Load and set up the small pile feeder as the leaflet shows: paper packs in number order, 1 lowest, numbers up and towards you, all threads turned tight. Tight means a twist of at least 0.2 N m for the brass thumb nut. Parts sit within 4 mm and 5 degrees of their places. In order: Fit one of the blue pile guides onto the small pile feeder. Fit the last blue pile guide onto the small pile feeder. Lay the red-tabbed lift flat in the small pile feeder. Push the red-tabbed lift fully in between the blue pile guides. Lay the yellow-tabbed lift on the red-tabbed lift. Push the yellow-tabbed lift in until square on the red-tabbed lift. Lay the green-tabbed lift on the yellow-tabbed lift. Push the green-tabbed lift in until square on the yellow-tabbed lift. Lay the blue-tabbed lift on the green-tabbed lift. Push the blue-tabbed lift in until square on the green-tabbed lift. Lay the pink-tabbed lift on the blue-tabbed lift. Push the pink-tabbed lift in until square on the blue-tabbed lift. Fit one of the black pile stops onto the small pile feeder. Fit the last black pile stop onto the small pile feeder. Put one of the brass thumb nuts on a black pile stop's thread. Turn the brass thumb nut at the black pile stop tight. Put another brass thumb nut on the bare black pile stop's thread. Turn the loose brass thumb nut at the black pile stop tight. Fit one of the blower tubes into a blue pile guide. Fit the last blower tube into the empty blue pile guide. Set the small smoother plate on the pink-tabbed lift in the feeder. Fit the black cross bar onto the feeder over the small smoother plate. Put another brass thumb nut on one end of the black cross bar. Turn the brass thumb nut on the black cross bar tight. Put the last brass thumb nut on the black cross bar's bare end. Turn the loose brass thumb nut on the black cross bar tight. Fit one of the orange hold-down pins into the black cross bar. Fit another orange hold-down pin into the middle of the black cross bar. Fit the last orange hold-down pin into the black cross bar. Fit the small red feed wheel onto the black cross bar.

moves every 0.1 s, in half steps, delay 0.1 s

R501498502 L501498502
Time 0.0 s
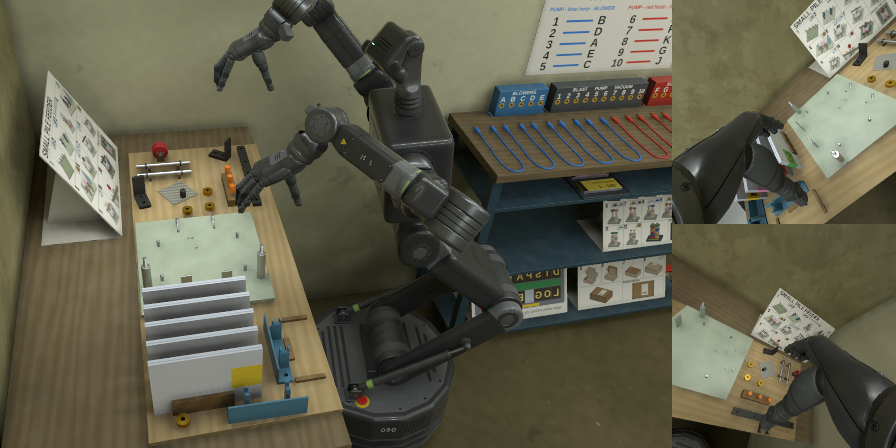C539 R461688616500600500401500489096t515488623i521606624m504606625r487607622l472604602e497665693 L482713539500600500599500511096t515512623i521394624m504394625r487393622l472396602e570687501

R500500503
L500500503
Re500492503 Le502492499
Re501486504 Le503486498
Re501482504 Le505484496
Re498484504 Le504484495
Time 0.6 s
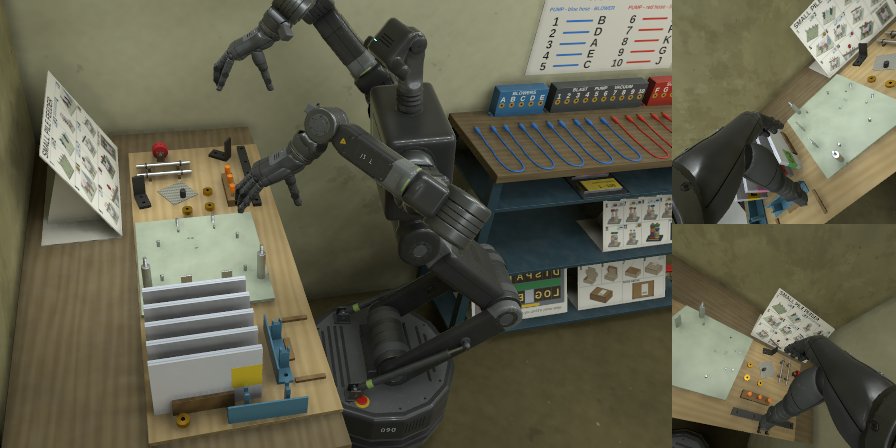C539 R461688616500600500401500489096t515488623i521606624m504606625r487607622l472604602e497663694 L482713539500600501599500511096t515512623i521394624m504394625r487393622l472396602e570686501

R501500502e499480506 L501500502e504480495
Re499476506 Le505478494
Re500474507 Le504476495
Re499472506 Le504472495
Re499472506 Le504470495
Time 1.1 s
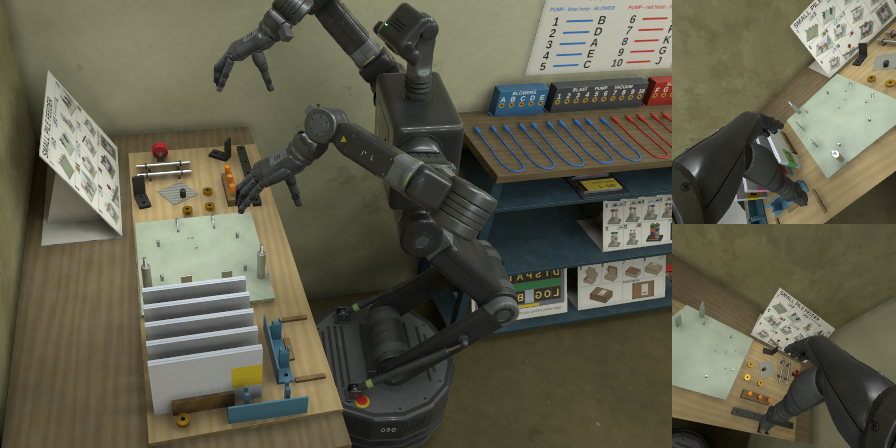C539 R461688616500600500401500489096t515488623i521606624m504606625r487607622l472604602e497657695 L482714539500600501599500511096t515512623i521394624m504394625r487393622l472396602e571680499

Re499470506 Le504470495
Re498470504 Le504470495
Re498470504 Le501470494
Re497470502 Le501470494
Re497470502 Le501470494
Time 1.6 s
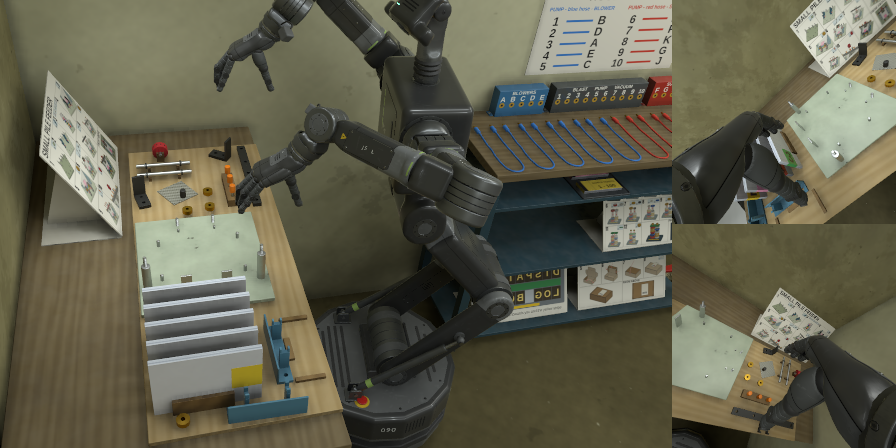C539 R461688616500600500401500489096t515488623i521606624m504606625r487607622l472604602e496649697 L482714539500600501599500511096t515512623i521394624m504394625r487393622l472396602e572671498

Re497470502 Le499470496
Re494472502 Le499470496
R502498503e494472502 Le499470496
Re496470501 Le499472496
Re494472499 L501496502e498474497
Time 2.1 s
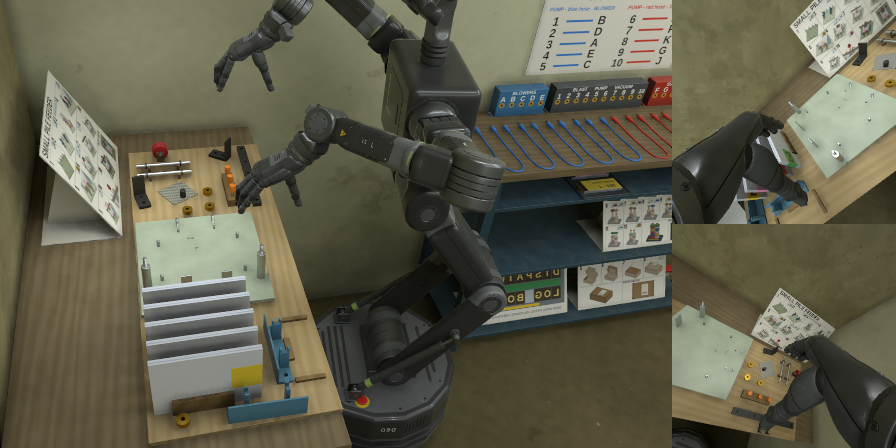C539 R461688616500600500401500489096t515488623i521606624m504606625r487607622l472604602e495642698 L482714539500600501599500511096t515512623i521394624m504394625r487393622l472396602e572662497

Re494478499 Le498478497
R500498503e494484499 Le498482497
Re496488498 Le498488497
R501496502
Re499492498 L501496504e499494498
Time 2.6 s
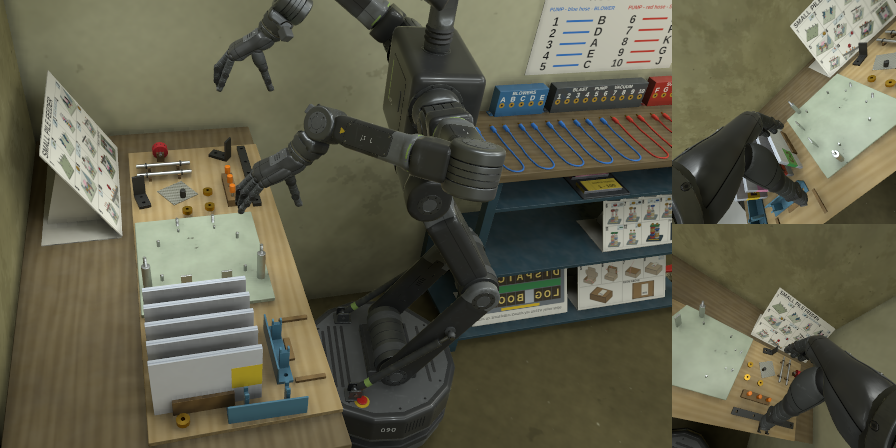C539 R461688616500600500401500489096t515488623i521606624m504606625r487607622l472604602e494636698 L482714539500600501599500511096t515512623i521394624m504394625r487393622l472396602e571656497

hold
hold
L501498502
hold
hold
L501498502r500501500
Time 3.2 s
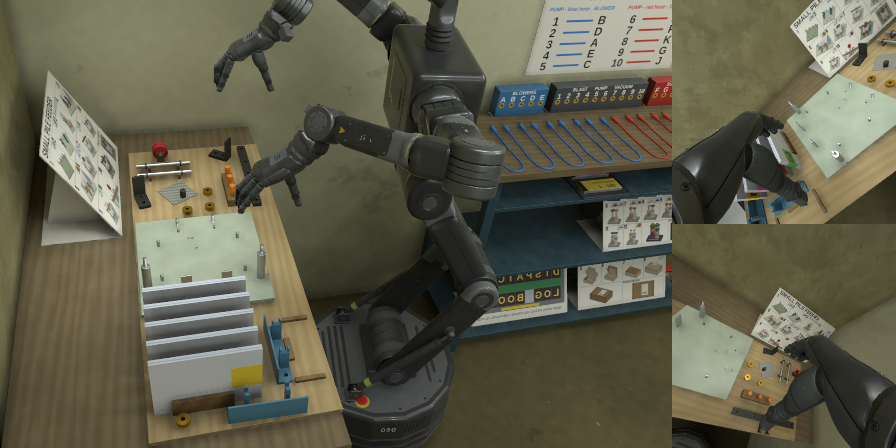C539 R461688616500600500401500489096t515488623i521606624m504606625r487607622l472604602e494635698 L482714539500600501599500511096t515512623i521394624m504394625r487393622l472396602e571656497

L502502499t500494501i500506501m500506500r500506500l500504502
L501510494t500489501i500511501m500512500r500512500l500509504
L499518488t500489501i500512501m500512500r500512500
L498526484t500488500i500512500m500512500r500512500
L498528484t500488500i500511500m500512500r500512500l501505503
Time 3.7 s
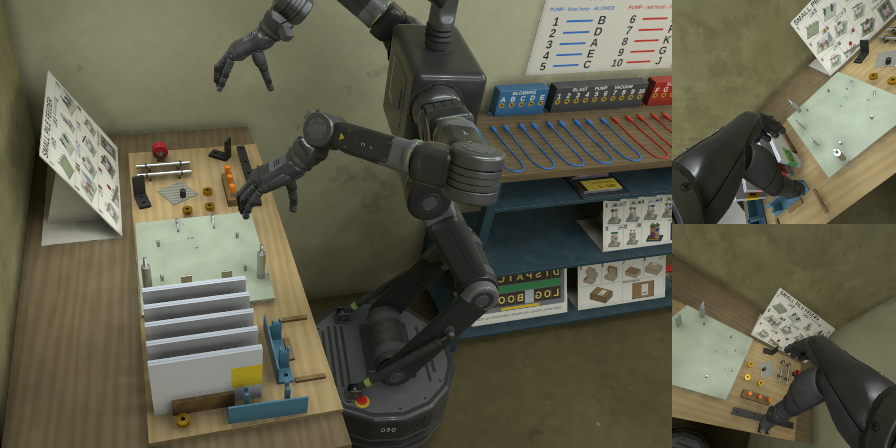C539 R461688616500600500401500489096t515488623i521606624m504606625r487607622l472604602e494635698 L482717537500600501599500511079t515501624i521407626m504406625r488406622l472404606e571658496

L498528484t500488500i500511500m500512500r500512500l501510503
L500528483t500488500i500511500m500512500r500512500l500515502
L500528483498502501500t500489500i500511500m500512500r500512500l500515501
L498528484t500490500i500505500m500505500r500505500l500511500
L498528484t500498500i500505500m500505500r500505500
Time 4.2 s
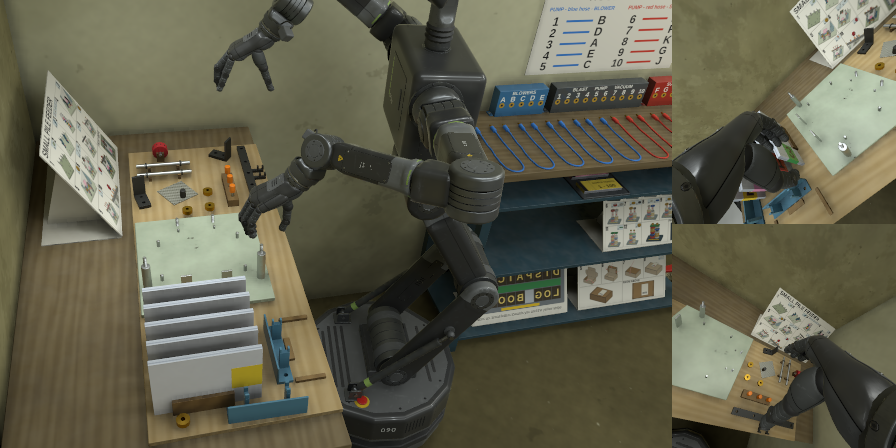C539 R461688616500600500401500489096t515488623i521606624m504606625r487607622l472604602e494635698 L481725532500600500600500510042t515482624i521425626m504425625r488425622l472422609e573665494

L499524486t500498500
L499516488m500501500
L498510494t500491498i500505499m500502499
L500506497t500499500i500501500m500501500
L500502500t500500501
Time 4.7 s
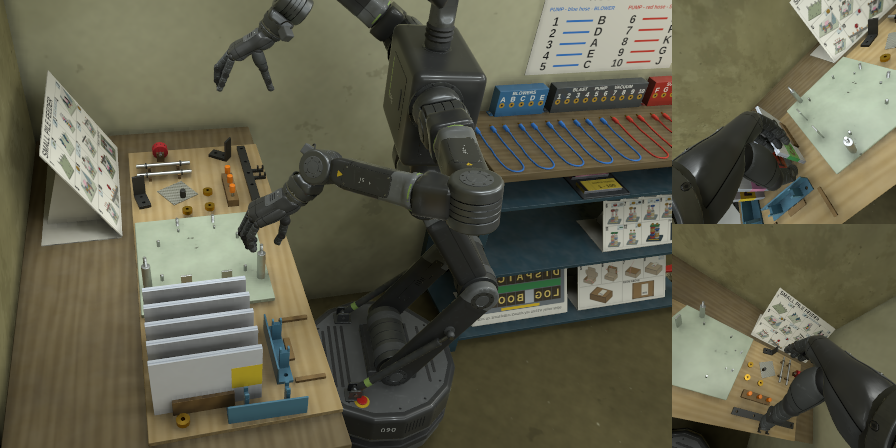C539 R461688616500600500401500489096t515488623i521606624m504606625r487607622l472604602e494635698 L481731528500600500600500510030t515475624i521431625m504429625r488428622l473426609e574671493

Lt500503501
Li500499500
hold
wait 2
L502496503
L501494504
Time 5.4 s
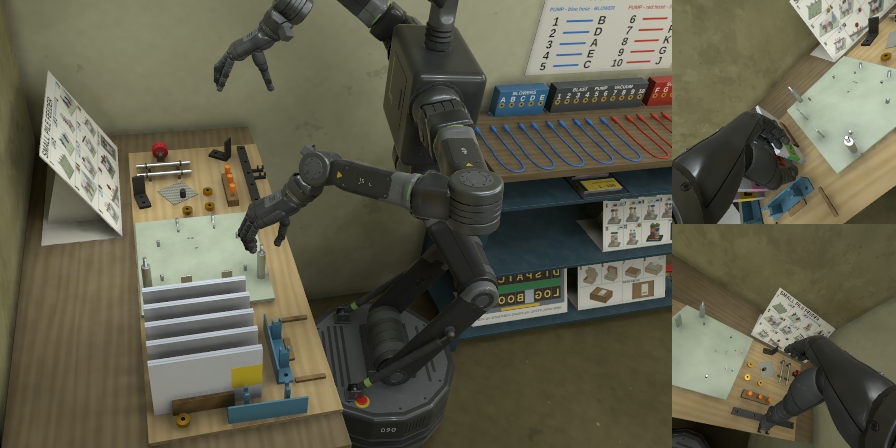C539 R461688616500600500401500489096t515488623i521606624m504606625r487607622l472604602e494635698 L481731528500600500600500510034t515478625i521429626m504429625r488428622l473426609e574671493

L501496504
hold
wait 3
Ri501500500r500492501l500499501
Ri502500500m501500500r500462496l502480507
Rm502500500r502437471l505448498
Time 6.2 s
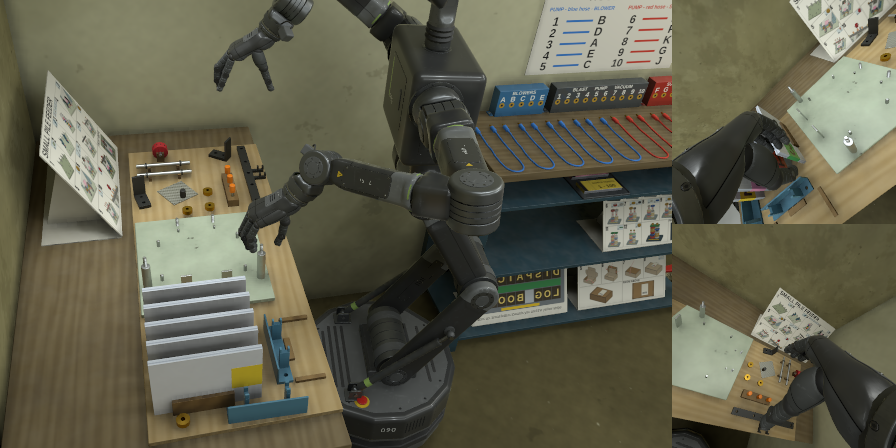C539 R461688616500600500401500489096t515488623i521606624m504606625r487605622l472604602e494635698 L481731528500600500600500510034t515478625i521429626m504429625r488428622l473426609e574671493

Rm502500500r502448450l507438471
Ri501500500r502475452l505460452
Rr501496474l502488464
Rl500501483
hold
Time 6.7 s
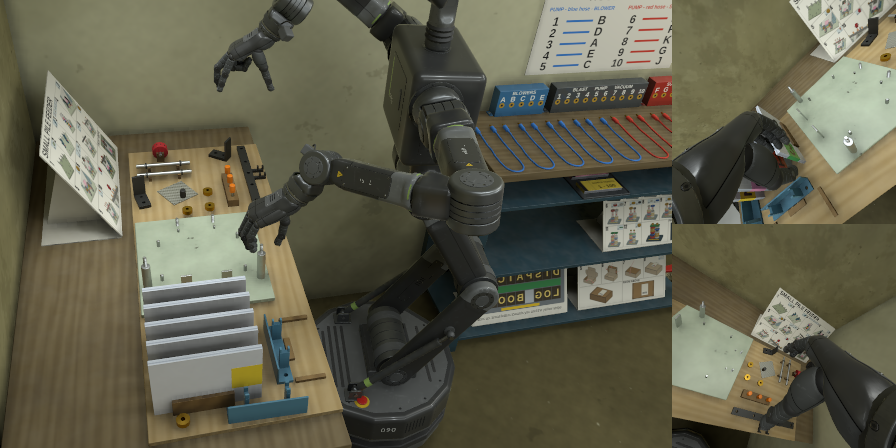C539 R461688616500600500401500489096t515488623i524605624m506606625r490540569l479538565e494635698 L481731528500600500600500510034t515478625i521429626m504429625r488428622l473426609e574671493

Rr500500499 B500503504
Rl500500499 B499510515
B499521531
B498532546
B496540557
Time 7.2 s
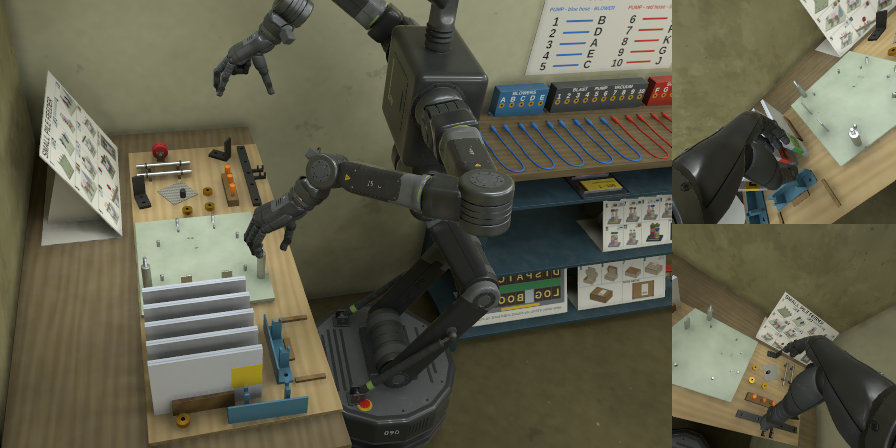C539 R462688608500600499401500485096t515488623i524605624m506606625r490540567l478539560e491635690 L486730522500600499599500515034t515478625i521429626m504429625r488428622l473426609e581671489

B495546565
B495548569
B495547569
L502494509 B496543563
B496537555
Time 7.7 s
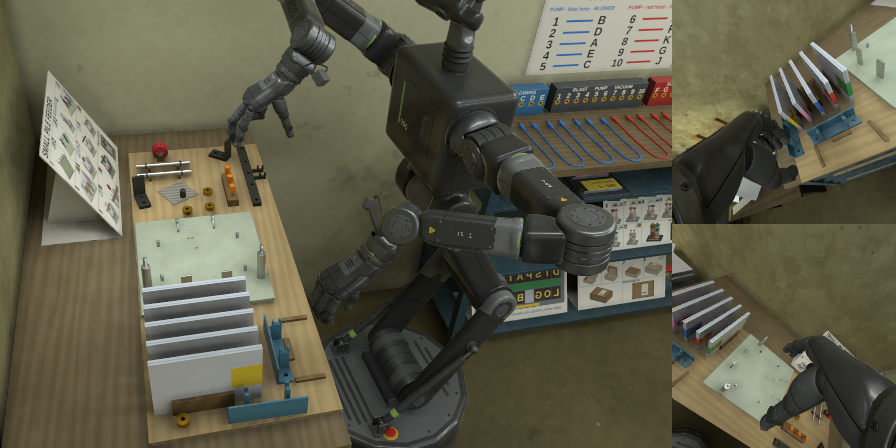C539 R481688552500600501409500459096t515488623i524605624m506606625r490540567l478539560e486635638 L526731475500600501591500540034t515478625i521429626m504429625r488428622l473426609e630671471

B497528542
B499519527
B500508511
hold
hold
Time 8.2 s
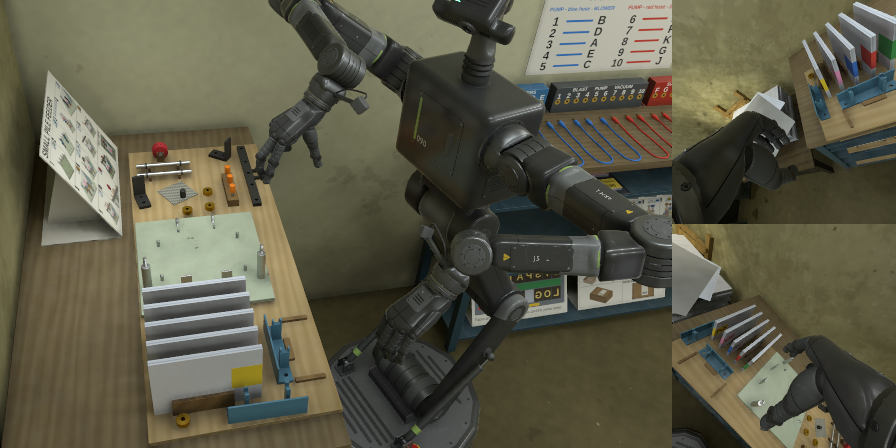C539 R493688532500600500414500449096t515488623i524605624m506606625r490540567l478539560e487635622 L547731461499600500586500550034t515478625i521429626m504429625r488428622l473426609e645670468

hold
hold
hold
hold
hold
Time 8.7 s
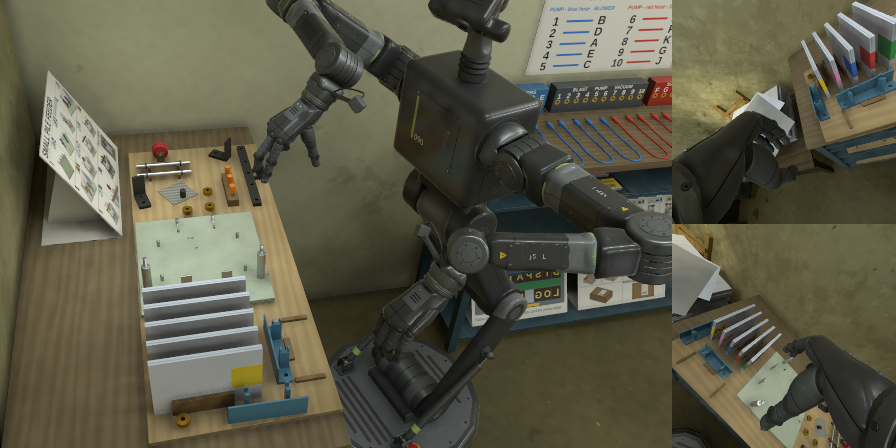C539 R492688533500600500414500449096t515488623i524605624m506606625r490540567l478539560e487635621 L546731462500600500586500550034t515478625i521429626m504429625r488428622l473426609e645671468

hold
hold
hold
R502512493501494502500
R502526486505484504500
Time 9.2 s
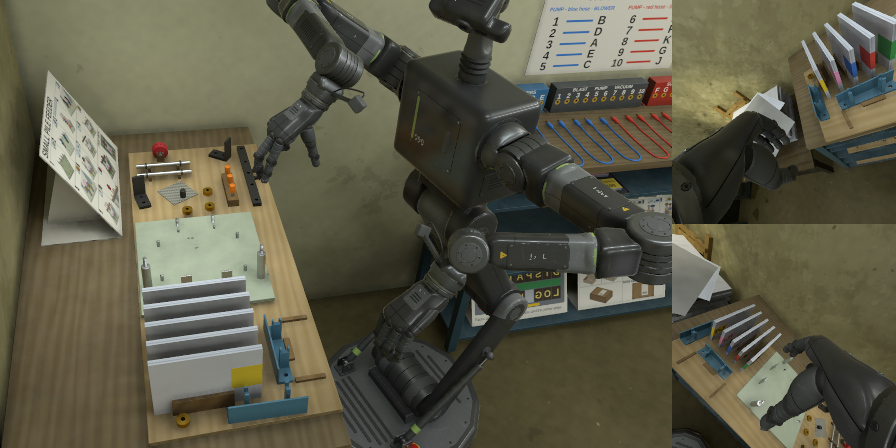C539 R492688533500600500414500449096t515488623i524605624m506606625r490540567l478539560e487636621 L546731462500600500587500550034t515478625i521429626m504429625r488428622l473426609e645671468

R501544477508476504500
R500556470508470507500
R502562469509466508500
R502562469509466508500
R502562469507466510500
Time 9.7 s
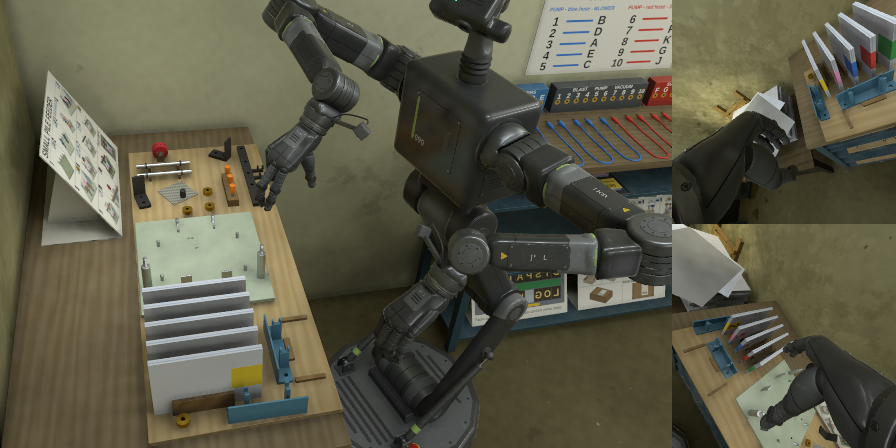C539 R492700526494600506427500431096t515488623i524605624m506606625r490540567l478539560e485641615 L546731462500600500586500550034t515478625i521429626m504429625r488428622l473426609e645671468

R502562469506466511500
R505562469506466511500
R503560470506466511500
R503560470506466511500
R503562470504468512500
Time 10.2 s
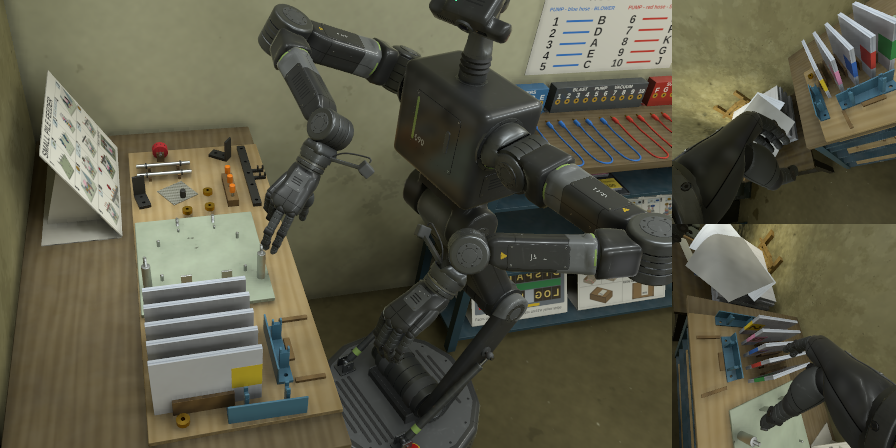C539 R492717517482598510453500412096t515488623i524605624m506606625r490540567l478539560e484651607 L546731462500600500586500550034t515478625i521429626m504429625r488428622l473426609e645671468

R503562470504466512500
R503562470501466512500
R503560470501466512500
R504562472501466512500
R503562470499466513500
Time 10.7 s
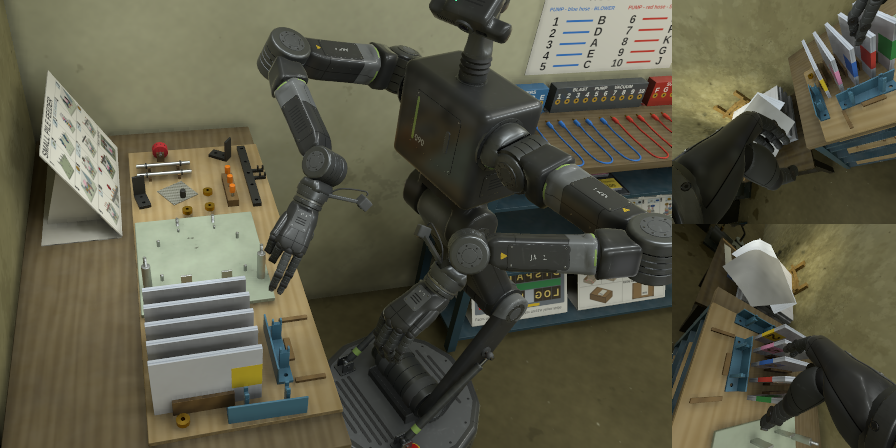C539 R492736507468595505485501401096t515488623i524605624m506606625r490540567l478539560e484663598 L546731462500600500586500550034t515478625i521429626m504429625r488428622l473426609e645671468

R501562472499468513500
R503562473498466514500
R503558473497466512500
R503550478497472510500
R503540483499478508500
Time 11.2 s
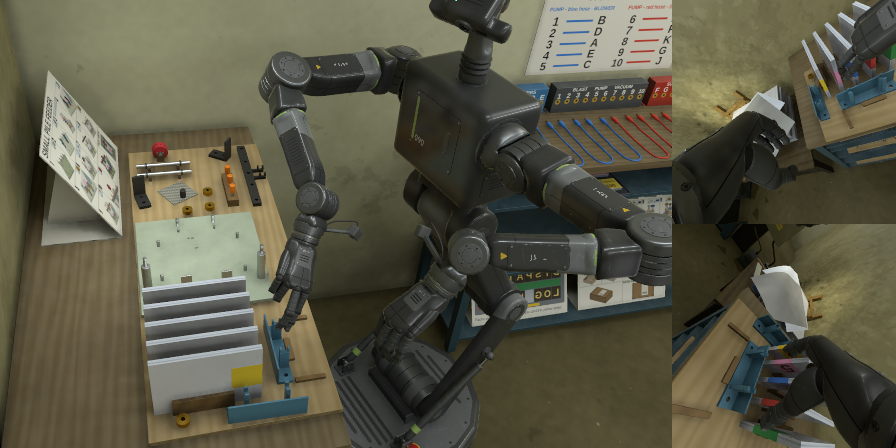C539 R492751500458591495513500401096t515488623i524605624m506606625r490540567l478539560e485672593 L546731462500600500586500550034t515478625i521429626m504429625r488428622l473426609e645671468

R502528489498484507500
R500516493498490504500
R499506498
R501500502
hold
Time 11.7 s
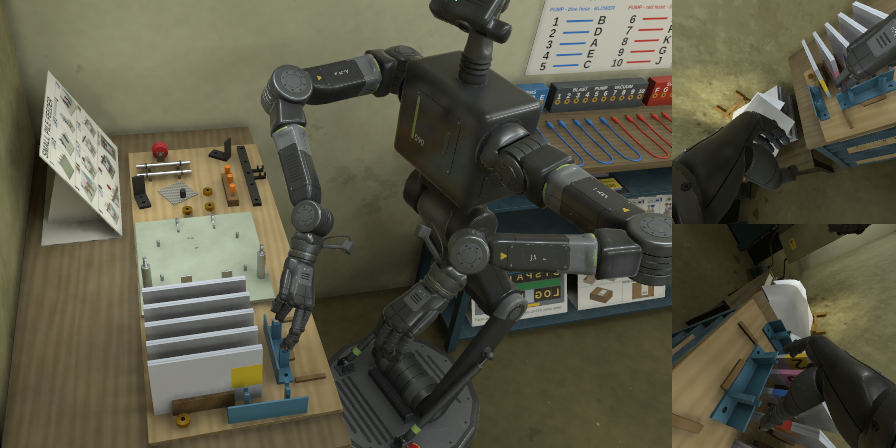C539 R492758496455588488526500403096t515488623i524605624m506606625r490540567l478539560e486677591 L546731462500600500586500550034t515478625i521429626m504429625r488428622l473426609e645670468

hold
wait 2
R501496504
R501494504
hold
hold
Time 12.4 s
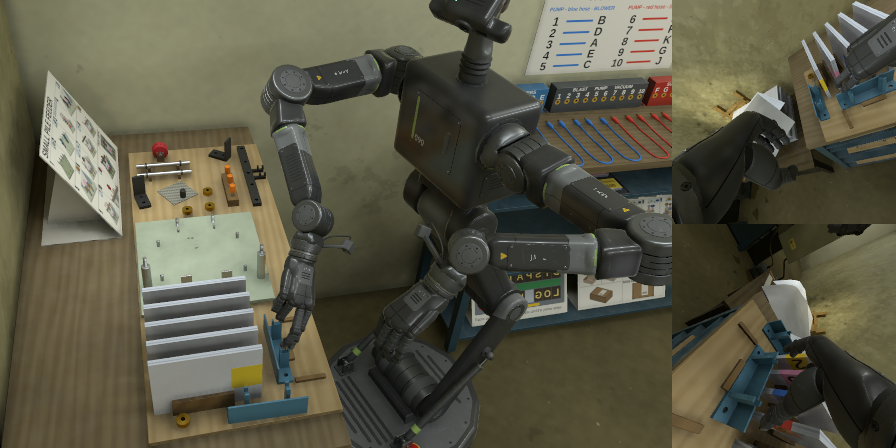C539 R493758496455588488526500403096t515488623i524605624m506606625r490540567l478539560e486677591 L546731462500600500586500550034t515478625i521429626m504429625r488428622l473426609e645670468

hold
R500508503
R500522503498498501500
R500534503
R500538503e500548500
R501534502e499546506
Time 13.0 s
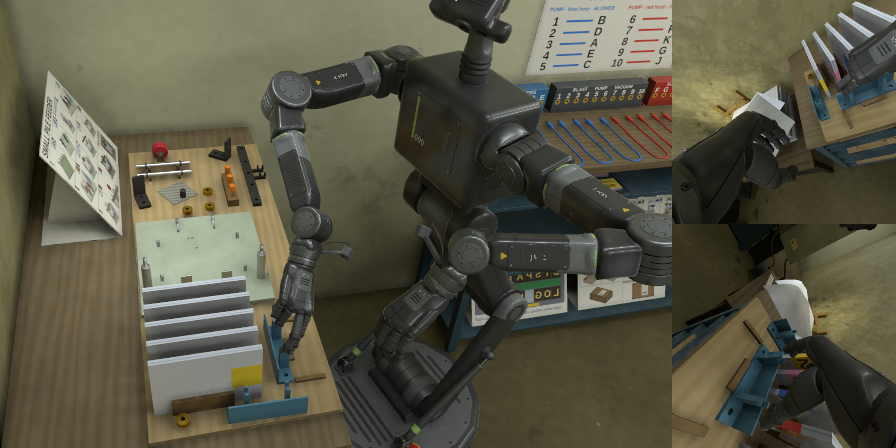C539 R492763496454588487527500404096t515488623i524605624m506606625r490540567l478539560e486680591 L546731462500600500586500550034t515478625i521429626m504429625r488428622l473426609e645670468

R500524503
R501514502
R501508502
R502504503
hold
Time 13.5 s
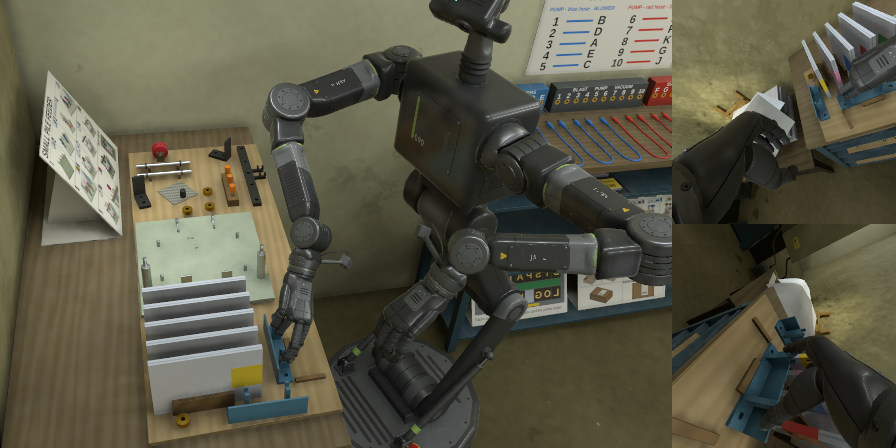C539 R492769496454588487527500404096t515488623i524605624m506606625r490540567l478539560e486688591 L546731462500600500586500550034t515478625i521429626m504429625r488428622l473426609e645671468

hold
R500496503t500503501i500494501m500497500
Rt500508501i500489501m500492500
Rt500512501i500486501m500488500
Rt500499500i500493500m500488500
Rt500504501i500498501m500499500
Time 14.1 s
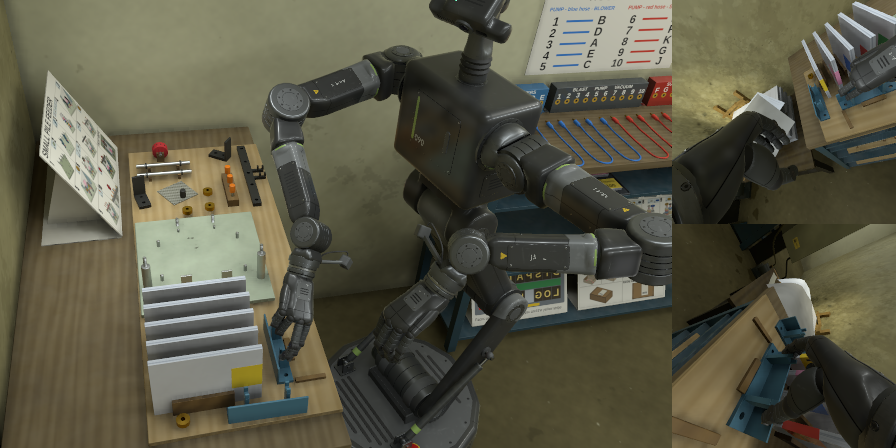C539 R492769496454588487527500404088t515495624i524597625m506598625r490540567l478539560e486688591 L546731462500600500586500550034t515478625i521429626m504429625r488428622l473426609e645671468

Rt500519503i499494501m500498500r500500497l501500498
Rt501534502i499489501m500493500
Rt501533501i499485501m500489500r500500497l501501497
Ri499481501m500485500r500500497
Rt501527500i499480501m500484499r500500497l501500497
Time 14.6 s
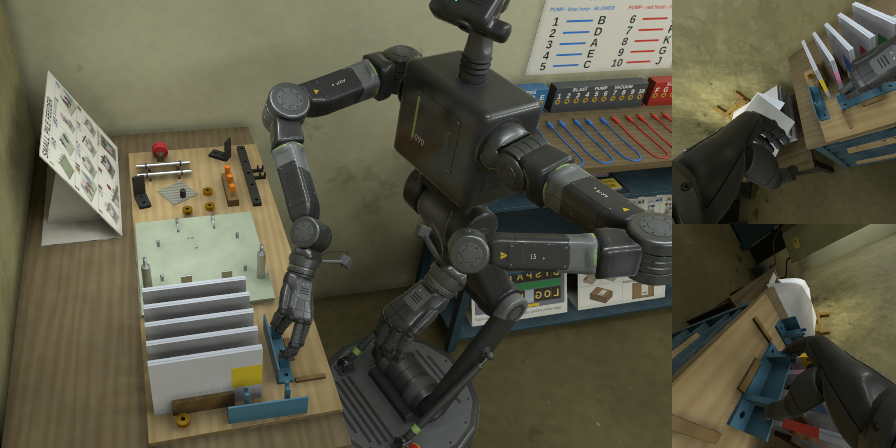C539 R492769496454588487526500404083t515500625i524597625m506597625r490540562l479540557e486688591 L546731462500600500587500550034t515478625i521429626m504429625r488428622l473426609e645671468

Rr500500497l500500498
Rr500500497l500500498
Rr500501497l500500498
R500496503
R499478506m500486500r500501498l500501498
R497454512
R490428527
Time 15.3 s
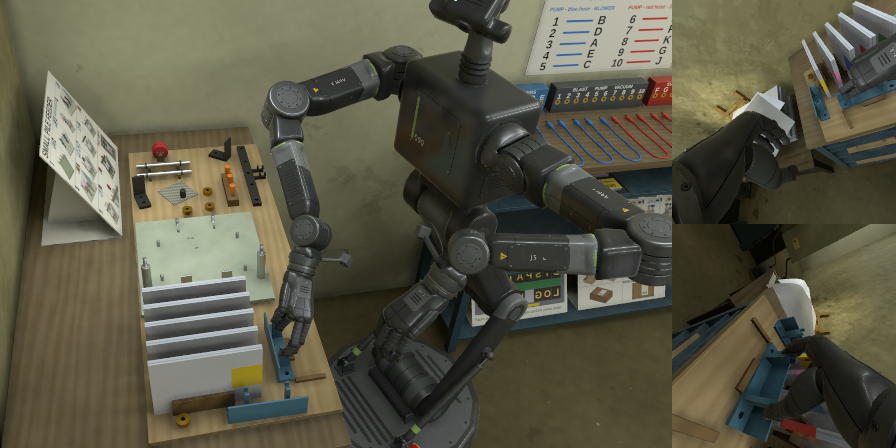C539 R492765497455588487527500404083t516499625i524596625m507597625r490541557l478540552e485685593 L546731462500600500586500550034t515478625i521429626m504429625r488428622l473426609e645671468

R486414548r500501499l500501499
R477416564
R473426575
R469436583r499501499
R470444587
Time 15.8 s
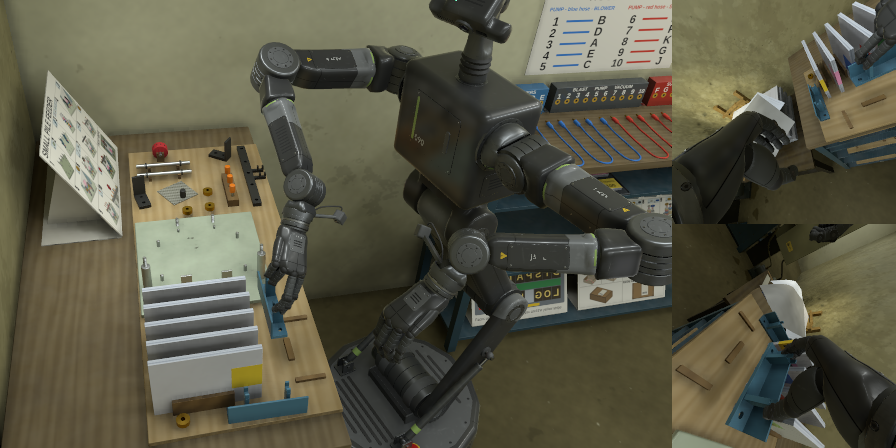C539 R486745513454588487527499404083t516499625i524596625m507597626r490542556l478541552e477668610 L546731462500600500587500550034t515478625i521429626m504429625r488428622l473426609e645671468

R468452591
R467460594
R465466598
R465470598
R464478599
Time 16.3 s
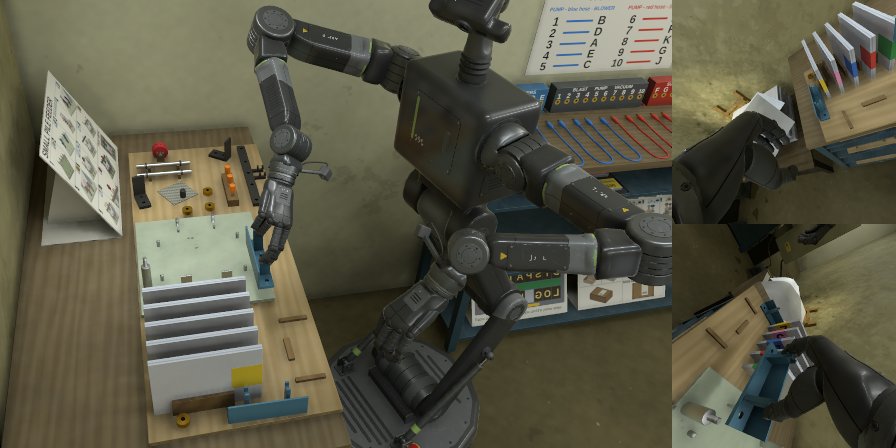C539 R478736535454588487527499404083t516499625i524596625m507597626r490542556l478542551e474661630 L546731462500600500586500550034t515478625i521429626m504429625r488428622l473426609e645671468

R462486600
R464496599e517484594
R465506601
R467524594
R470544584
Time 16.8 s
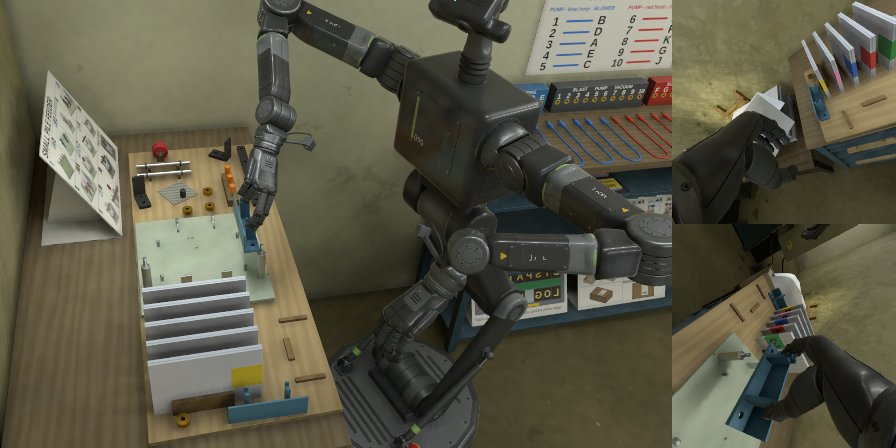C539 R468735560454588487527499404083t516499625i524596625m507597626r490542556l478542551e477657657 L546731462500600500586500550034t515478625i521429626m504429625r488428622l473426609e645671468

R478566561
R487580537
R495578516
R498564504
R500546500
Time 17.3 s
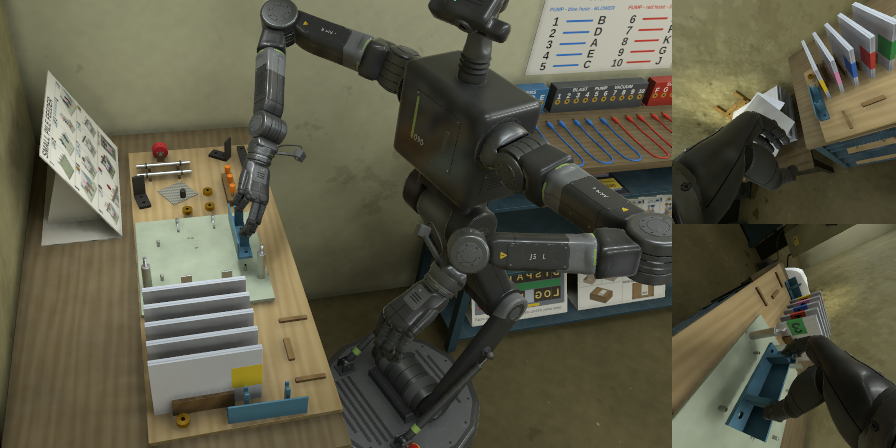C539 R464754572455588487527500404083t516499625i524596625m507597626r490542556l478542551e478670668 L545731462500600500586500550034t515478625i521429626m504429625r488428622l473426609e645671468

R501528502500500500500
hold
R501500502
hold
hold
hold
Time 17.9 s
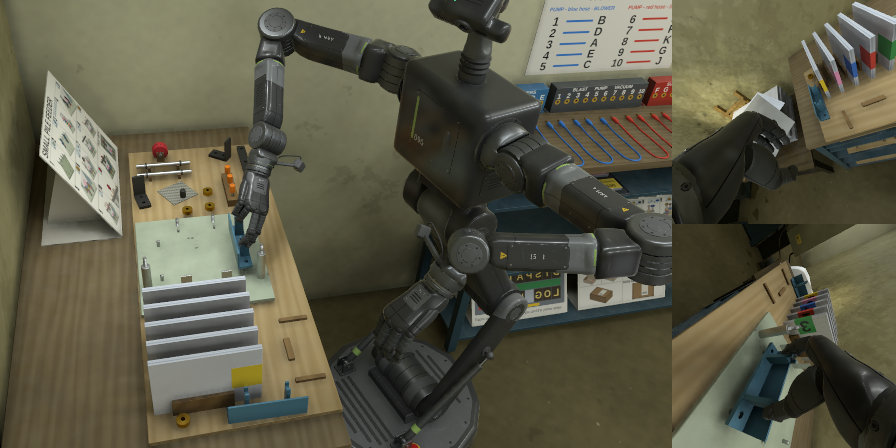C539 R464760572455588487527500404083t516499625i524596625m507597626r490542556l478542551e477676667 L546731462500600500586500550034t515478625i521429626m504429625r488428622l473426609e645671468

hold
R500498500
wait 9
R498500501498498501500
R496502501
R497504502500500503500
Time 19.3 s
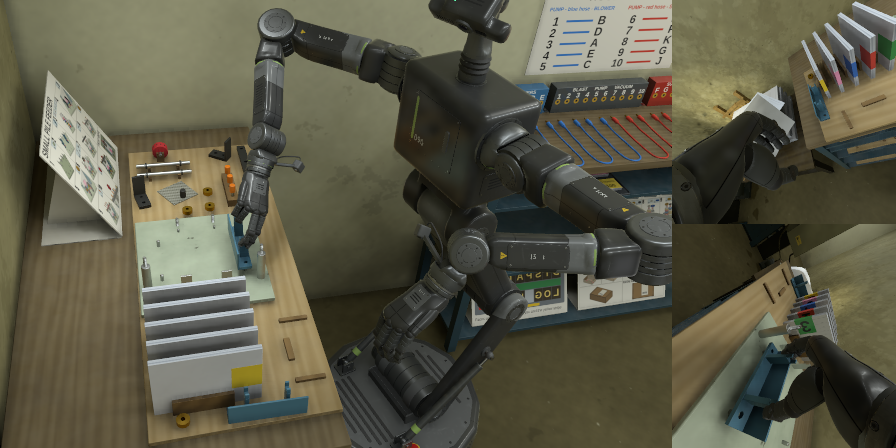C539 R463760571455588487527499404083t516499625i524596625m507597626r490542556l478542551e477676667 L546731462500600500586500550034t515478625i521429626m504429625r488428622l473426609e645671468

R501506502
R501508502
R500508500
R500508500
R501508502
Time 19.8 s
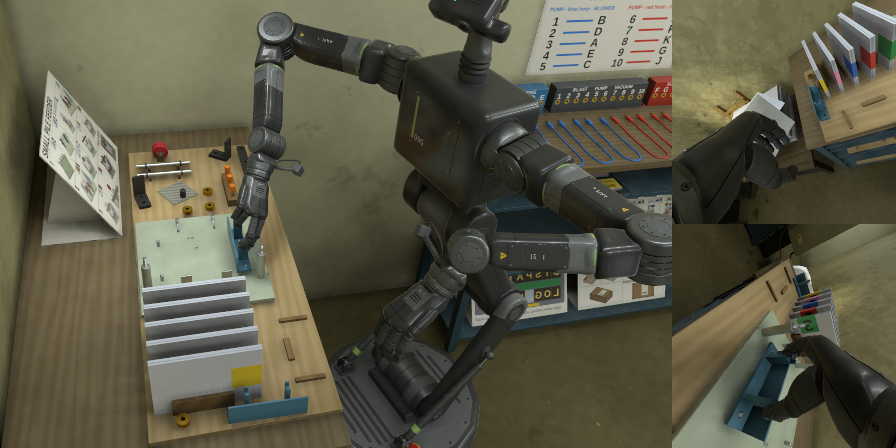C539 R463763571454588487527500404083t516499625i524596625m507596626r490542556l478542551e477679667 L546731462500600500586500550034t515478625i521429626m504429625r488428622l473426609e645671468

R500508503
R500508503
R501508502
R501506502
R498496501
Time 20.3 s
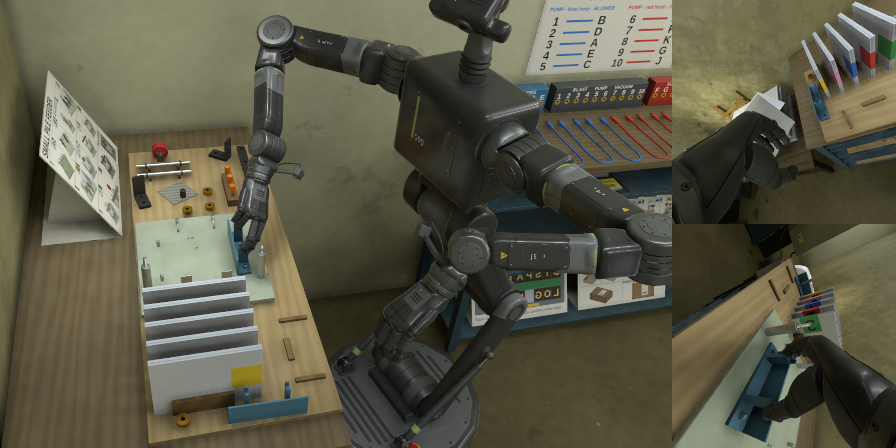C539 R464765571453587487527500404083t515499625i524596625m506596626r490542556l478542551e477681667 L546730462500600500586500550034t515478625i521429626m504429625r488428622l473426609e645671468

hold
hold
hold
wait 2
R501494502
R501490502
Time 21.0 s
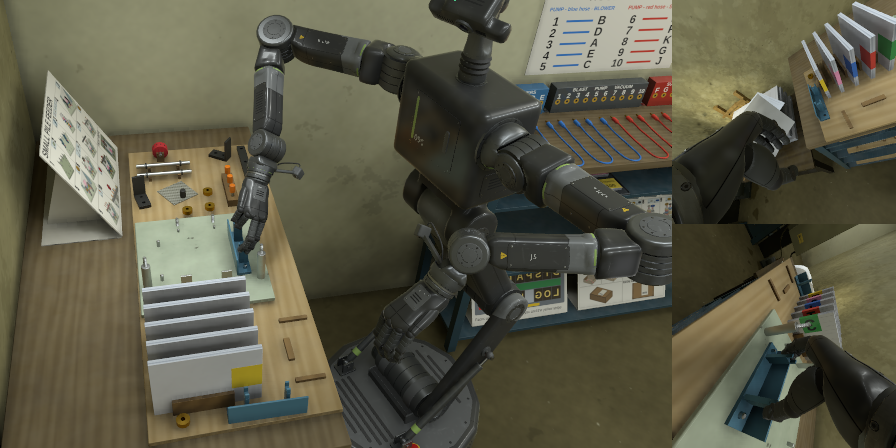C539 R463764571454588487527500404083t516499625i524596625m507596626r490542556l478542551e477680667 L546731462500600500586500550034t515478625i521429626m504429625r488428622l473426609e645671468

R498484501
R500478503
R501478502
R501482502
R500488500
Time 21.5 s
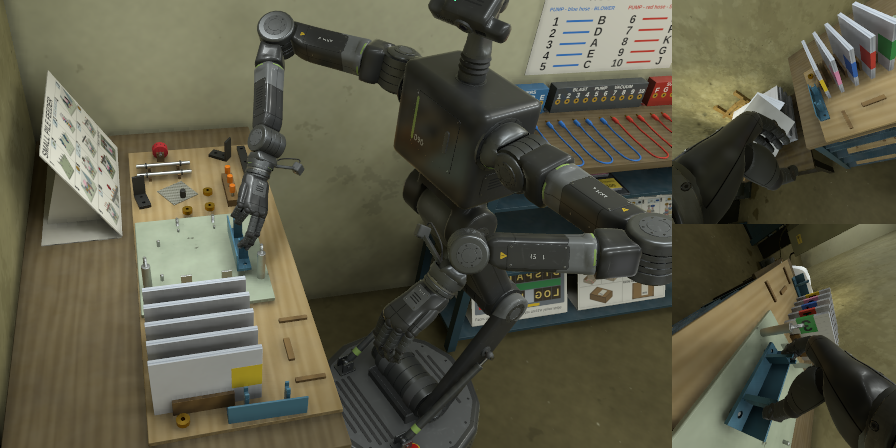C539 R463761571454588487527500404083t516499625i524596625m507596626r490542556l478542551e477678667 L546731462500600500586500550034t515478625i521429626m504429625r488428622l473426609e645671468

R500492500
R501494502t500527500i498480501r500501500l500500499
hold
hold
hold
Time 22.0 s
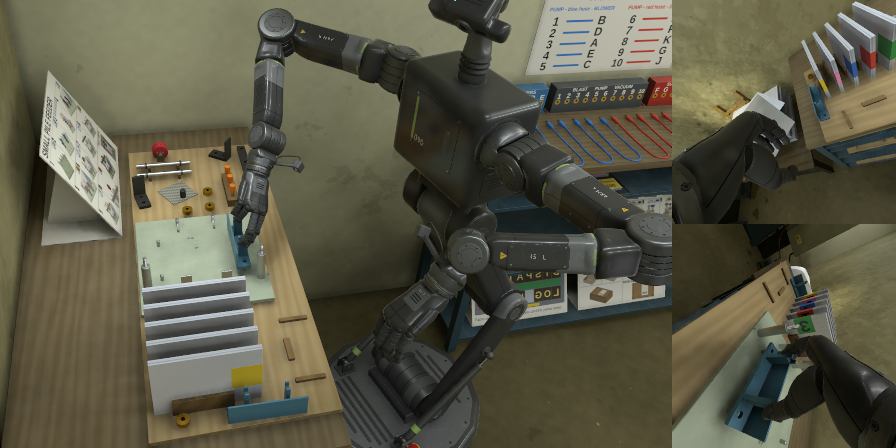C539 R463759571454588487527500404082t516499625i524596625m507596626r490543556l478542551e477676667 L546731462500600500586500550034t515478625i521429626m504429625r488428622l473426609e645671468

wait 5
R501498502
R503500500
R503502500498500501500
R503504500
R501506502
R501508502
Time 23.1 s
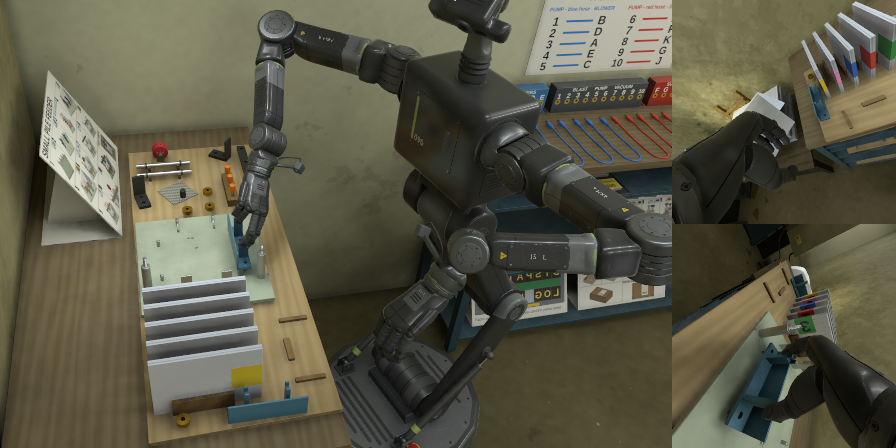C539 R464761571453587486527499404082t516498625i524596625m507596626r490543556l478542551e477678668 L546731462500600500586500550034t515478625i521429626m504429625r488428622l473426609e645671468

R501508502
R501508502
R501508502
R501506502
R501506502
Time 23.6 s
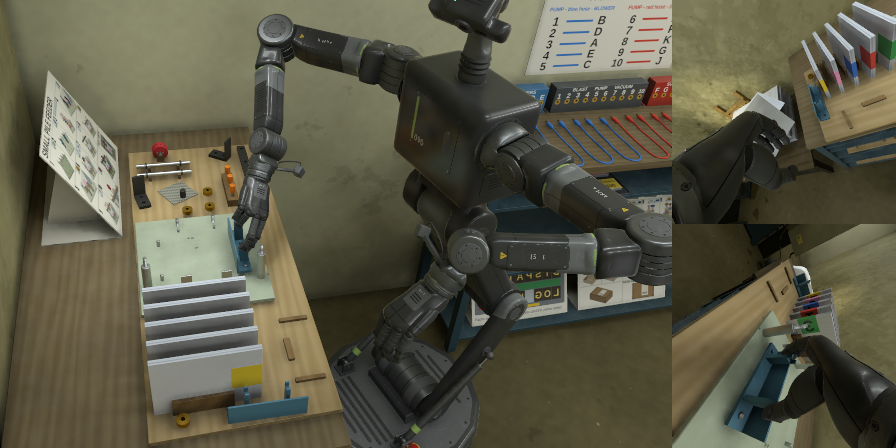C539 R464763571453587486527499404082t516498625i524596625m507596626r490543556l478542551e477681667 L546731462500600500586500550034t515478625i521429626m504429625r488428622l473426609e645671468

R501508502
R501506502
R500504503
hold
R498498501
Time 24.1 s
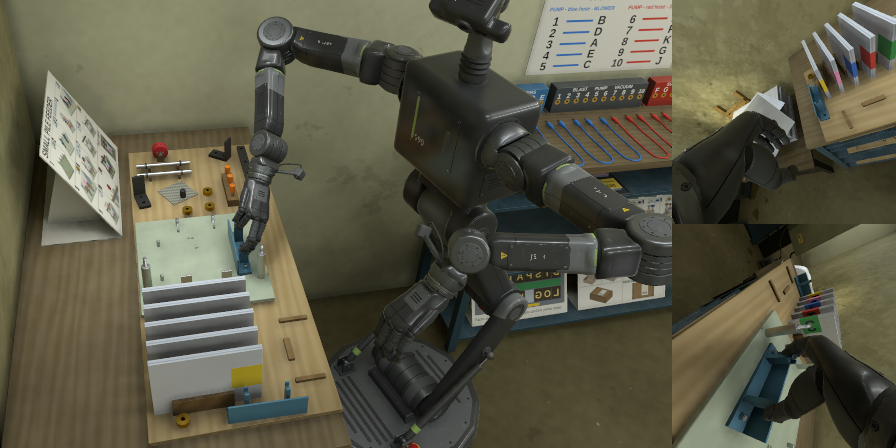C539 R464765571453587486527499404083t515498625i524596625m506596626r490543556l478542551e477682667 L546731462500600500586500550034t515478625i521429626m504429625r488428622l473426609e645671468

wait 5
Rt501526500i499482501m500487499
R500500503t500512501i499491501m500494500
Rt500499500i499500500m500500501
Ri500501500m500501500
Rt500499500i500502500m500502500
Rt500499500i500502500
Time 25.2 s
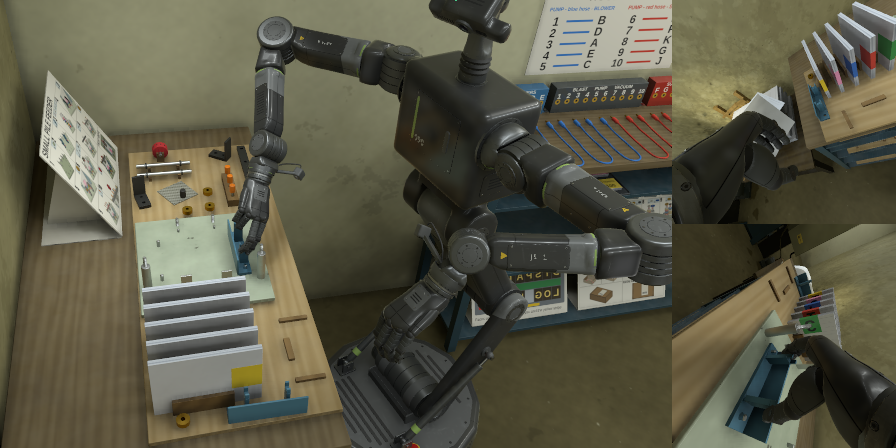C539 R464765571453587486527499404088t514495624i524598625m506598626r490543556l478542551e477682667 L546731462500600500586500550034t515478625i521429626m504429625r488428622l473426609e645671468

Rt500498500i500503500m500503500
Rt501492499i500507499m500507500r500500503l500499501
Rm500507500r500499504l501498505
Rr500498507l501499504
Rt500499500r500499504l501499506
Rm500501499r500501503
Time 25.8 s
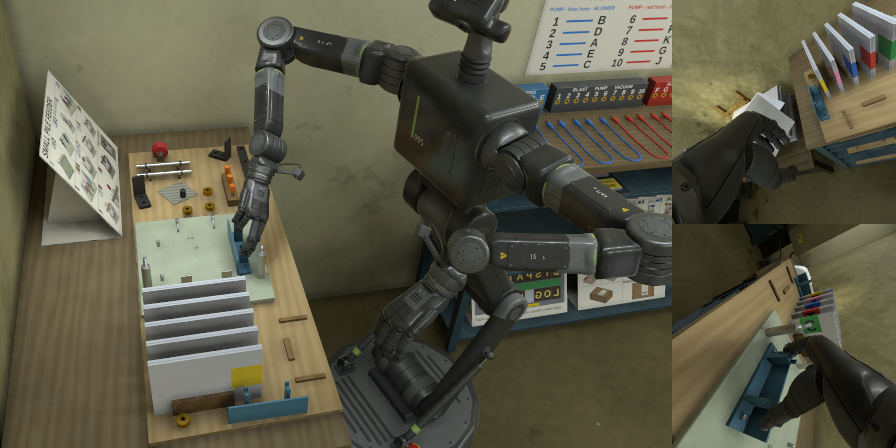C539 R464765571453587486527499404096t515487623i524606624m507606626r490541562l478540556e477682667 L546731462500600500586500550034t515478625i521429626m504429625r488428622l473426609e645671468

Rr500500502l501499504
Rl500500502
hold
Rr500499501
hold
Rr500499501
hold
Rr500500501
R500484500
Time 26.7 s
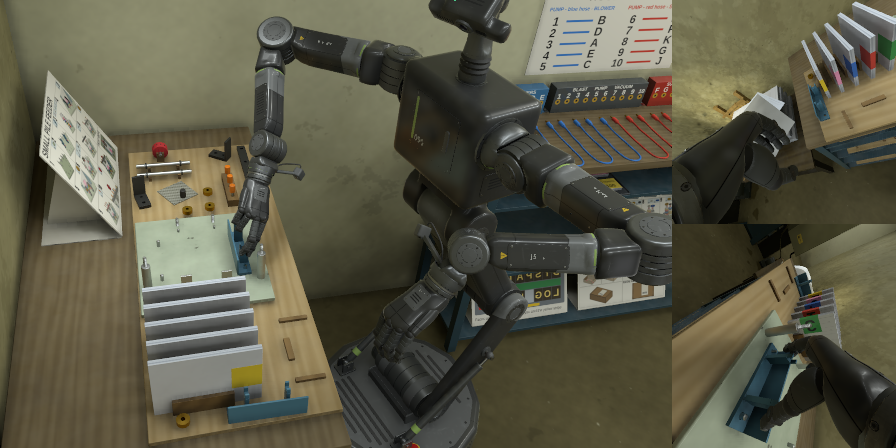C539 R464765571453587486527499404096t515488623i524606624m507607625r490540566l478539559e477682667 L546731462500600500586500550034t515478625i521429626m504429625r488428622l473426609e645671468

R500464500
R499448506500502500500
R498446511500508497500t500501500i500498500m500499500
R495452524502518493500t500506501i500490501m500493500
R492460536503526490500t500511501i500485501m500488500
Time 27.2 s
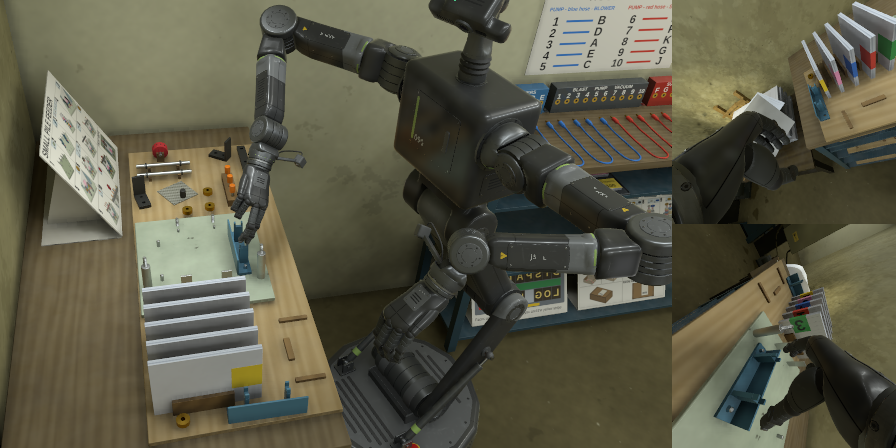C539 R463754573454588488523499403096t515488623i524604624m507606625r490540566l478539559e478675669 L546731462500600500586500550034t515478625i521429626m504429625r488428622l473426609e645671468

R489466543502532486500t500514501i500486500m500487500
R489470546502534486500i500487500m500487500
R490474544501536487500i500487500m500487500
R488476544501536487500i500487500m500488500
R488476544499534486500t500503498i500489500m500488500
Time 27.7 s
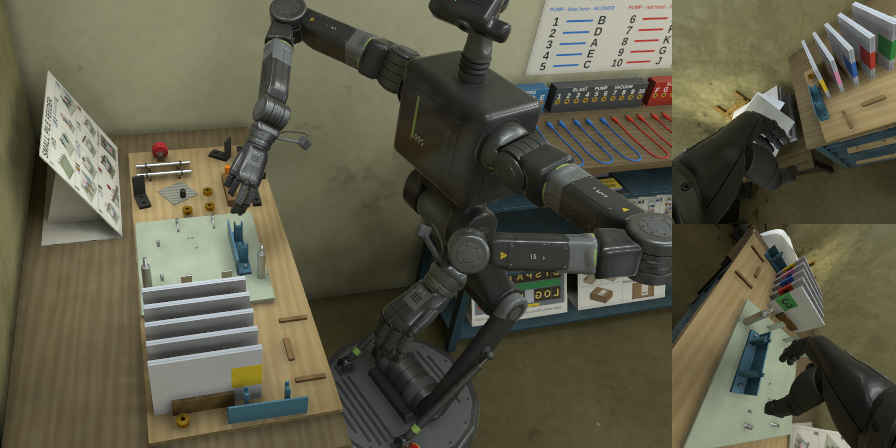C539 R461746586464593503490500401062t515504625i524578625m506583625r490540566l478539559e484671681 L546731462500600500586500550034t515478625i521429626m504429625r488428622l473426609e645671468

R488476544498534487500t500509499i500495500m500488500
R489476546496536488500t500512500i500496500m500495500
R489478546496534488500t500513500i500498500m500496500
R487478547496534488500t500501500i500499500m500499500
R489478546496534488500t500507499i500495499m500494499r500500499l501500499
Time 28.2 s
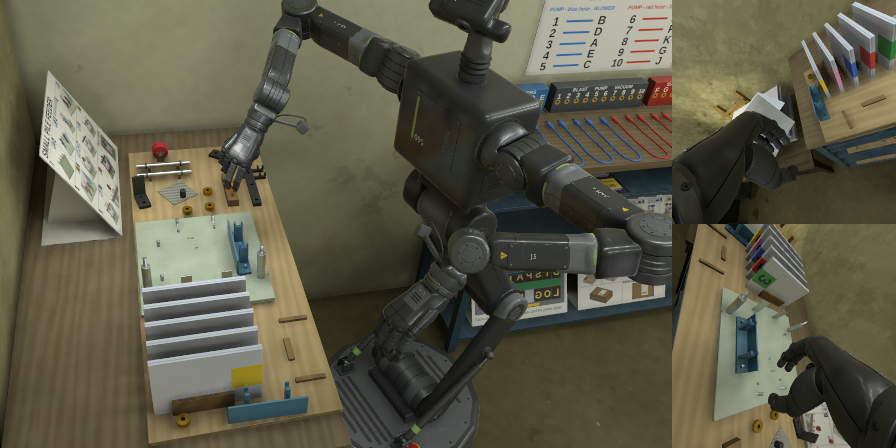C539 R458740598478597509459499409039t515517624i524571625m506572625r490540566l478539559e491673690 L546731462500600500586500550034t515478625i521429626m504429625r488428622l473426609e645671468

R489480546493534488500t500502500i500500501m500499500r500499500l501500500
R487480547493534488500t500505500i500501500r500500501
R487480547494534489500t500504500i500499500m500499500r500501500
R487480547493536490500t501512498i499494499m500495499r500500498l500500498
R489482546490536490500t500501500i500499500m500499500r500500499l500499500
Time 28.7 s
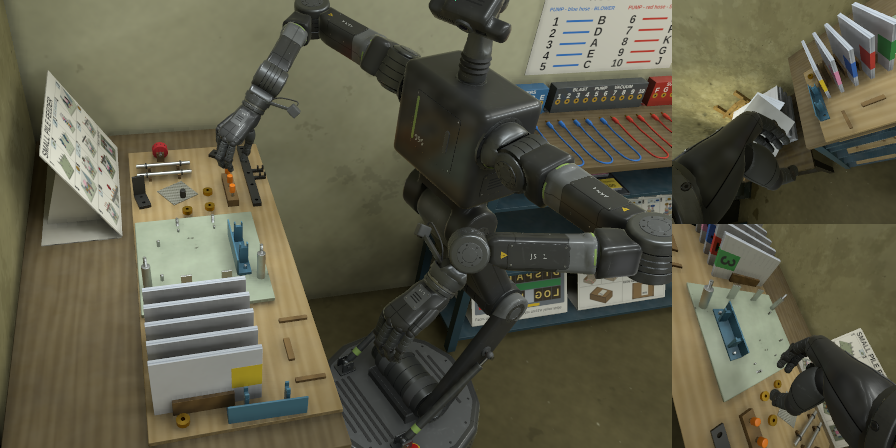C539 R456735610491599508432500427029t516525624i524568625m506568625r490540566l479539559e499676699 L546730462500600500586500550034t515478625i521429626m504429625r488428622l473426609e645671468

R487480547490534490500i500503501m500503501r500500501l500500501
R489482543492530493500r500500501
R491486534494526495500
R493490525495518496500i500501500
R495492516498512497500
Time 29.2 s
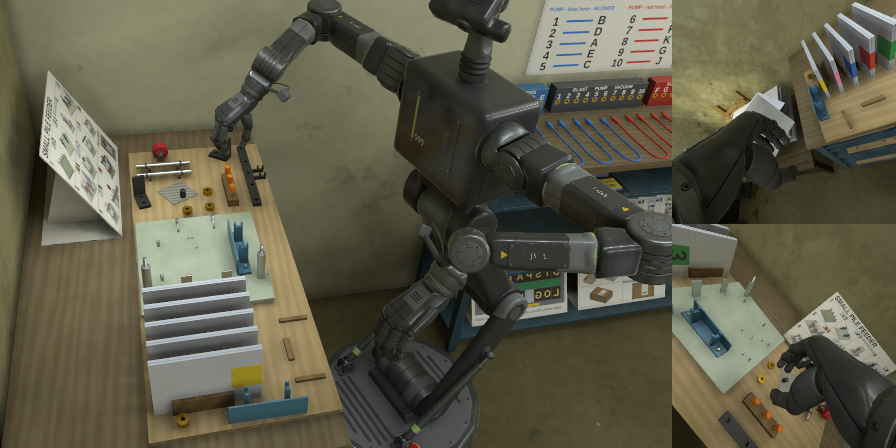C539 R453731620499600501416499446033t515523624i524571626m506571625r490540566l479539560e507680705 L546730462500600500586500550034t515478625i521429626m504429625r488428622l473426609e645671468

R497496510499508498500
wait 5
R499500498
hold
hold
hold
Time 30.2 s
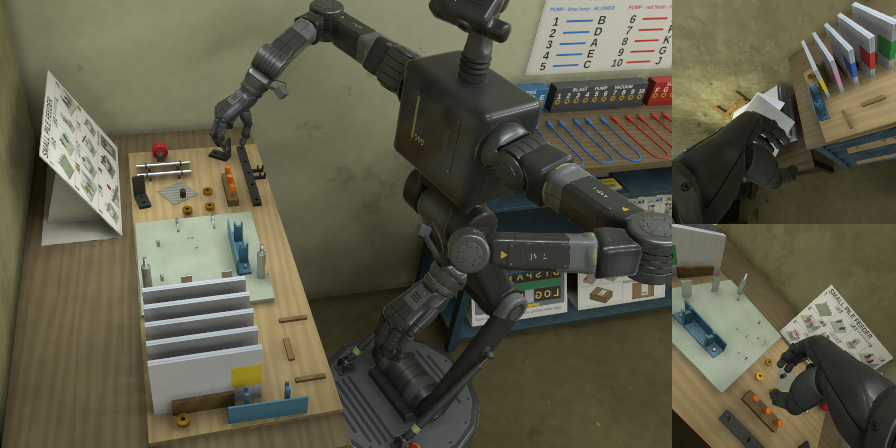C539 R453731621499600500414500449034t515523624i524571626m506571625r490540566l479539560e507681705 L546730462500600500586500550034t515478625i521429626m504429625r488428622l473426609e645671468

Lt500501500i500498500m500499500
Lt500509501i501489502m500493501r500506497l500502500
Lt500521501i502477501m501482502r501520485l503517495
Lt500526500i502474500m502472501r502529465l506530480
Lt500524498i502478497m502473499r502524454l506531459
Lt500515497r501510463l501517462
Ll501504476
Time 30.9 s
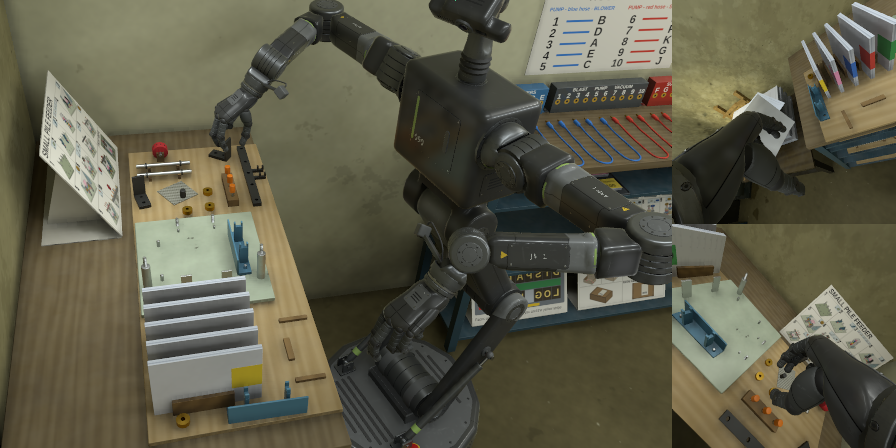C539 R453731621499600500414500449034t515523624i524571626m506571625r490540566l479539560e507681705 L546730462500600500586500550096t515508624i523397625m506398626r490461578l478462577e645671468

Lm500498499l501500492
Ll501500498
Lr500499499l501500498 B501503496
B503511485
Ll501500498 B506522471
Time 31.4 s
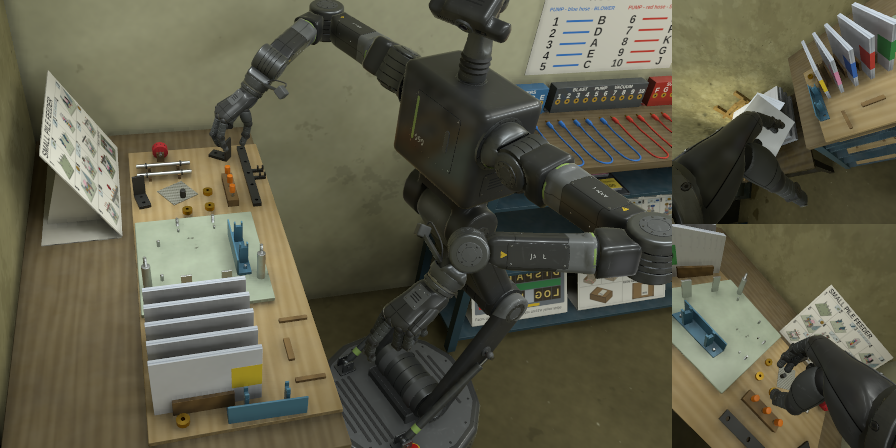C539 R453731622499600500413500450034t515523624i524571626m506571625r490540566l479539560e510681705 L545730462500600500587500549096t515512623i524395624m506394625r490460566l479462562e643671465

B509532457
B511540446
Ll500499499 B513547436
B515551431
B517554428
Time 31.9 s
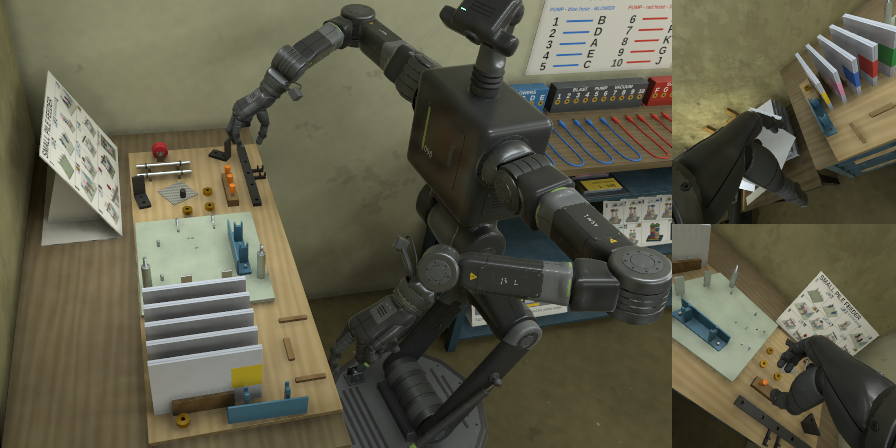C539 R465731625499600501406500465034t515523624i524571626m506571625r490540566l479539560e532680698 L528731452500600500594500534096t515512623i524395624m506394625r490459566l479462561e627672441

B517553428
B515549432
B513544440
B511538448
B508529460
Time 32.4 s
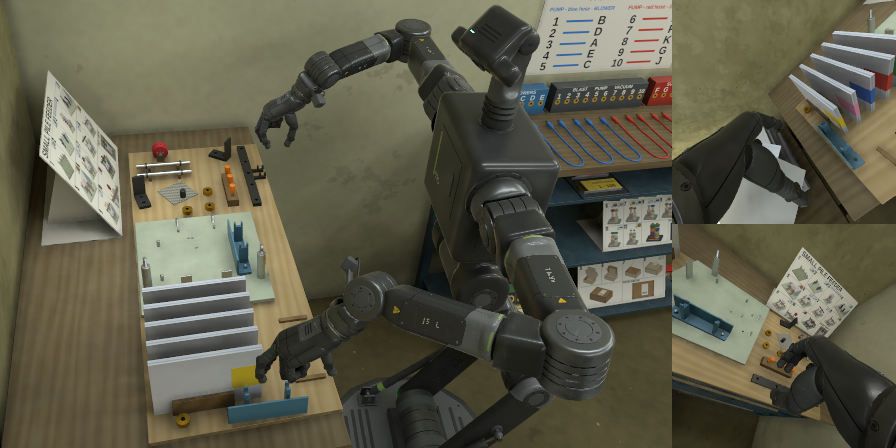C539 R482731625500600501400500490034t515523624i524571626m506571625r490540566l479539560e567681680 L499731442500600500600500509096t515512623i524395624m506394625r490459566l479461560e591671406

B505519474
B502509489
hold
hold
hold
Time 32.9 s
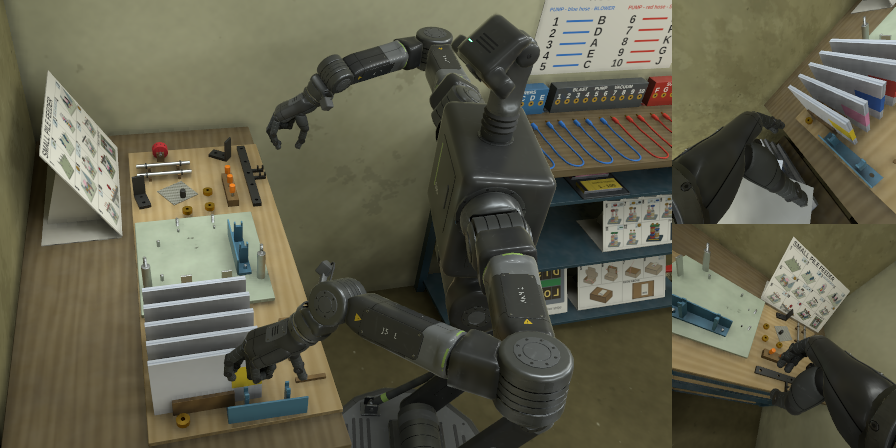C539 R488731625500600501400500499034t515523624i524571626m506571625r490540566l479539560e577681672 L489731441500600500600500500096t515512623i524395624m506394625r490459566l479461560e578670397

hold
hold
hold
hold
hold
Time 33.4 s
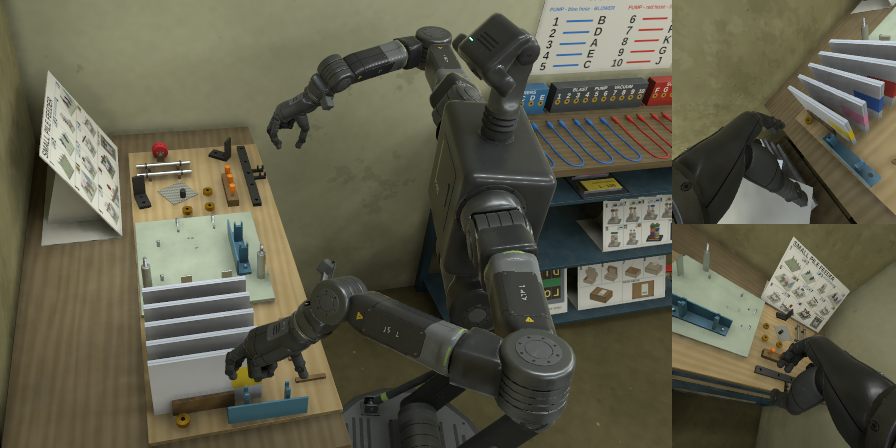C539 R488731625500600501400500499034t515523624i524571626m506571625r490540566l479539560e577681672 L489731441500600500600500501096t515512623i524395624m506394625r490459566l479461560e578671397

L501496504500506500500t500498501i500502501m500503500
L501496504500512500500t500493501i500507501m500508500
L500494507501518502500t500489501i500512501m500512500
L500492507500522503500t500487501i500509500m500512500e509544496
L502494509500524503500t500488500i500505498m500512500e509548498
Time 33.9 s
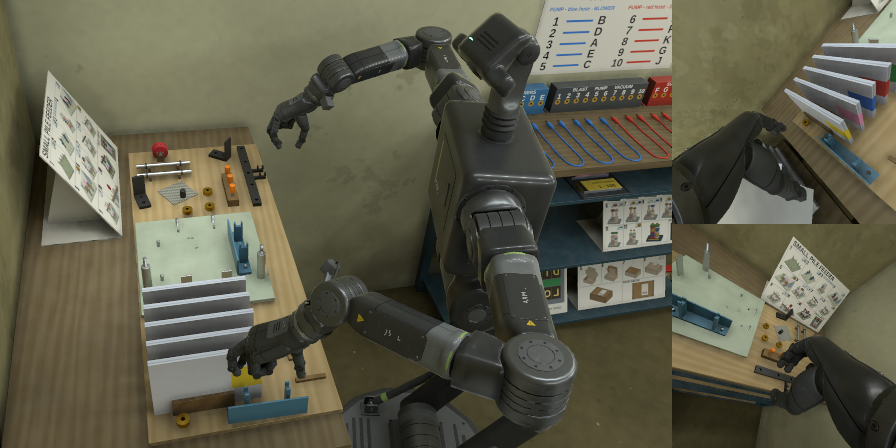C539 R488731626500600501400500499034t515523624i524571626m506571625r490540566l479539560e577681672 L489730443499600500600501493088t515505624i524403627m506402625r490459566l479461560e579674397

L502494509501524502500t500488500i500507499m500512500
L502494509501526502500t500488500i500510500m500512500
L502492509500526503500t500488500i500512500m500512500
L502494509501524502500t500489500i500511500m500512500
L502496509501524502500t500491500i500512500m500512500
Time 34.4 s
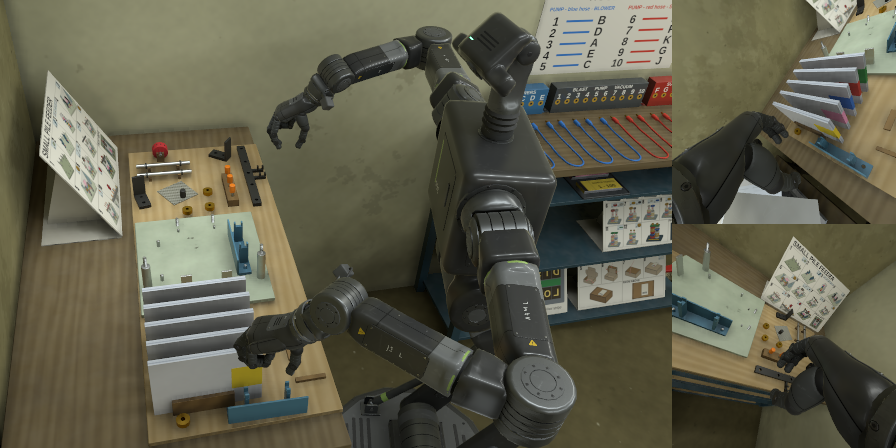C539 R488731626500600501400500499034t515523624i524571626m506571625r490540566l479539560e577681672 L490728445497600501595503468048t515484625i524420626m506423625r490459566l479461560e581685397

L500496510501524502500t500491500i500512500m500511500
L500496510501526502500t500491500i500511500m500505500
L502496509501526502500t500497500i500506500m500503500
L502498509501524502500t500496500i500503500
L502500509501524502500t500497499i500503499m500503499l500500499
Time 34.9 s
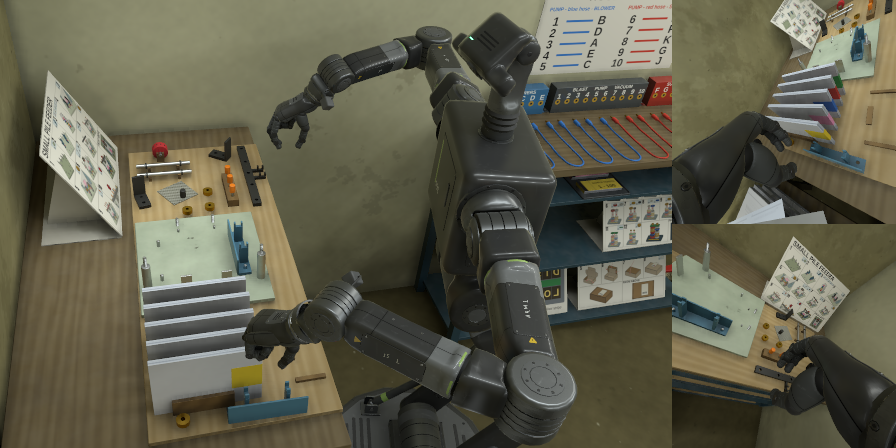C539 R488731626500600501400500499034t515523624i524571626m506571625r490540566l479539560e577681672 L490727448496600503586505449024t515473625i524435626m506434625r490459566l479461560e581682397

L502500509501526502500t500498500i500501500m500501500e491466502
L500500510501526502500t500499500
L500502510501524502500
L500502510503524500500
L502504509503526500500
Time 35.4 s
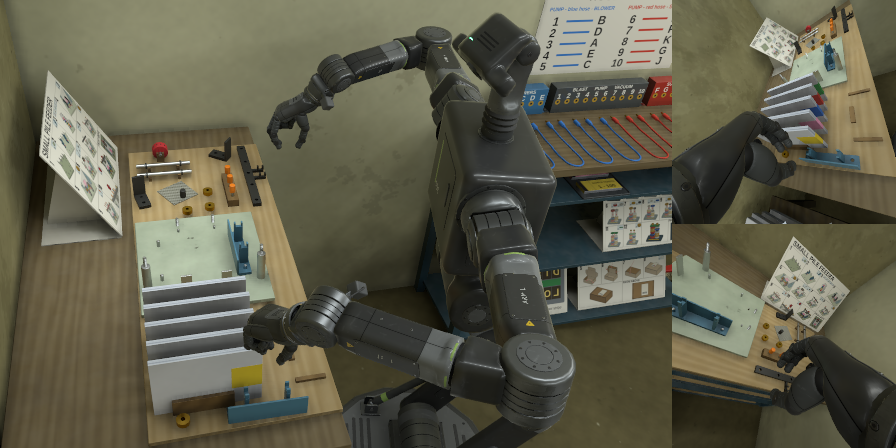C539 R488731626500600501400500499034t515523624i524571626m506571625r490540566l479539560e577681672 L491728450495600504572507430020t515471624i524436626m506436625r490459566l478461559e578673397

L502506509501526502500
L502506509501526502500
L502508509503524500500
L502512509503524500500
L500514510504526502500
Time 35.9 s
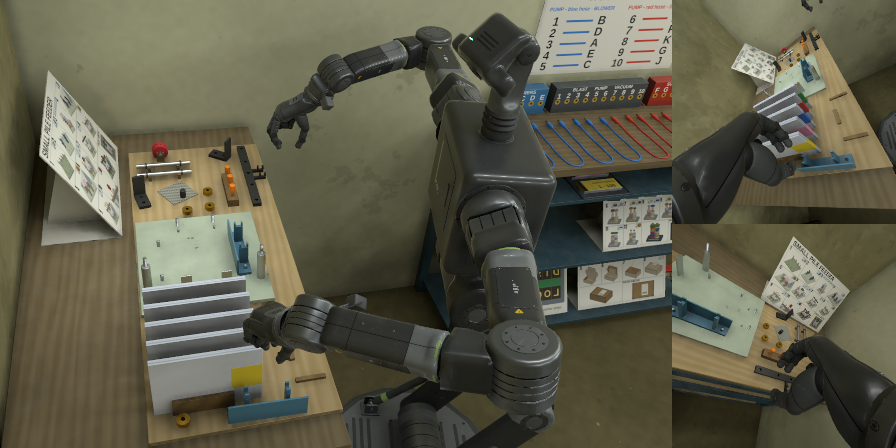C539 R488731626500600501400500499034t515523624i524571626m506571625r490540566l479539560e577681672 L491729453495600507553509416020t515471624i524436626m506436625r490459566l478461559e573668398

L500518510503526500500
L502526509503524500500
L502534509501524502500
L502548506501522502500
L502560506501520502500
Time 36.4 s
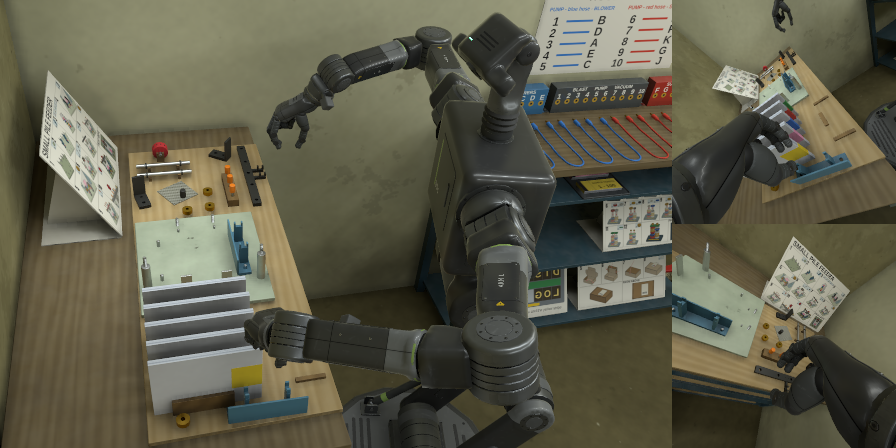C539 R488731626500600501400500499034t515523624i524571626m506571625r490540566l479539560e577681672 L492737456496599511530511405020t515471624i524436626m506436625r490459566l478461559e564666401

L501568504503512500500e463506510
L500568503500506500500
L500560500
L500546500500500500500
L500532500
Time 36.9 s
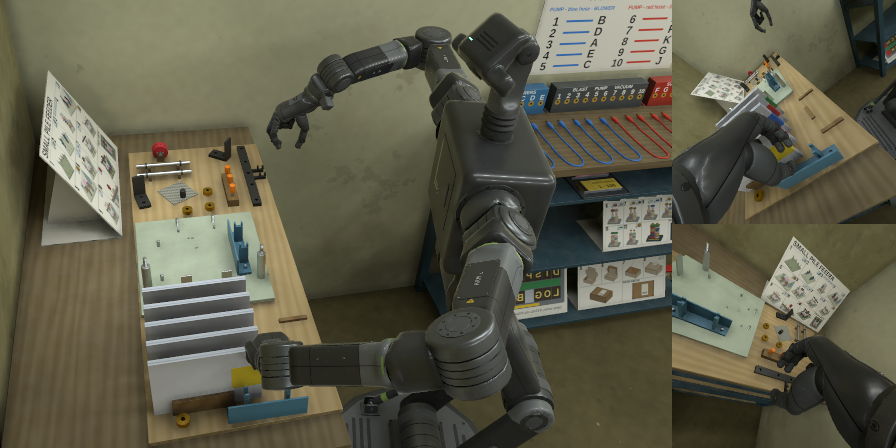C539 R488731626500600501400500499034t515523624i524571626m506571625r490540566l479539560e577681672 L492753456497599511523512403020t515471624i524436626m506436625r490459566l478461559e556668403

L502520499
L502508499
L500502500
hold
hold
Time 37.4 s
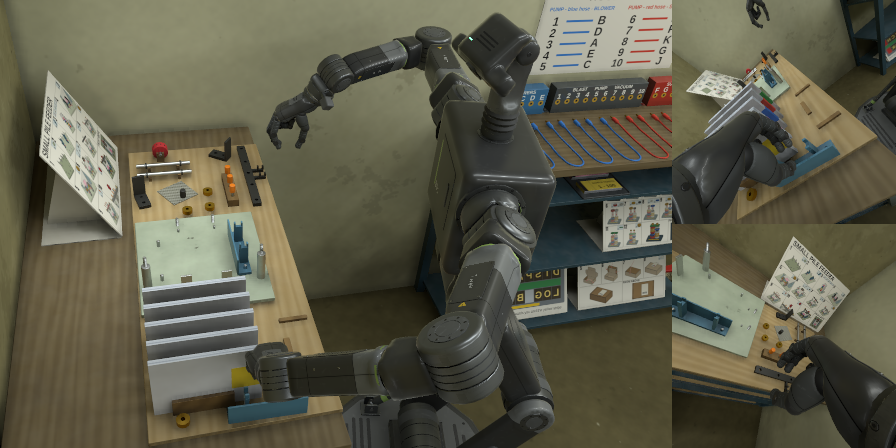C539 R488731626500600501400500499034t515523624i524571626m506571625r490540566l479539560e577681672 L492758456497599512523512403020t515471624i524436626m506436625r490459566l478461559e554670403

hold
hold
L500500497
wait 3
L502512499
L502526499
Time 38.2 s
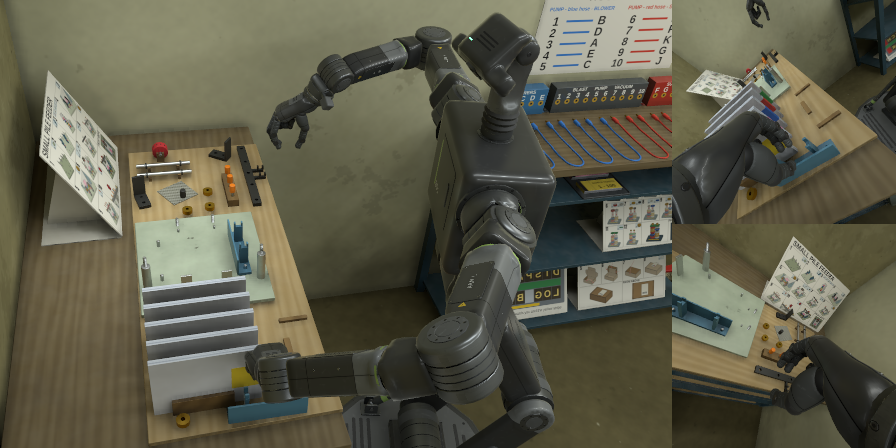C539 R488731626500600501400500499034t515523624i524571626m506571625r490540566l479539560e577681672 L492758456497599512523512403020t515471624i524436626m506436625r490459566l478461559e554670403

L503540500e474496512
L502542499e460488520
L500526497e475490513
Le494494505
L501500502
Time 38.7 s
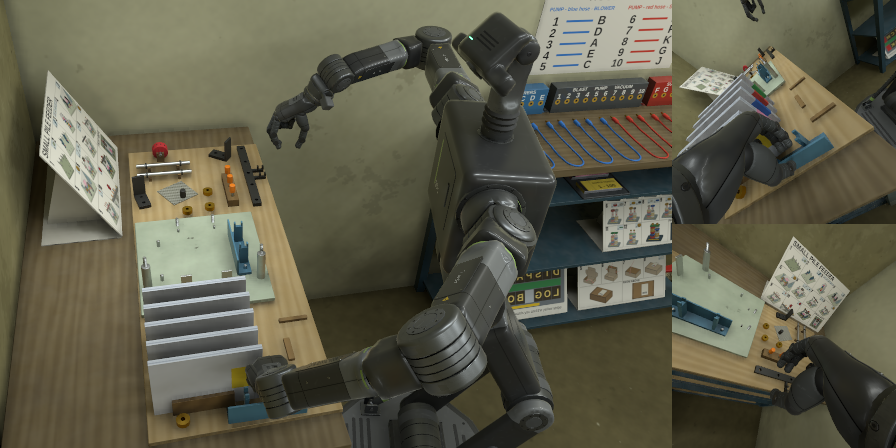C539 R488731626500600501400500499034t515523624i524571626m506571625r490540566l479539560e577681672 L492767456497599512523512403020t515471624i524436626m506436625r490459566l478461559e548670406

L501498502
hold
hold
L500478500
L500454500e527480490
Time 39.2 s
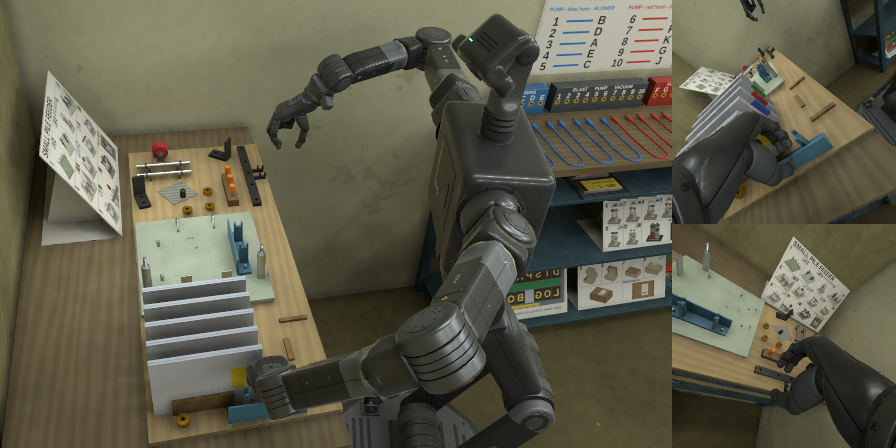C539 R488731626500600501400500499034t515523624i524571626m506571625r490540566l479539560e577681672 L492766456497599512523512403020t515471624i524436626m506436625r490459566l478461559e549669406

L500424500e538474487
L500410500e547472486
L503416500e541484488
L503436500
L500462500
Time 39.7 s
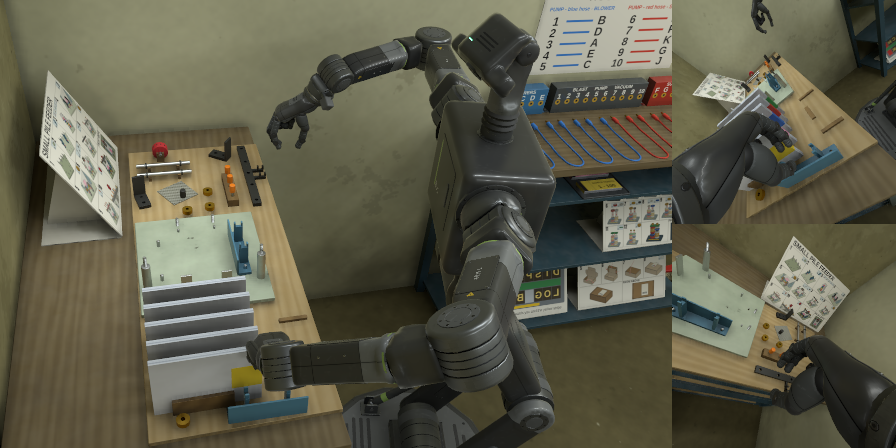C539 R488731626500600501400500499034t515523624i524571626m506571625r490540566l479539560e577681672 L492749456497599512523512403020t515471624i524436626m506436625r490459566l478461559e557664403

hold
hold
hold
hold
hold
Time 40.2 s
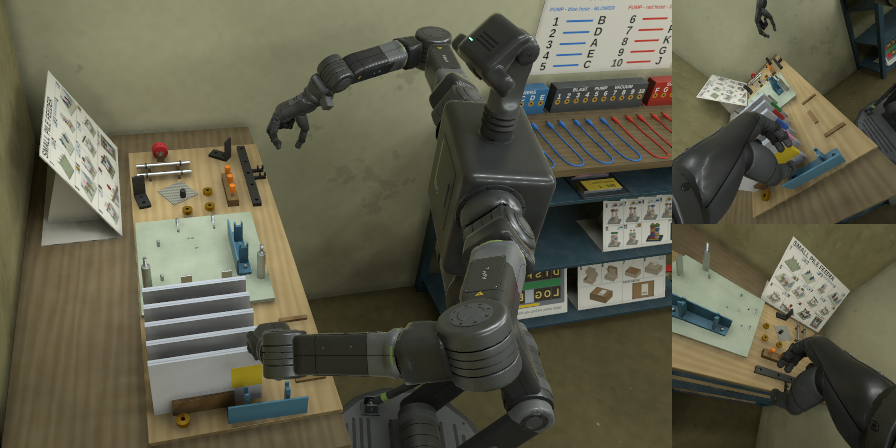C539 R488731626500600501400500499034t515523624i524571626m506571625r490540566l479539560e577681672 L492744456497599512523512403020t515471624i524436626m506436625r490459566l478461559e559663402

L499498498
L501496494498500501500
L504492485498498501500
L509488476
L512484466501496502500
L516484461500494503500
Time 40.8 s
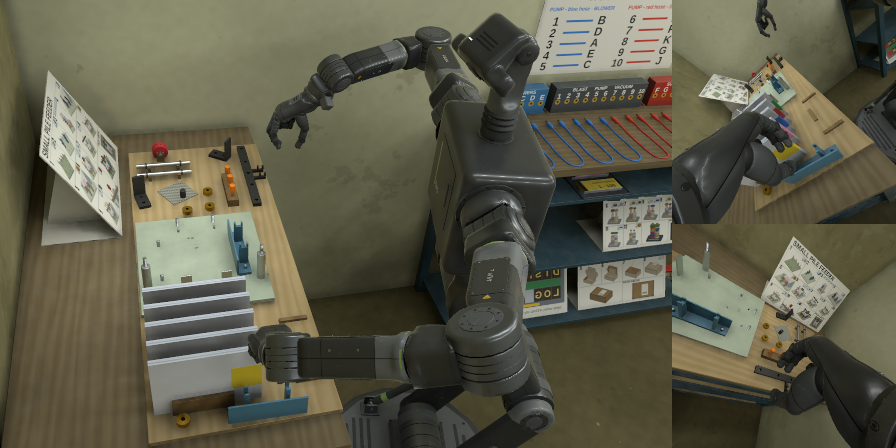C539 R488731626500600501400500499034t515523624i524571626m506571625r490540566l479539560e577681672 L493742452496599511524512404020t515471624i524436626m506436625r490459566l478461559e562664401

L521486457498494501500
L524488458500494500500e557550483
L523494461502494499500
L522500469502494499500
L519506479502496499500e540576498
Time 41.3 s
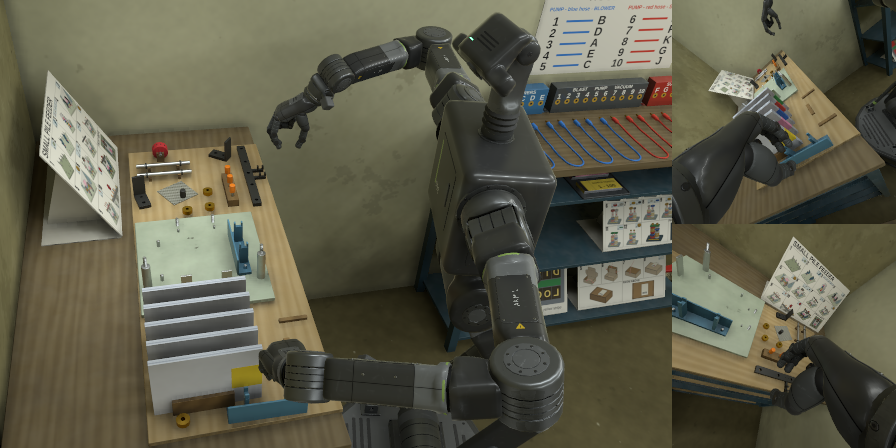C539 R488731625500600501400500499034t515523624i524571626m506571625r490540566l479539560e577681672 L499740441495599512529513405020t515471624i524436626m506436625r490459566l478461559e577675397

L514510489503498498500e527582503
L507514500e512588509
L498514514503502498500e496592515
L491516524e485590521
L484514532500504497500e473584525
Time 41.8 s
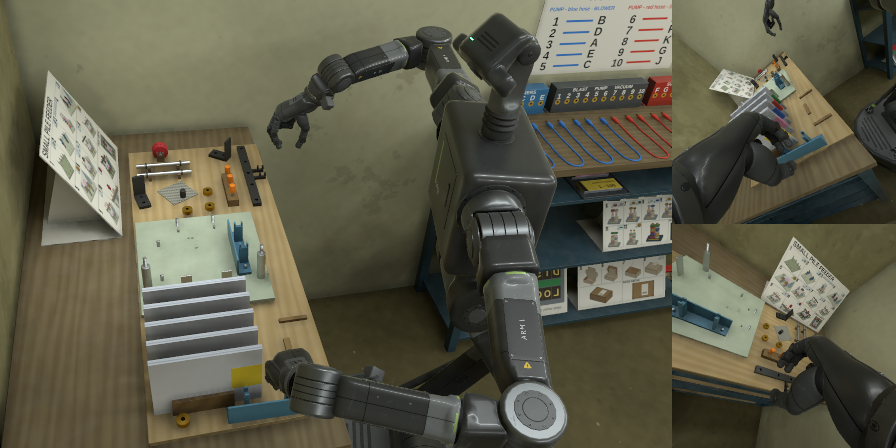C539 R488731625500600501400500499034t515523624i524571626m506571625r490540566l479539560e577681672 L501744442496599515530515406020t515471624i524436626m506436625r490459566l478461559e582703400

L480508537499506498500e464576529
L475504541497506500500e457568532
L472500540497506500500e454556532
L474496539497506500500e455544530
L477494532498504501500e462532526
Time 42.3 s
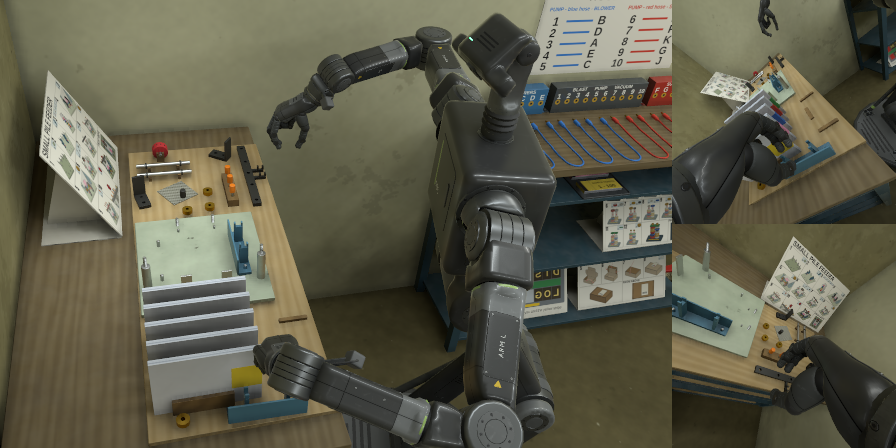C539 R488731626500600501400500499034t515523624i524571626m506571625r490540566l479539560e577681672 L495745451498599513525513404020t515471624i524436626m506436625r490459566l478461559e573718406

L482494526498504501500e470524520
L490496517e479514513
L494496509e490508507
hold
hold
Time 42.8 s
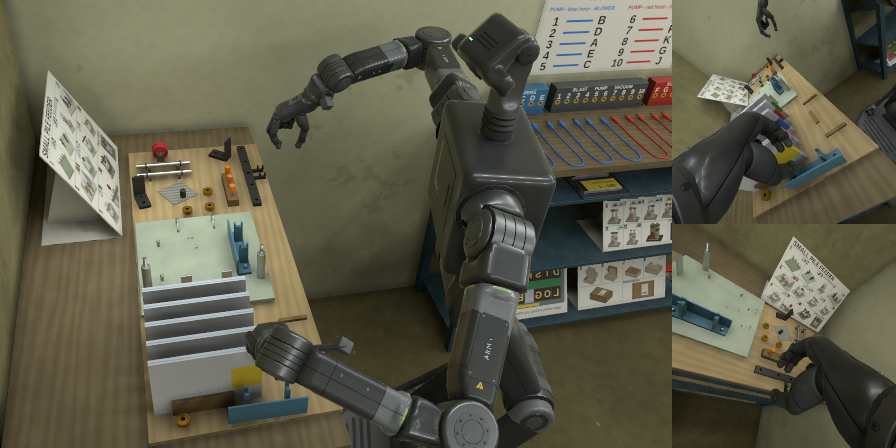C539 R488731626500600501400500499034t515523624i524571626m506571625r490540566l479539560e577681672 L492744456497599512523512403020t515471624i524436626m506436625r490459566l478461559e566723411

hold
L500518500498500501500
L500538500
L500552500
L499552498
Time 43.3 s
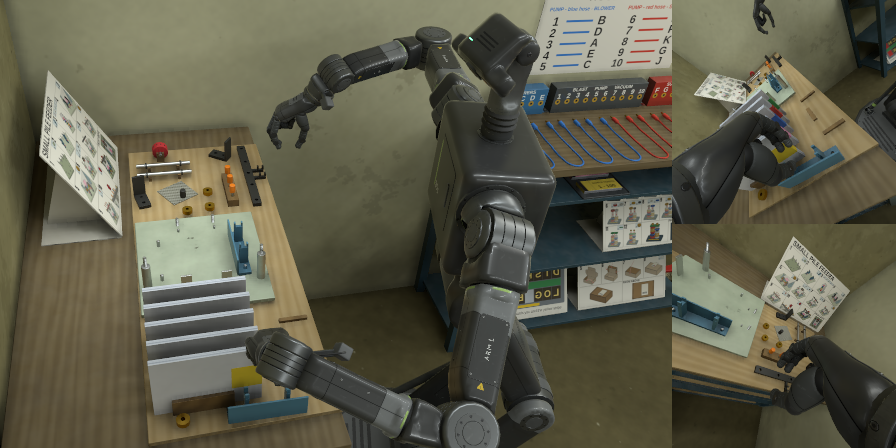C539 R488731626500600501400500499034t515523624i524571626m506571625r490540566l479539560e577681672 L492749456497599512523512403020t515471624i524436626m506436625r490459566l478461559e567725411

L500544497
L500528500
L500514500
hold
hold
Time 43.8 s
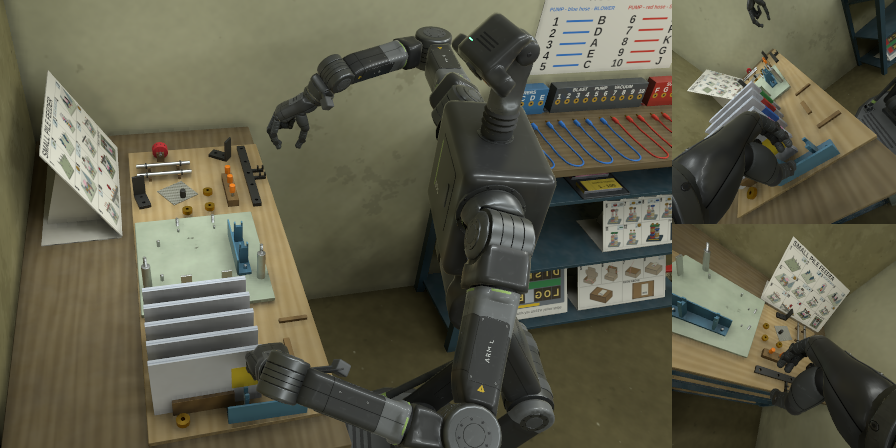C539 R488731626500600501400500499034t515523624i524571626m506571625r490540566l479539560e577681672 L492758456497599512523512403020t515471624i524436626m506436625r490459566l478461559e569728413

hold
L500512500
L500528500
L500542500500502500500
L500548500
L500542500
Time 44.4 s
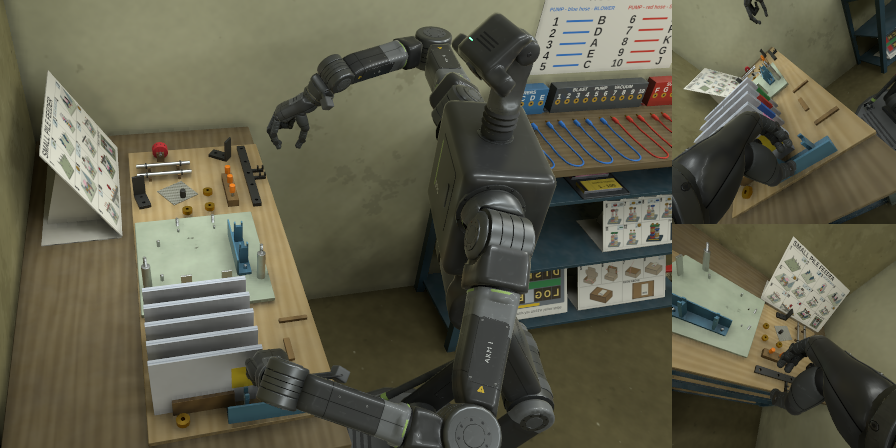C539 R488731626500600501400500499034t515523624i524571626m506571625r490540566l479539560e577681672 L492763456497599511523512403020t515471624i524436626m506436625r490459566l478461559e570730414

L500530500501500502500
L500520500
L500514500
hold
hold
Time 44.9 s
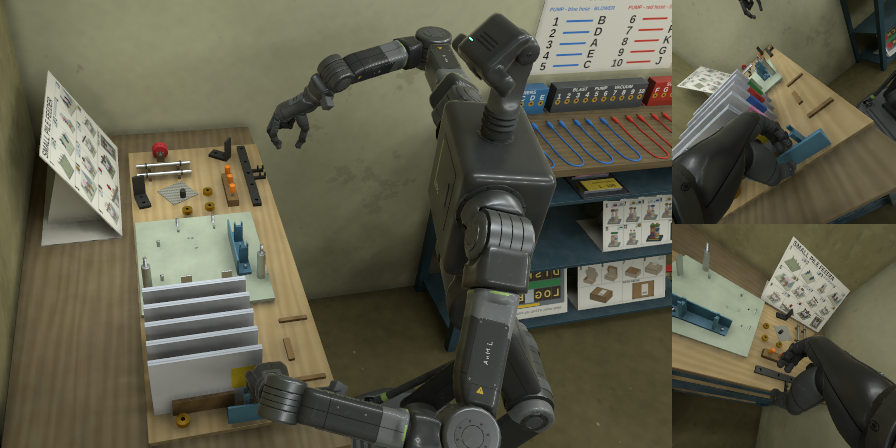C539 R488731626500600501400500499034t515523624i524571626m506571625r490540566l479539560e577681672 L492771456496599512522513403020t515471624i524436626m506436625r490459566l478461559e571732416

Lt500497500i500504500m500503500
Lt500495500i500506500m500505500
Lt500495500i500506500m500505500
Lt500495500i500506500m500505500
Lt500495500i500506500m500505500
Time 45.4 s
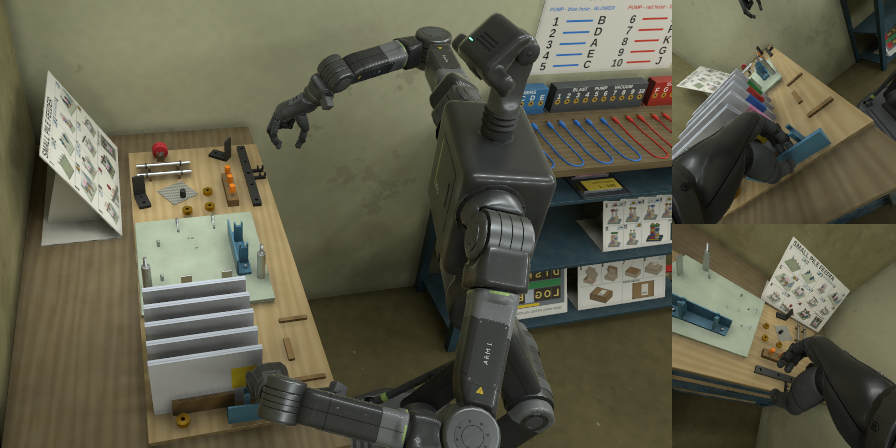C539 R488731626500600501400500499034t515523624i524571626m506571625r490540566l479539560e577681672 L492771456496599512522513403011t515467624i524441626m506440625r490459566l478461559e571732416

Lt500495500i500506500m500505500
Lt500495500i500503499m500505500
Lt500498500i500503499m500503500
Lt500493497i499506498m500503498r500500499
Lt501486494i498509497m500506496r500500497l501500497
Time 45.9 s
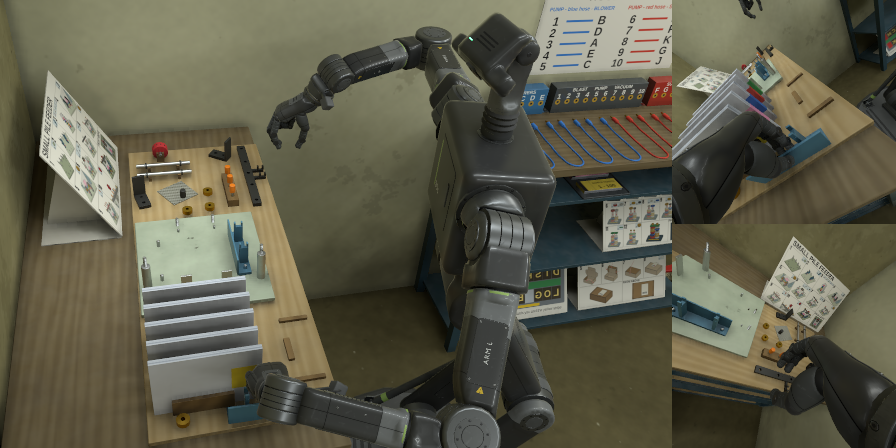C539 R488731626500600501400500499034t515523624i524571626m506571625r490540566l479539560e577681672 L492771456496599512522513403001t515462625i525446626m506446626r490459566l478461559e571732416

Lt502481492i497511496m499508495
Lr500500497
Li497511496r500500497l501499497
hold
Lr500500497
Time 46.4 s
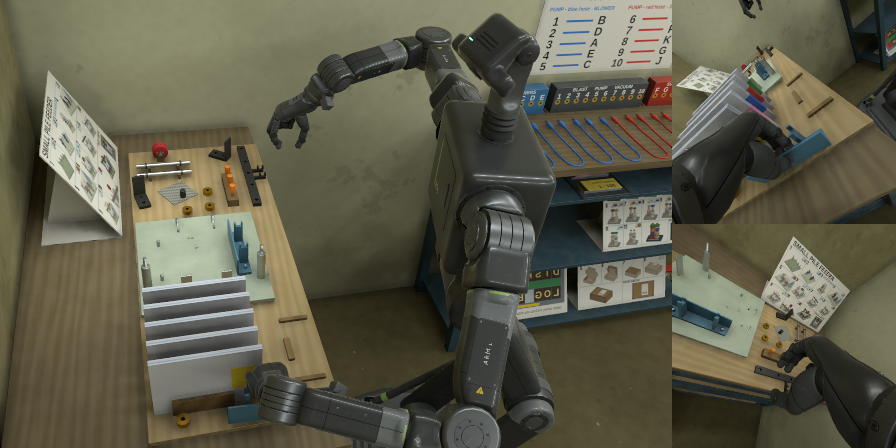C539 R488731626500600501400500499034t515523624i524571626m506571625r490540566l479539560e577681672 L492771456497599512522513403000t515461624i525447626m506447625r490460562l479461556e571732416

L500496500r500499497l500500498
L500480500
L499456498
L499430498r500499498l500499498
L500410500
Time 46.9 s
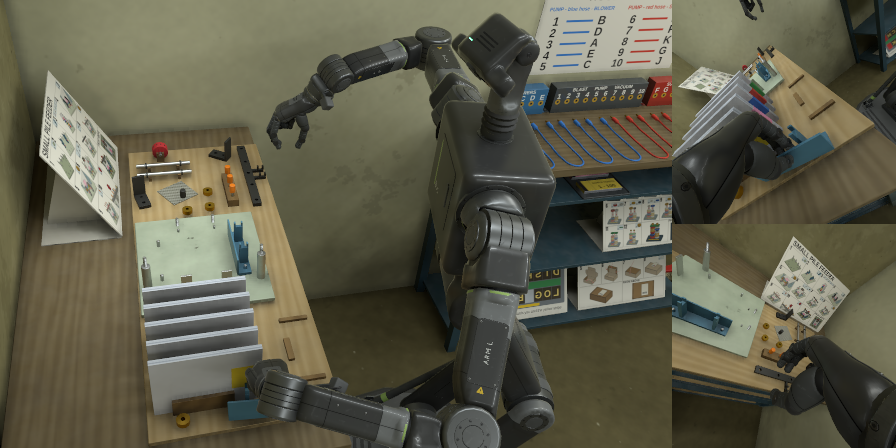C539 R488731625500600501400500499034t515523624i524571626m506571625r490540566l479539560e577681672 L492767456497599512522513403000t515461624i525448626m506446625r490459558l479460553e570731415

L500400500
L500400500t503482493r500499499l500499499
L500402500
L500406500
L500418500
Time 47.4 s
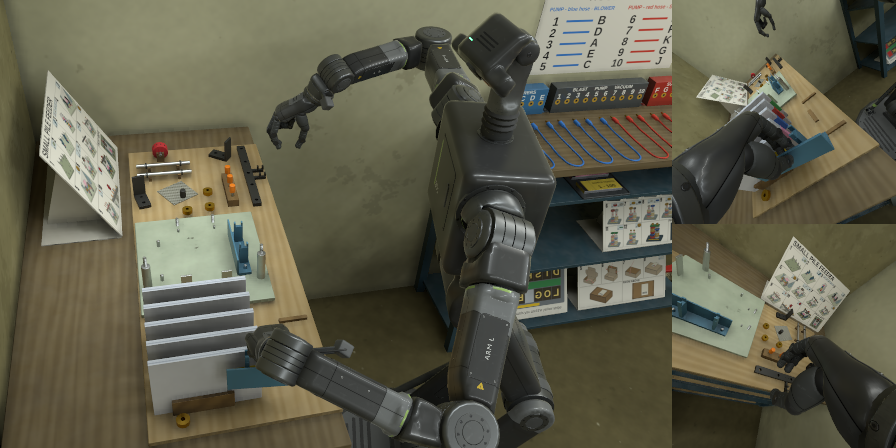C539 R488731626500600501400500499034t515523624i524571626m506571625r490540566l479539560e577681672 L492743456496599512522512403000t515461624i525448626m506446625r490457556l478458551e566723410

L500436500
L500464500
L500486500
hold
hold
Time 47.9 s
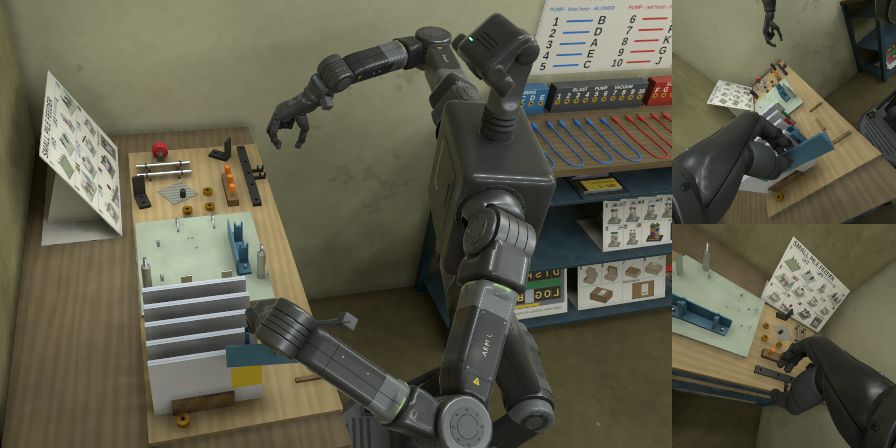C539 R488731626500600501400500499034t515523624i524571626m506571625r490540566l479539560e577681672 L492730456497599512522512403000t515461624i525448626m506446625r490457556l478458551e562718409

B501497500
B503489500
B506477499
Lt504482493i496511495m500509495 B510465499
B513456499
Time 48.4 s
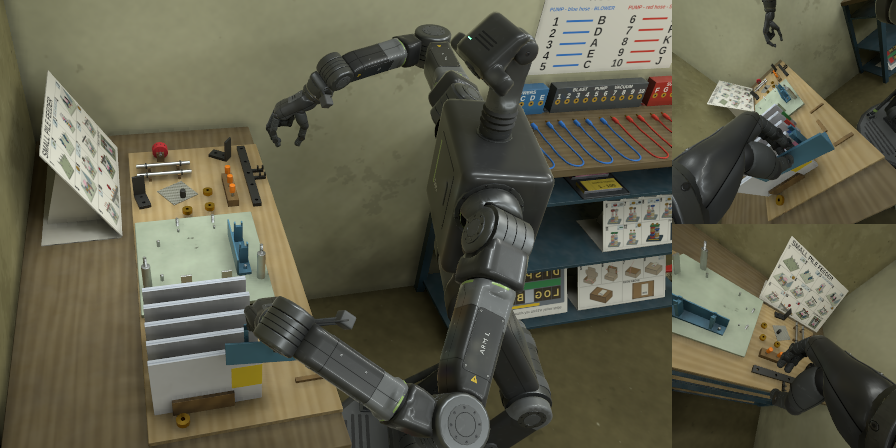C539 R487730629499600501400499499034t515523624i524571626m506571625r490540566l479539560e575681677 L491730459497599513522513403000t515461624i525448626m506446625r490457556l478458551e560718414

B514448499
B515445499
B516443499
B515446499
B514450499
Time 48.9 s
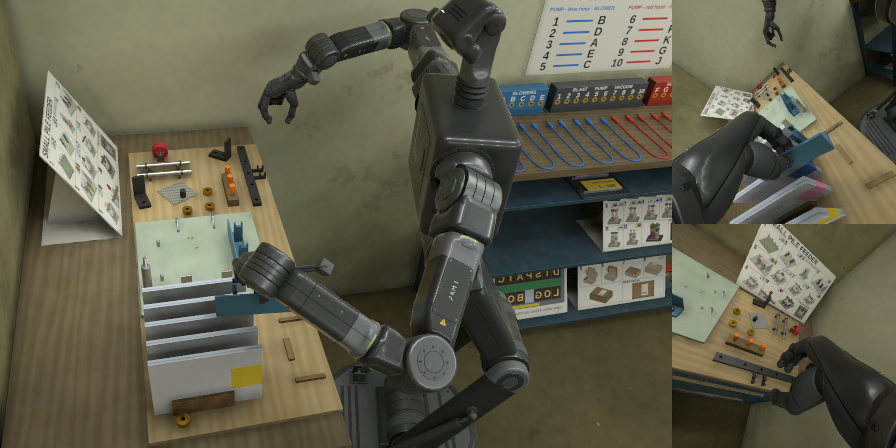C539 R479731659500600500400500499034t515523624i524571626m506571625r490540566l479539560e568681704 L482729489497599512522512403000t515461624i524448626m507446625r490457556l478458551e552718442

B512458499
B509466499
B506477500
B503490500
hold
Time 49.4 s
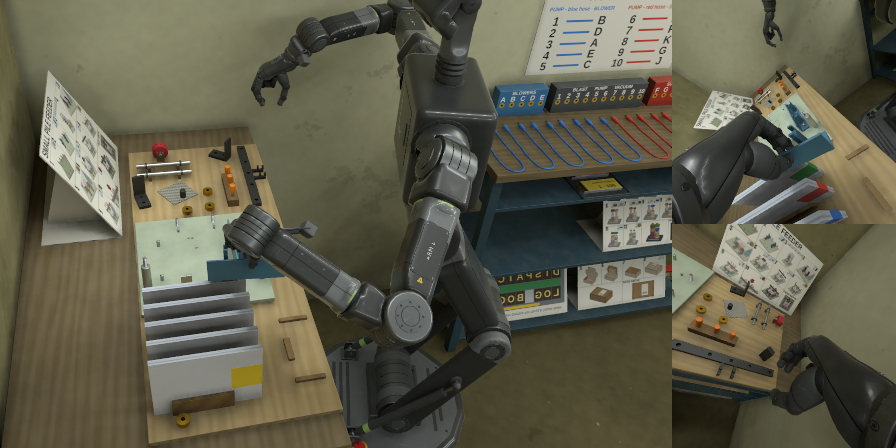C539 R472732682500600500400500500034t515523624i524571626m506571625r490540566l479539560e562681726 L475729512497599512521512403000t515461624i524448626m507446625r490457556l478458551e545718464

hold
hold
hold
L499496508500500500500
hold
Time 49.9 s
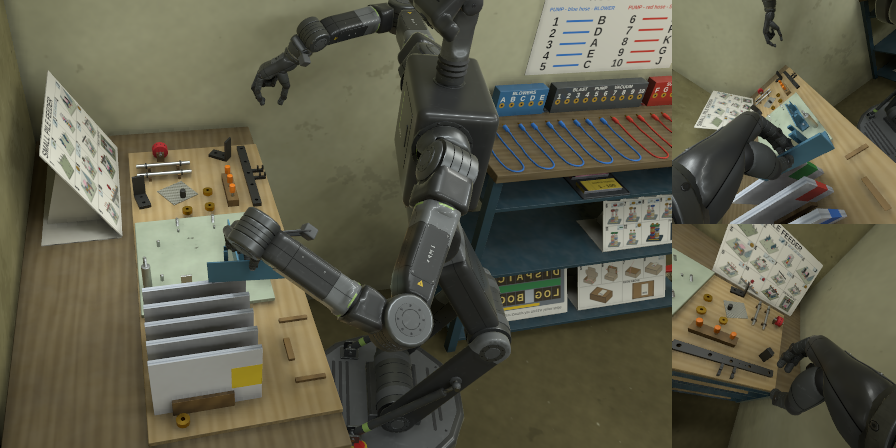C539 R473731680500600501400500500034t515523624i524571626m506571625r490540566l479539560e562681726 L476730510497599512521513403000t515461624i524448626m507446625r490457556l478458551e545718463

hold
hold
L498490501500498500500
L493482508500492500500
L480482520500482500500
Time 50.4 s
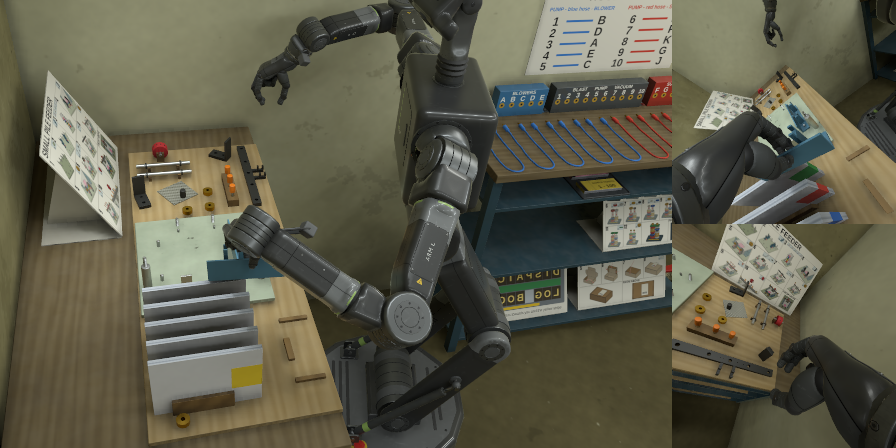C539 R473731680500600501400500500034t515523624i524571626m506571625r490540566l479539560e562681726 L475729511497599512522513403000t515461624i524448626m507446625r490457556l478458551e545718464

L468488531501474502500
L461496538501468502500
L458504541500464500500t505481493i497510496
L456508542500462500500
L455512540500460503500
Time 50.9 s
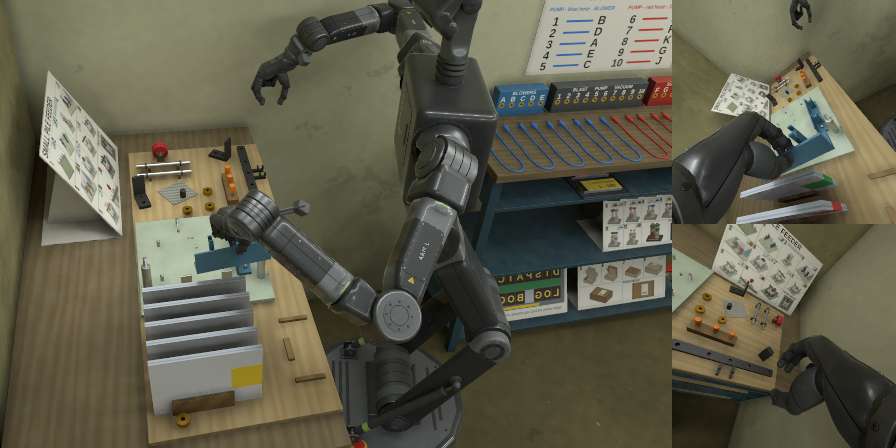C539 R473731681500600501400500500034t515523624i524571626m506571625r490540566l479539560e562681726 L467728519494599511545512411000t515461624i524448626m507446625r490457556l478458551e540720466

L456514542500462503500
L458516541501462502500
L458518541501462502500
L456520542500462500500
L456520542498462501500
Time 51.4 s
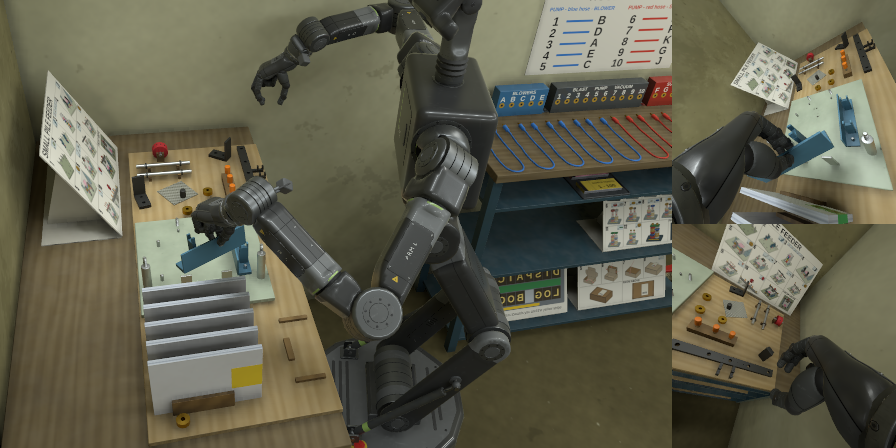C539 R473731681500600501400500500034t515523624i524571626m506571625r490540566l479539560e562681726 L455732530491599509573513432000t516461624i525448626m507446625r490457556l478458551e533725473

L456522542498460501500
L458522541500462503500
L456524542501462502500
L455526540500462500500
L457528539498462501500
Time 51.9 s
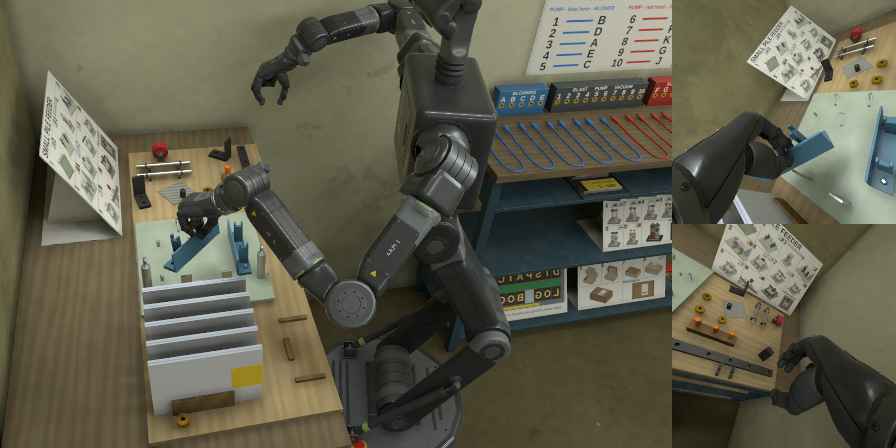C539 R473731681500600501400500500034t515523624i524571626m506571625r490540566l479539560e562681726 L442740542489599505593512465000t516461624i525448626m507446625r490457556l478458551e522732489

L457528539498462501500
L458530541500462500500
L458532541498462501500
L458536541498462501500
L458540541498462501500
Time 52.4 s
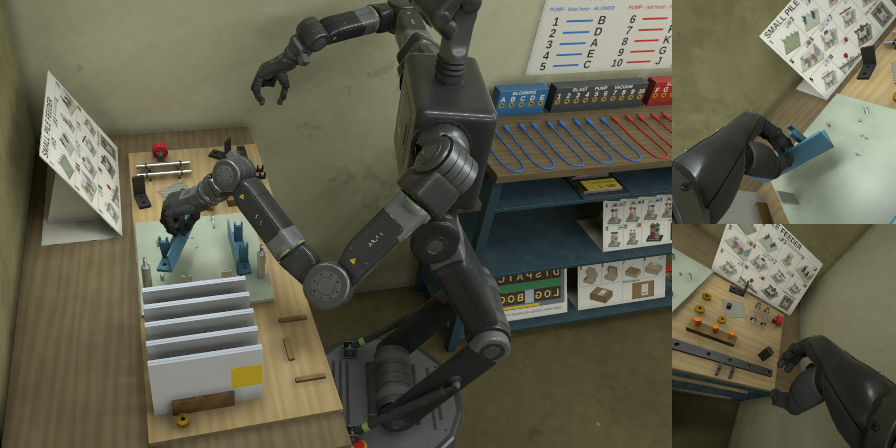C539 R473731681500600501400500500034t515523624i524571626m506571625r490540566l479539560e562681726 L431748552488599500599512495000t516461624i525448626m507446625r490457556l478458551e515735503

L460542537501462502500
L467542529501470502500
L477538519498478501500
L490528510
L497514502500496500500
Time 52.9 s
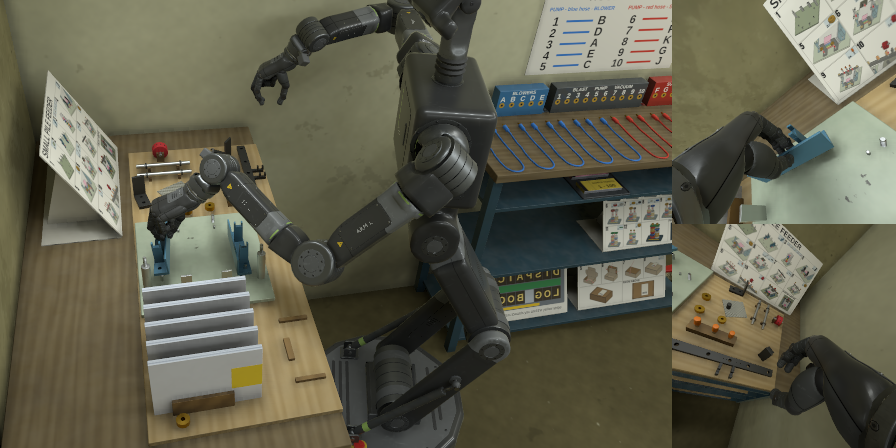C539 R472731681500600501400500500034t515523624i524571626m506571625r490540566l479539560e562681726 L420760562489599496596512525000t516461624i525448626m507446625r490457556l478458551e509737522

hold
L503498498
hold
hold
hold
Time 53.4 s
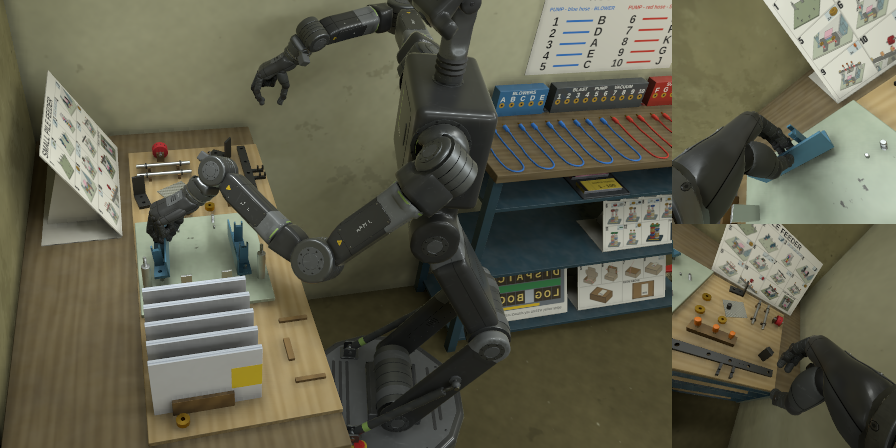C539 R473731681500600501400500500034t515523624i524571626m506571625r490540566l479539560e562681726 L420761562489599497596512526000t516461624i525448626m507446625r490457556l478458551e509737522

hold
hold
L502496496
hold
L503496498
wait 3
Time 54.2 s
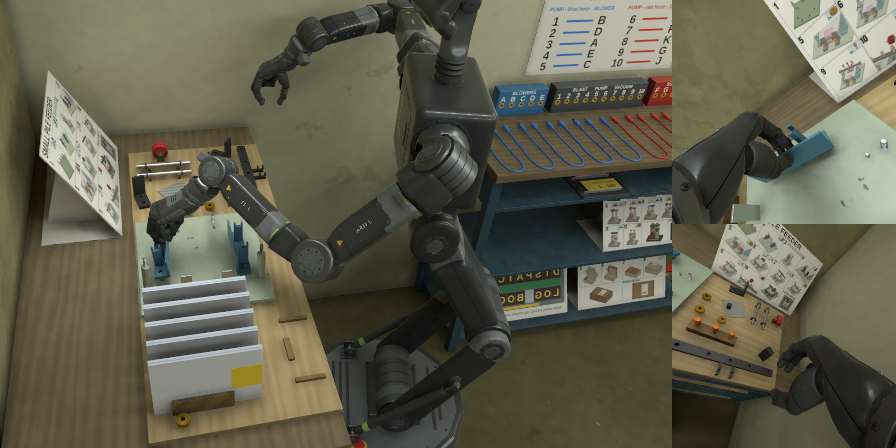C539 R473731681500600501400500500034t515523624i524571626m506571625r490540566l479539560e562681726 L420761562489599497596512526000t516461624i525448626m507446625r490457556l478458551e510737522

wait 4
L502496499500498503500
L503498500496496505500
L506498501495496506500
L507498502496496508500
L505498504494496509500
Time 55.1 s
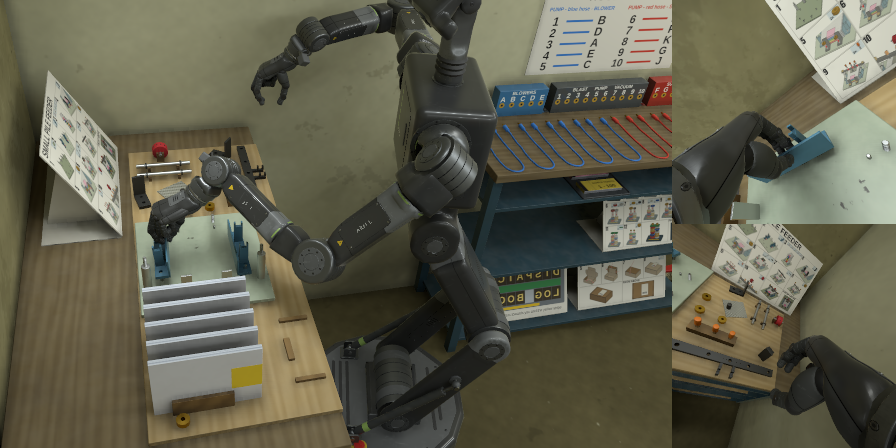C539 R473731681500600501400500500034t515523624i524571626m506571625r490540566l479539560e562681726 L421761562485599494595516528000t516461624i525448626m507446625r490457556l478458551e510738522

L504500502494494509500
L503500500
L503504500497498502500
L502506499498500501500
L503508498
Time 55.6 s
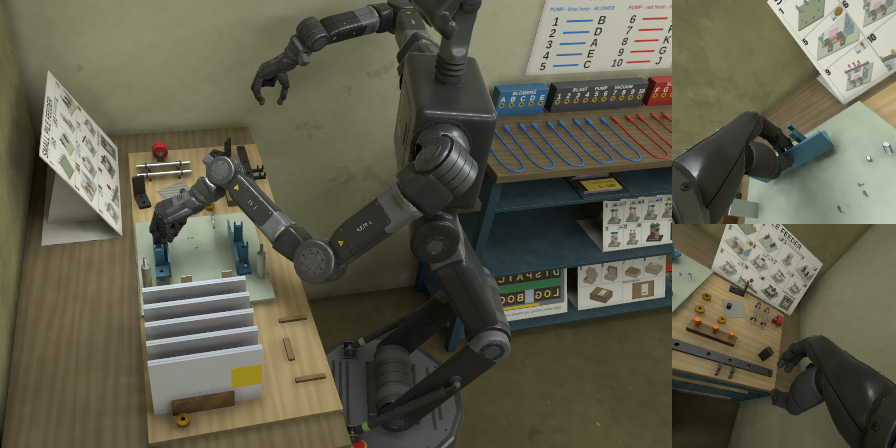C539 R473731681500600501400500500034t515523624i524571626m506571625r490540566l479539560e562681726 L421763563481598490593522530000t516461624i525448626m507446625r490457556l478458551e511739523

L503508498
L503508498
L502506499
L502506499
L502508499
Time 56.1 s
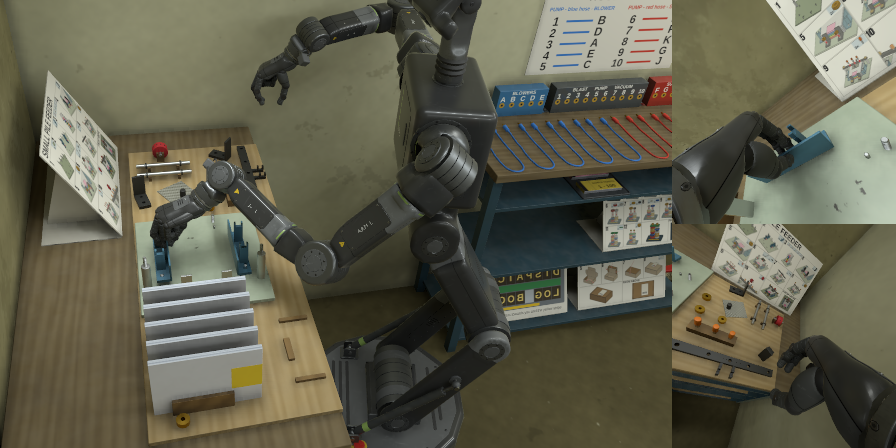C539 R473731681500600501400500500034t515523624i524571626m506571625r490540566l479539560e562681726 L421766563481598490593521530000t516461624i525448626m507446625r490457556l478458551e512740523

L503508498
L503504498
L500500497
hold
hold
hold
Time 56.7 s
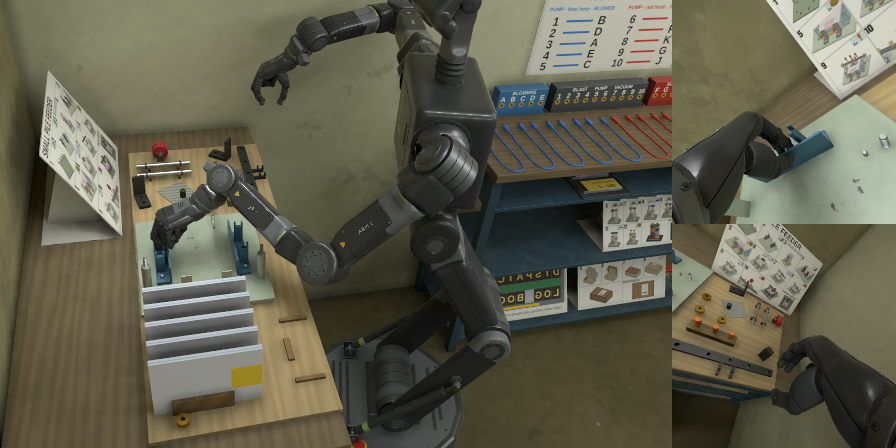C539 R473731681500600501400500500034t515523624i524571626m506571625r490540566l479539560e562681726 L421767563481598490593521530000t516461624i525447626m507446625r490457556l478458551e513740524

Lt502490496i498506497m499506497
Lt500499500i500501500m500501500
L503500498t500501500i500499500m500499500
Lt500501500i500499500m500498500
Lt500502500i500498500m500498500
Lt500503500i500498500m500498500
Lt500505500i500492500m500495500r500502502l500501501
Lt500503500i499494499m500496499r500501504l501502505
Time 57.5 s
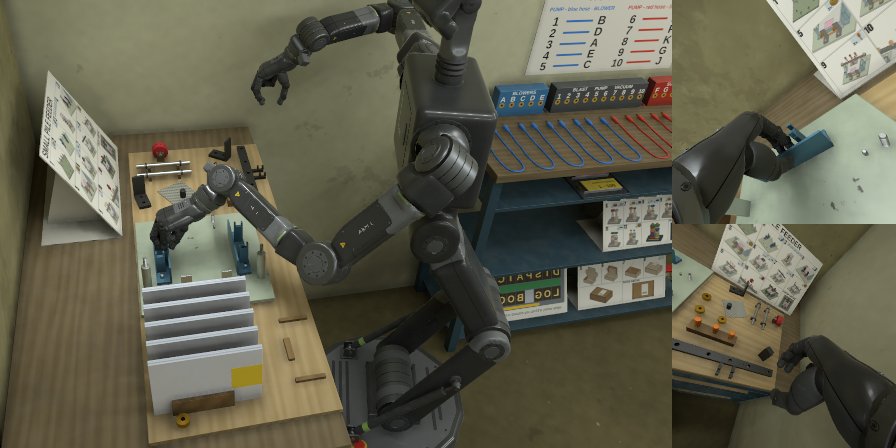C539 R473731681500600501400500500034t515523624i524571626m506571625r490540566l479539560e562681726 L421768563481598490593521530005t515464624i525444626m507443626r490457556l478458551e513741524

Li499496499l500501504
Lr500501506l500500504
Lr500501505l500501504
Lr500501505l501501504
Lr500500502
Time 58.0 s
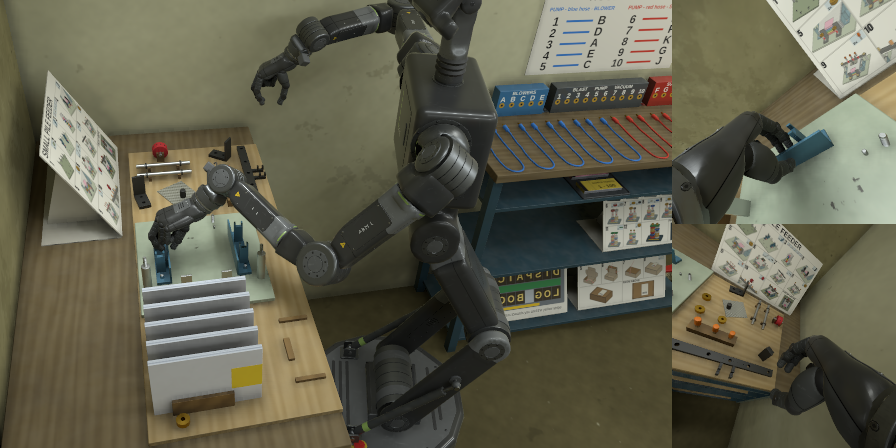C539 R473731681500600501400500500034t515523624i524571626m506571625r490540566l479539560e562681726 L421768563481598490593521530013t515467624i524439625m507439625r490460563l478460556e513741524

Lr500500501
Ll500500501
L500488497
L500466497
L502446496
L504432495
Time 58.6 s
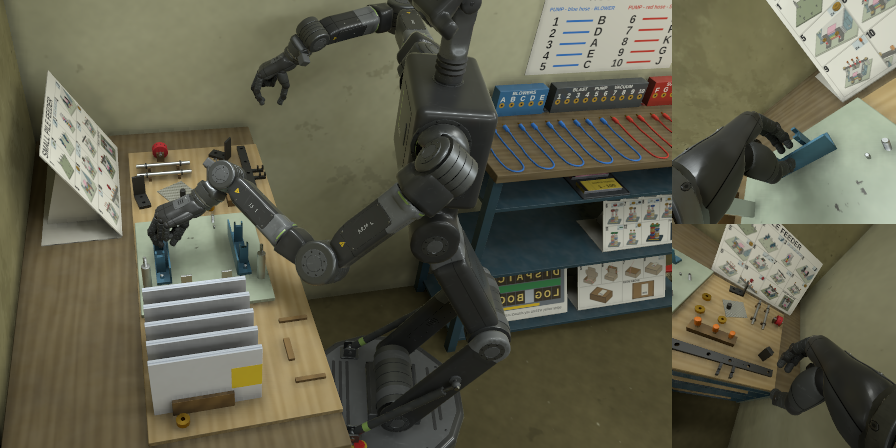C539 R473731681500600501400500500034t515523624i524571626m506571625r490540566l479539560e562681726 L421761563480598490593522530013t515467624i524439625m507439625r490460566l479461560e511739523

L514434482502502499500t500501500e489484481
L532446459502504496500e502494456
L548458437502508493500e520504436
L559466424502510493500e530508426
L563466417502510493500e538504420
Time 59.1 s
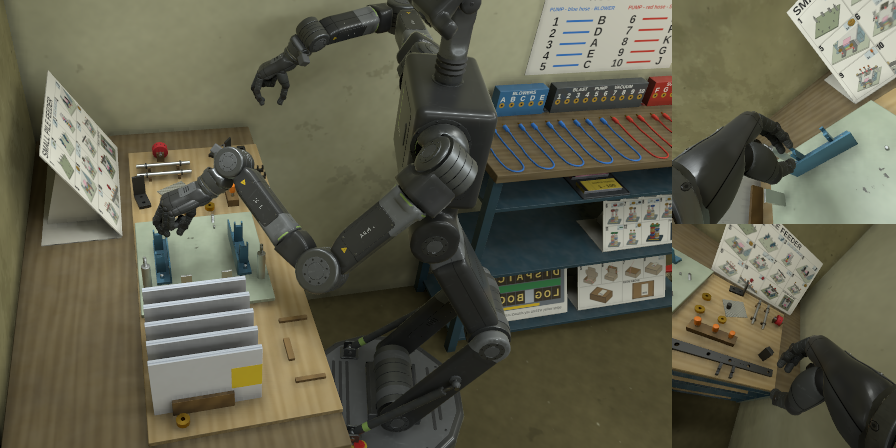C539 R473731681500600500400500500034t515523624i524571626m506571625r490540566l479539560e562681726 L428749553483598492595519526014t515468624i524439625m507439625r490460566l479461560e512738515

L564472415504510492500
L564472418504512492500
L564474418503512490500
L564474415503510490500
L564474415501510492500
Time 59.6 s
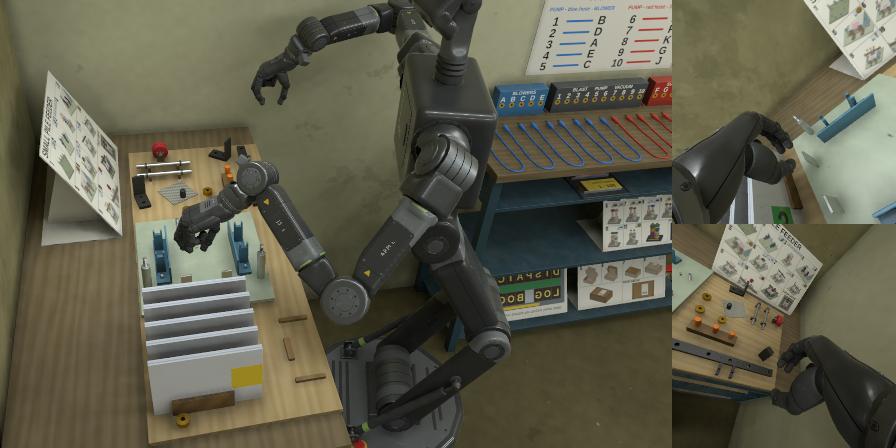C539 R473731681500600500400500500034t515523624i524571626m506571625r490540566l479539560e562681726 L447741530489599497598511517014t515468624i524439625m507439625r490460566l479461560e526737490

L564474415501512492500
L563476417503512490500
L564476415503510490500
L563476417501510492500
L557478423502510493500
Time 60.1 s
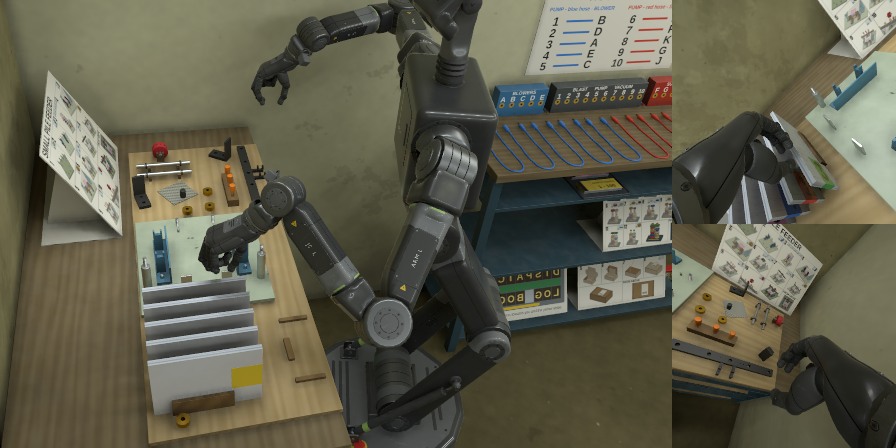C539 R473731681500600500400500500034t515523624i524571626m506571625r490540566l479539560e562681726 L464734508496600499600504507014t515468624i524439625m507439625r490460566l479461560e544730472

L548482437502508493500
L536486451501506494500
L523490468499504496500
L515494479500504497500
hold
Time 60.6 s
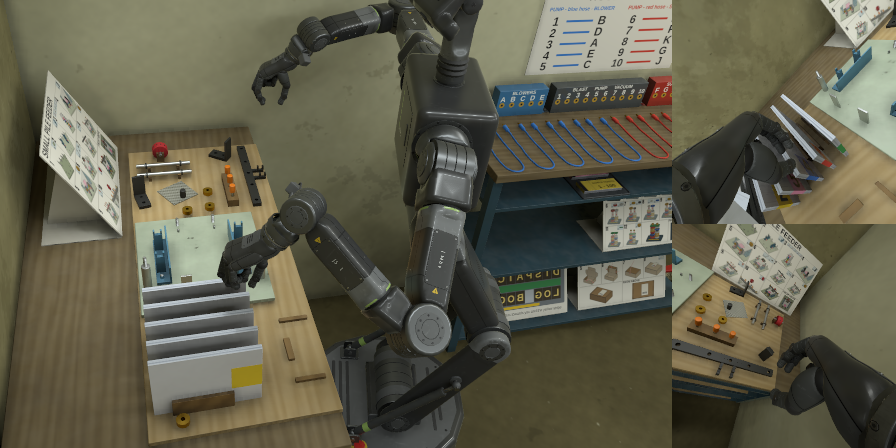C539 R473731680500600501400500500034t515523624i524571626m506571625r490540566l479539560e562681726 L473731496499600500600501501014t515468624i524439625m507439625r490460566l479461560e555726465

hold
hold
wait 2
L497502500
hold
hold
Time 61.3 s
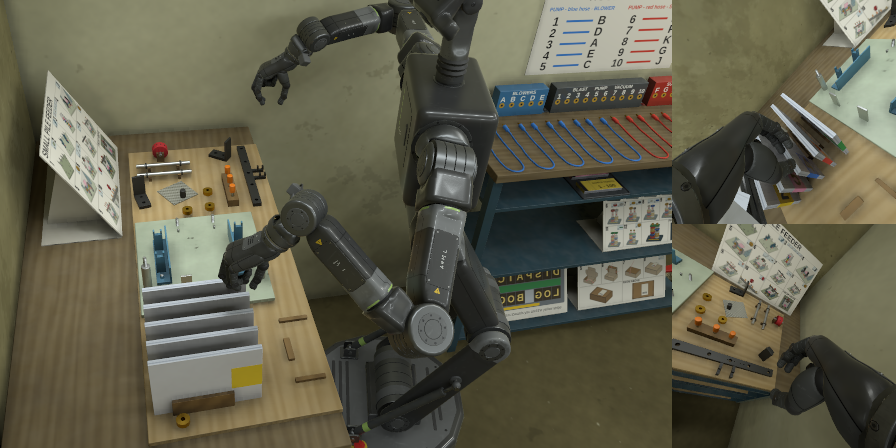C539 R473731680500600501400500500034t515523624i524571626m506571625r490540566l479539560e562681726 L473732496500600500600500500014t515468624i524439625m507439625r490460566l479461560e556726465

hold
B500501503
B500504512
B500508526
B499513540
B498517553
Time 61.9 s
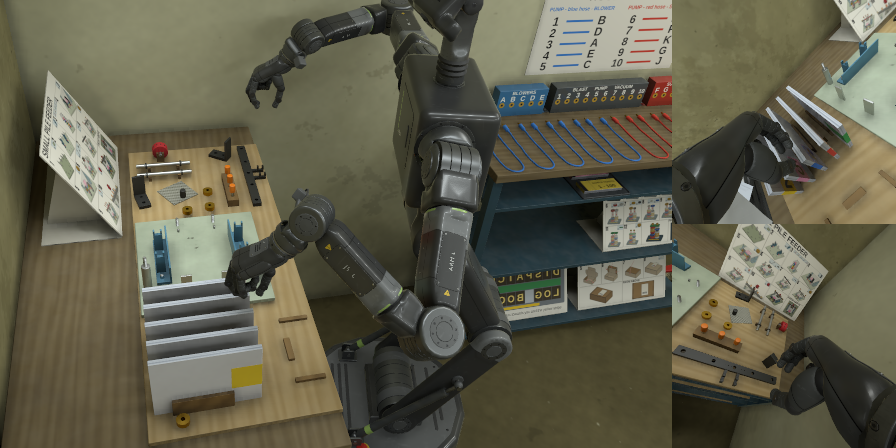C539 R467731671500600500400500492034t515523624i524571626m506571625r490540566l479539560e552681722 L480731486500600500600500508014t515468624i524439625m507439625r490460566l479461560e565726461

B498520562
B498522569
B498523572
B498523573
B498522569
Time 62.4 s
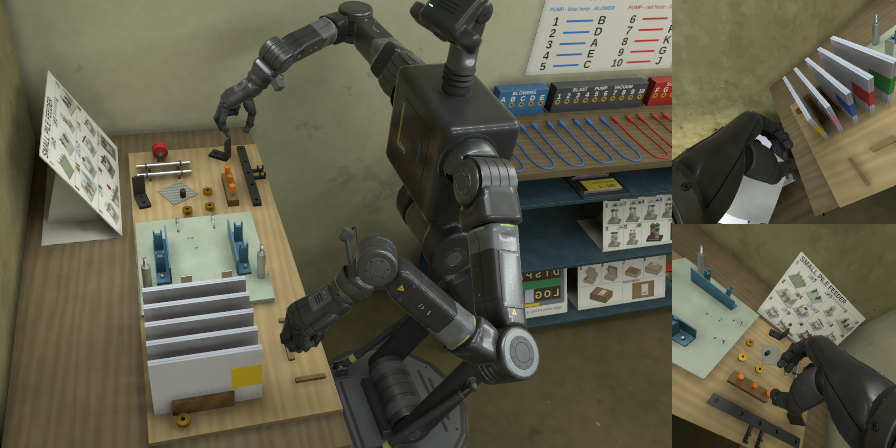C539 R452731633500600500405500470034t515523624i524571626m506571625r490540566l479539560e527681706 L508732457500600500595500530014t515468624i524439625m507439625r490460566l479461560e592726453

B498520563
B499517553
B499513542
B499509529
B500504514
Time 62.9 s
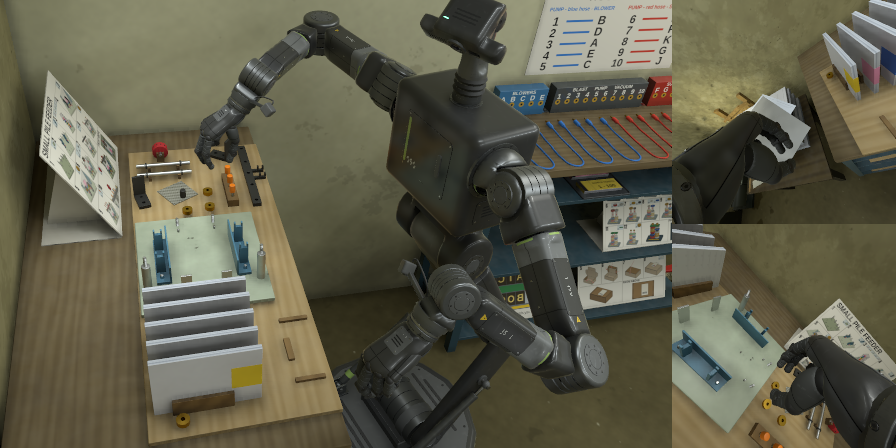C539 R447731599499600501413500451034t515523624i524571626m506571625r490540566l479539560e504681683 L538732438499600500587500549014t515468624i524439625m507439625r490460566l479461560e623726451

hold
hold
hold
hold
hold
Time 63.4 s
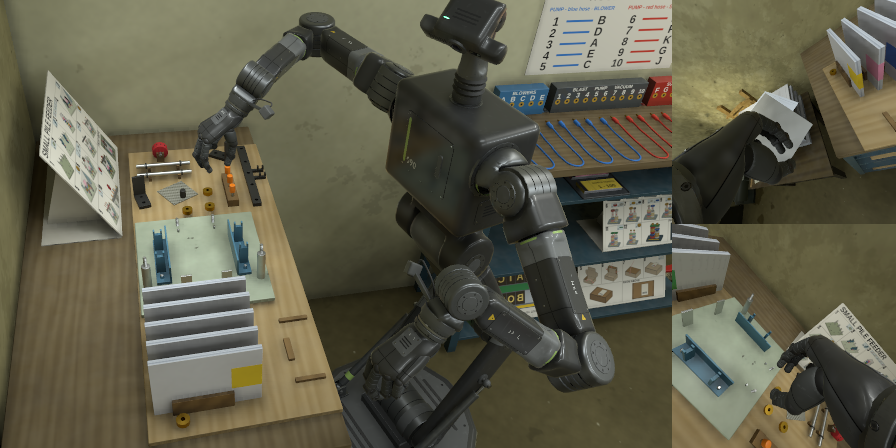C539 R447731597500600500413500450034t515523624i524571626m506571625r490540566l479539560e501681681 L539732437499600500586500550014t515468624i524439625m507439625r490460566l479461560e626726452

hold
R501498494499500498500
R505498486494500495500
R509498476488502491500
R515498464483502487500
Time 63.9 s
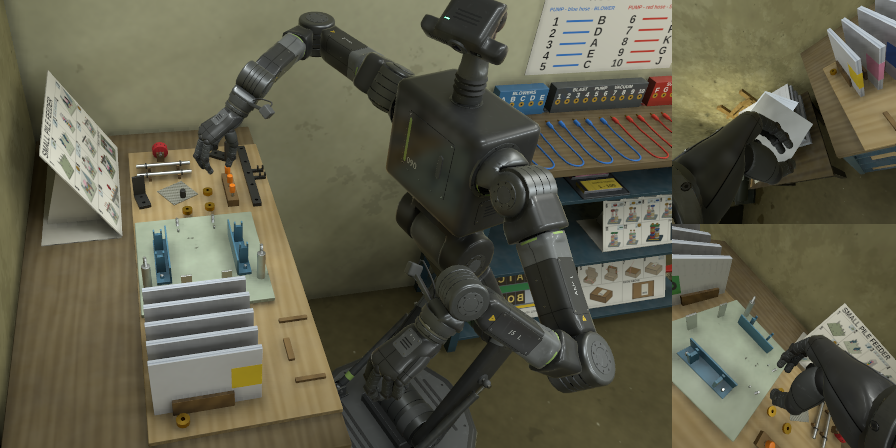C539 R448731595502600497413500450034t515523624i524571626m506571625r490540566l479539560e501681680 L539732437499600500586500550014t515468624i524439625m507439625r490460566l479461560e626726452

R522494452477504482500
R529490441471504477500
R533486431466506471500
R537482423464508465500
R541474415459510458500
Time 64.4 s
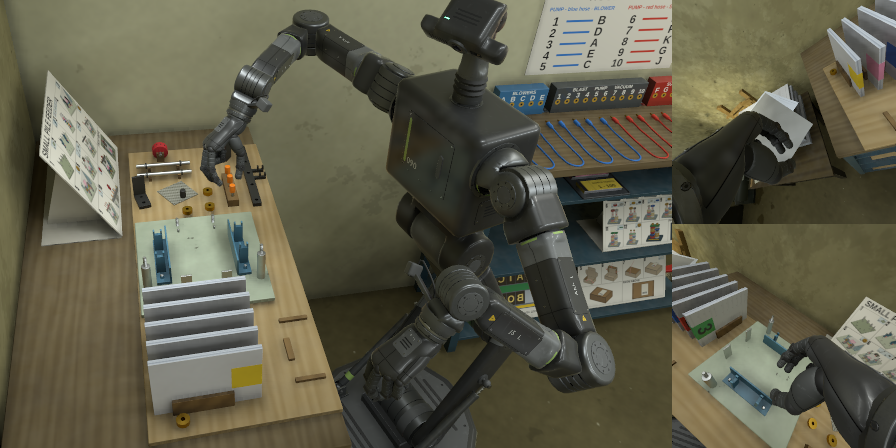C539 R456729579522594473412507453034t515523624i524571626m506571625r490540566l479539560e497679678 L539732437499600500586500550014t515468624i524439625m507439625r490460566l479461560e626726452

R547464408454514452500
R547456406453518443500
R544446405453520436500e466502468
R540436403451522430500
R533430406450526422500
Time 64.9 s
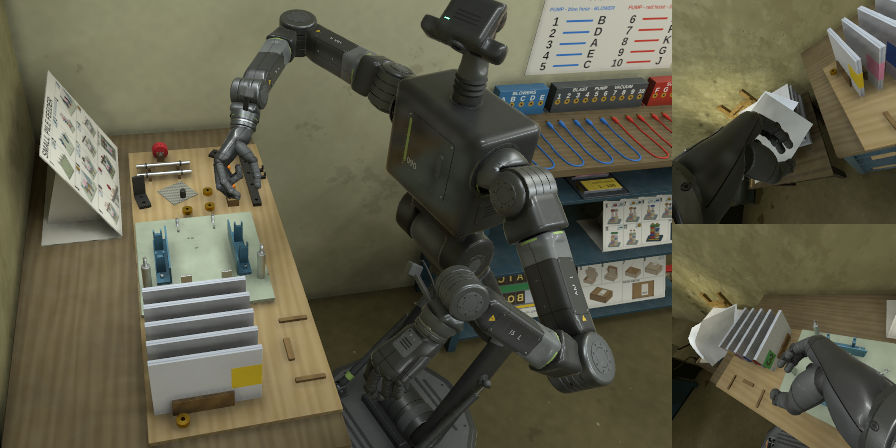C539 R469716553553554435415533459034t515523624i524571626m506571625r490540566l479539560e489676670 L539732437499600500586500550014t515468624i524439625m507439625r490460566l479461560e626726452

R522426409453528413500
R509424414454530404500
R493428420458534399500
R477438428462536394500
R464450435462536388500
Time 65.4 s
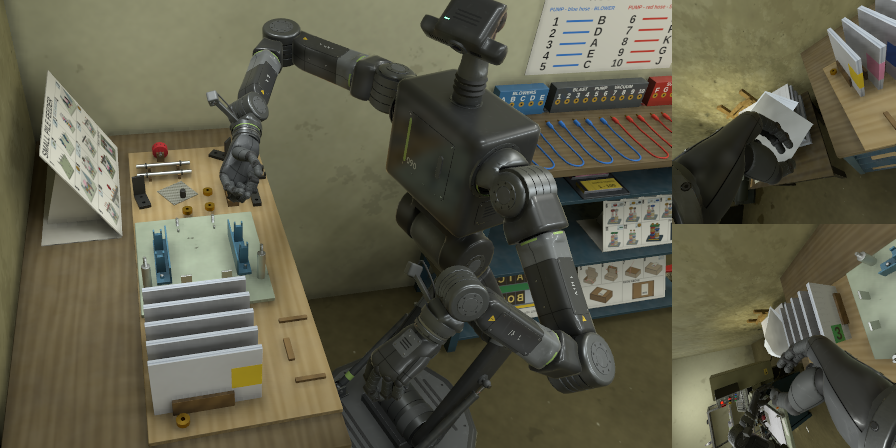C539 R471694529543477413451575456034t515523624i524571626m506571625r490540566l479539560e480679659 L539732437499600500586500550014t515468624i524439625m507439625r490460566l479461560e626726452

R453470443466538383500
R442488451471538387500
R429494458474536400500e477534445
R424498464478534412500e482538451
R425508469481534417500e484534447
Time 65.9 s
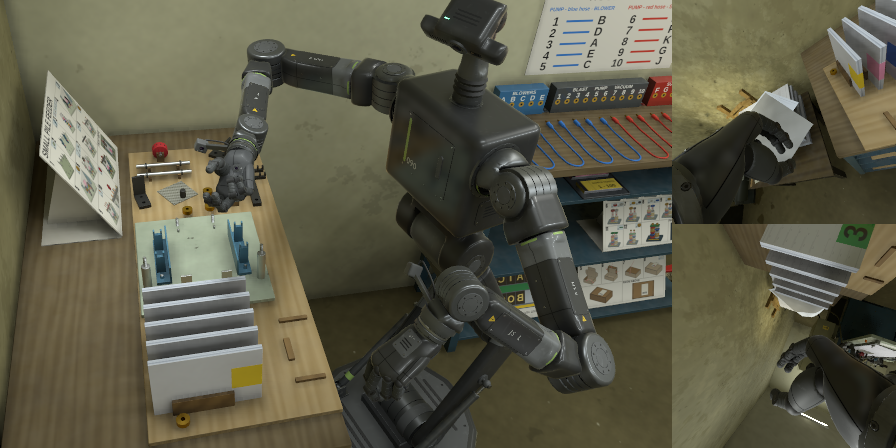C539 R453687515469445423515577438034t515523624i524571626m506571625r490540566l479539560e472687645 L539732437499600500586500550014t515468624i524439625m507439625r490460566l479461560e626726452

R433524473487534418500e486534448
R447540475489530418500e490536450
R461552477492528419500e493538450
R475560479495526419500e496536454
R491566482497522422500e498534454
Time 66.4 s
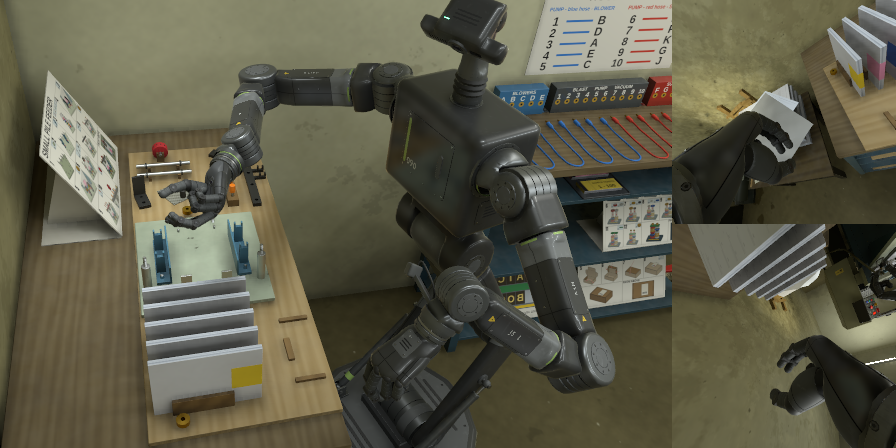C539 R436700507417489446545543422034t515523624i524571626m506571625r490540566l479539560e469698629 L539732437499600500586500550014t515468624i524439625m507439625r490460566l479461560e626726452

R504568482499520421500e501536457
R510570480498522417500e503538450
R515568479500524416500e506540448
R526564481501524417500e509540448
R535558484503520423500e511538454
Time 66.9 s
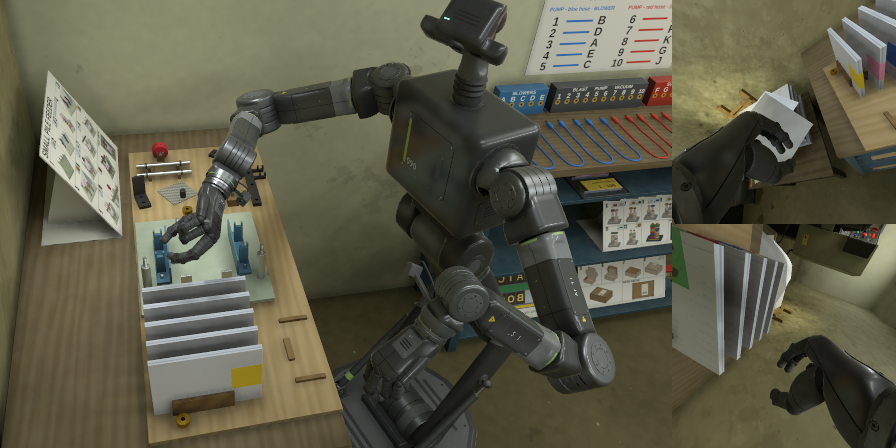C539 R438720503421547462548509413034t515523624i524571626m506571625r490540566l479539560e469706618 L539732437499600500586500550014t515468624i524439625m507439625r490460566l479461560e626726452

R542548486503514430500e513534461
R546540488504512438500e514530465
R546532491504508445500e512524469
R542524494504506455500e511520474
R535514497504504465500e509516478
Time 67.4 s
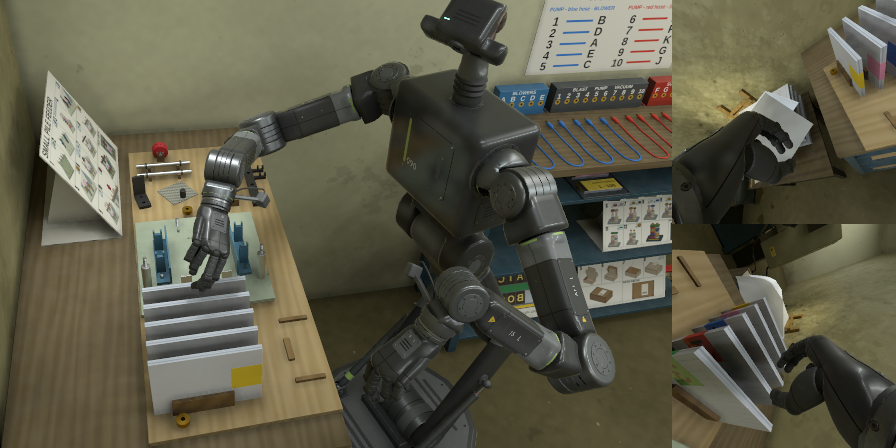C539 R452734499460588473535487407034t515523624i524571626m506571625r490540566l479539560e473716607 L539732437499600500586500550014t515468624i524439625m507439625r490460566l479461560e626726452

R526508498504504475500e507512485
R517506500501502484500
R508500501500500493500
hold
R500498503500500500500
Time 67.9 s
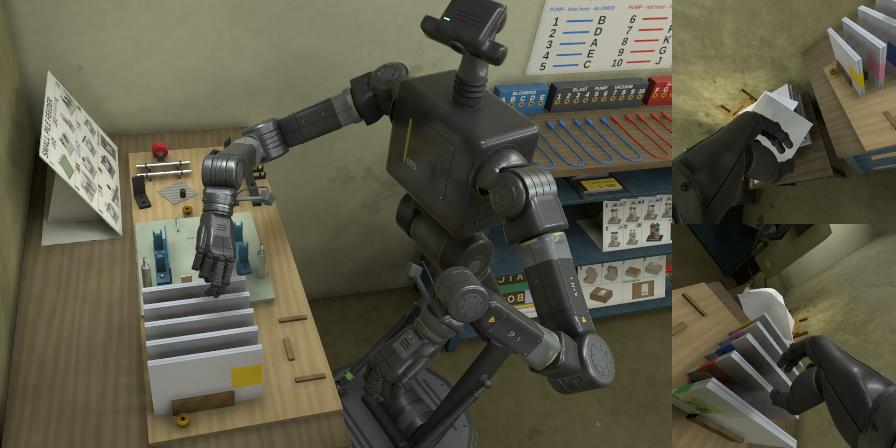C539 R456736498472593474532484407034t515523624i524571626m506571625r490540566l479539560e474718605 L539732437499600500586500550014t515468624i524439625m507439625r490460566l479461560e626726452

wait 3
R501498504
R502496506
hold
hold
R501500504i500498500m500499500
R501508504t500504501i500494500m500495500
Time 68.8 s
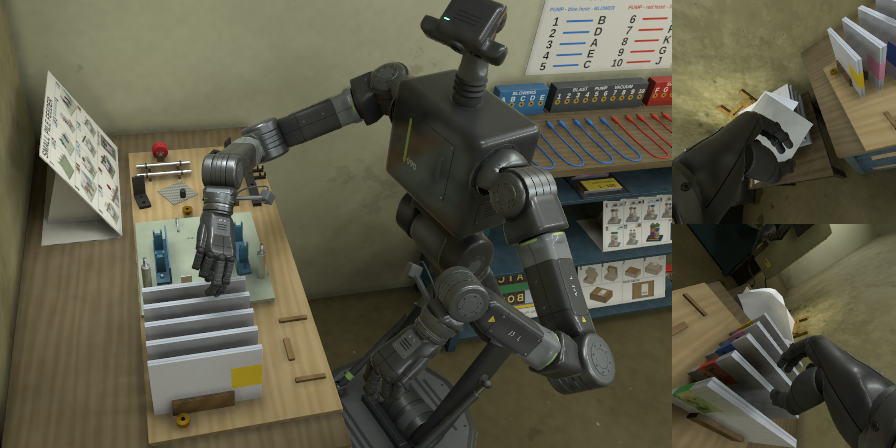C539 R456736499472593475532484406034t515523624i524571626m506571625r490540566l479539560e474718605 L539732437499600500586500550014t515468624i524439625m507439625r490460566l479461560e626726451

R501514504i500494500
R500512503t500504500m500495500
Ri500497499m500498499
Rt500508498i500495499m500496499r500500499l500500499
Rt500501500i500499500m500499500r500501500
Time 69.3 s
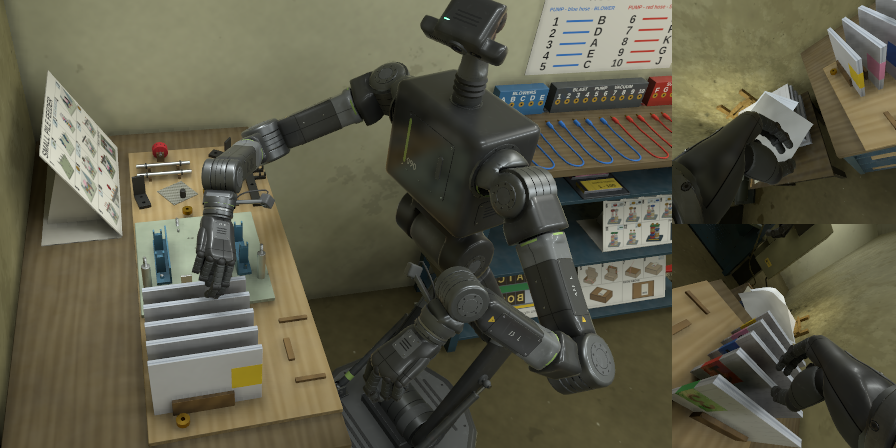C539 R456738499472593475532484406022t515527624i524564625m506565625r490540566l479539560e475719606 L539732437499600500586500550014t515468624i524439625m507439625r490460566l479461560e626726452

R501498504t500504499i500498499m500498499r500500499
R502508503t500499501i500502501m500501501r500500501
R501520502i500502500l500500501
R501530502m500501501
R500536503
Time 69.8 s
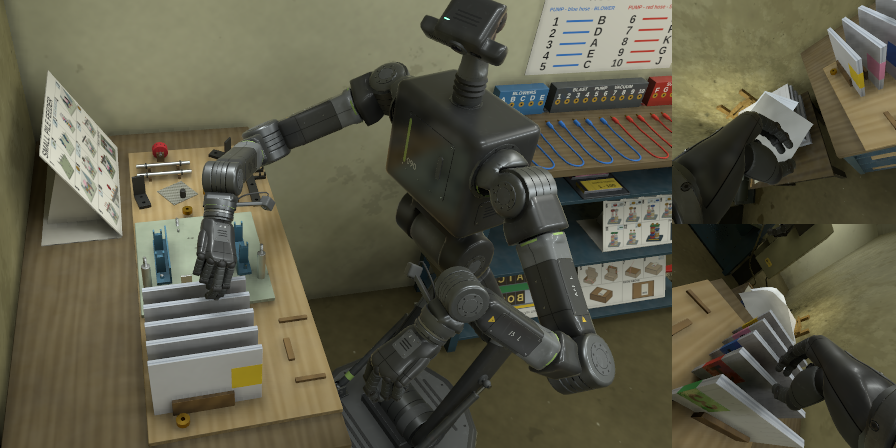C539 R456740499472593475532484407019t515530624i524564625m506564625r490540566l478539559e475720606 L539732437499600500586500550014t515468624i524439625m507439625r490460566l479461560e626726452

R501532502
R501522502
R501514502
R500508503
hold
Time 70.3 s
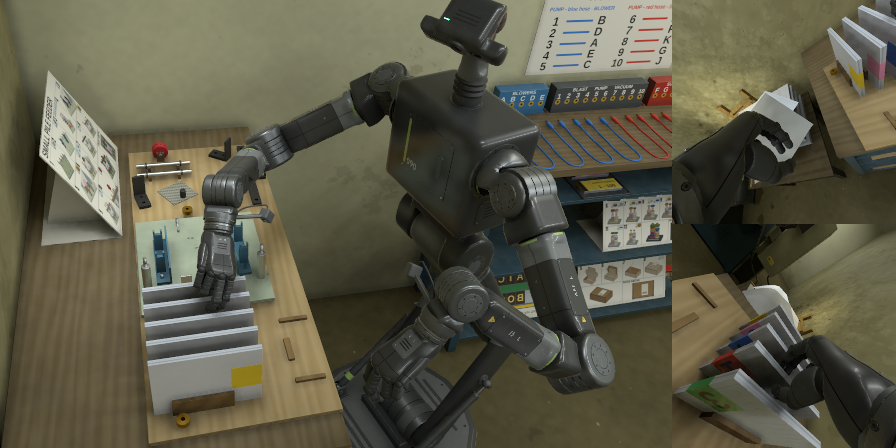C539 R456748499472593475532484406020t515530625i524564625m506564626r490540566l478539560e477723606 L539732437499600500586500550014t515468624i524439625m507439625r490460566l479461560e626726452

R501500504
Rt500504500i500498501m500496500
Rt500506500i500496501m500494500
Ri500495500m500494500
Rt500505500i500493500m500494500
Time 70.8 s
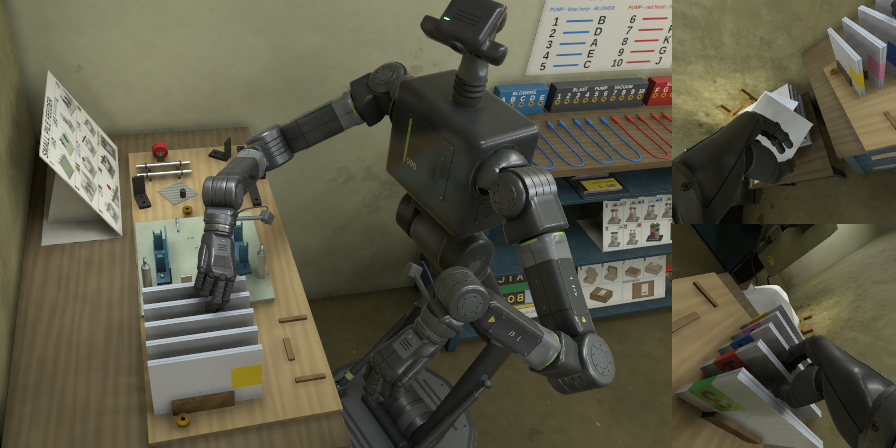C539 R456749499472593475532484407014t515533625i524563626m506561626r490540566l478539560e477723607 L539732437499600500586500550014t515468624i524439625m507439625r490460566l479461560e626726452

Rt500500499i500493499m500499499
Rt500502499i500498499m500498499
Rt501514496i499495498m499494497r500500498l501500498
Rt502525491i498491496m499489495r500500497l501500497
Rt503530487i497487495m499486493r500500497
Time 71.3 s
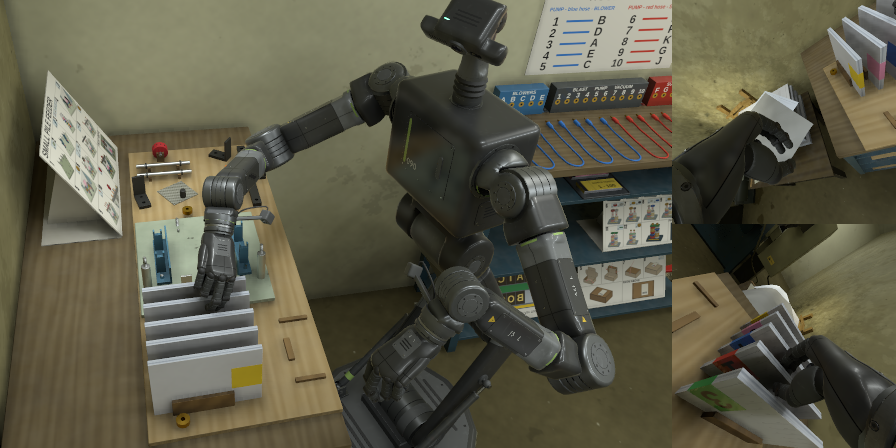C539 R456749499472593475532484406008t515535624i524558626m506558625r490540565l479539559e477723607 L539732437499600500586500550014t515468624i524439625m507439625r490460566l479461560e626726452

Ri497486494r500500497l501500497
Rm499485493r500500497
Rt503527488r500500497l500500498
Rr500500497l500500498
R501494502
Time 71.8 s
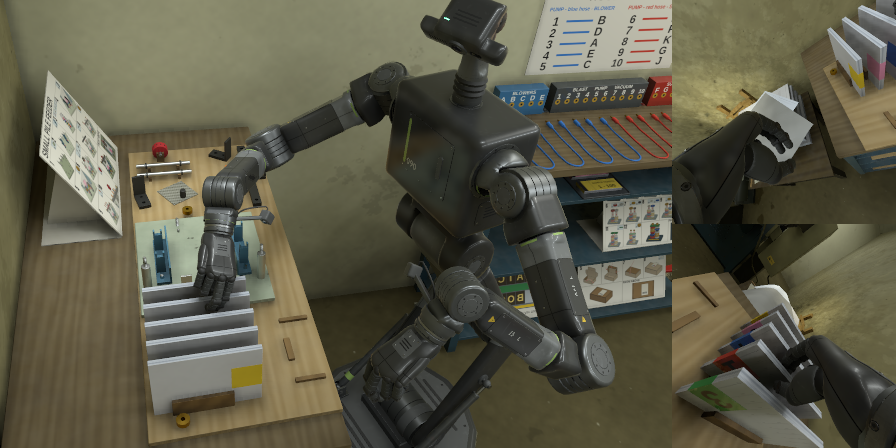C539 R456749499472593475532484406006t515536624i524558625m507558626r490540561l479539555e477723607 L539732437499600500586500550014t515468624i524439625m507439625r490460566l479461560e626726452

R501476502r500501497l500501498
R501452502
R500424503
R501402504m498485492r499501498l500501498
R501392504
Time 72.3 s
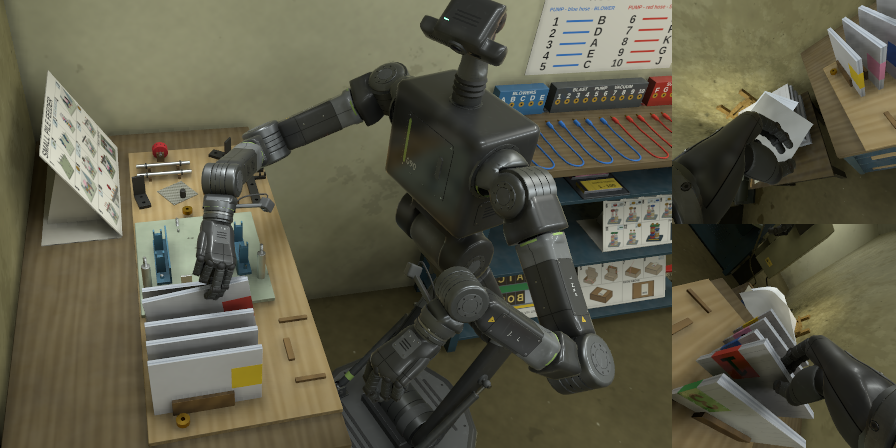C539 R456738499472593475532484406006t516536624i524557625m507557626r490541558l479540552e475720606 L539732437499600500586500550014t515468624i524439625m507439625r490460566l479461560e626726452

R501394504
R502394503r500502499l500501500
R501398502
R501412502
R501432504
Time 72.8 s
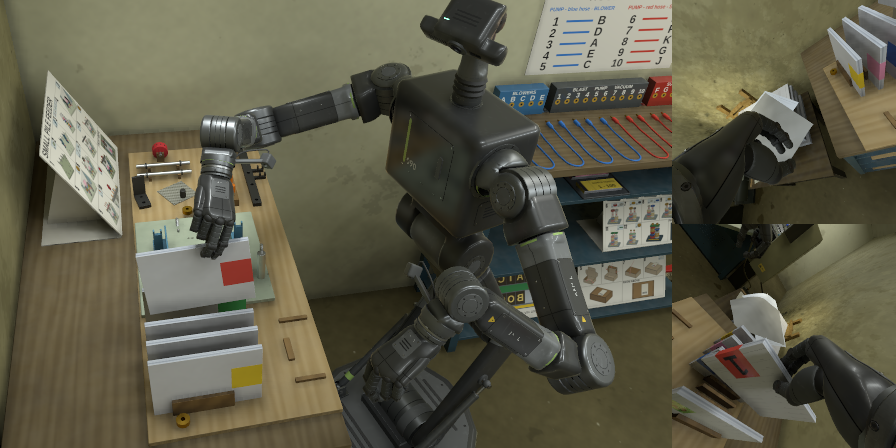C539 R456709499472593475532484407006t516536624i523558625m504557626r490543556l478542551e470704600 L539732437499600500586500550014t515468624i524439625m507439625r490460566l479461560e626726452

R501462504
R501484504
hold
hold
R501496504t501528488
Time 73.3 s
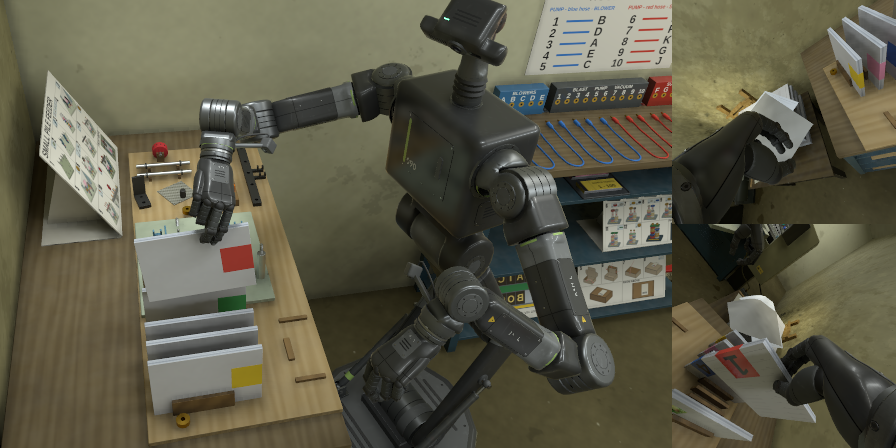C539 R456705499472593475532484406006t516536624i523558625m504557626r490543556l478542551e469702599 L539732437499600500586500550014t515468624i524439625m507439625r490460566l479461560e626726452

R497498510500498500500
R490502520503492500500
R483504535506488501500
R477506547508484504500e493488528
R473508557511478504500e492484533
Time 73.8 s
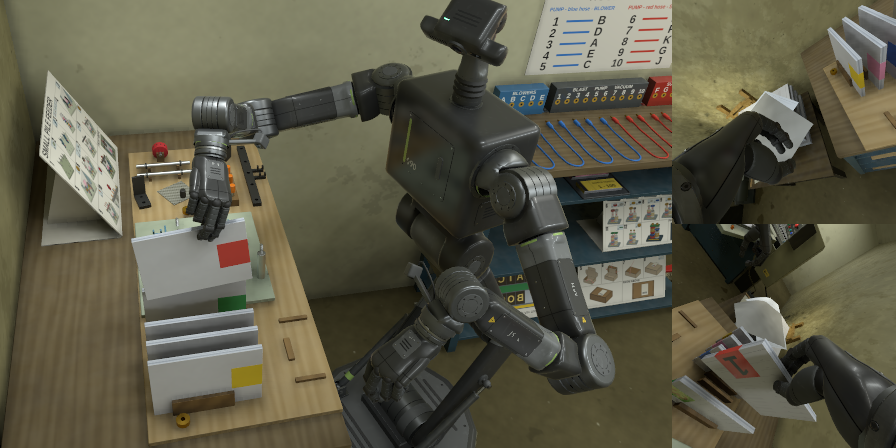C539 R453706505473593476539488409006t515536624i523557625m504557626r490543556l478542551e468701603 L539732437499600500586500550014t515468624i524439625m507439625r490460566l479461560e626726452

R468508568514472505500e492480533
R465506578515466507500e493478535
R464504586516462508500e493472538
R466502595517456510500e493466538
R464500603518450511500e494462539
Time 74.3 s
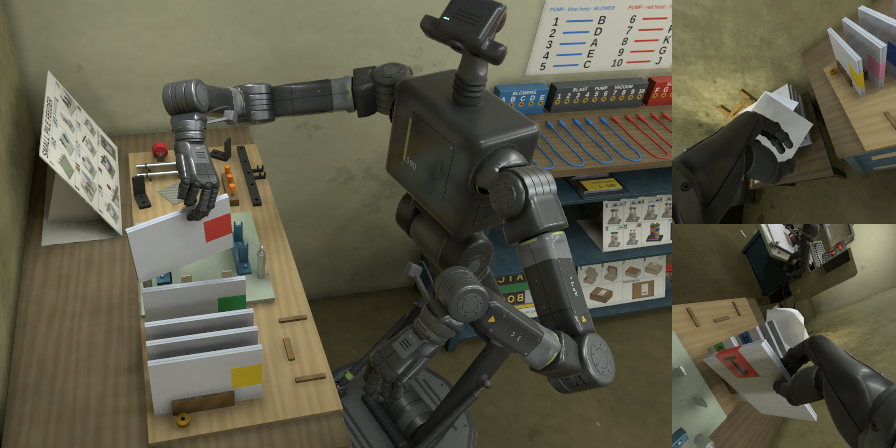C539 R445709523474595480563501422006t515536624i523557625m504556625r490543556l478542551e467697611 L539732437499600500586500550014t515468624i524439625m507439625r490460566l479461560e626726452

R466496609518446514500e495458541
R473496612517444517500e499460546
R479492613515440521500e501460549
R484490616514438522500t500528488m501485492e505468554
R490488614511438522500e510472560
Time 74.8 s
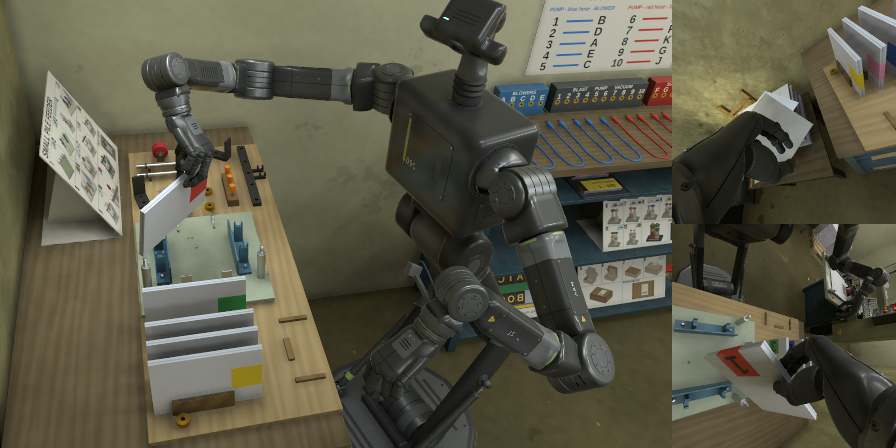C539 R436709552470593479591522465006t515536625i523557625m504556625r490543556l478542551e466687623 L539732437499600500586500550014t515468624i524439625m507439625r490460566l479461560e626726452

R498488608508442521500e513474565
R505488601507446522500e519474573
R511490589505452521500e521478569
R514490577503456518500e525484564
R513488562501464514500e524490552
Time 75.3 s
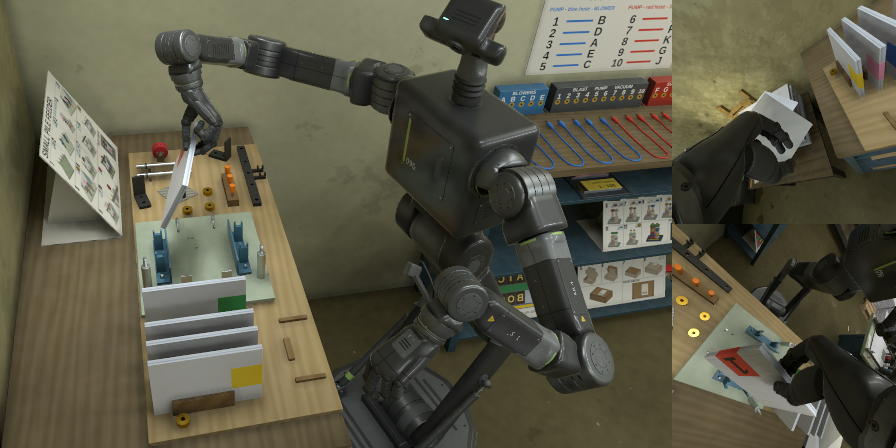C539 R436706578465588468590541514006t515535625i523556625m505556625r490543556l478542551e471681642 L539732437500600500587500550014t515468624i524439625m507439625r490460566l479461560e626726452

R511490549500472510500e518492541
R509494536500480507500t501529487i498489496m500486492e515496531
R508496521501488504500e511496519
R504496509500494503500
hold
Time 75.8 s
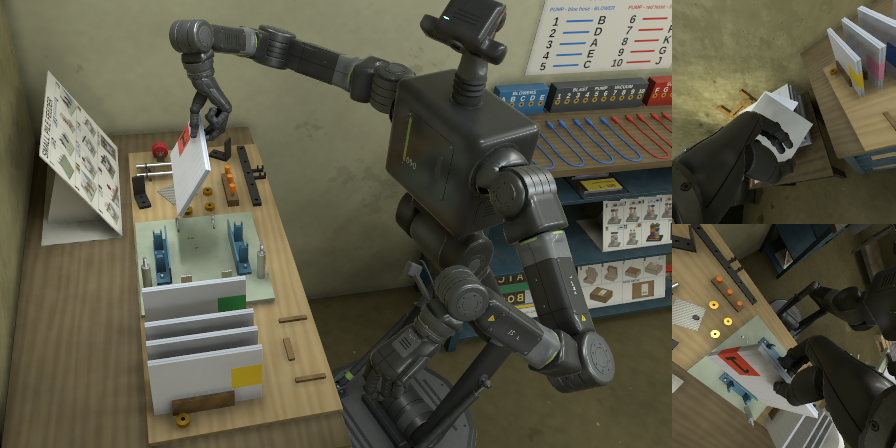C539 R439705587466586461582547531006t515535625i523557625m503556625r490543556l478542551e475679652 L539732437499600500586500550014t515468624i524439625m507439625r490460566l479461560e626726452

hold
hold
R503496500
R503500500
R503512498
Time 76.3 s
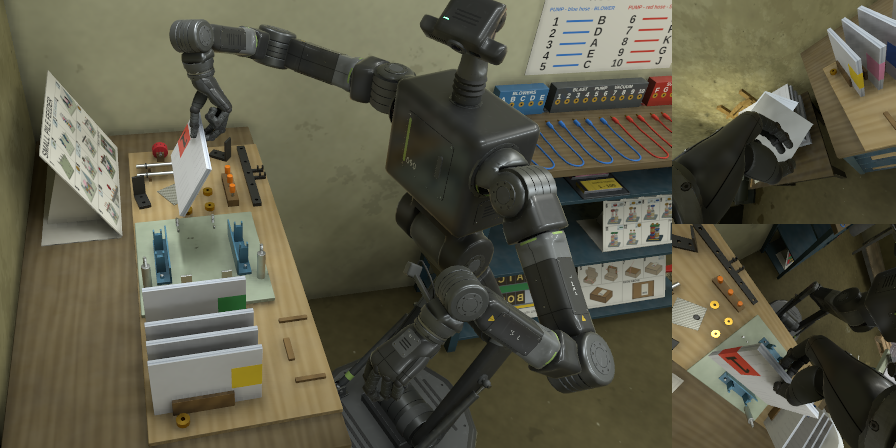C539 R439705587466585461582547532006t515535625i523557625m503556624r490543556l478542551e476679653 L539732437499600500586500550014t515468624i524439625m507439625r490460566l479461560e626726452

R503532498
R503560500
R503582500t500529487
R503594500
R501588502
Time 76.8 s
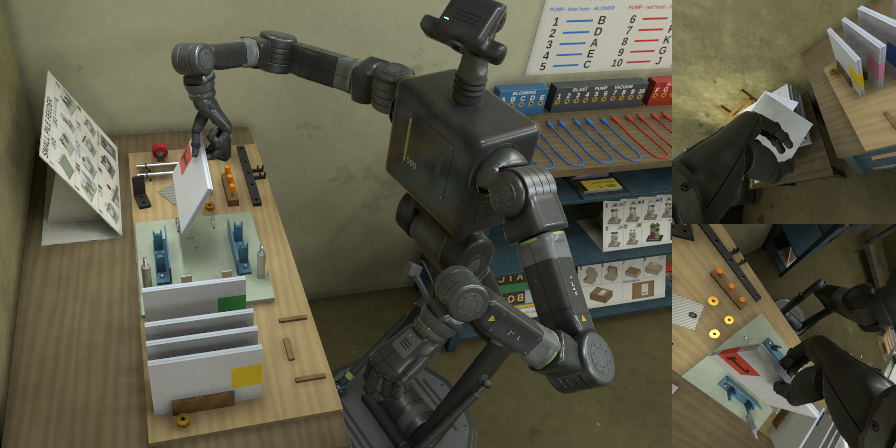C539 R439720587466586461582547532006t514535625i523556625m503556624r490543556l478542551e477683655 L539732437499600500586500550014t515468624i524439625m507439625r490460566l479461560e626726452

R501574502
R503560500e506512508
R503544500e504506505
R503532500
R501518502
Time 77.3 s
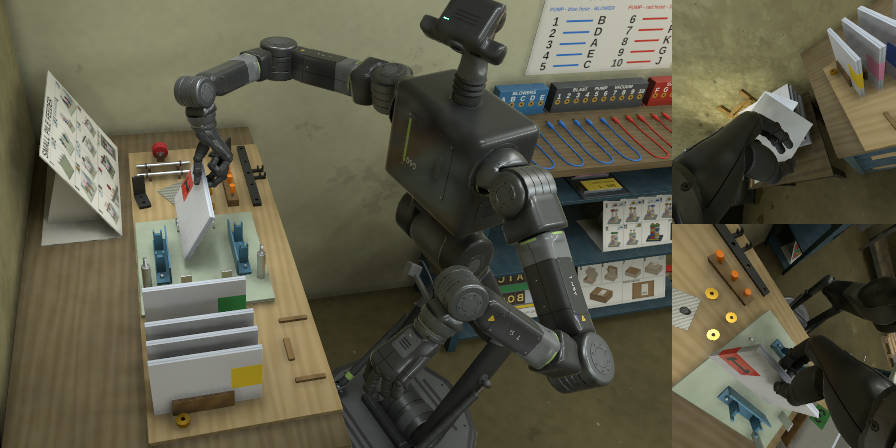C539 R439739587466585461582547531006t514535625i523556625m503556624r490543556l478542551e479689657 L539732437499600500586500550014t515468624i524439625m507439625r490460566l479461560e626726452

R501508502
R501502502
hold
hold
hold
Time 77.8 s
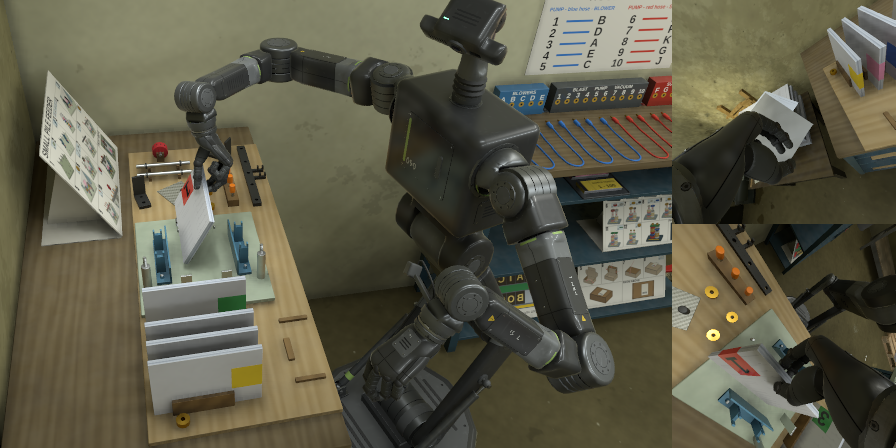C539 R439741587466585461582547531006t514535625i523556625m503556624r490543556l478542551e479689657 L539732437499600500586500550014t515468624i524439625m507439625r490460566l479461560e626726452

Rt499530486i498488495m502486492
R502496499
R503496498m501487493
Rt500529487i498490496m498489495
R502496499
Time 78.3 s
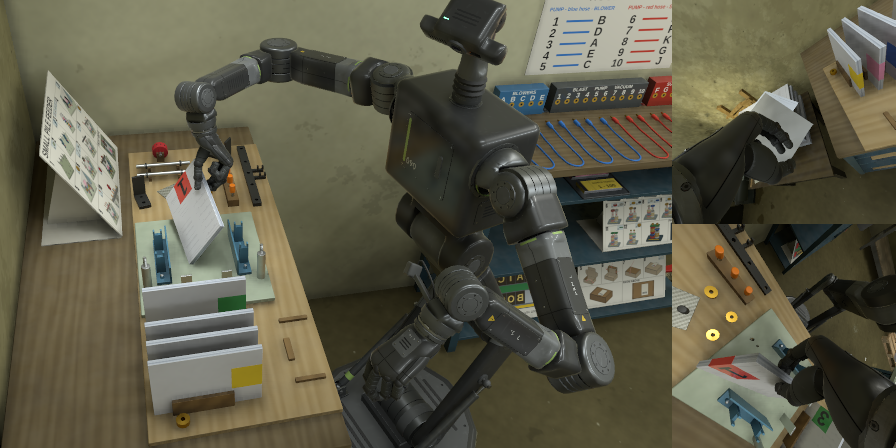C539 R439741587466585461582547531006t511535624i523555624m509557625r490543556l478542551e479689657 L539732437499600500586500550014t515468624i524439625m507439625r490460566l479461560e626726452

Rt504529487
Ri499491497m497486493
R498498501500504500500t505527489i499492498m498486494
R491502504500510500500t505525490i499493498
R485506506498514501500t505524491m499487494
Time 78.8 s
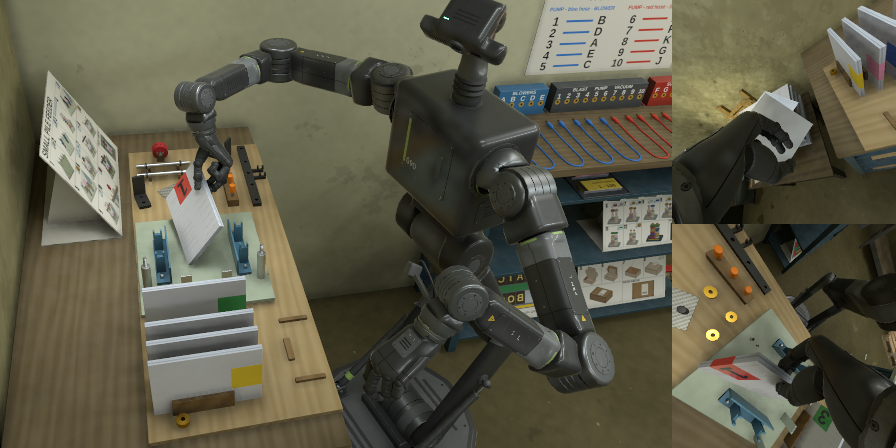C539 R438741587465586462583547530006t511536624i523556625m507558625r490543556l478542551e479689657 L539732437499600500586500550014t515468624i524439625m507439625r490460566l479461560e626726452

R480514510498518501500t505523491m498488494
R486518511501516502500i499493497
R506518508504504502500t504522491
R526518505507492502500m499489495
R539520506509486506500
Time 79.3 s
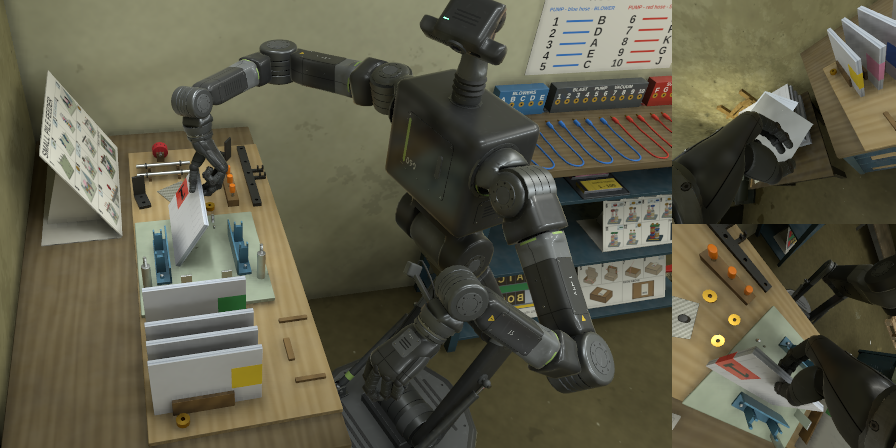C539 R436745589461586466585547523007t513536624i523557625m507557625r490543556l478542551e479691657 L539732437499600500586500550014t515468624i524439625m507439625r490460566l479461560e626726452

R543522508512484506500
R542528509512482503500t503520492
R537532510512482503500
R528528507510486503500t503518493i498488495m498486493
R519520506508490501500
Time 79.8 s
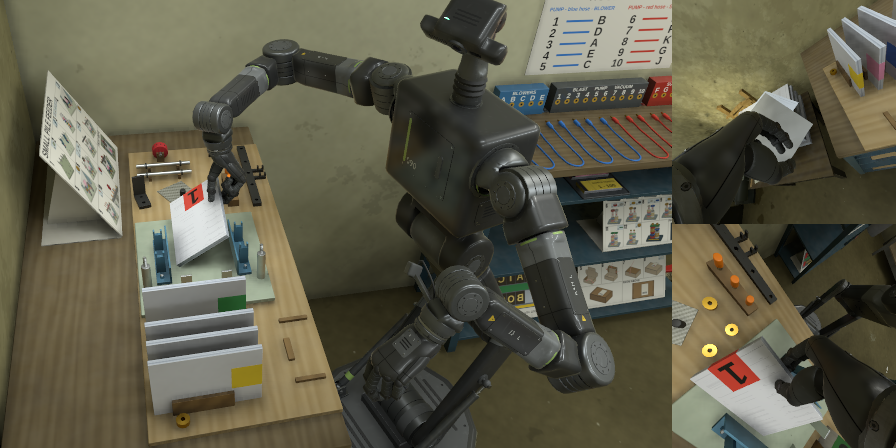C539 R446753591462587469578548540007t514538623i523560626m508560627r490543556l478542551e481692659 L539732437499600500586500550014t515468624i524439625m507439625r490460566l479461560e626726452

R514514505t503517494
R510510503504496499500
Rm498485492
hold
hold
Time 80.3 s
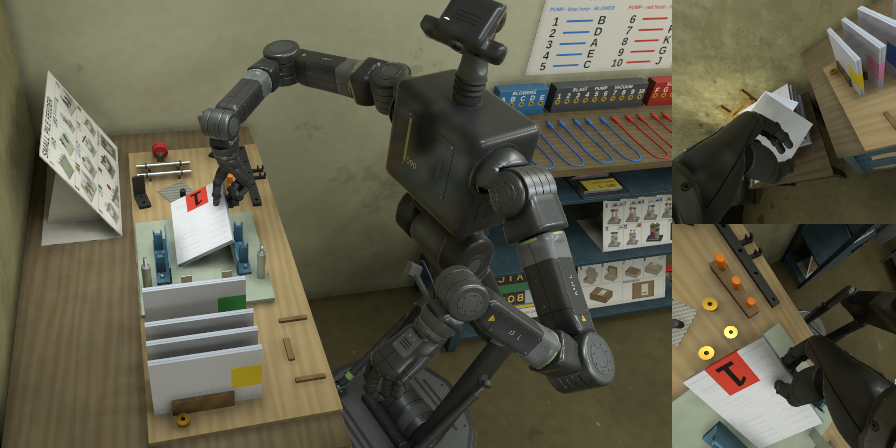C539 R448756592461587470575549544008t514537623i523561626m507560627r490543556l478542551e481693660 L539732437499600500586500550014t515468624i524439625m507439625r490460566l479461560e626726452

R500504493498500501500
R499508486495500506500
R498516484491498512500
R499524486490498517500
R502528496494498522500
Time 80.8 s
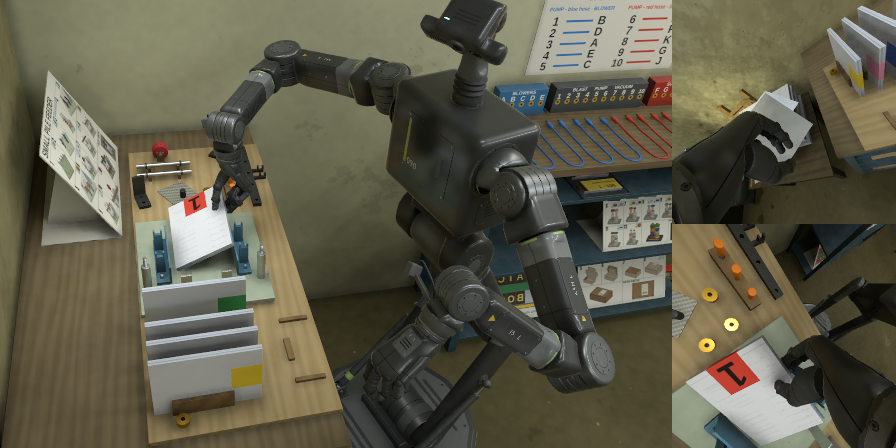C539 R448758589455582465571557542008t514537623i523560626m507560627r490543556l478542551e482693661 L539732437499600500586500550014t515468624i524439625m507439625r490460566l479461560e626726452

R506528505495496524500t504517494m499484491
R506528508496496525500
R508530507496498525500
R505530506496498525500
R505530506498496524500
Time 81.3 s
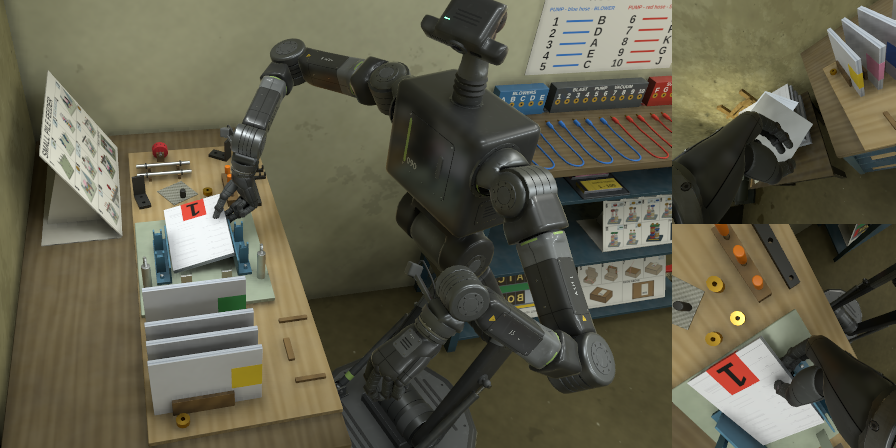C539 R448766590436565459552576540008t515537624i523560626m508559626r490543556l478542551e487695667 L539732437499600500586500550014t515468624i524439625m507439625r490460566l479461560e626726452

R504524505500498520500
R504516502501498514500
R502510503502498509500
R501506502501500504500t503513496i499490497m498488494
R501504502t501504499i500497499m499496498
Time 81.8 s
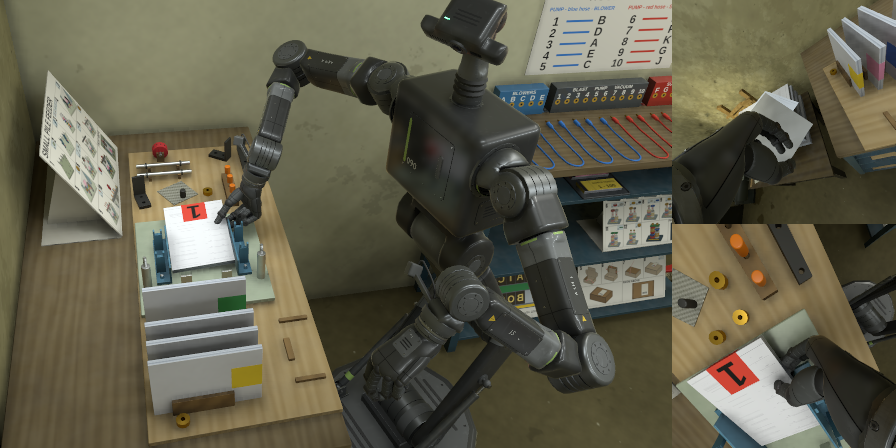C539 R449770590429555457540583540008t515537624i523560626m508559626r490543556l478542551e489697668 L539732437499600500586500550014t515468624i524439625m507439625r490460566l479461560e626726452

R501502502500500500500t500499500i500501500m500501500
Rt500499500i499501500m500501500
R500498500t500498500i499501500m500501500
Rt500498500i500501500m500501499
Rt500496500i500503500m500503499
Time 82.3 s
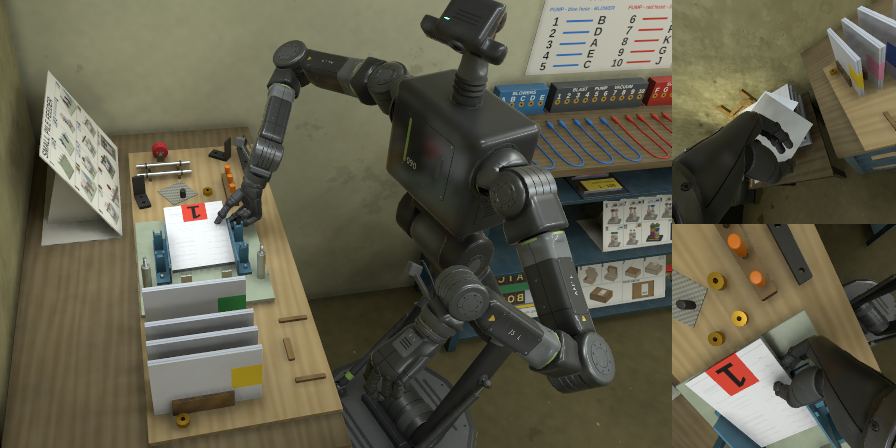C539 R449771590429555457540583540014t515534624i523563626m509563627r490543556l478542551e489697668 L539732437499600500586500550014t515468624i524439625m507439625r490460566l479461560e626726452

Rt500498500i500503499m500503499
hold
R500498500
hold
Ri500499501
hold
Ri500499500
hold
hold
Rm500499500
R500500500
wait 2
R498498511503504498500t500497500i500502500m500504499r500499502l500499501
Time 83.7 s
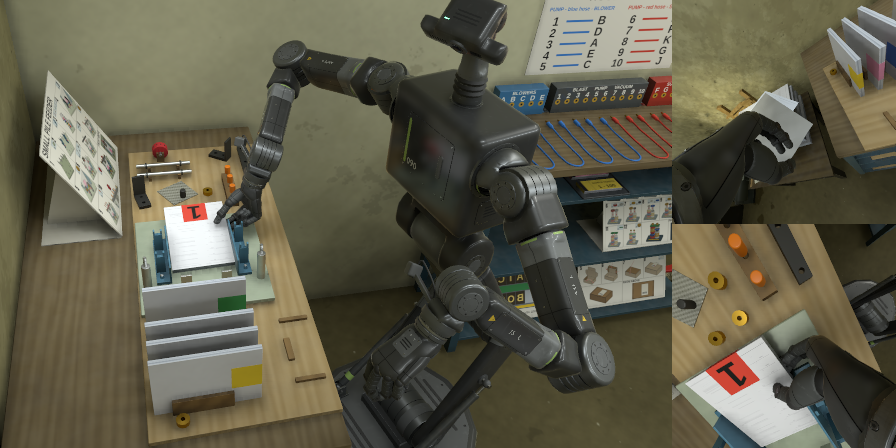C539 R449771590429555457540582540018t515532624i523566626m509565626r490543556l478542551e489697668 L539732437499600500586500550014t515468624i524439625m507439625r490460566l479461560e626726452

R498496521505508496500t500496501r500498504l501498503
R493496535506512495500m499504499r500497505l501498506
R492496543508512494500t500497500i501500500r500499506l500499504
R492496540508510494500m499502500l500500502
R493498528505508496500m498501500r500500504l500500502
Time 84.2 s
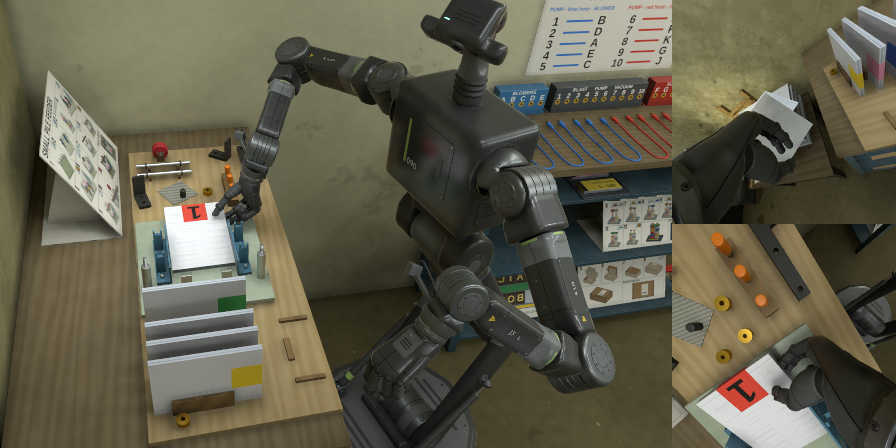C539 R448770598428561466547578541025t515528624i524568626m508568625r490540562l478540556e490695670 L539732437499600500586500550014t515468624i524439625m507439625r490460566l479461560e626726452

R496498515m499499500r500500502
R498498504502502499500r500500502
Rm500498500l501500501
Rt500502500i500496499m500498500l501499502
Rt500504500i500494499m500496500
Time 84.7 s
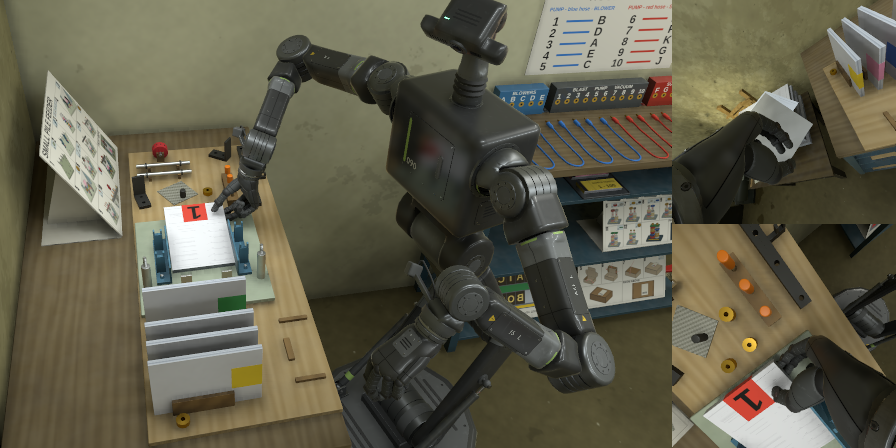C539 R447770601428562469549577541025t515527624i524567626m506567625r490541566l479540559e491694671 L539732437499600500586500550014t515468624i524439625m507439625r490460566l479461560e626726452

Ri500494500m500496500
Rt500504500i500501500m500496500
Rt500503500m500496500
Rt500503500m500495500
Rt500501500m500501500
Rt501504499i499497500m500498499l500500499
Rt501509497i499495499m500495497r500500497l500500498
Rt501512496i499493498m499492497l501500497
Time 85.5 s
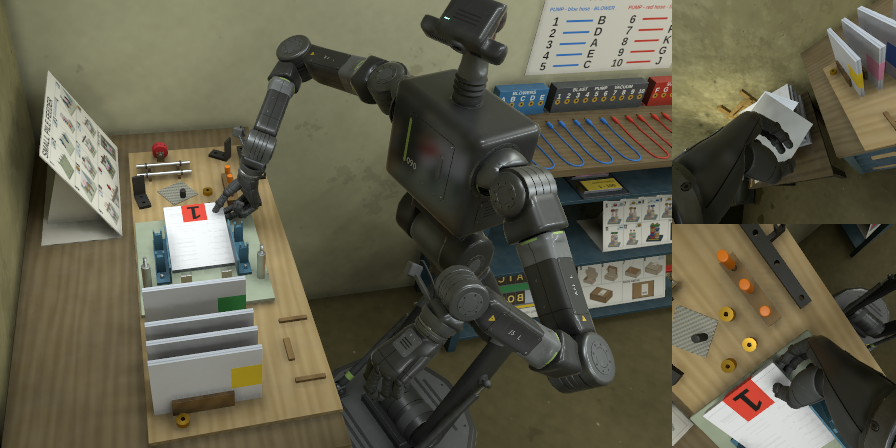C539 R447770601428562469549577541016t515533624i524564625m506563626r490541566l479539560e491694671 L539732437499600500586500550014t515468624i524439625m507439625r490460566l479461560e626726452

R502500499r500500497
R504500492t501511497m499492497r500500497l501501497
R506500481r500500497
R507502472m500493497r500500497l500500498e483508480
R508502467r500500497l500500498e479508475
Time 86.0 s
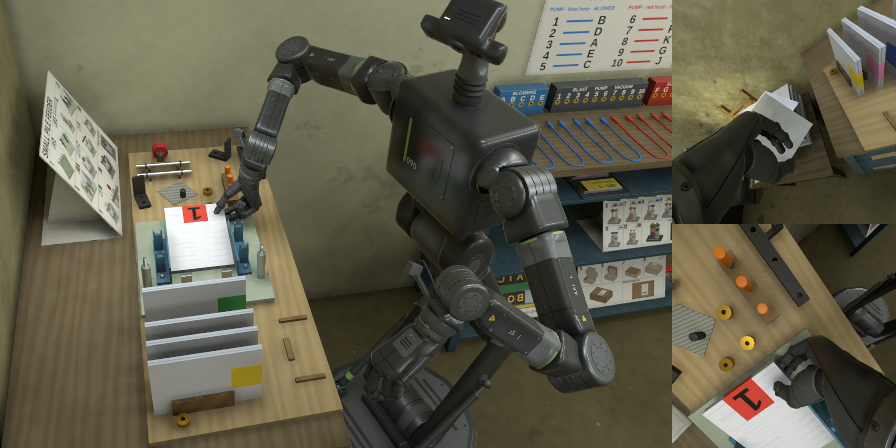C539 R448770599428562469549577540012t515535623i524562625m506561625r490540561l479540555e490695669 L539732437499600500586500550014t515468624i524439625m507439625r490460566l479461560e626726452

R506502471
R506502478t500508498i499496499m500494498
Rt500503499i500498499m500498499r500500501
R502500496t500499500i500501500m500501500l500500501
Rt500499500i500501500m500501500
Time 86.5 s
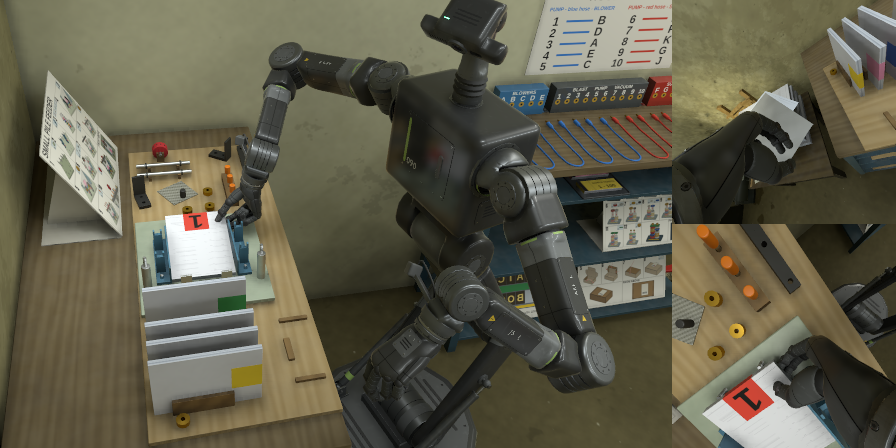C539 R449771593428562469549577540013t515534624i523563625m506562625r490540559l479540553e486697665 L539732437499600500586500550014t515468624i524439625m507439625r490460566l479461560e626726452

Rt500498500i500502500m500502500
Rt500498500i500502500m500502500
Rt500497500i500503500m500503500
Ri500501500
R498498501t500499500i500498500m499503500
R496498511497504500500m499503500
R493498520493510500500m500503500
R488498531490514500500m500503501
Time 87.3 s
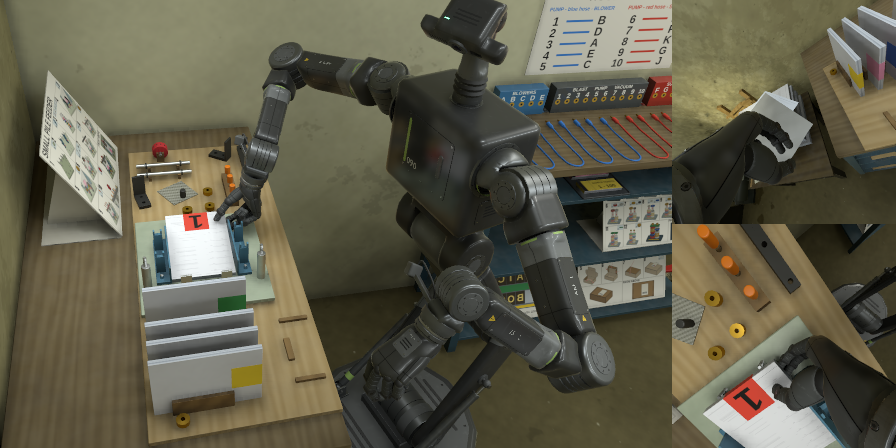C539 R449771594428562470550577540020t515530624i524565625m505565625r490540560l479540554e486697665 L539732437499600500586500550014t515468624i524439625m507439625r490460566l479461560e626726452

R486498535489516498500m500503501
R483498537488518497500
R483496537488518497500
R485496531490514500500m501502500
R490496520493510500500t500499500m501501500r500500501l501500501
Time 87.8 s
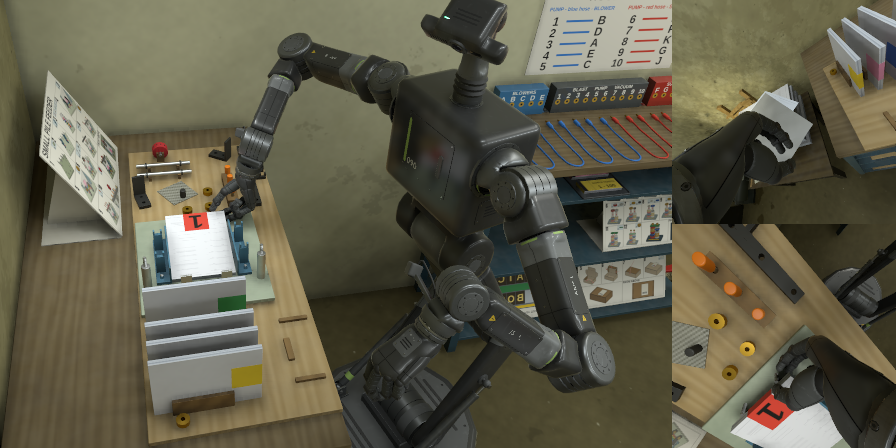C539 R445770603425561475556579524021t515530624i524564625m505567626r490540560l479540554e492693672 L539732437499600500586500550014t515468624i524439625m507439625r490460566l479461560e626726452

R494498509t500498500i500501500m501499500r500500502l500500502
Ri500502501l500500503
Rt500498501m500499500r500500502l500500503
Rr500500502
R500496500l500500502
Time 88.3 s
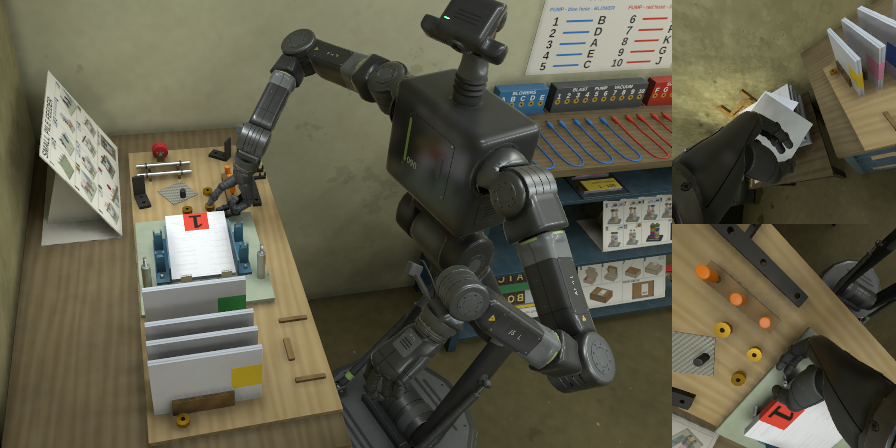C539 R444770606424560476557580518024t515528624i524566626m507567626r491540562l478539557e493691674 L539732437499600500586500550014t515468624i524439625m507439625r490460566l479461560e626726452

R497486502501502494500t500499500r500500502
R494478499502500489500r500500502
R497484490504498489500r500500502
R503498478506496491500
R504502472506492488500
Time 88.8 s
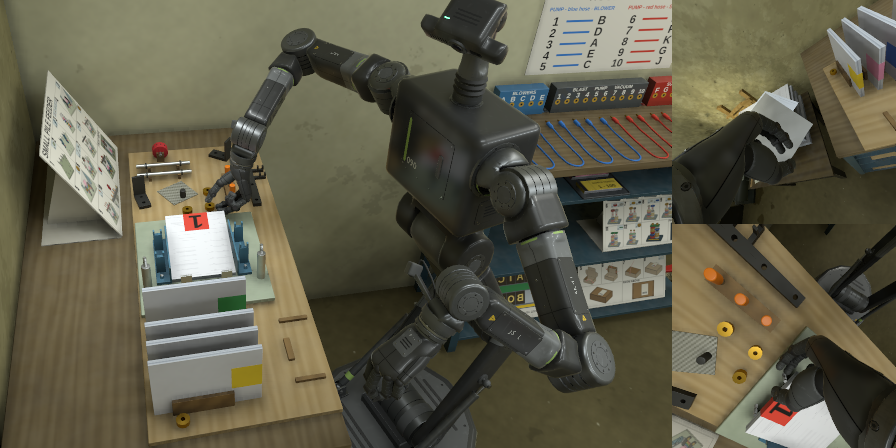C539 R443767605427565477561576520025t515527625i524566626m506567626r491540565l478539559e493691673 L539732437499600500586500550014t515468624i524439625m507439625r490460566l479461560e626726452

R501502472507490485500
R499508476508488484500
R498516477509488481500
R498516474511486477500
R499508468512484476500
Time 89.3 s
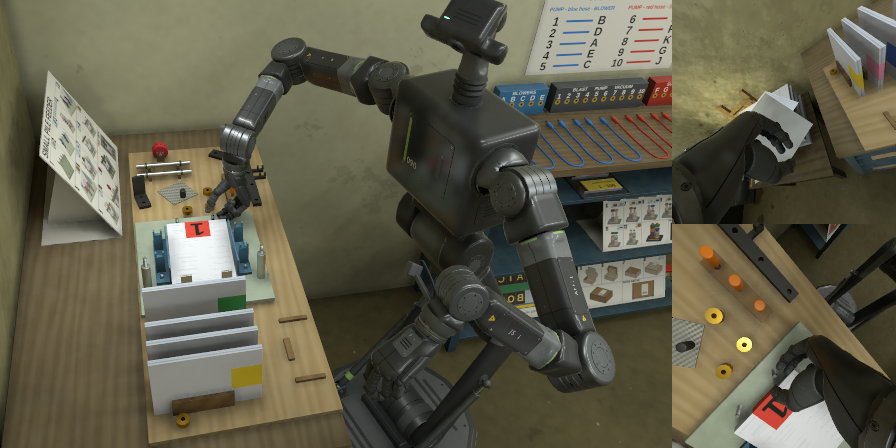C539 R444771598441577475570564532025t515527625i524566626m506567625r491540566l478539559e485696663 L539732437499600500586500550014t515468624i524439625m507439625r490460566l479461560e626726452

R495492474512484476500
R488480484512484476500
R477482489510488480500
R466492488508490484500
R461498487508490487500
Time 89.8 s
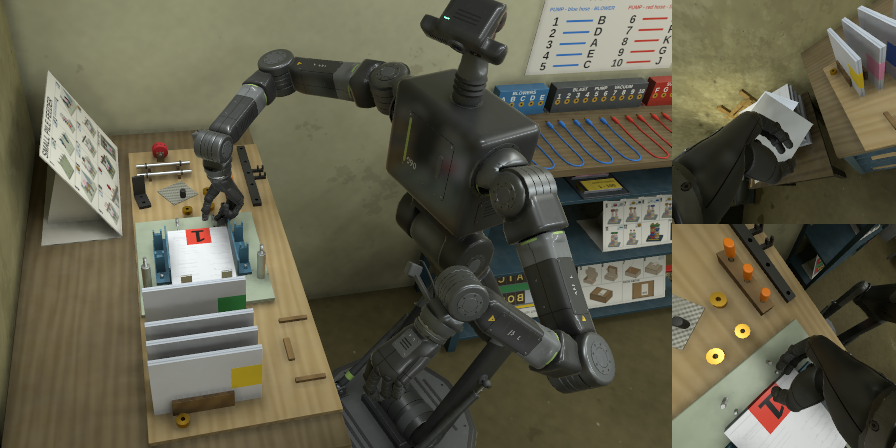C539 R442769593460589477575546547025t515527625i524566626m506567626r491540566l478539559e479698654 L539732437499600500586500550014t515468624i524439625m507439625r490460566l479461560e626726452

R462500486506492488500
R470512490504494492500
R480522493502496496500
R493518488502498499500
R501510482
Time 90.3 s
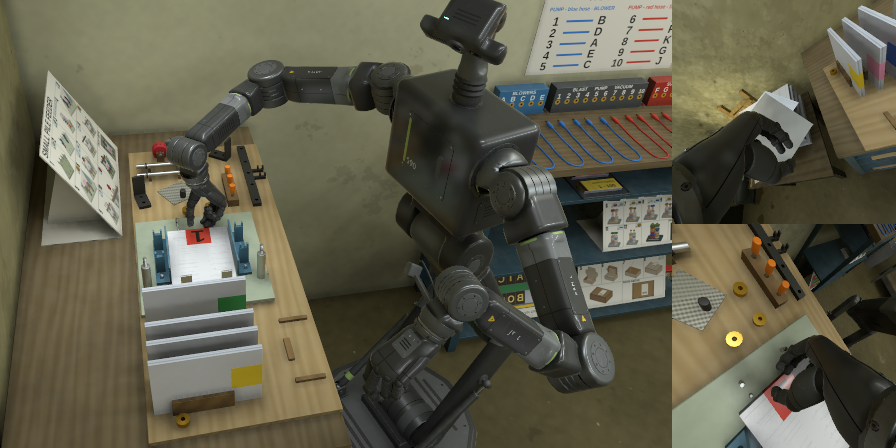C539 R434772590471593479576536554024t515527625i524566626m506564624r491540566l478539559e474701643 L539732437499600500586500550014t515468624i524439625m507439625r490460566l479461560e626726452

R504508485m500504502
R501506494m500506503
R499504506m500507504
R497502512m500508504e502492509
R498504514m500509504
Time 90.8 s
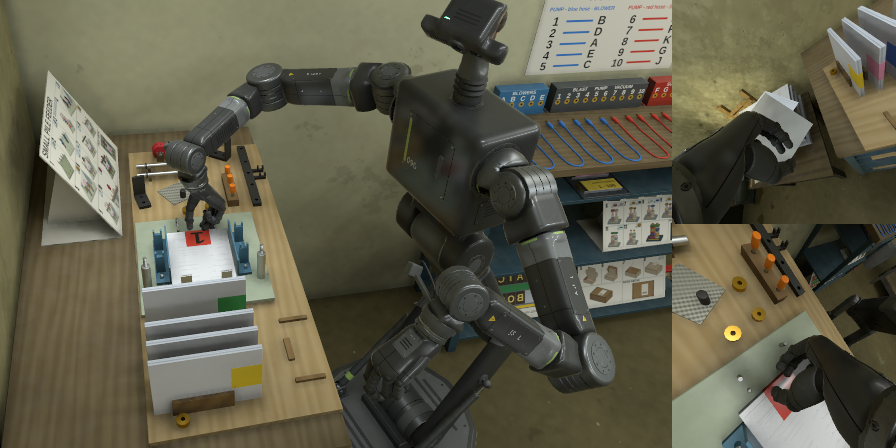C539 R434772588471593479576536554023t515527624i524566626m506563624r491540566l478539559e473701642 L539732437499600500586500550014t515468624i524439625m507439625r490460566l479461560e626726452

R498504511
Rm501510503
Rm501511503
R500506503
R502508496m501511503
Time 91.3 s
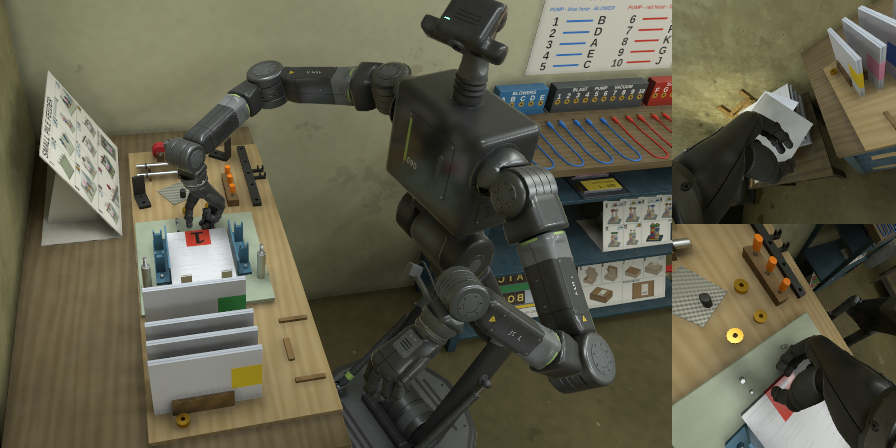C539 R434771589471593479576536554024t515527624i524566626m506564624r491540566l478539559e473700642 L539732437499600500586500550014t515468624i524439625m507439625r490460566l479461560e626726452

R506508491m501512504
R506510488
R505510486
R504510489m500512504
R504510495m500512504
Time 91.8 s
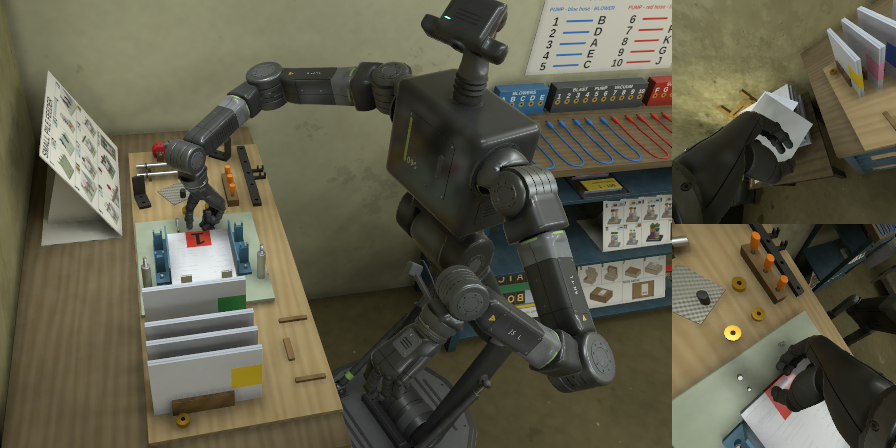C539 R434771587471593479576536554024t515527624i524566626m507565624r491540566l478539559e473700641 L539732437499600500587501550014t515468624i524439625m507439625r490460566l479461560e626726452

R500508507m500512504
R497508517m500513504
R497508517
hold
hold
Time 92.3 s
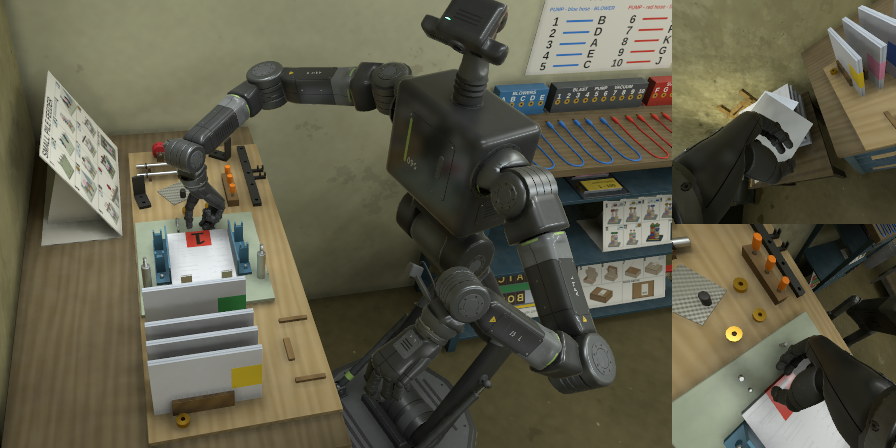C539 R434771588471593479576536554025t515527624i524566626m506566625r491540566l478539559e473700642 L540732437499600500586500550014t515468624i524439625m507439625r490460566l479461560e626726452

Rm501513504
R500504507
R501482504
R500454500500500500500
R499418496m500495499
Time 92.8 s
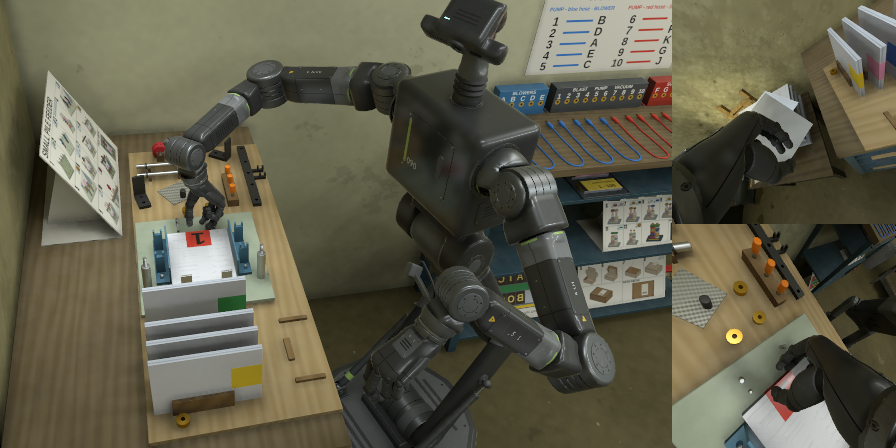C539 R434769589471593479576536554030t515527624i524566626m507578629r491540566l478539559e473699643 L539732437499600500587500550014t515468624i524439625m507439625r490460566l479461560e626726452

R502398499m500489497
R503392500
R501392502m500495498e495460504
R500410500e496462501
R500432500
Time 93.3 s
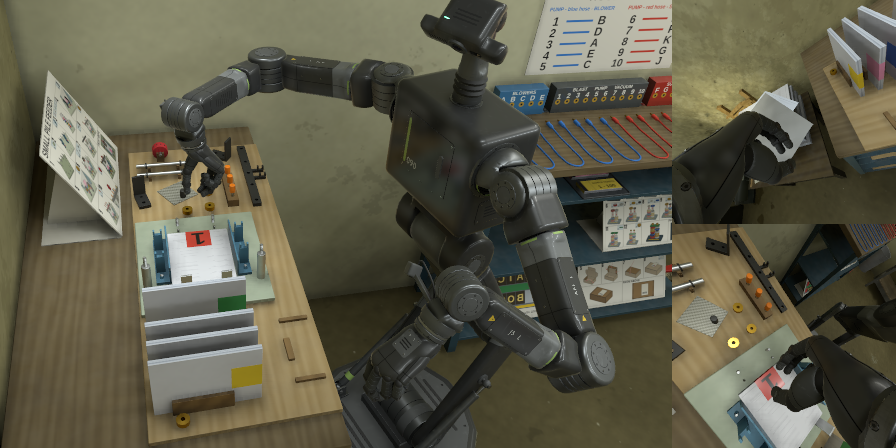C539 R434742588471593478576536554025t515526624i524566626m507567625r491540566l478539559e473691645 L539732437499600500586500550014t515468624i524439625m507439625r490460566l479461560e626726452

R500462500
hold
R501498502
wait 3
R500500500
R498500494498504501500
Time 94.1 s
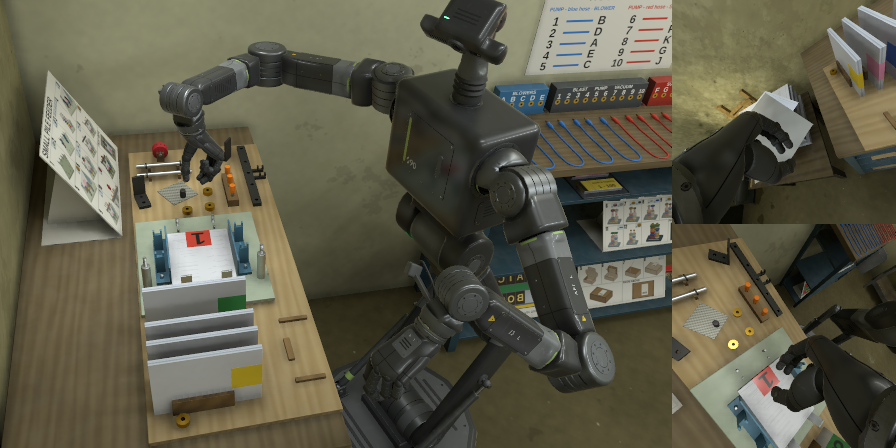C539 R434736588471593479576536554025t515526625i524566626m507567625r491540566l478539559e472687645 L539732437499600500586500550014t515468624i524439625m507439625r490460566l479461560e626726452

R496502481498510504500
R494502465496516508500
R492504449493522510500e489500471
R491506437491528512500e487496465
R490506423489534513500e485498456
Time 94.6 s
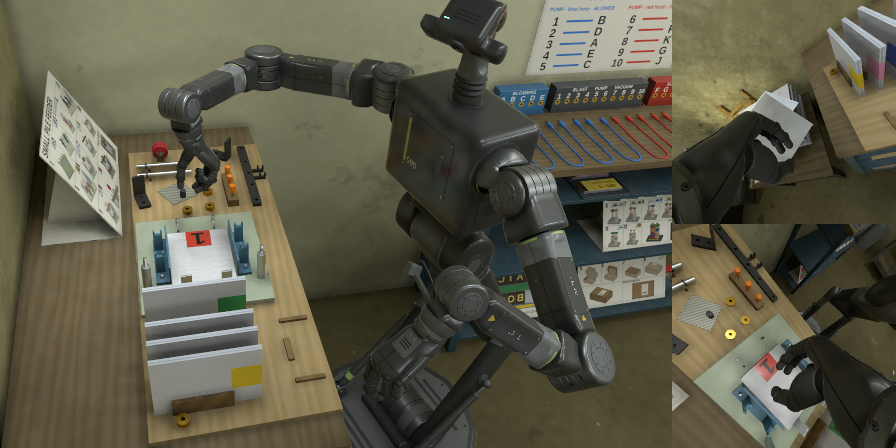C539 R432737579463591480580542542025t515526625i524566626m507567625r491540566l478539559e471688641 L539732437499600500586500550014t515468624i524439625m507439625r490460566l479461560e626726452

R491504410485540513500e485502449
R494502398481544511500e486500443
R500502388478548511500e487496442
R507500381476552508500e489496438
R512498372474554505500e491496427
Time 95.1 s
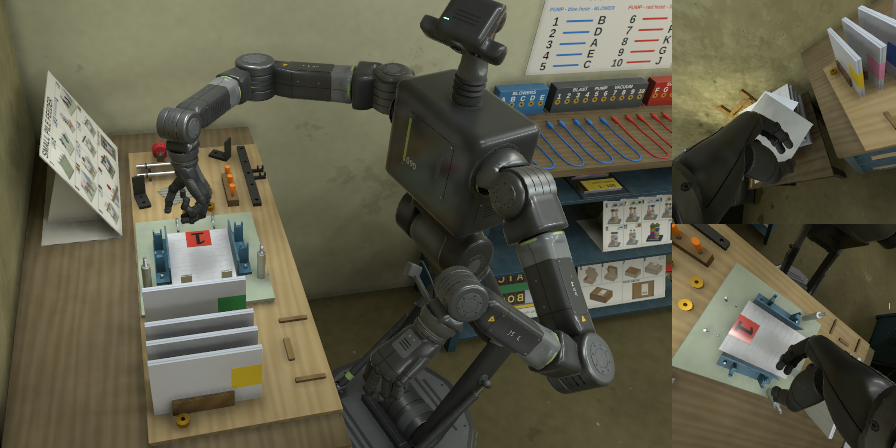C539 R430738550445583487584554495025t515526625i524566626m507567625r491540566l478539559e466687623 L539732437500600500586500550014t515468624i524439625m507439625r490460566l479461560e626726451

R520494366471556501500e495496426
R528492363468556497500e498492427
R536488359465556493500e503494426
R544482364464552489500e505492426
R552480365464550485500e509490428
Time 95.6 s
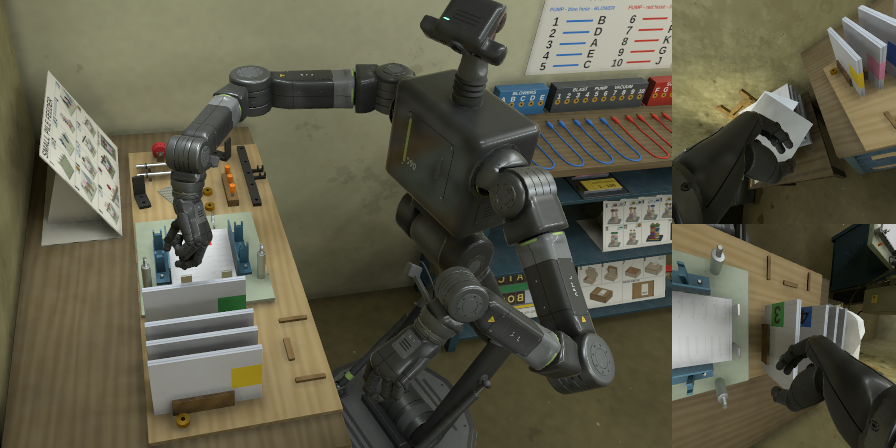C539 R437736513444583493569542441025t515526625i524566626m507567625r491540566l478539559e466685602 L539732437499600500586500550014t515468624i524439625m507439625r490460566l479461560e626726452

R557480371463546480500e512492432
R558476380465540479500e515496437
R560474389465536476500e516492441
R560474399469532475500e518492444
R556476414472526476500e517496453
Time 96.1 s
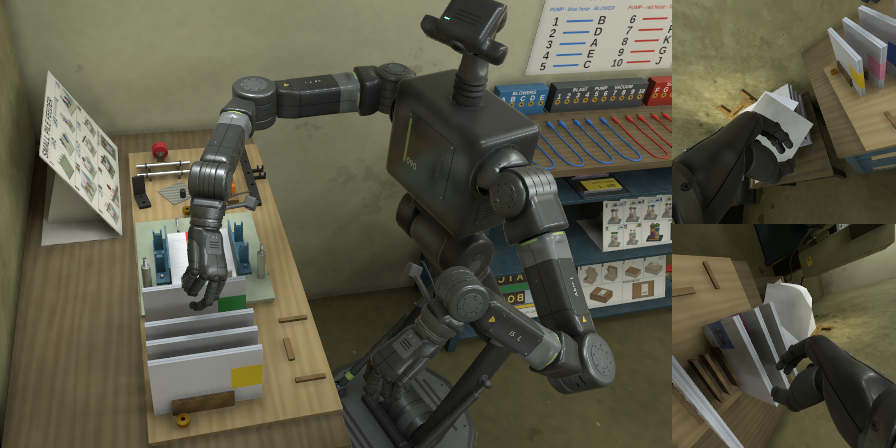C539 R452732484457589487549511413025t515526624i524566626m507567625r491540566l478539559e469683588 L539732437499600500586500550014t515468624i524439625m507439625r490460566l479461560e626726452

R554474425475522479500e516496458
R544478442479518481500e513496468
R538480454484512485500e513496473
R526484468489508488500e511498477
R517490483492504493500e507500485
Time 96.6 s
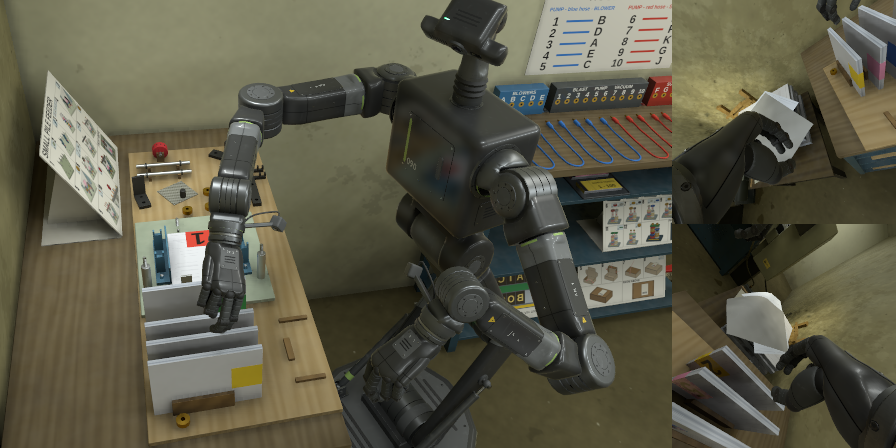C539 R464726466470592476533487407025t515526624i524566626m507567625r491540566l478539559e473681577 L539732437499600500586500550014t515468624i524439625m507439625r490460566l479461560e626726452

R508496494495502496500
hold
hold
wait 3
R501496504
R502494506
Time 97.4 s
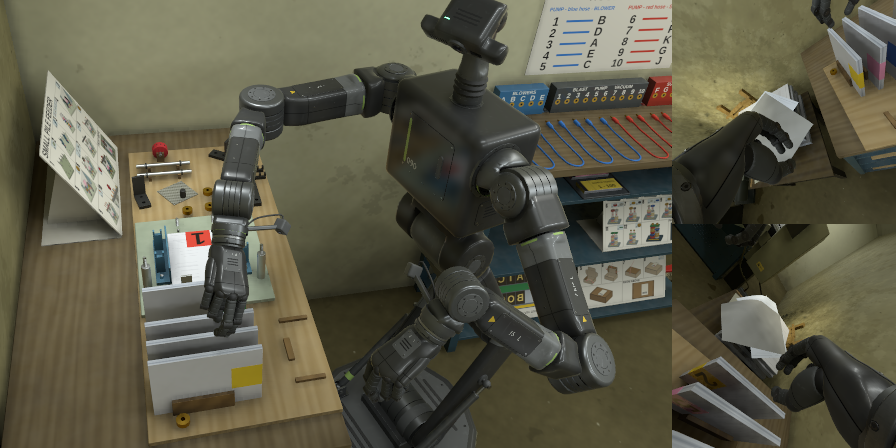C539 R466726464472593474531484407025t515526624i524566626m507567625r491540566l478539559e474682576 L539732437499600500586500550014t515468624i524439625m507439625r490460566l479461560e626726452

hold
hold
hold
R500516503t500501500i500498500
R500534503t501505499i500496499m500497499
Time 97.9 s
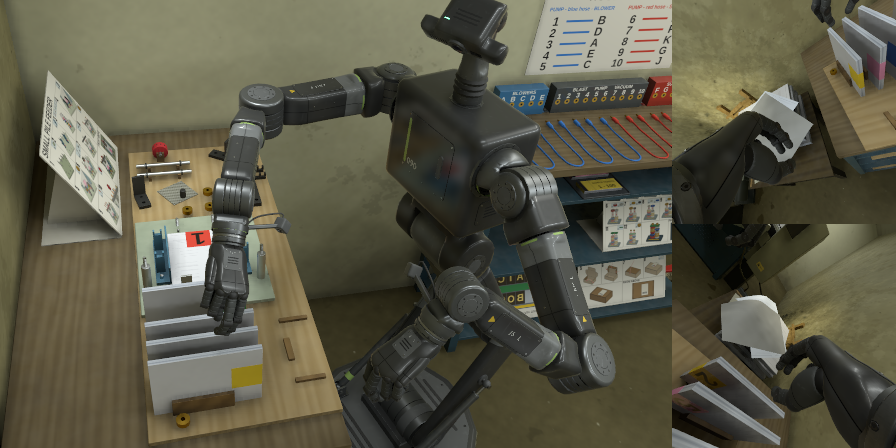C539 R466726464472592474531483407025t515526625i524566626m507567625r491540566l478539559e474681576 L539732437499600500586500550014t515468624i524439625m507439625r490460566l479461560e626726452

R501546504t500502500i500498500m500498500
R501546504t500504499i500498499
R501538502t500507498i499497499m499497499r499500498l501500498
R502526503t500499500i500501500m500499500r500500501l501500501
R502510503t500497501r500500501
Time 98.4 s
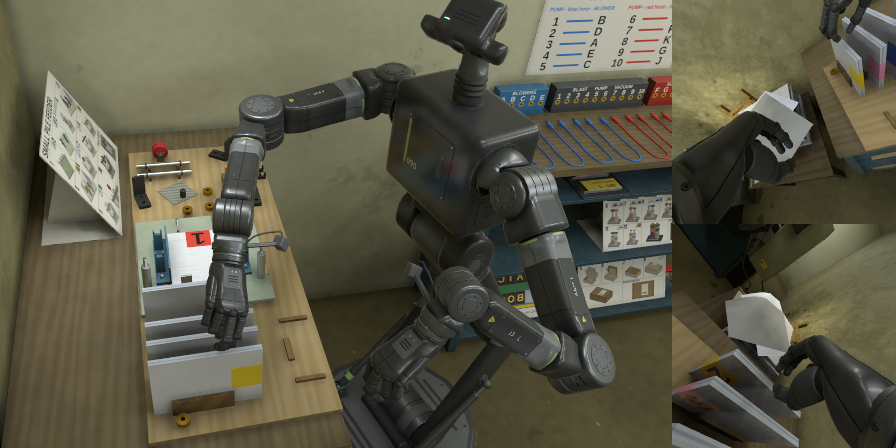C539 R466737464472593474531484407014t515533623i523562625m506564624r490540565l479539558e474688576 L539732437499600500586500550014t515468624i524439625m507439625r490460566l479461560e626726452

hold
hold
hold
R500508503
R500520503
R500532503e504512495
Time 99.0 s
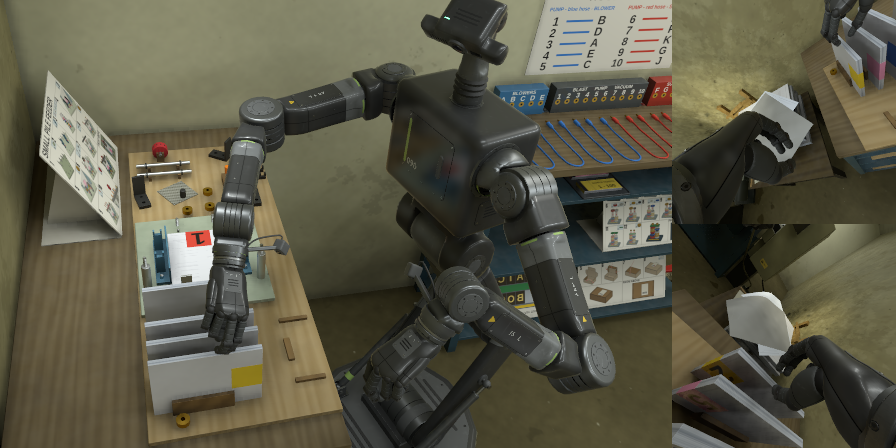C539 R466740464472593474531484407020t515529624i524564625m507564625r490540566l479539560e475689576 L539732437499600500586500550014t515468624i524439625m507439625r490460566l479461560e626726452

R500534503
R500530503
R501522504
R502514503
R501508502
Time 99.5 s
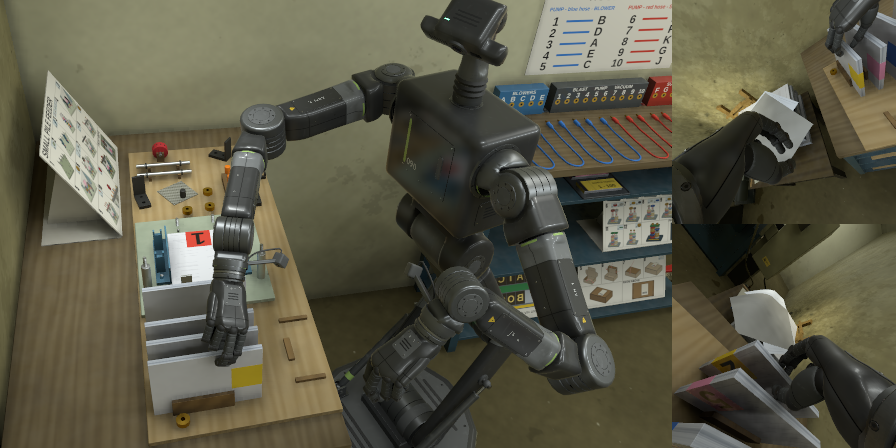C539 R466748464472593474532484407020t515529624i524564625m507564625r490540566l479539560e475693575 L539732437499600500586500550014t515468624i524439625m507439625r490460566l479461560e626726451

hold
hold
hold
Rt500505500i500495500m500495500
hold
Rt500505500i500495500m500495500
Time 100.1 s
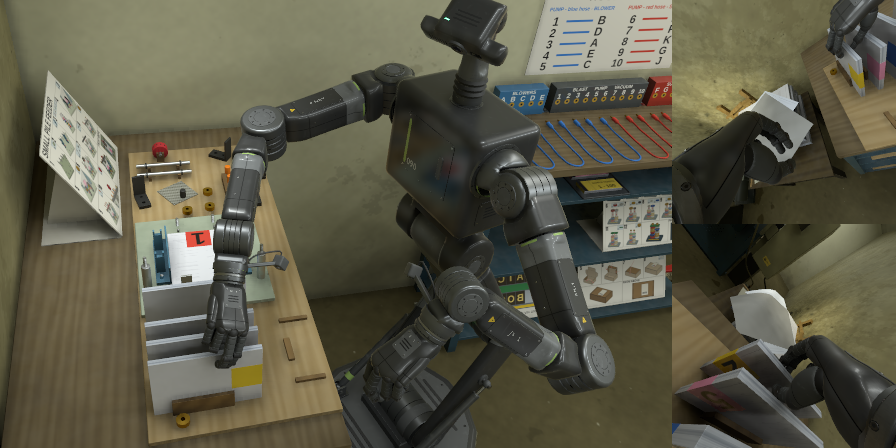C539 R466749464472593474531484407015t515531624i524562625m507562625r490540566l479539560e476694575 L539732437499600500586500550014t515468624i524439625m507439625r490460566l479461560e626726451

Rt500505500i500495500m500495500
Rt500502500i500495500m500495500
R501498504t500505499i499498499m499498499
Rt501516494i498494497m499494496r500500498l500500498
Rt503526489i498489495m499490494r500500497
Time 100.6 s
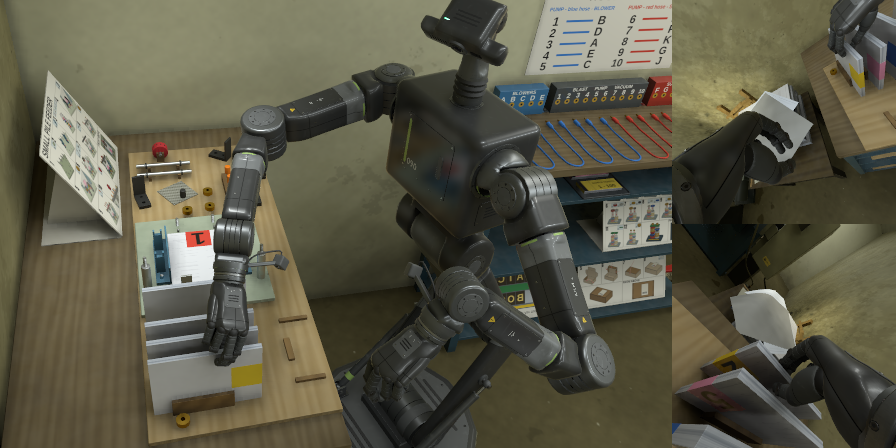C539 R466749464472593474531484407008t515535625i523558625m506558625r490540566l479539559e476694575 L539732437499600500586500550014t515468624i524439625m507439625r490460566l479461560e626726451

Rt504528488i498487495m499488494l500500497
Rt503527488i498486494m499487493r500500497
Rr500500497l501500498
Rr500500497l501501498
Rr500500497l501501498
R501484502r500500497l500500498
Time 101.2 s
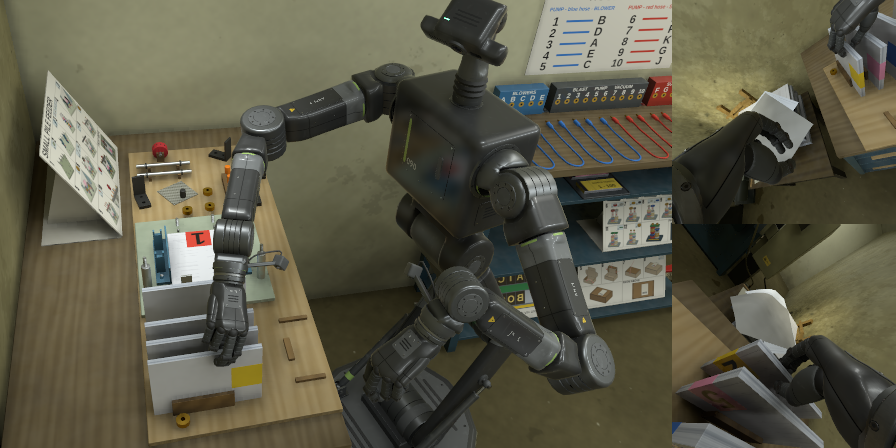C539 R466749464472593474531484406006t515536624i524557625m506558625r491540561l479540556e476694575 L539732437499600500586500550014t515468624i524439625m507439625r490460566l479461560e626726451

R501462502l500500498
R501432502500500500500r499501498l500500498
R501404504
R501386504r500501498l500501498e494438502
R502382503e498434497
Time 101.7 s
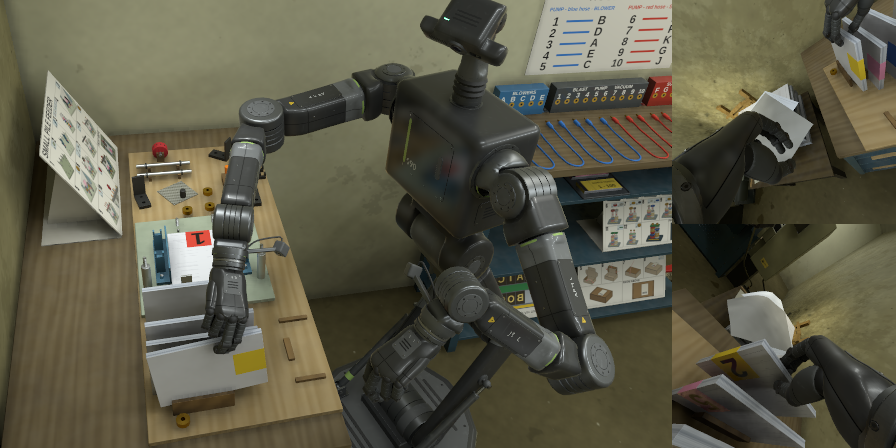C539 R466737464472593475531484406006t515536624i524557625m506558625r490541558l479540552e474688576 L539732437499600500586500550014t515468624i524439625m507439625r490460566l479461560e626726452

R500386507501498502500e500440500 Le500498500
R497392517503494500500r499502499e500446507
R492402540504486502500
R485418568507478502500
R481442589512472503500
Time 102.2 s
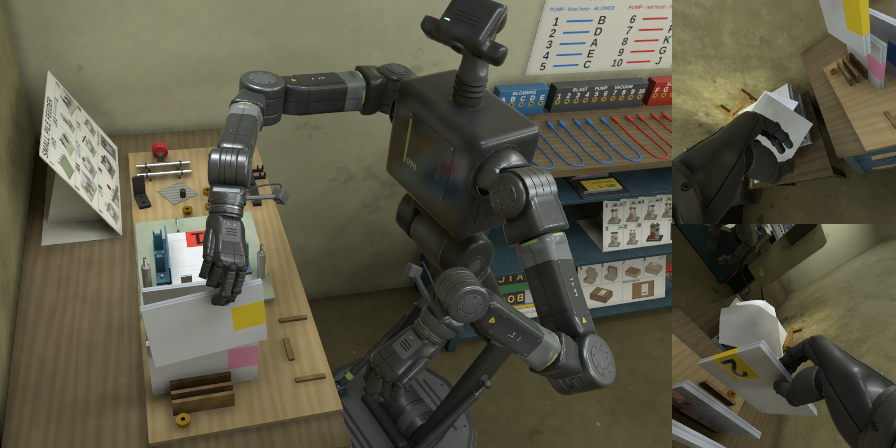C539 R465709468473593475536486408006t515536624i524557625m506558625r490542556l478541551e473673579 L539732436499600500586500550014t515468624i524439625m507439625r490460566l479461560e626726451

R478460598514466505500
R478478601512464506500
R479490603513464508500e484500556
R480500604513466508500e486496555
R480504604514466509500
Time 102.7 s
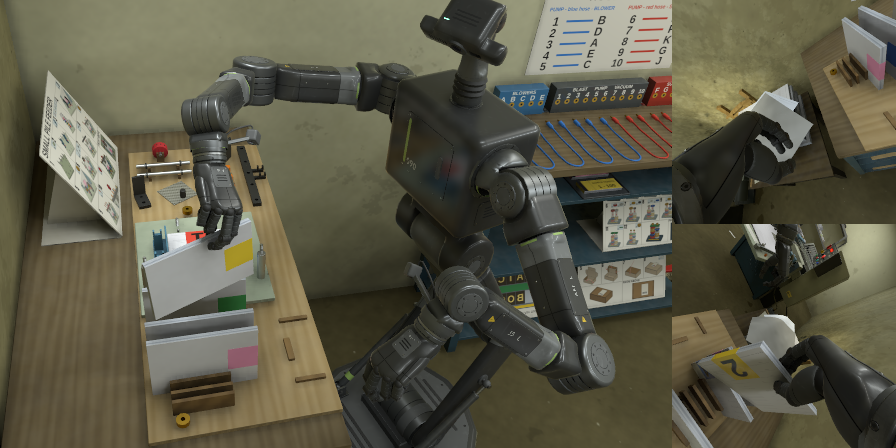C539 R459700492475594477562498422006t515536624i524557625m506558625r490543556l478541551e468671594 L539732437499600500587500550014t515468624i524439625m507439625r490460566l479461560e626726451

R478508605513464511500
R479512603512464509500
R478518605510464510500e495508561
R478522605511466512500
R480522607509466513500
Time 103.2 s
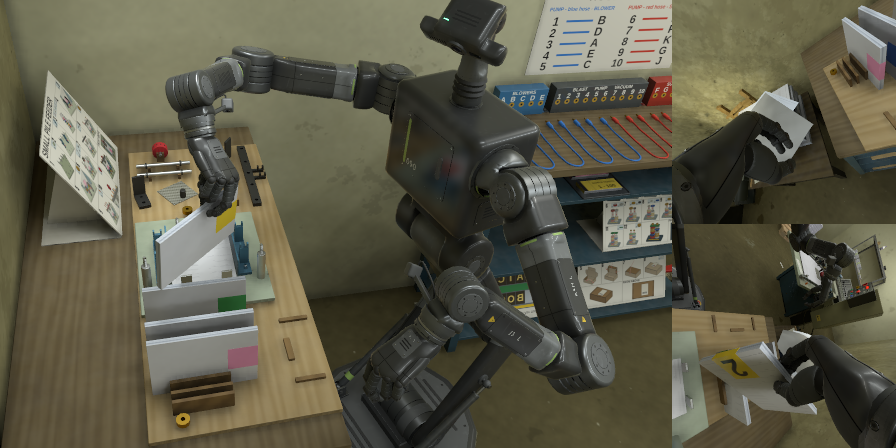C539 R454702519473594478583511446006t515536624i524557625m506558625r490543556l478541551e466673610 L539732437499600500586500550014t515468624i524439625m507439625r490460566l479461560e626726451

R480524604509464513500
R480528604508464514500e507510567
R480530604507466512500e510508567
R480532607505466514500
R480532604503464515500
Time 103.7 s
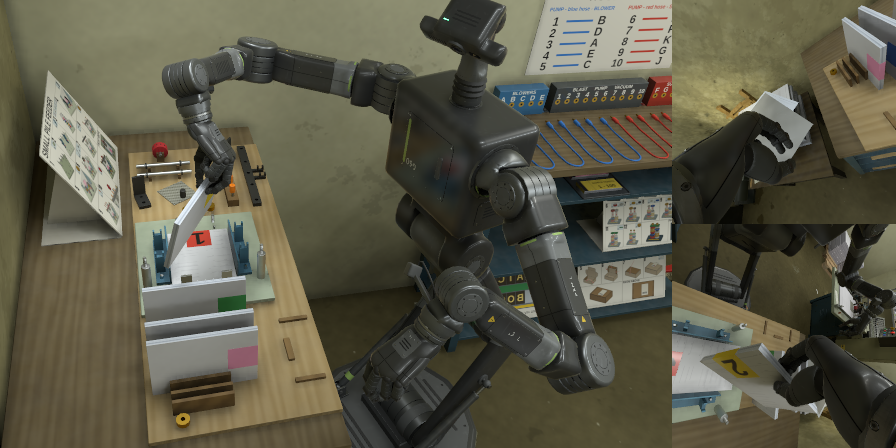C539 R448709546469592475594525475006t515536624i524557625m506557625r490543556l478541551e467676628 L539732437499600500586500550014t515468624i524439625m507439625r490460566l479461560e626726451

R480534604503464515500
R479536603503466515500
R480538601501468514500e529510570
R480542601501466514500e534510569
R482546600499466513500e537512567
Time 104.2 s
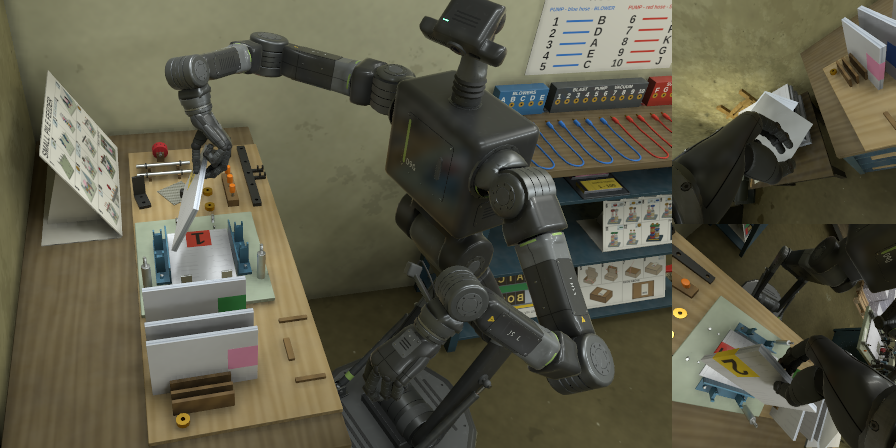C539 R441720575466588465592539509006t515536624i524556624m506557624r490543556l478541551e475681651 L539732437499600500586500550014t515468624i524439625m507439625r490460566l479461560e626726452

R483552595498468514500e540514565
R485548578498474511500e534508552
R491538549499484508500
R497530522498492504500
R500528507
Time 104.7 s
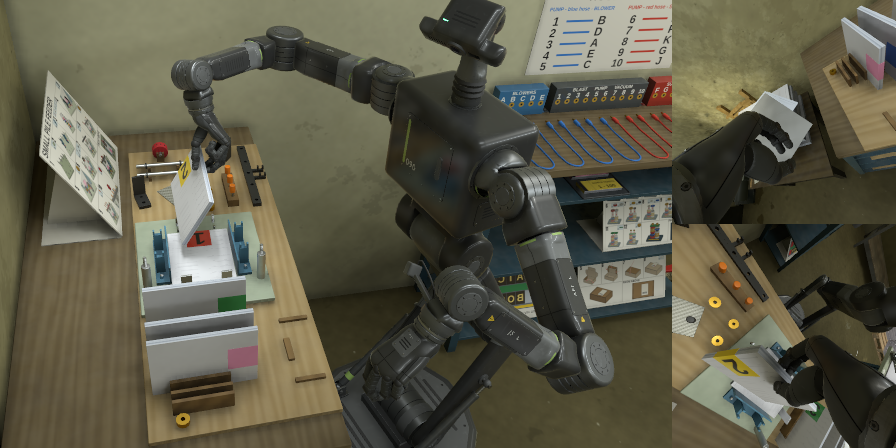C539 R437732594467584457584547528006t515536624i524556624m506557624r490543556l478541551e482684662 L539732437500600500587500550014t515468624i524439625m507439625r490460566l479461560e626727451

R501528502
R500518500t503528487m500488495l500501500
R500508500
hold
hold
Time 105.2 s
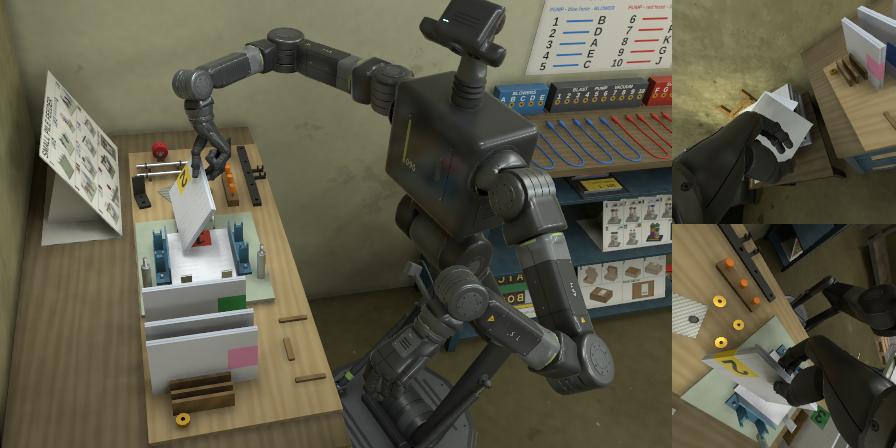C539 R437739595467584456583548529006t515536624i524556624m507557625r490543556l478542551e482685663 L539732437499600500586500550014t515468624i524439625m507439625r490460566l479461560e626726451

hold
hold
hold
R502498496
hold
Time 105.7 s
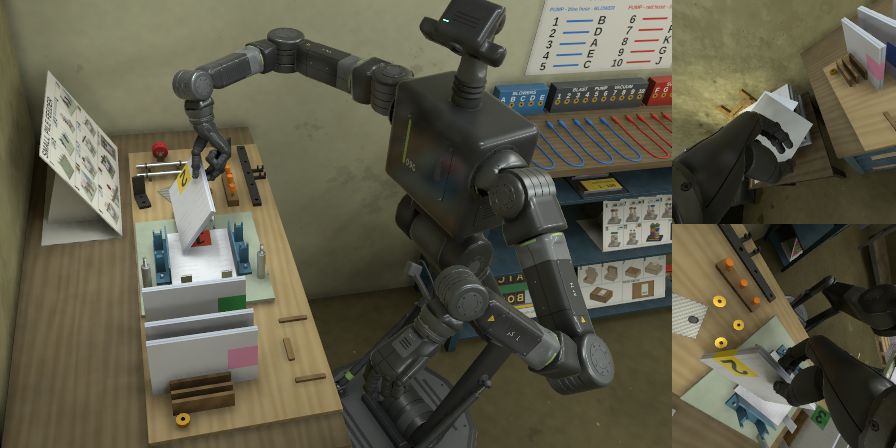C539 R437739595467584456583548529006t515536624i524556624m507557625r490543556l478542551e482685663 L539732437499600500586500550014t515468624i524439625m507439625r490460566l479461560e626727451

hold
hold
R496504498500508500500t503526489i497489496m498489495
R488512494500516500500t503524490m498490496
R485522493500518503500i497490497
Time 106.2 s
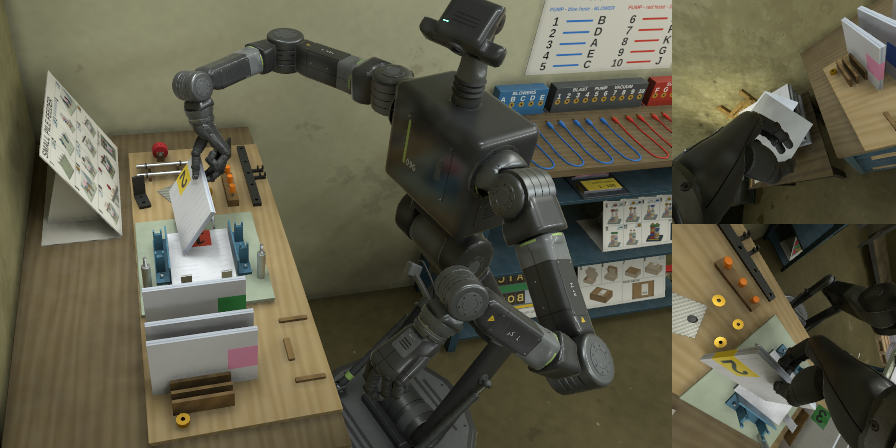C539 R436740594466584458584547526006t515536624i524556625m507557625r490543556l478542551e482686662 L539732437499600500586500550014t515468624i524439625m507439625r490460566l479461560e626727451

R492528496500514503500t503523491
R510528500501504504500t503522491i498490496
R526526505505494506500i498490496m500491496
R539526509507488510500t502521491m500492496
R543530508508484511500
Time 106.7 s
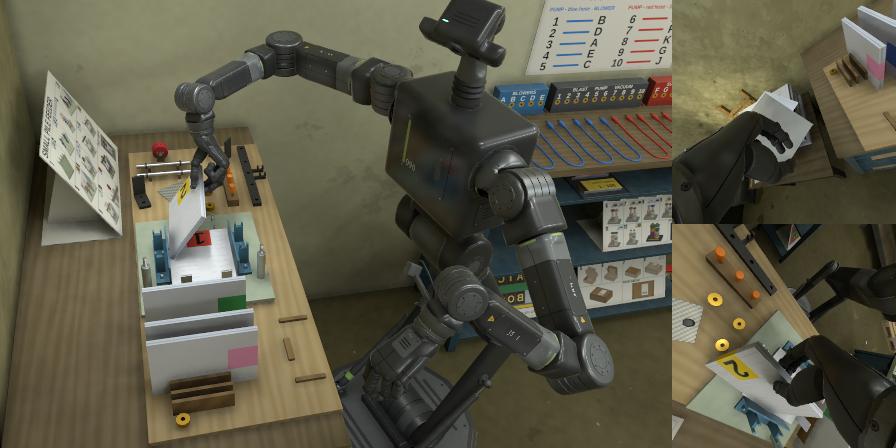C539 R437748594460583461583550523007t516536624i524558625m506557625r490543556l478542551e483688664 L539732437499600500586500550014t515468624i524439625m507439625r490460566l479461560e626727451

R542534506509484513500
R536536505511484512500t501519493
R528534504509486508500
R520528503506488505500t501517494i498486495m499488494
R514520502504492502500
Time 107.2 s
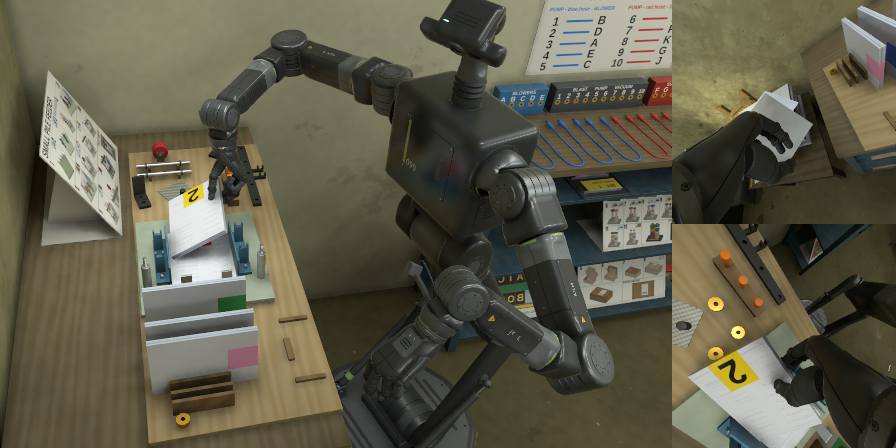C539 R446756596457582462574556537008t516537623i524560626m507560626r490543556l478542551e486689667 L539732437499600500586500550014t515468624i524439625m507439625r490460566l479461560e626726451

R508512501503496500500i498486495
Rt500517494i497486495
R502504499503498498500
hold
hold
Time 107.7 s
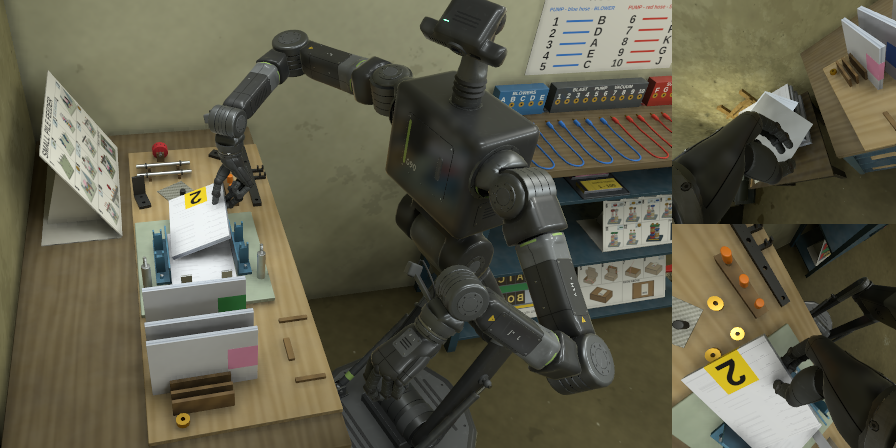C539 R447759596456581461571558540009t516537623i523561626m507560626r490543556l478542551e487689667 L539732437499600500586500550014t515468624i524439625m507439625r490460566l479461560e626727451

R498504497498496501500
R494508495496494508500
R495518496495494514500
R500524497497494520500
R504528499497496522500
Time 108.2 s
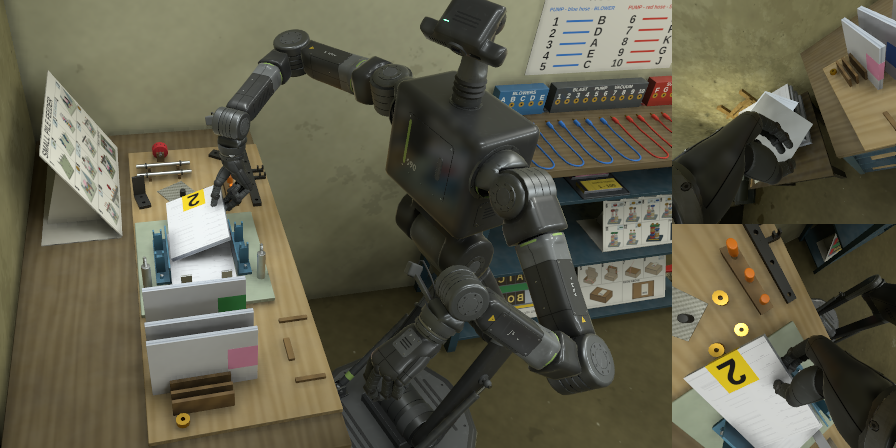C539 R446761595451576457565564540008t516537623i523561626m506560626r490543556l478542551e488689669 L539732437499600500586500550014t515468624i524439625m507439625r490460566l479461560e626727451

R506528501498498524500
R507528502498498524500t499516495i498485495
R506526501499498523500
R503522500500498517500
R502514499499500513500
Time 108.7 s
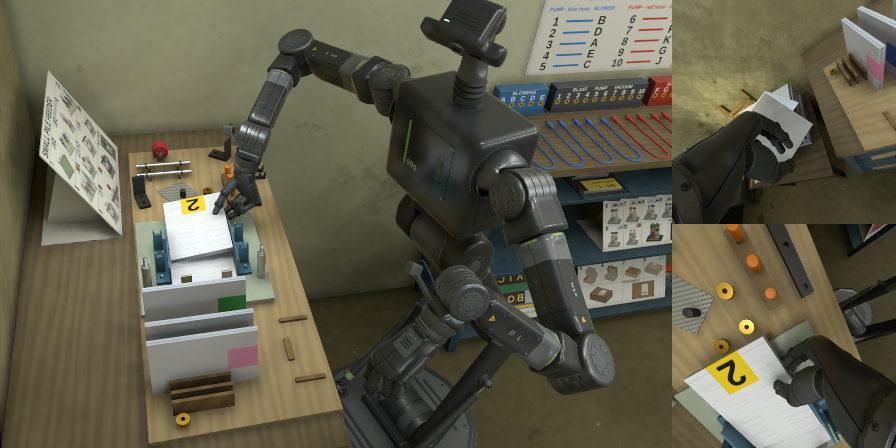C539 R447768595435560453546580539009t516536624i523560626m506559626r490543556l478542551e491691672 L539732437499600500586500550014t515468624i524439625m507439625r490460566l479461560e626727451

R501510502502500509500
R500508500t499513495i498489496m500491495
R500504500503500500500t500504499i499496499m500497499
Rt500499500i500501500m500501500
Rt500499500i500501500m499501500
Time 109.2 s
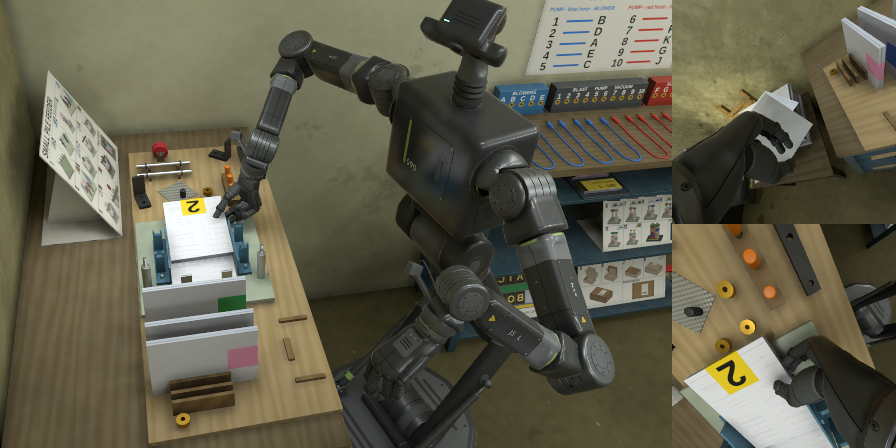C539 R447770596431555453540583538009t516536624i523561626m507560626r490543556l478542551e492692672 L539732437499600500586500550014t515468624i524439625m507439625r490460566l479461560e626727451

Rt500498500i500501500m500502500
Rt500498500i500501499m500502499
R499498498t500497500i500502499m500503499
hold
Rt500499500i500502500
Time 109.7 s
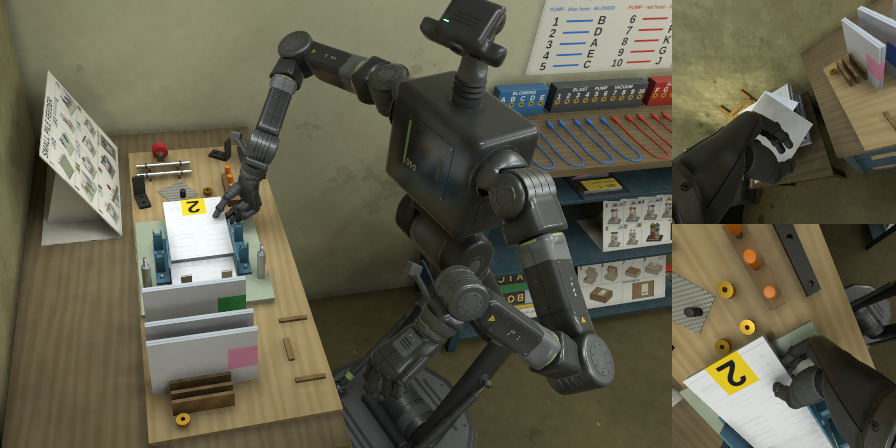C539 R447770595432556453541583539017t515533624i523565626m507564626r490543556l478542551e491692672 L539732437499600500586500550014t515468624i524439625m507439625r490460566l479461560e626727451

Ri500501500
hold
Ri500499500
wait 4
R498500501
hold
hold
Rr500499502l500499501
Rt500499500r500499504l500498503
R498498504t500496501i500502500m500502500l501498506
R497498512502504499500r500499506l501499503
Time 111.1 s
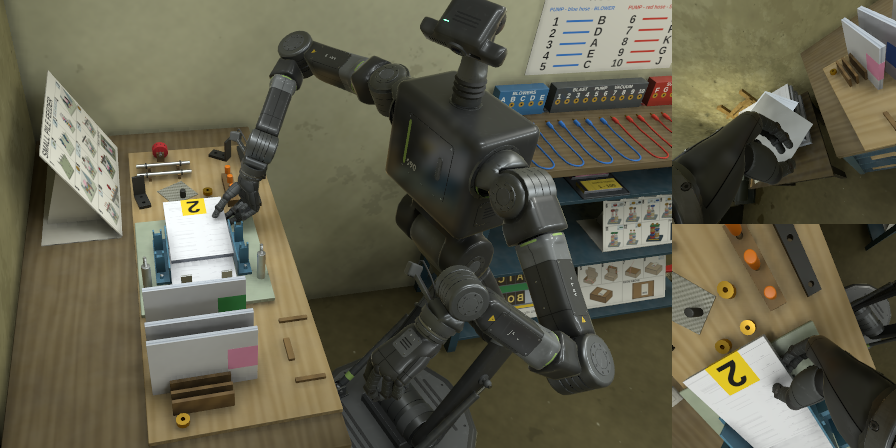C539 R447770596432556453541582539019t515531624i523565626m506565626r490542559l478541553e491692672 L539732437499600500586500550014t515468624i524439625m507439625r490460566l479461560e626727451

R495498524502508496500t500497500m500502499r500500504l500500502
R493498530502510496500r500501503l500500502
R493498535502512496500t500499500r500500502
R493498535504512495500
R494498532504512495500l501500501
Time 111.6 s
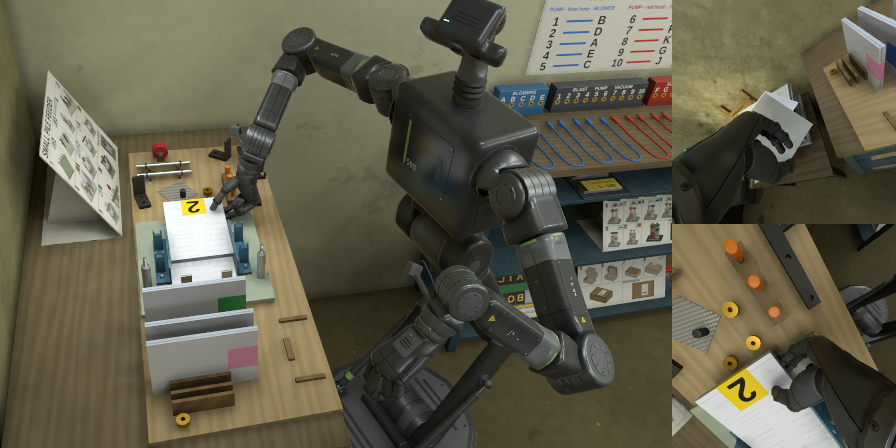C539 R446770603430559460547580537025t515527624i523567626m507567625r490541564l478540557e494690674 L539732437499600500586500550014t515468624i524439625m507439625r490460566l479461560e626727451

R493498525503510498500r500499501
R496498515l500500501
Rm500499500r500499501
Rr500500501l500499501
Rt500503500i500497500m500498500l501499501
Rt500506500i500494500m500496500
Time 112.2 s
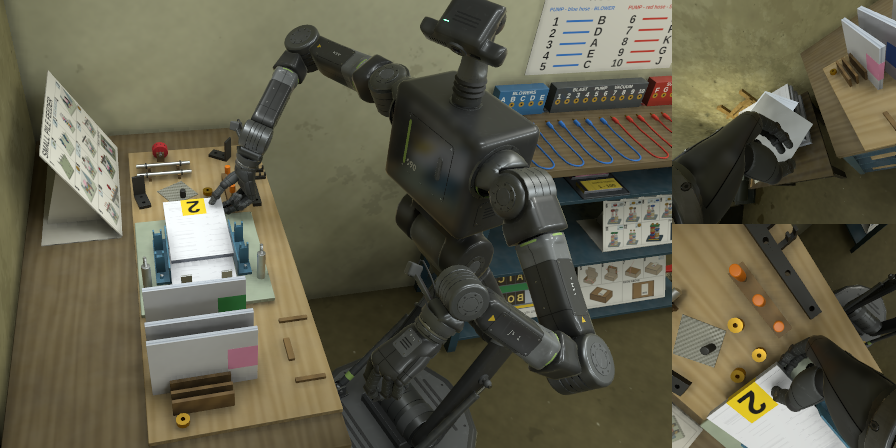C539 R445770608429561465550579535025t515527625i523567626m506566625r490540566l478539559e495689676 L539732437499600500586500550014t515468624i524439625m507439625r490460566l479461560e626727451

R500500500m500496500
Rt500505500i500494500m500496500
Rt500500499i500494500m500495501
Ri500499499m500495500
Rt500500499i500500499m500495500
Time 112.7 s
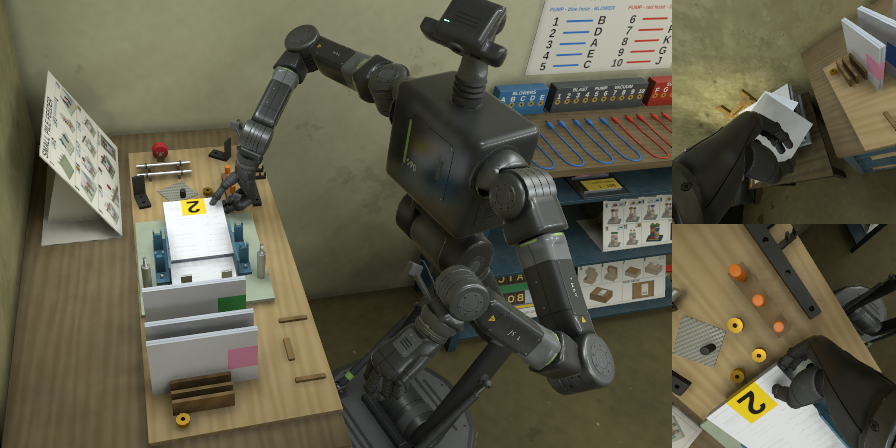C539 R445770608429561465550579536016t515530625i524560626m507560626r490540566l479539560e495689676 L539732437499600500586500550014t515468624i524439625m507439625r490460566l479461560e626727451

Rt500503499i500497499m500499499
Rt501508498i499494499m500497498r500500499l500500499
Rt501513497i499491498m499495497r500500497l500500497
R500498497t501515496i498491497m499493497l501500497
R503498490r500500497
R506500481r500500497l501501497
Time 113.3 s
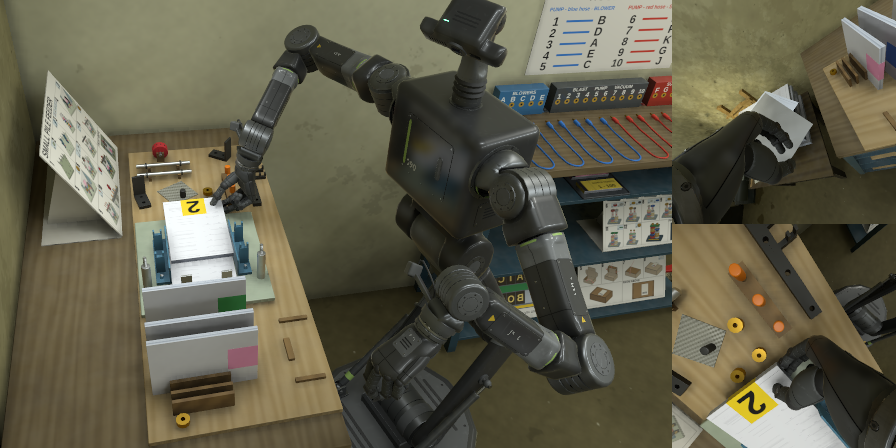C539 R445770607429561465550579535012t515531624i523559625m506558625r490540563l479539557e495689676 L539732437499600500586500550014t515468624i524439625m507439625r490460566l479461560e626727451

R507502470
R508502464r500500497l500500498
R509500461r500501497l500500498
R510500463e477510475
R509500468e478504477
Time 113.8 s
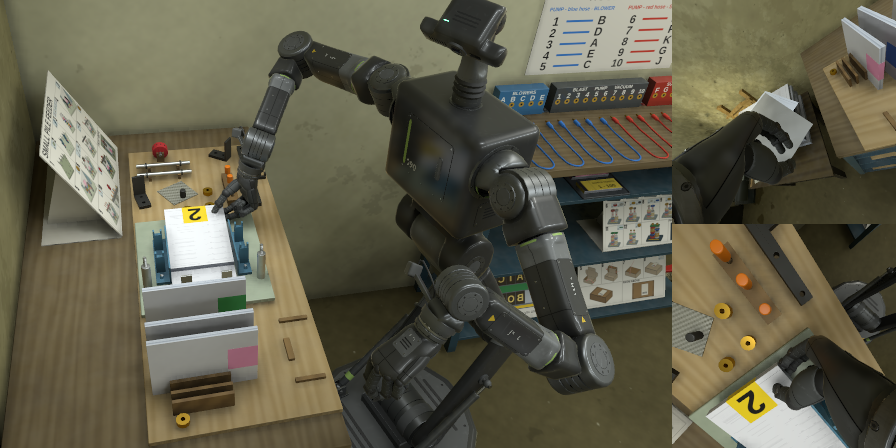C539 R447771599429561465550579535012t515531624i523559625m506558625r490541559l479540553e490693671 L539732437499600500586500550014t515468624i524439625m507439625r490460566l479461560e626726451

R506500478t501511497i499494498m500495498r500500499l500501499
R503500488t500504499i500498499m500498499l500501500
R502500496500500497500t500499500i500501500m500501500r500500501l500500501
R500500500t500498500i500501500m500501500r500500501l500499501
Rt500498500i500501500m500502500
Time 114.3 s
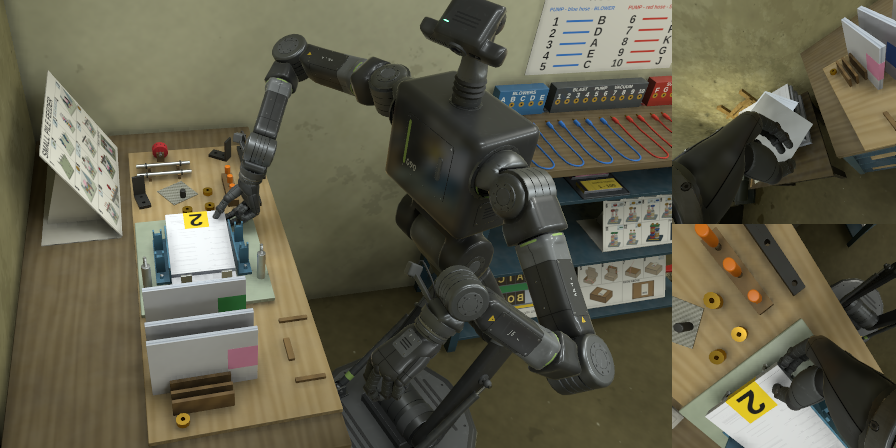C539 R448771595429561465551579535015t515530624i524561626m506560626r490541559l478540553e488693668 L539732437499600500586500550014t515468624i524439625m507439625r490460566l479461560e626727451

Rt500498500i500502500m500502500
Rt500496500i500506500m500506500r500500501l501500501
Rt500496500r500499503l500500503
Rt500498501m500504500r500498503l500500503
Rt500501500m500503500r500499503l500500503
R500500503500502500500m500503500r500500502
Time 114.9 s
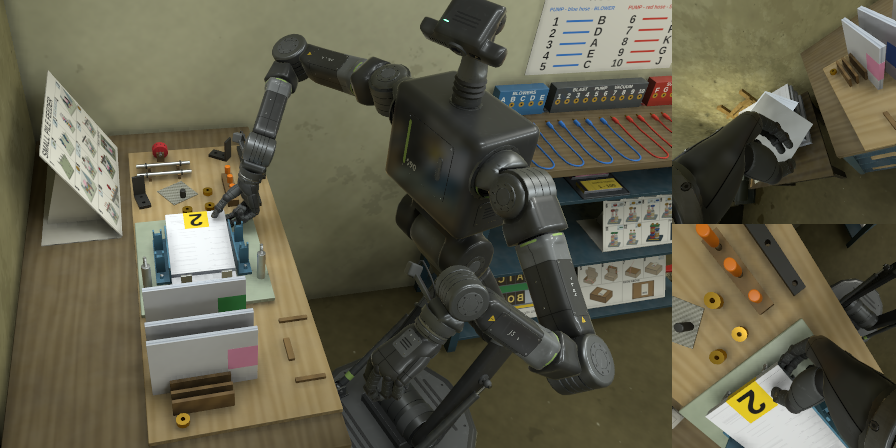C539 R448771595429561465551579535025t515525624i524567626m506564625r490540562l478540556e488693668 L539732437499600500586500550014t515468624i524439625m507439625r490460566l479461560e626727451

R494500512497506500500m500504500r500500502l500500502
R489498523496514501500r500500502
R483498535493520500500m500504501
R481498541492524499500r500501502l501499501
R483500537492520499500m501504501
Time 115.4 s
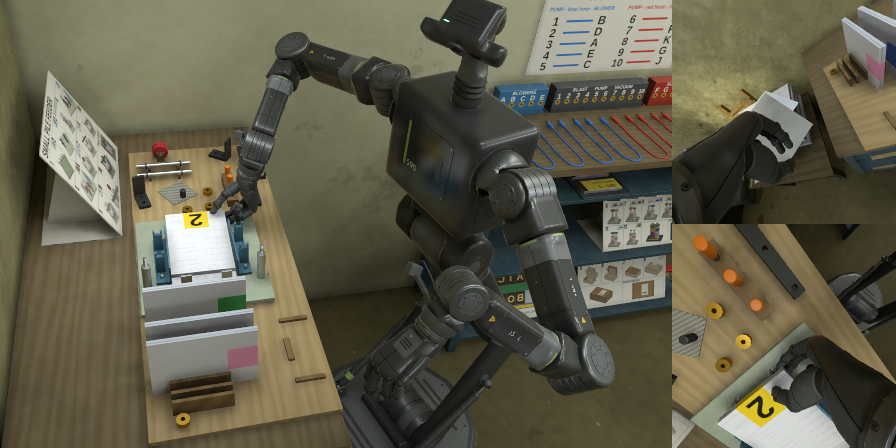C539 R446771600426560470554580528025t515527624i524567626m506566625r490539565l478540558e490692671 L539732437499600500586500550014t515468624i524439625m507439625r490460566l479461560e626727451

R487500527494516499500m501503501
R492500513
hold
hold
R496486501502500496500
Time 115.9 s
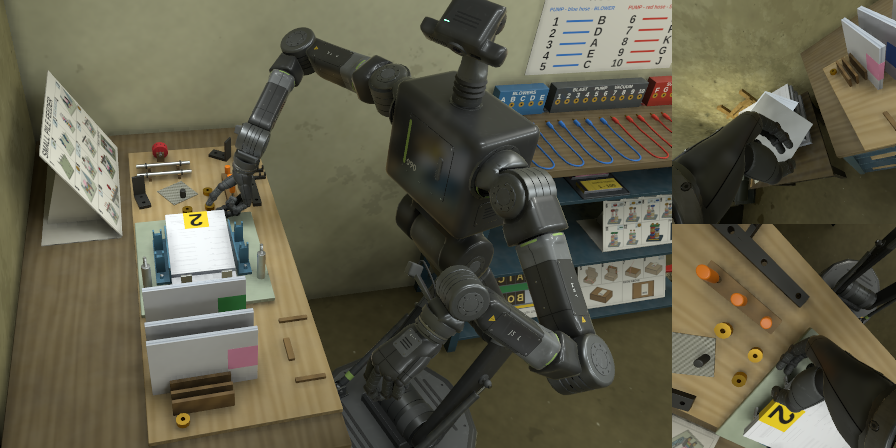C539 R443771606424560476557580518025t515527624i524567626m507567625r490540566l479539559e493690674 L539732437499600500586500550014t515468624i524439625m507439625r490460566l479461560e626727451

R494474499503500490500m500502501
R496480488503498490500m500499500
R502496476504496492500
R505502469506492488500m500498499
R503502470508490484500
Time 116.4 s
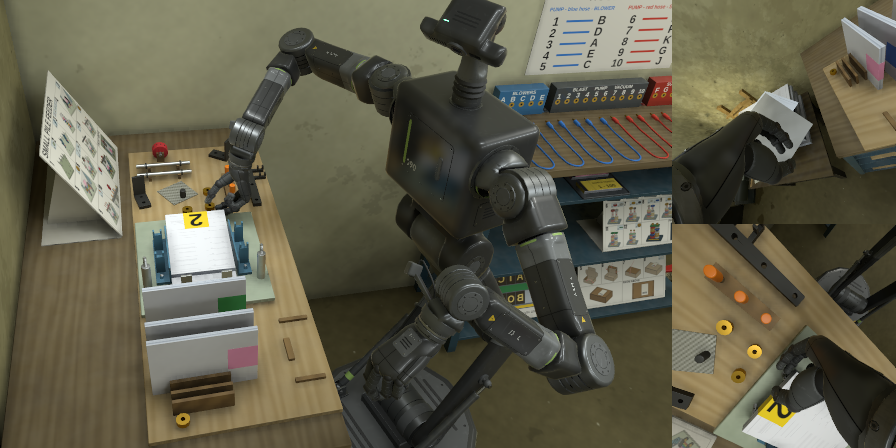C539 R443768604428566477562576521025t515527624i524567626m507568626r490540566l479539559e491690672 L539732437499600500586500550014t515468624i524439625m507439625r490460566l479461560e626727451

R499506476509488481500m499499500
R498510477510488480500
R495506474512486479500
R493500470511484477500
R491496477510486480500
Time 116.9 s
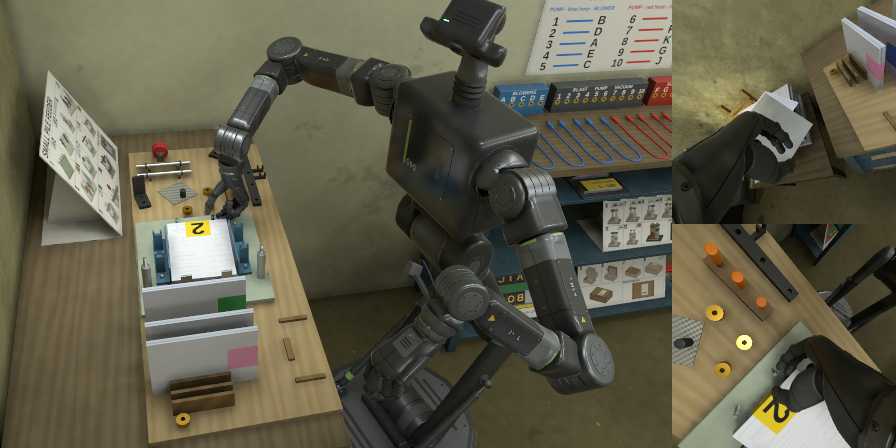C539 R444770597445580476572560536025t515527624i524567626m506567625r490540566l479539559e482694661 L539732437499600500586500550014t515468624i524439625m507439625r490460566l479461560e626727451

R490494483508490484500
R489494488508490484500
R487494489507490485500
R479498488507490485500
R471500487506492488500m500499499
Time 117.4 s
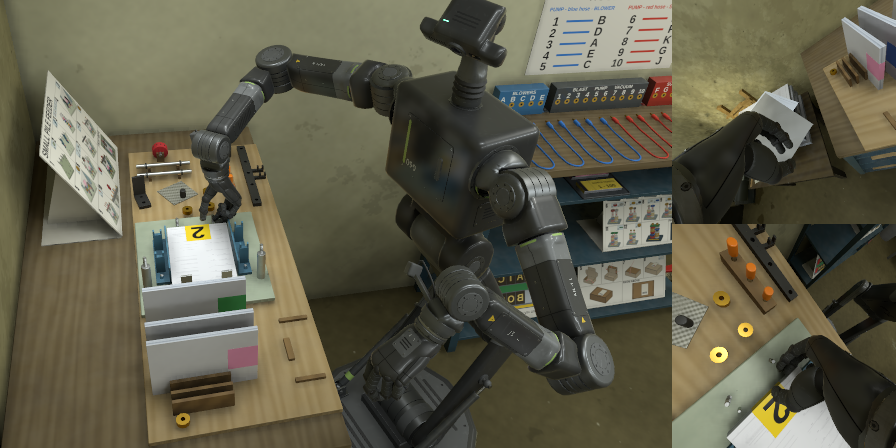C539 R441770593460589477575546547025t515527624i524567626m506568626r490540566l479539559e477695654 L539732437499600500586500550014t515468624i524439625m507439625r490460566l479461560e626727451

R467502485506492488500
R468504484506492488500m500498499
R478506484
R490508483
hold
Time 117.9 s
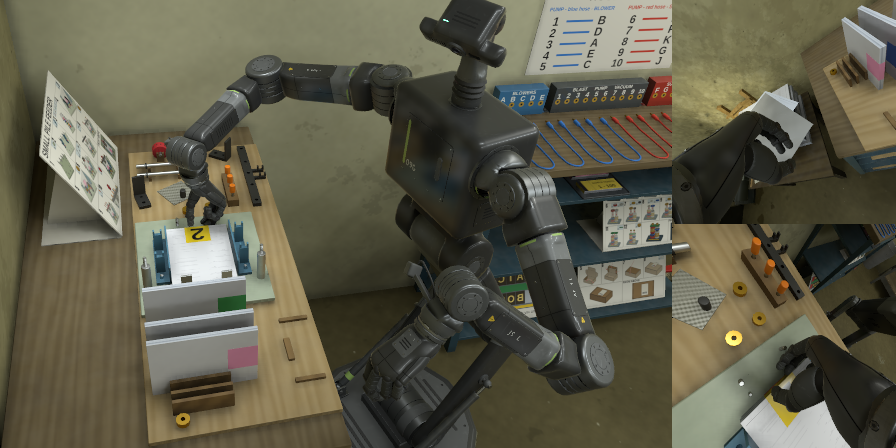C539 R434771589471593479576536554025t515527624i524567626m506567625r490540566l479539559e472697643 L539732437499600500586500550014t515468624i524439625m507439625r490460566l479461560e626727451

Rm500499500
R499496506
R498496514m500499501
R497496512
Rm500501500
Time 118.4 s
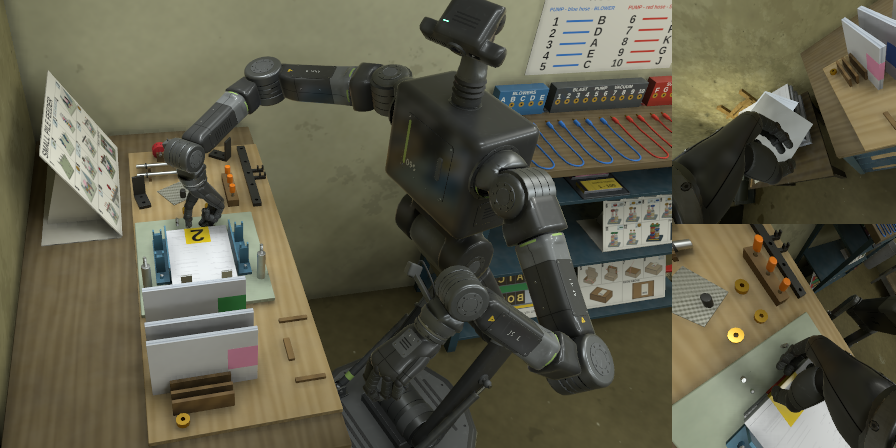C539 R433771590471593479576536554024t515527624i524567626m506566625r490540566l479539559e472697643 L539732437499600500586500550014t515468624i524439625m507439625r490460566l479461560e626727451

R501498502
hold
R501496502e497490500
R501484502
R501472502
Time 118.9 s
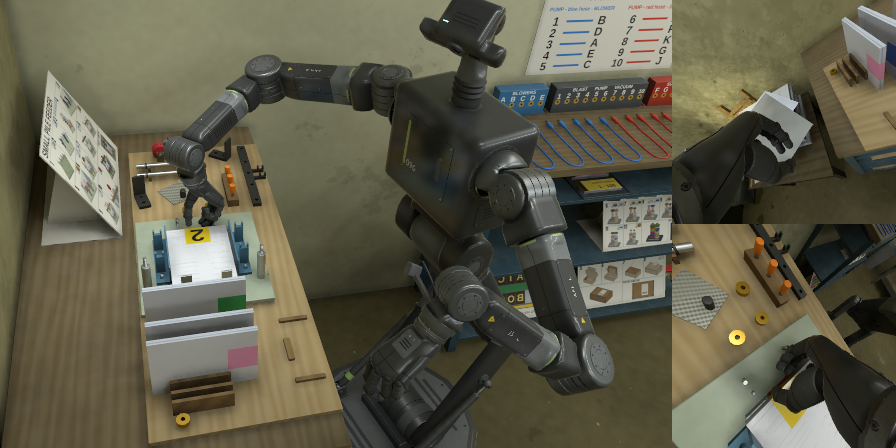C539 R433771590470593479576536554025t515527624i524567626m506567625r490540566l479539559e472696643 L539732437499600500586500550014t515468624i524439625m507439625r490460566l479461560e626727451

R501464502
R501462502
R500474500
R500490500
hold
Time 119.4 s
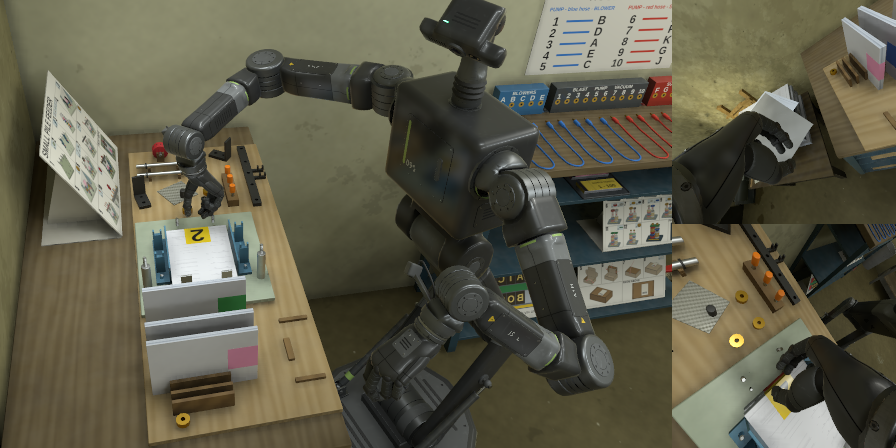C539 R433763590470593479576536554025t515527624i524567626m506567625r490540566l479539559e472693644 L539732437499600500586500550014t515468624i524439625m507439625r490460566l479461560e626727451

hold
B499496500
B496485500
B493474501
B493471501
B495478501
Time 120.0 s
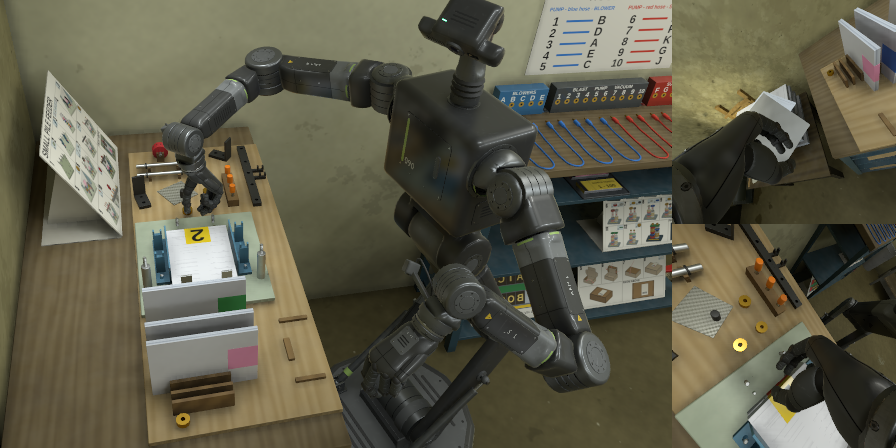C539 R431763596470593480576536554025t515527624i524567626m506567625r490540566l479539559e470693653 L538732444499600501586500550014t515468624i524439625m507439625r490460566l479461560e623727460

hold
hold
hold
hold
hold
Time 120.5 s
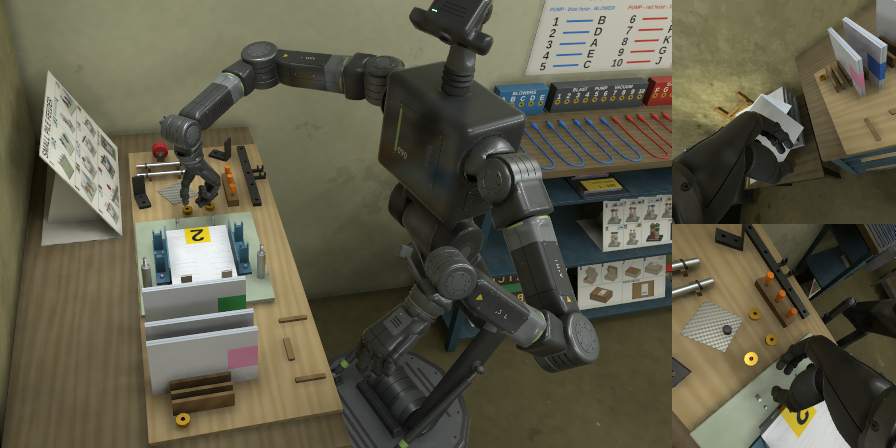C539 R430763600470593479576536554025t515527624i524567626m506567625r490540566l479539559e468693655 L537732447499600500586500551014t515468624i524439625m507439625r490460566l479461560e623727463

hold
hold
hold
hold
hold
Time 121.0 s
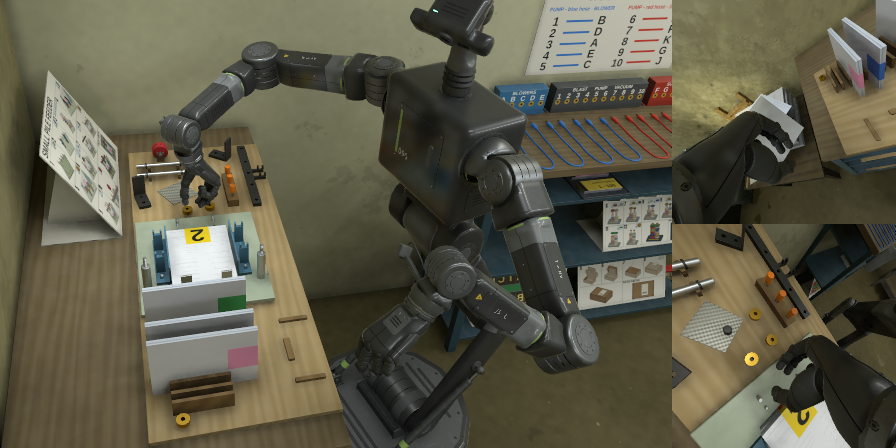C539 R430763601471593479576536554025t515527624i524567626m506567625r490540566l479539559e469693655 L536731448500600500586500550014t515468624i524439625m507439625r490460566l479461560e623727462

R505494486500508497500t500501500i500497499m500499500
R507490475501516494500t500502500
R509484458500524493500t501506499i500496499m500497499r500500498l500501499
R514480445497530490500t500499500i500501500m500499500r499500500l500501500
R515476439498534487500t500504499i500499500m500498499r500500499
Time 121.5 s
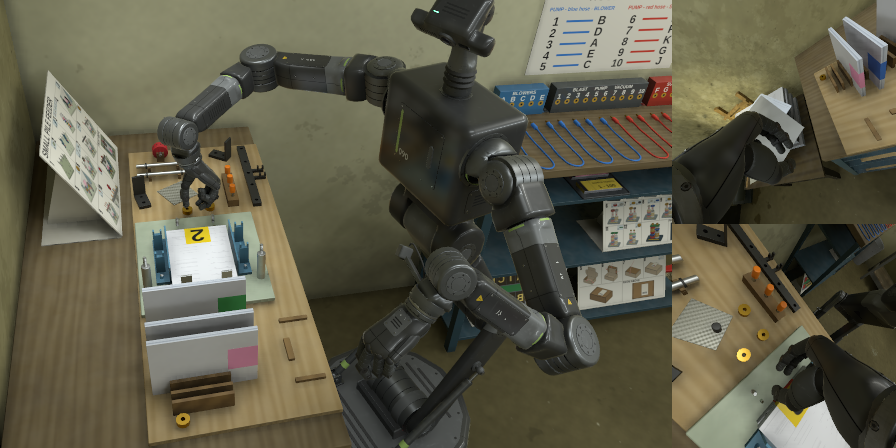C539 R431762596472594482582533546020t515529624i524564625m506565625r491540566l479539559e467693651 L536732448499600500586500550014t515468624i524439625m507439625r490460566l479461560e623727462

R517476438498536487500t499499501i500501501m500500501r500500501l500500501
R515478439497536490500t500503500i500499500m500499500
R516480441494536489500t501507498i500496499m500496499r500501498l500500498
R516478441494534489500t500499500i501500500m500500501r499500500l500499500e495500469
R514478442493534490500i500501501m500501501r500500501l500500501e494496472
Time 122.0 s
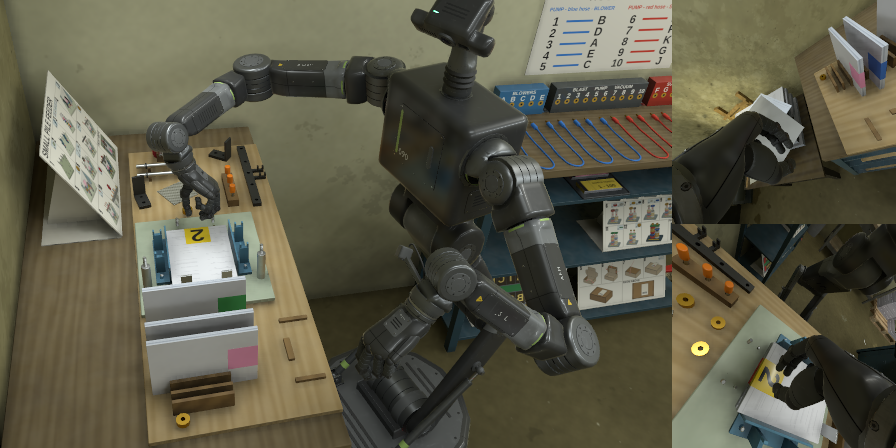C539 R436756578478597488596523513012t516535623i524562625m506562624r490541565l479539558e464695638 L536732448499600500586500550014t515468624i524439625m507439625r490460566l479461560e623727462

R514478442493534490500e495500474
R516480444493534490500e499500481
R517480443491534492500
R516478444491536492500
R516480444490534493500
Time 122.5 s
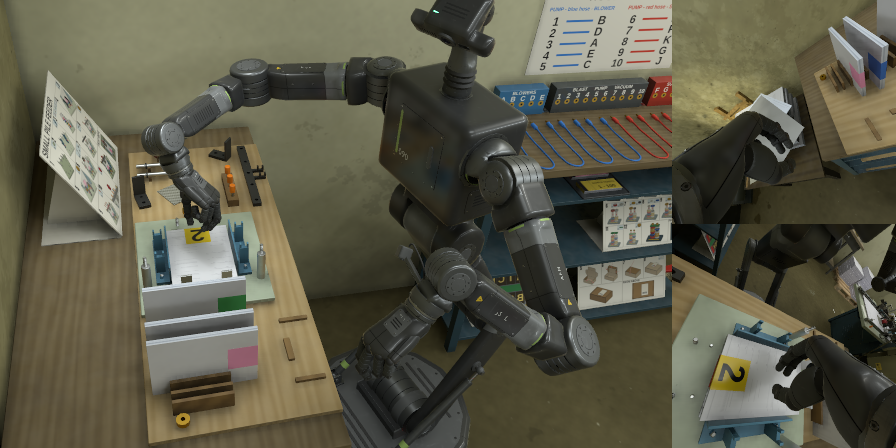C539 R439751563483598489597515484019t515530624i524564626m506564626r490540566l478539560e463694633 L536732448499600500586500550014t515468624i524439625m507439625r490460566l479461560e623727462

R516478441488534491500
R516480444490534493500
R516480444488534494500
R517480443486536495500
R517480445488534497500e500498500
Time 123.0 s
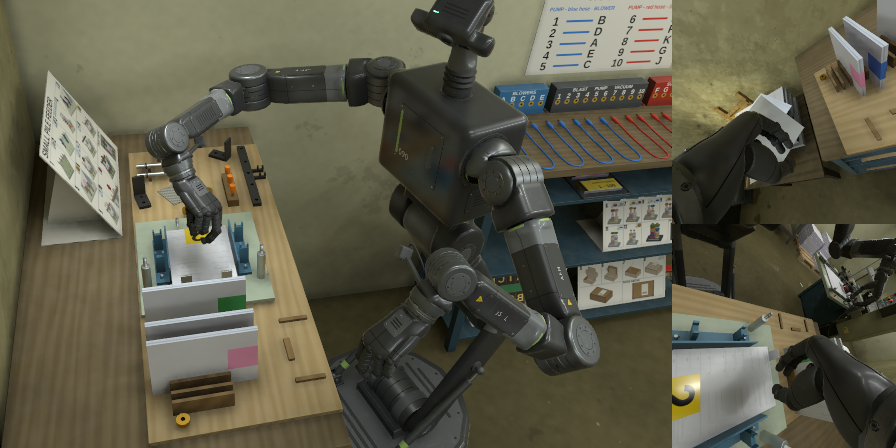C539 R443746547486598485588506452019t515530624i524564626m506564626r490540566l478539560e463696630 L536732448499600500586500550014t515468624i524439625m507439625r490460566l479461560e623727462

R517482445488534497500e499496498
R516482444488534497500e499498496
R517482443486534498500
R517480443487536499500
R518482444487536499500
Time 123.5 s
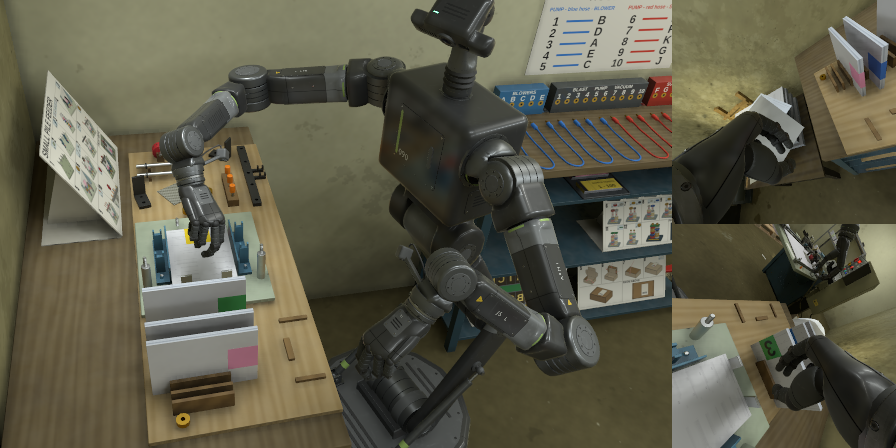C539 R448741531483596480568496427019t515530624i524564626m506564626r490540566l478539560e463696629 L536732448499600500586500550014t515468624i524439625m507439625r490460566l479461560e623727462

R517484445486534501500
R518486444487534502500
R518488447487534502500e497484480
R517492455488528501500
R512496466491522502500
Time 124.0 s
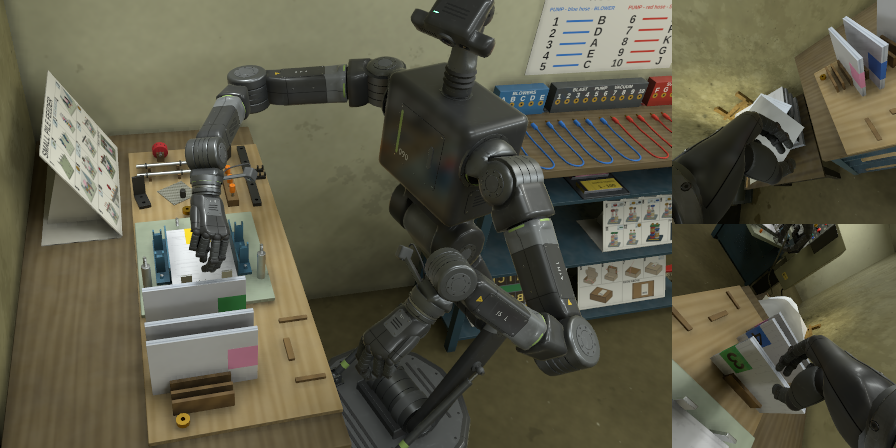C539 R452738516476594476542488410019t515530624i524564626m506564626r490540566l478539560e463694625 L536732448499600500586500550014t515468624i524439625m507439625r490460566l479461560e623727462

R506502481496514501500
R502502493
R501502502498502501500
hold
hold
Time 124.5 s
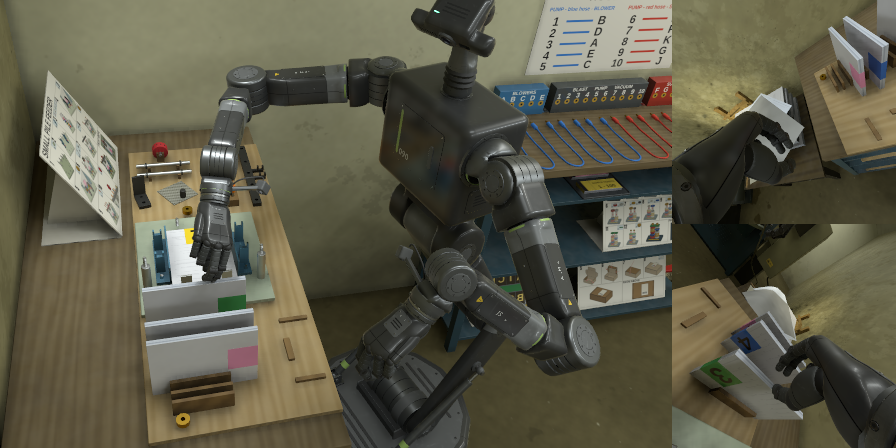C539 R453738510472593475532484406019t515530624i524564626m506564626r490540566l478539560e463693622 L536732448499600500586500550014t515468624i524439625m507439625r490460566l479461560e623727462

R501498502
hold
R501508504
R501520504
R499530506
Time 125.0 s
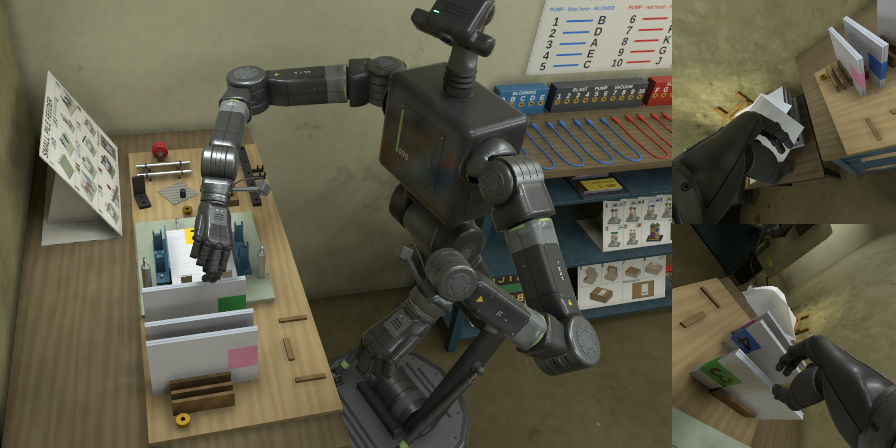C539 R453739510472593475532484406019t515530624i524564626m506564626r490540566l478539560e463694622 L536732448499600500586500550014t515468624i524439625m507439625r490460566l479461560e623727462

R501534504
R501532504
R500522503497500500500
R500514503
R501508504
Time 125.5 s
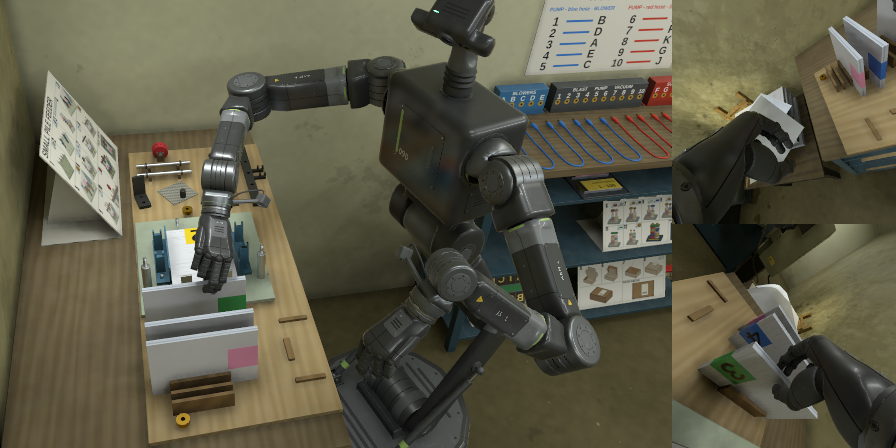C539 R453748510472592474531483407019t515530624i524564626m506564626r490540566l478539560e464699622 L536732448499600500586500550014t515468624i524439625m507439625r490460566l479461560e623727462

hold
hold
R501498502t500502501i500496500m500497500
Rt500504501i500494500m500494500
Rt500505500i500493500
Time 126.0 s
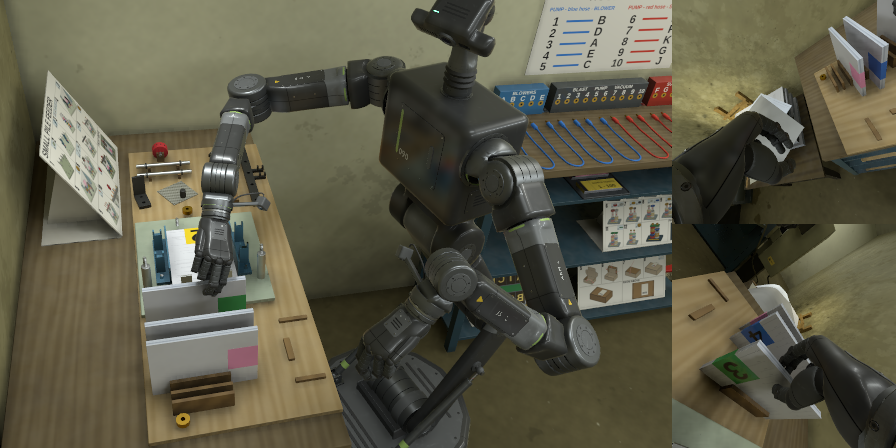C539 R453749510472592474531483407015t515531625i524561626m506561626r490540566l478539560e464699622 L536732448499600500586500550014t515468624i524439625m507439625r490460566l479461560e623727462

Rt500506500i500493500m500494500
Rt500502499i500497499m500494499
Rt500506498i499495498m500497498
Rt502517494i498491496m499494496r500500498l501500498
Rt503528489i497487495m499490494r500500497
Rt503530487i497486494m499488494l501500497
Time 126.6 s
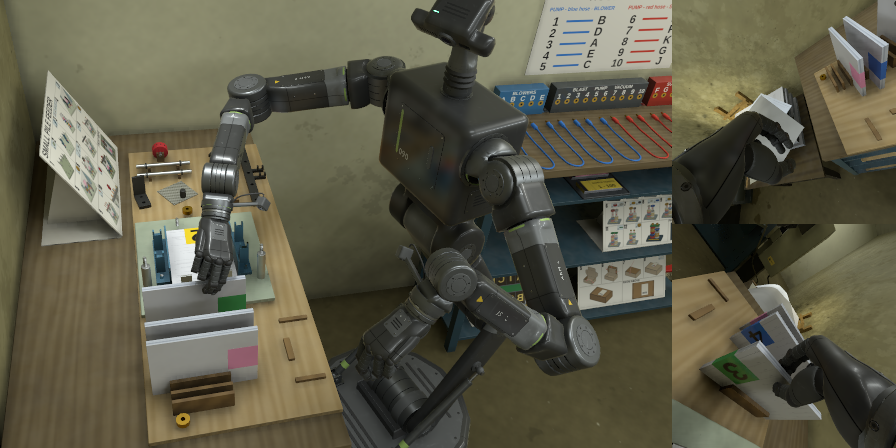C539 R453749510472592474531483407008t515534625i524556626m506557625r490540566l479539560e464699622 L536732448499600500586500550014t515468624i524439625m507439625r490460566l479461560e623727462

Ri497485494r500500497
Rr500500497l500500497
Rr500500497
Rt503527488r500500497l500500498
Rr500500497l500501498
hold
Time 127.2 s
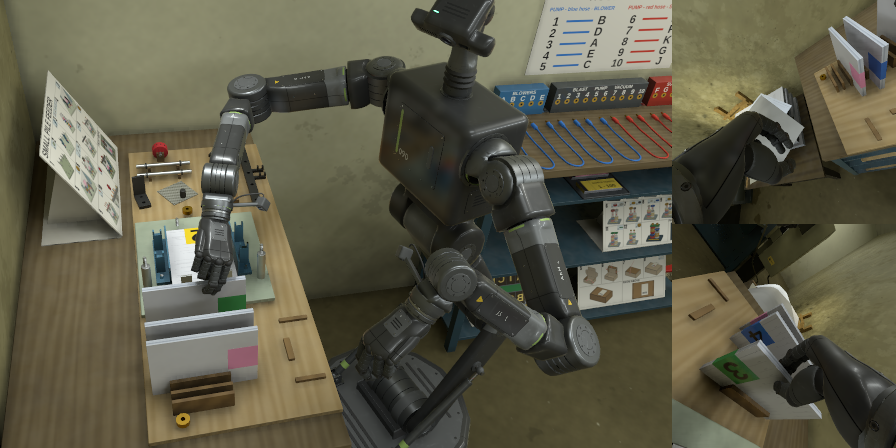C539 R453749510472592474531483407006t515535624i524557626m506557625r491540560l479540554e464699622 L536732448499600500586500550014t515468624i524439625m507439625r490460566l479461560e623727462

R501496504r500501498l500501498
R500494507
hold
Rr499501499l500501499
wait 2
R502474503r500501499l500500499e496480501
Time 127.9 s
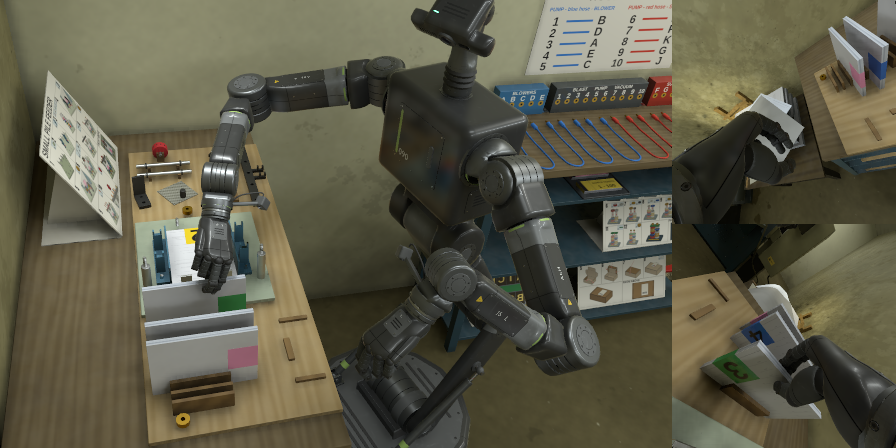C539 R453749511472592474531483407006t515535624i524557626m506557625r490542557l478542552e464699622 L536732448499600500586500550014t515468624i524439625m507439625r490460566l479461560e623727462

R502448503
R501418504
R501402512503496500500
R497404530507486502500
R491418549511476504500
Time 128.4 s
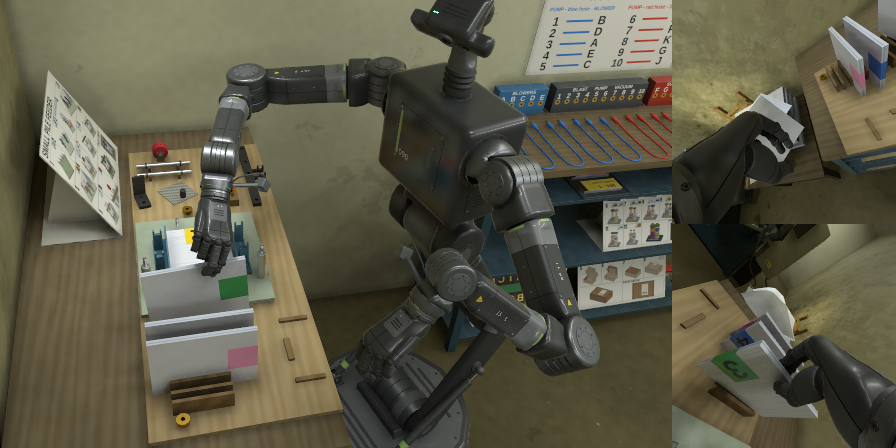C539 R453731512473593474534484407006t515535624i524556626m506557625r490542556l478542551e462689624 L536732448499600500586500550014t515468624i524439625m507439625r490460566l479461560e623727462

R488440561512468503500
R487458564514466505500
R487470564512466506500
R487476564513466508500
R489484566513466508500e502486523
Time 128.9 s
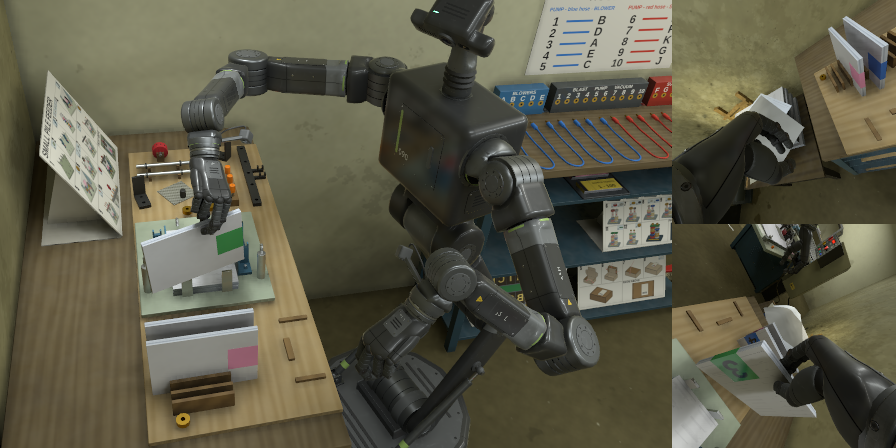C539 R451720526475594477557495418006t515535624i524556626m506557625r490542556l478542551e462685630 L536732448499600500586500550014t515468624i524439625m507439625r490460566l479461560e623727462

R490488564513466508500e501486519
R489490566512468509500e501488519
R489492566510468510500
R490496564510466510500
R490498564511466512500
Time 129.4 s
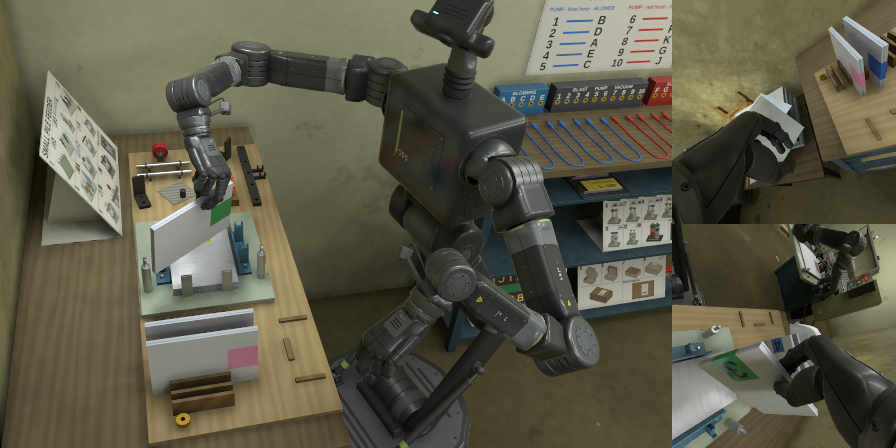C539 R447717542474594479579508439006t515535624i524556626m506557625r490542556l478542551e463683636 L536732448499600500586500550014t515468624i524439625m507439625r490460566l479461560e623727462

R489500566509466513500
R490500564507468512500
R490504564507468512500e507496530
R490506564508466514500e508492531
R490508564505466514500
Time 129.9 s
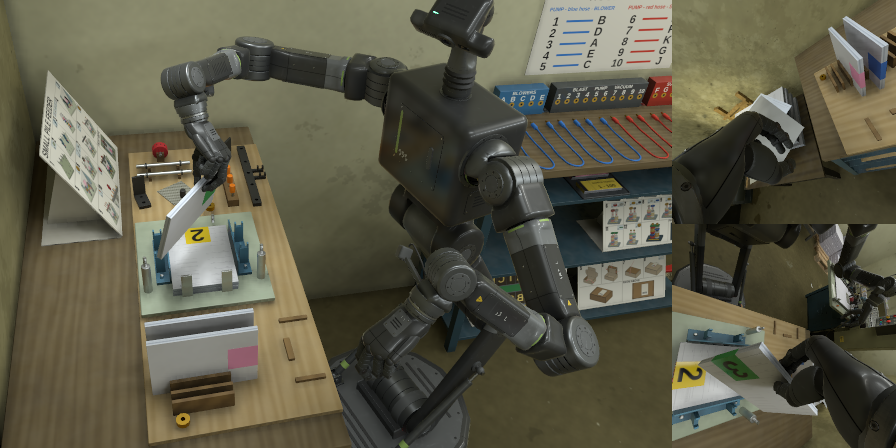C539 R444718561470592476593522470006t515535624i524556626m506557625r490542556l478542551e465682645 L536732448499600500586500550014t515468624i524439625m507439625r490460566l479461560e623727462

R490508564503468515500
R490510564503468515500
R491514566502466513500
R491518566501466514500
R490520564501468514500
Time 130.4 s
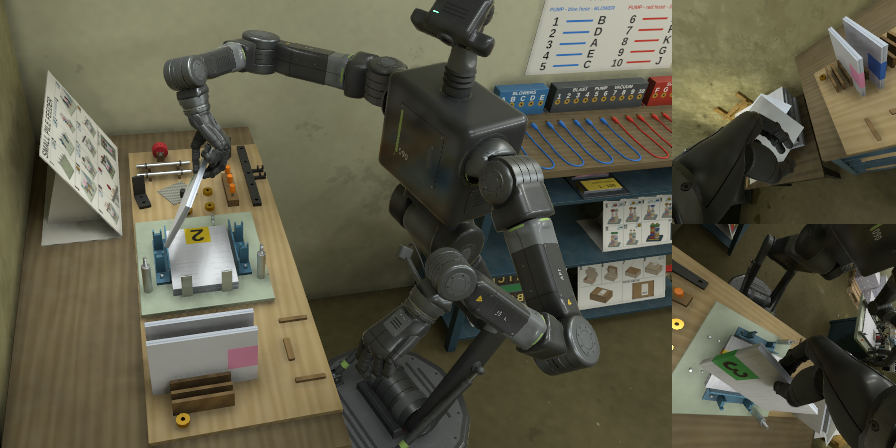C539 R441721576467589470594534497006t515535624i524556626m506557625r490542556l478542551e467683653 L536732448499600500586500550014t515468624i524439625m507439625r490460566l479461560e623727462

R490526564501468514500
R490532564498468514500
R493536555497472512500e524506542
R494538542497478510500e521502535
R496530525499486506500
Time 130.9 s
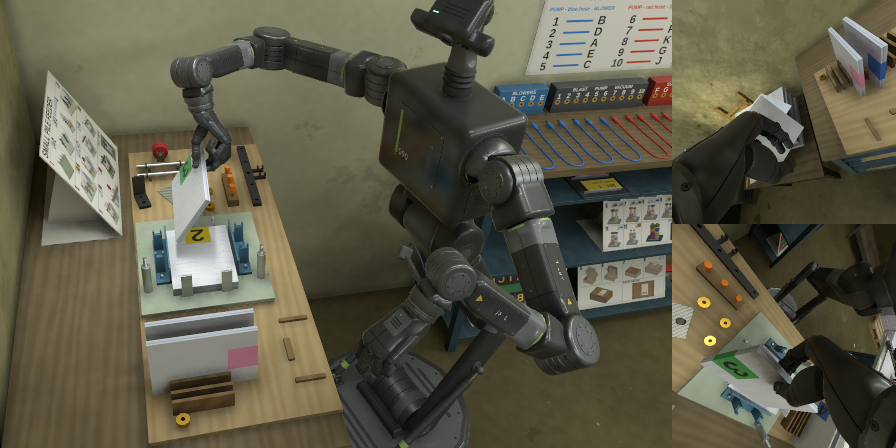C539 R438729592466585459586545523006t515535624i524556626m506557625r490542556l478542551e473686666 L536732448499600500586500550014t515468624i524439625m507439625r490460566l479461560e623727462

R499522513500494503500
R501512504
R501508502
hold
hold
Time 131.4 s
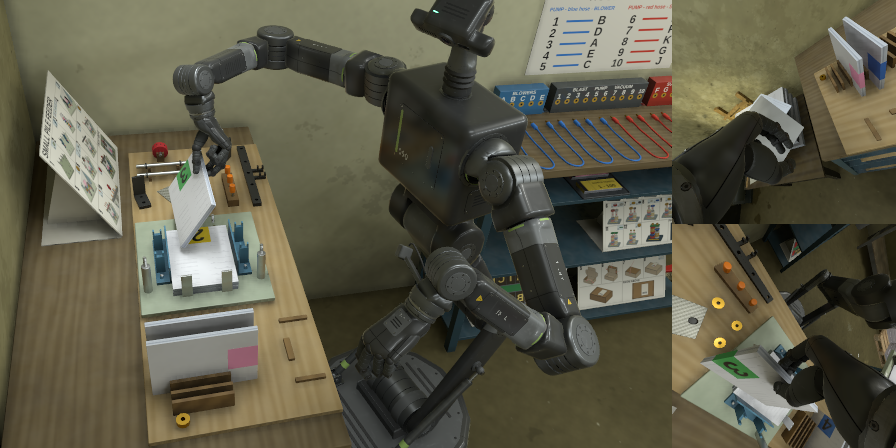C539 R437736595467584457583547528006t515535624i524556626m506557625r490542556l478542551e475687669 L536732448499600500586500550014t515468624i524439625m507439625r490460566l479461560e623727462

hold
hold
hold
R502498496
hold
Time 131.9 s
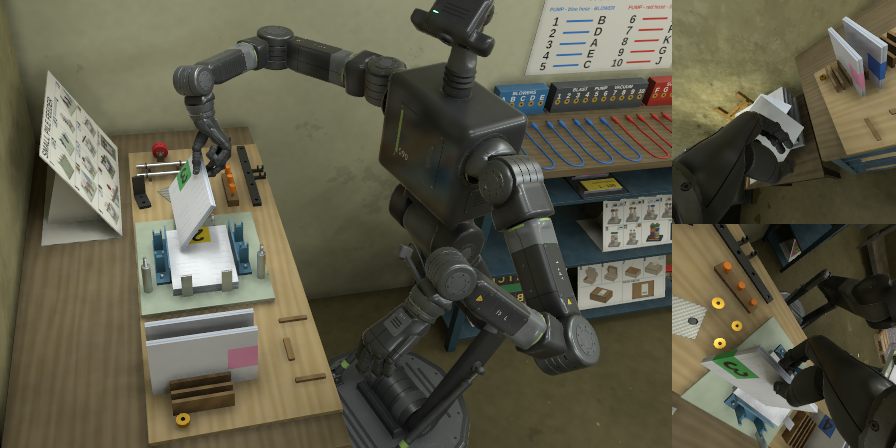C539 R437736595467584457583547528006t515535624i524556626m506557625r490542556l478542551e475687669 L536732448499600500586500550014t515468624i524439625m507439625r490460566l479461560e623727462

hold
hold
R494506499498506501500t504526489i497487494r500501500
R489516498498512501500t504524490i498488495m499489494
R489524498500514503500t503523491m499490495
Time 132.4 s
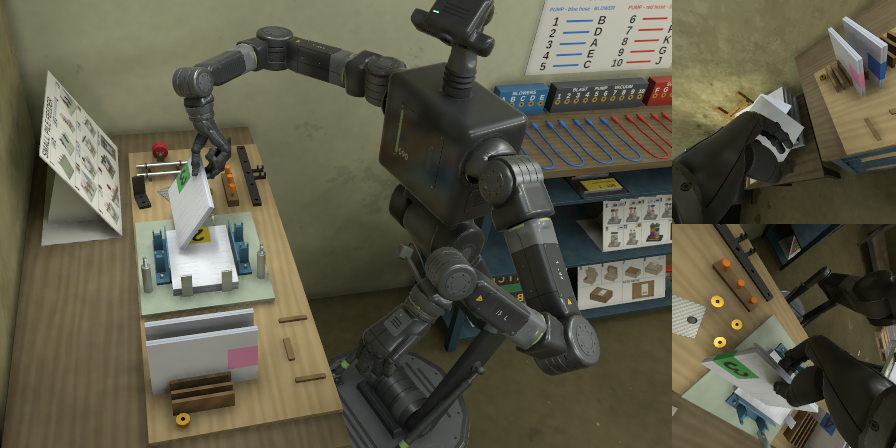C539 R436737594466584457584548526006t515535624i523556625m506557625r490543556l478542551e475687668 L536732448499600500586500550014t515468624i524439625m507439625r490460566l479461560e623727462

R494528499500512503500i498489496
R510528503501504504500t503522492m500491496
R522524506502496509500
R532524509501492512500m500492497
R536528511502488513500
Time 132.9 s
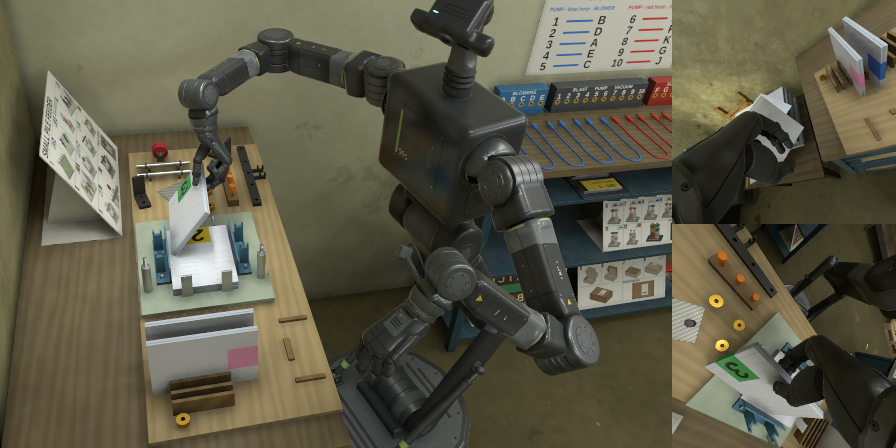C539 R438745595460582459583552523007t515535624i524556626m506556625r490543556l478542551e476689670 L536732448499600500586500550014t515468624i524439625m507439625r490460566l479461560e623727462

R534534509505486514500t502521492
R530536507505486514500
R526540505503486515500
R522542503504488512500t501519493m499490495
R518538501504490509500
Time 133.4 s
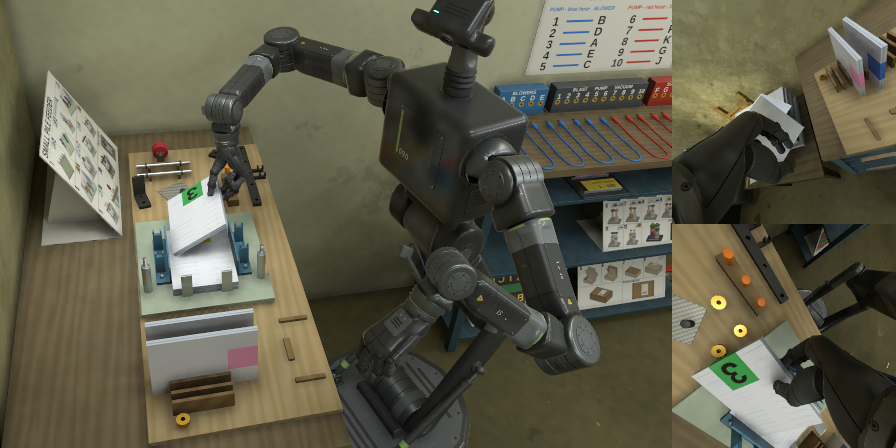C539 R445754597454577457571561534007t516536624i524558626m506558626r490543556l478542551e480690675 L536732448499600500586500550014t515468624i524439625m507439625r490460566l479461560e623727462

R511528502505492506500t501518494m499489494
R507520500505492504500m500489494
R504514499
hold
hold
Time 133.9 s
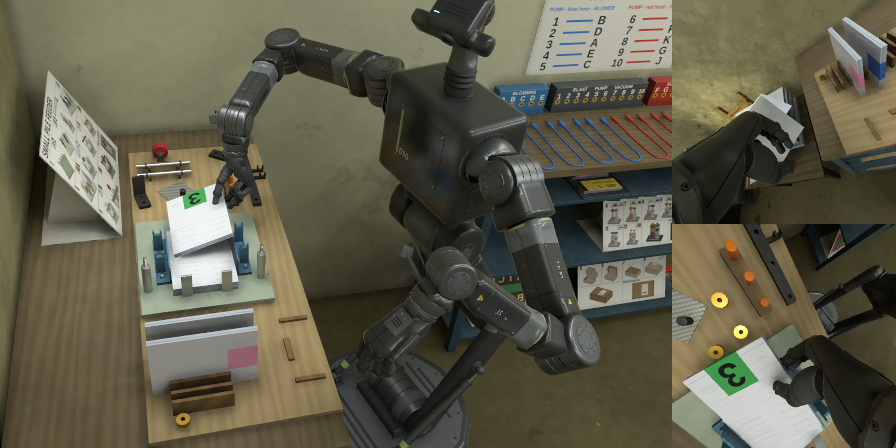C539 R448760597451575455565565538009t516535624i524560627m507558626r490543556l478542551e481692676 L536732448499600500586500550014t515468624i524439625m507439625r490460566l479461560e623727462

hold
hold
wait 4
R499502496501500502500
R500504490499502506500
R499514488497502510500
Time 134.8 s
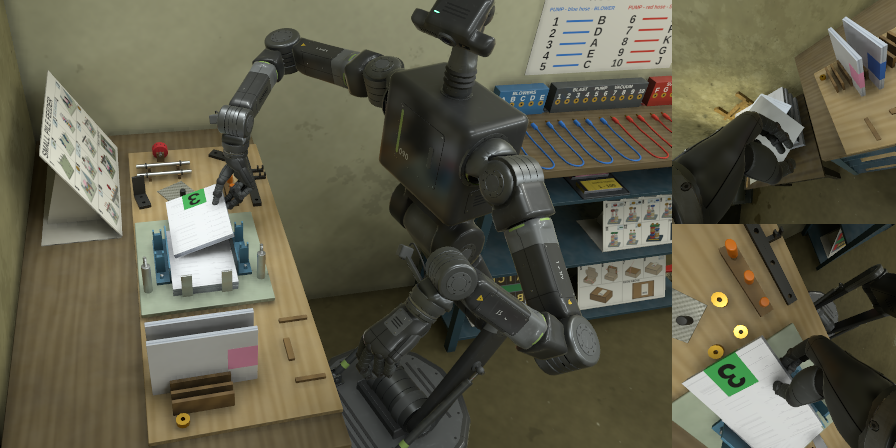C539 R448760597449573455564567538009t516535624i524560627m507558626r490543556l478542551e481692676 L536732448499600500586500550014t515468624i524439625m507439625r490460566l479461560e623727462

R501520487498502514500t500518494i497484494
R501524492497502517500
R503526498496500518500
R503528500497500520500
R503528500499500518500
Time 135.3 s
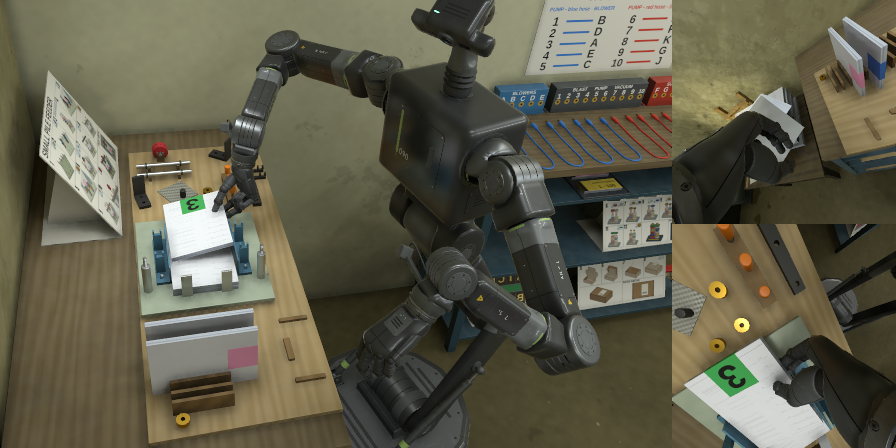C539 R448766594438562452553579533009t515535624i524559626m507558626r490543556l478542551e483695677 L536732448499600500586500550014t515468624i524439625m507439625r490460566l479461560e623727462

R503522500498500514500
R503516500499500508500
R501510502499500506500
R501508502501500504500t501514495i498489496m499491495
Rt500505499i499496499m500497499
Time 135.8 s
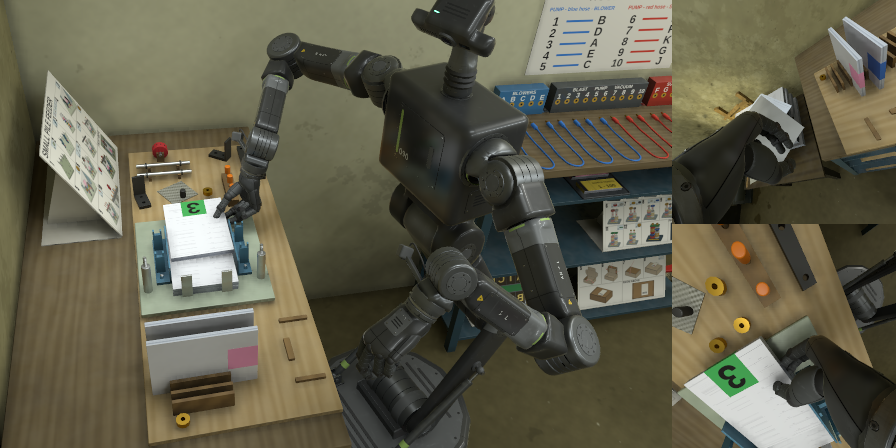C539 R448770594431553450543585530009t515535624i524559626m507558626r490543556l478542551e484697678 L536732448499600500586500550014t515468624i524439625m507439625r490460566l479461560e623727462

Rt500499500i500501500m500501500
Rt500499500i500501500m500502500
R499498498t500499500i500501500
Rt500498500i500501500m500502500
Rt500495500i499505499m500505499r500499501l500499501
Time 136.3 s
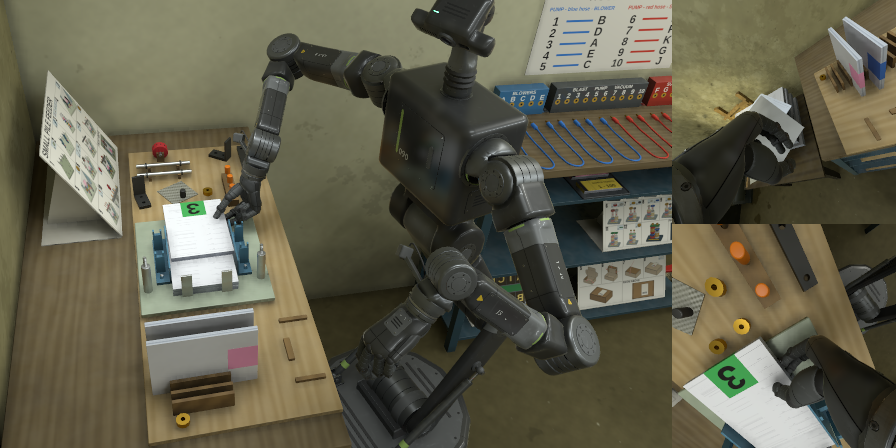C539 R448771595430552451542585531014t515533624i525562627m507561627r490543556l478542551e484697678 L536732448499600500586500550014t515468624i524439625m507439625r490460566l479461560e623727462

Rt500495500i499504499r500500503
Rt500498500i499502499m500502499r500499504l501498505
Rt500501500i500499500r500497505l501499504
Ri500498500r500498506
Rm499499500l500500502
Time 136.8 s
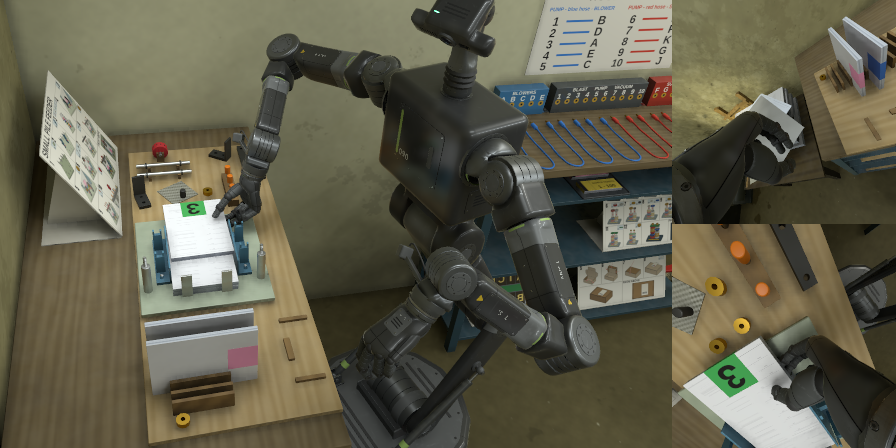C539 R448770595430553451543585531021t515529624i524565626m507565626r490540561l478540555e484697678 L536732448499600500586500550014t515468624i524439625m507439625r490460566l479461560e623727462

Rr500501503
Rm500499500r500500502l500500502
hold
Rl500500502
hold
R498500501
Rl501500501
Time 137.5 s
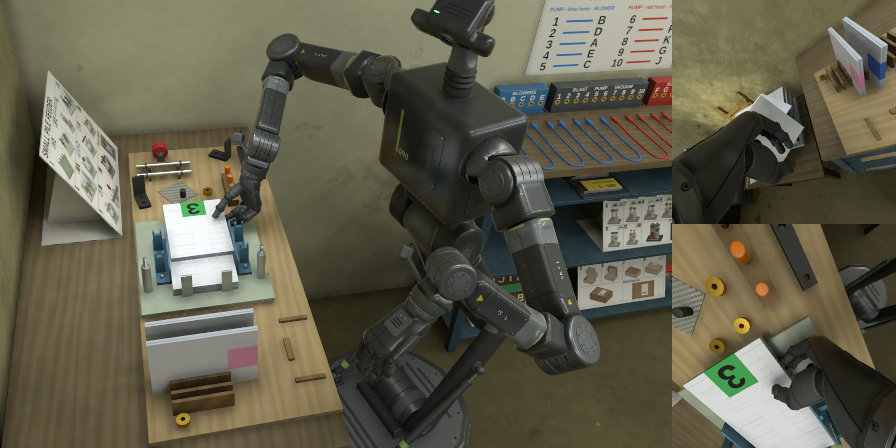C539 R448770595430553451543585531019t515530624i524564626m507564626r490540566l478540559e484697678 L536732448499600500586500550014t515468624i524439625m507439625r490460566l479461560e623727462

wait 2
R497500510500502497500t500498500i500502500m500503500
R494500519502504496500
R493498528504506495500t500498500i500502500
R492498533504508492500
R489498536504510492500
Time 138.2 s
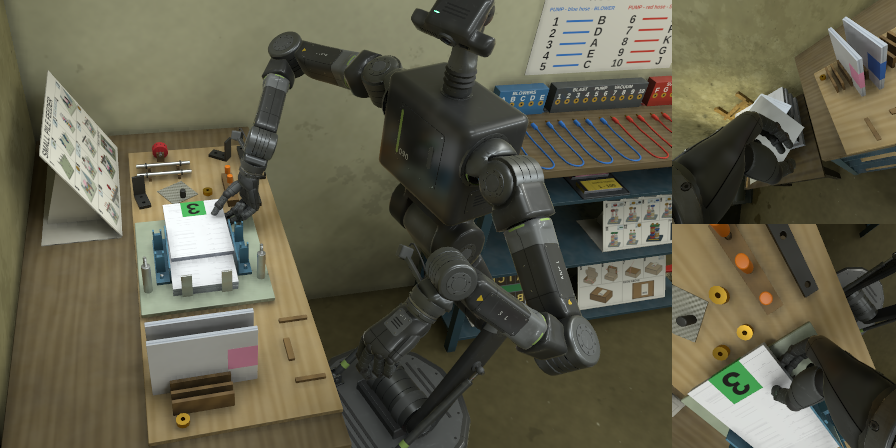C539 R447771598431555454546583531023t515528624i524566626m506565625r490540566l479540559e485696679 L536732448499600500586500550014t515468624i524439625m507439625r490460566l479461560e623727462

R491498534504510495500m500502500
R493500528502508496500m500501500
R495500521502506496500
R497500510
hold
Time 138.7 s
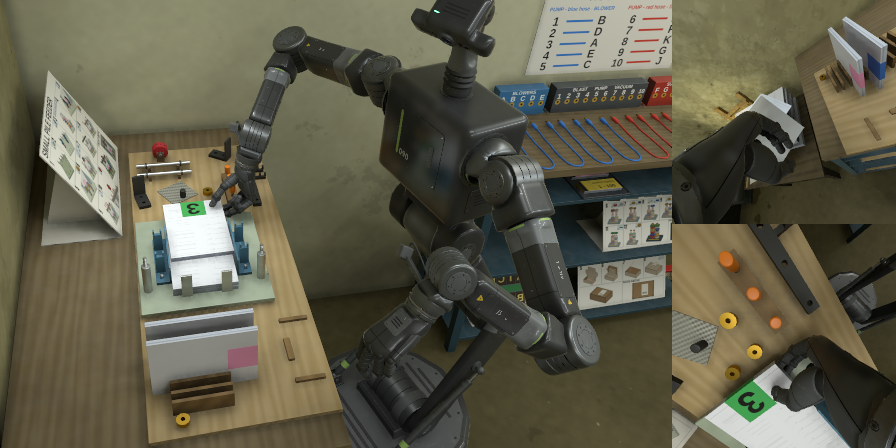C539 R445771606430560460552580529024t515527624i524566626m506566625r490540566l479540559e487693682 L536732448499600500586500550014t515468624i524439625m507439625r490460566l479461560e623727462

hold
Rt500505500i500494500m500495500
hold
Rt500505500i500494500m500495500
R500498500t500499500i500493500m500495500
Ri500498500m500495500
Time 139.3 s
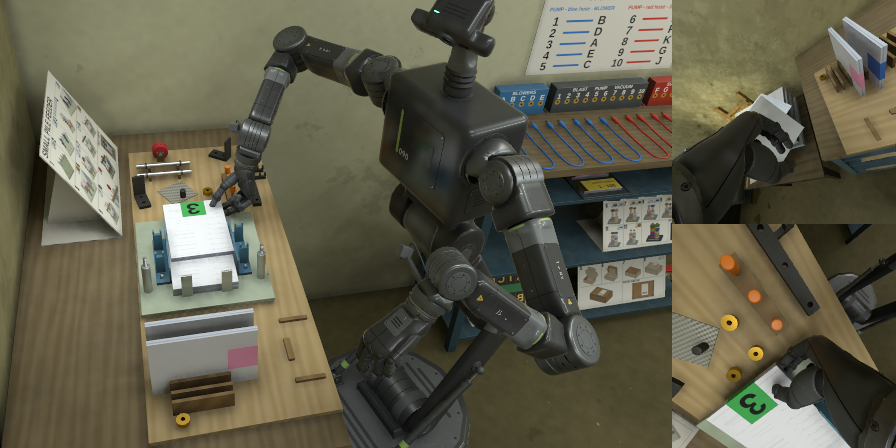C539 R445771607430560461553580529016t515530625i524561626m506562625r490540566l479540559e487693682 L536732448499600500586500550014t515468624i524439625m507439625r490460566l479461560e623727462

Rt500503499i499496499m500499500
Rt500511498i499495498m500499499r500500499l500500499
Rt501516496i499493498m499497498r500500497l500500497
Rt501517495i498491497m499494497
Rr500500497l501500497
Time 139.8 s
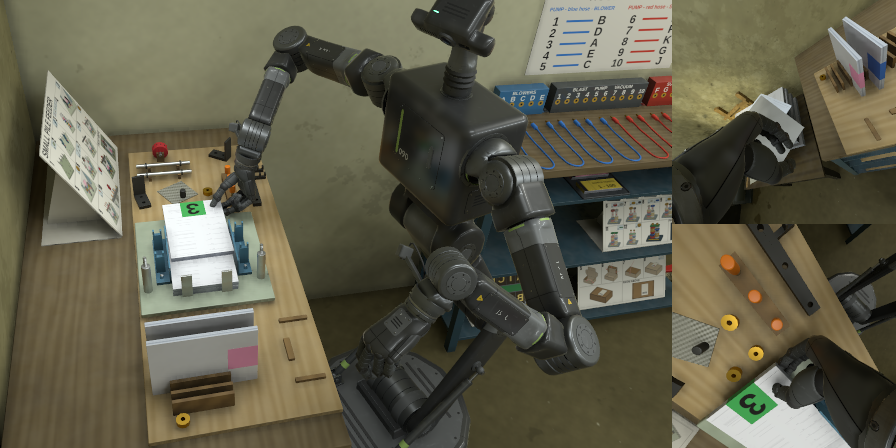C539 R445771607430560461552580529013t515532624i524560626m506560625r490540564l479540557e488693683 L536732448499600500586500550014t515468624i524439625m507439625r490460566l479461560e623727462

R502500496t501514496r500500497
R503500488m500494497r500500497l500501498
R506498478r500500497l500500498
R507498470e479502478
R508500467r500501497l500501498e478508474
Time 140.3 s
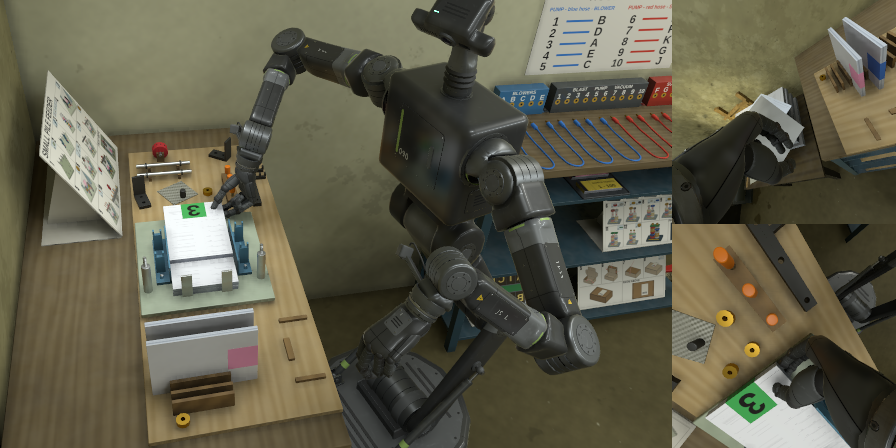C539 R446771604430560461552580529012t515532624i524559626m506560625r490540560l479540554e486694681 L536732448499600500586500550014t515468624i524439625m507439625r490460566l479461560e623727462

R507498465e479510475
R507500470
R505498476r499501499l500501498
R504498485t501507498i499495499m500497499r500500499l500500499
Rt500499500i500499500m500499500r500500501l500500501
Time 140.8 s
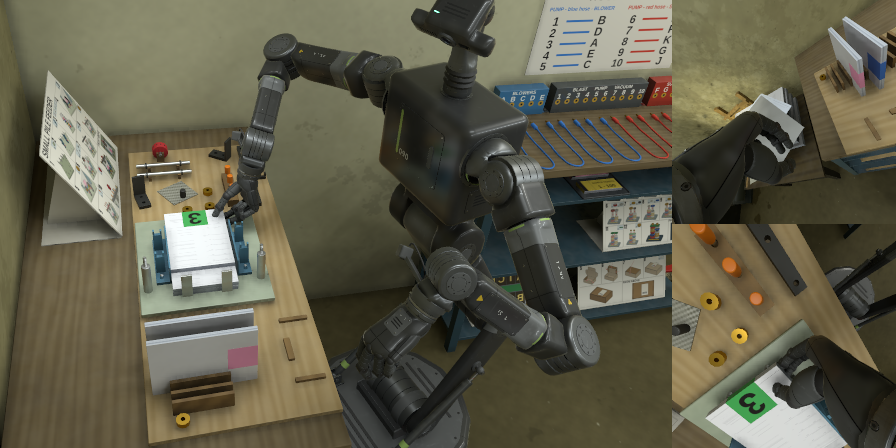C539 R448771596430560461552580529012t515532624i524560626m506560625r490541557l478542551e482696676 L536732448499600500586500550014t515468624i524439625m507439625r490460566l479461560e623727462

Ri500501500m500501500
Rt500499500i500501500m500502500r500500501
Rt500498500i500502500m500502500
Rt500497500i500502499m500503499
Rt500494500i499506499m500505500r500500502l501499502
Rt500497500i500505499m500504500r500500504l500498503
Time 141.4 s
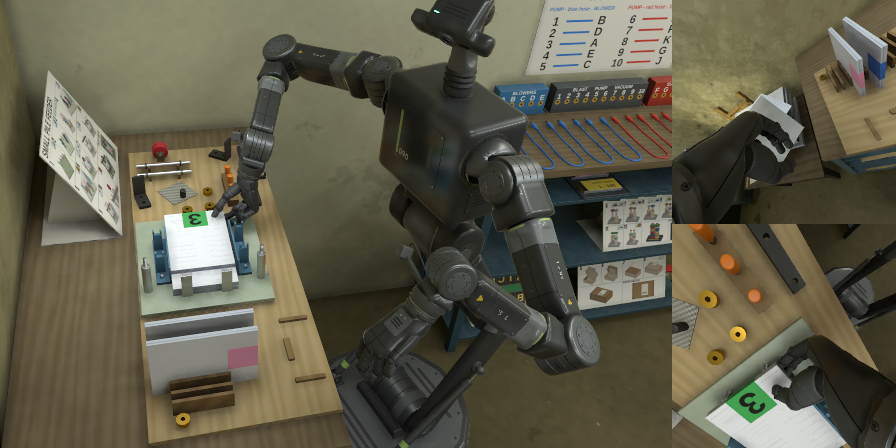C539 R448771596430560461552580529020t515528625i524563626m506563625r490541558l478541553e481696675 L536732448499600500586500550014t515468624i524439625m507439625r490460566l479461560e623727462

Rt500499500i500503500r500499503l500500503
Rt500501500r500500502l500500503
R498500507500504500500i500499500r500500502
R492500516500510500500l500500502
R486500528500516500500r500500502
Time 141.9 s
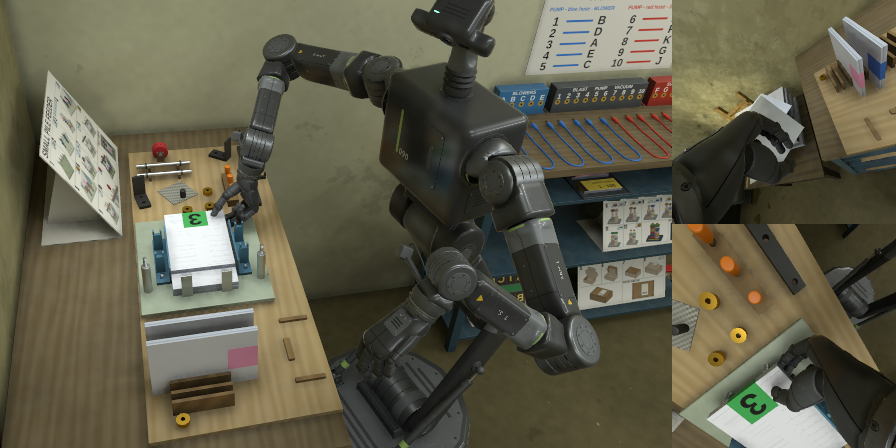C539 R447771597430560462553580528025t515527625i524567626m506566625r490541563l478540557e481696675 L536732448499600500586500550014t515468624i524439625m507439625r490460566l479461560e623727462

R483500537500522500500r500500502l500500501
R483498537500524500500
R485498531500520500500r500500502l501499501
R491500519500512500500
hold
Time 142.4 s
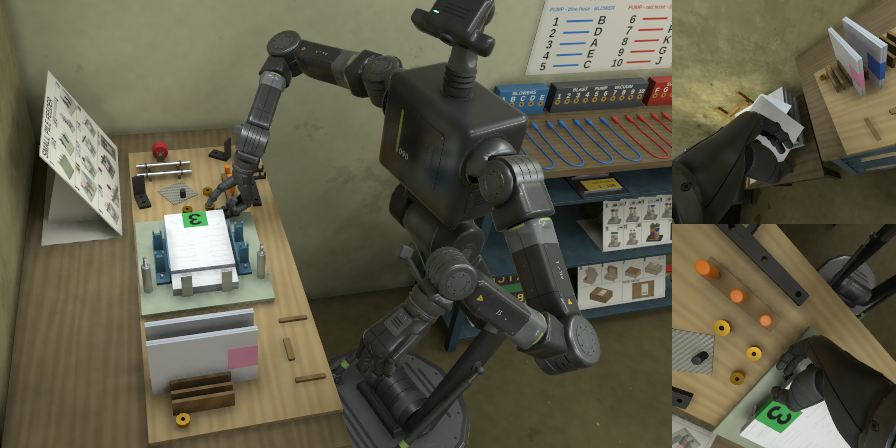C539 R443771606424560475557580518025t515527625i524567626m506567625r491540566l479540559e484695678 L536732448499600500586500550014t515468624i524439625m507439625r490460566l479461560e623727462

hold
hold
R498480501502500493500
R499464498504500489500
R499470488503498490500
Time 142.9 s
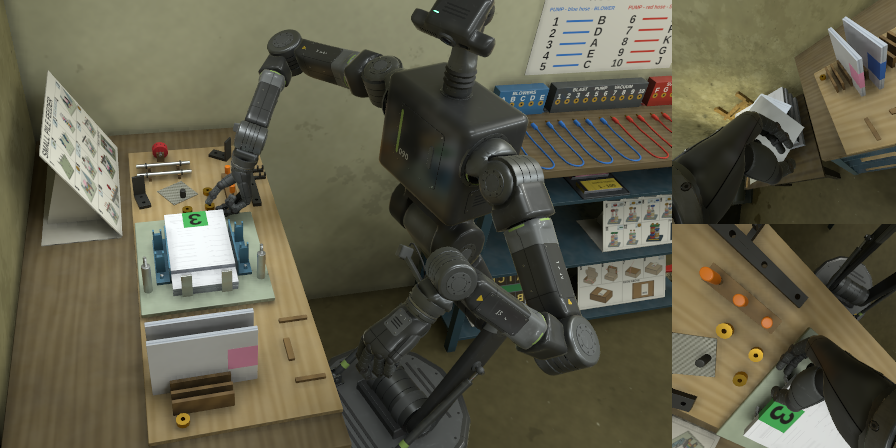C539 R443767606426563477561577519025t515527625i524567626m506567625r491540566l479539559e484694678 L536732448499600500586500550014t515468624i524439625m507439625r490460566l479461560e623727462

R503490478502494493500
R505498474504494495500
R504498472502494496500
R501498474502490493500
R498500477506484491500
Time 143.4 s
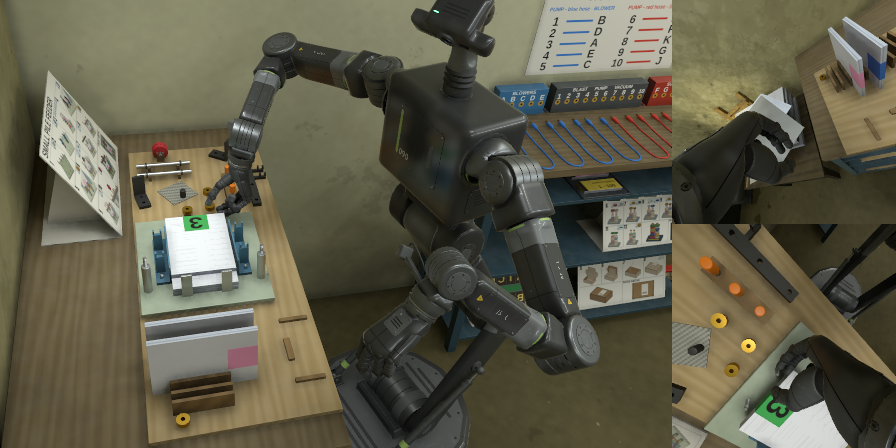C539 R444766600431568475563574524025t515527625i524567626m507567625r491540566l479539559e481695675 L536732448499600500586500550014t515468624i524439625m507439625r490460566l479461560e623727462

R498500477504482489500
R495498476504484489500
R482498476506484488500
R468498477506482488500
R459498478506480488500
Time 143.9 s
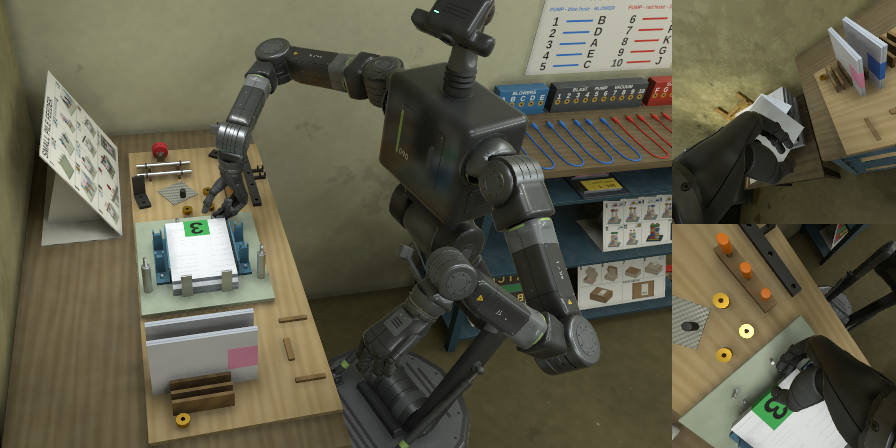C539 R441766594444576468566564539025t515527625i524567626m507567626r491540566l479539559e475696666 L536732448499600500586500550014t515468624i524439625m507439625r490460566l479461560e623727462

R462500478504482489500
R473500477502490493500m499499499
R486500481
R494498489
Rm500499500
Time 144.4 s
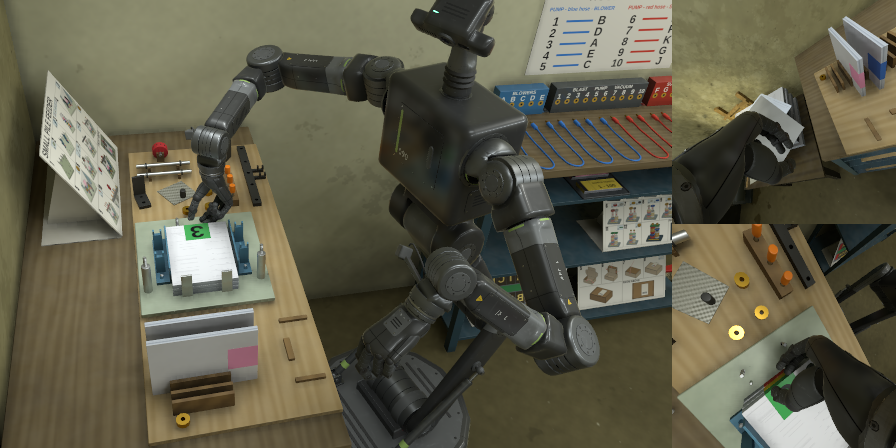C539 R435767589451580466566560546025t515527625i524567626m506567625r491540566l479539559e472697660 L536732448499600500586500550014t515468624i524439625m507439625r490460566l479461560e623727462

R498496507m500498500
R495494514500500500500
R497496512
Rm500501500
hold
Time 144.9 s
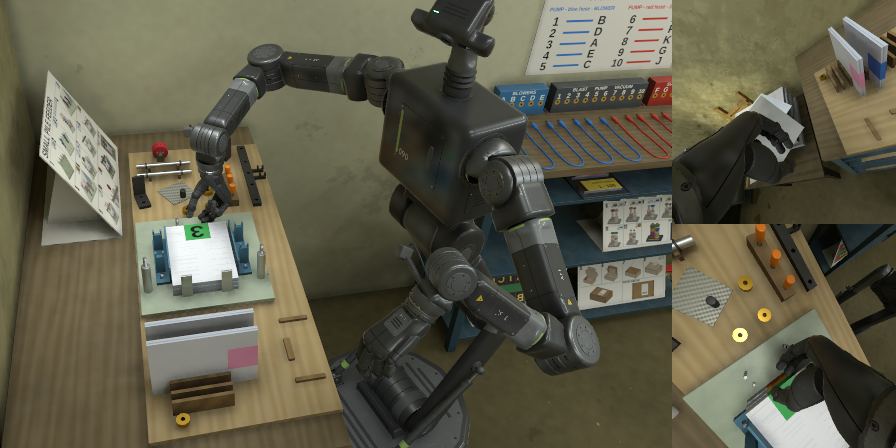C539 R434766590451580466566560546025t515527625i524567626m506566625r491540566l479539559e472697661 L536732448499600500586500550014t515468624i524439625m507439625r490460566l479461560e623727462

hold
R502480499
R504462495500504500500t500503500i500498500m500498501
R506450478501512494500t500504499m500499500
R509450458502520489500t500509498i500495499m500497499r499500498l500500498e479484461
R512454442502526486500t500501500i500499500m500499500r499500500l500499500
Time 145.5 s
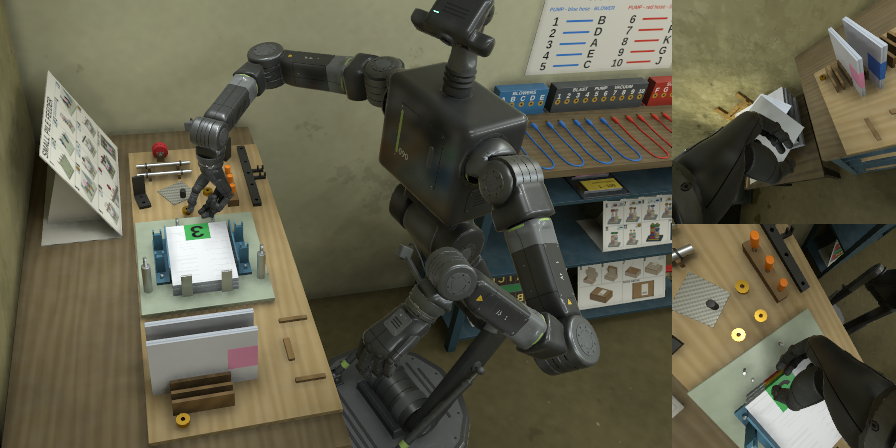C539 R435760589451581468568559544022t515529624i524565626m506566625r491540566l479539559e471695659 L536732448499600500586500550014t515468624i524439625m507439625r490460566l479461560e623727462

R514462435501530484500t500498501
R516468431499532486500r500500501l500500501
R516472434499534486500
R516476434498532484500
R514480435495532484500
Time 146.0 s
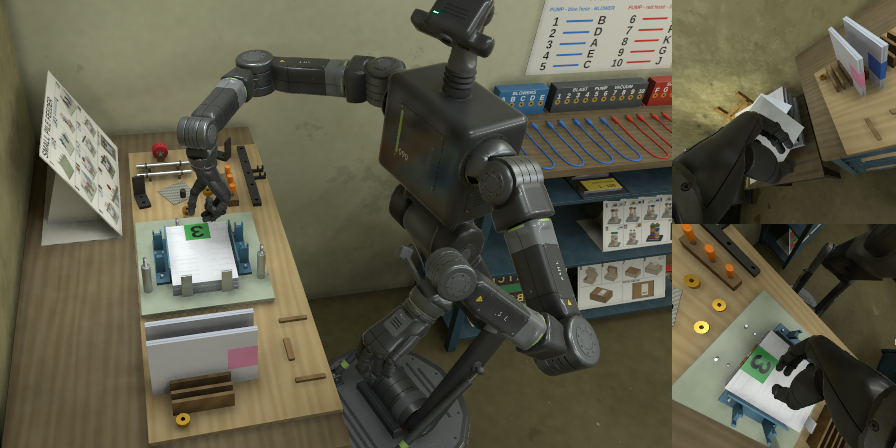C539 R439751572456588481585548523020t515530625i524564626m506565625r490540566l479539559e465694643 L536732448499600500586500550014t515468624i524439625m507439625r490460566l479461560e623727462

R514482435494532485500
R517482435495532486500e494496452
R517484435493532488500
R515484437492532486500
R515486437489532486500
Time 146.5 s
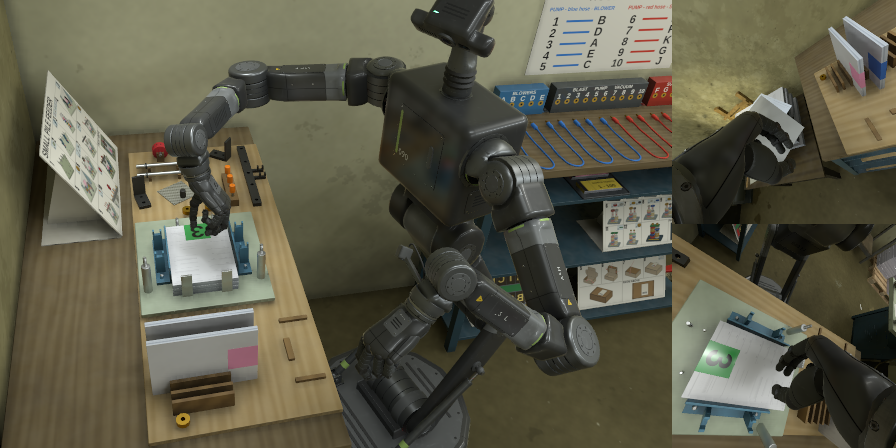C539 R443746554464593490593536494020t515530625i524564626m506565625r490540566l479539559e463694629 L536732448499600500586500550014t515468624i524439625m507439625r490460566l479461560e623727462

R515486437491532487500
R515488437489532488500
R515488437489532488500
R515488437487534489500
R517488438486532491500e502502476
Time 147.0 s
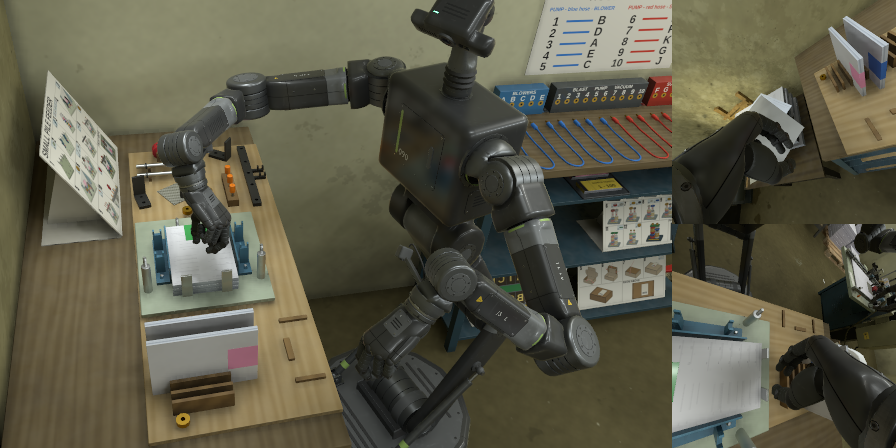C539 R448743535474596491589521460020t515530625i524564626m506565625r490540566l479539559e463696616 L536732448499600500586500550014t515468624i524439625m507439625r490460566l479461560e623727462

R517488438486532491500
R515488439487532492500
R517492438485532493500
R517490438484532495500
R518492440484532495500
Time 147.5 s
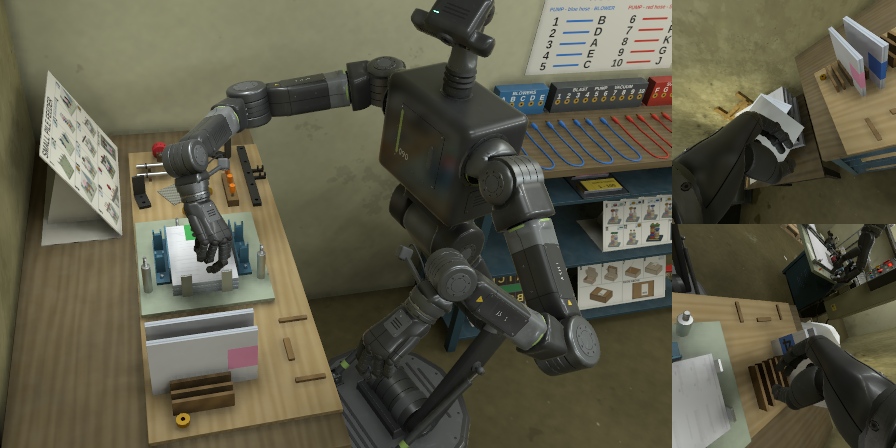C539 R452741519478597487576509436020t515530625i524564626m506565625r490540566l479539559e464697611 L536732448499600500586500550014t515468624i524439625m507439625r490460566l479461560e623727462

R518492440484532495500
R518492440482534496500e503504480
R518490440482532499500e503500480
R519492439483532500500
R518492440483532500500
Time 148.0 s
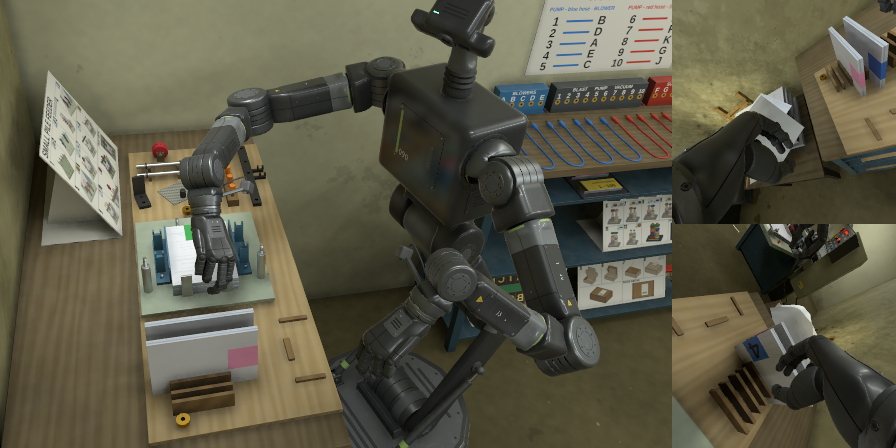C539 R456739500477595479551494414020t515530625i524564626m506565625r490540566l479539559e466699604 L536732448499600500586500550014t515468624i524439625m507439625r490460566l479461560e623727462

R516494448484528499500
R512496462488522501500
R508498474491514502500
R505496484494510502500
R502496493
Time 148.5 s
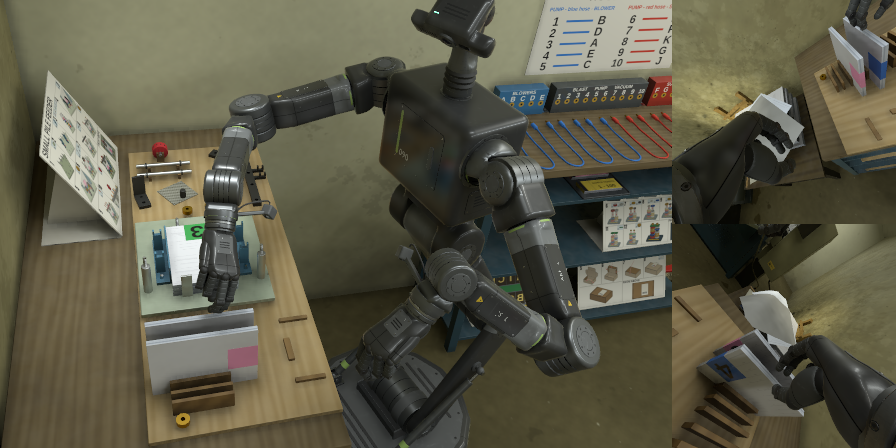C539 R459738488473593475534485407020t515530625i524564626m506565625r490540566l479539559e467700600 L536732448499600500586500550014t515468624i524439625m507439625r490460566l479461560e623727462

hold
hold
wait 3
R502498506
hold
hold
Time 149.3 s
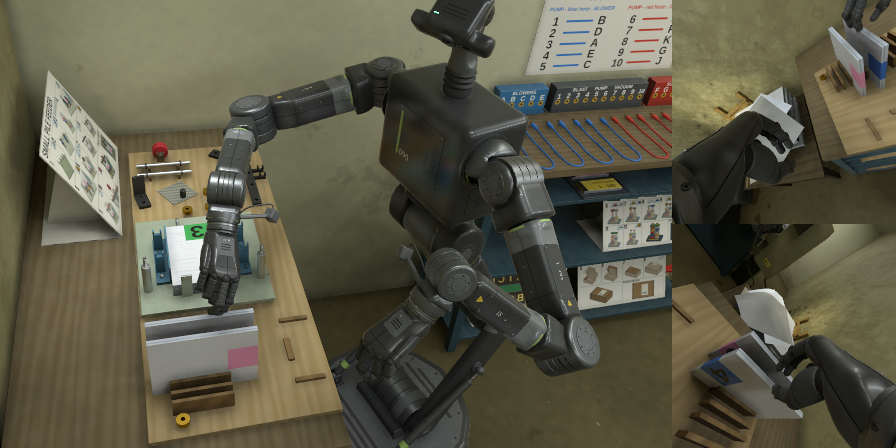C539 R460738487472592474532484407020t515530625i524564626m506565625r490540566l479539559e468700599 L536732448499600500586500550014t515468624i524439625m507439625r490460566l479461560e623727462

hold
R500508503
R500520503499500498500
R501530502
R501534502
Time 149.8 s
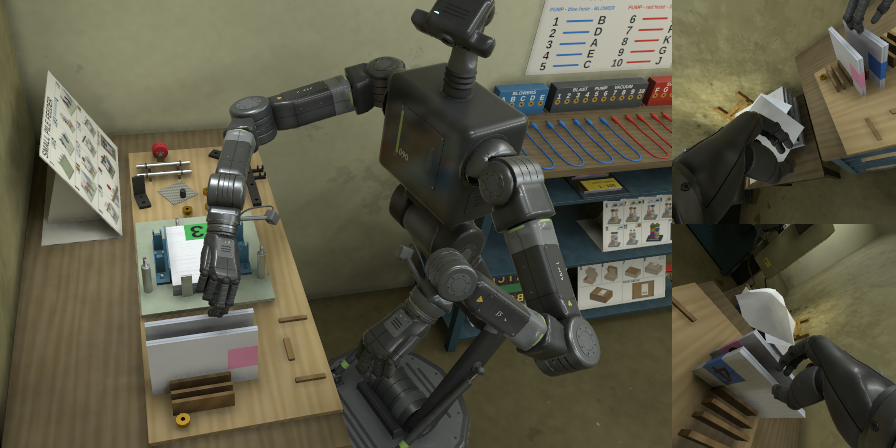C539 R460740488472593474532484407020t515530625i524564626m506565625r490540566l479539559e468702600 L536732448499600500586500550014t515468624i524439625m507439625r490460566l479461560e623727462

R501530502500500500500
R500522503e502504496
R500514503
R500508503
hold
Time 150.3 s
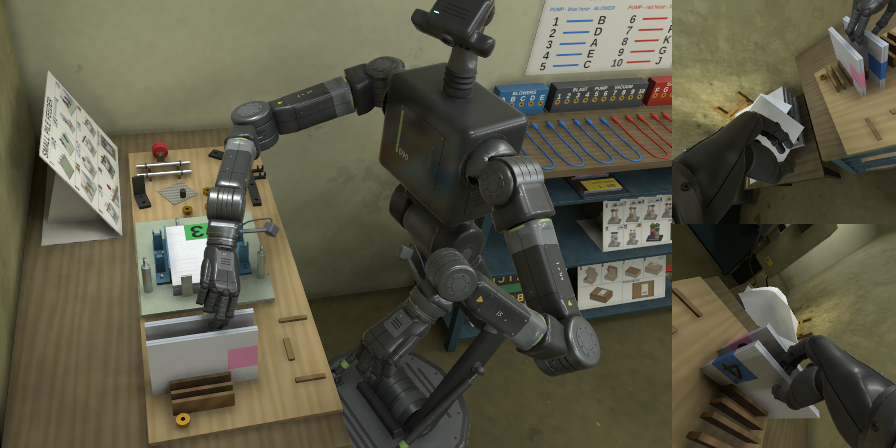C539 R459748487472593474531484407020t515530625i524564626m506565625r490540566l479539559e469704599 L536732448499600500586500550014t515468624i524439625m507439625r490460566l479461560e623727462

hold
Rt500504500i500497500m500497500
Rt500506500i500495500m500495500
Rt500506500i500494500m500495500
Rt500505500i500494500m500495500
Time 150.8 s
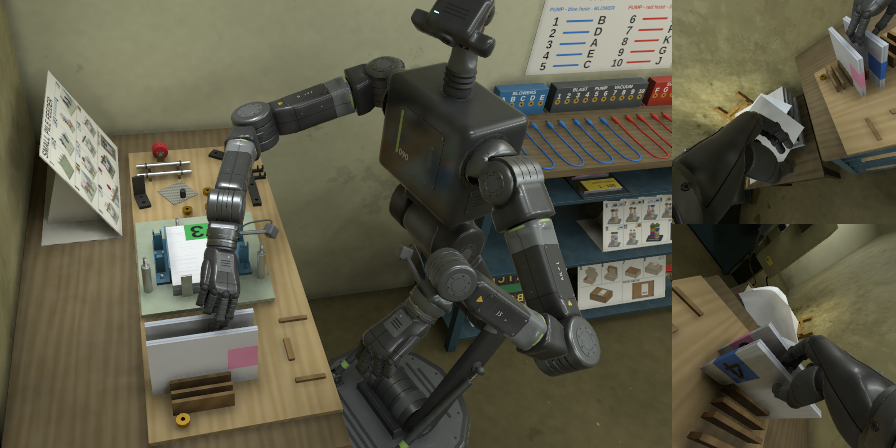C539 R459749487472593474531483407012t515534625i524561626m506561626r490540566l479539559e469705599 L536732448499600500586500550014t515468624i524439625m507439625r490460566l479461560e623727462

Rt500501500i500498500m500494500
Rt500506498i500496499m500498499
Rt501517494i498492497m500494496r500500498l500500498
Rt503527489i498488495m499490494r500500497l501500497
Rt503529487i497486494m499487493r500500497
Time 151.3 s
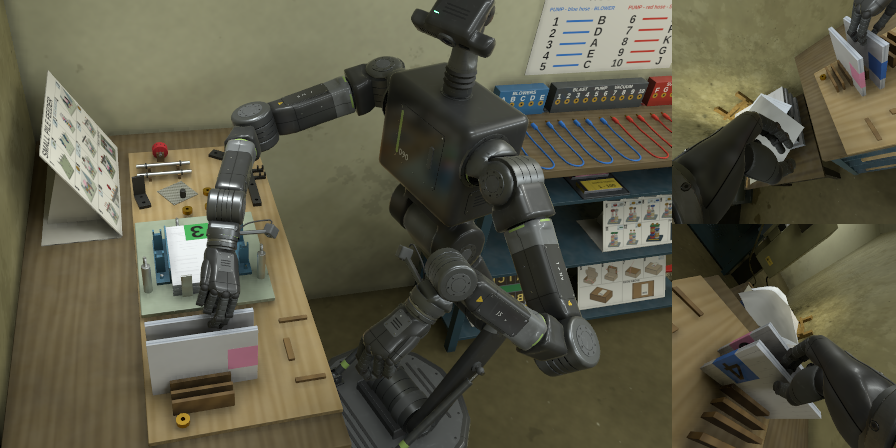C539 R459749487472593474531484407007t515536624i524558626m506558625r490540565l478539558e469705599 L536732448499600500586500550014t515468624i524439625m507439625r490460566l479461560e623727462

Ri497485494r500500497l501501497
Rr500500497
Rr500500497l500500498
Rr500500497l500500498
hold
Rr500501497l500501498
hold
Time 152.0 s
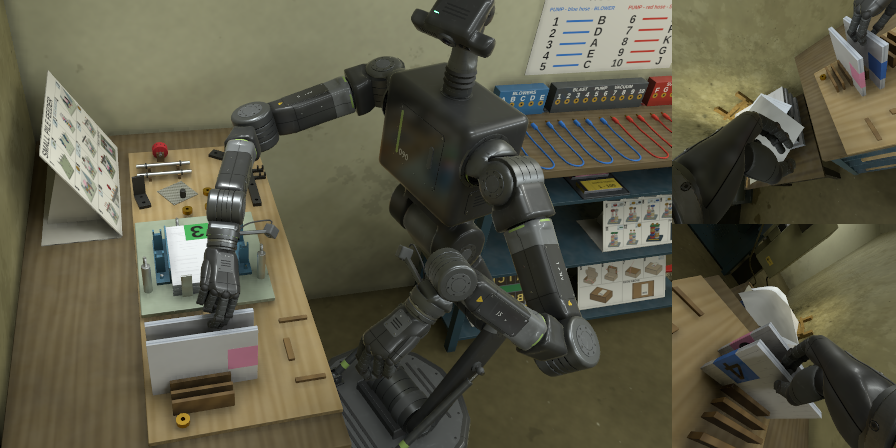C539 R460749487472593474531484407006t515537624i523558626m506558625r490541558l478541552e469705599 L536732448499600500586500550014t515468624i524439625m507439625r490460566l479461560e623727462

hold
Rr500501499l500501499
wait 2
R502474503r500501499
R502448503
R501422504
R498414514503496500500
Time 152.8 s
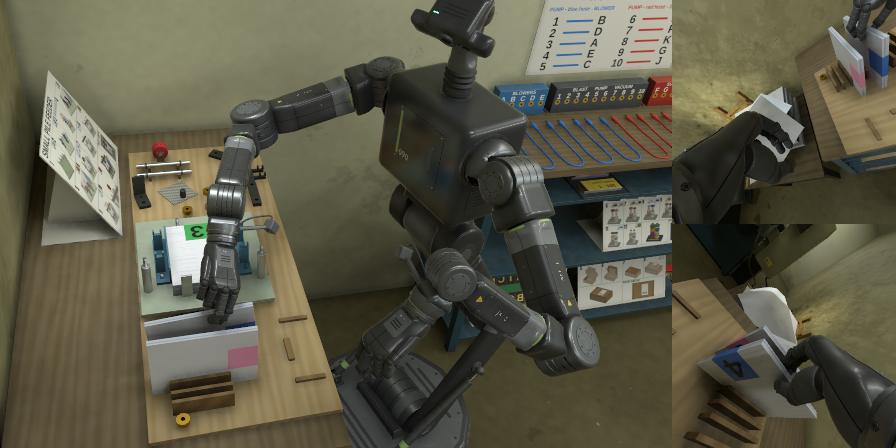C539 R460744487473593474531483407006t515537624i523558626m506558625r490542556l478542551e468703599 L536732448499600500586500550014t515468624i524439625m507439625r490460566l479461560e623727462

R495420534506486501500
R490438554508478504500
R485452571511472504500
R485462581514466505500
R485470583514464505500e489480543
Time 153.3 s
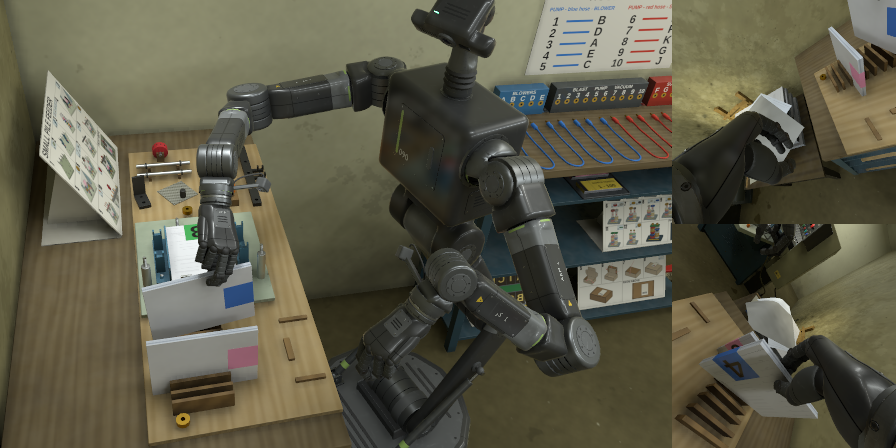C539 R458727497474594476545490411006t515537624i523558626m506558625r490542556l478542551e465694605 L536732448499600500586500550014t515468624i524439625m507439625r490460566l479461560e623727462

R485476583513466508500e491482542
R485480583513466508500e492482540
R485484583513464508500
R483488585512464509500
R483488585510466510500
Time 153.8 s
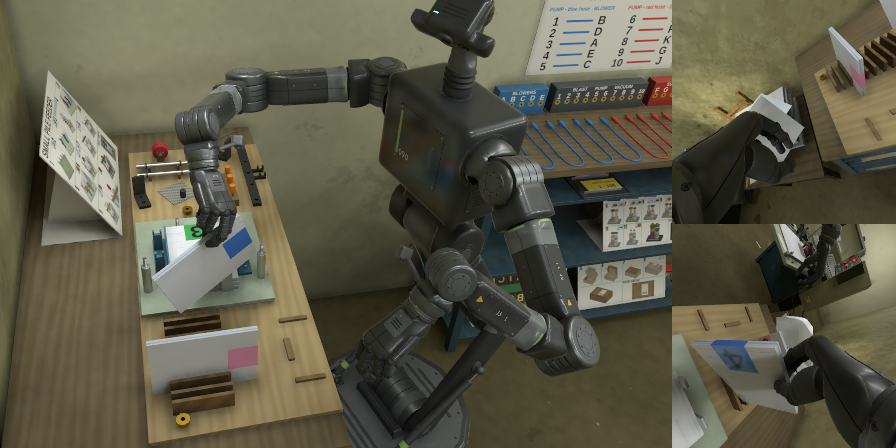C539 R453721518475594479571503429006t515537624i523558626m506558625r490542556l478542551e462690617 L536732448499600500586500550014t515468624i524439625m507439625r490460566l479461560e623727462

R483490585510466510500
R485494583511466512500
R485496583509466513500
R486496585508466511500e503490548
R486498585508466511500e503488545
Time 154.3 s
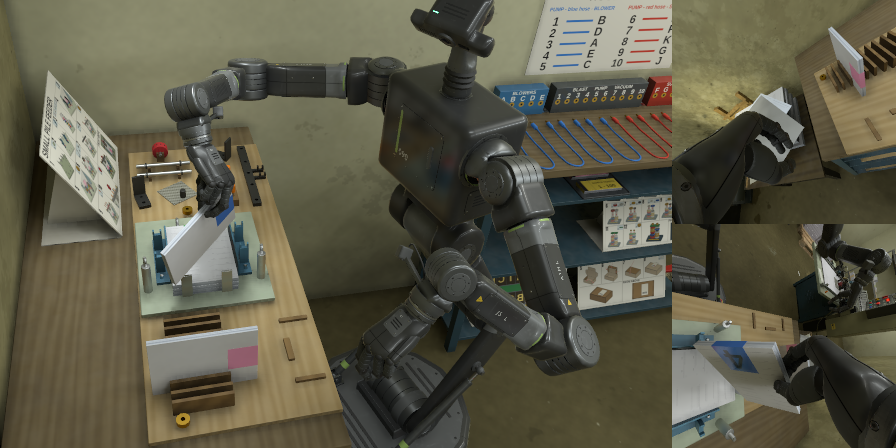C539 R448719540472593478588516455006t515537624i523558626m506558625r490542556l478542551e462689628 L536732448499600500586500550014t515468624i524439625m507439625r490460566l479461560e623727462

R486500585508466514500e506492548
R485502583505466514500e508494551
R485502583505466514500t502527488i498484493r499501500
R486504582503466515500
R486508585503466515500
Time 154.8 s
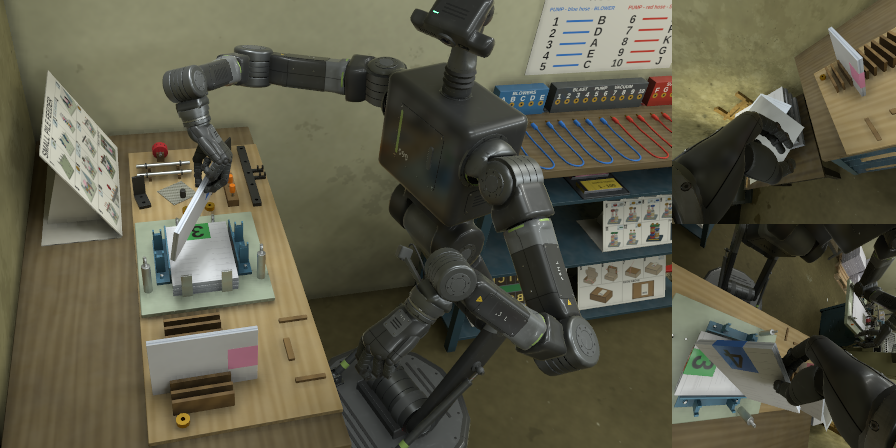C539 R443720564468590472595530488006t515537624i524558625m506558625r490543556l478542551e465687645 L536732448499600500586500550014t515468624i524439625m507439625r490460566l479461560e623727462

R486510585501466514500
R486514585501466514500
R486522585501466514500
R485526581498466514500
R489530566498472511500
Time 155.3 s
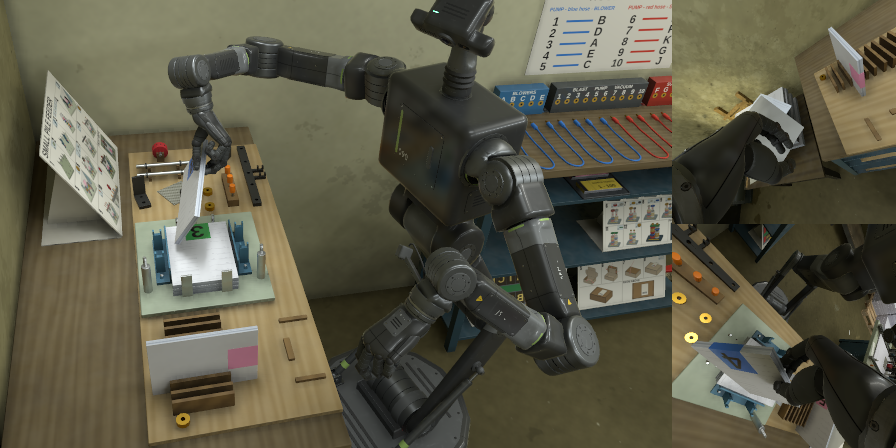C539 R440724583466587463590542515006t515536624i525557625m506558625r490543556l478542551e470688658 L536732448499600500586500550014t515468624i524439625m507439625r490460566l479461560e623727462

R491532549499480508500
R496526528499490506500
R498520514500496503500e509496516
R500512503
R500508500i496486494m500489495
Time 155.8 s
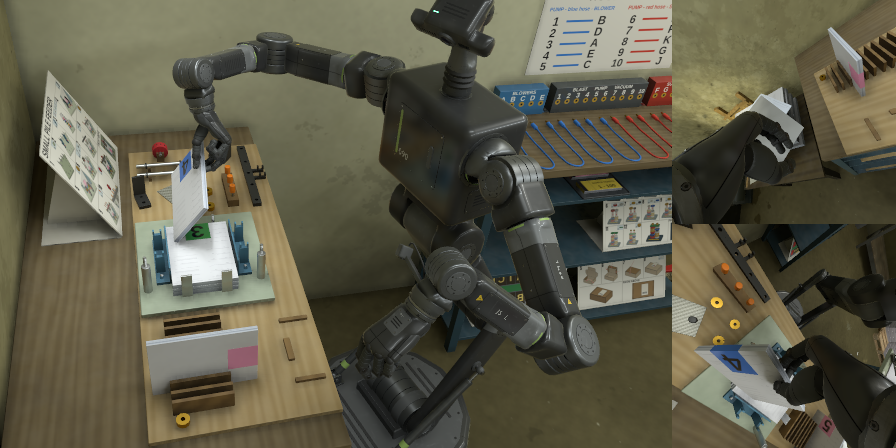C539 R437732595467583456583548528006t515536624i525557625m506557624r490543556l478542551e475689668 L536732448499600500586500550014t515468624i524439625m507439625r490460566l479461560e623727462

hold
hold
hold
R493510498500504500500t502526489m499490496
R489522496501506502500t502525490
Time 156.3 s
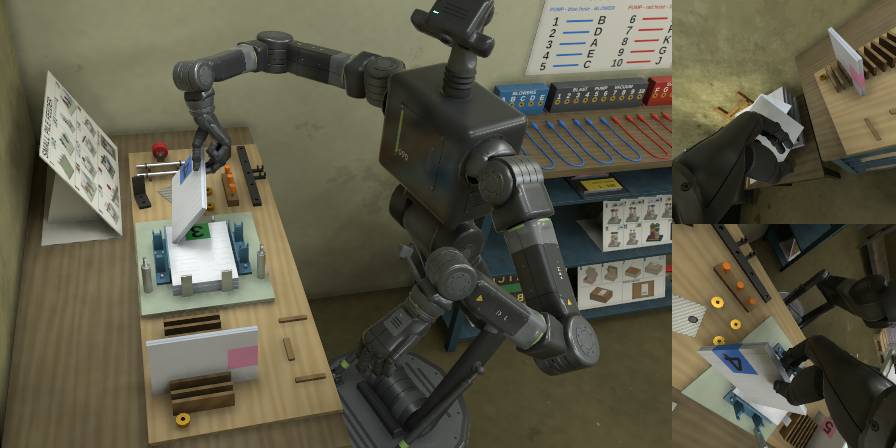C539 R437733595467583456583548528006t515536624i524558625m506557624r490543556l478542551e475689668 L536732448499600500586500550014t515468624i524439625m507439625r490460566l479461560e623727462

R492530496501506502500t502523491i497487495m499491497
R499532498502504503500t502522491m500492497
R512530503503500508500
R528530507501496512500t501521492
R537530510502494516500t501520493
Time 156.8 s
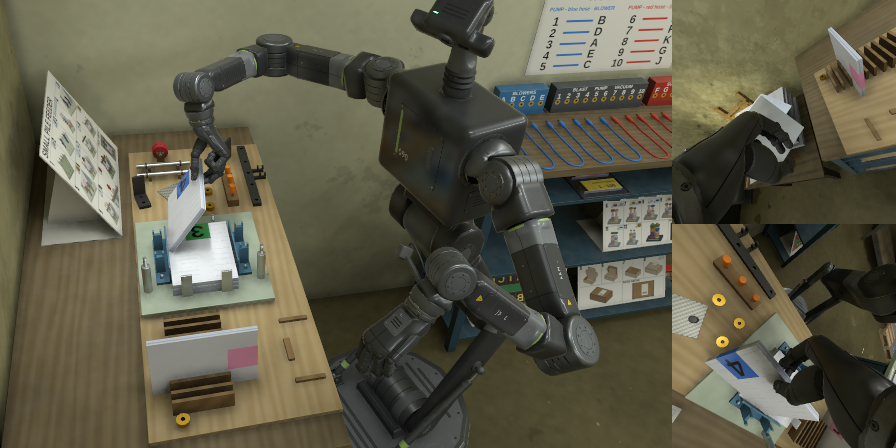C539 R437741594462582458582551526006t515537624i523559626m507558625r490543556l478542551e477692670 L536732448499600500586500550014t515468624i524439625m507439625r490460566l479461560e623727462

R540536510505492516500t501519493
R536540508505492516500
R532542506503492518500
R528546504503492518500
R524548505502492516500
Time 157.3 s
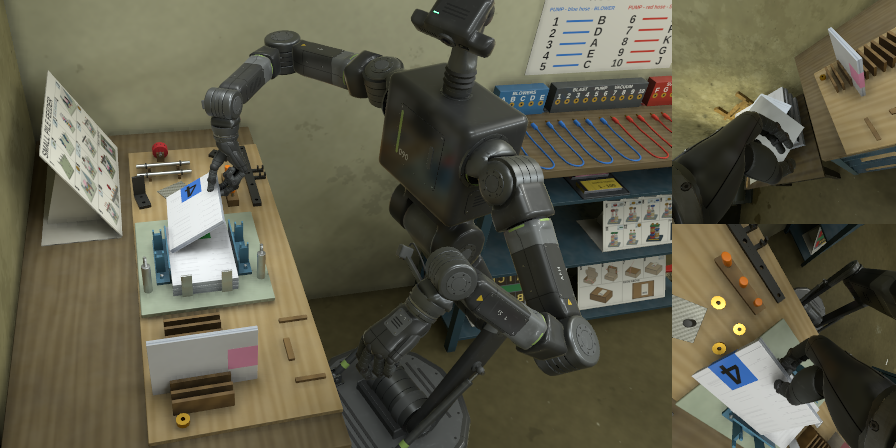C539 R446751596452576457570563533007t515538624i523560626m507560626r490543556l478542551e482693676 L536732448499600500586500550014t515468624i524439625m507439625r490460566l479461560e623727462

R517540503502492513500t501517494i498485494m499488494
R511530502504494509500
R507520500504496505500t501516494i499485494
R503514500
R502508499502498499500i498484495
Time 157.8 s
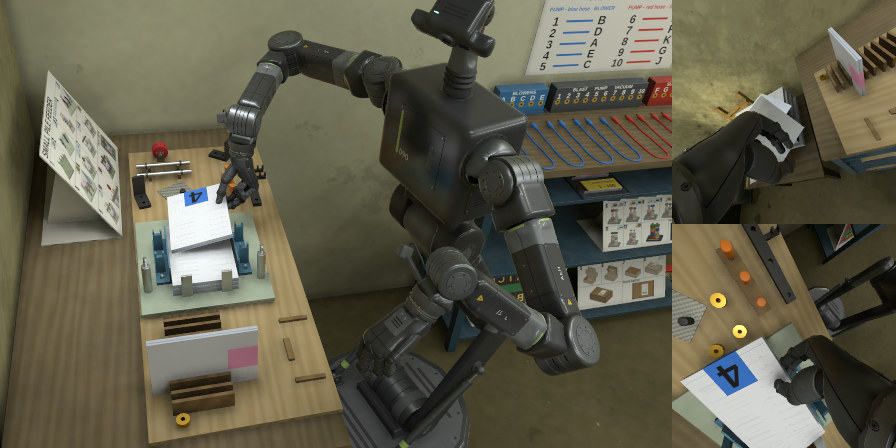C539 R449759597446571455561570536008t515538624i524562626m507561627r490543556l478542551e483694678 L536732448499600500586500550014t515468624i524439625m507439625r490460566l479461560e623727462

R500504500t500515495
hold
hold
R496502495501498502500
R492506493499498506500
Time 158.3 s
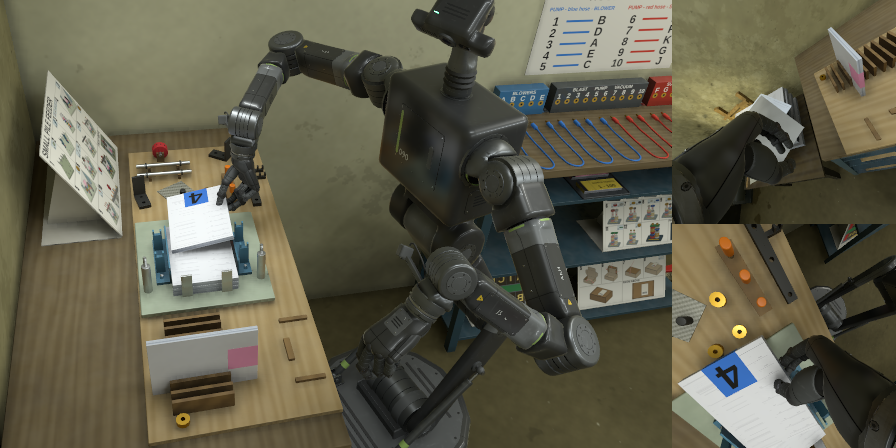C539 R449760597445570454560571536008t516538624i524562627m507561627r490543556l478542551e484695678 L536732448499600500586500550014t515468624i524439625m507439625r490460566l479461560e623727462

R495518494497498512500
R498528494496498518500t501515495m498486493
R500526497496498518500
R502518499498498514500
R501512502500500507500
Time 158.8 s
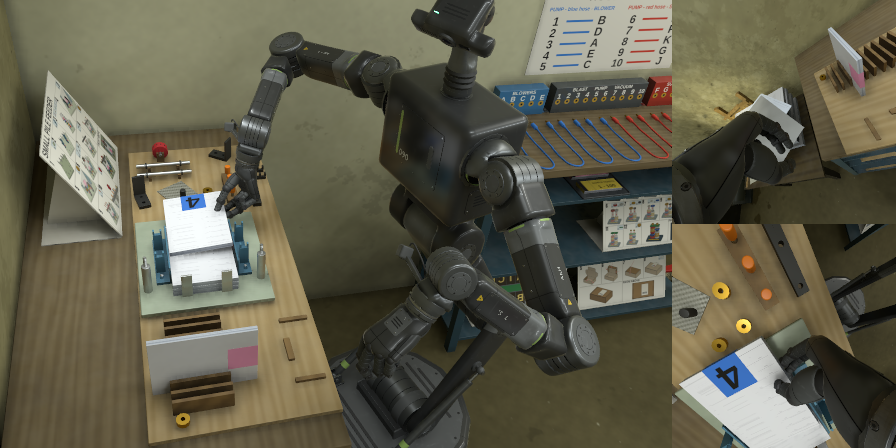C539 R448765596436558450548581533008t515538624i524561627m506561627r490543556l478542551e485696680 L536732448499600500586500550014t515468624i524439625m507439625r490460566l479461560e623727462

R500508500501500504500t501512496i498488496m500490494
R500504500t500504499i499496499m500496498
Rt500499500i500501500m500501500
Rt500499500i500501500m500501500
Rt500498500i500501500m500501500
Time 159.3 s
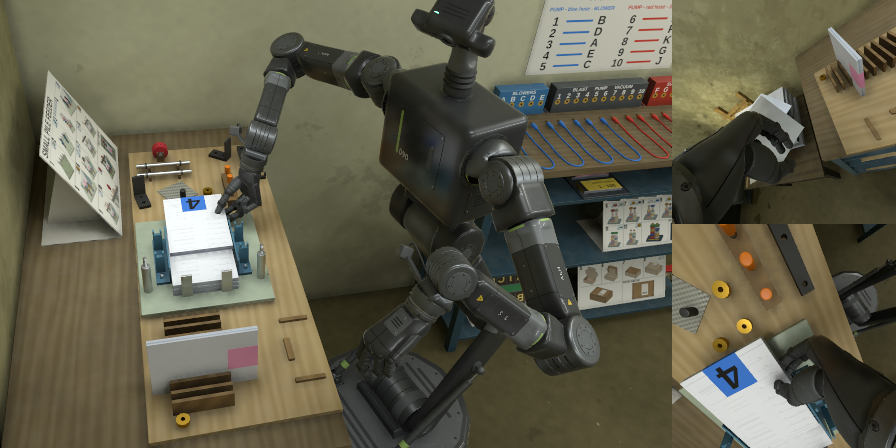C539 R449767596434556450545583533012t515536624i524564627m506563627r490543556l478542551e486697680 L536732448499600500586500550014t515468624i524439625m507439625r490460566l479461560e623727462

Rt500498500i500501499m500502499
Rt500496500i500503499m499503499
Rm499503499
Rt500499500i499502500
hold
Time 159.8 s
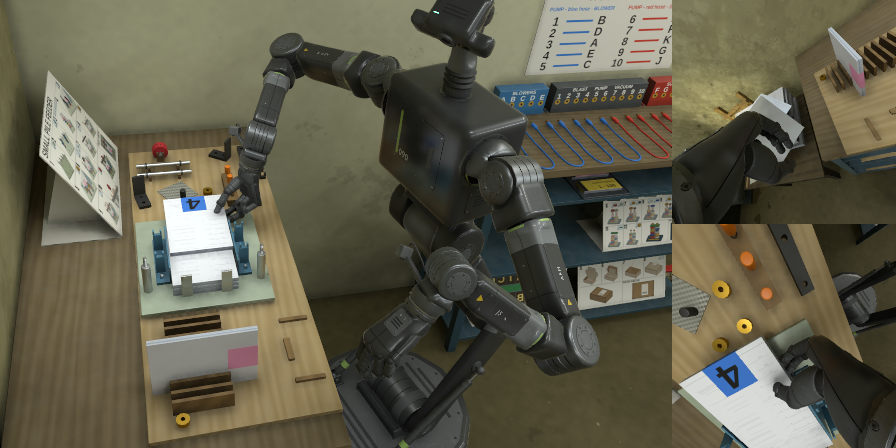C539 R448767596434556450545583533020t515532624i524567626m505567626r490543556l478542551e486697680 L536732448499600500586500550014t515468624i524439625m507439625r490460566l479461560e623727462

R500500500t500499501i500499500m501499500r500498503l501498502
Ri500497499m501498499r500499503l500499503
Rt500498500m501498499r500498507l501498506
hold
Ri500498500r500499505l501499504
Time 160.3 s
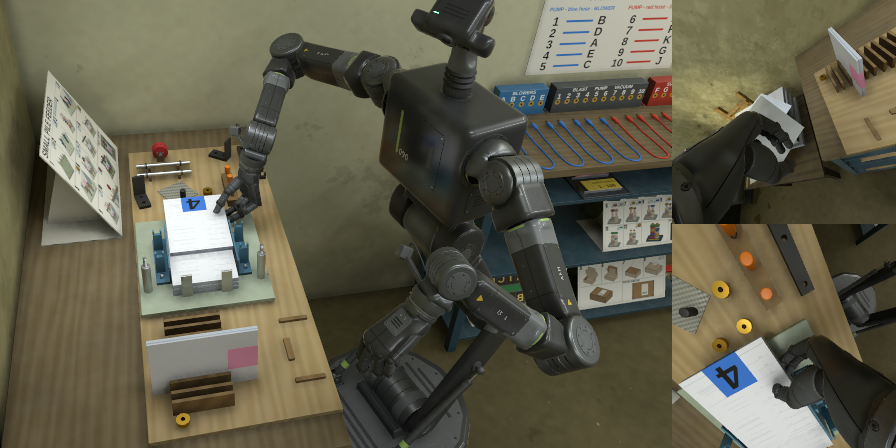C539 R448767596434556450546583533020t515531624i524565626m506565626r490541562l478540556e486697680 L536732448499600500586500550014t515468624i524439625m507439625r490460566l479461560e623727462

Rm500499500
Rm500498500
hold
R499500498
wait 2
Rm501499499
hold
R503498500i499499499
R510498503
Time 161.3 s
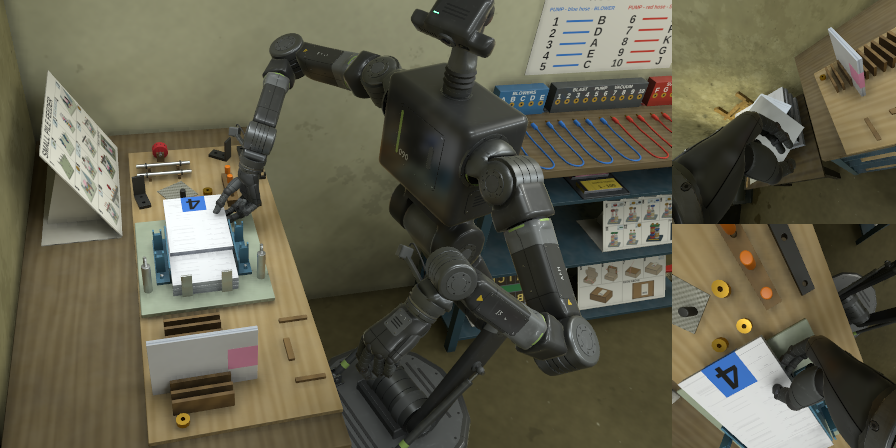C539 R448767595434556450545583533019t515530624i524564626m507564625r490540565l479539559e485697680 L536732448499600500586500550014t515468624i524439625m507439625r490460566l479461560e623727462

R518498507m499499499
R526496511i500499500
R528492514m499500500
R526486515m500501501
R517484523503500500500
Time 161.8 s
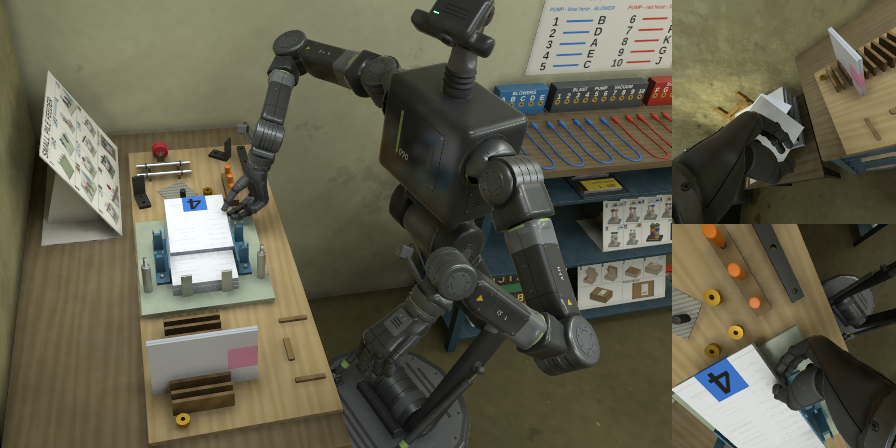C539 R454766598434556450545583533018t515530624i523563625m506564625r490540565l479539559e487696682 L536732448499600500586500550014t515468624i524439625m507439625r490460566l479461560e623727462

R502488536510500500500i500501500r500500501l500500501
R489490553519498499500
R481490569527498500500
R476490575530498500500
R469490565530498500500
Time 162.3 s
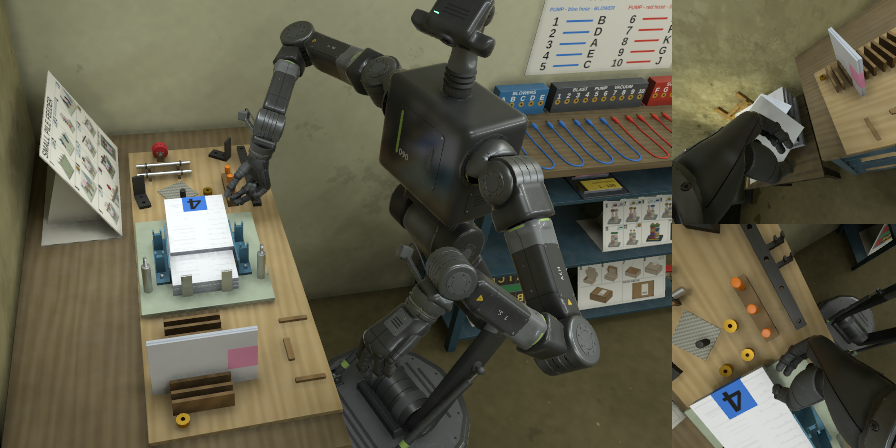C539 R452763614435564460545575548019t515530624i523564625m506564626r490540566l478539560e493690688 L536732448499600500586500550014t515468624i524439625m507439625r490460566l479461560e623727462

R460492544527498500500
R447496516524500499500
R435500496523500501500
R423504480523498501500e447526445
R417504472523498501500
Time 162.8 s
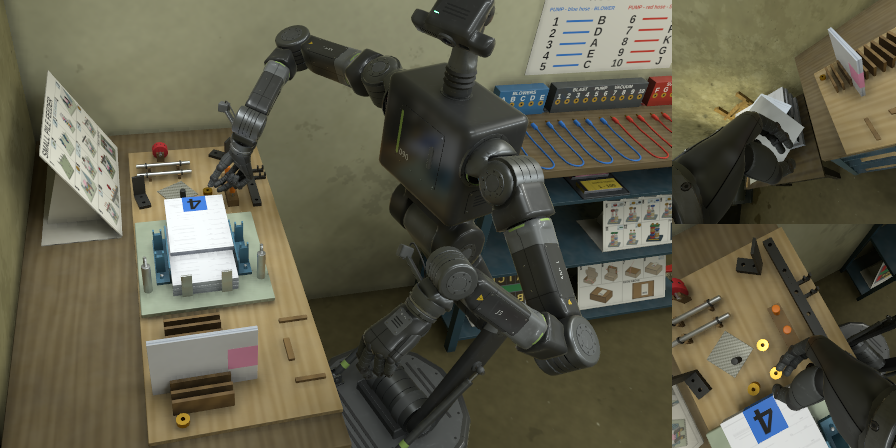C539 R440763619435571473544564563019t515530624i523564625m506564626r490540566l478539560e488693683 L536732448499600500586501550014t515468624i524439625m507439625r490460566l479461560e623727462

R425502466520500500500
R443504467516500501500
R469502475
R490502480
R504500472
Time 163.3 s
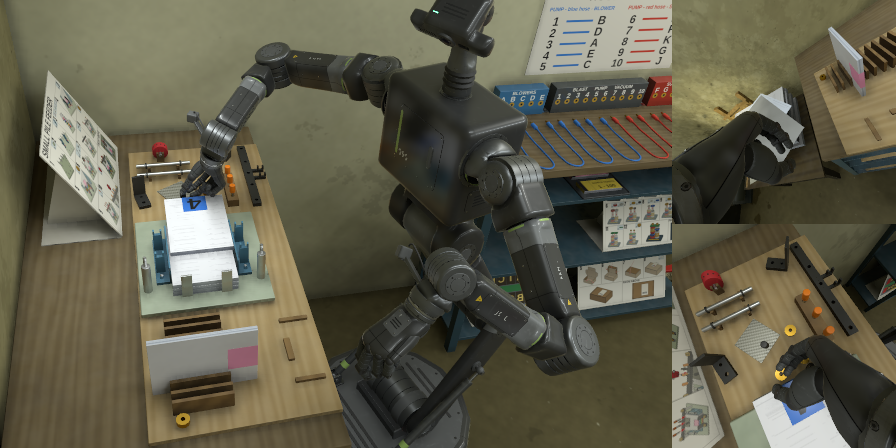C539 R425764612436574482544555571019t515530624i523564625m506564626r490540566l478539560e477699668 L536732448500600500586500550014t515468624i524439625m507439625r490460566l479461560e623727462

R510500463
R512498459
R512498459
R512498459m500499499
R510500460m500498499
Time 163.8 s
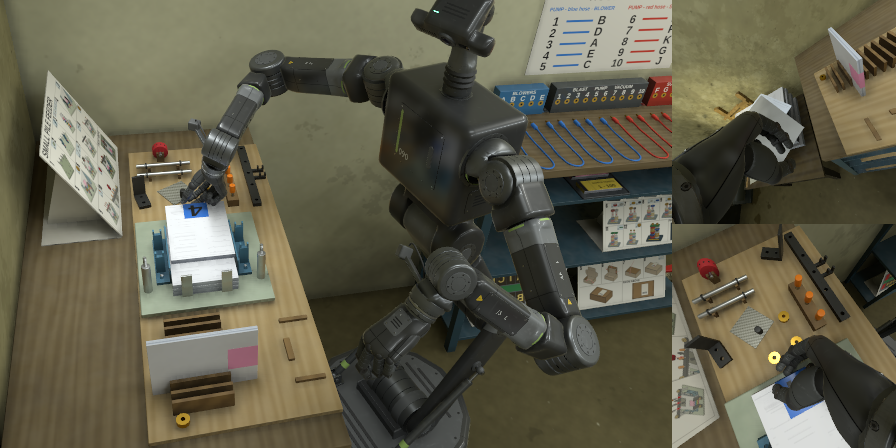C539 R427764601435574482543555571019t515530624i523564625m506565626r490540566l478539560e473702660 L536732448499600500586500550014t515468624i524439625m507439625r490460566l479461560e623727462

R512500462
R512498462
R510498460
R510498460
R511498464
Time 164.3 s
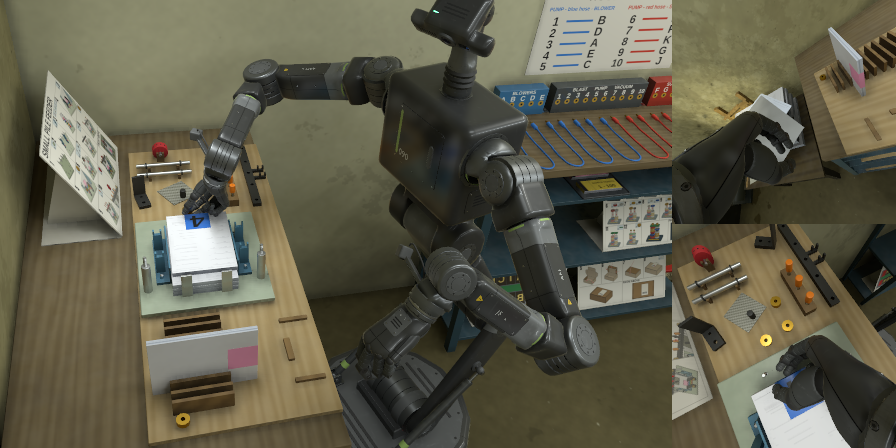C539 R430764591435574482543555571019t515530624i523564625m506564625r490540566l478539560e470704653 L536732448499600500586500550014t515468624i524439625m507439625r490460566l479461560e623727462

R509498471
R506498481
R504498492
hold
R501498502
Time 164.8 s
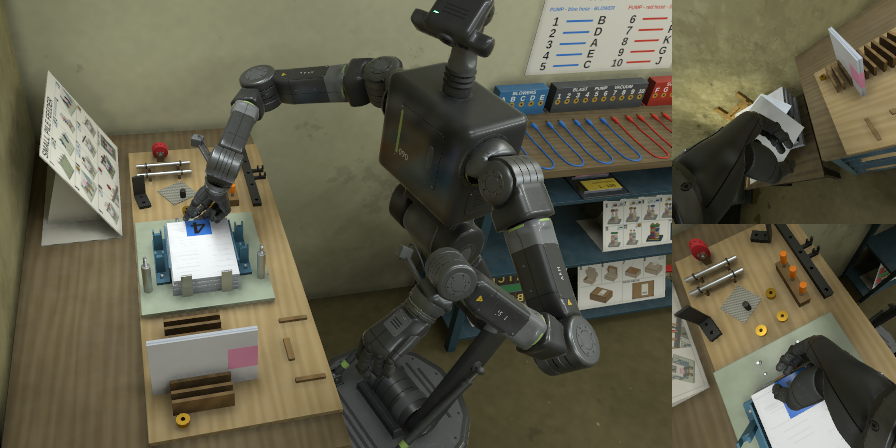C539 R431764586435574482543555571019t515530624i523564625m507565625r490540566l478539560e469705647 L536732448499600500586500550014t515468624i524439625m507439625r490460566l479461560e623727462

R500496510m499498500
R498494514
R498496511
Rm500501500
hold
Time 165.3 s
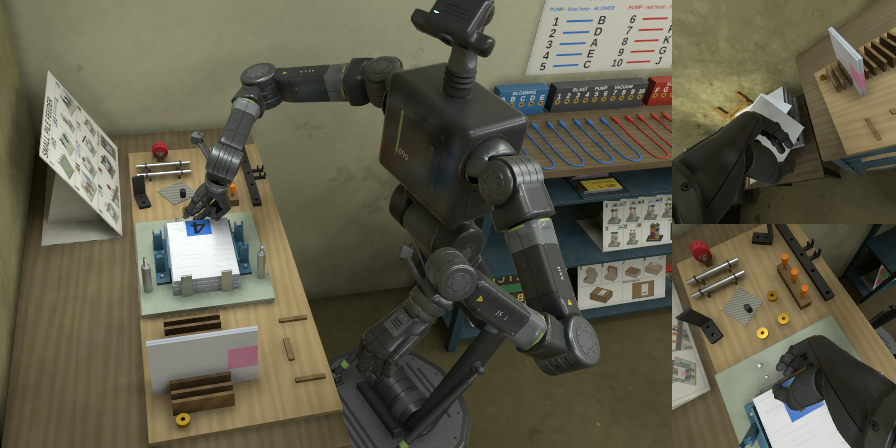C539 R431764588435574482543555571018t515530624i523564625m506563625r490540566l478539560e469705649 L536732448499600500586500550014t515468624i524439625m507439625r490460566l479461560e623727462

hold
hold
R501482502
R501462502
R498438501
R500422500
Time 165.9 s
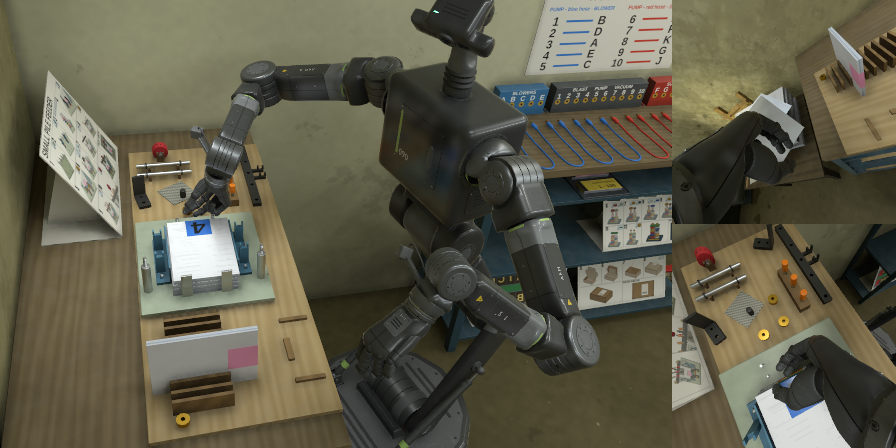C539 R431759588435574482543555571019t515530624i523564625m506564625r490540566l478539560e469703650 L536732448499600500586500550014t515468624i524439625m507439625r490460566l479461560e623727462

R500416500e491458502
R500418500e490446500
R501430502e492444499
R501446502e494454499
R500468503e497474500
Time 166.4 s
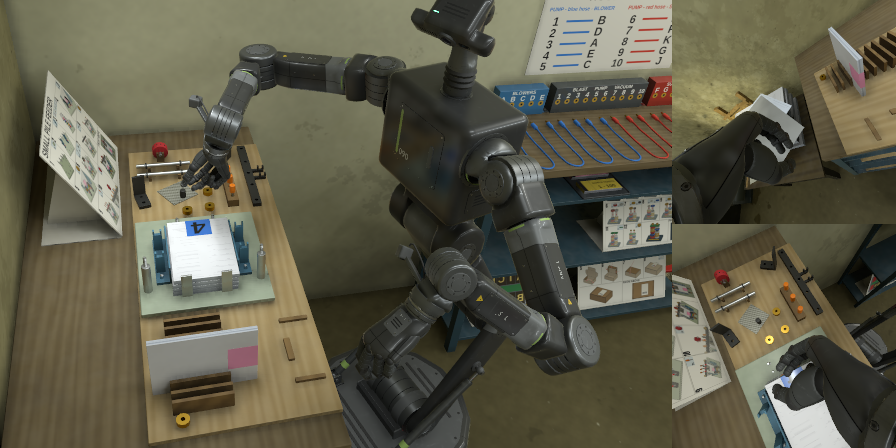C539 R431738588435574482543555571019t515530624i523564625m506564625r490540566l478539560e467692650 L536732448499600500586500550014t515468624i524439625m507439625r490460566l479461560e623727462

hold
R500498500
hold
hold
R500500497498502501500
R499502486494506502500
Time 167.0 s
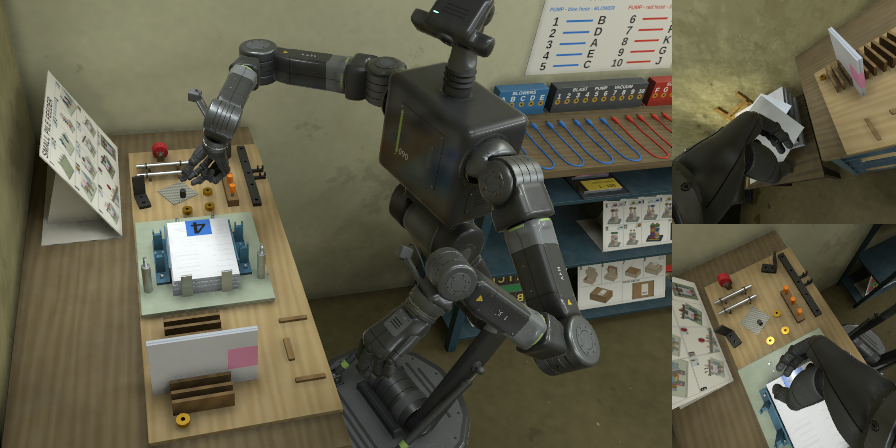C539 R431736588435574482543555571019t515530624i523564625m506564625r490540566l478539560e466689650 L536732448499600500586500550014t515468624i524439625m507439625r490460566l479461560e623727462

R496504471488512504500
R494504455481518504500e491500472
R494506438472524506500e491500467
R495508422466530505500e490506456
R498510407460538502500e490514450
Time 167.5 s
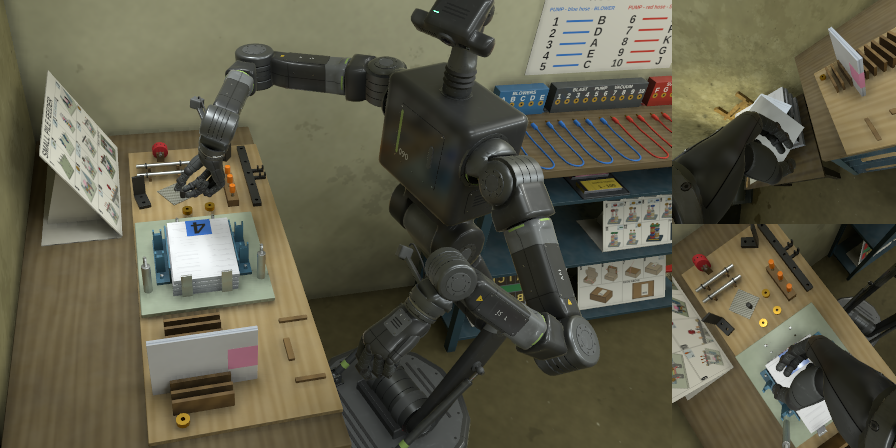C539 R429737576430568481551568553019t515530624i523564625m506564625r490540566l478539560e465689644 L536732448499600500586500550014t515468624i524439625m507439625r490460566l479461560e623727462

R503510396454544502500e490512440
R509510387450546497500e493512436
R517508375447550492500e495514429
R524506368445554486500e498512427
R532504365445556479500e503514426
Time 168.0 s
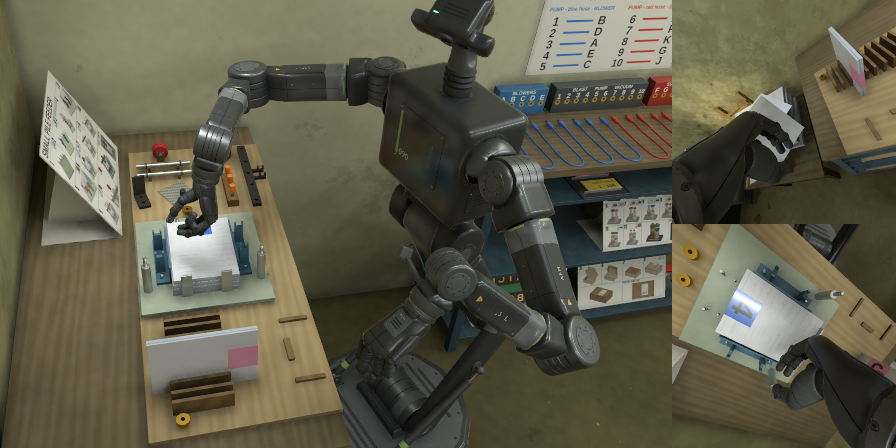C539 R431740545424563485564576495019t515530624i523564625m506564625r490540566l478539560e463693628 L536732448499600500586500550014t515468624i524439625m507439625r490460566l479461560e623727462

R540502362445556473500e507514425
R548498363446556468500e511514427
R551492368448554464500e514512428
R555488372452550461500e518514430
R558486383455546459500e519512434
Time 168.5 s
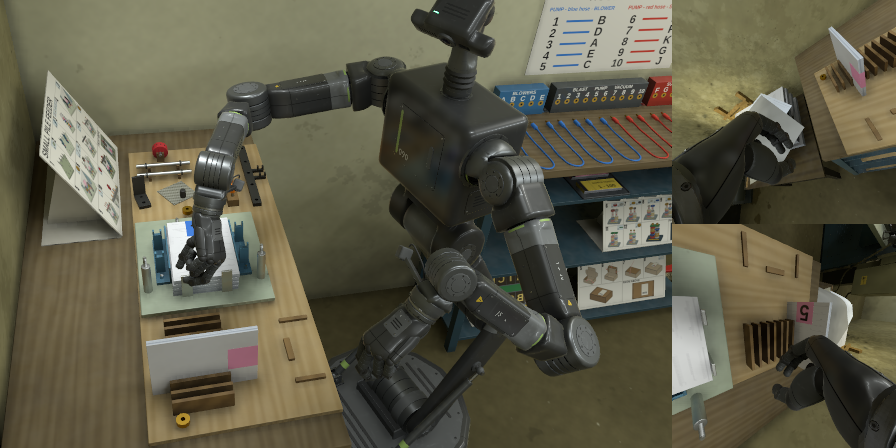C539 R445741506440579489560535428019t515530624i523564625m506564625r490540566l478539560e466696603 L536732448499600500586500550014t515468624i524439625m507439625r490460566l479461560e623727462

R558484393459540458500e520512443
R554482405464536462500e521510447
R548482420469530465500e520510456
R540482436475524469500e517506465
R533484451481518474500e516508471
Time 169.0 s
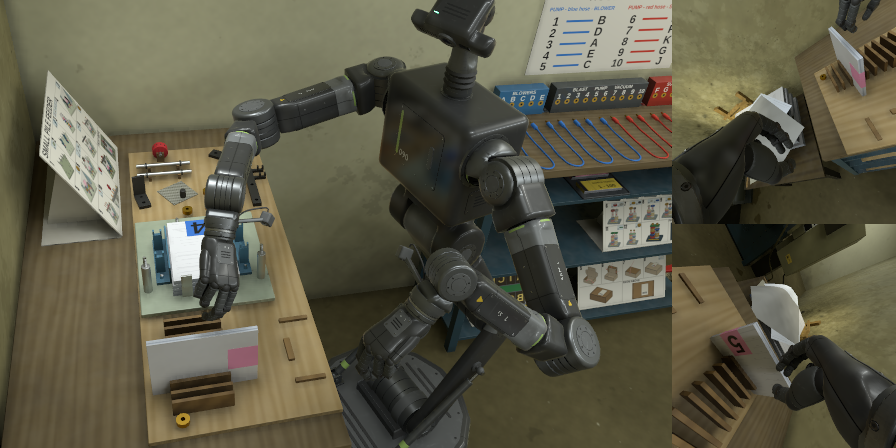C539 R459738481465591479538493408019t515530624i523564625m506564625r490540566l478539560e471699590 L536732448499600500586500550014t515468624i524439625m507439625r490460566l479461560e623727462

R525486467487512482500e512504479
R514492482492506489500e506500488
Re502500496
hold
hold
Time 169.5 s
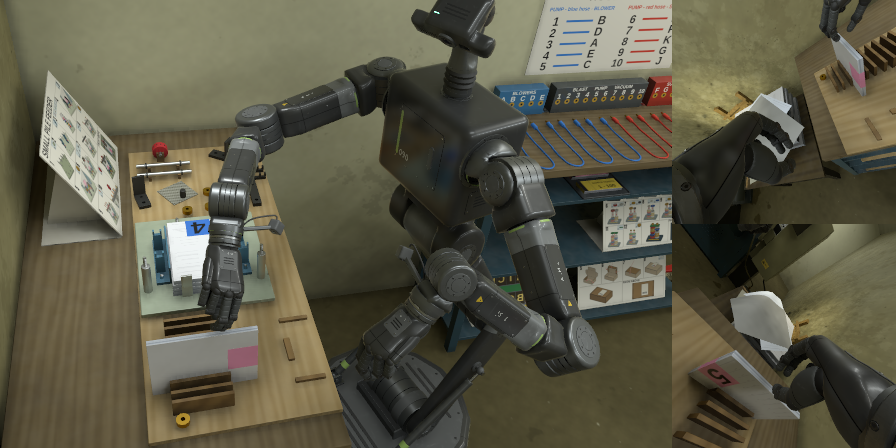C539 R463736475472593475532484407019t515530624i523564625m506564625r490540566l478539560e473699587 L536732448499600500586500550014t515468624i524439625m507439625r490460566l479461560e623727462

hold
hold
R501496504
R502496506
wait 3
R501506502t500499500
R501514502498502501500
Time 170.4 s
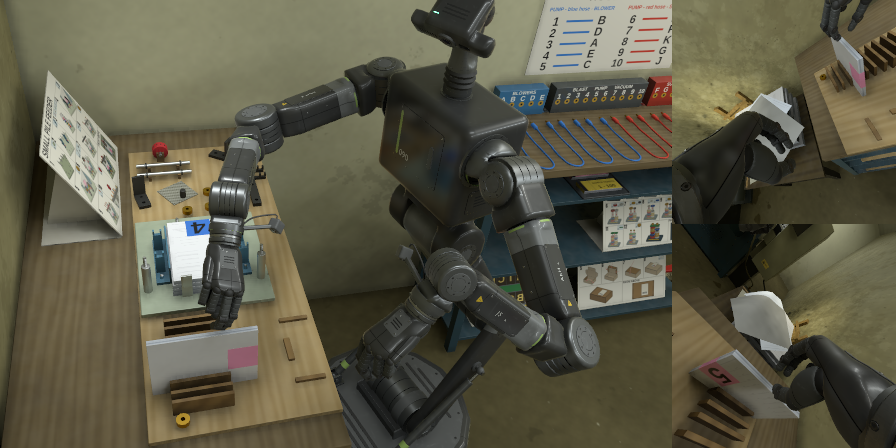C539 R463736476472593475532484407019t515530624i523564625m506564625r490540566l478539560e472699587 L536732448499600500586500550014t515468624i524439625m507439625r490460566l479461560e623727462

R501512502
hold
hold
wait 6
R501508504
R501520504
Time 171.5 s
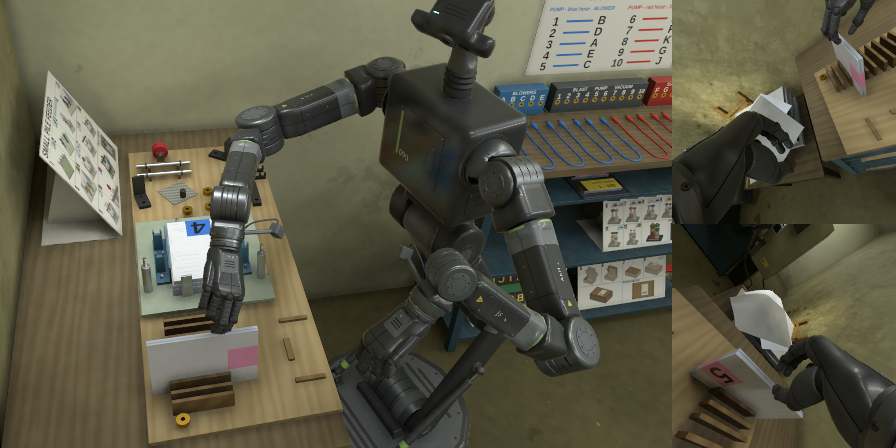C539 R463739476472592474531484406020t515529624i523564625m506564625r490540566l478539560e473701588 L536732448499600500586500550014t515468624i524439625m507439625r490460566l479461560e623727462

R500532503
R501534502499498498500
R502532503
R500522503500500500500
R500514503
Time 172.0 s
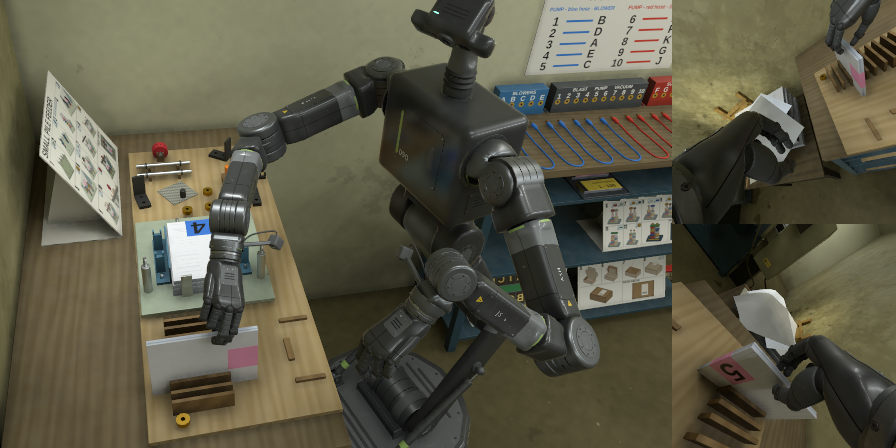C539 R463747476472593474532483407020t515529624i523564625m506564625r490540566l478539560e474705587 L536732448499600500586500550014t515468624i524439625m507439625r490460566l479461560e623727462

R501506504
R502502503
hold
hold
Rt500502500i500498500m501497500
Rt500504500i500496500m501495500
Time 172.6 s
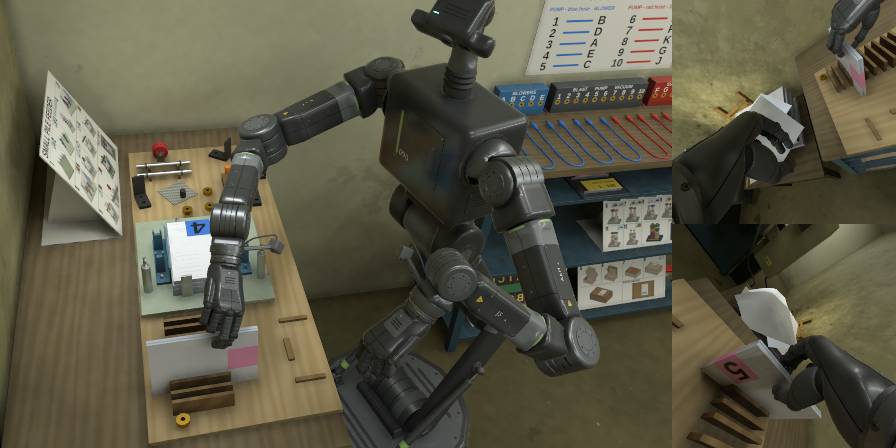C539 R463749476472593474532484407020t515530624i523564625m506564625r490540566l478539560e474706587 L536732448499600500586500550014t515468624i524439625m507439625r490460566l479461560e623727462

Rm500495500
Rt500504500i500496500m500495500
Rt500503500i500496500m500495500
Rt500499500i500496500m500499500
Ri500495500
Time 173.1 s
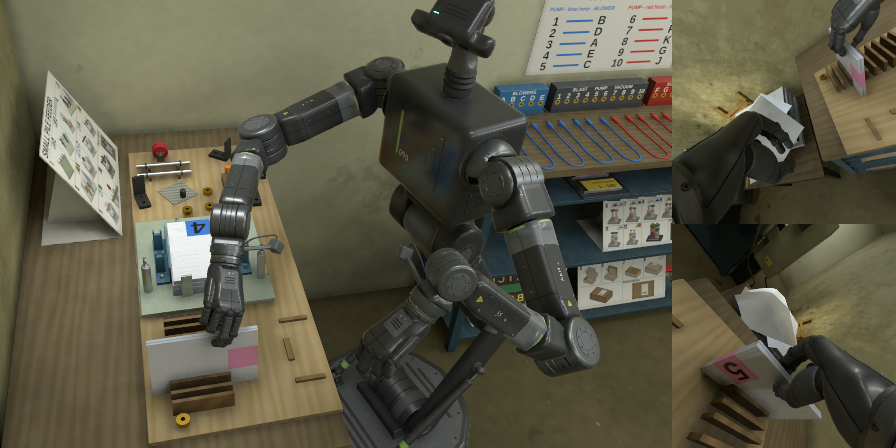C539 R463749476472593474532484407010t515533624i523559625m507558626r490540566l478539560e474706587 L536732448499600500586500550014t515468624i524439625m507439625r490460566l479461560e623727462

R500498503t501505499i500498500m499496499
Rt502517495i499495497m499491496r500500498l501500498
Rt503527490i498490495m499487494r500500497
Rt503528488i498488494m499486492l501500497
Rr500500497
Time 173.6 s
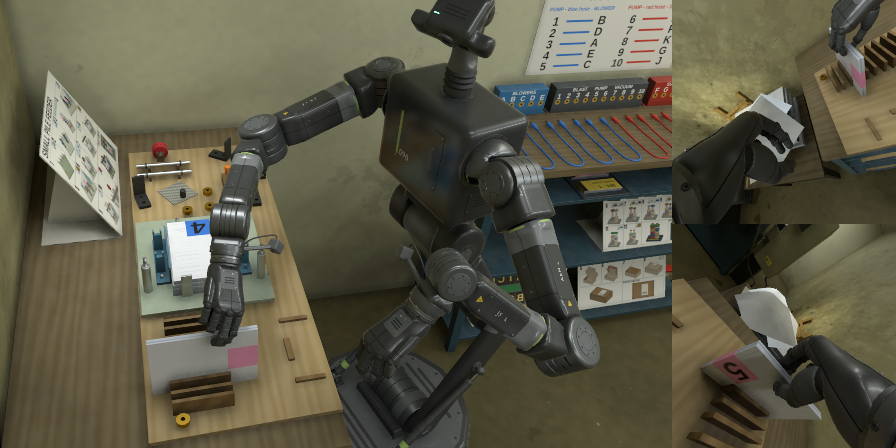C539 R463749476472593474532484407006t515535624i524557625m506556626r490540563l479539557e474706587 L536732448499600500586500550014t515468624i524439625m507439625r490460566l479461560e623727462

Rm499485492r500500497l501500497
Rt503526489
Rr500500497l500501498
R500494503l500500498
R500480503
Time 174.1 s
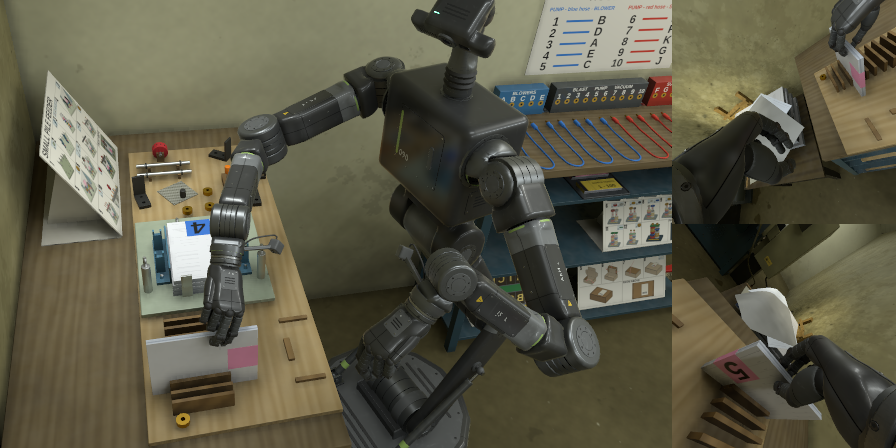C539 R463749476472593474532484407006t515535624i524557625m503556625r490540560l479540554e474706587 L536732448499600500586500550014t515468624i524439625m507439625r490460566l479461560e623727462

R500462503i497488495r500501498l500501498
R502440503
R502424503
R502416503t502526489r500501499l500501499
R502420503e492454493
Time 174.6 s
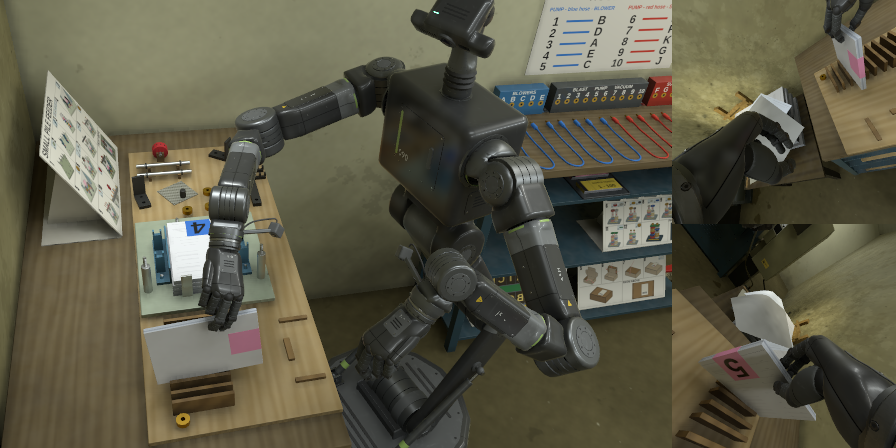C539 R463736476472593474532484407006t515535624i523557625m503556625r490541557l478541552e473701587 L536732448499600500586500550014t515468624i524439625m507439625r490460566l479461560e623727462

R502432503
R500446503t501527488i498487495r500501499
R500470503
hold
R502494503t500526489r499501499l500501500
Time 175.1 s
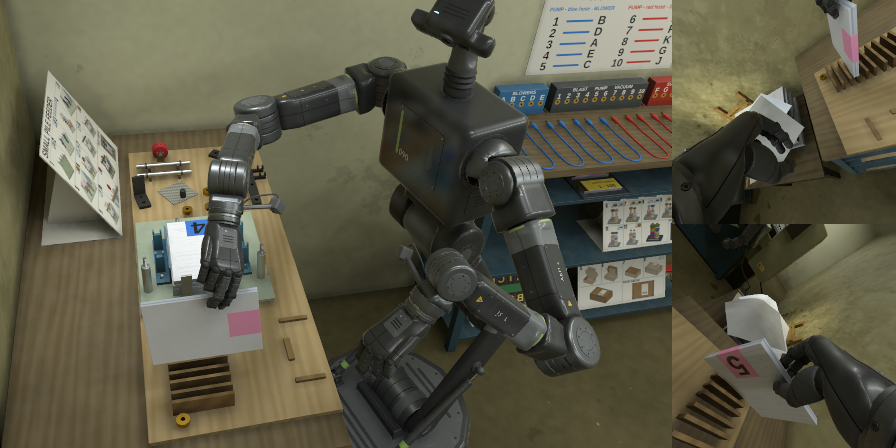C539 R463723476472593474532484407006t516535624i523557625m503555625r490542556l478541551e471693587 L536732448499600500586500550014t515468624i524439625m507439625r490460566l479461560e623727462

hold
hold
R498496507
R492496516501498502500t499527489m502486492
R481496529504494502500
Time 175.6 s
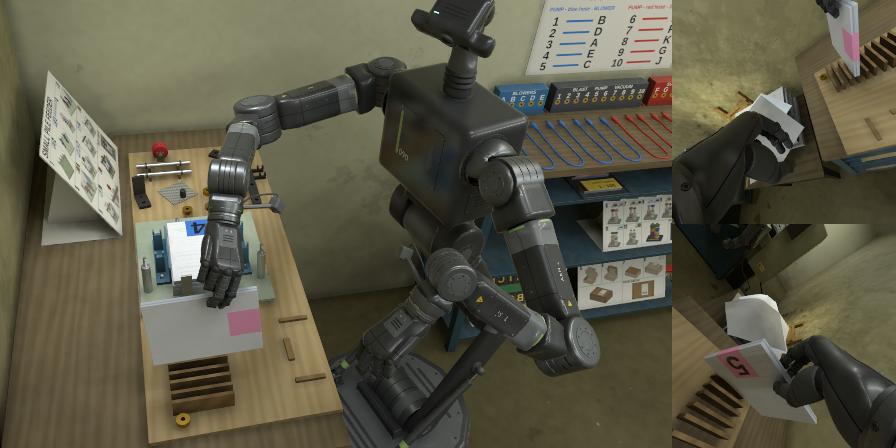C539 R462723477472593475532484407006t515535624i523557625m503555625r489543556l478542551e471693588 L536732448499600500586500550014t515468624i524439625m507439625r490460566l479461560e623727462

R470494540506490501500
R459492552507488502500
R453490567508484504500
R448488581511480504500t499527488m503485491e482488546
R443486594514474505500e481480549
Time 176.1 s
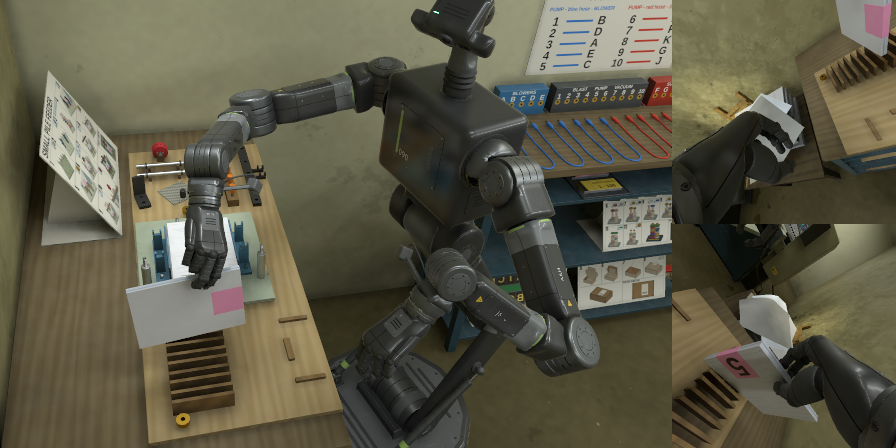C539 R451722491473594478544492411006t515535624i523556625m503555625r489543556l478542551e467692597 L536732448499600500586500550014t515468624i524439625m507439625r490460566l479461560e623727462

R438482608516468508500e482474553
R439478622517464510500m501486492e483472557
R443472634517458513500e483466562
R447468644518450514500e489462566
R454466653517446517500e490462567
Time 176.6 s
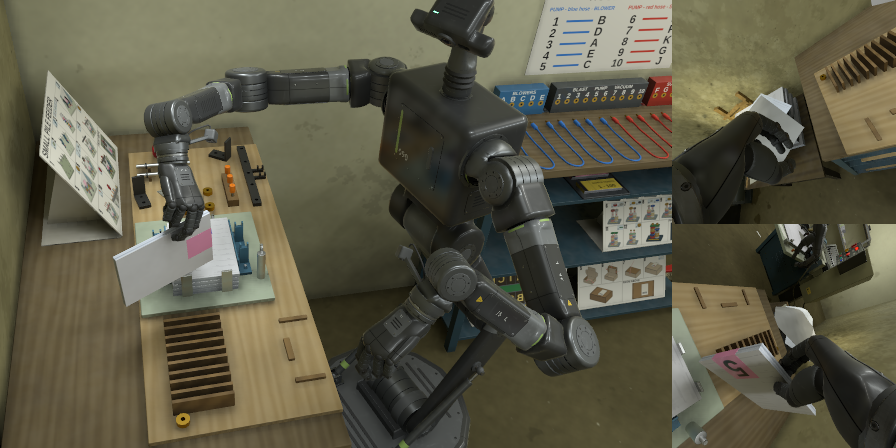C539 R435717524470594481573509432006t514535624i523556624m506556625r489543556l478542551e463685614 L536732448499600500586500550014t515468624i524439625m507439625r490460566l479461560e623727462

R464462661517440520500e495458581
R478460663515436521500e500458584
R490462662514436522500e507466594
R502462655509436523500e514470599
R513466639507440522500e522476601
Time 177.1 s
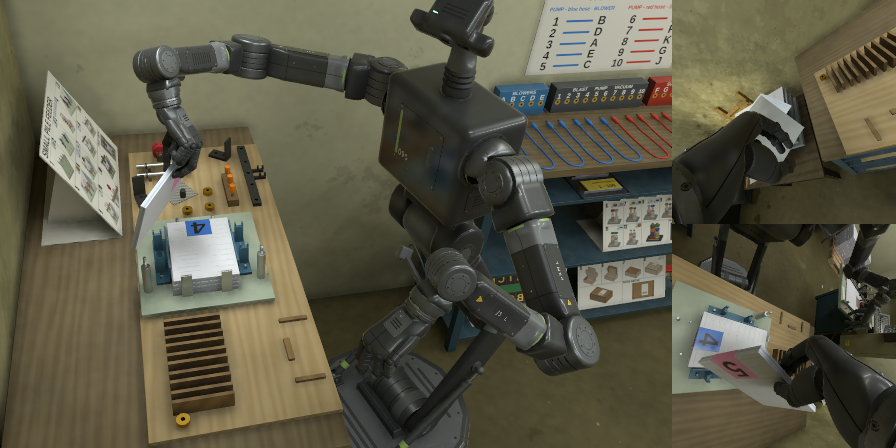C539 R429708565465589473593532483006t514535624i523555624m506556626r489543556l478542551e464676639 L536732448499600500586500550014t515468624i524439625m507439625r490460566l479461560e623727462

R521472619504448519500e526482593
R524476599502454516500e527484577
R525480584502460513500e527492567
R523484568501468512500e524498552
R521484552500474510500e521494542
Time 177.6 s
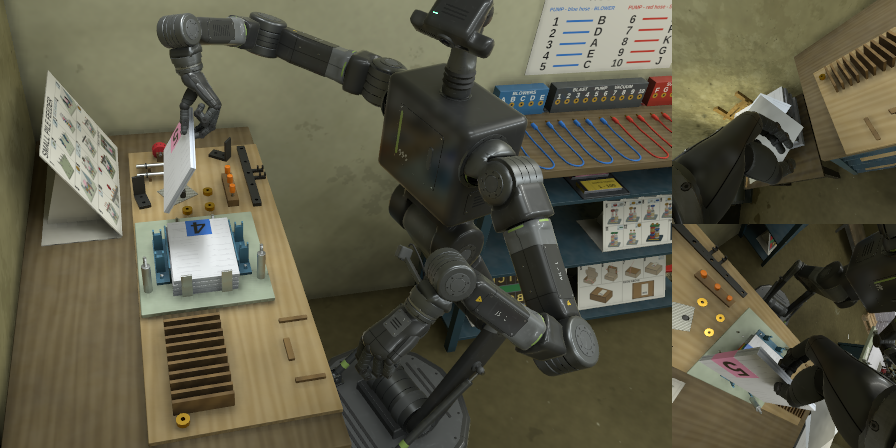C539 R435701589465584459587545521006t514534624i523555624m506556625r489543556l478542551e471673659 L536731448499600500586501550014t515468624i524439625m507439625r490460566l479461560e623727462

R517492537502482506500
R511490522500488503500
Ri498490497
R502498503
hold
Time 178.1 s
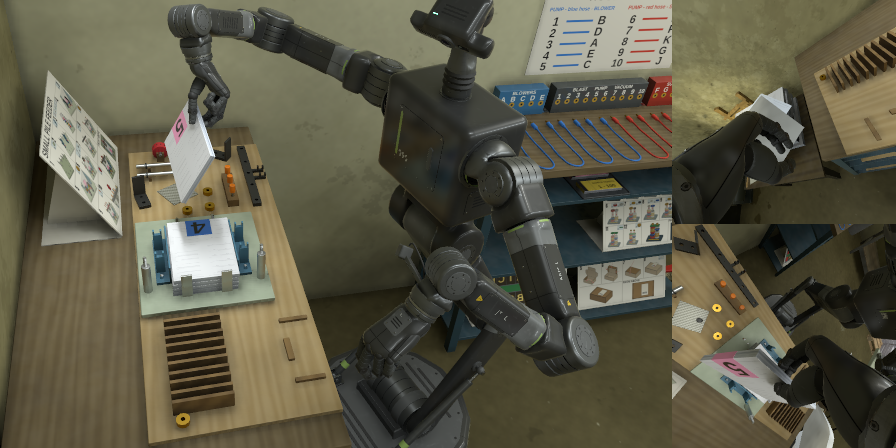C539 R437701594467584456583548529006t513534624i523555625m506556625r489543556l478542551e473673664 L536732448499600500586500550014t515468624i524439625m507439625r490460566l479461560e622727462

hold
hold
hold
R502496499
hold
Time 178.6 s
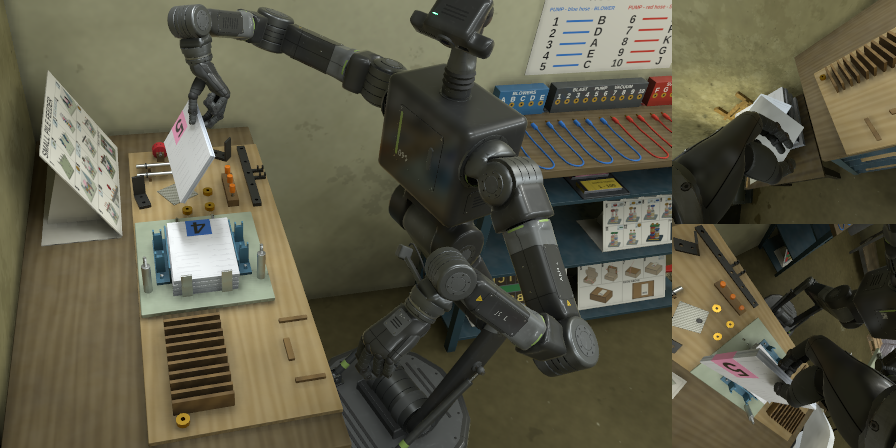C539 R437701595467584456583547529006t513534624i523555625m506556625r489543556l478542551e473673664 L536732448499600500586500550014t515468624i524439625m507439625r490460566l479461560e622727462

R502498499
Rt501528487i498490495
hold
hold
R503518500
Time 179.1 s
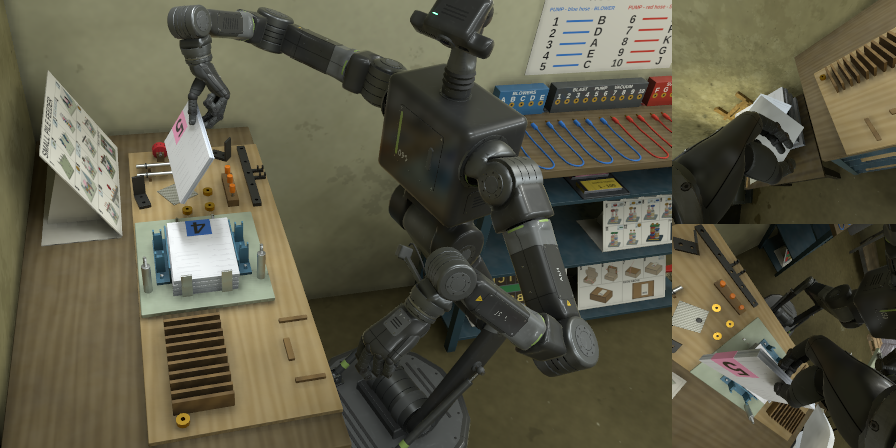C539 R437701594467584456583547529006t514534624i523555624m506556625r489543556l478542551e473673664 L536732448499600500586500550014t515468624i524439625m507439625r490460566l479461560e622727462

R503542500500500503500
R501572502
R501586502
R501586502e506524515
R501570502e506516511
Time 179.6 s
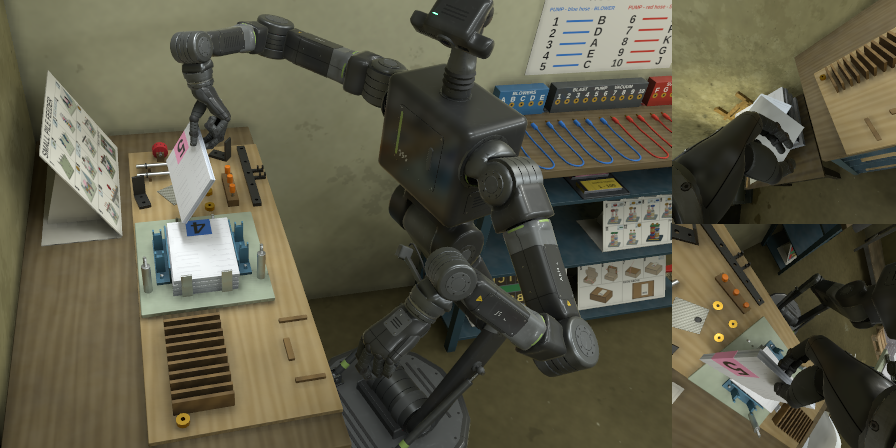C539 R437718594467584456583548529006t514534624i523555624m506556625r489543556l478542551e474678666 L536732448499600500586500550014t515468624i524439625m507439625r490460566l479461560e622727462

R503550500e503508508
R503538500e502512503
R503522500e501508502
R501512502
R501502502
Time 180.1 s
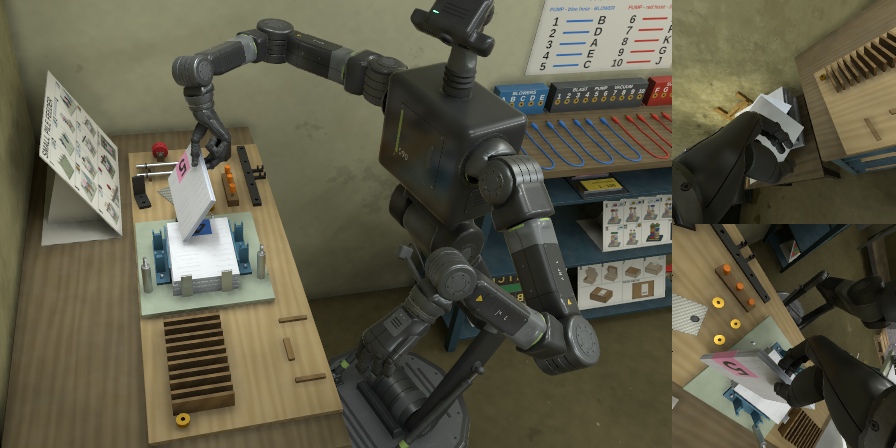C539 R437730594467584456583548529006t514534624i523555624m506556625r489543556l478542551e475682668 L536732448499600500586500550014t515468624i524439625m507439625r490460566l479461560e623727462

Rt502528488
hold
hold
R493504498500508500500t502526489i498492497m500487493
R485512496498516501500t501525490i498493497m500488494
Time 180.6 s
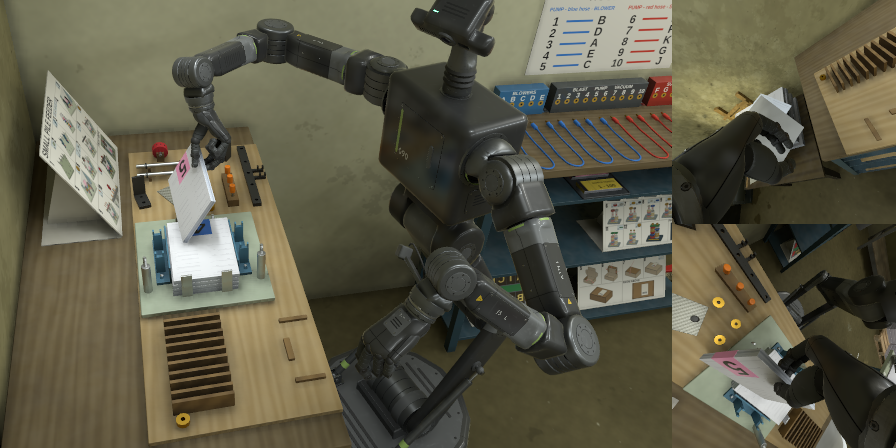C539 R437730594466584456583548528006t514534624i523555624m506556625r489543556l478542551e475682668 L536732448499600500586500550014t515468624i524439625m507439625r490460566l479461560e623727462

R484520495498518501500t501523491i499493498m499489495
R490524497500516503500m498490495
R507526502499508508500t501522492i499493498
R525526507498498514500
R538528512500492520500i498492497
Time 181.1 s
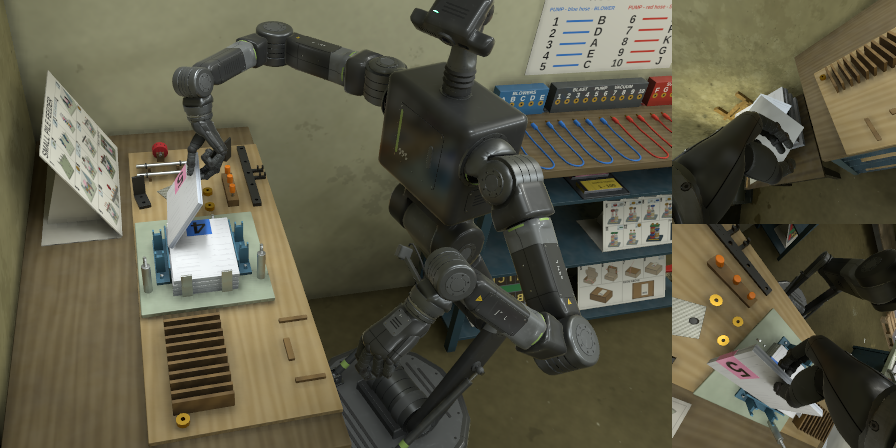C539 R435737594458582460584552518007t514534624i523556625m506556625r489543556l478542551e475684668 L536732448500600500586500550014t515468624i524439625m507439625r490460566l479461560e623727462

R542532514501490522500
R541536512501490522500t500520492
R539538509499490523500
R533542508499490523500
R530546507501490522500
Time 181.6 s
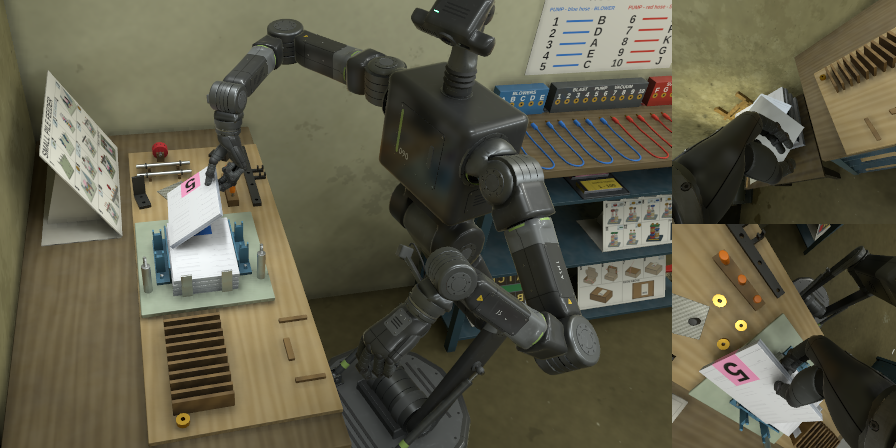C539 R444746596446572456569568525007t514536624i523558626m506557626r489543556l478542551e482686677 L536732448499600500586500550014t515468624i524439625m507439625r490460566l479461560e623727462

R525548507501488522500t500517494i499490496m499487494
R520548503500488520500i499489495
R514542502500492517500
R510532500499494513500t500516494i498487495m500485492
R504520499500494507500t500515495
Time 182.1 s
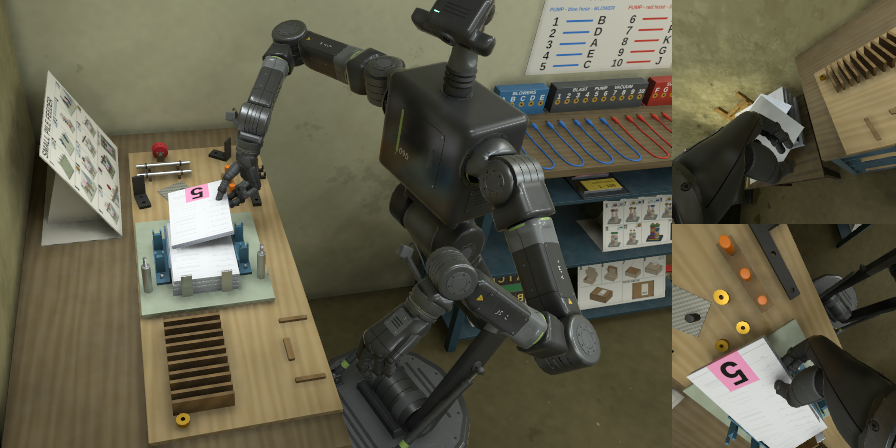C539 R449758597437560451553579530007t515537623i523560626m506559627r489543556l478542551e486689681 L536732448499600500586500550014t515468624i524439625m507439625r490460566l479461560e623727462

R503514500502496503500
Rm498486493
R502502499502500499500
hold
R500500500
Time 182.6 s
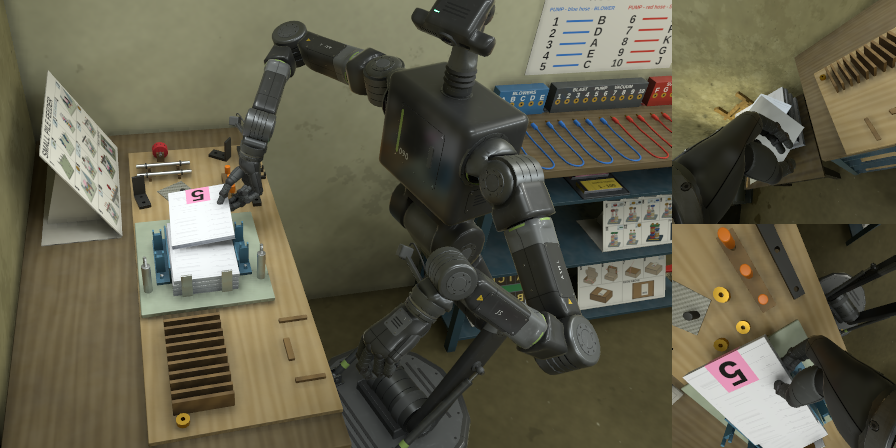C539 R450760597436558449549581531008t515537623i523560626m509559627r489543556l478542551e486689682 L536732448499600500586500550014t515468624i524439625m507439625r490460566l479461560e623727462

hold
hold
R497500500
R497502500
Rm497485492
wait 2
R495502496503498500500
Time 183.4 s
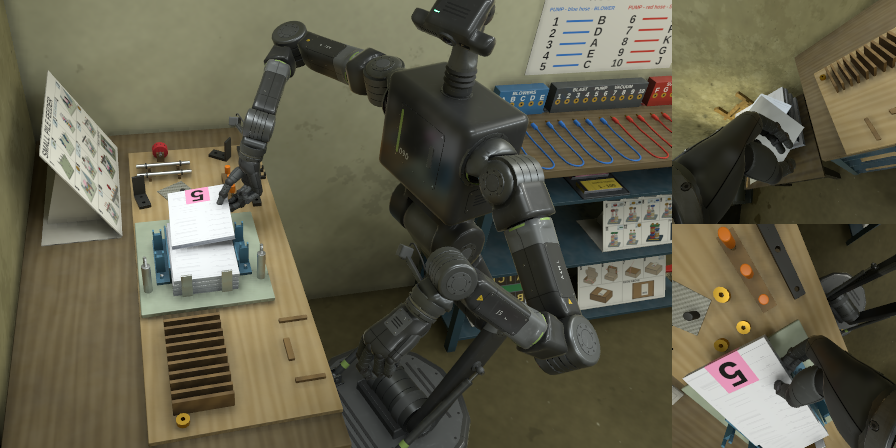C539 R450761597436558449549581531008t515537623i523560626m508559627r489543556l478542551e486690682 L536732448499600500586500550014t515468624i524439625m507439625r490460566l479461560e623727462

R492506493501496502500
R488512491499496506500
R490514490497496510500t500515495i498487496m498484491
R492514493500498510500
R498512497500500507500
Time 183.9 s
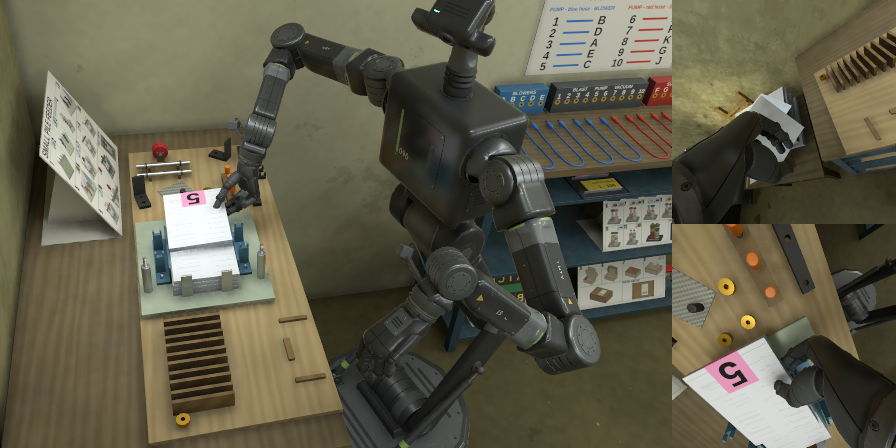C539 R448763595434552446543585530008t515536623i523560626m508558627r489543556l478542551e485691681 L536732448499600500586500550014t515468624i524439625m507439625r490460566l479461560e623727462

R502510499499500506500
R502506499500500503500t500511497i499490497m498488494
R500504500t500504499i500497499m499496498
Rt500499500i500501500m500501500
Rt500499500i499501500m500501500
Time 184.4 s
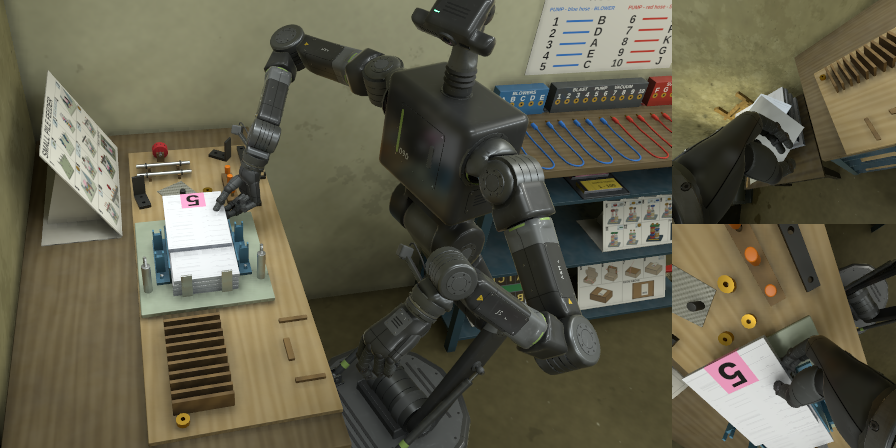C539 R448765595431549446539587529009t515535624i523560626m508559627r489543556l478542551e486692681 L536732448499600500586500550014t515468624i524439625m507439625r490460566l479461560e623727462

Rt500499500i499502500m500502500
Rt500499500i500502500m500502500
Rt500498500i500503500m500503500
Rt500498500
hold
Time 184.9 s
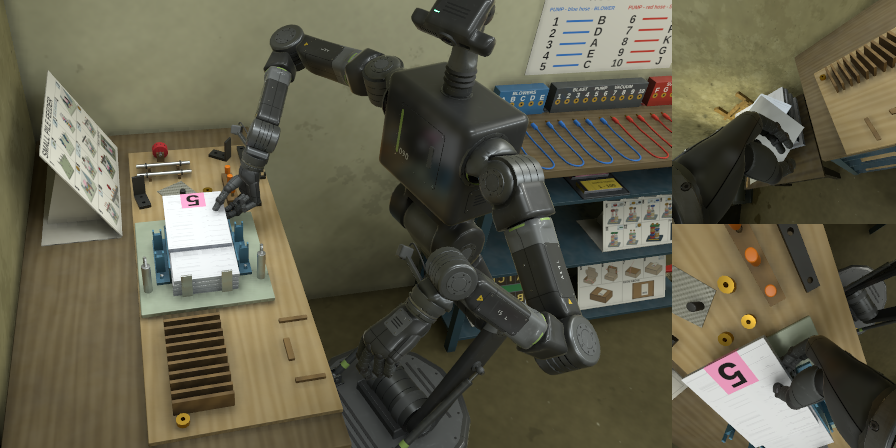C539 R447765595432550446540587530017t515531624i523564626m508563627r489543556l478542551e485692680 L536732448499600500586500550014t515468624i524439625m507439625r490460566l479461560e623727462

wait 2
Rm500501499r500499501l500499501
Ri501499499m499502498r500499502l501498504
Rm498501498r500498506l500499503
Rm498500499r500499504l501498505
Rm499499500r500499507l500500503
R507498502l500500503
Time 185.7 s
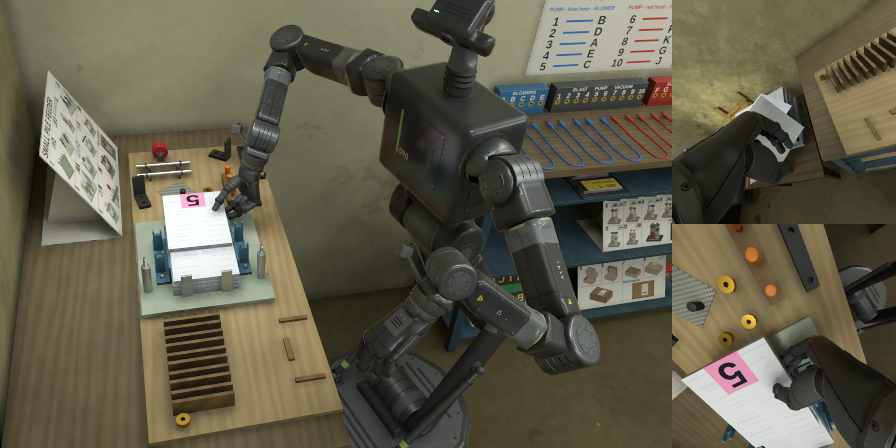C539 R447765595432550446540587530018t515531624i524563625m506564625r490541561l478540556e485692680 L536732448499600500586500550014t515468624i524439625m507439625r490460566l479461560e623727462

R516498505m500499500r501499503l501500502
R524496509r500500501l501500501
R527494513t500499501r500500501l501500501
R526488515l500500501
R520486520
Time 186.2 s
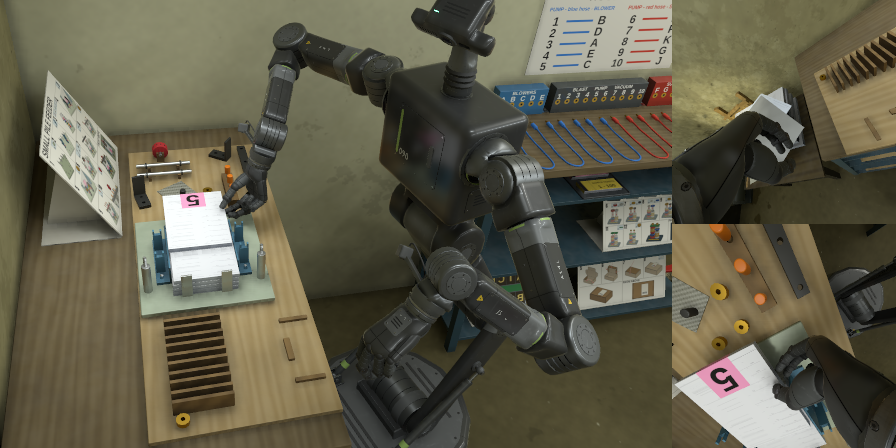C539 R453764598432550446540587530018t515530625i524564625m506563625r490540566l479540559e488691684 L536732448499600500586500550014t515468624i524439625m507439625r490460566l479461560e623727462

R507486532503500498500l500499501
R493490548505500494500
R481490569508502491500
R476488582509504488500
R471488579509504488500
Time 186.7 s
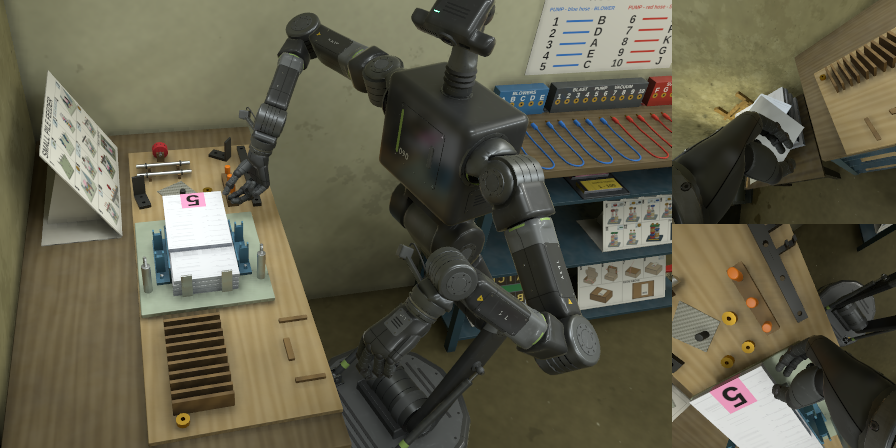C539 R452761610434555449544583533018t515530625i524564625m506563625r490540566l478539560e495686690 L536732448499600500586500550014t515468624i524439625m507439625r490460566l479461560e623727462

R466492562509502488500
R457496536508502491500
R446498510508502491500
R429500488508502491500
R417500475508502491500
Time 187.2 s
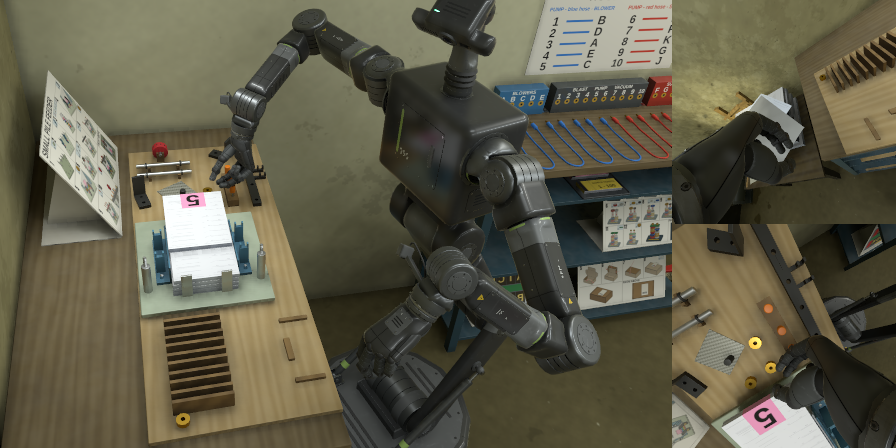C539 R439760621439566456553575539018t515530625i524564625m506563625r490540566l478539560e496685690 L537731448499600500586501550014t515468624i524439625m507439625r490460566l479461560e623727462

R419502468508502491500e431514444
R431504467507502492500
R455500473505502496500
R483502477
R501502474
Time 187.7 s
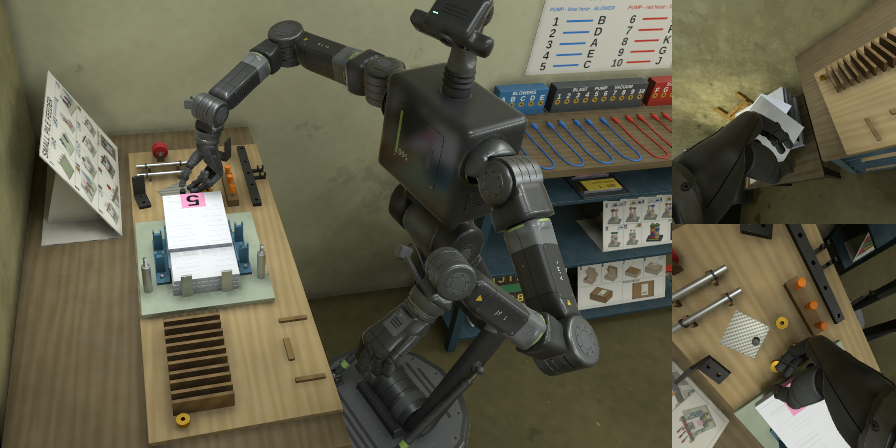C539 R424761614443571460558570542018t515530625i524564625m506563625r490540566l478539560e483688679 L536732448500600500586500550014t515468624i524439625m507439625r490460566l479461560e623727462

R509500466
R512498459
R512498456
R511498457
R512498459
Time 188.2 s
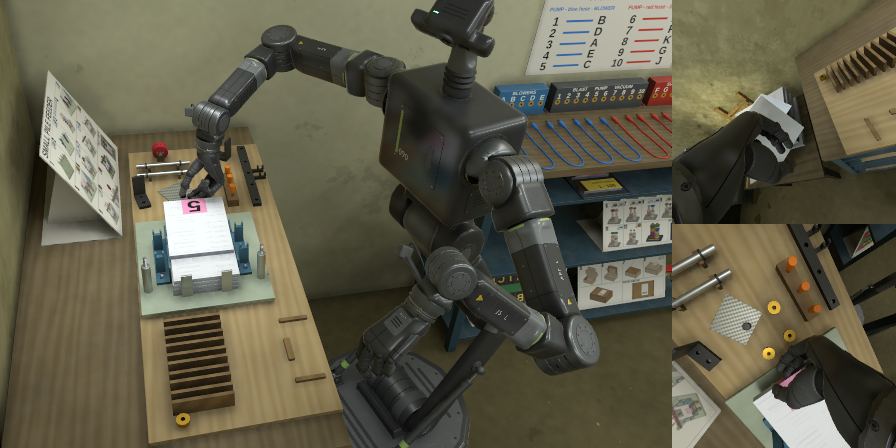C539 R427762603442571460558570542018t515530625i524564625m506564625r490540566l478539560e478690673 L536732448499600500586500550014t515468624i524439625m507439625r490460566l479461560e623727462

R512498459
R512500459m500499500
R512500459
R512498459
R512498462
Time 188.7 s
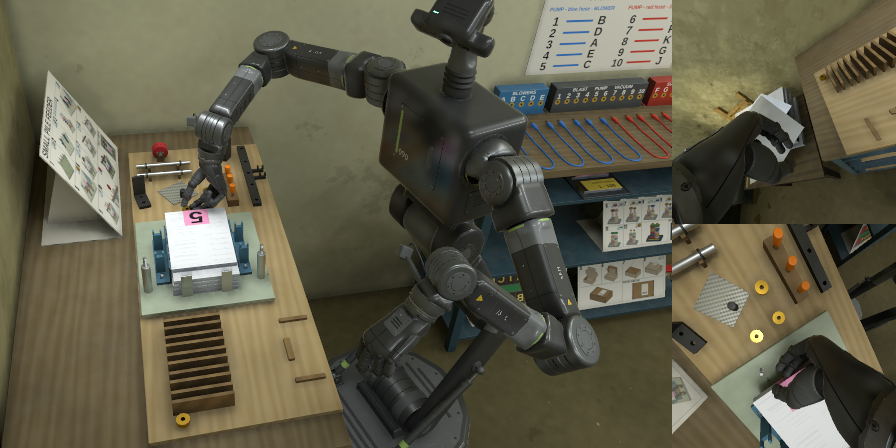C539 R430762594442571460558570542018t515530625i524564625m506563625r490540566l478539560e475691667 L536732448499600500586500550014t515468624i524439625m507439625r490460566l479461560e623727462

R509498466
R506498478
R503498488
hold
R502498496m499500500
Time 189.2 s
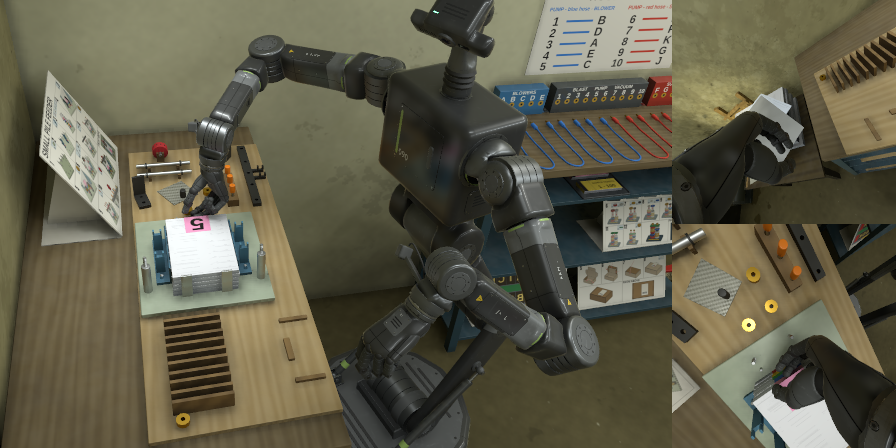C539 R431762588442571460558570542018t515530625i524564625m507563625r490540566l478539560e472692662 L536732448499600500586500550014t515468624i524439625m507439625r490460566l479461560e622727462

R500496503
R498496511
R498496511m499499499
hold
Rm501500500
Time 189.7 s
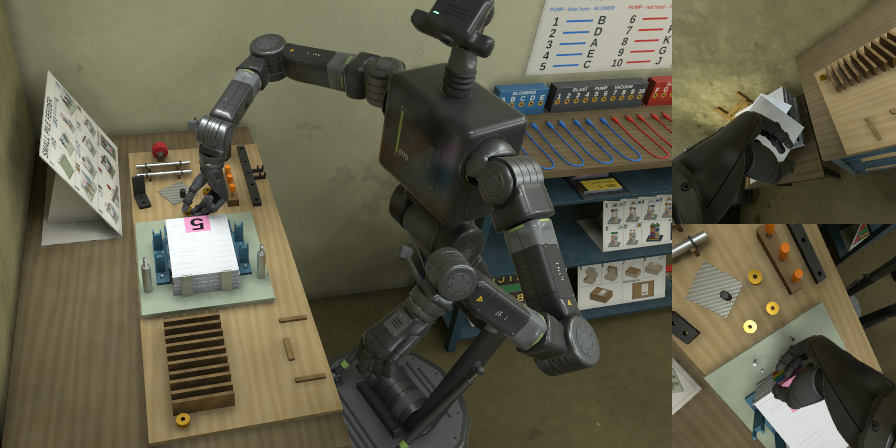C539 R431761589442571460558570542018t515530625i524564625m505562625r490540566l478539560e473692664 L536732448499600500586500550014t515468624i524439625m507439625r490460566l479461560e623727462

hold
hold
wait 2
R501496502
hold
hold
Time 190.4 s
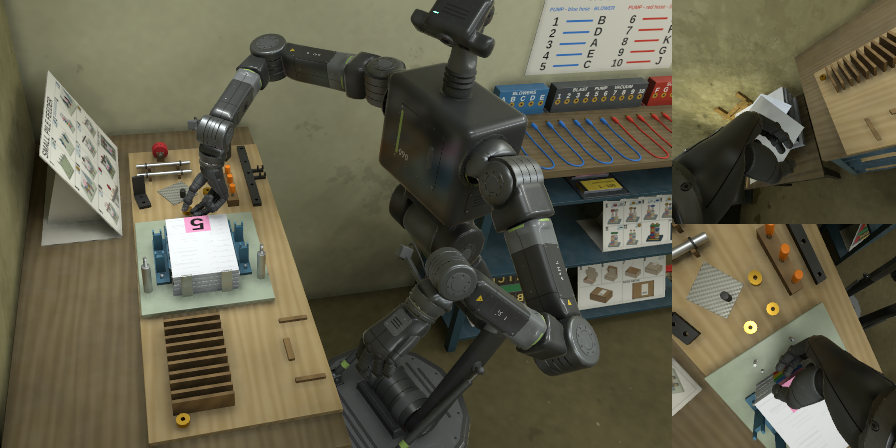C539 R431761590442571460558570542018t515530625i524564625m507563625r490540566l478539560e473692664 L536732448499600500586500550014t515468624i524439625m507439625r490460566l479461560e623727462

hold
R500486500
R500472500
R500464500
R501466502
R501478502
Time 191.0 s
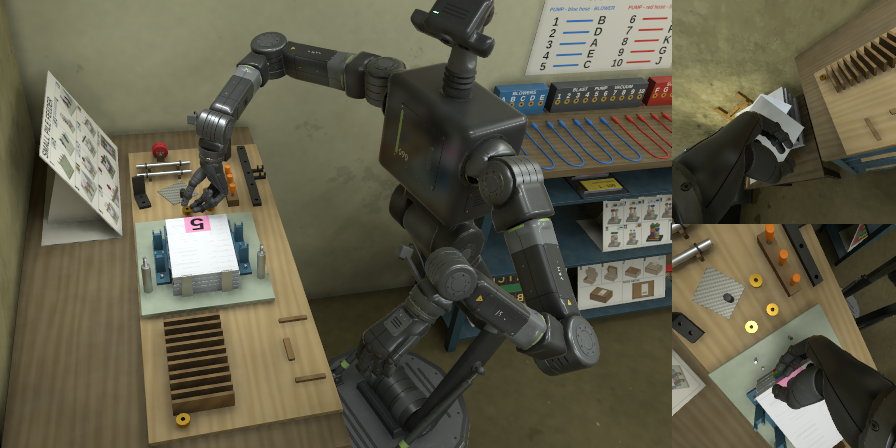C539 R431755589442571460557570542018t515530625i524564625m507563625r490540566l478539560e473690665 L536732448499600500586500550014t515468624i524439625m507439625r490460566l479461560e623727462

hold
R500498500
hold
B499499500
B491495499
B479489499
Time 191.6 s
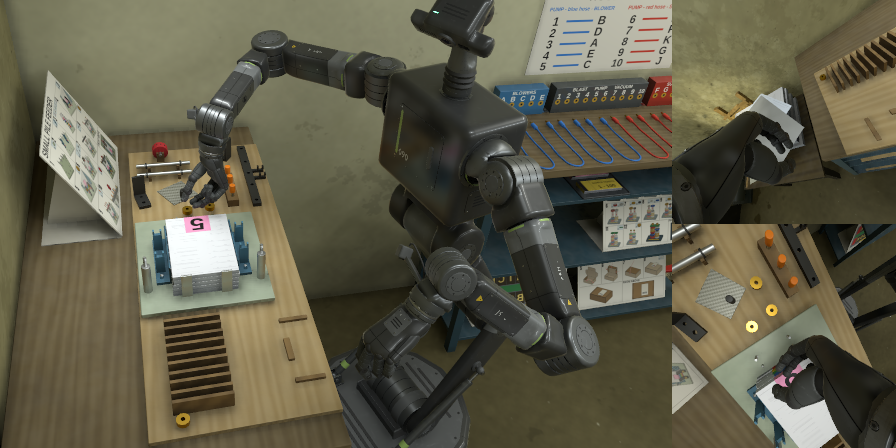C539 R431754590442571460558570542018t515530625i524564625m507563625r490540566l478539560e474689667 L536732448500600500586500550014t515468624i524439625m507439625r490460566l479461560e623727463

B468483498
B466482498
B474486499
B488494500
hold
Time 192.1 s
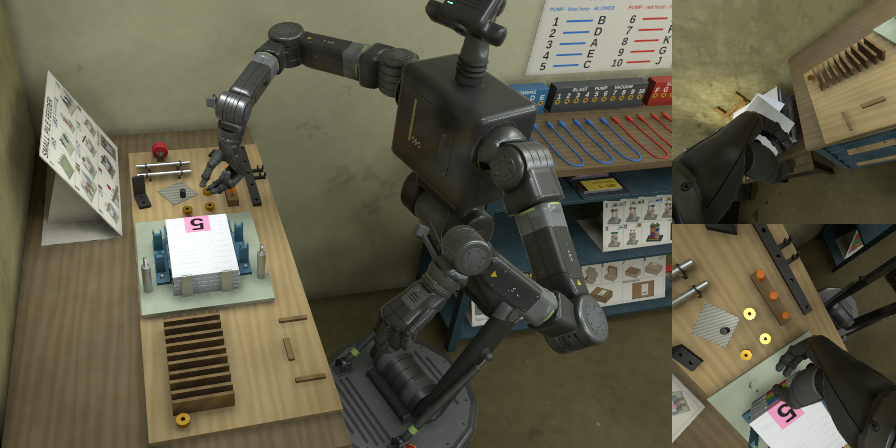C539 R441753606441570460557571541018t515530625i524564625m507563625r490540566l478539560e483689680 L546730464499600499587501550014t515468624i524439625m507439625r490460566l479461560e631727476

hold
hold
hold
hold
hold
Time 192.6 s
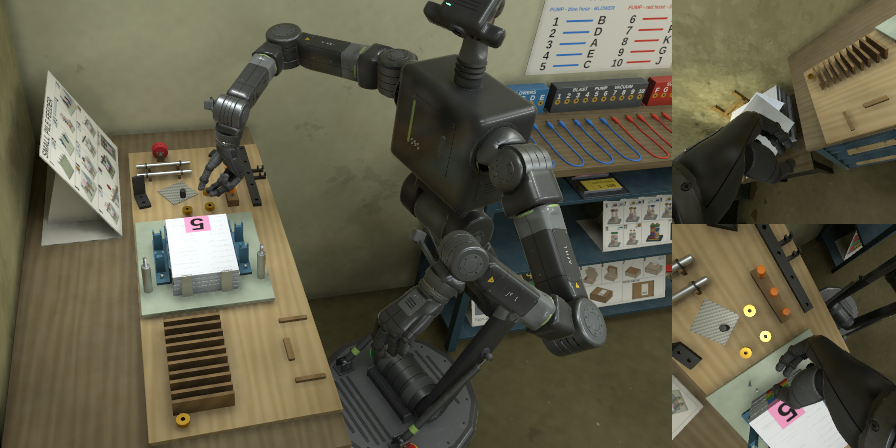C539 R439754604442571460558570542018t515530625i524564625m507563625r490540566l478539560e483689680 L544732462499600500587500550014t515468624i524439625m507439625r490460566l479461560e631727476

hold
hold
hold
hold
R502498509502508499500t500495500i500505500m500505500
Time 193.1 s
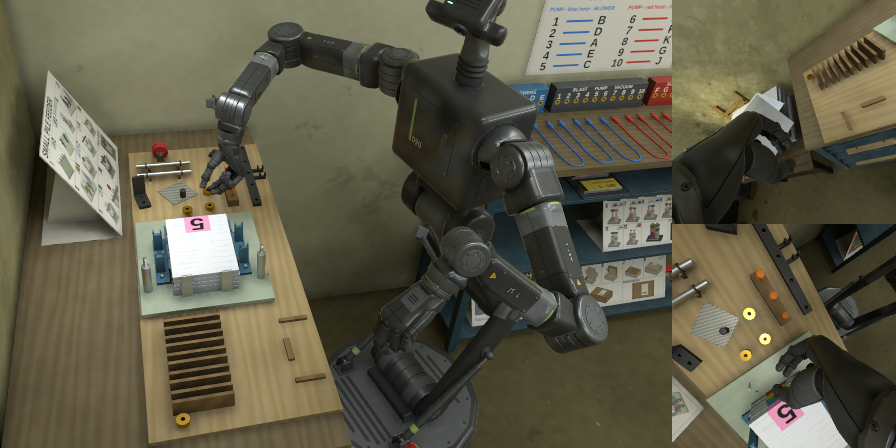C539 R440754604442571460558570541018t515530625i524564625m507563625r490540566l478539560e483689680 L544732462499600500587500550014t515468624i524439625m507439625r490460566l479461560e631727476

R502498516502516496500t500490500i500510500m500511500
R501498524502526493500t500490500i500510500
R501500532504532492500
R501500534504536489500
R499500536504536489500
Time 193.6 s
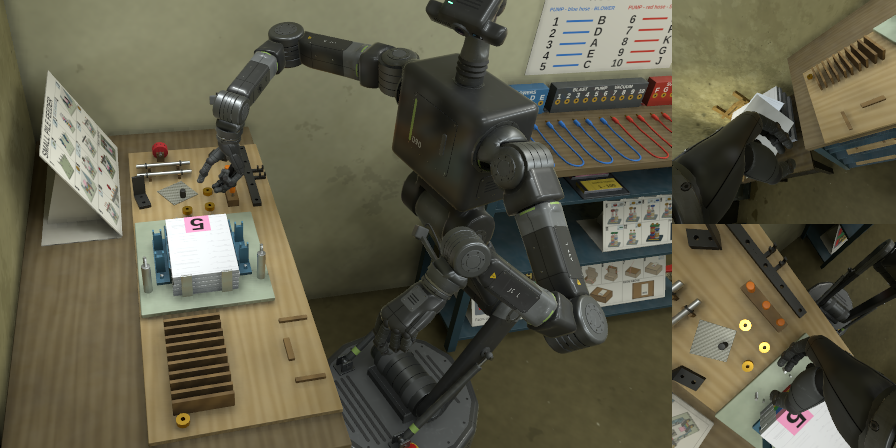C539 R440754609439574472567567532039t514520625i524574625m507573625r490540566l478539560e483689680 L544732462499600500587500550014t515468624i524439625m507439625r490460566l479461560e631727476

R499500533504534489500
R499500533503534490500
R499500536502536489500
R499500536502536489500
R498500534500536490500
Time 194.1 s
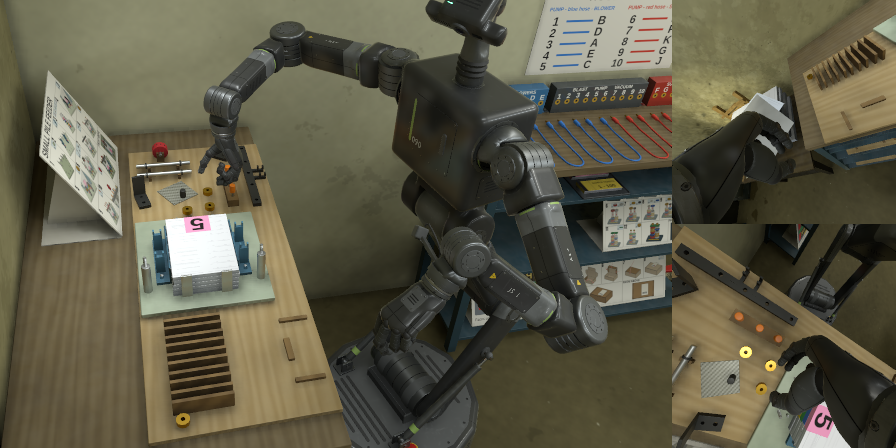C539 R439754619442581494580559510040t514519625i524575625m507574625r490540566l478539560e484689682 L544732462499600500587500550014t515468624i524439625m507439625r490460566l479461560e631727476

R498500534499536488500
R498500534497536490500
R498500534497536490500
R499500536497534490500
R497500537497534490500
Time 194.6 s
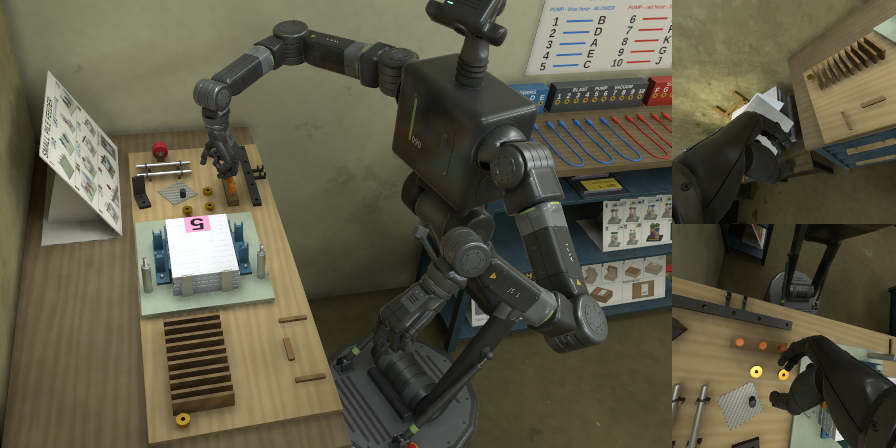C539 R439755630452587513584549478040t514519625i524575625m507574625r490540566l478539560e486689685 L544732462499600500587500550014t515468624i524439625m507439625r490460566l479461560e631727476

R496500535497536490500
R496500535496536491500
R497500537496536491500e513492518
R497500537494536492500
R497498537494536492500
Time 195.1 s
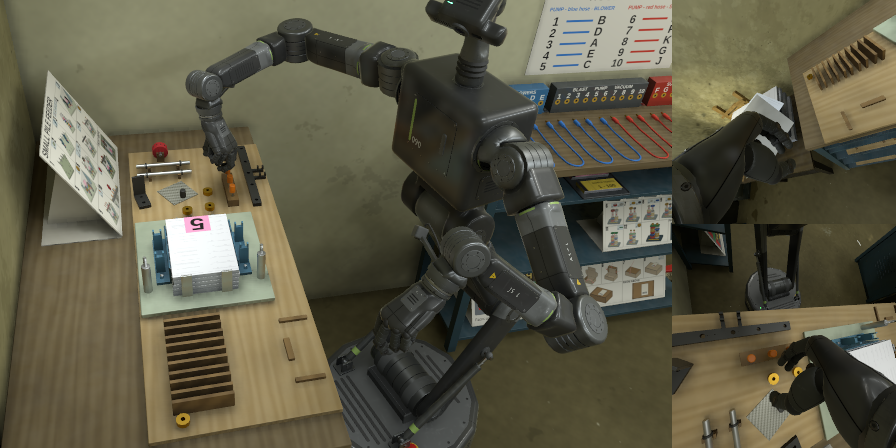C539 R439756639465591522578541453040t514519625i524575625m507574625r490540566l478539560e488689688 L544732462499600500587500550014t515468624i524439625m507439625r490460566l479461560e631727476

R498500538493534490500
R497500537492534493500
R497500537492536493500
R497500537491536494500
R497500537491536494500
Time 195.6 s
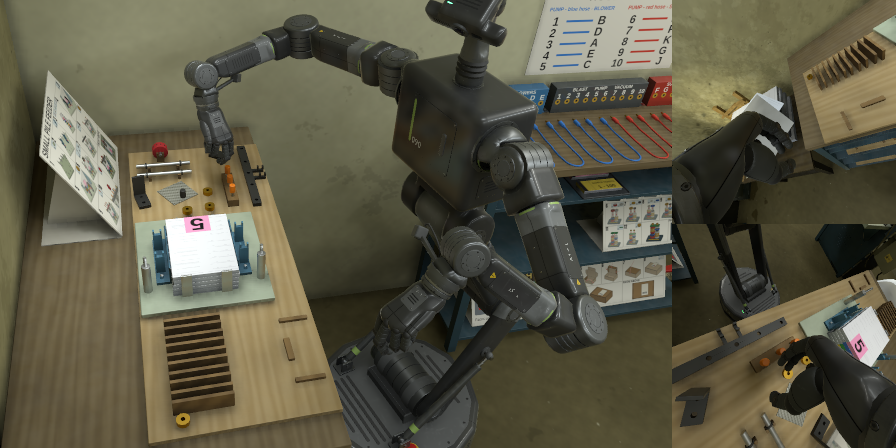C539 R438756650482595525558531425040t514519625i524575625m507574625r490540566l478539560e494688695 L544732463499600500587500550014t515468624i524439625m507439625r490460566l479461560e631727476

R497500537491536494500
R497500537491534494500
R497500540490536497500
R498500538489536498500
R498500538489534498500
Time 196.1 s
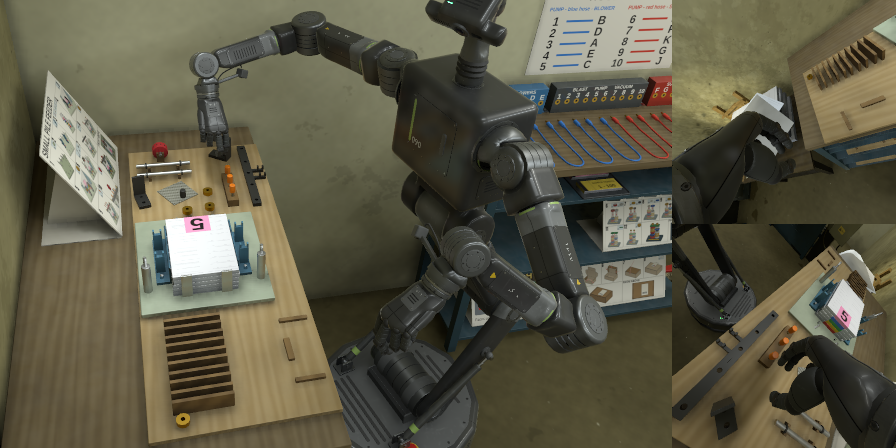C539 R438757660493598520531521407040t514519625i524575625m507574625r490540566l478539560e499687700 L544732463499600500587500550014t515468624i524439625m507439625r490460566l479461560e631727476

R498500538490534497500
R500500537490536497500
R500500537490536500500
R498500538488536501500
R500502537488534501500
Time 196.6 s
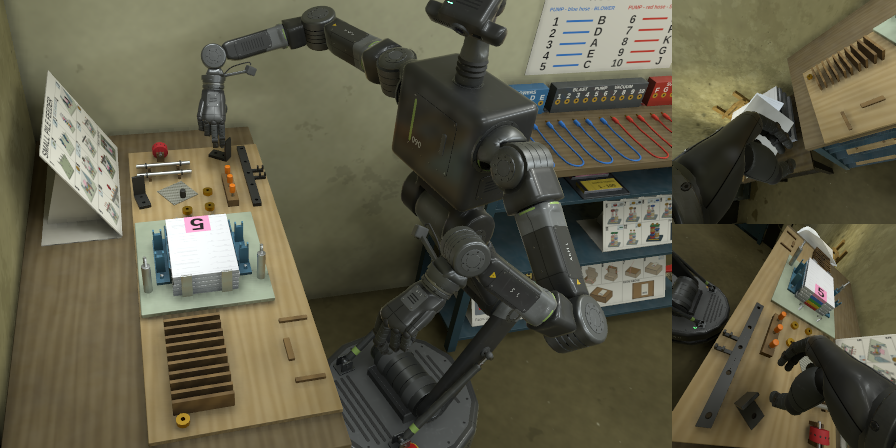C539 R438757670500599512503512401040t514519625i524575625m507574625r490540566l478539560e505686705 L544732463499600500587500550014t515468624i524439625m507439625r490460566l479461560e631727476

R500500537490534503500
R500500537491536502500
R500500530491530502500
R501500524494522502500
R499500516495516504500
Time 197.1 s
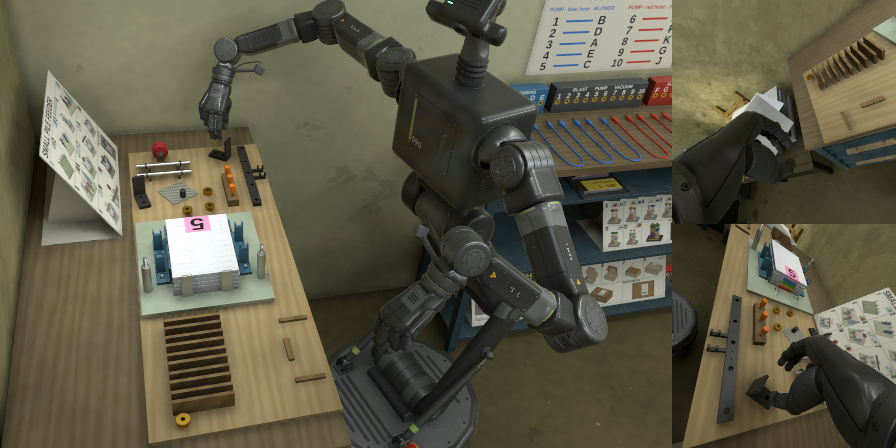C539 R438758679501600502472503404040t514519625i524575625m507574625r490540566l478539560e512683709 L545731463499600500587500550014t515468624i524439625m507439625r490460566l479461560e631727476

R499500508497512502500
R501498504
hold
hold
hold
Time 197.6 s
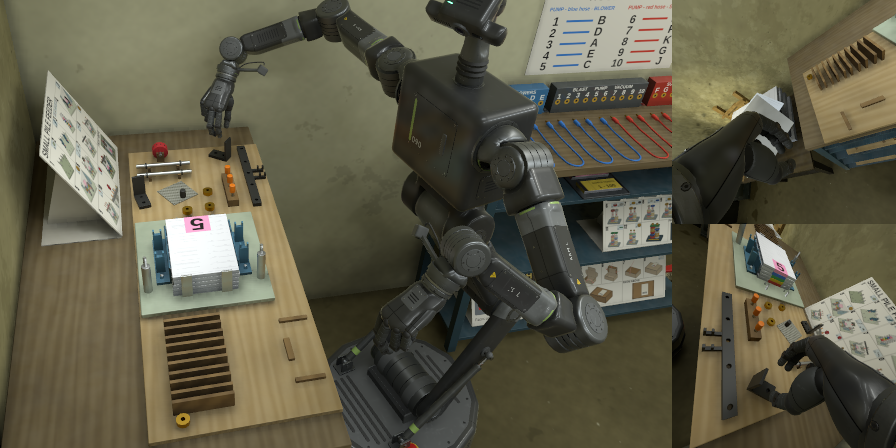C539 R438758682500600500463500407040t514519625i524575625m507574625r490540566l478539560e514682711 L545731463499600500587500550014t515468624i524439625m507439625r490460566l479461560e631727476

hold
hold
R501498494
R500498493
R499498496
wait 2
R500514500
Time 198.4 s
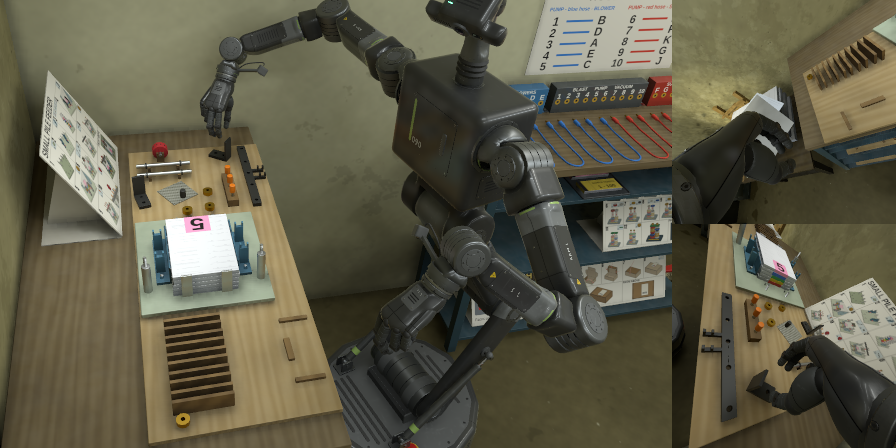C539 R438758681500600500463500407040t514519625i524575625m507574625r490540566l478539560e514682710 L545731463499600500587500550014t515468624i524439625m507439625r490460566l479461560e631727476

R500530500
R499546498
R497554500
R500558500
R500558500
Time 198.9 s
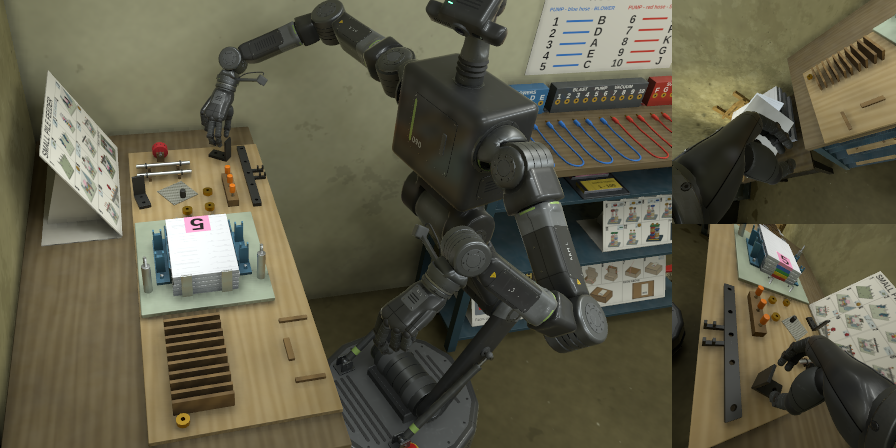C539 R437767681500600500464500407040t514519625i524575625m507574625r490540566l478539560e511684709 L545731463499600500587501550014t515468624i524439625m507439625r490460566l479461560e631727476

R499546498500498500500
R500532497
R502520499
R502514499
hold
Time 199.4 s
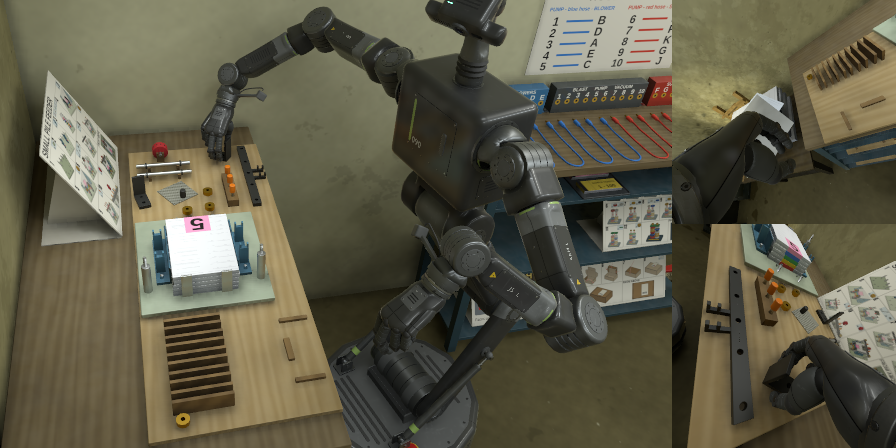C539 R437779682500600500464500407040t514519625i524575625m507574625r490540566l478539560e506688705 L544731463499600500587500550014t515468624i524439625m507439625r490460566l479461560e631727476

hold
hold
Rt501507500i500495500m499495500
hold
Ri500495500m500495500
Rt501508499i500495500m501500500
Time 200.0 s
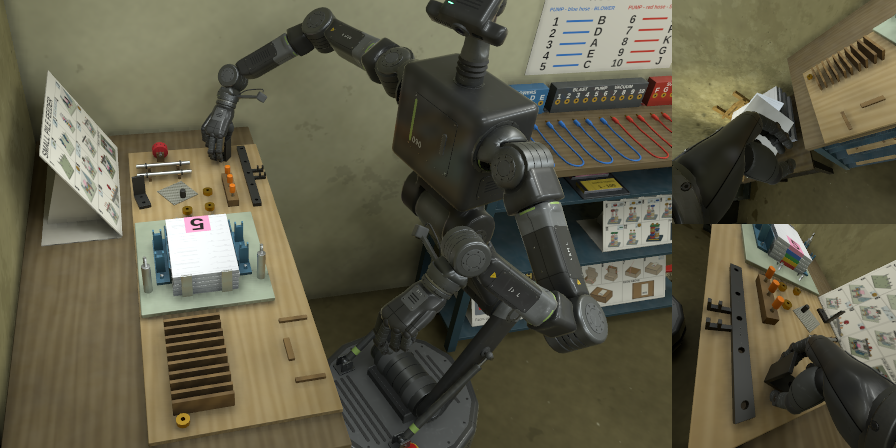C539 R438779682500600500464500407035t514521625i524571625m506570625r490540566l478539560e506688705 L545731463499600500587501550014t515468624i524439625m507439625r490460566l479461560e631727476

Ri500495500m500501500
Rt501508499i500499500
Ri500498499m500497499
Rt501515496i499494498m500493498r500500497l501500498
Rt502523493i498489497m500489497
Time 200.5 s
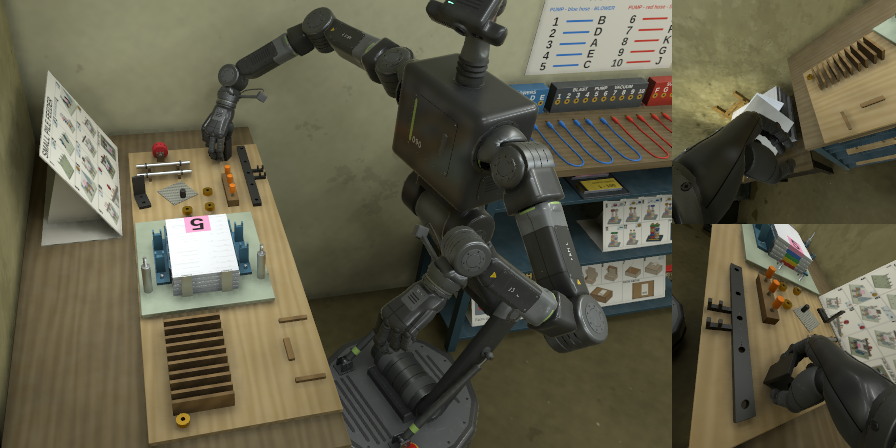C539 R438779682500600500464500407029t515524625i524567625m506568625r490540566l478539559e506688705 L545731463499600500587501550014t515468624i524439625m507439625r490460566l479461560e631727476

Rt503525492i498489497m499490497r500500497l501501497
Ri499488497r500500497
Rr500500497l501500498
Rr500500497l500500498
Rt502523493i498488497r500500497l500500498
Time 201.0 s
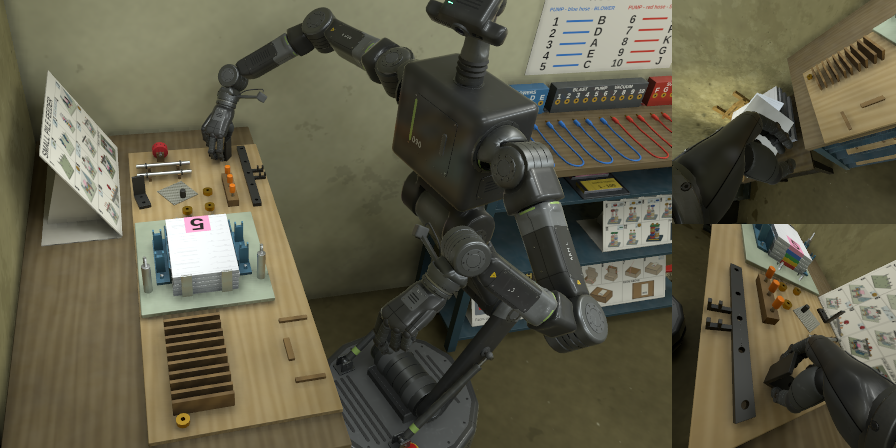C539 R438779682500600500464500407027t515525624i524567625m506567625r490540561l479540555e506688705 L545731463499600500587501550014t515468624i524439625m507439625r490460566l479461560e631727476

hold
R499490496r500501497l500501498
R498472494500502500500
R499452481500506500500
R500442460500512500500m500490496r500501499l500501498
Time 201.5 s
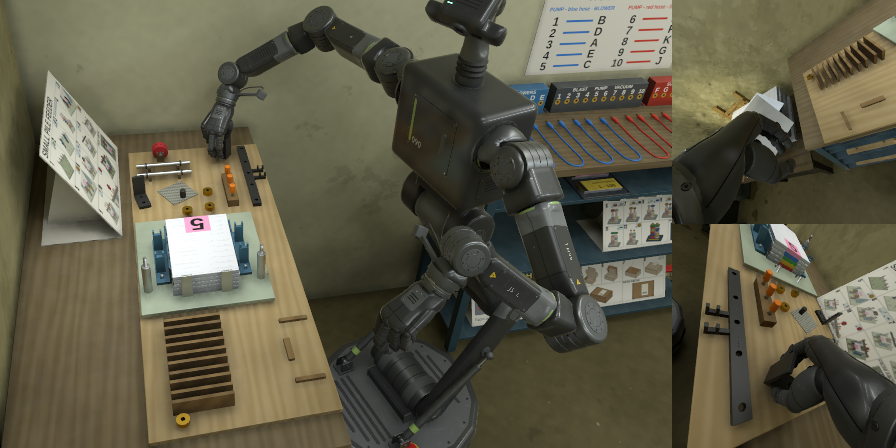C539 R437776681500600500463500407027t514525624i524567625m506567625r490541557l478541553e507687706 L544731463499600500587500550014t515468624i524439625m507439625r490460566l479461560e631727476

R500442436500520500500
R499450414500526500500
R498460400500530500500r499501499
R498470397500532500500
R498478397500532500500
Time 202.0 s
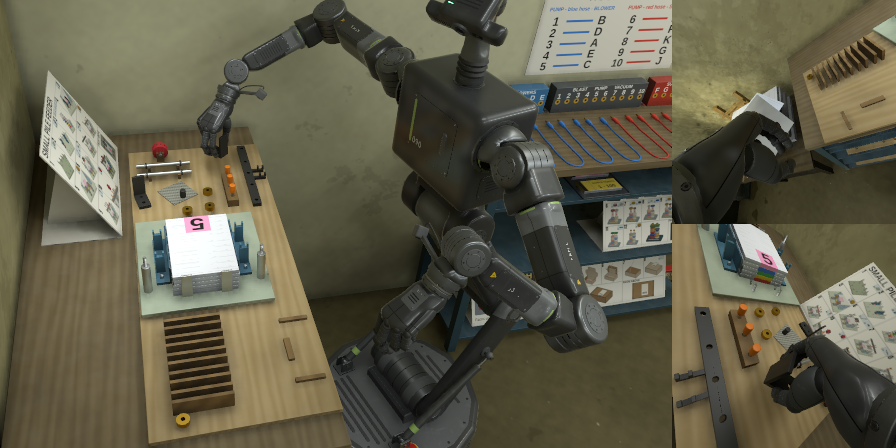C539 R437764661500600500445500417027t514525624i524567625m506567625r490542556l478542551e512683709 L545731463499600500587500550014t515468624i524439625m507439625r490460566l479461560e631727476

R498482397500532500500
R498486397499534498500
R497490395499534498500
R496494394500534500500e448524464
R496496394500534503500e443524453
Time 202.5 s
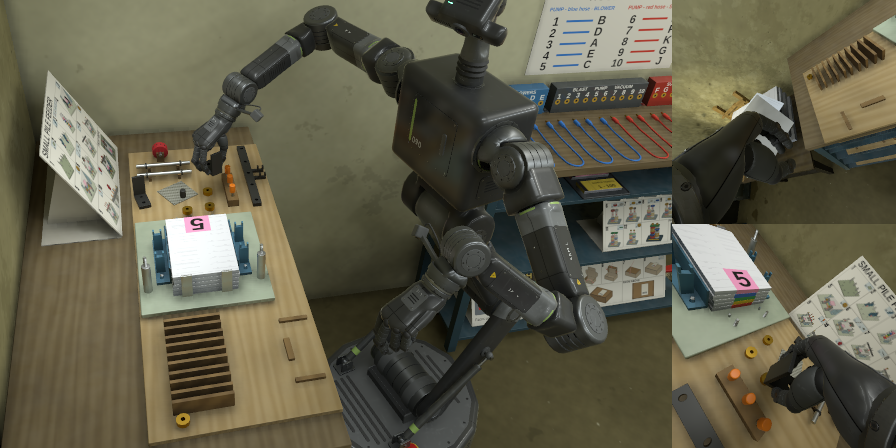C539 R437760634501600500423501436027t514525624i524567625m506567625r489542556l478542551e506686705 L545731463499600500587500550014t515468624i524439625m507439625r490460566l479461560e631727476

R496498394500534503500e438526444
R498506397500534500500
R498512397500534500500
R500522398500534500500
R500526416500528500500
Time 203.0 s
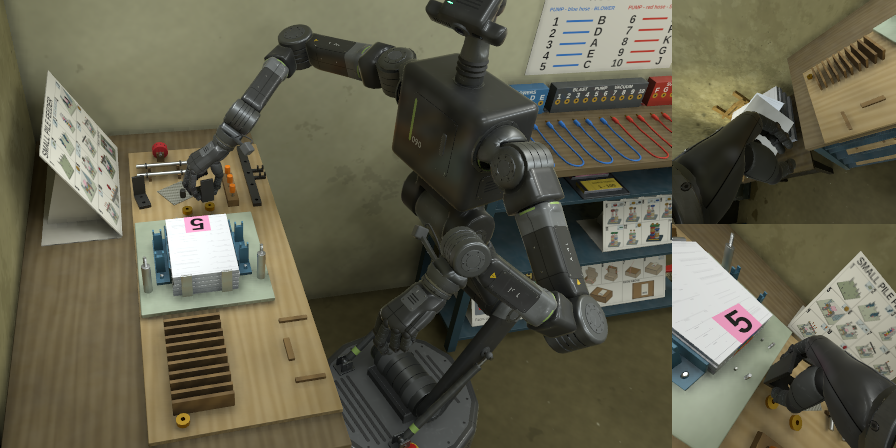C539 R436763603501600500406501466027t514525624i524567625m506567625r489542556l478542551e487697684 L544732462499600500587500550014t515468624i524439625m507439625r490460566l479461560e631727476

R499522448500516500500
R502518479500508500500
R502512496
R501506502
hold
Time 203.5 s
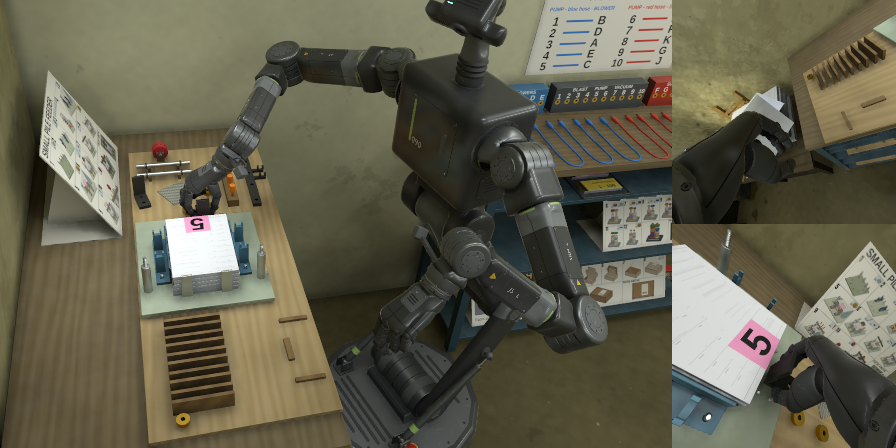C539 R436768596501600500404501474027t514525624i524567625m506567625r489542556l478542551e483701677 L544732462499600500587500550014t515468624i524439625m507439625r490460566l479461560e631727476

hold
hold
hold
R501498502
R502498503
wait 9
R506498501
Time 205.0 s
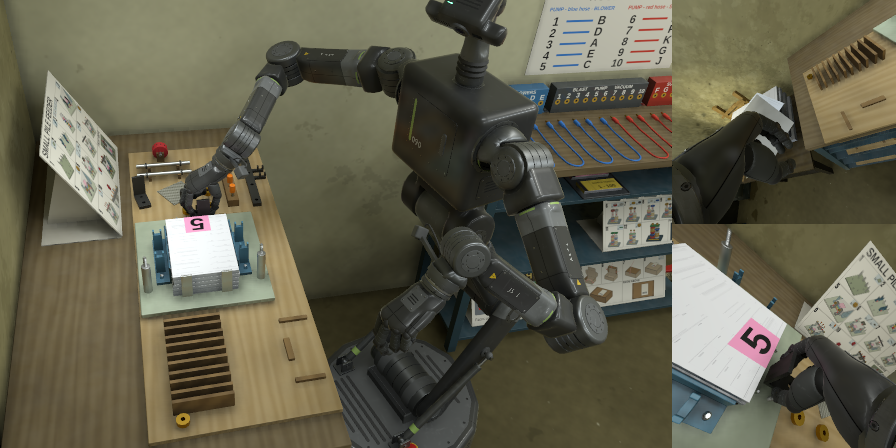C539 R436768596501600500404501474027t514525624i524567625m506567625r489542556l478542551e483701677 L544732462499600500587500550014t515468624i524439625m507439625r490460566l479461560e631727476

R510498500498500501500
R512498499
R512500499
R510500497498500501500
R510498497
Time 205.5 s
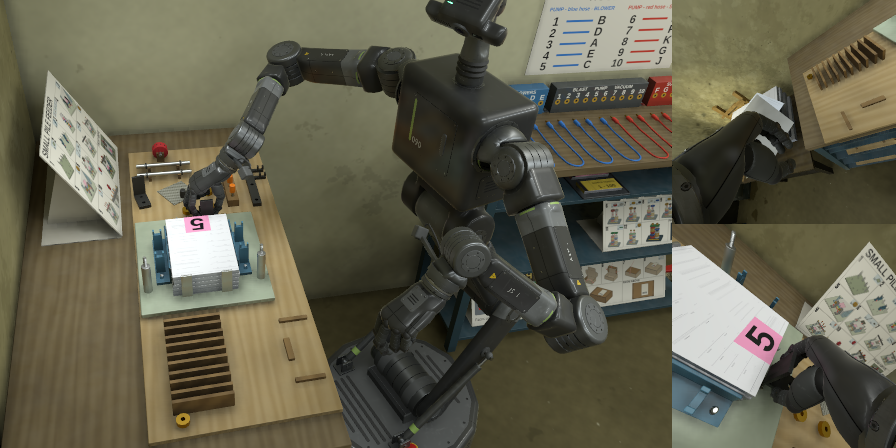C539 R439768596500600499404500474027t514525624i524567625m506567625r489542556l478542551e483702677 L544732462499600500587500550014t515468624i524439625m507439625r490460566l479461560e631727476

R512498499
R512498499498502501500
R512498499
R510498497
R510498497
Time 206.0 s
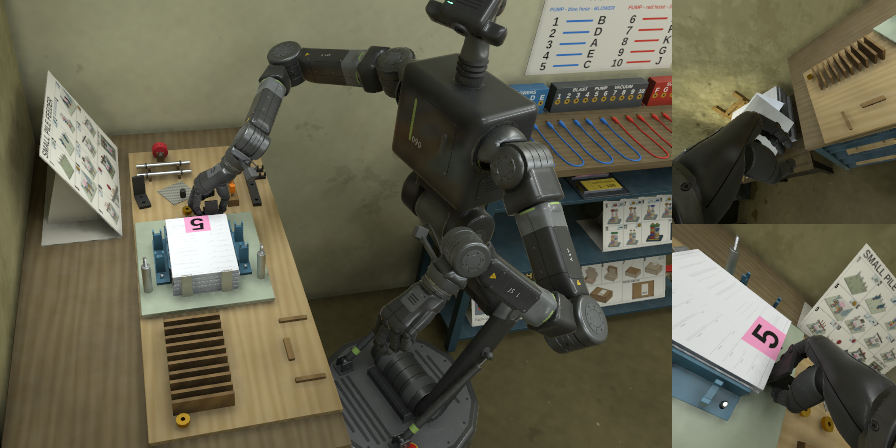C539 R442768595499600498403499475027t514525624i524567625m506567625r489542556l478542551e484702678 L544732462499600500587500550014t515468624i524439625m507439625r490460566l479461560e631727476

R510500497498500501500
R507504500
R503510500
R500510500
R500510500
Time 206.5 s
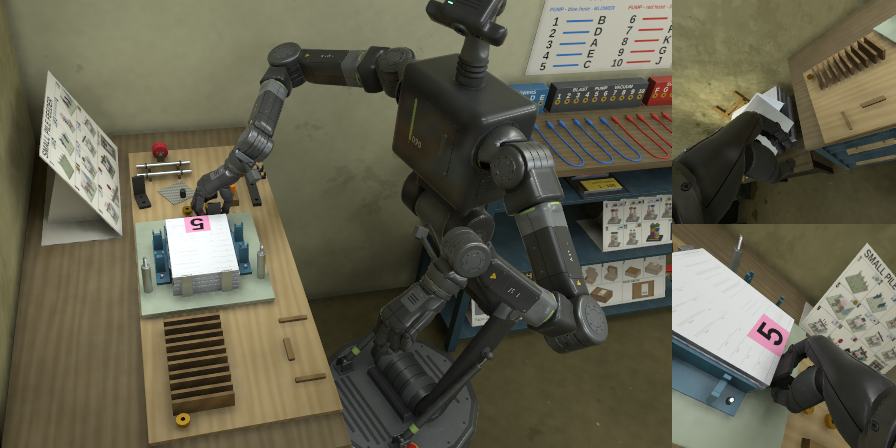C539 R443770595499600497403498475027t514525624i524567625m506567625r489542556l478542551e484703678 L544732462499600500587500550014t515468624i524439625m507439625r490460566l479461560e631727476

R501510502
R501510502e498498497
R500510500
R500508500
R501510502
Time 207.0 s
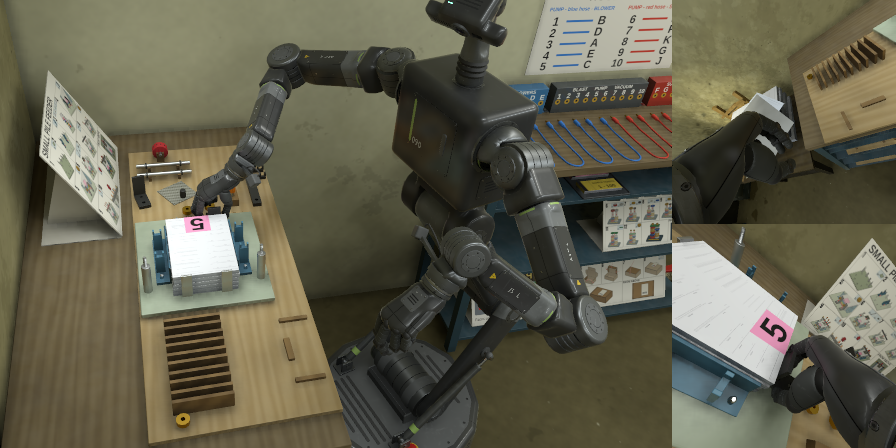C539 R443773595499600497403498475027t514525624i524567625m506567625r489542556l478542551e484704677 L544732462499600500587500550014t515468624i524439625m507439625r490460566l479461560e631727476

R500510500
R500510500
R500508500
hold
R501498502
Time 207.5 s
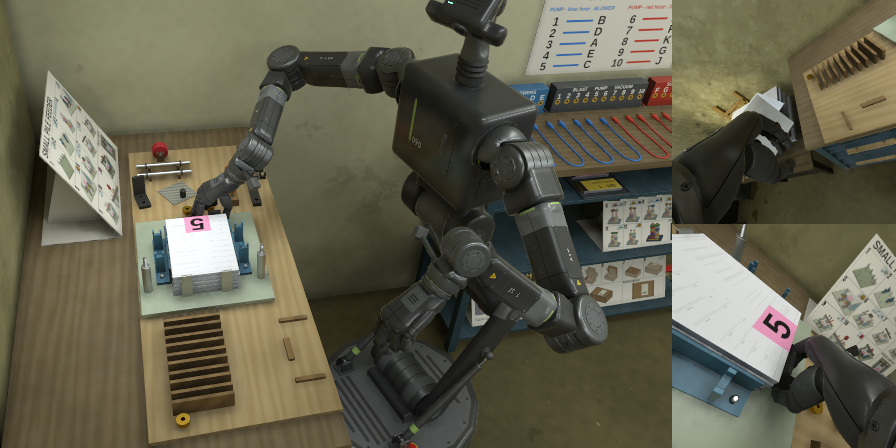C539 R443775595499600497403498475027t514525624i523567625m506567625r489542556l478542551e484705677 L545732462499600500587500550014t515468624i524439625m507439625r490460566l479461560e631727476

hold
hold
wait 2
Rt503522494i499488496m499489496r500501500
Rt502516496i499491497m500492497
Rt501505499i500498499m500498499r500500499
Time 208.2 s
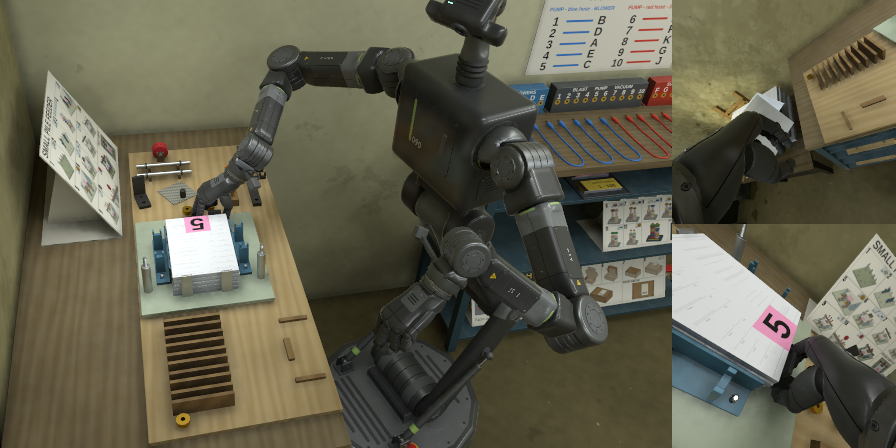C539 R443775595499600497403498475027t514525624i524567625m506567625r490543556l478542551e484705677 L544732462499600500587500550014t515468624i524439625m507439625r490460566l479461560e631727476

Rt500499500i500501500m500501500r500499500
Rt500499500i500501500m500501500
Rt500498500i500502500m500502500
Rt500498500i500502500m500502500
Rm500502500
Rm500501500
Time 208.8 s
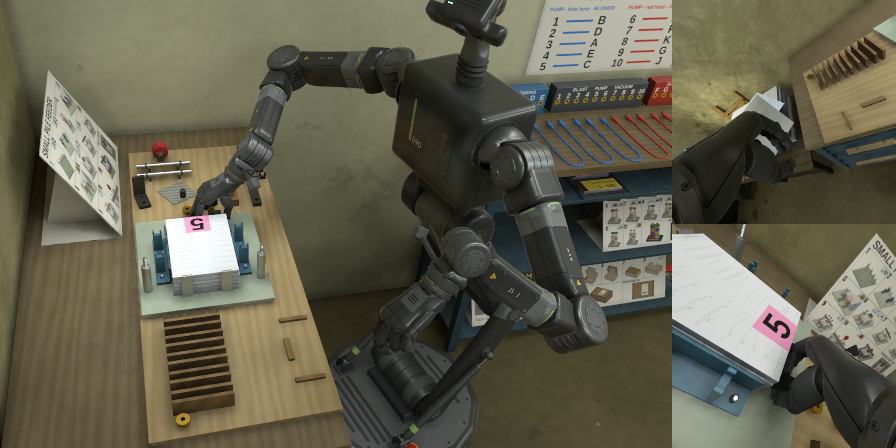C539 R443775595499600497403498475033t514522624i524570625m506570625r490542556l478542551e484705677 L544732462499600500587500550014t515468624i524439625m507439625r490460566l479461560e631727476

hold
Rm500499500
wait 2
R500480500
R500458500
R500430500i500501500m500501500r500500503l500499503
R501416502t501500500r500499504
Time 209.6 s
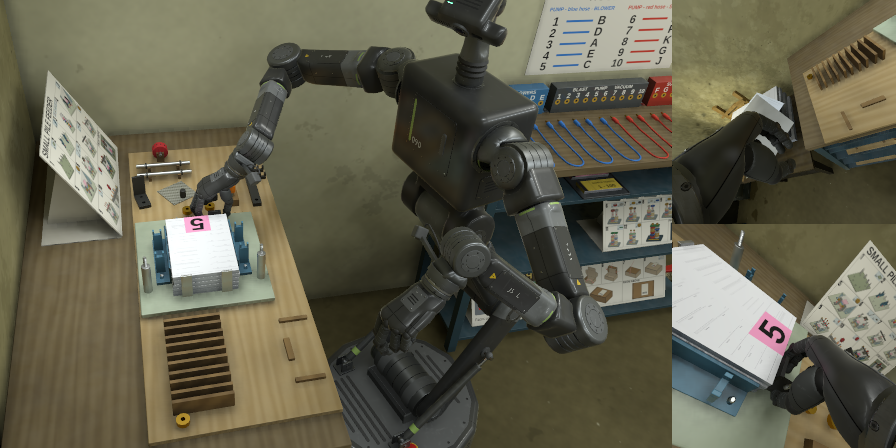C539 R443769595499600497403498475033t514522624i524570625m506570625r490542556l478542551e484703678 L544732462499600500587500550014t515468624i524439625m507439625r490460566l479461560e631727476

R501422502r500497504l501498506
R500440500r500499506l501500503
R500466500l500500503
Rt500501500l500500502
Rr500500502
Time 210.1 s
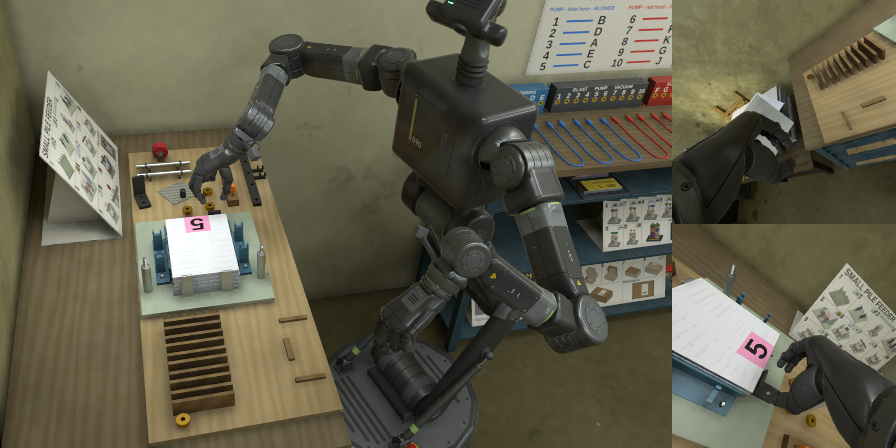C539 R443754595499600497403498475034t515522624i524571625m506571625r490540565l478540558e484697680 L544732462499600500587500550014t515468624i524439625m507439625r490460566l479461560e631727476

hold
Rr500500501l501500501
hold
B501499505
Rl500499501 B505497518
B511495536
B516494551
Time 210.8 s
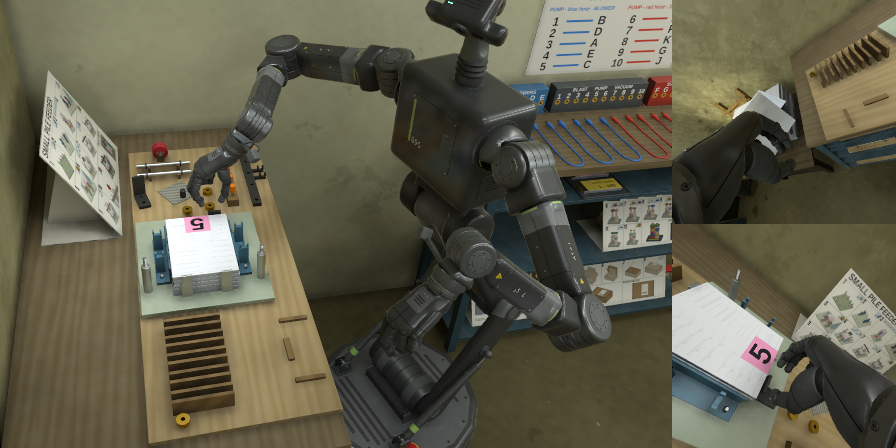C539 R442754590499600497404498471034t515523624i524571625m506571625r490540566l479539559e481697678 L548731461499600500585501553014t515468624i524439625m507439625r490460566l479461560e632727477

B519493559
B519492559
B516493552
B512495539
B506497521
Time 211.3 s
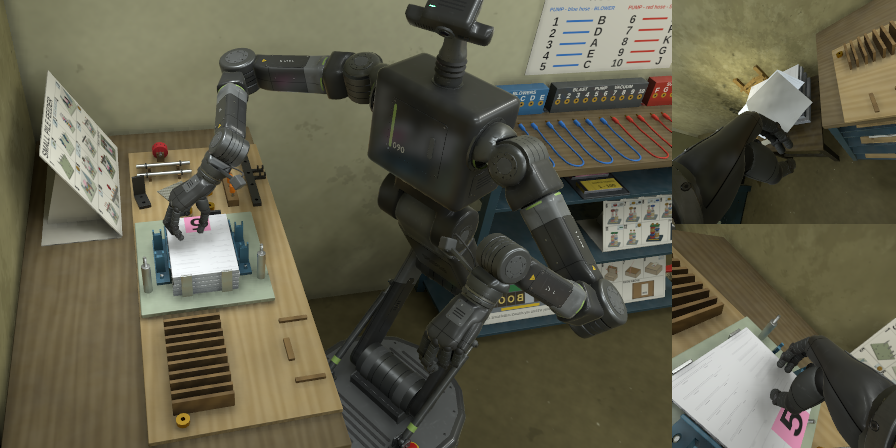C539 R434755557500600497413498451033t515523624i524571625m506571625r490540566l478539560e453697650 L565732454500600500571500570014t515468624i524439625m507439625r490460566l479461560e646727489

hold
hold
hold
hold
hold
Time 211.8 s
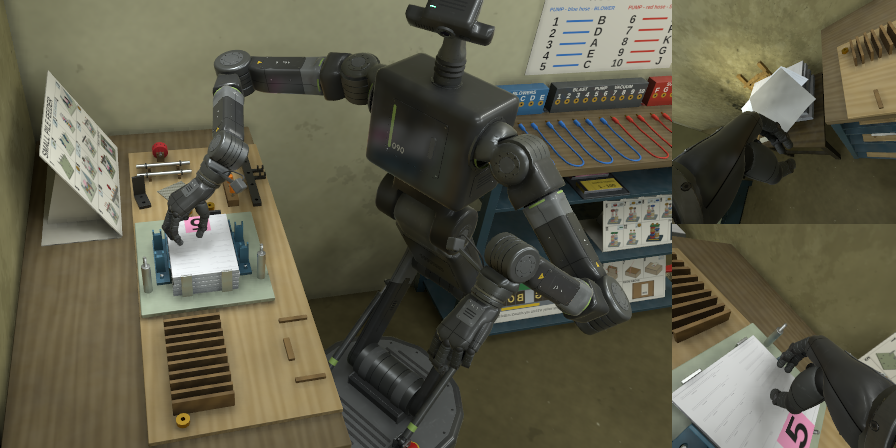C539 R435754556499600497413498450033t515523624i524571625m506571625r490540566l478539560e452697648 L567732454499600500571500571014t515468624i524439625m507439625r490460566l479461560e647727490

R491500512500508500500t500504500i500497500m500497500
R483500525500516500500t500505500i500495500m500496500
R475500541500524500500t500505500i500495500m500496500
R469500553500532500500t500503499i500499500m500499500
R466500555500536500500t501509498i499496499m500496499r500500498l501501498
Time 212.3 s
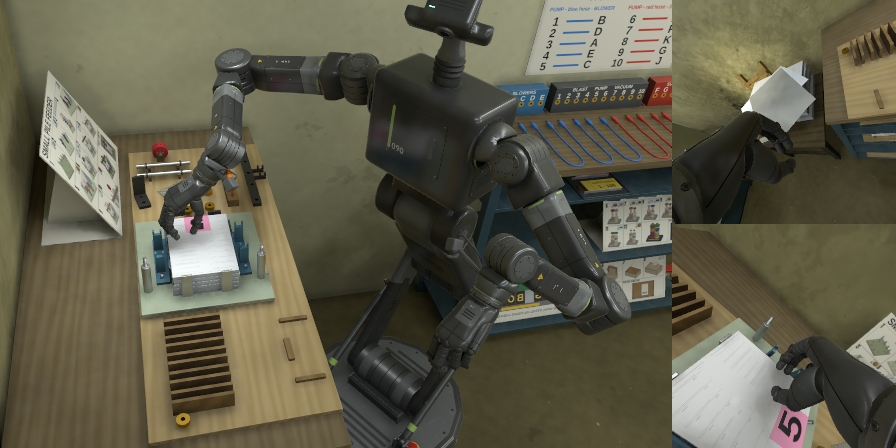C539 R430755563499600497406498465024t515528624i524566625m506567625r490540566l478539560e453697652 L567732454499600500571500571014t515468624i524439625m507439625r490460566l479461560e647727490

R466502555502536499500t500501500i500499500m500499500r501500500l501500500
R466502555502536499500t500505499i499497499m500498499r500500499l500500499
R464502556503536500500t499496501i500501501m500501501r500500501l500500501
R465502553501534502500
R465502553500534500500t500496501
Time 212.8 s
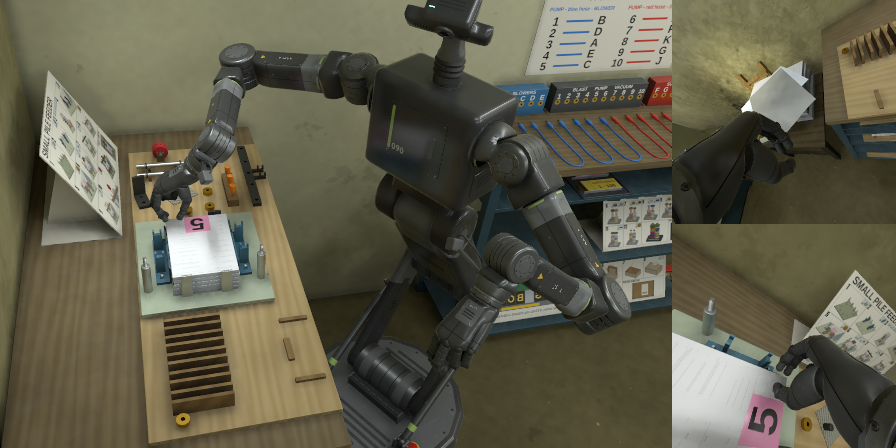C539 R422755576499600498400499494019t515531624i523565625m506565625r490540565l479539559e454696657 L567732454499600500571500571014t515468624i524439625m507439625r490460566l479461560e647727490

R466502555502536499500
R466502555502536499500
R465500553500536500500e503490510
R466500555500536500500e503488510
R468502554502534499500
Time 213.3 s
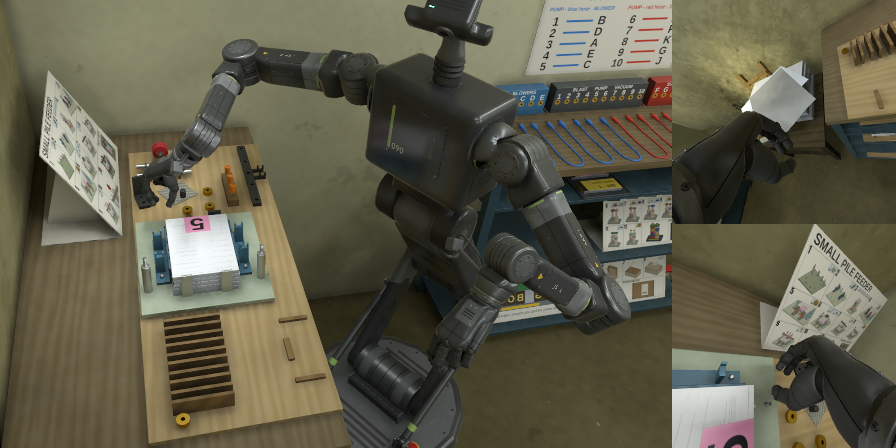C539 R412756591499600498404499527022t515529624i523566626m506566625r490540566l479539559e456695660 L567732454499600500571500571014t515468624i524439625m507439625r490460566l479461560e647727490

R466502555503536500500
R465502553502536499500
R465500553500534500500
R465500553500534500500
R466502555500536500500
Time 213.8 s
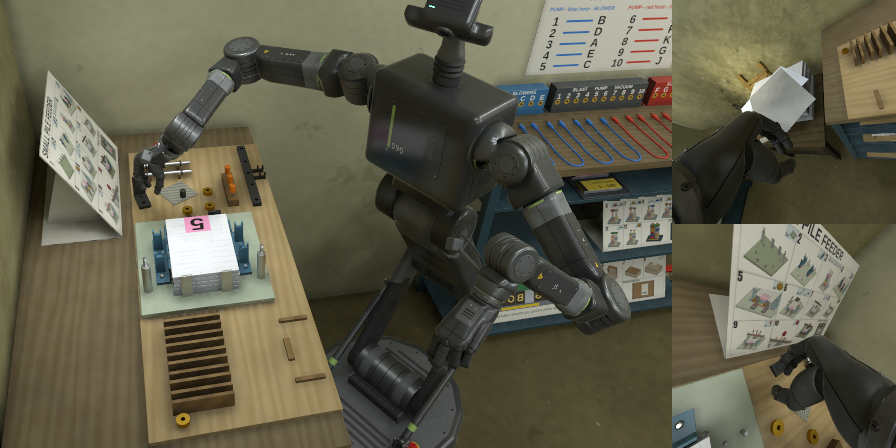C539 R403757605499600499418500557022t515529624i523566626m506566625r490540566l479539559e456694662 L567732454499600500571500571014t515468624i524439625m507439625r490460566l479461560e647727490

R466502555502536499500
R468502554502536499500
R466502552500536500500
R466500552501534502500
R470500544500528500500
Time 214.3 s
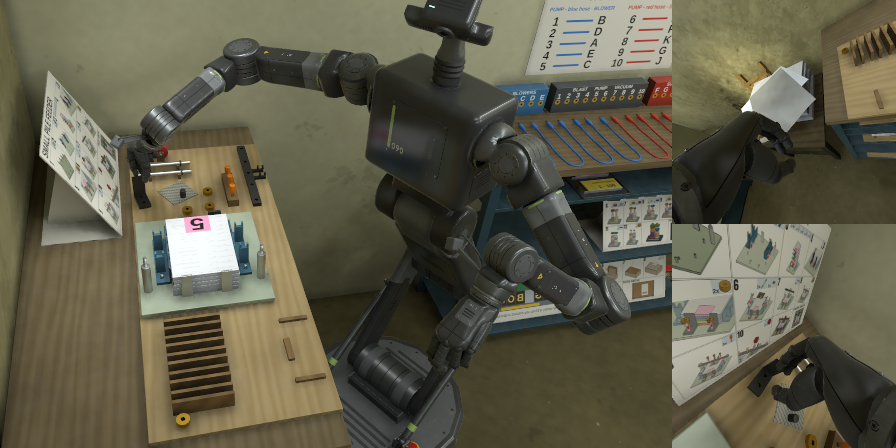C539 R393758620500600500441500581022t515529624i523566626m506566625r490540566l479539559e456695661 L567732454499600500571500571014t515468624i524439625m507439625r490460566l479461560e647727490

R477500537500522500500
R486498525502516499500
R492498516503512500500
R495498506501506502500
hold
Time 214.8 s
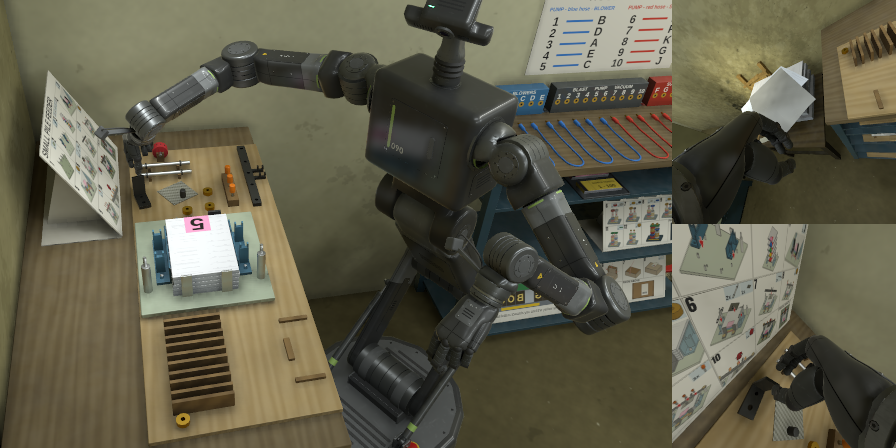C539 R388758627500600500455500589022t515529624i523566626m506566625r490540566l479539559e455695659 L567732454499600500571500571014t515468624i524439625m507439625r490460566l479461560e647727490

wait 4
R502498499
hold
hold
R503512498
R505524496499498498500
R503528498e500504497
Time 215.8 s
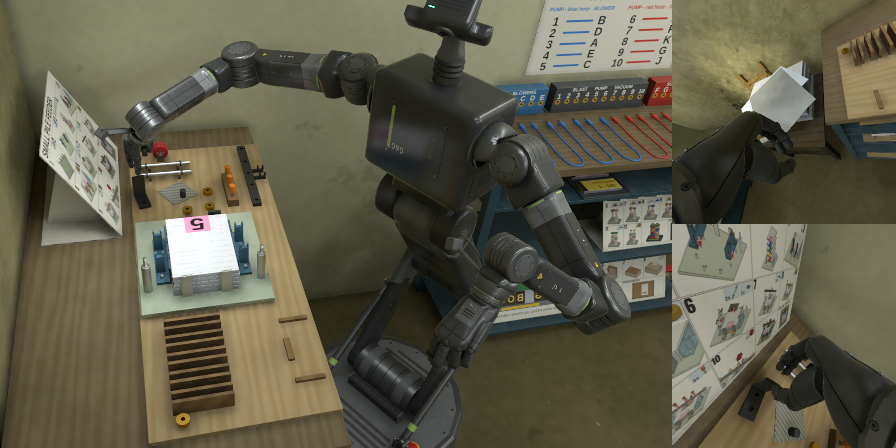C539 R389759627500600500455500589022t515529624i523566626m506566625r490540566l479539559e455696659 L567732454499600500571500571014t515468624i524439625m507439625r490460566l479461560e647727490

R502526499e499500496
R502520499
R502512499
hold
R501500502
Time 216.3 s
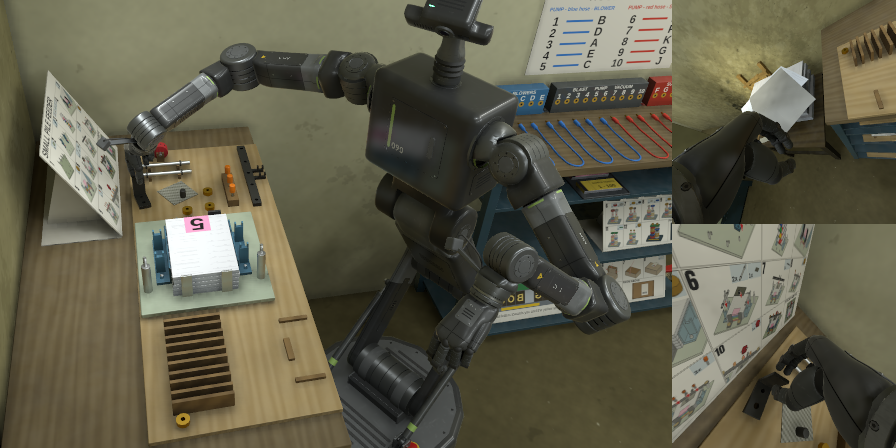C539 R389766627501600500454501589022t515529624i523566626m506566625r490540566l479539559e455697658 L567732454499600500571500571014t515468624i524439625m507439625r490460566l479461560e647727490

Rt500503500i500496500m500497500
Rt500505500i500493500m500495500
Rt500505500m500495500
Rt500504500i500493499m500495500
Rt500504500i500493500m500495500
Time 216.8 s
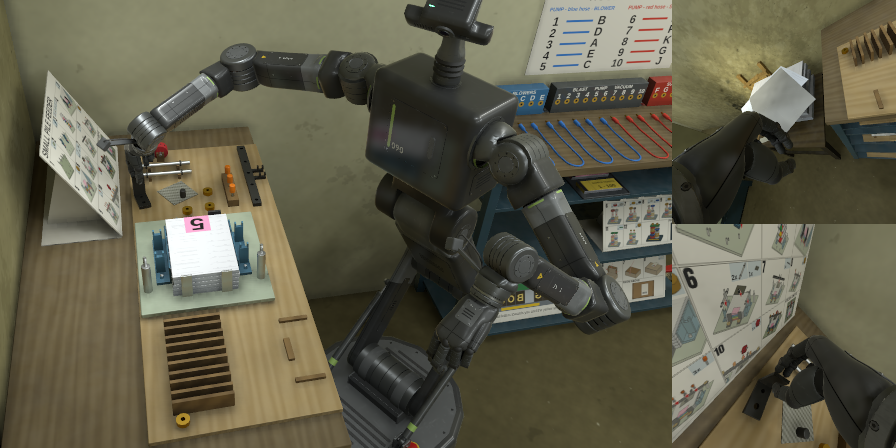C539 R389766627501600500454500589013t515533624i524560626m506562626r490540566l479539559e455697658 L567732454499600500571500571014t515468624i524439625m507439625r490460566l479461560e647727490

Rt500504500i500494500m500494500
Rt500504500i500500499m500494500
Rt500501500i500501499m500494500
Rt500504499i499495499m500498499
Rt501512496i499491498m499495496r500500498l500500498
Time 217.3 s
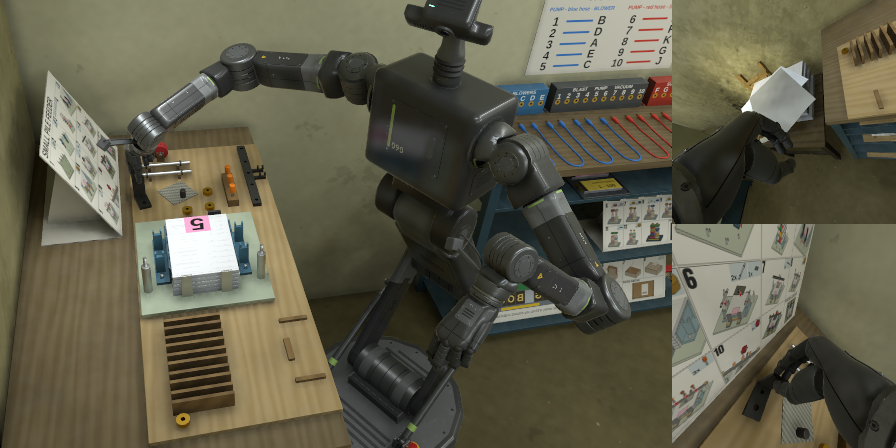C539 R389766627501600500454500589004t515536625i524556625m506555626r490540566l479539559e455697658 L567732454499600500571500571014t515468624i524439625m507439625r490460566l479461560e647727490

Rt502519492i498488496m499492494r500500497
Rt502521492i497489496m499491495r500500497l501500497
Ri497489496r500500497
Rr500500497l501501498
R502498499r500500497l500500498
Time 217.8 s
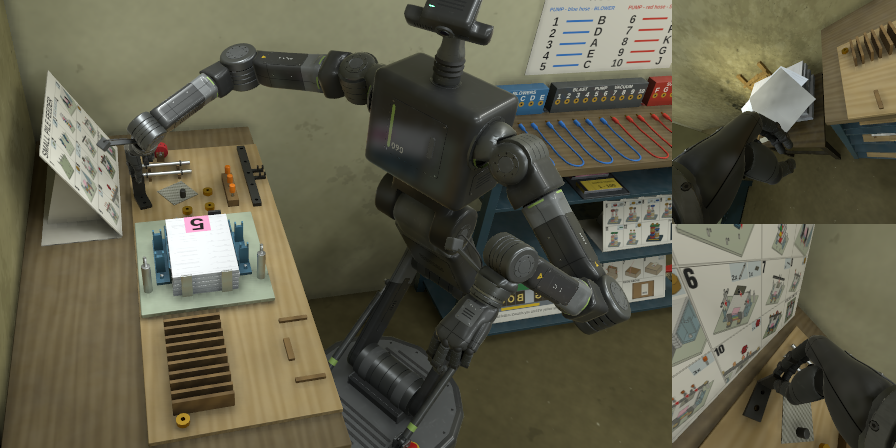C539 R389766627501600500454500589001t515537624i524553626m506554625r490540562l479539556e455697658 L567732454499600500571500571014t515468624i524439625m507439625r490460566l479461560e647727490

Rr500500497l500500498
hold
R502496499r500501497l500501498
R502484499500498500500
R502472496500494500500
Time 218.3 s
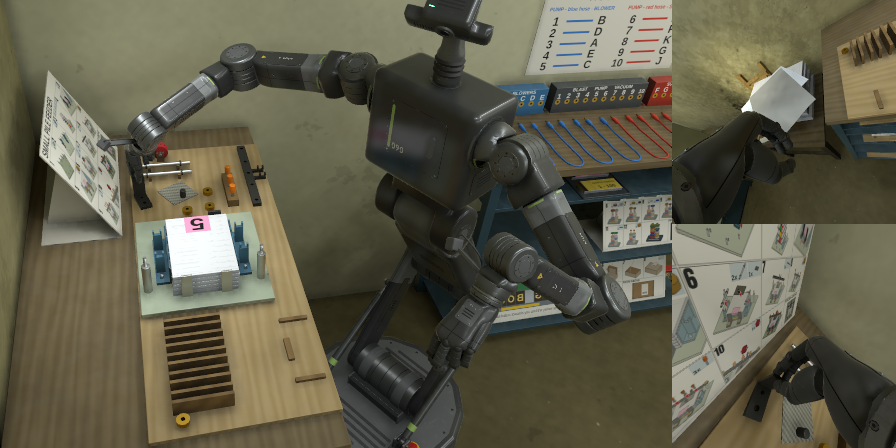C539 R389766627501600500454500589001t515537624i525552626m506554625r490541558l479540553e455697658 L567732454499600500571500571014t515468624i524439625m507439625r490460566l479461560e647727490

R507470490500482500500i496489495m500492496r499501499l500501498
R511474484500470500500
R513480483500464500500
R513484481500464500500t503520492r500502499
R513486481500464500500
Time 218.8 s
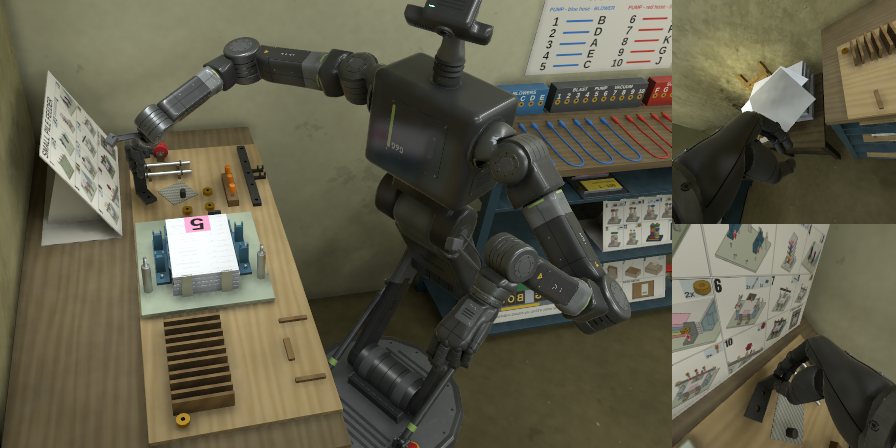C539 R391760624501600500438500579001t515537624i523553626m506554625r490542557l478541551e457694663 L567732454499600500571500571014t515468624i524439625m507439625r490460566l479461560e647727490

R513486481498462501500
R513486483498462501500
R513488483500464500500
R513490481500464500500
R513490481499464498500
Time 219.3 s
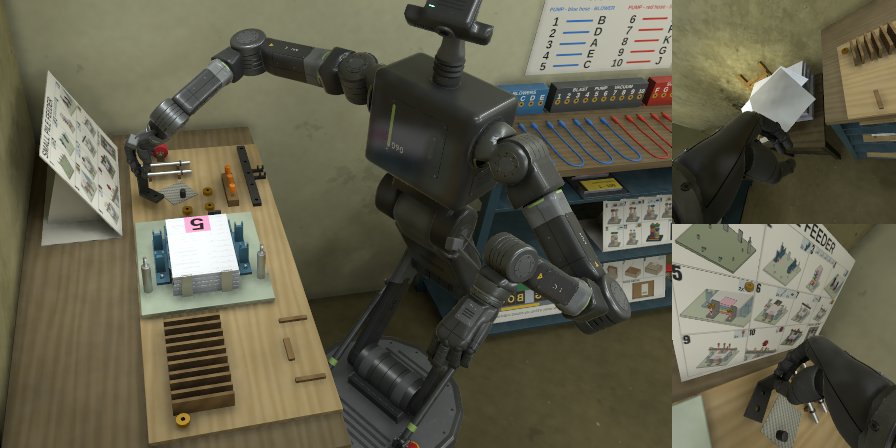C539 R394757619500600500414500551001t515537624i523553626m506554625r490543556l478541551e461690670 L567732454499600500571500571014t515468624i524439625m507439625r490460566l479461560e647727490

R511488482499464498500
R513488481500464500500
R514490482500464500500
R513492483500464500500
R511492482498464501500
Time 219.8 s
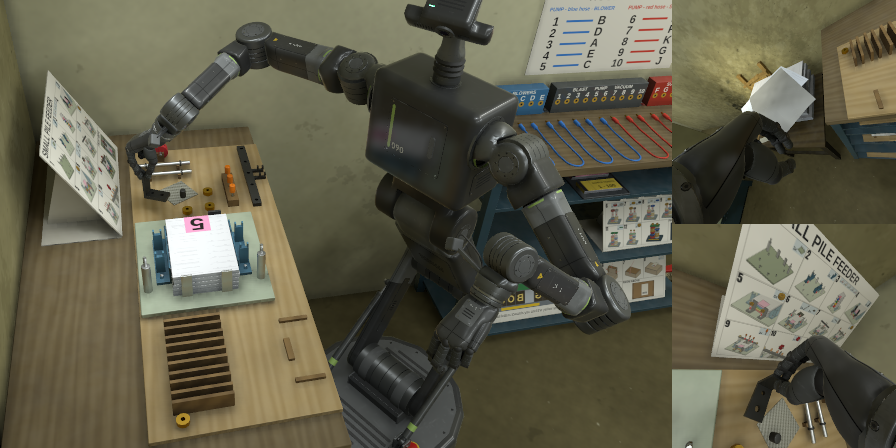C539 R397755615500600501403500522001t515537624i523553626m506554625r490543556l478541551e463688674 L567732454499600500571500571014t515468624i524439625m507439625r490460566l479461560e647727490

R513490481498464501500
R513490481500464500500
R511492482500464500500
R513492481499464498500
R511492482500464500500
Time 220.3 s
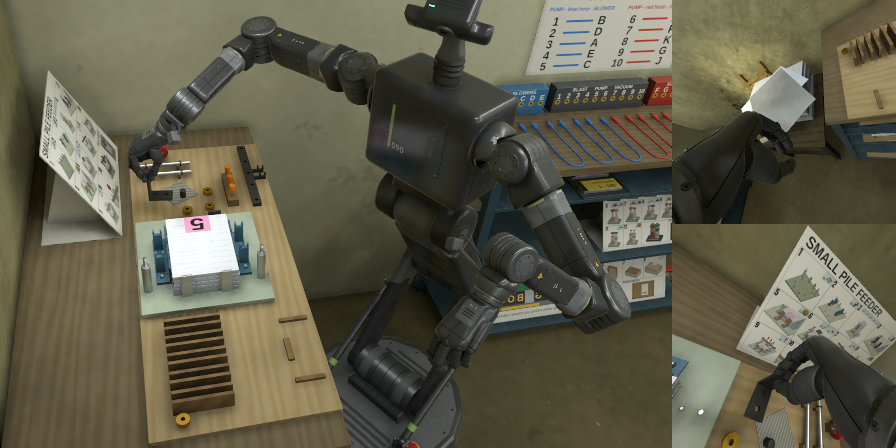C539 R400753610500600500401500489001t515537624i523553626m506554625r490543556l478541551e466686678 L567732454499600500571500571014t515468624i524439625m507439625r490460566l479461560e647727490

R511492482500464500500
R513492481500464500500
R511492482500464500500
R511492482500464500500i498488495m499493497
R511494482499464498500
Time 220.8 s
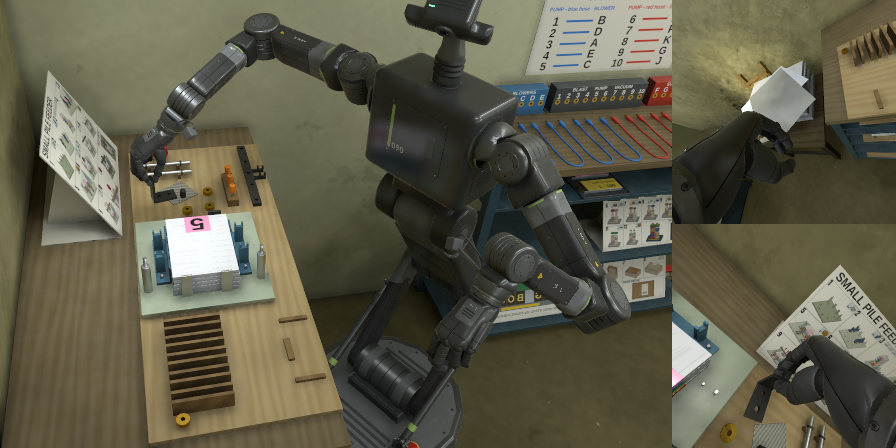C539 R404751604500600501411500454001t515538624i523553626m506554625r490543556l478541551e467684680 L567732454499600500571500571014t515468624i524439625m507439625r490460566l479461560e647727490

R513494481499464498500
R513494481500464500500
R513494481498462501500
R511494482500462500500
R511494482500464500500
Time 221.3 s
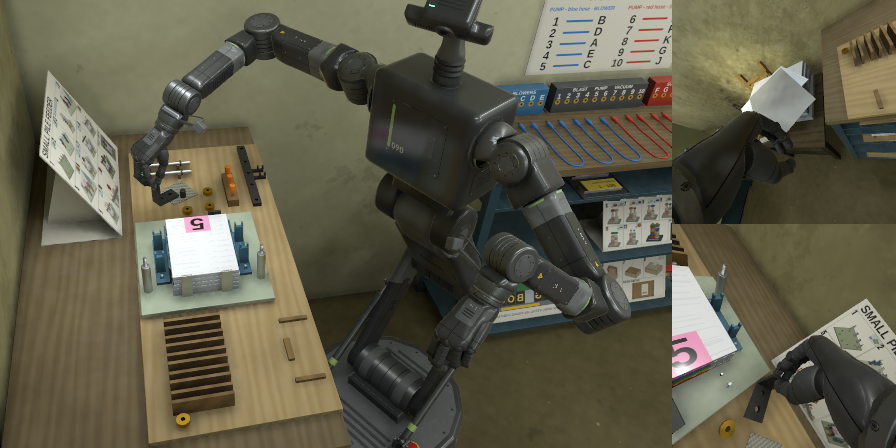C539 R407750600500600500432500427001t515538624i524552626m506554625r490543556l478541551e467685679 L567732454499600500571500571014t515468624i524439625m507439625r490460566l479461560e647727490

R513496481500464500500
R513496481500464500500
R511496482500464500500
R511496482500462500500
R513498481500462500500
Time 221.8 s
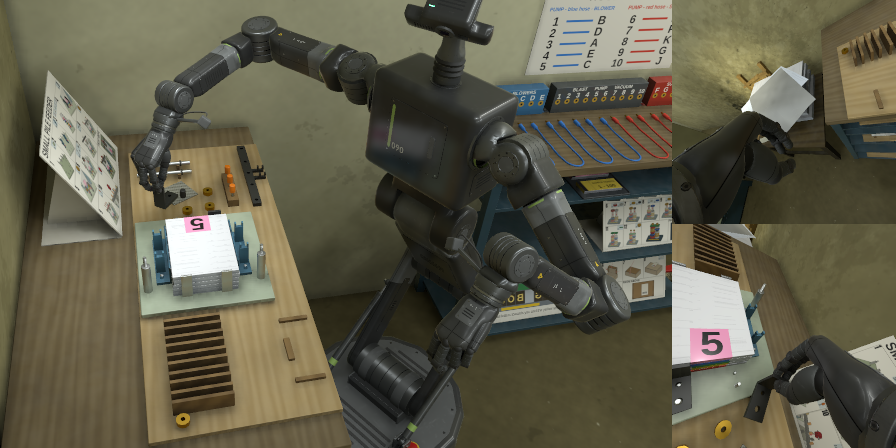C539 R410750595500600500457500410001t515538624i524552626m506554625r490543556l478541551e465686677 L567732454499600500571500571014t515468624i524439625m507439625r490460566l479461560e647727490

R512498479500464500500
R513500481500464500500
R511500482500464500500e483506477
R511500482500464500500
R513502481500464500500
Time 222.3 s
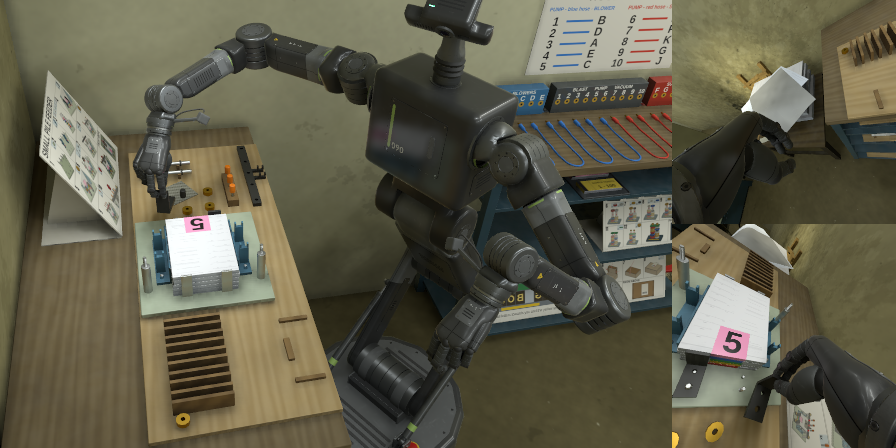C539 R413750590500600500489500401001t515538624i524552626m506554625r490543556l478541551e462689672 L567732454499600500571500571014t515468624i524439625m507439625r490460566l479461560e647727490

R514508482502464499500
R513508483500464500500
R509510486500470500500
R507514490500480500500
R505512494500490500500
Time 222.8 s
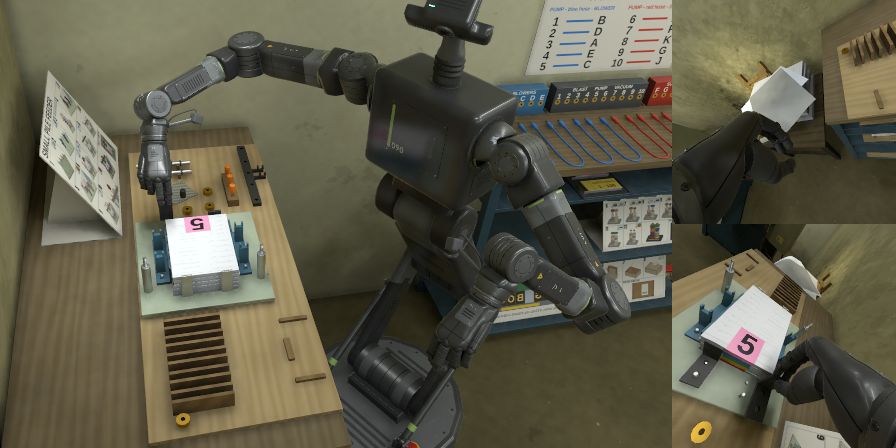C539 R416752586500600500521500402001t515538624i524552626m506554625r490543556l478541551e458692666 L567732454499600500571500571014t515468624i524439625m507439625r490460566l479461560e647727490

R503508498501496502500
R502504499
hold
hold
hold
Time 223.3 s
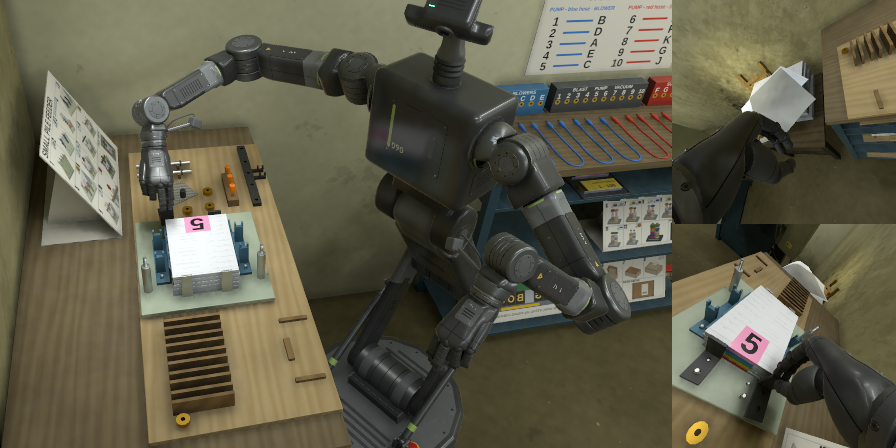C539 R416754585499600500526500403001t515538624i524552626m506554625r490543556l478541551e457693664 L567732454499600500571500571014t515468624i524439625m507439625r490460566l479461560e647727490

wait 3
Rt504520492i497487495
hold
R503498500
R507498500500502500500
R509498498
R512498499499504498500
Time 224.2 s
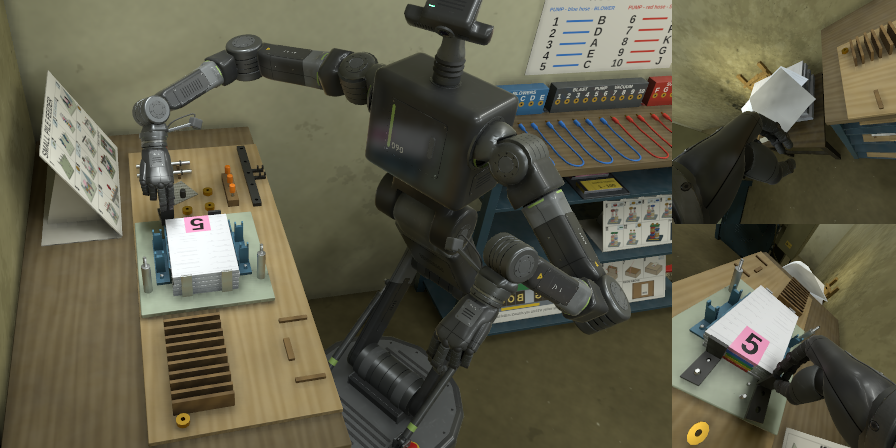C539 R417754585499600500525500403001t515537624i524552626m506554625r490543556l478541551e458693664 L567732454499600500571500571014t515468624i524439625m507439625r490460566l479461560e647727490

R512498499499504498500
R510498497499504498500
R510498497500504500500
R512498499500504500500
R512498499500504500500
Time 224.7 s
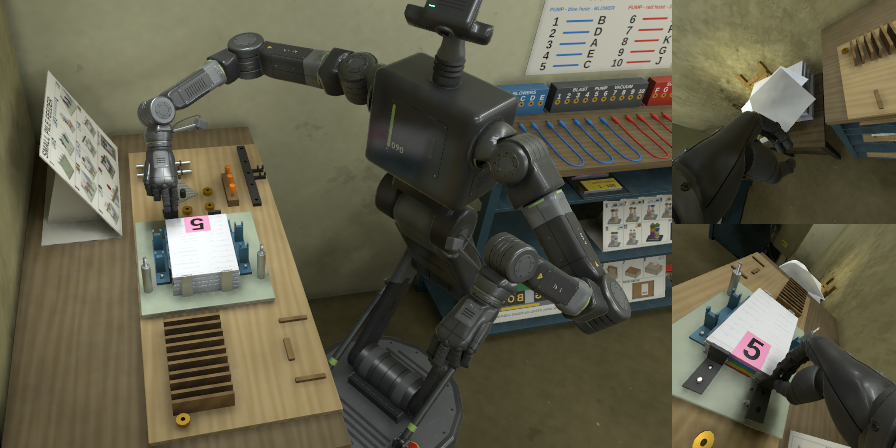C539 R420755584500600499522499402001t515537624i524552626m506554625r490543556l478541551e458692666 L567732454499600500571500571014t515468624i524439625m507439625r490460566l479461560e647727490

R510498497499504498500
R510498497499504498500
R509496498500504500500
R509500498500504500500
R504504499
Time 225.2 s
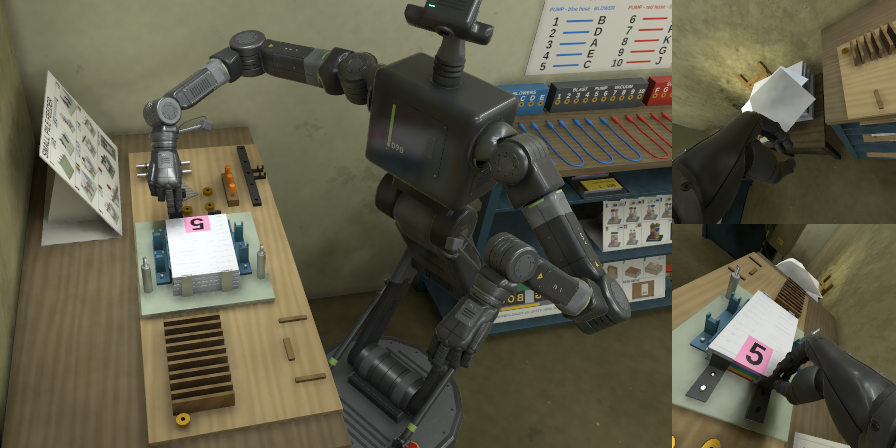C539 R422754584501600499518499402001t515537624i524552626m506554625r490543556l478541551e459692668 L567732454499600500571500571014t515468624i524439625m507439625r490460566l479461560e647727490

R501508502
R500510500
R501510502
R500508503
R499508506t505519493i496486494
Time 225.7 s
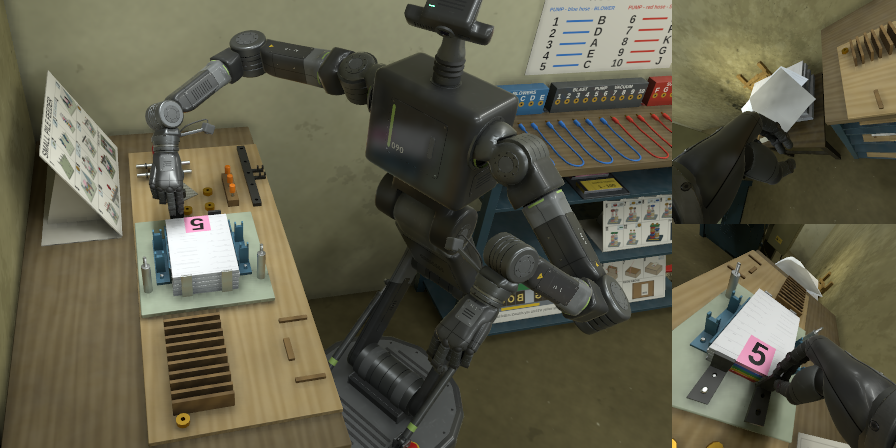C539 R423757584501600499517499402001t515538624i524552626m506555626r490543556l478541551e460692668 L567732454499600500571500571014t515468624i524439625m507439625r490460566l479461560e647727490

R500498500
R502496499
hold
hold
hold
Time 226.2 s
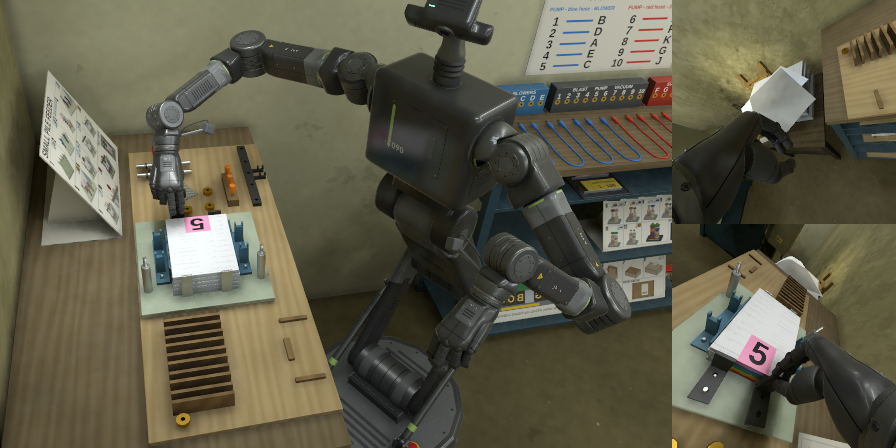C539 R423757584501600499517499402001t515537624i526551626m506555626r490543556l478541551e460692668 L567732454499600500571500571014t515468624i524439625m507439625r490460566l479461560e647727490

R500498500
hold
R500494500
R500492500
R500488500i494486493
R502488499
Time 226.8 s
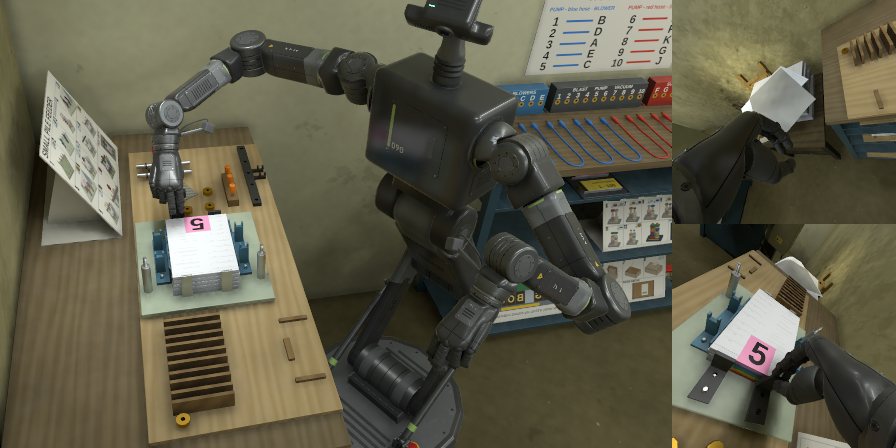C539 R423756584501600499517499402001t515537624i525551626m506555626r490543556l478541551e460692668 L567732454499600500571500571014t515468624i524439625m507439625r490460566l479461560e647727490

R502490499
R502492499t506520492i498487494m500494497
hold
hold
hold
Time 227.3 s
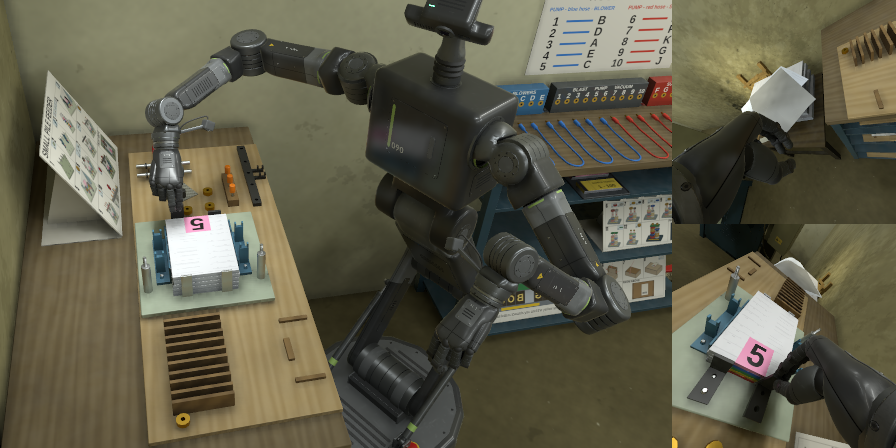C539 R423754584501600499517499402001t516537624i521552626m506554625r490543556l478541551e460691669 L567732454499600500571500571014t515468624i524439625m507439625r490460566l479461560e647727490

R500498500
hold
Rt504520492i499486494m500495498
hold
hold
R502498499500498500500
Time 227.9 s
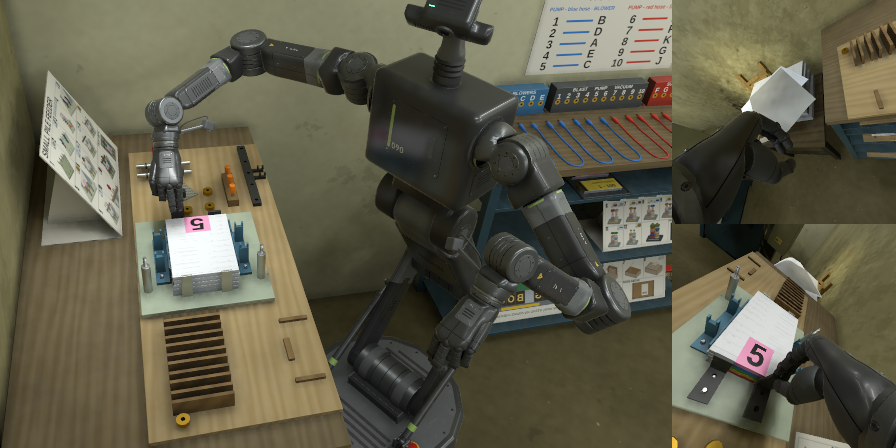C539 R423754584501600499517499402001t516537624i524552626m507554626r490543556l478541551e460691669 L567732454499600500571500571014t515468624i524439625m507439625r490460566l479461560e647727490

R500500497500492500500
R500502497499490498500
R500506497
R502508499500498500500t503520492m499493497
R500510500
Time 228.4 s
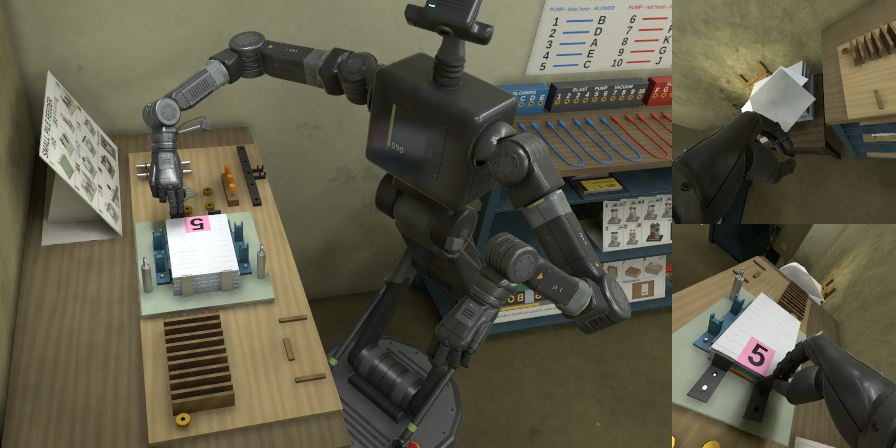C539 R423756584502600498522498402001t516537624i524552626m507554626r490543556l478541551e459693667 L567732454499600500571500571014t515468624i524439625m507439625r490460566l479461560e647727490

R498508501
R500508503
R499508506
R501508504
R501508502
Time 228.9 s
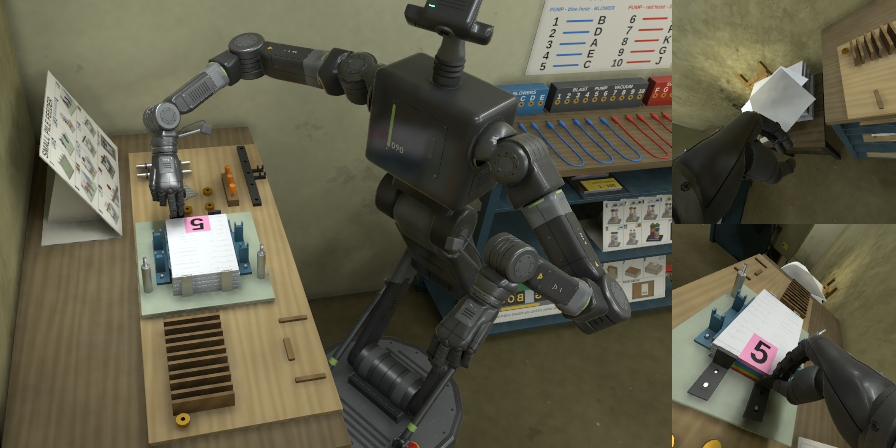C539 R422758585501600498522498403001t516537624i524552625m507554626r490543556l478541551e459693667 L567732454499600500571500571014t515468624i524439625m507439625r490460566l479461560e647727490

R502510499
R502510496
R501498502
hold
hold
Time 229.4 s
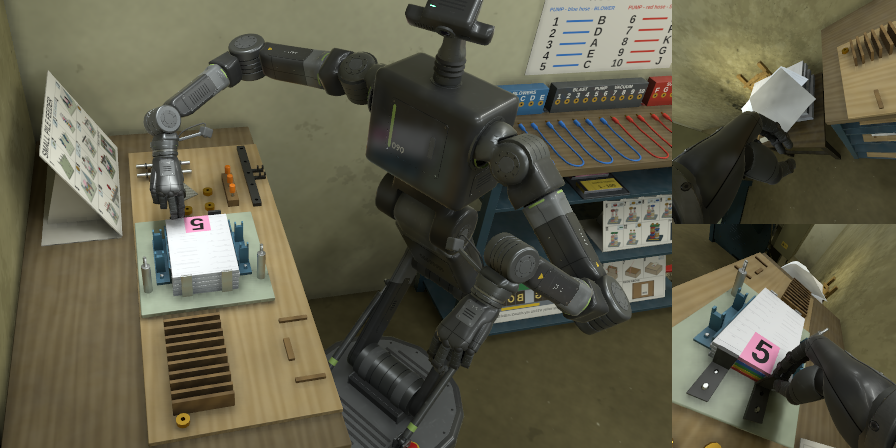C539 R423759584501600499522498403001t516537624i524552626m507555626r490543556l478541551e459694667 L567732454499600500571500571014t515468624i524439625m507439625r490460566l479461560e647727490

hold
hold
hold
R499498498
R499496498503500500500
R498496504
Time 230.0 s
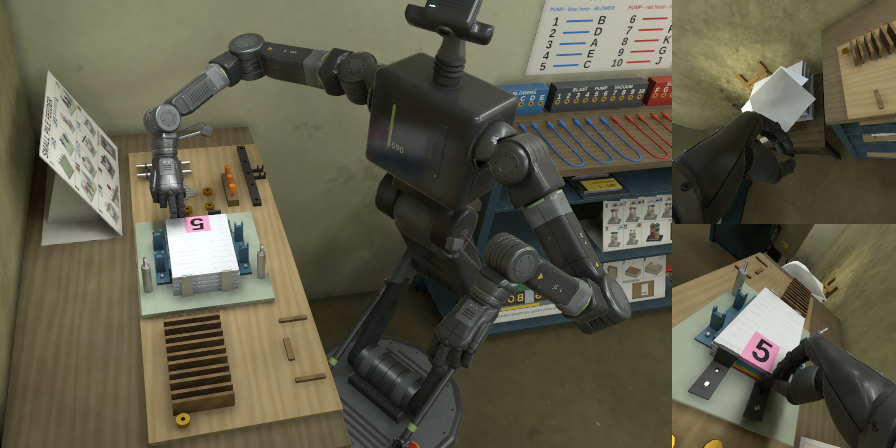C539 R423759584501600499522498403001t516537624i524552626m507555626r490543556l478541551e459694667 L567732454499600500571500571014t515468624i524439625m507439625r490460566l479461560e647727490

R497496510
hold
R500500503
hold
hold
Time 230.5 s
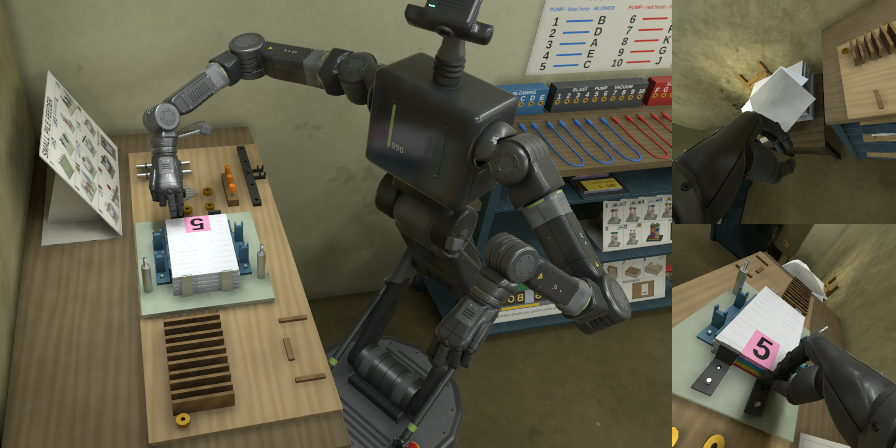C539 R422759586501600499522499403001t516537624i524552625m507554626r490543556l478541551e459693667 L567732454499600500571500571014t515468624i524439625m507439625r490460566l479461560e647727490

hold
hold
R500502500499500498500
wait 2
R502502499
R502504493
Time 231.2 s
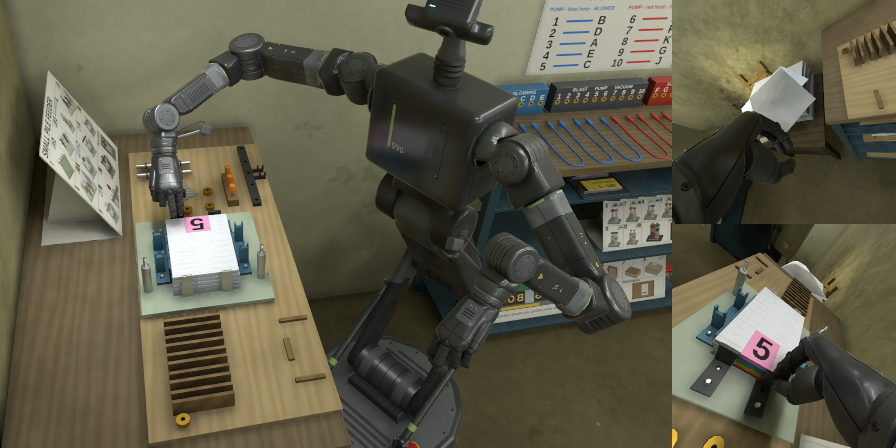C539 R422759585502600499522498403001t516537624i524552625m507554626r490543556l478541551e459693667 L567732454499600500571500571014t515468624i524439625m507439625r490460566l479461560e647727490

R502506493
R498498501
R498496504
hold
hold
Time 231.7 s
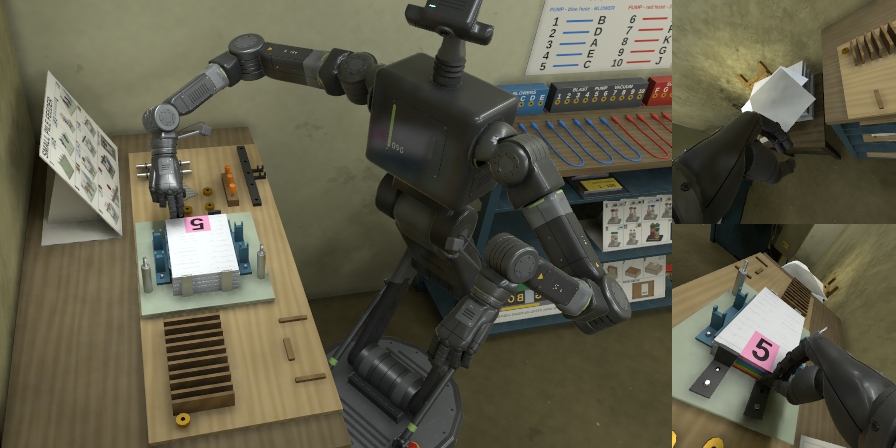C539 R422759585502600499522498403001t516537624i524552625m507554626r490543556l478541551e459694667 L567732454499600500571500571014t515468624i524439625m507439625r490460566l479461560e647727490

hold
hold
R502494499
R502490499
R502484499
R502480499
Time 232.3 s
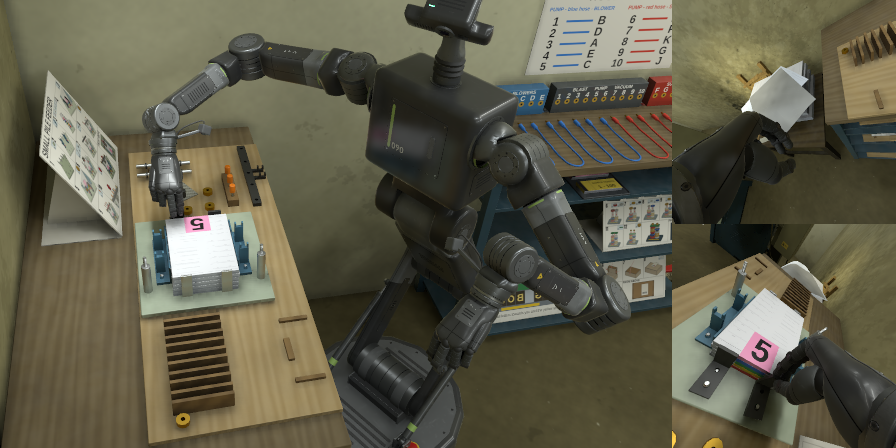C539 R422758585502600499522498403001t516537624i524552625m507554626r490543556l478541551e459693667 L567732454499600500571500571014t515468624i524439625m507439625r490460566l479461560e647727490

R502480499
R500486500
R500490500
R500492500t504519493m499492496
hold
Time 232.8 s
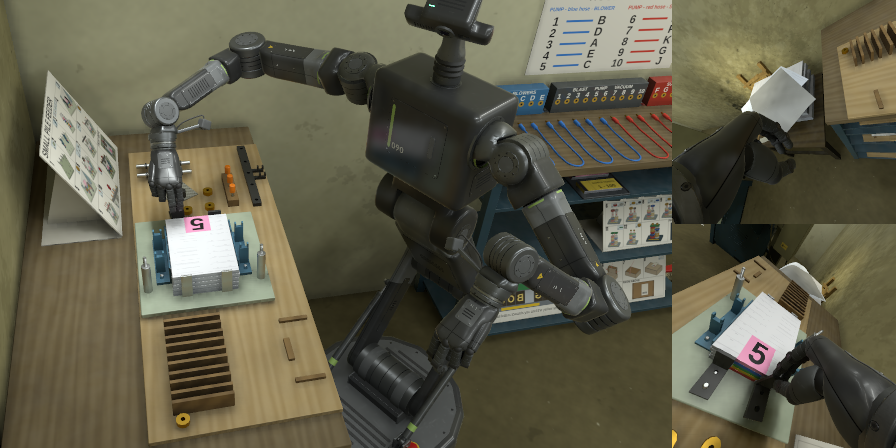C539 R422755585502600499522498403001t516537624i524551625m506554626r490543556l478541551e459692667 L567732454499600500571500571014t515468624i524439625m507439625r490460566l479461560e647727490

hold
hold
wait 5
R502498499501502502500
R502500496501508504500
R504500495502512506500
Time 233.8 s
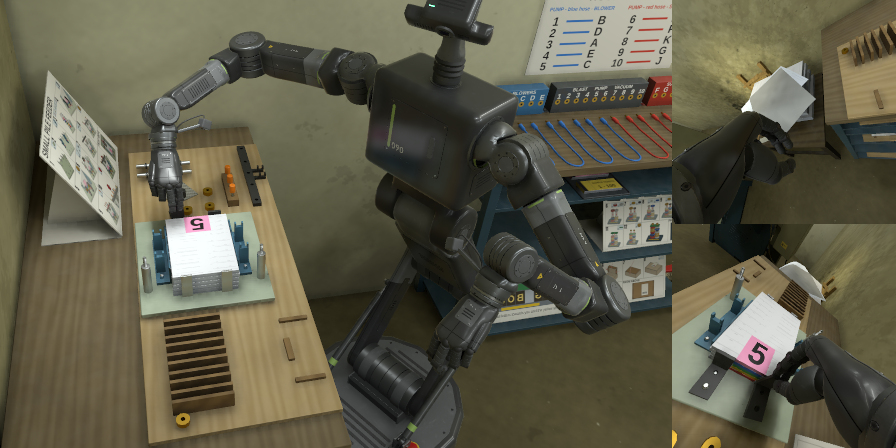C539 R422755584501600499520499402001t516537624i524551625m506554626r490543556l478541551e459692668 L567732454499600500571500571014t515468624i524439625m507439625r490460566l479461560e647727490

R504500495502512506500
R502500496502510506500
R502504499
R502508499
R500510500
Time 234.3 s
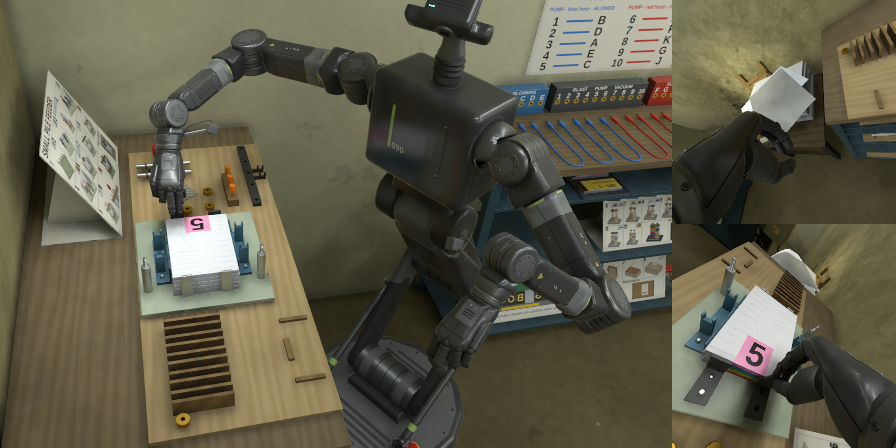C539 R423756584497600500513501401001t516537624i524551625m506554626r490543556l478541551e460692669 L567732454499600500571500571014t515468624i524439625m507439625r490460566l479461560e647727490

R501508502
R501508504
R499508506
R500508503
R500508500
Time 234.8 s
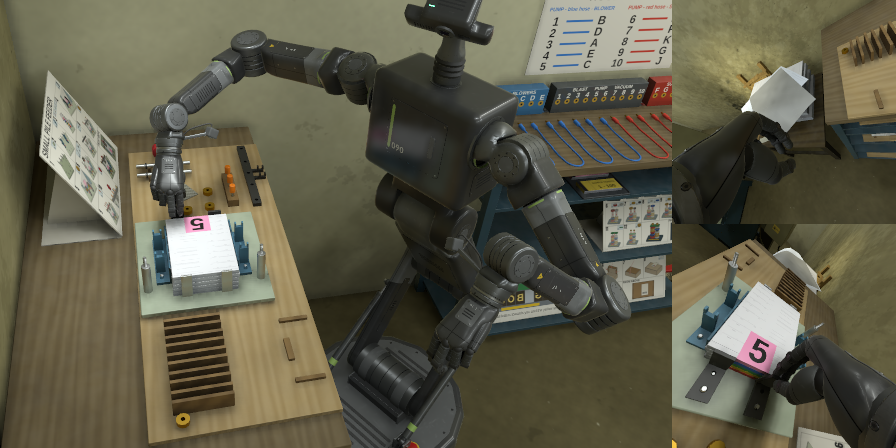C539 R422759585497600500513501401001t516537625i524551625m506554626r490543556l478541551e460692669 L567732454499600500571500571014t515468624i524439625m507439625r490460566l479461560e647727490

R502508496t503520492m500493496
R502508496
R500504497
R500498500
hold
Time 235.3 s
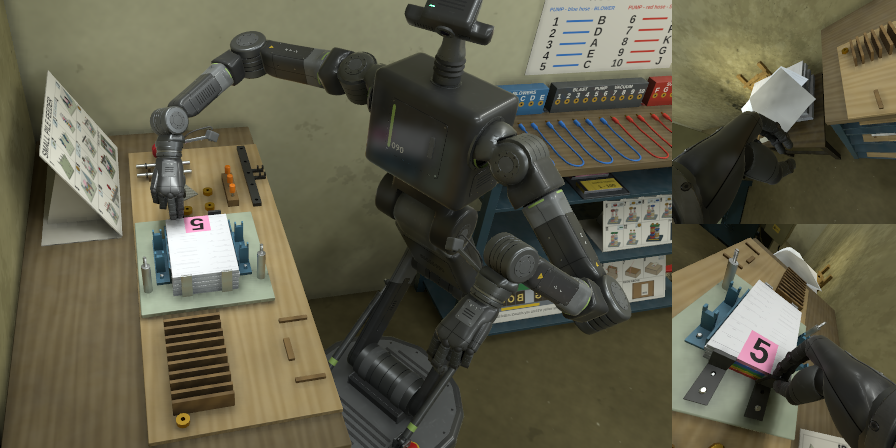C539 R423760584497600500513501401001t516536624i524551625m507554625r490543556l478541551e460693669 L567732454499600500571500571014t515468624i524439625m507439625r490460566l479461560e647727490

hold
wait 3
Rt503518494i496489495m499494498
Rt501508498i498495498m499497499
Rt500499500i501500500m500500499
Ri501501500m500501500
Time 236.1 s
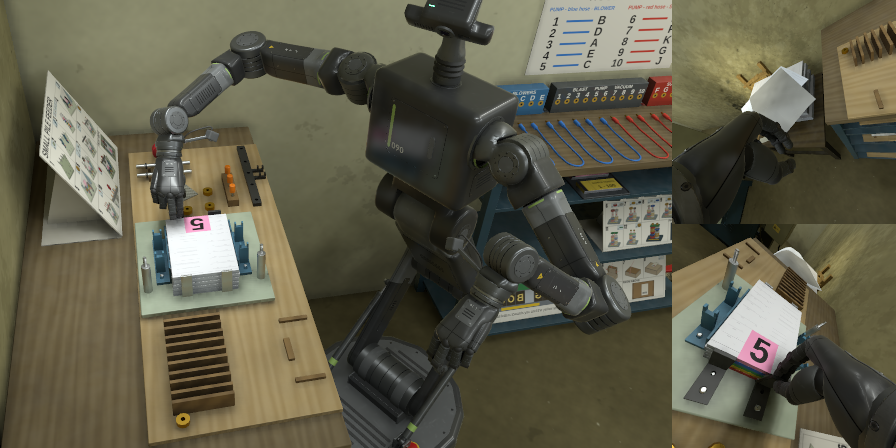C539 R422760584497600500513501401002t515535625i523551625m507554626r490543556l478541551e460693669 L567732454499600500571500571014t515468624i524439625m507439625r490460566l479461560e647727490

Rt500499500i501502500m500502500
Rt500499500i500503500m500503500
Rt501497500i500505500m500504500
R500500500t500497500i500509500m500505500r500498504l500499503
Rt500499499r500499503
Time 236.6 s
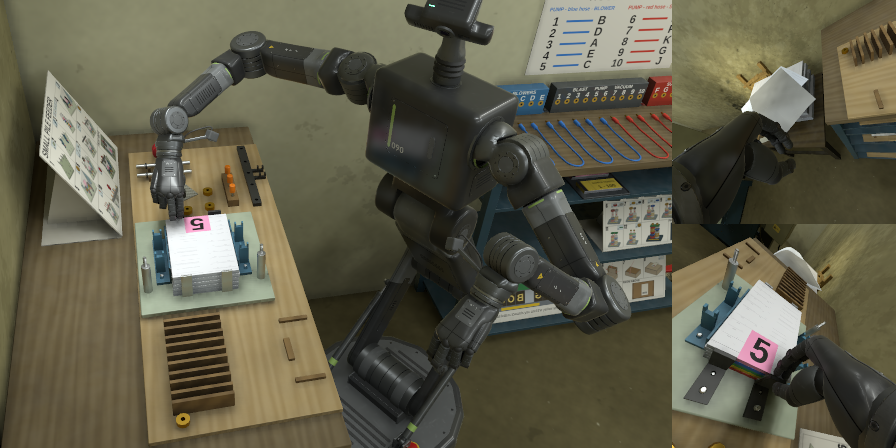C539 R422760584497600500513501401010t515532625i524556625m507558625r490543556l478541551e460693669 L567732454499600500571500571014t515468624i524439625m507439625r490460566l479461560e647727490

Rt500501499i500505500r500498507l501498506
Rr500500504l501499503
Rm499500500r500500504
Ri500501501r500500502l500500502
Rr500500502
hold
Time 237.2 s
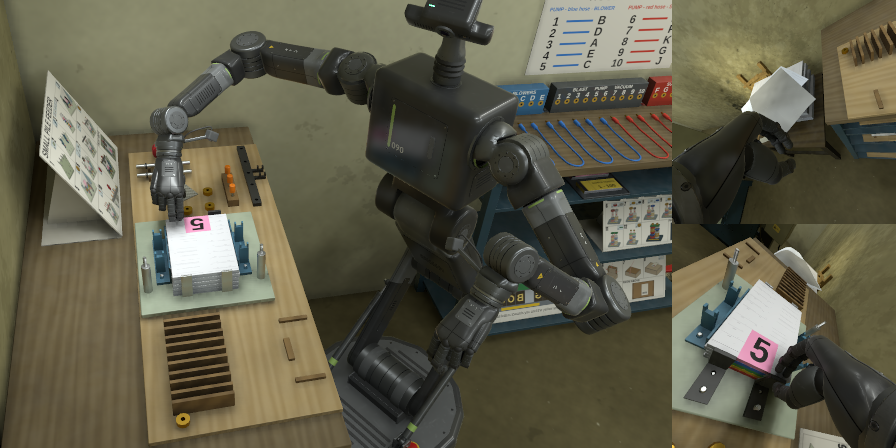C539 R422760584497600500513501401013t516532624i524561625m506561625r490541564l479539557e460693669 L567732454499600500571500571014t515468624i524439625m507439625r490460566l479461560e647727490

Rr500499501l500500502
R500488500r500499501
R501472502500502500500t499498501i500504501m500502500
R502464509500510500500t499493501i500508500m500507500r500500501
R500466517499518498500t500490500i500509499m500510500
R500476527499528498500
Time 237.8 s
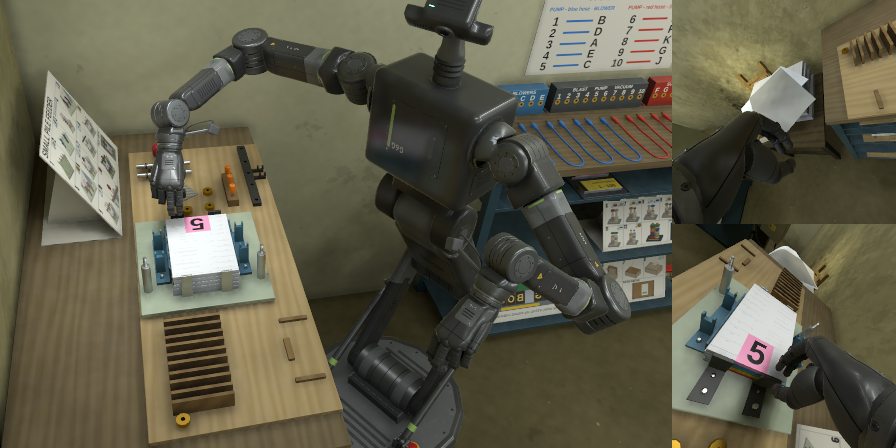C539 R422754586497600500506501400026t515527625i524568626m506567625r490540566l478539560e462690672 L567732454499600500571500571014t515468624i524439625m507439625r490460566l479461560e647727490

R502488533500534500500i500503500
R503498535500536500500
R502504533499538498500
R501508534500538497500
R502512536502538499500
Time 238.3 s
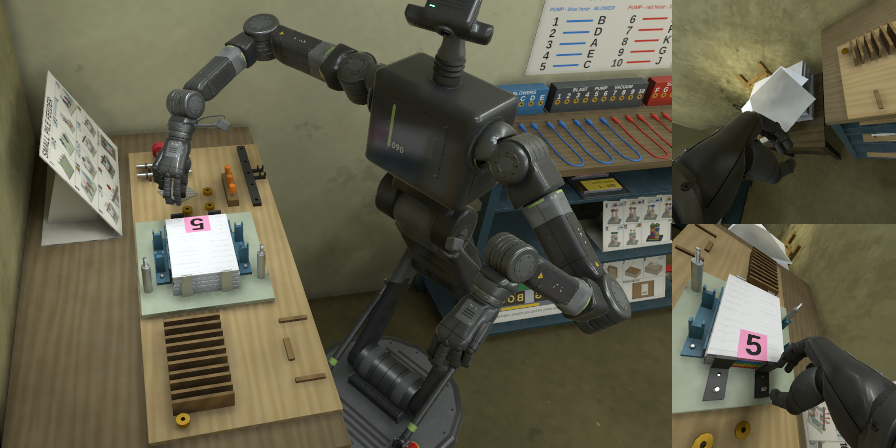C539 R423754594499600501476500403034t515522624i524571626m506571625r490540566l478539560e467685679 L567732454499600500571500571014t515468624i524439625m507439625r490460566l479461560e647727490

R502514536500538500500
R502516536499536498500
R501520534499536498500
R502526533500538500500
R502530533500538500500
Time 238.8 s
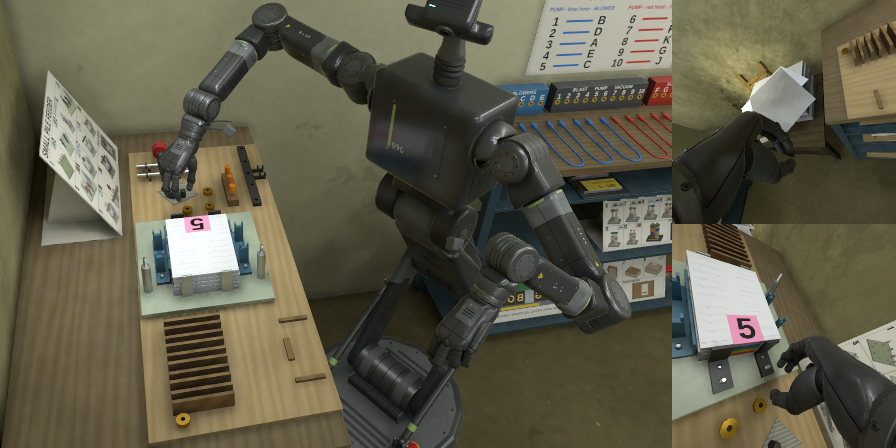C539 R423759604500600501445500416034t515522624i524571626m506571625r490540566l478539560e472680685 L567731454499600500571500571014t515468624i524439625m507439625r490460566l479461560e647727490

R502536536499538498500
R500538530499532498500
R501540522500524500500
R501534512500516500500
R501524504500508500500
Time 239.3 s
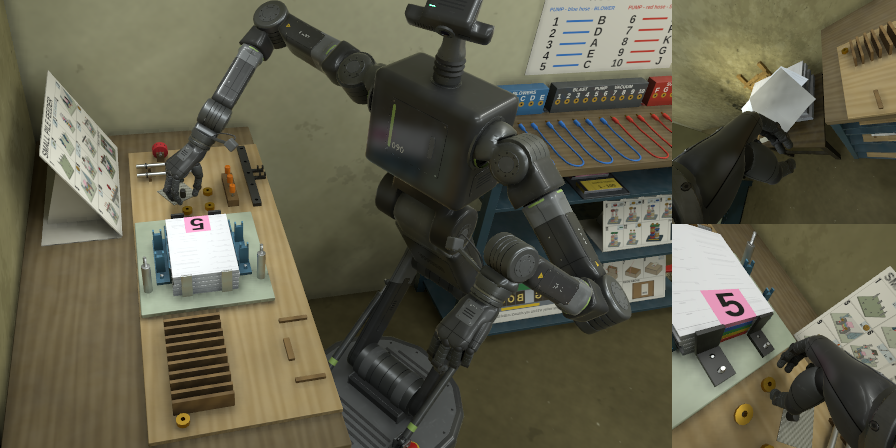C539 R424769612500600500424500435034t515522624i524571626m506571625r490540566l478539560e474679686 L567731454499600500571501571014t515468624i524439625m507439625r490460566l479461560e647727490

R500512500
hold
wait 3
R499498498
R497498500
hold
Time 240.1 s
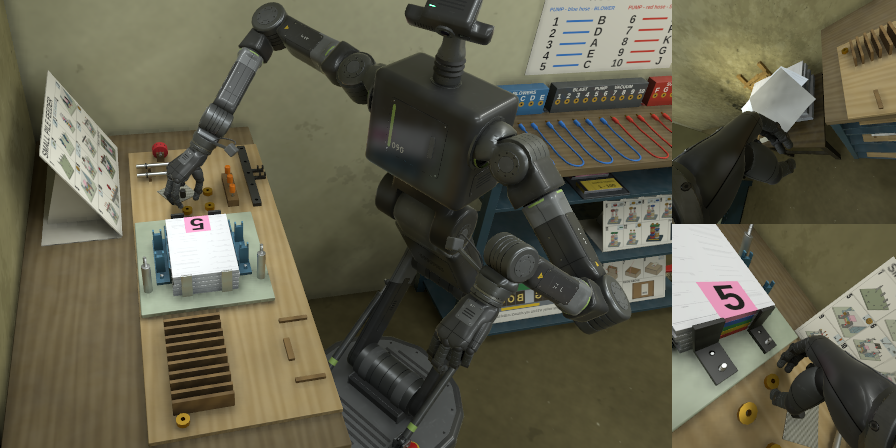C539 R424771612500600500423500437034t515522624i524571626m506571625r490540566l478539560e473680686 L567732454499600500571500571014t515468624i524439625m507439625r490460566l479461560e647727490

hold
R499514498
R499528498501502502500
R500532497
R500528497500500500500
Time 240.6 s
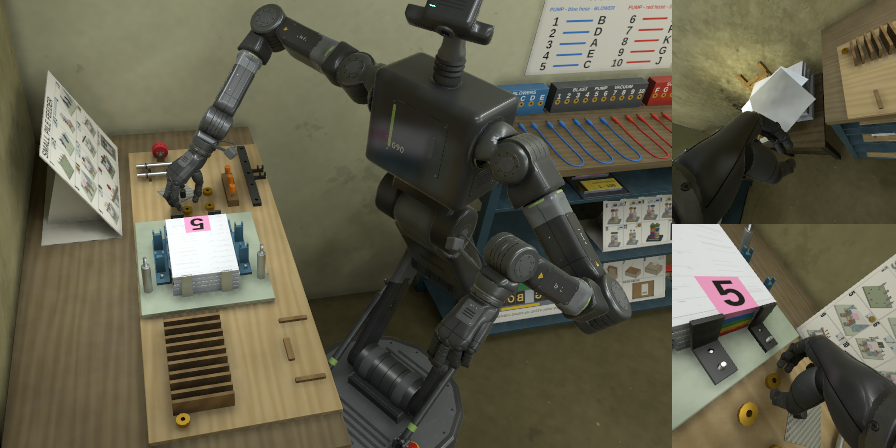C539 R423774612500600500422500437034t515522624i524571626m506571625r490540566l478539560e472681685 L567731454499600500571501571014t515468624i524439625m507439625r490460566l479461560e647727490

R499520498
R499512498
hold
hold
hold
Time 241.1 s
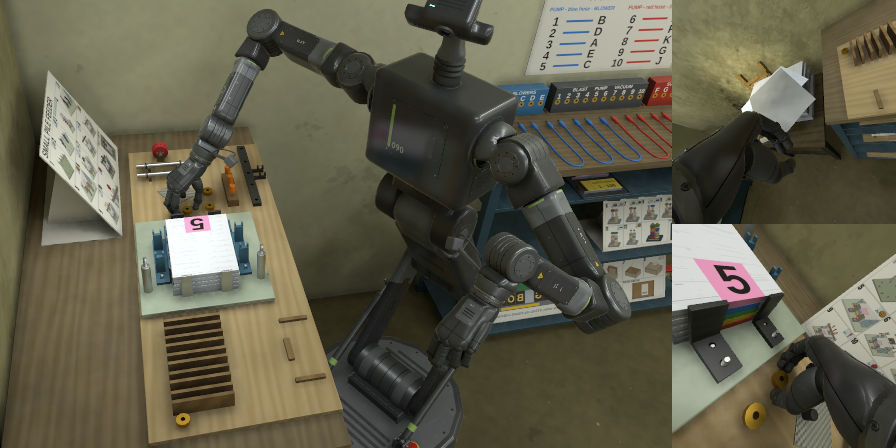C539 R423779612500600500422500437034t515522624i524571626m506571625r490540566l478539560e470683683 L567732454499600500571500571014t515468624i524439625m507439625r490460566l479461560e647727490

Rt500505500i500494500m500495500
R500500500
Ri500494500m500495500
Rt500504500i500494500m500495500
Ri500494500m500495500
Rt500499500i500499500m500495500
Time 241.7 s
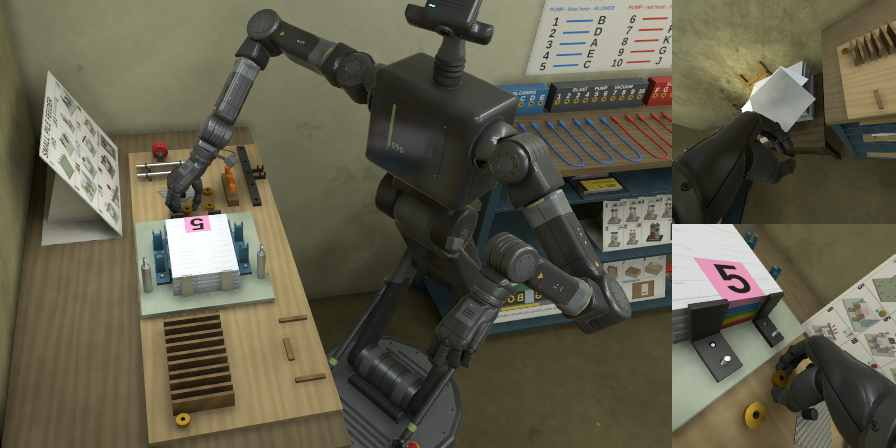C539 R423779612500600500422500437022t515527624i524564626m506564626r490540566l478539560e470683683 L567732454499600500571500571014t515468624i524439625m507439625r490460566l479461560e647727490

Rm500494500
Rt500501500i499497499m500499500
Rt500509498i499494498m500498498r500500499l501500499
Rt501514497i499492498m500497498r500500497l501500497
Rm500496498
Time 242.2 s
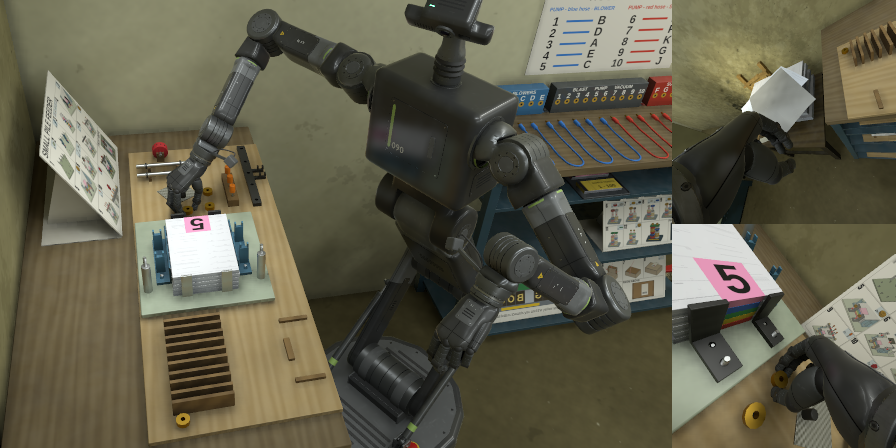C539 R423779612500600500422500437019t515527624i524562626m506561625r490540566l479539559e470683683 L567732454499600500571500571014t515468624i524439625m507439625r490460566l479461560e647727490

Rr500500497l501500497
Rt502512497i499492498r500500497l501500498
Rt502513497m500495498r500500497l501500498
Rr500500497l500500498
R500488497r500500497l500500498
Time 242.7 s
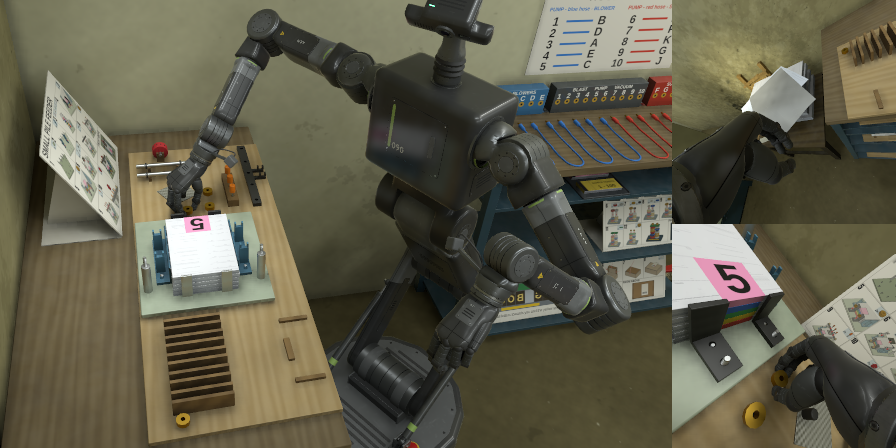C539 R423779612500600500422500437018t515528624i524562626m506560625r490540561l479539555e470683683 L567732454499600500571500571014t515468624i524439625m507439625r490460566l479461560e647727490

R500470497t502514496l500500498
R498450491500498500500i498491497r500501498l500501498
R496436481500496500500
R494430465500492500500t502514496r500501498
R492428449500490500500t502515496r499501499l500501499
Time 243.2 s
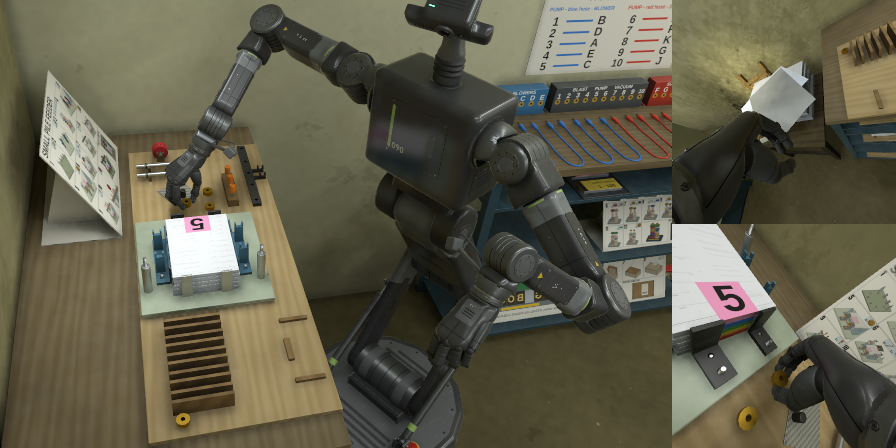C539 R423768610500600500424500435018t515528624i524562626m506560625r490541558l479540552e473680685 L567731454499600500571500571014t515468624i524439625m507439625r490460566l479461560e647727490

R489436438500488500500
R488450437500486500500i498490497m499494498r499501499l500501499
R489472448500488500500t503516496r500501499
R494498465500492500500r500502499
R497518480
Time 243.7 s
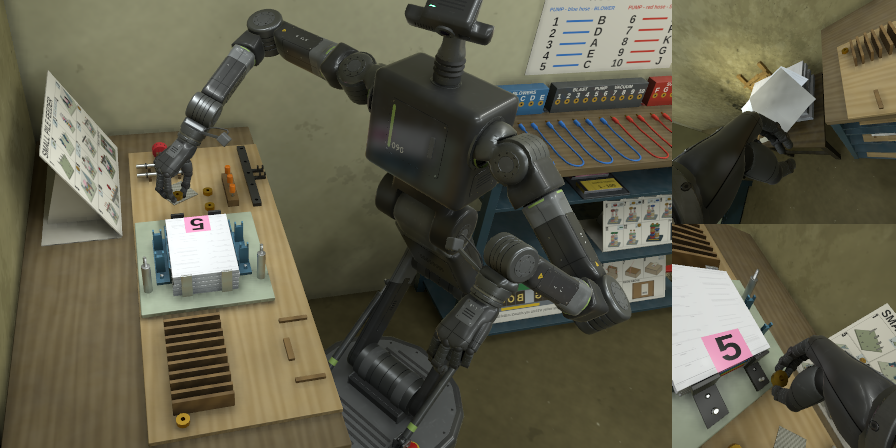C539 R420756595500600500431500427018t515528624i524562626m506560625r490542556l478542551e468684680 L567732454499600500571500571014t515468624i524439625m507439625r490460566l479461560e647727490

R498532491
R499534498500500500500
R500528500
R500518500
hold
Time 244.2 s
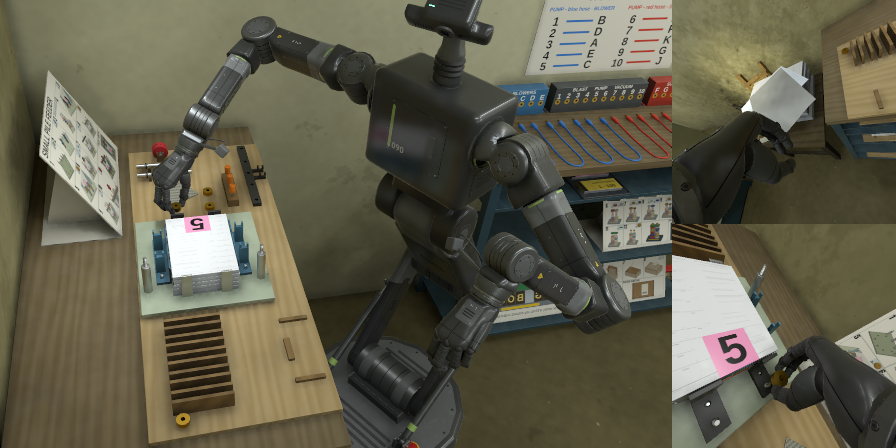C539 R420763594500600500432500427018t516528624i524562626m506560625r490543556l478542551e466687678 L567732454499600500571500571014t515468624i524439625m507439625r490460566l479461560e647727490

hold
hold
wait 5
R500500500
R498504501t501516495i498489496
R500508503
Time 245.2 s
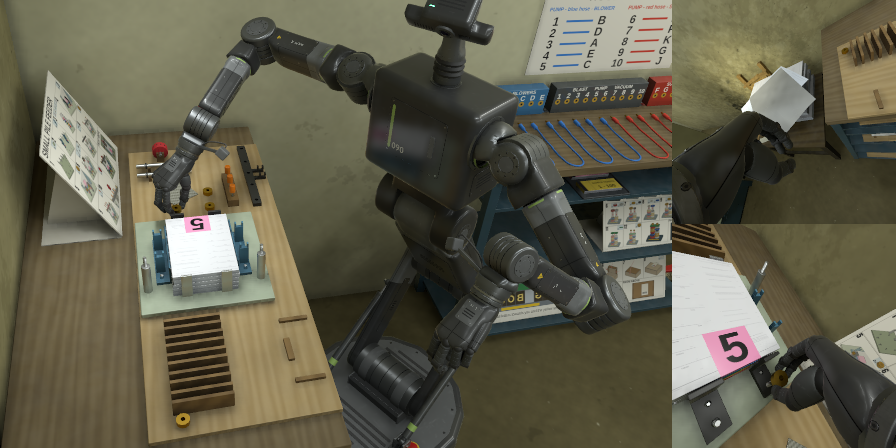C539 R420764594500600500432500427018t516528624i524562626m506560625r490543556l478542551e466687678 L567732454499600500571500571014t515468624i524439625m507439625r490460566l479461560e647727490

R500510500
R500510500
R500510500
R500510500
R500510497
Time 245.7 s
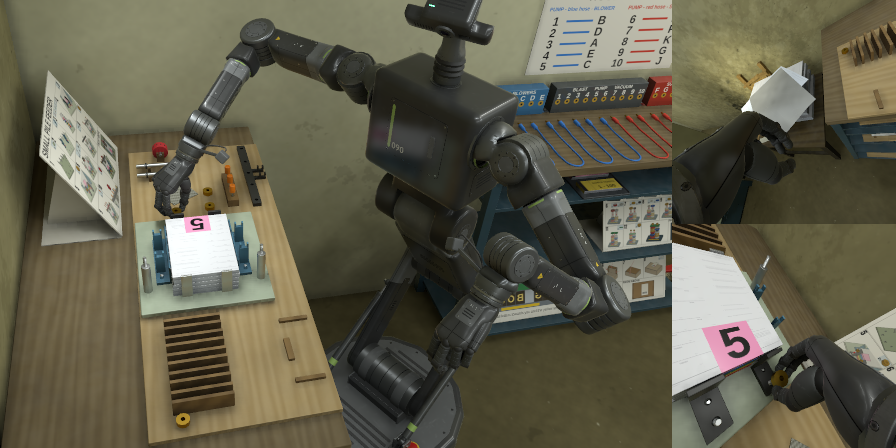C539 R420767594500600500432500427018t515528624i524562626m506560625r490543556l478542551e466688678 L567732454499600500571500571014t515468624i524439625m507439625r490460566l479461560e647727490

R500510497
R500510500
R500508500
R500508500
R502508499
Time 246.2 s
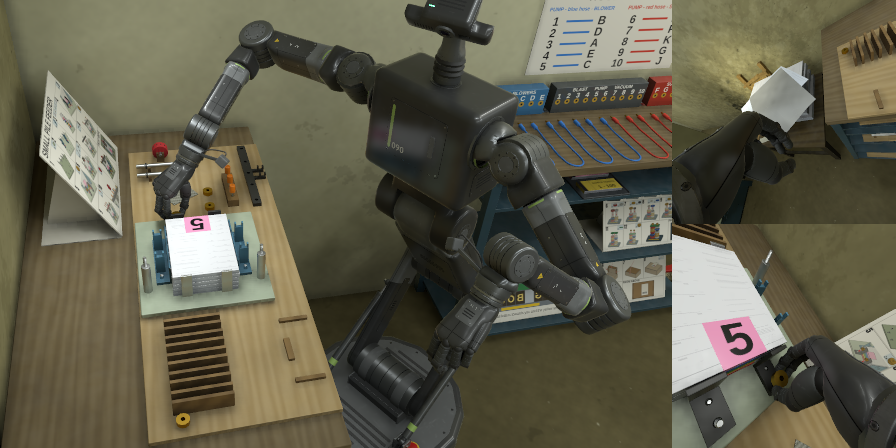C539 R419770594500600500432500427018t515528624i524562626m506560625r490543556l478542551e465689677 L567732454499600500571500571014t515468624i524439625m507439625r490460566l479461560e647727490

R500508500
hold
hold
R500498500
hold
hold
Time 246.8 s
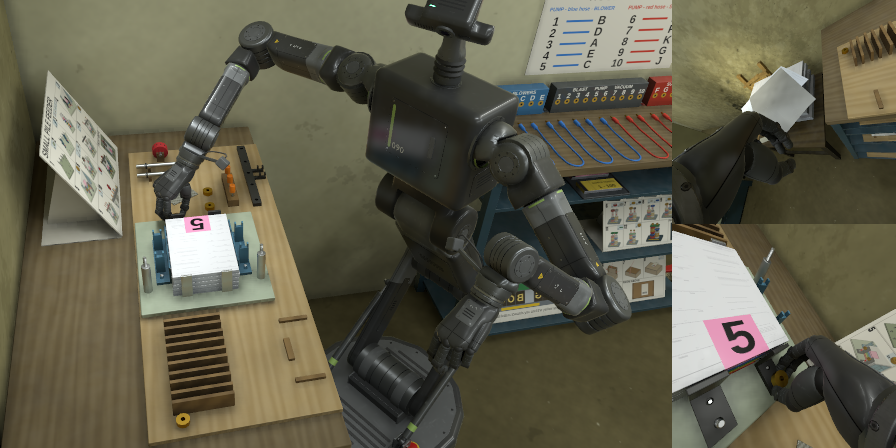C539 R420771594500600500432500427018t514528624i524561626m506560625r490543556l478542551e465690677 L567732454499600500571500571014t515468624i524439625m507439625r490460566l479461560e647727490

hold
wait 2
R500500500502528499500
R502500499502556499500
R500500497500570500500
R499500498498584501500
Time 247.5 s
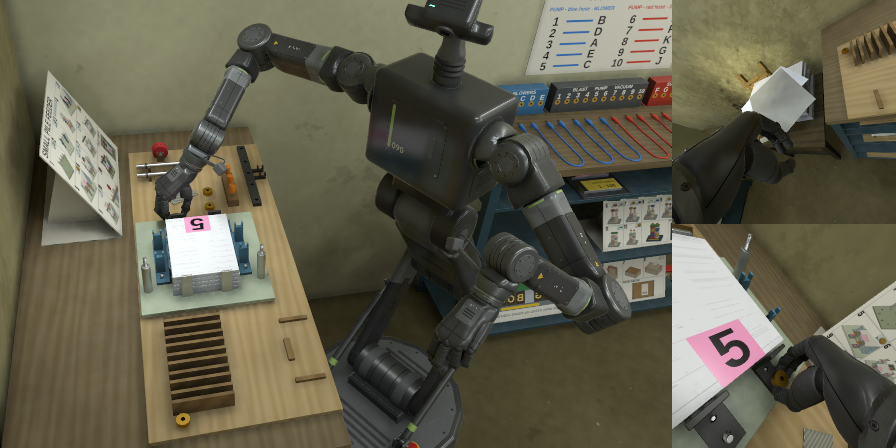C539 R420771594500600501415501447018t514528624i524561626m506560625r490543556l478542551e465691676 L567732454499600500571500571014t515468624i524439625m507439625r490460566l479461560e647727490

R499500498500600500500t504516496m501496498
R499500498501610502500
R499500496501608502500t504514496i499491497m500496498
R499498496500576500500t501506499i499497499m499498500
R499498496502532499500t501500500i500501500m499500500
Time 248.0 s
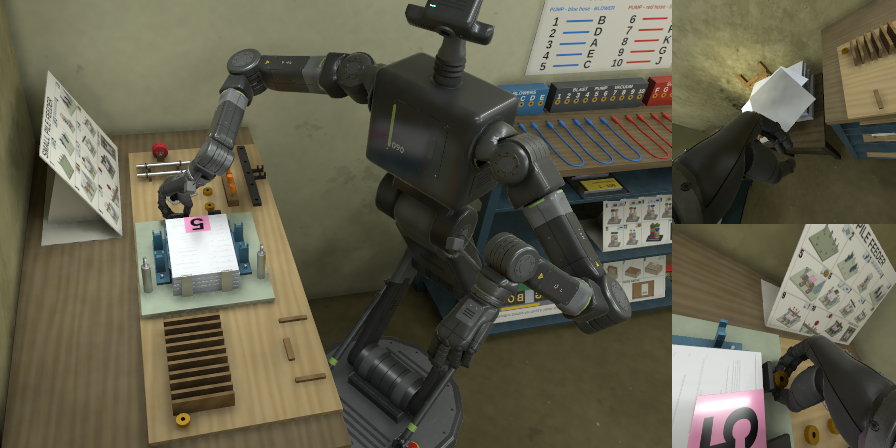C539 R420772594499600500406499534018t513527624i524561625m506560625r490543556l478542551e459703663 L567732454499600500571500571014t515468624i524439625m507439625r490460566l479461560e647727490

Rt501499500i500502500m500501500
Rt501499500i500502500m500502500
Rt501499500i500503500m500502500
Rt501498500i500503500m500503500
hold
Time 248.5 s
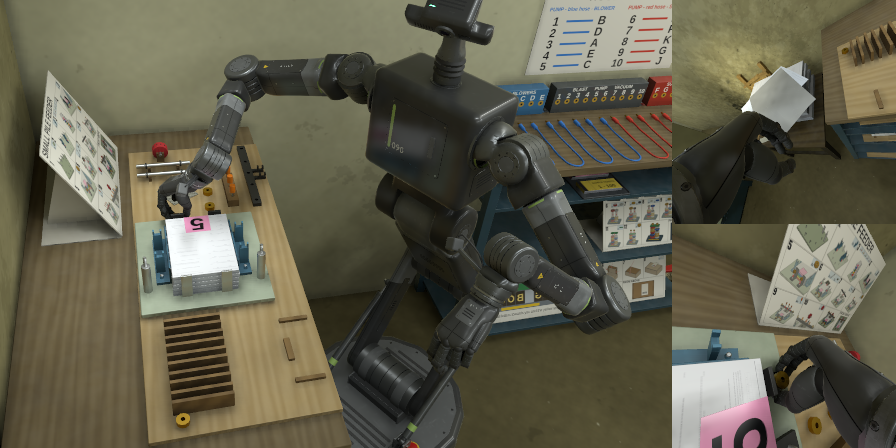C539 R420771594500600500408500540024t513524624i524564625m506563626r490543556l478542551e458705659 L567732454499600500571500571014t515468624i524439625m507439625r490460566l479461560e647727490

hold
Rt501501500i500502500m500503500r500498503l500499504
Rt501503500r500496505l500499503
R501500502t501503500r500499505l501498505
R504504502t501502500r500500503l500500503
Rr500500502l500500503
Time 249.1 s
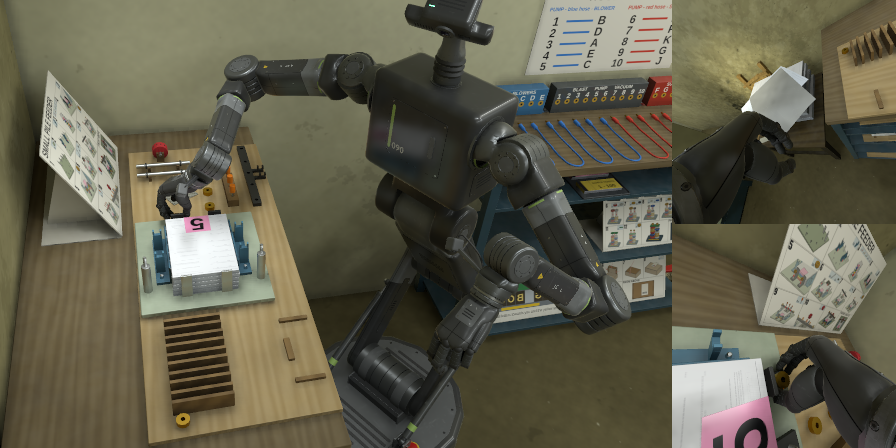C539 R420771594500600500408500540027t514525624i524567625m506567626r490540560l478540554e458705659 L567732454499600500571500571014t515468624i524439625m507439625r490460566l479461560e647727490

Rr500500502l500500502
Rr500500502
Rr500500502
R500498500499498498500l501500501
R500498500499464498500
R500498500500420500500l501499501
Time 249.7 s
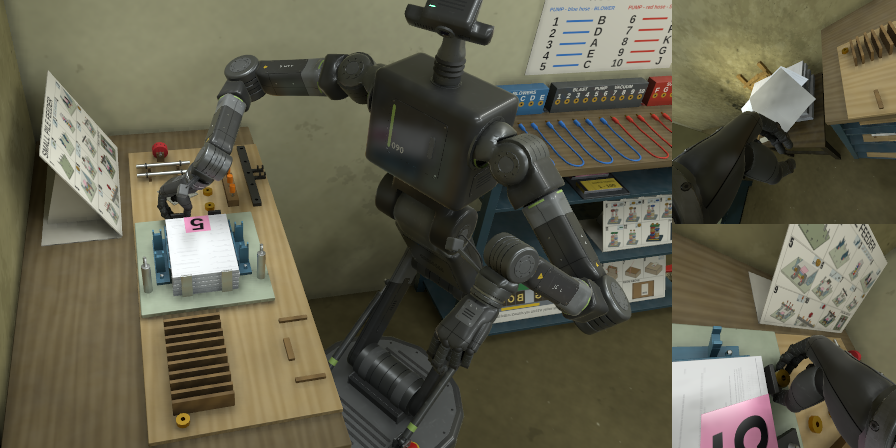C539 R420772594501600500407501537026t515526624i524567625m506567626r490541564l479540558e459704662 L567732454499600500571500571014t515468624i524439625m507439625r490460566l479461560e647727490

R501498502500394500500
R501498502498388501500m501500500r500500501
R501498502497400500500
R501498502499416498500
R500498500499428498500t500501500i500499500m500499500r500500501l500500501
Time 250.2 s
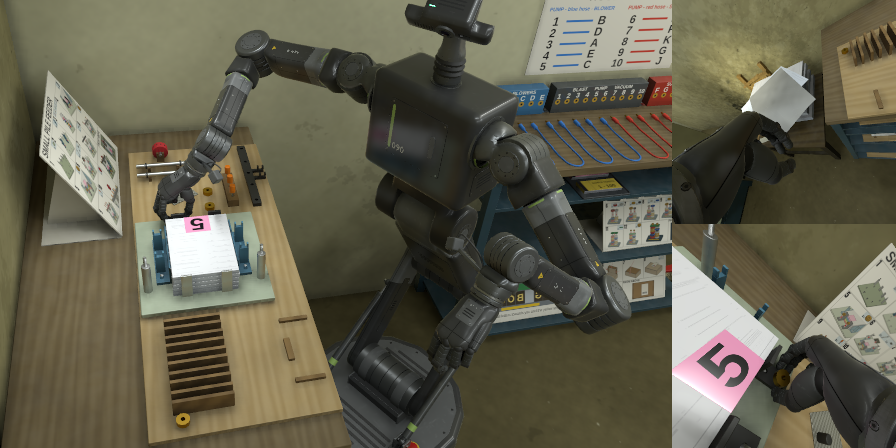C539 R420772594501600501410501457026t515526624i524567625m506567626r490541565l479539559e464693674 L567731454499600500571501571014t515468624i524439625m507439625r490460566l479461560e647727490

R499496498498448501500t500503500
R499496498497474502500t501508498i499496499m500496498r500500499l500500499
R502498499498510501500t501515496i499493498m499493497r500500497l500500497
R500500500500544500500t501515495i499493498m499492497l501500497
R499498498500564500500t501511497m500494498r500500497l501501497
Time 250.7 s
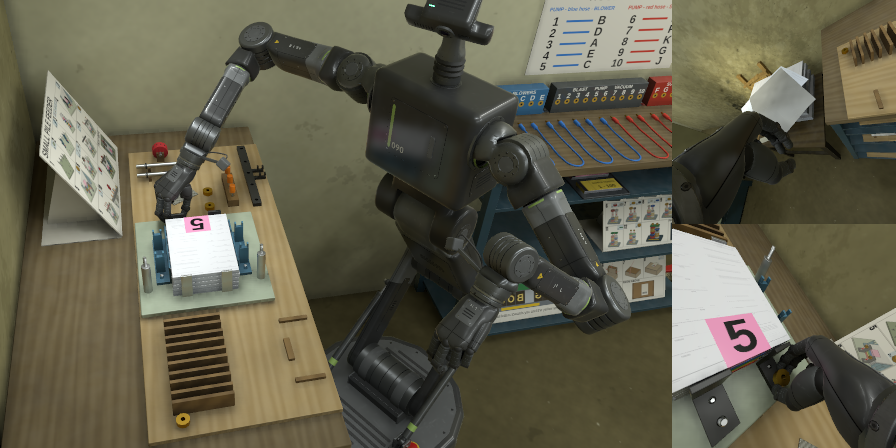C539 R420772594500600500429500430020t515530624i523565625m506565624r490541564l479539558e465690677 L567732454499600500571500571014t515468624i524439625m507439625r490460566l479461560e647727490

R499498498500578500500m500495499r500500497
R499498498500594500500l500500498
R499498498500608500500t502510498i499495499m500496499r500500497l500500498
R499498498501612502500t502509498i499496499l500500498
R499498498503594500500t501505499i500498500m500498500r500500499l500500499
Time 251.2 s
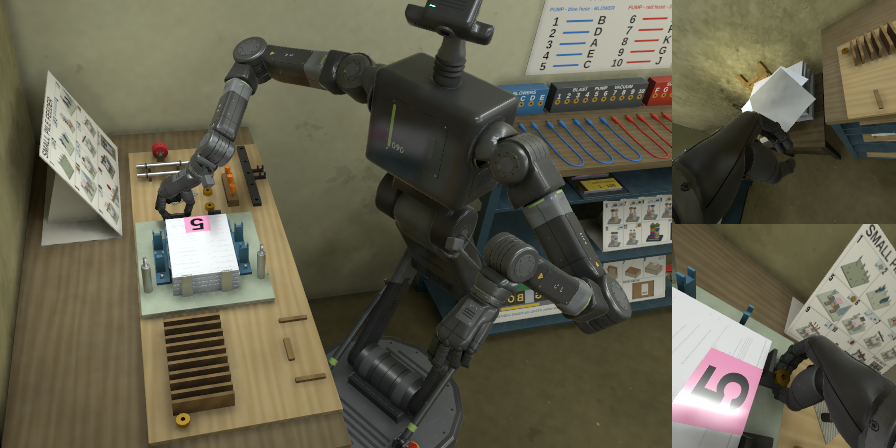C539 R420772594501600499400501498019t515530624i524564625m506564625r490540560l479539554e462700669 L567732454499600500571500571014t515468624i524439625m507439625r490460566l479461560e647727490

R500498500503550500500t500501500i500500499m499500500r500500501l500500501
R500498500502494499500t500500499i500501500m500501500
R498498501502438499500t501499500i500502500m500502500
R498498501500402500500r500500501
R501498502500390500500t500501500i499500500
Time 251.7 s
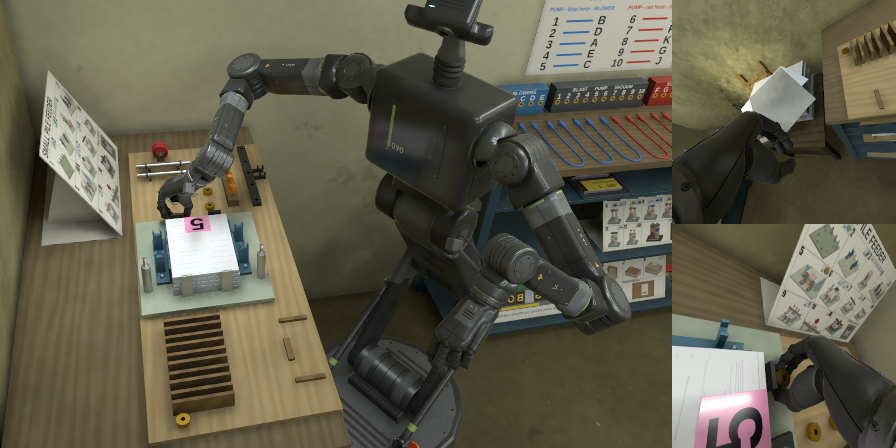C539 R420772594500600500402500521023t515528624i524565625m506565625r490540560l478540555e460704664 L567732454499600500571500571014t515468624i524439625m507439625r490460566l479461560e647727490

R502498503499396498500i500499500
R501500502499410498500
R500500500499422498500
R500498500497436500500i500501500m501500500r500500505l500499505
R497496500498464501500t501506499i499498500m501497499r500500504l500500504
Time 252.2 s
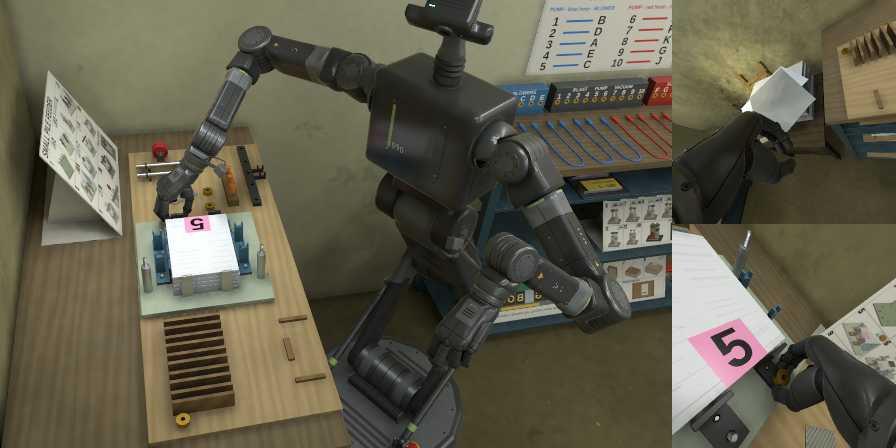C539 R420772594501600501425501434023t515528624i524565625m506566625r490540561l479540555e465691677 L567732454499600500571500571014t515468624i524439625m507439625r490460566l479461560e647727490

R499498498498496501500t501512497i499495499m500494498r500501500l500501500
R500500497499532498500t501515496i499493499m500493498r500500497l501501497
R500498497500558500500t501513496i499495498m500495498
R499498498500572500500t502512497i499495499r500500497l501501498
R499498498500588500500t502510498i499496499m499496499l500500498
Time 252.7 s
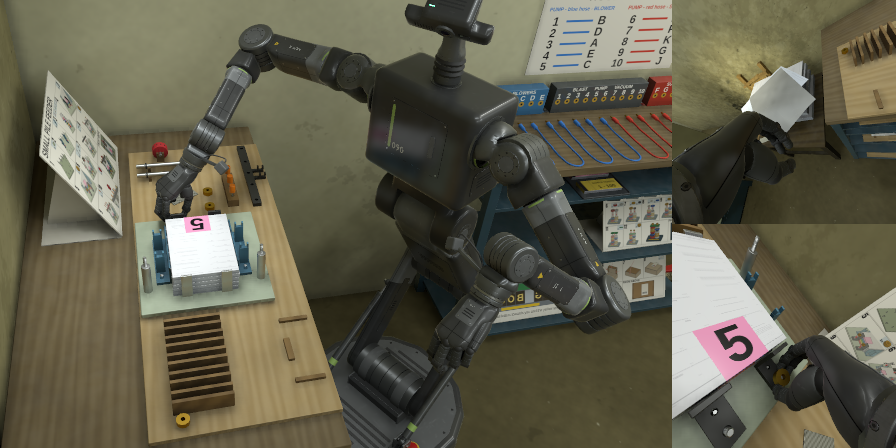C539 R420772594501600501418501443019t514530624i523564625m507564625r491540562l479540556e465692676 L567732454499600500571500571014t515468624i524439625m507439625r490460566l479461560e647727490

R499498498501604502500t502509498i500496499r500500497l500500498
R499498498501612502500i500497499m500497499r499501497l500500498
R499498498501606502500t501506498i500498499m500498499r500500498
R499498498503568500500t500502500i499499500m500499500r500500501l500500501
R499498498503520500500t501500500i500501500m500501500
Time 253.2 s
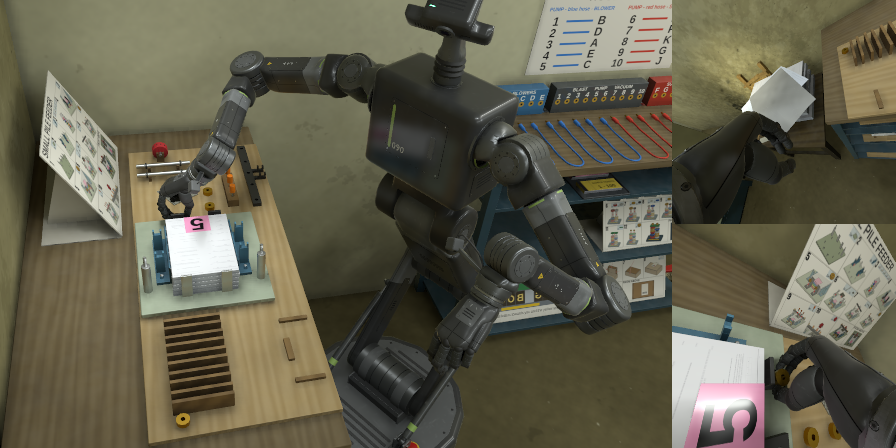C539 R420772594500600499406500535020t514529624i524564625m506564625r490541558l479540553e460709661 L567732454499600500571500571014t515468624i524439625m507439625r490460566l479461560e647727490

R498498501500460500500t501499500i500502500m500501500
R500500503500414500500t501499500m500502500
R501500504502392499500
R501498502500390500500
R502498499499404498500
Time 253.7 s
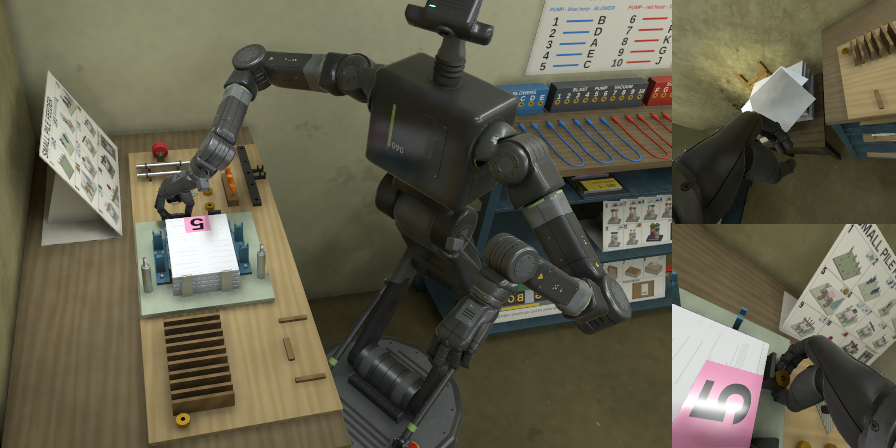C539 R420772594500600501401500490025t515527624i524566625m506566625r490541559l478540554e463700670 L567732454499600500571500571014t515468624i524439625m507439625r490460566l479461560e647727490

R502498499499420498500
R500500500499428498500t501503500m500499500r500500507l501499506
R498498501498452501500
Rt501508498i500498500m500497499r500500504l500499503
R502498499499518498500t501512496i499495499m500495498r500500497l500500498
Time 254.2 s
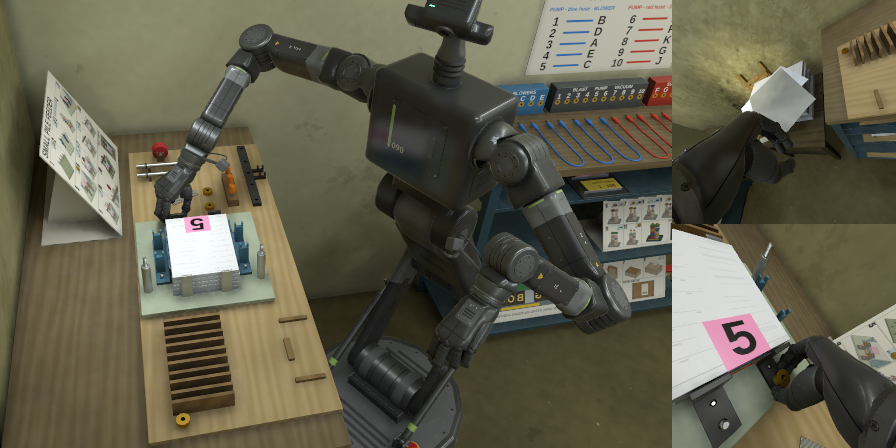C539 R420772594500600501431501428023t515528625i524567625m506566625r491540565l479539559e466691677 L567732454499600500571500571014t515468624i524439625m507439625r490460566l479461560e647727490

R502498499499550498500t501513496i499494499m500495498r500500497
R500498497500566500500t501511497r500500497l501501497
R498498497501580502500t502510498r500500497l501501498
R498498497501598502500l501501498
R499498498501610502500t503509498i499496499r499500497l500500498
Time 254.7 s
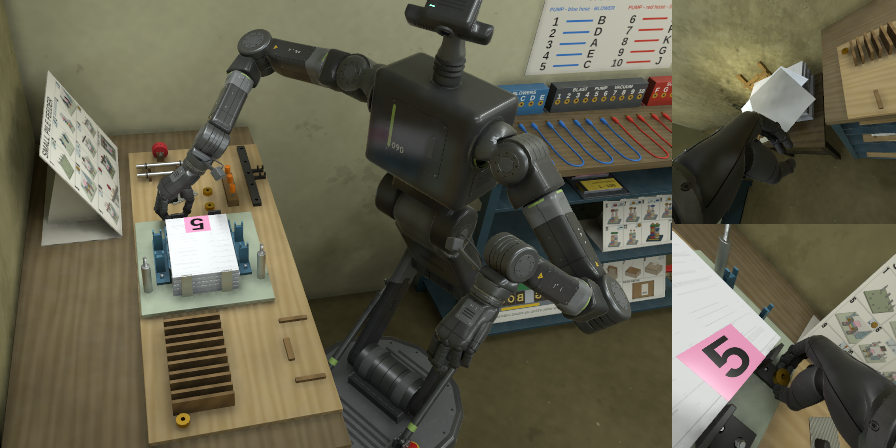C539 R420772594501600500407501464019t514531624i523565625m506564624r491540562l479540556e464696674 L567732454499600500571500571014t515468624i524439625m507439625r490460566l479461560e647727490

R497498500501614502500t503508498i500497499m500498500l500500498
R499498498501584502500t501504499i500498500m500499500r500500499l500500499
R499496498503542500500t499500500i500501500m500501500r501500501l500500501
Rt500499500
Rt501499500i500502500m500502500
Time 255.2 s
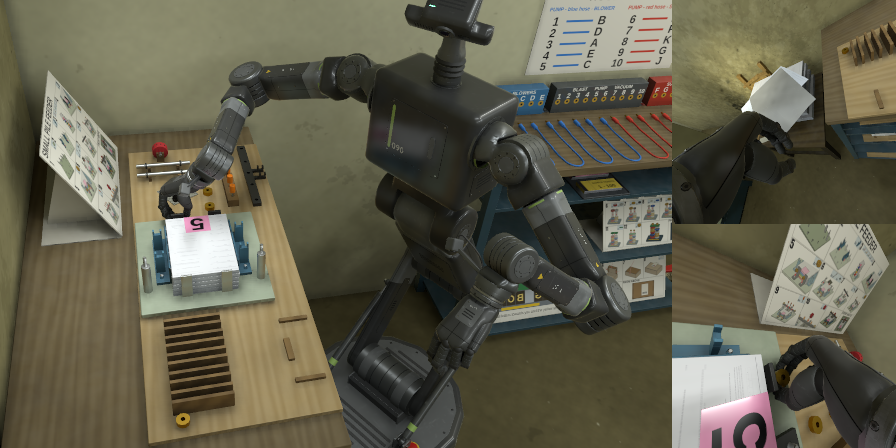C539 R420772594500600500408500540021t513529624i524565625m506564625r491540559l479540554e461711661 L567732454499600500571500571014t515468624i524439625m507439625r490460566l479461560e647727490

R498500501500500500500r500500501l501500501
R500500500i500501500m500501500
Ri500499500m500499500
R500498500500472500500i500499500
R498500501500426500500
R501500502500396500500
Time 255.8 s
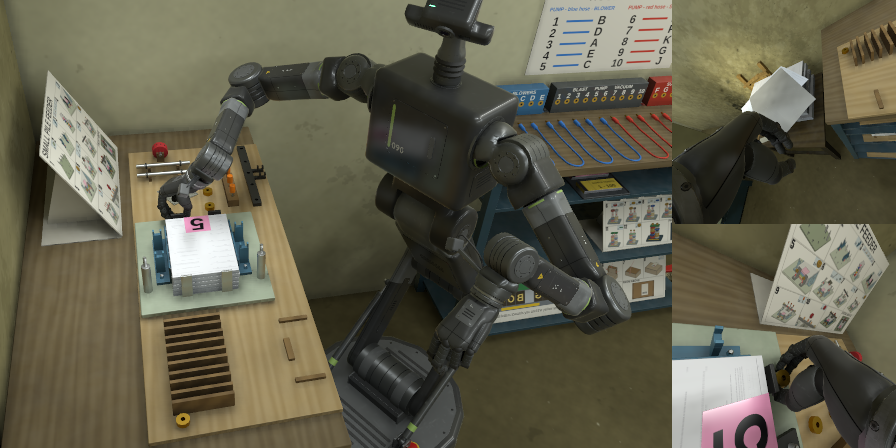C539 R420772594500600500406500534023t514528624i524566625m506565625r491540561l479540555e461710662 L567732454499600500571500571014t515468624i524439625m507439625r490460566l479461560e647727490

R502498503499388498500
R501496502499398498500t500502499
R500498500497414500500
R500500500497424500500
R500498500498442501500t501501500i500499500r499500505l500499504
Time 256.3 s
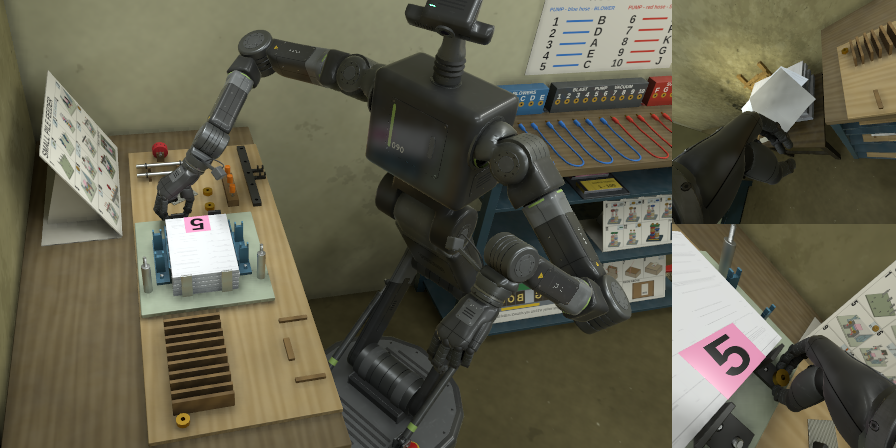C539 R420772594501600501419501441022t515528624i524566625m506565625r491540561l479540555e466692677 L567731454499600500571500571014t515468624i524439625m507439625r490460566l479461560e647727490

R499496498498470501500t501507499i500496499m500497499r499500504l500499503
R502498499500504500500t501514497i499493498m500494498r499501500l500500499
R502500499500538500500t500509498i499496499m500496499r500500497
R500498497500560500500r500500497
R499498498500576500500r500500497l500500498e494542482
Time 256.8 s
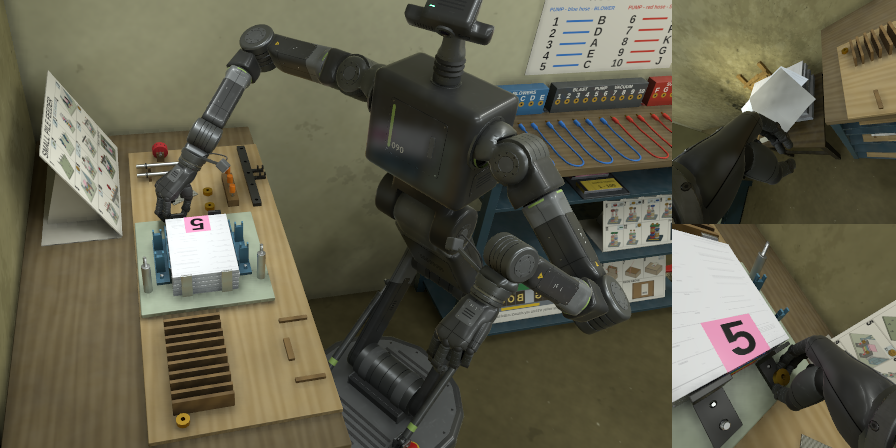C539 R420772594500600500420501440020t515530624i523565625m506565625r490540562l479540556e465693676 L567732454499600500571500571014t515468624i524439625m507439625r490460566l479461560e647727490

R497500500500592500500l500501498
R497498500500606500500t502509498i500496499m500494498r500500497l500501498
R497498500501612502500r500501497l500501498
R500498500503598500500t501506498i500497499m500497499r500500499
R500498500503560500500t500502500i499500500m499500500r500500501l500500501
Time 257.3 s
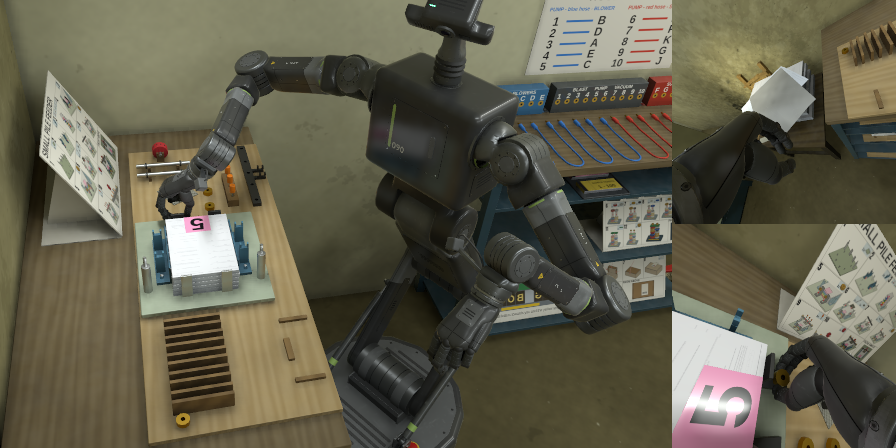C539 R420772594500600499401501515020t515529624i524564625m506564625r490541558l478541553e463709667 L567732454499600500571500571014t515468624i524439625m507439625r490460566l479461560e647727490

R500498500503508500500t500499500i499501500m500501500
R498498501500450500500i500502500m500502500
R500500503500408500500i500502500r500500501
R502500503500390500500i500501500m500501500
R501498502500392500500
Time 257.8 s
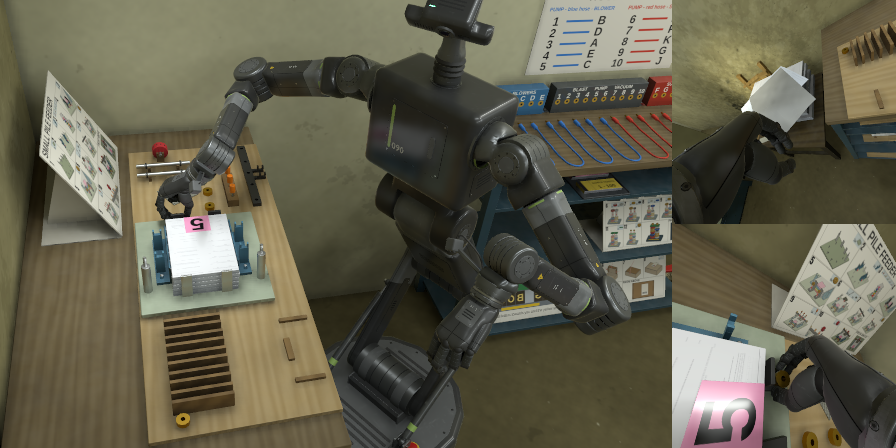C539 R420772594500600500400500506025t515527624i523566625m506566625r490541560l478541554e464707668 L567732454499600500571500571014t515468624i524439625m507439625r490460566l479461560e647727490

R502498499499406498500
R502498499499418498500i500499500
R500498500499432498500t500502500i500498500m500498500r500500506l501498506
R497496500498458501500t501504499i500499500l501498505
R497498500498490501500t501511497i500496499m500496498r500500502l500500502
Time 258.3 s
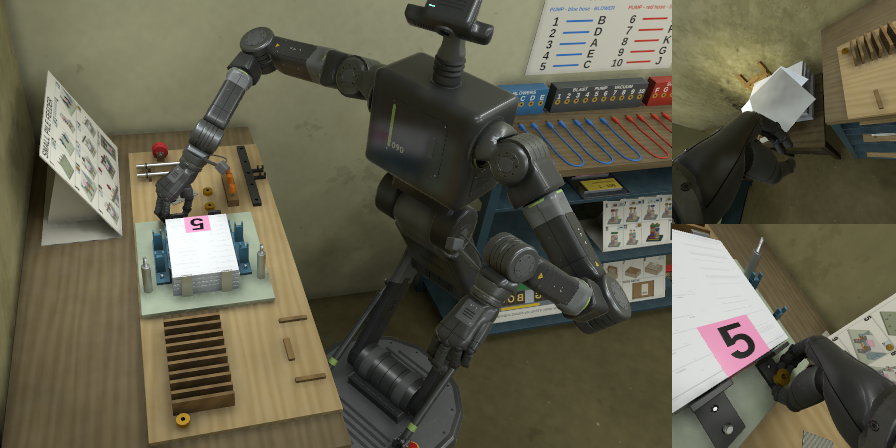C539 R420772594501600501430501429022t515528624i523566625m506566625r490540563l479539557e466693678 L567732454499600500571500571014t515468624i524439625m507439625r490460566l479461560e647727490

R500498500500530500500t502517495i499494498m500494497r500500497l500500497
R500498497500560500500t501512497i499495499m500496499
R500498497498578501500m500496499r500500497l501501498e498548484
R499498498498592501500t501512497i499494499m500495499r500500497l501501498
R497498500500606500500t502511497m500496499l501501498
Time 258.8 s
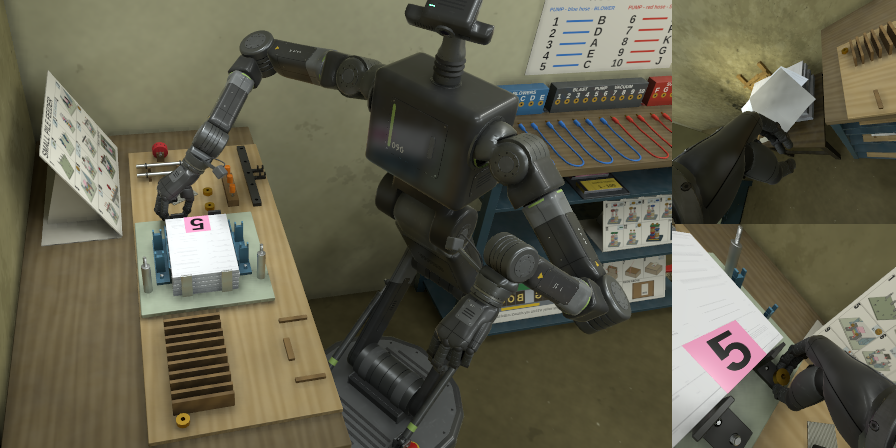C539 R420772594500600500410501456019t515531624i523565625m506564624r490540562l479539556e466697676 L567732454499600500571500571014t515468624i524439625m507439625r490460566l479461560e647727490

R496498498503614500500t501509498i500495499r500500497l500500498
R499498498503604500500t501506498i500497499m500498499r500500498e483578420
R499498498503564500500t500503500i499500500m500500499r500500501l500500501
R497498500503512500500t501500500i499501500m500501500
R498498501500454500500t501500500i500502500m500501500
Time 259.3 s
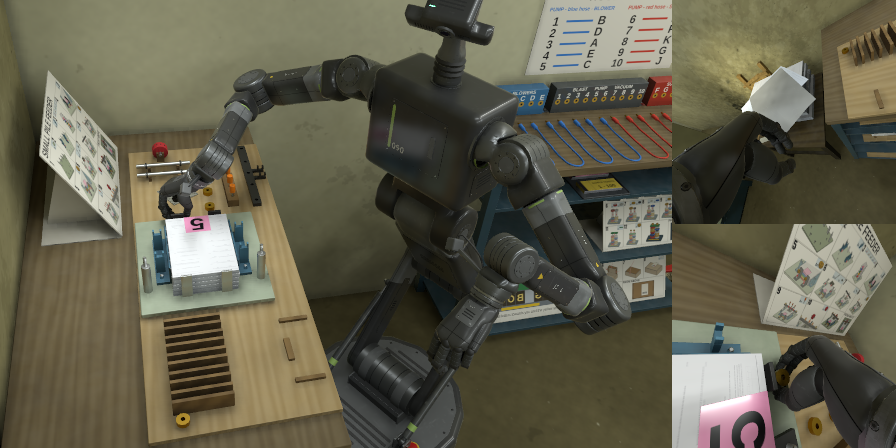C539 R420772594500600500408500538020t514529624i523565625m506564624r491540559l479540553e463716661 L567732454499600500571500571014t515468624i524439625m507439625r490460566l479461560e647727490

R500498503500412500500t501500499i500502500m500502500
R501498502500392500500
R501500502499390498500
R501500502499404498500
R500498500499420498500
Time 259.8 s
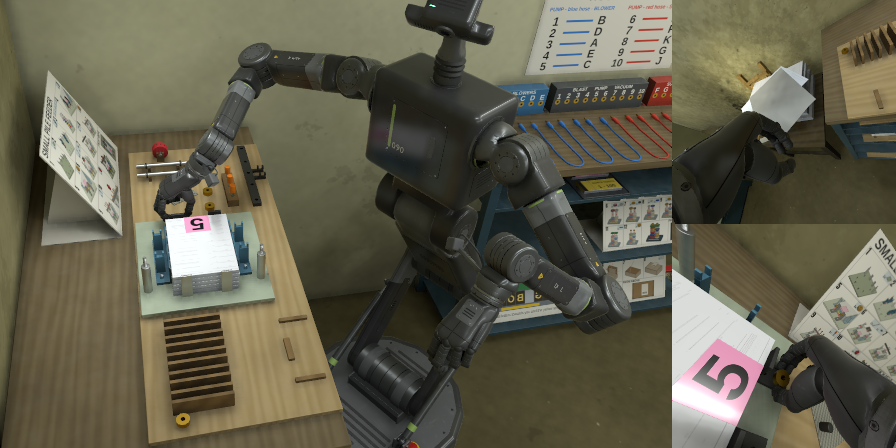C539 R420772594501600501405501468024t515527624i523567625m506566624r491540560l479540554e466701675 L567731454499600500571501571014t515468624i524439625m507439625r490460566l479461560e647727490

R499498498497430500500t501501501i501498500m500499501r499500506l500499505
R499498498498456501500t501501500i501499500m500500501
R500498500498488501500t501509498i500495499m500496499r500500502l500500502
R500498500500526500500t502518495i499492498m500493497r500500497l500500498
R500498500500558500500t502518495i499492498m500492497r500500497l501500497
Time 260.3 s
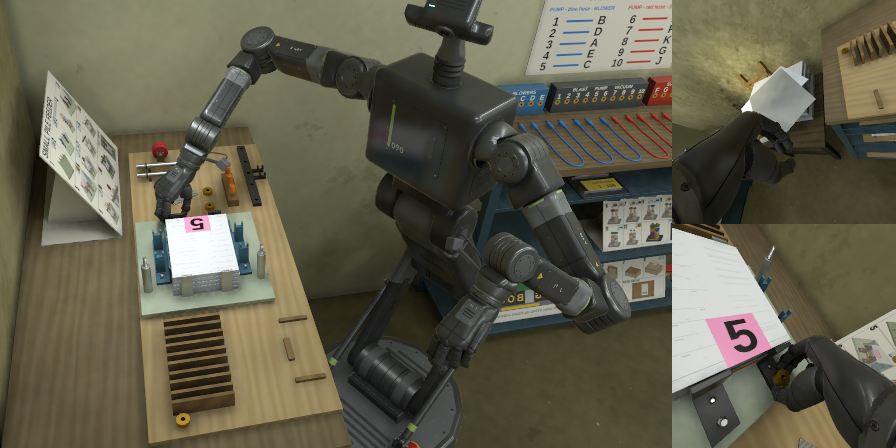C539 R420772594500600500429501429020t515530624i524565625m506565625r490540565l479539558e467694678 L567732454499600500571500571014t515468624i524439625m507439625r490460566l479461560e647727490

R499498498500576500500t502516495i499491497r500500497l501501498
R499498498500590500500t501513496i498492498r500500497l501501498
R499498498501604502500t501511497i498493498m499494498l500500498e486576451
R497498500501612502500t501510498i499495499m499495499r500500497l500500498
R497496500501604502500t501507498i499496499m500497499
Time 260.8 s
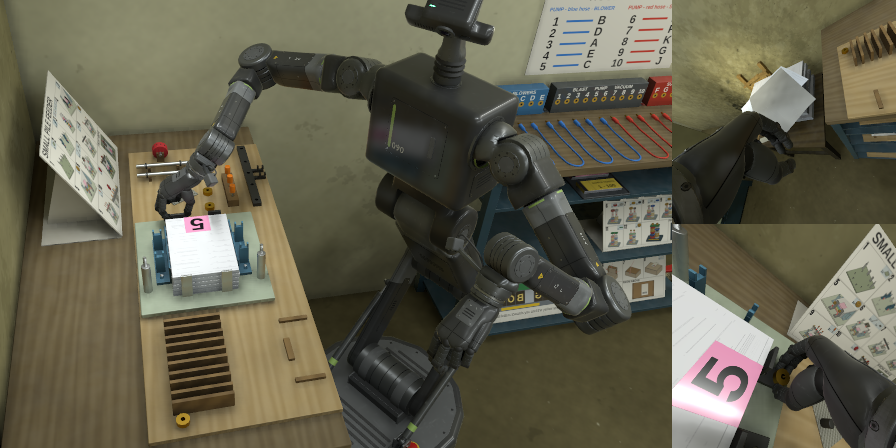C539 R420772594500600500400500501019t515530624i524564625m506564624r490540560l479540554e464710668 L567732454499600500571500571014t515468624i524439625m507439625r490460566l479461560e647727490

R500498500503568500500t500503499i500499500m501500500r500501500l500501500
R500498500502526499500t500501500i500501500m501501500r500500502l500500501
R498498501502506499500t501500500i500502500m500502500
hold
Rt501501499
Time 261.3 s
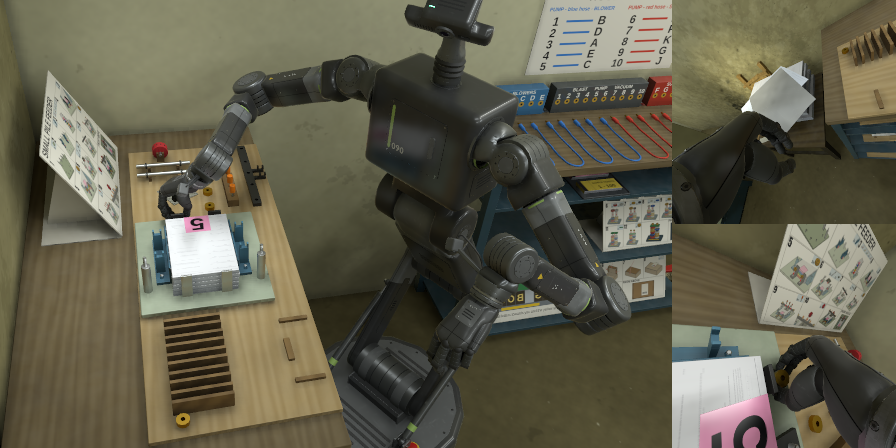C539 R420772594500600500409500540022t514528624i524565625m507565625r490540560l478540554e463717661 L567732454499600500571500571014t515468624i524439625m507439625r490460566l479461560e647727490

hold
R500498500500492500500
R500498500500454500500t501502500m500499500
R500500500500412500500
R501500502500392500500
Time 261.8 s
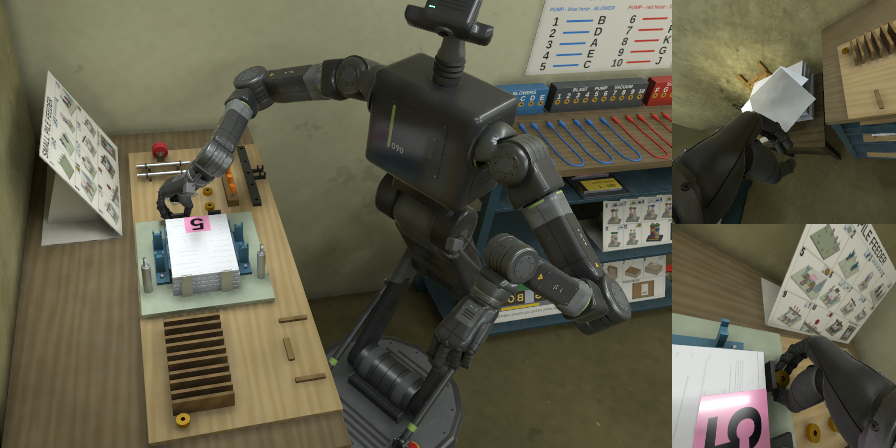C539 R420772594500600501402500519024t515528624i524566625m506566625r490540561l478540555e464714664 L567732454499600500571500571014t515468624i524439625m507439625r490460566l479461560e647727490

R502498503499390498500t500503499
R501498502499404498500t499504499
R500498500499416498500t499503499
R500500500497428500500t499501500r500500505l501499505
R499498498497454500500t500506499i499496499m500496499r500500504l501499504
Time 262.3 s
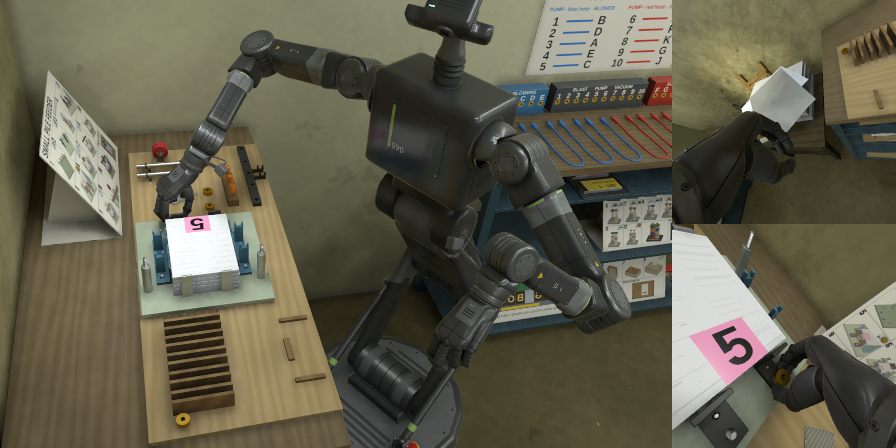C539 R420772594501600501422501437022t516529624i524567625m506566625r490540561l478540555e466696677 L567732454499600500571500571014t515468624i524439625m507439625r490460566l479461560e647727490

R499496498498484501500t500513496i499493498m500493497r500501500l501500500
R499498498500524500500t501517495i499492498m500492497r500500497
R499498498500556500500t501515496i499494499m500494498r500500497
R499498498500574500500m499493498r500500497l500500498
R499498498500588500500t501513497i499496499m499494498l500500498e490552470
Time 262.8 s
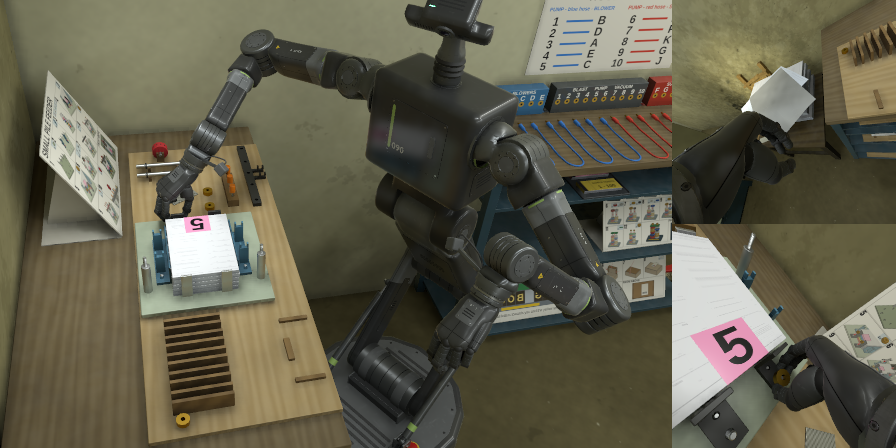C539 R420772594501600500412501453019t516530624i523564625m506564625r490540561l479540555e466697676 L567732454499600500571500571014t515468624i524439625m507439625r490460566l479461560e647727490

R497498500501604502500t501511497r500500497l500500498
R497498500501612502500t500508498i500497499m500496499r500501497l500501498
R497498500501608502500t500506498i500499499m500497499l500500498
R498498501503572500500t500503500i500499500m500499500r500500501l501500500
R500498500503524500500t501501500i500501500m500501500l500500501
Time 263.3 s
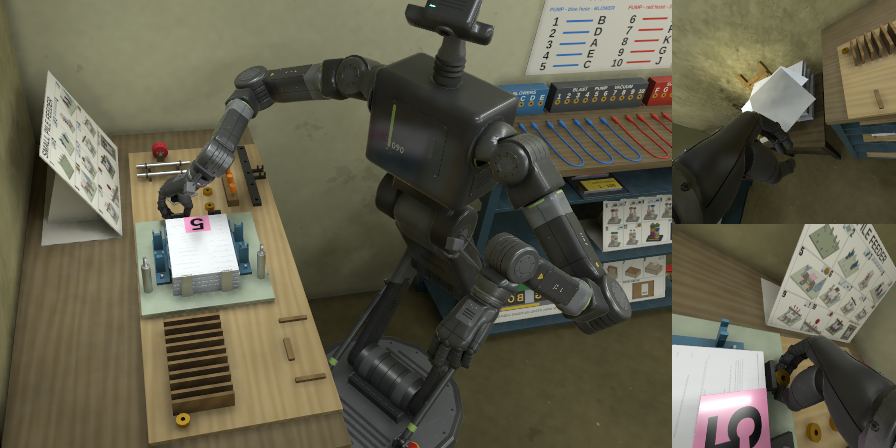C539 R420772594500600499406500535020t515529624i524564624m506564625r491541557l479540552e464714664 L567732454499600500571500571014t515468624i524439625m507439625r490460566l479461560e647727490

R500498503502464499500t501500500i500502501m500501500l500500502
R501500502500416497500t501500499i500503500m500502499
R501500502500394500500i500501500m500501500
R501500502500390500500
R501498502499400498500t499501500
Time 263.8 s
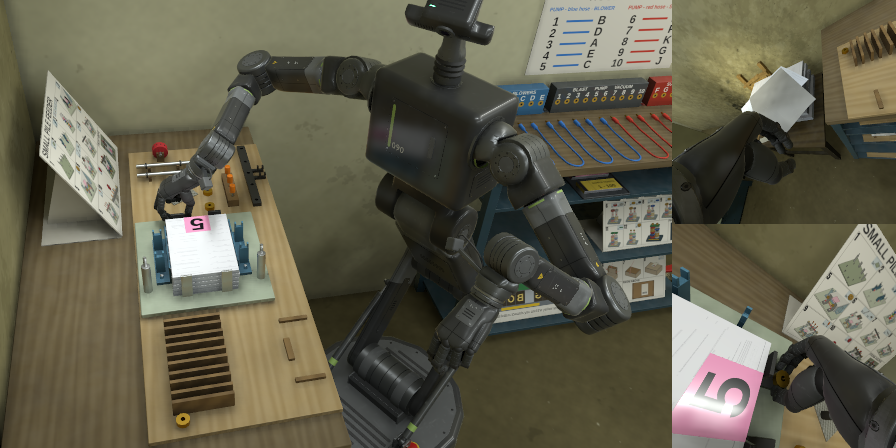C539 R420772594500600501402500482024t516527624i524566625m506566625r491540559l479540554e465707671 L567732454499600500571500571014t515468624i524439625m507439625r490460566l479461560e647727490

R502498499499414498500
R502500499497424500500t499499500m500499500r499500507l500499505
R499498498497450500500t500503500
Rt500511497i499496499m500495498r500500503l500500502
R502500499500518500500t501518495i499492498m500492497r500500497l501501498
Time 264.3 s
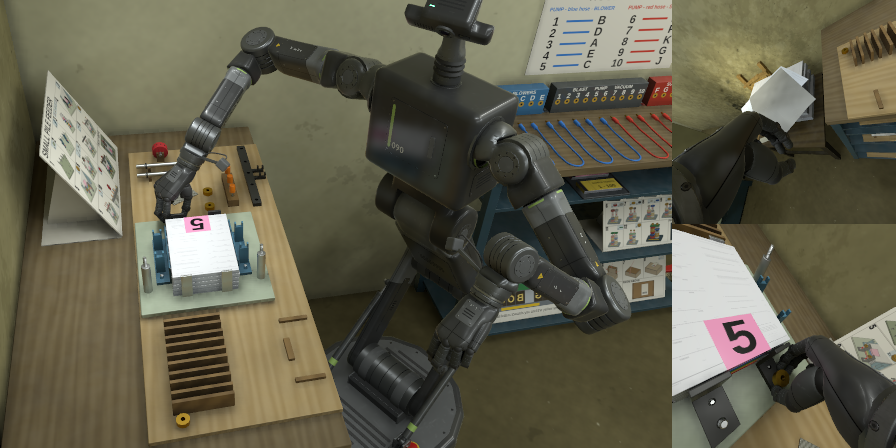C539 R420772594500600501431501427023t515528624i524565625m506565625r490540565l478539559e467694678 L567732454499600500571500571014t515468624i524439625m507439625r490460566l479461560e647727490

R500500500500552500500t501518495r500500497
R499498498500572500500t502515496i499492498r500500497l501501498
R499498498500588500500t503514496i499493498r500500497l500500498e491548474
R499498498501602502500t502512497i499494499m500495499l500500498
R499498498501612502500t502510497i499495499m500496499r500500497l500500498
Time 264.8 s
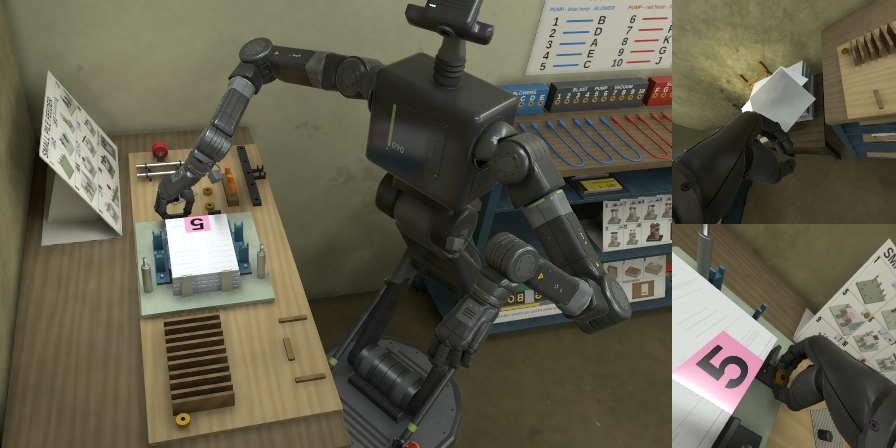C539 R420772594501600500403501476018t515530624i524564625m506563624r490540561l479540555e466700675 L567732454499600500571500571014t515468624i524439625m507439625r490460566l479461560e647727490

R499498498501610502500t501508498i499496499m500497499
R499498498501576502500t501504499i500498499m500499499r500501500
R499498498502530499500t500501500i500501500m500500499r500500502l500500501
R498498501502470499500t501500500m500501500
R500498500502420499500t501500500i500502500m500501500
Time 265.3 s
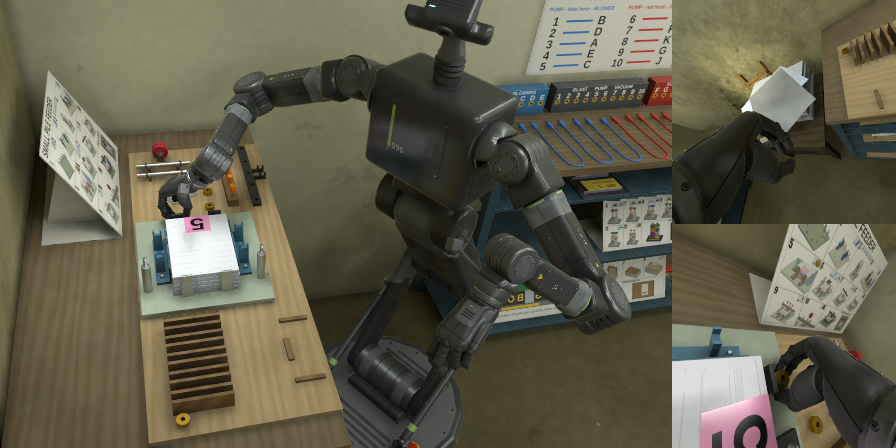C539 R420772594500600500407500537021t514528624i524565625m506564624r490540560l478540554e464717661 L567732454499600500571500571014t515468624i524439625m507439625r490460566l479461560e647727490

R501500502500394500500i500501500
R501500502499388498500
R501498502499398498500t500501499
R500498500499414498500
R502500499499424498500t500501500m500501501r500500504l501499505
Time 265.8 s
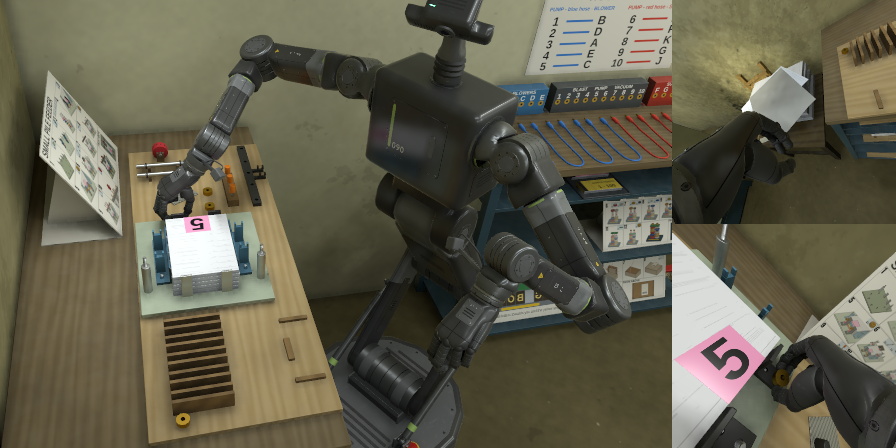C539 R420772594500600501413501451023t515528624i524566625m506565624r490540561l478540555e466698676 L567731454499600500571501571014t515468624i524439625m507439625r490460566l479461560e647727490

R500498497497448500500r500500505
R499496498498478501500t501509498i499496499m500497499r500501503l500500502
R500498500500516500500t501517495i499493498m500492497r500501498l500500498
R500500500500550500500t501511497i499496499m500495498r500500497
R499498498500570500500t500508498r500500497l501501498
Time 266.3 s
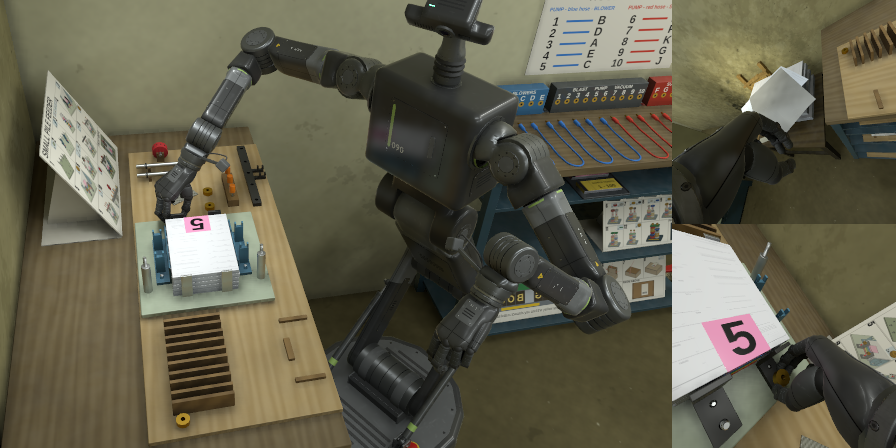C539 R420772594501600501425501434019t515530623i523564625m506565625r490541563l479539557e467694678 L567732454499600500571500571014t515468624i524439625m507439625r490460566l479461560e647727490

R499498498500586500500t501509498r500500497l501501498e491548474
R499498498501600502500t501509498l501501498
R497498500501610502500t501508498r500500497l500500498
R497498500501612502500m500496499
R500498500501582502500t500504499i500499500m500498500r500500499
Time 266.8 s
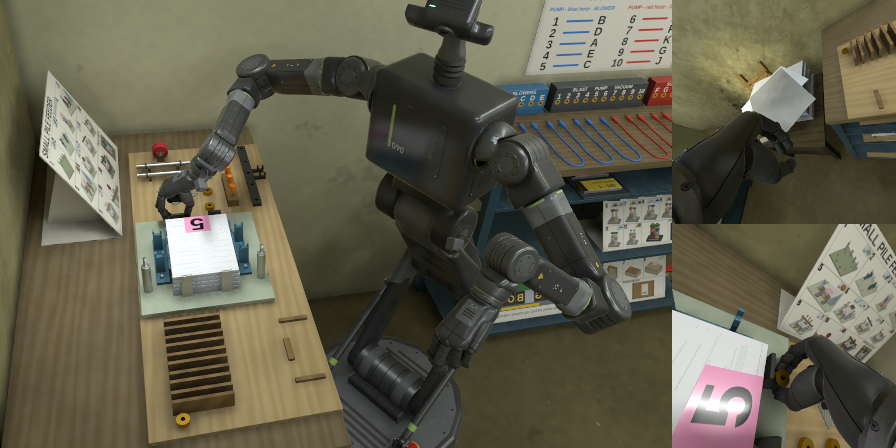C539 R420772594500600500403500525020t515529624i523564625m506565625r491541559l479540554e464714665 L567732454499600500571500571014t515468624i524439625m507439625r490460566l479461560e647727490

R500498500502536499500t500501500i500501500m500501500r500500501l500500501
R498498501502508499500t500499500i500501500m500501500
Ri500501500r500500501
hold
hold
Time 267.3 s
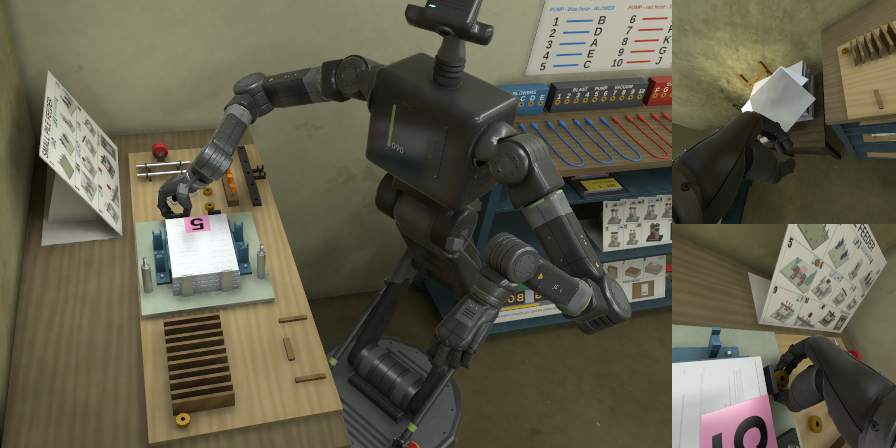C539 R420772594500600500408500540023t515527624i523565625m506566625r491540560l479540555e464718660 L567732454499600500571500571014t515468624i524439625m507439625r490460566l479461560e647727490

hold
Rt501502500
Ri500499500
R501500502t501502499
Rt501502499
Rt501502499
hold
Rt500503500
R500498500500488500500
R500500500500446500500
R500500500500408500500t500503499i500499499e508420571
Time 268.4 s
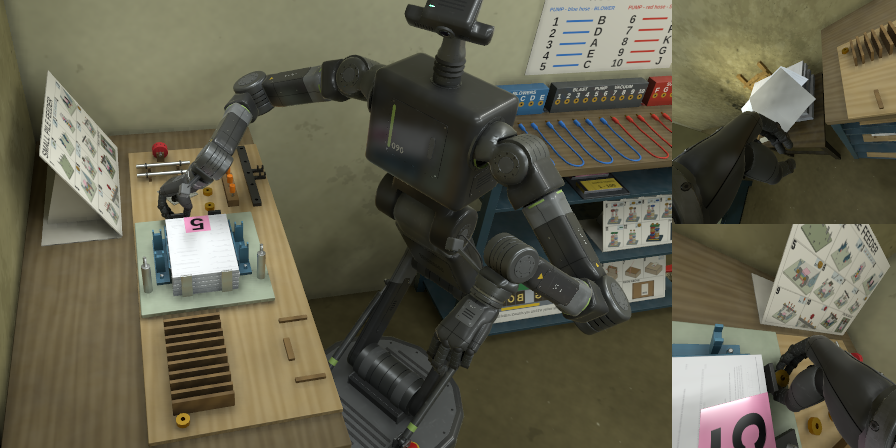C539 R420772594500600500405500533022t515528624i523565625m506566625r491540560l479540555e464717661 L567732454499600500571500571014t515468624i524439625m507439625r490460566l479461560e647727490

R500498503499390498500i500499500
R500498503499390498500
R500498503497406500500
R500498500497420500500
R500498500498434501500t499501500i500499500m500499500r499500506l500499505
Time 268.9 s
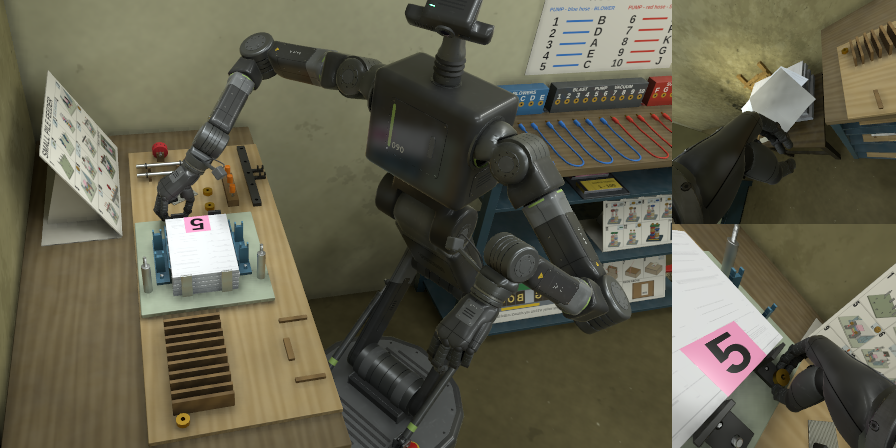C539 R420772594501600501420501440022t516530623i524566625m506567625r491540560l479540555e466695677 L567732454499600500571500571014t515468624i524439625m507439625r490460566l479461560e647727490

R499496498498460501500t500506499i500496499m500495498r499500504l500499503
R497496500498492501500t500513497i499493498m500492497r500501500l501500500
R499498498500530500500m500494498r500500497
R499498498500558500500t500509498i499497499m500496499r500500497l501501498
R497498500500576500500t500507498r500500497l500500498
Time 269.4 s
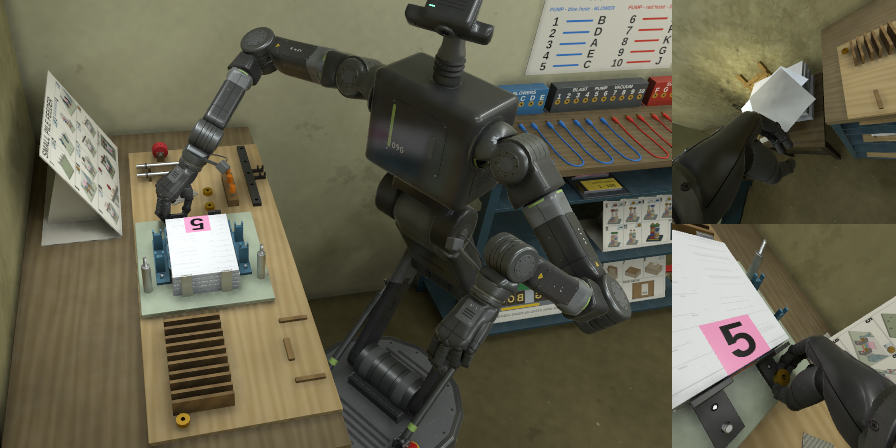C539 R421772594501600501421501438019t516531624i523564625m507565625r490541562l479540556e466694677 L567732454499600500571500571014t515468624i524439625m507439625r490460566l479461560e647727490

R497498500500592500500t501506499i500498500m499497499l500500498
R497498500501606502500r500501497l500500498
R497498500501610502500t500506499l500501498e486588431
R500498500500602500500t500505499i500499500m500498500l500500499
R500498500502562499500t500502500i499500500m501500500r500499501l500500501
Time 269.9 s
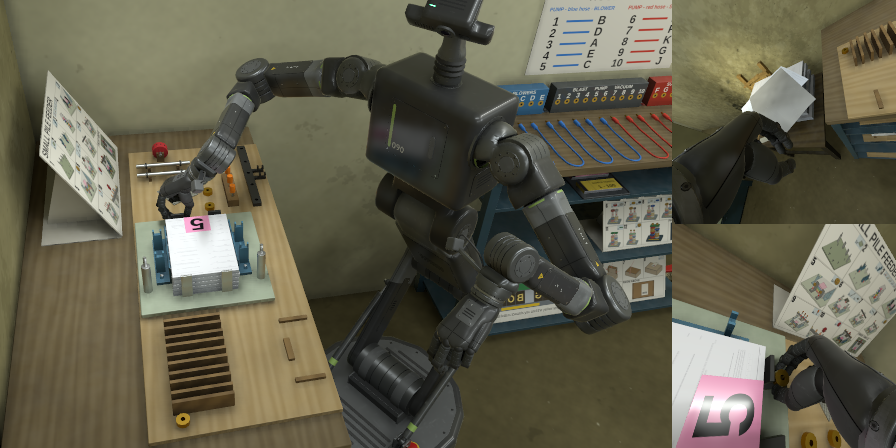C539 R420772594500600499403500523020t515529624i524564625m506564625r490541558l479541553e464711667 L567732454499600500571500571014t515468624i524439625m507439625r490460566l479461560e647727490

R500500500503512500500t501500500i500501500m500501500
R500500500502454499500t501499500i500502500m500502500
R501500502500410500500m500502500
R501498502500390500500
R501500502499392498500
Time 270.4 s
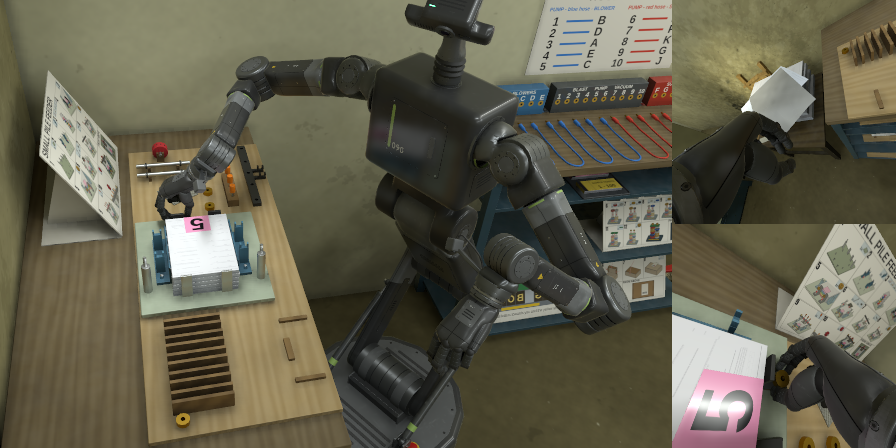C539 R420772594500600501401500488025t516527625i524566625m506567625r490540559l478540554e465705672 L567732454499600500571500571014t515468624i524439625m507439625r490460566l479461560e647727490

R502498499499402498500
R502498499499418498500r500500501l501499501
R502498499497430500500t499502500i500498500m500498500r500500507l501499505
R499498498497456500500t500505499m500499500r500500506
R499498498497488500500t500502500i500498500m500499500
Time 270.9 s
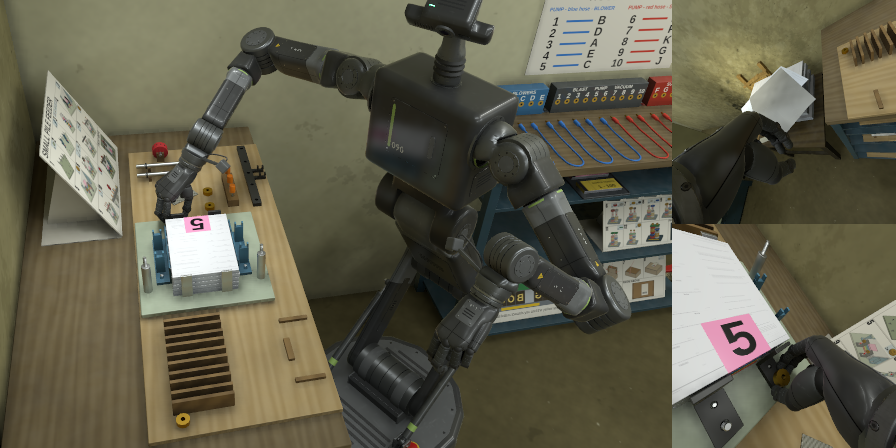C539 R420772594500600501430501429023t515528624i524566626m506566625r490540564l479539557e466694678 L567732454499600500571500571014t515468624i524439625m507439625r490460566l479461560e647727490

R500498500500526500500t500504499
R500498500500558500500t500508498i499496499m500497499r500500498l500500499
R499498498500576500500t501509498r500500497l500500497
R499498498500590500500t502507499i499495499m500496499
R499498498501604502500i499496499m500497499r500500497l501500497e486576451
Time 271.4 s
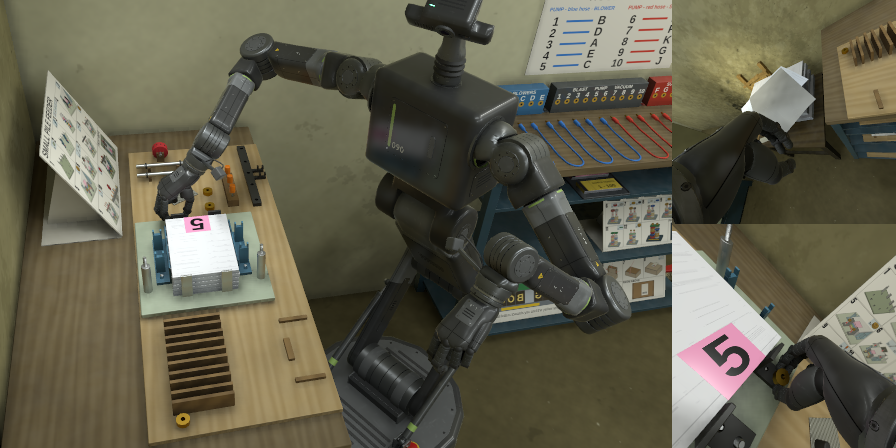C539 R420772594501600500404501471020t514530624i524565626m506565625r490540563l479539557e466701675 L567732454499600500571500571014t515468624i524439625m507439625r490460566l479461560e647727490

R499498498501612502500t502506498i500497499r500500497
R499498498501604502500t501504499i500498500m500499500r500500498
R499498498503568500500t500502500i500499500m500499500r500500501l500500501
R499498498503520500500t500501500i500501500m500501500
R498498501502460499500t500499500i500502500m500501500
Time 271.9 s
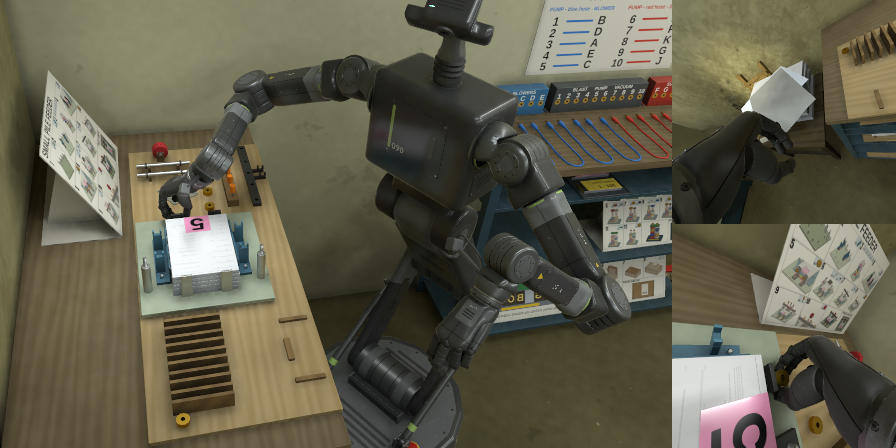C539 R420772594500600500408500538022t514528625i524564626m506565625r491540562l479539556e463717661 L567732454499600500571500571014t515468624i524439625m507439625r490460566l479461560e647727490

R501500502502412499500t500499500i500503500m500503500r500500501
R502500503500392500500i500503500m500502500
R501498502499390498500m500501500
R502498499499402498500t500499500r500500501l500500501
R502498499499418498500r500500502l500500502
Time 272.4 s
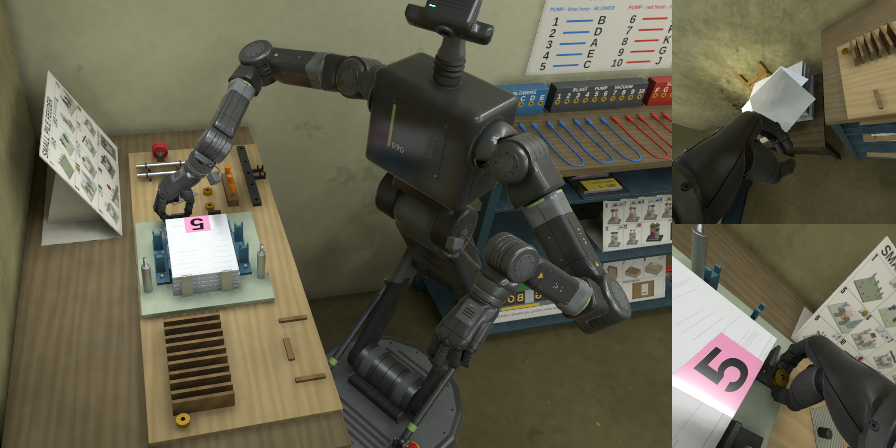C539 R420772594501600501411501455026t514526625i524568626m506567625r491540563l479539556e466698676 L567731455499600500571501571014t515468624i524439625m507439625r490460566l479461560e647727490

R500498500497428500500t501503499i500497500m500498500r499500503l500500503
R497498500497452500500t501505499i500498500m500499500
R499498498498482501500t501510498i499496499m500497499r500501500l501500500
R502498499500522500500t500501500i500499500m500499500r500500501l500500501
R502498499500556500500t500504499i500497499m500498499r500500499l500500499
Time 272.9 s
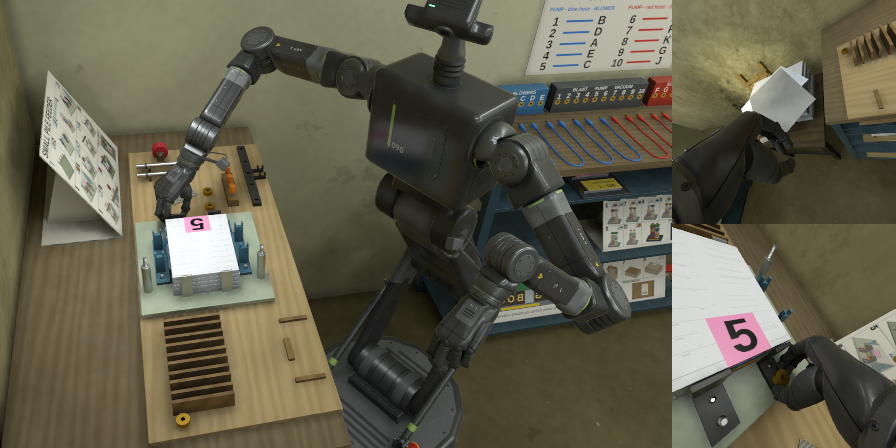C539 R420772594500600501430501428021t515530624i524566625m506565625r490540565l479539559e467693678 L567732454499600500571500571014t515468624i524439625m507439625r490460566l479461560e647727490

R500498497498574501500t501508498i499494499m500496499r500500497l500500498
R500498497498590501500t502509498
R499498498500604500500r500500497l501501497e486576451
R499498498503612500500t503508498r500500497
R499498498503610500500t502506499i500497499m500498500
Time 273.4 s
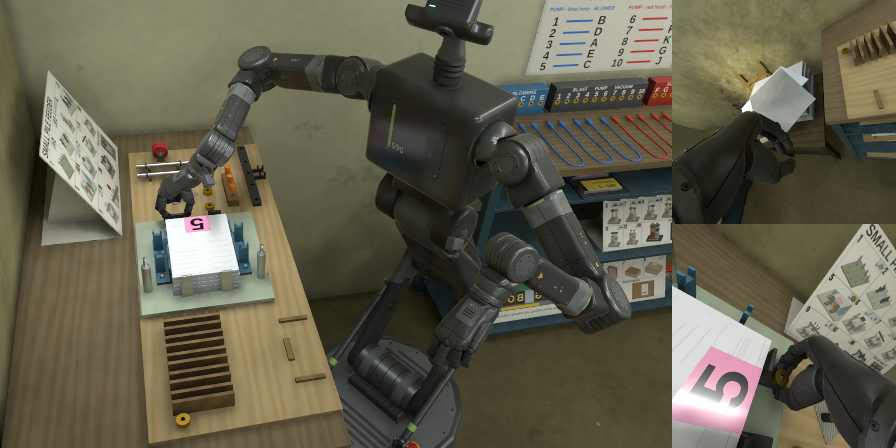C539 R420772594501600499400501498019t514530624i524564625m506564625r490540562l479540556e465704672 L567732454499600500571501571014t515468624i524439625m507439625r490460566l479461560e647727490

R499498498503572500500t501502500i500499500m500499500r500500501l500500501
R499498498503530500500t499500500i500501500m500501500
Rt500499500i500502500m500502500l500499501
Ri500503500m500503500
R500500500500500500500m500502500
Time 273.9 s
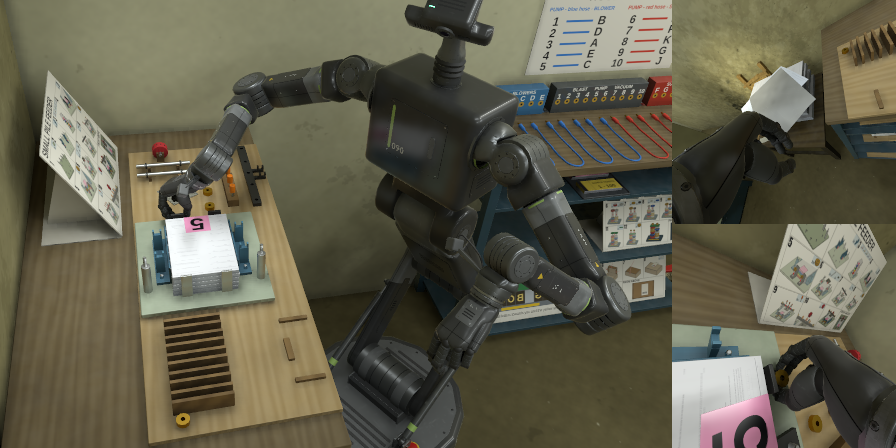C539 R420772594500600500408500540023t513527625i524566625m507565625r490540562l479540556e463717660 L567732454499600500571500571014t515468624i524439625m507439625r490460566l479461560e647727490

hold
R500500500500494500500
R500498500500458500500t501500499
R500498500499416498500m500499500
R500498503499392498500t501500499
R501498502500390500500
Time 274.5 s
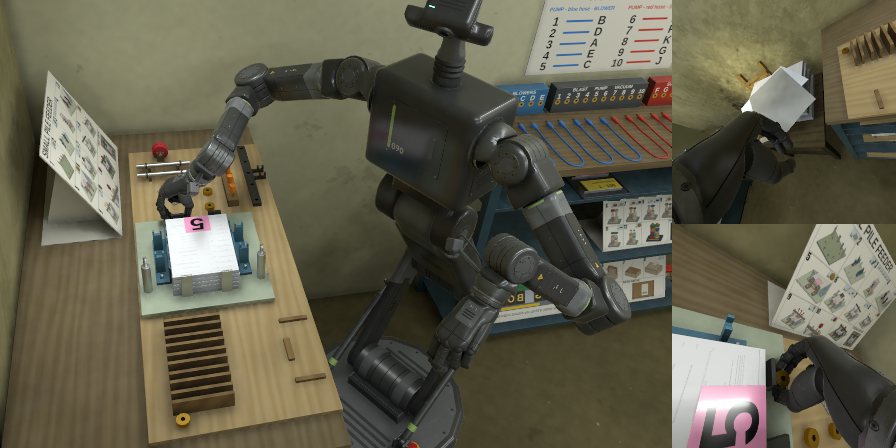C539 R420772594500600500401500511025t514527624i524567626m507567625r490540562l479539556e464711667 L567732454499600500571500571014t515468624i524439625m507439625r490460566l479461560e647727490

R503498500498402501500
R502498499499416498500
R500500500499426498500t501499501i500498500m500499500r500500504l500500503
R497498500497452500500i500499500m499500500
Rt501506499i499496499m500496499r500500502l500500501
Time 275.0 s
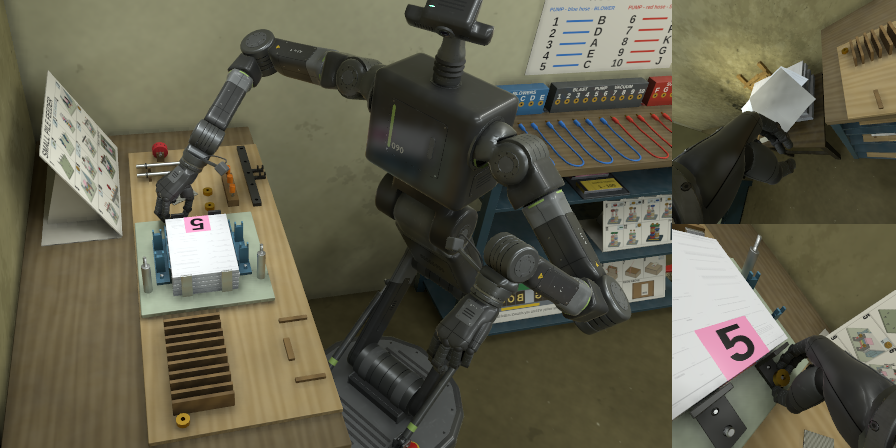C539 R420772594501600501426501433025t514527624i524567626m506566625r490540563l479539557e466694677 L567732454499600500571500571014t515468624i524439625m507439625r490460566l479461560e647727490

R502498499500520500500t501515496i499492498m500493498r500500497l501501498
R502498499500552500500t502519494i499490497m500490496r500500497
R502498499500570500500t502512497i499492498m500493498r500500497l501501497
R500498500501588502500r500500497e490548473
R499496498501604502500t502510498l500500498
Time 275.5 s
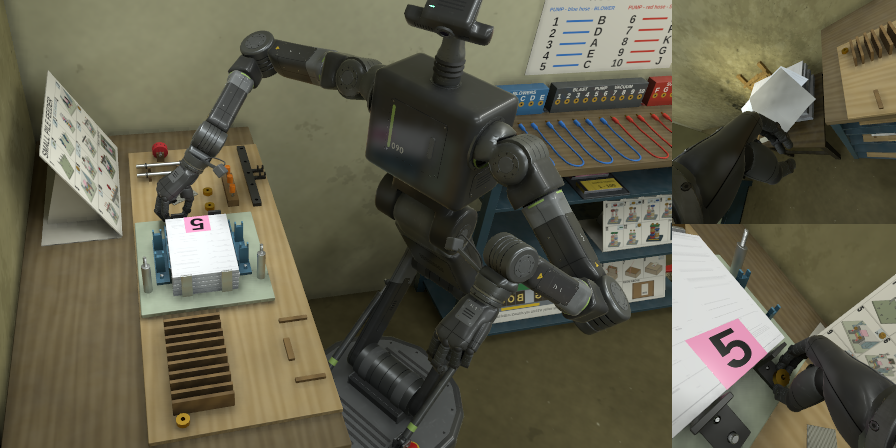C539 R420772594501600500413501451019t514530623i524564625m506564625r490540563l479540556e466697677 L567732454499600500571500571014t515468624i524439625m507439625r490460566l479461560e647727490

R499496498501612502500t502508498i499494499m499495498r500500497l500500498
R500498500501610502500t501507498i499496499m500496499
R500498500501576502500t501503499i500498499m500499499r500501500l501500500
Rt500501500i500501500m501501500r500500502l500500501
R500498500502472499500t501499500i500502500m500501500
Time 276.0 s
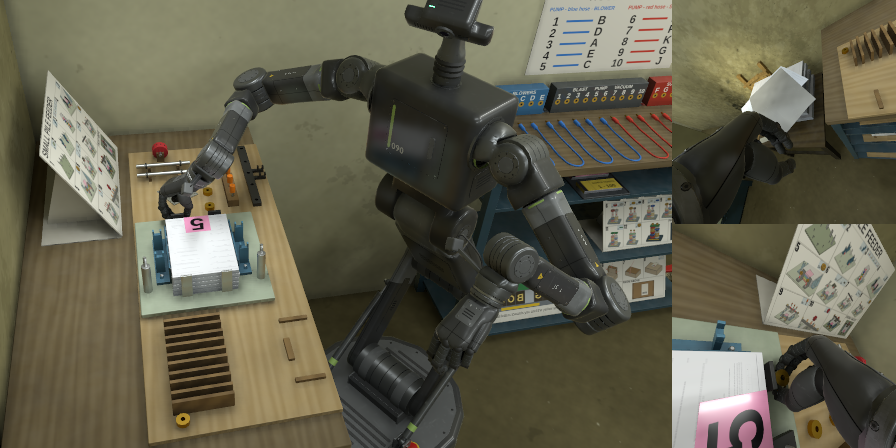C539 R420772594500600499407500537020t514529624i524564625m506563625r491540559l479540554e463716662 L567732454499600500571500571014t515468624i524439625m507439625r490460566l479461560e647727490

R500498500502420499500t501499500m500502500l500500501
R501498502500394500500
R501498502499390498500
R501498502499400498500
R502498499497414500500i500501500m500501500r500500501l500500501
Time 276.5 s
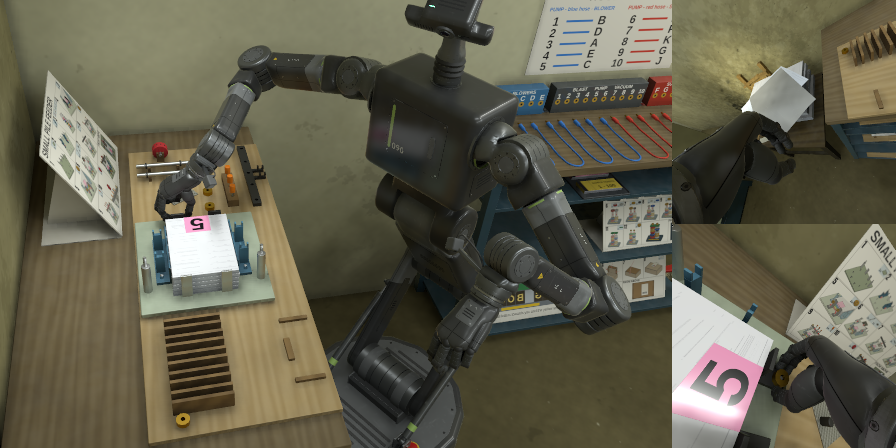C539 R420772594501600501406501465024t515527624i524566625m506566625r491540561l479540555e466698676 L567731454499600500571501571014t515468624i524439625m507439625r490460566l479461560e647727490

R502498499497426500500m500500501r499500505l500499505
R499498498498448501500t500501500i500499500m500499500l500499504
R499498498498478501500t500507499i499496499m500496499r500501502l500499502
R500498500499516498500t501514496i499492498m499493497r500500497l500500497
R500500500500550500500t501518495i499492498m499492497r500500497l501500497
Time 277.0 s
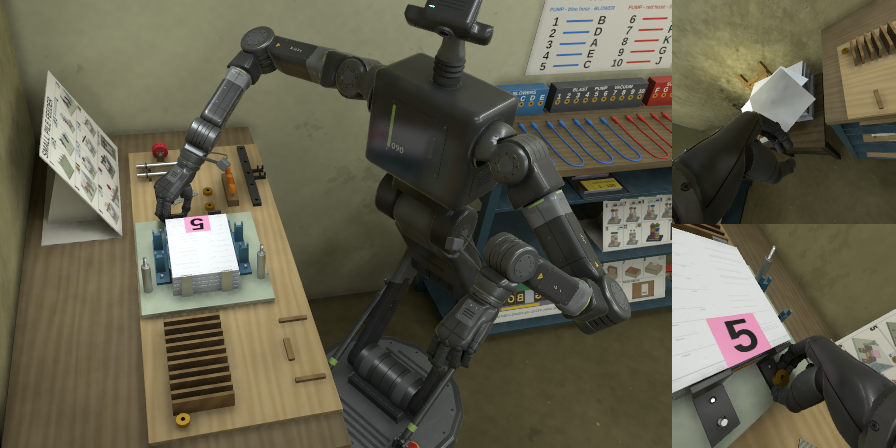C539 R420772594500600500431500428021t515529624i524565625m506565625r490540565l478539559e467694678 L567732454499600500571500571014t515468624i524439625m507439625r490460566l479461560e647727490

R499498498500570500500t501513496i499494498m500494497r500500497
R499498498500586500500t501510498i499495499m500495498r500500497l501501498
R497498500501602502500t501507499i499497500m500496499l501501498e488572457
R497498500501610502500t501508498i499497499m500495499r500500497l500501498
R498498501501610502500m500496499l500500498
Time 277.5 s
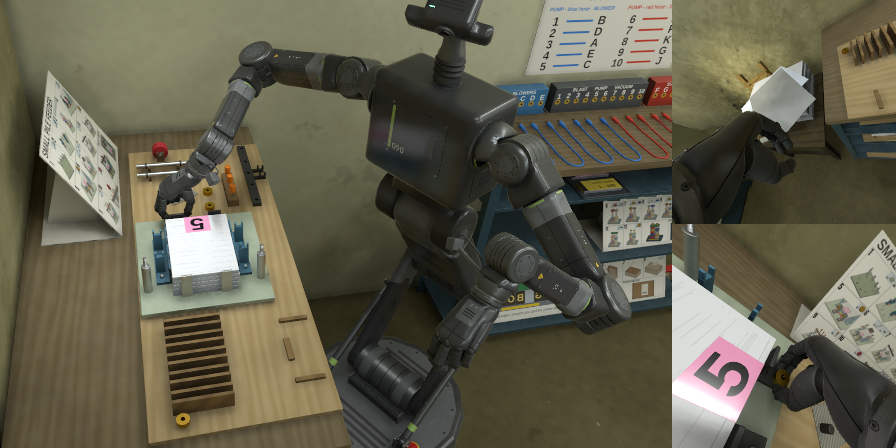C539 R420772594501600500401501485020t515529624i524564625m506564625r490540561l479540555e465704672 L567732454499600500571500571014t515468624i524439625m507439625r490460566l479461560e647727490

R500498500502582499500t501504499i500499499m500499499r500500499l500500499
Rt500501500i500501500m500501500r500500501l500500501
R498498501502476499500t500499500m500501500
R500500503500424500500i500502501m500501500
R502500503500396500500r500500501
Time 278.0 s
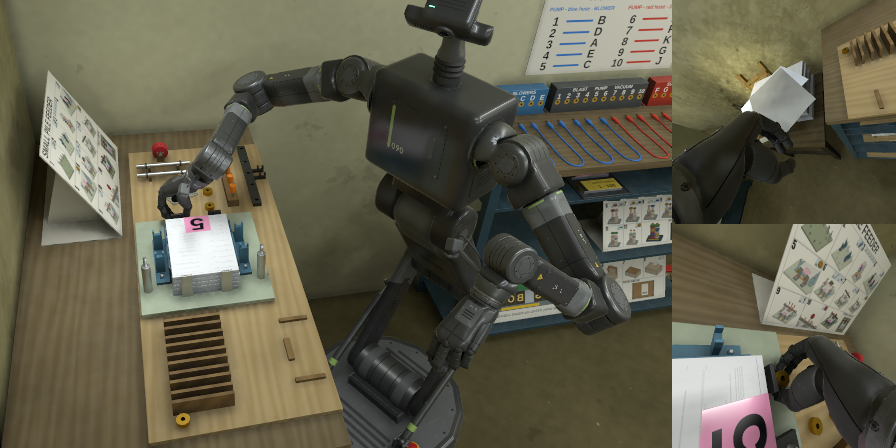C539 R420772594500600500403500525023t515527624i523564625m506565625r490540560l478540554e464712667 L567732454499600500571500571014t515468624i524439625m507439625r490460566l479461560e647727490

R504500502500388500500i500501500
R502498499499398498500
R502498499499412498500
R502498499497422500500i500501500r500500502l501499503
R502498499497444500500t500501500i500501500r500500505l501499505
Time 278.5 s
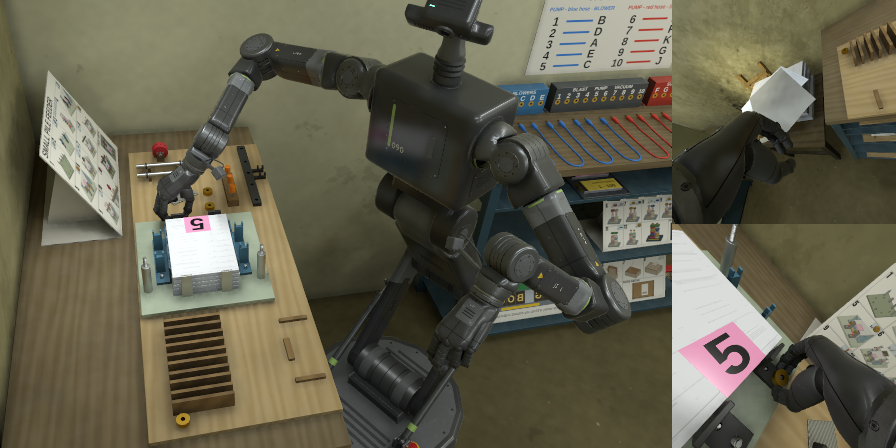C539 R420772594501600501420501440024t515527624i523566625m506566625r490540561l478540555e466694677 L567732454499600500571500571014t515468624i524439625m507439625r490460566l479461560e647727490

R499496498498474501500t501508498i500497499m500497499r500500503l500499503
R500498500500512500500t501515496i499493498m500493498r500501499l500500499
R500500500500546500500t501515496i499492499r500500497
R500498497498568501500r500500497l501501497
R500498497498584501500i499493498m499494498r500500497e492546476
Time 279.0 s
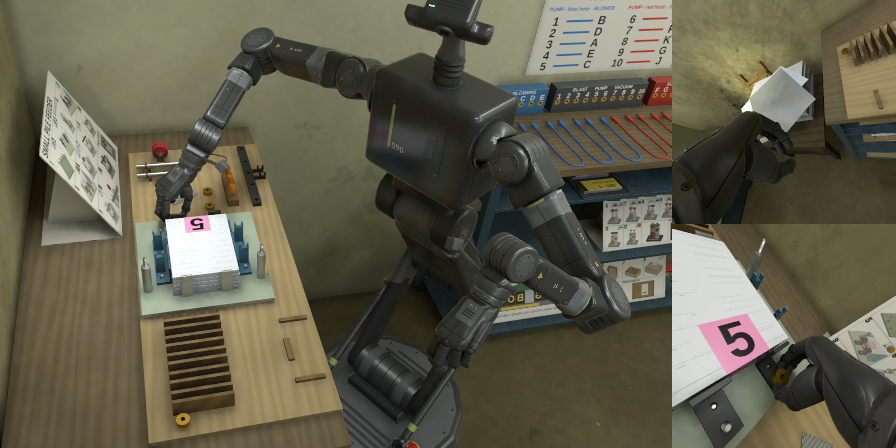C539 R420772595501600501418501443019t514531623i523565625m507564624r490540562l479539557e466697677 L567732454499600500571500571014t515468624i524439625m507439625r490460566l479461560e647727490

R499500498500600500500t503513496i499493498r500500497l501501498
R497500500500610500500t503511497i499494498m500495498r500500497l500500498
R497498500501612502500t502509498i499496499m500497499l500500498
R499498498503584500500t501504499i500498500m500499500r500500499l500500499
R499498498502542499500t499501500i500501500m500501500r500500502l500500501
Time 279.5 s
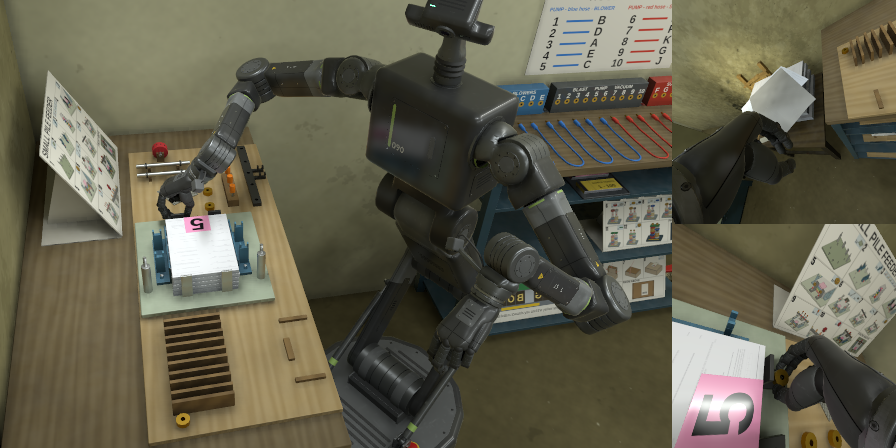C539 R420772594500600499403500523019t515530624i523565625m506563624r491540559l479540553e464713666 L567732454499600500571500571014t515468624i524439625m507439625r490460566l479461560e647727490

R497498500502512499500t500500499i500501500m500501500r500500502
Rt501500500i500502500m500502500
R500500500i500501500m500501500
Rt501501500
Ri500499500
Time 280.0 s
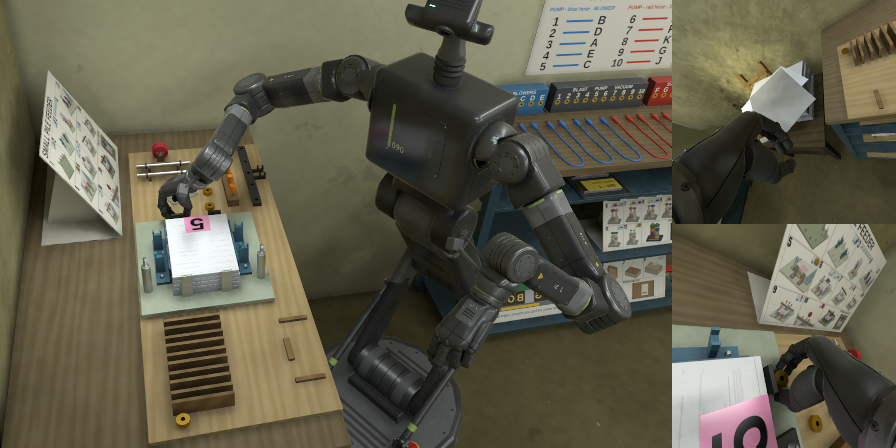C539 R420772594500600500409500541023t514528624i524566625m506565625r491540560l479540554e464718660 L567732454499600500571500571014t515468624i524439625m507439625r490460566l479461560e647727490

R500500500500470500500t501502499e499472526
R500500500500426500500
R501498502500398500500
R501498502499388498500
R501498502499396498500
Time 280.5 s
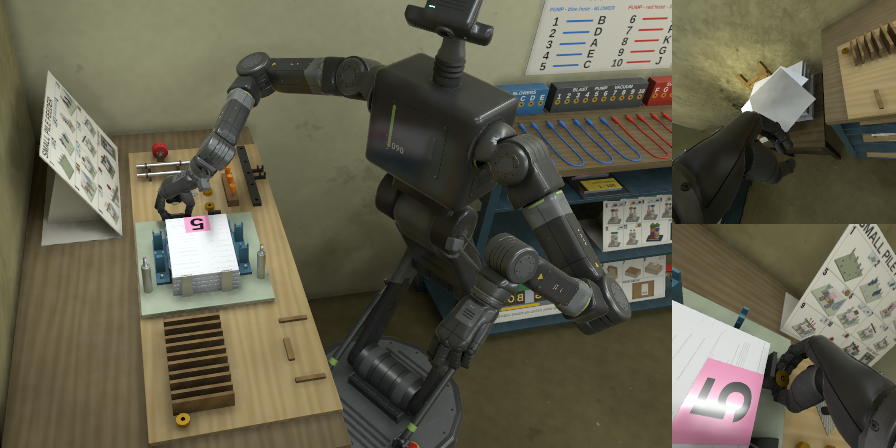C539 R420772594500600501401500488023t515528624i524565625m506565625r491540560l479540554e465708670 L567732454499600500571500571014t515468624i524439625m507439625r490460566l479461560e647727490

R500498500499410498500t499502500
R500498500497422500500
R499496498497442500500t500498501m500501501r499500506l500499505
R499496498498472501500t501505499i500496499m500497499r499500505l500499504
R502498499498508501500t502513497i499493498m500493498r500501500l500500501
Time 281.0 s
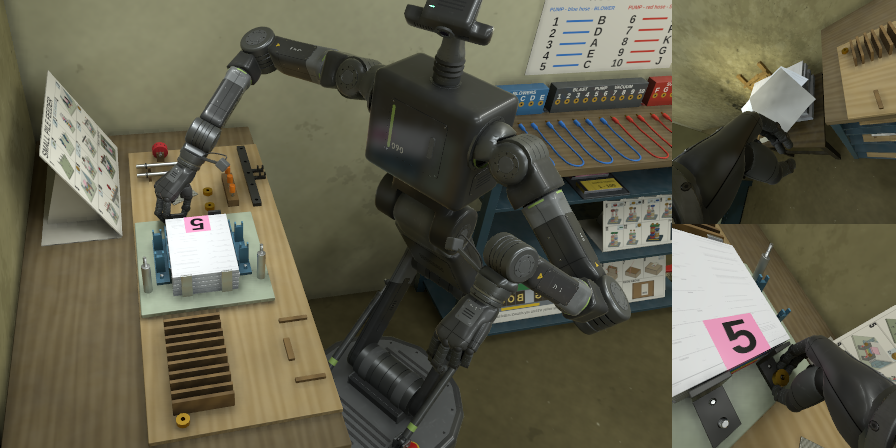C539 R420772594501600501431501427023t515528624i524566625m506566625r490540564l478539557e466694678 L567732454499600500571500571014t515468624i524439625m507439625r490460566l479461560e647727490

R503500500500544500500t501513497m500494498r500500497l501501497
R500498500500566500500t501508498i499496499m500496499r500500497
R499498498500584500500m500495498r500500497l501501498
R499498498501598502500l500500498
R499498498501610502500t501505499i499497500m500497499r500500497l500500498e486586441
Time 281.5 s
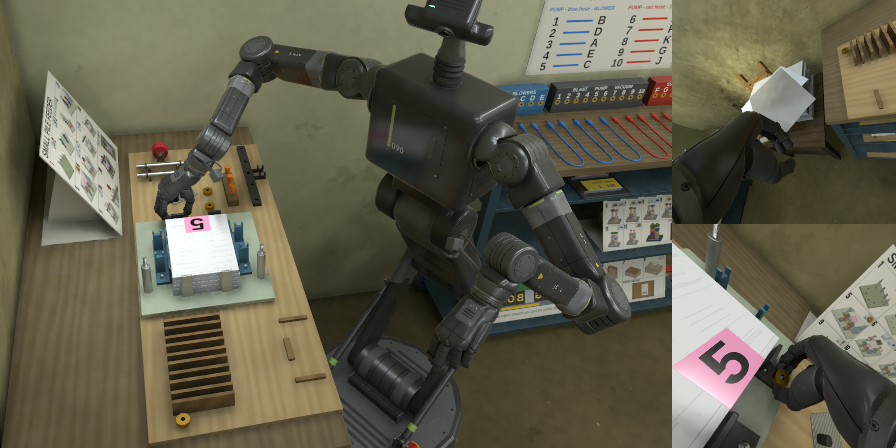C539 R420772594501600500402501481020t515530624i524564625m506565625r490540560l479541555e465703673 L567732454499600500571500571014t515468624i524439625m507439625r490460566l479461560e647727490

R497498500500612500500t501506498i500497499m500497499r500501497l500500498
R500498500503588500500t500503499i500498499m500498499r500500499l500500499
R500498500503546500500t500501500i500501500m500501500r500500502l500500501
R500498500502490499500t500499500
R500498500500434500500i500501500m500501500
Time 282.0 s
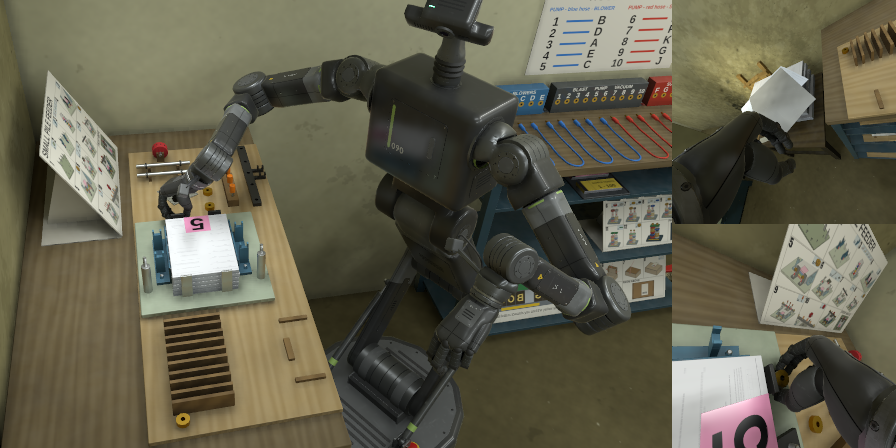C539 R420772594500600500406500535022t514528624i524565625m506566625r490540560l478540554e464716662 L567732454499600500571500571014t515468624i524439625m507439625r490460566l479461560e647727490

R501500502500398500500
R502498503500386500500
R501498502499396498500t500502500
R502498499499412498500t500501500
R502500499499422498500
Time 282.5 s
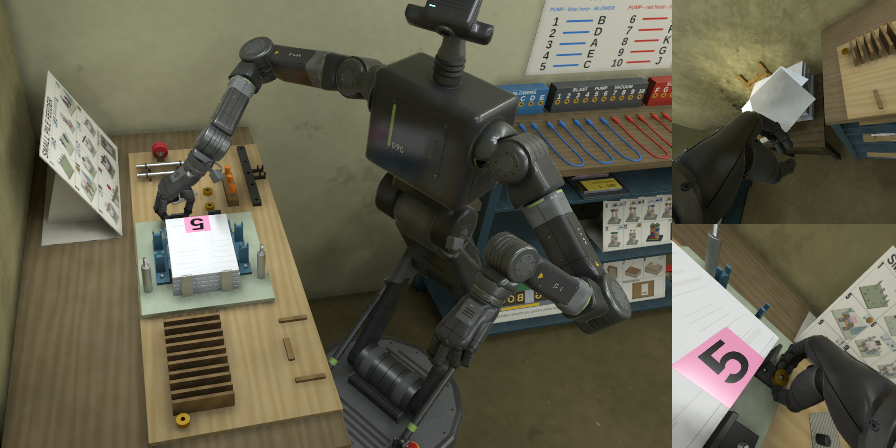C539 R420772595500600501411501455023t515528624i524566625m506566625r490540560l478541554e466699675 L567731455499600500571501571014t515468624i524439625m507439625r490460566l479461560e647727490

R500498500497438500500i500501500m500501500r500500506l501499505
R499496498497468500500t501507499i499498500m500497500r500500505
R499498498498504501500t501514496i499494499m500494498r500501501l500500501
R500498500500540500500t502519494i499491498m499491497r500500497l500500497
R500498497500564500500t502516495i499493498m499494497
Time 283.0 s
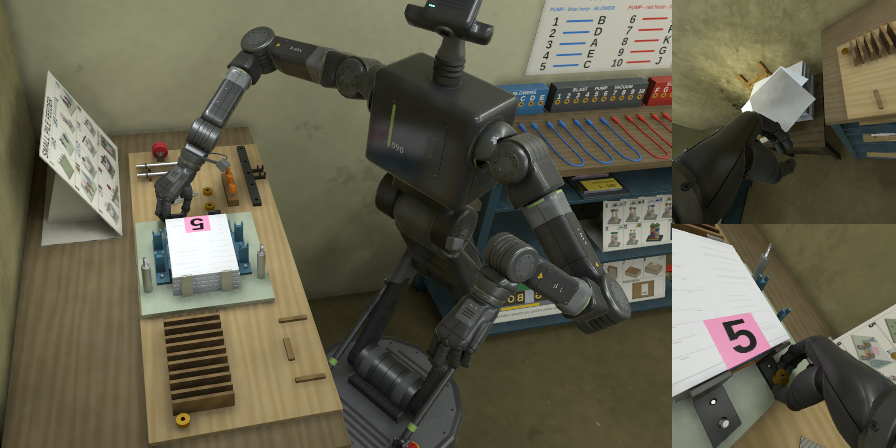C539 R420772595500600501427501432019t515530624i524565625m506565624r490541564l479540557e467694678 L567732454499600500571500571014t515468624i524439625m507439625r490460566l479461560e647727490

R499498498500580500500t502514496m500494498r500500497l501501498
R499498498500598500500t502512497r500500497l501501498e489564461
R498498497501608502500t502511497i499494499m500496499l500501498
R498498497501612502500t501510497i499495499r500500497l500500498
R499498498501594502500t501506498i500498499m500498499r500500499l500500499
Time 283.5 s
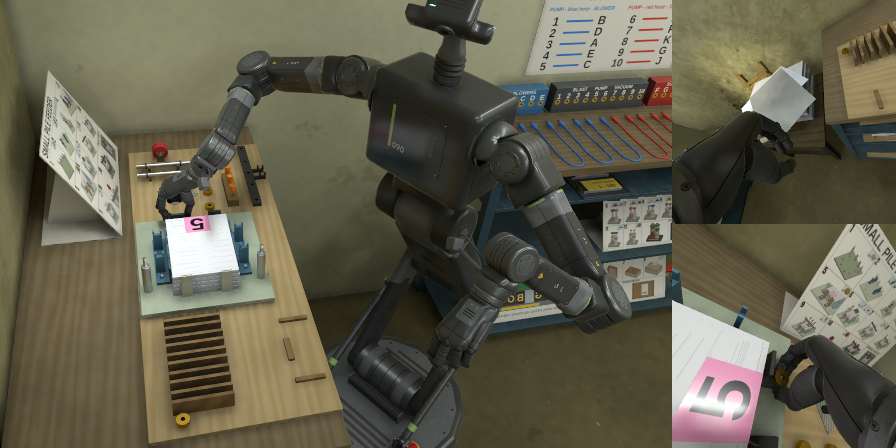C539 R420772594501600500400501509019t515530624i523564625m506564624r491540559l479541554e465707670 L567731454499600500571501571014t515468624i524439625m507439625r490460566l479461560e647727490

R497498500503550500500t500501500i500500499m501500500r500500501l500500501
R498498501502494499500t501500500i500501500m500501500
R498498501502438499500t501500500i500502500m500502500
R501498502500402500500
R501500502500390500500
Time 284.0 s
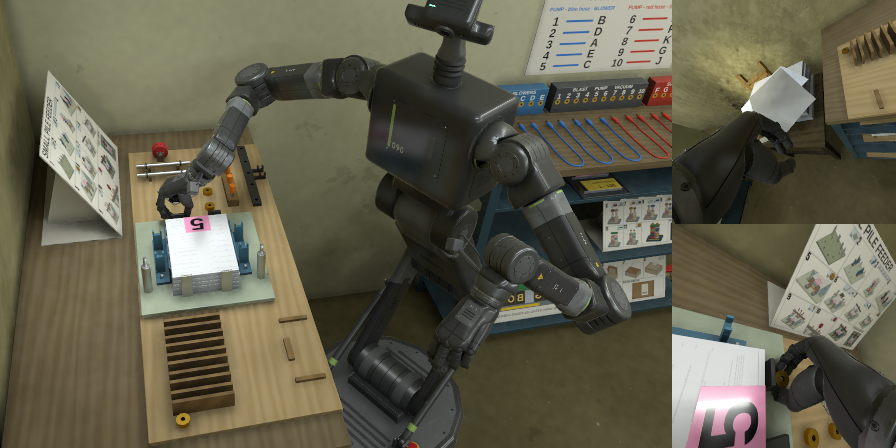C539 R420772594500600500400500502023t515527624i524566625m506566624r491540560l479541554e465709669 L567732454499600500571500571014t515468624i524439625m507439625r490460566l479461560e647727490

R501500502499394498500i500499500
R500498500499408498500t500502499i500499500
R500498500499420498500
R500498500498436501500t500499501i500502501m500501501r499500506l500498505
R499496498498466501500t500506499i500498500m500498500r499500505
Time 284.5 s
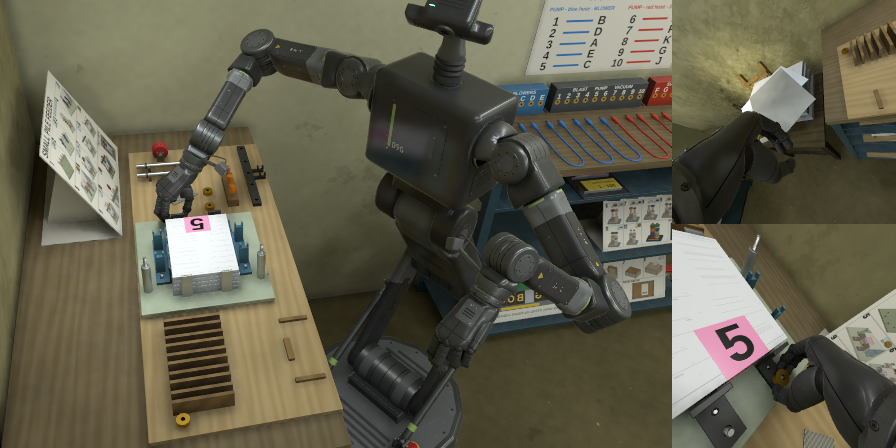C539 R420772594501600501425501433023t515529623i524566625m506566625r491540560l479541554e466695677 L567732454499600500571500571014t515468624i524439625m507439625r490460566l479461560e647727490

R500498500499500498500t501515496i499494498m500493498r500501501l500500501
R502500499499536498500t502521493i499490497m499490496r500500497l501501497
R502500499500562500500t502517495i499493498m499492497r500500497
R499498498501580502500t502515496r500500497l501501498
R498498497501596502500t502513497m500494498r500500497l500501498e488564464
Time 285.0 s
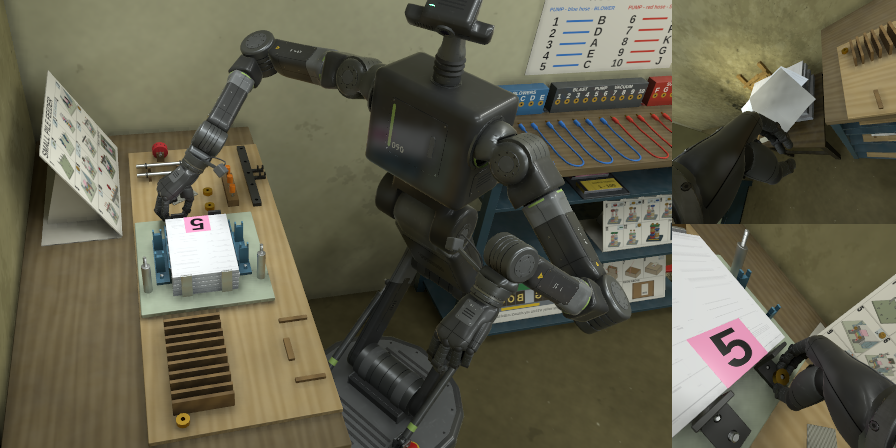C539 R421772594501600500409501459018t515532623i524565625m505564624r490540561l479540555e466699676 L567732454499600500571500571014t515468624i524439625m507439625r490460566l479461560e647727490

R496498498501608502500t502511497i499494499l500500498
R497498500501614502500t502510497i499495499m501496499r500501497l500500498
R497498500501596502500t501506498i499497499m500498499r500500499
R497498500503554500500t500502500i500500499m499500500r500500501l500500501
R498498501502518499500t501500500i500501500m499501500
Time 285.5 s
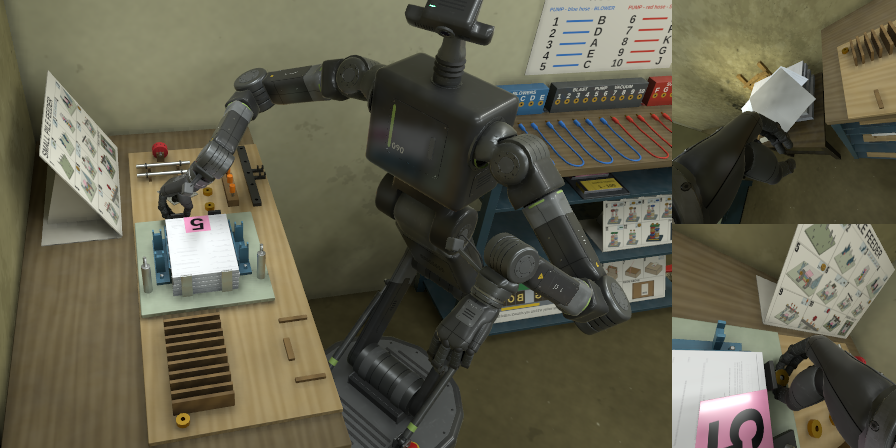C539 R420772594500600500407500537019t514530624i524565625m506564625r490541558l479541553e464716663 L567732454499600500571500571014t515468624i524439625m507439625r490460566l479461560e647727490

Rt501500500i500502500m500502500
hold
Rm500501500
Ri500499500
R499500498500482500500i500498500
R499500498500440500500
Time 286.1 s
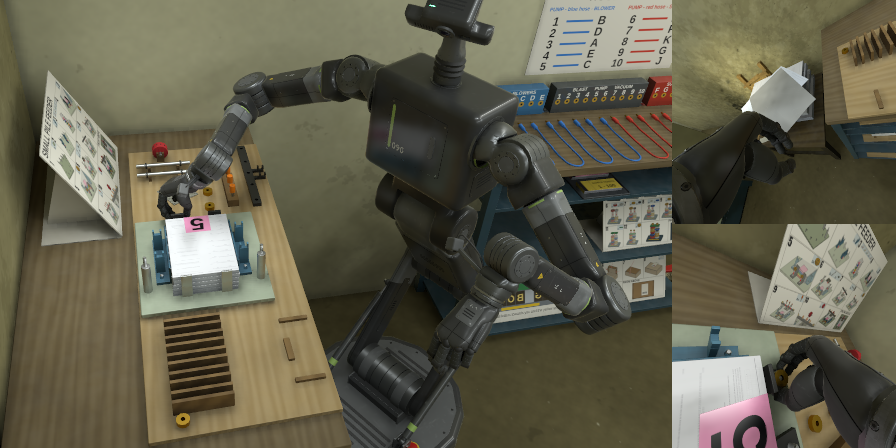C539 R420772594500600500408500539023t514528624i524566624m505566625r490540560l478540554e464717662 L567732454499600500571500571014t515468624i524439625m507439625r490460566l479461560e647727490

R501498502500406500500
R502498503500392500500t500502499
R500498503500392500500
R500498500497408500500t499503499
R500498500497420500500
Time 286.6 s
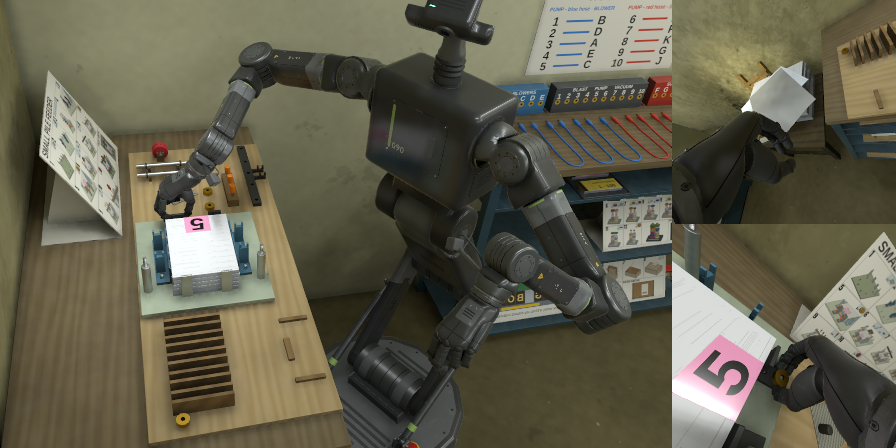C539 R420772594500600501410501457022t515529624i524566625m505566625r490540560l478540554e466697676 L567731455499600500571501571014t515468624i524439625m507439625r490460566l479461560e647727490

R500498500499436498500t500499501i500502501m501498501r500500507l501499506
R497496500497462500500t501504500i499499500m501498500r500500506l501499505
R499496498498496501500t501512497i499495499m501495498r500501502l500500501
R499498498500534500500t501514495i499494498m500495497r500500497l500500497
R500498497500562500500t500510497i500495499m500496498r500500497
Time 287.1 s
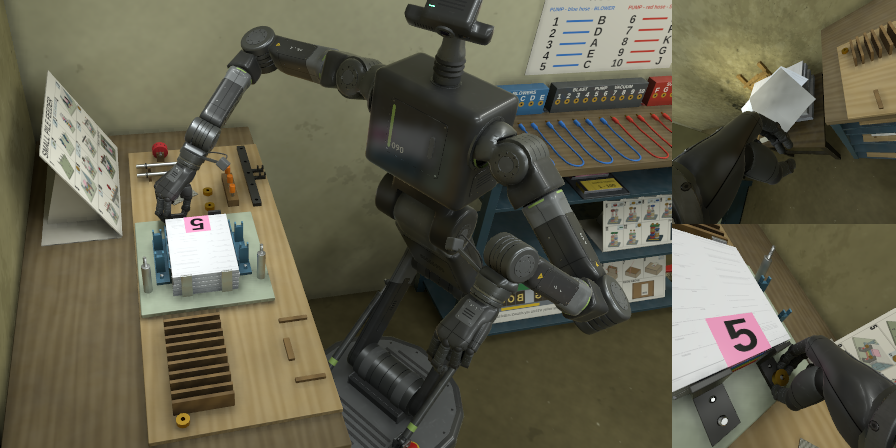C539 R420772595500600500430500428021t515529624i523565625m506565625r490541565l479540558e467693678 L567732454499600500571500571014t515468624i524439625m507439625r490460566l479461560e647727490

R498498497500578500500t501509498m500495499r500500497l501501498
R498498497500594500500t501510498r500500497l501501498e489560466
R497496500501606502500t502512497i499496499m500494498l500501498
R497498500501612502500t502511497i499497499m499496498r500500497l500500498
R499498498501600502500t501507499i499498500m500497499r500500499
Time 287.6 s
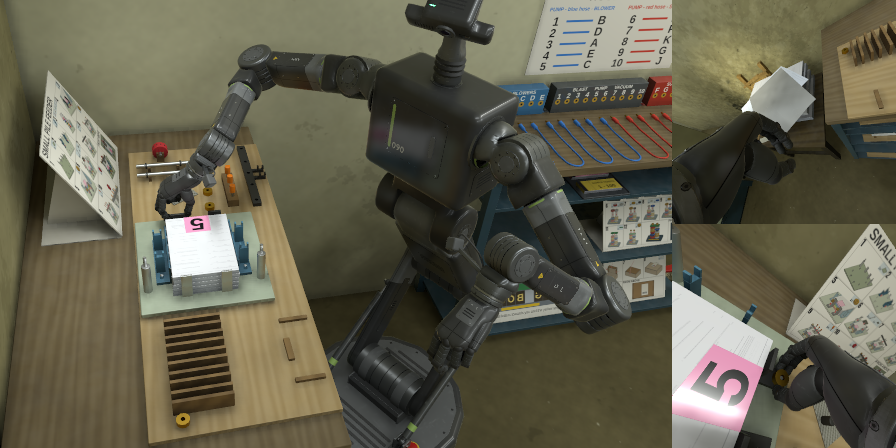C539 R420772594501600500400501494020t514529624i524564625m507564625r490540560l479541554e465706671 L567731454499600500571501571014t515468624i524439625m507439625r490460566l479461560e647727490

R499496498503560500500t500502500i500499500m500499500r500500501l500500501
R498498501503508500500t500499500i500501500m500501500
R498498501502450499500t500499500i501502500m500502500
R501500502502408499500t500499499
R502500503500390500500i500501500
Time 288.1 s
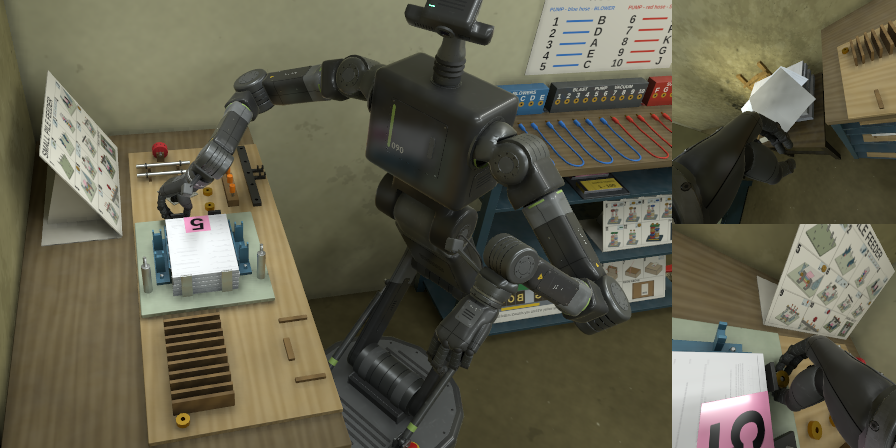C539 R420772594500600500403500525023t514527625i524565625m506565625r491540560l478541554e464714664 L567732454499600500571500571014t515468624i524439625m507439625r490460566l479461560e647727490

R501498502499390498500
R502498499499406498500
R500498500497418500500r500500501l501500501
R500498500497430500500t501502500i500499500m500498500r500500506l500498505
R497496500498460501500t501503500
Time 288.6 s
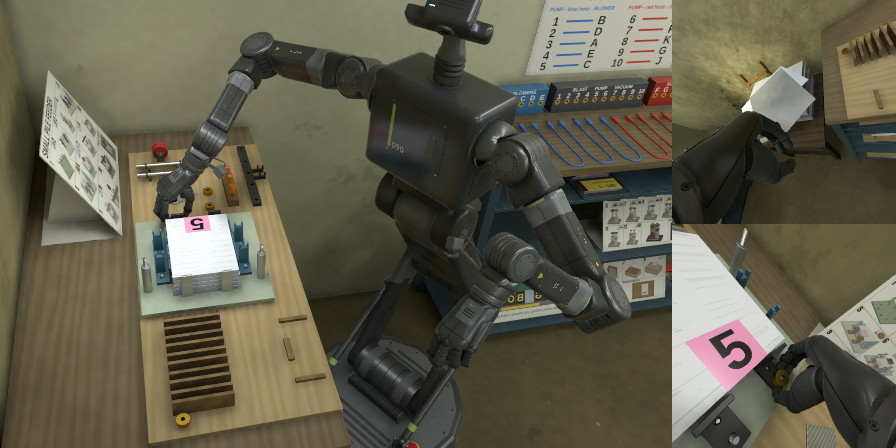C539 R420772594501600501420501440025t514527624i524566625m506567625r491540560l479541555e466695677 L567732454499600500571500571014t515468624i524439625m507439625r490460566l479461560e647727490

R500498500500492500500t502510498i499496499m500495498r499500502l500499502
R502500499499530498500t502517495i499492498m499493497r499500497l501501497
R502500499499560498500l501501497
R500498497500576500500t502514496i499492498m500494498r500500497l501501497
R499498498501592502500t503512497r500500497l501501498e489560466
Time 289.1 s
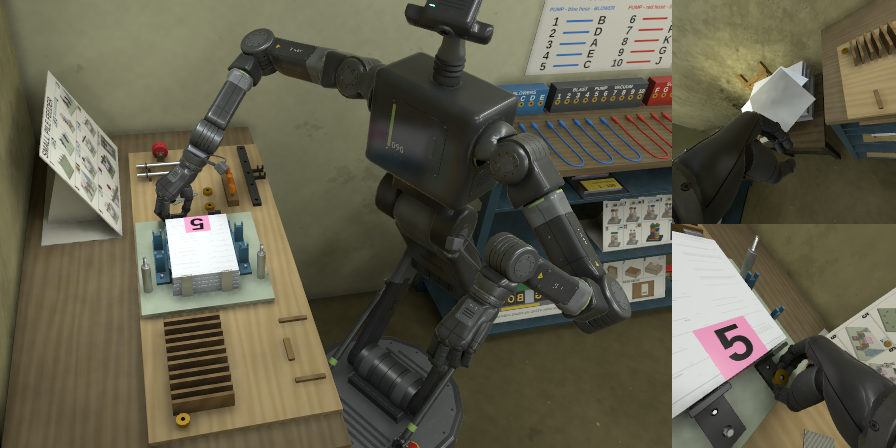C539 R420772595501600500418501443018t514531623i524565625m506563624r490540563l479540556e466695677 L567732454499600500571500571014t515468624i524439625m507439625r490460566l479461560e647727490

R498498497501606502500t503511497m500495499l500500498
R498498497501612502500t503511497i498494498m500496499r500501497l500500498
R499498498501604502500t502507498i499496499m500498499r500500498
R499498498501564502500t501502500i500499500m500499500r500500501l501500500
R499498498503514500500t501500500i501501500m500501500l501500501
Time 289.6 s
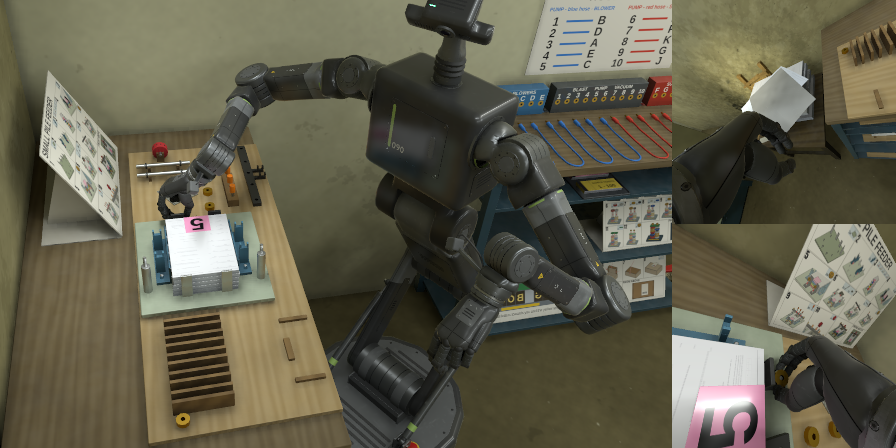C539 R420772594500600499405500530019t514529624i524564625m506563624r490541559l479540553e464715663 L567732454499600500571500571014t515468624i524439625m507439625r490460566l479461560e647727490

R499498498502454499500t501499500i500502500m500501500
R500498500500410500500l500500501e505422568
R501498502500392500500i500501500
R501498502499390498500m500500499
R502498499499404498500t499502499
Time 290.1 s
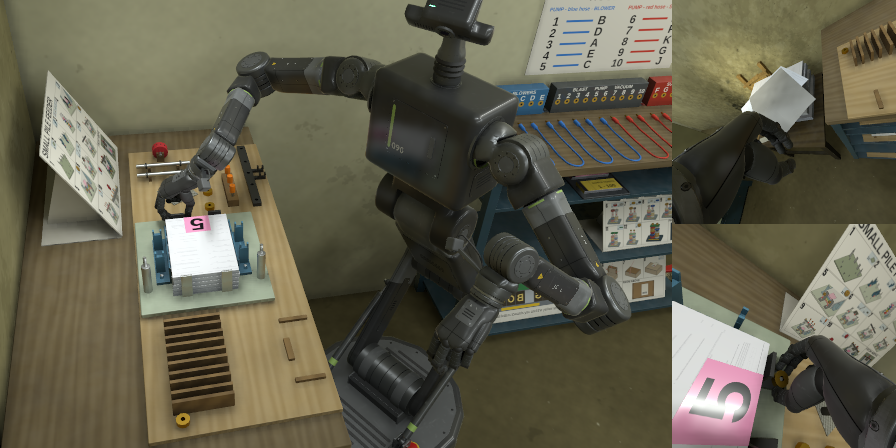C539 R420772594500600501403500477023t515527624i524566625m506564624r490540561l479540555e465701674 L567732454499600500571500571014t515468624i524439625m507439625r490460566l479461560e647727490

R500498500499420498500
R500500500497430500500t501501501i499499501m500502502r500500506l500499505
R499498498497456500500t501502500i499499500m500500501r500500505
Rt502511498i499494499m500495499r500500502l500500502
Rt502520494i499491497m500491496r500500497l501501497
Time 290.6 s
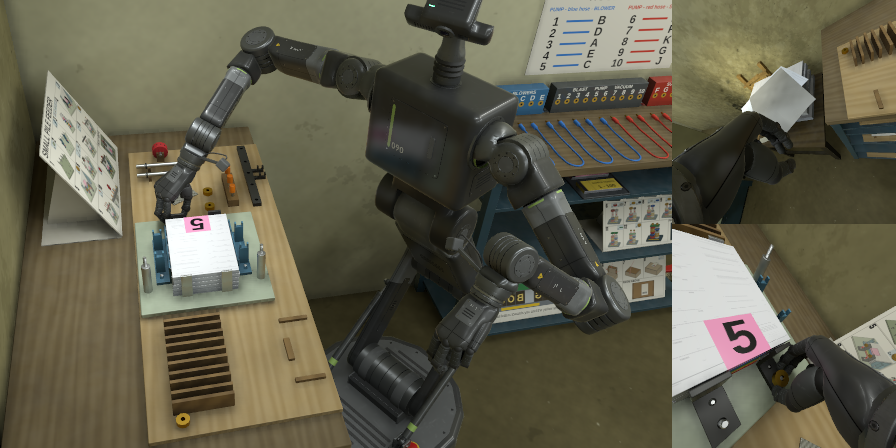C539 R420772594501600501432501426022t515528624i523565625m506566625r490540565l478539559e466693678 L567732454499600500571500571014t515468624i524439625m507439625r490460566l479461560e647727490

Rt501514496i499494498m500495498l501501497
Ri499494498m500494498r500500497l501501498
Rt501511497i499495499r500500497l500500498
R500498500500504500500t501510498i500496499m500495499l500500498
R500498500500530500500t501509498r500500497l500500498
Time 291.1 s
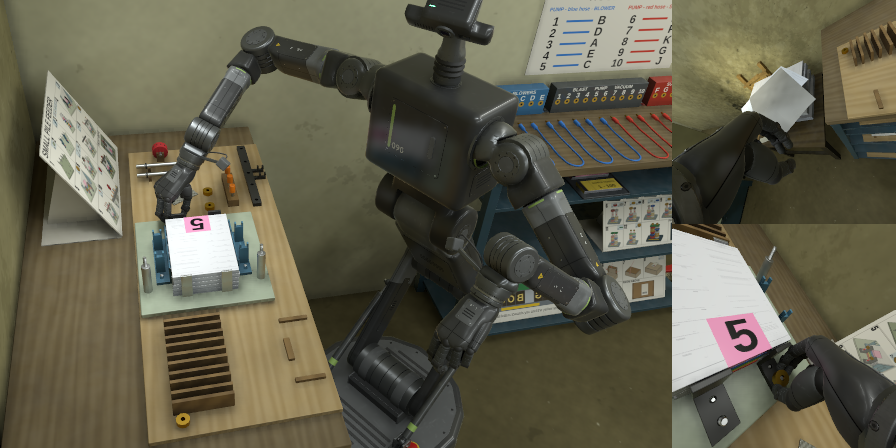C539 R420772594501600500432501427019t515530624i523563625m507564625r490540561l479540555e466693678 L567732454499600500571500571014t515468624i524439625m507439625r490460566l479461560e647727490

R500500500500558500500t500508498m499496499r500501497l500501498
R499498498501576502500t500506499i499497500m499497499l500501498
R499498498501590502500t500505499i499498500
R499498498500604500500t501504499m500498499r499502500
R497500500500610500500t501503499i500499499r500501501l501500501
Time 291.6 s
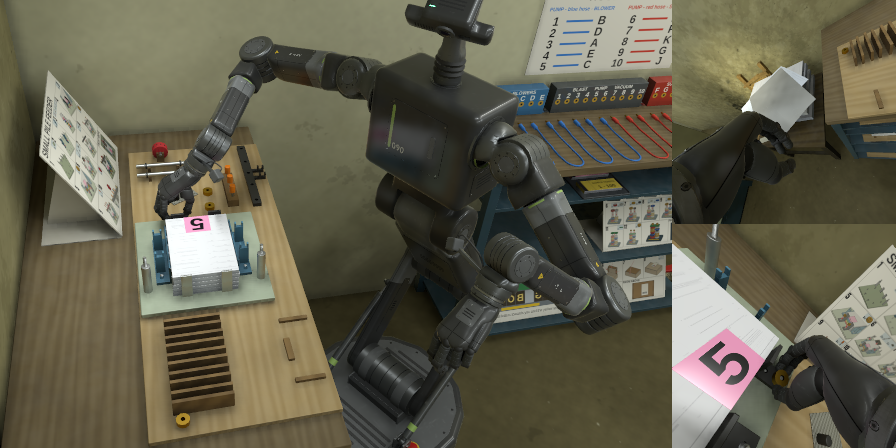C539 R420772594500600500402500480020t515529624i524564626m506565625r490541557l478541552e465706672 L567732454499600500571500571014t515468624i524439625m507439625r490460566l479461560e647727490

R499500498501606502500t501502500m500499500e486584421
R502498499503568500500t500501500i499500500r500499500l500500501
R502498499502518499500t500501500i500501500m500501500r500499499l499500499
R500500500502460499500t500499500i500501501m500501500
R501500502500412500500t500499500i500502500m500503500l500500499
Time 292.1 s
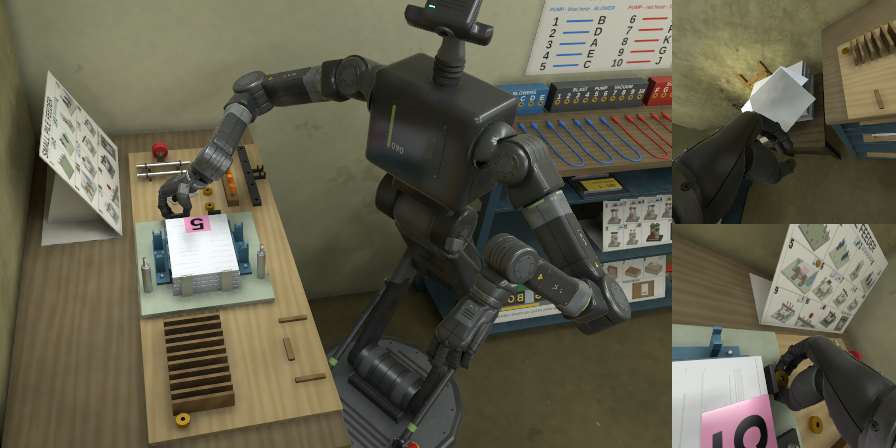C539 R420772594500600500408500539022t514528625i524564625m506565625r490541558l478541553e463717661 L567732454499600500571500571014t515468624i524439625m507439625r490460566l479461560e647727490

R501500502500390500500t500499500
R501498502499388498500m500501500
R500498500499402498500t500500499
R500498500499416498500i500501500r500500502l501499502
R502498499497428500500t501503500i500498500m500498500r500499509l501498508
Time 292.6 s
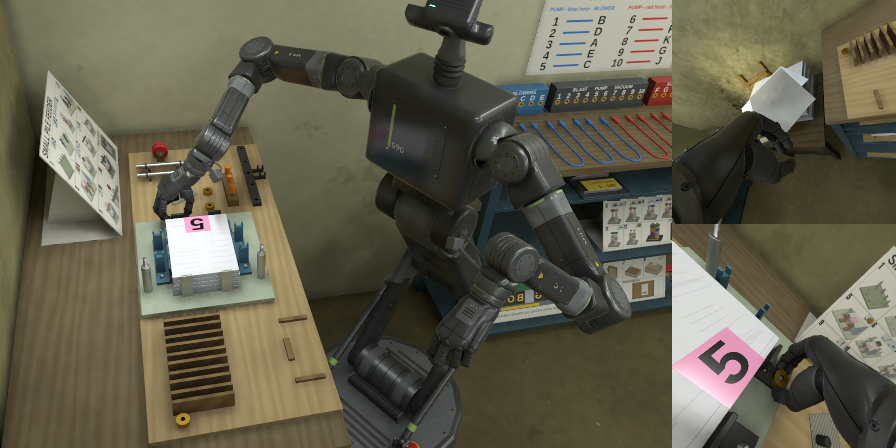C539 R420772594501600501411501454025t514527624i524566625m506568625r490541557l478541552e466698676 L567731455499600500571501571014t515468624i524439625m507439625r490460566l479461560e647727490

R499496498498454501500t501503500i500499500l501498507
R499496498498484501500t501510498i500495499m500496498r500500504l500500503
R500498500499522498500t501513497i499494499m500495498r500500497l500500498
R500500500499556498500t501512497r500500497l501500497
R499498498500574500500i499494498m500495498r500500497l501501498
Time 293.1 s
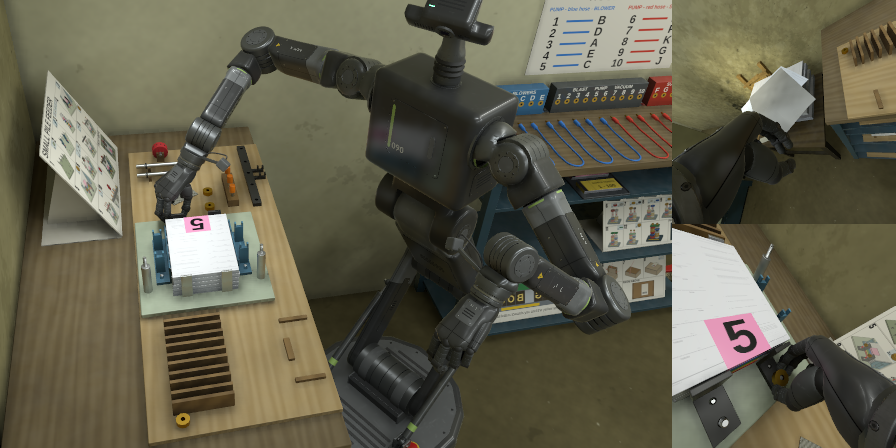C539 R420772594501600501427501432020t515530624i524564625m506565624r490540564l479539558e467694678 L567732454499600500571500571014t515468624i524439625m507439625r490460566l479461560e647727490

R499498498501588502500t501509498i499495499m500495499r500500497l501501498
R499498498501602502500t501508498i499496499m500496499l500500498
R497498500501610502500t501507498m500497499r500500497l500500498e485586432
R497498500501608502500t501506498i500498499m500498499
R499498498503572500500t500503500i500499500m500499500r500501500l500501500
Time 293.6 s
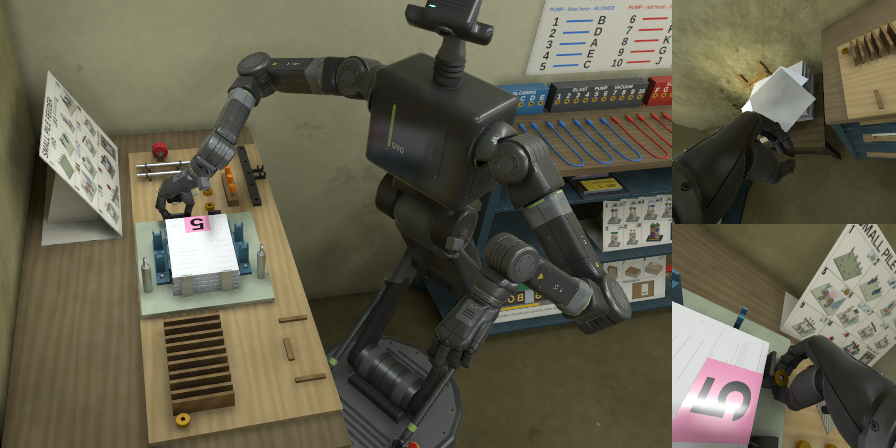C539 R420772594501600500400501509020t515529624i523564625m506564625r491540560l479540554e464710668 L567732454499600500571500571014t515468624i524439625m507439625r490460566l479461560e647727490

R500498500502526499500t500501500i500501500m500501500r500500502l500500501
R498500501500466500500t500499500i500502500m500501500
R501500502500416500500t501499500i500503500m500502500
R502500503502392499500
R501498502499388498500
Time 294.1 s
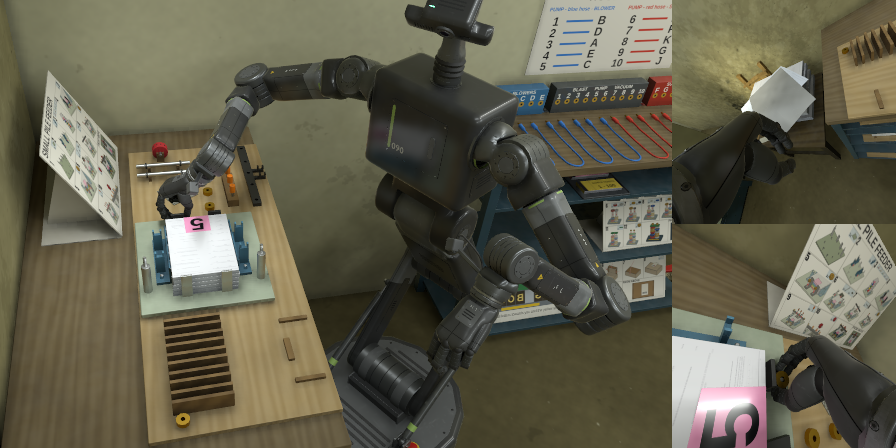C539 R420772594500600500401500512024t515526625i524565625m506566625r491540561l479540554e464711667 L567732454499600500571500571014t515468624i524439625m507439625r490460566l479461560e647727490

R502498499499400498500l501500501
R502498499499416498500r500500502l500500502
R502500499497426500500t500503500i500499500m500499500r499500505l500499505
R499498498496448501500t500504499
Rt500508498i500497499m500497499r500501501l500500501
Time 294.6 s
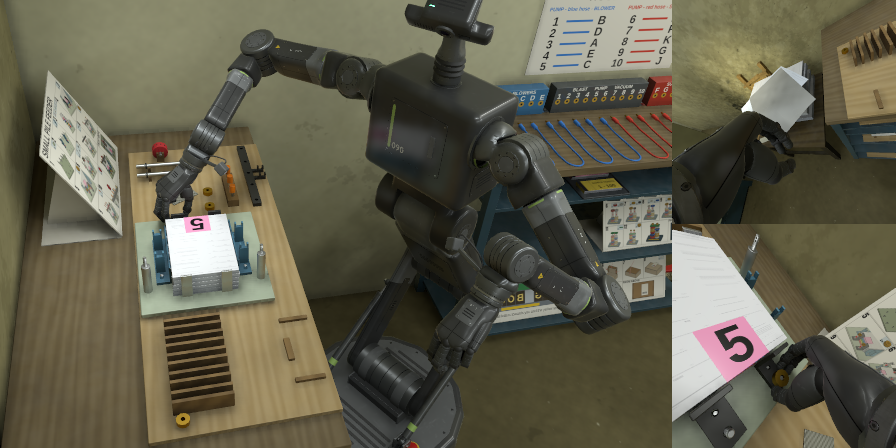C539 R420772594501600501425501434024t515527625i524567625m506567625r490540563l479540557e466694677 L567732454499600500571500571014t515468624i524439625m507439625r490460566l479461560e647727490

R500498500500520500500t501512497i499494499m500495499r500500497l501500497
R499498498500554500500t501511497i499495499m500496499r500500497
R500496497500572500500r500500497l501501497
R499498498500586500500r500500497l501500498
R498498497501602502500t501509498l500500498e488576454
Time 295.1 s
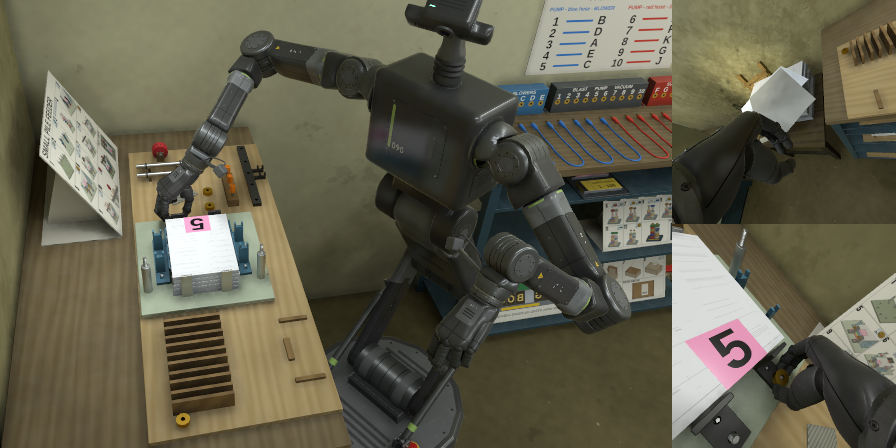C539 R420772594501600500412501452019t515530624i523565625m506564625r490540562l479539556e466697676 L567732454499600500571500571014t515468624i524439625m507439625r490460566l479461560e647727490

R498496497501610502500t501508498i500496499m500498499r500500497l500500498
R499496498501610502500t501506498i500497499
R499498498503578500500t501503499i500499500m500499500r500501500
R499498498502532499500t501500500i500501500m500501500r500500502l500500501
Rt502500500i500502500
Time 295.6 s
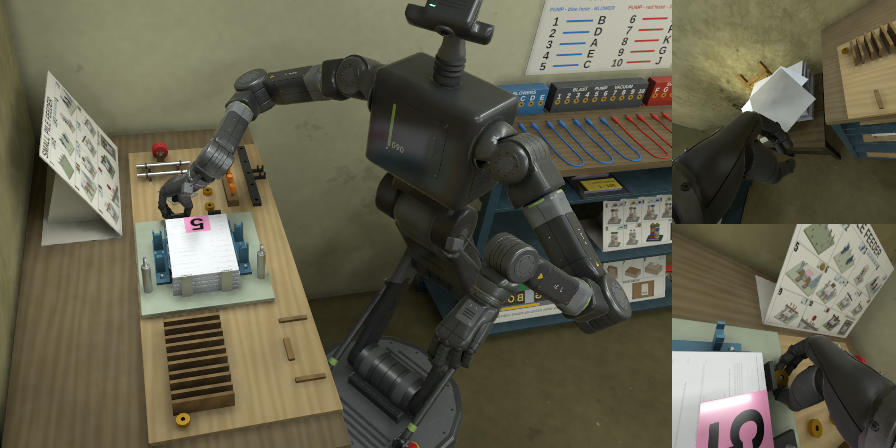C539 R420772594500600500408500539021t513528624i524564625m506564625r490540559l479540553e464718661 L567732454499600500571500571014t515468624i524439625m507439625r490460566l479461560e647727490

Rt502500500i500503500m500502500
Ri500501500
Rm500501500
R500500500502498499500
R500498500500464500500
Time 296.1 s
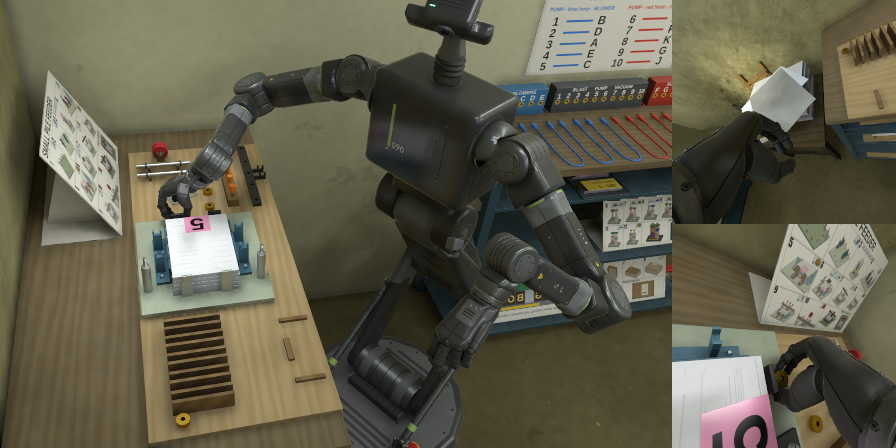C539 R420772594500600500408500540024t514527624i524566625m507566625r490540561l479540554e464718661 L567732454499600500571500571014t515468624i524439625m507439625r490460566l479461560e647727490

R498498501500420500500
R501498502500394500500
R501500502500388500500t500502499
R501498502497400500500
R500498500497416500500
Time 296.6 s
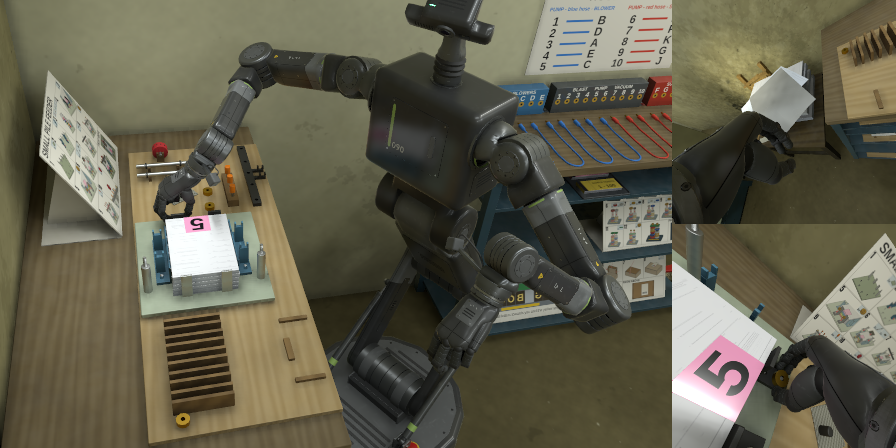C539 R420772594500600501407501464024t515527624i524566625m506566625r490540561l479540554e466703674 L567731454499600500571501571014t515468624i524439625m507439625r490460566l479461560e647727490

R500498500499424498500t500499500r500500504l500499504
R499498498498448501500t500501500r500500505l500499505
R497496500498478501500t501509498i499495499m500496499r500501503l500500503
R502498499500516500500t502519495i499491498m499491497r500501498l501501498
R502498499500550500500t502521493i499490497m499490496r500500497
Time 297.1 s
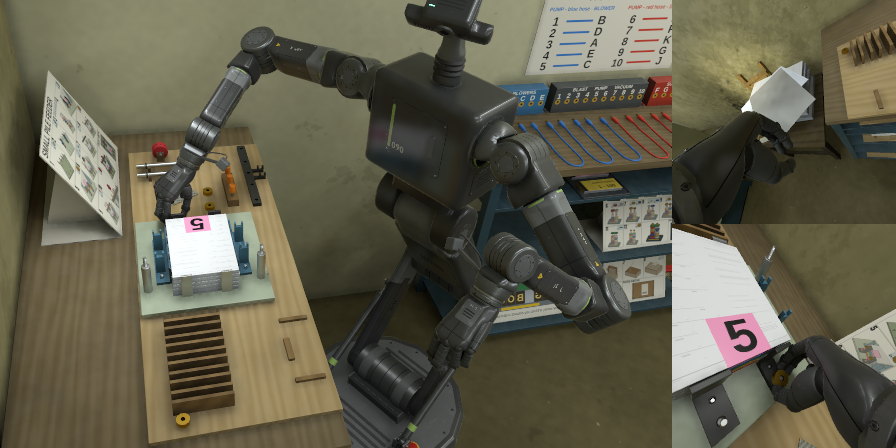C539 R420772594500600501428501431019t515530623i524565625m506564624r490541564l479539558e467694678 L567732454499600500571500571014t515468624i524439625m507439625r490460566l479461560e647727490

R500498497500570500500t502518494m500493497r500500497
R499498498500586500500t503516495m500493498r500500497l500500498e491548474
R499498498500600500500t504514496i498492498m500494498l500500498
R497498500501610502500t504512497i498493499m500495499r500500497l500501498
R498498497501612502500t505510498i499495499m500497499l500500498
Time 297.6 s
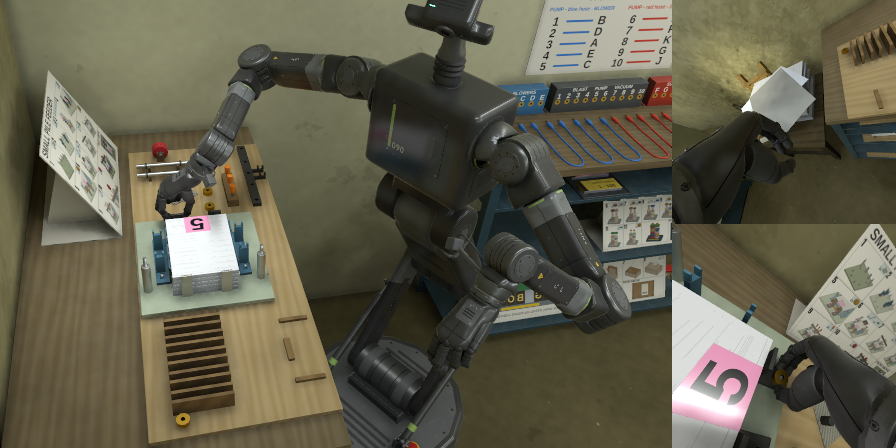C539 R420772594501600500400501494017t512531623i524564625m506563624r491540560l479540554e465704673 L567732454499600500571500571014t515468624i524439625m507439625r490460566l479461560e647727490

R499498496501582502500t503505499i500498499m500499499r500500499l501500500
Rt502501500i500501500m500501500r500500502l500499501
R499498498502478499500t504499500i500502500m500501500r500500502
R499498498502426499500t504499500i500502500m500501500l500500501
R499498498500396500500
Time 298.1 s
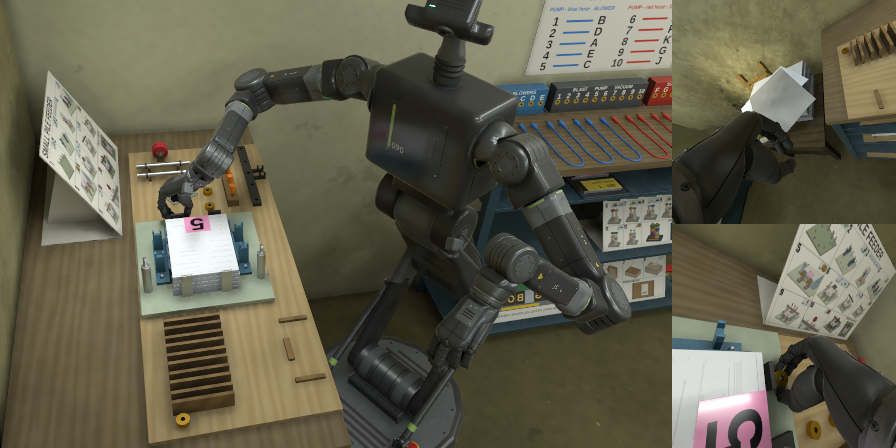C539 R420772594501600500403500525021t509529623i524565625m506565624r491540560l479539554e464716663 L567732454499600500571500571014t515468624i524439625m507439625r490460566l479461560e647727490

R502498499500388500500i500500499
R501498502499400498500t502502500i500499500
R500498500499416498500
R500500500497424500500t503499501i499502501m500502501r500500502l500500502
R499498498497446500500t502500501i499501501r499500506l500499505
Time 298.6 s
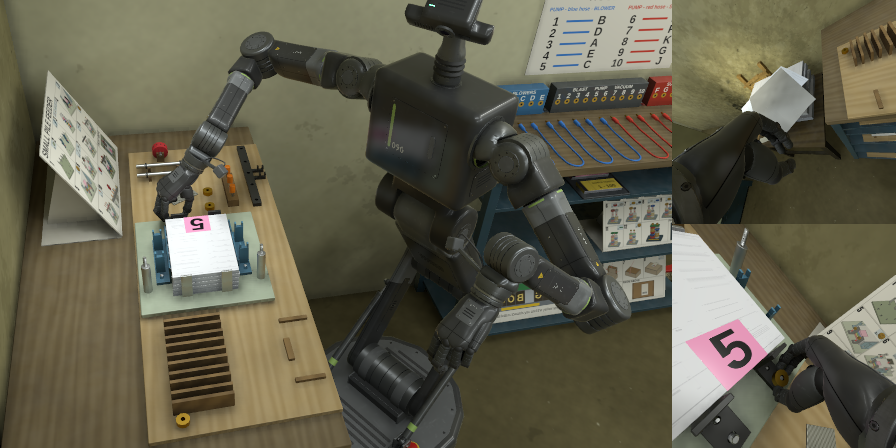C539 R420772594501600501420501440022t513528624i524565625m506566624r491540560l479540555e466696677 L567731454499600500571500571014t515468624i524439625m507439625r490460566l479461560e647727490

R497496500498476501500t502508498i499497499m500497499r499500504l500500503
R500498500500512500500t502517495i499492497m500492497r500501499l500501499
R500500500500546500500t502518494i499492497m500492497r500500497l501501497
R500498497500568500500t502515496i499493499m500495499r500500497
R499498498500584500500i499494499r500500497l501501498e491546474
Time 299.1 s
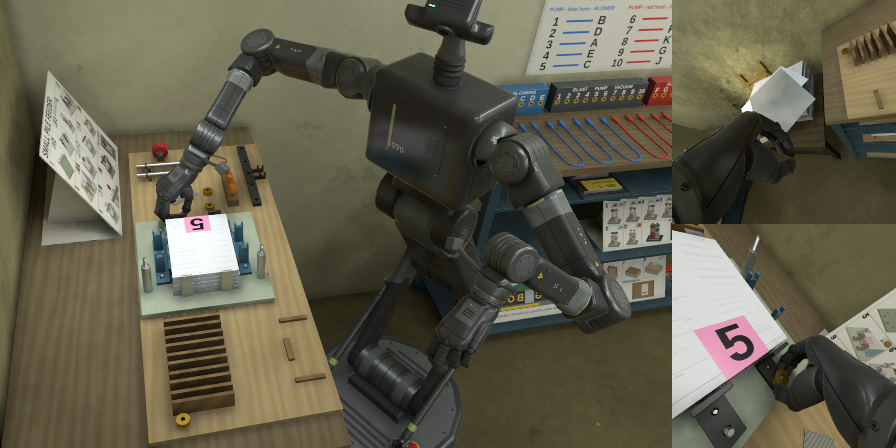C539 R420772594501600500418501443019t513530623i524564624m507565624r490541562l479540556e467695677 L567732454499600500571500571014t515468624i524439625m507439625r490460566l479461560e647727490

R497498500500600500500t505513497i499495499m499493498l500500498
R496498501501612502500t505511497i499497499m499494498r500500497l500500498
R496498501501614502500t506508498i499498499m500496498l500500498
R499498498501584502500t503504499i500498500m501500500r500500499l500501500
R499498496502542499500t501500500i500499500m500503501r500500501l500500501
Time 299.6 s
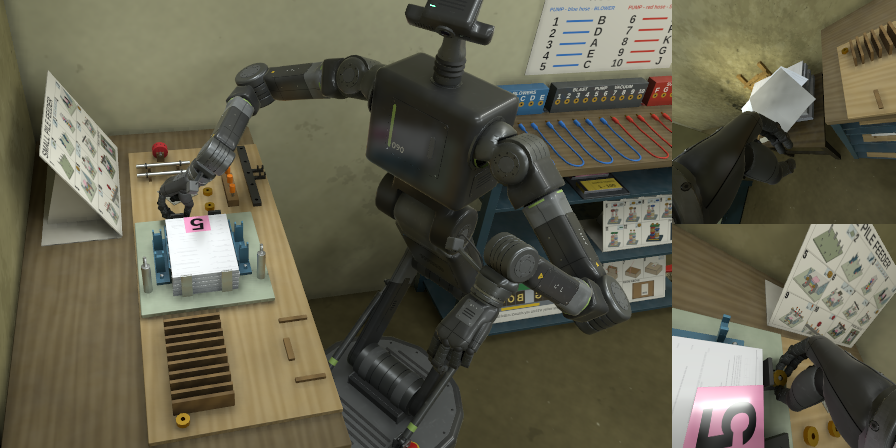C539 R420772595500600500405500531018t510530623i524564625m506563624r490540559l479540553e464713665 L567731454499600500571501571014t515468624i524439625m507439625r490460566l479461560e647727490

R499500496502484499500t502499500i500501500m500503501
R499500496500428500500t502499500m500504501
R500500500499396498500t502499500i500502500m500504500
R501500502499386498500t502499500i500503500
R501498502499396498500i500502500m500501500
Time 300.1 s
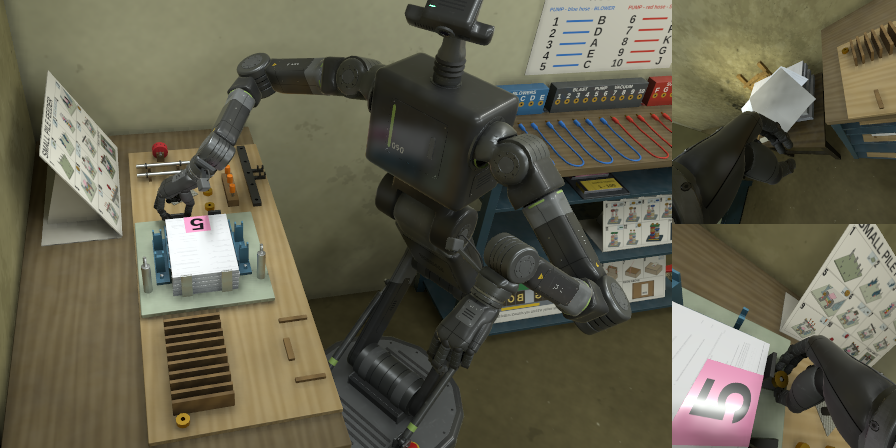C539 R420772594500600501401500487025t511527624i524566625m506568625r490540560l478540554e465708670 L567732454499600500571500571014t515468624i524439625m507439625r490460566l479461560e647727490

R502498499499412498500
R502498499499422498500t501499500i500501500r500500502l500500502
R499498498497442500500t503504500i500496500m500495500r500500506l500499506
R497496500497472502500
R500498500498492501500m500495500
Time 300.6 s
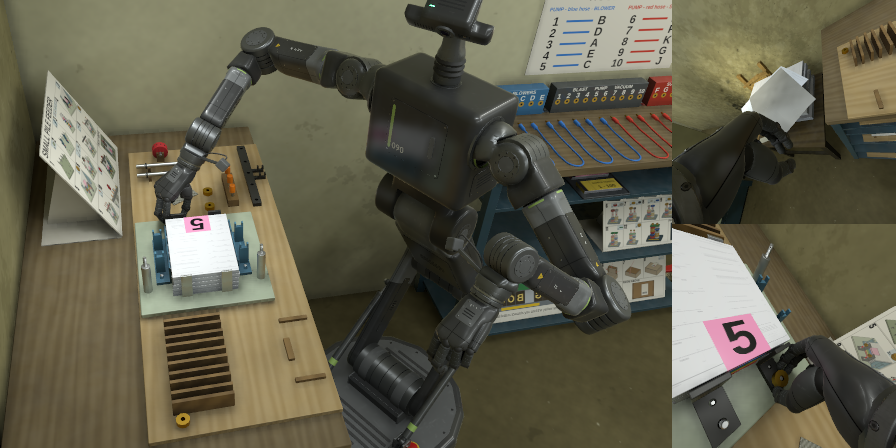C539 R420772594500600500432500427022t514528624i524565625m506565625r490540565l478539559e467693678 L567732454499600500571500571014t515468624i524439625m507439625r490460566l479461560e647727490

Rt501498500m500495500
Rt501500500i499500500m500499500
Rt502512497i499494498m500495497r500500499l501500498
Rt503524493i498489497m499490495r500500497
Rt503522493l501500497
Ri499489497m499490496r500500497
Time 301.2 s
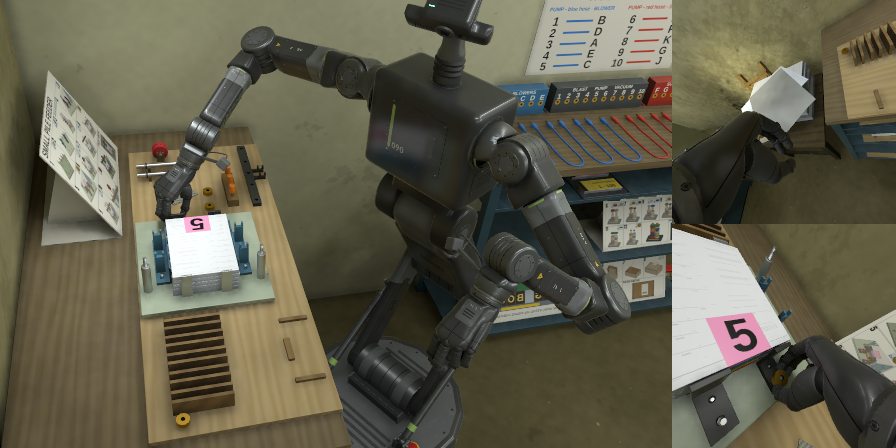C539 R420772594500600500432500426018t514530624i523564625m506563625r490540564l479539558e467693678 L567732454499600500571500571014t515468624i524439625m507439625r490460566l479461560e647727490

Rt503521493i499488496r500500497l501500497
Rm500490496r500500497
Rt503522492i498488496m500490496r500500497l500500498
Rt503523492r500500497l500500498
Ri497487496l500500498
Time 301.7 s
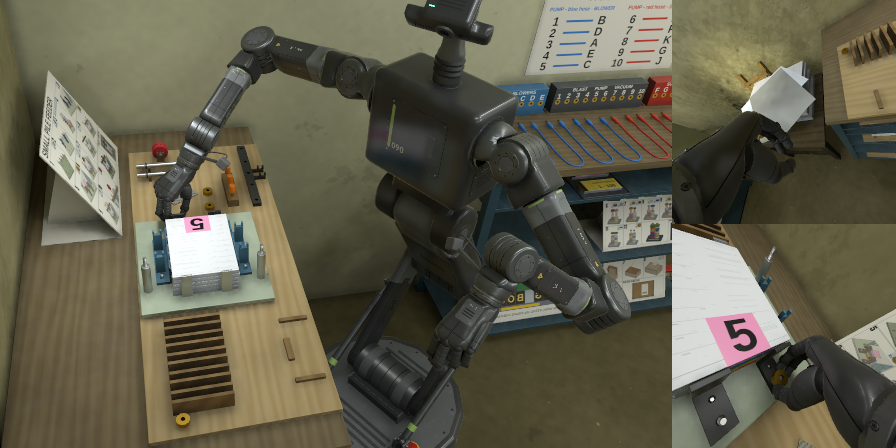C539 R420772594500600500432500427017t514530624i524563625m506562624r491540560l479540554e467693678 L567732454499600500571500571014t515468624i524439625m507439625r490460566l479461560e647727490

Rt503524491m500489495r499501498l500501498
Rt503525491
R500498497t504525490i498486495l500501499
Rt504526490m499488495r500501499l500501499
hold
Rt504529488i498484494m499487494r500501499l500501499
Rr500502499
hold
R500498497500508500500
R500498497500516500500
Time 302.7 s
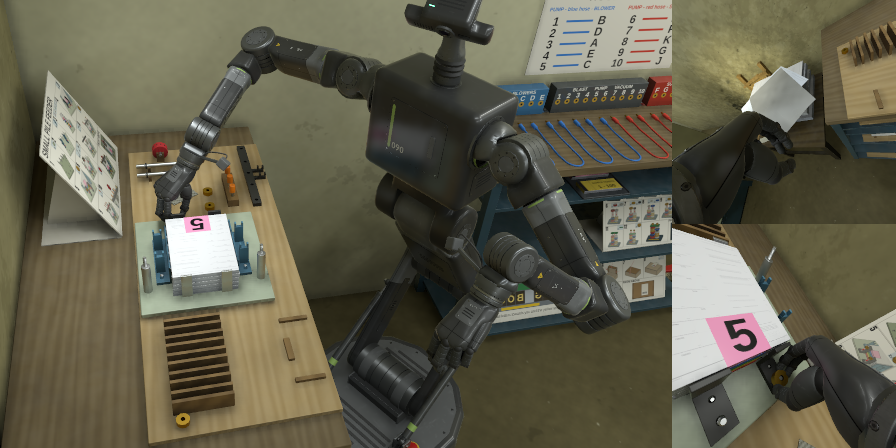C539 R420772594500600500432500427017t514531624i524563625m506562624r490543556l478542551e467694678 L567731454499600500571500571014t515468624i524439625m507439625r490460566l479461560e647727490

R500498497500518500500
R500498497500518500500e496500495
R500498497500520500500
R500498497500520500500t508529488
R502498499500520500500
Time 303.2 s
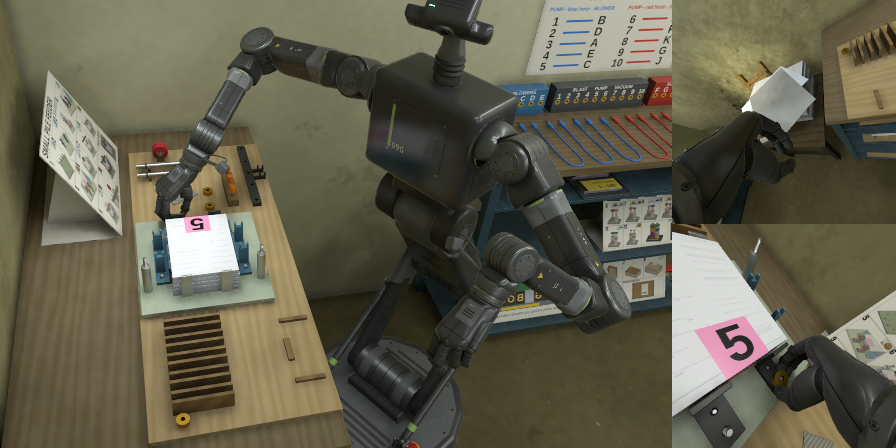C539 R420772594500600500421500438017t511531624i524562625m506562625r490543556l478542551e466694677 L567731454499600500571500571014t515468624i524439625m507439625r490460566l479461560e647727490

R499498498500518500500
R499498498500514500500
R500498500500510500500t511530488
R500498500500508500500
R500498500502506499500t513530488m499485494
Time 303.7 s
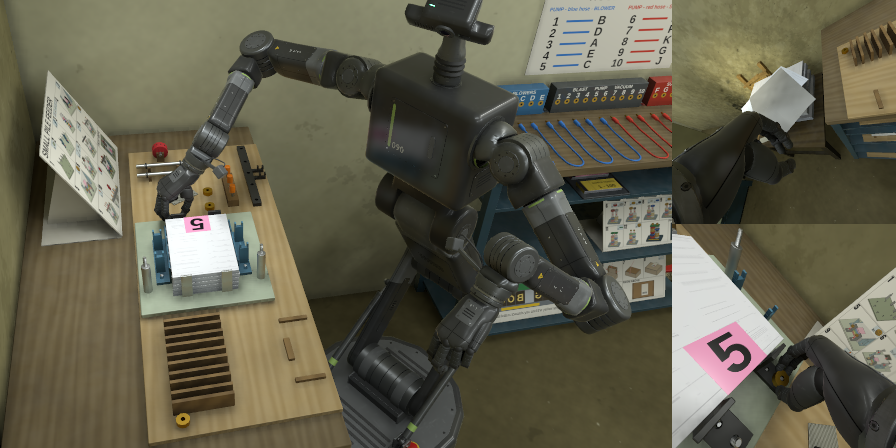C539 R420772594500600500414500449016t509531623i524561625m506563625r490543556l478542551e466696676 L567732454499600500571500571014t515468624i524439625m507439625r490460566l479461560e647727490

R500498500500498500500
hold
hold
Rt513530487
hold
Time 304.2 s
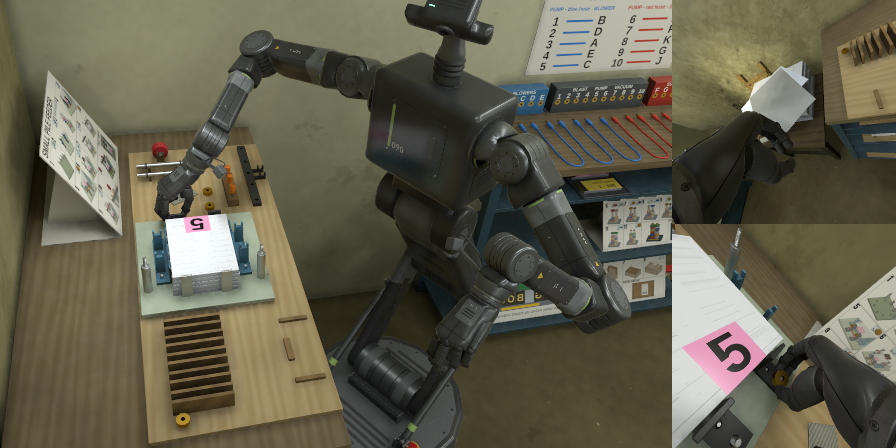C539 R420772594500600499414500449016t510531623i524561625m506563625r490543556l478542551e466696677 L567732454499600500571500571014t515468624i524439625m507439625r490460566l479461560e647727490

R502498499500506500500
R500498497500518500500t514530487
R499498498500524500500
R499498498500518500500
hold
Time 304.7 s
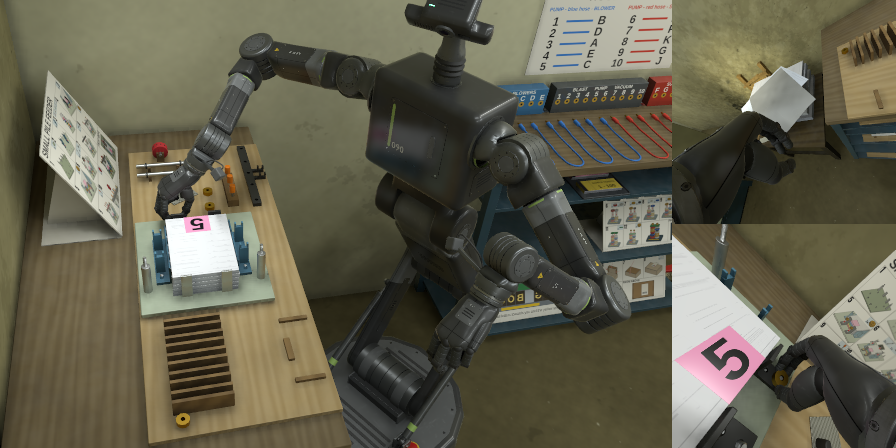C539 R420772594500600499409500459016t511531623i524562625m506563625r490543556l478542551e466697676 L567732454499600500571500571014t515468624i524439625m507439625r490460566l479461560e647727490

hold
R500498497500514500500t515531487i496485494
R500498497500526500500
R500498497500520500500
hold
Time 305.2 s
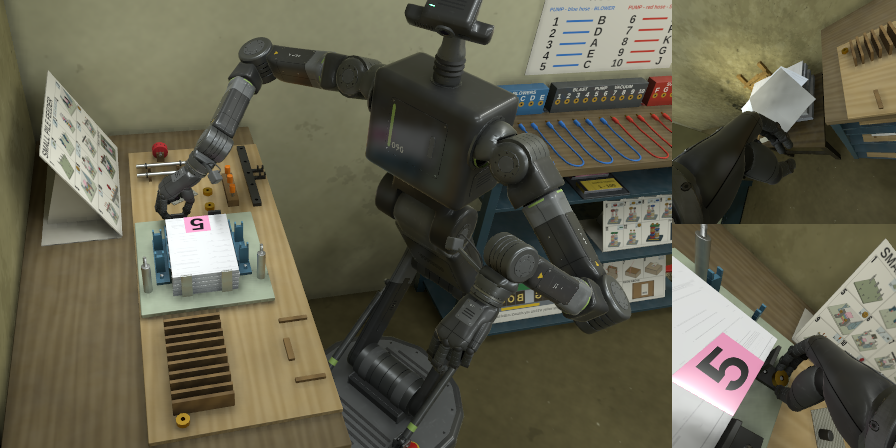C539 R420772594500600499404500471017t511531624i523562625m506563625r490543556l478542551e465700674 L567732454499600500571500571014t515468624i524439625m507439625r490460566l479461560e647727490

R500498500500504500500t516531486
hold
hold
R500498497500508500500
R500498497500514500500
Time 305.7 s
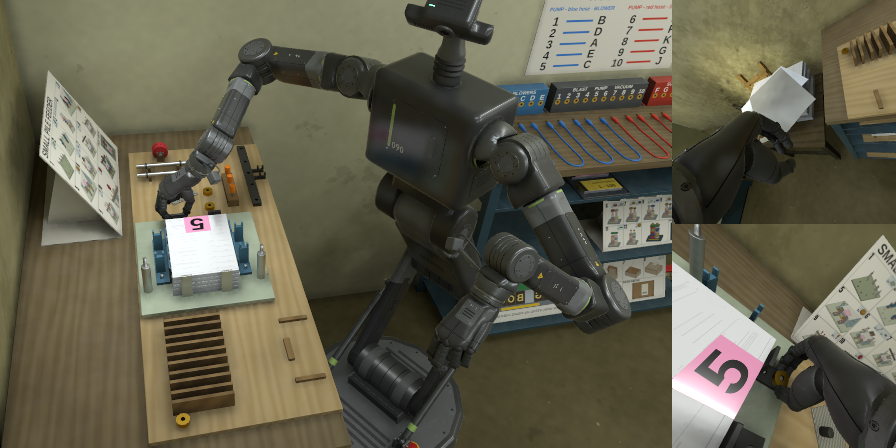C539 R420772594500600499404500472017t511531623i523562625m506563625r490543556l478542551e465700674 L567732454499600500571500571014t515468624i524439625m507439625r490460566l479461560e647727490

R500498497500512500500t517531486i498484494
hold
hold
Rt512524492i497488496m500489496
R500498497t505508498i499496499m500496499
Rt500499500i500501500m500501500
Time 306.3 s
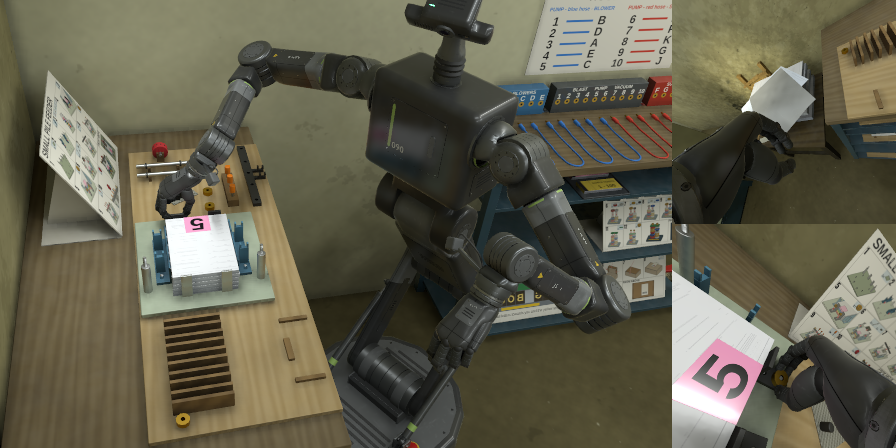C539 R420772594500600499403500477017t511530624i524562625m506563625r490543556l478542551e465701674 L567731454499600500571500571014t515468624i524439625m507439625r490460566l479461560e647727490

Rt500499500i500501500
Rt501499500i500502500m500502500
Rt501498500i500502500m500502500
Rt502497500i500503500m500503500
Ri500502500
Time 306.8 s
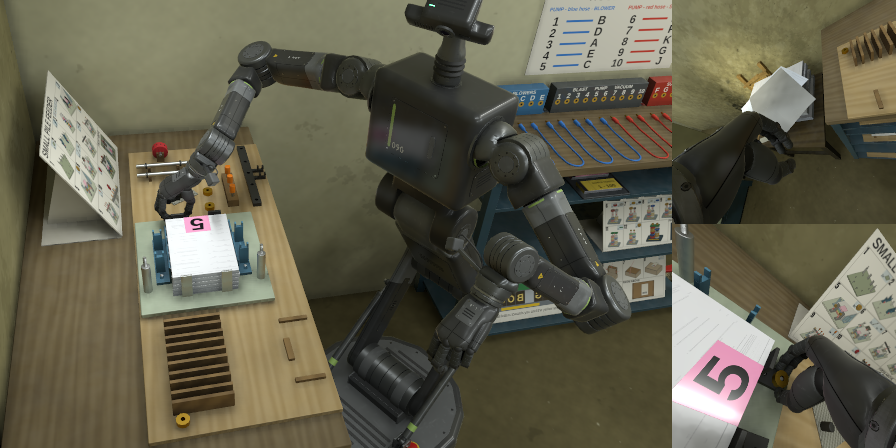C539 R420772594500600499402500478024t510527624i524565625m506566626r490543556l478542551e465702673 L567732454499600500571500571014t515468624i524439625m507439625r490460566l479461560e647727490

Rt502498500r500499502l500499501
Rt502500500r500496504l500500503
Rt503500500i500501500r500499505l500499503
Rr500499503l501498506
Rr500501505
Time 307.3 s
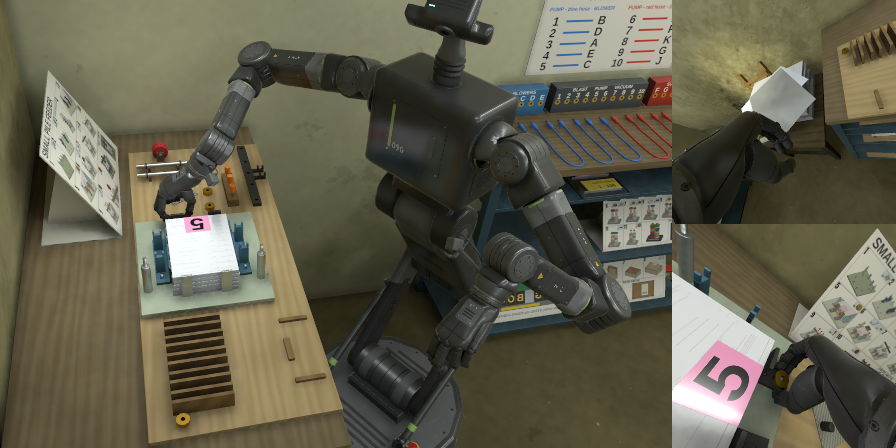C539 R420772594500600499402500478027t514525624i524567625m506568626r490541560l478541554e465702673 L567732454499600500571500571014t515468624i524439625m507439625r490460566l479461560e647727490

Rt501501501l500500503
Rl500500502
R500488500r500500502
R500470500
R505460506500498500500t500496500i500504501m500504500r500499501
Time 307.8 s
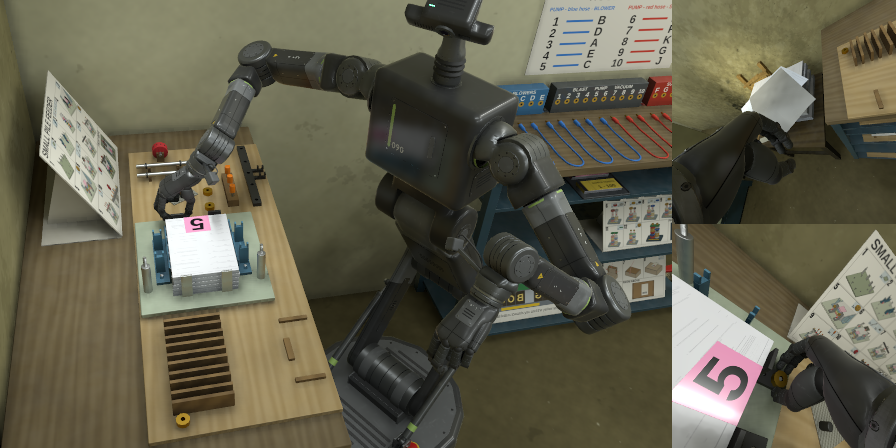C539 R420770594500600499402500478027t515526625i524568625m506568626r490541565l478539559e465701674 L567732454499600500571500571014t515468624i524439625m507439625r490460566l479461560e647727490

R513464518502494499500r500499501
R528478539502488499500i500503500
R546492566500480500500
R558504582500476500500
R562516584500474500500
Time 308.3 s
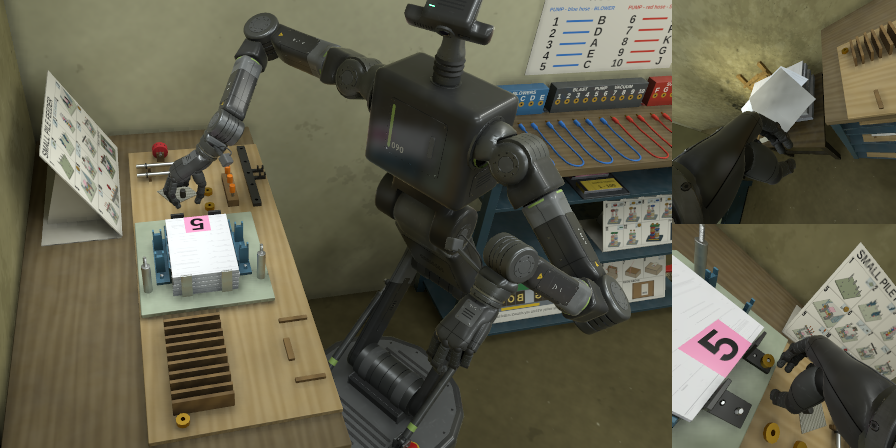C539 R429765607499600500406499465035t515522625i524571625m506572626r490540566l478539559e470678682 L567732454499600500571500571014t515468624i524439625m507439625r490460566l479461560e647727490

R553524568500478497500
R535524544500486497500
R515520521
R504514509500498500500
R500508503
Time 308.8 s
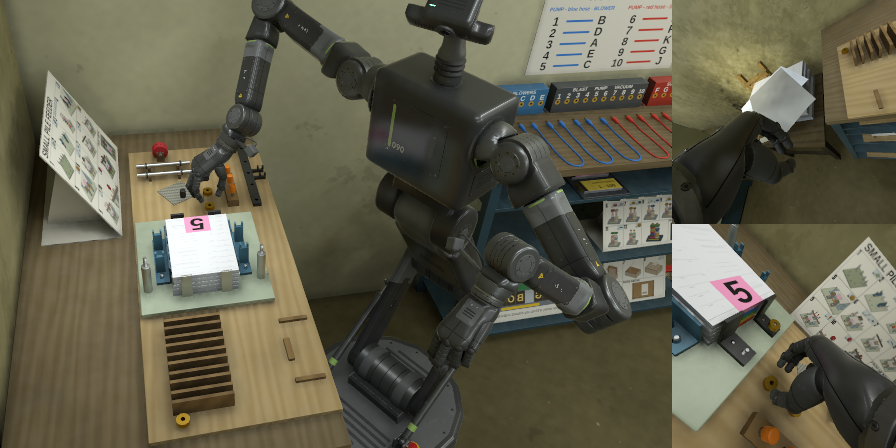C539 R437770618500600500411500455035t515522625i524571625m506572626r490540566l478539559e473667684 L567732454499600500571501571014t515468624i524439625m507439625r490460566l479461560e647727490

hold
hold
hold
R500514500
R500528500500498500500
R499534498
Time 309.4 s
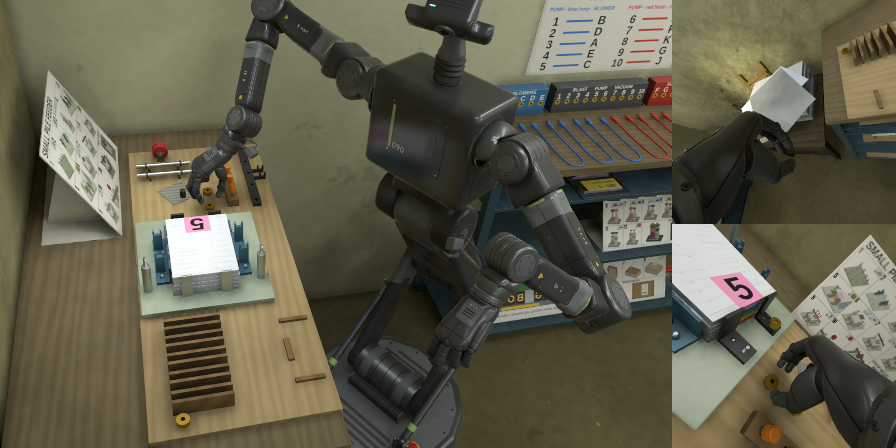C539 R437772618500600500411500455035t515522625i524571625m506572626r490540566l478539559e473669684 L567732454499600500571501571014t515468624i524439625m507439625r490460566l479461560e647727490

R499530498
R500522497
R502512499
hold
R499500498
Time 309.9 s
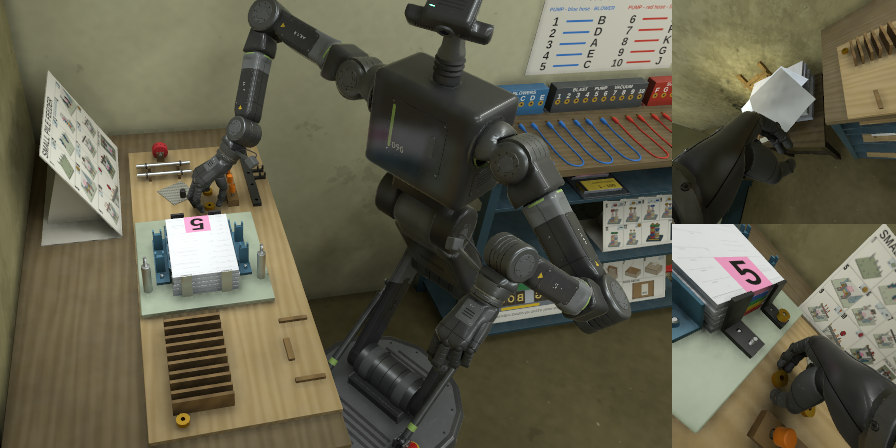C539 R437779618500600500411500454035t515522625i524571625m506572626r490540566l478539559e471675683 L567731454499600500571500571014t515468624i524439625m507439625r490460566l479461560e647727490

R499500498
Rt500507500i500495500m500494500
hold
Rt500507500i500495500m500494500
Rt500507500i500495500m500494500
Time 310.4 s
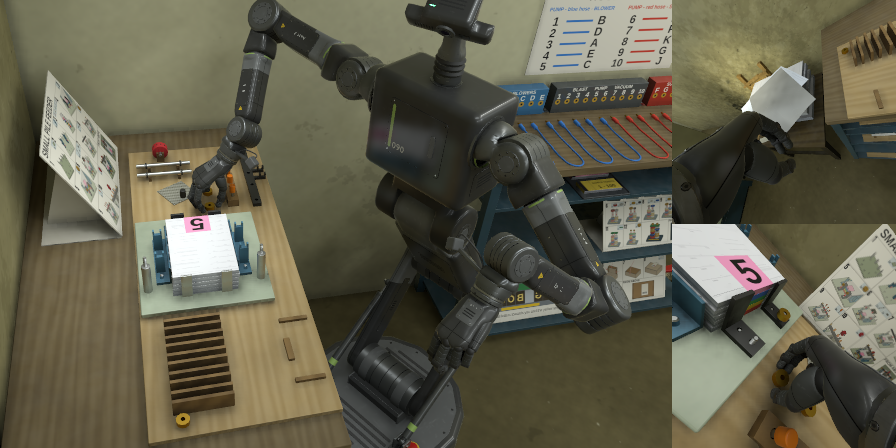C539 R437779618500600500411500454027t515526625i524568625m506567626r490540566l478539559e471675683 L567731454499600500571501571014t515468624i524439625m507439625r490460566l479461560e647727490

Ri500495500m500494500
Rt500505499i500495500m500499499
Rt501508497i499498499m500497498r500500499
Rt501514495i499496498m500495497r500500497l501500498
Rt502519494i498493497m500492497
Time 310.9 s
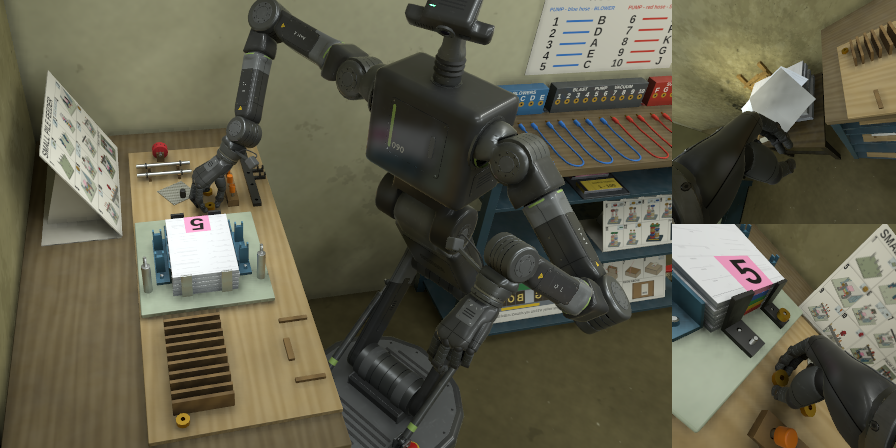C539 R437779618500600500411500454020t515529625i524564626m506563625r490540566l478539559e471675683 L567732454499600500571500571014t515468624i524439625m507439625r490460566l479461560e647727490

Rt501517495r500500497l501500497
Rt501513497m500493498r500500497
Rt501511497i499494498m500495498r500500497l500500498
Rr500500497l500500498
Rr500500497l500501498
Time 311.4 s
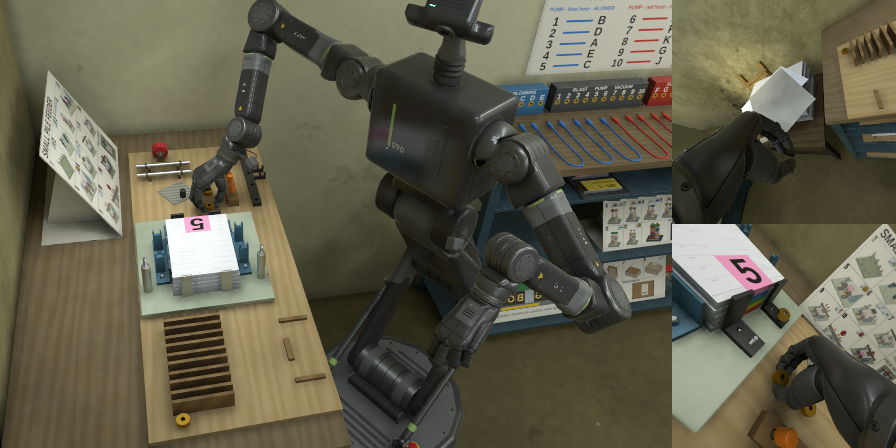C539 R437779618500600500411500454018t515530624i523564625m506563625r490540561l479540556e471675683 L567732454499600500571500571014t515468624i524439625m507439625r490460566l479461560e647727490

Rl500501498
R499490498r500501498l500501498
R500476497
R502458489500494500500
R507438475500486500500t500511497r499501499l500501499
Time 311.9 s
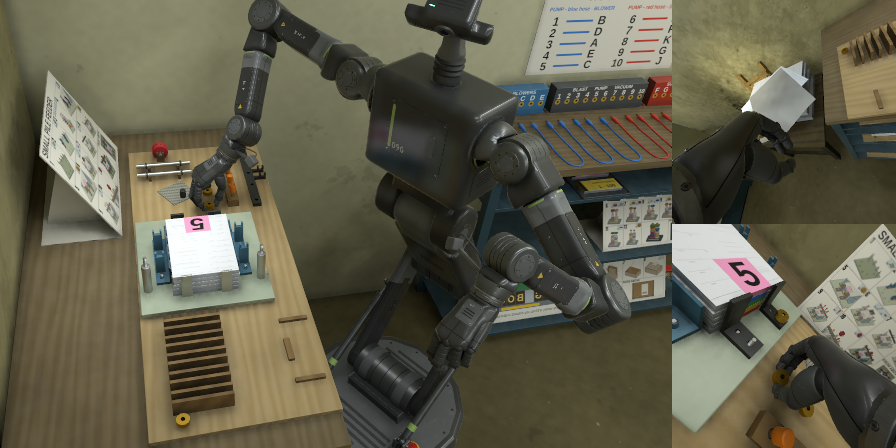C539 R437777618500600500411500454019t515530624i523565625m506563625r491541558l479541552e472673684 L567731454499600500571500571014t515468624i524439625m507439625r490460566l479461560e647727490

R510426460500478500500
R514424448502474499500
R514434445502470499500r500501499l500500499
R512448446500470500500
R510470453500474500500
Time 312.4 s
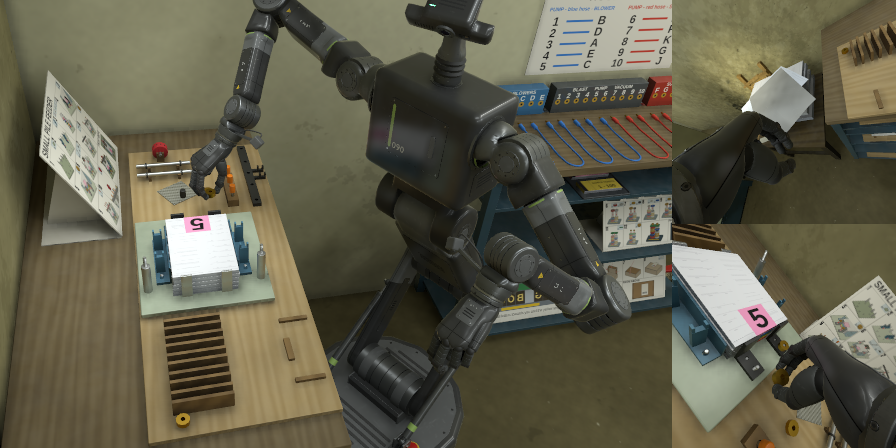C539 R440760608500600501422501437019t515530624i523565625m506563625r490542557l478542551e473662683 L567732454499600500571501571014t515468624i524439625m507439625r490460566l479461560e647727490

R508496467499482498500
R504518482499490498500
R501530492
R499532496
R499528498
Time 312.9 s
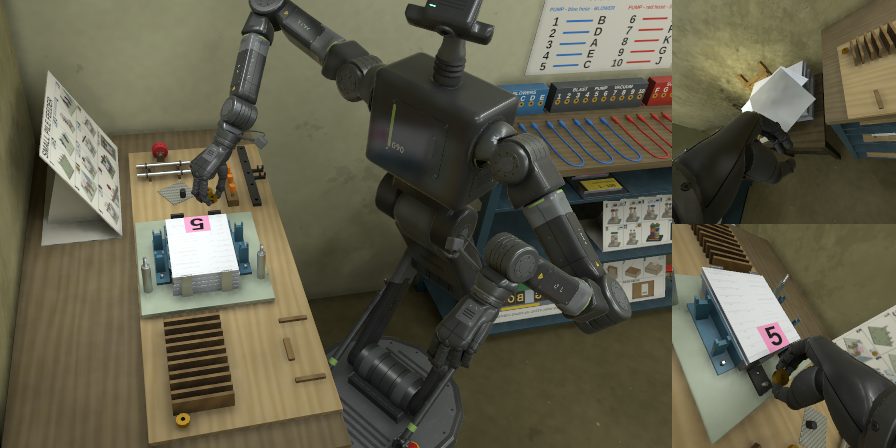C539 R442760600501600501432501427019t515530624i523565625m506563625r490542556l478542551e471666681 L567732454499600500571500571014t515468624i524439625m507439625r490460566l479461560e647727490

R500520500
hold
hold
hold
hold
hold
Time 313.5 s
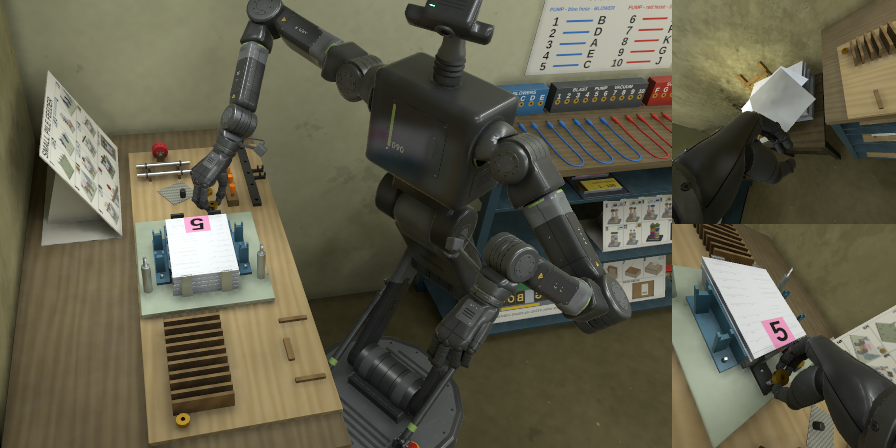C539 R442764600500600500432501427019t515530624i523565625m506563625r490542556l478542551e470671681 L567732454499600500571500571014t515468624i524439625m507439625r490460566l479461560e647727490

R499498498
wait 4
R499498498
hold
hold
hold
R500502500
R501506502
R501508502
R500510500
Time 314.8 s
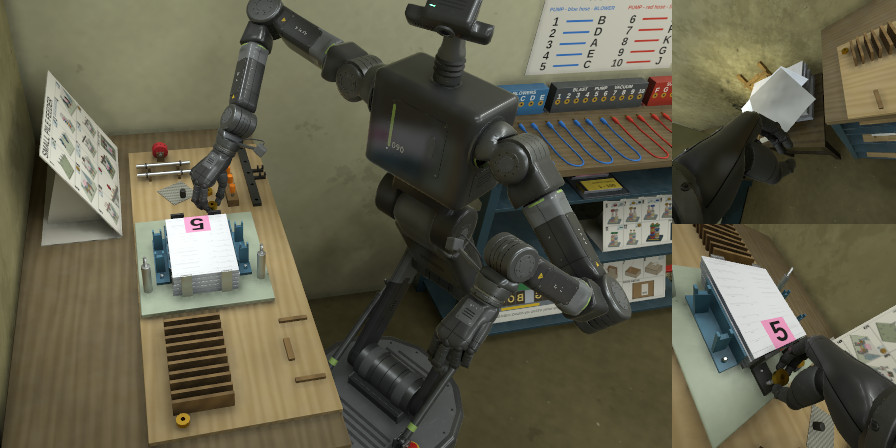C539 R442765600500600501432501427019t515530624i523565625m506563625r490542556l478542551e470671681 L567732454499600500571500571014t515468624i524439625m507439625r490460566l479461560e647727490

R500510500
R500510500
R499510498
R499510498t499511497i500494499r500501500
R500510500
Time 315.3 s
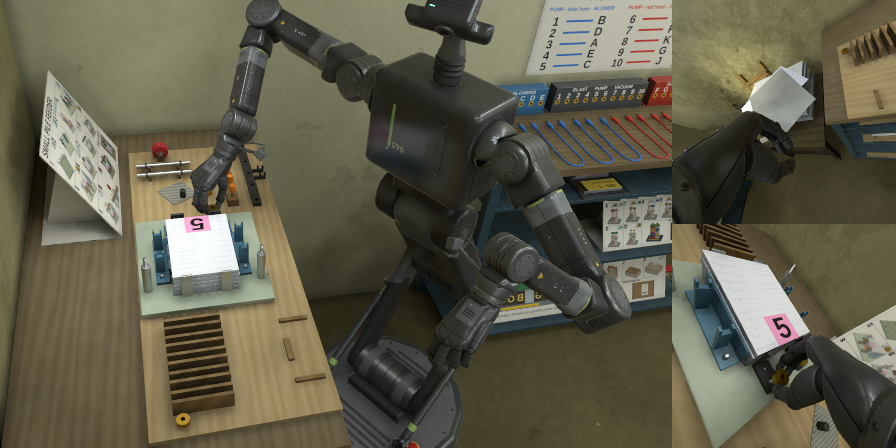C539 R442768600500600500432501427019t515530624i523565625m506563625r490542556l478542551e469675681 L567732454499600500571500571014t515468624i524439625m507439625r490460566l479461560e647727490

R500510500
R499510498
R499508498
R502508499
R502508499
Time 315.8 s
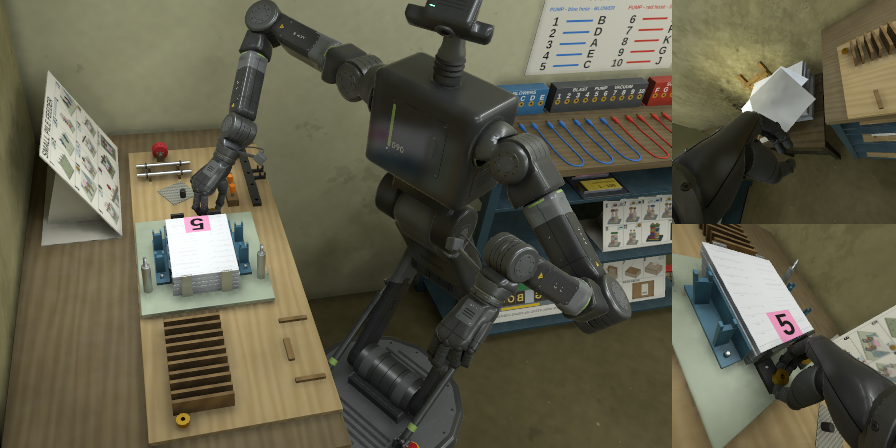C539 R442771600500600500432501427018t514530624i524564625m506563625r490543556l478542551e469677681 L567732454499600500571500571014t515468624i524439625m507439625r490460566l479461560e647727490

hold
hold
R500502500500544500500t502514496i499494498m500493498
R499502498500590500500t502512497m500494498
R499500498501612502500t503514496m500493498
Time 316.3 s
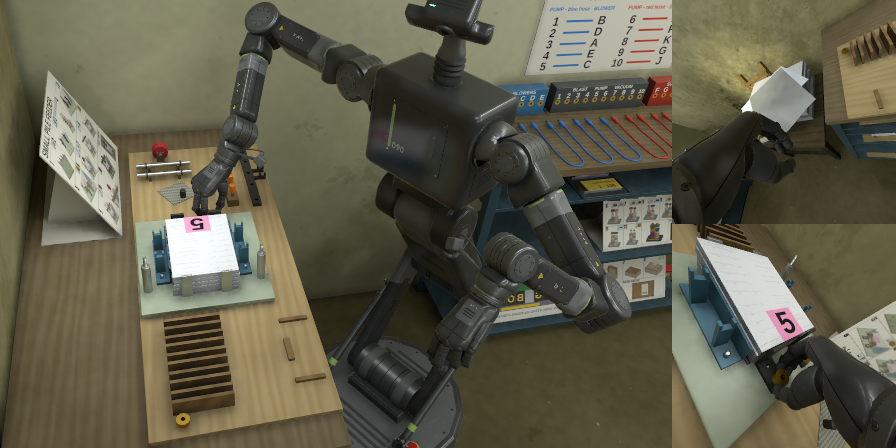C539 R442772600501600500424501435018t513530624i524564625m506563625r490543556l478542551e469680682 L567732454499600500571500571014t515468624i524439625m507439625r490460566l479461560e647727490

R499500498501614502500t503516495i499494498
R497500500501614502500t503517495m499493497
R499500498502608499500t502513497i499495499m499494498
R499500498502568499500t501504499i499499499m500498499
R500500500503526500500t500499500i500501500m501501500
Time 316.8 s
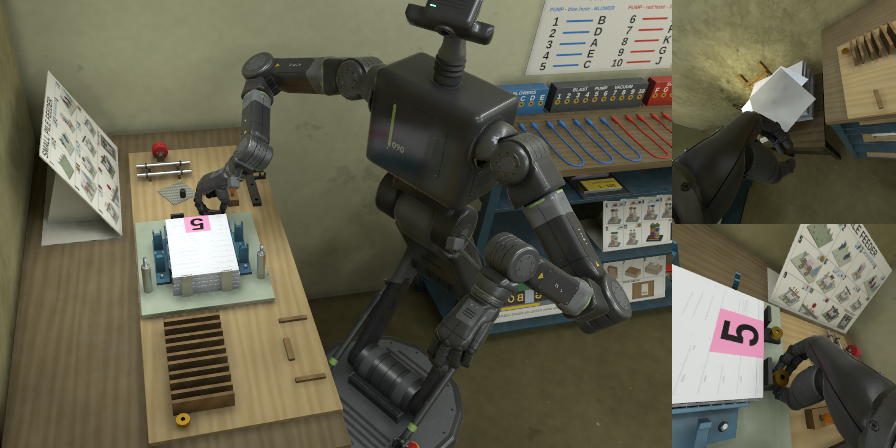C539 R442772600501600499406501535018t513530624i524564625m506563625r490543556l478542551e468716669 L567732454499600500571500571014t515468624i524439625m507439625r490460566l479461560e647727490

Rt500499500i500502500m501502500
Rt500499500i500502500m500502500
Rt500498500i500502500m500502500
Ri500502500m500502500
Rt501498500i500501500r500500501l500500501
Rm500501500r500498503l500499504
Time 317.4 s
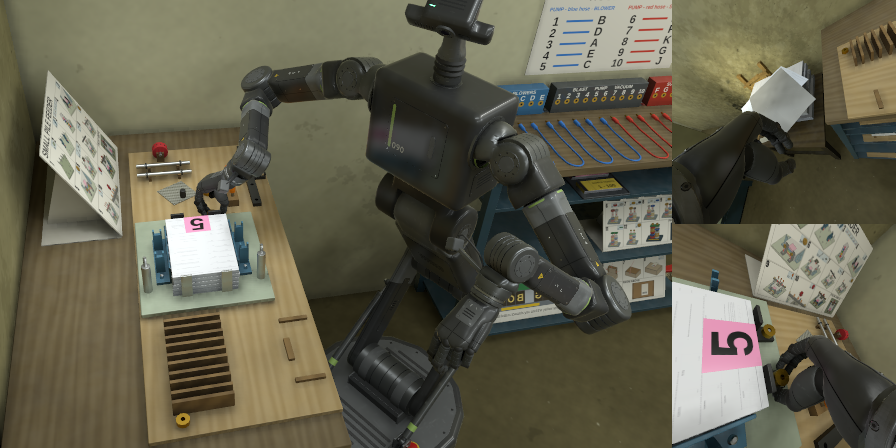C539 R442772600500600501408500540026t513526625i524567625m507567625r490543556l478542551e468717669 L567732454499600500571500571014t515468624i524439625m507439625r490460566l479461560e647727490

R499500498t501500500r500497504l500499503
R498502497t501500500r500497504l501498505
R499500498498500501500r500499506l501500503
Ri499500501l500500503
Rl500500502
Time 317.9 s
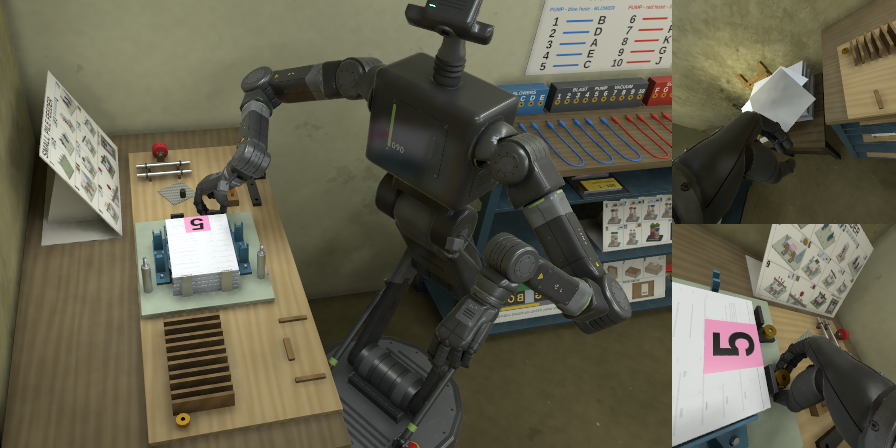C539 R442772600500600500408500540026t514526625i524567625m507567625r490540564l478540557e468717669 L567732454499600500571500571014t515468624i524439625m507439625r490460566l479461560e647727490

Rr500500502
Rr500500501
Rl501500501
hold
R498500501
Rl500499501
R500500500
Rt501501500
hold
R500500500500476500500
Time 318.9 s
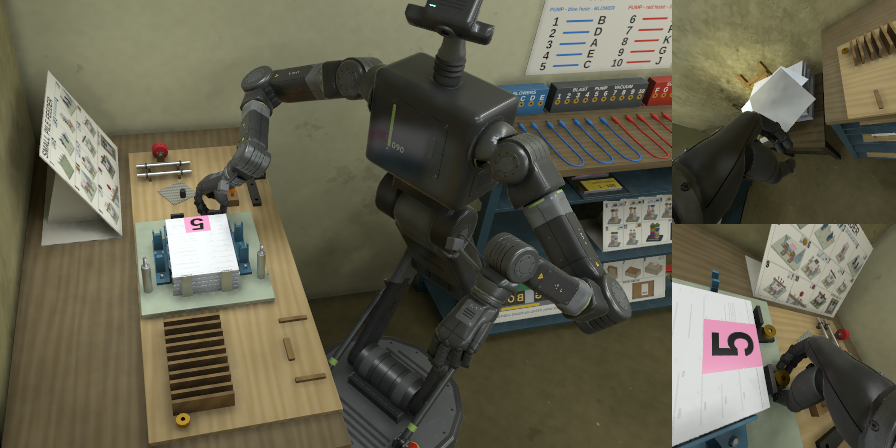C539 R442772600500600500408500540026t515526625i523567626m507567625r490540566l479539560e468717669 L567732454499600500571500571014t515468624i524439625m507439625r490460566l479461560e647727490

R499500498500432500500
R498498501500400500500
R501498502500390500500
R502498499500386500500
R502498499500386497500t499500500
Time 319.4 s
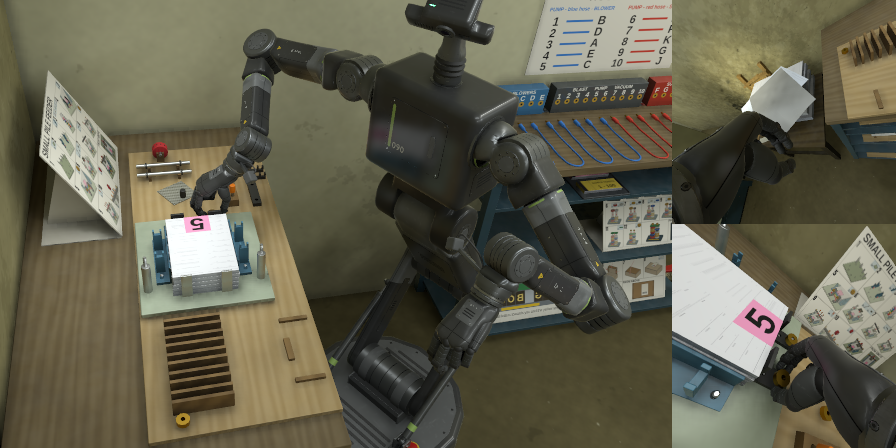C539 R442773600499600501409500459026t516526625i523567626m507567625r490540566l479539560e468689681 L567731455499600500571501571014t515468624i524439625m507439625r490460566l479461560e647727490

R500496500499412498500t500503500i500498500m500499500
R499496498497454500500t500507498i500495499m500497499r500501499l500500499
R499496498499512498500t501510498i500494499m500496499r500500497l501500497
R499498498500566500500t500507498
R499498498498600501500t501507498r500500497l501501497
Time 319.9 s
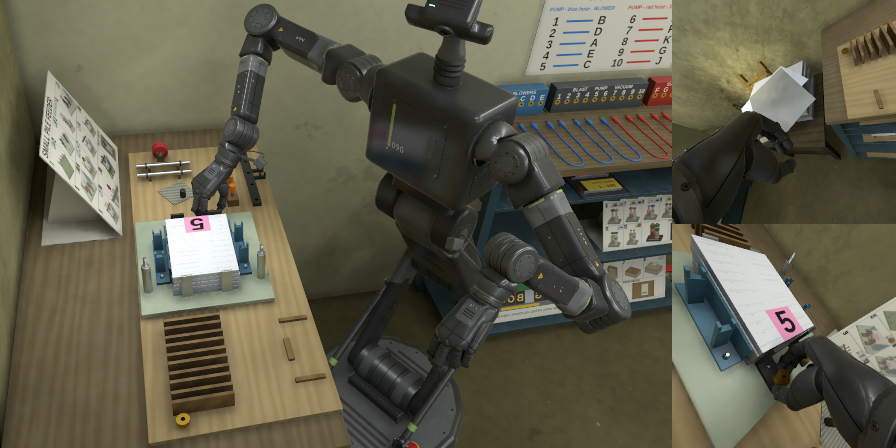C539 R442772600501600501423501436020t515530624i524565626m507565625r490540564l479539558e469679681 L567732454499600500571500571014t515468624i524439625m507439625r490460566l479461560e647727490

R499498498498612501500i499496499r500500497l501500497
R499498498500612500500r500500497l500500498e496640454
R499498498503614500500t502506499r500500497l500500498
R499496498503588500500t501503500i500498500m500499500r500500499l500500499
R499496498503546500500t500501500i500501500m500501500r500500502l500500501
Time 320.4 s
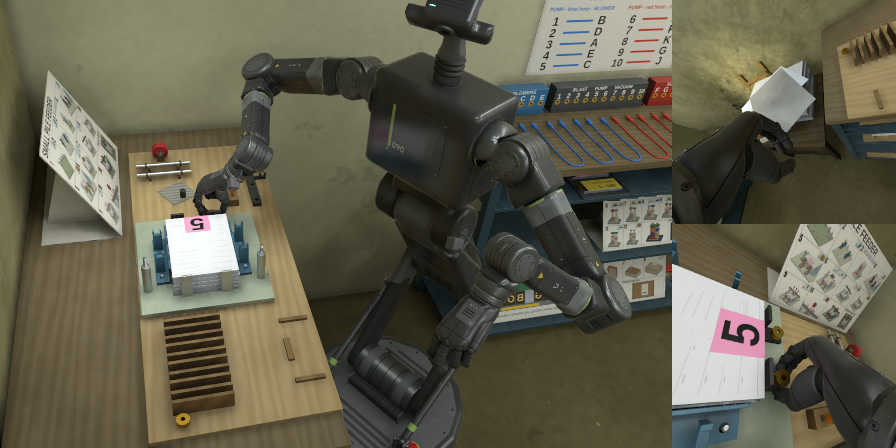C539 R442772600500600499406500534021t514529624i524564626m507565625r491540559l479539554e468715670 L567732454499600500571500571014t515468624i524439625m507439625r490460566l479461560e647727490

R500498500502490499500t500499500i500501500m500501500r500500502
R498500501500434500500t500499500i500502500m500502500
R498500501500400500500
R501498502500388500500m500500499
R502498499500386500500t500501499m500499500
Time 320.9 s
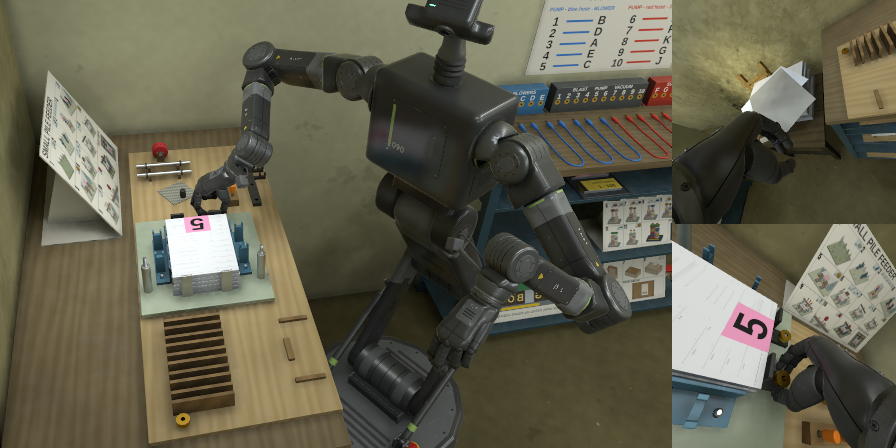C539 R442772600500600500402500479025t515526625i524566626m507567625r491540561l479539555e468696679 L567732454499600500571501571014t515468624i524439625m507439625r490460566l479461560e647727490

R500498500499386498500t500501499
R500498500499412498500t501502500i499497500m500501501r499500505l500500504
R500496500497454500500t501507499i499495498m500499499r499501504
R499498498497510500500t501513497i499492498m499496498r500501500l500501500
R499500498500566500500t501513497m499495498r500500497
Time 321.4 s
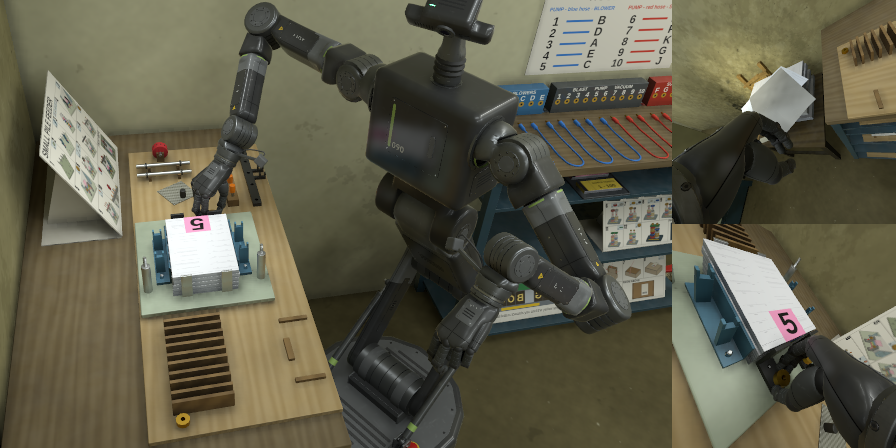C539 R442772600500600500431500427021t515529624i523564625m507566625r490540565l478539559e469678681 L567732454499600500571500571014t515468624i524439625m507439625r490460566l479461560e647727490

R498498497500600500500t501511497m500497499r500500497l501501497
R497498500500614500500t502512497m500496499r500500497l501501498
R497498500501614502500t503511497r500500497l501501498e494640455
R497498500501614502500t502509498m500497500l500500498
R497498500503588500500t501505499i499498499m500499500r500500499l500500499
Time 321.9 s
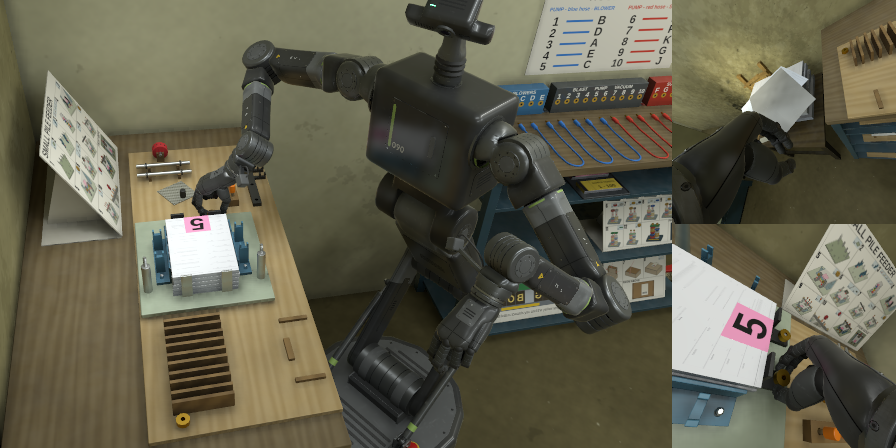C539 R442772600500600499402500520019t515529624i524563625m506565624r490540560l479541554e468709673 L567732454499600500571500571014t515468624i524439625m507439625r490460566l479461560e647727490

R500498500502546499500t500501500i500501500m500501500r500500502l500500501
R498498501502490499500t500499500r500500502
R498500501501434502500i500502500m500502499
R500500503501400502500
R501498502502388499500t499501499m500499500
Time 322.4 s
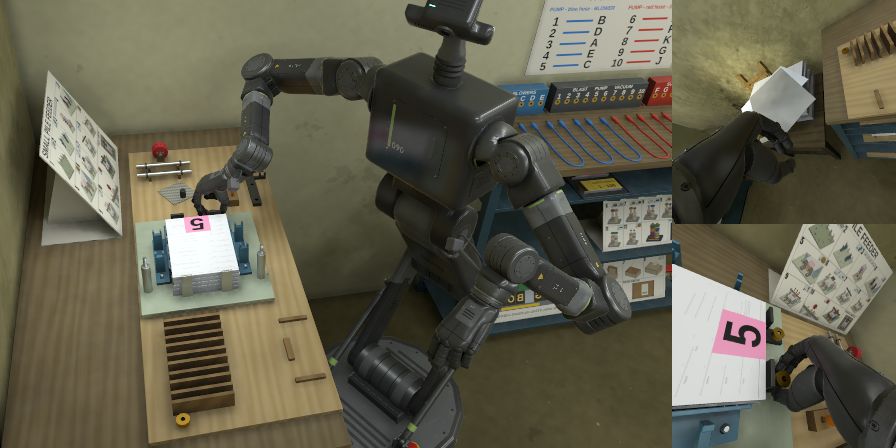C539 R442772600499600500400499500025t515526625i524565625m506567624r490540561l478541555e468703677 L567732454499600500571500571014t515468624i524439625m507439625r490460566l479461560e647727490

R500498500500386497500
R502500499499384498500
R501498502497410500500t500499500i500499500m500499501r500500505l500498504
R500496500497454500500t501507499i500497499m500499500r500500504
R499498498499510498500t502514497i499493498m500496498r500501500l500499501
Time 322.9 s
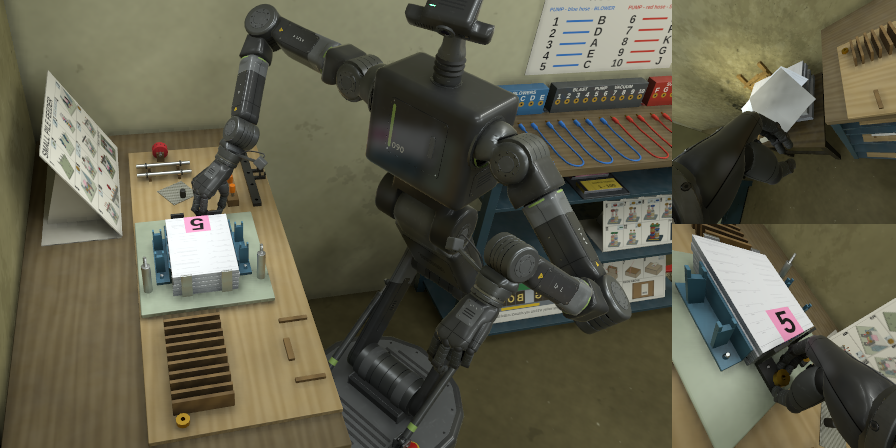C539 R442772600500600500431500428023t514527624i524565625m506565625r490540564l478540557e469680681 L567732454499600500571500571014t515468624i524439625m507439625r490460566l479461560e647727490

R499500498500566500500t502519495i499491498m500493497r500500497l501501497
R500498497498600501500t502516495m500494498r500500497
R498498497498612501500t503515496r500500497l501501498
R498498497500616500500t504512497m500496499r500500497l500500498
R499498498503616500500t504510497i499495498m500497499l500500498e496646434
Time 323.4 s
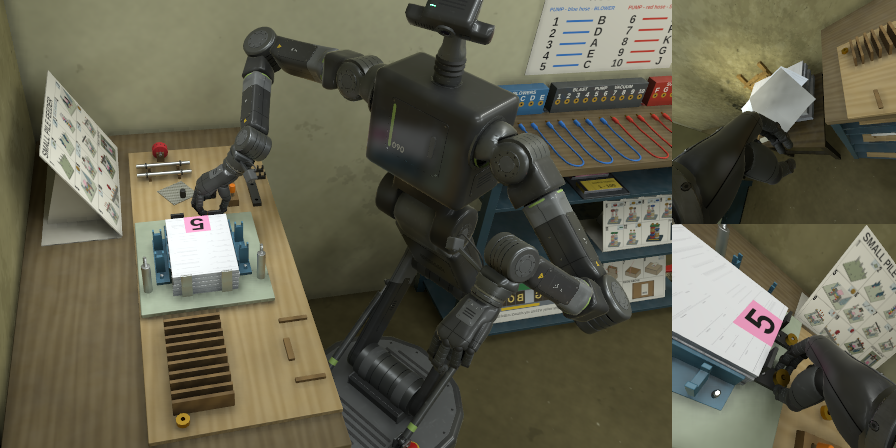C539 R442772600500600499401500489018t513530624i524563625m506563624r490540561l479540555e468694679 L567731455499600500571501571014t515468624i524439625m507439625r490460566l479461560e647727490

R499498498503588500500t502506498i499497499m500499499r500500499l500500499
R499498498503546500500t499501500i500500501m500500499r500500502l500500501
Rt499500500i500501500m500501500r500500502
Rt500499500i500502500m500501500
Rm500501500
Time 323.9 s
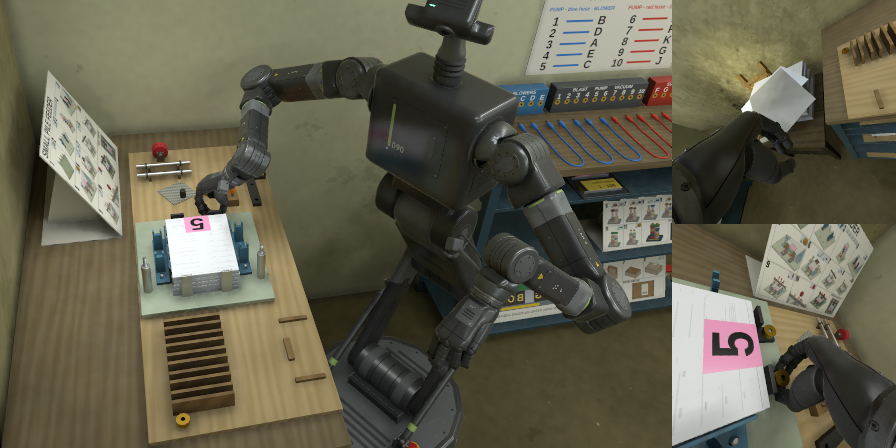C539 R442772600500600500408500540022t512528624i524565625m506565624r490540561l478540555e468716669 L567732454499600500571500571014t515468624i524439625m507439625r490460566l479461560e647727490

hold
hold
R499500498500456500500
R499500498500410500500t501501500
R501498502500388500500
R501498502499386498500
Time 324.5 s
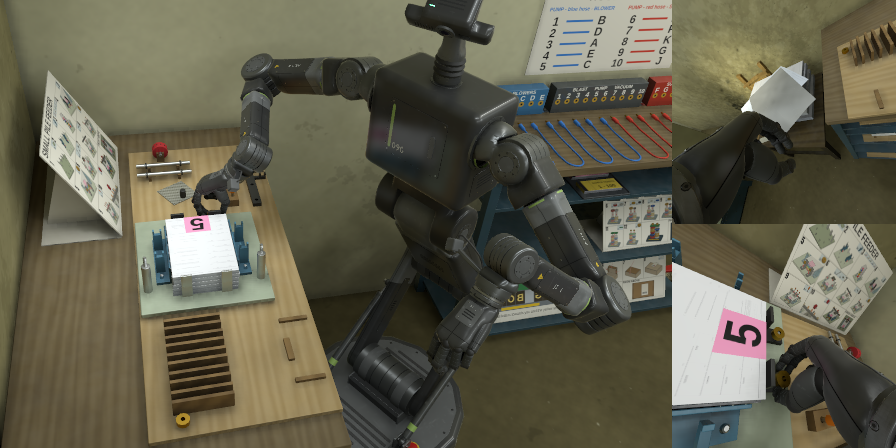C539 R441772600500600501400500509024t513527624i524566625m506565624r490540561l478540555e468707675 L567732454499600500571500571014t515468624i524439625m507439625r490460566l479461560e647727490

R501498502499386498500t500502499
R500498500499394498500t501500500i500498500m500500501r500500505l500499505
R499496498497432500500t502502500m500501501l500499504
R499496498497480500500t502509498i499495498m500497499r499500502l501500502
R500498500500540500500t502517496i498492498m499494498r500500497l501500497
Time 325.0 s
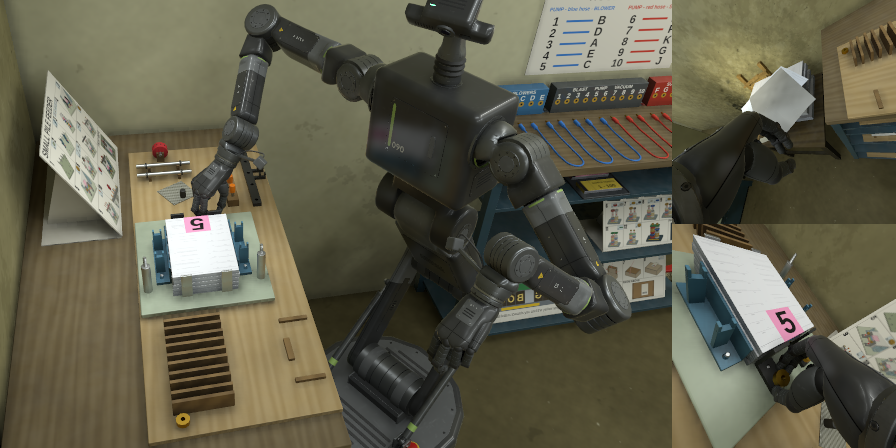C539 R442772600500600500431500428023t515527624i524565626m506566625r491540565l478539559e469679681 L567732454499600500571500571014t515468624i524439625m507439625r490460566l479461560e647727490

R499500498500586500500t501515496i499494498r500500497
R498498497498608501500i499493498r500500497l501500497
R496498498500614500500r500500497l501501498
R497498500501614502500t502512497i499494499l500501498
R497498500503606500500t502508498i499496499m500497499e496628431
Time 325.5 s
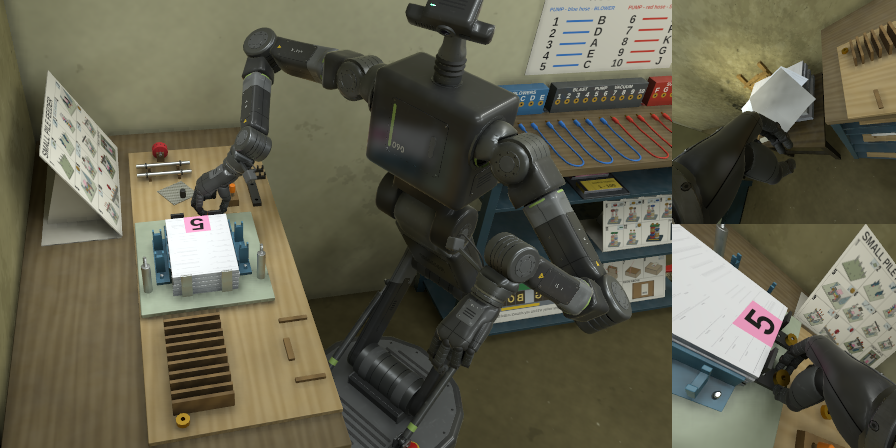C539 R442772600500600499400500501019t514530624i524563625m505564624r490540561l479540555e468706675 L567732454499600500571501571014t515468624i524439625m507439625r490460566l479461560e647727490

R499498498503568500500t501503500i500499500m500499500r500500501l500499500
R499498498503520500500t500499500i500501500m500501500l500499501
R498498501500460500500i500502500m500502500
R498500501500414500500
R501500502500392500500
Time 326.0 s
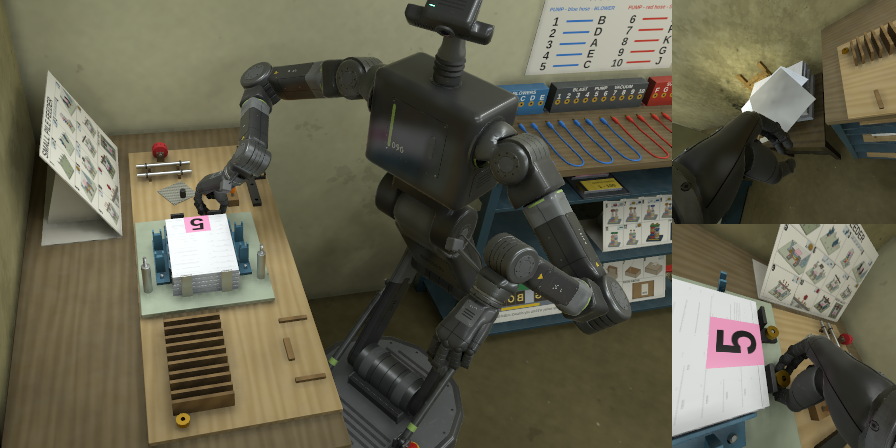C539 R442772600500600500402500519023t514527624i524564625m505566624r491540561l479539555e468706675 L567732454499600500571500571014t515468624i524439625m507439625r490460566l479461560e647727490

R501498502502386499500m500499500
R500498500500386500500m500499500
R500498500499394498500t501500500i500499500m501499501r500500505l500500505
R500498500499432498500t501504499m501500500r500500504l500500504
R497496500497480500500t501510498i499496499m500497499r499501501l500500501
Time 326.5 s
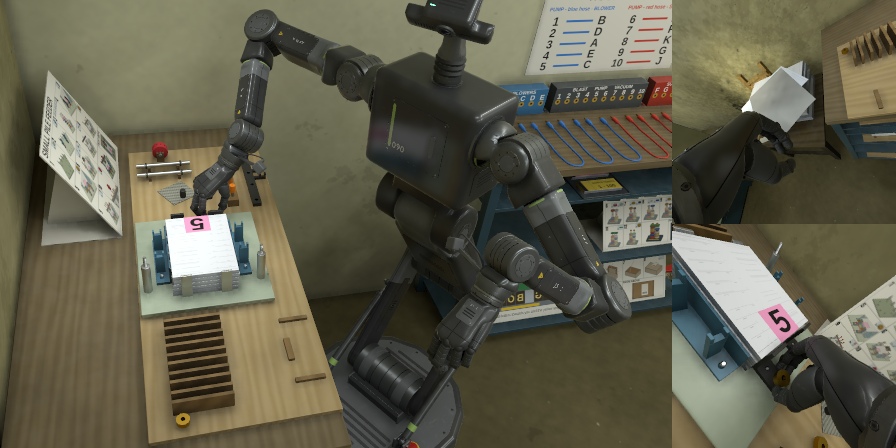C539 R442772600500600501424501435023t514527624i524565625m506565625r491540563l479539556e469681681 L567731454499600500571501571014t515468624i524439625m507439625r490460566l479461560e647727490

R499498498497540500500t502516496i499493498m500495498r500500497l501500497
R499498498500586500500i499494498r500500497l501501497
R498498497500610500500t502513497r500500497l501501498
R496498498501614502500t502511497i499495499r500500497l500501498
R496498498501612502500t502510498i499496499m500497499l500500498
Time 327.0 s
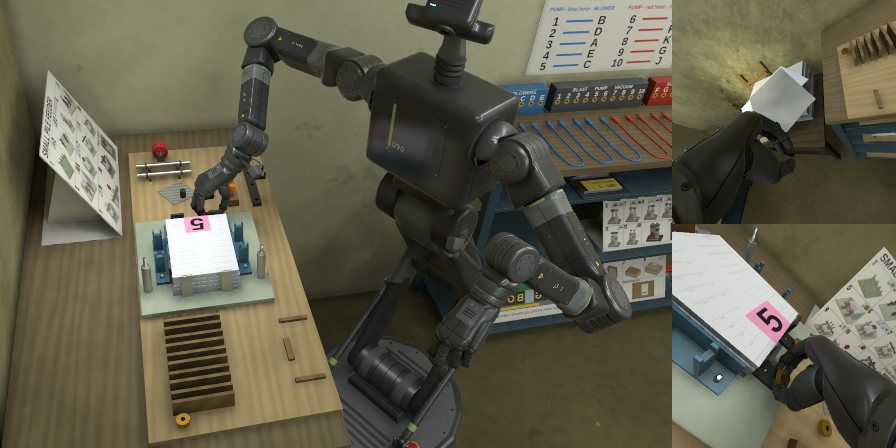C539 R442772600501600500405500470019t514529624i524563625m506564624r490540562l479540556e468691680 L567732454499600500571501571014t515468624i524439625m507439625r490460566l479461560e647727490

R497498500501606502500t501507498i499497499m500498499r500500498
R499498498503568500500t500503500i500499500m500499500r500500501l500500501e496578448
R499498498502522499500t500500499i500501500m500501500
R498498501502462499500t500499500i500502500m500501500
R500500503500414500500t501499500
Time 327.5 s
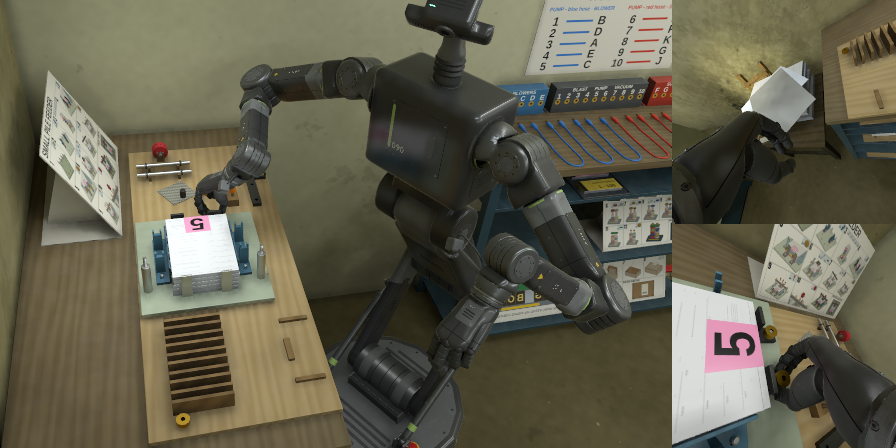C539 R442772600500600500407500538021t514528624i524563625m506565625r490540561l479540555e468715669 L567732454499600500571500571014t515468624i524439625m507439625r490460566l479461560e647727490

R501500502500392500500
R501498502500386500500
R500498500500386500500
R500498500499392498500t500503500i500499501m500499501r500500505l500499504
R500498500499430498500t500505499i500499500m500499500
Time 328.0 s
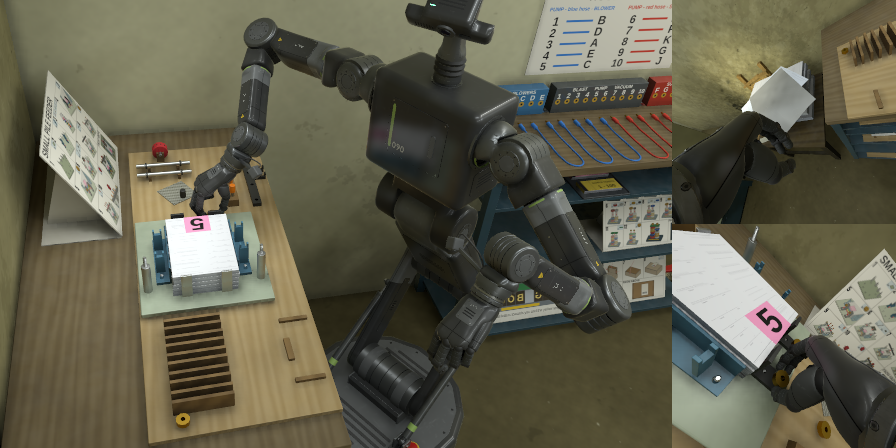C539 R442772600500600501413500450024t515526624i524565625m506566625r490540561l478540555e469686681 L567731455499600500571501571014t515468624i524439625m507439625r490460566l479461560e647727490

R499498498497480500500t501510498i499497499m500497499r500501501l500500501
R500498497497540500500t501512497i499495498m500496498r500500497l501501497
R500498497500586500500t501510498i499496499m500497499
R498498497500610500500r500500497
R498498497501614502500r500500497l500500498
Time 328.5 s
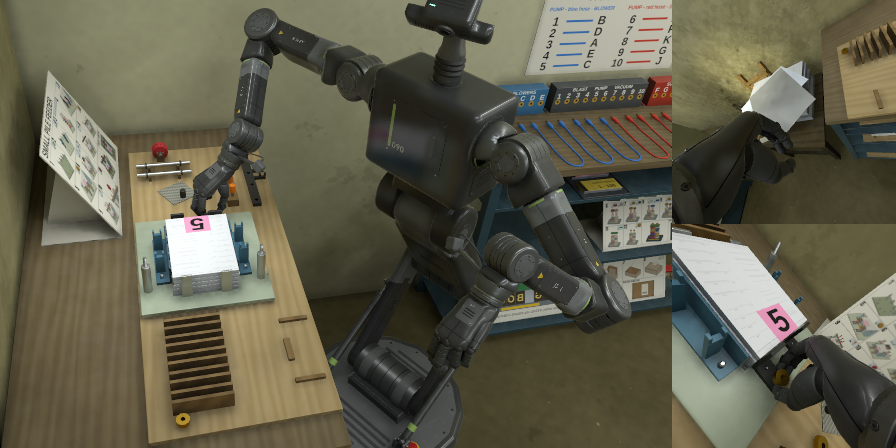C539 R442772600501600500408500460019t514530624i523564625m506564624r491540562l479540556e468691680 L567731455499600500571501571014t515468624i524439625m507439625r490460566l479461560e647727490

R498498497501614502500t503508498i500497499l500500498
R499498498501606502500t502505499i500498500m500499500e496628431
R499498498501566502500t501502500i500499500r500500501l500500501
R498498497503526500500t500499500i500501500m500501500
Rm500501500
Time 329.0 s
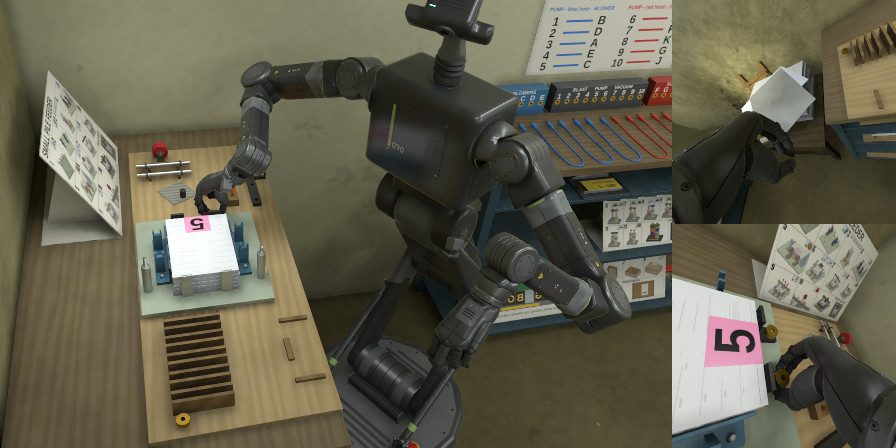C539 R442772600499600500408500539021t513528625i524564625m506564625r491540560l479540554e468716669 L567732454499600500571500571014t515468624i524439625m507439625r490460566l479461560e647727490

R500498500500502500500t501499500i500502500m500502500
R500500500
hold
hold
hold
R498498501500454500500
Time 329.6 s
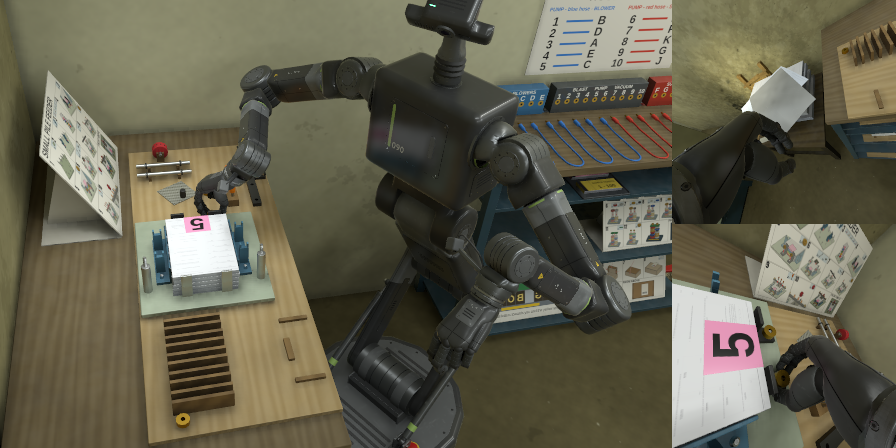C539 R442772600500600500408500540024t513527625i524566625m506566625r491540561l479540555e468716668 L567732454499600500571500571014t515468624i524439625m507439625r490460566l479461560e647727490

R498500501500408500500
R501498502500388500500
R503498500499386498500
R502498499499386498500t500501499
R500498500500394500500t501502499i500498500m500498500r499500505l500499505
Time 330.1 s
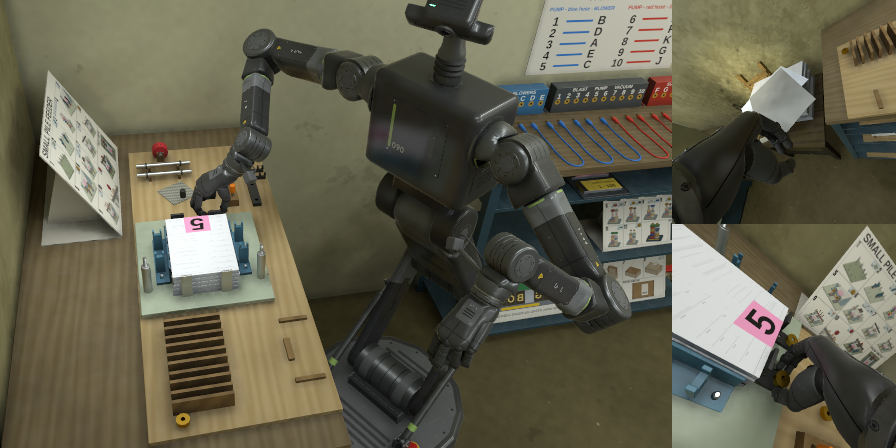C539 R442772600500600500405500469025t514526625i524566625m506566625r491540561l479540555e468692680 L567731454499600500571501571014t515468624i524439625m507439625r490460566l479461560e647727490

R500496500500432500500t502506499i500499500m500499500l500499504
R498496501497480500500t502510498i500496499m500497499r500501501l500500501
R499498498497540500500t502516496i499494498m500494498r500500497l501500497
R499498498500586500500t501516496i499493498m499493497r500500497l501501497
R498496497500608500500t501514496m499495498r500500497l501501498
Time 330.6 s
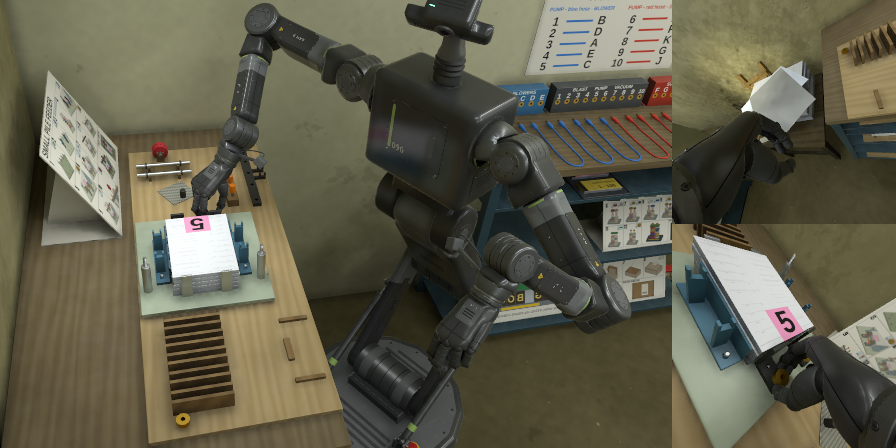C539 R442772600500600500418500443019t514530624i524564625m506564625r490540563l479540557e469685681 L567732454499600500571500571014t515468624i524439625m507439625r490460566l479461560e647727490

R496496498500614500500t502512497i499495499r500500497l500500498
R496496498501614502500t502510497i499496499m500497499l500500498
R497498500501606502500t502507498i499497499m500498499r500500498
R499498498503570500500t501503500i500499500m500499500r500500501l500500501
R497496500503520500500t500501500i500501500m500501500
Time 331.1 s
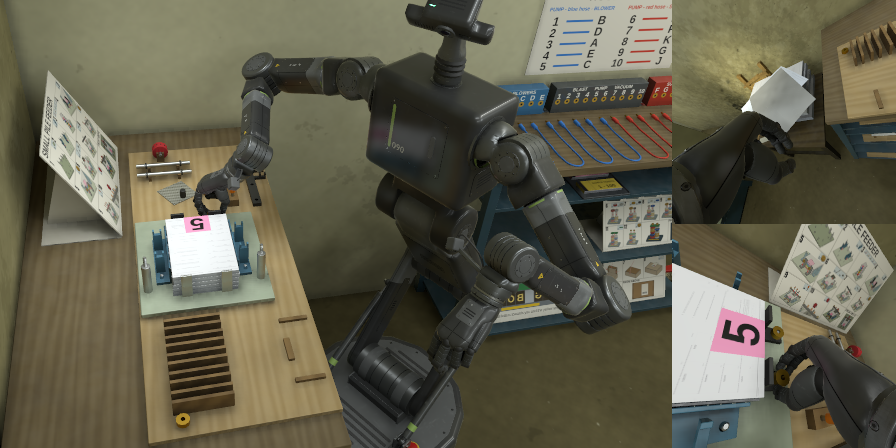C539 R442772600500600499404500529019t514530624i524564625m506564624r490540560l479540554e468713672 L567732454499600500571500571014t515468624i524439625m507439625r490460566l479461560e647727490

R497498500501460502500t500499500i500501500m500501500e496450528
R498498501500414500500i500502500m500502500
R500498503502392499500i500501500m500501500
R501498502500386500500m500500499
R500498500499386498500m500499500
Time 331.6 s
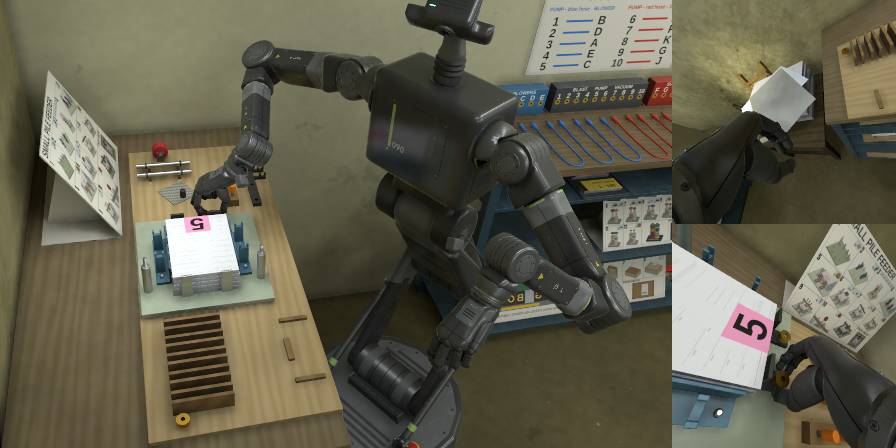C539 R442772600500600501402500479024t514527624i524566625m505566624r490540561l478540555e468692680 L567732454499600500571501571014t515468624i524439625m507439625r490460566l479461560e647727490

R500500500499394498500t501501500i500498500m501499501r500500505l500499504
R500498500497430500500t502504499i500499500m501501501
R500498500498480501500t502510498i499497499m500498499r500501502l501500502
R499498498500540500500t502516496i499494499m500496498r500500497l501501497
R498498497500586500500i499494498r500500497l501501497
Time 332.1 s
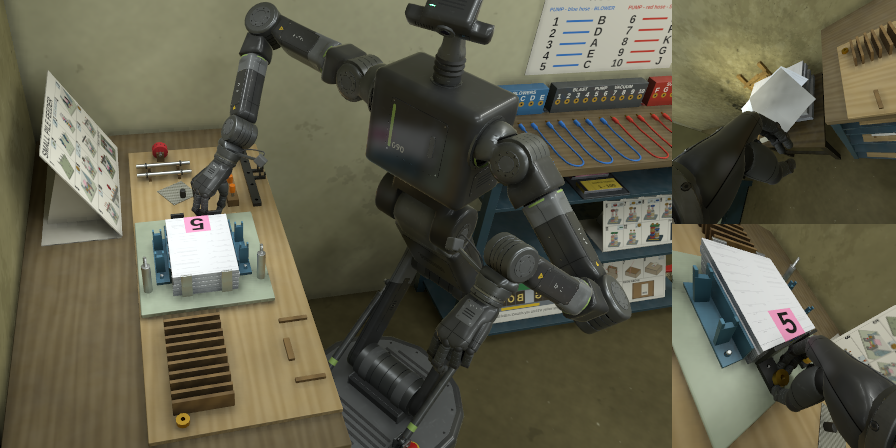C539 R442772600500600500431500428021t515529624i524565625m506565625r490540565l479539559e469678682 L567732454499600500571500571014t515468624i524439625m507439625r490460566l479461560e647727490

R498498497498608501500m500495498r500500497
R496498498500612500500t502512497i499495499m500496499r500500497l500500498
R496498498500614500500t502511497i499496499m500497499l500500498
R496498498503606500500t501508498i500497499m500498499
R497498500503570500500t501503500i500499500m500499500r500500501l500500501
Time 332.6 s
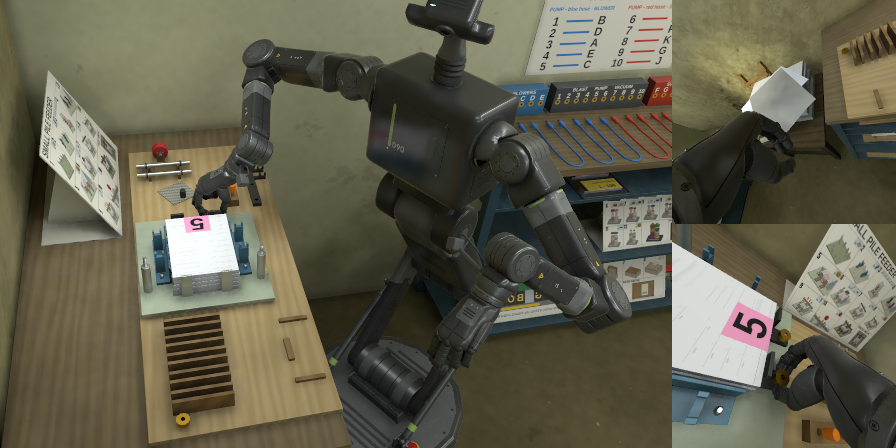C539 R442772600500600499400500510020t514529624i523564625m506564624r490540560l479540554e468706675 L567732454499600500571501571014t515468624i524439625m507439625r490460566l479461560e647727490

R497498500503522500500t501500500i500501500m500501500
R498498501501460502500t501499500i500502500m500501500
R498498501500414500500
R500498503500392500500i500501500
R501498502500386500500t499502499m500499500
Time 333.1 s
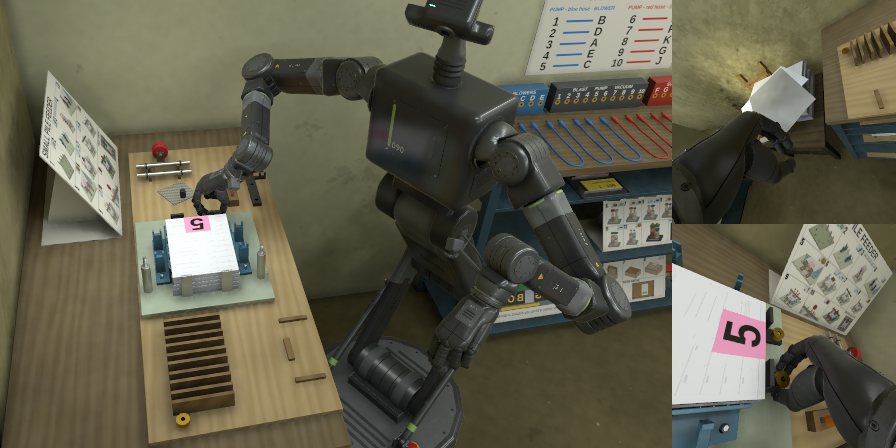C539 R441772600500600500400500499025t515526625i524565625m506566624r491540561l479540555e468699678 L567732454499600500571500571014t515468624i524439625m507439625r490460566l479461560e647727490

R503500500499386498500
R502500499500394497500t500501500i500499501m500499501r500500505l500499504
R499496498500432500500t500504499i500501500m500501500
R499496498497480500500t501511498i499497499m500497499r499501501l500500502
R500500500499540498500t502518495i499493498m499493497r500500497l501500497
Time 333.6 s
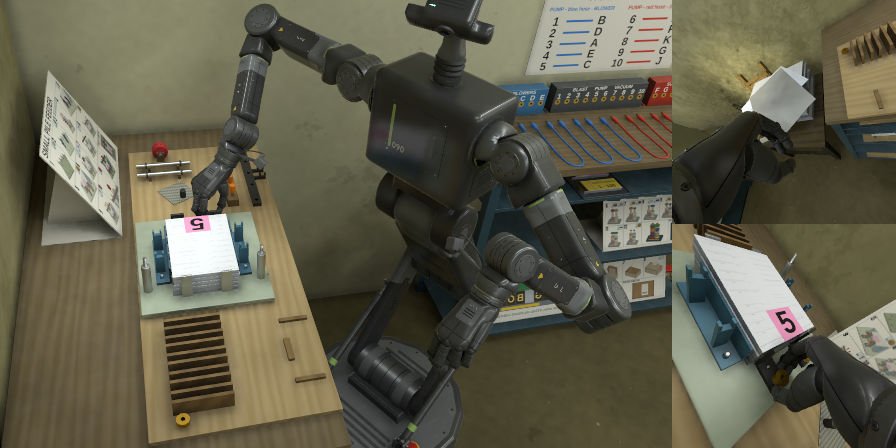C539 R442772600500600501431500428023t515528624i524566625m506565625r491540565l479539558e469679681 L567732454499600500571500571014t515468624i524439625m507439625r490460566l479461560e647727490

R499500498500588500500t501515496m500494498r500500497l501501497
R498498497498608501500t502514496r500500497
R498498497498612501500t502513497m500496499r500500497l500500498e494632465
R498498497501614502500t503511497i499496499m500497499l500500498
R498498497503606500500t502508498i499497499m500498499r500500498
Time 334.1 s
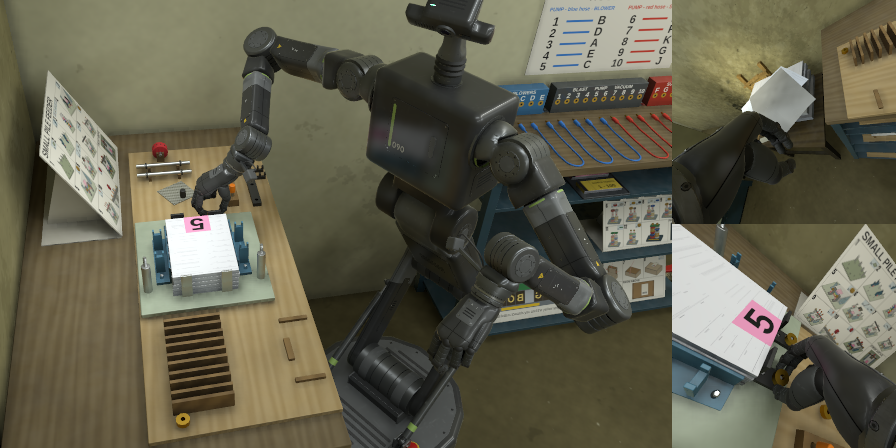C539 R442772600500600499400500490019t514530624i524564625m506563624r490540561l479540555e468698678 L567731455499600500571501571014t515468624i524439625m507439625r490460566l479461560e647727490

R499498498502570499500t501503499i500499500m500499500r500500501l500500501
Rt501500500i500501500m500501500
R497498500t501499500i500501500m500501500
Ri500502500
Ri500501500m500501500
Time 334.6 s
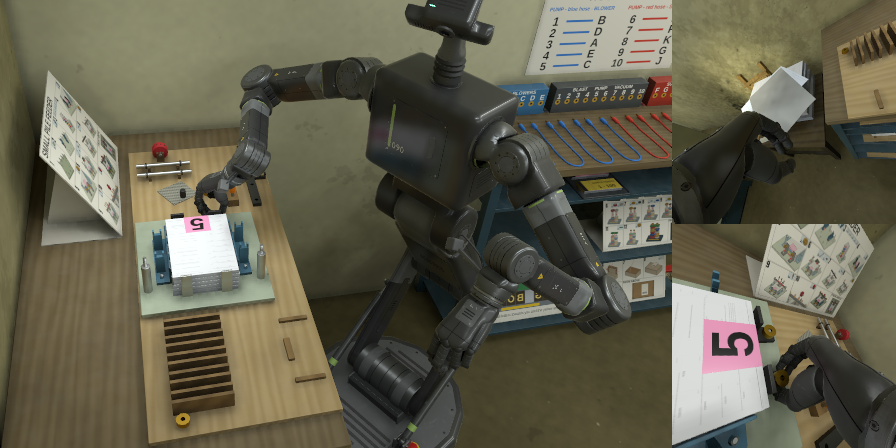C539 R442772600500600500408500539022t513527624i523565625m506565624r490540561l479540555e468716669 L567732454499600500571500571014t515468624i524439625m507439625r490460566l479461560e647727490

R499500498500502500500
hold
hold
R498498501500454500500
R498498501500408500500
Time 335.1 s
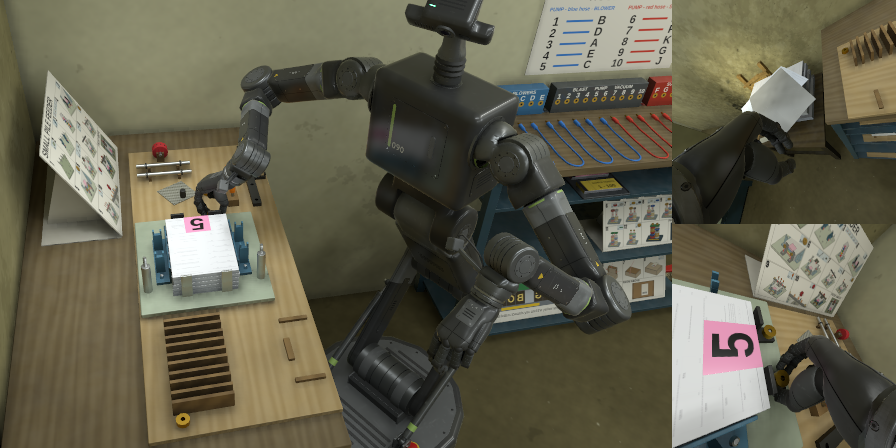C539 R442772600500600500408500540023t513527624i523566625m506565625r490540561l479540555e468717668 L567732454499600500571500571014t515468624i524439625m507439625r490460566l479461560e647727490

R501498502501388502500t501502499
R503498500500388500500
R501500502499386498500t500503499
R498500501499392498500t500499500i500499500m500499500r500500505l500499504
R500498500500430500500t500502500
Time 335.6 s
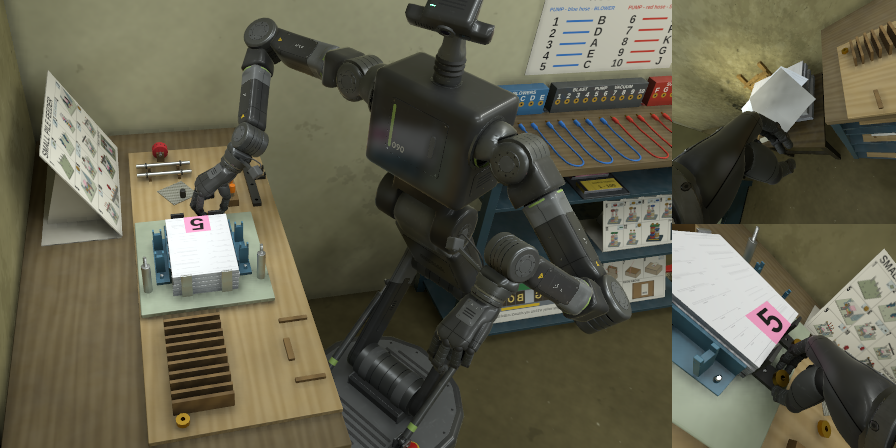C539 R442772600500600501413500451023t515527624i523566625m506566625r490540561l479540555e469685681 L567731455499600500571501571014t515468624i524439625m507439625r490460566l479461560e647727490

R500498500498482501500t501509498i500496499m500496499r500501501l500500501
R500498500499540498500t502518495i499492498m499493497r500500497l501501498
R499498498499586498500t502520494i499491498m499491497
R498498497498608501500t502517495r500500497l501501498
R498498497501614502500t502516495m500494498r500500497l500500498
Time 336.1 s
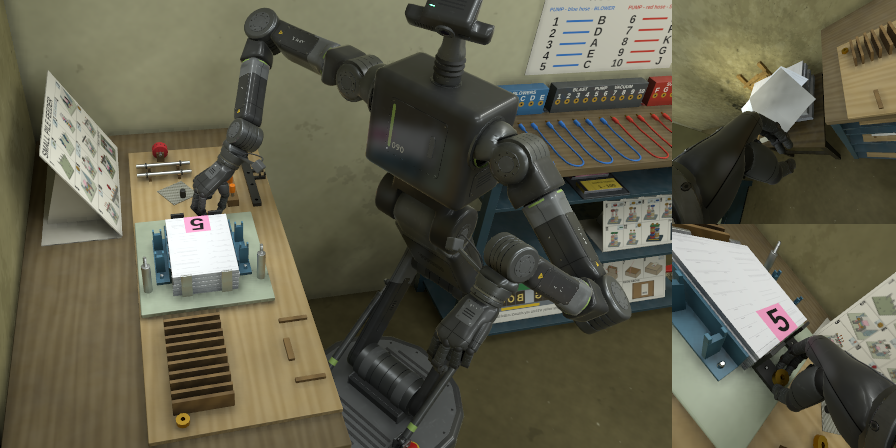C539 R442772600501600500408500460018t514530623i524564625m506563624r491540563l479540557e468691680 L567732454499600500571500571014t515468624i524439625m507439625r490460566l479461560e647727490

R499498498501612502500t502514496i499493498m500496498l500500498e494642445
R499498498502604499500t502509498i499496499m500497499
R499498498502568499500t501503500i500499500m500499500r500500501l500500501
R499498498503520500500t501500500i500501500m500501500
R497498500501460502500t501499500i500501500
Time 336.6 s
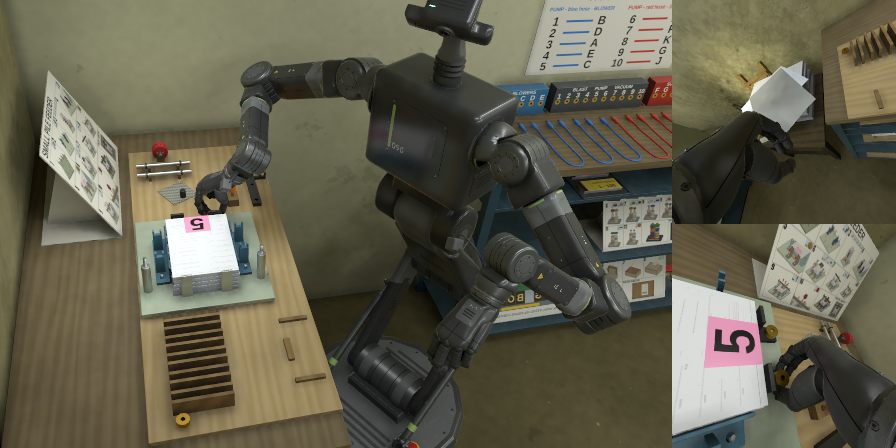C539 R442772600500600499407500538019t513529624i524564625m505563624r491540560l479540555e468715669 L567732454499600500571500571014t515468624i524439625m507439625r490460566l479461560e647727490

R498498501500414500500i500501500m500501500
R501498502500392500500i500501500
R501500502500388500500
R500500500500386500500t499502499
R500498500500392497500t500501500m501502501r499500505l500499504
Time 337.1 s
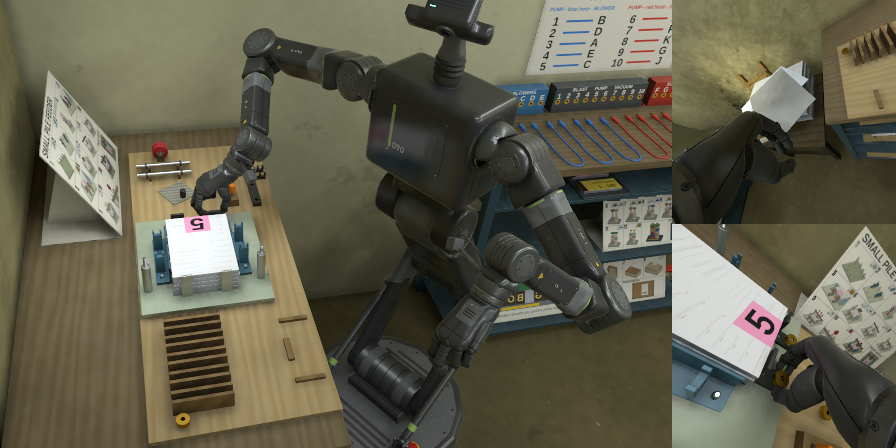C539 R442772600500600500405500470023t515527624i524565625m505564624r491540561l479540556e468692680 L567731454499600500571501571014t515468624i524439625m507439625r490460566l479461560e647727490

R500498500499432498500t501506499i499497500m501499500r499501504l500499503
R499496498497480500500t501511498i499494499m500495499r500501500l501500500
R499498498500540500500t502517495i499492498m500492497r500500497
R499500498500588500500t501514496i499494498m500494498r500500497l501501497
R496498498498608501500t501512497r500500497
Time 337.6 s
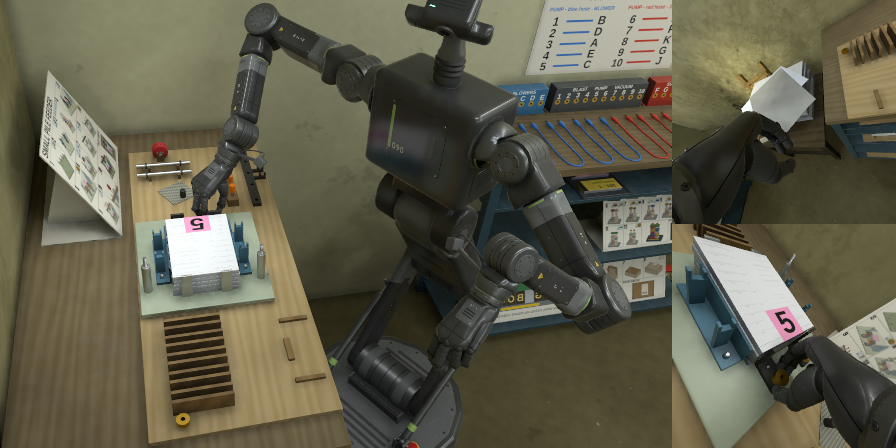C539 R442772600500600501423501436019t515529624i524564625m506564625r490540563l479540557e469681681 L567732454499600500571500571014t515468624i524439625m507439625r490460566l479461560e647727490

R497498500498612501500t501510498i499496499m500496499r500500497l500500498
R497498500501614502500t502509498i499497499l500500498
R497498500503606500500t501506499i500498500m500497499e495630429
R499498498502568499500t500503500i500499500m500499500r500500501l500500501
R499498498503518500500t500500499i500501500m500501500
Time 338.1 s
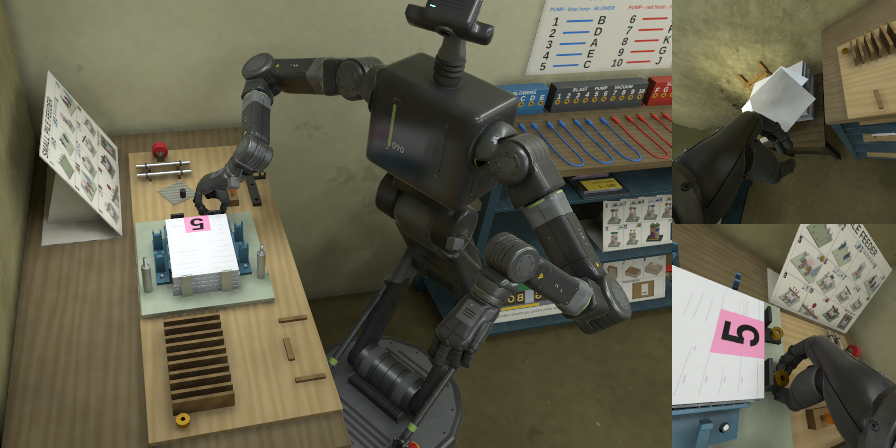C539 R442772600500600499404500529020t514529624i524563625m507564625r490540560l479540554e468712671 L567732454499600500571500571014t515468624i524439625m507439625r490460566l479461560e647727490

R498500501503460500500t500499500
R500500503500414500500t501499500i500502500m500502500
R500498503500392500500m500501500
R501498502500388500500
R502500499500388497500
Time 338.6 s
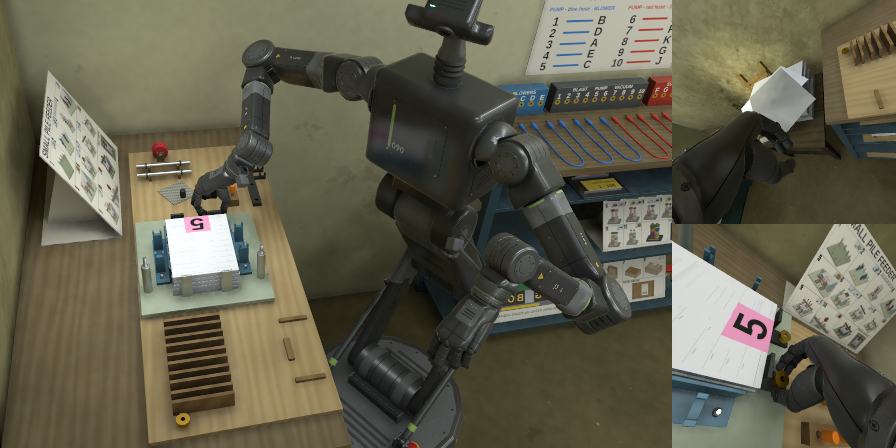C539 R441772600499600500402499479025t515526625i524565625m507566625r490540561l478540555e468692680 L567731454499600500571501571014t515468624i524439625m507439625r490460566l479461560e647727490

R502500499500394497500t500502500r500500505l500499504
R500496500497432500500t501506499i500498500m499498499r500500504
R498496501497480500500t501510498i499496499m499495499r500501501l501500501
R499498498500540500500t501512497i499495499m500495498r500500497l501501497
R499500498500586500500t501509498r500500497
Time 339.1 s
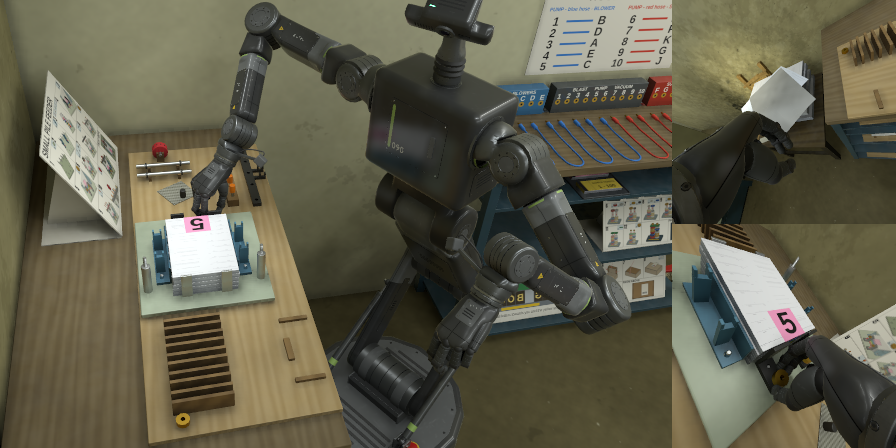C539 R442772600500600501428501431020t515529624i524565625m506563625r490540564l479539558e469681682 L567732454499600500571500571014t515468624i524439625m507439625r490460566l479461560e647727490

R499498498498606501500m500498499r500500497l500500498
R498498497498614501500t502507498m500498500r500500497l500500498
R498498497501616502500t502506499i500497499m500499500l500500498
R499498498503606500500t501504499i500499500
R499498498502568499500t501502500r500500501l500500501e496576448
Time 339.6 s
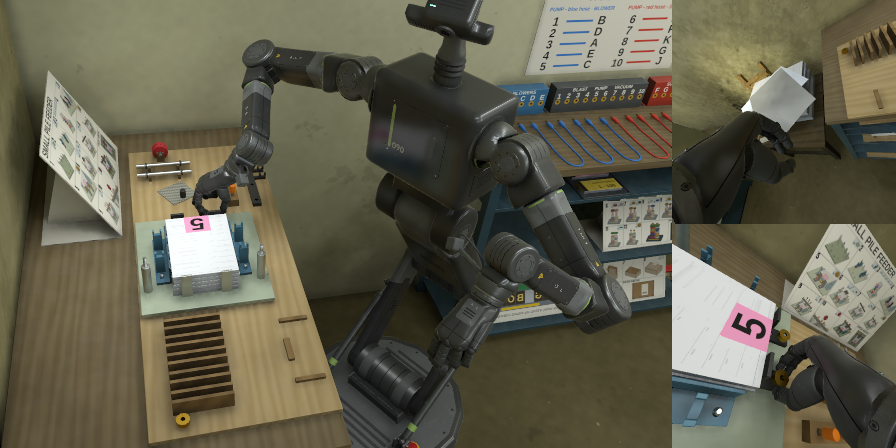C539 R442772600500600499401500511020t514529624i523564625m506563625r491540560l479540554e468706675 L567731454499600500571501571014t515468624i524439625m507439625r490460566l479461560e647727490

R499498498502526499500t501500500i500501500m500501500
Rt501499500i500502500m500501500
Rt501499500i500503500m500502500
hold
hold
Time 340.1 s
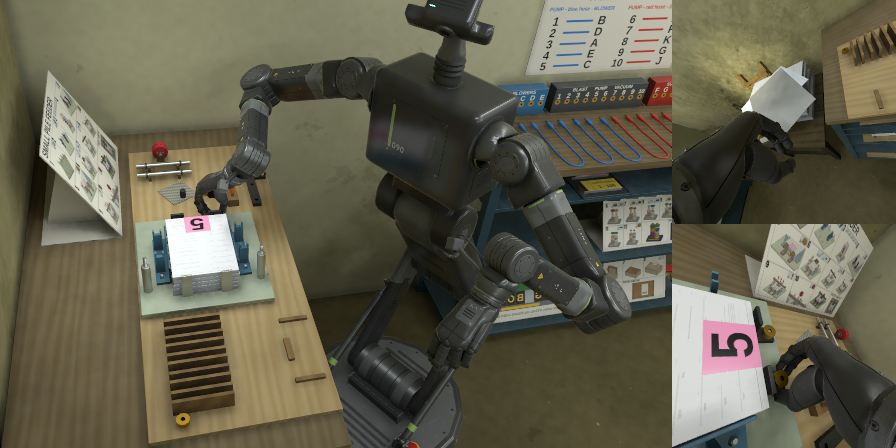C539 R442772600500600500408500540024t514526625i524566625m506565625r491540561l478540555e467716669 L567732454499600500571501571014t515468624i524439625m507439625r490460566l479461560e647727490

R499500498500454500500
R499500498500408500500
R501498502500390500500
R501498502498388501500
R501498502499386498500
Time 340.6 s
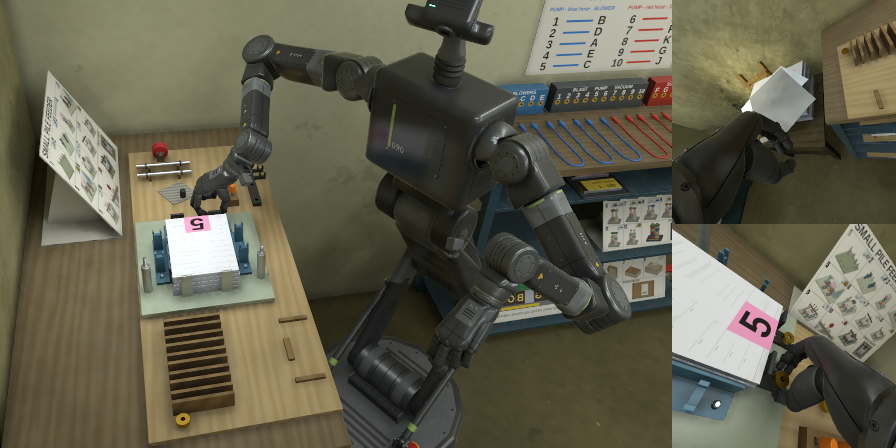C539 R442772600500600500405500469026t514526625i524567625m506566625r491540561l478540555e468692680 L567731454499600500571501571014t515468624i524439625m507439625r490460566l479461560e647727490

R501498502499392498500t501502500i500497500m500499501r499500505l500499505
R499496498497430500500t501506499i500498500m500499500l500499504
R499498498498480501500t501510498i500496499m500497499r500501502l501500501
R500500497500540500500t500502500i500499500m500499500r500500501l501500501
R499500498500588500500i500499500r500500501
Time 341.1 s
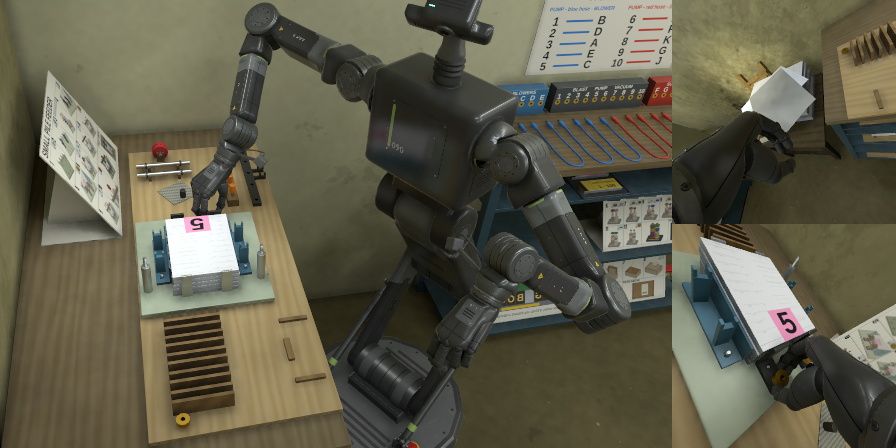C539 R442772600500600501424500436021t514529624i524565625m506565625r490540565l479539558e469681681 L567732454499600500571500571014t515468624i524439625m507439625r490460566l479461560e647727490

R499498498498608501500
R499498498498612501500
R498498497500614500500t502502500
R499500498502606499500t502500499i500502500m500502500e498632430
R500500497503568500500t502500499i500503500m500503500
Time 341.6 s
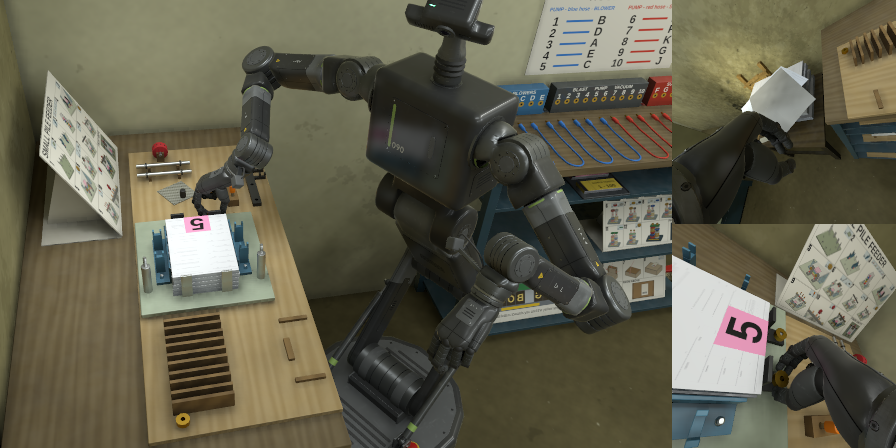C539 R442772600500600499402500520022t514527625i524565625m506565626r490540566l479539560e468706675 L567731454499600500571501571014t515468624i524439625m507439625r490460566l479461560e647727490

R499498498503520500500
R498498501503460500500
R500500503500414500500t501500500
R501500502500392500500
R501498502500386500500
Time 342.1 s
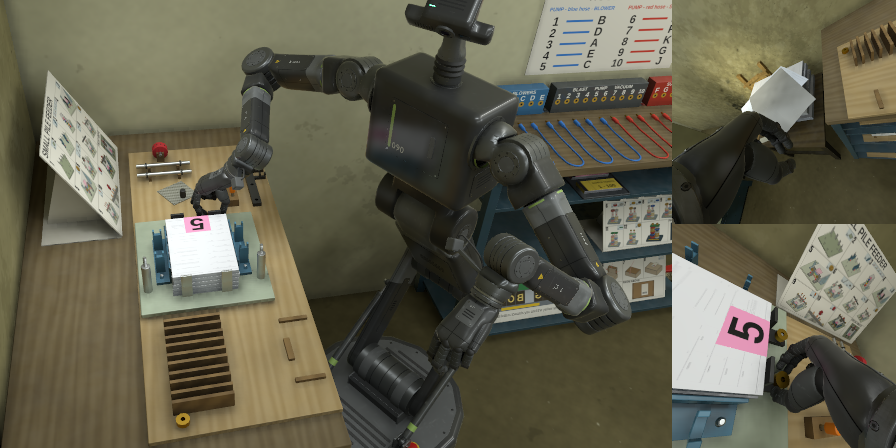C539 R441772600500600500400500500027t516526624i524567625m506568626r490540566l479539560e468706675 L567732454499600500571500571014t515468624i524439625m507439625r490460566l479461560e647727490

R502498499499386498500
R502498499499394498500t499500500i500497500m500497500
R500496500499432498500t499505499i500497499m500497499
R497496500498480501500t500513497i499494498m500494497r500501498l500500498
R499500498500540500500t499501500i500499500m500499500r500500501l499500500
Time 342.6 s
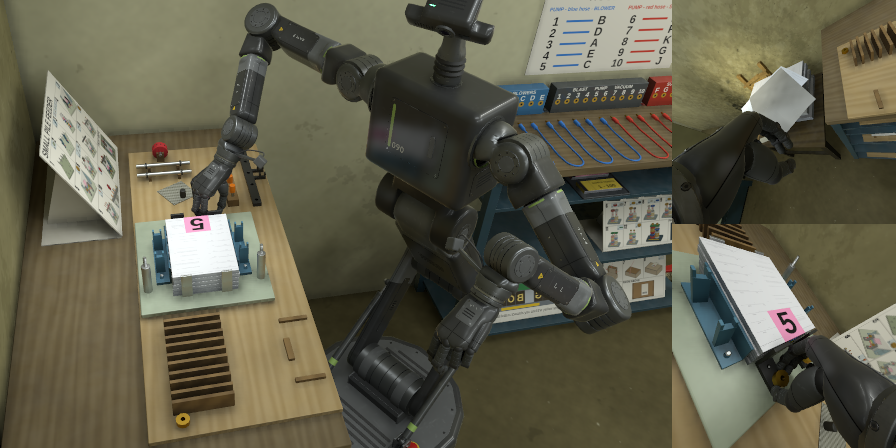C539 R442772600500600501431500427022t516528624i524565625m506565625r490540566l479539560e469679681 L567732454499600500571500571014t515468624i524439625m507439625r490460566l479461560e647727490

R499500498500586500500t500503500i500499500m500498500r500500501l500501500
R499498498498610501500t501509498i499496499m500496499r500500498l500501498
R499498498498612501500t502515496i499493498m499493497l501501497
R499498498500614500500t503512497i499495499m499496499r500500497e494640445
R498498497502606499500t503509498m500497499
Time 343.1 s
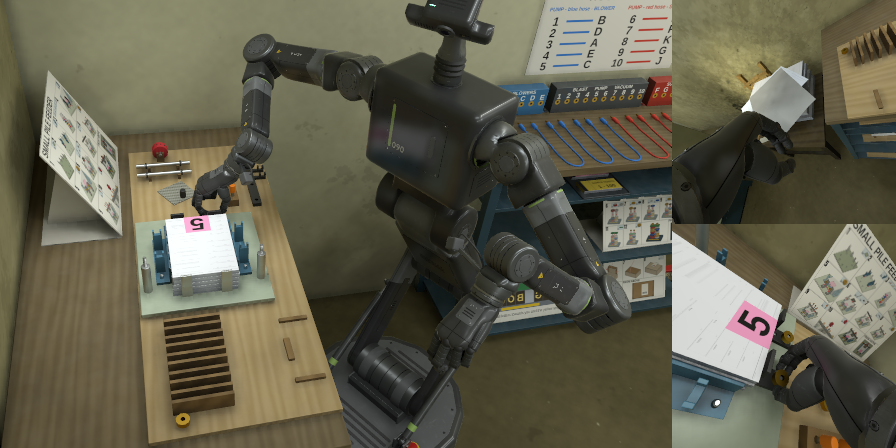C539 R442772600500600499400500500019t514529624i524563625m506562624r490540563l479540557e468699678 L567731455499600500571501571014t515468624i524439625m507439625r490460566l479461560e647727490

R499498496503568500500t501503500i500499500m501500500r500500501l500500501
R499498498503520500500t500499500i500501500m501501500
R499498498500460500500t501499500i500502500m500502500
R499500498500414500500t501499500
R500498500500392500500
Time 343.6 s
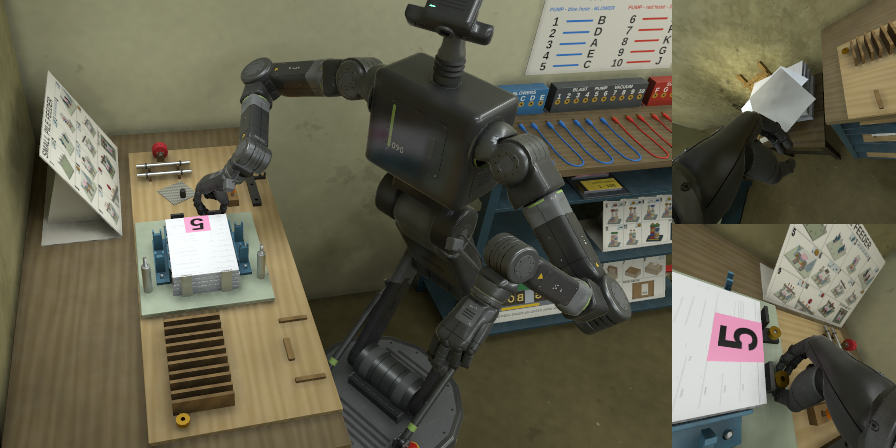C539 R442772600500600500402500519023t514527624i524565625m506564625r490540564l479540557e468712671 L567732454499600500571500571014t515468624i524439625m507439625r490460566l479461560e647727490

R501498502500388500500
R500498500500384500500
R500498500499392498500t501502500i500499501m500500501r500500502l500499502
R500498500499432498500t501506499i500499500m500499500
R499498498497482500500t501510498i500497499m500497499r500500499l501500500
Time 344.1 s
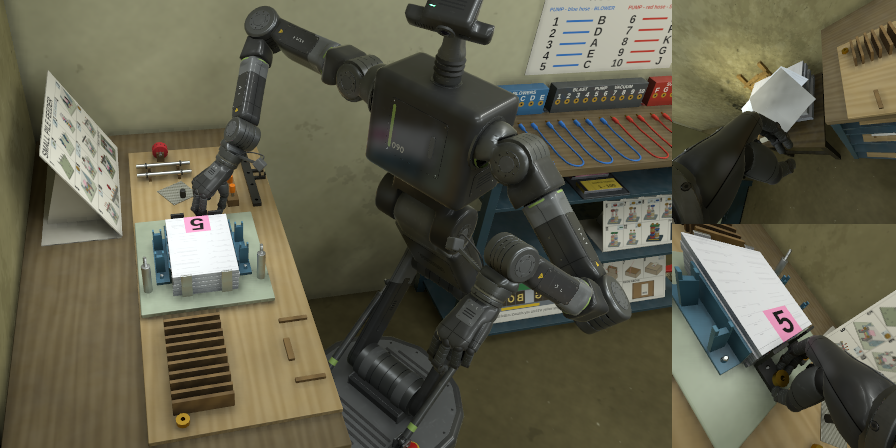C539 R442772600500600501429500430023t515527624i524565626m506565625r490540565l478539558e469681681 L567732454499600500571501571014t515468624i524439625m507439625r490460566l479461560e647727490

R499498498500540500500r500500497l501500497
R499498498500586500500m500497499
R499498498498608501500r500500497l500500498
R498498497498614501500t503507498i499497499r500500497l500500498
R498498497501614502500l500501498
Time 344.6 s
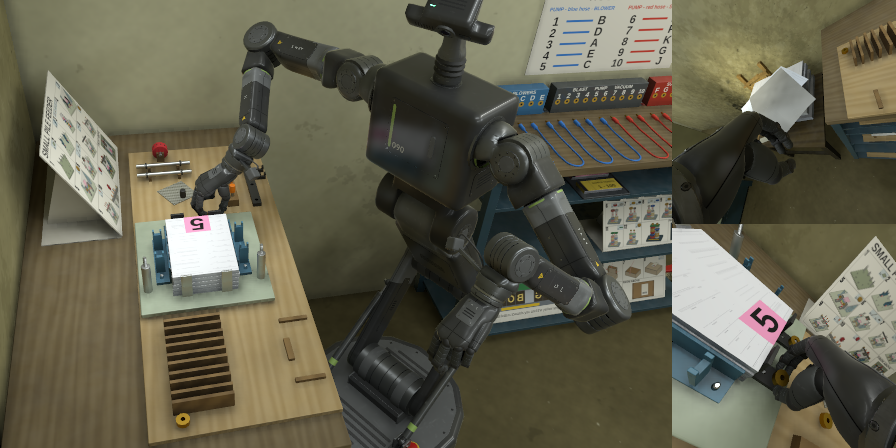C539 R442772600500600499402500479020t513529624i524565625m506564625r490540562l479540556e468691680 L567732454499600500571501571014t515468624i524439625m507439625r490460566l479461560e647727490

R498498497503608500500t503505499i500498500m500499500e497636428
R500498497502570499500t501502500i501500500m500501500r500500501l500500501
Rt500499500i500501500
Ri500502500m500501500
Rt500499500i500502500m500501500
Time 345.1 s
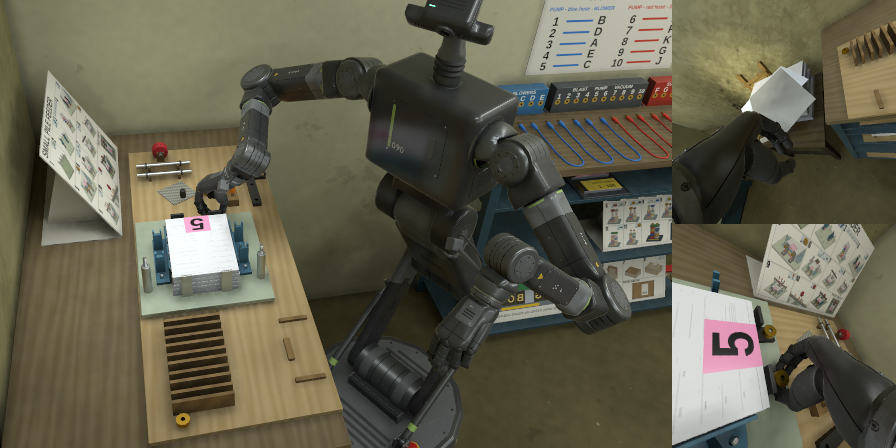C539 R442772600500600500408500539022t513528624i524565625m506564625r490540561l478540555e468716669 L567732454499600500571500571014t515468624i524439625m507439625r490460566l479461560e647727490

Ri500501500
R499498498500502500500
Ri500499500
hold
R498500501500492500500
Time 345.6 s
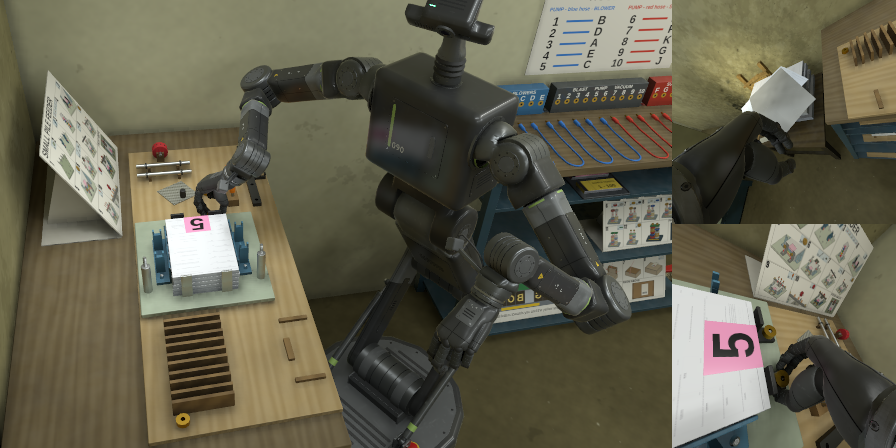C539 R442772600500600500408500540024t512527624i524566625m506565625r490540562l478540556e468716668 L567732454499600500571500571014t515468624i524439625m507439625r490460566l479461560e647727490

R498500501500454500500
R498500501501414502500
R501498502500392500500
R503498500500388500500
R500498500500386500500
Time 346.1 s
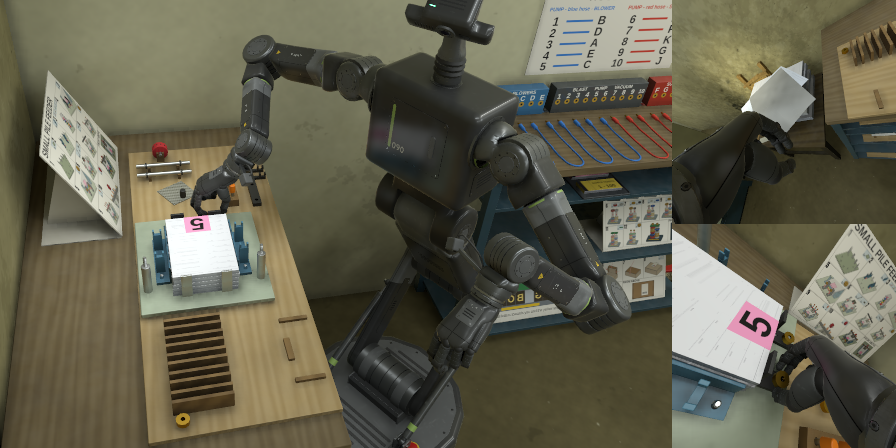C539 R442772600500600500402500479024t513526624i524565625m506565625r490540562l478540556e468699678 L567732454499600500571500571014t515468624i524439625m507439625r490460566l479461560e647727490

R500500500499394498500t502501500i500499501m500499501r500500504l501499504
R500498500499432498500t502505499i499500500m500499500
R500496500497480500500t503510498i499497499m500496499r500501501l500500501
R500498500500540500500t502512497i499496498m500496498r500500497l500500497
R499498498500586500500i500496499m500496498l501500497
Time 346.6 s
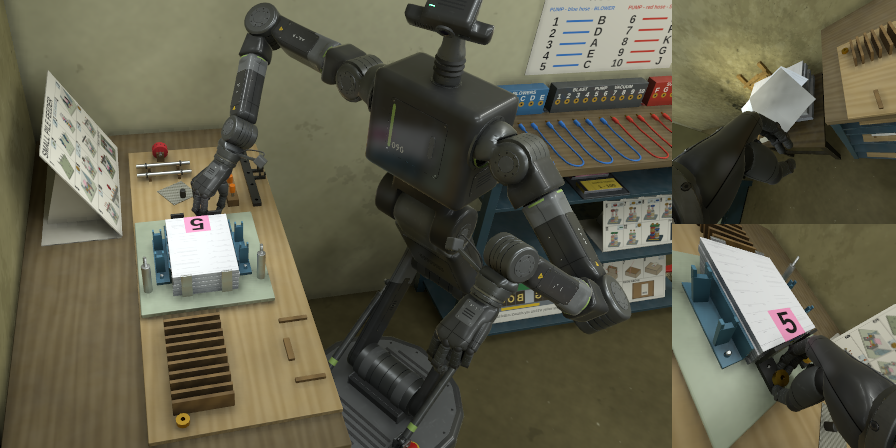C539 R442772600500600501423500436020t515529624i524565625m506565625r490540564l479539557e469681681 L567732454499600500571500571014t515468624i524439625m507439625r490460566l479461560e647727490

R499498498498608501500t501509498r500500497l501501497
R497496500498612501500m500496499r500500497
R496496498501614502500l500500498e494642445
R498498497503606500500t501507498i499498499m500497499r500500498l500500499
R499498498503568500500t501503500i500499500m500500499r500500501
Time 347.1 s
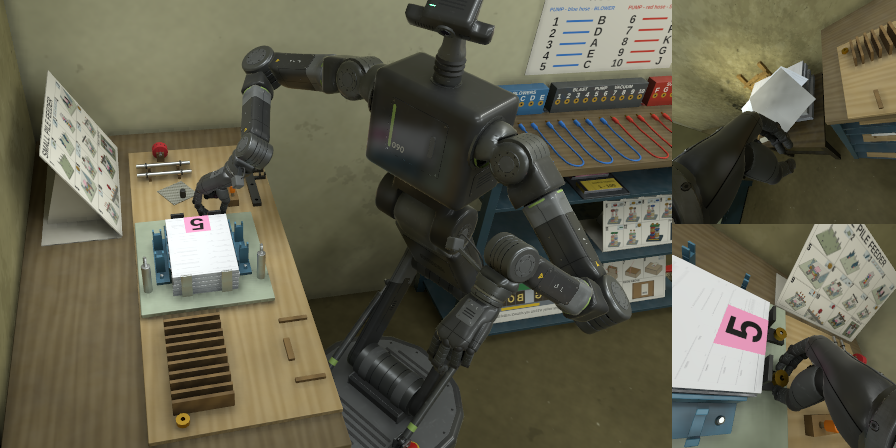C539 R442772600500600499404500528020t513529624i524564625m507564625r491540560l479540554e468712671 L567731454499600500571501571014t515468624i524439625m507439625r490460566l479461560e647727490

R499498498502520499500t501500500i500501500m500501500l500500501
R498498501500460500500t501499500i500502500m500502500
R498498501500414500500
R501498502501394502500i500501500
R501500502500386500500
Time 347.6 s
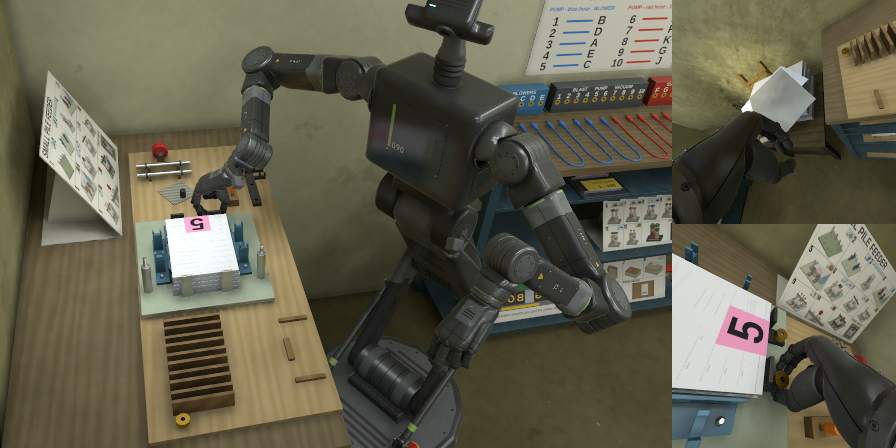C539 R441772600500600500400500499025t515526625i524566625m507566625r491540561l479540555e468706675 L567732454499600500571500571014t515468624i524439625m507439625r490460566l479461560e647727490

R500500500499386498500
R500498500500394497500t501503500i500500501m500498501r499500505l500499505
R500496500500434500500t501504499i500501500m500499500
R497496500498482501500t501509498i499498500m500497499r500501502l500500502
R499500498497540500500t501513497i499496499m500496498r500500497l501501497
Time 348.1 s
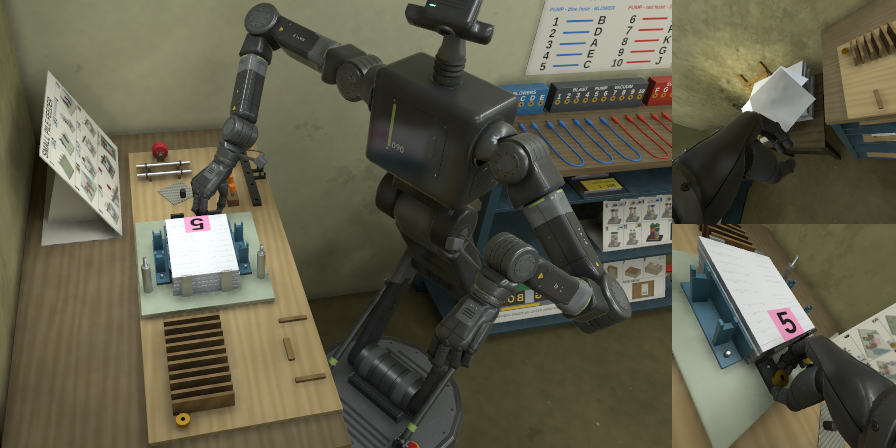C539 R442772600500600501431500427023t515528624i524566625m507565625r490540565l478539559e469679681 L567732454499600500571500571014t515468624i524439625m507439625r490460566l479461560e647727490

R499500498499586498500r500500497l501501497
R498498497500608500500r500500497l501501497
R498498497501614502500t502510497r500500497l500500498
R496498498501614502500t502509497i500498499m499498499l500500498
R496498498501606502500t502507498e496628431
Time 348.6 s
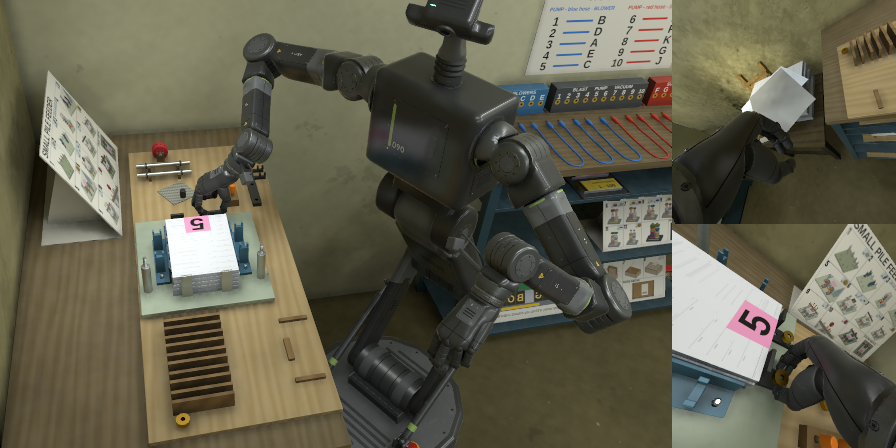C539 R442772600500600499400500500020t514529624i523565625m507564624r490540561l479540555e468698678 L567731454499600500571501571014t515468624i524439625m507439625r490460566l479461560e647727490

R499498498503568500500t501503500i499500500m500499500r500500501l501500500
R497498500503522500500t500500501i500501500m501501500l500500501
R497498500500462500500t500499500i500502500m501501500
R498500501500414500500m500502500
R500500503500392500500m500501500
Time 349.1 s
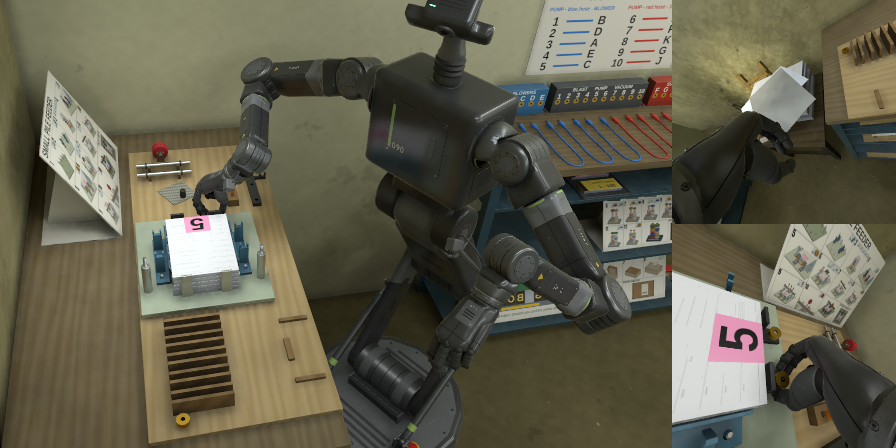C539 R441772600500600500402500519024t514526625i523566625m507565624r490540561l478540555e468712671 L567732454499600500571500571014t515468624i524439625m507439625r490460566l479461560e647727490

R501498502500388500500
R503498500500386500500i500499501
R503498500500394500500t500501500i500500501m500499501r500500505l500499505
R500498500499430498500t501503499i500502500m499500500
R499498498499480498500t501510498i500498499m499497499r500501502l501500502
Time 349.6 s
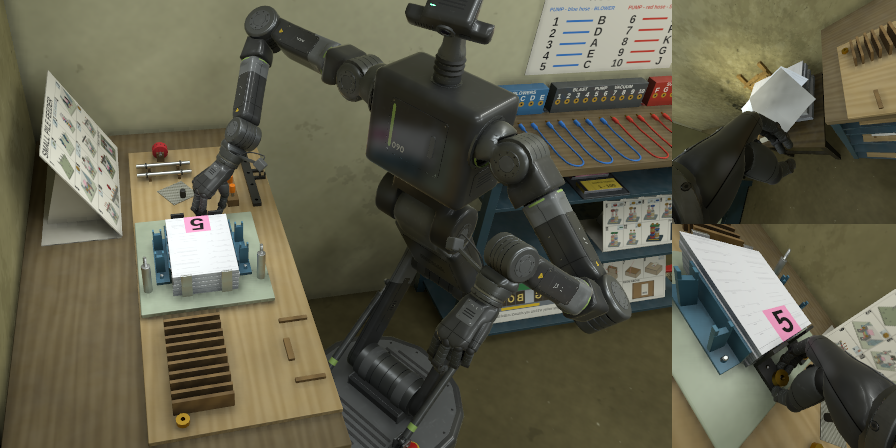C539 R442772600499600501428500430024t514527624i524566625m507566625r490540564l478539558e469681681 L567732454499600500571500571014t515468624i524439625m507439625r490460566l479461560e647727490

R499500498499540498500t502516496i499494498m499494498r500500497l501501497
R499498498500586500500t502519494i499491498m500492497r500500497l501501497
R498498497498610501500t503517495i499493498r500500497l501500497
R498498497500614503500t503515495m500495498r500500497l500500498
R496498498501614502500t503514496i499495499l500500498
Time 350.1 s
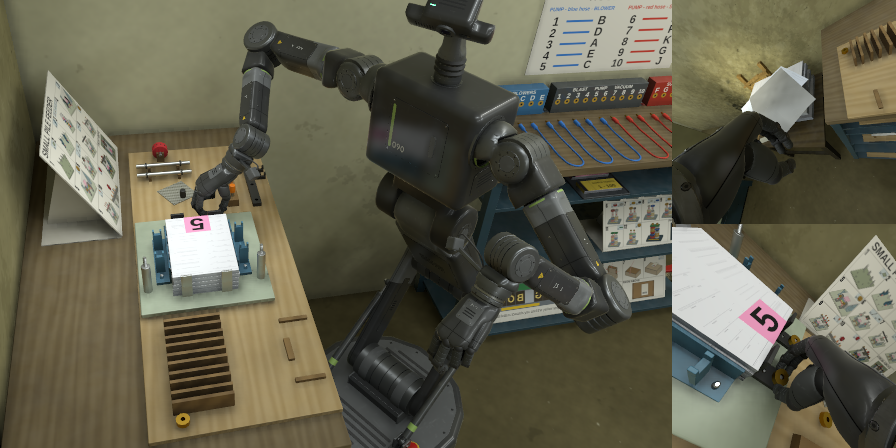C539 R442772600500600499401500490018t514531624i523565625m506563624r490540561l479540555e468698678 L567731455499600500571501571014t515468624i524439625m507439625r490460566l479461560e647727490

R496498498500606500500t502510497i499496499m500497499e496628431
R498496497503570500500t501504499i500499500m500499500r500500501l501500500
R496498498503528500500t500499500i500501500m500501500l500500501
Rm500501500
Ri500501500l500500501
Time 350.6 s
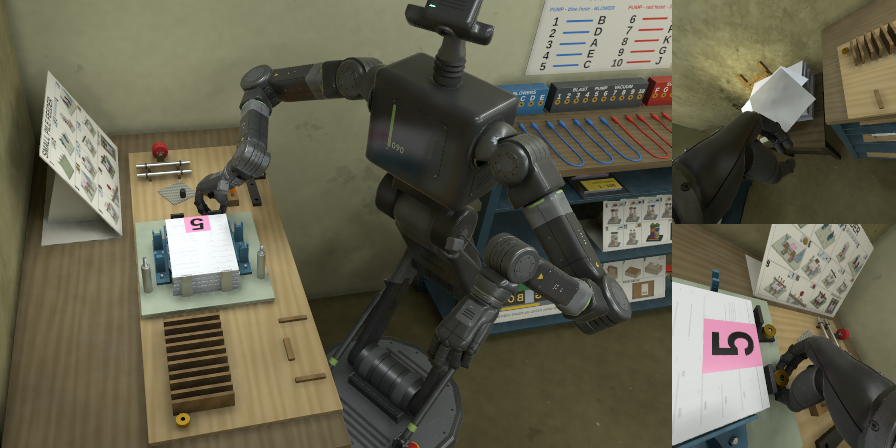C539 R442772600500600500408500540021t513528624i523565625m506564624r491540561l479540555e468716669 L567732454499600500571500571014t515468624i524439625m507439625r490460566l479461560e647727490

Ri500499500
hold
R499498498500492500500
R499498498500454500500
R498500501500414500500t502503500
R500498503500392500500
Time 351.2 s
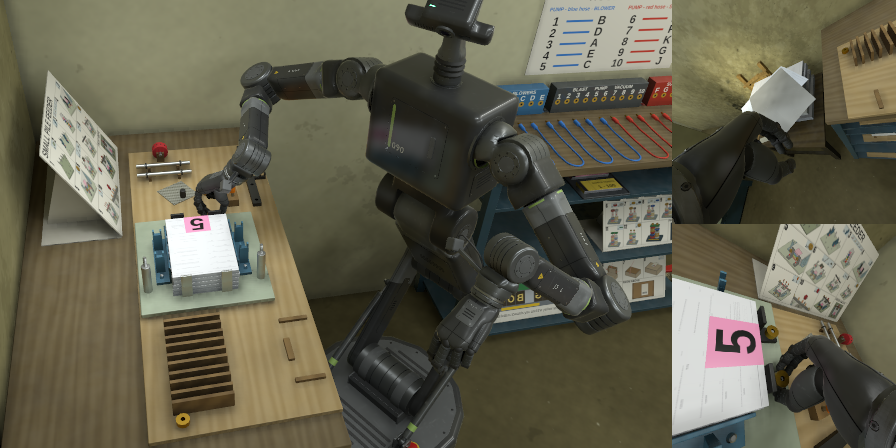C539 R442772600500600500404500527022t513528624i523565625m506565624r491540561l479540556e468712671 L567732454499600500571500571014t515468624i524439625m507439625r490460566l479461560e647727490

R501498502500388500500t501504499
R500498500499386498500
R498498501499394498500t499502500i500500501m500500501r500500505l500499504
R497496500497432500500t500504499i500499500r500500504
R499498498497482500500t500509498i499495499m500497499r499501501l500500501
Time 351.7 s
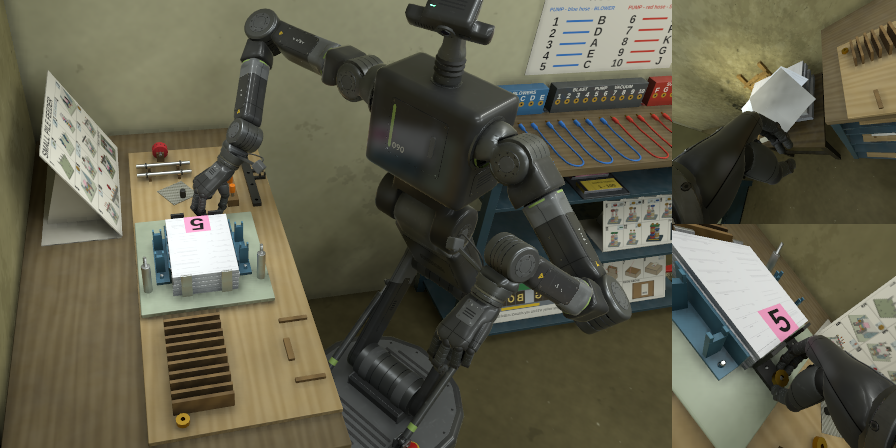C539 R442772600500600501425501434022t516528624i523566625m506565625r491540563l479539557e469681681 L567731454499600500571501571014t515468624i524439625m507439625r490460566l479461560e647727490

R500498497500540500500t501513497i499494498m500495498r500500497l501500497
R500498497500586500500t500511497i500496499m500496498r500500497
R498498497498608501500t501510498r500500497l501501497
R496498498500612500500t502509498m500497499r500500497l501501498
R496498498500616500500t503508498i499497499l500500498
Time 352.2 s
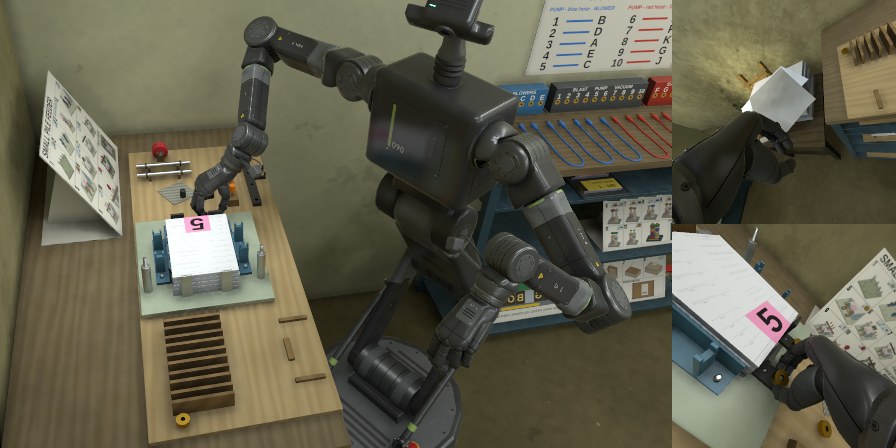C539 R442772600500600500405500469019t514530624i524564625m506564624r490540562l479539556e468691680 L567732454499600500571501571014t515468624i524439625m507439625r490460566l479461560e647727490

R499498498503608500500t502506499i499498500m500499500r500500498l500500499e496632431
R499498498503568500500t501502500i500499500r500500501
R499498498503520500500t499500500i500501500m500501500l500500501
R497498500501460502500t500499500m500501500
R498498501500414500500t500499500i500502500m500502500
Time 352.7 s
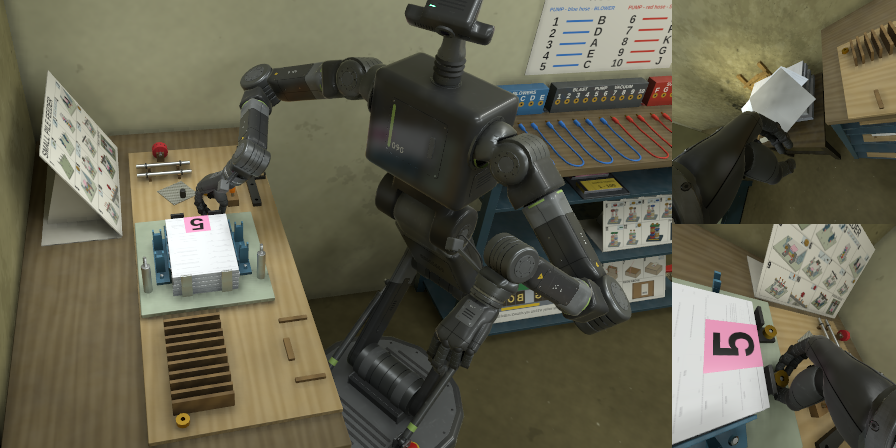C539 R442772600500600500407500538021t514528625i524564625m506564625r491540561l479540554e468715669 L567732454499600500571500571014t515468624i524439625m507439625r490460566l479461560e647727490

R501498502500392500500
R501500502500388500500m500500499
R500500500500386500500t499501499
R500498500500394497500t501503500i500498500m500498501r500500505l500500505
R500496500499432498500t501506499m500500501l500500504
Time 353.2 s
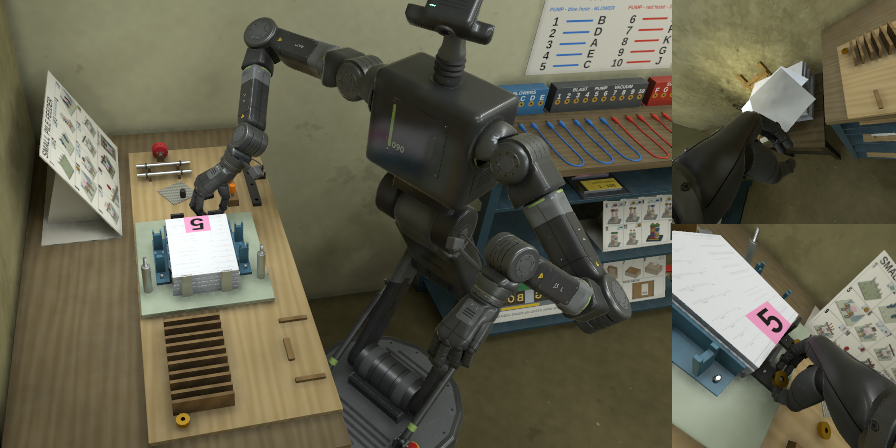C539 R442772600500600501419500442024t514527624i524566625m506565624r491540561l479539555e469681681 L567731454499600500571501571014t515468624i524439625m507439625r490460566l479461560e647727490

R499496498497480500500t502511498i499496499m500498500r499501501l500500502
R499500498498540501500t502517495i499494498m500495497r500500497l501500497
R498500497500588500500t501513496i499496498m500496498r500500497
R496498498498608501500t501511497i499496499r500500497
R496498498500614500500t502510498i499497500r500500497l500500498
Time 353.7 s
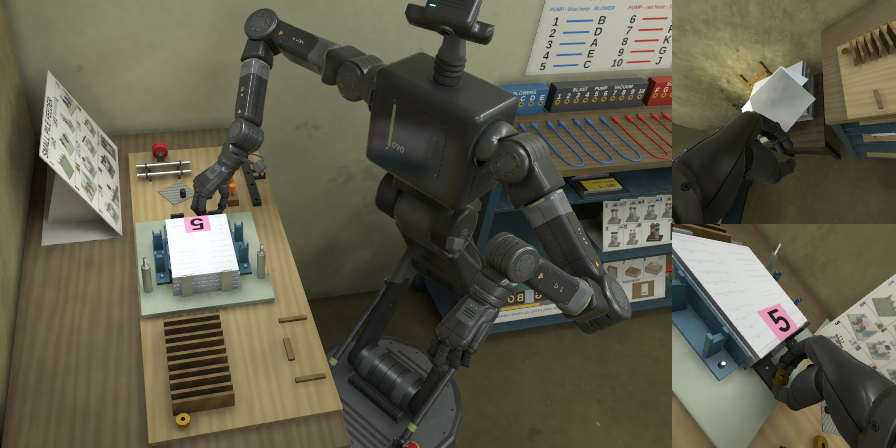C539 R442772600500600500413500451019t514530624i524564625m506565624r490540563l479539556e469685681 L567731455499600500571501571014t515468624i524439625m507439625r490460566l479461560e647727490

R496498498501614502500m500497499l500500498
R497498500503608500500t502507498i500498499m500498499e496630431
R497498500503568500500t501503499i500500499m500499500r500500501l500500501
R497498500503520500500t500500499i500501500m500501500
R498498501500462500500t500499500i500502500m500501500
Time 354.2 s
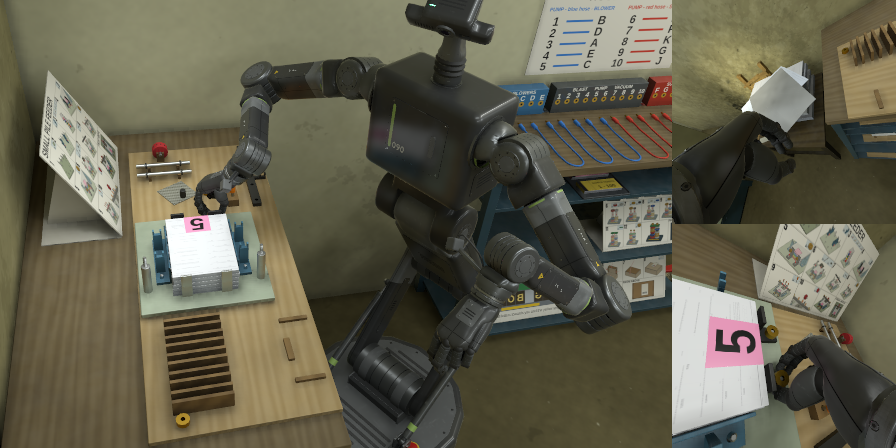C539 R442772600500600500407500537020t514529624i524563625m506565625r491540560l479539554e468715669 L567732454499600500571500571014t515468624i524439625m507439625r490460566l479461560e647727490

R500498503500414500500
R500498503500392500500
R501500502500386500500
R502500499500386500500
R502498499499394498500i500500501m500499501r500500505l500500504
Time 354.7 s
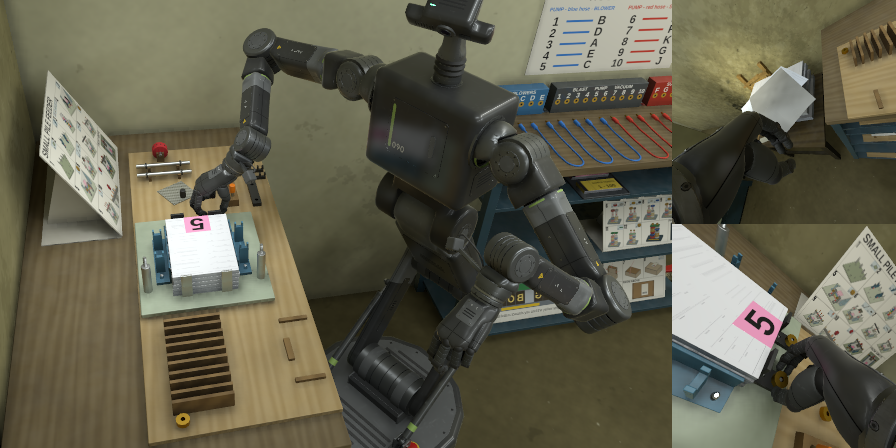C539 R442772600500600500405500469024t515526624i524565625m506566625r491540561l479539555e468692680 L567731455499600500571501571014t515468624i524439625m507439625r490460566l479461560e647727490

R500496500499432498500t500504499i500501500m500500501
R497496500497474500500t501510498i500499500m500498499r499501502l500500502
R499498498t502515497i499495499m500494498r500500497l501500497
Rt501513497m500495498r500500497l501501497
R499498498500500500500t501513497r500500497
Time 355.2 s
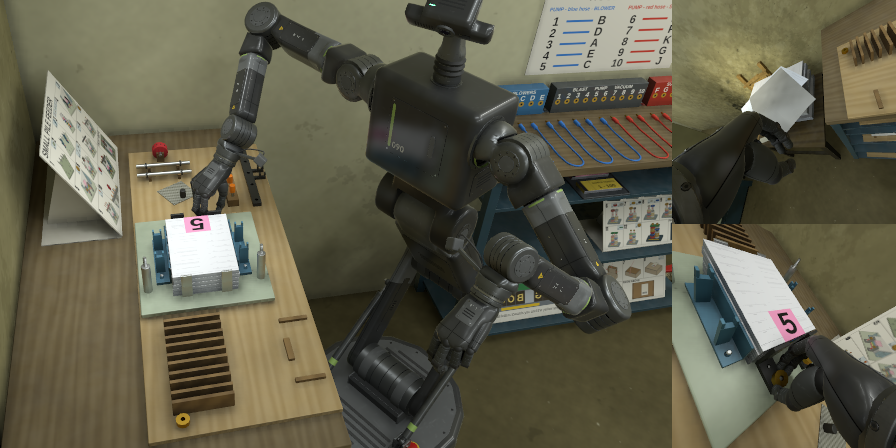C539 R442772600500600500432500426020t515530624i523565625m506564624r490540564l479539558e469678682 L567732454499600500571500571014t515468624i524439625m507439625r490460566l479461560e647727490

Rt501510497m500497499r500500497l500500498
R498500497500508500500t501507498i500498499m500499499l500500498
R498500497500546500500t501506499i500499500m500499500r500500497l500500498
R499500498500586500500t501505499m499500500r500501498l500501498
R498498497500608500500
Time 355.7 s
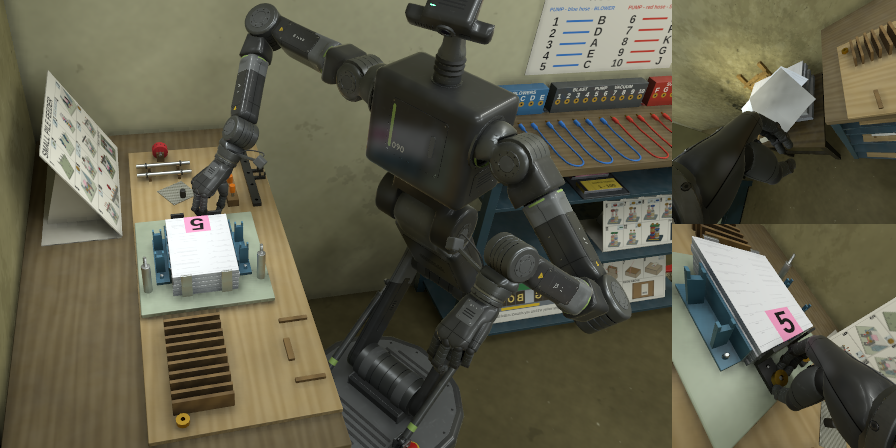C539 R442772600500600500423500436020t514529624i523565625m506564624r490540560l479540554e469680682 L567731454499600500571501571014t515468624i524439625m507439625r490460566l479461560e647727490

R498498497500614500500r499502499
R498498497501614502500t502505499i500500499m501500500r499501500l500500501
R498500497503606500500t502504499m501500500e495634429
R499500496503570500500t501502500i500501500m500501500r500499500l501500500
R498498497501520502500t501500500r501499500l500500499
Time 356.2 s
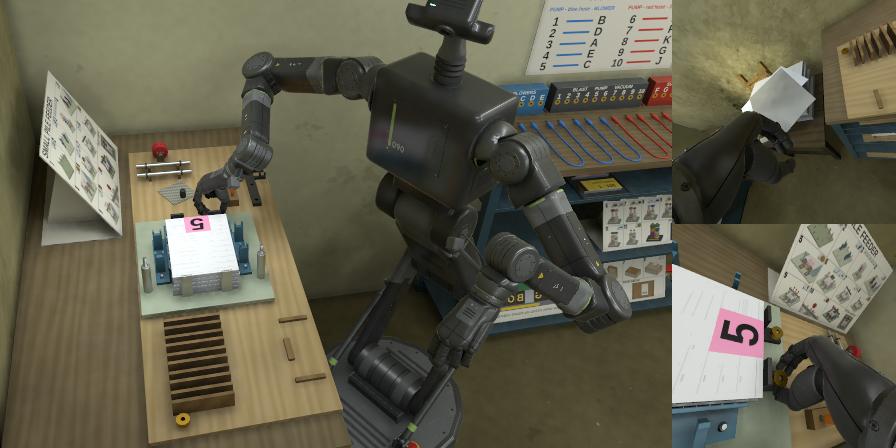C539 R442772600500600499404500529021t513528624i523565625m506564625r490541559l478541553e468712672 L567731454499600500571501571014t515468624i524439625m507439625r490460566l479461560e647727490

R497498500500460500500t501499500i500501501m499501500
R498500501500414500500t501499500i500501501m500502500
R501500502500392500500i500501500m500501500
R501498502500386500500
R502498499500388500500
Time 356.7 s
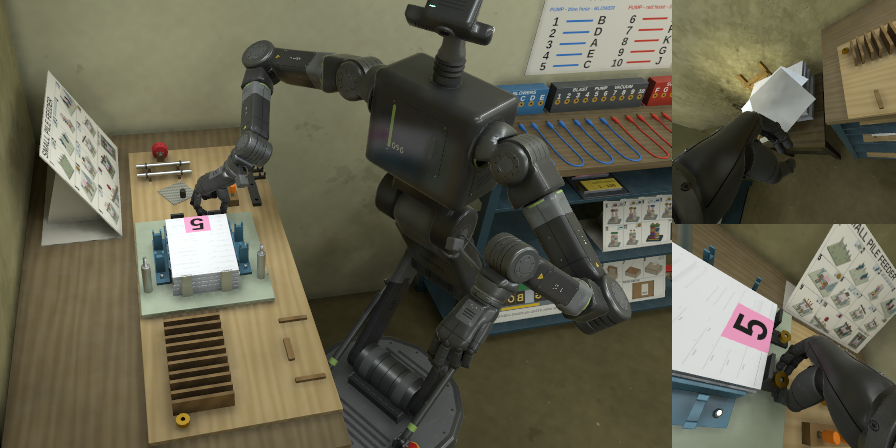C539 R441772600500600500401500489026t514526625i523567626m506566625r491541558l478541553e468699678 L567732454499600500571500571014t515468624i524439625m507439625r490460566l479461560e647727490

R500498500500394500500t501502500i500498500m501499501r499500508l501498507
R500498500499432498500t502506499i500499500m501500500r499500507
R500498500499480498500t502510498i500496499m500497499r500500504l501499504
R500498497499540498500t501511498i500496499m500497499r500500497l500501498
R499498498498586501500t501510498m500497499r500500497l501500497
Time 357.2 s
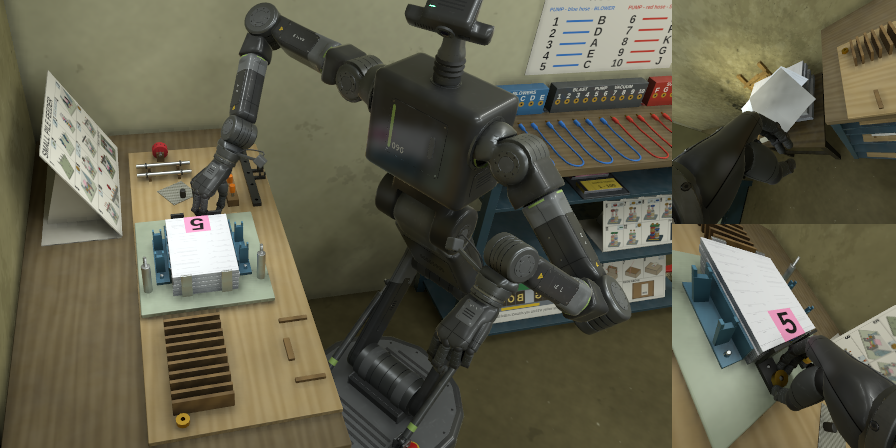C539 R442772600500600501431501428022t515529624i524565625m506565625r490540565l479539559e469679681 L567732454499600500571500571014t515468624i524439625m507439625r490460566l479461560e647727490

R498498497498608501500i499496499r500500497l501500497
R498498497500612500500t503507498i499497499r500500497l501501498
R498498497501614502500t504506498m499500500l500500498
R498498497503606500500t503504499i500499500m500500501l500500499e495630429
R498498497503570500500t501502500m501500500r500500501l500499500
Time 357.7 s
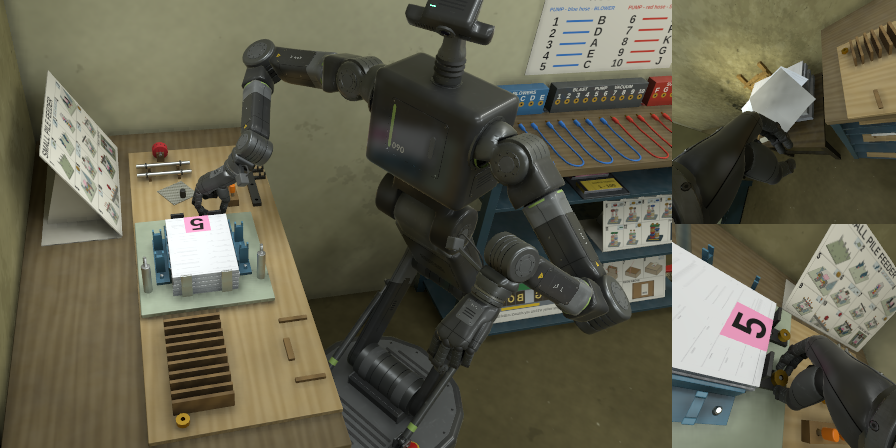C539 R442772600500600499402500520020t513529624i523564625m506564624r490540560l479540554e468712671 L567731455499600500571501571014t515468624i524439625m507439625r490460566l479461560e647727490

R498498497503520500500t499500500i500501500m501500500l500500501
R497498500500460500500t500499500i500502500m500501499
R498498501500414500500t501499500i500503500m500502500
R501498502500392500500i500501500
R500500500500388500500
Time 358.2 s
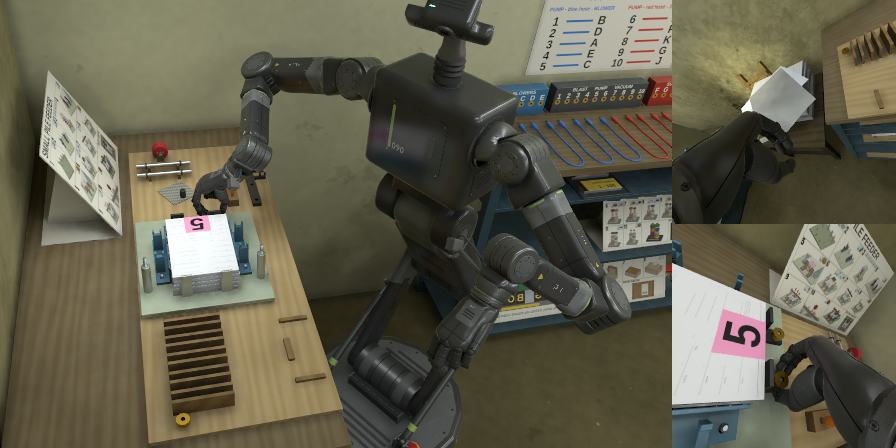C539 R441772600500600500400500509024t513526625i524566625m507565624r490540561l479539555e468706675 L567732454499600500571500571014t515468624i524439625m507439625r490460566l479461560e647727490

R500500500500388500500i500499500m500499500
R500498500499394498500t502502500m499498501r500500505l500500505
R500496500499432498500t502505499i500501500m499500500l500500504
R500498500497482500500t502510498i500498500m500498499r500500502l500500502
R499498498498540501500t502514496i499495499m500496498r500500497l501500497
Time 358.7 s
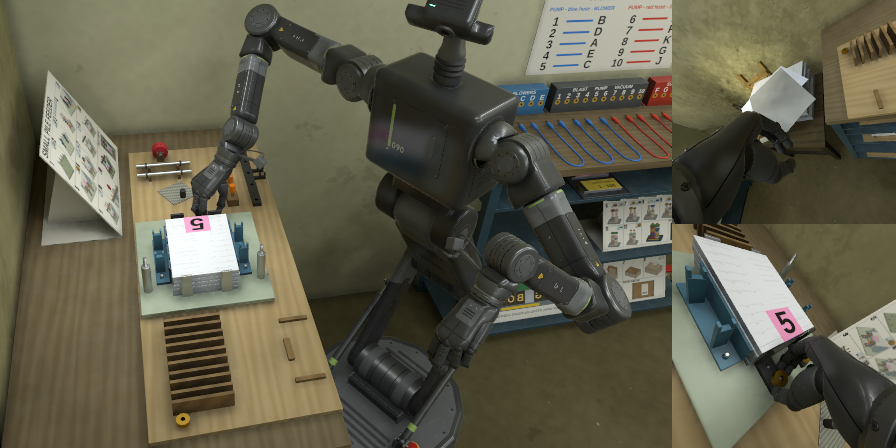C539 R442772600500600501432500427023t515528624i524567625m506565625r490540565l479539559e469679682 L567732454499600500571500571014t515468624i524439625m507439625r490460566l479461560e647727490

R499498498500586500500t501514496m500495498
R498498497500610500500t502512497r500500497
R498498497500614500500t502510498m500496499r500500497l500500498
R496498498501612502500m500497499l500500498
R496498498501606502500t502507498i500498499m500498499
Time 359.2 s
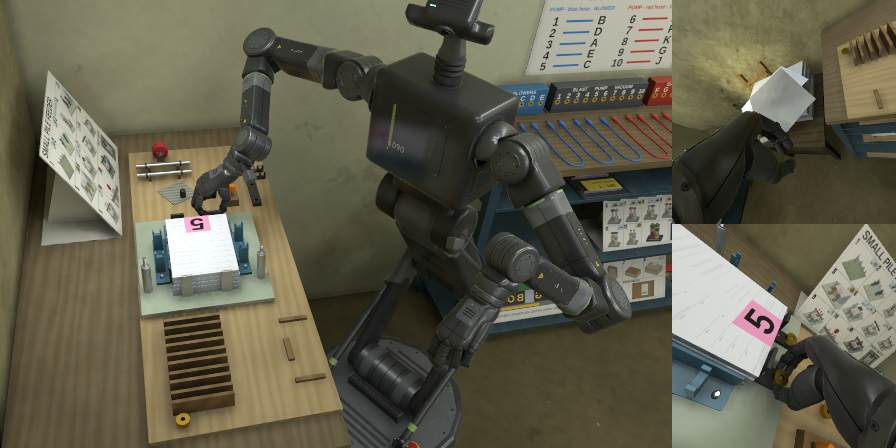C539 R442772600500600499400500490020t514530624i523565625m506564624r490540561l479539555e468698678 L567731455499600500571501571014t515468624i524439625m507439625r490460566l479461560e647727490

R499498498503568500500t501503499i500499500m500499500r500500501l500500501
R499498498503528500500t501500500i500501500m500501500
Rt501499500i500502500m500501500
R498498501500502500500m500501500
hold
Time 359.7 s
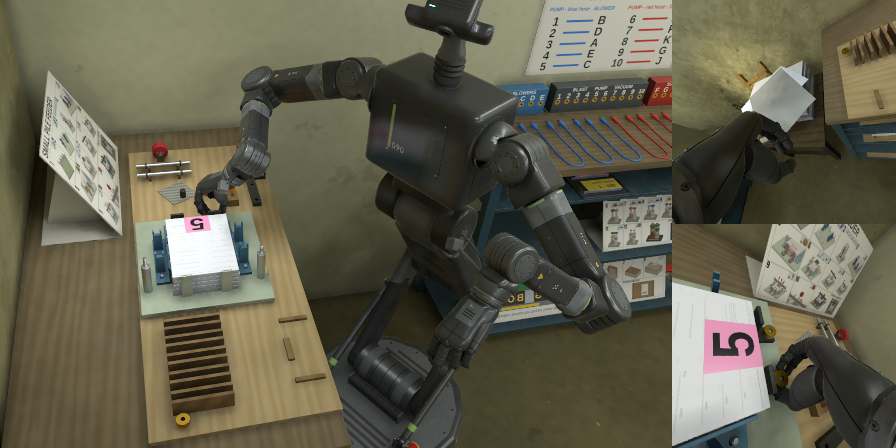C539 R442772600500600500408500540022t513528624i524566625m506565625r491540561l479539555e468717668 L567732454499600500571500571014t515468624i524439625m507439625r490460566l479461560e647727490

Ri500499500
R499500498500492500500
R499500498500454500500e497444532
R498500501500414500500
R500498503500392500500t500502499
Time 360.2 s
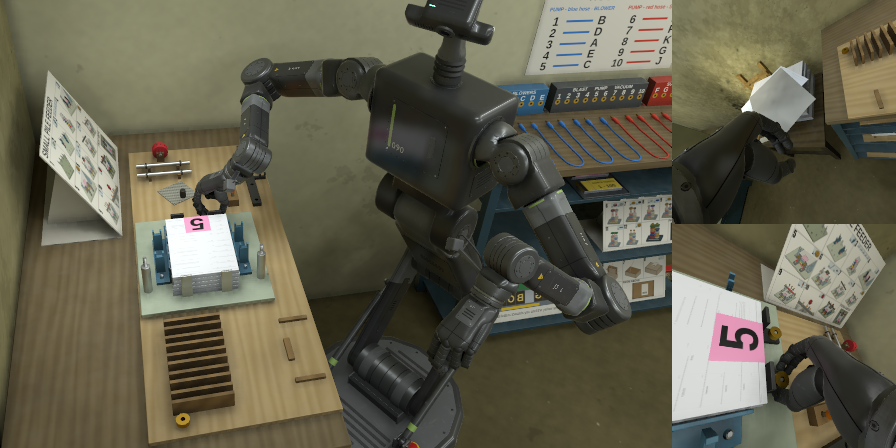C539 R441772600500600500400500510024t515527624i524566625m506566625r491540561l479539555e468706675 L567732454499600500571500571014t515468624i524439625m507439625r490460566l479461560e647727490

R501498502500386500500
R501498502500386500500
R500498500499394498500t501500500i500499501m500499501r500500505l500500504
R499496498499432498500t501504500i500499500m500499500
R499498498497480500500t501512497i499496498m500495498r499501501l500500501
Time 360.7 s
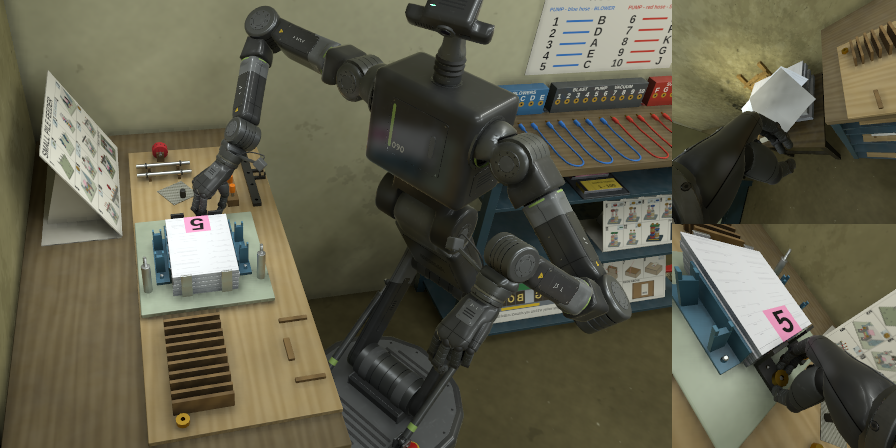C539 R442772600500600501431500428023t515527624i524565625m506565625r491540565l479539559e469679682 L567732454499600500571500571014t515468624i524439625m507439625r490460566l479461560e647727490

R499498498499540498500t502519494i499492497m500492496r500500497l501500497
R499498498500586500500t501514496i499495499m500495498r500500497
R498498497500608503500t502515496i499494499m500494498r500500497l501501498
R496498498500612503500t502514496r500500497l500501498
R496498498500614500500t502513497i499496499l500500498
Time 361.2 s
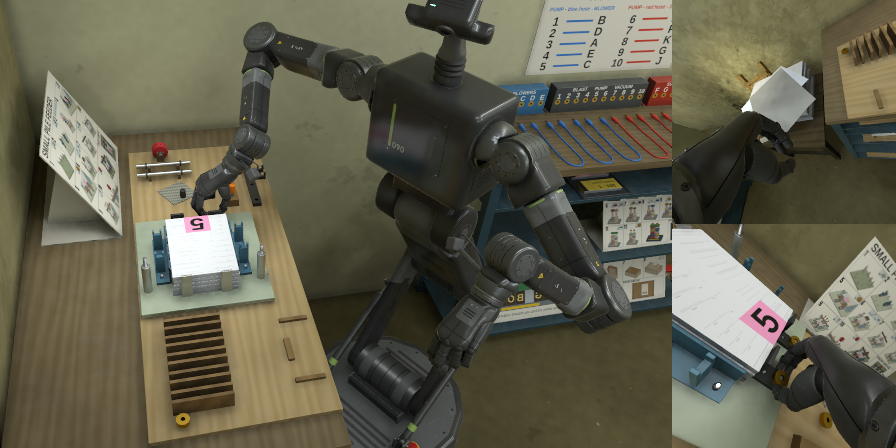C539 R442772600500600500402500479019t515530624i523564625m507564624r490540561l479540555e468691680 L567732454499600500571501571014t515468624i524439625m507439625r490460566l479461560e647727490

R497498500502608499500t501509498i500497499m499496499r500500498l500500499e496630431
R499498498503570500500t500504499i500499500m500499500r500500501
R499498498503518500500t500500499i500501500m500501500l500500501
R498498501500460500500t501499500i500502500m500501500
R498498501500414500500
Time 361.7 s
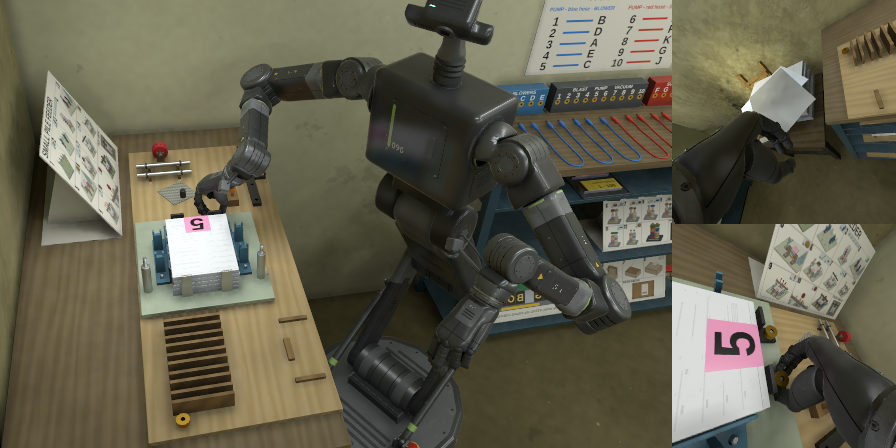C539 R442772600500600500406500534022t514528624i523564625m506565625r491540561l479540555e468715669 L567732454499600500571500571014t515468624i524439625m507439625r490460566l479461560e647727490

R500498503500392500500i500501500
R501500502500386500500
R502498499500388500500t499502499
R500498500500394500500t499500500i500500501m500499501r500500505l500499505
R498498501499430498500t500503500m500499500l500499504
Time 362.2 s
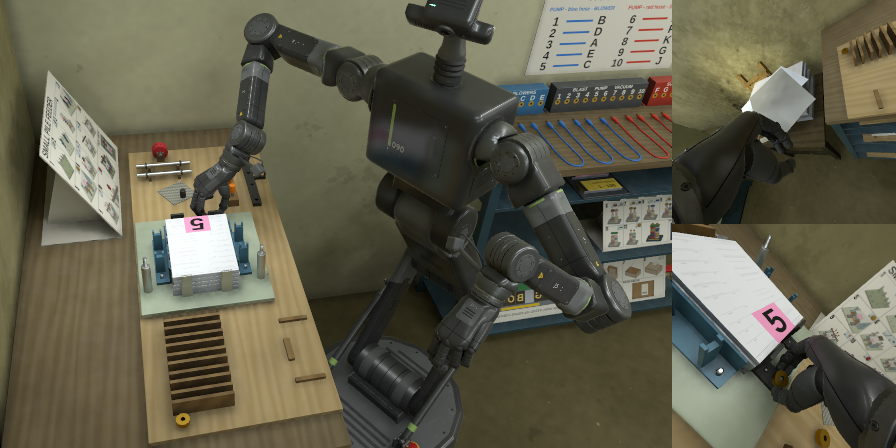C539 R442772600499600501424500434024t515527624i523565625m506565625r491540562l479539556e469681681 L567731454499600500571501571014t515468624i524439625m507439625r490460566l479461560e647727490

R499498498499482498500t501510498i500498499m500497498r499501502l500500502
R500498497499540498500t502517496i499493498m500493497r500500497l501501497
R499498498498586501500t501515496r500500497
R498498497498608501500t502512497i499495499m500495499r500500497
R498498497500614500500t502511497m500496499r500500497l500500498
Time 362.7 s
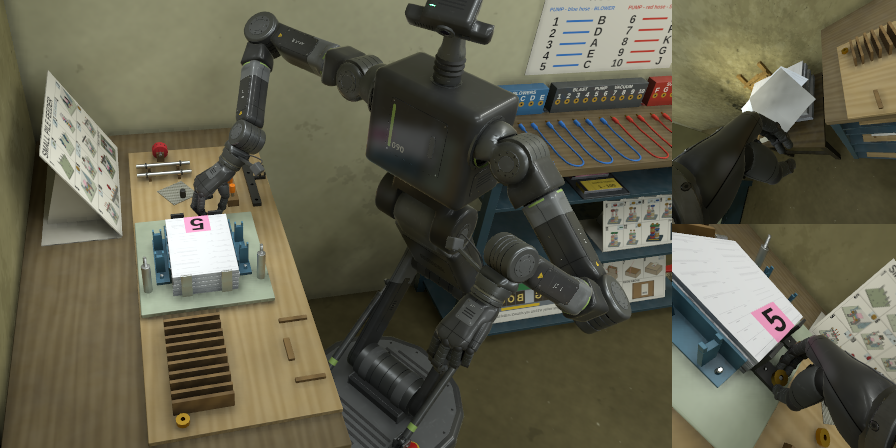C539 R442772600500600500408500460019t514530624i523564625m506563624r490540562l479540556e469685681 L567731455499600500571501571014t515468624i524439625m507439625r490460566l479461560e647727490

R498498497501614502500t503509498i500497499m500497499l500500498
R498498497503606500500t502506499i500498500m500498500e495630429
R499498498503568500500t501502500i500499500m500499500r500500501l500500501
R499498498501520502500t501500500i500501500m500500499
R499498498500462500500t501500500i500502500m500501500
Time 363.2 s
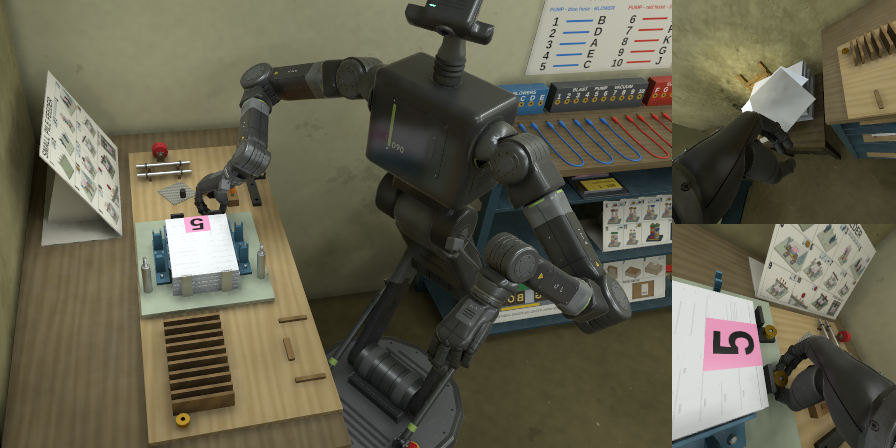C539 R442772600500600500408500538020t512528624i524564625m507564625r490540561l479540555e468715669 L567732454499600500571500571014t515468624i524439625m507439625r490460566l479461560e647727490

R497498500500414500500t502499500i500503500m500502500
R498498501500392500500t501498500i500503500m500502500
R501498502500388500500m500503500
R502500499500386500500t500499499
R502500499499394498500t501502499i500498500m500498500r500500505l500499504
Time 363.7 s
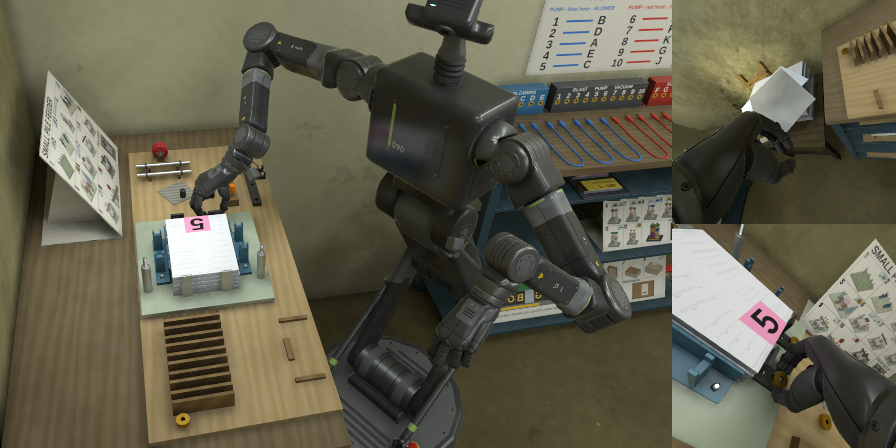C539 R442772600499600501414500450027t514525624i524568625m507567625r490540561l478540555e469685681 L567731454499600500571501571014t515468624i524439625m507439625r490460566l479461560e647727490

R500498500499432498500t501501500i500496500m500496500
Rt501499500m500496500
R499498498i500496500m500501500
R499498498500500500500t500499500i500496500m500501500
Rt500503500i500499500m500498500
Rt501513497i499495498m499493498r500501498l501500499
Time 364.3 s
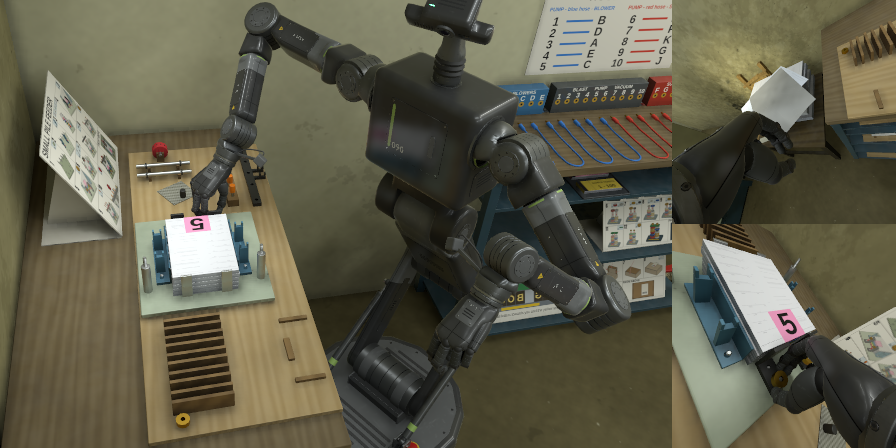C539 R442772600500600500432500426024t515525624i524563626m507566625r490540566l478539559e469678681 L567732454499600500571500571014t515468624i524439625m507439625r490460566l479461560e647727490

Rt502524493i498490496m499488495r500500497l501501497
Rt502524492i498489496m499488495
Rt502520494r500500497l501500497
Rt502521493r500500497l500500498
Ri498489497l500500498
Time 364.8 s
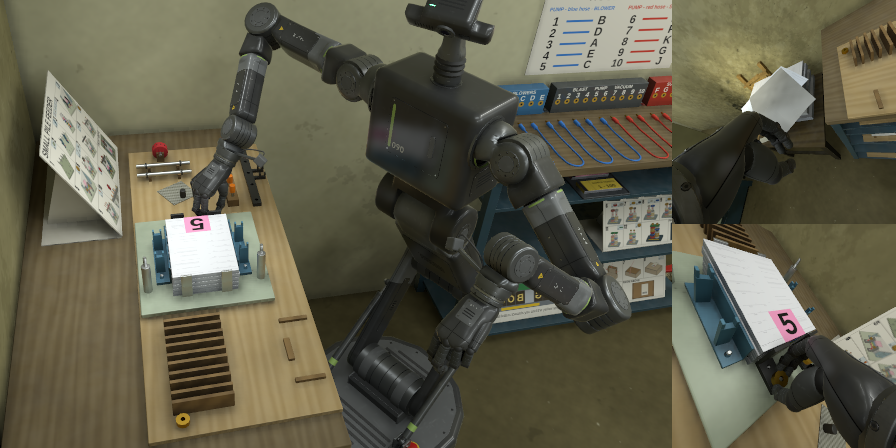C539 R442772600500600500432500426018t515529624i524562625m506562624r491540562l479540556e469679681 L567732454499600500571500571014t515468624i524439625m507439625r490460566l479461560e647727490

Rt502522493r500500497l500500498
hold
Rt502523492i498488496r499500497l500501498
R500500500500506500500m500489496r499501498l500501498
R500500500500514500500t502524491m500489495
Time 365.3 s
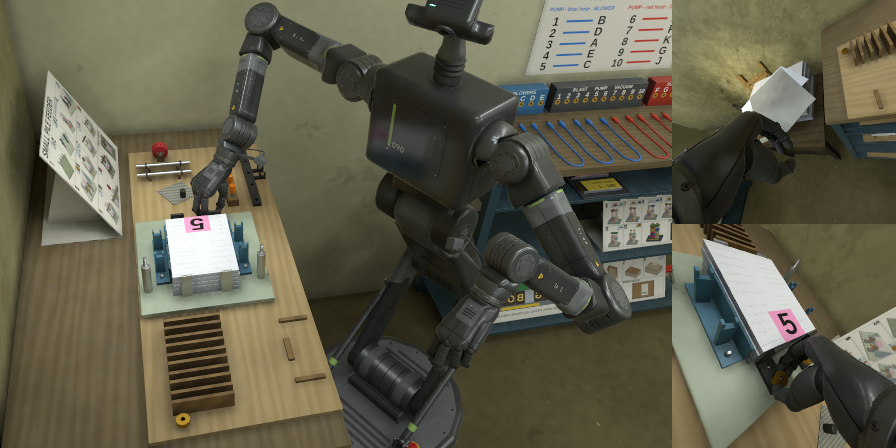C539 R442772600500600500432500426018t515529624i523562625m506562625r490540559l479540553e469678682 L567732454499600500571500571014t515468624i524439625m507439625r490460566l479461560e647727490

R500500500500518500500i498487495m500488495r500501499l500501499
R500500500500518500500t503525491r500501499
R497498500500520500500m500487494l500501499
R497498500500520500500t504526490r500501499
R498498501500518500500t505528489i498486495m499486494r500502499
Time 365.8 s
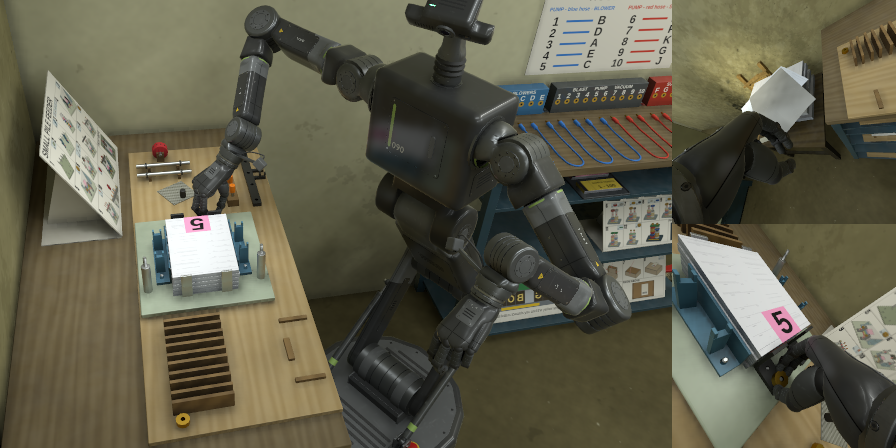C539 R442772600500600500421500439017t513530624i524561625m506562625r490541557l478542551e469682681 L567732454499600500571500571014t515468624i524439625m507439625r490460566l479461560e647727490

R498498501500518500500
R498498501500520500500t505529488m499485493
R499498498500520500500
R499498498500520500500
R499498498500518500500
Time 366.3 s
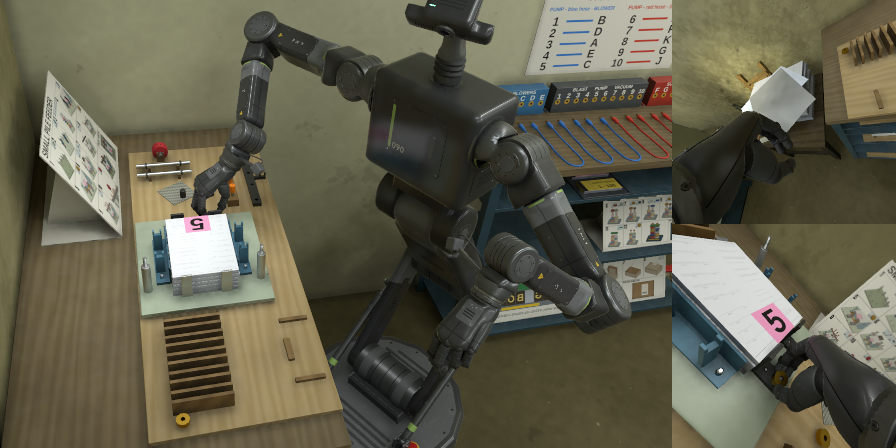C539 R442772600500600500412500452016t513530623i525561625m505562625r490543556l478542551e469685681 L567732454499600500571500571014t515468624i524439625m507439625r490460566l479461560e647727490

R497498500500514500500
R497498500500510500500t507528488i496486494
R497498500502508499500
R497498500502506499500
R498498501500506500500
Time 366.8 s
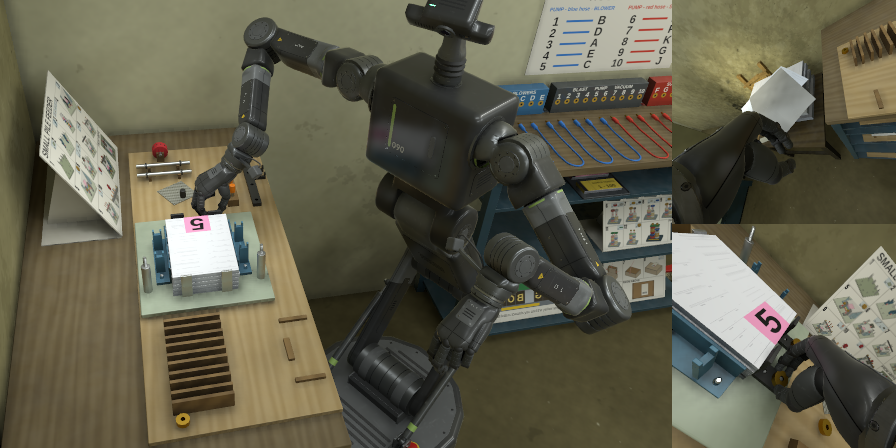C539 R442772600500600500407500463016t512530623i525561625m505562625r490543556l478542551e468689681 L567732454499600500571500571014t515468624i524439625m507439625r490460566l479461560e647727490

R498498501500508500500
R498498501500508500500
R498498501500506500500t508528489
R498498501500506500500
R500498500500506500500
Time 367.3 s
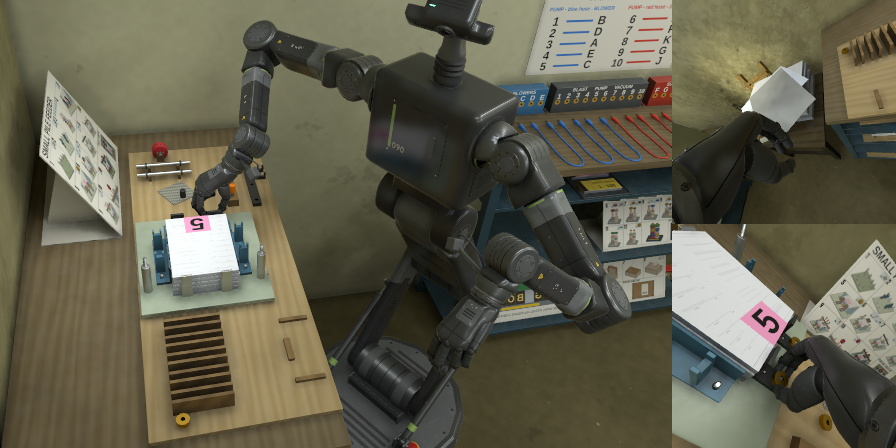C539 R442772600500600500405500468016t513530623i525561625m505562625r490543556l478542551e468691680 L567732454499600500571500571014t515468624i524439625m507439625r490460566l479461560e647727490

R499498498500508500500
R499498498500508500500
R498498501500506500500
R498498501500506500500
R500498500502508499500
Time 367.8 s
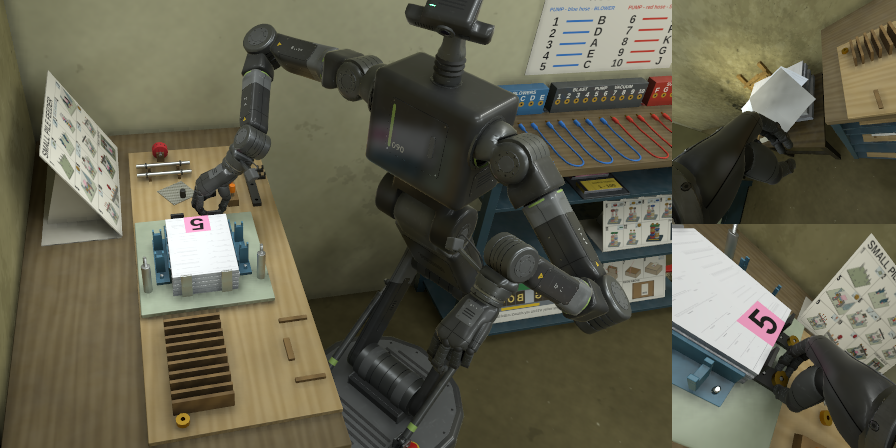C539 R442772600500600499404500473016t513530623i525561625m505562625r490543556l478542551e468692680 L567732454499600500571500571014t515468624i524439625m507439625r490460566l479461560e647727490

R500498500502508499500
R498498501500506500500
R498498501500506500500t509529488i496484494
R500498500500506500500
hold
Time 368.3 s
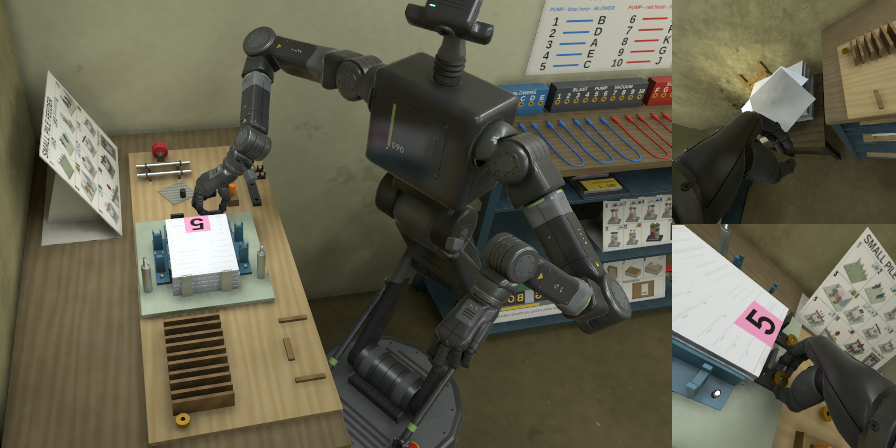C539 R442772600500600500402500478016t513530623i524561625m505562625r490543556l478542551e468694679 L567732454499600500571500571014t515468624i524439625m507439625r490460566l479461560e647727490

hold
R498498501500514500500
R498498501500526500500
R500498500500520500500
hold
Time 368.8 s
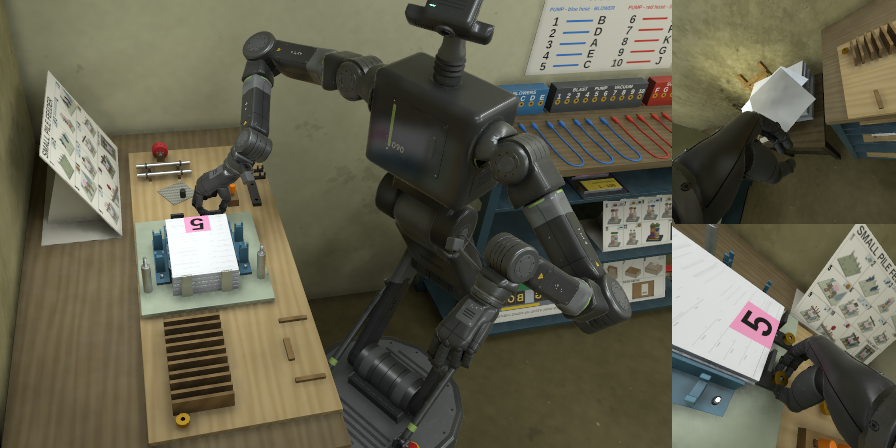C539 R442772600500600500401500488017t513530623i524562625m505562625r490543556l478542551e468698678 L567732454499600500571500571014t515468624i524439625m507439625r490460566l479461560e647727490

hold
R498498501500516500500
R498498501502528499500
R500498500502520499500
R499498498500508500500t511529488m500488494
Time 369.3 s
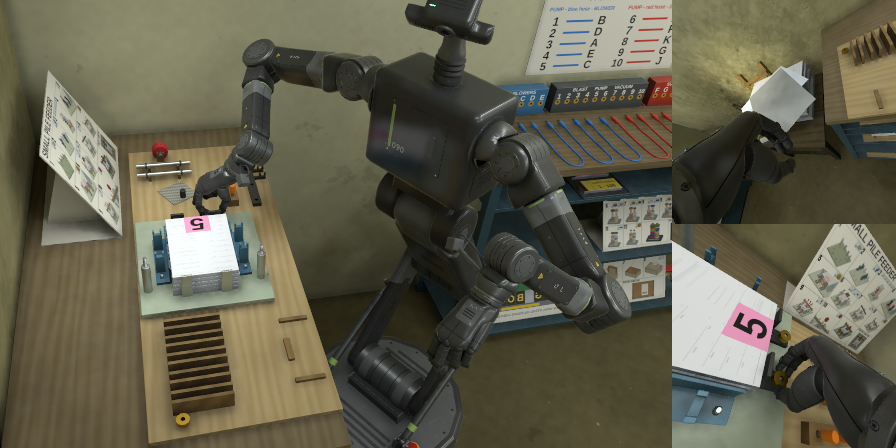C539 R442772600500600500400500501016t512530623i523562625m505561624r490543556l478542551e468703677 L567732454499600500571500571014t515468624i524439625m507439625r490460566l479461560e647727490

hold
hold
R499498498500514500500
R499498498500526500500
R500498497500520500500
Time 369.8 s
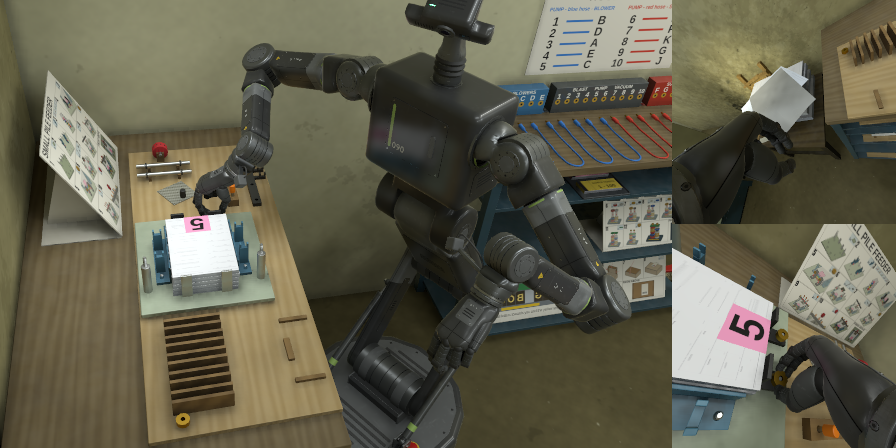C539 R442772600500600500400500507016t512530623i523562625m505561624r490543556l478542551e468705676 L567731454499600500571501571014t515468624i524439625m507439625r490460566l479461560e647727490

hold
hold
Rt510522493i498487496m500490496
Rt504508498i499496499m500497499
Rt500499500i500501500m500501500
R499500498502502499500t500499500m500501500
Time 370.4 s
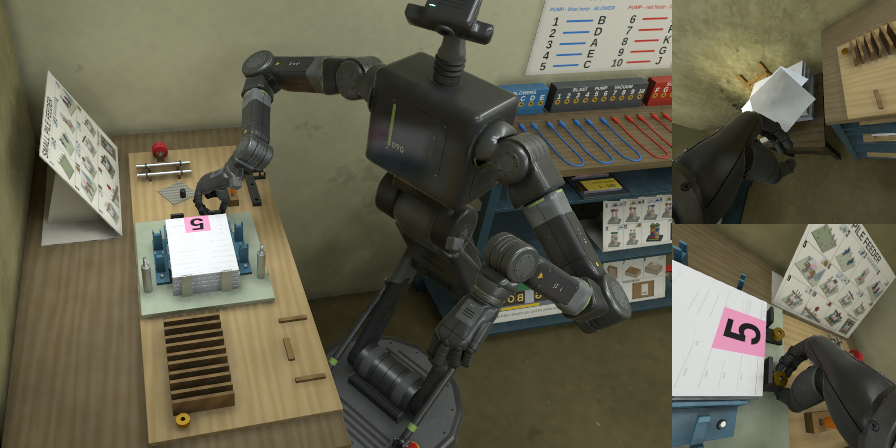C539 R442772600500600500401500515019t510529623i523563625m506562625r490543556l478542551e468708674 L567732454499600500571500571014t515468624i524439625m507439625r490460566l479461560e647727490

Rt501499500i500502500m500501500
Rt501498500i500502500m500502500
Rt501498500i500503500m500503500
Rt501498500
R500498500t501499500r500499501l500499501
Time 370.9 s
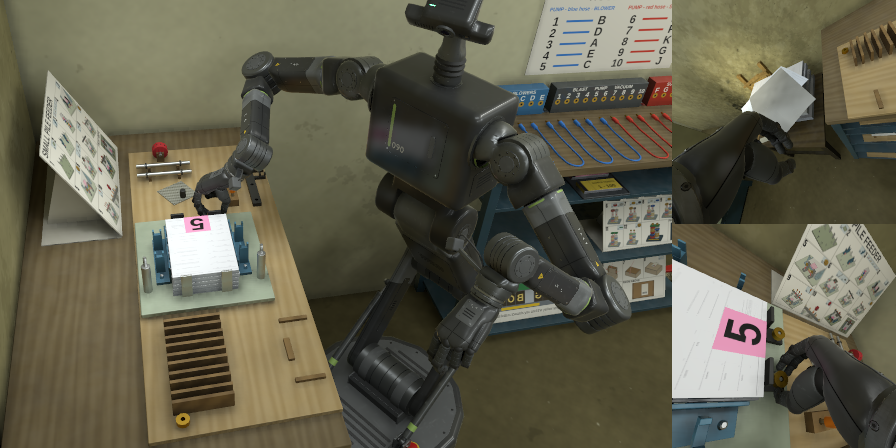C539 R442772600500600500401500516025t511526623i523566625m506565625r490543556l478542551e468709674 L567732454499600500571500571014t515468624i524439625m507439625r490460566l479461560e647727490

Rt502500500i500501500m500501500r500499502
Rt503500501m500501500r500498506l501498505
Rm501501500r500499504l501499504
Rm501501500
R500500500500494500500t501500500r500498503l500499504
R499500498500464500500r500498503l500499504
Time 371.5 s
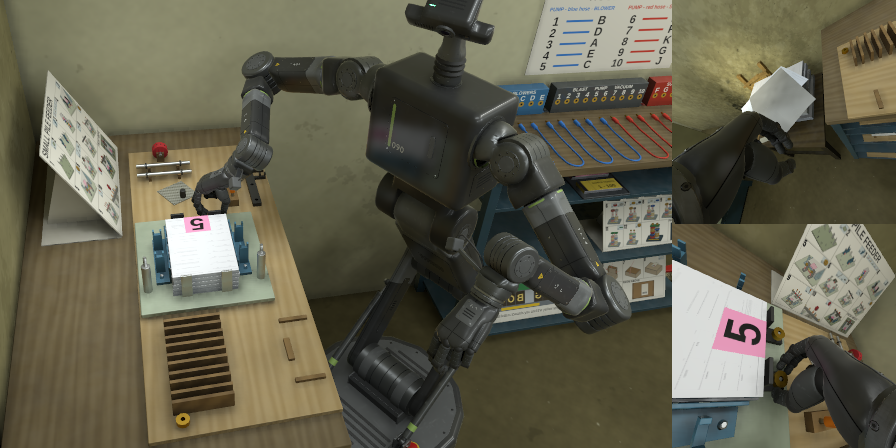C539 R442772600500600500401500516027t514525624i523567625m506567625r490541561l479540555e468709674 L567732454499600500571500571014t515468624i524439625m507439625r490460566l479461560e647727490

R499500498500432500500r500499503
R501498502500414500500
R501498502499410498500r500501501
R500498500499412498500r500501501
R500498500498418501500r500501501
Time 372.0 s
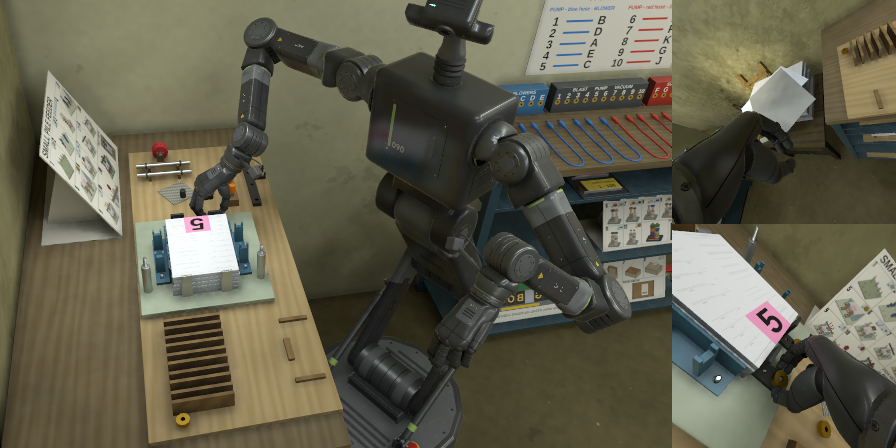C539 R442772600500600501416500446027t515525624i523567625m507567625r490540565l478539559e469684681 L567731454499600500571501571014t515468624i524439625m507439625r490460566l479461560e647727490

R500498500498446501500
hold
R499498498499496498500
hold
hold
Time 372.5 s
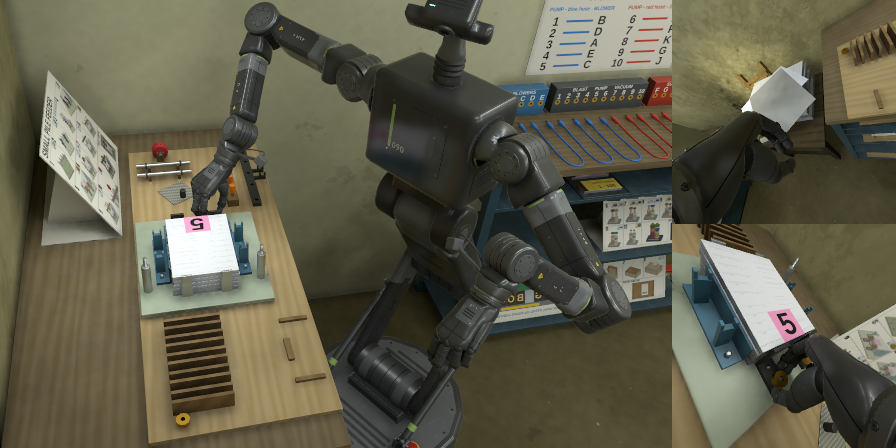C539 R442772600500600500431500427027t515525624i523567625m507567625r490540566l478539559e469678681 L567732454499600500571500571014t515468624i524439625m507439625r490460566l479461560e647727490

Rt500503500i500498500m500498500
Rt500505500i500496500m500496500
Ri500495500m500496500
Rt500499500i500495500m500496500
Ri501500500m500498500
Rt501513497i499495498m499496498r500500499l501500499
R500500500t503525492i498489496m499490496r500500497l501500498
Rt504533487i498484494m499486493l501500497
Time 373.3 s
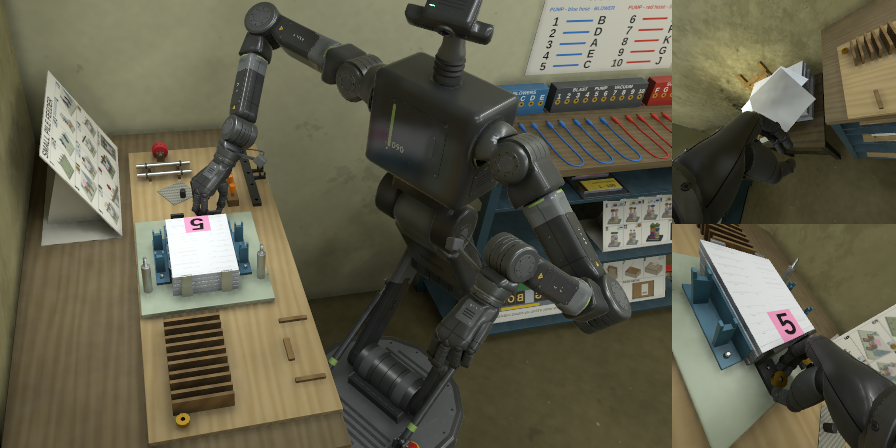C539 R442772600500600500431500427019t514528624i524563625m506563625r490540565l479539559e469678681 L567732454499600500571500571014t515468624i524439625m507439625r490460566l479461560e647727490

Ri498484494r500500497
Rr500500497l501500497
Ri497484494
Rr500500497l500500498
Rl500500498
R499498498500502500500r500501497
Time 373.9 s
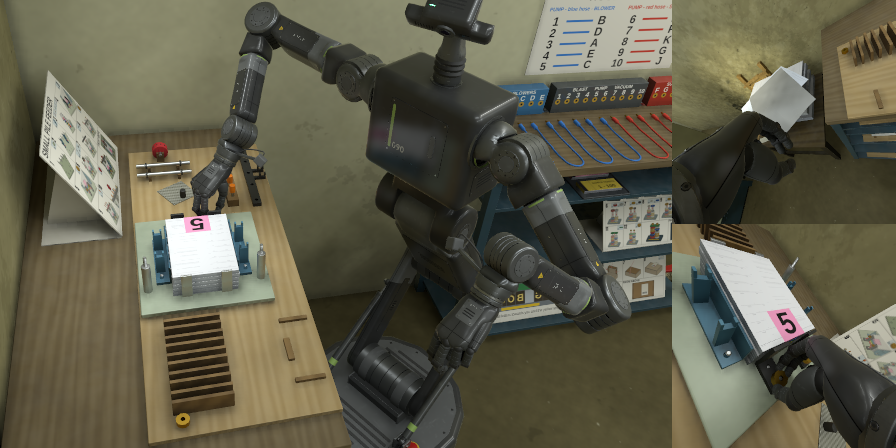C539 R442772600500600500431500427017t514530624i524563625m506562624r491540560l479539554e469678681 L567731454499600500571500571014t515468624i524439625m507439625r490460566l479461560e647727490

R499498498500508500500
R499500498500514500500r499501498l500501499
R499498498500518500500
R499498498500520500500
R499498498500520500500r500501499l500501499
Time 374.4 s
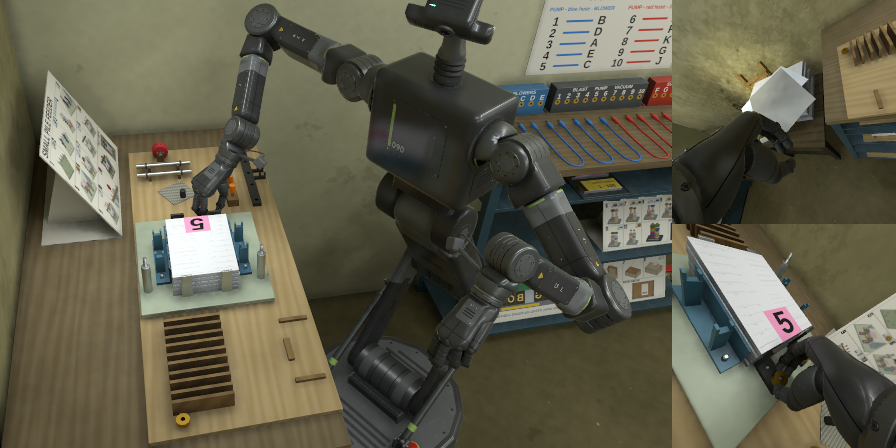C539 R442772600500600499425500434017t513530624i524562625m506562624r490541557l479540552e469680681 L567731454499600500571501571014t515468624i524439625m507439625r490460566l479461560e647727490

R499498498500518500500
R499498498501516502500
R499498498503514500500t509531487r500501499l500501499
R497498500502510499500
hold
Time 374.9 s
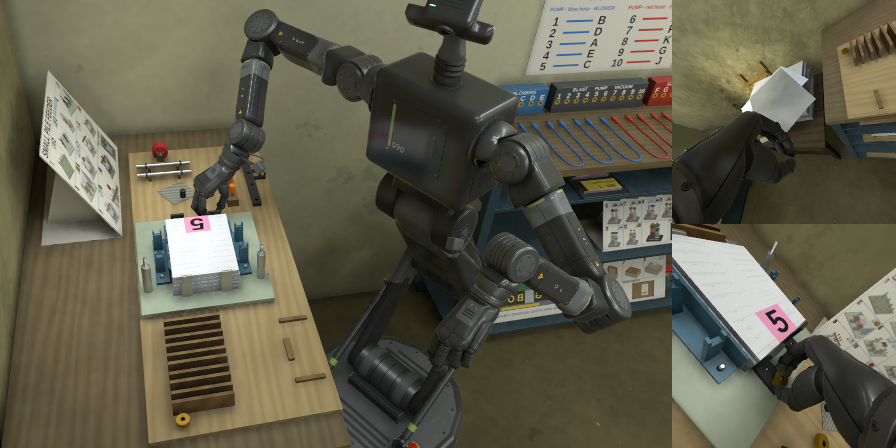C539 R442772600500600500416500446016t510531624i525561625m506563624r490542556l478541551e469683681 L567732454499600500571500571014t515468624i524439625m507439625r490460566l479461560e647727490

hold
R497498500500514500500t511531487m499486494
R497498500500526500500
R497498500500520500500
Rt513531487
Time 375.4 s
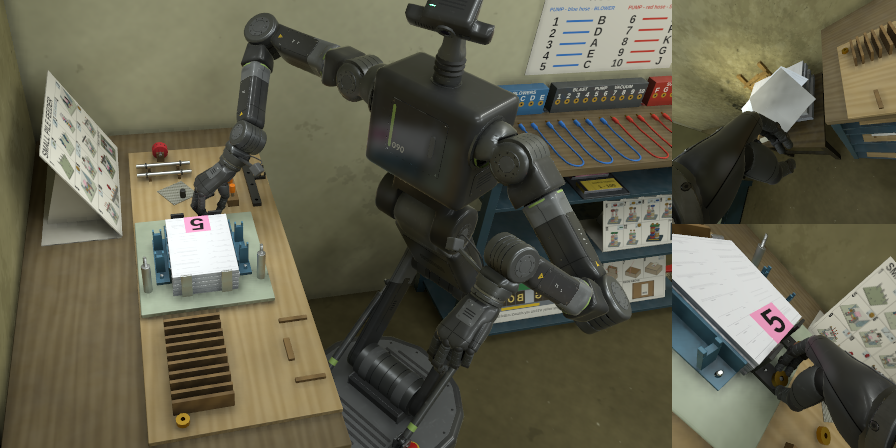C539 R442772600500600500410500457016t509531623i525561625m506563624r490543555l478542551e468687681 L567732454499600500571501571014t515468624i524439625m507439625r490460566l479461560e647727490

hold
Rt515531487m500485494
R498498501500504500500
R498498501500510500500
R499500498500514500500t515532486i496485494m499485493
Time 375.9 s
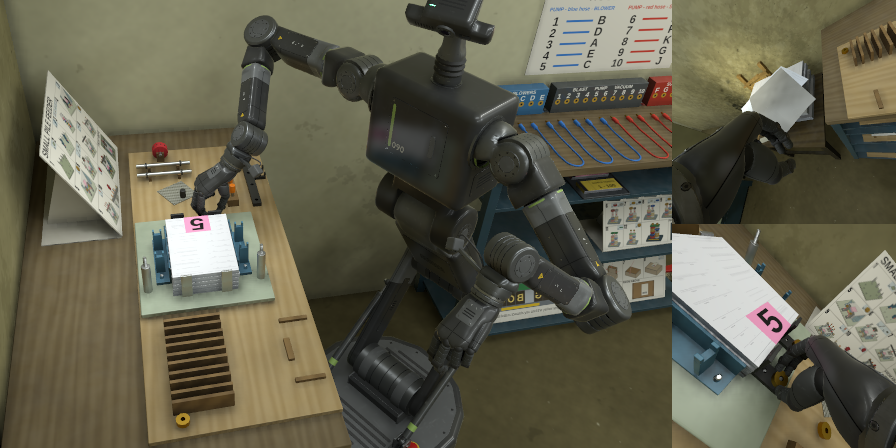C539 R442772600500600500408500460016t510530624i525561625m507563625r490543555l478542551e468688681 L567732454499600500571500571014t515468624i524439625m507439625r490460566l479461560e647727490

R499498498500512500500
Rt516532486
hold
hold
R500500500500508500500t517532486
R500500500500514500500
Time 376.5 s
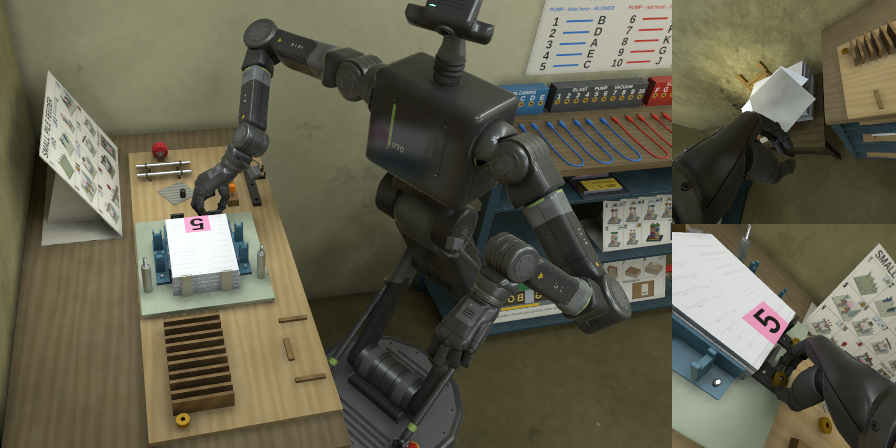C539 R442772600500600499407500464016t510530624i524561625m506563625r490543555l478542551e468690681 L567732454499600500571500571014t515468624i524439625m507439625r490460566l479461560e647727490

R499498498502512499500
Rt518532486
hold
hold
Rt510517495i498492497m499492497
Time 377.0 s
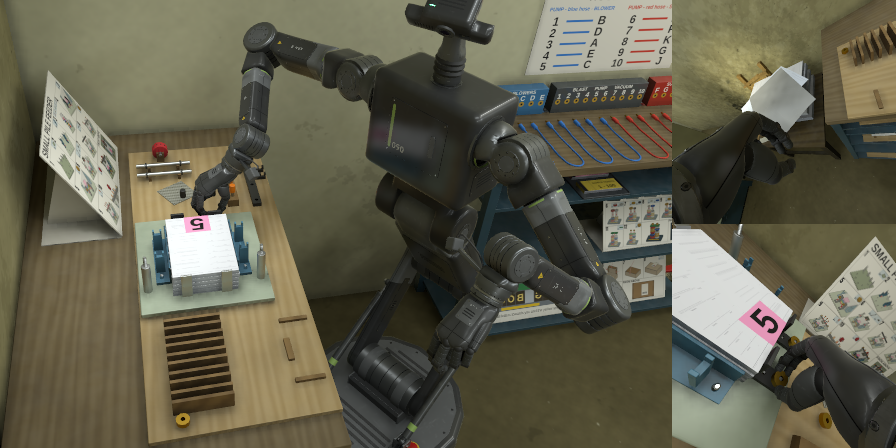C539 R442772600500600500405500470017t511530624i524561625m506563625r490543555l478542551e468691680 L567731454499600500571500571014t515468624i524439625m507439625r490460566l479461560e647727490

Rt499500500i500499500m500499500
Rt500499500i500501500m500501500
R500500500t500499500i500502500m500502500
Rt501499500i500502500m500502500
Rt501498500i500503500m500503500
Rt501497500i500503500m500503500
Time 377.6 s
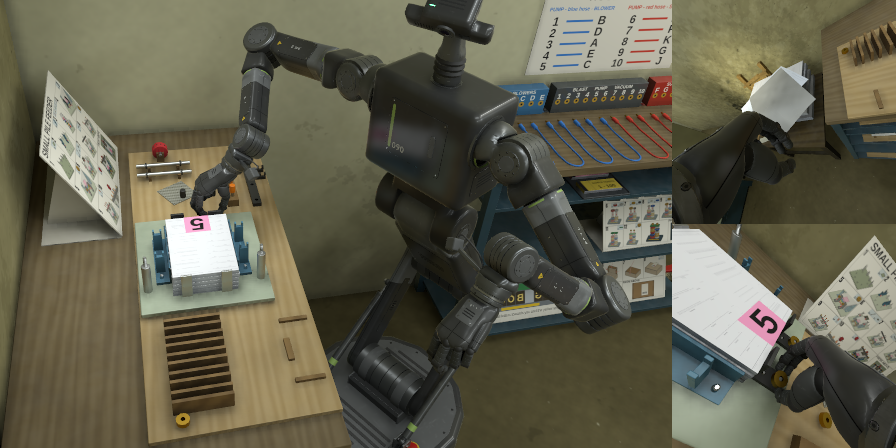C539 R442772600500600500404500470023t509527624i524564625m506566625r490543555l478542551e468692680 L567732454499600500571500571014t515468624i524439625m507439625r490460566l479461560e647727490

Rt501497500m500501500r500500501
Rt503499500r500497503l500499501
Rt504500500i499501500m500501500r500498506l501498505
Rt504501500m500501500r500499504l500499504
Rr500500506l501499506
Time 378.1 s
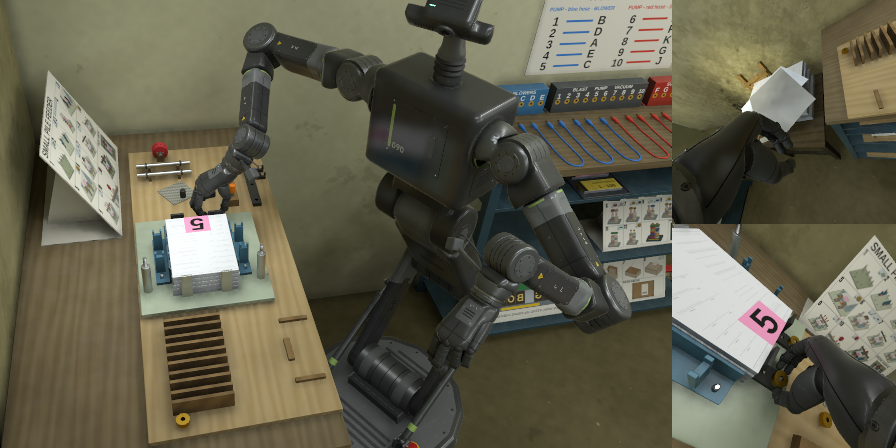C539 R442772600500600500404500471028t514525624i524567625m506568625r490540561l478540554e468692680 L567732454499600500571500571014t515468624i524439625m507439625r490460566l479461560e647727490

Ri500501500
Rr500500504l501499504
Rl500500502
R500488500l500500501
R500468500
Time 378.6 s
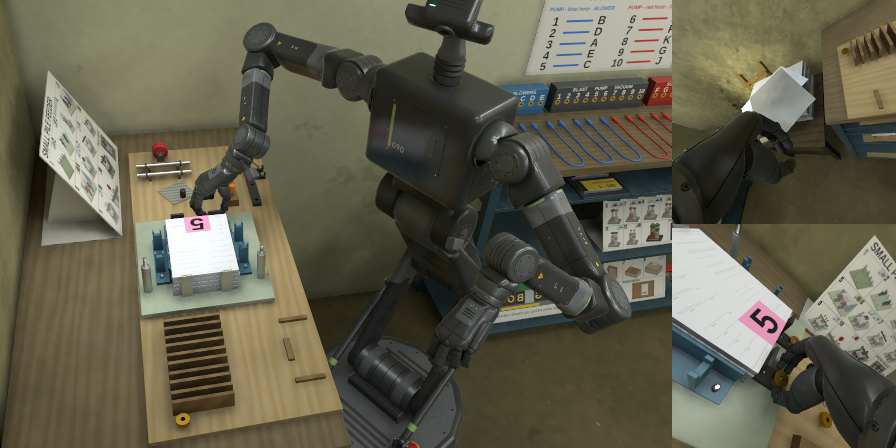C539 R442772600500600500404500471028t514525624i524568625m506568625r490540565l479539559e468692680 L567732454499600500571500571014t515468624i524439625m507439625r490460566l479461560e647727490

R494460505500506503500t501501500
R484470519500518503500t501507499i500498500m500497499
R475484531500528503500t500501500i500499500m500498500
R470492537500534503500t500503500i500499500m500498500
R468496538500536503500t501512497i499494499m500494498r500500498l500500498
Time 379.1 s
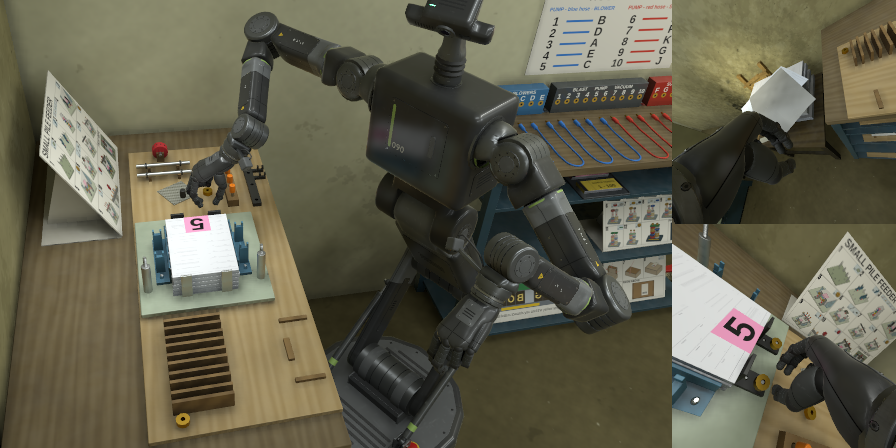C539 R438765605498600500401498485023t515528624i524567625m506566625r490540566l479539559e468685681 L567732454499600500571500571014t515468624i524439625m507439625r490460566l479461560e647727490

R467498539500536503500t500499500i500501500m500500501r500500501l500500501
R467498539500538503500t500506498i500497499m500497499r500500499l500500499
R467500539502538503500t499494502i501501501m500502501r500500501l500500501
R468500538502536503500t500502500i500499500m500499499
R467502539502538503500t501506498i499497499m500497499r500500497l501500498
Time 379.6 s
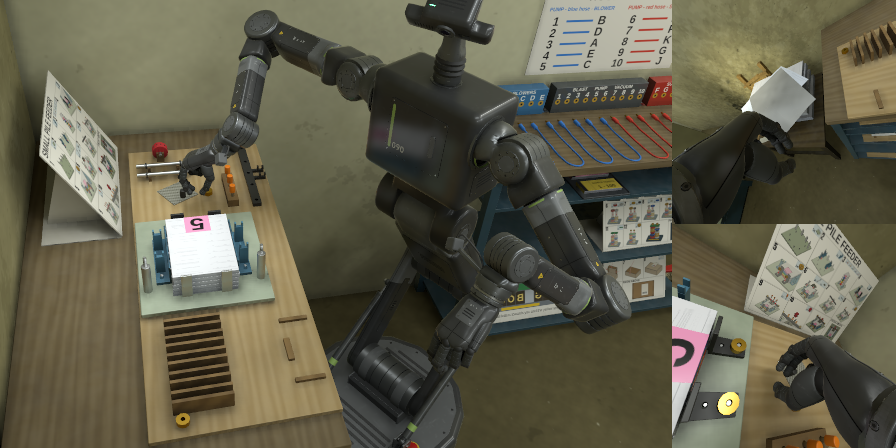C539 R428765616495600501403495522017t515532624i524564625m506563624r490540565l478539559e468684681 L567732454499600500571500571014t515468624i524439625m507439625r490460566l479461560e647727490

R468502541501538504500t500497501i500501500m500501501r500500501l501500500
R467502539501536504500l500500501
R467502539501538502500i501502501
R467504539501538502500
R468504538502536503500m500501500
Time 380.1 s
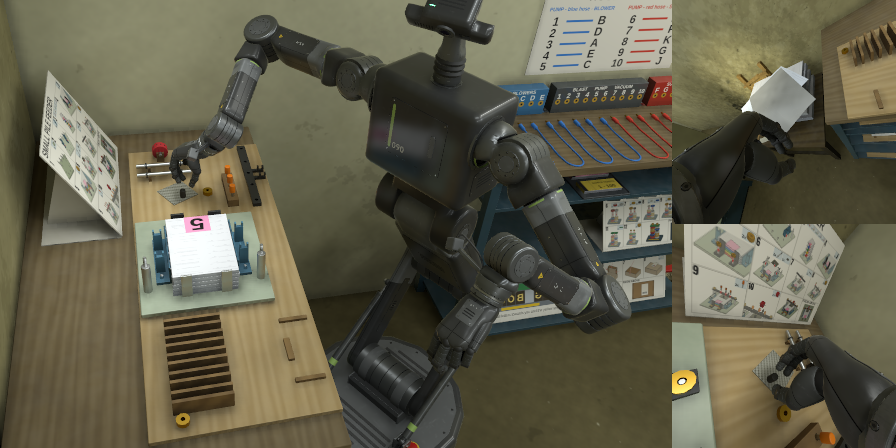C539 R419766628494600503416493554020t515529624i524565625m506564625r490540566l478539560e468688680 L567732454499600500571500571014t515468624i524439625m507439625r490460566l479461560e647727490

R468504538504536502500
R467502539504538502500
R467504539502538503500
R467504539502536503500
R467504539504536502500
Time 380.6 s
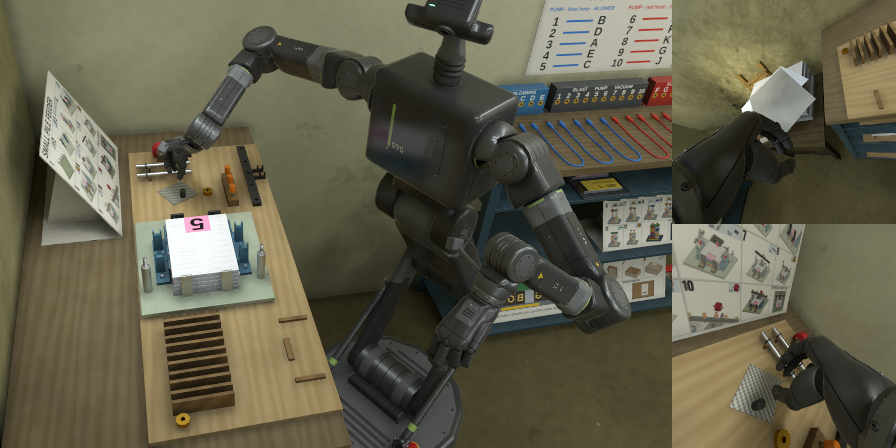C539 R411767638493599508439490579021t515529625i524565625m506565625r490540566l478539560e467695678 L567732454499600500571500571014t515468624i524439625m507439625r490460566l479461560e647727490

R467504539504538502500e491530482
R468504538504536502500
R471502534504534502500
R476504528503528500500
R483502520501520502500
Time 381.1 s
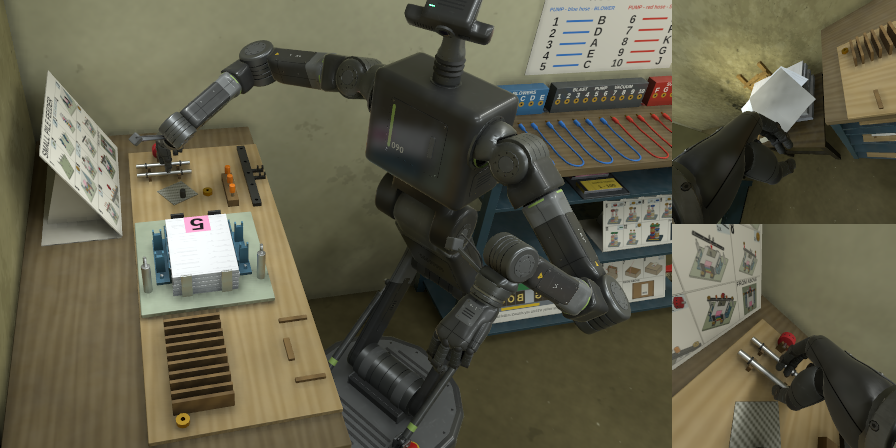C539 R403768648496599512467487594021t515529625i524565625m506565625r490540566l478539560e465703673 L567732454499600500571500571014t515468624i524439625m507439625r490460566l479461560e647727490

R488500514501514502500
R493498508501508502500
hold
R500498500
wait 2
R502514499502500499500
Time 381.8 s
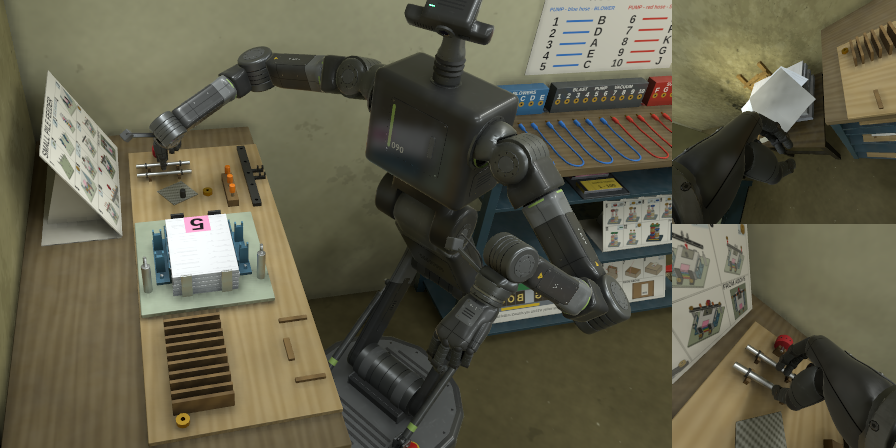C539 R401769651496599513474486596021t515529625i524565625m506565625r490540566l478539560e465704672 L567732454499600500571500571014t515468624i524439625m507439625r490460566l479461560e647727490

R502530499
R500536500
R500532500
R502524499
R502514499
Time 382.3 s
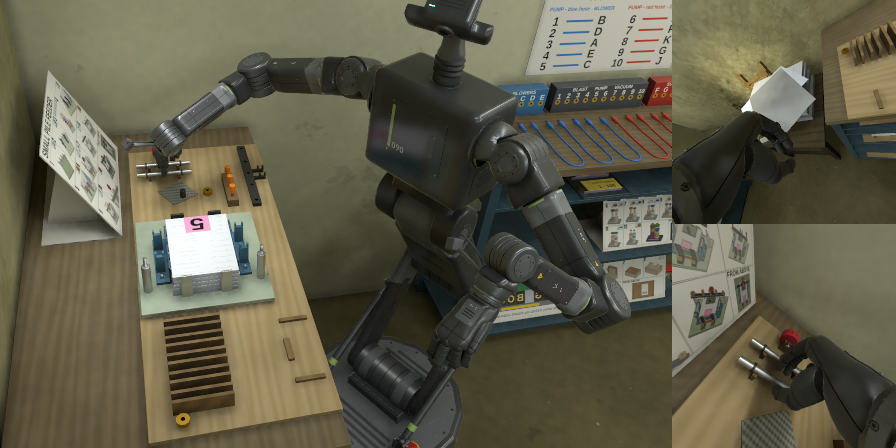C539 R401776651497599514474486596021t515529625i524565625m506565625r490540566l478539560e465708670 L567732454499600500571500571014t515468624i524439625m507439625r490460566l479461560e647727490

hold
hold
Rt500503500i500498500m500497500
Rt500506500i500496500m500495500
Ri500496500m500495500
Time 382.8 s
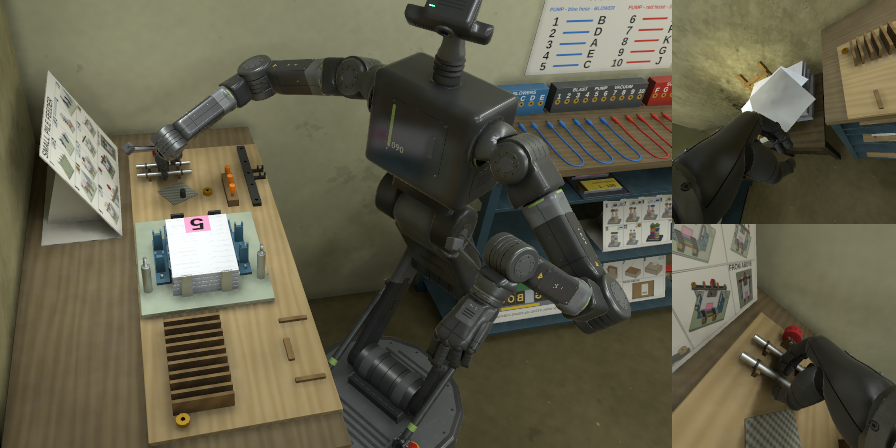C539 R401778651496599514474486596020t515529625i524564625m506564625r490540566l478539560e465709670 L567732454499600500571500571014t515468624i524439625m507439625r490460566l479461560e647727490

Rt500505500i500496500m500495500
Rt500500499i500496500m500496500
Rt500504498i499499499m500499499r500500499
Rt501509497i499498499m500498498r500500497l501500498
Rt501515495i499496498m500496497
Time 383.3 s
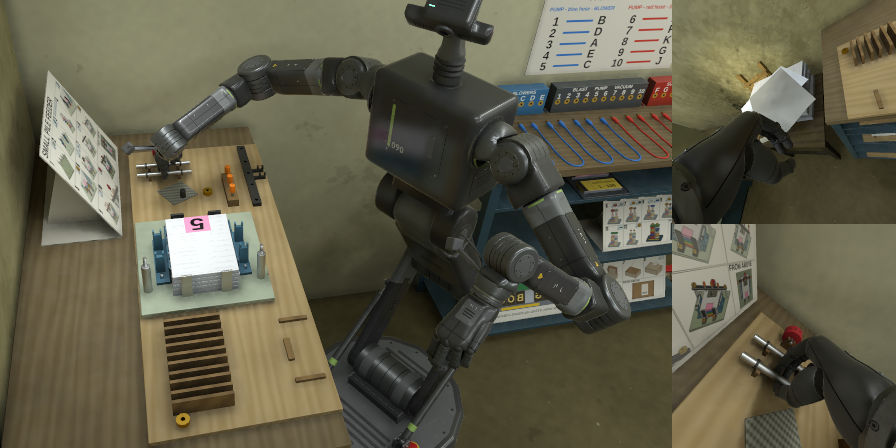C539 R401778651496599514474486596010t515534624i524559625m506558625r490540566l478539560e465709670 L567732454499600500571500571014t515468624i524439625m507439625r490460566l479461560e647727490

Rm500495498r500500497l501500497
Rr500500497
Rt501512497m499495498r500500497l501500497
Rr500500497
Rr500500497l500500498
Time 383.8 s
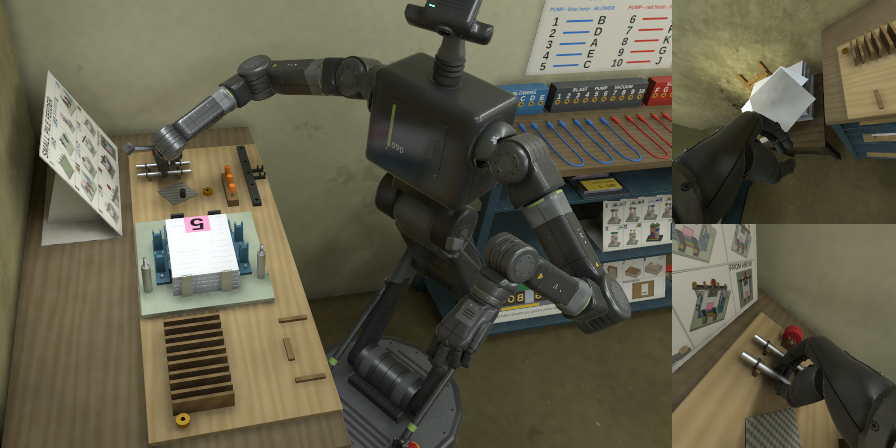C539 R401778650496599514474486596007t515536624i523559624m507558625r490540561l479539556e465709670 L567732454499600500571500571014t515468624i524439625m507439625r490460566l479461560e647727490

R500494500l500500498
R500478500r499501497l500500498
R500460497500498500500
R505456479497490500500
R508462460493482498500t501511496i499495498r500501499l500501499
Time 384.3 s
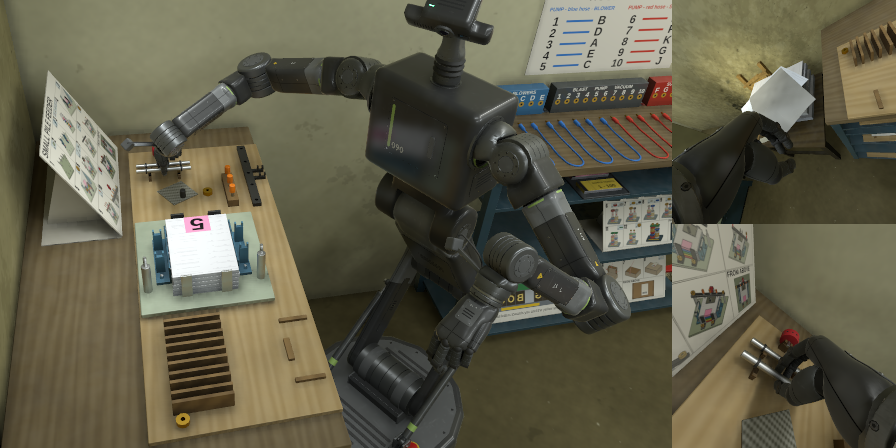C539 R401774651496599514474486595007t515537624i524559625m506559625r490541557l479539553e465707671 L567732454499600500571500571014t515468624i524439625m507439625r490460566l479461560e647727490

R510466443491472494500
R511466430489466496500
R511468427488464494500r500502499l500501499
R512472429490464493500
R512474429490464493500
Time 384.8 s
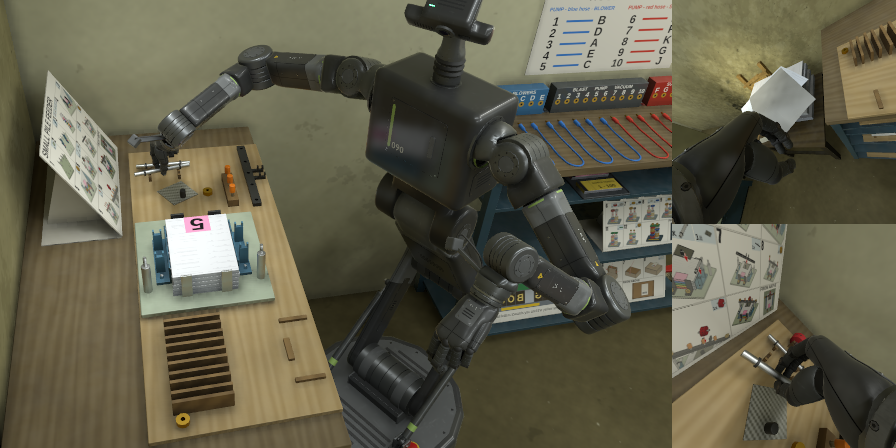C539 R403765635498600505450495586007t515537624i523559624m506559625r490542556l478541551e465703672 L567732454499600500571500571014t515468624i524439625m507439625r490460566l479461560e647727490

R510476426488464491500
R510476426488466491500
R509478428491466492500
R511480427491464492500
R511480427492464489500
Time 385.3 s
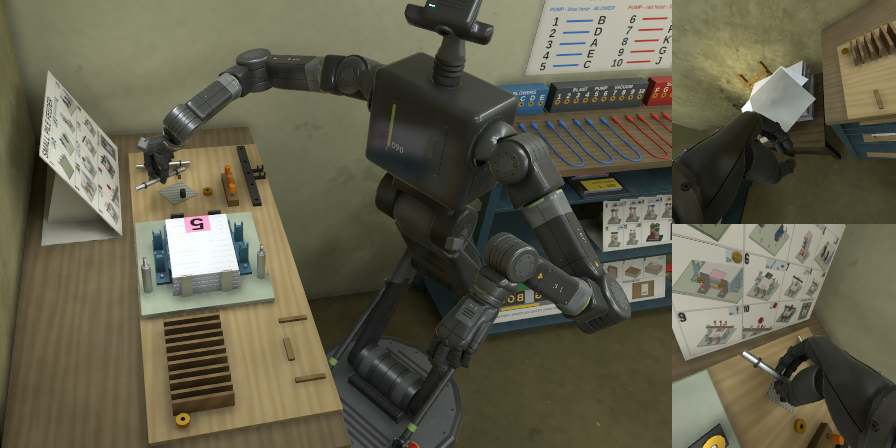C539 R406759616505600496425506566007t515537624i523559624m506559625r490543556l478541551e463705669 L567732454499600500571500571014t515468624i524439625m507439625r490460566l479461560e647727490

R510482426492464489500
R508484427494464489500e485512466
R509484428494464489500
R508484427494464489500
R510488426496466488500
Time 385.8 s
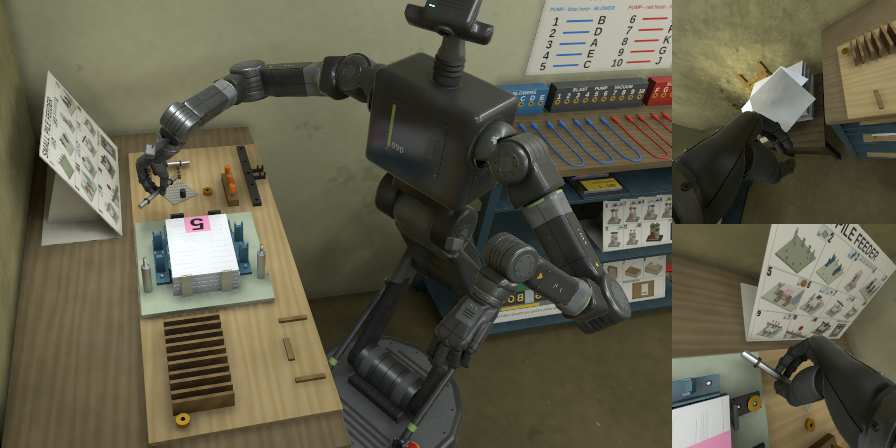C539 R409754596517598494409518537007t515537624i523559624m506559625r490543556l478541551e460708661 L567732454499600500571500571014t515468624i524439625m507439625r490460566l479461560e647727490

R510488426496466488500
R510490426496464488500
R510494426498464487500
R511498427498464487500
R513502426499464488500
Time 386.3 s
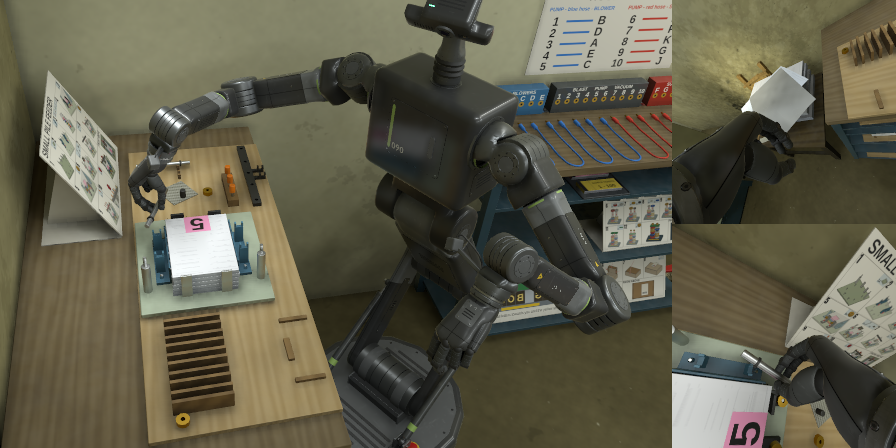C539 R412752577530595499405530505007t515537624i523559624m506559625r490543556l478541551e456713646 L567732454499600500571500571014t515468624i524439625m507439625r490460566l479461560e647727490

R511510427502466489500
R509518431502468489500
R506524451501478492500
R505524474499488496500
R504518492
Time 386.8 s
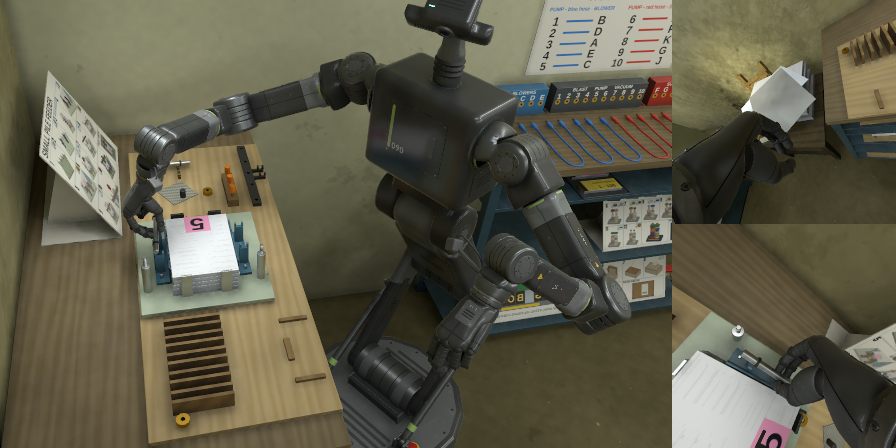C539 R415756559539592510411540479007t515537624i523559624m506559625r490543556l478541551e454715629 L567732454499600500571500571014t515468624i524439625m507439625r490460566l479461560e647727490

R502512499498498501500
hold
R501500502t500510496i499495499m500494497l500501500
hold
hold
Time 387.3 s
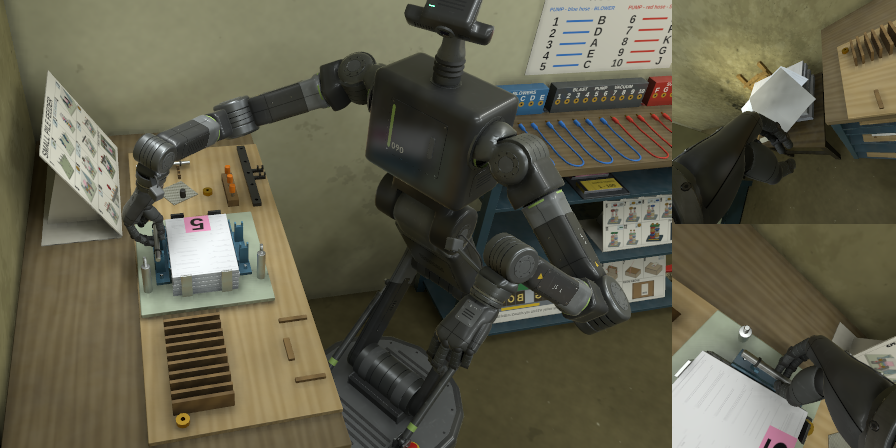C539 R416759558539591511412540476007t515537624i523559625m506559625r490543556l478542551e455717628 L567732454499600500571500571014t515468624i524439625m507439625r490460566l479461560e647727490

hold
hold
hold
R501496504
hold
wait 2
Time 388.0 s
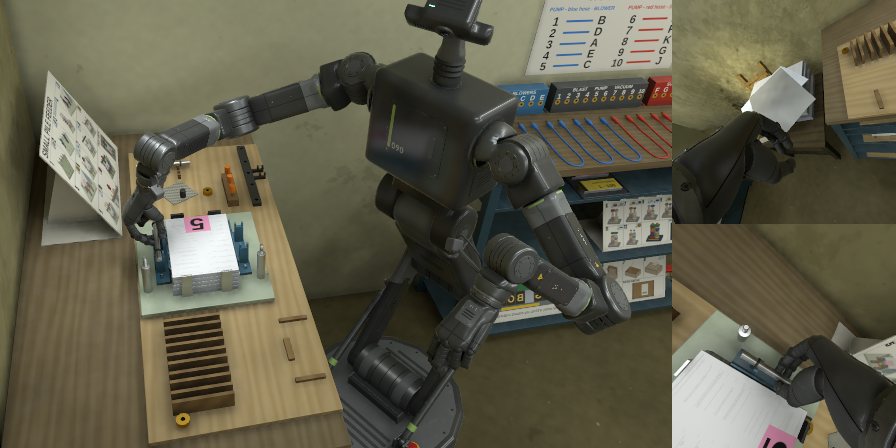C539 R416759558539592510412540476007t515536623i523559625m506558624r490543556l478542551e455716629 L567732454499600500571500571014t515468624i524439625m507439625r490460566l479461560e647727490

R503498500499500498500
R506498501496500498500
R506502501493500498500
R502506503
R501510502
R501510502
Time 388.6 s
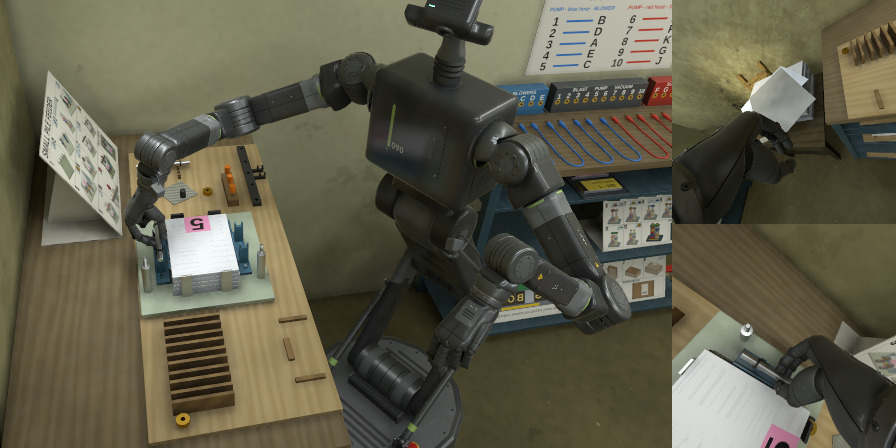C539 R416760558540591508412541475007t515536623i523559625m506558624r490543556l478542551e455717630 L567732454499600500571500571014t515468624i524439625m507439625r490460566l479461560e647727490

R501510502
R501510502
R503508500
hold
hold
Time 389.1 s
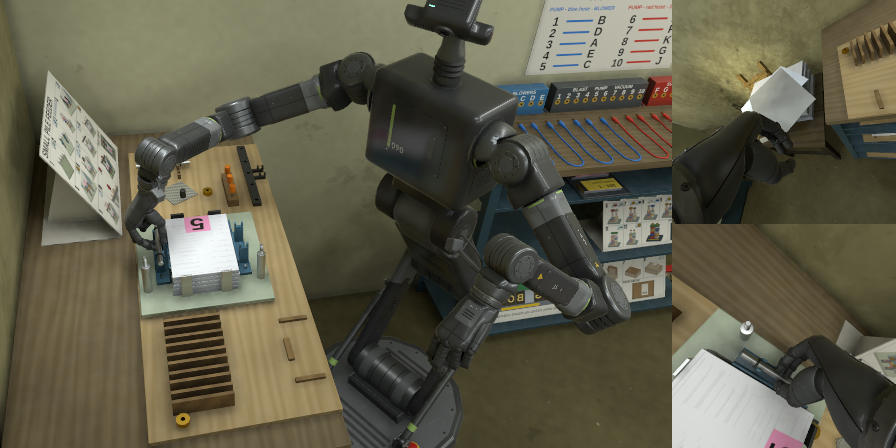C539 R416763558540591508412541475007t514537623i523559625m506558624r490543556l478542551e456718630 L567732454499600500571500571014t515468624i524439625m507439625r490460566l479461560e647727490

R501500502t500507498i500496499m500496498
Rt500502499i500499499m500499499
Rt500499500i500501500m500501500
Rt500499500
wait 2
R501478502
R501458502
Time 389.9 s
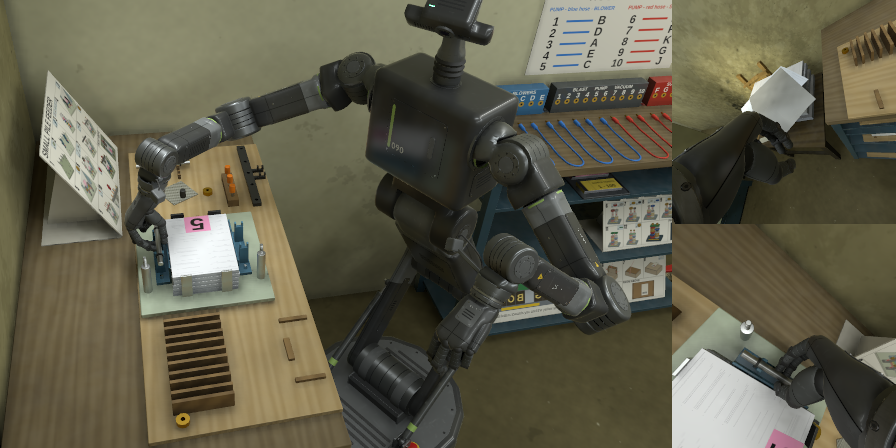C539 R416763558540591508412541475010t514535623i523560625m506560624r490543556l478542551e456718630 L567732454499600500571500571014t515468624i524439625m507439625r490460566l479461560e647727490

R500446500
R500448500
R501466502t500499500m500501500r500499502l500499501
Rt500498500i500501500r500498506l501498505
Rt501498501m500502501r500499504l500499503
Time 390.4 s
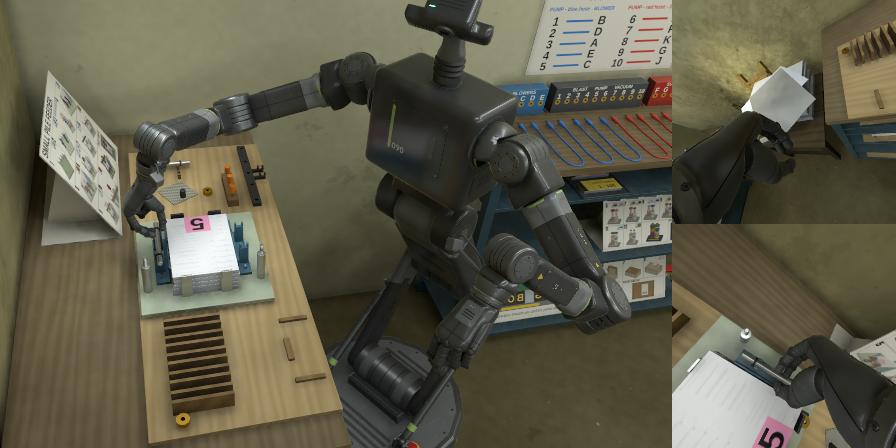C539 R416752558540591508412541475010t514535623i523560625m506560624r490543556l478542551e454715630 L567732454499600500571500571014t515468624i524439625m507439625r490460566l479461560e647727490

Rt501498501r500497504l501499505
Rr500498504l501499504
Ri500501500
Rl500499502
R500498500r500500502
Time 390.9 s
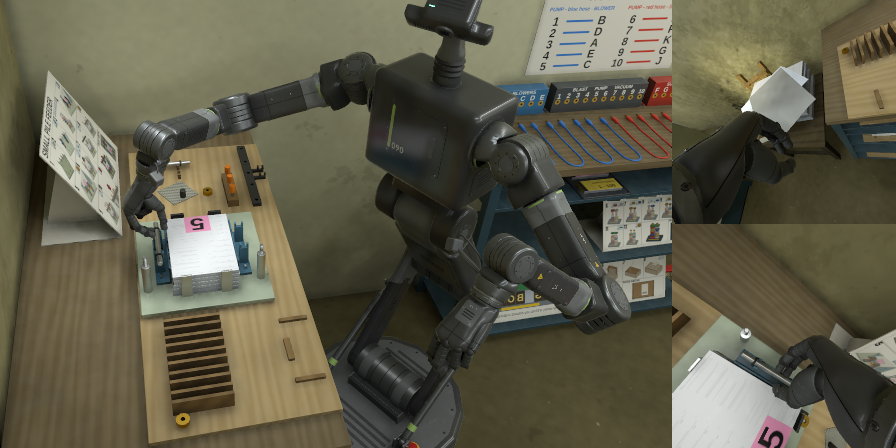C539 R416752558540591508412541475015t515532624i523561625m506562625r490539564l479539558e454715630 L567732454499600500571500571014t515468624i524439625m507439625r490460566l479461560e647727490

Rl500500501
Rr500501501
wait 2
B500500495
B500501482
B500501464
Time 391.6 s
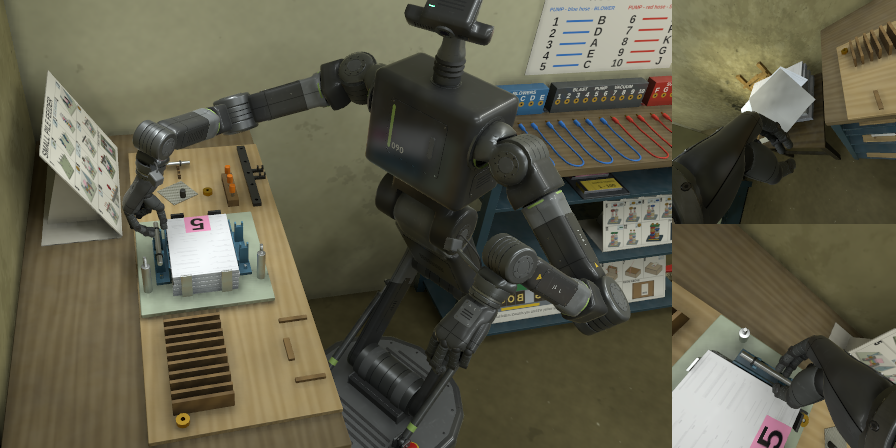C539 R416752561540591507412541477015t515532624i523562625m506562625r490540566l479539559e455715632 L564732454499600500572500569014t515468624i524439625m507439625r490460566l479461560e645727488

B499501450
B499501443
B500502441
B500502449
B500501463
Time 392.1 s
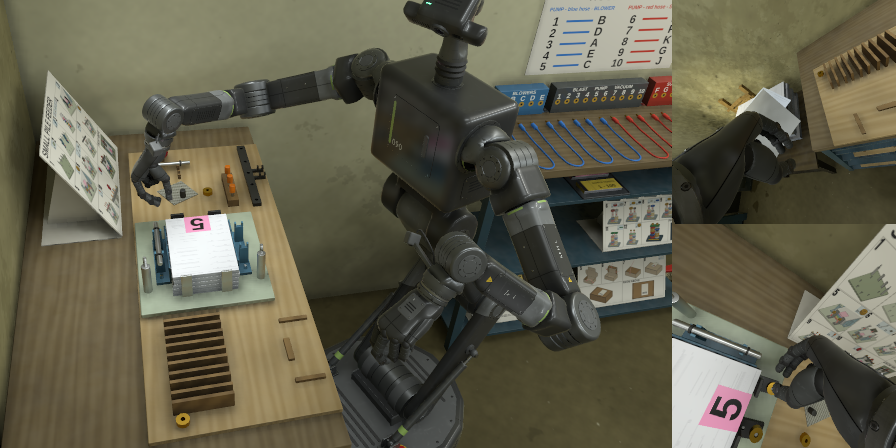C539 R414752590541591499409541494015t515532624i523562625m506562625r490540566l479539559e464715650 L540732457499600500584500555014t515468624i524439625m507439625r490460566l479461560e628727477

B500500481
hold
hold
R499500513501506504500t500499500i500501500m500501500 B500500500
R496504525500514510500t500497500i500503500m500503500
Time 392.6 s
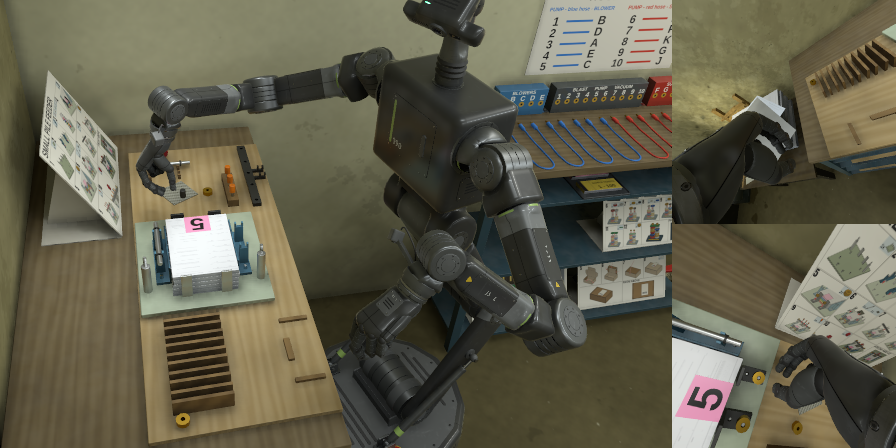C539 R414752598540592496408540500015t515532624i523562625m506562625r490540566l479539559e469715658 L534732459500600500586500551014t515468624i524439625m507439625r490460566l479461560e620727473

R495508541501522514500
R492508550503528518500
R490510554504532519500
R490510554504532519500
R492512553506532518500
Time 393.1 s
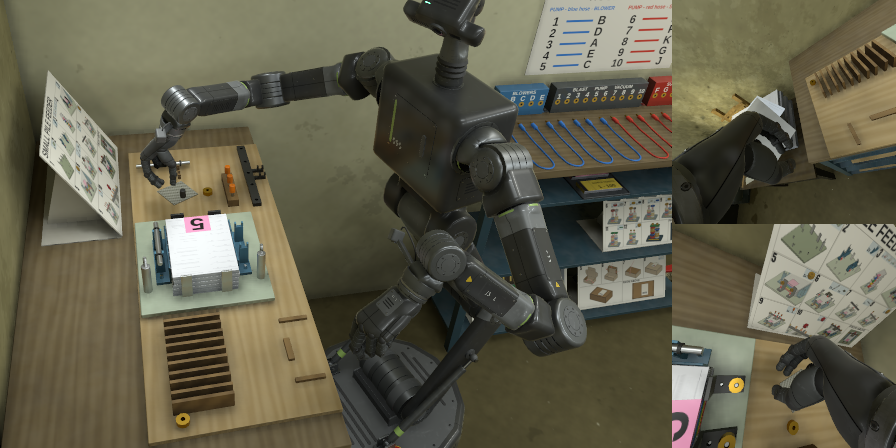C539 R412755609525596491406527521021t515529624i523565625m506565625r490540566l479539559e473716667 L534732459499600500586500551014t515468624i524439625m507439625r490460566l479461560e620727473

R492512553507532520500
R491512552509530518500
R489512553510530517500
R491512552512532516500
R491514552512532516500
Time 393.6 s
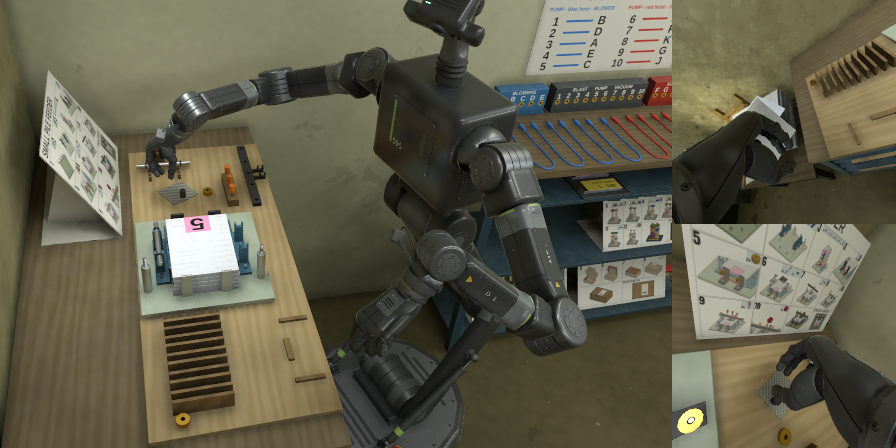C539 R408759624506600494413508549021t515529624i523565625m506565625r490540566l479539559e478717674 L534732459499600500586500551014t515468624i524439625m507439625r490460566l479461560e620727473

R490512550512532516500
R491512552513532515500
R490512550515530514500
R490514550515532514500e498504494
R488514548517532513500
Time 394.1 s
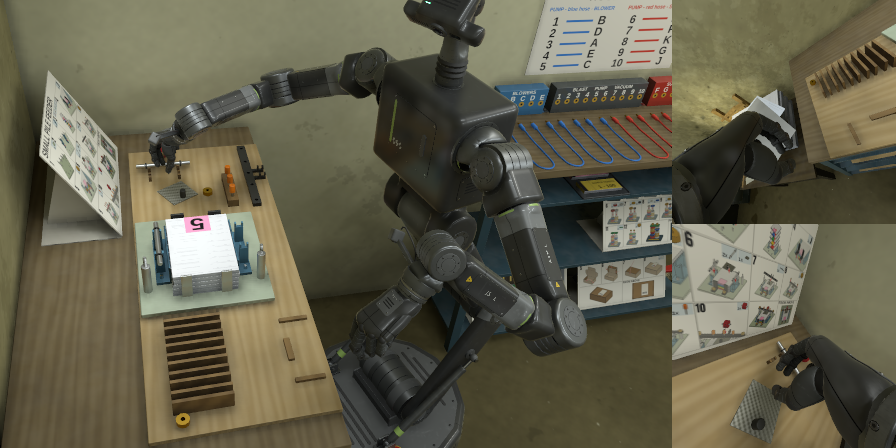C539 R405762637492600506431490572021t515529624i523565625m506565625r490540566l479539559e479718675 L534732459499600500586500551014t515468624i524439625m507439625r490460566l479461560e620727473

R488512548517532513500
R488514548517532510500
R487514549519532509500
R486512548519530509500
R487512547519530509500
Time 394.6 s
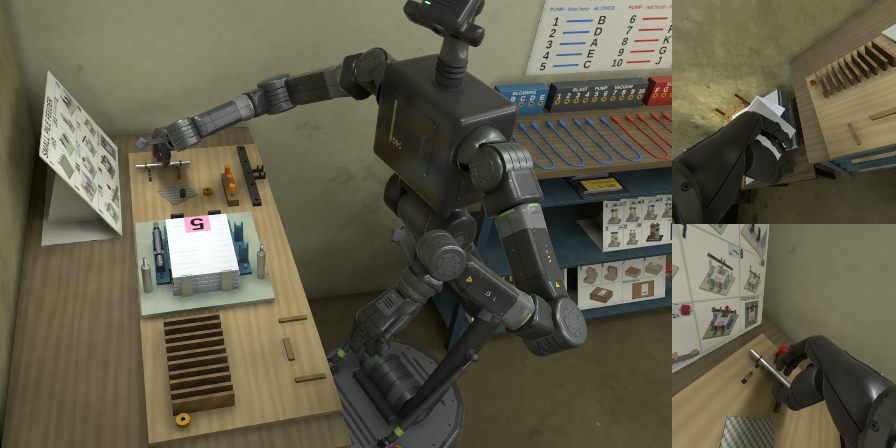C539 R400767653487596527459470586021t515529624i523565625m506565625r490540566l479539559e477721669 L534732459499600500586500551014t515468624i524439625m507439625r490460566l479461560e620727473

R490510540516526505500
R494508532514520505500
R495504524510514503500
R496502515507510502500
R499500508
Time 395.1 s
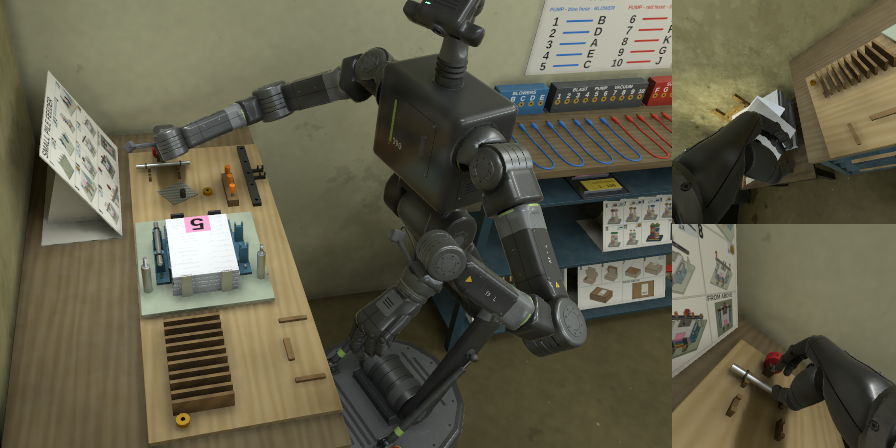C539 R398769661489591539476460588021t515529624i523565625m506565625r490540566l479539559e475723663 L534732459499600500586500551014t515468624i524439625m507439625r490460566l479461560e620727473

hold
hold
hold
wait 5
R502514499
R500530497
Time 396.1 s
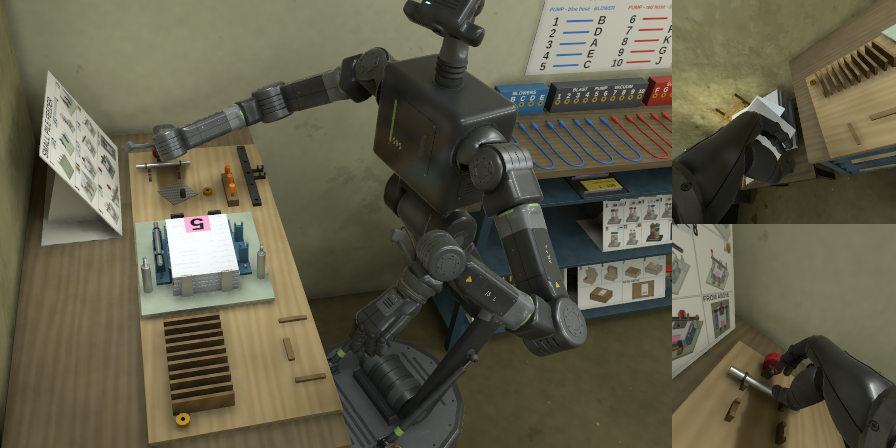C539 R398770661489591539476459588021t515529624i523565625m506565625r490540566l479539559e475723662 L534732459499600500586500551014t515468624i524439625m507439625r490460566l479461560e620727473

R500536497
R500530500
R500522500
R500514500
hold
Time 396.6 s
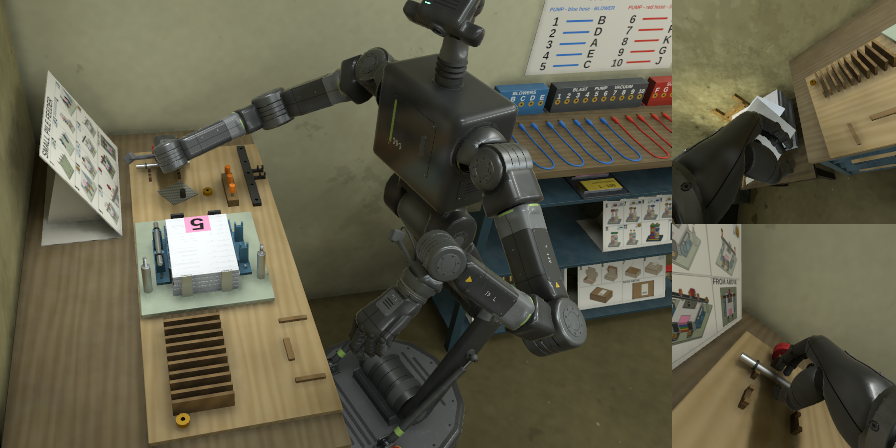C539 R398777661489591539476459588021t515529624i523565625m506565625r490540566l479539559e476726659 L534732459499600500586500551014t515468624i524439625m507439625r490460566l479461560e620727473

hold
Rt500503500i500499500m500497500
Rt500505500i500497500m500495500
Rt500505500m500495500
Rt500505500i500496500m500495500
Ri500496500
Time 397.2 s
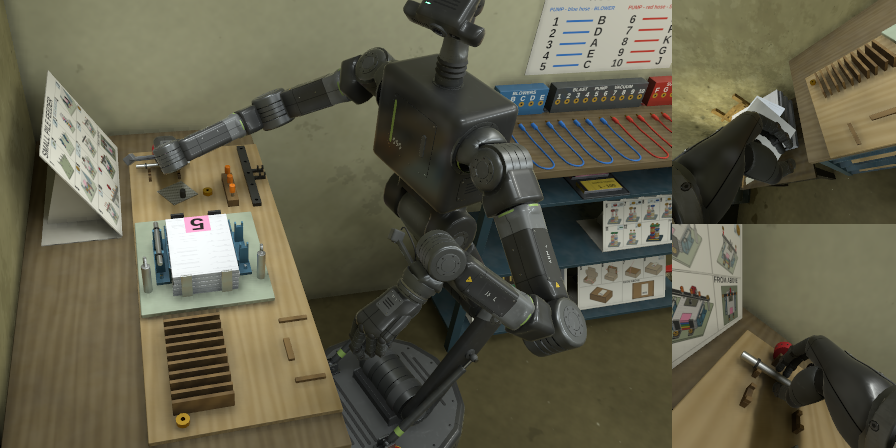C539 R398778661489591539476459588012t515534624i523562625m506560625r490540566l479539559e476726659 L534732459499600500586500551014t515468624i524439625m507439625r490460566l479461560e620727473

Rt500499500m500500499
Rt500502499i500501500m500498499
Rt501507497i500499499m500496498r500500499l500500499
Rt501513496i499496499m500494498r500500497l501500497
Rt501515495i499494498m499492497
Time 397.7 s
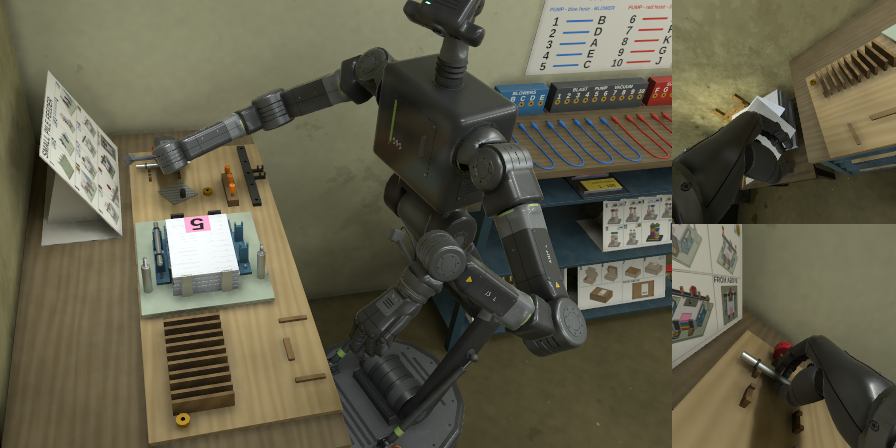C539 R398778661489591539476459588009t515535624i523560625m507559625r490540565l479539559e476726659 L534732459499600500586500551014t515468624i524439625m507439625r490460566l479461560e620727473

Rr500500497l501501497
Rt501513496r500500497l500500498
Rl500500498
Rr500500497l500500498
Rl500501498
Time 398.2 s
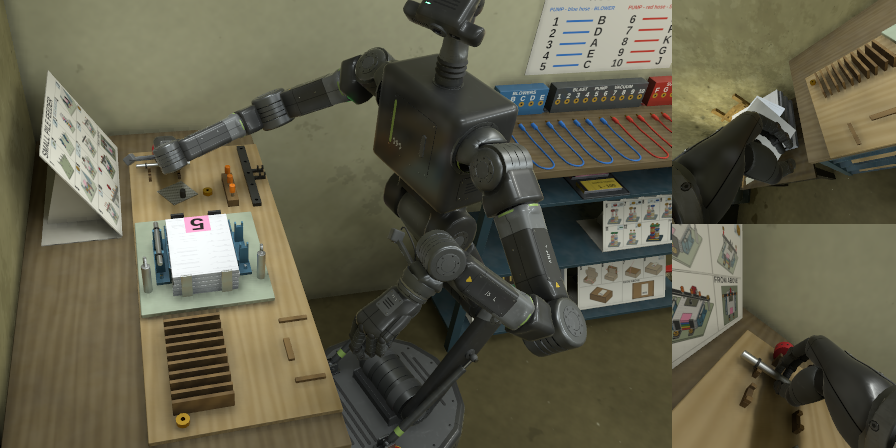C539 R398778661489591539476459588007t515536624i523559625m506558625r491540561l479539555e476726659 L534732459499600500586500551014t515468624i524439625m507439625r490460566l479461560e620727473

R501496502r500501497l500501498
R501482502
R501464502
R500442500r499501499l500501499e493474520
R500426500
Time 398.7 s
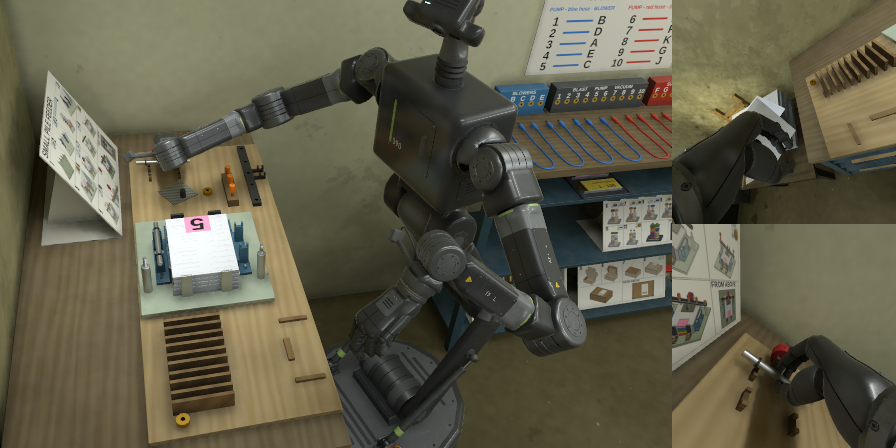C539 R398774661489591539476459588007t515536624i523559625m506558625r491541557l479541552e476725660 L534732459499600500586500551014t515468624i524439625m507439625r490460566l479461560e620727473

R501418502
R503420500r500501499l500501499
R500430500
R500448500
R500470500
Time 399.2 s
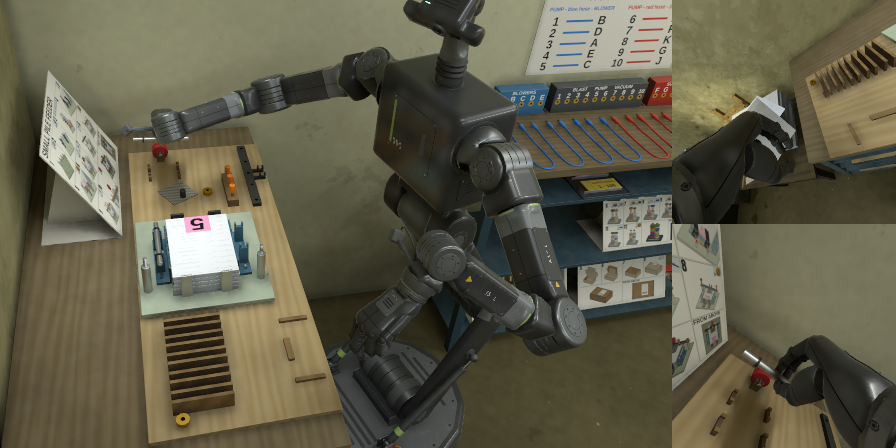C539 R398755661489591539476459588007t515536624i523559625m506558625r490542556l478542551e474718666 L534732459499600500586500551014t515468624i524439625m507439625r490460566l479461560e620727473

hold
hold
hold
R502498499
R502498489500496500500
R504500472500488500500
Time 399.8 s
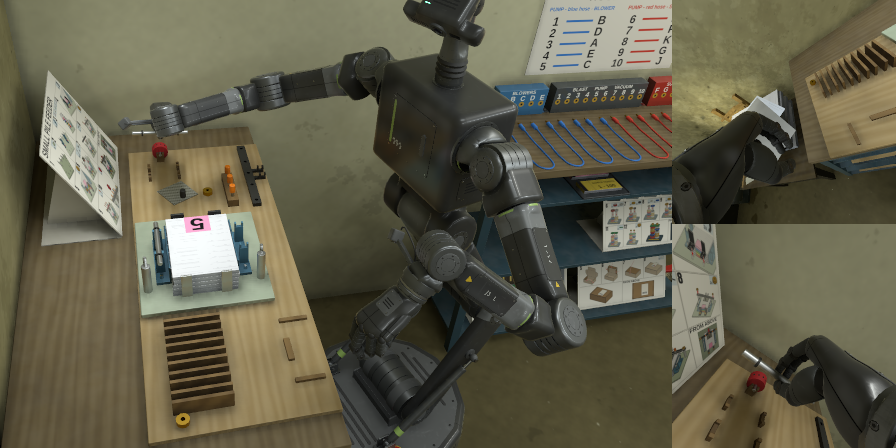C539 R398751661489591539476459588007t515536624i523559625m506558625r490542556l478542551e473717666 L534732459499600500586500551014t515468624i524439625m507439625r490460566l479461560e620727473

R506502451500480500500
R512506429500472500500
R518508410500462500500
R528506393500454500500
R540504376500448500500
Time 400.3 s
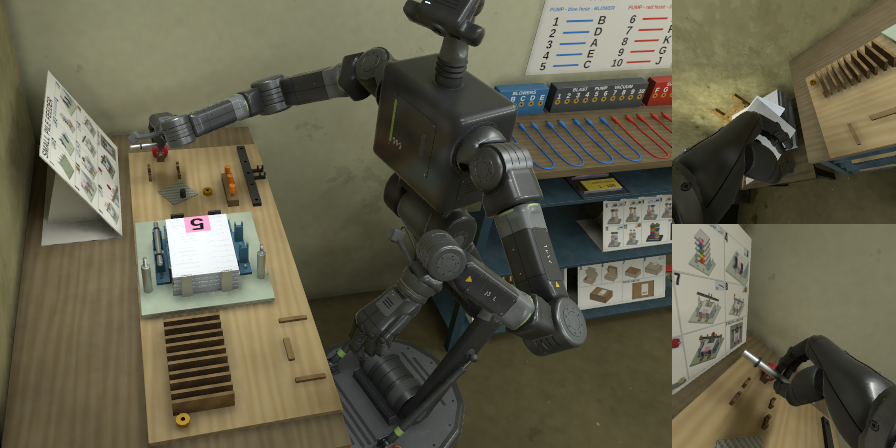C539 R400753646481591536458459581007t515536624i523559625m506558625r490542556l478542551e474719665 L534732459499600500586500551014t515468624i524439625m507439625r490460566l479461560e620727473

R555506362500442500500t500513496r500501500e512532486
R570502359500438500500e515536484
R588498356499436498500e515534484
R602490362499434498500e516532481
R614484371500434500500e517532483
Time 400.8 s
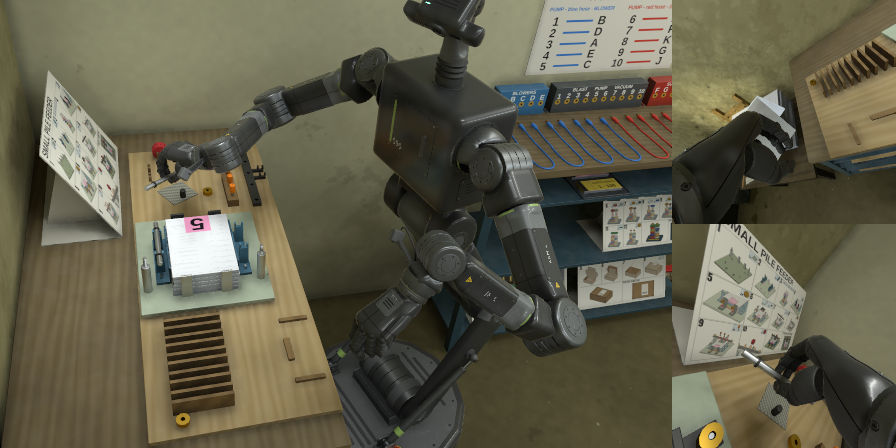C539 R415754609465591522422459547007t515536624i523559625m506558625r490543556l478542551e477727661 L534732459499600500586500551014t515468624i524439625m507439625r490460566l479461560e620727473

R622478385500436500500e516530481
R624470401499440498500e515528479
R618466421499446498500e515526479
R605466440500454500500e511522482
R590468456500462500500e508520484
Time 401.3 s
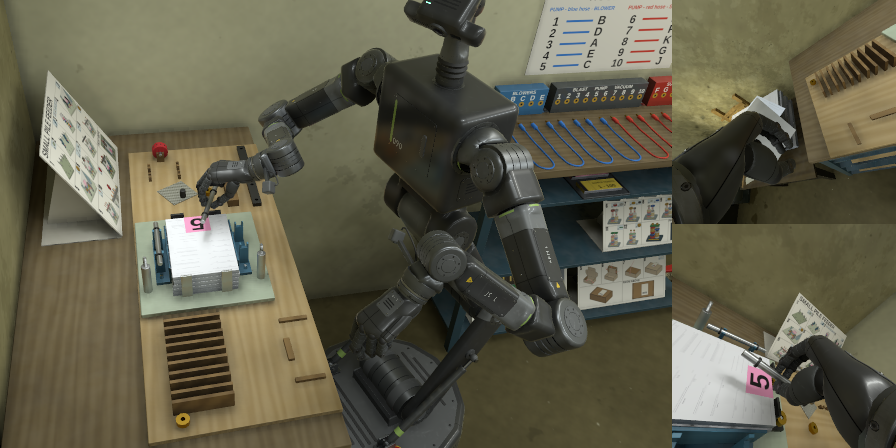C539 R450747577459591498409459495007t515536624i523559625m506558625r490543556l478542551e482736655 L534732459499600500586500551014t515468624i524439625m507439625r490460566l479461560e620727473

R573472471499470498500e507514485
R550480483499480498500t499512496e504508489
R527488493499488498500e502504493
R509494498
hold
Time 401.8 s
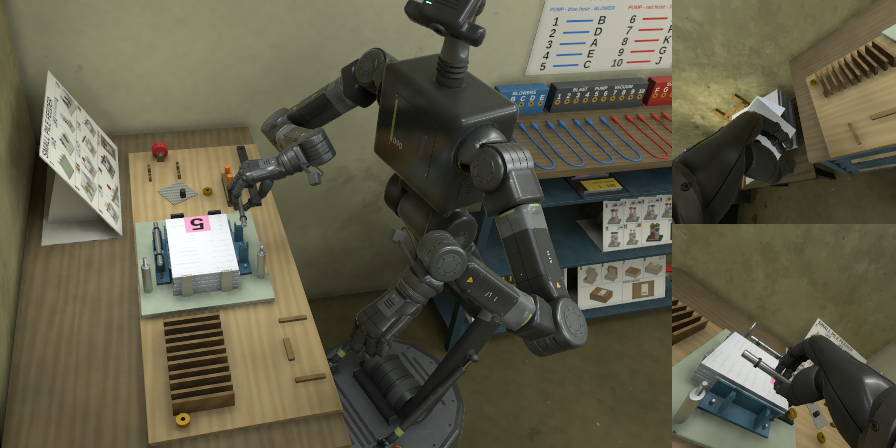C539 R464741571461591489412459476007t515536624i523559625m506558625r490543556l478542551e483738652 L534732459499600500586500551014t515468624i524439625m507439625r490460566l479461560e620727473

R498498501500500500500
hold
R498502501
R500510503
R498524504
R498544504
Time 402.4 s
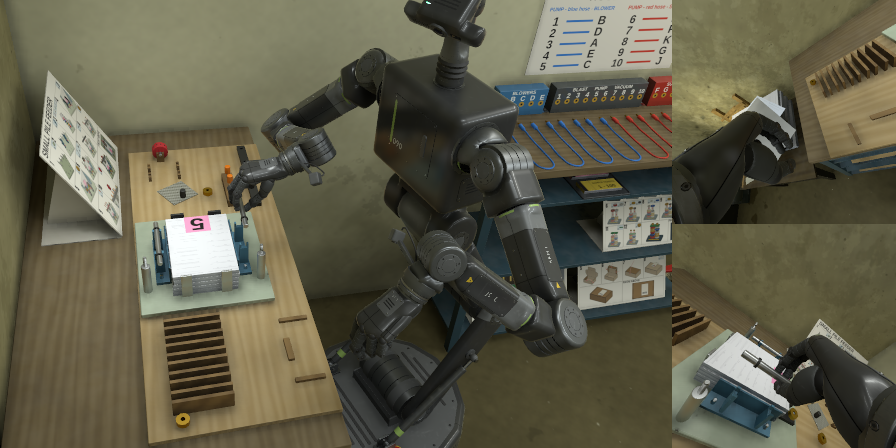C539 R464743571461591489412459476007t515536624i523559625m506558625r490543556l478542551e484739653 L534732459499600500586500551014t515468624i524439625m507439625r490460566l479461560e620727473

R498560501
R500560503
R500550503
R498534501e505500514
R498520501e502498509
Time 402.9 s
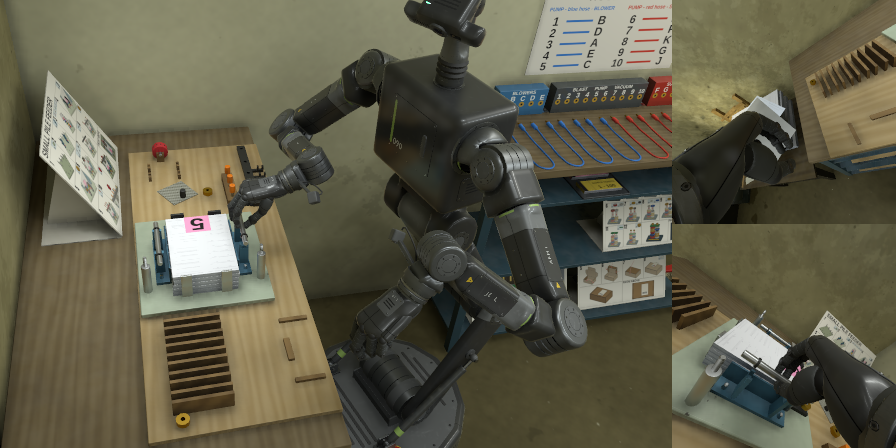C539 R464757571461591489412459476007t515536624i523559625m506558625r490543556l478542551e489741658 L534732459499600500586500551014t515468624i524439625m507439625r490460566l479461560e620727473

R498510501
hold
hold
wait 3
R497498502
hold
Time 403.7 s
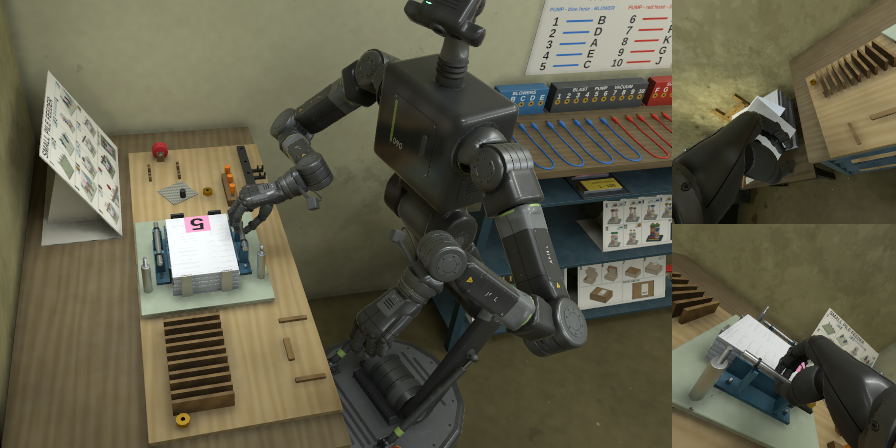C539 R464759571461591489412459476007t515536624i523559625m506558625r490543556l478542551e489741659 L534732459499600500586500551014t515468624i524439625m507439625r490460566l479461560e620727473

hold
hold
R501498502501498502500
R503500500501494502500
R502502499503494500500
R500506503
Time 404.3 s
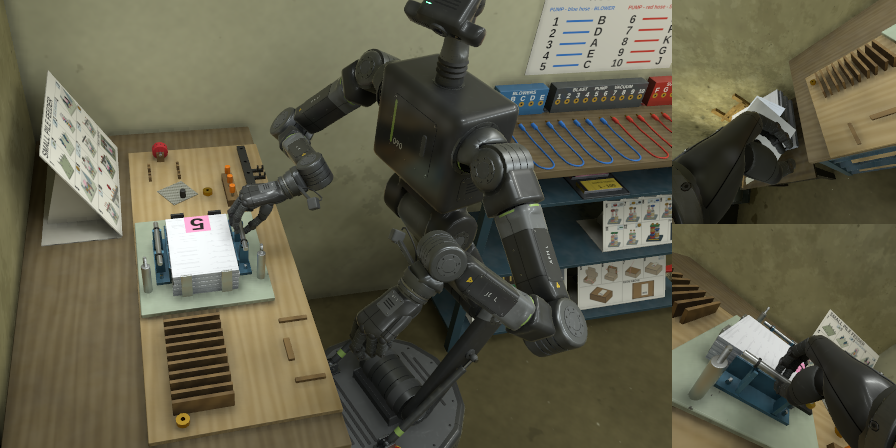C539 R464759571460591489413459474007t515536624i523559625m506558625r490543556l478542551e489741659 L534732459499600500586500551014t515468624i524439625m507439625r490460566l479461560e620727473

R498508501
R498510501
R500510500
R500510503
R500508503
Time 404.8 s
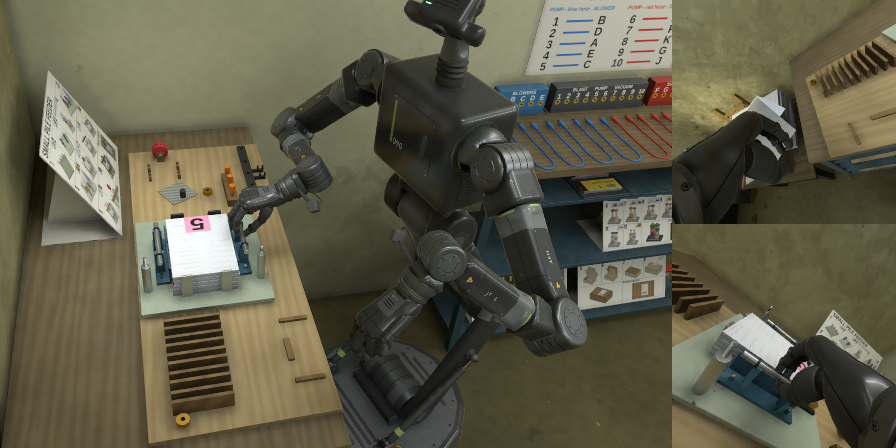C539 R464761571460591489413459473007t515536624i523559625m506558625r490543556l478542551e490741660 L534732459499600500586500551014t515468624i524439625m507439625r490460566l479461560e620727473

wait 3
Rt500506498i500497499m500497499
Rt501500500i500499500m500499500
Rt500499500i500501500m500501500
Rt500499500i500502500m500502500
Rt500499500i500502500
Rm500501500
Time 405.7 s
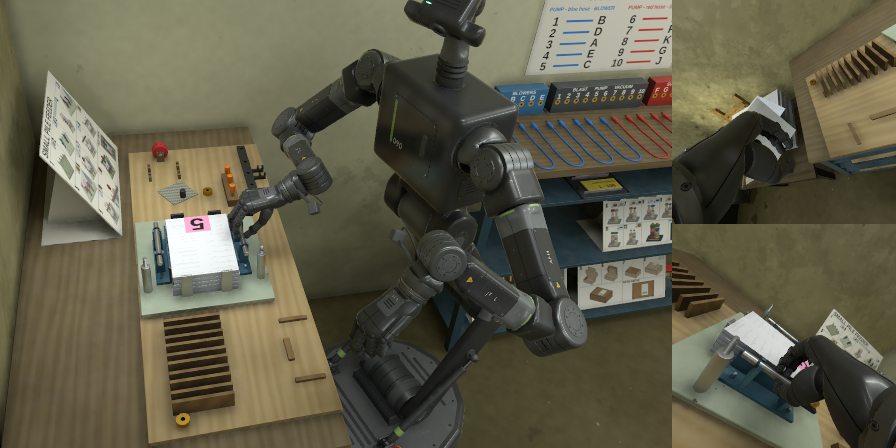C539 R464762571460591490413459473011t515534624i523560625m506560626r490543556l478542551e490741660 L534732459499600500586500551014t515468624i524439625m507439625r490460566l479461560e620727473

hold
Rt500498500i500499500m500501500r500499502l500499502
Rr500497504
Rr500498506l501498505
Ri500500501r500499503l500499503
R498494501r500500502
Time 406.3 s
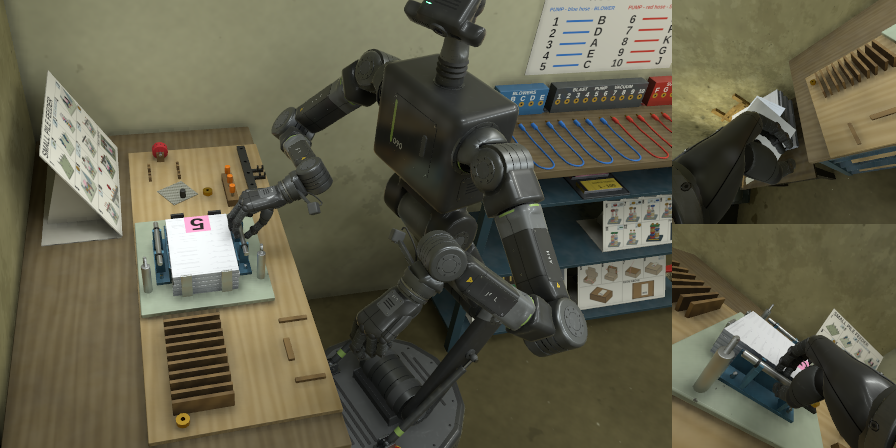C539 R464762571460591490413459473014t515532624i523561625m506561626r490540560l478541554e490741660 L534732459499600500586500551014t515468624i524439625m507439625r490460566l479461560e620727473

R498476501r500500502l500500502
R500458503r500500503
R494452509500502500500i500501500
R486456518500506497500t500497500i500503500m500503500r500500502l500500502e480484497
R467472539501516492500t500494500i500506500m500506500r500500502e482478513
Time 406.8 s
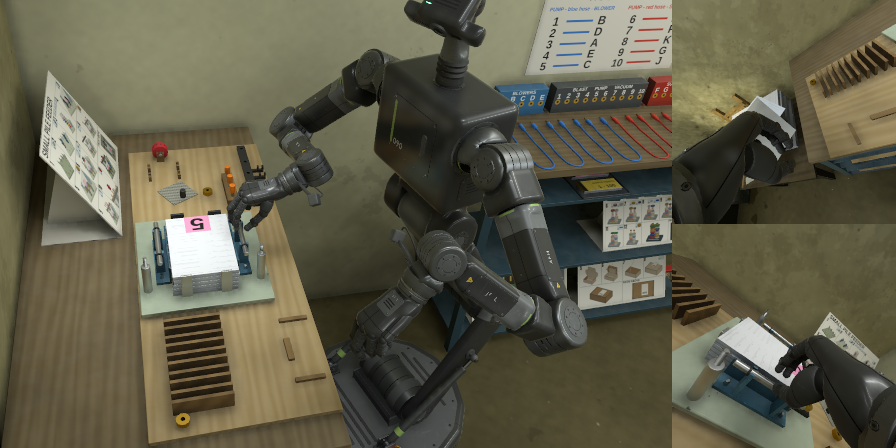C539 R464755572460591490413459473014t515532624i523561626m506562626r490540564l478540557e488740659 L534732459499600500586500551014t515468624i524439625m507439625r490460566l479461560e620727473

R448486561502526486500e489476528
R437496573501530484500l501499501e496474538
R435502577501530484500e498474541
R435508577501530484500e501474542
R437510576501530484500e501474539
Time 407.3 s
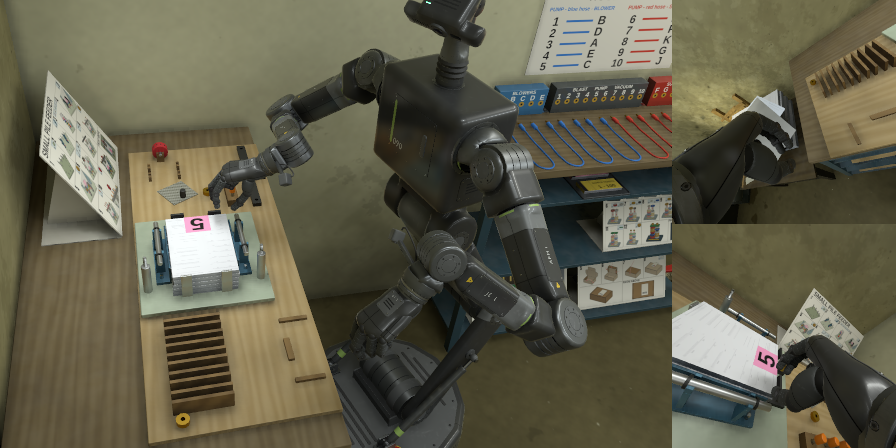C539 R450752589471596499404471495026t515526624i523567626m506567626r490540566l479539559e486733669 L534732459499600500586500551014t515468624i524439625m507439625r490460566l479461560e620727473

R437512576499532486500e502474536
R437512576497532485500
R437516576497530485500
R437518576497530485500
R437522576497530485500
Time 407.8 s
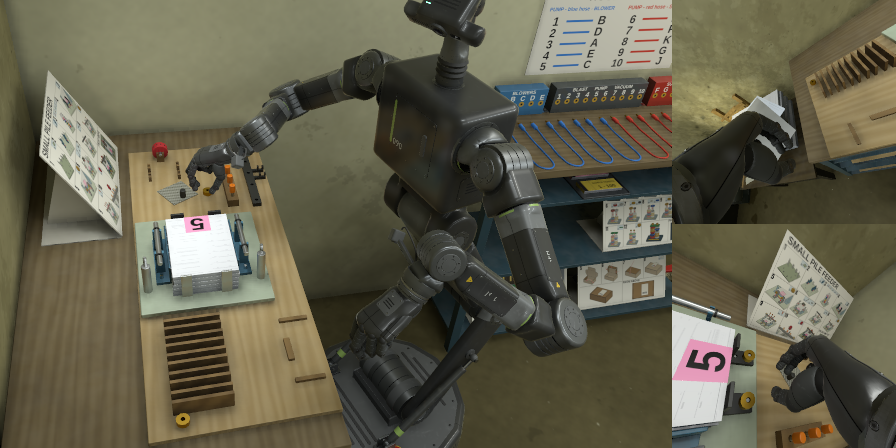C539 R435756607485599503403484520026t515526624i523567626m506567626r490540566l479539559e486727676 L534732459499600500586500551014t515468624i524439625m507439625r490460566l479461560e620727473

R439526575495530486500
R442534573495528486500
R447538566494526489500e502492509
R464534546495518494500e501496504
R481524524499510498500e501500502
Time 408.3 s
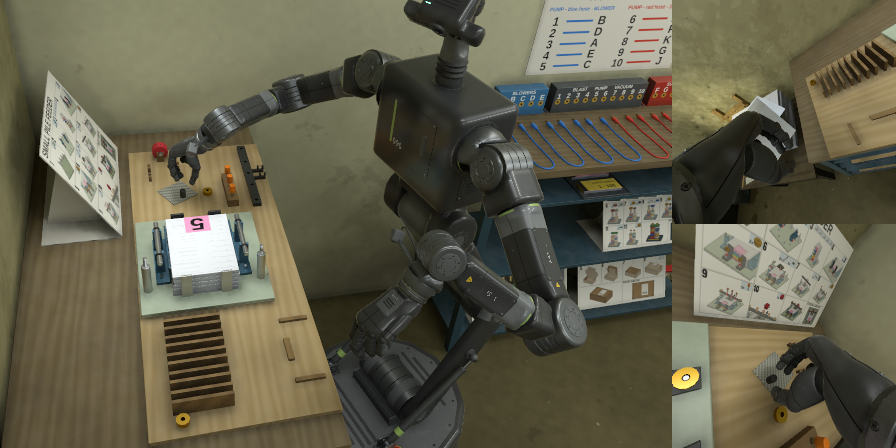C539 R419765628499600500412499547026t515526624i523567626m506567626r490540566l479539559e487724681 L534732459499600500586500551014t515468624i524439625m507439625r490460566l479461560e620727473

R493516508500504500500
R498510501
hold
hold
hold
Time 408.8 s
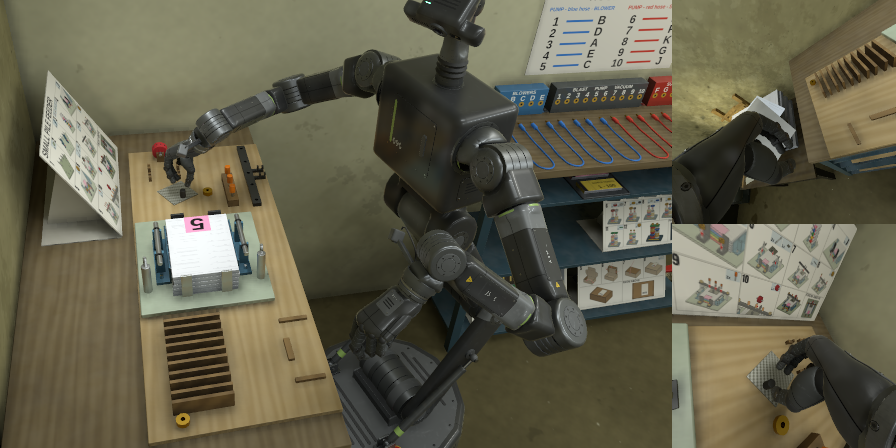C539 R417769630500600499413500549026t515526624i523567626m506567626r490540566l479539559e488725681 L534732459499600500586500551014t515468624i524439625m507439625r490460566l479461560e620727473

hold
hold
R502498499
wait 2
R502502499
R503514500502500499500
R503528500
R502532499
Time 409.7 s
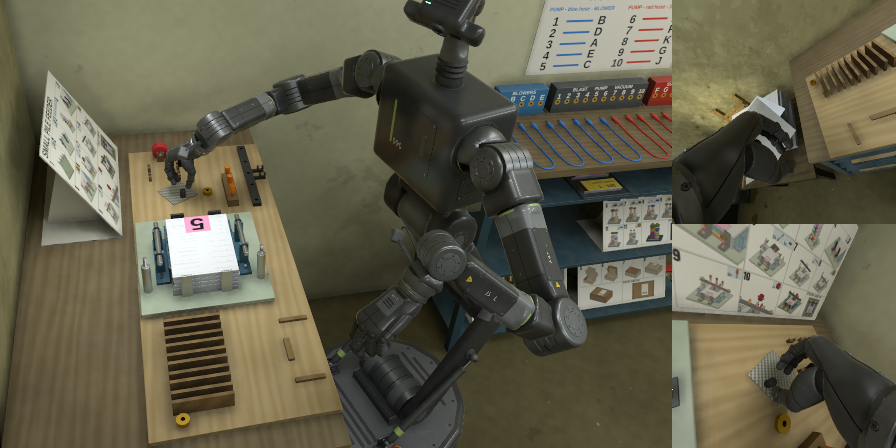C539 R417771630500600500413500549026t515526624i523567626m506567626r490540566l479539559e488725680 L534732459499600500586500551014t515468624i524439625m507439625r490460566l479461560e620727473

R502530499
R500522500
R501514502
R500506500
hold
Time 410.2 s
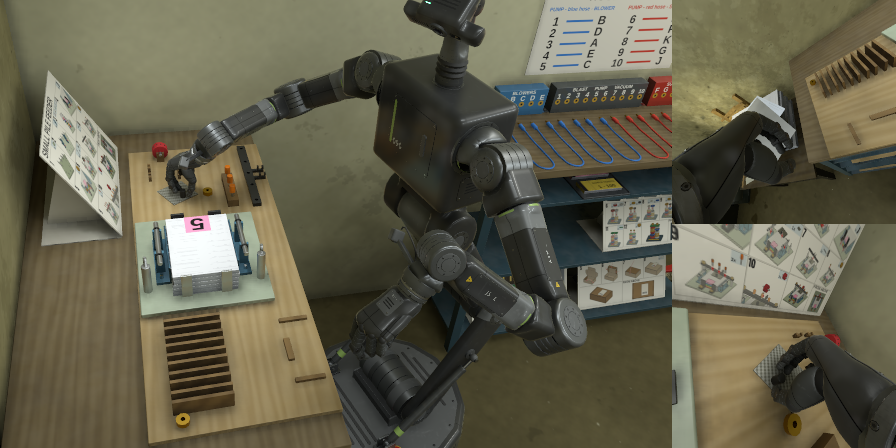C539 R418777630500600500413500549026t515526624i523567626m506567626r490540566l479539559e489728679 L534732459499600500586500551014t515468624i524439625m507439625r490460566l479461560e620727473

hold
Rt500504500i500495499m500496499
Rt500506500i500493499m500494499
Ri500494500
Rt500505500i500496500m500496500
Rt500504500i500495500m500496500
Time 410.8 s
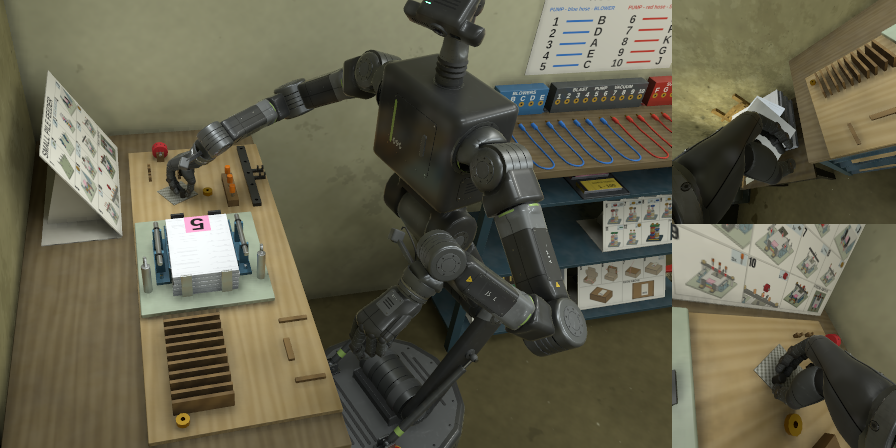C539 R418777630500600500413500549015t515531624i523561625m506562625r490540566l479539559e489728679 L534732459499600500586500551014t515468624i524439625m507439625r490460566l479461560e620727473

Rt500499500i500495500m500496500
Ri500499500m500496500
Ri500501499m500496500
Rm500496500
Rt500502500i500499500m501500500
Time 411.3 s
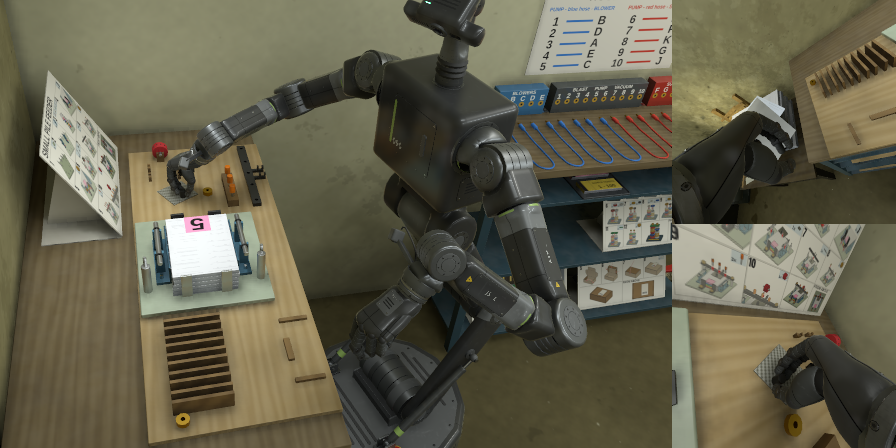C539 R417777630500600500413500549012t515531625i524559625m506556625r490540566l479539559e489728679 L534732459499600500586500551014t515468624i524439625m507439625r490460566l479461560e620727473

Rt501507499i499496500m500499499r500500499
Rt501509498i499495499m500498498r500500497l500500497
Rm499497498
Rt501509497i499495498m500496498r500500497l501500497
Rt501510497i499494498m500496498r500500497l501501498
Rr500500497l501501498
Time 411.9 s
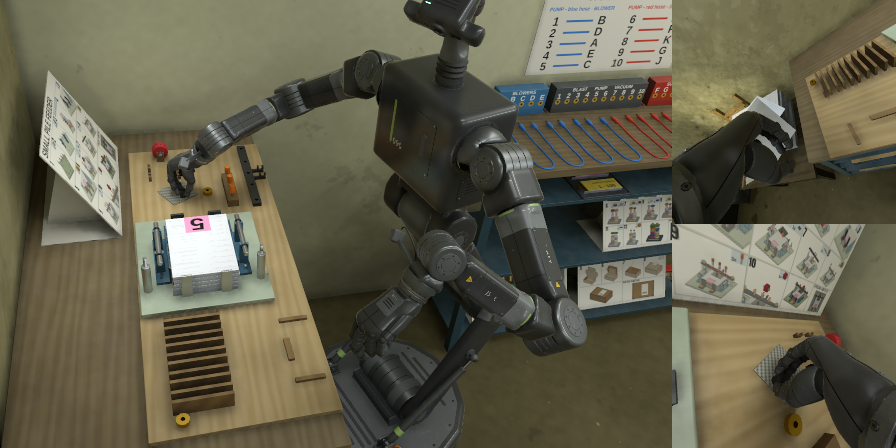C539 R418777630500600500413500549009t515533624i524558625m506556624r490540563l479539556e489728679 L534732459499600500586500551014t515468624i524439625m507439625r490460566l479461560e620727473

Rr500500497l500500498
R500494500r500500497l500500498
R502476499
R502454496500496500500r500501498l500501498
R505438484500484500500
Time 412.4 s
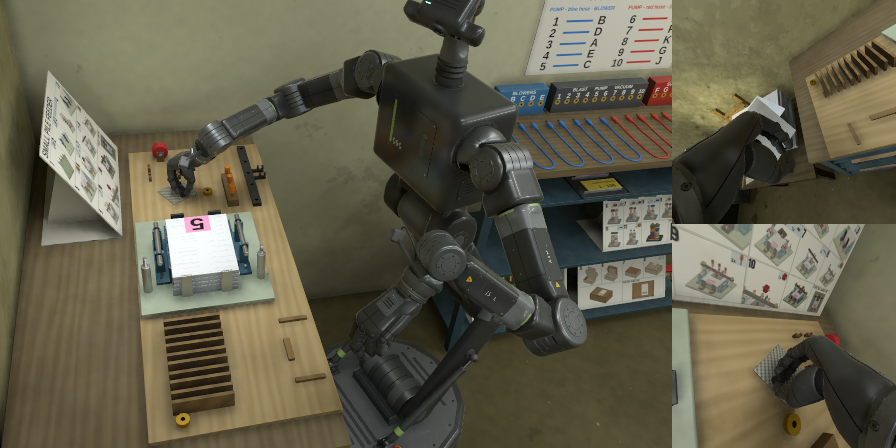C539 R418775630500600500413500549008t515533624i524558625m506555624r491540559l479540553e489728679 L534732459499600500586500551014t515468624i524439625m507439625r490460566l479461560e620727473

R509432471500470500500
R513442463500464500500t501511497r499501499l500501499
R513458461499462498500t501512496i499493497m500496498
R513470461499462498500t501514495i499492497m499495498r499501499
R512474462500462500500r500501499
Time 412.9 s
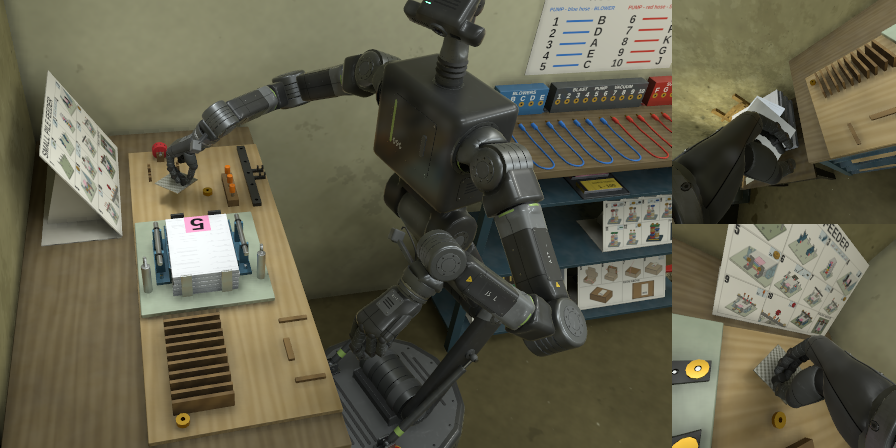C539 R420761622500600500403500526008t515534624i524558625m506555624r490542557l478542551e487722682 L534732459499600500586500551014t515468624i524439625m507439625r490460566l479461560e620727473

R513478463500462500500i498491497
R513480463500464500500m500495498r500501499
R512482462498464501500e494486505
R513484461498462501500
R514486462500462500500
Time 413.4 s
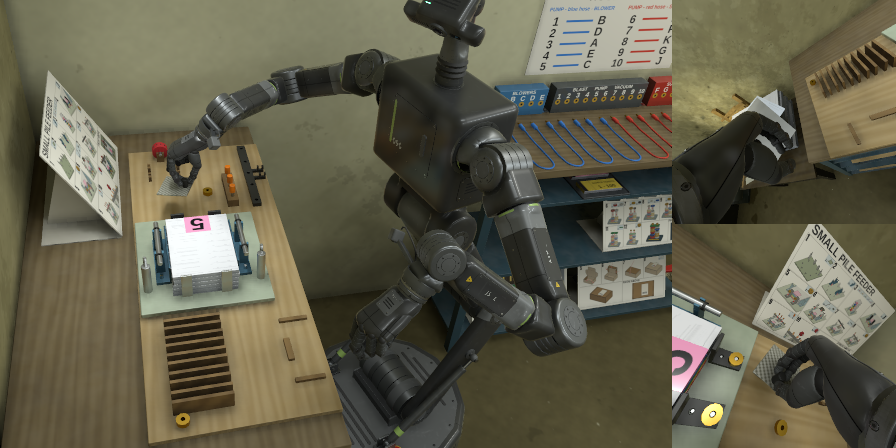C539 R424755611500600500401500488006t514535623i525558625m506555624r490543556l478542551e485719683 L534732459499600500586500551014t515468624i524439625m507439625r490460566l479461560e620727473

R513486463500462500500
R512488462499462498500
R512490462499462498500
R512492462498464501500t502512496i497490496
R514492462498462501500
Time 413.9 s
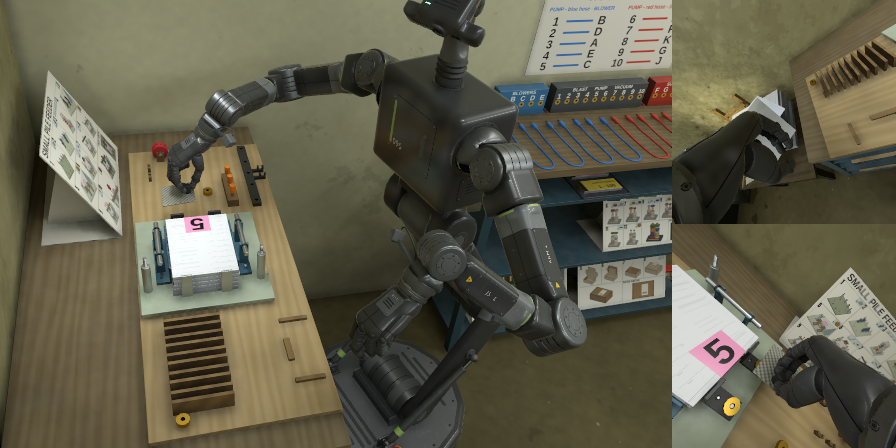C539 R427753602500600500409500458006t514535623i525558625m506555624r490543556l478542551e484718682 L534732459499600500586500551014t515468624i524439625m507439625r490460566l479461560e620727473

R514492462500462500500
R513492461500462500500
R513494461499464498500
R513494463499464498500
R513494463498462501500
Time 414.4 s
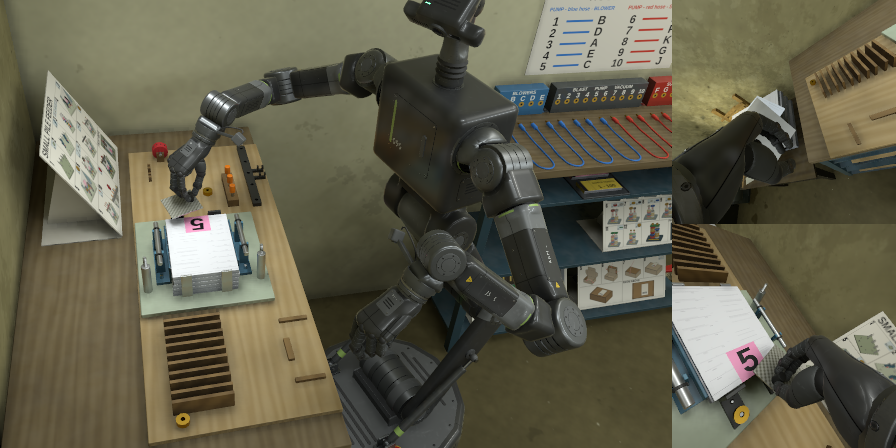C539 R431751590500600500432500427006t515535624i524558625m506554624r490543556l478542551e480719676 L534732459499600500586500551014t515468624i524439625m507439625r490460566l479461560e620727473

R513496463498462501500
R514496462500462500500
R514496462500462500500i498489496m500497499
R512496462500462500500
R512498462499464498500
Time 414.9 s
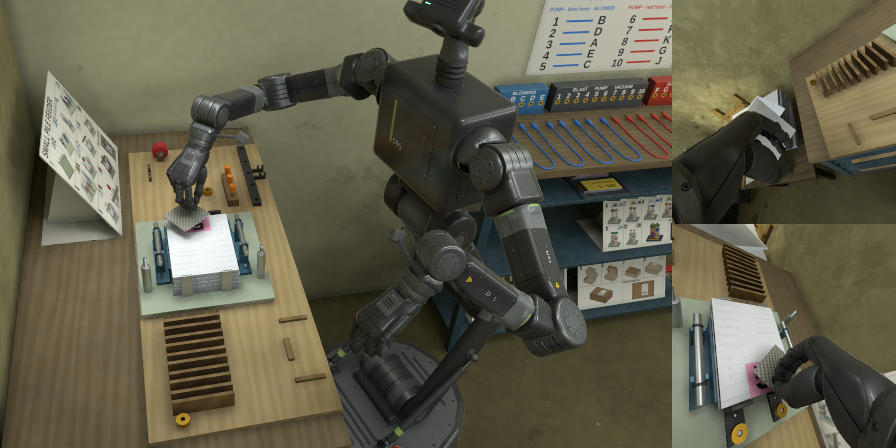C539 R434751580500600500461500408006t515535624i524558625m506555625r490543556l478542551e476720669 L534732459499600500586500551014t515468624i524439625m507439625r490460566l479461560e620727473

R513498463497464500500
R514500462498462501500
R514500462500462500500
R514500462500462500500
R513500463500464500500
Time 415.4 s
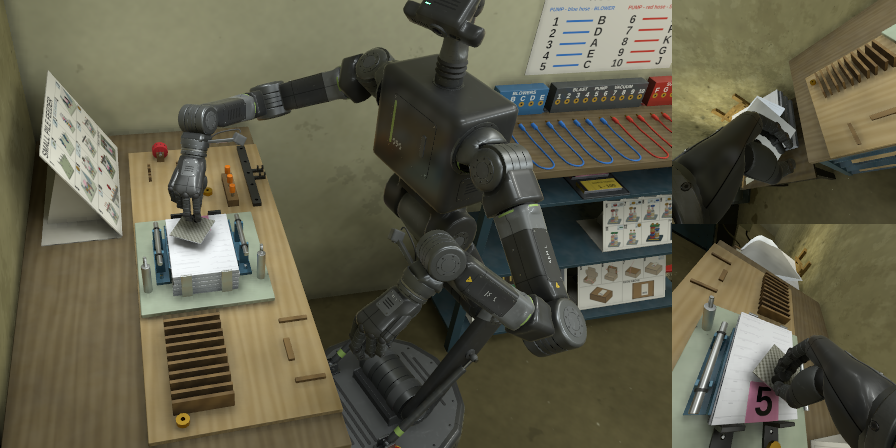C539 R437751570500600500492500400006t515535624i524558625m506555625r490543556l478542551e473721660 L534732459499600500586500551014t515468624i524439625m507439625r490460566l479461560e620727473

R513500463500464500500
R513502463498464501500
R513504463498462501500
R514506465500462500500
R514504465500464500500
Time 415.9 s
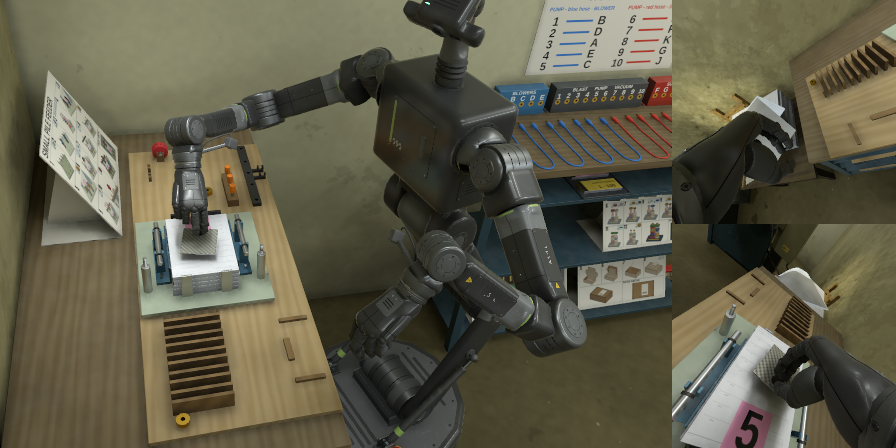C539 R441752559500600499530500404006t515535624i524558625m506555625r490543556l478542551e469721644 L534732459499600500586500551014t515468624i524439625m507439625r490460566l479461560e620727473

R512508469500470500500
R509508478500478500500
R504508489500486500500
R504506495500492500500
hold
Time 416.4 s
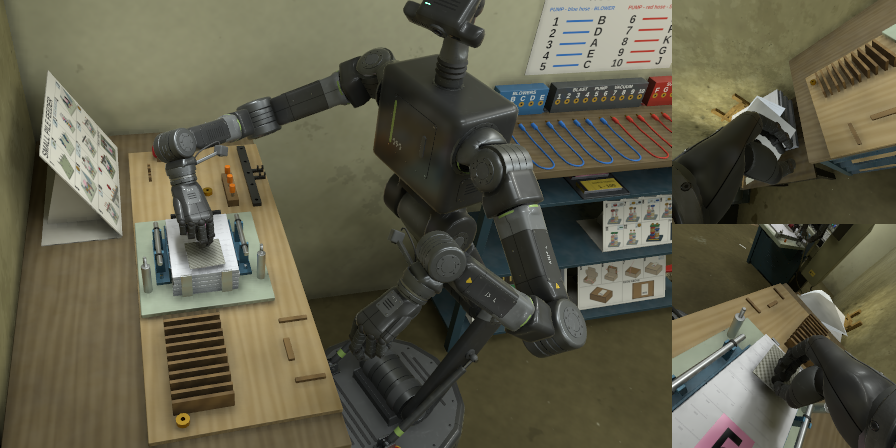C539 R443755553500600500550500413006t515535624i524558625m506555625r490543556l478542551e468721635 L534732459499600500586500551014t515468624i524439625m507439625r490460566l479461560e620727473

hold
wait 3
R501496504i497488495
hold
R501498504
hold
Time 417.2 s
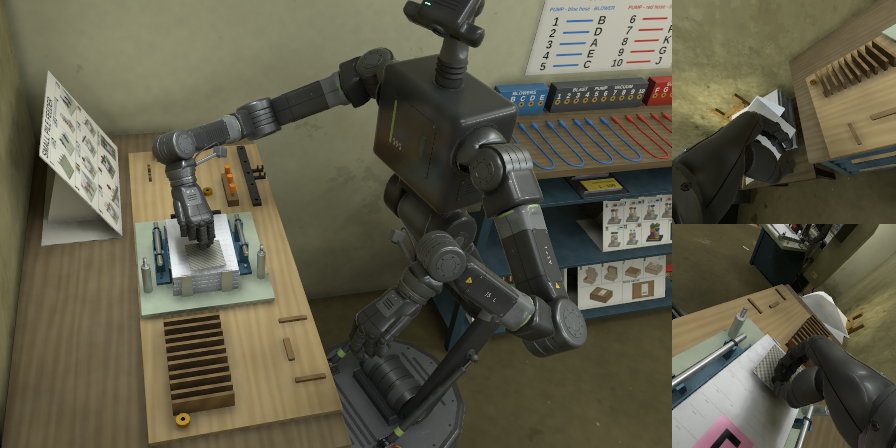C539 R443755553500600500550500413006t514535624i524558625m506555625r490543556l478542551e468721635 L534732459499600500586500551014t515468624i524439625m507439625r490460566l479461560e620727473

hold
hold
R501498504497504500500
R499498506494510499500
R498500507492512499500
R499500506492510499500
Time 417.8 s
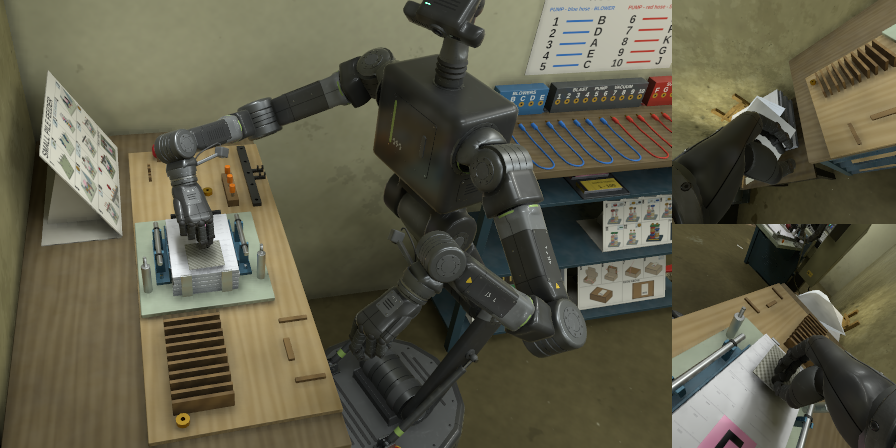C539 R443755553501600498546498411006t514535624i524558625m506554625r490543556l478542551e469722637 L534732459499600500586500551014t515468624i524439625m507439625r490460566l479461560e620727473

R501504504496506501500
R500506503
R501508502
R501508502
R501508502
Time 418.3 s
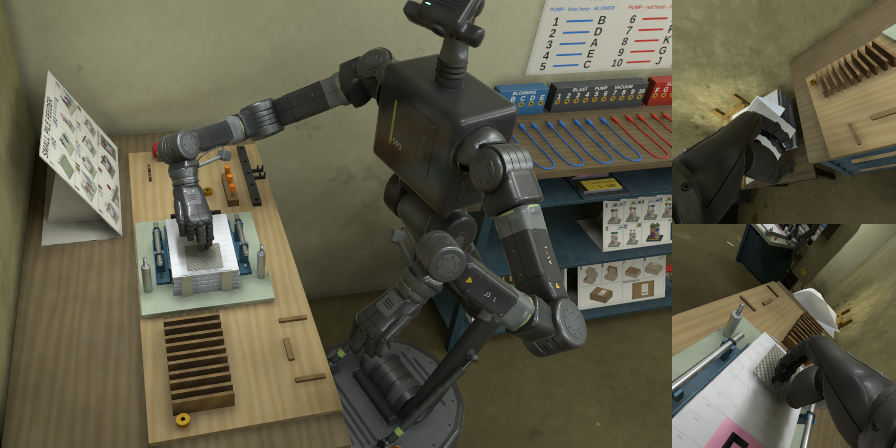C539 R443757553500600495543495410006t514535624i524558625m506554625r490543556l478542551e470723640 L534732459499600500586500551014t515468624i524439625m507439625r490460566l479461560e620727473

R501508502
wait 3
R500500503t501508498i499493497m500499499
Rt500501500i500499500m500499500
Rt500499500i500501500m500501500
Rt500499500i499502500m500502500
Rt500498500i499502500m500503500
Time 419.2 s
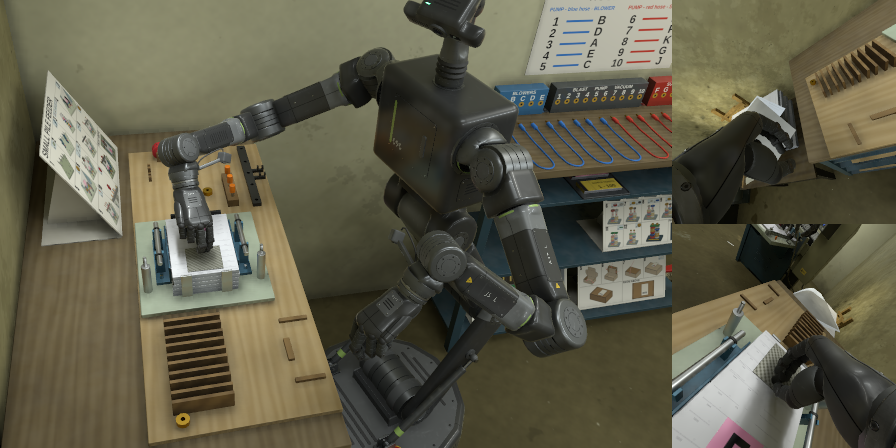C539 R443758553500600495543495410009t514532624i524559625m506555624r490543556l478542551e470724639 L534732459499600500586500551014t515468624i524439625m507439625r490460566l479461560e620727473

Rt500498500i500502500m500503500
Rt500497500i500503500m500504500
Rt500499500m500502500
Rt501500500i500502500m500505501r500499502l500500502
Rt501500500r500498506l500499504
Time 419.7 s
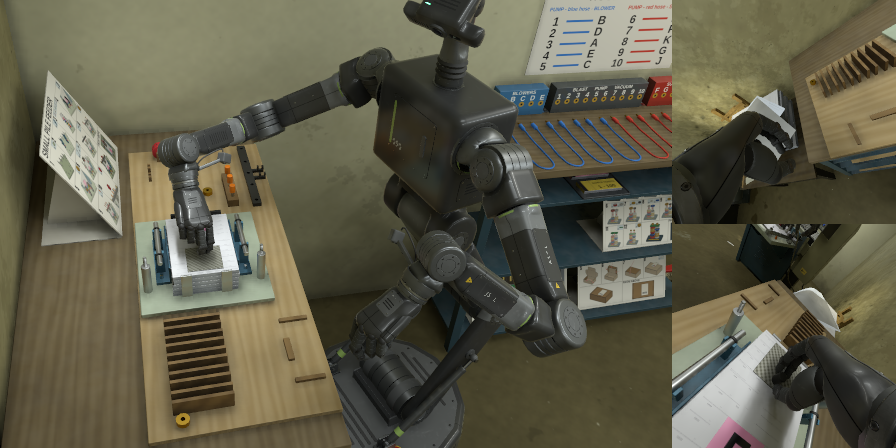C539 R443759553500600495543495410017t514530624i523563625m506560625r490543556l478542551e470724639 L534732459499600500586500551014t515468624i524439625m507439625r490460566l479461560e620727473

Ri500501500m501504501r500499505l501498506
Rr500499503l500499503
Ri500501500r500498503l500500502
Rr500498503l500500502
Rr500499503
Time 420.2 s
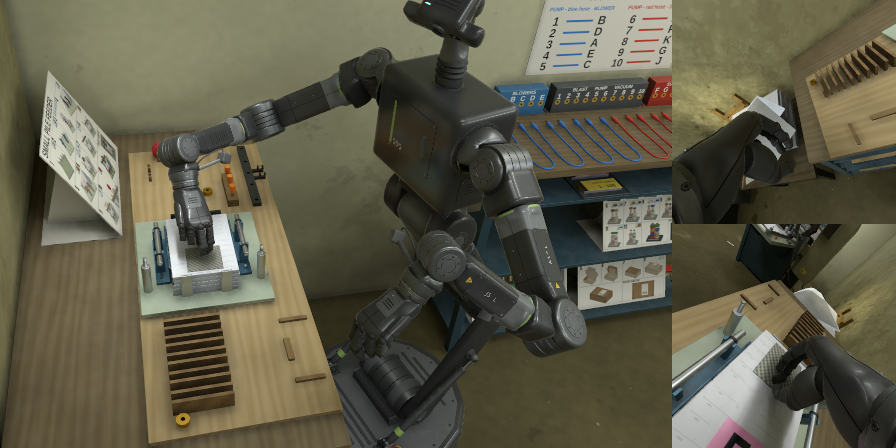C539 R443759553500600495543495410019t515530624i524564625m507564625r490540563l478540557e470724639 L534732459499600500586500551014t515468624i524439625m507439625r490460566l479461560e620727473

R501490502
R501470502r500501501l500500501
R502452509500504500500r500501501
R501440524500510500500r500501501
R502438543500518500500l501499501e495476551
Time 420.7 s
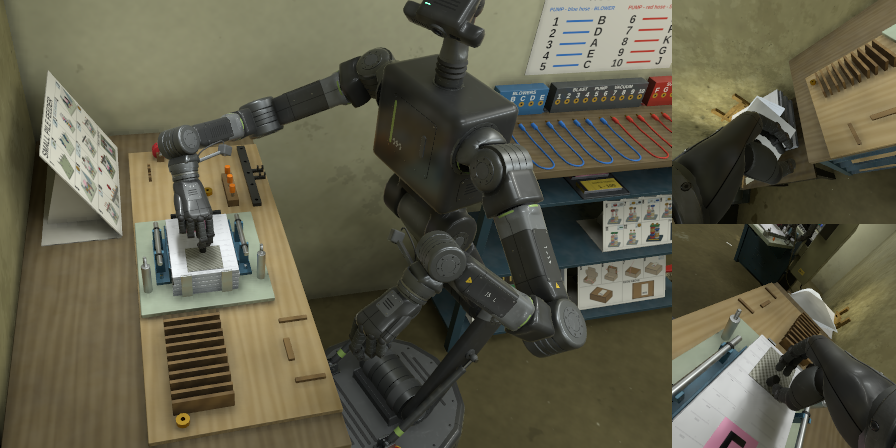C539 R443752554500600495541495409019t515530624i524564625m507564625r490540565l478540559e469722640 L534732459499600500586500551014t515468624i524439625m507439625r490460566l479461560e620727473

R503444565500526500500
R505454581502532499500
R504466586502534499500
R505472584500534497500
R505476584500536497500
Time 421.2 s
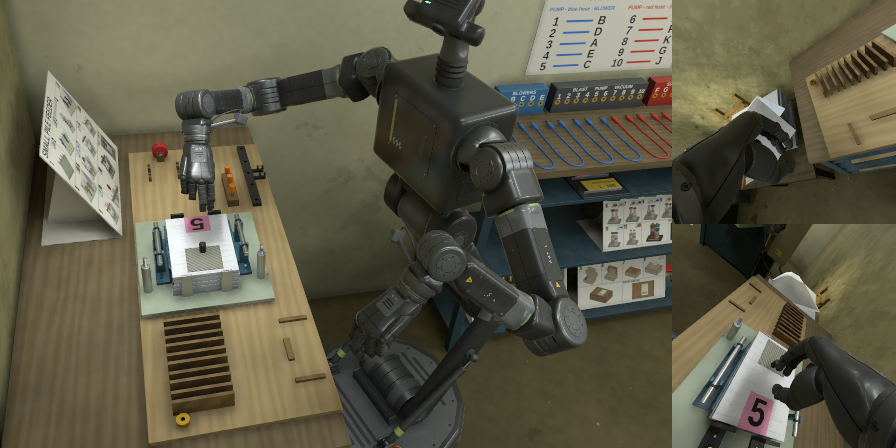C539 R443740573499600496515496401019t515530624i524564625m507564625r490540566l479539560e471717659 L534732459499600500586500551014t515468624i524439625m507439625r490460566l479461560e620727473

R505480584502536499500
R503482585502534499500
R503486585502534499500
R503488582502534499500
R503488582503536498500
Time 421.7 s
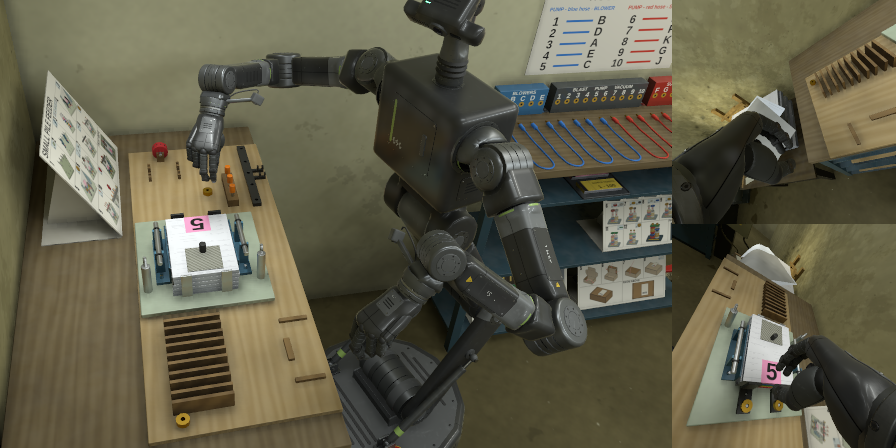C539 R444735597498600497480497402019t515530624i524564625m507564625r490540566l479539560e483706688 L534732459499600500586500551014t515468624i524439625m507439625r490460566l479461560e620727473

R503488582503536498500
R503490582502534499500
R503490582502534499500
R503492582502534499500e566334539
R503492582500534497500e565356517
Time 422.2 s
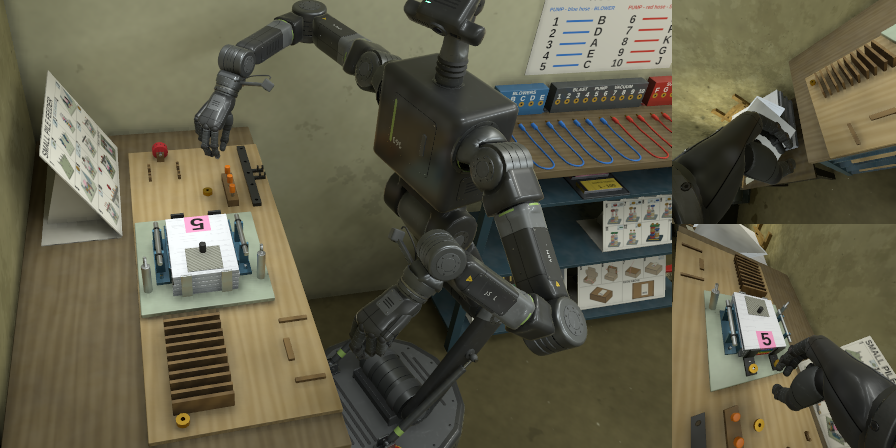C539 R445733617499600499452499412019t515530624i524564625m507564625r490540566l479539560e496682703 L534731459499600500586500551014t515468624i524439625m507439625r490460566l479461560e620727473

R503492578500534497500
R500494564502528499500
R501496549500520500500
R501498534500514500500
R498498521502510499500
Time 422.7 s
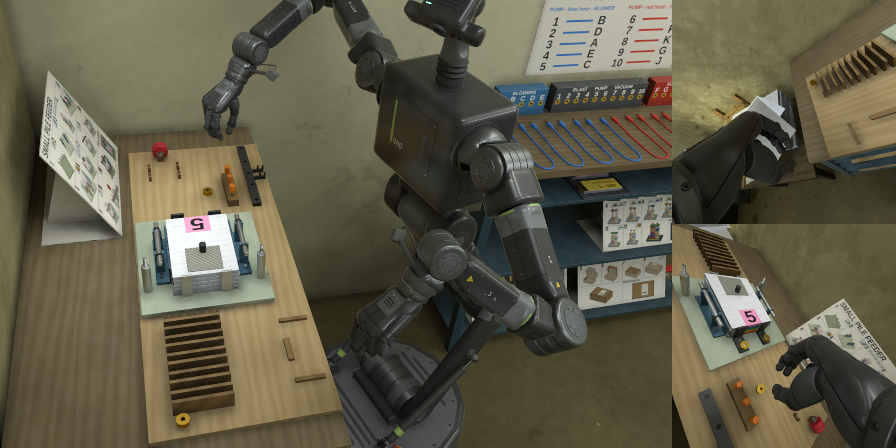C539 R446731635500600499431499428019t515530624i524564625m507564625r490540566l479539560e511654706 L534731459499600500586501551014t515468624i524439625m507439625r490460566l479461560e620727473

R499500508
hold
hold
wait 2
R498500497
R496500495
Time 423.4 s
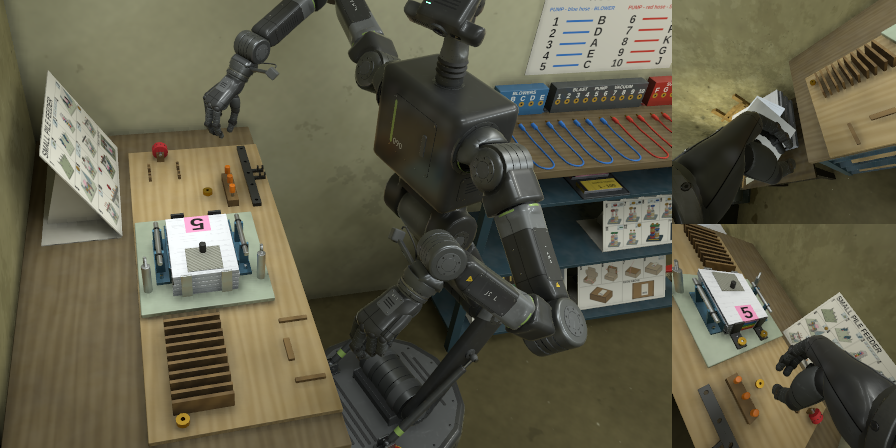C539 R446731636500600500430500429019t515530624i524564625m507564625r490540566l479539560e512653705 L534731459499600500586500551014t515468624i524439625m507439625r490460566l479461560e620727473

hold
hold
hold
B500500497
B500500491
B500500482
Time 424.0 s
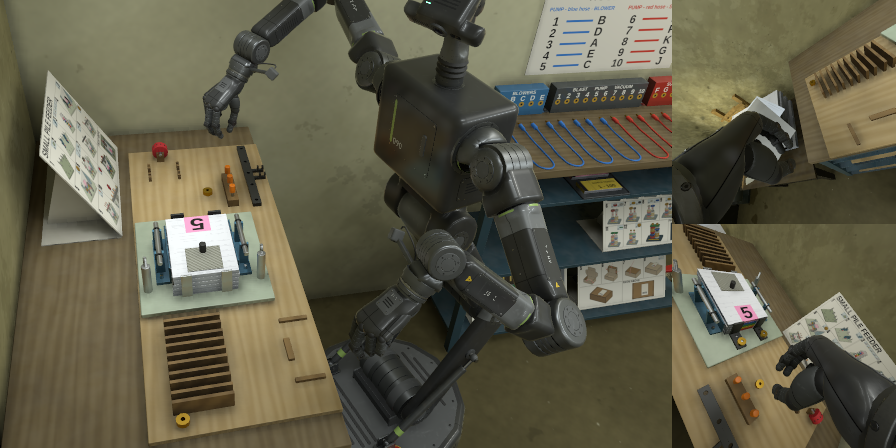C539 R446731637500600500429500429019t515530624i524564625m507564625r490540566l479539560e512653706 L533732459499600500587501550014t515468624i524439625m507439625r490460566l479461560e620727473

B500500472
B500500463
B500500455
B500500447
B500500440
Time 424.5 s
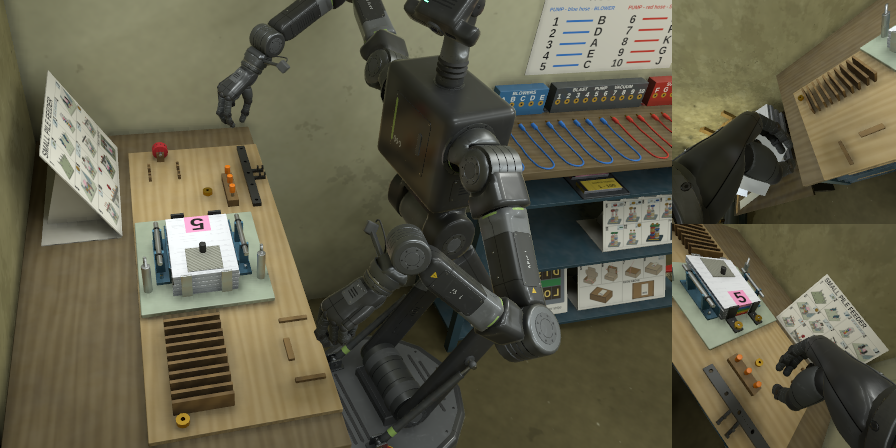C539 R455731656500600500419500441019t515530624i524564625m507564625r490540566l479539560e531653714 L513732467499600500593500536014t515468624i524439625m507439625r490460566l479461560e601727467

B500500435
B500500428
B500500425
B500500423
B501500420
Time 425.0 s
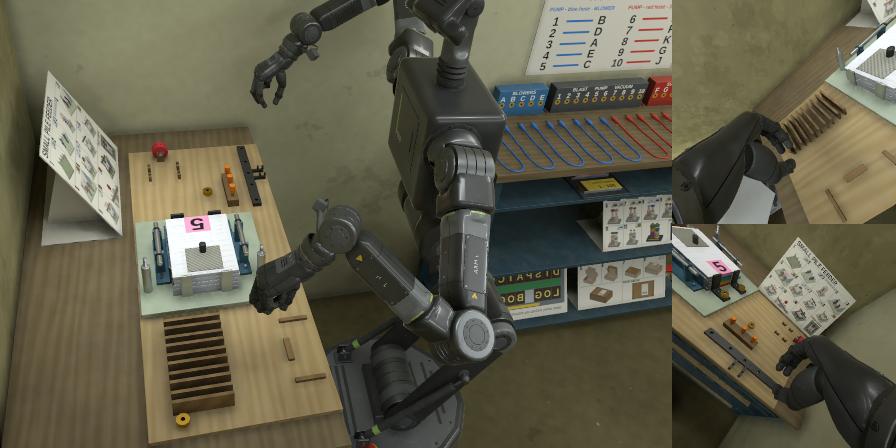C539 R477731685500600499406500465019t515530624i524564625m507564625r490540566l479539560e566653720 L483732487500600500600500509014t515468624i524439625m507439625r490460566l479461560e567727464

R499500498 B501500419
B500500419
B500500422
B500500424
B500500426
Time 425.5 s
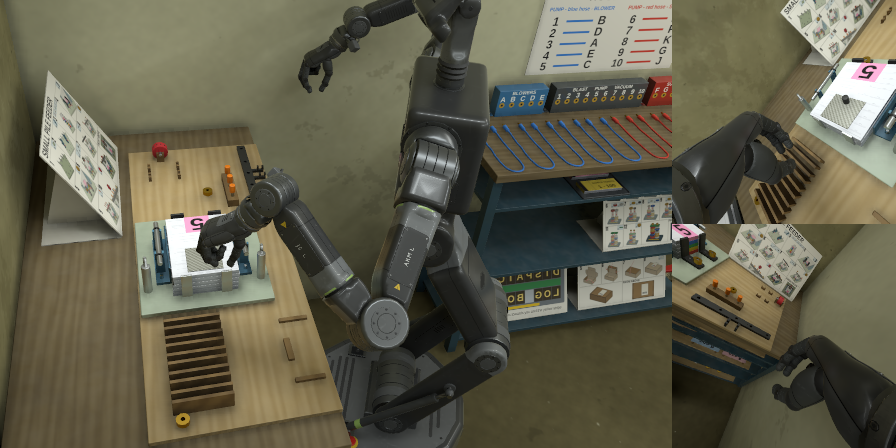C539 R507732707500600499400500492019t515530624i524564625m507564625r490540566l479539560e598653717 L459732515500600500598500482014t515468624i524439625m507439625r490460566l479461560e536727468

B500500432
B500500438
B500500443
B500500450
B500500458
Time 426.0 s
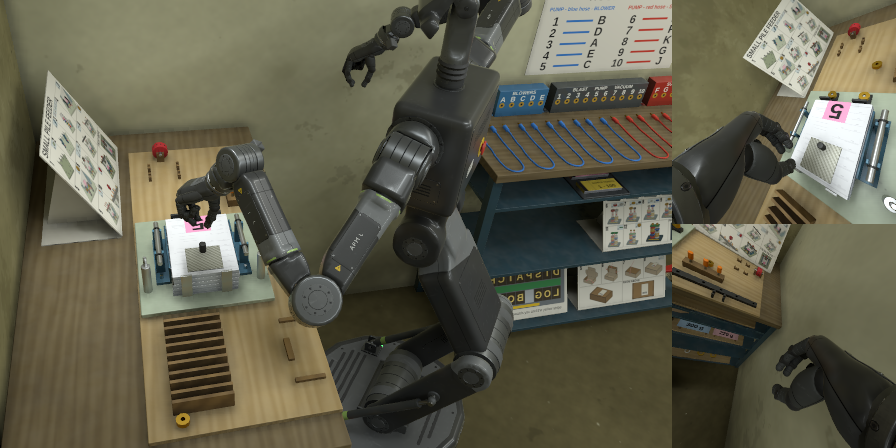C539 R537732719500600499401500516019t515530624i524564625m507564625r490540566l479539560e630653706 L444732544500600500591500459014t515468624i524439625m507439625r490460566l479461560e507727481

B500500466
B500500476
B500500485
hold
hold
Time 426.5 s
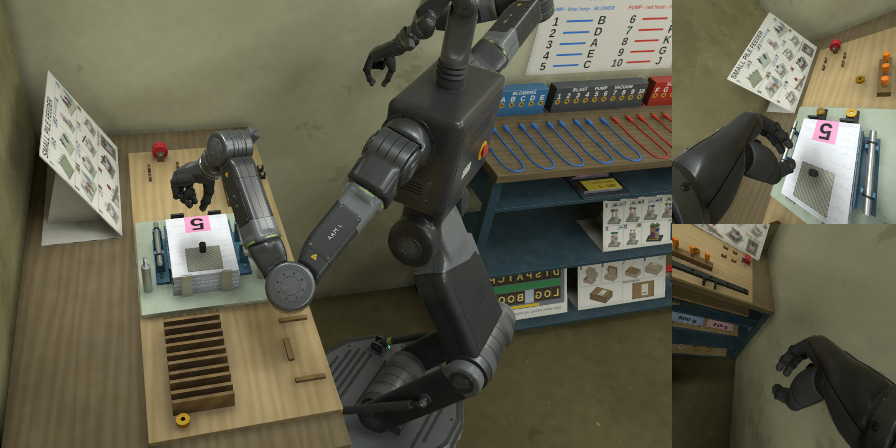C539 R551732721500600499403500526019t515530624i524564625m507564625r490540566l479539560e643653699 L441731557500600501587500450014t515468624i524439625m507439625r490460566l479461560e495727489

hold
hold
L503504520500496500500t500503500i500497500m500497500
L506508545500490500500t500508500i500491500m500491500
L512514573500484500500t500508500
L515518591500480500500
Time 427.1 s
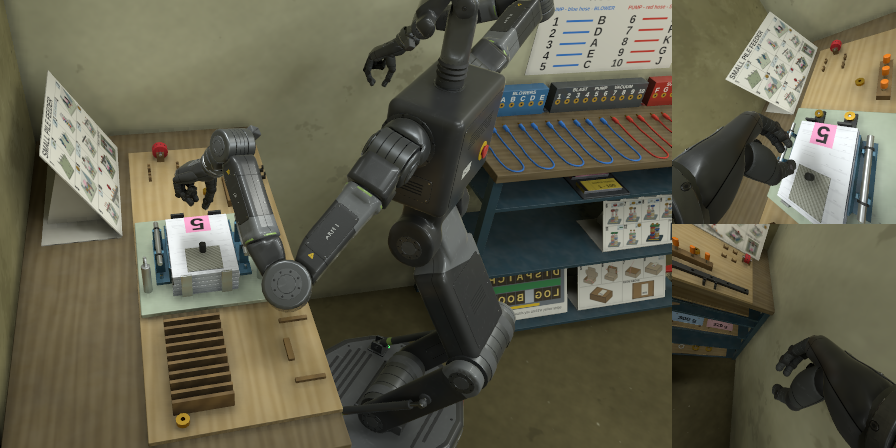C539 R550731721500600500403500526019t515530624i524564625m507564625r490540566l479539560e643653699 L441732561500600501588501453021t515471624i524435625m507435625r490460566l479461560e493727492

L516520603500478500500
L516520603500478500500
L519522603500478500500
L518522599500478500500
L516524600500478500500
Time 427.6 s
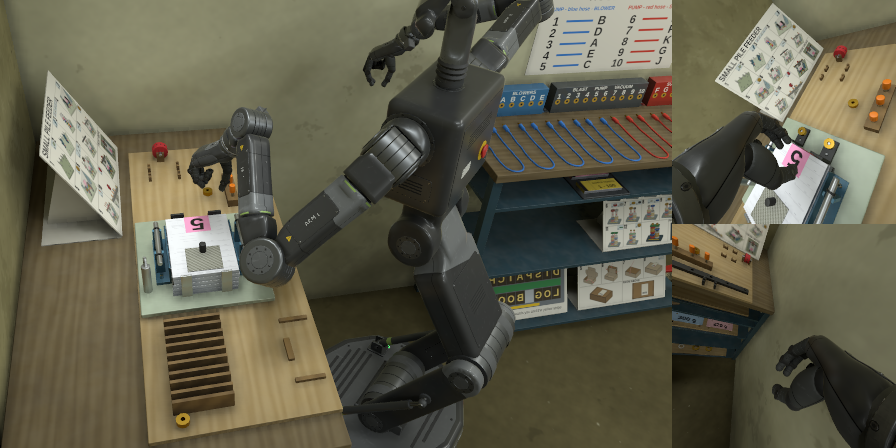C539 R550732722500600499403500526019t515530624i524564625m507564625r490540566l479539560e643653699 L446738587500600500596500471031t515476624i524430625m507430625r490460566l479461560e482735517

L516524600500478500500
L518526599500478500500
L518526599500478500500e493492592
L517528597501478502500e480472577
L516530595501478502500e483468577
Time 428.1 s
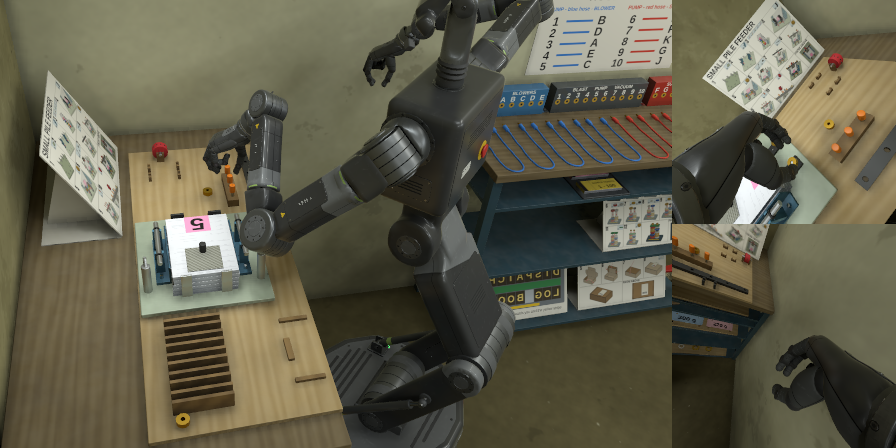C539 R550732722500600499403500526019t515530624i524564625m507564625r490540566l479539560e643653699 L451745614500600499600500491031t515476624i524430625m507430625r490460566l479461560e480738545

L517532594502478499500e500478587
L517532594502480499500e508476588
L517536594500480500500e518480591
L516540593501480502500e532486593
L516548590503480500500e542490591
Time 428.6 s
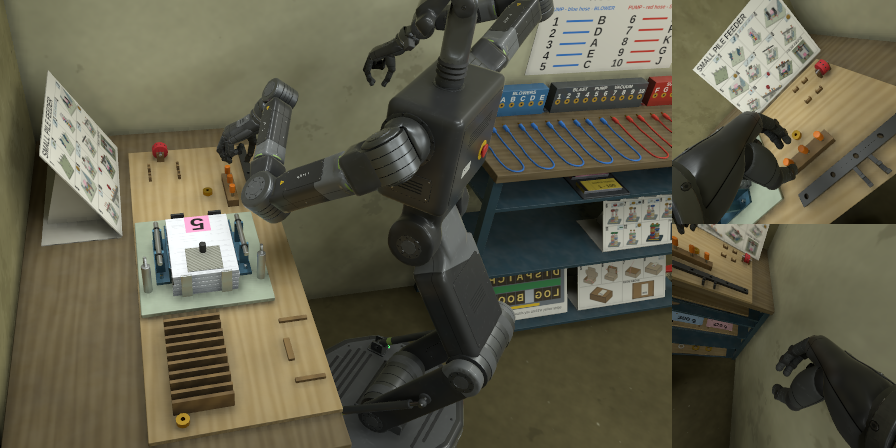C539 R550732722500600499403500526019t515530624i524564625m507564625r490540566l479539560e643653699 L456755643500600499599500513031t515476624i524430625m507430625r490460566l479461560e482730573

L516552583503482500500e536476583
L511548559500486500500e523472558
L506542538502492499500e514478539
L502532516503496500500e506490518
L501520504e502494509
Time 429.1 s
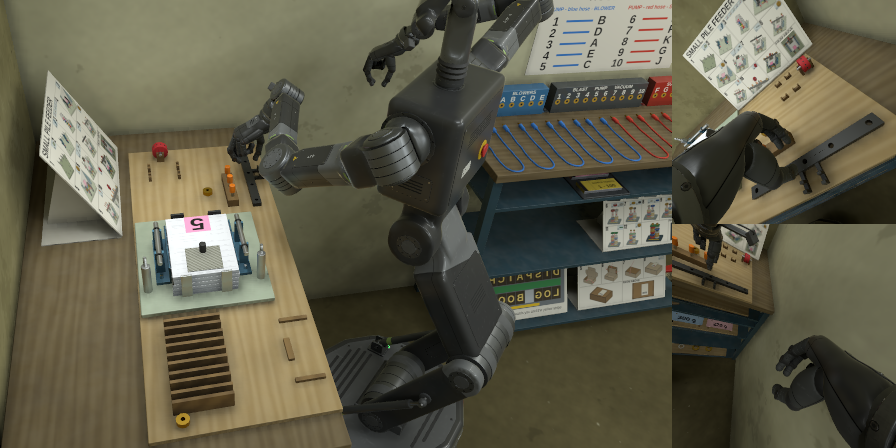C539 R550732722500600499403500526019t515530624i524564625m507564625r490540566l479539560e643653699 L459768660500600499597500526031t515476624i524430625m507430625r490460566l479461560e488725587

L499510498
L500502497
hold
hold
hold
hold
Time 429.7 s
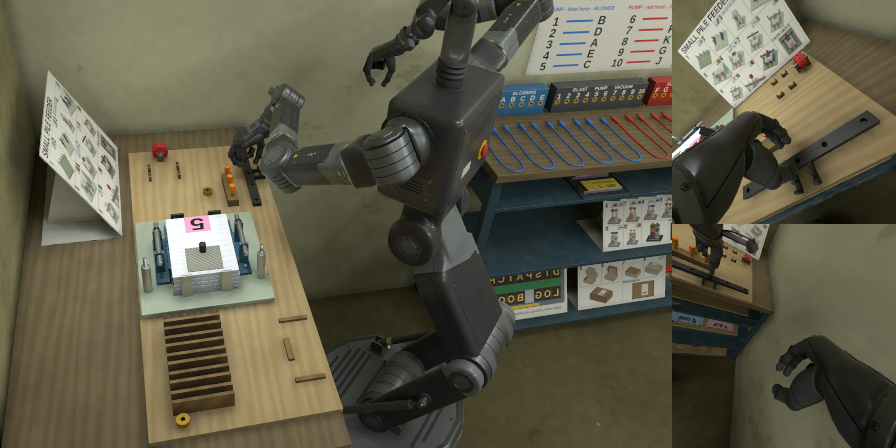C539 R550732722500600499403500526019t515530624i524564625m507564625r490540566l479539560e643653699 L459770660500600500597500526031t515476624i524430625m507430625r490460566l479461560e488725587

hold
L500496497
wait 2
L500498497
hold
L500504497
L500514497499500498500e500498503
L503524498e500496503
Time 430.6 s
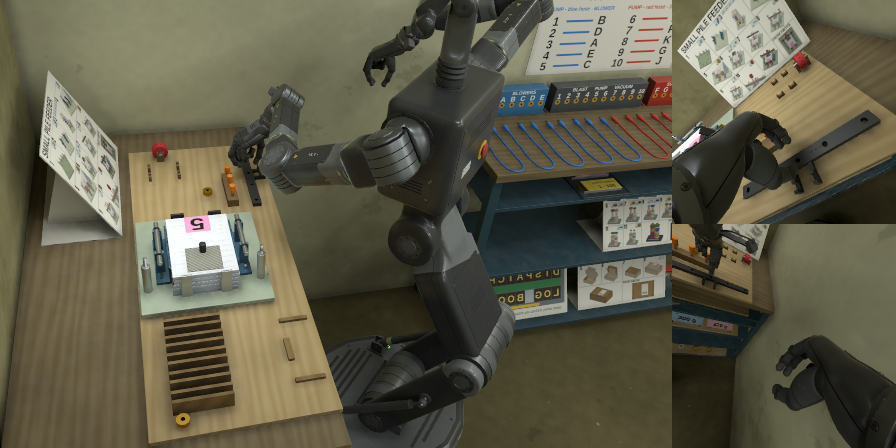C539 R550732722500600499403500526019t515530624i524564625m507564625r490540566l479539560e643653699 L459770660500600500597500526031t515476624i524430625m507430625r490460566l479461560e488725587

L500532497e498494501
L500532497e498494501
L500526497e498496501
L500516497e500496503
L499510498e500494503
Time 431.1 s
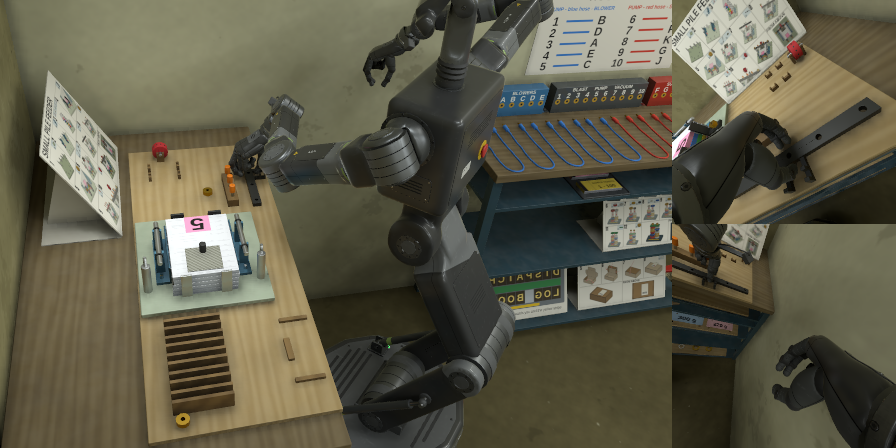C539 R550732722500600499403500526019t515530624i524564625m507564625r490540566l479539560e643653699 L459778660500600499596500526031t515476624i524430625m507430625r490460566l479461560e487724587

L499504498e500494503
Le500496503
hold
Lt500501500
Lt500495500i500505500m500504500
hold
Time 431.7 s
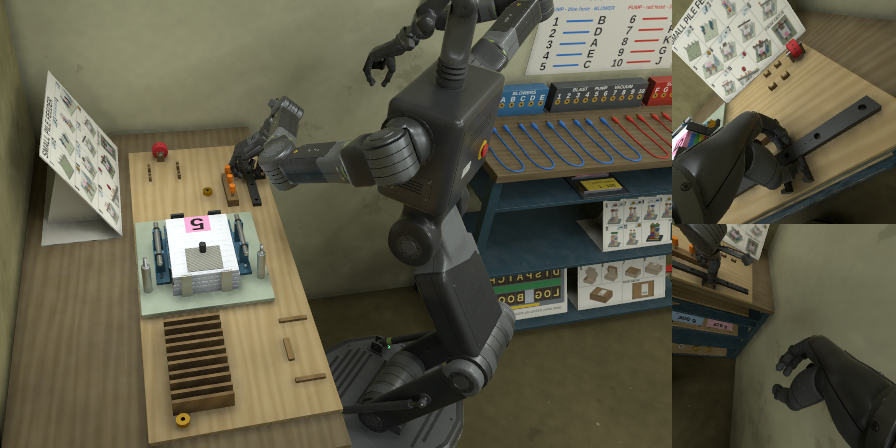C539 R550732722500600499403500526019t515530624i524564625m507564625r490540566l479539560e643653699 L459779660500600500597500526031t515476624i524430625m507430625r490460566l479461560e486723587

Lt500495500i500505500m500504500
Lt500494499i500505500m500504500
Lt500494500i500505500m500504501
Li499500500m500504500
L500502497t501491498i499504499m499503499l500500499
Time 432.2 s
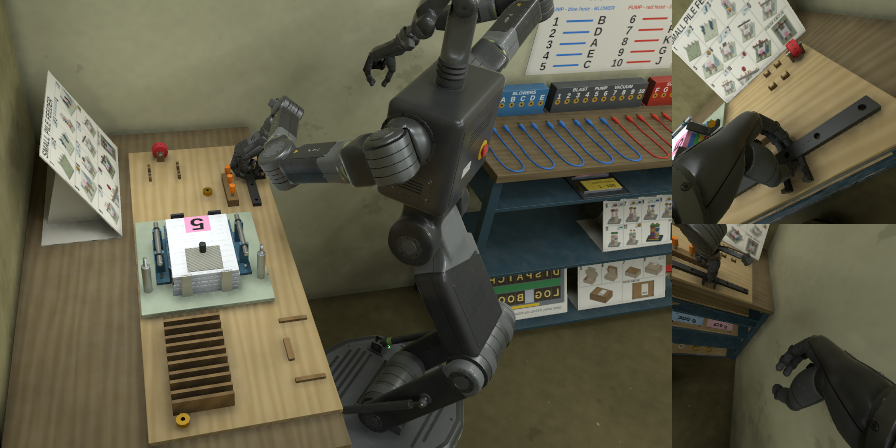C539 R550732722500600499403500526019t515530624i524564625m507564625r490540566l479539560e643653699 L459779660500600500597500526022t515473625i524436626m507436625r490460566l479461560e486723587

Lt502481494i498509497m499507496r500500497l500500497
Lt503474490i498513496m499511495l501500497
Lm500511495r500500497
Lt502474491i498514496m500512495r500500497l501499498
Lt502475491l501499498
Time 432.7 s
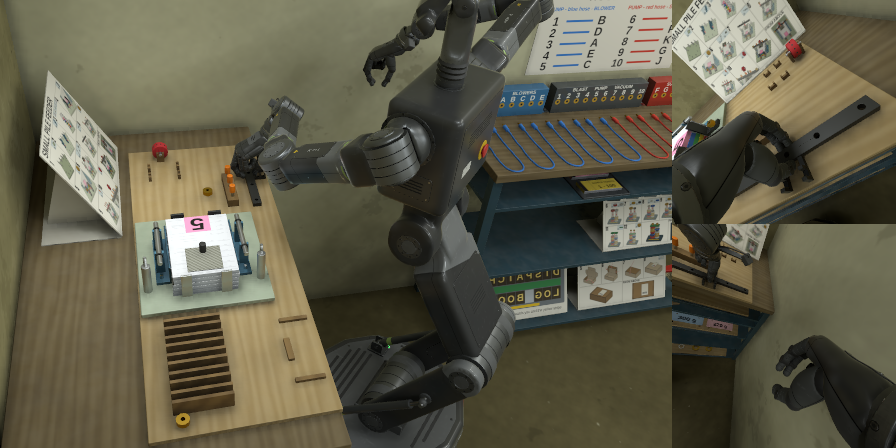C539 R550732722500600499403500526019t515530624i524564625m507564625r490540566l479539560e643653699 L460779660500600500597500526018t515470624i523437625m507436625r490460562l479461556e486723587

Li498514495r500500497l500500498
Lr500500497l500500498
hold
L500490497r500499498l500499498
L500468497e486478501
L497440490500504500500e463456487
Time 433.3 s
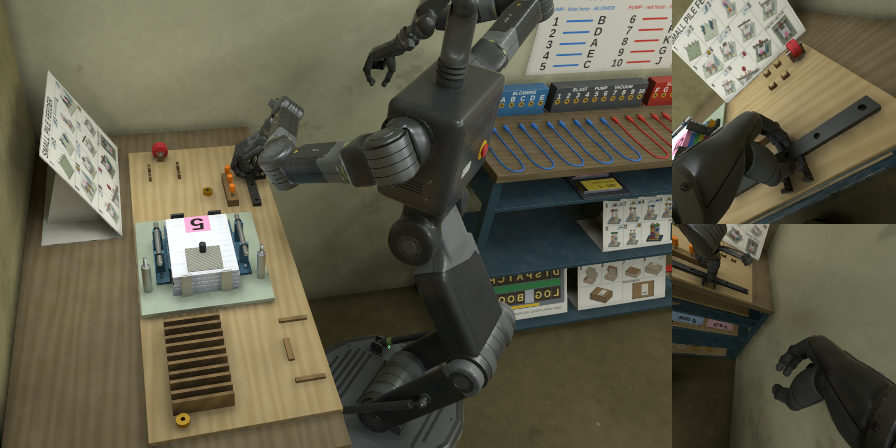C539 R550732722500600499403500526019t515530624i524564625m507564625r490540566l479539560e643653699 L460779660501600499596500526018t515470624i523437625m507437625r491460558l479460553e486723587

L494420472500510500500r499499499l500499499e445446466
L494418448500518500500e437456437
L493428426502526499500
L490442413499532498500r500499499
L488450407499536498500
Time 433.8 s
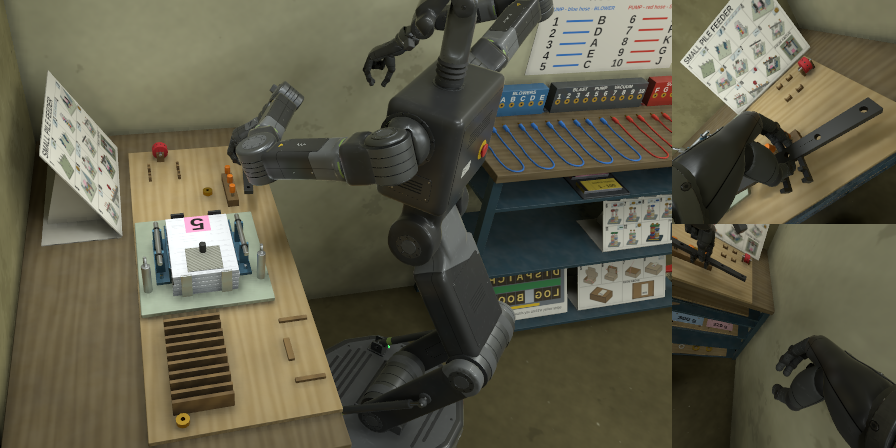C539 R550732722500600499403500526019t515530624i524564625m507564625r490540566l479539560e643653699 L458761648500600500599500511018t514470624i523437625m507437625r490458557l478458551e470712569

L489458404500536500500
L489466404500536500500e468476379
L488472407499536498500e478472379
L490474406499536498500e490476376
L490476406500536500500e503484373
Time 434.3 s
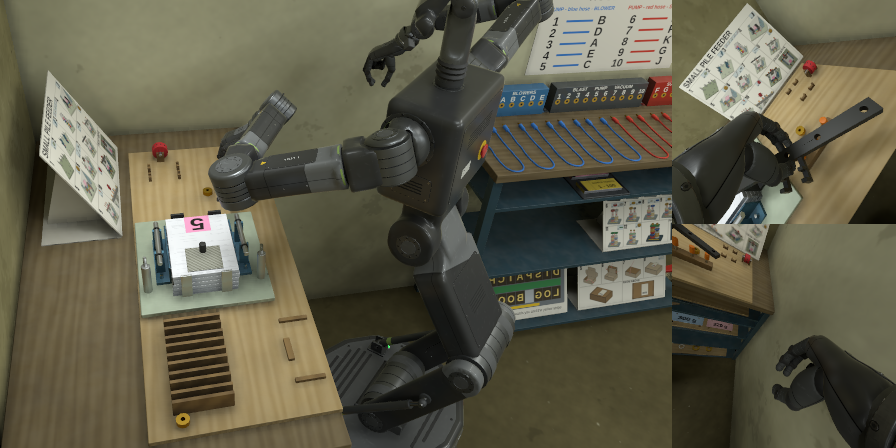C539 R550732722500600499403500526019t515530624i524564625m507564625r490540566l479539560e643653699 L455752626500600500598500481018t514470624i523437625m507437625r490458556l478458551e463707543

L490480406500536500500
L488484407500536500500
L488484407500534497500
L487486405500534497500
L488488407500536500500
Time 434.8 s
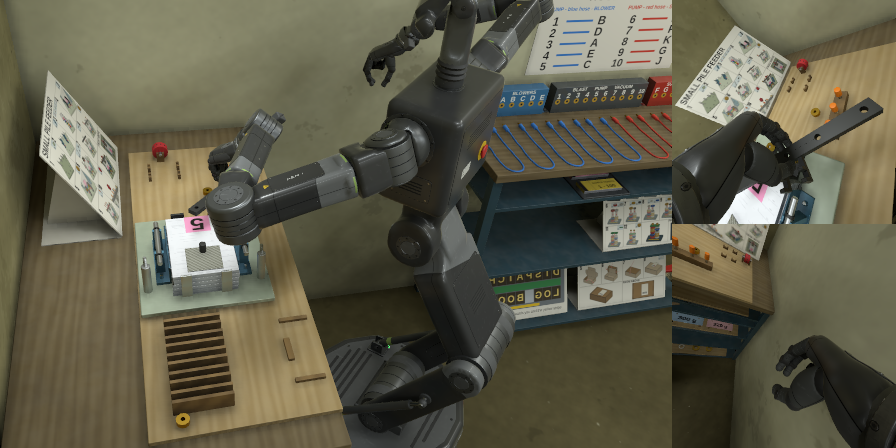C539 R550732722500600499403500526019t515530624i524564625m507564625r490540566l479539560e643653699 L453748601500600500587500450018t514470624i523437625m507437625r490458556l478458551e468701509

L488490407500536500500
L490492408500534500500
L487492408500534500500
L487494408500536500500
L487496408502536499500
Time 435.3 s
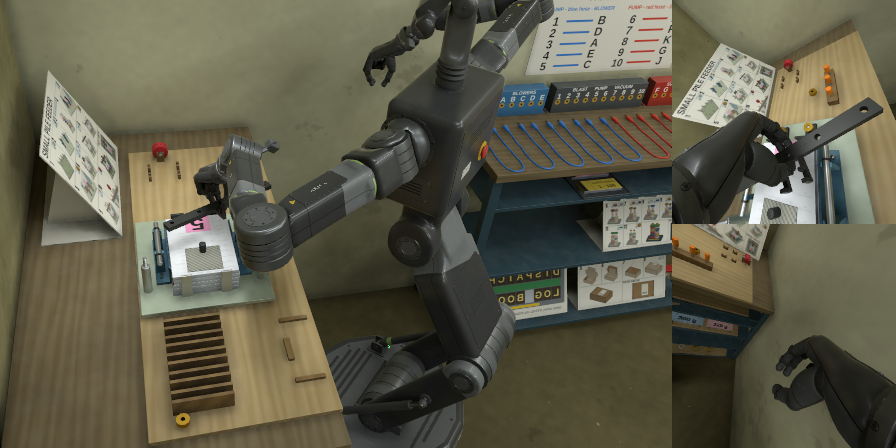C539 R550732721500600499403500526019t515530624i524564625m507564625r490540566l479539560e643653699 L449746574500600500564500423018t514470624i523437625m507437625r490458556l478458551e489688478

L488498407502536499500
L488500407500536500500
L488502409500536500500
L489506421499532498500
L492508442499524498500
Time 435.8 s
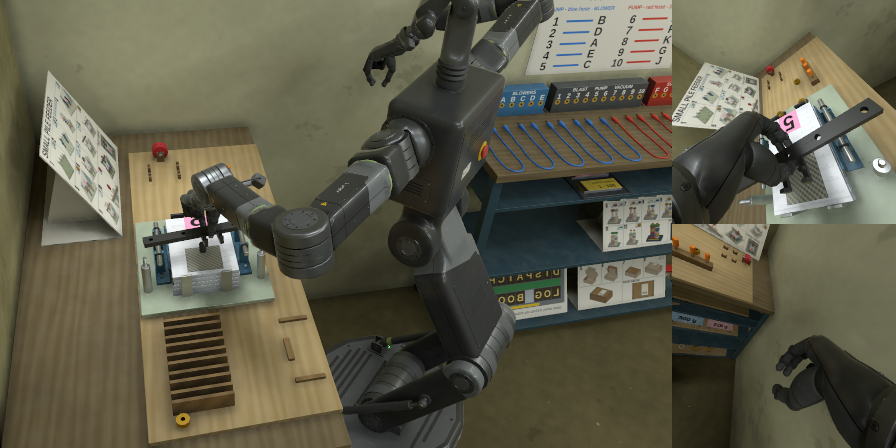C539 R550732721500600499403500526019t515530624i524564625m507564625r490540566l479539560e643653699 L447746552500600501539501408018t514470624i523437625m507437625r490458556l478458551e501681469

L495508464500516500500
L497506482500508500500t504474491i499513496m498513495r500499499
L498504494497504500500
hold
hold
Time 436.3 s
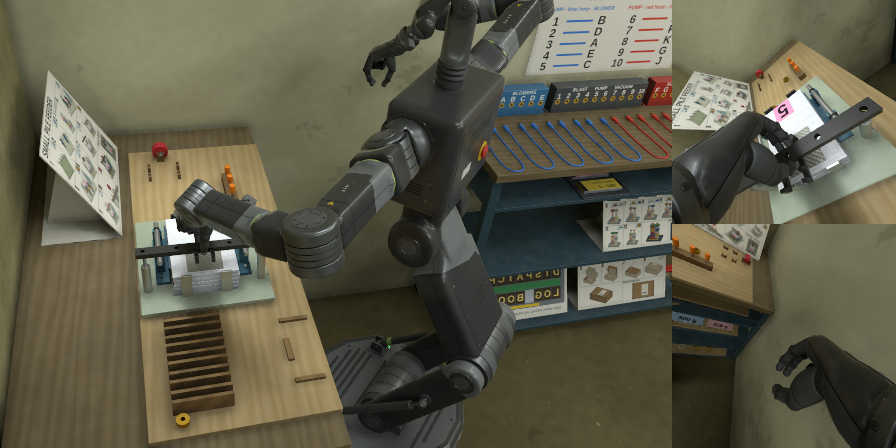C539 R550731721500600500403500526019t515530624i524564625m507564625r490540566l479539560e643653699 L446748542500600500526500404018t515470624i524437626m505437625r490457556l478458551e504679468

L500498503500500500500
hold
hold
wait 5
L501502504
L504504505502500499500
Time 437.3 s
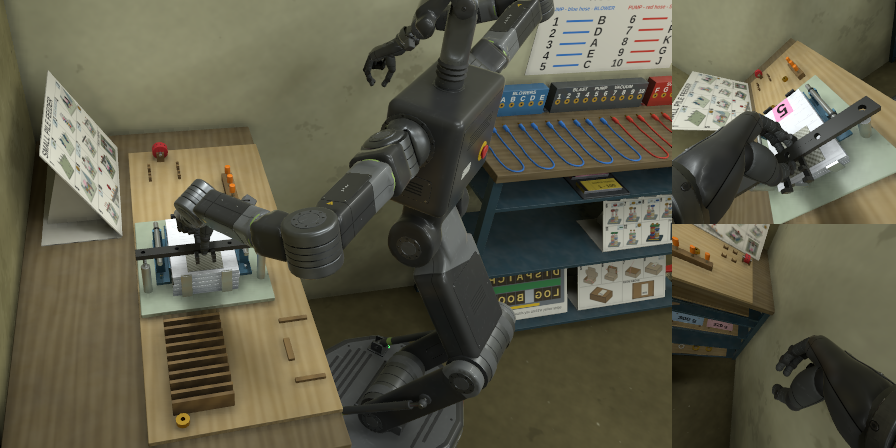C539 R550732721500600500403500526019t515530624i524564625m507564625r490540566l479539560e643653699 L446748542500600500526500404018t515471624i524437626m505437625r490457556l478458551e504679468

L502508503
L500508500
L498508501
L498508501
L498512501
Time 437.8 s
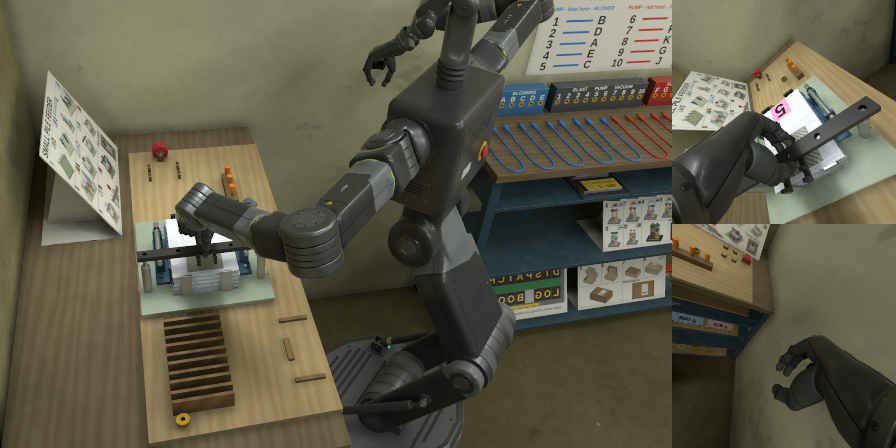C539 R550731721500600500403500526019t515530624i524564625m507564625r490540566l479539560e643653699 L446750543500600501526501404018t515471625i524438625m505438625r490457556l478458551e504680468

L498498501
hold
Lt502473490m500511495
hold
hold
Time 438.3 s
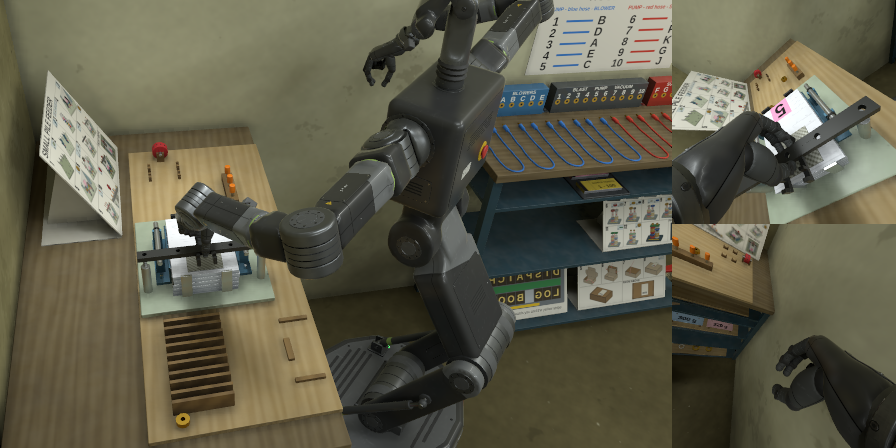C539 R550732721500600499403500526019t515530624i524564625m507564625r490540566l479539560e643654699 L446750543501600501526501404018t515471625i525438626m505438625r490457556l478458551e503680468

hold
L498492501
L498490501
L498488501
L500488503
L500490503
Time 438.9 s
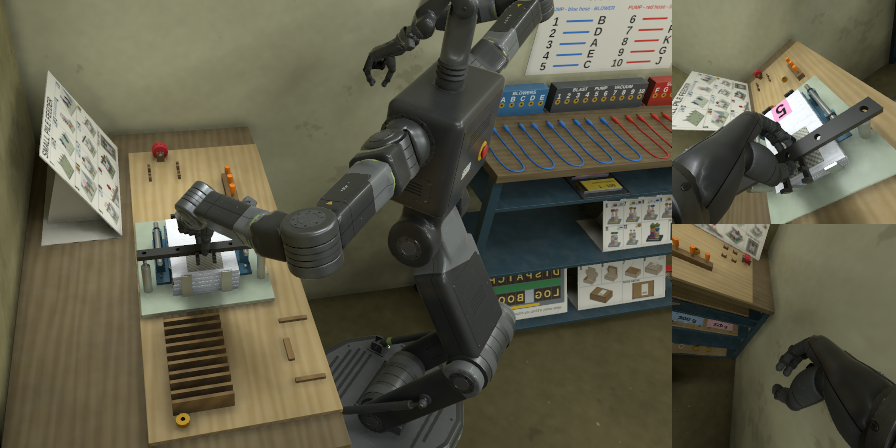C539 R550731721500600500403500526019t515530624i524564625m507564625r490540566l479539560e643653699 L446749543501600501526501404018t514471624i525438626m505437625r490457556l478458551e504679468

L498492501
hold
hold
hold
hold
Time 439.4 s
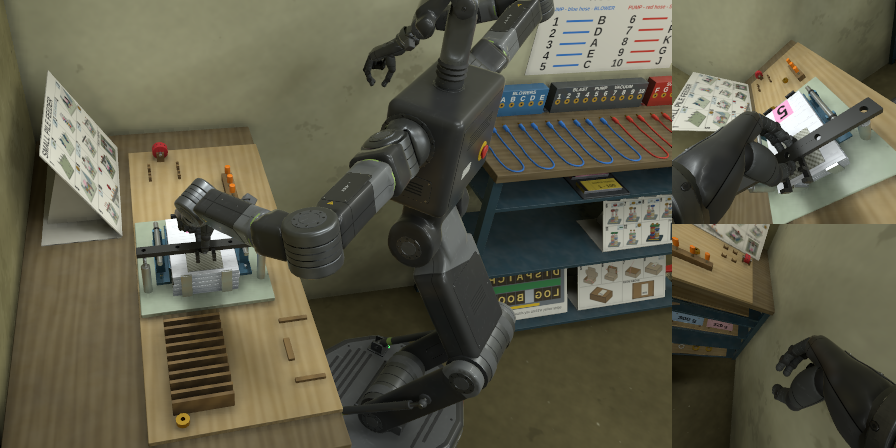C539 R550731721500600500403500526019t515530624i524564625m507564625r490540566l479539560e643653699 L446748543501600501526501404018t514471624i525438626m505437625r490457556l478458551e504679468

L500498503
L499498506
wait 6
L498498501
hold
L498500501
L498504501497496500500
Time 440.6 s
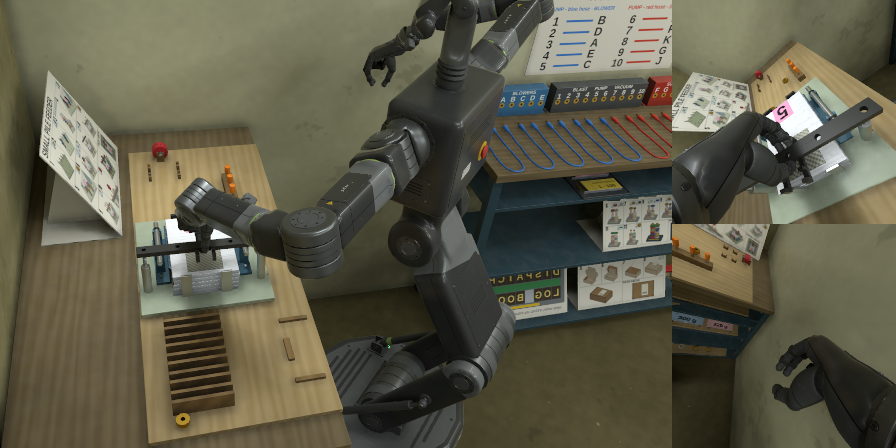C539 R550732721500600500403500526019t515530624i524564625m507564625r490540566l479539560e643653699 L446748543501600501526501404018t514471624i525438626m505437625r490457556l478458551e504680468

L498506501
L498508501498498501500
L498508501
L500508500
L500508500
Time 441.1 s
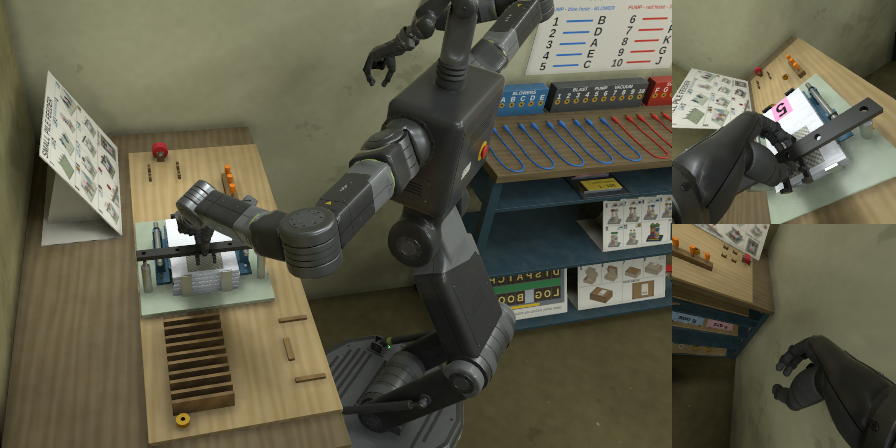C539 R550732721500600500403500526019t515530624i524564625m507564625r490540566l479539560e643653699 L446750543500600499528499404018t514471624i525438626m505437625r490457556l478458551e503680469

L498510501
L498510501i497514495m500512494
L498508501
L498508501
L500508500
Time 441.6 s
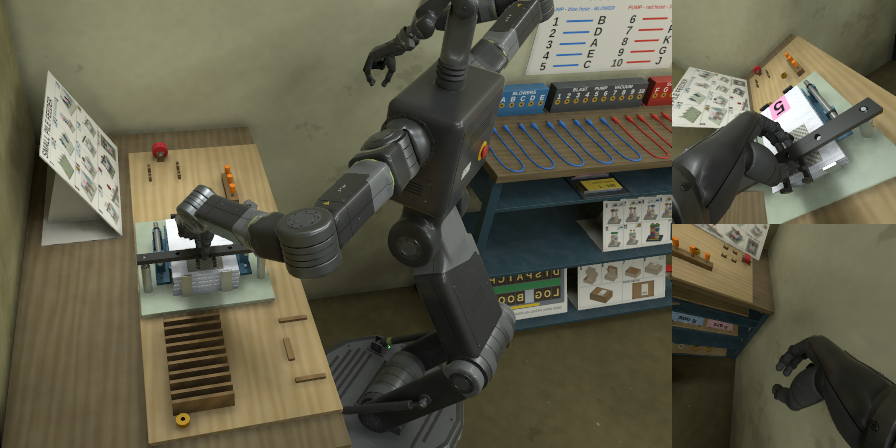C539 R550732721500600500403500526019t515530624i524564625m507564625r490540566l479539560e643653699 L446753543500600499528499404018t514471624i524438626m506437625r490457556l478458551e503680469

L500508500
L498508501
L498510501
L498510501
L498506501
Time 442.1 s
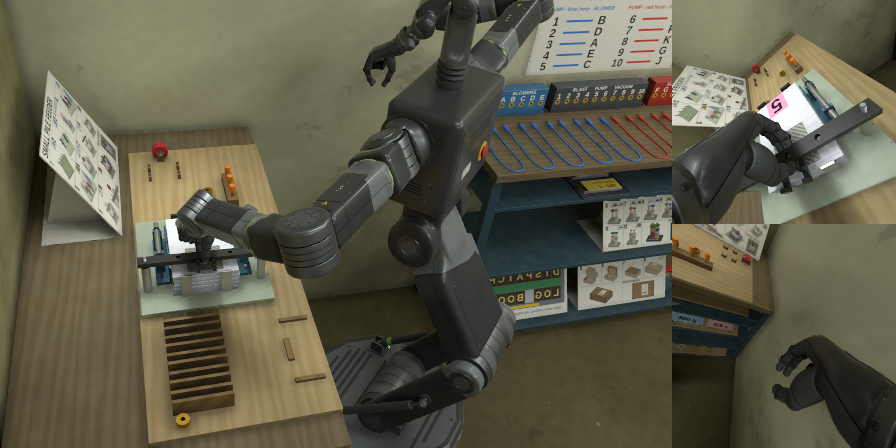C539 R550732721500600500403500526019t515530624i524564625m507564625r490540566l479539560e643653699 L446756543500600499528499404018t514471624i524438626m506437625r490457556l478458551e502681469

hold
L501500502
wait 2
L498500501t502485496i499508498m500507498
L498500504t500499500i500501500m500501500
L498498504t500501500i500499500m500499500
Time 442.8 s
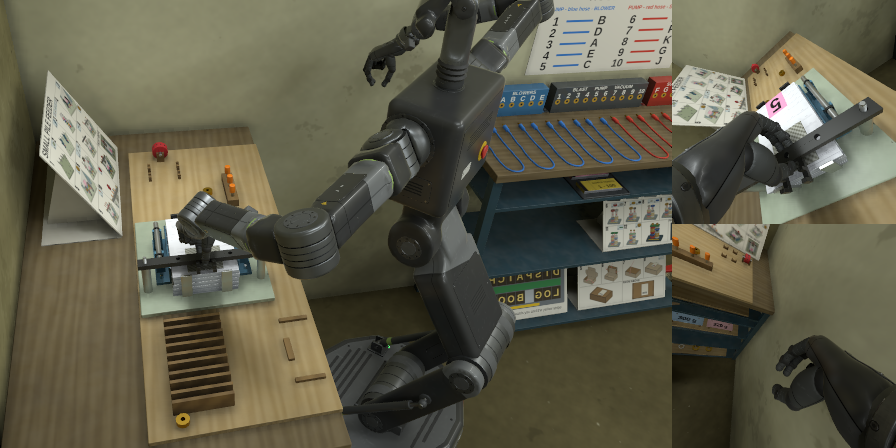C539 R550732721500600500403500526019t515530624i524564625m507564625r490540566l479539560e643653699 L446757543500600499528499404018t514471624i524438626m506437625r490457556l478458551e502681469

Lt500501500i500498500m500498500
Lt500501500i500497500m500498500
Lt500501500i500497500m500497500
Lt500502500m500498500
L498490501m500499500
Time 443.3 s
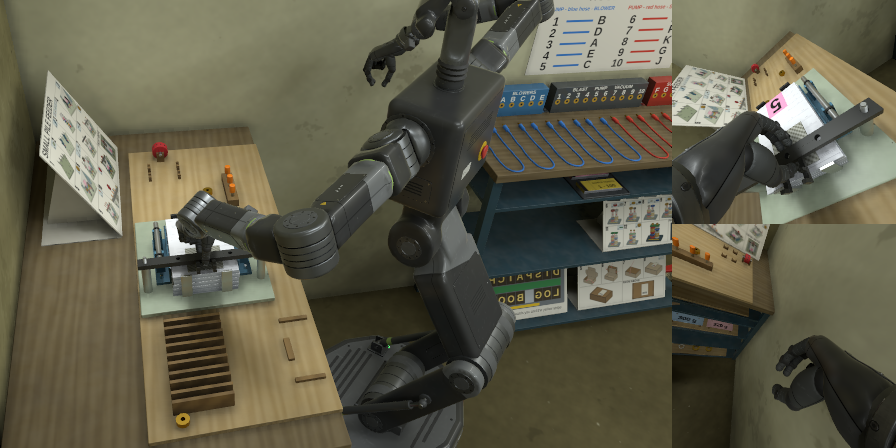C539 R550732721500600500403500526019t515530624i524564625m507564625r490540566l479539560e643653699 L446756544500600499528499404026t514474625i524434626m506434625r490457556l478458551e501681469

L498470501
L498456507500498500500t501503500i500496500m500497500r500501502l500501503
L497456517500494500500i500495500m500496500r500502506
L495464536500488500500r500501505l501502506
L489474563500480500500m500498500r500503504
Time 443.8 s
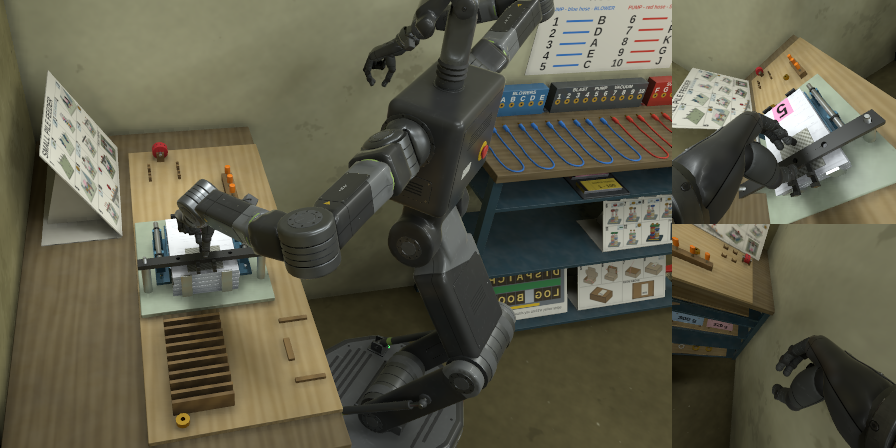C539 R550731721500600500403500526019t515530624i524564625m507564625r490540566l479539560e643653699 L446749545500600499530499405032t515477625i524430626m506431625r490458558l478459553e503680469

L486484585500472500500r500502504l500500503
L485498598500466500500l500500502
L486508602500462500500
L486514605501462502500r500499502
L484520603501462502500l500500501
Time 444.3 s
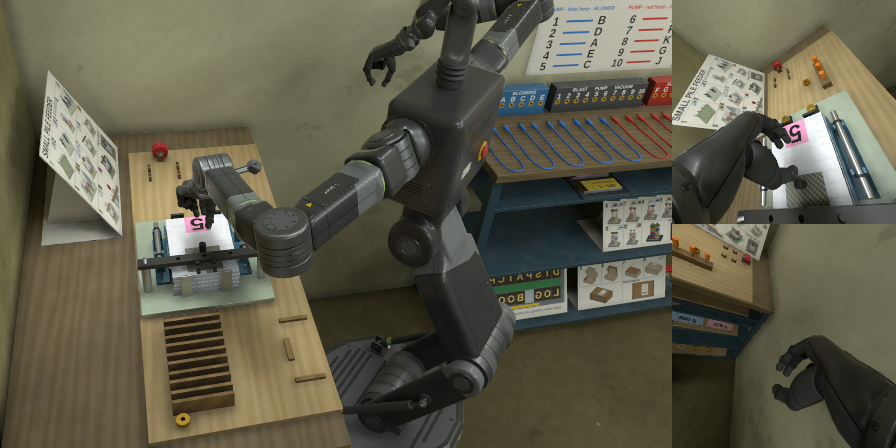C539 R550732721500600500403500526019t515530624i524564625m507564625r490540566l479539560e643653699 L443746566501600499554499416034t515478625i524428626m506429625r490461564l479461559e490688477

L484524603500464500500e428548588
L486526602500464500500
L486528602501462502500
L486532599501462502500
L487534597500464500500
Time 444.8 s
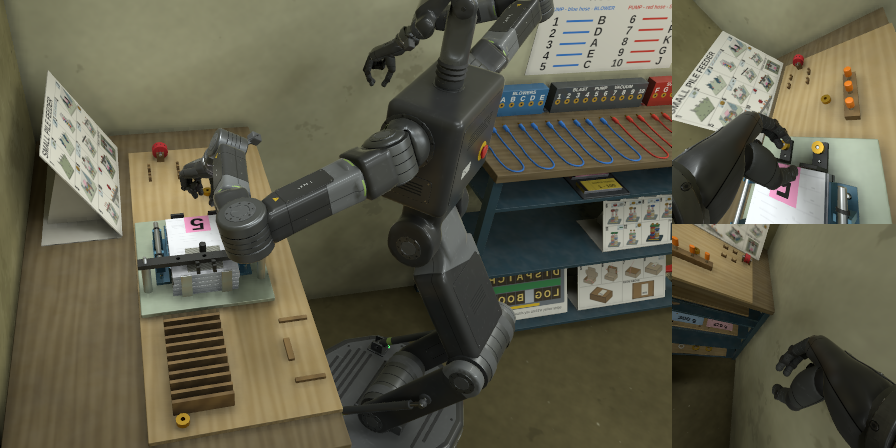C539 R550732721500600500403500526019t515530624i524564625m507564625r490540566l479539560e643653699 L439753594500600500579499438035t515478625i524428626m506429625r490460566l478460560e472701501

L488536596500466500500
L490538597498466501500
L488540596500466503500e490534624
L488542591501466502500e499528620
L488542581501468502500e508524611
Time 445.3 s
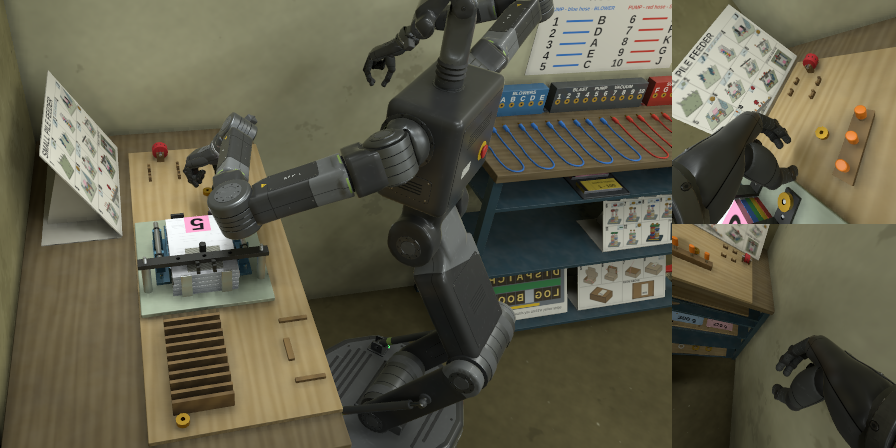C539 R550732722500600499403500526019t515530624i524564625m507564625r490540566l479539560e643653699 L435763623500600500595500469035t515478625i524428626m506429625r490460566l478460560e465714539

L492538560500476500500
L495528536500486500500
L496518515
L500508503501498502500
hold
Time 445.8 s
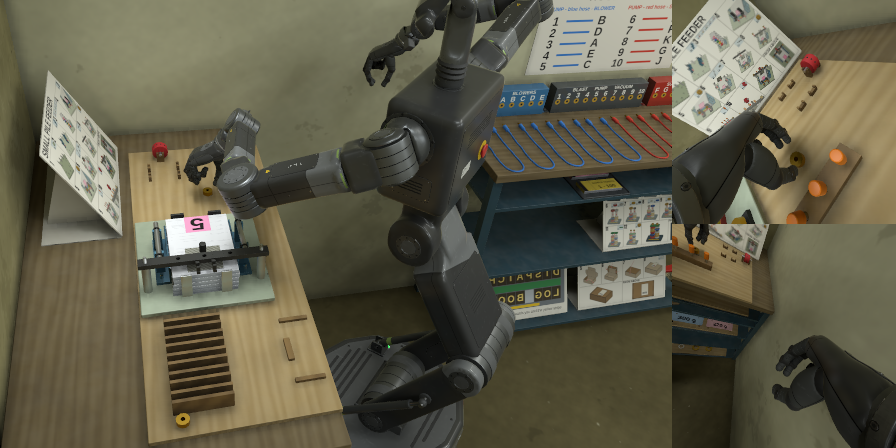C539 R550732722500600499403500526019t515530624i524564625m507564625r490540566l479539560e643653699 L433771635500600500599500484035t515478625i524428626m506429625r490460566l478460560e468718552

hold
hold
L499498498
hold
L500504497
L501516494
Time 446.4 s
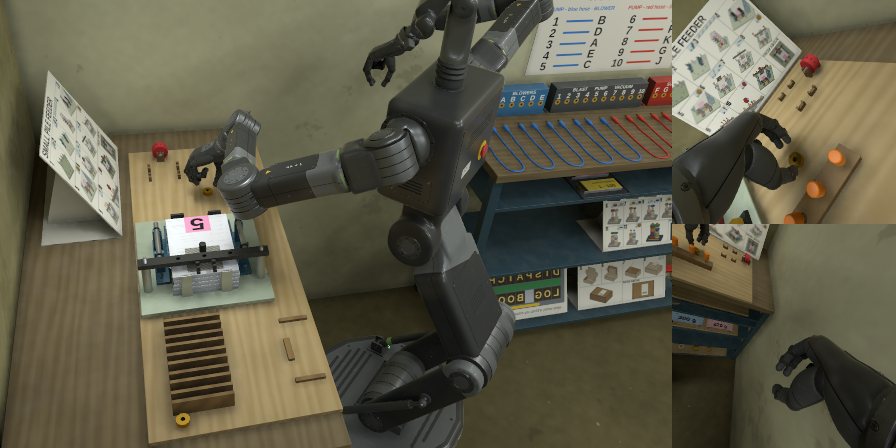C539 R550732722500600499403500526019t515530624i524564625m507564625r490540566l479539560e643653699 L433771635500600500599500484035t515478625i524428626m506429625r490460566l478460560e468718552

L501528494499500498500
L501530494
L500524497
L500516497
L502508499
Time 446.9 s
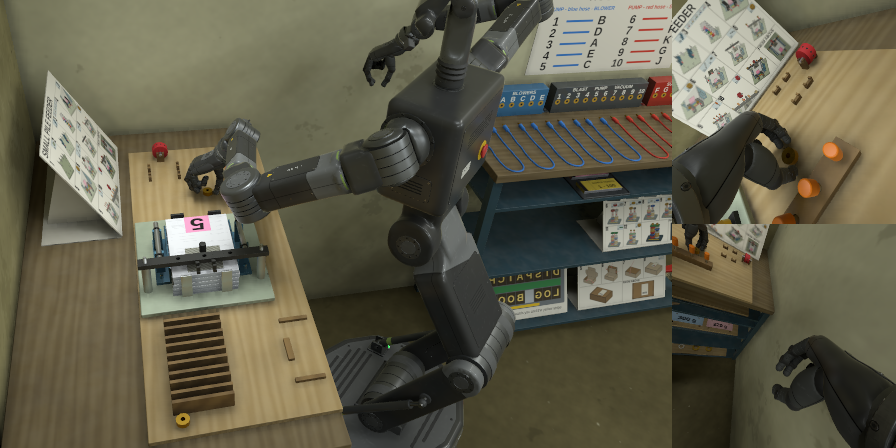C539 R550732722500600499403500526019t515530624i524564625m507564625r490540566l479539560e643653699 L434778635500600499599500484035t515478625i524428626m506429625r490460566l478460560e469721552

hold
hold
Lt500496500i500504500m500502500
Lt500493500i500506500m500505500
Li500506499
Lt500494499i500507499m500505500
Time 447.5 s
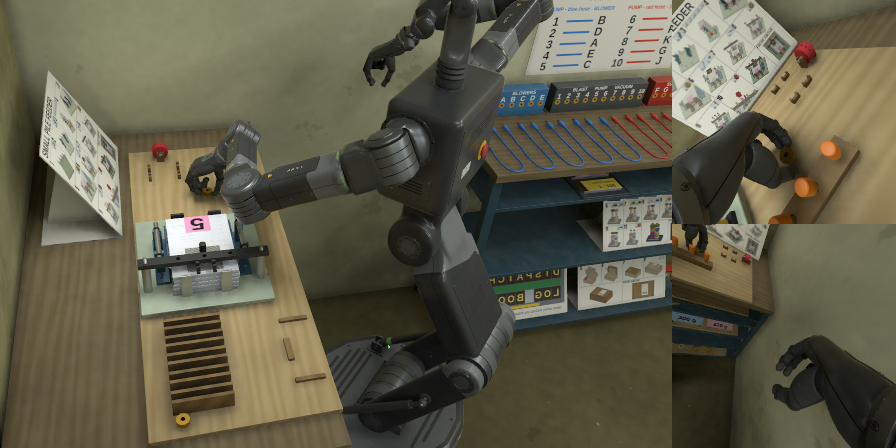C539 R550732722500600499403500526019t515530624i524564625m507564625r490540566l479539560e643653699 L434779635500600499599500484026t515474625i524433626m506432625r490460566l478460560e469721552

Lt500494499i500506500m500505500
Lt500499499i500499500m500505500
Lt501497499i499501499m500501499
Lt501490497i499503498m500503498r500500498l501500498
Lt501487497i499505499m500504498r500500497
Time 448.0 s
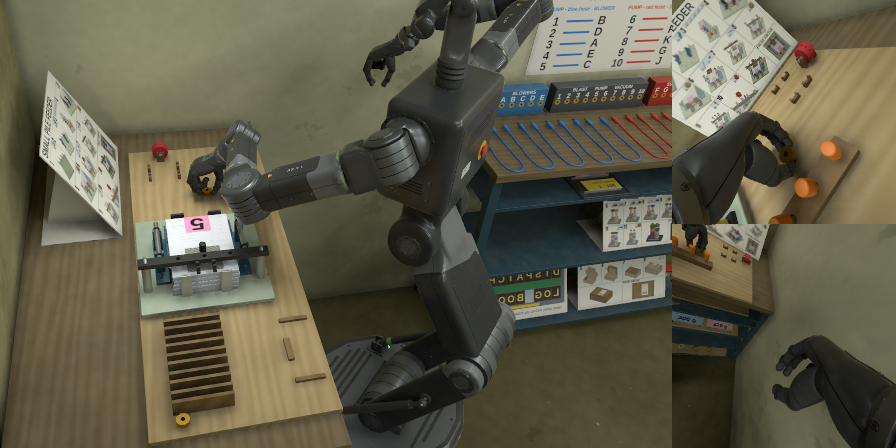C539 R550732722500600499403500526019t515530624i524564625m507564625r490540566l479539560e643653699 L434779635500600499599500485021t515472624i524436625m506435625r490460566l478460559e469721552

Lt501489497l501500497
L499498498i499505499m500505498r500500497
Lr500500497l500500498
Lr500500497l500500498
Lt500489497i499506498r500500497l500500498
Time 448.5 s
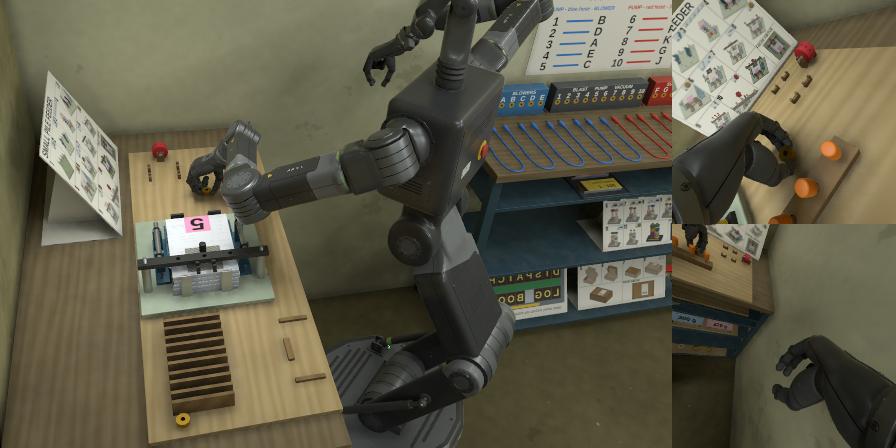C539 R550732722500600499403500526019t515530624i524564625m507564625r490540566l479539560e643653699 L434779635500600499599500485019t515470624i524436625m506435625r490460562l479460556e469721552

Lm500506498l500499498
L500498497r500499497l500499498
L501498494t501488497l500499498
Ll500499498
Lr499499499
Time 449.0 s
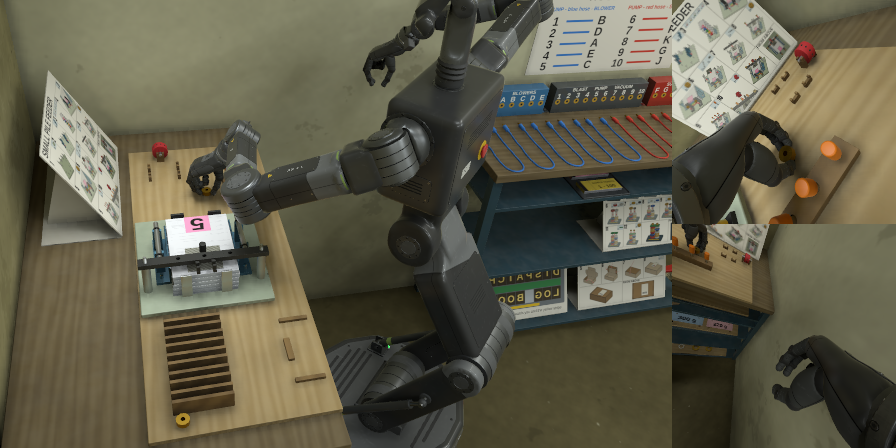C539 R550732722500600499403500526019t515530624i524564625m507564625r490540566l479539560e643653699 L434779635500600499599500484019t515470624i524436625m507435625r491459557l479459553e469721552

Lt501487496l500499499
Lm499507497r499498499
L499490496500498500500t501486496i499506498
L499474488500496500500i499507498
L495454474500492500500
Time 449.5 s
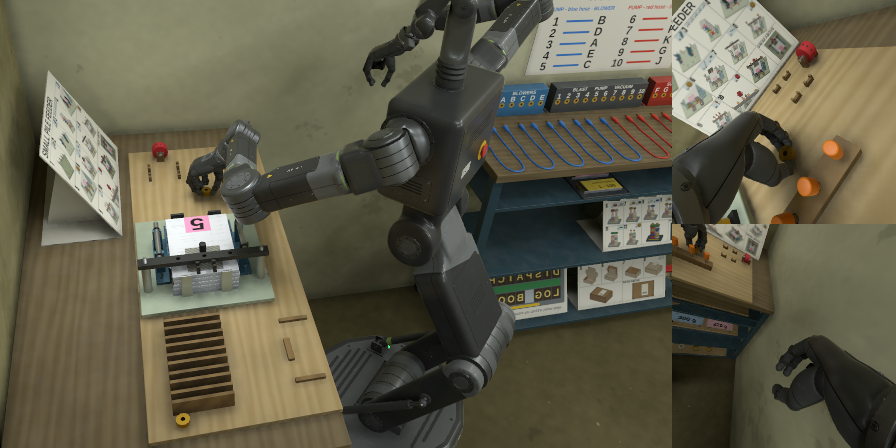C539 R550732722500600499403500526019t515530624i524564625m507564625r490540566l479539560e643653699 L434778634500600499599500485019t515470624i524436625m506435625r490457556l478458551e469721552

L491442447500486500500e483474460
L485438426502478499500
L484444410500474500500
L483450406500472500500
L483456403500472500500
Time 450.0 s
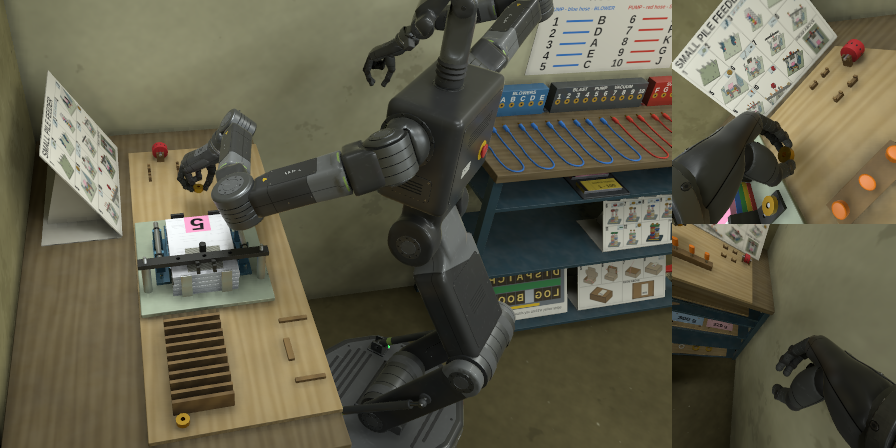C539 R550732722500600499403500526019t515530624i524564625m507564625r490540566l479539560e643653699 L430762615500600500600500505018t515469624i524438624m506435625r490457556l478458551e466715537

L482460401499472498500e499478434
L482464399499470498500e500476433
L481466400500470500500e504478435
L481470400500470500500e508478437
L480470398500470500500
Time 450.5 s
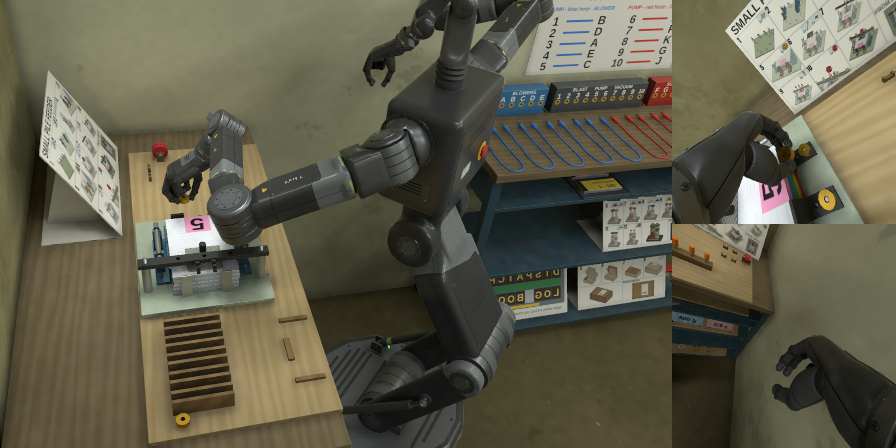C539 R550732722500600499403500526019t515530624i524564625m507564625r490540566l479539560e643654699 L426754591500600500596500529018t515469624i524438624m506435625r490457556l478458551e466711522

L481472400499470498500
L480474398499470498500
L481476397500470500500
L481478397500470500500
L482480399499470498500
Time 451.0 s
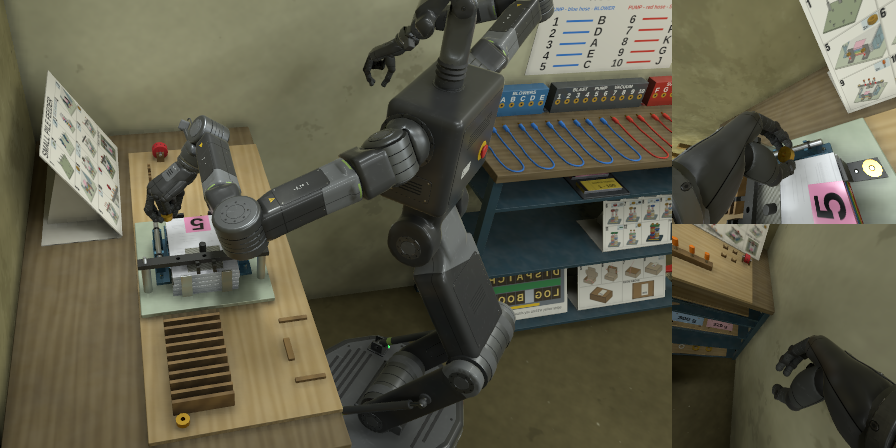C539 R550732721500600499403500526019t515530624i524564625m507564625r490540566l479539560e643653699 L421747564500600500584500554018t515469624i524438624m506435625r490457556l478458551e471705506

L480482395499468498500
L481486397500468500500e524472452
L482490409500472500500e522474459
L485496429500478500500
L491502454500486500500
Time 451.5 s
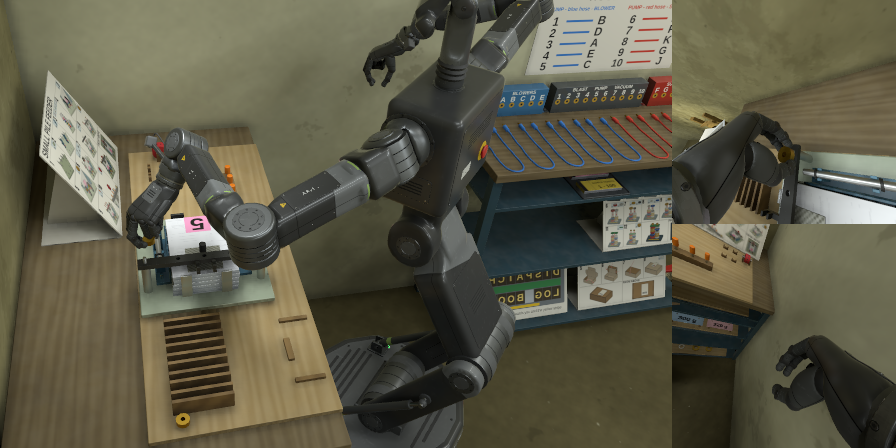C539 R550732721500600499403500526019t515530624i524564625m507564625r490540566l479539560e643653699 L416744538501600501566499575018t515469624i524438624m506435625r490457556l478458551e477699493

L495504476498494501500
hold
hold
Lt500486496i499504499m500508497
L500500500
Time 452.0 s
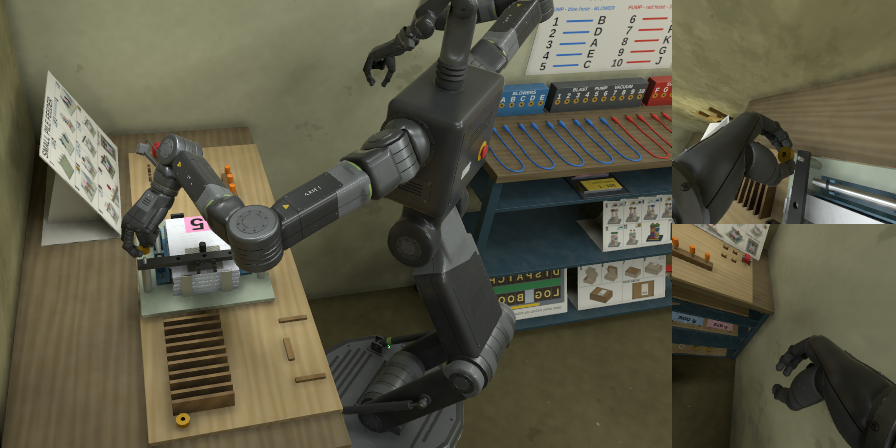C539 R550732721500600499403500526019t515530624i524564625m507564625r490540566l479539560e643654699 L415745534500600500563500578018t515469624i524438624m506435625r490457556l478458551e479698490

hold
Lt499488497i500504499
Lt499492498i500503500m500506498
Lt499491498
Li500502500
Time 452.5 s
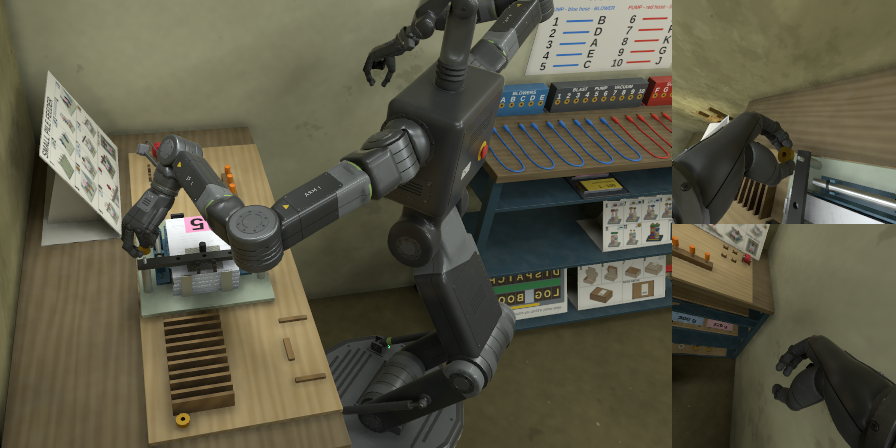C539 R550732721500600499403500526019t515530624i524564625m507564625r490540566l479539560e643654699 L415745534500600500563500578018t514470624i524438625m506435625r490457556l478458551e479698490

hold
L498500501
L496502505
L495504506
L494506505
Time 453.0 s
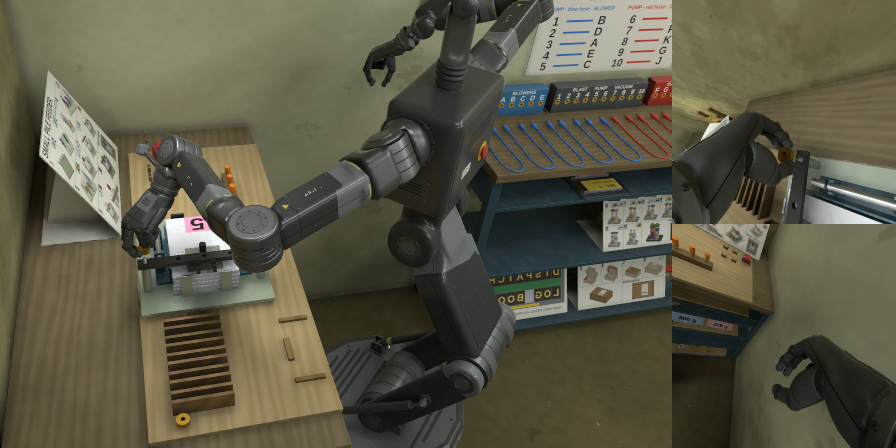C539 R550732721500600499403500526019t515530624i524564625m507564625r490540566l479539560e643654699 L415745534500600500563500578018t514470624i524438625m506435625r490457556l478458551e478698490

L497510502
L500512500t501491497i499502499
L500510500
L500508500
L500510500
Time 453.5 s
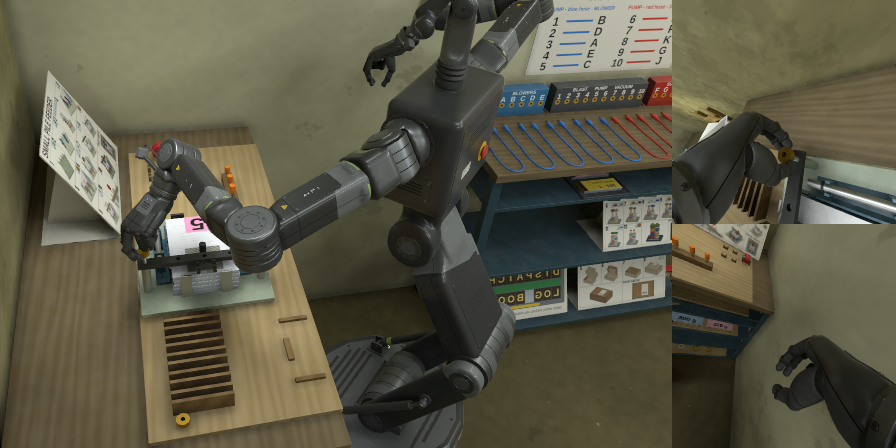C539 R550732721500600499403500526019t515530624i524564625m507564625r490540566l479539560e643654699 L414748535500600500563500578018t514470624i524438625m506435625r490457556l478458551e478699491

L500510500
L500510500
L500508500
L500510500
L498498501t501489497i499504499m500508497
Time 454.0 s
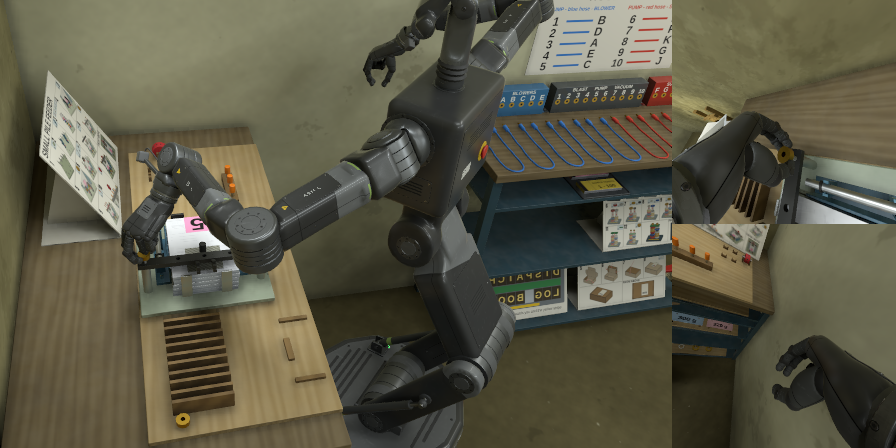C539 R550732721500600499403500526019t515530624i524564625m507564625r490540566l479539560e643653699 L414750535500600500563500578018t514469624i524438625m506435625r490457556l478458551e478700491

hold
hold
hold
hold
hold
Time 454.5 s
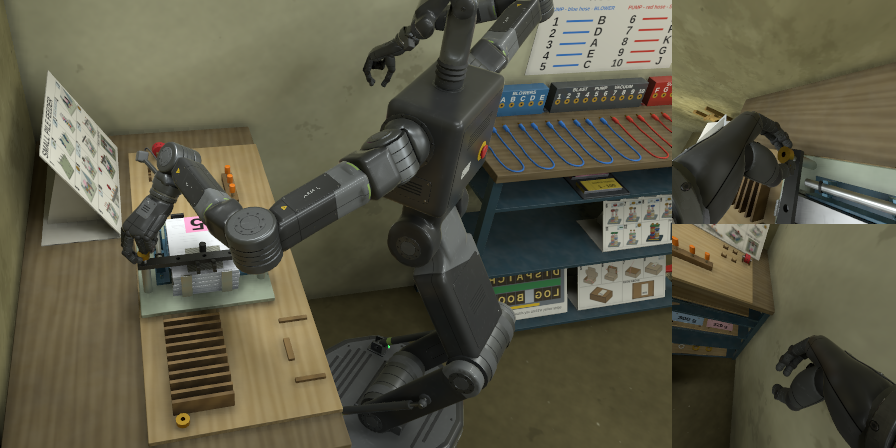C539 R550732721500600499403500526019t515530624i524564625m507564625r490540566l479539560e643654699 L414750535500600500563500578018t515469624i523438625m506435625r490457556l478458551e478700491

L500498503t500491498i500502499m500506497
L499498506
L499496506m500506498
hold
L500500500
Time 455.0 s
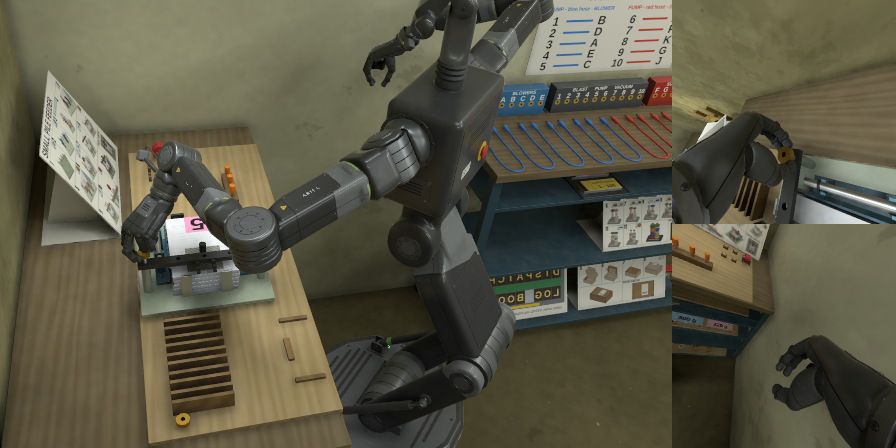C539 R550732721500600499403500526019t515530624i524564625m507564625r490540566l479539560e643654699 L414750536500600500563500578018t514470624i524438625m506435625r490457556l478458551e478700492

L500502500
L500506500
L500508500
L500510500
L498508501
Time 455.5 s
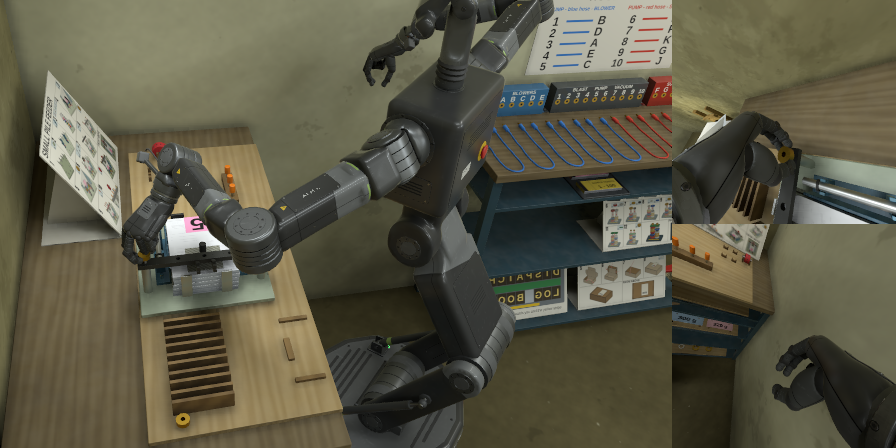C539 R550732721500600499403500526019t515530624i524564625m507564625r490540566l479539560e643654699 L414751535500600500563500578018t514469624i524438625m506435625r490457556l478458551e478701492

L498506501
hold
Li499503499m500507497
Lt501491498
hold
L500500500500524500500
L500500500500568500500t501489497
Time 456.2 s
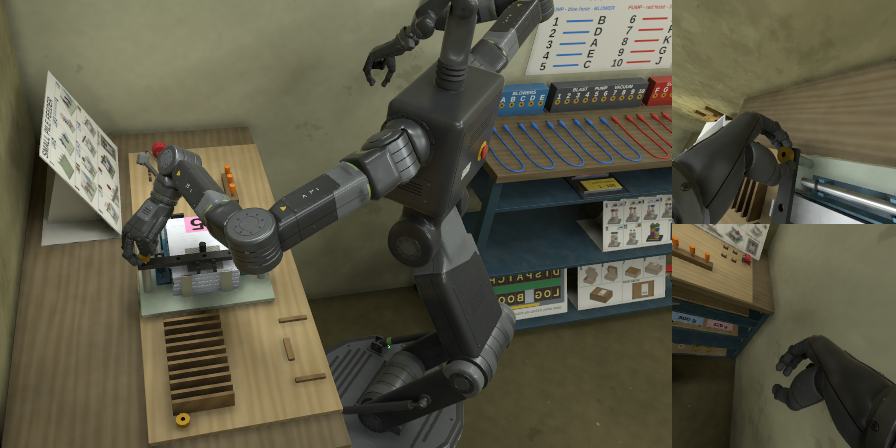C539 R550732721500600499403500526019t515530624i524564625m507564625r490540566l479539560e643654699 L414752535500600500563500578018t514470624i523438625m506435624r490457556l478458551e478701492

L500502500502600499500t501491498i500502500
L500500500502612499500t500490497
L500500500500608500500t500488496i500503499
L498502501500596500500t500486496i500504499m499507498
L498502501502588499500i499505499m499508498
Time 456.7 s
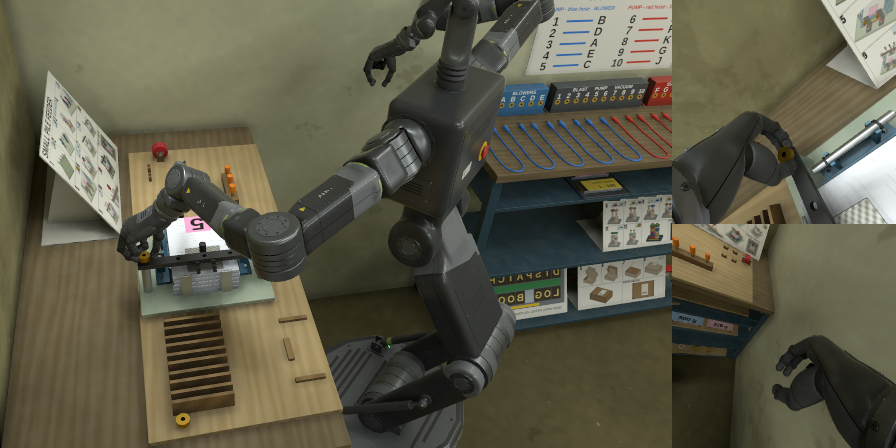C539 R551731721500600499403500526019t515530624i524564625m507564625r490540566l479539560e643654699 L415752536501600500600499507018t515470624i524438625m506436624r490457556l478458551e490691478

L496500501503580500500i499504499
L496500501501574502500
L496500501501570502500
L494502499502568499500t499485496m501506498
L493502500502570499500
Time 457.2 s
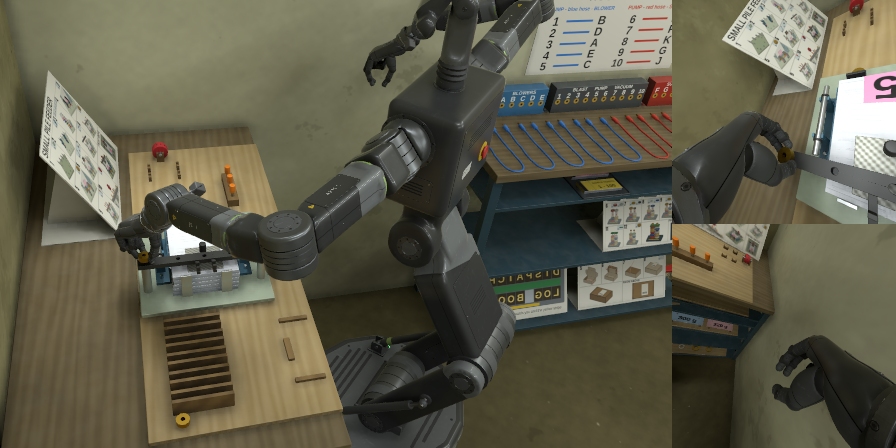C539 R551731721500600499403500526019t515530624i524564625m507564625r490540566l479539560e643654699 L415752535500600499579499439017t516470624i523439625m505437624r490457556l478458551e493687475

L494500502500574500500t497485496m500505498
L495500504503558500500t498492498i500502499m500503499
L495500504503530500500t500499500i499500500m499500500
Lt500501500i500499500m500499500
Li500498500m500498500
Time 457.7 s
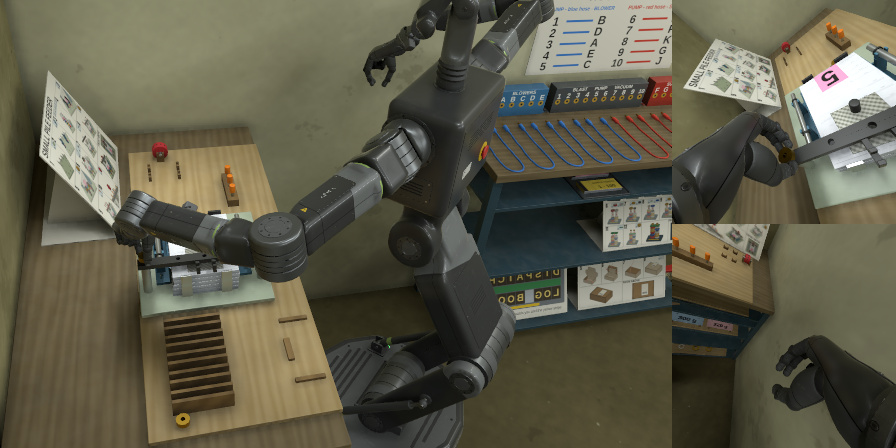C539 R550731721500600500403500526019t515530624i524564625m507564625r490540566l479539560e643654699 L415752535500600500539500408019t518472625i524439625m506437624r490457556l478458551e489692478

Lt499501499i500497500m500497500
Lm500498500
Lt498499499
hold
L499502498
L500506497t498498500
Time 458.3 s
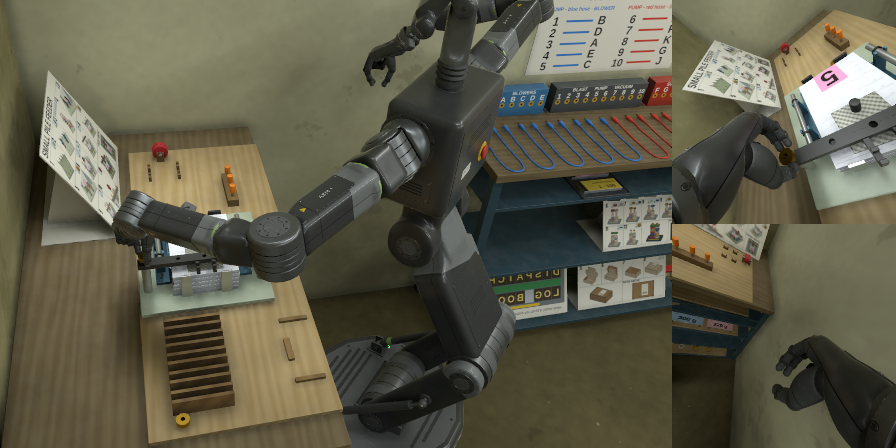C539 R550731721500600500403500526019t515530624i524564625m507564625r490540566l479539560e643654699 L414752536500600500539500408025t518475624i523435625m506435624r490457556l478458551e489692478

L500506497
Lt499498500
hold
L500500500
hold
L500500500499484498500t500499500
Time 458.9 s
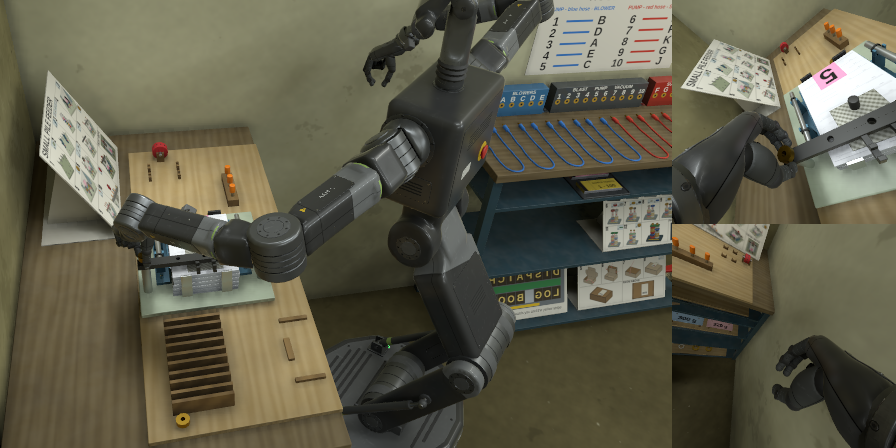C539 R550732721500600500403500526019t515530624i524564625m507564625r490540566l479539560e643654699 L415753535500600500539500408023t516473624i523435625m506435624r490457556l478458551e489692478

L500500500499456498500
L500500500498434501500
L501498502498428501500t501501500
L500496503500430500500
L498496501501432502500i500501500
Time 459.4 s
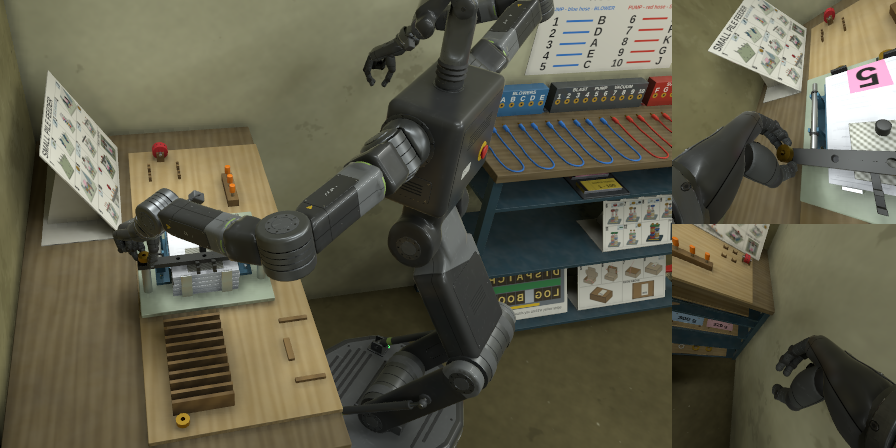C539 R550732721500600500403500526019t515530624i524564625m507564625r490540566l479539560e643654699 L415754535501600499580499440024t517473624i523434625m506434624r490457556l478458551e494687474

L498500501501430502500
L498500501500426500500
L497498502500420500500
L497498502500410500500e467524527
L498498501500400500500m500501500
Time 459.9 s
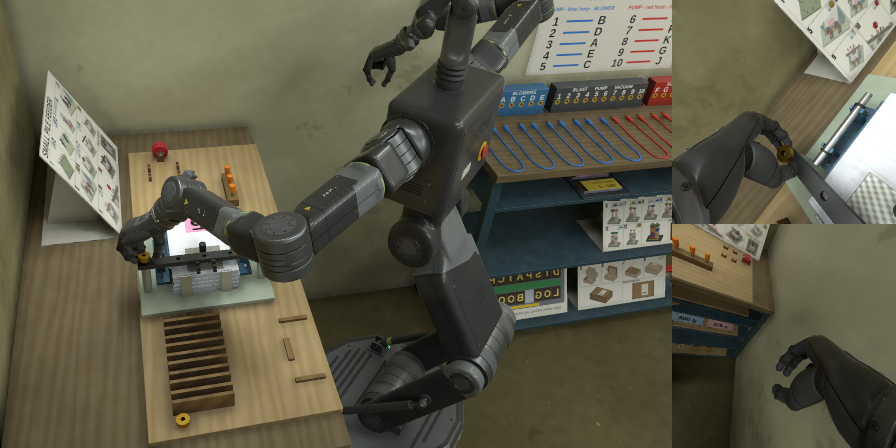C539 R550732721500600500403500526019t515530624i524564625m507564625r490540566l479539560e643654699 L415754535501600500600499499024t517474624i524435625m506434624r490457556l478458551e492689476

L498498501498392501500
L498500501497386500500
L498500501499408498500t498499500i500499500m501498501r500502510l501503509
L500500503499450498500t498494499i500501500m500501500r500502509l501503508
L500498500499506498500t499488497i499505499m500504499r500501505l501501504
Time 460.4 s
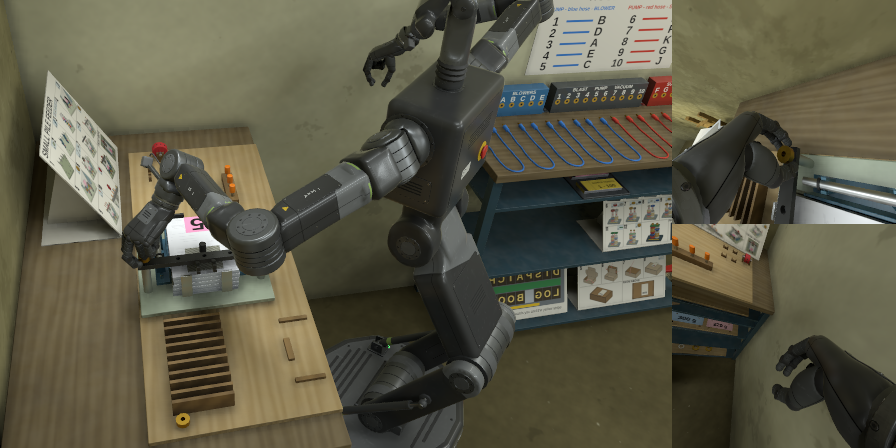C539 R550732722500600499403500526019t515530624i524564625m507564625r490540566l479539560e643654699 L414753535500600501563499577023t515473624i524435625m506434625r490459563l479461558e478700491

L500498497499562498500t501482495i499509498m500508497r500500497l500500498
L500498497500598500500t501487497i499506499m500506498r500500497l501500497
L500498497500610500500t500486496m500506498r500500497l501500498
L500498497500608500500t499488497r500499497l501499498
L499498498502598499500t498490498i500504499m500504499l500500498
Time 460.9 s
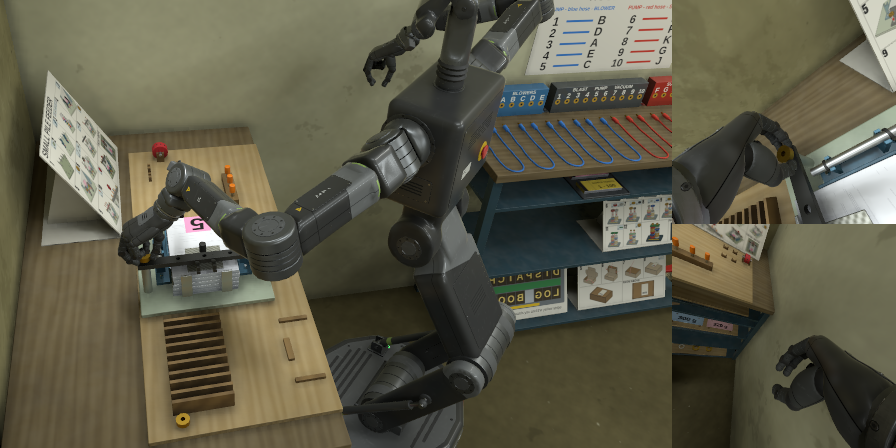C539 R551732721500600499403500526019t515530624i524564625m507564625r490540566l479539560e643654699 L415753535501600499600499509019t517470624i523437625m506435625r490459560l479460555e489691478

L499500498502588499500t498494498i500503499m500503499r500499497l500500498
L499498498501580502500t498495498i500502499m500502499l500500498
L499498498501572502500t497497499i500501500m500501500r500499498l500499499
L499498498503570500500m500502499r500499500
L496498498502570499500t498495499i499503499m500503499
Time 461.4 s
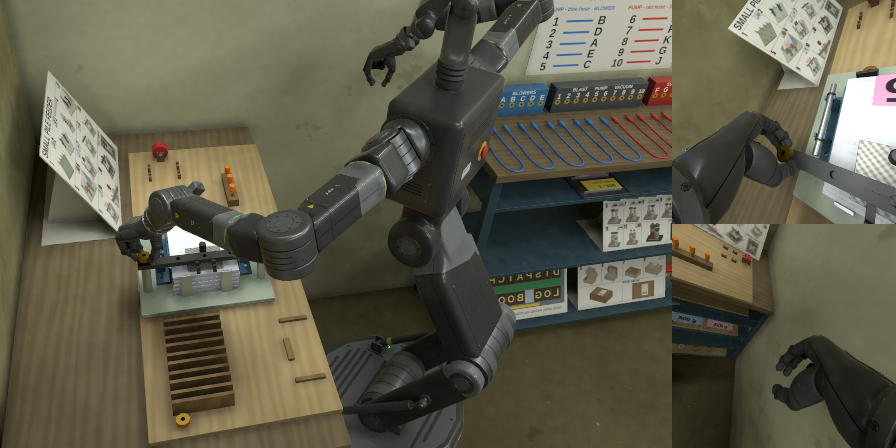C539 R550732721500600499403500526019t515530624i524564625m507564625r490540566l479539560e643654699 L415753535501600499581499442020t515470624i524436626m506434625r490458557l478460552e494687474

L497500500500570500500
L498500501501572502500t499496499i499503499
L498498501503562500500t500498500i500502500m500501500
L498498501502534499500t500499500i500501500m500501500
L498498501500500500500t500501500i500499500m500499500
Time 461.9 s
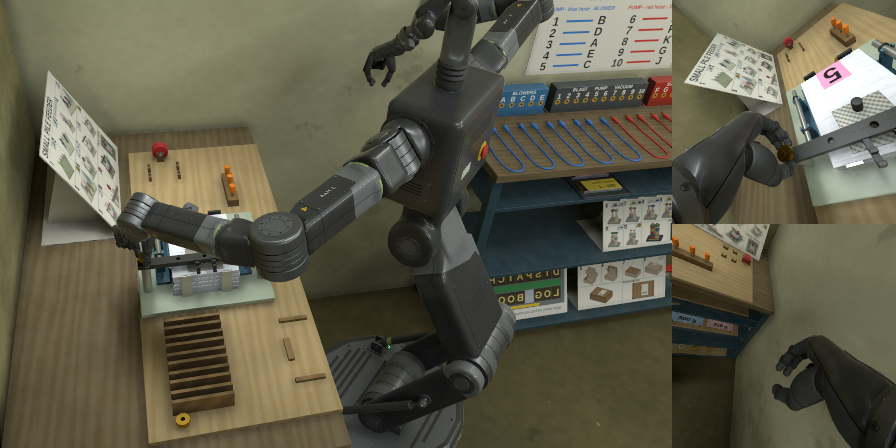C539 R550732721500600499403500526019t515530624i524564625m507564625r490540566l479539560e643654699 L415753535500600500540500408021t516471624i524436626m506435625r490458558l478459553e489691478

L498500501500464500500t499501500i500498500m500498500
L500500500500438500500
L500498500500430500500
L500498503500430500500m500501500
L500500503500432500500m500501500
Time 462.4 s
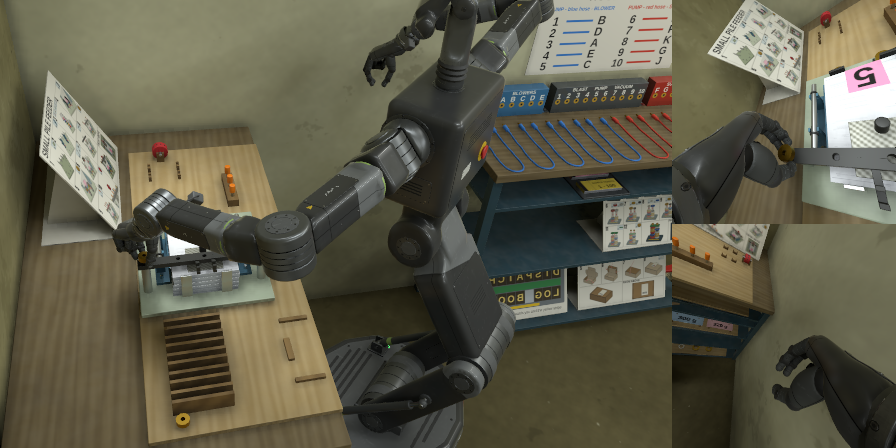C539 R550731721500600500403500526019t515530624i524564625m507564625r490540566l479539560e643654699 L415753534501600499575499433024t515472624i524434626m506433625r490458558l478459553e493688475

L500498503500432500500
L498498501500426500500
L497498502501420502500
L497498502500414503500
L498500501498402501500e457536539
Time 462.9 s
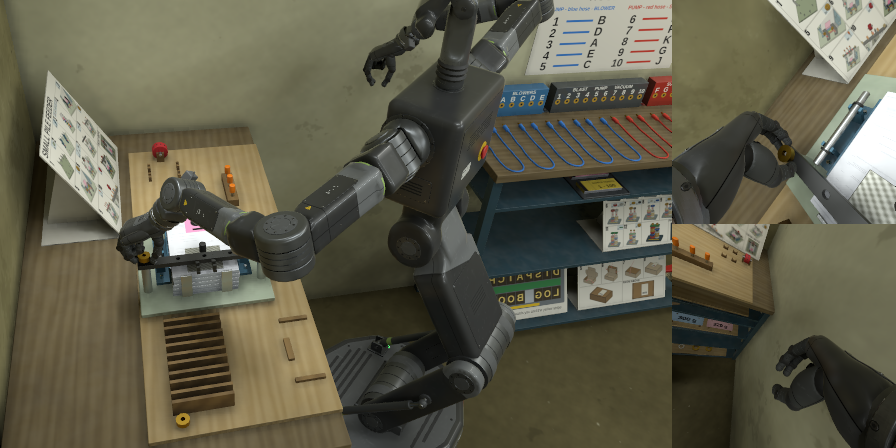C539 R550732721500600500403500526019t515530624i524564625m507564625r490540566l479539560e643654699 L415753535500600500600500503024t515472624i524434626m506434625r490458558l478459553e491690477

L498500501500392500500
L497498502500386500500
L498500501499398498500t501499500i500501500r500502508l500502507
L500498503498440497500t501494499i500503499m500502499l500501506
L500500500498492497500t501490498i499505499m500504499r500501503l500500503
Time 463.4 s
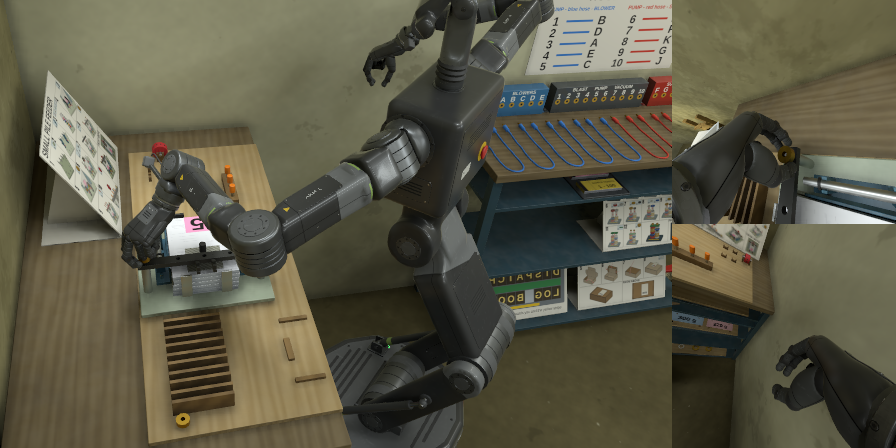C539 R550732722500600499403500526019t515530624i524564625m507564625r490540566l479539560e643654698 L414753535500600501564500577023t515472624i524435625m506434625r490460564l478461558e479701491

L499500498499550498500t501488497i499506499m500505499r500500497l501499497
L500500497500592500500t501490497i499504499m500503499r500500497l501499497
L500500497500610500500t501491498r500500497l501499498
L499500498500612500500t500492498i500503499r500500497l500499498
L499498498502602499500t499493498
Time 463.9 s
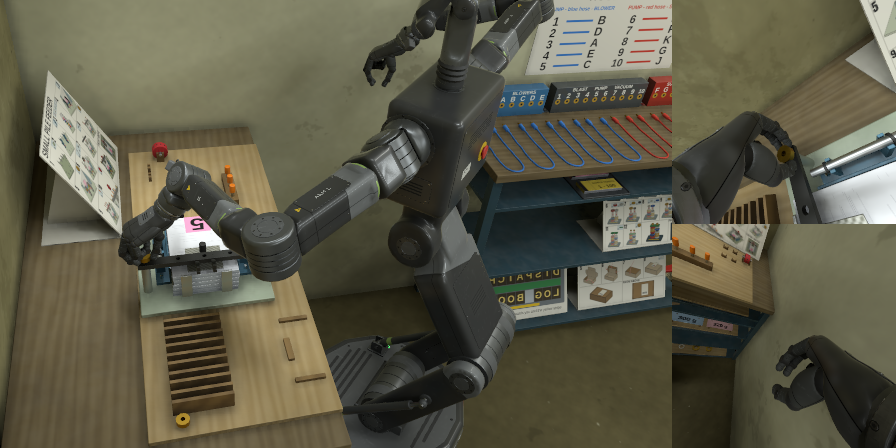C539 R551732721500600499403500526019t515530624i524564625m507564625r490540566l479539560e643654698 L415753535501600500597500523020t516471624i523436625m506436624r490460561l479459555e486694481

L499500498502590499500m500501500r500499497l500500498
L499500498502582499500t498494499l500500498
L499498498501574502500
L497500500501570502500r499499499
L497500500500570500500t499495499i499502500r499499500
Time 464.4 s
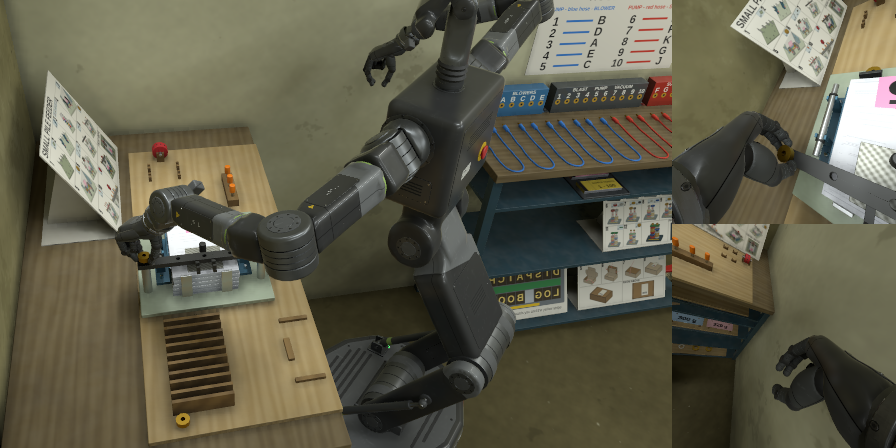C539 R550732721500600499403500526019t515530624i524564625m507564625r490540566l479539560e643654698 L415753535501600499583499444020t515470624i524436625m506436625r490458557l478459552e494687474

L497500500502572499500t499496499r500499501l500500501
L497500500502572499500t498497499m501501500r500500502
L498498501503566500500t499498499i500502499r500500501
L498498501503542500500t500499500i500501500m500501500r500500499e483510515
Lt501500500i500499500m499499500l500500499
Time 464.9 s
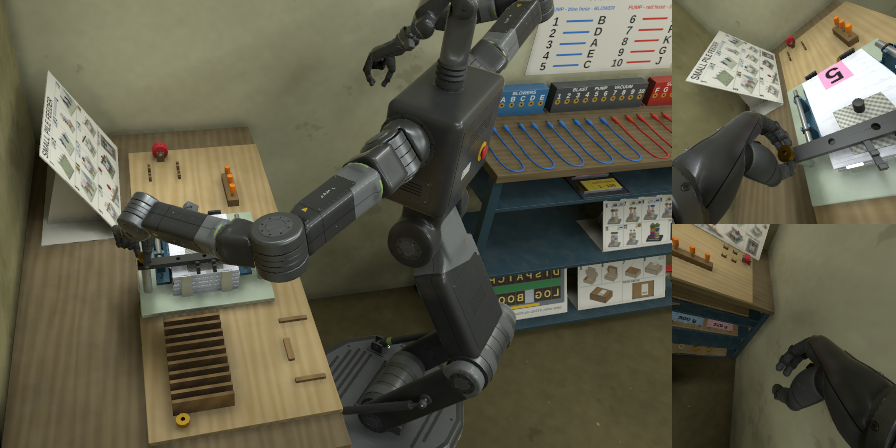C539 R550732721500600500403500526019t515530624i524564625m507564625r490540566l479539560e643654698 L415753535500600500542500409021t515471624i524435626m506436625r490458559l478459553e490691477

Lt500501500i500498500m499498500
Lt500502500i500498500m500497500
hold
Lm501500500r500501501l501500501
Lr500500502l501502503
Lm501500500r500501506l501502503
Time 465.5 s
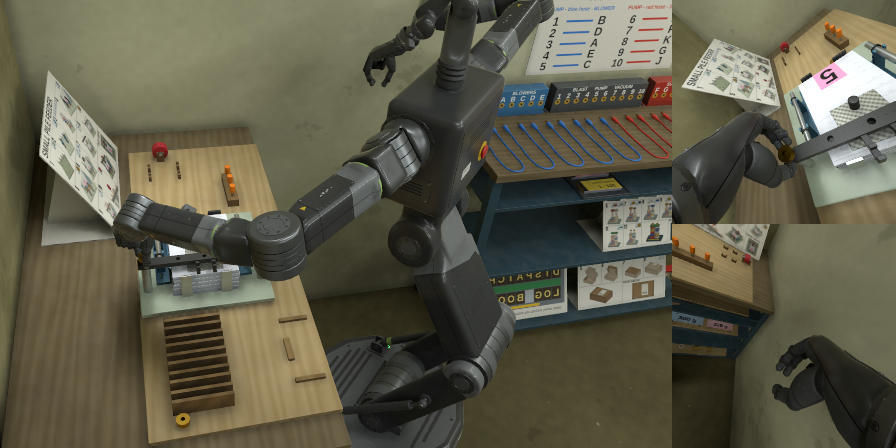C539 R550732721500600499403500526019t515530624i524564625m507564625r490540566l479539560e643653699 L415753535500600500539500408025t515473624i524432626m506433625r490458558l478459552e489691478

L500500503m500499500l500501505
L498500504r500500504l500500504
Lr500500502
Lr500500502l501500502
hold
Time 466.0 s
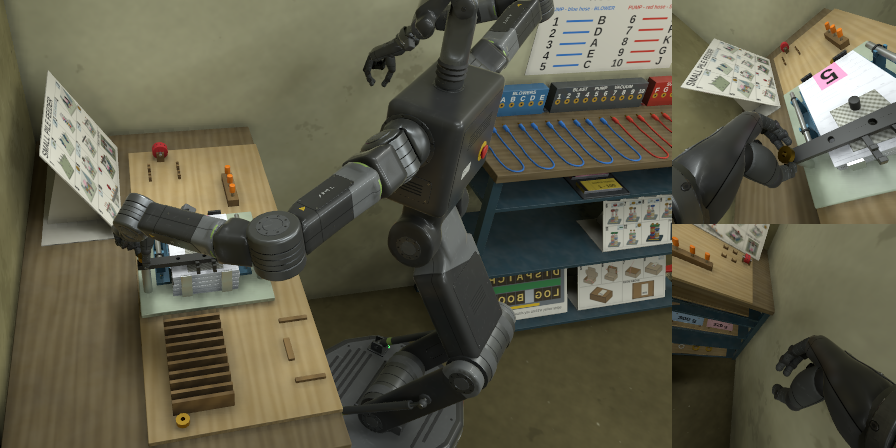C539 R550732721500600500403500526019t515530624i524564625m507564625r490540566l479539560e643653699 L414753535501600500539500408026t515474625i524432626m506433625r490459565l479461559e489691478

Lr500501501
L501500502500482500500
L500500500498454501500
L500500500497434500500
L501498502500430500500
L501498504501430502500
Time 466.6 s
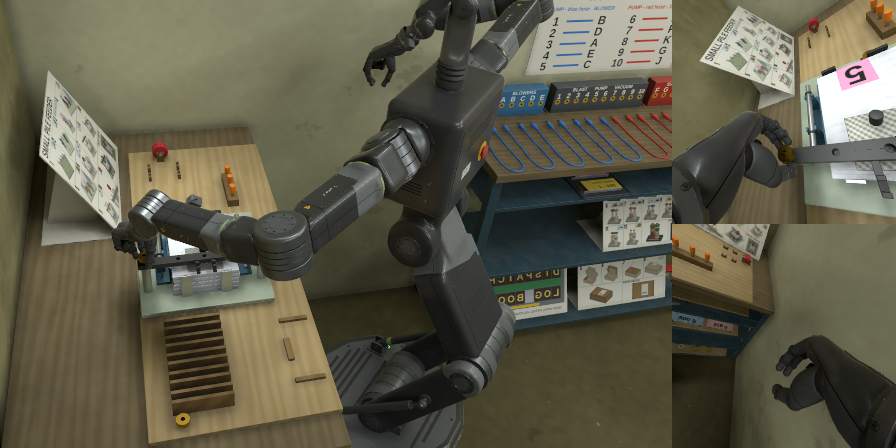C539 R550731721500600500403500526019t515530624i524564625m507564625r490540566l479539560e643653699 L414754535501600499573499432026t515474625i524432626m506432625r490460566l479461559e493687475

L500498503500432500500
L500498503500430500500
L498498501500424500500
L497498502501420502500
L497498502500410500500
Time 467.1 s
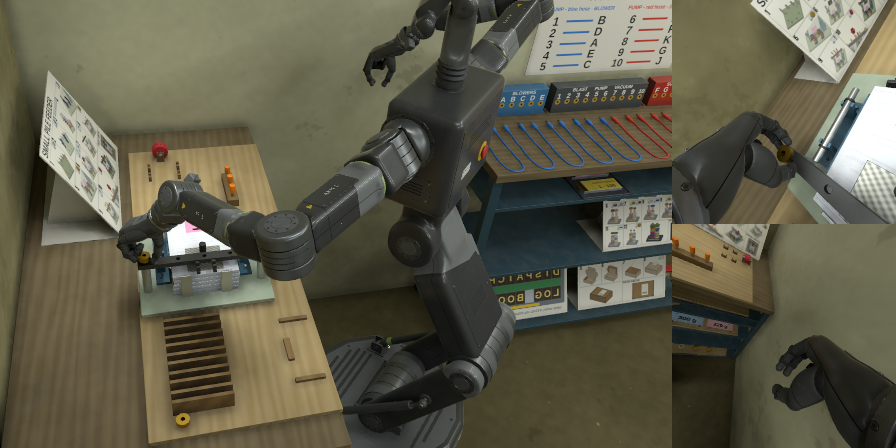C539 R550732721500600500403500526019t515530624i524564625m507564625r490540566l479539560e643653699 L415753535501600500600499492026t515474625i524432626m506432625r490460566l479461559e492689476

L497500500500398500500
L496500501498390501500e444544559
L497500502497388500500
L500498503497412500500t500499500i500502500
L501498502499454498500t500493499i499504499m500502500
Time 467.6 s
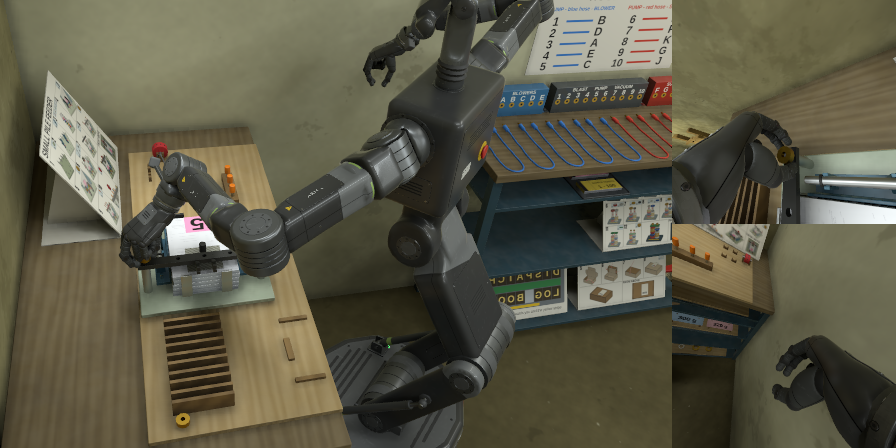C539 R550732721500600500403500526019t515530624i524564625m507564625r490540566l479539560e643653699 L414753535500600501571500570026t515474625i524432626m506432625r490460566l479461559e481698487

L500498497499510498500t501487497i499507498m500505498r500500498l500500498
L500500497499566498500t500499500i500502500m500501500r500500501l500500501
L502500496499600498500t500498499r500500501l500500501
L502498496499612498500t499494499i500502500m500502500r500499499l500500499
L500500497502608499500t498490498i499504499m500504499r500500497l501500497
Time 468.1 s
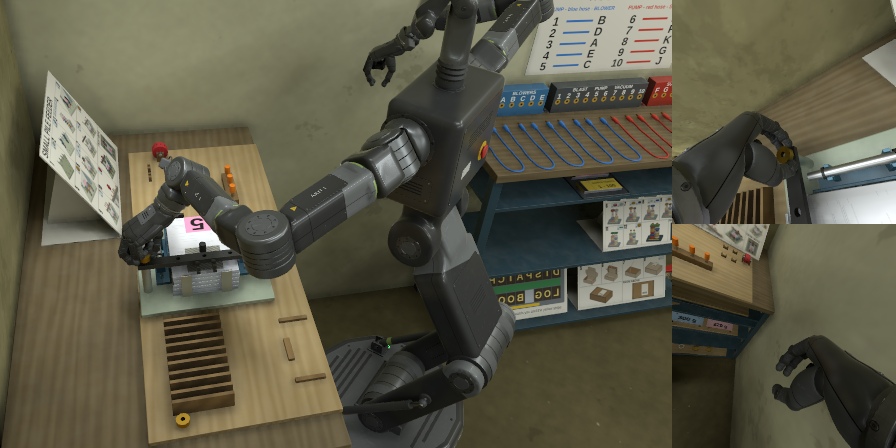C539 R550732721500600499403500526019t515530624i524564625m507564625r490540566l479539560e643653699 L414753535501600499596499527021t517471624i524436626m506434625r490460566l479461559e487693480

L500500497502598499500t498491498r500500497
L499500496502588499500t497494498i500503499m500503499r500500497l501499497
L498500497501578502500t497496499i500502500m500502500r500500497
L498500497501572502500t497497499r500500497l500500498
L498500497500570500500t497497499i500501500m500501500r500499498l500499499
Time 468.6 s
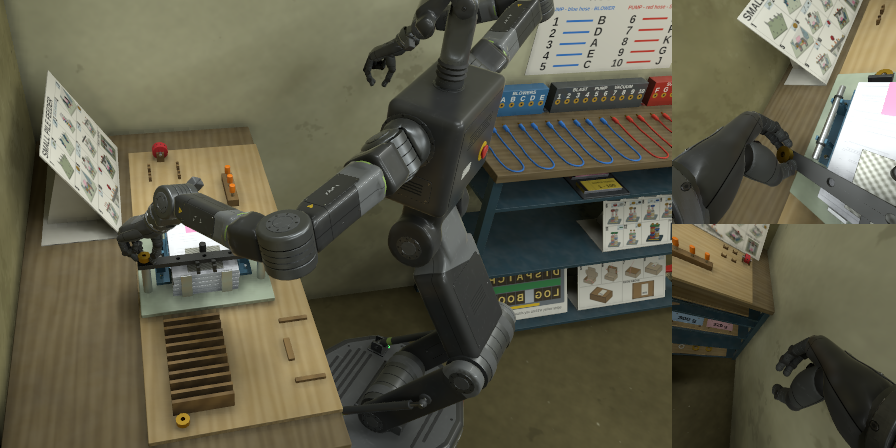C539 R550732721500600499403500526019t515530624i524564625m507564625r490540566l479539560e643653699 L415753535501600499587499451020t516470624i524437626m506435625r490460561l479460555e494687474

L495500496500570500500t497497499r499499500
L495500496503572500500t498498500r499499502l500500501
L494498499503572500500i500500499m500501500l500501502
L494498499503560500500t499499500r500500501l500500501
L496498501501534502500t500499500i500501500m500500499r500500499l500499499
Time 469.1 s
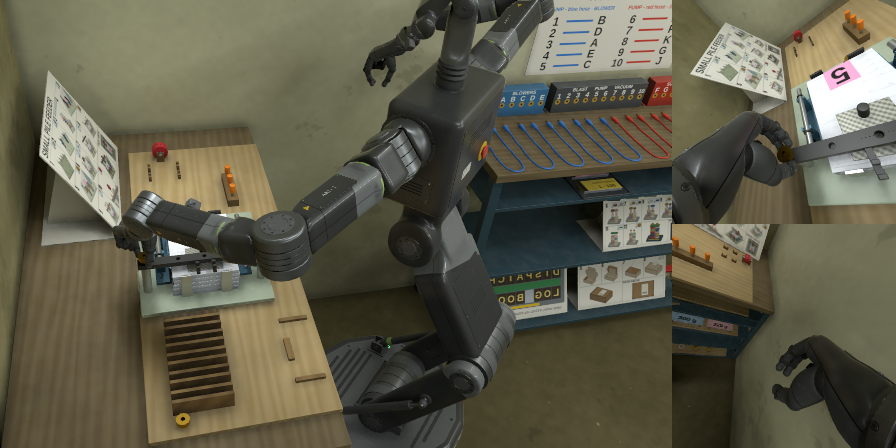C539 R550732721500600499403500526019t515530624i524564625m507564625r490540566l479539560e643653699 L415753535501600500544500410022t516472625i524436625m506435626r490459562l478460556e490691478

L497498502500498500500t500500499i500500501m500499500
L498498501500460500500t500501499i500499500m500498500
L500500500500436500500i500498500m500497501
L501498502500430500500m500499500
L500498503500430500500
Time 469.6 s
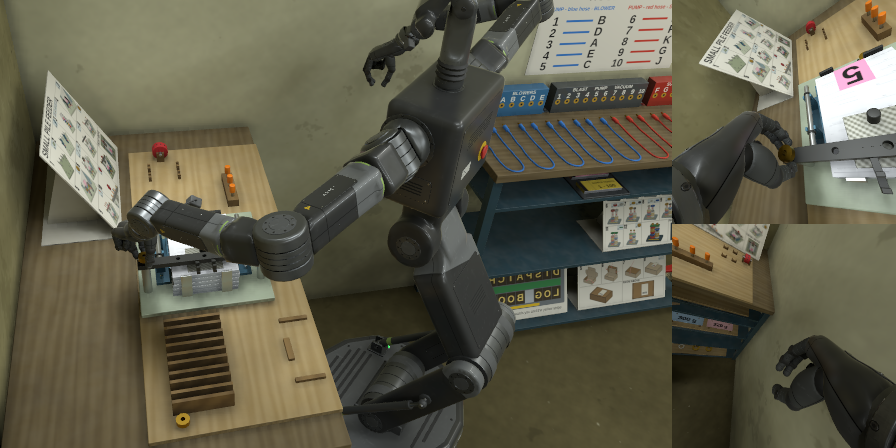C539 R550731721500600500403500526019t515530624i524564625m507564625r490540566l479539560e643653699 L415753535501600499571499430025t516473624i524434626m506432626r490459561l478459555e493688475

L500498503500430500500i500498500l501501501
L500500503500432500500r500500502l501501503
L498500501500426500500t499501501i500499500r500501503l501502503
L498498501501420502500r500501503
L497498502500412503500t499500500r500500502l500500502
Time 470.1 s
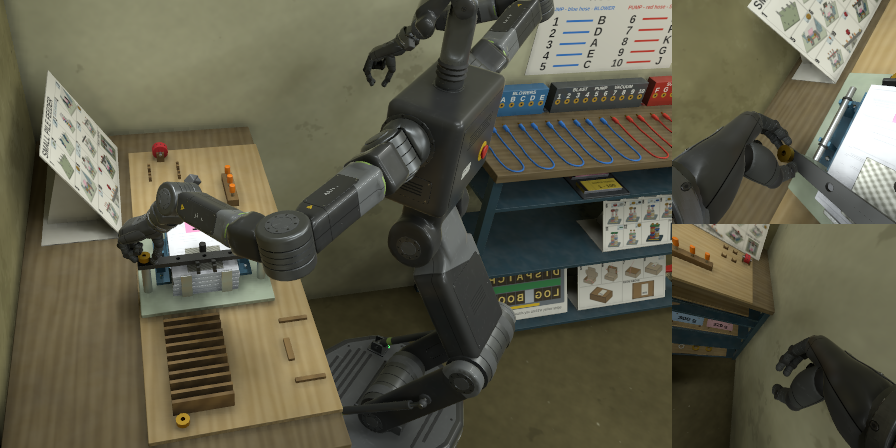C539 R550732721500600500403500526019t515530624i524564625m507564625r490540566l479539560e643653699 L415753535501600500598499481026t516474624i524432626m506433625r490460563l479461557e493687475

L497498502498400501500r500500502e455534540
L497498502500390500500r500500502
L496498501500386500500l500500501
L500502500499404498500i500502500
L500500503496446498500t500495499i499504499m500503499
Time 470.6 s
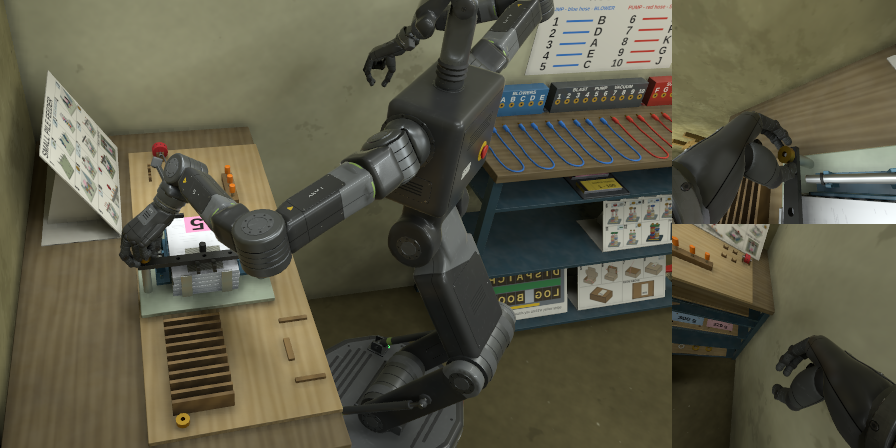C539 R550732721500600500403500526019t515530624i524564625m507564625r490540566l479539560e643653699 L414753535499600501574500568026t515474624i524432626m506433625r490460566l478461559e482697486

L500500500498498497500t501488497i499507498m500506498r500500497l501500498
L502500499499556498500t500500501i500502500m500501500r500500501l501500500
L502498496500596500500t500499500m500501500r500500501
L502498496500610500500t500492498i500503499m500503499r500499499l500500499
L502500499502608499500t500487496i499505498m500505498r500500497l500500497
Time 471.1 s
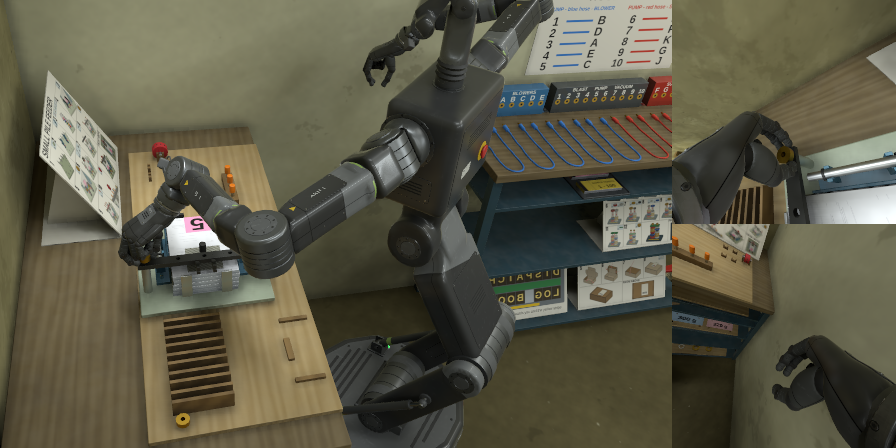C539 R550732721500600499403500526019t515530624i524564625m507564625r490540566l479539560e643653699 L414753535500600500595500531021t516472624i524436625m506435625r490460566l479461559e487693481

L500500500502598499500t500489497m500504499r500500497
L500498500502588499500m500505499r500500497l501499497
L498498501500582500500t499491498m500504499r500500497
L497498500501574502500t499492498r500500497l501499498
L497498500503570500500i499505499r500500497l500500498
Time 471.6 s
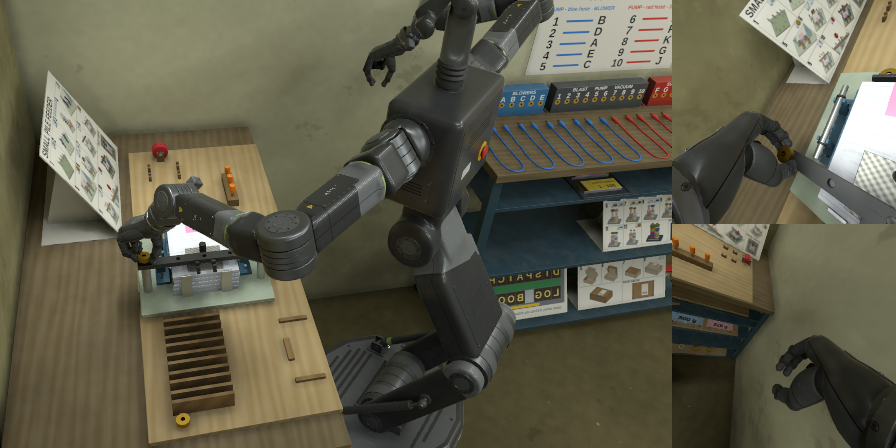C539 R550732721500600499403500526019t515530624i524564625m507564625r490540566l479539560e643653699 L415753535501600499591499459019t516471624i524437625m506436625r490460561l479460555e493687475

L497498500502568499500t499492498i499504499m500503499l500500498
L497498500500568500500t499493498r500499497l500500498
L497498500500570500500l500499498
L498498501503564500500t499496499i500503500m500502500r500499499
L497498502503540500500t500499500i500501500m500501500r500501501l500500501
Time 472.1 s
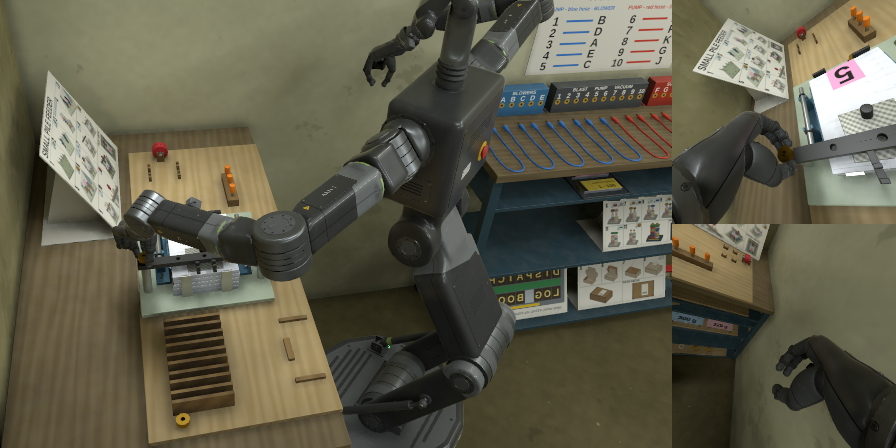C539 R550732721500600499403500526019t515530624i524564625m507564625r490540566l479539560e643653699 L415753535500600500545500411020t517471624i524436625m506436625r490459557l478459551e490690477

Lt500501500i500499500m500499500
Li500498500m500498500
Lt499500500
hold
hold
L500500500499472498500
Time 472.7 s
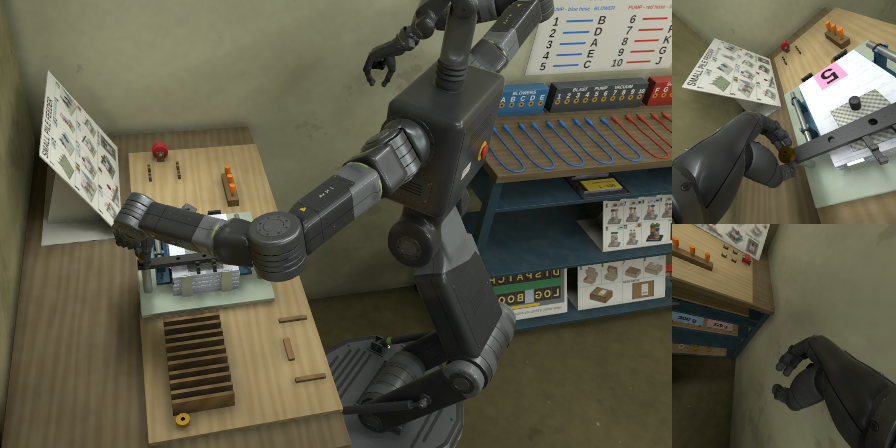C539 R550732721500600500403500526019t515530624i524564625m507564625r490540566l479539560e643653699 L414753535500600500540500408024t517473624i524434625m506434625r490460558l478459553e489691478

L500500500499442498500
L503500500500430500500
L501498502501430502500
L500498503500430500500
L500498503500430500500
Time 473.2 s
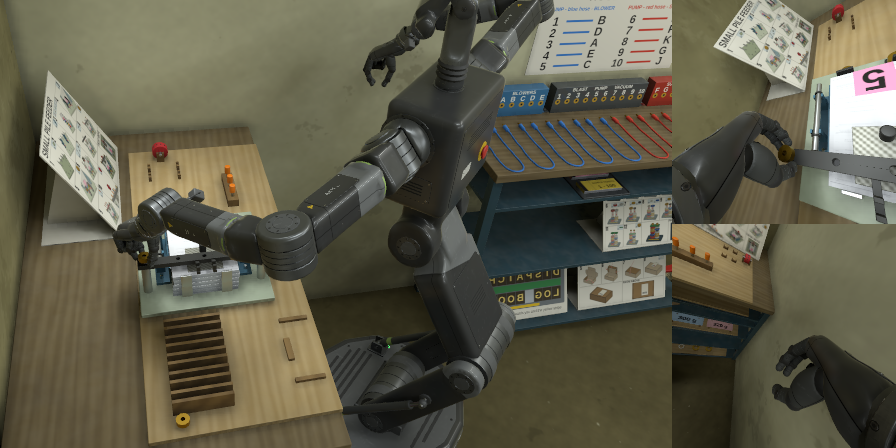C539 R550731721500600500403500526019t515530624i524564625m507564625r490540566l479539560e643653699 L415753535501600500580499440024t516473624i524434625m506434625r490460558l478459553e493687475

L498500501500428500500r500500501
L498498501500422500500
L497498502498416501500
L497498502498406501500e461530534
L497498502500394500500
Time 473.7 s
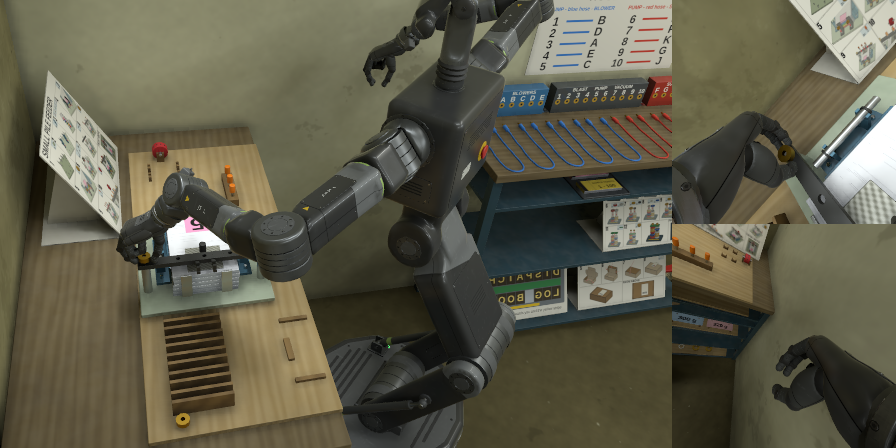C539 R550732721500600500403500526019t515530624i524564625m507564625r490540566l479539560e643653699 L415753535501600500600499507024t516473624i524434625m506434625r490460559l478459553e491690476

L497498502498388501500l500501501
L498500501497392500500t499498500i500502500m500502500r500500507l501502507
L498500501499428498500t499495499l501501506
L500500500499474498500t500490498i499504499m500503499r500499502l500500502
L502500499499534498500t501488497i499505498m500504498r500500497l500500497
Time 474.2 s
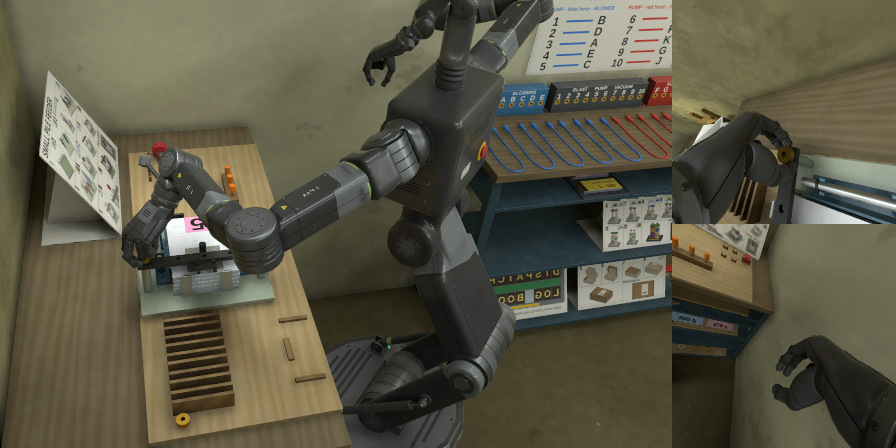C539 R550732722500600499403500526019t515530624i524564625m507564625r490540566l479539560e643654698 L414753535500600500564500577020t515471624i524436625m506435625r491460565l479461559e478700491

L500500497499584498500t501491498i499503499l501500497
L500500497500608500500m500504499r500500497l501499498
L500498497500610500500t500492498r500500497l501499498
L499498498502602499500t499493498l500500498
L499500498502594499500t498494498m500503499r499499497l500500498
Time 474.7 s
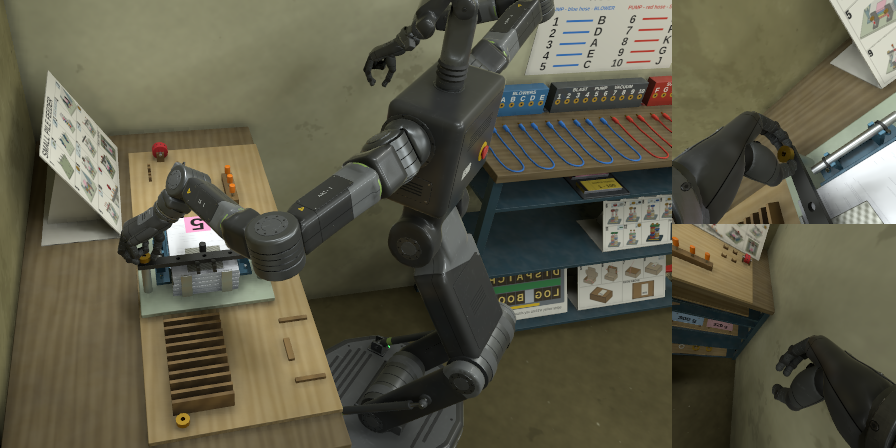C539 R551732721500600499403500526019t515530624i524564625m507564625r490540566l479539560e643654698 L415753535501600499600499510019t517470624i523436625m506435625r491460560l479460554e488692479

L499500498503584500500t498496499i500502500m500502500r499499499
L499500498501576502500r499498499l500499499
L497500500500570500500l500499500
L496500498502568499500t498496499i500501499m500501499r500499501
L496500498502570499500t498497499l500500501
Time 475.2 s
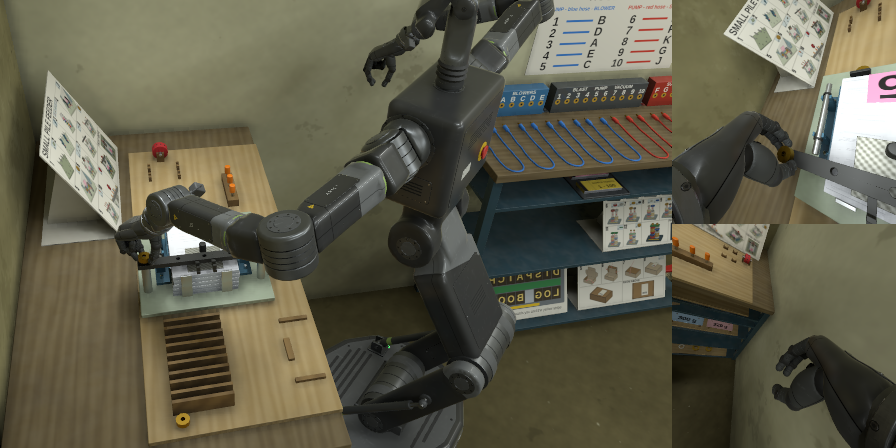C539 R550732721500600499403500526019t515530624i524564625m507564625r490540566l479539560e643654698 L415753535501600499578499437020t516471624i524436625m506435625r490458558l478459553e493687475

L497500500501572502500t498498500r500500502l500501502
L496498501503570500500t498497500
L496498501503550500500t499498500i500501500m500501500l501500500
Lt500500499i500500501m500499500r500500499l500499499
L497498502500486500500t500500499i500499500
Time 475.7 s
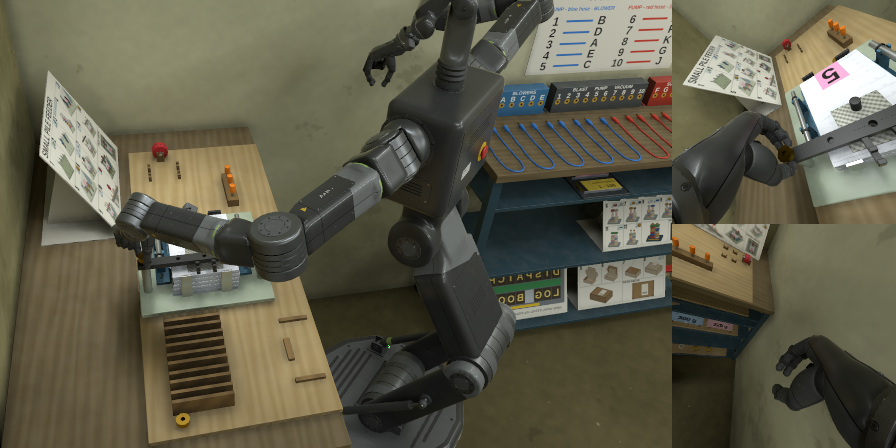C539 R550732721500600500403500526019t515530624i524564625m507564625r490540566l479539560e643654699 L415753535500600500540500408022t516472625i524435625m506435625r490458560l478460554e489691478

L498498501500452500500t500500499m500498500
L501498502500434500500i500499499
L501498502500430500500i500499500
L500498503500430500500
L500500503500432500500
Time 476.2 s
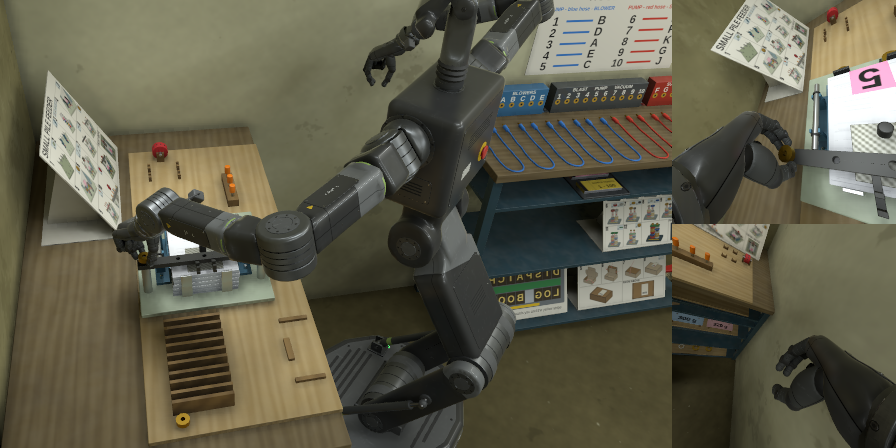C539 R550731721500600500403500526019t515530624i524564625m507564625r490540566l479539560e643654698 L415753535501600500582499442024t516472624i524434625m506433625r490459559l478459554e494687474

L500500503500430500500
L498500501500424500500
L497498502501418502500e477514517
L497498502498408501500
L496496501498396501500t500501500r500500501l501501501
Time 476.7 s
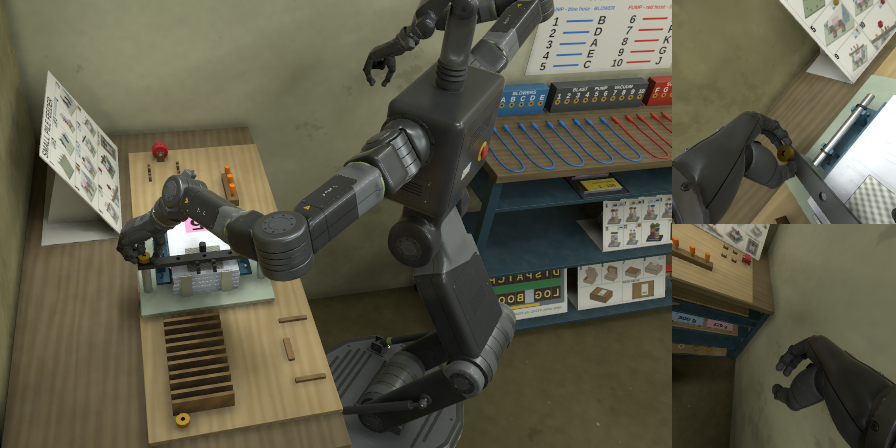C539 R550731721500600500403500526019t515530624i524564625m507564625r490540566l479539560e643653699 L415753535500600500599499510024t516472624i524434625m506433625r490459559l478459554e490690478

L498500501500390500500r500500502l501501502
L498500501500386500500t499502500i500499500r500501505l501501504
L498500501499414498500t499500500r500501506l500501505
L500500503498458497500t500492499i499503499m500503499r500501503l500501503
L500500500498516497500t501483496i499508498m500507498r500500498l500500499
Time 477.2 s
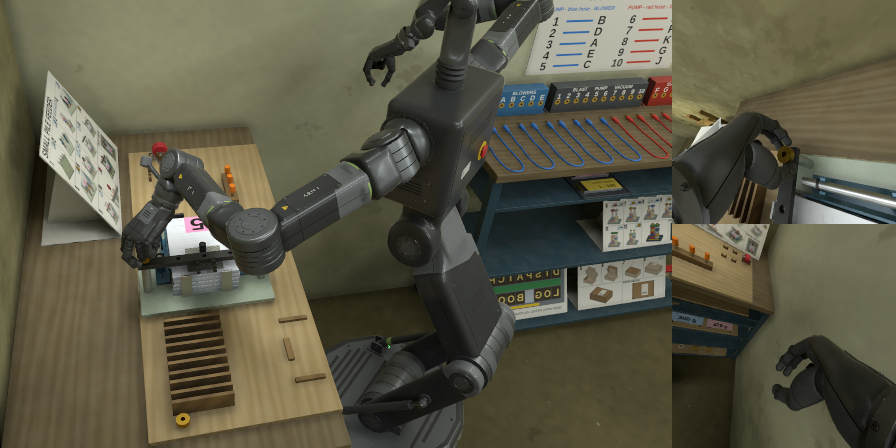C539 R550732721500600499403500526019t515530624i524564625m507564625r490540566l479539560e643653699 L414753535500600501564500577025t515474624i524433625m506433625r490460565l479461559e479700490

L502500499499572498500t500501501i500502501m500502501r500500501l500500501
L502498496500602500500t501496499i500500501m500503499r500500501l501500500
L502500496500612500500t500487496i499503499m500506497r500499498l501499498
L500500497500608500500t500483495i499505498m500506497r500500497
L499498498502596499500t498488496i500504498m500504498r500500497
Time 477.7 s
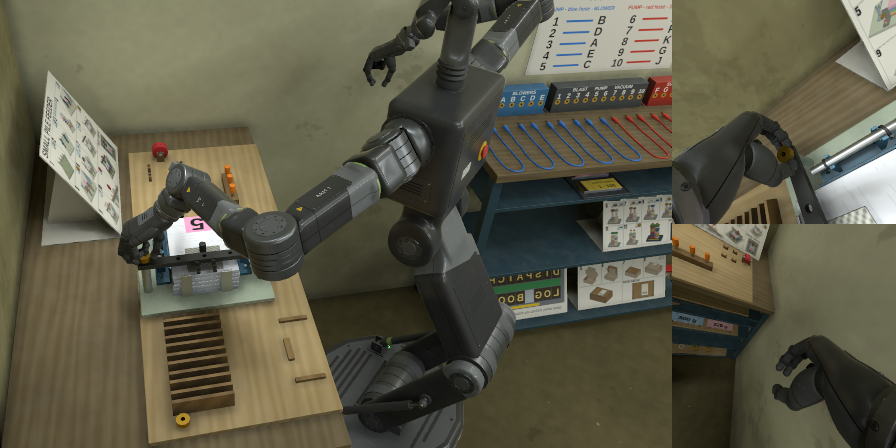C539 R550732721500600499403500526019t515530624i524564625m507564625r490540566l479539560e643653699 L415753535501600500599499516018t517470624i523436625m506436624r490459563l479460557e487693480

L499498498502588499500t497489497i500505499m500506499r500500497l500500498
L497498500503578500500t497490497l500500498
L496498498501572502500i499504499r500500497l500500498
L496498498501570502500t498491498i499503499m500505498r500499497l500499498
L496498498501568502500t498492498i500502499l500499498
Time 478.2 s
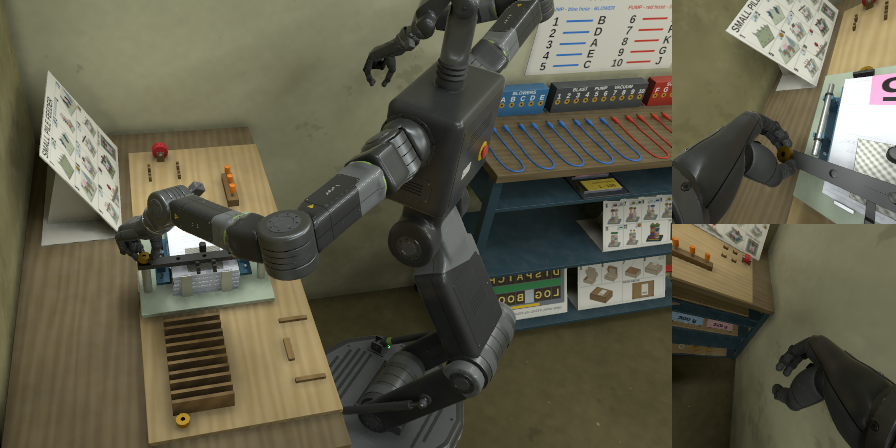C539 R550732721500600499403500526019t515530624i524564625m507564625r490540566l479539560e643653699 L415753535501600499580499440019t516470624i523437625m507436625r490459559l479460554e494687474

L496498498502570499500t498493499i500501500m500504499r500499498l500499498
L494498499502570499500t497494498m500503499l500499498
L496498501503560500500t499497499i500501500m500502499l500500499e475516521
L496498501501532502500t500499500i500501500m500501500r500500501l500500501
Lt500501500i500499500m500499500
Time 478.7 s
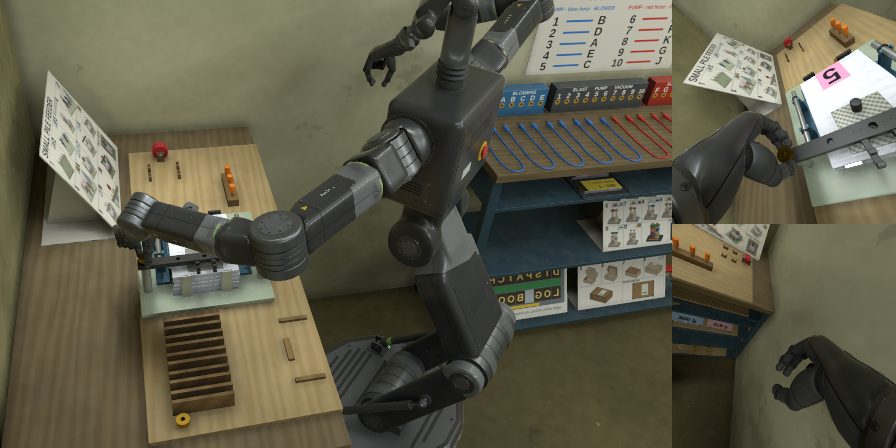C539 R550731721500600500403500526019t515530624i524564625m507564625r490540566l479539560e643653699 L415753535500600500540500408020t517471624i524436625m507435625r490458557l478459552e489690478

L496498501500502500500t499501500i500498500m500498500
hold
L498500501
Li500501500
L500500503500486500500
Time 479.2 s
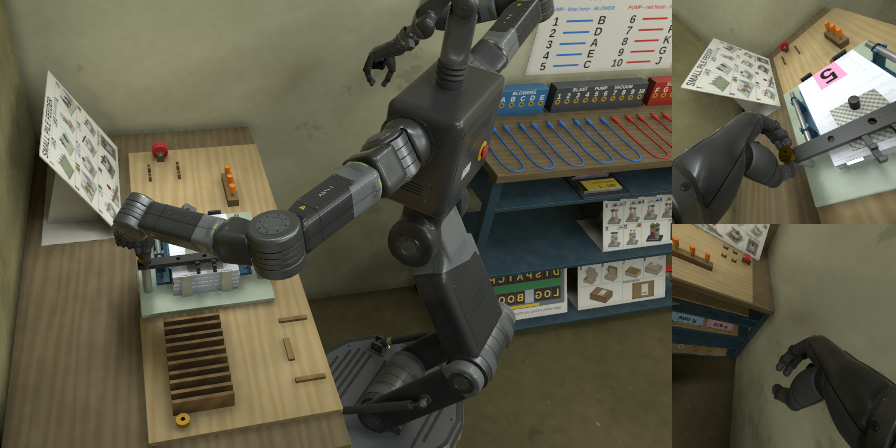C539 R550732721500600500403500526019t515530624i524564625m507564625r490540566l479539560e643653699 L414753535500600500539500408024t517473624i524435625m507433625r490458558l478459553e489691478

L498498501500458500500
L500498500500438500500t499498499
L501500502500430500500
L501500502500430500500
L500498503500432500500i499500499
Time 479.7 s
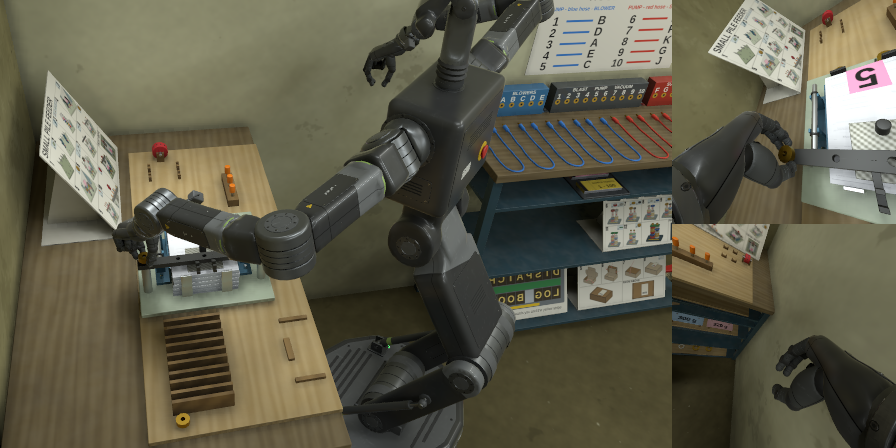C539 R550732721500600500403500526019t515530624i524564625m507564625r490540566l479539560e643653699 L415753535501600500580499440023t515472624i524435625m507433625r490458558l478459553e493687475

L500498503500432500500
L498498501500426500500
L497498502501420502500t501499500i500501500
L496498501500412503500t501500500
L496500501498402501500
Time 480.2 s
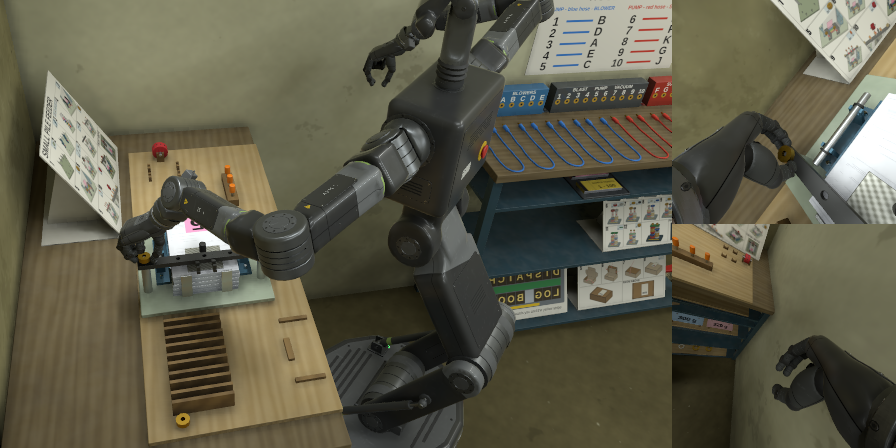C539 R550732721500600500403500526019t515530624i524564625m507564625r490540566l479539560e643653699 L415753535501600501600499496023t516472624i523435624m507433625r490458558l478459553e492688476

L497500502500390500500e444542556
L498500501500386500500
L498498501497404500500t499501501i500498501r500501508l501502507
L500500503498446497500t500494499i500501500m499503499r500501507l501502506
L500500500499500498500t501484496i499506499m499508498r500500503l501501503
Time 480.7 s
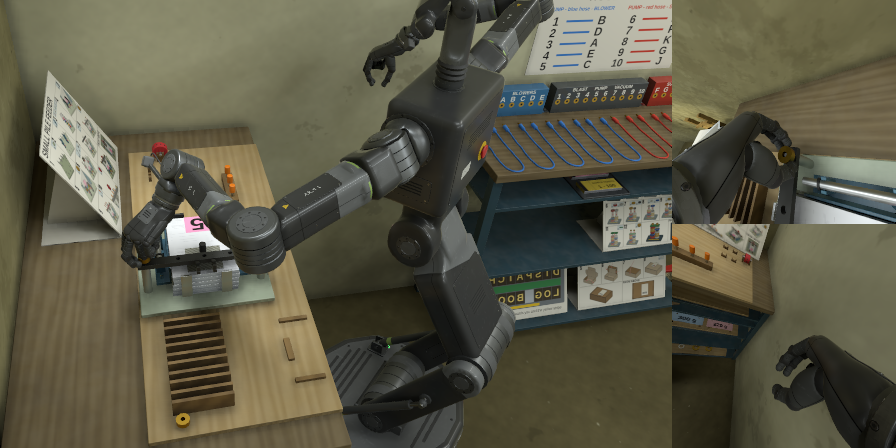C539 R550732721500600499403500526019t515530624i524564625m507564625r490540566l479539560e643653699 L414753535499600500565500576024t516473624i523434625m507433625r490459562l479460556e479698489

L502500499499556498500t502479493i499510497m499510496r500500497l500500498
L500498497499596498500t501484495i499506498m500508497
L500498497500612500500i499506498m500509497r499500497l500500498
L500498497502608499500t497487496i500504499m500507498r499500497l501499498
L500498497502598499500t497488496m500506498l501499498
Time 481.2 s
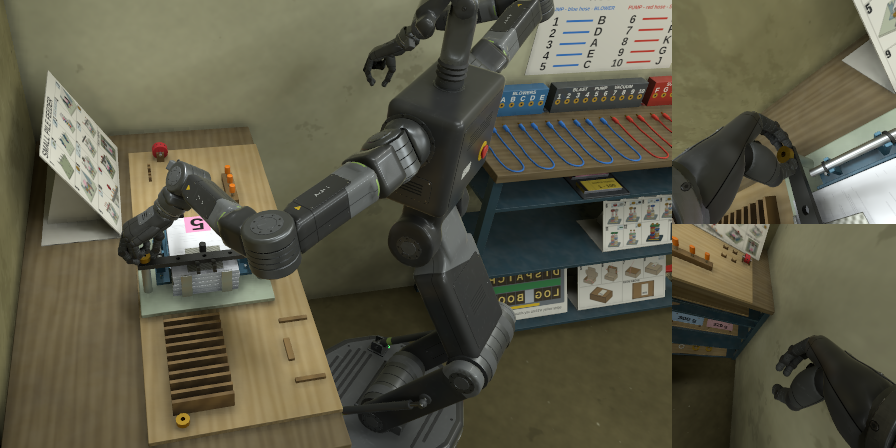C539 R550732721500600499403500526019t515530624i524564625m507564625r490540566l479539560e643653699 L415753535501600500598499521017t518469623i523438624m506436624r490459561l479460555e486693481

L499500498502588499500t496490497i500503499m500506498r500499497l500499498
L499500498501582502500t496491498l500500498
L498498497501576502500t496492498i499502500m500505499r500499498l500500498
L498498497501570502500t496492498r500499498l500499498
L495500496502568499500t496494498i500501500m500504499
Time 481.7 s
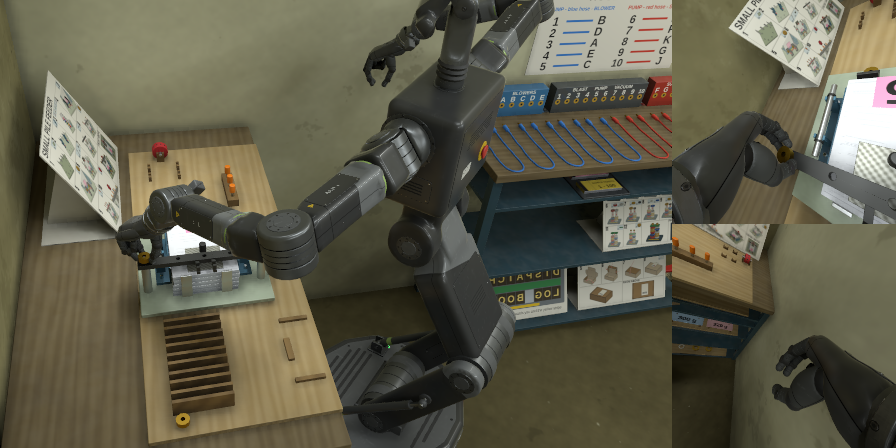C539 R550732721500600499403500526019t515530624i524564625m507564625r490540566l479539560e643653699 L415753535501600499585499448018t517470624i523438625m506435625r490458557l478459552e494687474

L495500496502568499500t495495499i500501500m500503499r500499499
L496500498501572502500t495496499i500500499
L496500501501566502500t497497500i499500500m500502500
L496498501503540500500t501499500i500501500m500501500
L496498501502510499500t502500499i500500501m500499500
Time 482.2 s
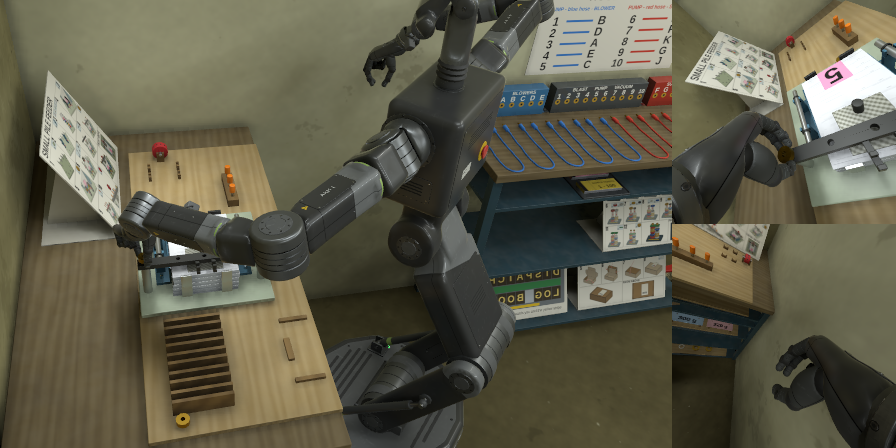C539 R550732721500600499403500526019t515530624i524564625m507564625r490540566l479539560e643653699 L415753535500600500542499409020t515471624i523436625m506435625r490457556l478458551e490690477

L497500500500472500500t501500499i500499500m500498500
L498500501500444500500t500501500m500498500
L500498500500432500500
L501498502500432500500
L500498503500432500500
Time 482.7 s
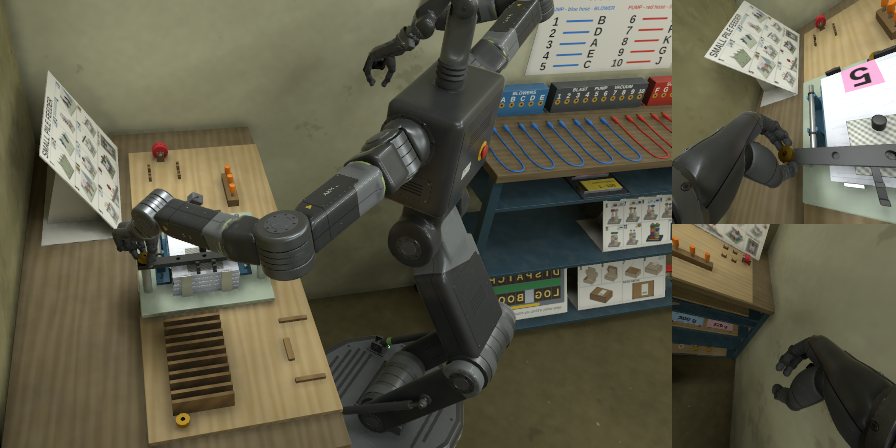C539 R550732721500600500403500526019t515530624i524564625m507564625r490540566l479539560e643653699 L415753535501600499572499431024t517473624i524434625m506433625r490457556l478458551e493688475

L500500503500432500500
L498500501500428500500
L498498501500422500500
L497498502500416503500
L496498501498406501500e461528534
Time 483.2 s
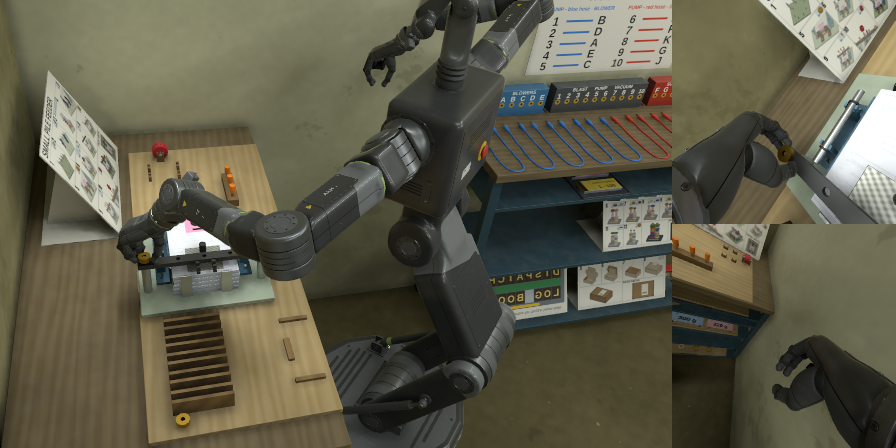C539 R550732721500600500403500526019t515530624i524564625m507564625r490540566l479539560e643653699 L415753535501600500599499490024t517473624i523435625m506433625r490457556l478458551e493688475

L497498500500394500500
L497498502500388500500
L498500501497392500500t498500500m500502500r500502510l501503509
L500500503497428500500t499495499i500501500m500502499l501503508
L500500503499474498500t500490497i500504499m500504498r500501505l501501505
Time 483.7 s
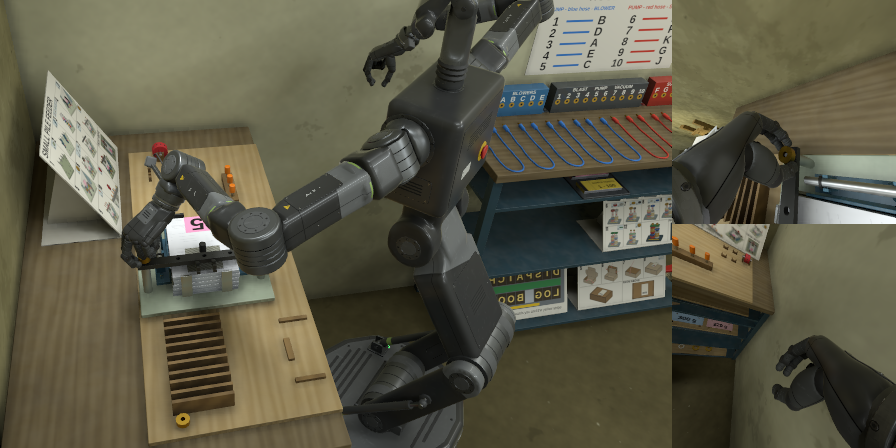C539 R550732721500600500403500526019t515530624i524564625m507564625r490540566l479539560e643653699 L414753535500600500568500574024t515473624i523435625m506434625r490459561l479461556e480698488

L500500500499534498500t501486496i499506498m500505498r500500497l500499498
L500500497500584500500t501488497r500500497l501500497
L500498497502608499500m500505499r500500497l501500498
L500498497502612499500t500488497r500500497l501499498
L499498498500602500500l500500498
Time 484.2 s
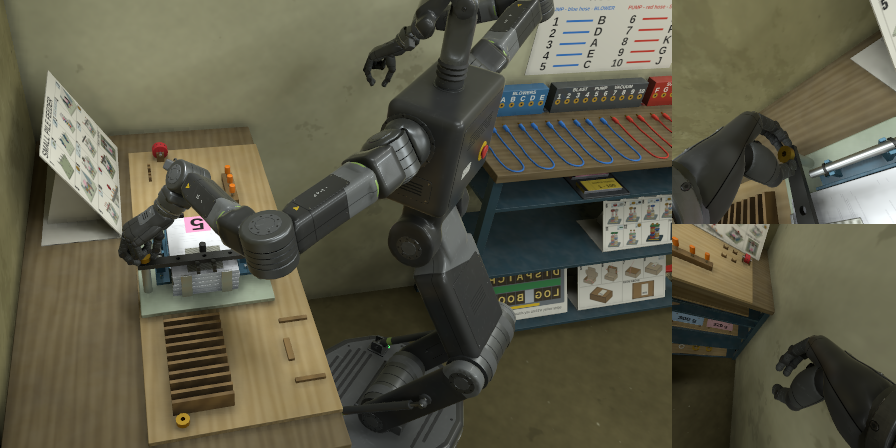C539 R550732721500600499403500526019t515530624i524564625m507564625r490540566l479539560e643653699 L415753535501600500596499528019t516470624i523436625m506436625r490460561l479461556e485694482

L499500498500592500500t499490497m500503499r500499497l500500498
L497500500502584499500t498491498i500504499l500500498
L497500500503576500500t498492498r500499498l500499498
L497498500503570500500m501502499
L497498500503568500500t498493498r499499499l500499499
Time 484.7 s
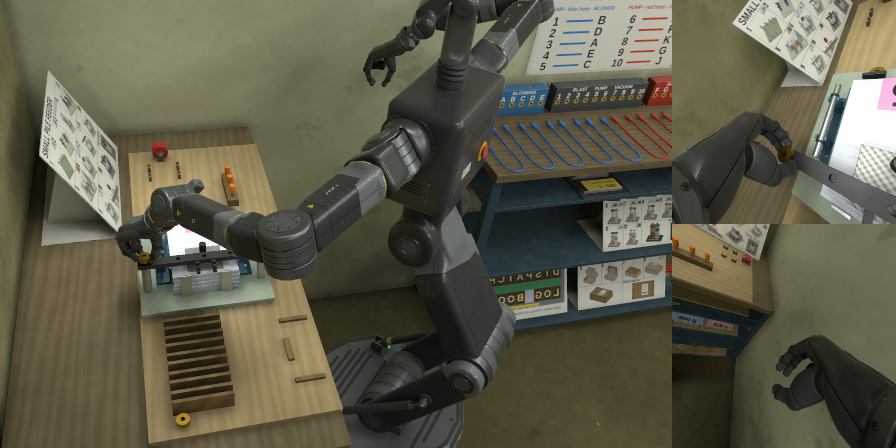C539 R550732721500600499403500526019t515530624i524564625m507564625r490540566l479539560e643653699 L415753535501600499585499447019t516470624i524436625m506435625r490459557l479460552e494687474

L497500500502568499500i499503499r499499499l500499499
L496500501500570500500
L497498502501570502500t499494498r500499499
L497498502503552500500t499497500i500501500m500501500
L497498502503524500500t500499500i501500500m500499500r500500501
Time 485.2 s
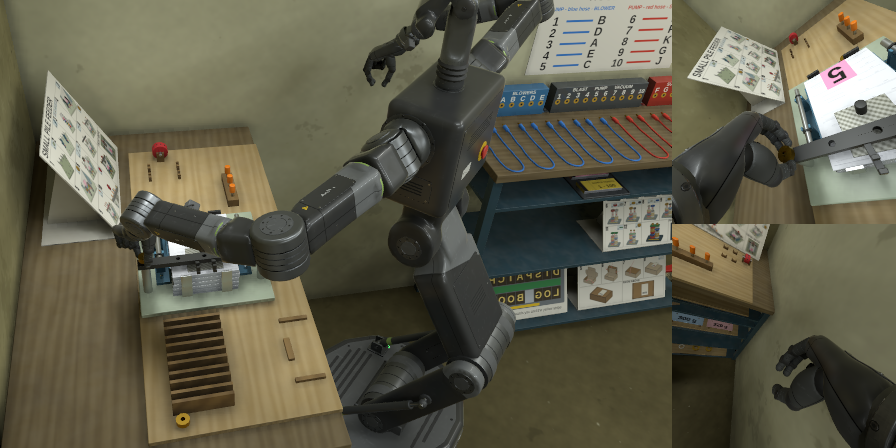C539 R550732721500600500403500526019t515530624i524564625m507564625r490540566l479539560e643653699 L415753535500600500541499409020t516471624i524436625m506435624r490457556l478459551e489691478

Lt500501500i500499500r500501501
Li500499500m500498500
hold
Lm500500501
Lm500501500
L498500501500480500500
L500500500499452498500
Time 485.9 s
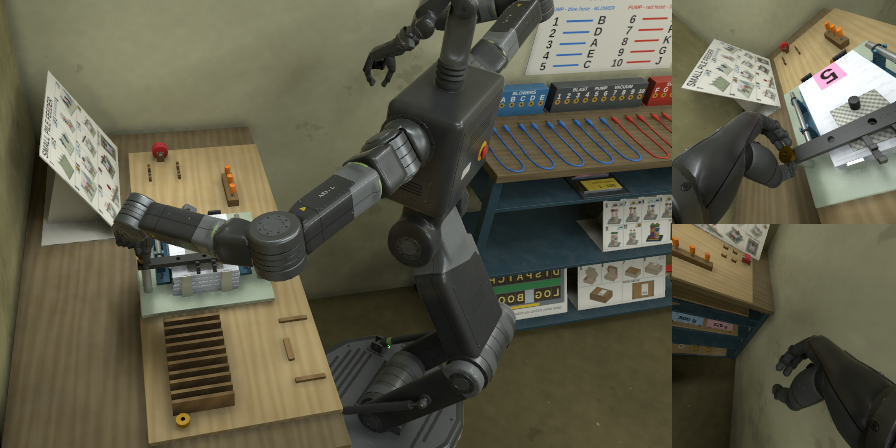C539 R550732721500600500403500526019t515530624i524564625m507564625r490540566l479539560e643653699 L414753535500600500541500409023t516473624i524435625m506434625r490458557l478459551e490691478

L500498500499434498500t500498499
L501498502500430500500
L502498503501432502500
L501498504501432502500t501498500
L498500501500430500500
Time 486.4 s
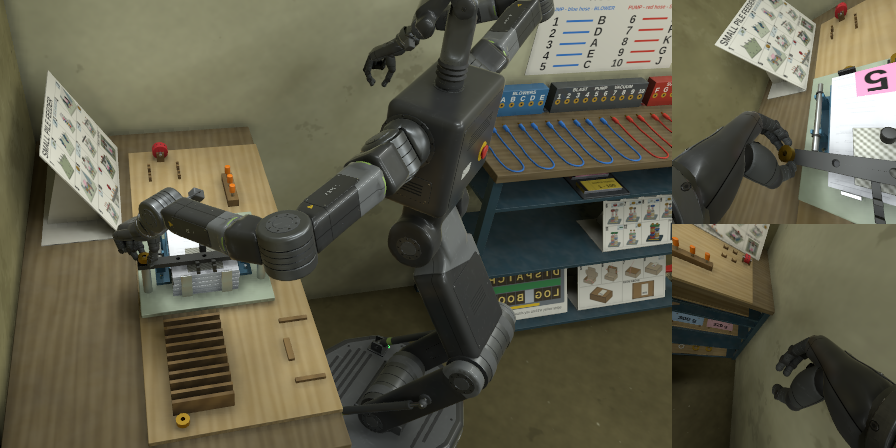C539 R550731721500600500403500526019t515530624i524564625m507564625r490540566l479539560e643653699 L415753535501600500581499441023t515472623i524434625m506434625r490458557l478459551e494687474

L498500501499424498500
L497498502500418500500t500499500
L496498501498410501500e466522528
L496498501498398501500
L497496502498390501500
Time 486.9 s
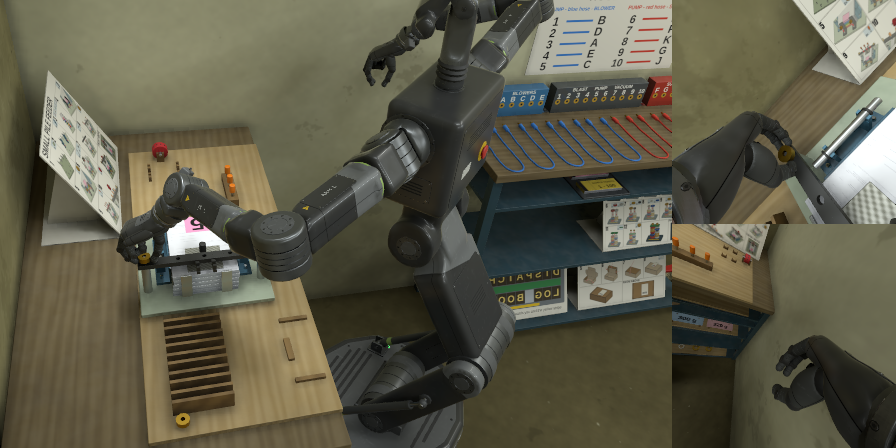C539 R550731721500600500403500526019t515530624i524564625m507564625r490540566l479539560e643653699 L415754535501600500600499509023t516472624i524434625m506434625r490458557l478459551e490690477

L498500501499388498500
L498500501499412498500t500499500i499499500m500499500r500502509l501502508
L498500501499454498500t501493499i499502500m500502500r500501508
L500500500499510498500t501486496i499506498m500506498r500500503l500501503
L500500497499566498500t501485496r500500497l500500498
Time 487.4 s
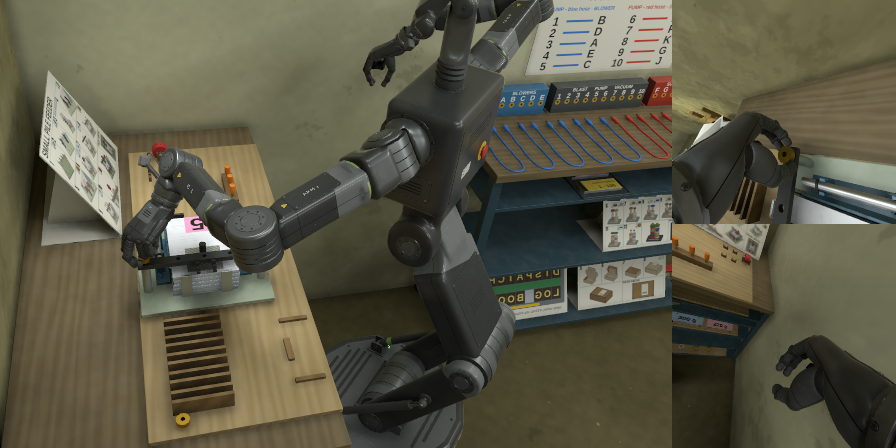C539 R550732722500600499403500526019t515530624i524564625m507564625r490540566l479539560e643653699 L414753535500600501563500577022t515471624i523434625m506434625r490460564l479461557e478699491

L500500497500600500500t501487496m500506498r500500497
L500498497500612500500t501486496i499504499m500506498r500500497l501499498
L499498498500608500500t500487496r500500497l501499498
L499500498500596500500l501499498
L499500498502588499500t499489497i500504500r500499497l500500498
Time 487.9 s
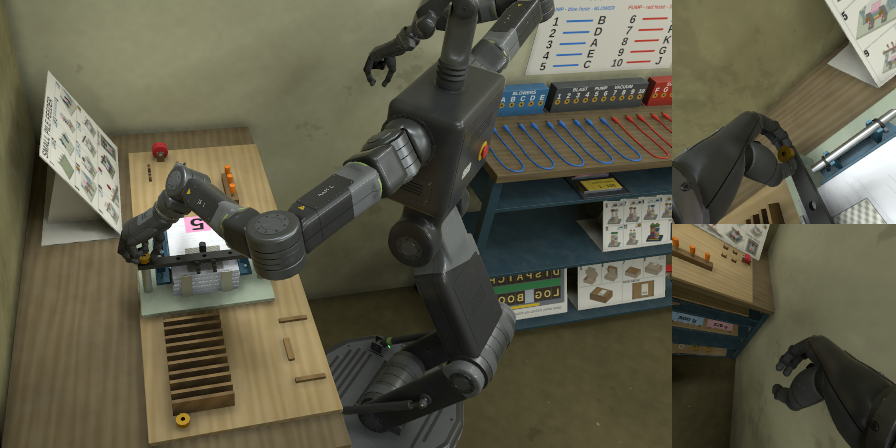C539 R551732721500600499403500526019t515530624i524564625m507564625r490540566l479539560e643653699 L415753535501600500600499508018t517469624i523437624m506435624r490460560l479460554e490690478

L497500500502580499500t498489497m500505499l500500498
L496500498501574502500t498490497i500503499l500499498
L496500498501568502500t498491498m500504499r500499499l500499499
L496500498502568499500t498493498i500501500m500503499
L494500499502570499500t498494498r499499499
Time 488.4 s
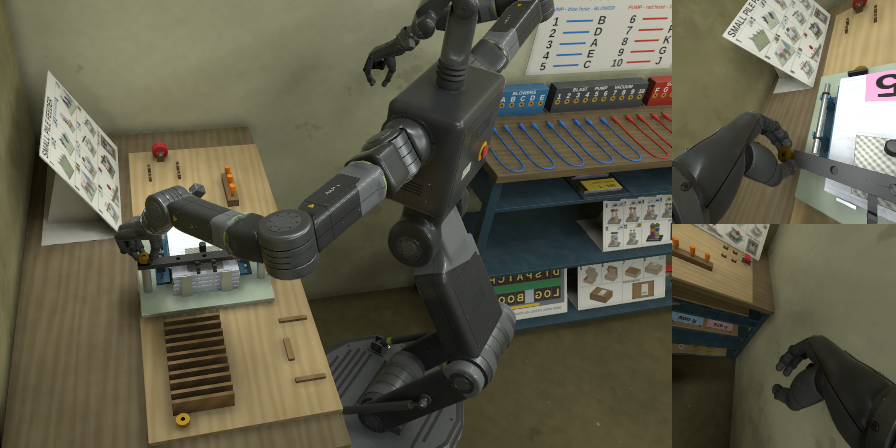C539 R551732721500600499403500526019t515530624i524564625m507564625r490540566l479539560e643653699 L415753535501600499577499436019t516470624i524437624m507435625r490458557l478459551e493687475

L496500501503572500500r499499499
L496498501503560500500t499497499i500501499m500502499r500499500
L496498501501534502500t500499500i500500499m500501500r501500500
L497500502501502502500t500501500i500499500m500499500
L497500502500466500500i500498500m500498500
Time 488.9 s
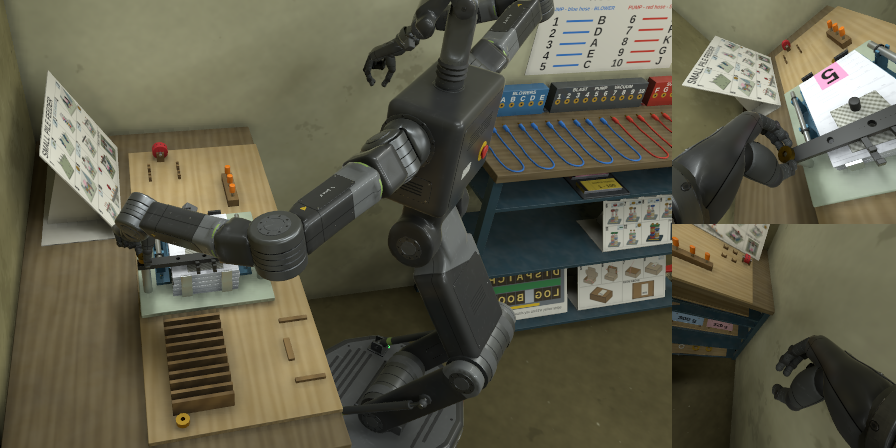C539 R550732721500600500403500526019t515530624i524564625m507564625r490540566l479539560e643653699 L415753535500600500540500409021t518471624i524436624m507435625r490458556l478459551e490690478

L498500501499440498500t499500500m500498500
L500498500500432500500i500499500
L500498503501432502500
L500498503500432500500
L500498503500432500500i500501500
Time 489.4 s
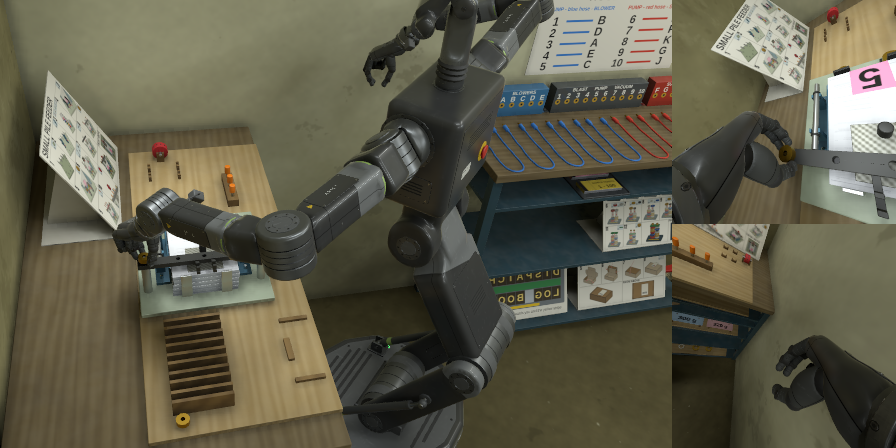C539 R550731721500600500403500526019t515530624i524564625m507564625r490540566l479539560e643653699 L415753535500600500578499437024t516472624i524434625m507433625r491458556l478459551e493687474

L498498501500426500500
L497498502500420500500
L497500502500414500500r500501501e469516523
L497500502498402501500t500501500r500501502l500501501
L496496501498392501500
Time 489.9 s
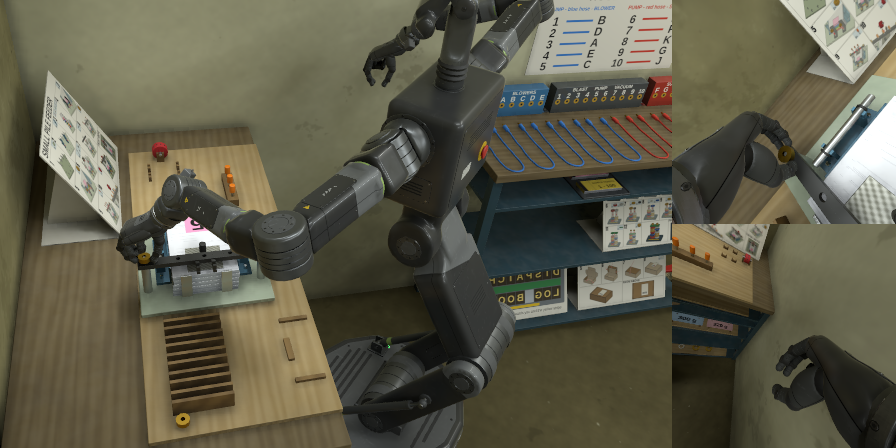C539 R550732721500600500403500526019t515530624i524564625m507564625r490540566l479539560e643653699 L415753535501600501599499510023t516472624i524435625m507433625r491458557l478459551e488690479

L498498501500386500500l500500501
L498500501497398500500t499498500i499501500m500503500r499501508l501502508
L501500502496436498500t499496499i499500500m499501500l501501507
L500500500498486497500t500489498i499503500m499504499r499500504l500501503
L502500499500546497500t501485496i499505499m499506498r500500497l500500498
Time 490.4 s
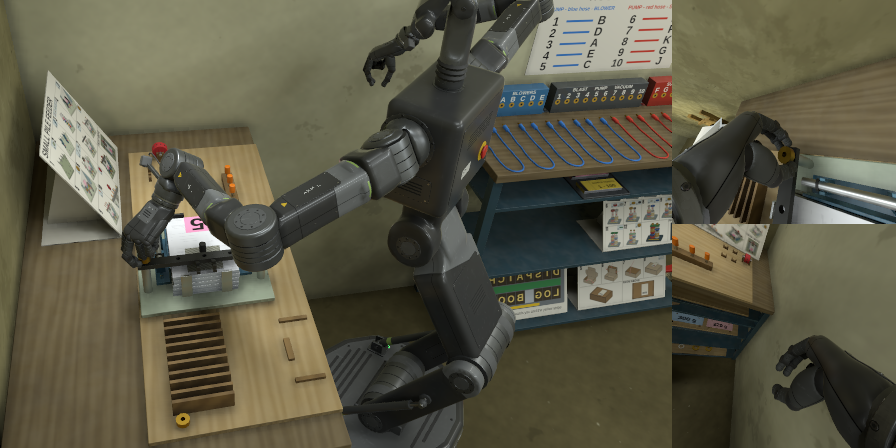C539 R550732721500600499403500526019t515530624i524564625m507564625r490540566l479539560e643653699 L414753535500600500564500577023t515472624i523435625m507434625r490460564l479461558e478698491

L500500497500590500500t501489497i500504499m500505498r500500497l501500497
L502500496500608500500m500505498r500500497
L500498497500610500500t498491497r500500497l501499498
L499498496500600500500l500500498
L498500497502590499500t496493498r500499497l500500498
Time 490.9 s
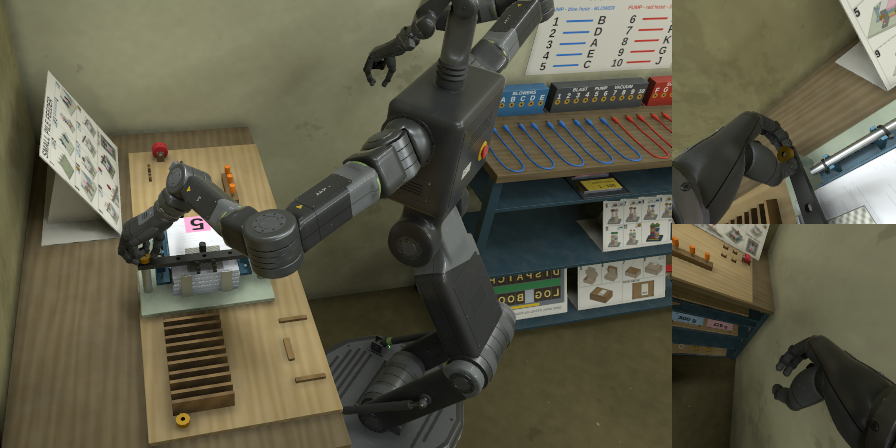C539 R551732721500600499403500526019t515530624i524564625m507564625r490540566l479539560e643653699 L415753535501600500600499506018t518469623i524437624m506435625r490460560l479460555e491689477

L498500497502582499500r500499497l500500498
L498498497501576502500l500499498
L496498498501572502500
L495498496500568500500t496493498i499501500m501503499r500499499l500499499
L495498496500568500500l500499499
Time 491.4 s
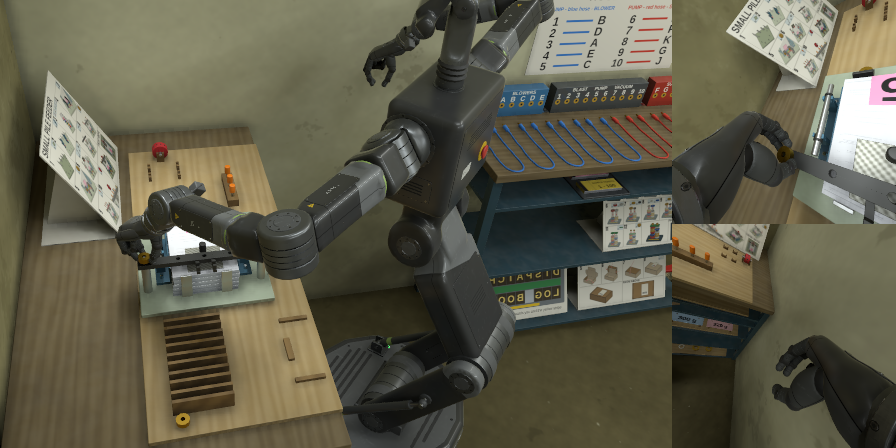C539 R550732721500600499403500526019t515530624i524564625m507564625r490540566l479539560e643653699 L415753535501600499580499440018t517469624i524437624m506435624r490459557l479460552e493687475

L493498498502570499500
L494498499503568500500t497495498m500503499r500499499
L494498502504546502500t499498500i500501500m500501500
L494498502501520502500t501500500i500499500m500499500r500501500
L496498501t500501500r500501501
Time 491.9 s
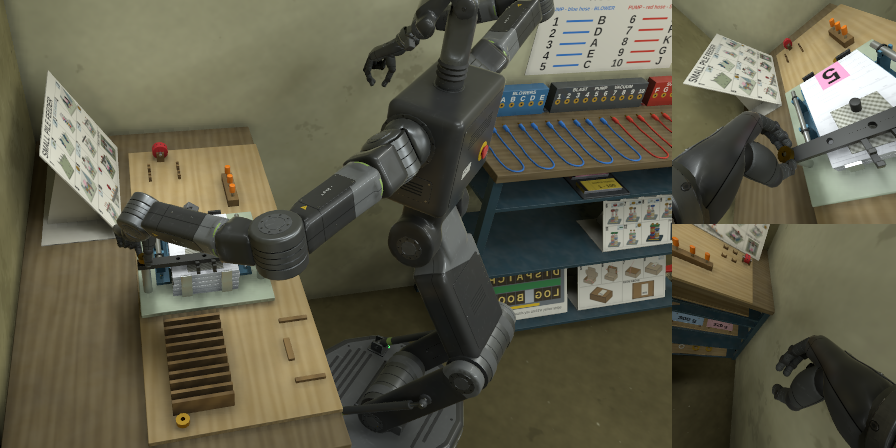C539 R550732721500600499403500526019t515530624i524564625m507564625r490540566l479539560e643653699 L415753535500600500541500409019t517470624i523437625m507435625r490458556l478459551e489690478

Li500499500
hold
hold
L498500501500472500500t499498500
L498500501500442500500
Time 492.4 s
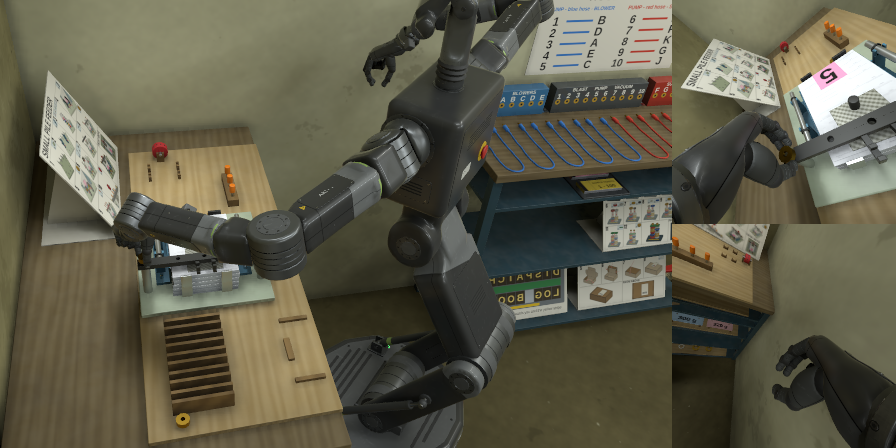C539 R550732721500600500403500526019t515530624i524564625m507564625r490540566l479539560e643653699 L414753535500600500541500409023t518472624i523435625m507434625r490459557l478459551e489691478

L501498502500430500500t499498499
L501498502500432500500t500498499
L500500503500432500500t500497499
L500500503500432500500
L500498503500428500500
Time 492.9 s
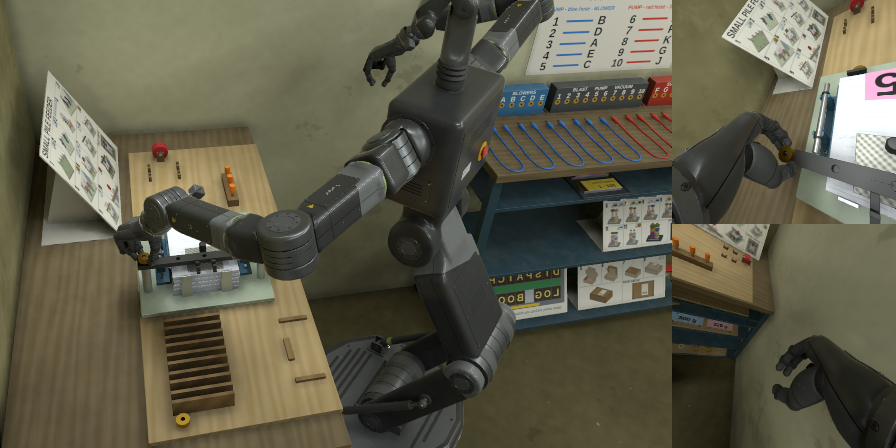C539 R550731721500600500403500526019t515530624i524564625m507564625r490540566l479539560e643653699 L415754535501600500589499455022t516472624i523435625m507434625r490459557l478459551e494686474

L497498502500422500500t501497500
L496498501500416500500t502498500m500501500
L497498502500406500500e461526534
L497498502498396501500i500501499
L497498502498388501500t502497499
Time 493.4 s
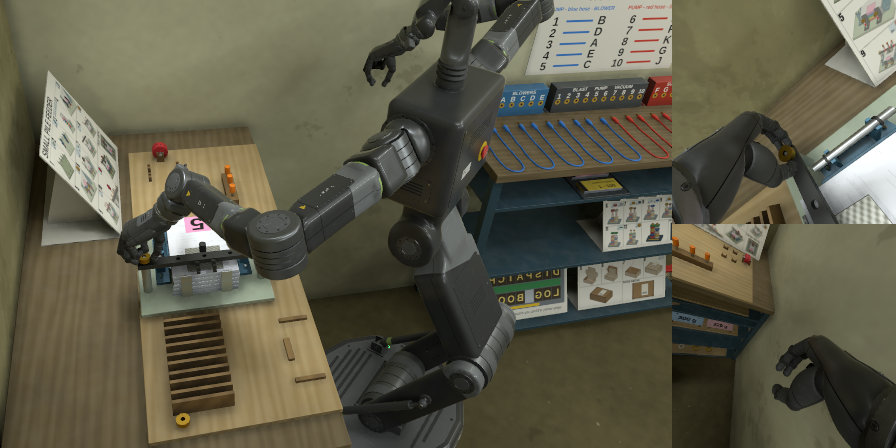C539 R550731721500600500403500526019t515530624i524564625m507564625r490540566l479539560e643653699 L415753535501600501597499524022t516471624i523435625m507434625r490459557l478459551e489690478

L497500500499388498500t499500500i500500501r500501507l501502507
L498500501499422498500t498497500i500499501m499501500r500501509l501502508
Lt500489497i500503499m499505498r500500505l500501505
L500500500499528498500t501484496i499506498m499507498r499499498l500499498
L500500497499580498500t501491498i500503499m500504499r500500497l501500497
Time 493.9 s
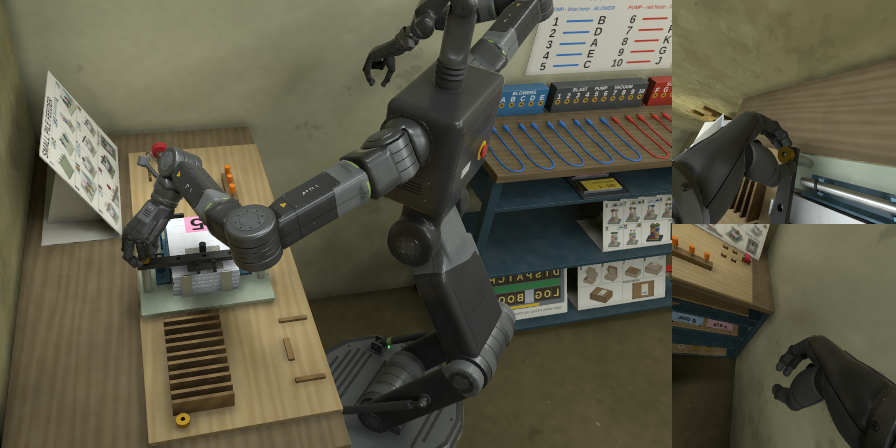C539 R550732722500600499403500526019t515530624i524564625m507564625r490540566l479539560e643653699 L414753535500600501565499576020t515470624i524436625m506434625r490459564l479461558e478699491

L500500497500608500500r500500497l501499498
L500500497500612500500t500491498r500500497l500499498
L499500498500604500500m500504499l500500498
L497500500500592500500t499489497i499504499m500505498r500499497l500500498
L497500500502584499500r500499497l500499498
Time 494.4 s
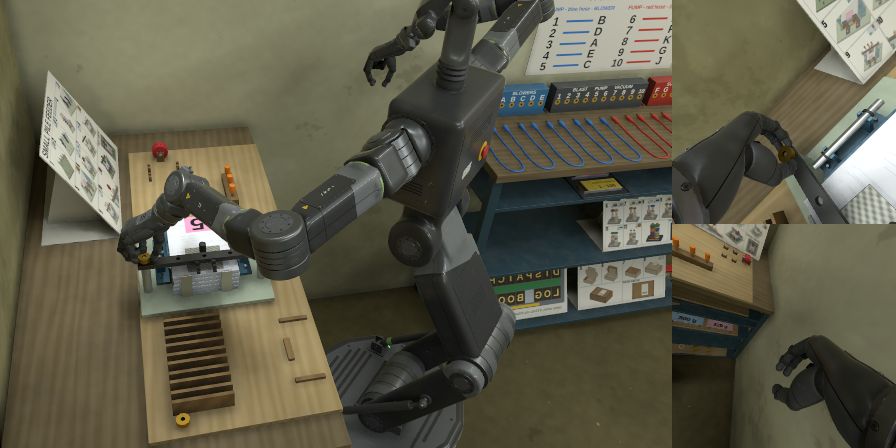C539 R551731721500600499403500526019t515530624i524564625m507564625r490540566l479539560e643653699 L415753535501600499600499495019t517470624i524436625m506435625r490459559l479460554e490689477

L497500500502578499500t498490498i499503500l500499498
L497500500503572500500t498491498m501504499r499499498
L496500498501568502500t498492498i499502500l500499499
L494500499501570502500t498493498m501503499
L496500501500570500500t497495498i500501499m500502499r500499500
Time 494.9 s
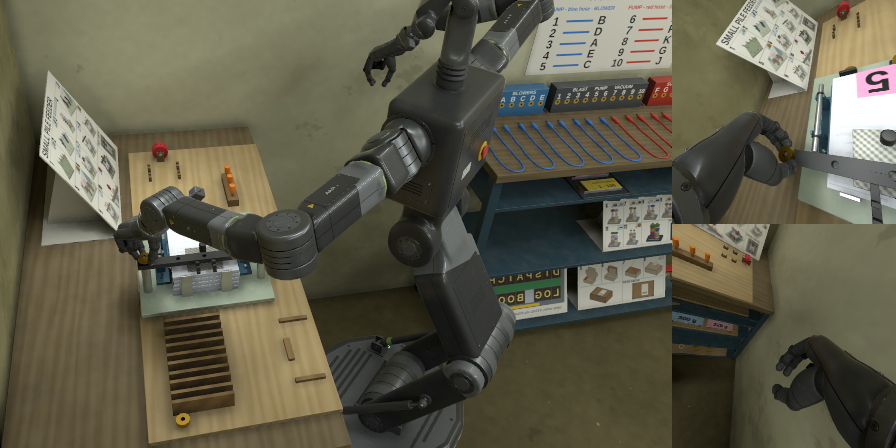C539 R550732721500600499403500526019t515530624i524564625m507564625r490540566l479539560e643653699 L415753535501600499574499433019t517470624i523436625m506435625r490458556l478458551e493687475

L496500501502570499500t497497499m500501500r500500501l501501501
L497500502503554500500t499498500i500501500l500500501
L498498504503528500500t501500500i500500501m501500500r500500499l500499500
L498498501500490500500t501500500i500499501m500499500r500500499l500500499
L498500501499456498500t501501500i500498500m500498500
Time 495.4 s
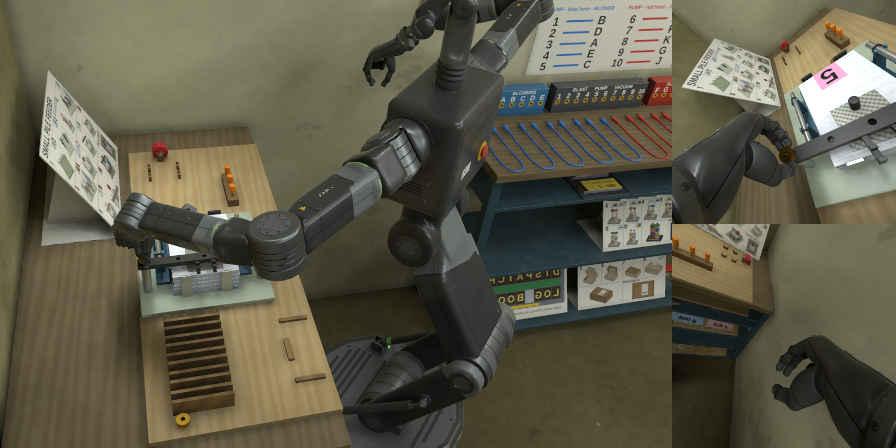C539 R550732721500600500403500526019t515530624i524564625m507564625r490540566l479539560e643653699 L414753535500600500543500410022t517472625i524435626m507435625r490458556l478458551e490690478

L500500500499436498500m500498500
L501498502500430500500m500499500
L501498504501432502500
L500500503501432502500
L498500501500430500500
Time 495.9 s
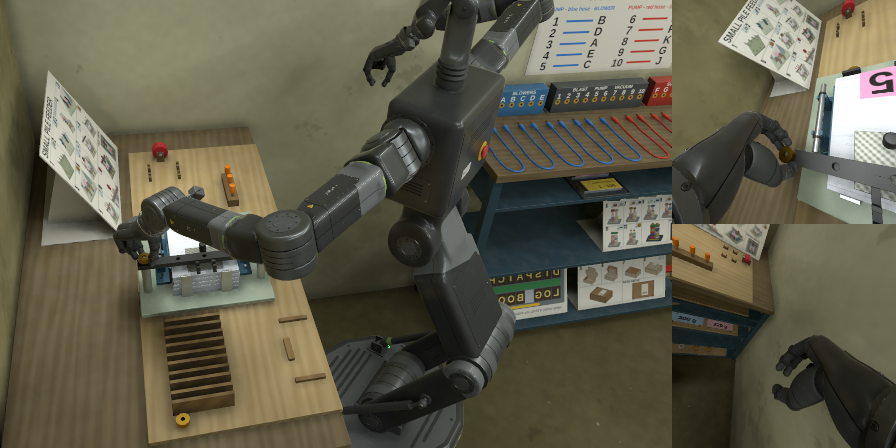C539 R550731721500600500403500526019t515530624i524564625m507564625r490540566l479539560e643653699 L415753535501600500587500451025t517473625i524434625m507433625r490458556l478458551e494686474

L498498501500424500500t499500500r500501502l500500501
L497498502500418500500t499501500i500499500r500503503l500501503
L497498502498412501500r500501506e466522528
L497498502498400501500t499501500r500501504l501502505
L497496502498392501500r500500503
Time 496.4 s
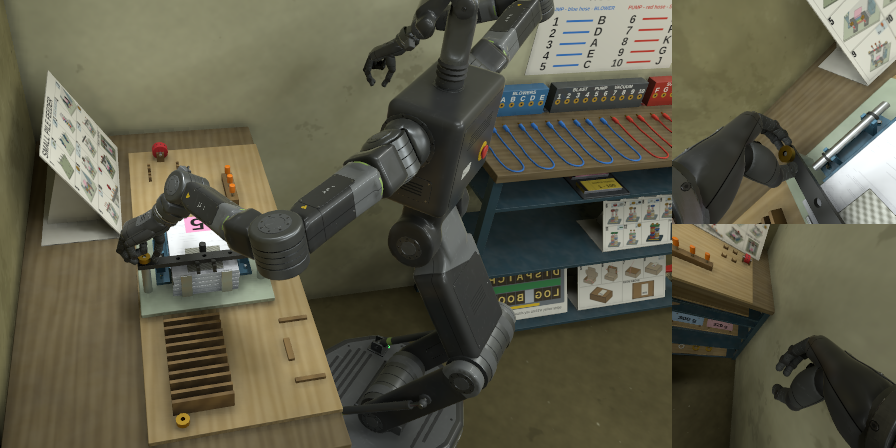C539 R550732721500600500403500526019t515530624i524564625m507564625r490540566l479539560e643653699 L414753535500600500597500525026t516474625i524433625m507433625r490460561l478460554e487691480

L498500501499386498500r500500502l500500503
L498500501499406498500t499498500r500500504l501500503e447532566
L501502502499450498500t500493499i500503500m500502500r500500503
L500500500499484498500t500498500i500502500m500501500r500500502
Lt500496499
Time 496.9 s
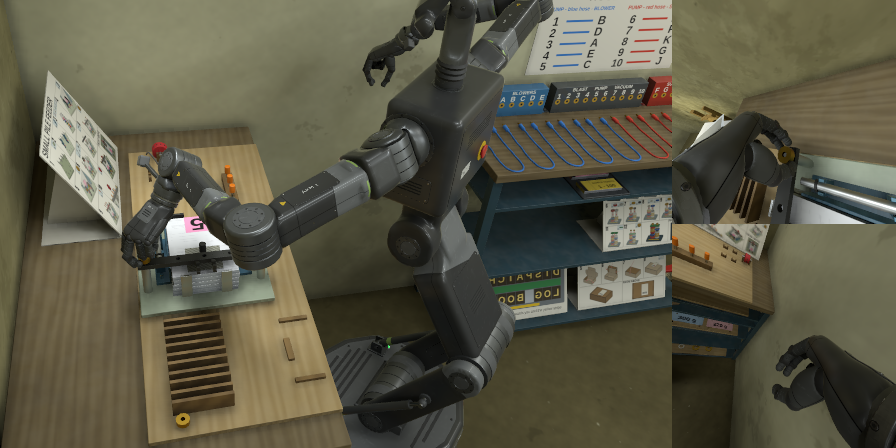C539 R550732722500600499403500526019t515530624i524564625m507564625r490540566l479539560e643653699 L414753535500600500563500578023t515471624i524434625m507434625r490460565l479461559e478698491

L500498497t500492498i499502499m500503499r500499498l500500498
Lt500495498i500501499m500502499r500500497
Lt500494499i500502500r500500497l500500497
L499498498500520500500t500493499i500502500m500503500r500500497
L499498498500564500500t500491498i500503499m499504499r500500497l501499498
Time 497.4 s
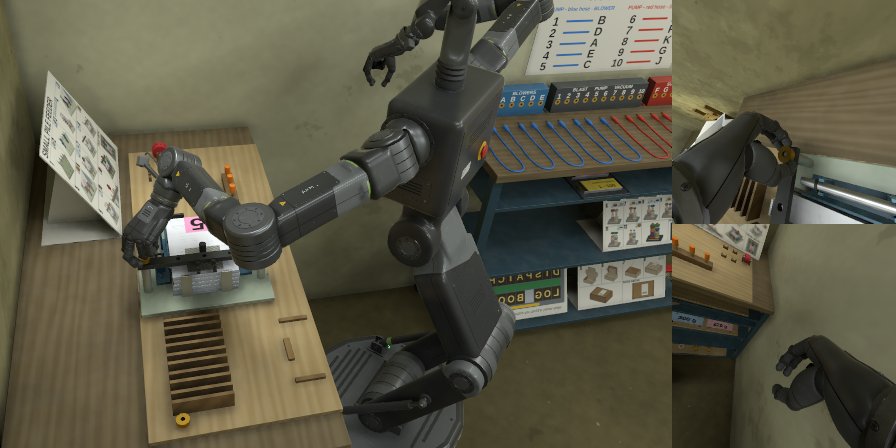C539 R550732721500600499403500526019t515530624i524564625m507564625r490540566l479539560e643653699 L414753535501600500564499577021t516471624i524435625m507434625r490460562l479461556e477698492

L500500497500598500500r500500497l501499498
L500500497500612500500t500492498i500501500m500502499r500500497l500499498
L500498497500610500500t499493498r500499498l500500498
L499500498503596500500r500499498l500499498
L497500500503588500500t498494499m500501500r500499499
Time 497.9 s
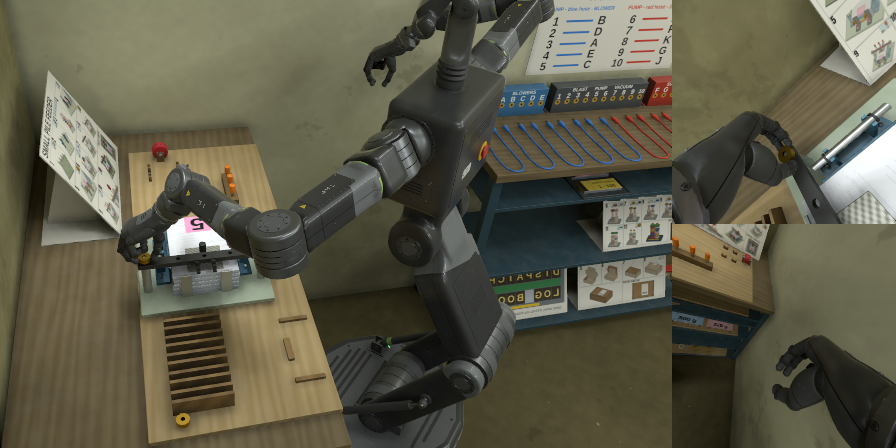C539 R551732721500600499403500526019t515530624i524564625m507564625r490540566l479539560e643653699 L415753535501600500600499493020t517471624i524436625m506435625r490459558l479459553e491688476

L497500500500580500500t498495499i499501500r500499500
L497500500500574500500l500500501
L496500498503570500500t498496499r500500501l500501501
L496500498503568500500t498497499i500500499r500500502l500501502
L494500499501568502500t497497499m501500500
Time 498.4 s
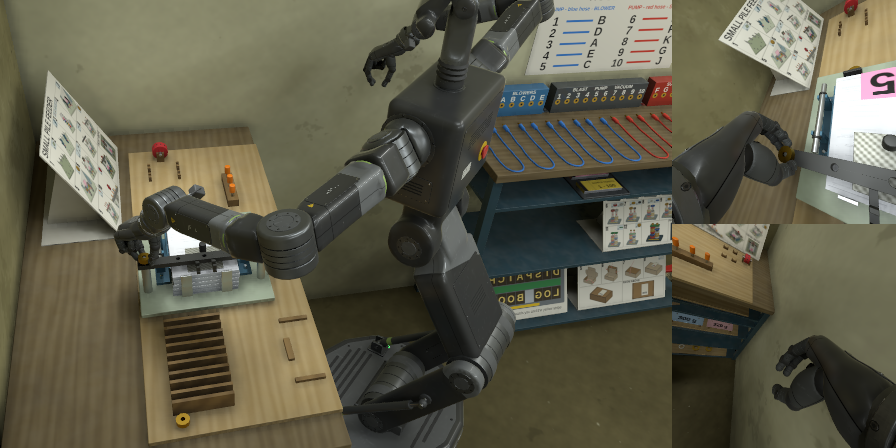C539 R550732721500600499403500526019t515530624i524564625m507564625r490540566l479539560e643653699 L415753535501600499574499432021t516471625i523435625m506435625r490459559l478459553e493687475

L497500502500570500500i500501500r500500502l501501502
L498498504502564499500t499498500m500499500l500500501
L498498504503538500500t501500500i500501500m499500500r500500499l500500499
L500498503501506502500t501500500i500499500m499500500
L500498503500468500500t500501500i500498500m500499500
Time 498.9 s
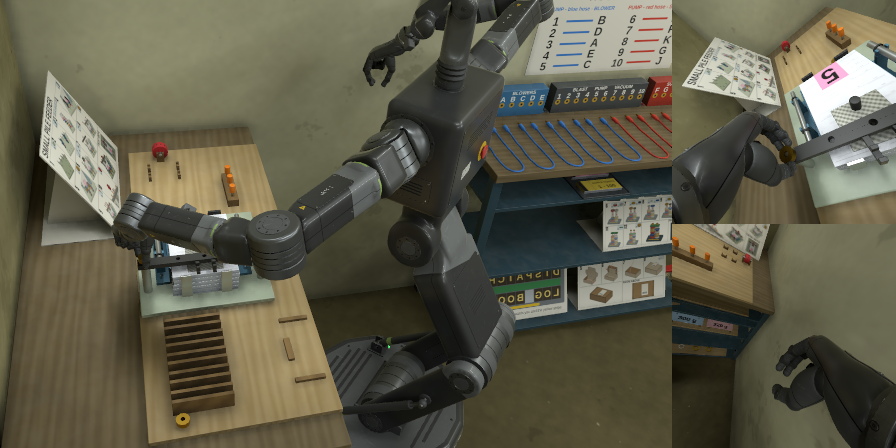C539 R550732721500600500403500526019t515530624i524564625m507564625r490540566l479539560e643653699 L414753535500600500540500408023t515472625i523434625m506434625r490459560l478460554e489690478

L500500500499442498500i500498500
L501500502500432500500i500500499
L501498502500432500500i500501500
L500498503500432500500t500501500r500500502l500500502
L500498503500430500500
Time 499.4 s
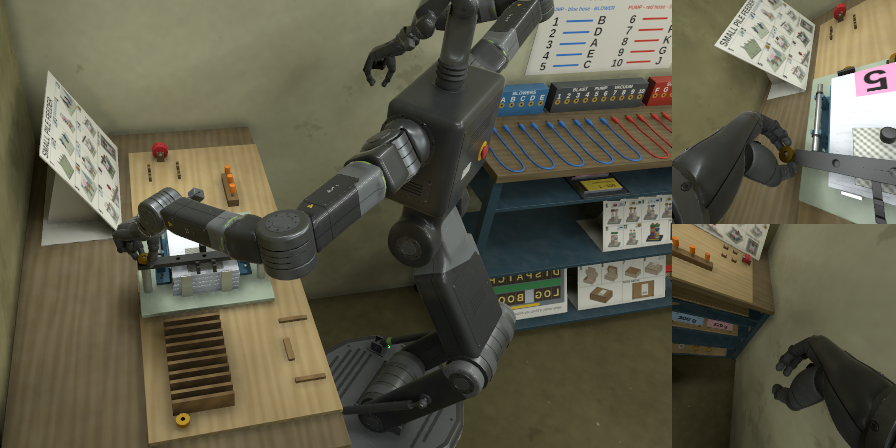C539 R550731721500600500403500526019t515530624i524564625m507564625r490540566l479539560e643653699 L415753535501600500581499441025t515473625i523433625m506433625r490459559l478460554e493687475

L498500501500426500500l500500501
L497498502498422501500i500499500r500500502l500500501
L497498502498416501500l500500502
L497498502500404500500r500500502e459526535
L498500501500392500500r500501503l500500502
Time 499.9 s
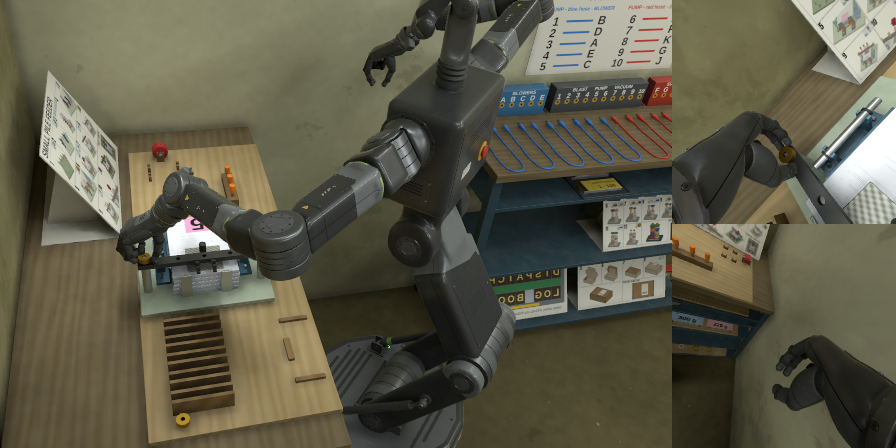C539 R550732721500600500403500526019t515530624i524564625m507564625r490540566l479539560e643653699 L415753535501600500600499508026t515474625i523433625m506433625r490459563l478460557e491689477

L497498502498388501500r499500502
L498500501497394500500t500497500i500503500m500503500r500501502l501501502
L498498501497432500500t500495499i500502500m500502500
L501500502499480498500t501490498i500504499m500503499r500500499l501500499
L502500499499540498500t500498500i500501500m500501500r500500501l500500501
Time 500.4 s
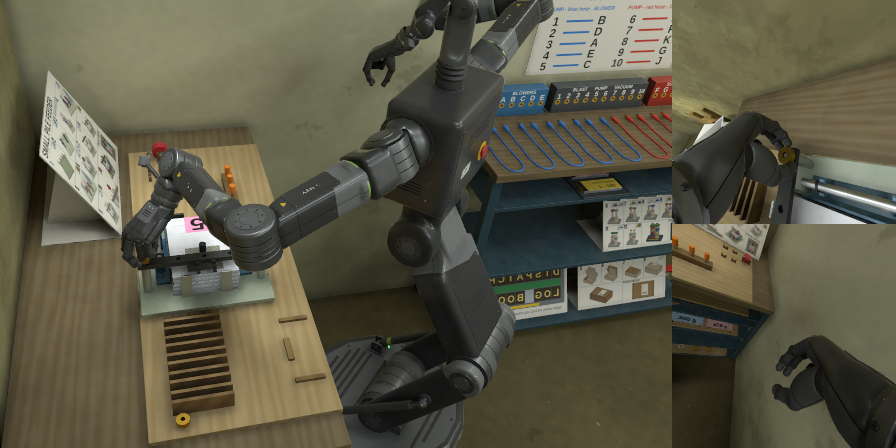C539 R550732722500600499403500526019t515530624i524564625m507564625r490540566l479539560e643653698 L414753535500600500564500577023t515472625i523435625m506435625r490460566l479461559e478698491

L500500497500586497500t500499500r500500501l500500501
L500500497500608497500
L502500499500612500500m500502500
L500498500501602502500t500497499
L500498500502592499500
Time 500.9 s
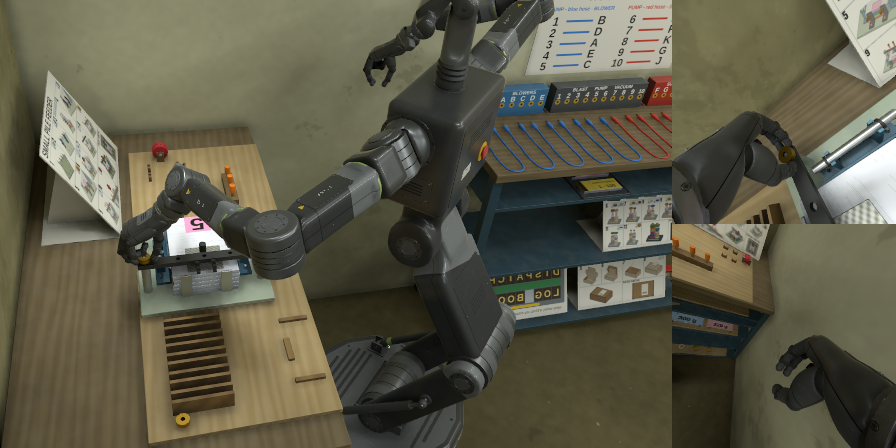C539 R550731721500600500403500526019t515530624i524564625m507564625r490540566l479539560e643653698 L415753535501600499600499499022t516472625i523435625m506435626r490460566l479461560e491689477

L498498501502582499500t499497499
L498498501503576500500m500501499
L498498501503570500500t499497499
L497498500501568502500i500502499
L498498501500568500500
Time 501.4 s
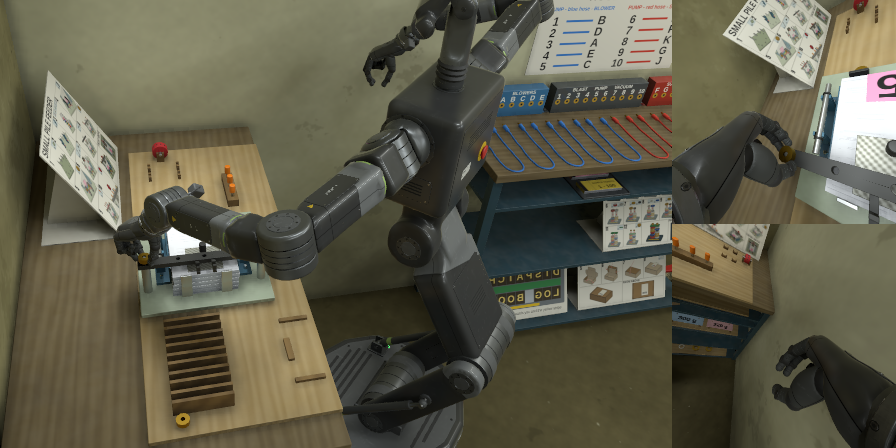C539 R550731721500600500403500526019t515530624i524564625m507564625r490540566l479539560e643653699 L414753535501600500577499436021t515471624i524435626m506436625r490460566l479461560e493687475

L498500501500570500500
L498498504503570500500t499499500i500501500
L500498503503550500500t500499500
L500498503500522500500t500499500i500499500m500499500e487500509
Lt500500499i500498500
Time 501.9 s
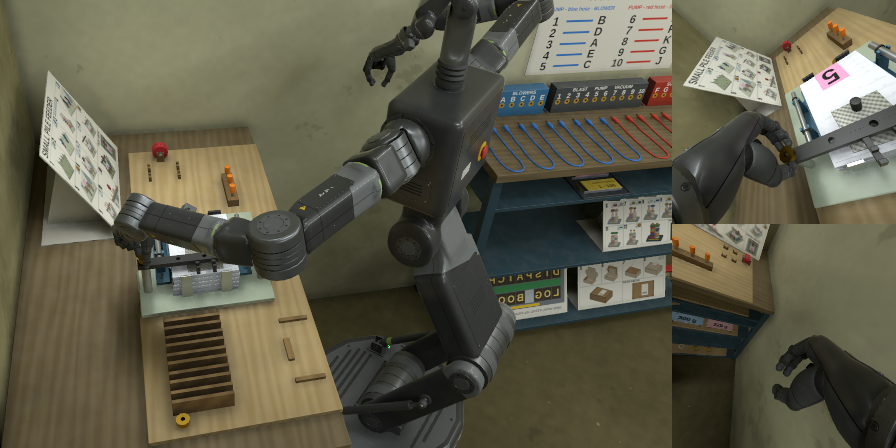C539 R550732721500600500403500526019t515530624i524564625m507564625r490540566l479539560e643653699 L414753535501600501540500408022t516472624i524435625m506436625r490460566l479461560e489690478

Lt499501500m500498500
hold
hold
L500500500500472500500
L500500500498442501500
L500498500498430501500t500499499
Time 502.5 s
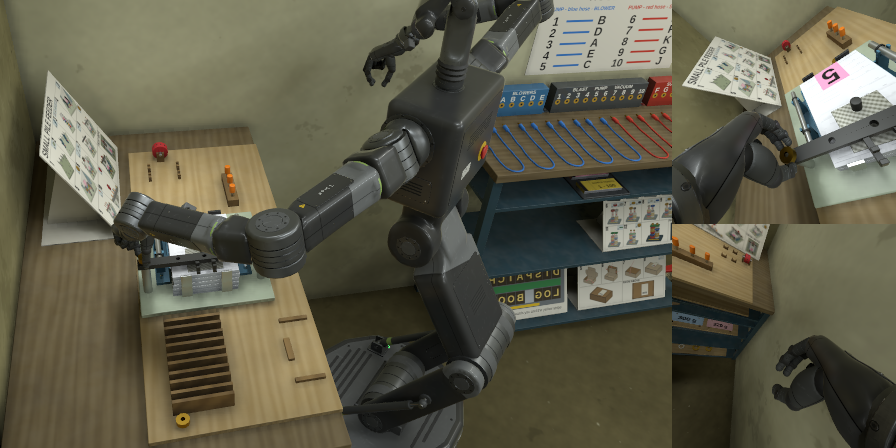C539 R550732721500600500403500526019t515530624i524564625m507564625r490540566l479539560e643653699 L414753535501600500551499414025t515474625i524433625m506434625r490460566l479461560e491688476

L501498502500432500500t500499500m500499500
L501498502502432499500
L500500503500432500500t500501500i500499500
L500500503500428500500
L498498504500422500500
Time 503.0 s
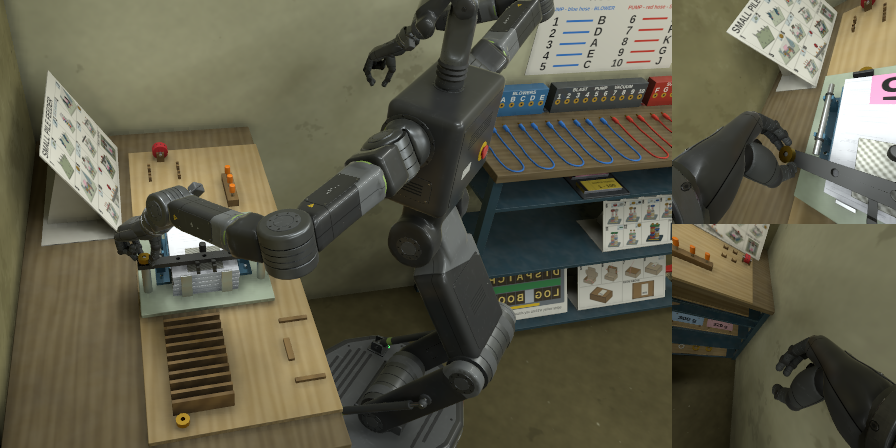C539 R550732721500600500403500526019t515530624i524564625m507564625r490540566l479539560e643653699 L415753535501600500589499455025t515473624i524433625m506433625r490460566l479461560e494686474

L497498502498416501500
L496498501498406501500
L497500500500396500500
L497498502500390500500
L498500501497390500500t500499500i500501500m500501500e439538572
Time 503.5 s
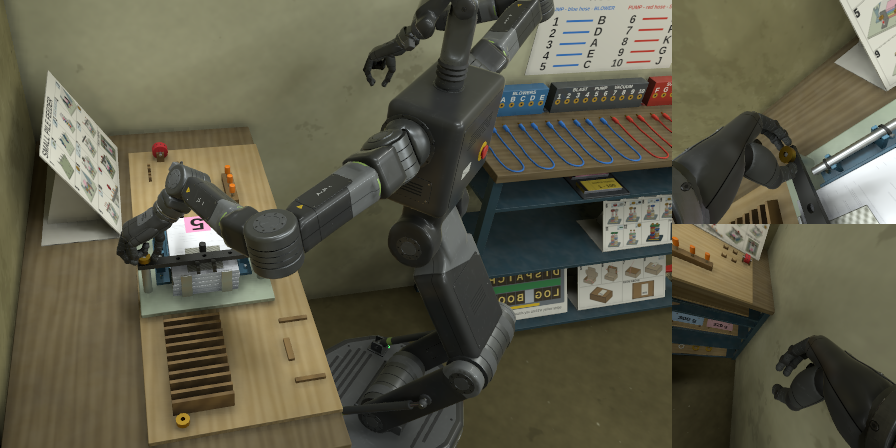C539 R550732721500600500403500526019t515530624i524564625m507564625r490540566l479539560e643653699 L414753535500600501590499543026t515474624i524432625m506433625r490460566l479461560e483694484

L500500503497422500500t500498500
L500498503497468500500t501491498i499504499m500504499r500500498l500500498
L502500499499528498500t501482495i499508498m500508497r500500497
L500500497500580497500t502481494i499509497m500510496l501500497
L500498497502606499500i499507498r500500497
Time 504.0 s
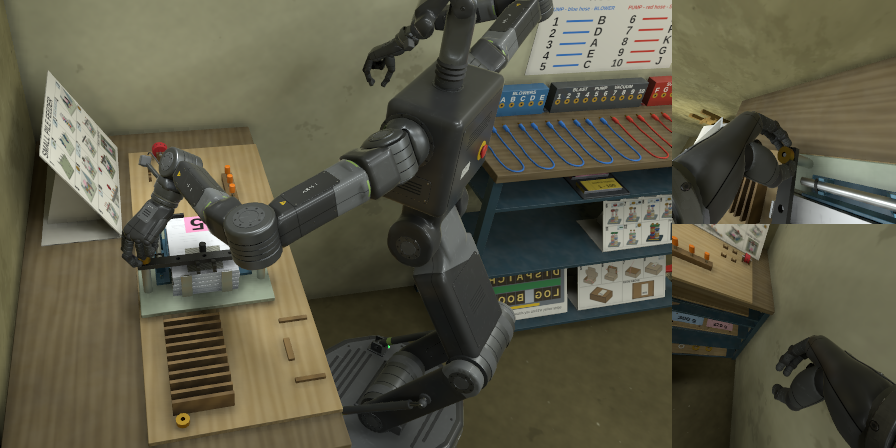C539 R550732722500600499403500526019t515530624i524564625m507564625r490540566l479539560e643653699 L414753535500600500575500566020t516470624i523437624m506435625r490460564l479461558e482695486

L500498497500612500500t500483495m499508497r500500497l501499497
L500498497500604500500t499484496i499505499r500500497
L499500498500592500500t498485496m500507498r500500497l500500498
L496500498502584499500t498487496i499505499m500506498r500500497l500500498
L496500498503578500500t498489497i500504499m501505499l500500498
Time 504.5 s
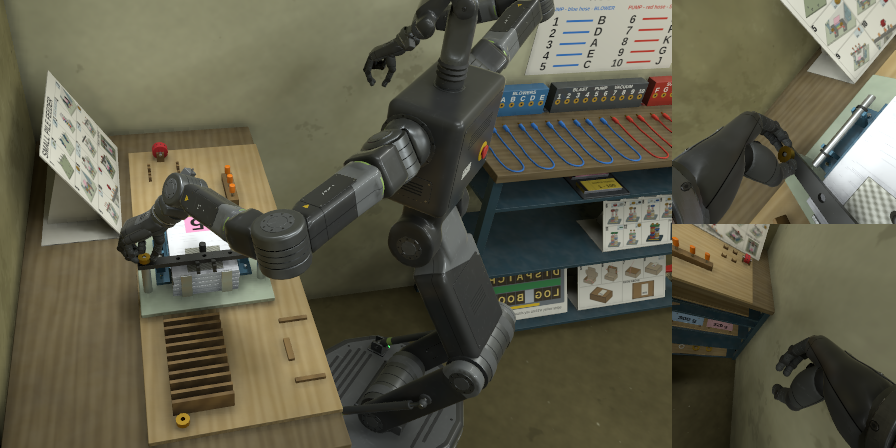C539 R550732721500600499403500526019t515530624i524564625m507564625r490540566l479539560e643653699 L415753535501600499598499480019t517470624i523437625m506435625r491460560l479460554e493687475

L496500498501572502500t497491497i500503499r499499498l500499498
L496500498501568502500t497493498i500502500m500503499l500499498
L494500499502568499500t497494498i499501500m500503499r500499498
L494500499502570499500r500499499l500499499
L496500501503572500500t498495499
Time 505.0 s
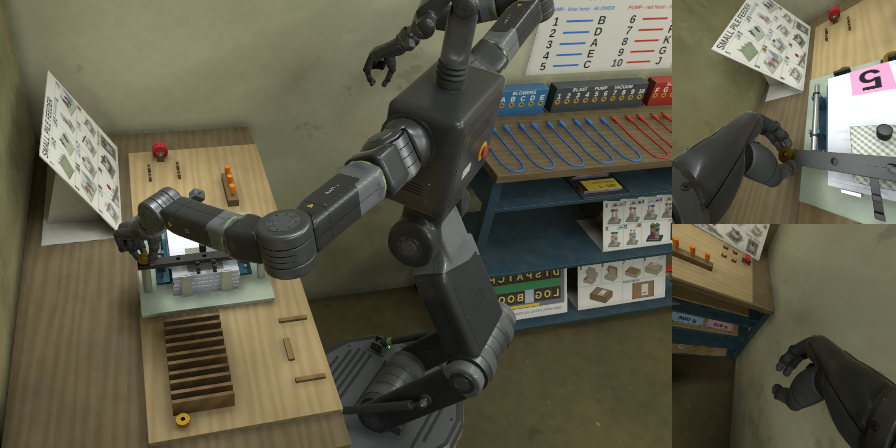C539 R550732721500600499403500526019t515530624i524564625m507564625r490540566l479539560e643653699 L415753535501600499570499429020t516470624i524436625m506435625r490459557l479459552e493687475

L497498502503554500500t499497500i500501500m500501500
L497498502501526502500t501500500i501500500m500499500r500501501l500501500
L497500502500490500500t500501500i500499500m500498500
L498500501500456500500t500501500i500498500m500497500
L500500500500436500500t499502500i500497500m500497500
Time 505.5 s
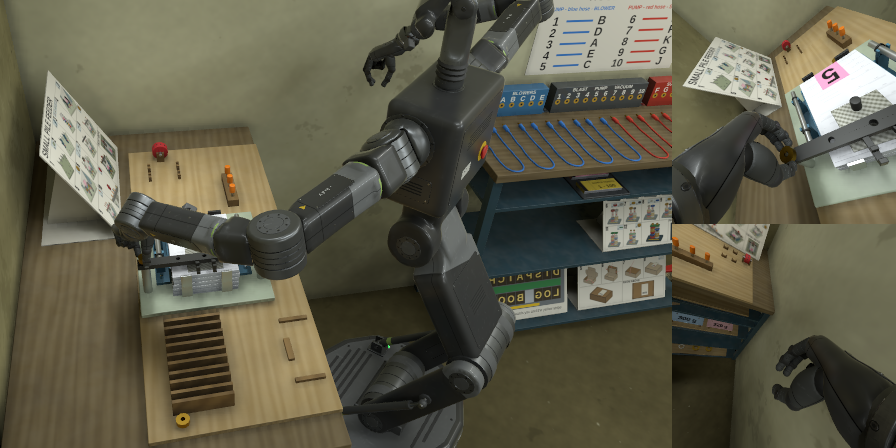C539 R550732721500600500403500526019t515530624i524564625m507564625r490540566l479539560e643653699 L414753535500600500544500410023t516472624i524435625m506434625r490459557l478459551e489690478

L501498502500432500500
L501498504500432500500
L500498503500432500500i500499500r500500502l501500501
L498498501500430500500t500501500i500499500l501502502
L498498501500424500500r500499504l501501505
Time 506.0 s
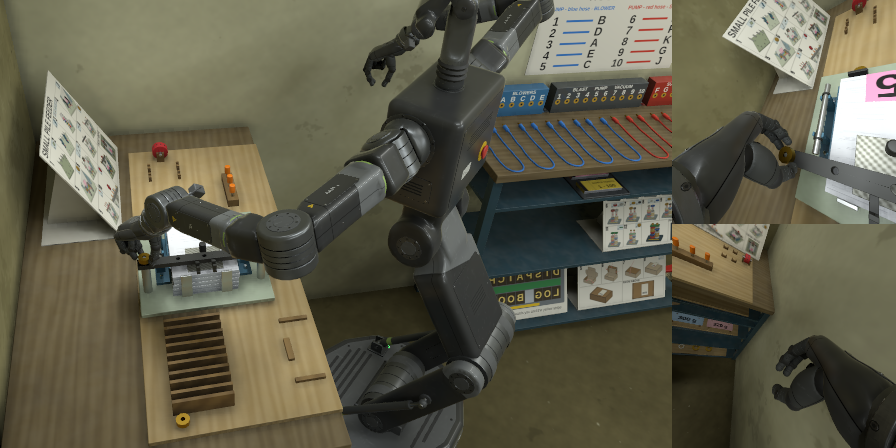C539 R550732721500600500403500526019t515530624i524564625m507564625r490540566l479539560e643653699 L415753535501600500587499450027t515474624i524432625m506431625r490460558l478459551e494686474

L497500502500418500500m500499500r500500504l500501504
L497500502500412500500e467522527
L497498502498400501500t500501500r500500502l500500502
L497498502498390501500r500500502
L498500501498386501500l500500502e438538571
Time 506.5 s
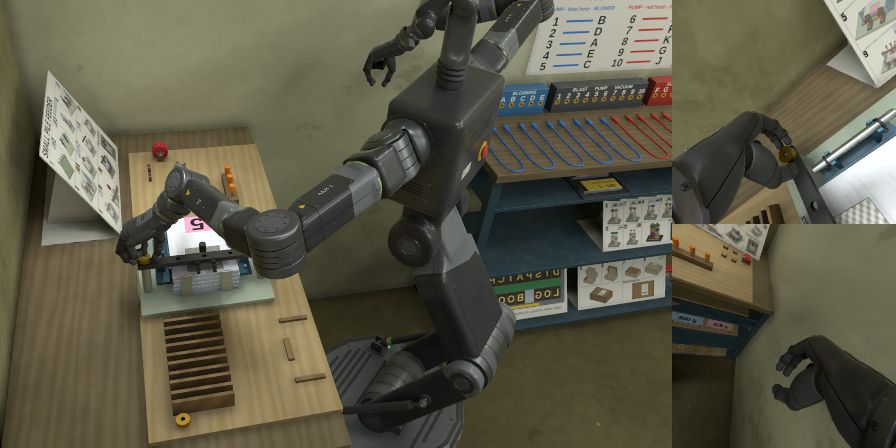C539 R550731721500600500403500526019t515530624i524564625m507564625r490540566l479539560e643653699 L414753535501600501597499526029t515475624i524431625m506431625r490460563l478461557e487691480

L500500500499408498500t500495500i500505500m500504500r500500503l500500502
L500498500499450498500
L500500500i500505500m500504500
L500498500499498498500t500501500i500505500m500504500
Li500505500m500504500
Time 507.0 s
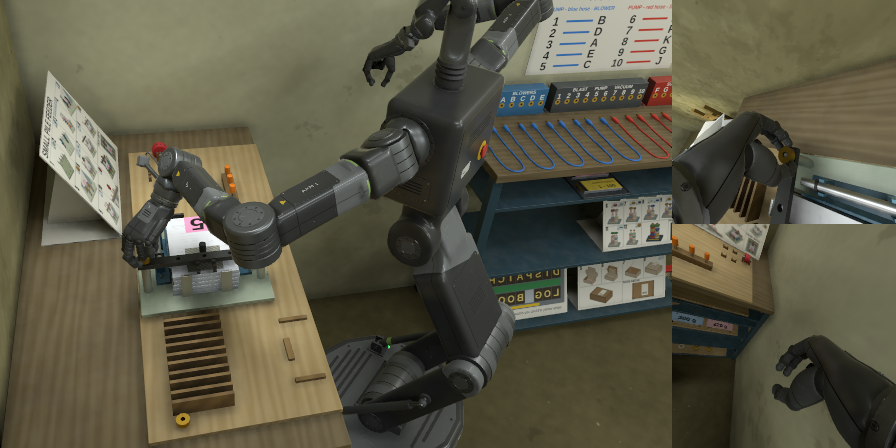C539 R550732722500600499403500526019t515530624i524564625m507564625r490540566l479539560e643653699 L414753535500600501563500578022t515472625i524436625m506434625r490459566l478461559e478697491

L500500500t500495499i499502499m500501499
Lt501481495i498506497m500506497r500500498l501500499
Lt502470489i498512495m500511495r500500497l501500497
Lt503468487i498515495m499514494
Li497516495m499515494r500500497l501500497
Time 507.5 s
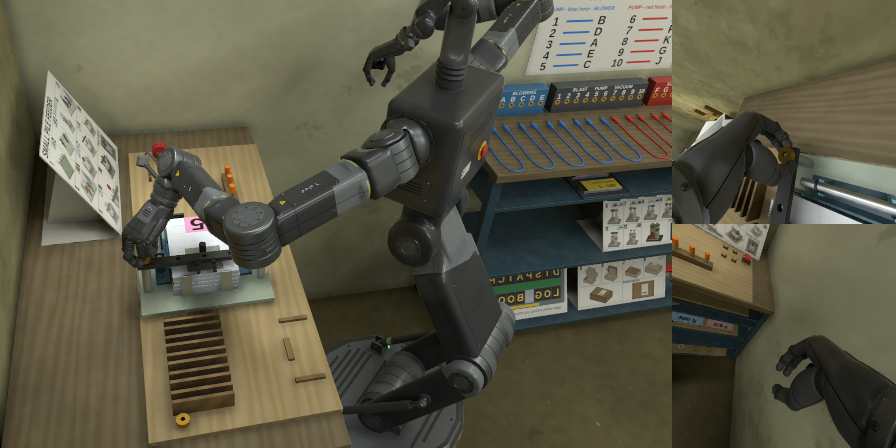C539 R550732721500600499403500526019t515530624i524564625m507564625r490540566l479539560e643653699 L414753535501600500563500578018t516470624i524438625m506436625r490459565l479461558e477697492

Lr500500497
Ll500500498
Li498515494r500500497l500500498
hold
L502498499500504500500r499500497l500499498
L502498499500510500500
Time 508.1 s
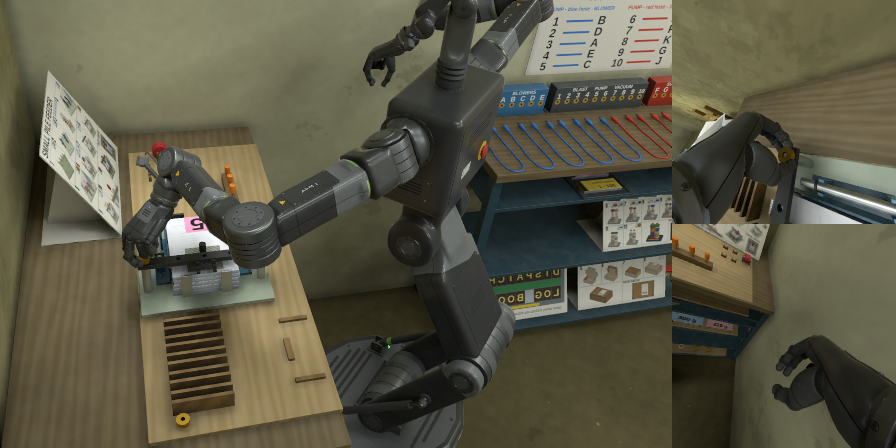C539 R550732721500600499403500526019t515530624i524564625m507564625r490540566l479539560e643653699 L414753535500600500563500578016t516469624i524439625m506436625r491460560l479461554e477697492

L502498499500516500500
L502498499500518500500t502470487r500499498l500499499
L502498499500520500500
L500498497500520500500
L500498497500520500500r500498499l500499499
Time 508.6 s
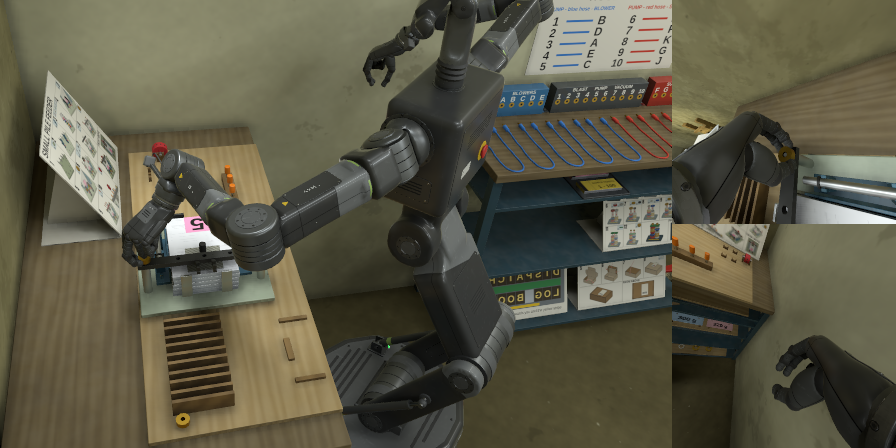C539 R550732721500600499403500526019t515530624i524564625m507564625r490540566l479539560e643653699 L414753535500600500573500569016t516469624i524439625m506437625r490459557l478459551e479696489

L500498497500518500500
L500498497500518500500
L499498498500518500500
L499498498500520500500
L500498497500520500500
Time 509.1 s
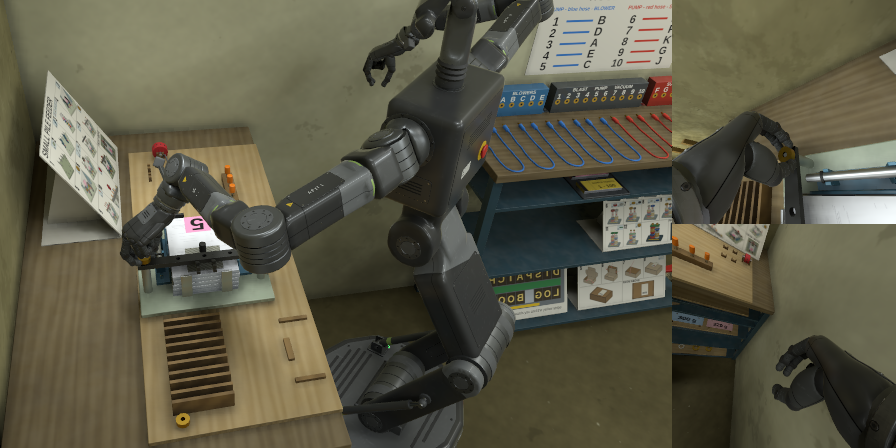C539 R550732721500600499403500526019t515530624i524564625m507564625r490540566l479539560e643653699 L414753535500600500584500554016t516469624i524439625m506437625r490457556l478458551e483694485

L500498497500520500500
L499498498500518500500
L499498498500518500500
L499498498500520500500
L499498498500520500500
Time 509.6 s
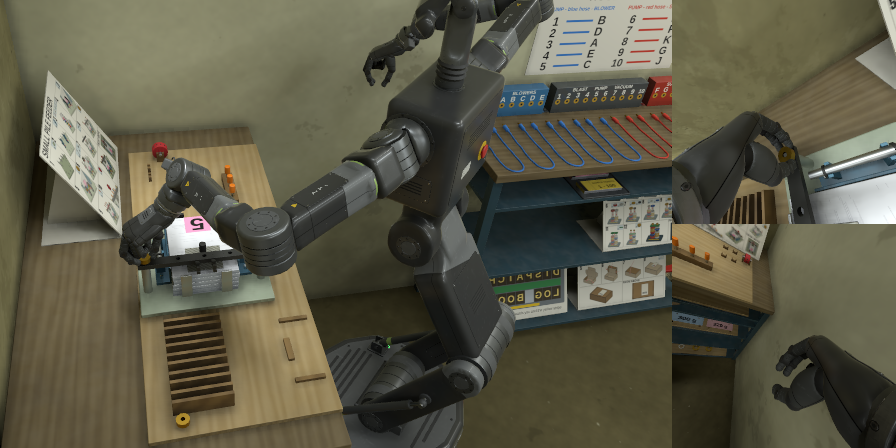C539 R550732721500600499403500526019t515530624i524564625m507564625r490540566l479539560e643653699 L414753535500600500592500540016t516469624i524439625m506437625r490457556l478458551e485693482

L499498498500518500500
L499498498500516500500
hold
hold
L498498497500508500500
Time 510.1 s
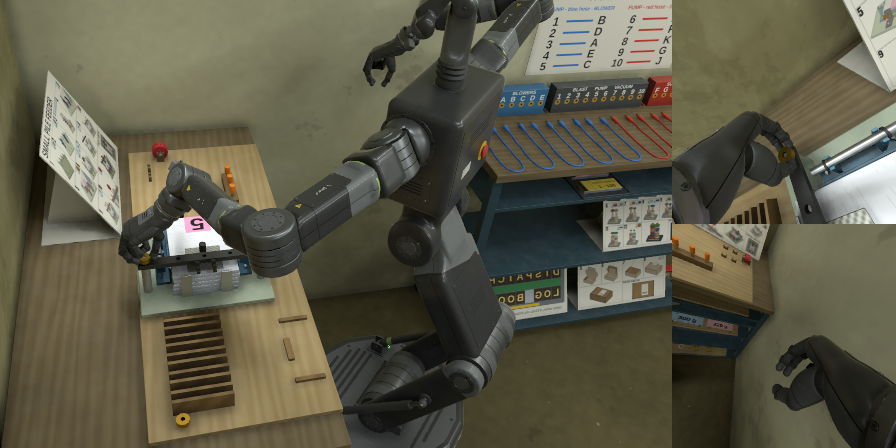C539 R550732721500600499403500526019t515530624i524564625m507564625r490540566l479539560e643653699 L414753535500600500597500526016t516469624i524439625m506437625r490457556l478458551e487691480

L498498497500516500500
L499498498500518500500t500470487
L499498498500518500500
L498498497502520499500
L498498497503520500500
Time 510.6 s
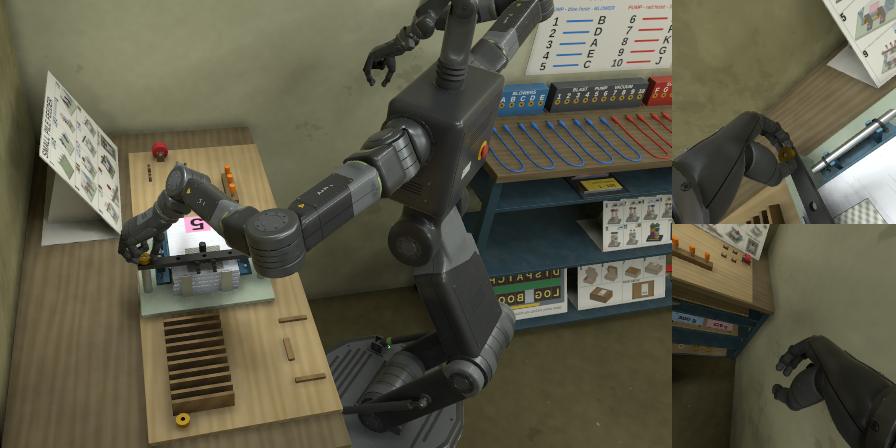C539 R550732721500600499403500526019t515530624i524564625m507564625r490540566l479539560e643653699 L415753535500600499599500514016t516469624i524439625m506437625r490457556l478458551e489690479

L498498497501518502500
L499498498498518501500
L496498498500520500500
L496498498500520500500
L498498497500520500500
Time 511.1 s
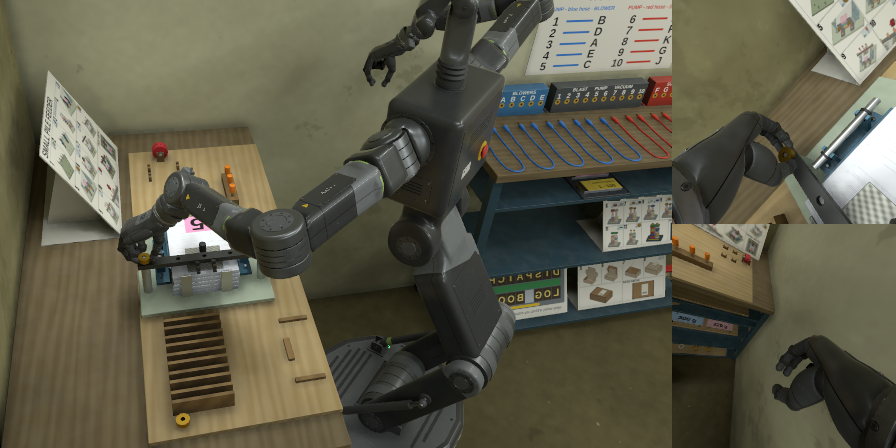C539 R550732721500600499403500526019t515530624i524564625m507564625r490540566l479539560e643653699 L415753535500600500600500497016t516470624i524439625m506437625r490457556l478458551e491688476

L499500498500520500500
L497500500500520500500
L496498498500520500500
L498498497500520500500t498470487m500513494
L497498500500518500500
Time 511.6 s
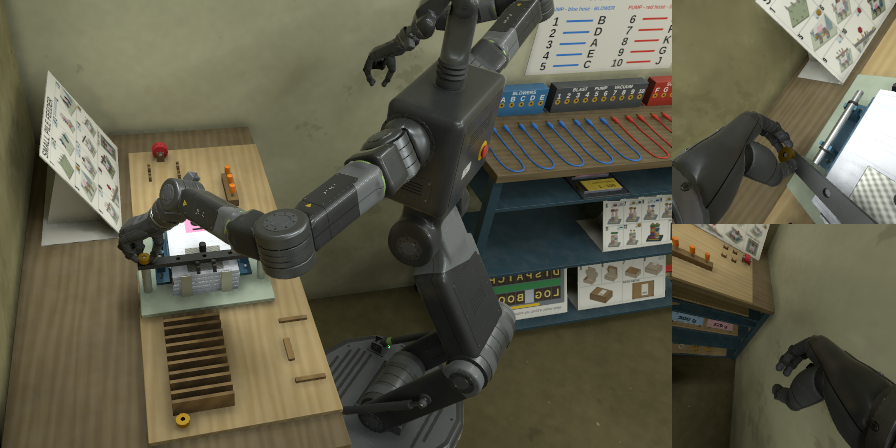C539 R550732721500600499403500526019t515530624i524564625m507564625r490540566l479539560e643653699 L415753535500600500598500478016t518469624i524439625m506438625r490457556l478458551e493687475

L497500500500514500500
L497498500500510500500
L497498500500508500500t496470487
L496498498500508500500
L496498498500508500500
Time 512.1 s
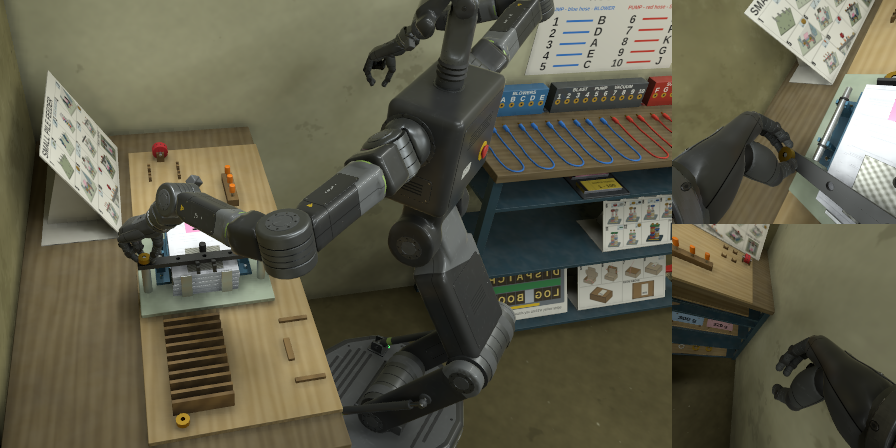C539 R550732721500600499403500526019t515530624i524564625m507564625r490540566l479539560e643653699 L415753535501600500595499468016t518469624i525439625m506437625r490457556l478458551e493686475

L496498498500506500500
Lt495470487
hold
L496498498500502500500
Lt494470487
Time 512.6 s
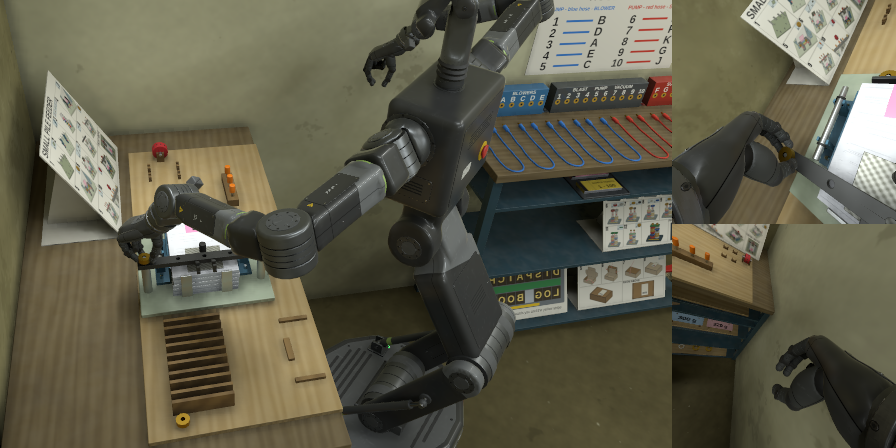C539 R550732721500600499403500526019t515530624i524564625m507564625r490540566l479539560e643653699 L415753535501600500594499465016t518469624i525439625m506437625r490457556l478458551e493686475

hold
L496498498500504500500
L496498498500514500500
L496498498500524500500t493471487i497514495
L496498498501520502500
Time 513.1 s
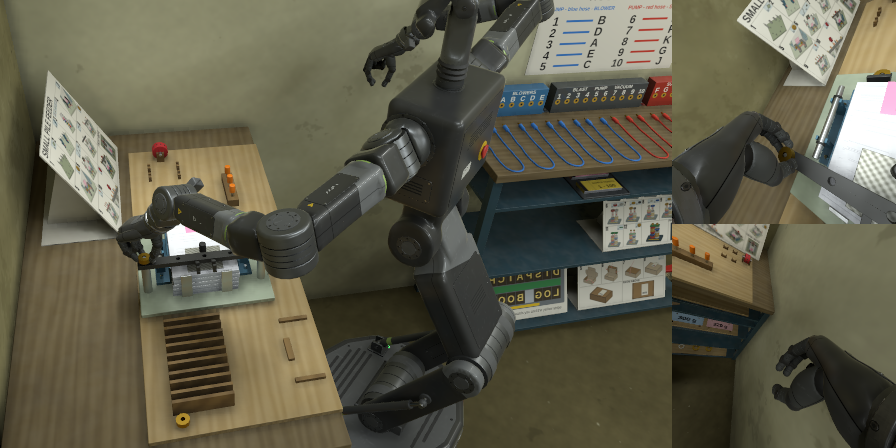C539 R550732721500600499403500526019t515530624i524564625m507564625r490540566l479539560e643653699 L415753535501600500590499457016t518469624i525439625m505437625r490457556l478458551e494686474

hold
hold
hold
L496498498500514500500t492471487
L496498498498526501500
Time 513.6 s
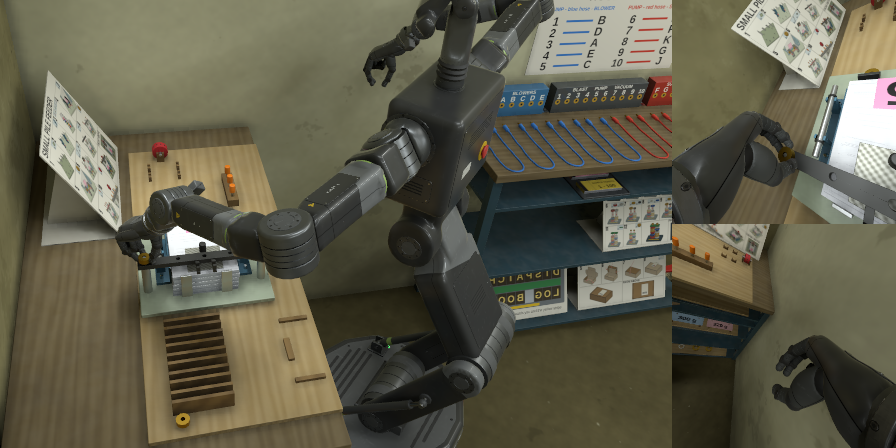C539 R550732721500600499403500526019t515530624i524564625m507564625r490540566l479539560e643653699 L415753535501600501587500451015t518469624i525440625m505437625r490457556l478458551e494686474

L494498499498522501500
L494498499500510500500
Lt490471487
hold
L494498499500504500500
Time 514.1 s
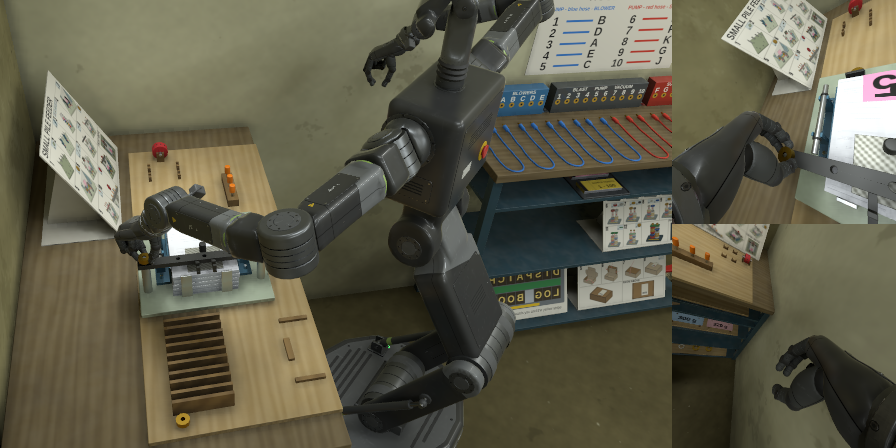C539 R550732721500600499403500526019t515530624i524564625m507564625r490540566l479539560e643653699 L415753535501600500583500444015t518469624i525440625m505437625r490457556l478458551e494686474

L494498499500512500500
L494498499500520500500
L494498499501518502500
hold
Lt489471487i497513495
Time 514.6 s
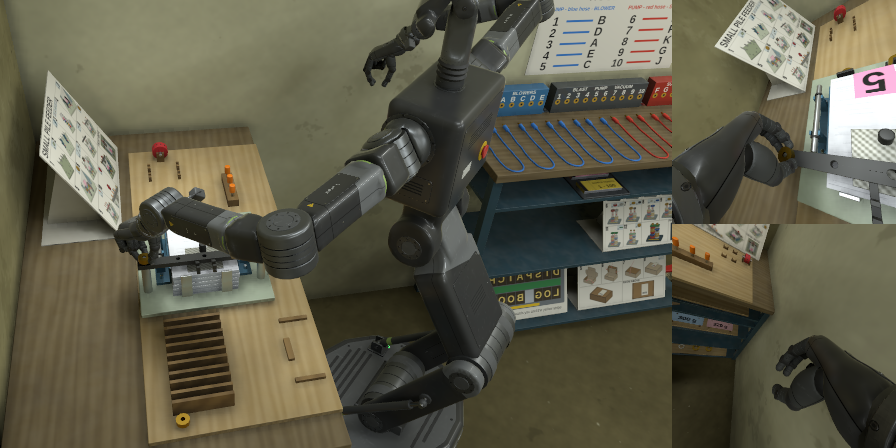C539 R550732721500600499403500526019t515530624i524564625m507564625r490540566l479539560e643653699 L415753535501600501577500436015t518469624i525440625m505437625r490457556l478458551e493686474

hold
hold
L494498499498508501500
L494498499498514501500
L494498499500512500500
hold
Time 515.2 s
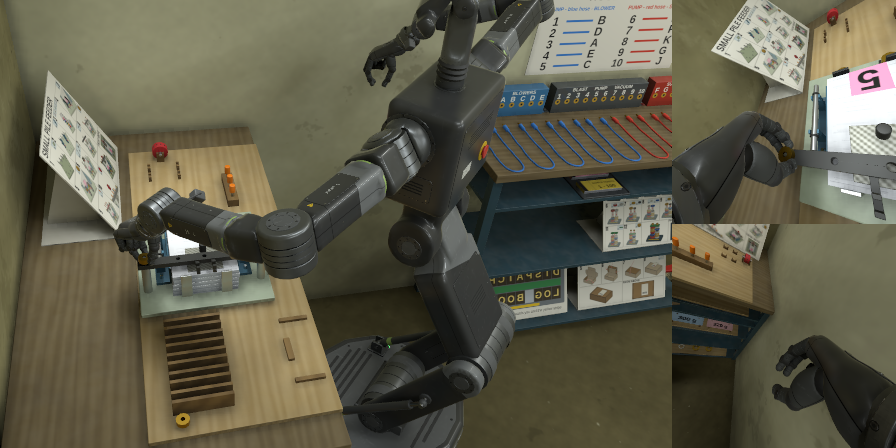C539 R550732721500600499403500526019t515530624i524564625m507564625r490540566l479539560e643653699 L415753535500600500573500432016t513469624i525439625m505437625r490457556l478458551e493686475

Lt498473489
hold
L495500504500504500500t501473489i496515494
L497500502500514500500
L497498502500526500500
L495498504500522500500t502472489i497516494
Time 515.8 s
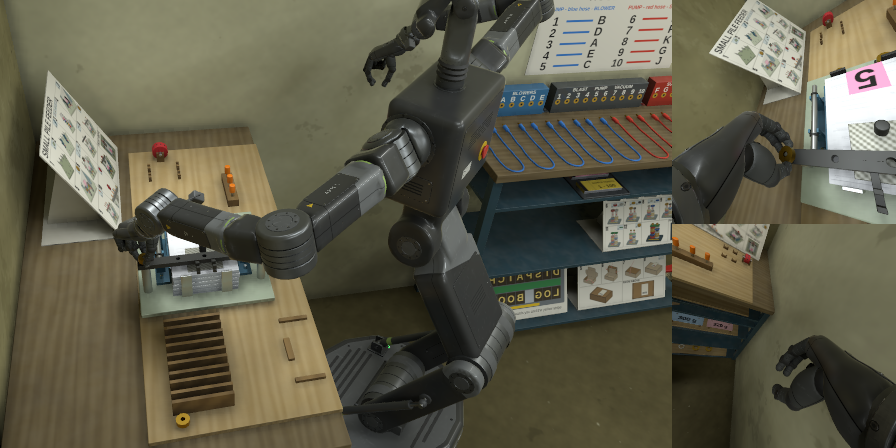C539 R550732721500600500403500526019t515530624i524564625m507564625r490540566l479539560e643653699 L415753535500600500570500429016t509469623i525438625m505437625r490457556l478458551e493687475

hold
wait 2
Lt500485495i497509497m500506497
Lt499500500i499500500m500501500
Lt500501500i500499500m500499500
Lt500501500i501498500m500498500
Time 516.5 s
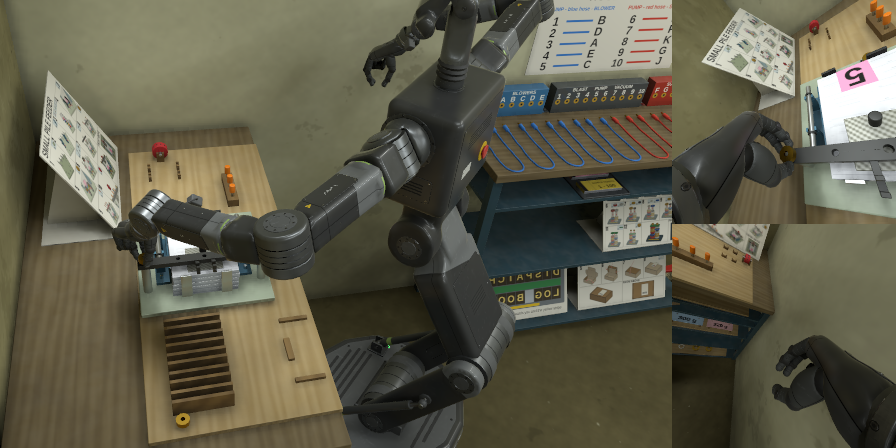C539 R550731721500600500403500526019t515530624i524564625m507564625r490540566l479539560e643653699 L414753535500600500563500423018t512470624i525438625m505438624r490457556l478458551e492687476

Lt500500499i500498500m500497500
Lt499501499i500497500m500497500
Lt499502499i500497500m500497500
Lm500499500
hold
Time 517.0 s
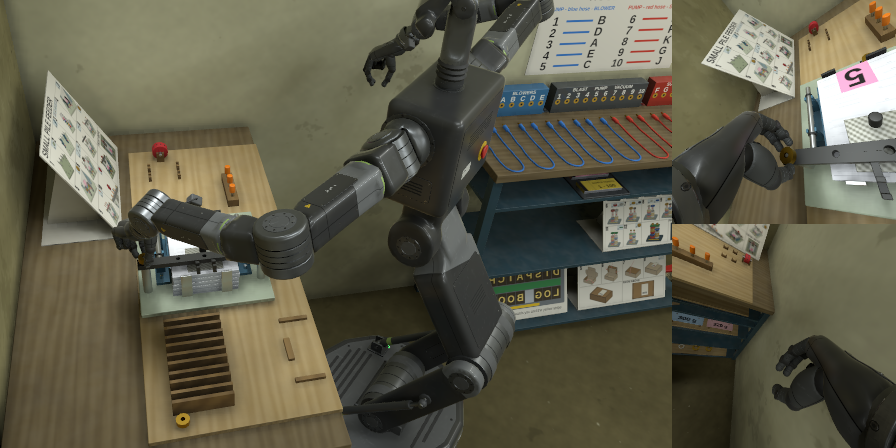C539 R550732721500600500403500526019t515530624i524564625m507564625r490540566l479539560e643653699 L414753535500600500563500422026t511475623i525434625m505434625r490457556l478458551e492688476

hold
L500500500500472500500t501500501i500499500r500501502l500501501
L500500500500446500500
L501500502500434500500t502499501i499499500m501499500r500500503l500500503
L501500502499432498500t502499500r500501504l501501503
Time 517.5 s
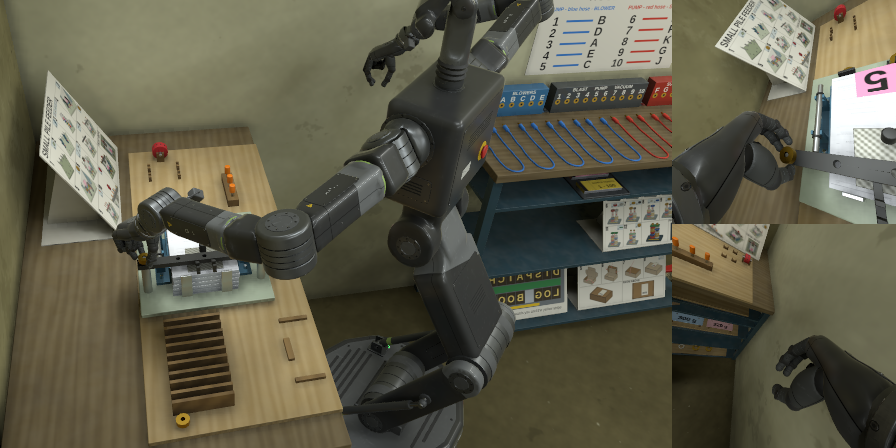C539 R550731721500600500403500526019t515530624i524564625m507564625r490540566l479539560e643653699 L414753535500600500580500440027t512475624i525432625m505434625r490458558l478459552e493686475

L501498502500428500500t502499500i499500500r500501503l501502506
L498498501498424501500t502500500m500499501r500503504l500501503
L497498502498414501500i499500500r500502503l500500503
L497498502500406500500r500501503e459526535
L497498502500402500500l501501502
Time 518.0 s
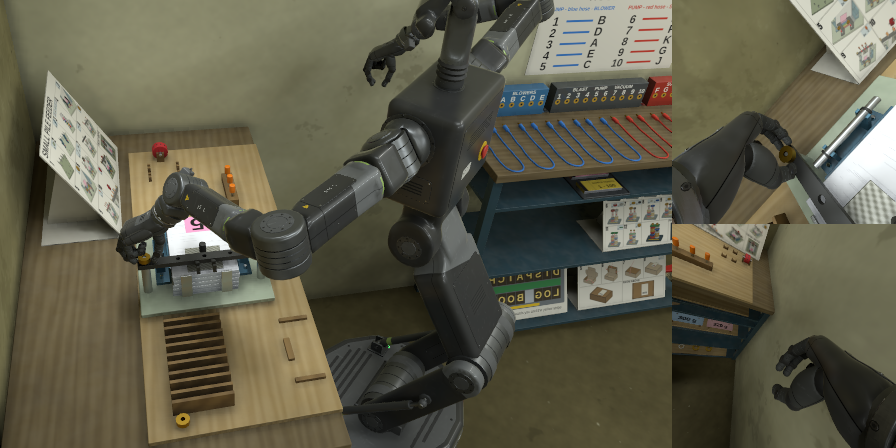C539 R550732721500600500403500526019t515530624i524564625m507564625r490540566l479539560e643653699 L415753535501600500600499507027t515474624i524432625m506432626r490461563l478460557e491689477

L497498502498402501500l500500501
L498500501497402500500r500499501l500500501
L500500503499420498500r500499501
L501500502499458498500r500499501
hold
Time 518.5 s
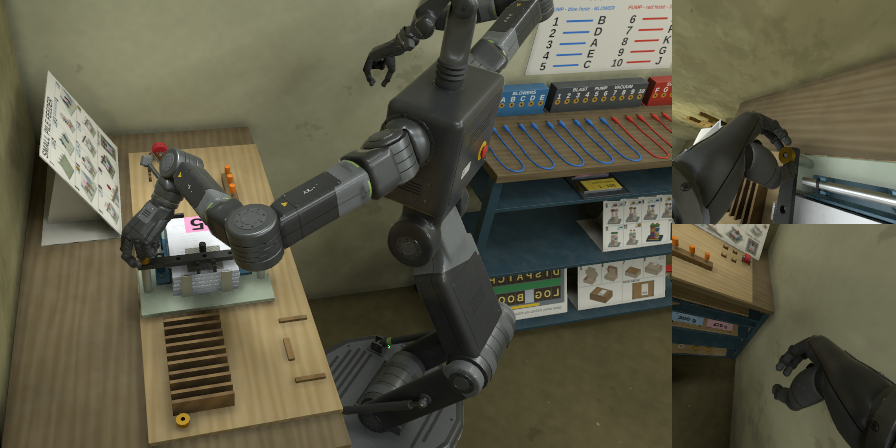C539 R550732721500600499403500526019t515530624i524564625m507564625r490540566l479539560e643653699 L414753535500600500565500576027t515474624i524432625m506432626r490460565l478461559e479697490

hold
hold
hold
Lt500498500i500502500m501503500
Lt500496500i500505500m501506500
Lt500496500i500505500
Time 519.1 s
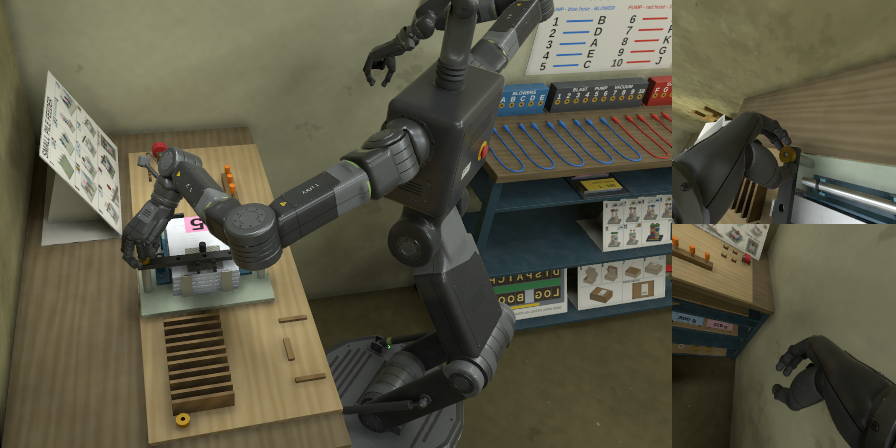C539 R550732721500600499403500526019t515530624i524564625m507564625r490540566l479539560e643653699 L414753535500600500563500577027t515474624i524432625m506433626r490460566l478461559e478698491

Lt500496500i500505500m500501499
Li500502499m499504498
Lt502484495i499507497m499510496r500500498l501500499
Lt502477492i498511496m499513495r500500497l501500497
hold
Li498511497r500500497l501500498
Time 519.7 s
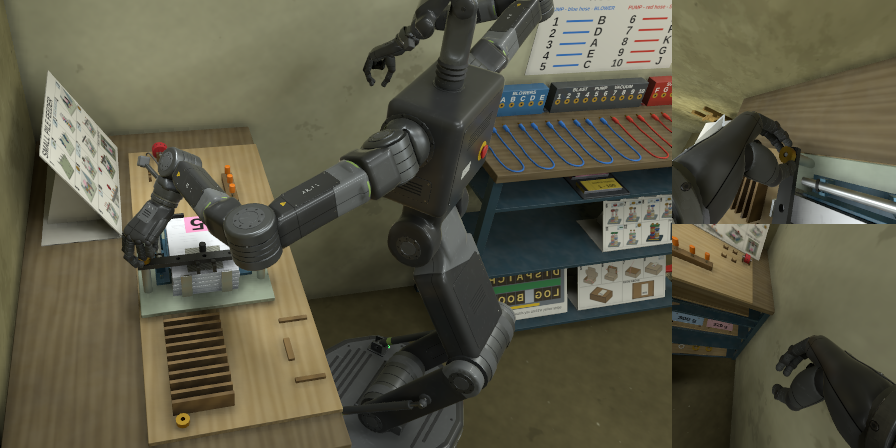C539 R550732721500600499403500526019t515530624i524564625m507564625r490540566l479539560e643653699 L414753535500600500564500577018t515470624i524437625m506437625r490460564l479461558e478698491

Lr500500497l501500498
Ll500500498
Lr500500497l500500498
hold
Lr500499497l500499498
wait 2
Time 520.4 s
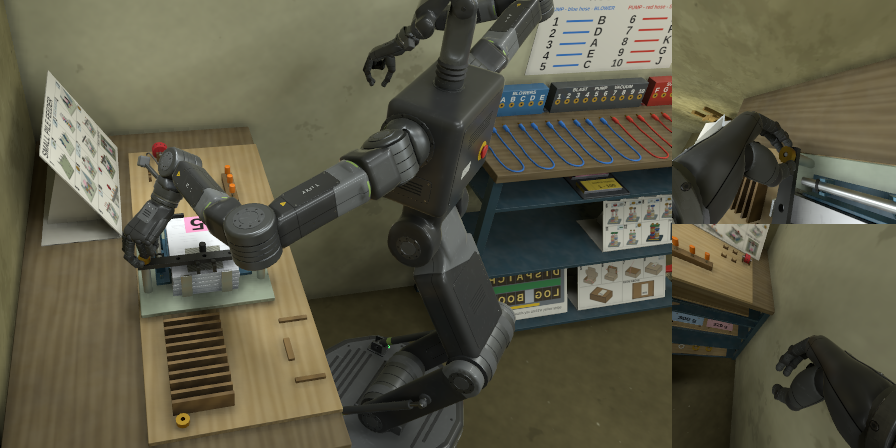C539 R550732721500600499403500526019t515530624i524564625m507564625r490540566l479539560e643653699 L414753535500600500564500577018t514470624i524437625m506437625r491459558l479460553e478698491

Lr499499499l500499499
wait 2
L500500500500506500500m500511496r500499499l500499499
L500500500500514500500e506486488
L500498500500520500500
L498498501500520500500
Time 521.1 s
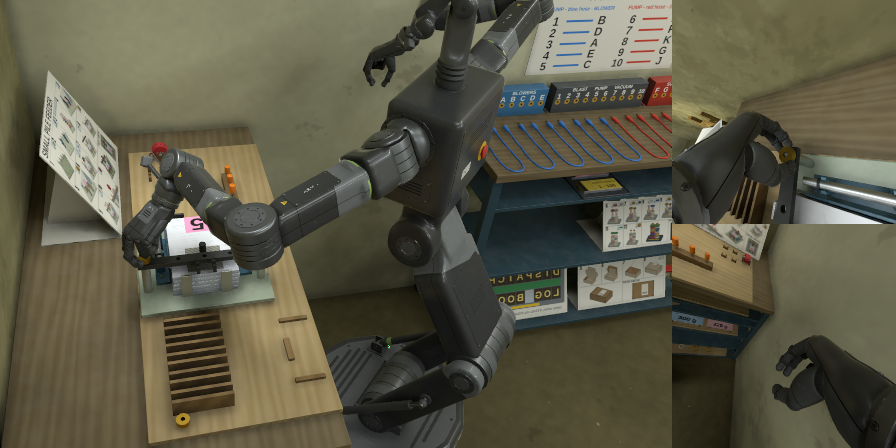C539 R550732721500600499403500526019t515530624i524564625m507564625r490540566l479539560e643653699 L414753535500600500570500571018t516470624i524437625m506437625r490458556l478458551e479696489

L498500501500520500500
L498500501500518500500t500477492i498512496r500499500
L498498501502516499500t500474490i498513495m500512495
L498500501502514499500t499471488i498515494m500514494
L498500501500510500500t499470487i498516494
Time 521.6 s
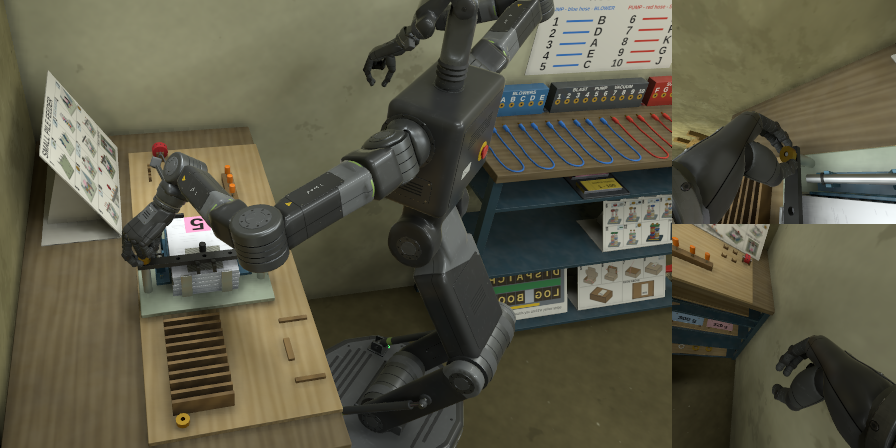C539 R550732721500600500403500526019t515530624i524564625m507564625r490540566l479539560e643653699 L415753535501600500580499560017t518470624i524438625m505439625r490457556l478458551e481694486

Lt498470487
hold
hold
L497498502500514500500
L497498502500526500500t496470487
L497498502501520502500
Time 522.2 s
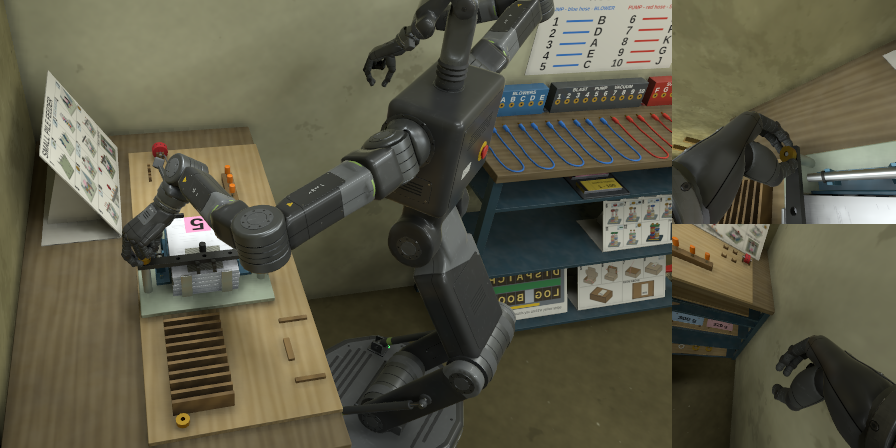C539 R550732721500600499403500526019t515530624i524564625m507564625r490540566l479539560e643653699 L415753535501600499584500554016t519469624i524438625m505439625r490457556l478458551e483694484

hold
hold
L498498504500516500500t493470487i497515495
L498498504500528500500
L497500502502520499500
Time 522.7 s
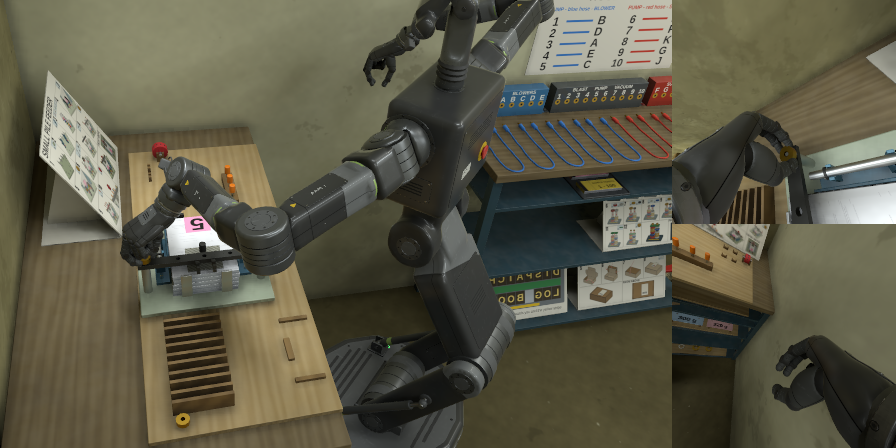C539 R550732721500600499403500526019t515530624i524564625m507564625r490540566l479539560e643653699 L414753535500600500590500543016t519469624i524438625m505438625r490457556l478458551e485692482

L500500500500508500500
L500498500500502500500
Lt492471487i498513495
hold
hold
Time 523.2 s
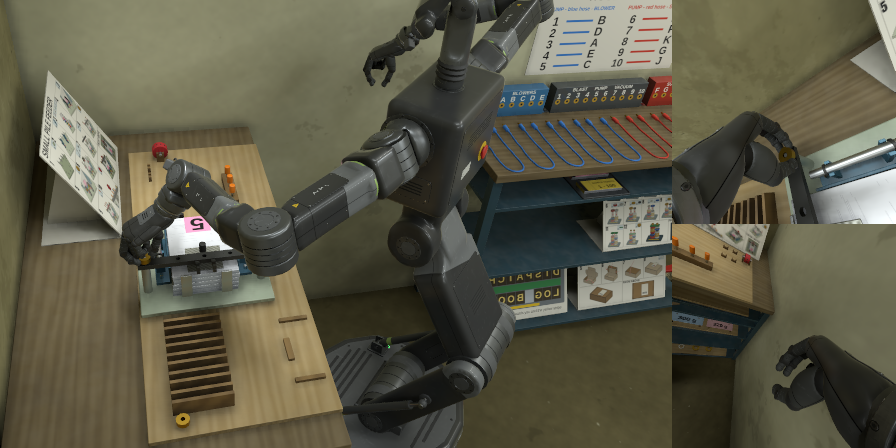C539 R550732721500600499403500526019t515530624i524564625m507564625r490540566l479539560e643653699 L414753535500600500593500538016t518469624i523439625m506438626r490457556l478458551e485692482

hold
L500500497
Lt491471487
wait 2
L500498497500516500500
L500498497500526500500t490471486
L502498496500520500500
hold
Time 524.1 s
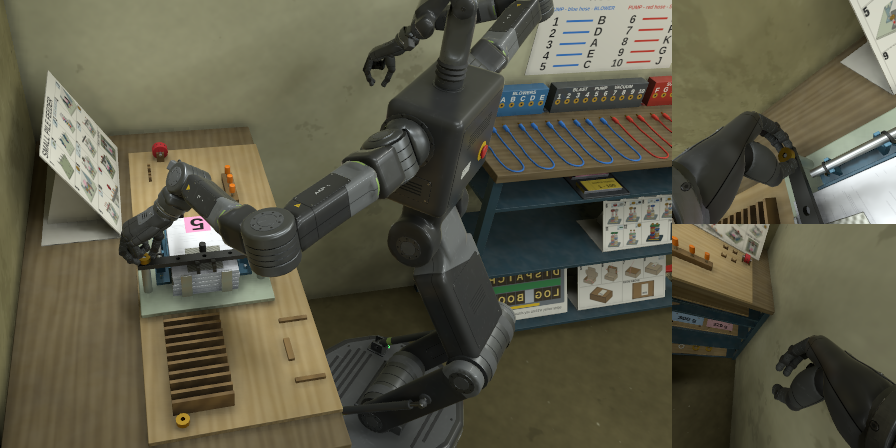C539 R550732721500600499403500526019t515530624i524564625m507564625r490540566l479539560e643653699 L414753535500600500596500527015t518469624i523439625m506438626r490457556l478458551e487691480

Lt488471487
L501498494499502498500
hold
hold
L501500494500510500500
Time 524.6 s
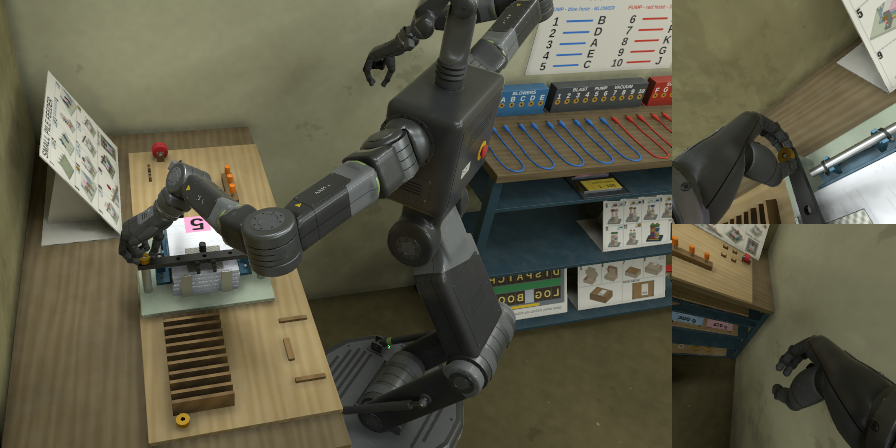C539 R550732722500600499403500526019t515530624i524564625m507564625r490540566l479539560e643653698 L414753536500600500597500526015t518469624i523439625m505437626r490457556l478458551e487691480

L501500494500518500500
L501498492i499509497m500516493
L501498492499506498500
Lt489472487m500518492
L498498491500502500500
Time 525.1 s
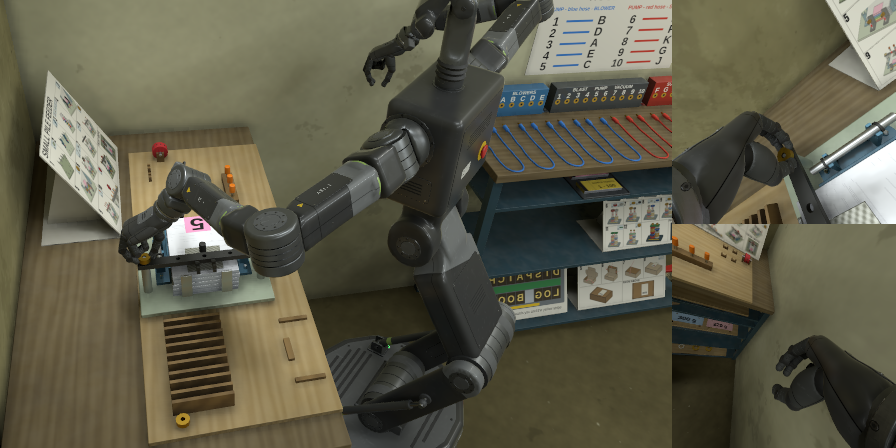C539 R550732722500600499403500526019t515530624i524564625m507564625r490540566l479539560e643653699 L414753536500600500598500519014t517468624i524441624m505436626r490457556l478458551e488690479

hold
hold
L500498490500514500500
L500498490500526500500
L500498490499520498500
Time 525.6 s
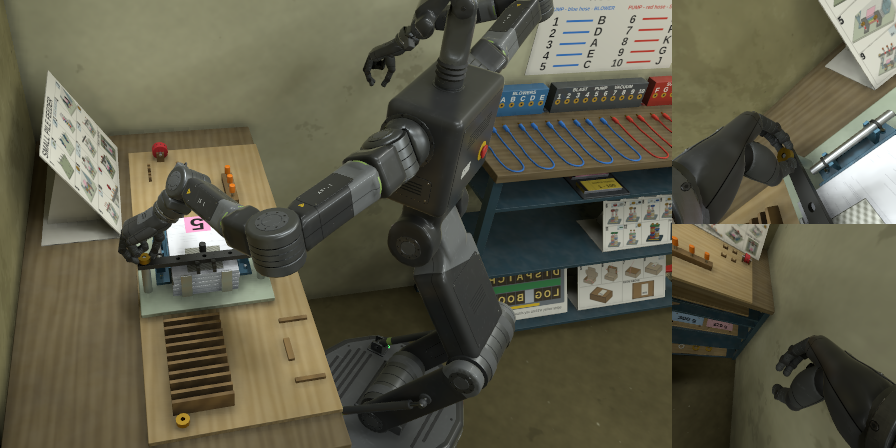C539 R550732722500600499403500526019t515530624i524564625m507564625r490540566l479539560e643653699 L414753536500600501600500510014t518468624i524442624m505436626r490457556l478458551e489689478

hold
L498498491500504500500
hold
hold
L498500491499508498500
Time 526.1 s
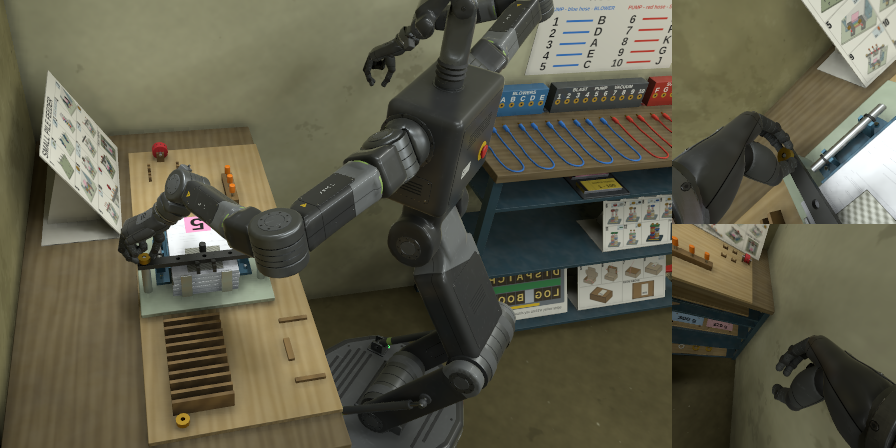C539 R550732722500600499403500526019t515530624i524564625m507564625r490540566l479539560e643653699 L415753536500600501600500506013t518467624i524441624m505436626r490457556l478458551e490689477

L498498491497514500500t488473487i498508497m501519491
hold
L498498491500506500500
Lm500517492
hold
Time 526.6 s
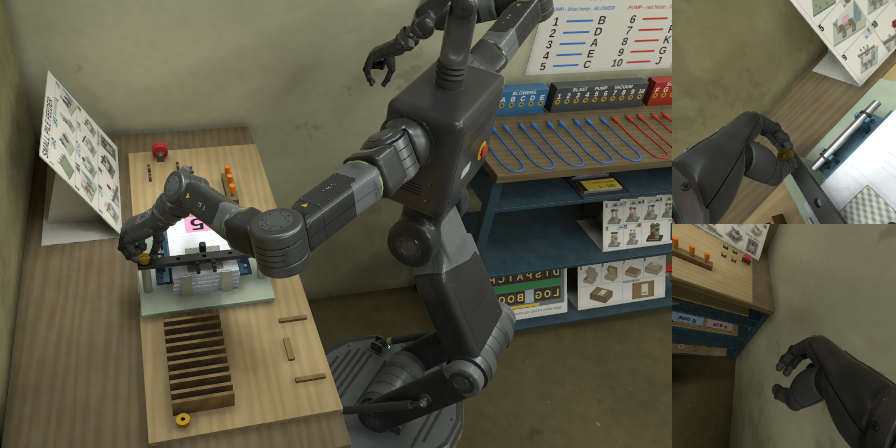C539 R550732722500600499403500526019t515530624i524564625m507564625r490540566l479539560e643653699 L414753536500600501600500500013t518467623i523443624m507436626r490457556l478458551e490689477

L500498497500500500500i499504499
hold
Lt491475488i500502499m499520491
L497498490
Lt496480492i500499500m499518492
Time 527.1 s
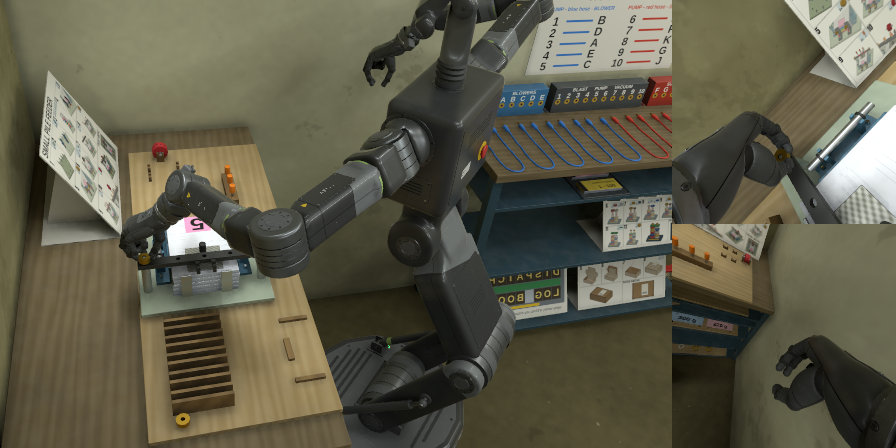C539 R550732722500600499403500526019t515530624i524564625m507564625r490540566l479539560e643653699 L415753538500600501600500500010t513466623i523447623m508435626r490457556l478458551e490689477

Lt497491497i500500501m498507497
Lt500501500m498500500
Li500499500m499499500
Lt499501500i500498500m499498500
Lt498501500i500497500m500498500
Lt498504500i500495500m500496500
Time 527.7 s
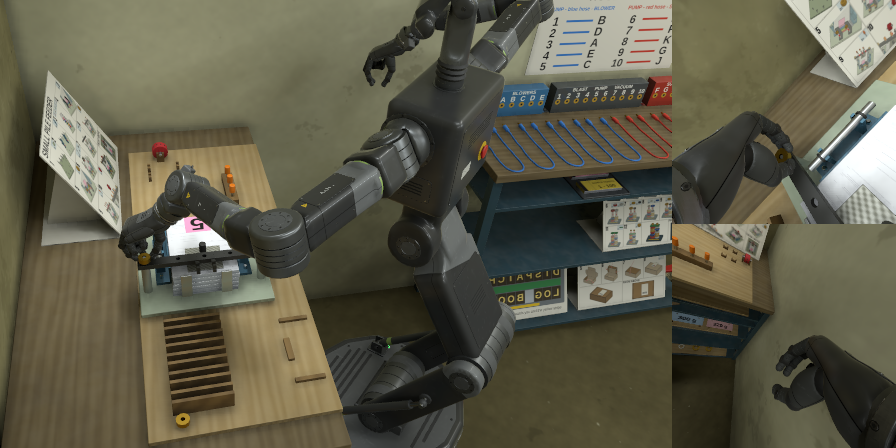C539 R550732721500600499403500526019t515530624i524564625m507564625r490540566l479539560e643653699 L415753537500600501600500499014t515468623i523445623m508433626r490457556l478458551e490689477

Lt498505500i500491501m499498499r500500503l500500503
Lt499505500i500489501m499500499r500501504l500501504
Lt500504500i500491501m499502499r500502507l501503506
Lt501501501i501497501r500501504l500502503
Lr500500503
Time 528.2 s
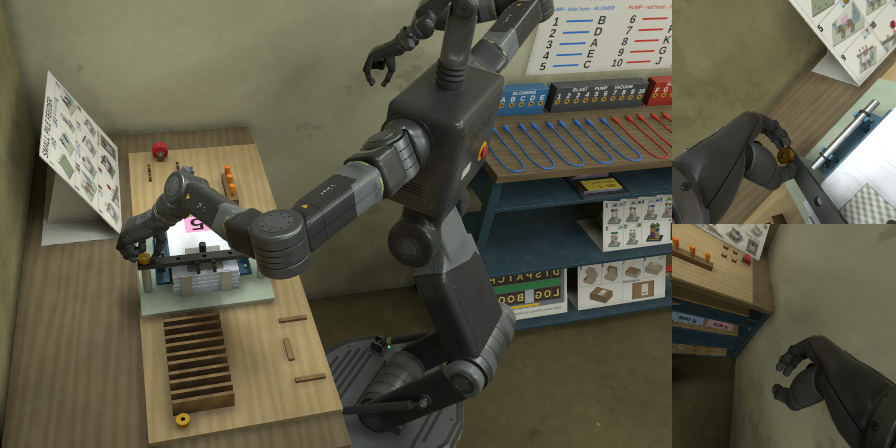C539 R550732721500600500403500526019t515530624i524564625m507564625r490540566l479539560e643653699 L415753536500600501600500500029t514475624i523431625m506431625r490459562l478460556e490689477

Lr500500502l500500502
Li500501500
Lr500500502
Lr500501501l501500501
Lr500501501
Lr500501501
L498500504l500501501
hold
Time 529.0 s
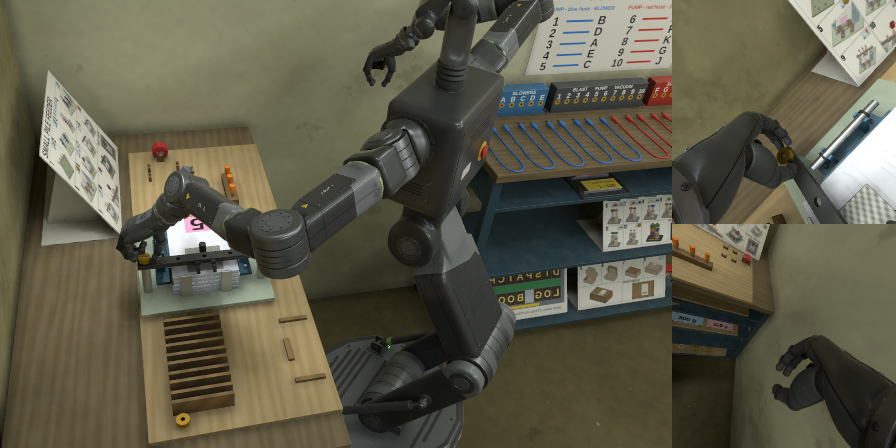C539 R550732721500600500403500526019t515530624i524564625m507564625r490540566l479539560e643653699 L415753536500600501600500500027t514474624i524432625m506432625r490460566l479460559e490689477

hold
hold
L498484494
L497470490
L500462493
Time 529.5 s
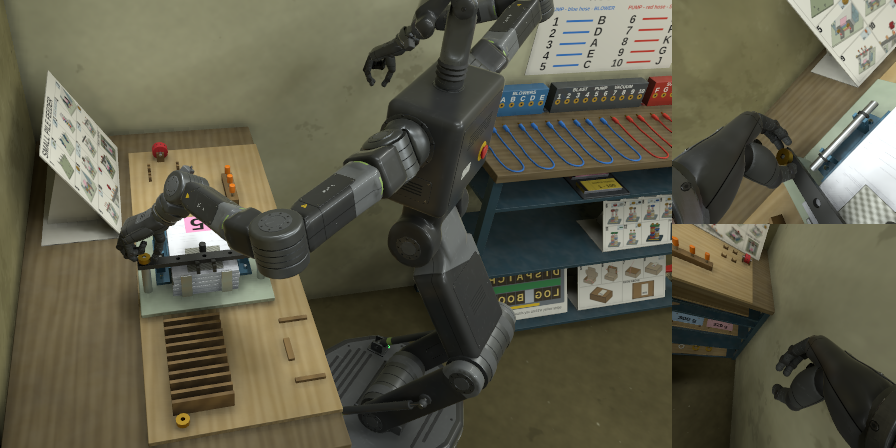C539 R550732721500600499403500526019t515530624i524564625m507564625r490540566l479539560e643653699 L414752536500600501600500500027t514474624i524432625m506432625r490460566l479461560e490688477

L502464499499500498500
L500476500
L498490501
hold
hold
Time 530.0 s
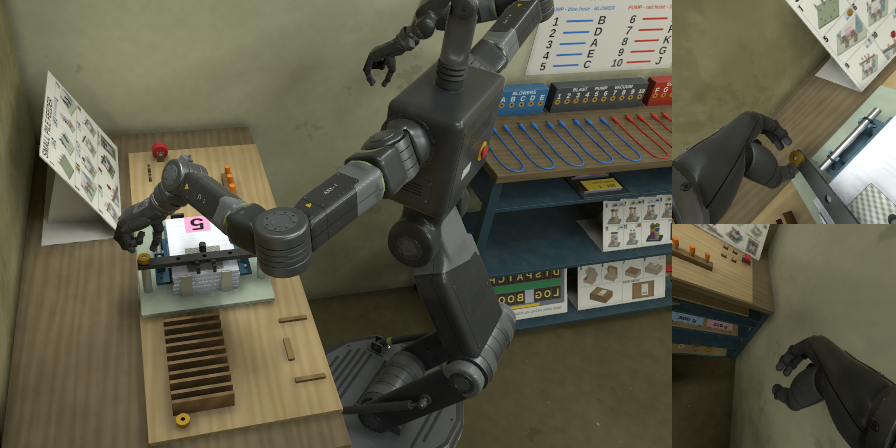C539 R550732721500600499403500526019t515530624i524564625m507564625r490540566l479539560e643653699 L414745535501600500600499500027t514474624i524432625m506432625r490460566l479461560e491687476

B498503503
B491511511
B482522523
B474533534
B468541541
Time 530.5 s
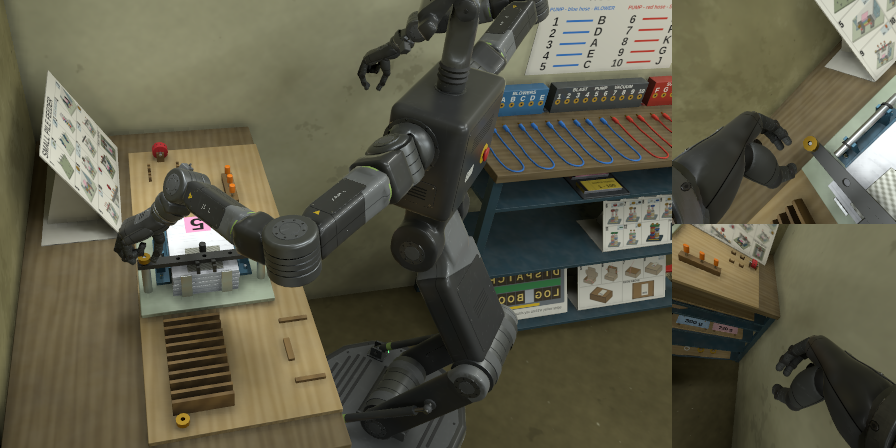C539 R543732710500600499402500520019t515530624i524564625m507564625r490540566l479539560e638653692 L419745516501600499600499506027t514474624i524432625m506432625r490460566l479461560e500687460

B464545546
B463545547
B466542544
B471535537
B478526528
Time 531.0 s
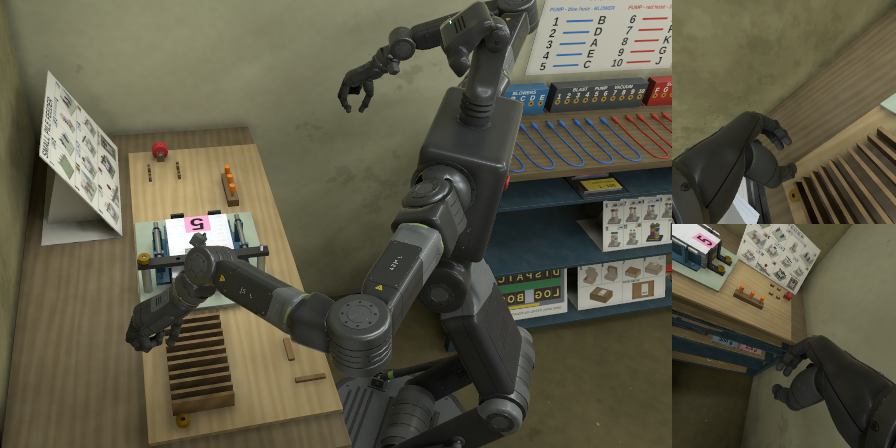C539 R530731672500600500400500504019t515530624i524564625m507564625r490540566l479539560e626653673 L440746460500600501597499522027t514474624i524432625m506432625r490460566l479461560e528687421

B487516517
hold
hold
hold
hold
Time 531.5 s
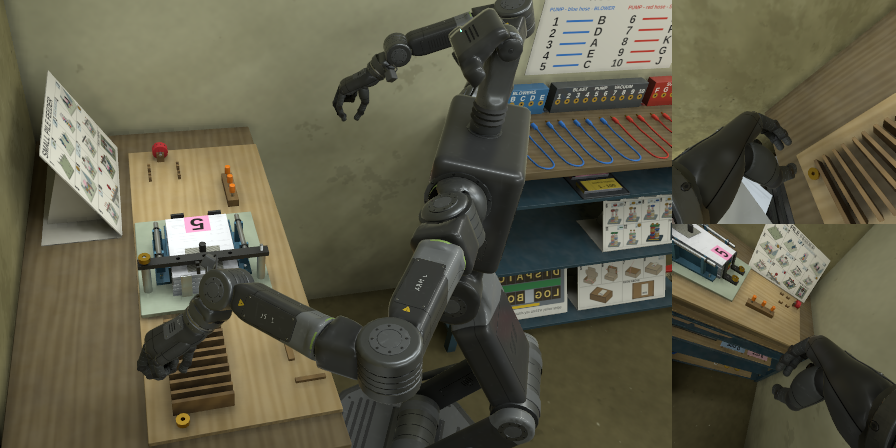C539 R528732668500600499400500501019t515530624i524564625m507564625r490540566l479539560e624654669 L444745453501600500597499525027t514474624i524432625m506432625r490460566l479461560e533687415

hold
hold
hold
hold
hold
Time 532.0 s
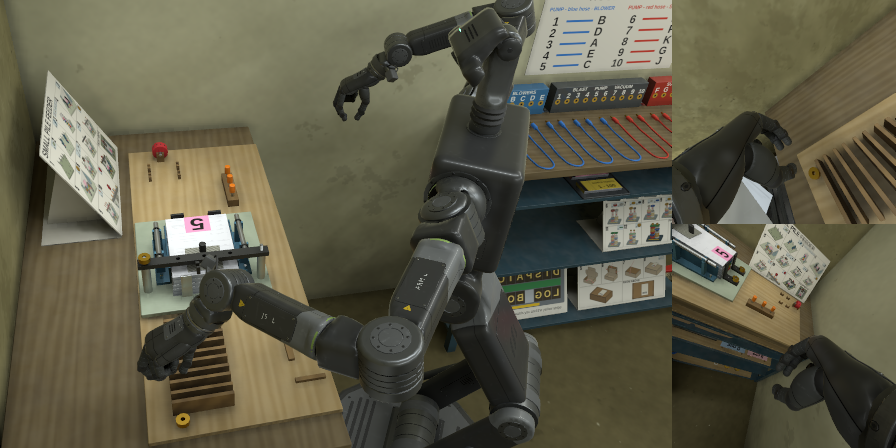C539 R528731667500600500400500501019t515530624i524564625m507564625r490540566l479539560e624653669 L444745452501600500597499525027t514474624i524432625m506432625r490460566l479461560e534687415

hold
L506518495t501501500i500498500m500499500
L516542488t501503500i500496500m500497500
L519572486498498501500i500497500
L516586488t500502500
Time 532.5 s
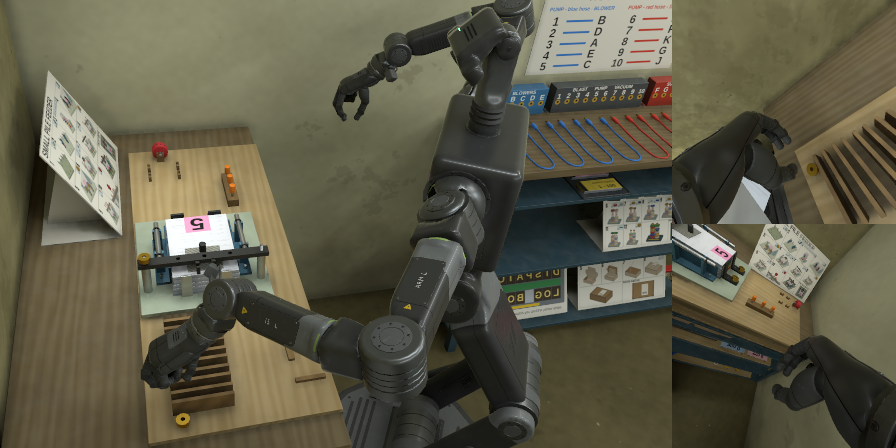C539 R528732667500600499400500501019t515530624i524564625m507564625r490540566l479539560e624653669 L446751451500600500597500526031t515476625i524430625m506430625r490460566l479461560e535687415

L510584493
L503570498
L498548501
L498530501
L500514500
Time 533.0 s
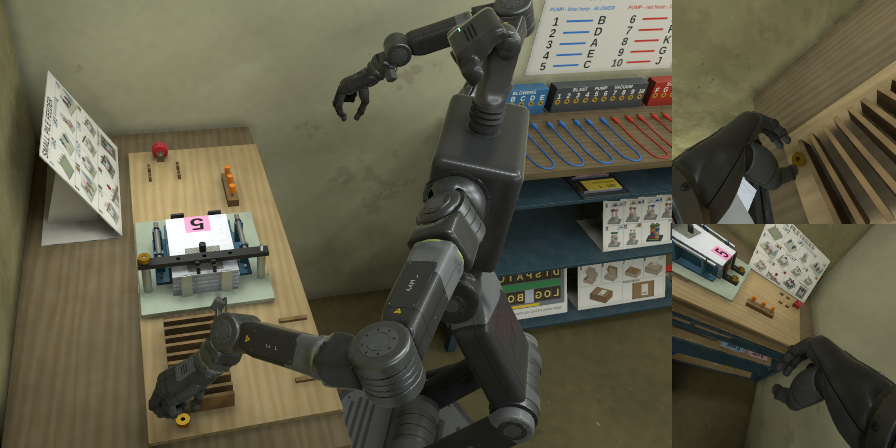C539 R528732667500600500400500501019t515530624i524564625m507564625r490540566l479539560e624653669 L448770450500600500597500526033t515477624i524429625m506429625r490460566l479461560e533691416

hold
hold
hold
L498514501
L498528501503500500500
L498532501
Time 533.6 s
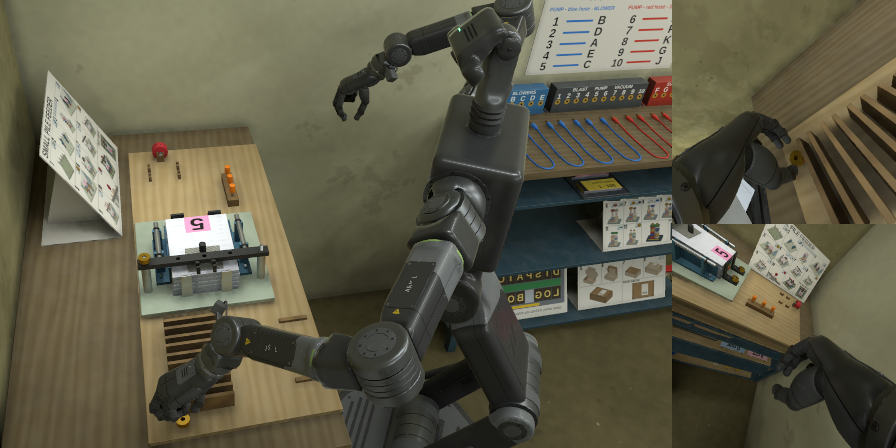C539 R528732667500600500400500501019t515530624i524564625m507564625r490540566l479539560e624653669 L448772450500600500597500526033t515477624i524429625m506429625r490460566l479461560e533692416

L500528500
L500522500
L500514500
L498506501
hold
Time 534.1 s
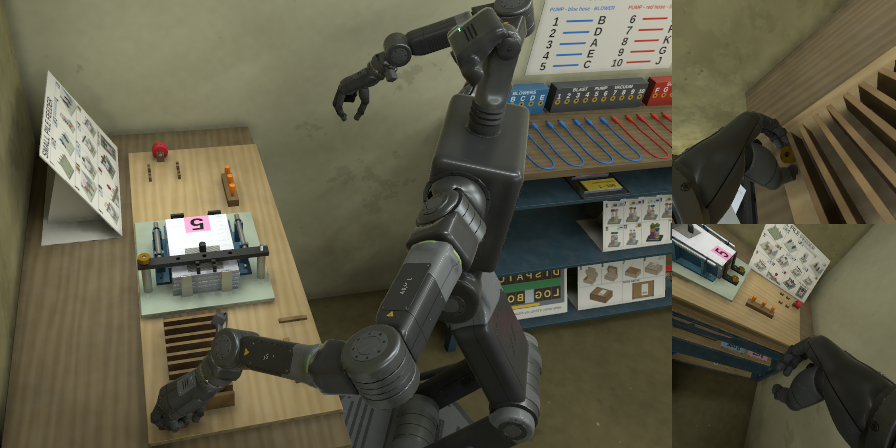C539 R528732667500600500400500501019t515530624i524564625m507564625r490540566l479539560e624653669 L448779450500600501597500526033t515477624i524429625m506429625r490460566l479461560e531694417

hold
Lt500496500i500503500m500503500
Lt500494500i500505500m500505500
Li500505500m500505500
Lt500495500i500505500m500505500
Lt500495500i500505500m500505500
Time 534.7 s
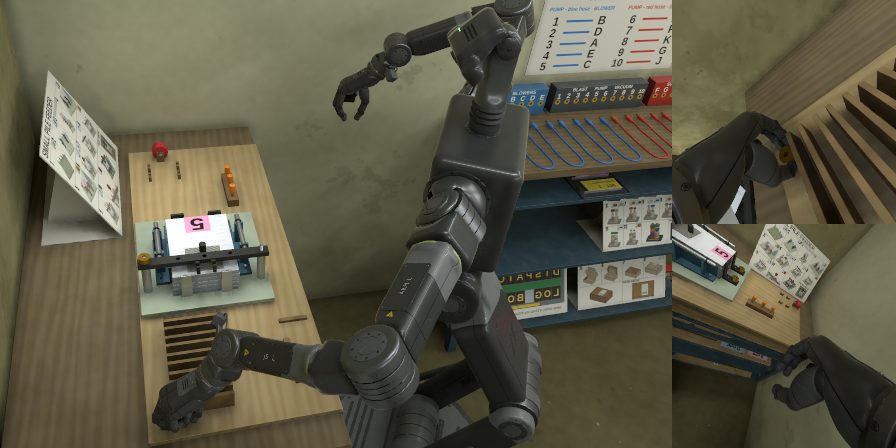C539 R528732667500600500400500501019t515530624i524564625m507564625r490540566l479539560e624653669 L448779450500600501597500526023t515472625i524434625m506434625r490460566l479461560e531694417

Lt499500500i500505500m500502500
Lt500497499i499501500
Lt501490497i499503499m500504498r500500498l500499498
Lt502484495i499505498m500507497r500500497l501500497
Lt502483495i499507498m500508497l501499497
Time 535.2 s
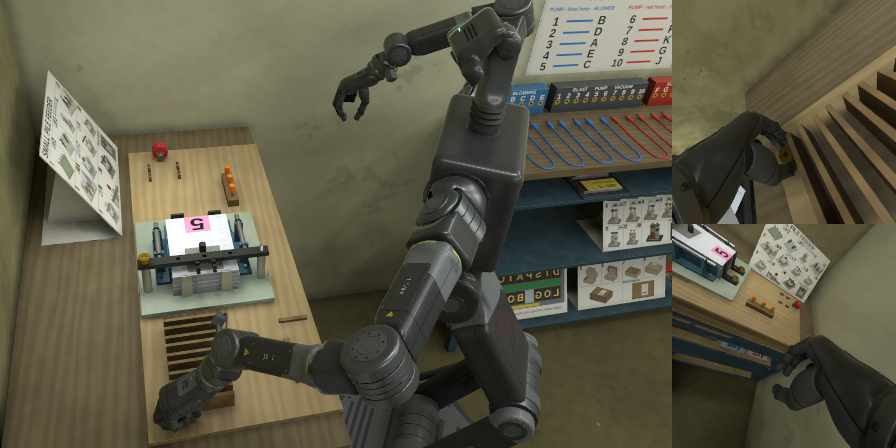C539 R528732667500600500400500501019t515530624i524564625m507564625r490540566l479539560e624653669 L448779450500600501597500526020t515471625i524436626m506435626r490460566l478461559e531694417

Li499508498r500500497l501499497
Lt501485496m499509497r500500497
Lr500500497l500500498
Lr500500497l500500498
hold
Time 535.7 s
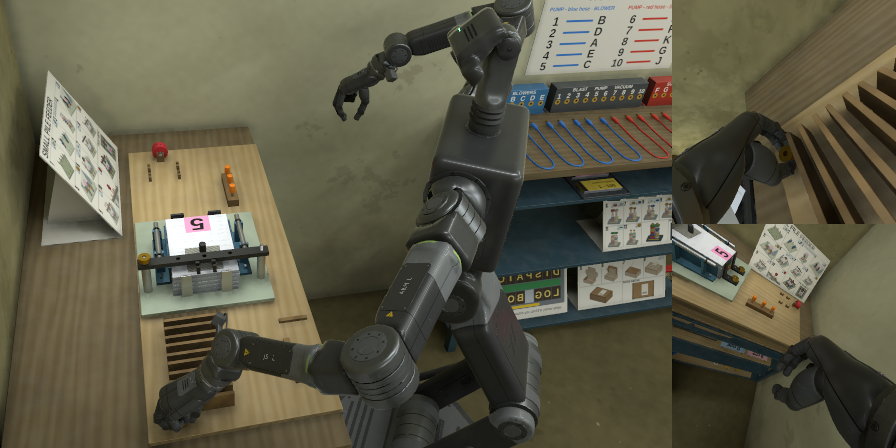C539 R528732667500600500400500501019t515530624i524564625m507564625r490540566l479539560e624653669 L448779450500600501597500526018t516470624i524437626m506436625r490460561l479460555e531694417

L500496500t501484495r500499497l500499498
L500478500
L498456501
L500436503r499499499l500499498
L504430512
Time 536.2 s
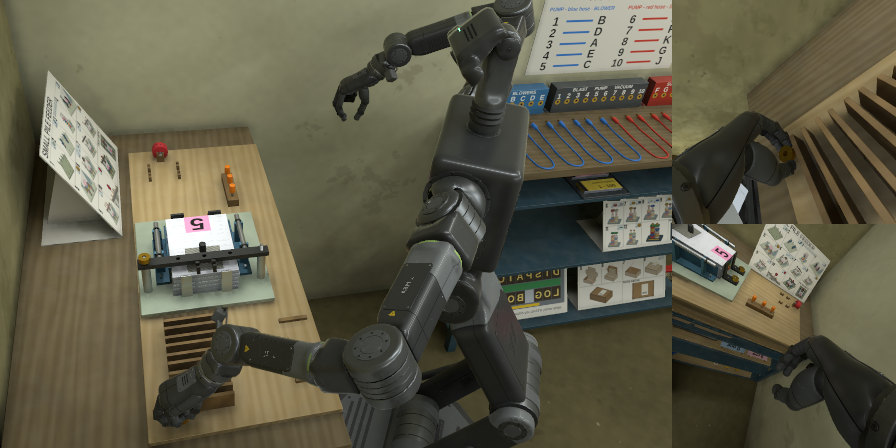C539 R528732667500600500400500501019t515530624i524564625m507564625r490540566l479539560e624653669 L448775450500600501597500526018t516470624i524437626m506436626r491459557l479459552e532693416

L510442537500502500500
L516460563499504498500t500485495r500499499
L522472583499506498500
L524476594500506500500
L525476598500506500500
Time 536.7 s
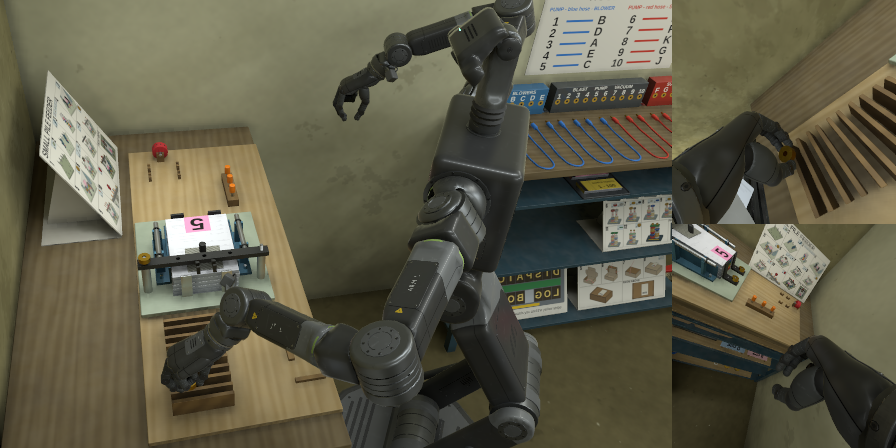C539 R528731667500600500400500501019t515530624i524564625m507564625r490540566l479539560e624653669 L452762462500600500597500524018t515470624i524437626m506436626r490458556l478458551e532691416

L525478598500506500500e459518522
L526478600500506500500
L526480600500506500500
L528482599500506497500
L526482600500506497500
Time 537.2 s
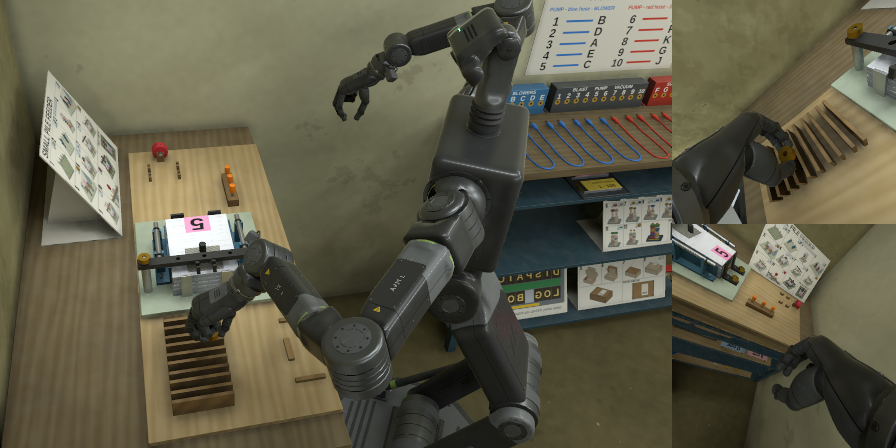C539 R528732667500600500400500501019t515530624i524564625m507564625r490540566l479539560e624653669 L459756488499600500598501519018t515470624i524437626m506436626r490458556l478458551e522697423

L525482598500506500500
L527482597500506500500
L528482599500506500500
L528482599500506500500e441522581
L528482599500506500500e442518587
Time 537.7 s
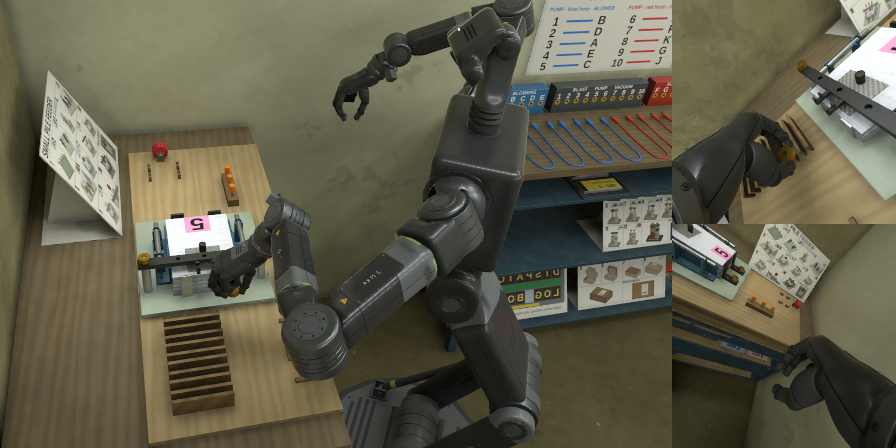C539 R528732668500600500400500501019t515530624i524564625m507564625r490540566l479539560e624653669 L467751514500600500599500513018t515470624i524437626m506436626r490458556l478458551e506706439

L527482597502506499500e450518594
L527486597500506497500e455518598
L527484594500506500500e460512601
L523486582500506500500e471508589
L519488563e477492567
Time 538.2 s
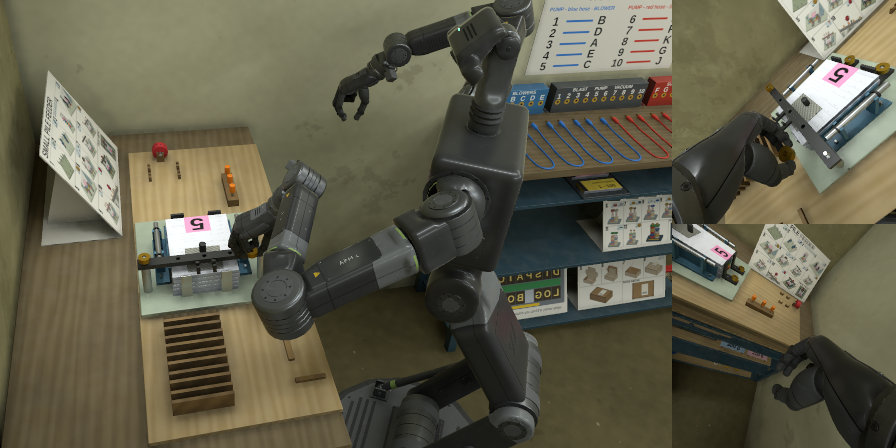C539 R528732668500600499400500501019t515530624i524564625m507564625r490540566l479539560e624653669 L474747541500600500600500508018t515470624i524437626m506436626r490458556l478458551e493711464

L512490543e482482546
L509494526500502500500e487482529
L504496512
hold
hold
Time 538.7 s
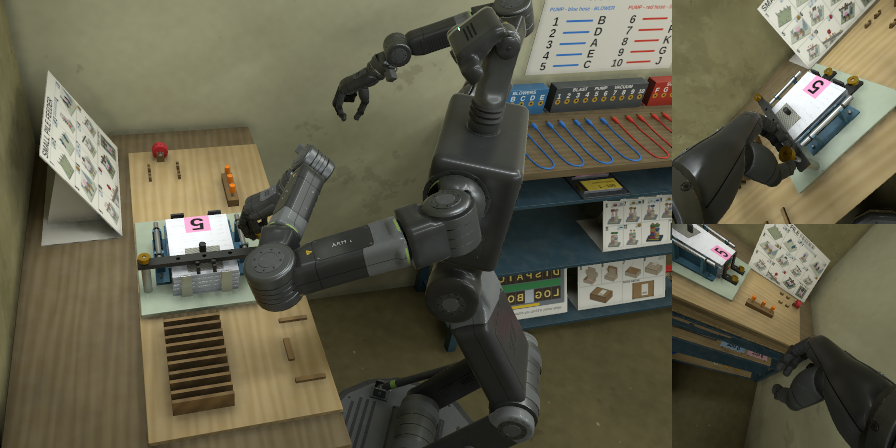C539 R528732668500600499400500501019t515530624i524564625m507564625r490540566l479539560e624653669 L477745552500600500600500506018t515470624i524437626m506436626r490458556l478458551e488708476

hold
L500500497
hold
L501500494
hold
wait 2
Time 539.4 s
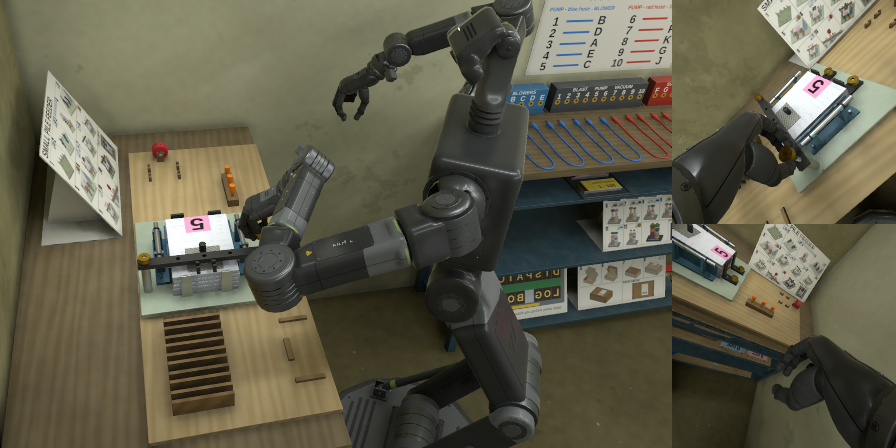C539 R528732668500600499400500501019t515530624i524564625m507564625r490540566l479539560e624653669 L477745552500600500600500505018t515470624i524437626m506436626r490458556l478458551e489708475

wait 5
L500500497
L502504499t501485496i498508497r500499500e497492500
L502508499e497490500
L502510499e497490500
L500510497e497490500
L500510497
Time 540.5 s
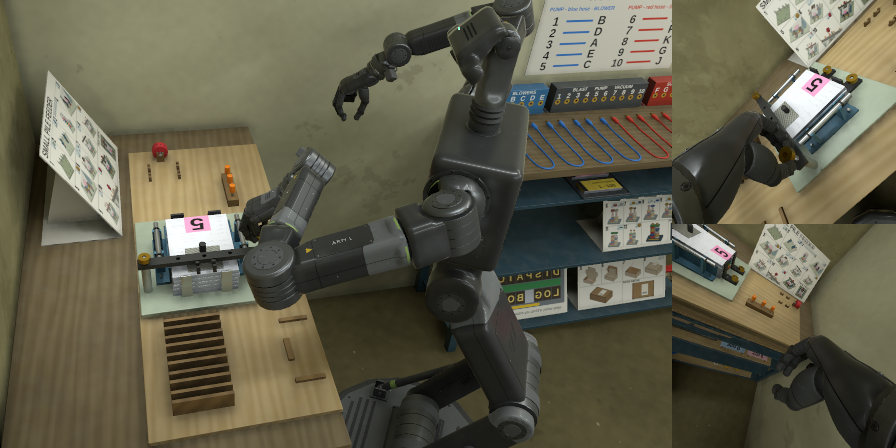C539 R528732668500600499400500501019t515530624i524564625m507564625r490540566l479539560e624653669 L478747552500600500600500505018t515471624i523438625m506437625r490457556l478458551e488706475

L500510497
L500510497
L499510498
L499508498
L502508499
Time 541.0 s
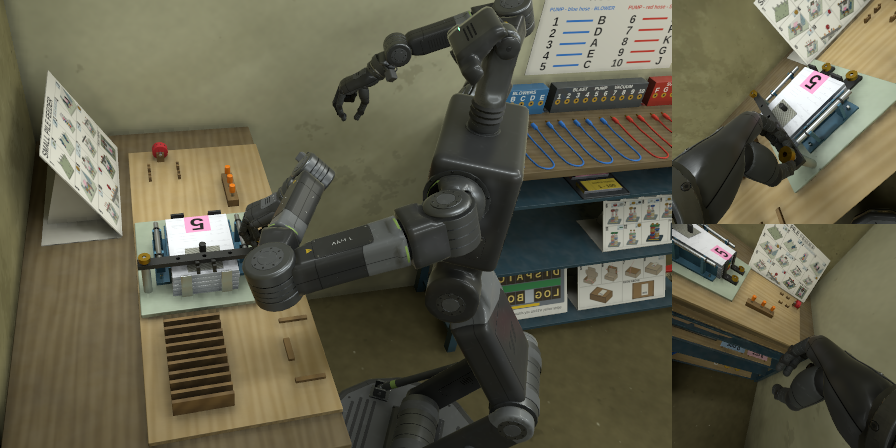C539 R528732668500600499400500501019t515530624i524564625m507564625r490540566l479539560e624653669 L478750552500600500600500506018t515470624i523438625m506437625r490457556l478458551e488707475

L502510499
L500510497
L500506497
hold
hold
L500502497500546500500
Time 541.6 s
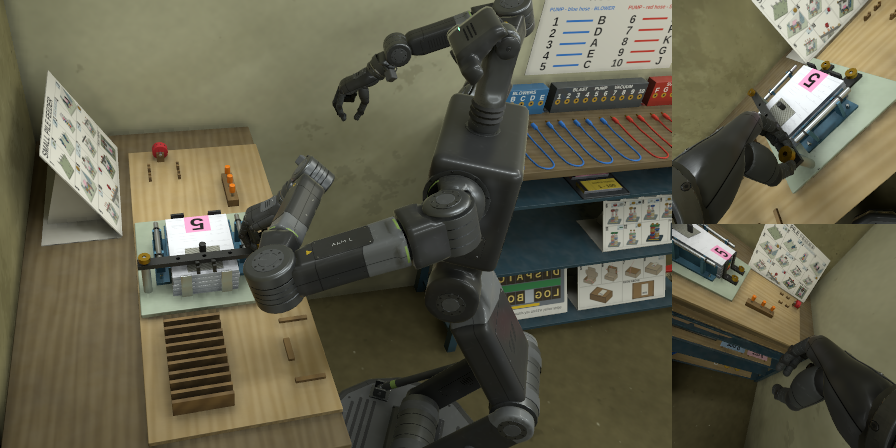C539 R528732668500600499400500501019t515530624i524564625m507564625r490540566l479539560e624653669 L477752552500600500600500506018t515470624i523438625m506436625r490457556l478458551e489708475

L500502497500592500500e515466412
L502500496502610499500
L502500496502612499500
L500502497502604499500e520456433
L500502497500594500500
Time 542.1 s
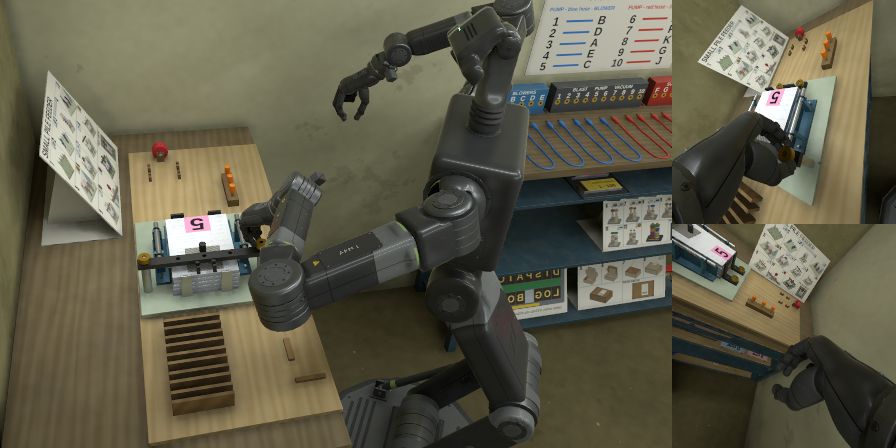C539 R528732667500600499400500501019t515530624i524564625m507564625r490540566l479539560e624653669 L478752552501600499579499438018t515470624i523438625m506436625r490457556l478458551e493701457

L500500497502586499500
L500502497502580499500
L500502497503578500500
L499500498503578500500
L499500498502580499500
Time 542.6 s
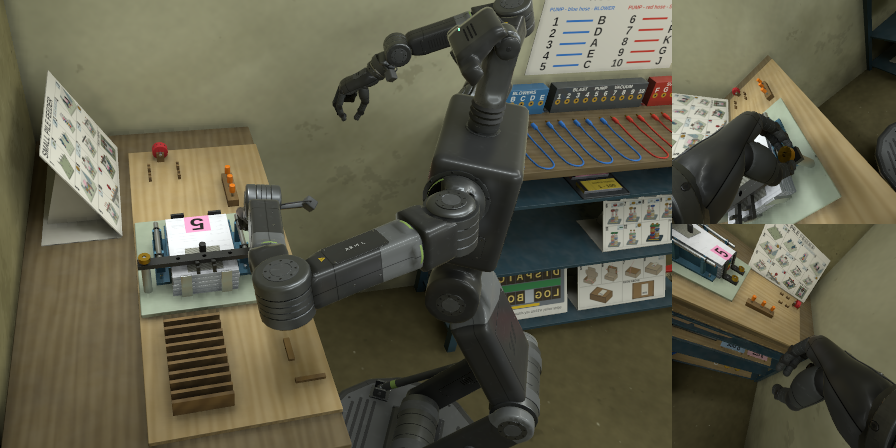C539 R528732668500600499400500501019t515530624i524564625m507564625r490540566l479539560e624653669 L478752552500600499513499401018t515470624i523438625m505437625r490457556l478458551e494693452

L500500500502582499500t499487496i500506498m500507497
L500500500502562499500t499494499i500503500m500503499
Lt500499500i500499500m500499500
Lt500501500
L502500499500502500500i499498500m500498500
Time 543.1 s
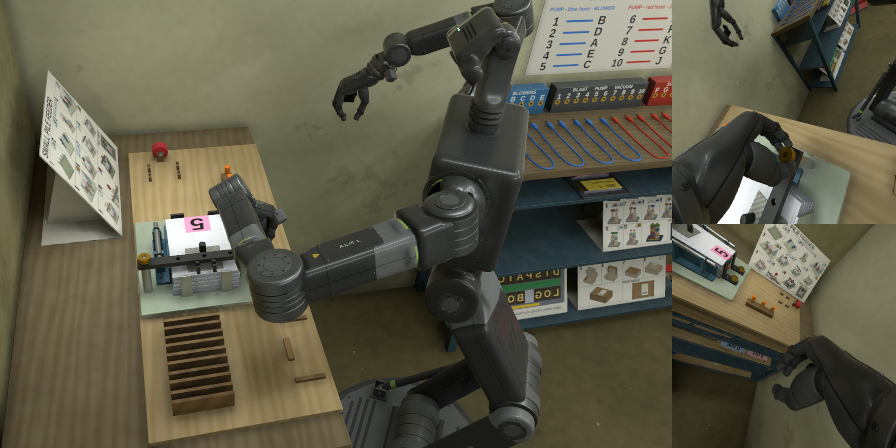C539 R528732668500600499400500501019t515530624i524564625m507564625r490540566l479539560e624653669 L478752552500600500459501409020t516472625i524438625m505437625r490457556l478458551e491696459

Lt500501499i500497500m500497500
hold
Lt500501500i500499500
hold
L499500498
L499504496t500499500
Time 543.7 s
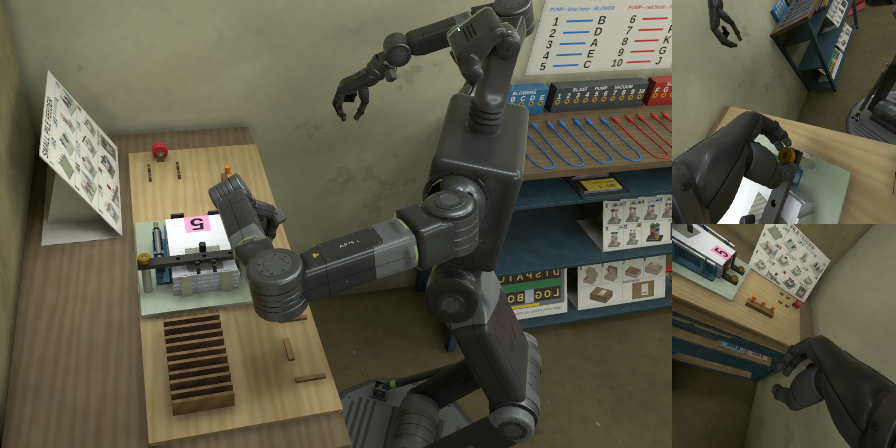C539 R528732668500600499400500501019t515530624i524564625m507564625r490540566l479539560e624653669 L478752552500600500458501409026t515475625i523434625m506433625r490457556l478458551e491696459

L499504496
hold
Li500499500r500500503l500501501
Lr500501504l500502505
Li501499500m501500500r500502507l500502504
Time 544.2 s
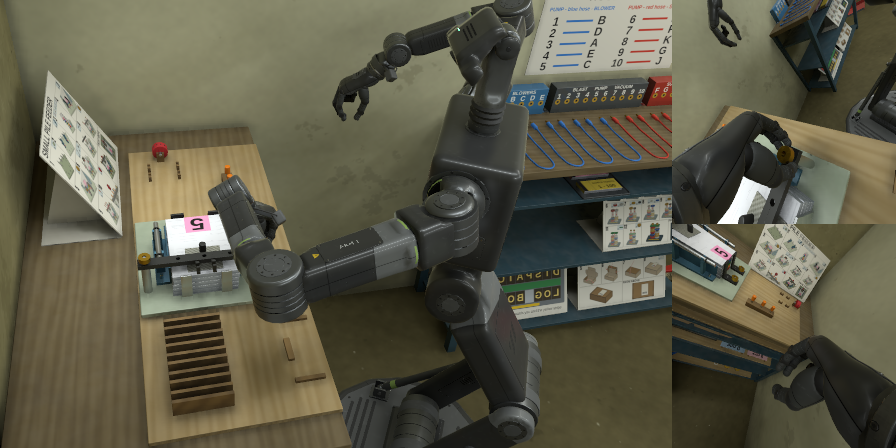C539 R528732668500600499400500501019t515530624i524564625m507564625r490540566l479539560e624653669 L478753552500600500458501409025t516474624i523434625m506433625r490457558l478459551e491697459

Li501499500l501501506
Lr500500503
Lr500500502l501500504
Lr500500502l500500502
hold
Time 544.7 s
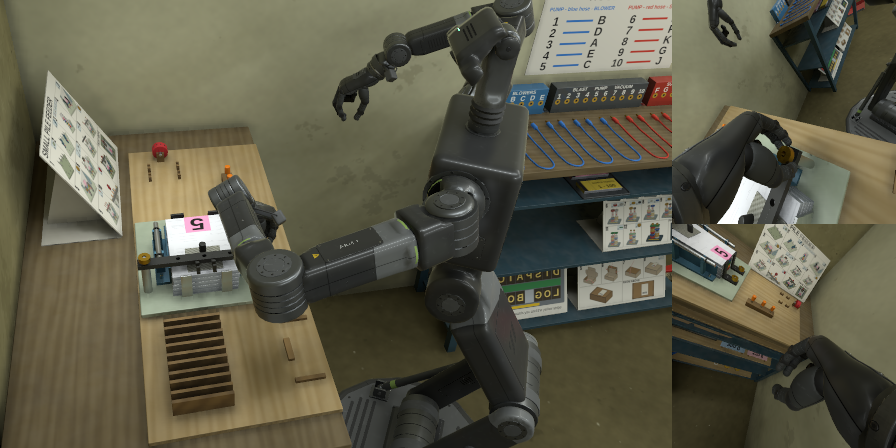C539 R528732668500600499400500501019t515530624i524564625m507564625r490540566l479539560e624653669 L478753552500600500458501409026t516474624i524433625m506433625r490459564l479461559e491697459

Lr500501501
Lr500501501
L500498497500490500500
L500498497500460500500
L499498496498430501500
L499498496500420500500
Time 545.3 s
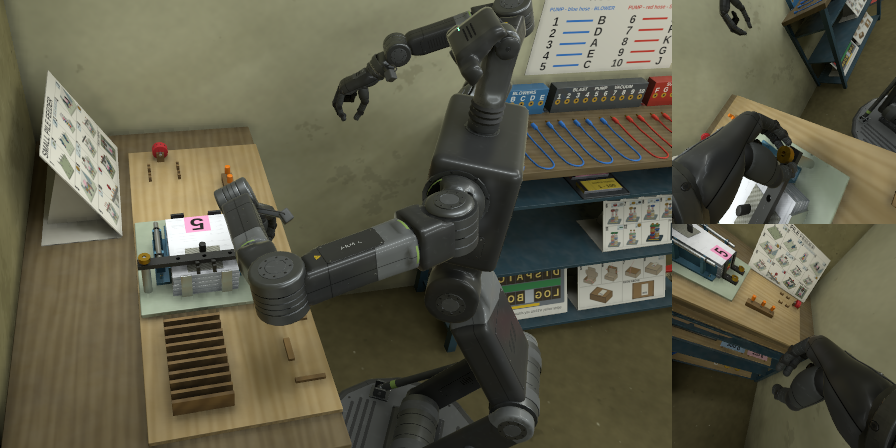C539 R528732668500600499400500501019t515530624i524564625m507564625r490540566l479539560e624653669 L478753551500600500476500403026t516474624i524433625m506433625r490460566l479461559e492696457

L502498499501420502500
L502498499500424500500e508504487
L500498500502422499500
L499498498502416499500
L499498498501412502500
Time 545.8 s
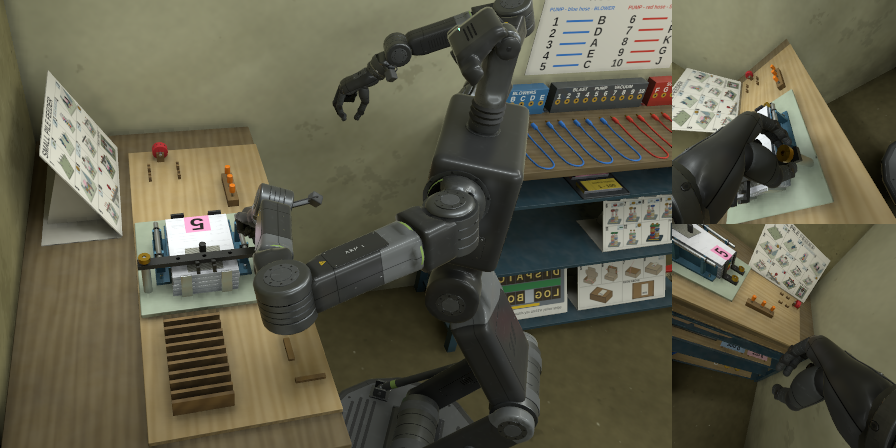C539 R528732668500600499400500501019t515530624i524564625m507564625r490540566l479539560e624653669 L478753551501600500554499416026t516474624i524433625m507432625r490460566l479461559e494697452

L500498500500402503500
L498498501500392500500e474536576
L497498500500388500500
L499500498498396501500t499497500i500502500m500503500
L499500498498432501500t500496499i500501500m500502499
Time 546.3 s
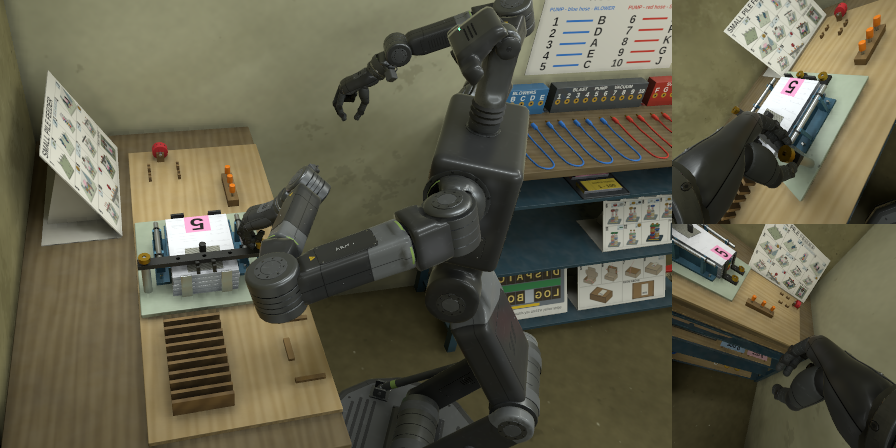C539 R528732668500600499400500501019t515530624i524564625m507564625r490540566l479539560e624653669 L478753552500600501599500485026t516474624i524433625m507433625r490460566l479461559e490704465

L498498497497480500500t500490497i499504499m500504498r500500498l500500499e494500522
L499498496497540500500t501490497i499504499m500505498r500500497l501500497
L499498496499586498500r500500497
L499498496500608500500t501488497i499504499m499505499r500500497l501499497e522458405
L498498497500612500500t500486497i499506499r500500497
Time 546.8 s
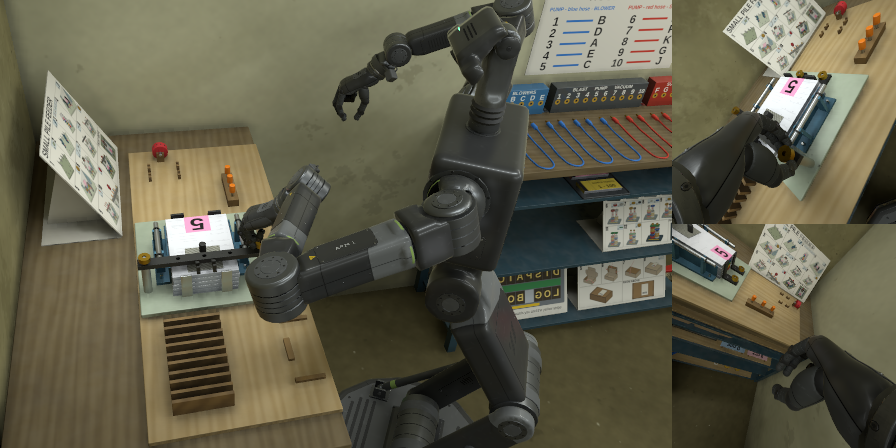C539 R528732668500600499400500501019t515530624i524564625m507564625r490540566l479539560e624653669 L478753552501600500594499465020t516470624i523435625m506436624r490460563l479461557e490705466

L499498498500604500500t499486496m500505498r500500497l500500498e520456436
L499500498500596500500t498488496r500500497l500500498
L499500498502586499500t498491498i500505499m500504499l500500498
L498498497502580499500t498493498i500504499m500503499r500499497l500499498
L498498497502576499500l500499498
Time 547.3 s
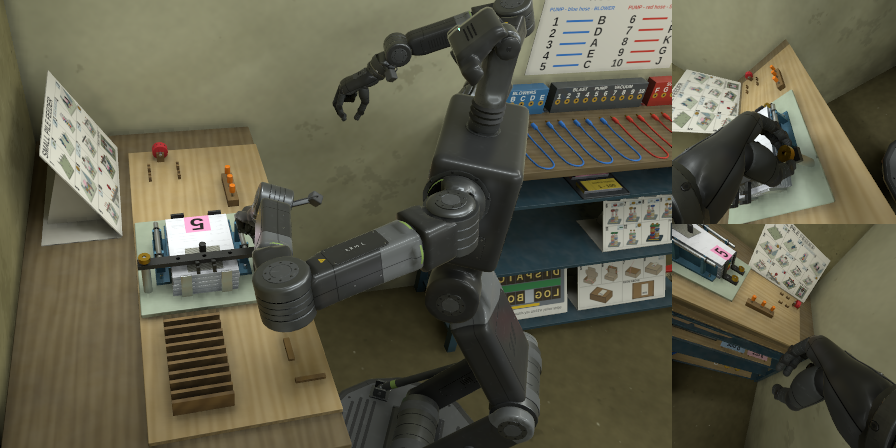C539 R528732668500600499400500501019t515530624i524564625m507564625r490540566l479539560e624653669 L478753551500600499525499403019t516470624i524435625m506436625r490460558l479460553e494693451

L497500500502574499500t498495498i500502499m500502499
L497498500502578499500t498496499r499499499
L499498498502580499500m500502500r499499500e488542538
L500498500502560499500t500498500i500501500m500501500r500499500
L502498499502530499500t501500500m501500500r501501500
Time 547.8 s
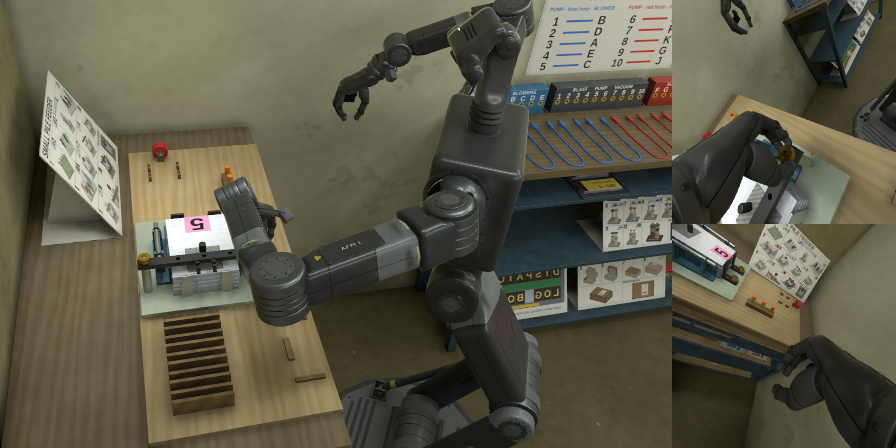C539 R528732668500600499400500501019t515530624i524564625m507564625r490540566l479539560e624653669 L477753551500600500465500407020t515471624i524435625m506436625r490459557l478459552e492696456

L500498497500486500500t501501500i500499500m500499500
L500500497498444501500i500499500m500498500
L500500497500422500500
L503498498500418500500
L503498498500422500500e512502479
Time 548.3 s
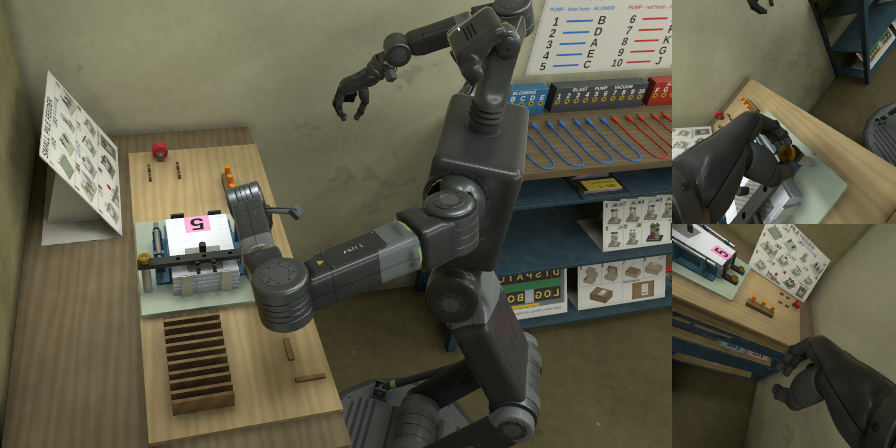C539 R528732668500600499400500501019t515530624i524564625m507564625r490540566l479539560e624653669 L477753551500600499505499400024t515472624i524434625m506434625r491460557l479459552e494696452

L502498499500422500500
L500500500500418500500m500501500
L497498500501414502500
L497498500501408502500
L499498498501398502500e479534563
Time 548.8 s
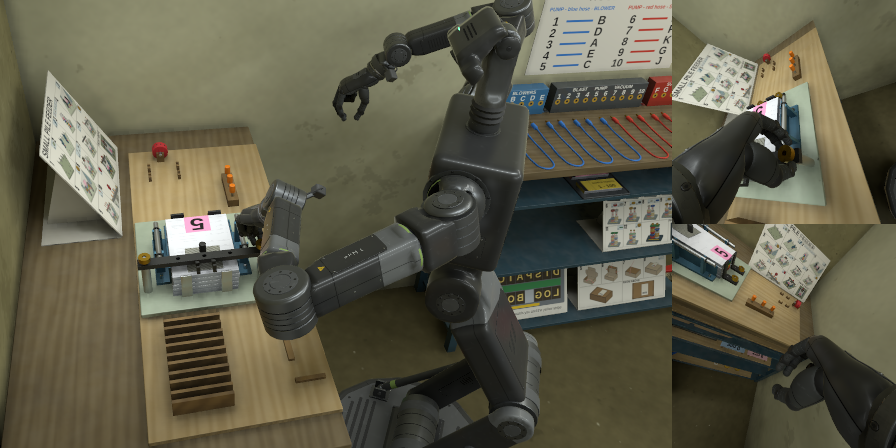C539 R528732668500600499400500501019t515530624i524564625m507564625r490540566l479539560e624653669 L478753551500600500567499425023t515472624i524434625m506434625r491460557l479459552e495700453

L500500500500390500500
L497500500500388500500
L499498498498410501500t500498500i499501500r499500509l500502508e482528587
L499498498498454501500t500492498i499504499m500503499r499500508l500502507
L498500497497510500500t501485496i499506498m500506498r499499503l500500503
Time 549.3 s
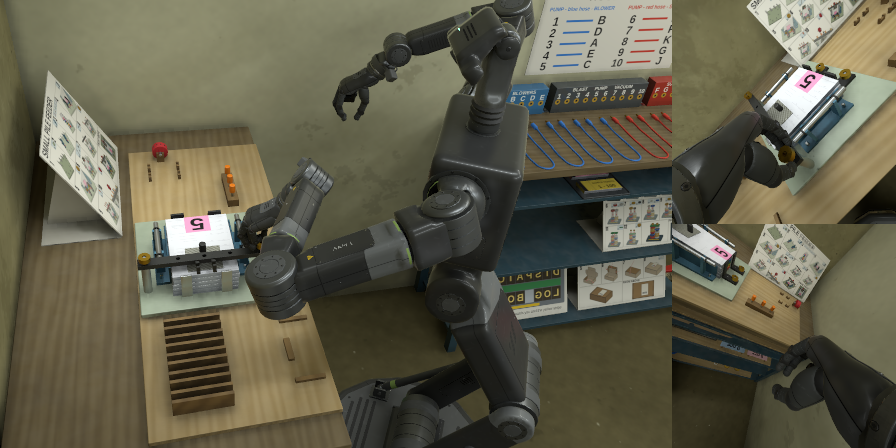C539 R528732668500600499400500501019t515530624i524564625m507564625r490540566l479539560e624653669 L477753552500600501600500503023t515472624i524434625m506434625r490460562l479461556e490709472

L499500496497566500500t501487496r500500497l501499498
L499500496497600500500t501487496i499504499m500505498r500500497
L498500494500612500500r500500497l501499498e524458405
L498500497500608500500t499488497r500500497l500500498
L498500497500600500500l500500498e514448448
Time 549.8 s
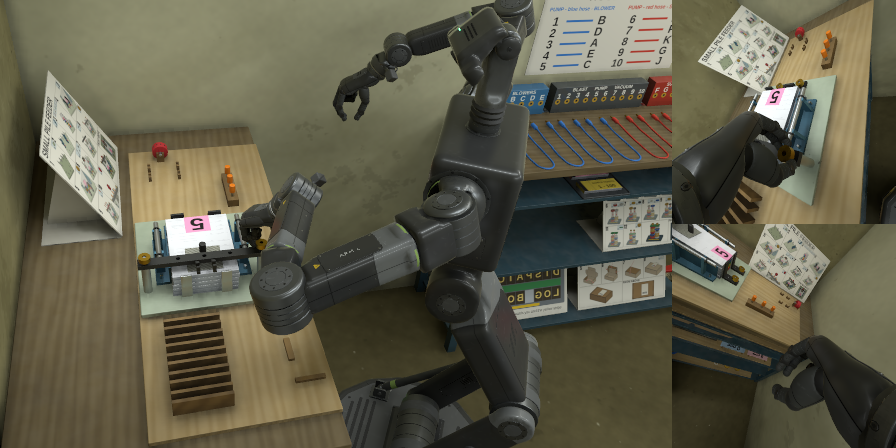C539 R528732667500600500400500501019t515530624i524564625m507564625r490540566l479539560e624653669 L478753551500600500579500438019t517470623i523436624m506436624r490459560l479459555e493704459

L498500497502590499500t498489497i500505499r500499497l500500498
L498500497502584499500
L496500498502582499500t499490497i500504499l500499498
L496500498502580499500t499491498m500504499r500499499
L496498498502580499500t499492498i499503499
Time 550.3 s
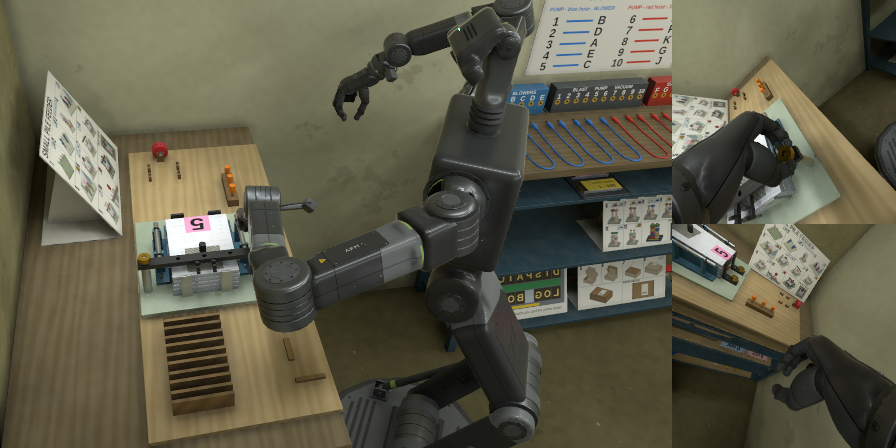C539 R528732668500600499400500501019t515530624i524564625m507564625r490540566l479539560e624653669 L478753551500600499512499401019t516470624i524437625m506436624r490459557l478459552e494694451

L497498500500582500500r500499499e489538536
L497498500502572499500t499495499i500502500m500503499
L497498500502542499500t500499500i500501500m500501500r500501500
Lt500501500i500499500m500499500
Lm500498500
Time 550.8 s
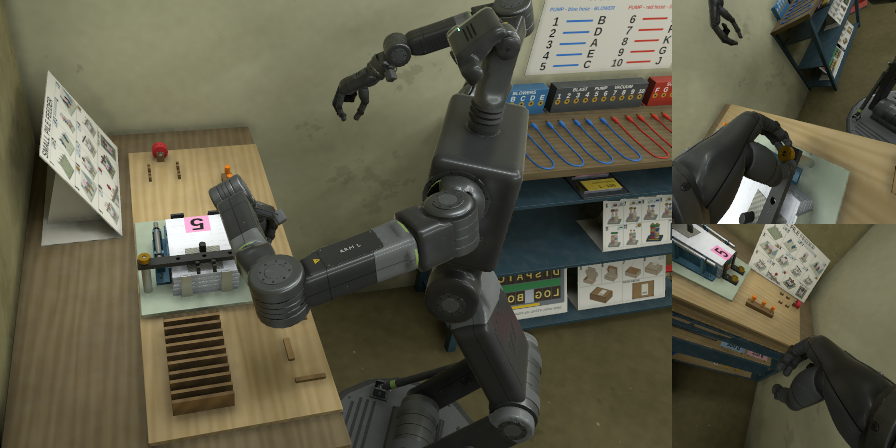C539 R528732668500600499400500501019t515530624i524564625m507564625r490540566l479539560e624653669 L477753551500600500458500409021t517471624i524436625m506435625r490458556l478459551e492699458

hold
hold
Lm500501500
L502500499500488500500m500501500
L502500499500456500500
L500500497500428500500t499499499
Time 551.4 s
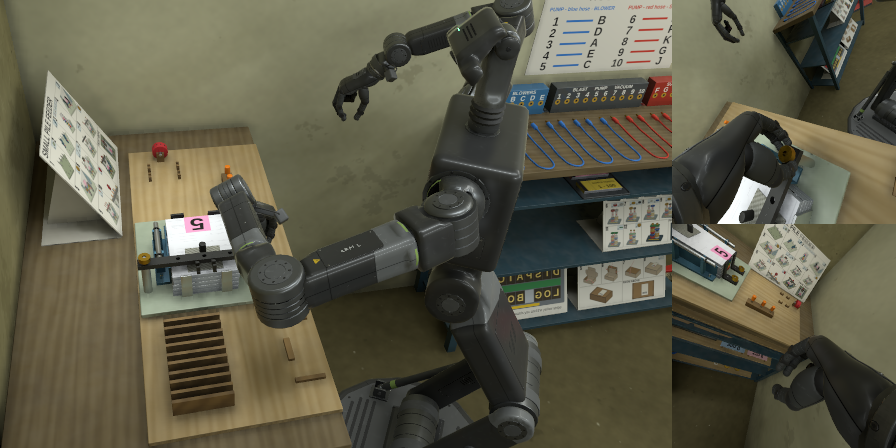C539 R528732668500600499400500501019t515530624i524564625m507564625r490540566l479539560e624653669 L477753552500600499465499406023t516472624i524435625m506434625r490459556l478459551e492699458

L500498497503418500500e520500460
L500498497503418500500i500501500
L500498497500418500500
L502500499500416500500t500499500
L500500500500412500500
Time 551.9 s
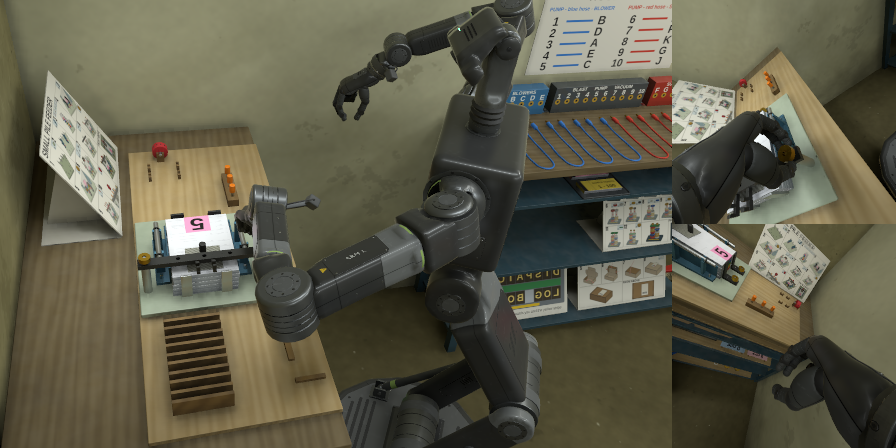C539 R528732668500600499400500501019t515530624i524564625m507564625r490540566l479539560e624653669 L478753551500600499544500410022t515472623i524435625m506434625r490459556l478459551e496700451

L497498500500406500500
L496498498500396500500
L499498498501390502500i500501499m500501499
L499498498501386502500i500502499e476538602
L499500498498406501500i500500501r500501509l501502508
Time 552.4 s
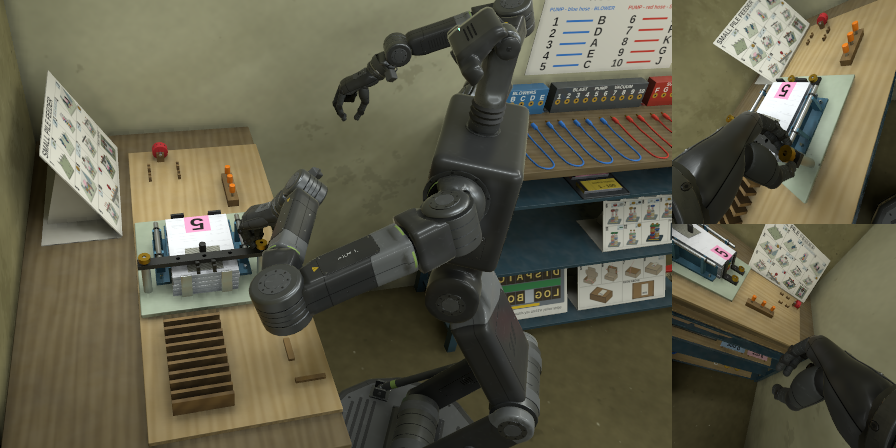C539 R528732668500600499400500501019t515530624i524564625m507564625r490540566l479539560e624653669 L478753551500600501596500473022t515472624i524435624m506434624r490459556l478459551e493708462

L500500500497450500500t501491498i499503500m500504499r500501508l501502507
L499502498497506500500t502482495i499507498m500508498r499500503l500501503
L499502496497562500500t502480494i499510497m500510497r500500497l500500498
L499500496500598500500t502482495i499507498r500500497e516462411
L499500496500610500500t500484495m500508497r500500497l501499498
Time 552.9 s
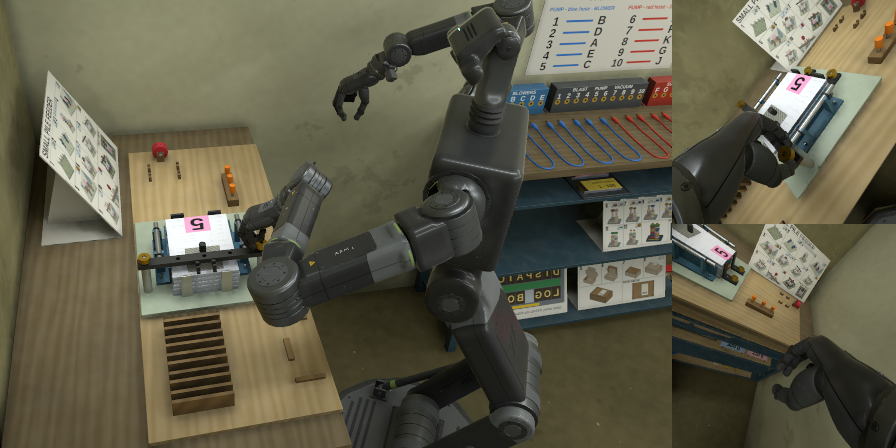C539 R528732668500600499400500501019t515530624i524564625m507564625r490540566l479539560e624653669 L478753552500600500597500476018t517470623i524437624m506436624r490460561l479461556e491711469

L499500498500610500500t499486496i499506498m499507498r500500497l501499498
L499502498499602498500t498489497i499505499m499506499l500499498e512450446
L499500498502594499500t498491498i499504499m500505499r500499498l500500498
L499500498502588499500t498492498i499503499m501504499l500499498
L498502497502584499500t498493498m501503499r500499498
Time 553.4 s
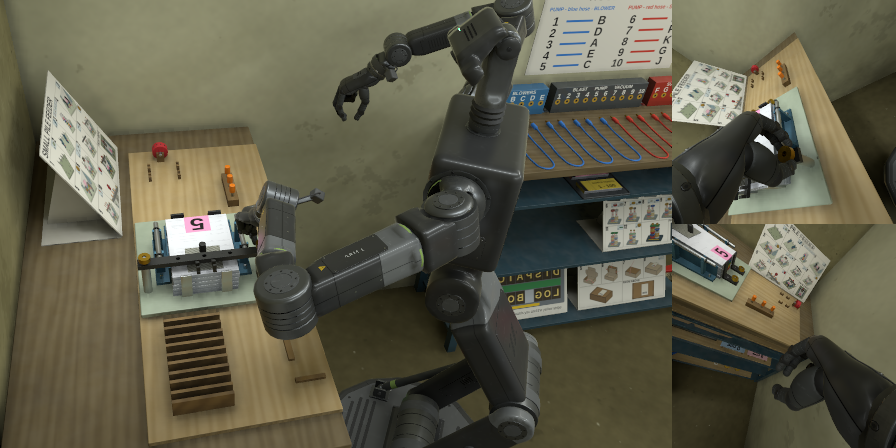C539 R528732668500600499400500501019t515530624i524564625m507564625r490540566l479539560e624653669 L478753552500600499540499408019t516470624i524437625m506436625r490459558l479460553e495699452

L498502497502582499500t498495499i500502500r500499499
L499500498502582499500i500501500m500503499r499499499
L497500500502584499500t498496499r499498500
L497500500502570499500t499498499m500502499r500499500
L499500498502536499500t500499500i500500499m500500501r501501500
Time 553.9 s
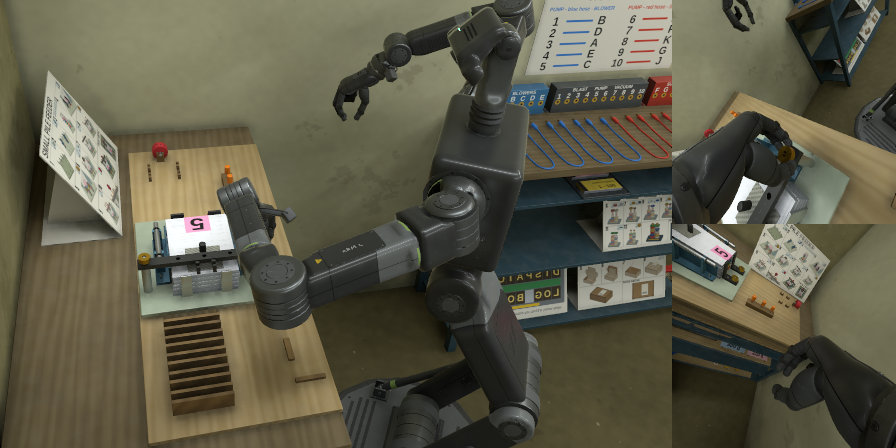C539 R528732668500600499400500501019t515530624i524564625m507564625r490540566l479539560e624653669 L477753552499600500462500407020t516471624i524436625m506436625r490457557l479459551e492698458

L499500498500492497500t500501500i500499500m500499500
L500500497499448498500i500498500m500498500r500501500
L500500497500424500500
L502498499501418502500e517496465
L502496499501418502500
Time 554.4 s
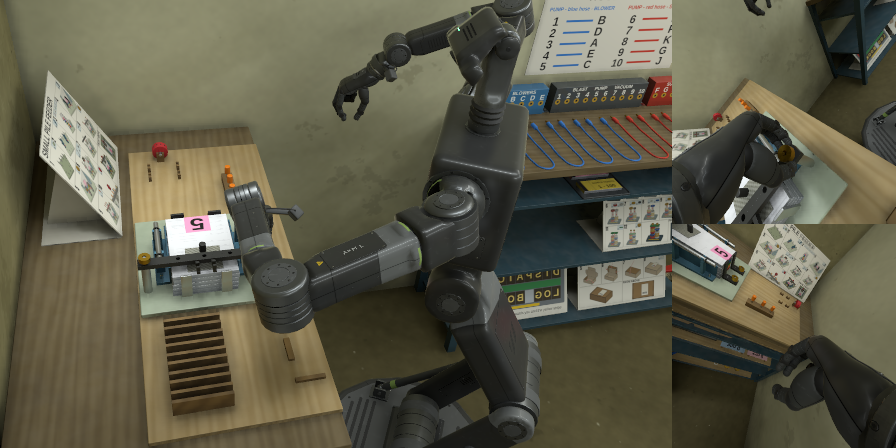C539 R528732668500600499400500501019t515530624i524564625m507564625r490540566l479539560e624653669 L477753551500600500496500400024t516472624i524434625m506434625r490459557l479459551e494697454

L502498499500418500500
L500500500502416499500
L500500500500416500500r500501502l500501501
L499498498500408500500
L497496500501396502500r500500502l500500502
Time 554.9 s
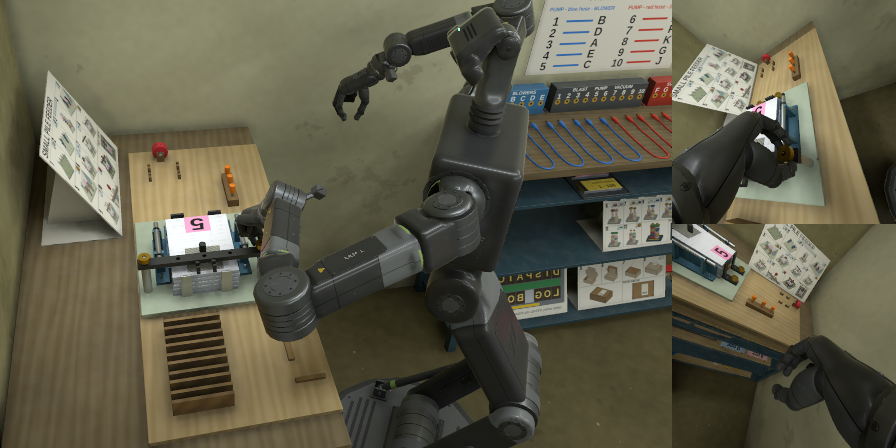C539 R528732668500600499400500501019t515530624i524564625m507564625r490540566l479539560e624653669 L478753551501600500567499425024t516472624i524434625m506433625r491459558l478459552e495701453

L497498500501390502500l500500501
L498500501500388500500
L500498500497412500500t499500500i500499500r500500507l501502506e484528589
L500498497497454500500t500492498i499502500m500503499r500500506l501501505
L499500496497510500500t501484496i499506499m500507498r499500501l500500502
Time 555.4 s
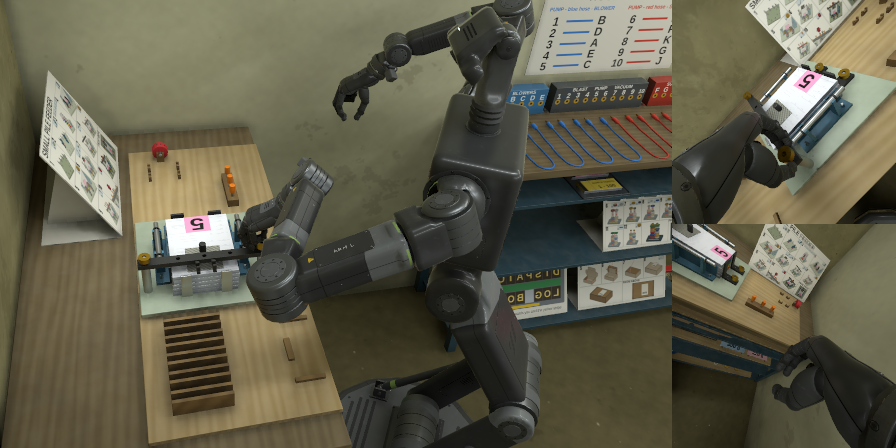C539 R528732668500600499400500501019t515530624i524564625m507564625r490540566l479539560e624653669 L478753552500600501600500503024t515473624i524434625m506433625r491460563l479461557e490711472

L499502496497566500500t502480494i499509498m500509497l500500497
L498500494498600501500i499507498l501500498e515462409
L496500495500612500500t500483495r500500497l501499498
L498500497500608500500t499486496i499505499m499506498l501499498
L498500497502600499500t498487496r500499497e515454447
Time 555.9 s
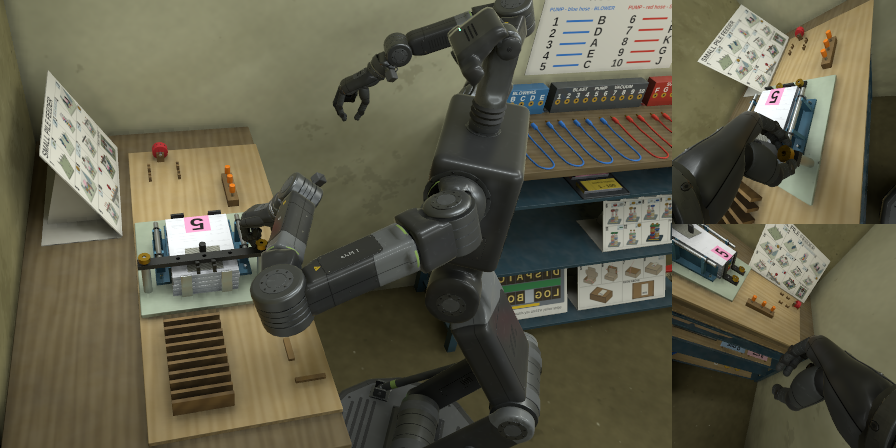C539 R528732667500600499400500501019t515530624i524564625m507564625r490540566l479539560e624653669 L478753552500600499579499438019t517469624i523436625m507435624r490459561l479460555e493705459

L498500497502590499500t498489497i500504499m500505499r500499497l500500498
L496500498502584499500t499491498i500503499m500504499l500500498
L496500498502580499500t499492498r500499498
L496500498502580499500t499493498i499502499m500503499r500499498l500499499
L497500500503582500500l500499499
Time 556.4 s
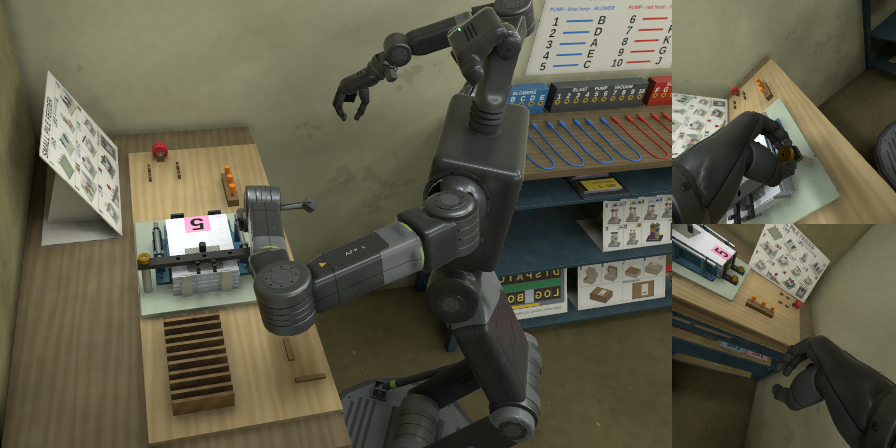C539 R528732668500600499400500501019t515530624i524564625m507564625r490540566l479539560e624653669 L478753551500600499505499400020t516470624i524436625m506435625r490458557l479459552e494696452

L496500501503582500500t499494498r500499499
L496498501502572499500t499496499i500501500m500502500
L498498501502542499500t500499500i501500500m500501500r500500501
Lt499500500i500499500m500499500l500500501
Lt499501500i500499500m500498500
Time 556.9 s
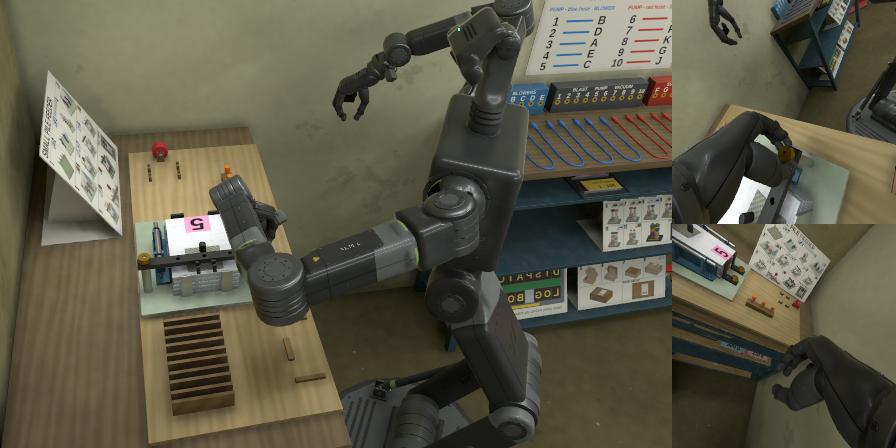C539 R528732668500600499400500501019t515530624i524564625m507564625r490540566l479539560e624653669 L478753551500600500458500409021t517472624i524435625m506435625r490458557l478459551e491698458

Lt499500500
hold
Li500501500
hold
L499500498500498500500t499498499m500501500r500500499
L499500498500472500500
L500498497500438500500t499497499
L500498497500420500500
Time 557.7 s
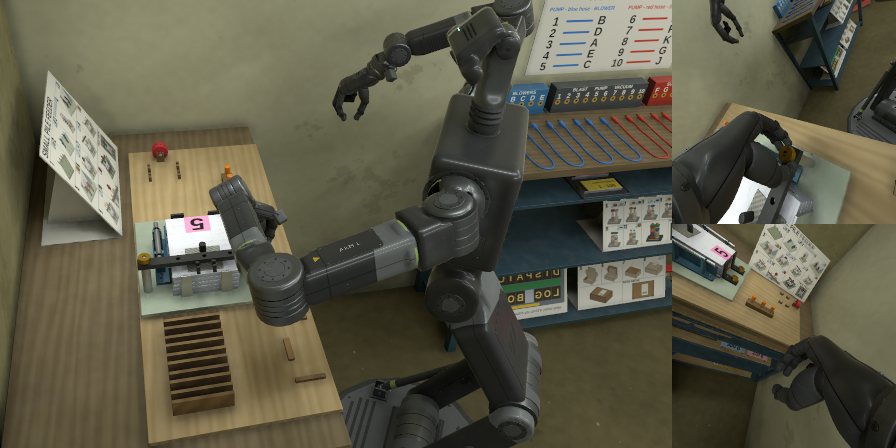C539 R528732668500600499400500501019t515530624i524564625m507564625r490540566l479539560e624653669 L477753552500600500471500404023t515473624i524435625m506434625r490458557l478459552e493698455

L503498498500418500500e516500468
L502498499501418502500t501498500
L499498498501418502500
L499500498502416499500
L500498500502414499500
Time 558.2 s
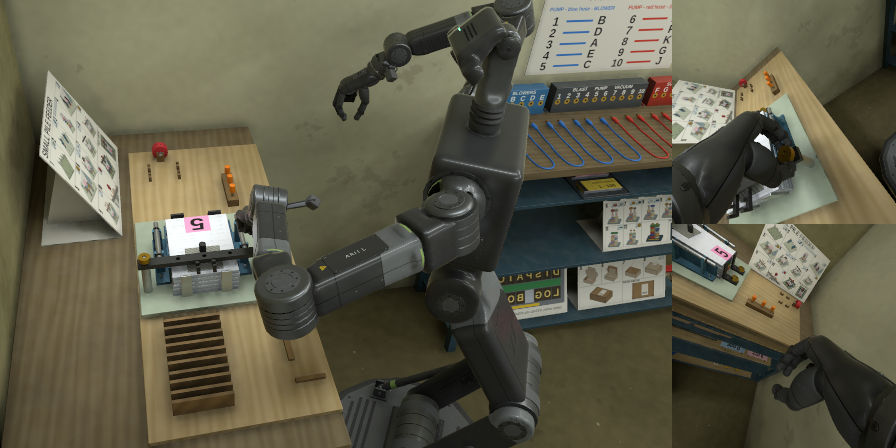C539 R528732668500600499400500501019t515530624i524564625m507564625r490540566l479539560e624653669 L478753551500600499544500410022t515472624i524435625m506434625r490458557l478459552e495700451

L498498501500404500500t501498500
L497498500498392501500t501499500e475534571
L497500500498386501500
L499500498498390501500t500499500i500498500m500501500r500502507l501502506
L499500498498422501500t500496499i499500500m500501500r500502509l501502507e486524575
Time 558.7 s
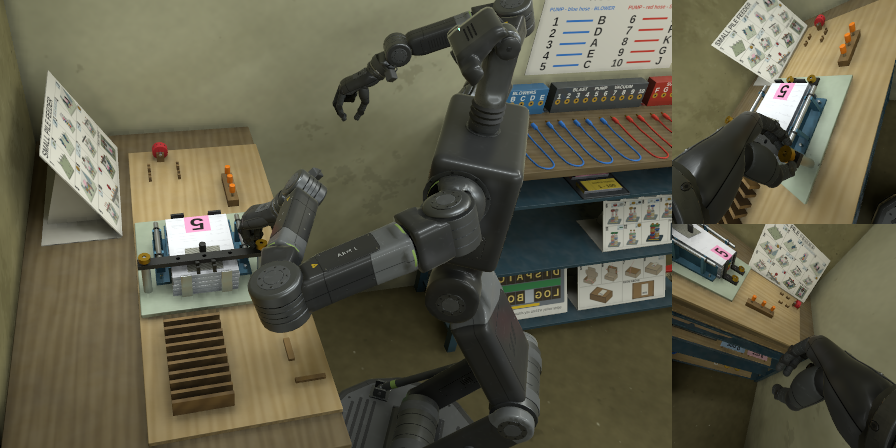C539 R528732668500600499400500501019t515530624i524564625m507564625r490540566l479539560e624653669 L478753552501600501596500471023t516472624i524435625m506434625r490458557l478459552e491707465

Lt500491498i499503500m500504499r500501505l501501504
L499500496497528500500t501486497i499506499m500506498r500499498l500499498
L499500496497580500500r500500497
L498500494499606498500t500489497m500506498r500500497
L499500496500614500500t498492498m500504499r500500497l500499498e524458408
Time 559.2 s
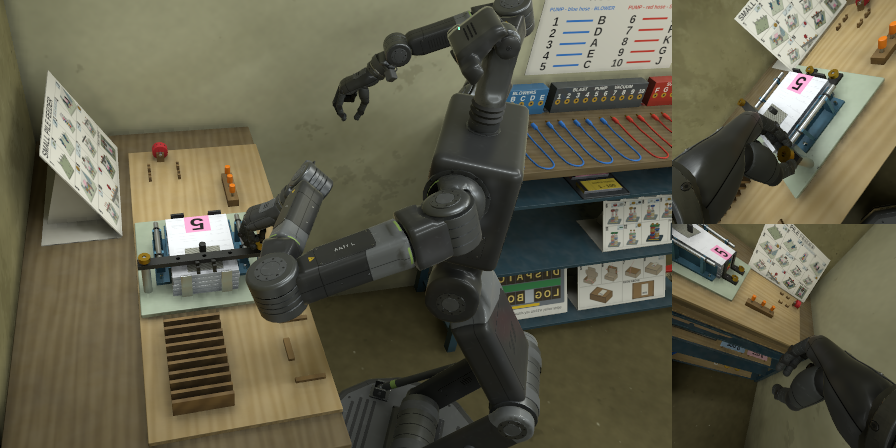C539 R528732668500600499400500501019t515530624i524564625m507564625r490540566l479539560e624653669 L478753552500600500598500479018t517469624i523437625m506435625r490459561l479460556e491708467

L498500497500606500500t497494498i500502499m500503499l500499498
L498500497502594499500t497496499i500501500m500502499r500499497l500499498e511450454
L498500497502588499500t497497499r499499499
L498498497502584499500l501500500
L496500498502580499500
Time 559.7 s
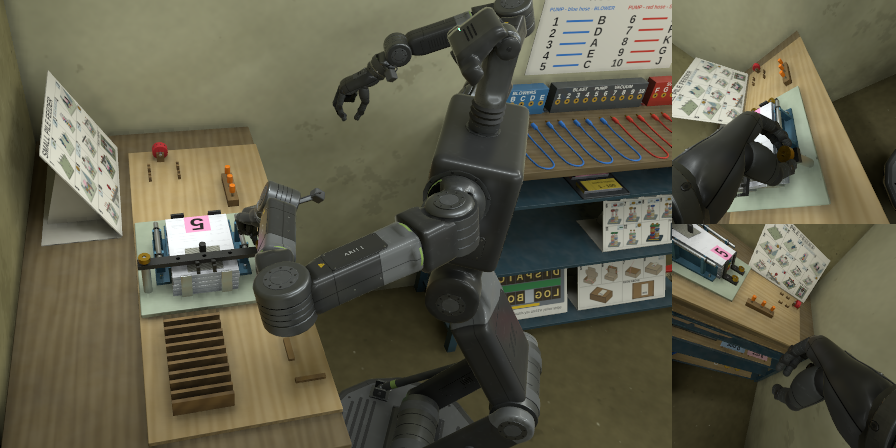C539 R528732668500600499400500501019t515530624i524564625m507564625r490540566l479539560e624653669 L478753552500600499542499409019t517470624i523436625m506435625r490459558l478458553e495696451

L496500498503578500500r500500501l501501501
L497498500503580500500i500501500l500501501
L497498500502584499500m500502500r500500501e485526541
L497498500502564499500t499498500m500501500
L498498501502530499500t500501500i500500499m500500499r500500499l500499499
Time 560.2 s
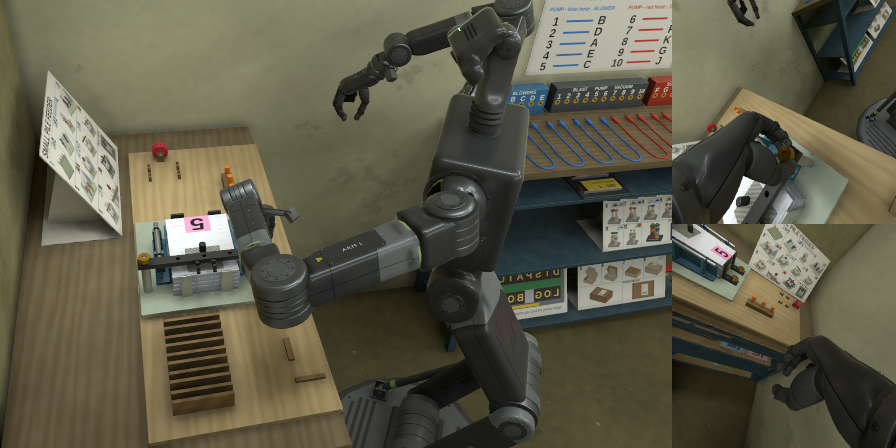C539 R528732668500600499400500501019t515530624i524564625m507564625r490540566l479539560e624653669 L478753551500600500465500406020t516470624i523436625m506435625r490459559l478459554e492698458

L498498501500488500500i500499500m500499500
L500498500500448500500t500501500i500498500m500498500
L500500497500426500500m500499500
L502498496502420499500
L500498497502422499500
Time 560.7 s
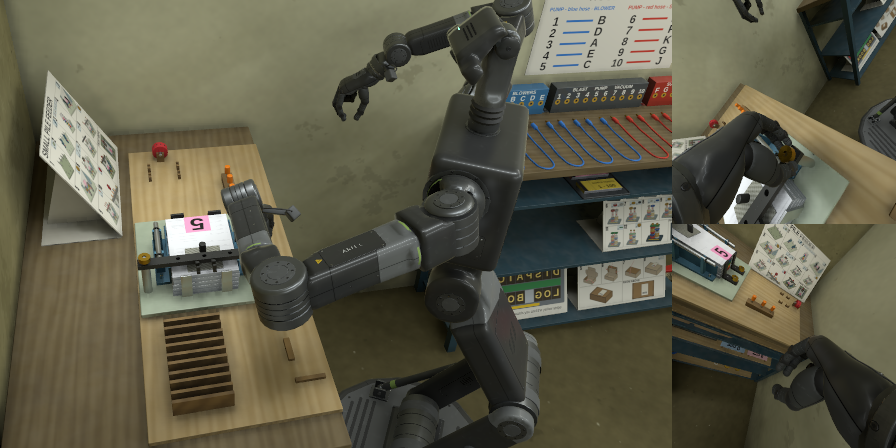C539 R528732668500600499400500501019t515530624i524564625m507564625r490540566l479539560e624653669 L477753551500600499497499400024t517473625i523434625m506433625r490459558l478458553e494696452

L502498499500422500500
L500500500500420500500
L498498501501416502500t500501499r500500501l501500501
L498498501501408502500
L499498498500398500500l501501501
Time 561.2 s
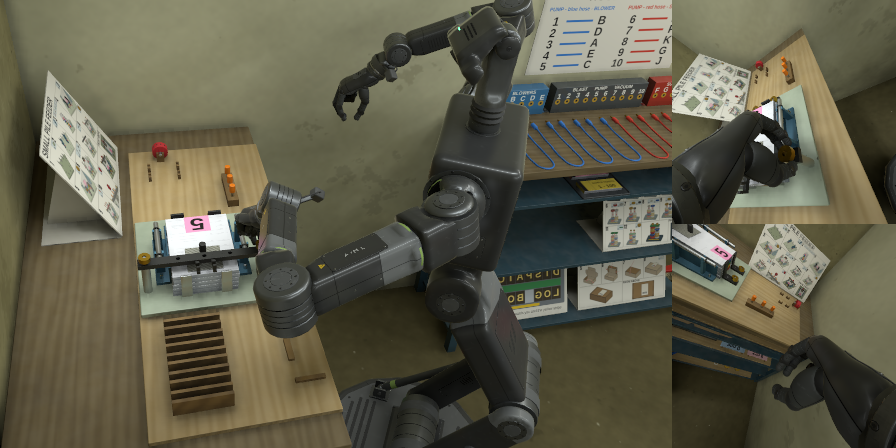C539 R528732668500600499400500501019t515530624i524564625m507564625r490540566l479539560e624653669 L478753552500600500559500419024t517472624i523434625m506433625r490459558l478458553e495699452

L499500498500390500500
L499500498498386501500t499500500r500500502l500501501
L499498498498406501500t498497501i500502500m500502501r500501507l500502506e482530593
L500498500498450501500t499496500m500501500r500501506l500501505
L500500497497504500500t500487497i499507498m500506498r500500501l500500501
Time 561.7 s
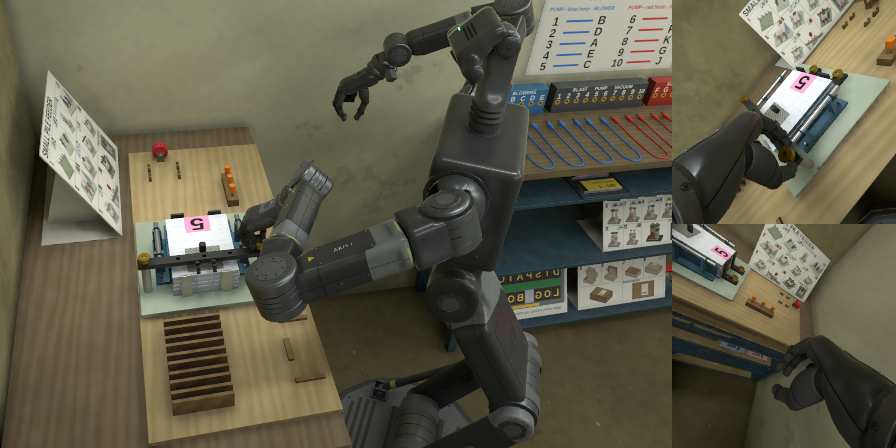C539 R528732668500600499400500501019t515530624i524564625m507564625r490540566l479539560e624653669 L477753552500600501600500503023t515473624i523435625m506434625r490460564l479461558e489709474

L499502496497562500500r500500497l501500497
L499500496499598498500t501489497m500506498l501499497
L499500496499612498500i500505499r500500497l501499498e522456405
L499500496500610500500t499489497i500506499r500500497l500499498
L500500497502600499500l500500498e516452444
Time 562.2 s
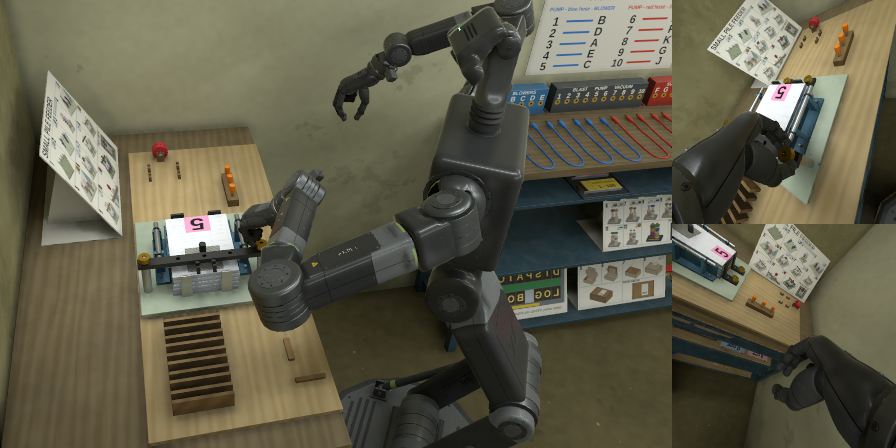C539 R528732667500600499400500501019t515530624i524564625m507564625r490540566l479539560e624653669 L478753552500600499580499439019t517470624i524436625m506435624r490460561l479460555e493701456

L499500498502590499500t498491498i499505499r500499497l500500498
L498500497502584499500t499492498i499504499l500499498
L498500497502578499500t499492498i499503499m500504499r500499498l500499498
L498500497502578499500t499493498m500503499r500499498l500499498
L496500498502580499500t498494498i499503499
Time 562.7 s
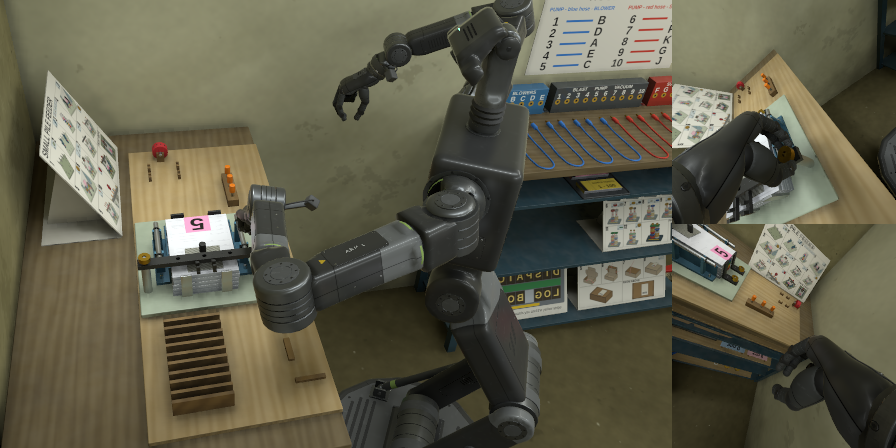C539 R528732668500600499400500501019t515530624i524564625m507564625r490540566l479539560e624653669 L478753552500600499520499402019t516470624i524437625m506435625r490459558l478459552e494694451

L497498500502582499500t498495499r499499499
L497498500502574499500t499497500i500502500m500502500r500499500
L499498498502546499500t500499500i500501500m500501500r500500501
Lt500500499i500499500m500499500
Lt500501500m500498500r500501500
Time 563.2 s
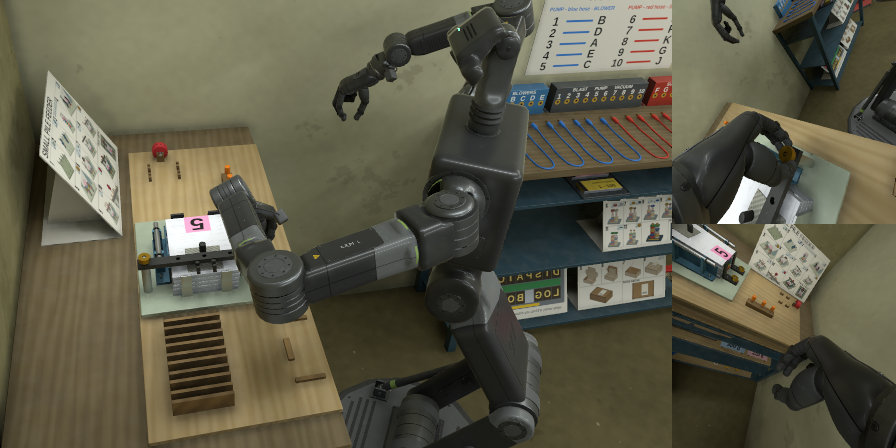C539 R528732668500600499400500501019t515530624i524564625m507564625r490540566l479539560e624653669 L477753552500600500459500409021t516471624i524436625m506435625r490458557l478458551e491697458

Lt500501500
hold
L500500500
L500500500500490500500
L499500498500460500500
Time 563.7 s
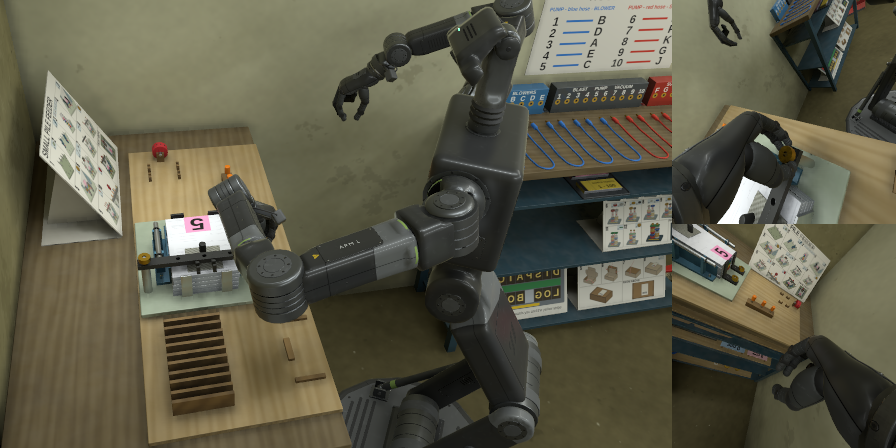C539 R528732668500600499400500501019t515530624i524564625m507564625r490540566l479539560e624653669 L477753552500600500459500409023t516473624i524435625m506433625r490459557l478458551e491697459

L500498497500432500500
L502498496500420500500e517492463
L502498496501422502500
L502498499501422502500
L500498500500420500500
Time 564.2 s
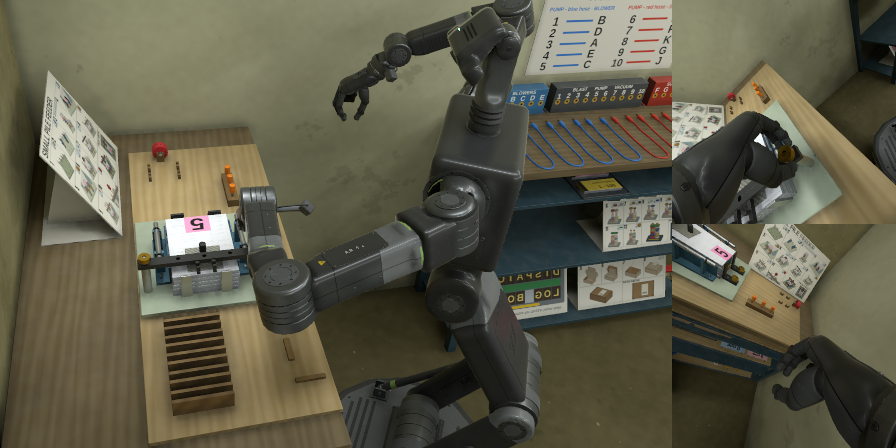C539 R528732668500600499400500501019t515530624i524564625m507564625r490540566l479539560e624653669 L478753551500600500526500403024t516473624i524435625m506433625r490459557l478458551e495695451

L499498498500416500500
L497498500501412502500i500499500m500501500r500500501l500501501
L497498500501402502500
L497498500502394499500l500500501
L499498498500390500500r500500501e474536593
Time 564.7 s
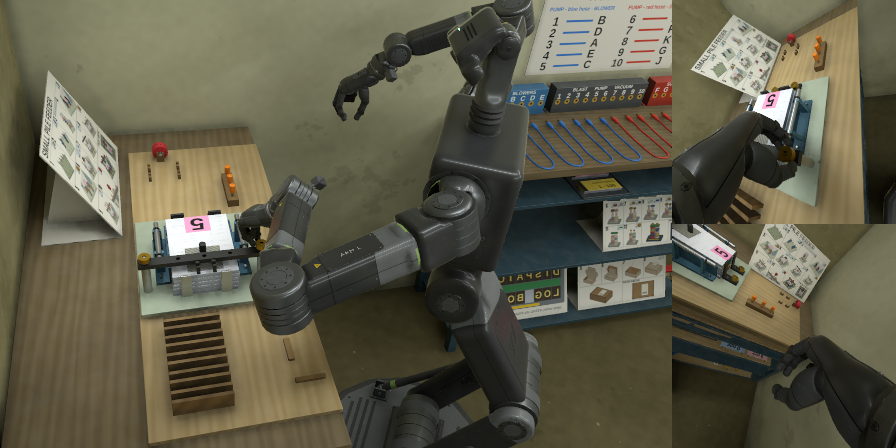C539 R528732668500600499400500501019t515530624i524564625m507564625r490540566l479539560e624653669 L478753552501600501590500457024t516473624i524434625m506434625r490459558l478459552e492704461

L499500498498396501500t499498500i500502500m500502500r500501509l501502508
L500500500498432501500t499495499m500502499r500501508l501502507
L500500500497480500500t500488497i499505499m500505498r500500503l501501503
L499500496497540500500t501484496i499506498m499506498r500500497l501500497e502480466
L498500494500586500500t502487496l501500497
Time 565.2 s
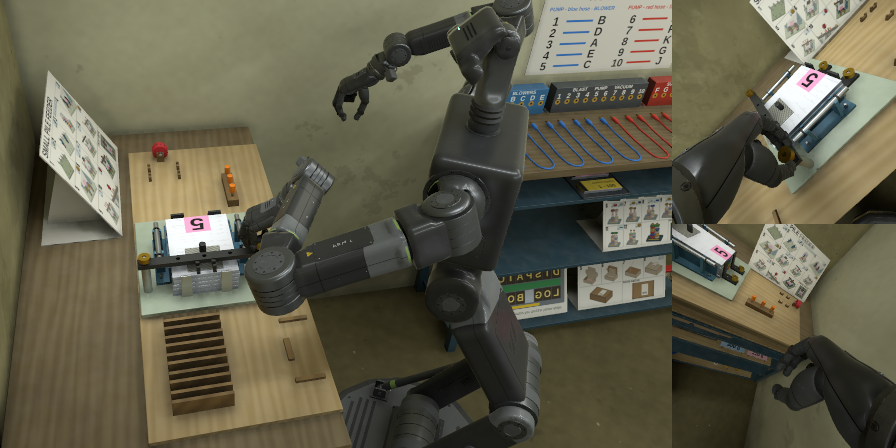C539 R528732668500600499400500501019t515530624i524564625m507564625r490540566l479539560e624653669 L478753552500600500600500500020t515471624i523436625m506435624r490459564l479461558e489709474

L499500496500608500500t501488497r500500497l501500498
L499500496500612500500t500489497m500504499r500500497l500500498e524458415
L498500497500604500500t499491498i499505499l500500498
L499500498502594499500t498491498i499504499r499500497l500500498e510450460
L499500498502588499500t498492498m500504499l500499498
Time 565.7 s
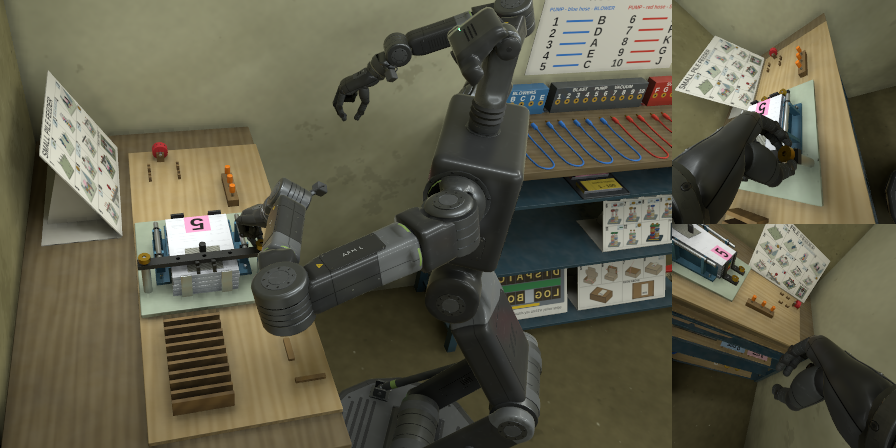C539 R528732668500600499400500501019t515530624i524564625m507564625r490540566l479539560e624653669 L478753552500600499560499420019t516470624i523436625m506436625r491460559l479461554e494699454

L498500497502580499500t499493498i500503499m500503499r500499498
L496500498502576499500l500499499
L496500498502576499500t499494498r500499499l500499499
L497498500502580499500r499499499e490526527
L497498500502582499500e490548537
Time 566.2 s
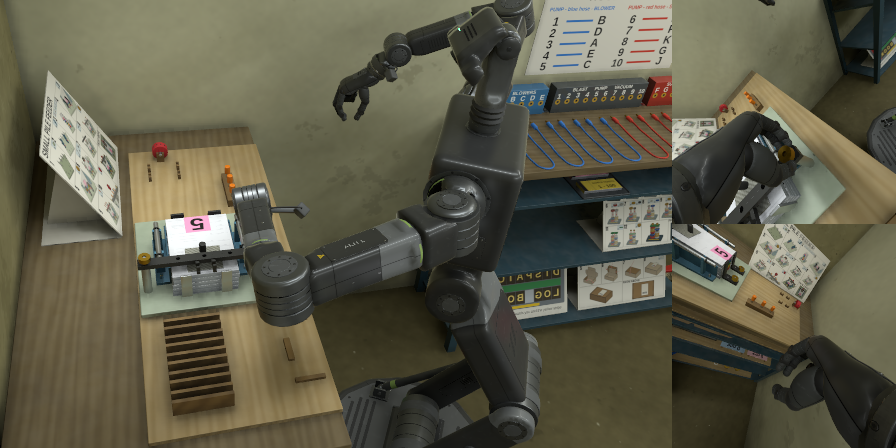C539 R528732668500600499400500501019t515530624i524564625m507564625r490540566l479539560e624653669 L478753551500600499492499400020t516471624i524436625m506436625r490459557l478459551e493692453

L497498500502560499500t499497500i500501500m500501500r500499500
L498498501502528499500t500500501i500499500m500499500r501501501
L500498500500482500500t500501500
L500500500500442500500i500499500m500499500
L500498497502422499500m500499500
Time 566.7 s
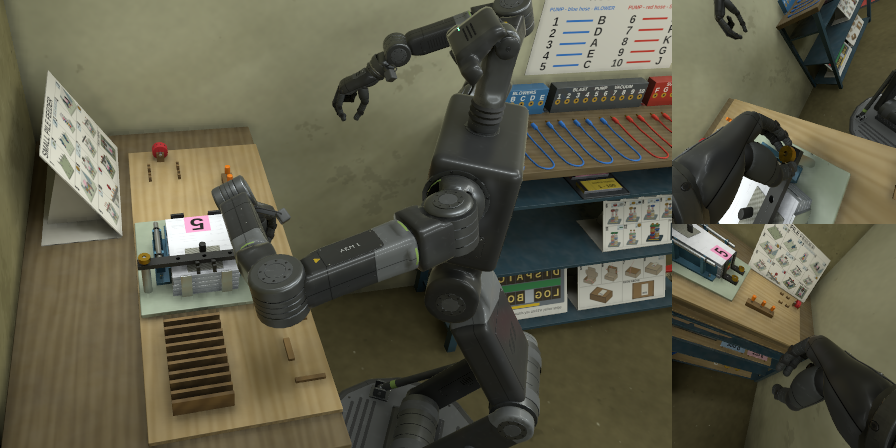C539 R528732668500600499400500501019t515530624i524564625m507564625r490540566l479539560e624653669 L477753552500600499477499403023t516473624i524435625m506435625r491459557l478459551e493698456

L502498496502418499500e516498468
L503498498500420500500
L502500499500420500500
L500500500500416500500i500501500
L497498500501412502500
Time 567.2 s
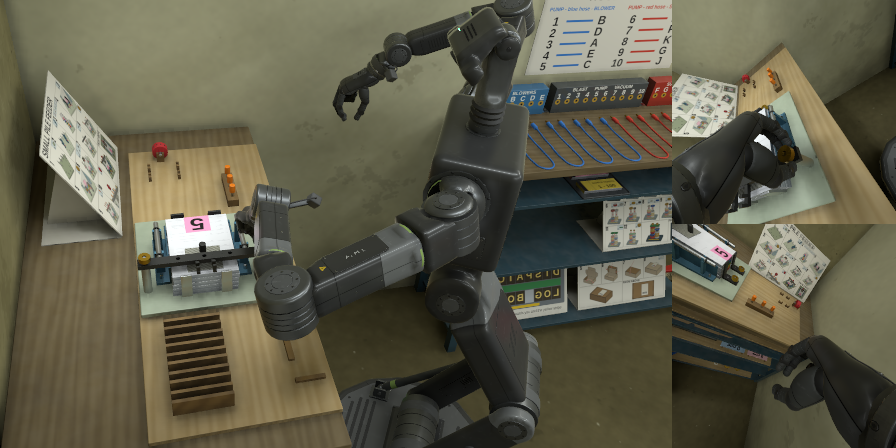C539 R528732668500600499400500501019t515530624i524564625m507564625r490540566l479539560e624653669 L478753551501600499549499413023t516473624i524434625m506434625r491459557l478459551e495699452

L497498500501404502500
L497498500500396500500
L499498498500388500500e475538591
L499498498498388501500t499500500r500500504l500502504
L499498498498420501500t500497500i499501500m501501500r499500508l501502508
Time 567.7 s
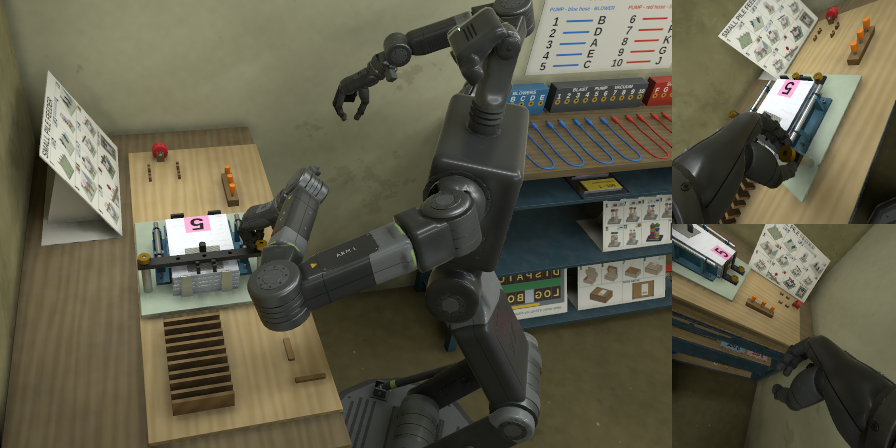C539 R528732668500600499400500501019t515530624i524564625m507564625r490540566l479539560e624653669 L478753552501600501598500479023t516473624i524435625m506434625r491459558l478459551e492707464

L500500500497464500500t500490498i499505499m500504499r499500505l501501505
L500500497497522500500t501483495i499508498m500508497r499499499l500499500
L499500496497576500500t501485495i499506498r500500497l501500497e509470431
L499500496500604500500t501487497m500507498r500500497l501500498
L499500496500612500500t500489497i499504499m500505499r500499497l501499498e522456409
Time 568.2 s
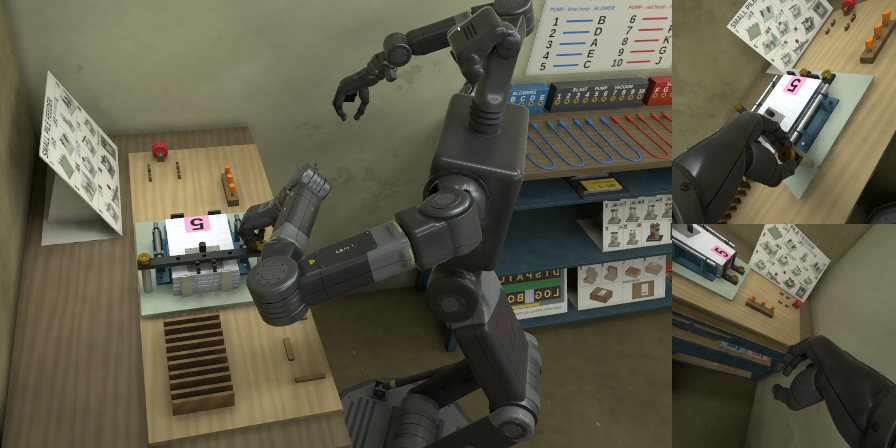C539 R528732668500600499400500501019t515530624i524564625m507564625r490540566l479539560e624653669 L478753552500600500595500470018t517470624i523437625m506436624r490459561l479461555e491709467

L499500496500606500500t499490497r500499497l500500498
L498500497502596499500t498492498i500504499l500500498e513452451
L499500498502588499500t497494498m500504499r500499497l500499498
L498500497502584499500t497495499i500503500m500503499
L496500498502580499500l500499499
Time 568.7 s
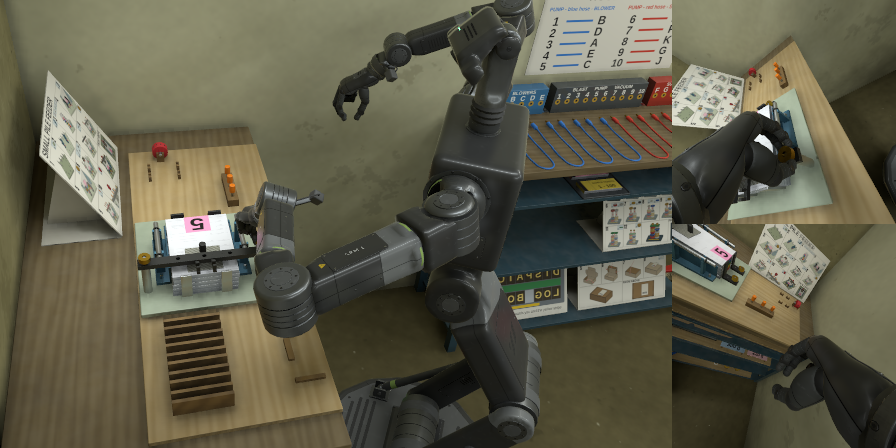C539 R528732668500600499400500501019t515530624i524564625m507564625r490540566l479539560e624653669 L478753552500600499530499405019t516470624i524437625m506435625r490458557l479459552e495696451

L496500498502578499500t498495499i500501500
L496500498502580499500t498496499m500502499
L497500500502582499500t498497499r500500501l500500501
L497500500502566499500t499499500i500501500m500501500
L497498500502536499500t500499500m500501500r500500499l501500500
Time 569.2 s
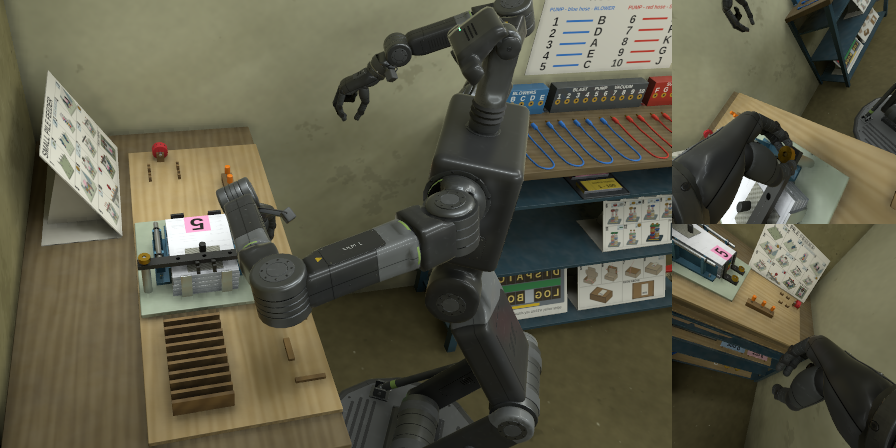C539 R528732668500600499400500501019t515530624i524564625m507564625r490540566l479539560e624653669 L478753551500600500463500407020t516471624i524437625m506435625r490458557l478459552e492697458

Lt500501500i500499500m500499500r500500499l500500499
L500500500t500501500i500499500m500498500
Lt499501500i500498500
hold
hold
L500498497500464500500
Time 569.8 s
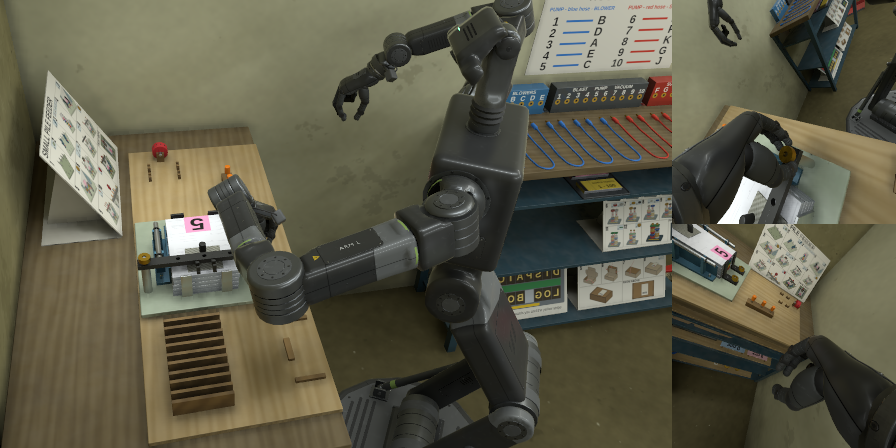C539 R528732668500600499400500501019t515530624i524564625m507564625r490540566l479539560e624653669 L477753552500600500458500409024t516473625i524434626m506433625r490458556l478459551e491698459

L500498497500430500500
L502498496501418502500t500500499e519494459
L502498496500420500500i500499500r500501502l501500501
L502498499502422499500
L500498500500420500500l500500501
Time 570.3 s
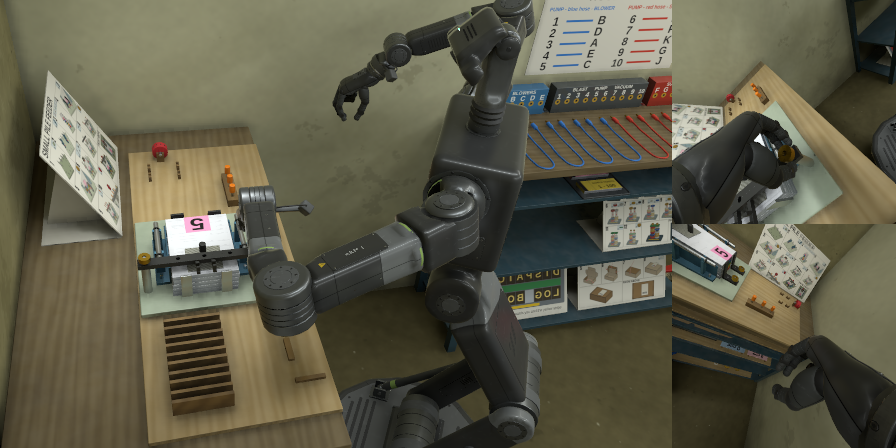C539 R528732668500600499400500501019t515530624i524564625m507564625r490540566l479539560e624653669 L478753551500600499518499402025t516473624i524434626m506433625r490459557l478459552e494697452

L500500500500416500500t499500501r500500502l500501504
L498498501501414502500l500501503
L497498500501404502500r500500502l500500503
L499498498500392500500r500500502l500500502
L499498498500388500500
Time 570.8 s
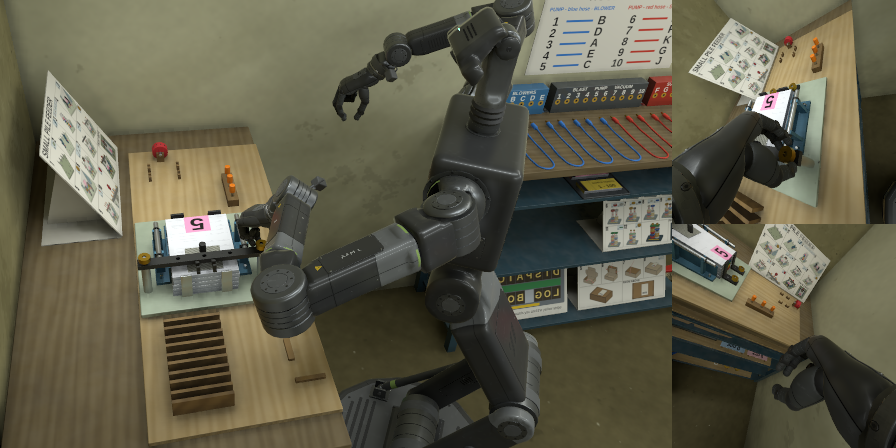C539 R528732668500600499400500501019t515530624i524564625m507564625r490540566l479539560e624653669 L478753552500600501584500445025t515473625i524433626m506433625r490459560l478460556e494703456

L499500498498390501500t500497500i499502500m500502500r500501505l501501504e477536604
L499500498497426500500t500496499m500501500l501501503
L500500497497474500500t500492498i499504499m500503499r500500502l501500501
L499500496497536500500t501492498i500504499r500500497l501500497
L499500496498584501500t501495499i500502499m500501499
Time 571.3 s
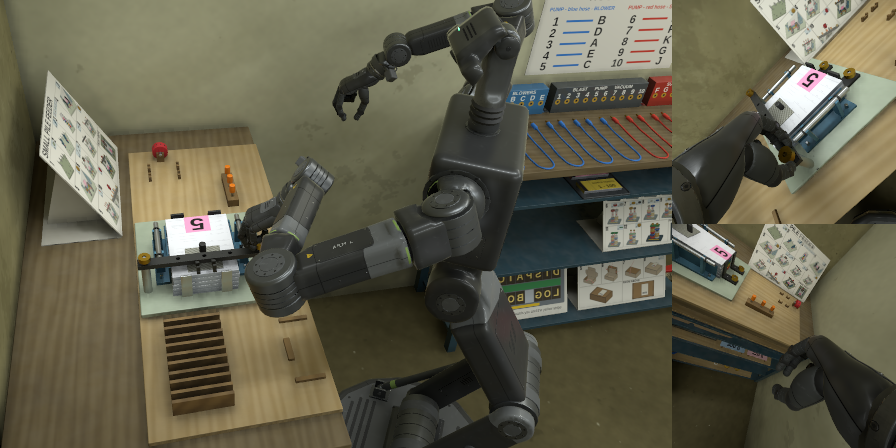C539 R528732668500600499400500501019t515530624i524564625m507564625r490540566l479539560e624653669 L478753552500600501600500501021t515471624i523435625m506435625r490460565l479460559e490710474

L499498496500606500500t500494499i500503500m500502500r500500497e520460406
L499498496500612500500t499492498i499503499r500500497l500500498
L499498498500606500500t499492498i499505499m500503499l500500498e519452431
L499500498502594499500t498493498i499504499r500500497l500500498
L499500498502588499500t498495499m500502499l500499498
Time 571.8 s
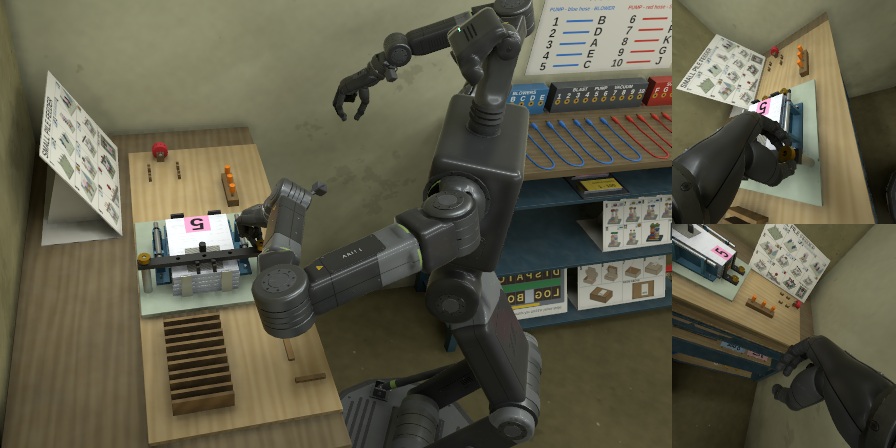C539 R528732668500600499400500501019t515530624i524564625m507564625r490540566l479539560e624653669 L478753551500600499561499421019t516470624i524436625m506435625r491460560l479461555e494700454

L499498498502582499500t499496499i500503499r499499498
L498498497502580499500
L498498497502578499500t499496499i500502499m501501500r499498500
L497498500500580500500
L500498500500582500500r500499501e486538542
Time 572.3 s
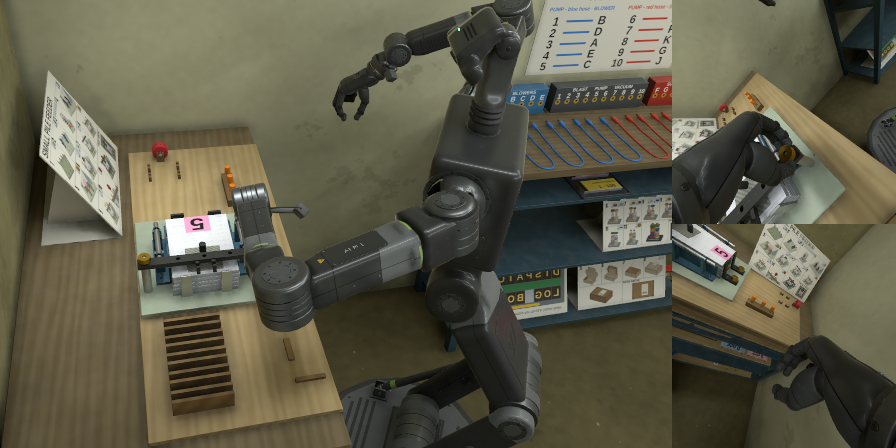C539 R528732668500600499400500501019t515530624i524564625m507564625r490540566l479539560e624653669 L477753551500600499491499400020t515470624i524435625m506435625r490459558l479459553e494695452

L500498500502560499500t500498500i500501500m500501500
L500498500502528499500t500499500i500499500m499500500r500501499
L499498498500482500500t500501500m499499500r500501499
L500500497500442500500i500498500m500498499
L500498497500422500500m500499499
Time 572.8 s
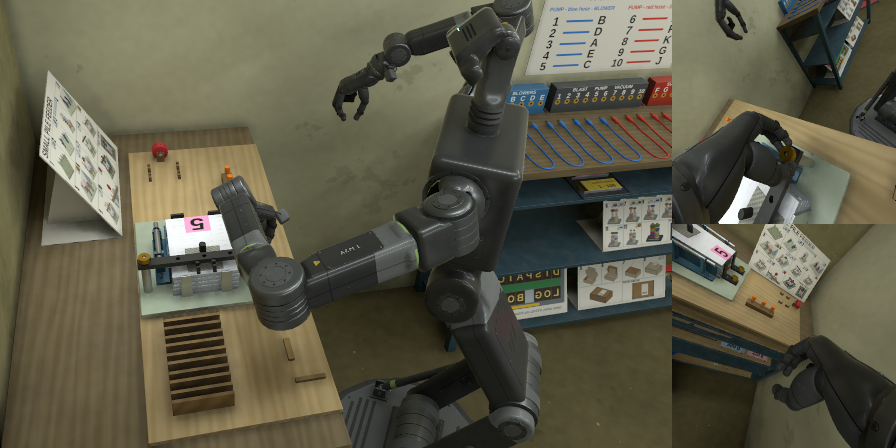C539 R528732668500600499400500501019t515530624i524564625m507564625r490540566l479539560e624653669 L477753552500600500470500405023t516472625i524434625m506434625r490459558l479460553e492700458

L503498498500416500500
L502498499501418502500m500501500e513506478
L502500499501418502500
L500500500500416500500t500501500m500500501r500500501l500500501
L499498498500410500500r500500502
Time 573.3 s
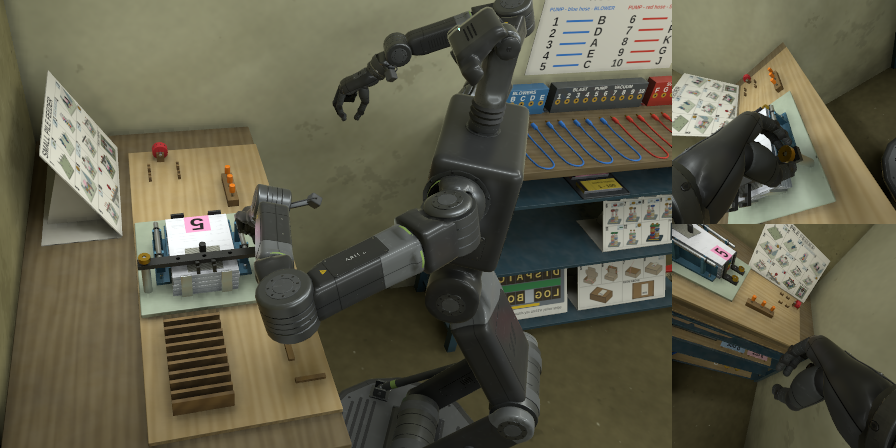C539 R528732668500600499400500501019t515530624i524564625m507564625r490540566l479539560e624653669 L478753551500600500550499413024t515472624i524433625m506433625r490459558l478460553e496701451

L499498498500402500500l500500501
L497498500501394502500r500500502l500500502
L497498500500388500500r500499503l500500503e476538595
L499500498500390500500t500498500i500501500m500501500r500501506l501501505
L499500498498424501500t500497500
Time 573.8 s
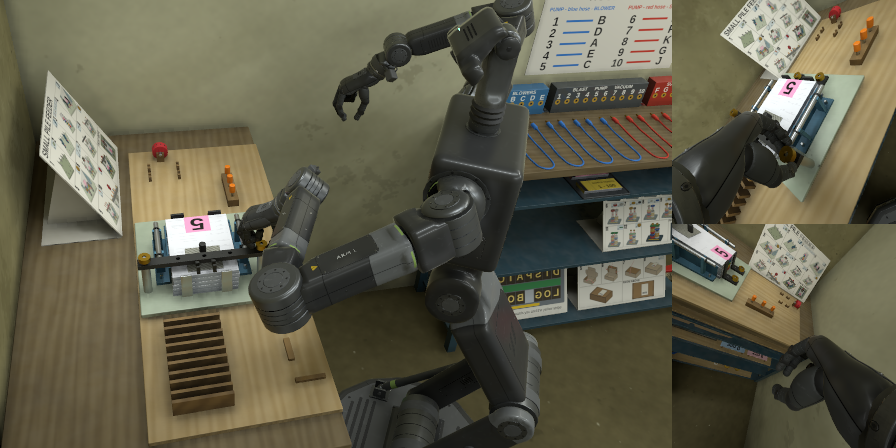C539 R528732668500600499400500501019t515530624i524564625m507564625r490540566l479539560e624653669 L477753552500600502600500491025t515473624i524433625m506434625r490459563l478460557e491711470

Lt501492498i499503499m500503499r500501502l501501501
L499500496497528500500t501486496i499505499m500505498r500500497l500500497e499482478
L499500496497580500500l501500497
L499498496497606500500t501489497r500500497
L499498496500614500500t500489497r500500497l501499498
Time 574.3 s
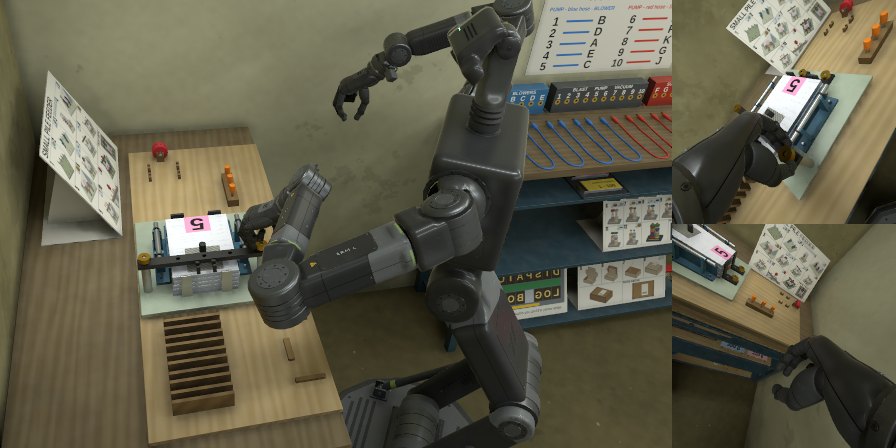C539 R528732668500600499400500501019t515530624i524564625m507564625r490540566l479539560e624653669 L478753552500600500595500468020t516470624i524436625m506436624r490460562l479461556e491710467

L498500497502606499500t499490498l500500498e519454429
L499500498502596499500t499491498r500500497l500500498e510448453
L499498498500592500500m500503499r500499497l500500498
L498498497502586499500t499493498l500499498
L496500498502582499500t499494498i499503499m500502499r500499498l500499498
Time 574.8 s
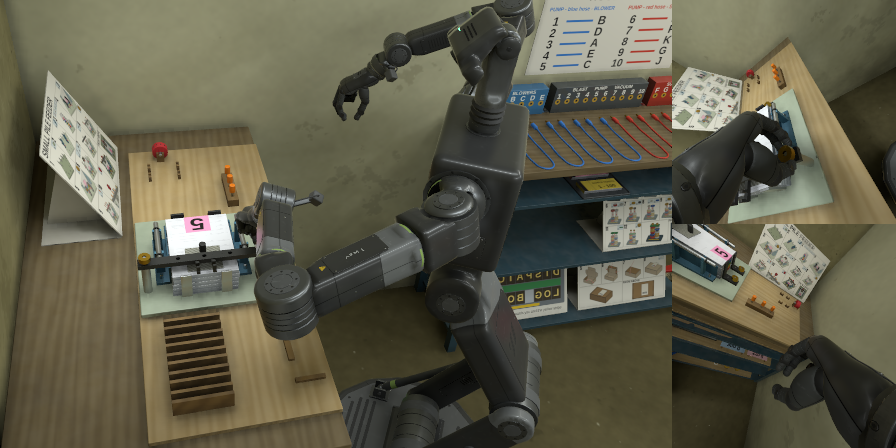C539 R528732668500600499400500501019t515530624i524564625m507564625r490540566l479539560e624653669 L478753551500600499527499404020t516470624i524435625m506435624r490459558l479460553e495697451

L497498500502582499500r499499498
L497498500502584499500t498494498i500502499l500499499
L497498500502582499500t499495499m500502500
L500498500502556499500t500498500i500501500m500501500r501500500
L502498499502524499500t501501500i499500500m500499500r501500501l500501501
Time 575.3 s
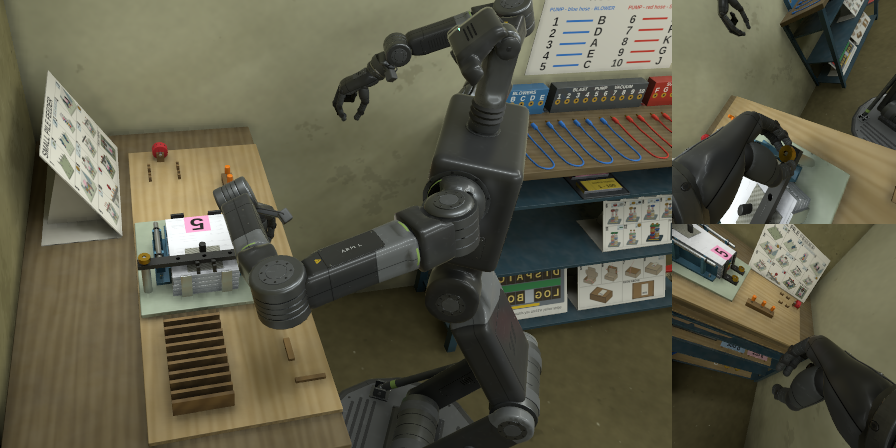C539 R528732668500600499400500501019t515530624i524564625m507564625r490540566l479539560e624653669 L477753551500600500460500408021t515471624i524435625m506436624r490458556l478459551e492699458

L502498499500506500500i500499500m500498500
hold
hold
Li500501500m500501500
L499500498500496500500
L499498498500468500500
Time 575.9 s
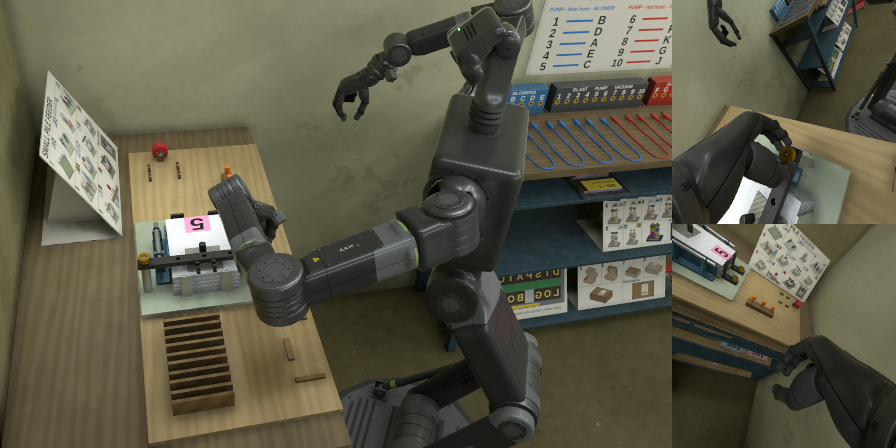C539 R528732668500600499400500501019t515530624i524564625m507564625r490540566l479539560e624653669 L477753552500600500458500409023t516472624i524434625m506434624r491459557l478460552e491699459

L500498497500434500500t500499500
L502498496500418500500
L503498498500418500500e516502468
L502498499501420502500
L500500497501418502500
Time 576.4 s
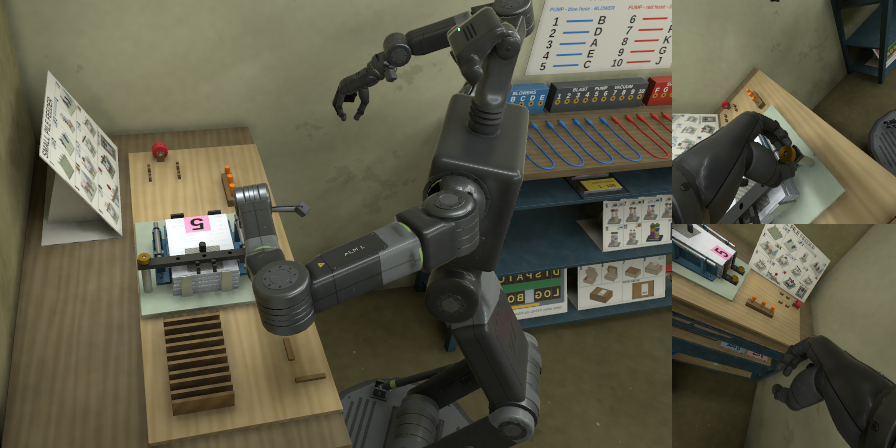C539 R528732668500600499400500501019t515530624i524564625m507564625r490540566l479539560e624653669 L478753551500600499517499401022t516472624i524435625m506434625r491459557l478460552e495698451

L499500498500414500500
L497498500502408499500m500501499
L497498500501400502500
L499498498501392502500
L500498500500388500500e475538598
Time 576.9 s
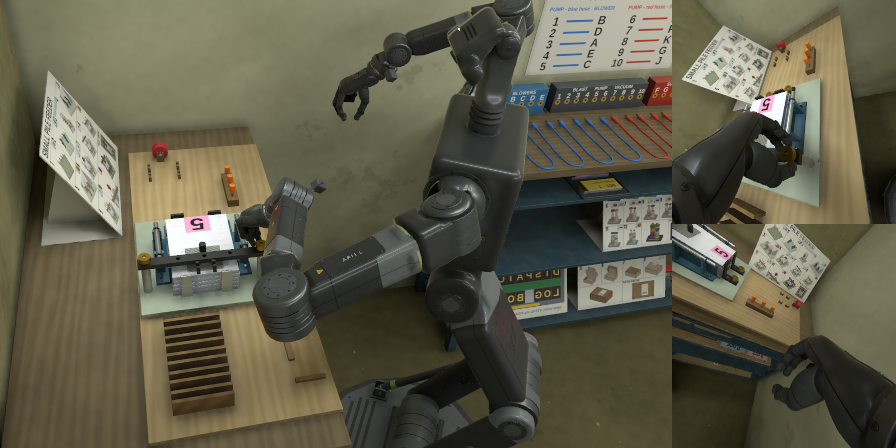C539 R528732668500600499400500501019t515530624i524564625m507564625r490540566l479539560e624653669 L477753551501600500579500439022t516472624i524434625m506435624r491459557l478460552e494705456

L500500500498394501500t499500500i500499500m501498501r499501509l501501507
L499500498498432501500t500493499i500502500m500500501r499501508
L499500498497480500500t501486496i499505499m500504499r499500503l501500503
L499500496497540500500t502482494i499508498m500508497r500500497l501500498
L498500494497586500500t501485495i499506498m500506497r500500497e511464420
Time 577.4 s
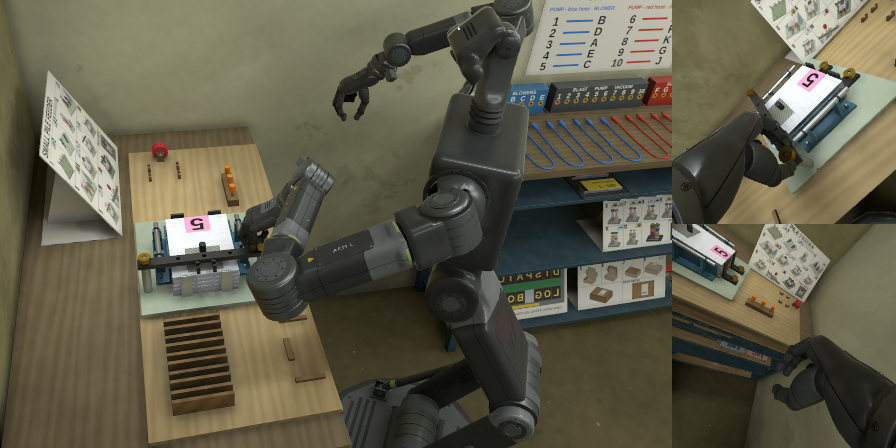C539 R528732668500600499400500501019t515530624i524564625m507564625r490540566l479539560e624653669 L478753552500600501600500504020t515470624i524436625m506434625r490459564l479461558e490712474

L496498495500608500500t500486496m500506498r500500497l500500498
L498498497500610500500t499488497i499505499m500505499r500500497l500500498
L498498497500602500500t498488497l500499498e517454435
L498498497502596499500t498490497i499505499m500504499r500499497l500499498
L496500498502588499500t498492498i500504499l500499498e504458475
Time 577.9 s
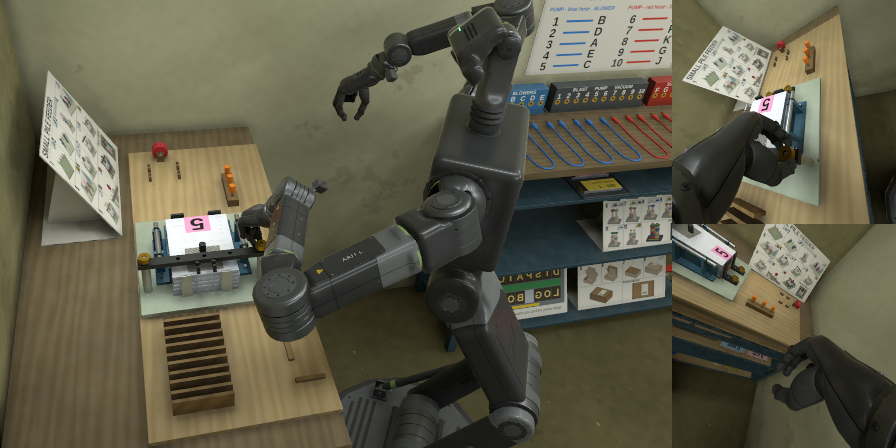C539 R528732667500600499400500501019t515530624i524564625m507564625r490540566l479539560e624653669 L478753551500600499567499426018t517469624i523436625m506435625r490460559l479460554e495702454

L496500498502582499500t498493498i500503499m500503499r500499498l500499498
L496498498502578499500t498494498i500502499r500499498
L496500498502580499500t498495499m500502500l500499499
L497498500502584499500i500502500r500499500
L498498501502584499500t498496499i500501500
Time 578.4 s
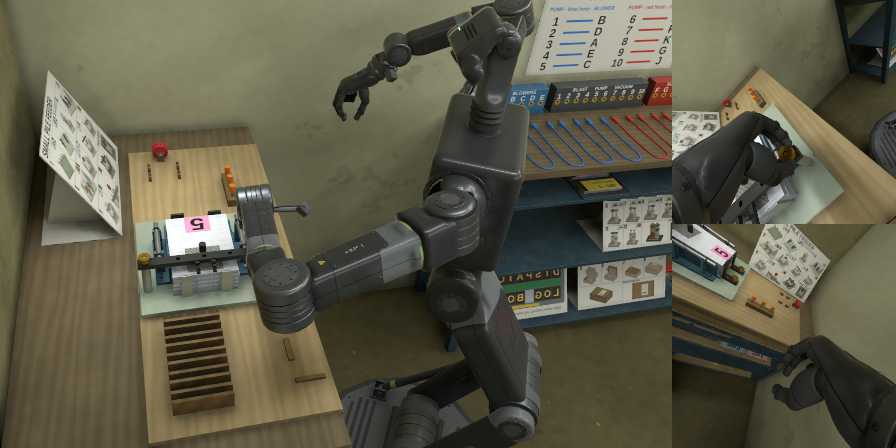C539 R528732668500600499400500501019t515530624i524564625m507564625r490540566l479539560e624653669 L478753551500600499490499401019t516470624i524436625m506435625r490458556l478458551e493696455

L498498501503556500500t499498500m500501500
L498498501503520500500t500500499i500499500m500500499r500501500
L499498498502474499500t500500499i500498500m500498500
L499498498502436499500
L502498499500420500500t499500500m500499500e517496463
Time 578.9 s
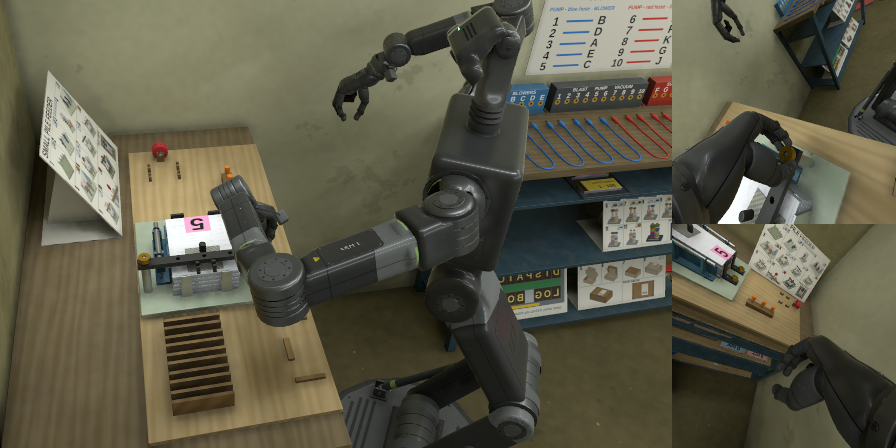C539 R528732668500600499400500501019t515530624i524564625m507564625r490540566l479539560e624653669 L477753551500600500473500404022t516471624i524434625m506433625r490459557l478458551e493697455

L502498499500418500500
L502500499500418500500m500501500
L500498500500420500500i500501500
L500498500502416499500t501499500
L499498498501412502500
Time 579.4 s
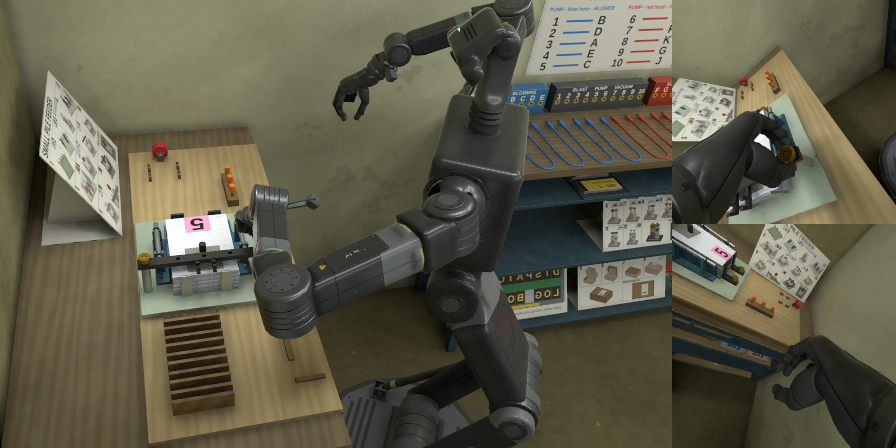C539 R528732668500600499400500501019t515530624i524564625m507564625r490540566l479539560e624653669 L478753551500600499545499411023t516472624i524434625m506434625r490459557l478458551e495699452

L499500498501404502500
L497500500500394500500
L497498500500388500500
L499498498498392501500t499501500i499501500m500502500r500501509l501503508e479536603
L499500498498426501500t499496499
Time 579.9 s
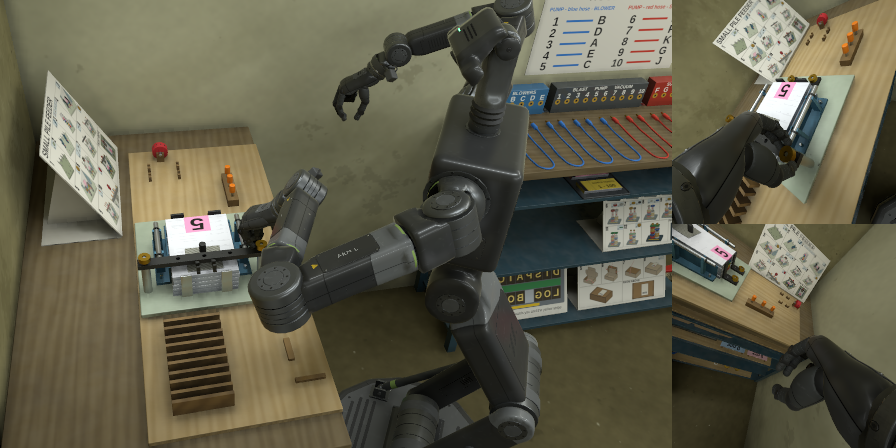C539 R528732668500600499400500501019t515530624i524564625m507564625r490540566l479539560e624653669 L477753551501600501596500473023t516472624i524434625m506434625r490459557l478458551e491708465

L499500498497470500500t500490497i499504499m500504498r500500505l501501504
Lt501487497i499505499m500505498r500500497l500499498
Lr500500497l501500497
Li500505499r500500497l501500498
Lt501488497m500505499r500500497l501499498
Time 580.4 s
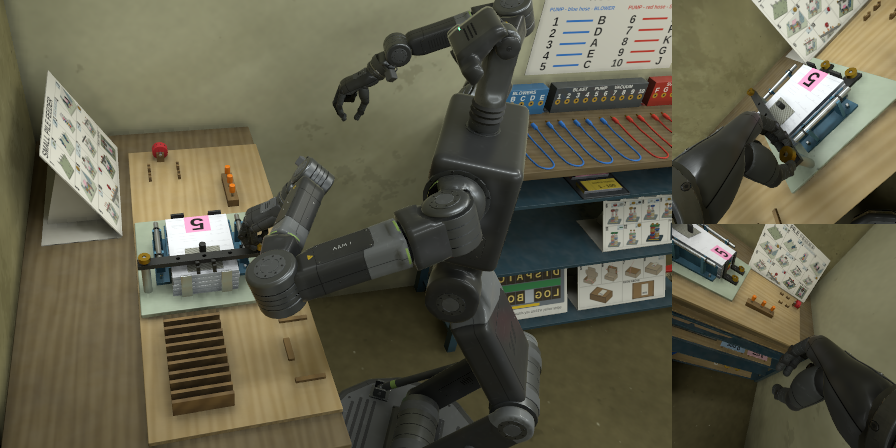C539 R528732668500600499400500501019t515530624i524564625m507564625r490540566l479539560e624653669 L478753552500600501600500505020t515470624i523436625m506436625r490460562l479460556e490711474

L499500498500504500500t501490498m500504499l500500498
L499500498500540500500t501491498i499504499m500503499r500500497l500500498
L499500498500584500500t501493498i499503499m500502499l500500498
L500500497500608500500t501494499i499502500m500501500r499499498e520460403
L500500497500612500500t500495499i500501500r499498499l500499499
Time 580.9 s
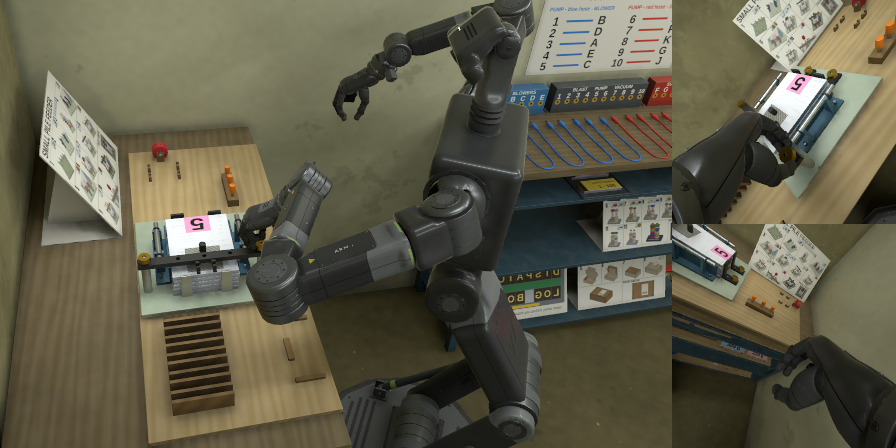C539 R528732668500600499400500501019t515530624i524564625m507564625r490540566l479539560e624653669 L477753552500600500594500467020t516471624i524436625m506436625r491460558l479460552e492706461

L500500497500604500500l500499500e519456431
L499502498502596499500t499497499m500501499r500499501l500499501e511454454
L499502498502588499500t499498499r500500502l500500502
L500500497502582499500m500499500r500500502
L500500497502578499500t499496499i499503499m500501500r500500502
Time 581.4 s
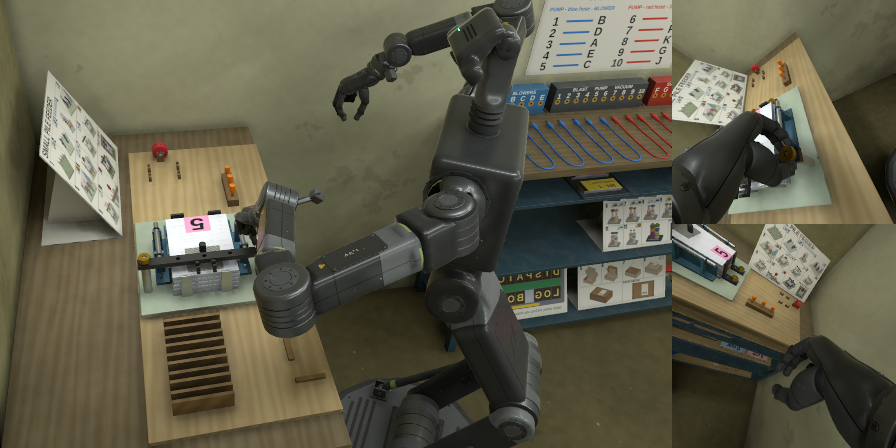C539 R528732668500600499400500501019t515530624i524564625m507564625r490540566l479539560e624654669 L477753551500600499541499409020t516471624i524435626m506436625r490458558l478459553e495697451

L499500498502578499500t500493499i499504499m500502500r500500501
L499498498502582499500t500492498i499505498m500504499r500499498l500500499
L500498500502582499500t500493498m500503499r500500498
L500498500502560499500t500497499i500502499m500501499r500500499
Lt500501500i500499500m500499500r500500502l500500501
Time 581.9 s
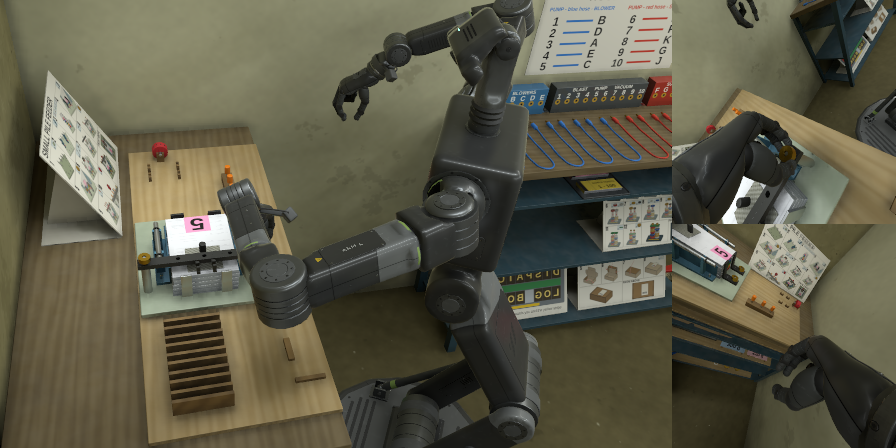C539 R528732668500600499400500501019t515530624i524564625m507564625r490540566l479539560e624653669 L477753552500600500464500407020t516470624i524435625m506436625r490458558l478459553e491698458

L502498499500482500500t500501500m500498500r500500502
L502498499498442501500i500498500m500498500
L502498496501422502500e519492459
L502498496501418502500
L503498498500420500500
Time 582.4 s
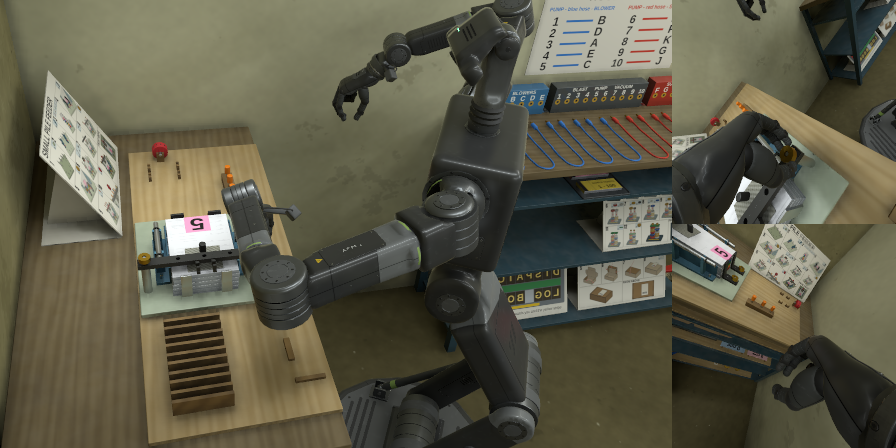C539 R528732668500600499400500501019t515530624i524564625m507564625r490540566l479539560e624653669 L477753551500600500499500400024t516473624i524433625m506434625r490458560l478459554e494696452

L500498500500422500500e507514492
L500500500500418500500
L499500498501414502500
L499498498501406502500
L499498498500396500500e477532567
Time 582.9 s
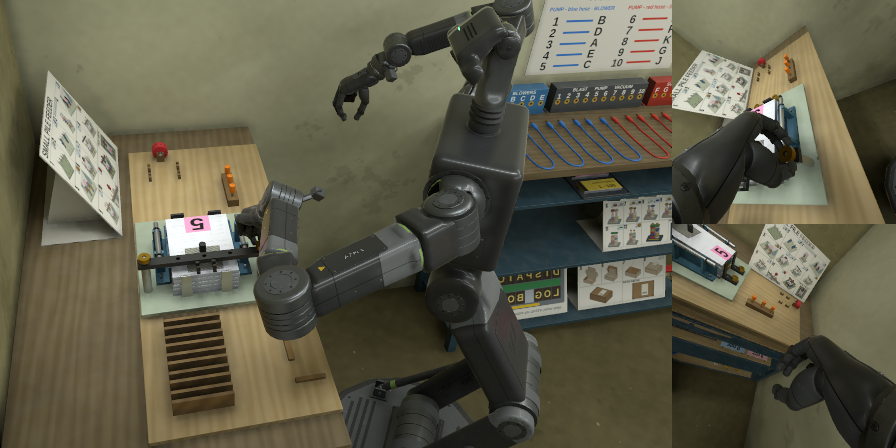C539 R528732668500600499400500501019t515530624i524564625m507564625r490540566l479539560e624653669 L478753551500600499561499421024t516472624i524433625m506433625r490458560l478459554e495700453

L498498501500390500500
L498498501500386500500t499501501i500499501m500499501r500501504l501501503
L500500500498414501500t499500500i500499500r500502506l501502506
L500500497498460501500t500493499i499502500m500502500r500501504l501501504
L499500496497516500500t501485496i499507498m500507497r500500499l501500500e499488488
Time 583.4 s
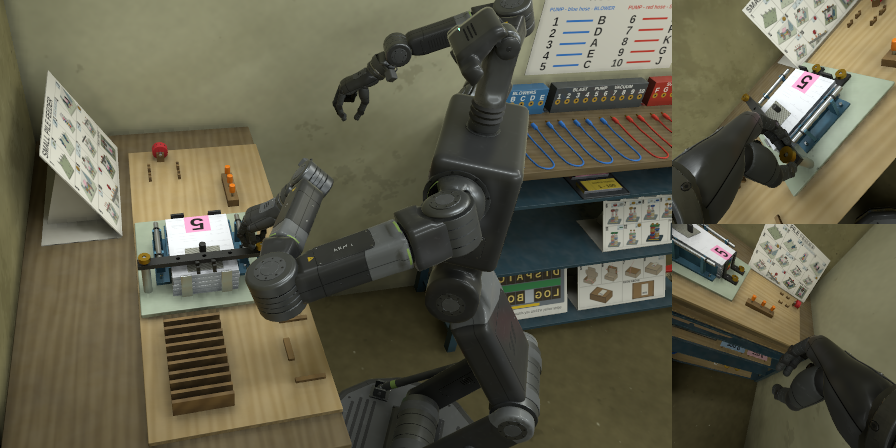C539 R528732668500600499400500501019t515530624i524564625m507564625r490540566l479539560e624653669 L477753552500600501600500501026t515473625i524432625m506432625r490459564l479461557e490710473

L499500496497570500500t501481495i499509498m500509497r500500497l501500497
L498498494498602501500t500487496i500505499m500505498r500500497l501500497
L498498494500614500500r500500497l500500498e524458405
L498498497500608500500t499489497r500500497l500500498
L496500498502596499500t498491497i499503499l500500498e513450451
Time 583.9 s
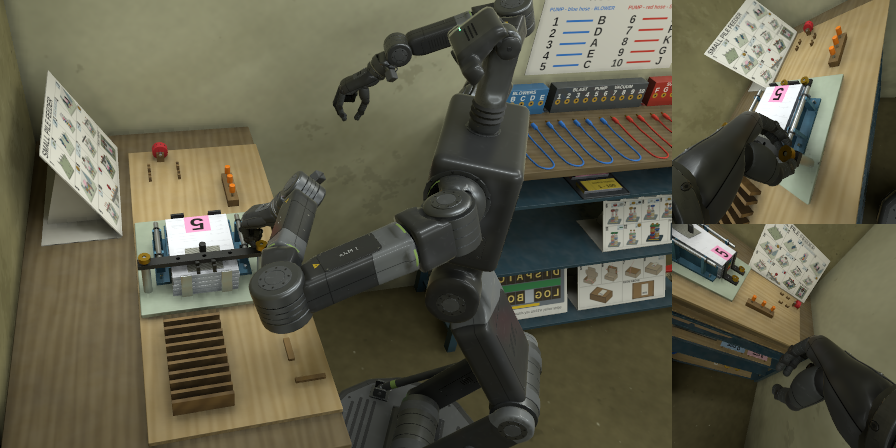C539 R528732667500600499400500501019t515530624i524564625m507564625r490540566l479539560e624653669 L478753552500600499583500444019t517469624i524436625m506435625r490460562l479461556e493704458

L496500498502588499500t498492498m500504499r500499497l500499498
L496498498502584499500t498493498i500502499l500499498
L496498498502580499500i500502500m500503499r500499498l500499498
L496498498503580500500r500499498
L497498500503580500500l500499499
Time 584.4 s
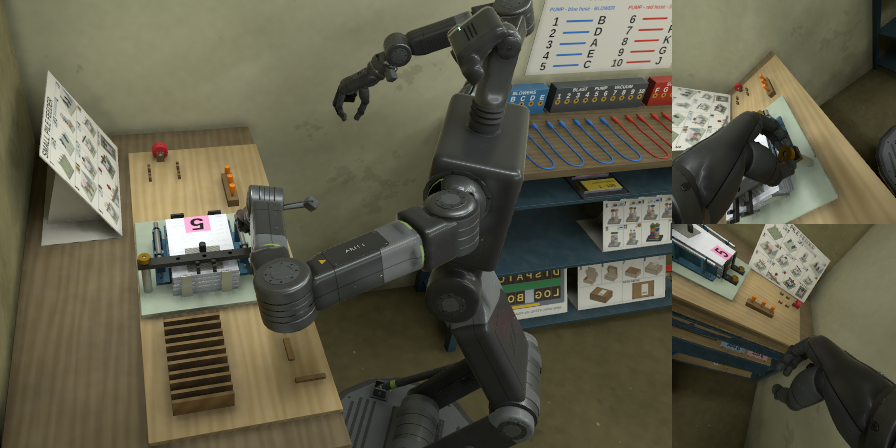C539 R528732668500600499400500501019t515530624i524564625m507564625r490540566l479539560e624653669 L478753551500600499517499402019t516469624i524435625m506435625r490459558l479460552e494694452

L497498500502582499500e488540538
L498498501502570499500t498496499i500501500m500502500
L498498501502538499500t499500500i500501500m501500500l500501500
Lt500501500i500500499m500498500r500500501
L502498499t500501500i500499500
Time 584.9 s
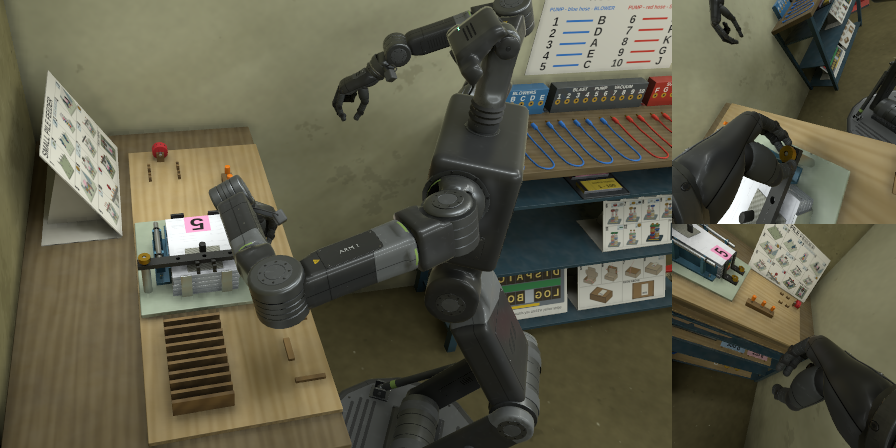C539 R528732668500600499400500501019t515530624i524564625m507564625r490540566l479539560e624653669 L477753551500600500459500409021t516471624i524434626m506435625r490458556l478459551e492700459

Li500499500
hold
Li500501500m500501500
L500498500500486500500
L502498499500452500500
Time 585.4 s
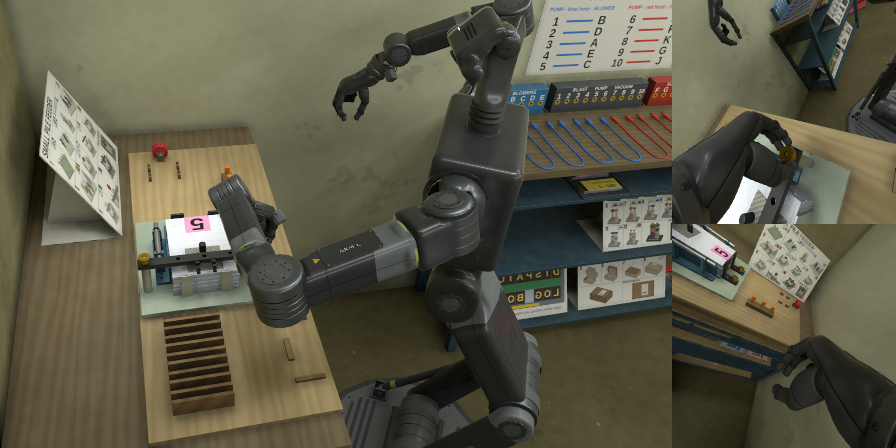C539 R528732668500600499400500501019t515530624i524564625m507564625r490540566l479539560e624653669 L477753552500600500462500408023t516472624i524434625m506434625r490458557l478460551e492699458

L500498497501424502500
L502498496503418500500t501498499e519498461
L503498498502420499500
L502500499500420500500
L500500500500416500500
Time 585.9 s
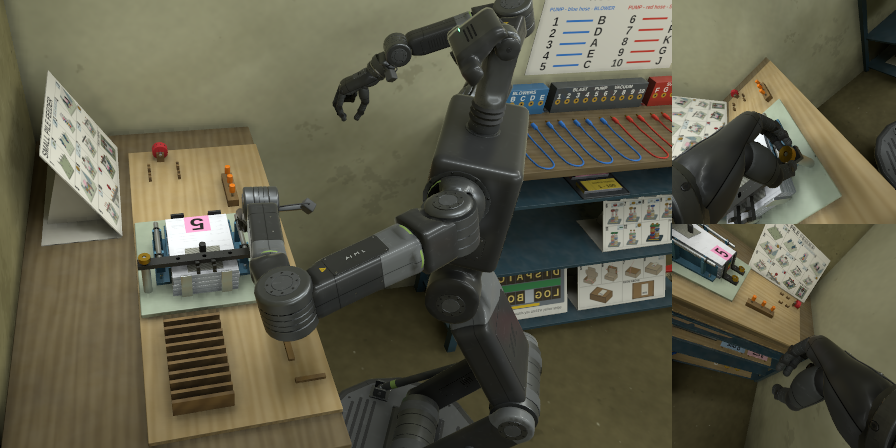C539 R528732668500600499400500501019t515530624i524564625m507564625r490540566l479539560e624653669 L478753551500600500532500405022t517471624i524434625m506433625r490458557l478460551e495699451

L499500498500412500500
L499498498500404500500
L497498500501394502500
L497498500501390502500
L500498500500386500500t500500501
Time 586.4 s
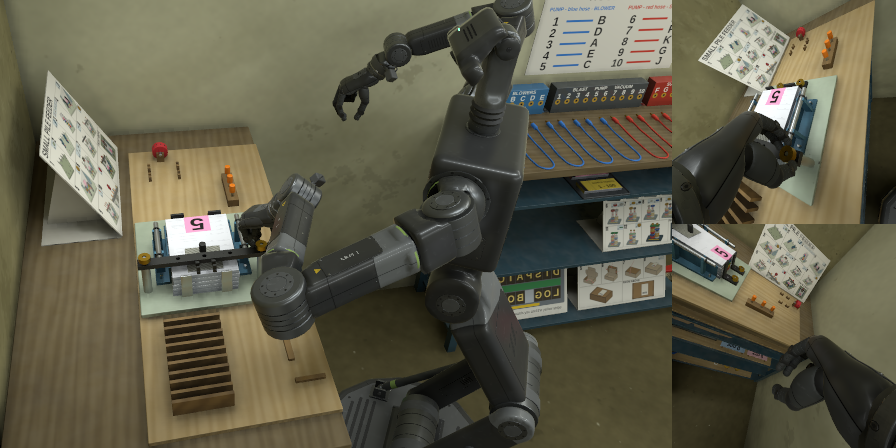C539 R528732668500600499400500501019t515530624i524564625m507564625r490540566l479539560e624653669 L477753551500600501594500465023t517472624i524434625m506434625r490458557l478460551e492708463

L500500500497410500500t499499500i500502500r500502509l501501508e483530592
L499500498497456500500t500491498i499505499m500504499r500501507l501501506
L498500497497512500500t500483495i499509497m500508497r499500502l501500502
L499500496497566500500t500487496i499506498m500506498
L498500494498600501500r500500497l501499498e516462411
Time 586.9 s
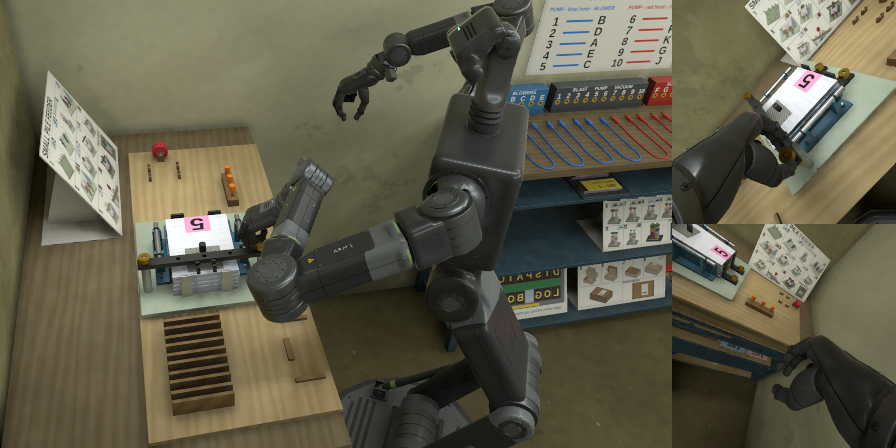C539 R528732668500600499400500501019t515530624i524564625m507564625r490540566l479539560e624653669 L478753552500600500599500484018t518470624i524437624m506436624r490459562l479460556e491710468

L499500496500612500500i499505499r500500497l500499498
L499500496500610500500t495488497l500500498
L500500497502602499500t492490497i499507498m500503499r500499497l500500498e514452445
L499500498502594499500r500499497l500499498
L500498500502588499500t494493498i499506498m501502500l500499498
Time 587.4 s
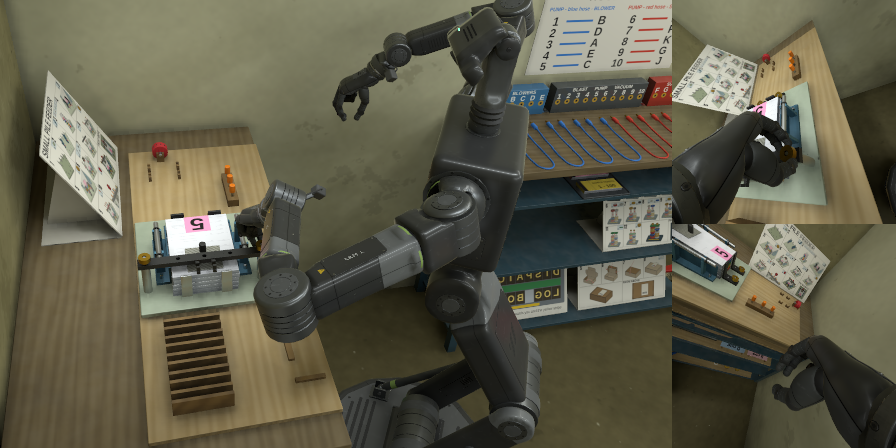C539 R528732667500600499400500501019t515530624i524564625m507564625r490540566l479539560e624653669 L478753551500600499552499415018t518469623i523436625m506436624r490459559l479460553e495701453

L498498497502582499500m501504499r500499498
L495498496502580499500t493494498i500504499l500499499
L492498496503582500500t492495498i500502500r500499499
L490498497503586500500t493496499i500499500
L490498500503566500500t495499500i500499500m500502499
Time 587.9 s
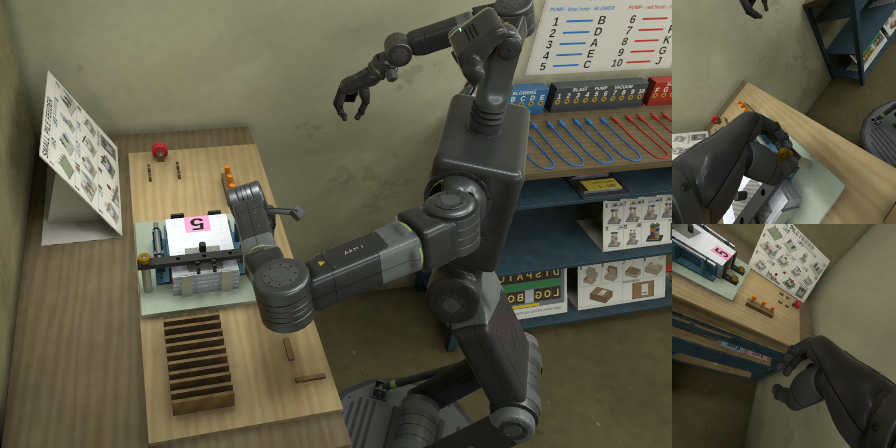C539 R529732668500600499400500501019t515530624i524564625m507564625r490540566l479539560e624653669 L478753551500600500479500402017t519468623i524439624m507435625r490457556l478458551e494697454

L494498502502532499500t502499500i499502499m499500500l500501500
L497498500500488500500t502499499i500501499m500498500
L499498498500446500500t500500499i500501499m500497500
L499498498500422500500t499501500i500499500m500497500
L500498497500418500500e516498468
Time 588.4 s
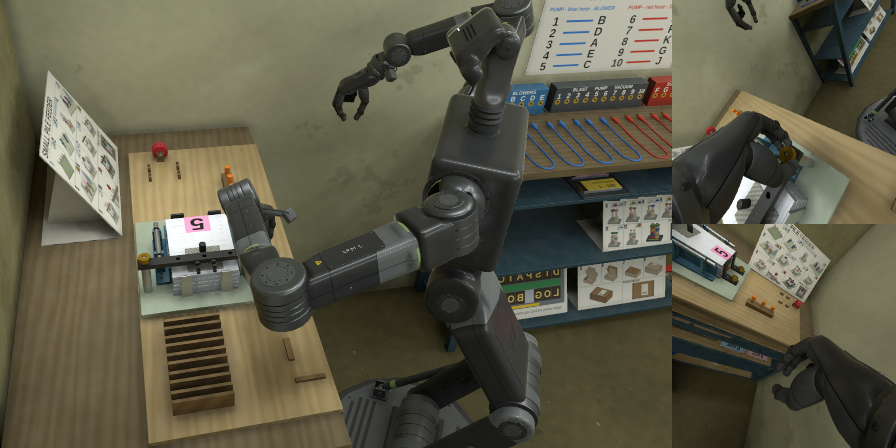C539 R528732668500600499400500501019t515530624i524564625m507564625r490540566l479539560e624653669 L477753552500600500483500401022t520471623i524436624m506433625r490457556l478459551e493698455

L500500497500420500500m500499500
L500500497500418500500
L499500498500416500500i499501499
L497498500502414499500
L497498500502406499500
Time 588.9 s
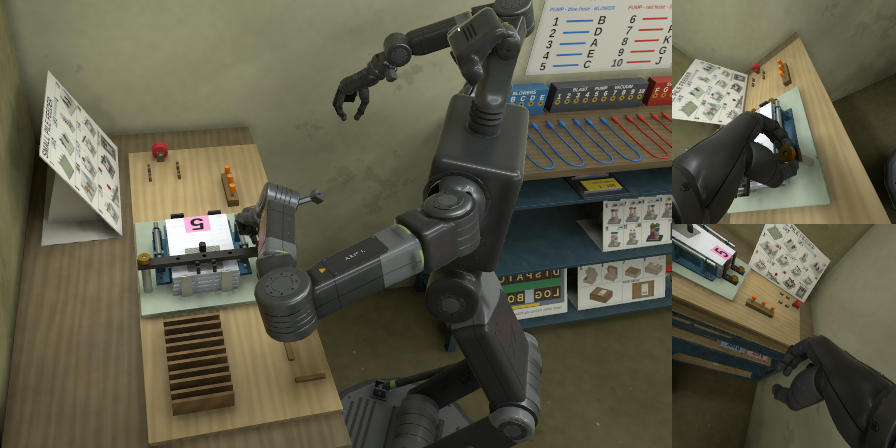C539 R528732668500600499400500501019t515530624i524564625m507564625r490540566l479539560e624653669 L478753551500600499555499417023t520472624i523435624m506432625r490457556l478459551e495700451

L497498500501396502500
L499498498500388503500
L499498498498388501500t497501500i500497501r500501503l501501502e477536607
L499500498497416500500t495502500i501495501m500504500r500502510l501502509
L500500500498460501500
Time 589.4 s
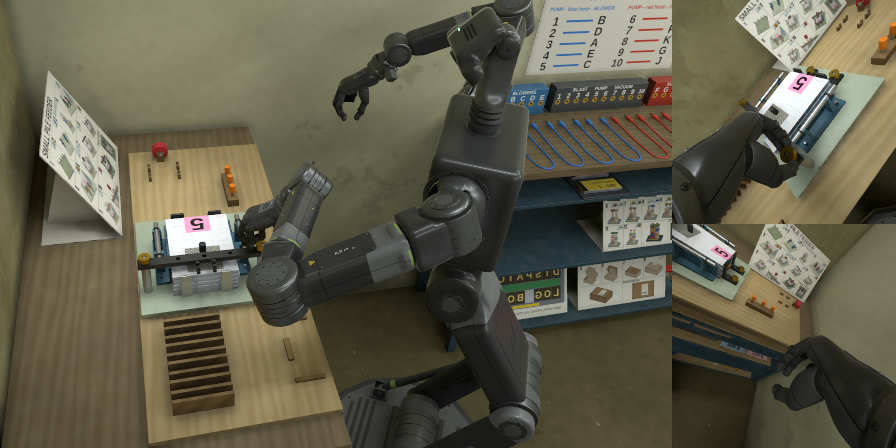C539 R528732668500600499400500501019t515530624i524564625m507564625r490540566l479539560e624653669 L477753552500600501600500501026t517473624i523432625m506432625r490459560l478460554e490711473

L500500497500488500500m500504500r500501506
Li500498500m500505500
Lt501495499i500501500m500502499
Lt502482496i499508499m499507497r500500498l500500498
Lt503472490i498514497m499512494r500500497l501500497
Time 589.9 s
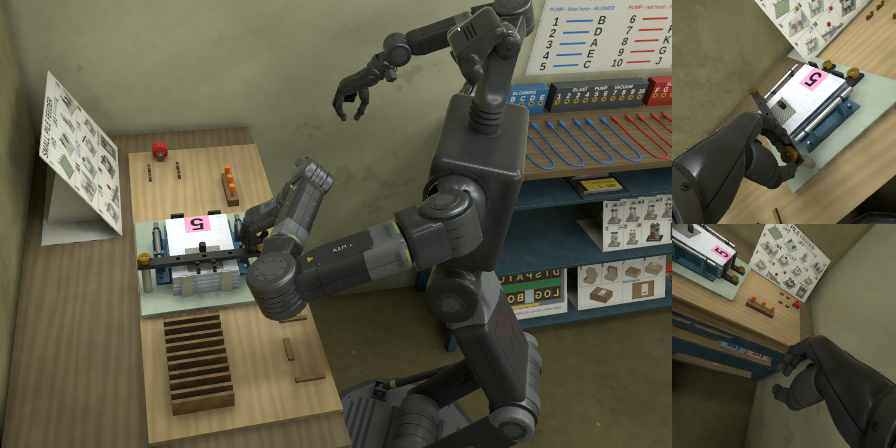C539 R528732667500600499400500501019t515530624i524564625m507564625r490540566l479539560e624653669 L477753551500600501600500506024t515472624i524430625m506437625r490460566l479461560e490712474

Lt502480494i499508498m500509496
L497498500500502500500t502478492i499508498m500511495r500500497l501499497
L497498500500510500500t503476490i499510497m500513494r500500497
L497498500500516500500t503474489l500500498
L497498500500518500500t503472488i498513496m499516493r500500497l500500498
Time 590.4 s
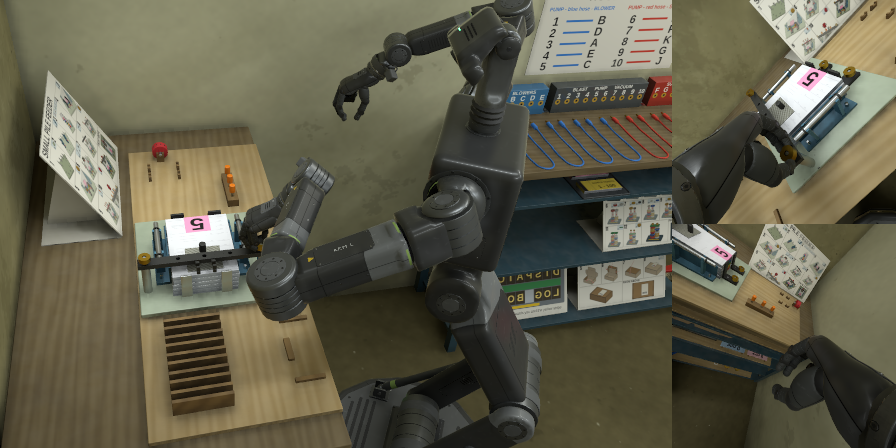C539 R528732668500600499400500501019t515530624i524564625m507564625r490540566l479539560e624653669 L478753551500600500600500502017t516469623i524435624m506438624r490460561l479460555e490712474

L497498500500520500500t502472489l500500498
L498498501500520500500
L497498500502520499500t500472488m501514494r500499498l500499498
L497498500503520500500
L498498501501520502500
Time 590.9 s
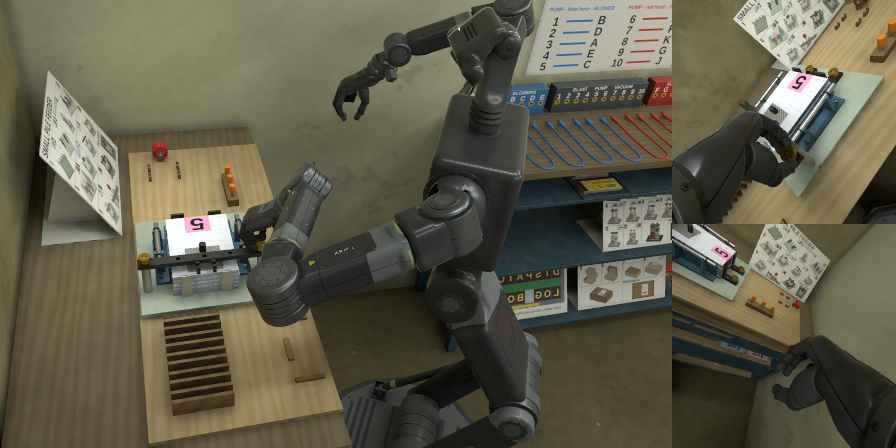C539 R528732668500600499400500501019t515530624i524564625m507564625r490540566l479539560e624653669 L478753551500600500599500485017t518469623i523435624m505439624r491459558l479460552e491710469

L500498503500520500500t497471488r499499499l500499499e500486483
L498498504500520500500
L498498504502516499500
L500498503502512499500t495471488i499513496r500499499
L500498503501510502500
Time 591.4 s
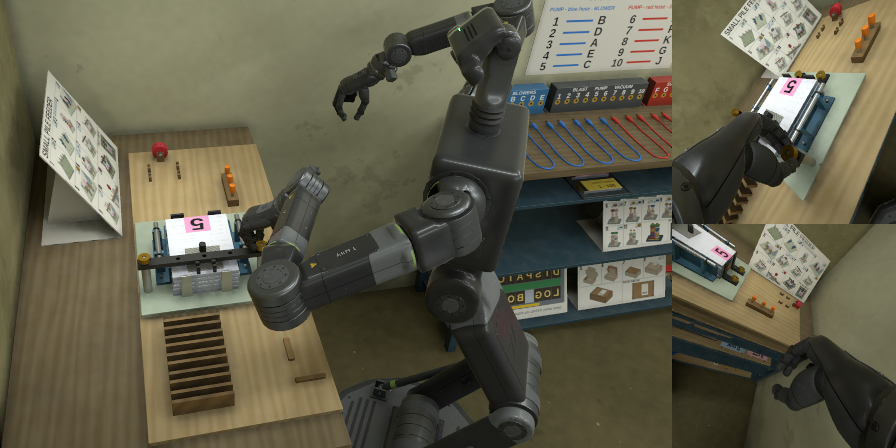C539 R528732667500600499400500501019t515530624i524564625m507564625r490540566l479539560e624653669 L477753551500600500595500470016t520469624i523435624m506439624r490458556l478458551e492708464

L500500500500500500500
Lt493472488m500513494r500499500
hold
hold
hold
L498500501500516500500
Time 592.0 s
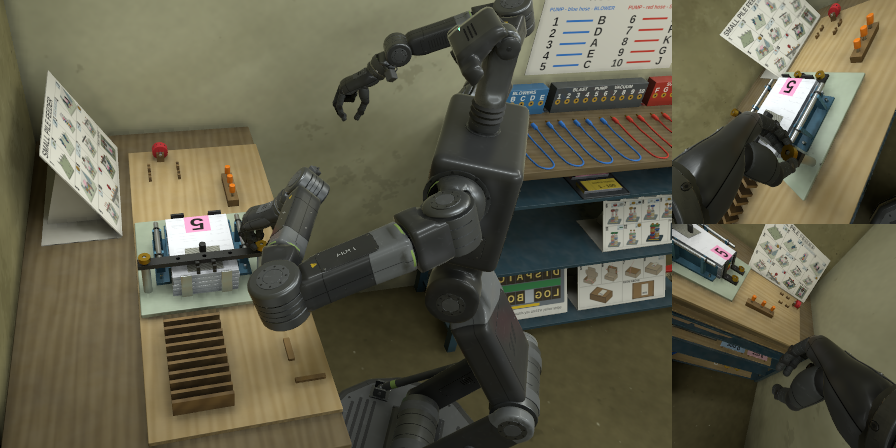C539 R528732668500600499400500501019t515530624i524564625m507564625r490540566l479539560e624653669 L478753551500600500596500471016t519469623i524435624m506439624r490457556l478458551e492708464

L498498501500526500500t492472488
L500498500502522499500
hold
Lt491472488
hold
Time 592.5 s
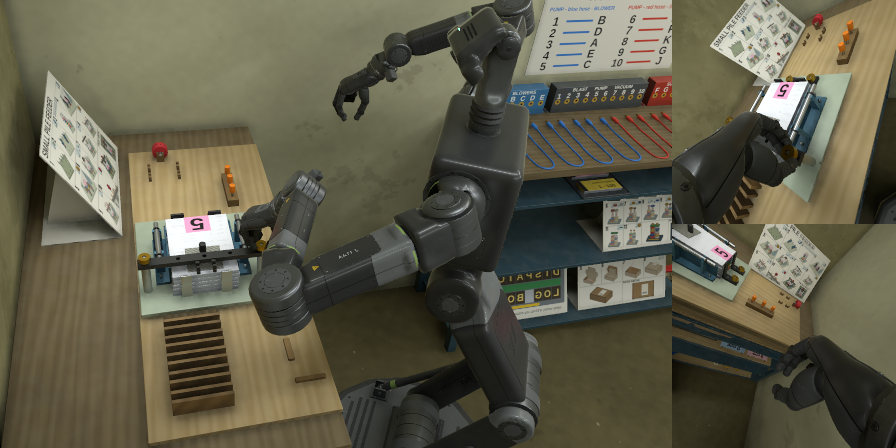C539 R528732668500600499400500501019t515530624i524564625m507564625r490540566l479539560e624653669 L477753551501600500592499460016t519469623i524435625m506439624r490457556l478458551e493707461

hold
L500500500500510500500t489472488m500512495
L500500500500518500500
L500500500500516500500
hold
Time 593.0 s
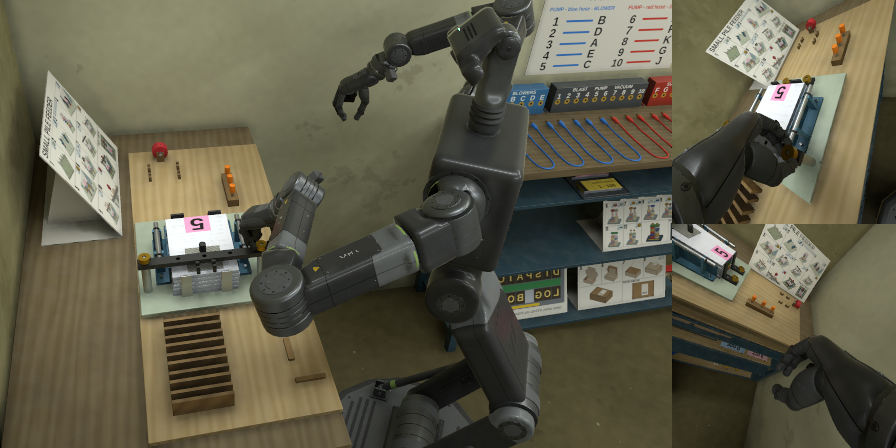C539 R528732668500600499400500501019t515530624i524564625m507564625r490540566l479539560e624653669 L477753551500600500589499454017t519469624i524435625m506439625r490457556l478458551e493706460

hold
Lt496479492i499509497m500509496
Lt496493498i500503499m500503499
Lt500501500i500499500m500499500
Lt499501500i500499500
L500500500t499502500i500498500m500498500
Lt499502500i500498500m500497500
hold
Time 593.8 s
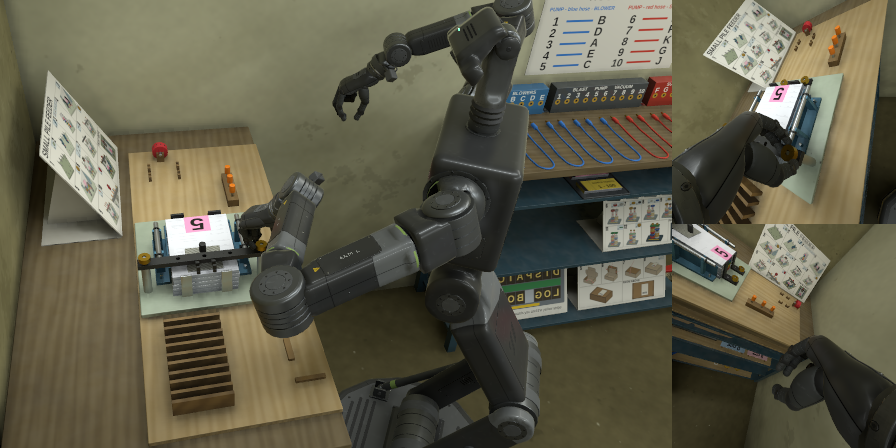C539 R528732668500600499400500501019t515530624i524564625m507564625r490540566l479539560e624653669 L477753551500600500588499452021t520471624i524433625m506437625r490457556l478458551e493706459

Lt499501500i500501500m501499500
Li500502500
Li500503500
hold
R498500497t500497500i500502500m500503500 L499496498
R482504489 L500478497
R462512478i500502500 L500460493
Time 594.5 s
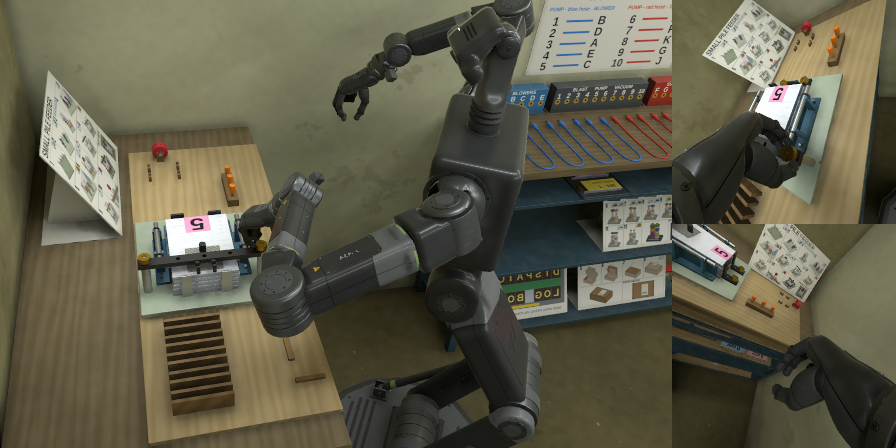C539 R528732667500600499400500501022t515529624i524565625m507566625r490540566l479539560e623654670 L477752551501600499588499452023t519473624i524434625m506435625r490457556l478458551e493705459

R438520466500498500500 L495458476500498500500i499501500m499501500
R422526458500496500500 L492466459500496500500t499501500i499499500m500498500r500500503l500501503
R427526462 L488474444500494500500t498501500r500500504e519474449
R441520471 L489478438500494500500t497501500i500498500r500501503l501502506e524474442
R446518470e443664497 L489480434502494499500m500499500r500502506
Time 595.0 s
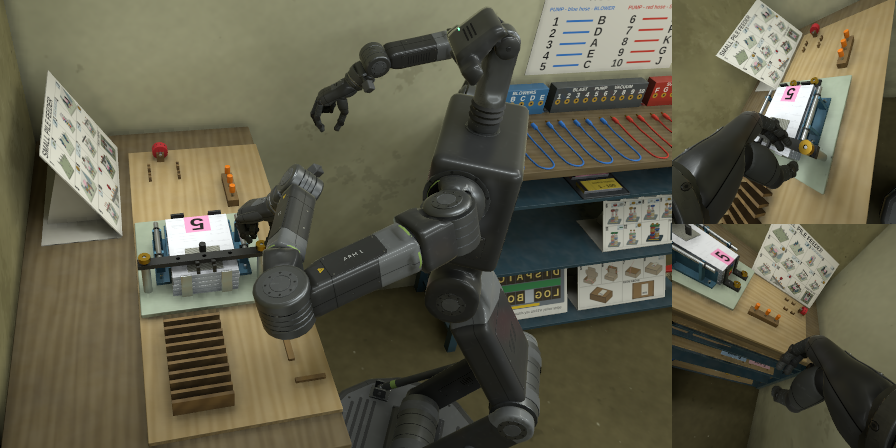C539 R513738660501600499400501499025t515527624i524567625m507567625r490540566l479539560e612679679 L476744544500600499589500454025t518473624i523434625m506433625r490457559l478459553e495700452

R435522463 L488478419502492499500l500500503
R422524455503498500500 L483476406500490500500r500500502l500500502
R414528451 L481478397500490500500r500500502
R412530451501498502500 L480480395500490500500
R416530453501496502500 L483480396500490500500l500500501
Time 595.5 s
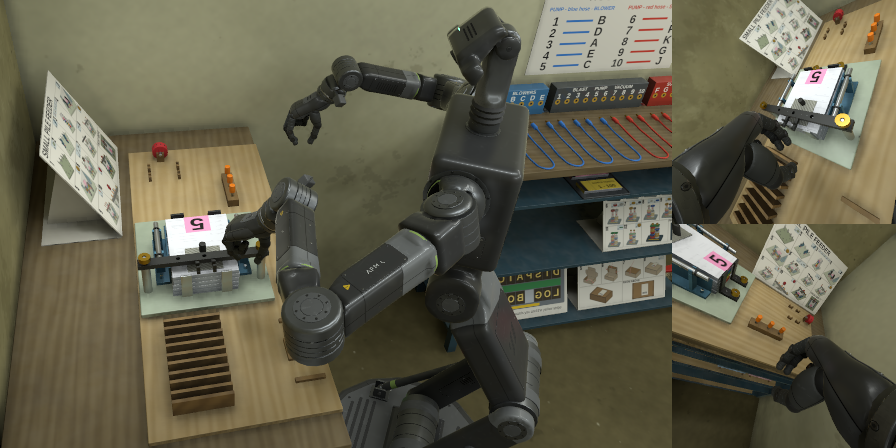C539 R494744650501600499400501498025t515527624i524567625m507567625r490540566l479539560e590715674 L472738522500600500592500461026t516474624i524433625m506432625r490459564l478461558e508694433

R416532453 L483480396500490500500r500501501
R415530456501498502500 L483480396500490500500
R415530456 L484482397500490500500
R415530456501498502500 L486482411500492500500
R416532457 L488486427500492500500
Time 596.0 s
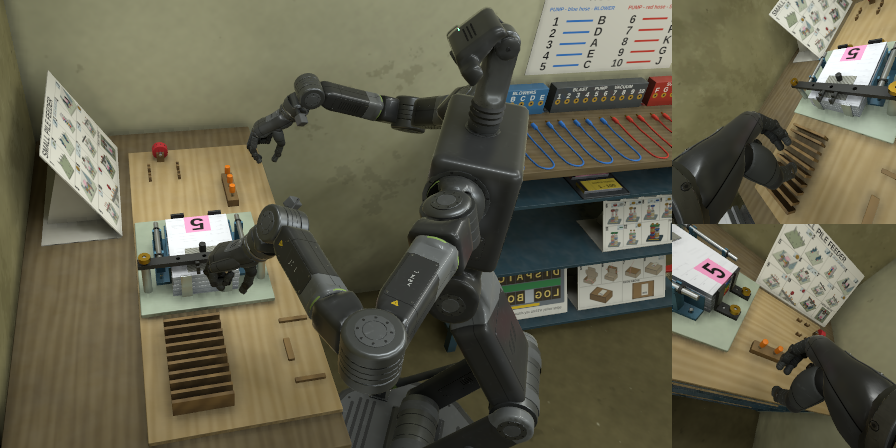C539 R471753638501600500400501496025t515527624i524567625m507567625r490540566l479539560e567726662 L467734494500600500595500470026t516474624i524433625m506432625r490460566l478461559e530686417

R427528465 L490490450
R441524471500498503500 L495492466500496500500
R459514481 L498494484
R474510489
R488504497
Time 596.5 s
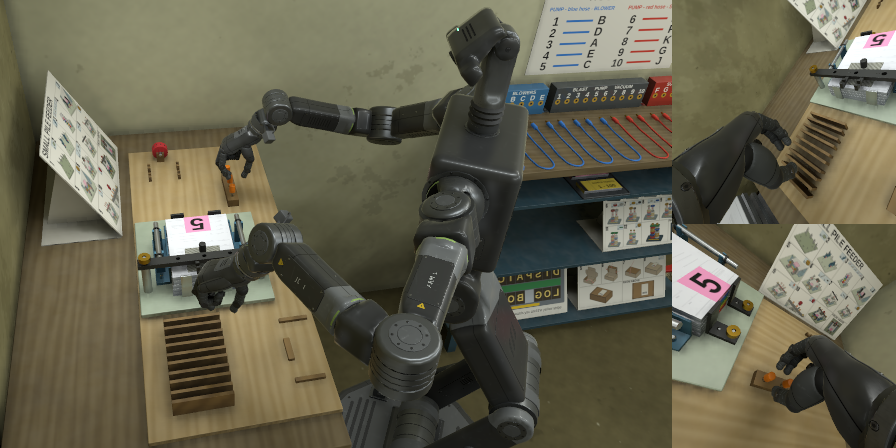C539 R453760628501600500400501494025t515527624i524567625m507567625r490540566l479539560e551728651 L465732481500600501597500474026t516474624i524433625m506432625r490460566l478461559e539683413

R497502500
hold
R503498500500500500500
L503498500
R502500503
R504512505
R505526506
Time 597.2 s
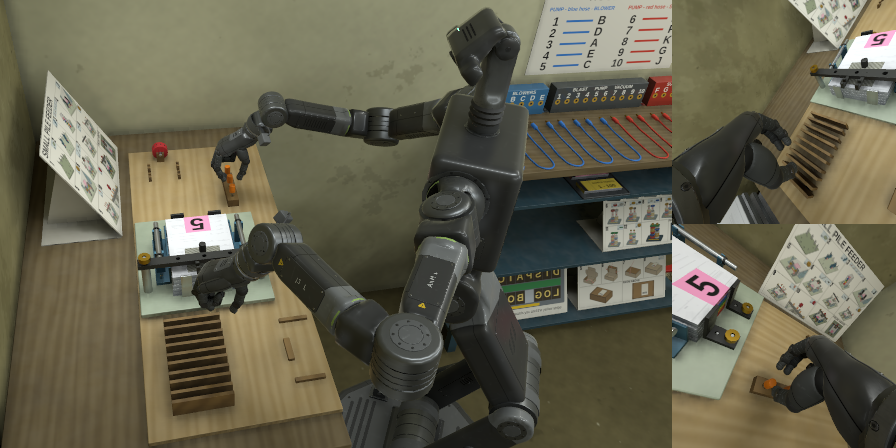C539 R451761628500600500400500494025t515527624i524567625m507567625r490540566l479539560e549729649 L465732481500600501597500474026t516474624i524433625m506432625r490460566l478461559e539683413

R505532504
R504532502500500503500
R503526500
R501516502500500500500
R501506502
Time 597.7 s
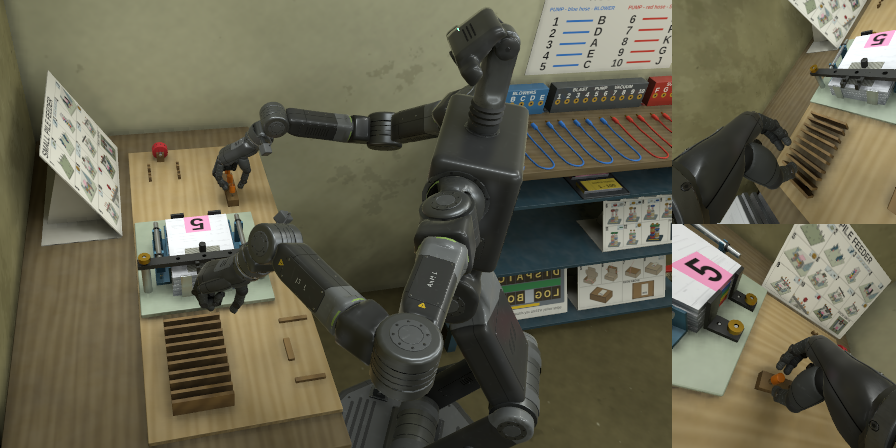C539 R452768628499600500400499494025t515527624i524567625m507567625r490540566l479539560e551731649 L465732481500600501597500474026t516474624i524433625m506432625r490460566l478461559e539683413

hold
hold
R501498502t500501500i500499500m500498500
Rt500507500i500493500m500495500
Rt500509500i500495500m500495500
Rt500504500i500495500m500494500
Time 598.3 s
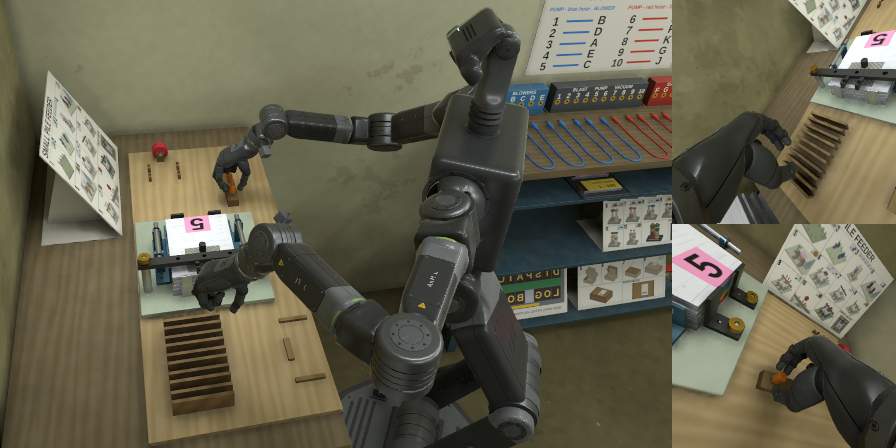C539 R451770628500600500400500494018t515531624i524563625m507564626r490540566l479539560e551732648 L465732481500600501597500474026t516474624i524433625m506432625r490460566l478461559e539683413

Rt500503500i500495500m500494500
Ri500499499m500499499
Rt501507498i499497499m499498498r500500498l500500498
Rt502512496i499496498m499497497r500500497
Ri499495498m500496498r500500497l501500497
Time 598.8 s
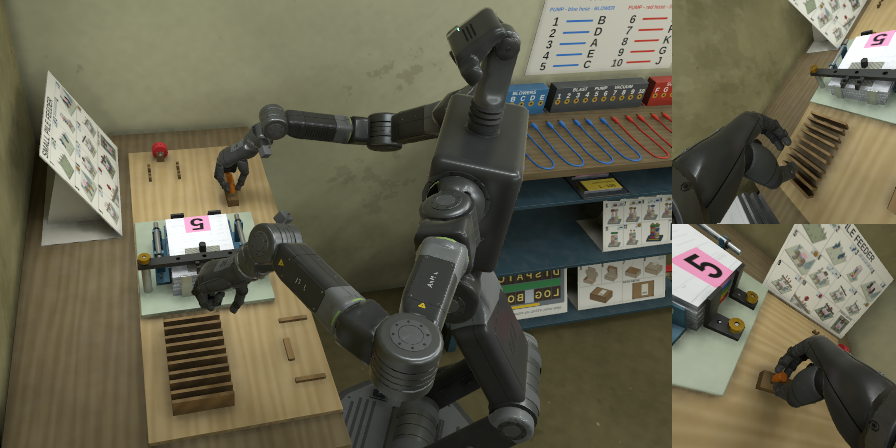C539 R451769628500600500400500494010t515534624i524560625m506559625r490540565l479539559e551732648 L465732481500600501597500474026t516474624i524433625m506432625r490460566l478461559e539683413

Rt501510497i499493498m500495499r500500497
Ri499492498r500500497l501501498
Rt501510497r500500497l500500498
Rt501512496r500500497l500500498
Ri498492497m500496498l500500498
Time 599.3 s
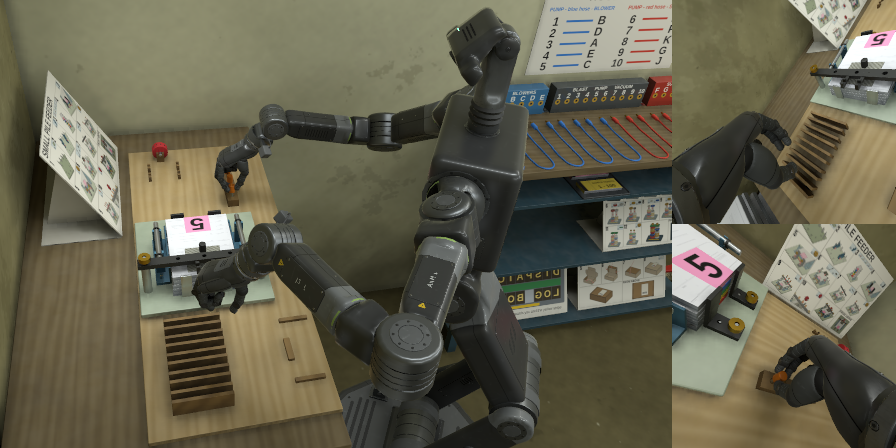C539 R451770628500600500400500494008t515536624i524559625m506558625r490540561l479540555e551732648 L465732481500600501597500474026t516474624i524433625m506432625r490460566l478461559e539683413

Rt501513496m500495498r500501497l500501498
R504498502l500501498
Rl500501498
R505498504t502514495r499501499
hold
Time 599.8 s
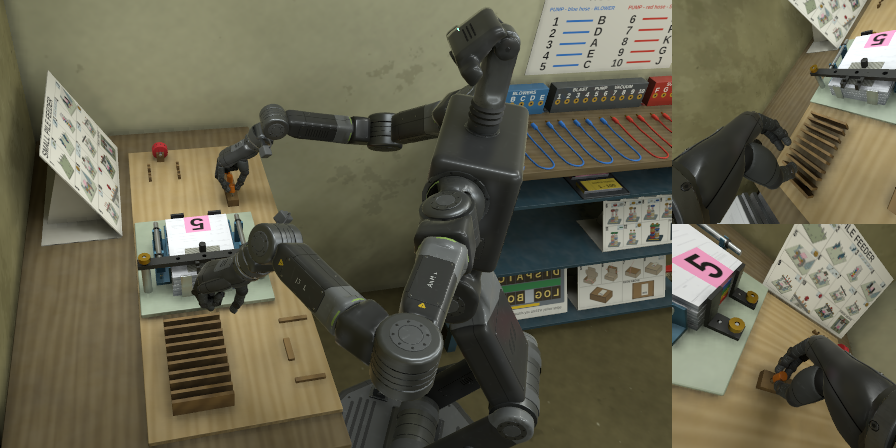C539 R452769628500600500400500494007t515536624i524559625m506558625r490541557l479541552e551732649 L465732481500600501597500474026t516474624i524433625m506432625r490460566l478461559e539683413

hold
R501498502r500502499l500501499
R503490500
R504470502
R507452502
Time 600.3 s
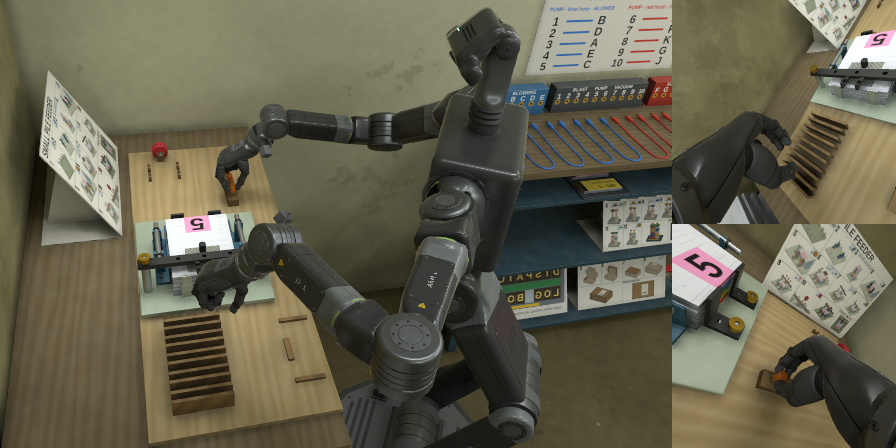C539 R452768628500600500400500494007t515536624i524560625m506558625r490543556l478542551e552731649 L465732481500600501597500474026t516474624i524433625m506432625r490460566l478461559e539683413

R505444496500498500500
R505446476500492500500
R506448448500484500500
R509452424500476500500
R510456413499474498500
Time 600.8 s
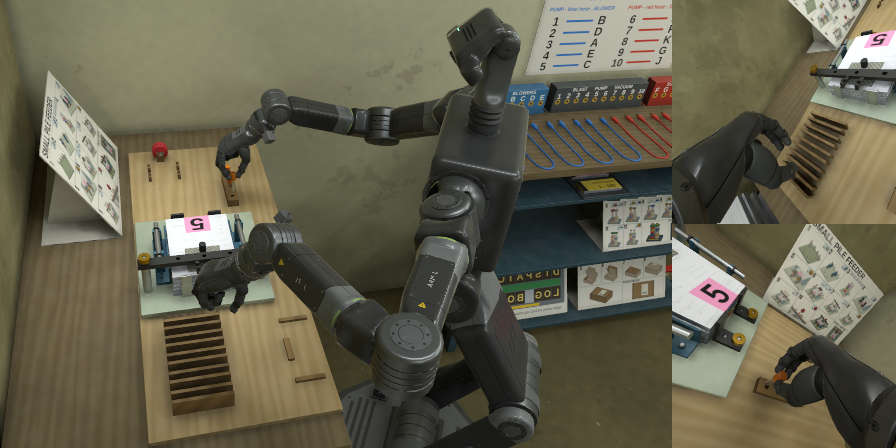C539 R453756623499600500401499488007t515536624i524560625m506558625r490543556l478542551e549728650 L465732481500600501597500474026t516474624i524433625m506432625r490460566l478461559e539683413

R510458408499474498500
R510460408500472500500
R510462408500472500500
R511466407500472500500
R511468407500472500500e465484469
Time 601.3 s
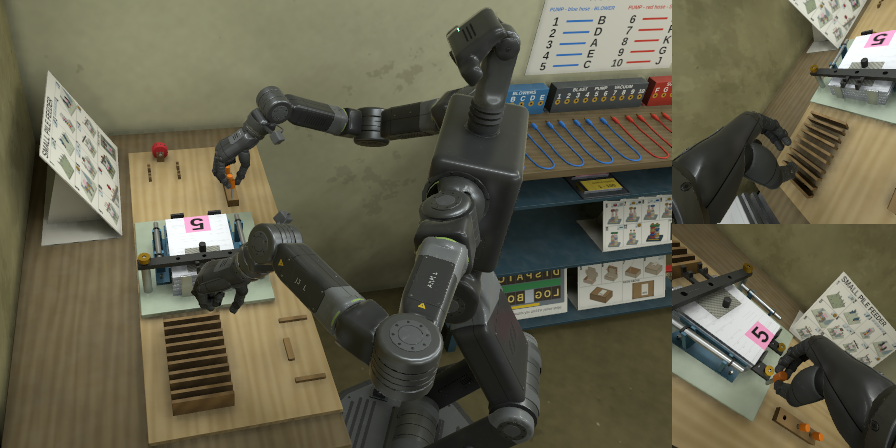C539 R455746599500600501407500464007t515536624i524560625m506558625r490543556l478542551e541726643 L465732481500600501597500474026t516474624i524433625m506432625r490460566l478461559e539683413

R511470407499472498500
R510472406499472498500
R512476404499470498500
R511480407498472501500
R512486404498472501500
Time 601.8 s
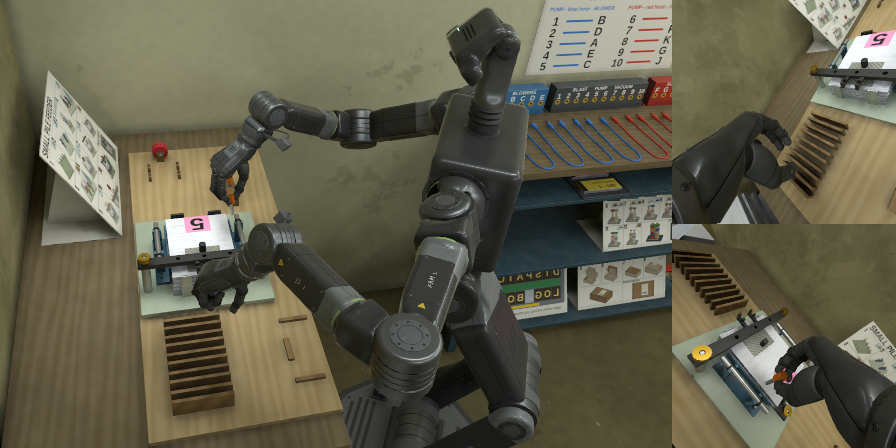C539 R458738571501600501421501439007t515536624i524560625m506558625r490543556l478542551e530721630 L465732481500600501597500474026t516474624i524433625m506432625r490460566l478461559e539683413

R511494407500472500500t501513495i498491497m500496498
R510508416500474500500
R509518434498480501500
R507522462498488501500
R504518485
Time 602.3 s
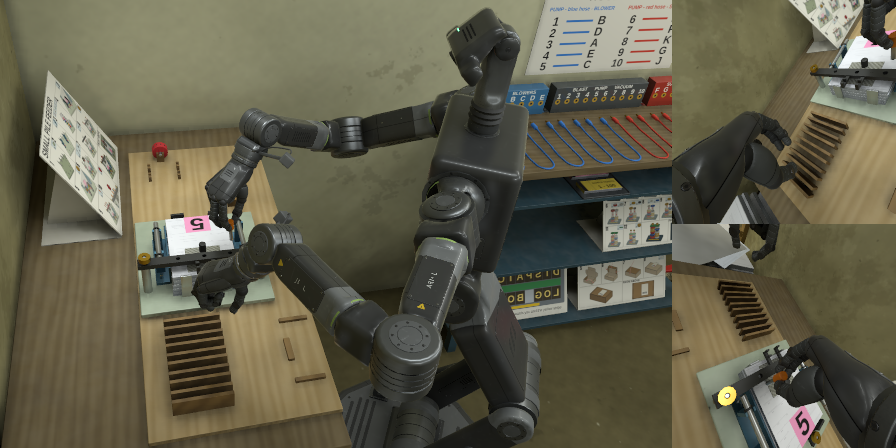C539 R460739550500600501435501424007t514537623i523560625m506558625r490543556l478542551e525721620 L465732481500600501597500474026t516474624i524433625m506432625r490460566l478461559e539683413

R502516496500498500500
R502512499
R503504500
hold
hold
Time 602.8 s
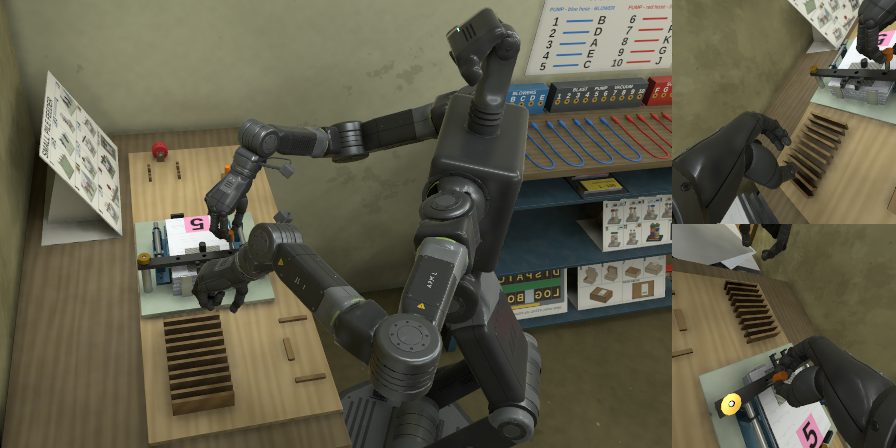C539 R460743547500600501438501422007t514537623i523560625m506558625r490543556l478542551e525722618 L465732481500600501597500474026t516474624i524433625m506432625r490460566l478461559e539683413

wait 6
R501498502498500501500
R504498502497500502500
R505498504495500504500
R505498504494500505500
R502500503494500505500
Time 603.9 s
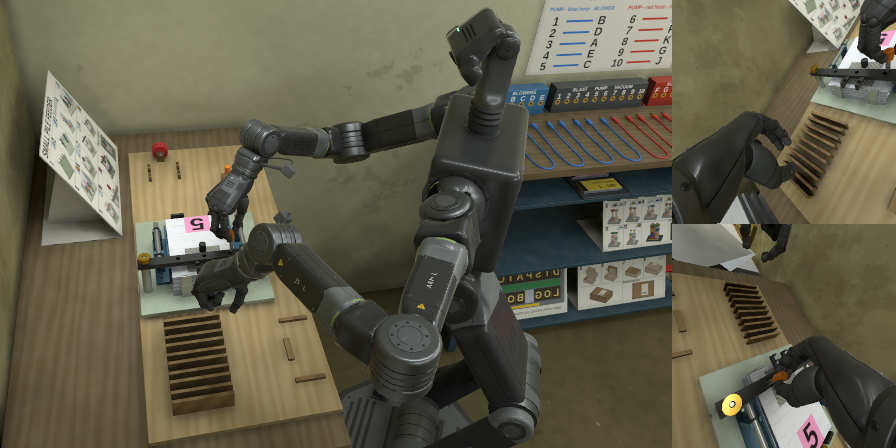C539 R460743547498600498438497422007t514537623i523560625m506558625r490543556l478542551e527724619 L465732481500600501597500474026t516474624i524433625m506432625r490460566l478461559e539683413

R501504502
R501508502
R501510502
R503512500
R502498503
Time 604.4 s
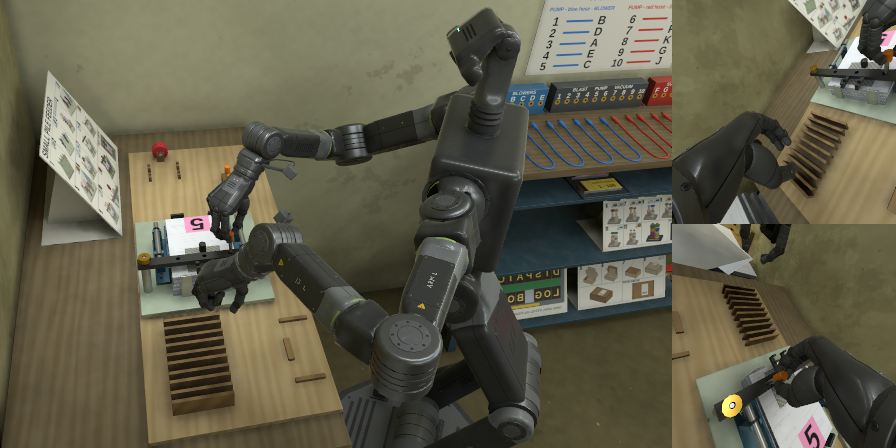C539 R460744547496600496438494422007t514537623i523560625m506558624r490543556l478542551e528725620 L465732481500600501597500474026t516474624i524433625m506432625r490460566l478461559e539683413

R502496503
hold
hold
hold
Ri498490496m500496499
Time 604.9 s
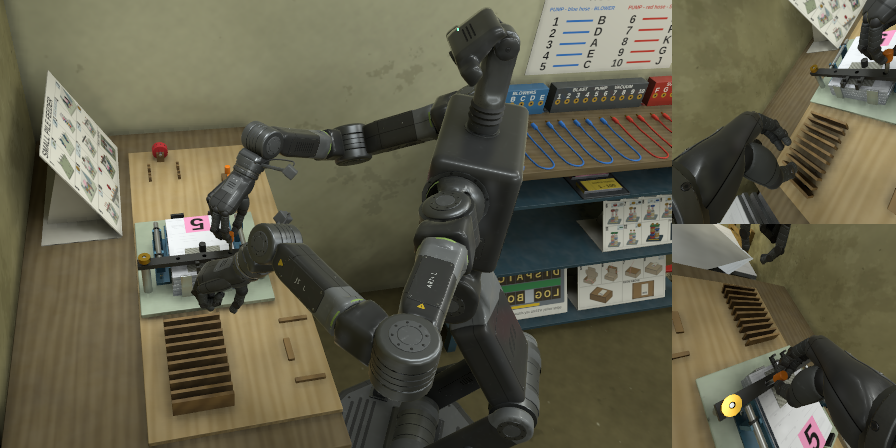C539 R460744547497600496438495422007t514537623i523560625m506558625r490543556l478542551e528725620 L465732481500600501597500474026t516474624i524433625m506432625r490460566l478461559e539683413

hold
R503494500
R503490500
hold
hold
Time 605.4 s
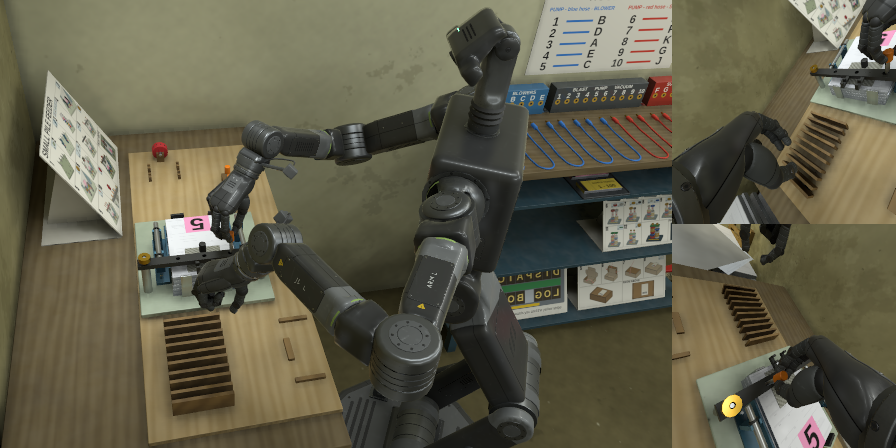C539 R460743547497600496438495422007t514537623i523560625m506558625r490543556l478542551e527725620 L465732481500600501597500474026t516474624i524433625m506432625r490460566l478461559e539683413

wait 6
R502498503498500501500
R501500502496500505500
R500502503496500505500
R501504502498500504500
R503506500
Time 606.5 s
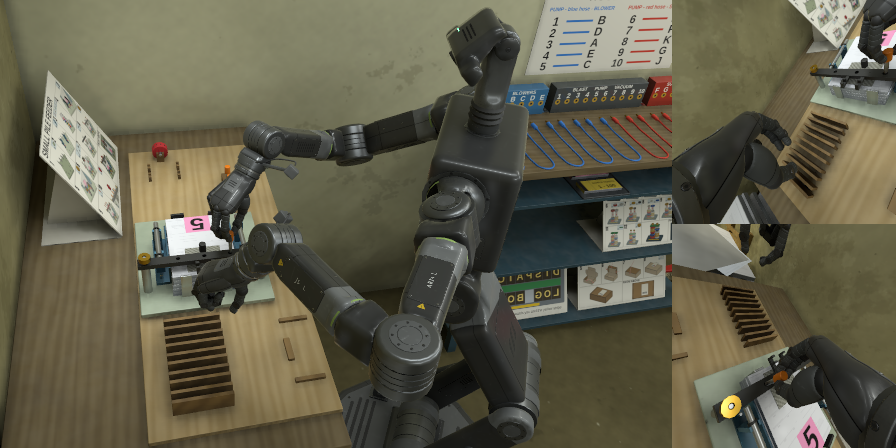C539 R460744547494600494438492422007t514537623i523560625m506558625r490543556l478542551e528726620 L465732481500600501597500474026t516474624i524433625m506432625r490460566l478461559e539683413

R503510500
R501510502
R501510502
R501510502
R501510502
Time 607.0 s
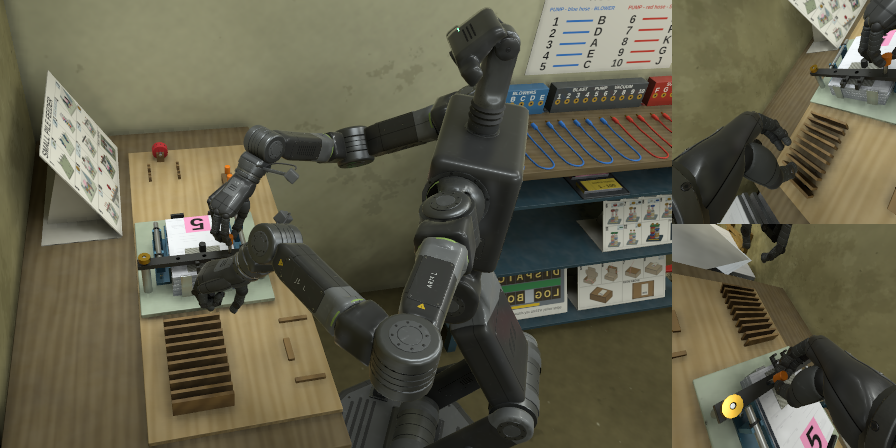C539 R460747547494600494438491422007t514537623i523560625m506558625r490543556l478542551e529728620 L465732481500600501597500474026t516474624i524433625m506432625r490460566l478461559e539683413

R501508502
R503510500
R503510500
R502510503
R502510503
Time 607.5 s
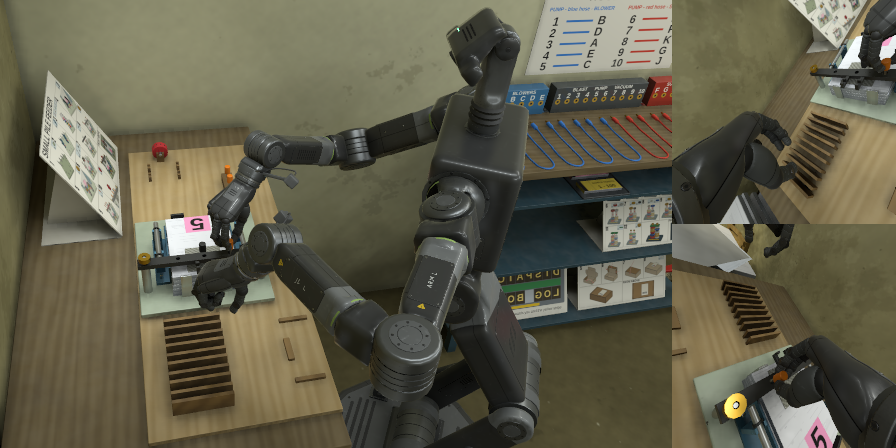C539 R460750547494600494438491422007t514537623i523560625m506558625r490543556l478542551e530729620 L465732481500600501597500474026t516474624i524433625m506432625r490460566l478461559e539683413

hold
hold
Rt502512497
Rt501506499i499495499m500498500
Rt500500499i500501500m500501500
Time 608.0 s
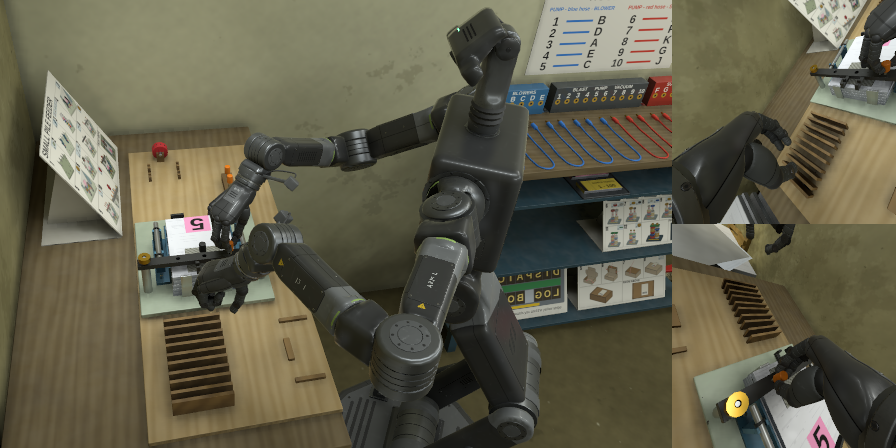C539 R460751547494600494438491422007t514537623i523559625m506558625r490543556l478542551e531729620 L465732481500600501597500474026t516474624i524433625m506432625r490460566l478461559e539683413

Rt500499500i500501500
Rt500499500i500502500m500502500
Rt500498500i500502500m500502500
Ri500502500m500503500
Rt500498500
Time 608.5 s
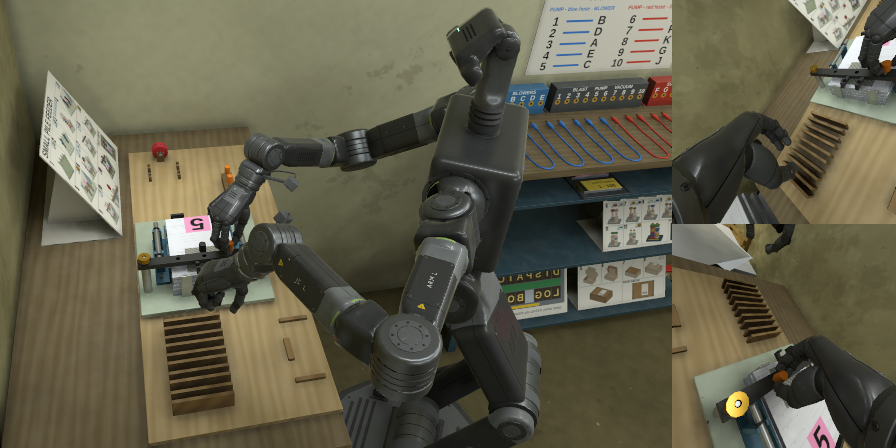C539 R460751547494600494438491422013t514534624i523563625m506561625r490543556l478542551e531729620 L465732481500600501597500474026t516474624i524433625m506432625r490460566l478461559e539683413

Rt501498500m500503500r500498504l500499503
Rt501497501r500499503
Rr500498507l501498506
Rr500500504l500499503
Rt500499500r500500504l500500503
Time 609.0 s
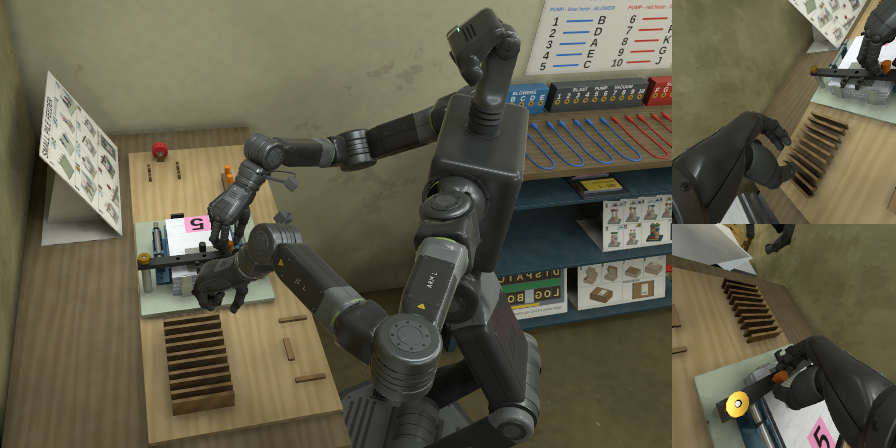C539 R460751547494600494438491422018t515530624i523564625m506564625r490541561l478540555e531729620 L465732481500600501597500474026t516474624i524433625m506432625r490460566l478461559e539683413

Ri500501500r500500502l500500502
R503484500r500500502
R501462502t501499500
R500450507500502500500t501497500i500502500m500503500r500499501l501500501
R500456520500504500500i500502500r500499501
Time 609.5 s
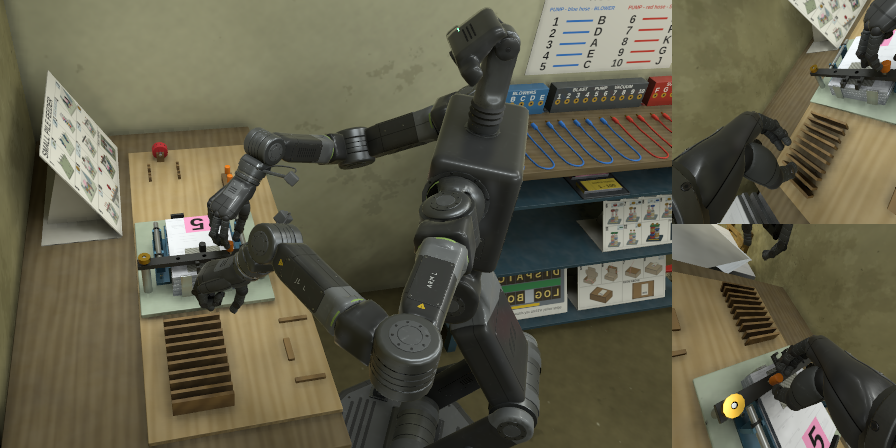C539 R460746547494600494438491422020t515529624i524565625m506564625r490541565l478540558e530728620 L465732481500600501597500474026t516474624i524433625m506432625r490460566l478461559e539683413

R497472550500512500500t500498500m500502500r500499501
R492494583500522497500l500499501
R490510604502528496500
R489516610503528498500
R488518608502528499500
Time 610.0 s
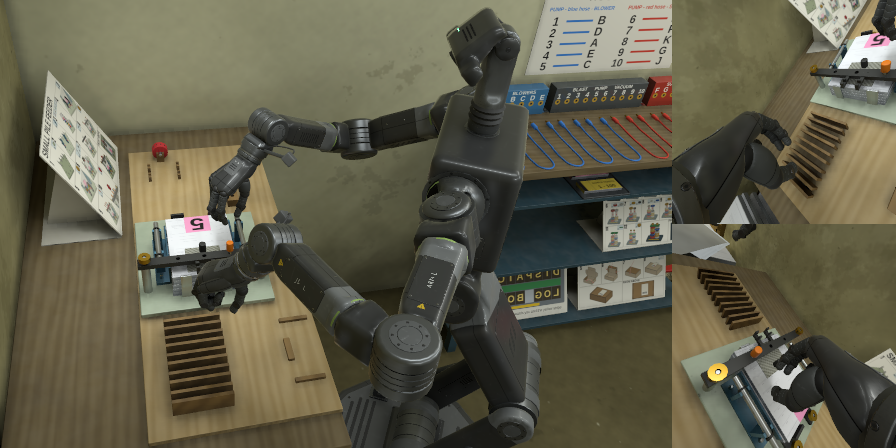C539 R458743566495600496425493434025t515527624i524566625m506567625r490540566l478539559e532727629 L465732481500600501597500474026t516474624i524433625m506432625r490460566l478461559e539683413

R488520606500528497500
R488522606500528497500
R488522606503528498500
R490522607503528498500
R490524607500528497500
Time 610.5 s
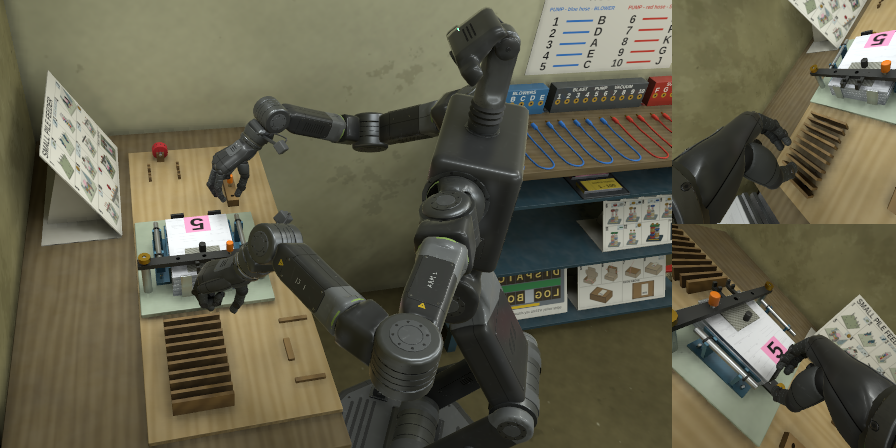C539 R454749594496600499411496455025t515527624i524566625m506567625r490540566l478539559e541728641 L465732481500600501597500474026t516474624i524433625m506432625r490460566l478461559e539683413

R490524607500528497500
R488524606500526497500
R487524604500526497500
R488526606502528499500
R491522596502526499500
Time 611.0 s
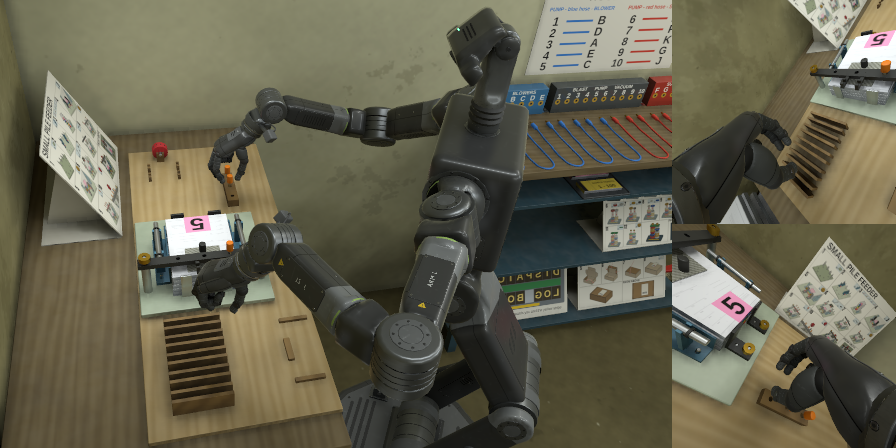C539 R450756622499600499402499479025t515527624i524566625m506567625r490540566l478539559e547728648 L465732481500600501597500474026t516474624i524433625m506432625r490460566l478461559e539683413

R494518579502520499500
R494512556502514499500
R497508540502510499500
R498502521500506500500
R502500509
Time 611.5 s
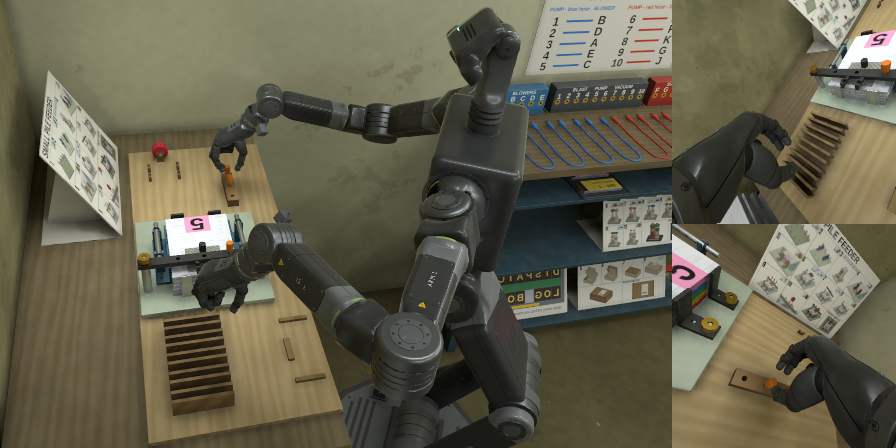C539 R448761639500600500400500494025t515527624i524566625m506567625r490540566l478539559e548726651 L465732481500600501597500474026t516474624i524433625m506432625r490460566l478461559e539683413

hold
hold
R503500500
R503514500
R503528500501502502500
R502534499
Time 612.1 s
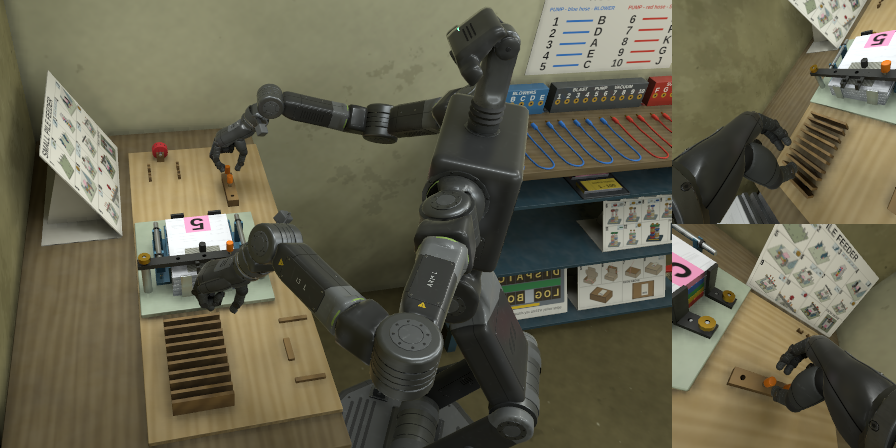C539 R448762639500600500400500494025t515527624i524566625m506567625r490540566l478539559e549727650 L465732481500600501597500474026t516474624i524433625m506432625r490460566l478461559e539683413

R501530502
R501522502
R501512502
R503504500
hold
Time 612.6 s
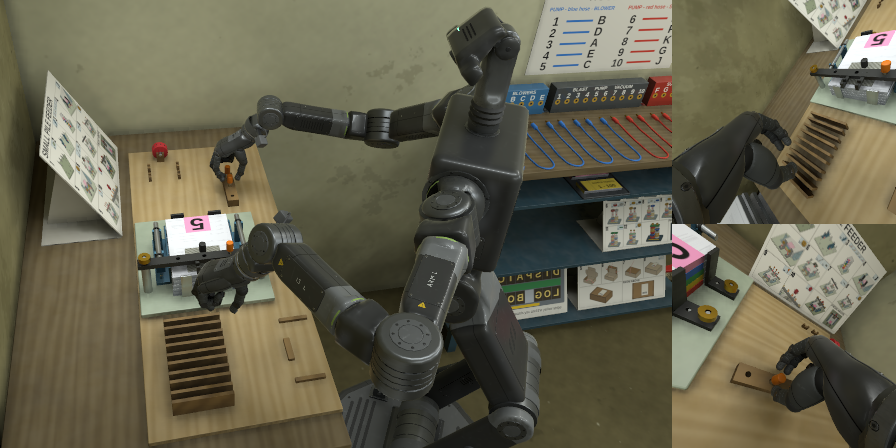C539 R448769639500600500400500495025t515527624i524566625m506567625r490540566l478539559e550730649 L465732481500600501597500474026t516474624i524433625m506432625r490460566l478461559e539683413

hold
Rt500502500i500497500m500497500
Rt500505500i500495500m500495500
Ri500495500m500495500
Rt500504500i500495500m500495500
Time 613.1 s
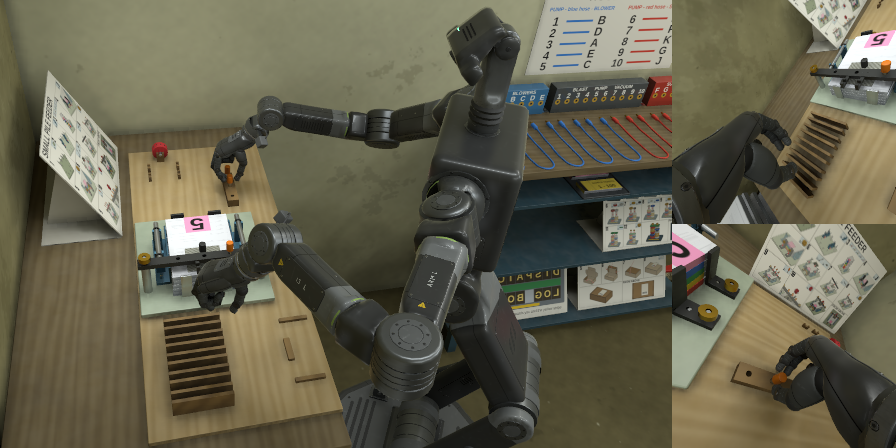C539 R449769639499600500400499495018t515530624i524563625m506563625r490540566l478539559e550730649 L465732481500600501597500474026t516474624i524433625m506432625r490460566l478461559e539683413

Rt500504500i500495500m500495500
Rt500504500m500496500
Rt500502500i500499500
Rt500505499i499497499m500498499
R501500502t501510497i499494498m500496498r500500497l501500498
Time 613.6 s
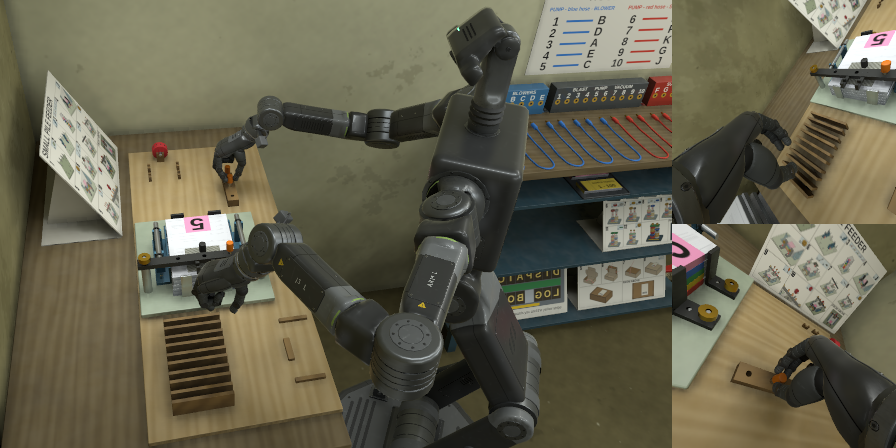C539 R449769639499600500400499495010t515533625i524559626m506558626r490540566l478539559e550730649 L465732481500600501597500474026t516474624i524433625m506432625r490460566l478461559e539683413

Rt501513495i499493497m500495497
Rt501511496r500500497l501501497
Rt501512497i499493498m499494498r500500497
Rt501513496i498492498m499493498r500500497l501500498
Rt501514495i498491497r500500497l500500498
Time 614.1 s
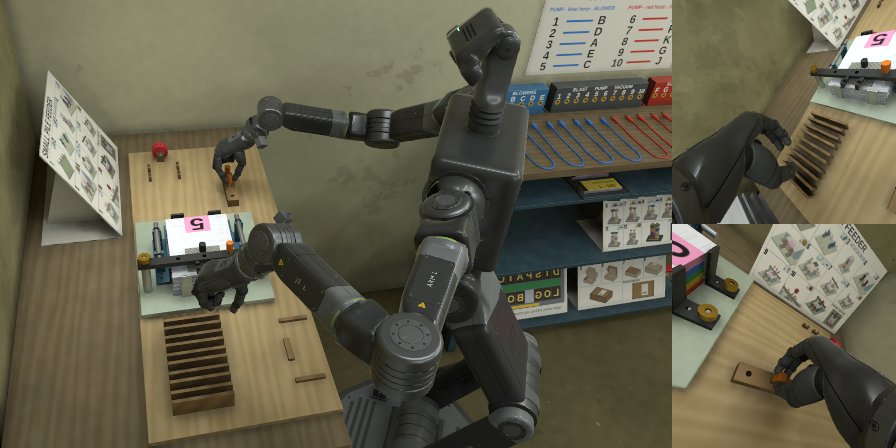C539 R448769639499600500400499495007t515535624i524558626m506557625r490540561l479540556e550730649 L465732481500600501597500474026t516474624i524433625m506432625r490460566l478461559e539683413

Rt501513496r500500497l500500498
R501494502t501511497i499493498m500496498l500500498
R503476500t501510497r500501498l500501498
R502454499t501509497m500497498r500501498l500501498
R501446492500498500500t501508498i498494498m500497499e494478512
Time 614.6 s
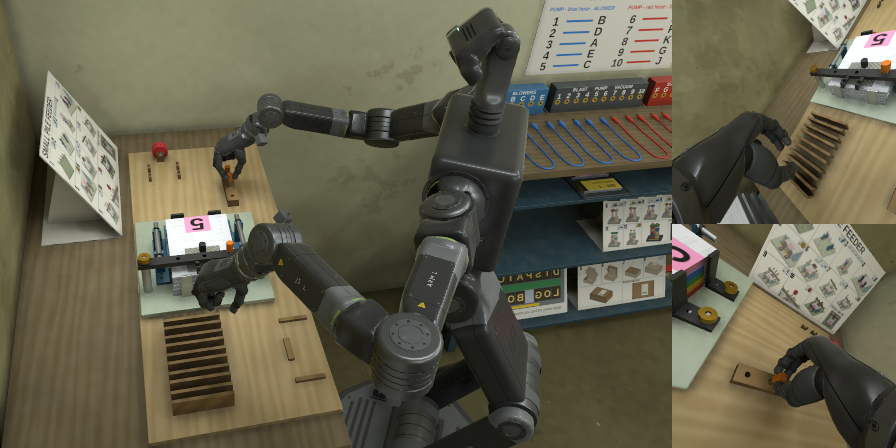C539 R449766639500600500400500495007t515535624i524558626m506556625r490540558l479540553e550729649 L465732481500600501597500474026t516474624i524433625m506432625r490460566l478461559e539683413

R502446476500494500500t501507498i498495498m500498499r499501499l500501499
R500450443500488500500r499502499
R499456414500484500500t501507498i499495498
R498462400500482500500r500501500
R498464397500480500500
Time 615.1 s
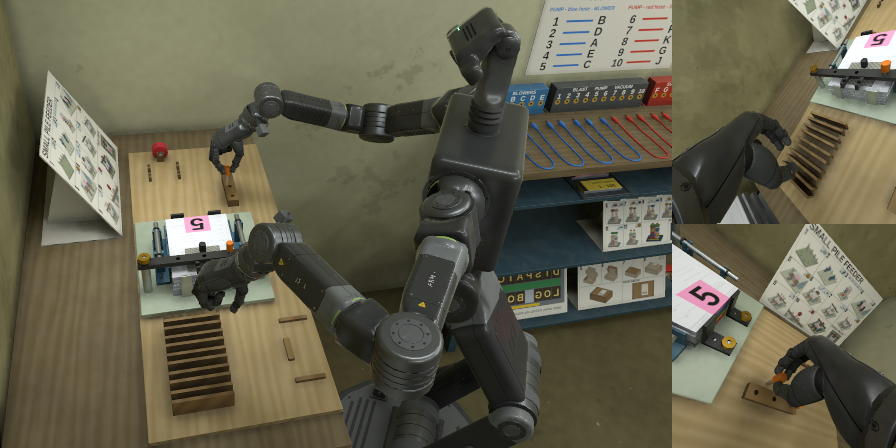C539 R448754625499600501401499486008t515534624i524558626m506557625r490542556l478541551e546725649 L465732481500600501597500474026t516474624i524433625m506432625r490460566l478461559e539683413

R498468397499480498500t501508497
R498468397499480498500
R498470397498480501500t501509498i499494498r500501499
R500472396498480501500t501511497i499493497m500496498
R499474394500480500500t501512496i498492497m500495498
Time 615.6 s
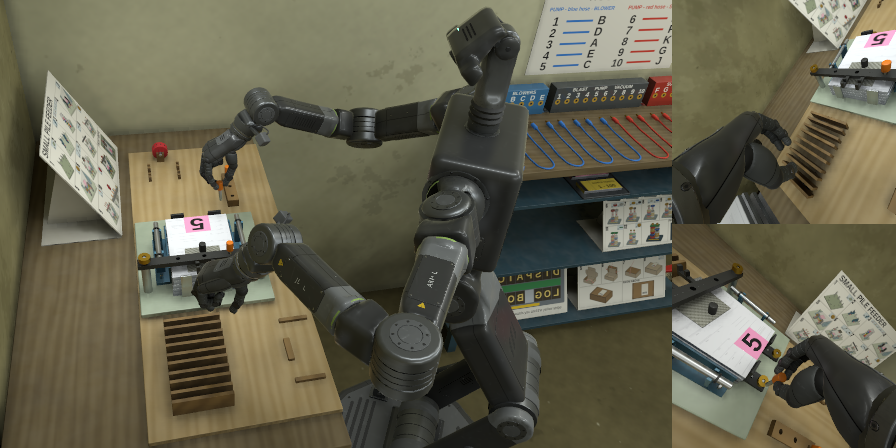C539 R447745594499600500406499466007t515535624i524558625m506557625r490543556l478541551e535724637 L465732481500600501597500474026t516474624i524433625m506432625r490460566l478461559e539683413

R500476396500480500500t501511496
R500476396500480500500t502510497i498493498m500496498
R499478394500480500500
R498482392498480501500
R499486394498480501500
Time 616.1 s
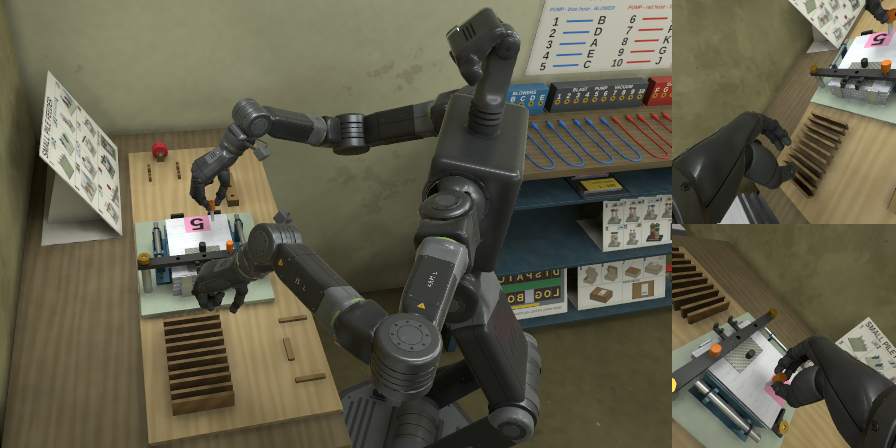C539 R446740568500600501413500451007t515535624i524558626m506557625r490543556l478541551e527721625 L465732481500600501597500474026t516474624i524433625m506432625r490460566l478461559e539683413

R499492394500478500500e471474437
R500500398500480500500e472464449
R501508430498486501500e479470468
R501510464e489484486
R502510489498498501500t501510497m500497499e495492496
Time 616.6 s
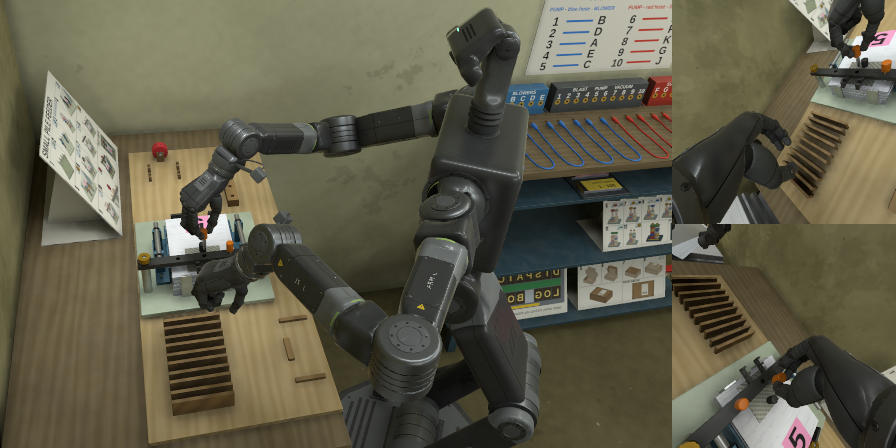C539 R446741544500600501422500437007t515535624i524558626m506556625r490543556l478541551e520714611 L465732481500600501597500474026t516474624i524433625m506432625r490460566l478461559e539683413

R503508498e498496501
Re498496501
hold
hold
hold
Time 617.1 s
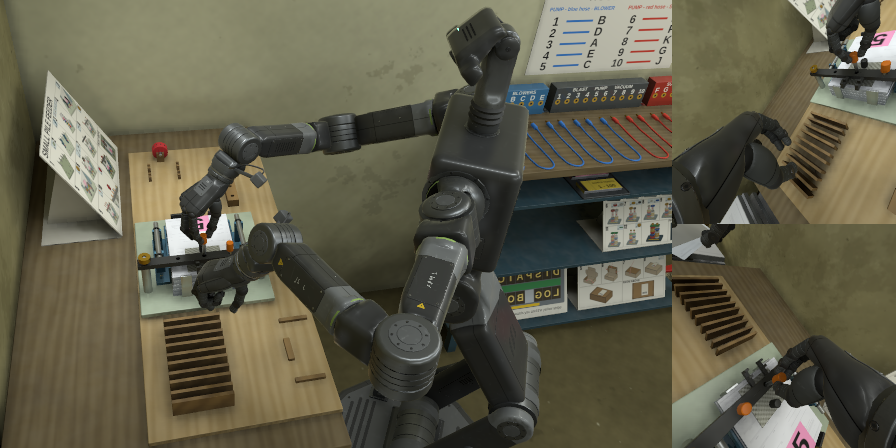C539 R446742543499600500422500437007t515535624i524558626m506557625r490543556l478541551e519713611 L465732481500600501597500474026t516474624i524433625m506432625r490460566l478461559e539683413

hold
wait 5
R501498504496500498500
R500500507490500497500e500498510
R502504506
R502506503e499494508
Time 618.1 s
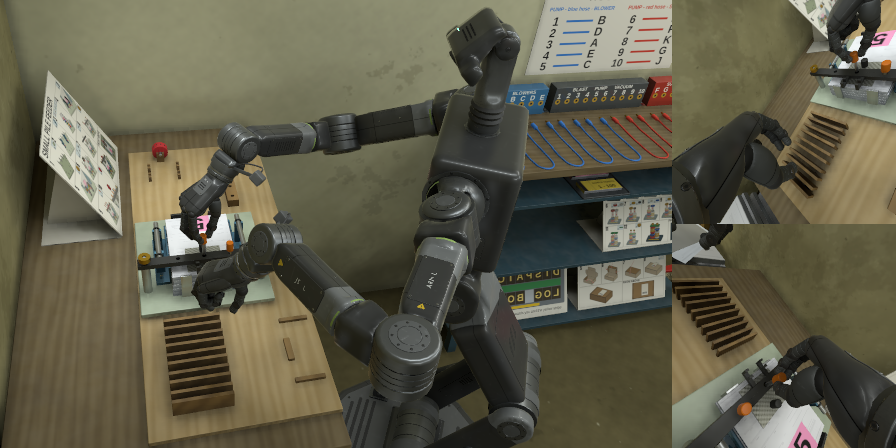C539 R445743543501600497422499437007t515535624i524558626m506557625r490543556l478541551e519713612 L465732481500600501597500474026t516474624i524433625m506432625r490460566l478461559e539683413

R503508500e500494503
R501510502
R503510500
R503510500
R503508500t501509498
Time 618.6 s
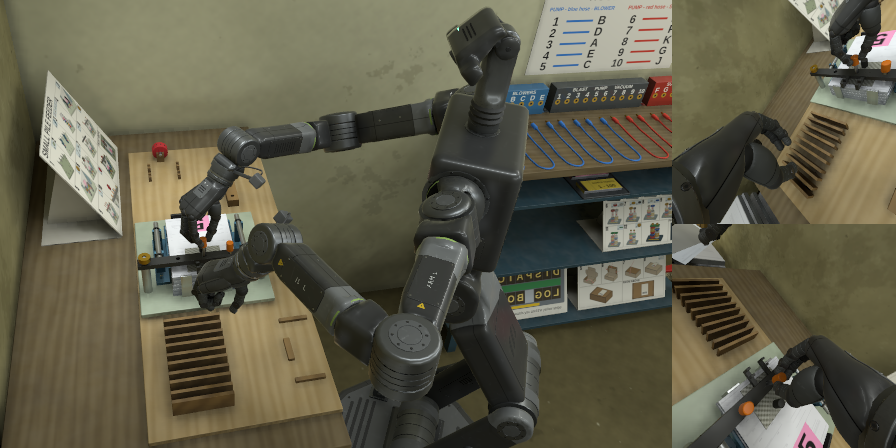C539 R445746543501600496422498437008t515535624i524558626m506557625r490543556l478541551e520713613 L465732481500600501597500474026t516474624i524433625m506432625r490460566l478461559e539683413

R502508503
R502508503
R502510503t501508497m501498499
R503510500i499494498
R503508500t500507498
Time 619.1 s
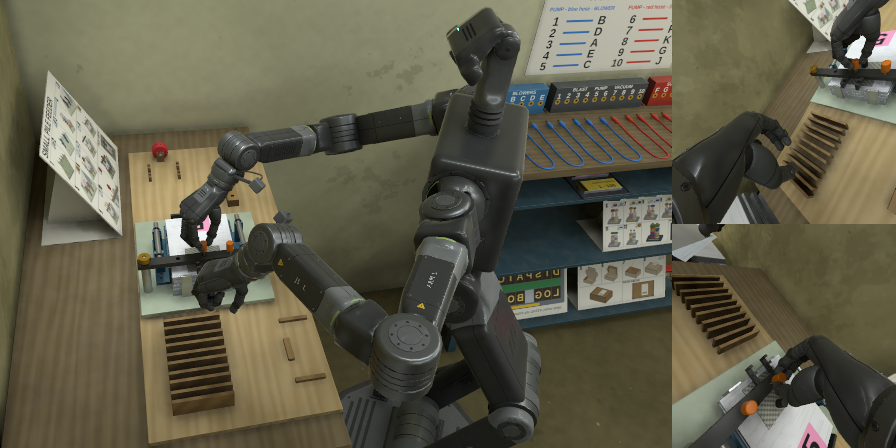C539 R445749543501600496422498437008t515535624i524558626m506557625r490543556l478541551e520714613 L465732481500600501597500474026t516474624i524433625m506432625r490460566l478461559e539683413

R503504500
Rt501509497i498493497
R501498502t501510497
hold
hold
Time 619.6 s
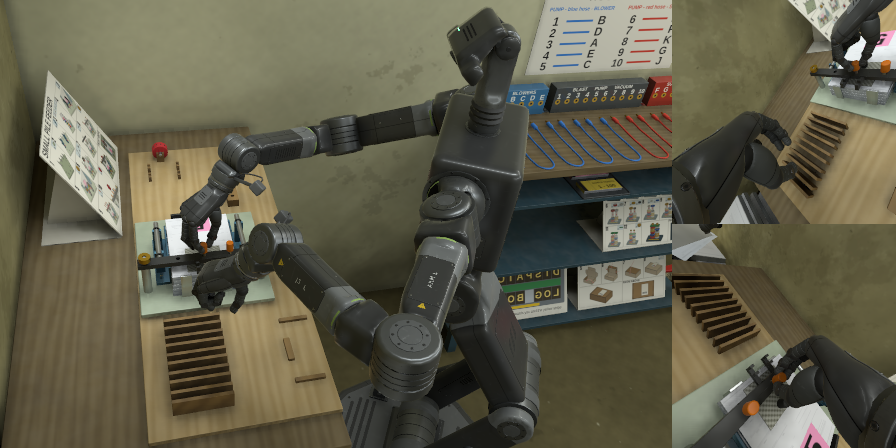C539 R445749543501600496422498437008t515534624i524557625m507557625r490543556l478541551e520715613 L465732481500600501597500474026t516474624i524433625m506432625r490460566l478461559e539683413

R504498502
hold
hold
Rt501506499i499496499
Rt500501500i500499500m500499500
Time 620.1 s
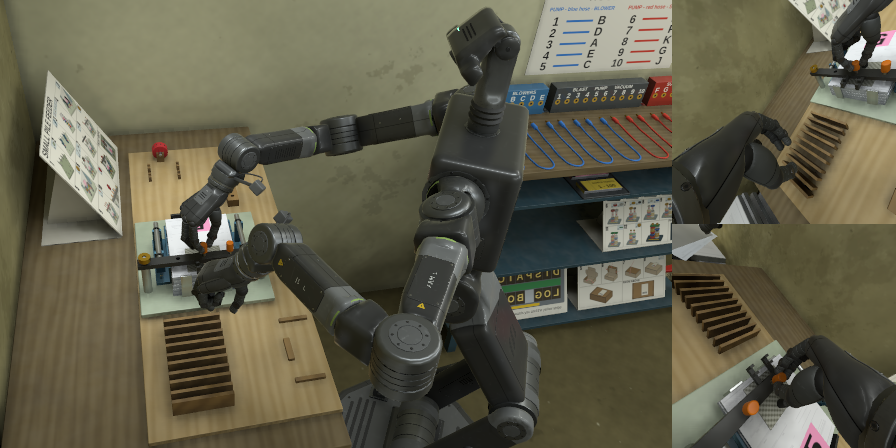C539 R445749543501600496422498437008t515534624i524558625m507557625r490543556l478541551e521715613 L465732481500600501597500474026t516474624i524433625m506432625r490460566l478461559e539683413

Rt500499500i500501500m500501500
Rt500499500i500501500m500502500
Rt500498500i500502500m500503500
Rt500498500i500503500m500503500
Rt500497500i500503500m500503500
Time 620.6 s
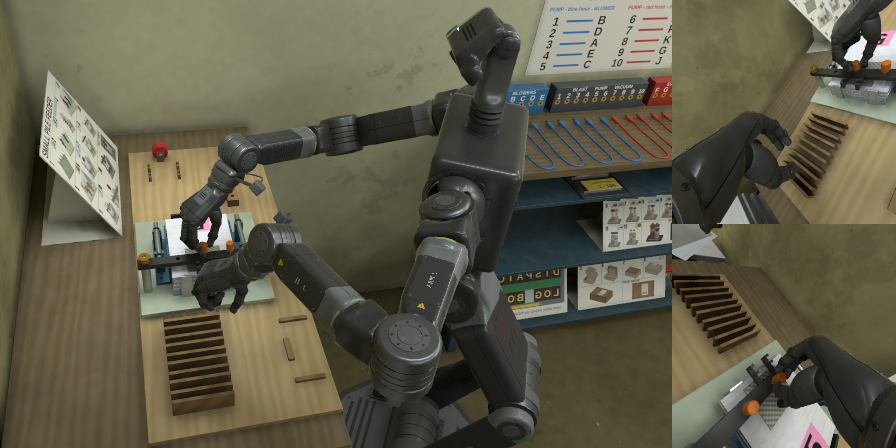C539 R445749543501600496422498437013t515532624i524560626m507560625r490543556l478541551e521715613 L465732481500600501597500474026t516474624i524433625m506432625r490460566l478461559e539683413

Rt500498500i500503500m500504500r500499502l500499502
Ri500502500r500500504l500499503
Rr500499504
Ri500501500r500497504l501498503
Rr500497504l501498503
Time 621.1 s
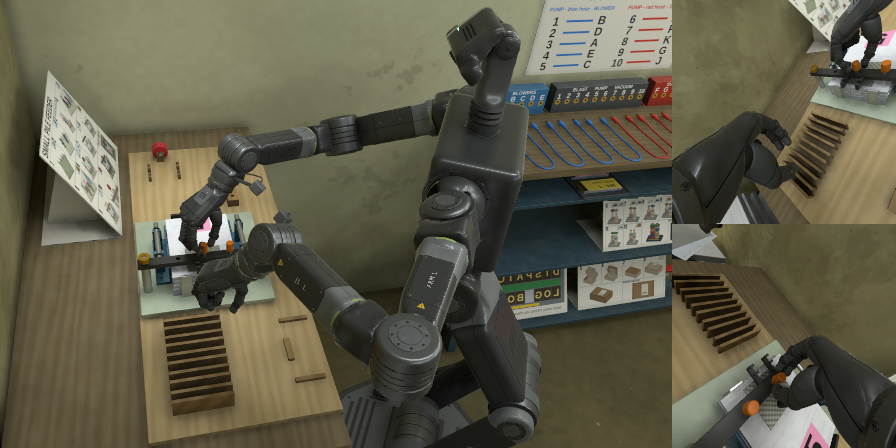C539 R445749543501600496422498437019t515530624i524564626m507564625r490542560l478540554e521715613 L465732481500600501597500474026t516474624i524433625m506432625r490460566l478461559e539683413

Rr500498504l501499503
Rr500500502
Rr500500502l500500502
R502490503
R502470503r500500502
R502456506t500497500i500503500m500503500r500501501l500500501
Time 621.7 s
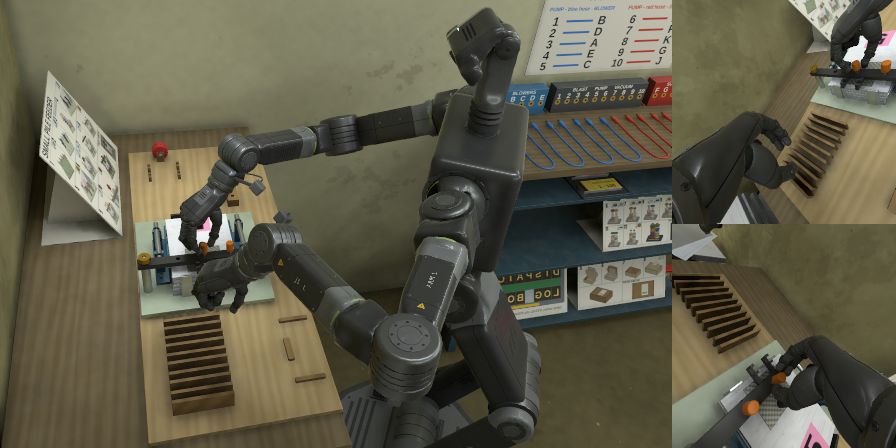C539 R445748543501600496422498437020t515530624i524564626m507564625r490539565l479539559e520714613 L465732481500600501597500474026t516474624i524433625m506432625r490460566l478461559e539683413

R502454513500504500500
R504462532499508498500
R502470560500516500500
R503482585500522500500
R502494598500528500500
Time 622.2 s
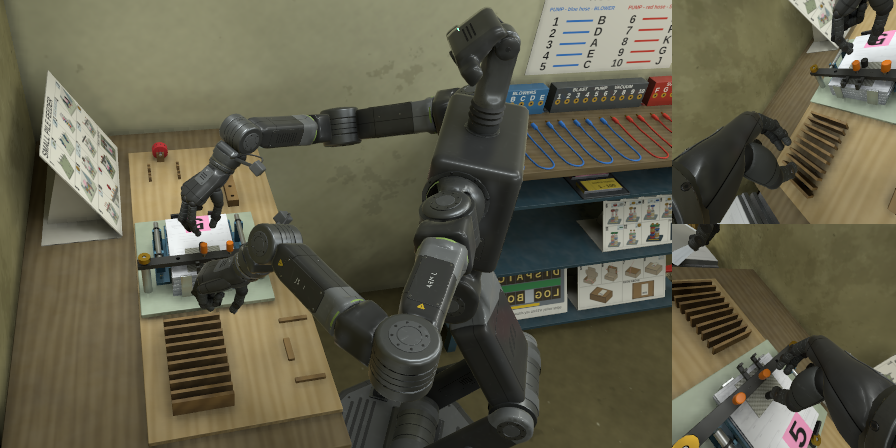C539 R445739550501600496418498442025t514527624i524567626m507567625r490540566l478539559e520711618 L465732481500600501597500474026t516474624i524433625m506432625r490460566l478461559e539683413

R502504603502528499500
R503510602502528499500
R503514602502528499500e530504557
R502516600503528500500
R502518603503528500500
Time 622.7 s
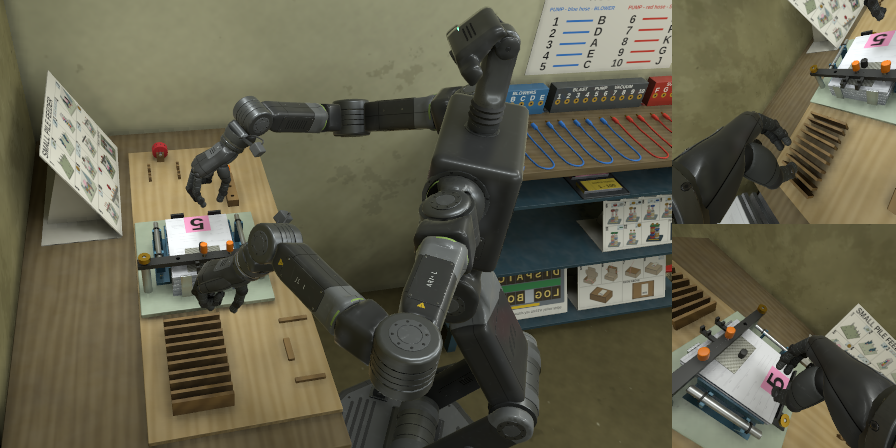C539 R445741579500600497405499467025t514527624i524567626m507567625r490540566l478539559e529714637 L465732481500600501597500474026t516474624i524433625m506432625r490460566l478461559e539683413

R503522602502528499500
R504522599500528500500
R504524599500528500500
R502524600502528499500
R502524603502528499500
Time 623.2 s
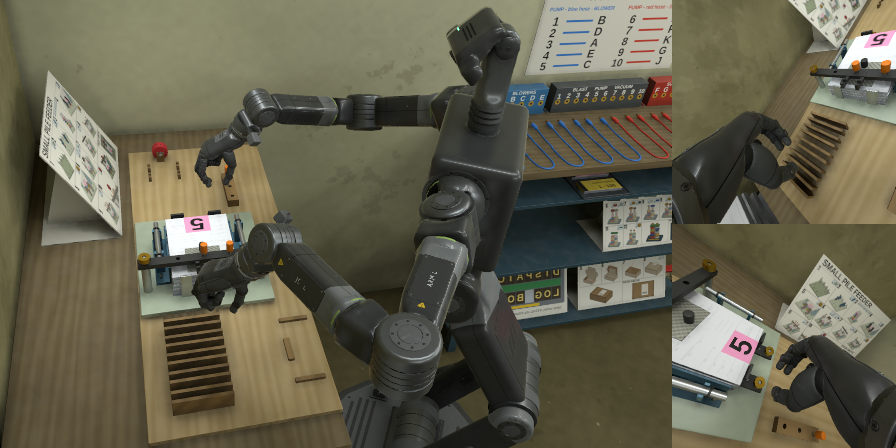C539 R445747603499600497400499490025t514527624i524567626m507567625r490540566l478539559e537716646 L465732481500600501597500474026t516474624i524433625m506432625r490460566l478461559e539683413

R504526599502528499500
R502528598503528500500
R501528599503528500500e521498522
R502530600502528499500
R502526593500526500500
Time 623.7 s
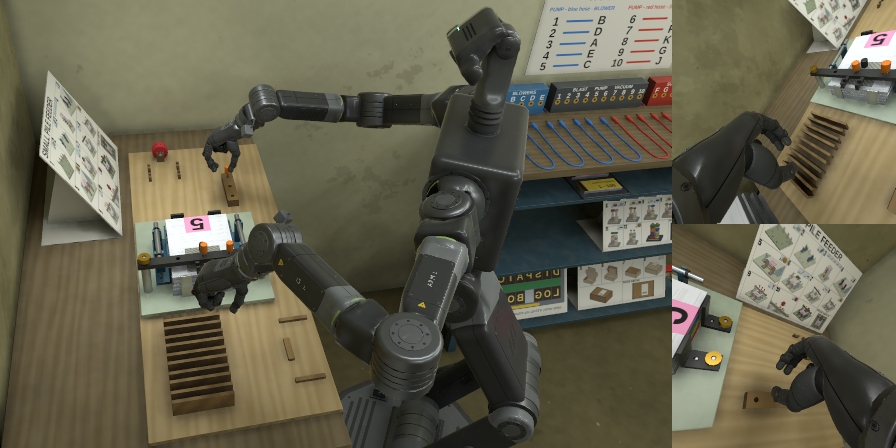C539 R445755630500600499401500517025t514527624i524567626m507567625r490540566l478539559e543717653 L465732481500600501597500474026t516474624i524433625m506432625r490460566l478461559e539683413

R504524579500522500500
R502518560503516500500
R502510540503512500500
R502506526500508500500
hold
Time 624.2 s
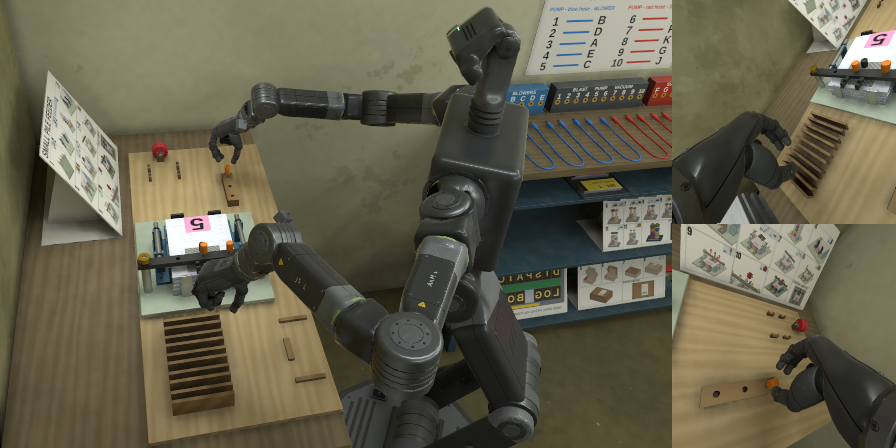C539 R445761649500600500406500534025t514527624i524567626m507567625r490540566l478539559e546718655 L465732481500600501597500474026t516474624i524433625m506432625r490460566l478461559e539683413

hold
hold
R503512500501500502500
R504528502
R506534501501502502500
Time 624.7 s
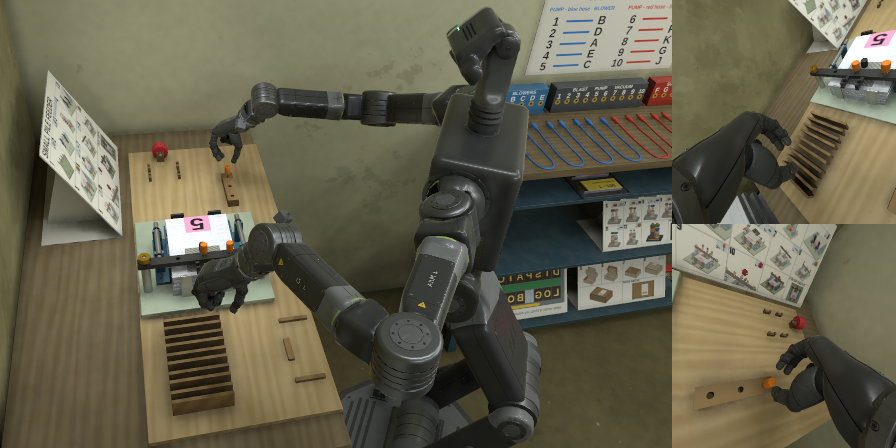C539 R445762650500600500406500535025t514527624i524567626m507567625r490540566l478539559e546718655 L465732481500600501597500474026t516474624i524433625m506432625r490460566l478461559e539683413

R503528500
R503520500
R503514500
hold
R501500502
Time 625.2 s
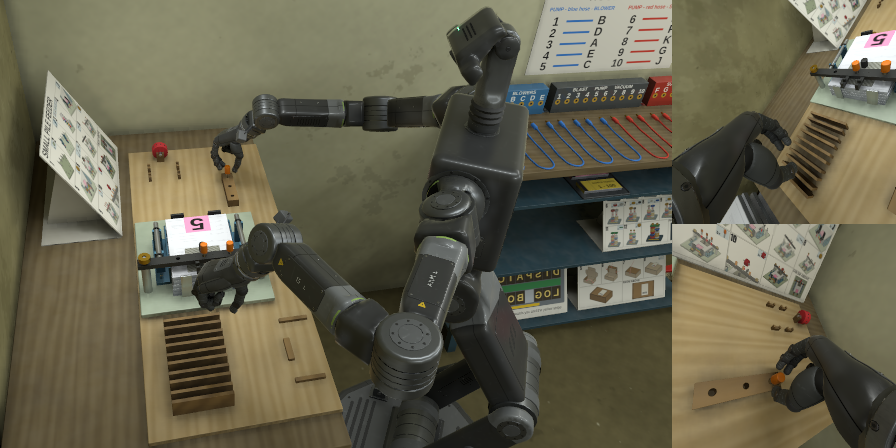C539 R446769650499600500407499536025t514527624i524567626m507567625r490540566l478539559e547721653 L465732481500600501597500474026t516474624i524433625m506432625r490460566l478461559e539683413

R501498502t501504500i500496500m500497500
Rt501506500i500494500m500492500
Rt500506500i500494500m500495500
Rt500505500i500494500m500495500
Rt500504500i500495500m500496500
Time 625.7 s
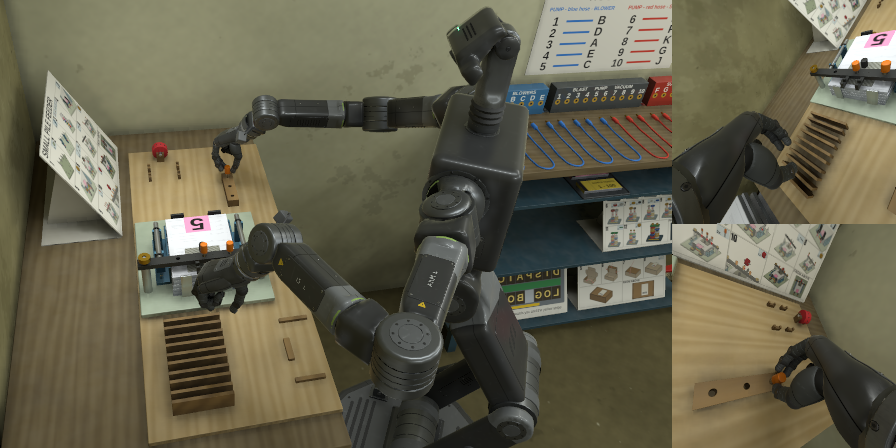C539 R446769650499600500407499536014t515532624i524561626m507561625r490540566l478539559e547721653 L465732481500600501597500474026t516474624i524433625m506432625r490460566l478461559e539683413

Rt500503499i499497499m499498499
Rt501508497i499496498m499497498r500500498l501501498
Rt501512496i499495498m499496498r500500497
Ri499494497r500500497l501501497
Rt502511496i498492497r500500497
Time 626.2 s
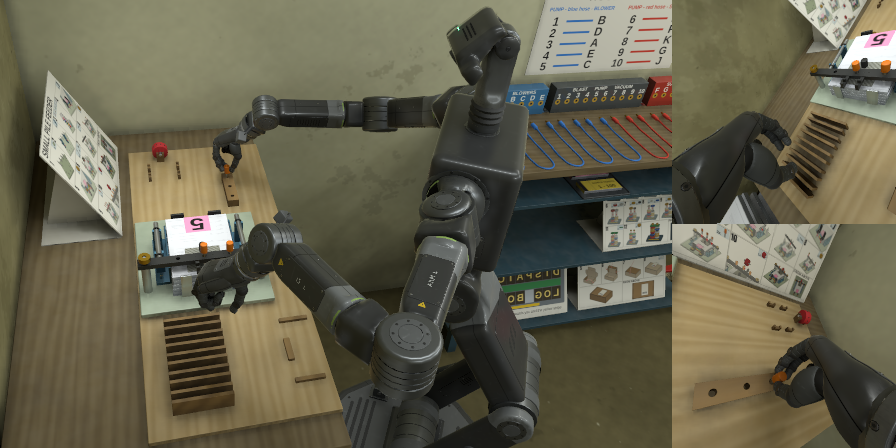C539 R445769650499600500407499536008t515536624i524560626m506557624r490540564l479539558e547721653 L465732481500600501597500474026t516474624i524433625m506432625r490460566l478461559e539683413

Rt502507498i498494498m500499499r500500497l500500498
Rr500500497l500500498
Ri499493498r500500497l500500498
R503496500t501508498m500498500l500501498
R503482500r500501497l500501498
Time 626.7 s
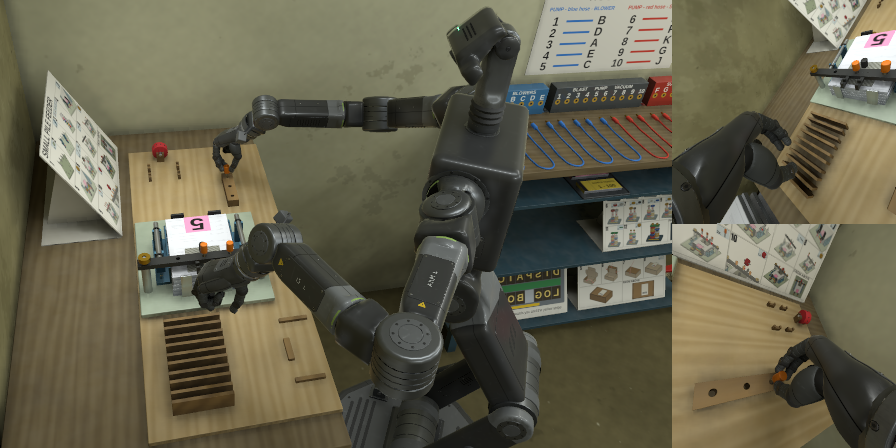C539 R446769650499600500407499536008t515536624i524560625m506557624r490540560l479540554e547721653 L465732481500600501597500474026t516474624i524433625m506432625r490460566l478461559e539683413

R501464502
R501442502l500501498
R503428500r499501499e493468515
R501418502
R503422500
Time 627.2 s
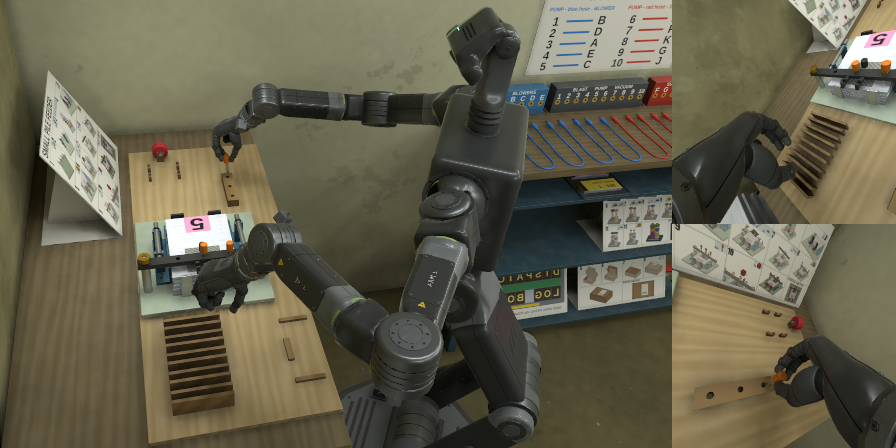C539 R445758650499600500407499536007t515536624i524560625m506557624r490541557l478541551e547717655 L465732481500600501597500474026t516474624i524433625m506432625r490460566l478461559e539683413

R503432500t502507498r500501499
R503448500
R501470502r500501499
Rt501507498
hold
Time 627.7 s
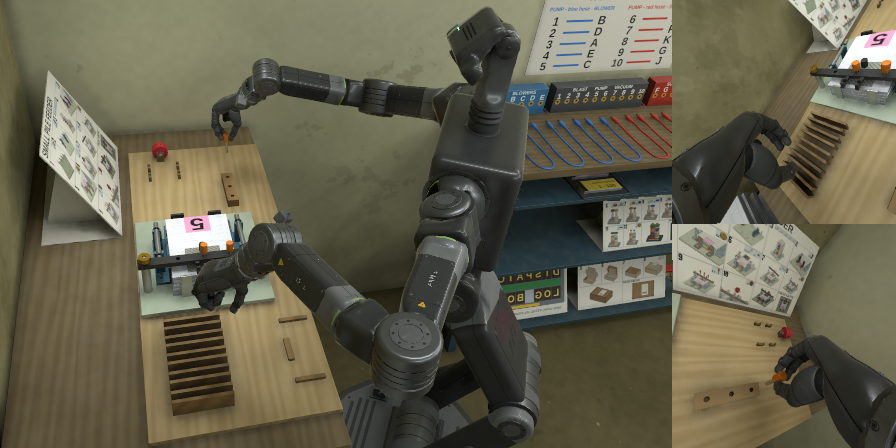C539 R445743650499600500407499536007t515536624i524560625m506556624r490543556l478542551e545711657 L465732481500600501597500474026t516474624i524433625m506432625r490460566l478461559e539683413

R503498500
B500500501
B500501508
B499503520
B498505535
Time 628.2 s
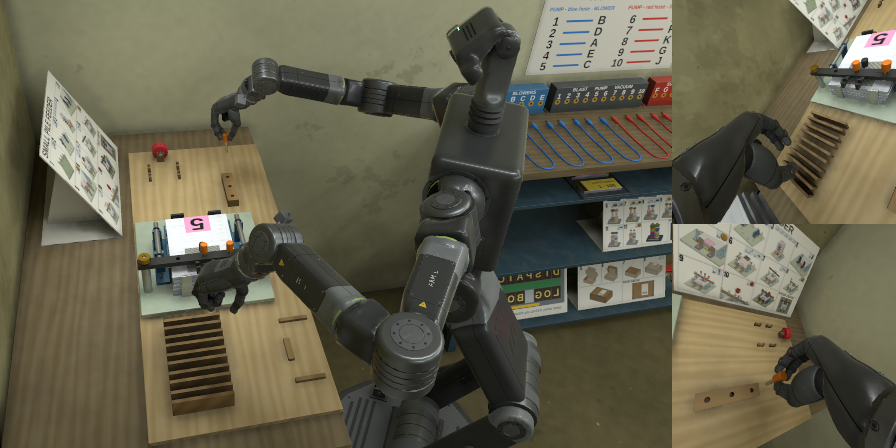C539 R445743649499600500406499535007t515536624i524560625m506556624r490543556l478542551e544711657 L465732480500600501597500475026t516474624i524433625m506432625r490460566l478461559e540683413

B498507547
B497509558
B497510566
B497510570
B496510573
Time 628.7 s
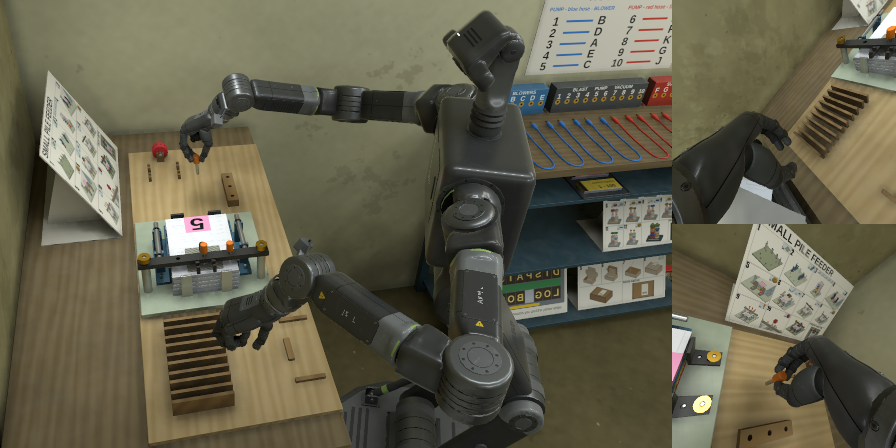C539 R428743617499600500402499517007t515536624i524560625m506556624r490543556l478542551e524711643 L479732455500600501600500493026t516474624i524433625m506432625r490460566l478461559e566683403

B496510571
B497509567
B497508558
B497507550
B498505536
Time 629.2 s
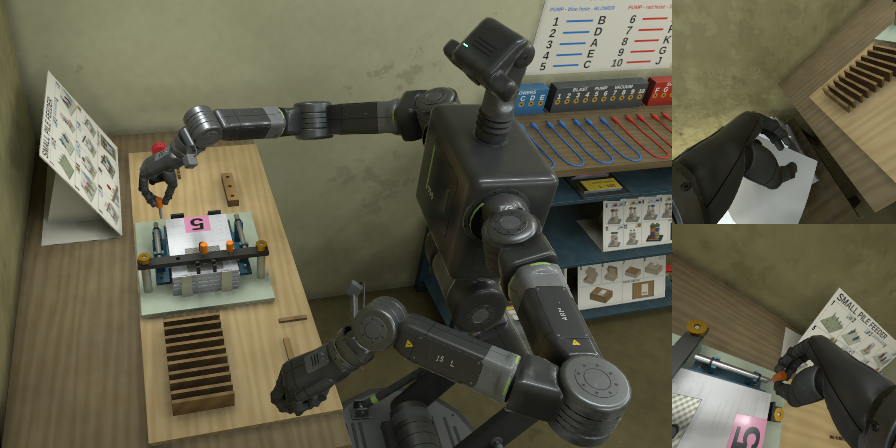C539 R415743569499600500400499492007t515536624i524560625m506556624r490543556l478542551e501711620 L507732426500600501598500519026t516474624i524433625m506432625r490460566l478461559e603683398

B499503522
hold
hold
hold
hold
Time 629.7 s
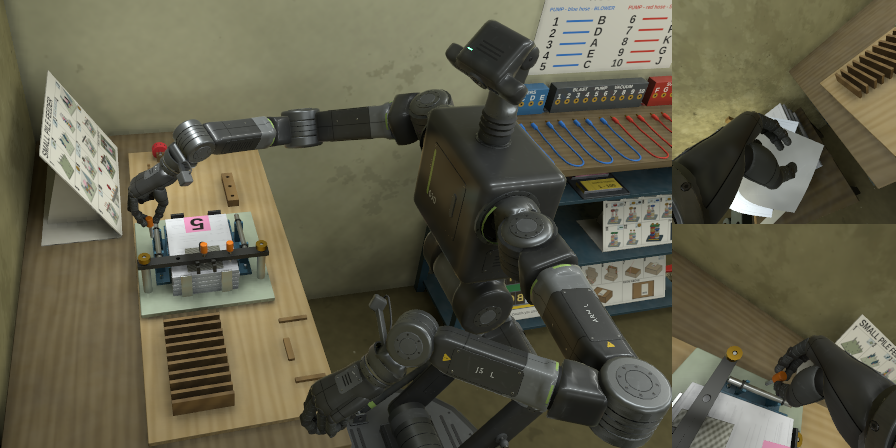C539 R414743556499600500401499484007t515536624i524560625m506556624r490543556l478542551e496711612 L516732419500600501597500526026t516474624i524433625m506432625r490460566l478461559e614683398

hold
hold
hold
hold
R503496500
R516488488500502500500
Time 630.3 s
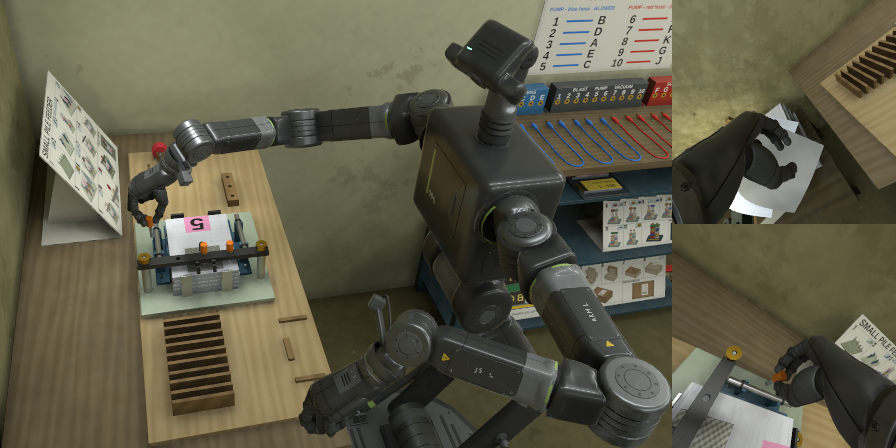C539 R414743556499600500401499484007t515536624i524560625m506556624r490543556l478542551e496711612 L516732419500600501597500526026t516474624i524433625m506432625r490460566l478461559e614683398

R534480472500506500500
R554472452500508500500
R568472440500510500500i498493498m500497498
R566486444500510500500
R552504456500508497500t502509497i498492497
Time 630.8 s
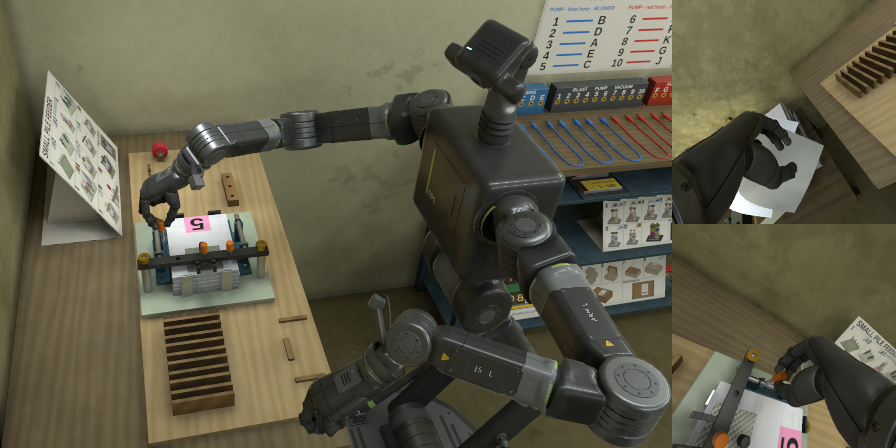C539 R426738545499600500400499491007t515535624i524559625m505556624r490543556l478542551e496713609 L516732419500600501597500526026t516474624i524433625m506432625r490460566l478461559e614683398

R533516473500506497500t502511496i499491497m500497498
R516518488t502510497i499492497m500498499
R506518498t502508498i499493498
R503514500
R501508502
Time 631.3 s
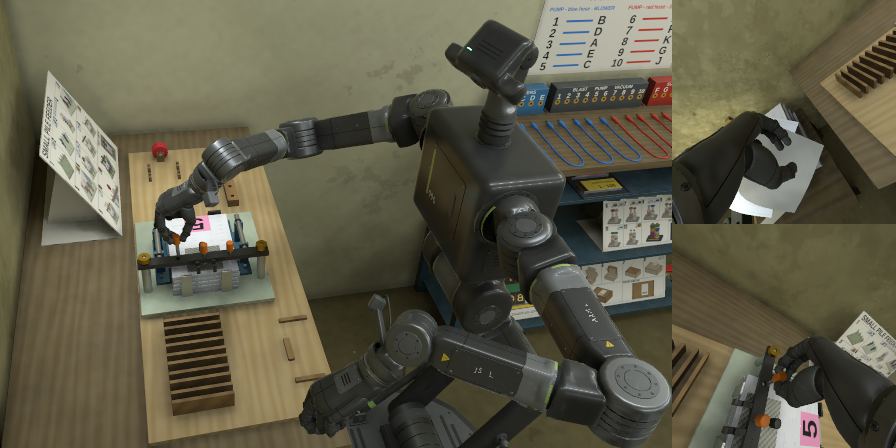C539 R432742539500600500400500495007t515535624i524559625m505556623r490543556l478542551e496715607 L516732419500600501597500526026t516474624i524433625m506432625r490460566l478461559e614683398

Rm501499500
hold
hold
hold
Rt501507498i498494498
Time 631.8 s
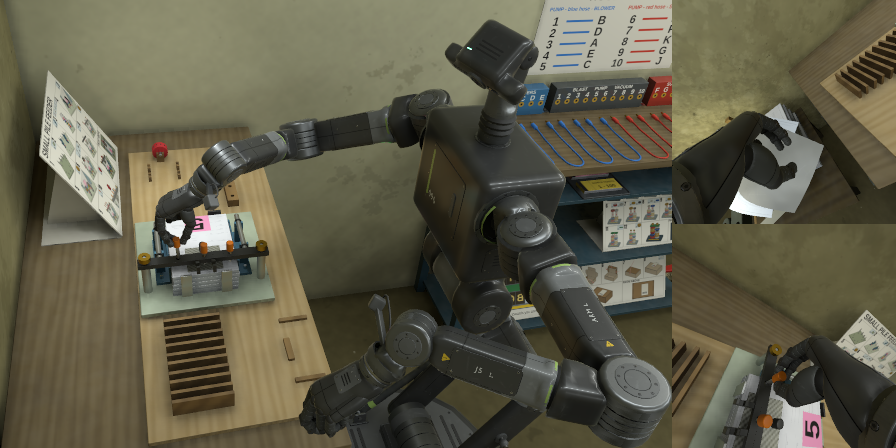C539 R432743539500600500400500494008t515535624i524559626m506556624r490543556l478542551e496716606 L516732419500600501597500526026t516474624i524433625m506432625r490460566l478461559e614683398

hold
Rt501506498
hold
R502498503498500501500
R504498505497500502500
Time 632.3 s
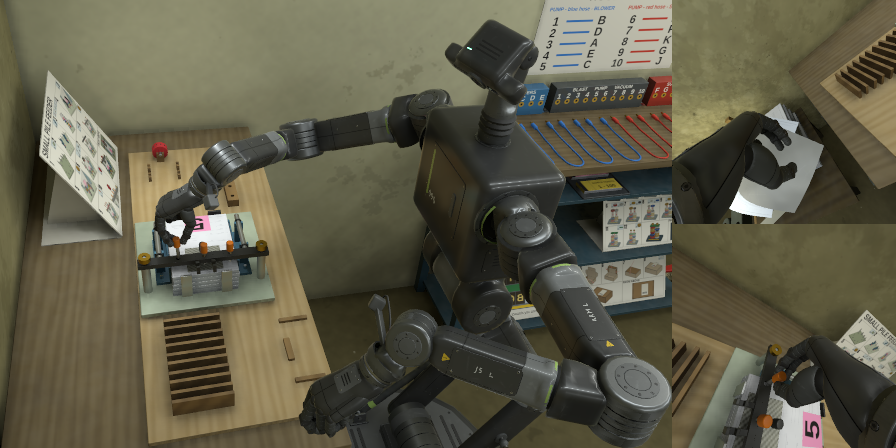C539 R432743539500600500400500494008t515535624i523559626m506556624r490543556l478542551e496716607 L516732419500600501597500526026t516474624i524433625m506432625r490460566l478461559e614683398

R502500506494500502500t501508498i499493498
R502500506492500503500
R502502506
R501506504497500502500
R501508502
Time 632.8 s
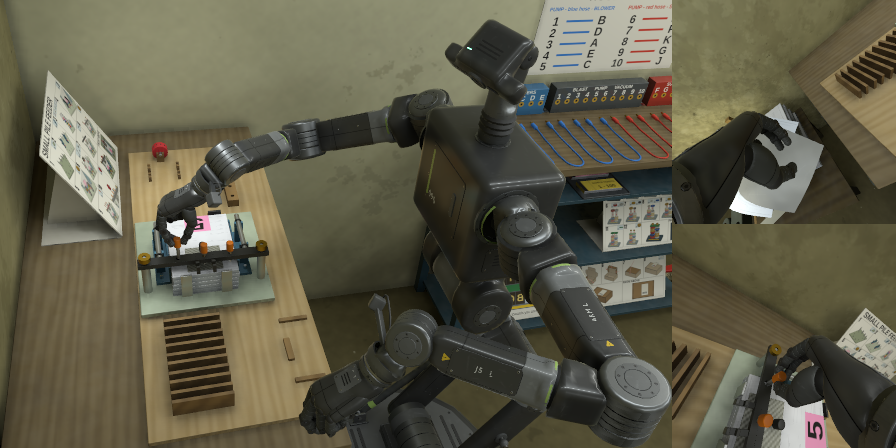C539 R432744540498600496400498494008t515535624i524559626m506556624r490543556l478542551e498717609 L516732419500600501597500526026t516474624i524433625m506432625r490460566l478461559e614683398

R502510503
R502510503t501506498i499494498
R501510502
R500510503
R501510502
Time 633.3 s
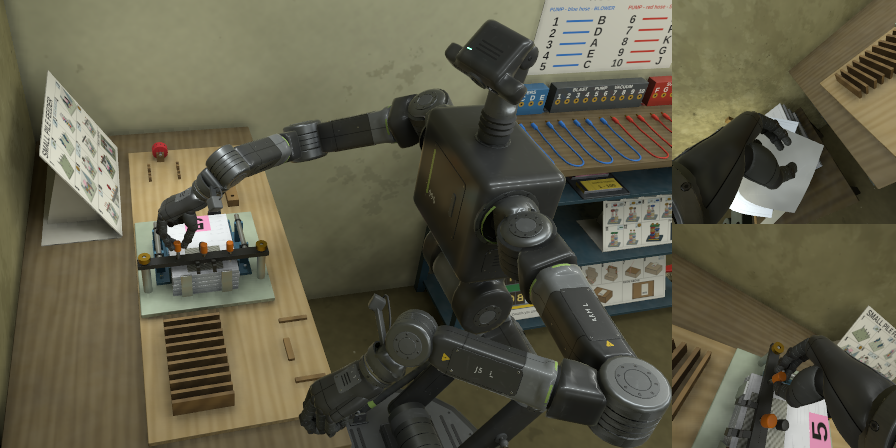C539 R432747540497600495400497494008t515535624i524559626m506556624r490543556l478542551e499719609 L516732419500600501597500526026t516474624i524433625m506432625r490460566l478461559e614683398

R501510502
R501510502e500498503
R501510504t501508498
R501508504
R501508502
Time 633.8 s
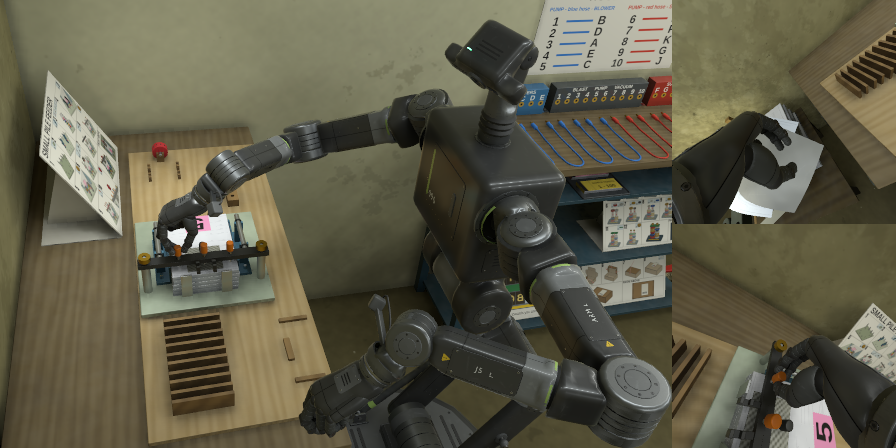C539 R432750540497600495400497494008t515535624i524559626m506556624r490543556l478542551e499719610 L516732419500600501597500526026t516474624i524433625m506432625r490460566l478461559e614683398

hold
hold
hold
Rt501504499i499497499m500499500
Rt500501500i500499500m500499500
Rt500499500i500501500m500501500
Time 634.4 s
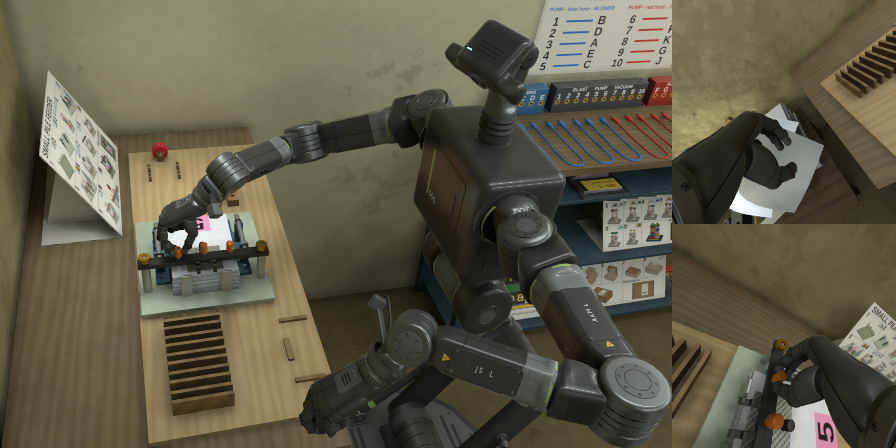C539 R432751540497600495400497494008t515534624i524560626m506556624r490543556l478542551e499719610 L516732419500600501597500526026t516474624i524433625m506432625r490460566l478461559e614683398

Rt500498500i500502500m500502500
Rt500498500i500502500m500503500
Rt500497500i500503500m500504500
Rt500497500i500504500m500504500r500500501l500500501
Ri500503500m500504501r500498504
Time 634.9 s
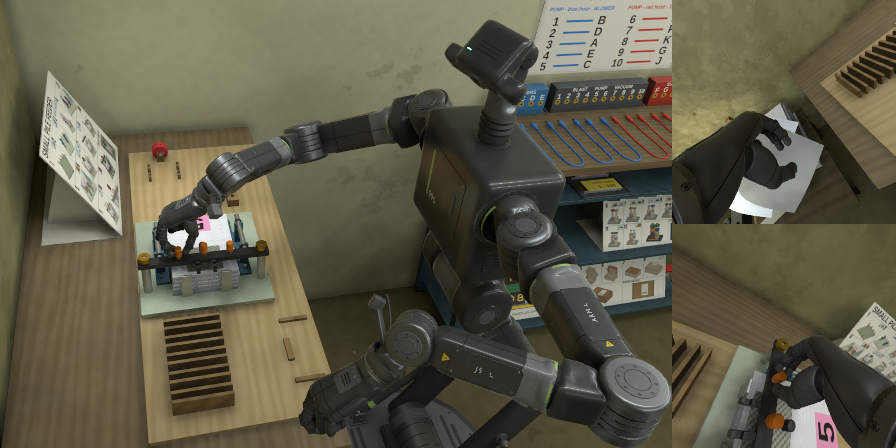C539 R432751540497600495400497494016t515531624i524563626m506560624r490543556l478542551e499720610 L516732419500600501597500526026t516474624i524433625m506432625r490460566l478461559e614683398

Ri499501500m500503501r500499503l501498505
Rm500502501r500498506l500499503
Rr500499505l501497504
Rm500501500r500500504l501498503
Rr500500502l501499503
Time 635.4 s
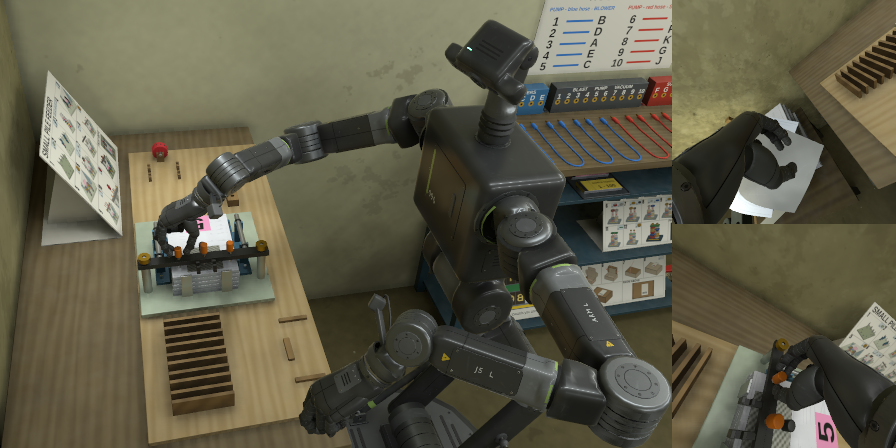C539 R432751540497600495400497494019t515530624i523565626m506563625r490540563l479539556e499720610 L516732419500600501597500526026t516474624i524433625m506432625r490460566l478461559e614683398

Rr500500502
Rr500500502
R501490504l500500501
R501476504
R501462502
R501456502
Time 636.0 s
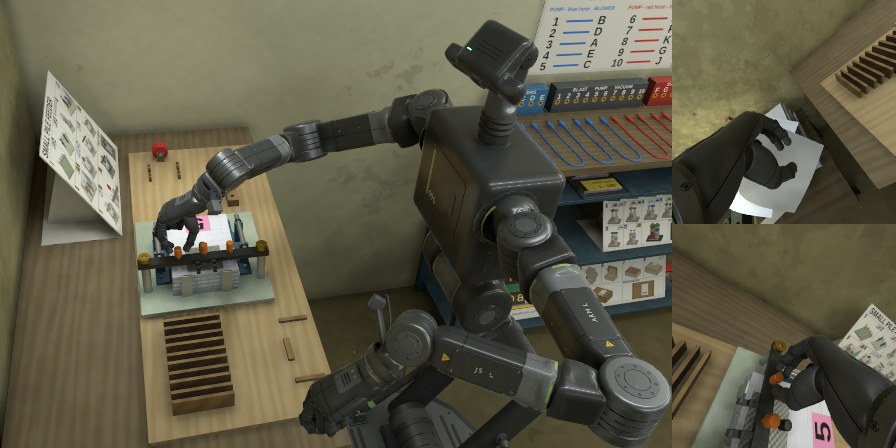C539 R432748540497600495400497494020t515530624i523565626m506564625r490541566l479538559e499719610 L516732419500600501597500526026t516474624i524433625m506432625r490460566l478461559e614683398

R501460502
hold
R501494502
hold
hold
B500498501
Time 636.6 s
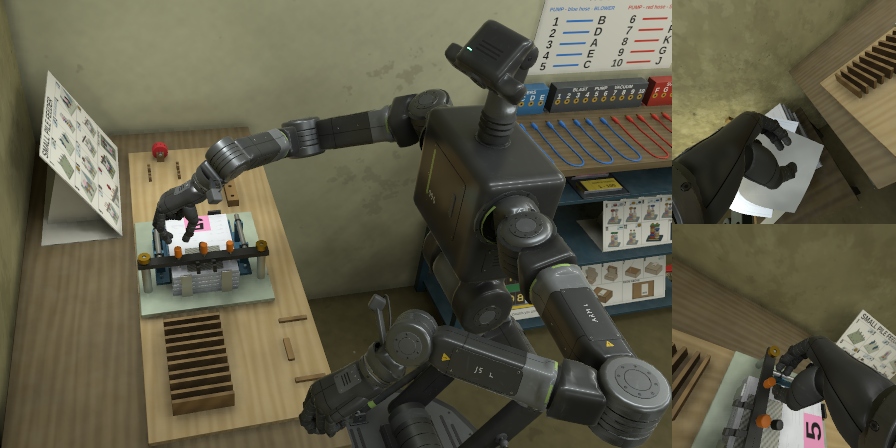C539 R432742540497600495400497494020t515530624i523565626m506564625r490541566l479538559e497716609 L516732419500600501597500526026t516474624i524433625m506432625r490460566l478461559e614683398

B499490505
R501498504 B497479512
B496467519
B495457523
B494449527
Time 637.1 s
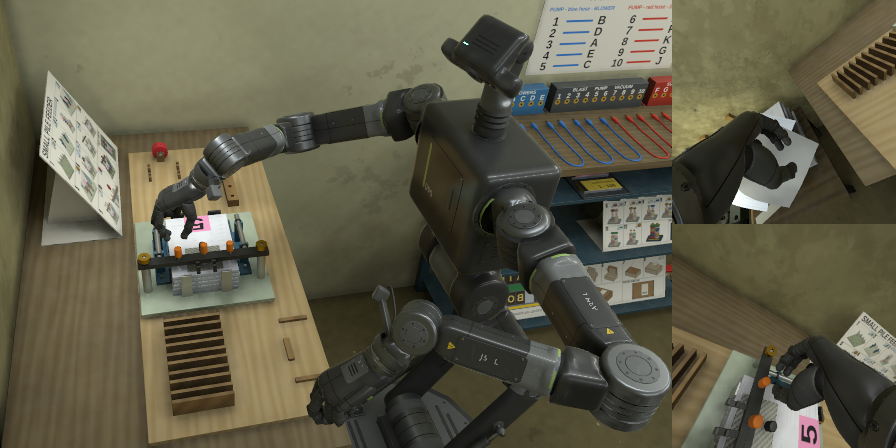C539 R430742543497600495401497490020t515530624i523565626m506564625r490541566l479538559e494716615 L519732426500600501595500530026t516474624i524433625m506432625r490460566l478461559e617683407

B494443531
B494438534
B493438534
B493438534
B494443532
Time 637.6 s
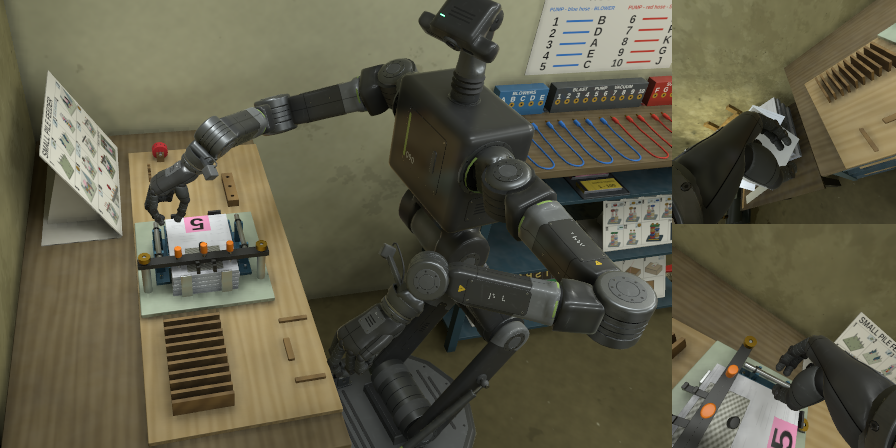C539 R424742557498600495402497478020t515530624i523565626m506564625r490541566l479538559e479716635 L526731452500600501591500542026t516474624i524433625m506432625r490460566l478461559e626683443

B495448529
B495456524
B496465519
B497476514
B499488507
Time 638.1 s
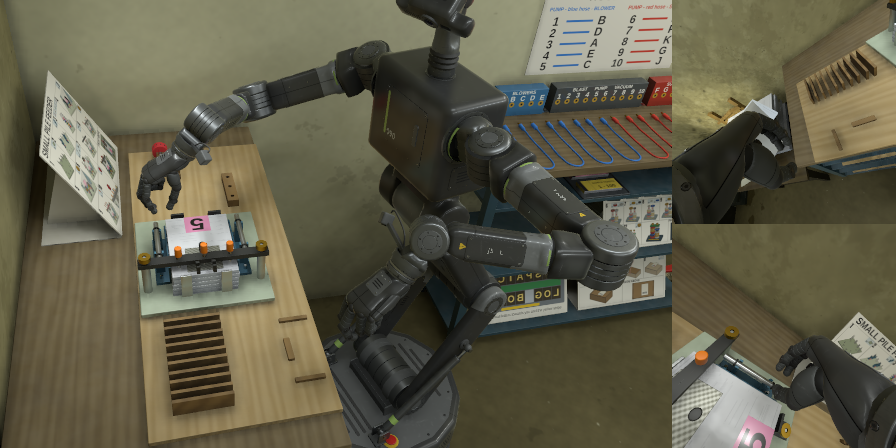C539 R418742567499600494405497469020t515530624i523565626m506564625r490541566l479538559e464716649 L530731472500600500587500550026t516474624i524433625m506432625r490460566l478461559e630683474

hold
hold
hold
hold
hold
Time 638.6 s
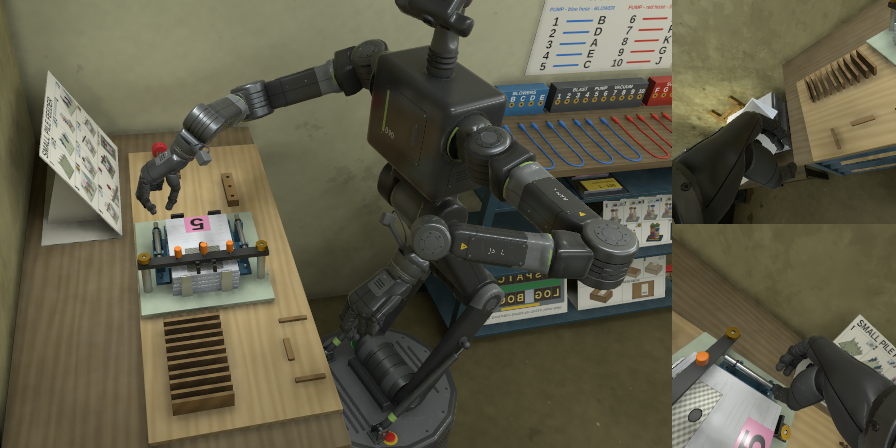C539 R418742565499600495405497468020t515530624i523565626m506564625r490541566l479538559e462716650 L530732471500600501586500551026t516474624i524433625m506432625r490460566l478461559e631683477

hold
hold
hold
hold
hold
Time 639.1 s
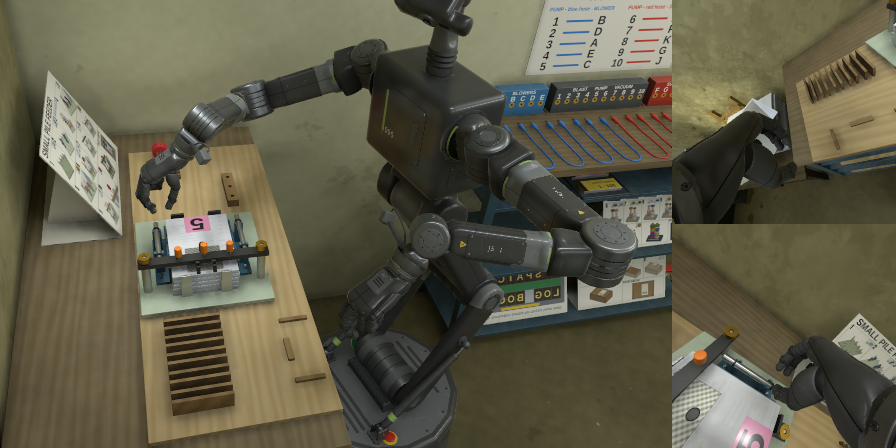C539 R418742566499600495405497468020t515530624i523565626m506564625r490541566l479538559e462716651 L530732472500600501586500551026t516474624i524433625m506432625r490460566l478461559e631683477

R497502520500508500500t500496500i500503499m500503500
R492506540500516500500t500493500i500506499m500507500
R487510564500524500500i500506500
R484512579502532499500
R481514586502536499500
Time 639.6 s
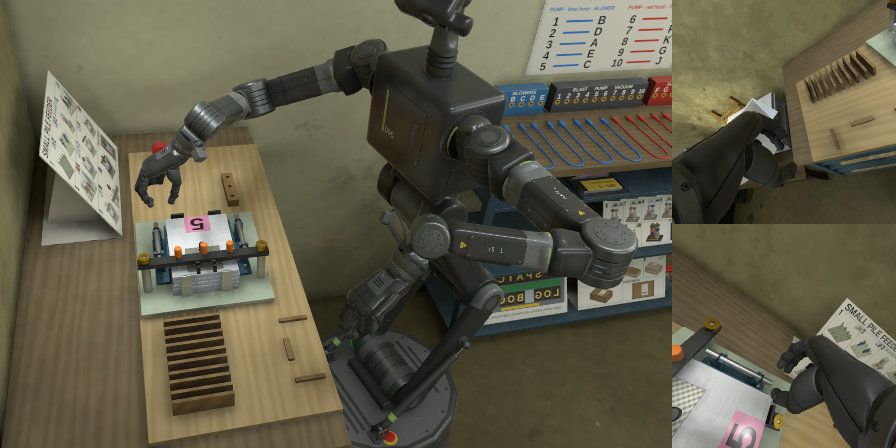C539 R416743575498600495402497481032t514523624i523570625m507570625r490541566l479538559e463717655 L530732472500600501586500551026t516474624i524433625m506432625r490460566l478461559e631683477

R481514586502536499500
R482516583502534499500
R482514583502536499500e509498543
R483516585502536499500e509494543
R481514586502536499500
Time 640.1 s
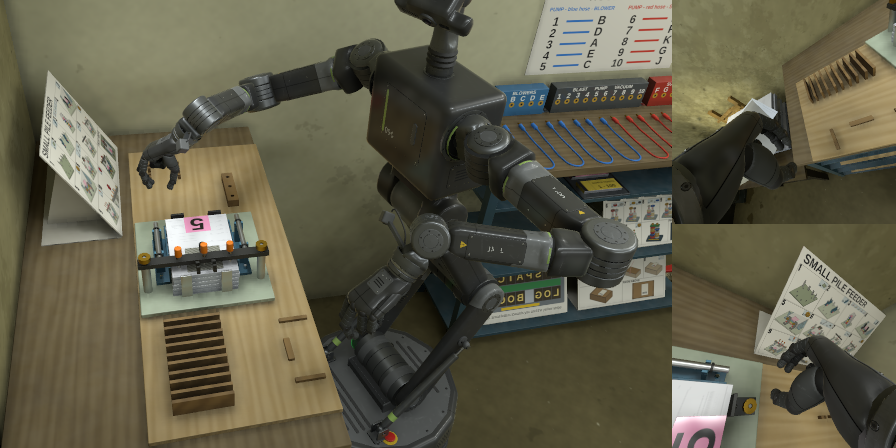C539 R411748598498600497401498515033t514523624i523571626m507571625r490541566l479538559e466718666 L530732472500600501586500551026t516474624i524433625m506432625r490460566l478461559e631683477

R482514583502534499500
R480514584500536500500
R482516583502536499500
R482516583502536499500
R483516585502536499500
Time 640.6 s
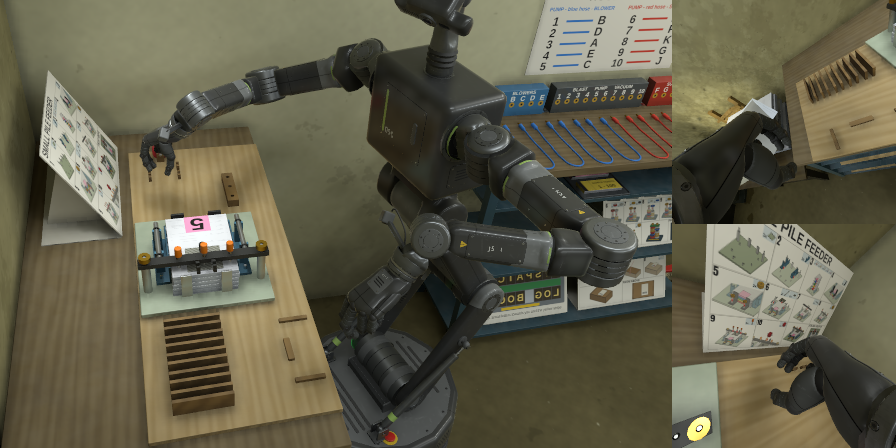C539 R406752620498600498411499546033t514523624i523571626m507571625r490541566l479538559e469718676 L530732472500600501586500551026t516474624i524433625m506432625r490460566l478461559e631683477

R482514583502534499500
R482514583502534499500
R480514584500536500500e507490522
R481516586500536500500
R481514586502536499500
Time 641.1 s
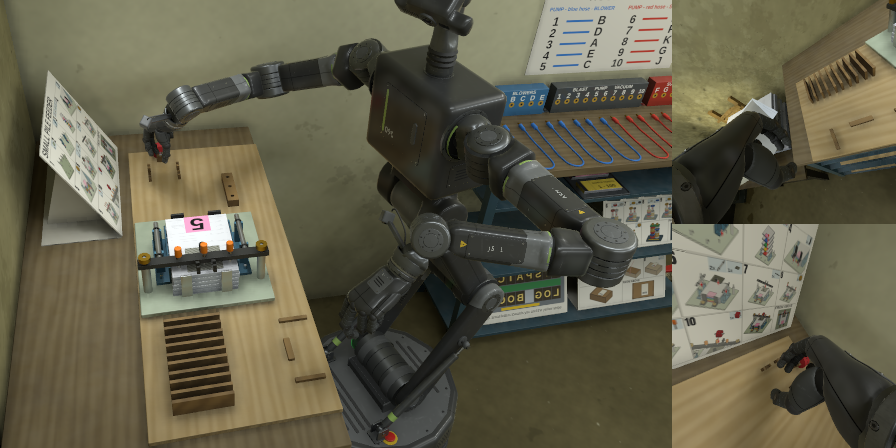C539 R401757642498600499431499572033t514523624i523571626m507571625r490541566l479538559e472717683 L530731472500600501586500551026t516474624i524433625m506432625r490460566l478461559e631683477

R483514582502534499500
R482514583502536499500
R482514583500536500500
R482514580500534500500
R485512568502528499500
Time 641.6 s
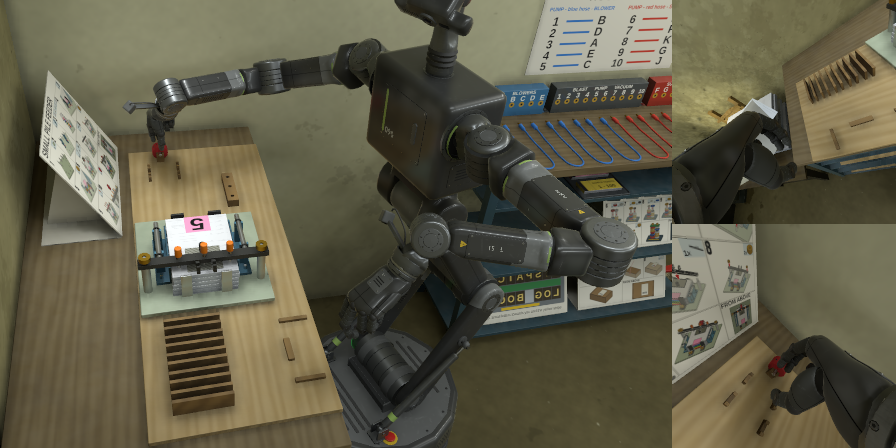C539 R396761665499600500458500591033t514523624i523571626m507571625r490541566l479538559e473716685 L530731472500600501586500551026t516474624i524433625m506432625r490460566l478461559e631683477

R488510554500524500500
R492506536500516500500
R495502524500510500500
R498500511
R501498504500502500500
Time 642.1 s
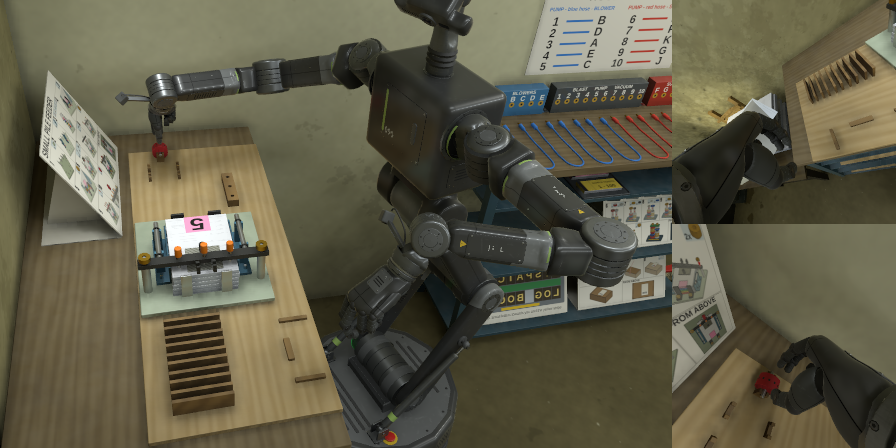C539 R393763676500600499473500596033t514523624i523571626m507571625r490541566l479538559e472715685 L530731472500600501586500551026t516474624i524433625m506432625r490460566l478461559e631683477

hold
hold
R500512500
R500526497503502500500
R500532497e500506493
R500528497
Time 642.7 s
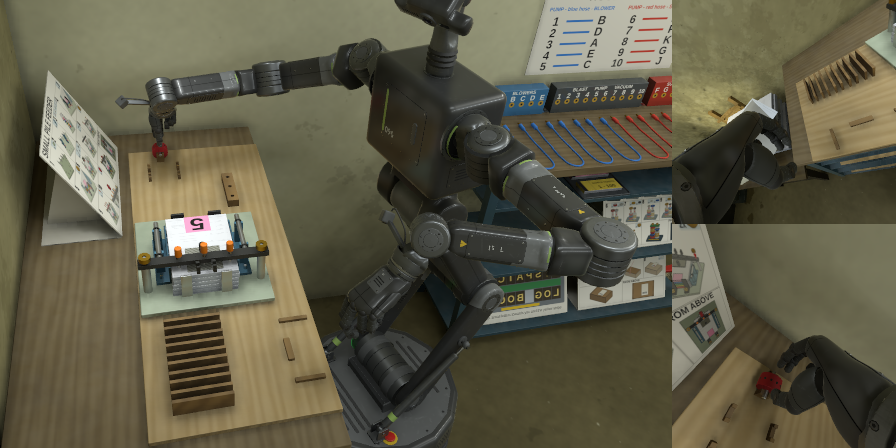C539 R393767676500600501474499597033t514523624i523571626m507571625r490541566l479538559e472716684 L530731472500600501586500551026t516474624i524433625m506432625r490460566l478461559e631683477

R501520502
R502514499
hold
hold
R501498502t501503500i500497500m500498500
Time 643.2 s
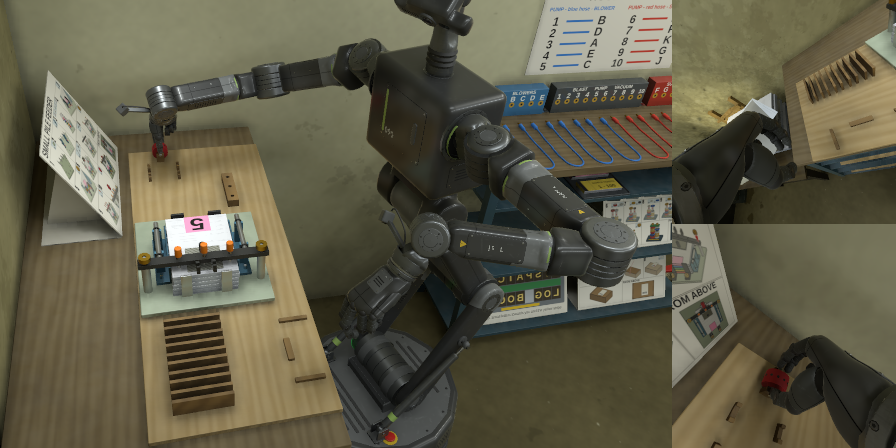C539 R393771676500600501474499597033t514523624i523571626m507571625r490541566l479538559e472717683 L530731472500600501586500551026t516474624i524433625m506432625r490460566l478461559e631683477

Rt501505500i500491500m500492500
Ri500494500m500490500
Rt500504500i500494500m500495500
Rt500499500i500499500m500501500
Rt500507499i500496499m500498499r500500499l500501500
Rt501514496i499493497m499494497r500500497l501501498
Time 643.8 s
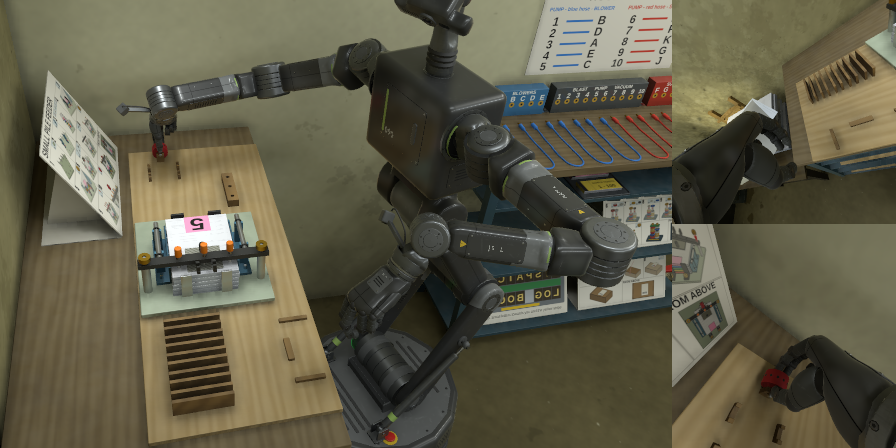C539 R393771676500600501475499597022t515526624i524564626m507564625r490541566l479538559e472717683 L530731472500600501586500551026t516474624i524433625m506432625r490460566l478461559e631683477

Rt502519495i499491497m499492497
Rt502517495r500500497l501500497
Rt502518495i499490497m500492497r500500497
R500498500l500500498
Rr500500497l500500498
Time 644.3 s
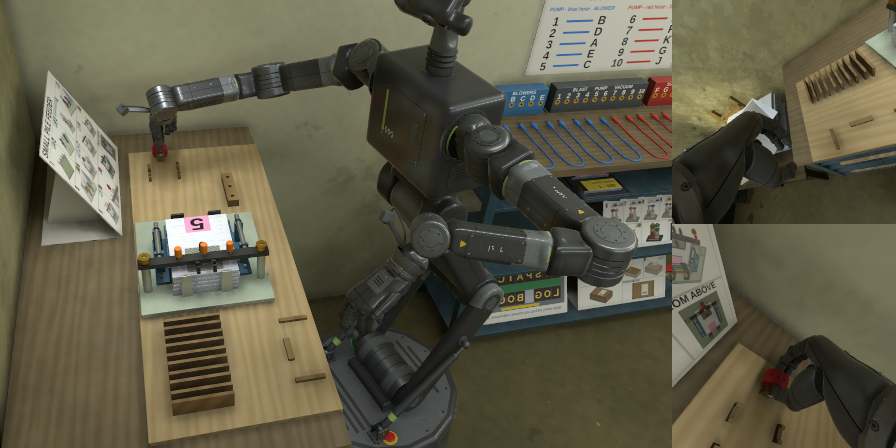C539 R393771676500600501475499597019t515529624i524563625m506563625r490540562l479539556e472717683 L530731472500600501586500551026t516474624i524433625m506432625r490460566l478461559e631683477

Rl500501498
hold
Rr500501497l500501498
R502498499
hold
Rr499501499l500501499
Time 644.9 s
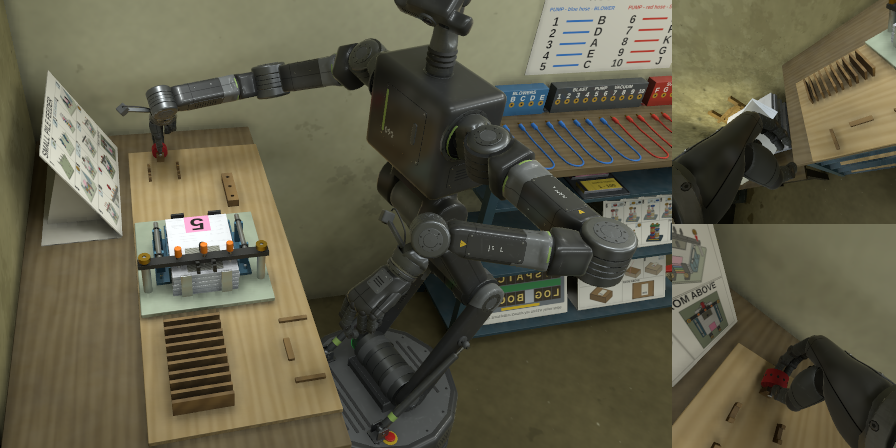C539 R393771676500600501474499597019t515529624i524562625m507563625r490541557l479541552e472717683 L530731472500600501586500551026t516474624i524433625m506432625r490460566l478461559e631683477

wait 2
R500476500r500501499
R502456499
R502444493500498500500
R507446485500494500500
R516450461500488500500
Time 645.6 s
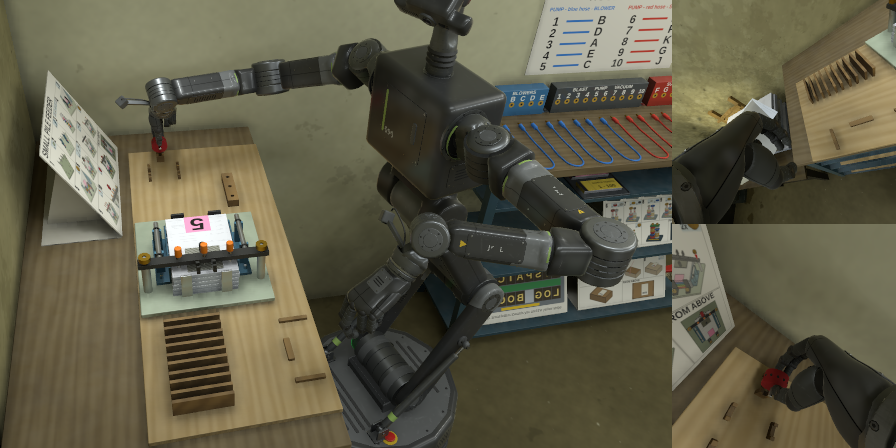C539 R393763675500600501473499596019t515529624i524562625m507563625r490543556l478542551e472714685 L530731472500600501586500551026t516474624i524433625m506432625r490460566l478461559e631683477

R524456435500480500500
R531460415499474498500
R537464408499470498500
R537468405500470500500e496502491
R537472405500470500500e491500484
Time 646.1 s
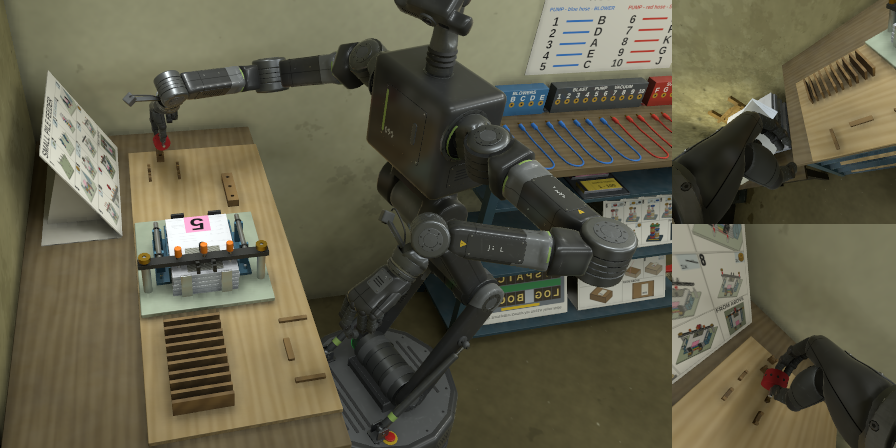C539 R400753658500600501456499590019t515529624i524562625m507563625r490543556l478542551e472715685 L530731472500600501586500551026t516474624i524433625m506432625r490460566l478461559e631683477

R536474407499470498500e489502478
R537474405499470498500
R537476405500470500500
R537476405500470500500
R537478405499468498500e482494461
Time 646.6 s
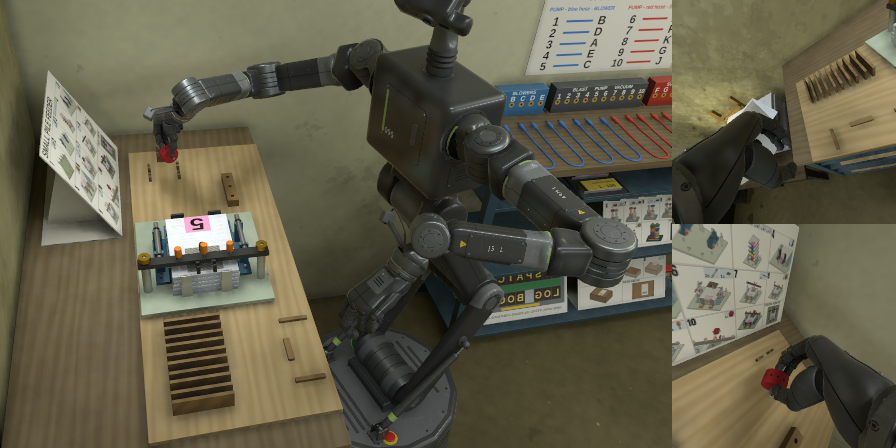C539 R410746633499600501433499574019t515529624i524562625m507563625r490543556l478542551e469716678 L530731472500600501586500551026t516474624i524433625m506432625r490460566l478461559e631683477

R536478404499468498500e475478463
R536480404500470500500e476478461
R537482405500470500500e480484453
R539482404499470498500e484490447
R537482405497470500500e482484446
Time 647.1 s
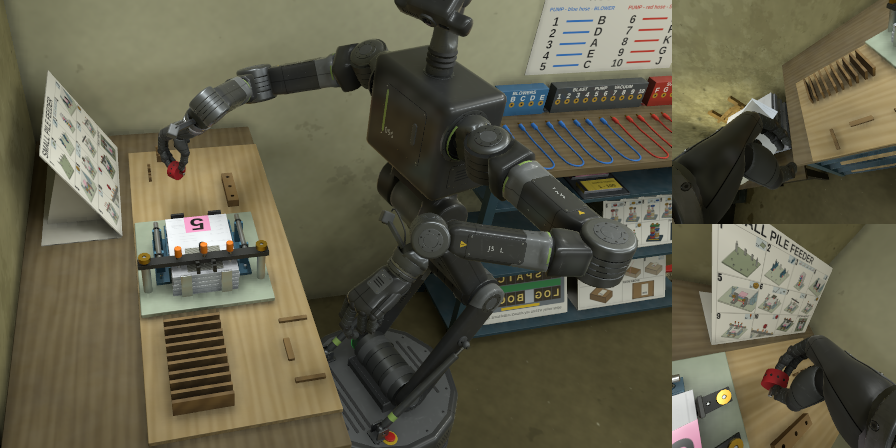C539 R420741607499600501415499552019t515529624i524562625m507563625r490543556l478542551e463712667 L530731472500600501586500551026t516474624i524433625m506432625r490460566l478461559e631683477

R537482405497468500500e479468448
R537482405500468500500e476452448
R537484405500468500500e481456444
R537486405499470498500t503518494i498490497e489476438
R539486404497470500500e496488434
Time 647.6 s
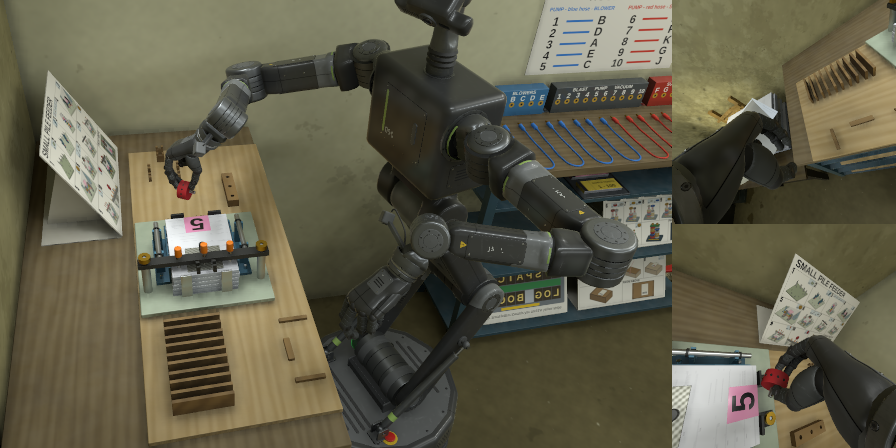C539 R431737578499600501403499523019t515529624i524562625m507563625r490543556l478542551e458703648 L530732472500600501586500551026t516474624i524433625m506432625r490460566l478461559e631683477

R537488405497470500500
R537488408500468500500
R538490407500468500500
R537494405498468501500
R537498408498470501500e513492433
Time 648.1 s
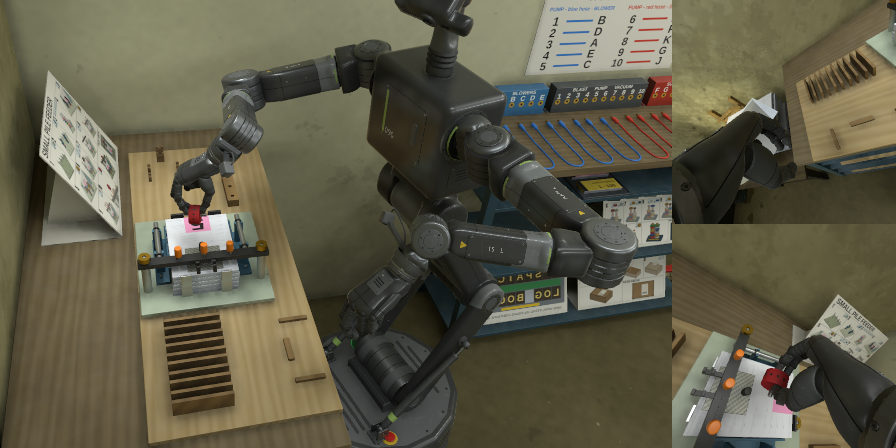C539 R440734555500600501400500497019t516529624i524563625m507563625r490543556l478542551e459702633 L530732472500600501586500551026t516474624i524433625m506432625r490460566l478461559e631683477

R536504414497472500500e515492439
R529512429497476500500
R520522456498484501500
R508528484
R502528499
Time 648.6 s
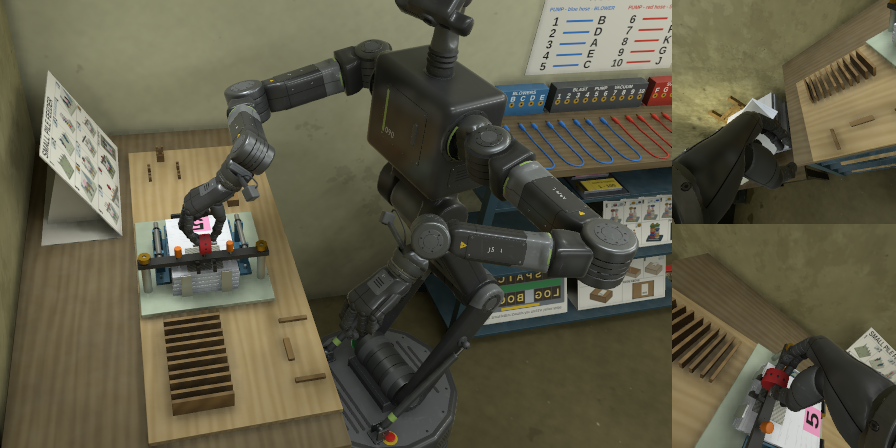C539 R448737534499600500403499475019t516529624i524563625m507563625r490543556l478542551e463701619 L530732472500600501586500551026t516474624i524433625m506432625r490460566l478461559e630683477

R500522503
R502514503
hold
hold
hold
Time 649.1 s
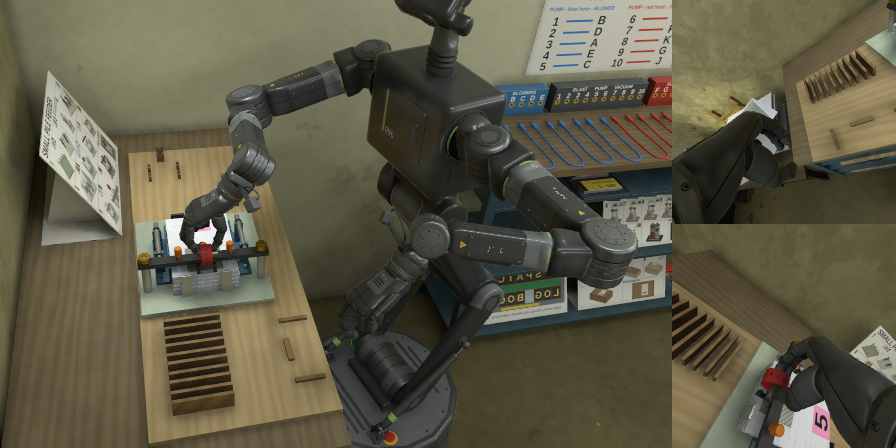C539 R448743533499600500403499474019t516529624i524563625m507563625r490543556l478542551e463704619 L530732472500600501586500551026t516474624i524433625m506432625r490460566l478461559e630683477

hold
hold
R499496506
hold
hold
R501498504
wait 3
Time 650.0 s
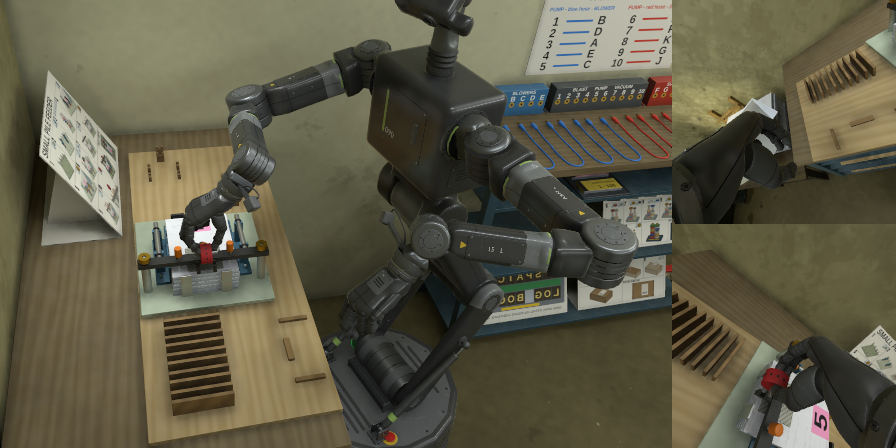C539 R448743534499600500403499474019t516529624i524563625m507563625r490543556l478542551e463705620 L530732472500600501586500551026t516474624i524433625m506432625r490460566l478461559e630683477

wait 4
R501498502
R498502501502500499500
R497506500
R498508501t501517495m500492498
R501510502
R501510502
R501510502
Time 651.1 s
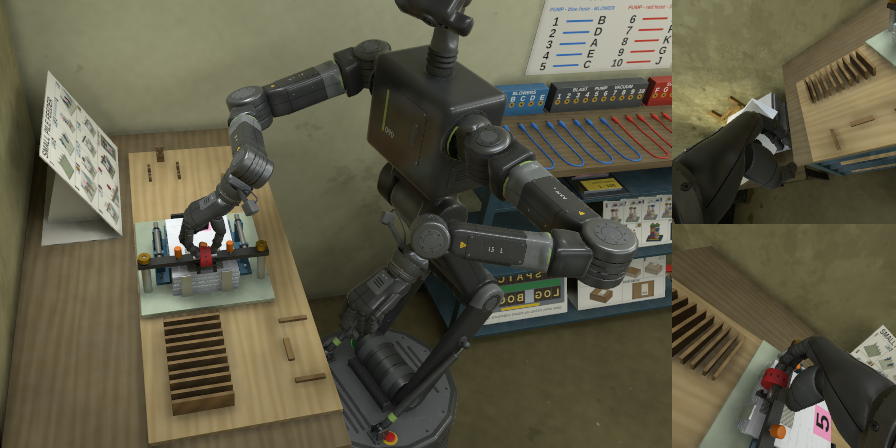C539 R447745534500600501403500474019t515529624i524563625m507563625r490543556l478542551e464705619 L530732472500600501586500551026t516474624i524433625m506432625r490460566l478461559e630683477

R500508503
R501508504
R501510504
R502510503
R501508502
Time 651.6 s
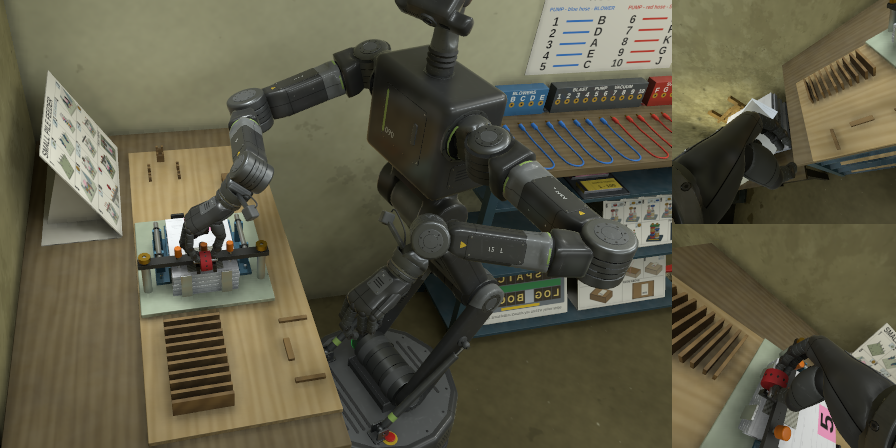C539 R447748534500600501403500474019t515529624i524562625m507563626r490543556l478542551e464707619 L530732472500600501586500551026t516474624i524433625m506432625r490460566l478461559e630683477

R501508502
R500510503
R500510503
R500510503
R501508502
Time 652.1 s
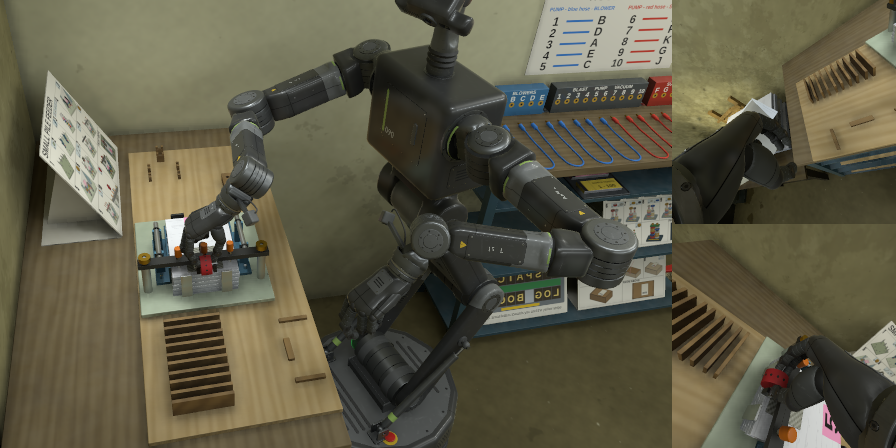C539 R447751534500600501403500474019t515529624i524562625m507563625r490543556l478542551e465709619 L530732472500600501586500551026t516474624i524433625m506432625r490460566l478461559e630683477

R501498502
hold
R500498503
hold
hold
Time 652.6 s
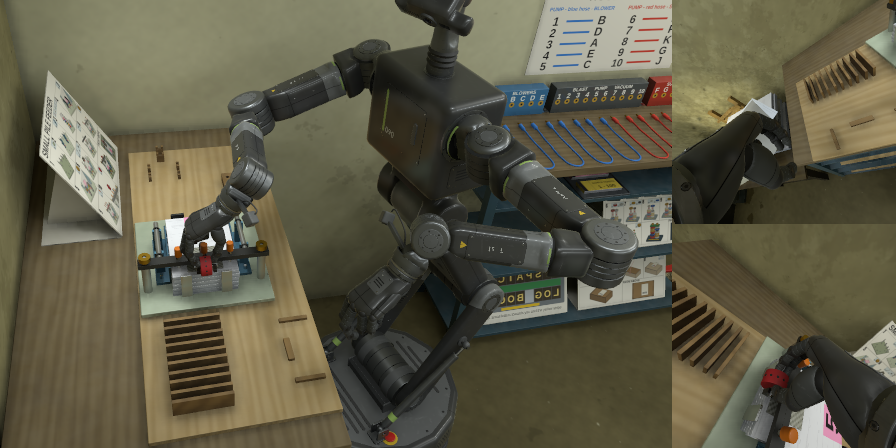C539 R447751534499600501403500474019t515528624i524562625m507563625r490543556l478542551e465709619 L530732472500600501586500551026t516474624i524433625m506432625r490460566l478461559e630683477

hold
Rt502515496i498492498m499494498
R502498503t501506499i499497499m500498499
Rt500499500i500501500m500501500
Rt500499500
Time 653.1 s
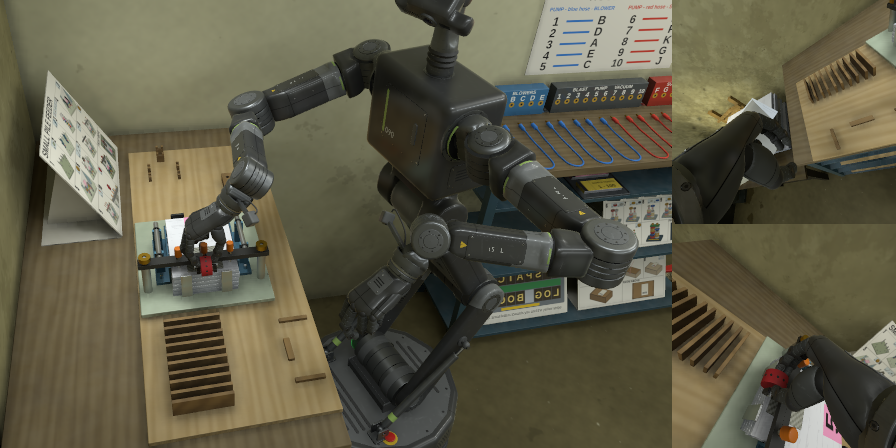C539 R448751534499600500403500474021t515527624i523563625m507563626r490543556l478542551e465709619 L530732472500600501586500551026t516474624i524433625m506432625r490460566l478461559e630683477

Rt500499500i500502500m500502500
Rt500498500i500503500m500503500
Rt500497500i500504500m500504500
hold
Rt500500499m500501500
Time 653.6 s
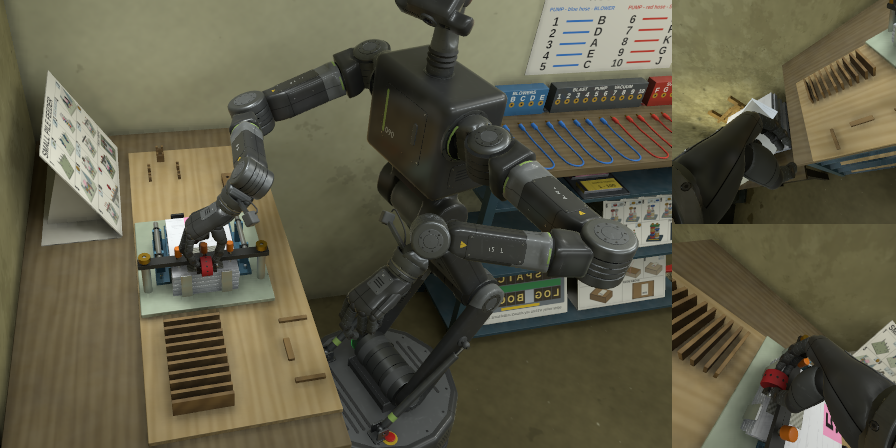C539 R448751534500600500403500474028t515524625i524567625m507567625r490543556l478542551e465709620 L530732472500600501586500551026t516474624i524433625m506432625r490460566l478461559e630683477

Rt500501500
Rt500501500
Ri500499500
hold
R500496503
R500480503
R501460504t500498500i500503500m500503500r500499502l500499501
R506446515t500494500i500508500m500507500r500499504
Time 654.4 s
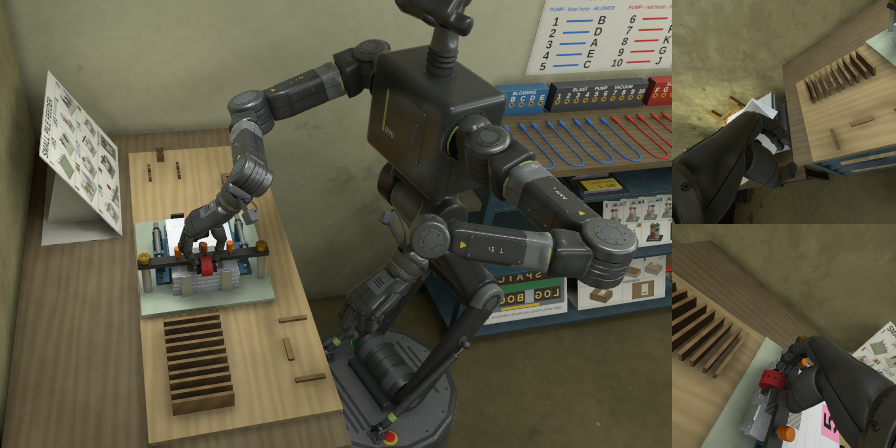C539 R447749534500600500403500474027t515525624i524567625m507567625r490543556l478542551e465708619 L530732472500600501586500551026t516474624i524433625m506432625r490460566l478461559e630683477

R514444532t500495500i500507500l501498505
R524440552m499504500r500499506l500500504
R531438569l500499503
R530446567r500499505l500500502e484480542
R524460557r500500502e488484534
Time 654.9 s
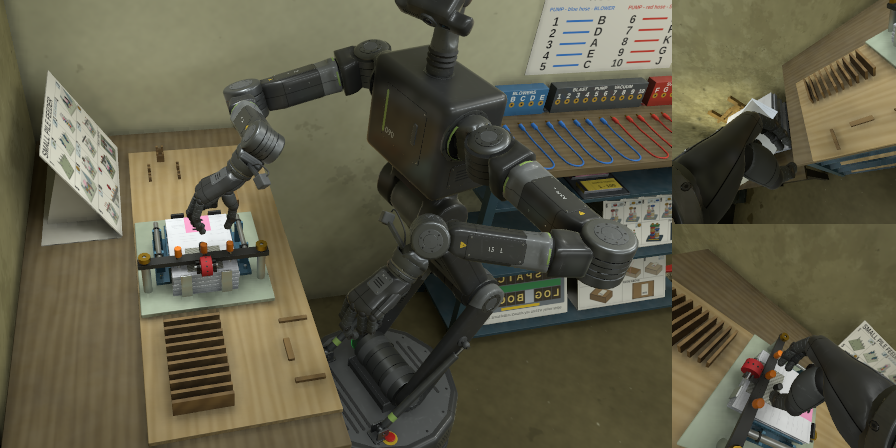C539 R453734545499600500403499474040t515519624i524574625m506574625r490541564l478540556e461704626 L530732472500600501586500551026t516474624i524433625m506432625r490460566l478461559e630683477

R518474541r500500502l501500502e491482524
R513484528e491480519
R506490515
R503496508l500500501
hold
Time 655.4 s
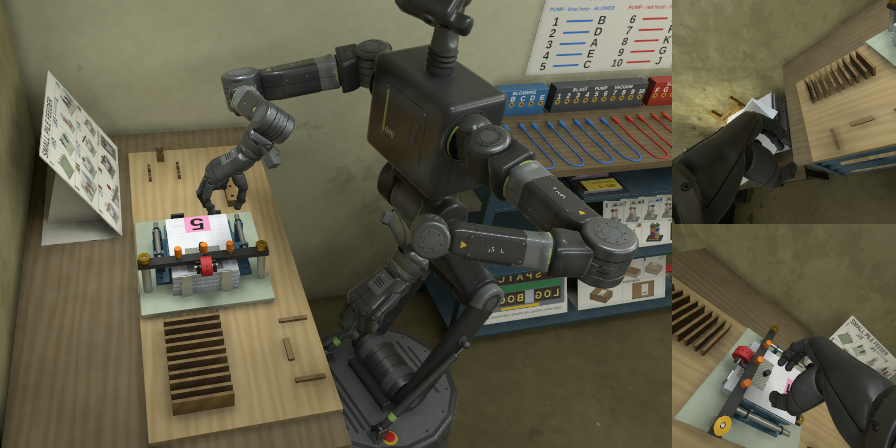C539 R456729553499600500403499474040t515519624i524574625m506574625r490540566l479539558e458700633 L530732472500600501586500551026t516474624i524433625m506432625r490460566l478461559e631683477

hold
hold
hold
hold
hold
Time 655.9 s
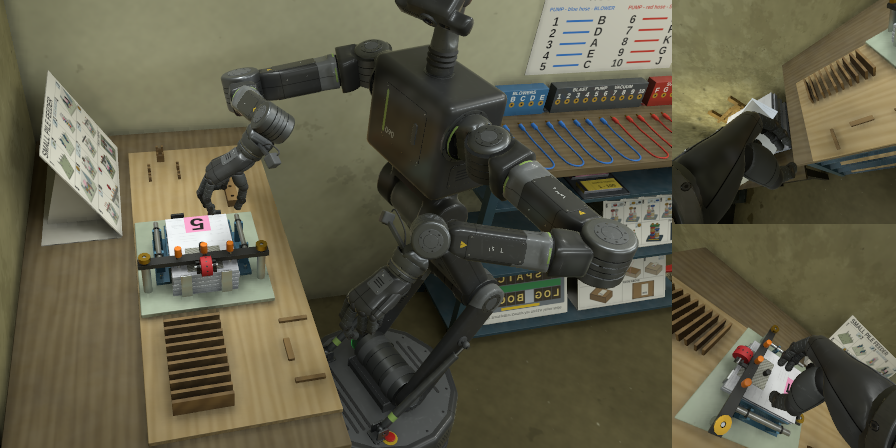C539 R456729553500600500403500474040t515519624i524574625m506574625r490540566l478539559e458700633 L530732472500600501586500551026t516474624i524433625m506432625r490460566l478461559e630683477

hold
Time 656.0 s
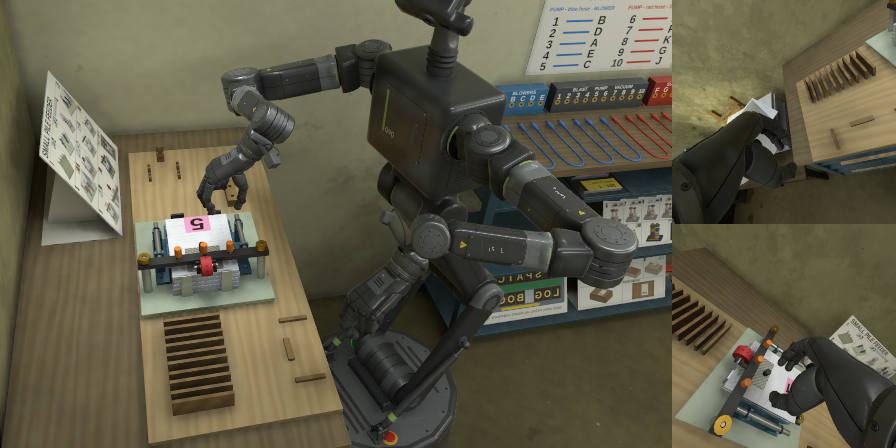C539 R456729553500600500403500474040t515519624i524574625m506574625r490540566l478539559e458700633 L530732472500600501586500551026t516474624i524433625m506432625r490460566l478461559e630683477

hold
hold
R501498502
done
